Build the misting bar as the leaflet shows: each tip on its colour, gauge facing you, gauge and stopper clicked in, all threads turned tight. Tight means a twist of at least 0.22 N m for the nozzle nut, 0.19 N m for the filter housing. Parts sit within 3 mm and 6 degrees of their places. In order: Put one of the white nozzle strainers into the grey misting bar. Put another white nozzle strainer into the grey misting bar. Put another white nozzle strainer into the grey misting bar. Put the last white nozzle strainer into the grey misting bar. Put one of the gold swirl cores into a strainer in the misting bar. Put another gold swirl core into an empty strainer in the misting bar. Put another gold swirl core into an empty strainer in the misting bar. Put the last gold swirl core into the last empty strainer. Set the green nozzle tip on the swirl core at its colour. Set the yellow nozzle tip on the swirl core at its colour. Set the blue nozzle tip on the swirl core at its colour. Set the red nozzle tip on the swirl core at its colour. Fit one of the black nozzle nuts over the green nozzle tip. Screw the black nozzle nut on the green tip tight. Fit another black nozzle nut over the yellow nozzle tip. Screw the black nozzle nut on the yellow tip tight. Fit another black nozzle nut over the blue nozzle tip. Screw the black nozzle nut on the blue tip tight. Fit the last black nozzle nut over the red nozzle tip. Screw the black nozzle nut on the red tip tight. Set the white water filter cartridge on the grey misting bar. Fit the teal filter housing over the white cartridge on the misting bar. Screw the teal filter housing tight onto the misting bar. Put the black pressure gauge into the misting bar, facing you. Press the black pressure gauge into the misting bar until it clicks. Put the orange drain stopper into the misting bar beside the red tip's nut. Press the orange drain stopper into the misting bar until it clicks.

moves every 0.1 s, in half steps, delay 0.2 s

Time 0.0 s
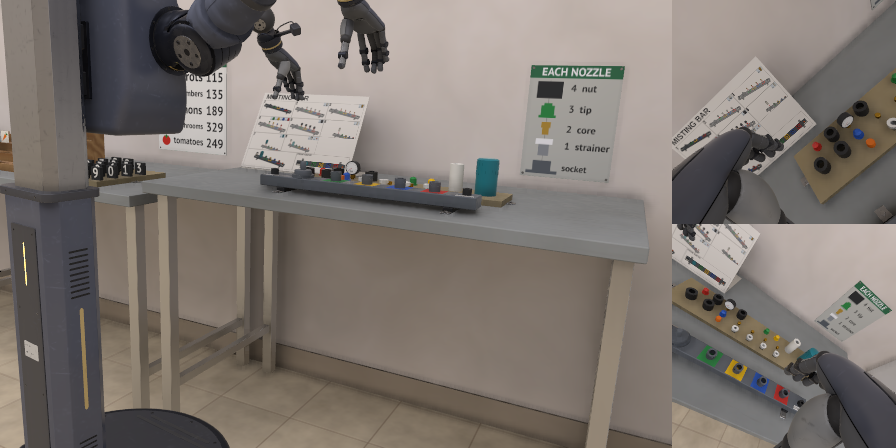C512 R509481579500600500555500583096t515488623i521606624m504606625r487607622l472604602e487435478 L465499674500600500445500417096t515512623i521394624m504394625r487393622l472396602e377479668

hold
B505500500
B518500500
B534500500
B546500500
B549500500
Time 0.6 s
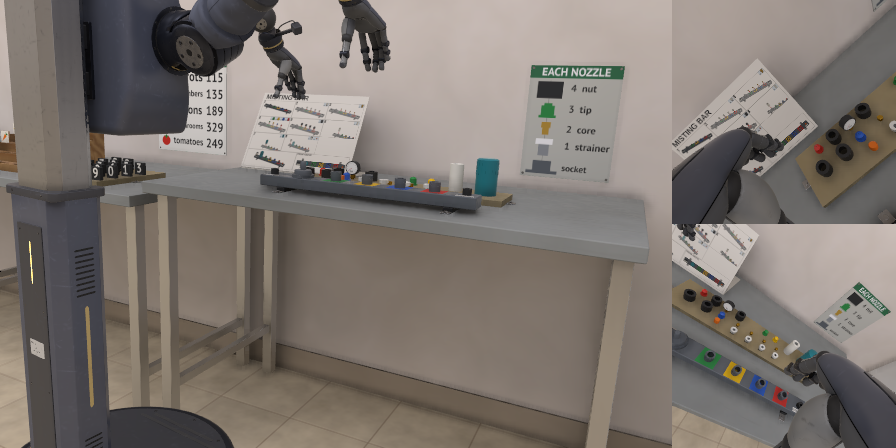C512 R511481582501600501555499583096t515488623i521606624m504606625r487607622l472604602e489435481 L467498677500600501445501417096t515512623i521394624m504394625r487393622l472396602e379479671

B543500500
B530500500
B514500500
hold
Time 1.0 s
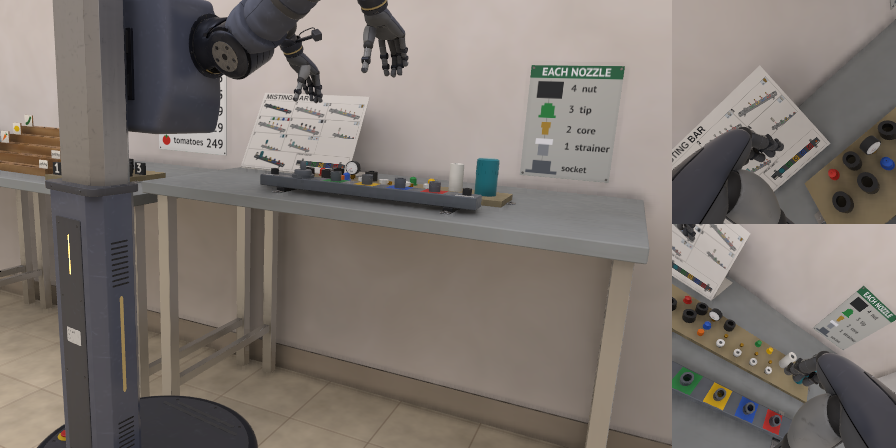C512 R523482601500600499555501583096t515488623i521606624m504606625r487607622l472604602e499435497 L479500696499600499445499417096t515512623i521394624m504394625r487393622l472396602e389479687

hold
hold
hold
hold
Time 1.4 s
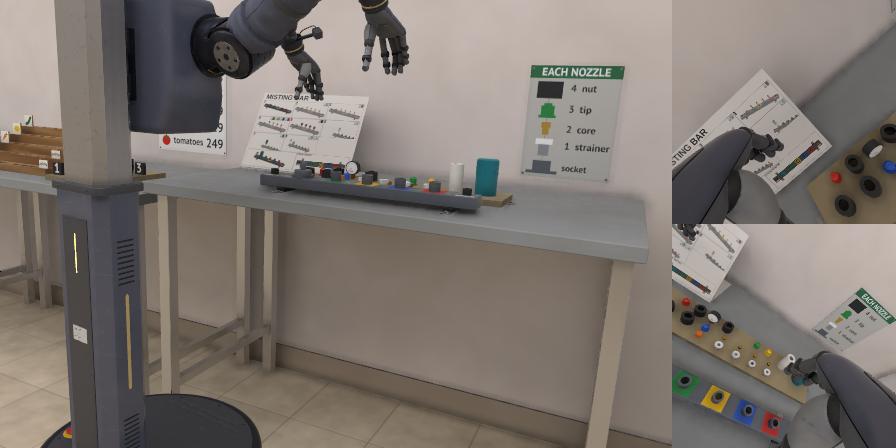C512 R523481600500600500555500583096t515488623i521606624m504606625r487607622l472604602e501435500 L479498695500600500445500417096t515512623i521394624m504394625r487393622l472396602e391479689

hold
hold
hold
Rr500499500
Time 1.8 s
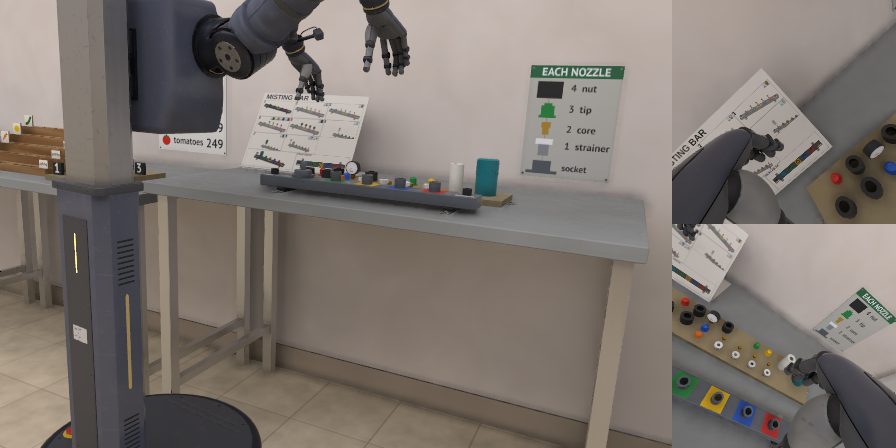C512 R523481601500600500555500583096t515488623i521606624m504606625r487607622l472604602e501435500 L479499696500600500445500417096t515512623i521394624m504394625r487393622l472396602e391479689

Ri501500500m501500500r500480501l501492504
Ri502500500m502500500r501448487l503463506
Ri502500500r502438457l507439486
Rr502459447l506447460
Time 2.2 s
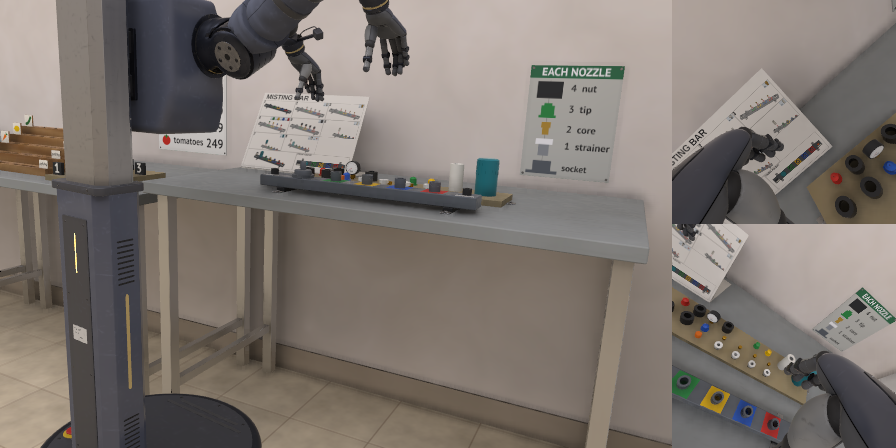C512 R523481601500600500555500583096t515488623i522605624m504606625r487593623l472599605e501435500 L479499696500600500445500417096t515512623i521394624m504394625r487393622l472396602e391479689

Rl504474456
Rr501499488l500497474
Rr500500498l500500492
Rt500504501i500493501m500496500r500500497l501501495 L497498500
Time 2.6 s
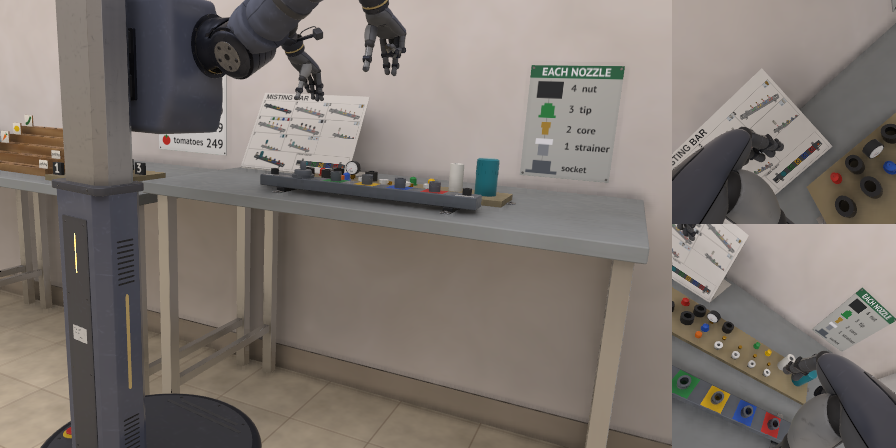C512 R523481600500600500555500583096t515488623i523606624m506606625r490540570l479538567e501435500 L479499695500600500445500417096t515512623i521394624m504394625r487393622l472396602e391479689

Rt500512501i500485501m500488500 L486482500
Ri501486501m500488500 L470468502
Rt500513500i501489500m500488500l500500499 L440464501
Rt500512500i500489500m500488500 L411472502
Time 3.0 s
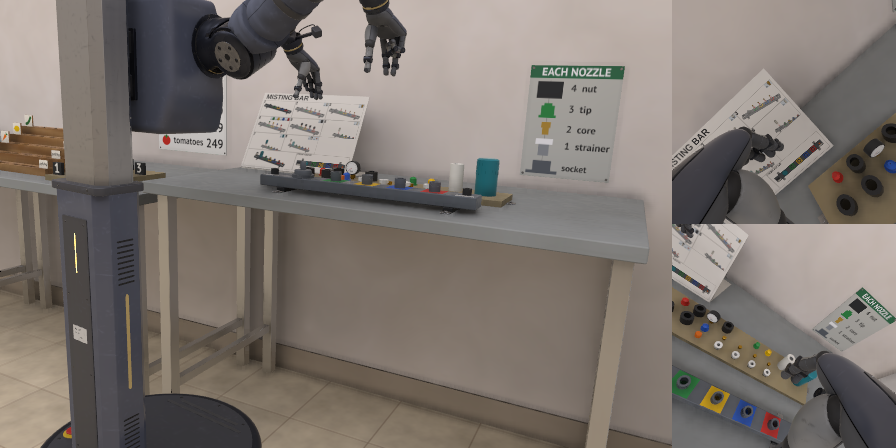C512 R523481600500600500555500583085t515496624i523594626m506598625r490540567l479539560e501435500 L478496696500600500445500417096t515512623i521394624m504394625r487393622l472396602e390479690

Rt500513500i500489500m501488500 L393480505e411498527
Rt500513500i500489500m501488500 L387486504e397484524
Rt500511500i500490500m500488500 L387490504e390482517
Rt500509500i500494500m500493500 L389494503e384480509
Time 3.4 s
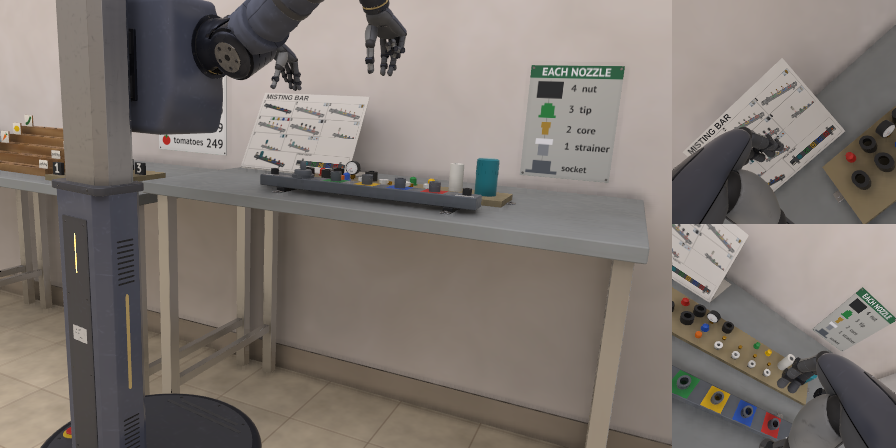C512 R523481601500600500555500584056t515511624i524580626m506583625r490540566l479539560e501436500 L459491696500600500445500417096t515512623i521394624m504394625r487393622l472396602e377478694

Rt500502500i500496500m500495500 L389498503e381488501
Rt500502500m500497500 L388498501e387496492
Rt500503499i500497499m500497499r500500499 L389498503e386506485
Rt501517497i499491498m500492498r500500497l500500498 L389500503e387506475
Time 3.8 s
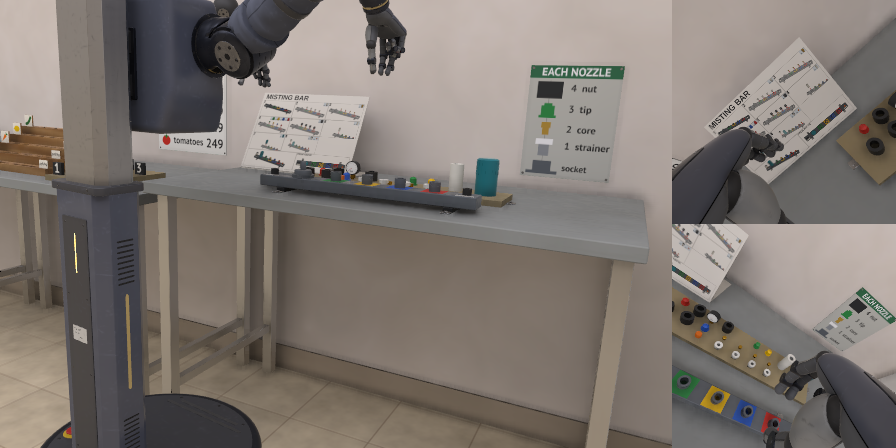C512 R523481600500600500555500584038t515520624i524572626m506574625r490540566l479539560e501435500 L435490697500600500445501417096t515512623i521394624m504394625r487393622l472396602e353474696

Rt500504500i500498500m500498500r500500499l500500499 L389502503
Rt500497501i500503501m500501501r500500501l500500501 L391502502
Rm500504501 L392502503
Ri500503500 L397506504
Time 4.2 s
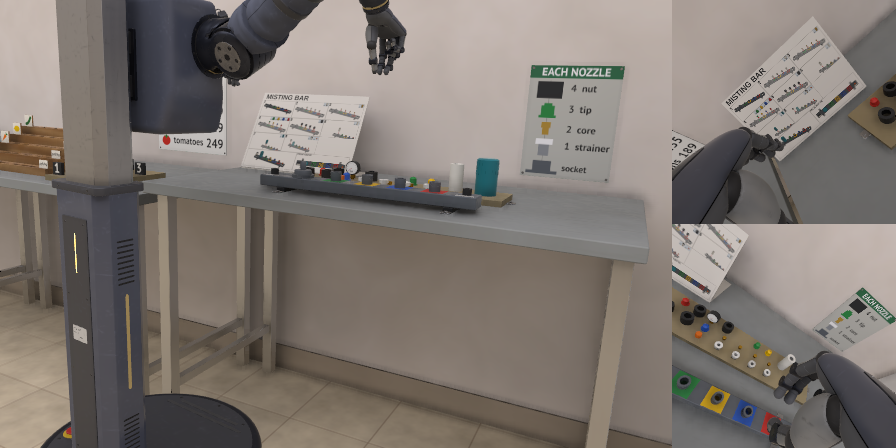C512 R523481601500600500555500584024t516529623i523567625m506568625r490540565l478539559e501435500 L411490697500600500445500417096t515512623i521394624m504394625r487393622l472396602e328475691

Rl501500500 L418510502
L444512501
L471508501
hold
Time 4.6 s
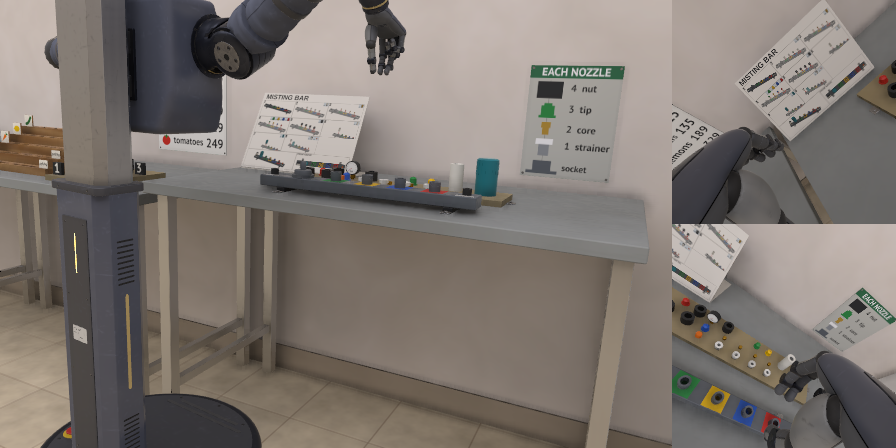C512 R523481600500600500555500584034t515522624i524571625m506572625r490540566l479539560e501435500 L392492698500600500445500417096t515512623i521394624m504394625r487393622l472396602e305476678

hold
hold
L500500500
R502500499
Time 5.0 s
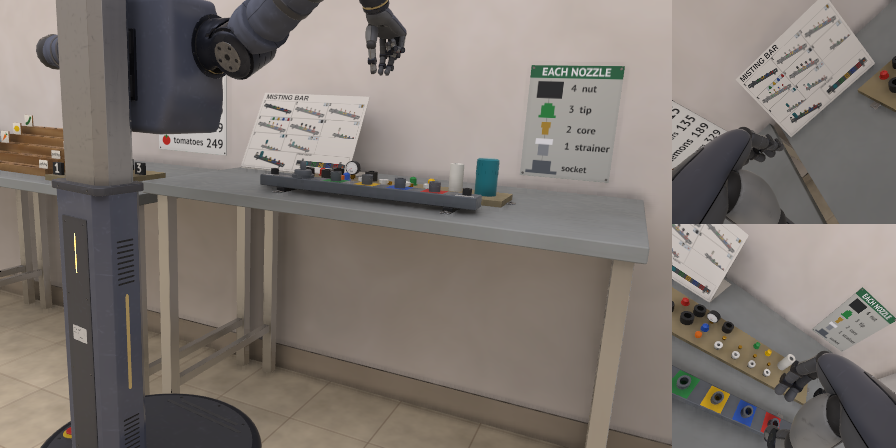C512 R523481601500600500555500583034t515522624i524571625m506572625r490540566l479539560e501435500 L390492698500600500445500417096t515512623i521394624m504394625r487393622l472396602e301476674

R506502498501504502500
R515506497503508505500e513522494
R523510494506512508500e521538492
R530516494506514513500e527548493
R534524496506516513500e529554496
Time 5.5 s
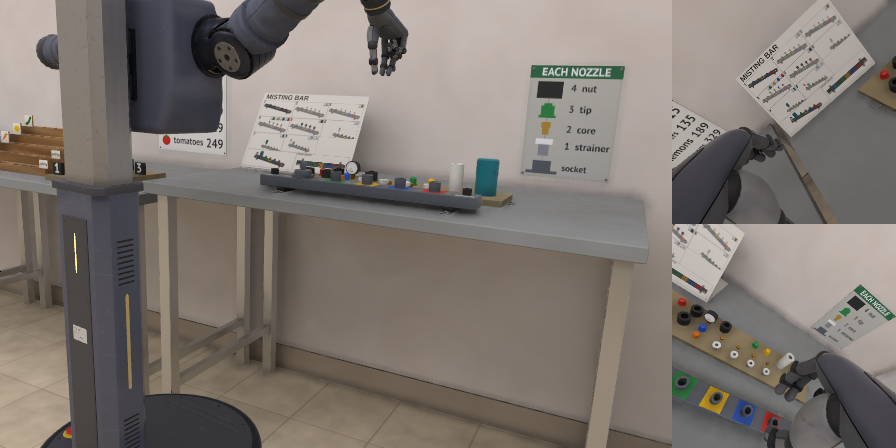C512 R524482600499600501557500582034t515522624i524571625m506572625r490540566l479539560e502437499 L389492698500600500445500417096t515512623i521394624m504394625r487393622l472396602e301475674

R536530499506520515500e534564500
R537538503506522518500e540574508
R538546512507522520500e543580516
R535554522504522519500e547584528
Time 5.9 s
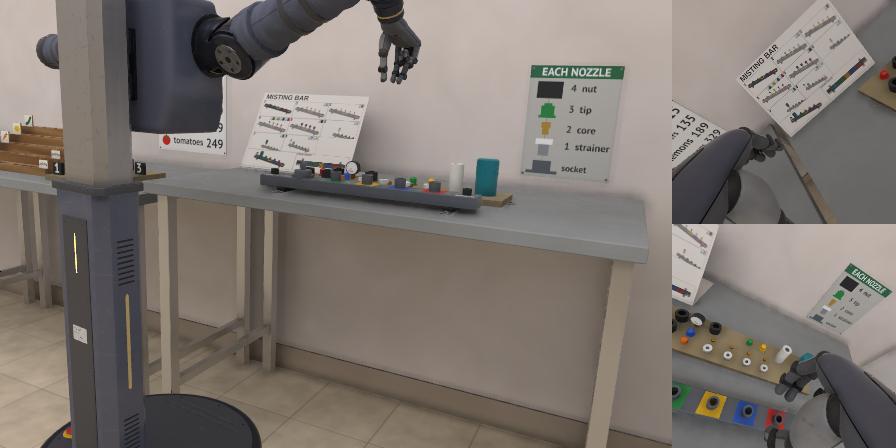C512 R531487600489599507567502574034t515522624i524571625m506572625r490540566l479539560e508449498 L390492698500600500445500417096t515512623i521394624m504394625r487393622l472396602e301475674

R529560531500522520500e549586538
R521564544498520521500e551584557
R512564558496520518500e550584567
R504564568493518515500e548576584
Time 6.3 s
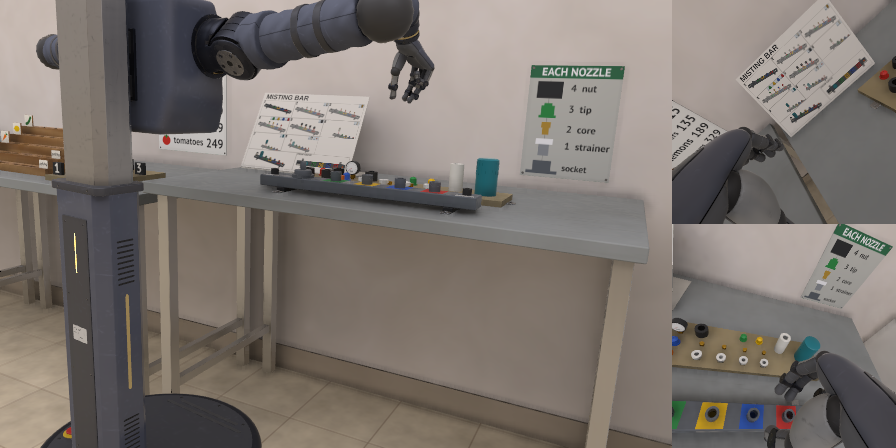C512 R538498604476596513577511563034t515522624i524571625m506572625r490540566l479539560e518467504 L390492698500600500445500417096t515512623i521394624m504394625r487393622l472396602e301476674

R495558580491516511500e541566596
R485550586487514506500e537550607
R476542591487512502500e530538614
R471532594488510496500e522524617
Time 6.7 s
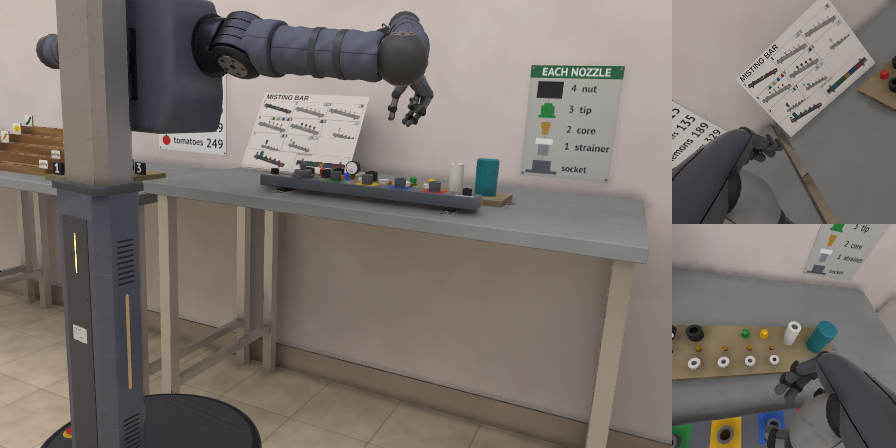C512 R539511618466593512583524551034t515522624i524571625m506572625r490540566l479539560e528483521 L390492698500600500445500417096t515512623i521394624m504394625r487393622l472396602e301475674

R467522592487510492500e515514617
R465510586487510485500e506500616
R465502582489510481500e500490610
R464494577492510479500e494482602
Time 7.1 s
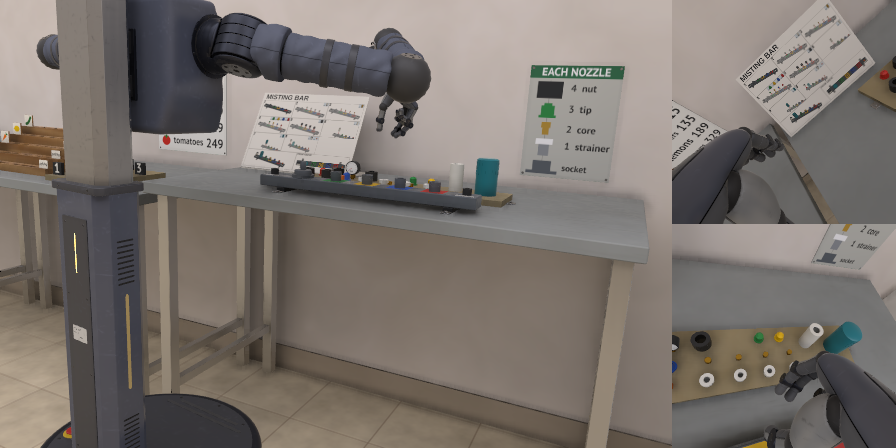C512 R533518638468594506587527542034t515522624i524571625m506572625r490540566l479539560e533489546 L390492698500600500445500417096t515512623i521394624m504394625r487393622l472396602e301476675

R467488568494508477500e489482591
R470482558497508478500e485478582
R473482549498506480500e484476570
R476482539499506481500e485476558
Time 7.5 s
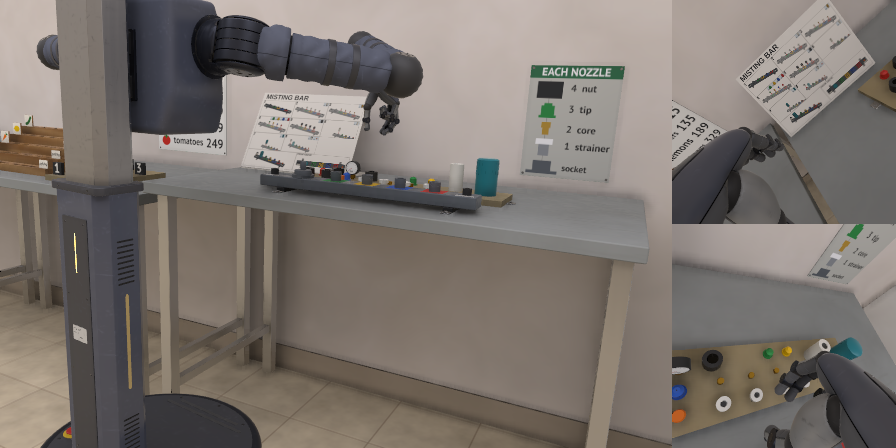C512 R526517654482598501593516534034t515522624i524571625m506572625r490540566l479539560e532486568 L390492698500600500445500417096t515512623i521394624m504394625r487393622l472396602e301476675

R480484531498504484500
R486486522501504487500
R492492513501502492500
hold
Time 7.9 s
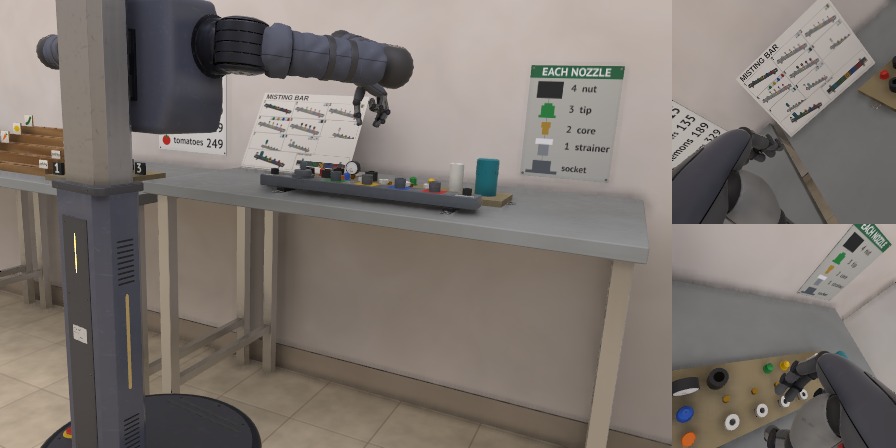C512 R522514663496600500596504529034t515522624i524571625m506572625r490540566l479539560e529481581 L389492698500600500445500417096t515512623i521394624m504394625r487393622l472396602e301476675

hold
hold
R500500500
R498506501
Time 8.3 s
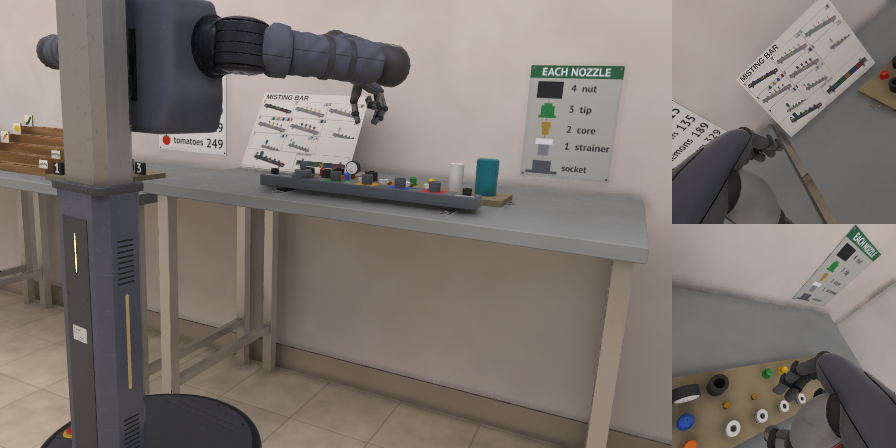C512 R521513664500600500596500528034t515522624i524571625m506572625r490540566l479539560e528480584 L390492698500600500445500417096t515512623i521394624m504394625r487393622l472396602e301476675

R498522501
R500546500
R502572499e500530493
R500592500e498534494
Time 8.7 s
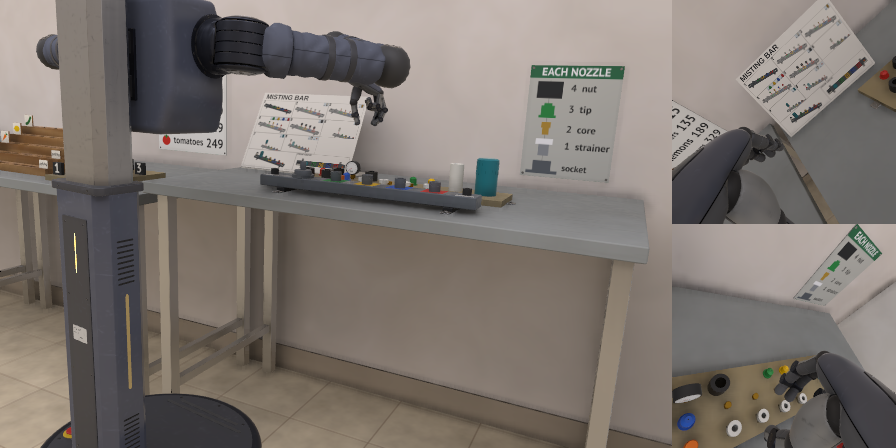C512 R521514665500600500596500529034t515522624i524571625m506572625r490540566l479539560e528481584 L389492698500600500445500417096t515512623i521394624m504394625r487393622l472396602e301476675

R500598500
R500594500
R499578498
R499556498
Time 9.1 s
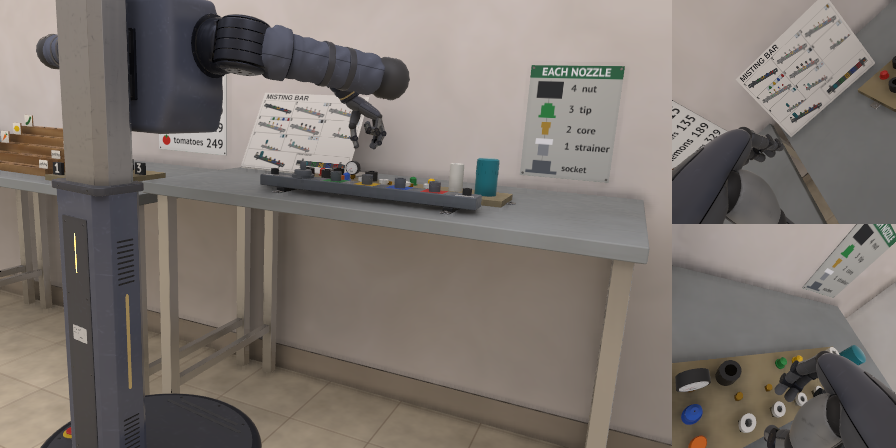C512 R521532665500600500596500529034t515522624i524571625m506572625r490540566l479539560e527489582 L390492698500600500445500417096t515512623i521394624m504394625r487393622l472396602e301475674

R500526500
R500506500
hold
hold
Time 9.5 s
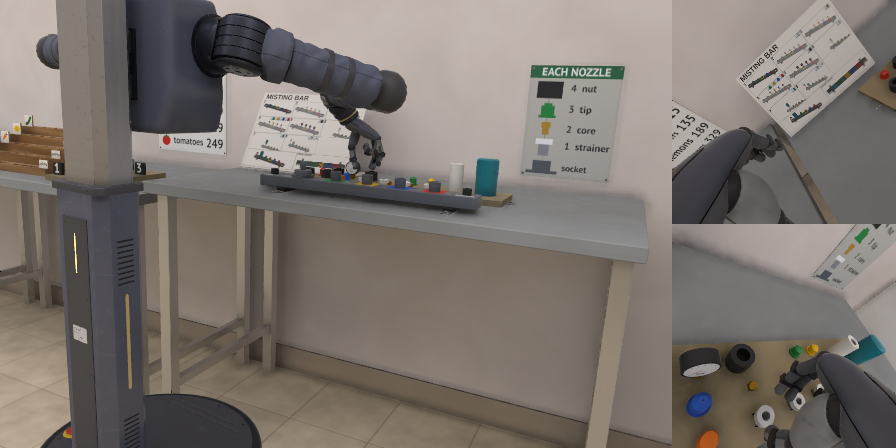C512 R521545665500600500596500528034t515522624i524571625m506572625r490540566l479539560e526495581 L390492698500600500445500417096t515512623i521394624m504394625r487393622l472396602e301475674

hold
R500516500
R500534500
R500542500
R500538500e497510502
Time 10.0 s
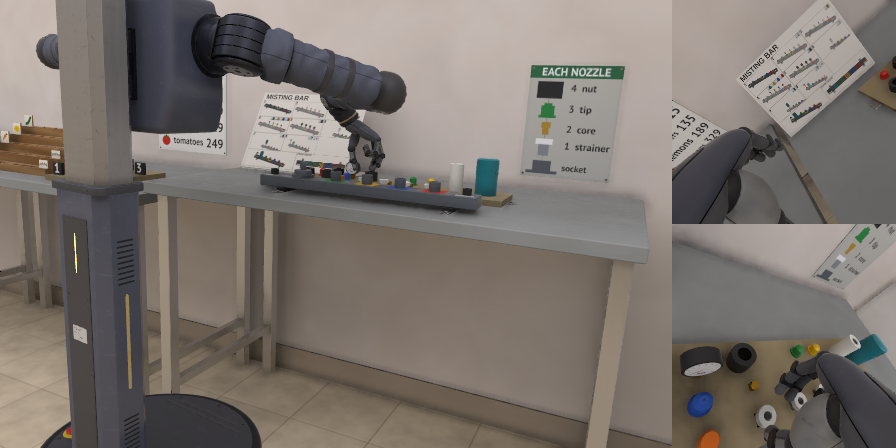C512 R521547665500600500596500529034t515522624i524571625m506572625r490540566l479539560e526495581 L390492698500600500445500417096t515512623i521394624m504394625r487393622l472396602e301475674

R500522500
hold
hold
R499500498
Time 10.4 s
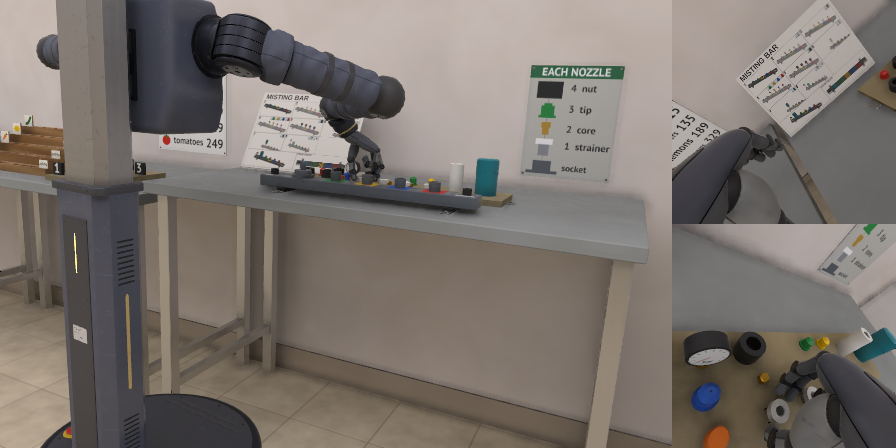C512 R521553665500600500596500529034t515522624i524571625m506572625r490540566l479539560e525498581 L390492698500600500445500417096t515512623i521394624m504394625r487393622l472396602e301476675

Rt500505500i500496500m500496500
R500500500m500495500
Rt500505500i500495500m500495500
Rt500504500i500495500m500495500
Rt500504500i500495500m500495500
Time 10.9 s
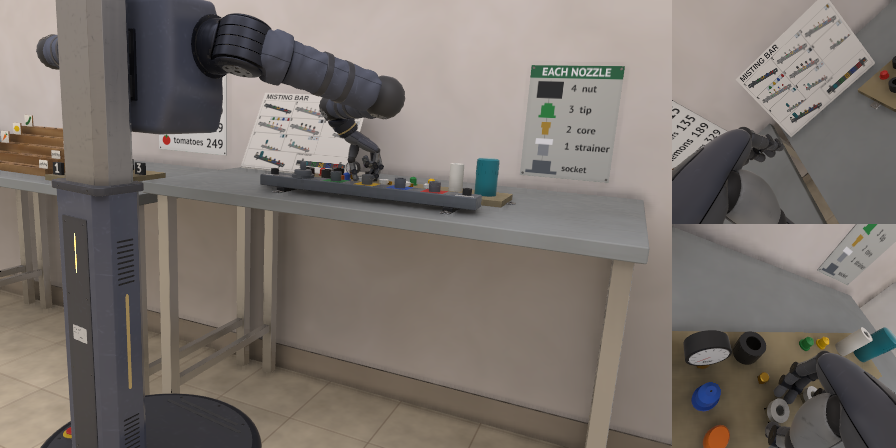C512 R521553665500600500596500528027t515526624i524568625m506568625r490540566l479539560e525498581 L390492698500600500445500417096t515512623i521394624m504394625r487393622l472396602e301476675

Rt500504500i500495500m500495500
Rt500501500i500499500m500499500
Rt500506498i500498499m500498499r500500499l500500499
R500498500t500510497i499497499m500497498r500500497l500500497
R500486500
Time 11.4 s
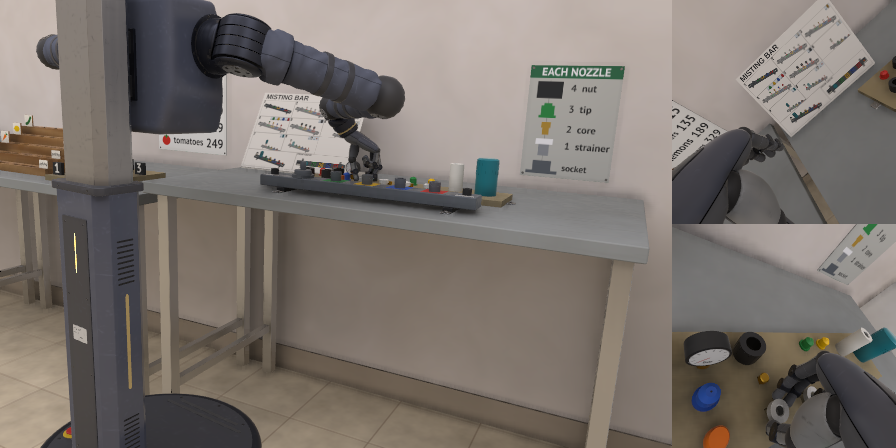C512 R521553665500600500596500529021t515528625i524564626m507564626r490540566l479539560e525498581 L390492698500600500445500417096t515512623i521394624m504394625r487393622l472396602e301476675

R499470498i499495499m500495498r500500497l501500497
R496446491t501508498r500500497
R489428481r500500497l501501498
R475428459r500500497l500500498
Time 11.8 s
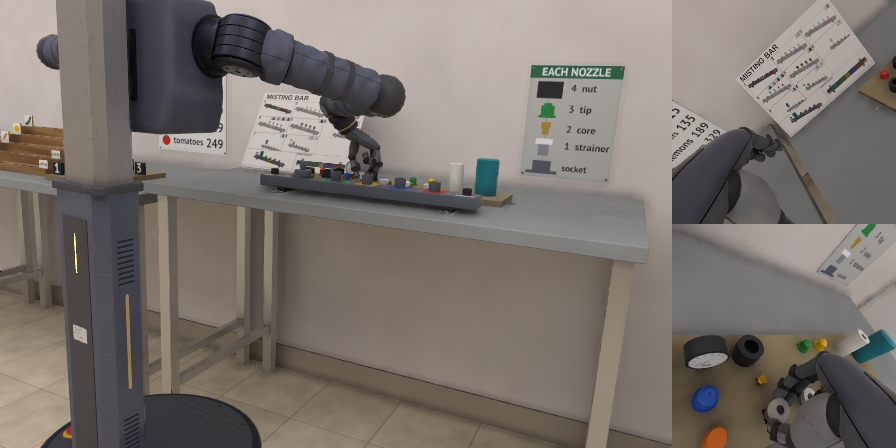C512 R521550665500600500596500529019t515530624i524564626m507564625r490540563l479539557e526497581 L390492698500600500445500417096t515512623i521394624m504394625r487393622l472396602e301476675

R461442435e517474466
R451464417r500501497l500500498e517482456
R446480411
R445496409e511494457
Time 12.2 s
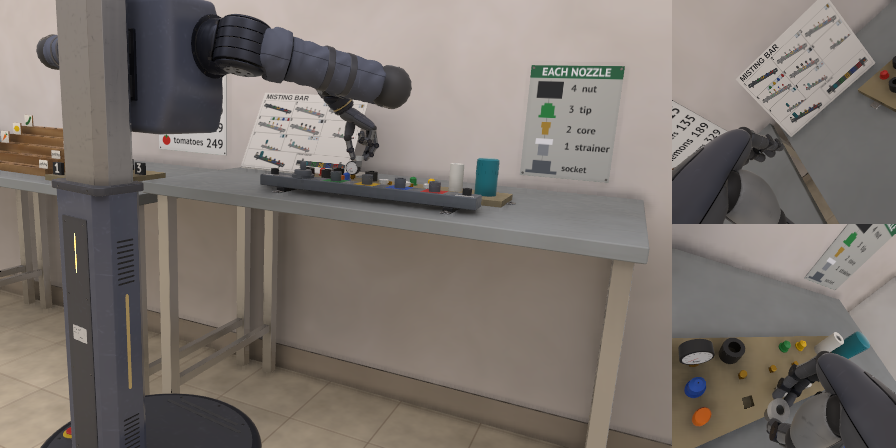C512 R516536656500600501596500529019t515529624i524564626m507564625r490540560l479540554e529491577 L390493698500600500445500417096t515512623i521394624m504394625r487393622l472396602e301476675

R448504414r500501498l500501498e512474465
R461512432e510470473
R474516453e502486486
R485514476r499502499l500501499e499498496
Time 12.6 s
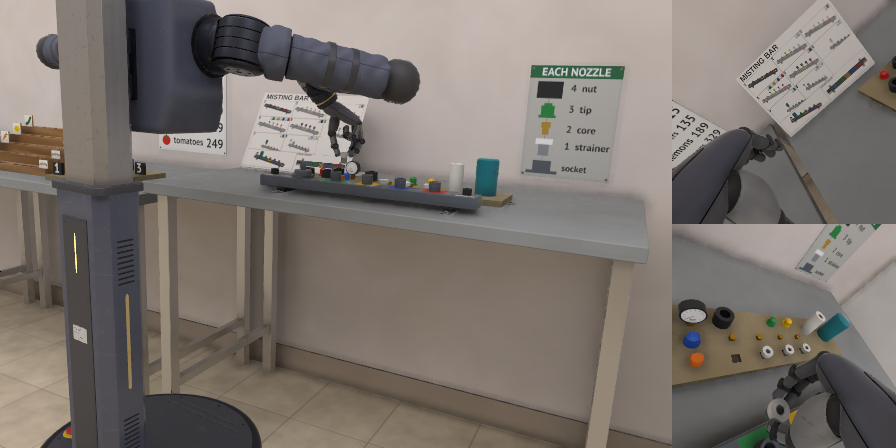C512 R505534638500600501596499529019t516529624i524564626m507564625r490541557l479540552e532488568 L390492698500600500445500417096t515512623i521394624m504394625r487393622l472396602e301475674

hold
R500502500498500501500
hold
hold
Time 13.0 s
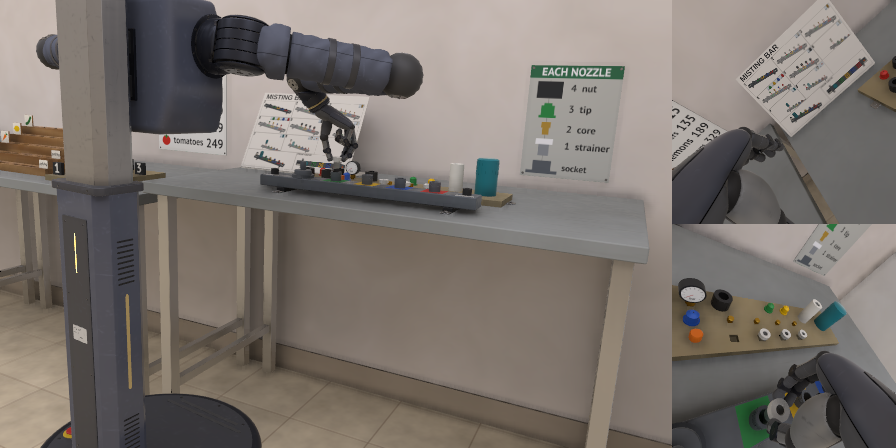C512 R501536631500600501596500528019t516529624i524564626m507564625r490543556l478542551e532487565 L390492698500600500445500417096t515512623i521394624m504394625r487393622l472396602e301476675

R499504498500500497500
R497510500504500495500
R497520500
R499526498
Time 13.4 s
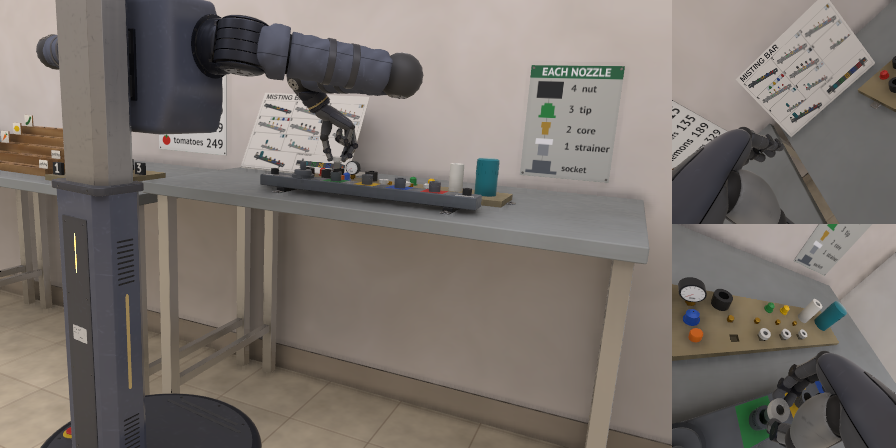C512 R501536631501600500596499528019t516529624i524564626m507564625r490543556l478542551e532487566 L390492698500600500445500417096t515512623i521394624m504394625r487393622l472396602e301476675

R502528499
R502526499
hold
R500504500
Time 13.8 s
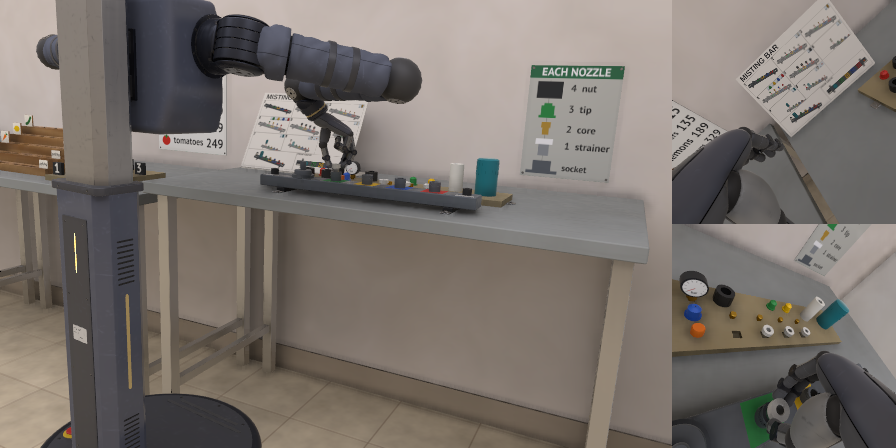C512 R501541631502600502596497529019t516529624i524564626m507564625r490543556l478542551e532489566 L390492698500600500445500417096t515512623i521394624m504394625r487393622l472396602e301476675

hold
hold
Rt501506499i500496499m499496499
R500500500500498500500t500502500i500499500m500499500
R500500500500496500500t500499500i500501500m500501500
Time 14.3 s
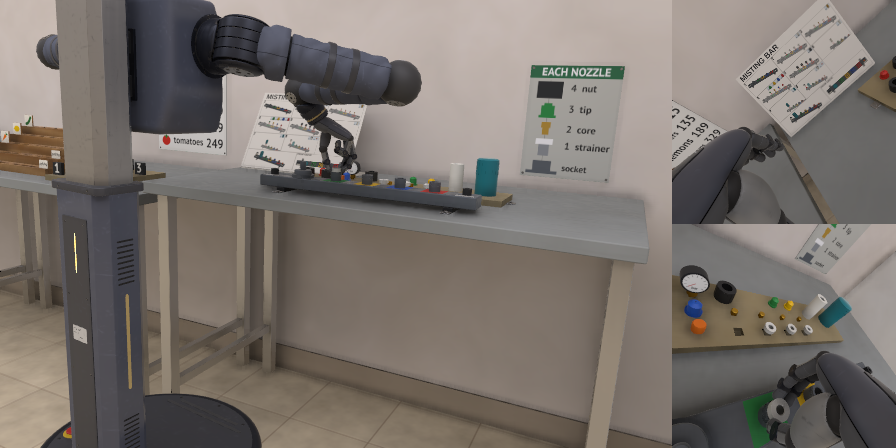C512 R501543631502600502596497528019t516529624i524564626m507564625r490543556l478542551e532490565 L390492698500600500445500417096t515512623i521394624m504394625r487393622l472396602e301476675

R500498500500496500500t500498500i500503500m501503500
R500498500500494500500t500497500i500504500m500504500
R500494500500494500500t500496500i500504500m500504500
R499486498t500496500i500505500m500505500r500498504l501498504
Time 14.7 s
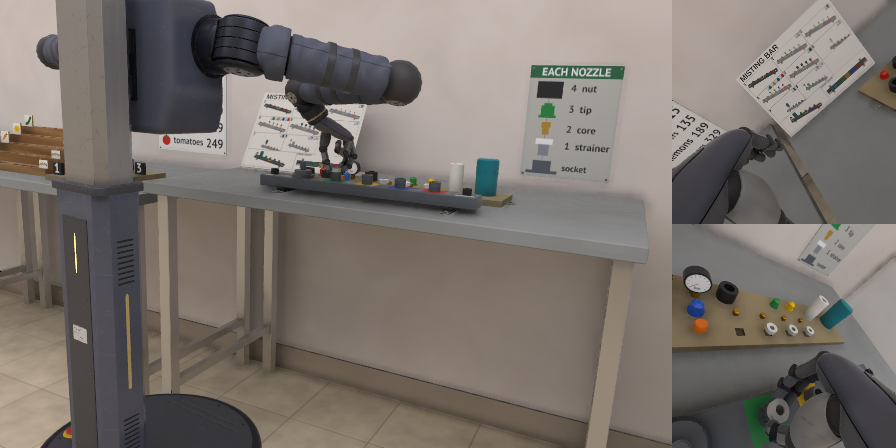C512 R501543631502600502595497530023t515527625i524565626m507565625r490543556l478542551e532490565 L390492698500600500445500417096t515512623i521394624m504394625r487393622l472396602e301476674

R503476500t500497500r500499504l500499503
R520464515m500502500r500498507l501498506
R543456533l500499503
R566466551498502501500r500500504l500500503e504472499
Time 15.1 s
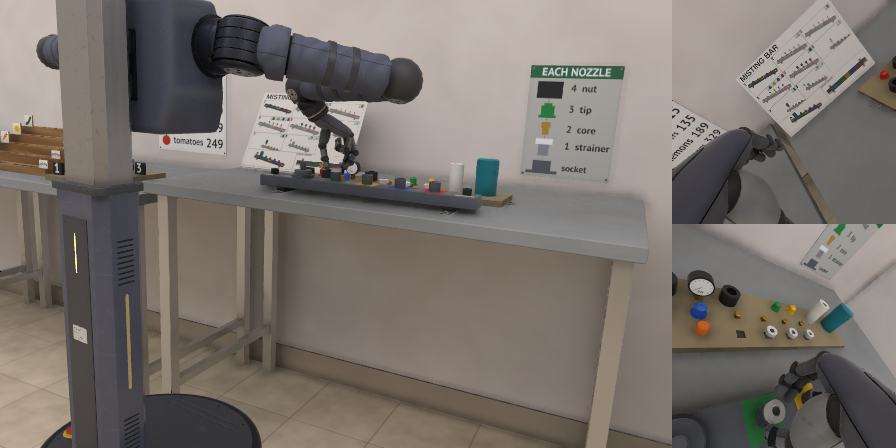C512 R501540631502600502594497533032t515523625i524571626m507571625r490541559l478540553e532489564 L390492698500600500445500417096t515512623i521394624m504394625r487393622l472396602e301476675

R583482561498504501500r500500502l500500502e502476506
R589496567500504503500r500500502l501499502
R589506567501504502500r500500502l501499502
R588520565500504500500
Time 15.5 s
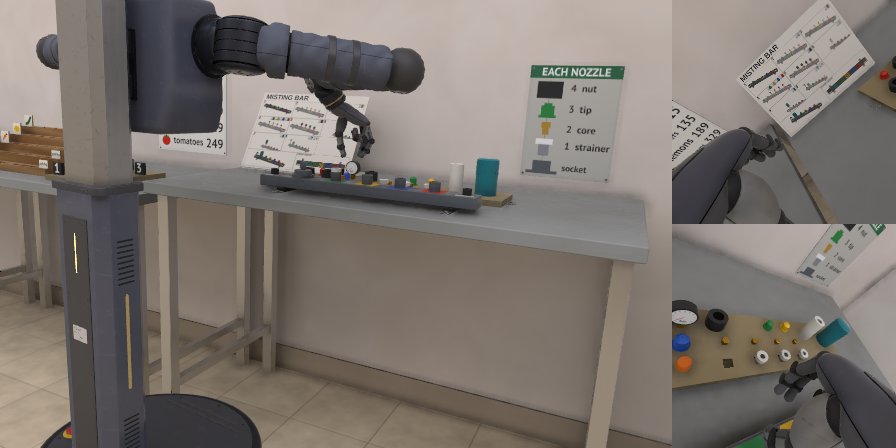C512 R511534639502600501595498532034t515523625i524571626m507571626r490541564l478540557e533484564 L389492698500600500445500417096t515512623i521394624m504394625r487393622l472396602e301476674

R579536559r500500501
R553548541500502500500
R526550519e495514513
R509532506
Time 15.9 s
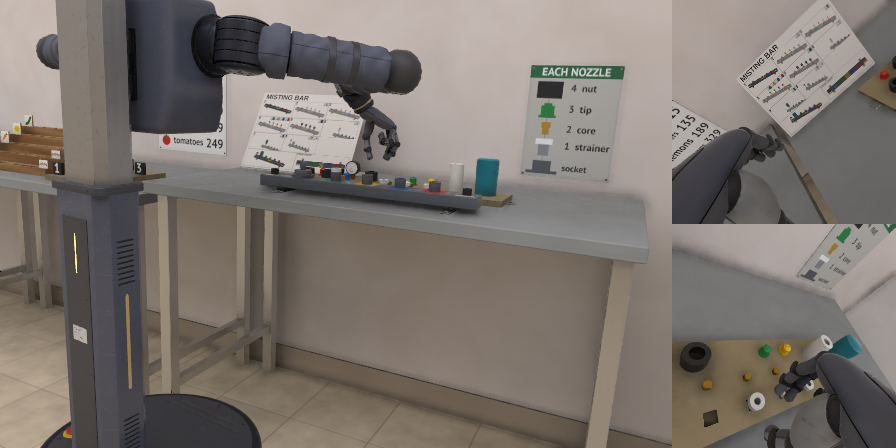C512 R532537655500600500596500529034t515523625i524571626m507571626r490541566l479539559e532485569 L390492698500600500445500417096t515512623i521394624m504394625r487393622l472396602e301476674

hold
hold
hold
R500518500
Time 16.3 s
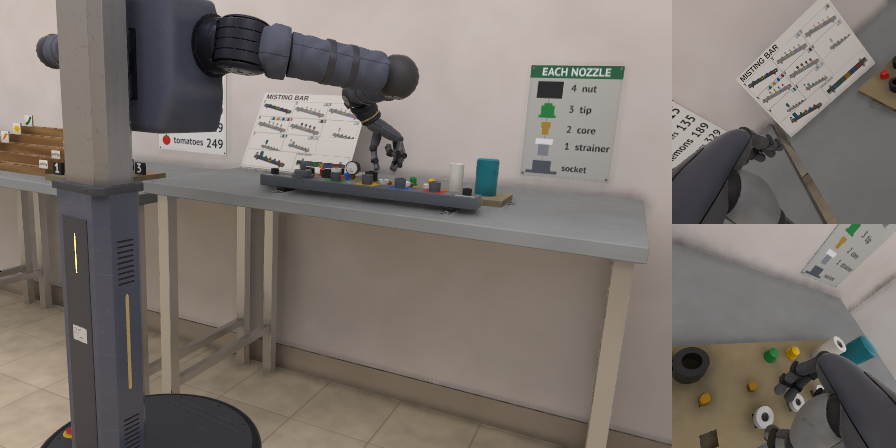C512 R535544657500600500596500529034t515523625i524571626m507571626r490540566l479539559e531487571 L390492698500600500445500417096t515512623i521394624m504394625r487393622l472396602e301475674

R500534500
R499542498
R497538500
R497524500
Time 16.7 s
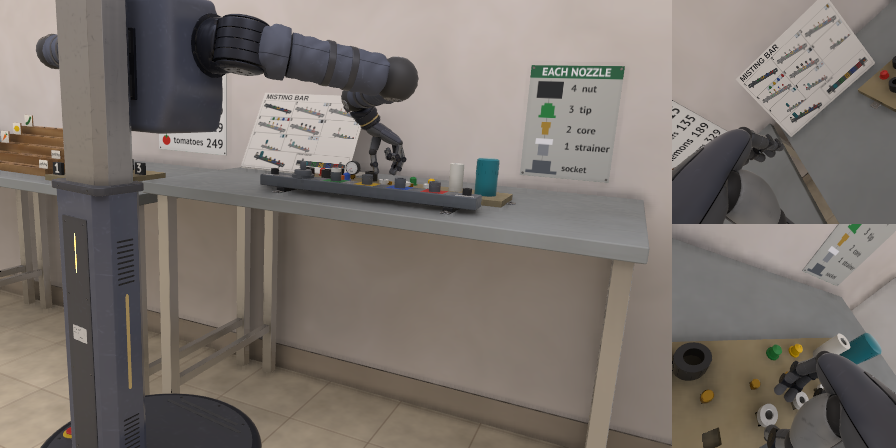C512 R535548657500600500596500529034t515523625i524571626m507571626r490540566l479539559e531489571 L390492698500600500445500417096t515512623i521394624m504394625r487393622l472396602e301475674

R500508500
hold
hold
Rt500505500i500495500m500495500
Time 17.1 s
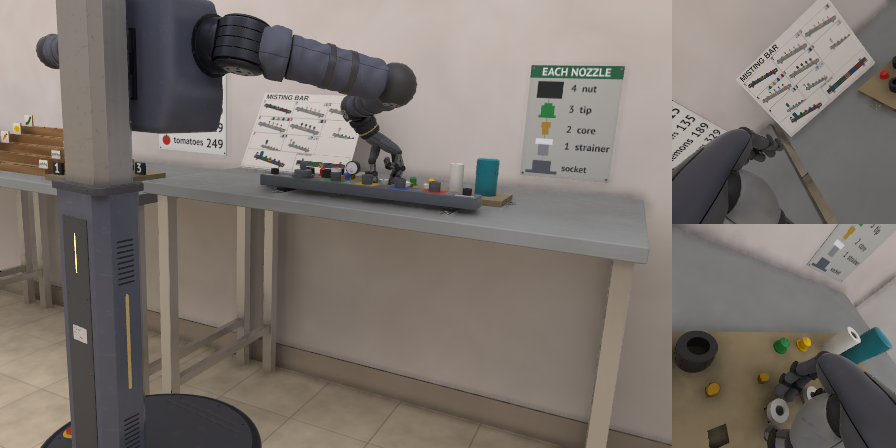C512 R535553657500600500596500529034t515523625i524571626m507571626r490540566l479539559e530491572 L390492698500600500445500417096t515512623i521394624m504394625r487393622l472396602e301475674

R500500500i500494500
Rt500505500i500494500m500494500
Rt500505500i500494500m500494500
Rt500505500i500494500m500494500
Rt500501500i500498500m499499500
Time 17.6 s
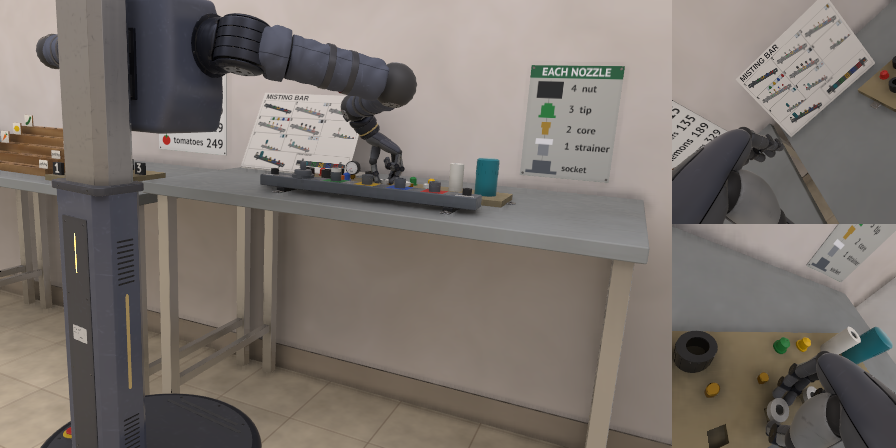C512 R535553657500600500596500529023t515528625i524565626m507565626r490540566l479539559e530491572 L390492698500600500445500417096t515512623i521394624m504394625r487393622l472396602e301475674

Rt500505498i499497498m499498498r500500499
Rt501510497i499496498m499496498r500500497l501500498
R500498500m500496498
R500486500i499495499r500500497l501501497
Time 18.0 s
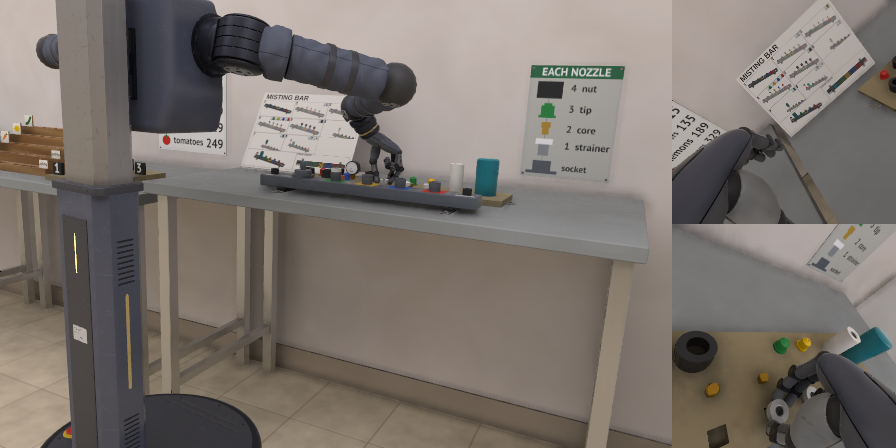C512 R535553657500600500596500529020t515528625i524563625m506563625r490540566l479539559e530491572 L390492698500600500445500417096t515512623i521394624m504394625r487393622l472396602e301475674

R499468498t500509498r500500497
R496444491l501500497
R490428480r500500497l500500498e510464480
R482430454
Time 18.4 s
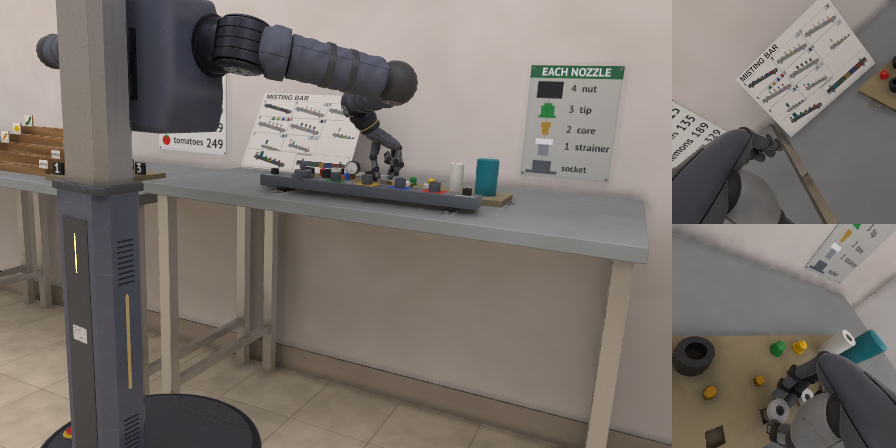C512 R535549657500600500596500529019t515529624i524563626m506563625r490540562l479540556e530490571 L390492698500600500445500417096t515512623i521394624m504394625r487393622l472396602e301475674

R473442428r500501497l500500498
R466462411
R462480402t501509498r500501497l500501498
R461496400
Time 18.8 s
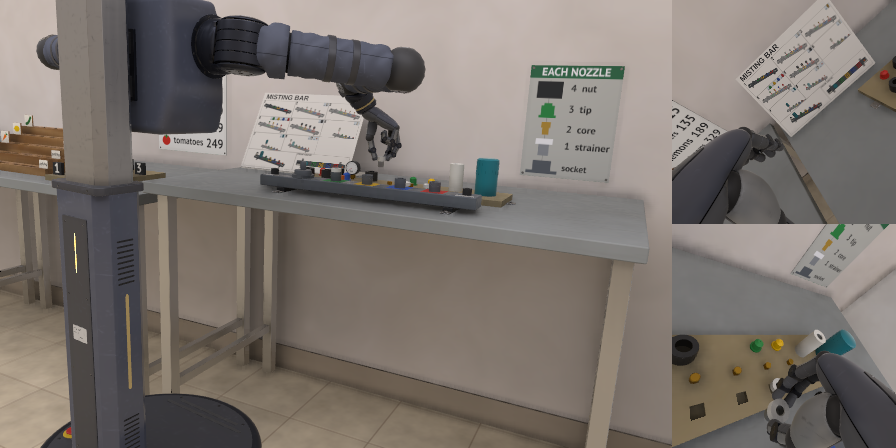C512 R531535646501600500596499529019t515529624i524563626m506563625r490541559l479539553e533484563 L389492698500600500445500417096t515512623i521394624m504394625r487393622l472396602e301476675

R463504406e498492428
R471512428r500501499l500501499
R480516451
R490514475
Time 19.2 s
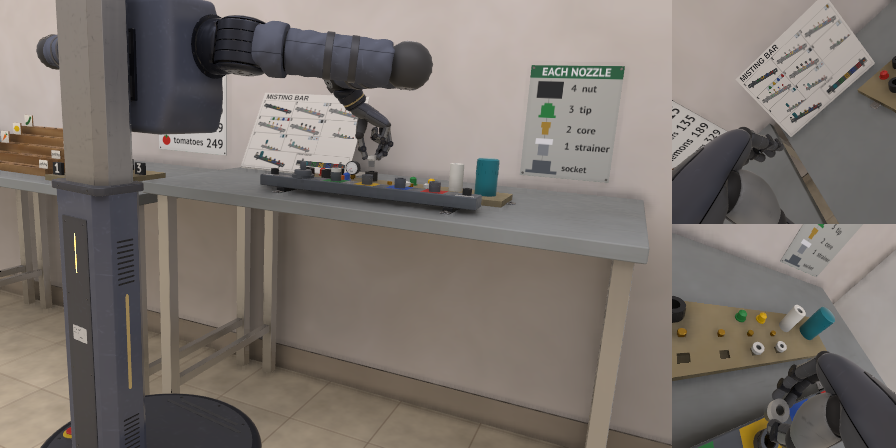C512 R523534626501600501596499529019t515529624i524563626m506563625r490541557l478540552e534482547 L390492698500600500445500417096t515512623i521394624m504394625r487393622l472396602e301476675

R497506492
hold
R500500500
hold
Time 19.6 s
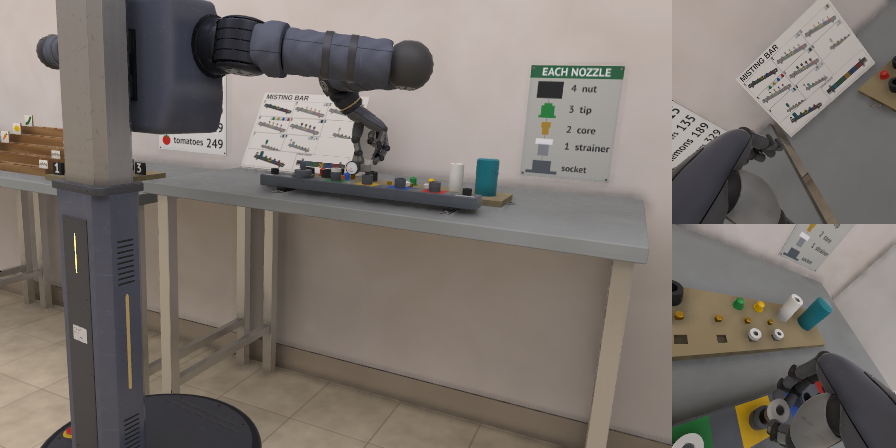C512 R521536621500600500596500529019t515529624i524563626m506563625r490542556l478541551e533483541 L390492698500600500445500417096t515512623i521394624m504394625r487393622l472396602e301476675

R500504500502500499500
R500512500503500498500
R499520498
R499524498
R502526499
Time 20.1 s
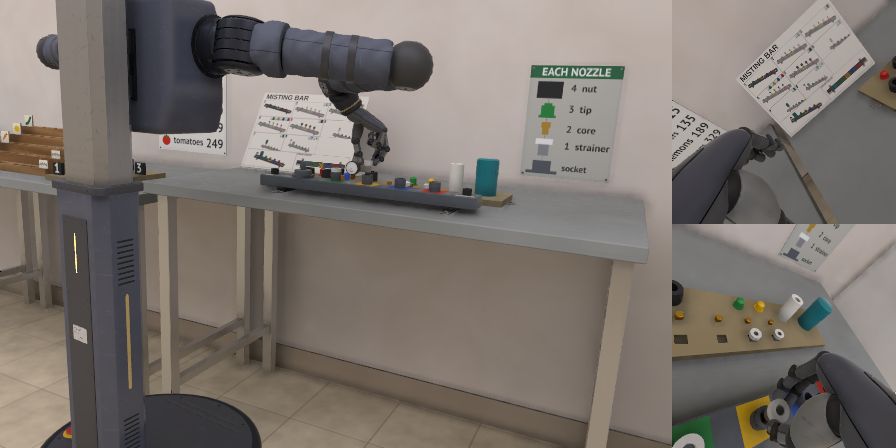C512 R521537621501600501596499529019t515529624i524563626m506563625r490542556l478541551e533483541 L390492698500600500445500417096t515512623i521394624m504394625r487393622l472396602e301476675

R500526500
R500516500
hold
hold
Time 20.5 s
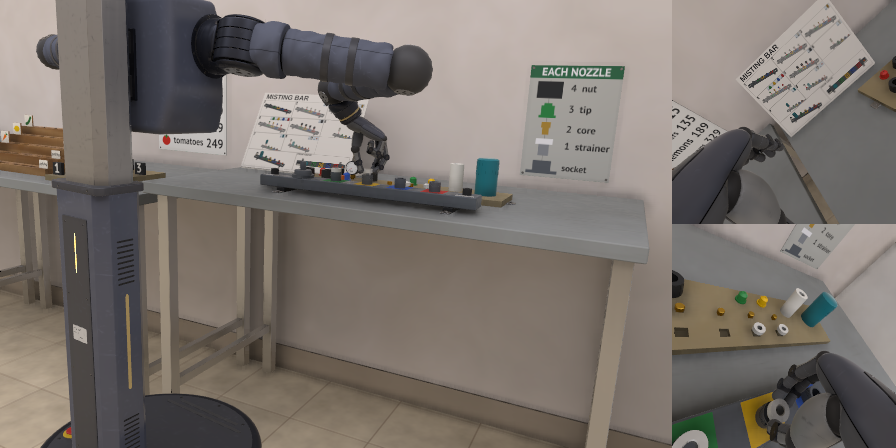C512 R521542621501600502596498529019t515529624i524563626m506563625r490542556l478541551e533485541 L390492698500600500445500417096t515512623i521394624m504394625r487393622l472396602e301476675

hold
Rt501505499i499497499m500498499
R500498500500498500500t500501500i500499500m500499500
R500498500500496500500t500499500i500502500m500502500
R500498500500496500500t500497500i500503500m500503500
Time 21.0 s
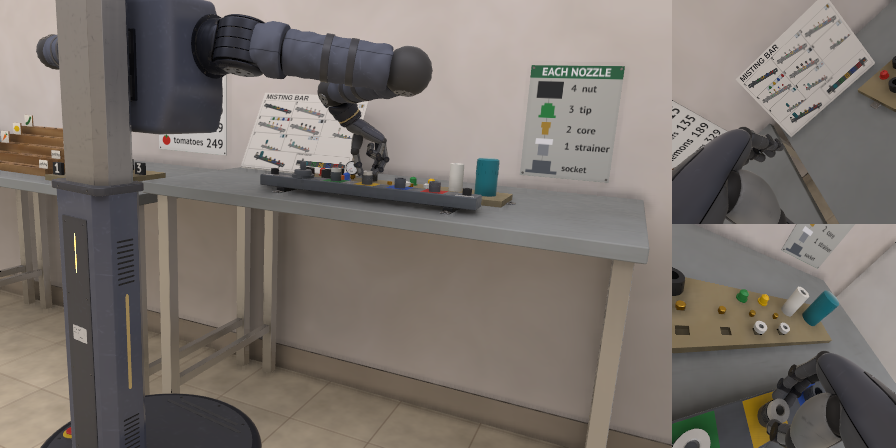C512 R521543621501600502596498529020t515529624i524563626m506563625r490542556l478541551e533485541 L390492698500600500445500417096t515512623i521394624m504394625r487393622l472396602e301476675

R500498500500496500500t500496500i500504500m500504500
R500494500500494500500t500494500i500507500m500506500r500499502l500499501
R500486500t500496500r500497503l501497503
R502478503t500498500r500499506l501499505
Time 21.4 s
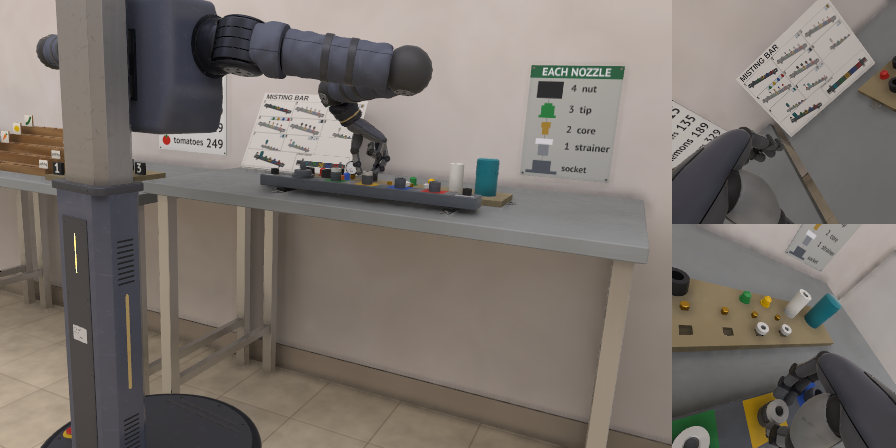C512 R521543621501600502595498532027t515525625i524567626m506567625r490542556l478541551e533485540 L390492698500600500445500417096t515512623i521394624m504394625r487393622l472396602e301476675

R516466516i500501500r500499504l501499503
R534458534500502500500r500499503l500500502
R554466555r500500502l500500502e506484533
R570480571498504501500r500500502l500500502
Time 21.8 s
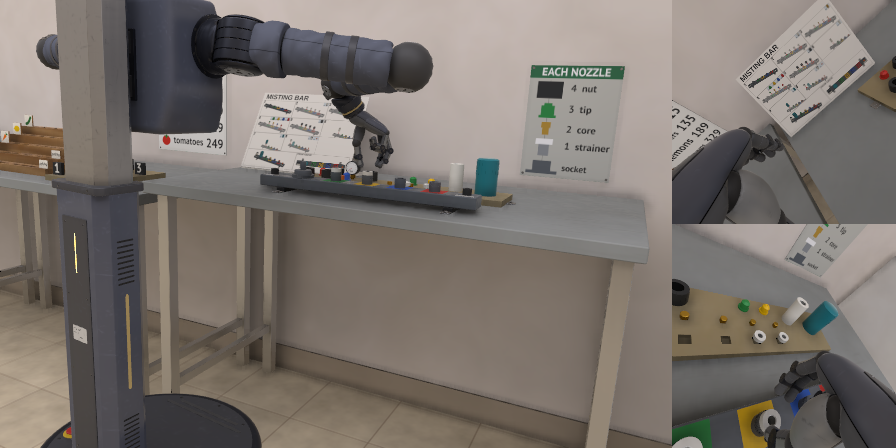C512 R523537623501600502594498533035t515522625i524572626m506571625r490540562l479539556e533484540 L390492698500600500445500417096t515512623i521394624m504394625r487393622l472396602e301476675

R577496578r500500502
R577506578500504500500r500500502l500500502
R573522571500504500500
R564536562r500501501e496510557
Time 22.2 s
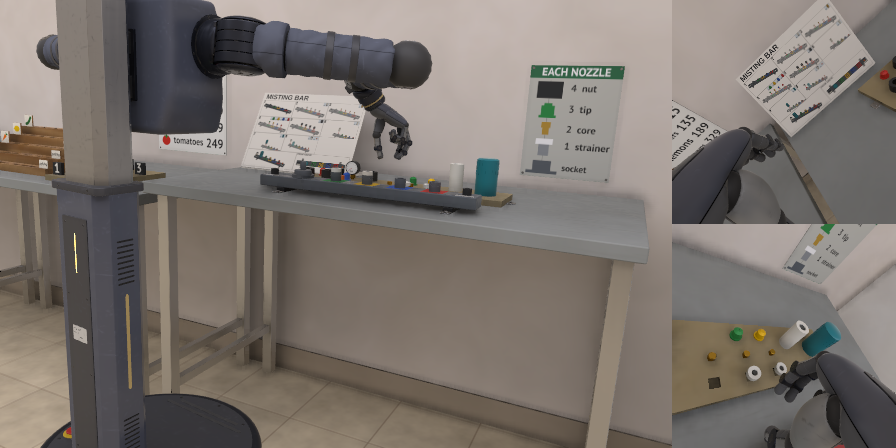C512 R538534638500600500595500531035t515522625i524572626m506571625r490540564l478539558e534482550 L390492698500600500445500417096t515512623i521394624m504394625r487393622l472396602e301476675

R545548542500502500500
R522546521r500500501l501500501
R506532505
hold
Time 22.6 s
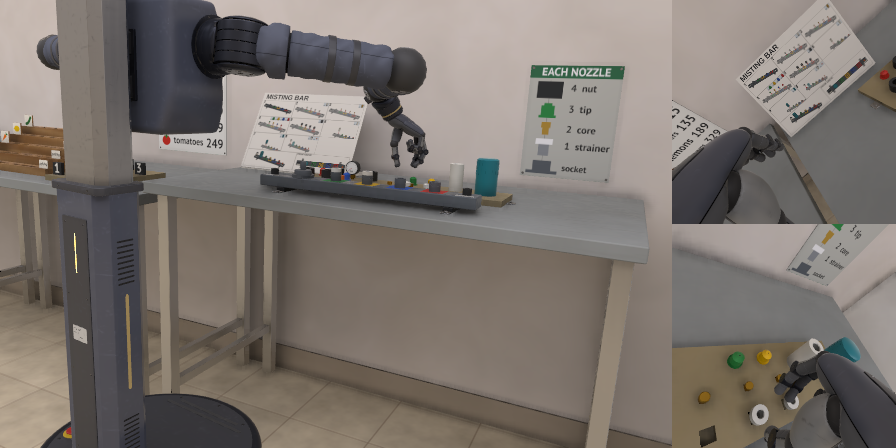C512 R549541650499600499596501529035t515522625i524572626m506571625r490540565l478539559e533484561 L390493698500600500445500417096t515512623i521394624m504394625r487393622l472396602e301476675

hold
hold
R500518500
R500536500
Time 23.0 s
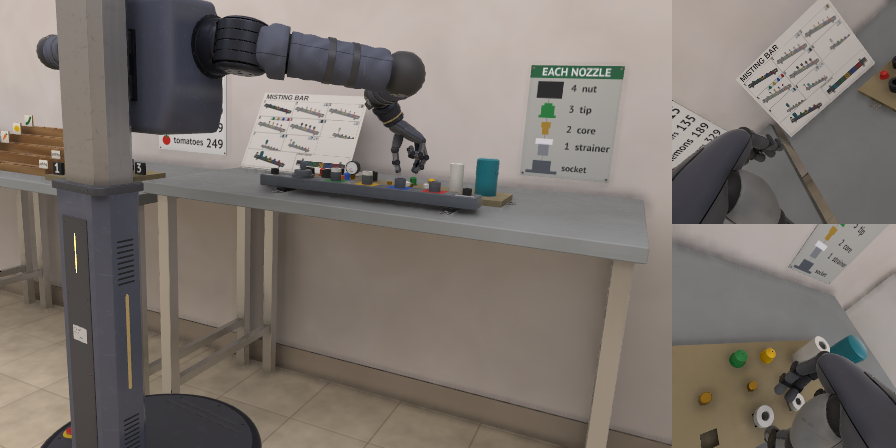C512 R550544650500600500596500529035t515522625i524572626m506571625r491540566l479539560e533486562 L390492698500600500445500417096t515512623i521394624m504394625r487393622l472396602e301476675

R500544500
R500538500
R499524498
hold
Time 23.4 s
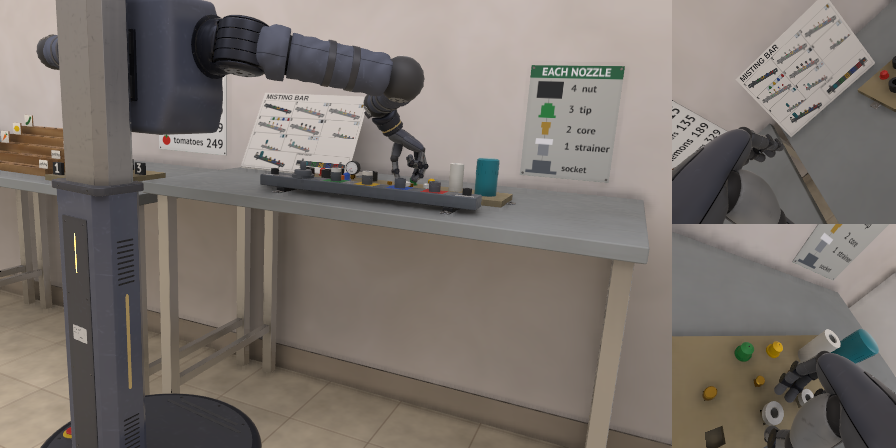C512 R550551650499600500596501529035t515522625i524572626m506571625r491540566l479539560e532488562 L390492698500600500445500417096t515512623i521394624m504394625r487393622l472396602e301476675

hold
hold
Rt500506500i500494500m500495500
hold
Rt500506500i500494500m500495500
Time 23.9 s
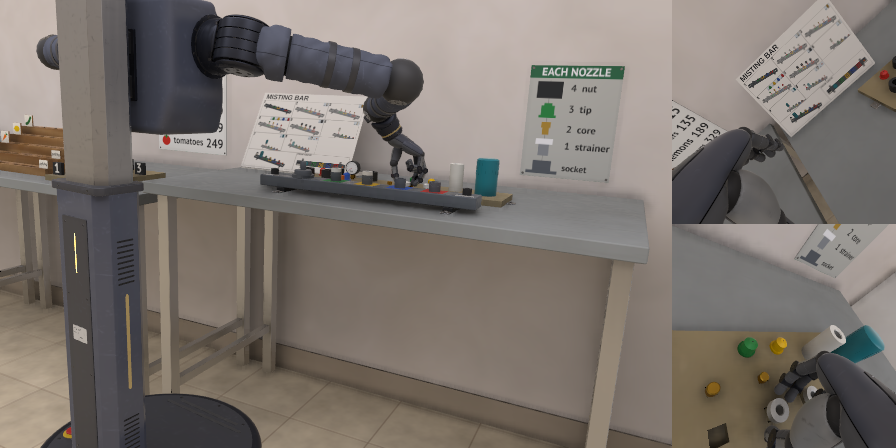C512 R550553650500600500596500529034t515522625i524572626m506571625r491540566l479539560e532490563 L390492698500600500445500417096t515512623i521394624m504394625r487393622l472396602e301476675

Rt500505500i500494500m500495500
Rt500505500i500494500m500495500
Rt500500499i500498500m500495500
Rt501504499i499497499m500499499
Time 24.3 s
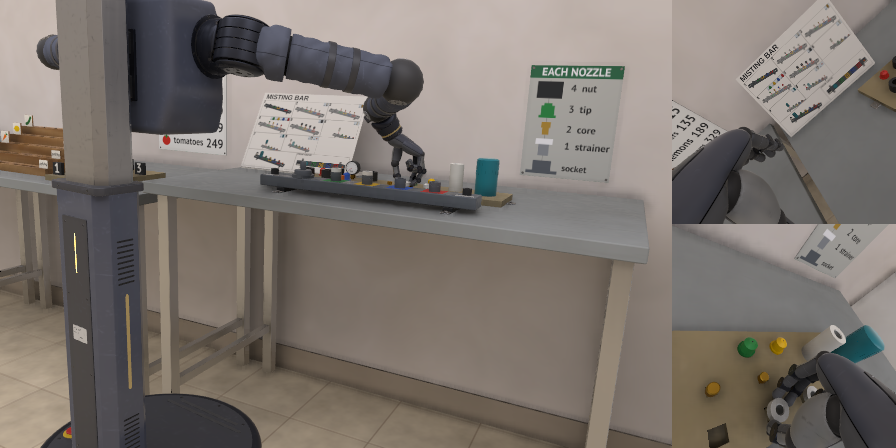C512 R550553650500600500596500529021t515528625i524564626m506564625r491540566l479539560e532490562 L390492698500600500445500417096t515512623i521394624m504394625r487393622l472396602e301476675

R500500500t501510497i499495498m500498498r500501498l500500498
Rt501512497r500500497l500500497
Rm500497499l501500497
R500492500t501509498i499494499r500500497l501500497
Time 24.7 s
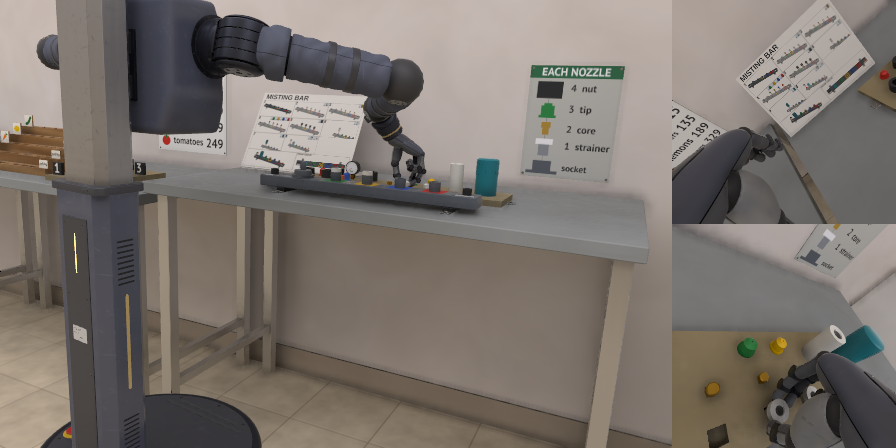C512 R550553650500600500596500529019t515529624i524563626m506563625r491540565l479539559e532490562 L390492698500600500445500417096t515512623i521394624m504394625r487393622l472396602e301476675

R500480500m500496499r500500497
R499458496i499494498l500500498
R496434488r499500497l500500498e506472484
R492424464e508462463
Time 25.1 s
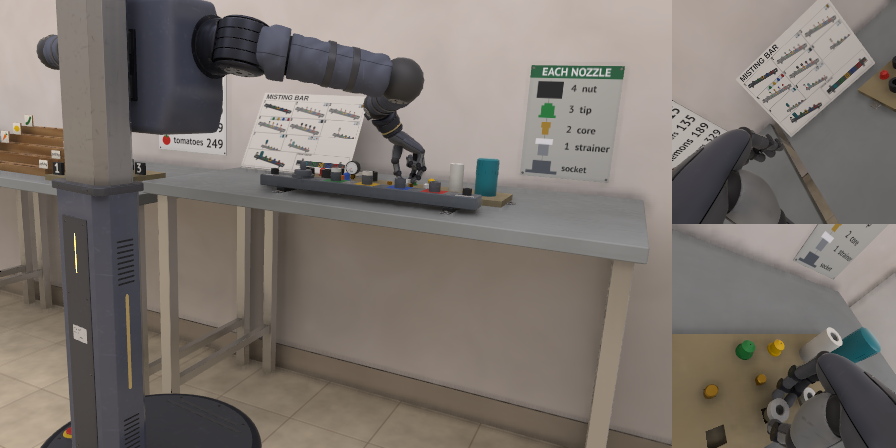C512 R550550650499600500596501529019t515529624i524563626m506563625r491540561l480539555e532489562 L390492698500600500445500417096t515512623i521394624m504394625r487393622l472396602e301476675

R485434434r500501497l500501498
R481454411
R477472399
R477488396r499501498l500501499
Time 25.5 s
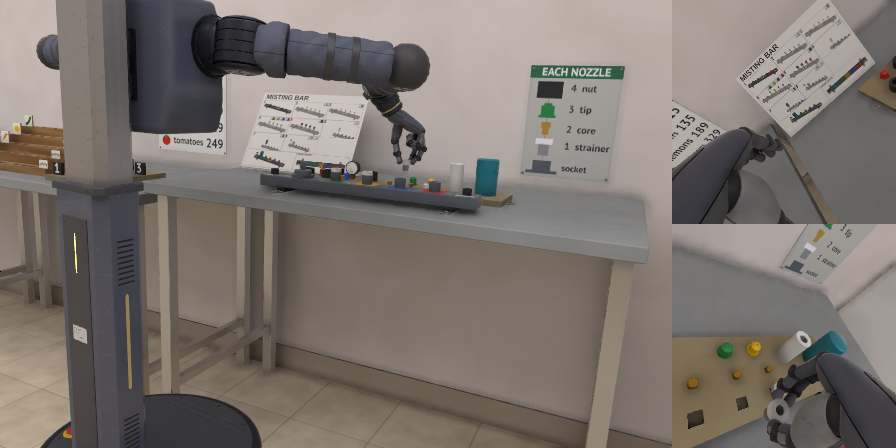C512 R547536640500600500596500529019t515529624i524563625m506563625r490540558l479540553e534483554 L389493698500600500445500417096t515512623i521394624m504394625r487393622l472396602e301476675

R476500397
R479508409
R484514433r500502499l500501499
R491514460
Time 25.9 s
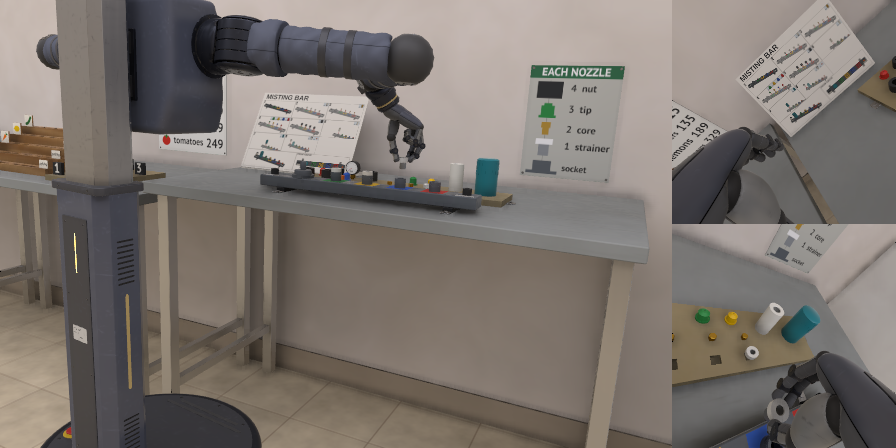C512 R543534618500600500596500529019t515529624i524563625m506563625r490541557l478541552e532480533 L390492698500600500445500417096t515512623i521394624m504394625r487393622l472396602e301476675

hold
hold
hold
R500500500
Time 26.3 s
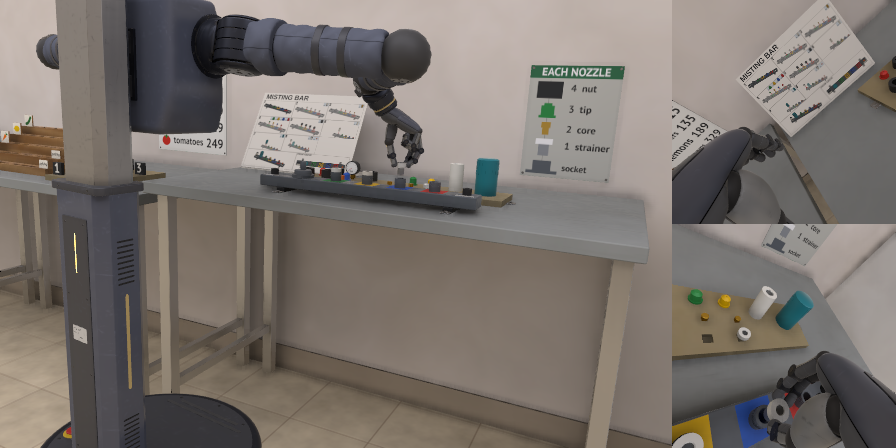C512 R541536611500600500596500529019t515529624i524563625m506563625r490543556l478542551e529480523 L390492698500600500445500417096t515512623i521394624m504394625r487393622l472396602e301476675

R499502498499502498500
R499508498499502496500
R500516500499500496500
R500522500
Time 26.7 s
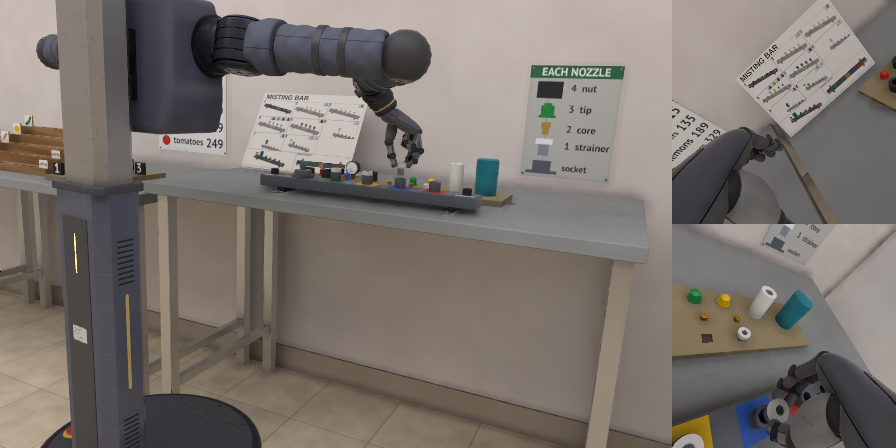C512 R541536611501600500596499528019t515529624i524563625m506563625r490543556l478542551e529480523 L390492698500600500445500417096t515512623i521394624m504394625r487393622l472396602e301476675

R500526500
R500526500
R500520500
R500510500
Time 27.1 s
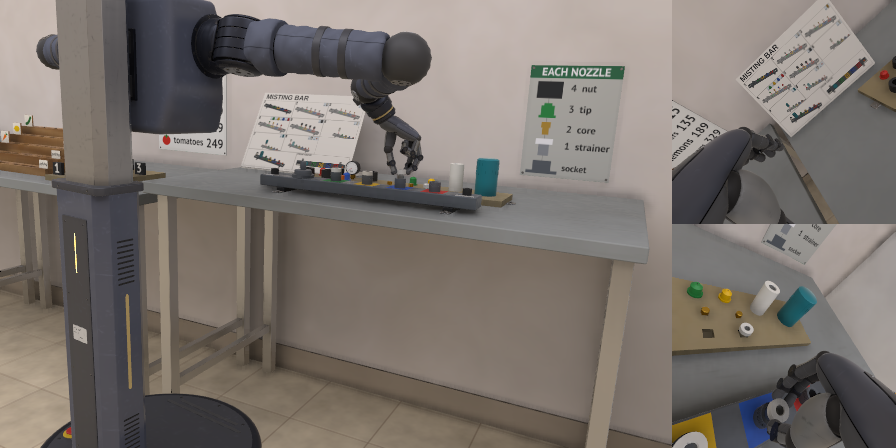C512 R541541611502600499596498528019t515529624i524563625m506563625r490543556l478542551e529481524 L390492698500600500445500417096t515512623i521394624m504394625r487393622l472396602e301476675

hold
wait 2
R500500500500498500500t501505499i499497499m500498499
Rt500501500i500499500m500499500
R500498500500496500500t500498500i500502500m500502500
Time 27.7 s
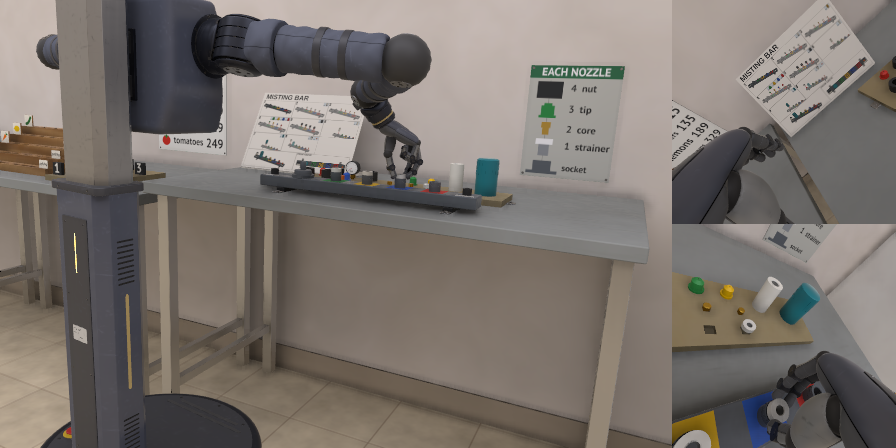C512 R541543611502600500596498528019t515529624i524563625m506563625r490543556l478542551e529482525 L390492698500600500445500417096t515512623i521394624m504394625r487393622l472396602e301476675

R500498500500496500500t500497500i500503500m500503500
R500496500500494500500t500496500i500504500m500504500
R500494500500494500500t500495500i500507500m500506500r500499502l500499501
R500486500m500505500r500497503l501497503
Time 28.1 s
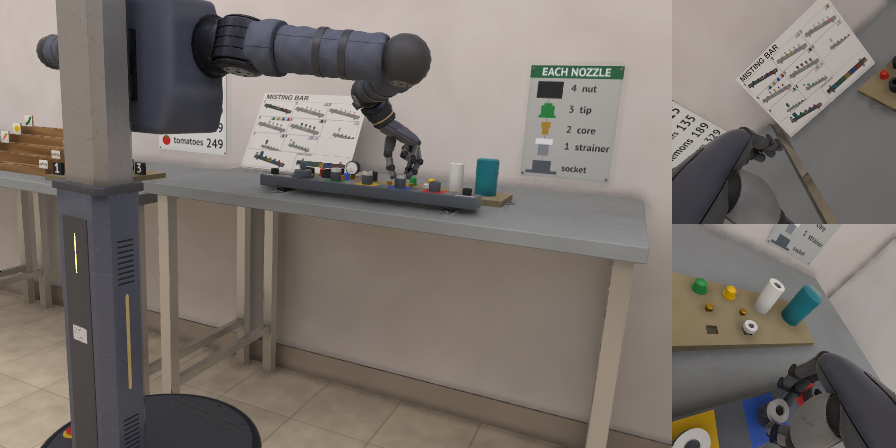C512 R541543611502600500595498531023t515527625i524565626m506565625r490543556l478542551e529481524 L390492698500600500445500417096t515512623i521394624m504394625r487393622l472396602e301476675

R502478503r500498506l500499504
R514470520r500499504l500499503
R531468540500502500500i499500500l500501504e513492532
R546476561r500500502l501499504
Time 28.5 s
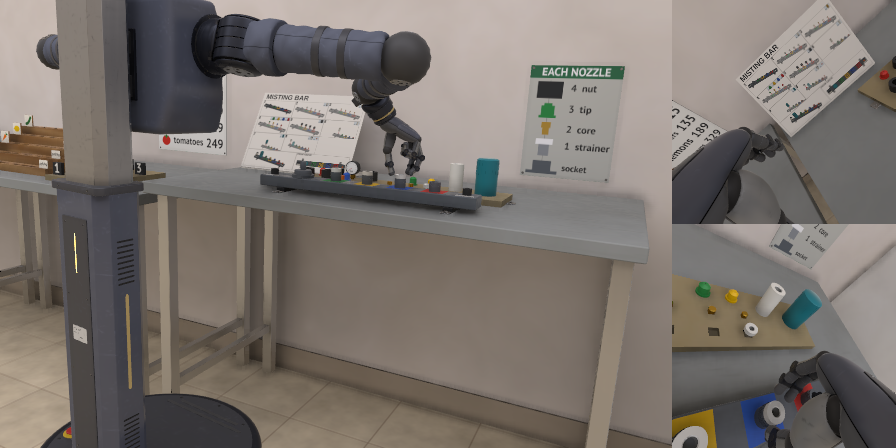C512 R541540611502600500594498533034t514522625i524572626m506571625r490540559l478540554e529481523 L390492698500600500445500417096t515512623i521394624m504394625r487393622l472396602e301476675

R556486575501504502500r500500502l501499504
R559498583r500500502
R561506582501504502500r500500502
R557518577500504500500r500500502
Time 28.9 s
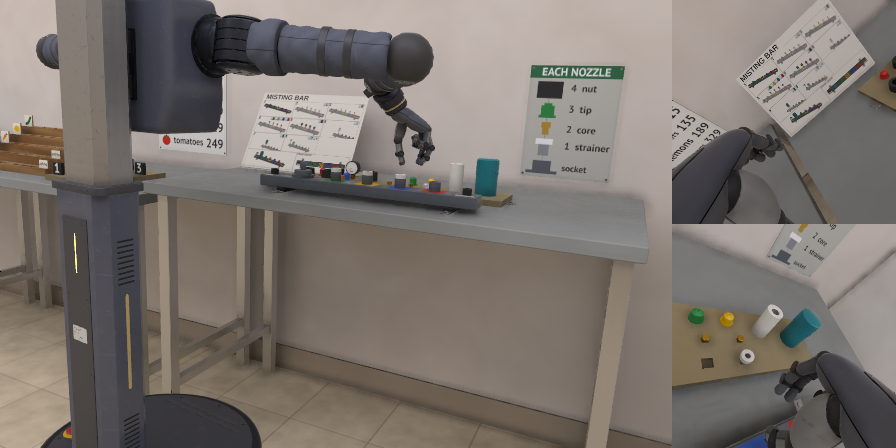C512 R550535623501600500595499532035t514522625i523572626m506571625r490540563l479539558e532480534 L390492698500600500445500417096t515512623i521394624m504394625r487393622l472396602e301475674

R552528569500504500500r500500502e503510574
R534538547
R517538524
R506526505
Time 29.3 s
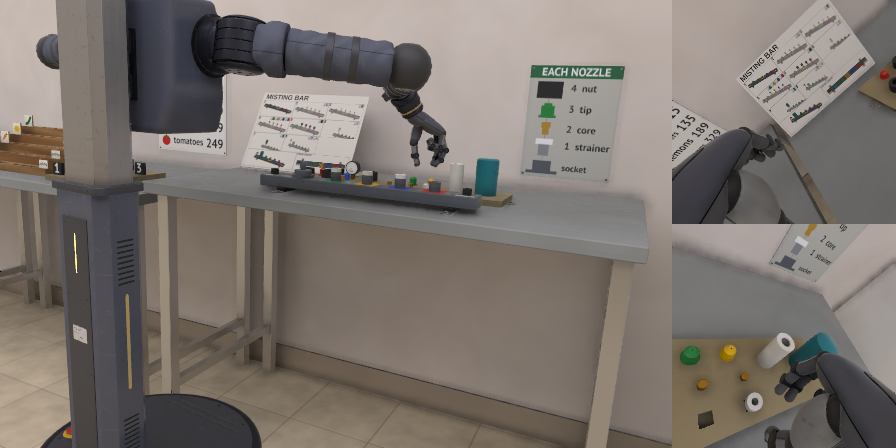C512 R562539639500600499596501529035t514522625i523572626m506571625r490540565l479539560e534483551 L390492698500600500445500417096t515512623i521394624m504394625r487393622l472396602e301475674

R502510499
hold
hold
R500516500
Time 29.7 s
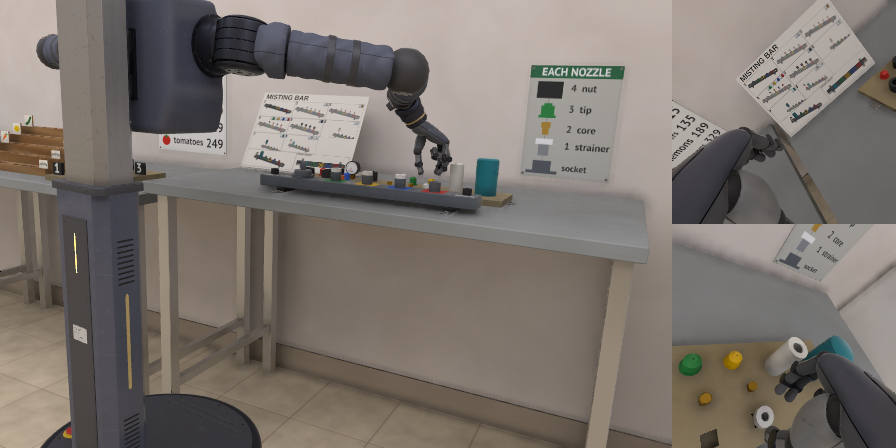C512 R564544643500600500596500529035t514522625i523572626m506571625r490540566l479539560e534485555 L390492698500600500445500417096t515512623i521394624m504394625r487393622l472396602e301476674

R500534500
R500542500
R500540500
R499524498
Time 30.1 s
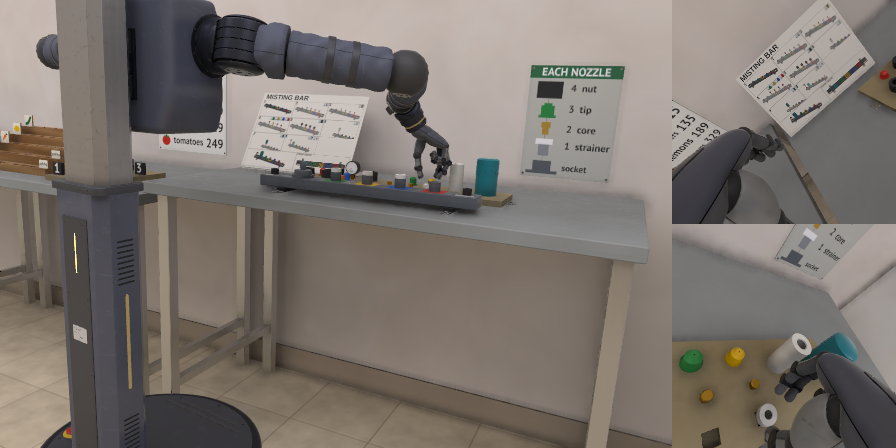C512 R564548643500600500596500529035t514522625i523572626m506571625r490540566l479539560e533486555 L389492698500600500445500417096t515512623i521394624m504394625r487393622l472396602e301476674

hold
hold
R500500500
Rt501505500i500495500m500496500
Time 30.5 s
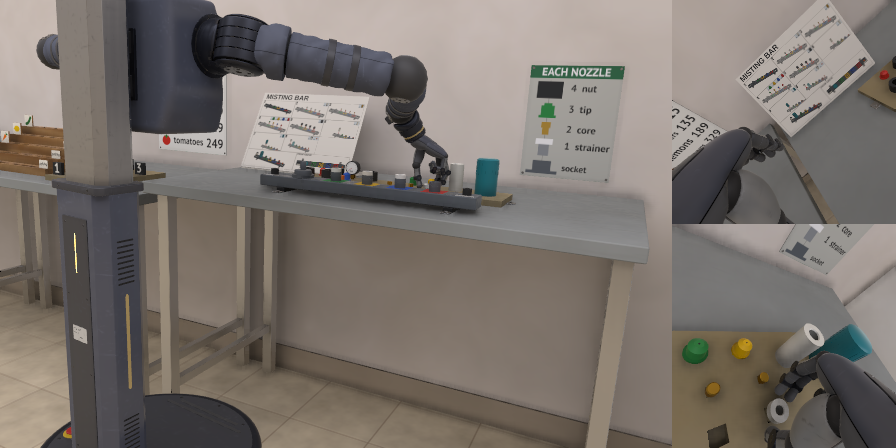C512 R564553643500600500596500529035t514522625i523572626m506571625r490540566l479539560e533488556 L390492698500600500445500417096t515512623i521394624m504394625r487393622l472396602e301476674

Rt501506500m500495500
Ri500494500m500495500
Rt500505500i500494500m500495500
Rt500504500i500494500m500495500
Rt499500500i500499500m500495500
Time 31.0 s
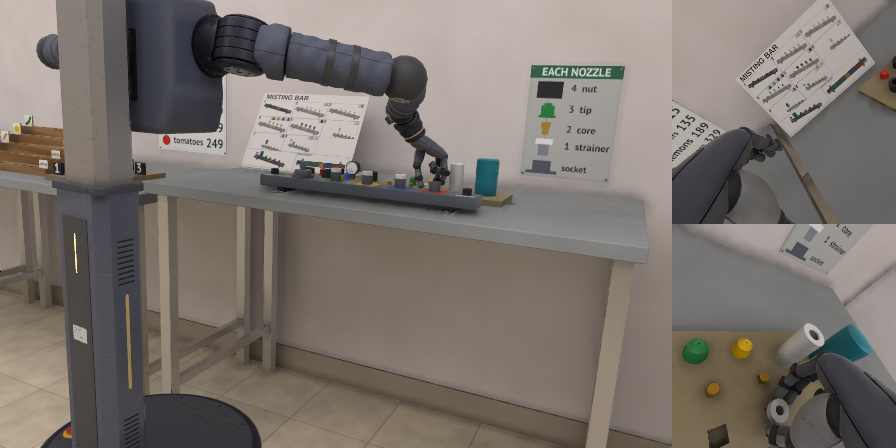C512 R564553643500600500596500529025t515527625i523567626m506567625r490540566l479539560e533489556 L390492698500600500445500417096t515512623i521394624m504394625r487393622l472396602e301476674

Rt500502499i500498499m500499499
Rt501508498i500496499m500499499r500500499l500500499
R500498500r500500497l501500497
R500484500m500498499
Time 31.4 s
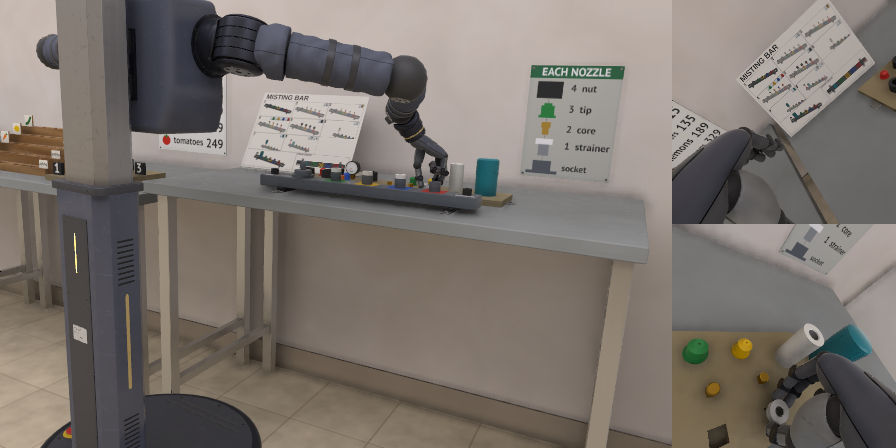C512 R564553643500600500596500529021t515527625i524564626m506563626r490540566l479539560e533489556 L390492698500600500445500417096t515512623i521394624m504394625r487393622l472396602e301476674

R500468497m500497499r500500497l501500497
R499442488r500500497l500500497
R497424472i499495498e504468468
R495426445r500501497l500501498e502464437
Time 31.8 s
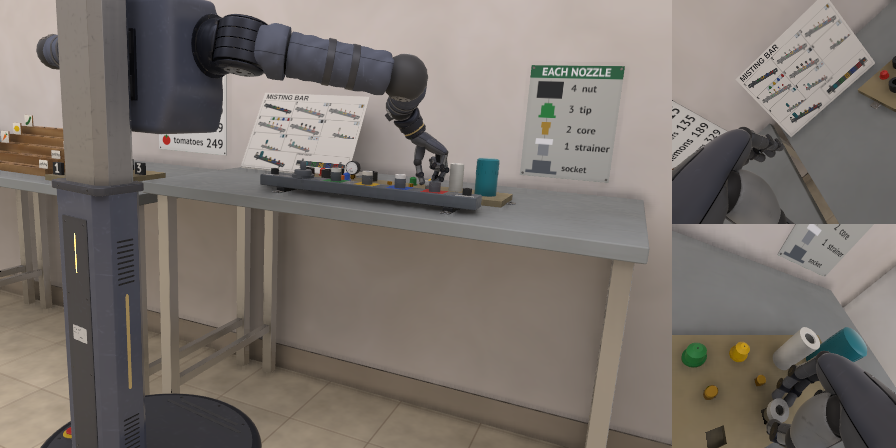C512 R564550643500600500596500529020t515529624i524563626m507564625r490540563l479539557e533487555 L390492698500600500445500417096t515512623i521394624m504394625r487393622l472396602e301476674

R494446416t501508498
R493468397l500501499
R491482391t501509498m500496499r499501498l500501499
R490496389l500501498
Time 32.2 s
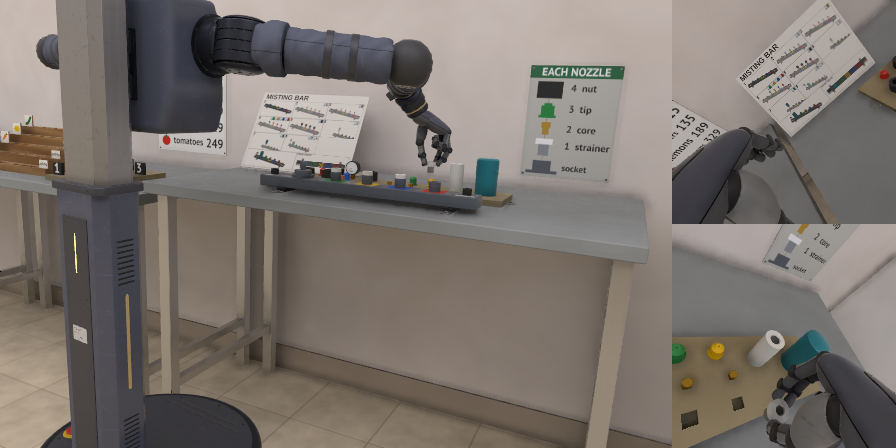C512 R563536631501600500596499529020t515529624i524563625m507563625r490541559l479540554e533481543 L389493698500600500445500417096t515512623i521394624m504394625r487393622l472396602e301475674

R492502395i499495499r500501498
R494510419r500501498
R495516445
R497512472
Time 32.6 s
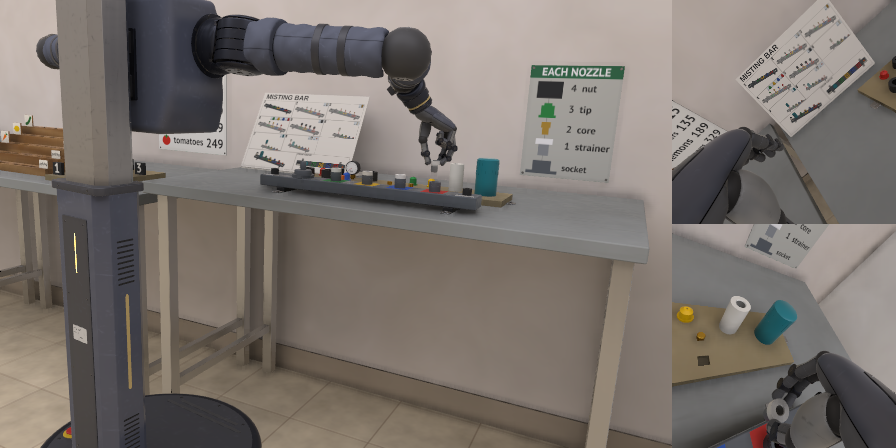C512 R562534608501600500596499529019t515529624i524563625m507563625r490542557l478541552e528478520 L390492698500600500445500417096t515512623i521394624m504394625r487393622l472396602e301475674

R501504492
hold
R500500500
hold
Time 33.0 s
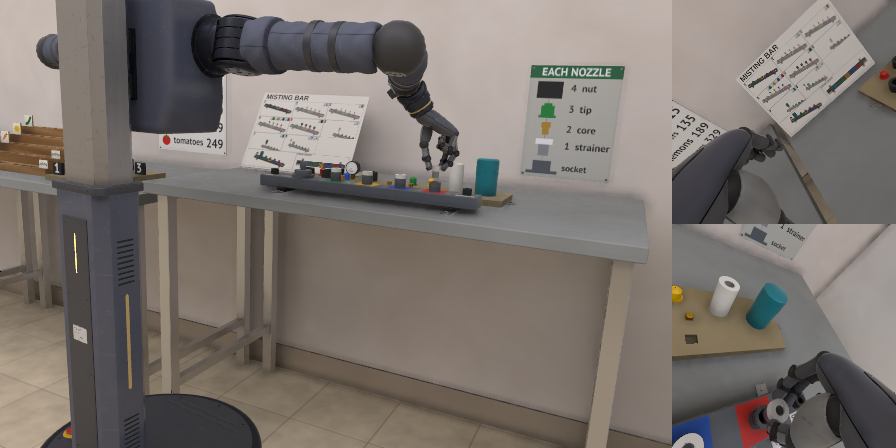C512 R561536601500600500596500529019t515529624i524563626m507563625r490542556l478541551e525477513 L390492698500600500445500417096t515512623i521394624m504394625r487393622l472396602e301475674

R499504498500500497500
R500512500499500496500
R500520500499500496500
R500524500
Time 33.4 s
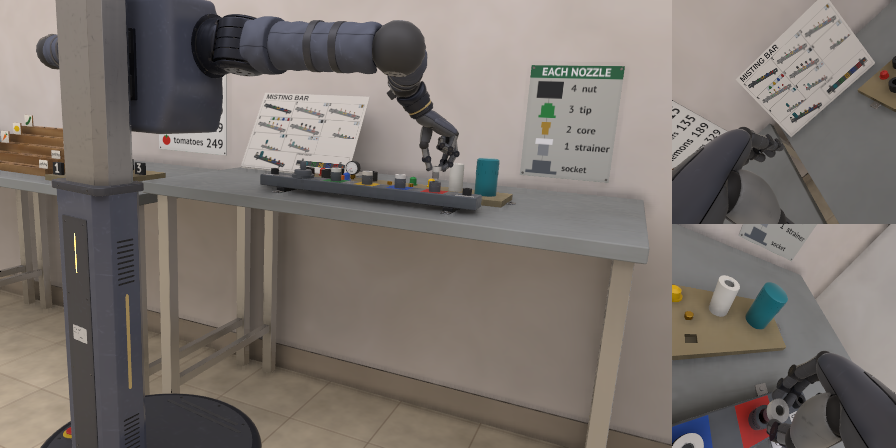C512 R561537601502600500596498529019t515529624i524563626m507563625r490542556l478541551e525477513 L390492698500600500445500417096t515512623i521394624m504394625r487393622l472396602e301475674

R500526500
R500526500
R500516500
hold
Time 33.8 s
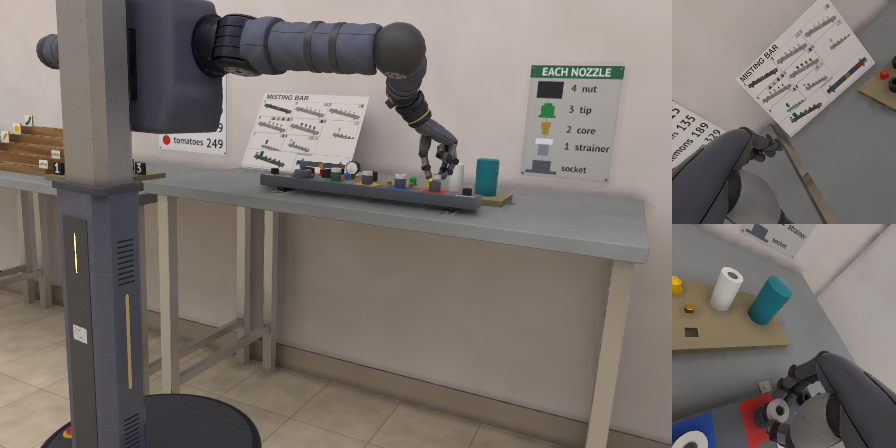C512 R561542601503600499596497529019t515529624i524563626m507563625r490542556l478541551e525478514 L390492698500600500445500417096t515512623i521394624m504394625r487393622l472396602e301475674

hold
hold
R500500500500502500500t501505499i499497499m500498499
R500500500500504500500t501500500i500499500m500499500
R500498500500504500500t500498500i500502500m500502500
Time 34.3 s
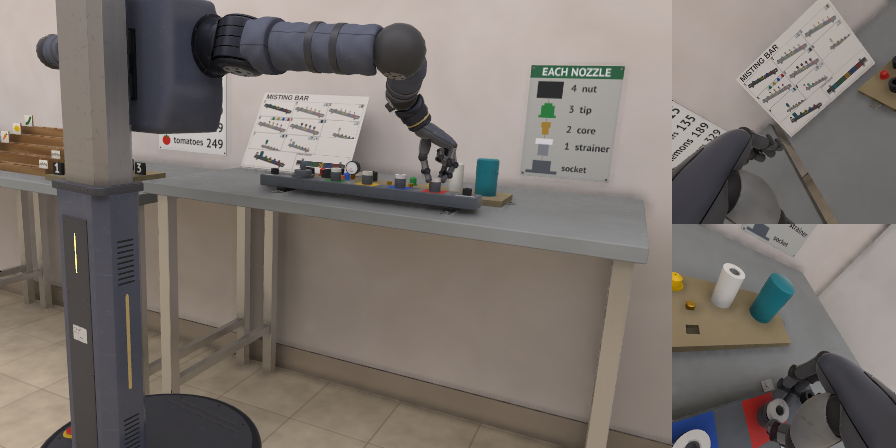C512 R561543601503600500596497529019t515529624i524563626m507563625r490542556l478541551e525478514 L390492698500600500445500417096t515512623i521394624m504394625r487393622l472396602e301475674

R500498500500504500500t500497500i500503500m500503500
R498496501500504500500t500497500i500504500m500504500
R500494500500506500500t500496500i500506500m500506500r500499502l500500502
R500486500t500498500m500504500r500499504l500499503
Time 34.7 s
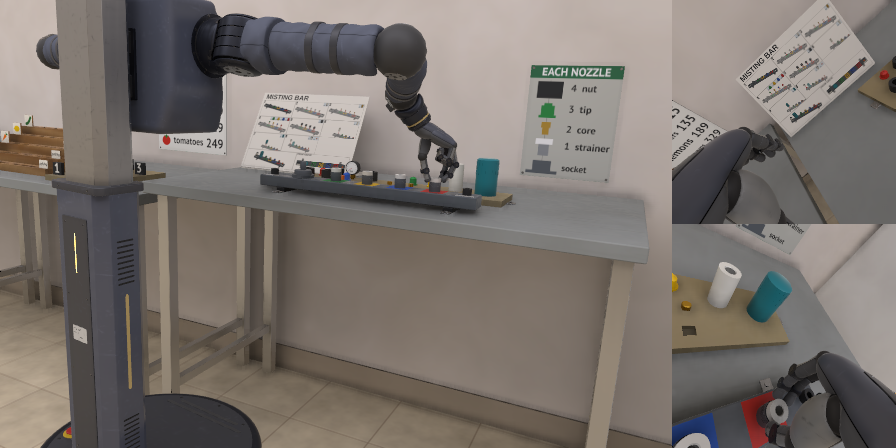C512 R561543601503600500597497526025t516526625i524565626m507566625r490542556l478541551e525479515 L390492698500600500445500417096t515512623i521394624m504394625r487393622l472396602e301475674

R498480504
R486478529500502500500r500499506l501499505
R471480560500506500500
R462486584500508500500r500499505l501499504e532510583
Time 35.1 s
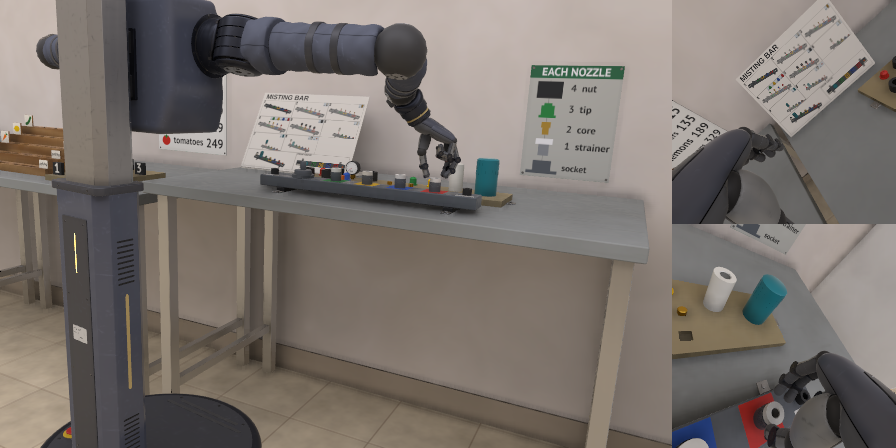C512 R561540601503600499597497523032t515523625i524571626m507570625r490541560l478540554e526478515 L390492698500600500445500417096t515512623i521394624m504394625r487393622l472396602e301475674

R455494596500510500500r500500502l500500502e532508600
R453496600500512500500
R452498601500512503500r500500501l500500501
R452498601501512502500
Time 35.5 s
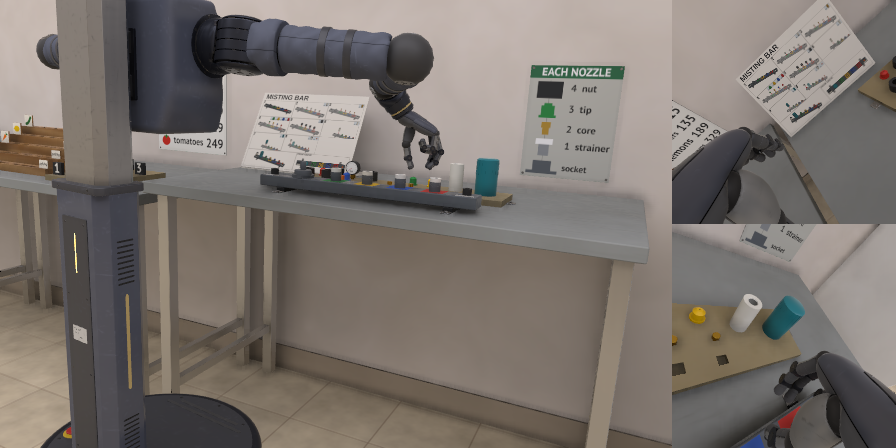C512 R552537619503600500599497517032t515523625i524571626m507570625r490540565l479539559e531480531 L390493698500600500445500417096t515512623i521394624m504394625r487393622l472396602e301475674

R452502598501512502500
R453502600500512500500
R453504600500512500500e481510619
R452506601501512502500e474506615
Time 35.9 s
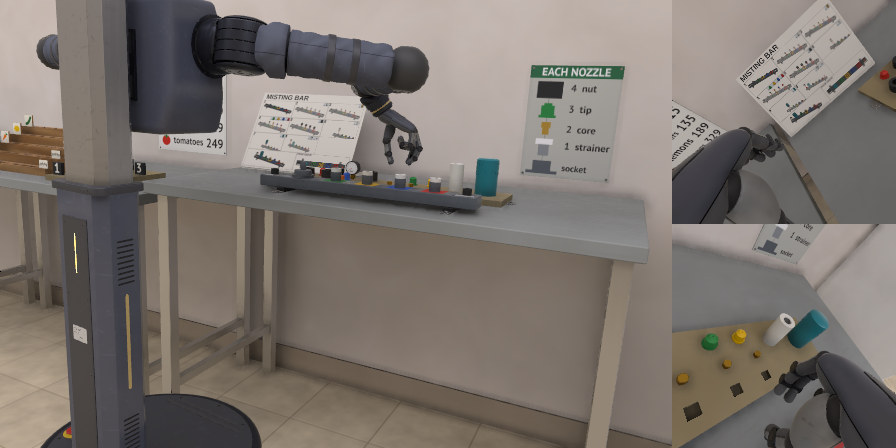C512 R542537641501600500600499508032t515523625i524571626m507570625r490540566l479539560e534484556 L390492698500600500445500417096t515512623i521394624m504394625r487393622l472396602e301476675

R453510600501512502500e466506610
R454516597500510500500
R458522589500510500500
R468532565
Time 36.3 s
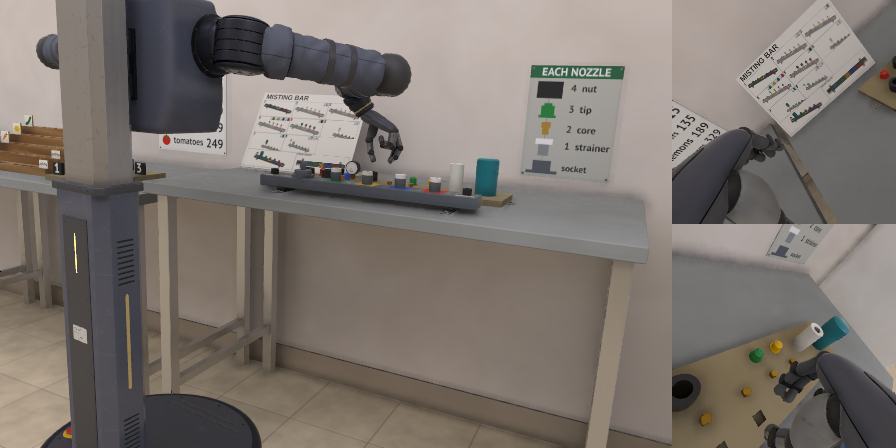C512 R532539662500600500600500499032t515523625i524571626m507570625r490540566l479539560e528486581 L390493698500600500445500417096t515512623i521394624m504394625r487393622l472396602e301475674

R481536538503504500500
R493524515
R500508503
R502500499500500500500
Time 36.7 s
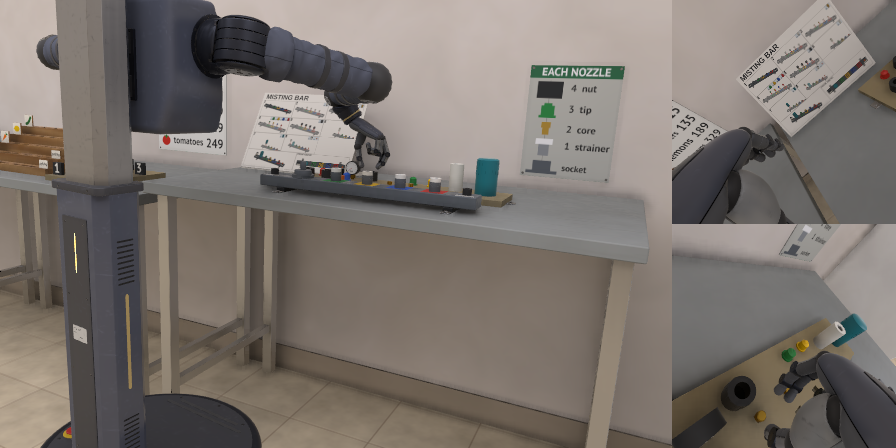C512 R525546675500600500600500494032t515523625i524571626m507570625r490540566l479539560e519490597 L389493698500600500445500417096t515512623i521394624m504394625r487393622l472396602e301476675

hold
R498502501t500505500i500495500m499495500
R500516500t500505499i499497499m499498499r500500499l500500499
R500534500t499503500i500496500m500497500r500500499l501500500
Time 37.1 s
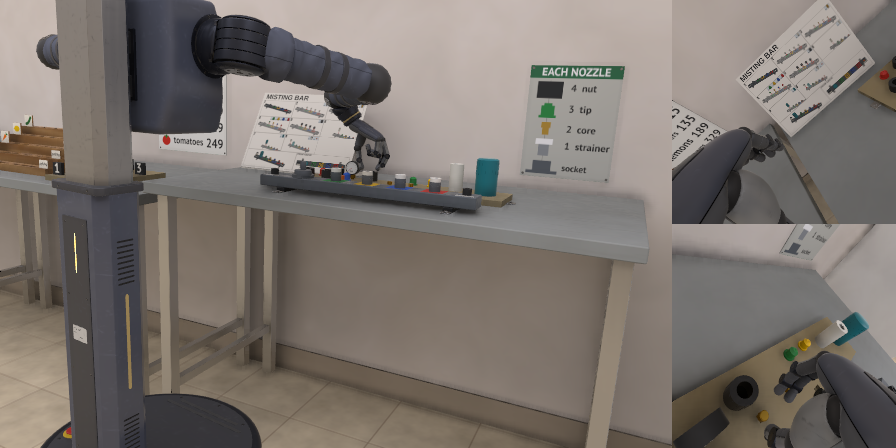C512 R526546675500600500600500494032t515524625i524571626m507570625r490540566l479539560e519490597 L390492698500600500445500417096t515512623i521394624m504394625r487393622l472396602e301476675

R500542500t500503499i500497499
R500540500t500506498i500496499m500496499r500500498l500500498
R500524500t500501500i500499500m500499500r500500501l499500500
R500508500t500503499i499498500m500498499r500500499l500500499
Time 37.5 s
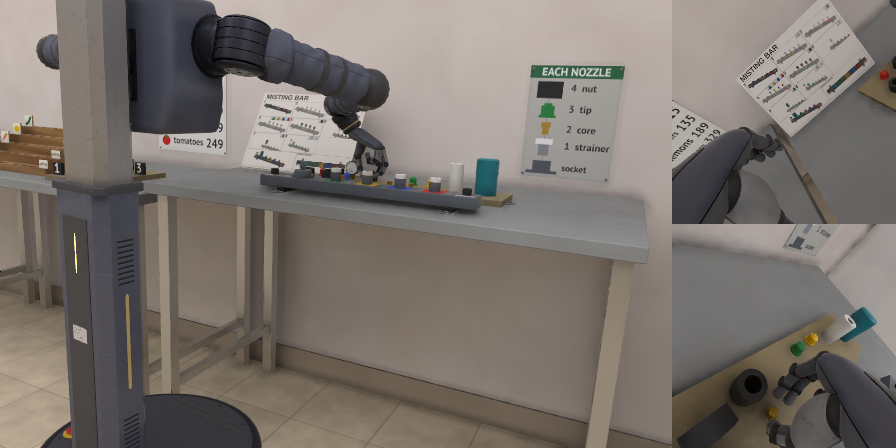C512 R526553675500600500600500494022t515529624i524565625m506566625r490540566l479539560e518493598 L390492698500600500445500417096t515512623i521394624m504394625r487393622l472396602e301476675

Rt500497501i500501501m500500501r500500501l500500501
Rm500501500
Rt500500501i500497500m500497500r500500501
Rt500503501i500495500m500495500
Rt500504500i500495500
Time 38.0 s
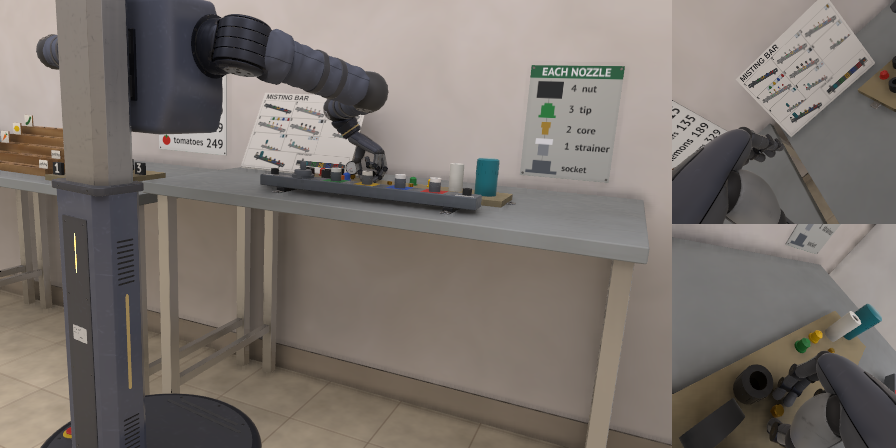C512 R526555675500600500600500494021t515529624i524565626m506565625r490540566l478539559e518495598 L390492698500600500445500417096t515512623i521394624m504394625r487393622l472396602e301476675

Rt500505500i500495500m500496500
Rt500505500i500495500m500495500
Ri500495500m500495500
Rt500499500i500498500m500495500
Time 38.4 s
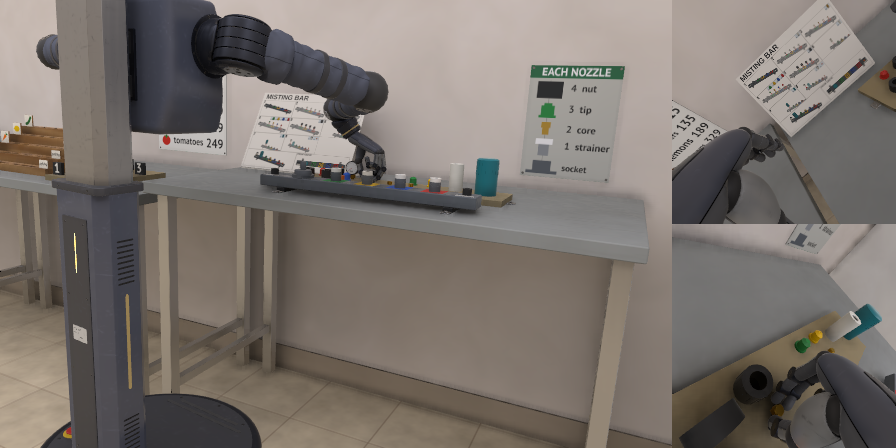C512 R526555675500600500600500494010t515534624i524558626m506559625r490540566l478539559e518495598 L390492698500600500445500417096t515512623i521394624m504394625r487393622l472396602e301476675

Rt500504498i499498499m500499499
Rt500509497i499497498m500498498r500500497l501501498
Rt500507498i500499499m500500499
Rr500500497l501500497
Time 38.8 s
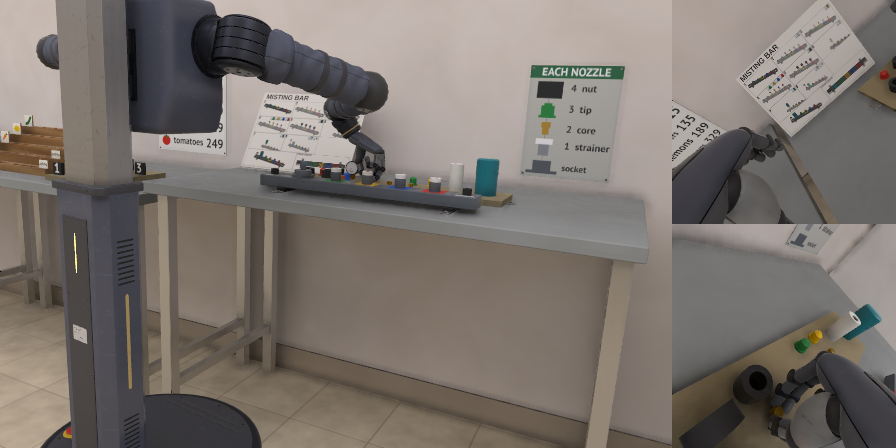C512 R526555675500600500600500494007t515534624i524556626m506557625r490540566l478539559e518495598 L390492698500600500445500417096t515512623i521394624m504394625r487393622l472396602e301476675

R500494500i500498500m500498499r500500497l500500498
R500488500i499497499l500500498
R500488500r500501498l500501498
Rm499497499
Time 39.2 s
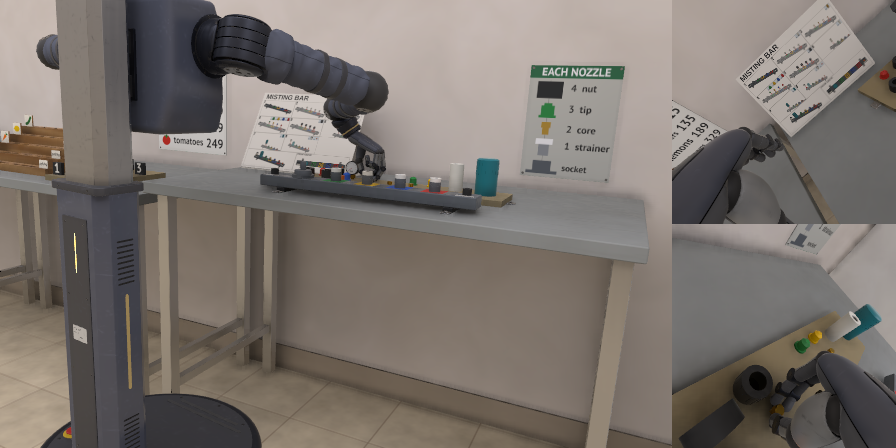C512 R526554675500600500600500494007t515535624i524557626m507558625r490540562l479540556e518495598 L390492698500600500445500417096t515512623i521394624m504394625r487393622l472396602e301476675

Rt501505499r500501498
Rl500500499
R500498500
R500490500r499501499l500500499e503486500
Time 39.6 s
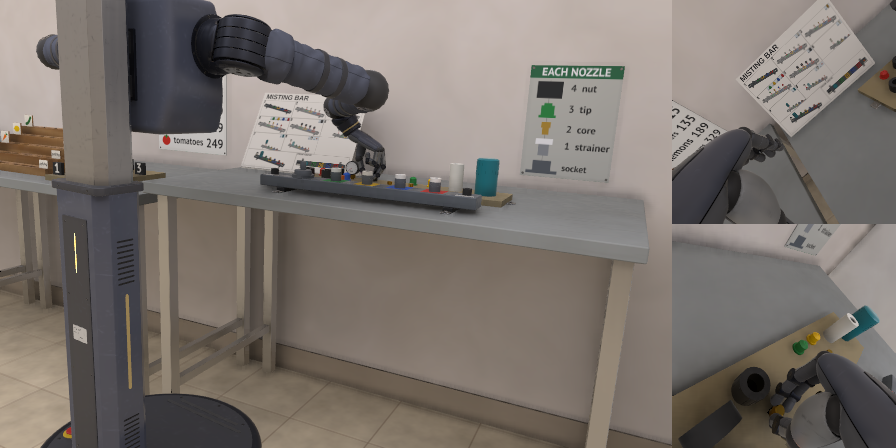C512 R526553675500600500600500494007t515535624i524556625m506557625r490541560l479541554e518494598 L390492698500600500445500417096t515512623i521394624m504394625r487393622l472396602e301476675

R499478498
R497454492500496500500t500506498m500497498
R491434484500492500500
R478428462500486500500
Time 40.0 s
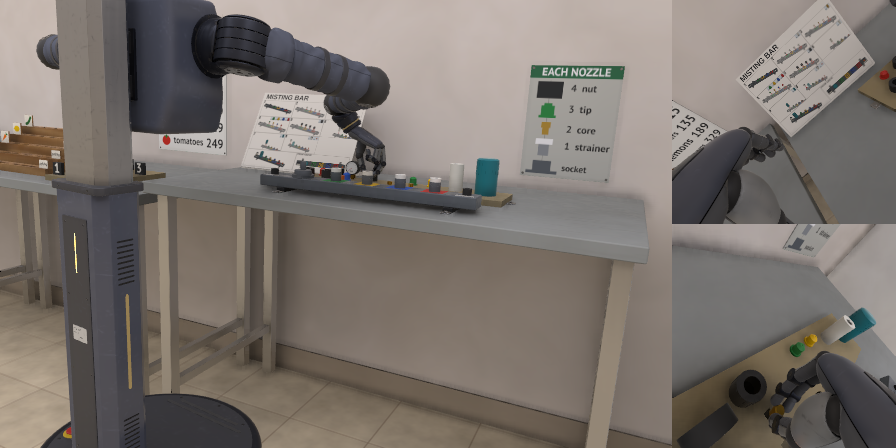C512 R525550675500600500600500494006t515535624i524556625m506557625r490542559l478541553e518492598 L390492698500600500445500417096t515512623i521394624m504394625r487393622l472396602e301476675

R463436438498482501500r500500499l500500499
R455452419500480500500e537476434
R449472408500480500500r500501499
R446486403498480501500
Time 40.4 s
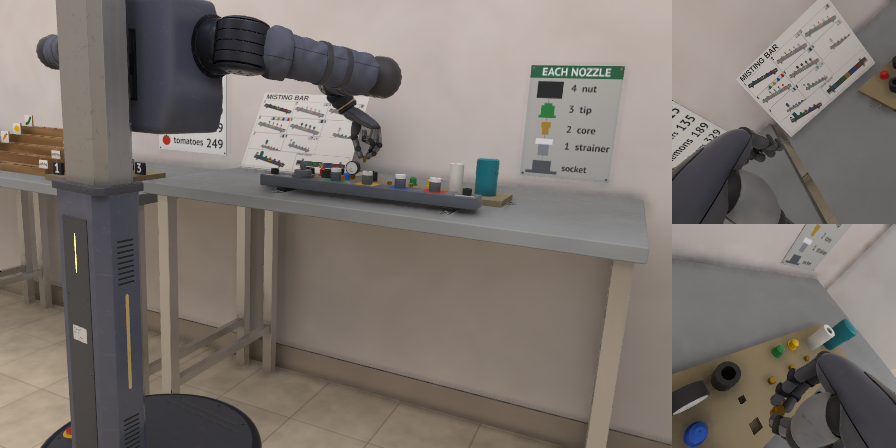C512 R520536665500600500600500505006t515536624i524556625m506557625r490542558l478541553e524487590 L390492698500600500445500417096t515512623i521394624m504394625r487393622l472396602e301476674

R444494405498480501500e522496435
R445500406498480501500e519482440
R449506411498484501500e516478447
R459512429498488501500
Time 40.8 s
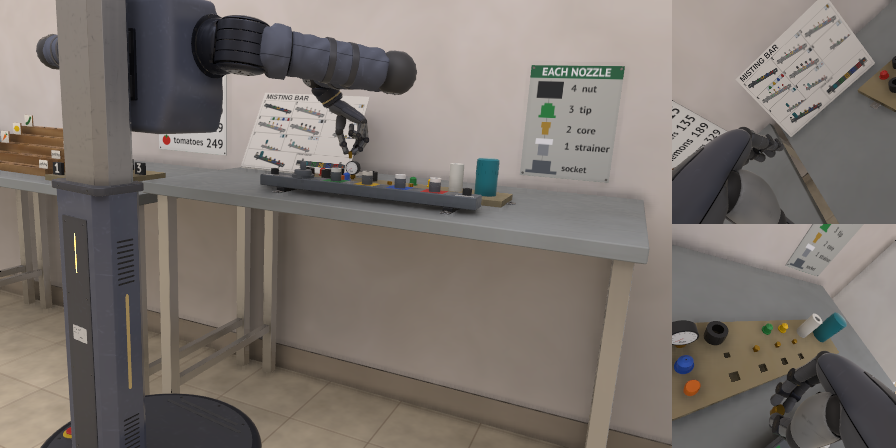C512 R509533645501600501598499520006t515536624i524556625m506557625r490543557l478541552e530485575 L390492698500600500445500417096t515512623i521394624m504394625r487393622l472396602e301476674

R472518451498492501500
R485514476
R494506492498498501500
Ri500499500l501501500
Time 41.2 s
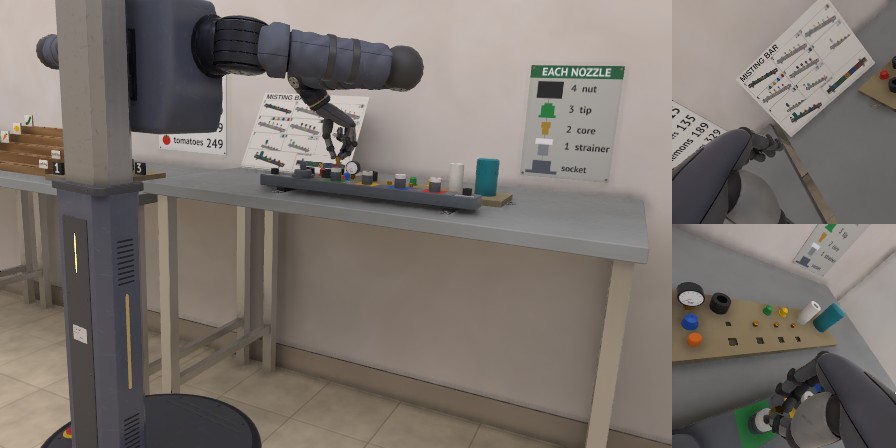C512 R501535632500600501596499528002t515539623i523555625m506556624r490543557l478541552e532483566 L389492698500600500445500417096t515512623i521394624m504394625r487393622l472396602e301476674

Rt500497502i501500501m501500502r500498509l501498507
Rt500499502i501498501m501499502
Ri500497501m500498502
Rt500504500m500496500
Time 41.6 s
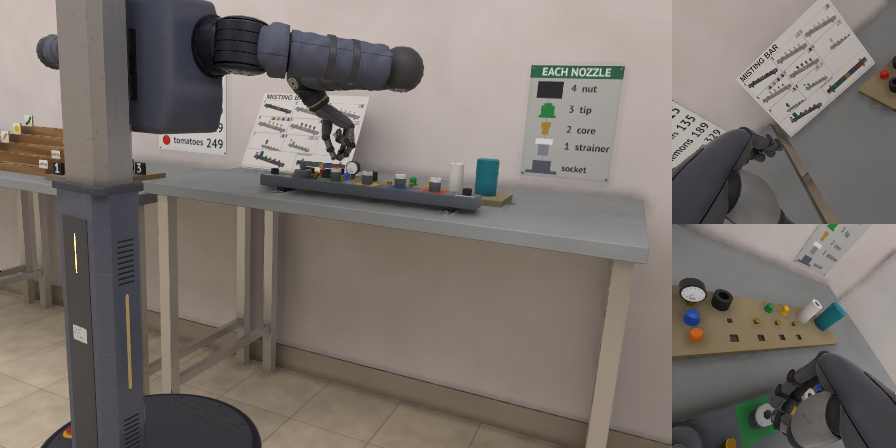C512 R501536631500600500596500529000t515539623i524554625m506555625r490541562l479539556e533483566 L390492698500600500445500417096t515512623i521394624m504394625r487393622l472396602e301476675

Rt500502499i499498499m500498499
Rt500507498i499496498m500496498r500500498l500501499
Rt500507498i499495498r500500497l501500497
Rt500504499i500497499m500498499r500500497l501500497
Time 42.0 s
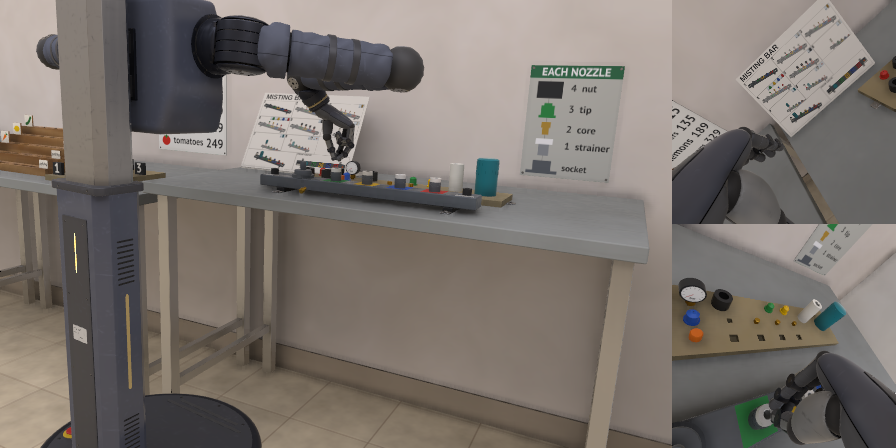C512 R501536631500600500596500529000t515541624i523551625m506552625r490541566l479539559e533483566 L390492698500600500445500417096t515512623i521394624m504394625r487393622l472396602e301476675

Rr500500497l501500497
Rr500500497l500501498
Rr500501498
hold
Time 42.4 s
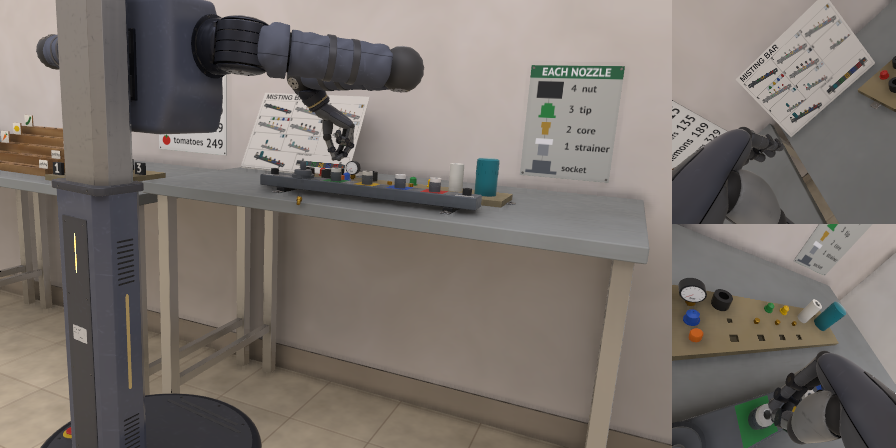C512 R501536631500600500596500529000t515542624i524550625m507551625r490541562l479539556e533483566 L390492698500600500445500417096t515512623i521394624m504394625r487393622l472396602e301476675

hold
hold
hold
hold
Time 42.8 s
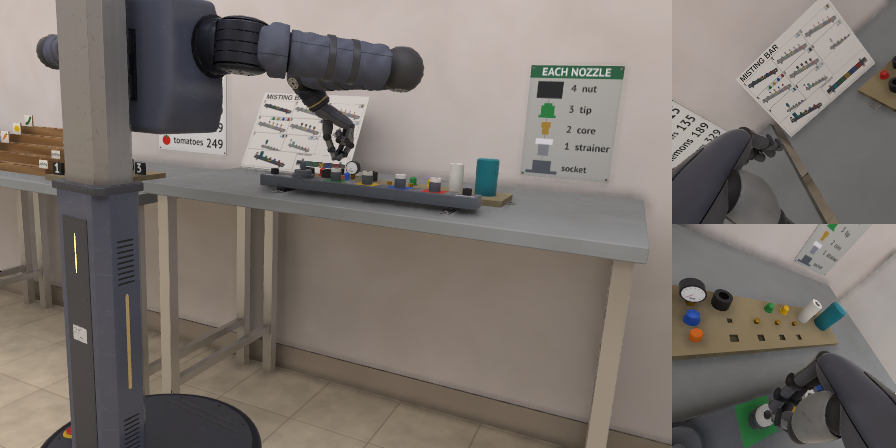C512 R501536631500600500596500529000t515542624i524550625m507551625r490541561l479540555e533483566 L390492698500600500445500417096t515512623i521394624m504394625r487393622l472396602e301476675

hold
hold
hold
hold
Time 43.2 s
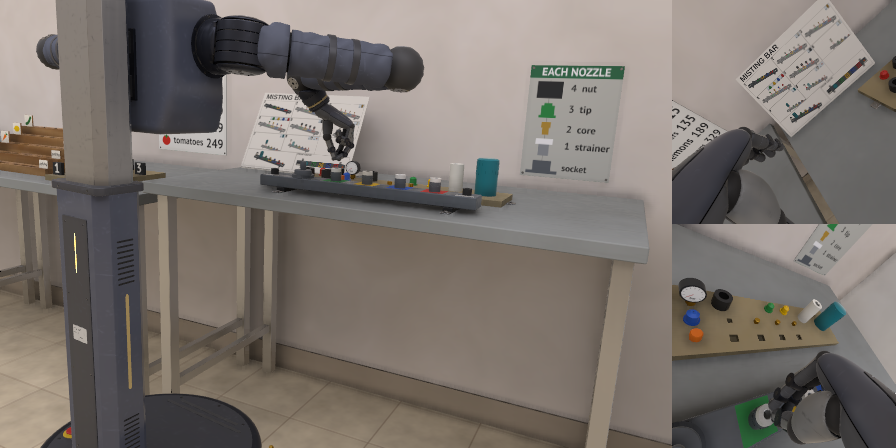C512 R501536631500600500596500529000t515542624i524550625m507551625r490541561l479540555e533483566 L390492698500600500445500417096t515512623i521394624m504394625r487393622l472396602e301476675

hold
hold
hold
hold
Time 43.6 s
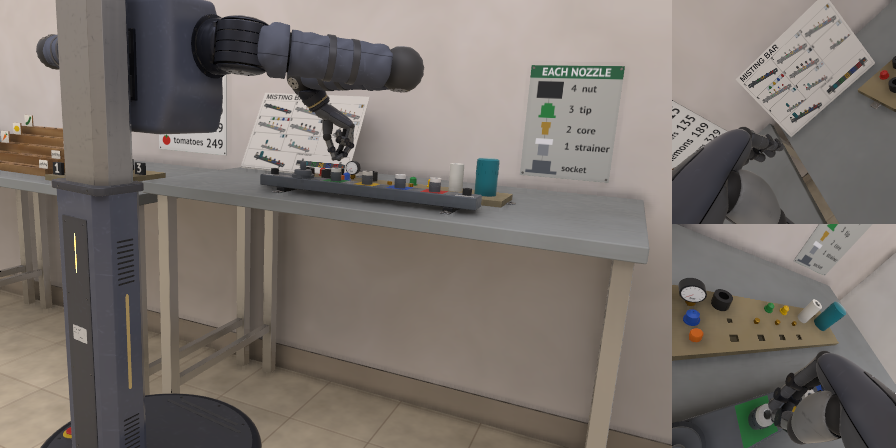C512 R501536631500600500596500529000t515542624i524550625m507551625r490541561l479540555e533483566 L390492698500600500445500417096t515512623i521394624m504394625r487393622l472396602e301476675

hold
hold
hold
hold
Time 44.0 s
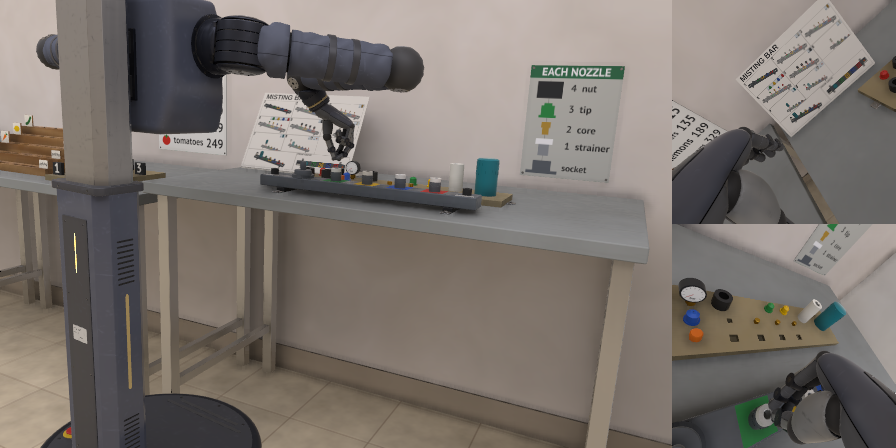C512 R501536631500600500596500529000t515542624i524550625m507551625r490541561l479540555e533483566 L390492698500600500445500417096t515512623i521394624m504394625r487393622l472396602e301476675

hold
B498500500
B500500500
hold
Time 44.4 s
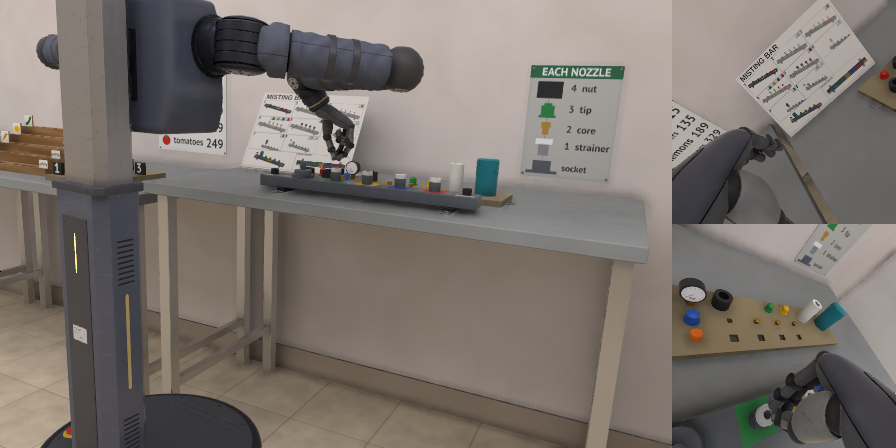C512 R501536631500600500596500529000t515542624i524550625m507551625r490541561l479540555e533483566 L390492698500600500445500417096t515512623i521394624m504394625r487393622l472396602e301476675

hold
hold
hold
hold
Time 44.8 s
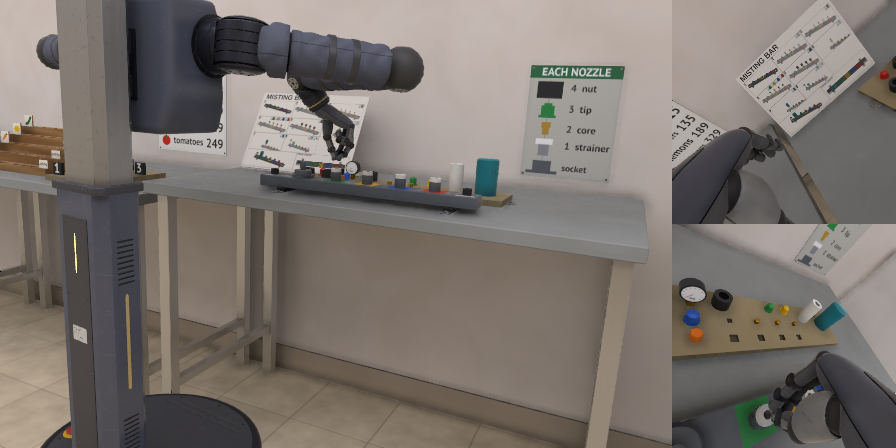C512 R501536631500600500596500529000t515542624i524550625m507551625r490541561l479540555e533483566 L390493698500600500445500417096t515512623i521394624m504394625r487393622l472396602e301476675

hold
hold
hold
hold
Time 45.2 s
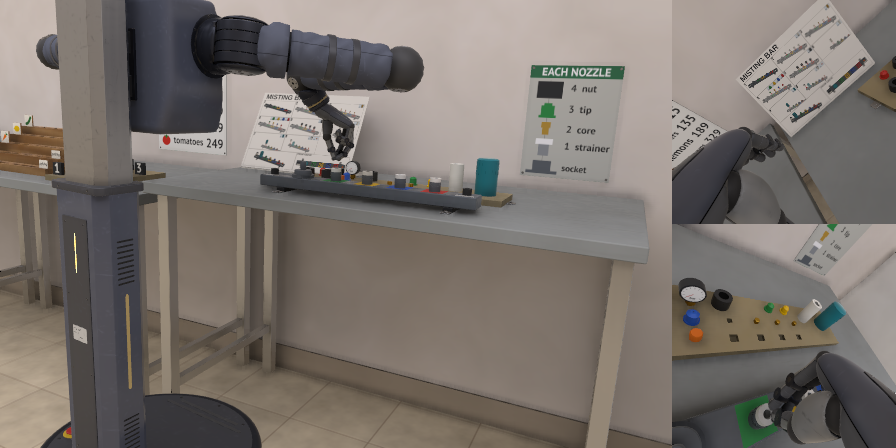C512 R501536631500600500596500529000t515542624i524550625m507551625r490541561l479540555e533483566 L389492698500600500445500417096t515512623i521394624m504394625r487393622l472396602e301476675

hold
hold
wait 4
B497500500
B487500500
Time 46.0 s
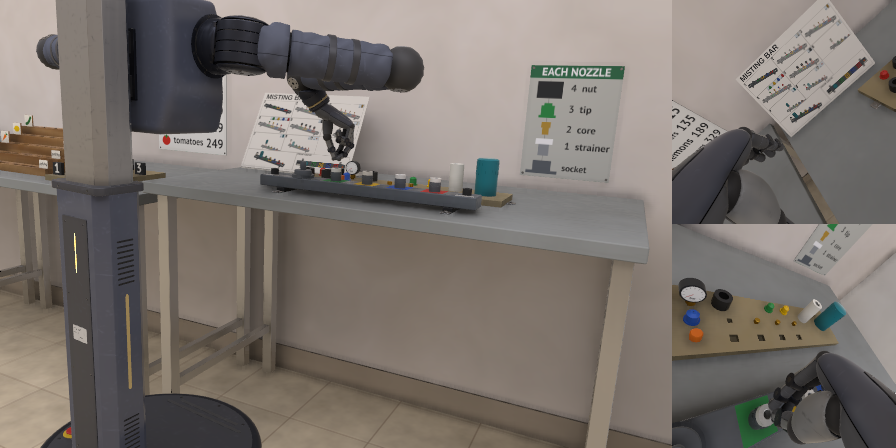C512 R501536631500600500596500529000t515542624i524550625m507551625r490541561l479540555e533483566 L390492698500600500445500417096t515512623i521394624m504394625r487393622l472396602e301476675

B475500500
B462500500
B452500500
B444500500
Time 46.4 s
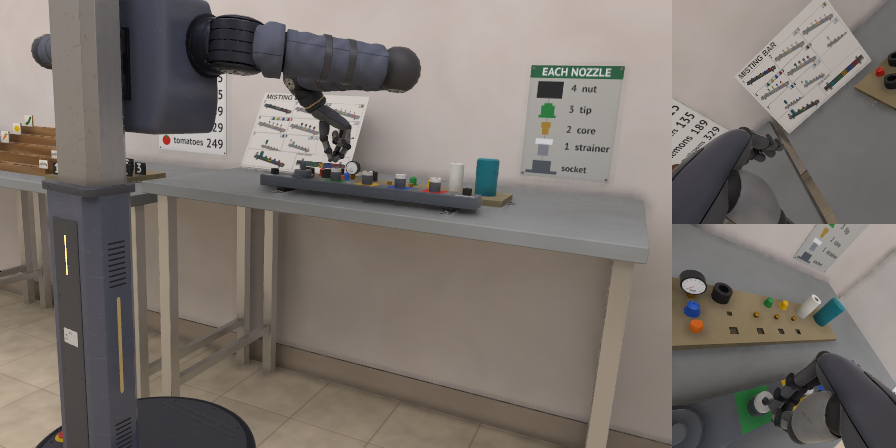C512 R497536626500600500596500529000t515542624i524550625m507551625r490541561l479540555e530483562 L386493693499600499445499417096t515512623i521394624m504394625r487393622l472396602e299476670

B438500500
B435500500
B435500500
B437500500
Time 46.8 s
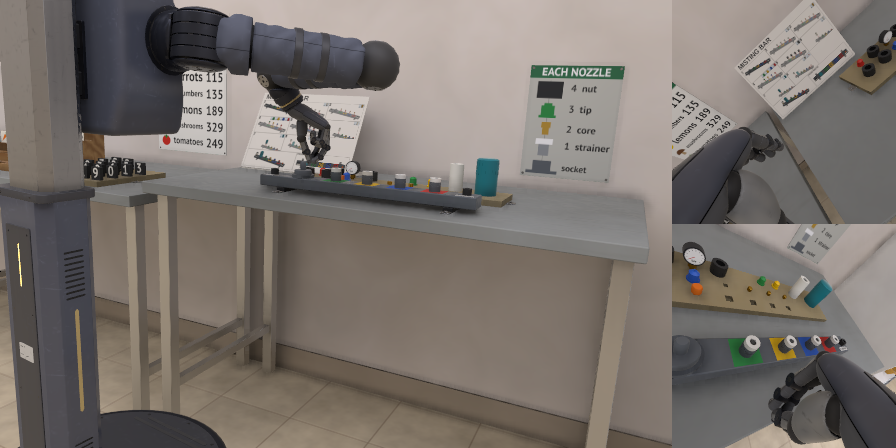C512 R483536605500600500596500529000t515542624i524550625m507551625r490541561l479540555e517483543 L372493672500600500445500417096t515512623i521394624m504394625r487393622l472396602e286476651

B441500500
B448500500
B458500500
B469500500
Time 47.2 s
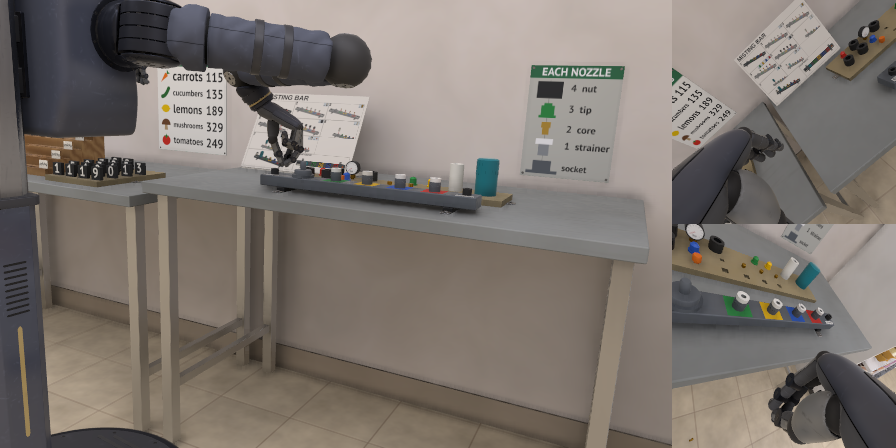C512 R469535583500600500596500529000t515542624i524550625m507551625r490541561l479540555e502483520 L357492649500600500445500417096t515512623i521394624m504394625r487393622l472396602e271476629

B481500500
hold
hold
hold
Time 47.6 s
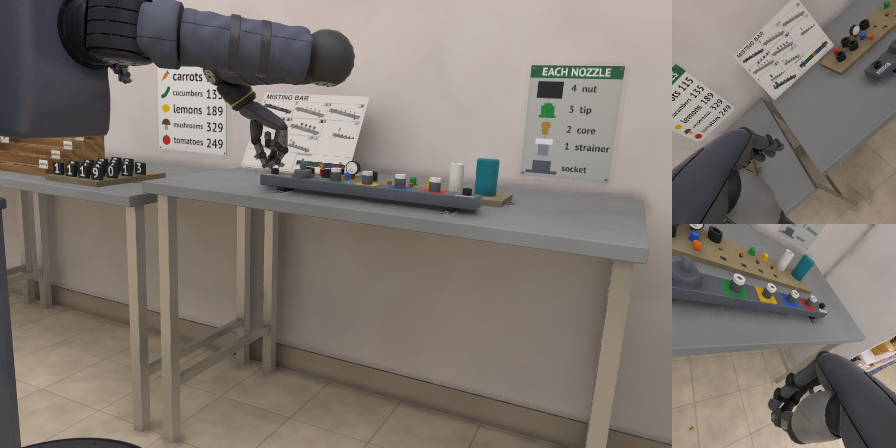C512 R462535573500600500596500529000t515542624i524550625m507551625r490541561l479540555e494483508 L351492639500600500445500417096t515512623i521394624m504394625r487393622l472396602e263476617

hold
hold
hold
Rt500501500i500503501m499498499
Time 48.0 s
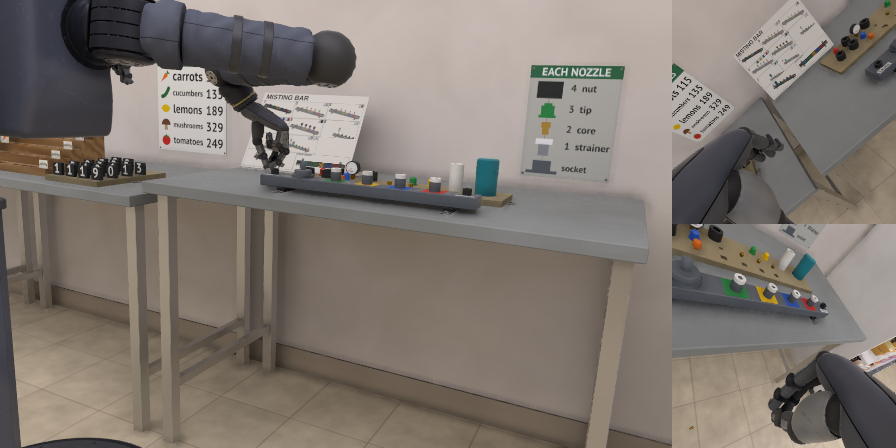C512 R463536574500600500596500529000t515542624i524550625m507551625r490541561l479540555e494483508 L351493640500600500445500417096t515512623i521394624m504394625r487393622l472396602e263476617

Rt500486503i502517504m498491490
Rt500473504i497537503m498486473r500500502l500500501
Rt500460501i494544499m501492458l500500502
Rt501467498i493533496m501500465r500500502
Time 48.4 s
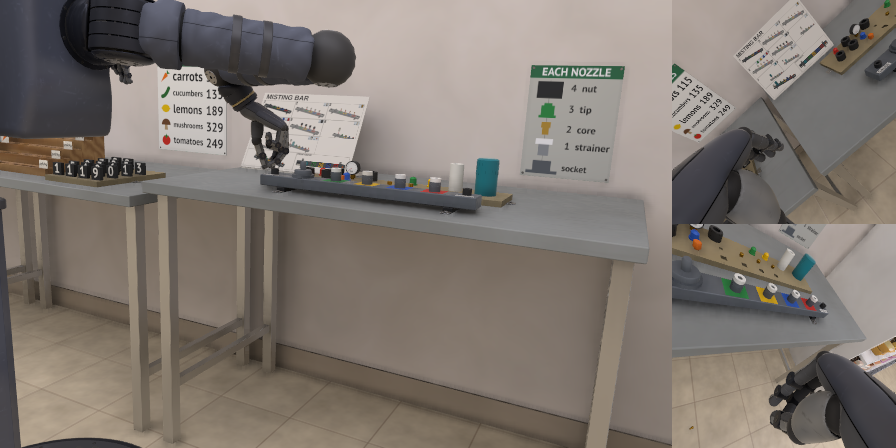C512 R463536574500600500596500529003t515535626i525561628m504545618r490541561l479540555e494483508 L351493640500600500445500417096t515512623i521394624m504394625r487393622l472396602e263476617

Rt500472495i495521495r500500502l500500502
Rt500483496i496510497r500500502
Rm500502497r500500502l500500502
Rm500502497
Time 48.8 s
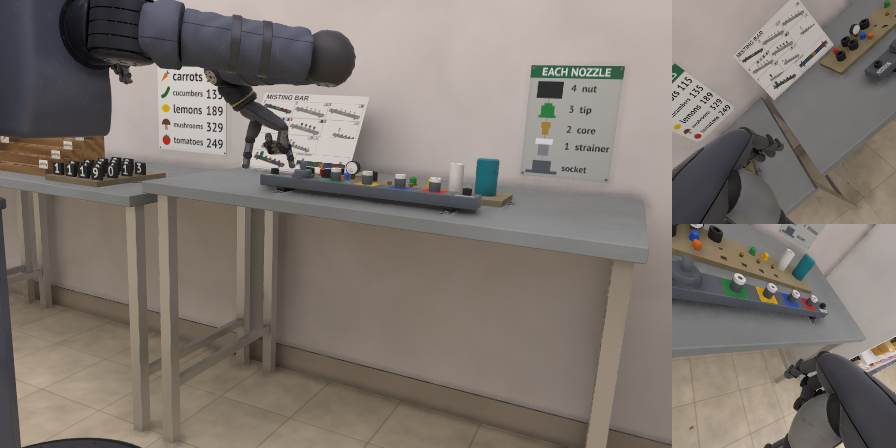C512 R462536573500600500596500529063t515494625i518603625m506541578r490541564l478540557e494483508 L351492640500600500445500417096t515512623i521394624m504394625r487393622l472396602e263476617

Ri499500500r500499501
R500502500r500499501 L500502500
R500508500l501499501e500508500 L500508500e500508500
R500516500e500518500 L500516500e500518500
R500524500e500526500 L500524500e500526500
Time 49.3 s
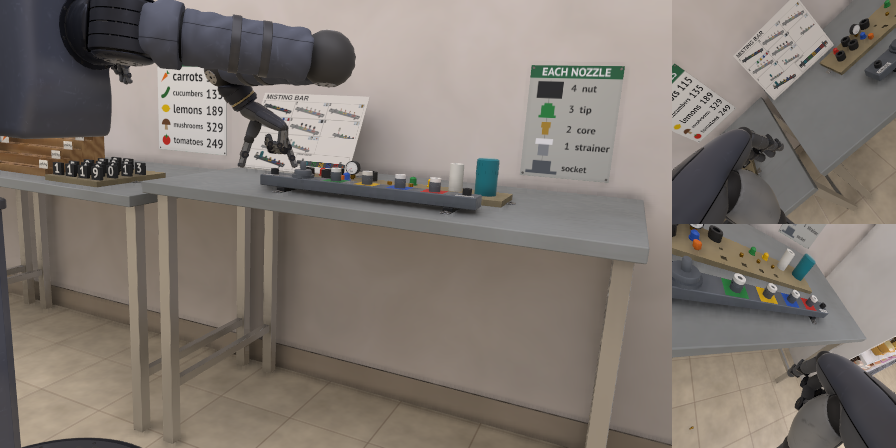C512 R462536574500600500596500529072t515488623i515606624m506543575r490540566l478540559e494483508 L351493640500600500445500417096t515512623i521394624m504394625r487393622l472396602e263476617

R500532500e500532500 L500532500e500532500
R500538500e500538500 L500538500e500538500
R500544500e500542500 L500544500e499542498
R500550500e500546500 L500550500e498544497
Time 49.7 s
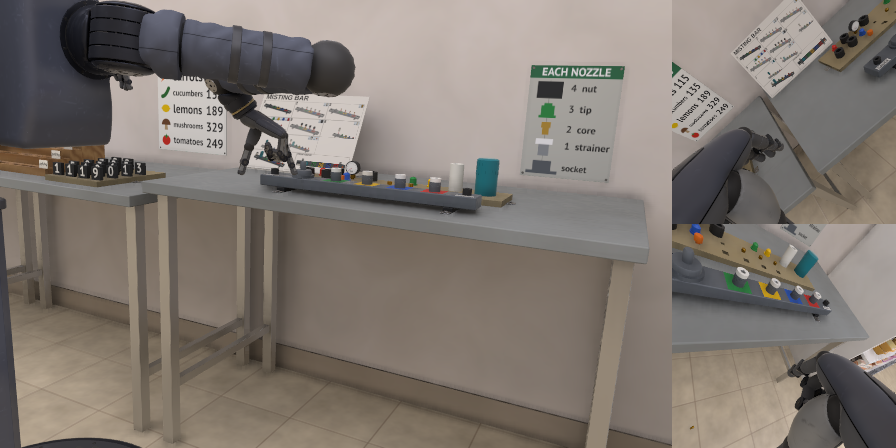C512 R462541574500600500596500529072t515488623i515606624m506543574r490540566l479539560e494488508 L351498640500600500445500417096t515512623i521394624m504394625r487393622l472396602e263481617

R500552500e500548500 L500552500e498546497
R500548500e500548500 L500548500e499546498
R500546500e500546500 L500546500e500546500
R500546500e500546500 L499546498e500546500
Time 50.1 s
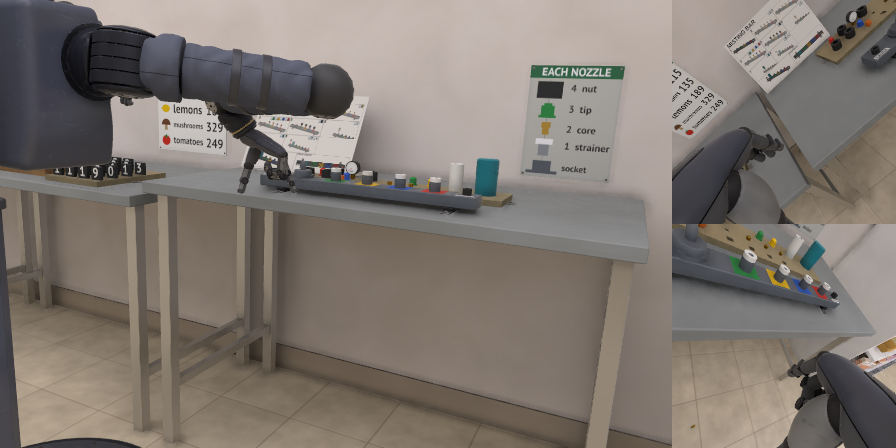C512 R462551574500600500596500529072t515488623i515606624m506543574r490540566l479539560e494498508 L351508640500600500445500417096t515512623i521394624m504394625r487393622l472396602e262490616

R500546500e500546500 L499546498e500546500
R500544500e500546500 L500544500e500546500
R499544498e500546500 L500544500e501546502
R500544500e500546500 L502546499e501546502
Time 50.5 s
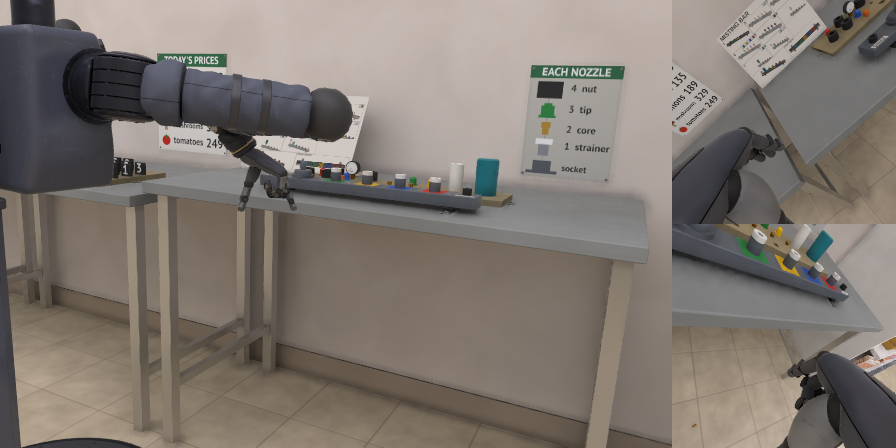C512 R463561574500600500596500529072t515488623i515606624m506543574r490540566l479539560e494508508 L351518640500600500445500417096t515512623i521394624m504394625r487393622l472396602e262500616

R500546500e500546500 L502546499e500546500
R500546500e500546500 L500546500e500546500
R500546500e500546500 L500546500e499546498
R500544500e500544500 L500544500e500546500
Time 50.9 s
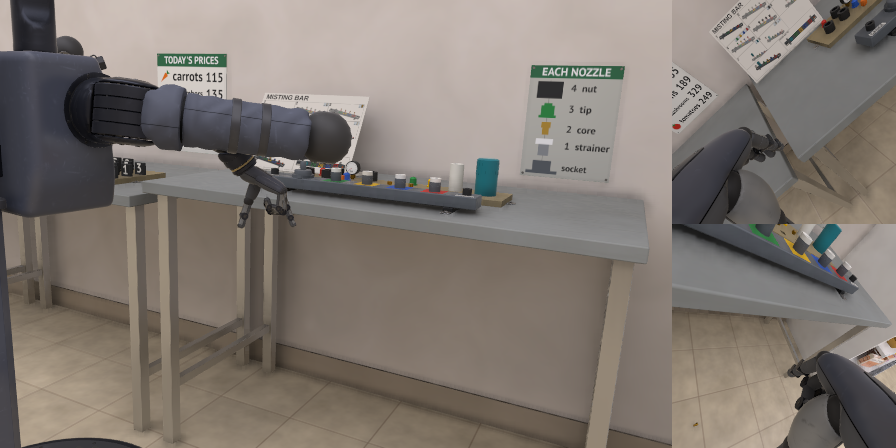C512 R462571574500600500596500529072t515488623i515606624m506543574r490540566l479539560e494518508 L351528640500600500445500417096t515512623i521394624m504394625r487393622l472396602e262510616

R500544500e500544500 L500544500e500544500
R499542498e500542500 L500542500e500542500
R500542500e500542500 L499542498e500542500
R502540499e500542500 L499540498e500542500
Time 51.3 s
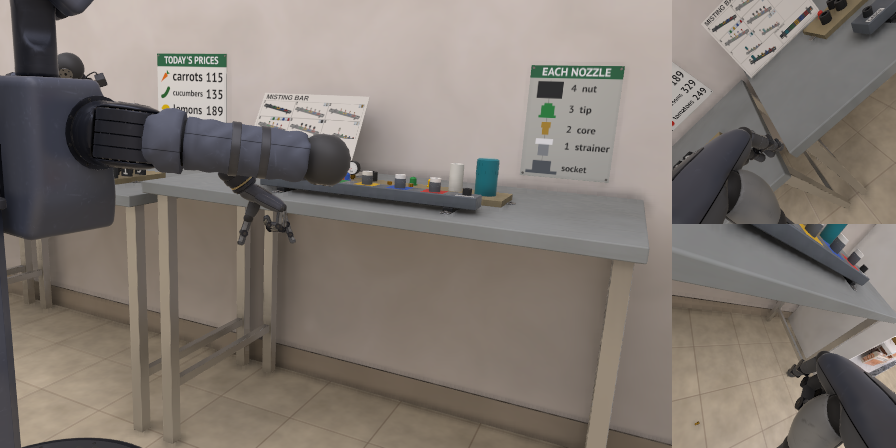C512 R462581574500600500596500529072t515488623i515606624m506543574r490540566l479539560e494528508 L351538640500600500445500417096t515512623i521394624m504394625r487393622l472396602e262519616

R500542500e500544500 L500544500e500544500
R500544500e500544500 L500544500e501546502
R500544500e500544500 L500544500e500544500
R500542500e500542500 L500542500e500542500
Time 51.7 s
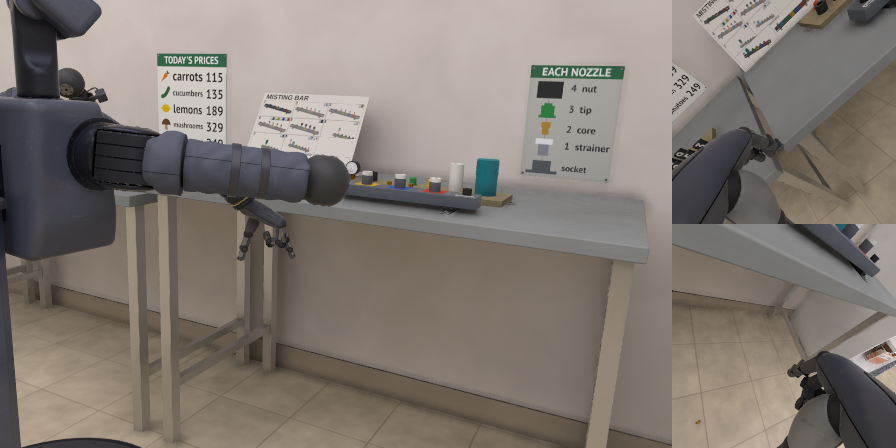C512 R463590573500600500596500529072t515488623i515606624m506543574r490540566l479539560e494537508 L351547640500600500445500417096t515512623i521394624m504394625r487393622l472396602e262528616

R500544500e500544500 L500542500e500542500
R500542500e500542500 L500542500e500544500
R500542500e500542500 L500542500e500542500
R500540500e500540500 L500540500e500540500
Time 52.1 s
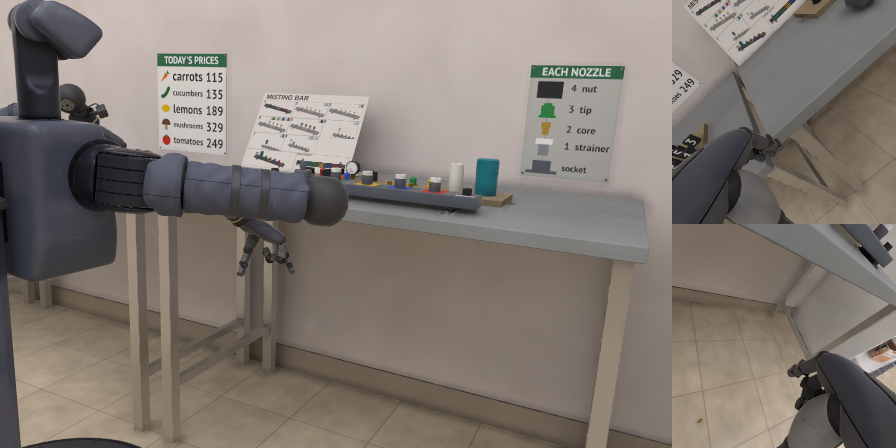C512 R463599574500600500596500529072t515488623i515606624m506543574r490540566l479539560e494546508 L351556640500600500445500417096t515512623i521394624m504394625r487393622l472396602e262538616

R499538498e500538500 L500538500e500540500
R499538498e500538500 L500536500e500538500
R500538500e500538500 L500538500e500538500
R500536500e500538500 L500536500e501538502
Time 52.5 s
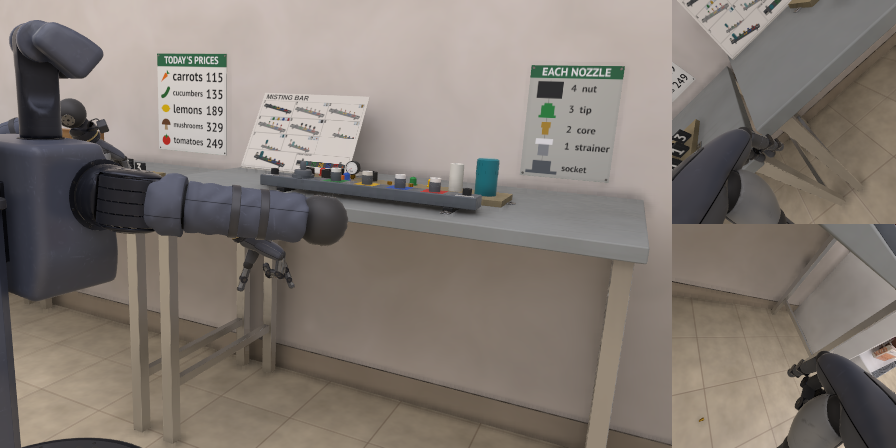C512 R462608574500600500596500529072t515488623i515606624m506543574r490540566l479539560e494555508 L351565640500600500445500417096t515512623i521394624m504394625r487393622l472396602e262547616

R500532500e500536500 L500532500e501538502
R500526500e500532500 L500526500e505534504
R502518499e500522500 L500518500e502526503
R502508499 L500510500
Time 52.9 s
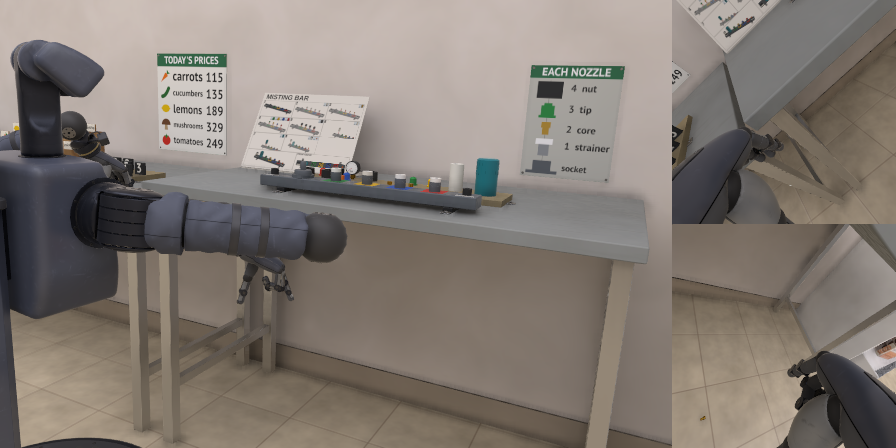C512 R462616574500600500596500529072t515488623i515606624m506543574r490540566l479539560e494563508 L351572640500600500445500417096t515512623i521394624m504394625r487393622l472396602e263555616

R500502500
hold
hold
hold
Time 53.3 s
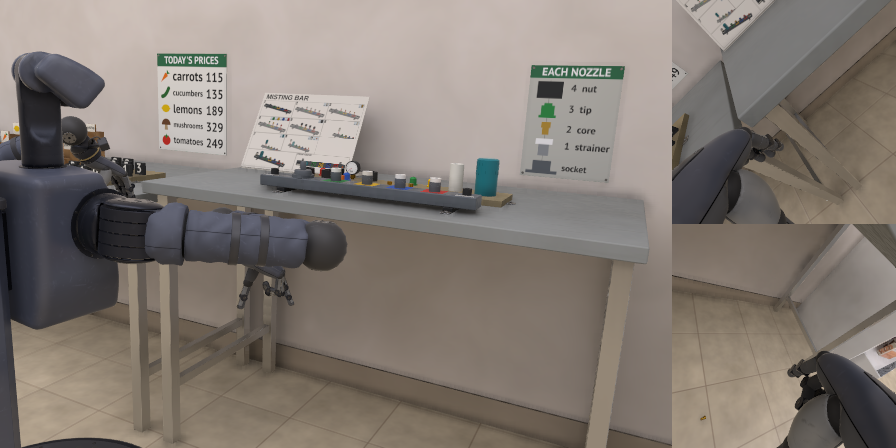C512 R463618573500600500596500529072t515488623i515606624m506543574r490540566l479539560e494566508 L351575640500600500445500417096t515512623i521394624m504394625r487393622l472396602e263558617

hold
R500502500
R500508500e500508500 L500506500e501508502
R500516500e500516500 L500516500e501518502
R500524500e500524500 L502524499e500526500
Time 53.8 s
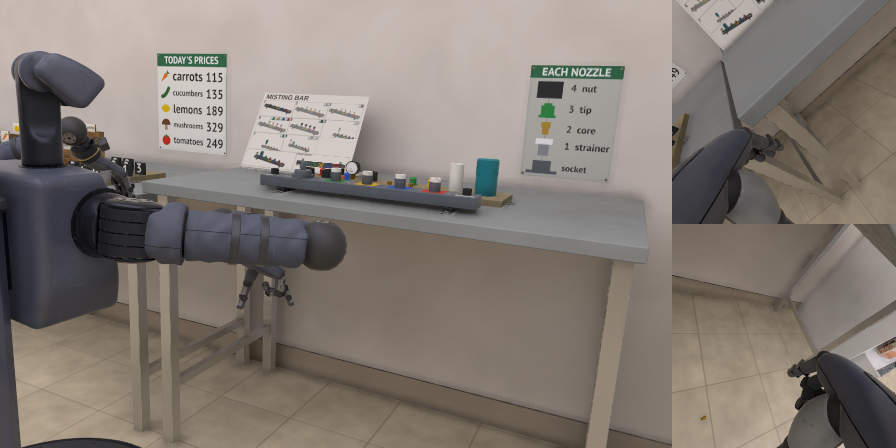C512 R462618574500600500596500529072t515488623i515606624m506543574r490540566l479539560e494566508 L351575640500600500445500417096t515512623i521394624m504394625r487393622l472396602e263558617

R500530500e500532500 L502530499e500530500
R500538500e500538500 L500538500e500538500
R500544500e500544500 L500546500e499542498
R500550500e500546500 L500552500e495544496
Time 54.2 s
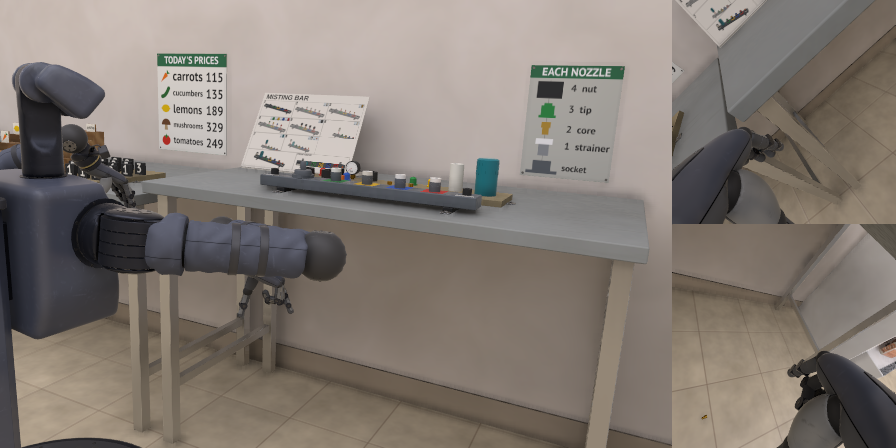C512 R462624574500600500596500529072t515488623i515606624m506543574r490540566l479539560e494570508 L351581640500600500445500417096t515512623i521394624m504394625r487393622l472396602e263563617

R500554500e500550500 L500554500e495546496
R500552500e500548500 L500550500e499548498
R500548500e500548500 L499546498e500548500
R500544500e500546500 L499544498e500546500
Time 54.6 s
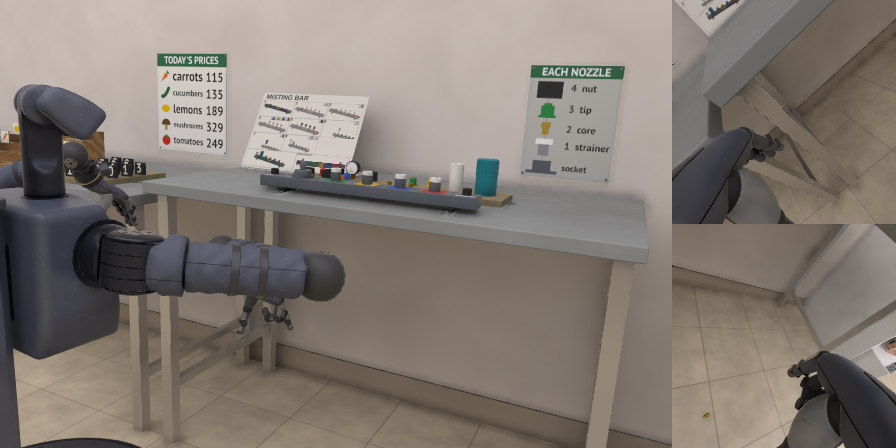C512 R462635574500600500596500529072t515488623i515606624m506543574r490540566l479539560e494580508 L351592640500600500445500417096t515512623i521394624m504394625r487393622l472396602e262572616

R500542500e500544500 L500544500e500544500
R500542500e500544500 L500544500e500544500
R500544500e500544500 L500544500e500546500
R499546498e500546500 L500546500e500546500
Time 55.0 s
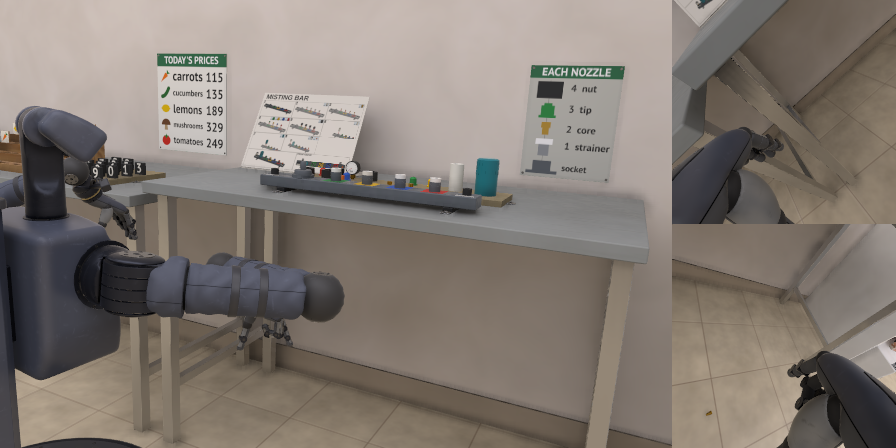C512 R462645574500600500596500529072t515488623i515606624m506543574r490540566l479539560e494590508 L351602640500600500445500417096t515512623i521394624m504394625r487393622l472396602e262582616

R500546500e500546500 L500546500e500544500
R500544500e500544500 L500542500e500544500
R500544500e500544500 L500542500e500544500
R500542500e500542500 L500542500e501544502
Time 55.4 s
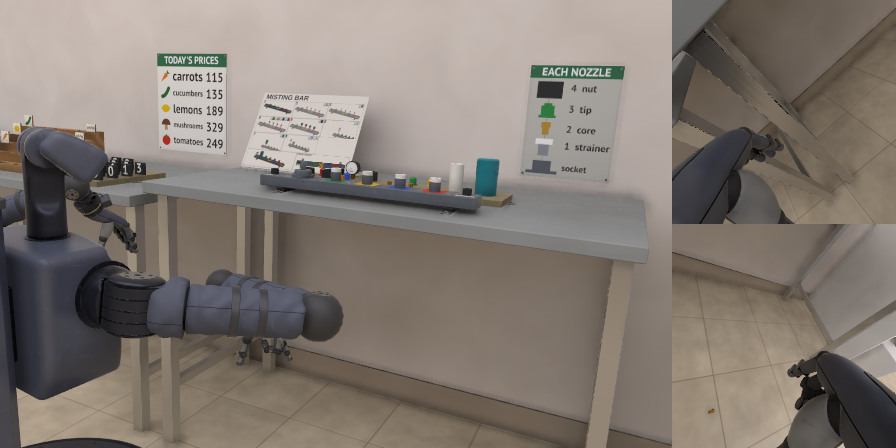C512 R462654574500600500596500529072t515488623i515606624m506543574r490540566l479539560e494600508 L351611640500600500445500417096t515512623i521394624m504394625r487393622l472396602e262592616

R500544500e500544500 L500544500e500544500
R500542500e500542500 L500542500e500542500
R500540500e500540500 L500540500e500542500
R500540500e500540500 L500542500e499540498
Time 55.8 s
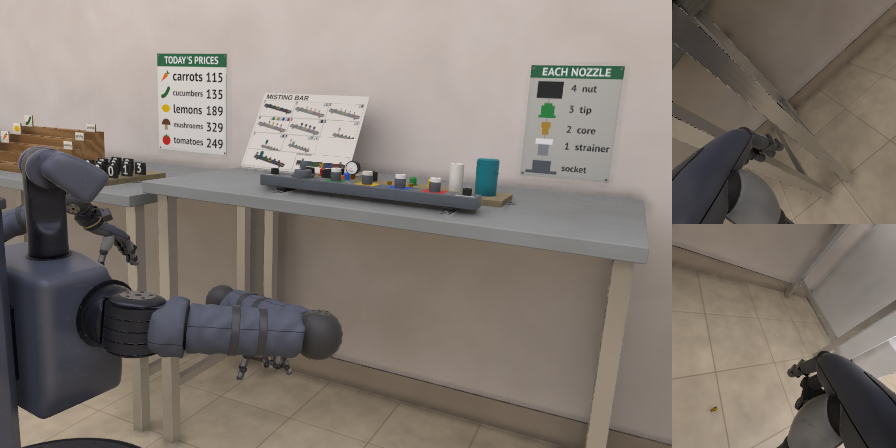C512 R462664574500600500596500529072t515488623i515606624m506543574r490540566l479539560e494609508 L351621640500600500445500417096t515512623i521394624m504394625r487393622l472396602e263601616

R500540500e500540500 L500540500e500540500
R500542500e500542500 L500540500e500540500
R500540500e500540500 L500538500e500540500
R500540500e500540500 L500540500e500540500
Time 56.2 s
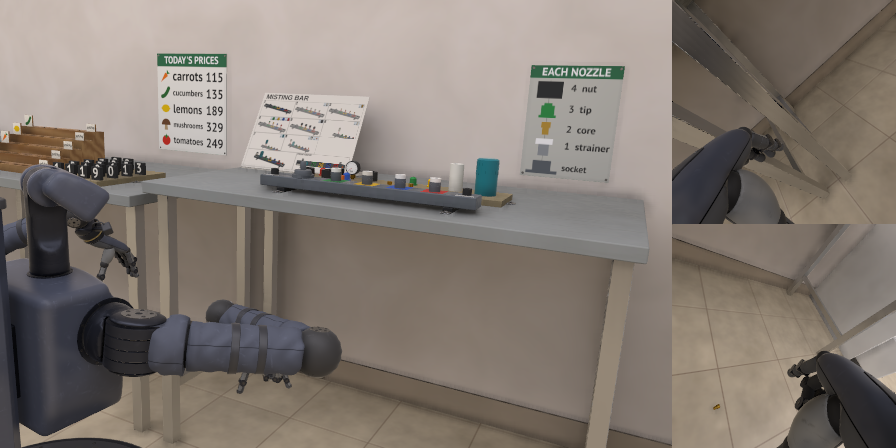C512 R462672574500600500596500529072t515488623i515606624m506543574r490540566l479539560e494618508 L351629640500600500445500417096t515512623i521394624m504394625r487393622l472396602e262610616

R500538500e500540500 L499540498e500540500
R500538500e500540500 L500540500e500540500
R499540498e500540500 L500540500e500540500
R499542498e500540500 L500540500e500540500
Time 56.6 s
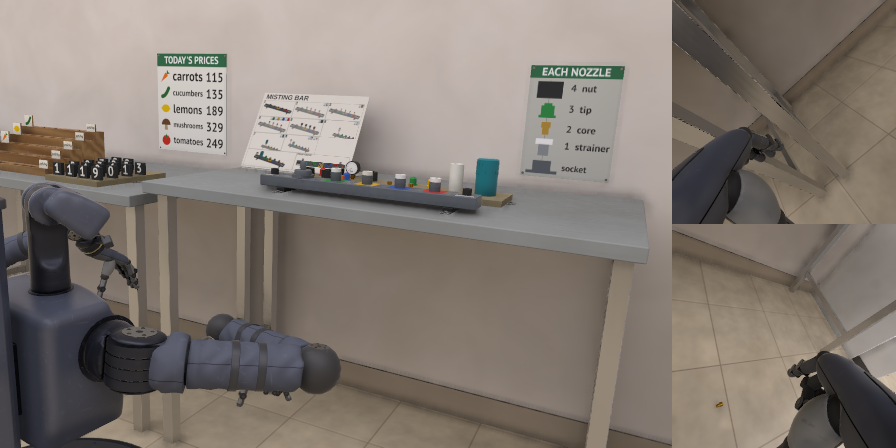C512 R463681574500600500596500529072t515488623i515606624m506543574r490540566l479539560e494627508 L351638640500600500445500417096t515512623i521394624m504394625r487393622l472396602e262618616

R500540500e500540500 L500538500e501540502
R500536500e500538500 L500536500e501540502
R502538499e500538500 L500538500e500538500
R502536499e500540500 L500538500e501540502
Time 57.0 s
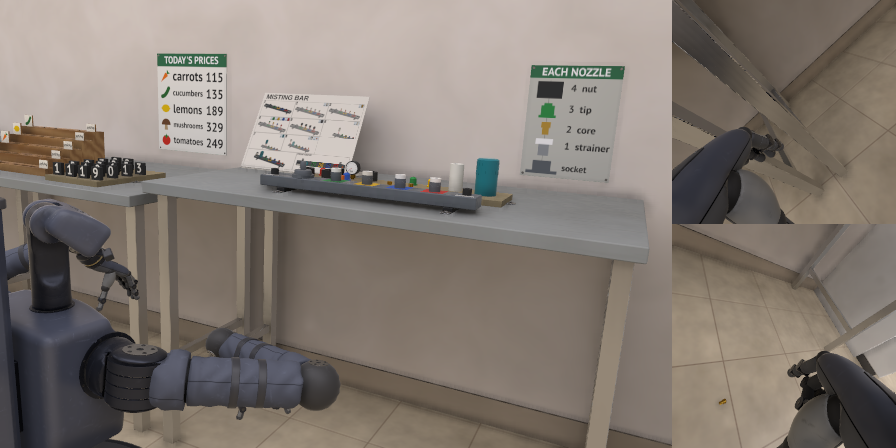C512 R462689574500600500596500529072t515488623i515606624m506543574r490540566l479539560e494635508 L351646640500600500445500417096t515512623i521394624m504394625r487393622l472396602e262627616

R500532500e500538500 L500532500e505544504
R500524500e500528500 L500524500e505532504
R500516500e500516500 L500516500e501520502
Re500508500 Le500506500
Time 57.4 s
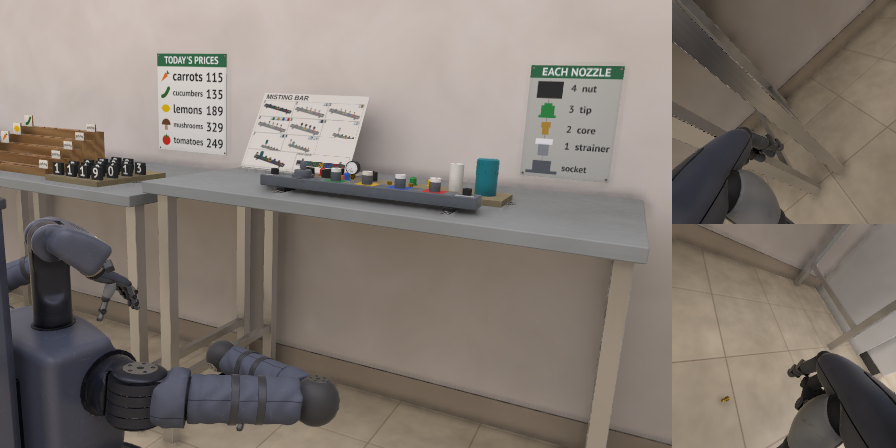C512 R462697573500600500596500529072t515488623i515606624m506543574r490540566l479539560e494644508 L351654640500600500445500417096t515512623i521394624m504394625r487393622l472396602e263636617

hold
hold
hold
R511510502504490509500t500512502i500494502
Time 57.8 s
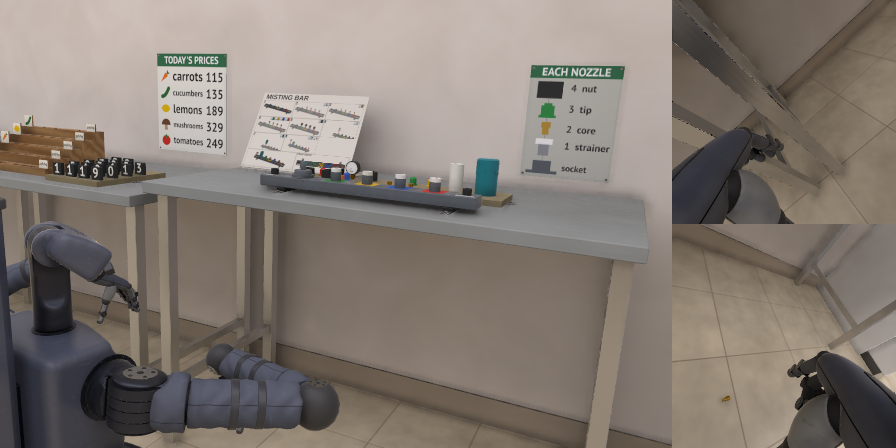C512 R462698573500600500596500529072t515488623i515606624m506543574r490540566l479539560e494646508 L351655640500600500445500417096t515512623i521394624m504394625r487393622l472396602e263638617

R521520505510478520500t500517502i500489502
R528526505512474523500t500515501i500488501
R528526505513472522500t500510500i500489500
R530530504515472521500t500510499i500490499
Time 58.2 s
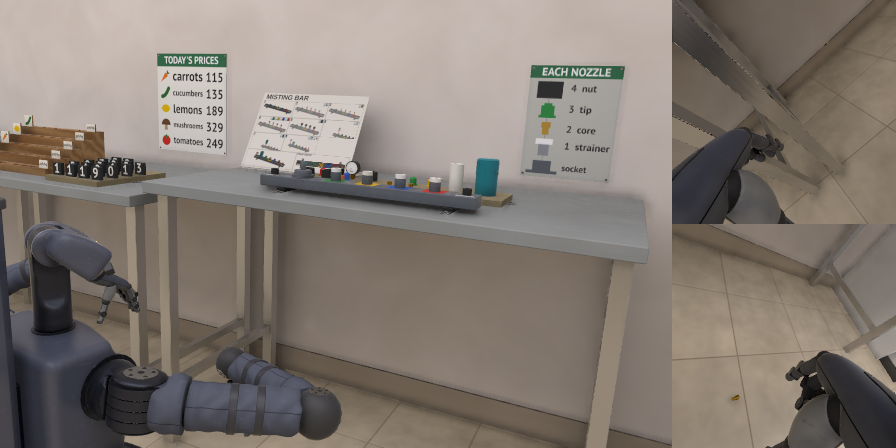C512 R465701574491600503592507538054t515501625i515597626m506543574r490540566l479539560e495646501 L351655640500600500445500417096t515512623i521394624m504394625r487393622l472396602e263638617

R532534504517472520500t500513500i500489500
R532540504517472520500t500512500i500488500
R535544504518474519500t500510500i500488500
R536550506520474518500t500509500i500488500
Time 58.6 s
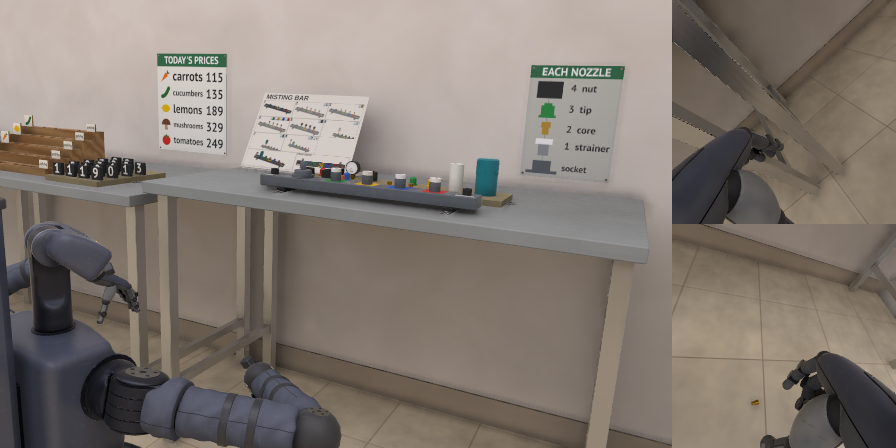C512 R471707576475596510580516557034t515514625i515583625m506543574r490540566l479539560e495647484 L351655640500600500445500417096t515512623i521394624m504394625r487393622l472396602e263638617

R538556505520472518500t500505500
R539562507520472515500t500502499i500495499m500500499r500500499l500500499
R539564507520474510500t500501500i500497500m500501500r499500500l500501500
R536566506519478509500t500502500i500497500r500500499
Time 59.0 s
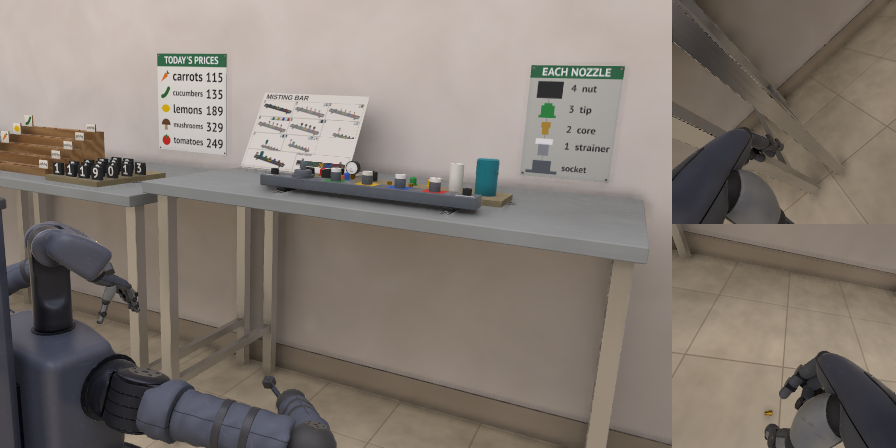C512 R478718577459590515565517574018t515524625i515570625m506543574r490540566l479539560e493648474 L351655640500600500445500417096t515512623i521394624m504394625r487393622l472396602e263638617

R533564506517480507500t500507499i500493499m500500498r500500498l500500499
R532566507515482504500t500501500i500499500m500500501r501500500l500499500
R530568508514484502500t500505499i500495499m500500499r500501500l500500499
R523572508513486501500t500499501i500502501m500500501r500500501l501500501
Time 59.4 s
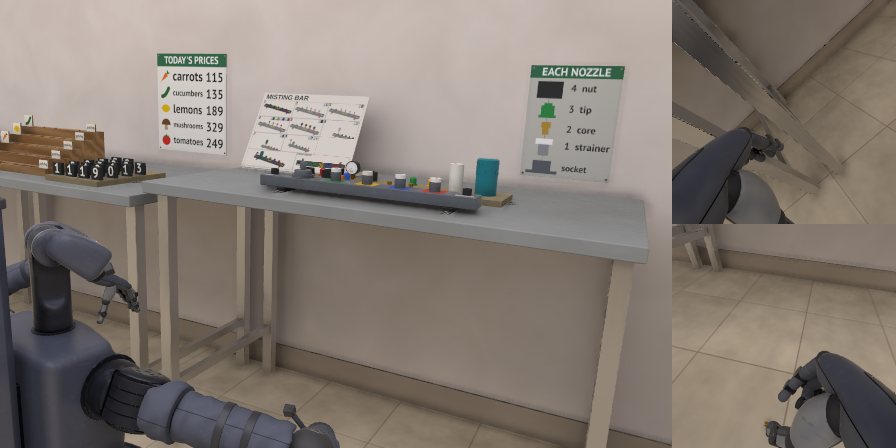C512 R485732579451585519551510586011t515528624i516565625m506544573r490540565l478539559e493652476 L351655640500600500445500417096t515512623i521394624m504394625r487393622l472396602e263638617

R516572508511486502500
R507572510510488500500
R501570512509490499500t500499500i499501500
R493564510506492498500
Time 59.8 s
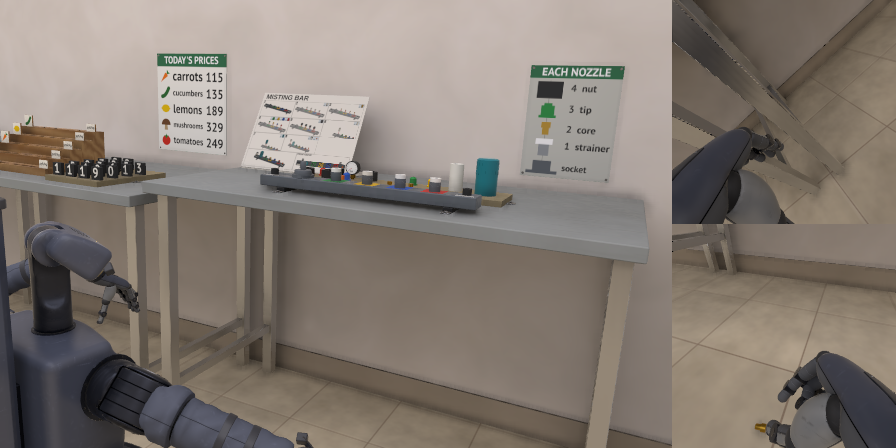C512 R489747581447582521541503591012t515528625i516566626m506543574r490540566l479539560e490665481 L351655640500600500445500417096t515512623i521394624m504394625r487393622l472396602e263638617

R485552510
R487532506
hold
hold
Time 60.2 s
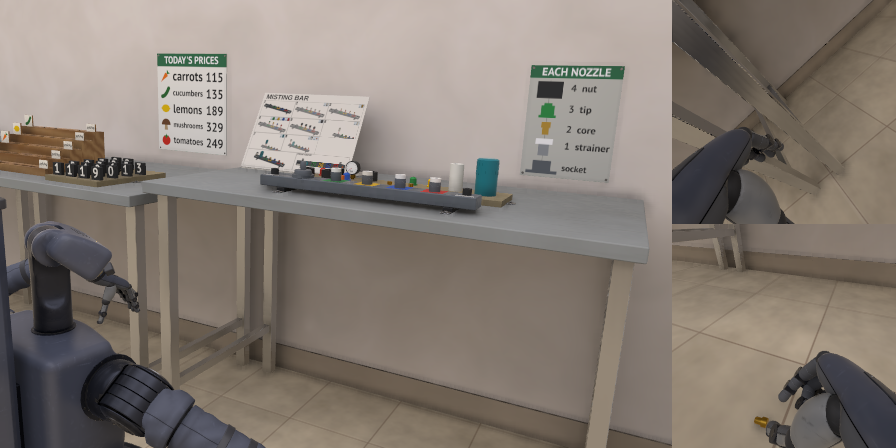C512 R487759583446582521537500593013t515527625i515567626m506543574r490540566l479539560e485678486 L351655640500600500445500417096t515512623i521394624m504394625r487393622l472396602e263638617

hold
R497514502502496503500
R495528503503494508500
R492536503504494512500
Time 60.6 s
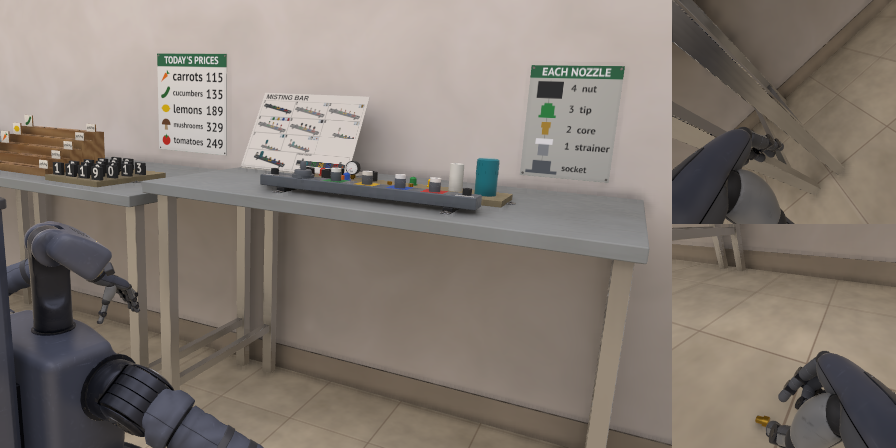C512 R487760583446582521537500593013t515527625i515567626m506543574r490540566l479539560e485679486 L351655640500600500445500417096t515512623i521394624m504394625r487393622l472396602e263638617

R495532503503494510500
R491528504502496506500
R487522506
R488516504
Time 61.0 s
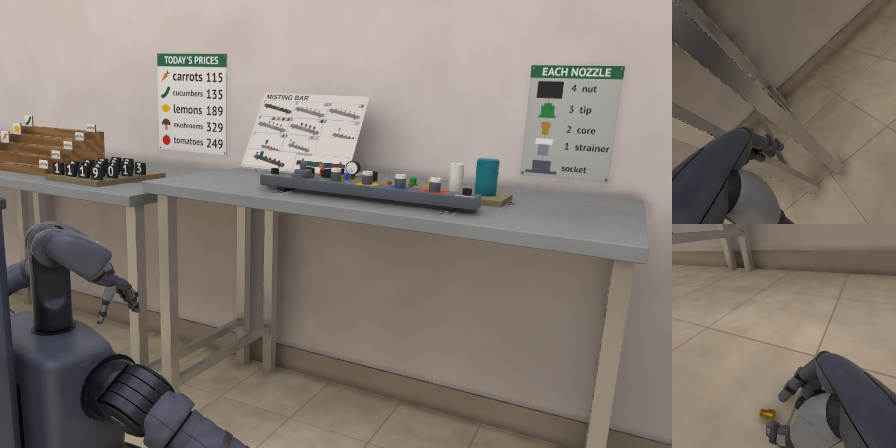C512 R485767584439577520532500595013t515527625i515567626m506543574r490540566l479539560e480686491 L351655640500600500445500417096t515512623i521394624m504394625r487393622l472396602e263638617

R490512503
R494508502
R495506503
R498504501
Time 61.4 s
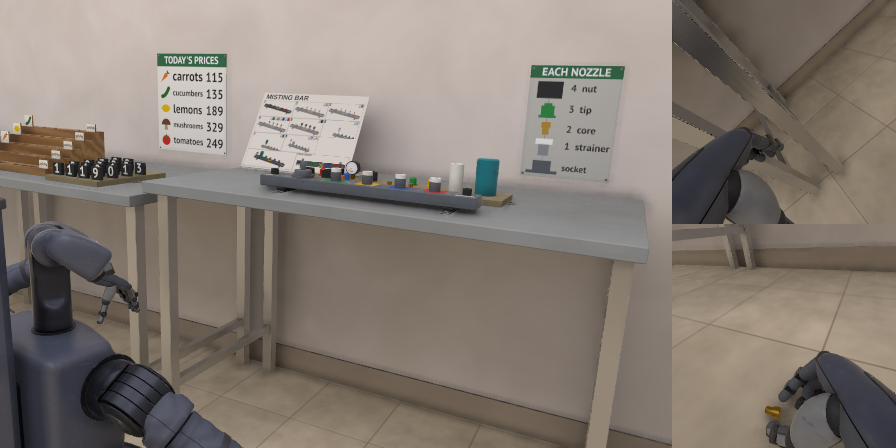C512 R483770584439577521532500595013t515527625i515567626m506543574r490540566l479539560e478689493 L351655640500600500445500417096t515512623i521394624m504394625r487393622l472396602e263638617

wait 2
R500498500
hold
R501504502
R500508503
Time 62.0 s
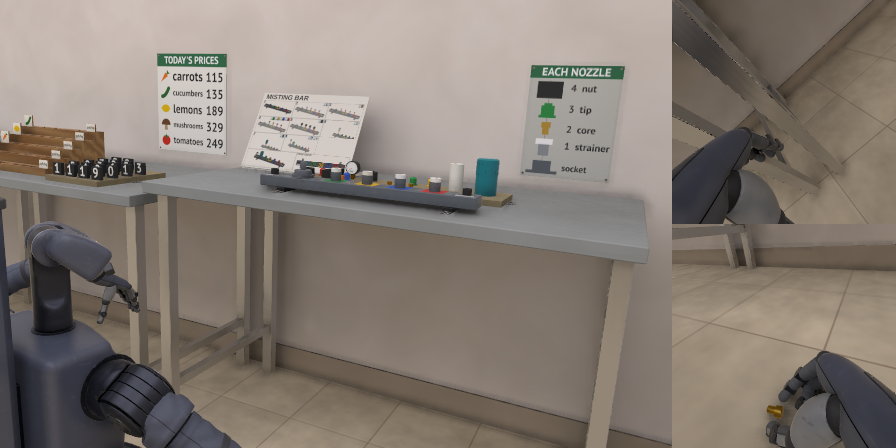C512 R482771585439577521533500595013t515527625i515567626m506543574r490540566l479539560e478690493 L351655640500600500445500417096t515512623i521394624m504394625r487393622l472396602e263638617

R498508504
R500506503
hold
hold
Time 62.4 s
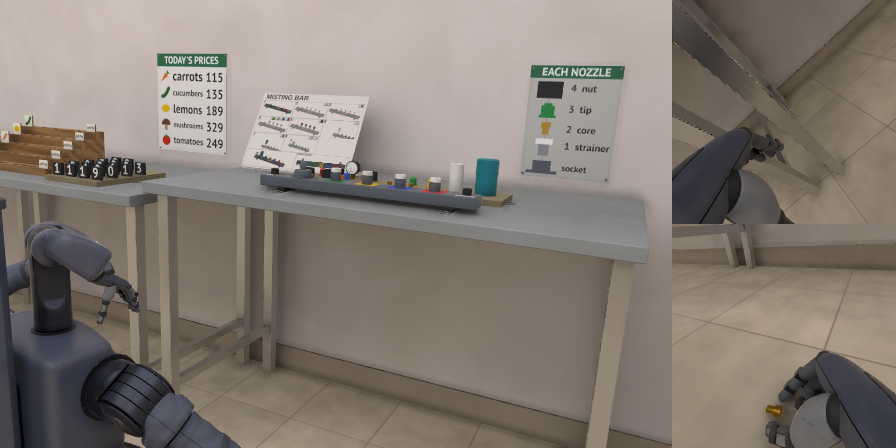C512 R483772585439577521532500595014t516526625i515566625m506543574r490540566l479539560e477691494 L351655640500600500445500417096t515512623i521394624m504394625r487393622l472396602e263638617

Ri500501500
Rt499502500
hold
R497502500t498502499
R498500497
Rt498502499
R500500500
hold
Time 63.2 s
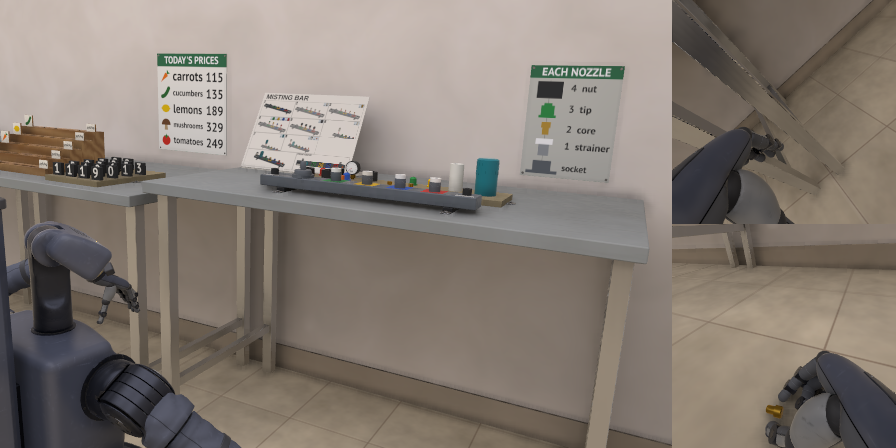C512 R482772585439577521532500595013t515527624i515566625m506544574r490540566l479539560e477691494 L351655640500600500445500417096t515512623i521394624m504394625r487393622l472396602e263638617

hold
Rt500504500i500495500
hold
Ri500495500
Rt500503500i501495500
Rt500503500i501495500
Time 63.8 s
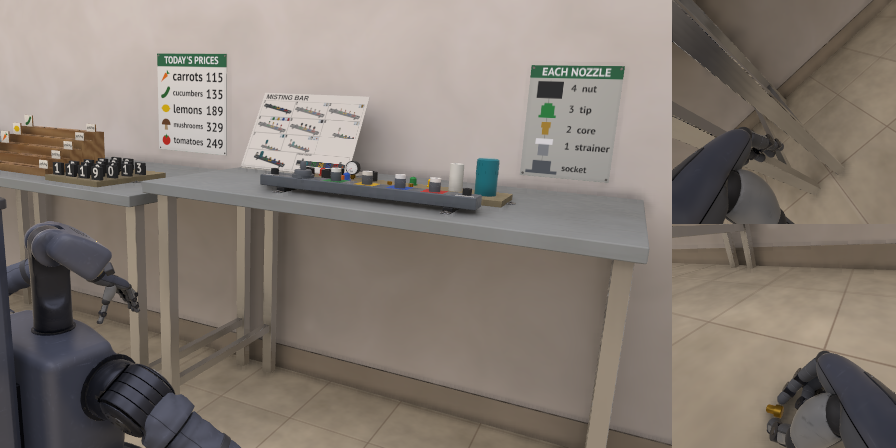C512 R482772585439577521533500595008t515530624i515562625m506544574r490540566l479539560e477691494 L351655640500600500445500417096t515512623i521394624m504394625r487393622l472396602e263638617

Ri500495500
Rt499504500i500495500
Rt500502500i500496499l500500499
Rt500503499i501496498m500500497r500501498l500500498
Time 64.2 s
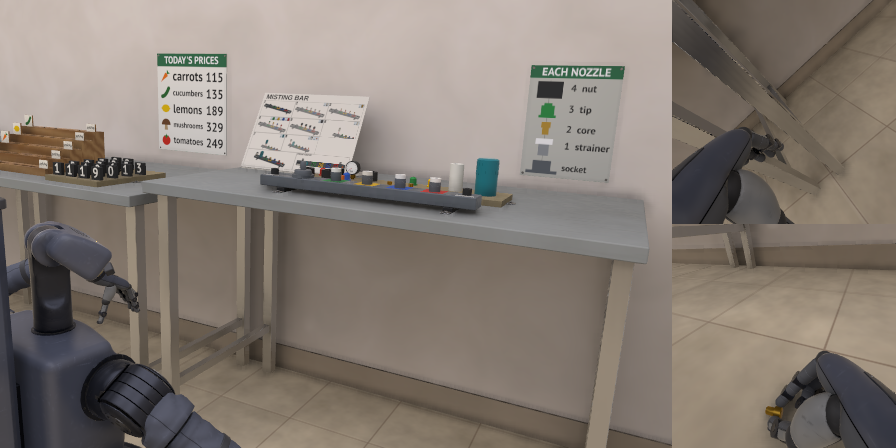C512 R482772585439577521533500595004t516532624i516558626m506544574r490540566l479539560e477691494 L351655640500600500445500417096t515512623i521394624m504394625r487393622l472396602e263638617

Rr500500497l500500497
R500500500t500504499m500500497r500500497
R500498500t500504499m500500497r500500497l500500498
R500496500
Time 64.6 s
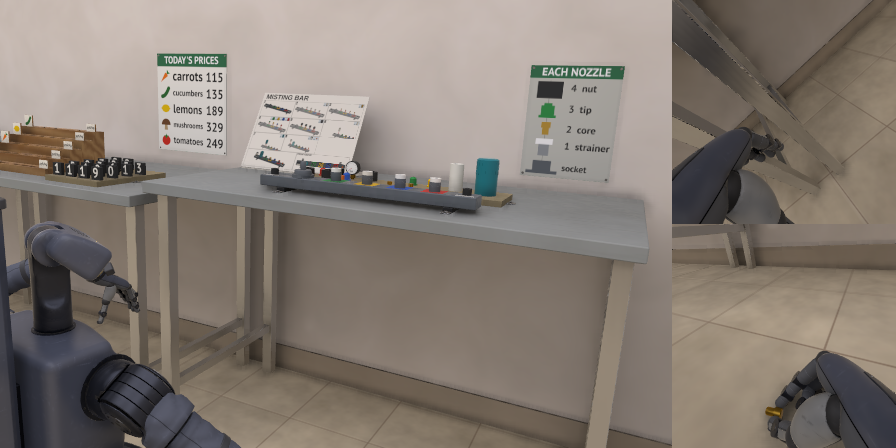C512 R482772585439577521533500595003t515532624i516557625m506544571r490540563l479539557e477691494 L351655640500600500445500417096t515512623i521394624m504394625r487393622l472396602e263638617

R500492500
R500488500t501505499i500496499m500500499r500501499l500501499
R500486500m500500499e511486492
R500484500l500501499e511484492
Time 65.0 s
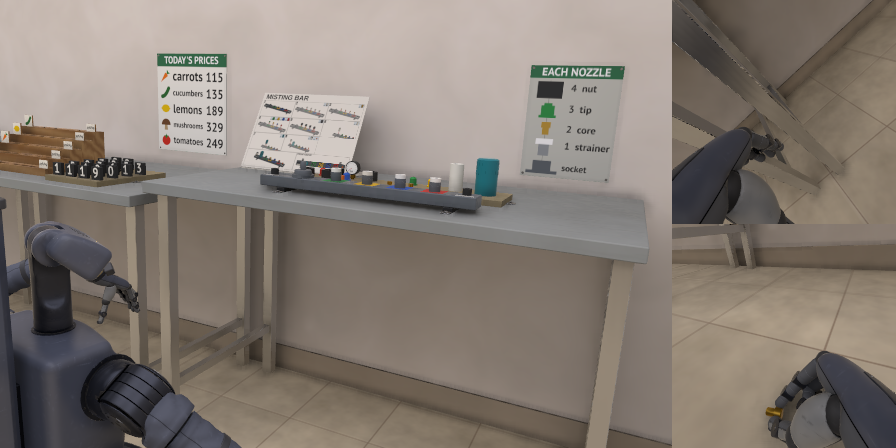C512 R482771585439577521533500595003t515532624i516557625m506544569r490540561l479539556e478690493 L351655640500600500445500417096t515512623i521394624m504394625r487393622l472396602e263638617

R500482500m500500499r500500499e509486491
R502484499e507490493
Rm500500499e504496495
Rt501505499i501495499l501500499
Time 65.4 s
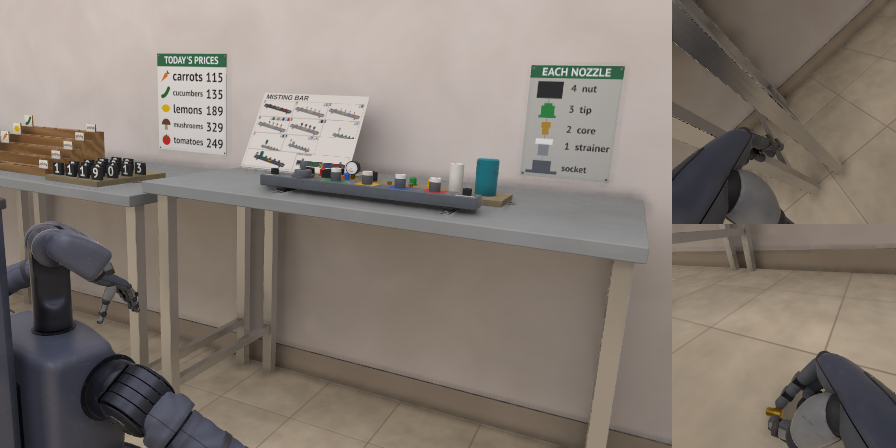C512 R482767585440577521533500595002t515533624i516557625m506544568r490541560l478540555e480687492 L351655640500600500445500417096t515512623i521394624m504394625r487393622l472396602e263638617

Rt501506499m500500499
Rr499501499
R500496500
R497490500
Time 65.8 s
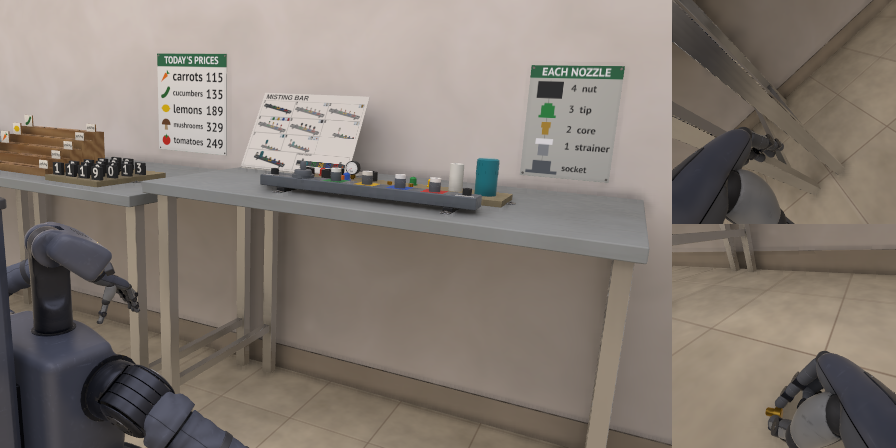C512 R482767585439577521533500595002t515533624i516557626m506544567r490541560l479540554e480687491 L351655640500600500445500417096t515512623i521394624m504394625r487393622l472396602e263638617

R499484498
R499482496
R498482497
R499482498
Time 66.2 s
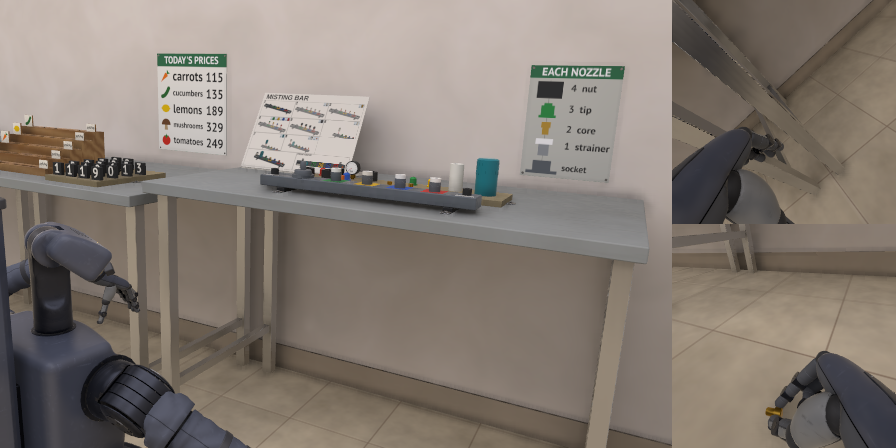C512 R482764585439577521533500595002t515533625i516557626m506544567r490542559l479541554e481686490 L351655640500600500445500417096t515512623i521394624m504394625r487393622l472396602e263638617

R499482498
R498482497
R498486497
hold
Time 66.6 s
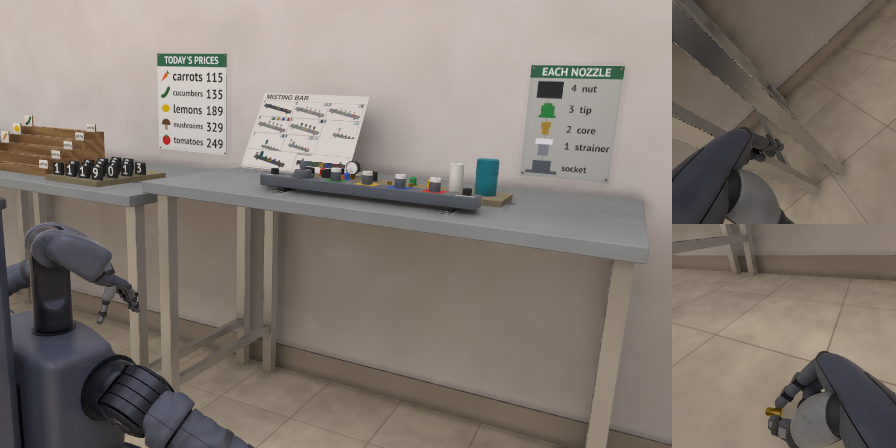C512 R482761584439577521532500595002t515533625i516557626m506544567r490542559l479541554e483683488 L351655640500600500445500417096t515512623i521394624m504394625r487393622l472396602e263638617

hold
hold
R494498495
R489496488
R486494483
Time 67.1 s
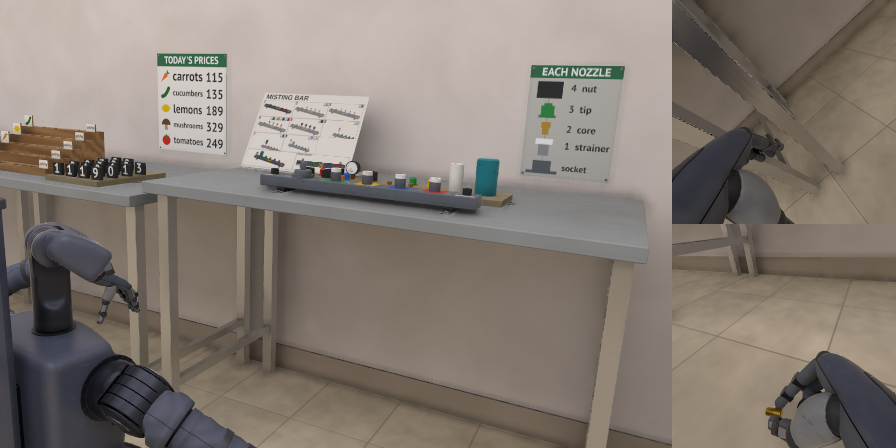C512 R482759584439577521533500595002t515533625i516557626m506544567r490542559l479541554e483682487 L351655640500600500445500417096t515512623i521394624m504394625r487393622l472396602e263638617

R487494482
R486494483
R487494485
R486494483
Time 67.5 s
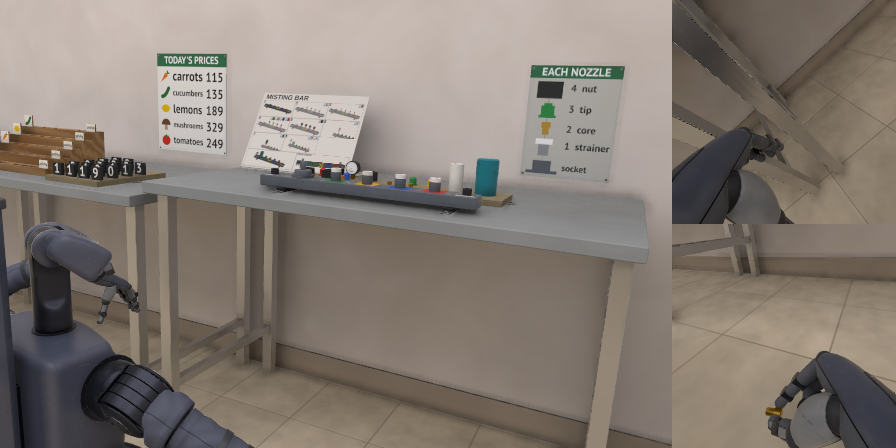C512 R479758580440577521533500595002t515533625i516557626m506544567r490542559l479541554e484680483 L351655640500600500445500417096t515512623i521394624m504394625r487393622l472396602e263638617

R487494482
R487494485e504486485
R487494485e504486488
R493496490
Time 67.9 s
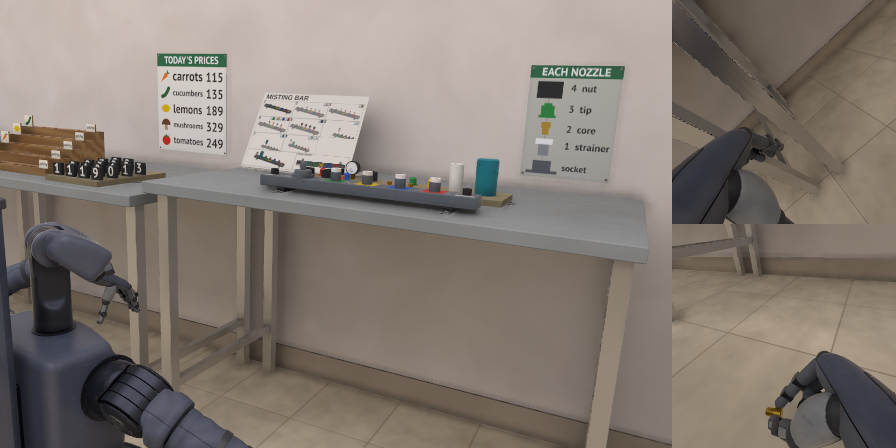C512 R476757577440577521533500595002t515533625i516557626m506544567r490542559l479541554e484678479 L351655640500600500445500417096t515512623i521394624m504394625r487393622l472396602e263638617

hold
hold
hold
R505476497
R511452492499502498500
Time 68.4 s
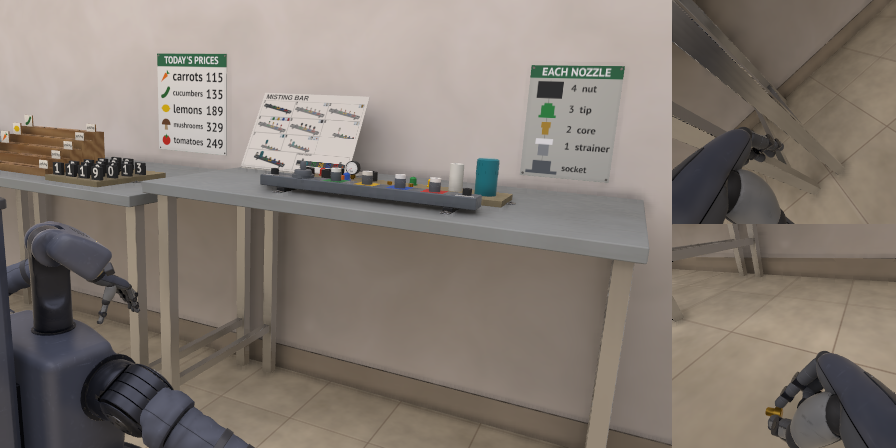C512 R474756575439577521533500595002t515533625i516557626m506544567r490542559l479541554e484677477 L351655640500600500445500417096t515512623i521394624m504394625r487393622l472396602e263638617

R524436485497500492500
R534434478495500486500
R544434471494500482500
R547438469493500480500
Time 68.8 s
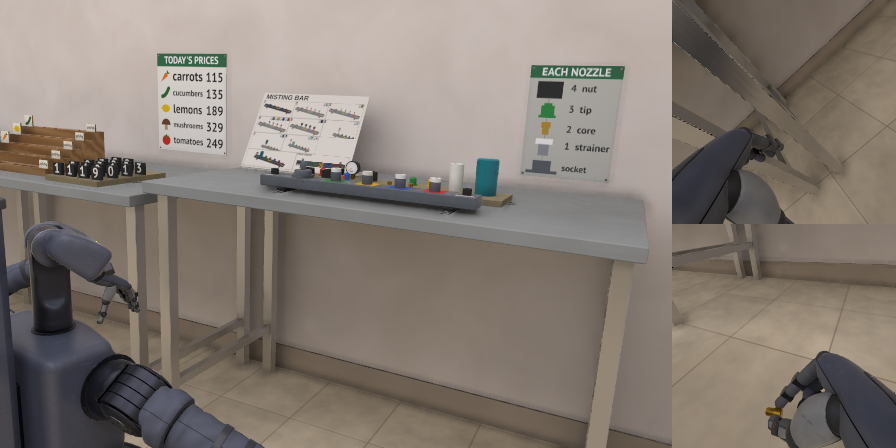C512 R477748574441578520533500594002t515533625i516557626m506544567r490542559l479541554e487670474 L351655640500600500445500417096t515512623i521394624m504394625r487393622l472396602e263638617

R548440468492500479500
R550442467493500476500
R550446464491500474500
R549448465489498471500
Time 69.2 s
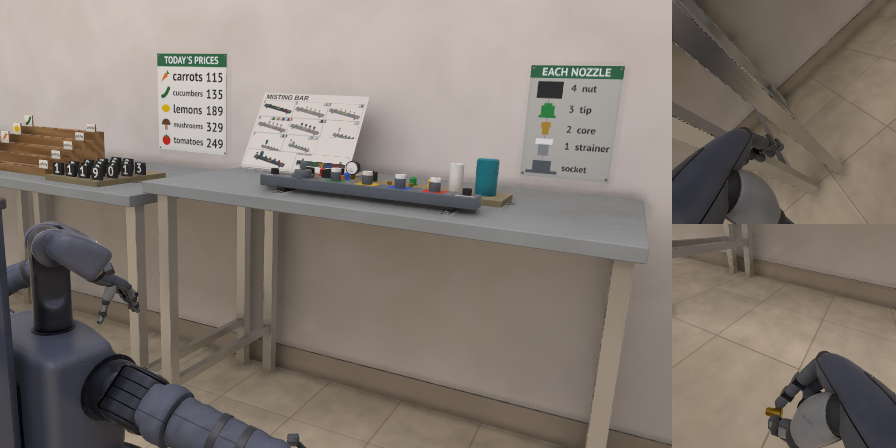C512 R487735567454587516533500594002t515533625i516557626m506544567r490542559l479541554e489656467 L351655640500600500445500417096t515512623i521394624m504394625r487393622l472396602e263638617

R547448466490498468500
R548450468488500467500
R545452470488500467500
R540456474488500467500
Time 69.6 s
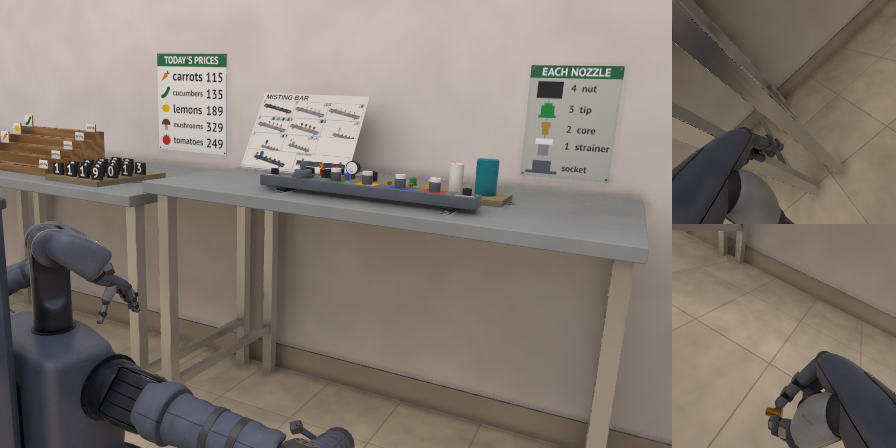C512 R499724559474596510533499595002t515533625i516557626m506544567r490542559l479541554e488647460 L351655640500600500445500417096t515512623i521394624m504394625r487393622l472396602e263638617

R536460474488500467500
R533462477488500467500
R529464479488498467500
R524466483488498467500
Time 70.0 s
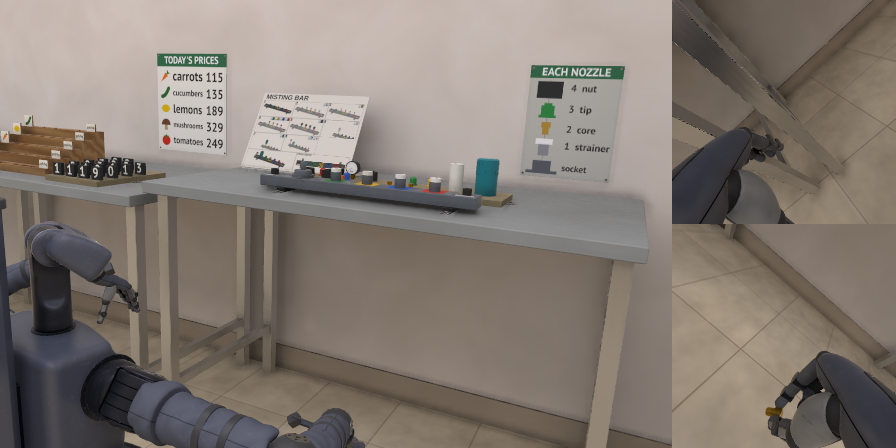C512 R508715553498600502533499594002t515533625i516557626m506544567r490542559l479541554e486642455 L351655640500600500445500417096t515512623i521394624m504394625r487393622l472396602e263638617

R520468483488500467500
R520470486488500467500
R518472487488500467500
R515472490488500467500
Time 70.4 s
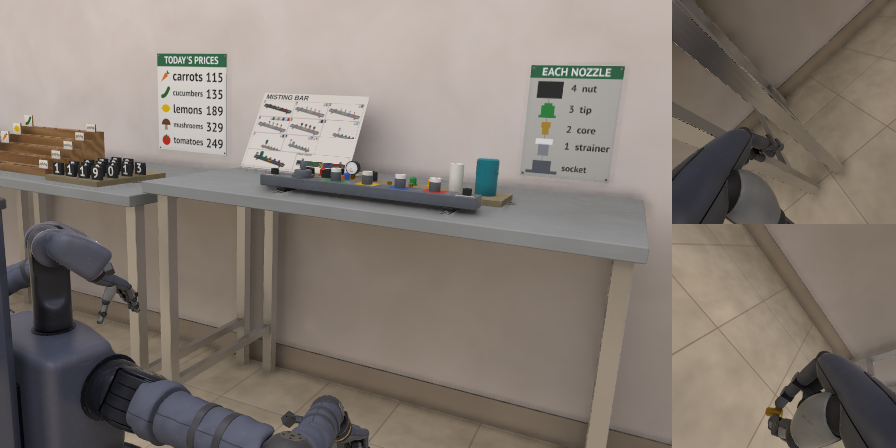C512 R515707549523597494532499595002t515533625i516557626m506544567r490542559l479541554e484639452 L351655640500600500445500417096t515512623i521394624m504394625r487393622l472396602e263638617

R511474492487500465500
R508476494487500465500t501506498m500500499
R504478495488500467500
R502478496488500467500
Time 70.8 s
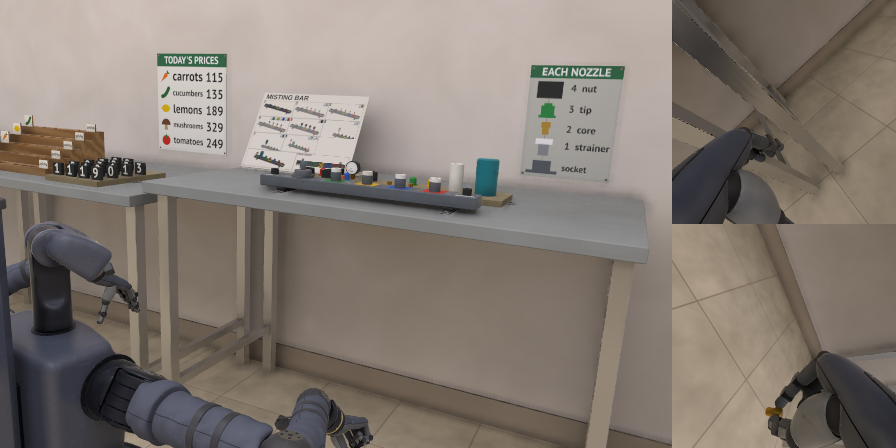C512 R519701546546587486532499595002t515533625i516557626m506544567r490542559l479541554e484639452 L351655640500600500445500417096t515512623i521394624m504394625r487393622l472396602e263638617

R500480497488500467500
R500482500488500469500
R500488500493500480500
R500496500497500492500
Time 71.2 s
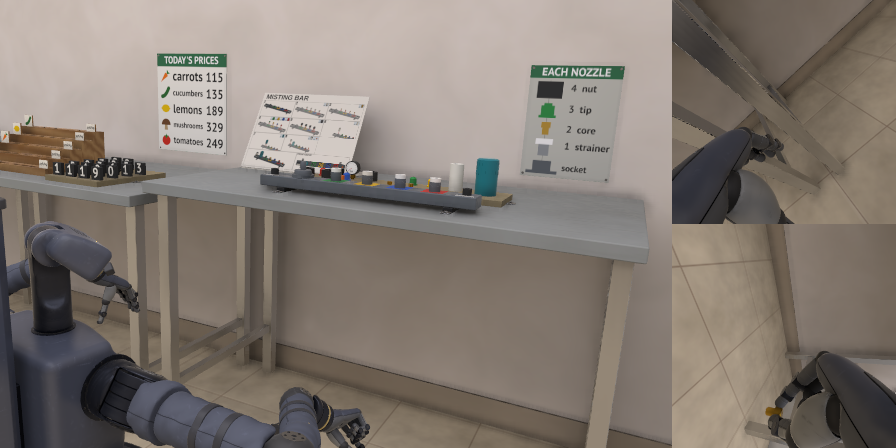C512 R521695545566572479532498595002t516534624i516557626m506544566r490542559l479541554e485641454 L351655640500600500445500417096t515512623i521394624m504394625r487393622l472396602e263638617

hold
hold
hold
R500496500 L500496500
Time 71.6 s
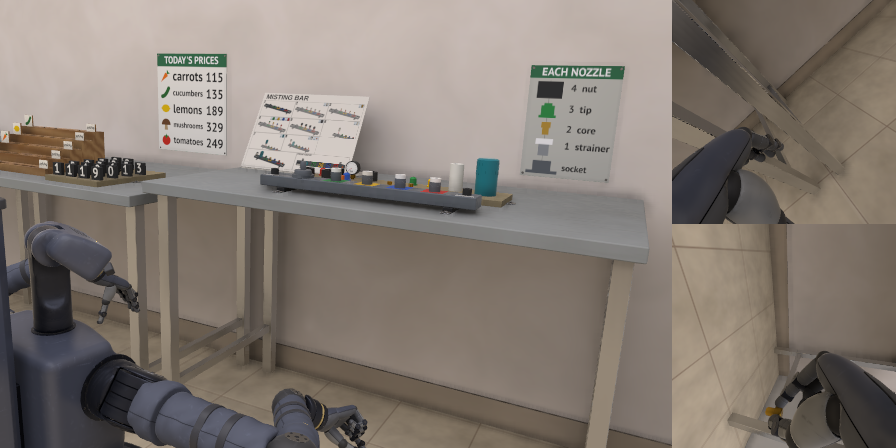C512 R521694545573565477532499595002t516534624i516557626m506544566r490542559l479541554e486642455 L351655640500600500445500417096t515512623i521394624m504394625r487393622l472396602e263638617

R500488500e500488500 L500488500e500488500
R500480500e501478502 L500480500e500478500
R500472500e501470502 L500474500e499470498
R500468500e500466500 L500468500e500466500
R500460500e500458500 L499458498e500460500
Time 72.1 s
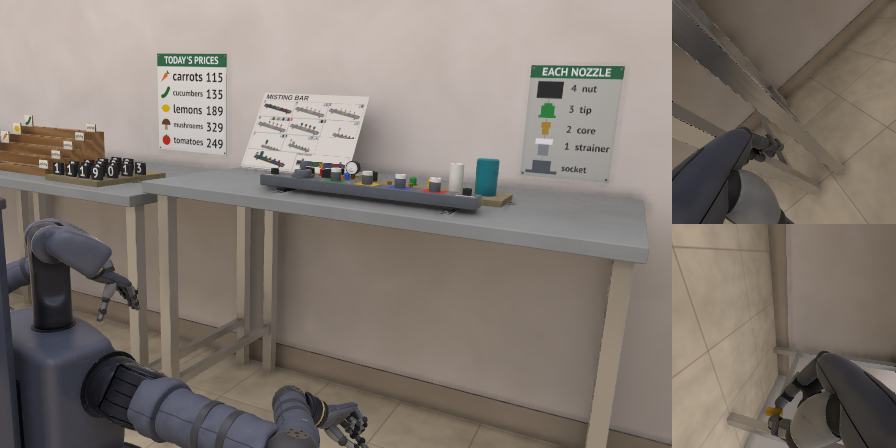C512 R521691545573565477532499595002t516534624i516557626m506544566r490542559l479541554e486639455 L351652640500600500445500417096t515512623i521394624m504394625r487393622l472396602e263636617

R500452500e500454500 L500452500e501454502
R500446500e499452498 L500448500e502452503
R499444498e499452498 L500444500e505452504
R500446500e499454498 L500448500e502454503
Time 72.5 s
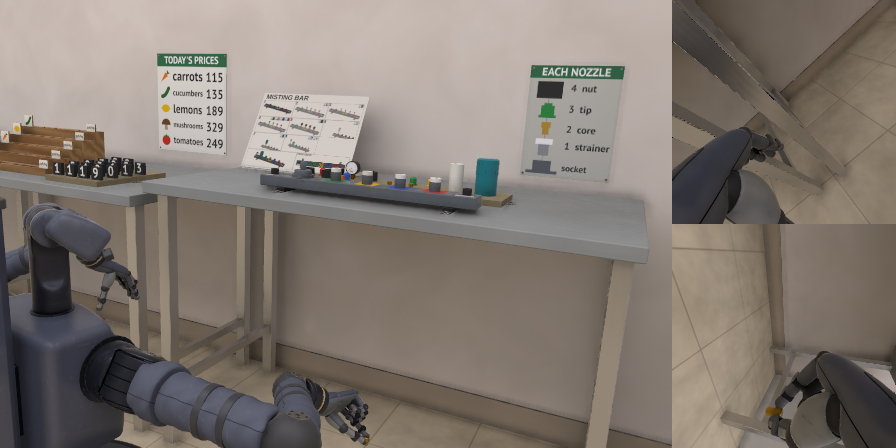C512 R521683545573565477532499595002t516534624i516557626m506544566r490542559l479541554e486631455 L351644640500600500445500417096t515512623i521394624m504394625r487393622l472396602e263628617

R500454500e500456500 L500454500e501456502
R500458500e501456502 L500458500e500456500
R500458500e501456502 L502458499e499454498
R500456500e501456502 L500456500e500454500
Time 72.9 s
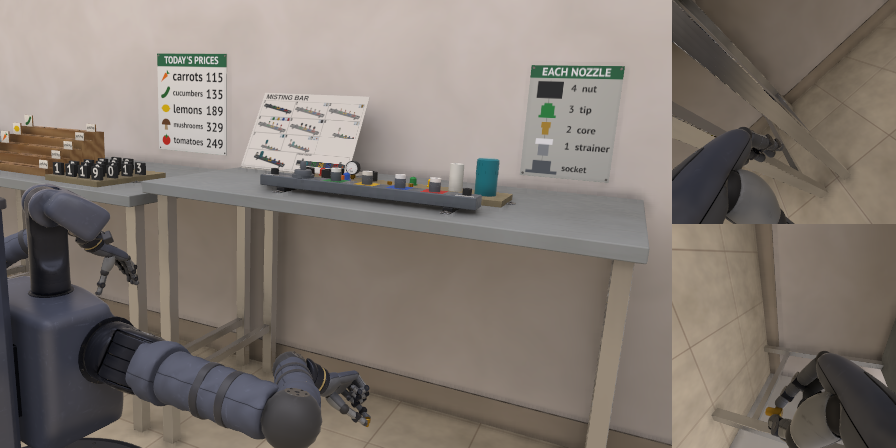C512 R521671545573565477532499595002t516534624i516557626m506544566r490542559l479541554e486621455 L351633640500600500445500417096t515512623i521394624m504394625r487393622l472396602e264618617

R500454500e500456500 L500454500e500456500
R500456500e500456500 L499458498e500458500
R500458500e500456500 L499456498e500458500
R500458500e501456502 L500458500e499456498
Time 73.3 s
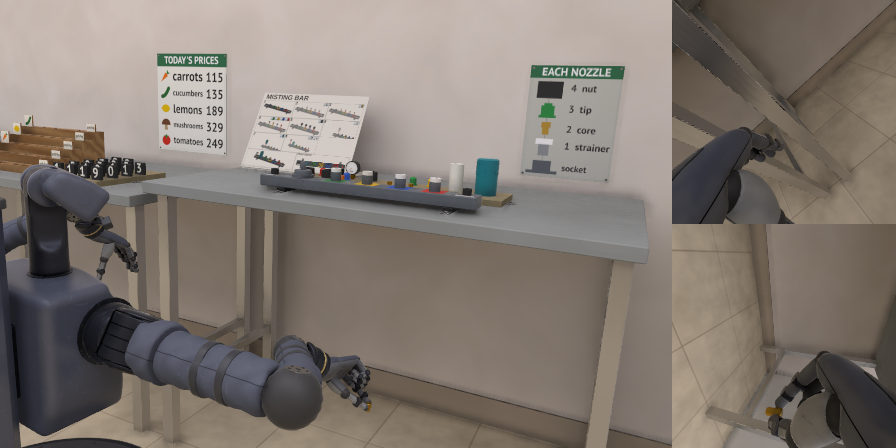C512 R521662545573565477532499595002t516534624i516557626m506544566r490542559l479541554e486611455 L351623640500600500445500417096t515512623i521394624m504394625r487393622l472396602e264608617

R500456500e500456500 L500456500e500454500
R500454500e500456500 L500454500e500456500
R500456500e500456500 L500456500e500456500
R500456500e500456500 L500456500e500456500
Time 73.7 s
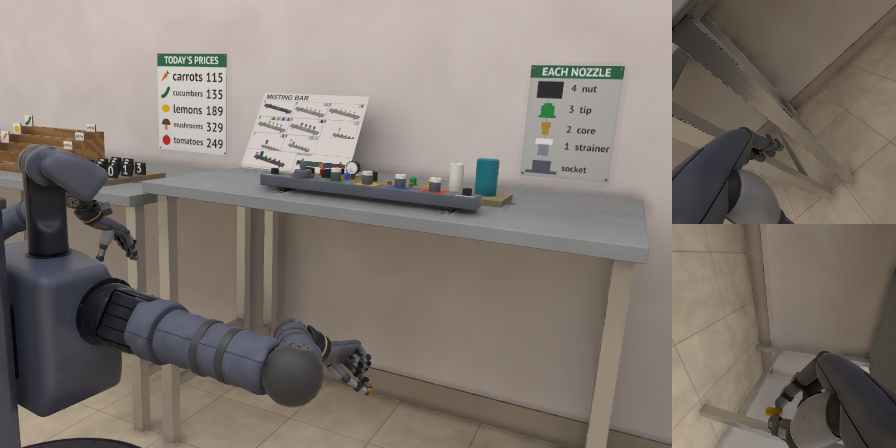C512 R521653545573565477532499595002t516534624i516557626m506544566r490542559l479541554e486602455 L351614640500600500445500417096t515512623i521394624m504394625r487393622l472396602e264599617

R500456500e500456500 L500456500e500456500
R500458500e500458500 L500458500e499456498
R500458500e500458500 L500458500e500458500
R500456500e500458500 L500456500e500458500
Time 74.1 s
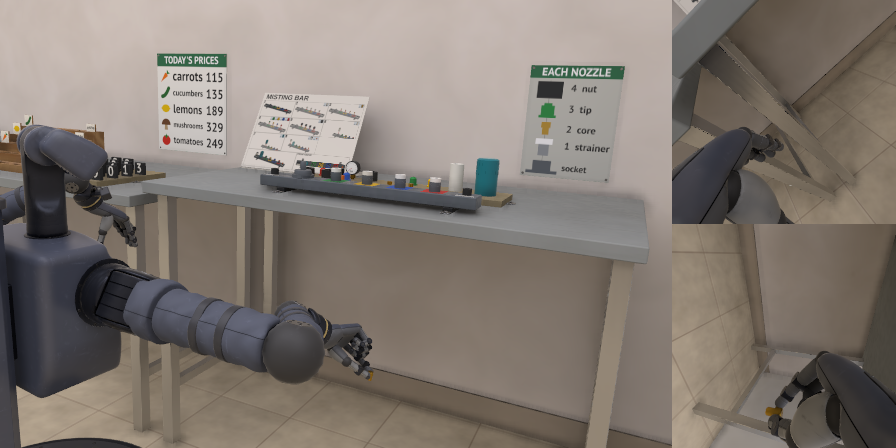C512 R521643545573565477532499595002t516534624i516557626m506544566r490542559l479541554e486592455 L351604640500600500445500417096t515512623i521394624m504394625r487393622l472396602e264589617

R500456500e500458500 L500456500e500458500
R500458500e500458500 L500458500e500458500
R500460500e501458502 L500460500e499458498
R500458500e501458502 L500460500e499458498
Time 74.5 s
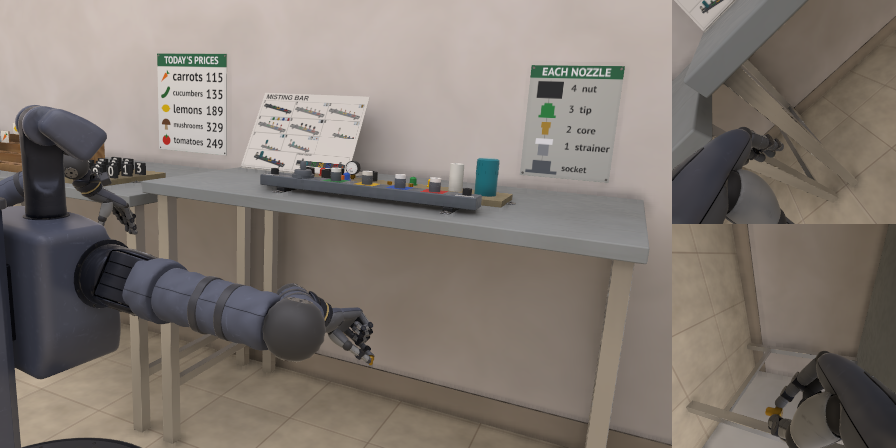C512 R521634545573565477532499595002t516534624i516557626m506544566r490542559l479541554e486583455 L351595640500600500445500417096t515512623i521394624m504394625r487393622l472396602e264580617

R500458500e500458500 L500460500e499458498
R499458498e500458500 L500458500e500458500
R499460498e500458500 L500458500e500460500
R500458500e500458500 L500458500e500460500
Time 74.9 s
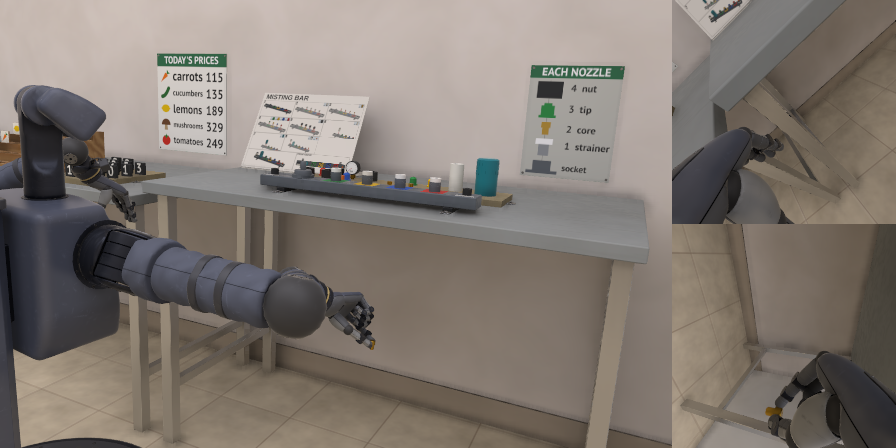C512 R521625545573565477532499595002t516534624i516557626m506544566r490542559l479541554e486574455 L351587640500600500445500417096t515512623i521394624m504394625r487393622l472396602e264571617

R500460500e501460502 L500460500e499458498
R500466500e501462502 L500466500e498460497
R500474500e502466503 L500474500e495464496
R501482502e502476503 L500482500e496476498
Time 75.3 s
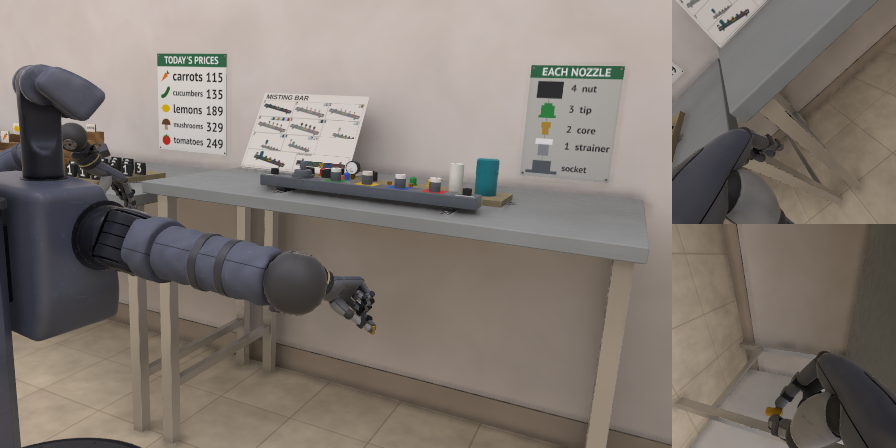C512 R521616545573565477532499595002t516534624i516557626m506544566r490542559l479541554e486566455 L351578640500600500445500417096t515512623i521394624m504394625r487393622l472396602e264562617

R498490501
hold
hold
hold
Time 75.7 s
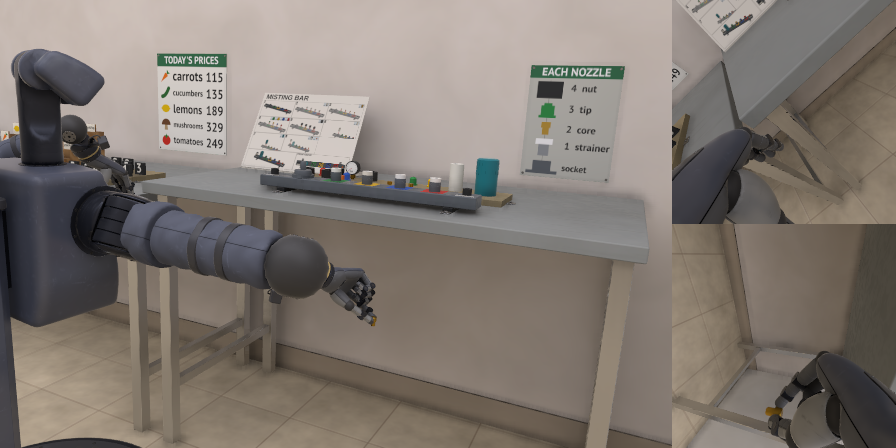C512 R521613545573565477531499595002t516534624i516557626m506544566r490542559l479541554e486560455 L351574640500600500445500417096t515512623i521394624m504394625r487393622l472396602e263557617

hold
hold
R500498500 L500496500
R502492499e500492500 L500492500e500492500
R502484499e500484500 L500484500e499482498
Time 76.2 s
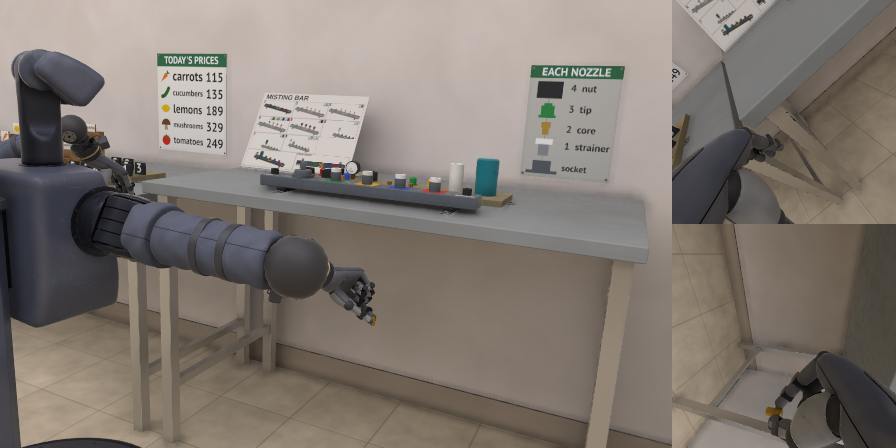C512 R521612545573565477532499595002t516534624i516557626m506544566r490542559l479541554e486560455 L351574640500600500445500417096t515512623i521394624m504394625r487393622l472396602e263557617

R500476500e500476500 L499476498e499474498
R498470501e501470502 L499470498e499470498
R498462501e500464500 L500462500e500466500
R500454500e499460498 L500456500e502462503
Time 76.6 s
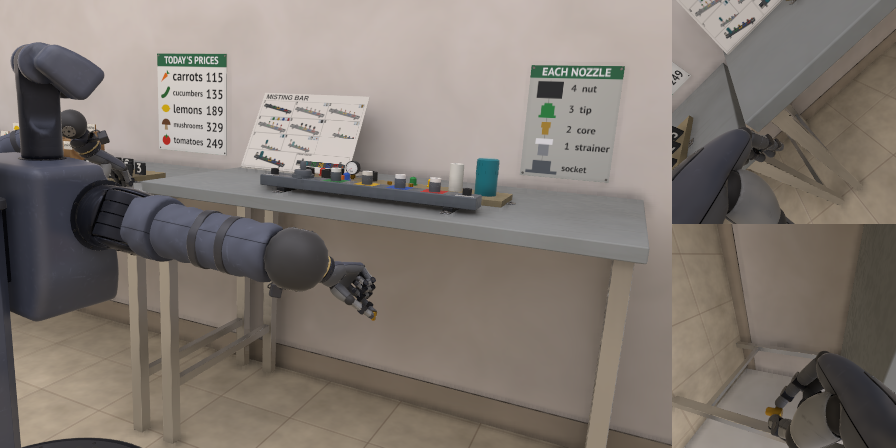C512 R521609545573565477532499595002t516534624i516557626m506544566r490542559l479541554e486558455 L351570640500600500445500417096t515512623i521394624m504394625r487393622l472396602e263554617

R502450499e499460498 L500452500e505460504
R500456500e499462498 L500456500e502462503
R500462500e500464500 L500462500e501464502
R500466500e500464500 L500466500e499464498
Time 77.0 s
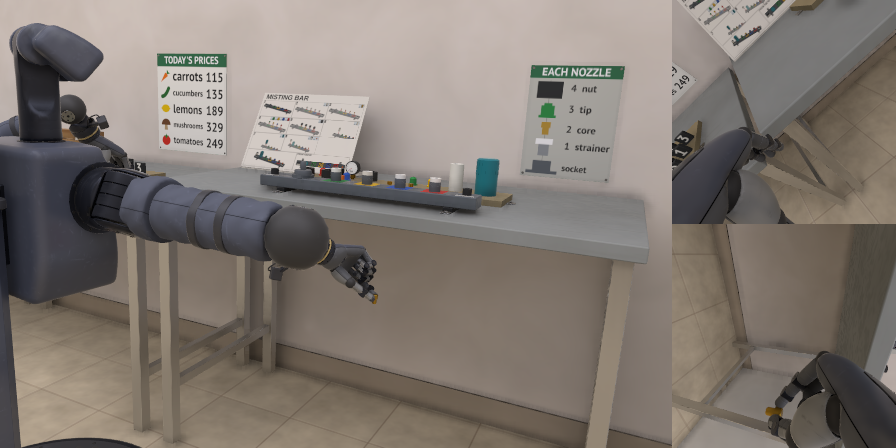C512 R521599545573565477532499595002t516534624i516557626m506544566r490542559l479541554e486549455 L351560640500600500445500417096t515512623i521394624m504394625r487393622l472396602e264546617

R500464500e500462500 L500462500e500464500
R500460500e500460500 L500458500e500462500
R500460500e500460500 L500460500e499460498
R500462500e500462500 L499464498e499460498
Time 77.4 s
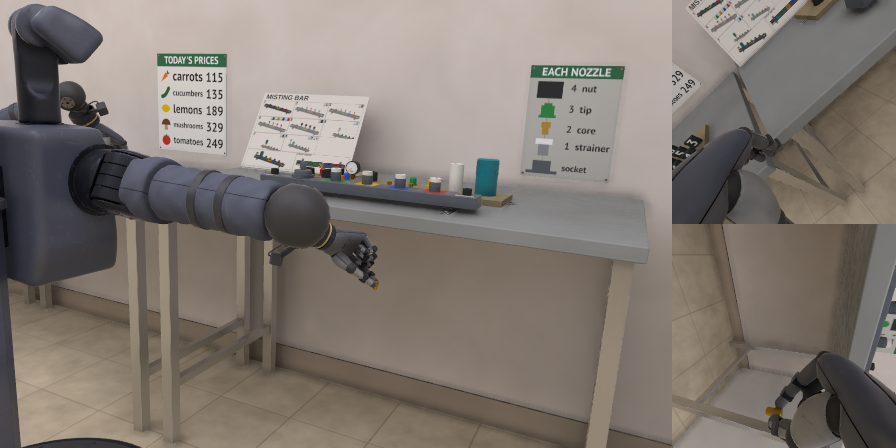C512 R521591545573565477532499595002t516534624i516557626m506544566r490542559l479541554e486541455 L351552640500600500445500417096t515512623i521394624m504394625r487393622l472396602e264538617

R500464500e500462500 L499464498e499462498
R500460500e500460500 L500460500e501462502
R500458500e500460500 L500458500e500460500
R500458500e500462500 L500460500e500460500
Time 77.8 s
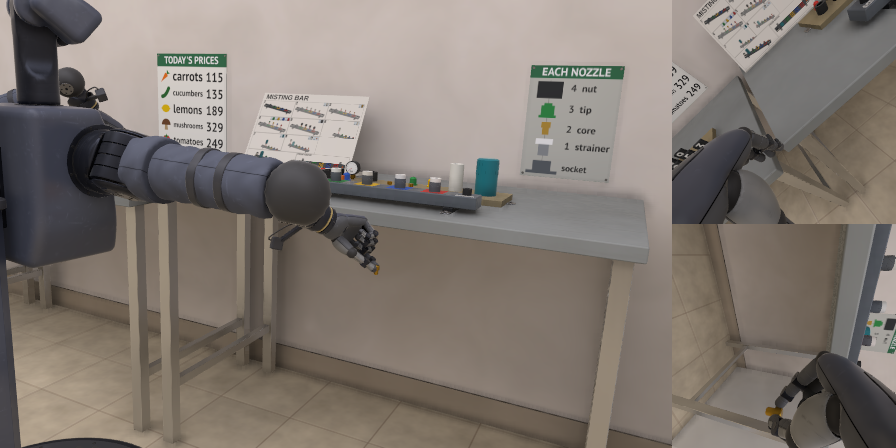C512 R521583545573565477531499595002t516534624i516557626m506544566r490542559l479541554e486533455 L351544640500600500445500417096t515512623i521394624m504394625r487393622l472396602e264530617

R499464498e500464500 L500464500e499462498
R499464498e500464500 L500464500e500464500
R500466500e501464502 L500464500e500466500
R500464500e501464502 L500464500e500464500
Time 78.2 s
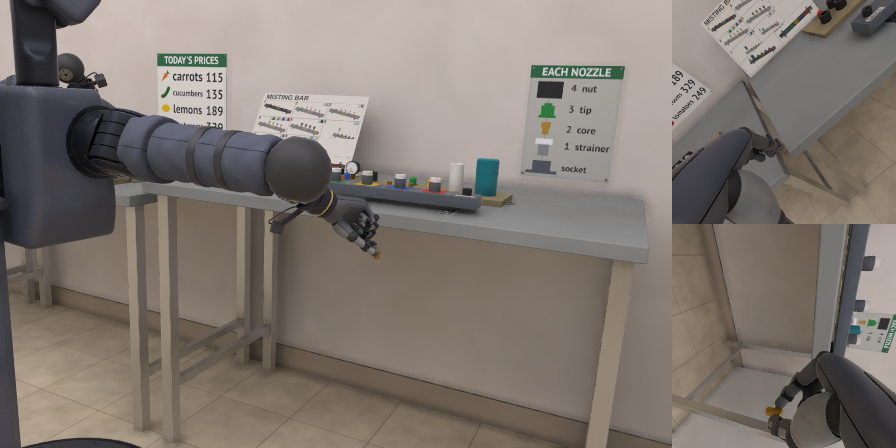C512 R521575545573565477532499595002t516534624i516557626m506544566r490542559l479541554e486525455 L351536640500600500445500417096t515512623i521394624m504394625r487393622l472396602e264521617

R500462500e500464500 L500462500e500464500
R500464500e500464500 L500464500e500464500
R500464500e500464500 L500464500e500464500
R500466500e501464502 L500466500e499464498
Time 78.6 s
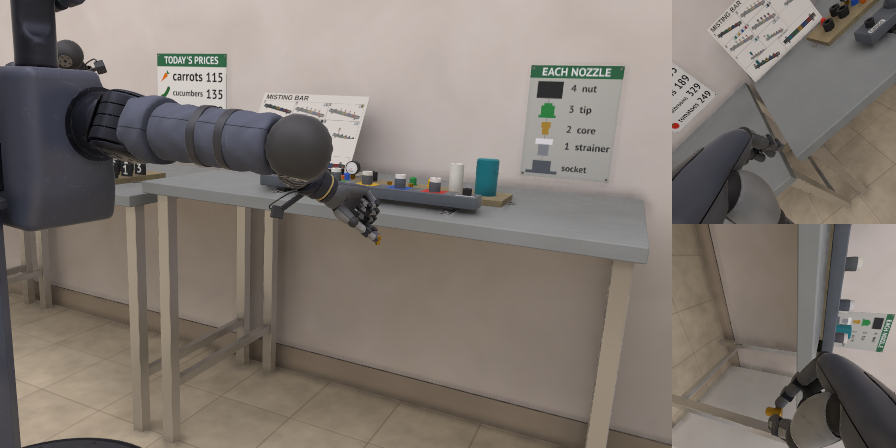C512 R521567545573565477532499595002t516534624i516557626m506544566r490542559l479541554e486517455 L351528640500600500445500417096t515512623i521394624m504394625r487393622l472396602e264514617

R500464500e500464500 L500464500e499464498
R500462500e500464500 L500464500e500464500
R500462500e500464500 L500462500e500464500
R500464500e500464500 L500464500e500464500
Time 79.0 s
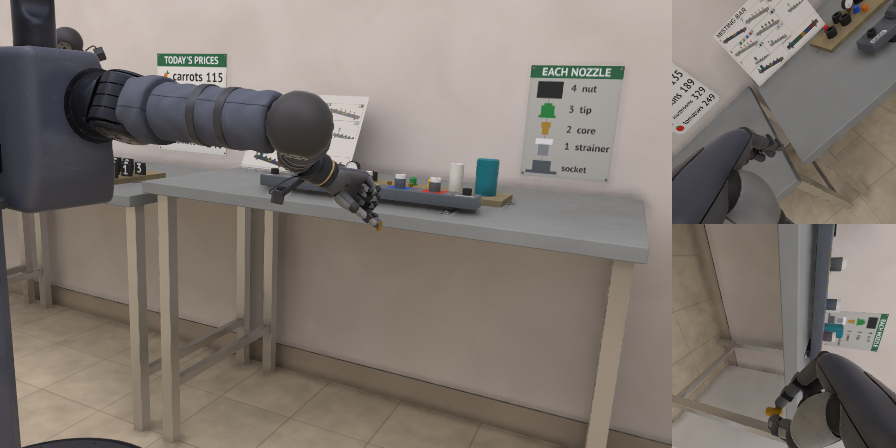C512 R521559545573565477531499595002t516534624i516557626m506544566r490542559l479541554e486509455 L351521640500600500445500417096t515512623i521394624m504394625r487393622l472396602e264506617

R500464500e500464500 L500464500e500466500
R498466501e501464502 L500466500e499466498
R498464501e500464500 L499464498e499464498
R500462500e500464500 L499462498e500464500
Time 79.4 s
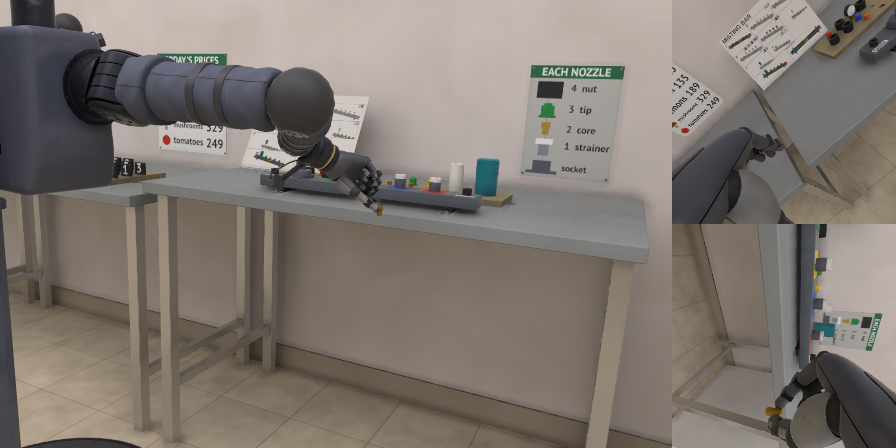C512 R521551545573565477532499595002t516534624i516557626m506544566r490542559l479541554e486502455 L351513640500600500445500417096t515512623i521394624m504394625r487393622l472396602e264498617

R499462498e499464498 L500462500e500464500
R499464498e500464500 L500464500e500464500
R500466500e500464500 L500464500e500464500
R500464500e500464500 L500464500e500464500
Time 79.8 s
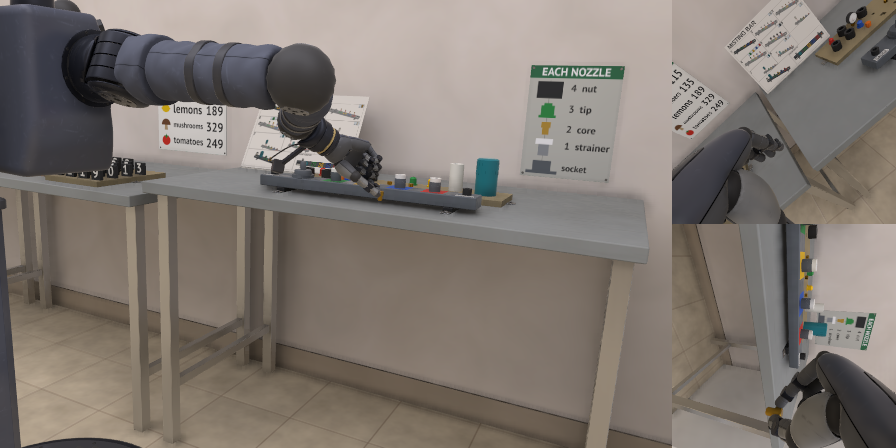C512 R521543545573565477531499595002t516534624i516557626m506544566r490542559l479541554e486494455 L351505640500600500445500417096t515512623i521394624m504394625r487393622l472396602e264491617

R500464500e500464500 L500464500e500464500
R500464500e500464500 L500466500e499464498
R500468500e501464502 L500468500e498464497
R500476500e502466503 L500474500e495466496
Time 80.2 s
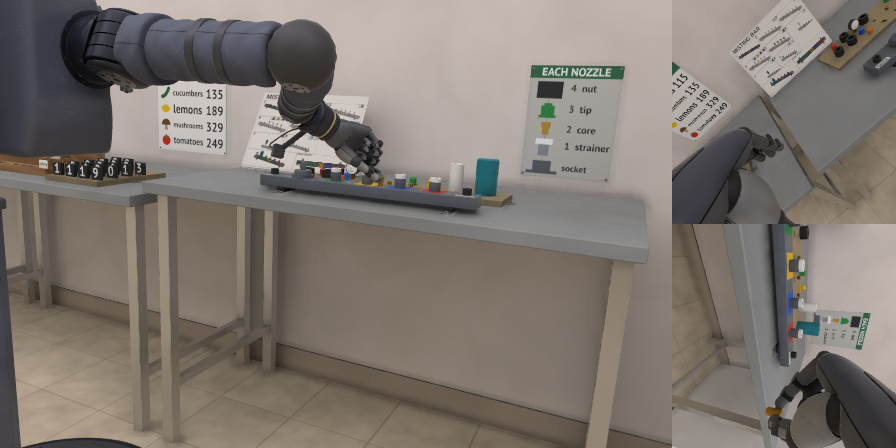C512 R521536545573565477531499595002t516534624i516557626m506544566r490542559l479541554e486486455 L351497640500600500445500417096t515512623i521394624m504394625r487393622l472396602e264483617

R500484500e501476502 L500484500e495476496
R500490500e500486500 L500492500
Re498496501
hold
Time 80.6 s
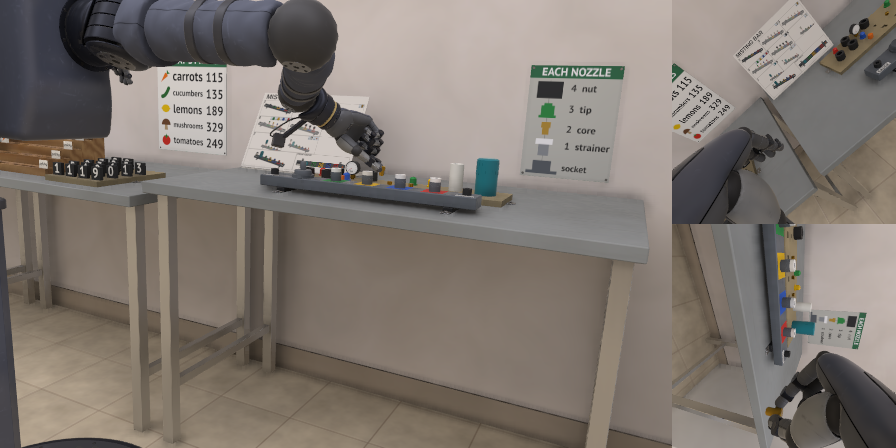C512 R521531545573565477531499595002t516534624i516557626m506544566r490542559l479541554e486479455 L351493640500600500445500417096t515512623i521394624m504394625r487393622l472396602e263476617

hold
hold
B501500500
B507500500
B519500500
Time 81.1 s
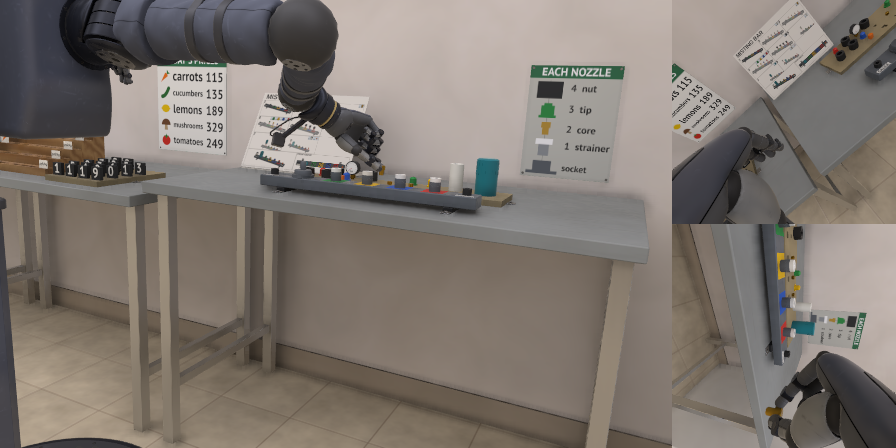C512 R521531545573565477531499595002t516534624i516557626m506544566r490542559l479541554e486479455 L351493640500600500445500417096t515512623i521394624m504394625r487393622l472396602e263475617

B531500500
L504504509 B542500500
B552500500
B559500500
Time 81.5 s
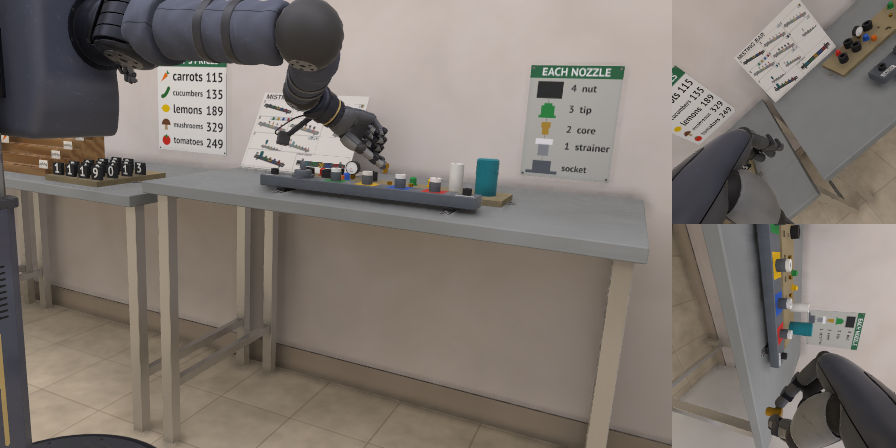C512 R524531550573565477531498595002t516534624i516557626m506544566r490542559l479540554e490479461 L355492645500600500445500417096t515512623i521394624m504394625r487393622l472396602e267475623

B564500501
B565500501
B565500500
B562500500
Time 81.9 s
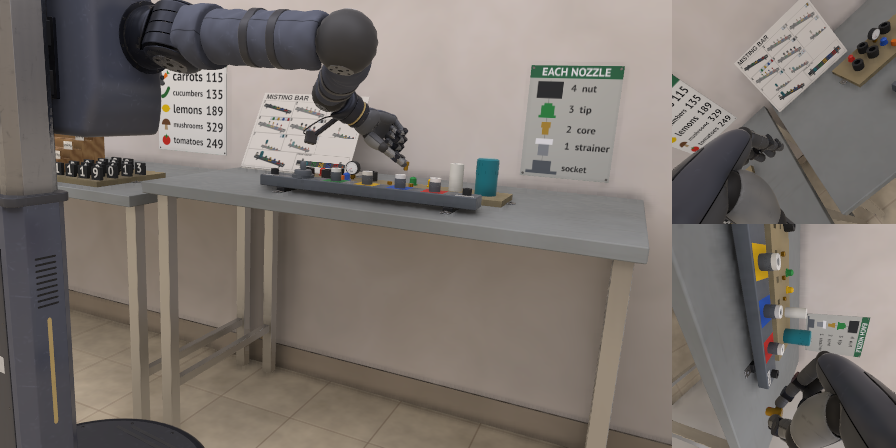C512 R538531571573565477531499595002t516534624i516557626m506544566r490542559l479541554e503479481 L368492666500600500445500417096t515512623i521394624m504394625r487393622l472396602e280475642

B557500500
B548500501
B538500500
B527500500
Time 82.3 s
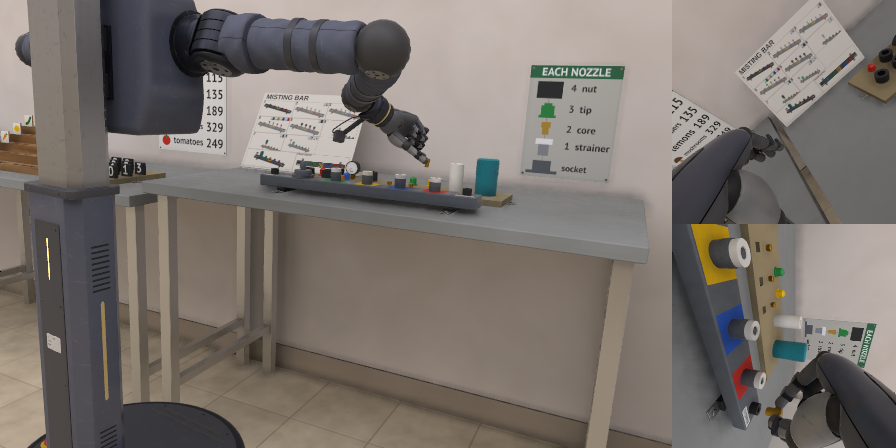C512 R553531594572565477531499595002t516534624i516557626m506544566r490542559l479541554e518479503 L383493689500600500445499416096t515512623i521394624m504394625r487393622l472396602e295475665

B515500500
hold
hold
hold
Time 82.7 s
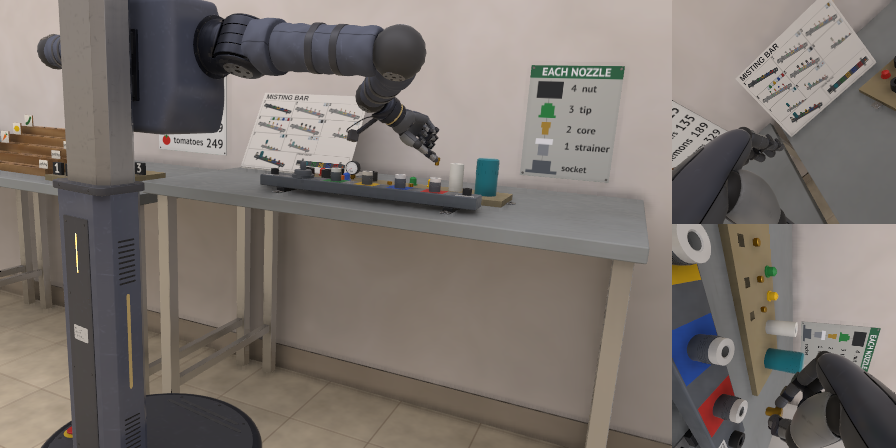C512 R560532604572565477531499595002t516534624i516557626m506544566r490542559l479541554e525479514 L390493699500600499445499416096t515512623i521394624m504394625r487393622l472396602e301475675

hold
hold
R500508500
R497512495
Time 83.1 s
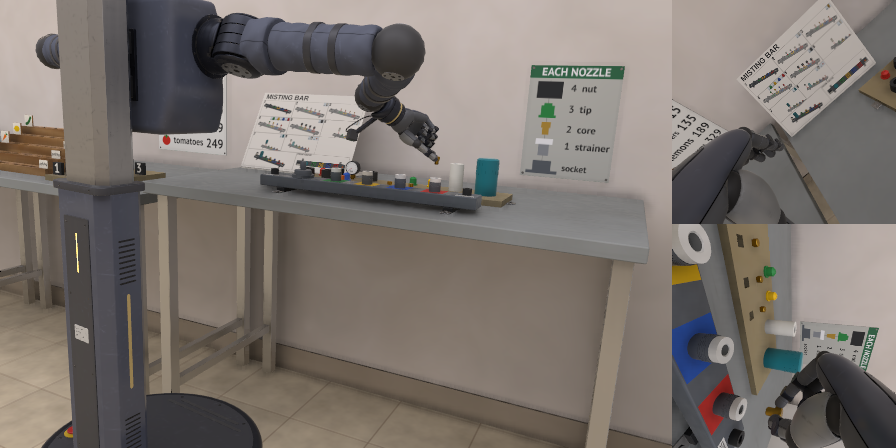C512 R560531603573565477531499595002t516534624i516557626m506544566r490542559l479541554e525479514 L389492698500600500445500416096t515512623i521394624m504394625r487393622l472396602e301475675

R496516491499500498500
R496520491
R499524496
R500522500
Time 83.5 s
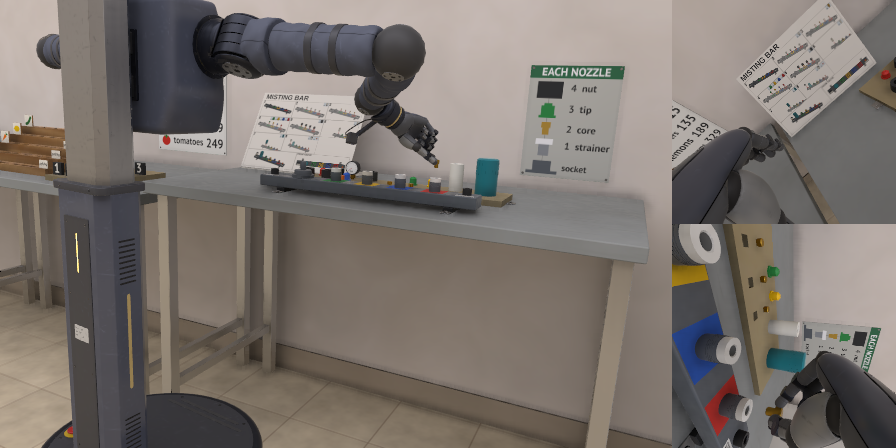C512 R559533603573564477531499595002t516534624i516557626m506544566r490542559l479540554e525479514 L390493698500600500445500416096t515512623i521394624m504394625r487393622l472396602e301475675

R500514500
R500508500
hold
hold
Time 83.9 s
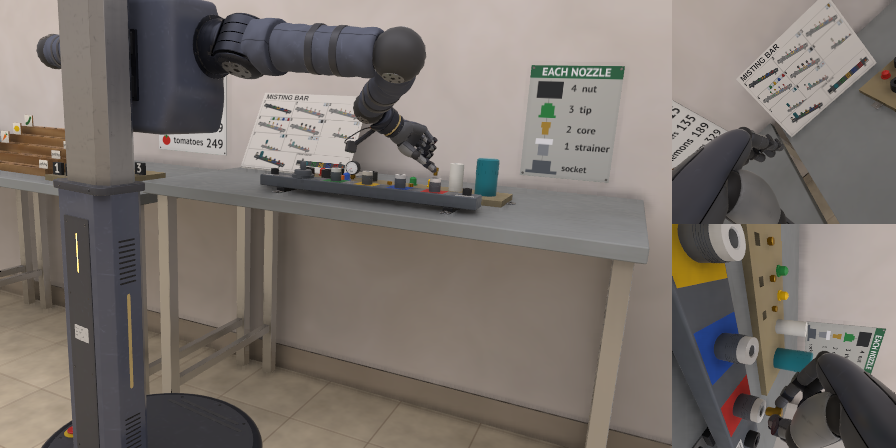C512 R559538602573564477531499595002t516534624i516557626m506544566r490542559l479541554e525480514 L390493699500600500445500416096t515512623i521394624m504394625r487393622l472396602e301475675

R500500500
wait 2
R499500498
R499500496
R499500496
hold
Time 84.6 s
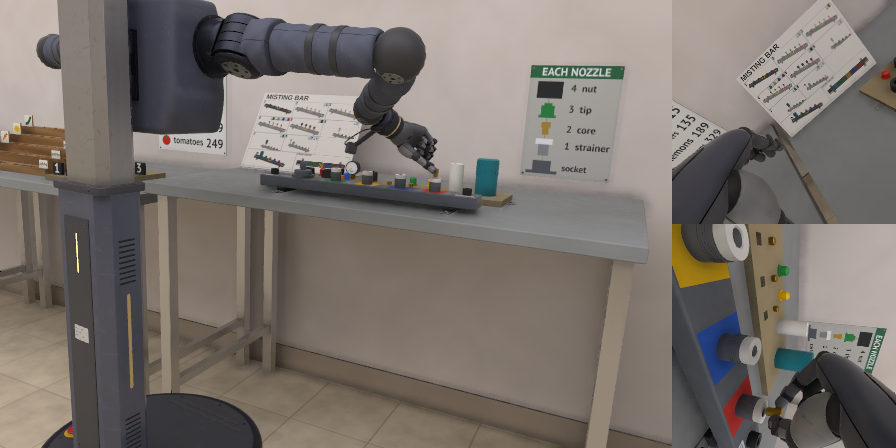C512 R559538602573564477531499595002t516534624i516557626m506544566r490542559l479540554e525480514 L390493698500600500445500416096t515512623i521394624m504394625r487393622l472396602e301475675

R500504500
R500506500
R500506500
R500504500
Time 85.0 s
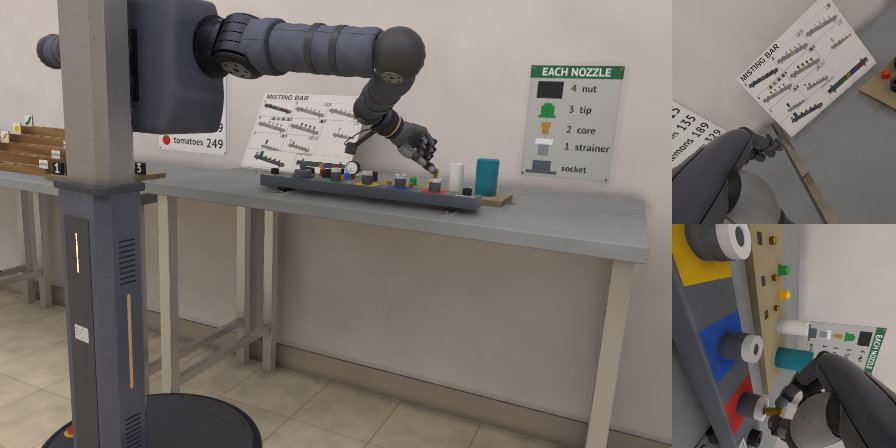C512 R559539602573564477531499595002t516534624i516557626m506544566r490542559l479540554e525480514 L390493698500600500445500416096t515512623i521394624m504394625r487393622l472396602e301475675

R500504500
hold
Ri501494498
hold
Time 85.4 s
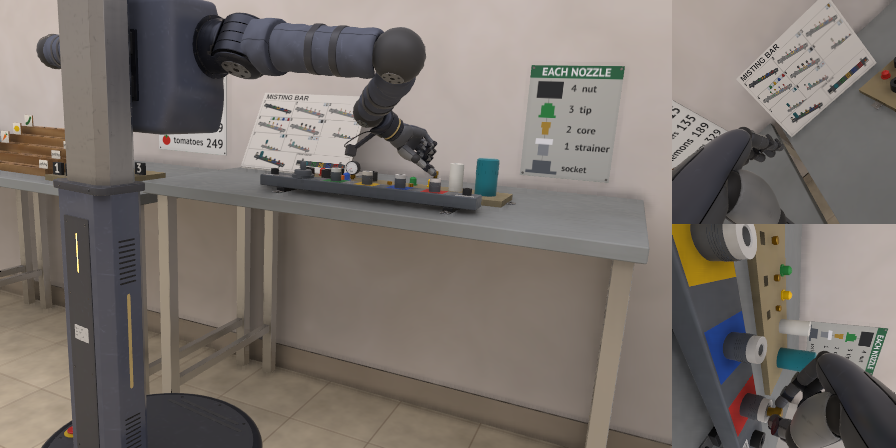C512 R559540602573564477531499595002t516534624i516557626m506544566r490542559l479540554e525480514 L390493698500600500445500416096t515512623i521394624m504394625r487393622l472396602e301475675

hold
R500500500
R500502500
R500504500
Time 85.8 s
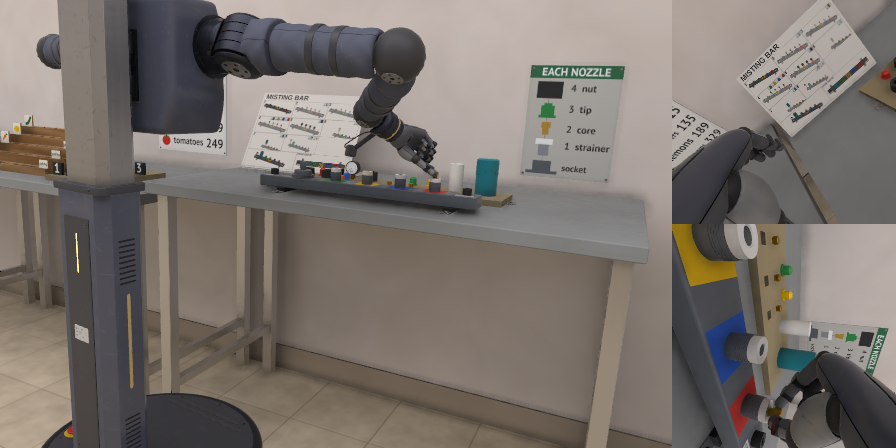C512 R559540602573564477531499595002t516534624i516557626m506544566r490542559l479540554e525480514 L390493698500600500445500416096t515512623i521394624m504394625r487393622l472396602e301475675

R500504500
hold
hold
hold
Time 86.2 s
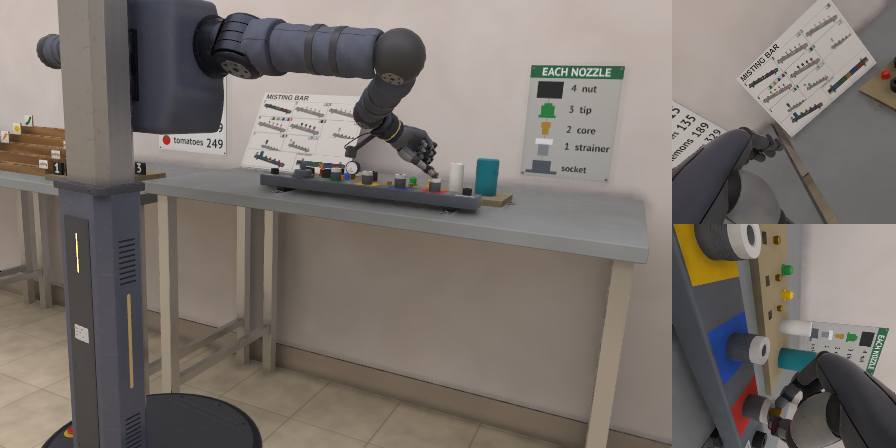C512 R559541602573564477531499595002t516534624i516557626m506544566r490542559l479541554e525480515 L390493698500600500445500416096t515512623i521394624m504394625r487393622l472396602e301475675

Rt500503499i500497499
Rt500501500i500499500
Rt500499500i500502500
Rt500497500i500503500
Rt500496500i500504500
Rt500492500i499509500m500500502r500500502l500500501
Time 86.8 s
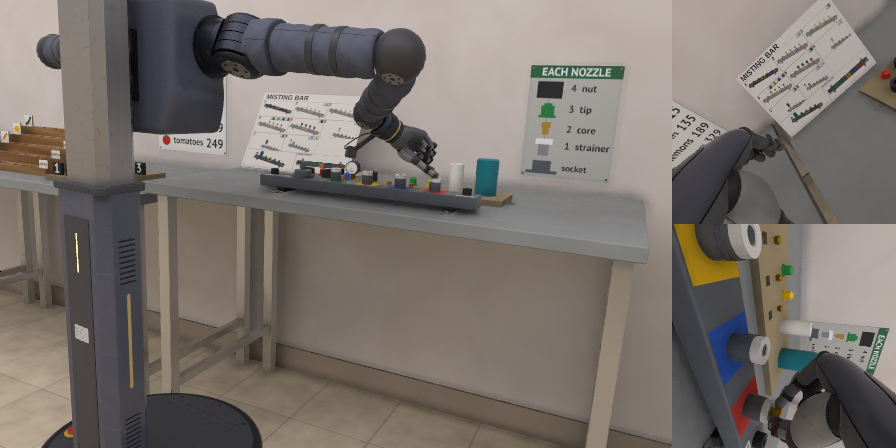C512 R559541602573564477531499595003t515533624i516558626m506544566r490542559l479540554e525480515 L390493698500600500445500416096t515512623i521394624m504394625r487393622l472396602e301475675

Rt500494500i499510500r500498503l500499503
Rm500500502r500498503l501498503
Rm500500502r500499503l501498503
Rm500500502l500500502
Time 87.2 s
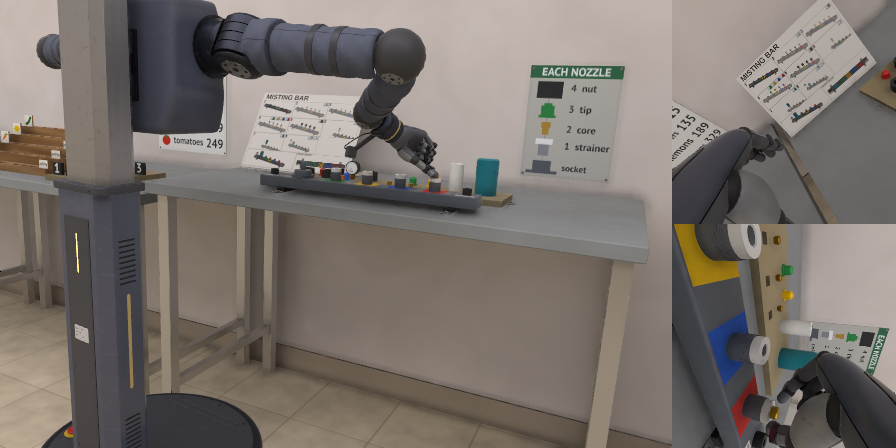C512 R559541602573564477531499595014t515526624i516566626m506544568r490541561l478540555e525480515 L390493698500600500445500416096t515512623i521394624m504394625r487393622l472396602e301475675

R500494500m500500502r500500502l500500502
R500484500m500500502r500500502
R500468500509506509500m500500502r500500502
R503450500523514523500m500500502
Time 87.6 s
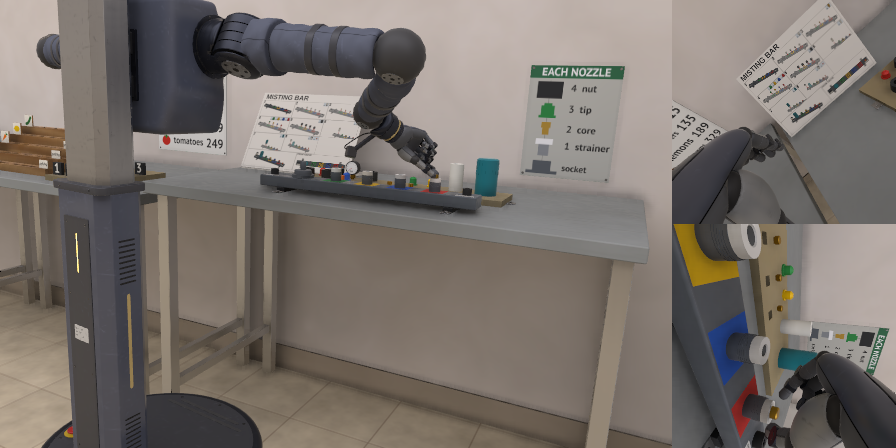C512 R559540602573564477531499595017t515525624i515570626m507544570r490540564l478539558e525480515 L390493698500600500445500416096t515512623i521394624m504394625r487393622l472396602e301475675

R504442502534522534500m500500502
R504442502536528540500m500500502
R506446505535530542500
R505450511531532544500m500500501
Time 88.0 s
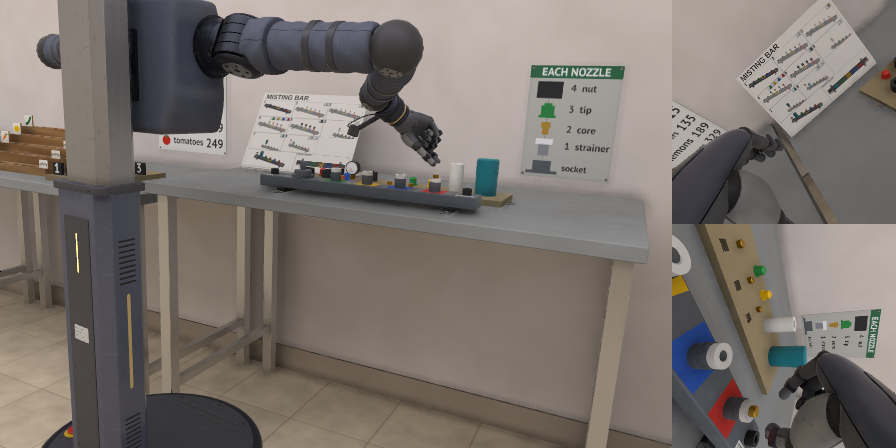C512 R559532602561577481541491591017t515524624i515570626m507544572r490540566l479539559e523477510 L390493698500600500445500416096t515512623i521394624m504394625r487393622l472396602e301475675

R502458520528534546500
R500468532526534547500
R499486537521532544500
R499508533516528536500
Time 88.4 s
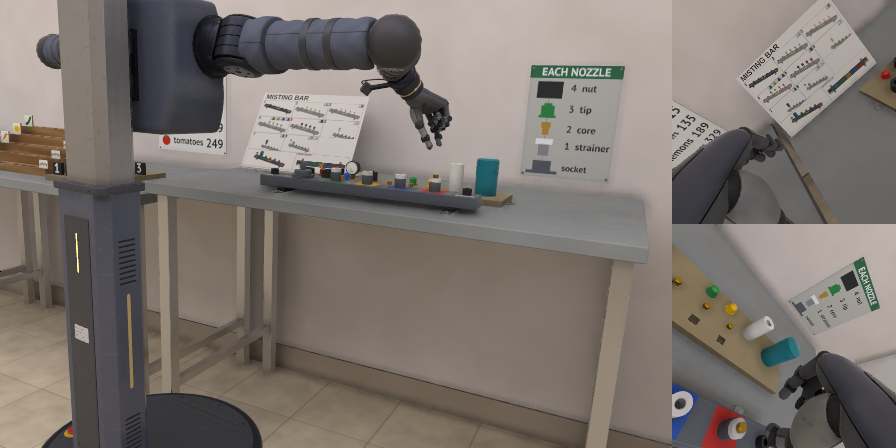C512 R559522605529595490564488576017t515524624i515570626m507544574r490540566l479539559e523476510 L390493698500600500445500416096t515512623i521394624m504394625r487393622l472396602e301475675

R499516523510520525500
hold
hold
R499498498500500500500
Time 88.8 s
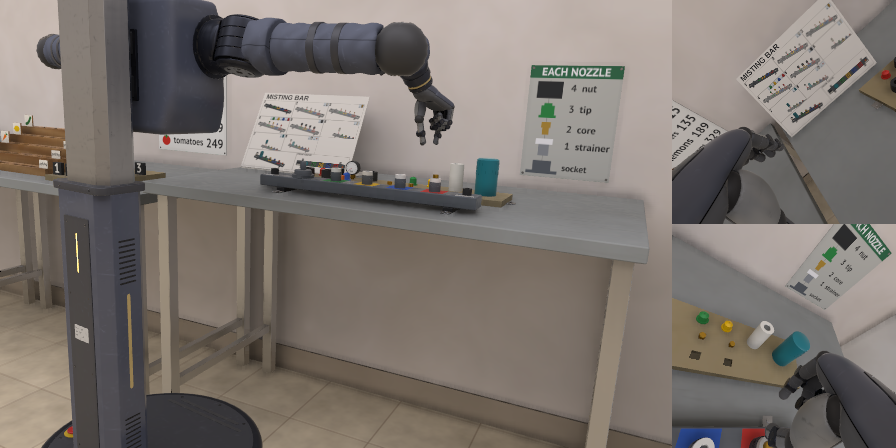C512 R558522612501600500580499560017t515524624i515570626m507544574r490540566l479539559e526478516 L390493699500600500445500416096t515512623i521394624m504394625r487393622l472396602e301475675

hold
hold
Rt500499500i500501500m500500501
Rt500491501i501510501m499501512
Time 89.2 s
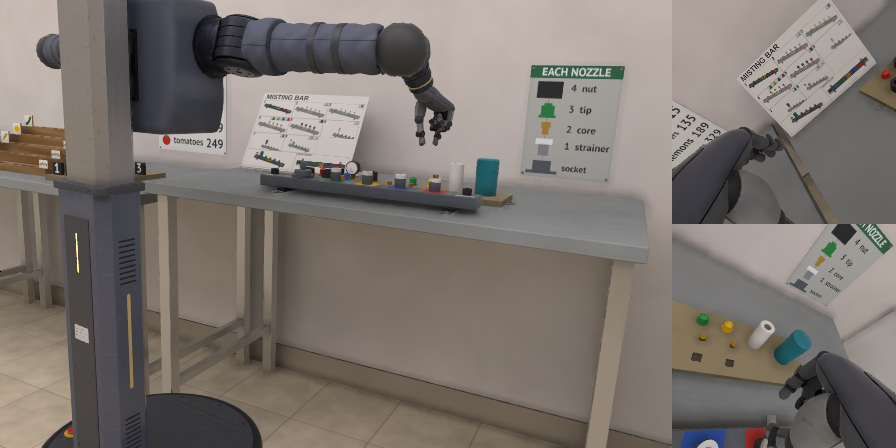C512 R557522612500600500581500559017t515524624i515570626m507544574r490540566l479539559e526478517 L390493698500600500445500416096t515512623i521394624m504394625r487393622l472396602e301475675

Rt500479502i503523502m498510533
Rt500470499i507530499m498538546
Rt500473497i506524496m500557537
Rt500483497i505513497m502546517
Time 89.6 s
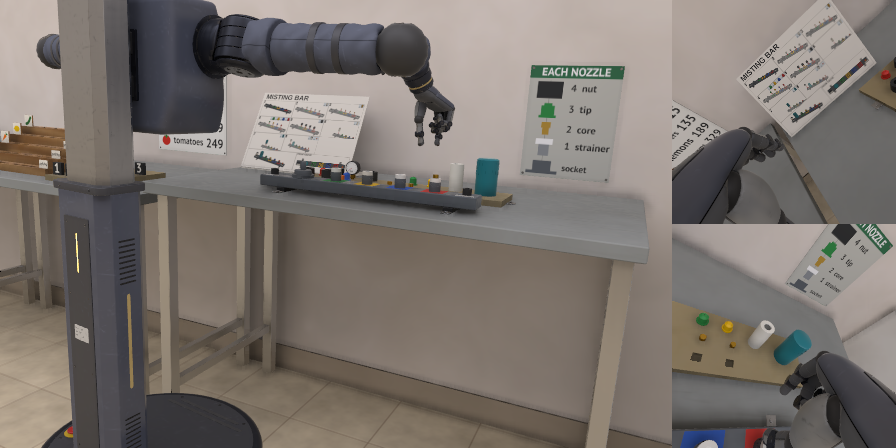C512 R557522612500600500580500559033t515515626i516581628m506544589r490540566l479539559e526478517 L390493698500600500445500416096t515512623i521394624m504394625r487393622l472396602e301475675

Rm502528502
R500500500m501512500
Rm500506500
hold
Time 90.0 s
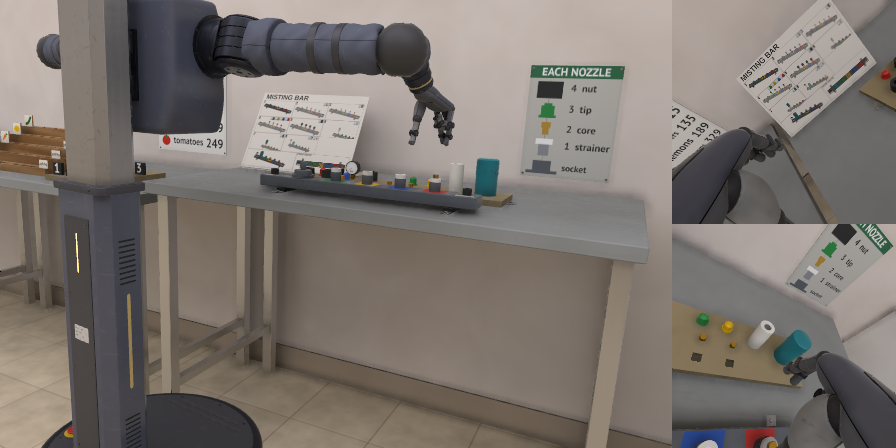C512 R557522612500600500580500559096t515488623i523606624m506600626r490540566l479539559e526478517 L390493698500600500445500416096t515512623i521394624m504394625r487393622l472396602e301475675

R497496510t500508501i500492501m500490499
R492490523t500511501i500488501m500488499
R485488548t500514501i500487500m500488500
R478490572t500513500i500489500m500487500e527510569
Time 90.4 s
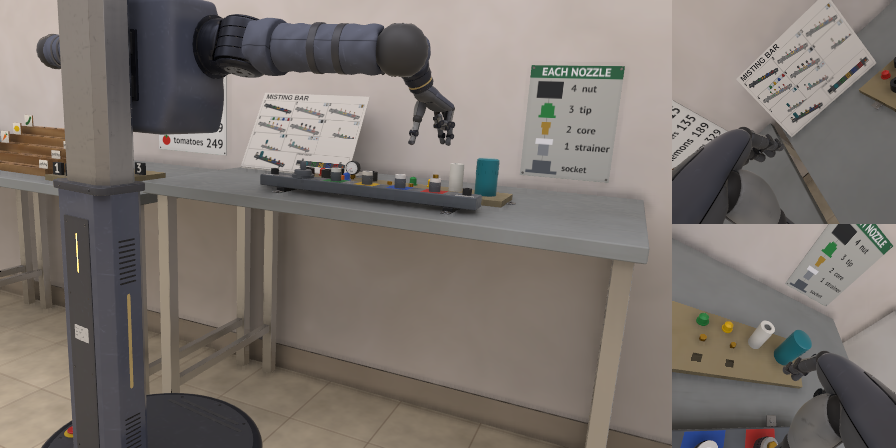C512 R557522613500600500580500559096t515490624i523603625m506604625r490540566l479539559e527478517 L390493698500600500445500416096t515512623i521394624m504394625r487393622l472396602e301475675

R472494589t500513500i500488500m500488500e529508585
R472498596t500513500i500488500m500488500e525514593
R471502597t500513500i500489500m500488500e519516599
R470508595t500511500i500488500m500488500
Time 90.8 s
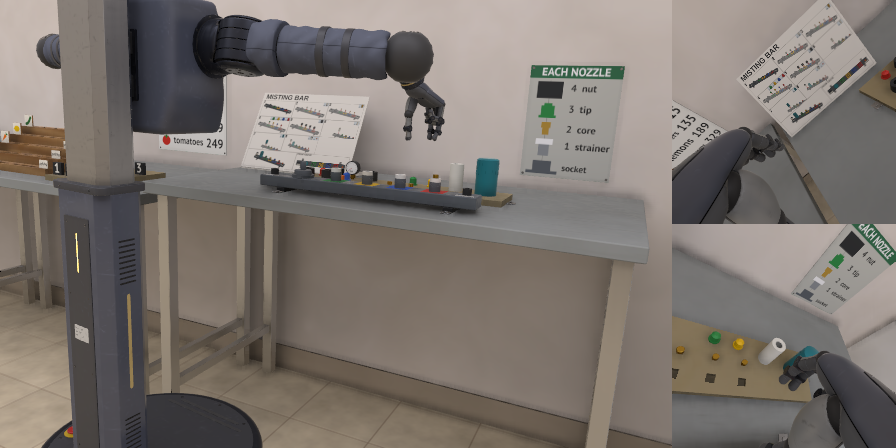C512 R553520626500600500580500559064t515507624i523586626m506586625r490540566l479539559e531480530 L390493698500600500445500416096t515512623i521394624m504394625r487393622l472396602e301475675

R470514592t500509500i500488500m500488500
R470522592t500509500i500495500m500493500
R472536589t500503500i500494500m500495500
R475552579t500503500m500497500
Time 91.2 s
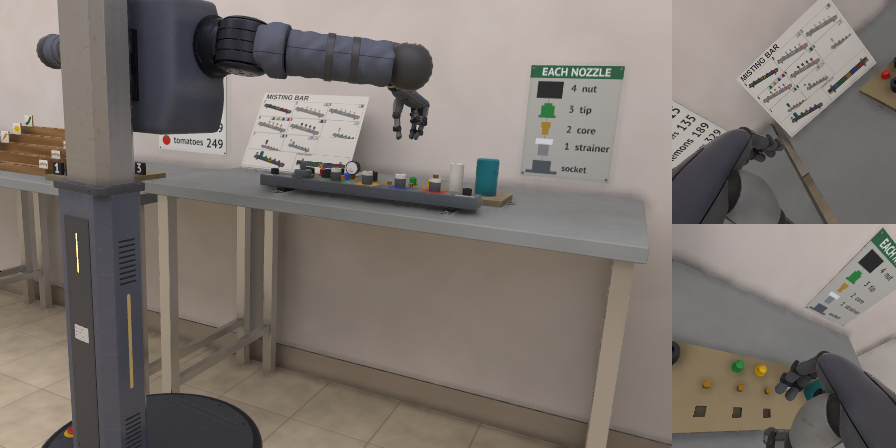C512 R547521647500600500580500559035t515521624i523571626m506571625r490540566l479539559e534483551 L390493698500600500445500416096t515512623i521394624m504394625r487393622l472396602e301475675

R481568563i500498500m500499500
R487582544t500506499i500498499m500497499r500501498l500501499e489526543
R493580525t500502500i500499500m500499500r500501500l500501500e490526524
R497564510t500505499i500497500m500498500r500500499l500501499
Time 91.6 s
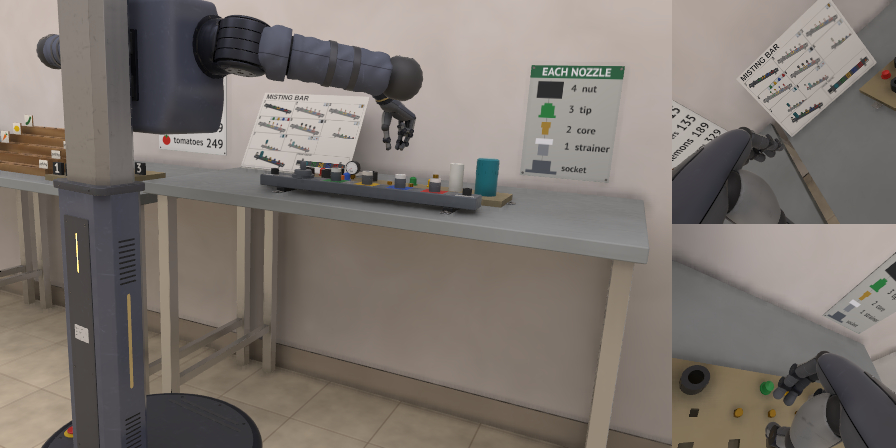C512 R541532664500600500580500559025t515526625i523566626m506566625r490540566l479539559e532489568 L390493699500600500445500416096t515512623i521394624m504394625r487393622l472396602e301475675

R497542502t500499500i500501500m500501500r500500501l501500501
Ri500501500
R500504500m500501500r500500501
hold
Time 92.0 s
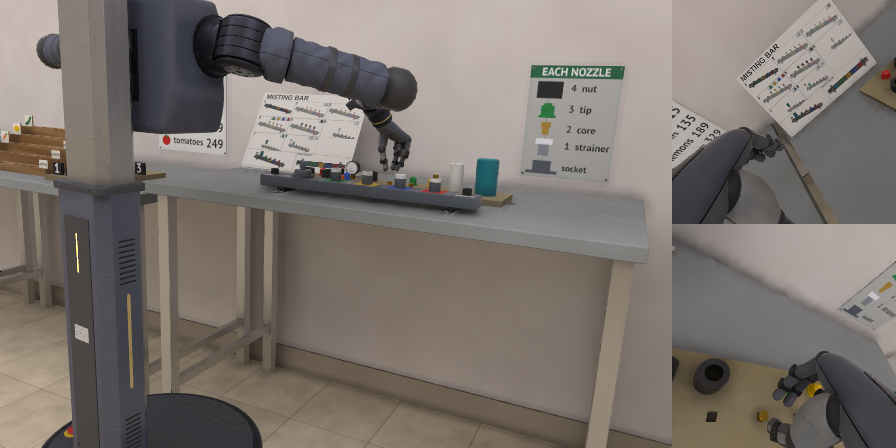C512 R540546667500600500580500559019t515530624i523564625m506565625r490540565l478540559e530494571 L390493699500600500445500416096t515512623i521394624m504394625r487393622l472396602e301475675

hold
R500516500
R500534500
R500544500
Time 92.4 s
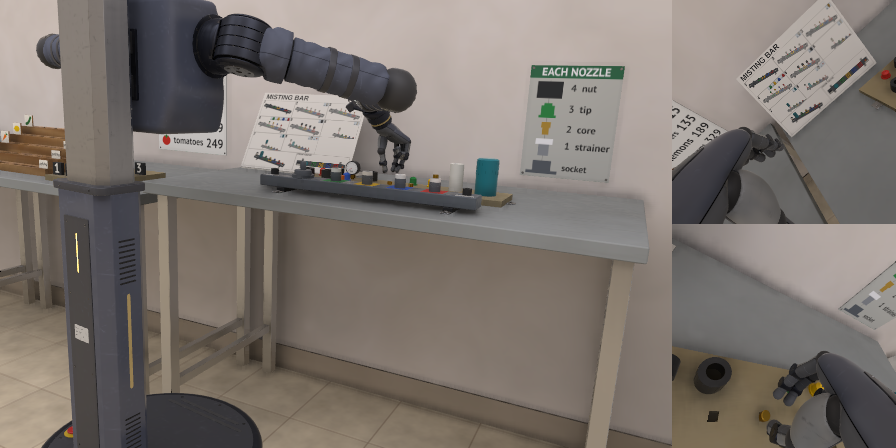C512 R540547667500600500580500559022t515528624i523565625m506566625r490540566l479539560e530494571 L390493698500600500445500416096t515512623i521394624m504394625r487393622l472396602e301475675

R500540500
R500524500
hold
hold
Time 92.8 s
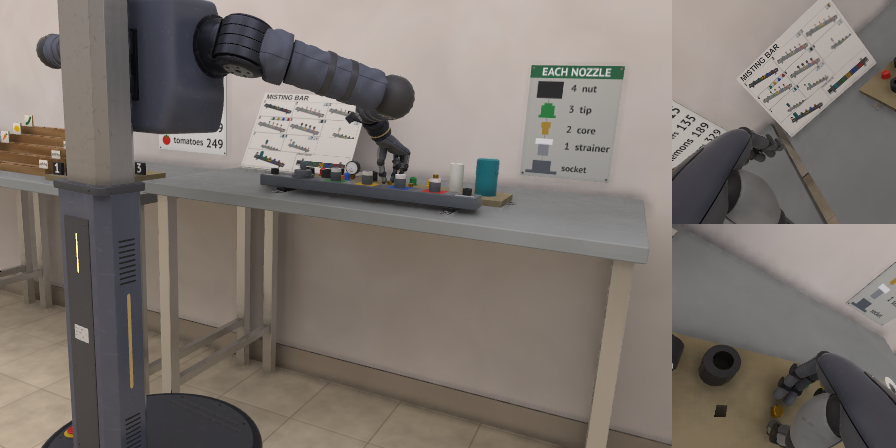C512 R540555667500600500580500559022t515528624i523565625m506566625r490540566l479539560e529498572 L390493699500600500445500416096t515512623i521394624m504394625r487393622l472396602e301475675

R499500498
Rt500504500i500496500m500497500
Ri500495500m500496500
Rt500504500i500495500m500496500
Rt500504500i500495500m500496500
Ri500495500m500496500
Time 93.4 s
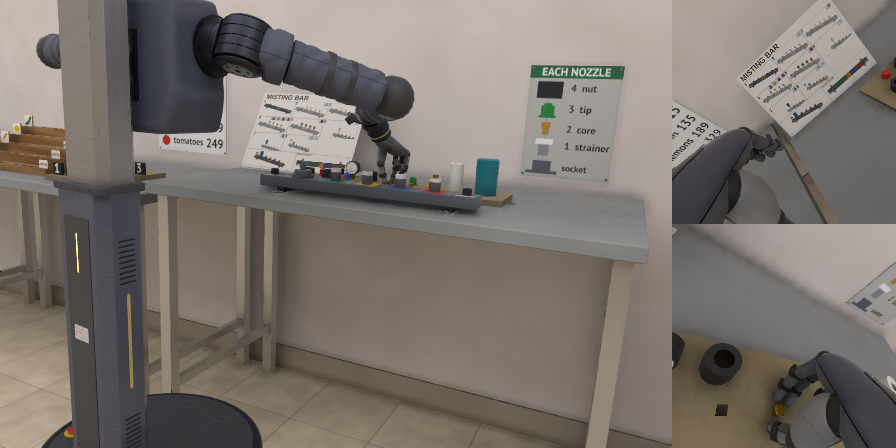C512 R540555667500600500580500559017t515531624i524562625m506563625r490540566l479539560e529498572 L390493698500600500445500416096t515512623i521394624m504394625r487393622l472396602e301475675

Rt500503500i500494500m500496500
Rt500504500i500494499m500496500
Rt500499500i500499499m500496500
Rt500502499i500498499m500500499
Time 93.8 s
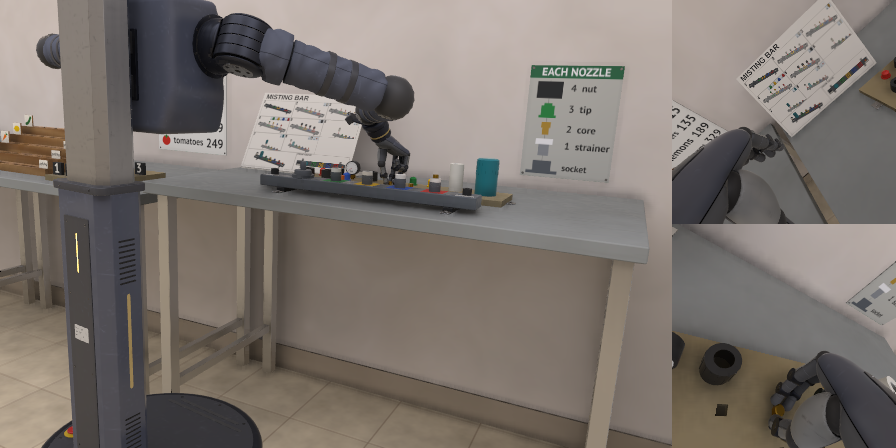C512 R540555667500600500580500559009t515534624i524557626m506559625r490540566l479539560e529498572 L390493698500600500445500416096t515512623i521394624m504394625r487393622l472396602e301475675

Rt501507498i499496499m500499499r500500499l500500499
Rr500500497l500500497
R500496500t501505498i499497499
R500494500t501504499m500498499r500500497l500500497
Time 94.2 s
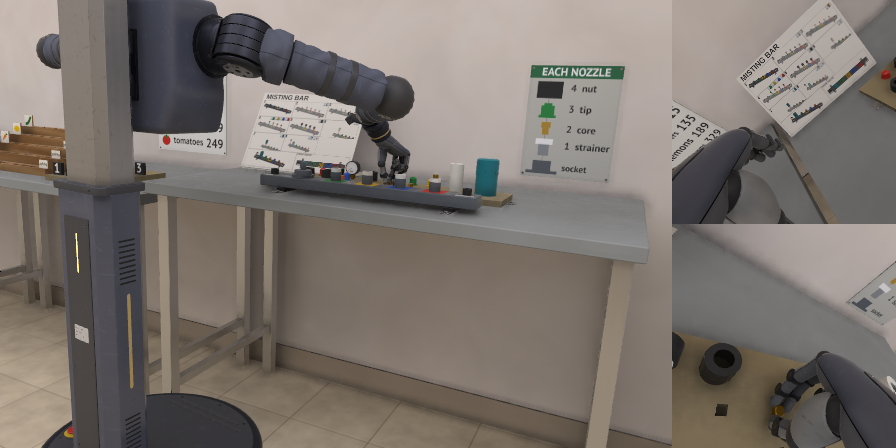C512 R540555667500600500581500559007t515534624i524555625m506558625r490540566l479539559e529498572 L390493698500600500445500416096t515512623i521394624m504394625r487393622l472396602e301475675

Ri499496499r500500497
Rl500501498
R500498500
Rt501505499i499497499r500501499
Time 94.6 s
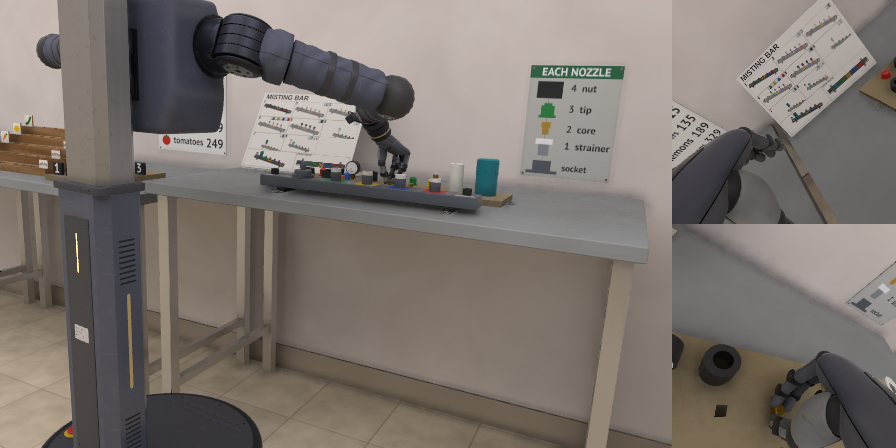C512 R540554667500600500581500559007t515535624i524555626m506558625r490540562l479539556e529498572 L390493699500600500445500416096t515512623i521394624m504394625r487393622l472396602e301475675

hold
R500498500
R500496500
R500496500
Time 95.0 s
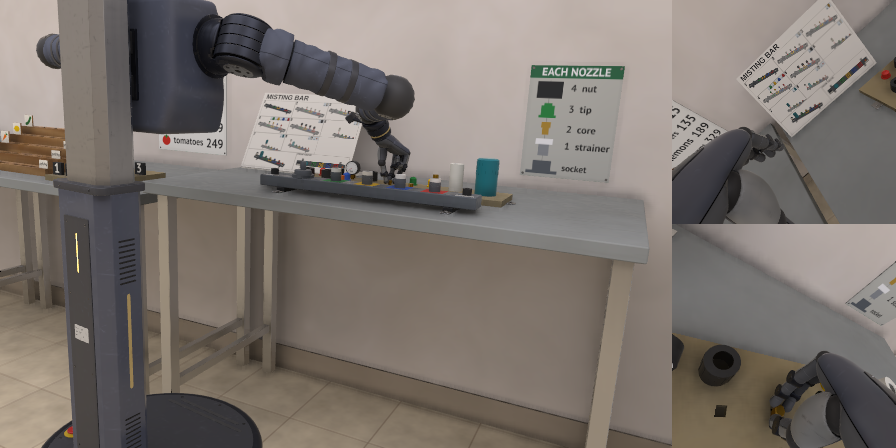C512 R540554667500600500581500559007t515535624i524555626m506558625r490541560l478540555e529498572 L390493699500600500445500416096t515512623i521394624m504394625r487393622l472396602e301475675

R500496500
hold
R500496500
hold
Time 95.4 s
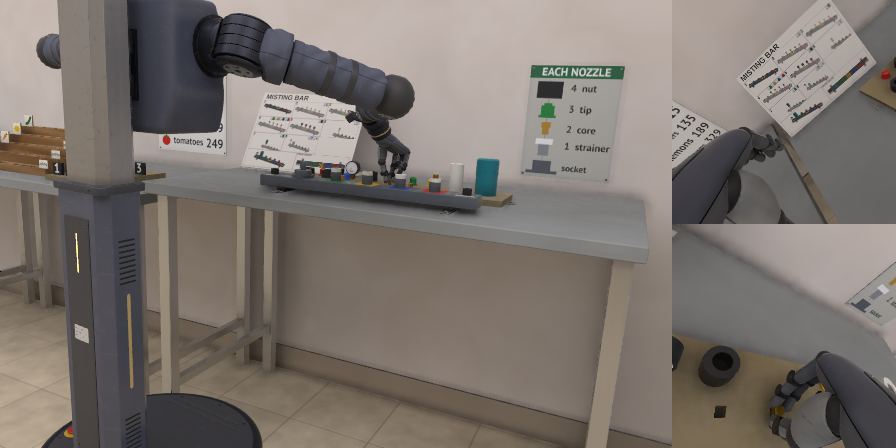C512 R540554667500600500581500559007t515535624i524555626m506558625r490541560l478540555e529497572 L390493698500600500445500416096t515512623i521394624m504394625r487393622l472396602e301475675

hold
hold
R500492500
R499480498
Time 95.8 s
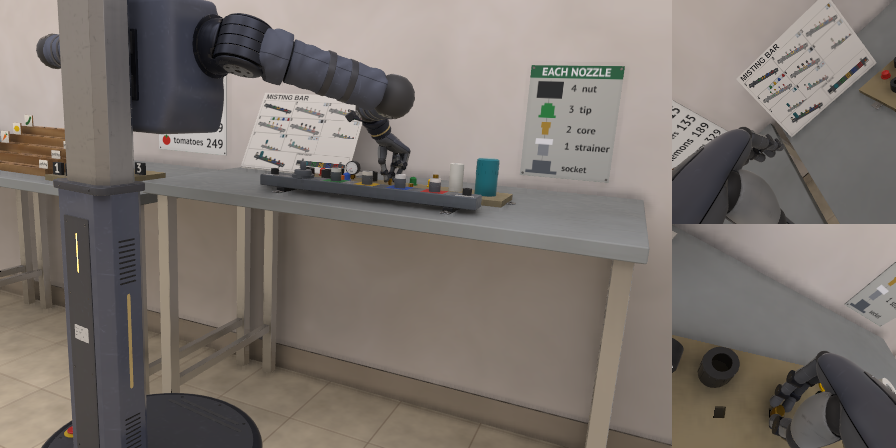C512 R540553667500600500581500559007t515535624i524555626m506558625r490541560l478540555e529497572 L390493698500600500445500416096t515512623i521394624m504394625r487393622l472396602e301475675

R494456495
R486434488e510468490
R465426468
R443434447
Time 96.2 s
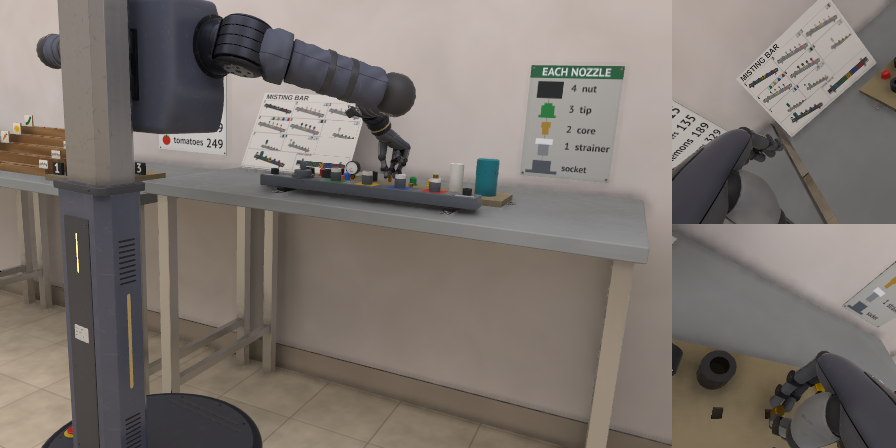C512 R540549667500600500580500559007t515535624i524555626m506558625r490541560l478540555e530496571 L390493699500600500445500416096t515512623i521394624m504394625r487393622l472396602e301475675

R427452432
R419472425498500501500t501506498r500501499l500500499
R415488423i499496498m500497499e505494459
R414494424t502507498r500501498l500501498e504492465
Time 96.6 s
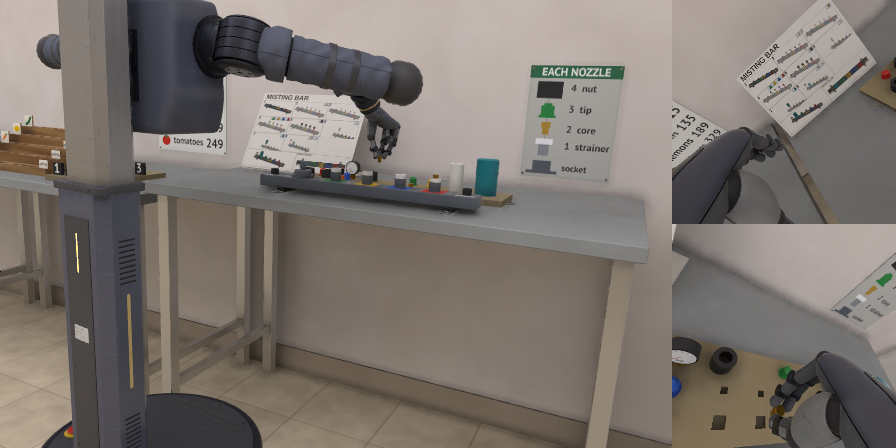C512 R529535657500600501580499559007t515535624i524555626m506558625r490541560l478540555e533490564 L390493699500600500445500416096t515512623i521394624m504394625r487393622l472396602e301475675

R415500423
R419506425
R435514440
R454516459
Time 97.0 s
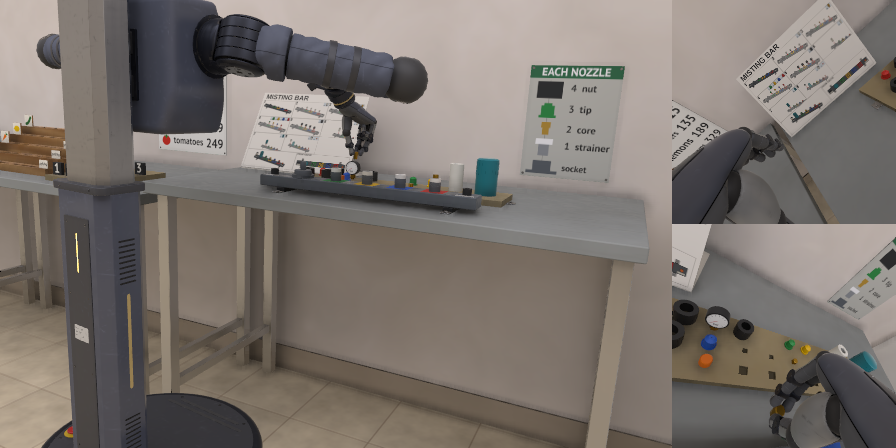C512 R511533641500600501580499559006t515535624i524555625m506557625r490542558l478541553e533489556 L390493699500600500445500416096t515512623i521394624m504394625r487393622l472396602e301475675

R476514480
R491506494
hold
hold
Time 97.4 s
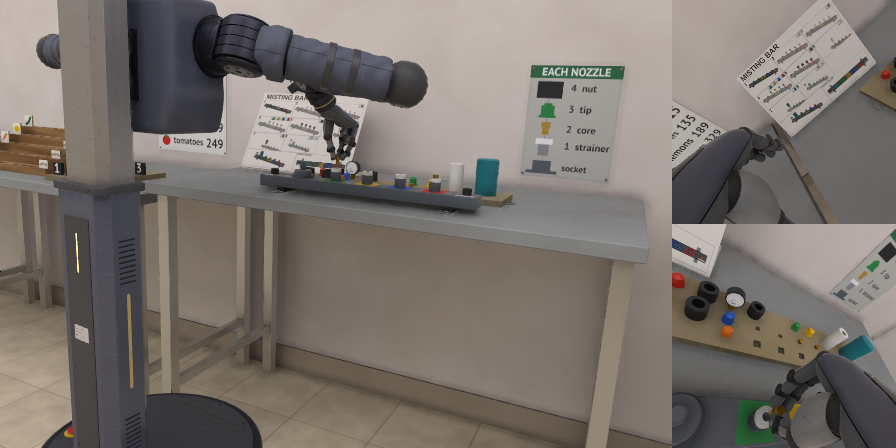C512 R501535631500600501581499559006t515535624i524555625m506557625r490542558l478541552e533491554 L390493698500600500445500416096t515512623i521394624m504394625r487393622l472396602e301475675

R500504500499500498500
R497510500499500496500
R497516500499500496500
R498516501
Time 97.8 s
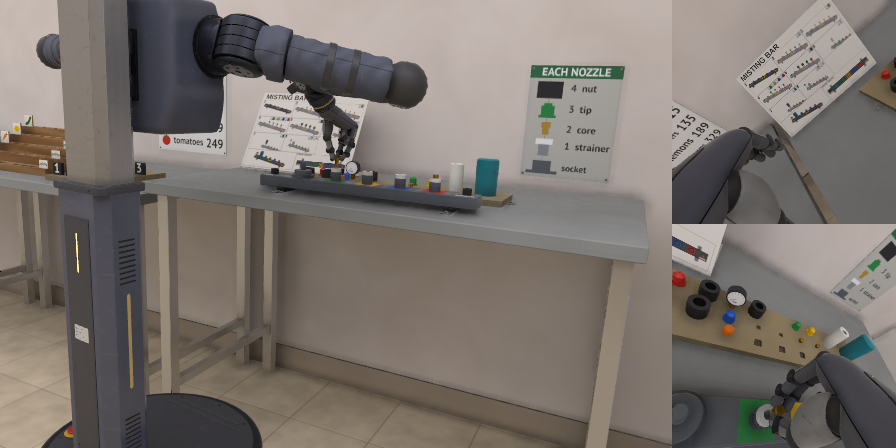C512 R501536631500600500581500559006t515535624i524555625m506557625r490542558l478541552e533492554 L390493698500600500445500416096t515512623i521394624m504394625r487393622l472396602e301475675

R500516500
R500516500
R502510499
hold
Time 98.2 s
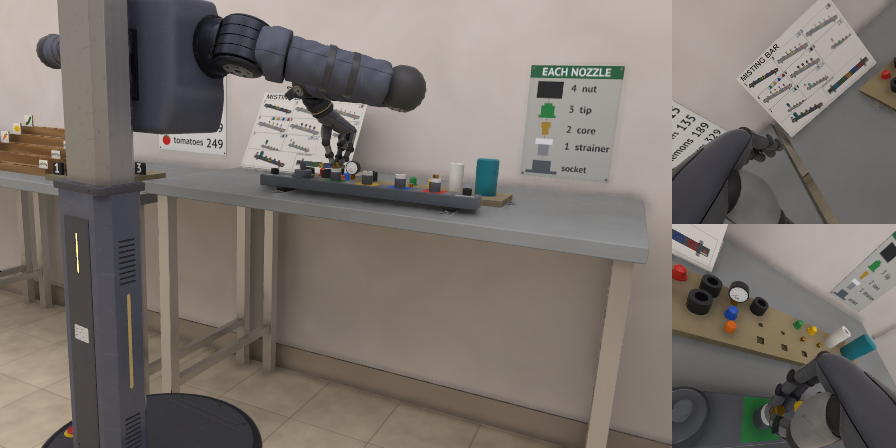C512 R501539632502600500580498559006t515535624i524555625m506557625r490542558l478541552e533493555 L390493699500600500445500416096t515512623i521394624m504394625r487393622l472396602e301475675

hold
hold
Rt500503499i500498499m500499499
R500502500500502500500t500501500i500501500m500499500
R500500500500504500500t500498500i500502500m500502500
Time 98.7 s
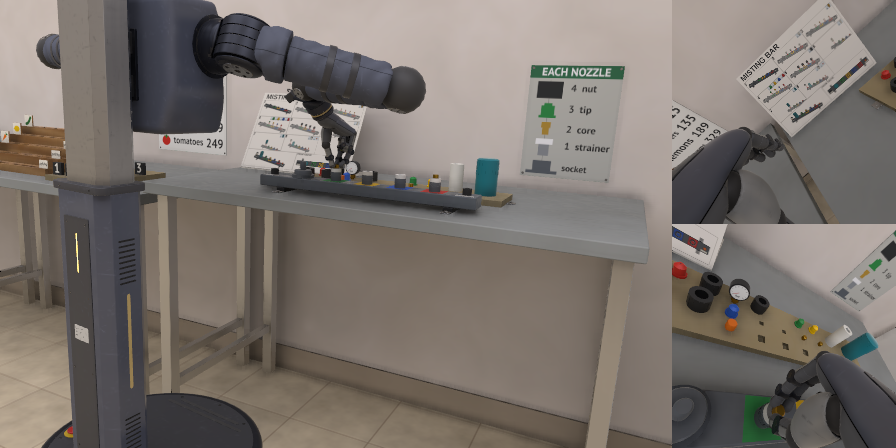C512 R501540631502600500581498559006t515535624i524555625m506557625r490542558l478541552e533494555 L390493698500600500445500416096t515512623i521394624m504394625r487393622l472396602e301475675

R500500500500504500500t500497500i500503500m500503500
R500498500500506500500t500496500i500504500m500504500
R500496500500506500500t500495500i500509500m500506500r500500502l500500502
R500488500t500497500r500500503l501498503
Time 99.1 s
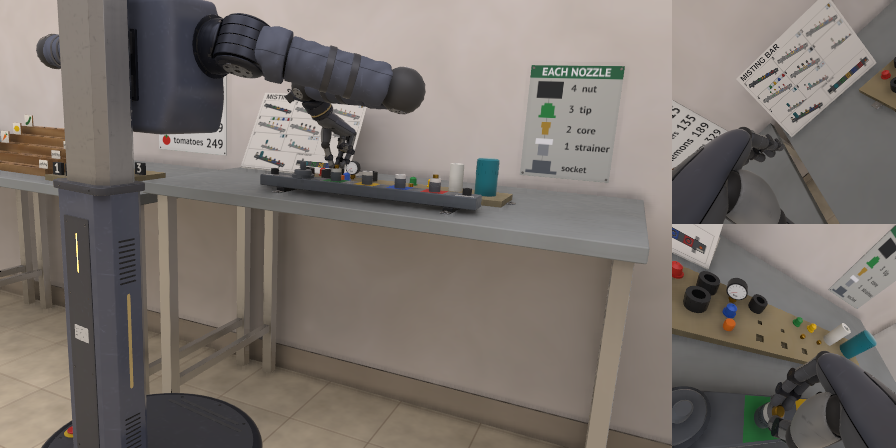C512 R501540631502600500582498557011t515532624i524557625m506560625r490542558l478541552e532494555 L390493698500600500445500416096t515512623i521394624m504394625r487393622l472396602e301475675

R504478502r500498506l500499502
R520466510500502500500l501498503e506474501
R542462521l501498503
R567470536501504502500r500500502l501499503
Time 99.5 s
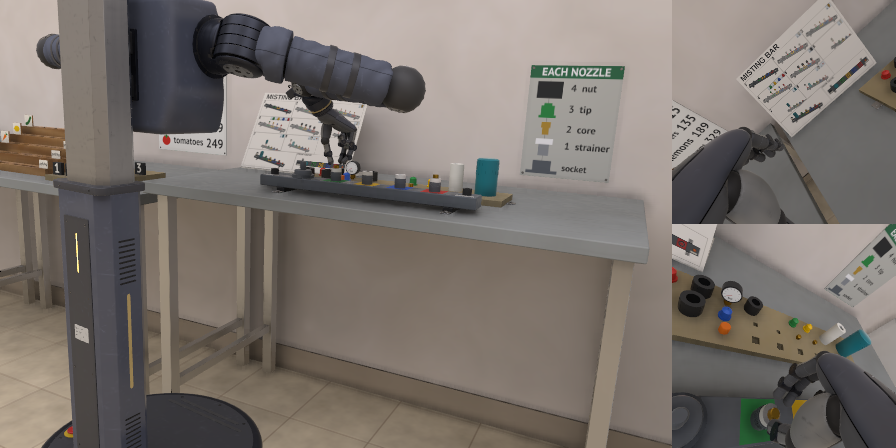C512 R501537632502600500583498555021t515529624i524565625m506565625r490541563l478540555e533494557 L390493698500600500445500416096t515512623i521394624m504394625r487393622l472396602e301475675

R586482545501506502500
R594490549500506500500
R595494550500506500500r500500501l500500501
R595500550501506502500
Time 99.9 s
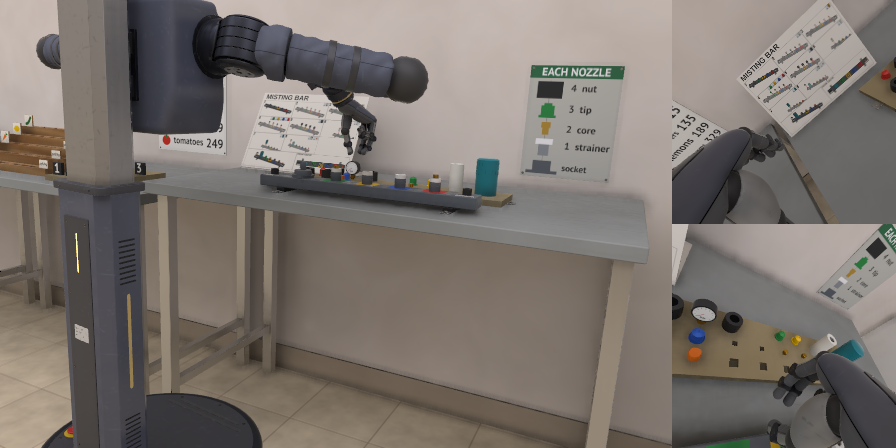C512 R516532640501600500585499552022t515529624i524565625m506565625r490540565l479539558e534489555 L390493698500600500445500416096t515512623i521394624m504394625r487393622l472396602e301475675

R594506549503506500500e500496517
R594514549502506499500e499498526
R592522547502506499500
R585538543500504500500
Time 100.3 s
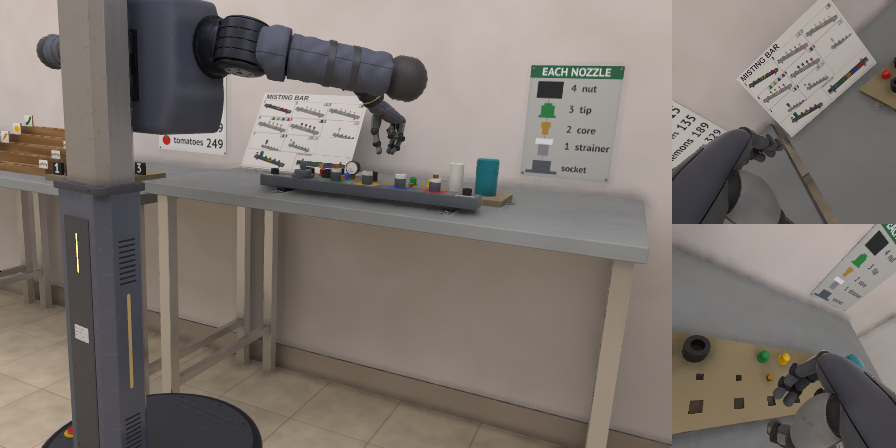C512 R536532650500600500587500548022t515529624i524565625m506565625r490540566l479538559e534488558 L390493698500600500445500416096t515512623i521394624m504394625r487393622l472396602e301475675

R571552538500504500500
R545558525502504499500
R520552510
R507532503
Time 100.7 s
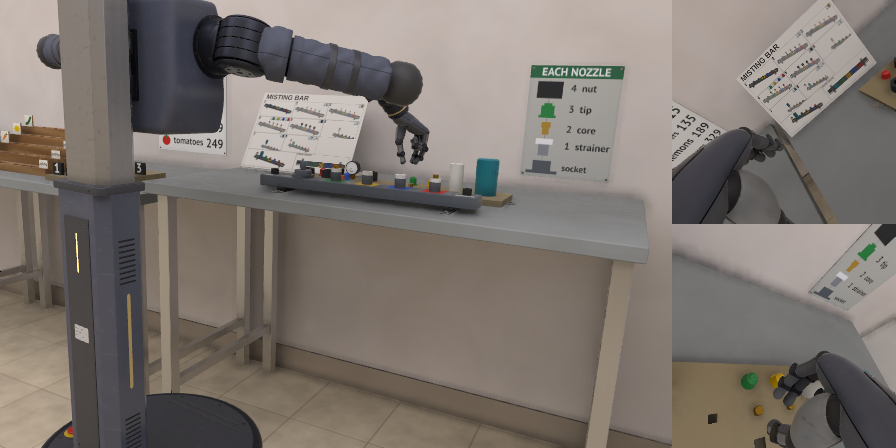C512 R553540659499600499589501545022t515529624i524565625m506565625r490540566l479538559e532491565 L390493699500600500445500416096t515512623i521394624m504394625r487393622l472396602e301475675

R500512500
hold
hold
R500518500
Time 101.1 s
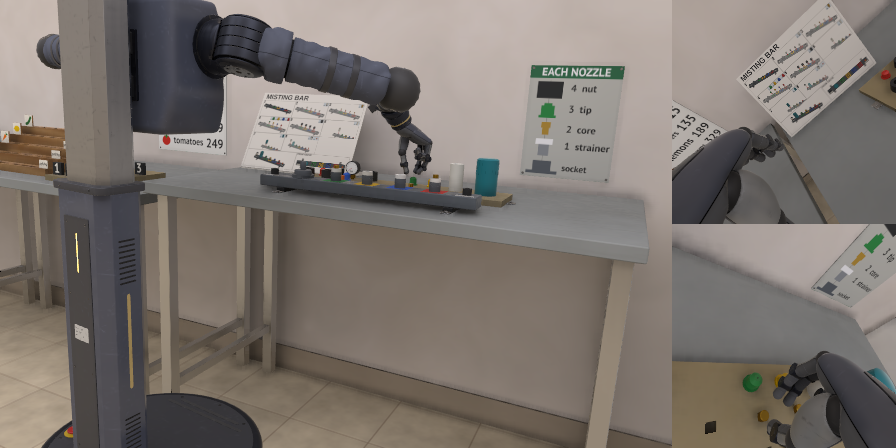C512 R555546660500600500589500545022t515529624i524565625m506565625r490540566l479538559e531494567 L390493698500600500445500416096t515512623i521394624m504394625r487393622l472396602e301475675

R500534500
R500544500
R500540500e496512505
R500526500e499502506
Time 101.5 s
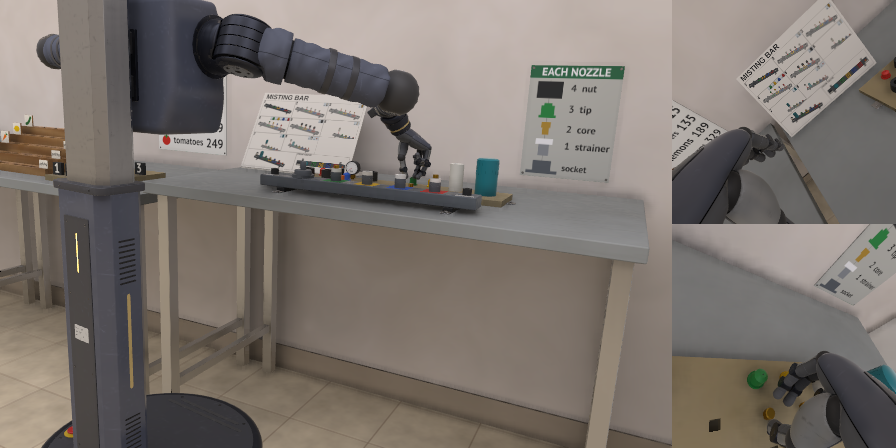C512 R555551660500600500589500545022t515529624i524565625m506565625r490540566l479538559e531495567 L390493698500600500445500416096t515512623i521394624m504394625r487393622l472396602e301475675

hold
hold
hold
Rt501504500i500497500m500496500
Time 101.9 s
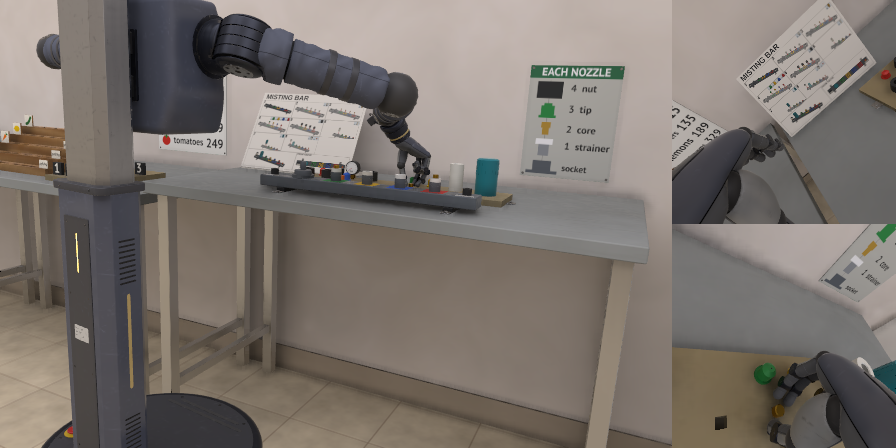C512 R554555660500600500589500545022t515529624i524565625m506565625r490540566l479538559e531496568 L390493698500600500445500416096t515512623i521394624m504394625r487393622l472396602e301475675

Ri500496500
Rt500504500m500496500
Rt500504500i500496500m500496500
Rt500504500i500496500m500496500
Rt500504500i500496500m500495500
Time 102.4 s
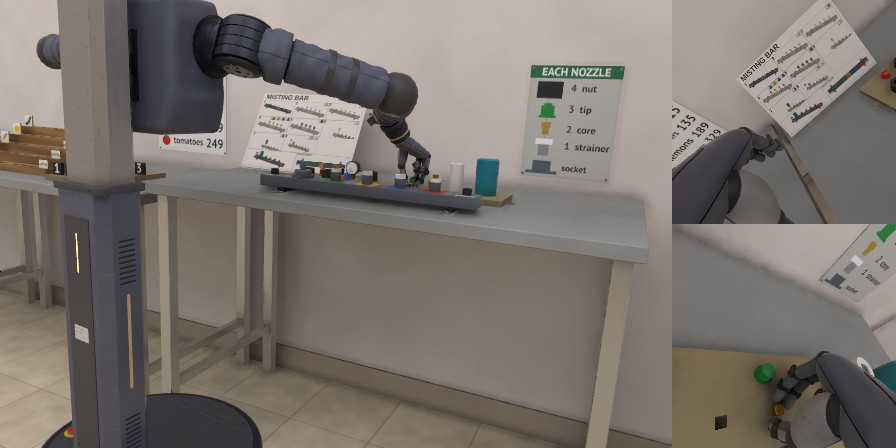C512 R554555660500600500589500545014t515532624i524562625m506561625r490540566l479538559e531496568 L390493698500600500445500416096t515512623i521394624m504394625r487393622l472396602e301475675

Rt500504500i500496500m500495500
Rt500499500i500496500m500501500
hold
Rt500506498i499499499m500497498r500500499l500501500
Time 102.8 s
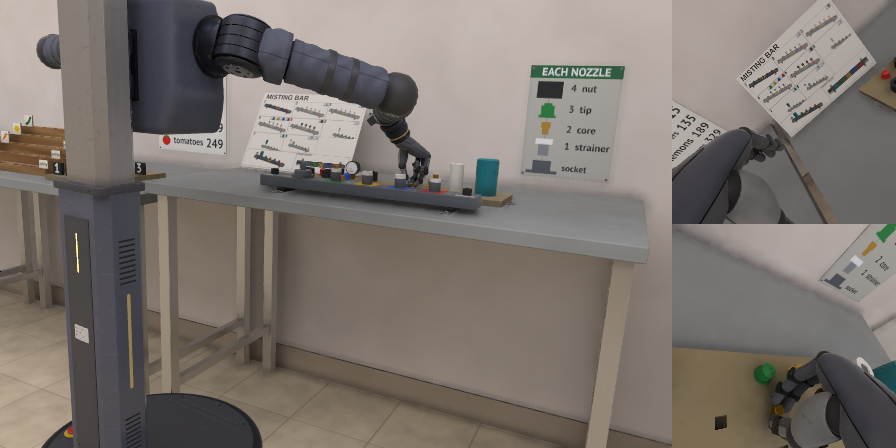C512 R554555660500600500589500545008t515535625i524557625m507557626r490540566l479538559e531496568 L390493698500600500445500416096t515512623i521394624m504394625r487393622l472396602e301475675

Rt500508498m500495499r500500497l500501498
R500498500m500496499
R500494500t500506499r500500497l500500497
R500492500i500498500r500500497l500501498
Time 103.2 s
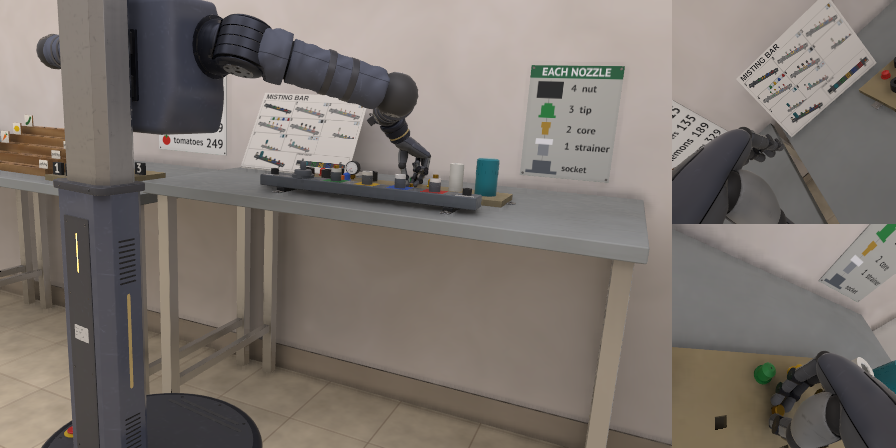C512 R554555660500600500589500545007t515535624i523557625m507557626r490540564l479539558e531496568 L390493698500600500445500416096t515512623i521394624m504394625r487393622l472396602e301475675

R500492500l500501498
R500492500m499496498r499501498
R500494500
R500496500t500506498r500501498l501500499
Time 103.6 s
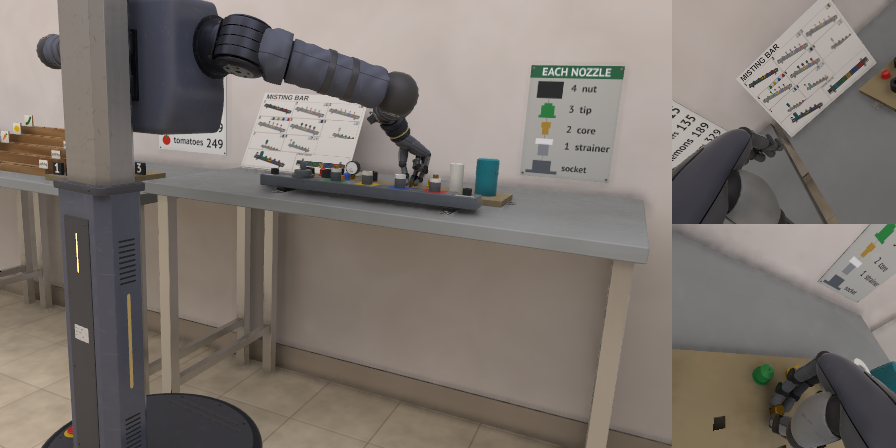C512 R555554660500600500589500545007t515536625i524557625m507558626r490541561l478540555e531496567 L390493698500600500445500416096t515512623i521394624m504394625r487393622l472396602e301475675

hold
hold
Ri499498499l500500499
Rt500506498m500496498
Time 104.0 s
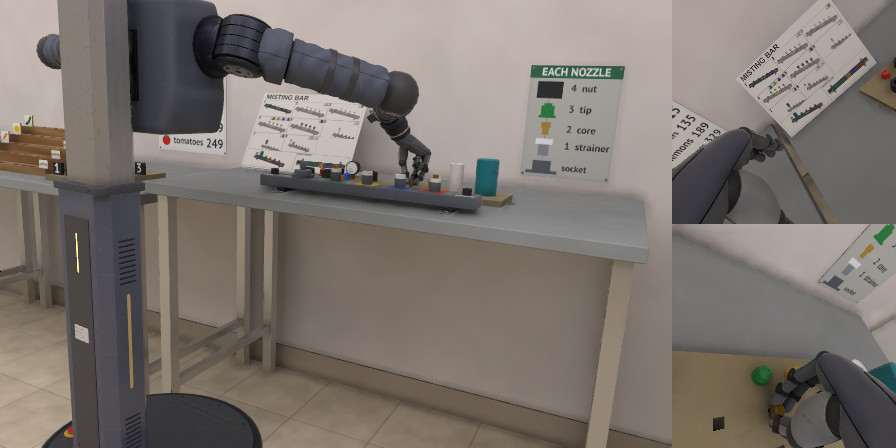C512 R554553660500600500589500545006t515536624i524557625m506557625r490542559l479540554e531496567 L390493698500600500445500416096t515512623i521394624m504394625r487393622l472396602e301475675

R500492500
R499480498t500507498
R497458495r500501499
R488438487
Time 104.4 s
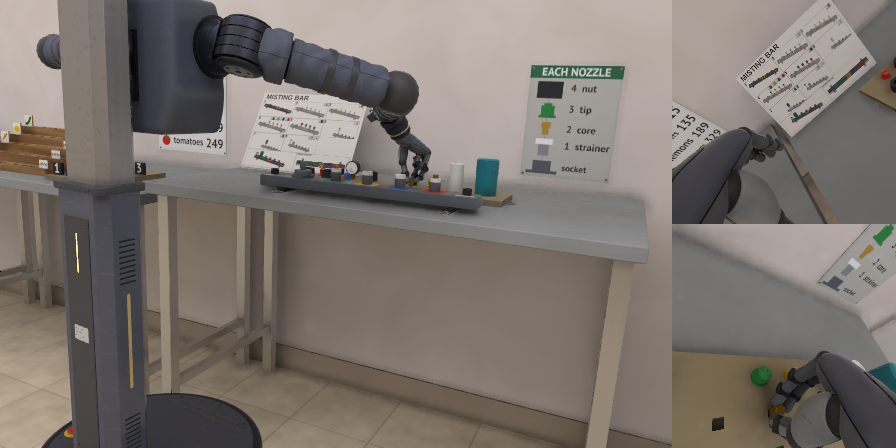C512 R554552660500600500589500545006t515536624i523557625m506557625r490542559l479540553e531495567 L390493699500600500445500416096t515512623i521394624m504394625r487393622l472396602e301475675

R470428468
R452432446
R439450428m500495498
R430470419498500501500i500497499l500501499e506480432
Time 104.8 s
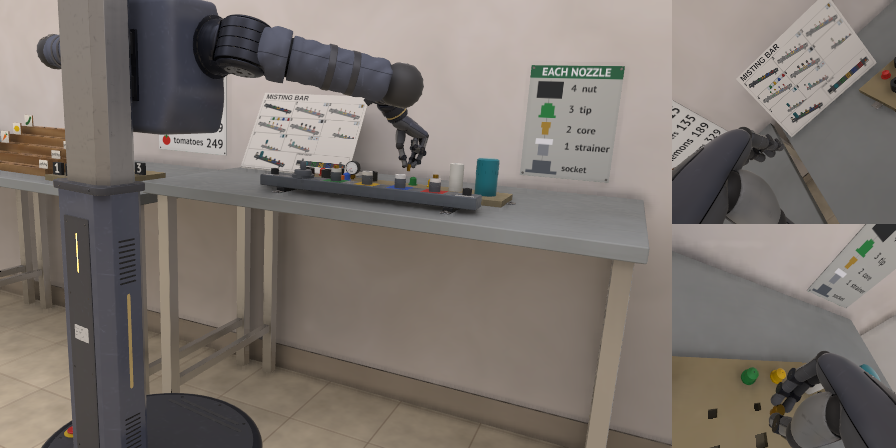C512 R550539655500600500589500545006t515536624i523557625m506557625r490542558l479540553e532491563 L390493699500600500445500416096t515512623i521394624m504394625r487393622l472396602e301475675

R427486415e503480432
R425494416r499500499
R425502416
R430506419
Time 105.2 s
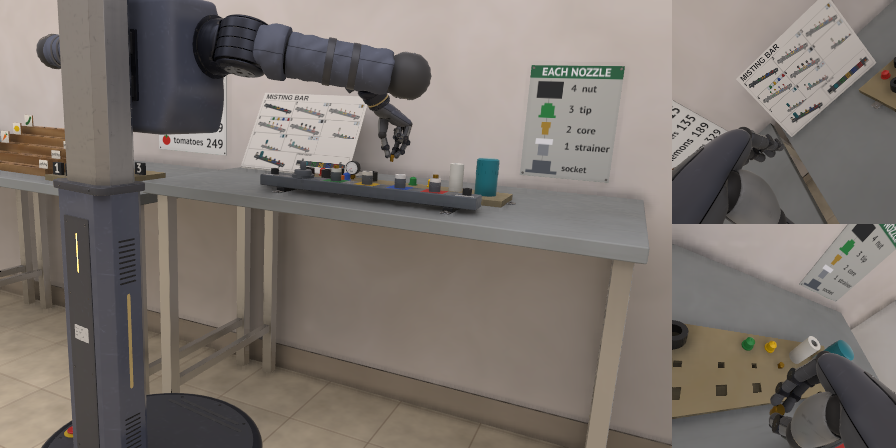C512 R536533638501600501589499545006t515536624i524556625m506557625r490542558l478541552e534487549 L390493698500600500445500416096t515512623i521394624m504394625r487393622l472396602e301475675

R444512435
R460516455
R479512478
hold
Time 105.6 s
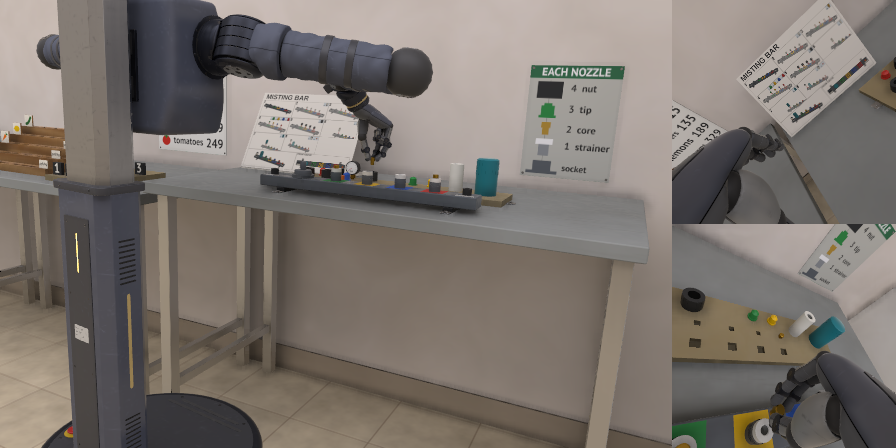C512 R523534623501600501589499545006t515536624i524556625m506557625r490542558l478541552e533486537 L390492698500600500445500416096t515512623i521394624m504394625r487393622l472396602e301476675

hold
R500500500
hold
R499506498499500498500
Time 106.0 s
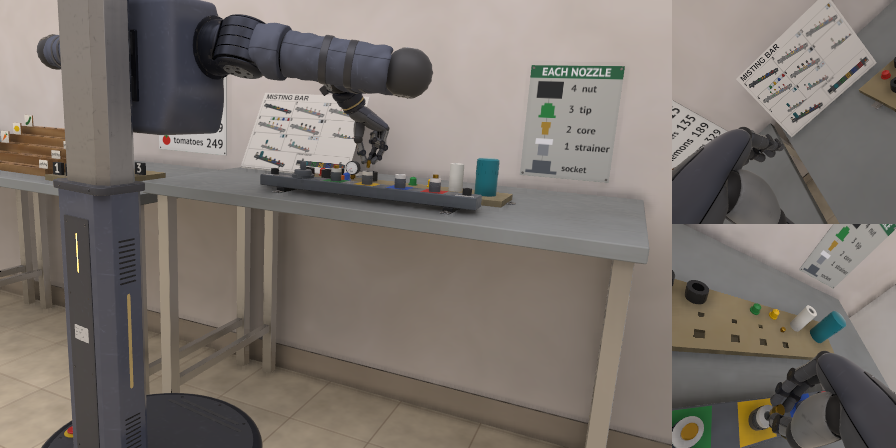C512 R521536621500600500589500545006t515536624i524556625m506557625r490542558l478541552e532486536 L390493699500600500445500416096t515512623i521394624m504394625r487393622l472396602e301476675

R497512500498500494500
R498516501
R498516501
R500518500
R500516500
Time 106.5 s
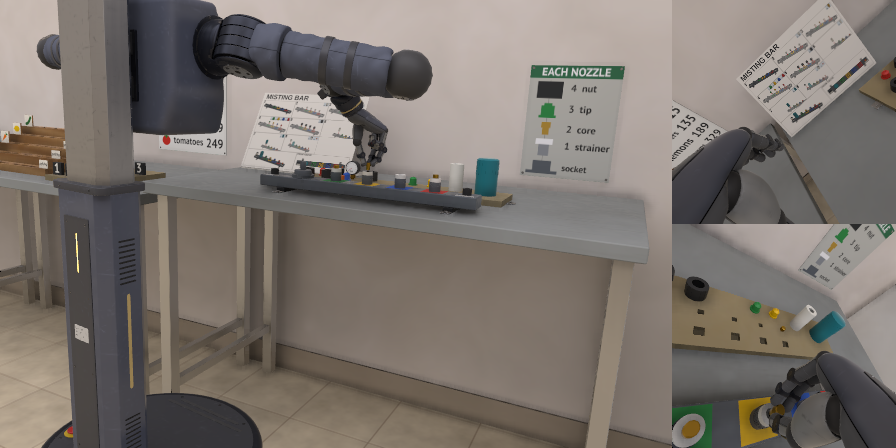C512 R521538621503600499589498545006t515536624i524556625m506557625r490542558l478541552e532487537 L390493698500600500445500416096t515512623i521394624m504394625r487393622l472396602e301476675

hold
hold
hold
hold
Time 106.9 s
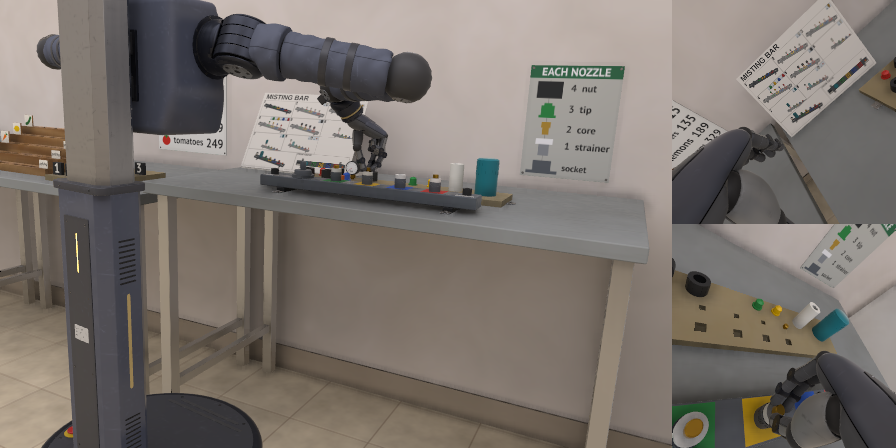C512 R521540621503600499589498545006t515536624i524556625m506557625r490542558l478541552e532488537 L390492698500600500445500416096t515512623i521394624m504394625r487393622l472396602e301476675

hold
R499502498500502500500t499504499i500499500m500497499
R500502500500504500500t500499500i500499500m500499500
R500500500t500499500i500502500m500502500
R500500500500504500500t500498500i500503500m500503500
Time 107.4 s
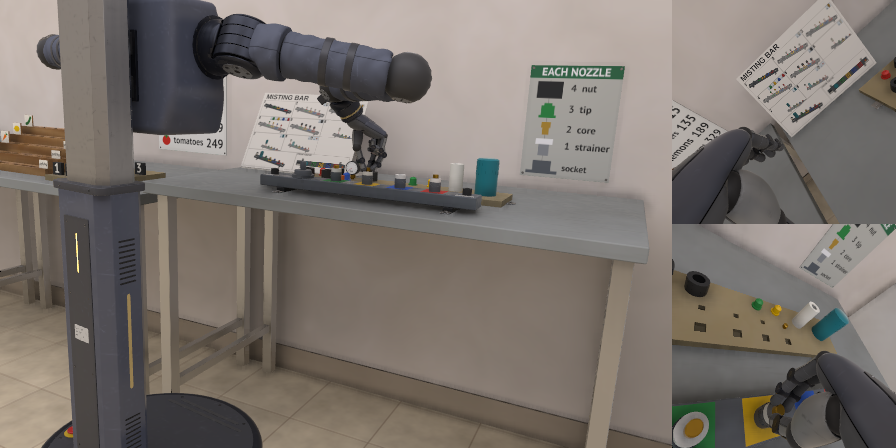C512 R521540621503600500590498544007t515535625i524556625m506557625r490542558l478541552e532489537 L390493698500600500445500416096t515512623i521394624m504394625r487393622l472396602e301476675

R500500500500506500500t500497500i500505500m500505500
R500496500500506500500t500494500i500508500m500507500r500500502l500500502
R500488500t500495500m500505500r500500503l500499504
R502478503500502500500r500500504
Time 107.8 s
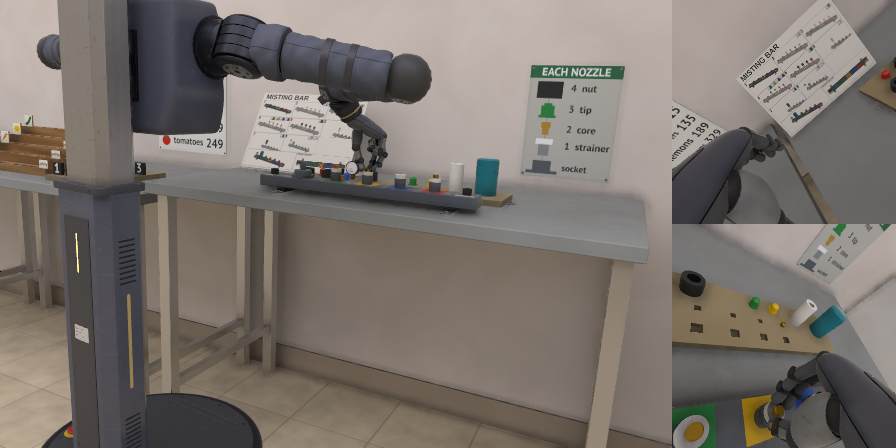C512 R521540621503600499591498541014t515532625i524560625m506561625r490542558l478541552e532489538 L390493698500600500445500416096t515512623i521394624m504394625r487393622l472396602e301476675

R518468512500512500500r500498505l501498504
R539462524500524500500e508486531
R561468540501536502500r500498503l501499503
R578480550501546502500r500500502
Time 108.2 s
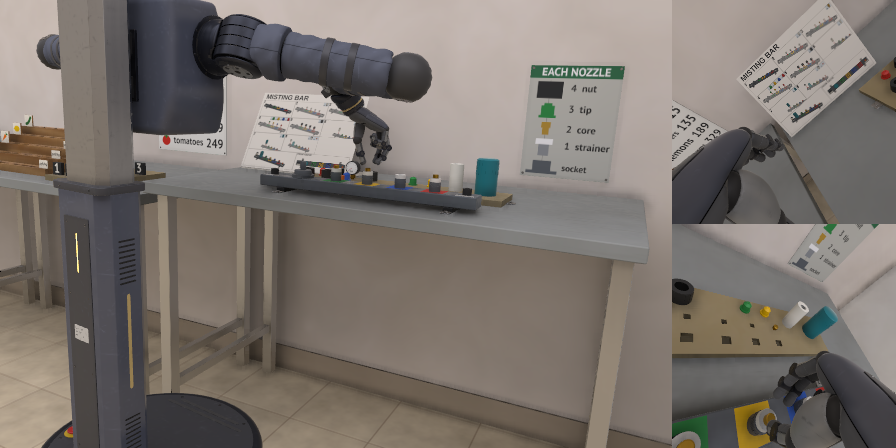C512 R523535623503600499594498534022t515528625i524565625m506565625r490541563l478539557e533488540 L390492698500600500445500416096t515512623i521394624m504394625r487393622l472396602e301476675

R584492556500554500500
R587496556502556499500
R587500556502558499500
R585506555502558499500
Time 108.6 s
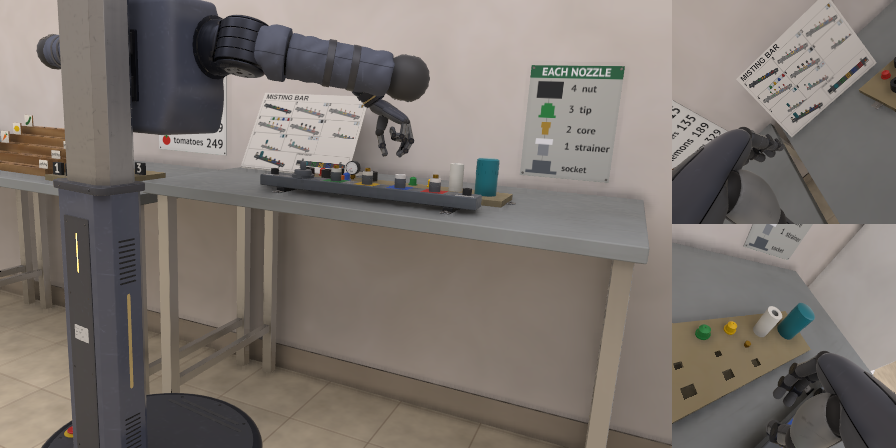C512 R539531633501600499600499500022t515528625i524565625m506565625r490540566l479539559e534488553 L390493698500600500445500416096t515512623i521394624m504394625r487393622l472396602e301475675

R585514555502558499500
R584522553502556499500e473502600
R574536548502550499500e468500599
R562548539500544497500
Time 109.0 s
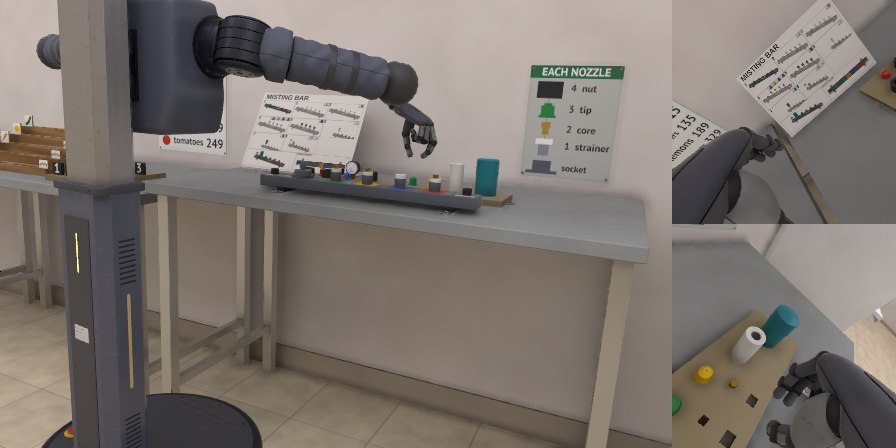C512 R558533645500600500591500459022t515528625i524565625m506565625r490540566l479539559e531490572 L390493698500600500445500416096t515512623i521394624m504394625r487393622l472396602e301475675

R542552524500534497500
R521550512500524497500
R507534503502514499500
R503512500
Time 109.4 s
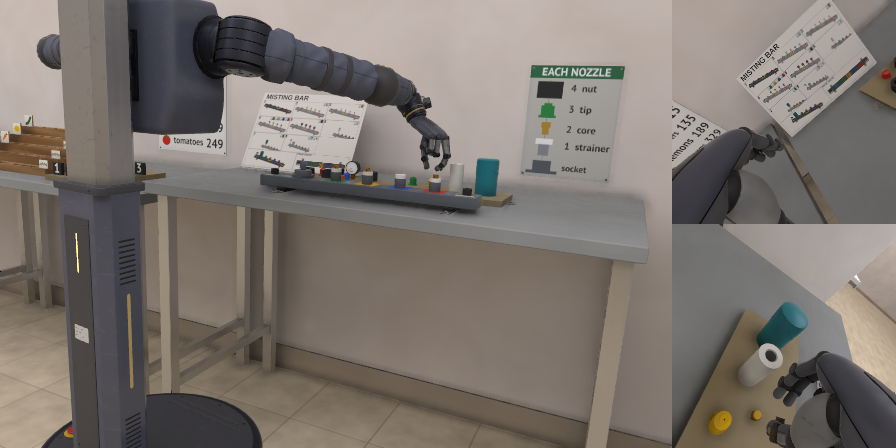C512 R568543652499600500575500434022t515528625i524565625m506565625r490540566l479539559e523491592 L390493699500600500445500416096t515512623i521394624m504394625r487393622l472396602e301475675

hold
hold
R500518500
R500536500
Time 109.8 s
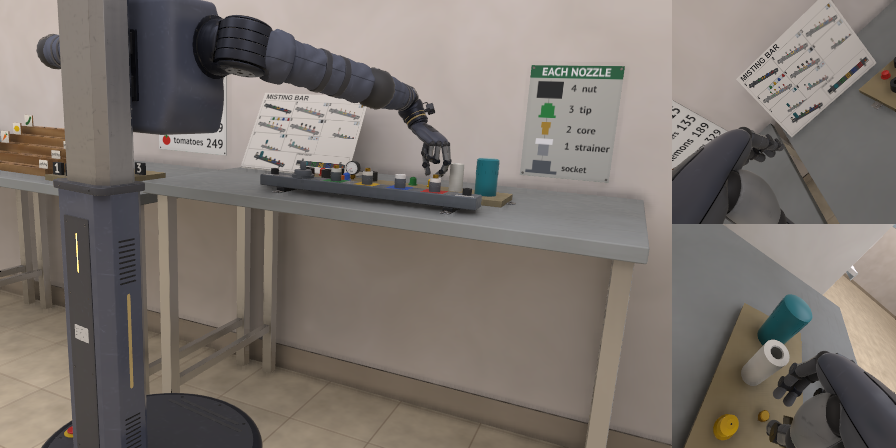C512 R569546653500600500572500431022t515528625i524565625m506565625r490540566l479539559e521493595 L390492698500600500445500416096t515512623i521394624m504394625r487393622l472396602e301475675

R500546500
R500540500
R498526501
hold
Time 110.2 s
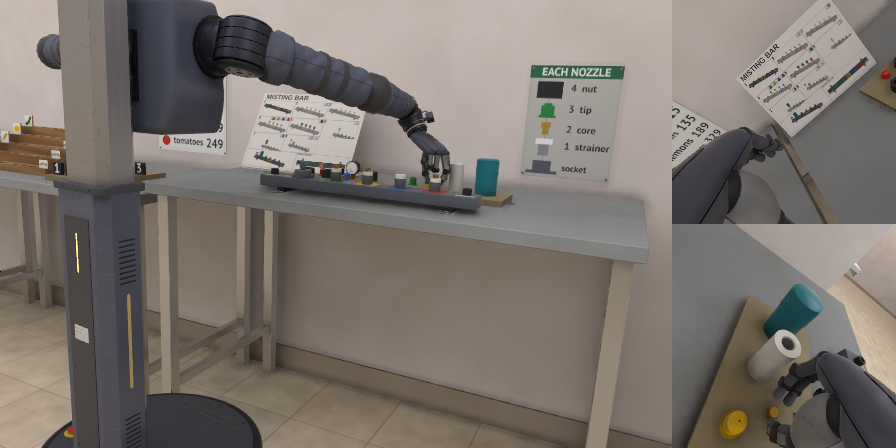C512 R569553653500600500572500431022t515528625i524565625m506565625r490540566l479539559e520496596 L390493699500600500445500416096t515512623i521394624m504394625r487393622l472396602e301475675

hold
hold
Rt500504500i500497500m500496500
Rt500505500i500496500m500495500
Rt500505500m500495500
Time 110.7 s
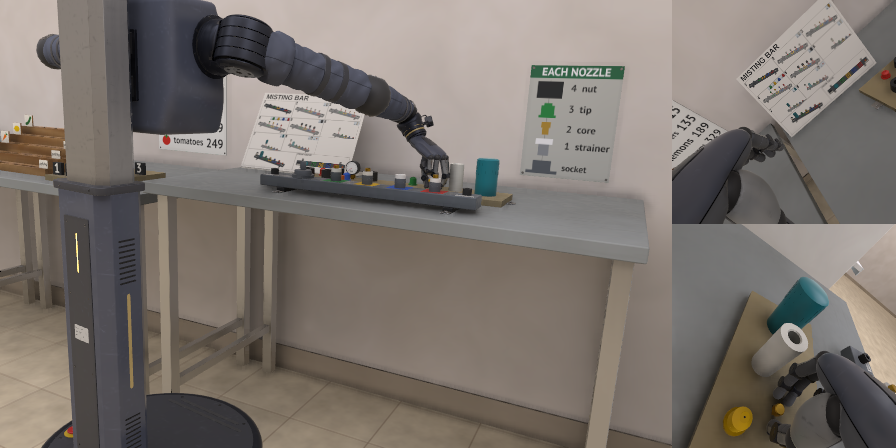C512 R569555653500600500572500431022t515529624i524565625m506565625r490540566l479539559e519497596 L390493698500600500445500416096t515512623i521394624m504394625r487393622l472396602e301475675

Rt500506500i500496501m500495500
Rt500505500i500496501m500495500
Rt500506500i500495500m500495500
R502502499t500502499i500493499m500499499
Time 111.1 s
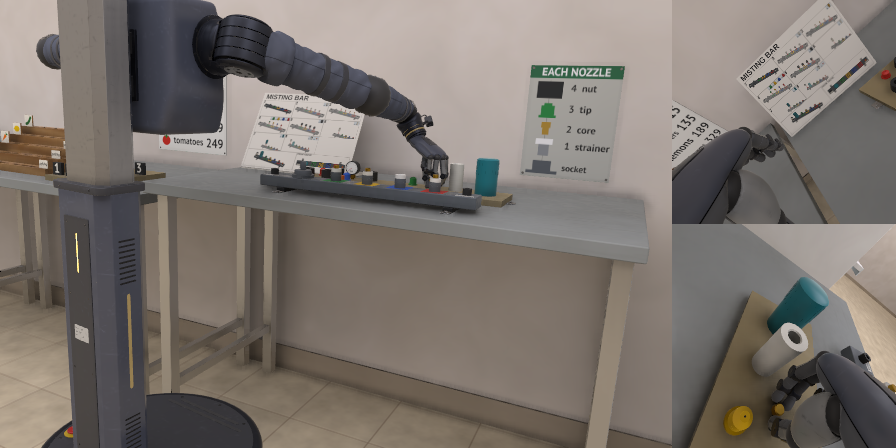C512 R569555653500600500573501431011t515534625i524561626m506559626r490540566l479539559e519497596 L389493698500600500445500416096t515512623i521394624m504394625r487393622l472396602e301475675

Rt500501499m500500499
Rt501507498i499497499m500496498
Rt501511497m500494498r500500497l500500498
Rm500495499l501500497
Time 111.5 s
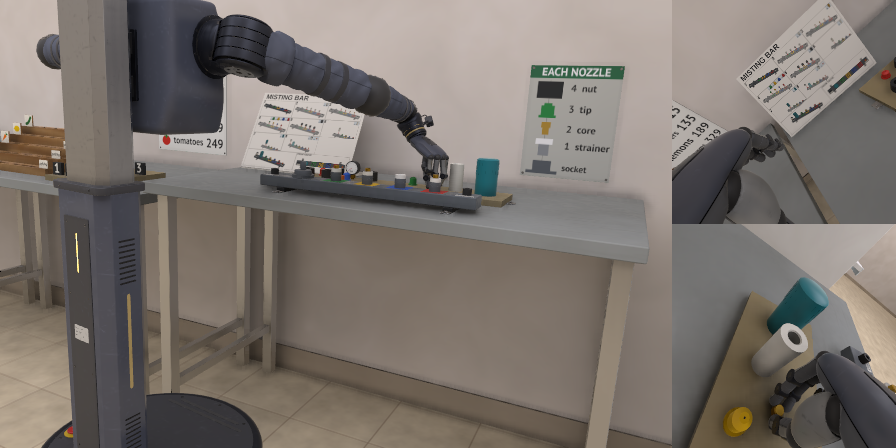C512 R569555653500600500572500431008t515534625i525556626m506558625r490540566l479539559e519497596 L390493698500600500445500416096t515512623i521394624m504394625r487393622l472396602e301475675

R500498500i499497499r500500497
R502496499r500500497l501501497
R502494499
R500492500t501509498r500500497l500500498
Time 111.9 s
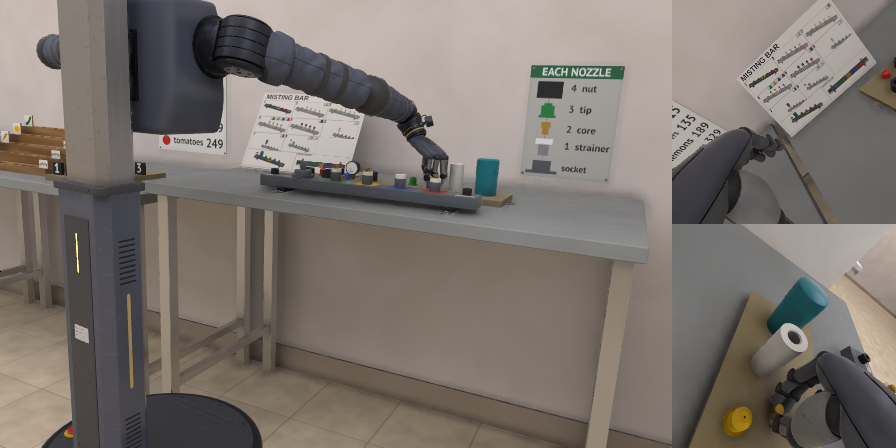C512 R569555653500600500573500431006t515536625i524557626m506557626r490540562l479539557e519497596 L390493698500600500445500416096t515512623i521394624m504394625r487393622l472396602e301475675

R500492500r500501497l500500498
R500492500
hold
Rr500501499l500501499
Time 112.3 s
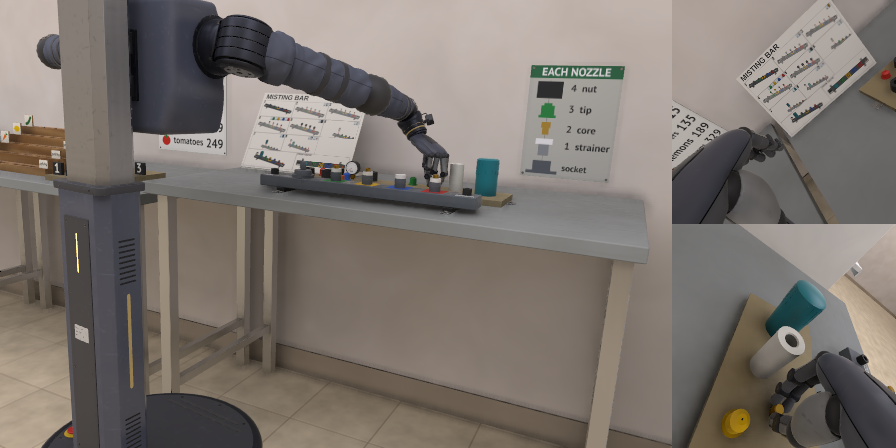C512 R569554653500600500572500431006t515536625i524557626m507557626r490541559l479540554e519497596 L390493698500600500445500416096t515512623i521394624m504394625r487393622l472396602e301475675

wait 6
R500498500
hold
hold
hold
R500492500
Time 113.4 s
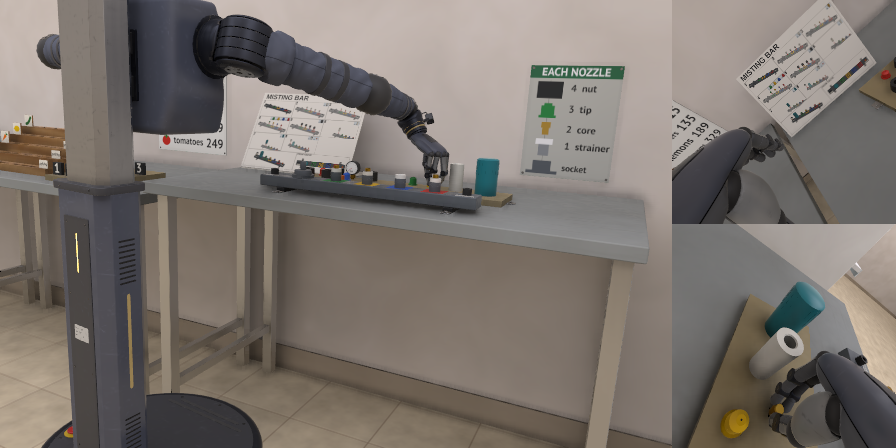C512 R569553653500600500572500431006t515536625i524557626m507557626r490542558l478541553e519496596 L390493698500600500445500416096t515512623i521394624m504394625r487393622l472396602e301475675

R499482498500498500500
R495458493500492500500
R491438487500484500500e530474456
R478432466500476500500e543474425
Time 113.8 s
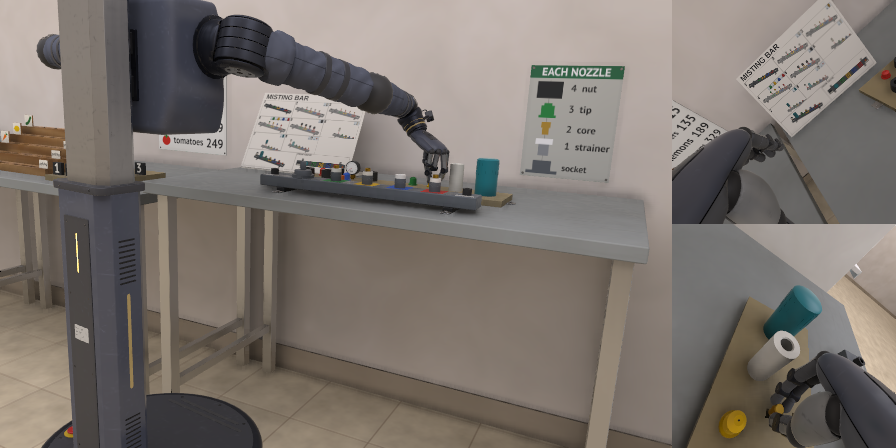C512 R569551653500600500573500432006t515536625i524557626m507557626r490542558l478541553e520496595 L390493699500600500445500416096t515512623i521394624m504394625r487393622l472396602e301475675

R464438447500470500500e546480403
R455454429498464501500
R446468418498462501500
R441482414498460501500
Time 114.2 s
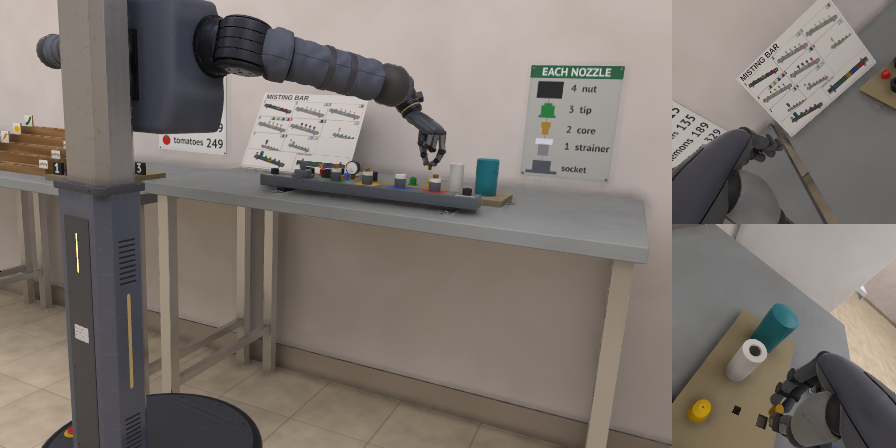C512 R563537645501600500585500447006t515536625i524557626m507557626r490542558l478541553e528491581 L390493699500600500445500416096t515512623i521394624m504394625r487393622l472396602e301475675

R439492411500460503500
R438500409500462503500
R438504409500464503500t500508497m499494497e497478382
R447508422500470503500
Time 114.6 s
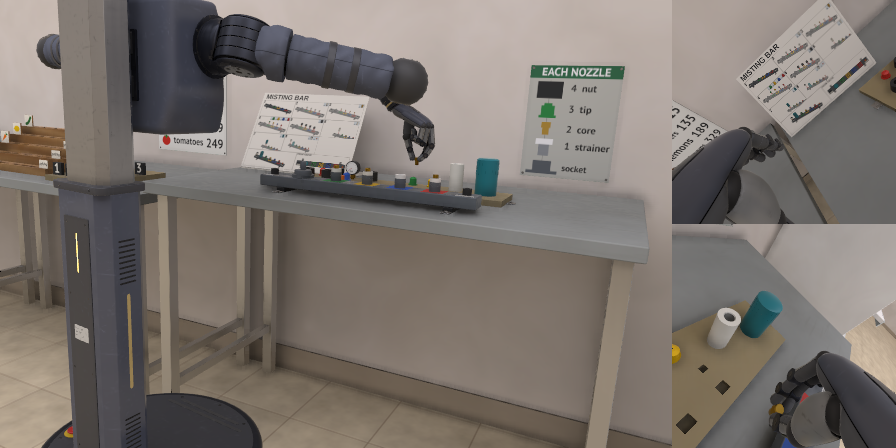C512 R551533626501600500596499474006t515536625i524557626m507557626r490542558l478541553e533490555 L390493699500600500445500416096t515512623i521394624m504394625r487393622l472396602e301475675

R461514442498478501500
R478514469498488501500
R492508489
hold
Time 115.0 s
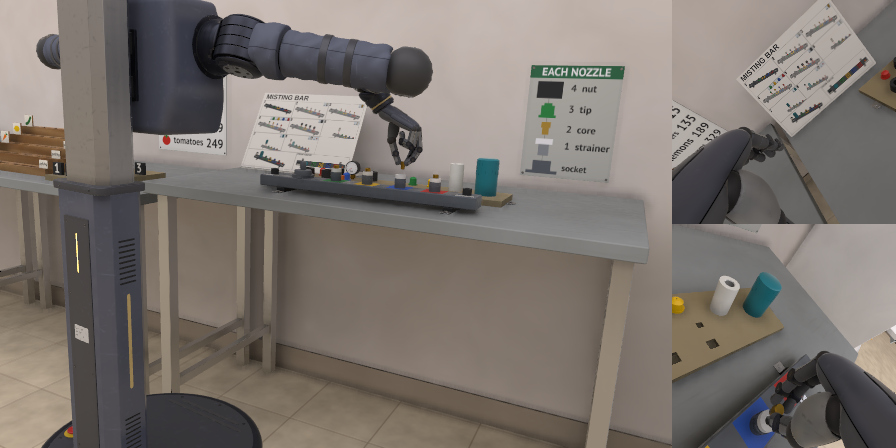C512 R541535611501600500600499493006t515536625i524557626m506556625r490542558l478541553e532486535 L389492698500600500445500416096t515512623i521394624m504394625r487393622l472396602e301475675

hold
R500506500
R497512500502500499500
R497516500
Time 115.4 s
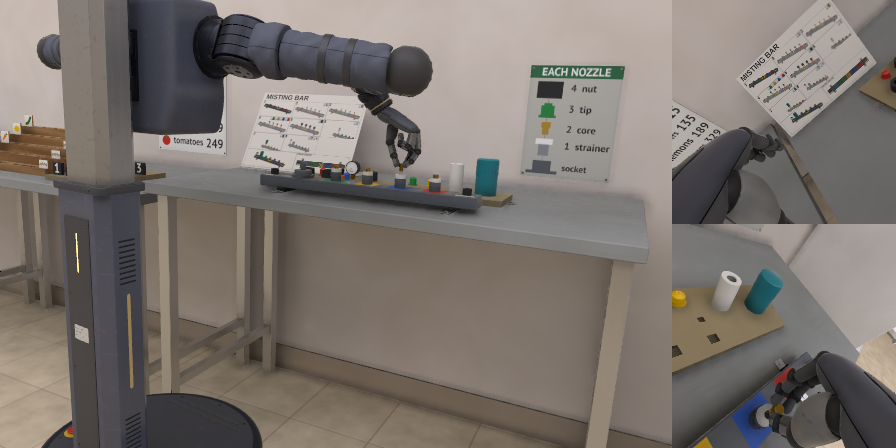C512 R541536611500600500600500494006t515536625i524557626m506556625r490542558l478541553e532486533 L390493699500600500445500416096t515512623i521394624m504394625r487393622l472396602e301475675

R500514500
R502514499
R500514500t499508498m500496498
R500510500
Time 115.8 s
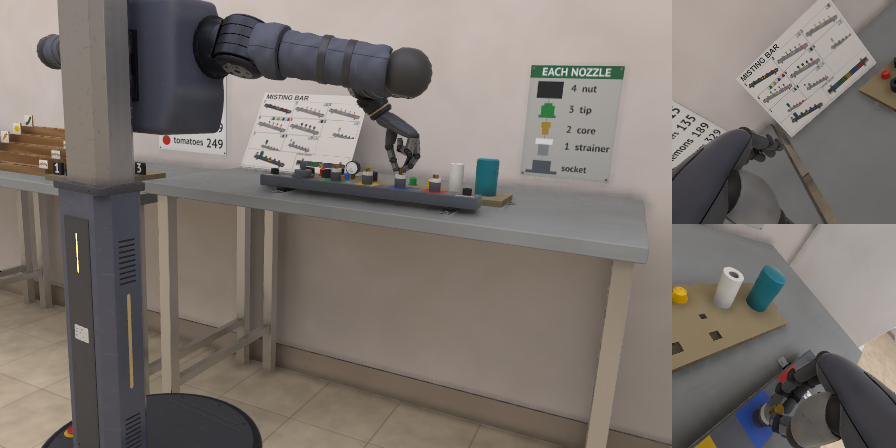C512 R541539611501600500600500494006t515536625i524557626m506556625r490542558l478541553e531487533 L390493698500600500445500416096t515512623i521394624m504394625r487393622l472396602e301475675

hold
hold
hold
R500504500500498500500t500504499i500498499m500498499
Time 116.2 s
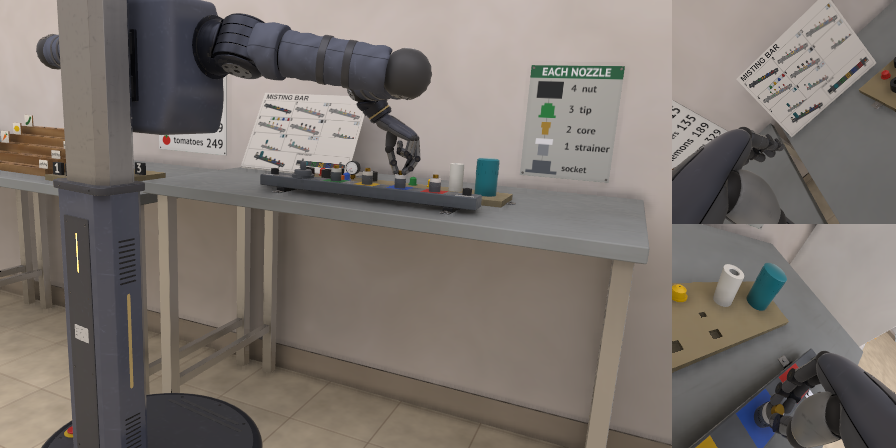C512 R541540611501600501600499494006t515536625i524557626m506557625r490542558l478541553e531487533 L389492698500600500445500416096t515512623i521394624m504394625r487393622l472396602e301475675

Rt501500500i500501500m500499500
R500502500498496501500t500499500i500502500m500502500
R500502500498496501500t500498500i500504500m500503500
R500500500500494500500t500497499i500505500m500505500
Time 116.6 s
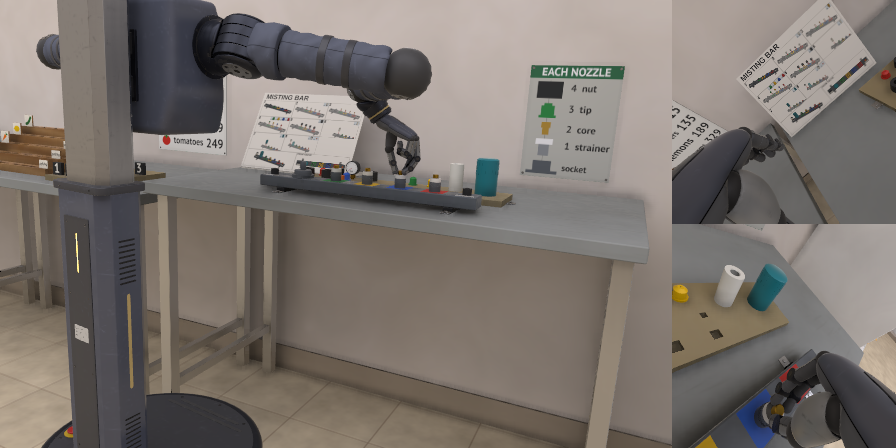C512 R541540611501600501600499495007t515534625i524557625m506557625r490542558l478541553e531487533 L389493698500600500445500416096t515512623i521394624m504394625r487393622l472396602e301475675

R500496500500494500500t500493499i500509500m500508500r500500502l500500502
R500488500500496500500t500491500i500512500m500511500r500499504l500499504
R502480506500496500500t500493500i500507500m500507500
R508478529500490500500r500500504l500500503
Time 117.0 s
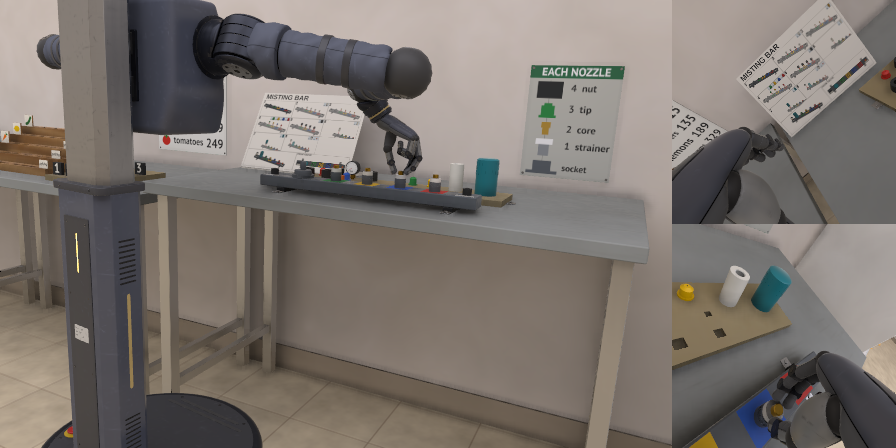C512 R541540611501600500600499499019t515530624i524564625m506564625r490542559l478541554e531487532 L390493698500600500445500416096t515512623i521394624m504394625r487393622l472396602e301476675

R516480557500482500500i500499500
R523486584500472500500r500500502l501500502
R528492598500466500500r500500502e510506562
R528498598500464500500m501500500e507504561
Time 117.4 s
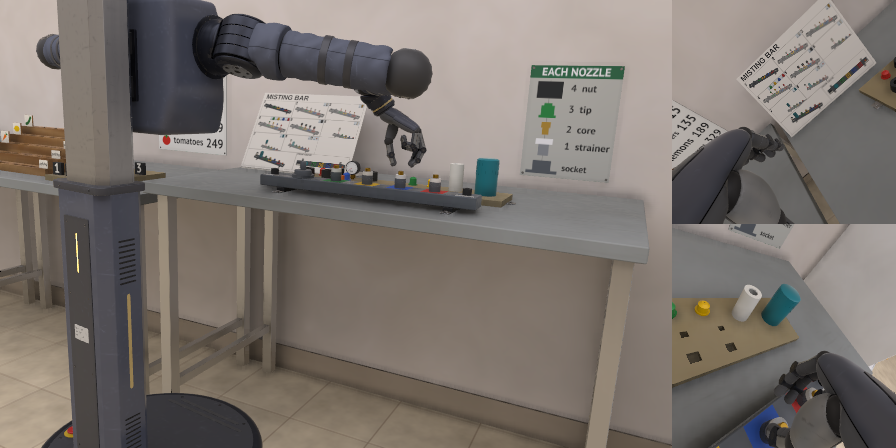C512 R543536619501600500600499508029t515525624i524569625m506569625r490541563l478540557e532487535 L390492698500600500445500416096t515512623i521394624m504394625r487393622l472396602e301475675

R526498595500462500500r500499501l500499501e505504558
R526500592502462499500r500499501
R526504592502462499500
R527506593503462500500
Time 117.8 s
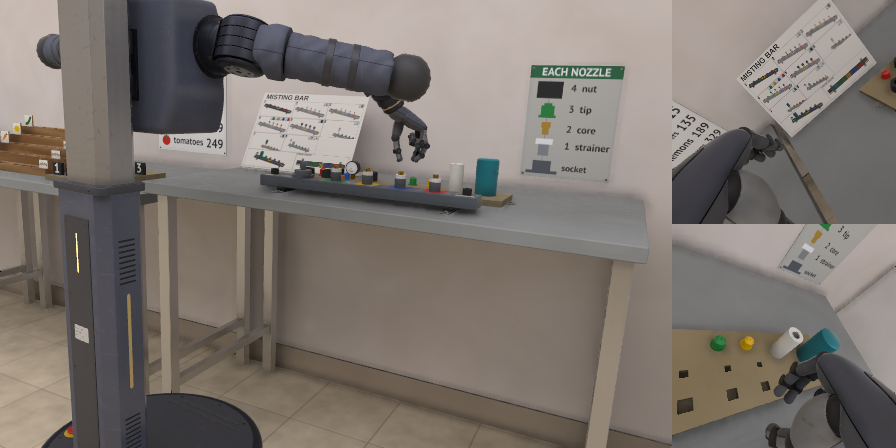C512 R549535640500600499594500535029t515524624i524569625m507569625r490541565l479539559e534488549 L390493698500600500445500416096t515512623i521394624m504394625r487393622l472396602e301475675

R527510593503462500500
R527520593502464499500
R527530589502466499500e487510571
R519538565502474499500e488510555
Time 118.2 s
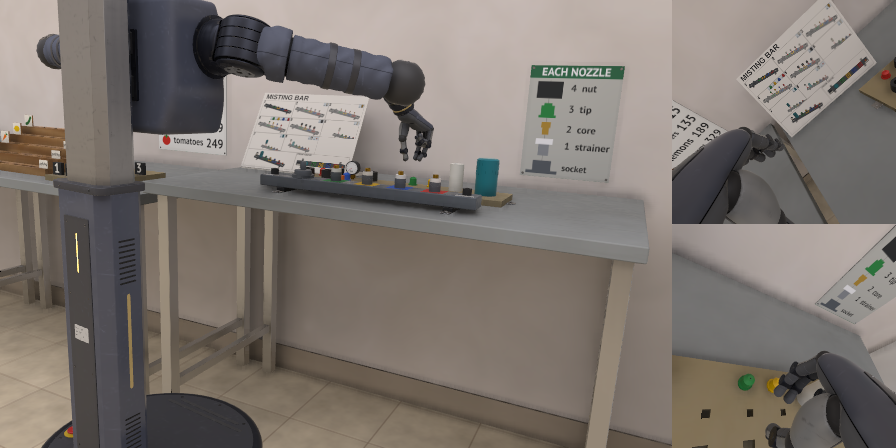C512 R554537660500600500581500559029t515524624i524569625m507569625r490540566l478539559e533490562 L390493698500600500445500416096t515512623i521394624m504394625r487393622l472396602e301475675

R511540536502482499500
R504530512
hold
R502500499
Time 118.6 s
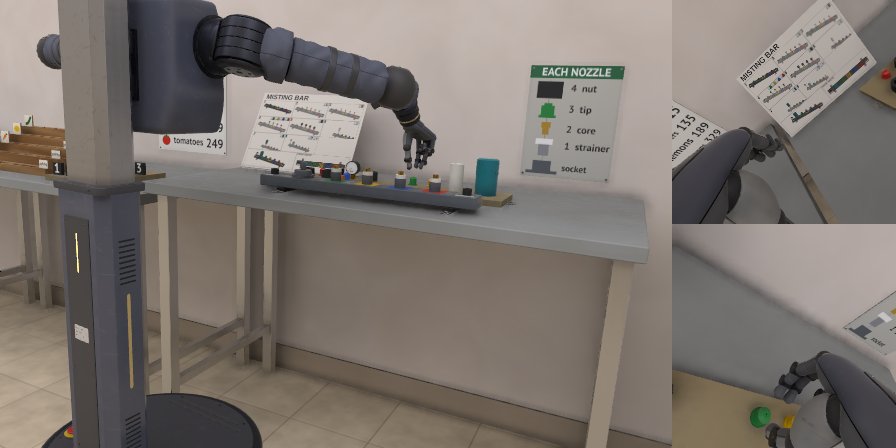C512 R558545672500600500569500572029t515524624i524569625m507569625r490540566l478539559e530493573 L390493699500600500445500416096t515512623i521394624m504394625r487393622l472396602e301475675

R500500500500500500500
R500500500
R500502500
R500516500
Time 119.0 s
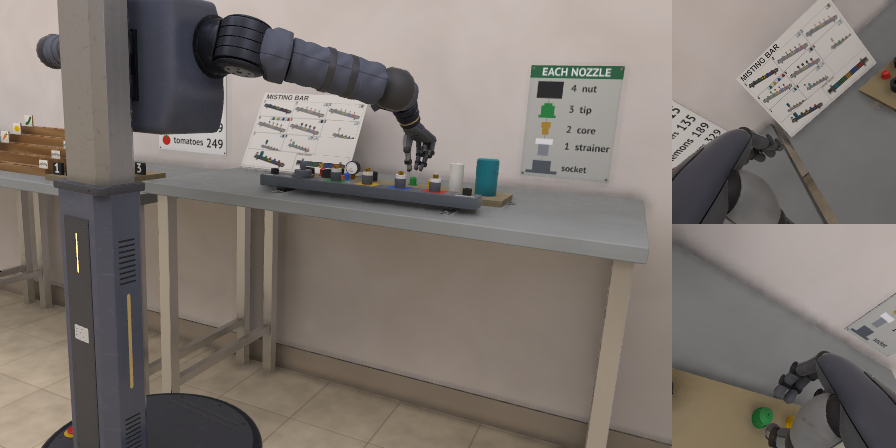C512 R558545672500600500569500572029t515524624i524569625m507569625r490540566l478539559e530493573 L390493698500600500445500416096t515512623i521394624m504394625r487393622l472396602e301475675

R500532500
R499542498
R497540500
R498524501
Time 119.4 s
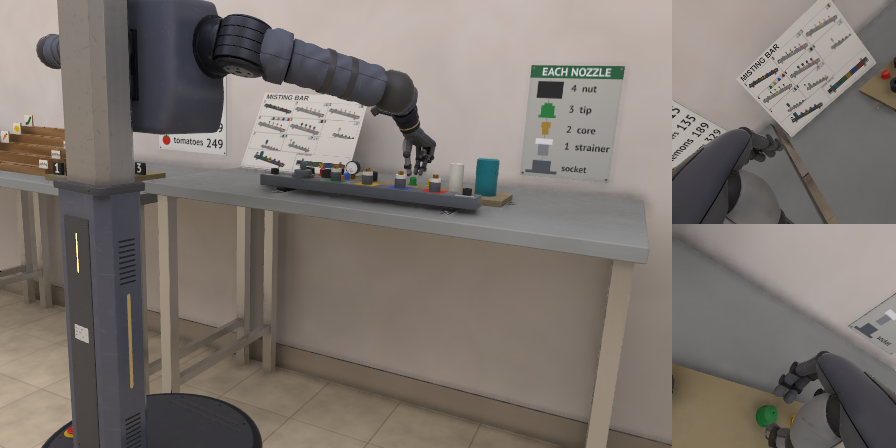C512 R558550672500600500569500572029t515524624i524569625m507569625r490540566l478539559e530495574 L390493698500600500445500416096t515512623i521394624m504394625r487393622l472396602e301475675

R500508500
hold
hold
hold
Rt500504500i500496500m500496500
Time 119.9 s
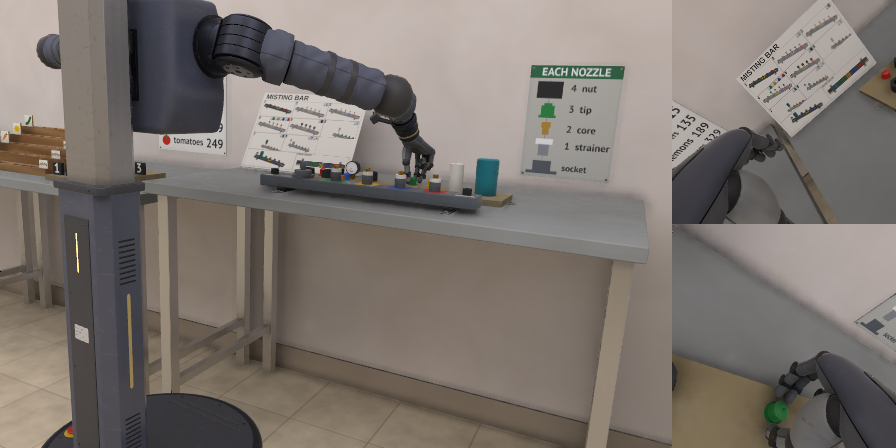C512 R558554672500600500569500572029t515524624i524569625m507569625r490540566l478539559e529497574 L390493698500600500445500416096t515512623i521394624m504394625r487393622l472396602e301475675

Rt500505500m500495500
Rt500505500i500495500m500495500
Rt500505500i500495500m500495500
Rt500504500i500495500m500495500
Rt500504500i500495500m500495500
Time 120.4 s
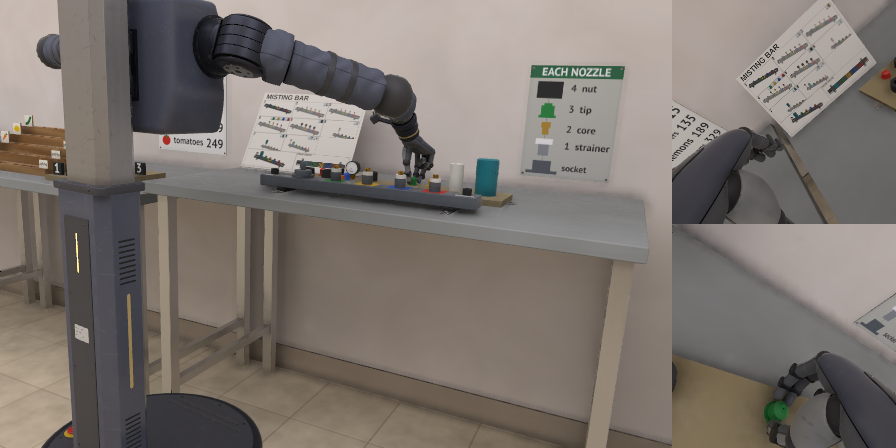C512 R558554672500600500569500572021t515529624i524565625m507564625r490540566l478539559e529497574 L390493698500600500445500416096t515512623i521394624m504394625r487393622l472396602e301475675

Rt500499500i500495500m500499500
Rt501504499i500499500m499498499
Rt501509497i499498499m499497498r500500498l501501498
Rt501509498i499500499r500500497
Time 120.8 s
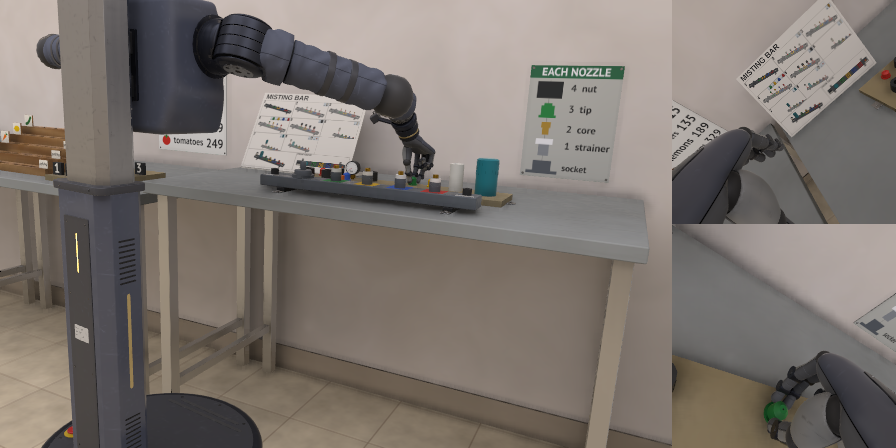C512 R558554672500600500569500572015t515530625i524560626m507561626r490540566l478539559e529497574 L390493698500600500445500416096t515512623i521394624m504394625r487393622l472396602e301475675

Rt501507499i499497499m500497499l501500497
R500496500r500500497l500500498
R500486500r500500497l500500498
R496466498500506500500t500506498l500501498
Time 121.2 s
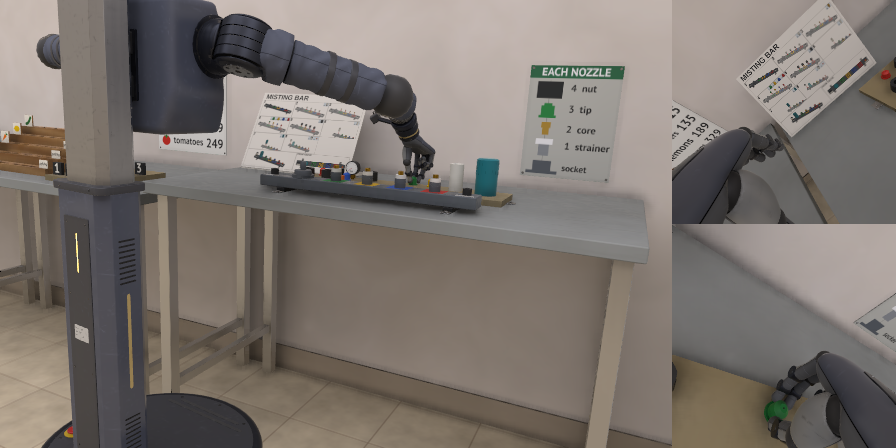C512 R558554672500600500569500572014t515532624i524561626m506560625r490540563l479540557e529497574 L390493698500600500445500416096t515512623i521394624m504394625r487393622l472396602e301475675

R490448493500514500500r500501498
R473434483500524500500l500501499
R455428468500532500500m500496499e511470485
R441442459500536500500t501507499r499501499l500500499e510472480
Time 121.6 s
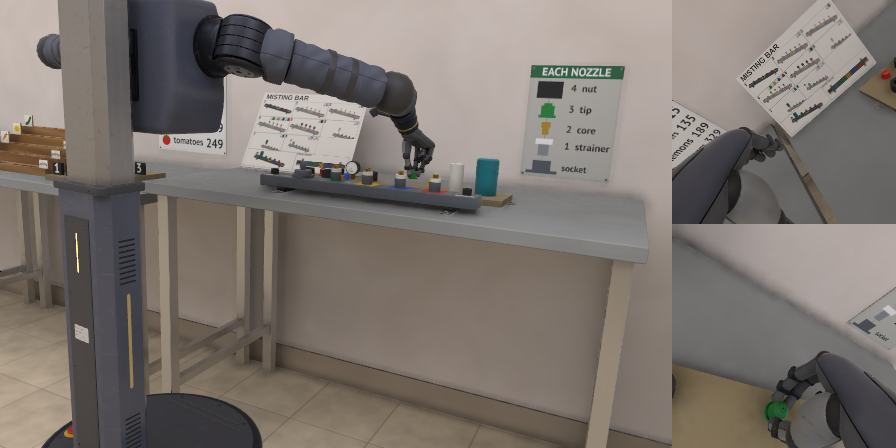C512 R557548671500600500573500569014t515532624i524561626m506560625r490540560l479540554e530495573 L390493699500600500445500416096t515512623i521394624m504394625r487393622l472396602e301475675

R434460452498536501500t501508498i499496498e506488484
R430476449498536501500m500496498r500501498l500500499e503494490
R430484449498538501500
R431488451497538500500i500496499
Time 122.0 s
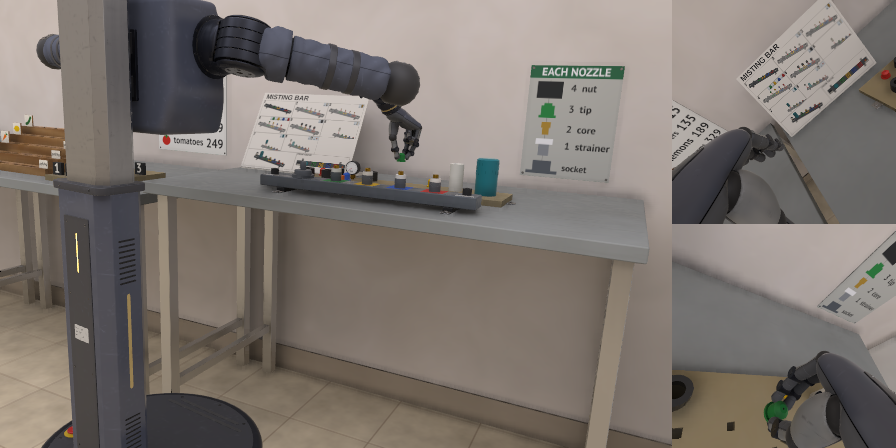C512 R545535663500600501587500549013t515532625i524560625m506560626r490542559l478541554e532491569 L390492698500600500445500416096t515512623i521394624m504394625r487393622l472396602e301475675

R431492451497536500500
R428496451498536501500
R427498449498536501500e496500518
R424502449498536501500e500480520
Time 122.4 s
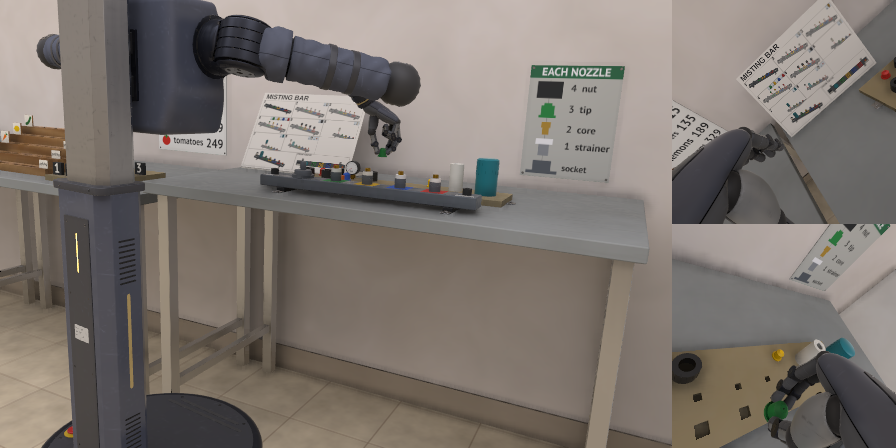C512 R531532653501600501597499524013t515532624i524560625m506560625r490542558l478541553e532491569 L390493699500600500445500416096t515512623i521394624m504394625r487393622l472396602e301475675

R421502448498536501500e503448525
R420504446498536501500e500424534
R422506445498534501500e495422538
R438512454497528502500e493448532
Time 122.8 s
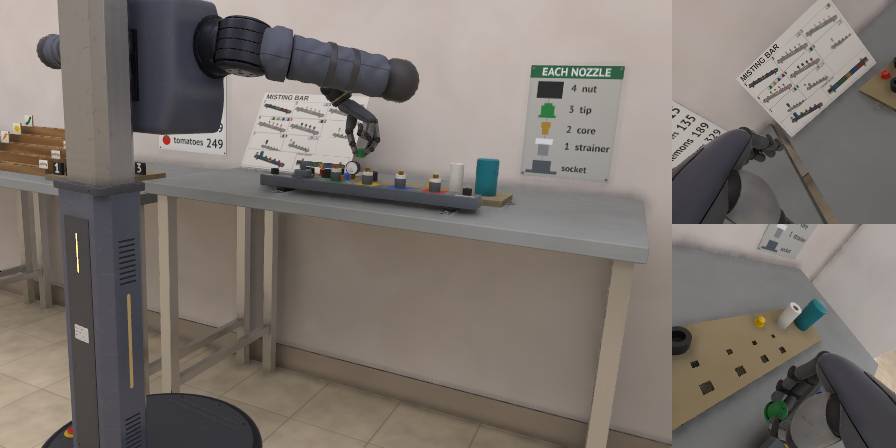C512 R515532642501600501600499498013t515532624i524560625m506560625r490542558l478541553e531487573 L390493698500600500445500416096t515512623i521394624m504394625r487393622l472396602e301475675

R457514467497518502500e492472523 Le499494496
R477512482498510501500e496490512
R493504493e497496507
Le502502503
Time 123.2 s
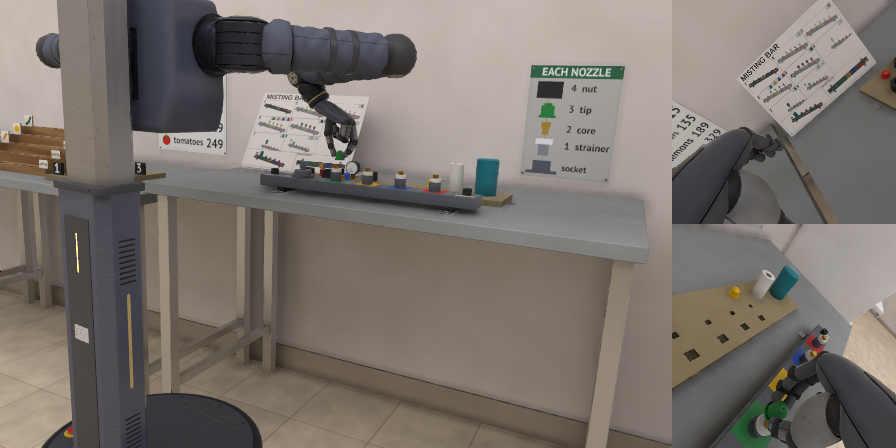C512 R502534632501600501598499478013t515532624i524560625m506560625r490542558l478541553e530475579 L389493698500600500445500416096t515512623i521394624m504394625r487393622l472396602e301475675

hold
hold
R500506500e498494504
R497514500502500499500e500494503
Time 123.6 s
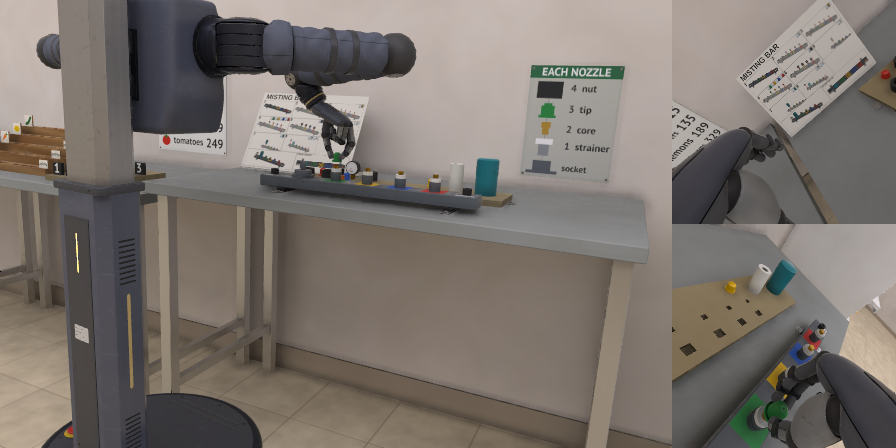C512 R501535631501600500597499476013t515532624i524560625m506560625r490542558l478541553e530475580 L390493698500600500445500416096t515512623i521394624m504394625r487393622l472396602e301475675

R497514500503500498500e496490508
R500514500e500488503
R501512502e500490503
R500514500e500496503
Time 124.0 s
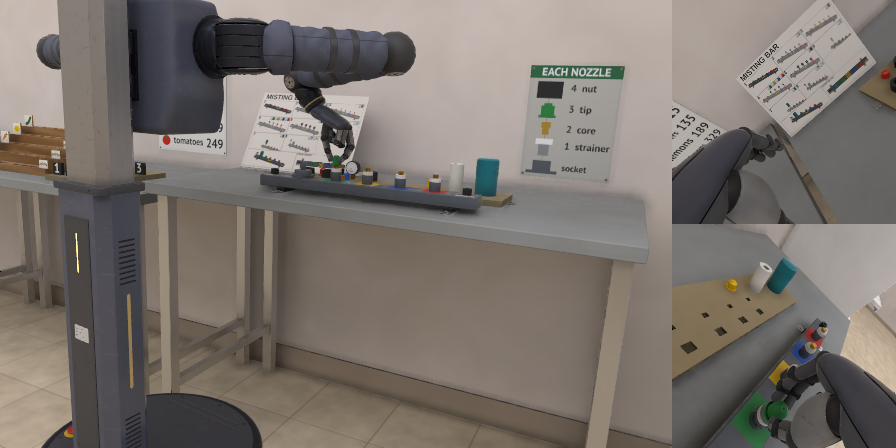C512 R501537631501600501597499476013t515532624i524560625m506560625r490542558l478541553e530474581 L390493698500600500445500416096t515512623i521394624m504394625r487393622l472396602e301476675

R499508498e498498504
Re498494504
hold
R500502500
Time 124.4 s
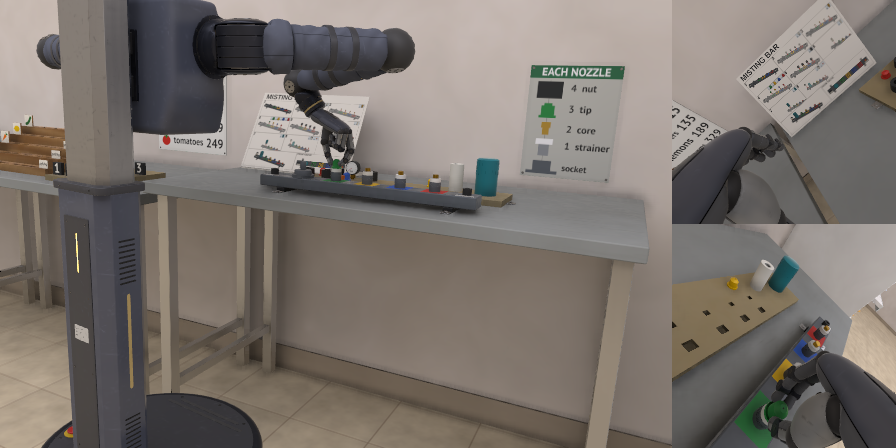C512 R501539631502600502597499476013t515532624i524560625m506560625r490542558l478541553e529473582 L390493698500600500445500416096t515512623i521394624m504394625r487393622l472396602e301475675

Rt500506498i499497499m500497499l500500499
R500500500500498500500t500502500i500499500m500499500l500500499
Rt500499500i500501500m500501500l500500501e498490501
R500500500500496500500t500498500i500502500m500502500l500500501e498482501
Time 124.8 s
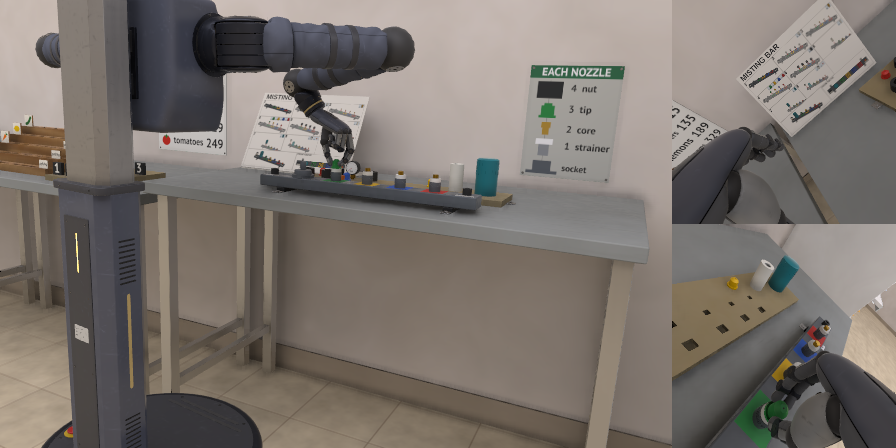C512 R501539631502600502597499477013t515532624i524560625m506560625r490542558l478541553e529472582 L390493698500600500445500416096t515512623i521394624m504394625r487393622l472396602e301475675

R500500500500496500500t500497500i500504500m500504500e498480501
R500498500500494500500t500496500i500505500m500505500e497480502
R502494499500494500500t500495500i500506500m500507500r500499504l501499502e497478500
R500478500m500505500l501499504e496466498
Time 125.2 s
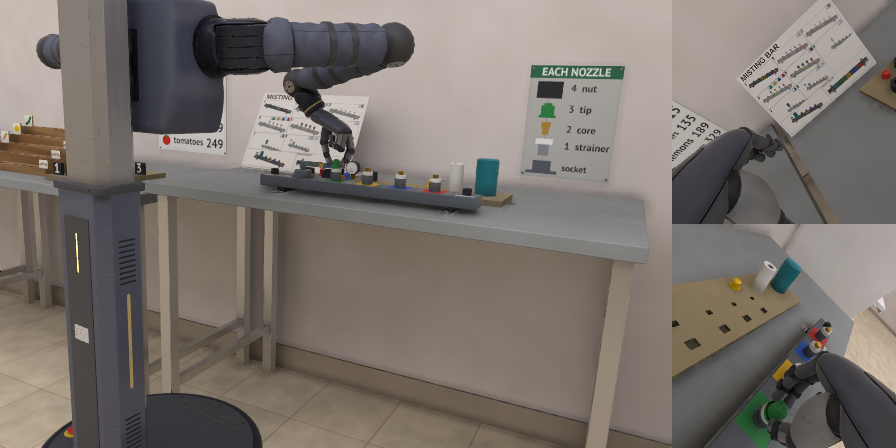C512 R501539631502600502598499479018t515529625i524562625m506562625r490542558l478541553e529469582 L390492699500600500445500416096t515512623i521394624m504394625r487393622l472396602e301475675

R506462501l500500503e495464493
R528454515r500500502l500500503
R557458528r500500502
R579470539498502501500
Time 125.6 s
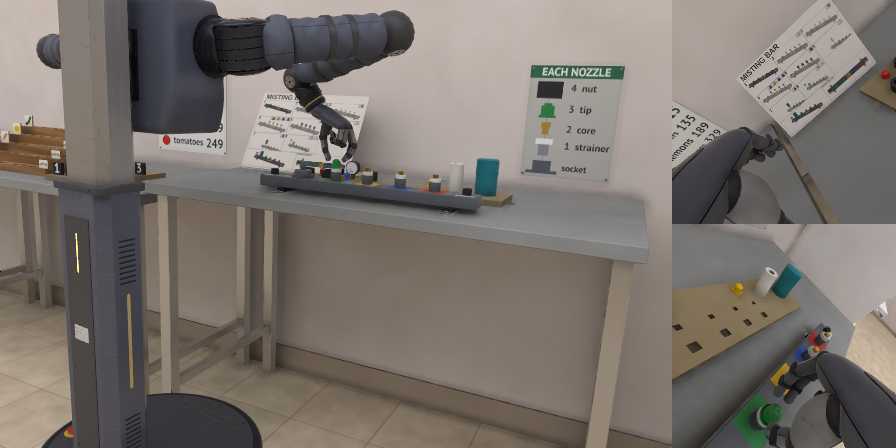C512 R501535632502600502598499482029t514525624i524568625m506569625r490541561l478540556e528463581 L390493698500600500445500416096t515512623i521394624m504394625r487393622l472396602e301475675

R594482546r500500502l501500501
R599490550500502500500r500500502e501496492
R599496550l500500501e500500500
R598500551502502499500r500499501l500499501e499504508
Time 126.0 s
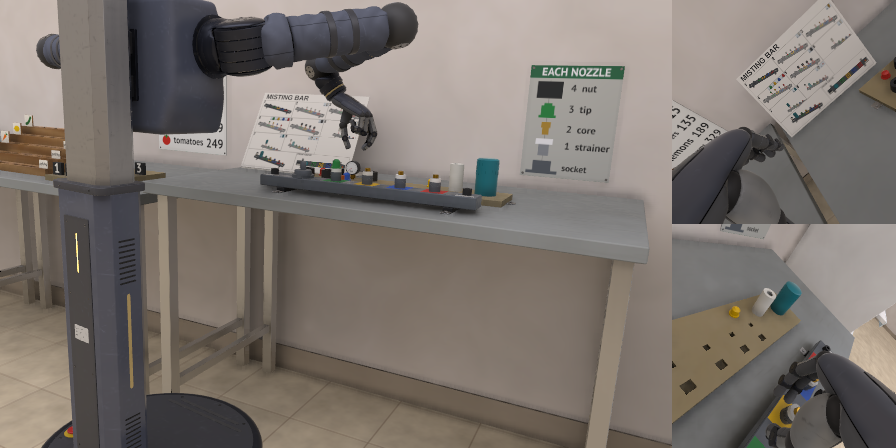C512 R516528639501600501598499481029t514525624i524568625m506569626r490541563l478540558e530460576 L390492698500600500445500416096t515512623i521394624m504394625r487393622l472396602e301475675

R599504550500502500500r500499501e496506518
R599506550500502500500e496522525
R599510550e494530533
R596520549502502499500e489526543
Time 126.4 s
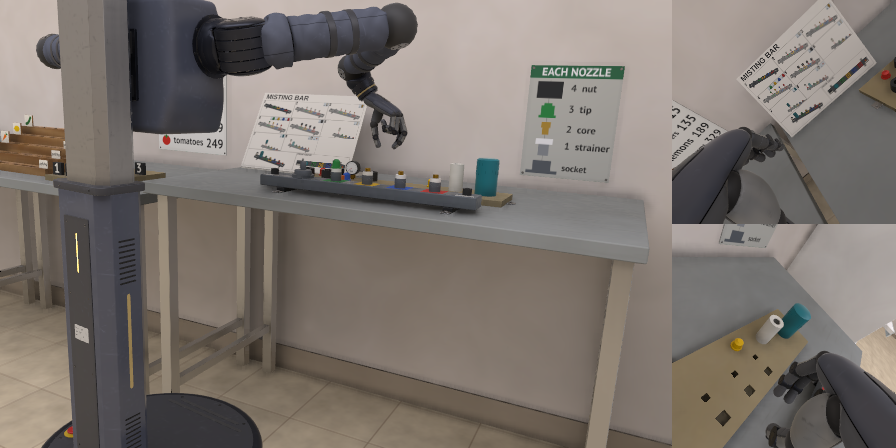C512 R537528650500600500598500479029t514525624i524568625m506569626r490540565l478539559e529461578 L390493698500600500445500416096t515512623i521394624m504394625r487393622l472396602e301475675

R594528549500502497500
R586544545
R571560538502502499500
R546564524
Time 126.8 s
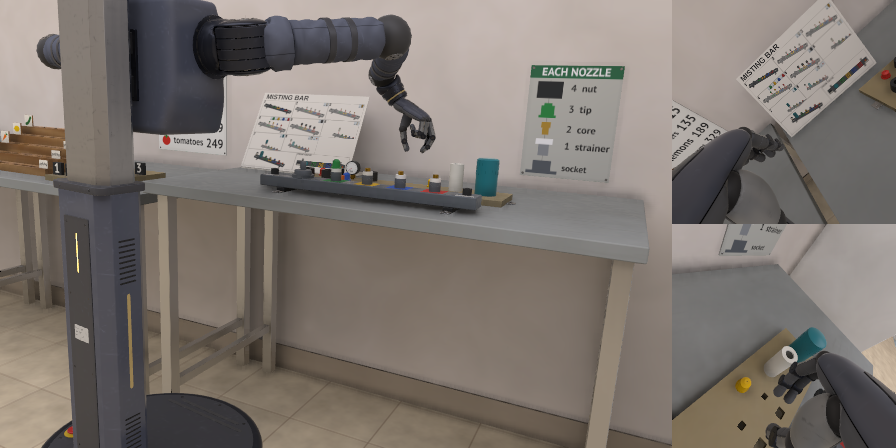C512 R558531660500600500597500478029t514525624i524568625m506569626r490540566l479539559e527466587 L390493698500600500445500416096t515512623i521394624m504394625r487393622l472396602e301475675

R521556512
R505534504
hold
hold
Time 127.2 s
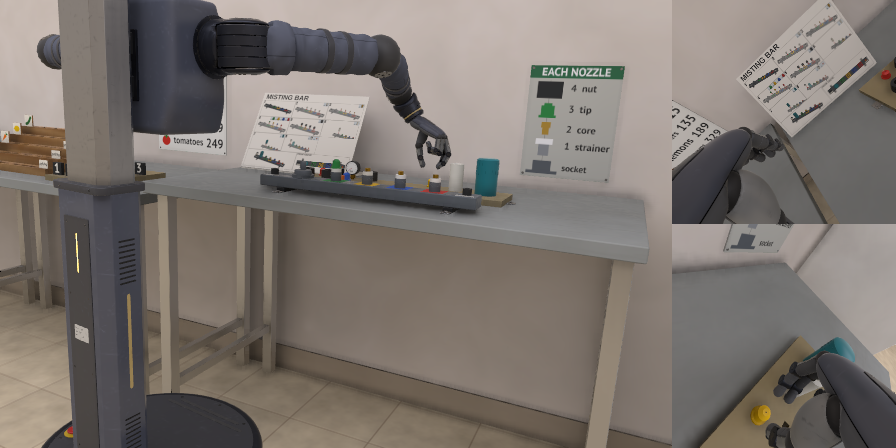C512 R569543666499600500597501477029t514525624i524568625m506569626r490540566l479539559e523476595 L390493699500600500445500416096t515512623i521394624m504394625r487393622l472396602e301475675

R500500500
R501502502
R503508498
R507514495
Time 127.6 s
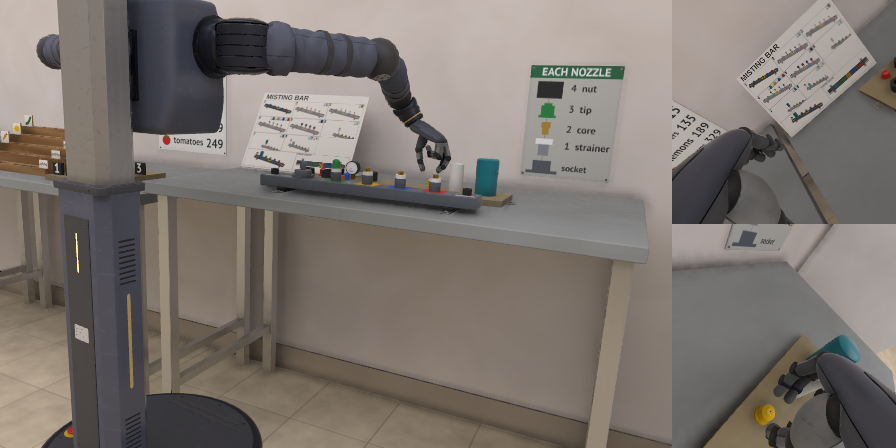C512 R569545666500600500597500477029t514525624i524568625m506569626r490540566l479539559e523477595 L390493698500600500445500416096t515512623i521394624m504394625r487393622l472396602e301475675

R507524495
R502532499
R498534501
R500528500e495510511
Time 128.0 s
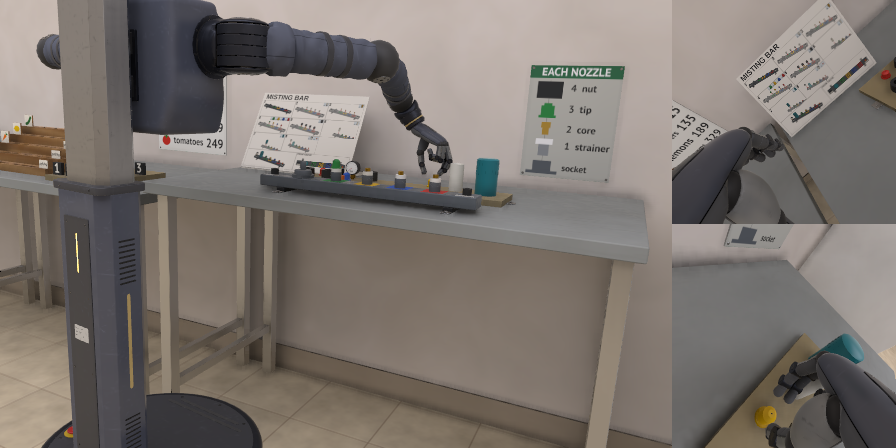C512 R570548665500600500597500477029t514525624i524568625m506569626r490540566l479539559e523478596 L390493698500600500445500416096t515512623i521394624m504394625r487393622l472396602e301475675

R499518498
hold
hold
hold
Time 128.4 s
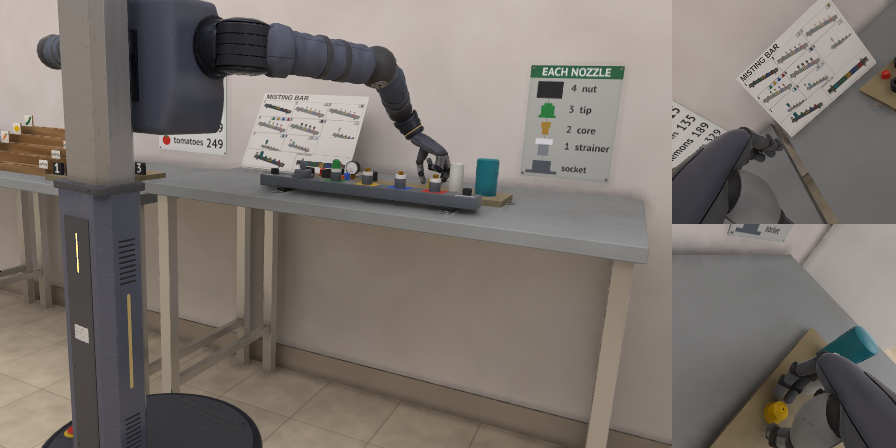C512 R570554665500600500597500477029t514525624i524568625m506569626r490540566l479539559e522481597 L390493699500600500445500416096t515512623i521394624m504394625r487393622l472396602e301476675

Rt501505500i500496500m500495500
Rt501506500i500495500
Ri500495500m500494500
Rt500505500i499495500m500494500
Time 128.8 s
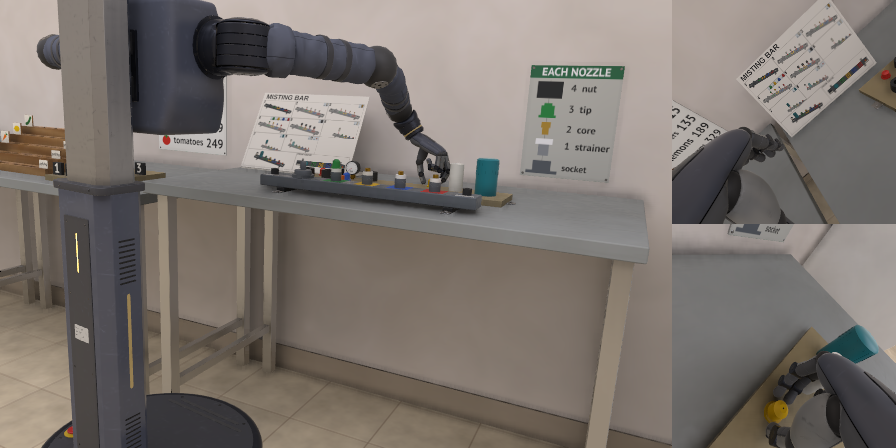C512 R570554665500600500597500477025t515527625i524566625m506567626r490540566l479539559e522481597 L390493699500600500445500416096t515512623i521394624m504394625r487393622l472396602e301476675

Rt500504500i499495500m500494500
Rt500505500i500495500m500494500
Rt500502499i500499500m500498499
Rt500507498i500498499m500497498r500500499l500500499
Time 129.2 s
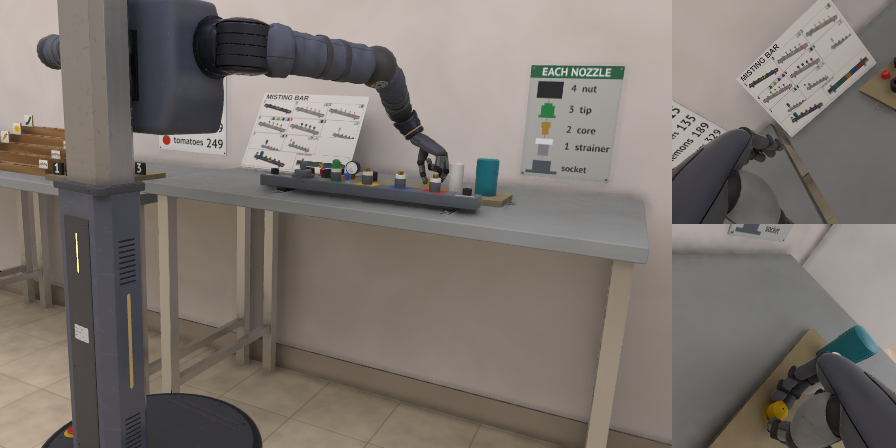C512 R570554665500600500597500477015t515531625i524561626m506561626r490540566l479539559e522481597 L390493698500600500445500416096t515512623i521394624m504394625r487393622l472396602e301476675

R500500500t501509497r500500497l501500497
R500496500t501510498i499496499m500495498
R500486500t500509498r500500497l501501497
R498468497t500508498m499495498r500500497l501500497
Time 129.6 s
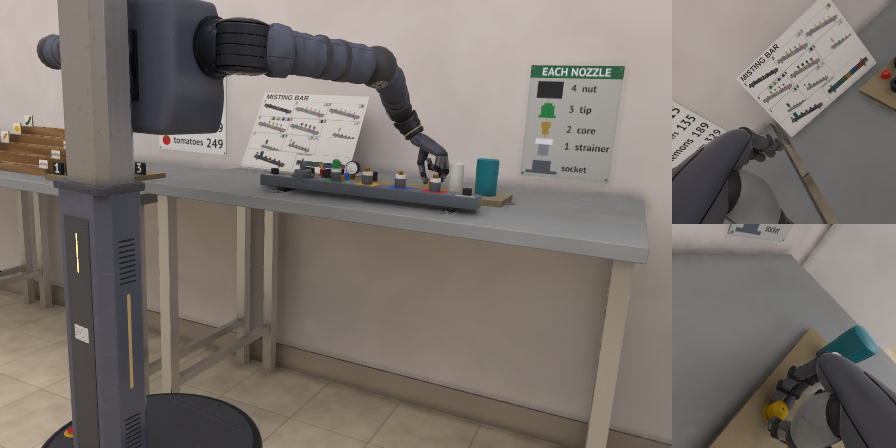C512 R570554665500600500597500477013t515532624i524561625m507560626r490540564l479539558e522481597 L390493699500600500445500416096t515512623i521394624m504394625r487393622l472396602e301476675

R493448493l500500498
R478432479r500500497l500500498
R460428465498500501500
R443440447e528452436
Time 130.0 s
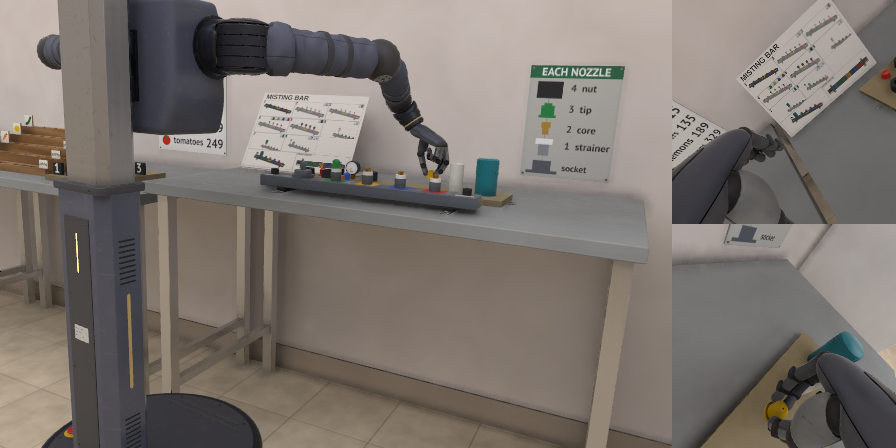C512 R569546664500600501597500477013t515532625i524560626m506560626r491540560l479539555e523477595 L390493699500600500445500416096t515512623i521394624m504394625r487393622l472396602e301476675

R431458438r499501499l500501499e524456431
R427474432
R424484431
R421490431r500502499l500501499
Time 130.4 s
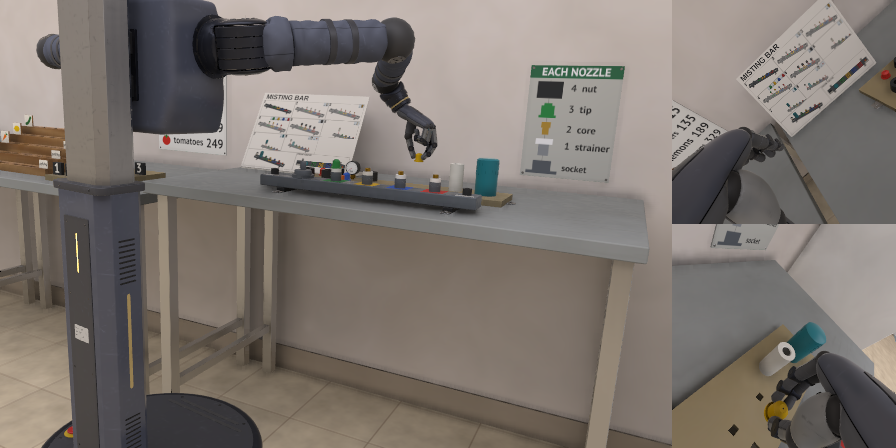C512 R556534653500600501597500477013t515532625i524560626m506560626r490540558l479540553e529467582 L390493698500600500445500416096t515512623i521394624m504394625r487393622l472396602e301475675

R421494431e510488449
R421498431
R421502431
R424504431
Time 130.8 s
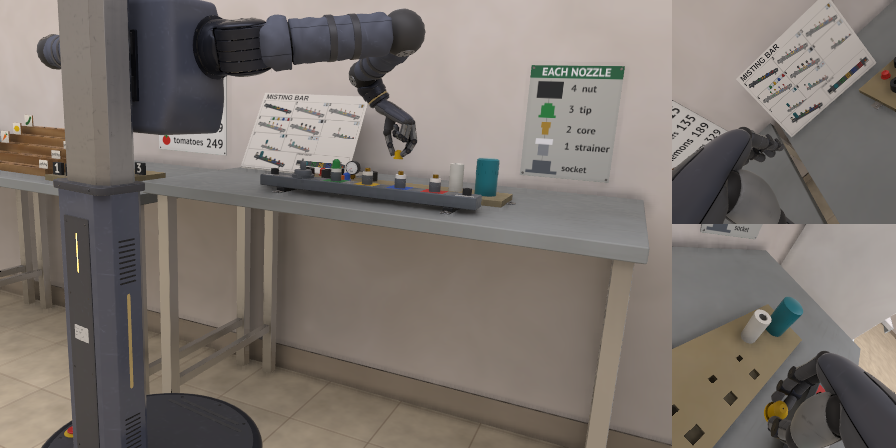C512 R540532639501600501597500477013t515532625i524560626m506560626r490542557l478541552e532464569 L390493698500600500445500416096t515512623i521394624m504394625r487393622l472396602e301476675

R428508433e504502470
R443512447e501504484
R460516465e501504492
R480512482
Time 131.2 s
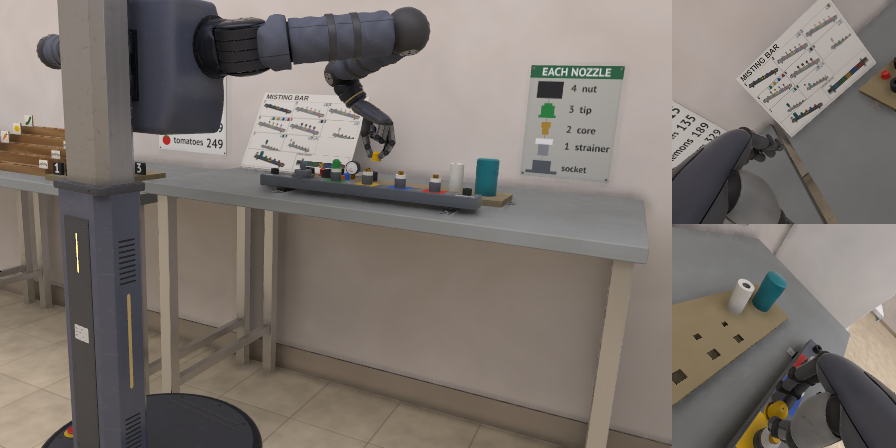C512 R525533624500600501597500477013t515532625i524560626m506560626r490542557l478541552e533465560 L390492698500600500445500416096t515512623i521394624m504394625r487393622l472396602e301475675

hold
hold
hold
R499504498503500500500
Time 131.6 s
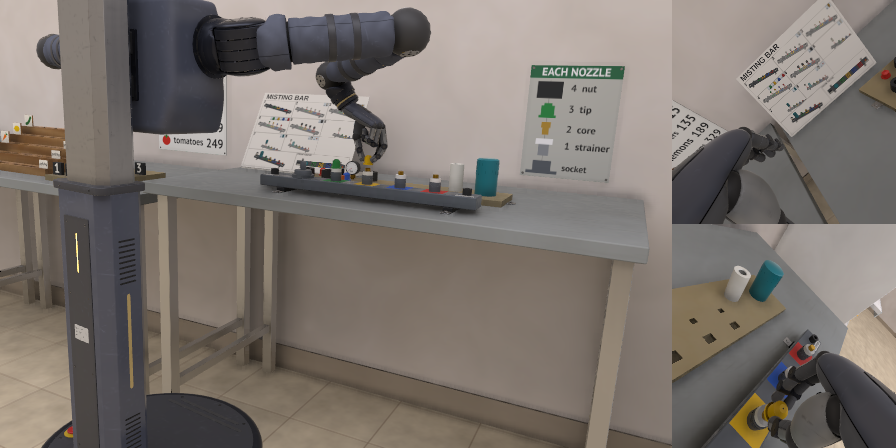C512 R521534621500600500597500477013t515532625i524560626m506560626r490542557l478541552e534465559 L390493699500600500445500416096t515512623i521394624m504394625r487393622l472396602e301475675

R499510498506500501500
R499514498
R500514500
R501514502
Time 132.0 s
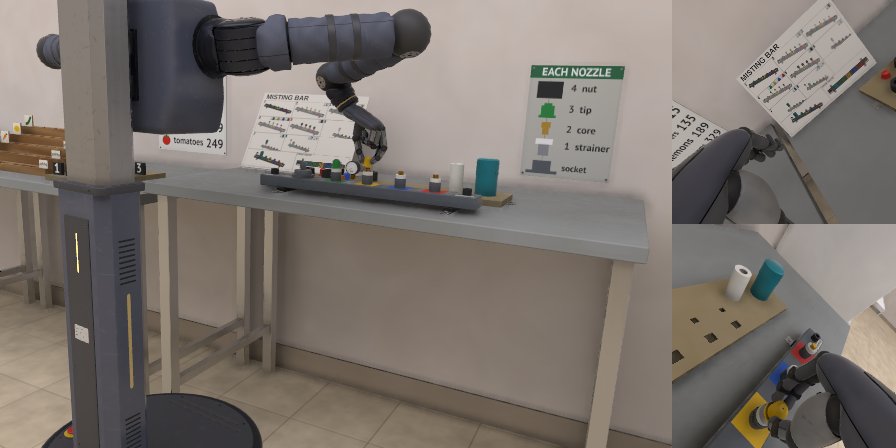C512 R521536621500600502597501477013t515532625i524560626m506560626r490542557l478541552e534466558 L390493698500600500445500416096t515512623i521394624m504394625r487393622l472396602e301475675

R500514500
R500510500
hold
hold
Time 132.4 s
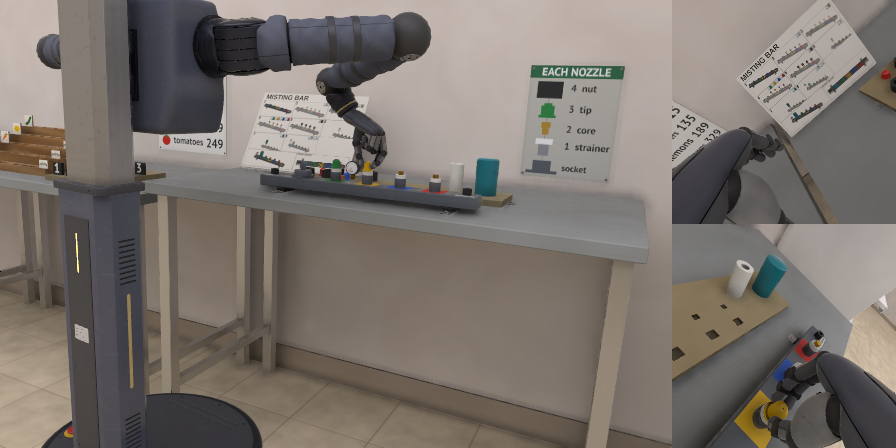C512 R521539621500600503597501477013t515532625i524560626m506560626r490542557l478541552e534467559 L390493699500600500445500416096t515512623i521394624m504394625r487393622l472396602e301475675

hold
R499500498500502500500t500504499i500498499m500498499
Rt500501500i500500501m500499500
R500500500500504500500t500499500i500502500m500502500
R500500500500504500500t500497500i500503500m500503500
R500498500500506500500t500496500i500504500m500504500
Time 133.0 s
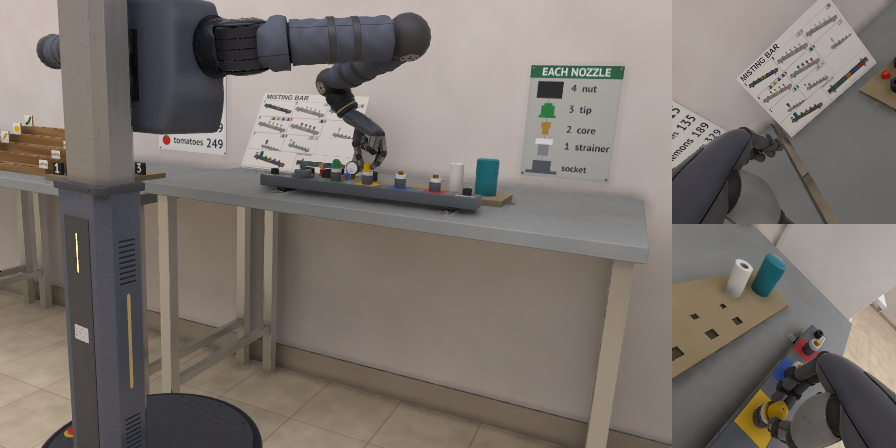C512 R521539621500600503597501476014t515531625i524561626m506560626r490542557l478541552e534468559 L390493698500600500445500416096t515512623i521394624m504394625r487393622l472396602e301475675

R500494500500506500500t500493500i500508500m500507500r500500502l500500502
R500478500t500495500i500506500r500500503
R499462506500502500500r500500504l501498505
R495450528500508500500r500498506
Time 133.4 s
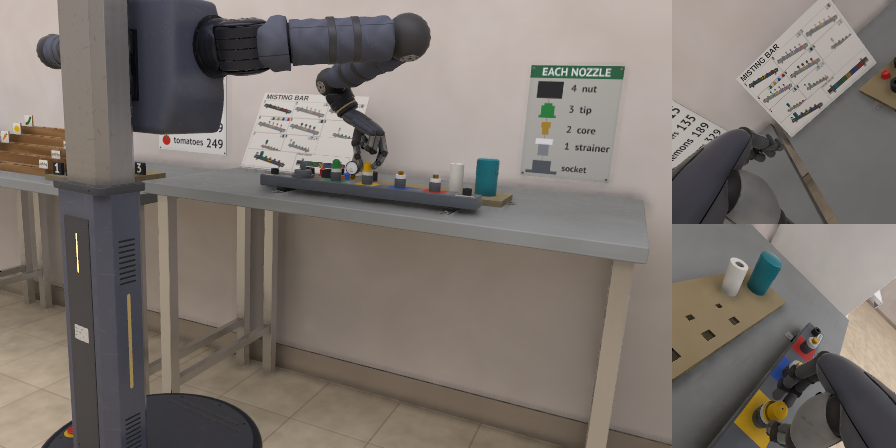C512 R521538621500600503596501472024t515527625i524566626m506565626r490542558l478541552e534468560 L390493699500600500445500416096t515512623i521394624m504394625r487393622l472396602e301475675

R489448554500516500500t500500499r500498504l500500503e487466561
R485460582498522501500r500498503l500500502e476454593
R482476602498526501500r500500502l500500502e460452617
R480490610498528501500e449464625
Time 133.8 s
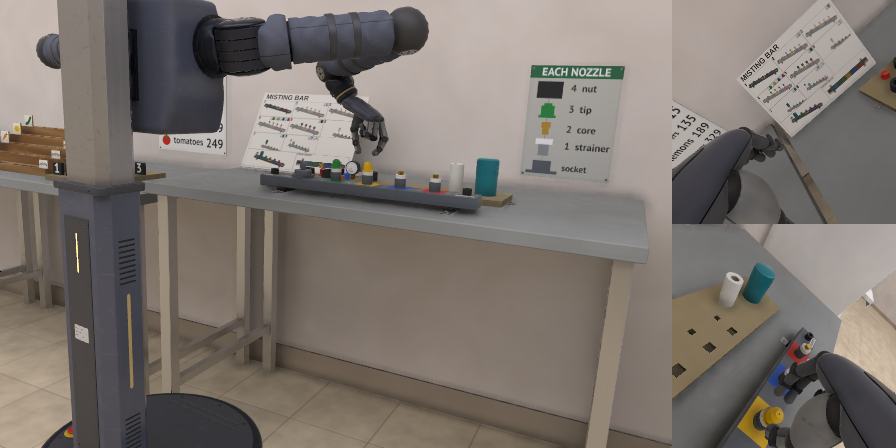C512 R520529627500600503594501466030t515524625i524569626m506569626r490541564l479539557e533463565 L390492698500600500445500416096t515512623i521394624m504394625r487393622l472396602e301475675

R480496610500530500500e441478621
R481502607500530500500e433490616
R481508607499530498500e428510610
R482518606499530498500e425534605
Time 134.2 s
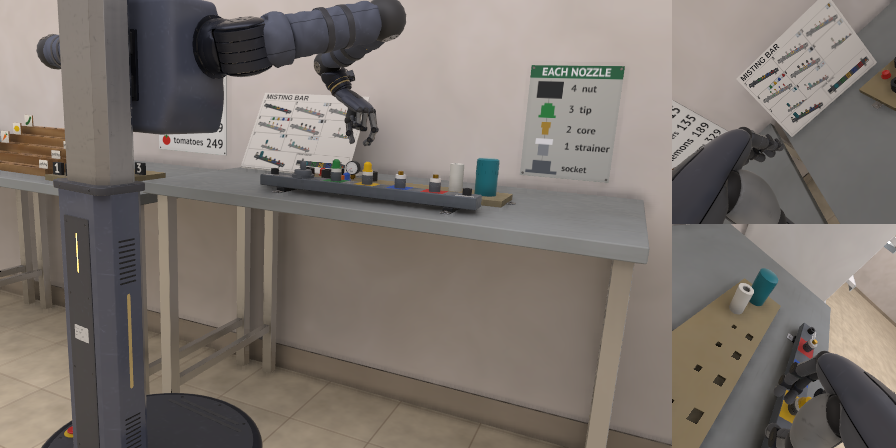C512 R516526649499600501585501448030t515524624i524569626m506569626r490540566l478539559e522455590 L390493699500600500445500416096t515512623i521394624m504394625r487393622l472396602e301475675

R483532603500530500500
R485552589502528499500
R489568571502524499500
R496570542502520499500
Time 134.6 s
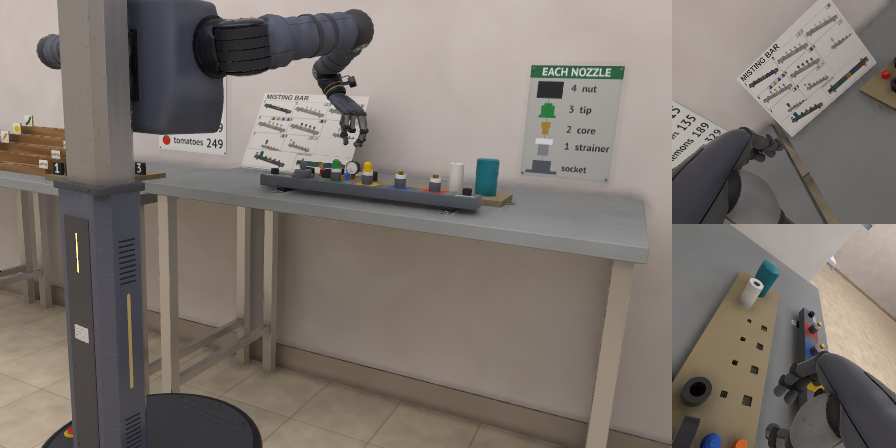C512 R511530671500600500571500430030t515524624i524569626m506569626r490540566l478539559e506461613 L390493699500600500445500416096t515512623i521394624m504394625r487393622l472396602e301475675

R500558517502514499500
R502534503
hold
hold
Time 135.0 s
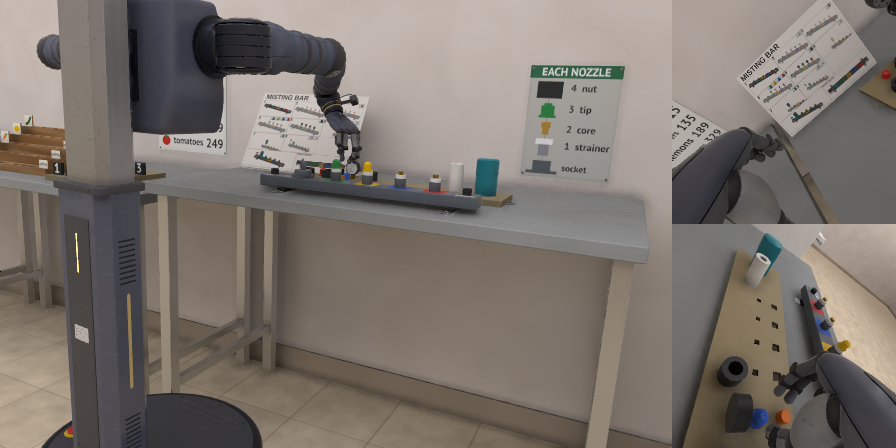C512 R509543682500600500560500420030t515524624i524569626m506569626r490540566l478539559e492476625 L389493699500600500445500416096t515512623i521394624m504394625r487393622l472396602e301475675

hold
R502516499
R502534499
R500544500e492540503
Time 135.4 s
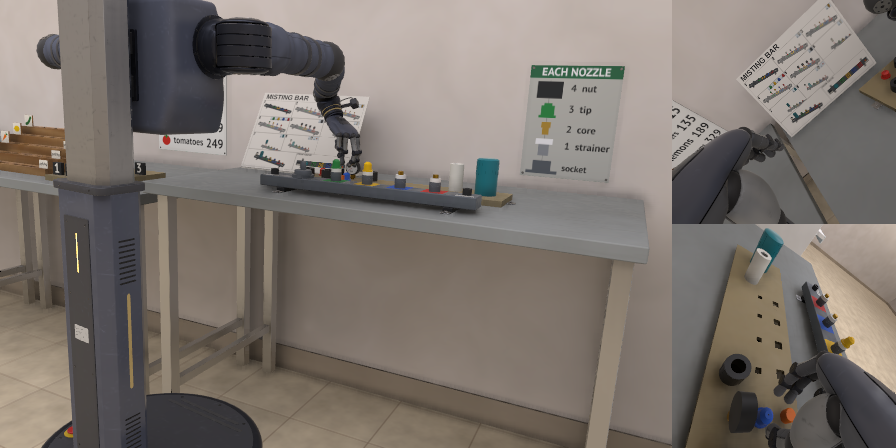C512 R509545682500600500560500420030t515524624i524569626m506569626r490540566l478539559e492477625 L390493698500600500445500416096t515512623i521394624m504394625r487393622l472396602e301475675

R500540500e494542502
R499526498
hold
hold
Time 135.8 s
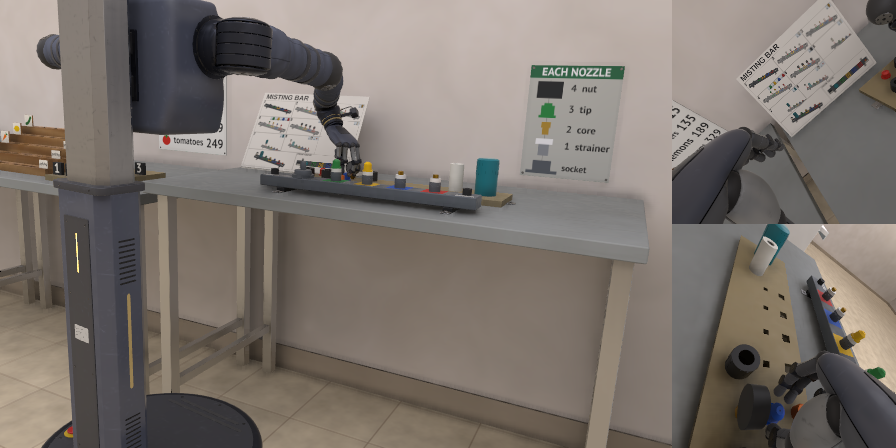C512 R509553682500600500560500420030t515524624i524569626m506569626r490540566l478539559e491484625 L390493699500600500445500416096t515512623i521394624m504394625r487393622l472396602e301475675

hold
Rt500503500i500493499m500495499
Rm500494499
Rt500503501i500493500
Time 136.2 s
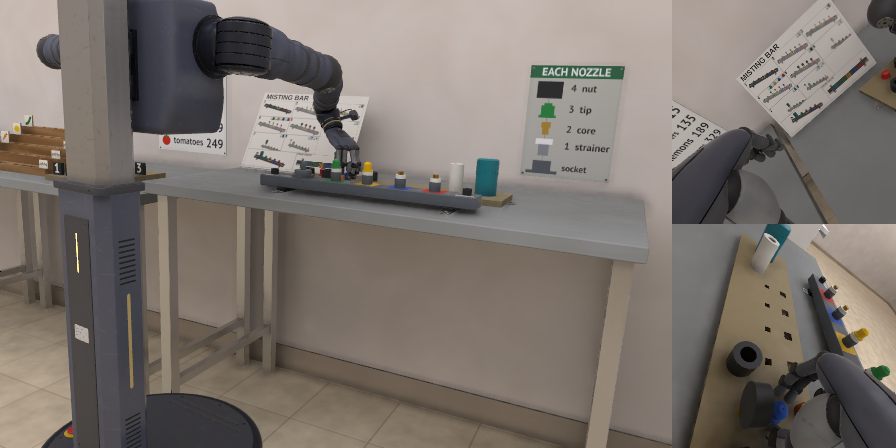C512 R509554682500600500560500420030t515524624i524569626m506569626r490540566l478539559e491485625 L390493698500600500445500416096t515512623i521394624m504394625r487393622l472396602e301475675

Rt500503500i500495500m500496500
Rt500504500i500495500m500496500
Rt500505500i500494500m500496501
Ri500494500m500496500
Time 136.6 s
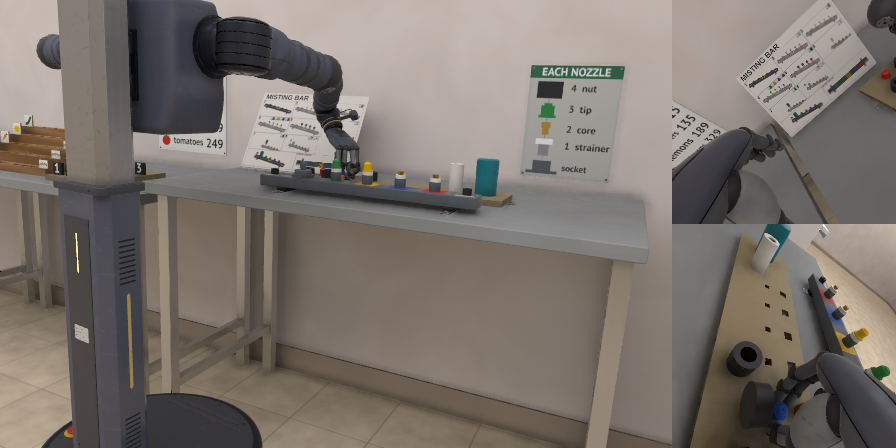C512 R509554682500600500560500420018t515528624i524560626m506562625r490540566l478539559e491485625 L390493698500600500445500416096t515512623i521394624m504394625r487393622l472396602e301475675

Rt500499500i500500499m500495500
Rt501504499i499497499m500499499
Rt501510497i499496498m500498498r500500498l500500499
Rt501508498i499496499m500500499r500500497l501500497
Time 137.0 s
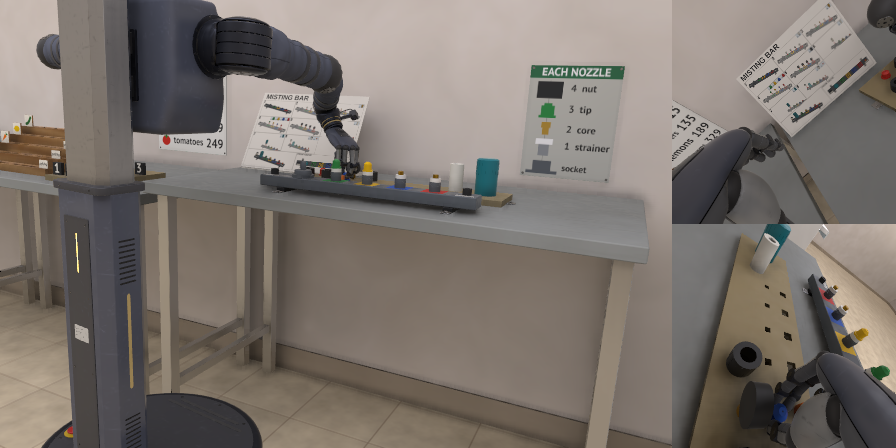C512 R509554682500600500560500420015t514528625i524558626m506558626r490540566l478539559e491485625 L390493698500600500445500416096t515512623i521394624m504394625r487393622l472396602e301475675

R500496500m500498499
R500488500r500500497l501500498
R502468496500498500500r500500497l500500498
R505448489500496500500
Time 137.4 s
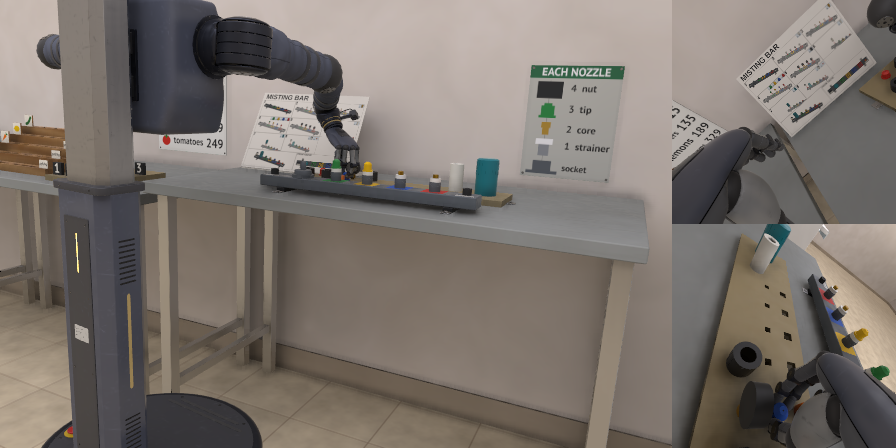C512 R509553682500600500560500420013t515530624i524558626m506559625r490540563l479540557e491485625 L390493699500600500445500416096t515512623i521394624m504394625r487393622l472396602e301475675

R514434468500494500500
R523432447498490501500r500501499l500501499
R534442427498488501500t501507499m500497499
R538456416500488500500i499495499r499501498l500501499e576432424
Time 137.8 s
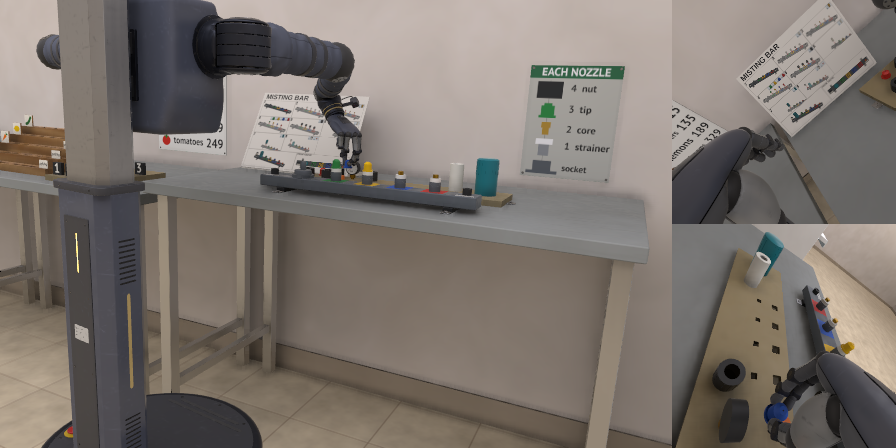C512 R511542677500600500563500422013t515530624i524558626m506559625r490540561l479540555e498478621 L389493699500600500445500416096t515512623i521394624m504394625r487393622l472396602e301475675

R541472409500488500500t501508498l500501499e564422420
R540482405498488501500r500501498l500500498e556434416
R539490403498488501500i499495498
R540492405498486501500r500501499
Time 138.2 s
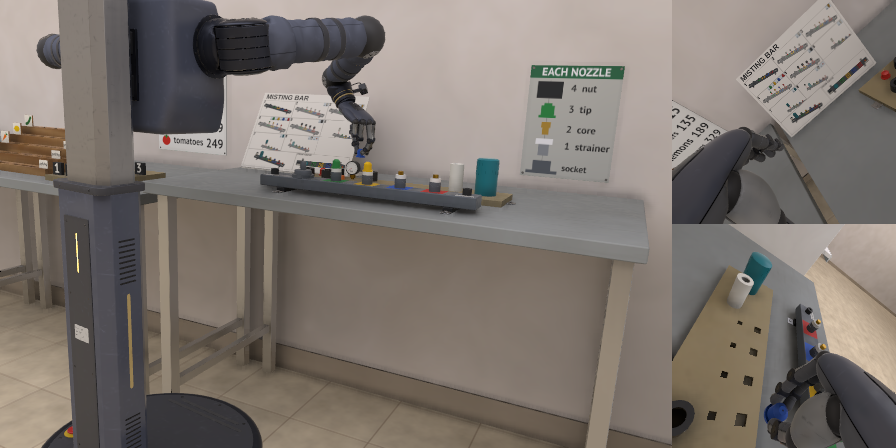C512 R519534660501600501570500428013t515530624i524558626m506559625r490541559l478541553e514464605 L390492698500600500445500416096t515512623i521394624m504394625r487393622l472396602e301475675

R543494405498486501500
R543498405498488501500
R540500405498488501500
R539502406498488501500
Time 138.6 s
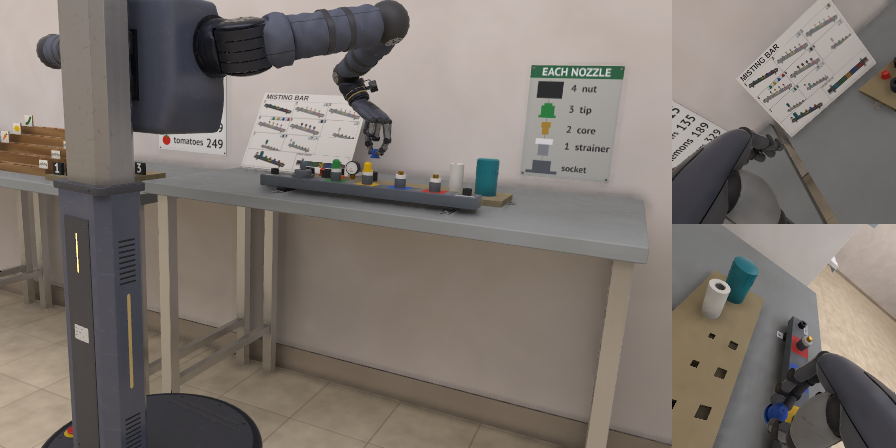C512 R528532639500600500576500435013t514530624i524557626m506559625r490542558l478541552e526458585 L390493698500600500445500416096t515512623i521394624m504394625r487393622l472396602e301475675

R540504408500488500500
R539506413500490500500
R530510432499494498500
R519514454499496498500
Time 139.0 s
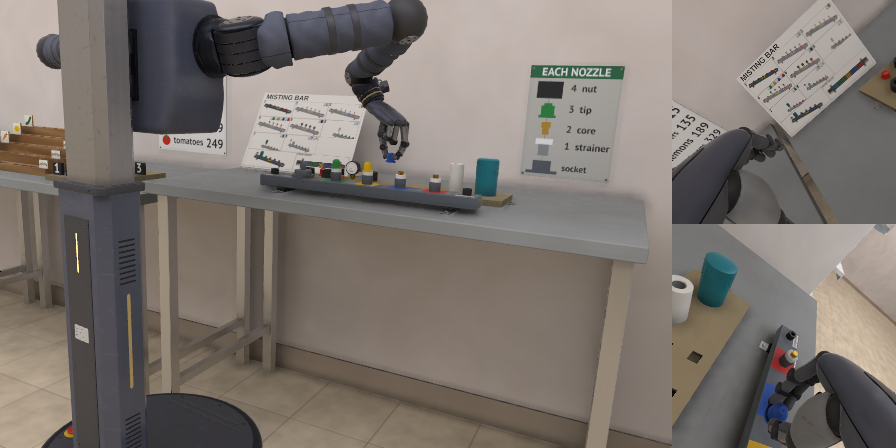C512 R537533619500600500582501443013t514530624i524557626m506559625r490542558l478541552e532459562 L390493699500600500445500416096t515512623i521394624m504394625r487393622l472396602e301475675

R509510479
R503502493
hold
hold
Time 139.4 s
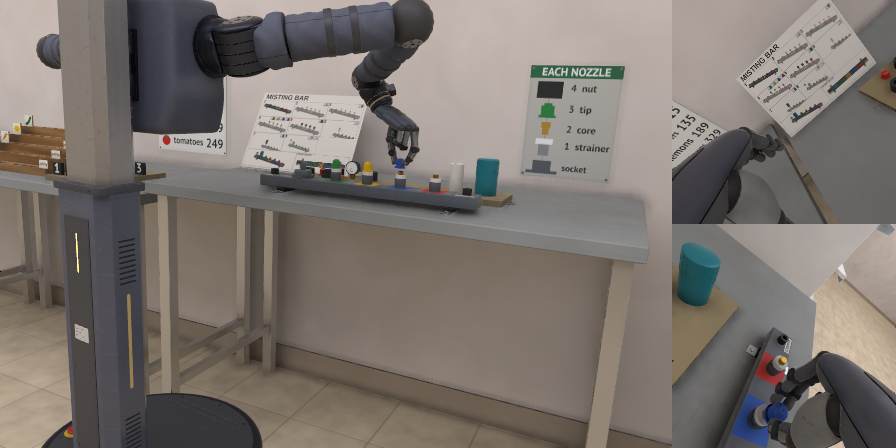C512 R541535611500600500583500445013t514530624i524557626m506559625r490542558l478541552e533462550 L390493698500600500445500416096t515512623i521394624m504394625r487393622l472396602e301475675

R502504499507500495500
R503508498511500492500
R503512498508500494500
R500512500
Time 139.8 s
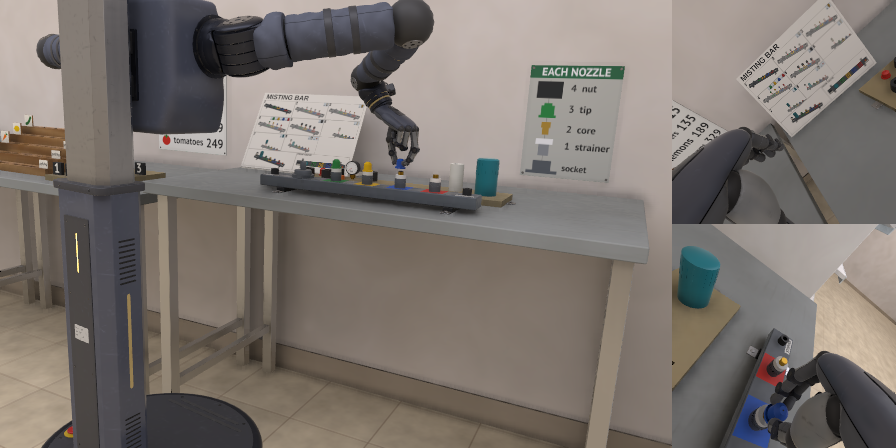C512 R541535611502600503583500445013t514530624i524557626m506559625r490542558l478541552e533462549 L390493699500600500445500416096t515512623i521394624m504394625r487393622l472396602e301475675

R500514500
R500514500
hold
R500502500502500499500
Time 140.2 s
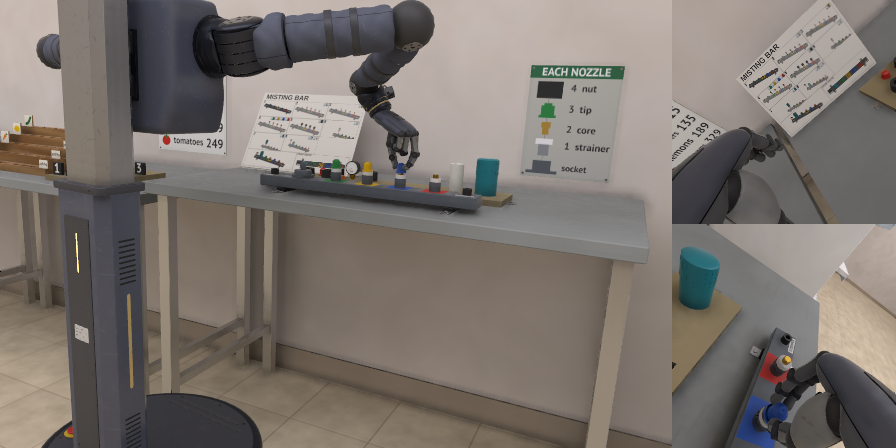C512 R542538611504600505583500445013t514530624i524557626m506559625r490542558l478541552e533463548 L390493699500600500445500416096t515512623i521394624m504394625r487393622l472396602e301475675

hold
hold
R500500500500498500500t502506499i499496499
Rt501502500i500499500m500499500
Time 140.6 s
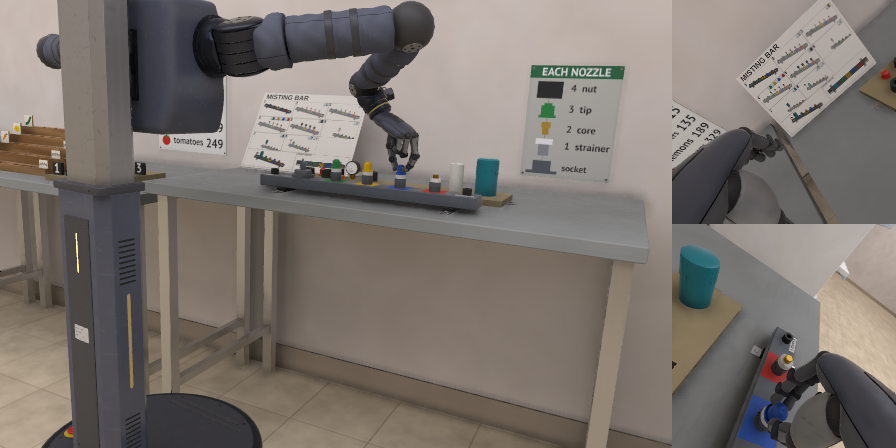C512 R542539611505600506583499445013t514530624i524557626m506559625r490542558l478541552e534464548 L390493698500600500445500416096t515512623i521394624m504394625r487393622l472396602e301475675

R500500500500496500500t500499500i500501500m500501500
R500498500499496498500t500498500i500502500m500503500
R500496500499496498500t500497500i500503500m500504500
R500494500500494500500t500496500i500504500m500505500
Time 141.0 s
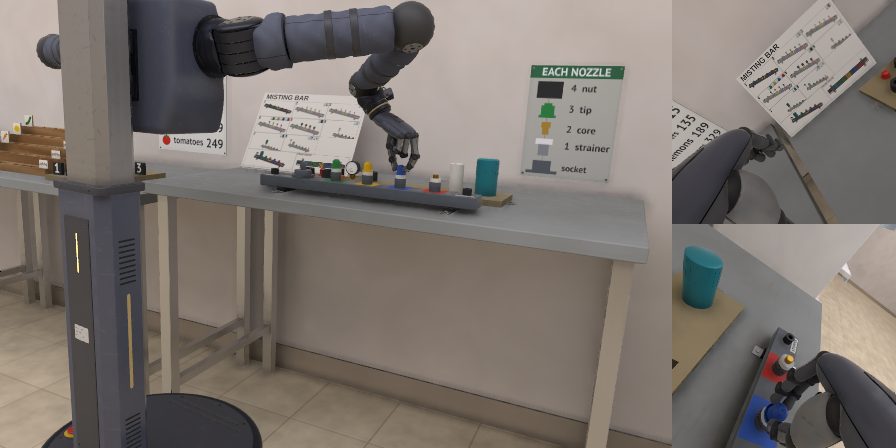C512 R542539611505600506585499447015t515529625i525559626m506560625r490542558l478541552e534464548 L390493698500600500445500416096t515512623i521394624m504394625r487393622l472396602e301475675

R499482498t500495500i500510500m500507500r500498503l500499503
R497466502500496500500t500498500r500499505e497484495
R485460528497482500500e498478514
R471462555497466500500i499501500r500500503l501500502e497476534
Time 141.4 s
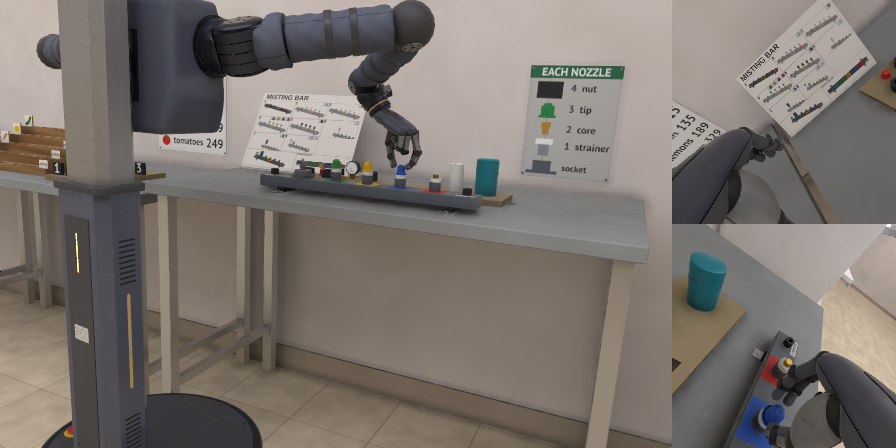C512 R541536611505600506586499449027t515524625i524566626m506567625r490541559l478540554e533463547 L390493699500600500445500416096t515512623i521394624m504394625r487393622l472396602e301475675

R460472578496454498500r500500502e496474552
R455482591496446498500r500500502l500500502e494474561
R451490594496440498500r500500502l500500502e493480559
R451494594497438500500e491482556
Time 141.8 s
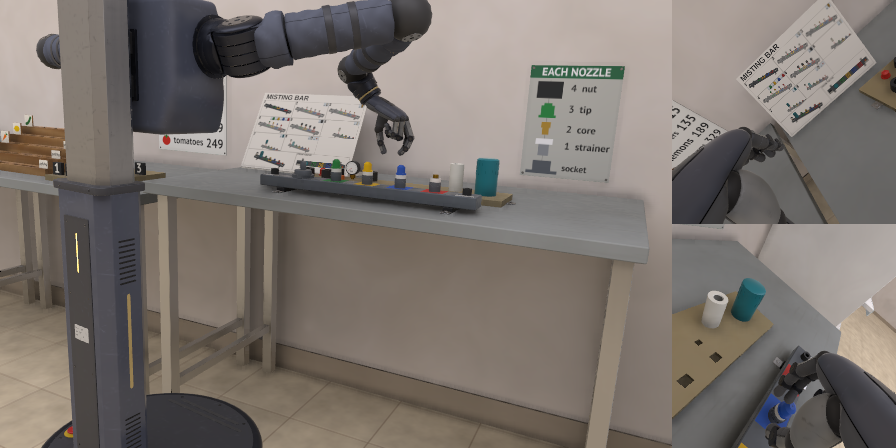C512 R535529623504600505596497474029t515524625i524569626m506569625r490541564l479540556e533458553 L390493698500600500445500416096t515512623i521394624m504394625r487393622l472396602e301475675

R453496592497434500500r500499501l500500502
R451496594497432500500r500499501
R451498594499430498500l501500501
R453500592500430500500e489496540
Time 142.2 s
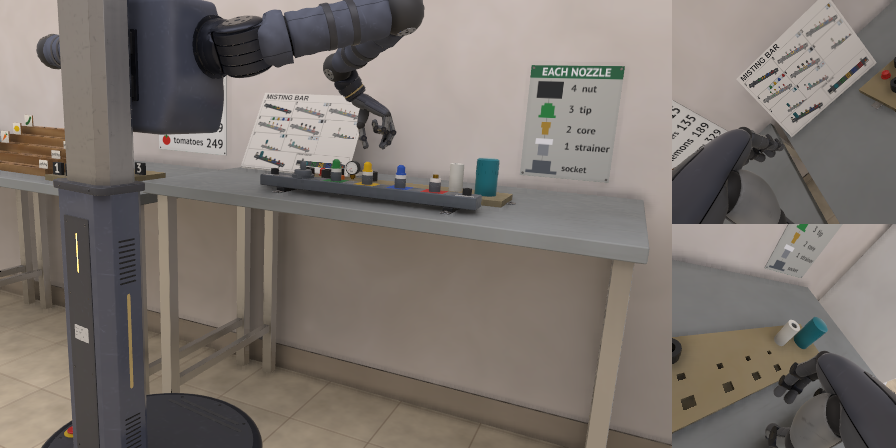C512 R524528643503600503598496521029t515524625i524569626m506569625r490541565l478540559e531454566 L390493698500600500445500416096t515512623i521394624m504394625r487393622l472396602e301475675

R453502590498430501500
R453502590497430500500
R455506591498430501500
R455508591498430501500e485508548
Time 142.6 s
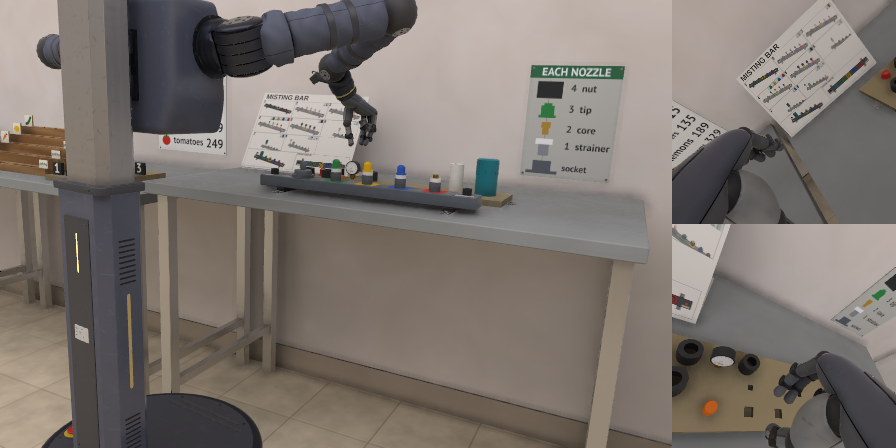C512 R514528663502600502575497566029t515524625i524569626m506569625r490540566l479540559e528454575 L390493698500600500445500416096t515512623i521394624m504394625r487393622l472396602e301475675

R454510594500432500500e479508557
R453512592501432502500e477516561
R453518592500434503500
R456526590501438502500
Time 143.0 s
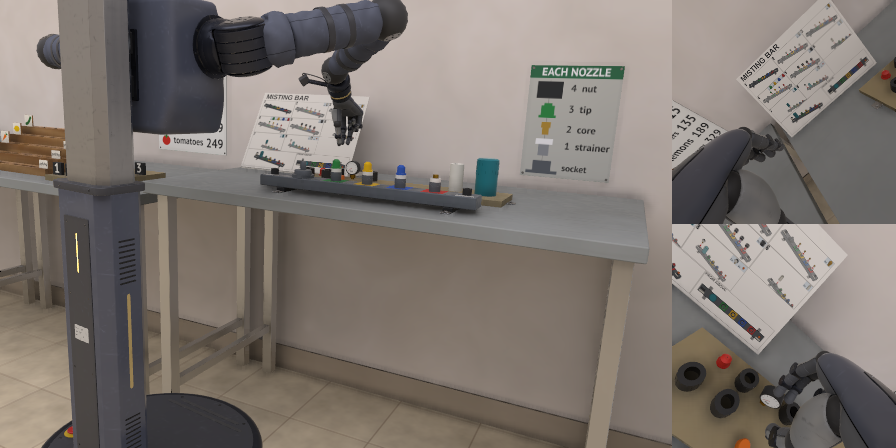C512 R503530683502600500533499594029t515524625i524569626m506569625r490540566l479540559e525455586 L390492698500600500445500416096t515512623i521394624m504394625r487393622l472396602e301475675

R460542585501442502500
R466554573501448502500
R478558548501460502500
R489552523501474502500
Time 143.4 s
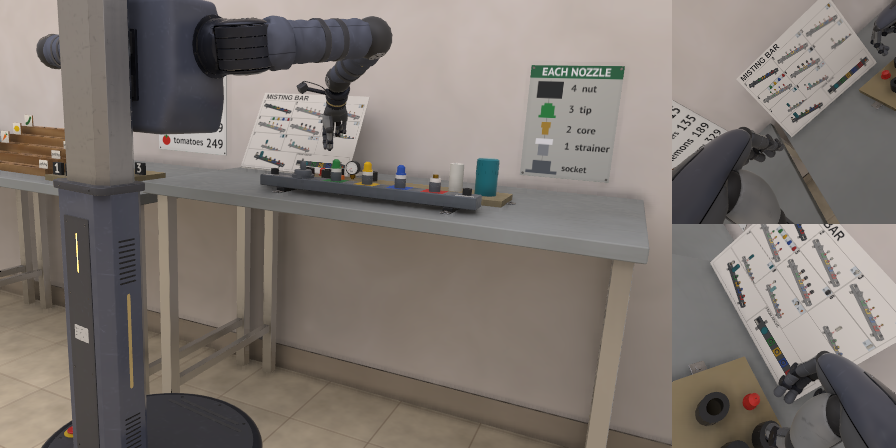C512 R494536701501600500488500599029t515524625i524569626m506569625r490540566l479540559e518465601 L390493698500600500445500416096t515512623i521394624m504394625r487393622l472396602e301475675

R497532507500486500500
hold
hold
hold
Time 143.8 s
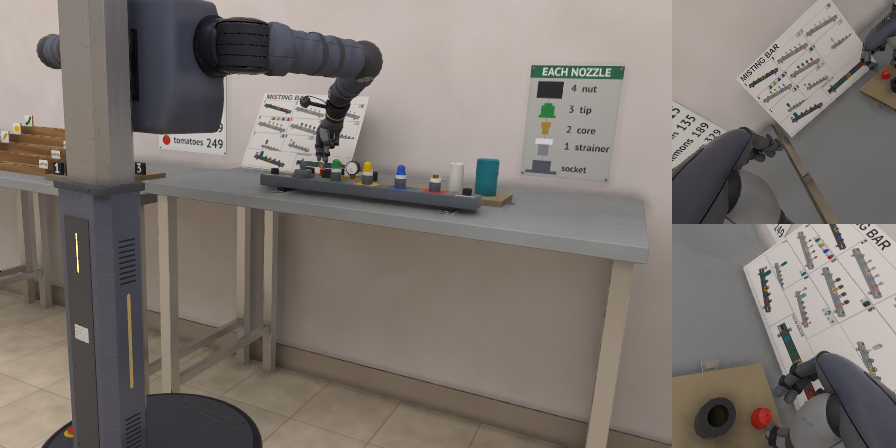C512 R491545706500600500471500596029t515524625i524569626m506569625r490540566l479540559e514477607 L390493699500600500445500416096t515512623i521394624m504394625r487393622l472396602e301475675

R502516499
R500534497
R499544498e496518501
R499538498e495516506
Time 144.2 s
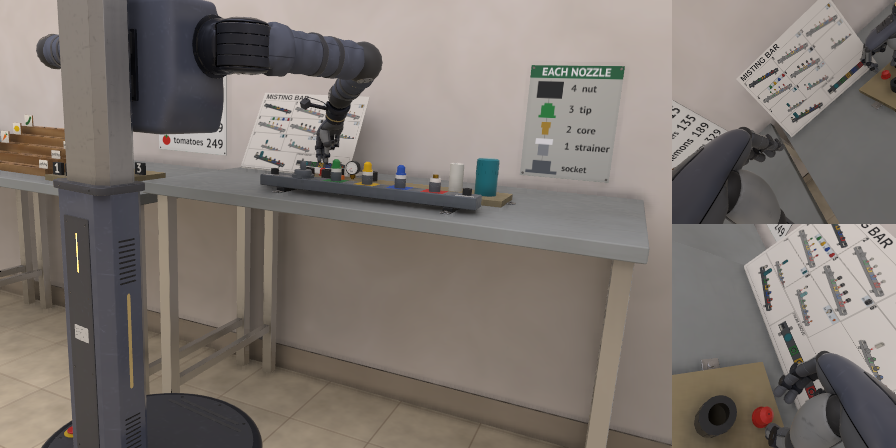C512 R491547706500600500471500596029t515524625i524569626m506569625r490540566l479540559e514478607 L389493698500600500445500416096t515512623i521394624m504394625r487393622l472396602e301475675

R499524498e497508502
hold
hold
hold
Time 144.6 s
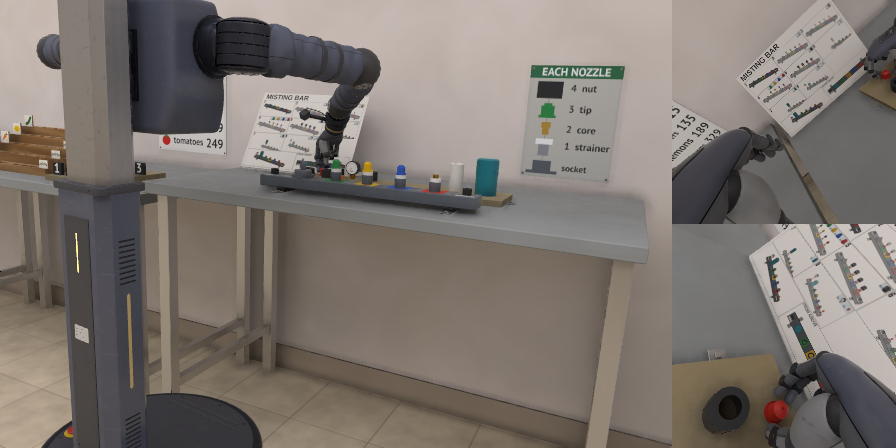C512 R491554705500600500471500596029t515524625i524569626m506569625r490540566l479540559e513481608 L390493699500600500445500416096t515512623i521394624m504394625r487393622l472396602e301475675

Rt500505500i500494500m500496500
Rt500506500i500493500m500495500
Rt500506500i500492499m500495500
Rt500505500i500492499m500495500
Rt500505500i500493500m500495500
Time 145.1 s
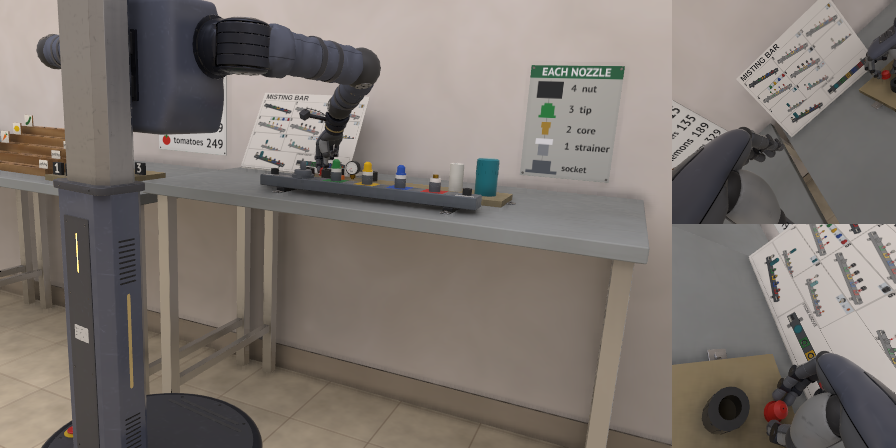C512 R491554705500600500471500596020t515529625i524563626m506565625r490540566l479540559e513481608 L390493699500600500445500416096t515512623i521394624m504394625r487393622l472396602e301475675

Rt500500499i500499500m500495500
Rt501500499i500501499m500494500
Rt501507498i499495498m500499499
Rt501512498i499493499m500499499r500500498l500500498
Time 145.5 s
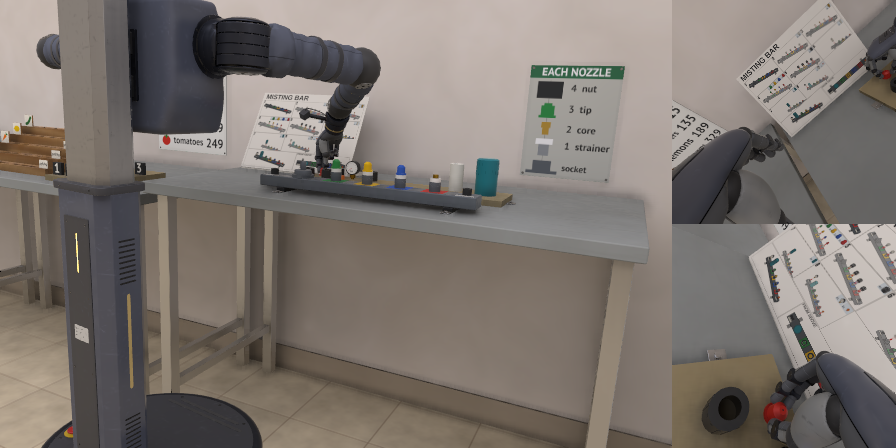C512 R491554705500600500471500596015t514530625i524559626m506560626r490540566l479540559e513481608 L390493698500600500445500416096t515512623i521394624m504394625r487393622l472396602e301475675

Rt500510498i499494499r500500497
Ri499495499m500498499r500500497l500500497
R500496500r500500497
R502488499l500500498
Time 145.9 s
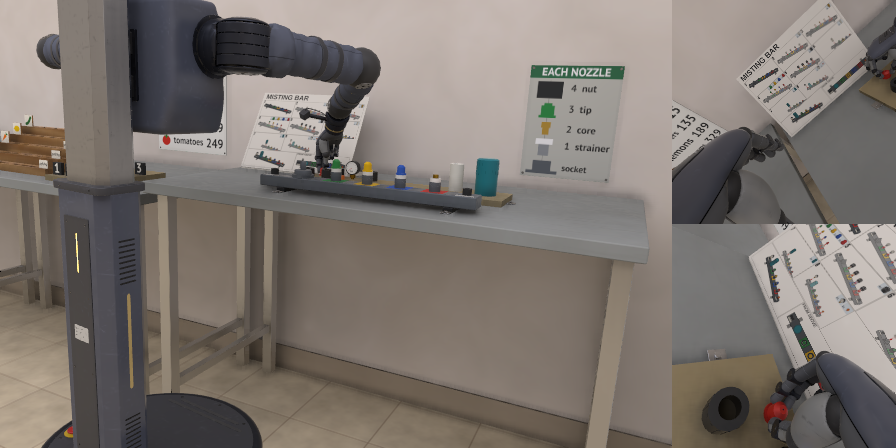C512 R491554705500600500471500596013t514531625i524558626m506560626r490540564l479540557e513481608 L390493698500600500445500416096t515512623i521394624m504394625r487393622l472396602e301475675

R505466494
R512446482t502508498i499494498m500497498r500501498l500501498
R526434457
R541436434
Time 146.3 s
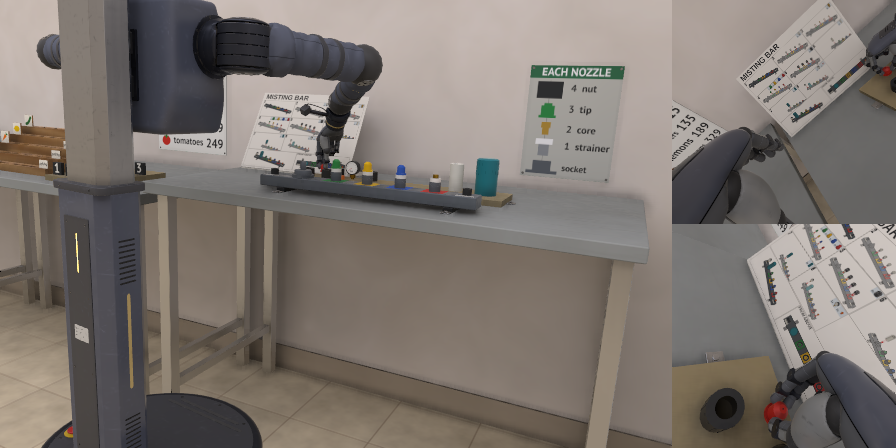C512 R492549705500600500471500596013t514532625i524559626m506561626r490540561l479540555e514479607 L390493699500600500445500416096t515512623i521394624m504394625r487393622l472396602e301475675

R555450419r500501499e551462417
R561464410t502509498i498493498m500496499r500501498l500500499e548470409
R561476407
R560482405
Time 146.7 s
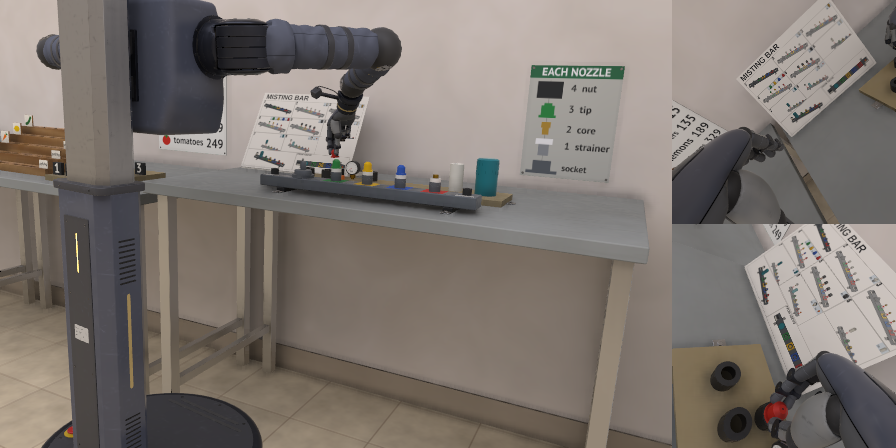C512 R501537690501600500472500596013t514531625i524558626m507560625r490541560l478541554e523471594 L390493698500600500445500416096t515512623i521394624m504394625r487393622l472396602e301476675

R562488404m499497499l500501499
R562490404e524500399
R563492406e517502400
R563494406e510506404
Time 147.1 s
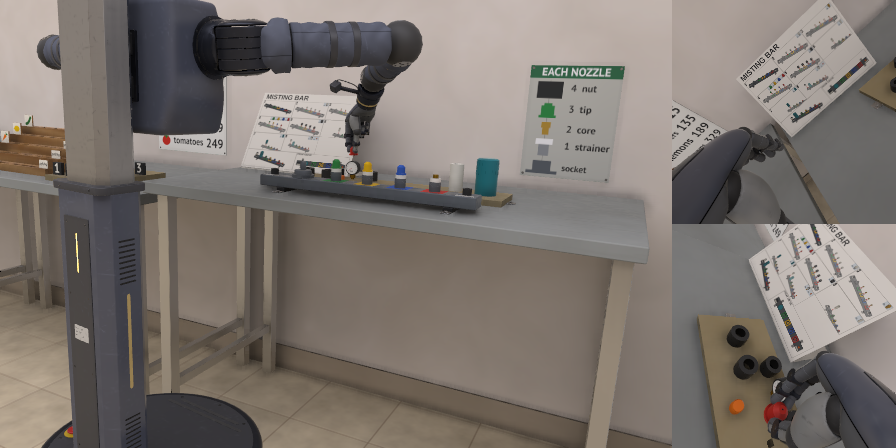C512 R515533670501600500472500596013t514531625i524558626m506560625r490542558l478541553e532470573 L390493699500600500445500416096t515512623i521394624m504394625r487393622l472396602e301476675

R562496404498500501500e504510406
R561496407e498508408
R561498407
R563500406
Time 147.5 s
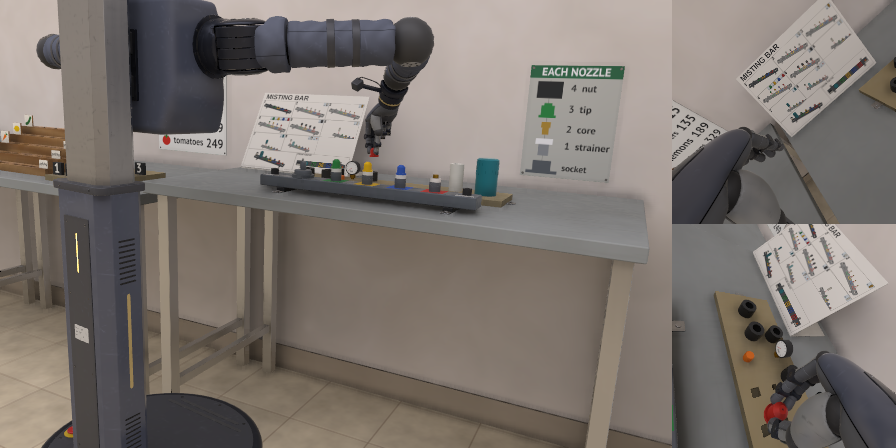C512 R528532650500600500472500596013t514531625i524558626m506560625r490542558l478542552e534471552 L390493698500600500445500416096t515512623i521394624m504394625r487393622l472396602e301475675

R562500404
R562500404
R563502406
R563504406
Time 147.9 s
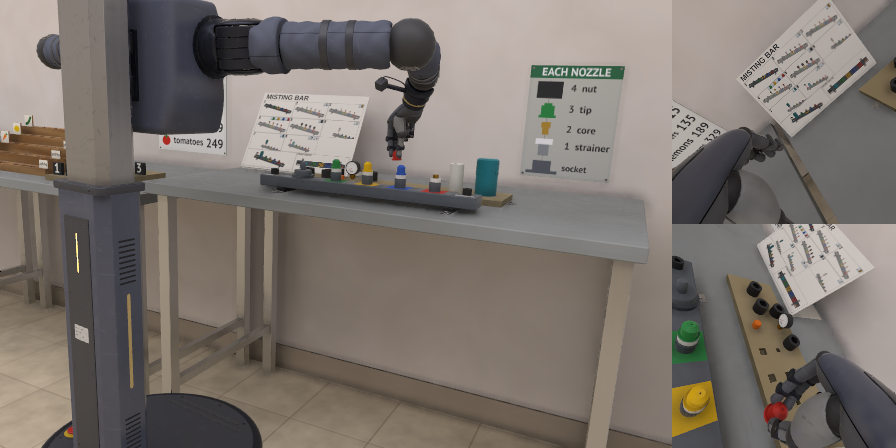C512 R541532630500600500472500596013t514531625i524558626m506560625r490542558l478542552e532474533 L390493698500600500445500416096t515512623i521394624m504394625r487393622l472396602e301475675

R561504407
R559506411
R547510428
R533512450
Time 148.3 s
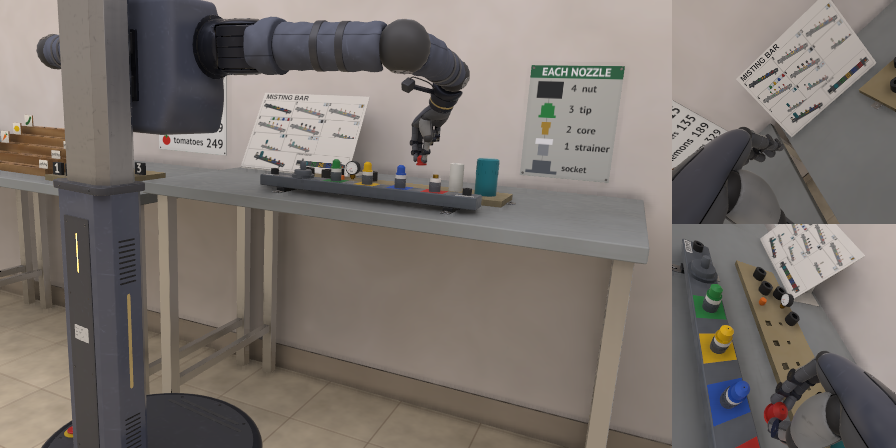C512 R555532610500600500472500596013t514531625i524558626m506560625r490542558l478542552e528476520 L390493698500600500445500416096t515512623i521394624m504394625r487393622l472396602e301475675

R517508476
hold
R500500500
Rt501509498m500498499r500501499
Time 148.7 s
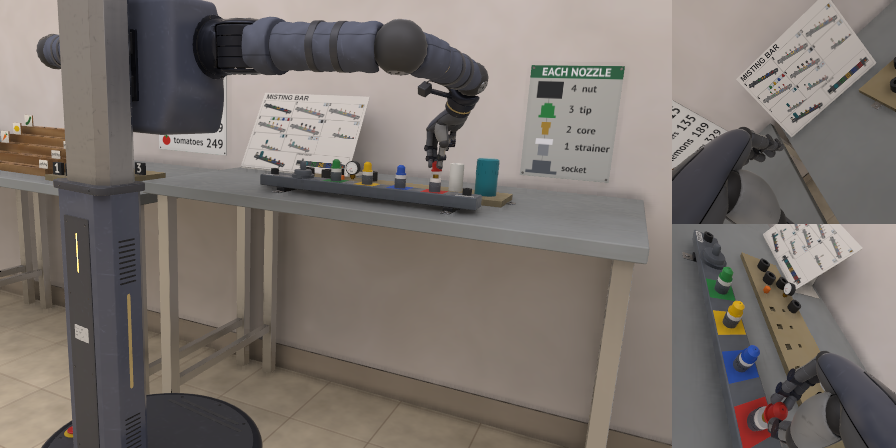C512 R561535601500600500471500596013t514531625i524558626m506560625r490542558l478542552e525477515 L390492698500600500445500416096t515512623i521394624m504394625r487393622l472396602e301475675

R500500500501500502500
R502502499505500511500
R503506498510500517500
R503512498
R500514500503500505500
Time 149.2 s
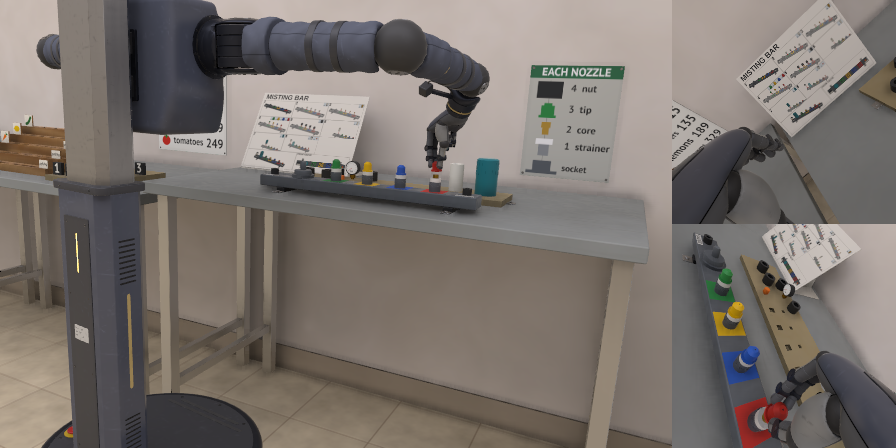C512 R561535601497600501471498596013t514531625i524558626m506560625r490543557l478542552e526477515 L390493698500600500445500416096t515512623i521394624m504394625r487393622l472396602e301475675

R498514501
R500512500
R500508500
hold
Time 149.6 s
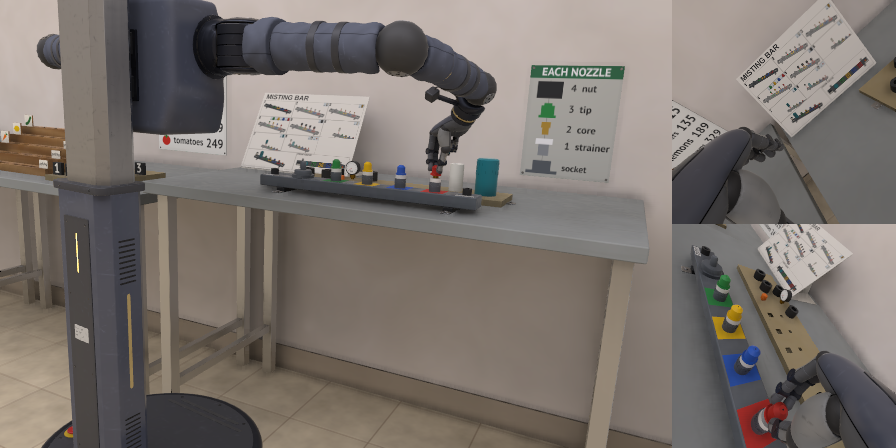C512 R561537601491599505472493596013t514531625i524558626m506560625r490543557l478542552e526477516 L390493698500600500445500416096t515512623i521394624m504394625r487393622l472396602e301475675

hold
R499500498
hold
hold
Rt501505499i500496499m500499500
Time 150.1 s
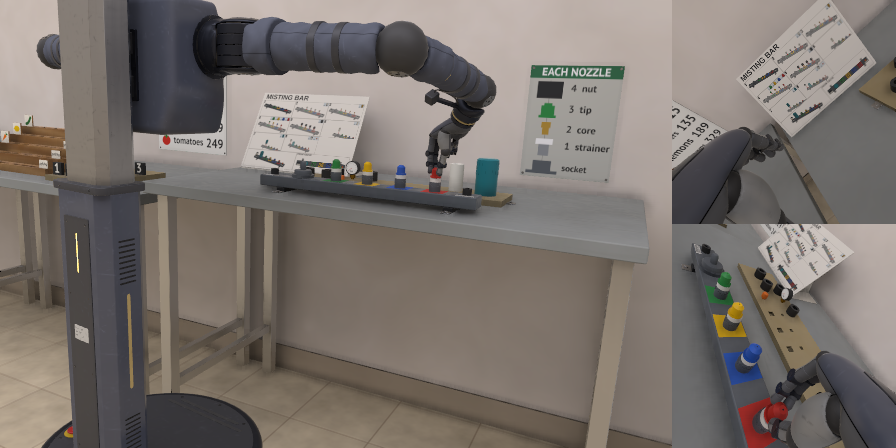C512 R561538601491599505472493596013t514531625i524558626m506560625r490543557l478542552e526477516 L390493698500600500445500416096t515512623i521394624m504394625r487393622l472396602e301475675

R500500500500498500500t500501500i500499500m500499500
R500500500500496500500t500498500i500502500m500502500
R500498500500496500500t500497500i499503500m500503500
R500496500500494500500t500496500i499504500m500504500
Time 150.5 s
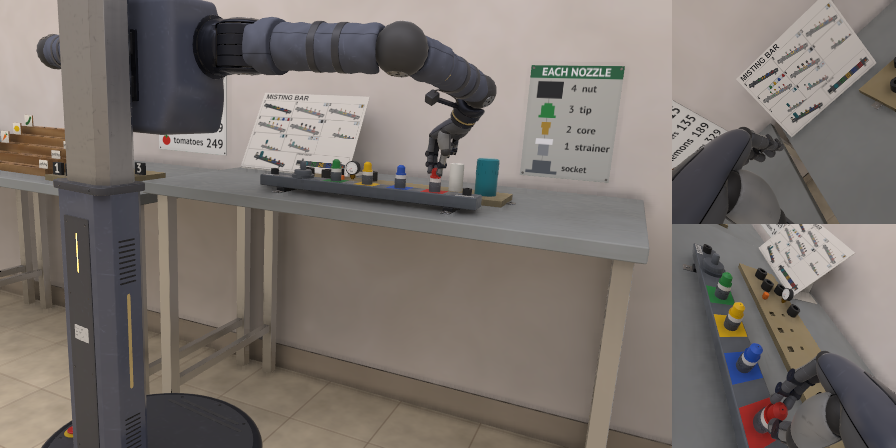C512 R561538600491599505471493595014t514531625i524558627m506561626r490543557l478542552e526477516 L390493698500600500445500416096t515512623i521394624m504394625r487393622l472396602e301475675

R500494500500494500500t501493500i499510500m500508500r500500502l500500502
R500482500t501487499i500516499m500515499r500498504l501498503
R498470504i500515499m500513500r500499504l500499502
R480460524500498497500r499501504l501498503
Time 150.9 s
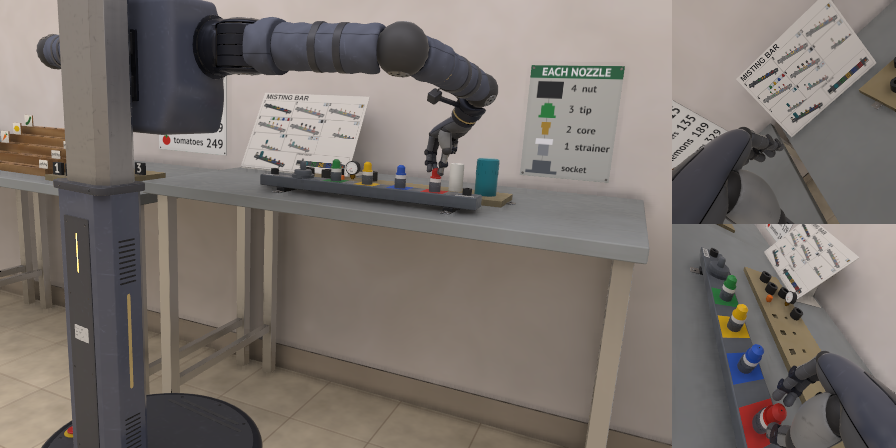C512 R561538600491599505467493594028t514524625i523566626m506567626r490542558l478542553e527477517 L390493698500600500445500416096t515512623i521394624m504394625r487393622l472396602e301475675

R459456546t500498500i500503500r499501503l501498503
R443464568499498498500r500500502e508490519
R434476579499498498500r500500501l500500502
R428486585499496498500r500499501
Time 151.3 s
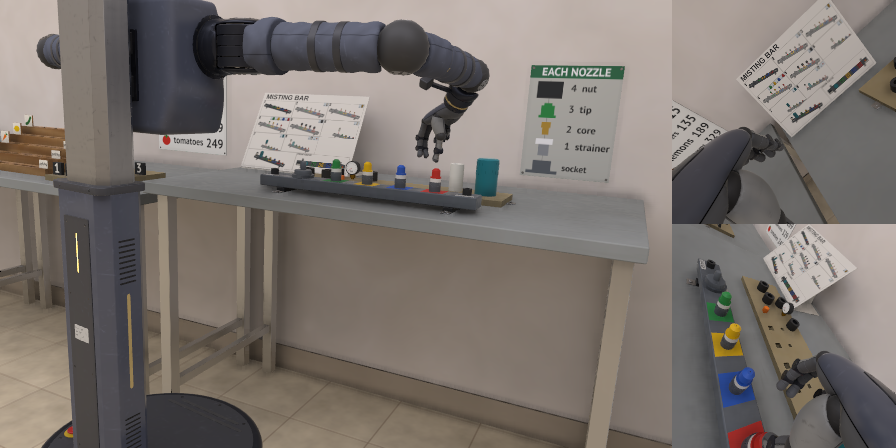C512 R555529607492600505466493594048t514515624i523578626m506578626r490542563l479539557e527476518 L390492698500600500445500416096t515512623i521394624m504394625r487393622l472396602e301475675

R427492584
R427494584499498498500r500499501l500500501
R429496583500498497500r500499501
R427498584500496497500e515474566 Le500502500
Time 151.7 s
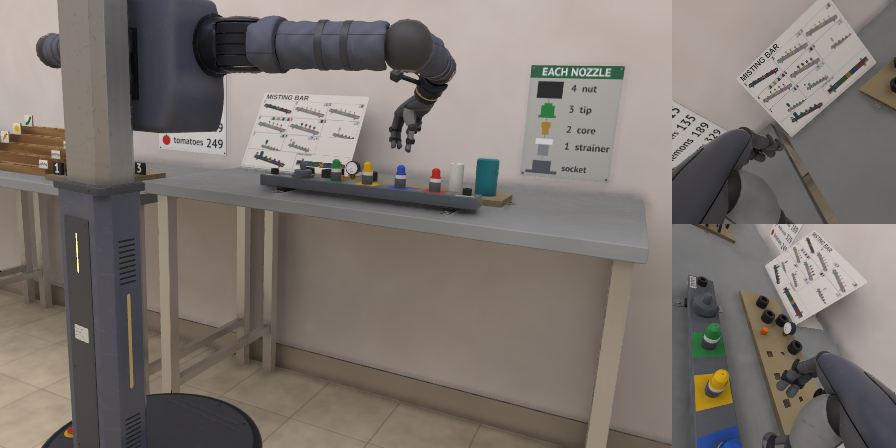C512 R540526625493600503464495593048t514515624i523578626m506578626r490541565l479539559e530475525 L390493698500600500445500416096t515512623i521394624m504394625r487393622l472396602e301475675

R427498584e513466574
R430496584500496497500r500500501
R429502583499496498500
R428502585499498498500
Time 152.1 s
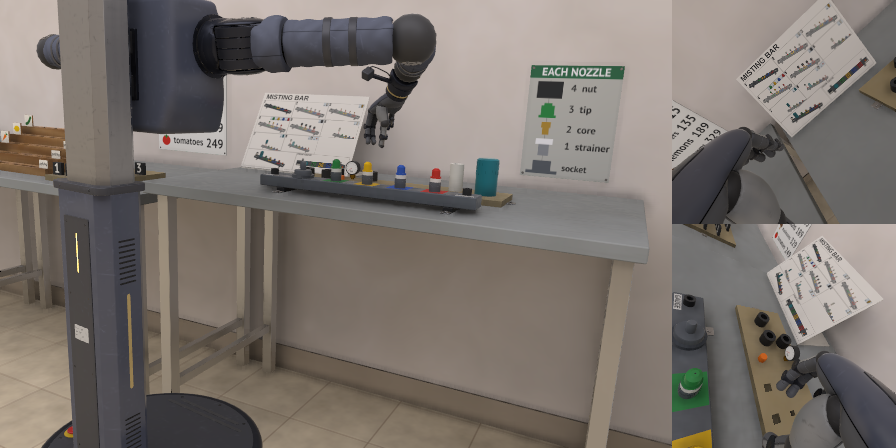C512 R525526643495600503462496592048t514515624i523578626m506578626r490540565l478539559e533471539 L390493698500600500445500416096t515512623i521394624m504394625r487393622l472396602e301476675

R429504583500498497500
R429506583500496497500e491484595
R429508583499496498500e485484596
R430512584500498497500e479490598
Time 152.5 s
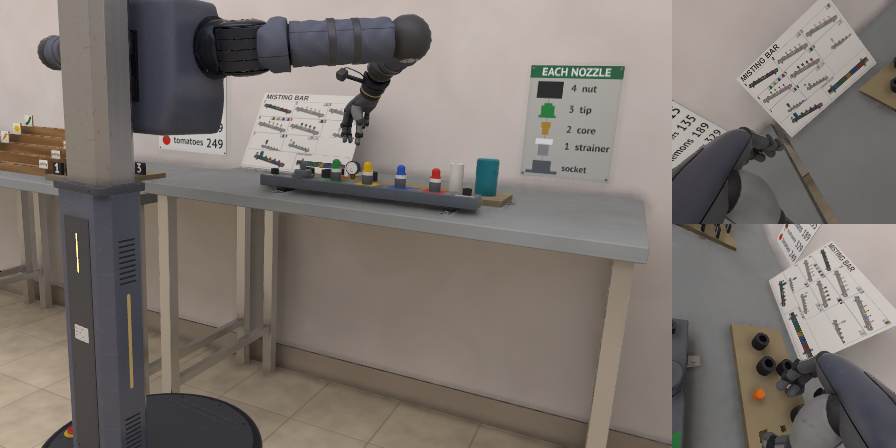C512 R509527660497600502460497591048t514515624i523578626m506578626r490540566l478539559e534468558 L390492698500600500445500416096t515512623i521394624m504394625r487393622l472396602e302476675

R429516583500498497500e472496599
R430520582500496497500e465498599
R432528580500496497500
R437542574500498497500
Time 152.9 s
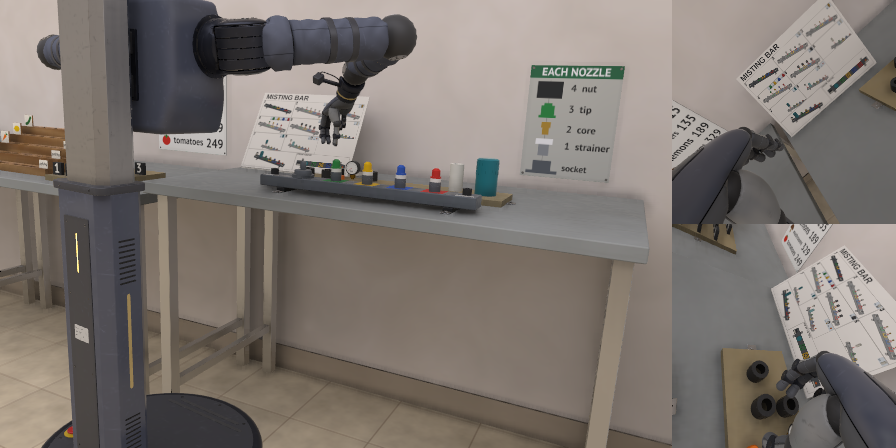C512 R494530678498600501457499590048t514515624i523578626m506578626r490540566l478539559e530466579 L390493698500600500445500416096t515512623i521394624m504394625r487393622l472396602e301476675

R445554564499498498500
R463558541
R482552520
R496532505502500499500
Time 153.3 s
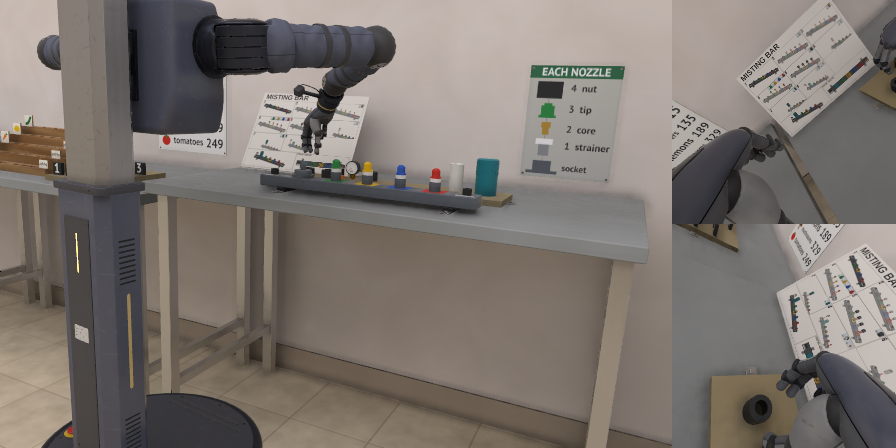C512 R481539693499600499455500590048t514515624i523578626m506578626r490540566l478539559e521470598 L389493699500600500445500416096t515512623i521394624m504394625r487393622l472396602e302476675

hold
hold
hold
R500516500e498504504
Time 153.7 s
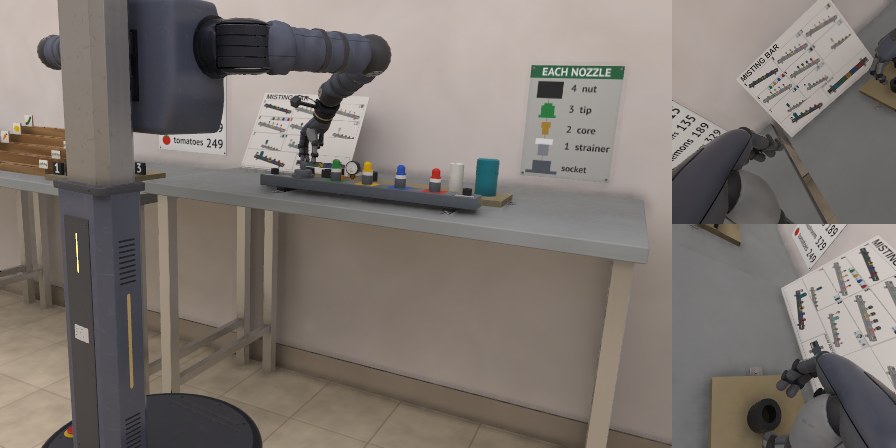C512 R480545695500600500455500589048t514515624i523578626m506578626r490540566l478539559e518474602 L390492698500600500445500416096t515512623i521394624m504394625r487393622l472396602e302476675

R500534500e496514505
R499544498e494520509
R500540500
R500522500
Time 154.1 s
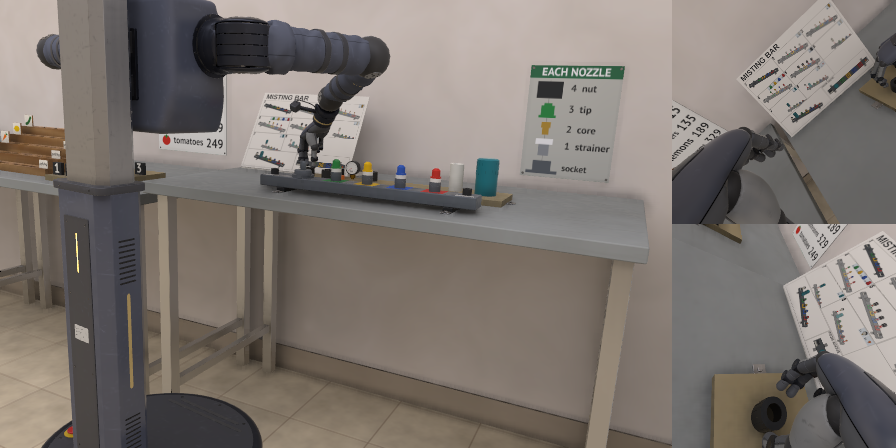C512 R480549695500600500455500589048t514515624i523578626m506578626r490540566l478539559e518475603 L390493698500600500445500416096t515512623i521394624m504394625r487393622l472396602e301475675

hold
hold
R502500499
Rt501504500i500495500m500495500
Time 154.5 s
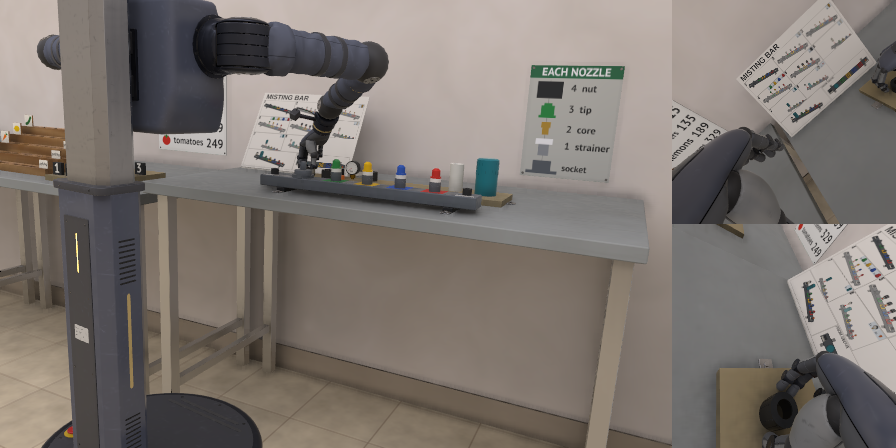C512 R480554695500600500455500590048t514515624i523578626m506578626r490540566l478539559e517478603 L390493699500600500445500416096t515512623i521394624m504394625r487393622l472396602e301476675

Rt501505500i500494500
Rt500505500i500494500m500494500
Rt500504500i500494500m500494500
Rt500504500i500494500m500494500
Rt500504500i500493500m500494500
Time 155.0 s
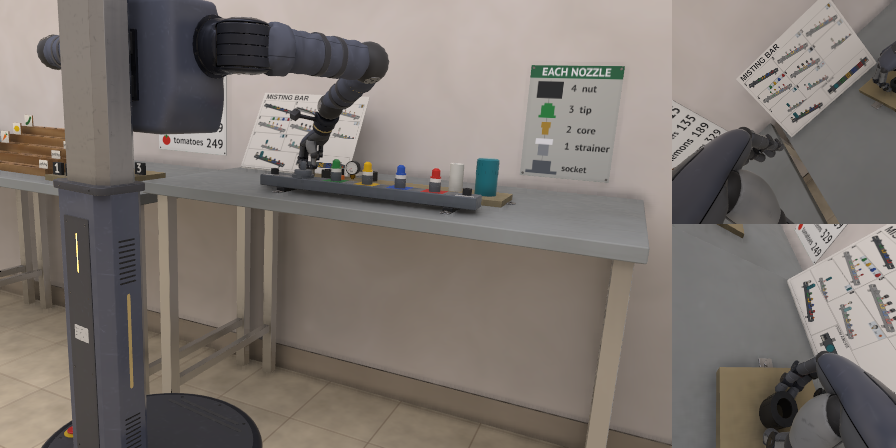C512 R480554695500600500455500590038t515520624i523572626m506573626r490540566l478539559e517478603 L390493699500600500445500416096t515512623i521394624m504394625r487393622l472396602e301476675

Rt500499500i500499500m501494500
Rt500505499i500497499m500498499r500500499
Rt501511498i500496498m500498498r500500497l501501498
Rt501509499i500497499m500499499
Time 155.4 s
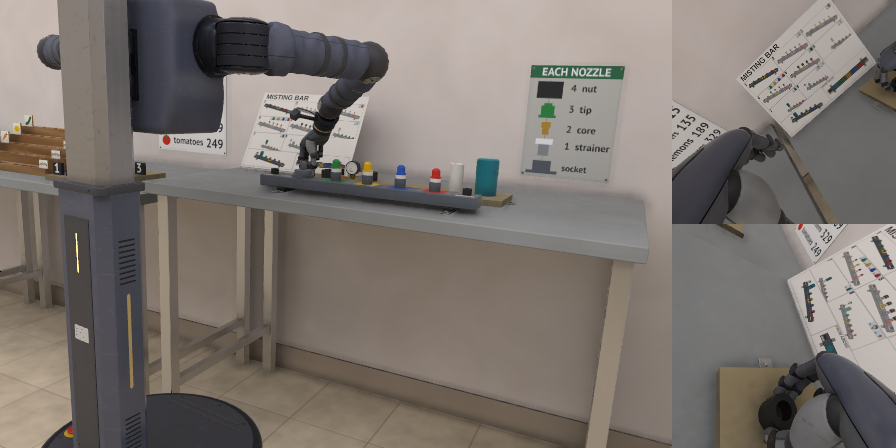C512 R480554695500600500455500590033t515520625i524568626m506567626r490540566l478539559e517478603 L390493698500600500445500416096t515512623i521394624m504394625r487393622l472396602e301476675

Rm500498499r500500497l501500497
R500494500i499496499r500500497l500500498
R500486500500496500500l500500498
R500462497500478500500m500497499r500500497l500501498
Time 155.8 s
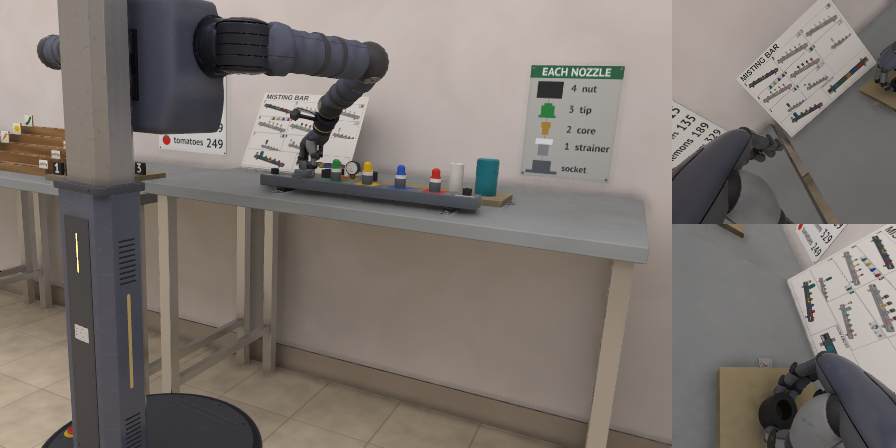C512 R480554695500600500455500590032t515522625i524568626m506568626r490540563l479540557e517478603 L390493699500600500445500416096t515512623i521394624m504394625r487393622l472396602e301476675

R503442490500456500500
R509426474500430500500t501508498r500501498l500501498
R513422456500414500500t501509498i500495499m500496499r500501498l500501498e503502498
R519434440500406500500r500501498e502494499
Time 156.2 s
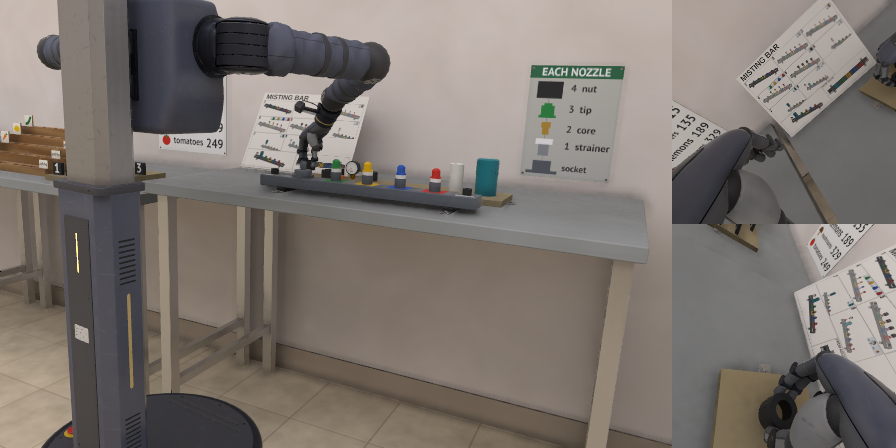C512 R480546694500600500442500581032t515521625i524568625m506568625r490540560l479540554e518479602 L390493699500600500445500416096t515512623i521394624m504394625r487393622l472396602e301476675

R522448431500404500500i499495499r500501498l500501498e498496504 Le499498498
R524466424498404501500e496496505
R524476424498404501500r500501498 Le498494497
R525488421497404500500
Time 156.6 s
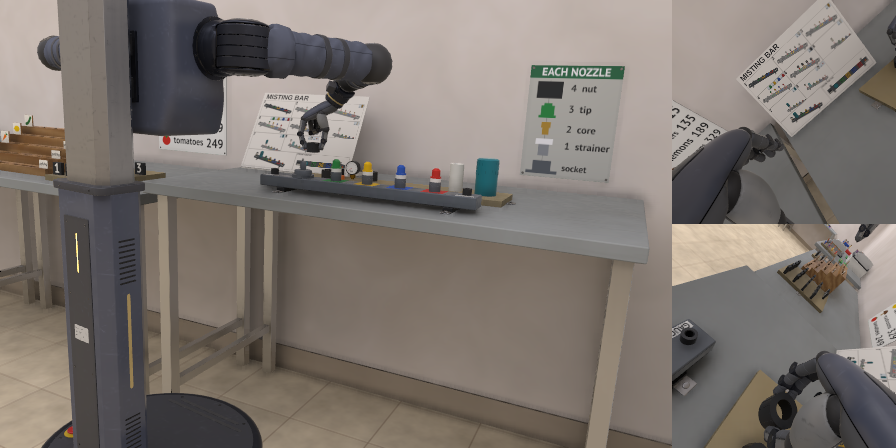C512 R484533682501600501404500528031t515522624i524568625m506568626r490542558l478541552e519479601 L390493698500600500445500416096t515512623i521394624m504394625r487393622l472396602e302476675

R526488423497406500500
R525496421498406497500
R526496420498404497500e507488490
R527498417499404498500e510456486
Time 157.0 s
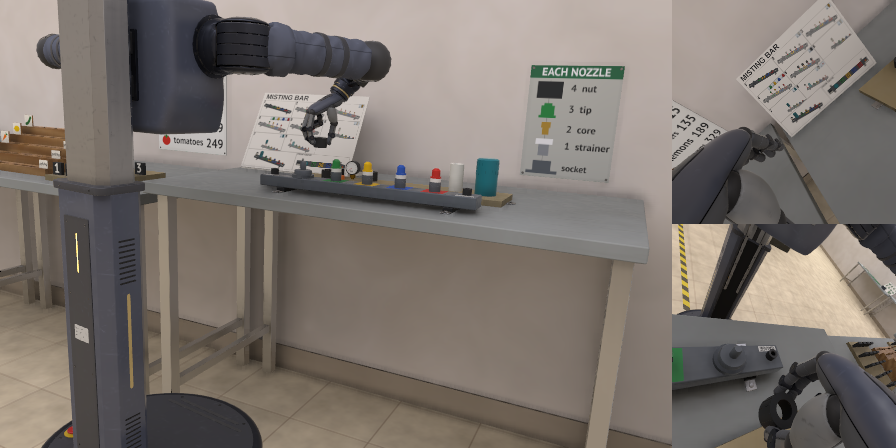C512 R489529666499600501408500460031t515522624i524568625m506568626r490542556l478542551e519478602 L390493699500600500445500416096t515512623i521394624m504394625r487393622l472396602e301475675

R527500414499406498500e513430476
R530502408498406497500e514424465
R531506406498410497500e517440456
R528512421497428500500e519468457
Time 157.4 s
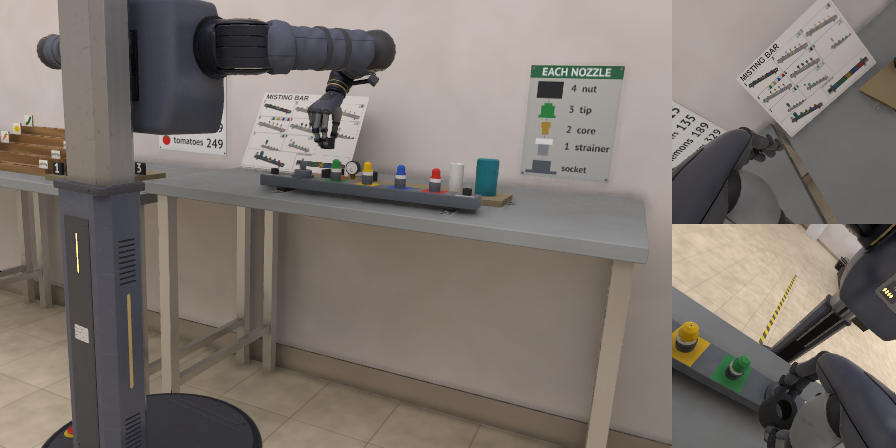C512 R495528649499600501455501411031t515522624i524568625m506568626r490542556l478542551e521470598 L390493699500600500445500416096t515512623i521394624m504394625r487393622l472396602e301475675

R520516442497448500500
R512512469499472498500
R505506489
hold
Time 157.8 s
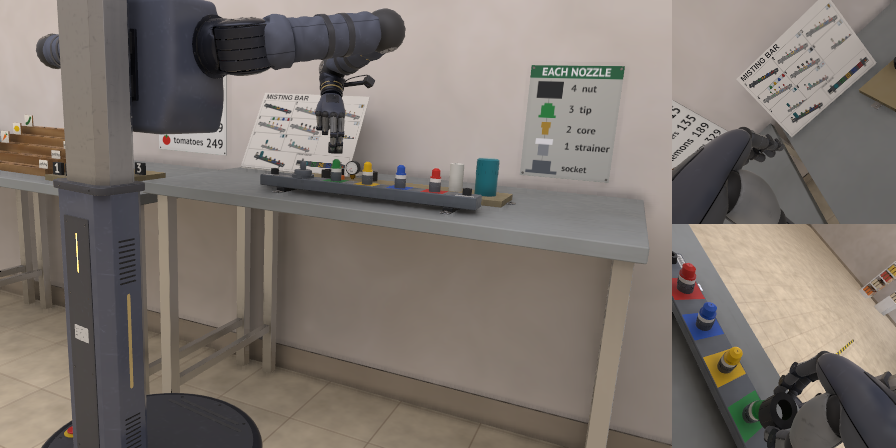C512 R500530633499600500507500400031t515522624i524568625m506568626r490542556l478542551e525462589 L390492698500600500445500416096t515512623i521394624m504394625r487393622l472396602e301475675

hold
R500506500
R500512497502500499500
R500516497
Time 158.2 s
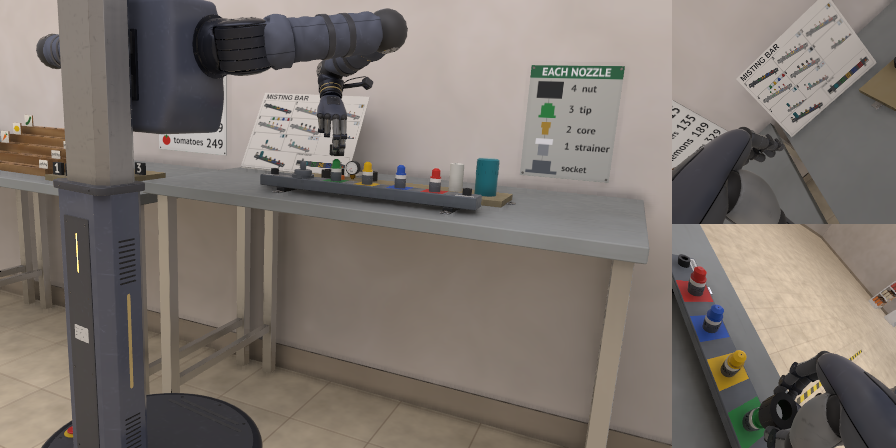C512 R501531631500600500511500401031t515522624i524568625m506568626r490542556l478542551e525462588 L389493699500600500445500416096t515512623i521394624m504394625r487393622l472396602e301475675

R502520499502500499500
R500528500
R500532500
R500534500
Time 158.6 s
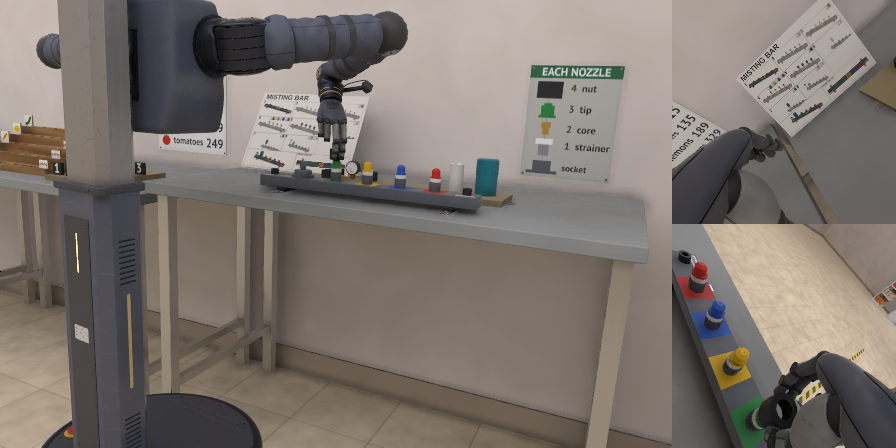C512 R501534631501600501511501401031t515522624i524568625m506568626r490542556l478542551e526464588 L390493698500600500445500416096t515512623i521394624m504394625r487393622l472396602e301475675

R500530500
R502524499e500508503
R500516500e498500504
hold
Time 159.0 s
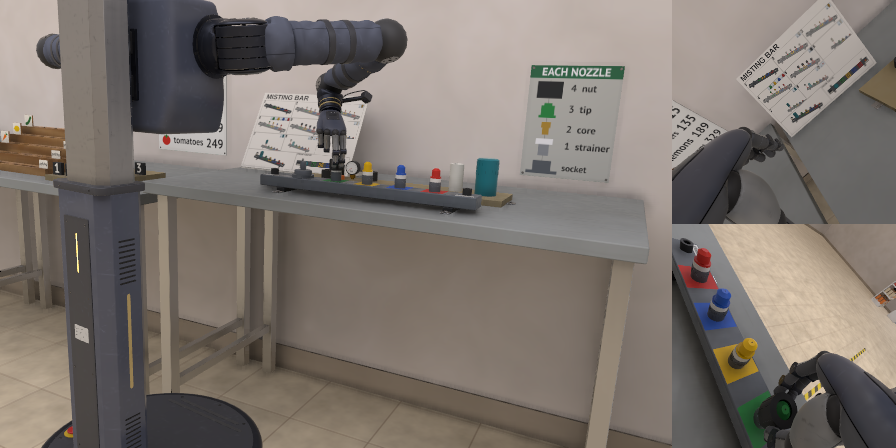C512 R501541631501600501511501401031t515522624i524568625m506568626r490542556l478542551e526467589 L390493699500600500445500416096t515512623i521394624m504394625r487393622l472396602e301475675

hold
hold
R500502500501524502500t501511498i499493499m500494498
R500502500501550502500t502520495i499489497m500490496r500500501l501500501
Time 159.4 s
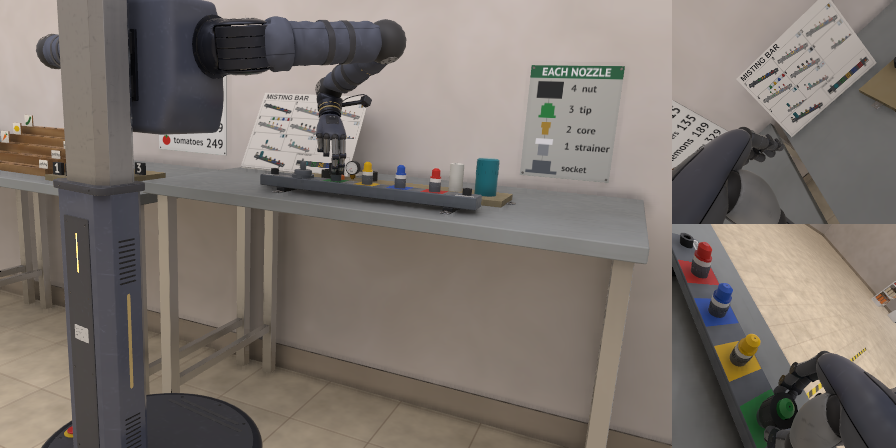C512 R501543631501600501511501401031t515522624i524568625m506568626r490542556l478542551e525467590 L389493698500600500445500416096t515512623i521394624m504394625r487393622l472396602e301475675

R500502500500580500500t503528491i498485496m499486494e513514476
R498502501500602500500t504528491r499501500
R500500503500614500500t504529491i498485496l500500499e522510448
R500500500500616500500m500486495
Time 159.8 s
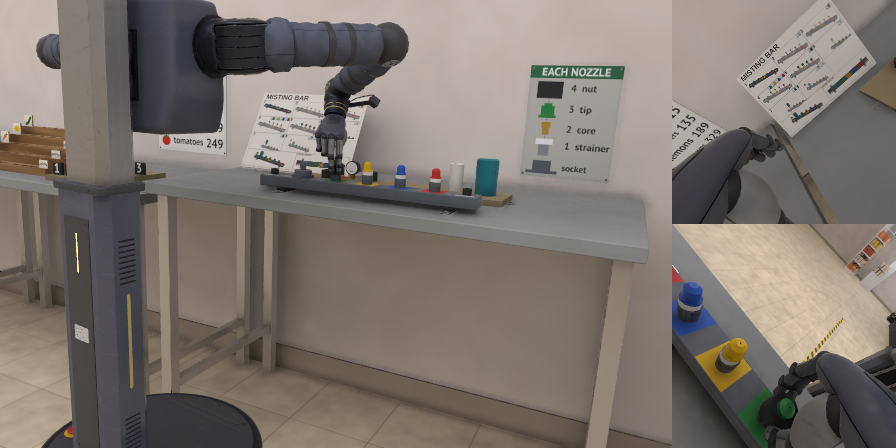C512 R501543631501600501478501403030t515523624i524567625m506567625r490542557l479542552e527469587 L390492698500600500445500416096t515512623i521394624m504394625r487393622l472396602e301475675

R500500500502616499500r500500499e525506421
R501500502502614499500
R501502502501614502500e516496402
R501502502501616502500
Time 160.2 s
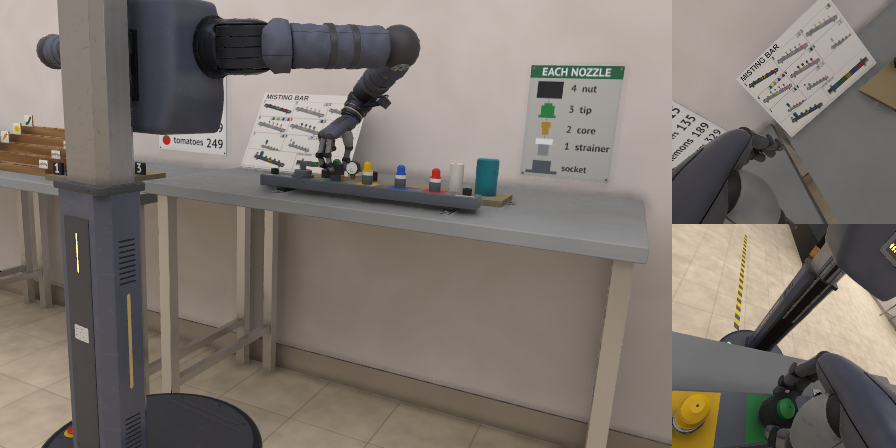C512 R501543631502600500412502452029t515523624i525567626m506567625r490543556l478542551e532471573 L390492699500600500445500416096t515512623i521394624m504394625r487393622l472396602e301475675

R501500502502616499500
R501502502502612499500e500490407
R501500502500596500500
R501500502500580500500
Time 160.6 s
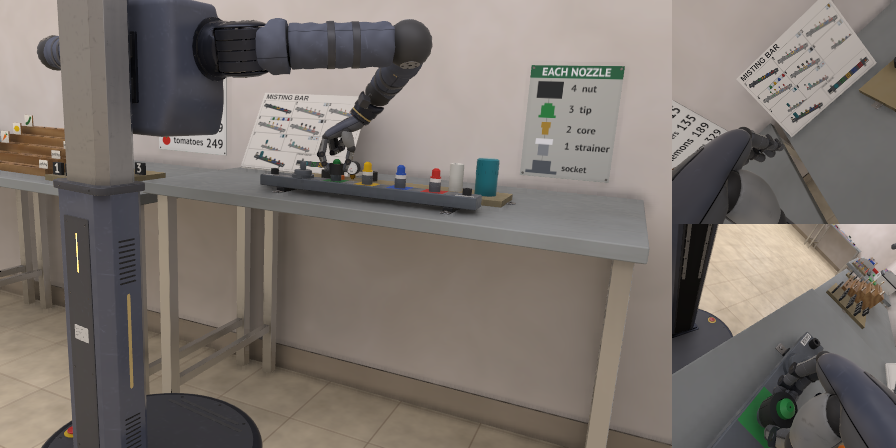C512 R501543632501600498406502534029t516523624i525567626m506567625r490543556l478542551e534471553 L390492698500600500445500416096t515512623i521394624m504394625r487393622l472396602e302476675

R501502502500572500500
R500502500500568500500
R500502500500566500500e497502475
R500502500500566500500
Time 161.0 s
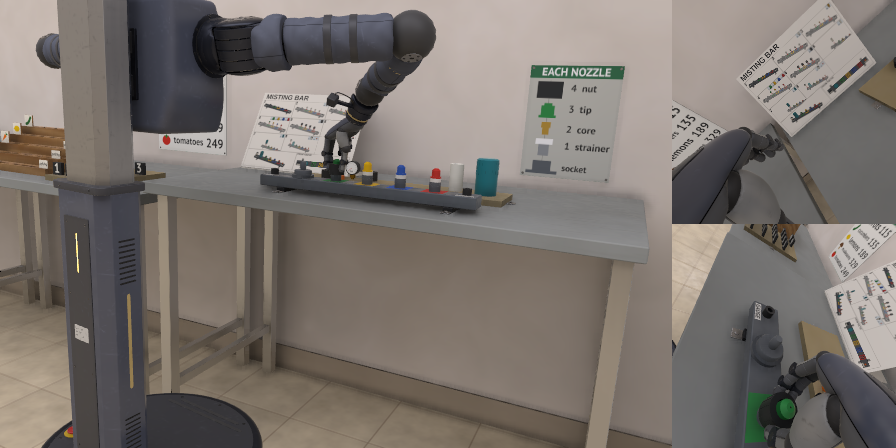C512 R501543632500600498444502583029t516523624i525567626m506567625r490543556l478542551e533469541 L389493698500600500445500416096t515512623i521394624m504394625r487393622l472396602e301475675

R502502499500568500500
R502502499497572500500
R500502500497574500500
R502502499500578500500
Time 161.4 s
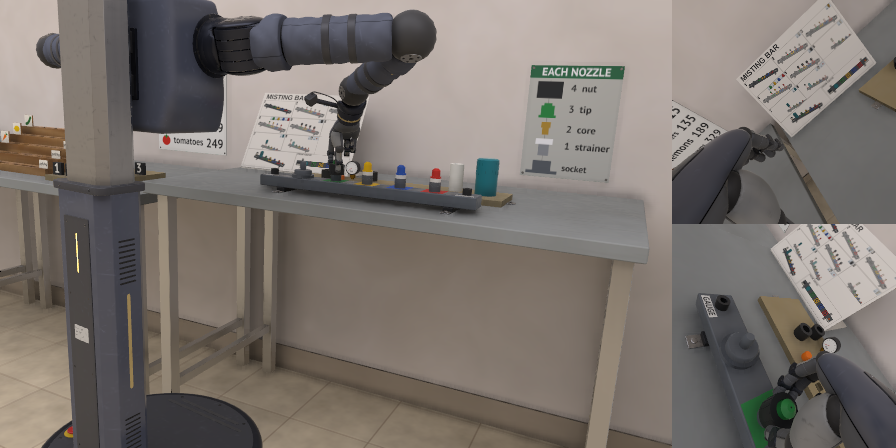C512 R501543632499600499490501599029t515523624i525567626m506567625r490543556l478542551e533470537 L390492698500600500445500416096t515512623i521394624m504394625r487393622l472396602e301475675

R502502499500590500500
R502502499497602500500
R502502499497610500500e502504616
R502502499499614498500
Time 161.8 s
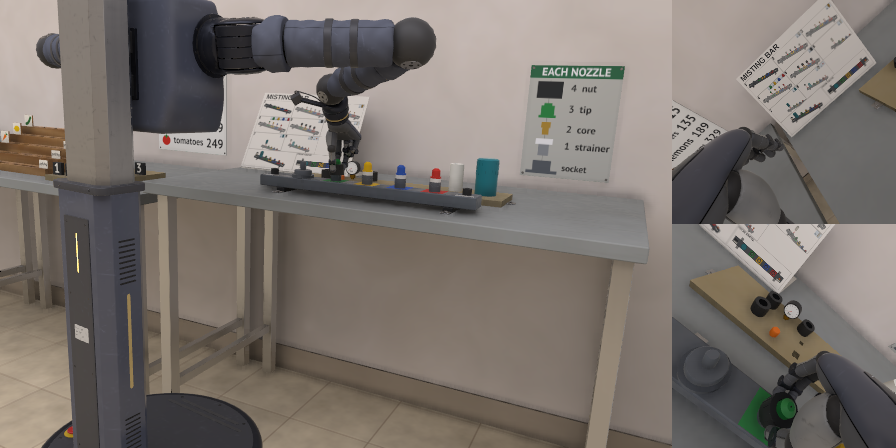C512 R501543632498600500546501589029t515523624i525567626m506567625r490543556l478542551e534472544 L390492698500600500445500416096t515512623i521394624m504394625r487393622l472396602e301475675

R502502499499616498500e483510625
R502502499497614500500
R500502500497592500500e479502584 Le500502500
R500500500497564500500e483478556
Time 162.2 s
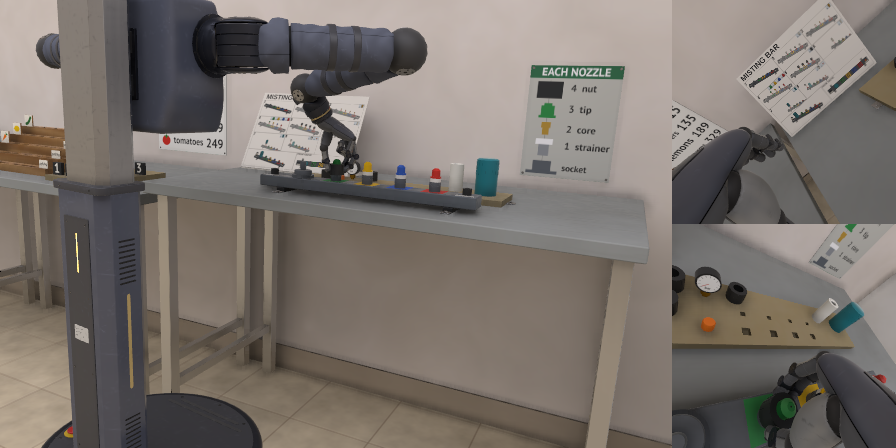C512 R501543631498600502596502527029t515523624i525567626m506567625r490543556l478542551e533474568 L389492698500600500445500416096t515512623i521394624m504394625r487393622l472396602e301475675

R500500500497534500500
R500500500498514501500
hold
R500500500498500501500i497485495m500487495
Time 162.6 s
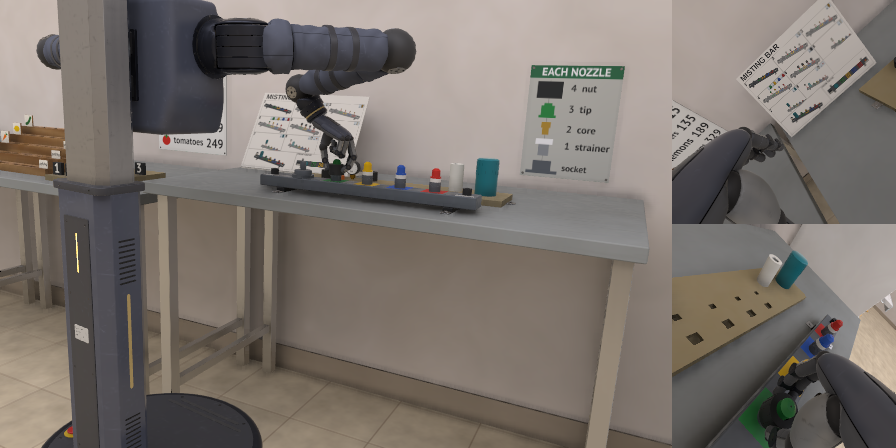C512 R501543631499600502598501478029t515523624i525567626m506567625r490543556l478542551e530473581 L389493699500600500445500416096t515512623i521394624m504394625r487393622l472396602e301476675

R500500500t504524493i497488496m500490496
Rt501509498i499495499m500496499
R500500500500496500500t500499500i501500500m500501500
R500500500500494500500t500498500i501502500m500502500
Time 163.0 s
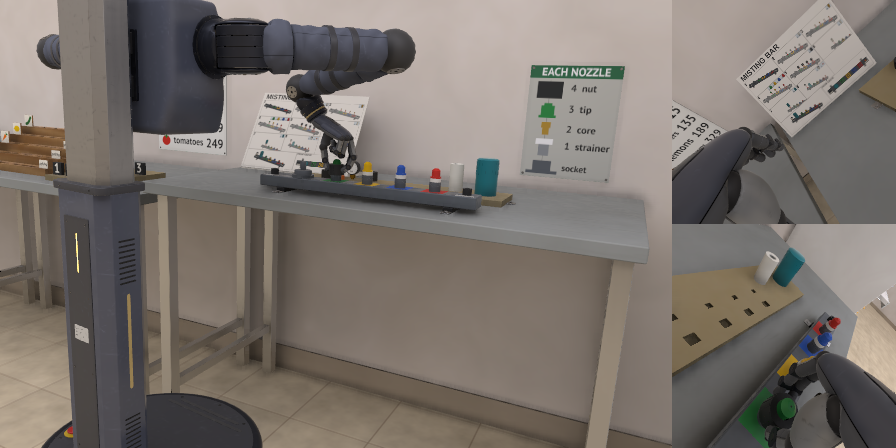C512 R501543631499600501597501477029t515523624i524567626m506567625r490543556l478542551e530473581 L390492698500600500445500416096t515512623i521394624m504394625r487393622l472396602e301476675

R500500500500490500500t500497500i500503500m500503500
R500500500500474500500t500497500i500504500m500504500
R500500500499452498500t500494500i500508500m500508500r500499502l500499501e507482475
R499500498499424498500t500497500i499506500m500506500r500498506l501498505
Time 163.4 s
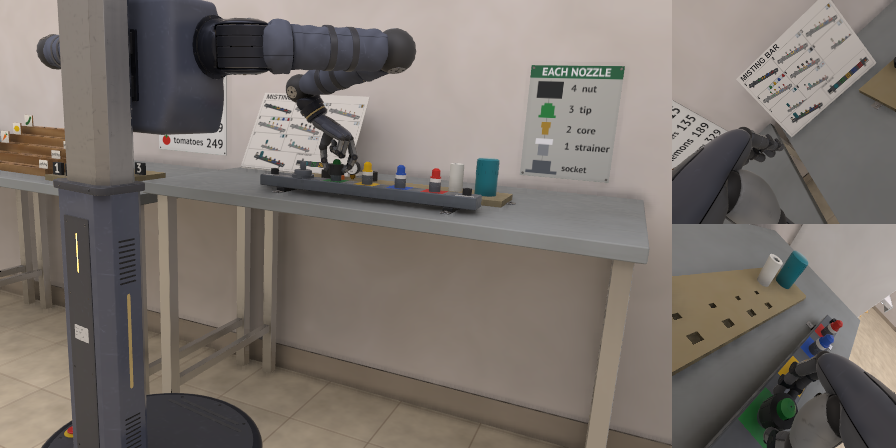C512 R501543631499600501598501481035t515520624i525569626m506569625r490543556l478542551e530473580 L390493698500600500445500416096t515512623i521394624m504394625r487393622l472396602e301476675

R499500498500400500500t500499500r500499504l500499504
R499500498500388500500t500501500m501501500r500499503l500499503e520486387
R499498498500386500500r500498504l501498503
R500498500500390500500t500501500l501498503
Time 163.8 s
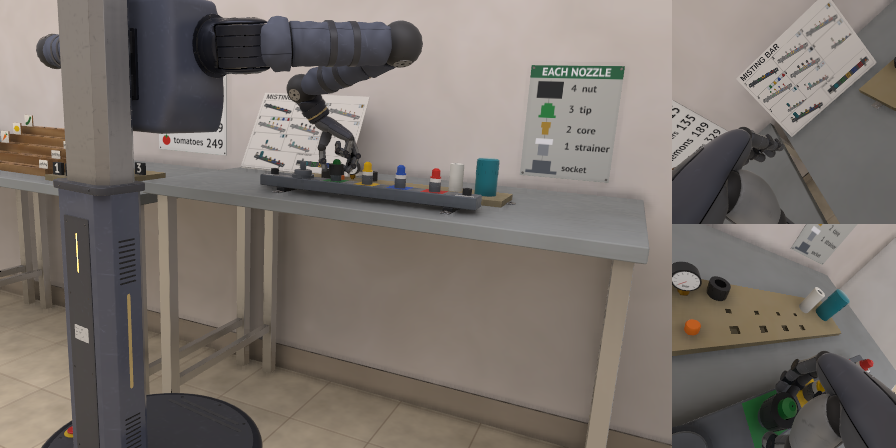C512 R501543632499600500595501533046t515516624i524576626m506576625r490541560l478540555e533470570 L389493699500600500445500416096t515512623i521394624m504394625r487393622l472396602e301475675

R500500500503394500500e496496387
R500500500503406500500r500500502l500500501
R500498500501420502500l500501501e491484453
R501498502501430502500r500501501
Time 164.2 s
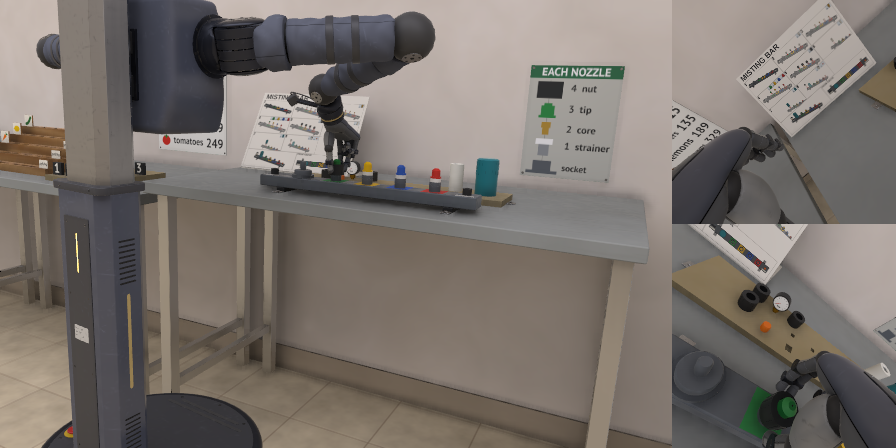C512 R501543631500600499542501591045t515517624i524577626m507577625r490539564l479538558e534468545 L390493698500600500445500416096t515512623i521394624m504394625r487393622l472396602e301475675

R501498502501434502500r500501501l500501501
R503500500501440502500
R503500500503444500500e500506503
R501500502502444499500e504528499
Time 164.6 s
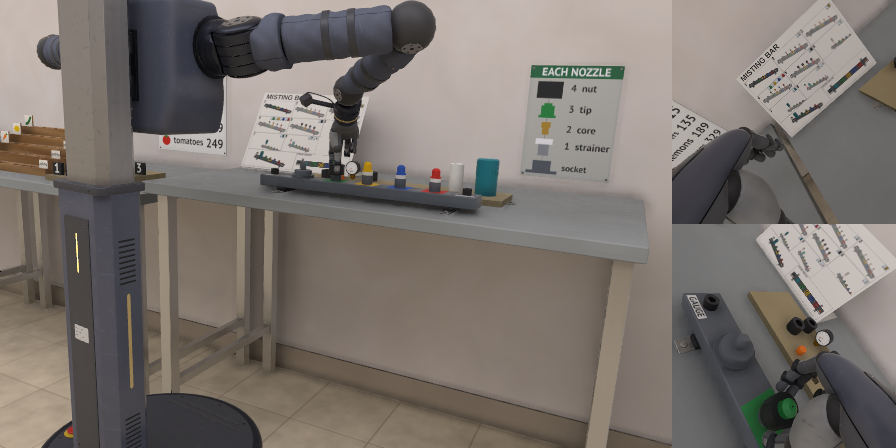C512 R501543631500600499488501599045t515517624i524577626m507577625r490540566l478539559e532465539 L390493699500600500445500416096t515512623i521394624m504394625r487393622l472396602e301476675

R500500500500440500500e506536505
R499500498500434500500
R499500498500426500500
R498498501500420500500
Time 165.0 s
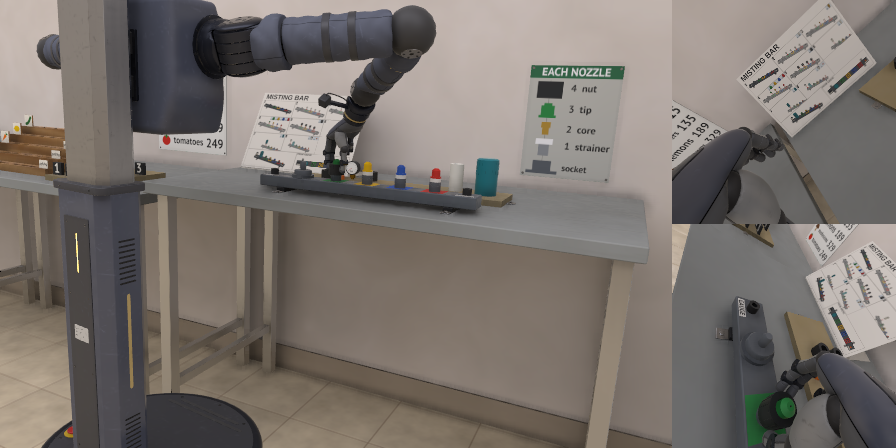C512 R501543631500600500449500586045t515517624i524577626m507577625r490540566l478539559e533468539 L390492698500600500445500416096t515512623i521394624m504394625r487393622l472396602e301475675

R498500501500406500500
R500500500500392500500e502504592
R500500500501384502500
R498500501500384500500e489502606
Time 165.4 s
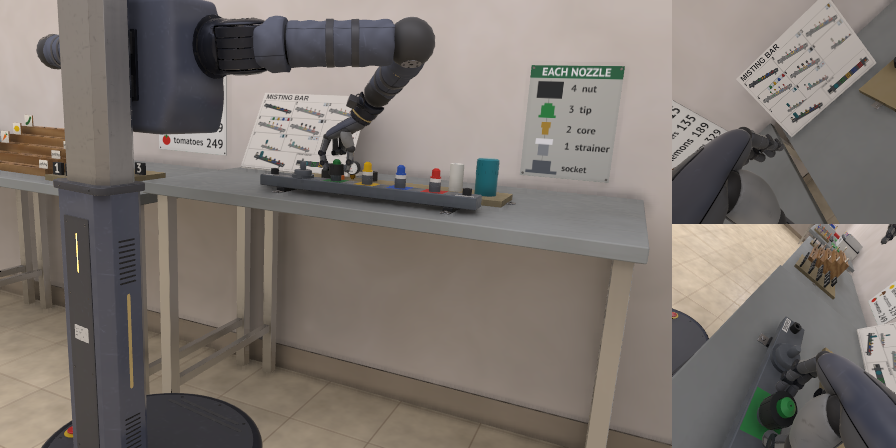C512 R501543631501600500409501542045t515517624i524577626m507577625r490540566l478539559e534472550 L390493698500600500445500416096t515512623i521394624m504394625r487393622l472396602e301475675

R498502501500384500500
R500500500500384497500e479496594
R502500499500384497500e474488585
R502500499500384497500
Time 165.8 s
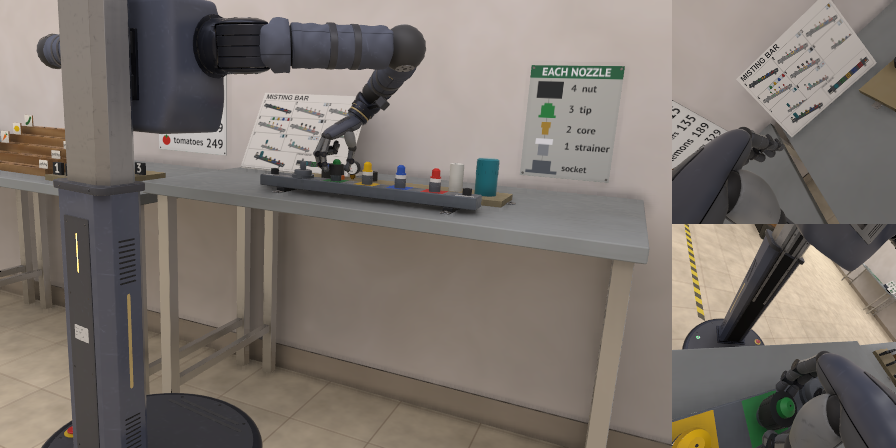C512 R501543632499600500408499460045t515517624i524577626m507577625r490540566l478539559e533472571 L390492699500600500445500416096t515512623i521394624m504394625r487393622l472396602e301475675

R502500499499384498500e474486563
R502500499499392498500
R502500499500416497500
R500500500500444497500
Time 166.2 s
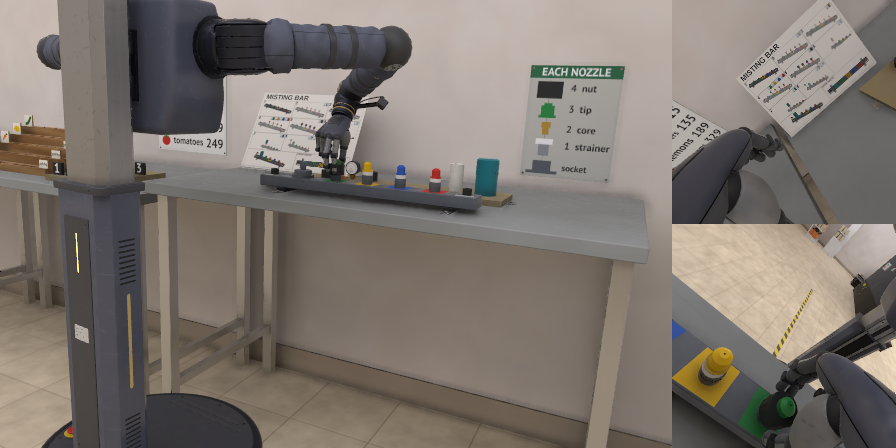C512 R501543631499600500469500405045t515517624i524577626m507577625r490540566l478539559e527470586 L390493699500600500445500416096t515512623i521394624m504394625r487393622l472396602e301476675

R503500500500472497500
R502500499500490500500
R500500500e498492501
hold
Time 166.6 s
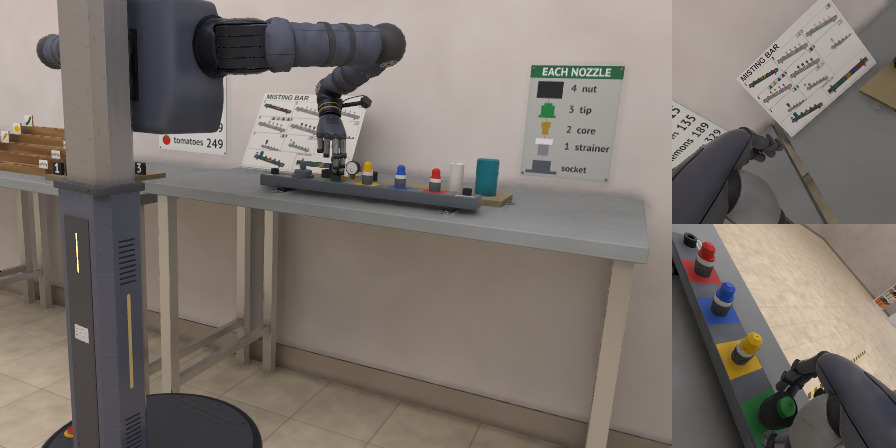C512 R501543631500600500514500401045t515517624i524577626m507577625r490540566l478539559e525469590 L390493698500600500445500416096t515512623i521394624m504394625r487393622l472396602e301475675

hold
Rt500505500i500494500m500495500
hold
Rt500505500i500494500m500495500
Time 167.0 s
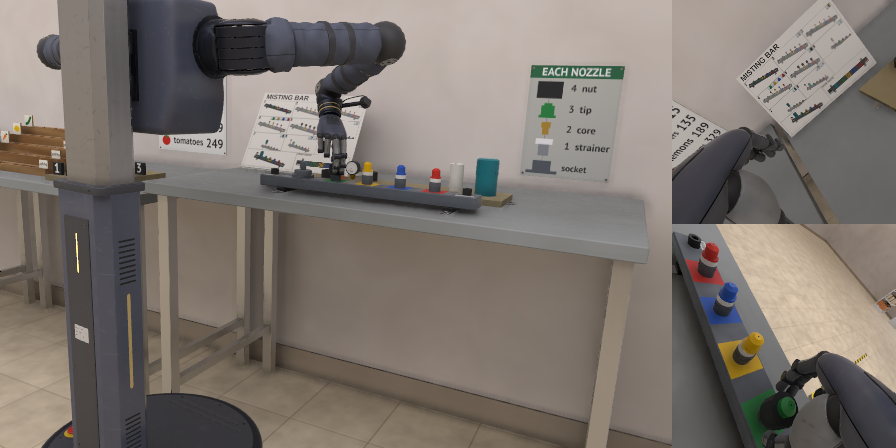C512 R501543631500600500515500401045t515517624i524577626m507577625r490540566l478539559e525468590 L390493699500600500445500416096t515512623i521394624m504394625r487393622l472396602e301476675

Rt500504500i500494500m500495500
Rt500504500i500498500m500495500
Rt500500499i500497500m500499500
Rt501511498i499492498m500495498r500500499l501500499
Rt502522494i499487496m499490496r500500497l501500497
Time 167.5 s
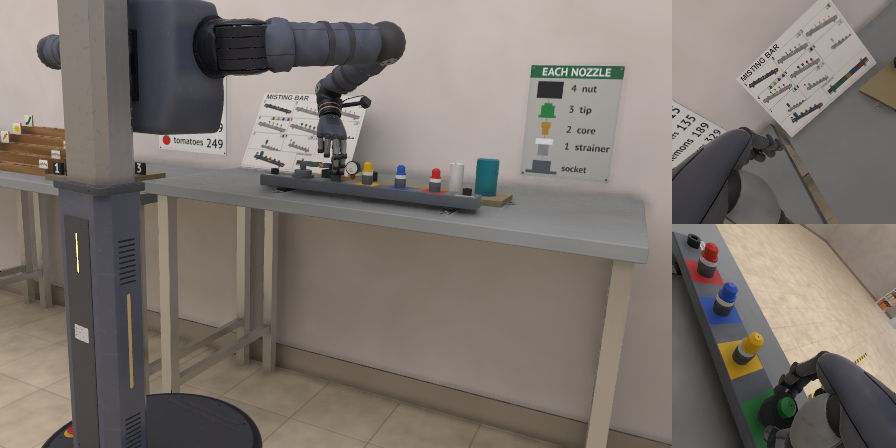C512 R501543631500600500514500401033t515522625i524570626m507570626r490540566l478539559e525468590 L390493698500600500445500416096t515512623i521394624m504394625r487393622l472396602e301476675

R500500500500506500500t503529491i498484495m499487495
R500500500500526500500r500500497l501500497
R500500500500552500500t503528491i498484495m500487495r500500497l501500498
R500500500500582500500l500500498e513512476
R500500500500604500500r500500497l500500498
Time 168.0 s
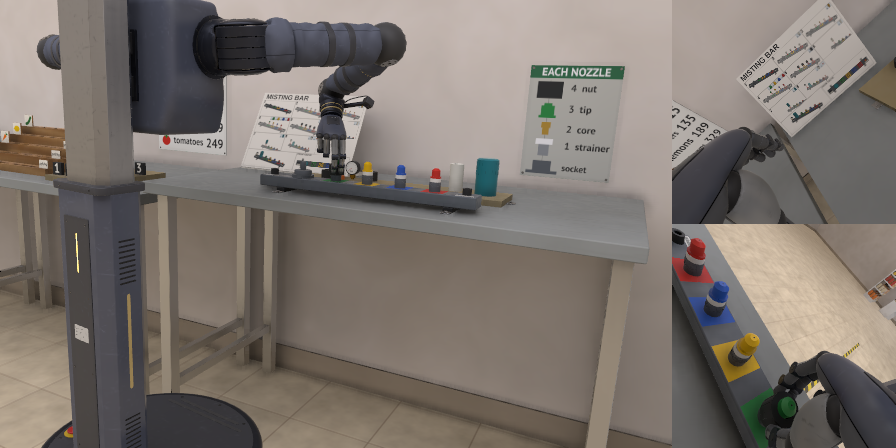C512 R501543631500600500502500400030t515524624i524569626m506569625r490540563l479539556e525469590 L390493699500600500445500416096t515512623i521394624m504394625r487393622l472396602e301476675

R500500500500614500500e524512444
R500500500500616500500t504528491r500501497l500501498
R500500500500616500500e525506418
R500500500500616500500
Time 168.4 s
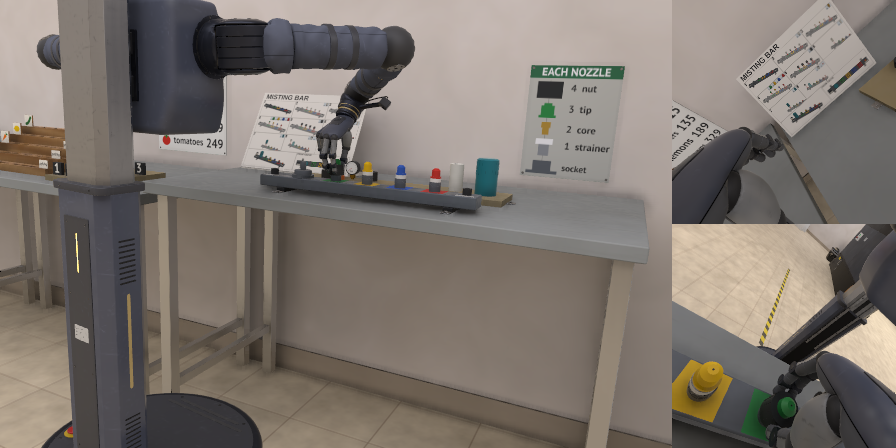C512 R501543631500600500432500426030t514524624i525568625m507569625r490540559l479539554e529472582 L390493698500600500445500416096t515512623i521394624m504394625r487393622l472396602e301476675

R500500500500616500500r500501498l500501499e517496397
R501500502502616499500
R503500500502616499500e504492399
R503500500501612502500t505528491i496484495r499501499l500501499
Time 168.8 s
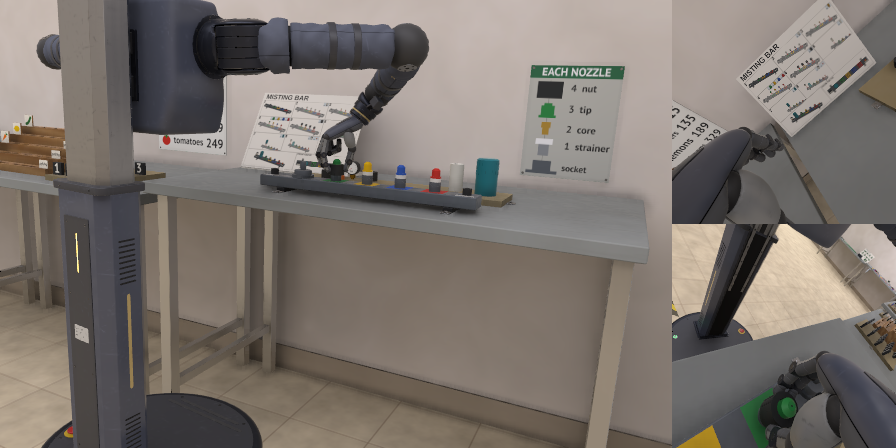C512 R501543631500600499400500503030t514524624i525568625m507569625r490541557l478541552e534472563 L390493698500600500445500416096t515512623i521394624m504394625r487393622l472396602e301476675

R500500500501596502500
R500500500500580500500
R501500502500572500500e493484463
R500500500500568500500t503522494i499486497m499490497r500501499
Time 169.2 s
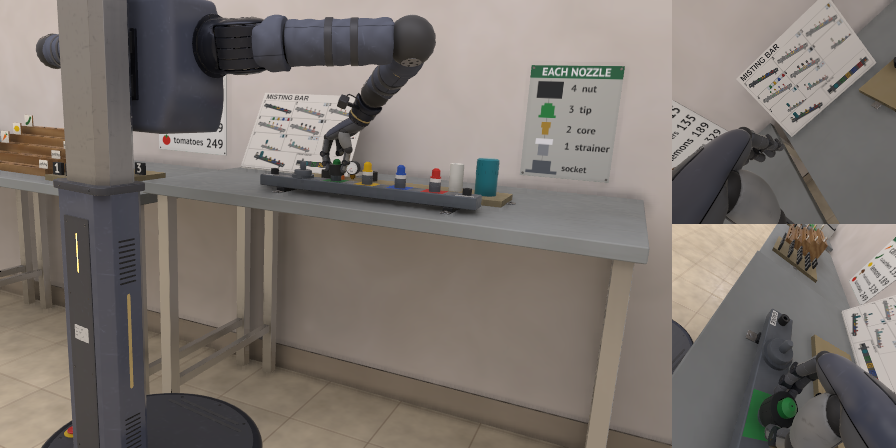C512 R501543631500600500429500571030t515524624i523569625m507569625r490542556l478542551e534471544 L389493698500600500445500416096t515512623i521394624m504394625r487393622l472396602e301475675

R499500498500564500500t502520495i499487497m499492498e496508473
R499502498500564500500r500501500e498530477
R500502500500566500500t502524493i498486496m500490496
R500502500500572500500t503527491i498484495m500488495
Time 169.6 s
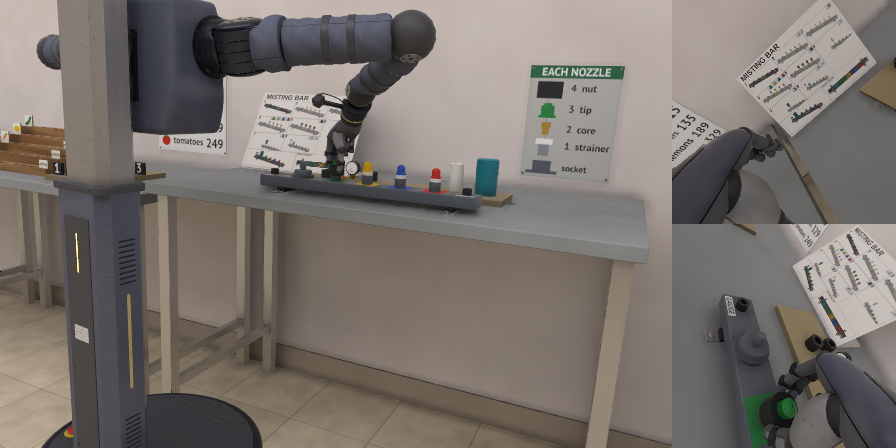C512 R501543631500600500471500596030t515523624i524569626m506569625r490543555l478542551e533470537 L390493699500600500445500416096t515512623i521394624m504394625r487393622l472396602e301476675

R500502500499576498500t504528491i497483495m500487495
R500502500499580498500
R502502499498590501500
R502502499498600501500
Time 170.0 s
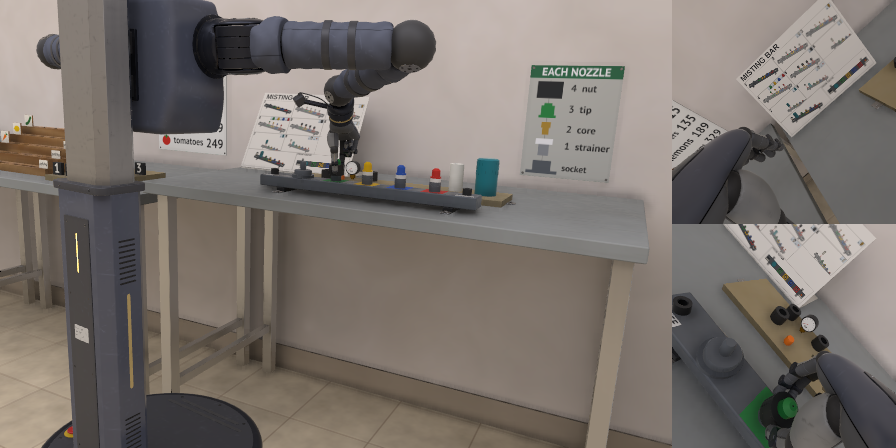C512 R501543631500600500523500597030t515524624i524569626m506568625r490543556l478542551e533474537 L390493698500600500445500416096t515512623i521394624m504394625r487393622l472396602e301475675

R500502500499610498500e504510623
R500502500499616498500
R500502500497618500500e482516630
R500502500497614500500e475492621
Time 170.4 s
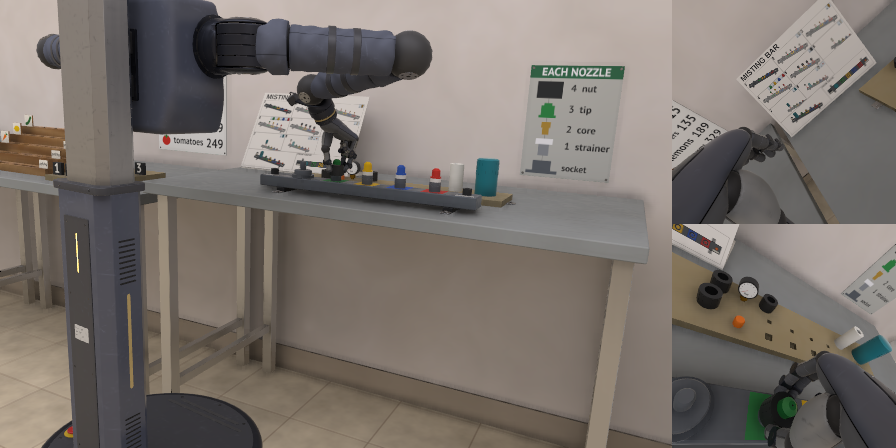C512 R501543631499600501583500556030t515524624i523569626m506568625r490543556l478542551e535477555 L390492698500600500445500416096t515512623i521394624m504394625r487393622l472396602e301475675

R500502500496592498500e476470593 Le499500498
R500502500497564500500e480464561
R500500500497534500500
hold
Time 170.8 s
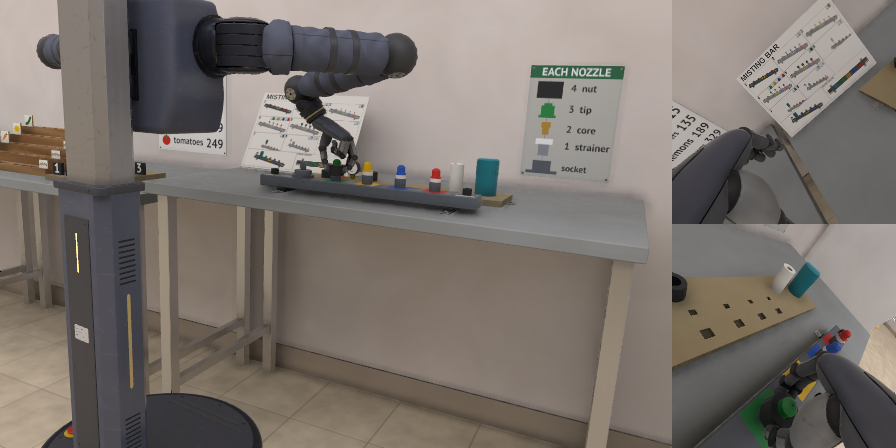C512 R501543631500600501599500486030t515524624i523569626m506568625r490543556l478542551e530475578 L389493699500600500445500416096t515512623i521394624m504394625r487393622l472396602e301475675

R500502500498502501500t503526492i499485496m500489496
Rt502520495i499488497m500492498
Rt502516496i499490498m500494498
Rt501506499i499496499m500497499
R500502500500496500500t500499500i499500500m500500499
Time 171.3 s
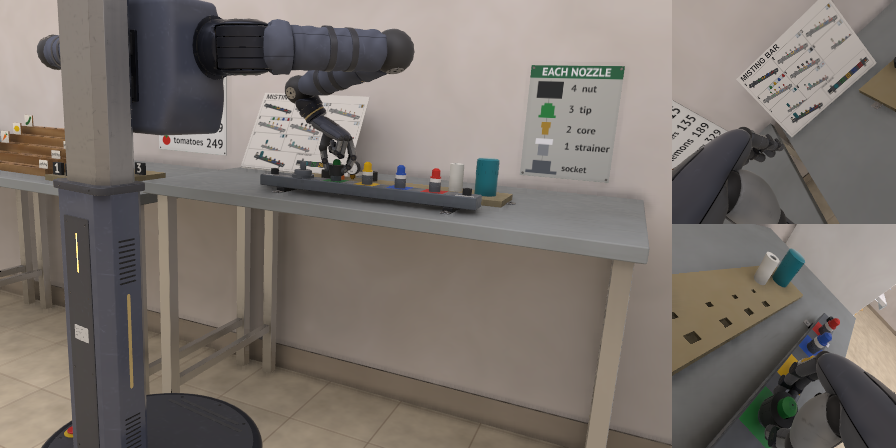C512 R501543631500600500597500477030t515524624i524569626m506569625r490543556l478542551e529473582 L390492698500600500445500416096t515512623i521394624m504394625r487393622l472396602e302476675

R500500500500494500500t500498500i499502500m500501500
R500500500500490500500t500497500i499503500m500503500
R500500500500474500500t500497500i500504500m500504500e504488488
R500500500500452500500t500495500i500506500m500507500r500500503l500499501
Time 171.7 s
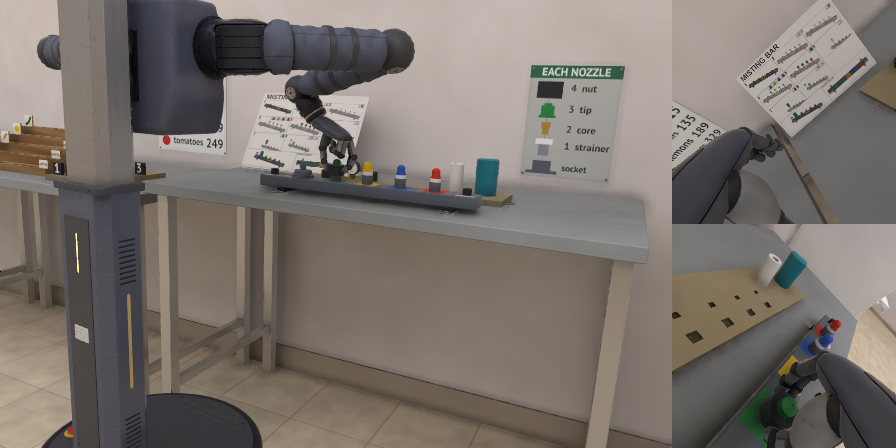C512 R501543631500600500598500480034t515521624i523571626m506570625r490543556l478542551e529473582 L390493698500600500445500416096t515512623i521394624m504394625r487393622l472396602e302476675

R502500499500424500500t500497500m500505500r500497506l501498505
R500500497500400500500i500502499r500499504l500498504e524482409
R500498497501388502500r500498506l501498506
R499498498501386502500r500499505e515492369
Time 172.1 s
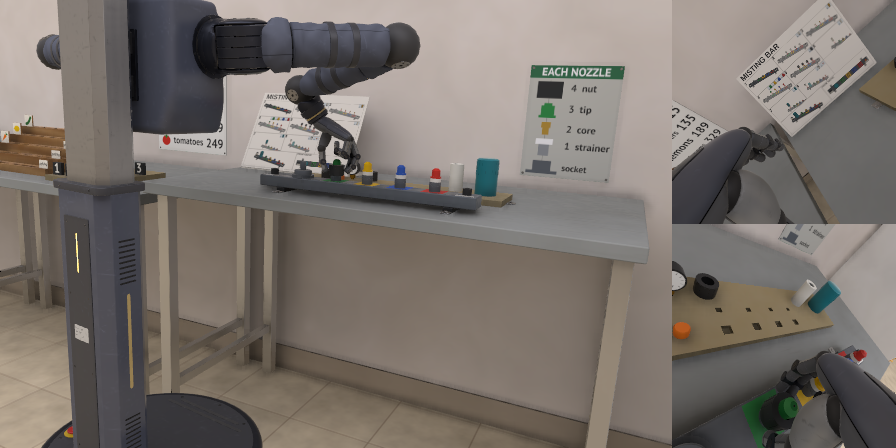C512 R501544632500600500597500523045t515517624i523577626m506577625r490541560l478540554e531470575 L389493699500600500445500416096t515512623i521394624m504394625r487393622l472396602e301475675

R500500500501388502500r500498503l501500504
R500500500501392502500r500500502e496496387
R500498500503406500500l500500501
R500498500503420500500e493482449
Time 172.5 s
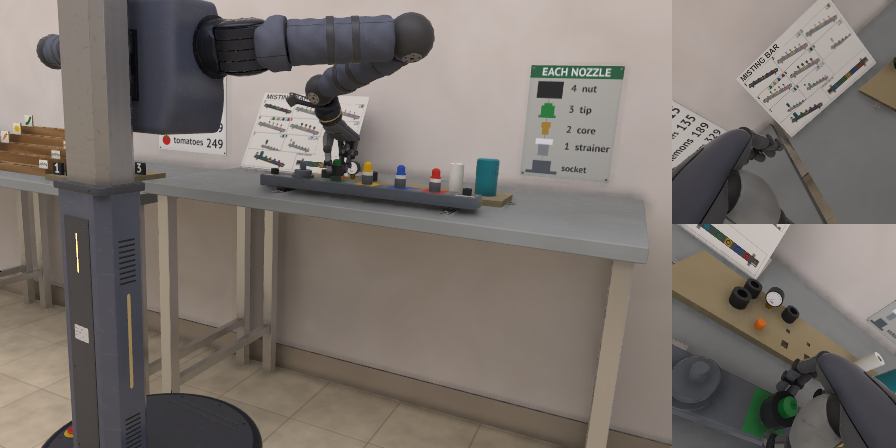C512 R501544631500600499549501587045t515517624i523576625m506577625r490540565l479539559e534469551 L390493698500600500445500416096t515512623i521394624m504394625r487393622l472396602e301476675

R501498502501430502500
R502498503501434502500
R501500502501440502500
R503500500502444499500e500504503
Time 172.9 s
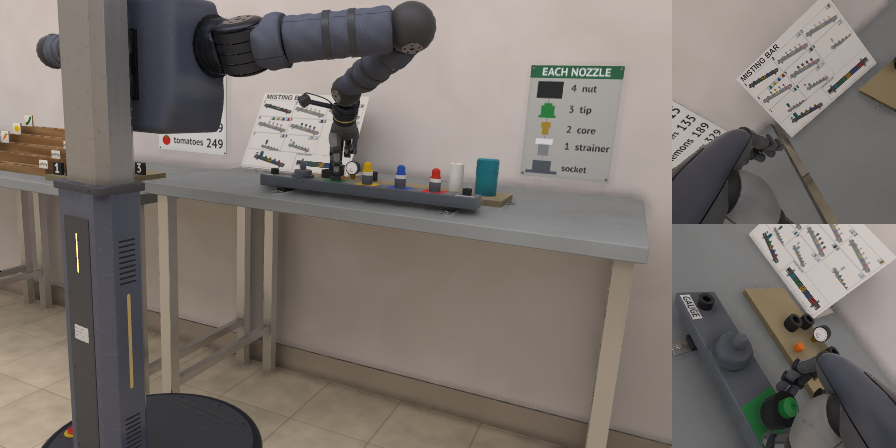C512 R501544631500600499493501600045t515517624i523576625m506577625r490540566l478539560e533465539 L390492698500600500445500416096t515512623i521394624m504394625r487393622l472396602e301475675

R503500500502446499500e503528498
R500500500500442500500e506536505
R500498500500434500500
R499500498500426500500
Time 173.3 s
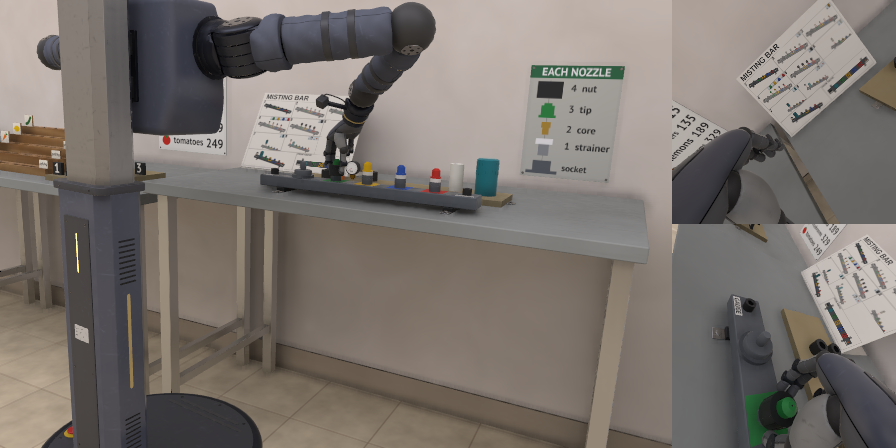C512 R501544631500600500454500589045t515517624i523576625m506577625r490540566l478539560e533466539 L390492699500600500445500416096t515512623i521394624m504394625r487393622l472396602e301476675

R497500500500420500500
R498500501500406500500
R498500501500392500500e502508592
R498500501501386502500
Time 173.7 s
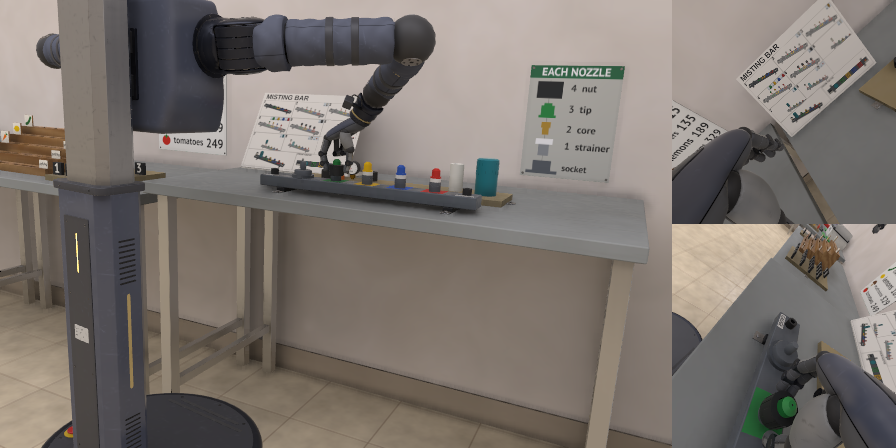C512 R501543631501600500414501551045t515517624i523576625m506577625r490540566l478539560e534470546 L390493698500600500445500416096t515512623i521394624m504394625r487393622l472396602e301475675

R500500500500384500500e488496604
R500500500500384500500
R500500500499384498500e477492595
R500500500500384497500
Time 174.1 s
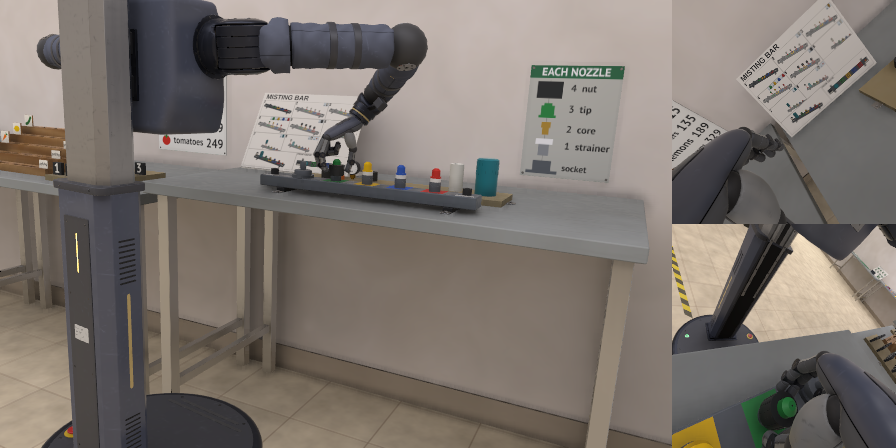C512 R501544631500600500405500470045t515517624i523576625m506577625r490540566l478539560e533472566 L390493698500600500445500416096t515512623i521394624m504394625r487393622l472396602e301475675

R502500499500384497500e473488573
R502500499500384497500
R502500499500390497500e478484548
R503500500499416498500
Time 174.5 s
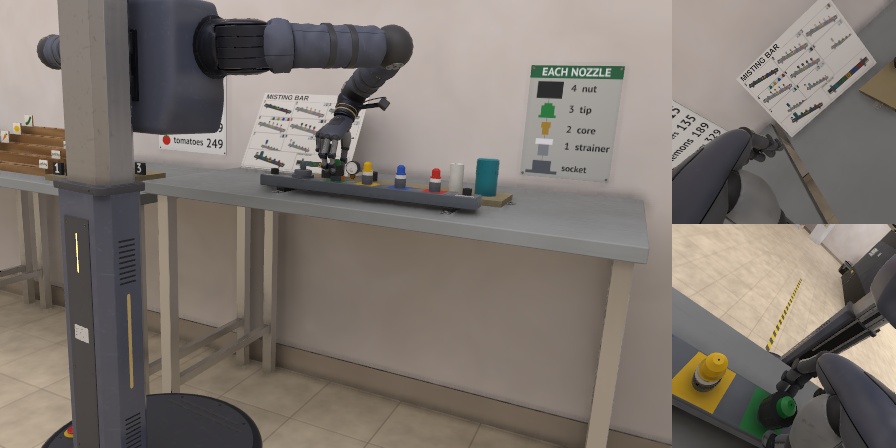C512 R501543631499600500459500409045t515517624i523576625m506577625r490540566l478539560e528471583 L390493699500600500445500416096t515512623i521394624m504394625r487393622l472396602e301476675

R502500499499444498500
R502500499500472500500
hold
R500500500
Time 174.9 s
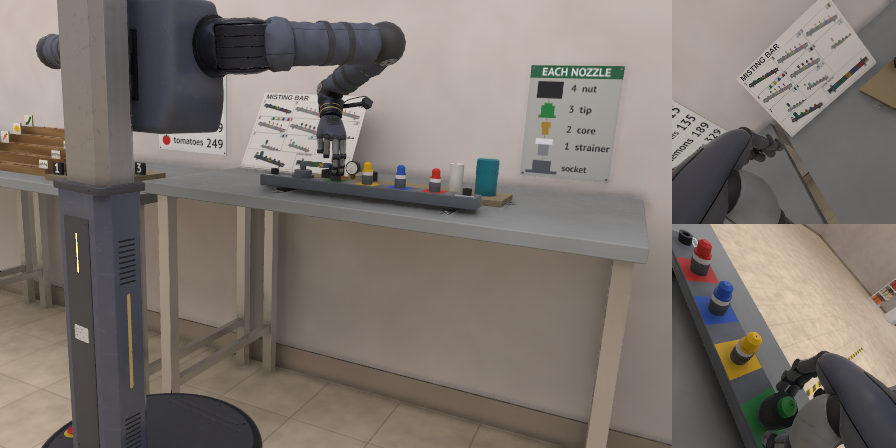C512 R501543631500600500513500401045t515517624i523576625m506577625r490540566l478539560e525468590 L389493699500600500445500416096t515512623i521394624m504394625r487393622l472396602e301475675

hold
Rt500505500i501496500m500495500
hold
Rt500505500i500496500m500495500
Rt500504500i500496500m500495500
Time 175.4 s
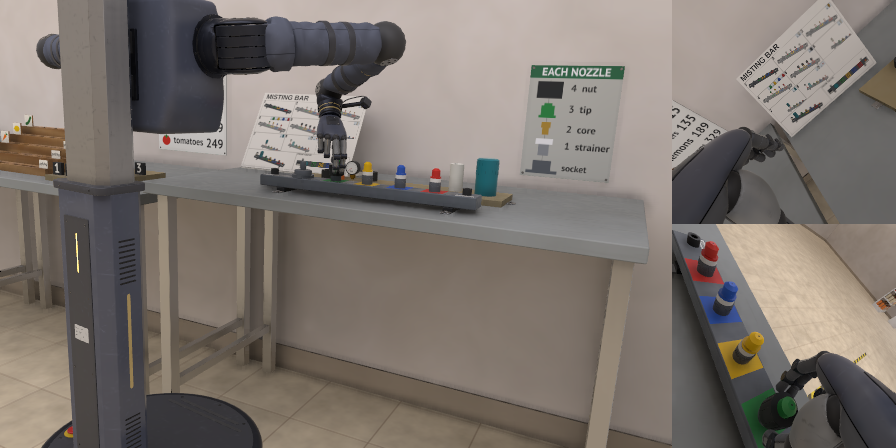C512 R501543631499600500514500401040t515519624i524574625m506574625r490540566l478539560e525468590 L390493699500600500445500416096t515512623i521394624m504394625r487393622l472396602e301475675

Rt500504500i500496500m500495500
Rt500499500i500496500m500499500
Rt500502499i500501500m500499499
Rt501513497i499496499m500494498r500500498l501500499
Rt502524493i499491497m499489496r500500497l501500497
Rt502529491i498487497m499486495
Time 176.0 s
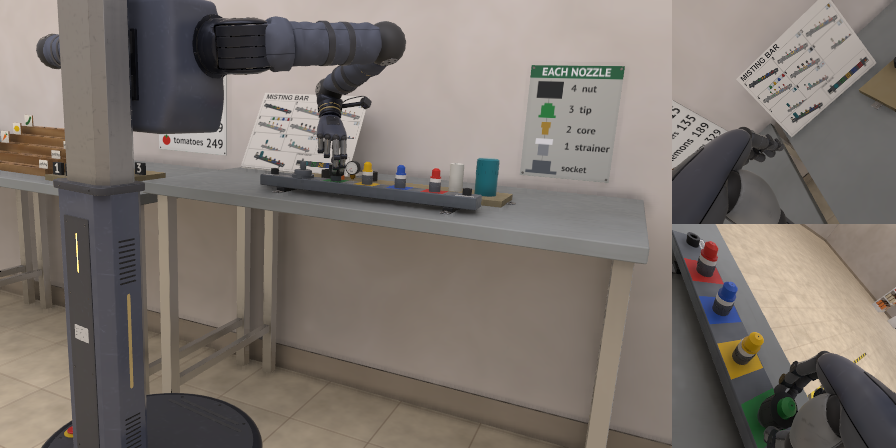C512 R501543631499600500514500401034t515522624i524570625m506570625r490540566l478539559e525468590 L390493698500600500445500416096t515512623i521394624m504394625r487393622l472396602e301475675

R500500500500506500500t502527492r500500497l501500497
R500500500500526500500t501518496i499492499m500490497r500500497
R499500498500550500500i499492498l501500498e506506488
R499500498500582500500r500500497l500500498
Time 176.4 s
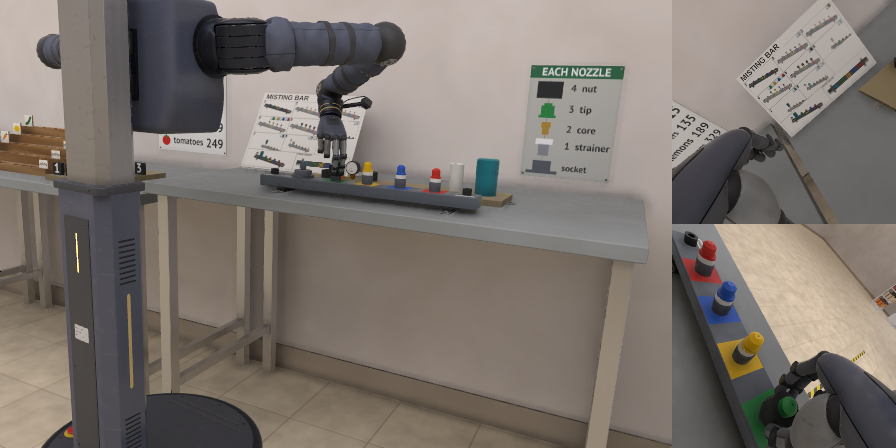C512 R501543632500600500510500401030t515525624i523569625m506570625r490540562l479539556e525468590 L390493699500600500445500416096t515512623i521394624m504394625r487393622l472396602e301475675

R500500500500604500500t501520495i499491498m500489497l500500498e520510456
R500500500500614500500t501519495i499492498m500490497r500501497l500500498
R500500500500616500500l500501498e524504431
R500502500500616500500r500501498 Le500502500
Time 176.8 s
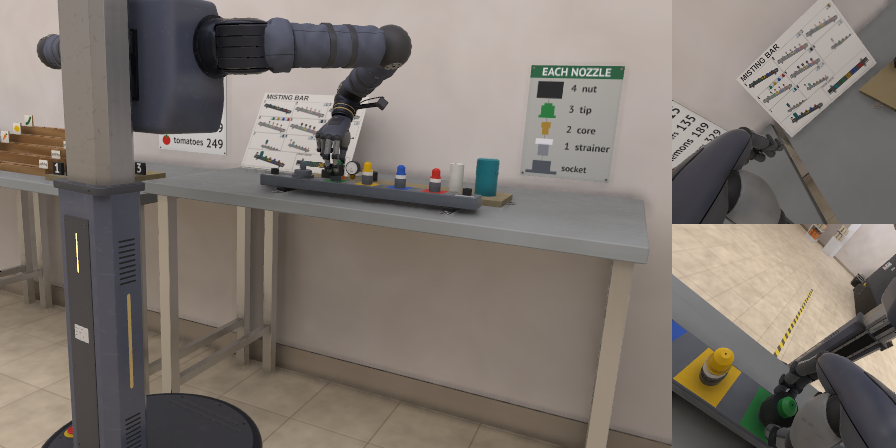C512 R501543631500600500450500414030t515524624i524569625m506570625r490540559l479539554e528470585 L390492699500600500445500416096t515512623i521394624m504394625r487393622l472396602e301475675

R500500500500616500500
R500502500500616500500t502521494i498490498m499488496r500501499l500501499
R500502500500616500500t502518495i499491498m499489496
R500502500502616499500t502520495r499501499l500501499e504494399
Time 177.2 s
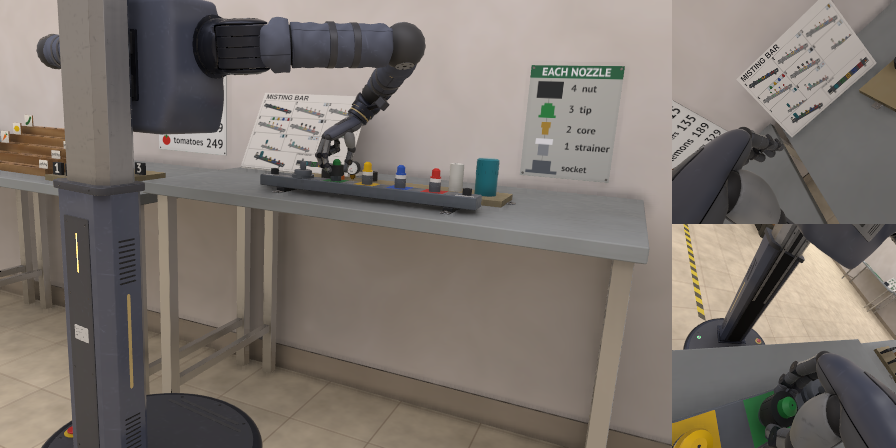C512 R501544631500600500402500482030t515524624i524569625m506570625r490541557l479540552e533471569 L390492698500600500445500416096t515512623i521394624m504394625r487393622l472396602e301475675

R501502502502612499500t502523493i499489497m500488495r499501499
R501500502501596502500t502525492i498488497m500486495r500502499l500501500
R501502502501580502500t502527491
R501502502500572500500t501518495i498492498m500490497e493482463
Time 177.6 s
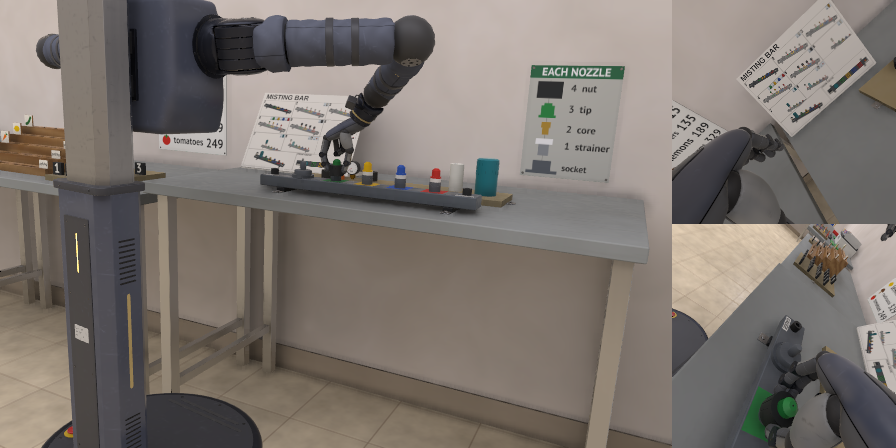C512 R501544631500600499420501560030t515524624i524569625m506570625r490542556l478541551e534471548 L389492698500600500445500416096t515512623i521394624m504394625r487393622l472396602e301475675

R501502502500568500500t501520495i498491498m499489497e495492472
R498502501500566500500t502522493i498490497m499488496e496518473
R500502500500564500500t502526492i498488497m499487495e498530480
R501502502500566500500t503527491m500486495e500534490
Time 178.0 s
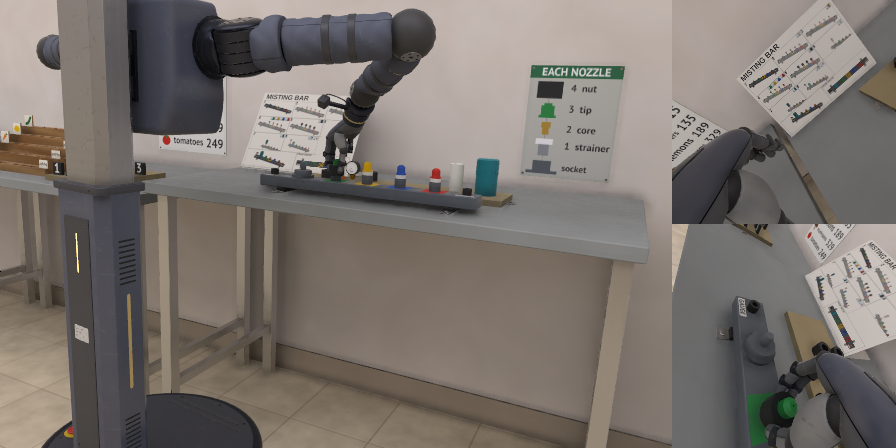C512 R501544631500600500460500592030t515524624i524569625m506569625r490543556l478542551e533469538 L389492698500600500445500416096t515512623i521394624m504394625r487393622l472396602e301476675

R503502500497570500500i499488497
R503502500499574498500t503524493i499490497m500488496
R501502502499580498500t503526492i499488497m499486495
R503502500500594500500t503524492i498489497m499487495
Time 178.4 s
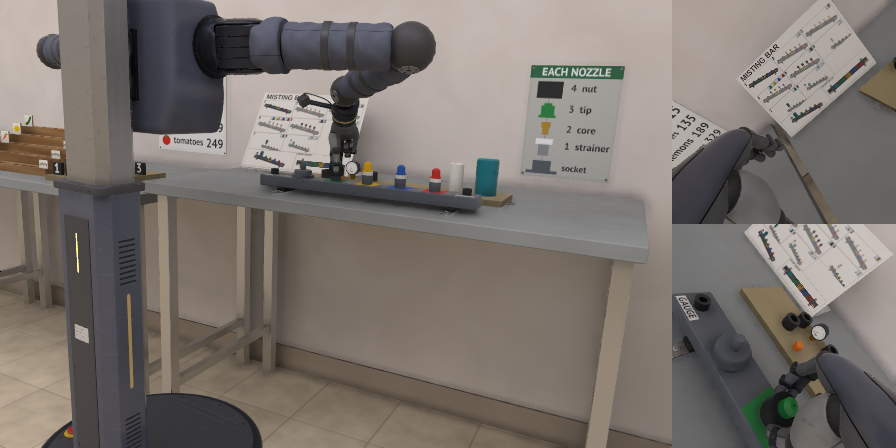C512 R501544631500600499508501600030t515525624i524569625m506570625r490543556l478542551e533475536 L389493698500600500445500416096t515512623i521394624m504394625r487393622l472396602e301475675

R503504500500606500500t503527491i498488497m500486495e509512599
R503502500500612500500m500486495
R503502500499616498500e494516629
R503504500497618500500e483520628
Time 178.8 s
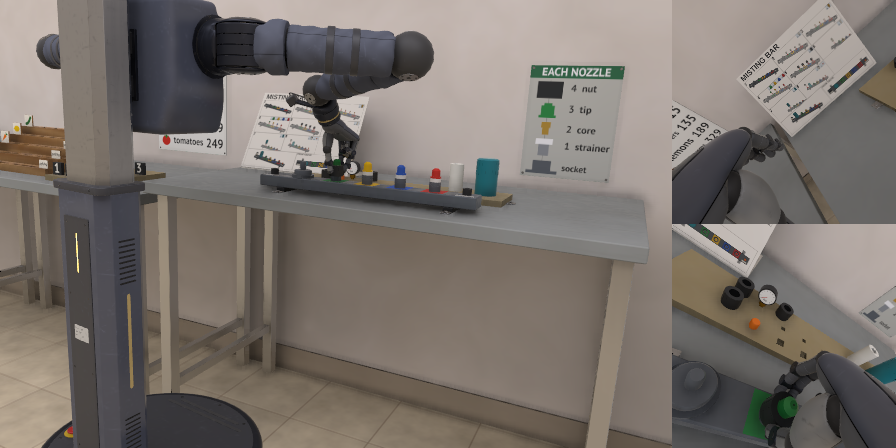C512 R501544631499600501571500571030t515524624i524569625m506569625r490543556l478542551e534478549 L389492698500600500445500416096t515512623i521394624m504394625r487393622l472396602e301475675

R500504500497614500500e478494617
R502502499497590500500e478468589
R502502499497560500500e482462557 Le501500502
R502502499497532500500
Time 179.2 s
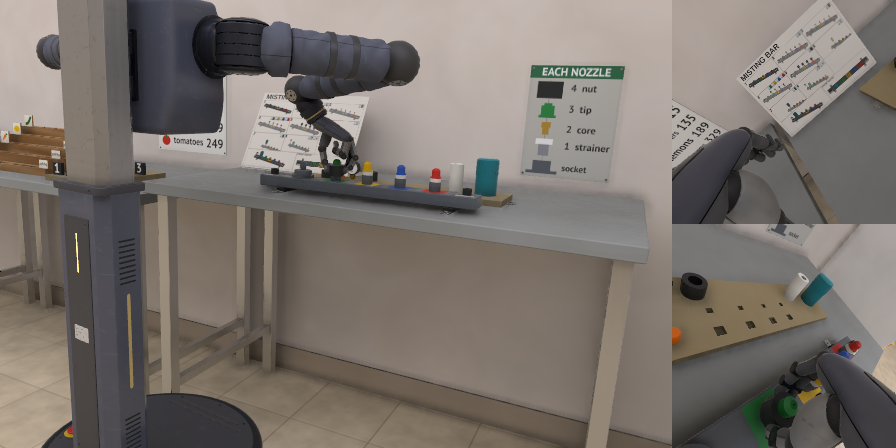C512 R501544632500600501600500497030t515524624i524568625m506569625r490543556l478542551e532480574 L389493699500600500445500416096t515512623i521394624m504394625r487393622l472396602e301476675

hold
Rt502524493i499490497m499488496
Rt503527491i499488496m499487495
Rt502521495i499491498m500490497
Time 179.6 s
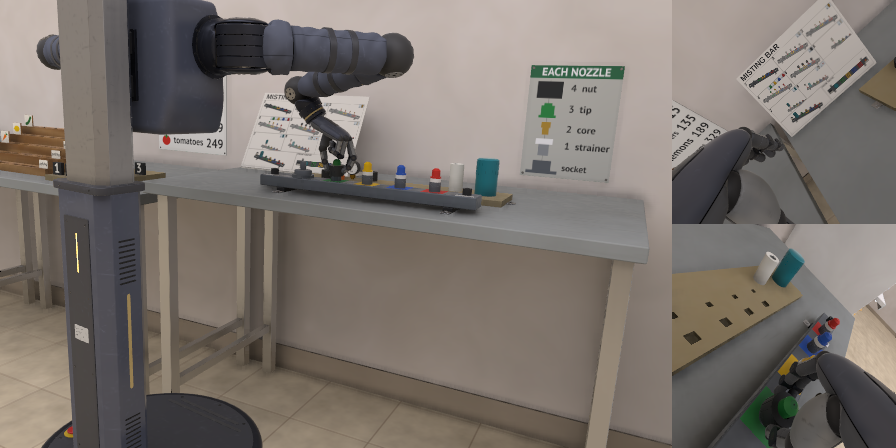C512 R501544632500600500597500477030t515524624i524568625m506569625r490543556l478542551e529475582 L389493699500600500445500416096t515512623i521394624m504394625r487393622l472396602e301476675

R500502497500498500500t501507499i499497500m500496499e500490500
R502502499501496502500t500499500i499501500m500501500e498480501
R502502499500494500500t500498500i500502500m500502500e500480500
R499502498500488500500t500497500i500503500m500503500e500486497
R500500500500470500500t500497500i500504500m500504500
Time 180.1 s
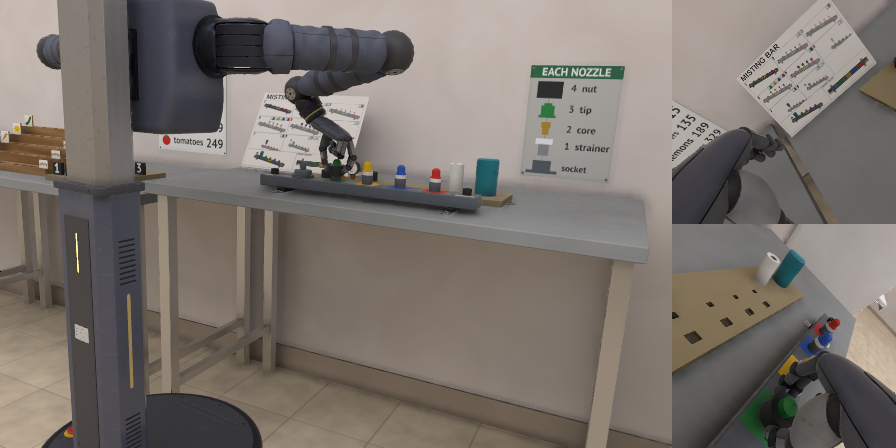C512 R501544632500600500598500478032t515522624i524569625m506570625r490543556l478542551e529473582 L389493699500600500445500416096t515512623i521394624m504394625r487393622l472396602e301475675

R500498500500450500500t500496500i500506500m500505500r500498504l501498502e511484467
R502500499500422500500i500504500l500499503
R502500499501398502500r500498507l501498505
R499498498501386502500r500499504
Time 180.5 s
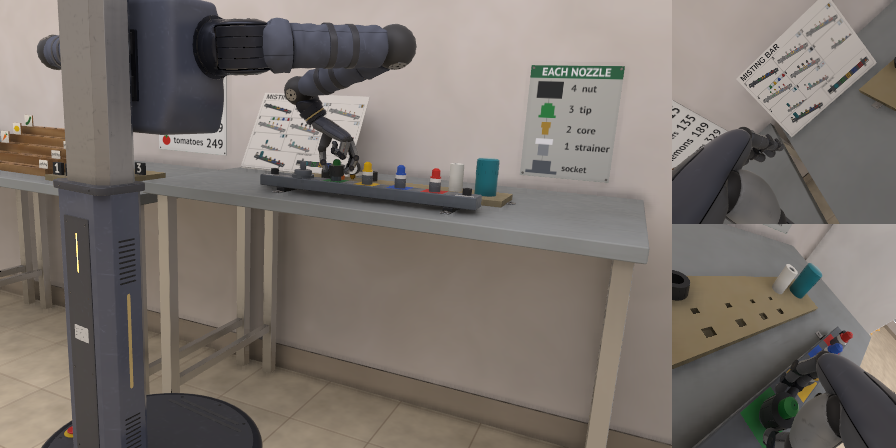C512 R501544632500600500600500499040t515519624i524574625m506574625r490543556l478541551e530470579 L390493699500600500445500416096t515512623i521394624m504394625r487393622l472396602e301476675

R499498498501386502500r500500504l500500502
R500498500500388500500r500500502l500500502e505494373
R500498500503392500500r500500502
R501498502503406500500r500500502l500500502
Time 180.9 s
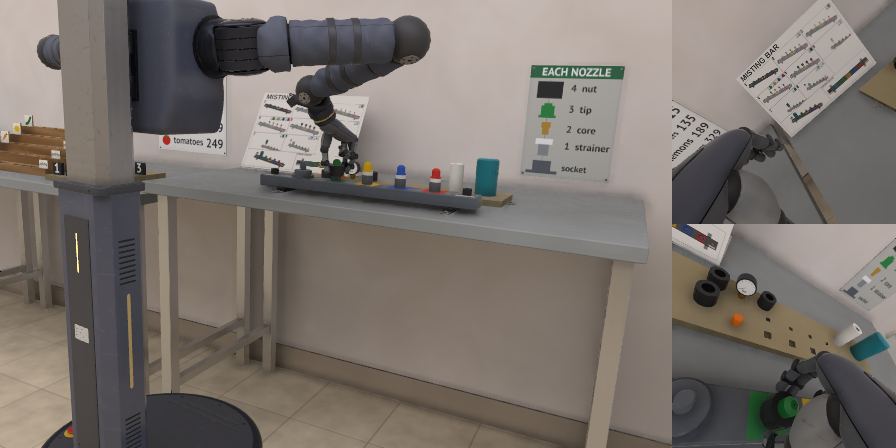C512 R501544631500600499572501570044t515517624i524576625m506576625r490541563l479540556e534469556 L390492698500600500445500416096t515512623i521394624m504394625r487393622l472396602e301476675

R500498500501422502500l500500502e492490454
R500500500501432502500r500499501
R501498502501436502500
R501498502503440500500
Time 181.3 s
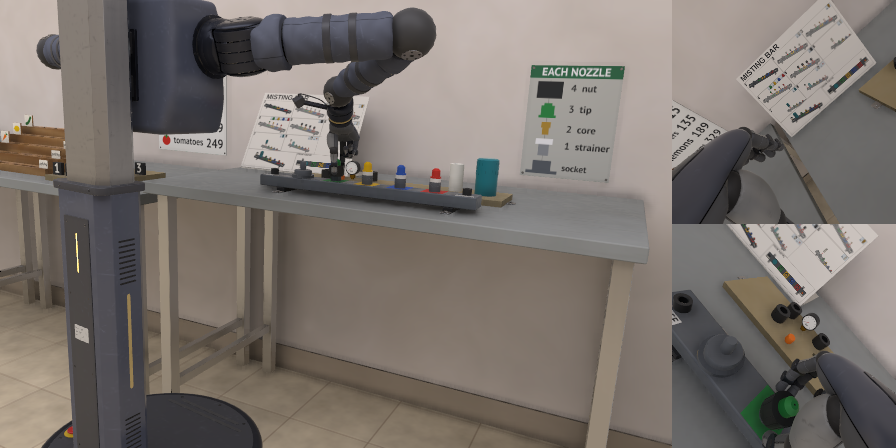C512 R501544631500600499510501600044t515517624i524576625m506576625r490541565l478540559e533467540 L390493698500600500445500416096t515512623i521394624m504394625r487393622l472396602e301476675

R502498503503444500500e501498504
R503500500500446500500e503520505
R502502499500442500500e505536511
R499500498500430500500
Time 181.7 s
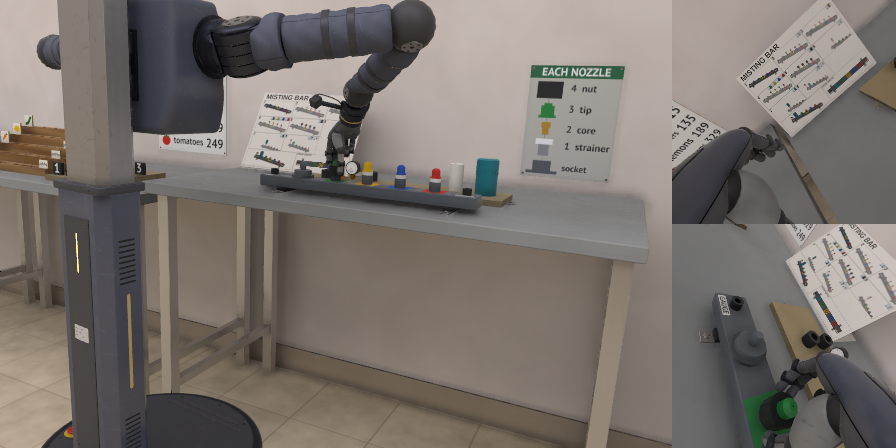C512 R501544632500600500466500594044t515517624i524576625m506576625r490540566l478540559e533465539 L390493698500600500445500416096t515512623i521394624m504394625r487393622l472396602e301476675

R499500498500420500500
R498500501500412500500
R498500501500398500500
R498500501501388502500e500508593
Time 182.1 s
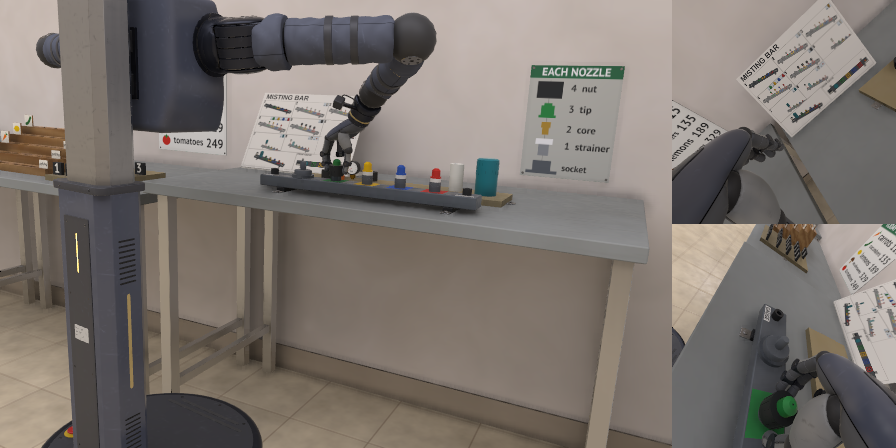C512 R501544631500600499426501567044t515517624i524576625m506576625r490540566l478540559e534470544 L390492698500600500445500416096t515512623i521394624m504394625r487393622l472396602e301475675

R498500501501384502500
R500500500500384500500e487500603
R500500500500384497500
R500500500500384497500e476490593
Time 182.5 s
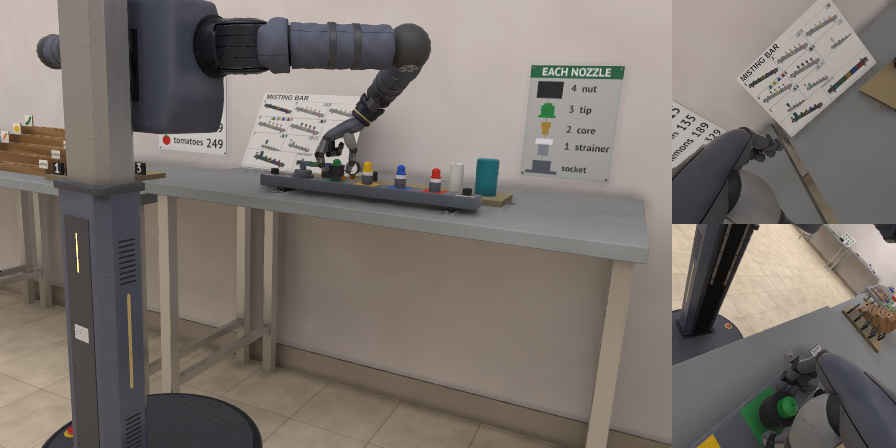C512 R501544631499600500400499495044t515517624i524576625m506576625r490540566l478540559e534473562 L390493698500600500445500416096t515512623i521394624m504394625r487393622l472396602e301476675

R500500500499384498500
R502500499500384497500e474488570
R502500499500386497500
R502500499500398497500e480484541
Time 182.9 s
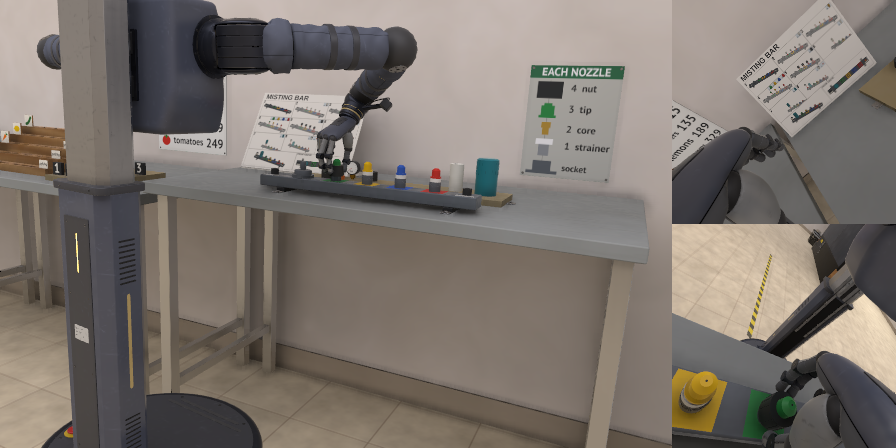C512 R501544631499600500438500422044t515517624i524576625m506576625r490540566l478540559e529472581 L390492699500600500445500416096t515512623i521394624m504394625r487393622l472396602e301476675

R502500499499424498500
R502500499499452498500
R501500502500478500500
hold
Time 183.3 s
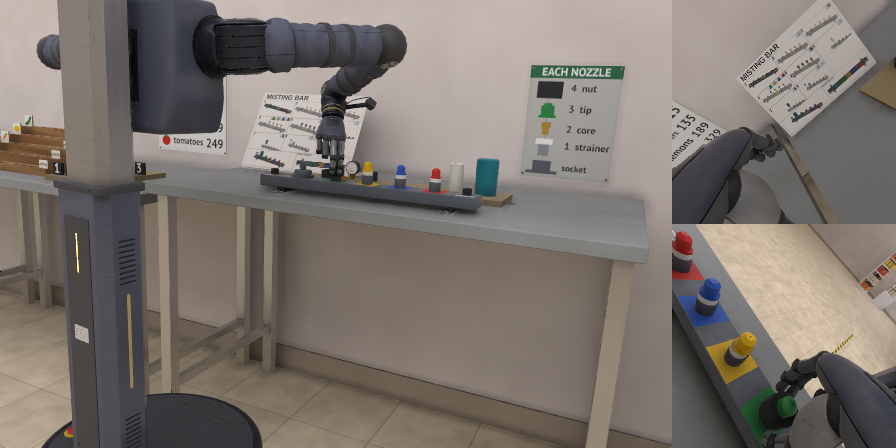C512 R501544631500600500505500400044t515517624i524576625m506576625r490540566l478540559e526470590 L389493698500600500445500416096t515512623i521394624m504394625r487393622l472396602e301476675

hold
hold
Rt500505500i500495500m500495500
hold
Rt500505500m500495500
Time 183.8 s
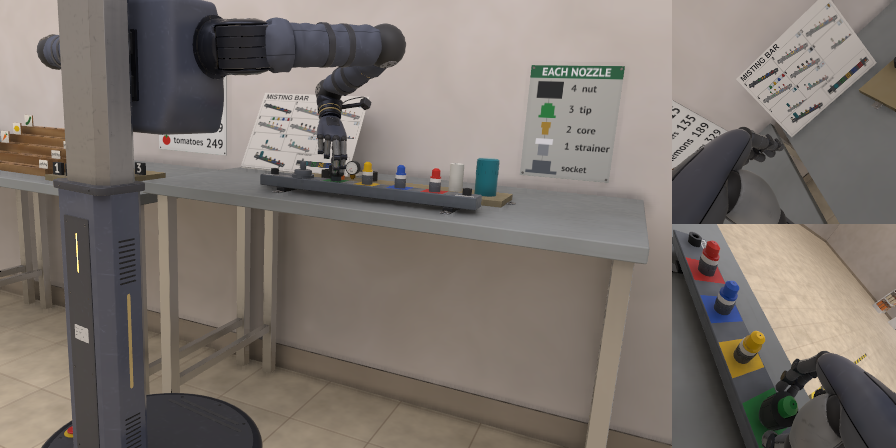C512 R501544632500600500515500401044t515517624i524576625m506576625r490540566l478540559e525469590 L390493699500600500445500416096t515512623i521394624m504394625r487393622l472396602e301476675

Rt500505500i500496500m500495500
Rt500504500i500496500m501500500
Rt500501500i500501500
R500500500t500509498i499497499m500495498r500500499l501500499
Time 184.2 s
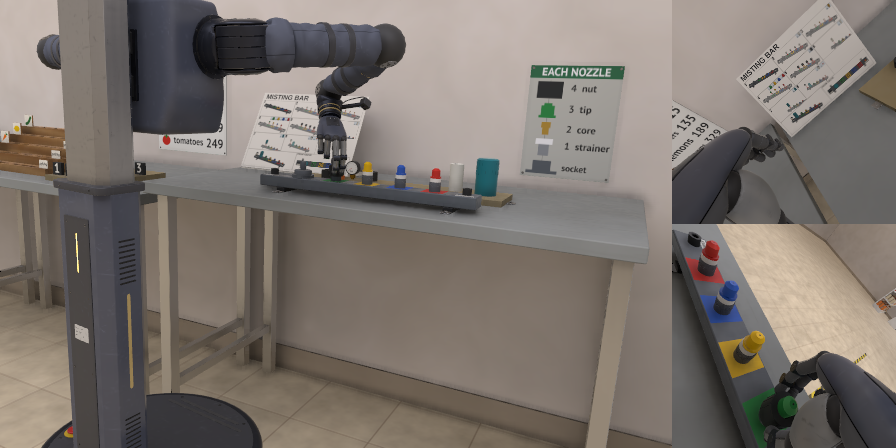C512 R501544631500600500515500401033t515522625i524570625m506571626r490540566l478540559e525469590 L390493698500600500445500416096t515512623i521394624m504394625r487393622l472396602e301476675

Rt501518495i499492498m499490497r500500497l501500497
R502500499502510499500t501517496
R502500499500532500500t502518495i499490498m500490497r500500497
R500500500500562500500i499491498m500490497r500500497l500500498e508508484
R500500500500590500500l500500498
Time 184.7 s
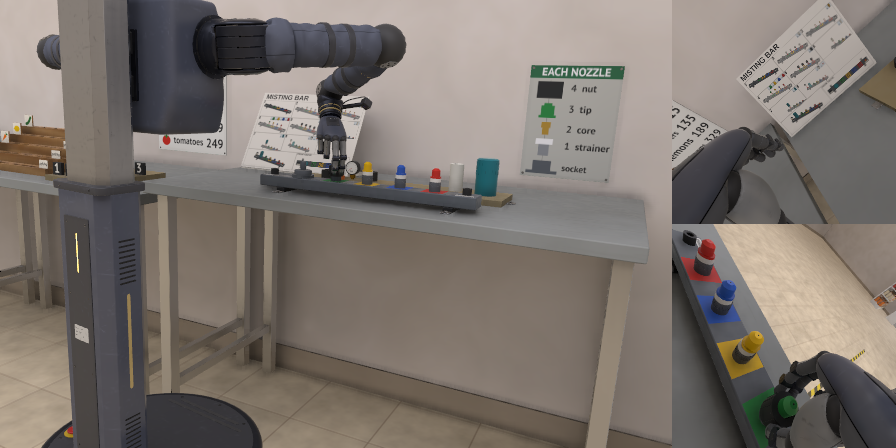C512 R501544632500600500509500400030t515525624i524570625m506570625r491540563l479540557e525470590 L390493699500600500445500416096t515512623i521394624m504394625r487393622l472396602e301476675

R500500500500608500500r500500497l500500498e521510453
R500500500500616500500r500500497l500501498
R500500500500616500500t502521494i498490497m499489496l500501498e525504425
R500500500500616500500t502520495i498490498r499501498l500501498
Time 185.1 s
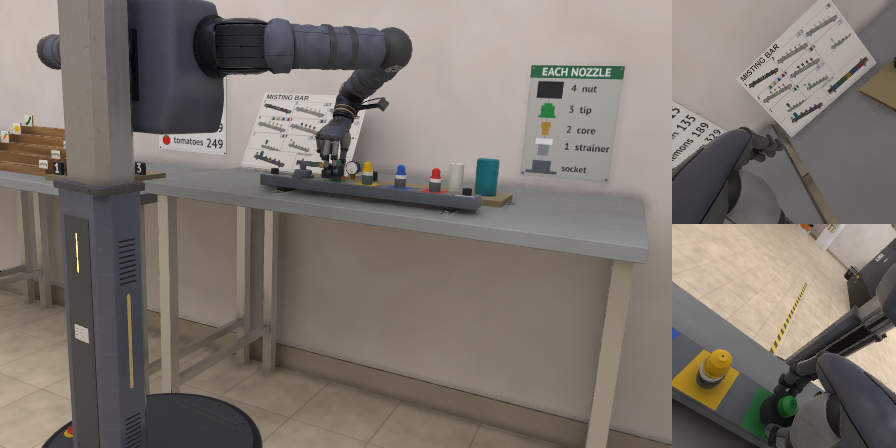C512 R501544631500600500444500417030t515525624i524569625m506570625r491540560l479540554e528472584 L390493699500600500445500416096t515512623i521394624m504394625r487393622l472396602e301476675

R500500500500616500500t502518495i498491498m500490497l500501498e522504403
R500500500502616499500m500491497
R500500500502616499500r500501499e509494395
R500500500501616502500t502521494i499489498m500490497
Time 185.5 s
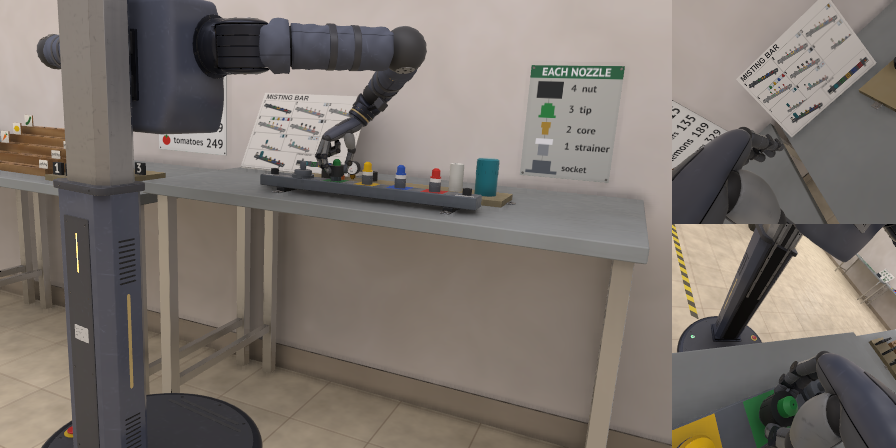C512 R501544631500600499401500488030t516525624i524570625m506570625r490540557l478541552e533473567 L390492698500600500445500416096t515512623i521394624m504394625r487393622l472396602e301475675

R500500500501608502500t501519495i499490498r500501499e496490412
R500500500501590502500t501518495i499491498m500491497r500502499
R501500502500576500500
R501500502500572500500
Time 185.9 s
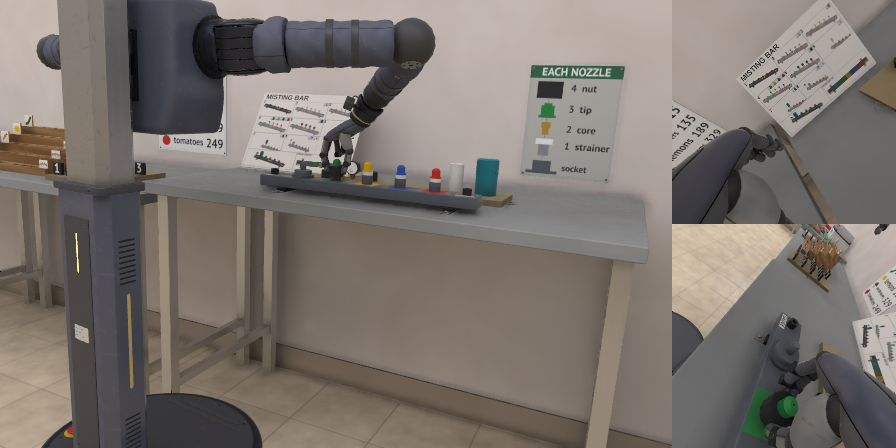C512 R501544631500600500423500563030t515525624i524569625m506570625r490541556l478542551e534472546 L390492698500600500445500416096t515512623i521394624m504394625r487393622l472396602e301476675

R498500501500568500500
R498502501500566500500e497514478
R500502500500564500500e499530481
R500502500499568498500t504523493i498490497m500489496e500538490 Le499492498
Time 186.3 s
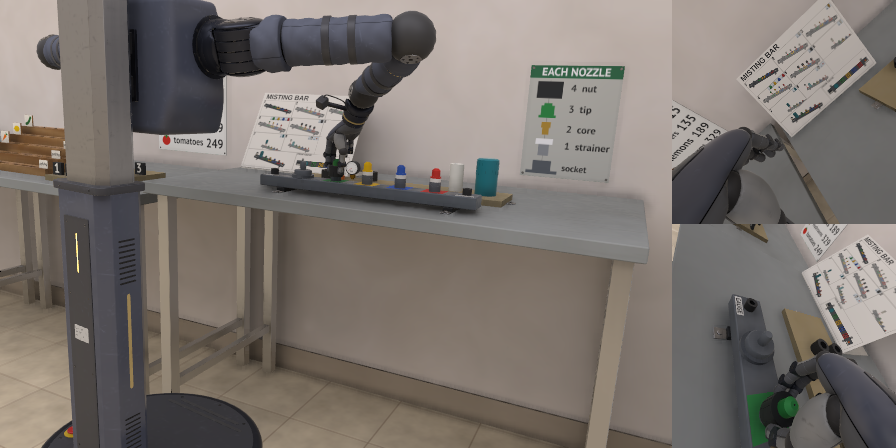C512 R501544631500600500463500593030t515524624i524569625m506570625r490543556l478542551e533470538 L390492698500600500445500416096t515512623i521394624m504394625r487393622l472396602e301476675

R500502500497576500500t504526492i498488497m500488496
R501500502500580500500t504527491
R501502502500590500500m500487496
R501502502499602498500
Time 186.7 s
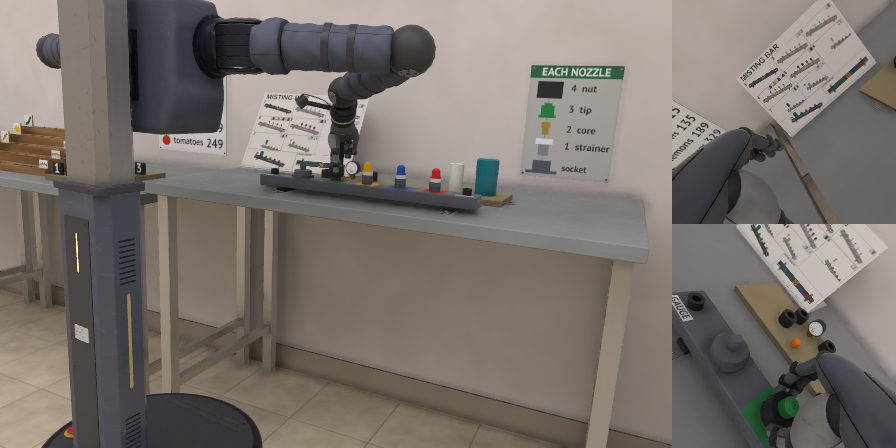C512 R501544631500600500514500599029t514525624i524569625m506569625r490543556l478542551e533476536 L390493698500600500445500416096t515512623i521394624m504394625r487393622l472396602e301475675

R501502502499612498500t505526491i498487496e508518615
R503502500497616500500
R503502500497618500500e486522633
R502502499496618498500e478498631
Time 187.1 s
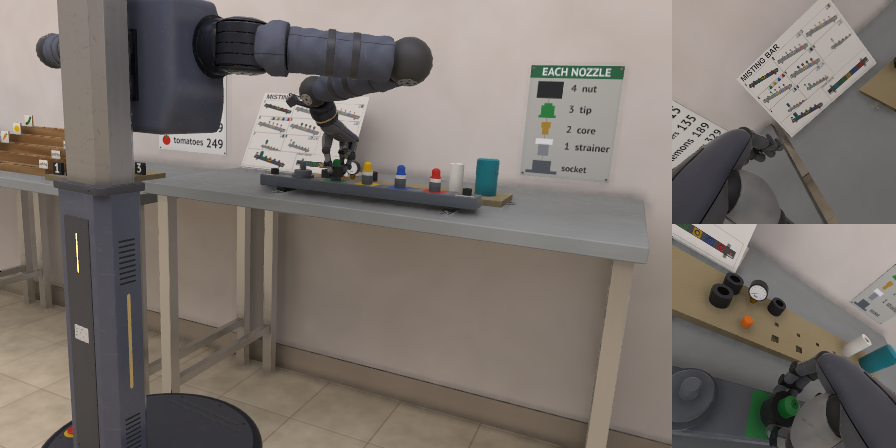C512 R501544631499600501578500563029t514525624i525568625m507570625r490543556l478542551e534480552 L390492698500600500445500416096t515512623i521394624m504394625r487393622l472396602e301475675

R502502499496604498500t509527491i497489497e477468609
R502500496496578498500t513527492m499486495e480460576
R500500497497548500500t516526492e487472544
Rt518526492i497488497
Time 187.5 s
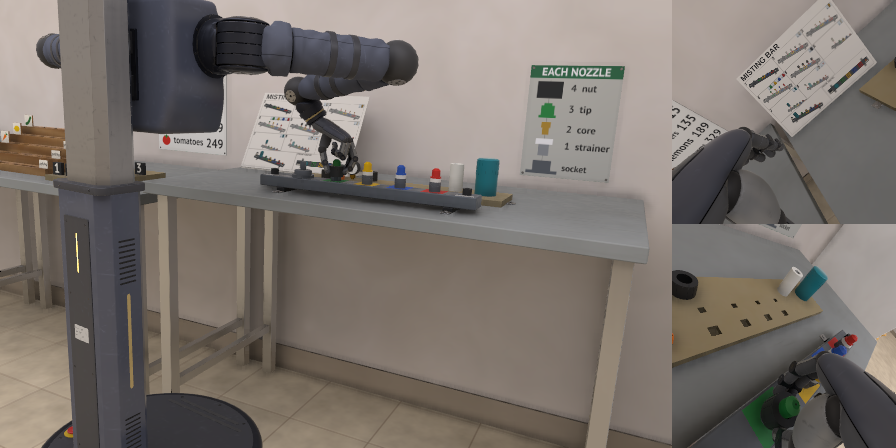C512 R501544632500600501600500491028t506526623i525568625m507570625r490543556l478542551e531479577 L389493699500600500445500416096t515512623i521394624m504394625r487393622l472396602e301475675

R501500502
R501500502500504500500t520526491i496487496
hold
Rt522527491i496486496
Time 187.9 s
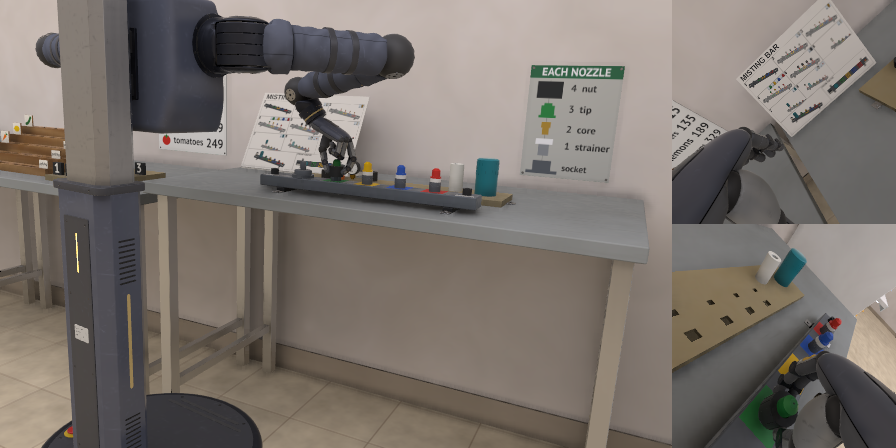C512 R501544631500600500598500478027t506526623i525568625m507568625r490543556l478542551e529476582 L390493698500600500445500416096t515512623i521394624m504394625r487393622l472396602e301475675

Rt511514497i499492498m499495498
R503498508t497500500i501499500m500501501e498488504
R501498509500500500500t497499500i501501500m500503501e497480507
R500498507500498500500t498498500i501502500m501504501e496478508
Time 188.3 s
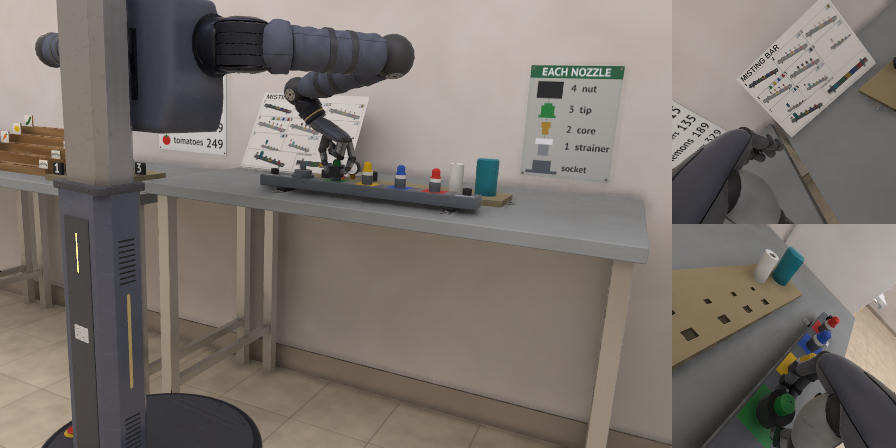C512 R501544630500600500597500477027t509526623i524569625m506566624r490543556l478542551e529476582 L390492698500600500445500416096t515512623i521394624m504394625r487393622l472396602e301475675

R501496504500496500500t501497500i501503500m500505500e500486500
R501494502500494500500t504492500i500507500m500508500r500499502l500499501e502488496
R500484500500482500500t508491500i499506500m500508499r500497503l500499504
R499468498500462500500t507494501m500505500r500498506l500499503
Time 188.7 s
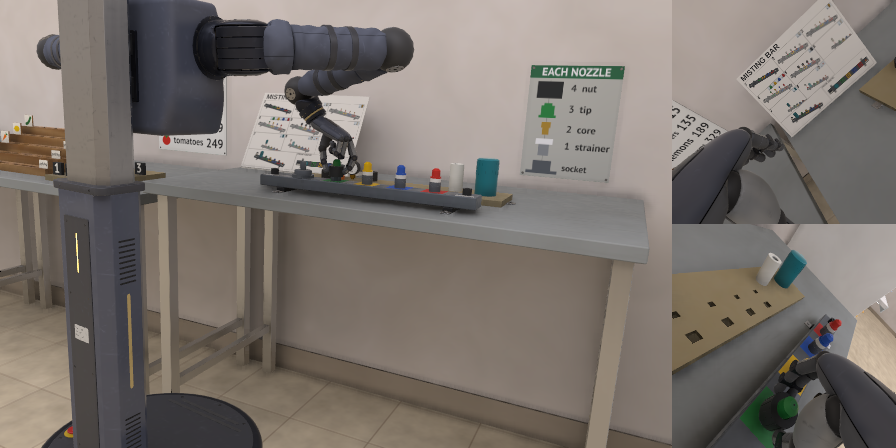C512 R501544632500600500598500479035t506522623i525572625m507572625r490543556l478542551e529472583 L389493699500600500445500416096t515512623i521394624m504394625r487393622l472396602e301476675

R498464511500446500500t505498501r500499504l501499505
R497470537501438502500r500500503
R495480555500434500500t501501500r500500502l501499504e501478487
R495490562500430500500t501501500r500500502l500500502e504490482
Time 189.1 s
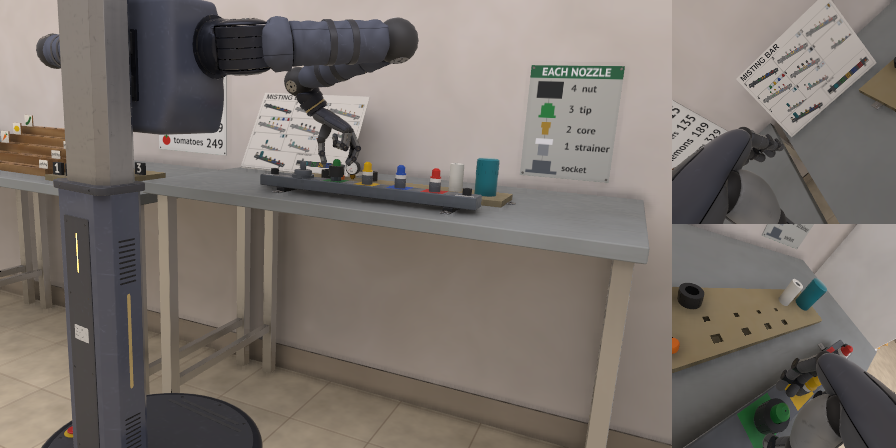C512 R501538633500600500600500509048t514514624i524577625m507578625r490540562l479540556e530468578 L390493698500600500445500416096t515512623i521394624m504394625r487393622l472396602e301475675

R494496561500428500500r500500502l500500502
R495498558501428502500r500500502l500500501
R495498555501430502500r500500502
R496498552501430502500
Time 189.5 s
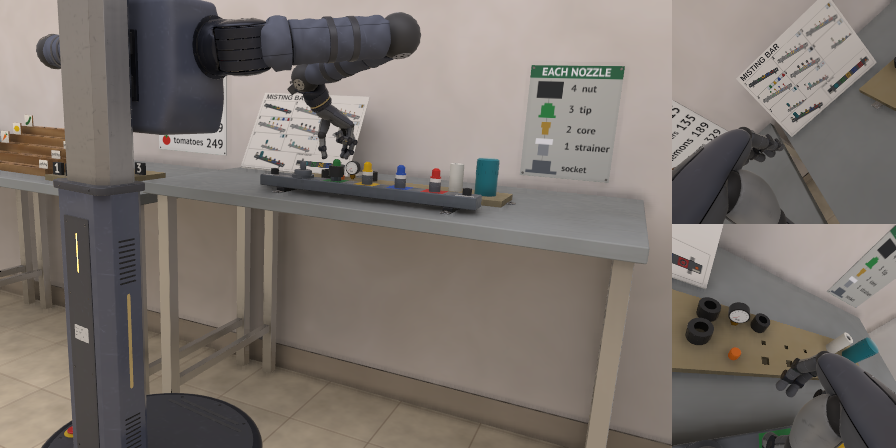C512 R499536646500600499582500557048t515515624i524577625m507578625r490540564l479539559e531465574 L389493699500600500445500416096t515512623i521394624m504394625r487393622l472396602e301475675

R494500551503428500500e503498483
R494502551503428500500e502492489
R496502550501428502500
R496502550500428503500
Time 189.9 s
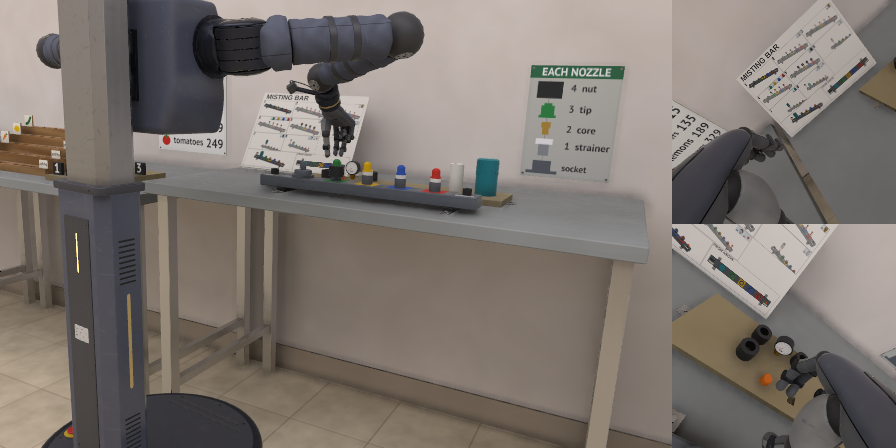C512 R498536657500600500542500591047t515515624i524577625m507578625r490540566l479539560e532466570 L390492698500600500445500416096t515512623i521394624m504394625r487393622l472396602e301475675

R496502550501432502500
R496504550503436500500
R498506548502438499500
R496506550502438499500e491540543
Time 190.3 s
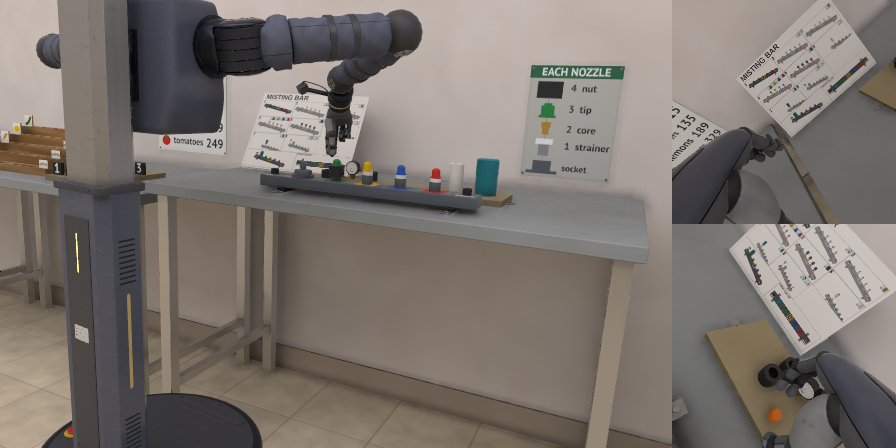C512 R497536668500600499492501600047t515515624i524577625m507578625r490540566l479539560e531464573 L390493698500600500445500416096t515512623i521394624m504394625r487393622l472396602e301475675

R496508550500436500500e489568550
R496514550500432500500e480574558
R496522552501430502500
R494530543503436500500
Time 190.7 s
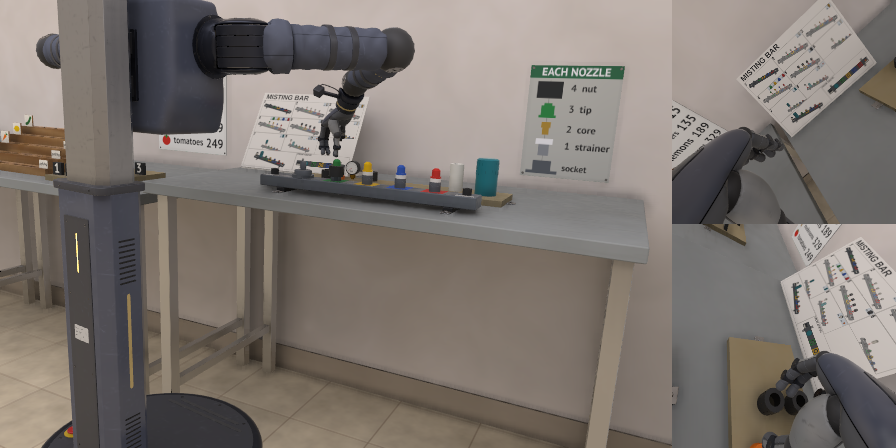C512 R496538678500600499449501586047t515515624i524577625m507578625r490540566l479539560e529472582 L390492698500600500445500416096t515512623i521394624m504394625r487393622l472396602e301475675

R495536531502448499500
R499526516502468499500
hold
hold
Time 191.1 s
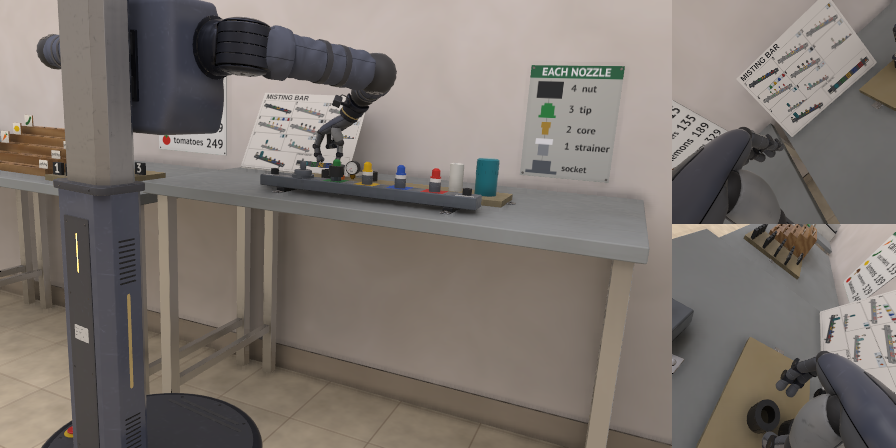C512 R495544687500600499418500557047t515516624i524577625m507578625r490540566l479539560e522485596 L390493699500600500445500416096t515512623i521394624m504394625r487393622l472396602e301475675

R500500497
R500502500
R500516500
R500532497
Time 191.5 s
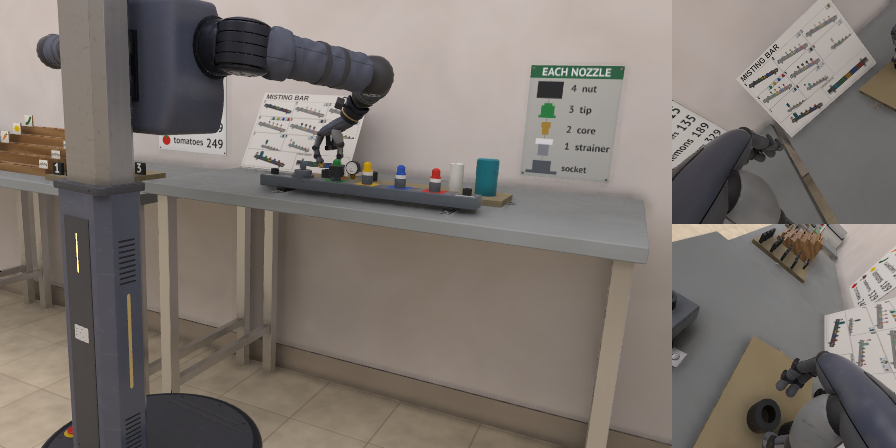C512 R495545687500600500417500555047t515516624i524577625m507578625r490540566l479539560e520486598 L390492698500600500445500416096t515512623i521394624m504394625r487393622l472396602e301475675

R500540497
R500538497e495516503
R499526498e497506502
R500510500
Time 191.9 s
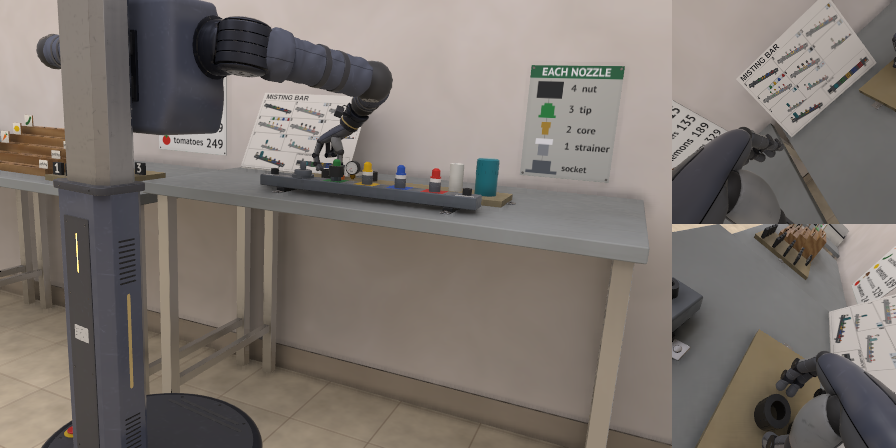C512 R495551687500600500417500555047t515516624i524577625m507578625r490540566l479539560e520489598 L390493698500600500445500416096t515512623i521394624m504394625r487393622l472396602e301475675

hold
hold
Rt500503500i499497500m500496500
Rt500505500i499495500m500495500
Ri500495500m500495500
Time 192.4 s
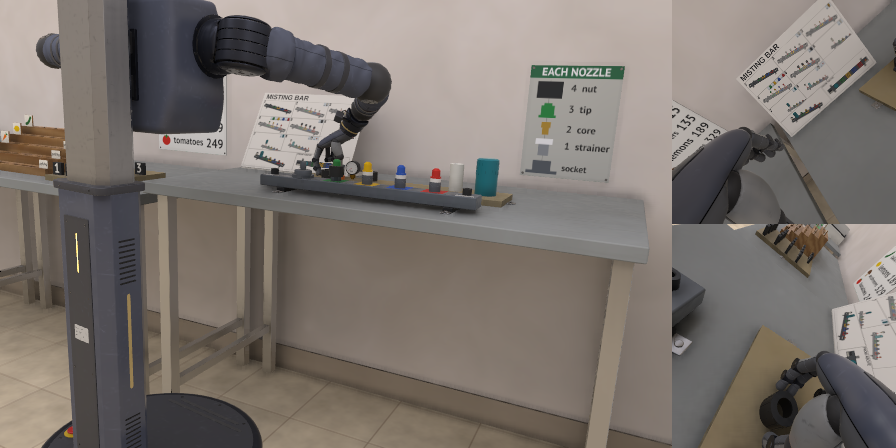C512 R495554686500600500417500555047t515516624i524577625m507578625r490540566l479539560e519490599 L390493699500600500445500416096t515512623i521394624m504394625r487393622l472396602e301475675

Rt500504500i500496500m500495500
Rt500504500i500496500m500495500
Rt500504500i500496500m500495500
Rt500499500i500496500m500498500
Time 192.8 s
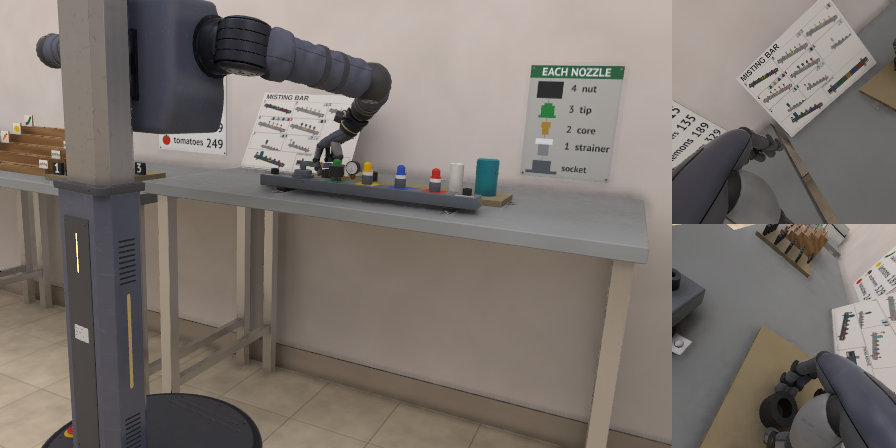C512 R495554686500600500417500555037t515520624i524572625m507572625r490540566l479539560e519490599 L390493699500600500445500416096t515512623i521394624m504394625r487393622l472396602e301475675

Rt500502500i500499500
Rt501507499i500499500m500497499r500500499l500500499
Rt501511498i500498499m500496498r500500497l501500497
hold
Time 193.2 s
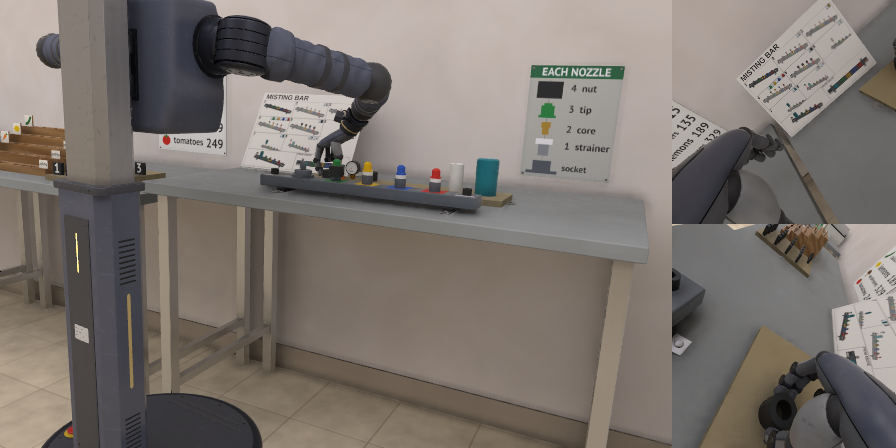C512 R495554686500600500417500555034t515520625i524569625m507570626r490540566l479539560e519490599 L390493698500600500445500416096t515512623i521394624m504394625r487393622l472396602e301475675

R500496500i499495499m500494498r500500497
R500488500500498500500r500500497l500500498
R500466497500488500500l500500498
R501444492500474500500t500509498m499495499r500500497l500500498
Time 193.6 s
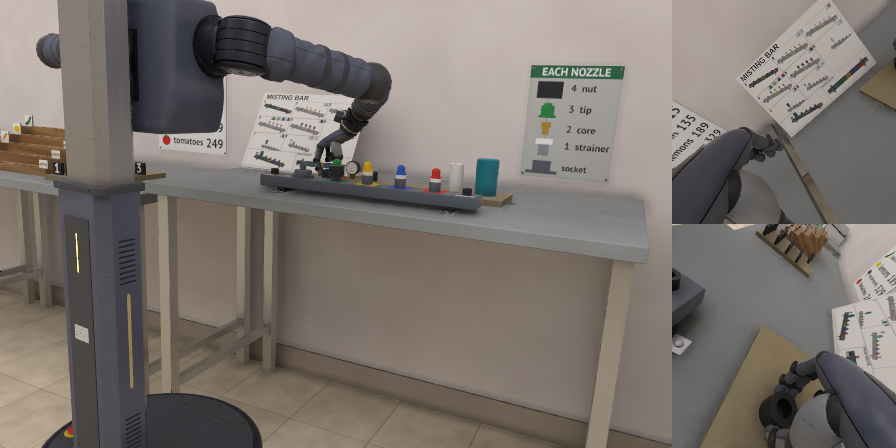C512 R495553686500600500417500555032t515523624i524569625m507570625r490540563l479539557e519490599 L390493699500600500445500416096t515512623i521394624m504394625r487393622l472396602e301475675

R509424474500458500500r500500497l500501498
R518416453500444500500
R528426429500434500500r500501498l500501498e512462489
R535446411500430500500e518466480
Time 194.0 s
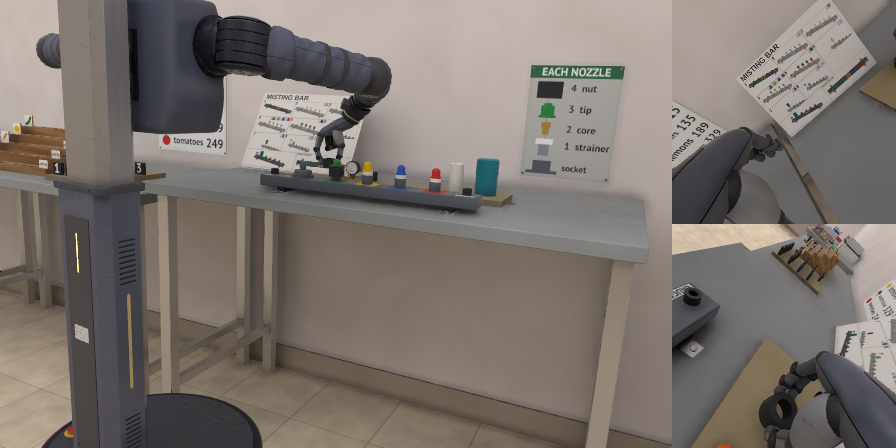C512 R496543684500600500408500540032t515522624i524569625m506569625r490540559l479540554e519486599 L390493699500600500445500416096t515512623i521394624m504394625r487393622l472396602e301475675

R540464401497428500500
R540476401497426500500r499501499l500501499
R540486401498424501500
R540492398498424501500e521490460
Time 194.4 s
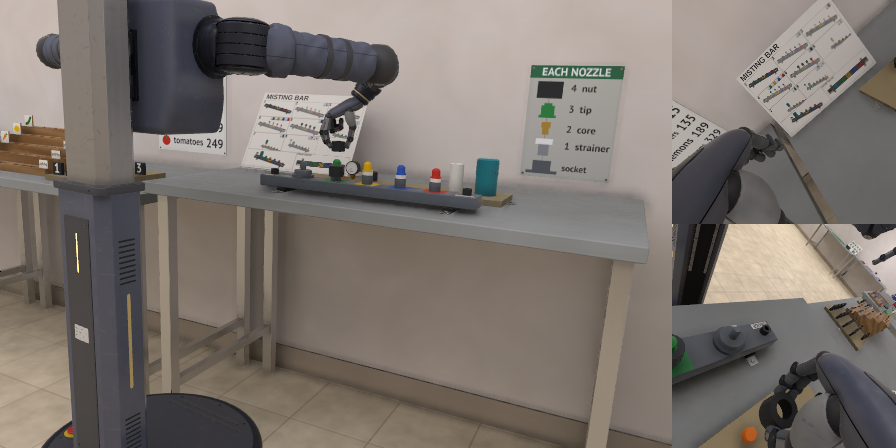C512 R503530667500600501400500491032t515522624i523569625m506569625r491541557l479541552e523479595 L390493698500600500445500416096t515512623i521394624m504394625r487393622l472396602e301475675

R541496395497426500500r500501499e524478451
R541498392499428498500e524464444
R542504394499432498500e522454438
R540508398497438500500e518450438
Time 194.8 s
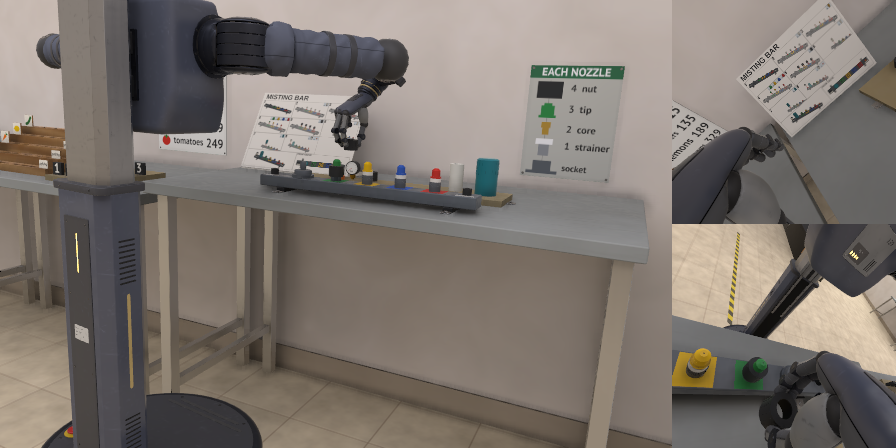C512 R511528646500600501420500440032t515522624i523569625m506569625r490542557l478542552e528477586 L390493699500600500445500416096t515512623i521394624m504394625r487393622l472396602e301475675

R531512416497452500500e511458450
R521514441498468501500e508480460
R511512467498482501500e504492478
Re501498492
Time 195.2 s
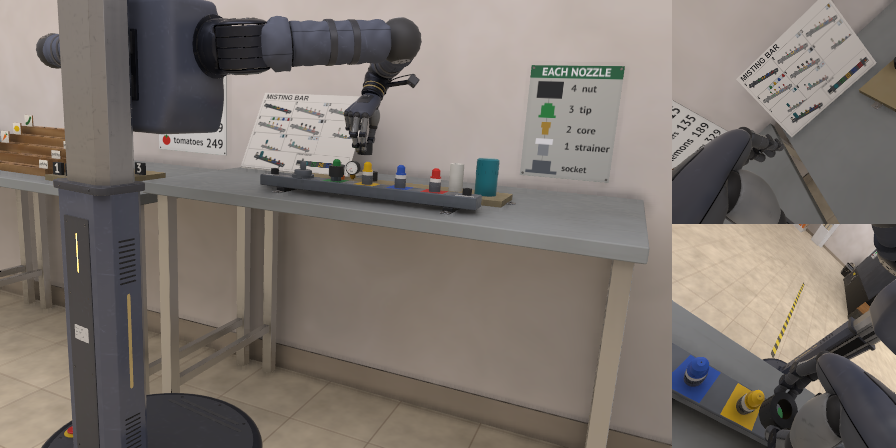C512 R520529625500600501453501412032t515522624i523569625m506569625r490542556l478542551e532467573 L390492698500600500445500416096t515512623i521394624m504394625r487393622l472396602e301475675

hold
R500500500
hold
hold
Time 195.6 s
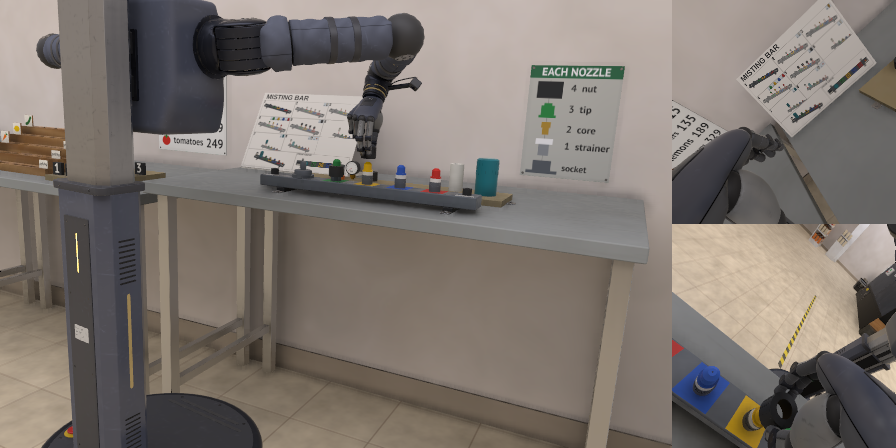C512 R521530621500600500460500408032t515522624i523569625m506569625r490542556l478542551e532466570 L390492699500600500445500416096t515512623i521394624m504394625r487393622l472396602e301475675

R499506498500500497500
R499514498
R499518498500500497500
R500520497
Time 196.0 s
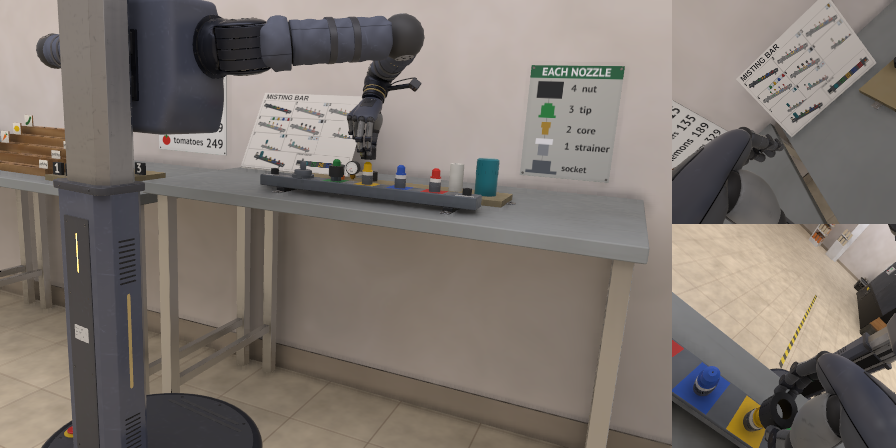C512 R521531621501600500460501408032t515522624i523569625m506569625r490542556l478542551e532467570 L390493698500600500445500416096t515512623i521394624m504394625r487393622l472396602e301475675

R502528499
R500534500
R500534500
R500530500
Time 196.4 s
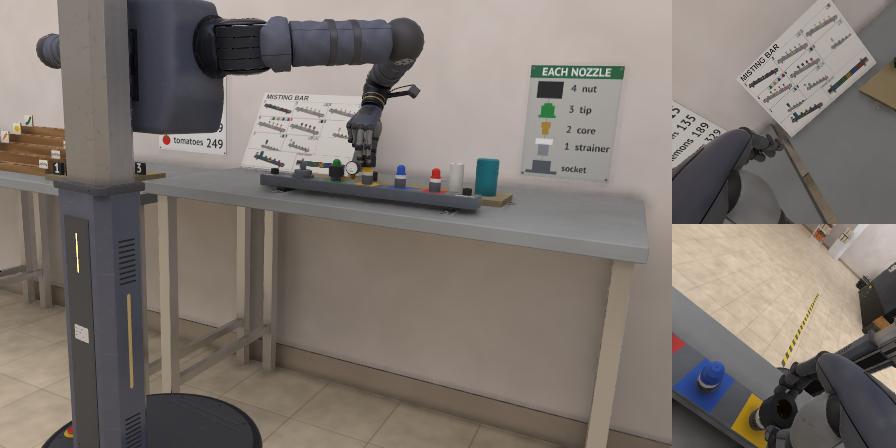C512 R521537621502600500460501408032t515522624i523569625m506569625r490542556l478542551e532469570 L390493698500600500445500416096t515512623i521394624m504394625r487393622l472396602e301475675

R500524500
R500516500
hold
hold
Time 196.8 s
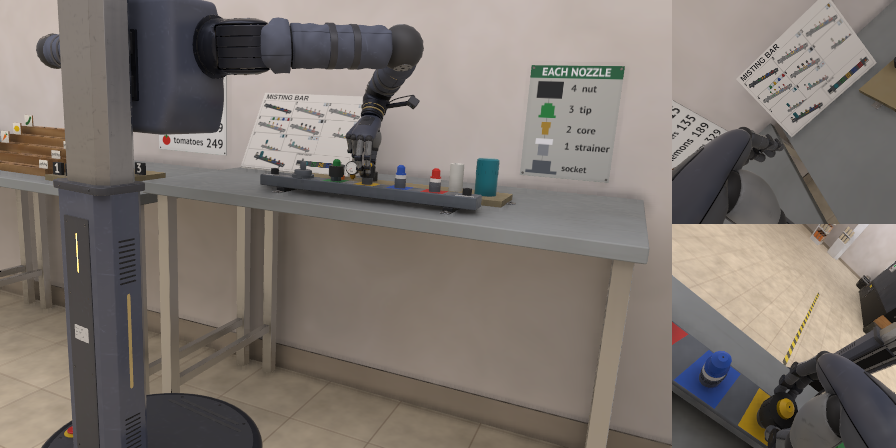C512 R521543621502600500460501408032t515522624i523569625m506569625r490542556l478542551e532472571 L390493699500600500445500416096t515512623i521394624m504394625r487393622l472396602e301475675

hold
R500504500500524500500t501512498i499495499m501494499r500501500e501496494
R500504500500550500500t501521495i499490498m500490497r500500501
R500502500500578500500t503529491i498487496m500486495
R500504500500600500500i498487496r500501500e509510444
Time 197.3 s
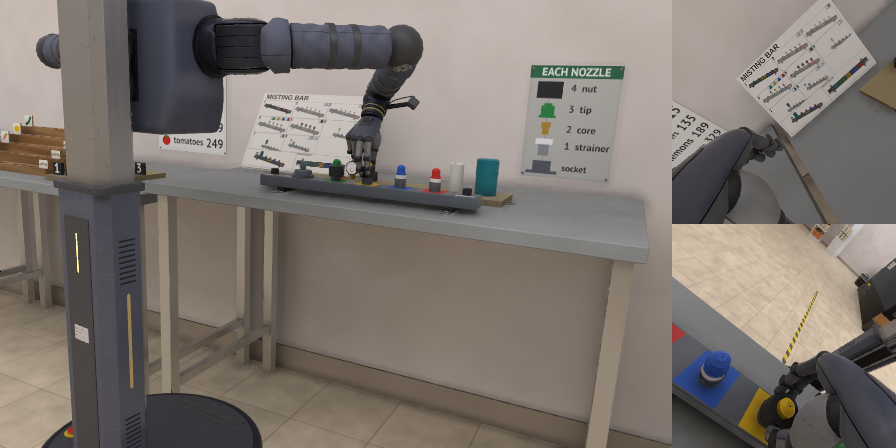C512 R521543621502600500455501411031t514522624i523568625m506569625r490542556l478542551e532472571 L389493698500600500445500416096t515512623i521394624m504394625r487393622l472396602e301475675

R500504500500612500500i498486496m499485495
R501502502500614500500t504529491e506502419
R501502502501614502500
R501504502501614502500
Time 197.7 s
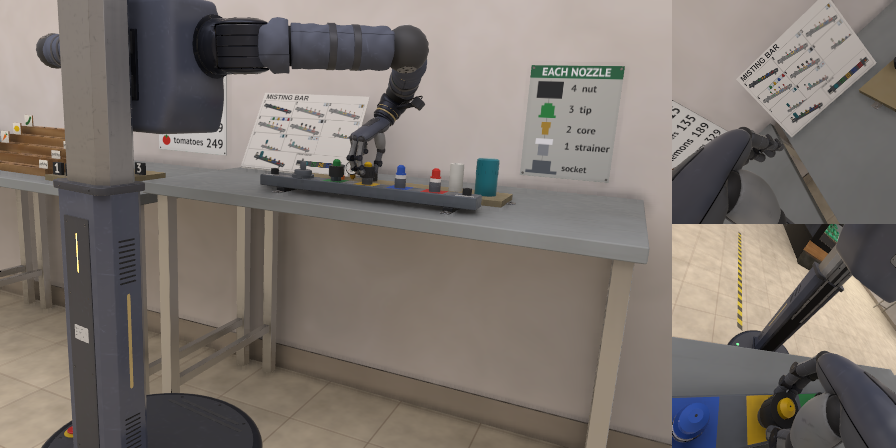C512 R521543621502600499409501458030t514523624i523568625m506569625r490543557l478542551e534473561 L390492698500600500445500416096t515512623i521394624m504394625r487393622l472396602e301475675

R501504502500614500500
R501502502500612500500e484498401
R503504500502606499500
R503504500503602500500
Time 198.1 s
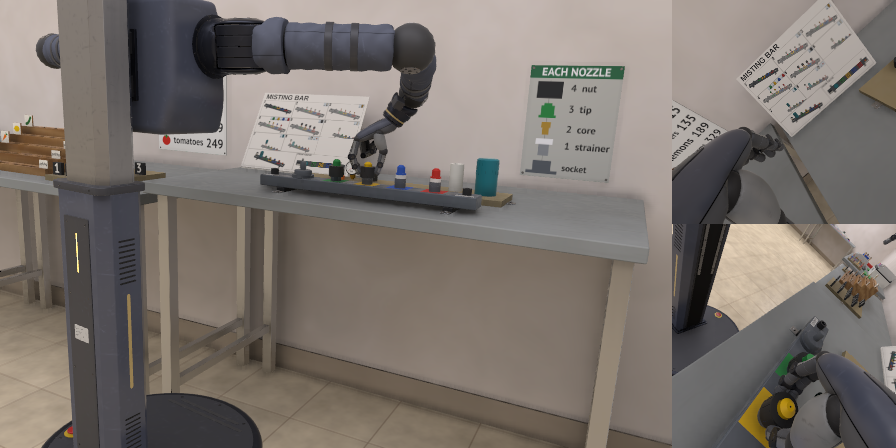C512 R521543621501600497407502538029t514523624i524568625m506568625r490543557l478542551e534475542 L389492698500600500445500416096t515512623i521394624m504394625r487393622l472396602e301475675

R503504500501592502500
R503504500501582502500
R502504499500574500500
R500504500500572500500
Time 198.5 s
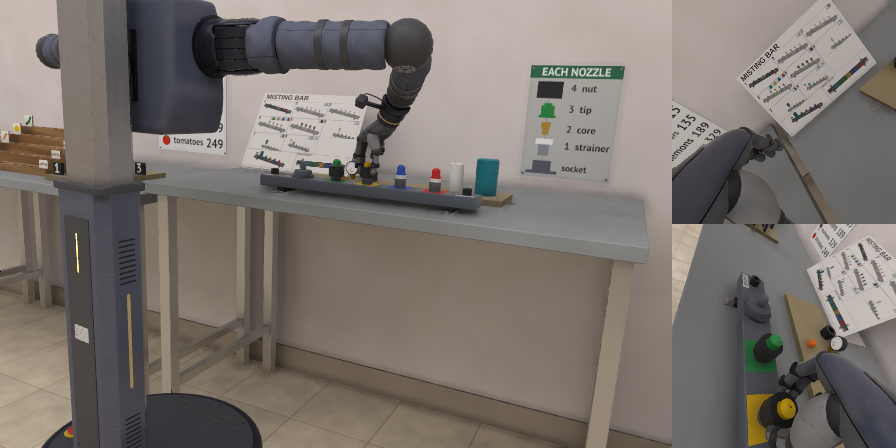C512 R521543621499600498456501590029t514523624i524568625m506568625r490543557l478542551e530475525 L389492698500600500445500416096t515512623i521394624m504394625r487393622l472396602e301475675

R500504500500572500500
R502504499500570500500
R502504499498574501500
R502504499498580501500
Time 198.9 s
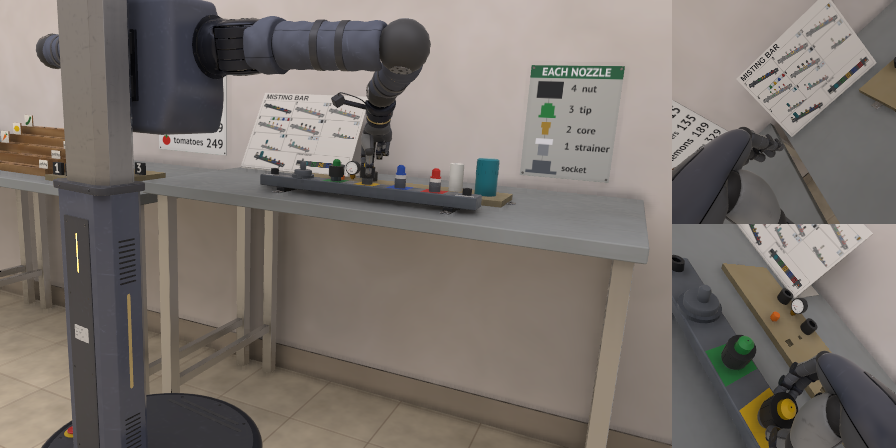C512 R521543621499600499508501600029t514523624i524567625m505568625r490543557l478542551e528476520 L389492698500600500445500416096t515512623i521394624m504394625r487393622l472396602e301475675

R502504499500586500500e515492548
R502504499500596500500
R502504499499606498500
R502504499497612500500
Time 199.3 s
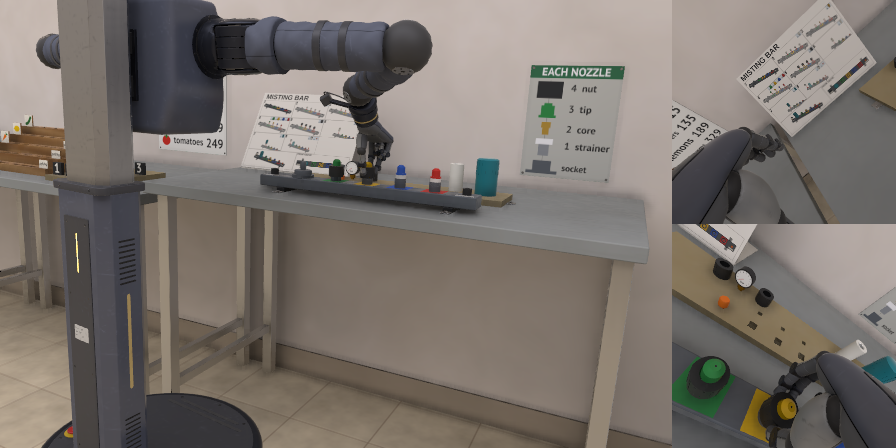C512 R521543621498600500560501580029t514523624i524567625m505568625r490543557l478542551e530475525 L389492698500600500445500416096t515512623i521394624m504394625r487393622l472396602e301475675

R502504499497614500500e515496627
R500504497499614498500
R500504497499612498500
R500504497497592500500e497512576
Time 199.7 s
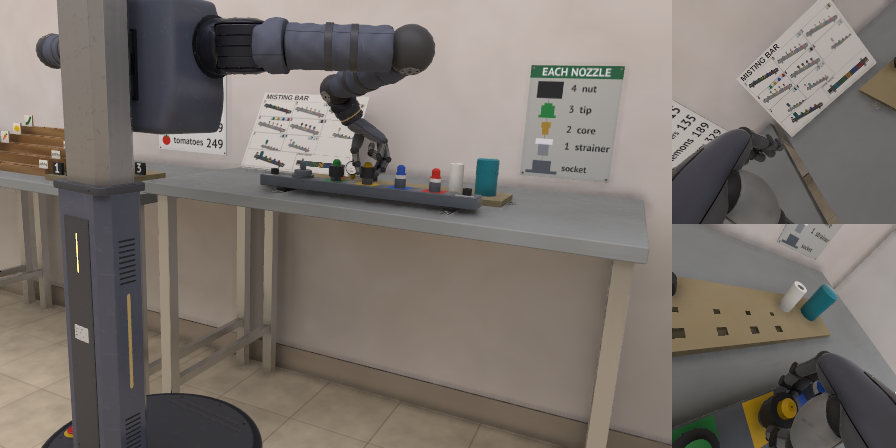C512 R521543621498600502599502514029t514523624i524567625m505568625r490543557l478542551e534475548 L389493698500600500445500416096t515512623i521394624m504394625r487393622l472396602e301475675

R500502497498566501500
R500502497498538501500
hold
hold
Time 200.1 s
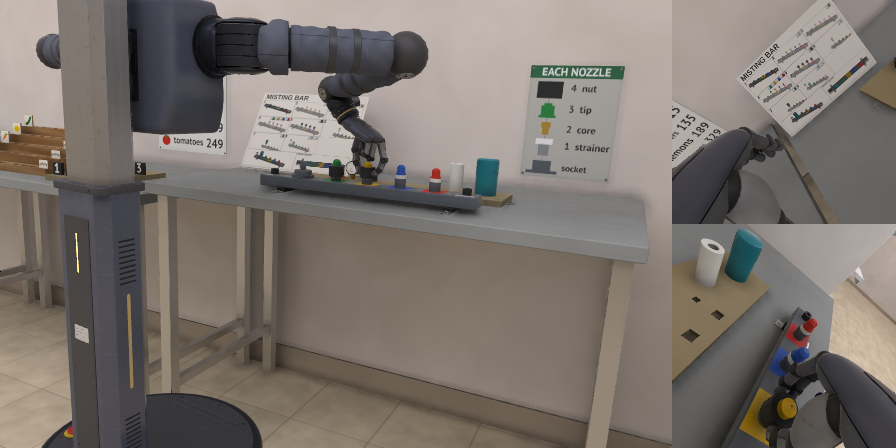C512 R521543621500600502587501450029t514523624i524567625m505568625r490543557l478542551e534476563 L389493699500600500445500416096t515512623i521394624m504394625r487393622l472396602e301475675

R500502497500498500500t504525493i498488497m500489496r500500499
R502504499500496500500t502511498i499495499m500495499
R502502499500494500500t500499500i500501500m500501500r500500501
R500502500500490500500t500498500i500502500m500502500r500500501
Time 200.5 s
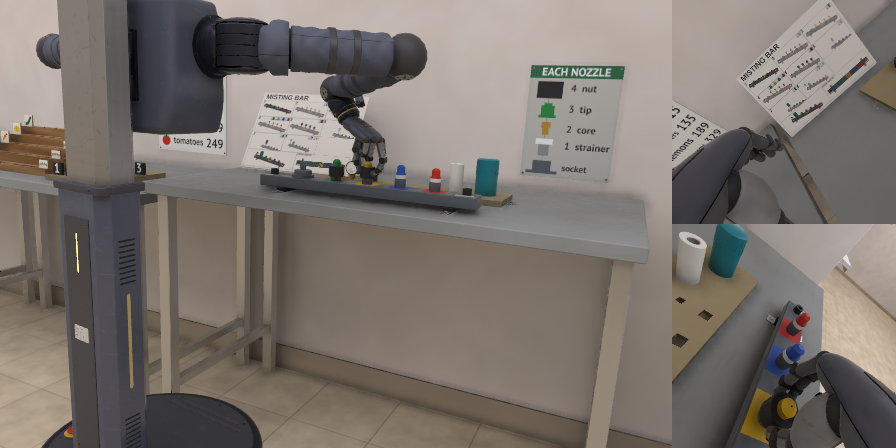C512 R521543621500600502584501446030t514523624i524567625m505568625r490543556l478542551e534477564 L389493699500600500445500416096t515512623i521394624m504394625r487393622l472396602e301475675

R500502500497472500500t500498500i500503500m500503500
R500502500497450500500t500497500i500504500m500504500
R500500500500420500500t500495500i500506500m500506500r500498502l500499501e504484443
R499498498500396500500t500497500r500499504l501497503
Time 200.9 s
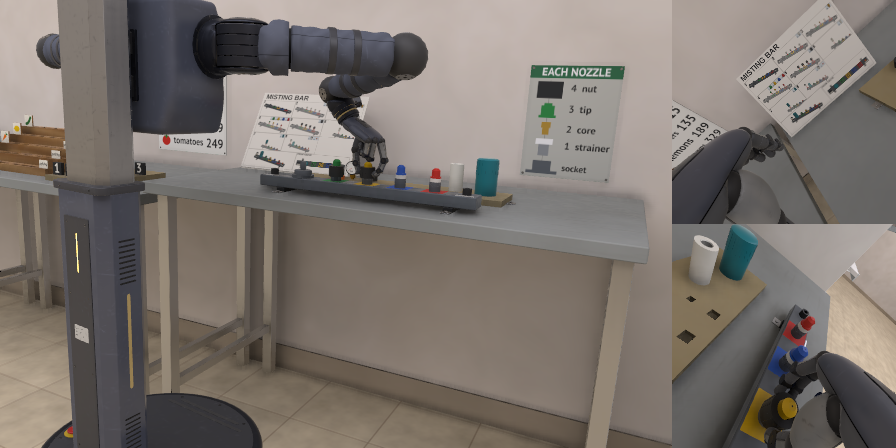C512 R521543621500600501589501455035t514520624i524570625m505570625r490543557l478542551e534477563 L390493699500600500445500416096t515512623i521394624m504394625r487393622l472396602e301475675

R499498498500386500500t501499500m501503500r500498506l501498505
R499498498500384500500l500499503
R500498500502388499500i500501500r499500503l500500502e477500379
R500498500503392500500r500500502l500500502
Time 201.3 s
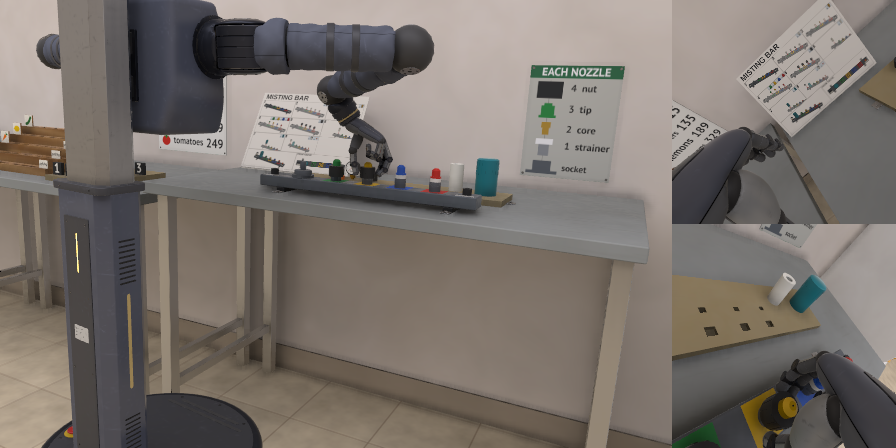C512 R521543621499600500598501522044t514517624i524576625m506576626r490541561l479539555e534475547 L389493698500600500445500416096t515512623i521394624m504394625r487393622l472396602e301475675

R500498500503404500500r500500502
R502498499503416500500l500500502
R501500502501422502500r500499501
R501500502501428502500r500499501l501500502
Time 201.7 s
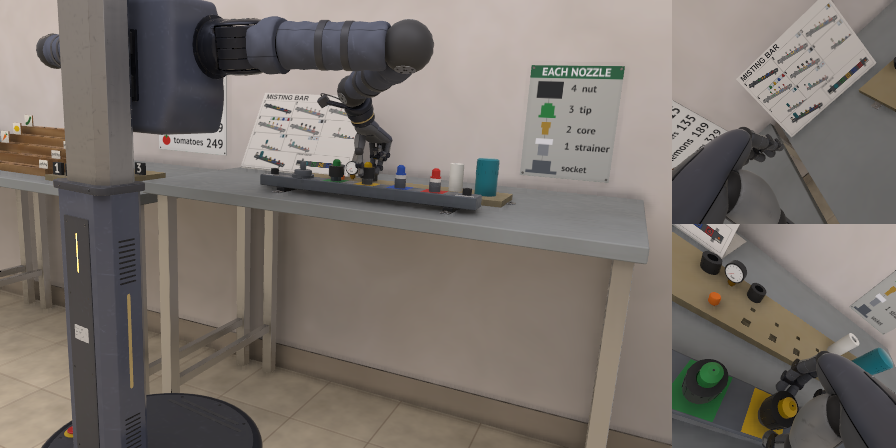C512 R521543621500600499554501584045t515517624i524576625m506576626r490541565l478539557e530475525 L390492698500600500445500416096t515512623i521394624m504394625r487393622l472396602e301475675

R503500500501430502500
R503498500503432500500
R503498500502430499500
R500500500502428499500
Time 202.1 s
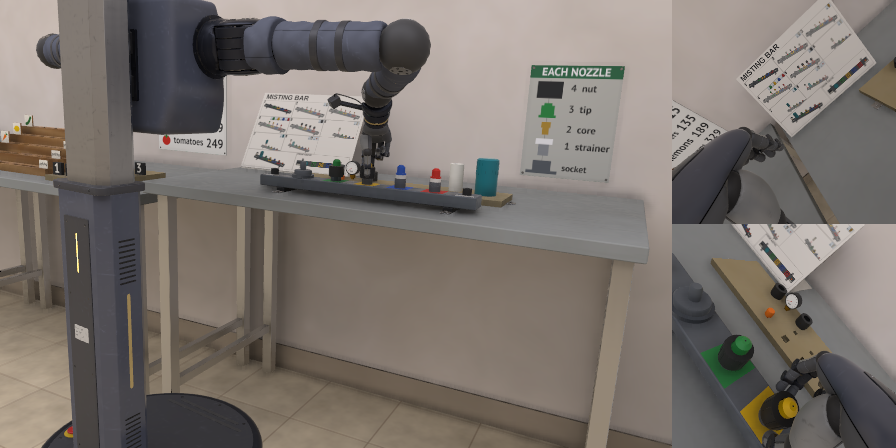C512 R521544621500600499502501600045t515517624i524576625m506576626r490540566l479539560e528476520 L390493698500600500445500416096t515512623i521394624m504394625r487393622l472396602e301475675

R498500501500424500500
R498500501500418500500
R500500500500404500500e519492572
R500500500500390500500
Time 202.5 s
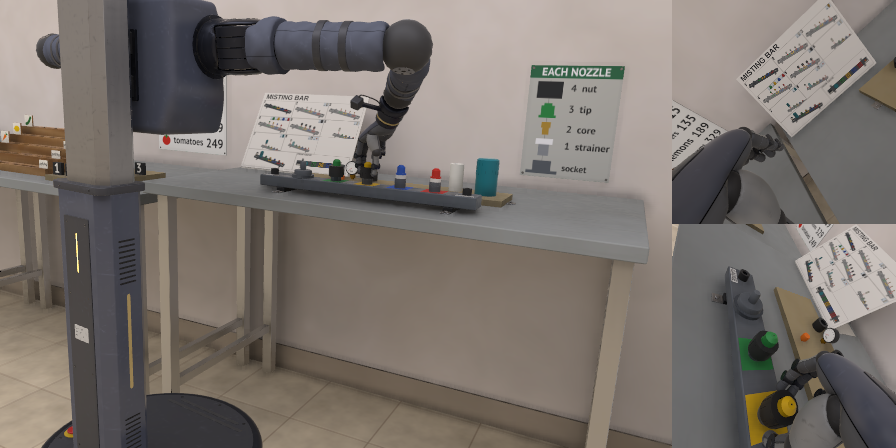C512 R521543621500600500452501588045t515517624i524576625m506576626r490540566l479539560e530476525 L390492698500600500445500416096t515512623i521394624m504394625r487393622l472396602e301475675

R498498501500384500500
R498500501500382500500e511496605
R500500500500382500500
R500500500500384500500
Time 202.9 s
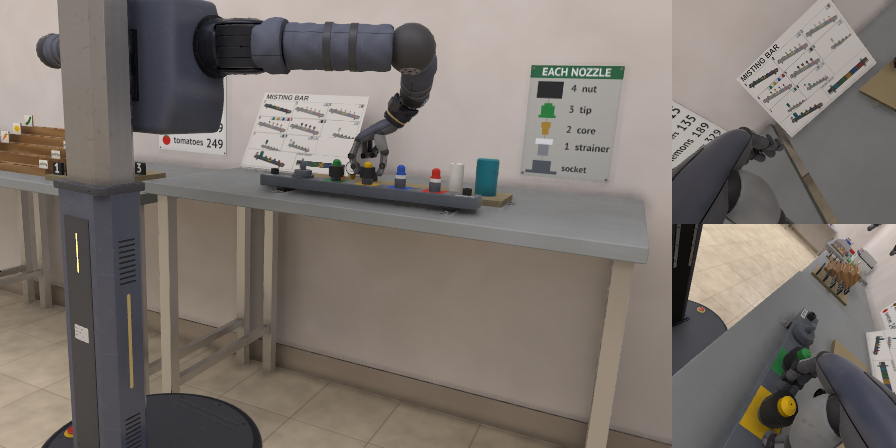C512 R521543621500600500405500530045t515517624i524576625m506576626r490540566l479539560e534475542 L390492698500600500445500416096t515512623i521394624m504394625r487393622l472396602e301475675

R500500500499384498500e493496591
R499500498499382498500
R500500500499382498500e488482565
R500502500499390498500
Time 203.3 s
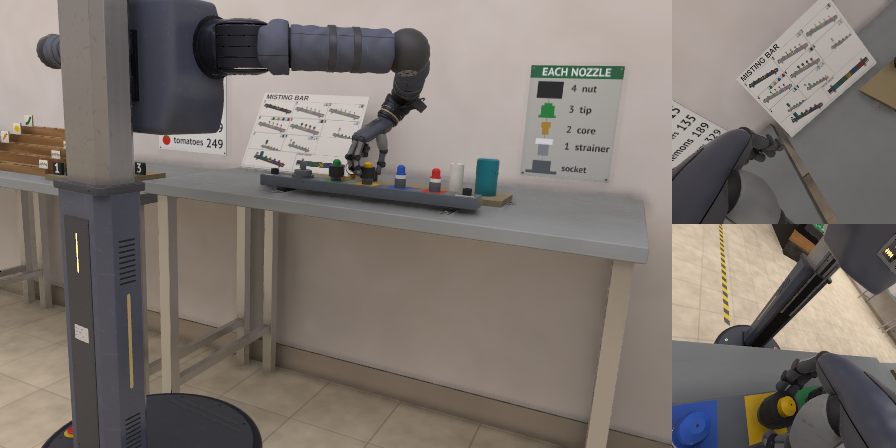C512 R521543621499600501415500448045t515517624i524576625m506576626r490540566l479539560e534474563 L390492699500600500445500416096t515512623i521394624m504394625r487393622l472396602e301475675

R502500499499416496500
R502500499500446497500
R502500499500476500500
R500500500500492500500
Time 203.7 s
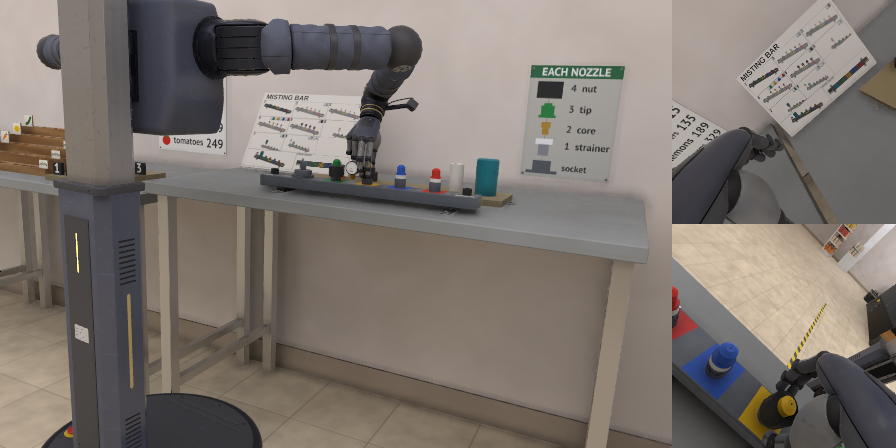C512 R521543621500600500474500403045t515517624i524576625m506576626r490540566l479539560e532472573 L389493699500600500445500416096t515512623i521394624m504394625r487393622l472396602e301475675

R500500500
hold
Rt500505500i500495500m500495500
hold
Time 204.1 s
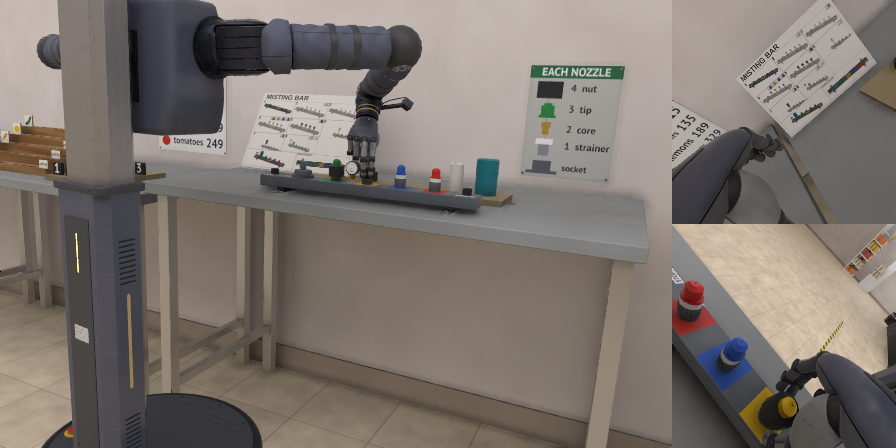C512 R521543621500600500486500401045t515517624i524576625m506576626r490540566l479539560e532472574 L390493698500600500445500416096t515512623i521394624m504394625r487393622l472396602e301475675

Rt500505500i500495500m500494500
Rt500504500i500495500m500494500
Rt500504500i500495500m500497500
Rt500499500i500498500m500500499
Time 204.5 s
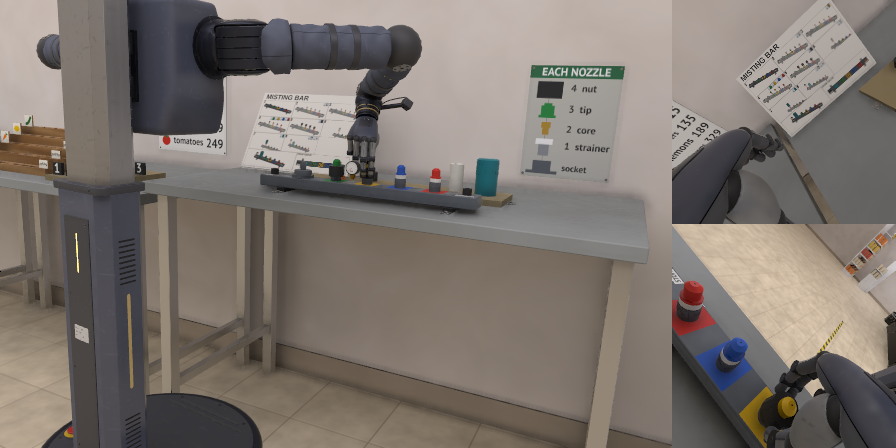C512 R521543621500600500486500401035t515521624i524572625m506572626r490540566l479539560e532472574 L390493698500600500445500416096t515512623i521394624m504394625r487393622l472396602e301475675

Rt500508498i499497499m500495498l500500499
Rt501519495i499492498m499490496r500500497l500500498
Rt502521495i499491498m499489497l500500497
Rt502520495i499490498m500489497r500500497
R500500500500508500500r500500497l501501497
R500500500500528500500r500500497
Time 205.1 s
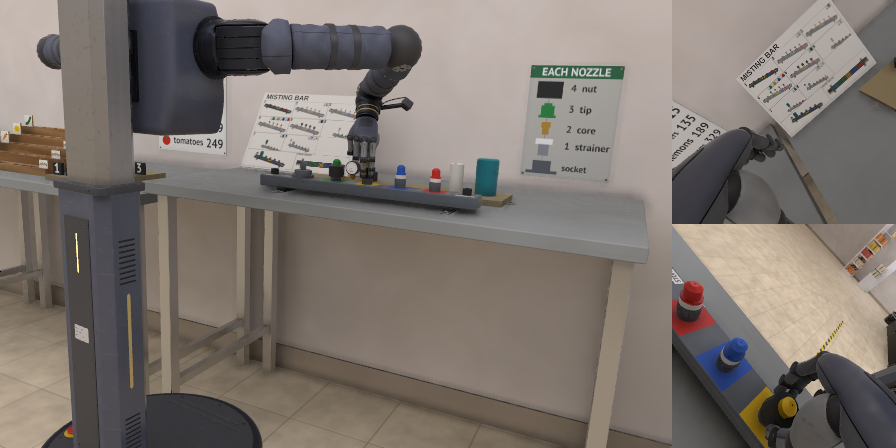C512 R521543621500600500486500401030t515524624i524569625m506570625r490540564l479539558e532472574 L390493699500600500445500416096t515512623i521394624m504394625r487393622l472396602e301475675

R500500500500554500500r500500497l501501498e504504488
R500500500500586500500r500500497l500500498
R500500500500608500500e509506454
R500500500500616500500m499489496r500501498l500500498
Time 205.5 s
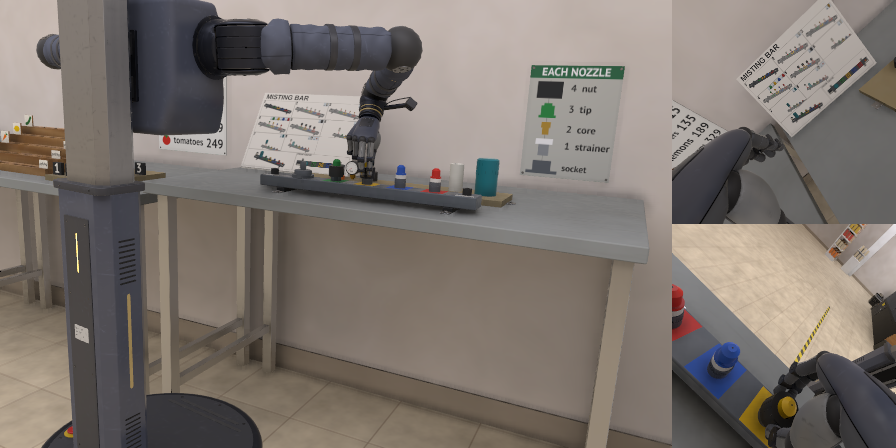C512 R521543621500600500466500406030t515524624i524569625m507569626r490540560l479540555e532473572 L390492698500600500445500416096t515512623i521394624m504394625r487393622l472396602e301475675

R500500500500618500500t502521494i498489497m499488496l500501498
R500500500500618500500t502519495i498490497m499489496r499501498e505504408
R500500500502618499500m500489496r499501499
R500502500502616499500t502520494l500501499
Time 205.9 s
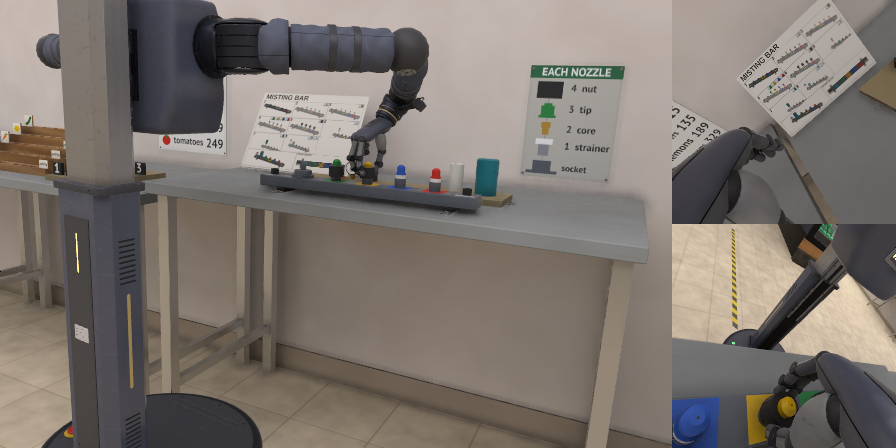C512 R521543621500600499408500461030t515524624i524569625m506569625r491540558l479540552e534475560 L390493698500600500445500416096t515512623i521394624m504394625r487393622l472396602e301475675

R502502499501616502500t502523493i498488497m500488496r500502499e486500394
R502500499501612502500t502526492i498487497m500487496 Le501502502
R500502500500606500500t502527491i498486496m500485495
R501500502500594500500
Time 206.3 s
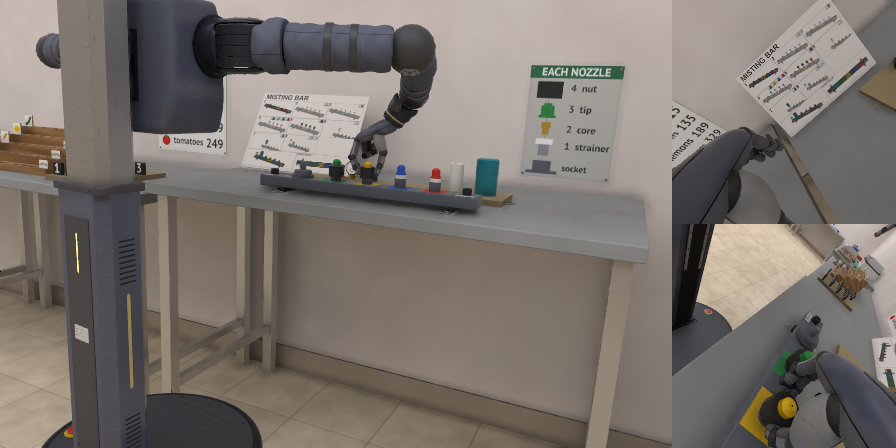C512 R521543621500600499411500545030t515524624i524569625m506569625r490542557l478542551e533475539 L390492698500600500445500416096t515512623i521394624m504394625r487393622l472396602e301475675

R501500502500582500500
R500502500500574500500t502520494i498490497m499489496
R500502500500572500500t502519495
R500502500500570500500
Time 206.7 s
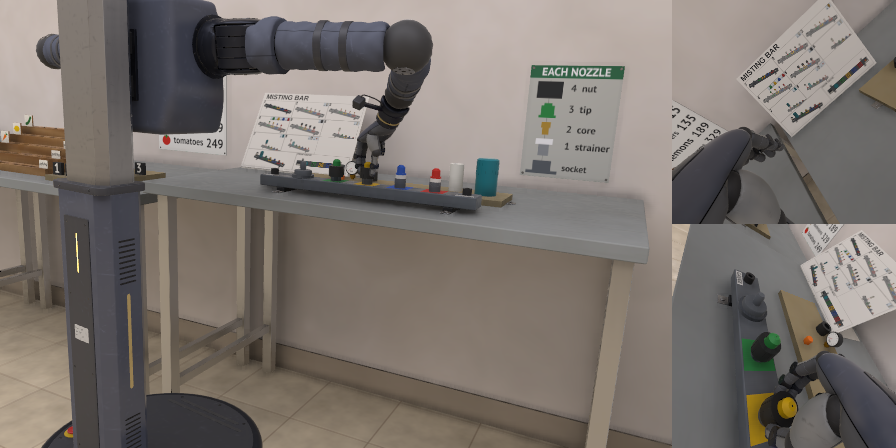C512 R521543621500600499461500592029t515524624i524568625m507569625r490543556l478542551e529476523 L389492698500600500445500416096t515512623i521394624m504394625r487393622l472396602e301475675

R500502500500570500500
R502502499498572501500
R502502499498576501500t502522493i499489497
R502502499499578498500t502525493i499488497m500487496
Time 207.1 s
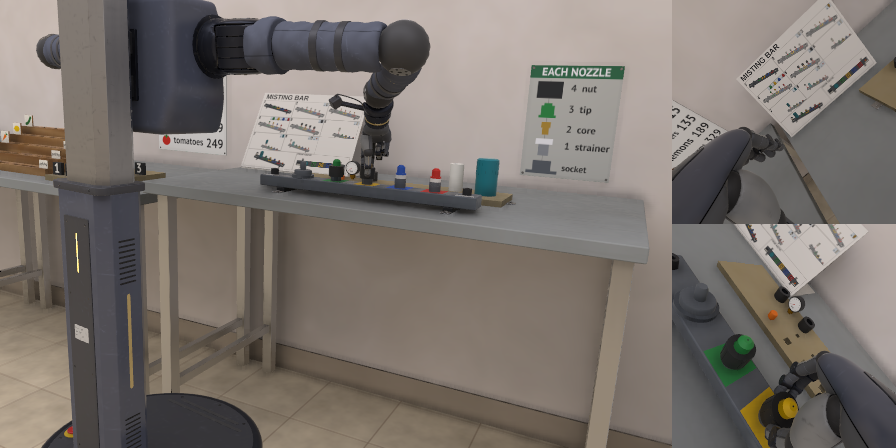C512 R521543621500600500511500599030t515524624i523568625m506569625r490543556l478542551e527476519 L390493698500600500445500416096t515512623i521394624m504394625r487393622l472396602e301475675

R500502500499586498500t502528491i498486496m500486495e523494560
R500502500500600500500
R503502500500610500500e530494614
R503502500498616501500t503527491
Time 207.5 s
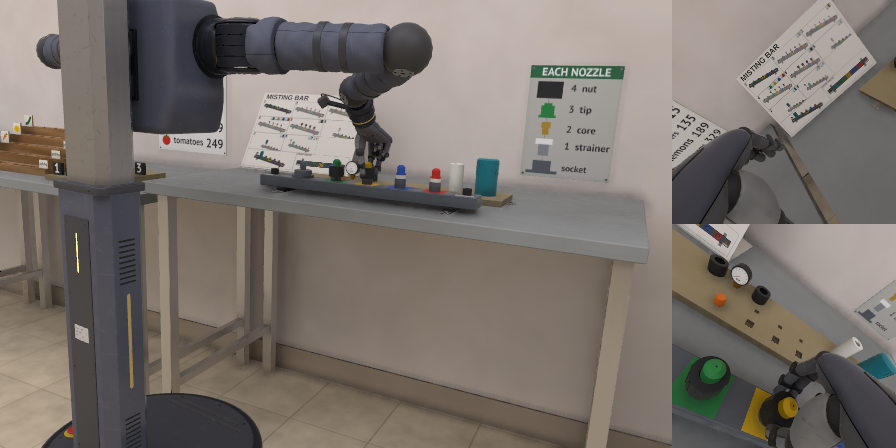C512 R521543621500600500563500577029t515525624i524569625m506569625r490543556l478542551e530476527 L389492698500600500445500416096t515512623i521394624m504394625r487393622l472396602e301475675

R502502499497618500500e513502628
R502502499497620500500
R502502499497608500500e496514594
R502502499498582501500e493500566
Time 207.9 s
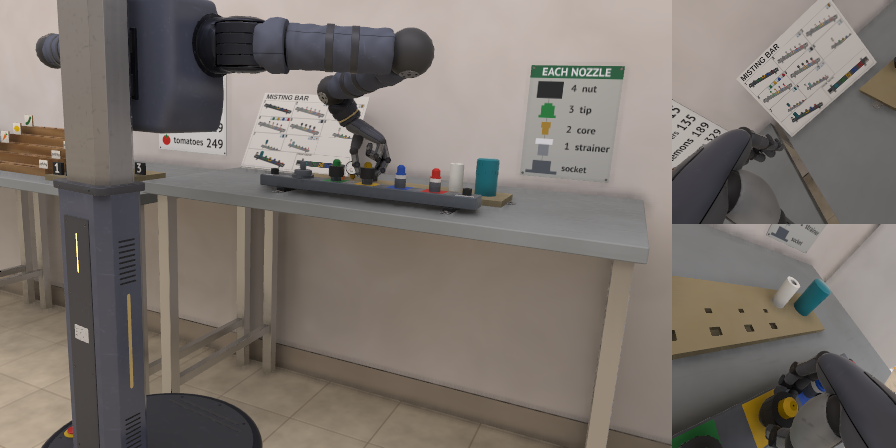C512 R521544621500600501600500506029t515524624i524568625m506569625r490543556l478542551e535476551 L389493699500600500445500416096t515512623i521394624m504394625r487393622l472396602e301475675

R502502499498552501500e496486540
R500502497500524500500
hold
hold
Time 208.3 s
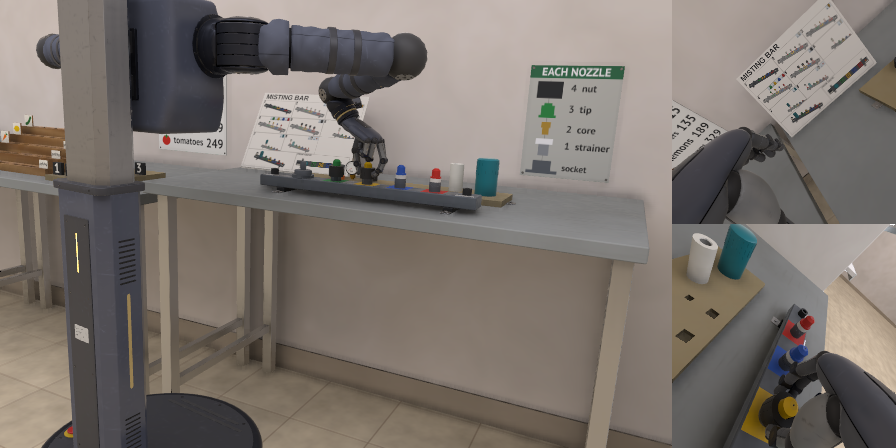C512 R521544621500600500585500447029t515524624i524568625m506569625r490543556l478542551e534476566 L390493699500600500445500416096t515512623i521394624m504394625r487393622l472396602e301475675

R502502499498498501500t502524493i498489497m500488496
R502502499498496501500t501510498i499495499m500495499
R502500499500494500500t500499500i500501500m500501500
R502500499501488502500t500498500i500502500m500502500
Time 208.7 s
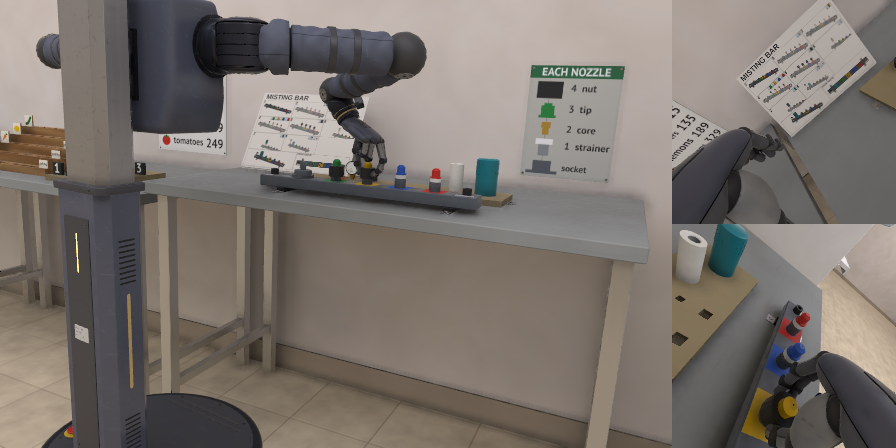C512 R521544621500600500584500445029t515524624i524568625m506569625r490543556l478542551e533476566 L389493699500600500445500416096t515512623i521394624m504394625r487393622l472396602e301475675

R500502500501470502500t500498500i500503500m500503500
R500500500500450500500t499497500i500504500m500504500
R499500498500420500500t499495500i500505500m500506500r500500503l500499503e506486439
R499500498500396500500i500504500m500504500r500499504
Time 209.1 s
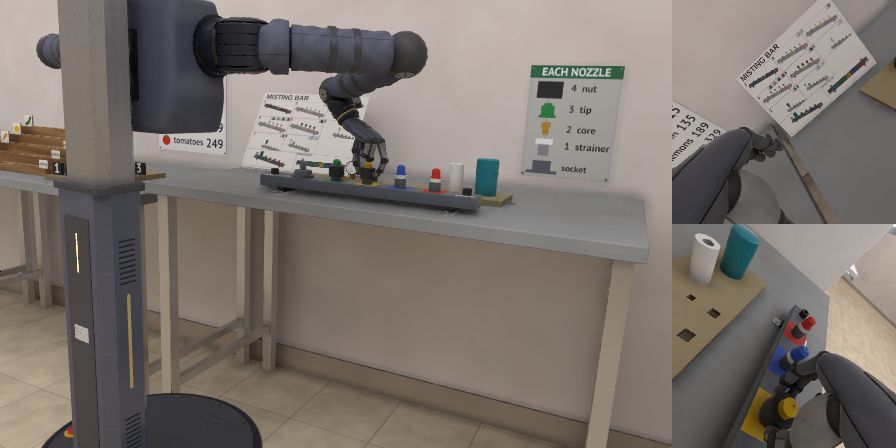C512 R521544621500600500589500455035t515521624i524570625m506571626r490543556l478542551e534476564 L390493699500600500445500416096t515512623i521394624m504394625r487393622l472396602e301475675

R499498498501386502500t500498500r500497504l501498506e498492386
R499498498501384502500r500498505
R500498500503388500500i500501500r500499505l500500503
R500500500503392500500r500500504l500500502
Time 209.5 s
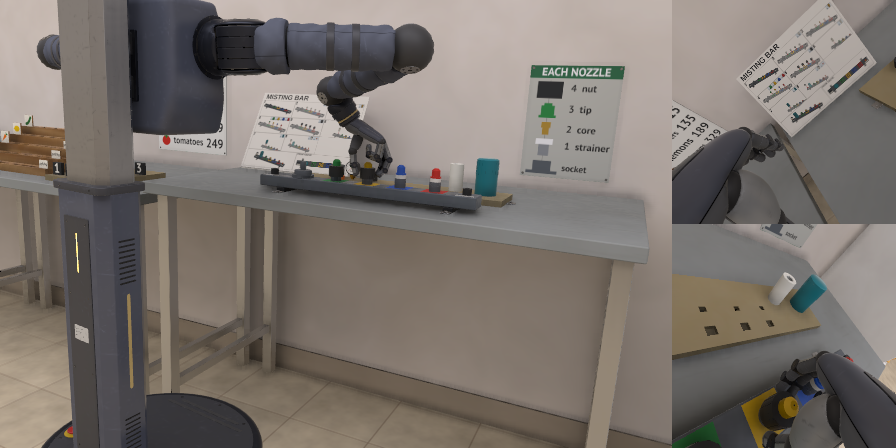C512 R521544621499600499598501522044t515517624i524576625m506576626r490541560l478540554e534474547 L390492699500600500445500416096t515512623i521394624m504394625r487393622l472396602e301475675

R500498500503404500500l500500502
R503498500503416500500r500500502
R503498500503424500500r500500501
R501500502501428502500l500499501
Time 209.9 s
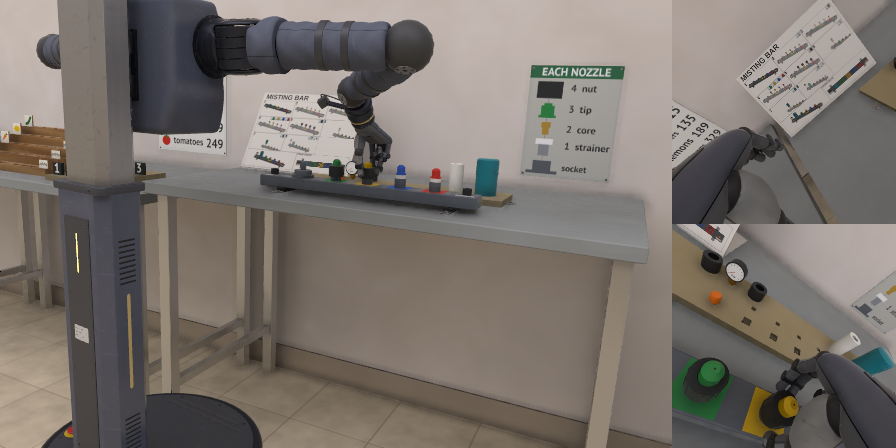C512 R521544621500600499554501584045t515517624i524576625m506576626r490540565l479540558e530476525 L390492698500600500445500416096t515512623i521394624m504394625r487393622l472396602e301475675

R501500502501430502500
R503498500503430500500e503490508 Le500502500
R503498500502430499500
R500500500502428499500
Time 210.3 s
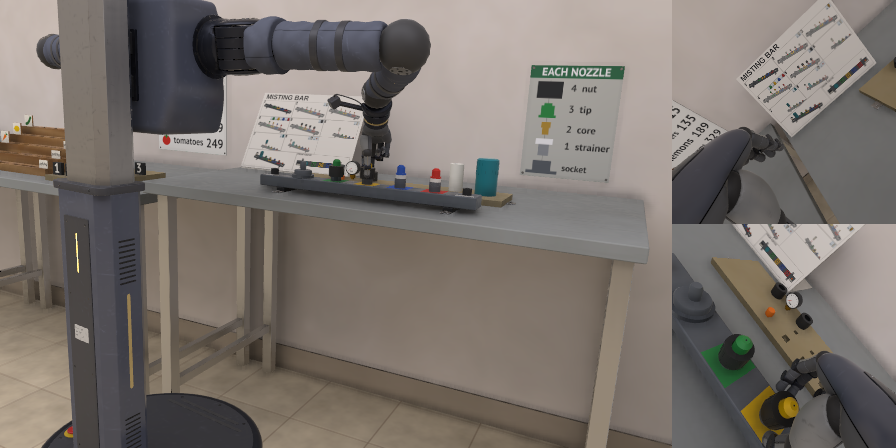C512 R521544621500600499502501600045t515517624i524576625m506576626r490540566l478539560e528476520 L390493698500600500445500416096t515512623i521394624m504394625r487393622l472396602e301475675

R498502501500426500500
R500500500500420500500
R500498500500404500500
R498500501500390500500e521498591
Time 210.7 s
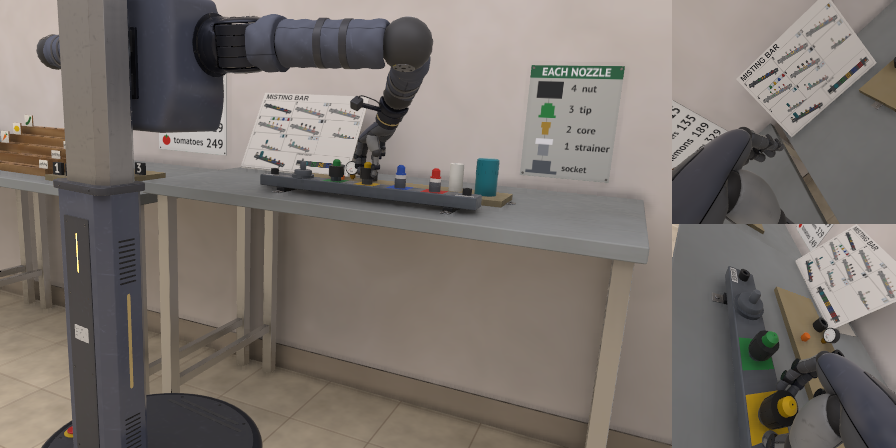C512 R521544621500600500452501588045t515517624i524576625m506576626r490540566l478539560e530474525 L390493698500600500445500416096t515512623i521394624m504394625r487393622l472396602e301476675

R498500501500382500500
R498498501500382500500e512496610
R498500501500382500500 Le497496500
R500500500500382500500
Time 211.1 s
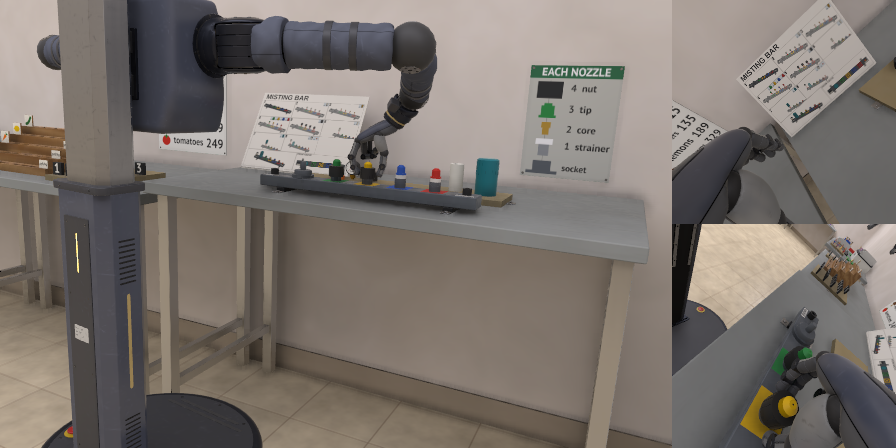C512 R521544621500600500405500530045t515517624i524576625m506576626r490540566l478539560e534474543 L390493698500600500445500416096t515512623i521394624m504394625r487393622l472396602e302476675

R500500497499382498500
R500500497499384498500e490494579
R500500500499384498500
R500500500499390498500e489486550
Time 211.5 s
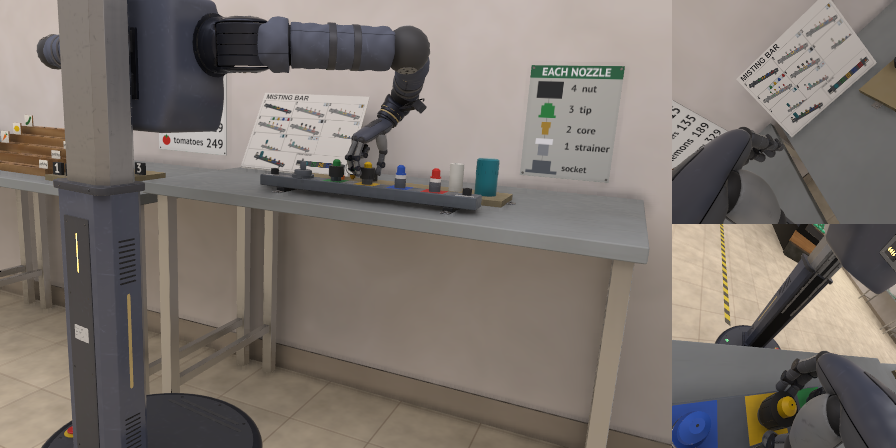C512 R521544621499600501415500447045t515517624i524576625m506576626r490540566l478539560e534474563 L390493699500600500445500416096t515512623i521394624m504394625r487393622l472396602e301475675

R500500500500416497500
R502500499500446497500
R502500499499474498500
hold
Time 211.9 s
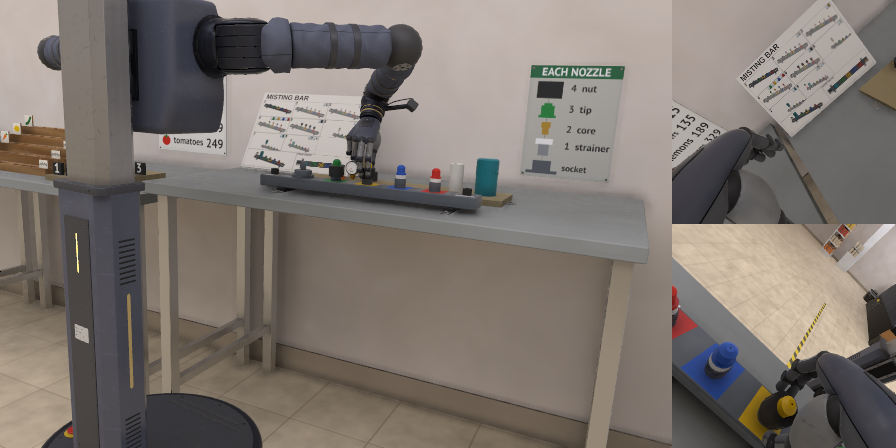C512 R521544621499600500474500403045t515517624i524576625m506576626r490540566l478539560e532471573 L389493699500600500445500416096t515512623i521394624m504394625r487393622l472396602e302476675

hold
hold
Rt500505500i500495500m500494500
hold
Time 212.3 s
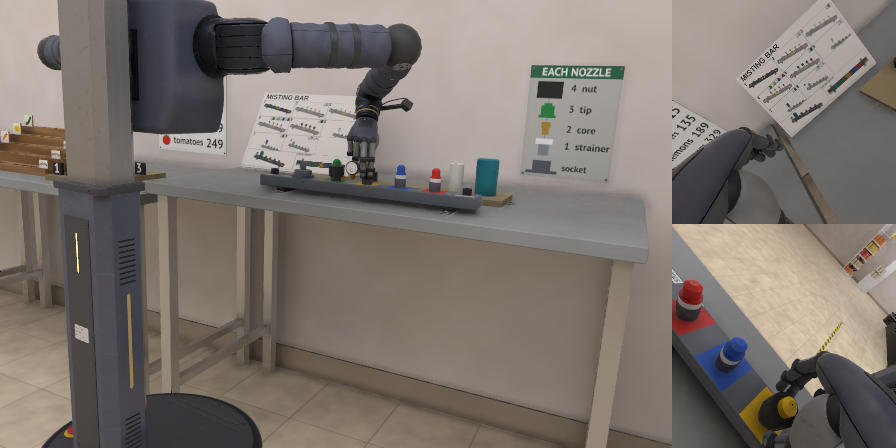C512 R521544621500600500485500401045t515517624i524576625m506576626r490540566l478539560e532471574 L390493699500600500445500416096t515512623i521394624m504394625r487393622l472396602e302476675

Rt500505500m500494500
Rt500505500i500496500m500494500
Ri500496500m500494500
Rt500499500i500496500m500499499
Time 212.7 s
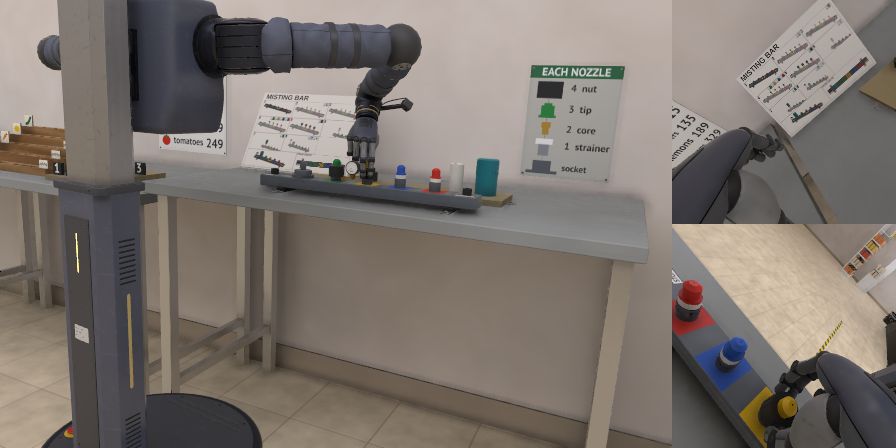C512 R521544621500600500485500401034t515522625i524571625m506570626r490540566l478539560e532471574 L390493698500600500445500416096t515512623i521394624m504394625r487393622l472396602e302476675

Rt501508498m500495497r500500499l501500499
Rt502520495i499493498m500490496r500500497l501500497
Rt502525493i498490497m500488496
Rt502520495i499492498m500490497r500500497l501500497
R502500499500506500500r500500497l501501497
R502500499500528500500i499492498m500489496r500500497
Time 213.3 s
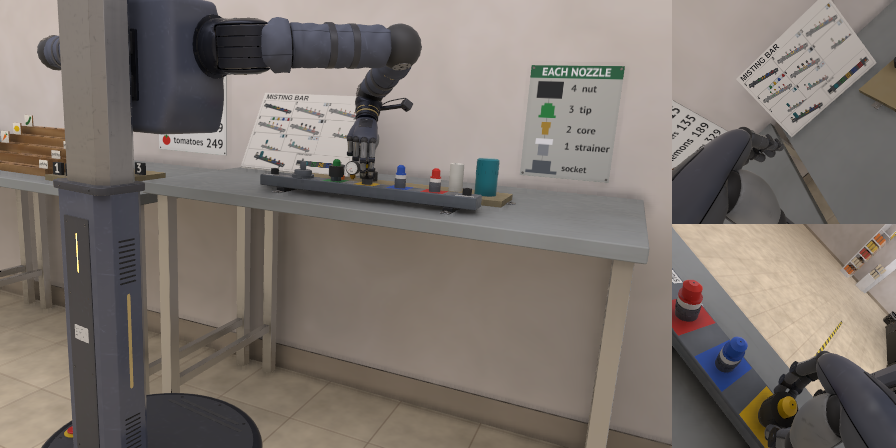C512 R521544621500600500485500401030t515524624i524569625m506569625r490540564l479539558e532471574 L390493699500600500445500416096t515512623i521394624m504394625r487393622l472396602e302476675

R500500500500556500500r500500497l500500498e504504485
R500500500502586499500t503521494i498491498m499488496r500500497l500500498
R500500500502606499500t503523493i498490497l500500498e510506451
R500500500500616500500t503524493i498489497m499487495r500501498l500501498 Le500500500
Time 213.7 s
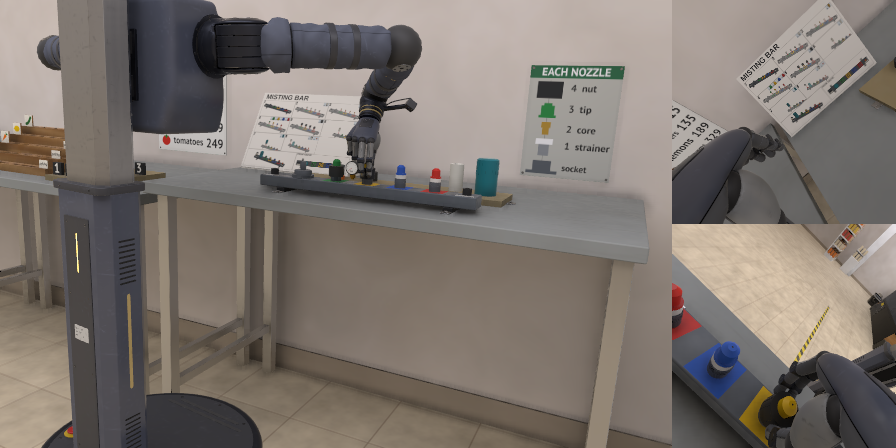C512 R521544621500600500465500406030t515524624i524569625m507569625r490540560l479539554e532472573 L389493699500600500445500416096t515512623i521394624m504394625r487393622l472396602e302476675

R500500500501618502500t503527492i498488497m500486495
R500500500501618502500t502522494i499490498m500488496l500501499
R502500499500618500500t501521494m500489496r499501499l500501499
R500500500500618500500t501519495i499491498e495500396 Le500502500
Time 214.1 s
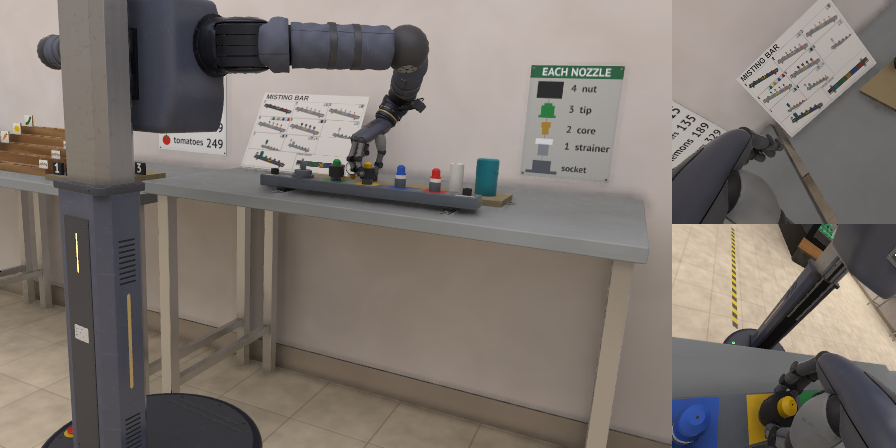C512 R521544621500600500408500461030t516524624i524569625m506568625r491540558l479540552e534473560 L390492699500600500445500416096t515512623i521394624m504394625r487393622l472396602e301475675

R500500500500616500500t501522493i498489497m500488495r499501499l500501499
R500500500500612500500t501523493m500487496r500502499
R500500500502606499500t501519495i498491498m500490497
R500500500502592499500t501521493i498490497m500489496
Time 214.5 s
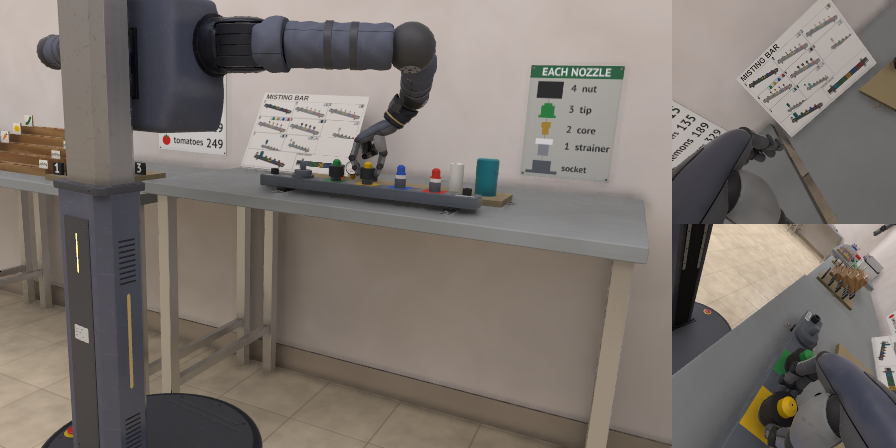C512 R521544621500600499411501545030t516524624i524569625m506568625r490541557l478541551e533474539 L390493698500600500445500416096t515512623i521394624m504394625r487393622l472396602e301476675

R500500500501578502500t501520494m500489496
R500502500501572502500t501519495i499491498
R500502500500570500500m500490497
R500500500498570501500
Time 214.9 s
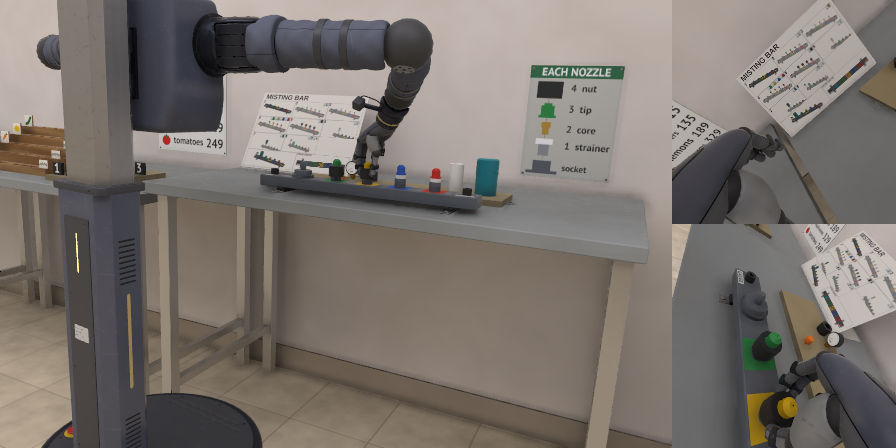C512 R521544621500600500460500591030t515524624i524569625m506569625r490543556l478542551e529475524 L389492698500600500445500416096t515512623i521394624m504394625r487393622l472396602e301476675

R500502500498568501500
R500502500500570500500t502521494i498491498m500489496
R500502500499574498500t503524493i498489497m499487495
R500502500500578500500t503527492i498488497m499486495
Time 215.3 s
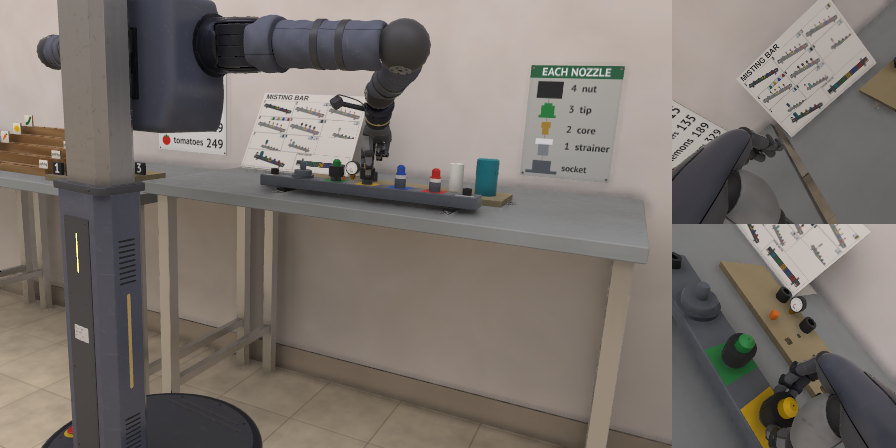C512 R521544621500600500509500600030t514524624i524569625m506569625r490543556l478542551e528476520 L390493698500600500445500416096t515512623i521394624m504394625r487393622l472396602e302476675

R500502500500584500500
R502502499498596501500t503527491
R503502500497608500500
R503502500497616500500
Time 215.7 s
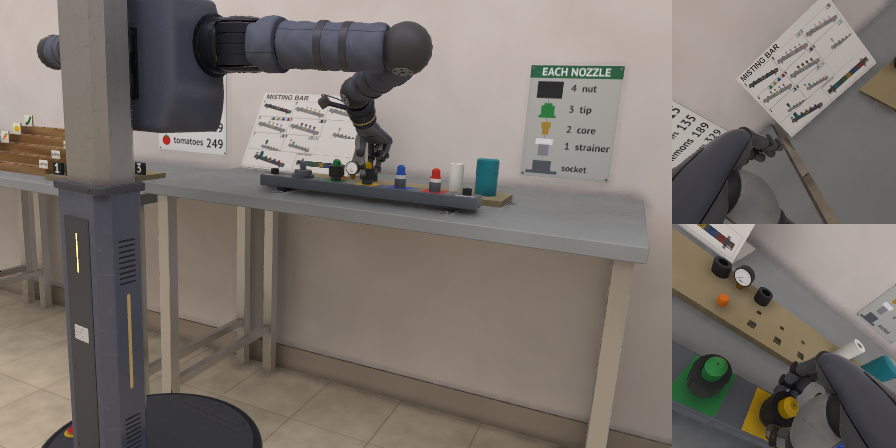C512 R521544621500600501561500579029t514524624i524569625m506569625r490543556l478542551e530476526 L390493698500600500445500416096t515512623i521394624m504394625r487393622l472396602e302476675

R503502500497618500500
R502502499497618500500
R502502499497612500500e499480609
R502502499497588500500
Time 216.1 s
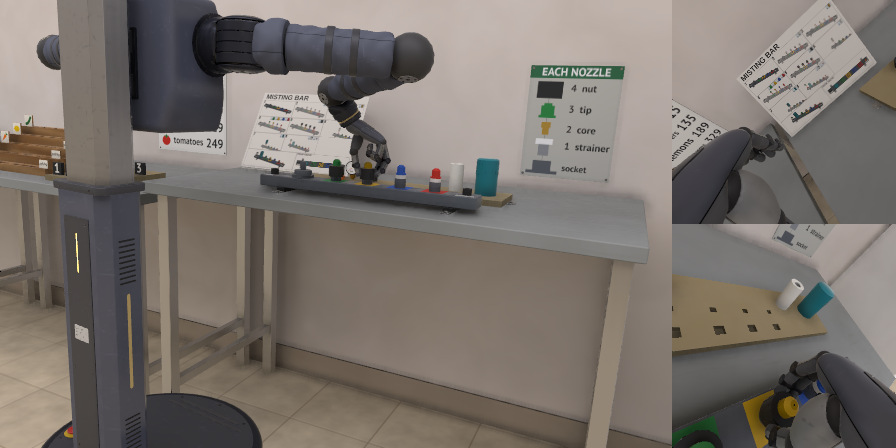C512 R521544621500600501600500510029t515524624i524569625m506568625r490543556l478542551e534479549 L389493699500600500445500416096t515512623i521394624m504394625r487393622l472396602e301476675

R502500499498560501500e496484547 Le497494500
R502502499498530501500
Rt503523493i498490497m500488496
Rt503520495i498491498m500490497
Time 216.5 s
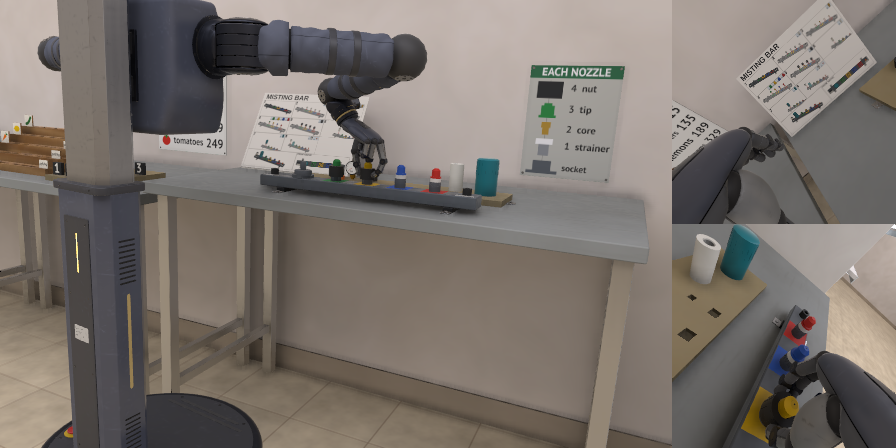C512 R521544621500600500586500448029t515524624i524569625m505568625r490543556l478542551e534477565 L389493699500600500445500416096t515512623i521394624m504394625r487393622l472396602e302476675

Rt503523493i498490497m500489496
Rt502518495i499492498m500492497
R502500499501498502500t500505499i500498499m500497499
R502500499501496502500t500499500i500501500m500501500
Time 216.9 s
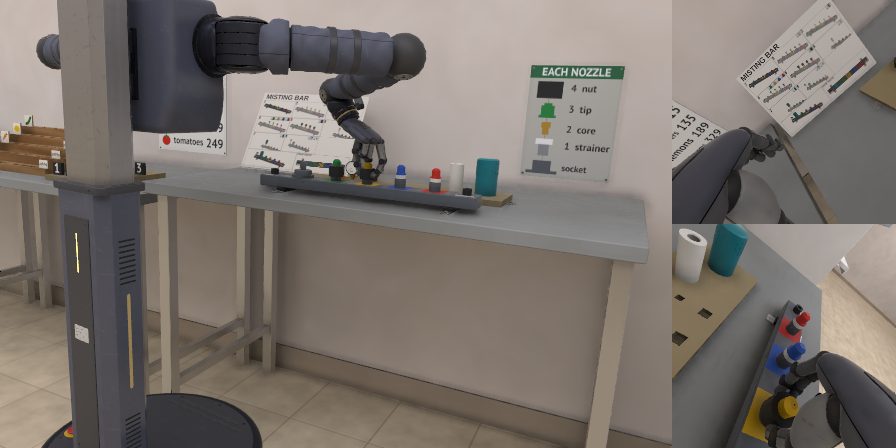C512 R521544621501600500583499445030t515524624i523569625m505568625r490543556l478542551e533477566 L389493699500600500445500416096t515512623i521394624m504394625r487393622l472396602e301475675

R500500500500494500500t500498500i500502500m500502500
R500500500500488500500t500498500i500504500m500504500
R500500500500468500500t500496500i500505500m500505500
R500500500500446500500t500495500i500505500m500506500r500499502l500499501
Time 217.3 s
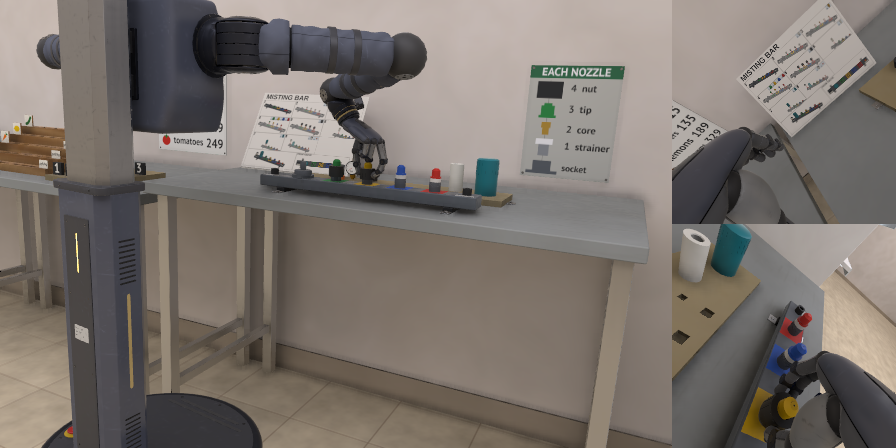C512 R521544621500600500585500447034t515521624i524570625m505569625r490543556l478542551e534477566 L390493698500600500445500416096t515512623i521394624m504394625r487393622l472396602e301475675

R499500498500418500500t500497500m501504500r500498506l501498505e506482439
R499500498501396502500r500499505l500498504
R499500498501386502500r500499503l501498504
R499500498501384502500r500498503l500499505
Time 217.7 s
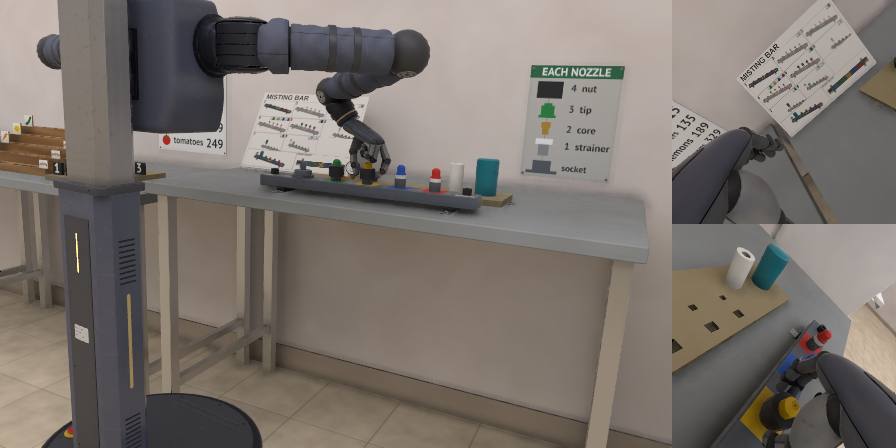C512 R521544621500600500599500483044t515517624i524576625m506576625r490542558l478541552e534475558 L390493699500600500445500416096t515512623i521394624m504394625r487393622l472396602e301475675

R499498498503388500500r500498503
R500498500503394500500r500499503
R500500500503406500500
R503500500503416500500r500501501
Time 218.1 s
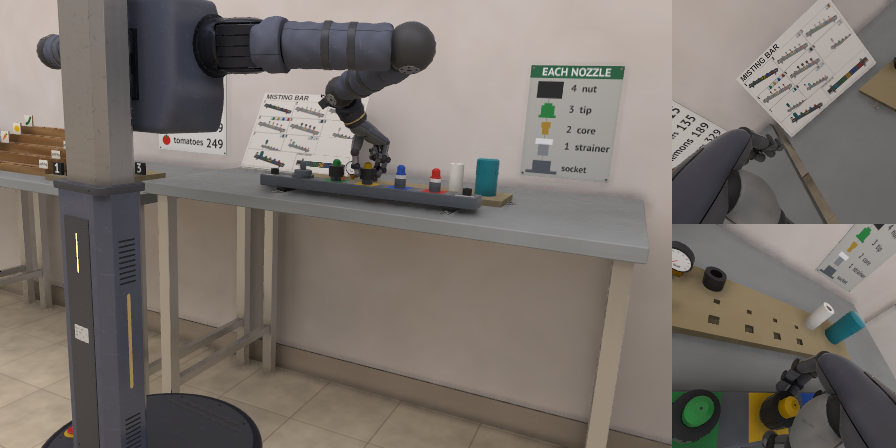C512 R521544621499600499579501561045t515517624i524576625m506576625r490539563l478539559e532475533 L390492698500600500445500416096t515512623i521394624m504394625r487393622l472396602e301476675

R503500500501424502500r500501501
R503498500501428502500r500501501
R501498502503430500500
R503500500502432499500
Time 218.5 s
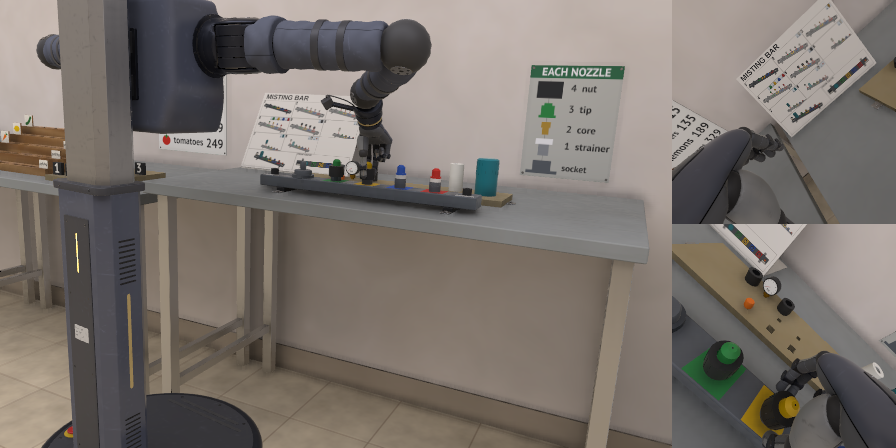C512 R521544621500600499526501596045t515517624i524576625m506576625r490540565l478539560e528476521 L390493698500600500445500416096t515512623i521394624m504394625r487393622l472396602e301476675

R502500499502430499500
R500500500500426500500e512490531 Le501500502
R500500503500424500500
R500500503500418500500
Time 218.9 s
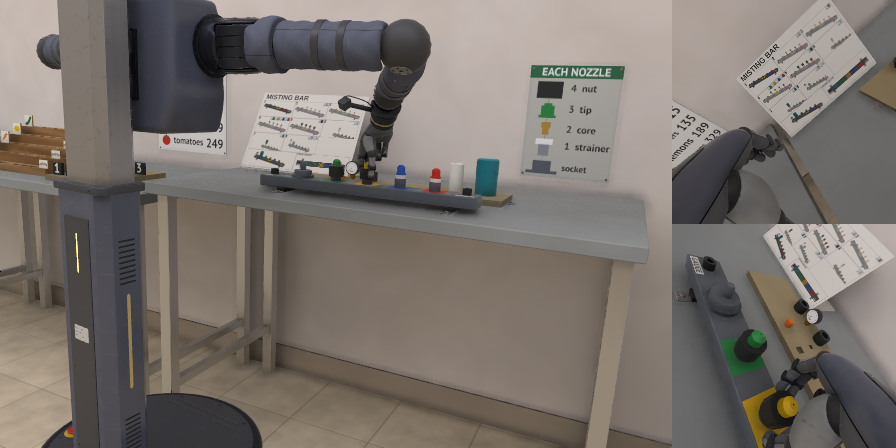C512 R521544621500600500476501597045t515517624i524576625m506576625r490540566l478539560e528476521 L390493698500600500445500416096t515512623i521394624m504394625r487393622l472396602e301476675

R497500500500402500500
R500498500501390502500e521496591 Le501500502
R500500500501384502500
R498500501500382500500e509494606
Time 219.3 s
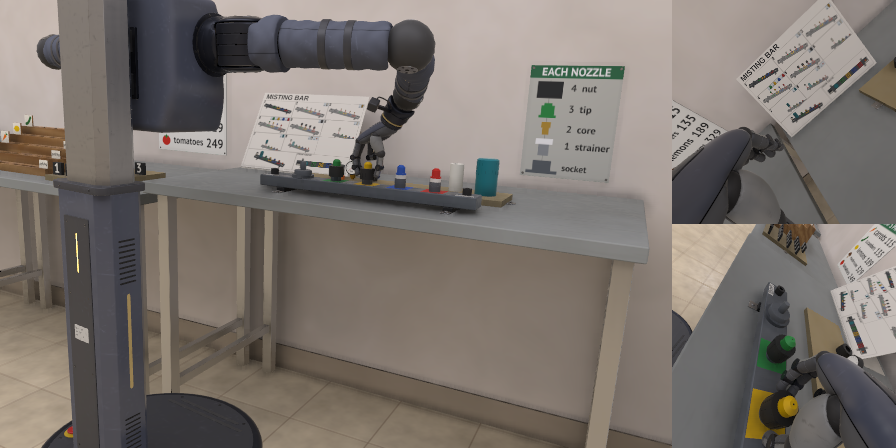C512 R521544621501600499424501565045t515517624i524576625m506576625r490540566l478539560e532475533 L390493698500600500445500416096t515512623i521394624m504394625r487393622l472396602e301476675

R498500501499382498500e505498565 Le499498498
R500498500499382498500
R500502500497382500500
R500502500499382498500e487480585
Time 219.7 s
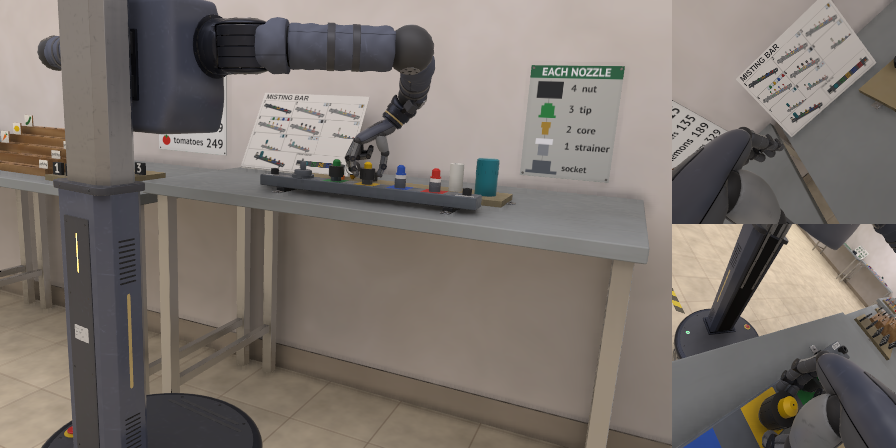C512 R521544621500600501401500486045t515517624i524576625m506576625r490540566l478539560e535475554 L390493699500600500445500416096t515512623i521394624m504394625r487393622l472396602e302476675

R500500500500384497500 Le501502502
R502498499500394497500
R502500499499420498500
R502500499499450498500
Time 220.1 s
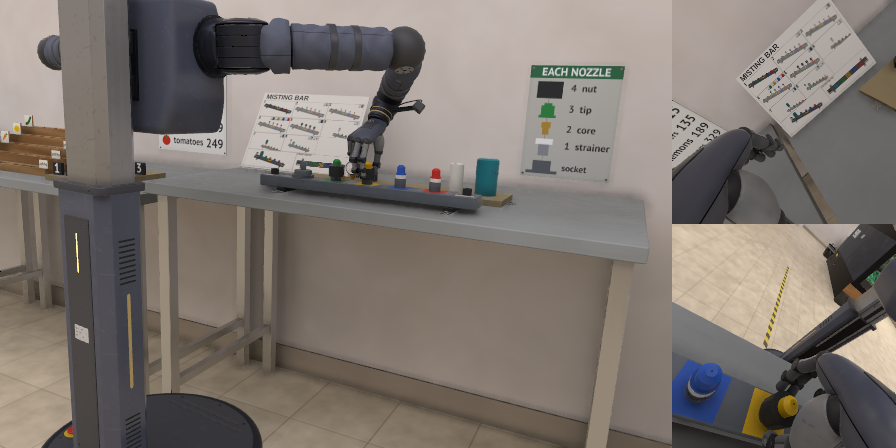C512 R521544621499600501446500416045t515517624i524576625m506576625r490540566l478539560e533472570 L390493699500600500445500416096t515512623i521394624m504394625r487393622l472396602e302476675

R502500499499476498500
hold
hold
hold
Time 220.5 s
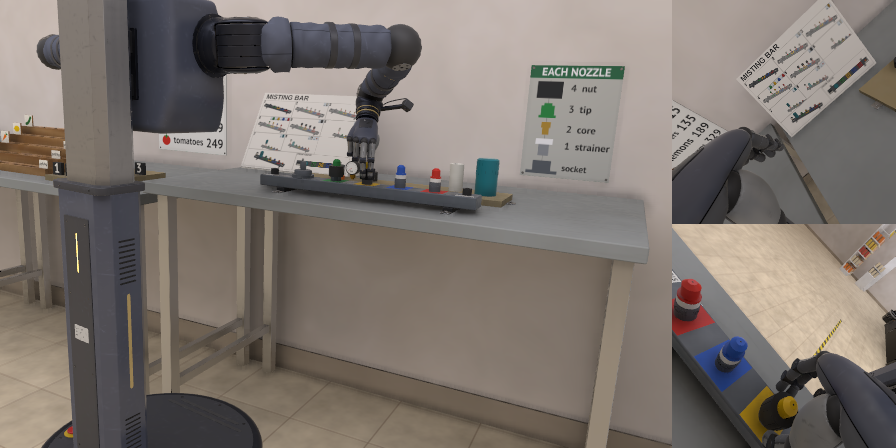C512 R521544621500600500485500401045t515517624i524576625m506576625r490540566l478539560e532471574 L390492698500600500445500416096t515512623i521394624m504394625r487393622l472396602e301476675

Rt500505500i500496500m500495500
hold
Rt500505500i500496500m500495500
Rt500504500i500496500m500495500
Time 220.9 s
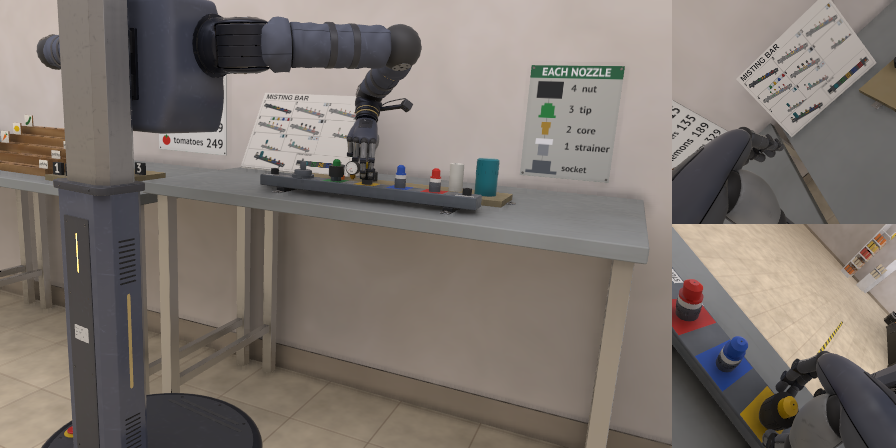C512 R521544621500600500485500401040t515519624i524574625m506574625r490540566l478539560e532471574 L390493698500600500445500416096t515512623i521394624m504394625r487393622l472396602e301476675

Rt500504500i500496500m500495500
Rt500498500i500496500m500500499
Rt500503499i500499500m500497499
Rt501515497i499495499m500493497r500500498l501501498
Rt502522495i499493498m500490497r500500497
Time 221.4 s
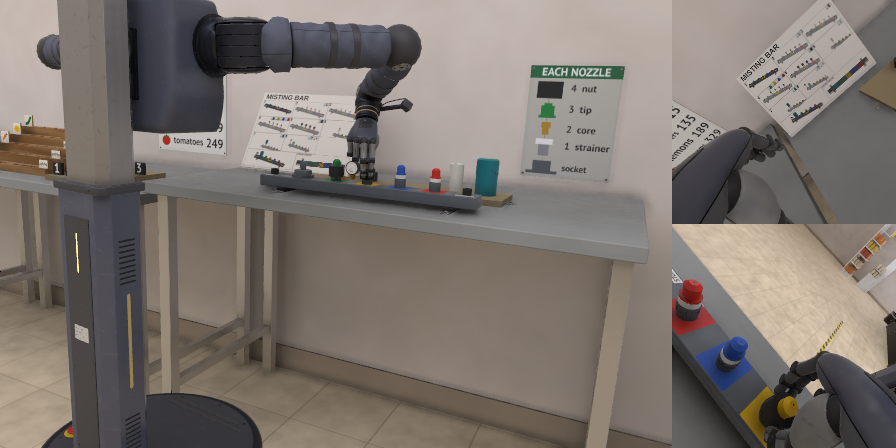C512 R521544621500600500485500401034t515521624i524570625m506570625r490540566l478539560e532471574 L390493698500600500445500416096t515512623i521394624m504394625r487393622l472396602e301476675

Ri499492498l501501497
R500500500500508500500t502521495i499491498m499489497r500500497
R500500500500530500500i499490497m499488496r500500497l500500498e501500494
R500500500500558500500t502521494i499490498r500500497l500500498 Le500500497
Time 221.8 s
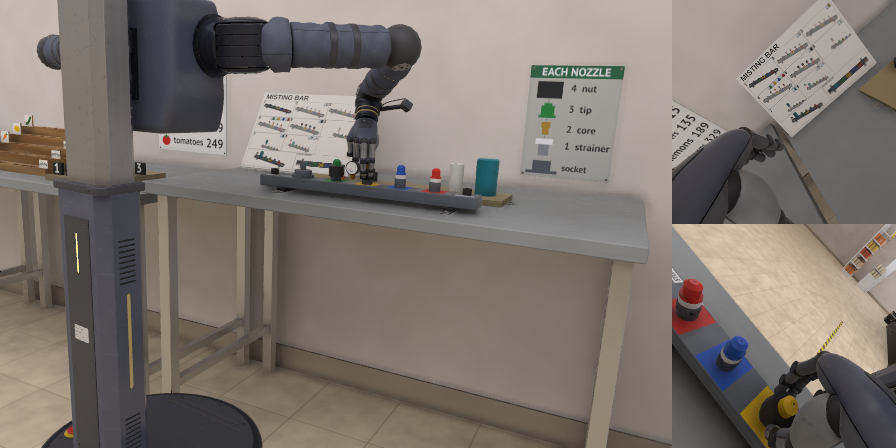C512 R521544621500600500485500401031t515524624i524570625m507569625r490540563l479540557e532471574 L390493699500600500445500416096t515512623i521394624m504394625r487393622l472396602e301476675

R500500500500588500500t502522494m500488496r500500497l500500498
R500500500501608502500t502523493i498489498m500487496l500501498
R500500500501616502500i498488497r500501497l500501498e511510433
R500500500500618500500t502525492m499486495l500501498
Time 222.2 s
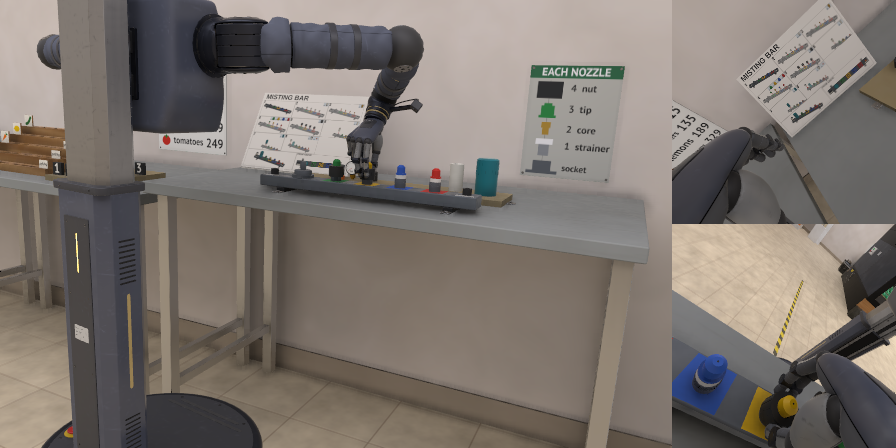C512 R521544621500600500439500421030t515524624i524570625m506569625r490540559l479540554e532472571 L390493699500600500445500416096t515512623i521394624m504394625r487393622l472396602e301475675

R500500500500618500500i498487497l500501498
R500500500500618500500t502527491i498486496m499485494r499501499e501502398 Le500502500
R500500500500618500500
R500500500500616500500r499501499
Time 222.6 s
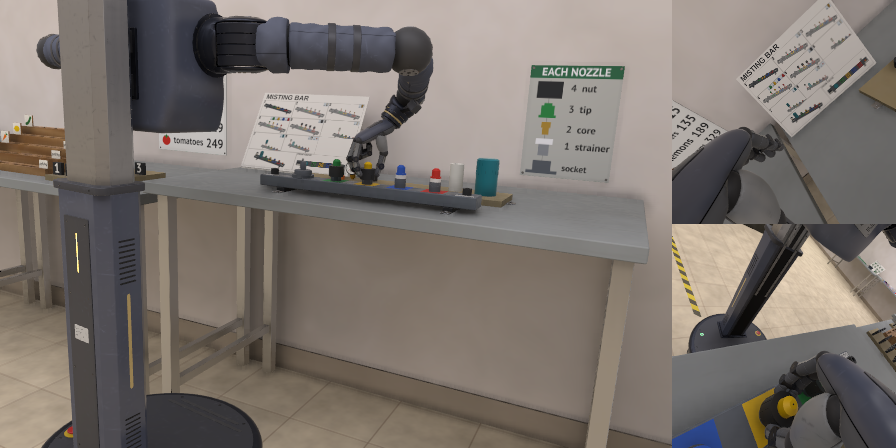C512 R521544621500600500400500495030t515524624i524569625m506569625r490541557l478541552e535475555 L390493698500600500445500416096t515512623i521394624m504394625r487393622l472396602e301475675

R501500502502612499500m500486495r500501499
R501500502502604499500
R501500502500590500500
R501500502500578500500
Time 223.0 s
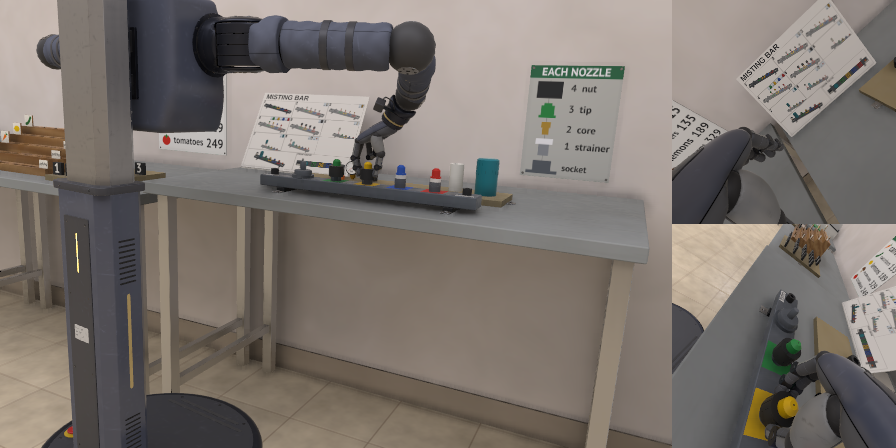C512 R521544621500600499429501571030t515524624i523569625m506569625r490542556l478542551e532475533 L389493698500600500445500416096t515512623i521394624m504394625r487393622l472396602e301476675

R503502500500574500500
R500502500500572500500
R500502500500568500500
R500502500500568500500
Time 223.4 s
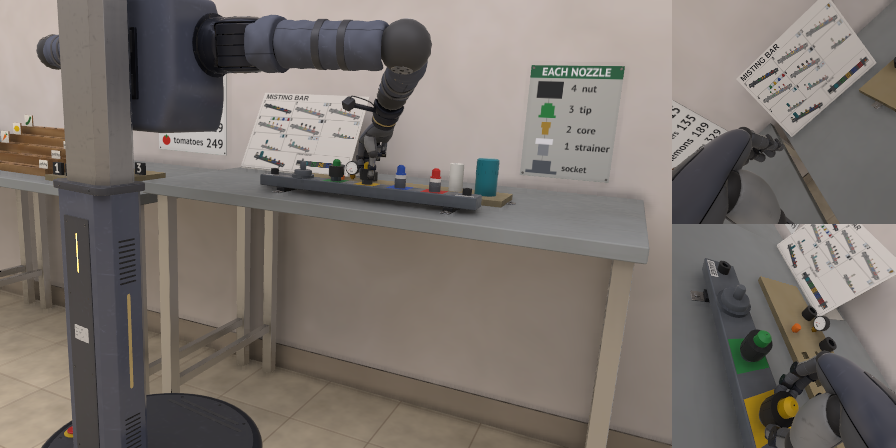C512 R521544621500600499480501598030t515524624i523569625m506568625r490543556l478542551e529476522 L389493698500600500445500416096t515512623i521394624m504394625r487393622l472396602e301476675

R502502499500570500500
R502502499500574500500
R502502499500578500500
R502502499498584501500
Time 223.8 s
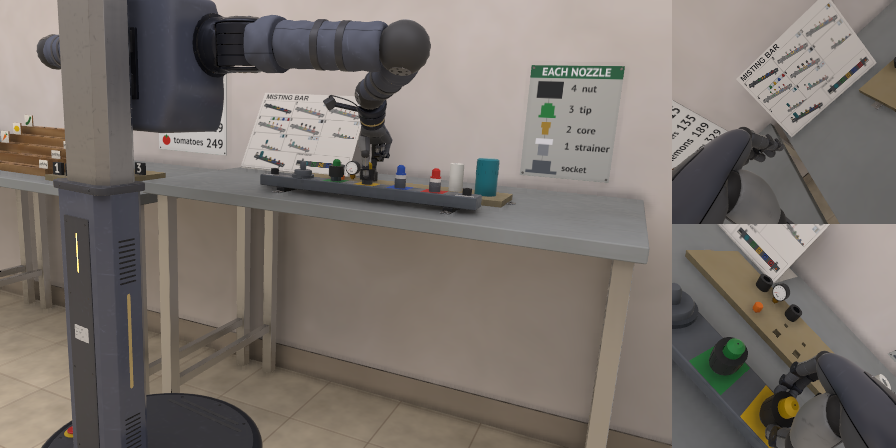C512 R521544621500600500529500596030t515524624i523569625m506569625r490543556l478542551e528476520 L390493699500600500445500416096t515512623i521394624m504394625r487393622l472396602e301476675

R502502499498598501500
R503502500498610501500
R503502500499616498500
R502500499499618498500e516482636
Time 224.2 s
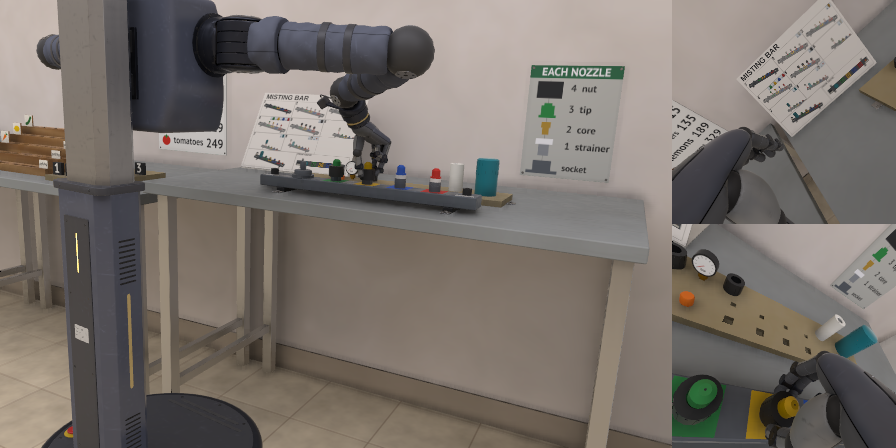C512 R521544621499600500582500557030t515524624i524569625m506569625r490543556l478542551e532477531 L389493698500600500445500416096t515512623i521394624m504394625r487393622l472396602e301476675

R502500499497618500500
R502500496497612500500t508527492i498488497e496496601
R499500496497586500500t511528491i498490497m499484494
R499500496498556501500e495500541
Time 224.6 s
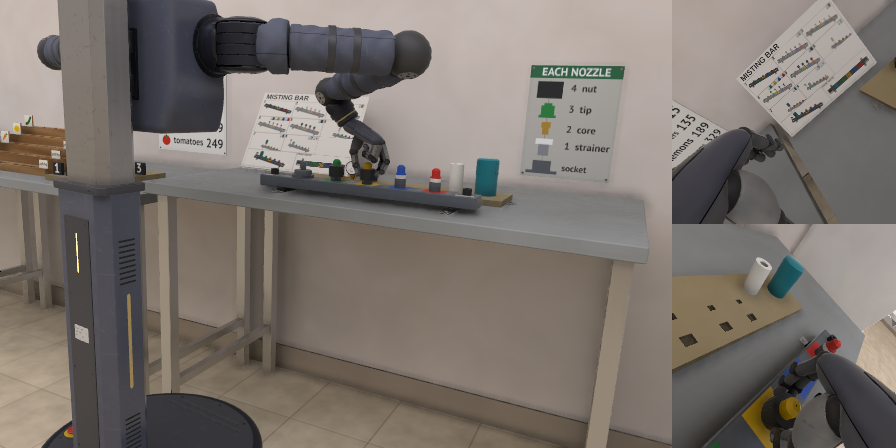C512 R521544622500600501597500477029t508524624i524567625m507570626r490543556l478542551e534476556 L389493699500600500445500416096t515512623i521394624m504394625r487393622l472396602e302476675

R499500496498528501500t515527492i497490497
Rt517527492i497489497
hold
R499500496501502502500t519528491
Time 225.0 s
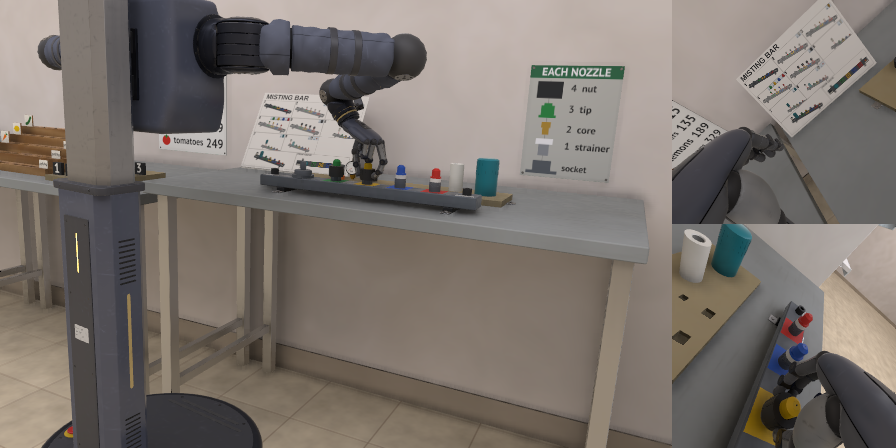C512 R521544622501600500584499446028t506525623i525567625m506569626r490543556l478542551e533477566 L390493699500600500445500416096t515512623i521394624m504394625r487393622l472396602e302476675

hold
Rt511519496i498492498m500491497
R501498502t500505499i500498499m500499499
Rt497499500i500501500m500502501
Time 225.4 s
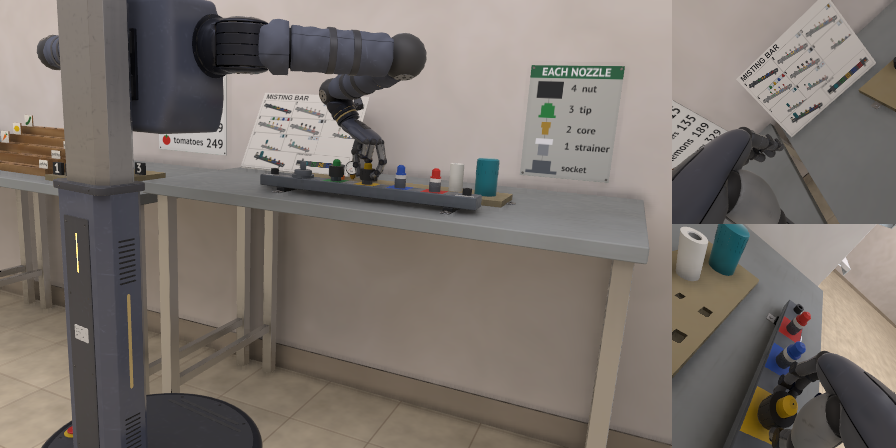C512 R521544621500600500584500446028t510524624i524568625m506567625r490543556l478542551e533477566 L389492698500600500445500416096t515512623i521394624m504394625r487393622l472396602e302476675

R501498502500500500500t498498499i500502500m500503500
R501496502500498500500t500497500i500503500m500504500
R500496500500494500500t501495500i500505500m500505500r500500501l500500501
R500490500500486500500t504493501i500507500m500507500r500500503l501498503
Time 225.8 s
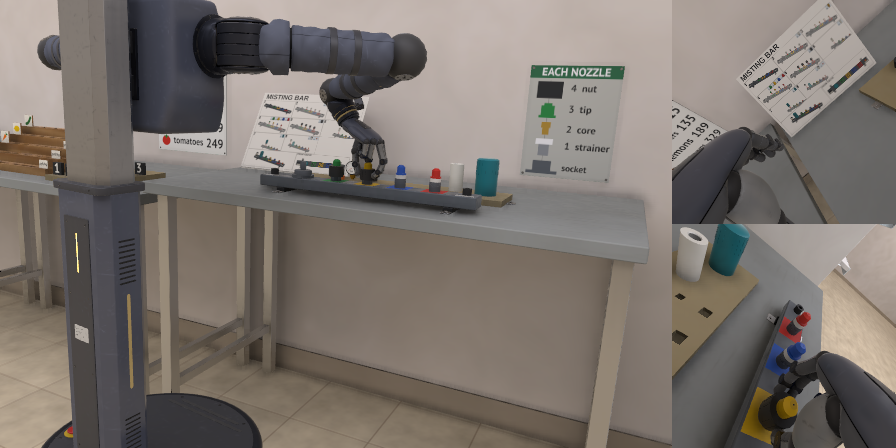C512 R521544621500600500584500446033t507522623i525570625m506570626r490543556l478542551e534477566 L390493698500600500445500416096t515512623i521394624m504394625r487393622l472396602e302476675

R500474500500468500500t505495501r500499503l500499503
R499454506501454502500t505497500i499503500r500498507l501498505
R493440522501450502500t504499500l500499503e500464480
R489438547500448500500t502500500r500500504l500500503e498462501 Le499496496
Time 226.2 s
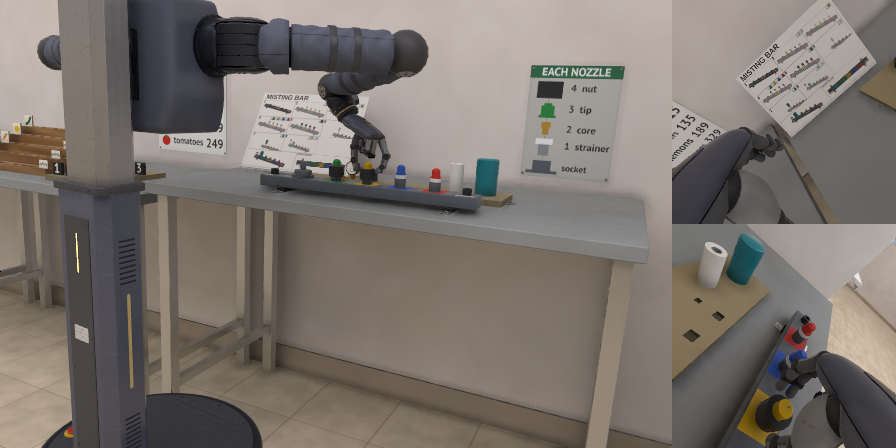C512 R521540621500600500592500461047t512516624i525577625m506577626r490542559l478540554e534475564 L390493699500600500445500416096t515512623i521394624m504394625r487393622l472396602e302476675

R483450576500438500500r500500502l500500502e495472523
R478466597500430500500r500500502e493478535
R477480602500428500500t501500500e494486533
R478488599502426499500l501500501e494488529
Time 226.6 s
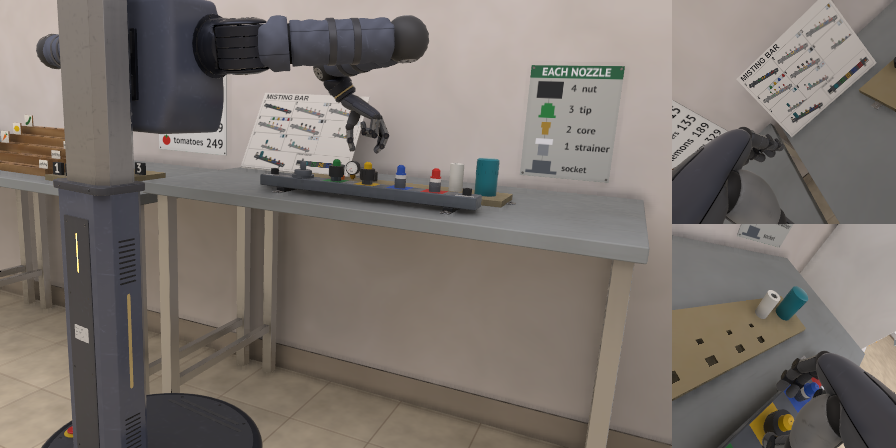C512 R518528633500600500600500502047t514515624i524577625m506578626r490541565l478540558e534468563 L389492698500600500445500416096t515512623i521394624m504394625r487393622l472396602e301475675

R478494597503426500500
R479498594501426502500
R480502593501426502500
R479506594503424500500e494506526
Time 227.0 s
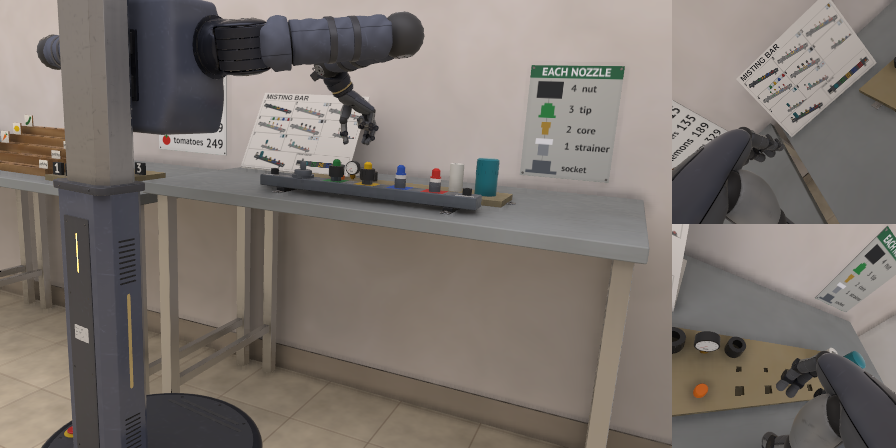C512 R513526654500600499584500554047t515515624i524577625m506578626r490540566l479539559e532466570 L390493698500600500445500416096t515512623i521394624m504394625r487393622l472396602e301476675

R480510596503424500500e492506533
R480514596503426500500e486510546
R478520597501426502500
R480532596501428502500
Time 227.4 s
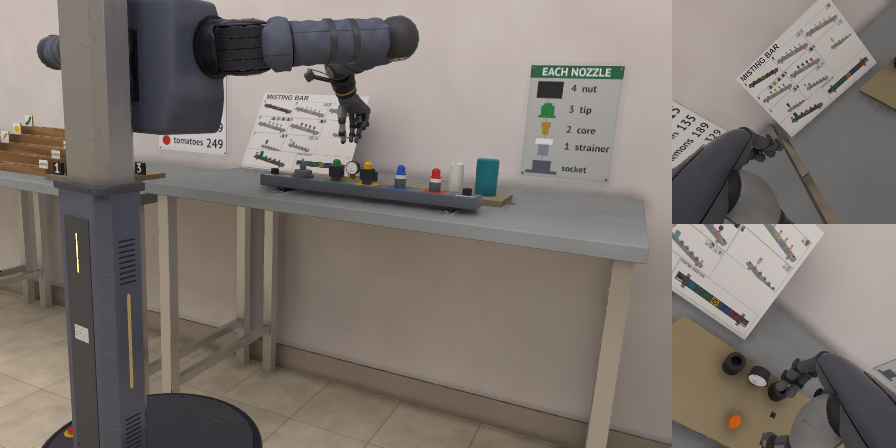C512 R509527674501600499543501590047t515515624i524577625m506578626r490540566l479539559e530467577 L390493698500600500445500416096t515512623i521394624m504394625r487393622l472396602e302476675

R482550589503432500500
R483564573503438500500
R489566547501450502500
R496558522501466502500
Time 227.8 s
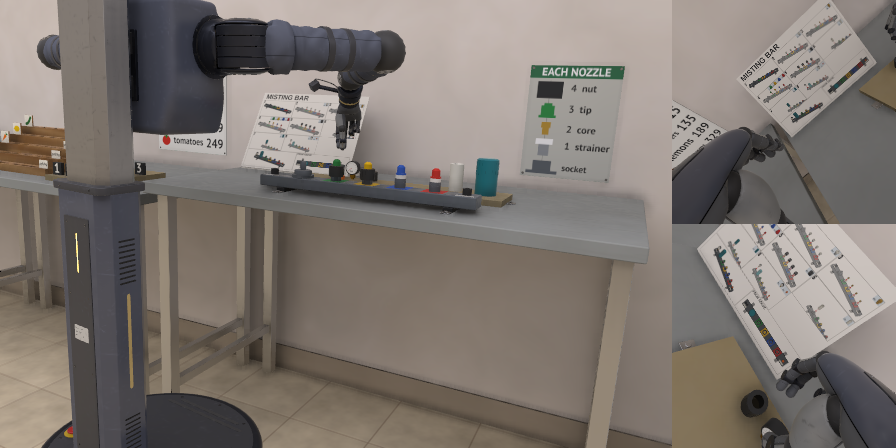C512 R504535693501600499493501600047t515515624i524577625m506578626r490540566l479539559e525473591 L390493699500600500445500416096t515512623i521394624m504394625r487393622l472396602e302476675

R499536506503482500500
hold
hold
hold
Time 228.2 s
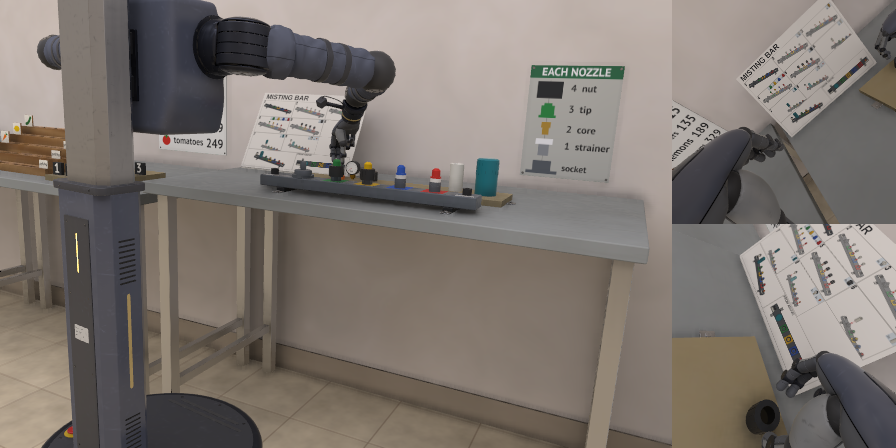C512 R503545698500600500471500596047t515515624i524577625m506578626r490540566l479539559e521483598 L390493699500600500445500416096t515512623i521394624m504394625r487393622l472396602e302476675

R499518498
R500534497
R500542497e496516505
R500538500e495512506
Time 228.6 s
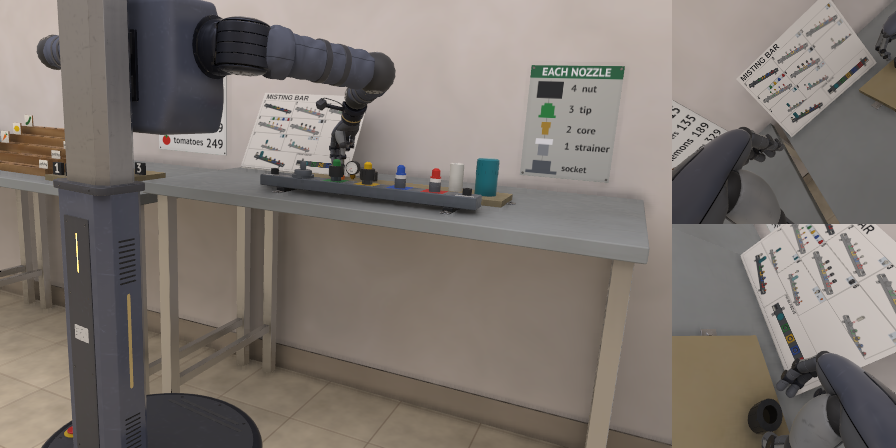C512 R503547698500600500472500596047t515515624i524577625m506578626r490540566l479539559e521484597 L389493699500600500445500416096t515512623i521394624m504394625r487393622l472396602e301476675

R497524500
hold
R500500500
hold
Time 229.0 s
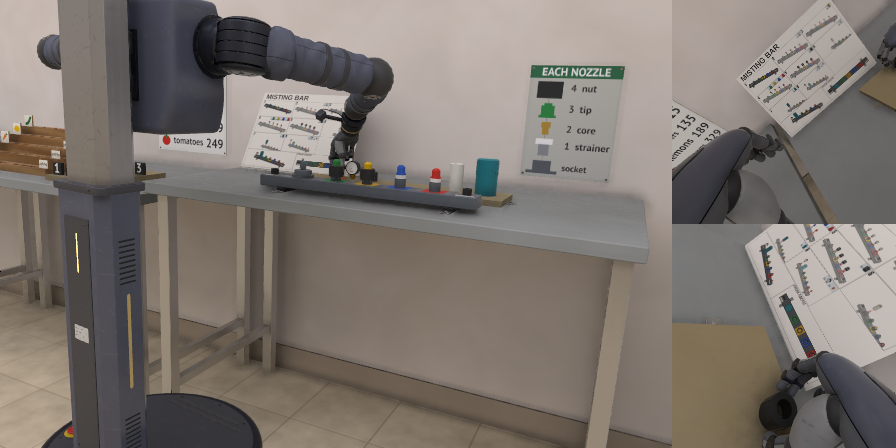C512 R503553698500600500472500596047t515515624i524577625m506578626r490540566l479539559e520487598 L390493699500600500445500416096t515512623i521394624m504394625r487393622l472396602e301476675

Rt500504500i500496500m500495500
Rt500505500
Rt500505500i500495500m500495500
Rt500504500i500496500m500494500
Rt500504500i500496500m500495500
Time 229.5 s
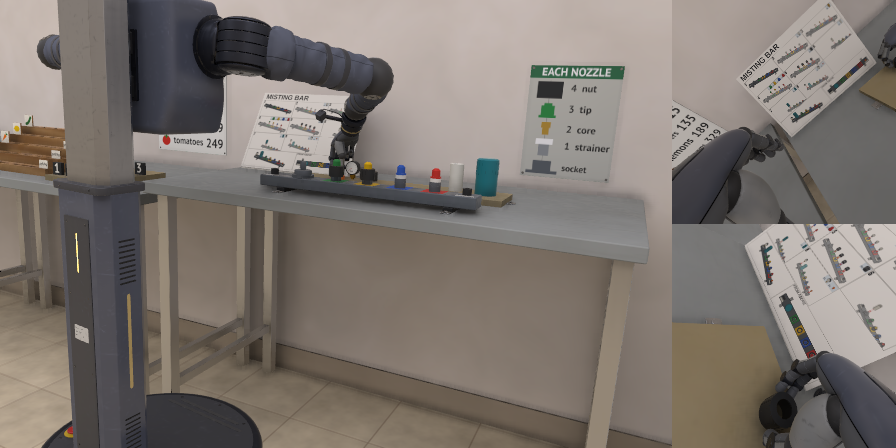C512 R503553698500600500472500596040t515519624i524574625m506574626r490540566l479539559e520487598 L390493699500600500445500416096t515512623i521394624m504394625r487393622l472396602e301476675

Rt500504500i500496500m500494500
Rt500499500i500496500m500499499
Ri500498500
Rt500506499m500497499
Rt501511498m500495499r500500497l500500498
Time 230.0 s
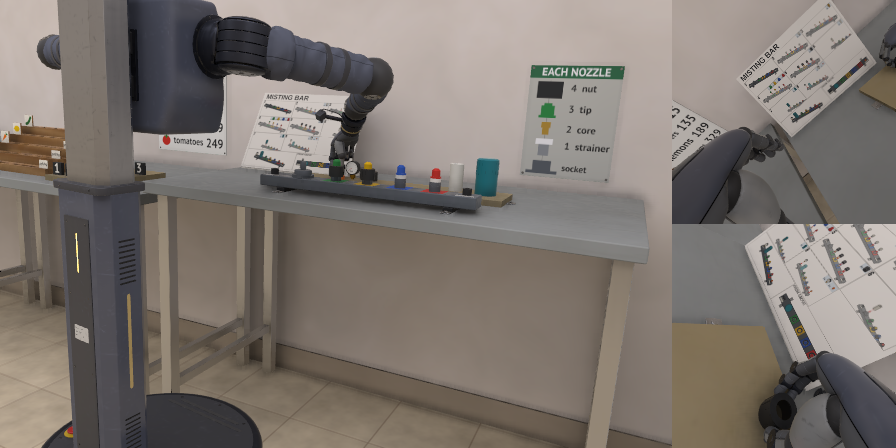C512 R503553698500600500472500596033t515521625i524569625m506569626r490540566l479539559e520487598 L390493698500600500445500416096t515512623i521394624m504394625r487393622l472396602e301476675

Rt501509499m500496500
R502496499t500507499i499498499m500496499r500500497l500500497
R500486500r500500497
R500466500m500495498l500501498
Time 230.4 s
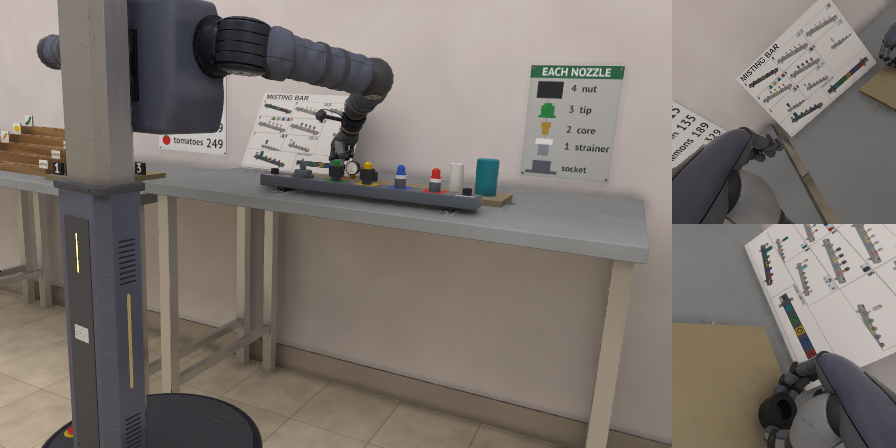C512 R503553698500600500472500596032t515522624i524569625m506569626r490540564l479539558e520487598 L390493698500600500445500416096t515512623i521394624m504394625r487393622l472396602e301476675

R499444498500498500500r500500497l500501498
R500418497498488501500l500501498
R501400494498474501500t500507499r500501498l500501498
R508396484500460500500t500508499i500497500e505462497
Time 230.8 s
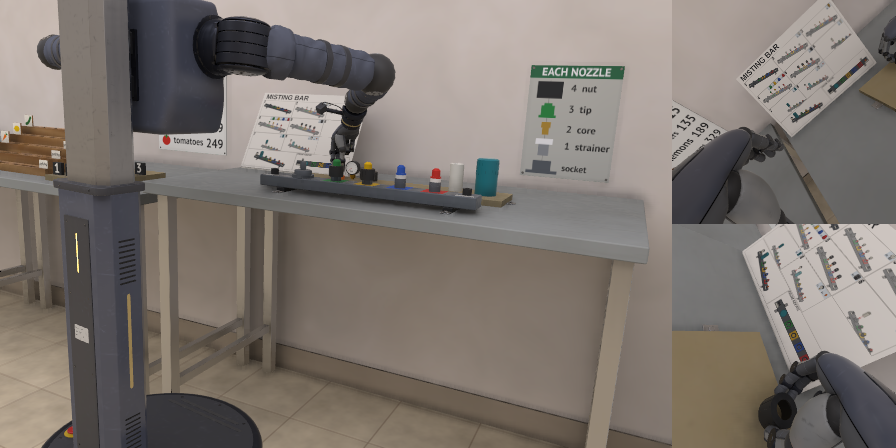C512 R503547698500600500471500596032t515522624i523569625m506568625r490540561l478540555e521484597 L390493699500600500445500416096t515512623i521394624m504394625r487393622l472396602e301476675

R512400472500452500500r500501498l500500499
R520406456500446500500t500509498m500495498l500500499
R526416440500442500500r500501498l500501498
R533432425498440501500
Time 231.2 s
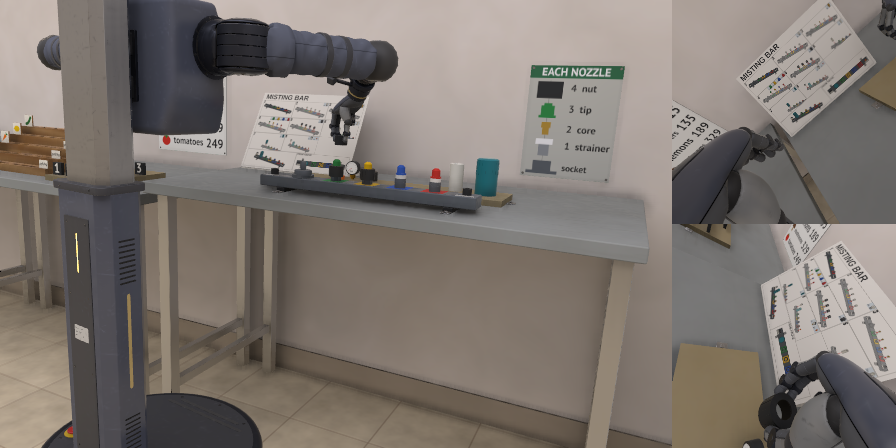C512 R504526694500600500447500585032t515522625i524569625m506568625r490541558l478541553e522477596 L390493699500600500445500416096t515512623i521394624m504394625r487393622l472396602e302476675

R537448414498438501500
R540462408498436501500e513484476
R540472405498434501500
R542482404497434500500
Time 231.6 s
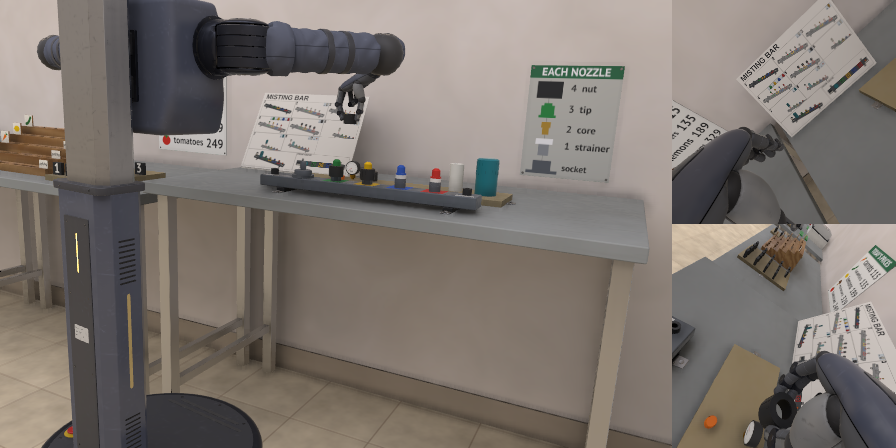C512 R511510680500600501416500555031t515522624i524569625m506568625r490542557l478542551e525474592 L390493698500600500445500416096t515512623i521394624m504394625r487393622l472396602e302476675

R542490401497432500500r499501499
R544496400497432500500
R544500400497432500500e512486465
R542506404499436498500e514468461
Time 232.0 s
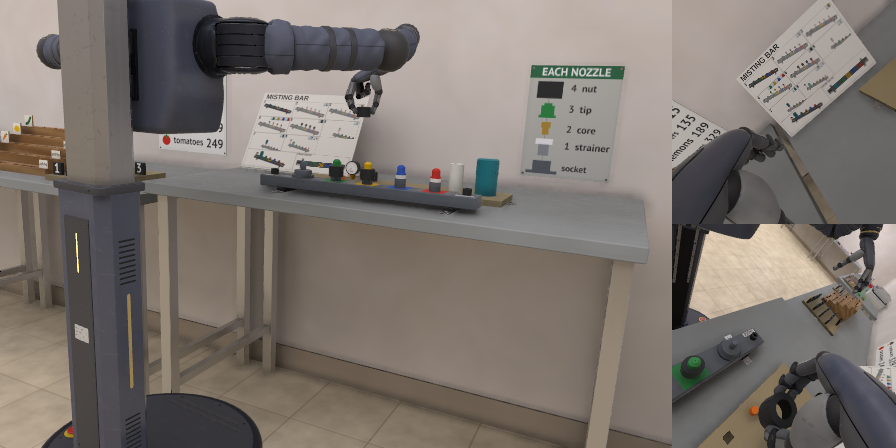C512 R520505659500600501400500509031t515522624i524569625m506568625r490542556l478542551e527472586 L390493698500600500445500416096t515512623i521394624m504394625r487393622l472396602e301475675

R540510408499438498500e510448456
R541518407497440500500e505436452
R542524404497440500500e502436452
R540536405497440500500e503458449
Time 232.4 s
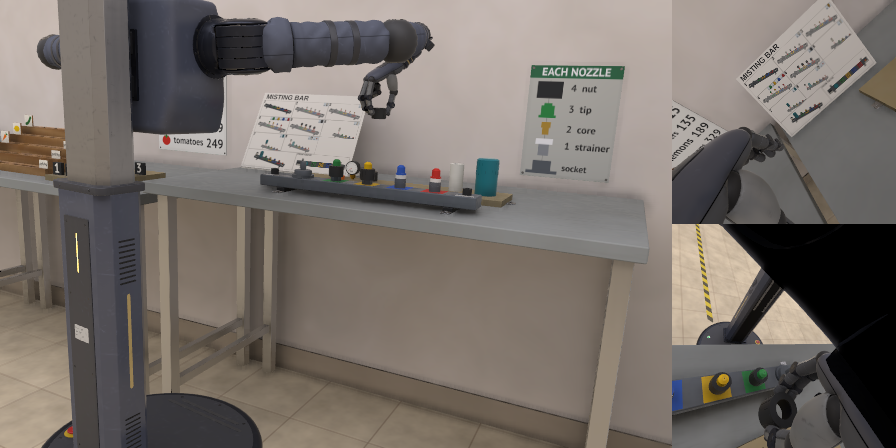C512 R529506639500600501408501462031t515522624i524569625m506568625r490543556l478542551e530466578 L390493698500600500445500416096t515512623i521394624m504394625r487393622l472396602e301476675

R539548411497442500500e506486447
R534566424498446501500e510512456
R527580441500450500500e510522466
R516578464499458498500e507522485
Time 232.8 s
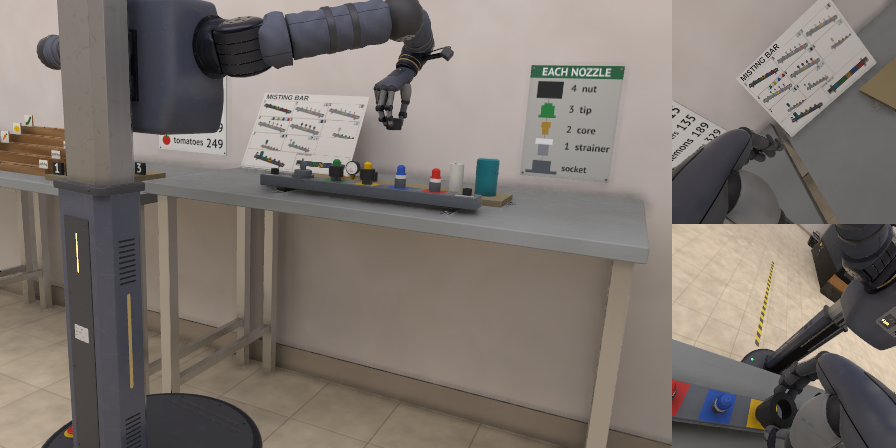C512 R537513620500600500432500426031t515522624i524569625m506568625r490543556l478542551e531457567 L389493698500600500445500416096t515512623i521394624m504394625r487393622l472396602e301476675

R506564484499470498500
R499538496499484498500
hold
hold
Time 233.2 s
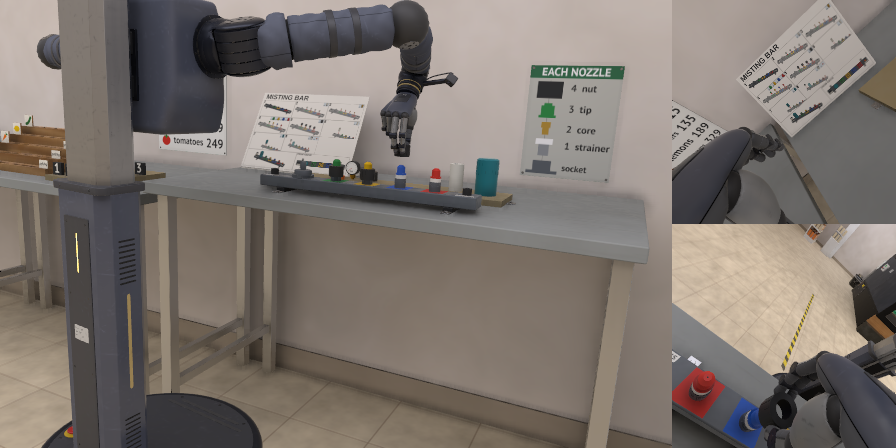C512 R541529611500600500458500409031t515522624i524569625m506568625r490543556l478542551e533462562 L390492698500600500445500416096t515512623i521394624m504394625r487393622l472396602e301476675

hold
hold
R500506500
R500512500502500499500
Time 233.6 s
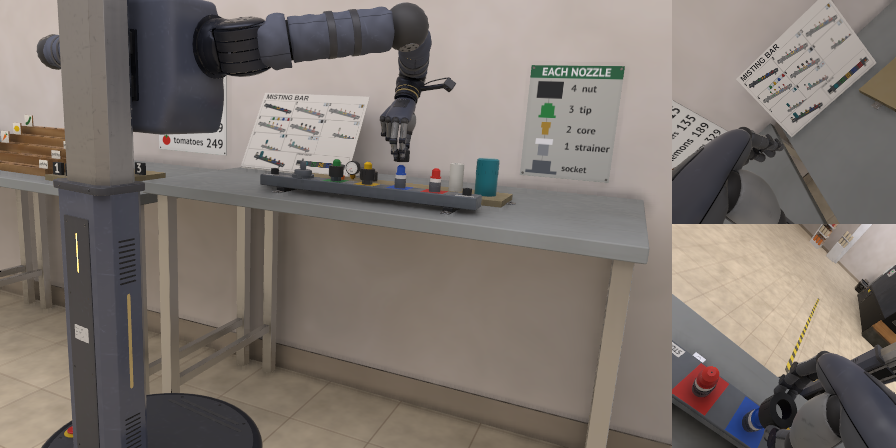C512 R541530611500600500460500408031t515522624i524569625m506568625r490543556l478542551e533462562 L390493698500600500445500416096t515512623i521394624m504394625r487393622l472396602e301476675

R499518498
R500520497
R500528497
R500534500
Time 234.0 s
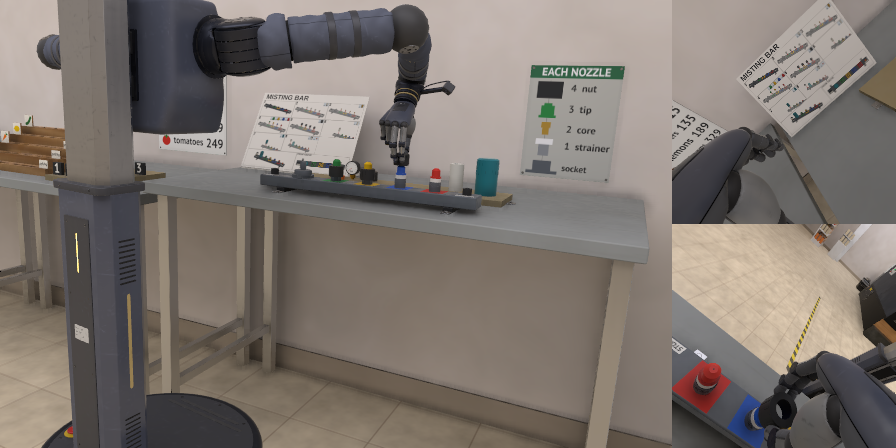C512 R541533611501600501460501408031t515522624i524569625m506568625r490543556l478542551e533463562 L390493698500600500445500416096t515512623i521394624m504394625r487393622l472396602e301476675

R500534500
R500530500
R500522500
R500516500
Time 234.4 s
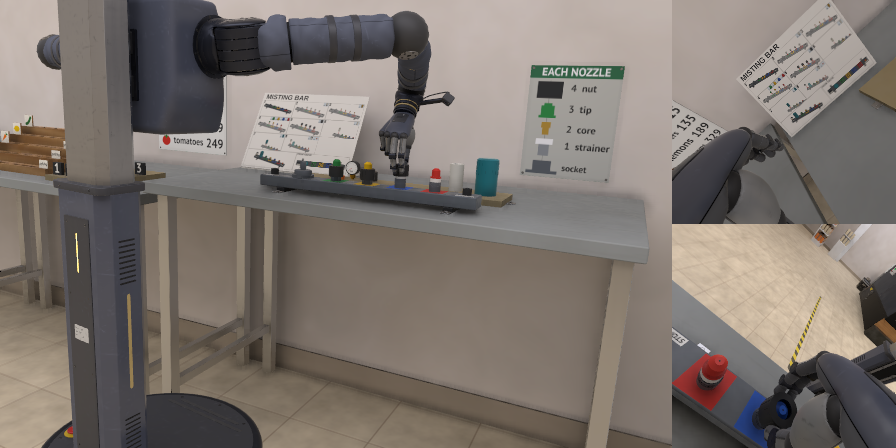C512 R541540611501600500460501408031t515522624i524569625m506568625r490543556l478542551e533466563 L390493699500600500445500416096t515512623i521394624m504394625r487393622l472396602e301476675

hold
hold
R500502500500524497500t500511498i499495499m499493498e500496500
R500502500500550497500t501520495i499491497m499489496r500500501l501499501
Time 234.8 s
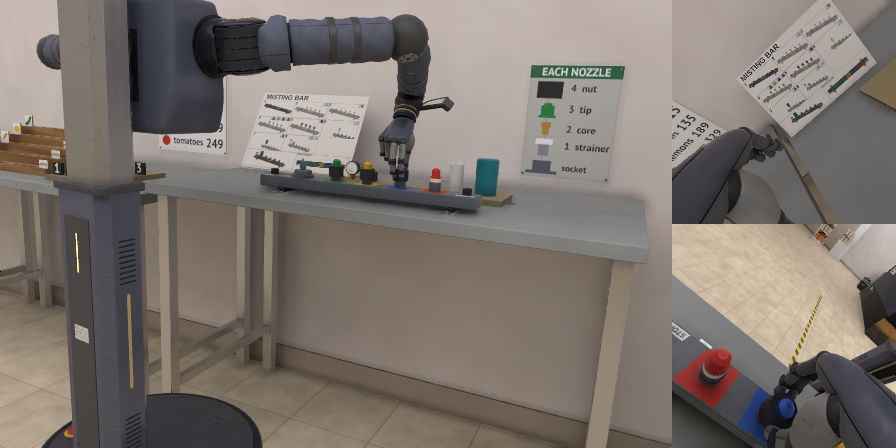C512 R541543611501600500460501408031t515522624i524569625m506568625r490543556l478542551e533468564 L389493698500600500445500416096t515512623i521394624m504394625r487393622l472396602e301476675

R500502500500580500500t502528492i498487496m499485495
R500502503501602502500e504512465
R501502502501612502500t503528491r500500499l500500499
R501502502500614500500
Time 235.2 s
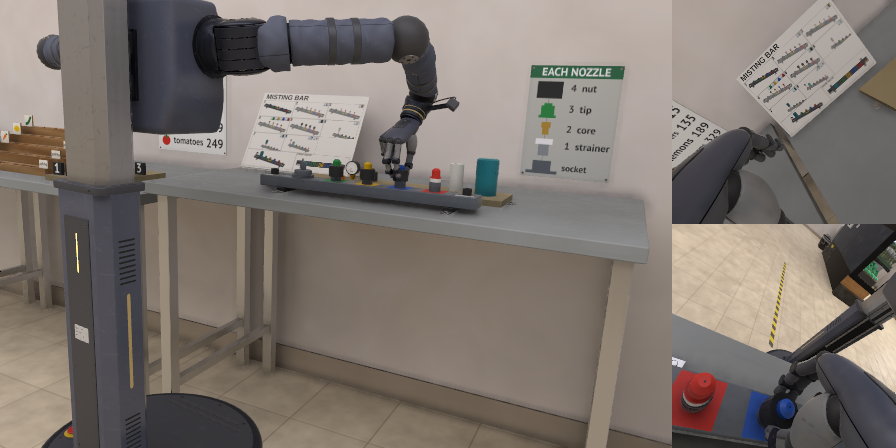C512 R541543611502600500425501434029t515523624i524568625m506567625r490543557l478541552e534469562 L390493699500600500445500416096t515512623i521394624m504394625r487393622l472396602e301476675

R501502502500614500500e498510415
R501502502502614499500
R501502502502614499500e487504399
R503502500501614502500
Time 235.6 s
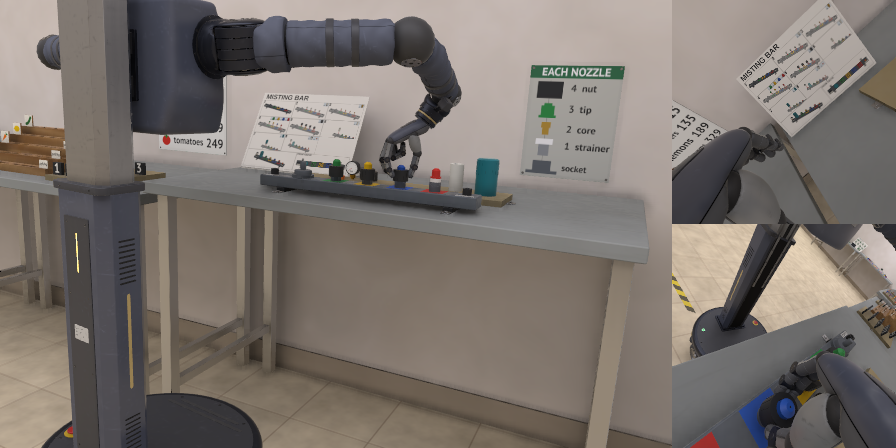C512 R541543611501600498401502511029t516524624i524568625m505568625r490543556l478541551e534471548 L390493698500600500445500416096t515512623i521394624m504394625r487393622l472396602e301476675

R503502500501612502500
R503502500500608500500
R500502500502598499500t501527491i498487496
R500502500502586499500
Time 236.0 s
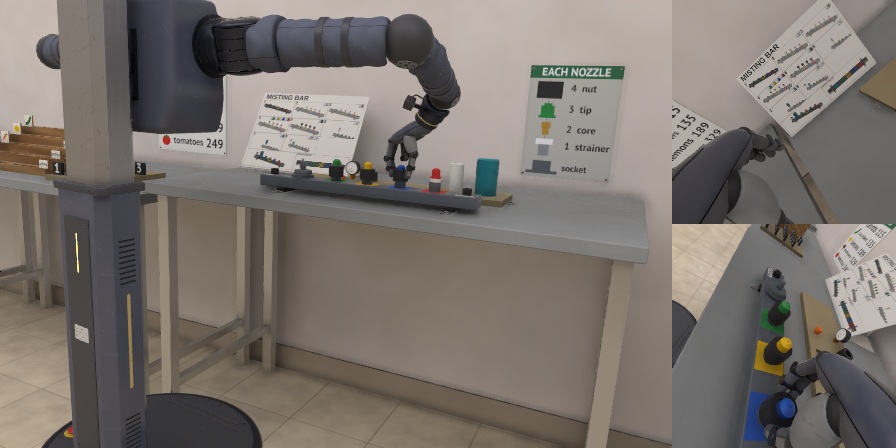C512 R541543611500600498440502580029t516524624i524569625m505568625r490543556l478541551e530473527 L389493698500600500445500416096t515512623i521394624m504394625r487393622l472396602e301475675

R500502500500580500500
R503502500498576501500t501524493i499488497m500487495
R502504499500572500500t501522494i499489498
R502504499500572500500t500519495i499491498m501489496
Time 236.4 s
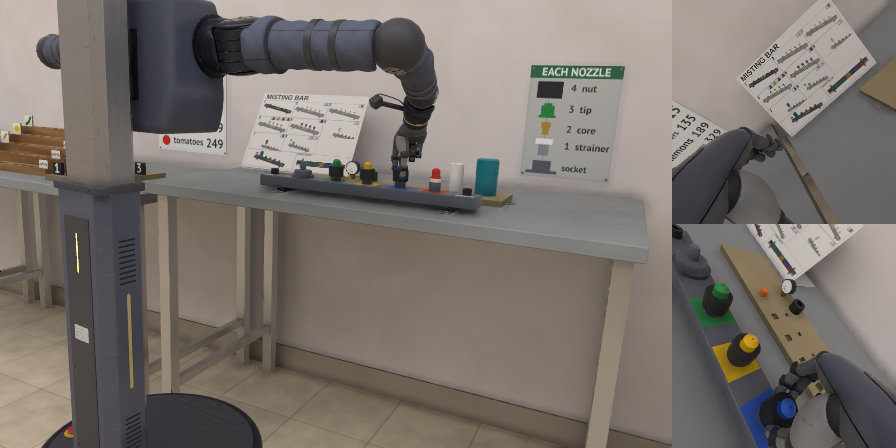C512 R541543611499600499500501600029t515524624i523568625m505568625r490543556l478541551e525476514 L389493698500600500445500416096t515512623i521394624m504394625r487393622l472396602e301475675

R500504500498574501500t501522494i498490497m500488496
R502504499498576501500t502525493i498489497m500487495
R502504499500578500500t503528491i498488496m500485494
R500504497500586500500
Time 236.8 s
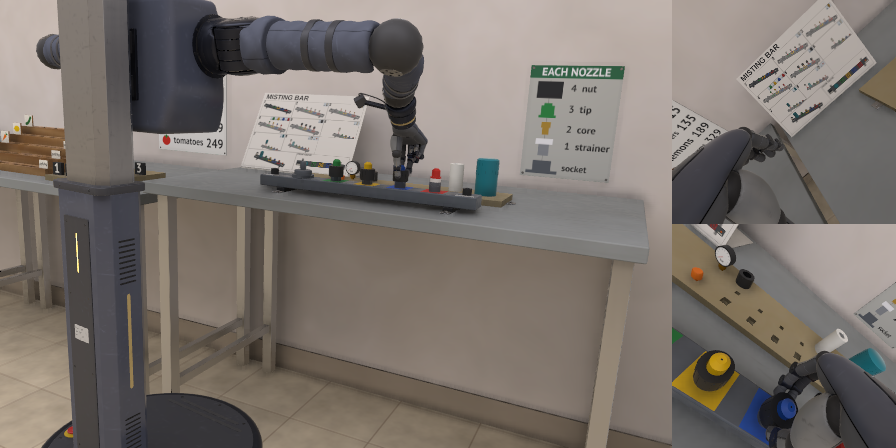C512 R541543611498600499550501587029t514523624i524568625m506568625r490543556l478541551e523477511 L390492698500600500445500416096t515512623i521394624m504394625r487393622l472396602e301475675

R500504497498596501500t504528491
R500504497497606502500
R500502497496612501500e536464617
R500502497497616500500
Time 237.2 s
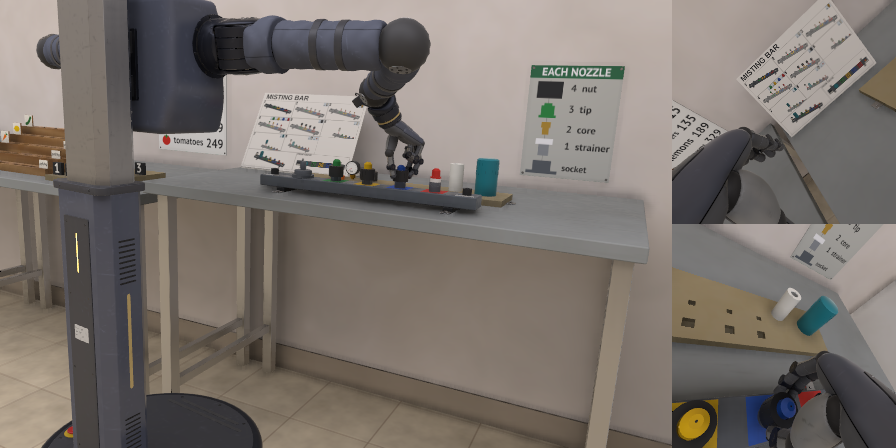C512 R541543611498600502592501539029t514524624i524568625m507568625r490543556l478541551e527476519 L390492698500600500445500416096t515512623i521394624m504394625r487393622l472396602e301475675

R500502497497616500500e520474621
R499502498496616501500
R499502498497616502500
R499502498497598502500
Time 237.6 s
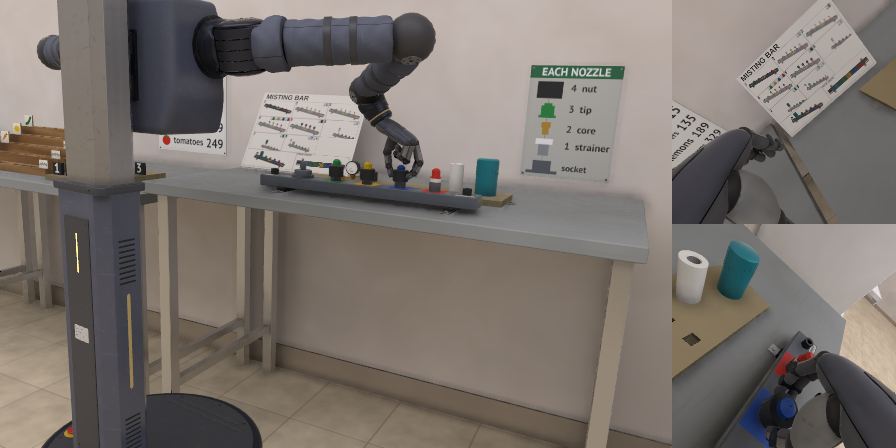C512 R541543611500600503591501458029t514523624i524568625m507568625r490543556l478541551e534470542 L389492699500600500445500416096t515512623i521394624m504394625r487393622l472396602e302476675

R499502498498572501500e499500543
R499502498498542501500 Le499498498
R499500498498518501500e500500510
Rt505528491
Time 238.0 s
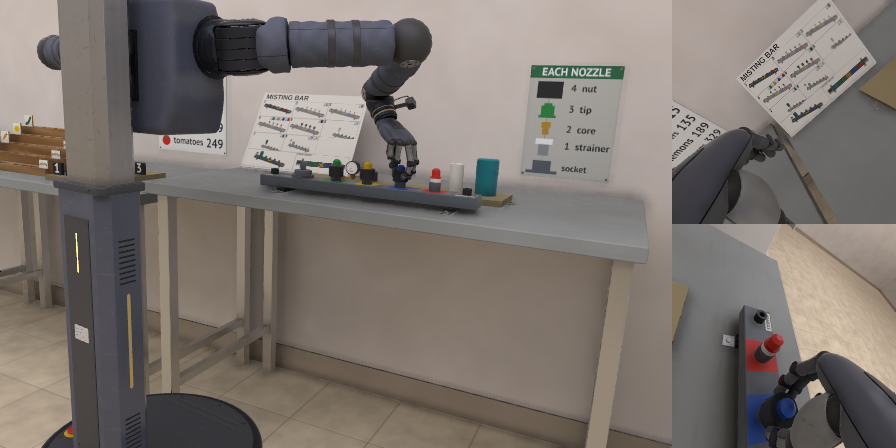C512 R541543611501600502548502412029t514523624i524568625m507568625r490543556l478541551e534471556 L390493699500600500445500416096t515512623i521394624m504394625r487393622l472396602e302476675

hold
Rt504527492i498488497m499486495
Rt501513497i499494499m499493498
R500502500500498500500t499500500i500500499m500501500
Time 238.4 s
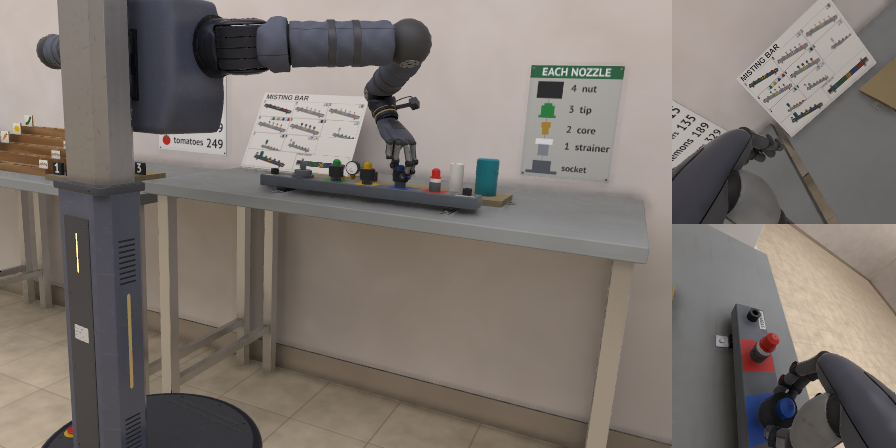C512 R541543611501600502545501411029t515523624i524568625m507568625r490543556l478541551e534471558 L389493698500600500445500416096t515512623i521394624m504394625r487393622l472396602e301475675

R500502500500494500500t499498500i500501500m501502500
R500502500498492501500t499498500i500503500m501503500
R500500500498478501500t499497500i500504500m500504500
R501500502500460500500t500495500i500506500m500506500r500499502l500499502
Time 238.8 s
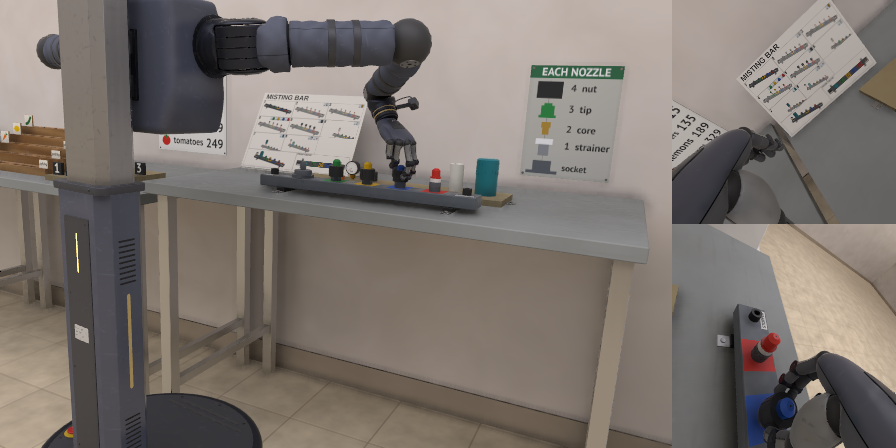C512 R541543611501600502547501412034t515521624i524570625m507569625r490543556l478541551e534471558 L390493698500600500445500416096t515512623i521394624m504394625r487393622l472396602e301475675

R500500500500434500500t500496500r500499504l500499503
R500500500499408498500t500498500r500497505l501498506
R500498500499392498500i499501501r500499506l501500504e495494425
R500498500500388500500t500501500l501500502
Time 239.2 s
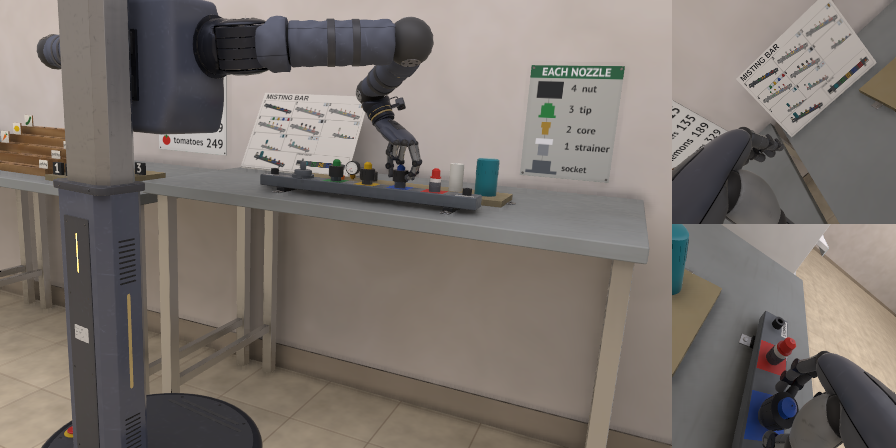C512 R541543611500600501576501435044t515517624i524575625m507575625r490541559l478540553e534470554 L390493699500600500445500416096t515512623i521394624m504394625r487393622l472396602e301475675

R499500498500388500500m499501500r500501503l500500502
R499500498500388500500r500500502
R500500500501392502500r500500502l500500502
R500500500503398500500
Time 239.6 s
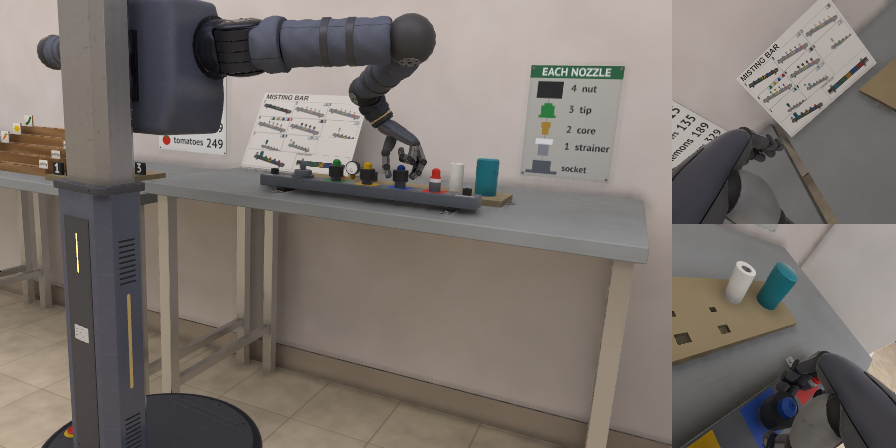C512 R541543611500600500599500512044t515517624i523576626m506576625r490541564l478540557e532471535 L390493699500600500445500416096t515512623i521394624m504394625r487393622l472396602e302476675

R500498500503406500500
R502498499503414500500l501499501
R503500500501422502500
R503500500501426502500
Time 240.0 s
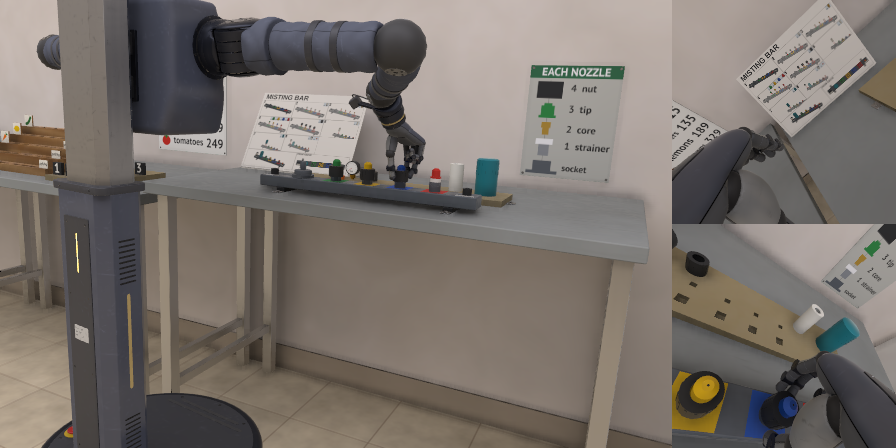C512 R541543611500600499566501575044t515517624i523576626m506577625r490541566l478540559e525477515 L390492698500600500445500416096t515512623i521394624m504394625r487393622l472396602e302476675

R503500500502428499500
R502500499502430499500
R502500499500430500500
R502500499500426500500
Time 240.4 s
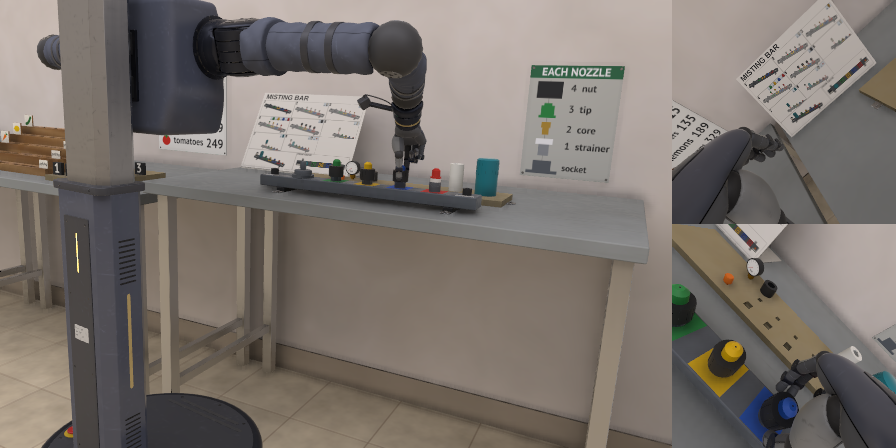C512 R541543611500600499518501598044t515517624i523576626m506577625r490540566l479539559e523478510 L390493698500600500445500416096t515512623i521394624m504394625r487393622l472396602e301476675

R501498502502422499500
R500498503501414502500
R498500501500402500500
R498500501500392500500
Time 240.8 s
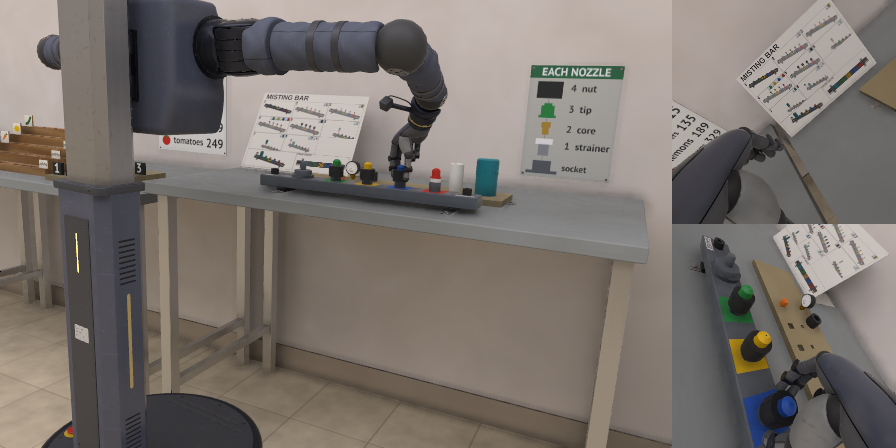C512 R541543611500600500464501593044t515517624i523576626m506577625r490540566l479539559e526477516 L390493698500600500445500416096t515512623i521394624m504394625r487393622l472396602e301476675

R498500501500388500500e530488604
R500500503500386500500
R500498500500386500500
R499500498500388500500e508494595
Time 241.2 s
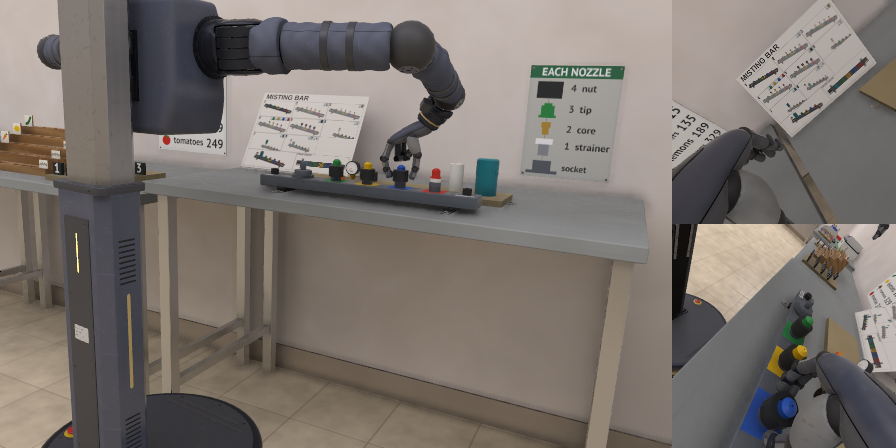C512 R541543611500600500408500540044t515517624i523576626m506577625r490540566l479539559e532475534 L390492698500600500445500416096t515512623i521394624m504394625r487393622l472396602e301476675

R500500500499388498500e503488591
R502500499499396498500e499486574
R502500499499420498500
R502500499499450498500
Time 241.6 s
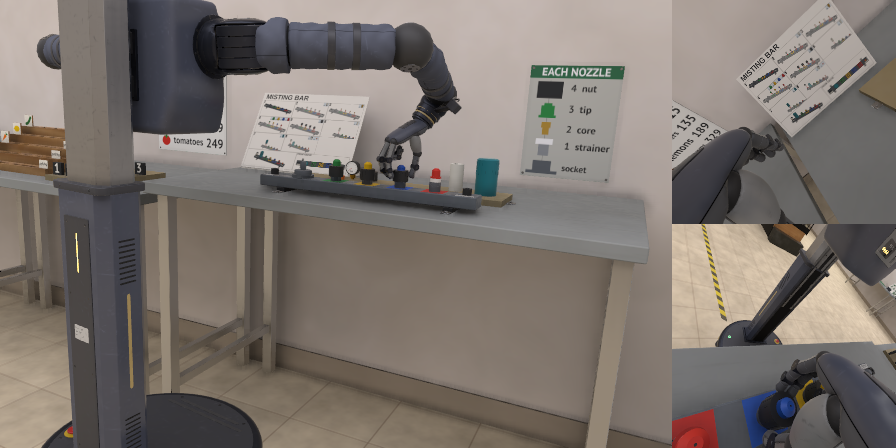C512 R541543611499600501408500460044t515517624i523576626m506577625r490540566l479539559e534473554 L390493698500600500445500416096t515512623i521394624m504394625r487393622l472396602e301475675

R500502497499476498500
hold
R500500500
hold
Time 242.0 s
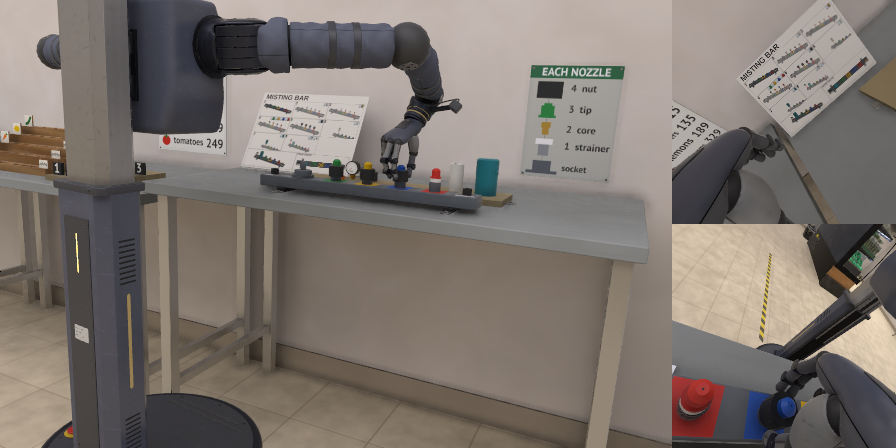C512 R541543611500600500425500433044t515517624i523576626m506577625r490540566l479539559e534472560 L390493698500600500445500416096t515512623i521394624m504394625r487393622l472396602e301475675

hold
Rt500503500i500497500m500498501
Rt500505500i500494500m500496501
Rt500505500i500494500m500495500
Rt500505500i500494500m500494500
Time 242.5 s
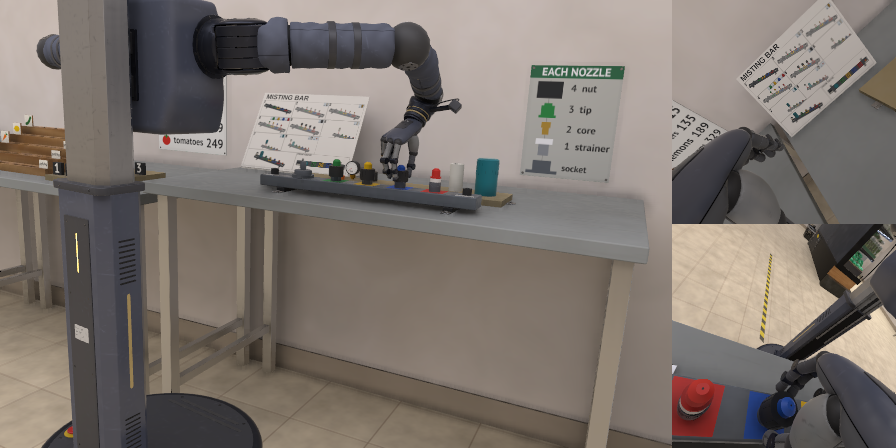C512 R541543611500600500425500434043t515518624i523575626m506576625r490540566l479539559e534472561 L390493699500600500445500416096t515512623i521394624m504394625r487393622l472396602e301475675

Rt500504500i500498500m500494500
Rt500499500m500495500
Rt501508498i500494498m500497498
Rt502519495i499488497m500492496r500500497l500500498
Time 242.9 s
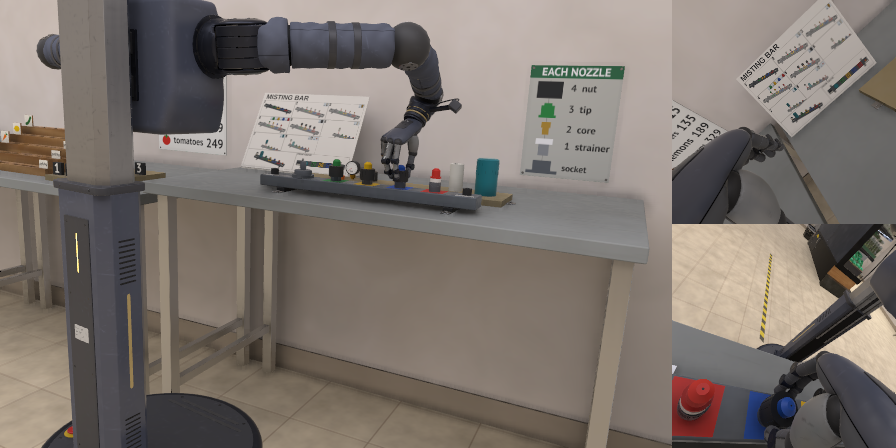C512 R541543611500600500425500434033t515522625i524570626m506570626r490540566l479539559e534472561 L390493698500600500445500416096t515512623i521394624m504394625r487393622l472396602e301475675

R500500500500502500500t502524493i499487497m500490496l501500497
R500500500500520500500t502521494i498488497m500491497r500500497
R500500500500542500500r500500497l501501497e500498480
R500500500500572500500
R500500500500598500500t502521494m500490497r500500497l500500498
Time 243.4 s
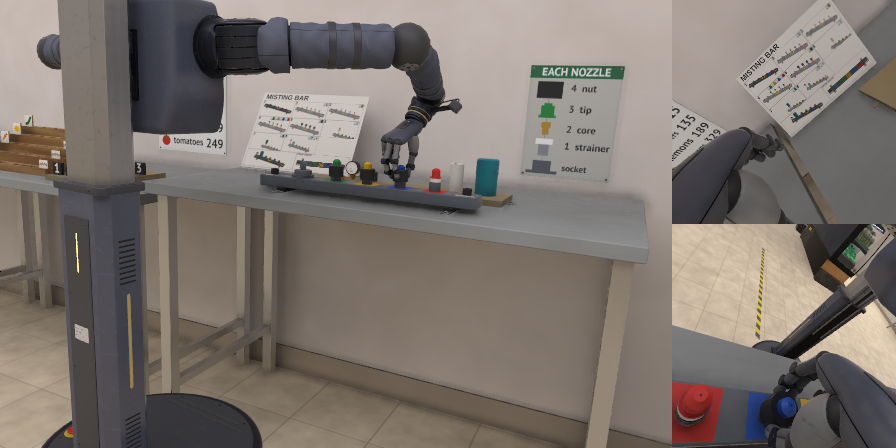C512 R541543611500600500419500441030t515524624i524569626m506569625r490540563l479539557e534472560 L390493699500600500445500416096t515512623i521394624m504394625r487393622l472396602e301475675

R500500500500610500500t502522494i498487497r500500497l500500498e497504416
R500500500503612500500l500500498
R500500500502614499500t503524493i498486496m499489496r500501497l500501498
R500500500500614500500t503525493
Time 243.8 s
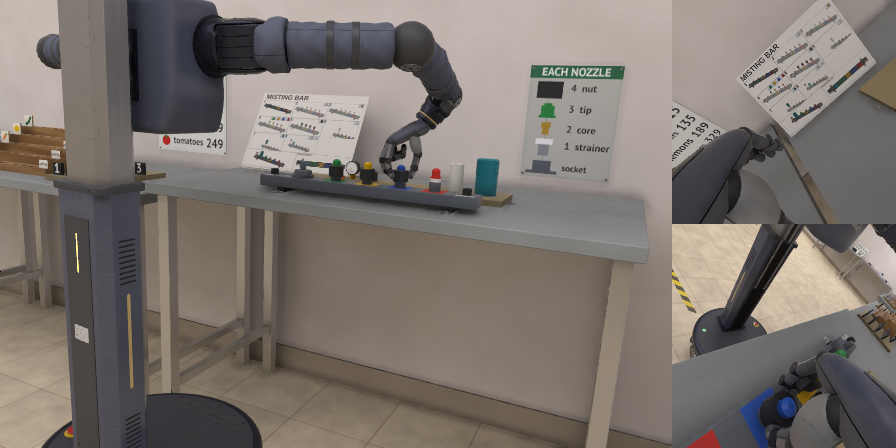C512 R541543611500600499400500508030t515524624i524569626m507570625r490540559l479540554e534473548 L390493698500600500445500416096t515512623i521394624m504394625r487393622l472396602e301475675

R500500500501612502500t503526492m499488496l500501499
R503500500501608502500t504528491i498485495m500487495r500501499l500501499
R501500502500598500500i498485496
R500502500500586500500r499501499l500501499
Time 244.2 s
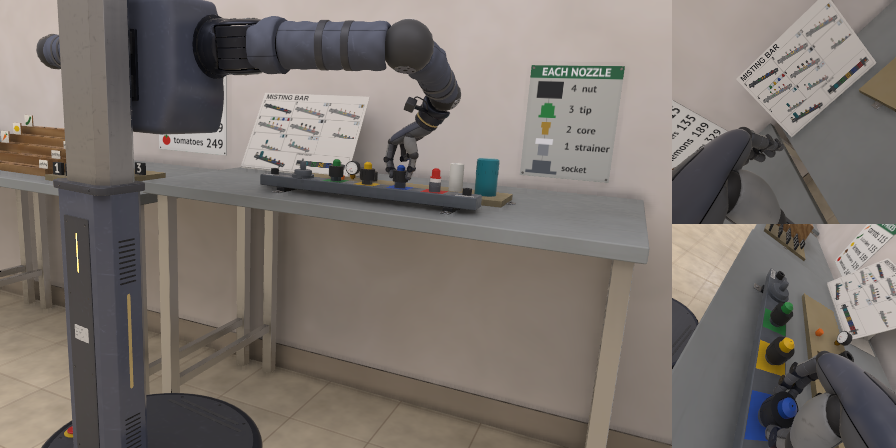C512 R541543611500600500439500579030t514524624i524568625m506569625r490541557l478541552e530475526 L390493698500600500445500416096t515512623i521394624m504394625r487393622l472396602e301475675

R500502500500578500500
R500502500500574500500
R500502500500572500500
R500502500500572500500
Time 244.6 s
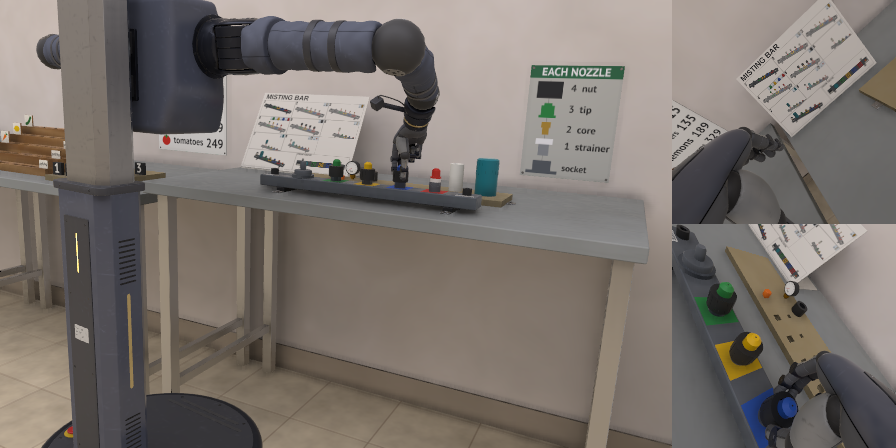C512 R541543611500600499496501600030t515524624i524568626m507569625r490542556l478542551e525477513 L390492698500600500445500416096t515512623i521394624m504394625r487393622l472396602e301475675

R500502500500574500500
R500502500498576501500
R500502500498576501500
R500502500499584498500
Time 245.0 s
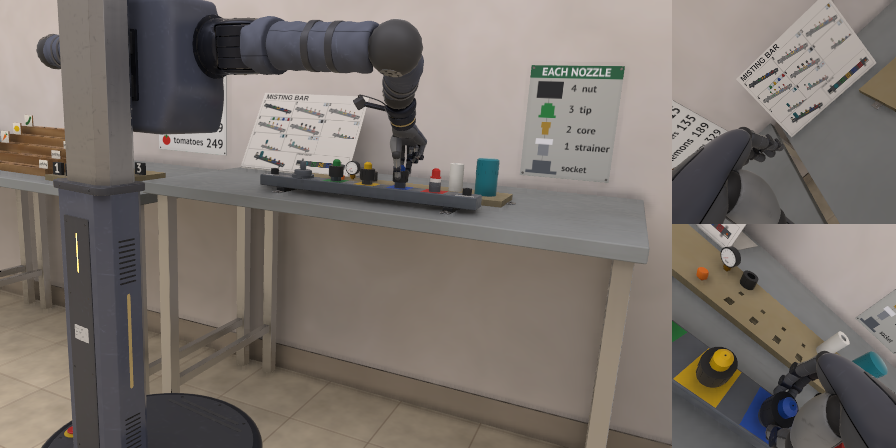C512 R541543611500600500547500588030t514524624i524568626m507569625r490542556l478542551e523477510 L390493698500600500445500416096t515512623i521394624m504394625r487393622l472396602e301475675

R500502500499596498500e534488569 Le500502500
R502502499498608501500
R502502499498612501500
R500502500496614501500
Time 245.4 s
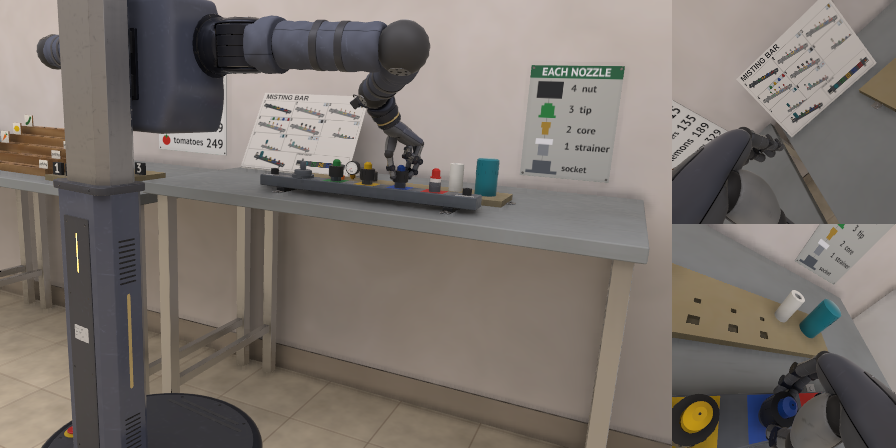C512 R541543611500600501591500542030t514524624i524568626m507569625r490542556l478542551e527476519 L390492698500600500445500416096t515512623i521394624m504394625r487393622l472396602e301476675

R500502500496616501500
R502502499496616501500
R502502499496616501500
R499502498496602501500t506528491m499488496r500501500
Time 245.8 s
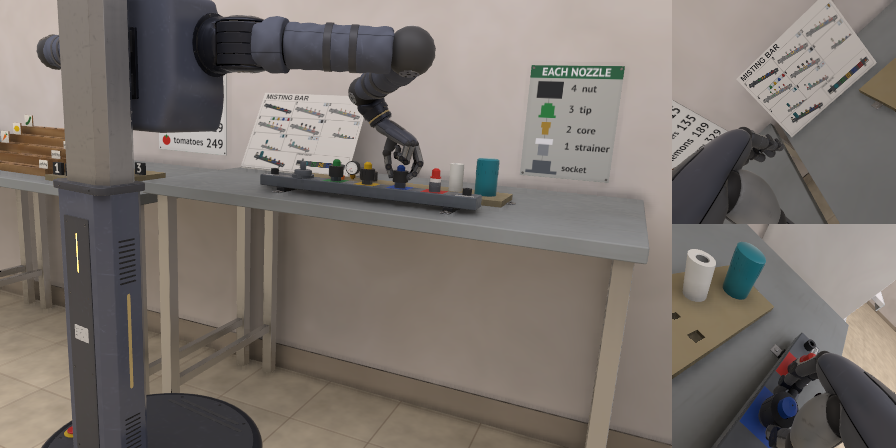C512 R541543611500600502592501461030t514524624i524568626m507569625r490542556l478542551e534476541 L390493698500600500445500416096t515512623i521394624m504394625r487393622l472396602e301476675

R499502498498578501500
R500502500498548501500
R500500500498522501500
hold
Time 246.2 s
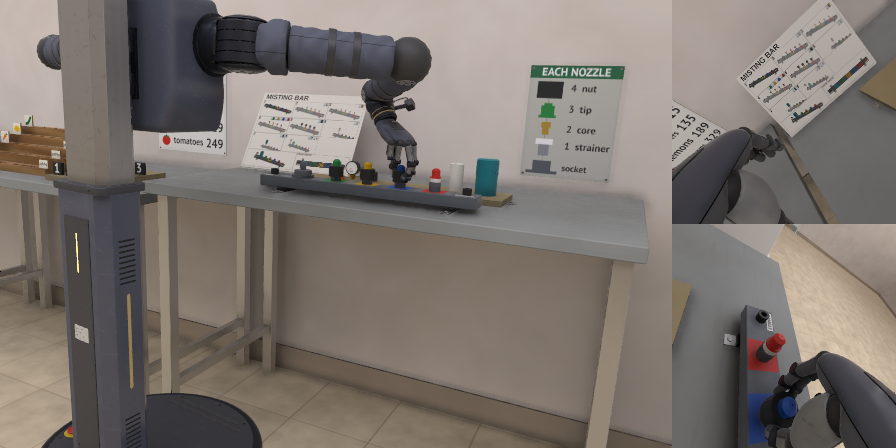C512 R541544611501600501549500413030t515524624i524568626m506569625r490543556l478542551e534480555 L390493699500600500445500416096t515512623i521394624m504394625r487393622l472396602e301476675

hold
R500502500500498500500t503523494i498488497m500490497
R500502500500496500500t501509498i499495499m500496499e500490497
R500500500500494500500t500499500i500501500m500501500e501484502
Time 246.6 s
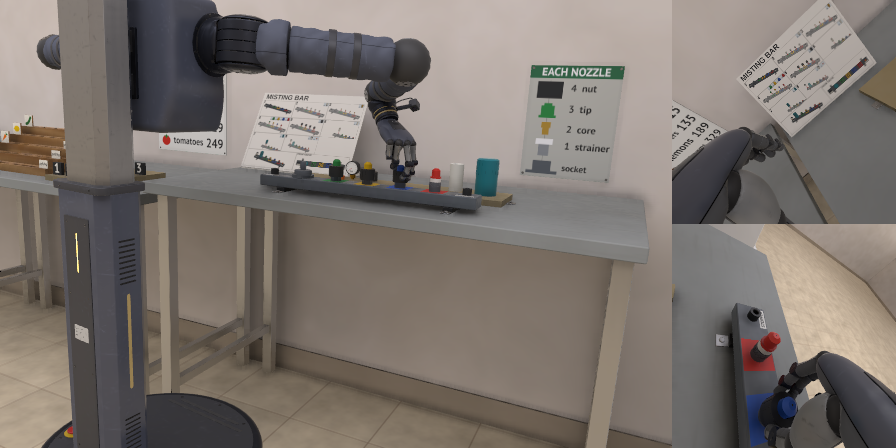C512 R541544611500600500545500411030t516524624i524568626m506569625r490543556l478542551e534480557 L390493698500600500445500416096t515512623i521394624m504394625r487393622l472396602e301476675

R500502500498488501500t500498500i500502500m500502500e501486494
R500500500498470501500t500497500i500503500m500503500
R502500499500450500500t500497500i500504500m500504500
R500500497501422502500t500495500i500507500m500506500r500500503l500499501
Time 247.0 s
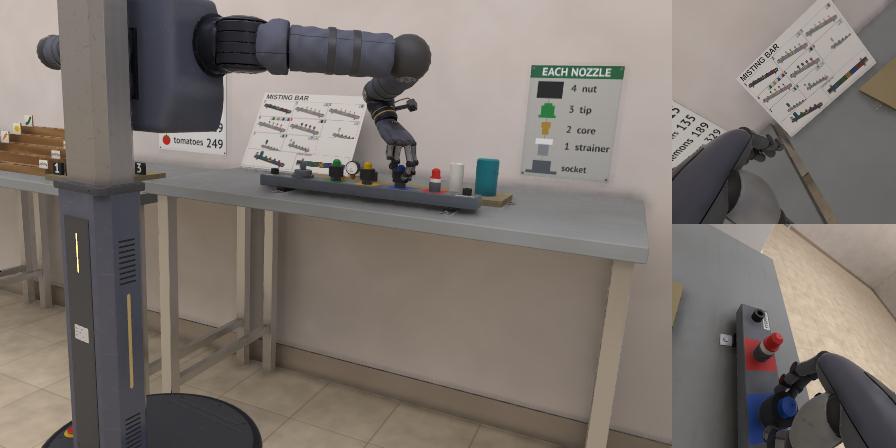C512 R541543611500600500551500414035t516521624i524571626m506571625r490543556l478542551e534478556 L390492699500600500445500416096t515512623i521394624m504394625r487393622l472396602e301476675

R499498498501400502500t500497500i500505500m500504500r500499504l501498505
R499498498502390499500i500502499r501496505l500498504
R499500498502388499500r500498505l501499506
R500500500500388500500r500500504
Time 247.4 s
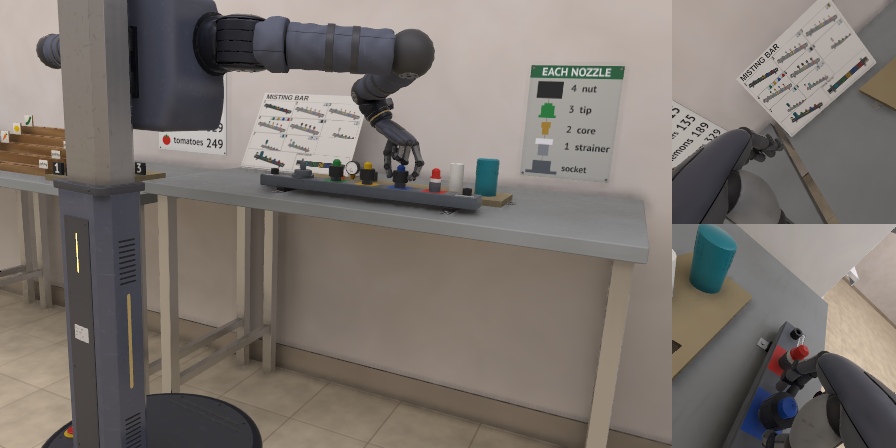C512 R541544611499600500591500459045t516517624i524577626m506576625r490542559l478540554e534477547 L390493699500600500445500416096t515512623i521394624m504394625r487393622l472396602e301475675

R500500500500390500500r500501503l501499504
R500498500503392500500r500500502l500500502
R499498498503396500500r500500502l500500501
R500500497501408502500r500500501
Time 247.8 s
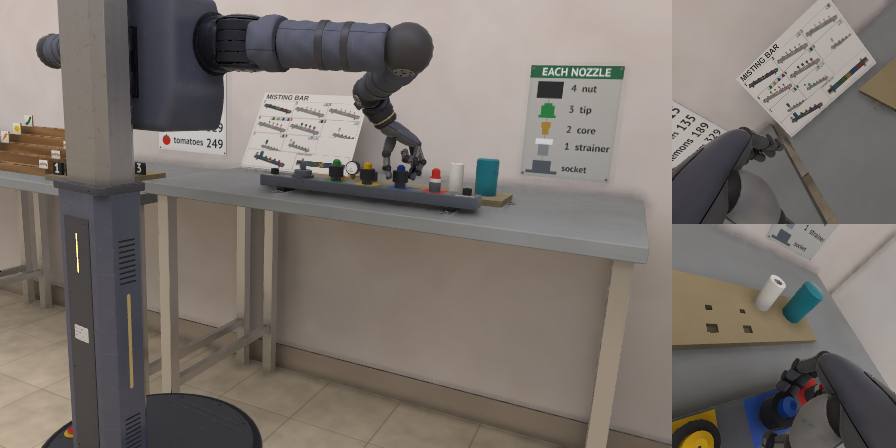C512 R541544611500600499592500539045t516517624i524576625m506576625r490541564l479539559e530476526 L390493698500600500445500416096t515512623i521394624m504394625r487393622l472396602e301475675

R502500499501420502500
R504500502503426500500
R504498502503430500500
R503498500503430500500
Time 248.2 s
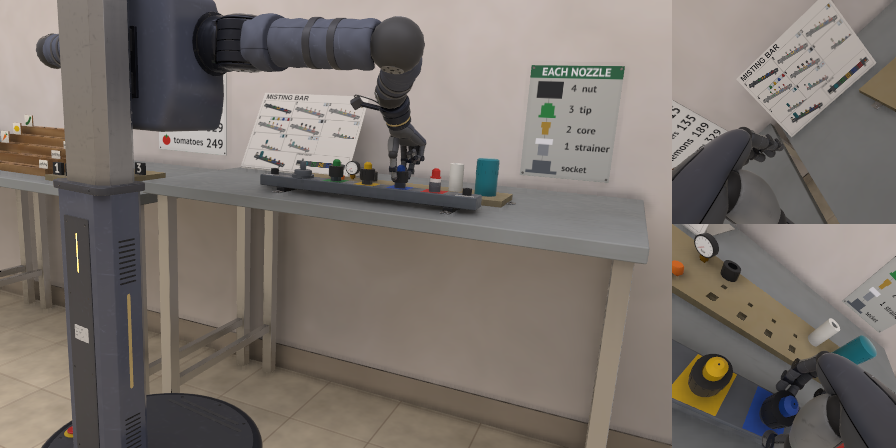C512 R541544611500600499549501587045t516517624i524576625m506576625r490541566l479539559e524476512 L390492698500600500445500416096t515512623i521394624m504394625r487393622l472396602e301475675

R502500499500430500500
R502500499500428500500
R500500500500424500500
R501498502502420499500
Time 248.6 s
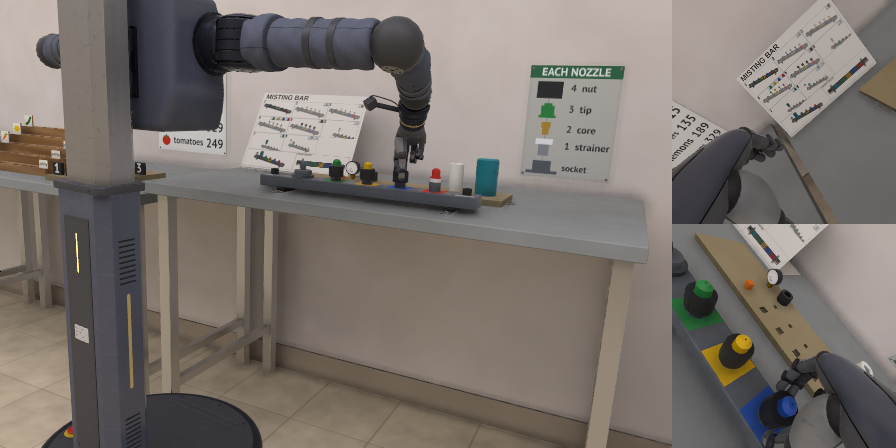C512 R541544611500600499500501600045t516517624i524576625m506576625r490541566l479539559e524476512 L390492698500600500445500416096t515512623i521394624m504394625r487393622l472396602e301475675

R500498503502408499500
R498500501500396500500
R498500501500390500500
R498500501500388500500
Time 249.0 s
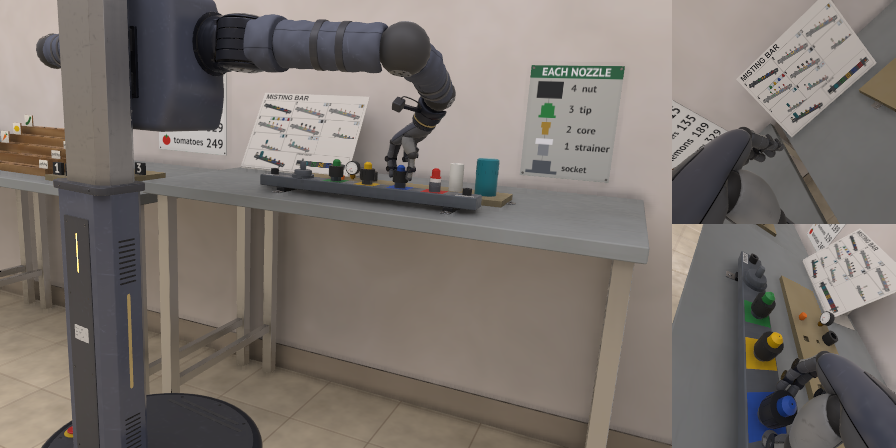C512 R541543611501600500441500581045t516517624i524576625m506577625r490541566l479539559e528477520 L390492698500600500445500416096t515512623i521394624m504394625r487393622l472396602e301475675

R498500501500386500500e525484607
R500500500499386498500
R503498500499388498500e511480598
R499502498497388500500
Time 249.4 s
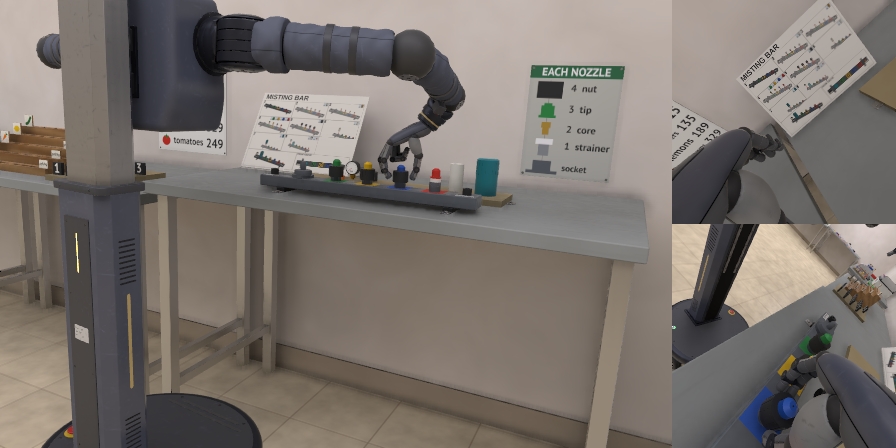C512 R541543611500600501401500512045t516517624i524576625m506577625r490541566l479539559e534478540 L390493698500600500445500416096t515512623i521394624m504394625r487393622l472396602e301475675

R502498499499406498500
R502500499499432498500e498492538
R500502497499462498500
R499500498499484498500
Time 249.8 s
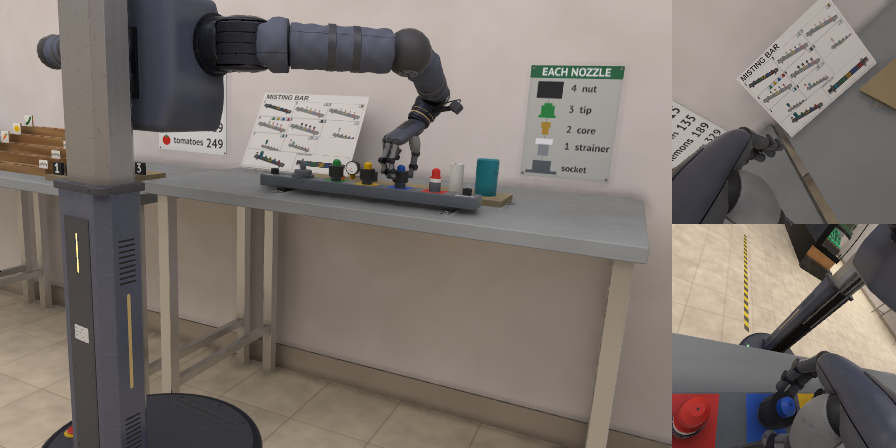C512 R541543611499600501418500443045t516517624i524576625m506577625r490541566l479539559e534475557 L390493699500600500445500416096t515512623i521394624m504394625r487393622l472396602e301475675

hold
hold
Rt499502500i500499500m500499500
R502500499t499505500i500496500m500495500
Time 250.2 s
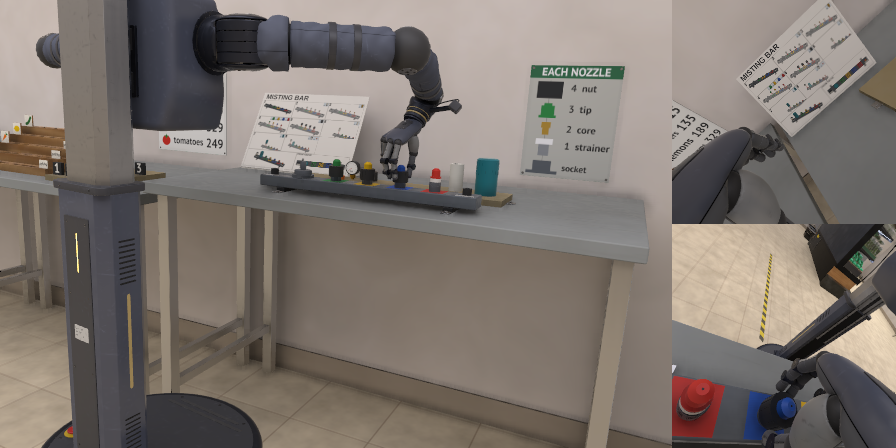C512 R541543611500600500425500433045t516517624i524576625m506577625r490541566l479539559e534474560 L390493698500600500445500416096t515512623i521394624m504394625r487393622l472396602e301475675

hold
Rt500504500i500496500m500495500
Rt500504500i500496500m500495500
Rt500504500m500495500
Rt500499500i500496500m500501500
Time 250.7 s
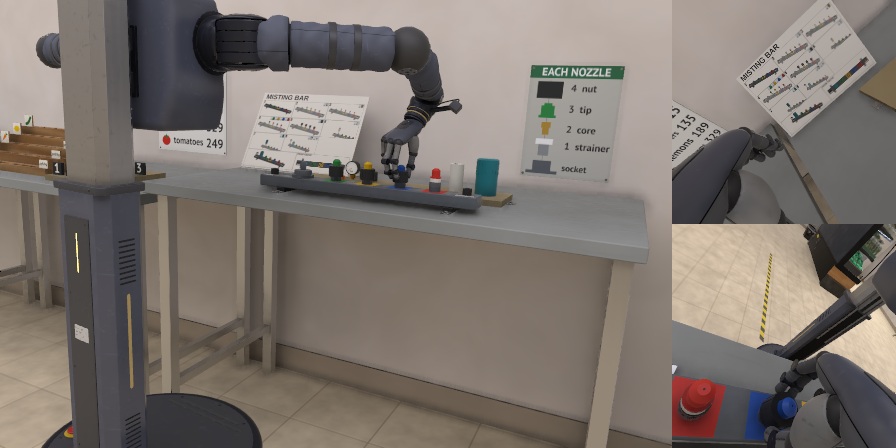C512 R541543611500600500425500434036t515521624i524572625m506572625r490541566l479539559e534474560 L390493698500600500445500416096t515512623i521394624m504394625r487393622l472396602e301475675

Rt501507499i500498500m500497499
Rt502518496i499494499m500491497r500500498l500500498
Rt502525493i499491498m500488496r500500497l501500497
Rt502519495i499492498m500490497
R500500500500518500500t502520495i499490498m500488497r500500497l501501497
R500500500500540500500r500500497
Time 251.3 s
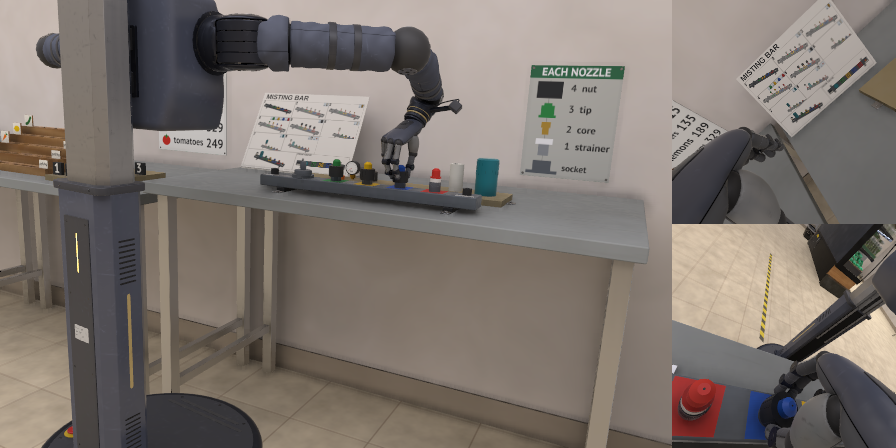C512 R541543611500600500425500434030t515524624i524570625m506570625r490541564l479539558e534474560 L390493699500600500445500416096t515512623i521394624m504394625r487393622l472396602e301475675

R500500500500570500500t502520494m499488496l500500498
R500502500500596500500i498491498r500500497l500500498e503502442
R500502500500610500500t502521494l500500498
R500500500500612500500t502524493i498489497m500487495r500501497l500501498
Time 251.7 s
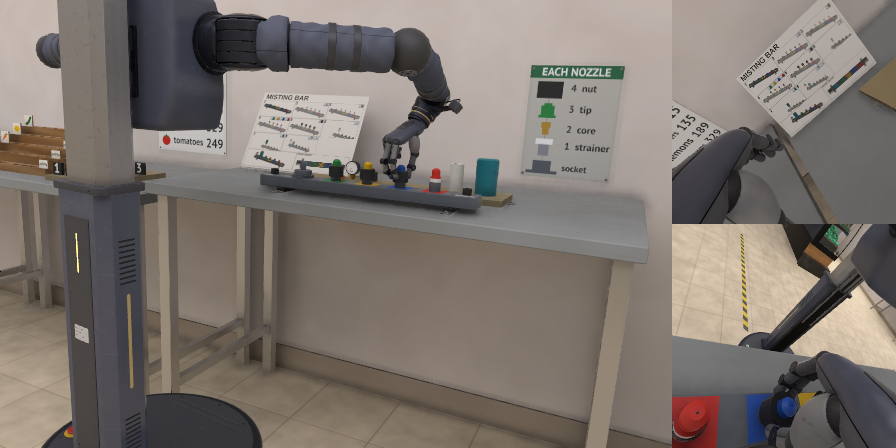C512 R541543611500600500410500457030t515524624i525569625m507569626r490541560l479540555e534475556 L390493699500600500445500416096t515512623i521394624m504394625r487393622l472396602e301475675

R500502500502612499500t502527492i498488497m500486495l500501498
R500502500502614499500t502528490i498487496
R500502500500614500500r499501499l500501499
R502502499500614500500
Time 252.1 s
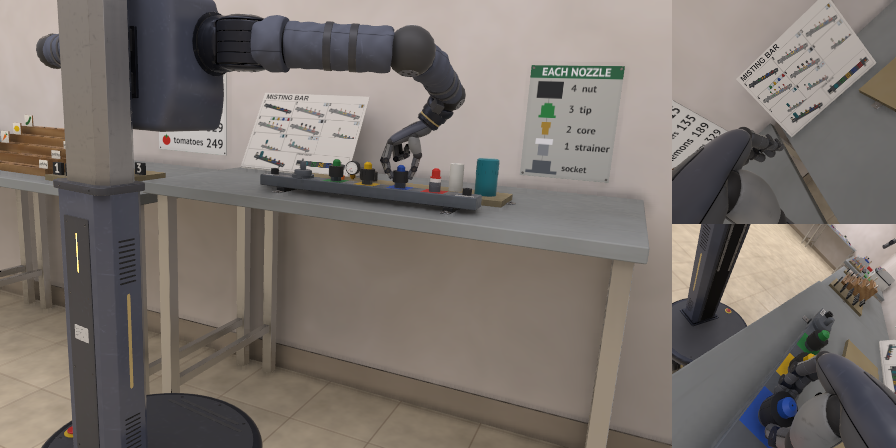C512 R541544611500600499407501536029t515524624i524569625m506569625r490541557l479541552e533476537 L390492698500600500445500416096t515512623i521394624m504394625r487393622l472396602e301475675

R500502500502602499500t503528491r499501499
R500502500502588499500
R500502500500578500500t502527492r500501499
R500502500501574502500t501520495i499491498m500489496
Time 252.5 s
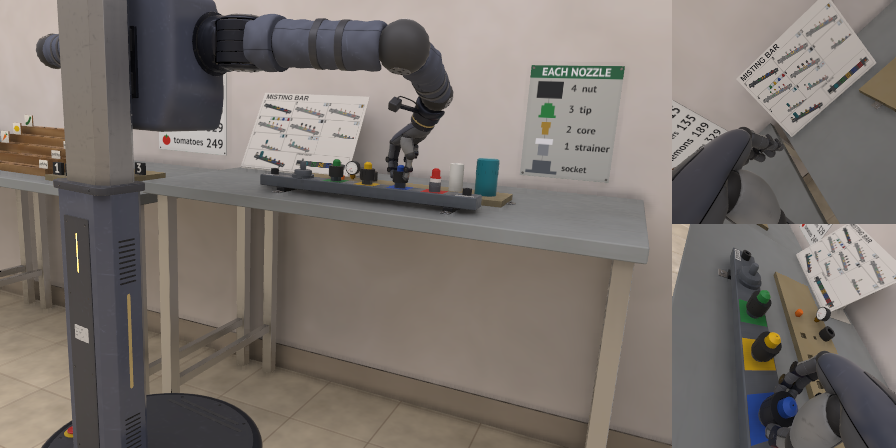C512 R541544611500600499462501592029t515525624i524569625m506569625r490542556l478542551e527476518 L389493698500600500445500416096t515512623i521394624m504394625r487393622l472396602e301475675

R500502500501570502500
R500502500498570501500t502522494i498490498m500488496
R500502500498570501500t503526492i498489497m499486495
R500504500500574500500t504528490i498487496m499485494
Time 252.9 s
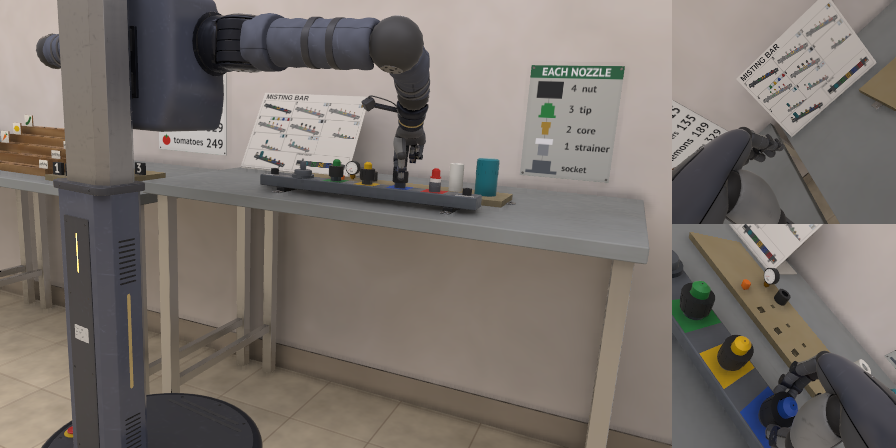C512 R541544611500600500515500599030t514524624i524569625m506569625r490543556l478542551e523476511 L389493698500600500445500416096t515512623i521394624m504394625r487393622l472396602e301475675

R500502500500576500500
R503502500500582500500t504528491
R503502500498596501500t504527491
R503502500497606500500
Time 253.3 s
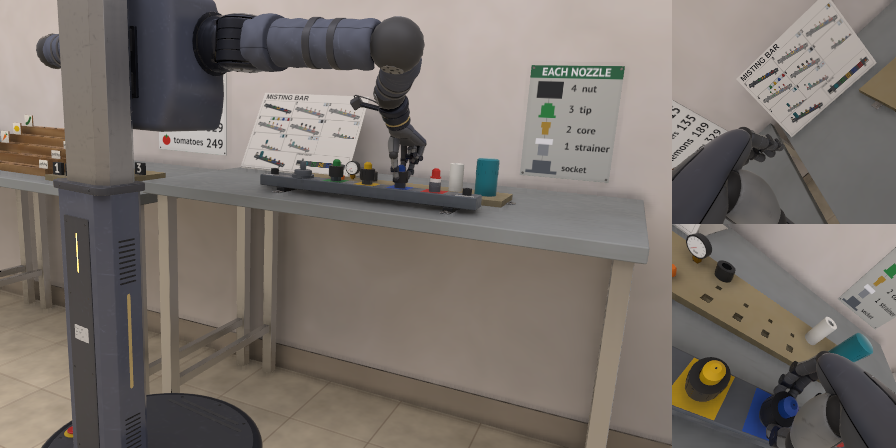C512 R541544611500600500563500577029t514525624i524569625m506569625r490543556l478542551e524476513 L390493698500600500445500416096t515512623i521394624m504394625r487393622l472396602e301475675

R503502500497612500500
R502502499499614498500
R502502499498616501500
R502502499498616501500e518474612
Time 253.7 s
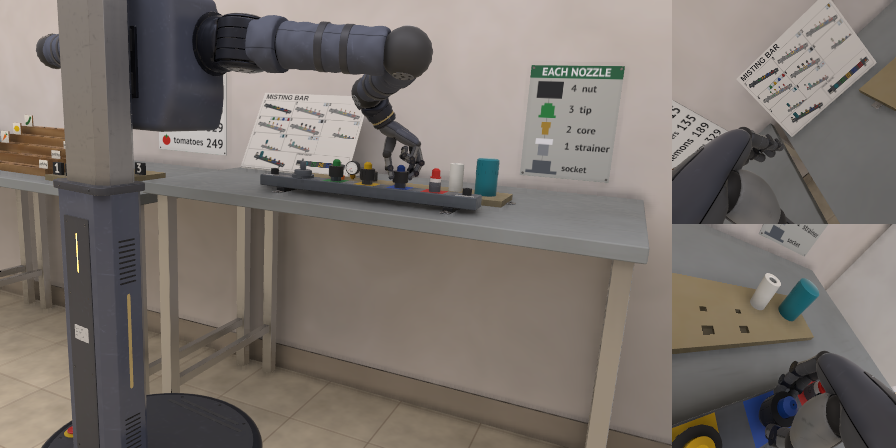C512 R541544611500600500599500514029t515525624i524569625m506569625r490543556l478542551e531479529 L389493698500600500445500416096t515512623i521394624m504394625r487393622l472396602e301475675

R502502499498614501500
R502502499497604500500e503490574
R502502499498580501500
R502502499498552501500e499496530
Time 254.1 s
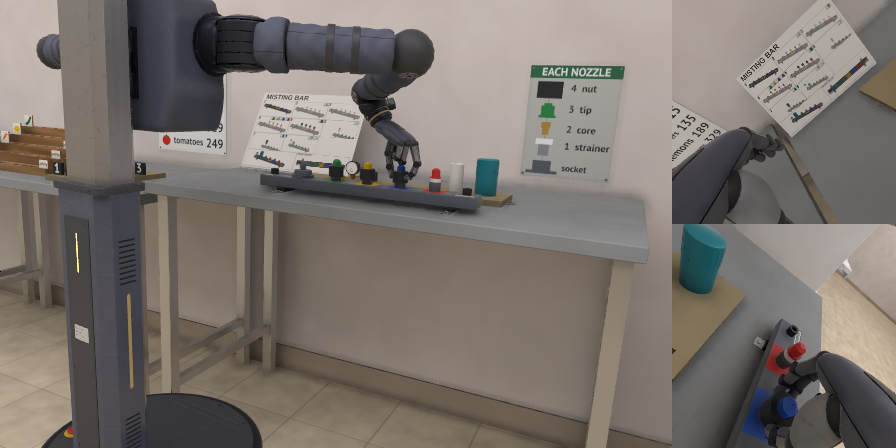C512 R541544611500600501577500436029t515524624i524568625m506569625r490543556l478542551e535477550 L389493699500600500445500416096t515512623i521394624m504394625r487393622l472396602e301475675

R500502497500524500500
hold
hold
hold
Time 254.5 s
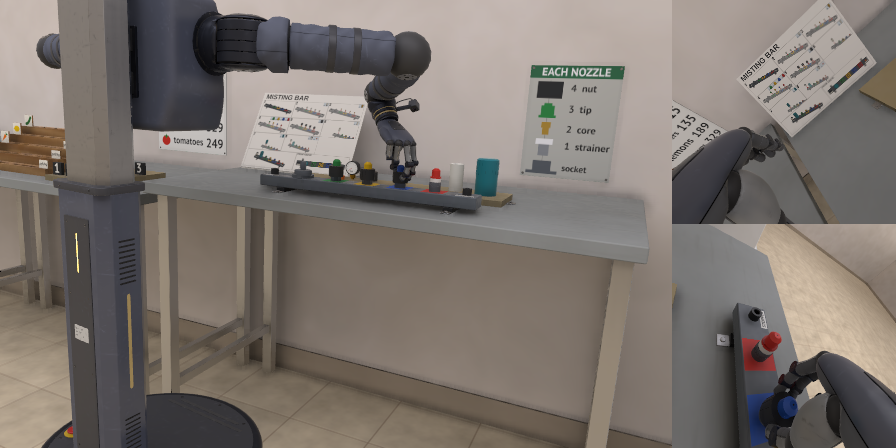C512 R541544611500600500545500411029t515524624i524568625m506569625r490543556l478542551e534477557 L390492699500600500445500416096t515512623i521394624m504394625r487393622l472396602e301475675

R502502499498498501500t501518495i498492498m500492497
R502502499498496501500t500503500i500499500m500498500
R500502500500494500500t500499500i500501500m500501500
R500502500501488502500t500498500i500503500m500503500
R500502500501470502500t500497500i500504500m500504500
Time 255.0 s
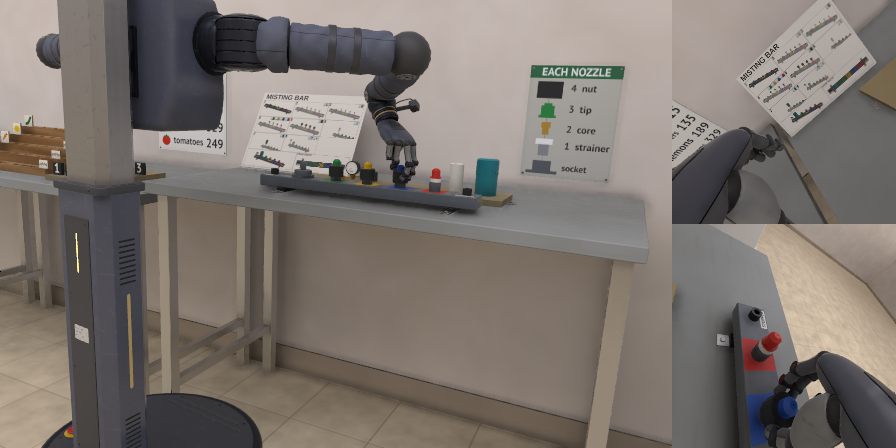C512 R541544611500600499546499411030t515523624i524569625m506569625r490543556l478542551e534477558 L389493699500600500445500416096t515512623i521394624m504394625r487393622l472396602e301475675

R500500500500448500500t500494500i500506500m500506500r500499501l500499501
R500498500500422500500i500504500r500499502l500500503
R500498500502400499500t500497500r500498506l501498505e498486432 Le501500502
R499500498502390499500m501501500r500499504l500499503
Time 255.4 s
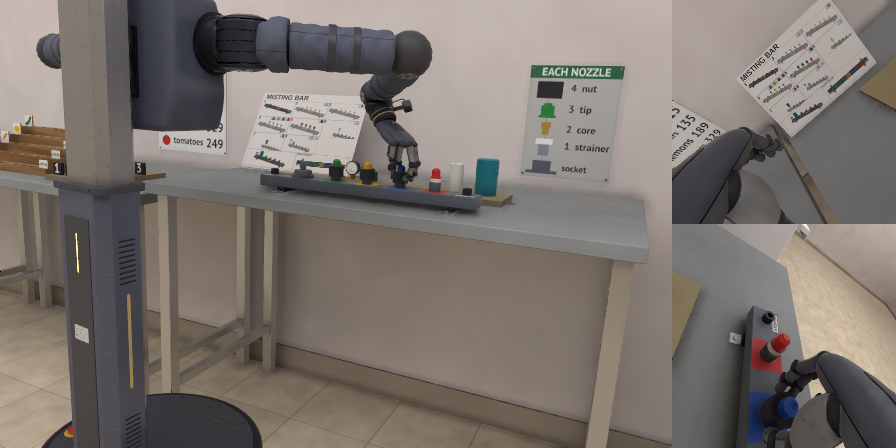C512 R541544611500600500564500423039t515519625i524574625m506574625r490542556l478542551e535476554 L390493699500600500445500416096t515512623i521394624m504394625r487393622l472396602e301475675

R499500498500388500500t500501500r500498504l501498505
R499500498500388500500t500501500i499501500r500498503
R500498500501390502500r500499503
R500498500501392502500r500500502l500500502
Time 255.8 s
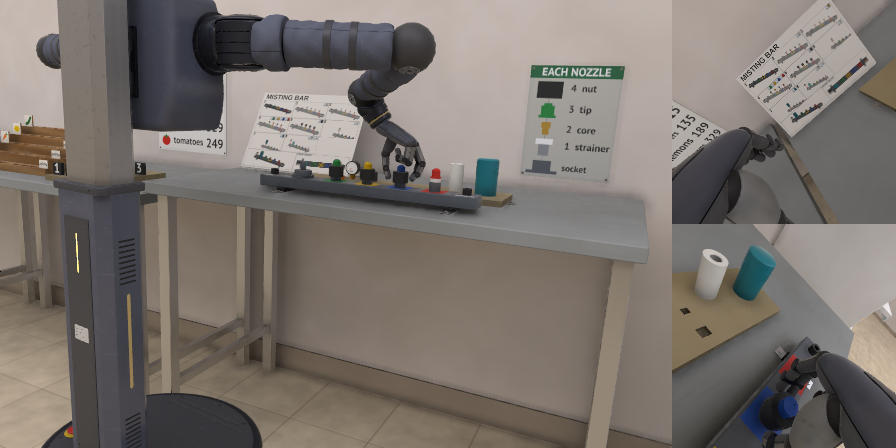C512 R541544611500600500599500489044t515517625i524576625m506576625r490540561l478540556e533475537 L390493698500600500445500416096t515512623i521394624m504394625r487393622l472396602e301475675

R500500500503396500500
R502500499503408500500r500501501
R502498499503420500500r500501501
R503498500503426500500r500501501
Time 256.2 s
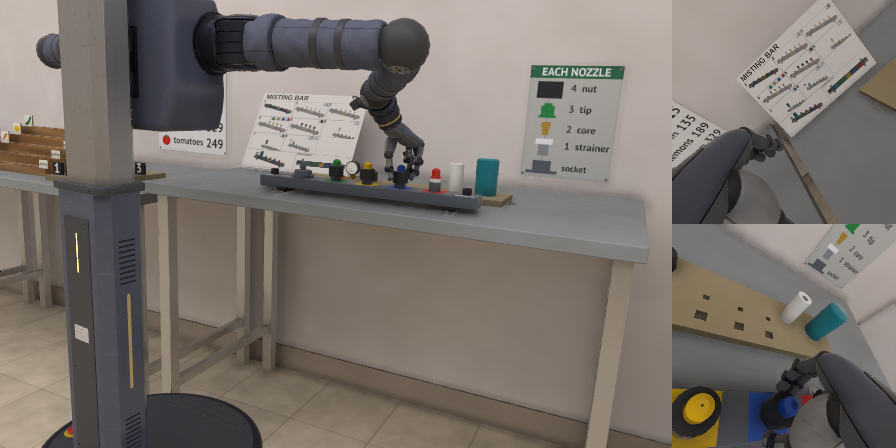C512 R541544611500600499577501563044t515517625i523576625m507576625r490539564l478539560e526476517 L390492698500600500445500416096t515512623i521394624m504394625r487393622l472396602e301475675

R503500500501430502500
R503500500500432500500
R503500500502432499500
R500500500502430499500
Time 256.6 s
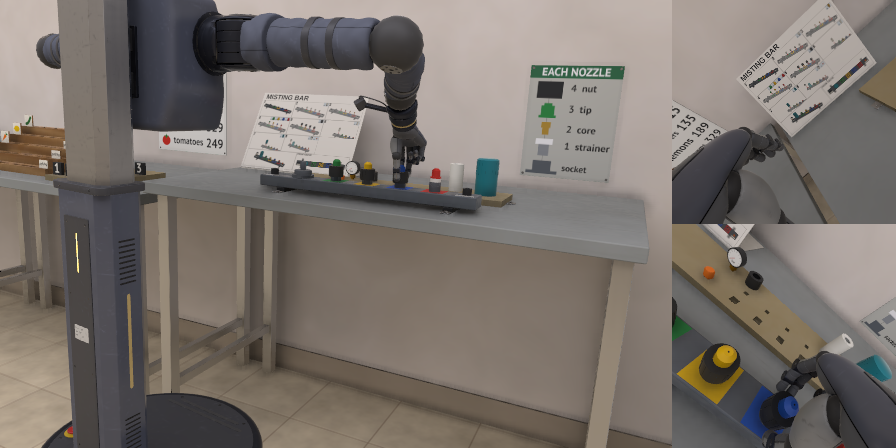C512 R541544611500600499532501595044t515517625i523576625m507576625r490540566l478539560e523476511 L390493698500600500445500416096t515512623i521394624m504394625r487393622l472396602e301475675

R500500500500426500500
R500498500500424500500
R498498501501414502500
R498500501501400502500
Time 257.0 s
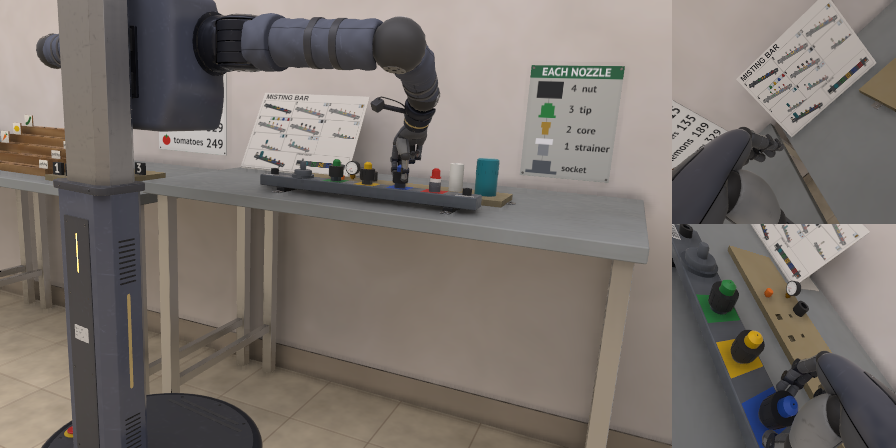C512 R541544611500600499481501598044t515517625i523576625m507576625r490540566l478539560e525476515 L390492698500600500445500416096t515512623i521394624m504394625r487393622l472396602e301475675

R500500503500390500500
R500500503500388500500
R498500501500388500500
R500500500499386498500
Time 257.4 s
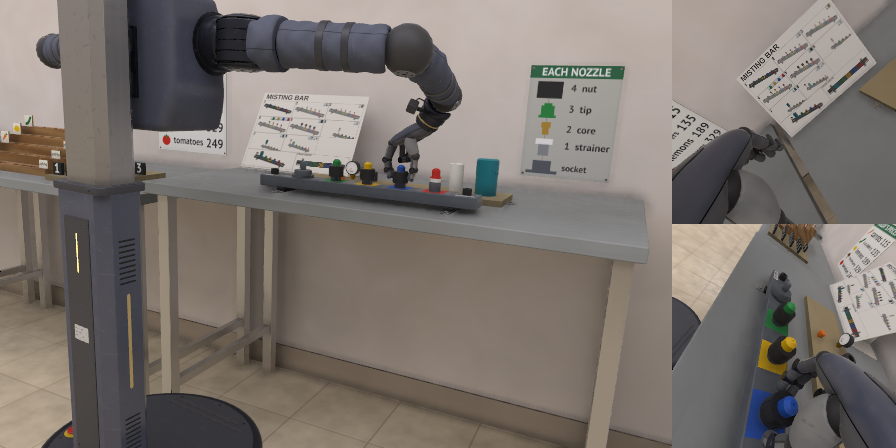C512 R541544611500600500422500563044t515517625i523576625m507576625r490540566l478539560e531477529 L390492698500600500445500416096t515512623i521394624m504394625r487393622l472396602e301475675

R500500500499386498500
R499500498499388498500
R502500499499402498500
R502500499499426498500
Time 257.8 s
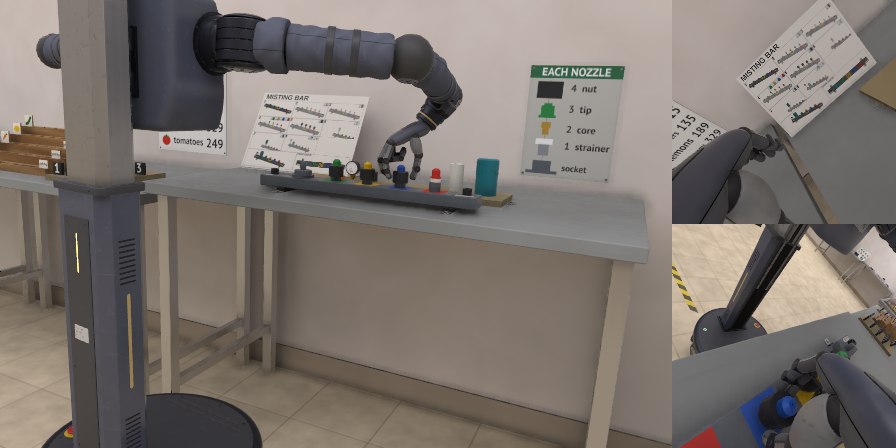C512 R541544611500600501401500485044t515517625i523576625m507576625r490540566l478539560e534479549 L390493698500600500445500416096t515512623i521394624m504394625r487393622l472396602e301475675

R502500499499456498500
R502500499499482498500
hold
hold
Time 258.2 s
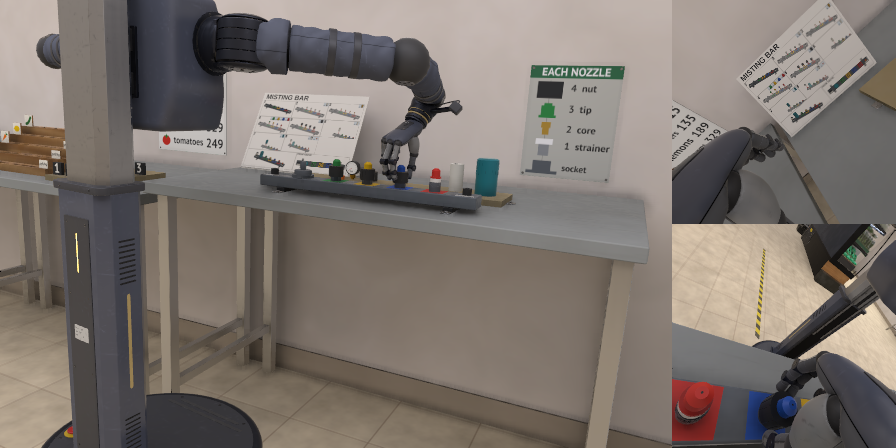C512 R541544611499600500424500436044t515517625i523576625m507576625r490540566l478539560e534480558 L390493699500600500445500416096t515512623i521394624m504394625r487393622l472396602e301475675

hold
Rt500505500i500496501m500495500
hold
Rt500505500i500496500m500495500
Rt500505500i500494500m500495500
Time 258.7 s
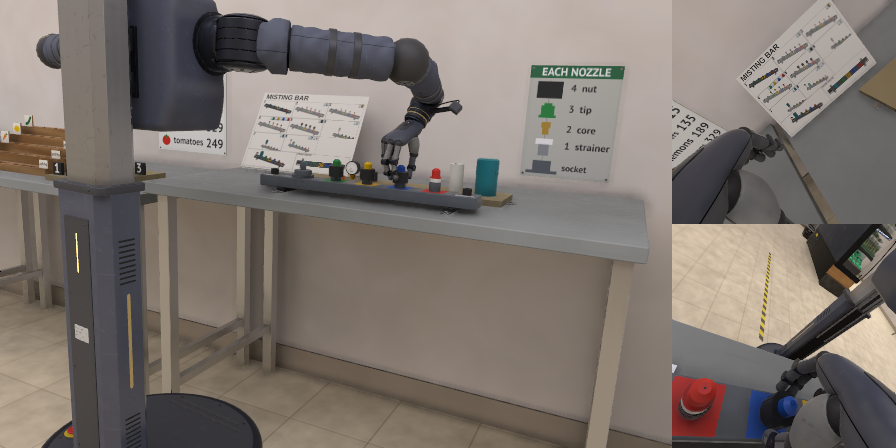C512 R541544611500600500425500434040t515520625i523575626m507574625r490540566l478539560e534480559 L390493698500600500445500416096t515512623i521394624m504394625r487393622l472396602e301475675

Rt500504500i500494500m499500500
Rt500500499i500499500m500499500
R500500500t500511497i500496498m500494498r500500499l501500499
Rt501519495i499492498m500490497r500500497l501500497
R500500500500512500500t501520495i499490498m499490497
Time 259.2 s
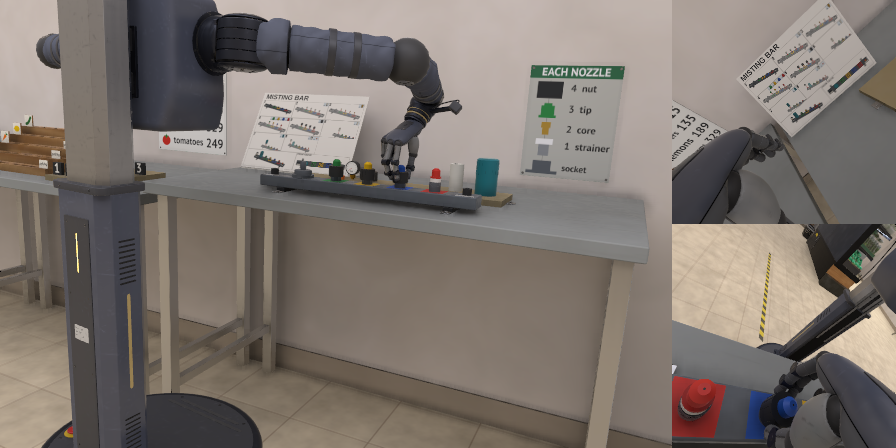C512 R541544611500600500425500434034t515522624i524571626m506572626r490540566l478539560e534480559 L390493698500600500445500416096t515512623i521394624m504394625r487393622l472396602e301475675

R500500500500534500500r500500497l501500497
R499500498500562500500m500490497r500500497l501500497
R500500500500590500500t502519495
R500500500500608500500r500500497l500500498e497496424
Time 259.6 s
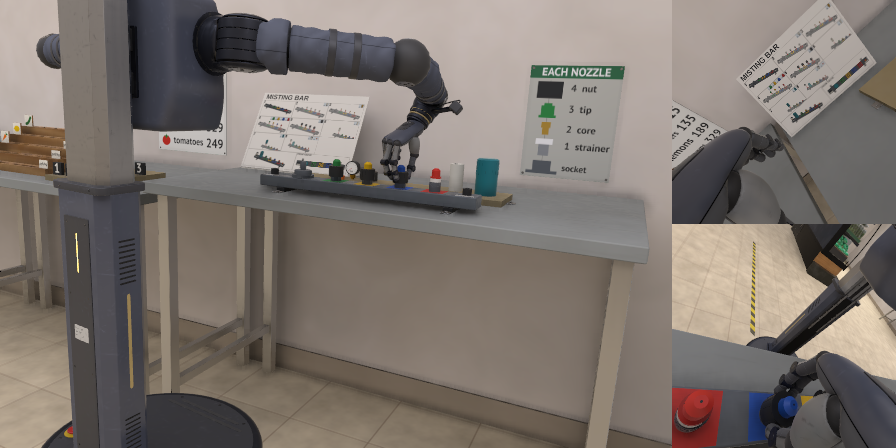C512 R541544611500600500415500448030t515525624i524569625m506570625r490540562l479539556e534480557 L390493698500600500445500416096t515512623i521394624m504394625r487393622l472396602e301475675

R500500500502612499500l500500498
R500500500502614499500t502522494i498490497m499489496r500501497l500500498
R500500500501614502500t503525492i498488496m499487495l500501498
R500500500501614502500t502519495i499491498m499490497
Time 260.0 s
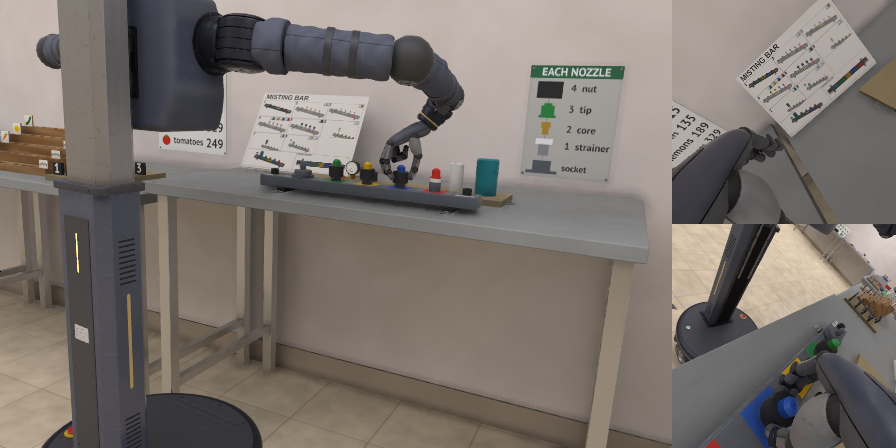C512 R541544611501600500403501523030t515524624i524569625m507570625r490540559l479539554e534480543 L390493698500600500445500416096t515512623i521394624m504394625r487393622l472396602e301475675

R501500502500614500500t502522494i499490498m499489497r499501499l500501499
R501500502502604499500t502519495i499491498m500490497l500501499
R501500502502590499500r500501499
R503502500500580500500r500501499l500501499
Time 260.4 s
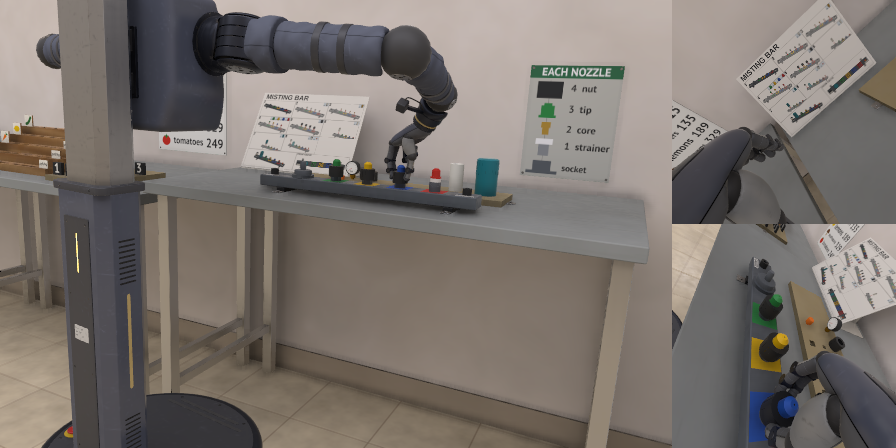C512 R541544611500600499451501587030t515525624i524569625m506570625r490541557l478540552e529478522 L390492698500600500445500416096t515512623i521394624m504394625r487393622l472396602e301475675

R503502500501576502500r500502499
R500500500501572502500
R500500500500570500500t501522493i498489497m499489496
R500502500500570500500t501519495i498491498m499490497
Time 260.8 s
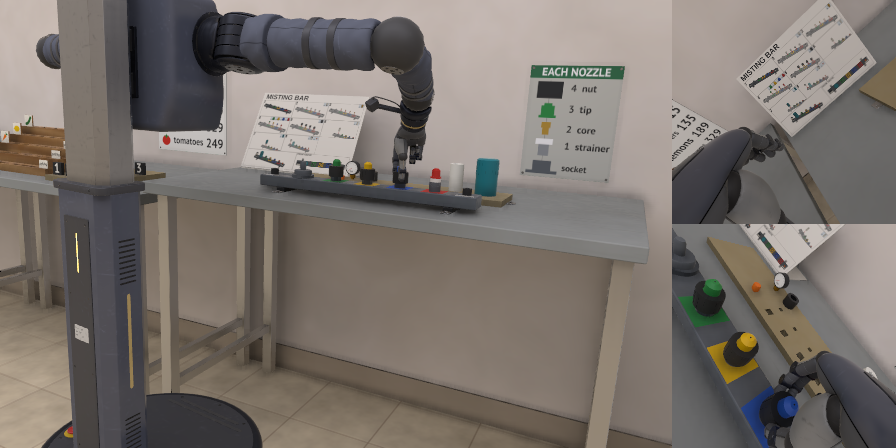C512 R541544611500600500507500600030t516525624i524569625m507570625r490543556l478542551e524476512 L389493698500600500445500416096t515512623i521394624m504394625r487393622l472396602e301475675

R500502500500572500500
R502502499498576501500t502519495
R503502500498580501500t502521494i499489497m500489496
R503502500500592500500t502520494i499490497e529510555
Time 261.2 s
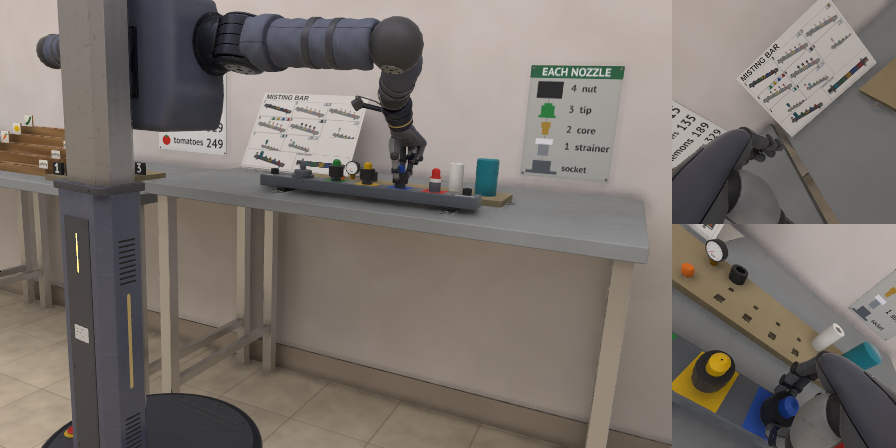C512 R541544611500600500555500583030t515525624i523570625m506570625r490543556l478542551e523476511 L389493698500600500445500416096t515512623i521394624m504394625r487393622l472396602e301475675

R502502499499604498500t502523493i499488497m499488496
R502500499499612498500t503526492i498487497m499487496e538510601
R502502499498614501500t502523493i498489497m499488496
R502500499498614501500t502526492i498488497m500487496
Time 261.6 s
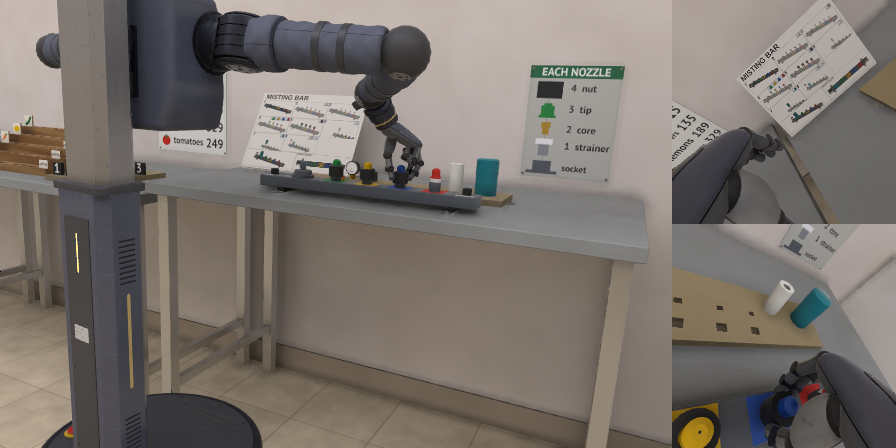C512 R541544611500600500596500529030t515525624i524569625m506570625r490543556l478542551e529478522 L389493698500600500445500416096t515512623i521394624m504394625r487393622l472396602e301475675

R502500499497614500500t503524493i499489497m500489496
R500500497497616500500t505526492i499488497m499487495
R499500496497610500500t508528491m499485495e503510576
R499500496500586500500t511527491e501492553
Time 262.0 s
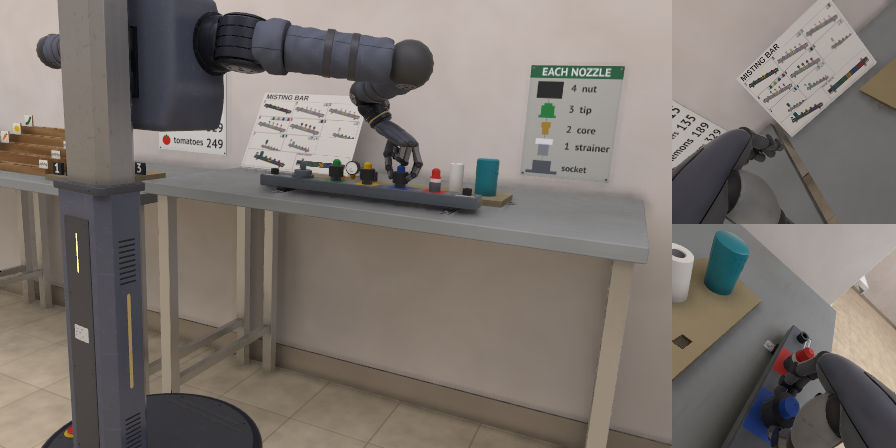C512 R541544611500600501586500448029t510525624i524568625m507571625r490543556l478542551e534482544 L390493699500600500445500416096t515512623i521394624m504394625r487393622l472396602e301475675

R499500496500556500500t514527492i496488497m499486495e501482536
R498498497500530500500t517527491i496488496m499485494
R502498499
Rt516527491i497486496m500489496
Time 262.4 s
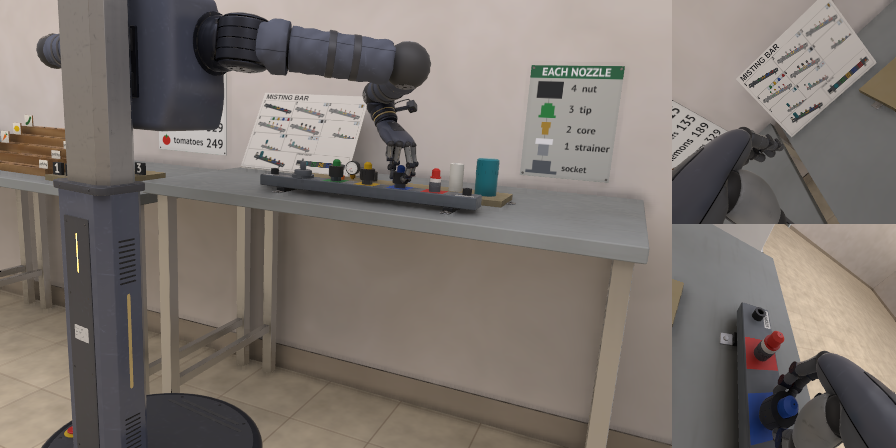C512 R541544611500600500547500412027t507526623i525568625m506568625r490543556l478542551e534482556 L390493698500600500445500416096t515512623i521394624m504394625r487393622l472396602e301475675

hold
R506498501500504500500t518527491
R506500501500518500500e500494510
R504500502502528499500
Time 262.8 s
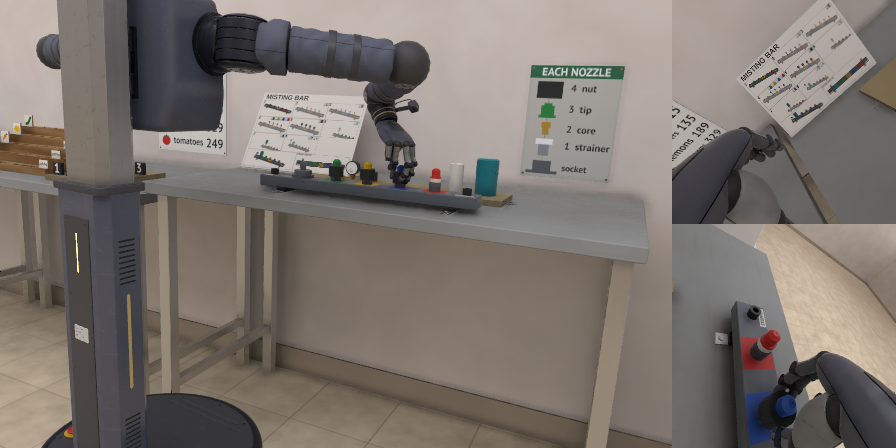C512 R541544611500600500545500411027t508526623i525569625m507568625r490543556l478542551e534481556 L389492698500600500445500416096t515512623i521394624m504394625r487393622l472396602e301475675

R506500501502522499500t520528490i496485495m499489496
hold
hold
hold
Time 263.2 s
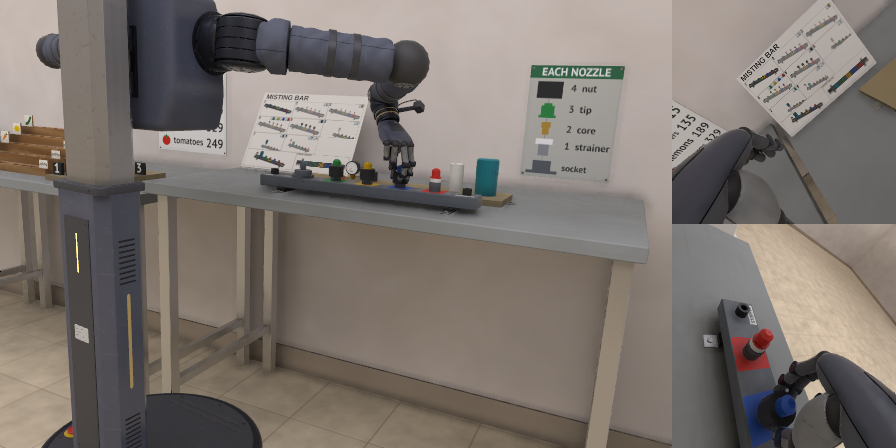C512 R540544610500600499533499405026t508526623i524569625m506566624r490543556l478542551e534481558 L389493698500600500445500416096t515512623i521394624m504394625r487393622l472396602e301475675

R511498505t514520494i499489497m500495498e501484502
R511498505502500499500t504506499i500497499m500499499e501482502
Rt500499500i500501500m500501500e501484502
R510496503502498499500t501497500i500502500m500502500
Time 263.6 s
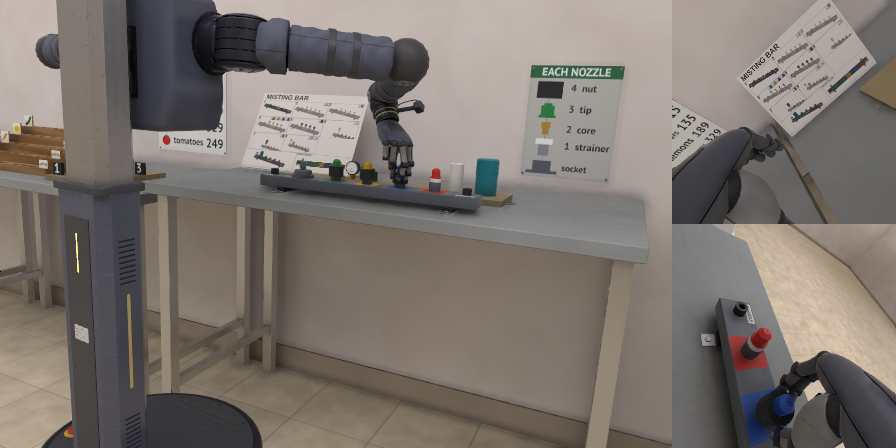C512 R540544610500600499532499405026t509526623i523570625m506566624r490543556l478542551e534480558 L389493698500600500445500416096t515512623i521394624m504394625r487393622l472396602e301475675

R508494504502496499500t502497500i500503500m500503500
R506492501503490500500t502496500i500504500m500504500e501480494
R503478500501472502500t505491500i500508500m500509500r500499502l500499501e500462490 Le499492498
R500458503500454500500t506491500i500505500m500510500r500498506l501498505e500448483
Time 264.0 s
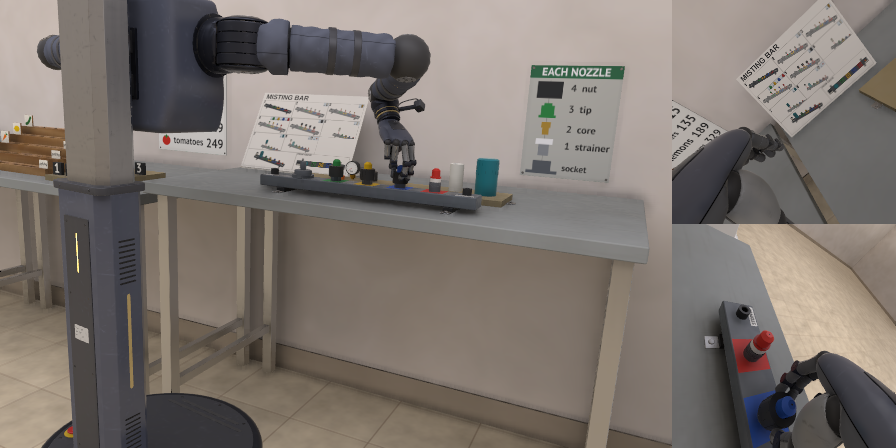C512 R541544611500600500534500406034t509522623i523573625m506570625r490543556l478542551e534478559 L390492699500600500445500416096t515512623i521394624m504394625r487393622l472396602e302476675

R496442512500454500500t504495501i501502501m500506501r500498504l501499504e497440490
R494430526500460500500t502500501i501499501m500501501r500498506l500499503e496446501
R491436556500460500500i501499500r500499505l501498503e494458526
R486450581500454500500r500499505e488454553
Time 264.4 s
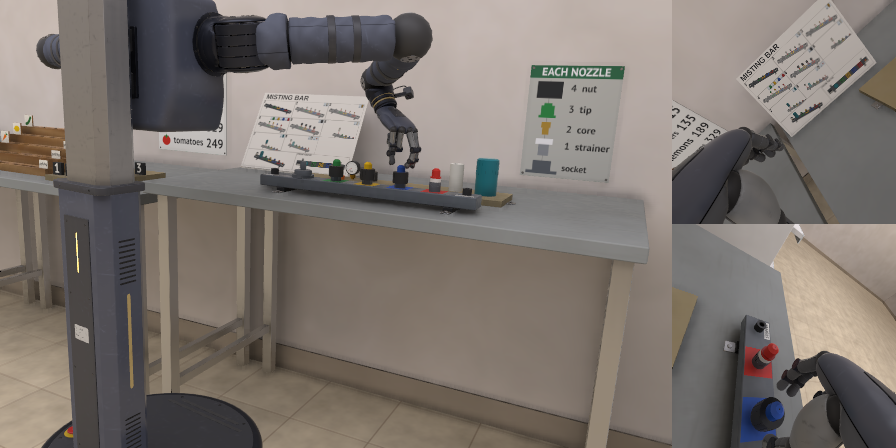C512 R541534613500600500560500420050t514514624i523578626m506579625r490541560l478540555e534468557 L390493698500600500445500416096t515512623i521394624m504394625r487393622l472396602e301475675

R484464598500448500500r500500502l501499502e485458565
R483476603500444500500r500500501l500500501e484472563
R482486606500442500500e484484560
R484492605502442499500l500501501e483490556
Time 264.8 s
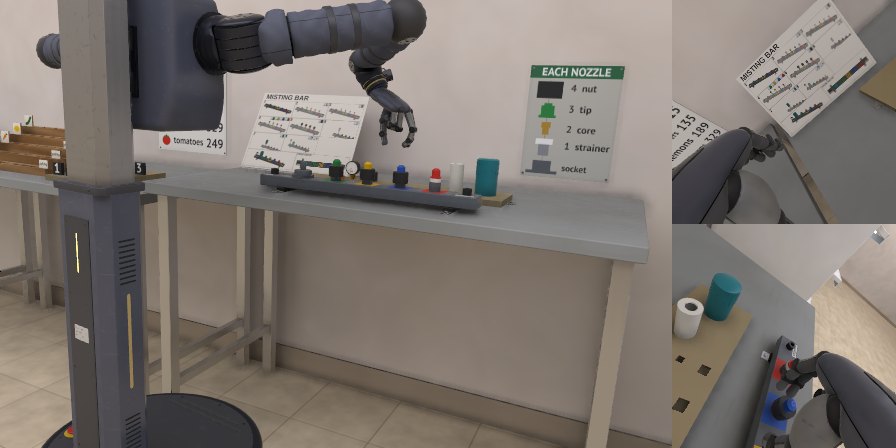C512 R538524630500600500584500446048t515515625i524577625m506578626r490540565l479538558e532458566 L390493699500600500445500416096t515512623i521394624m504394625r487393622l472396602e301475675

R482500606502440499500e484498553
R482506606503438500500l500501501e486510549
R482512606503440500500e486516546
R483518603503442500500
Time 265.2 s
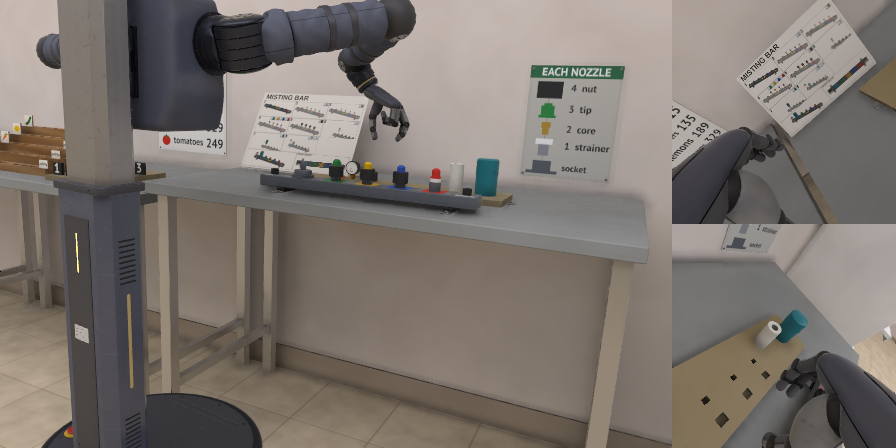C512 R534523653500600499599500487048t515515625i524577625m506578626r490540566l479539559e528456578 L390492698500600500445500416096t515512623i521394624m504394625r487393622l472396602e301475675

R483530600503442500500
R484542595503444500500
R487562578502448499500
R491578560502454499500e489540530
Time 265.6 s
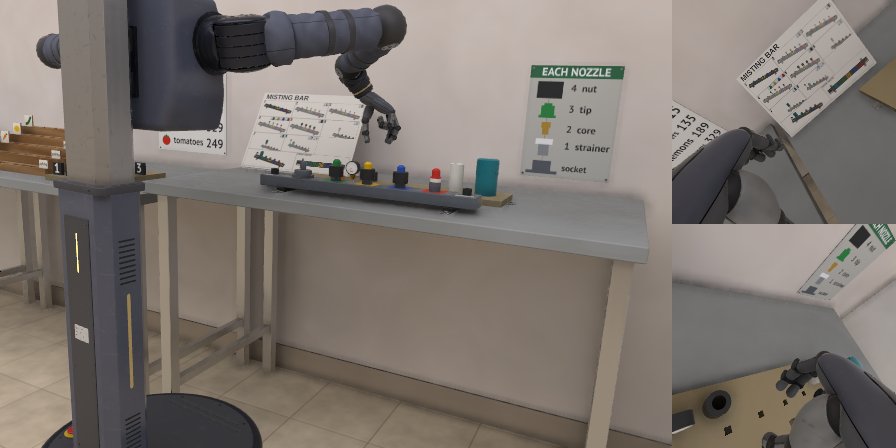C512 R530527675500600499596500529048t515515625i524577625m506578626r490540566l479539559e525460589 L390493698500600500445500416096t515512623i521394624m504394625r487393622l472396602e301475675

R496576535503466500500
R499560513503476500500
R500536500501488502500
hold
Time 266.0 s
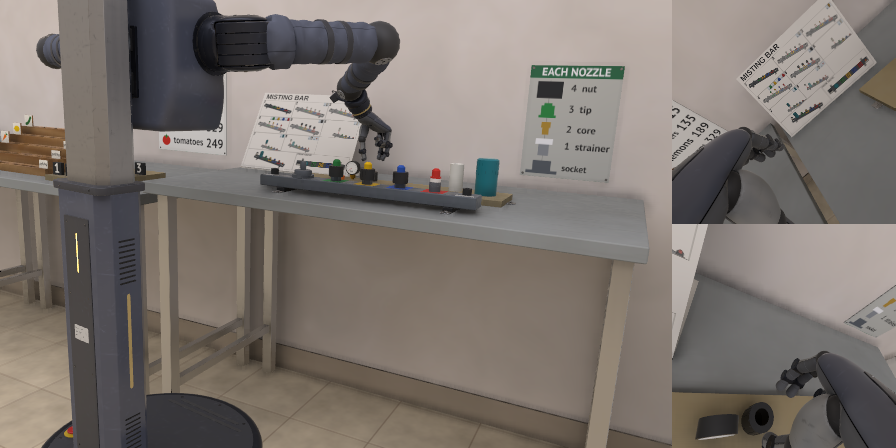C512 R528542686500600500582500557048t515515625i524578625m506578626r490540566l479539559e522468595 L390493699500600500445500416096t515512623i521394624m504394625r487393622l472396602e301475675

hold
hold
R500518500
R500534500
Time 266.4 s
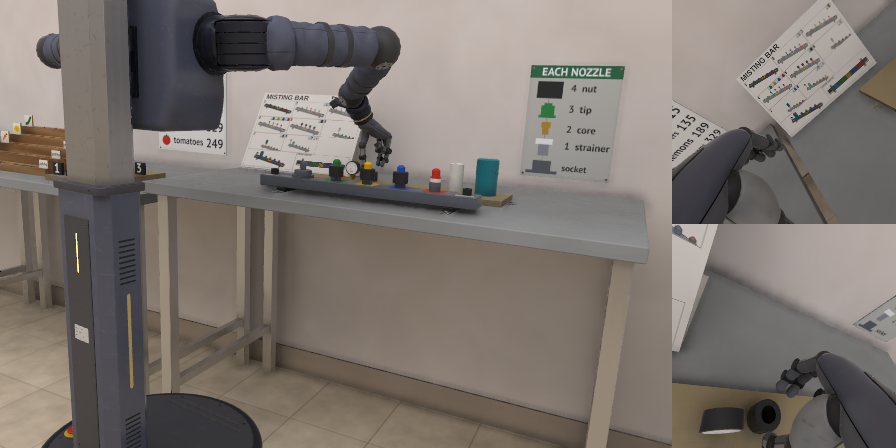C512 R528545686500600500581500559048t515515625i524578625m506578626r490540566l479539559e523470595 L390493698500600500445500416096t515512623i521394624m504394625r487393622l472396602e301475675

R500542500
R498538501
R497524500
hold
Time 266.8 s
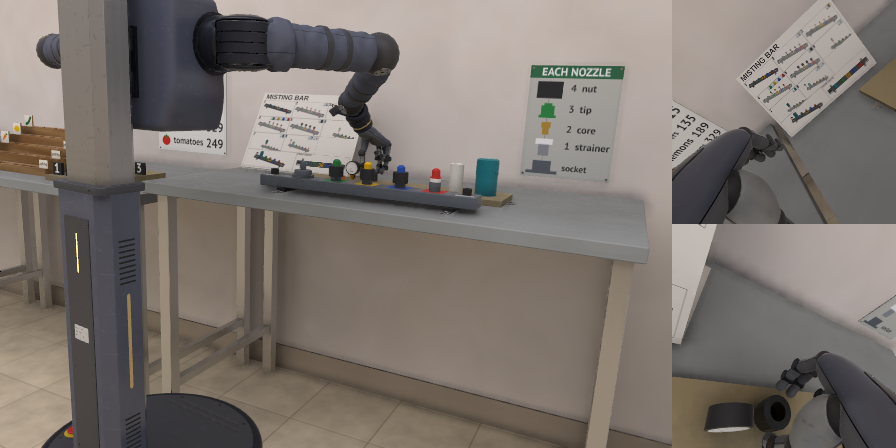C512 R528551686500600500581500559048t515515625i524578625m506578626r490540566l479539559e522474596 L390493698500600500445500416096t515512623i521394624m504394625r487393622l472396602e301475675

hold
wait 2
Rt500505500i500495500m500495500
R500500500
Rt500505500i500495500m500494500
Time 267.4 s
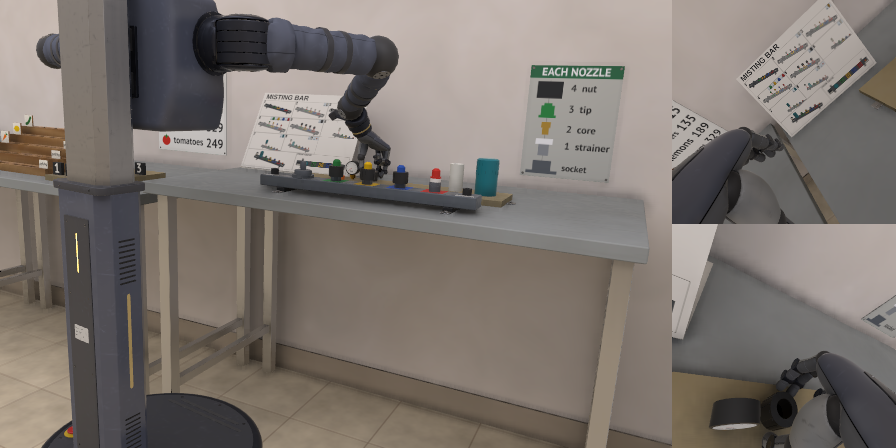C512 R528553686500600500581500559048t515515625i524578625m506578626r490540566l479539559e522475596 L390493698500600500445500416096t515512623i521394624m504394625r487393622l472396602e301475675

Rt500505500i500495500m500494500
Rt500505500i500495500m500494500
Rt500505500i500495500m500494500
Rt500503499i499499499m500499499
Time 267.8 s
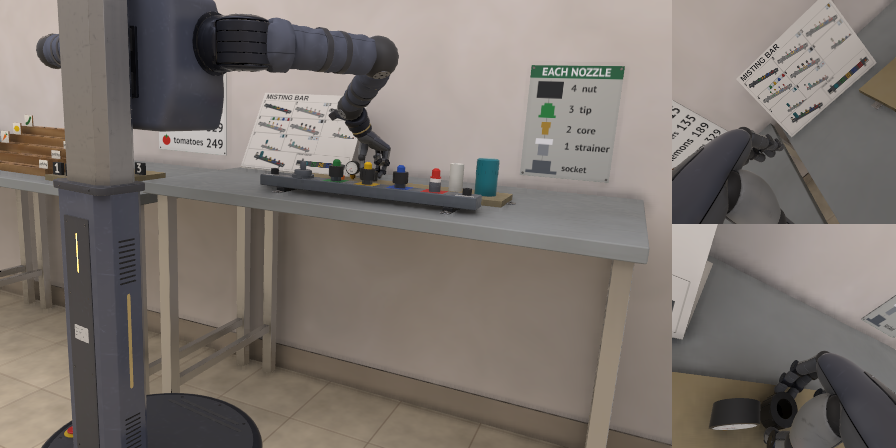C512 R528553686500600500581500559035t515521625i524571625m506571626r490540566l479539559e522475596 L390493698500600500445500416096t515512623i521394624m504394625r487393622l472396602e301475675

Rt501508498i499498499m500498498r500500499l500500499
Rt501510498i499497499m500497498r500500497l501500497
Ri500496499
R500498500i500495499m500496499r500500497l501501497
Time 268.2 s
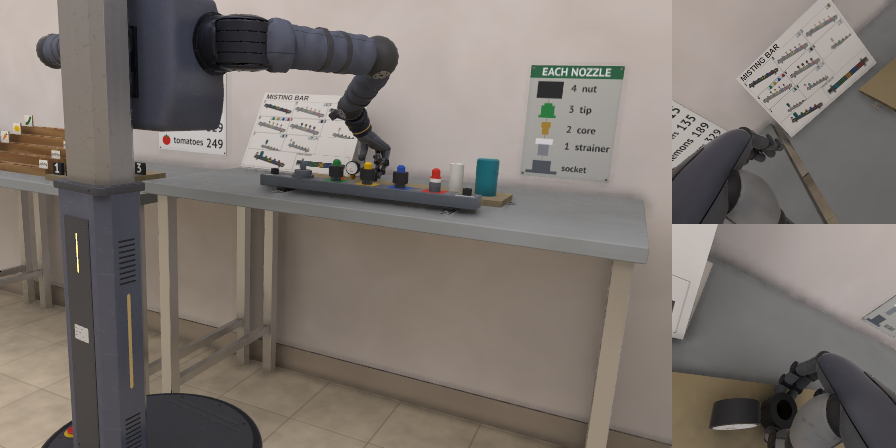C512 R528553686500600500581500559033t515522624i524570625m506569625r490540566l478539559e522475596 L390493698500600500445500416096t515512623i521394624m504394625r487393622l472396602e301475675

R500492500r500500497l501501498
R502476499500490500500l500500498
R504456495500474500500r500500497l500500498e515468472
R508436480500452500500
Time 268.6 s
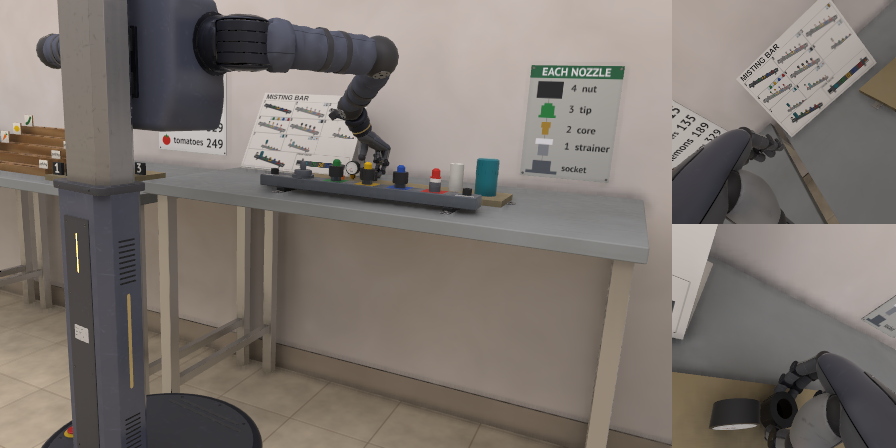C512 R528553686500600500581500559032t515523624i524570625m506569625r490540562l479540555e522475596 L390493699500600500445500416096t515512623i521394624m504394625r487393622l472396602e301475675

R514424458500434500500r500501497l500501498
R521428443501426502500
R524448437501428502500e531480402
R525466438500432500500r500501498l500501499
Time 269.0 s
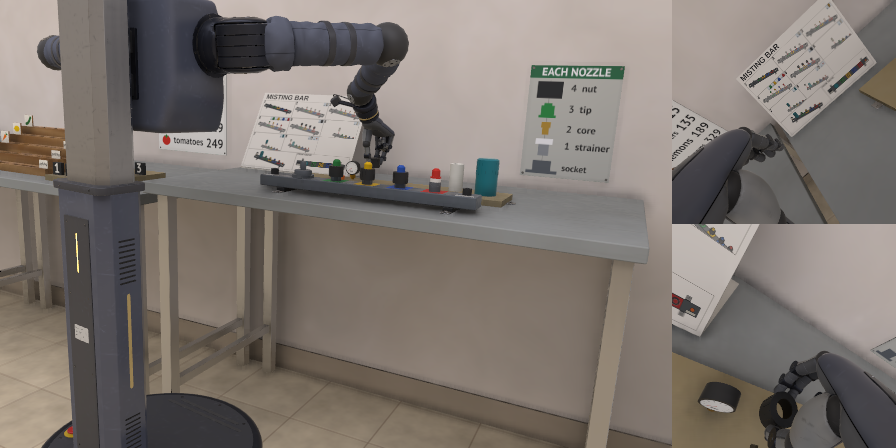C512 R529541682500600499558500582032t515523624i524570625m506569625r490540559l479540553e528468585 L389493699500600500445500416096t515512623i521394624m504394625r487393622l472396602e302476675

R523476439500434500500
R523482439500434500500
R526484437500434500500r499502499e511544446
R527488431501428502500e506556457 Le499496498
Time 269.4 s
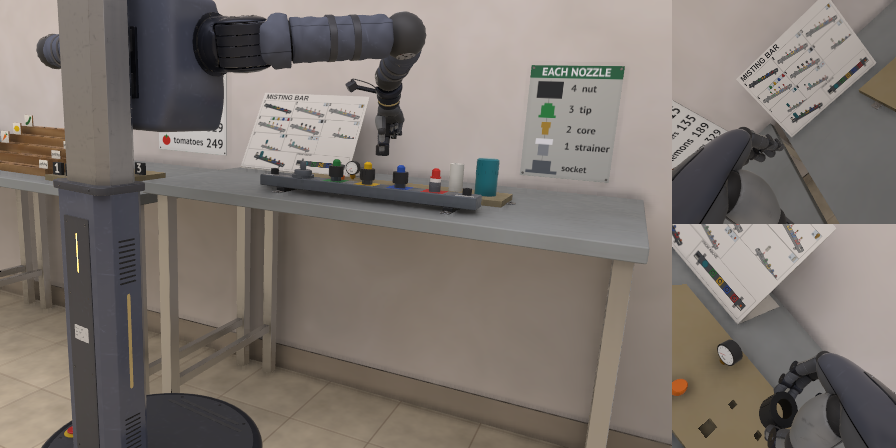C512 R534532668500600500511500599032t515523624i524570625m506569625r490541557l478541552e533467566 L390493698500600500445500416096t515512623i521394624m504394625r487393622l472396602e301475675

R530492425498420501500
R530492422500416500500
R529492423500412500500
R529496420498410501500
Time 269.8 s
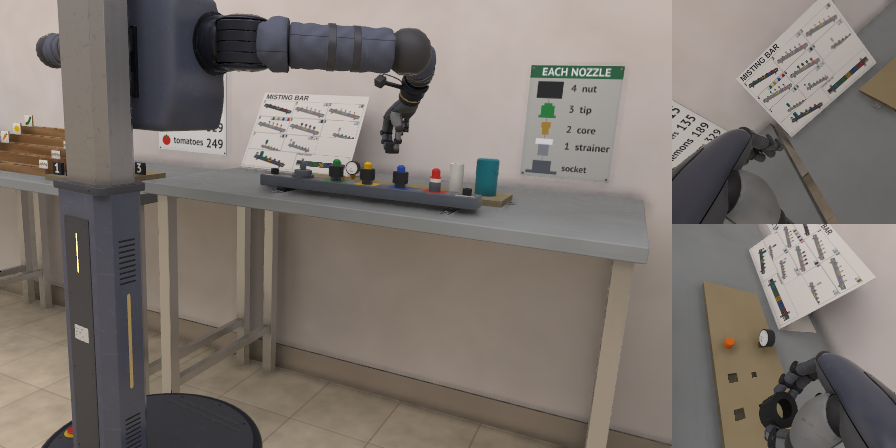C512 R540529654500600500460500592032t515523624i524570625m506569625r490543556l478542551e534476556 L390493698500600500445500416096t515512623i521394624m504394625r487393622l472396602e301475675

R531498419497410500500
R533500415497410500500e498490531
R533500412497410500500e497482527
R534498410499410498500e499488523
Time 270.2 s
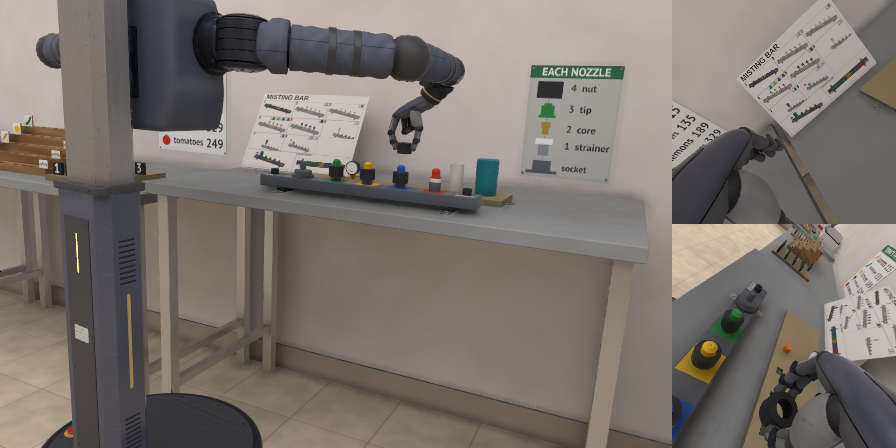C512 R547528637500600501413500549032t515523624i524570625m506569625r490543556l478542551e534478559 L390493698500600500445500416096t515512623i521394624m504394625r487393622l472396602e301475675

R534500407497412500500e499492508
R534504407496416498500e502488496
R535508408496422498500e501468484 Le498502501
R531508424496438498500e501464484
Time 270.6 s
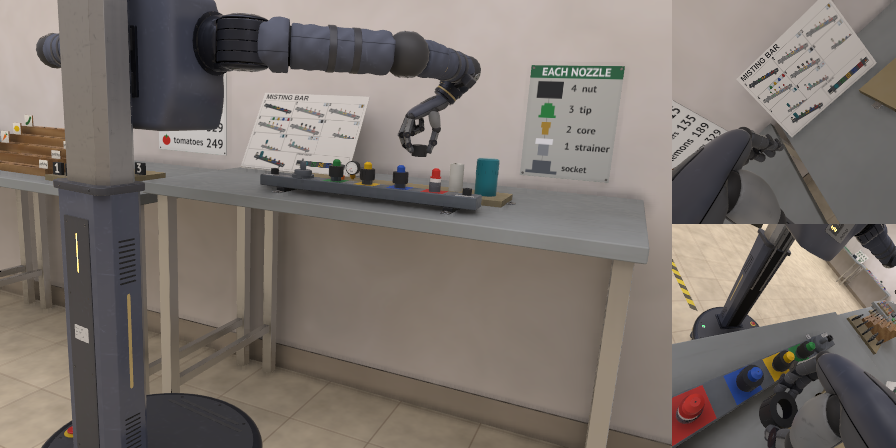C512 R554528618499600502401500487032t515523624i524570625m506569625r490543556l478542551e534476562 L390492699500600500445500416096t515512623i521394624m504394625r487393622l472396602e301475675

R523510442497456500500e499476481
R511510467497474500500
hold
hold
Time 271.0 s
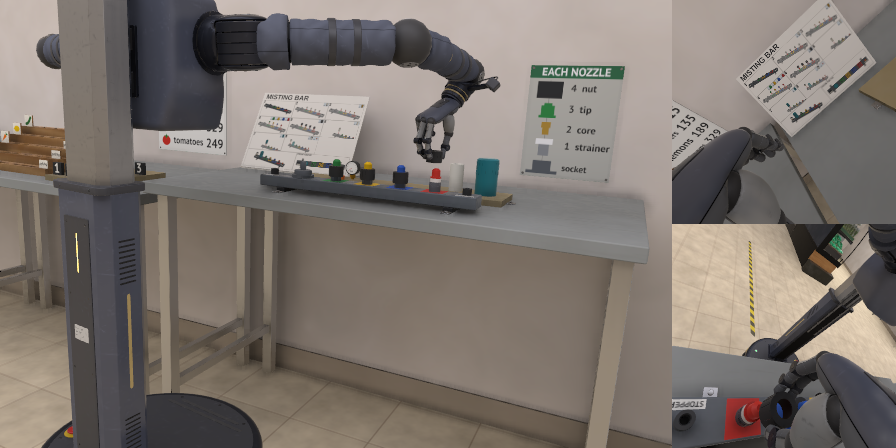C512 R560530602499600501417500444032t515523624i524570625m506569625r490543556l478542551e534470558 L390493698500600500445500416096t515512623i521394624m504394625r487393622l472396602e301476675

hold
R500506500499500496500
R502512499500500493500
R502516499
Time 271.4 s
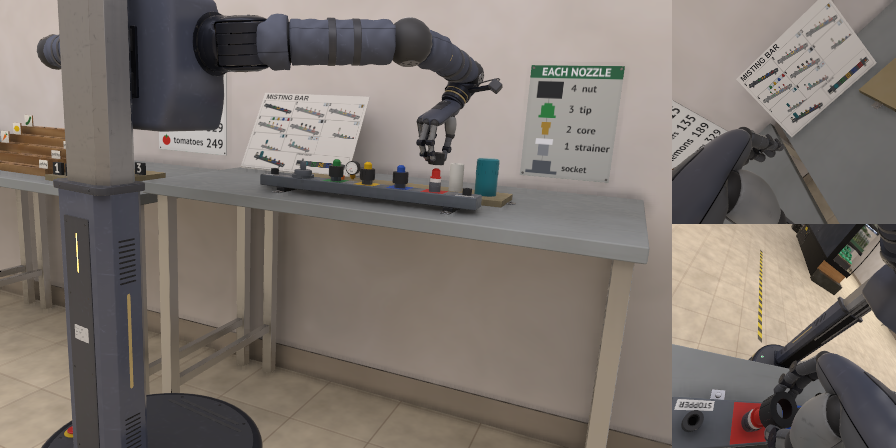C512 R561530601499600500420499441032t515523624i524570625m506569625r490543556l478542551e534470557 L390493699500600500445500416096t515512623i521394624m504394625r487393622l472396602e301476675

R500520500
R498528501
R500534500
R500534500
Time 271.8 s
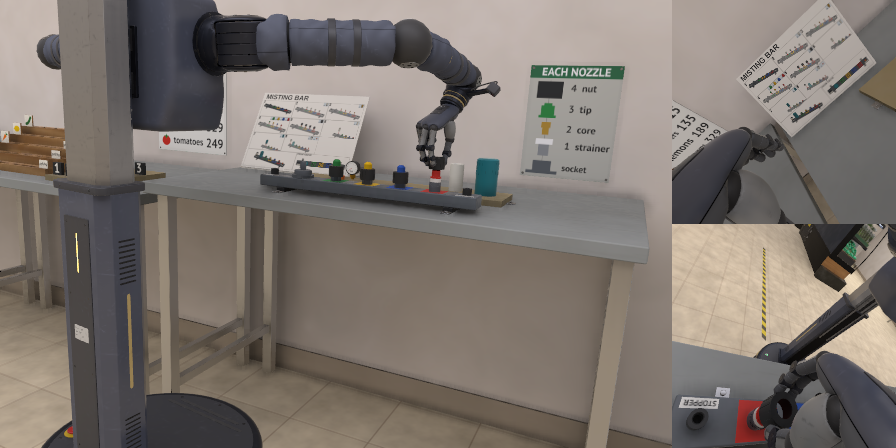C512 R561534601503600500420502441032t515523624i524570625m506569625r490543556l478542551e534471557 L390493698500600500445500416096t515512623i521394624m504394625r487393622l472396602e301476675

R500528500
R500522500
R500516500
hold
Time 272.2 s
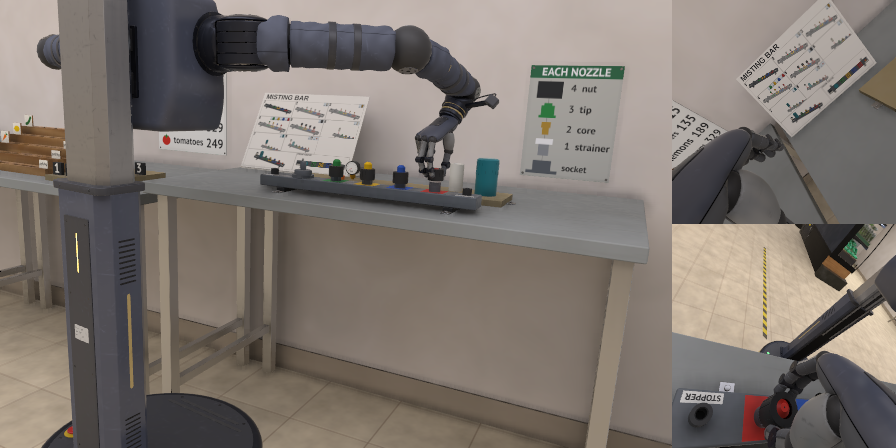C512 R561541601502600500420502440032t515523624i524570625m506569625r490543556l478542551e534474558 L390493698500600500445500416096t515512623i521394624m504394625r487393622l472396602e301476675

R500502500
hold
hold
R500502500500524500500t500515496i498492498m500493498r500500501
R500502500500550500500t501525493i498487497m500488496e502498486
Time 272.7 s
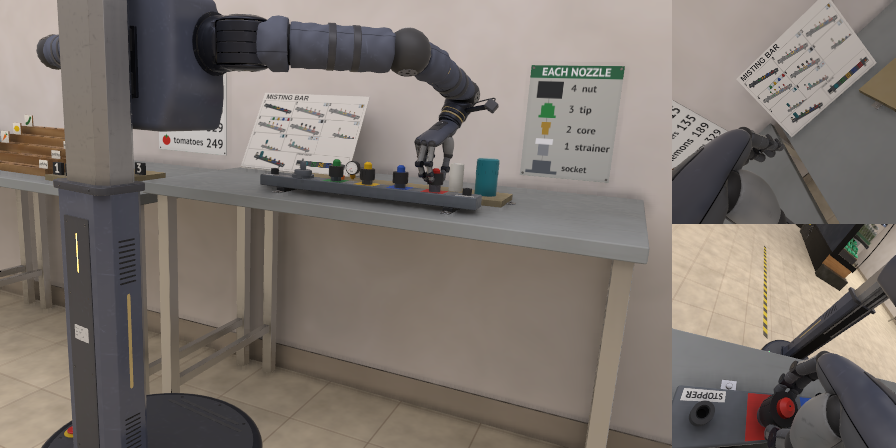C512 R561543601502600500420502441031t515523624i524570625m506569625r490543556l478542551e534475558 L390493698500600500445500416096t515512623i521394624m504394625r487393622l472396602e301476675

R502502499502578499500t502528491i498486496m500487495
R500502500502598499500t503528491i498486497m500487496
R500502500500608500500r500500499
R503502500500610500500t504528491e495496417
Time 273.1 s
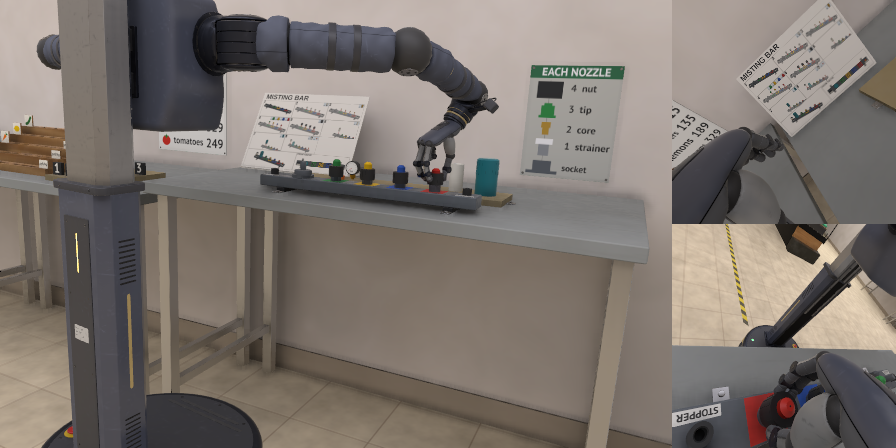C512 R561543601503600499405502470030t513524624i524569625m506569625r490543557l478542551e535475555 L390493699500600500445500416096t515512623i521394624m504394625r487393622l472396602e301476675

R503502500500610500500t505528491i498486496l500500499
R500502500500612500500
R502502499503612500500
R502502499502608499500
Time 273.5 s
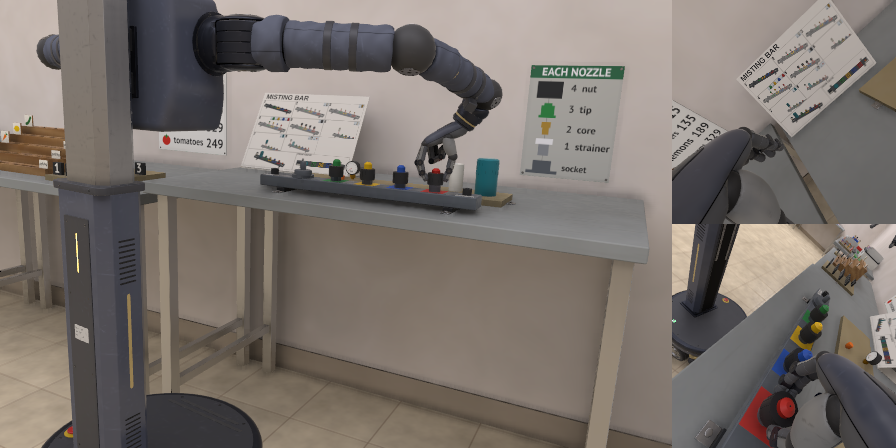C512 R561543601502600497412503547030t514524624i524569625m507569625r490543556l478542551e533475538 L389492698500600500445500416096t515512623i521394624m504394625r487393622l472396602e301476675

R500502500502602499500
R500502500502596499500
R500502500500588500500
R500504500500578500500
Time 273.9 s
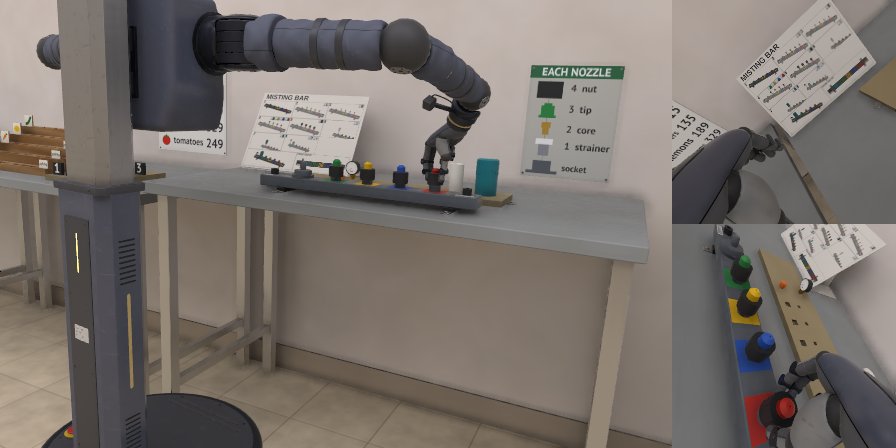C512 R561543601499600497471503596030t514524624i524569625m507568625r490543556l478542551e527476518 L389492698500600500445500416096t515512623i521394624m504394625r487393622l472396602e301476675

R500504500500572500500
R500502500501570502500
R500504500500572503500
R500504500498572501500
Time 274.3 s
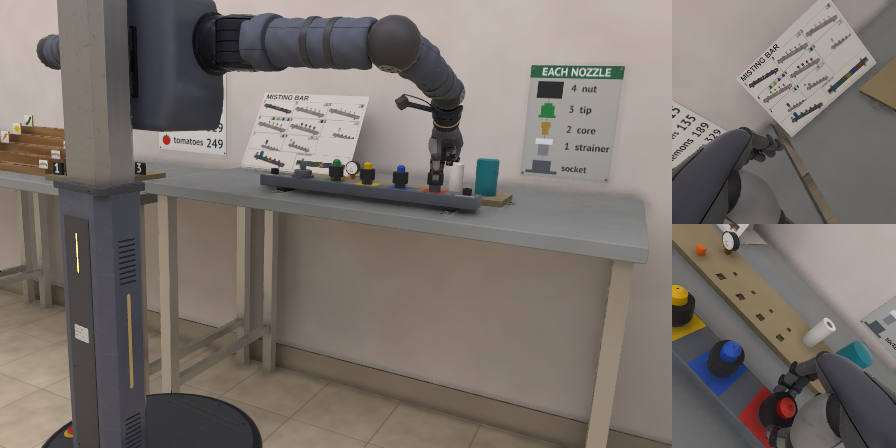C512 R561543601498600498530502595029t514524624i524569625m507568625r490543556l478542551e522476509 L389492698500600500445500416096t515512623i521394624m504394625r487393622l472396602e301476675

R498504501498574501500t506528491
R500504500498582501500
R500504500498588501500
R498504501498598501500e535498559
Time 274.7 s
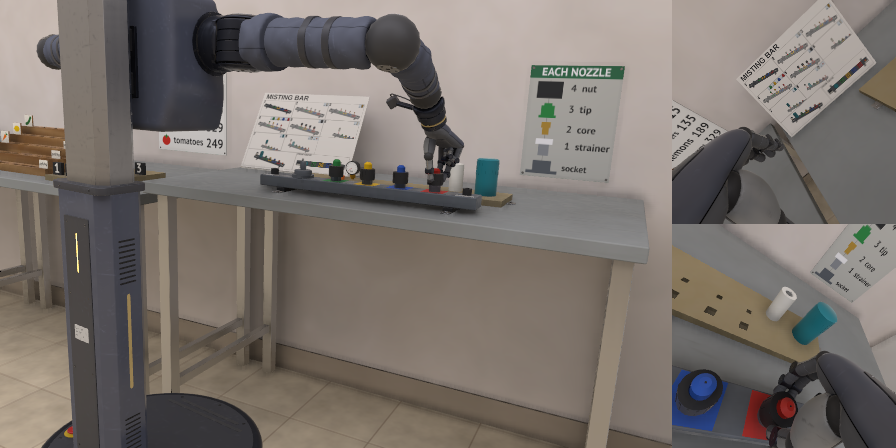C512 R561543601497600500574502568029t514524624i524569625m507569625r490543556l478542551e522476508 L390492698500600500445500416096t515512623i521394624m504394625r487393622l472396602e301476675

R498504501498606501500
R500504500496610501500
R500502500496612501500
R501502502497612502500
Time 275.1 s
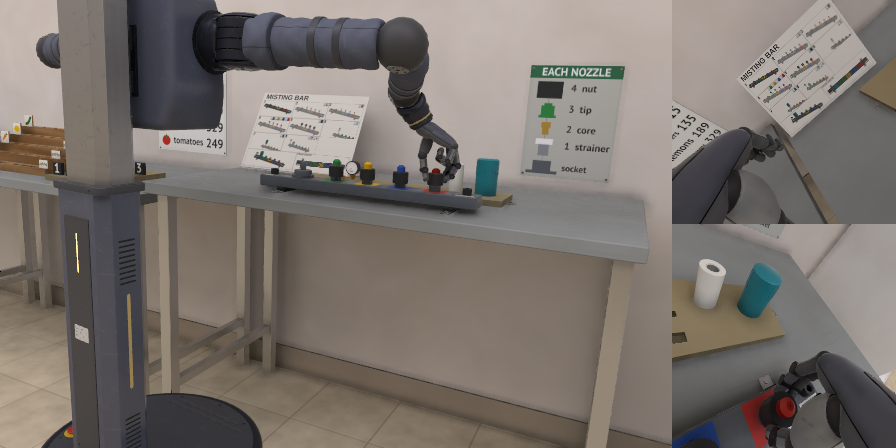C512 R561543601498600503600502505030t515524624i524569625m507568625r490543556l478542551e527476519 L390492698500600500445500416096t515512623i521394624m504394625r487393622l472396602e301475675

R501502502498612501500e525488600
R501502502498612501500
R501502502497610502500
R501502502497588502500
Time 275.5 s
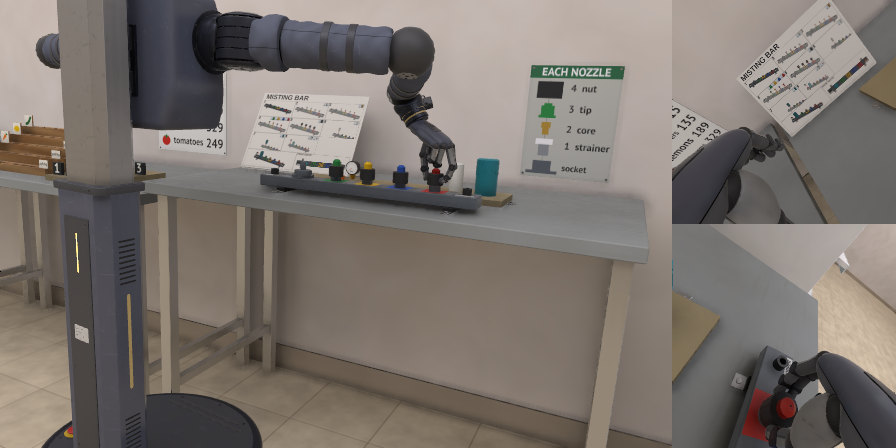C512 R561543601500600504572503431030t514524624i524569625m507568625r490543556l478542551e533476538 L389493698500600500445500416096t515512623i521394624m504394625r487393622l472396602e301475675

R501502502498562501500e502502538
R500502500500534503500
R503502500500514503500t507529490m499487495
R503502500
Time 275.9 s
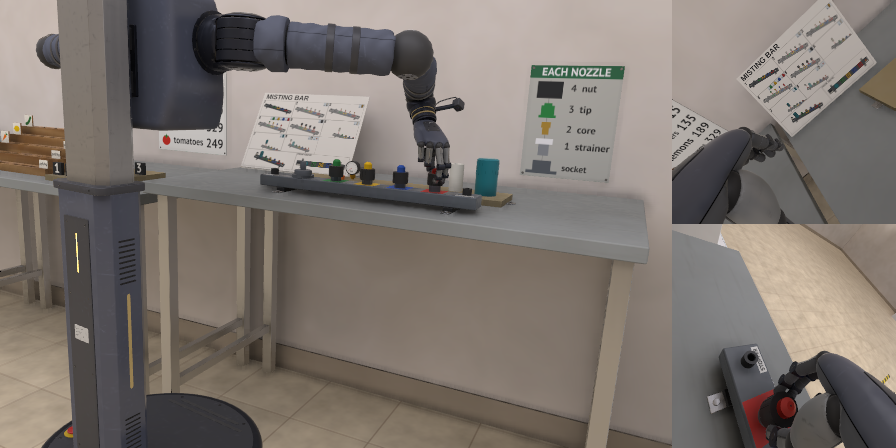C512 R561543601502600503517502402030t514524624i524569625m507568625r490543556l478542551e534477550 L389493698500600500445500416096t515512623i521394624m504394625r487393622l472396602e301475675

hold
Rt505523493i498489497m499489496
R503502500500498503500t502509498i499496499m500496499
R501502502500496503500t500499500i500501500m500501500
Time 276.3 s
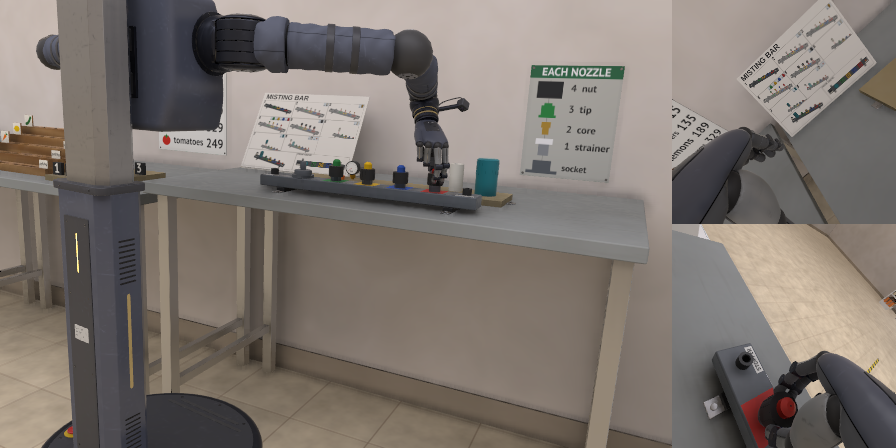C512 R561543601502600503511502401029t515524624i524569625m506568625r490543556l478542551e535477551 L389492698500600500445500416096t515512623i521394624m504394625r487393622l472396602e301476675

R500502500498494501500t500498500i500502500m501502500
R500500500498490501500t500497500i500503500m501503500
R500500500498472501500t500497500i500504500m500504500
R500500500498452501500t500495500i500505500m500507500r500499502l500499501
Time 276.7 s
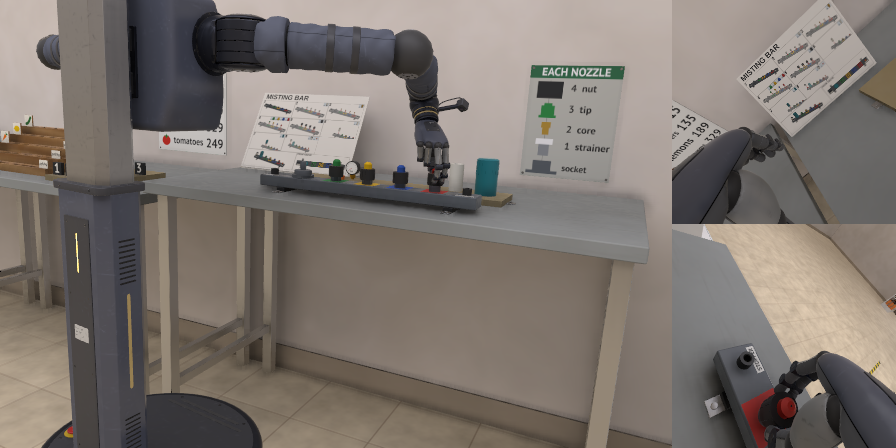C512 R561543601502600502514502401034t515522624i524571625m506570625r490543556l478542551e535477551 L389493698500600500445500416096t515512623i521394624m504394625r487393622l472396602e301476675

R500498500498424501500t500496500m500505500r500498506l501498505
R499498498497402500500t500498500r500499505l501499504
R499500498497390500500r500499503l501499506e491490423
R499500498498388501500r500500502
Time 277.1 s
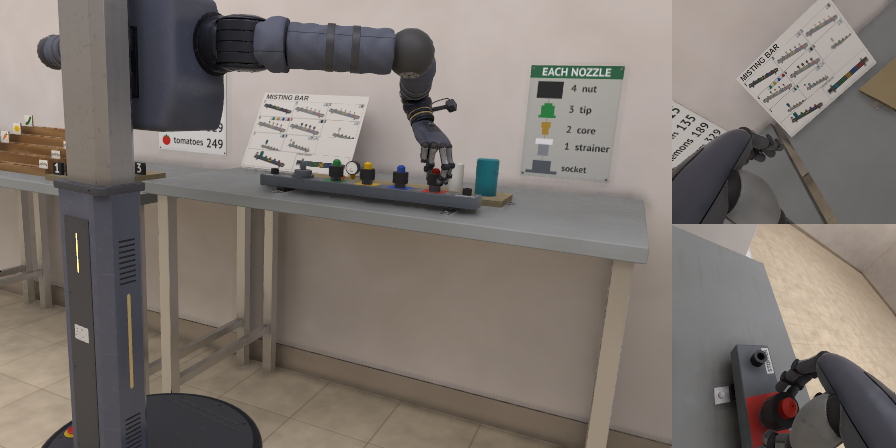C512 R561543601501600502547501412044t515517624i524576625m506576625r490542558l478540552e534476546 L390493699500600500445500416096t515512623i521394624m504394625r487393622l472396602e301476675

R499500498498386501500r500500502l500499504
R499500498500386500500r500500502l500500502
R500500500500386500500r500500502
R500500500503388500500r500500502
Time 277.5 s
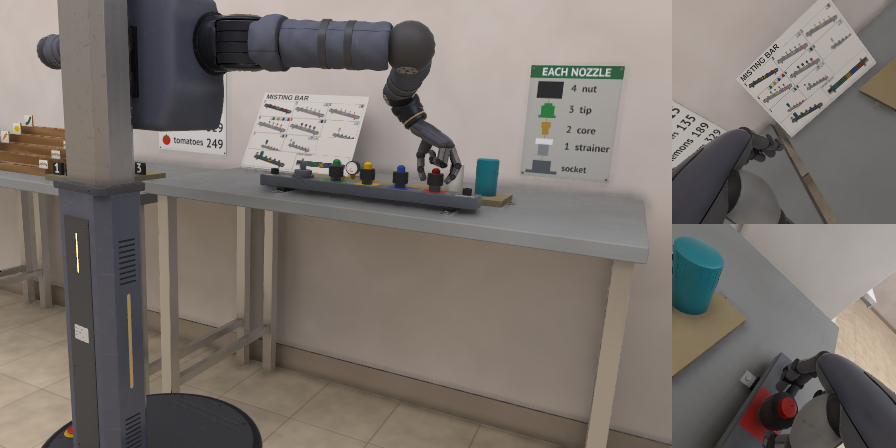C512 R561543601500600500597500474045t515517624i524576625m506577625r490541563l479539558e531475529 L390493698500600500445500416096t515512623i521394624m504394625r487393622l472396602e301476675

R500500500503400500500r500500502
R502500499503414500500
R502500499501422502500r500499501
R502500499501428502500
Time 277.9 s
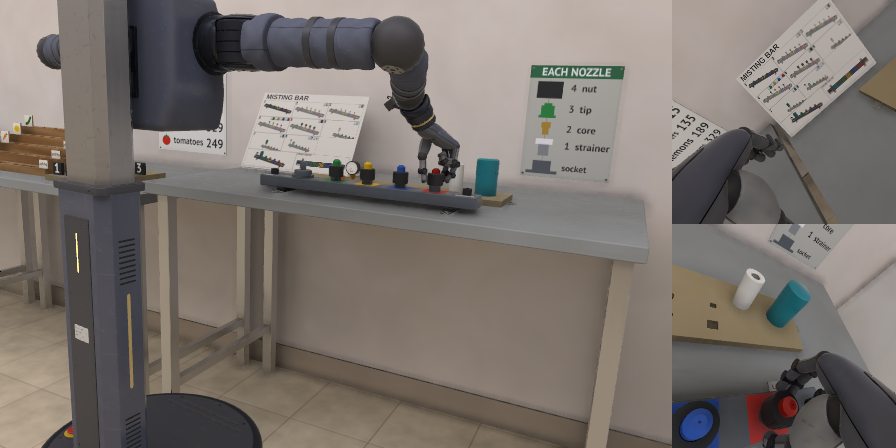C512 R561543601500600499586501551045t515517624i524576625m506577625r490541565l478539559e523476511 L390492698500600500445500416096t515512623i521394624m504394625r487393622l472396602e301476675

R503498500502430499500
R503498500502432499500
R502500499500430500500
R502500499500428500500
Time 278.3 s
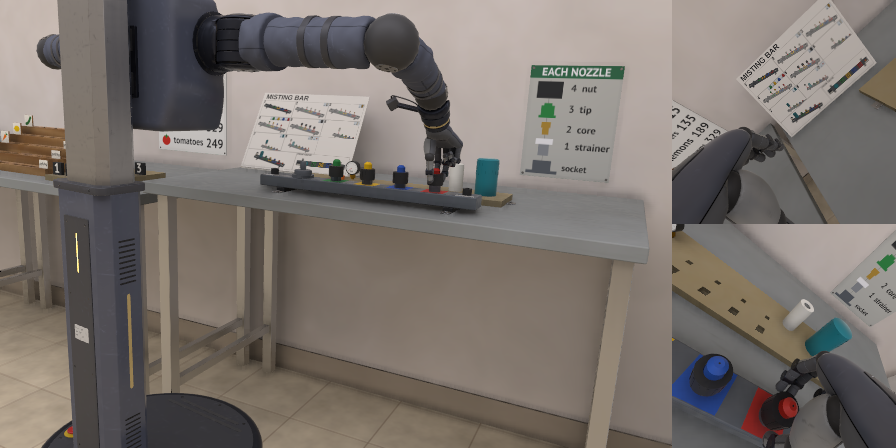C512 R561543601500600499546501589045t515517624i524576625m506577625r490540566l478539559e521476507 L390493698500600500445500416096t515512623i521394624m504394625r487393622l472396602e301476675

R501500502502426499500
R500500503500418500500
R498500501500406500500
R498498501501396502500
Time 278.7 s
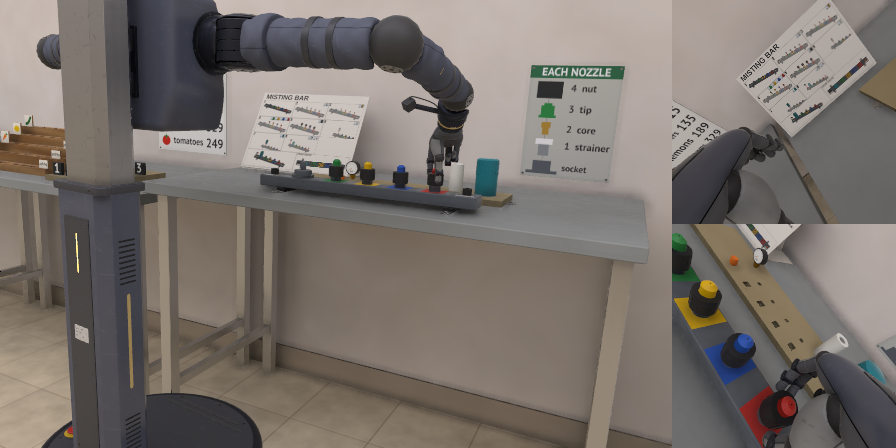C512 R561543600500600500496500600045t515517624i524576625m506577625r490540566l478539559e524476512 L390493698500600500445500416096t515512623i521394624m504394625r487393622l472396602e301476675

R500498500500390500500e538490601 Le498500501
R501500502500388500500
R501498502502386499500
R497502500499386498500
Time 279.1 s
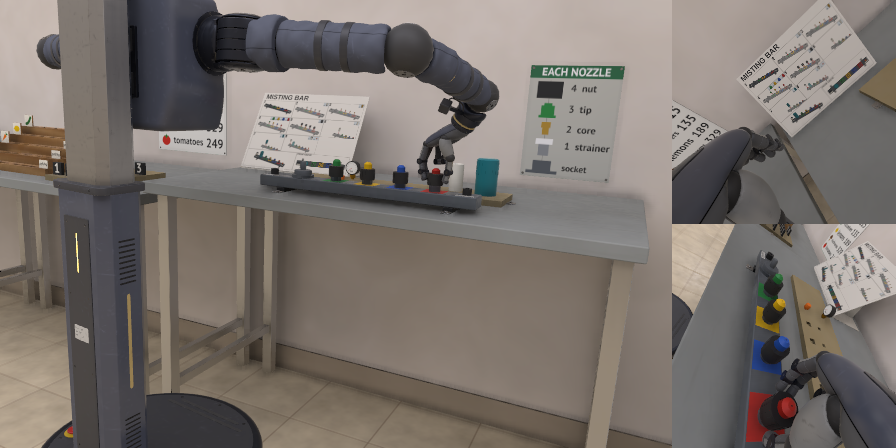C512 R561543600500600500430500571045t515517624i524576625m506577625r490540566l478539559e531476529 L390492698500600500445500416096t515512623i521394624m504394625r487393622l472396602e301476675

R499500498499386498500
R500500500497398500500e504490581
R502502499497422500500 Le498498501
R502498499498452497500
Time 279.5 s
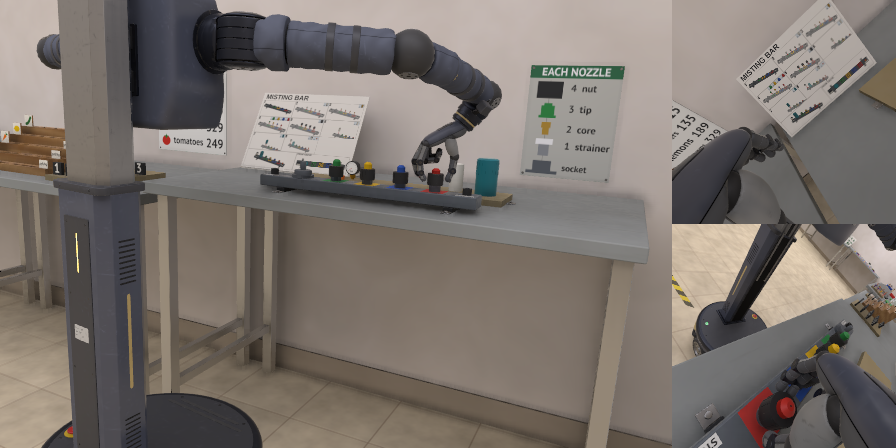C512 R561543601500600501400500497045t515517624i524576625m506577625r490540566l478539559e534477550 L390493699500600500445500416096t515512623i521394624m504394625r487393622l472396602e301475675

R500500497499478498500
hold
hold
hold
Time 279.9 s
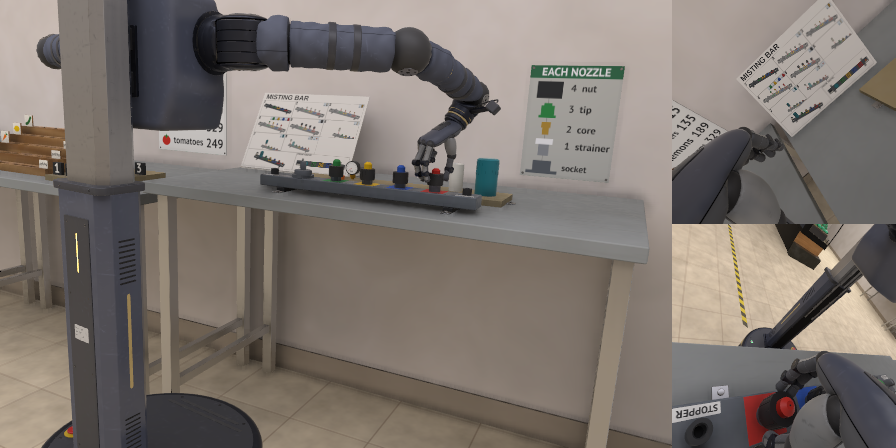C512 R561543601500600500409500458045t515517624i524576625m506577625r490540566l478539559e534475557 L389493699500600500445500416096t515512623i521394624m504394625r487393622l472396602e301475675

Rt500505500i500495500m500495500
hold
Rt500505500i500495500m500495500
R500500500t500504500i500495500m500495500
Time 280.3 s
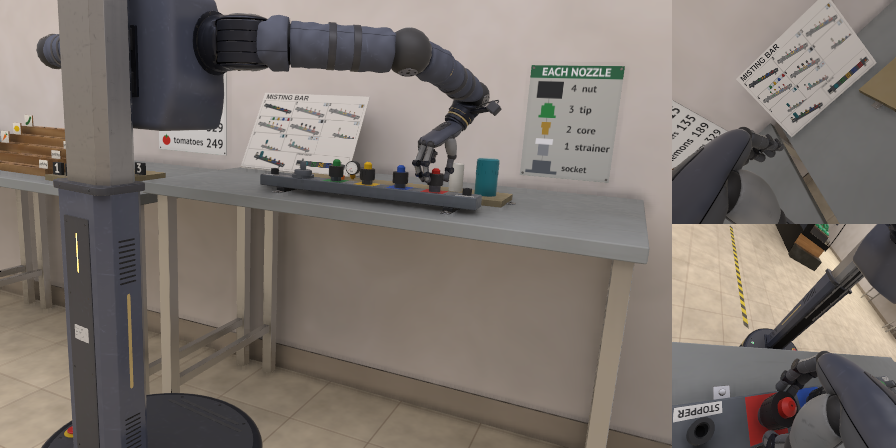C512 R561543601500600500409500458043t515518624i524575625m506576625r490540566l478539559e534475558 L390493699500600500445500416096t515512623i521394624m504394625r487393622l472396602e301475675

Rt500504500i500495500m500495500
Rt501500500i499500500m500499500
Rt501509498i499496499m500496498r500500499l501500499
Rt502520494i499491497m500491496r500500497l501500497
Rt502529491i499486496m499486495
Rt502527491r500500497l501500497
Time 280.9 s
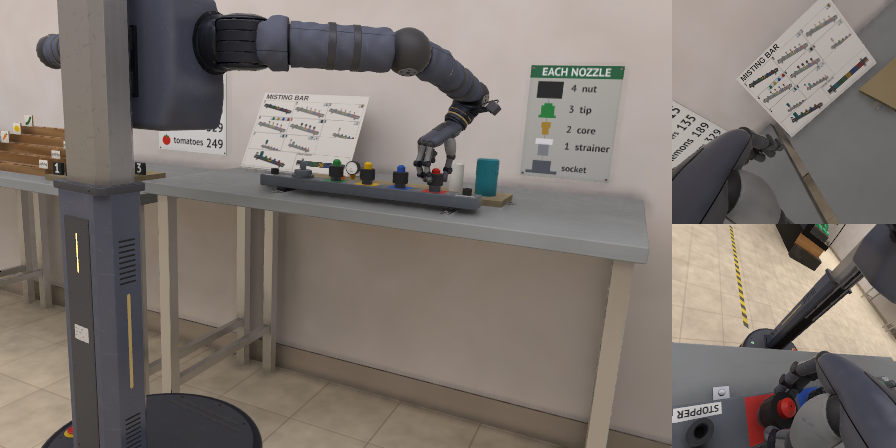C512 R561543601500600500409500458033t515522624i524570625m506570626r490540566l479539559e534475558 L390493698500600500445500416096t515512623i521394624m504394625r487393622l472396602e301475675

R500498500500510500500i498486496m499486495r500500497
R498498501500532500500l500500498
R498500501500560500500r500500497l500500498
R498500501500590500500
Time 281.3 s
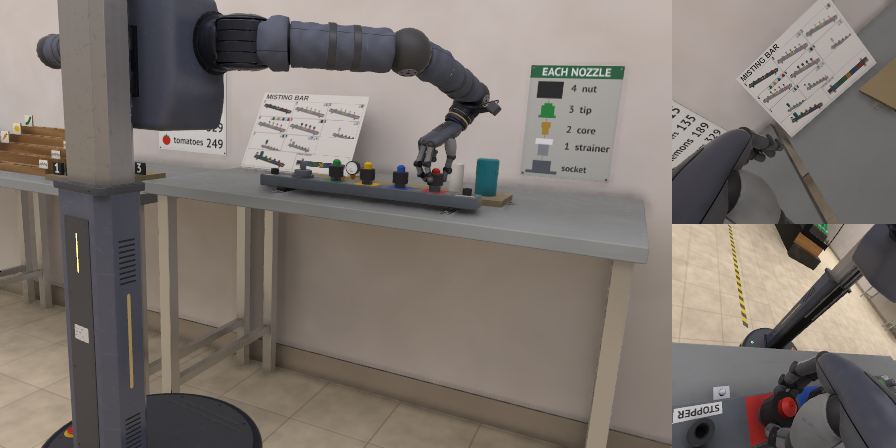C512 R561543601500600500408500460030t515525624i524569625m506570625r490540562l479539556e534475557 L390493698500600500445500416096t515512623i521394624m504394625r487393622l472396602e301475675

R500500500500608500500r500501497l500501498e497498416
R500500500502614499500
R500500500502614499500
R501500502501616502500m500486495r500501499l500501499
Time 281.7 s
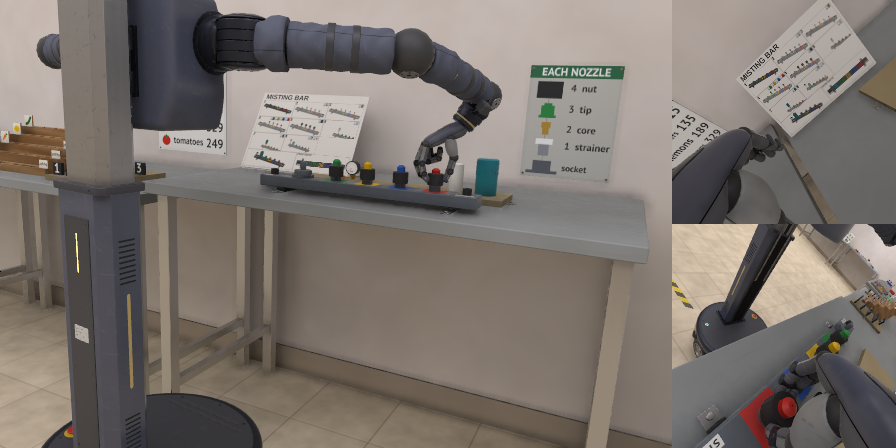C512 R561543601500600499402500519030t515525624i524569625m506570625r490540559l479540553e534476546 L390493698500600500445500416096t515512623i521394624m504394625r487393622l472396602e301475675

R501500502501614502500
R501500502500606500500
R501500502502600499500r499501499l500501499
R501500502502588499500
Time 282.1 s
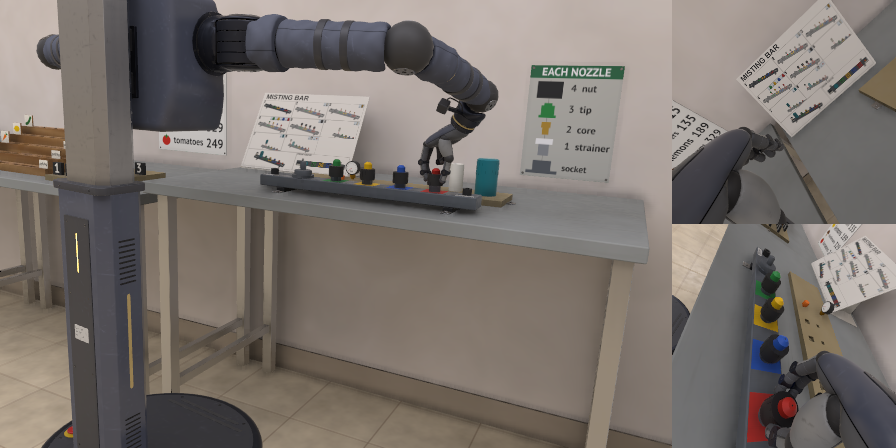C512 R561543601500600499449501586030t515524624i524569625m506570625r490541557l478541552e529476523 L390492698500600500445500416096t515512623i521394624m504394625r487393622l472396602e301476675

R501500502502578499500
R501502502501572502500r500501499
R501502502501570502500
R500502500498570501500
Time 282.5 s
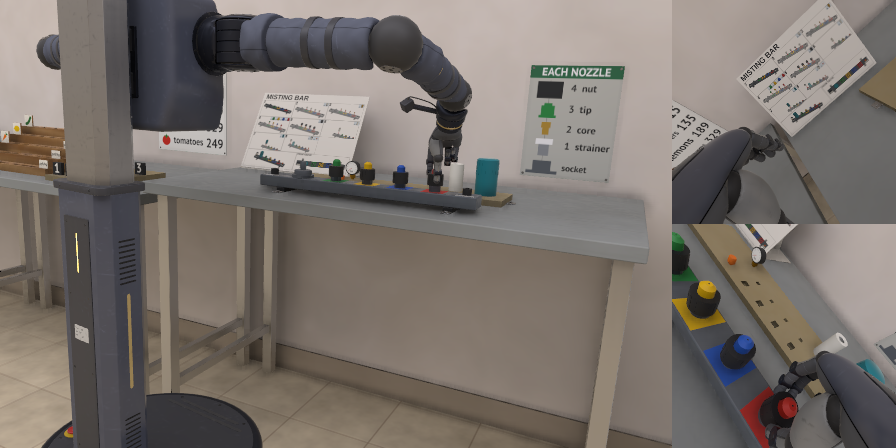C512 R561543601501600499511500599030t515524624i524568625m506569625r490542556l478542551e523476510 L389492698500600500445500416096t515512623i521394624m504394625r487393622l472396602e301476675

R500502500498570501500
R502502499500572500500
R502502499500576500500
R502502499500582500500
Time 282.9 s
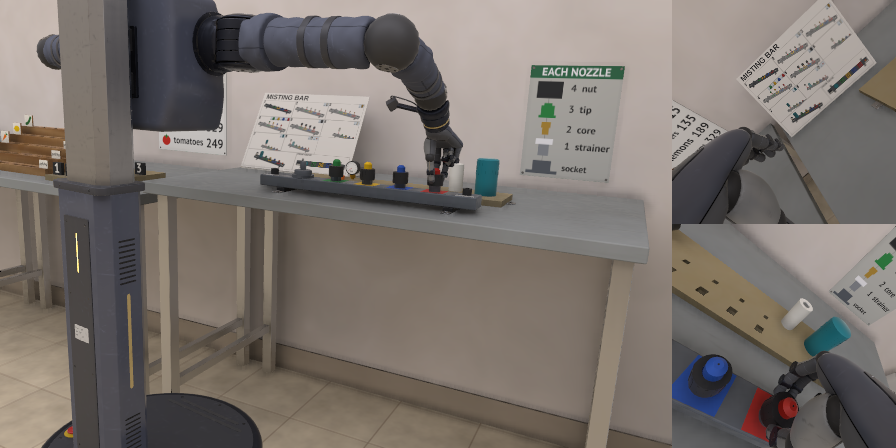C512 R561543601500600500558501581029t514524624i524568625m506570625r490543556l478542551e521476507 L390493698500600500445500416096t515512623i521394624m504394625r487393622l472396602e301476675

R502502499498594501500
R502502499498606501500
R502502499500614500500
R502502499499616498500
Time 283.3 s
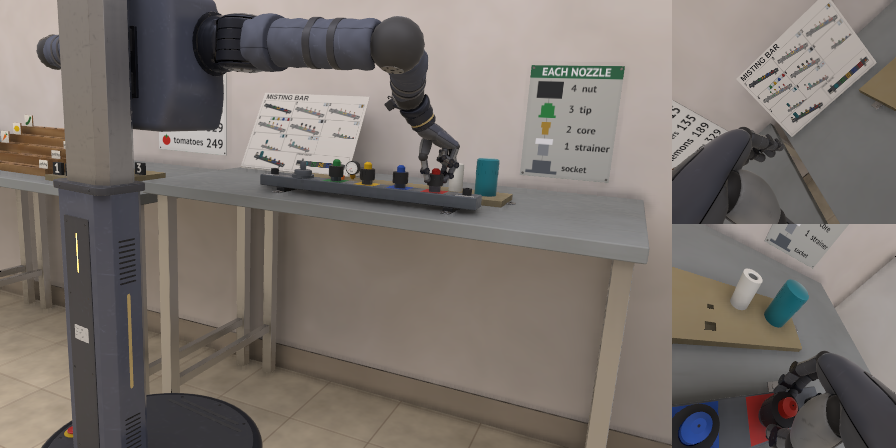C512 R561543601499600500594500534029t514524624i524568625m506570625r490543556l478542551e525476514 L389493698500600500445500416096t515512623i521394624m504394625r487393622l472396602e301476675

R502502499497616500500
R502502499498616501500e525474607 Le498500501
R500502497498616501500
R500500497498616501500
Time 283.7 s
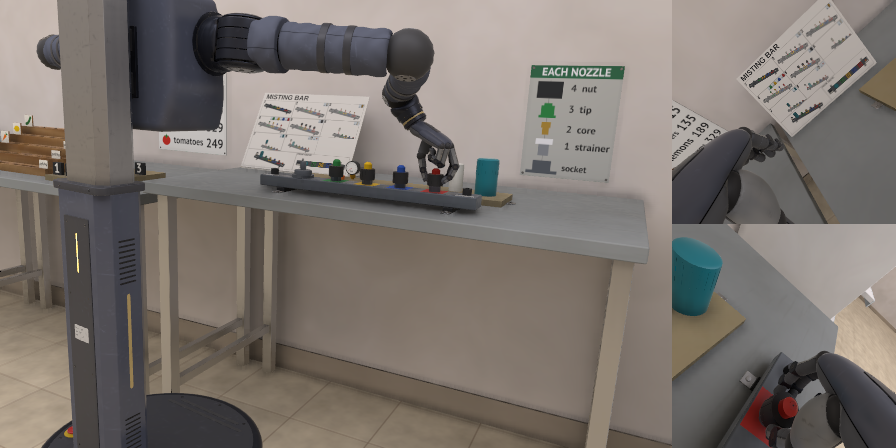C512 R561543601500600501588500453030t514524624i524568625m506569625r490543556l478542551e532479533 L389493699500600500445500416096t515512623i521394624m504394625r487393622l472396602e301476675

R499500498498596501500
R499502498500568500500e501506536
R499500498500538500500 Le497496500
R499500498
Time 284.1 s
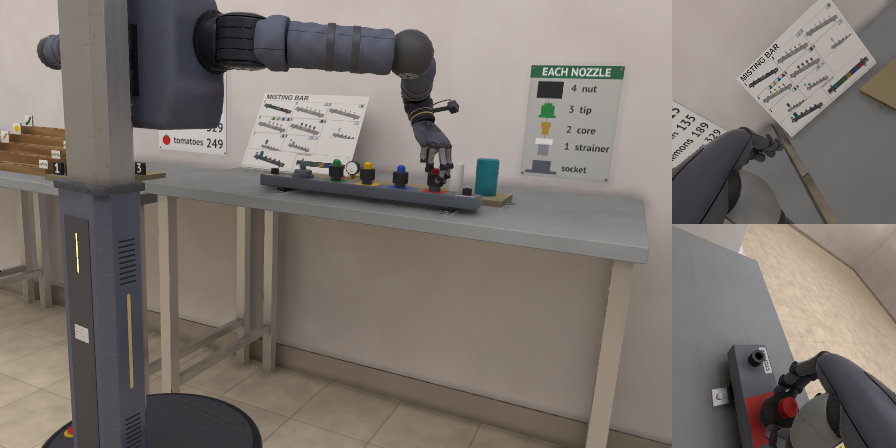C512 R561544601500600500528500404030t514524624i524568625m506569625r490543556l478542551e534477551 L390493699500600500445500416096t515512623i521394624m504394625r487393622l472396602e301476675

hold
hold
Rt503525493i498488497m500488496
R499500498501496502500t501511498i499495499m500494499
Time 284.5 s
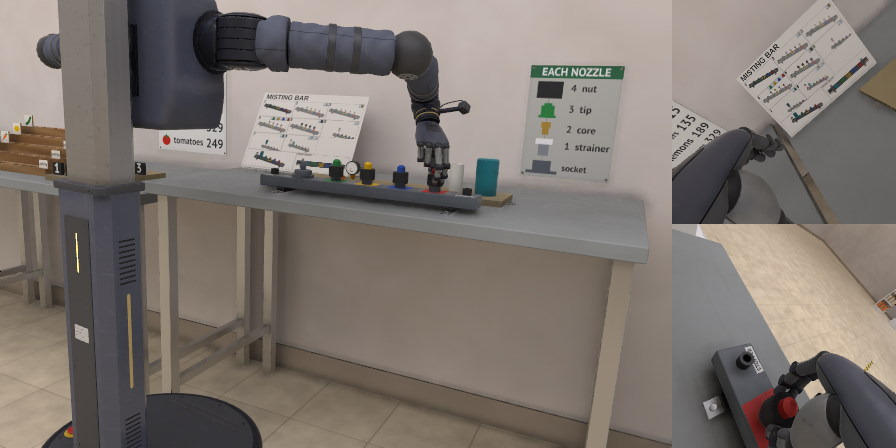C512 R561544601500600499511499401030t514524624i524568625m506569625r490543556l478542551e534477554 L390493699500600500445500416096t515512623i521394624m504394625r487393622l472396602e301475675

R499500498501492502500t500499500i500501500m500501500
R500500500502486499500t500499500i500502500m500502500
R500500500502470499500t499498500i500503500m500503500
R500500500500448500500t499497500i500503500m500504500
R500500500500420500500t499495500i500505500m500505500r500498502l500499501
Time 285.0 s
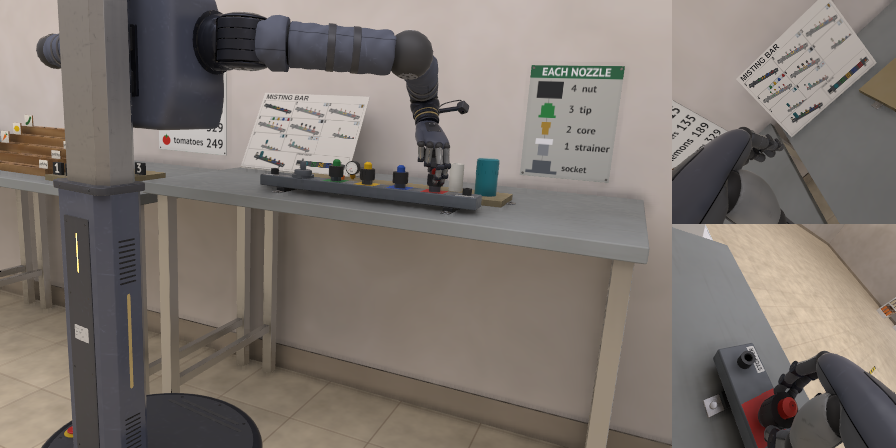C512 R561544601500600500516500401033t515522624i524570625m507571625r490543556l478542551e535477553 L390493698500600500445500416096t515512623i521394624m504394625r487393622l472396602e301475675

R499500498500400500500t500496500r500498506l501498505
R499500498500390500500r500500505l500499503
R500498500500386500500t501500500i499501500r500500503l501498505
R500500500501386502500r500500502l500499504
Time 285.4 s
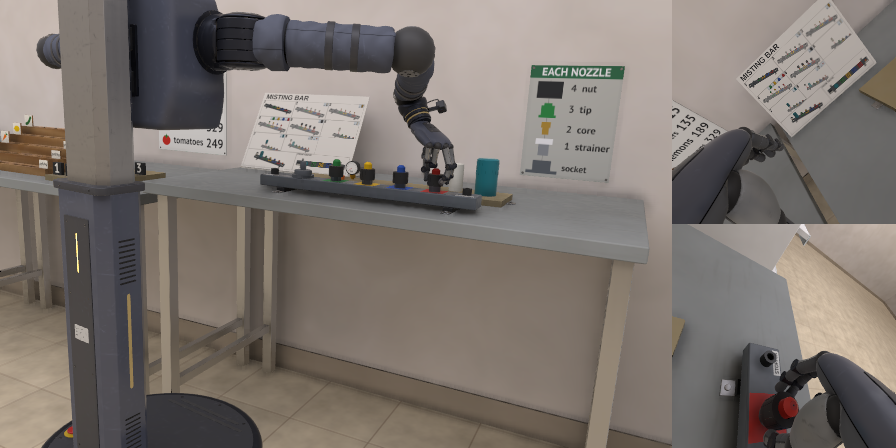C512 R561544601500600500565500424043t514517624i524575625m507576625r490541558l478541553e534476543 L390493699500600500445500416096t515512623i521394624m504394625r487393622l472396602e301475675

R499500498503388500500r500500502
R499500498503388500500i500501500r500500502
R500498500502388499500r500500502l501500501
R500498500502400499500r500500502l501500501
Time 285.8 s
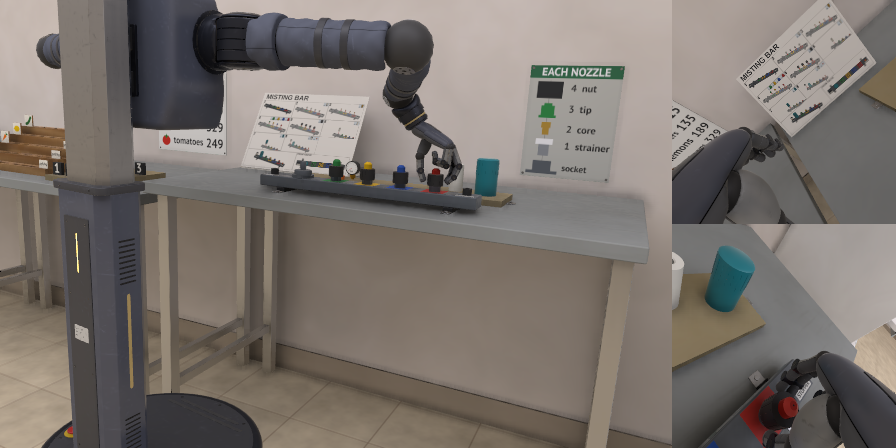C512 R561544601499600500600501496044t515517624i523576625m507577625r490541562l478539558e529475523 L390493699500600500445500416096t515512623i521394624m504394625r487393622l472396602e301475675

R502500499503414500500r500500502e473506455
R503500500501422502500 Le500500503
R503500500501428502500r500499501
R504498499503430500500
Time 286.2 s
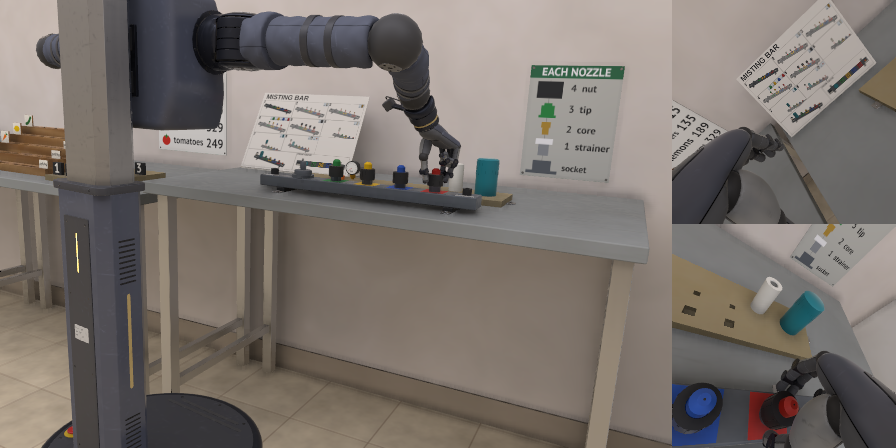C512 R561544601500600499576501565044t515517624i524576625m507577625r490541565l479539559e522476509 L390493698500600500445500416096t515512623i521394624m504394625r487393622l472396602e301476675

R503500498502432499500
R503498500502430499500
R500500500500428500500
R500500500500426500500
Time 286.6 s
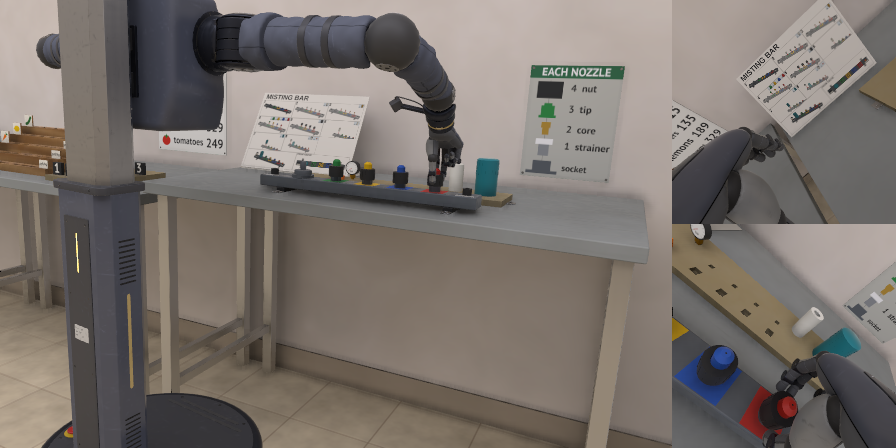C512 R561544601500600500534500594044t515517624i524576625m507577625r490540566l479539559e521475508 L390492698500600500445500416096t515512623i521394624m504394625r487393622l472396602e301475675

R498500501500416500500
R500498503500404500500
R500498503500396500500
R500500503500390500500
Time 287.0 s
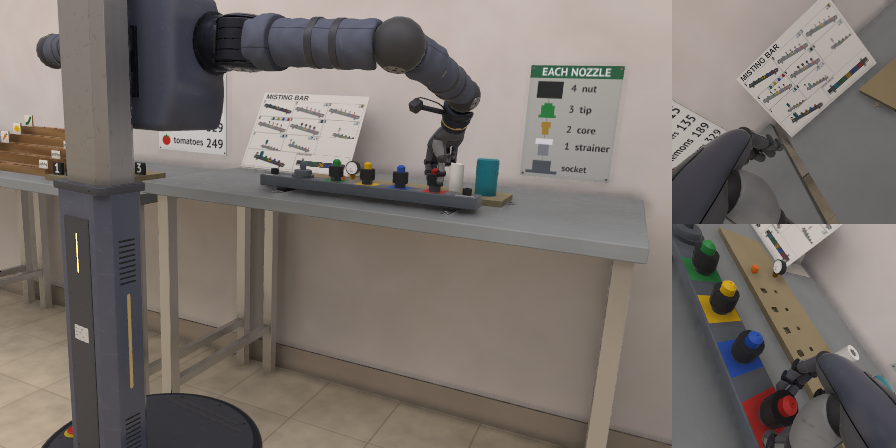C512 R561544600500600499479501598044t515517624i524576625m507577625r490540566l479539559e526476515 L390493698500600500445500416096t515512623i521394624m504394625r487393622l472396602e301475675

R500500500500386500500
R500500500500386500500e526486616
R500502500500386500500e517474613
R501496502499386498500
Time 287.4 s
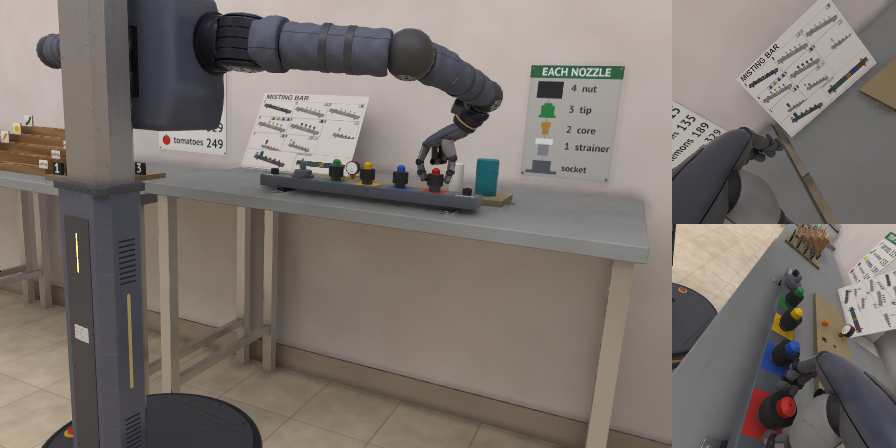C512 R561543601500600500416500554044t515517624i524576625m507577625r490540566l479539559e532479535 L390493698500600500445500416096t515512623i521394624m504394625r487393622l472396602e301475675

R499500498496400498500
R500500497497426500500
R500502497499456498500
R502500499499480498500
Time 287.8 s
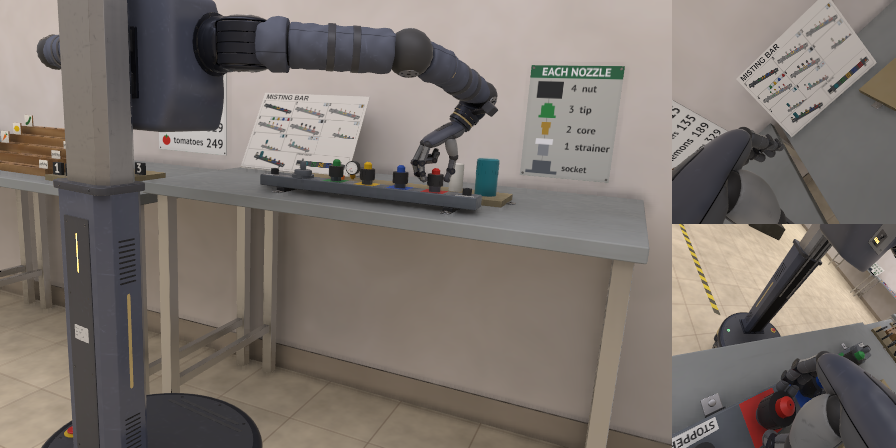C512 R561543601500600501403500477044t515517624i524577625m507577625r490540566l479539559e535476555 L390493699500600500445500416096t515512623i521394624m504394625r487393622l472396602e301476675

hold
R500500500
hold
Rt500505500i500496500m500495500
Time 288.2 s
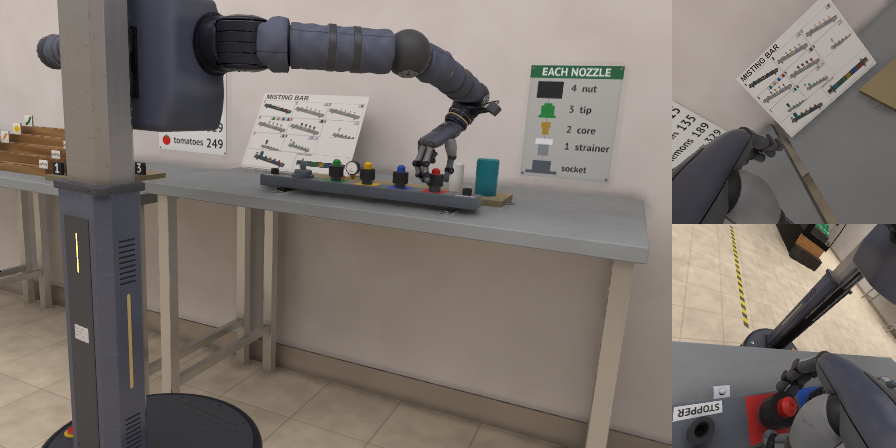C512 R561543601500600500409500458044t515517624i524577625m507577625r490540566l479539559e534476558 L390492698500600500445500416096t515512623i521394624m504394625r487393622l472396602e301476675

hold
Ri500496500m500495500
Rt500504500i500496500m500495500
Ri500496500m500495500
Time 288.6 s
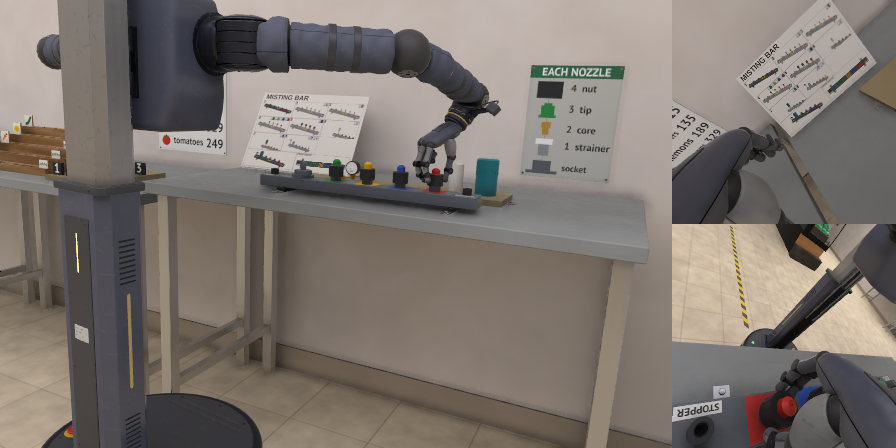C512 R561543601500600500409500458038t515521624i524574625m507573625r490540566l479539559e534476558 L390493698500600500445500416096t515512623i521394624m504394625r487393622l472396602e301476675

Rt500499500i500499500m499500500
Rt501509498i499497499m499495498r500500499l500500499
Rt502520495i499492498m499491496r500500497l500500497
Rt502528491i499487497m500486495
Rr500500497
R500500500500512500500t502526492i498486497m500486495r500500497l501501498
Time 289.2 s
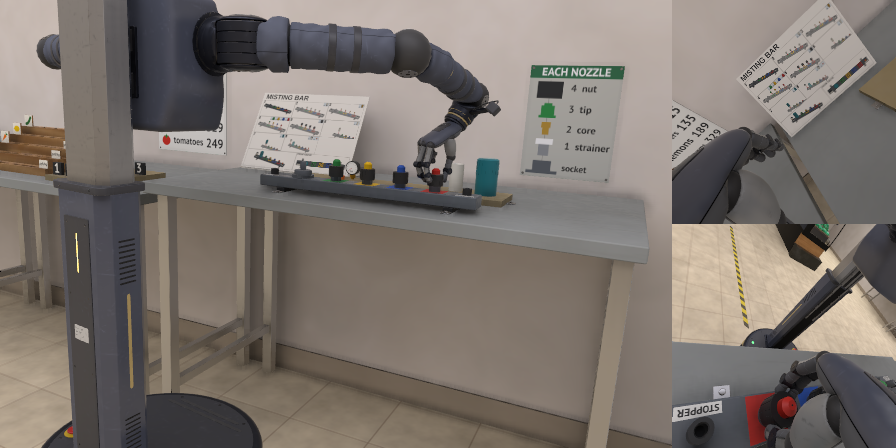C512 R561544601500600500409500458031t515524624i523571625m506569625r490540565l479539558e534476558 L390493698500600500445500416096t515512623i521394624m504394625r487393622l472396602e301476675

R499500498500536500500l501501498e503494483
R499500498500564500500r500500497l501501498
R500500500500592500500t502520495i499491498m500490497l500500498
R500500500500608500500t502519495r500501497l500500498
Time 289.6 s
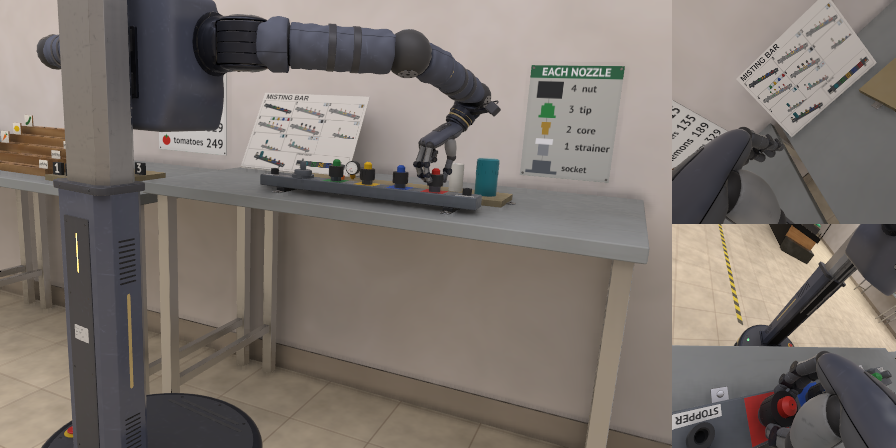C512 R561544601500600500405500469029t515525624i524569625m506569625r490540561l479540555e534475556 L390493699500600500445500416096t515512623i521394624m504394625r487393622l472396602e301476675

R502500499502614499500t502522494i498490498m500489497l500500498e491494394
R502502499502616499500t503525493i498489497m500488496l500501498
R500502500501616502500t503527491i498487496m499486495r499501499
R500502500501612502500
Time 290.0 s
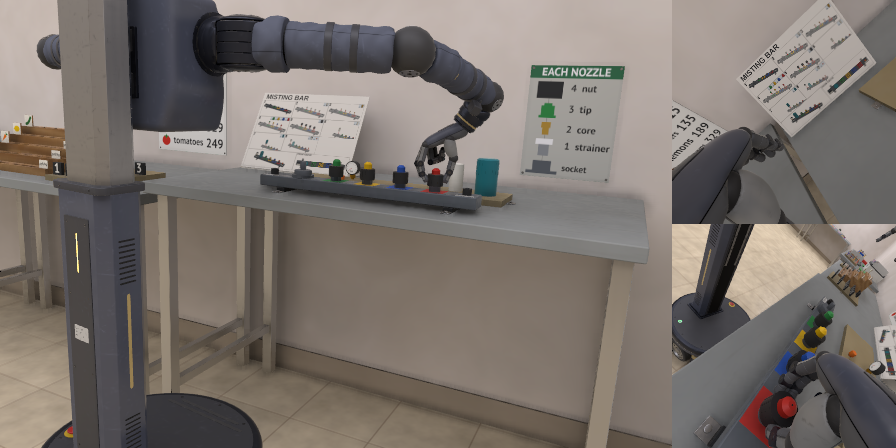C512 R561544601500600499409501541030t515525624i524570625m506569625r490541558l479540553e534475540 L390492698500600500445500416096t515512623i521394624m504394625r487393622l472396602e301476675

R500502500500606500500r500501499l500501499
R500502500502598499500t503525492i498488497m500488495r500501499
R500500500502584499500t503527491i498487497m500487495
R500502500500572500500r500501499
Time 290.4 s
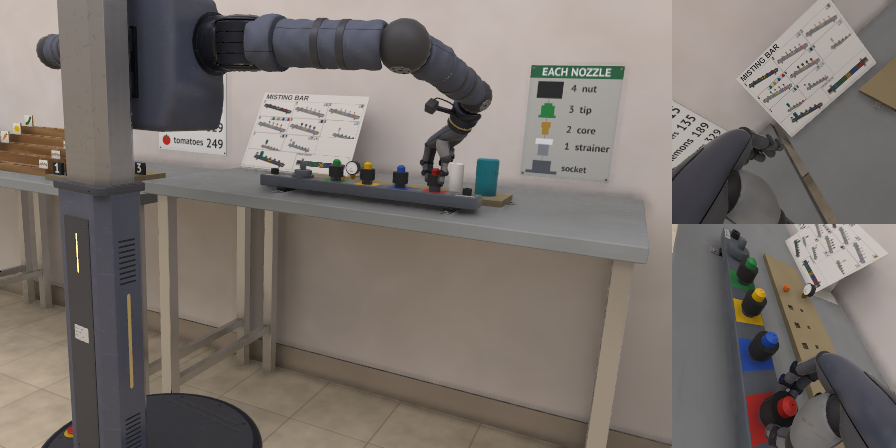C512 R561544601500600499468501595029t515525624i524569625m505569625r490542557l478542551e527476518 L390492698500600500445500416096t515512623i521394624m504394625r487393622l472396602e301475675

R500502500501568502500
R500502500501568502500
R498502501500568500500
R498502501498568501500
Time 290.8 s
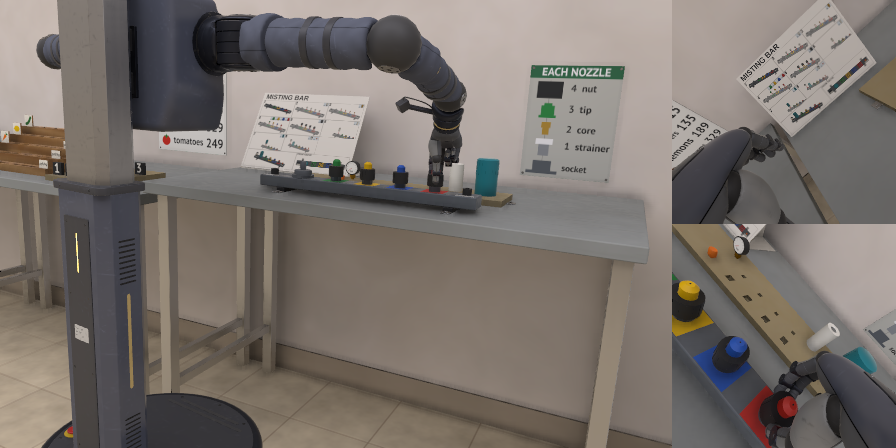C512 R561544600500600500523500597029t515525624i524570625m505569625r490543556l478542551e522476508 L390493698500600500445500416096t515512623i521394624m504394625r487393622l472396602e301475675

R500502500498572501500
R500502500498578501500
R500502500500582500500
R500504500498592501500
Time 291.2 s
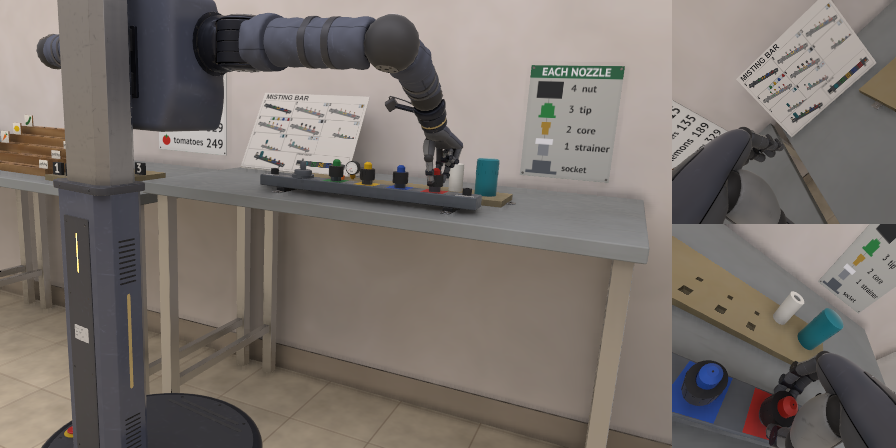C512 R561544601499600500567500574029t514525624i524570625m505569625r490543556l478542551e521476508 L390492698500600500445500416096t515512623i521394624m504394625r487393622l472396602e301475675

R500504500497604500500e540494577 Le498500501
R501502502497614500500
R503502500497616500500e539490607 Le498500501
R502502499497616502500
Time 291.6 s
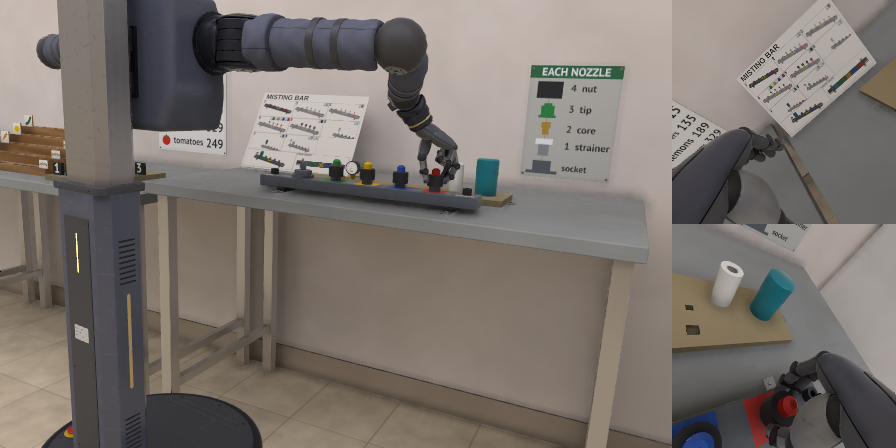C512 R561544601500600501599500517029t514525624i524570625m505569625r490543556l478542551e527476517 L389492698500600500445500416096t515512623i521394624m504394625r487393622l472396602e301476675

R502502499497618502500
R502502499497618502500e518504598
R502502499497616502500 Le498498501
R500502500498600501500
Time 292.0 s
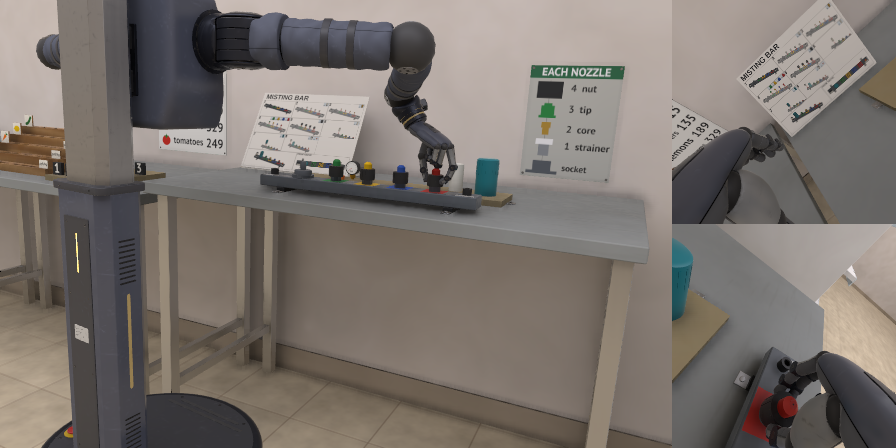C512 R561544601500600501578501437029t514525624i524569625m505569625r490543556l478542551e533475538 L389493699500600500445500416096t515512623i521394624m504394625r487393622l472396602e301476675

R500502500498574501500
R499502498500542503500t505527491i497486496
R499502498500518503500
hold
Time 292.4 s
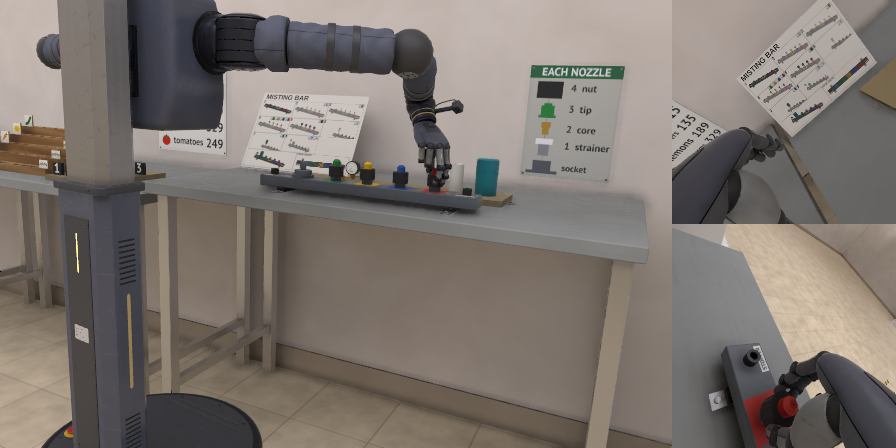C512 R561544601501600501519500402029t514525624i524569625m505569625r490543556l478542551e535477552 L389493699500600500445500416096t515512623i521394624m504394625r487393622l472396602e301475675

hold
R500502500498498501500t502519494i499490497m501491497
R500502500498496501500t500506499i500497499m500497499
R502500499498494501500t500499500i500501500m500501500
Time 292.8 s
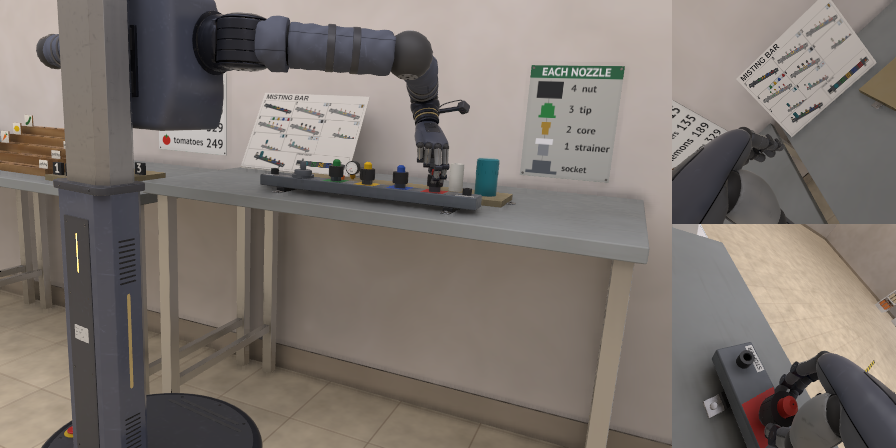C512 R561544601501600501511501401029t516525624i523570625m505568625r490543556l478542551e535477553 L389493699500600500445500416096t515512623i521394624m504394625r487393622l472396602e301475675

R502500499501488502500t499498500i500502500m500502500
R502500499501470502500t499497500i500503500m500504500
R500500500500450500500t499496500i500504500m500504500
R500500500500422500500t499494500i500504500m500506500r500497503l500499501
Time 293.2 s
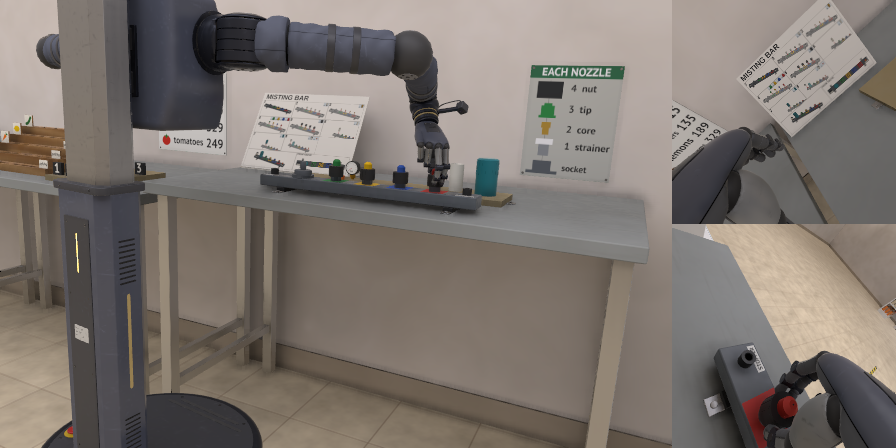C512 R561544601500600500516500401033t516522624i523571625m505570625r490543556l478542551e535477552 L390493699500600500445500416096t515512623i521394624m504394625r487393622l472396602e301475675

R499500498500398500500t500496500m501504500r500498506l501498505e495488435
R499498498500388500500t500498500m501502500r500499504l500498504
R499498498500388500500r500500507l501498506
R499500498500388500500
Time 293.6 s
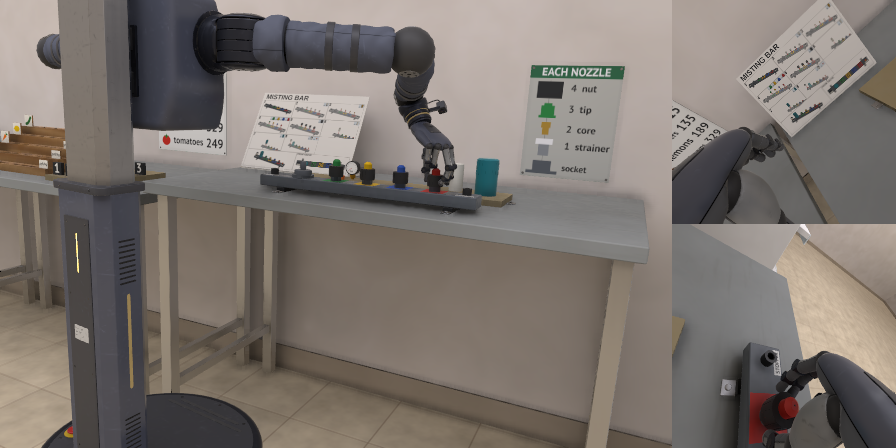C512 R561544601500600500565500424044t515517624i523576625m505576625r490540559l478541552e534475543 L390493699500600500445500416096t515512623i521394624m504394625r487393622l472396602e301475675

R500500500500386500500l501500504
R500500500503386500500l500500502
R499500498503390500500r500500501
R500500497503402500500t500501500
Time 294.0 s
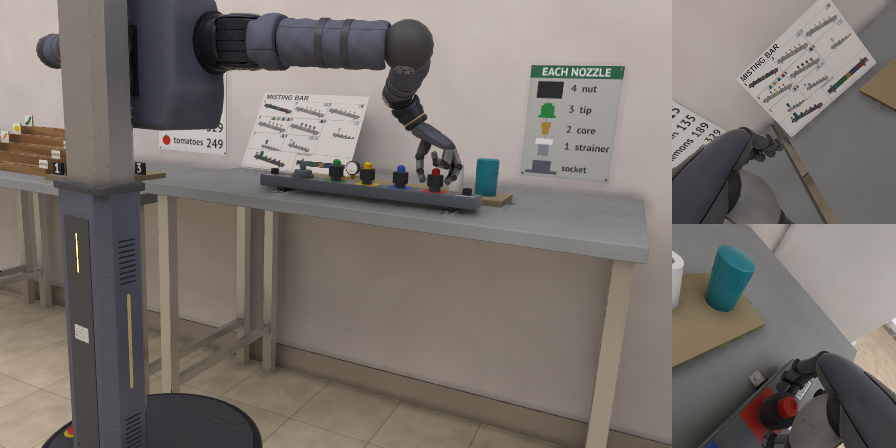C512 R561544601500600499600500497045t515517624i523576625m506577625r490540565l479539558e529475523 L390493698500600500445500416096t515512623i521394624m504394625r487393622l472396602e301475675

R502500499503414500500
R503500500503422500500e483506473
R503500500500428500500
R503498500500430500500
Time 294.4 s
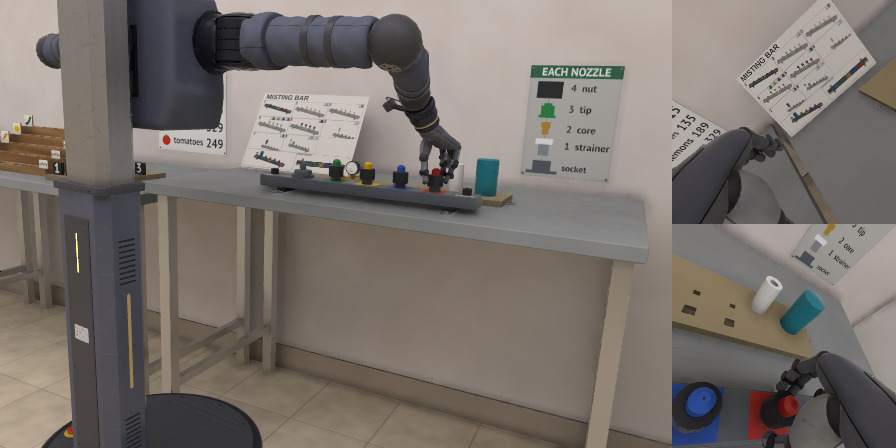C512 R561544601500600499576501565044t515517624i523576625m506577625r490540566l479539559e522475509 L390492698500600500445500416096t515512623i521394624m504394625r487393622l472396602e301475675

R503498500502430499500
R502500499502430499500
R502500499500428500500
R501498502500426500500
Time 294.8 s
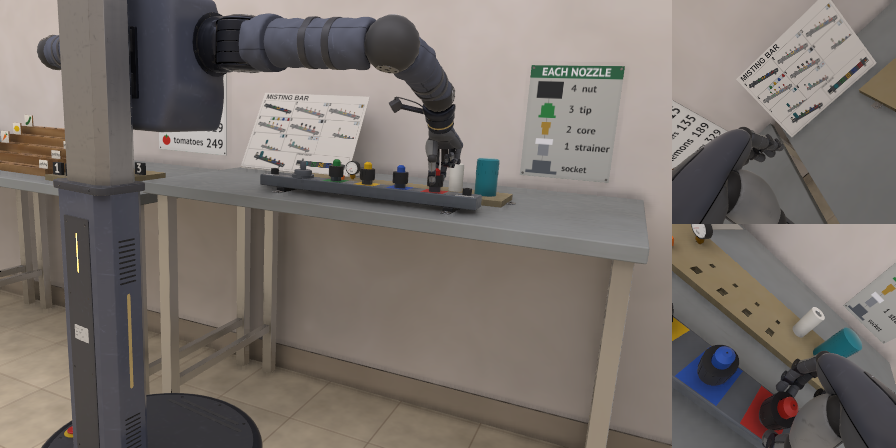C512 R561544601500600499533501594044t515517624i523576625m506577625r490540566l479539559e521476508 L390492698500600500445500416096t515512623i521394624m504394625r487393622l472396602e302476675

R500498503501418502500e529496551
R498500501501406502500
R498500501502396499500
R498500501502388499500
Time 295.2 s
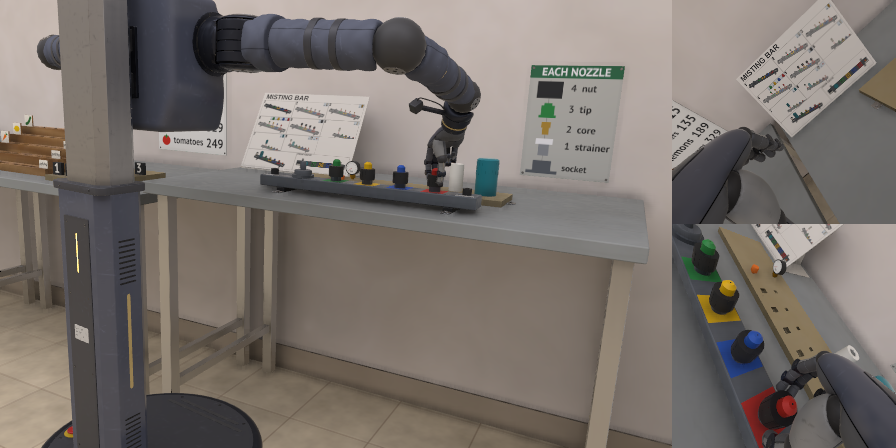C512 R561544600500600499479501598044t515517624i523576625m506577625r490540566l479539559e526476515 L390492698500600500445500416096t515512623i521394624m504394625r487393622l472396602e301476675

R501500502500386500500e532492614 Le498500501
R501500502497386500500
R501496502499386498500
R497502500499386498500e507498596 Le498500501
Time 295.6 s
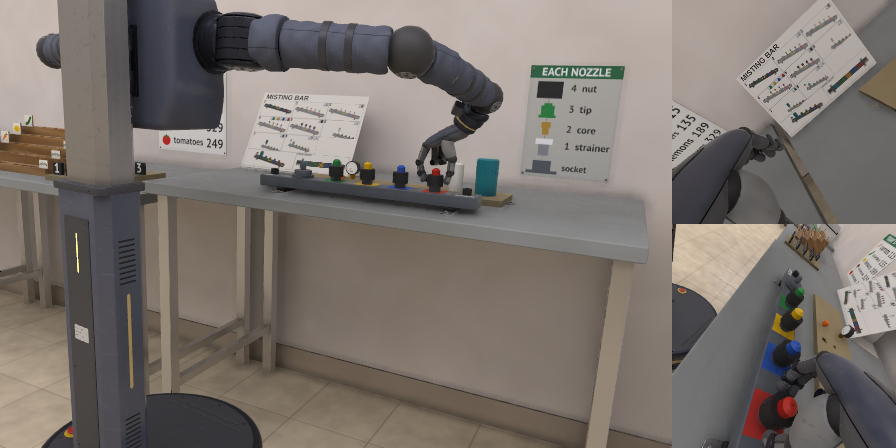C512 R561544601499600501416499554044t515517624i523576625m506577625r490540566l479539559e533476535 L390492698500600500445500416096t515512623i521394624m504394625r487393622l472396602e301475675

R499500498499400498500
R500500497499426498500
R500502497497454500500
hold
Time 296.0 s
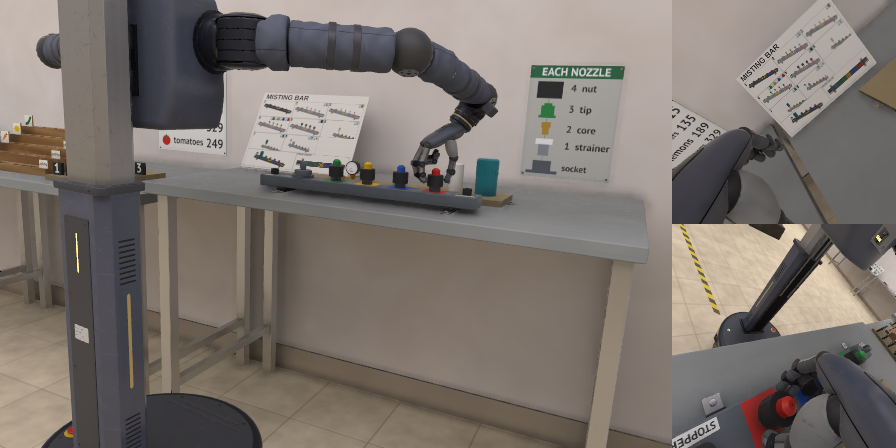C512 R561544601500600501403500477044t515517624i523576625m506577625r490540566l479539559e535475555 L390493699500600500445500416096t515512623i521394624m504394625r487393622l472396602e301475675

R502500499499496498500
hold
hold
Rt500505500i500496500m500495500
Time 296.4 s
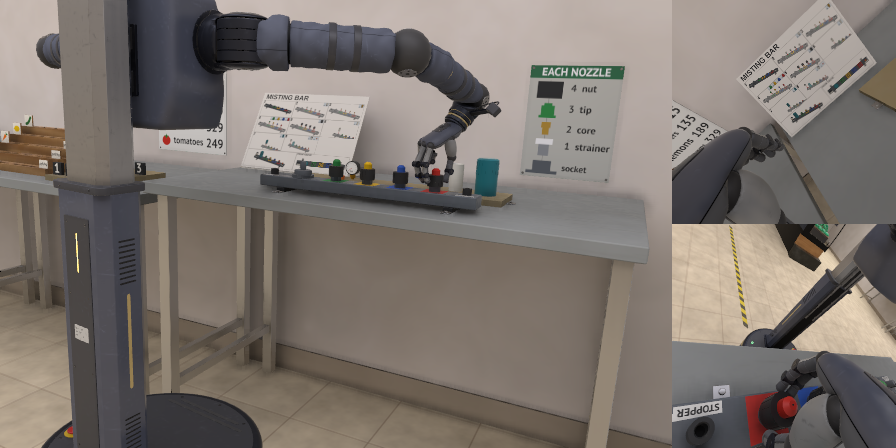C512 R561544601500600500409500458044t515517624i523576625m506577625r490540566l479539559e534475558 L390493699500600500445500416096t515512623i521394624m504394625r487393622l472396602e301475675

hold
Ri500496500m500495500
Rt500504500i500496500m500495500
Rt500504500i500496500m500495500
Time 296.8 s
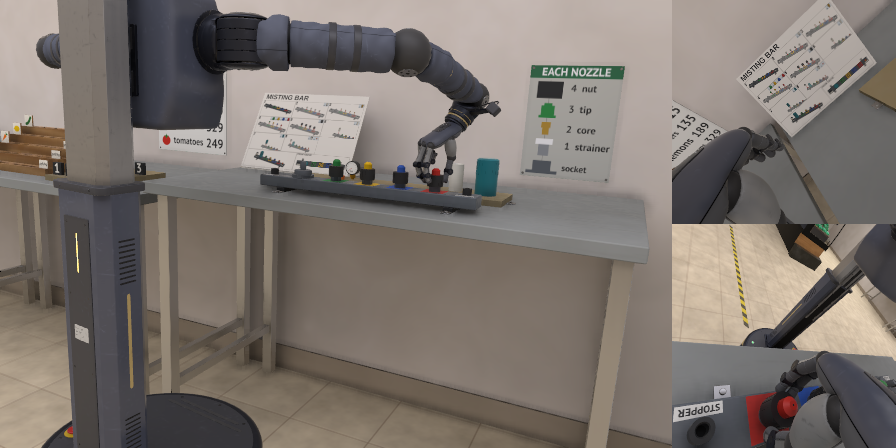C512 R561544601500600500409500458036t515521624i523573625m506572625r490540566l479539559e534475558 L390493698500600500445500416096t515512623i521394624m504394625r487393622l472396602e301475675

Rt500499500i500499500m500501500
Rt500510498i500497499m500496498r500500499l500500499
Rt501521494i499492498m500491496r500500497l501500497
Rt502529491i499487497m500486495
Rt503527492r500500497l501501497
R500500500500512500500t503527491i498486496m499485495r500500497l501500497
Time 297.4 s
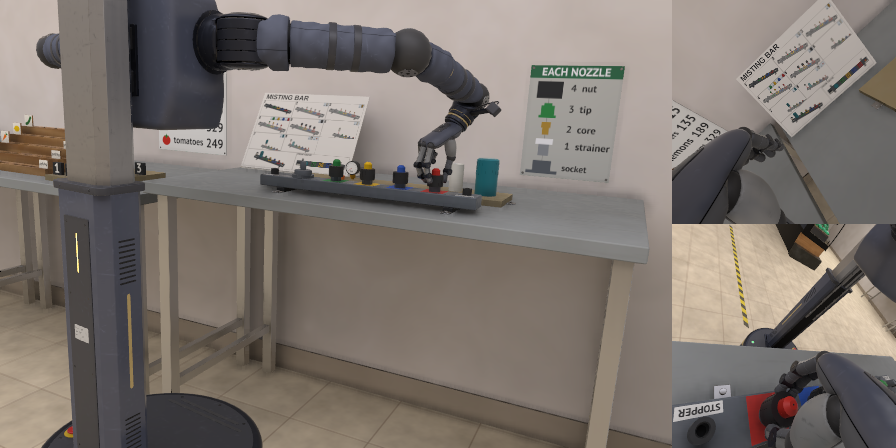C512 R561544601500600500409500458031t515524624i524570625m506570625r490540564l479539558e534475558 L390493699500600500445500416096t515512623i521394624m504394625r487393622l472396602e301475675

R500500500500534500500l500500498
R500500500500564500500r500500497l500500498
R500500500500592500500e500498438
R500500500500608500500i499487497r500501497l500501498
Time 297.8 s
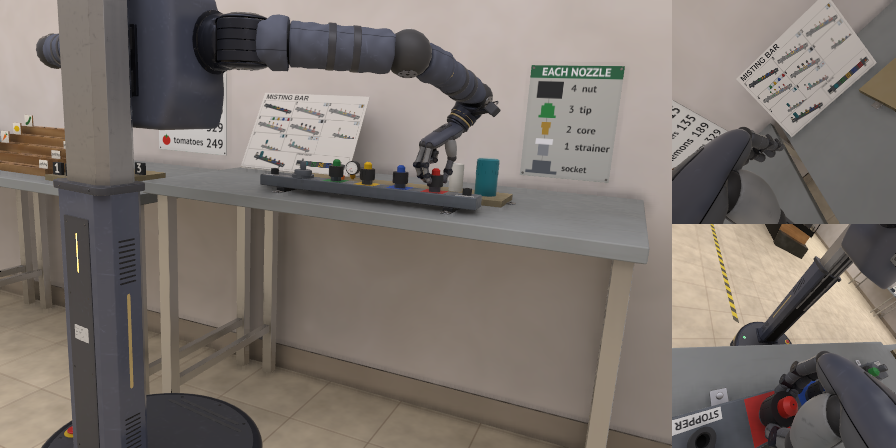C512 R561544601500600500403500474030t515524624i523570625m506569625r491540561l479539555e534476556 L390493699500600500445500416096t515512623i521394624m504394625r487393622l472396602e301475675

R500500500502614499500
R500500500502616499500
R500500500501616502500m500486495r499501498l500501499
R500502500501612502500
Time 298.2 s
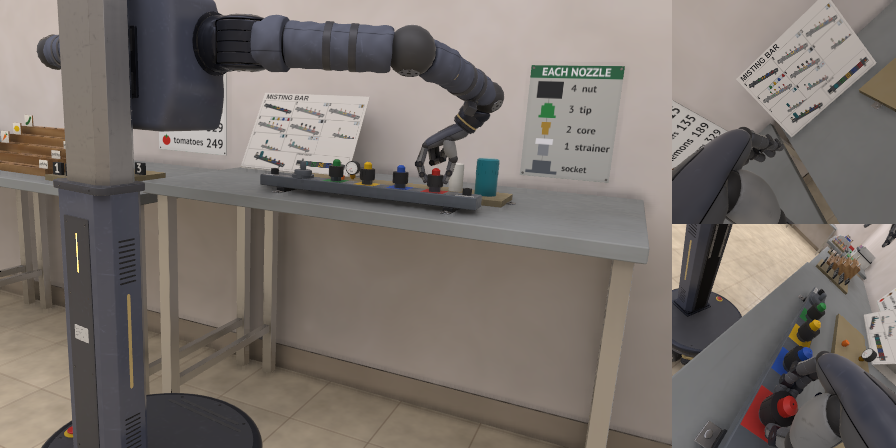C512 R561544601501600499414501550030t516525624i524570625m506569625r491541558l479540552e534476540 L390492698500600500445500416096t515512623i521394624m504394625r487393622l472396602e301476675

R500502500500606500500
R500500500502598499500
R501500502502584499500t502527491r500502499l500501499
R501502502500574500500
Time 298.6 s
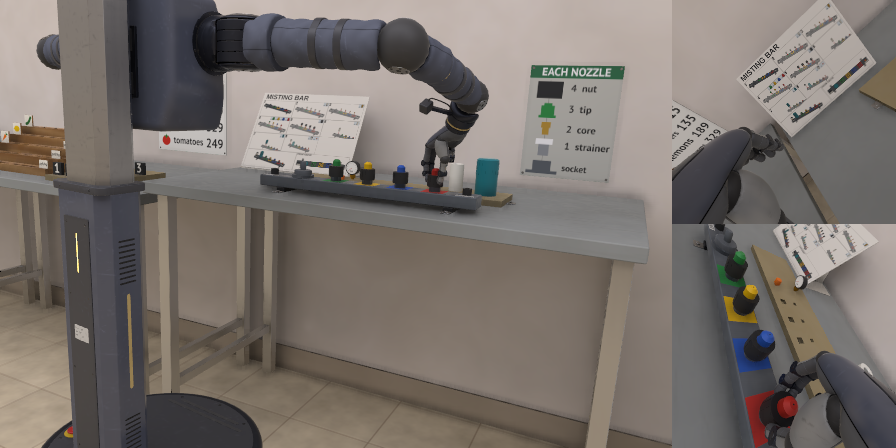C512 R561544600500600499476501597030t516525624i524570625m506569625r490542556l478541551e527476518 L389492698500600500445500416096t515512623i521394624m504394625r487393622l472396602e301476675

R501502502501572502500
R500502500501570502500
R500502500500568500500
R501502502498568501500
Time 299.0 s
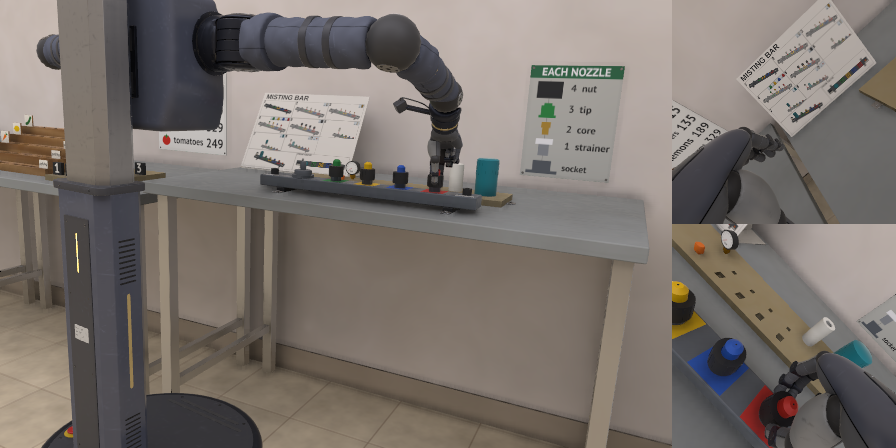C512 R561544601500600500531500595030t515524624i524569625m506569625r490543556l478542551e522476509 L389492698500600500445500416096t515512623i521394624m504394625r487393622l472396602e301476675

R501502502498572501500
R500502500500578500500
R502502499499582498500
R503502500498592501500
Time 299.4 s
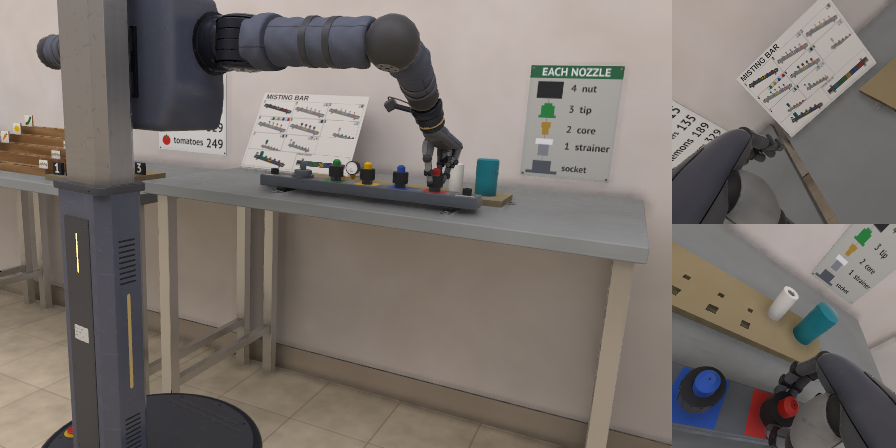C512 R561544601499600500573501568030t515524624i524569625m506570625r490543556l478542551e521476508 L390492698500600500445500416096t515512623i521394624m504394625r487393622l472396602e301476675

R503502500498606501500
R502502499500614500500
R502502499499616498500
R502502499498616501500
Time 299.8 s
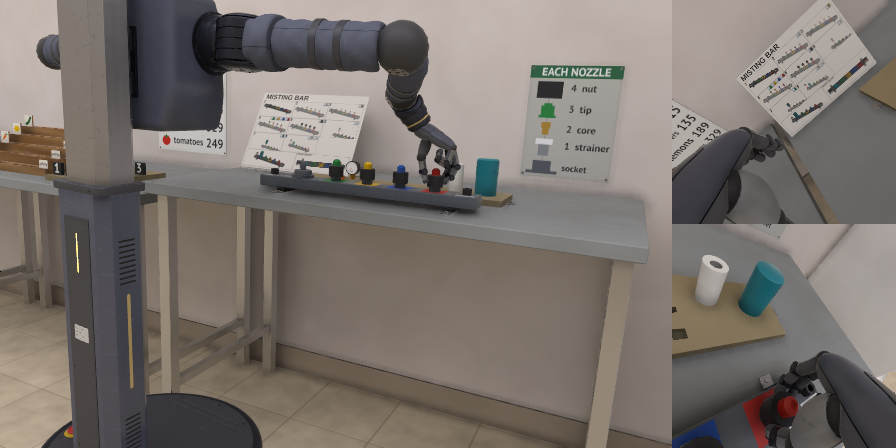C512 R561544601500600500600500504030t515524624i524569625m506569625r490543556l478542551e527477518 L389493698500600500445500416096t515512623i521394624m504394625r487393622l472396602e301476675

R502502499498618501500t504528491
R500502497498618501500t505524493i498489497m499488496
R500502497498614501500t508527491m499486495e512474590
R498502497498596501500t510528491i498489497m499485495e508462573
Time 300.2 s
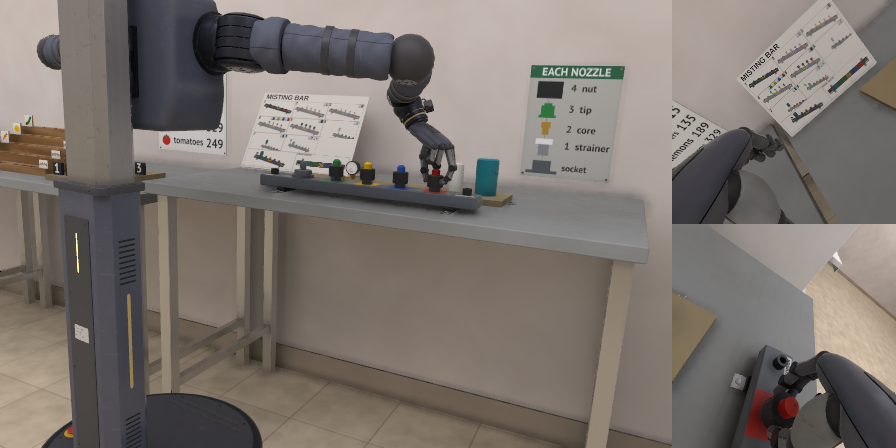C512 R561544601501600501569500428030t511525624i524568625m507570625r490543556l478542551e533480538 L390493699500600500445500416096t515512623i521394624m504394625r487393622l472396602e301476675

R499498498500570500500t513527491i497488496
R498500497498540501500
Rt516527492
R502500499500506500500
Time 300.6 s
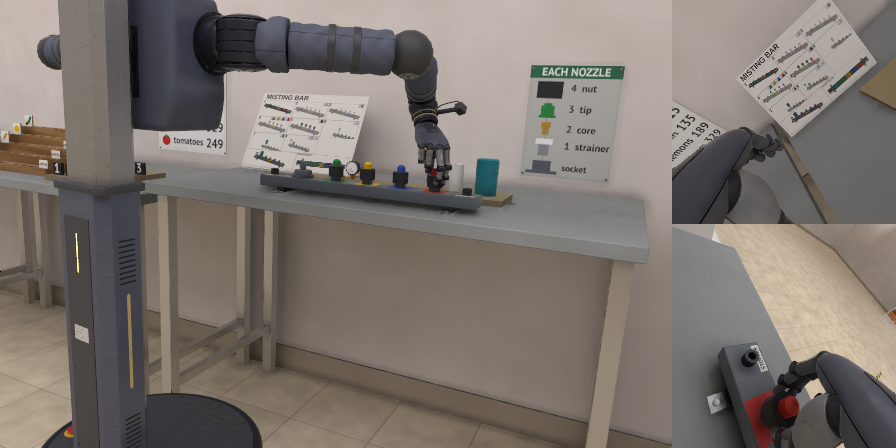C512 R561544601500600500515500401028t508526623i525568625m507570625r490543556l478542551e535477552 L390493699500600500445500416096t515512623i521394624m504394625r487393622l472396602e301476675

Rt518527491i497487497m498486495
Rt516525492i497489497m498488495
R502498499t508511498i499495499m499494498
R502498499500500500500t499500500i500500499m501501500
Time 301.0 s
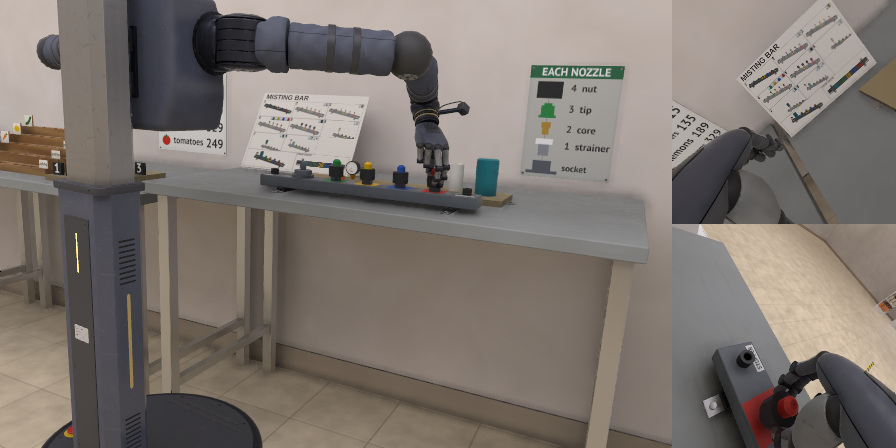C512 R561544601500600500512500401028t508525623i524568625m506569625r490543556l478542551e535477553 L389493698500600500445500416096t515512623i521394624m504394625r487393622l472396602e301476675

R504498499t499498500i500501500m501503501
R503498500502498499500t500497500i500503500m501504500
R501496502502496499500t501497500i500504500m501504500
R500494500500494500500t504491500i500508500m501507500r500499502l500499501
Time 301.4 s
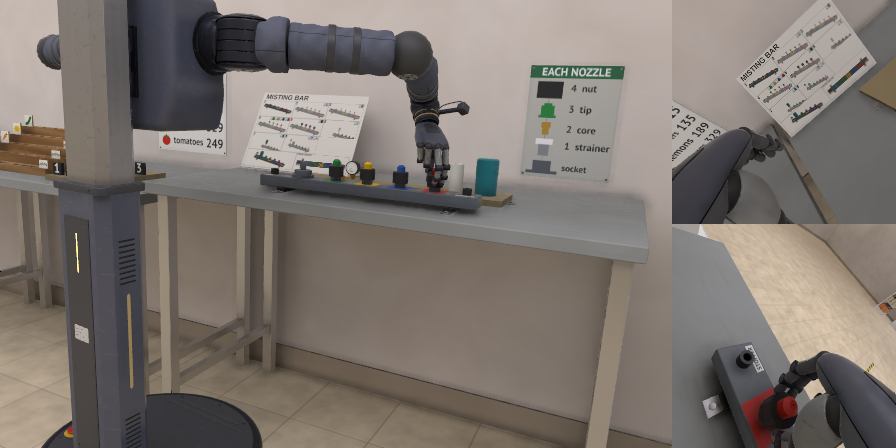C512 R561544601500600500512500401033t507523624i524570625m506571625r490543556l478542551e535477553 L390493698500600500445500416096t515512623i521394624m504394625r487393622l472396602e301476675

R500482500498478501500t505493500i500505500m500505500r500498506l501498505
R500466500500458500500t505496501i499503501r500499504l500498504
R503450508501454502500t504500501m499501500r500497504l501498506
R507438517500462500500i499501500r500498504
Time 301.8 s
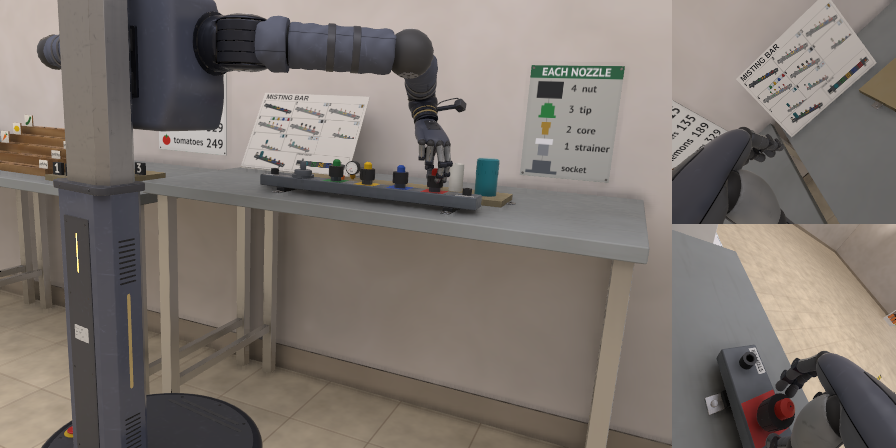C512 R561541601500600500524500403047t511515624i524577625m507577625r490542559l478540554e535476552 L390493699500600500445500416096t515512623i521394624m504394625r487393622l472396602e301476675

R519440540500462500500l501500504e500472517
R532452568500456500500t501500500l500500502e499472537
R539466585500450500500r500500502e499480550
R539480590500446500500e498488556
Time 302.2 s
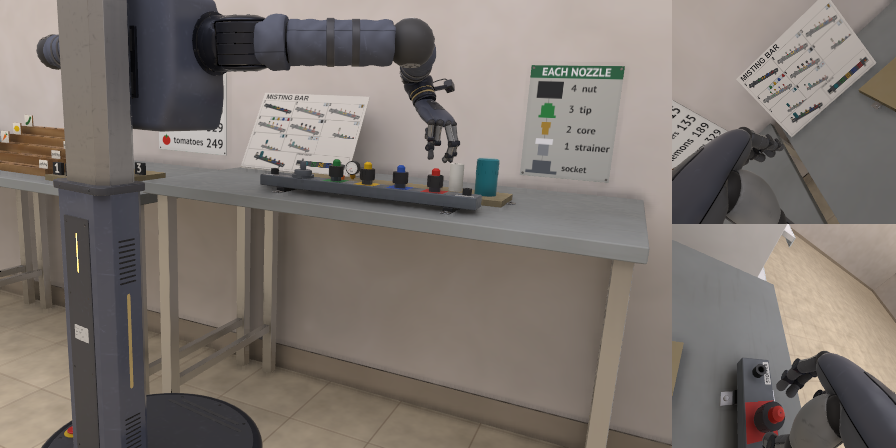C512 R564529607500600500553500415047t514516625i523578625m506578625r490540564l479539559e534471550 L390492698500600500445500416096t515512623i521394624m504394625r487393622l472396602e301476675

R542490590502444499500e496492550
R544496589502444499500r500501501e495498548
R542500590502444499500e493496549
R543506592502446499500
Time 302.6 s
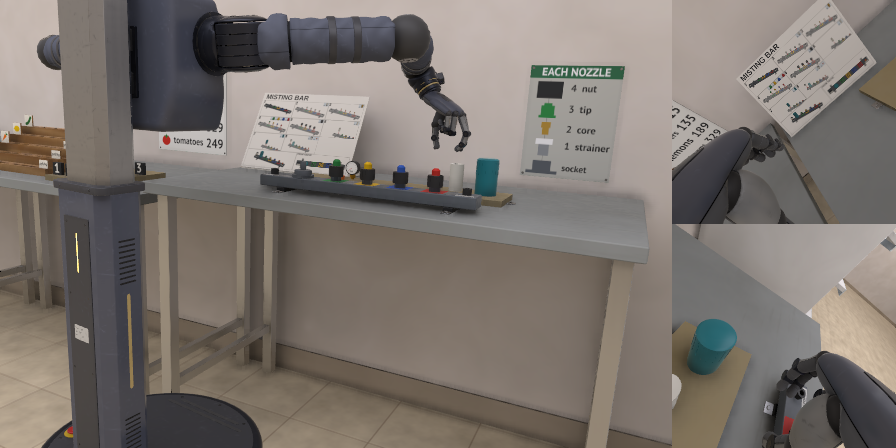C512 R573525626499600500582500442047t515516625i523578625m506578625r490539565l478539559e534468561 L390493698500600500445500416096t515512623i521394624m504394625r487393622l472396602e301476675

R542516590502448499500
R540526584502452499500
R530534562502464499500
R517538537502476499500
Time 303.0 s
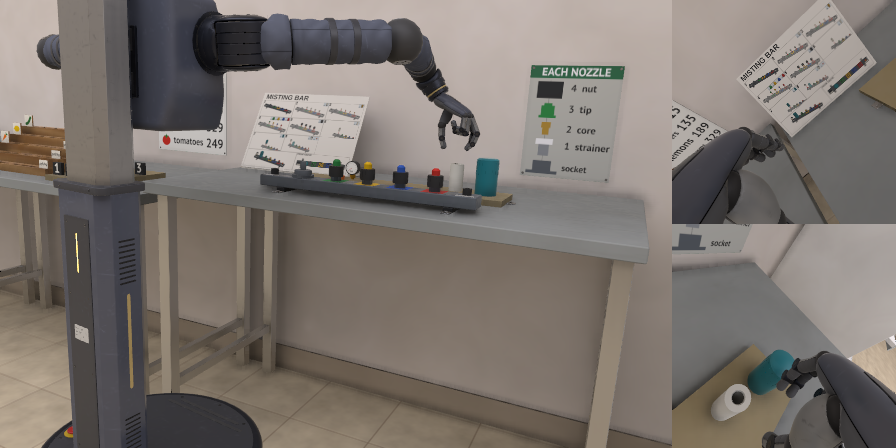C512 R582527645499600499598501478047t515516625i523578625m506578625r490540566l478539559e532469572 L390493699500600500445500416096t515512623i521394624m504394625r487393622l472396602e301476675

R507530517503486498500
hold
hold
R500500500500500500500
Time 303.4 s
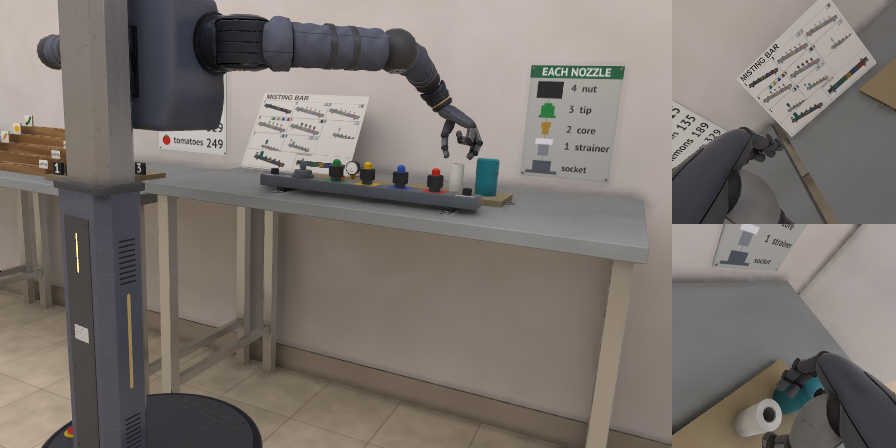C512 R585534652500600500600500494047t515516625i523578625m506578625r490540566l478539559e530473579 L390493699500600500445500416096t515512623i521394624m504394625r487393622l472396602e301476675

hold
hold
R500518500 Le506512505
R500534500
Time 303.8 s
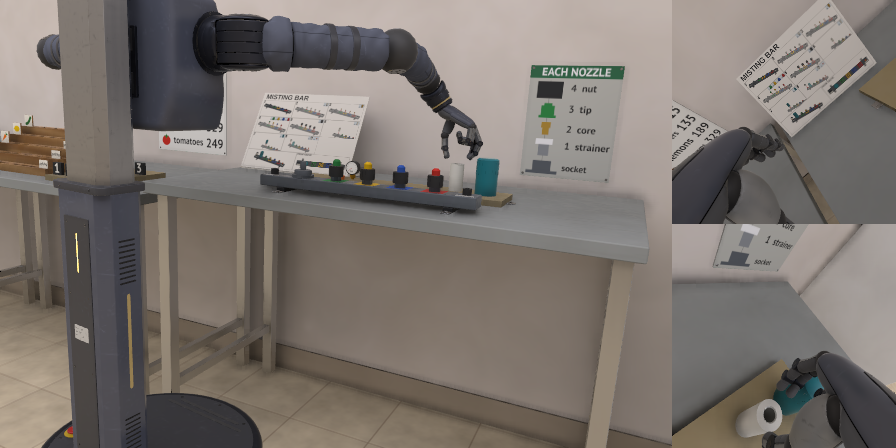C512 R585534652500600500600500494047t515516625i523578625m506578625r490540566l478539559e530473579 L390493699500600500445500416096t515512623i521394624m504394625r487393622l472396602e301476675

R500542500
R500536500
R499524498
hold
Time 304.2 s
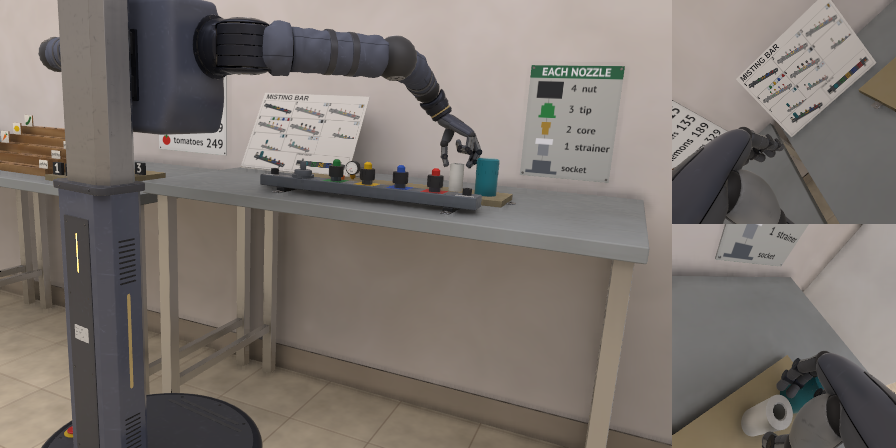C512 R585540652500600500600500494047t515516625i523578625m506578625r490540566l478539559e530477579 L390493699500600500445500416096t515512623i521394624m504394625r487393622l472396602e302477676

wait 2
Rt500504500i500496500m500496500
Rt500505500i500495500m500495500
Rt500505500m500495500
Rt500505500i500496500m500495500
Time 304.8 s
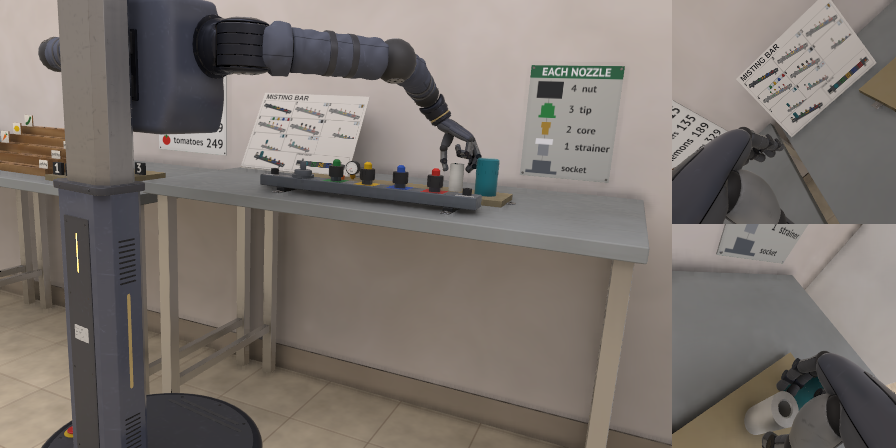C512 R585542652500600500600500494046t515516625i523577625m506577625r490540566l478539559e530478579 L390493699500600500445500416096t515512623i521394624m504394625r487393622l472396602e302477676

Rt500505500i500496500m500495500
Ri500496500m500495500
Rt500500499i500496500m500501500
R500500500t500503499i501500500m500499499
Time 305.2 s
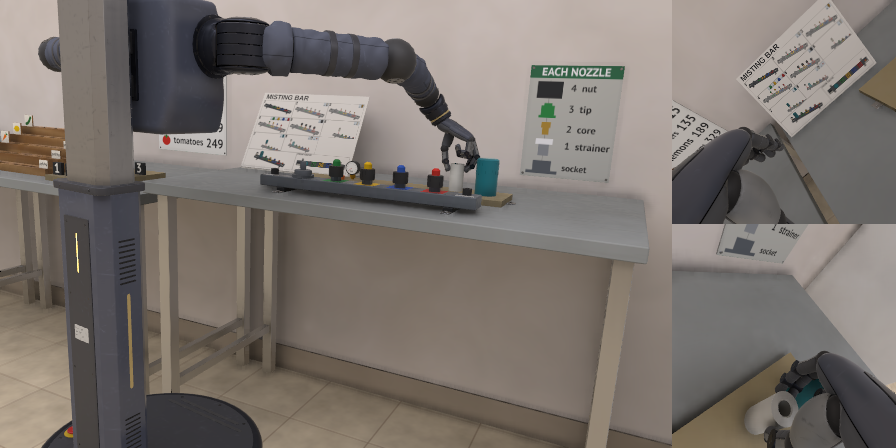C512 R585542652500600500600500494034t515522625i523571625m506571625r490540566l478539559e530478579 L390493698500600500445500416096t515512623i521394624m504394625r487393622l472396602e302477676

Rt501509499i500499500m500497499r500500498l501500499
Rr500500497l501500497
Rt500506499r500500497
R500496500i499497499m500496499r500500497l500500497
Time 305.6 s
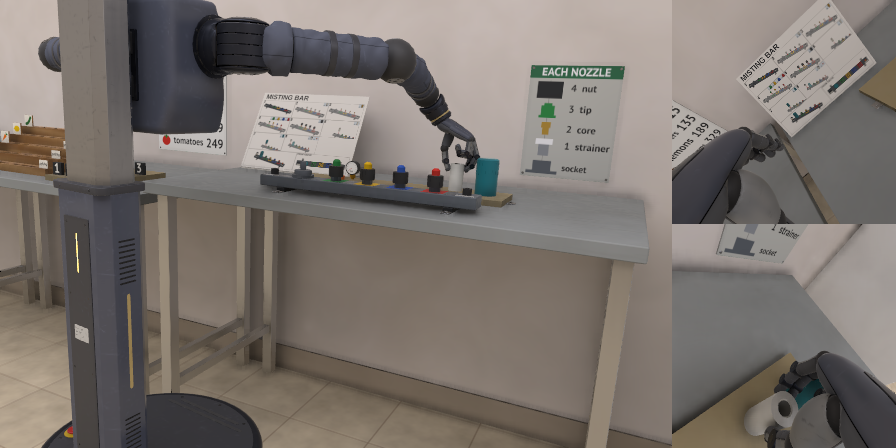C512 R585542652500600500600500494033t515522624i524570625m506570625r490540566l478539559e530478579 L390493698500600500445500416096t515512623i521394624m504394625r487393622l472396602e302477676

R498488501r500500497
R494466499t501506499r500500497l500501498
R484446499r500501498
R458436496t501507499r500501498l500501498
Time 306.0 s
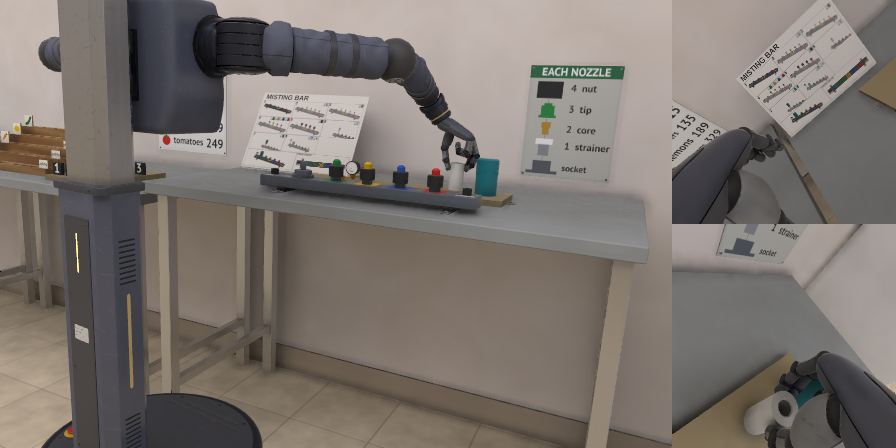C512 R585541652500600500600500494032t515523624i523570625m506570625r490540562l479539556e530478579 L390493699500600500445500416096t515512623i521394624m504394625r487393622l472396602e302477676

R431434493e508460470
R411446492m500496499r499501498l500501499
R400462490t500508498i500496499l500501499
R395474491m500495498r500501498l500501498
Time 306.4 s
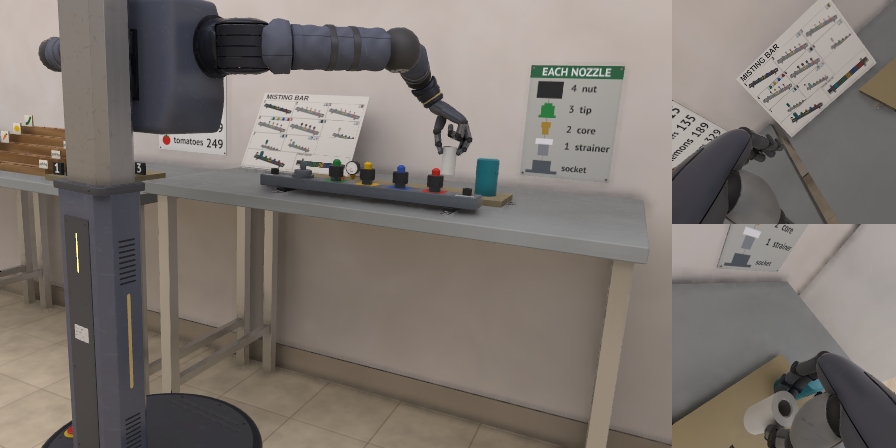C512 R577529652501600500600499494032t515523624i523570625m506570625r490541559l478540553e532471574 L390493698500600500445500416096t515512623i521394624m504394625r487393622l472396602e302477676

R393482491r500501498
R391486492e499486498
R390490490e497488507
R390494490e496492512
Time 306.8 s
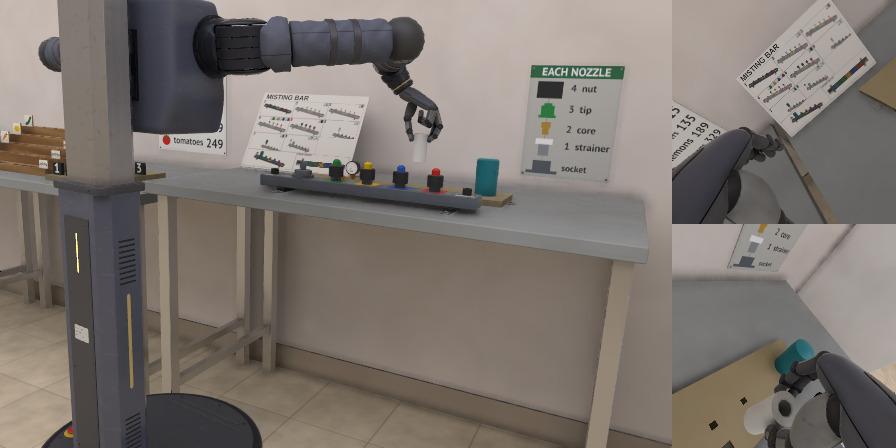C512 R555522650501600500600499494032t515523624i524570625m506570625r490542557l478541551e532468570 L390493698500600500445500416096t515512623i521394624m504394625r487393622l472396602e302477676

R391496492e493490522
R391498492e490490531
R391498492e485472538
R389500493500500503500e476450546
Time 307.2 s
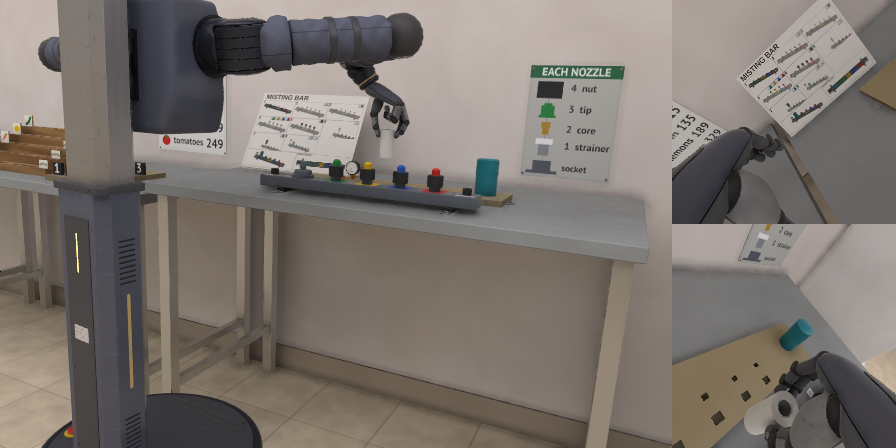C512 R532520647501600501600499494032t515523624i524570625m506569625r490542556l478542551e532465572 L390493698500600500445500416096t515512623i521394624m504394625r487393622l472396602e302477676

R388500491e468434552
R390500490e460434558
R393502491e453438561
R393506491e449454566
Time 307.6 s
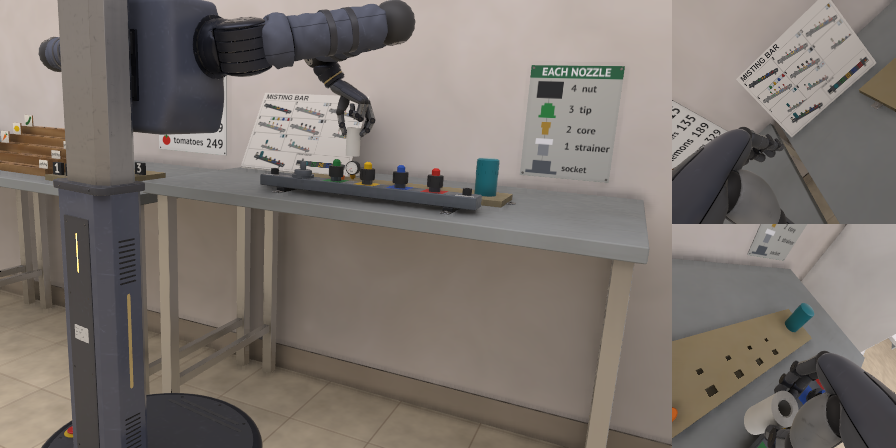C512 R509520646500600501600500494032t515523624i524570625m506569625r490542556l478542551e527456581 L390492698500600500445500416096t515512623i521394624m504394625r487393622l472396602e302477676

R398506492e446464566
R419510494e449468553
R445512495e461478538
R472508495e481494521
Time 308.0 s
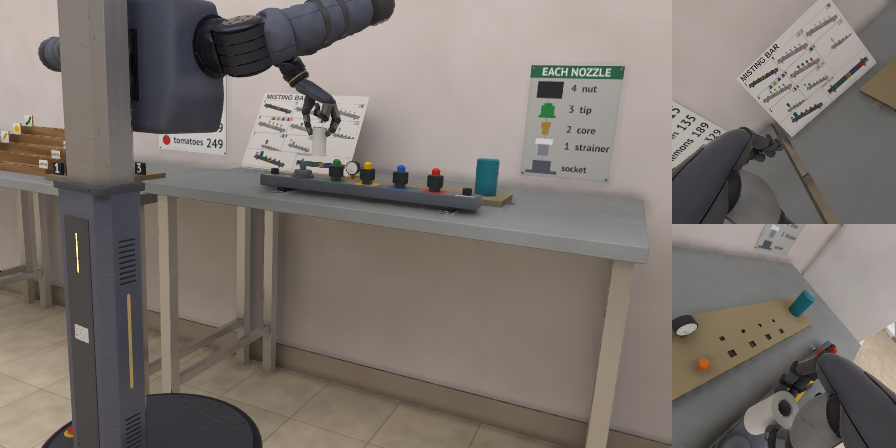C512 R486521644500600501600500494032t515523624i524570625m506569625r490542556l478542551e516446595 L390493699500600500445500416096t515512623i521394624m504394625r487393622l472396602e302477676

R492502499e495500506
Re500502500
hold
R500500500
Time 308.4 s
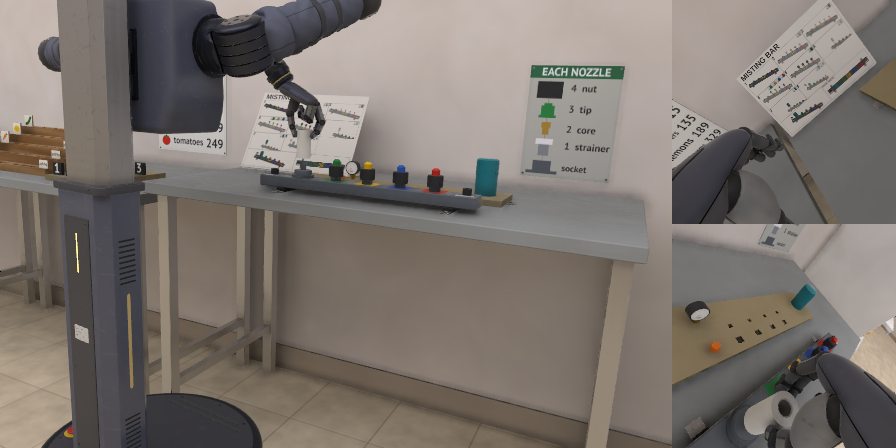C512 R479523643500600500600500494032t515523624i524570625m506569625r490542556l478542551e511443600 L389493699500600500445500416096t515512623i521394624m504394625r487393622l472396602e302477676

R497504500499500498500
R499512498498500497500
R500520500
R500528500
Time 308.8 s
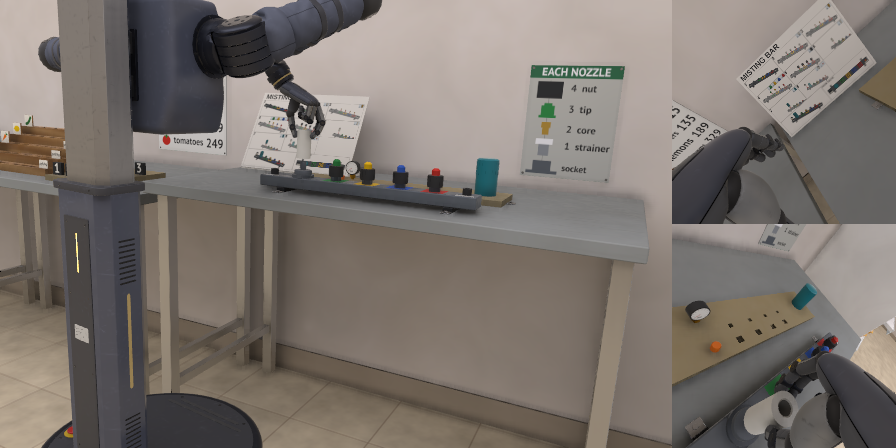C512 R479523643500600500600500494032t515523624i524570625m506569625r490542556l478542551e511443600 L390493698500600500445500416096t515512623i521394624m504394625r487393622l472396602e302477676

R500530500
R502528499
R500518500
R500506500
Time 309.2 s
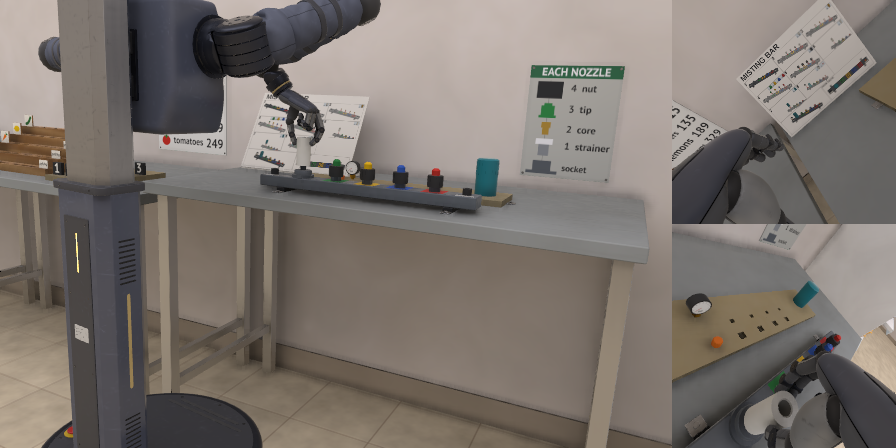C512 R479528643501600499600499494032t515523624i524570625m506569625r490542556l478542551e511446603 L390493699500600500445500416096t515512623i521394624m504394625r487393622l472396602e302477676

hold
hold
Rt500504500i500498500m500498500
R500500500499498498500t499500500i500499500m500499500
R500500500499496498500t500499500i500502500m500501500
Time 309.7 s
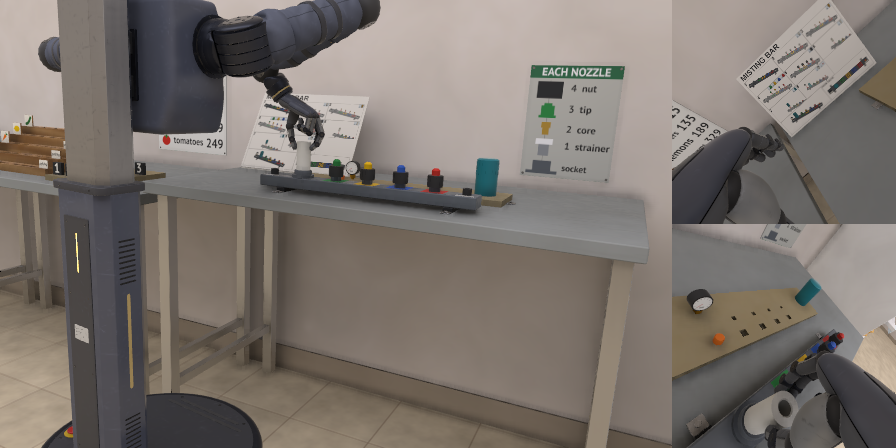C512 R479531643501600499600499494031t515523624i524570625m506569625r490542556l478542551e511448603 L390493698500600500445500416096t515512623i521394624m504394625r487393622l472396602e302477676

R500498500500496500500t500498500i500503500m500503500
R500498500500494500500t500497500i500504500m500504500
R500492500500494500500t500492500i500508500m500509500r500499502l500499501
R499476498t500485500i500515500m500515500r500499504l500499504
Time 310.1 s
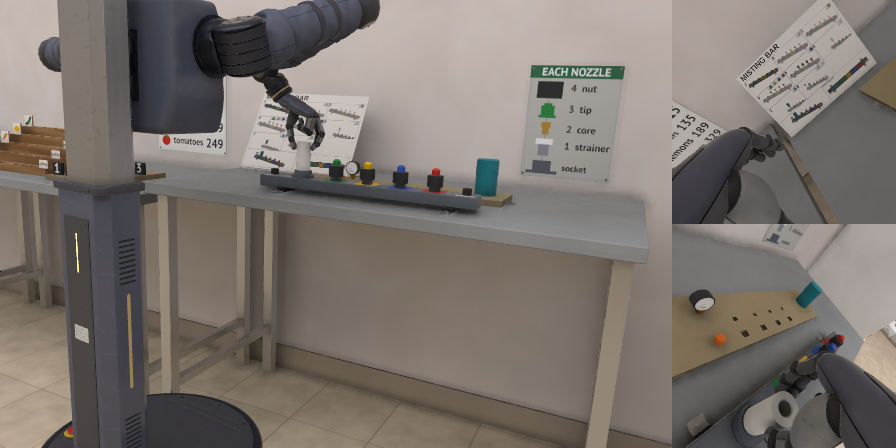C512 R479531643502600499600498496035t515521624i524572625m506571625r490542556l478542551e511448603 L390493699500600500445500416096t515512623i521394624m504394625r487393622l472396602e302477676

R504458499500498500500m500513500l500499503
R532454497498492501500r500499506l501499505
R564460496501488502500r500499505l500500503
R589472493501484502500r500499505l500500503e547488415
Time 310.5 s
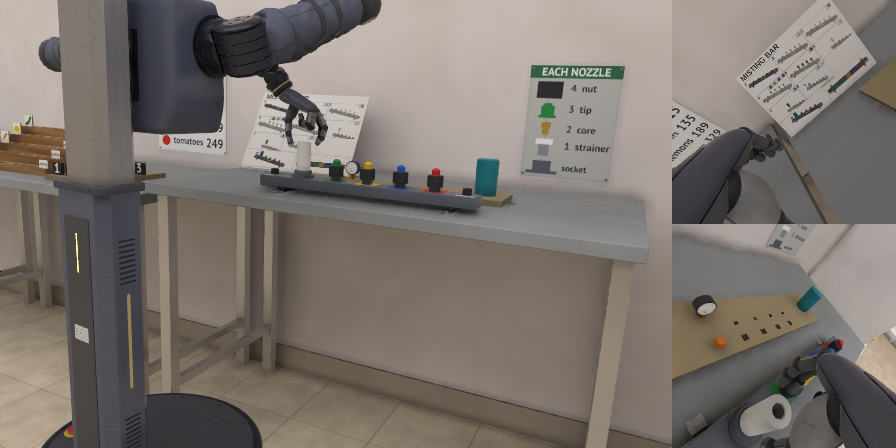C512 R479526643502600499600498499062t515508625i524585625m506585625r490541560l478540554e511445601 L390493699500600500445500416096t515512623i521394624m504394625r487393622l472396602e302477676

R601484494500480500500r500500502l500500502e548498409
R606490493500478500500r500500501e546510406
R605494496500476500500e542516404
R605494496500476500500e534520407
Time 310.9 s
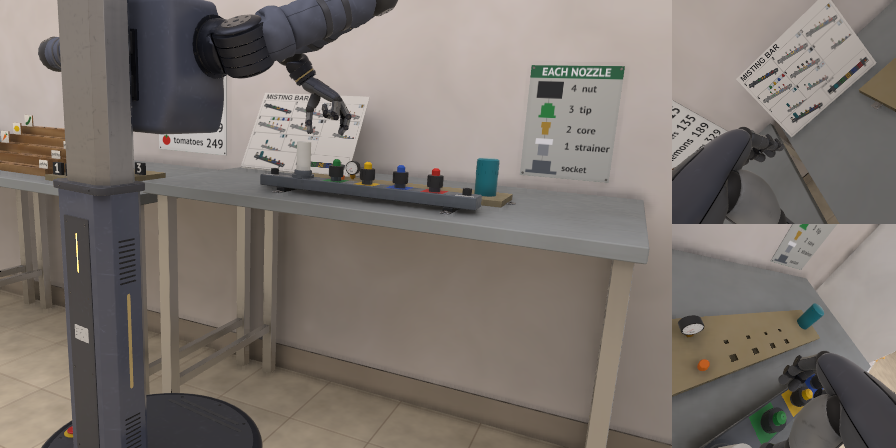C512 R496519642501600499599499511067t515505624i524588625m506588625r490540565l478540558e521442584 L390492698500600500445500416096t515512623i521394624m504394625r487393622l472396602e302477676

R606496493500474500500e528524411
R606498493502474499500l501499501e525530414
R605498496502474499500e524546419
R605500496500474500500
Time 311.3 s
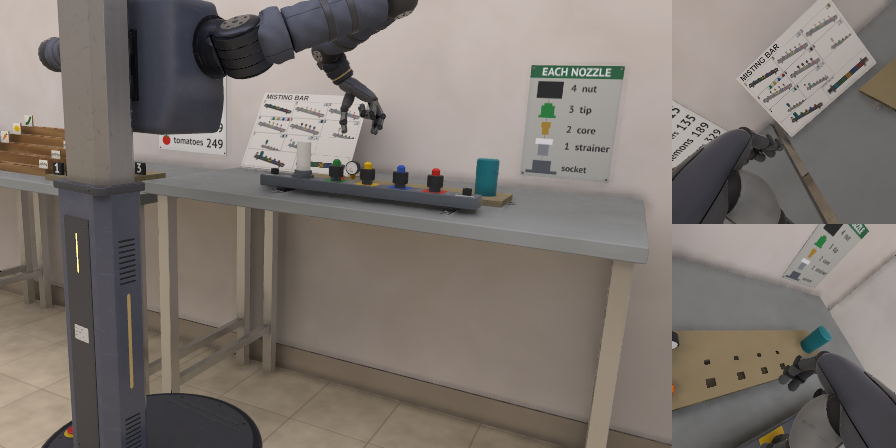C512 R518518641500600499596500529067t515505624i524588625m506588625r490540566l478540559e528447564 L390493699500600500445500416096t515512623i521394624m504394625r487393622l472396602e302477676

R607500495500472500500
R606502493502472499500
R604502495502472499500
R604502495500474500500
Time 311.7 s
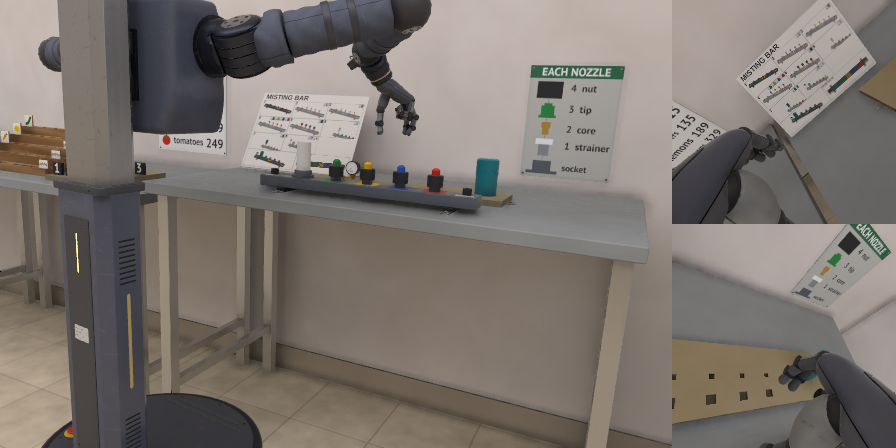C512 R541518640500600499588500547067t515505624i524588625m506588625r490540566l479539560e532455550 L390493698500600500445500416096t515512623i521394624m504394625r487393622l472396602e302477676

R605502496500474500500e502514489
R605504496502474499500e502508503
R605506496502474499500
R604508495502476499500
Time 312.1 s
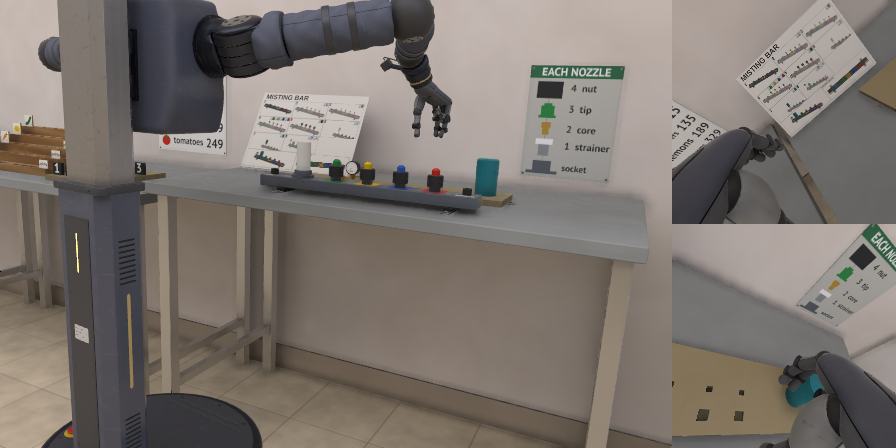C512 R564519639500600499577501563067t515505624i524588625m506588625r490540566l479539560e533460544 L390492698500600500445500416096t515512623i521394624m504394625r487393622l472396602e302477676

R604512495502478499500
R603518496502478499500
R596524498500480497500
R571532496500484497500
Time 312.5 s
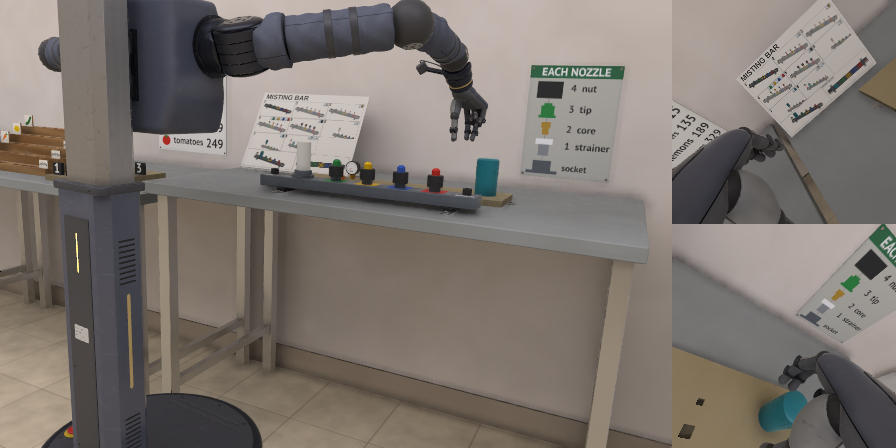C512 R586521638500600500565500576067t515505624i524588625m506588625r490540566l479539560e533463549 L390492698500600500445500416096t515512623i521394624m504394625r487393622l472396602e302477676

R542534497499490498500
R518522497
R504506499
R500498500502500499500
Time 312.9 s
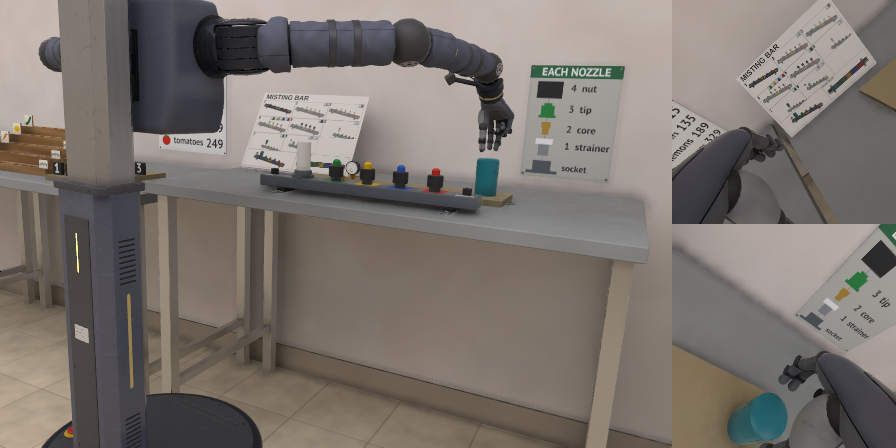C512 R602527638500600500556500583067t515505624i524588625m506588625r490540566l479539560e534471561 L390493699500600500445500416096t515512623i521394624m504394625r487393622l472396602e302477676

hold
hold
R500524500
R500548500
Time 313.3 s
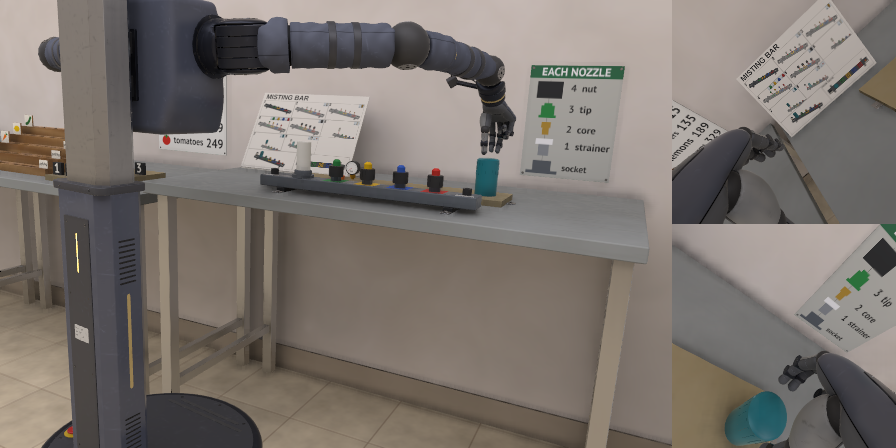C512 R602528638500600500555500583067t515505624i524588625m506588625r490540566l479539560e534472561 L390493698500600500445500416096t515512623i521394624m504394625r487393622l472396602e302477676

R498560501e498518511
R498554501e501516509
R498532501
hold
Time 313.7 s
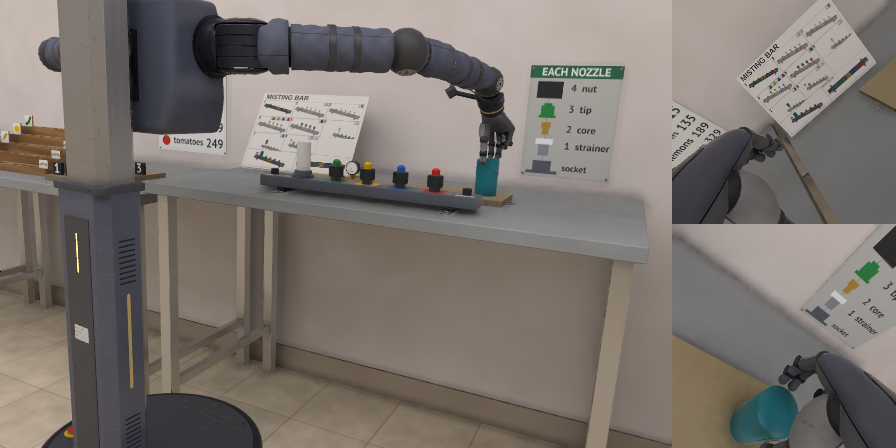C512 R602536638500600500555500583067t515505624i524588625m506588625r490540566l479539560e534475562 L390493698500600500445500416096t515512623i521394624m504394625r487393622l472396602e302477676

hold
hold
Rt500504500i500494500m500496500
Rt500505500m500495500
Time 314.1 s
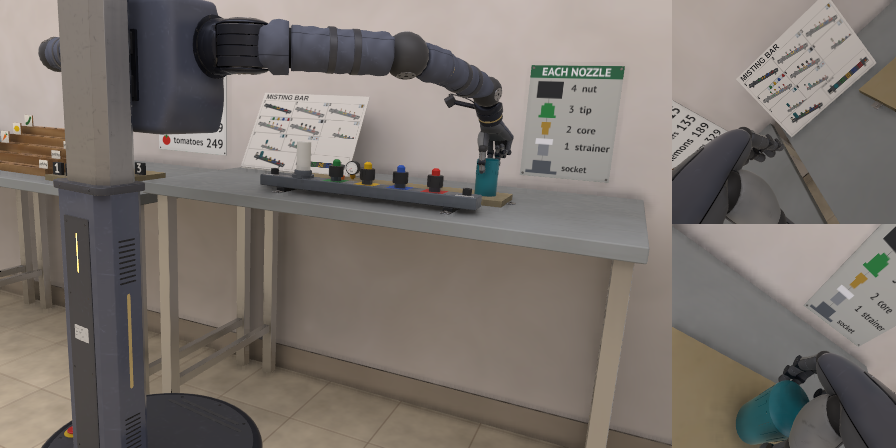C512 R602540638500600500555500583067t515505624i524588625m506588625r490540566l479539560e534476563 L390493698500600500445500416096t515512623i521394624m504394625r487393622l472396602e302477676

Rt500505500i500494500m500495500
Rt500505500i500494500m500495500
Rt500504500m500495500
Rt500504500i500495500m500495500
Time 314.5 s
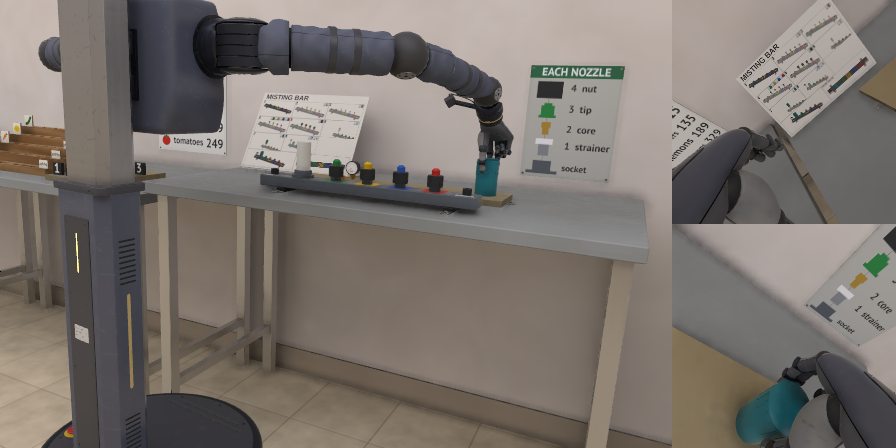C512 R602540638500600500555500583057t515510624i524581625m506583625r490540566l479539560e534476563 L390493698500600500445500416096t515512623i521394624m504394625r487393622l472396602e302477676

Rt500501500i499500500m500499500
Rt501506500i499498500m500498499r500500499l500500499
Rt501510499i499497500m500497499r500500497l500500497
R500496500i500496500l501500497
R500488500500496500500i500495499m500495499r500500497l501501497
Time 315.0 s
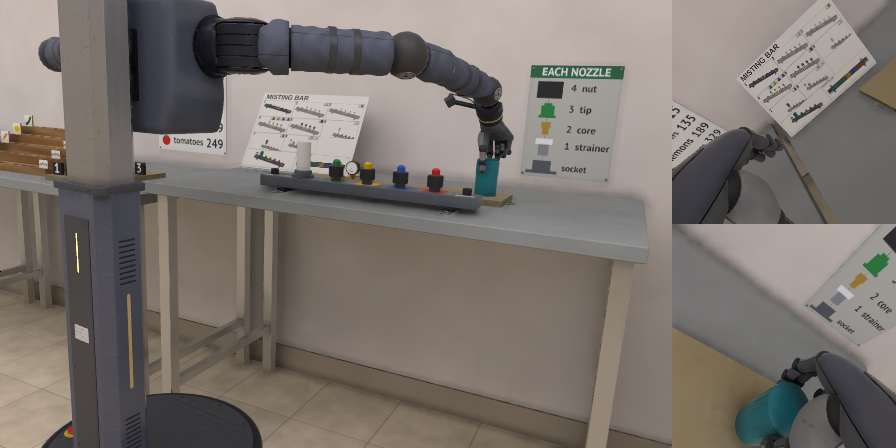C512 R602540638500600500556500583054t515511625i524579625m506580625r490540566l479539559e534476563 L390493698500600500445500416096t515512623i521394624m504394625r487393622l472396602e302477676

R497464500500484500500i500494499r500500497l501501497
R492440499500470500500
R476418500500454500500r500500497l500500498
R457410501500440500500
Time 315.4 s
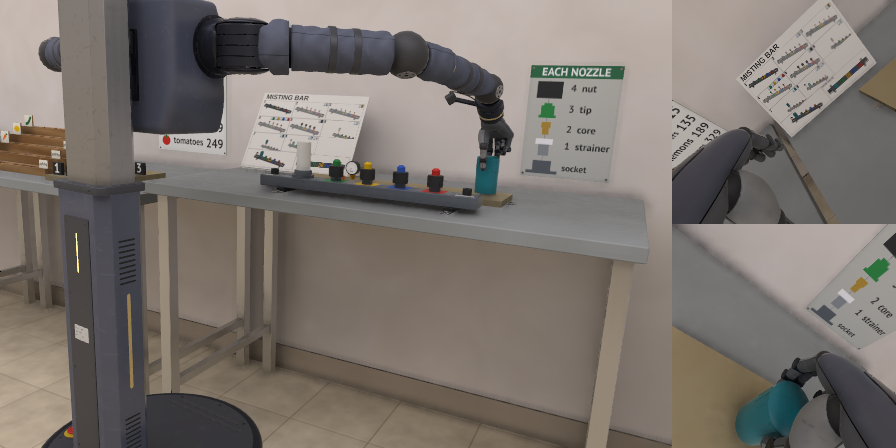C512 R602537638500600500551500586052t515512624i524579625m506580625r490540562l479540555e534476563 L390493699500600500445500416096t515512623i521394624m504394625r487393622l472396602e302477676

R436416504500432500500t500509499r500501497l500500498
R419430504500426500500
R406444506498422501500e497480495
R399456506498418501500i499496500r500501499l500501499e497480507
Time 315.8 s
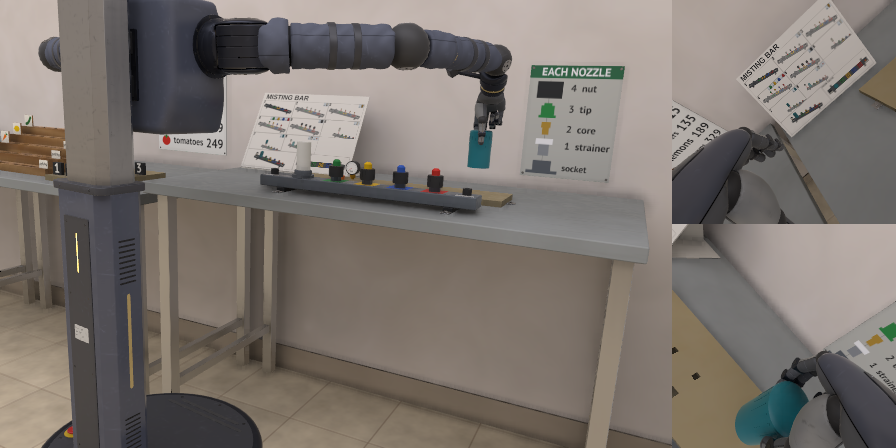C512 R594520638500600500513500599052t515512624i524578625m506579625r490540559l479540553e534471562 L390493698500600500445500416096t515512623i521394624m504394625r487393622l472396602e302477676

R393468505498414501500e496484512
R391476506500414503500
R390480507500412503500r499501499l500501499
R389486506498410501500
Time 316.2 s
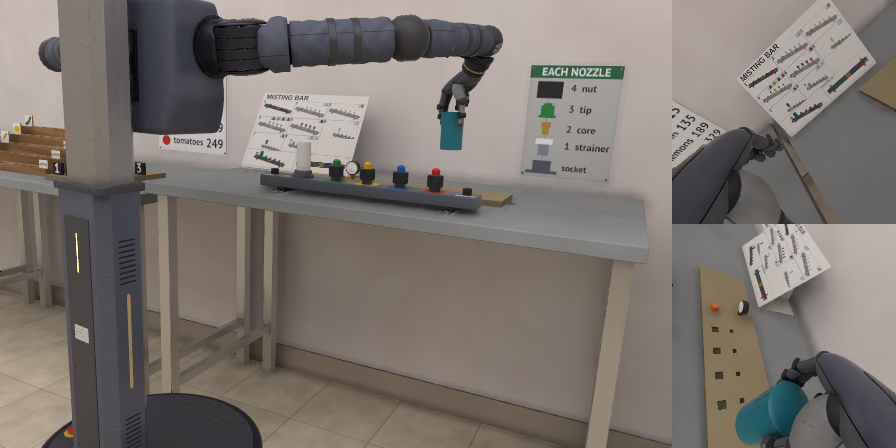C512 R573510639501600500455500589052t515512624i524579625m506580625r490541557l478541552e534468562 L390493698500600500445500416096t515512623i521394624m504394625r487393622l472396602e302478676

R387490504498410501500e496490535
R389492506498410501500
R389494506498410501500
R387496507498410501500
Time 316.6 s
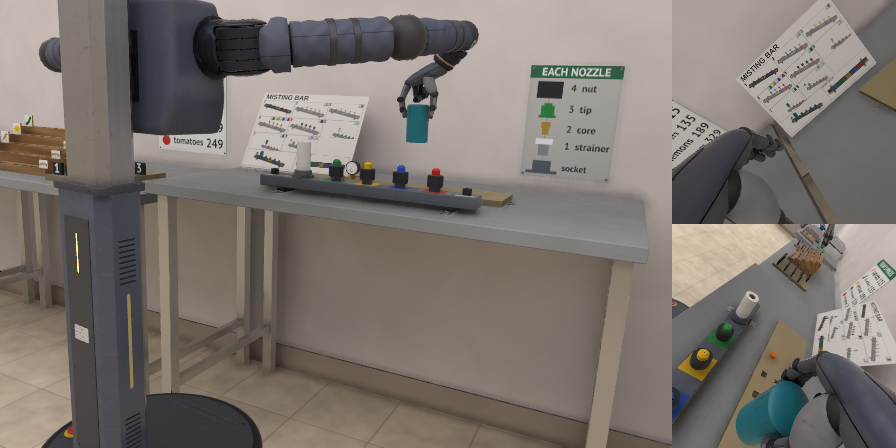C512 R550506640501600500410500544052t515512624i524579625m506580625r490542556l478542551e533467567 L390492698500600500445500416096t515512623i521394624m504394625r487393622l472396602e302477676

R389498506498412501500e487492544
R387498504498414501500
R387500504498416501500
R387502504498418501500e478482555
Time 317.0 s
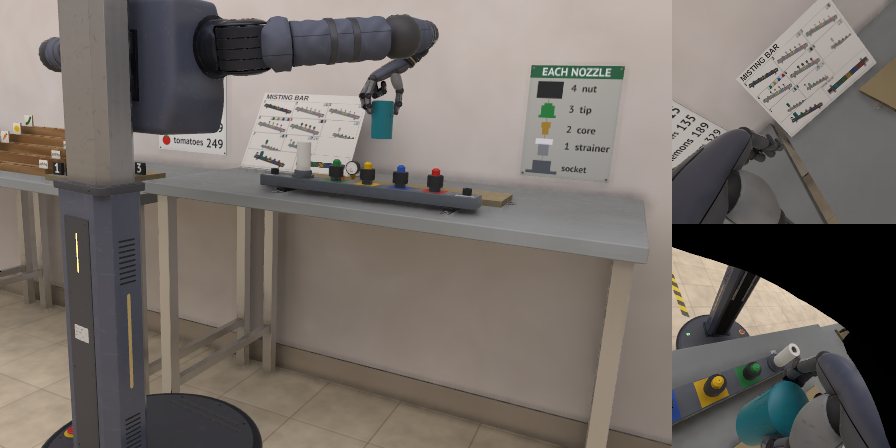C512 R527505641500600501402500480052t515512624i524579625m506580625r490542556l478542551e531465575 L390493699500600500445500416096t515512623i521394624m504394625r487393622l472396602e302477676

R389502506500422500500e471458555
R390500505500426500500e463446556
R392502503498432501500e459454559
R397506504498438501500e456462559
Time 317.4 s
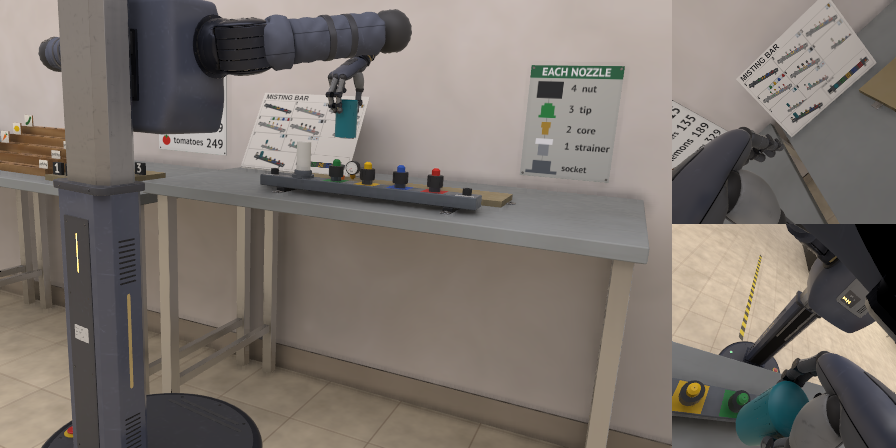C512 R503505642500600500431501428052t515512624i524579625m506580625r490542556l478542551e526461586 L390493699500600500445500416096t515512623i521394624m504394625r487393622l472396602e302477676

R419510504500452500500e460470548
R445510502500468500500e470480534
R473506500501484502500
R492502499
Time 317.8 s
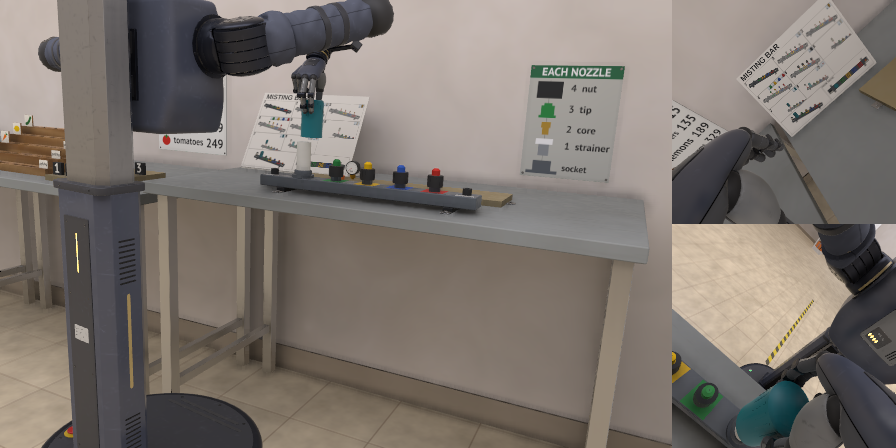C512 R482507643501600500470500405052t515512624i524579625m506580625r490542556l478542551e517452597 L389493699500600500445500416096t515512623i521394624m504394625r487393622l472396602e302477676

hold
hold
R500506500498500497500
R500512497497500495500
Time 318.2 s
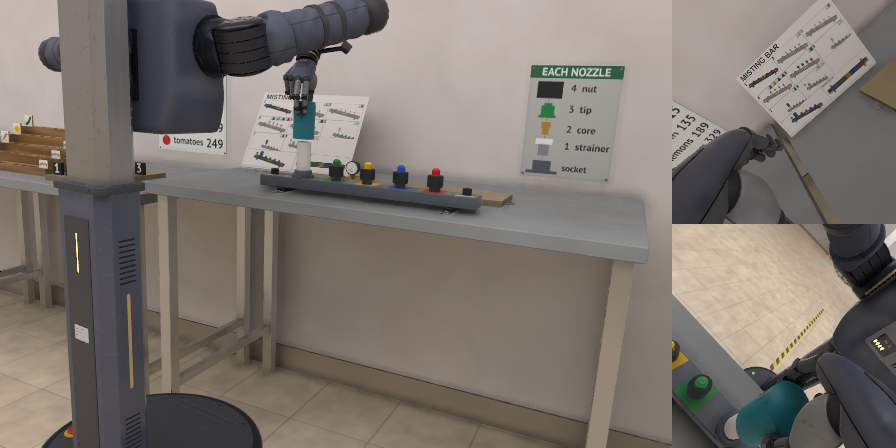C512 R479508643500600500477500403052t515512624i524579625m506580625r490542556l478542551e515451599 L390493698500600500445500416096t515512623i521394624m504394625r487393622l472396602e302477676

R500516497
R502520499
R502534499
R500548500e502520506
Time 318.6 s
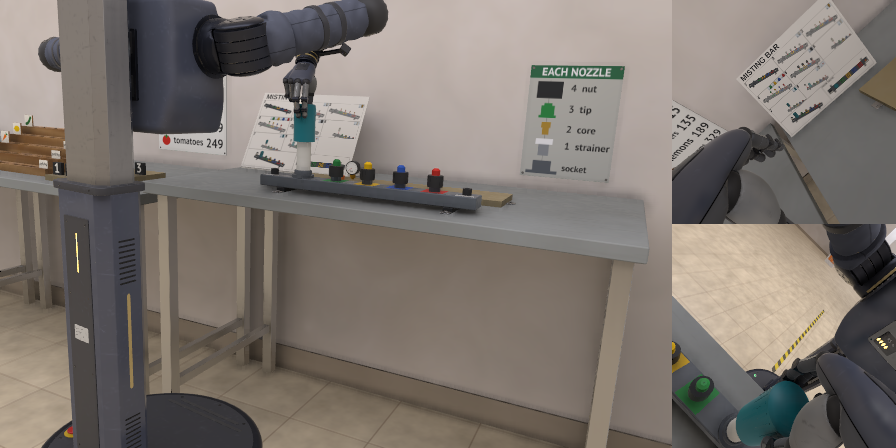C512 R479510642502600499477499403052t515512624i524579625m506580625r490542556l478542551e515452600 L389493699500600500445500416096t515512623i521394624m504394625r487393622l472396602e302477676

R500556500e500522510
R499554498
R499550498
R500544500
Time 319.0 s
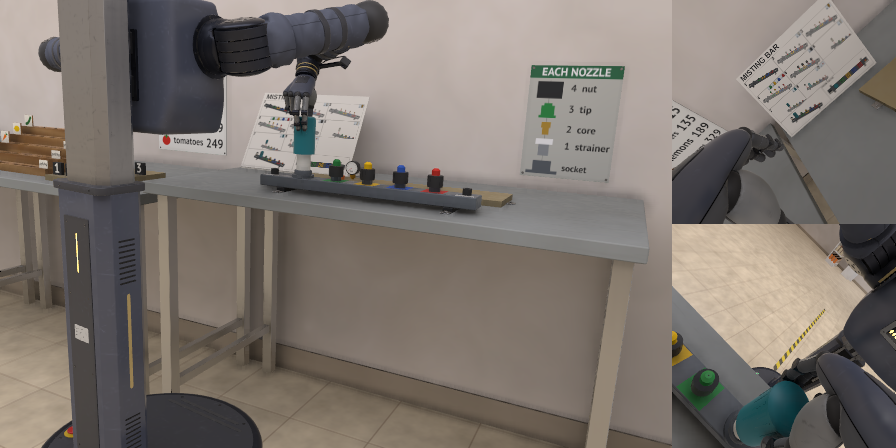C512 R479519642502600499477499403052t515512624i524579625m506580625r490542556l478542551e516456601 L390493698500600500445500416096t515512623i521394624m504394625r487393622l472396602e302477676

R500536500
R500526500
R500512500
hold
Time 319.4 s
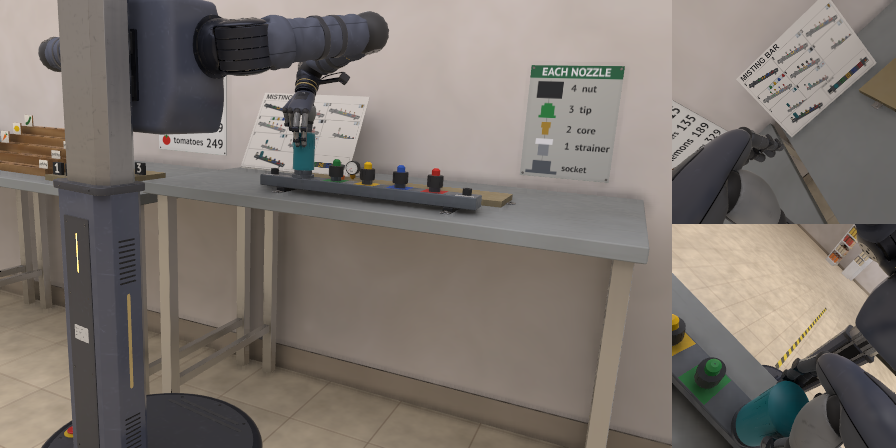C512 R479529642502600499477499403052t515512624i524579625m506580625r490542556l478542551e516462603 L390493698500600500445500416096t515512623i521394624m504394625r487393622l472396602e302477676

hold
hold
R500502500500524500500t500516499i500491499m500492499r500501501l500500501e504496495
R500502500500550500500t501526496i499486498m500488498
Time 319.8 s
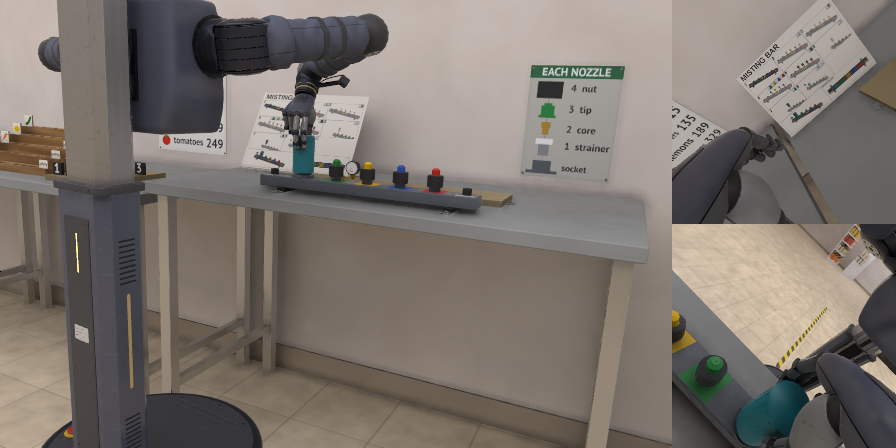C512 R479530642502600499477499403052t515512624i524579625m506580625r490542556l478542551e516463603 L389493698500600500445500416096t515512623i521394624m504394625r487393622l472396602e302477676

R501504502500582500500t501529494i499485497m499486497r500501500
R500504500500606500500t502530493i498484497m499485496l501500500e542506435
R500504500500618500500t503530494
R500504503500620500500r500500499e544496410
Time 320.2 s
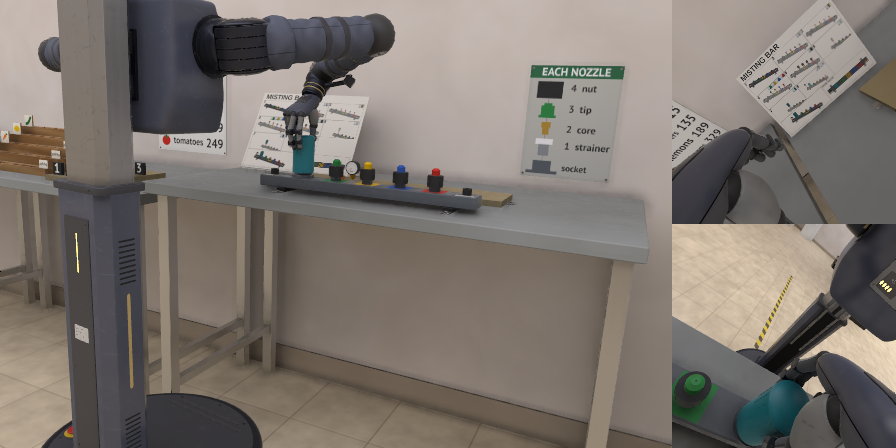C512 R479530642502600498438499422050t514514624i525578625m506579625r490543557l478542552e520463598 L389493698500600500445500416096t515512623i521394624m504394625r487393622l472396602e302477676

R500502503501620502500m500485497l500500499e538488402
R501502502501620502500
R502504503501618502500e522476403
R502504503501612502500
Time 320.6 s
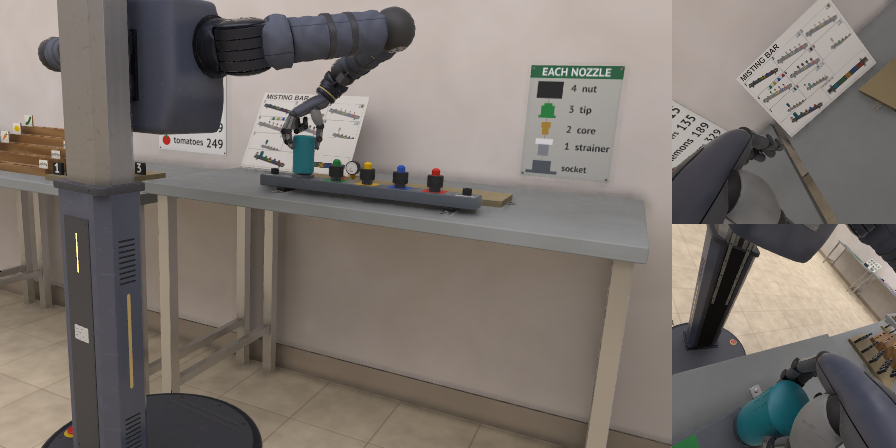C512 R478530642500600497400500496050t514513624i525578625m506579625r490543556l478542551e529462580 L389493698500600500445500416096t515512623i521394624m504394625r487393622l472396602e302477676

R502502503501594502500
R502502503501574502500e490446468
R502504503500564500500
R502504503500560500500
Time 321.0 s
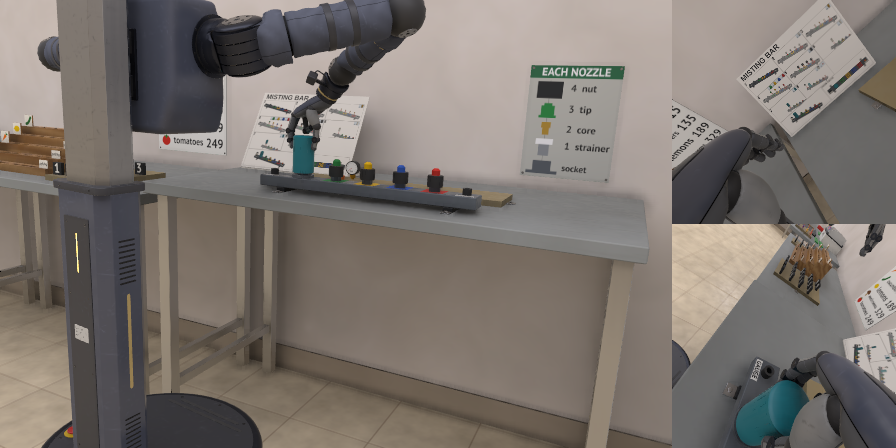C512 R478530643498600499424499565050t514513624i525578625m506579625r490543556l478542551e531455564 L389492698500600500445500416096t515512623i521394624m504394625r487393622l472396602e302477675

R501502502500550500500e460416519
R503502500500540500500e473454514
R500504500498536501500e499496498
R500504500500536503500e518532487
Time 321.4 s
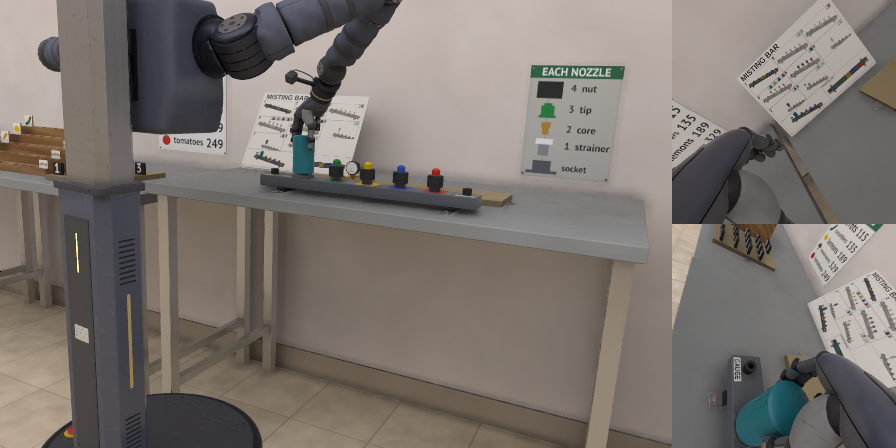C512 R478530643498600499454500589050t514513624i525577625m506578625r490543556l478542551e525439564 L389493698500600500445500416096t515512623i521394624m504394625r487393622l472396602e302477676

R503504500500536500500e527552483
R503504500500536500500t505531493e527558486
R503504500500546500500e525564494
R503504500499570498500e523572515
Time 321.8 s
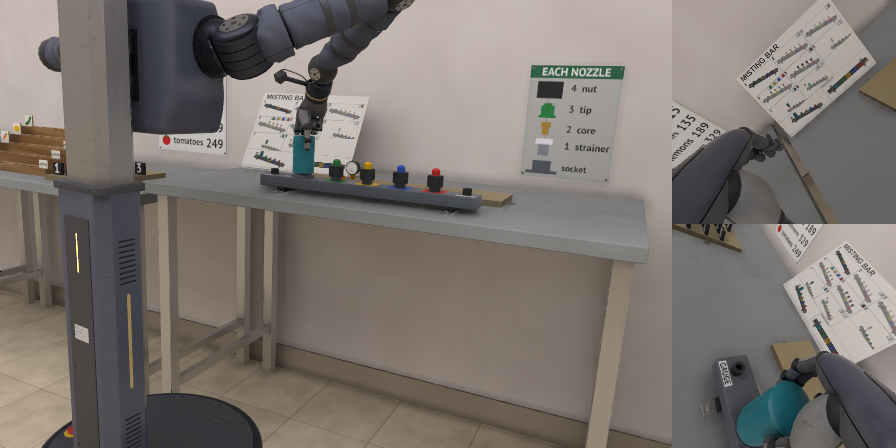C512 R478530643497600500478499598050t513513624i525577625m506579625r490543556l478542551e527443563 L390492698500600500445500416096t515512623i521394624m504394625r487393622l472396602e302477676

R503504500499594498500
R503504500500608500500
R503504500500616500500e465500620
R503504500499620498500
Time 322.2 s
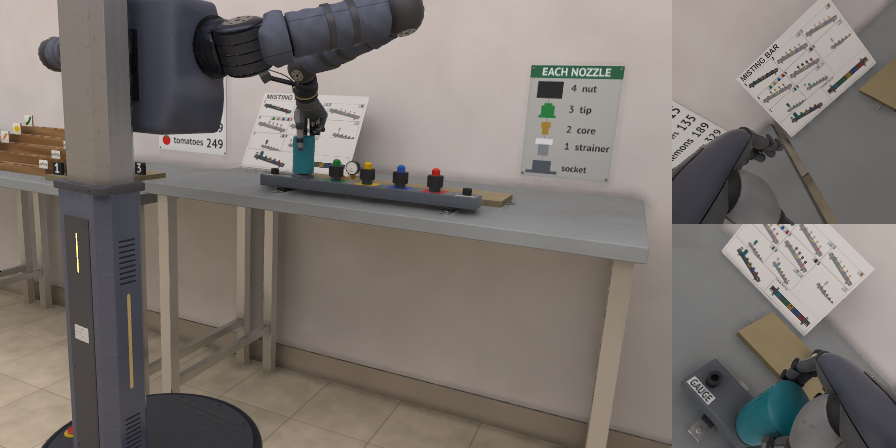C512 R479530643498600501532500595050t515513624i525578625m506579625r490543556l478542551e531455566 L390492698500600500445500416096t515512623i521394624m504394625r487393622l472396602e302477676

R503504500499620498500e441490623
R502504499499620498500e439494607
R502504499499616498500e444500587
R502504499499594498500e454492560
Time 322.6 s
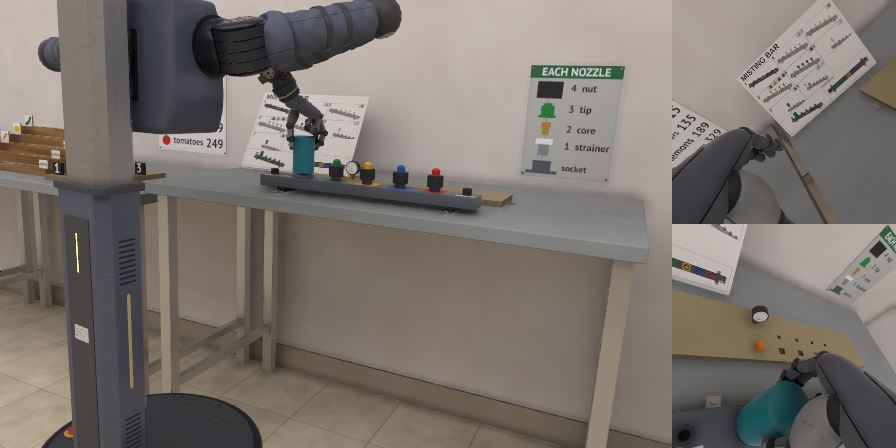C512 R479530643499600503593500538050t514513624i525577625m506578625r490543556l478542551e522454591 L389493698500600500445500416096t515512623i521394624m504394625r487393622l472396602e302477676

R502502499499566498500e464482536
R502502499500536500500t505531493i497484497
hold
hold
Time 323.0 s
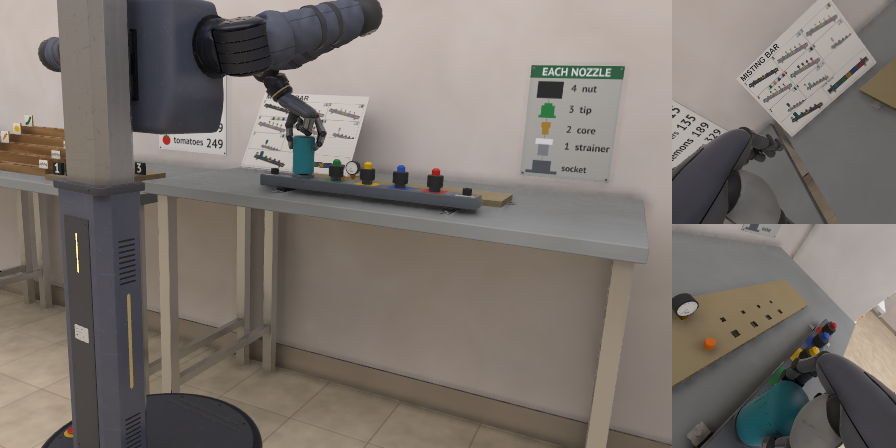C512 R479530643502600503598499479050t514513624i525577625m506579625r490543556l478542551e512452604 L389493698500600500445500416096t515512623i521394624m504394625r487393622l472396602e302477676

hold
R501502502497498500500t503525496i499487498m500489498
R501504502497496500500t501510499i499495499m500496499
R502502499500494500500t500499500i500501500m500501500
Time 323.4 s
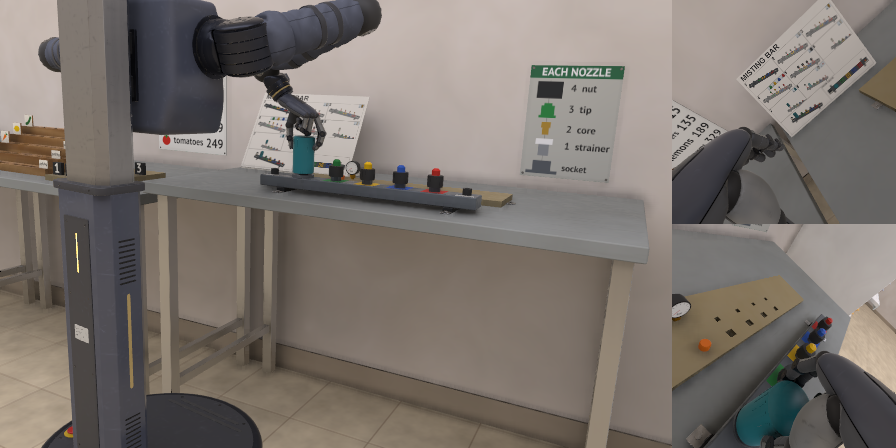C512 R479530643501600503597499477050t515513624i524578625m506578625r490543556l478542551e512451604 L389492698500600500445500416096t515512623i521394624m504394625r487393622l472396602e302477676

R502502499500488500500t500498500i500502500m500502500e500494497
R501502502498472501500t499497500i500503500m500503500
R500502500498450501500t499497500i500504500m500504500
R500500497497422500500t499495500i500506500m500506500r500499502l500499501e524486461
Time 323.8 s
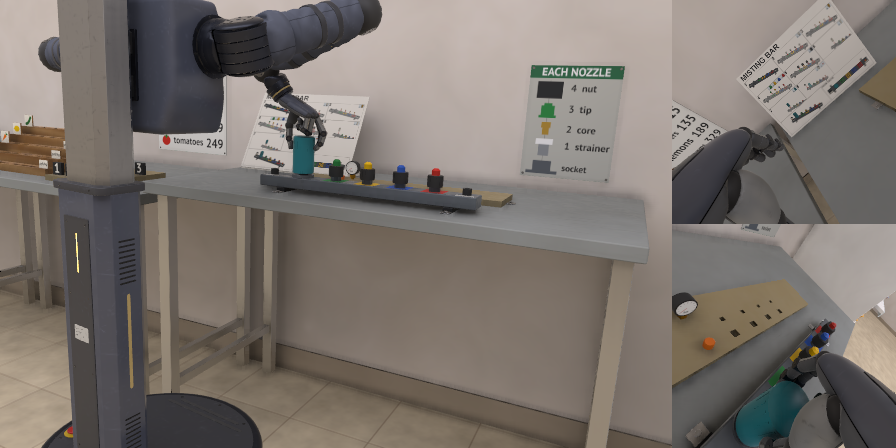C512 R479531643501600502599499484055t516510624i524579625m506580625r490543556l478542551e512451604 L390492699500600500445500416096t515512623i521394624m504394625r487393622l472396602e302477676

R500498497497400500500t500497500r500498506l501498505e533480440
R500498500498392501500t500499500r500499505l501498504
R500498500498390501500r500499503l501499506e551494402
R500500500500388500500t500501500i500501500r500498503
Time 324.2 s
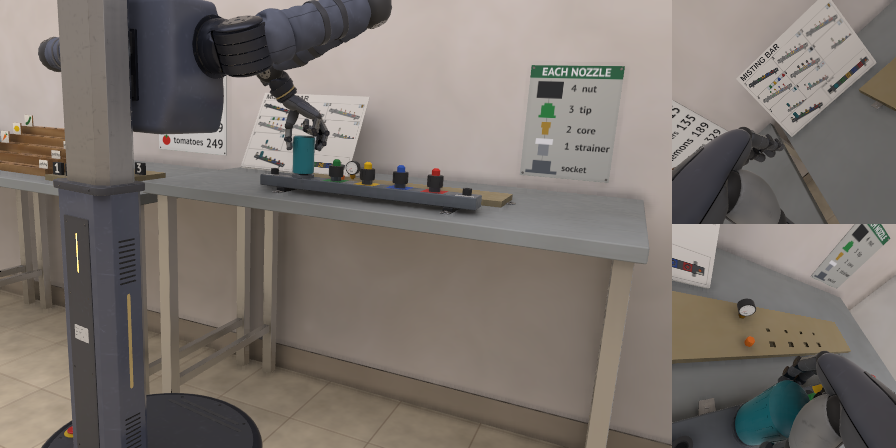C512 R479531643500600500590500544065t515506624i524585625m506586625r490541560l478540554e517448596 L389493699500600500445500416096t515512623i521394624m504394625r487393622l472396602e302477676

R500498500501390502500r500498503l500500504e545508384
R500498497501396502500r500499503l500500502
R500500497501402502500e515496418
R501500502501420502500r500501501
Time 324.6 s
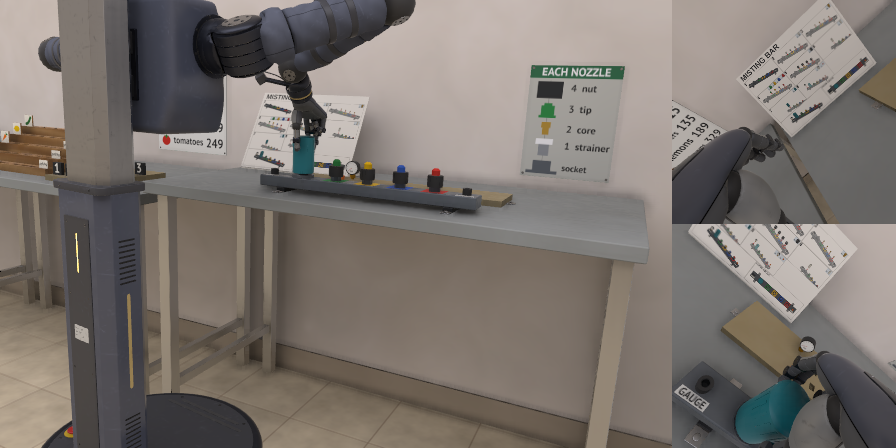C512 R479531643500600499531501595065t515507624i524586625m506587625r490539564l478539559e527448574 L390492698500600500445500416096t515512623i521394624m504394625r487393622l472396602e302477676

R501498504501440502500r500501501e490470480
R500498503501454502500r500501501e482458498
R501498502501458502500
R503498500500458500500e491480504
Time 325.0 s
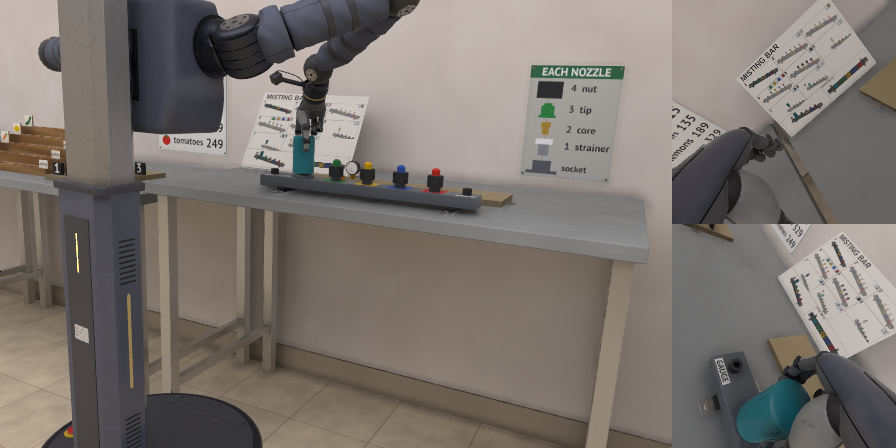C512 R479531642500600499477501597064t515507624i524586625m506587625r490540565l478539559e528445563 L390493698500600500445500416096t515512623i521394624m504394625r487393622l472396602e302477676

R502498503502458499500e513526494
R501502502500454500500e532568482
R502502499500450500500e534586483
R500500497500448500500e527584493
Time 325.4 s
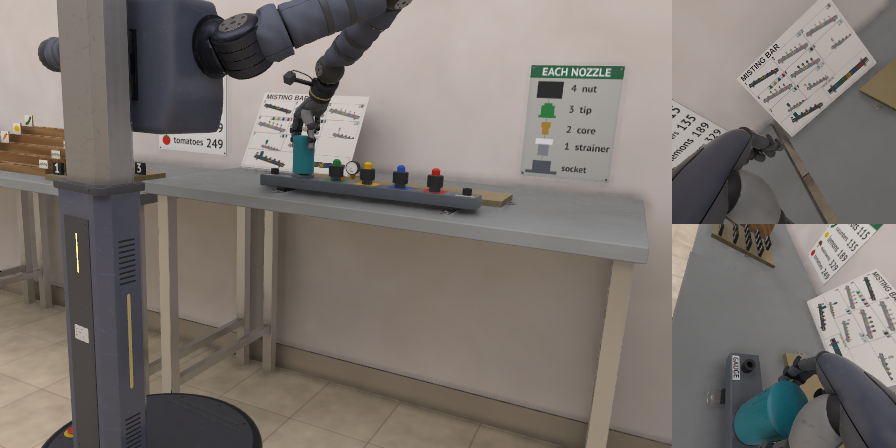C512 R479531643501600500448500586064t515507624i524586625m506587625r490540566l478539559e526442563 L389493698500600500445500416096t515512623i521394624m504394625r487393622l472396602e302477676

R499500498500444500500e519578506
R500500500500424500500e513586528
R500500500500402500500
R500502500501390502500
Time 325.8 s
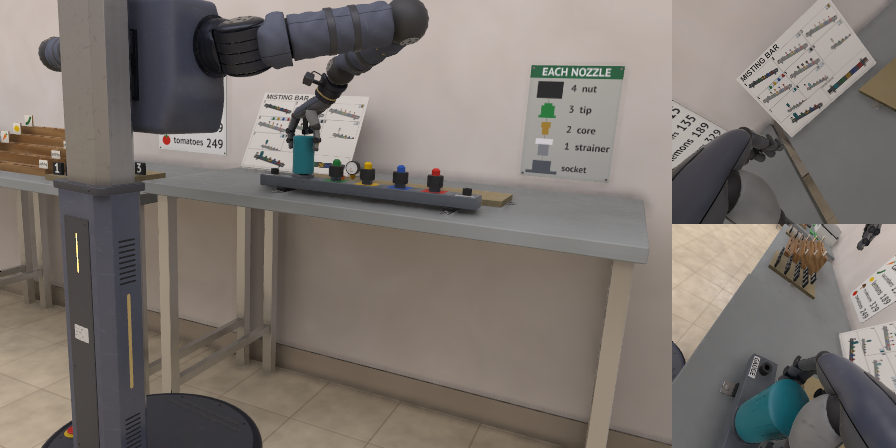C512 R479531643501600499419501558064t515507624i524586625m506587625r490540566l478539559e532459562 L390492698500600500445500416096t515512623i521394624m504394625r487393622l472396602e302477676

R498500501501386502500e479518594
R498500501500386500500
R498498501500388497500
R500500500500388497500e459496591
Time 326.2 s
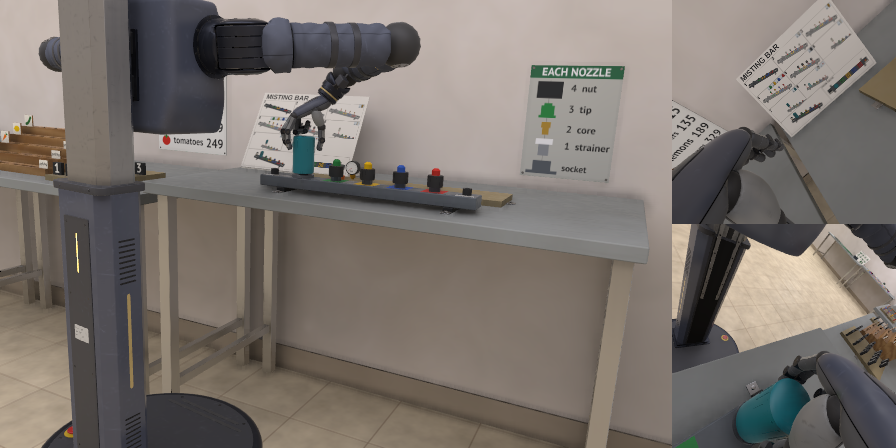C512 R479531643499600500402499482064t515507624i524586625m506587625r490540566l478539559e531470576 L390493698500600500445500416096t515512623i521394624m504394625r487393622l472396602e302477676

R502500499500388497500e454480584
R502500499500388497500e453476575
R500500500500392497500
R501500502500414497500e464472546
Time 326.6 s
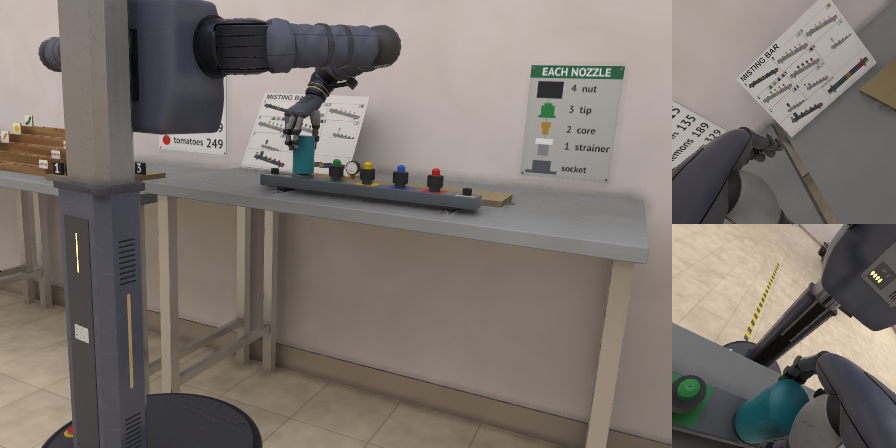C512 R479531643499600500446500416064t515507624i524586625m506587625r490540566l478539559e523470594 L390493698500600500445500416096t515512623i521394624m504394625r487393622l472396602e302477676

R501500502500440497500e474468529
R502498499499470498500
R502500499499490498500
hold
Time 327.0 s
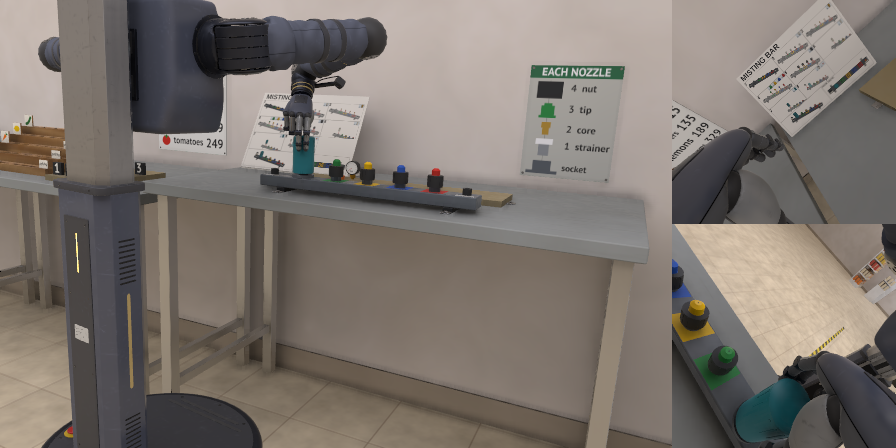C512 R478531643500600500499500400064t515507624i524586625m506587625r490540566l478539559e516465604 L389493699500600500445500416096t515512623i521394624m504394625r487393622l472396602e302477676

hold
Rt500504500i500495500m501496500
Rt500505500i500494500m501495500
Rt500505500i500494500m500495500
Rt500504500i500495500m500495500
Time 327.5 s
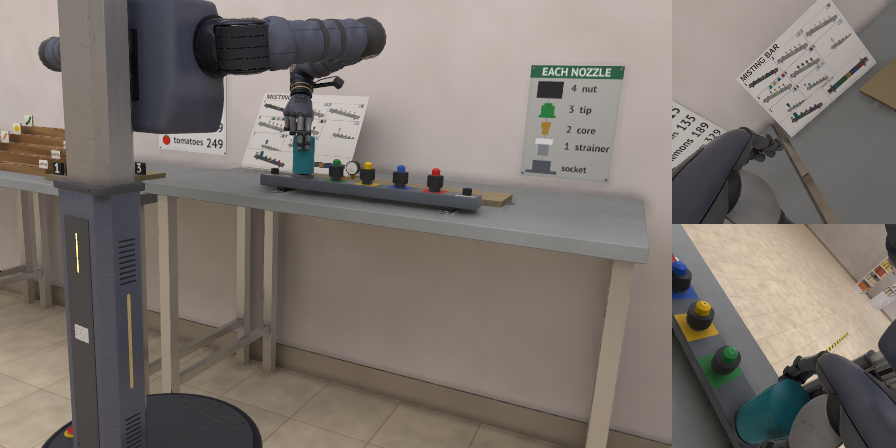C512 R479531643500600500500500400063t515508624i524585625m506586625r490540566l478539559e515464605 L390493699500600500445500416096t515512623i521394624m504394625r487393622l472396602e302477675

Rt500504500i499500500m500495500
R500500500i499498500m500498500
Rt501515498i499492499m500494498r500500498l501500498
Rt502525496i499487499m499488497r500500497
R500500500500504500500t502528494i499485498m499486496l501500497
R500500500500524500500t502529494i499483498m500485497r500500497
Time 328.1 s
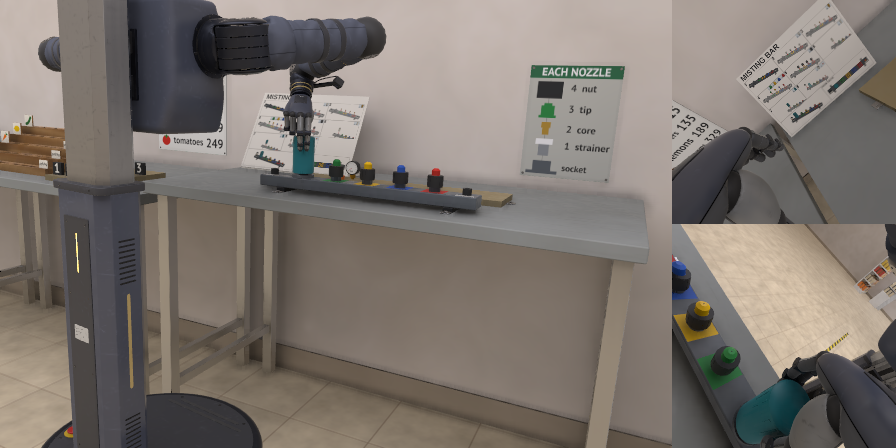C512 R479531643500600500500500400053t515513624i523581625m506581625r490540565l479539559e515464605 L390493698500600500445500416096t515512623i521394624m504394625r487393622l472396602e302477675

R500500500501548502500r500500497l500500498e513498484
R500500500501578502500l500500498
R500500500500600500500m499485496r500500497l500500498
R500500500500610500500e542506435
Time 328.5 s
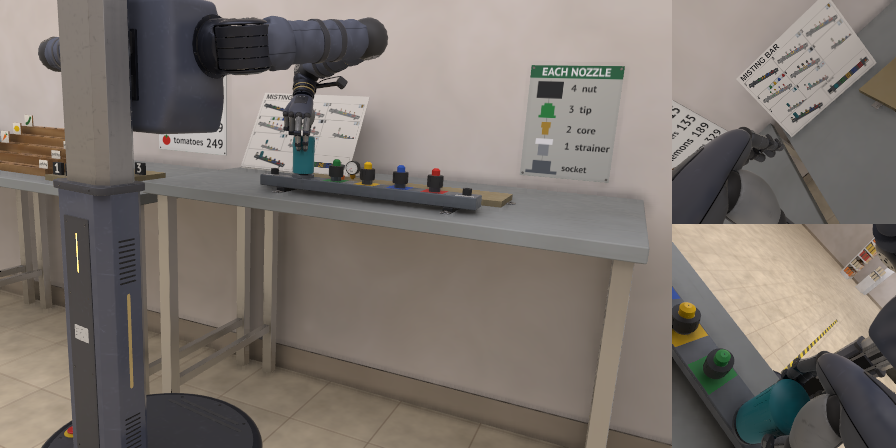C512 R479531643500600500483500401050t515514624i524580625m507580625r490540561l479540556e517464603 L390493698500600500445500416096t515512623i521394624m504394625r487393622l472396602e302477675

R500502500500612500500t503529493r500501497l500501498
R500502500500612500500e542496414
R501500502500612500500
R501500502502614499500r499501499l500501498e530486405
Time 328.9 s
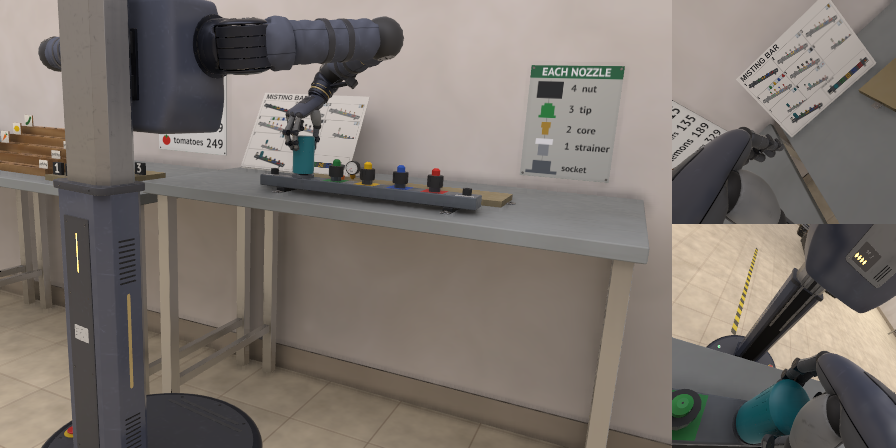C512 R479531643500600500419500441050t515514624i524579625m506580625r490540559l479540553e525466590 L390492698500600500445500416096t515512623i521394624m504394625r487393622l472396602e302477675

R501502502502612499500
R501500502503604500500e512470420
R501500502501596502500r500501499
R501502502500582500500
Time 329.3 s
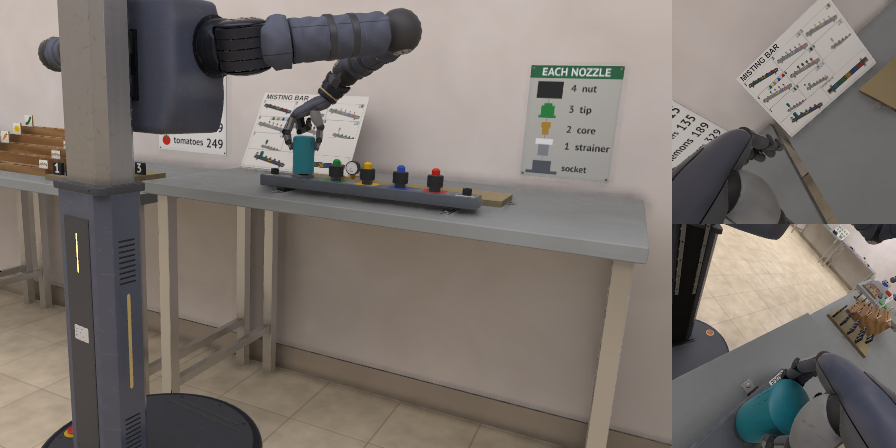C512 R479531643501600499402501520050t516514624i524580625m506579625r490542557l478541551e532463571 L390493698500600500445500416096t515512623i521394624m504394625r487393622l472396602e302477676

R501502502500566500500e489448481
R501500502500556500500
R501500502500552500500e482448503
R500502500499550498500e491474501
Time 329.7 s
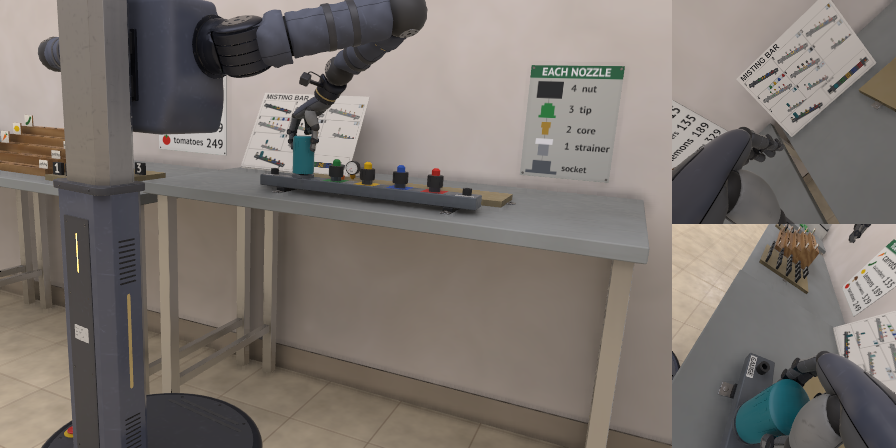C512 R479531642500600500431500572050t516514624i524579625m506579625r490542556l478541551e531454561 L389492698500600500445500416096t515512623i521394624m504394625r487393622l472396602e302477676

R500502500497552500500e503512498
R500502500498556501500e512542496
R500502500500558500500e518554497
R500502500499562498500e513558515
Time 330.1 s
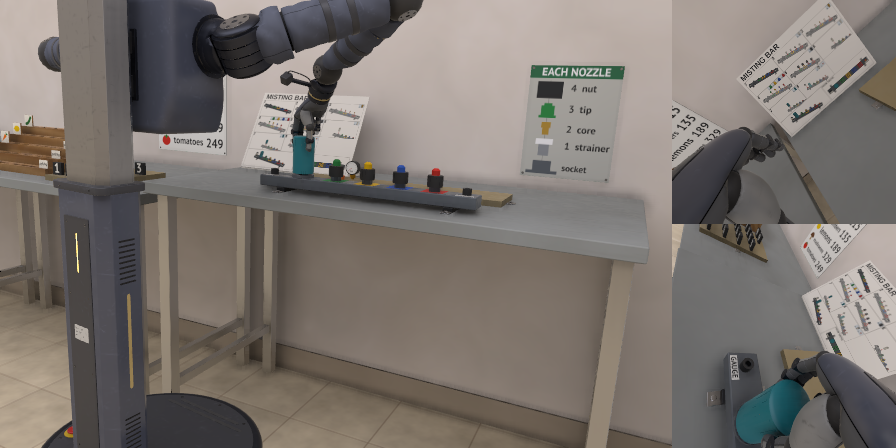C512 R479531642500600499462501593050t515514624i524579625m506579625r490542556l478541551e530449561 L389493698500600500445500416096t515512623i521394624m504394625r487393622l472396602e302477676

R503502500499578498500
R503502500499596498500
R501502502499608498500
R501502502499612498500e465502623
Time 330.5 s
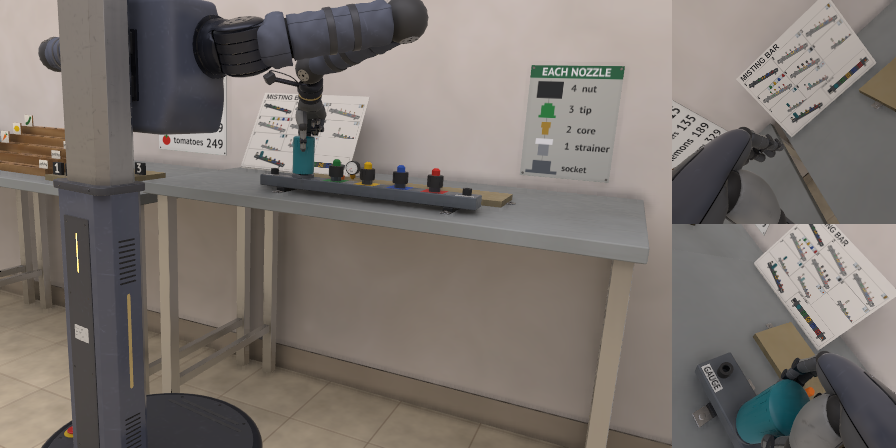C512 R479531643500600500509500600050t515514624i524579625m506579625r490542556l478541551e532459563 L390492698500600500445500416096t515512623i521394624m504394625r487393622l472396602e302477676

R501502502500614500500e454500621
R501502502500614500500
R500502500497614500500i498485497m500487497r500501500e444488597
R500502500496610501500e433450582
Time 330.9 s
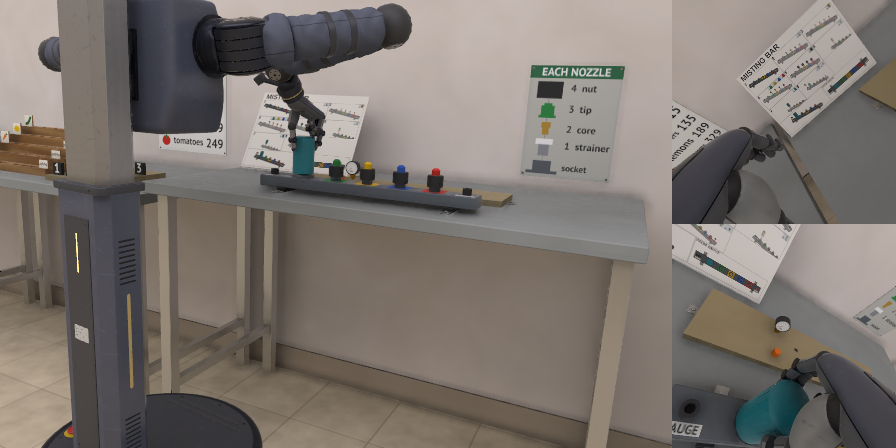C512 R479531643500600501578500563050t515513624i524579625m506579625r490542556l478541551e526460586 L389493698500600500445500416096t515512623i521394624m504394625r487393622l472396602e302477676

R500502500497590500500e442442556
R500502500500564500500e460462533
R502502499498536501500
hold
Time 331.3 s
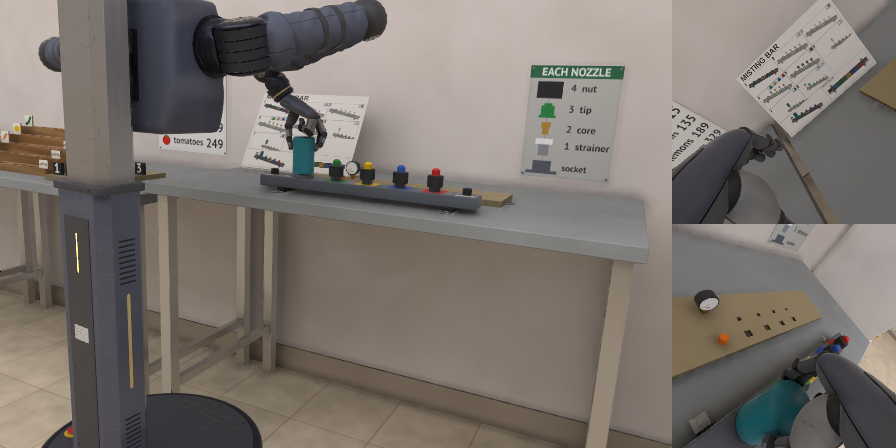C512 R479531643501600500600500492050t514513624i524579625m506579625r490543556l478541551e514453603 L389493699500600500445500416096t515512623i521394624m504394625r487393622l472396602e302477676

hold
hold
R500502500500498500500t502517498i499492499m500493499
R500502500500496500500t500502500i500499500m500499500
R500500500500492500500t500499500i500501500m500501500
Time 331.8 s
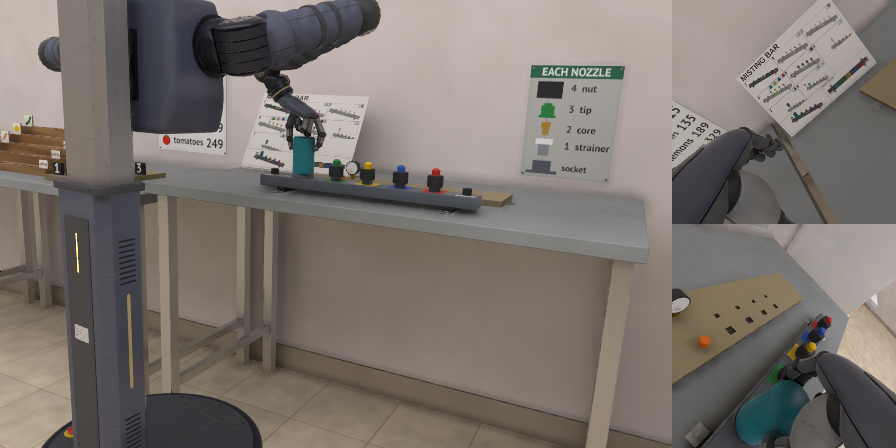C512 R479531643500600500597500477050t514513624i524579625m506579625r490543556l478541551e511451605 L389493698500600500445500416096t515512623i521394624m504394625r487393622l472396602e302477676

R500500500500488503500t500498500i500502500m500502500
R500500500500470503500t500497500i500503500m500504500e505488487
R500500500500450500500t500493500i500507500m500507500r500499502l500499501
R502500499500422500500t500495500r500498503l500499503
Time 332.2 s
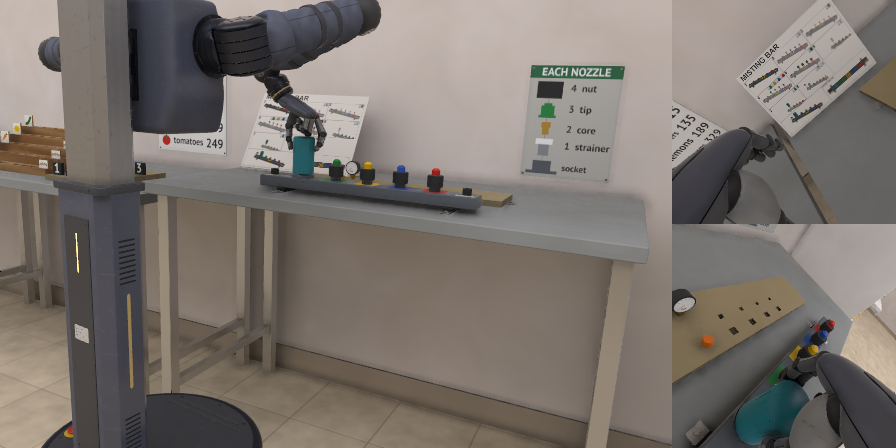C512 R479531643500600500598500482055t515511624i524581625m506581625r490543556l478541551e512451604 L390493698500600500445500416096t515512623i521394624m504394625r487393622l472396602e302477675

R502500499500400500500t500498500i500503500m500503500r500497504e538484439
R500498497501390502500r500499506l501499506
R500498497501390502500t500501500l501500504e551496402
R499500498501390502500r500500504l500500503
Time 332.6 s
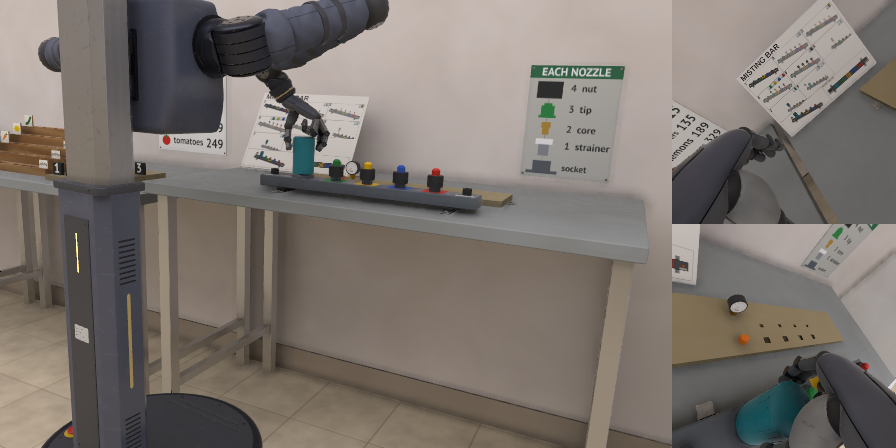C512 R479531643500600499594500534066t515506624i524587625m506587625r490541559l478540553e516448596 L389493699500600500445500416096t515512623i521394624m504394625r487393622l472396602e302477676

R500500500501390502500l500500502e544506385
R500500500503394500500r500500502
R500498500501400502500
R501498502501420502500r500500501e501482450
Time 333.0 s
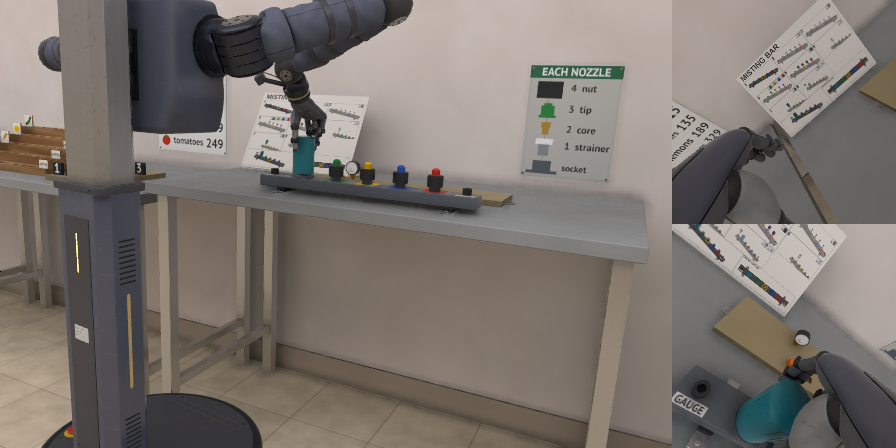C512 R479531643500600499540501592065t515507624i524587625m506587625r490540565l478540558e527448574 L390493698500600500445500416096t515512623i521394624m504394625r487393622l472396602e302477675

R502498503501442502500l501499501e487462482
R501498502501456502500
R501498502500462500500e479456508
R503500500500462500500e484472512
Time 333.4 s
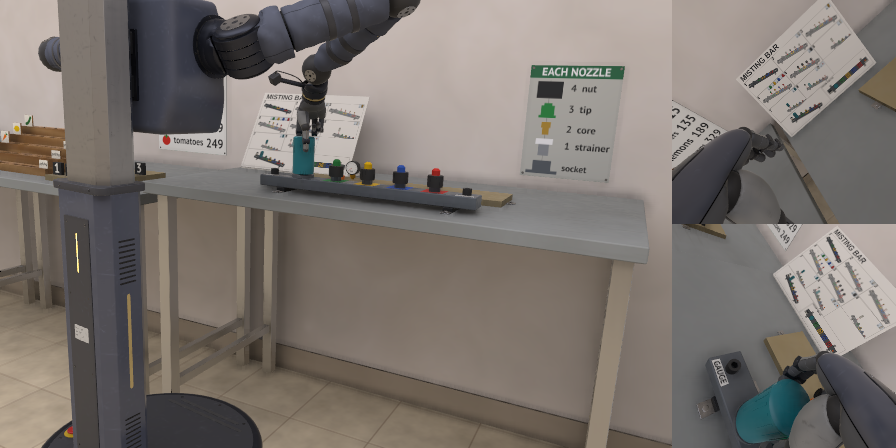C512 R479531642500600499481501598065t515507624i524587625m506587625r490540566l479539559e528444563 L390493698500600500445500416096t515512623i521394624m504394625r487393622l472396602e302477676

R501500502502460499500e503506500
R501500502502458499500e527552486
R502500499500454500500e537582479
R502500499500450500500e533588484
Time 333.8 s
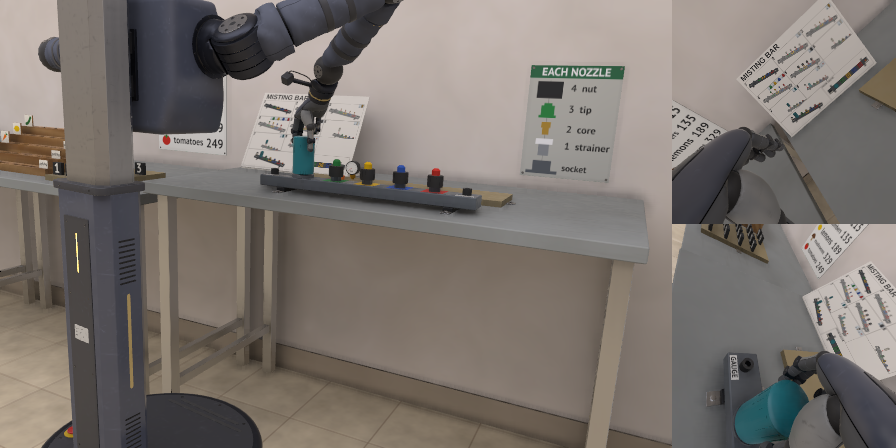C512 R479531643500600500453500589065t515507624i524587625m506587625r490540566l479539560e525440564 L389492699500600500445500416096t515512623i521394624m504394625r487393622l472396602e302477676

R502500499500450500500e524580495
R500500500500436500500e518582512
R500502500500412500500e509578537
R500502500500396500500
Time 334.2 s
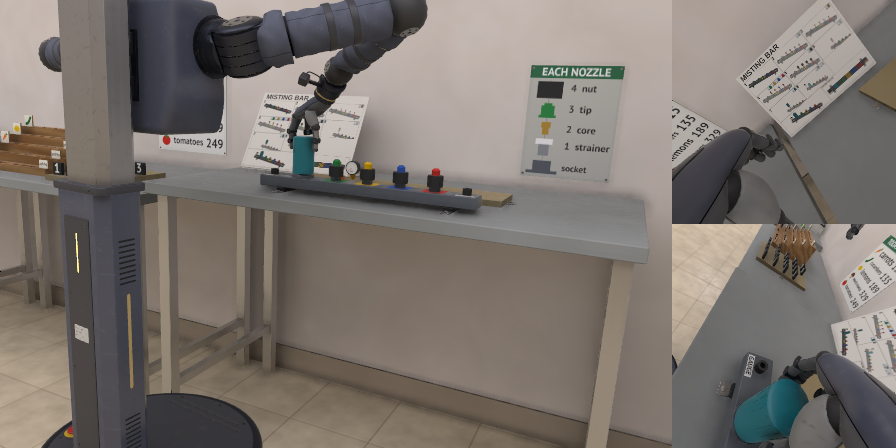C512 R479531643501600500426501567065t515507624i524587625m506587625r490540566l479539560e532457561 L390492698500600500445500416096t515512623i521394624m504394625r487393622l472396602e302477676

R498500501500388500500
R498500501500388500500e476516593
R498500501500388500500
R500498500500388500500e461500594
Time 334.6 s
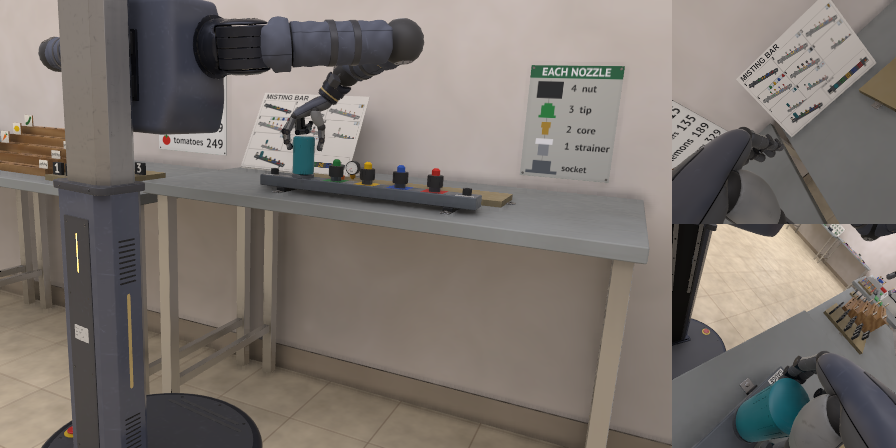C512 R479531643500600500400500503065t515507624i524587625m506587625r490540566l479539560e532469574 L390493698500600500445500416096t515512623i521394624m504394625r487393622l472396602e302477676

R499500498499388498500e455482589
R502500499500388497500
R500500500500386497500e454482570
R500500500500402497500e459472553
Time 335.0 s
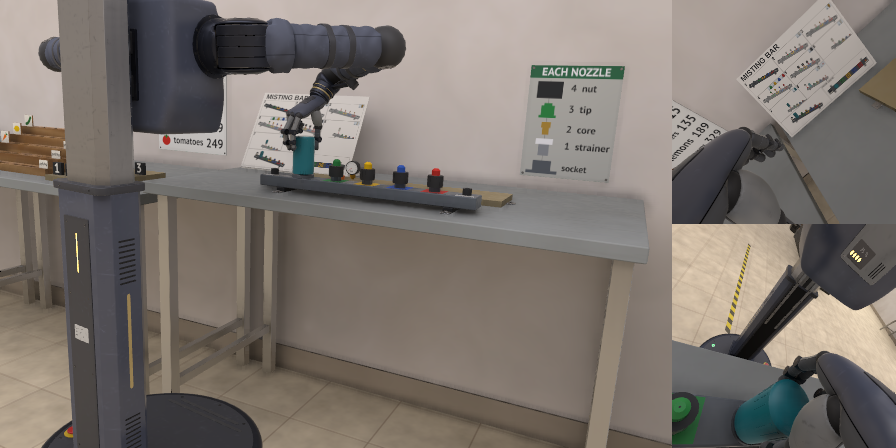C512 R479531643499600500430499429065t515507624i524587625m506587625r490540566l479539560e524470593 L390493699500600500445500416096t515512623i521394624m504394625r487393622l472396602e302477676

R503500500500428497500e468464535
R502500499500456497500
R502500499502480499500
R503500500
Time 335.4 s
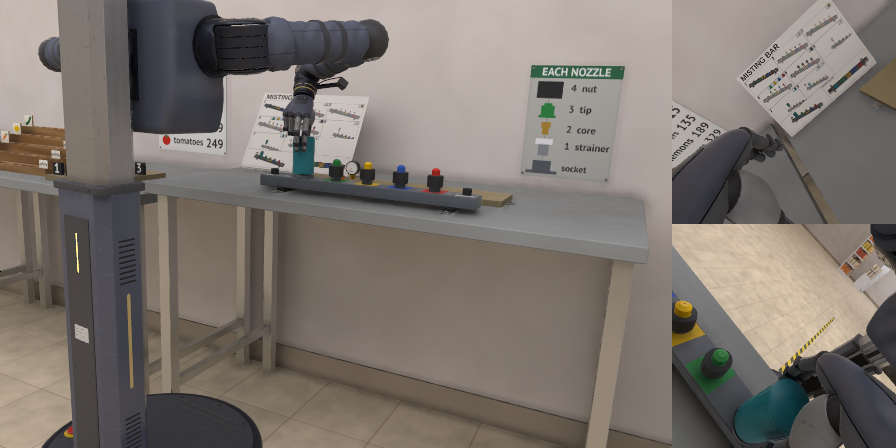C512 R478531643499600500491500400065t515507624i524587625m506587625r490540566l479539560e516465604 L389493699500600500445500416096t515512623i521394624m504394625r487393622l472396602e302477676

hold
hold
Rt500506500i500495500m500495500
hold
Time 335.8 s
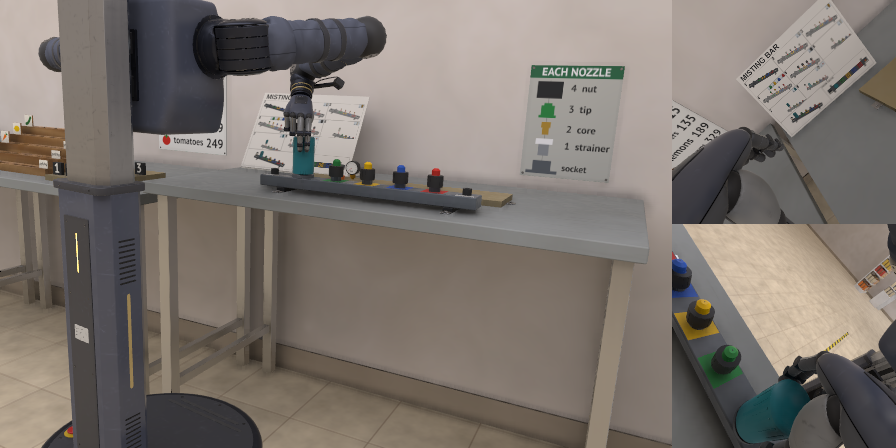C512 R479531643500600500500500400065t515507624i524587625m506587625r490540566l479539560e515464604 L390493698500600500445500416096t515512623i521394624m504394625r487393622l472396602e302477676

Ri500495500m500495500
Rt500504500i500495500m500495500
Rt500504500i500495500m500499500
Rt500499500i500499500
Rt501510499i499496500m500495499r500500499l500500499
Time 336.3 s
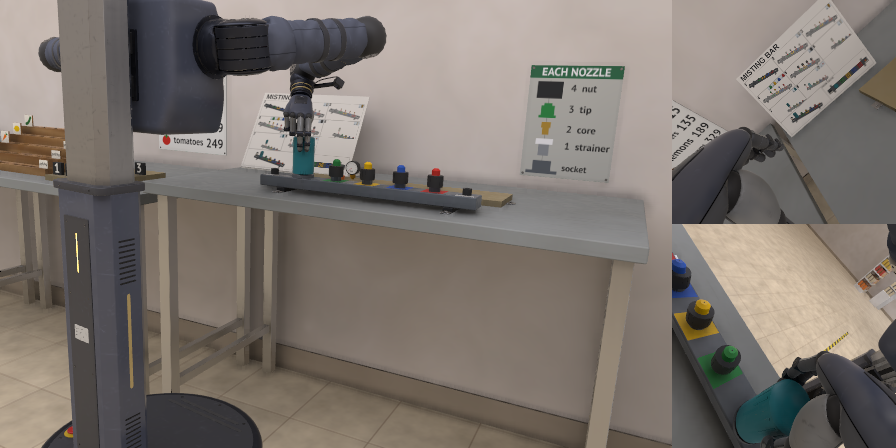C512 R479531643500600500500500400054t515512624i524581625m506582626r490540566l479539560e515464604 L390493698500600500445500416096t515512623i521394624m504394625r487393622l472396602e302477676

Rt502521497i499490499m500489498r500500497l500500497
Rt502529494i499485498m500485496
Rr500500497l501500497
R500500500500512500500t502529493i498484497m500484496r500500497l501501497
R500500500500534500500t502529494r500500497
R500500500500564500500r500500497l500500498e518502477
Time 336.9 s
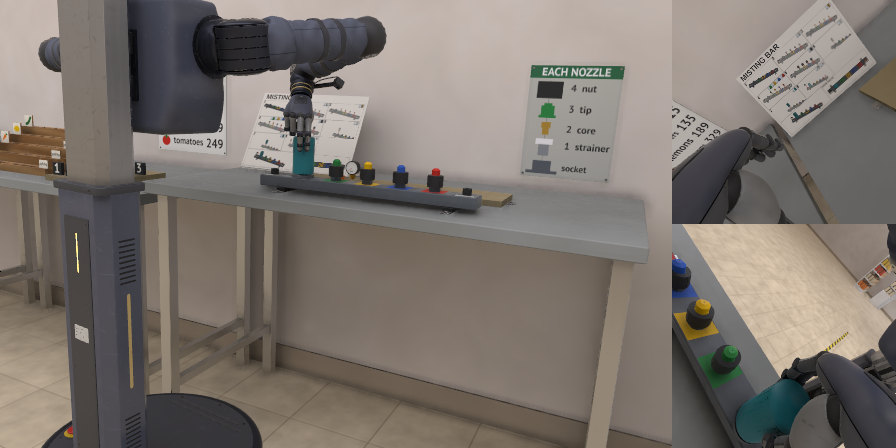C512 R479531643500600500500500400050t515515624i524580625m506581625r490540563l479539557e515464604 L390493698500600500445500416096t515512623i521394624m504394625r487393622l472396602e302477676

R500500500500590500500r500500497l500500498
R500500500500606500500e540506442
R500500500500612500500e544502427
R500500500500614500500r500501498l500501499
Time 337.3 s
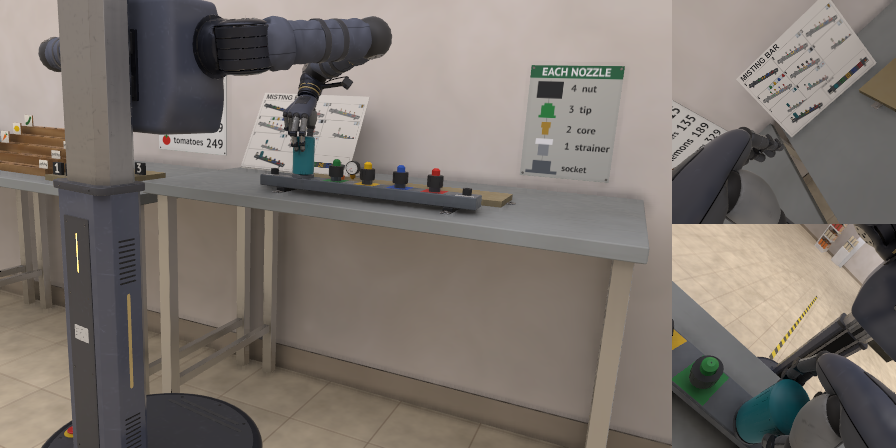C512 R479531643500600500458500409050t515515624i524579625m506580625r490540559l479539553e519465599 L390493698500600500445500416096t515512623i521394624m504394625r487393622l472396602e302477676

R500500500501614502500e539496413
R501500502501612502500
R501500502501612502500r499501499l500501499e525484408
R501500502500608500500
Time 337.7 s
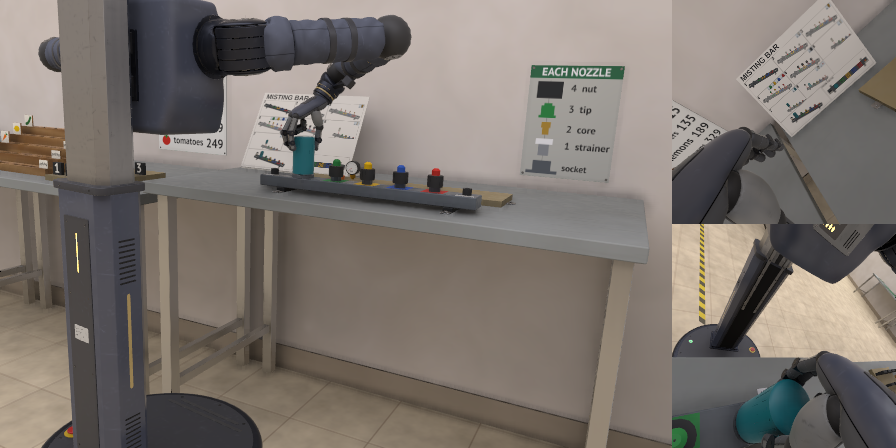C512 R479531642501600500405501470050t515515624i524579625m506580625r491541557l479540552e528465583 L390492698500600500445500416096t515512623i521394624m504394625r487393622l472396602e302477676

R501500502501600502500e506464432
R501502502501590502500r500502499
R501500502500572500500
R500500503500554500500e487448489
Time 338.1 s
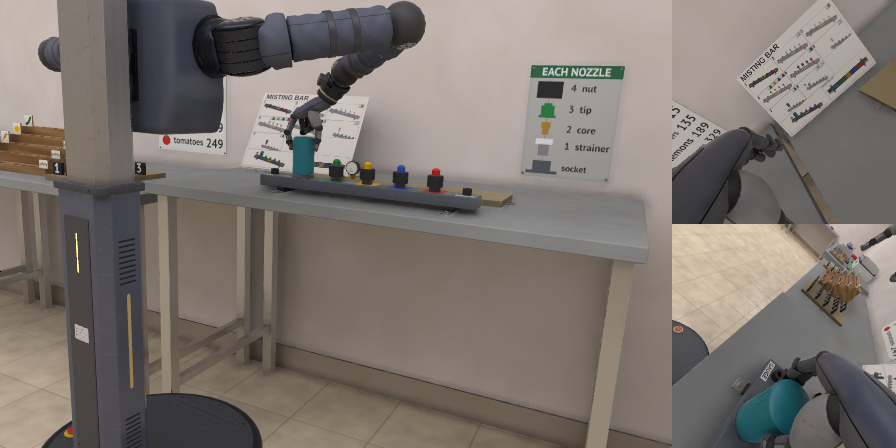C512 R479531642501600500411501546050t515515624i524579625m506580625r490542556l478541551e532460565 L389492698500600500445500416096t515512623i521394624m504394625r487393622l472396602e302477676

R501500504500546500500e479436505
R501500502500544500500
R501500502500544500500e481458508
R500502500500546500500e501498494
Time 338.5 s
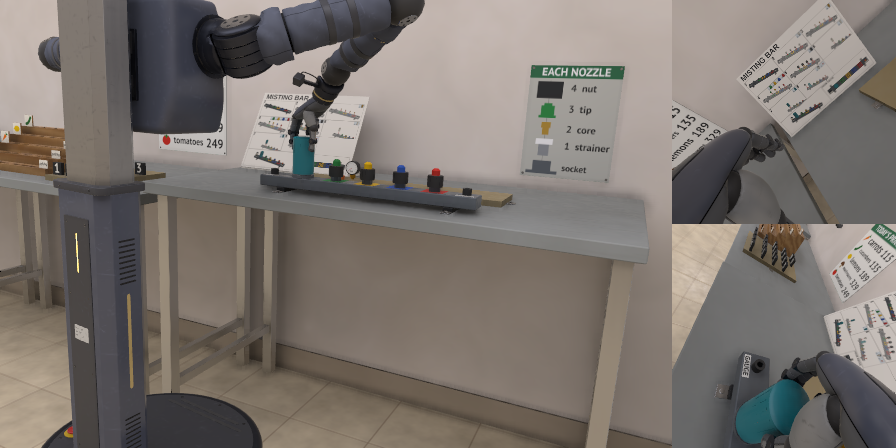C512 R479531642500600500440501580050t515514624i524579625m506580625r490543556l478541551e529448562 L390492698500600500445500416096t515512623i521394624m504394625r487393622l472396602e302477676

R500502500501550502500e516538488
R501502502500552500500e525556490
R503502500500552500500e520558498
R501502502500566500500e519568513
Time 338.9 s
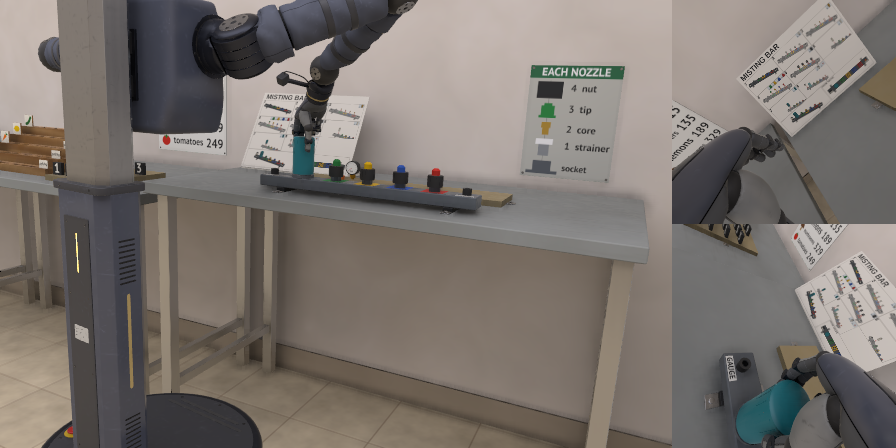C512 R478531642500600500469500595050t514514624i524579625m506580625r490543556l478541551e528446562 L389493698500600500445500416096t515512623i521394624m504394625r487393622l472396602e302477676

R503502500500590500500e508564549
R503502500500608500500
R503502500499614498500
R501502502499614498500e455490626
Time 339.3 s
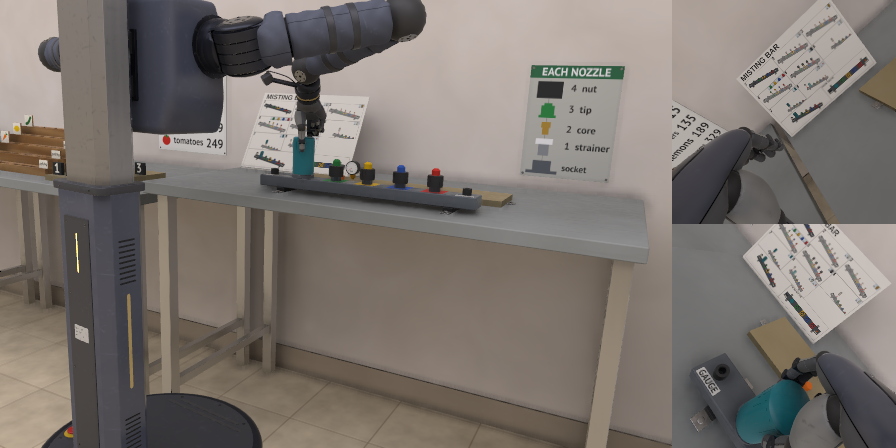C512 R479531643500600500519500598050t515514624i524579625m506580625r490543556l478541551e532459566 L389492698500600500445500416096t515512623i521394624m504394625r487393622l472396602e302477676

R501502502499614498500e445486620
R502502499499614498500e445496603
R502502499499614498500e439478587
R502502499499600498500e439452566
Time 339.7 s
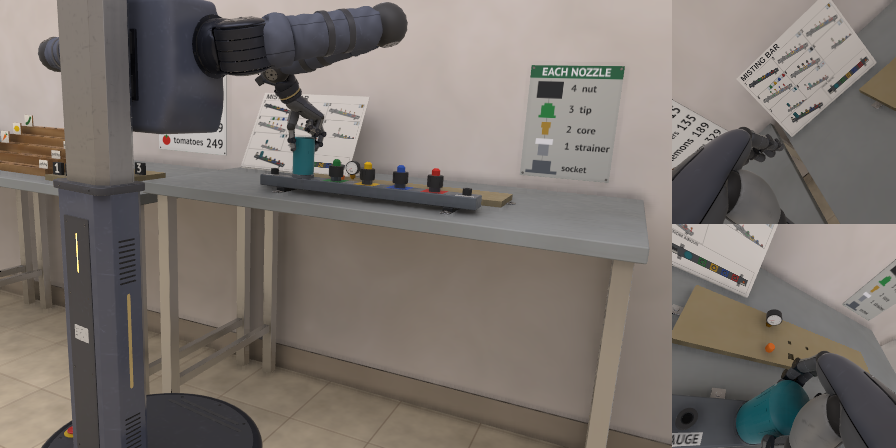C512 R479531643499600500585501553050t515514624i524579625m506580625r490543556l478541551e524459590 L389493698500600500445500416096t515512623i521394624m504394625r487393622l472396602e302477676

R502502499499574498500e449448542
R502502499500546500500
R502500499498520501500
hold
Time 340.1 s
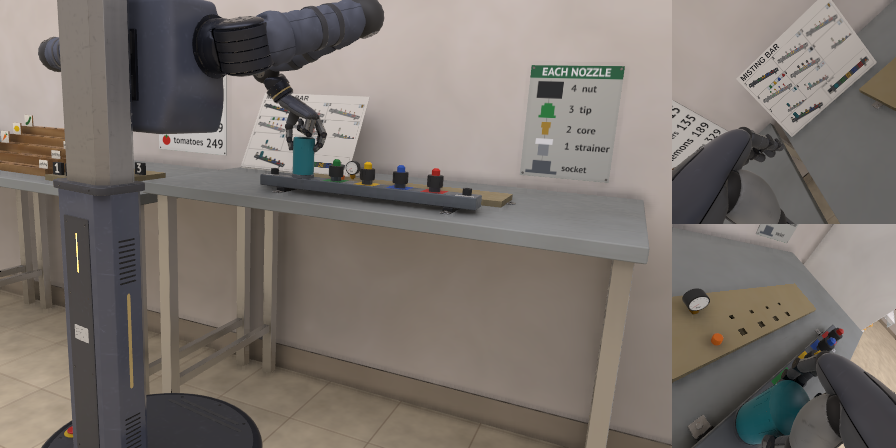C512 R479531643500600500599500485050t514514624i524579625m506580625r490543556l478541551e512452604 L389493699500600500445500416096t515512623i521394624m504394625r487393622l472396602e302477676

hold
hold
R502502499500498500500t502516498i499493500m500493499
R502502499500496500500t500499500i500499500m500499500
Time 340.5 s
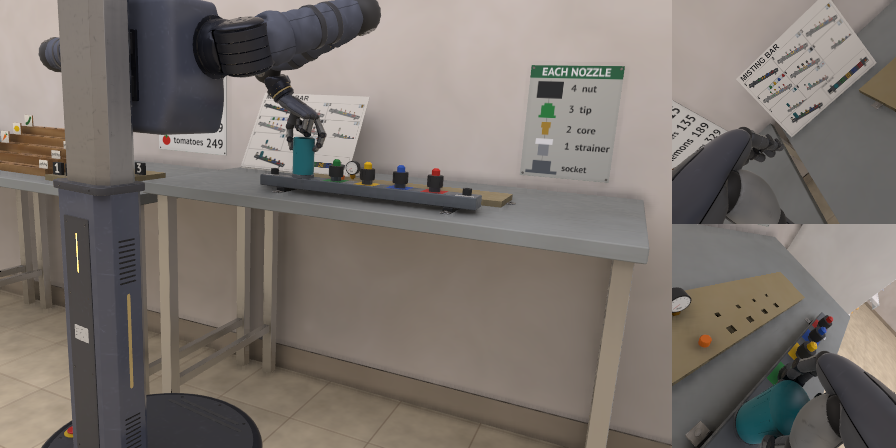C512 R479531643500600500597500477050t514514624i524579625m506580625r490543556l478541551e511451605 L390493699500600500445500416096t515512623i521394624m504394625r487393622l472396602e302477676

R502500499500494500500t500498500i500501500m500501500
R500502500500488500500t499498500i500503500m500503500
R500500500500470500500t499498500i500504500m500504500
R499500498500450500500t500494500i500506500m500507500r500499502l500499501
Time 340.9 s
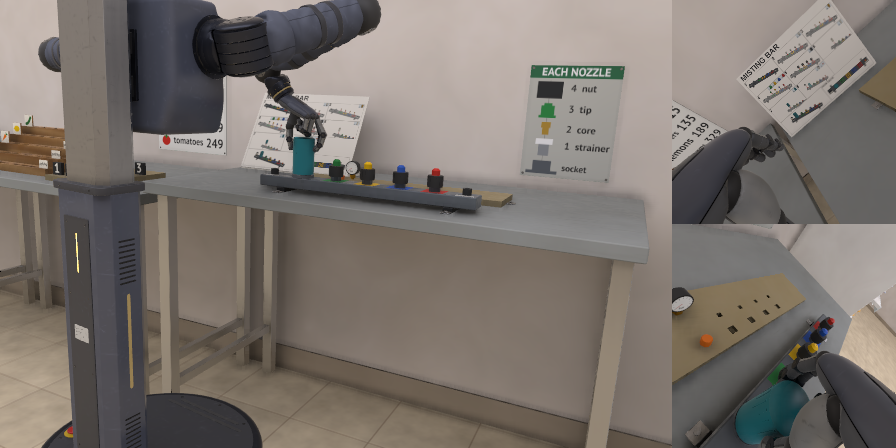C512 R479531643499600500598500479054t515511625i524580625m506580625r490543556l478541551e511451604 L390493698500600500445500416096t515512623i521394624m504394625r487393622l472396602e302477676

R500500497502424499500t500495500m500504500r500496503l501497503e521482463
R502500499502402499500t501498500r500499505l501498505
R500498500500390500500r500499504e546484420
R500498500500388500500r500501505l500500502
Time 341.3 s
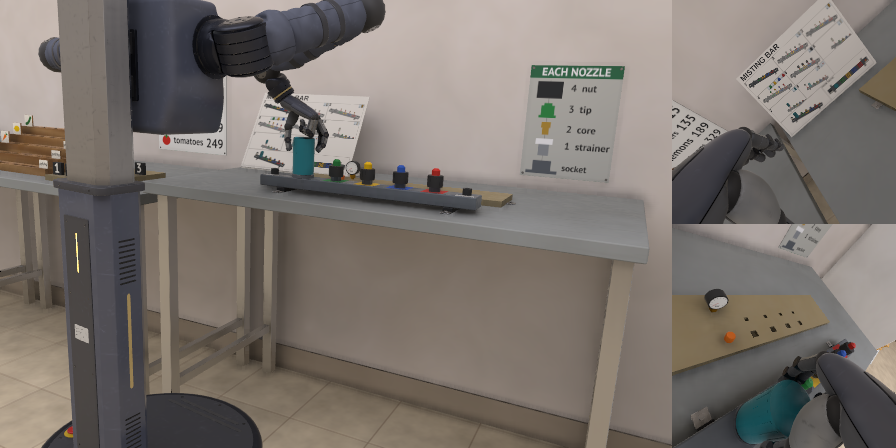C512 R479532643500600500599500515065t514506625i524585625m506587625r490541557l478540552e514449600 L389493699500600500445500416096t515512623i521394624m504394625r487393622l472396602e302477676

R500498500501388502500l500500502e550502388
R499500498501390502500r500500503
R500498500501394502500r500500502l500500502e532506394
R502500499501400502500
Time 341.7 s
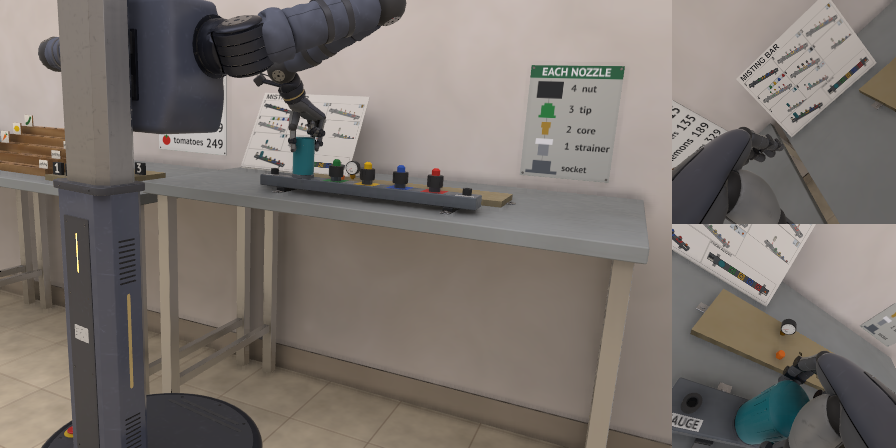C512 R479532643500600499557500582065t515507625i524586625m506587625r490541563l478539556e524447581 L390493698500600500445500416096t515512623i521394624m504394625r487393622l472396602e302477676

R501498502501420502500r500499501l501500502e501482453
R500498503501446502500r500499501
R500498503501460502500e484462499
R501500502501464502500
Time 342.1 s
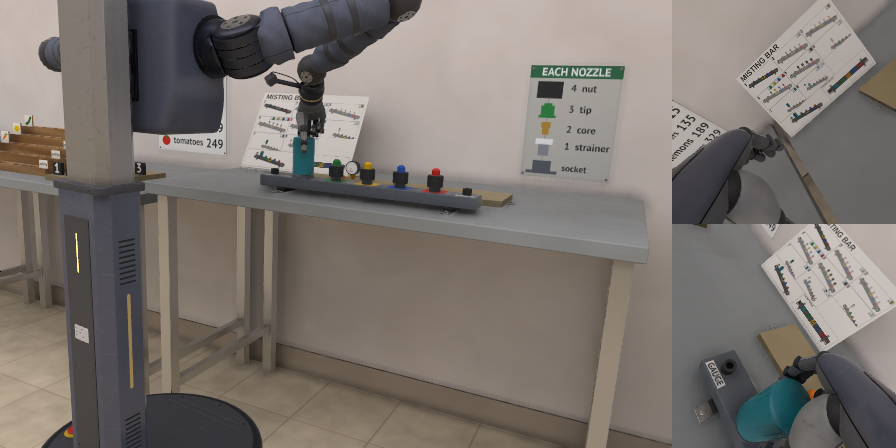C512 R479532642501600499490501599065t515507625i524586625m506587625r490541565l478539558e528447564 L390492698500600500445500416096t515512623i521394624m504394625r487393622l472396602e302477676

R503498500500464500500
R503498500500466500500e485476510
R502498503502462499500e514526492
R500502500500456500500e538576478
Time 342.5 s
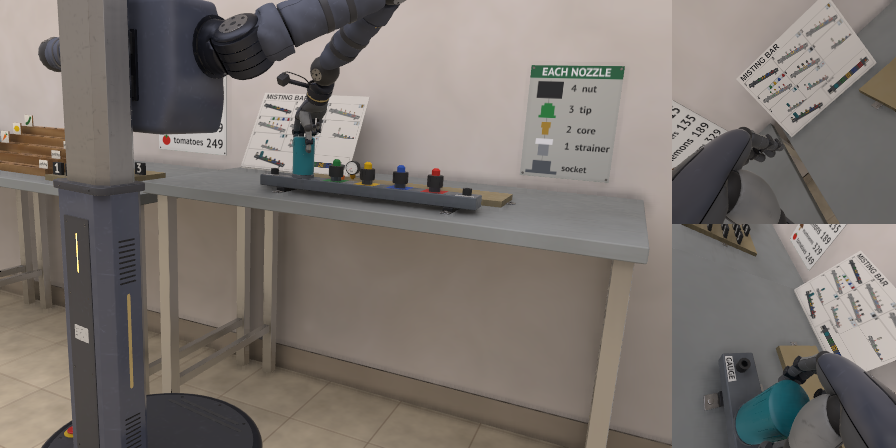C512 R479532642500600499462500593065t515507625i524586625m506587625r490540566l479539559e524438565 L390493698500600500445500416096t515512623i521394624m504394625r487393622l472396602e302477676

R500502497500452500500e541594478
R500502497500452500500e532588487
R500500500500450500500e521578502
R500500500500428500500e513578522
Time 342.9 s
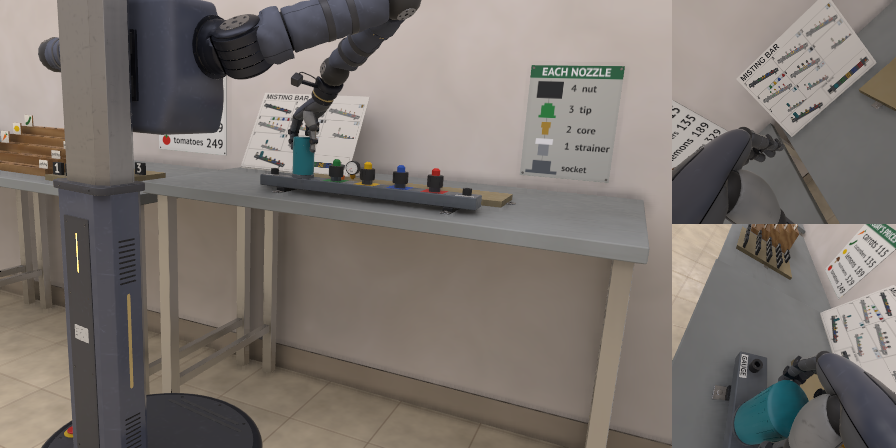C512 R479531643500600500436500577065t515507625i524586625m506587625r490540566l479539559e530450562 L390493698500600500445500416096t515512623i521394624m504394625r487393622l472396602e302477676

R500500500500404500500
R500500500501390502500
R498500501500388500500e480524593
R498500501500388500500
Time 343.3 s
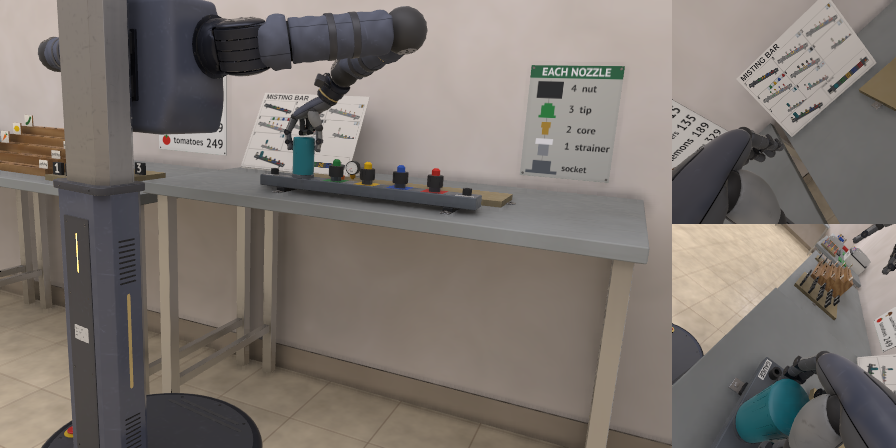C512 R479531643500600500406501535065t515507625i524586625m506587625r490540566l479539559e533465567 L389493698500600500445500416096t515512623i521394624m504394625r487393622l472396602e302477676

R498500501500388500500e464504597
R499502498500388497500
R502500499500388497500e454484584
R502500499500388497500e453478575
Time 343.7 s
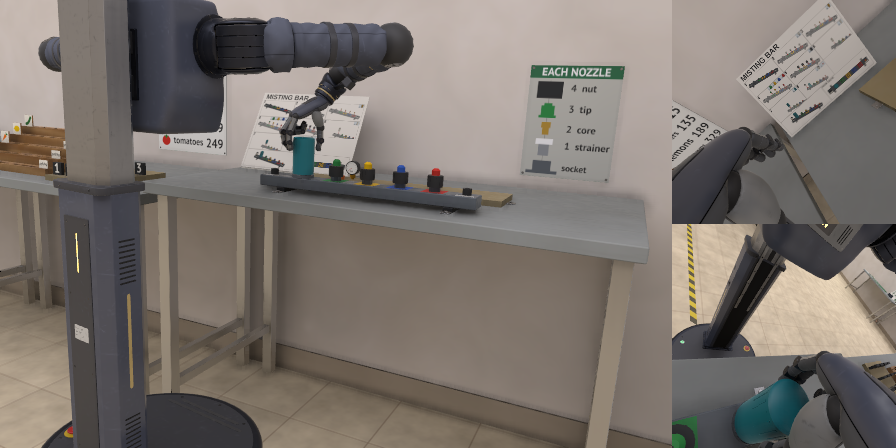C512 R479531643499600500411499455065t515507625i524586625m506587625r490540566l479539559e527469586 L390493699500600500445500416096t515512623i521394624m504394625r487393622l472396602e302477676

R503500500500390497500
R502500499500410497500e467488543
R502500499500438497500
R502500499500468497500
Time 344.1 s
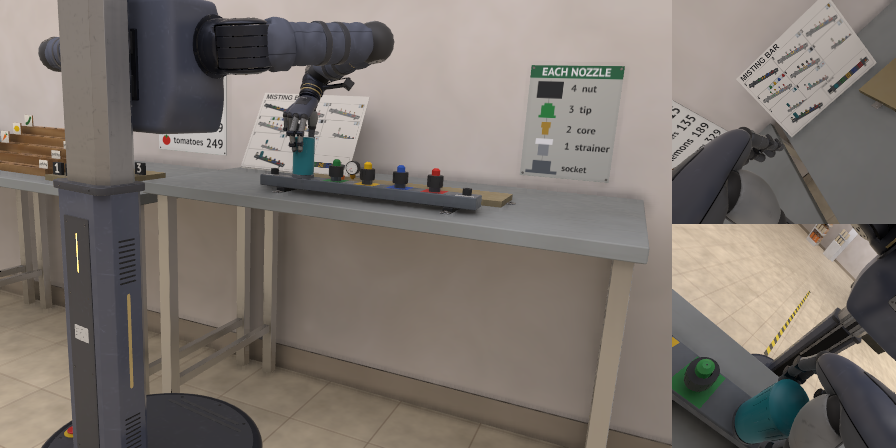C512 R479531643499600500471500404065t515507625i524586625m506587625r490540566l479539559e518467601 L390493699500600500445500416096t515512623i521394624m504394625r487393622l472396602e302477676

hold
R503500500500498500500
hold
R500500500
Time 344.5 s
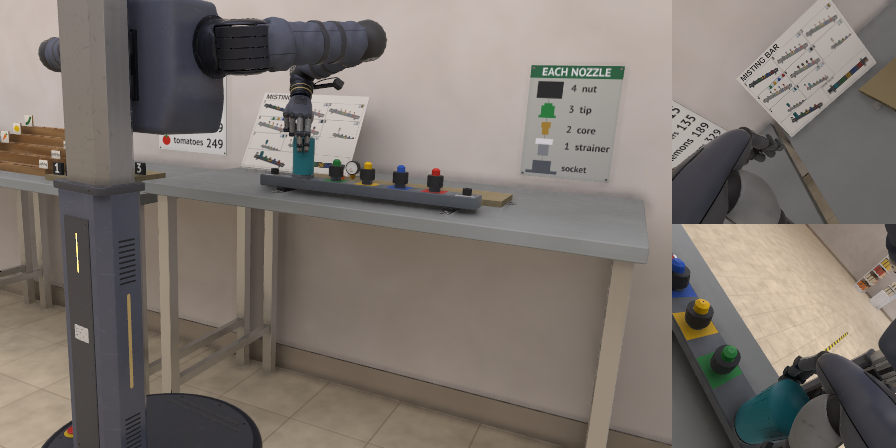C512 R479531643500600500500500400065t515507625i524586625m506587625r490540566l479539559e516466604 L390493698500600500445500416096t515512623i521394624m504394625r487393622l472396602e302477676

Rt500503500i500496500m500497500
Rt500504500i500494500m500495500
Rt500504500m500495500
Rt500504500i500495500m500495500
Rt500504500i499500500m500495500
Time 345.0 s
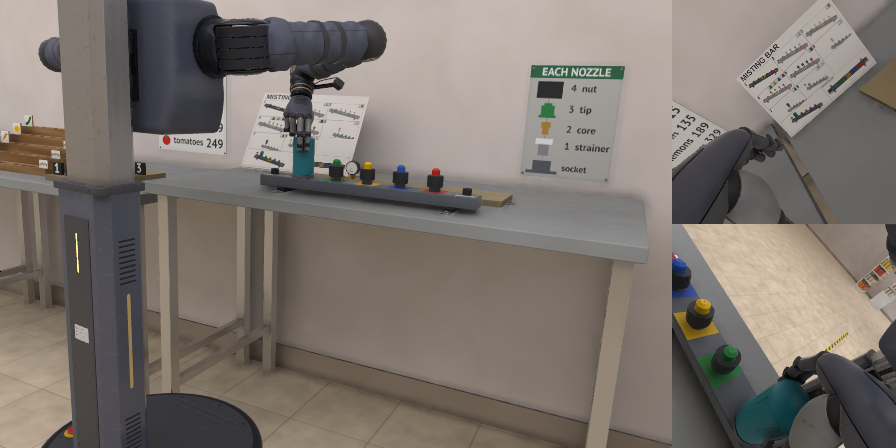C512 R479531643500600500500500400060t515509625i524583625m506584625r490540566l479539559e516466604 L390493698500600500445500416096t515512623i521394624m504394625r487393622l472396602e302477676

Rt500504500m500499500
Ri500497500m500498500
Rt501515498i500491499m500493498r500501498l500500498
Rt502525496i499486499m500487497r500500497
Rt502528494i499485498m500485496l501500497
R500500500500502500500t502529494i499484498m500484496r500500497
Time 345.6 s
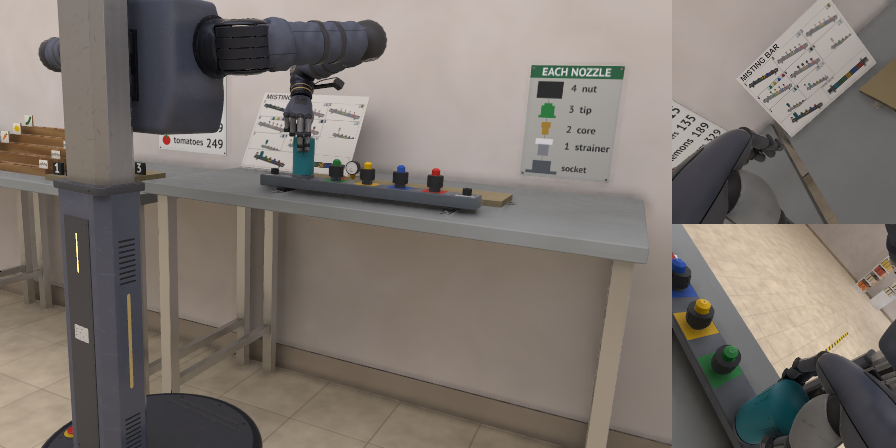C512 R479531643500600500500500400052t515513625i524580625m506580625r490540566l479539559e516466604 L390493698500600500445500416096t515512623i521394624m504394625r487393622l472396602e302477676

R500500500500520500500i499484497r500500497l501501497
R500500500500546500500r500500497
R500500500500576500500r500500497l500500498e524502468
R501500502500598500500t503529493r500500497l500500498
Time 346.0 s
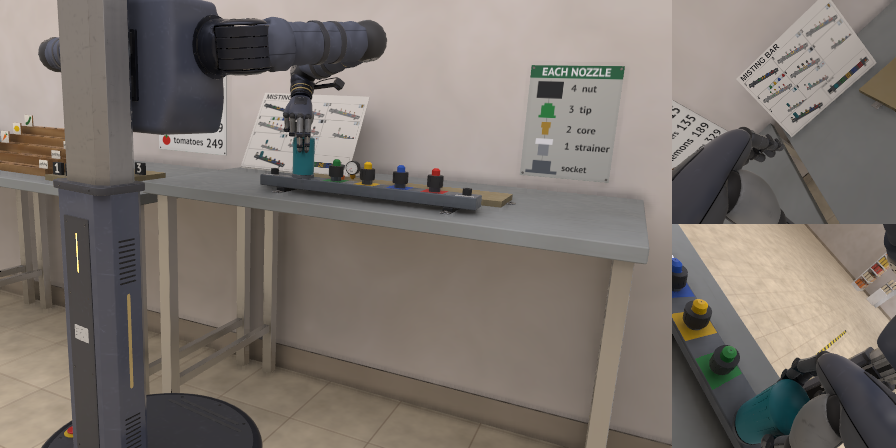C512 R479531643500600500495500400050t515514624i524579625m507579625r490540562l480539556e516466604 L389493699500600500445500416096t515512623i521394624m504394625r487393622l472396602e302477676

R501500502500610500500e541502437
R501500502500614500500
R501500502500614500500r499501498l500501499e543500413
R503500500503614500500
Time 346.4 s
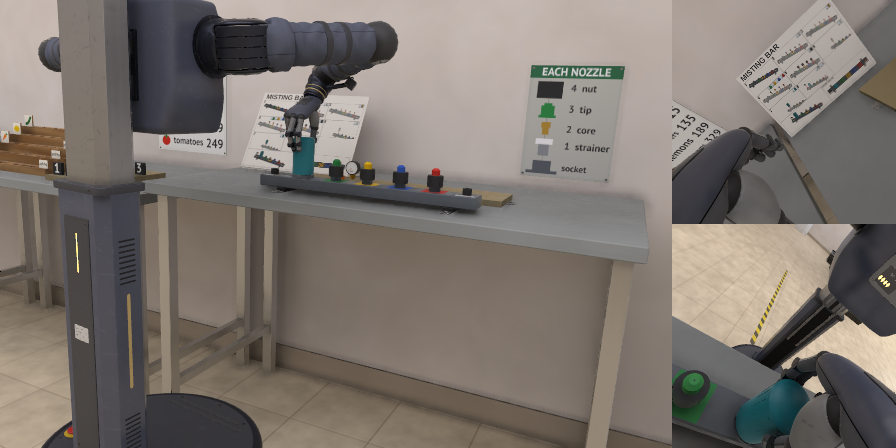C512 R479532643500600500434500424050t515514624i525579625m507579625r491540558l479540553e523467595 L390493698500600500445500416096t515512623i521394624m504394625r487393622l472396602e302477676

R502500499502612499500e532488404
R500500500500612500500t503529494i497484498r500502499l500501499
R501500502501604502500e516474415
R503500500503594500500
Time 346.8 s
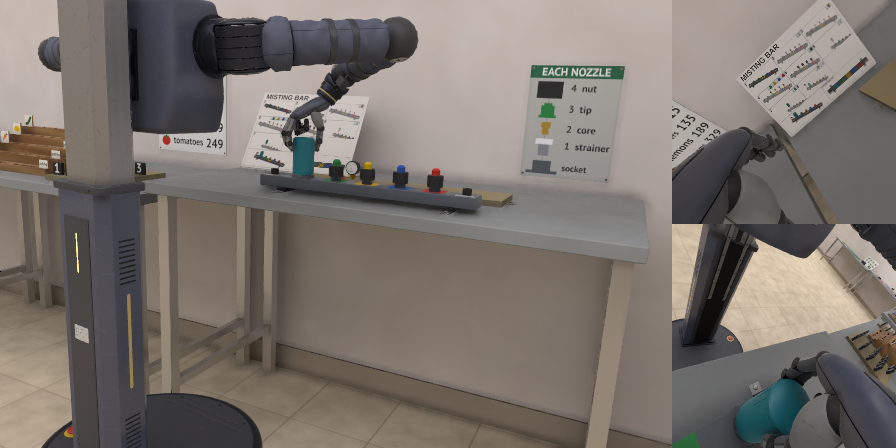C512 R479532643501600500400501497050t515514624i525579625m507579625r490541557l479541552e531466576 L390493698500600500445500416096t515512623i521394624m504394625r487393622l472396602e302477675

R501500502502582499500e497450455
R500500500500568500500
R501500502500558500500e486440490
R500500500500554500500e484448499
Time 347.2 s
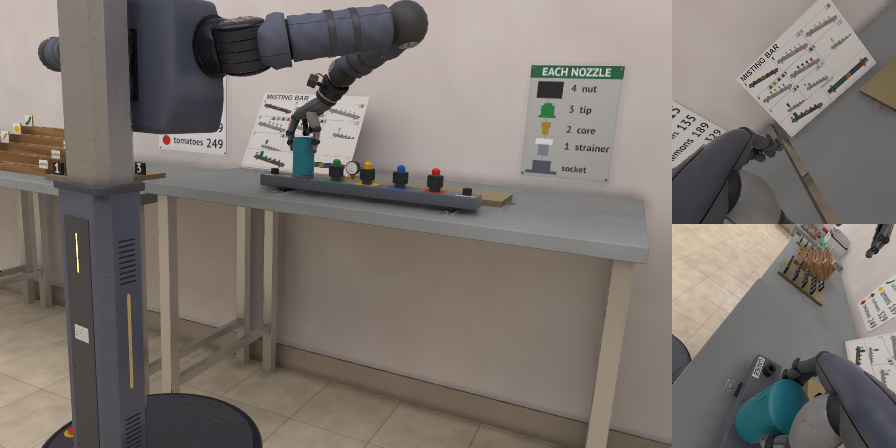C512 R479532643500600500422500563050t517514624i524580625m507579625r490542556l478542551e532459562 L390492698500600500445500416096t515512623i521394624m504394625r487393622l472396602e302477676

R500500500500552500500e493476497
R499502498498554501500e505514494
R499502498498558501500e514542492
R500502500499560498500e516556501
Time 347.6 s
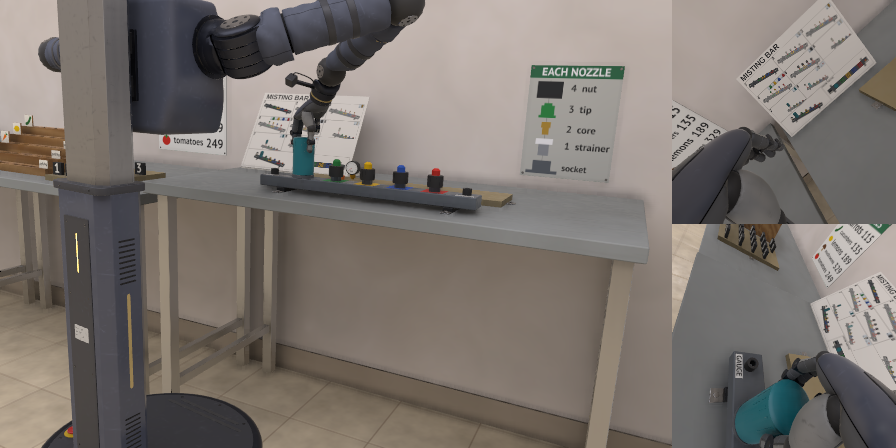C512 R479532643500600500453500588050t516514625i523579625m506579625r490542556l478542551e530450560 L389493698500600500445500416096t515512623i521394624m504394625r487393622l472396602e302477676

R502502499499566498500e510552517
R502502499499580498500
R500502500500594500500
R500502500500604500500e479502601
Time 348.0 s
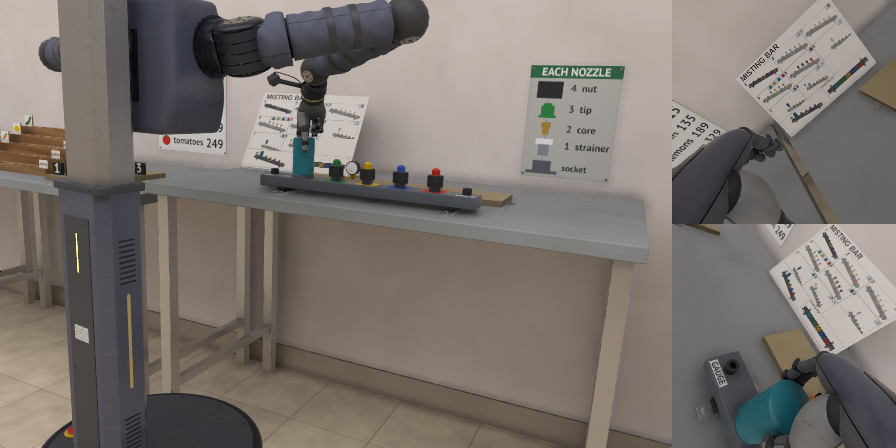C512 R479532643500600500495500600050t516514624i523579625m506579625r490542556l478542551e533460561 L390492698500600500445500416096t515512623i521394624m504394625r487393622l472396602e302477676

R500502500499610498500
R500502500497614500500e453500624
R500502500497614500500e448502613
R502502499497614500500e438472599
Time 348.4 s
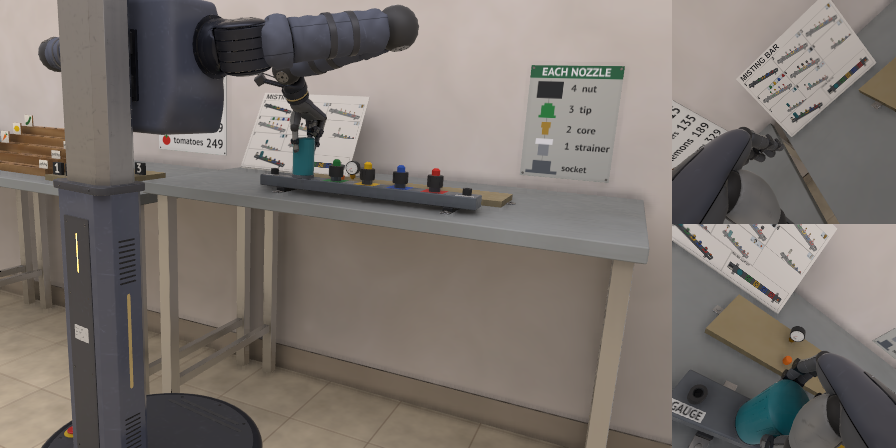C512 R479532643500600501563500578050t516514625i523579625m506579625r490542556l478542551e529462580 L390493698500600500445500416096t515512623i521394624m504394625r487393622l472396602e302477676

R500502497497612500500e432444583
R500500497499592498500t510530493e443450558
R500500497499566498500t517530494e460462533
R501500494498538501500t521529494m498483496
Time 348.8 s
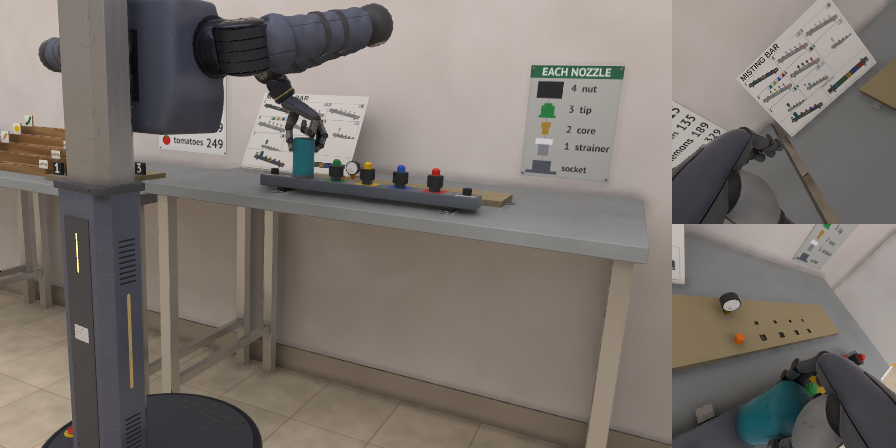C512 R479532643500600500600500508050t505514624i525578625m508580625r490542556l478542551e516456600 L390493699500600500445500416096t515512623i521394624m504394625r487393622l472396602e302477676

Rt522529494m498484496
R500500503t524529494i496485497
hold
Rt517525496i497487498m499489498
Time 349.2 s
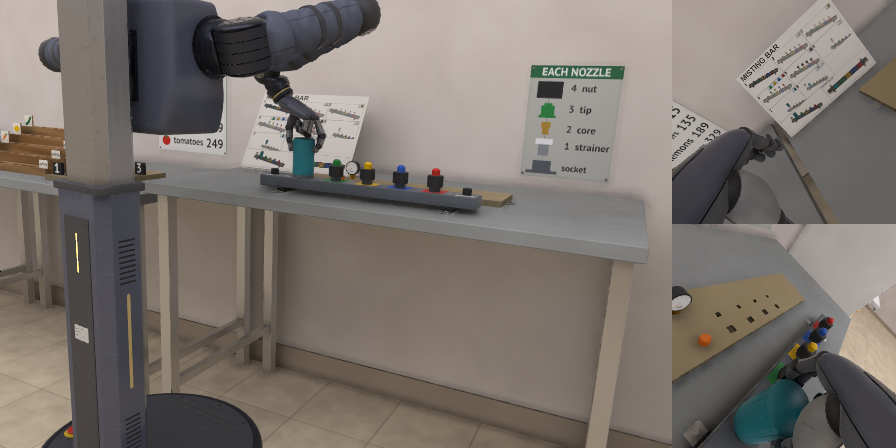C512 R479532642500600500598500478047t505515623i525578626m507577625r490542556l478542551e511451605 L390492698500600500445500416096t515512623i521394624m504394625r487393622l472396602e302477676

R501498504t508509500i499495499m500496499
Rt500499500i500501500m500501500
R501498504501502502500t500498500i500502500m500502500
R501498504500498500500t501497500i500503500m500503500
R500496503500496500500t501497500i500504500m500504500
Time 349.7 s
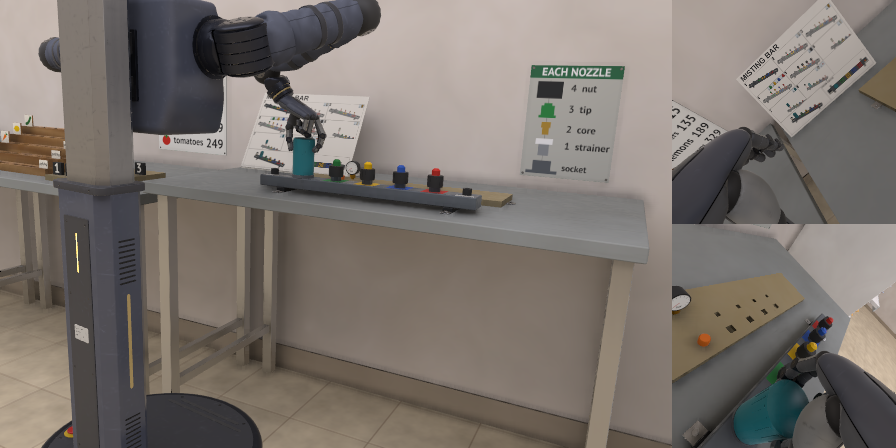C512 R479532642500600500597500478050t504513623i526579625m506579625r490542556l478542551e511451605 L390492698500600500445500416096t515512623i521394624m504394625r487393622l472396602e302477676

R498492501500492500500t506492500i499507500m500509500r500498503l501498502
R500464500501476502500t508494501m500506500r500498506l500498505e504466478
R501436502500456500500t508497501i498503500m500503500r500498506l500499504e511452460
R517434520499456498500r500500503l500499502e514460458
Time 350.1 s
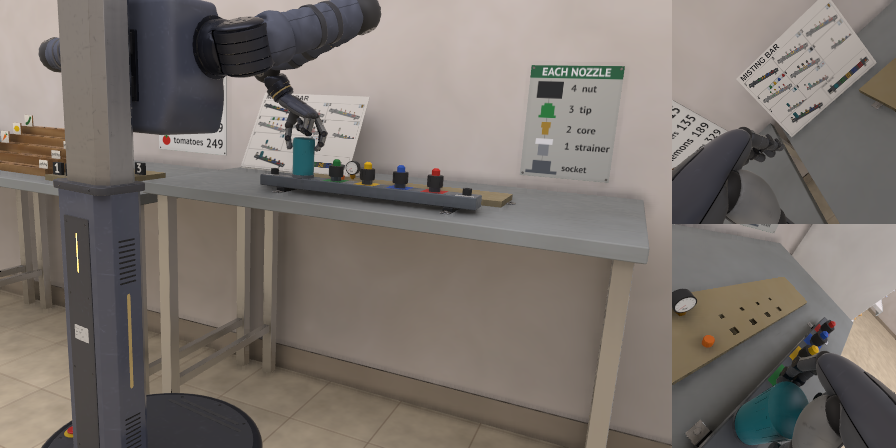C512 R479530643500600500599500483063t508508623i525585626m506586625r490541558l479540552e511451604 L390493699500600500445500416096t515512623i521394624m504394625r487393622l472396602e302477676

R531454540499464498500t503501500r500500502l500500502e511476467
R528478536499480498500r500500502e507490483
R512494516t501501500l501500502
Rr500500502l501500502
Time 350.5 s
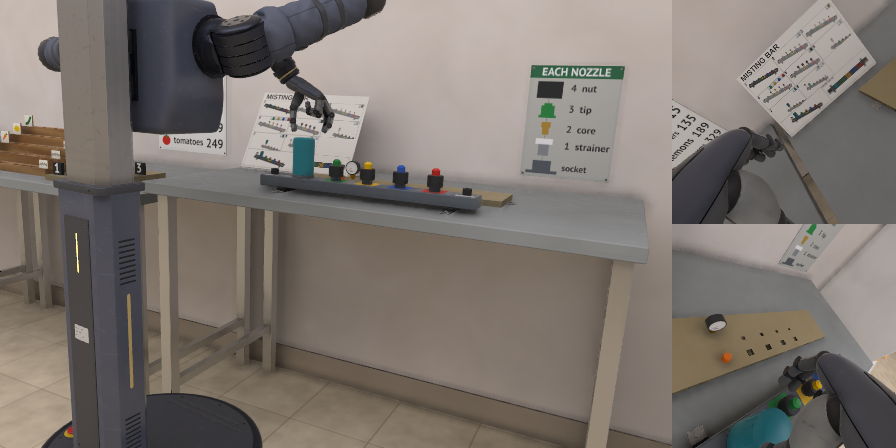C512 R483518648501600499599499512065t514506624i524587626m506587625r490540563l478539556e514443597 L389492698500600500445500416096t515512623i521394624m504394625r487393622l472396602e302477676

Rr500500502
Rl500500502
R502500499
R507496507500496500500t500508500i500493500m500492500
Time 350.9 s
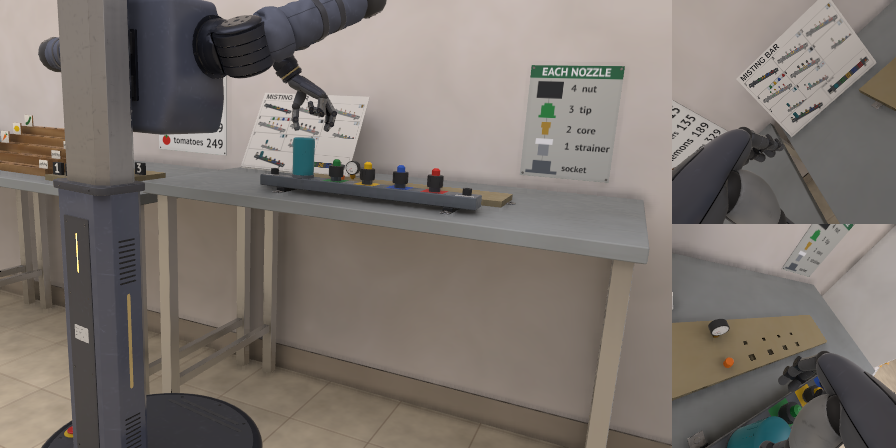C512 R483518649502600499599499513065t515507624i524587626m506587625r490540565l479539559e514442596 L389493698500600500445500416096t515512623i521394624m504394625r487393622l472396602e302477676

R516490523500490500500t500512500i500489500m500488500
R529486541499482498500t500512500i500489500m500488500
R545488559498472497500t500510500i500488500m500488500
R552494569498464497500t500508500i500495500m500495500e509506491
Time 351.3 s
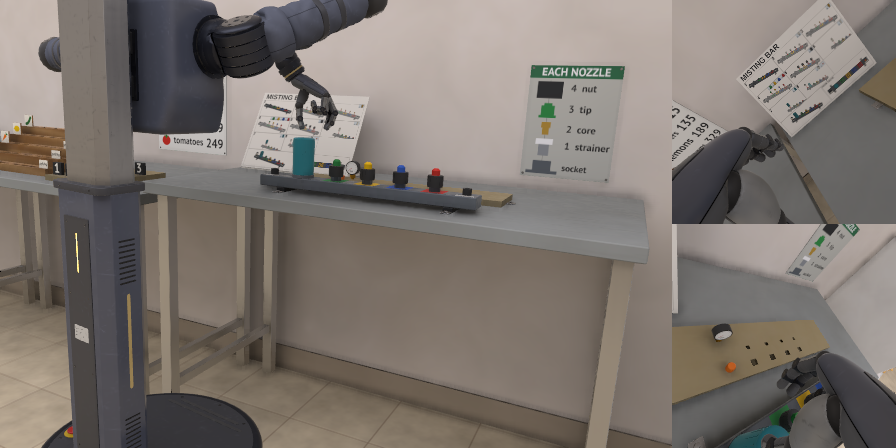C512 R486517652502600499598499518048t515516624i524578626m506578626r490540566l479539560e514442595 L390493699500600500445500416096t515512623i521394624m504394625r487393622l472396602e302477676

R553500571498462497500t500502500i500495500m500495500e510508493
R550502567498462497500t500503500m500498500e509512496
R547506562498462497500t501504499i500495499m500496499l500500499e509516499
R546510561497462495500t500502500i500499500m500499500l501500500e509518499
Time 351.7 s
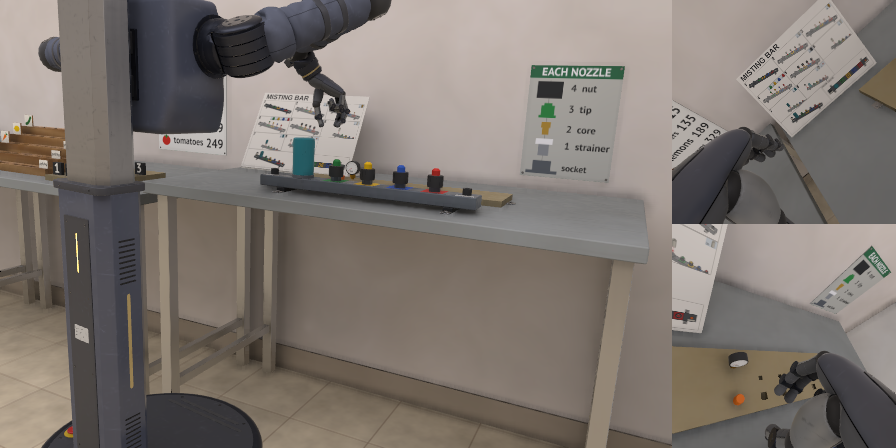C512 R496516666504600497591497542031t515523624i524570626m506569626r490540566l479539560e516444594 L390493699500600500445500416096t515512623i521394624m504394625r487393622l472396602e302477676

R546516561497462495500e508524504
R545524559498462497500m500501500e507528507
R543536557496462498500e505532511
R536550550496462498500
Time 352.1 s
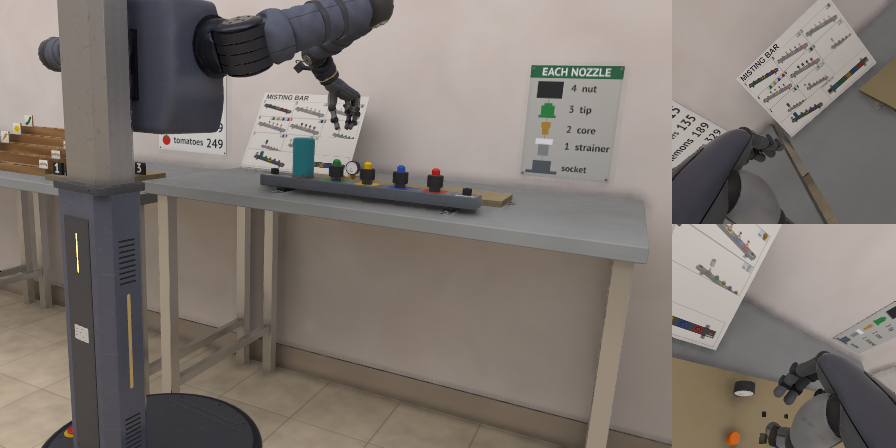C512 R506518679508600495576497565027t515525624i524568626m506568625r490540566l479539559e517448594 L390493698500600500445500416096t515512623i521394624m504394625r487393622l472396602e302477675

R529568541496462498500
R520576528496464498500
R510570515496472498500
R502552506499482498500e502526506
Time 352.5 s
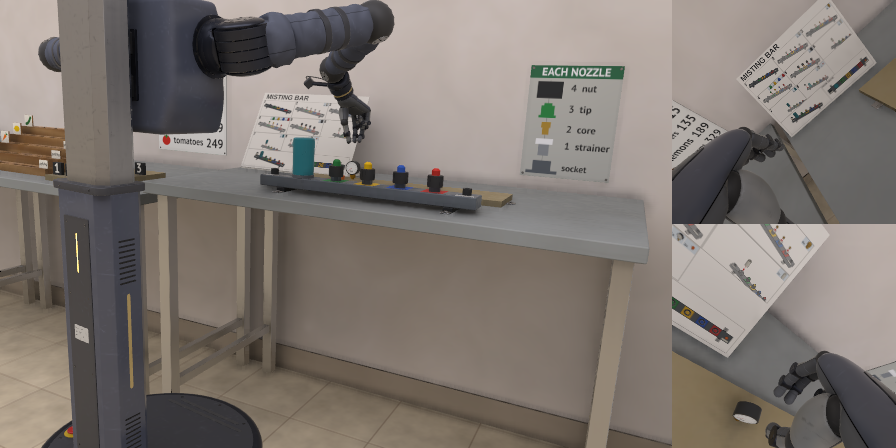C512 R513530689511599494555499584028t515525624i524568626m506568625r490540566l479539560e519456597 L390493699500600500445500416096t515512623i521394624m504394625r487393622l472396602e302477676

R498524501e500508503
R497506500
hold
R500500500
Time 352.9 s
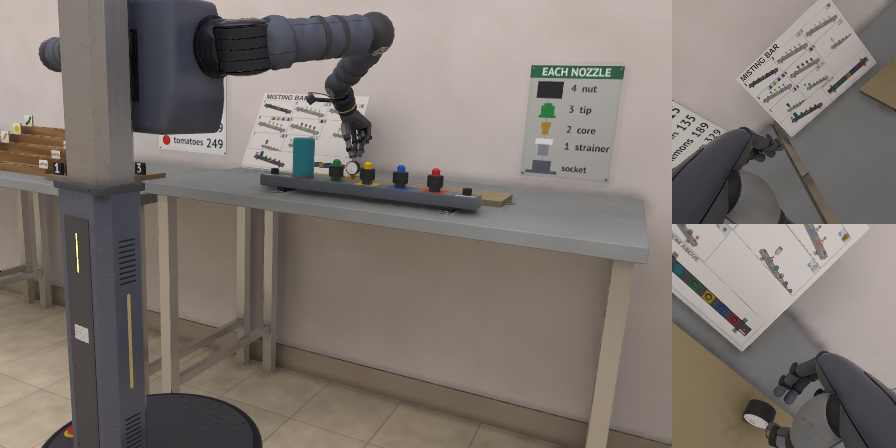C512 R514539691513599494545500589028t515525624i524568626m506568625r490540566l479539560e519462599 L390493699500600500445500416096t515512623i521394624m504394625r487393622l472396602e302477676

R500508500
R500524500
R499536498
R499540498
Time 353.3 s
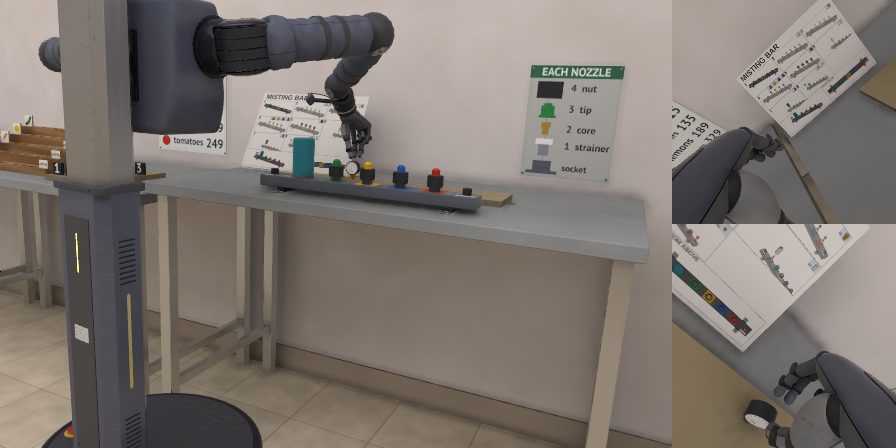C512 R514540691513599494545500589028t515525624i524568626m506568625r490540566l479539560e519462599 L390493698500600500445500416096t515512623i521394624m504394625r487393622l472396602e302477676

R499534498
hold
R500504500
hold
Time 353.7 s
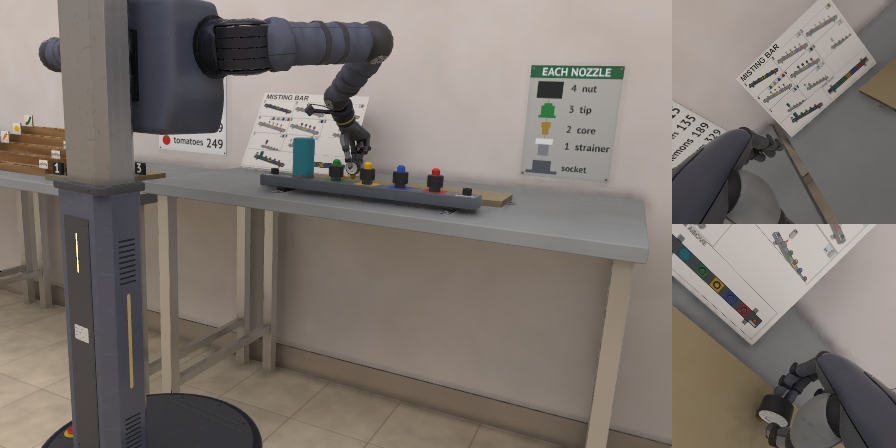C512 R514548690513599494545500589028t515525624i524568626m506568625r490540566l479539560e519467600 L390493699500600500445500416096t515512623i521394624m504394625r487393622l472396602e302477676

hold
Rt500505500i500494500m500495500
hold
Rt500505500i500494500m500495500
Rt500505500i500494500m500495500
Rt500504500i500494500m500495500
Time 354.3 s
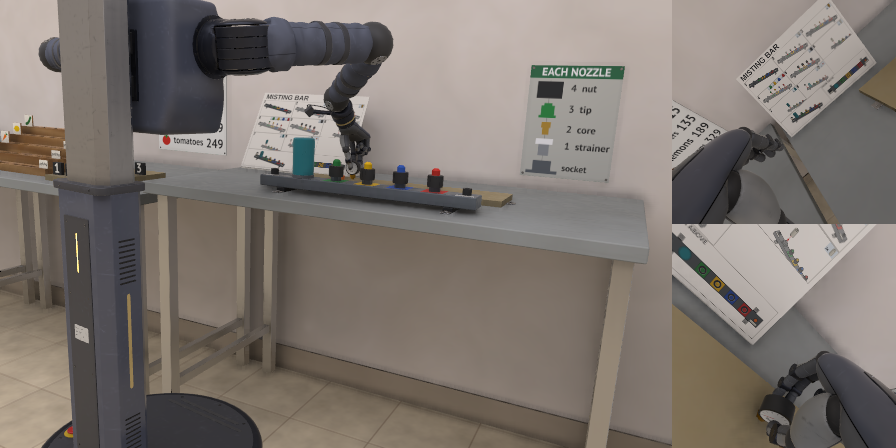C512 R514548691513599494545500589021t515529624i524564626m506565625r490540566l479539560e519467600 L390493699500600500445500416096t515512623i521394624m504394625r487393622l472396602e302477676

Rt500499500i500498500m500498500
Rt501505498i499497498m500499499
Rt501511497i499496498m500498498r500500498l500500498
Rt501514496i499495498m500496498r500500497
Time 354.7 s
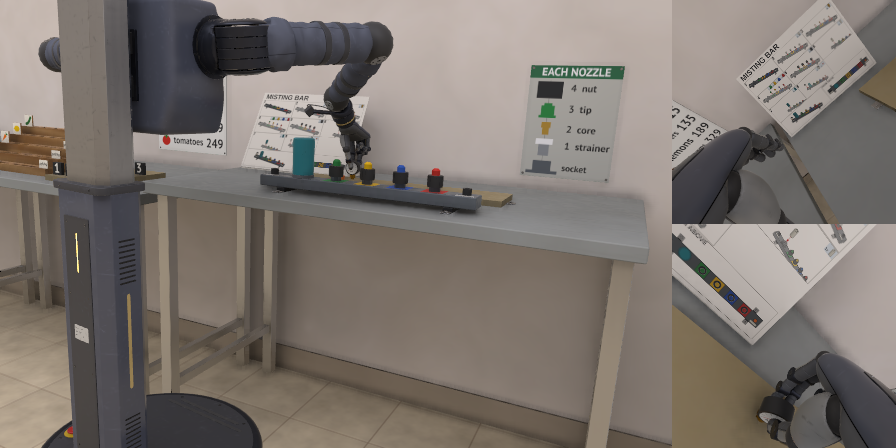C512 R514548691513599494545500589016t515530625i524560626m506561626r490540566l479539560e519467600 L390493698500600500445500416096t515512623i521394624m504394625r487393622l472396602e302477676

Ri499494498l500500497
R500492500m500495498r500500497
R500480500r500500497l501500498
R494462495r500500497l501501498e501472492
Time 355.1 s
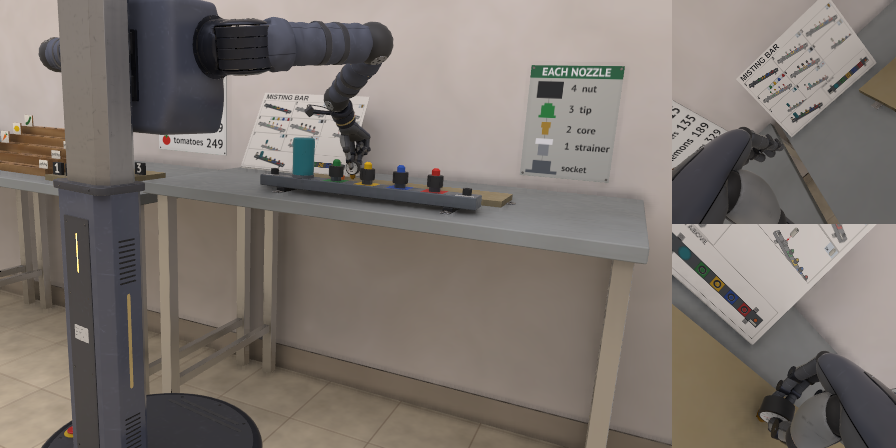C512 R514548691513599494545500589014t515532624i524560626m506561625r490540563l479539557e519467600 L390493699500600500445500416096t515512623i521394624m504394625r487393622l472396602e302477676

R480440485e502458486
R459434473t502511497r500500497l500500498e503454480
R435444458e502458482
R419462445498500501500r500501497l500500498e502464482
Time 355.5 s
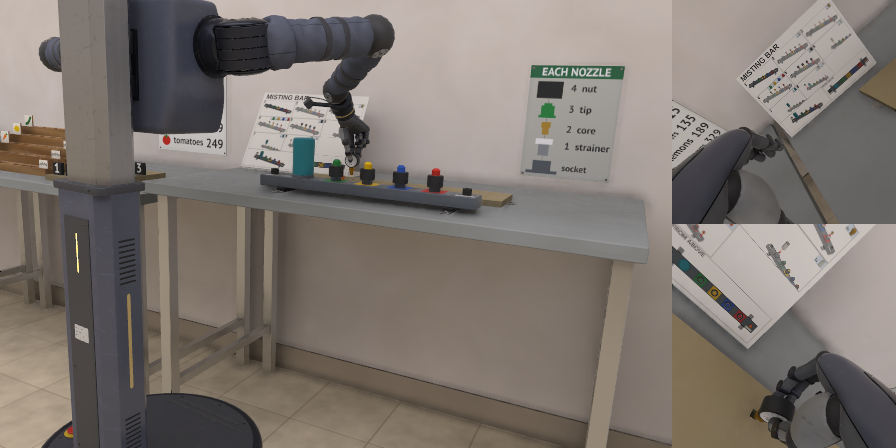C512 R512540689513599494545500589014t515532624i524560625m507561625r491540560l479540555e519462598 L390493699500600500445500416096t515512623i521394624m504394625r487393622l472396602e302477676

R411476441e497470490
R408488440e495474496
R407494439r499501499l500501499e489482508
R407496439e487482512
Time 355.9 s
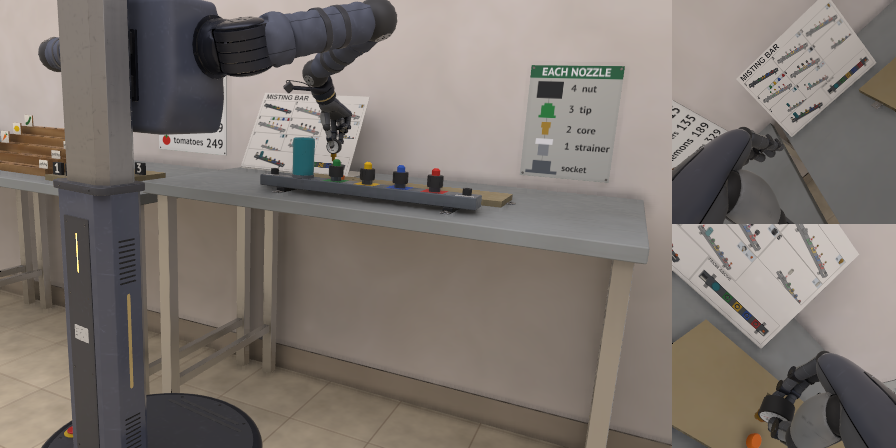C512 R497531679513599494545500589014t515532624i524560625m507561625r491541557l479540552e520454595 L390493698500600500445500416096t515512623i521394624m504394625r487393622l472396602e302477676

R407498439e481486521
R410502439r500502499l500501499e476492529
R411504441e471494535
R420508446e468494538
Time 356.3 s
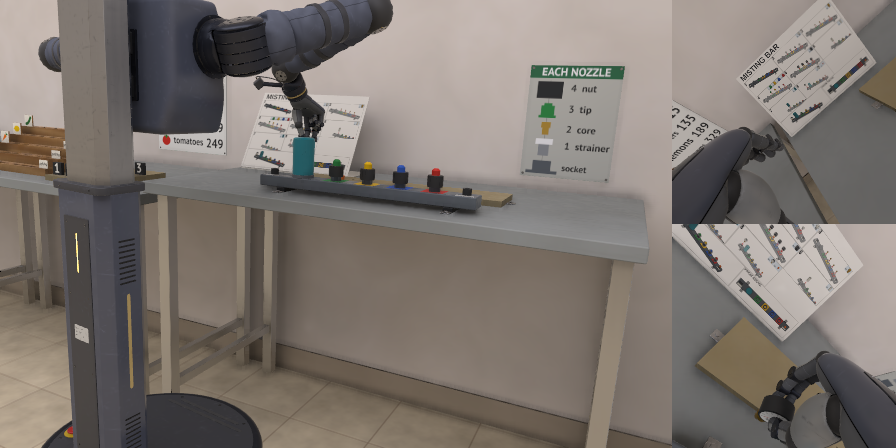C512 R477530666513599494545499589014t515532624i524560625m507561625r490541556l478541552e517451597 L390493698500600500445500416096t515512623i521394624m504394625r487393622l472396602e302477676

R439514460
R463512475
R483508490
hold
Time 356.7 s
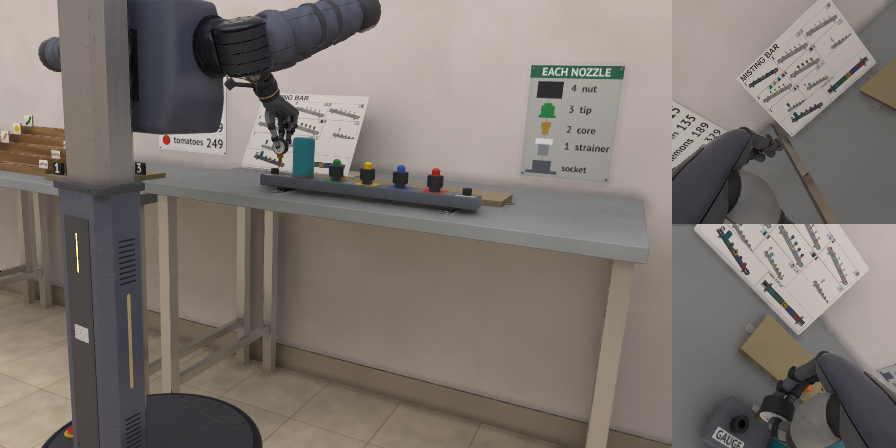C512 R461532654513599494545499589014t515532624i524560625m507561625r490543556l478542551e511450605 L389493698500600500445500416096t515512623i521394624m504394625r487393622l472396602e302477676

hold
hold
R500506500499504498500
R500512500500506497500
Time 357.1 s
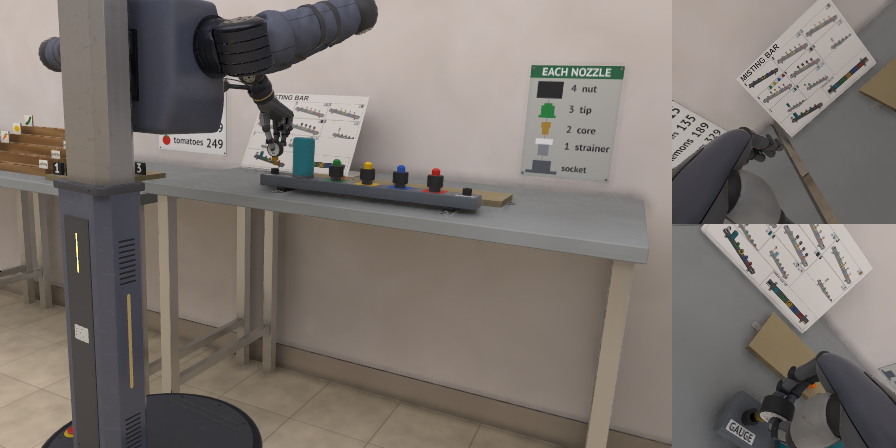C512 R458533653512599494545500589014t515532624i524560625m507561625r490543556l478542551e510451606 L390493698500600500445500416096t515512623i521394624m504394625r487393622l472396602e302477676

R500516500
R501516502500502500500
R500518500500502500500
R502518499
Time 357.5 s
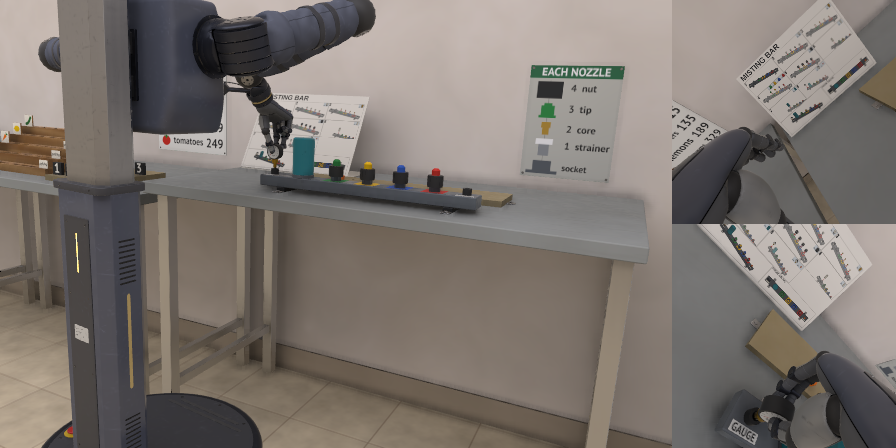C512 R458535653513599494548499588014t515532624i524560625m507561625r490543556l478542551e508452608 L390493699500600500445500416096t515512623i521394624m504394625r487393622l472396602e302477676

hold
R500502500
hold
hold
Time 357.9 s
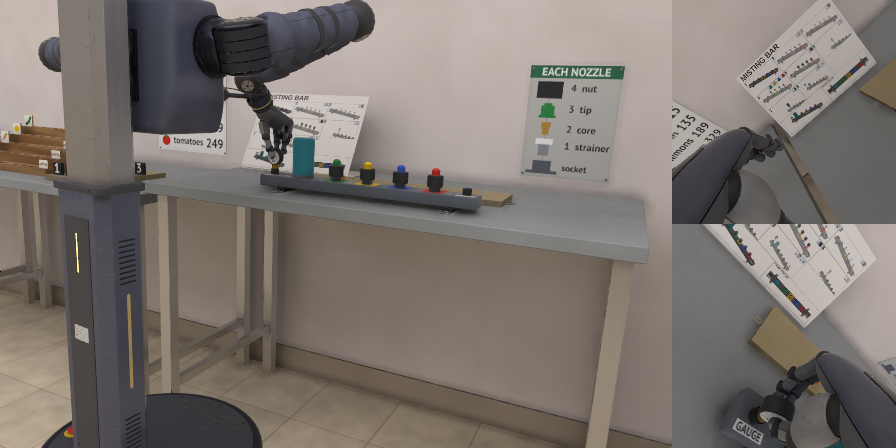C512 R459538653513599493549499587014t515532624i524560625m507561625r490543556l478542551e508454609 L390493699500600500445500416096t515512623i521394624m504394625r487393622l472396602e302477676

Rt501506498i500497499m500497499
Rt500499500i500499500m500499500
R500498500t500498500i500502500m500502500
Rt500498500i500503500m500503500
R500496500t500497500i500504500m500504500
R500494500501500502500t500495500i500507500m500505500r500499502l500499501
R502482499505500507500t500497500r500497503l501497503
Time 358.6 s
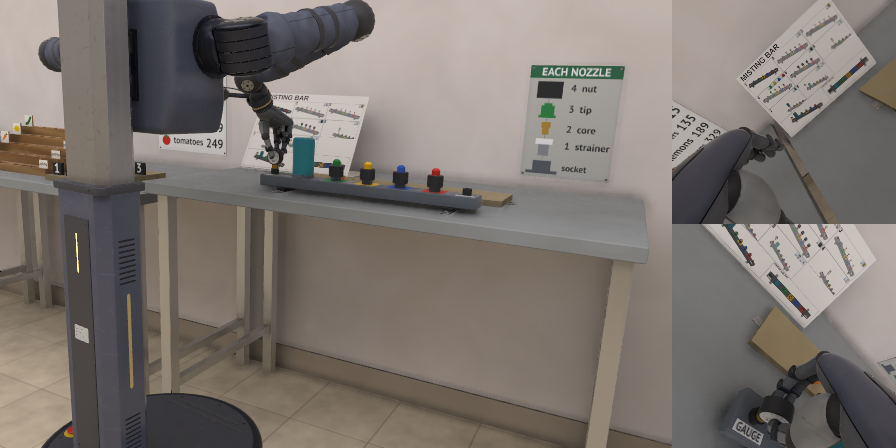C512 R458538653513599493548499587019t515529624i524562625m507563625r490543556l478542551e508454609 L390493699500600500445500416096t515512623i521394624m504394625r487393622l472396602e302477676

R505468497508500514500t500498500m500503500r500498506l500499504
R508462497508500519500i500501500r500499504l500499503
R508464497507500517500l500501504e530486456
R503478498505500511500r500500502l501499504
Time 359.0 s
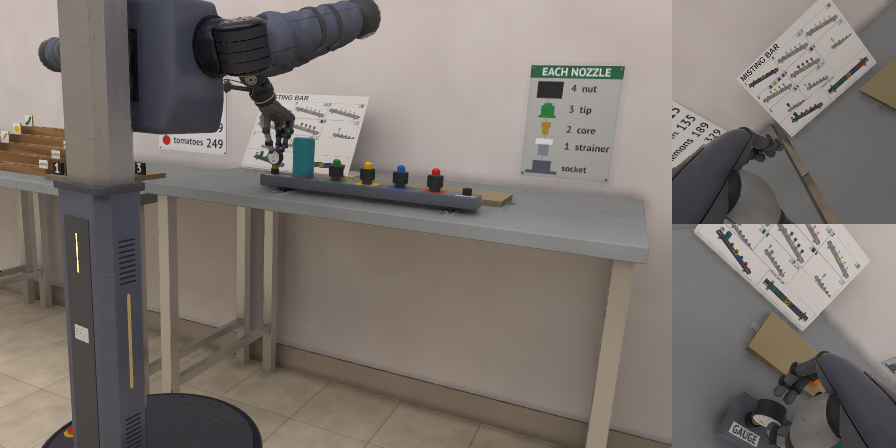C512 R459533653506600497548499587028t515526624i524569626m507568625r490540560l478540554e511453605 L389493699500600500445500416096t515512623i521394624m504394625r487393622l472396602e302477676

R500492500l501499504
Rr500500502
Rr500500502
Rt501500500
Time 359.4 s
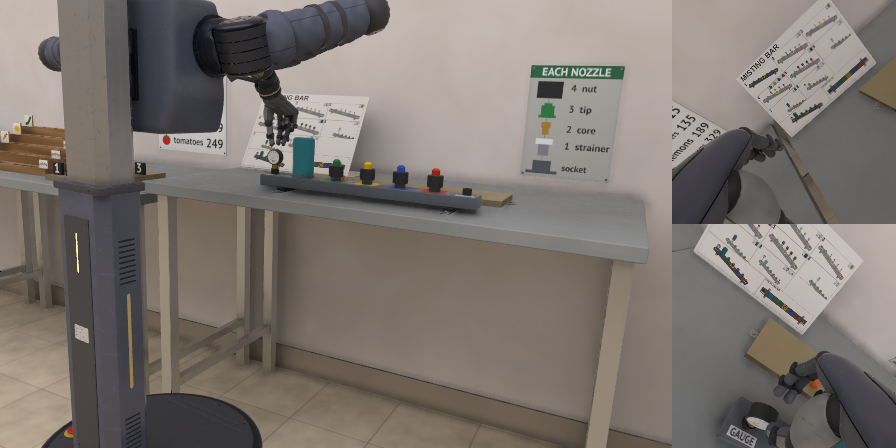C512 R459529653500600500548500588028t515525624i524569626m507568625r490540563l479539559e516451599 L390493698500600500445500416096t515512623i521394624m504394625r487393622l472396602e302477675

Rt515505500i501510501m500505502r500500502
Rt539523493i502536497m500524504r500499516l500499504
Rt549543478i503561482m499557496r496523548l496507529
Rt536557462i501558474m498569482r492575549l488542544
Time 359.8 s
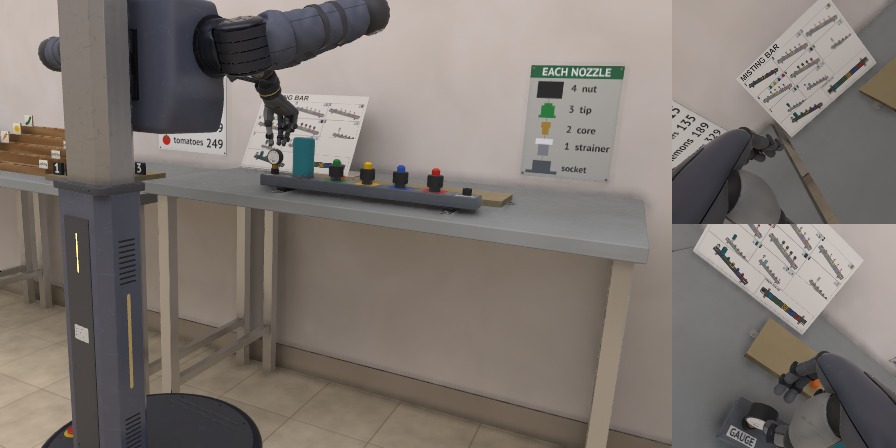C512 R459529653500600500548500588031t524528625i525575626m507572626r490540566l479539560e516451599 L390493698500600500445500416096t515512623i521394624m504394625r487393622l472396602e302477675

Rt503559456i500537476m498554476r492603512l478576524
Rt489538470m498525483l484574497
Rt488516488i500503496m499510491r501526487l494534490
Rt495501501i497490510m499498502r501502499l500508494
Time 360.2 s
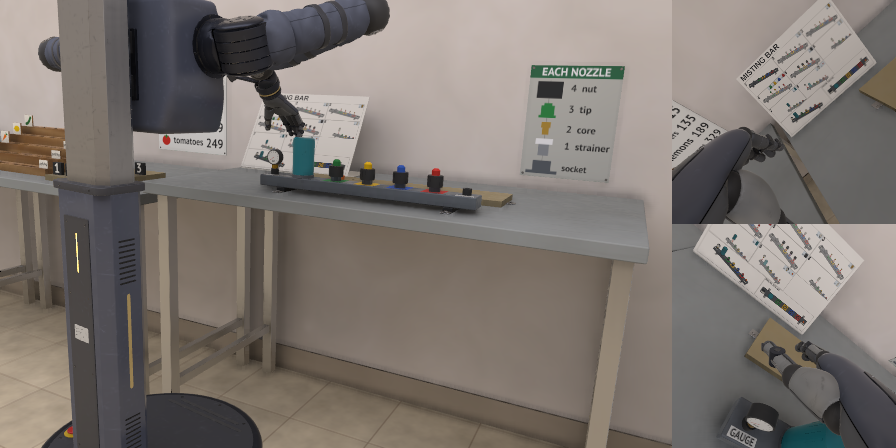C512 R459529653500600500548500588034t568594580i526640601m505646610r482626612l461596603e516451599 L390493699500600500445500416096t515512623i521394624m504394625r487393622l472396602e302477675

Rt497487509i491461526m499464518r501478514l500496502
Rt490472513i491429527m500413508r504429510l507462511
Rt478459508i495422514m502406471r507408475l516429491
Rt469457496i499450501m503437454r506431450l517434467
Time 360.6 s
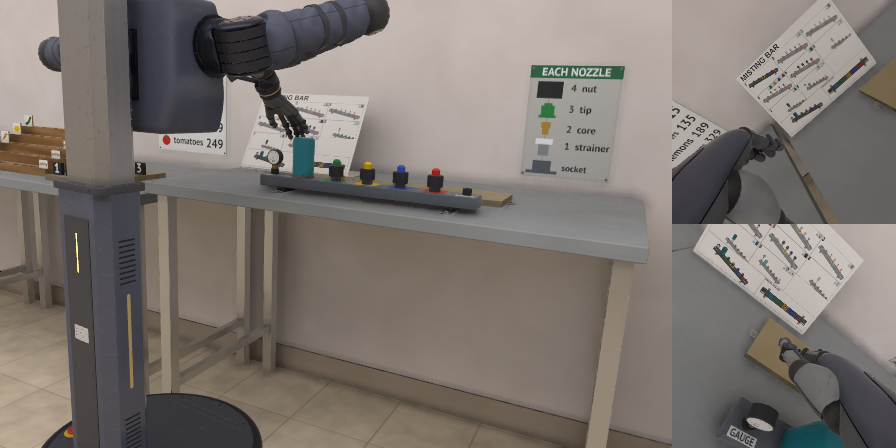C512 R459529653500600500548500588012t556595583i520618619m504626621r483624613l459612595e516451599 L390493699500600500445500416096t515512623i521394624m504394625r487393622l472396602e302477675

Rt477471493i500479497m502479466r503474455l519469457
Rt487484495i500495499l506494475
Rt495494498i500496499m500499493r500500494l500500492
Rt497496498i501494498l500500497
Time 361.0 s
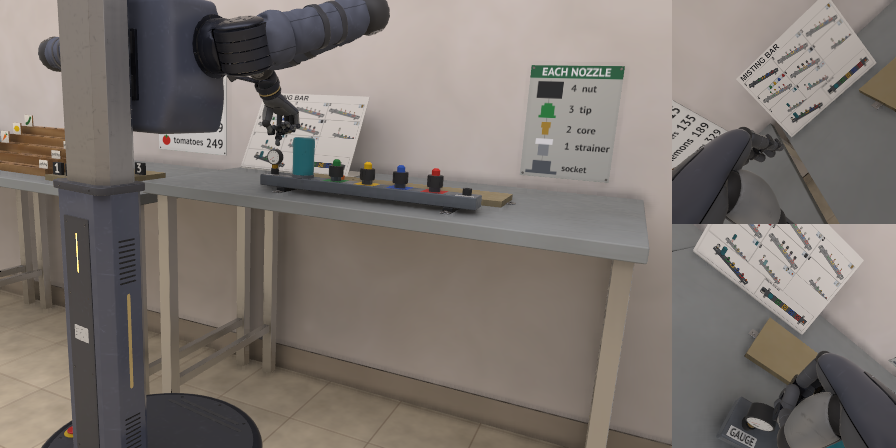C512 R459529653500600500548500588000t525549582i517554626m506544580r490540570l478539565e516451599 L390493698500600500445500416096t515512623i521394624m504394625r487393622l472396602e302477675

R500504500
R500508500
R500512500i500498500
R500512500i500498500
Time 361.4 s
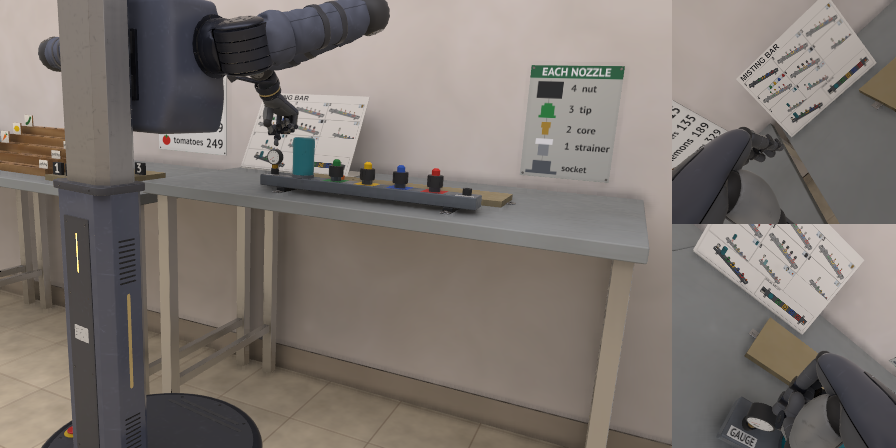C512 R459530653500600500548500588000t522545580i518548624m506543575r490540566l478539560e516452599 L390493698500600500445500416096t515512623i521394624m504394625r487393622l472396602e302477675

R500516500i500499500
R502520499i500501500
R500524497
R499530496i500502501
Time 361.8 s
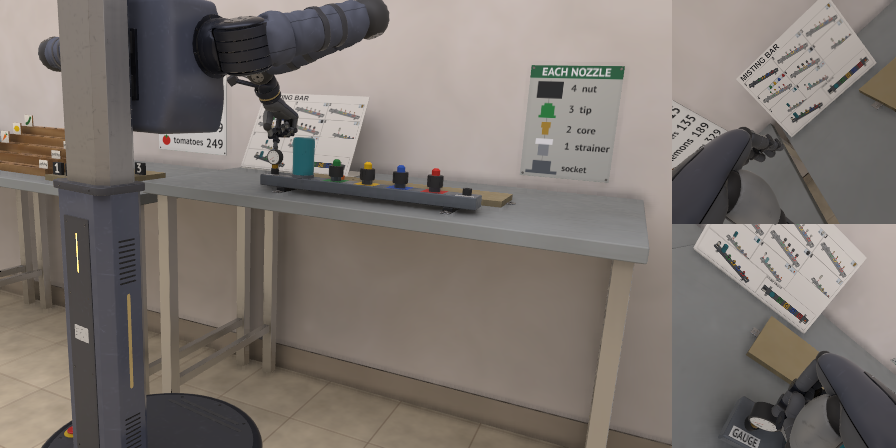C512 R459532654500600501548499587000t521544580i518545624m506543575r490540566l478539559e516453600 L390492698500600500445500416096t515512623i521394624m504394625r487393622l472396602e302477675

R499532496
R499534496
R498536494i499505502
R497534492i498507503
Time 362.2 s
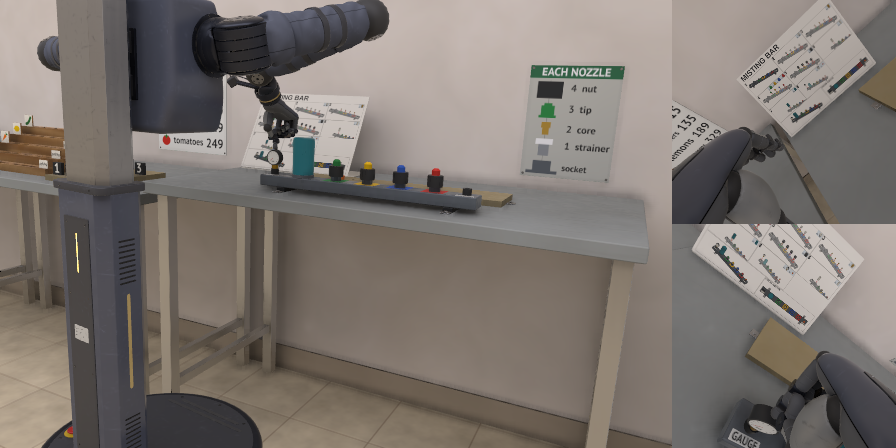C512 R460533654500600503549498587000t521543580i518542623m506543575r490540566l478539559e516455600 L389492698500600500445500416096t515512623i521394624m504394625r487393622l472396602e302477675

R496522491
R496508491i498509503e497496502
R498494494e496484498
R500480497i498508502
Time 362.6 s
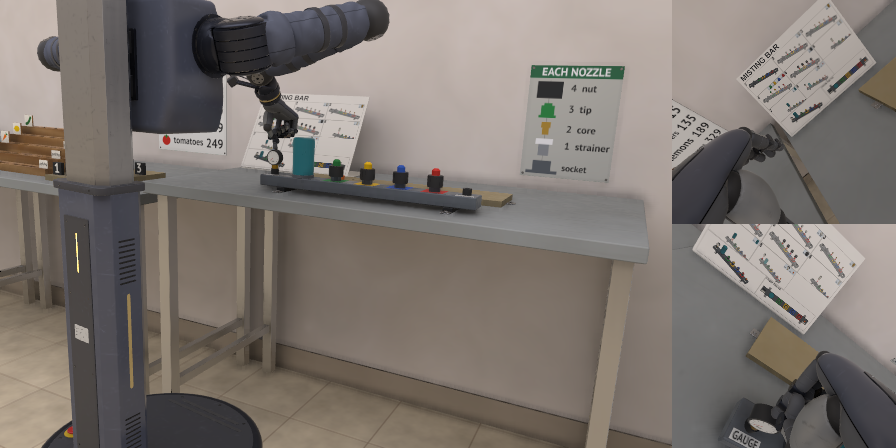C512 R459533654500600502549499587000t521543580i518544623m506543575r490540566l478539559e516455600 L389493698500600500445500416096t515512623i521394624m504394625r487393622l472396602e302477675

R502478499i499505502
Ri500502501
R499496498i500499500
hold
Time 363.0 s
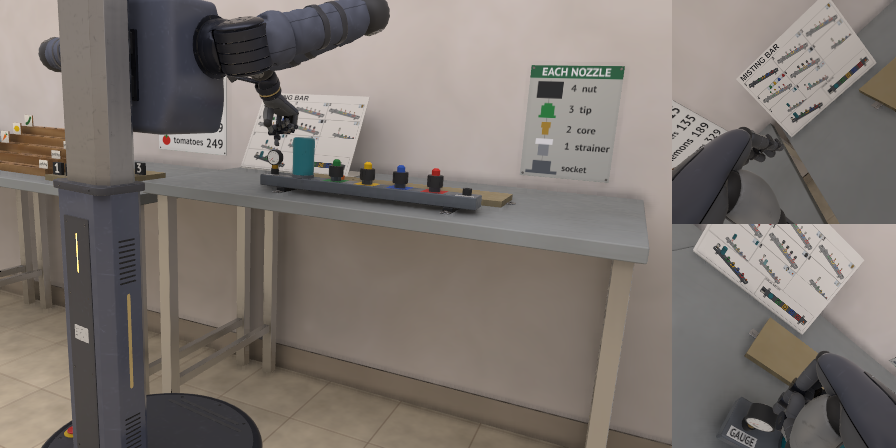C512 R459530653500600500548500588000t521544580i517551625m506543575r490540566l478539559e516451599 L390492698500600500445500416096t515512623i521394624m504394625r487393622l472396602e302477676

hold
Rt499500508i499508502m500500504
Rt498492529i500527504m499505522
Rt495468542i501544502m499528543
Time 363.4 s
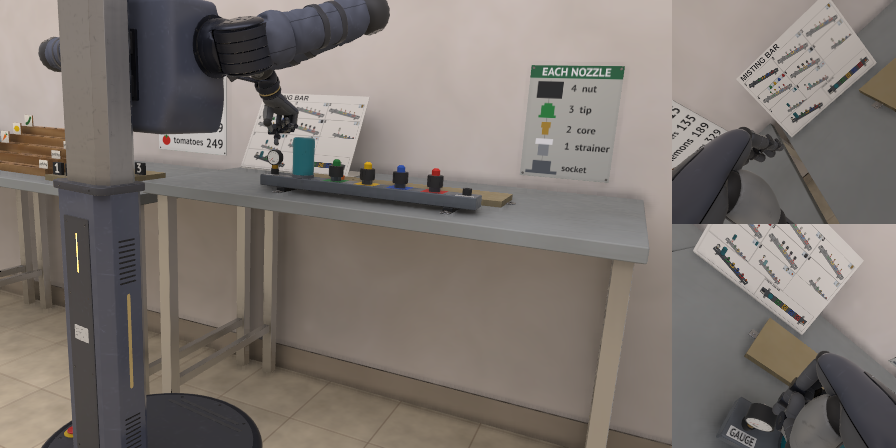C512 R459529653500600500548500588000t521544580i517549625m506543575r490540566l478539559e516451599 L390493699500600500445500416096t515512623i521394624m504394625r487393622l472396602e302477676

Rt495449533i504544498m500552543l501500500
R500502500t496455515i506531496m501555526
Rt498472500i503515496
Ri504506498m501516500
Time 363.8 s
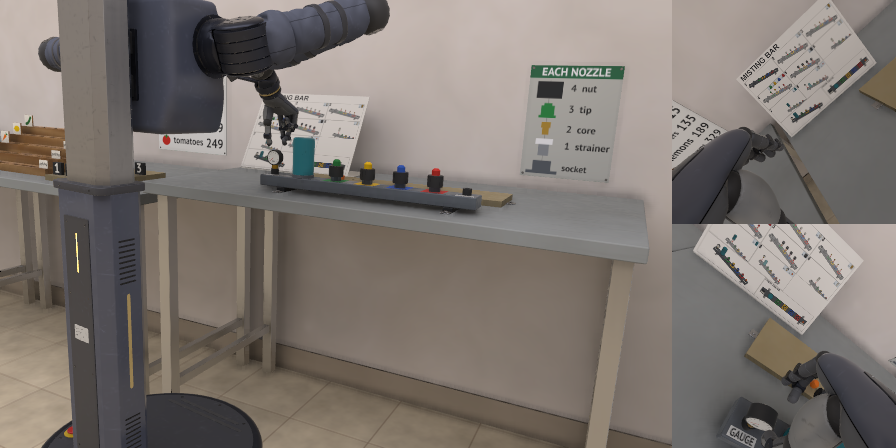C512 R459529653500600500548500588068t516506625i519596627m505581623r490540566l478539559e516451599 L390493698500600500445500416096t515512623i521394624m504394625r487393622l472396602e302477676

Rt500496499
Ri502503499
Rt500506501i501499500m500498500
Rt500516501i500490500m500489500
Rt500515501i500490500m500488500
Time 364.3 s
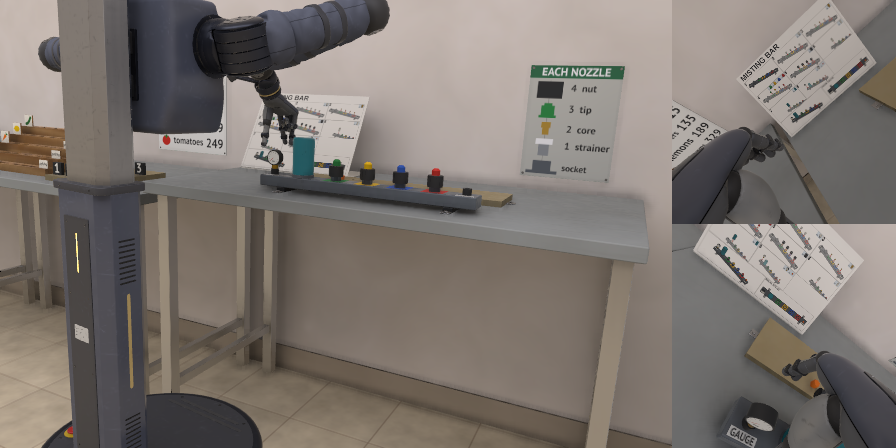C512 R459529653500600500548500588096t515488623i524603625m506606625r490540566l478539559e516451599 L390493698500600500445500416096t515512623i521394624m504394625r487393622l472396602e302477676

Rt500512500i500492499m500489500
Rt500512500i500491499m500488500
Rt500514500i500489500m500488500
Rt500513500i500488500m500488500
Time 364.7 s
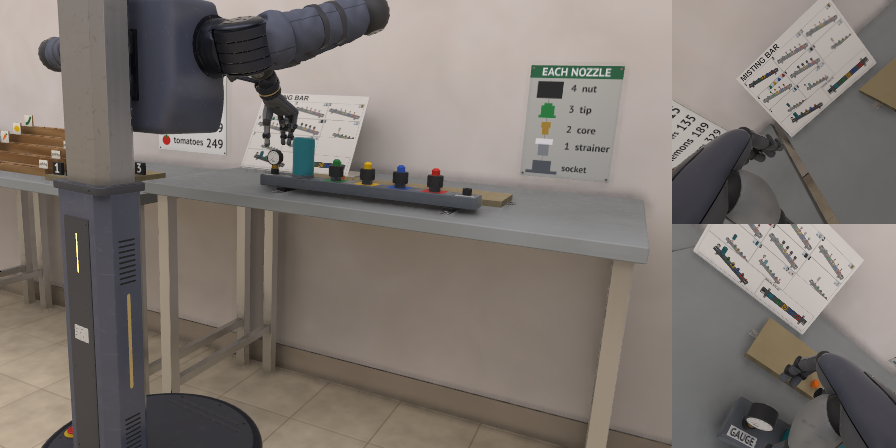C512 R459530653500600500548500588074t515504624i523592626m506594625r490540566l478539559e516451599 L390493698500600500445500416096t515512623i521394624m504394625r487393622l472396602e302477676

Rt500510500i500488500m500488500
Rt500509500i500488500m500488500
Rt500508500i500489500m500488500
Rt500503499i500498499m500498499r500500499
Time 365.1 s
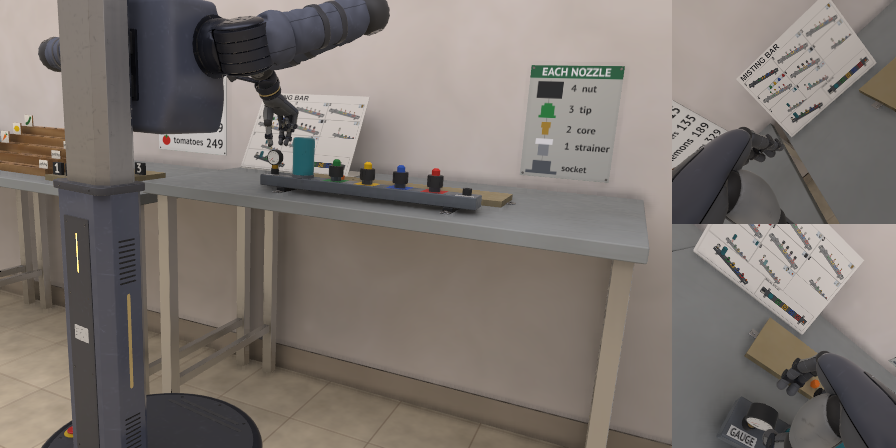C512 R459530653500600500548500588044t515519625i524578626m506579626r490540566l478539559e516451599 L390493699500600500445500416096t515512623i521394624m504394625r487393622l472396602e302477676

Rt500499500i500498500m500498500
Rt500501500i500499500m500498500
Rt500506499i500495500m500495499r500500499l501500499
Rt500501500i500499500m500498500r500500501l501500500
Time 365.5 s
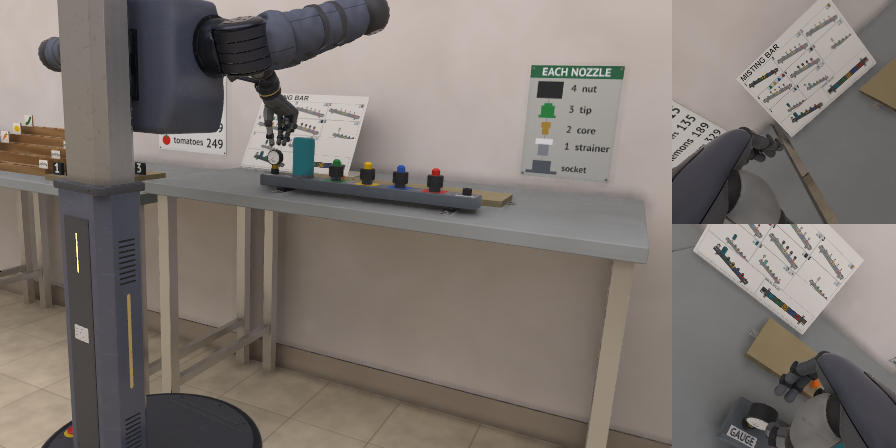C512 R459530653500600500548500588030t515525624i524569625m506570625r490540566l478539559e516451599 L390493698500600500445500416096t515512623i521394624m504394625r487393622l472396602e302477676

Rt500502500i500499500m500499500r500500501
Rt500499500l500500501
R498508501498500497500t500502500i500498500m500499500r500500499
R498520501496500491500t500499500i500499500r500500499
R496528501494500487500r500501500
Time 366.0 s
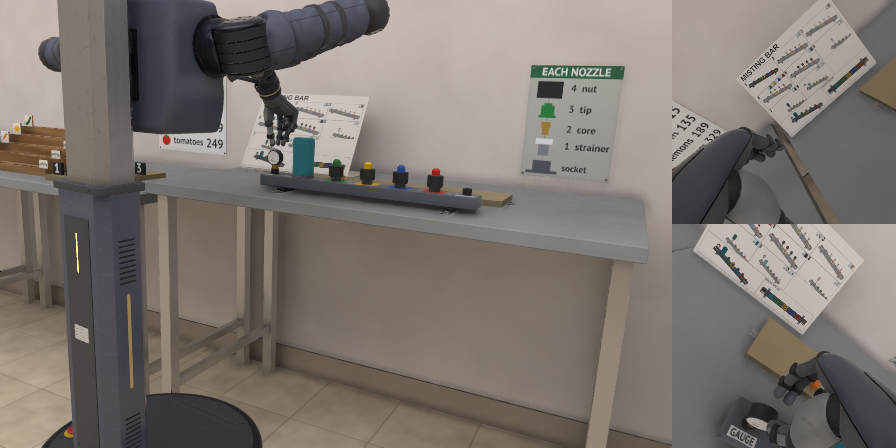C512 R459530653500600500548500588024t515528624i524567625m506567625r490540566l479539559e516451599 L390493698500600500445500416096t515512623i521394624m504394625r487393622l472396602e302477676

R494528502494500487500i500501500r500500501
R496528501494500487500m500501500
R497528500496500488500
R497518500497500492500
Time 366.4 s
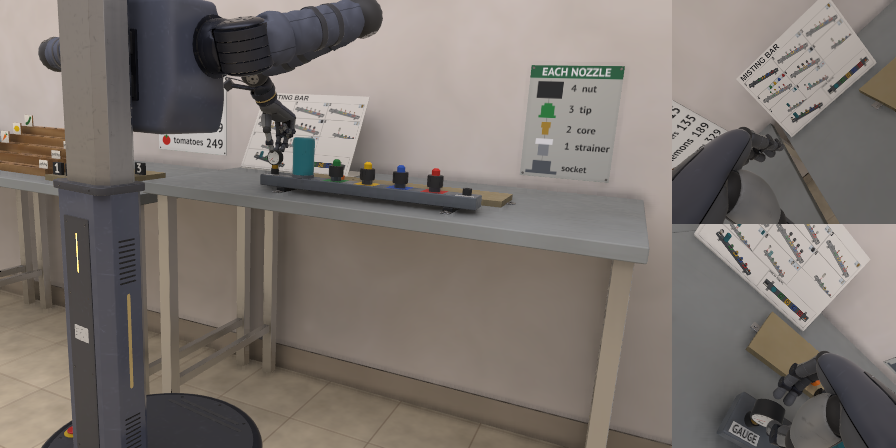C512 R459535653507600496548500588024t515527624i524566625m506566625r490540566l479539560e512453605 L390493699500600500445500416096t515512623i521394624m504394625r487393622l472396602e302477676

hold
R500500500
R500500500
Rt500502500i500498500m500498500
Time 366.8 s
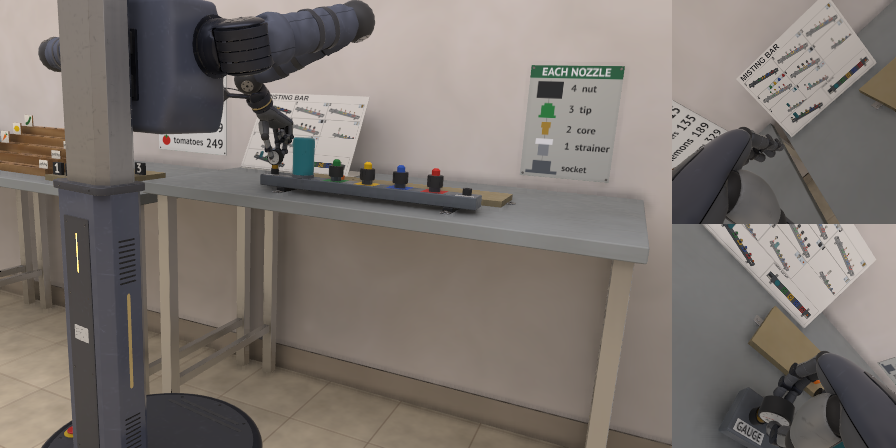C512 R458538653513599494549499587025t515527624i524566625m506567625r490540567l479539560e508455609 L390493699500600500445500416096t515512623i521394624m504394625r487393622l472396602e302477676

Rt500504500i500495500m500495500
Rt500504500
Rt500504500i500495500m500495500
Rt500499500i500495500m500495500
Ri500495500m500499500
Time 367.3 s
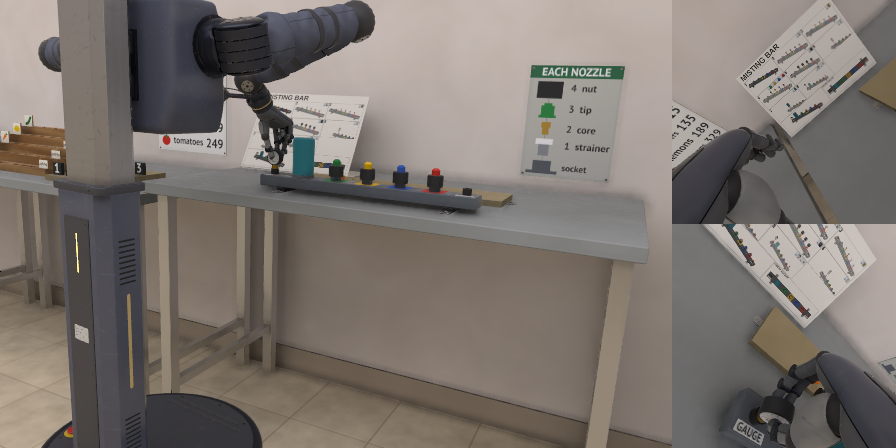C512 R458538653513599494548499587018t515530624i524562625m506563625r490540567l479539560e508455609 L390493699500600500445500416096t515512623i521394624m504394625r487393622l472396602e302477676

Rt500502499i500500499r500500499l500500499
R499498498r500500498
R499496498t500503500l500501498
R500494500t500502500i500499500
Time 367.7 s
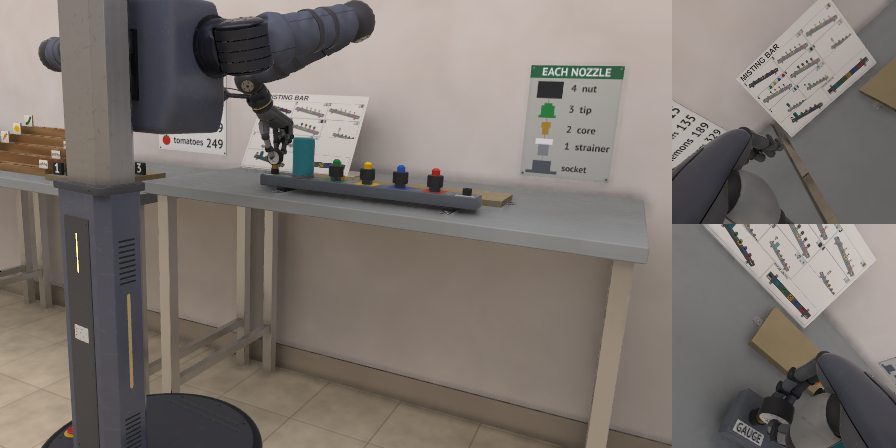C512 R458538653513599494549499587016t515529624i524560626m506561626r490540566l479539560e508455609 L390493699500600500445500416096t515512623i521394624m504394625r487393622l472396602e302477676

R500492500r500500499
hold
hold
hold
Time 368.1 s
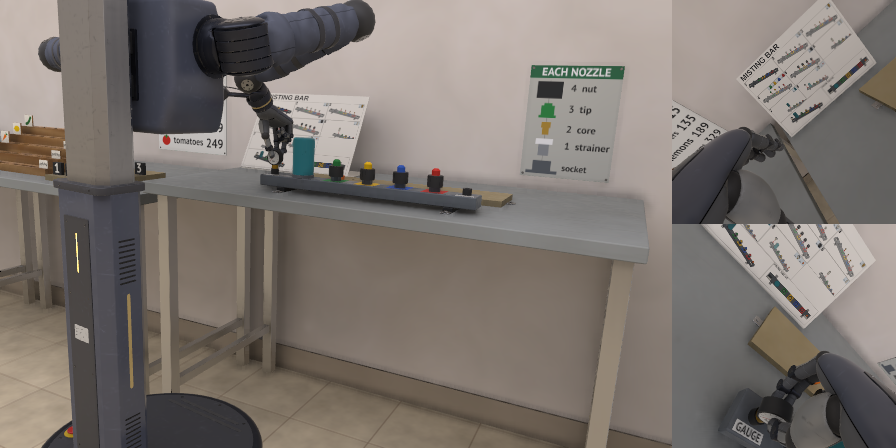C512 R458537653513599494548499587016t515530624i524561625m506562626r490540565l478540558e509454609 L390493699500600500445500416096t515512623i521394624m504394625r487393622l472396602e302477676

R502496499t500501500i500499500
R502492499t500501500i500499500e498488497
R500476500t500499500i500501500m500501500
R504462502t500497500i500503500m500503500
R528452512501498502500t500496500i500505500m500505500
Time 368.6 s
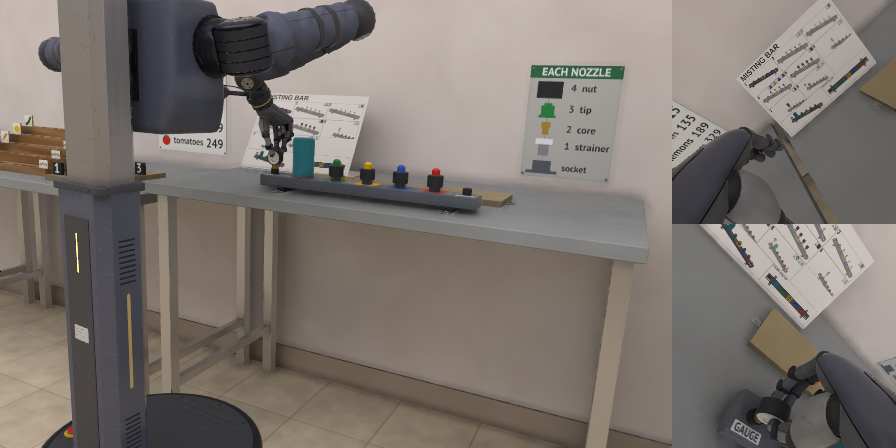C512 R459536653513599494548499587017t515530625i524561626m506562626r490540564l478540558e508453608 L390493699500600500445500416096t515512623i521394624m504394625r487393622l472396602e302477676

R557454521501496504500t500496500i500507500m500506500
R584466531502496506500i500505500r500500501l500500501e551490427
R599484540503496508500e551504427
R606498542503496508500r500500502e547516432
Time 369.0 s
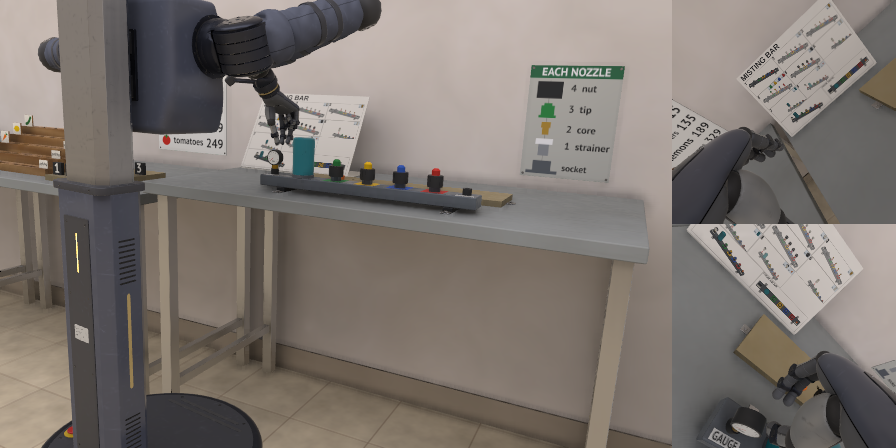C512 R464528656512599494547499588025t515526625i524566626m506567626r490540564l478540558e513448601 L389493699500600500445500416096t515512623i521394624m504394625r487393622l472396602e302477676

R605506541505494507500e540526442
R602518540505494507500l501499501e534532451
R597532539505496507500e527538466
R582558532505496507500e518544484
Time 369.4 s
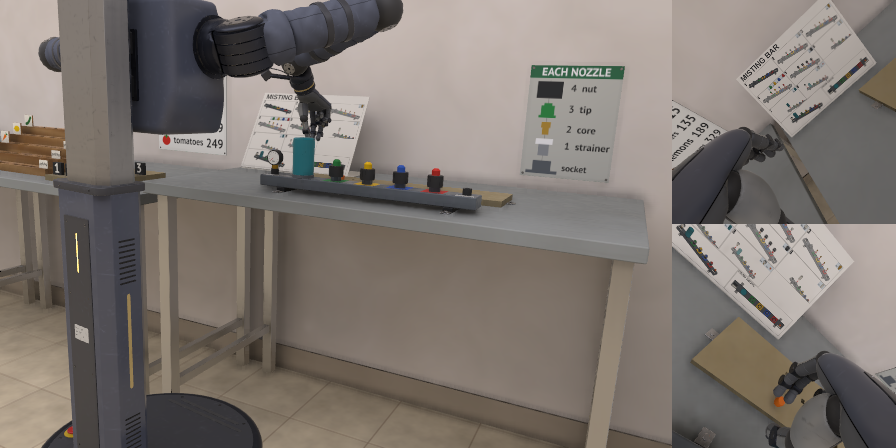C512 R486526665507600496544500590029t515525624i524569626m506569626r490540566l478540559e523451587 L390492699500600500445500416096t515512623i521394624m504394625r487393622l472396602e302477676

R565576525505496507500
R538576515503496505500
R513562505502498503500
R500534500
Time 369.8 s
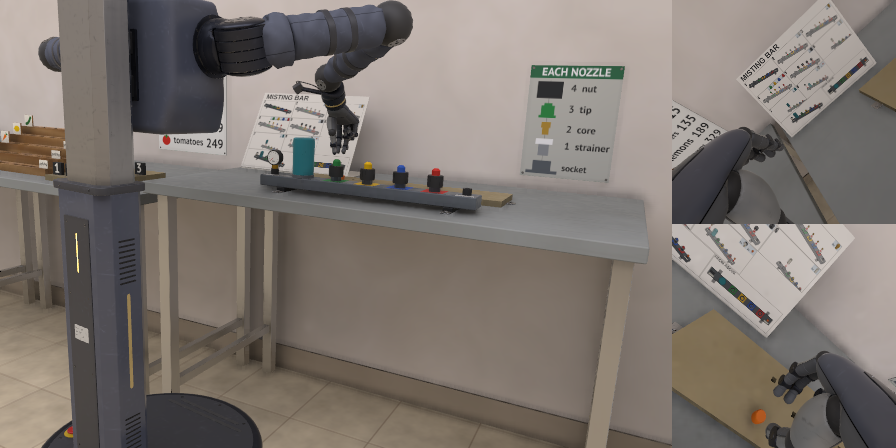C512 R503537672502600499541500591029t515525624i524569626m506569626r490540566l479539560e527460582 L390493698500600500445500416096t515512623i521394624m504394625r487393622l472396602e302477676

hold
R498500501
hold
R500502500
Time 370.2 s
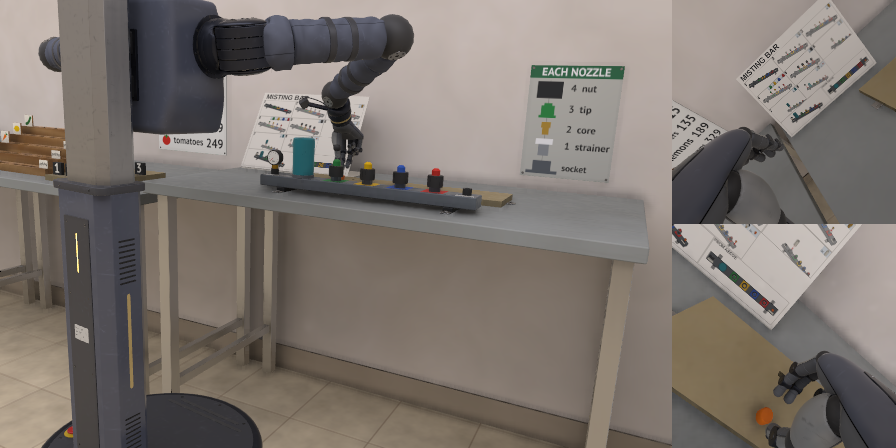C512 R505545673500600500540500592029t515525624i524569626m506569626r490540566l479539560e528465583 L390493698500600500445500416096t515512623i521394624m504394625r487393622l472396602e302477676

R500516500
R500532500
R500540500e499518508
R500538500e496516512
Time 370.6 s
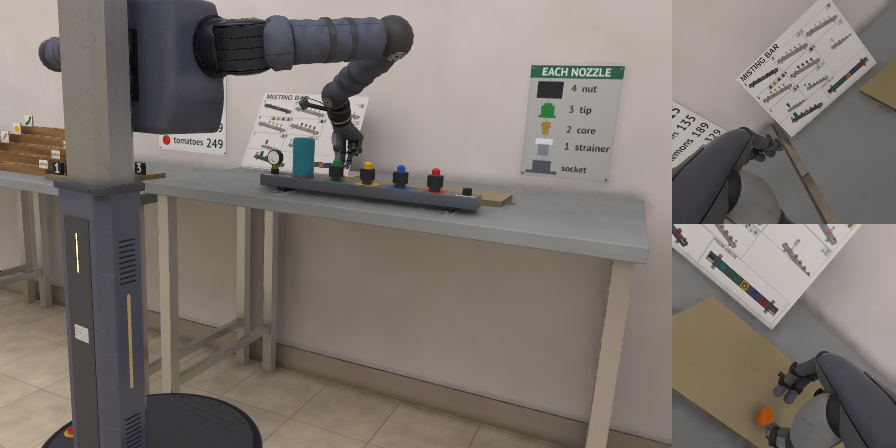C512 R505547673500600500540500592029t515525624i524569626m506569626r490540566l479539560e528466583 L390493698500600500445500416096t515512623i521394624m504394625r487393622l472396602e302477676

R500524500
hold
hold
hold
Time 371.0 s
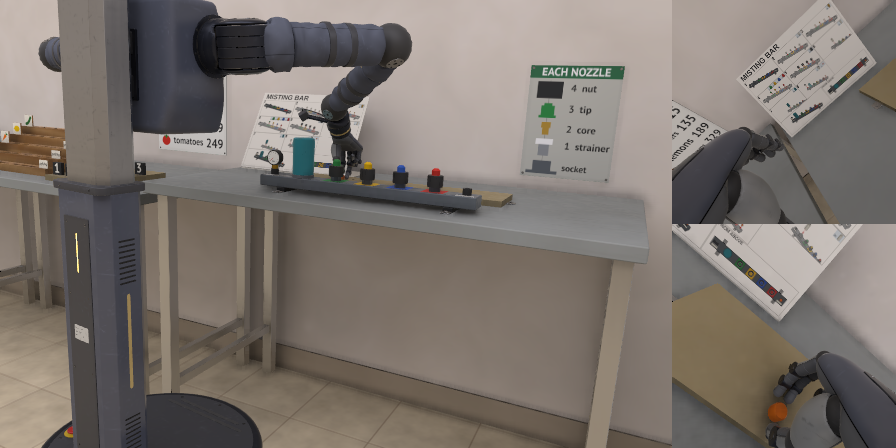C512 R505554673500600500540500592029t515525624i524569626m506569626r490540566l479539560e528470585 L390492699500600500445500416096t515512623i521394624m504394625r487393622l472396602e302477676

Rt500505500i500495500m500495500
Ri500494500m500494500
Rt500505500i499494500m500494500
Rt500505500i499494500m500494500
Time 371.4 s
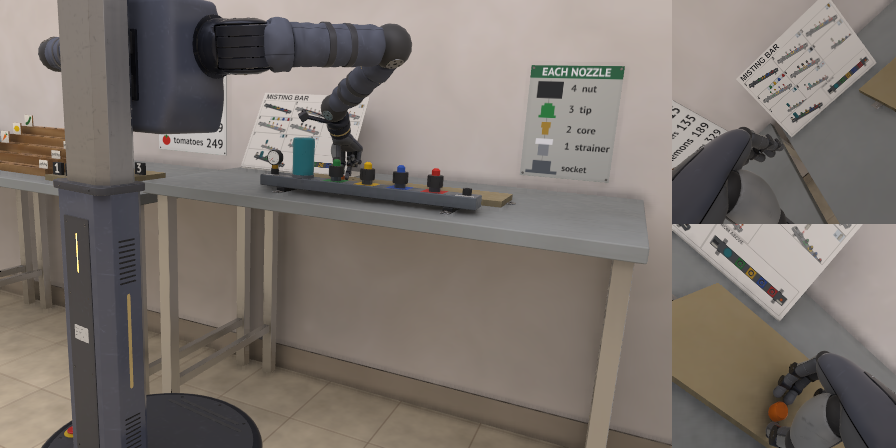C512 R505554673500600500540500592024t515527625i524566626m506566626r490540566l479539560e528470585 L390493698500600500445500416096t515512623i521394624m504394625r487393622l472396602e302477676

Rt500504500i500494500m500494500
Rt501500500i500494500m500494500
Rt501504499i500498499m500498499
Rt501510497i499498498m500498498r500500497l500501498
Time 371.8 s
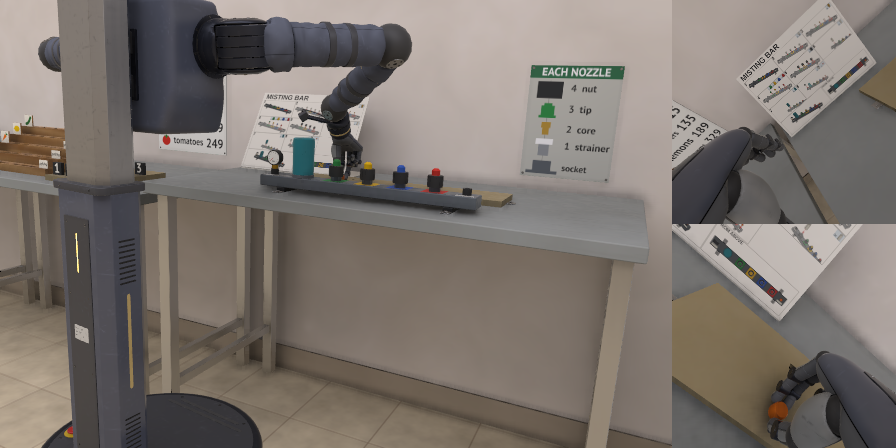C512 R505554673500600500540500592015t515530625i524560626m506560626r490540566l479539560e528470585 L390493698500600500445500416096t515512623i521394624m504394625r487393622l472396602e302477676

Rt501512497m500498498l501500497
R499486498t500511497i499495499m500496498r500500497l501500497
R500470497i499494499m499495498r500500497l501500497
R509446491t500509498r500500497
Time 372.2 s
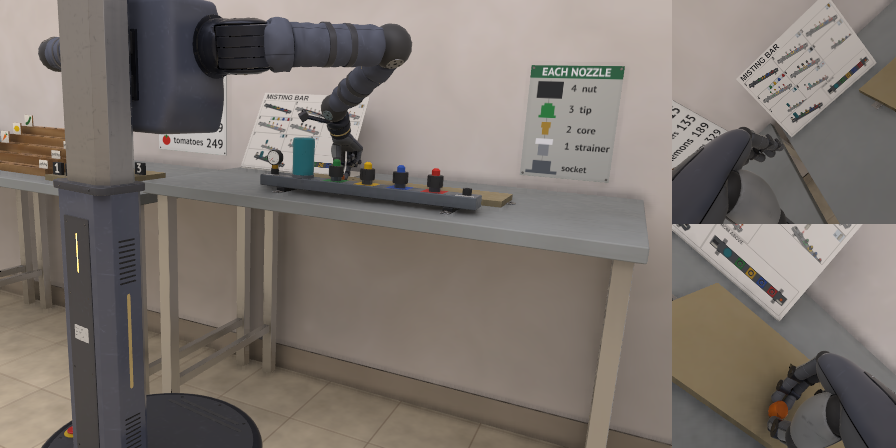C512 R505554673500600500540500592013t516532624i524560625m507560626r490540564l479539557e528470585 L390493698500600500445500416096t515512623i521394624m504394625r487393622l472396602e302477676

R519430479r500500497l500500498
R537430456m500495498r500500497l500500498e516458432
R555440439e517466414
R565456426r500501497l500501498e518484398
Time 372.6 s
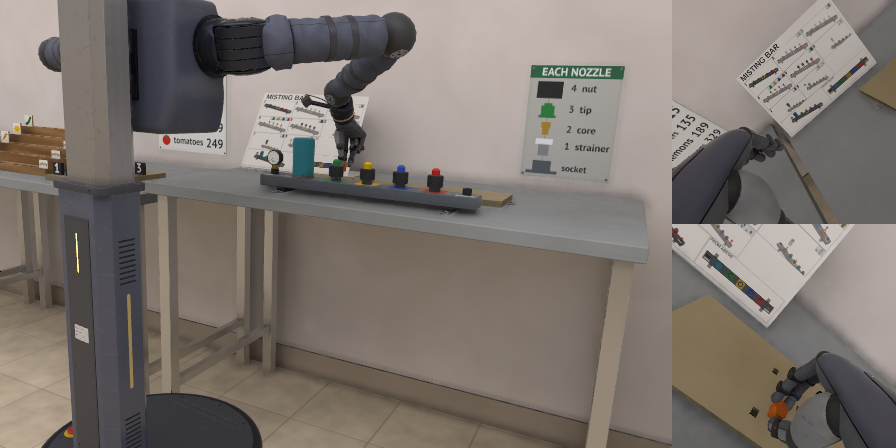C512 R508542670500600500540500592013t515532625i524560626m506560626r490540560l479539554e529465580 L390493699500600500445500416096t515512623i521394624m504394625r487393622l472396602e302477676

R570470423e515496396
R574480421
R571486420r499501499l500501499e505528393
R572490419e498534398
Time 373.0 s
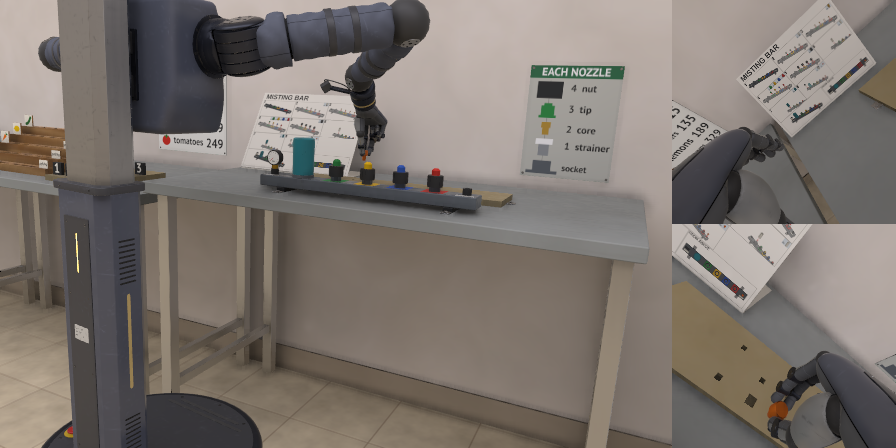C512 R522533654500600500540500592013t515532625i524559626m506560626r491540557l479540552e533460559 L390492698500600500445500416096t515512623i521394624m504394625r487393622l472396602e302477676

R574494418e490526404
R574494421r500502499l500501499e485522410
R572496419e481524418
R572498419
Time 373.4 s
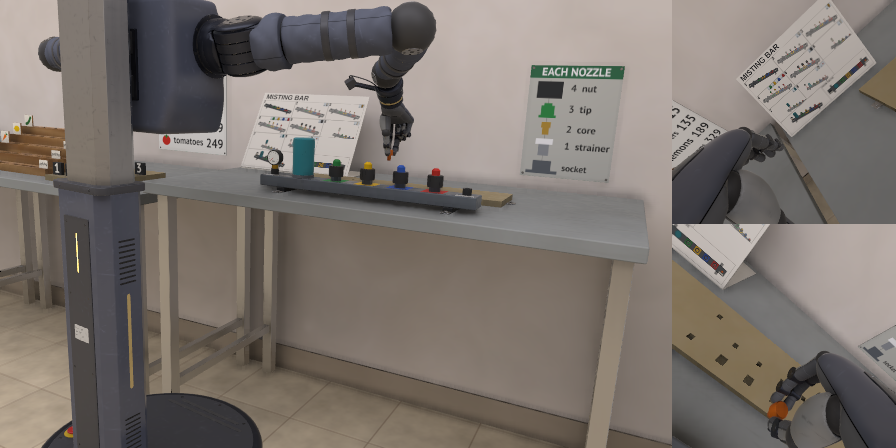C512 R538531637500600500540500592013t515532625i524559626m506560626r490541557l478541551e532466537 L390493698500600500445500416096t515512623i521394624m504394625r487393622l472396602e302477675

R572502419
R572504419
R575504419500498500500
R575506419
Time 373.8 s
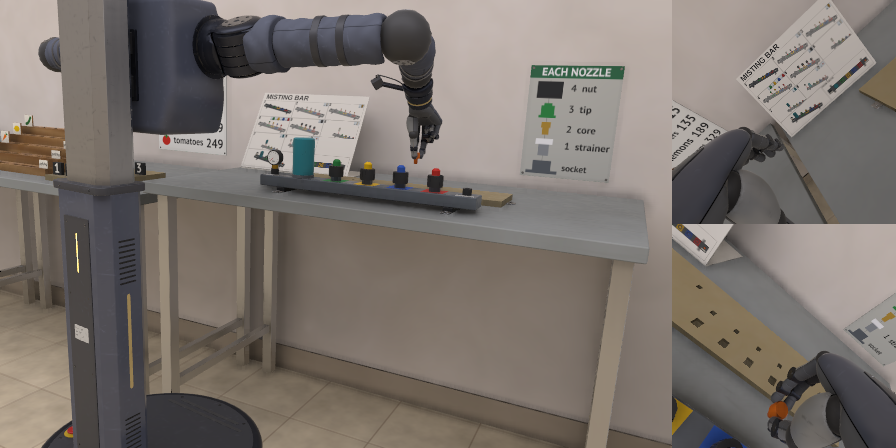C512 R553531619500600500540500591013t515532625i524559626m506560626r490543556l478542551e528472521 L390493698500600500445500416096t515512623i521394624m504394625r487393622l472396602e302477676

R574510421
R569516421
R565522426
R551528444
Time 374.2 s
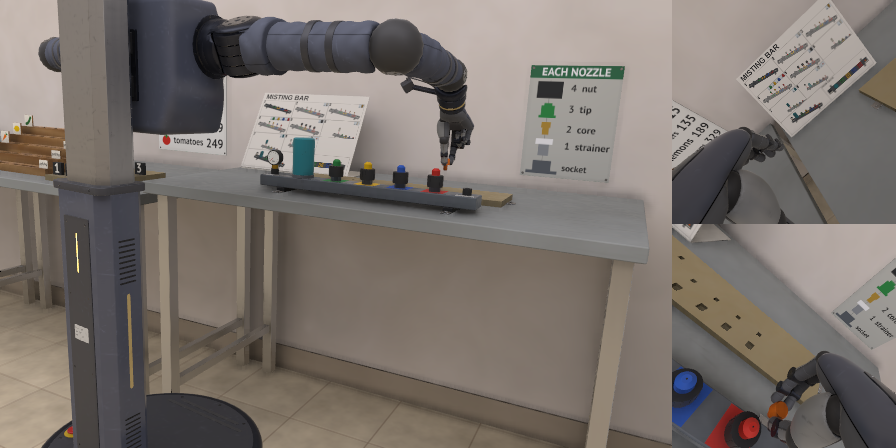C512 R569533602500600500540500592013t515532625i524559626m506560626r490543556l478542551e523477511 L390493698500600500445500416096t515512623i521394624m504394625r487393622l472396602e302477676

R532532465
R514522485
R504508495499502498500
hold
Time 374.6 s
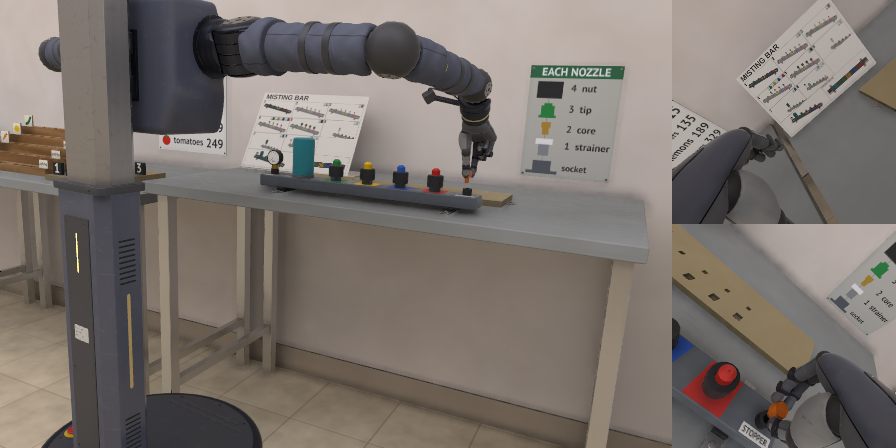C512 R579539592500600500540500592013t515532625i524559626m506560626r490543556l478542551e521479508 L390492698500600500445500416096t515512623i521394624m504394625r487393622l472396602e302477676

R498498501
hold
R501506502503500500500
R502512499506500501500t499509497m500496498
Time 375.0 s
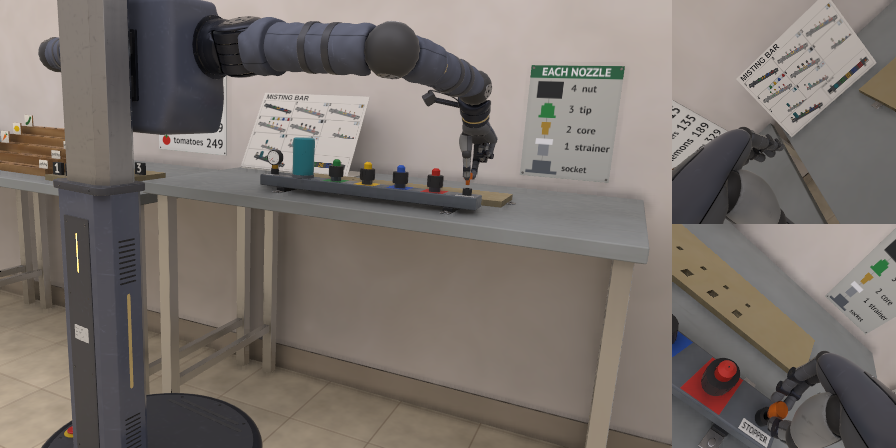C512 R579539592500600500540500592013t515532625i524559626m506560626r490543556l478542551e521479508 L390493698500600500445500416096t515512623i521394624m504394625r487393622l472396602e302477676

R500518497
R500518497
R500518500
R500518500
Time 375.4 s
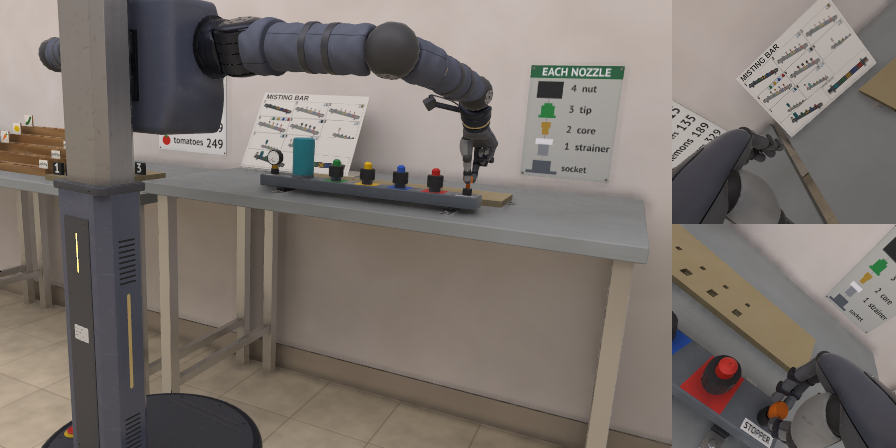C512 R579542592500600502540498592013t514532624i524559626m506560625r490543556l478542551e521479508 L390493698500600500445500416096t515512623i521394624m504394625r487393622l472396602e302477676

hold
hold
hold
Rt502510498i499495498m500496499
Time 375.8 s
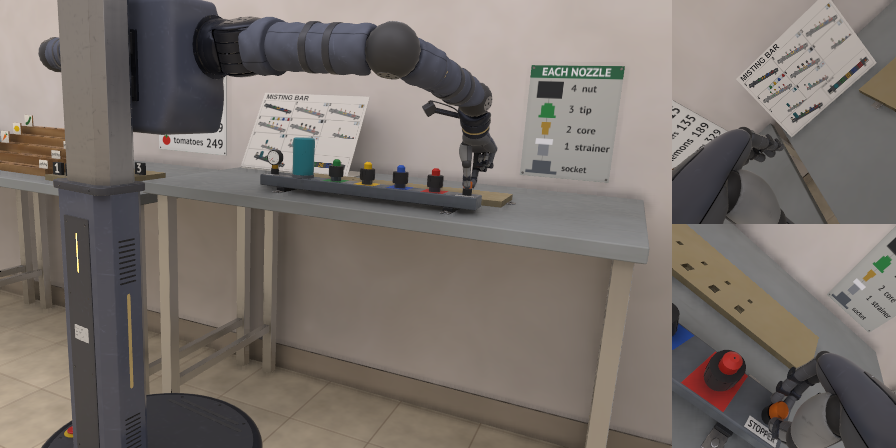C512 R579545592500600502540498592013t514532624i524559626m506560625r490543556l478542551e522479508 L390493698500600500445500416096t515512623i521394624m504394625r487393622l472396602e302477676

Rt501507498i499496498m500497499
Rt500502500i500499500m500499500
R500500500t500499500i500501500m500501500
Rt500498500i500502500m500502500
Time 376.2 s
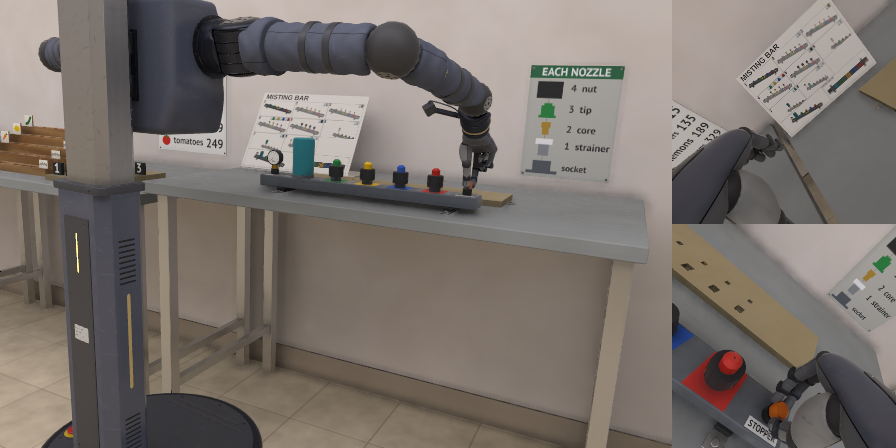C512 R579545592500600502540498592013t514532624i524559625m506560626r490543556l478542551e522479508 L390493698500600500445500416096t515512623i521394624m504394625r487393622l472396602e302477676

Rt500497500i500503500m500503500
R500498500t500496500i500504500m500504500
R501492502t500495500i500508500m500507500r500500503l500498504
R504474502497500500500t501497500i500506500r500499504l500499503
R504460502m500503500r500498507l501498506
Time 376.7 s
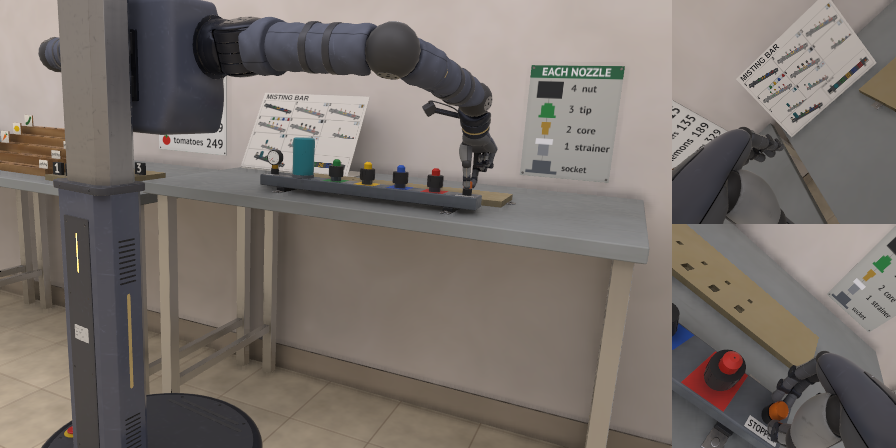C512 R579545592500600502540498592020t514528625i524563626m506563626r490543556l478542551e522479508 L390493698500600500445500416096t515512623i521394624m504394625r487393622l472396602e302477676

R502470503497500500500r500499504l501500503
Rr500501503l500500503
R500500500r500500502l500500502
hold
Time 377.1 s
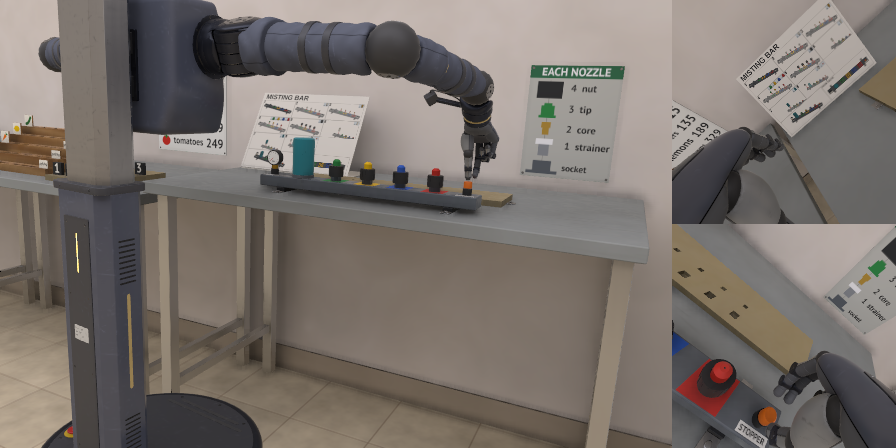C512 R580539592500600501540499591028t515525625i524569626m506568626r490541562l479540556e522478508 L390493698500600500445500416096t515512623i521394624m504394625r487393622l472396602e302477676

Rt501500500
Rt515506500i501512501m500505501r500500502l500500501
Rt539524492i502539496m500528504r500498517l501497506
Rt549543477i503558484m500559495r496524549l497506529
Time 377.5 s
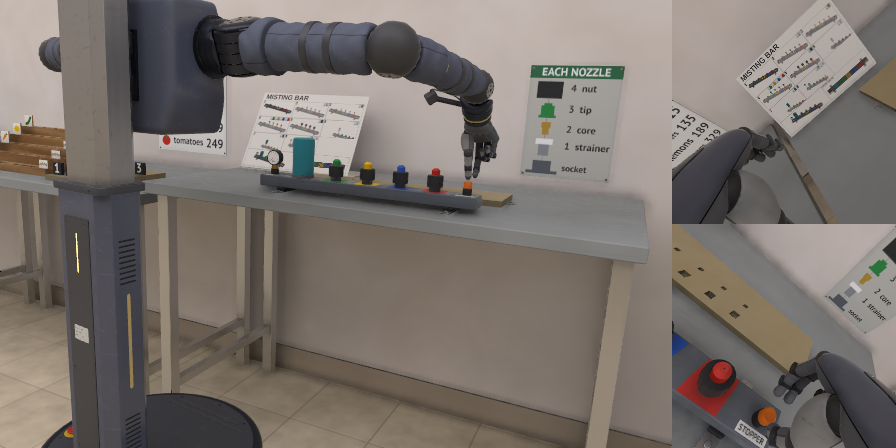C512 R580539592500600500540500592029t515525625i524569626m506568626r490541564l478540558e522478509 L390493698500600500445500416096t515512623i521394624m504394625r487393622l472396602e302477676

Rt536557462i502557473m498571479r492576548l487542544
Rt503558455i500532480m498548479r493597517l478576524
Rt486539470i499514488r496579482l484574497
Rt490516488i500506494m499509492r500528486l495534490
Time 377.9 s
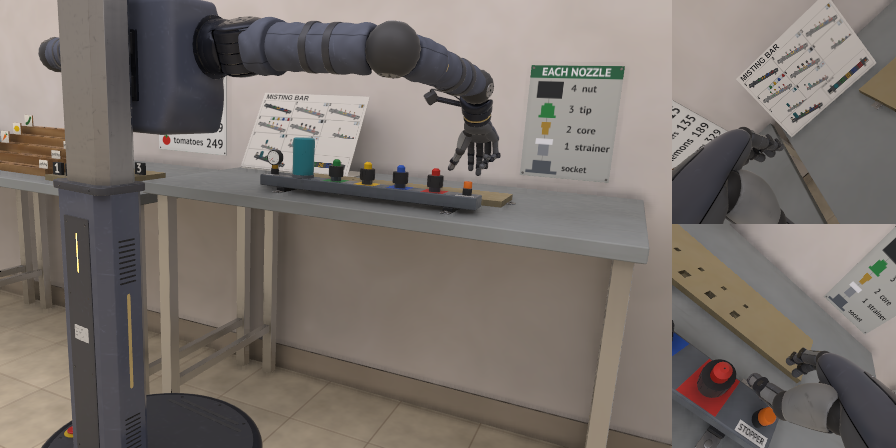C512 R580539592500600500540500592046t569565604i527626612m506626622r486566615l475547590e522478509 L390493698500600500445500416096t515512623i521394624m504394625r487393622l472396602e302477676

Rt497501501i497493507m499498502r500506495l500509493
Rt499485510i491463524m499456518r501475515l500495503
Rt489472513i491430528m500409503r504432512l506465511
Rt477460507i495423515m502407464r507408478l516430494
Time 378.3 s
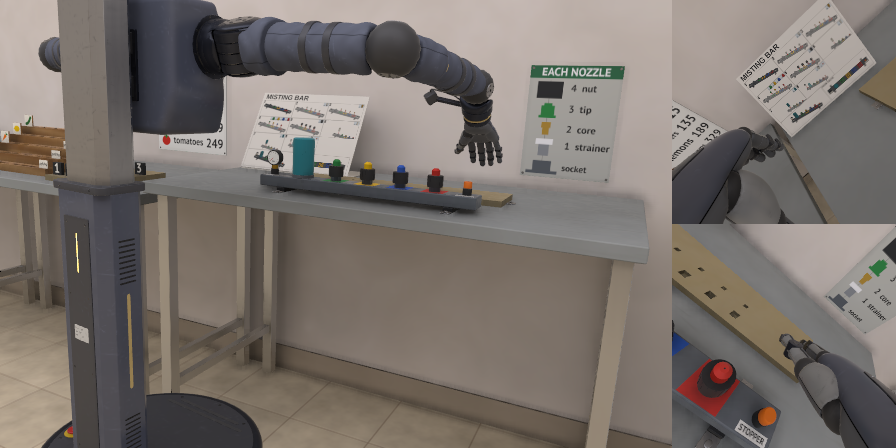C512 R580539592500600500540500592028t560601576i526640601m504649607r483638604l459614593e522478509 L390493698500600500445500416096t515512623i521394624m504394625r487393622l472396602e302477676

Rt465459495i500444501m503445451r506431452l517433466
Rt470459493i500476497m502484468r503472454l505462458
Rt472459492i499491498r501496478l505492473
Rt473459492m500499495r500500492l503500492
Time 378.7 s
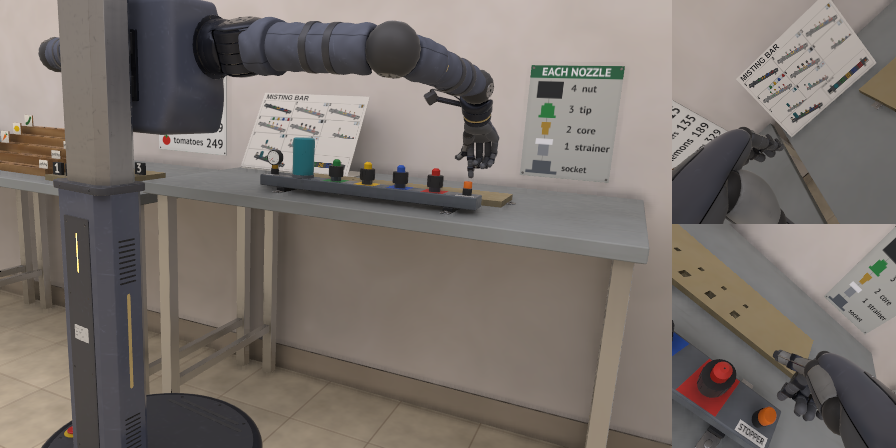C512 R580539592500600500540500592000t552587590i516563628m506546587r489544589l472547588e522478509 L390493698500600500445500416096t515512623i521394624m504394625r487393622l472396602e302477676

Rt474459490i499494498m500499498l501500497
R500502500t475459491i498494498m500500498
R500508500t486455484i498495499m500500499
R500512500t490468495i498497499
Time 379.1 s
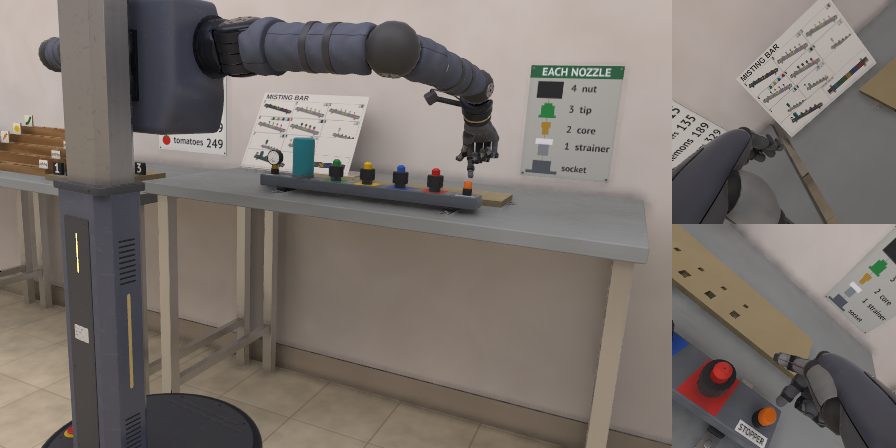C512 R580539592500600500540500592000t540590597i515559627m506543575r490540566l477538561e522478509 L390493698500600500445500416096t515512623i521394624m504394625r487393622l472396602e302477676

R500514500i498494498
R500516500t498496499i498496499
R500518500t498497499i499497499
R499524498t497498499i499497499
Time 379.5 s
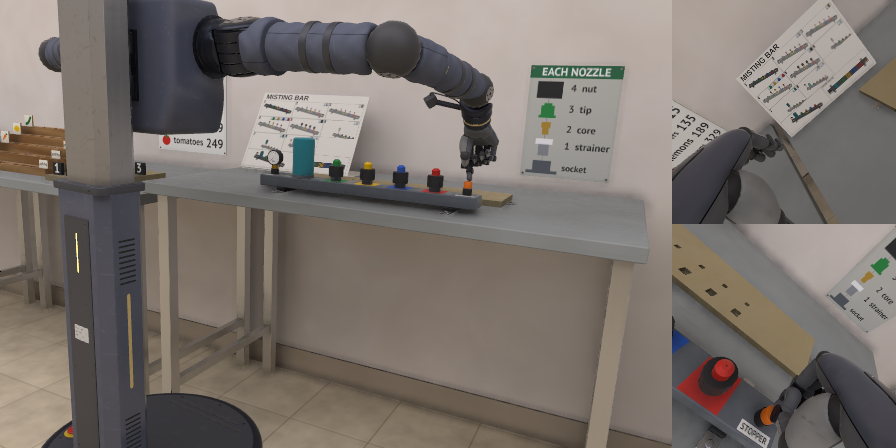C512 R580541592500600500540500592000t526547581i516552626m506543574r490540566l477538560e522478509 L390493698500600500445500416096t515512623i521394624m504394625r487393622l472396602e302477676

R499530496t497499500i499500500
R500532493i500498499
R497534492
R496534491495498503500t499500500
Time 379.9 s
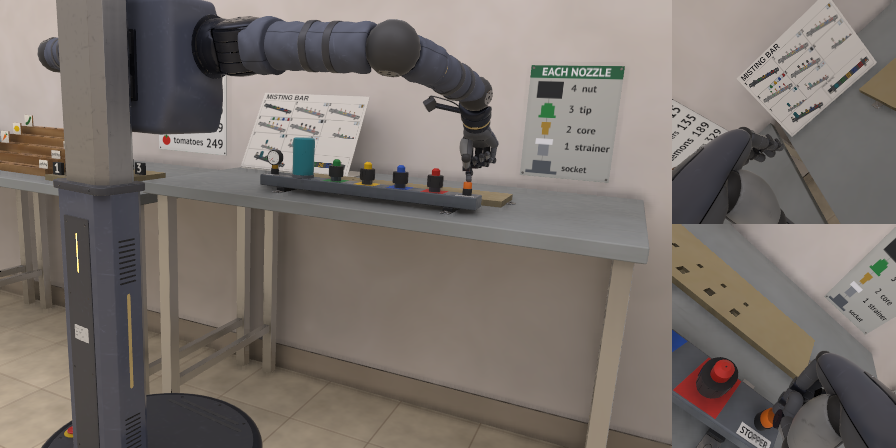C512 R580542593501600502540498591000t523544580i517548624m506543574r490540566l477538560e522478510 L389493699500600500445500416096t515512623i521394624m504394625r487393622l472396602e302477676

Ri499503501
R495522489
R495508489i499504502
R496492491
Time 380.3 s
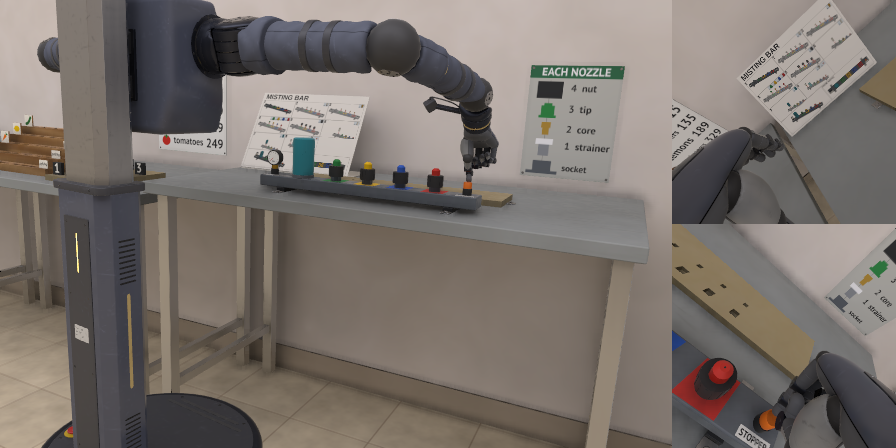C512 R580542594502600502540497592000t522544580i517546624m506543574r490540566l477538560e523478510 L389493699500600500445500416096t515512623i521394624m504394625r487393622l472396602e302477676

R498478494
R499478498i501496499
Ri501497499
hold
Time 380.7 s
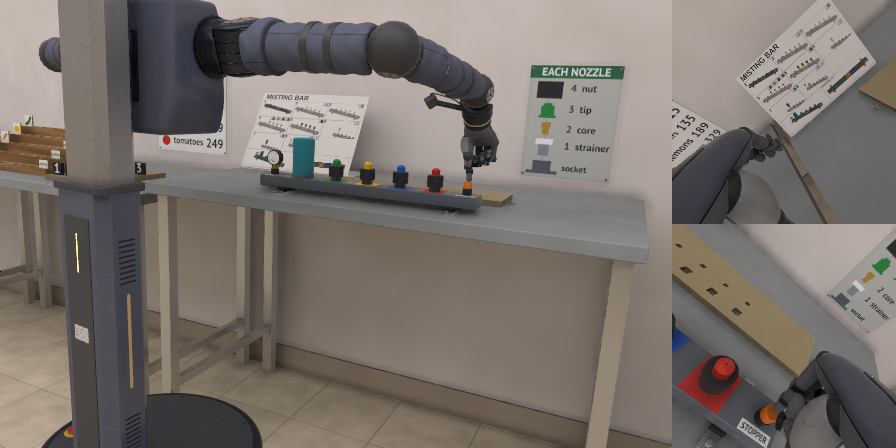C512 R580540592500600500540500592000t521544580i517551625m506543574r490540566l477538560e522478509 L390493698500600500445500416096t515512623i521394624m504394625r487393622l472396602e302477676

hold
Ri499502501
Rt499501507i499511503m500500504
R500500500t498493528i499528505m499504522
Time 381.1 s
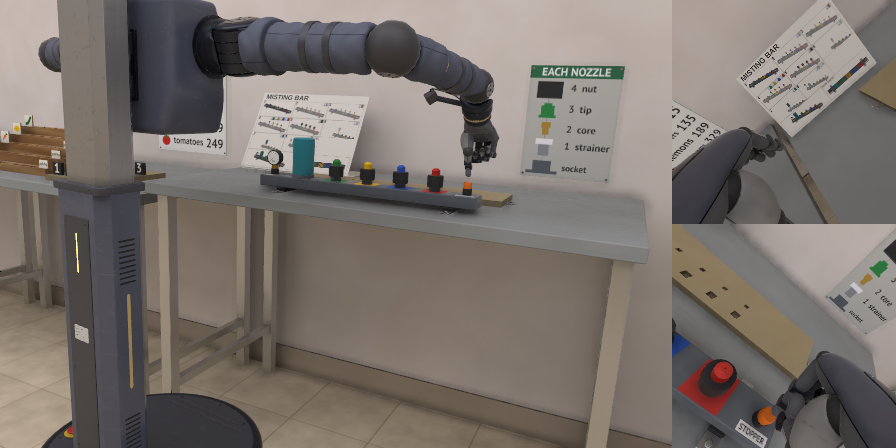C512 R580538592500600500540500592000t521544580i518546624m506543574r490540566l477538560e522478509 L390492699500600500445500416096t515512623i521394624m504394625r487393622l472396602e302477676

Rt495470542i502543503m499527543l501500500
Rt495451534i505542499m500552544l501501500
Rt496452515i506532495m501555526
Ri505517496m501537507
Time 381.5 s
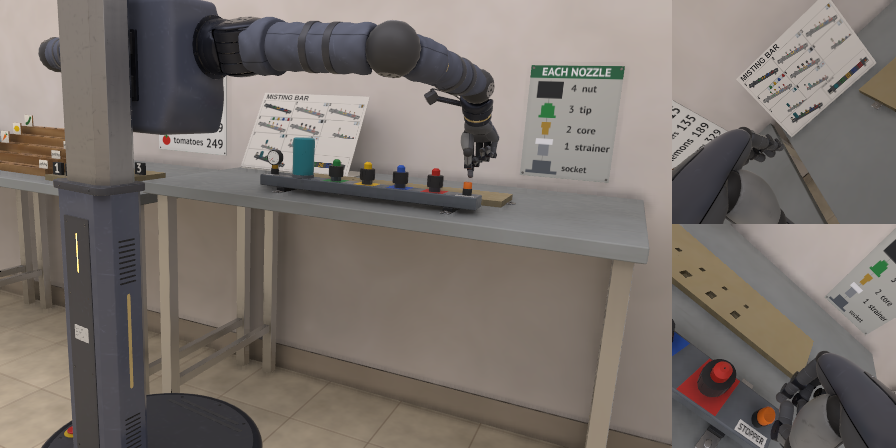C512 R580538592500600500540500592010t519537609i517574629m505548599r490540566l478538560e522478509 L390492698500600500445500416096t515512623i521394624m504394625r487393622l472396602e302477676

Rt499488498m501517500l501500500
Rt500496499
hold
Rt500508501i500496501m500496500
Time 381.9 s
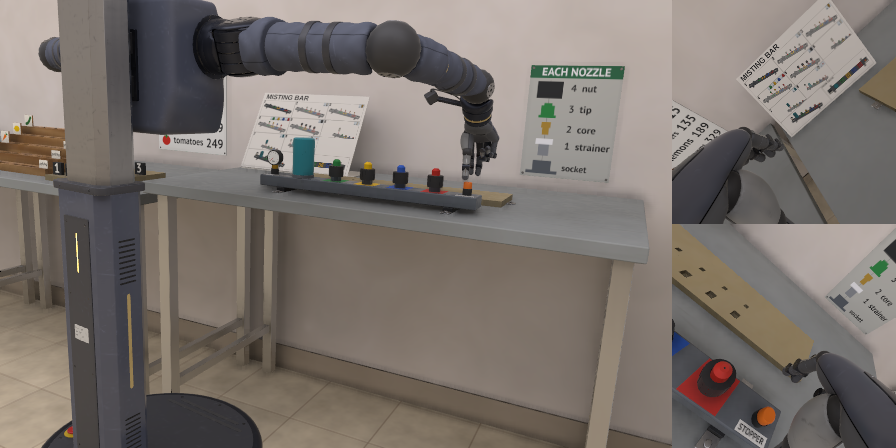C512 R580539592500600500540500592096t515489623i523605625m506604626r490540566l478539560e522478509 L390493698500600500445500416096t515512623i521394624m504394625r487393622l472396602e302477676

Rt500511501i500488501m500488500
Rt500513501i500487501
Rt500512500i500489500m500489500
Rt500512500i500489500m500489500
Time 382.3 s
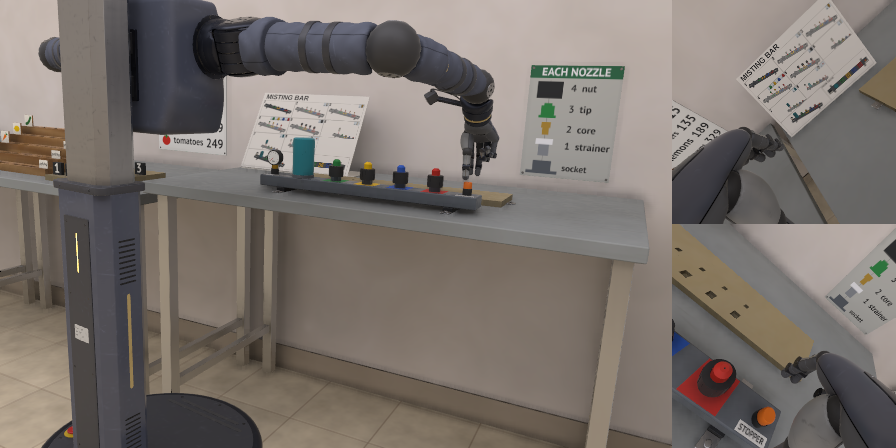C512 R580539592500600500540500592085t515497624i524596626m506598626r490540566l479539560e522478509 L390493698500600500445500416096t515512623i521394624m504394625r487393622l472396602e302477676

Rt500512500i500489500m500488500
Rt500513500i500489500m500488500
Rt500511500i500489500m500488500
Rt500509500i500488500m500487500
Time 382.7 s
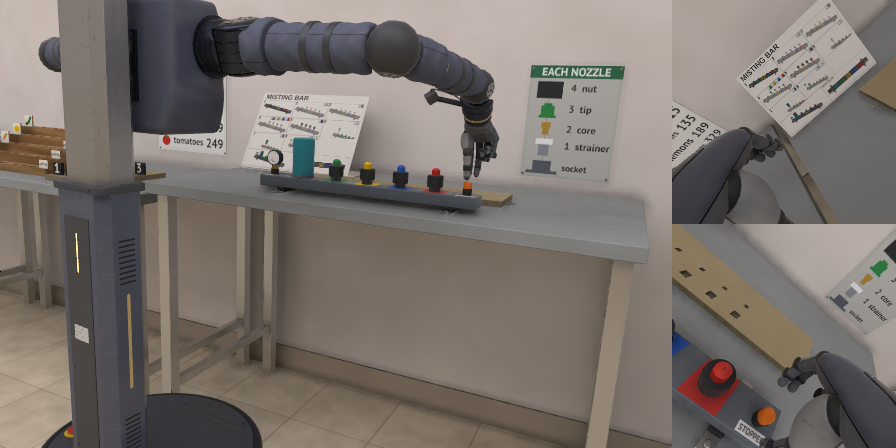C512 R580539592500600500540500592056t515512625i524582626m506584626r490540566l479539560e522478509 L390493698500600500445500416096t515512623i521394624m504394625r487393622l472396602e302477676

Rt500509500i500489500m500488500
Rt500502500m500494500
Rt500503500m500496500
Ri500498499m500498499
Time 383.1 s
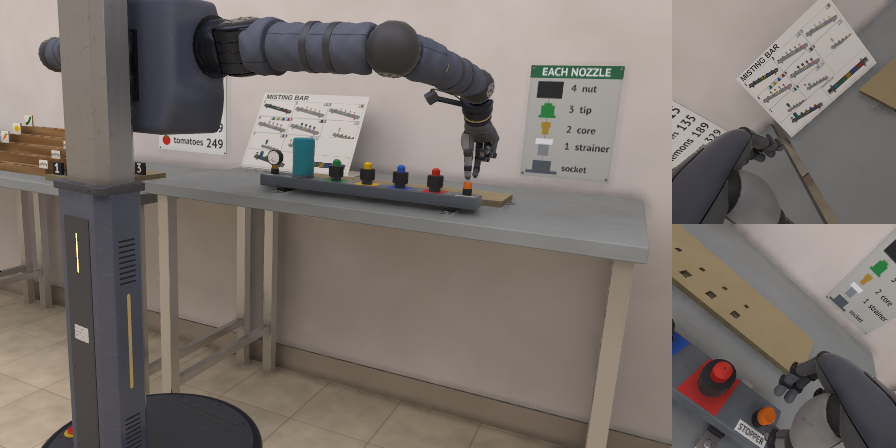C512 R580539592500600500540500592030t515524625i524568626m506569626r490540566l479539560e522478509 L390493698500600500445500416096t515512623i521394624m504394625r487393622l472396602e302477676

Rt500506499i500496499m500496499r500500498l500500498
R500502500t500502500i500499500m500499500r501500500l501500500
R499512498t500501500i500501500m500501500r500500501l500500501
R497524500503500500500r500500501l500500501
R496530498504500499500m500501500
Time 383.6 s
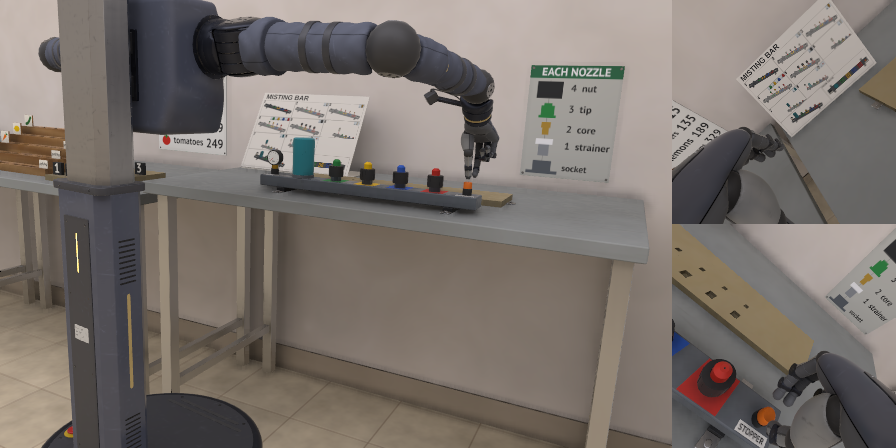C512 R580539592500600500540500592022t515528624i524564625m506565625r490540565l479539559e522478509 L390493698500600500445500416096t515512623i521394624m504394625r487393622l472396602e302477676

R498528497
R499518498
hold
hold
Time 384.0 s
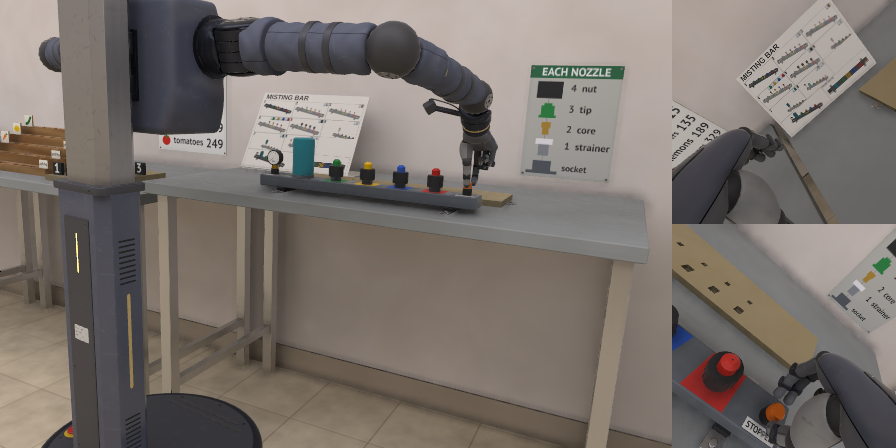C512 R579544592500600502540498592024t515527624i524566625m506567625r490540566l478539560e522478508 L390493698500600500445500416096t515512623i521394624m504394625r487393622l472396602e302477676

hold
Rt500505500i500496500m500495500
hold
Rt500505500i500496500m500495500
Rt500500499i500496500m500495500
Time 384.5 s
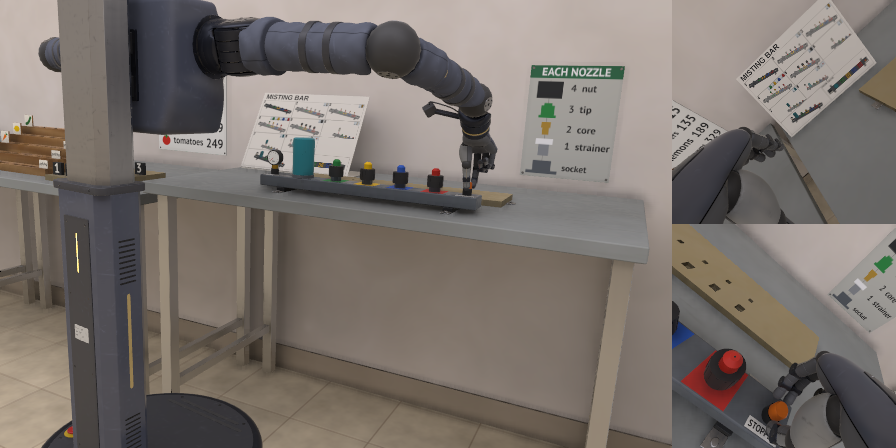C512 R579545592500600502540498592022t515528624i524565625m506566625r490540566l478539560e522478509 L390493698500600500445500416096t515512623i521394624m504394625r487393622l472396602e302477676

Rt500499500i500496500m500495500
R500500500i500496500m500495500
Rt500503500i500501500m500500499
Ri500501500r500500499l500500499
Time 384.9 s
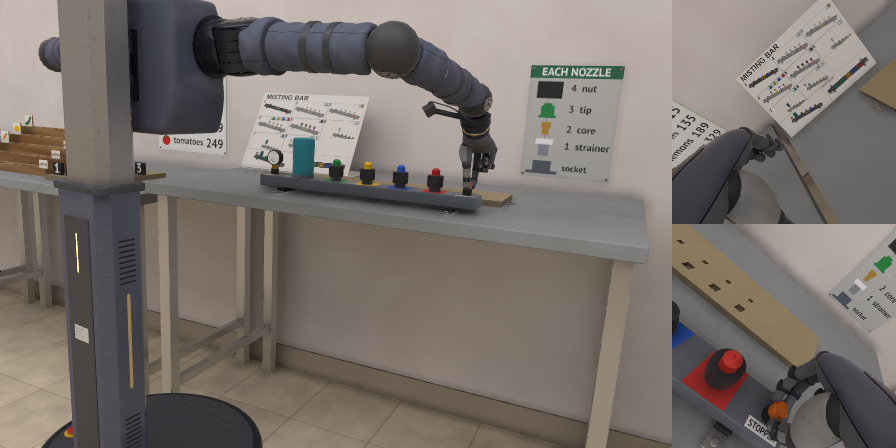C512 R579545592500600502540498592015t515530624i524560625m506560626r490540566l478539560e522478509 L390493698500600500445500416096t515512623i521394624m504394625r487393622l472396602e302477676

R499498498r500500498
R500496500l501500498
R500494500
R500492500r500500499
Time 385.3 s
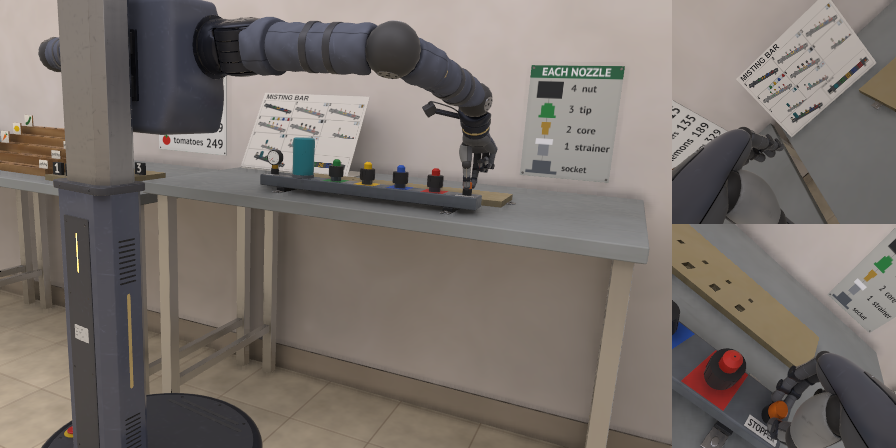C512 R579545592500600502540498592015t515531625i524561626m506561625r490540565l478539559e522478509 L390493698500600500445500416096t515512623i521394624m504394625r487393622l472396602e302477676

R498492501
hold
Rt501502499
R500498500
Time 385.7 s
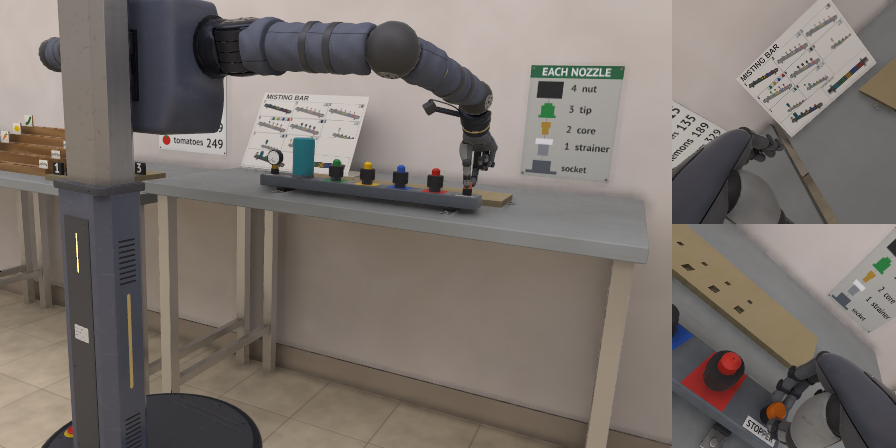C512 R579544592500600502540498592015t515530625i524561626m506560625r490540564l479539558e522478508 L390493698500600500445500416096t515512623i521394624m504394625r487393622l472396602e302477676

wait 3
Rm500499500
R498498501
hold
hold
R500496500
R500492500t500501500
R500486500t500499500i500501500m500501500
R500476500t500497500i500503500m500503500
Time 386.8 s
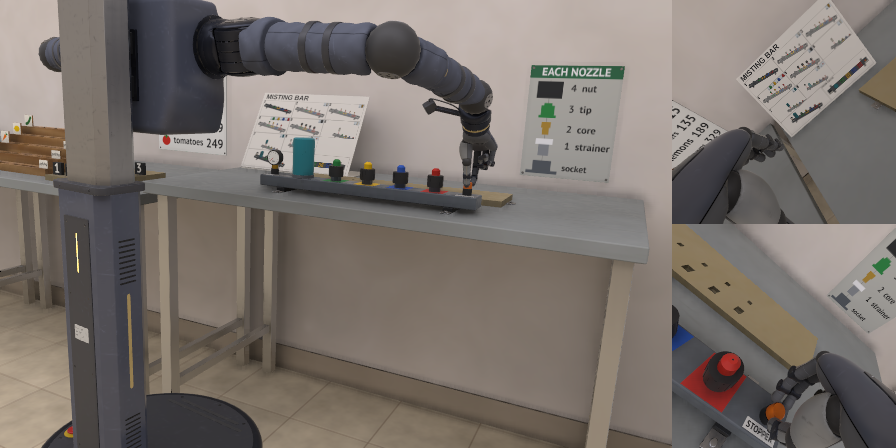C512 R579543592500600502540498592015t515530624i524561626m506560625r490540564l479539558e522478508 L390493698500600500445500416096t515512623i521394624m504394625r487393622l472396602e302477676

R500454500t500493500i500508500m500509500r500500501l500500501
R499432498t500486500i500515500m500516500
R503408498t500487500i500515500m500516500r500500502
R508396494498500501500l500500501
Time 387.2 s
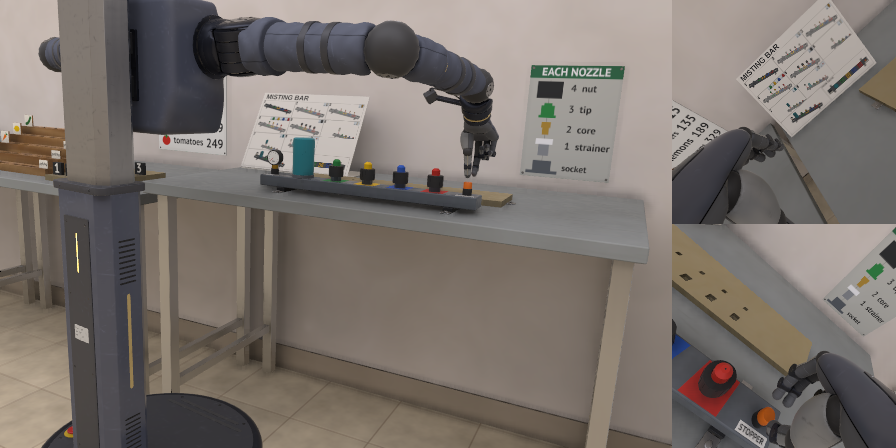C512 R579536592500600502540498592026t515526624i524566626m506566625r490540564l479539558e521478507 L390493698500600500445500416096t515512623i521394624m504394625r487393622l472396602e302477676

R517392490m500504500
R529400482
R551424468497500500500
R566452455
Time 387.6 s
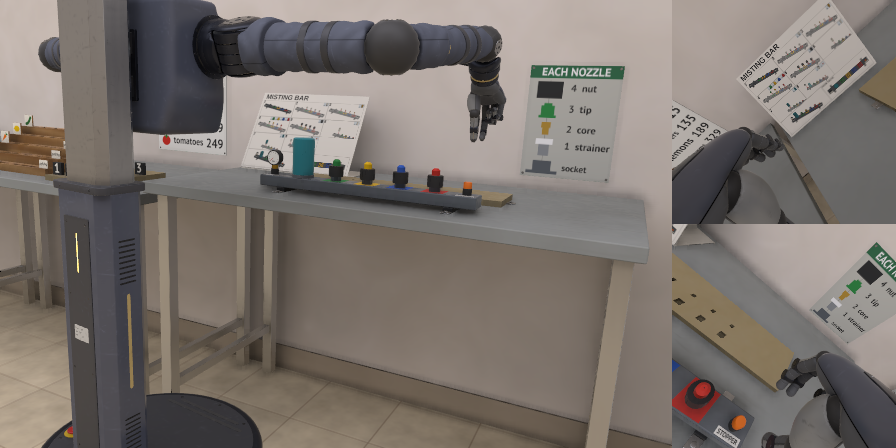C512 R582514590500600502540498592049t515515624i524579626m506579625r490540566l479539559e521477508 L390493698500600500445500416096t515512623i521394624m504394625r487393622l472396602e302477676

R561486459
R545510470
R522514487
hold
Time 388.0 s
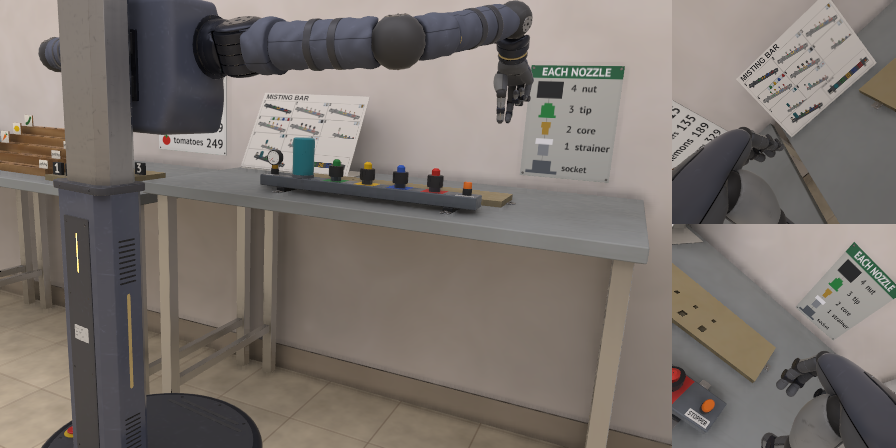C512 R594506582500600501540499592050t515515624i524579626m506579625r490540566l479539559e524475513 L390493698500600500445500416096t515512623i521394624m504394625r487393622l472396602e302477676

R500500500
hold
hold
hold
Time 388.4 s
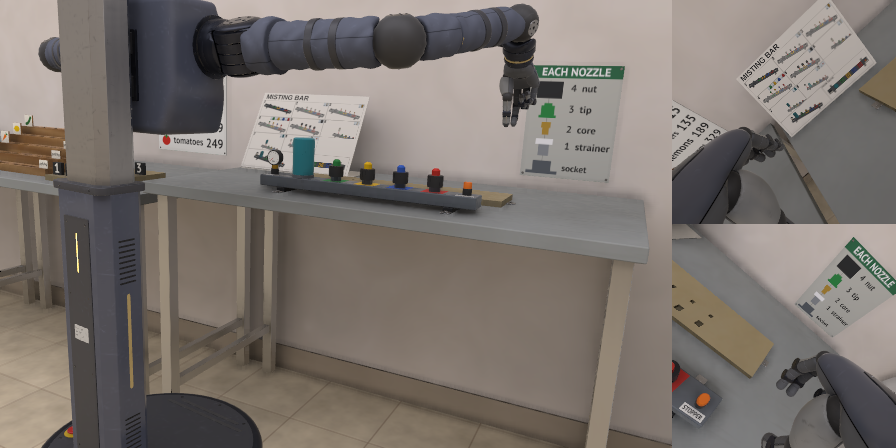C512 R596507581500600500540500592050t515514624i524579626m506579625r490540566l479539559e525474514 L390493698500600500445500416096t515512623i521394624m504394625r487393622l472396602e302477676

hold
hold
hold
hold
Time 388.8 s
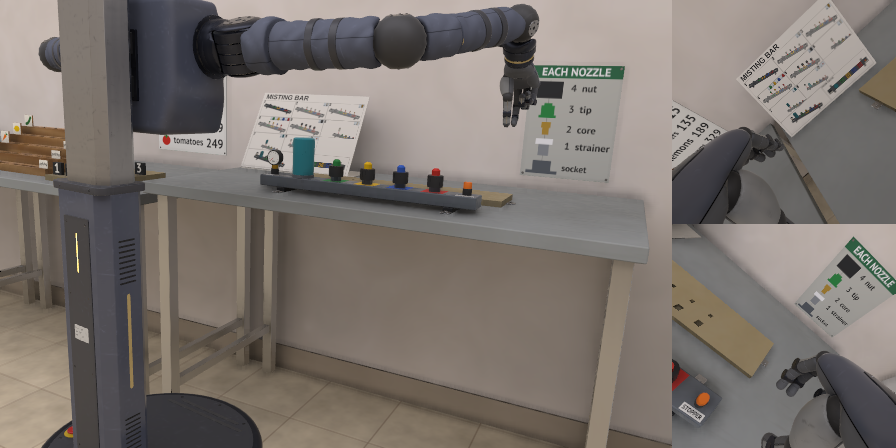C512 R596507581500600500540500592050t515514624i524579626m506579625r490540566l479539559e525474514 L390493698500600500445500416096t515512623i521394624m504394625r487393622l472396602e302477676

hold
hold
hold
hold
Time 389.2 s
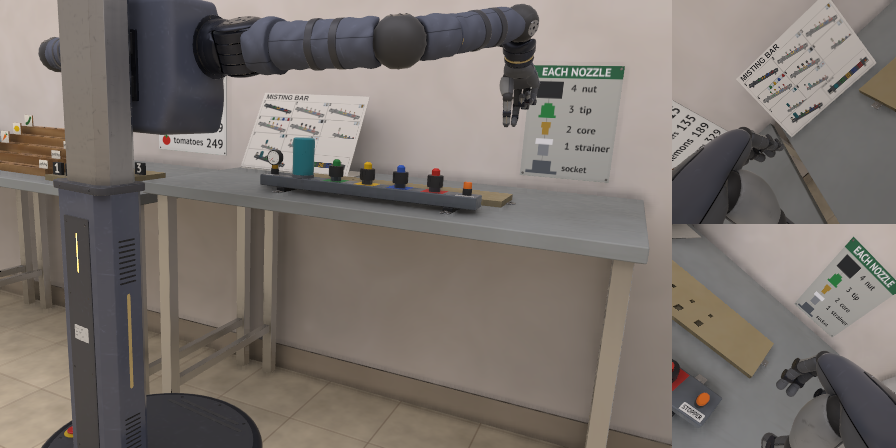C512 R596507581500600500540500592050t515514624i524579626m506579625r490540566l479539559e525474514 L390493698500600500445500416096t515512623i521394624m504394625r487393622l472396602e302477676

done
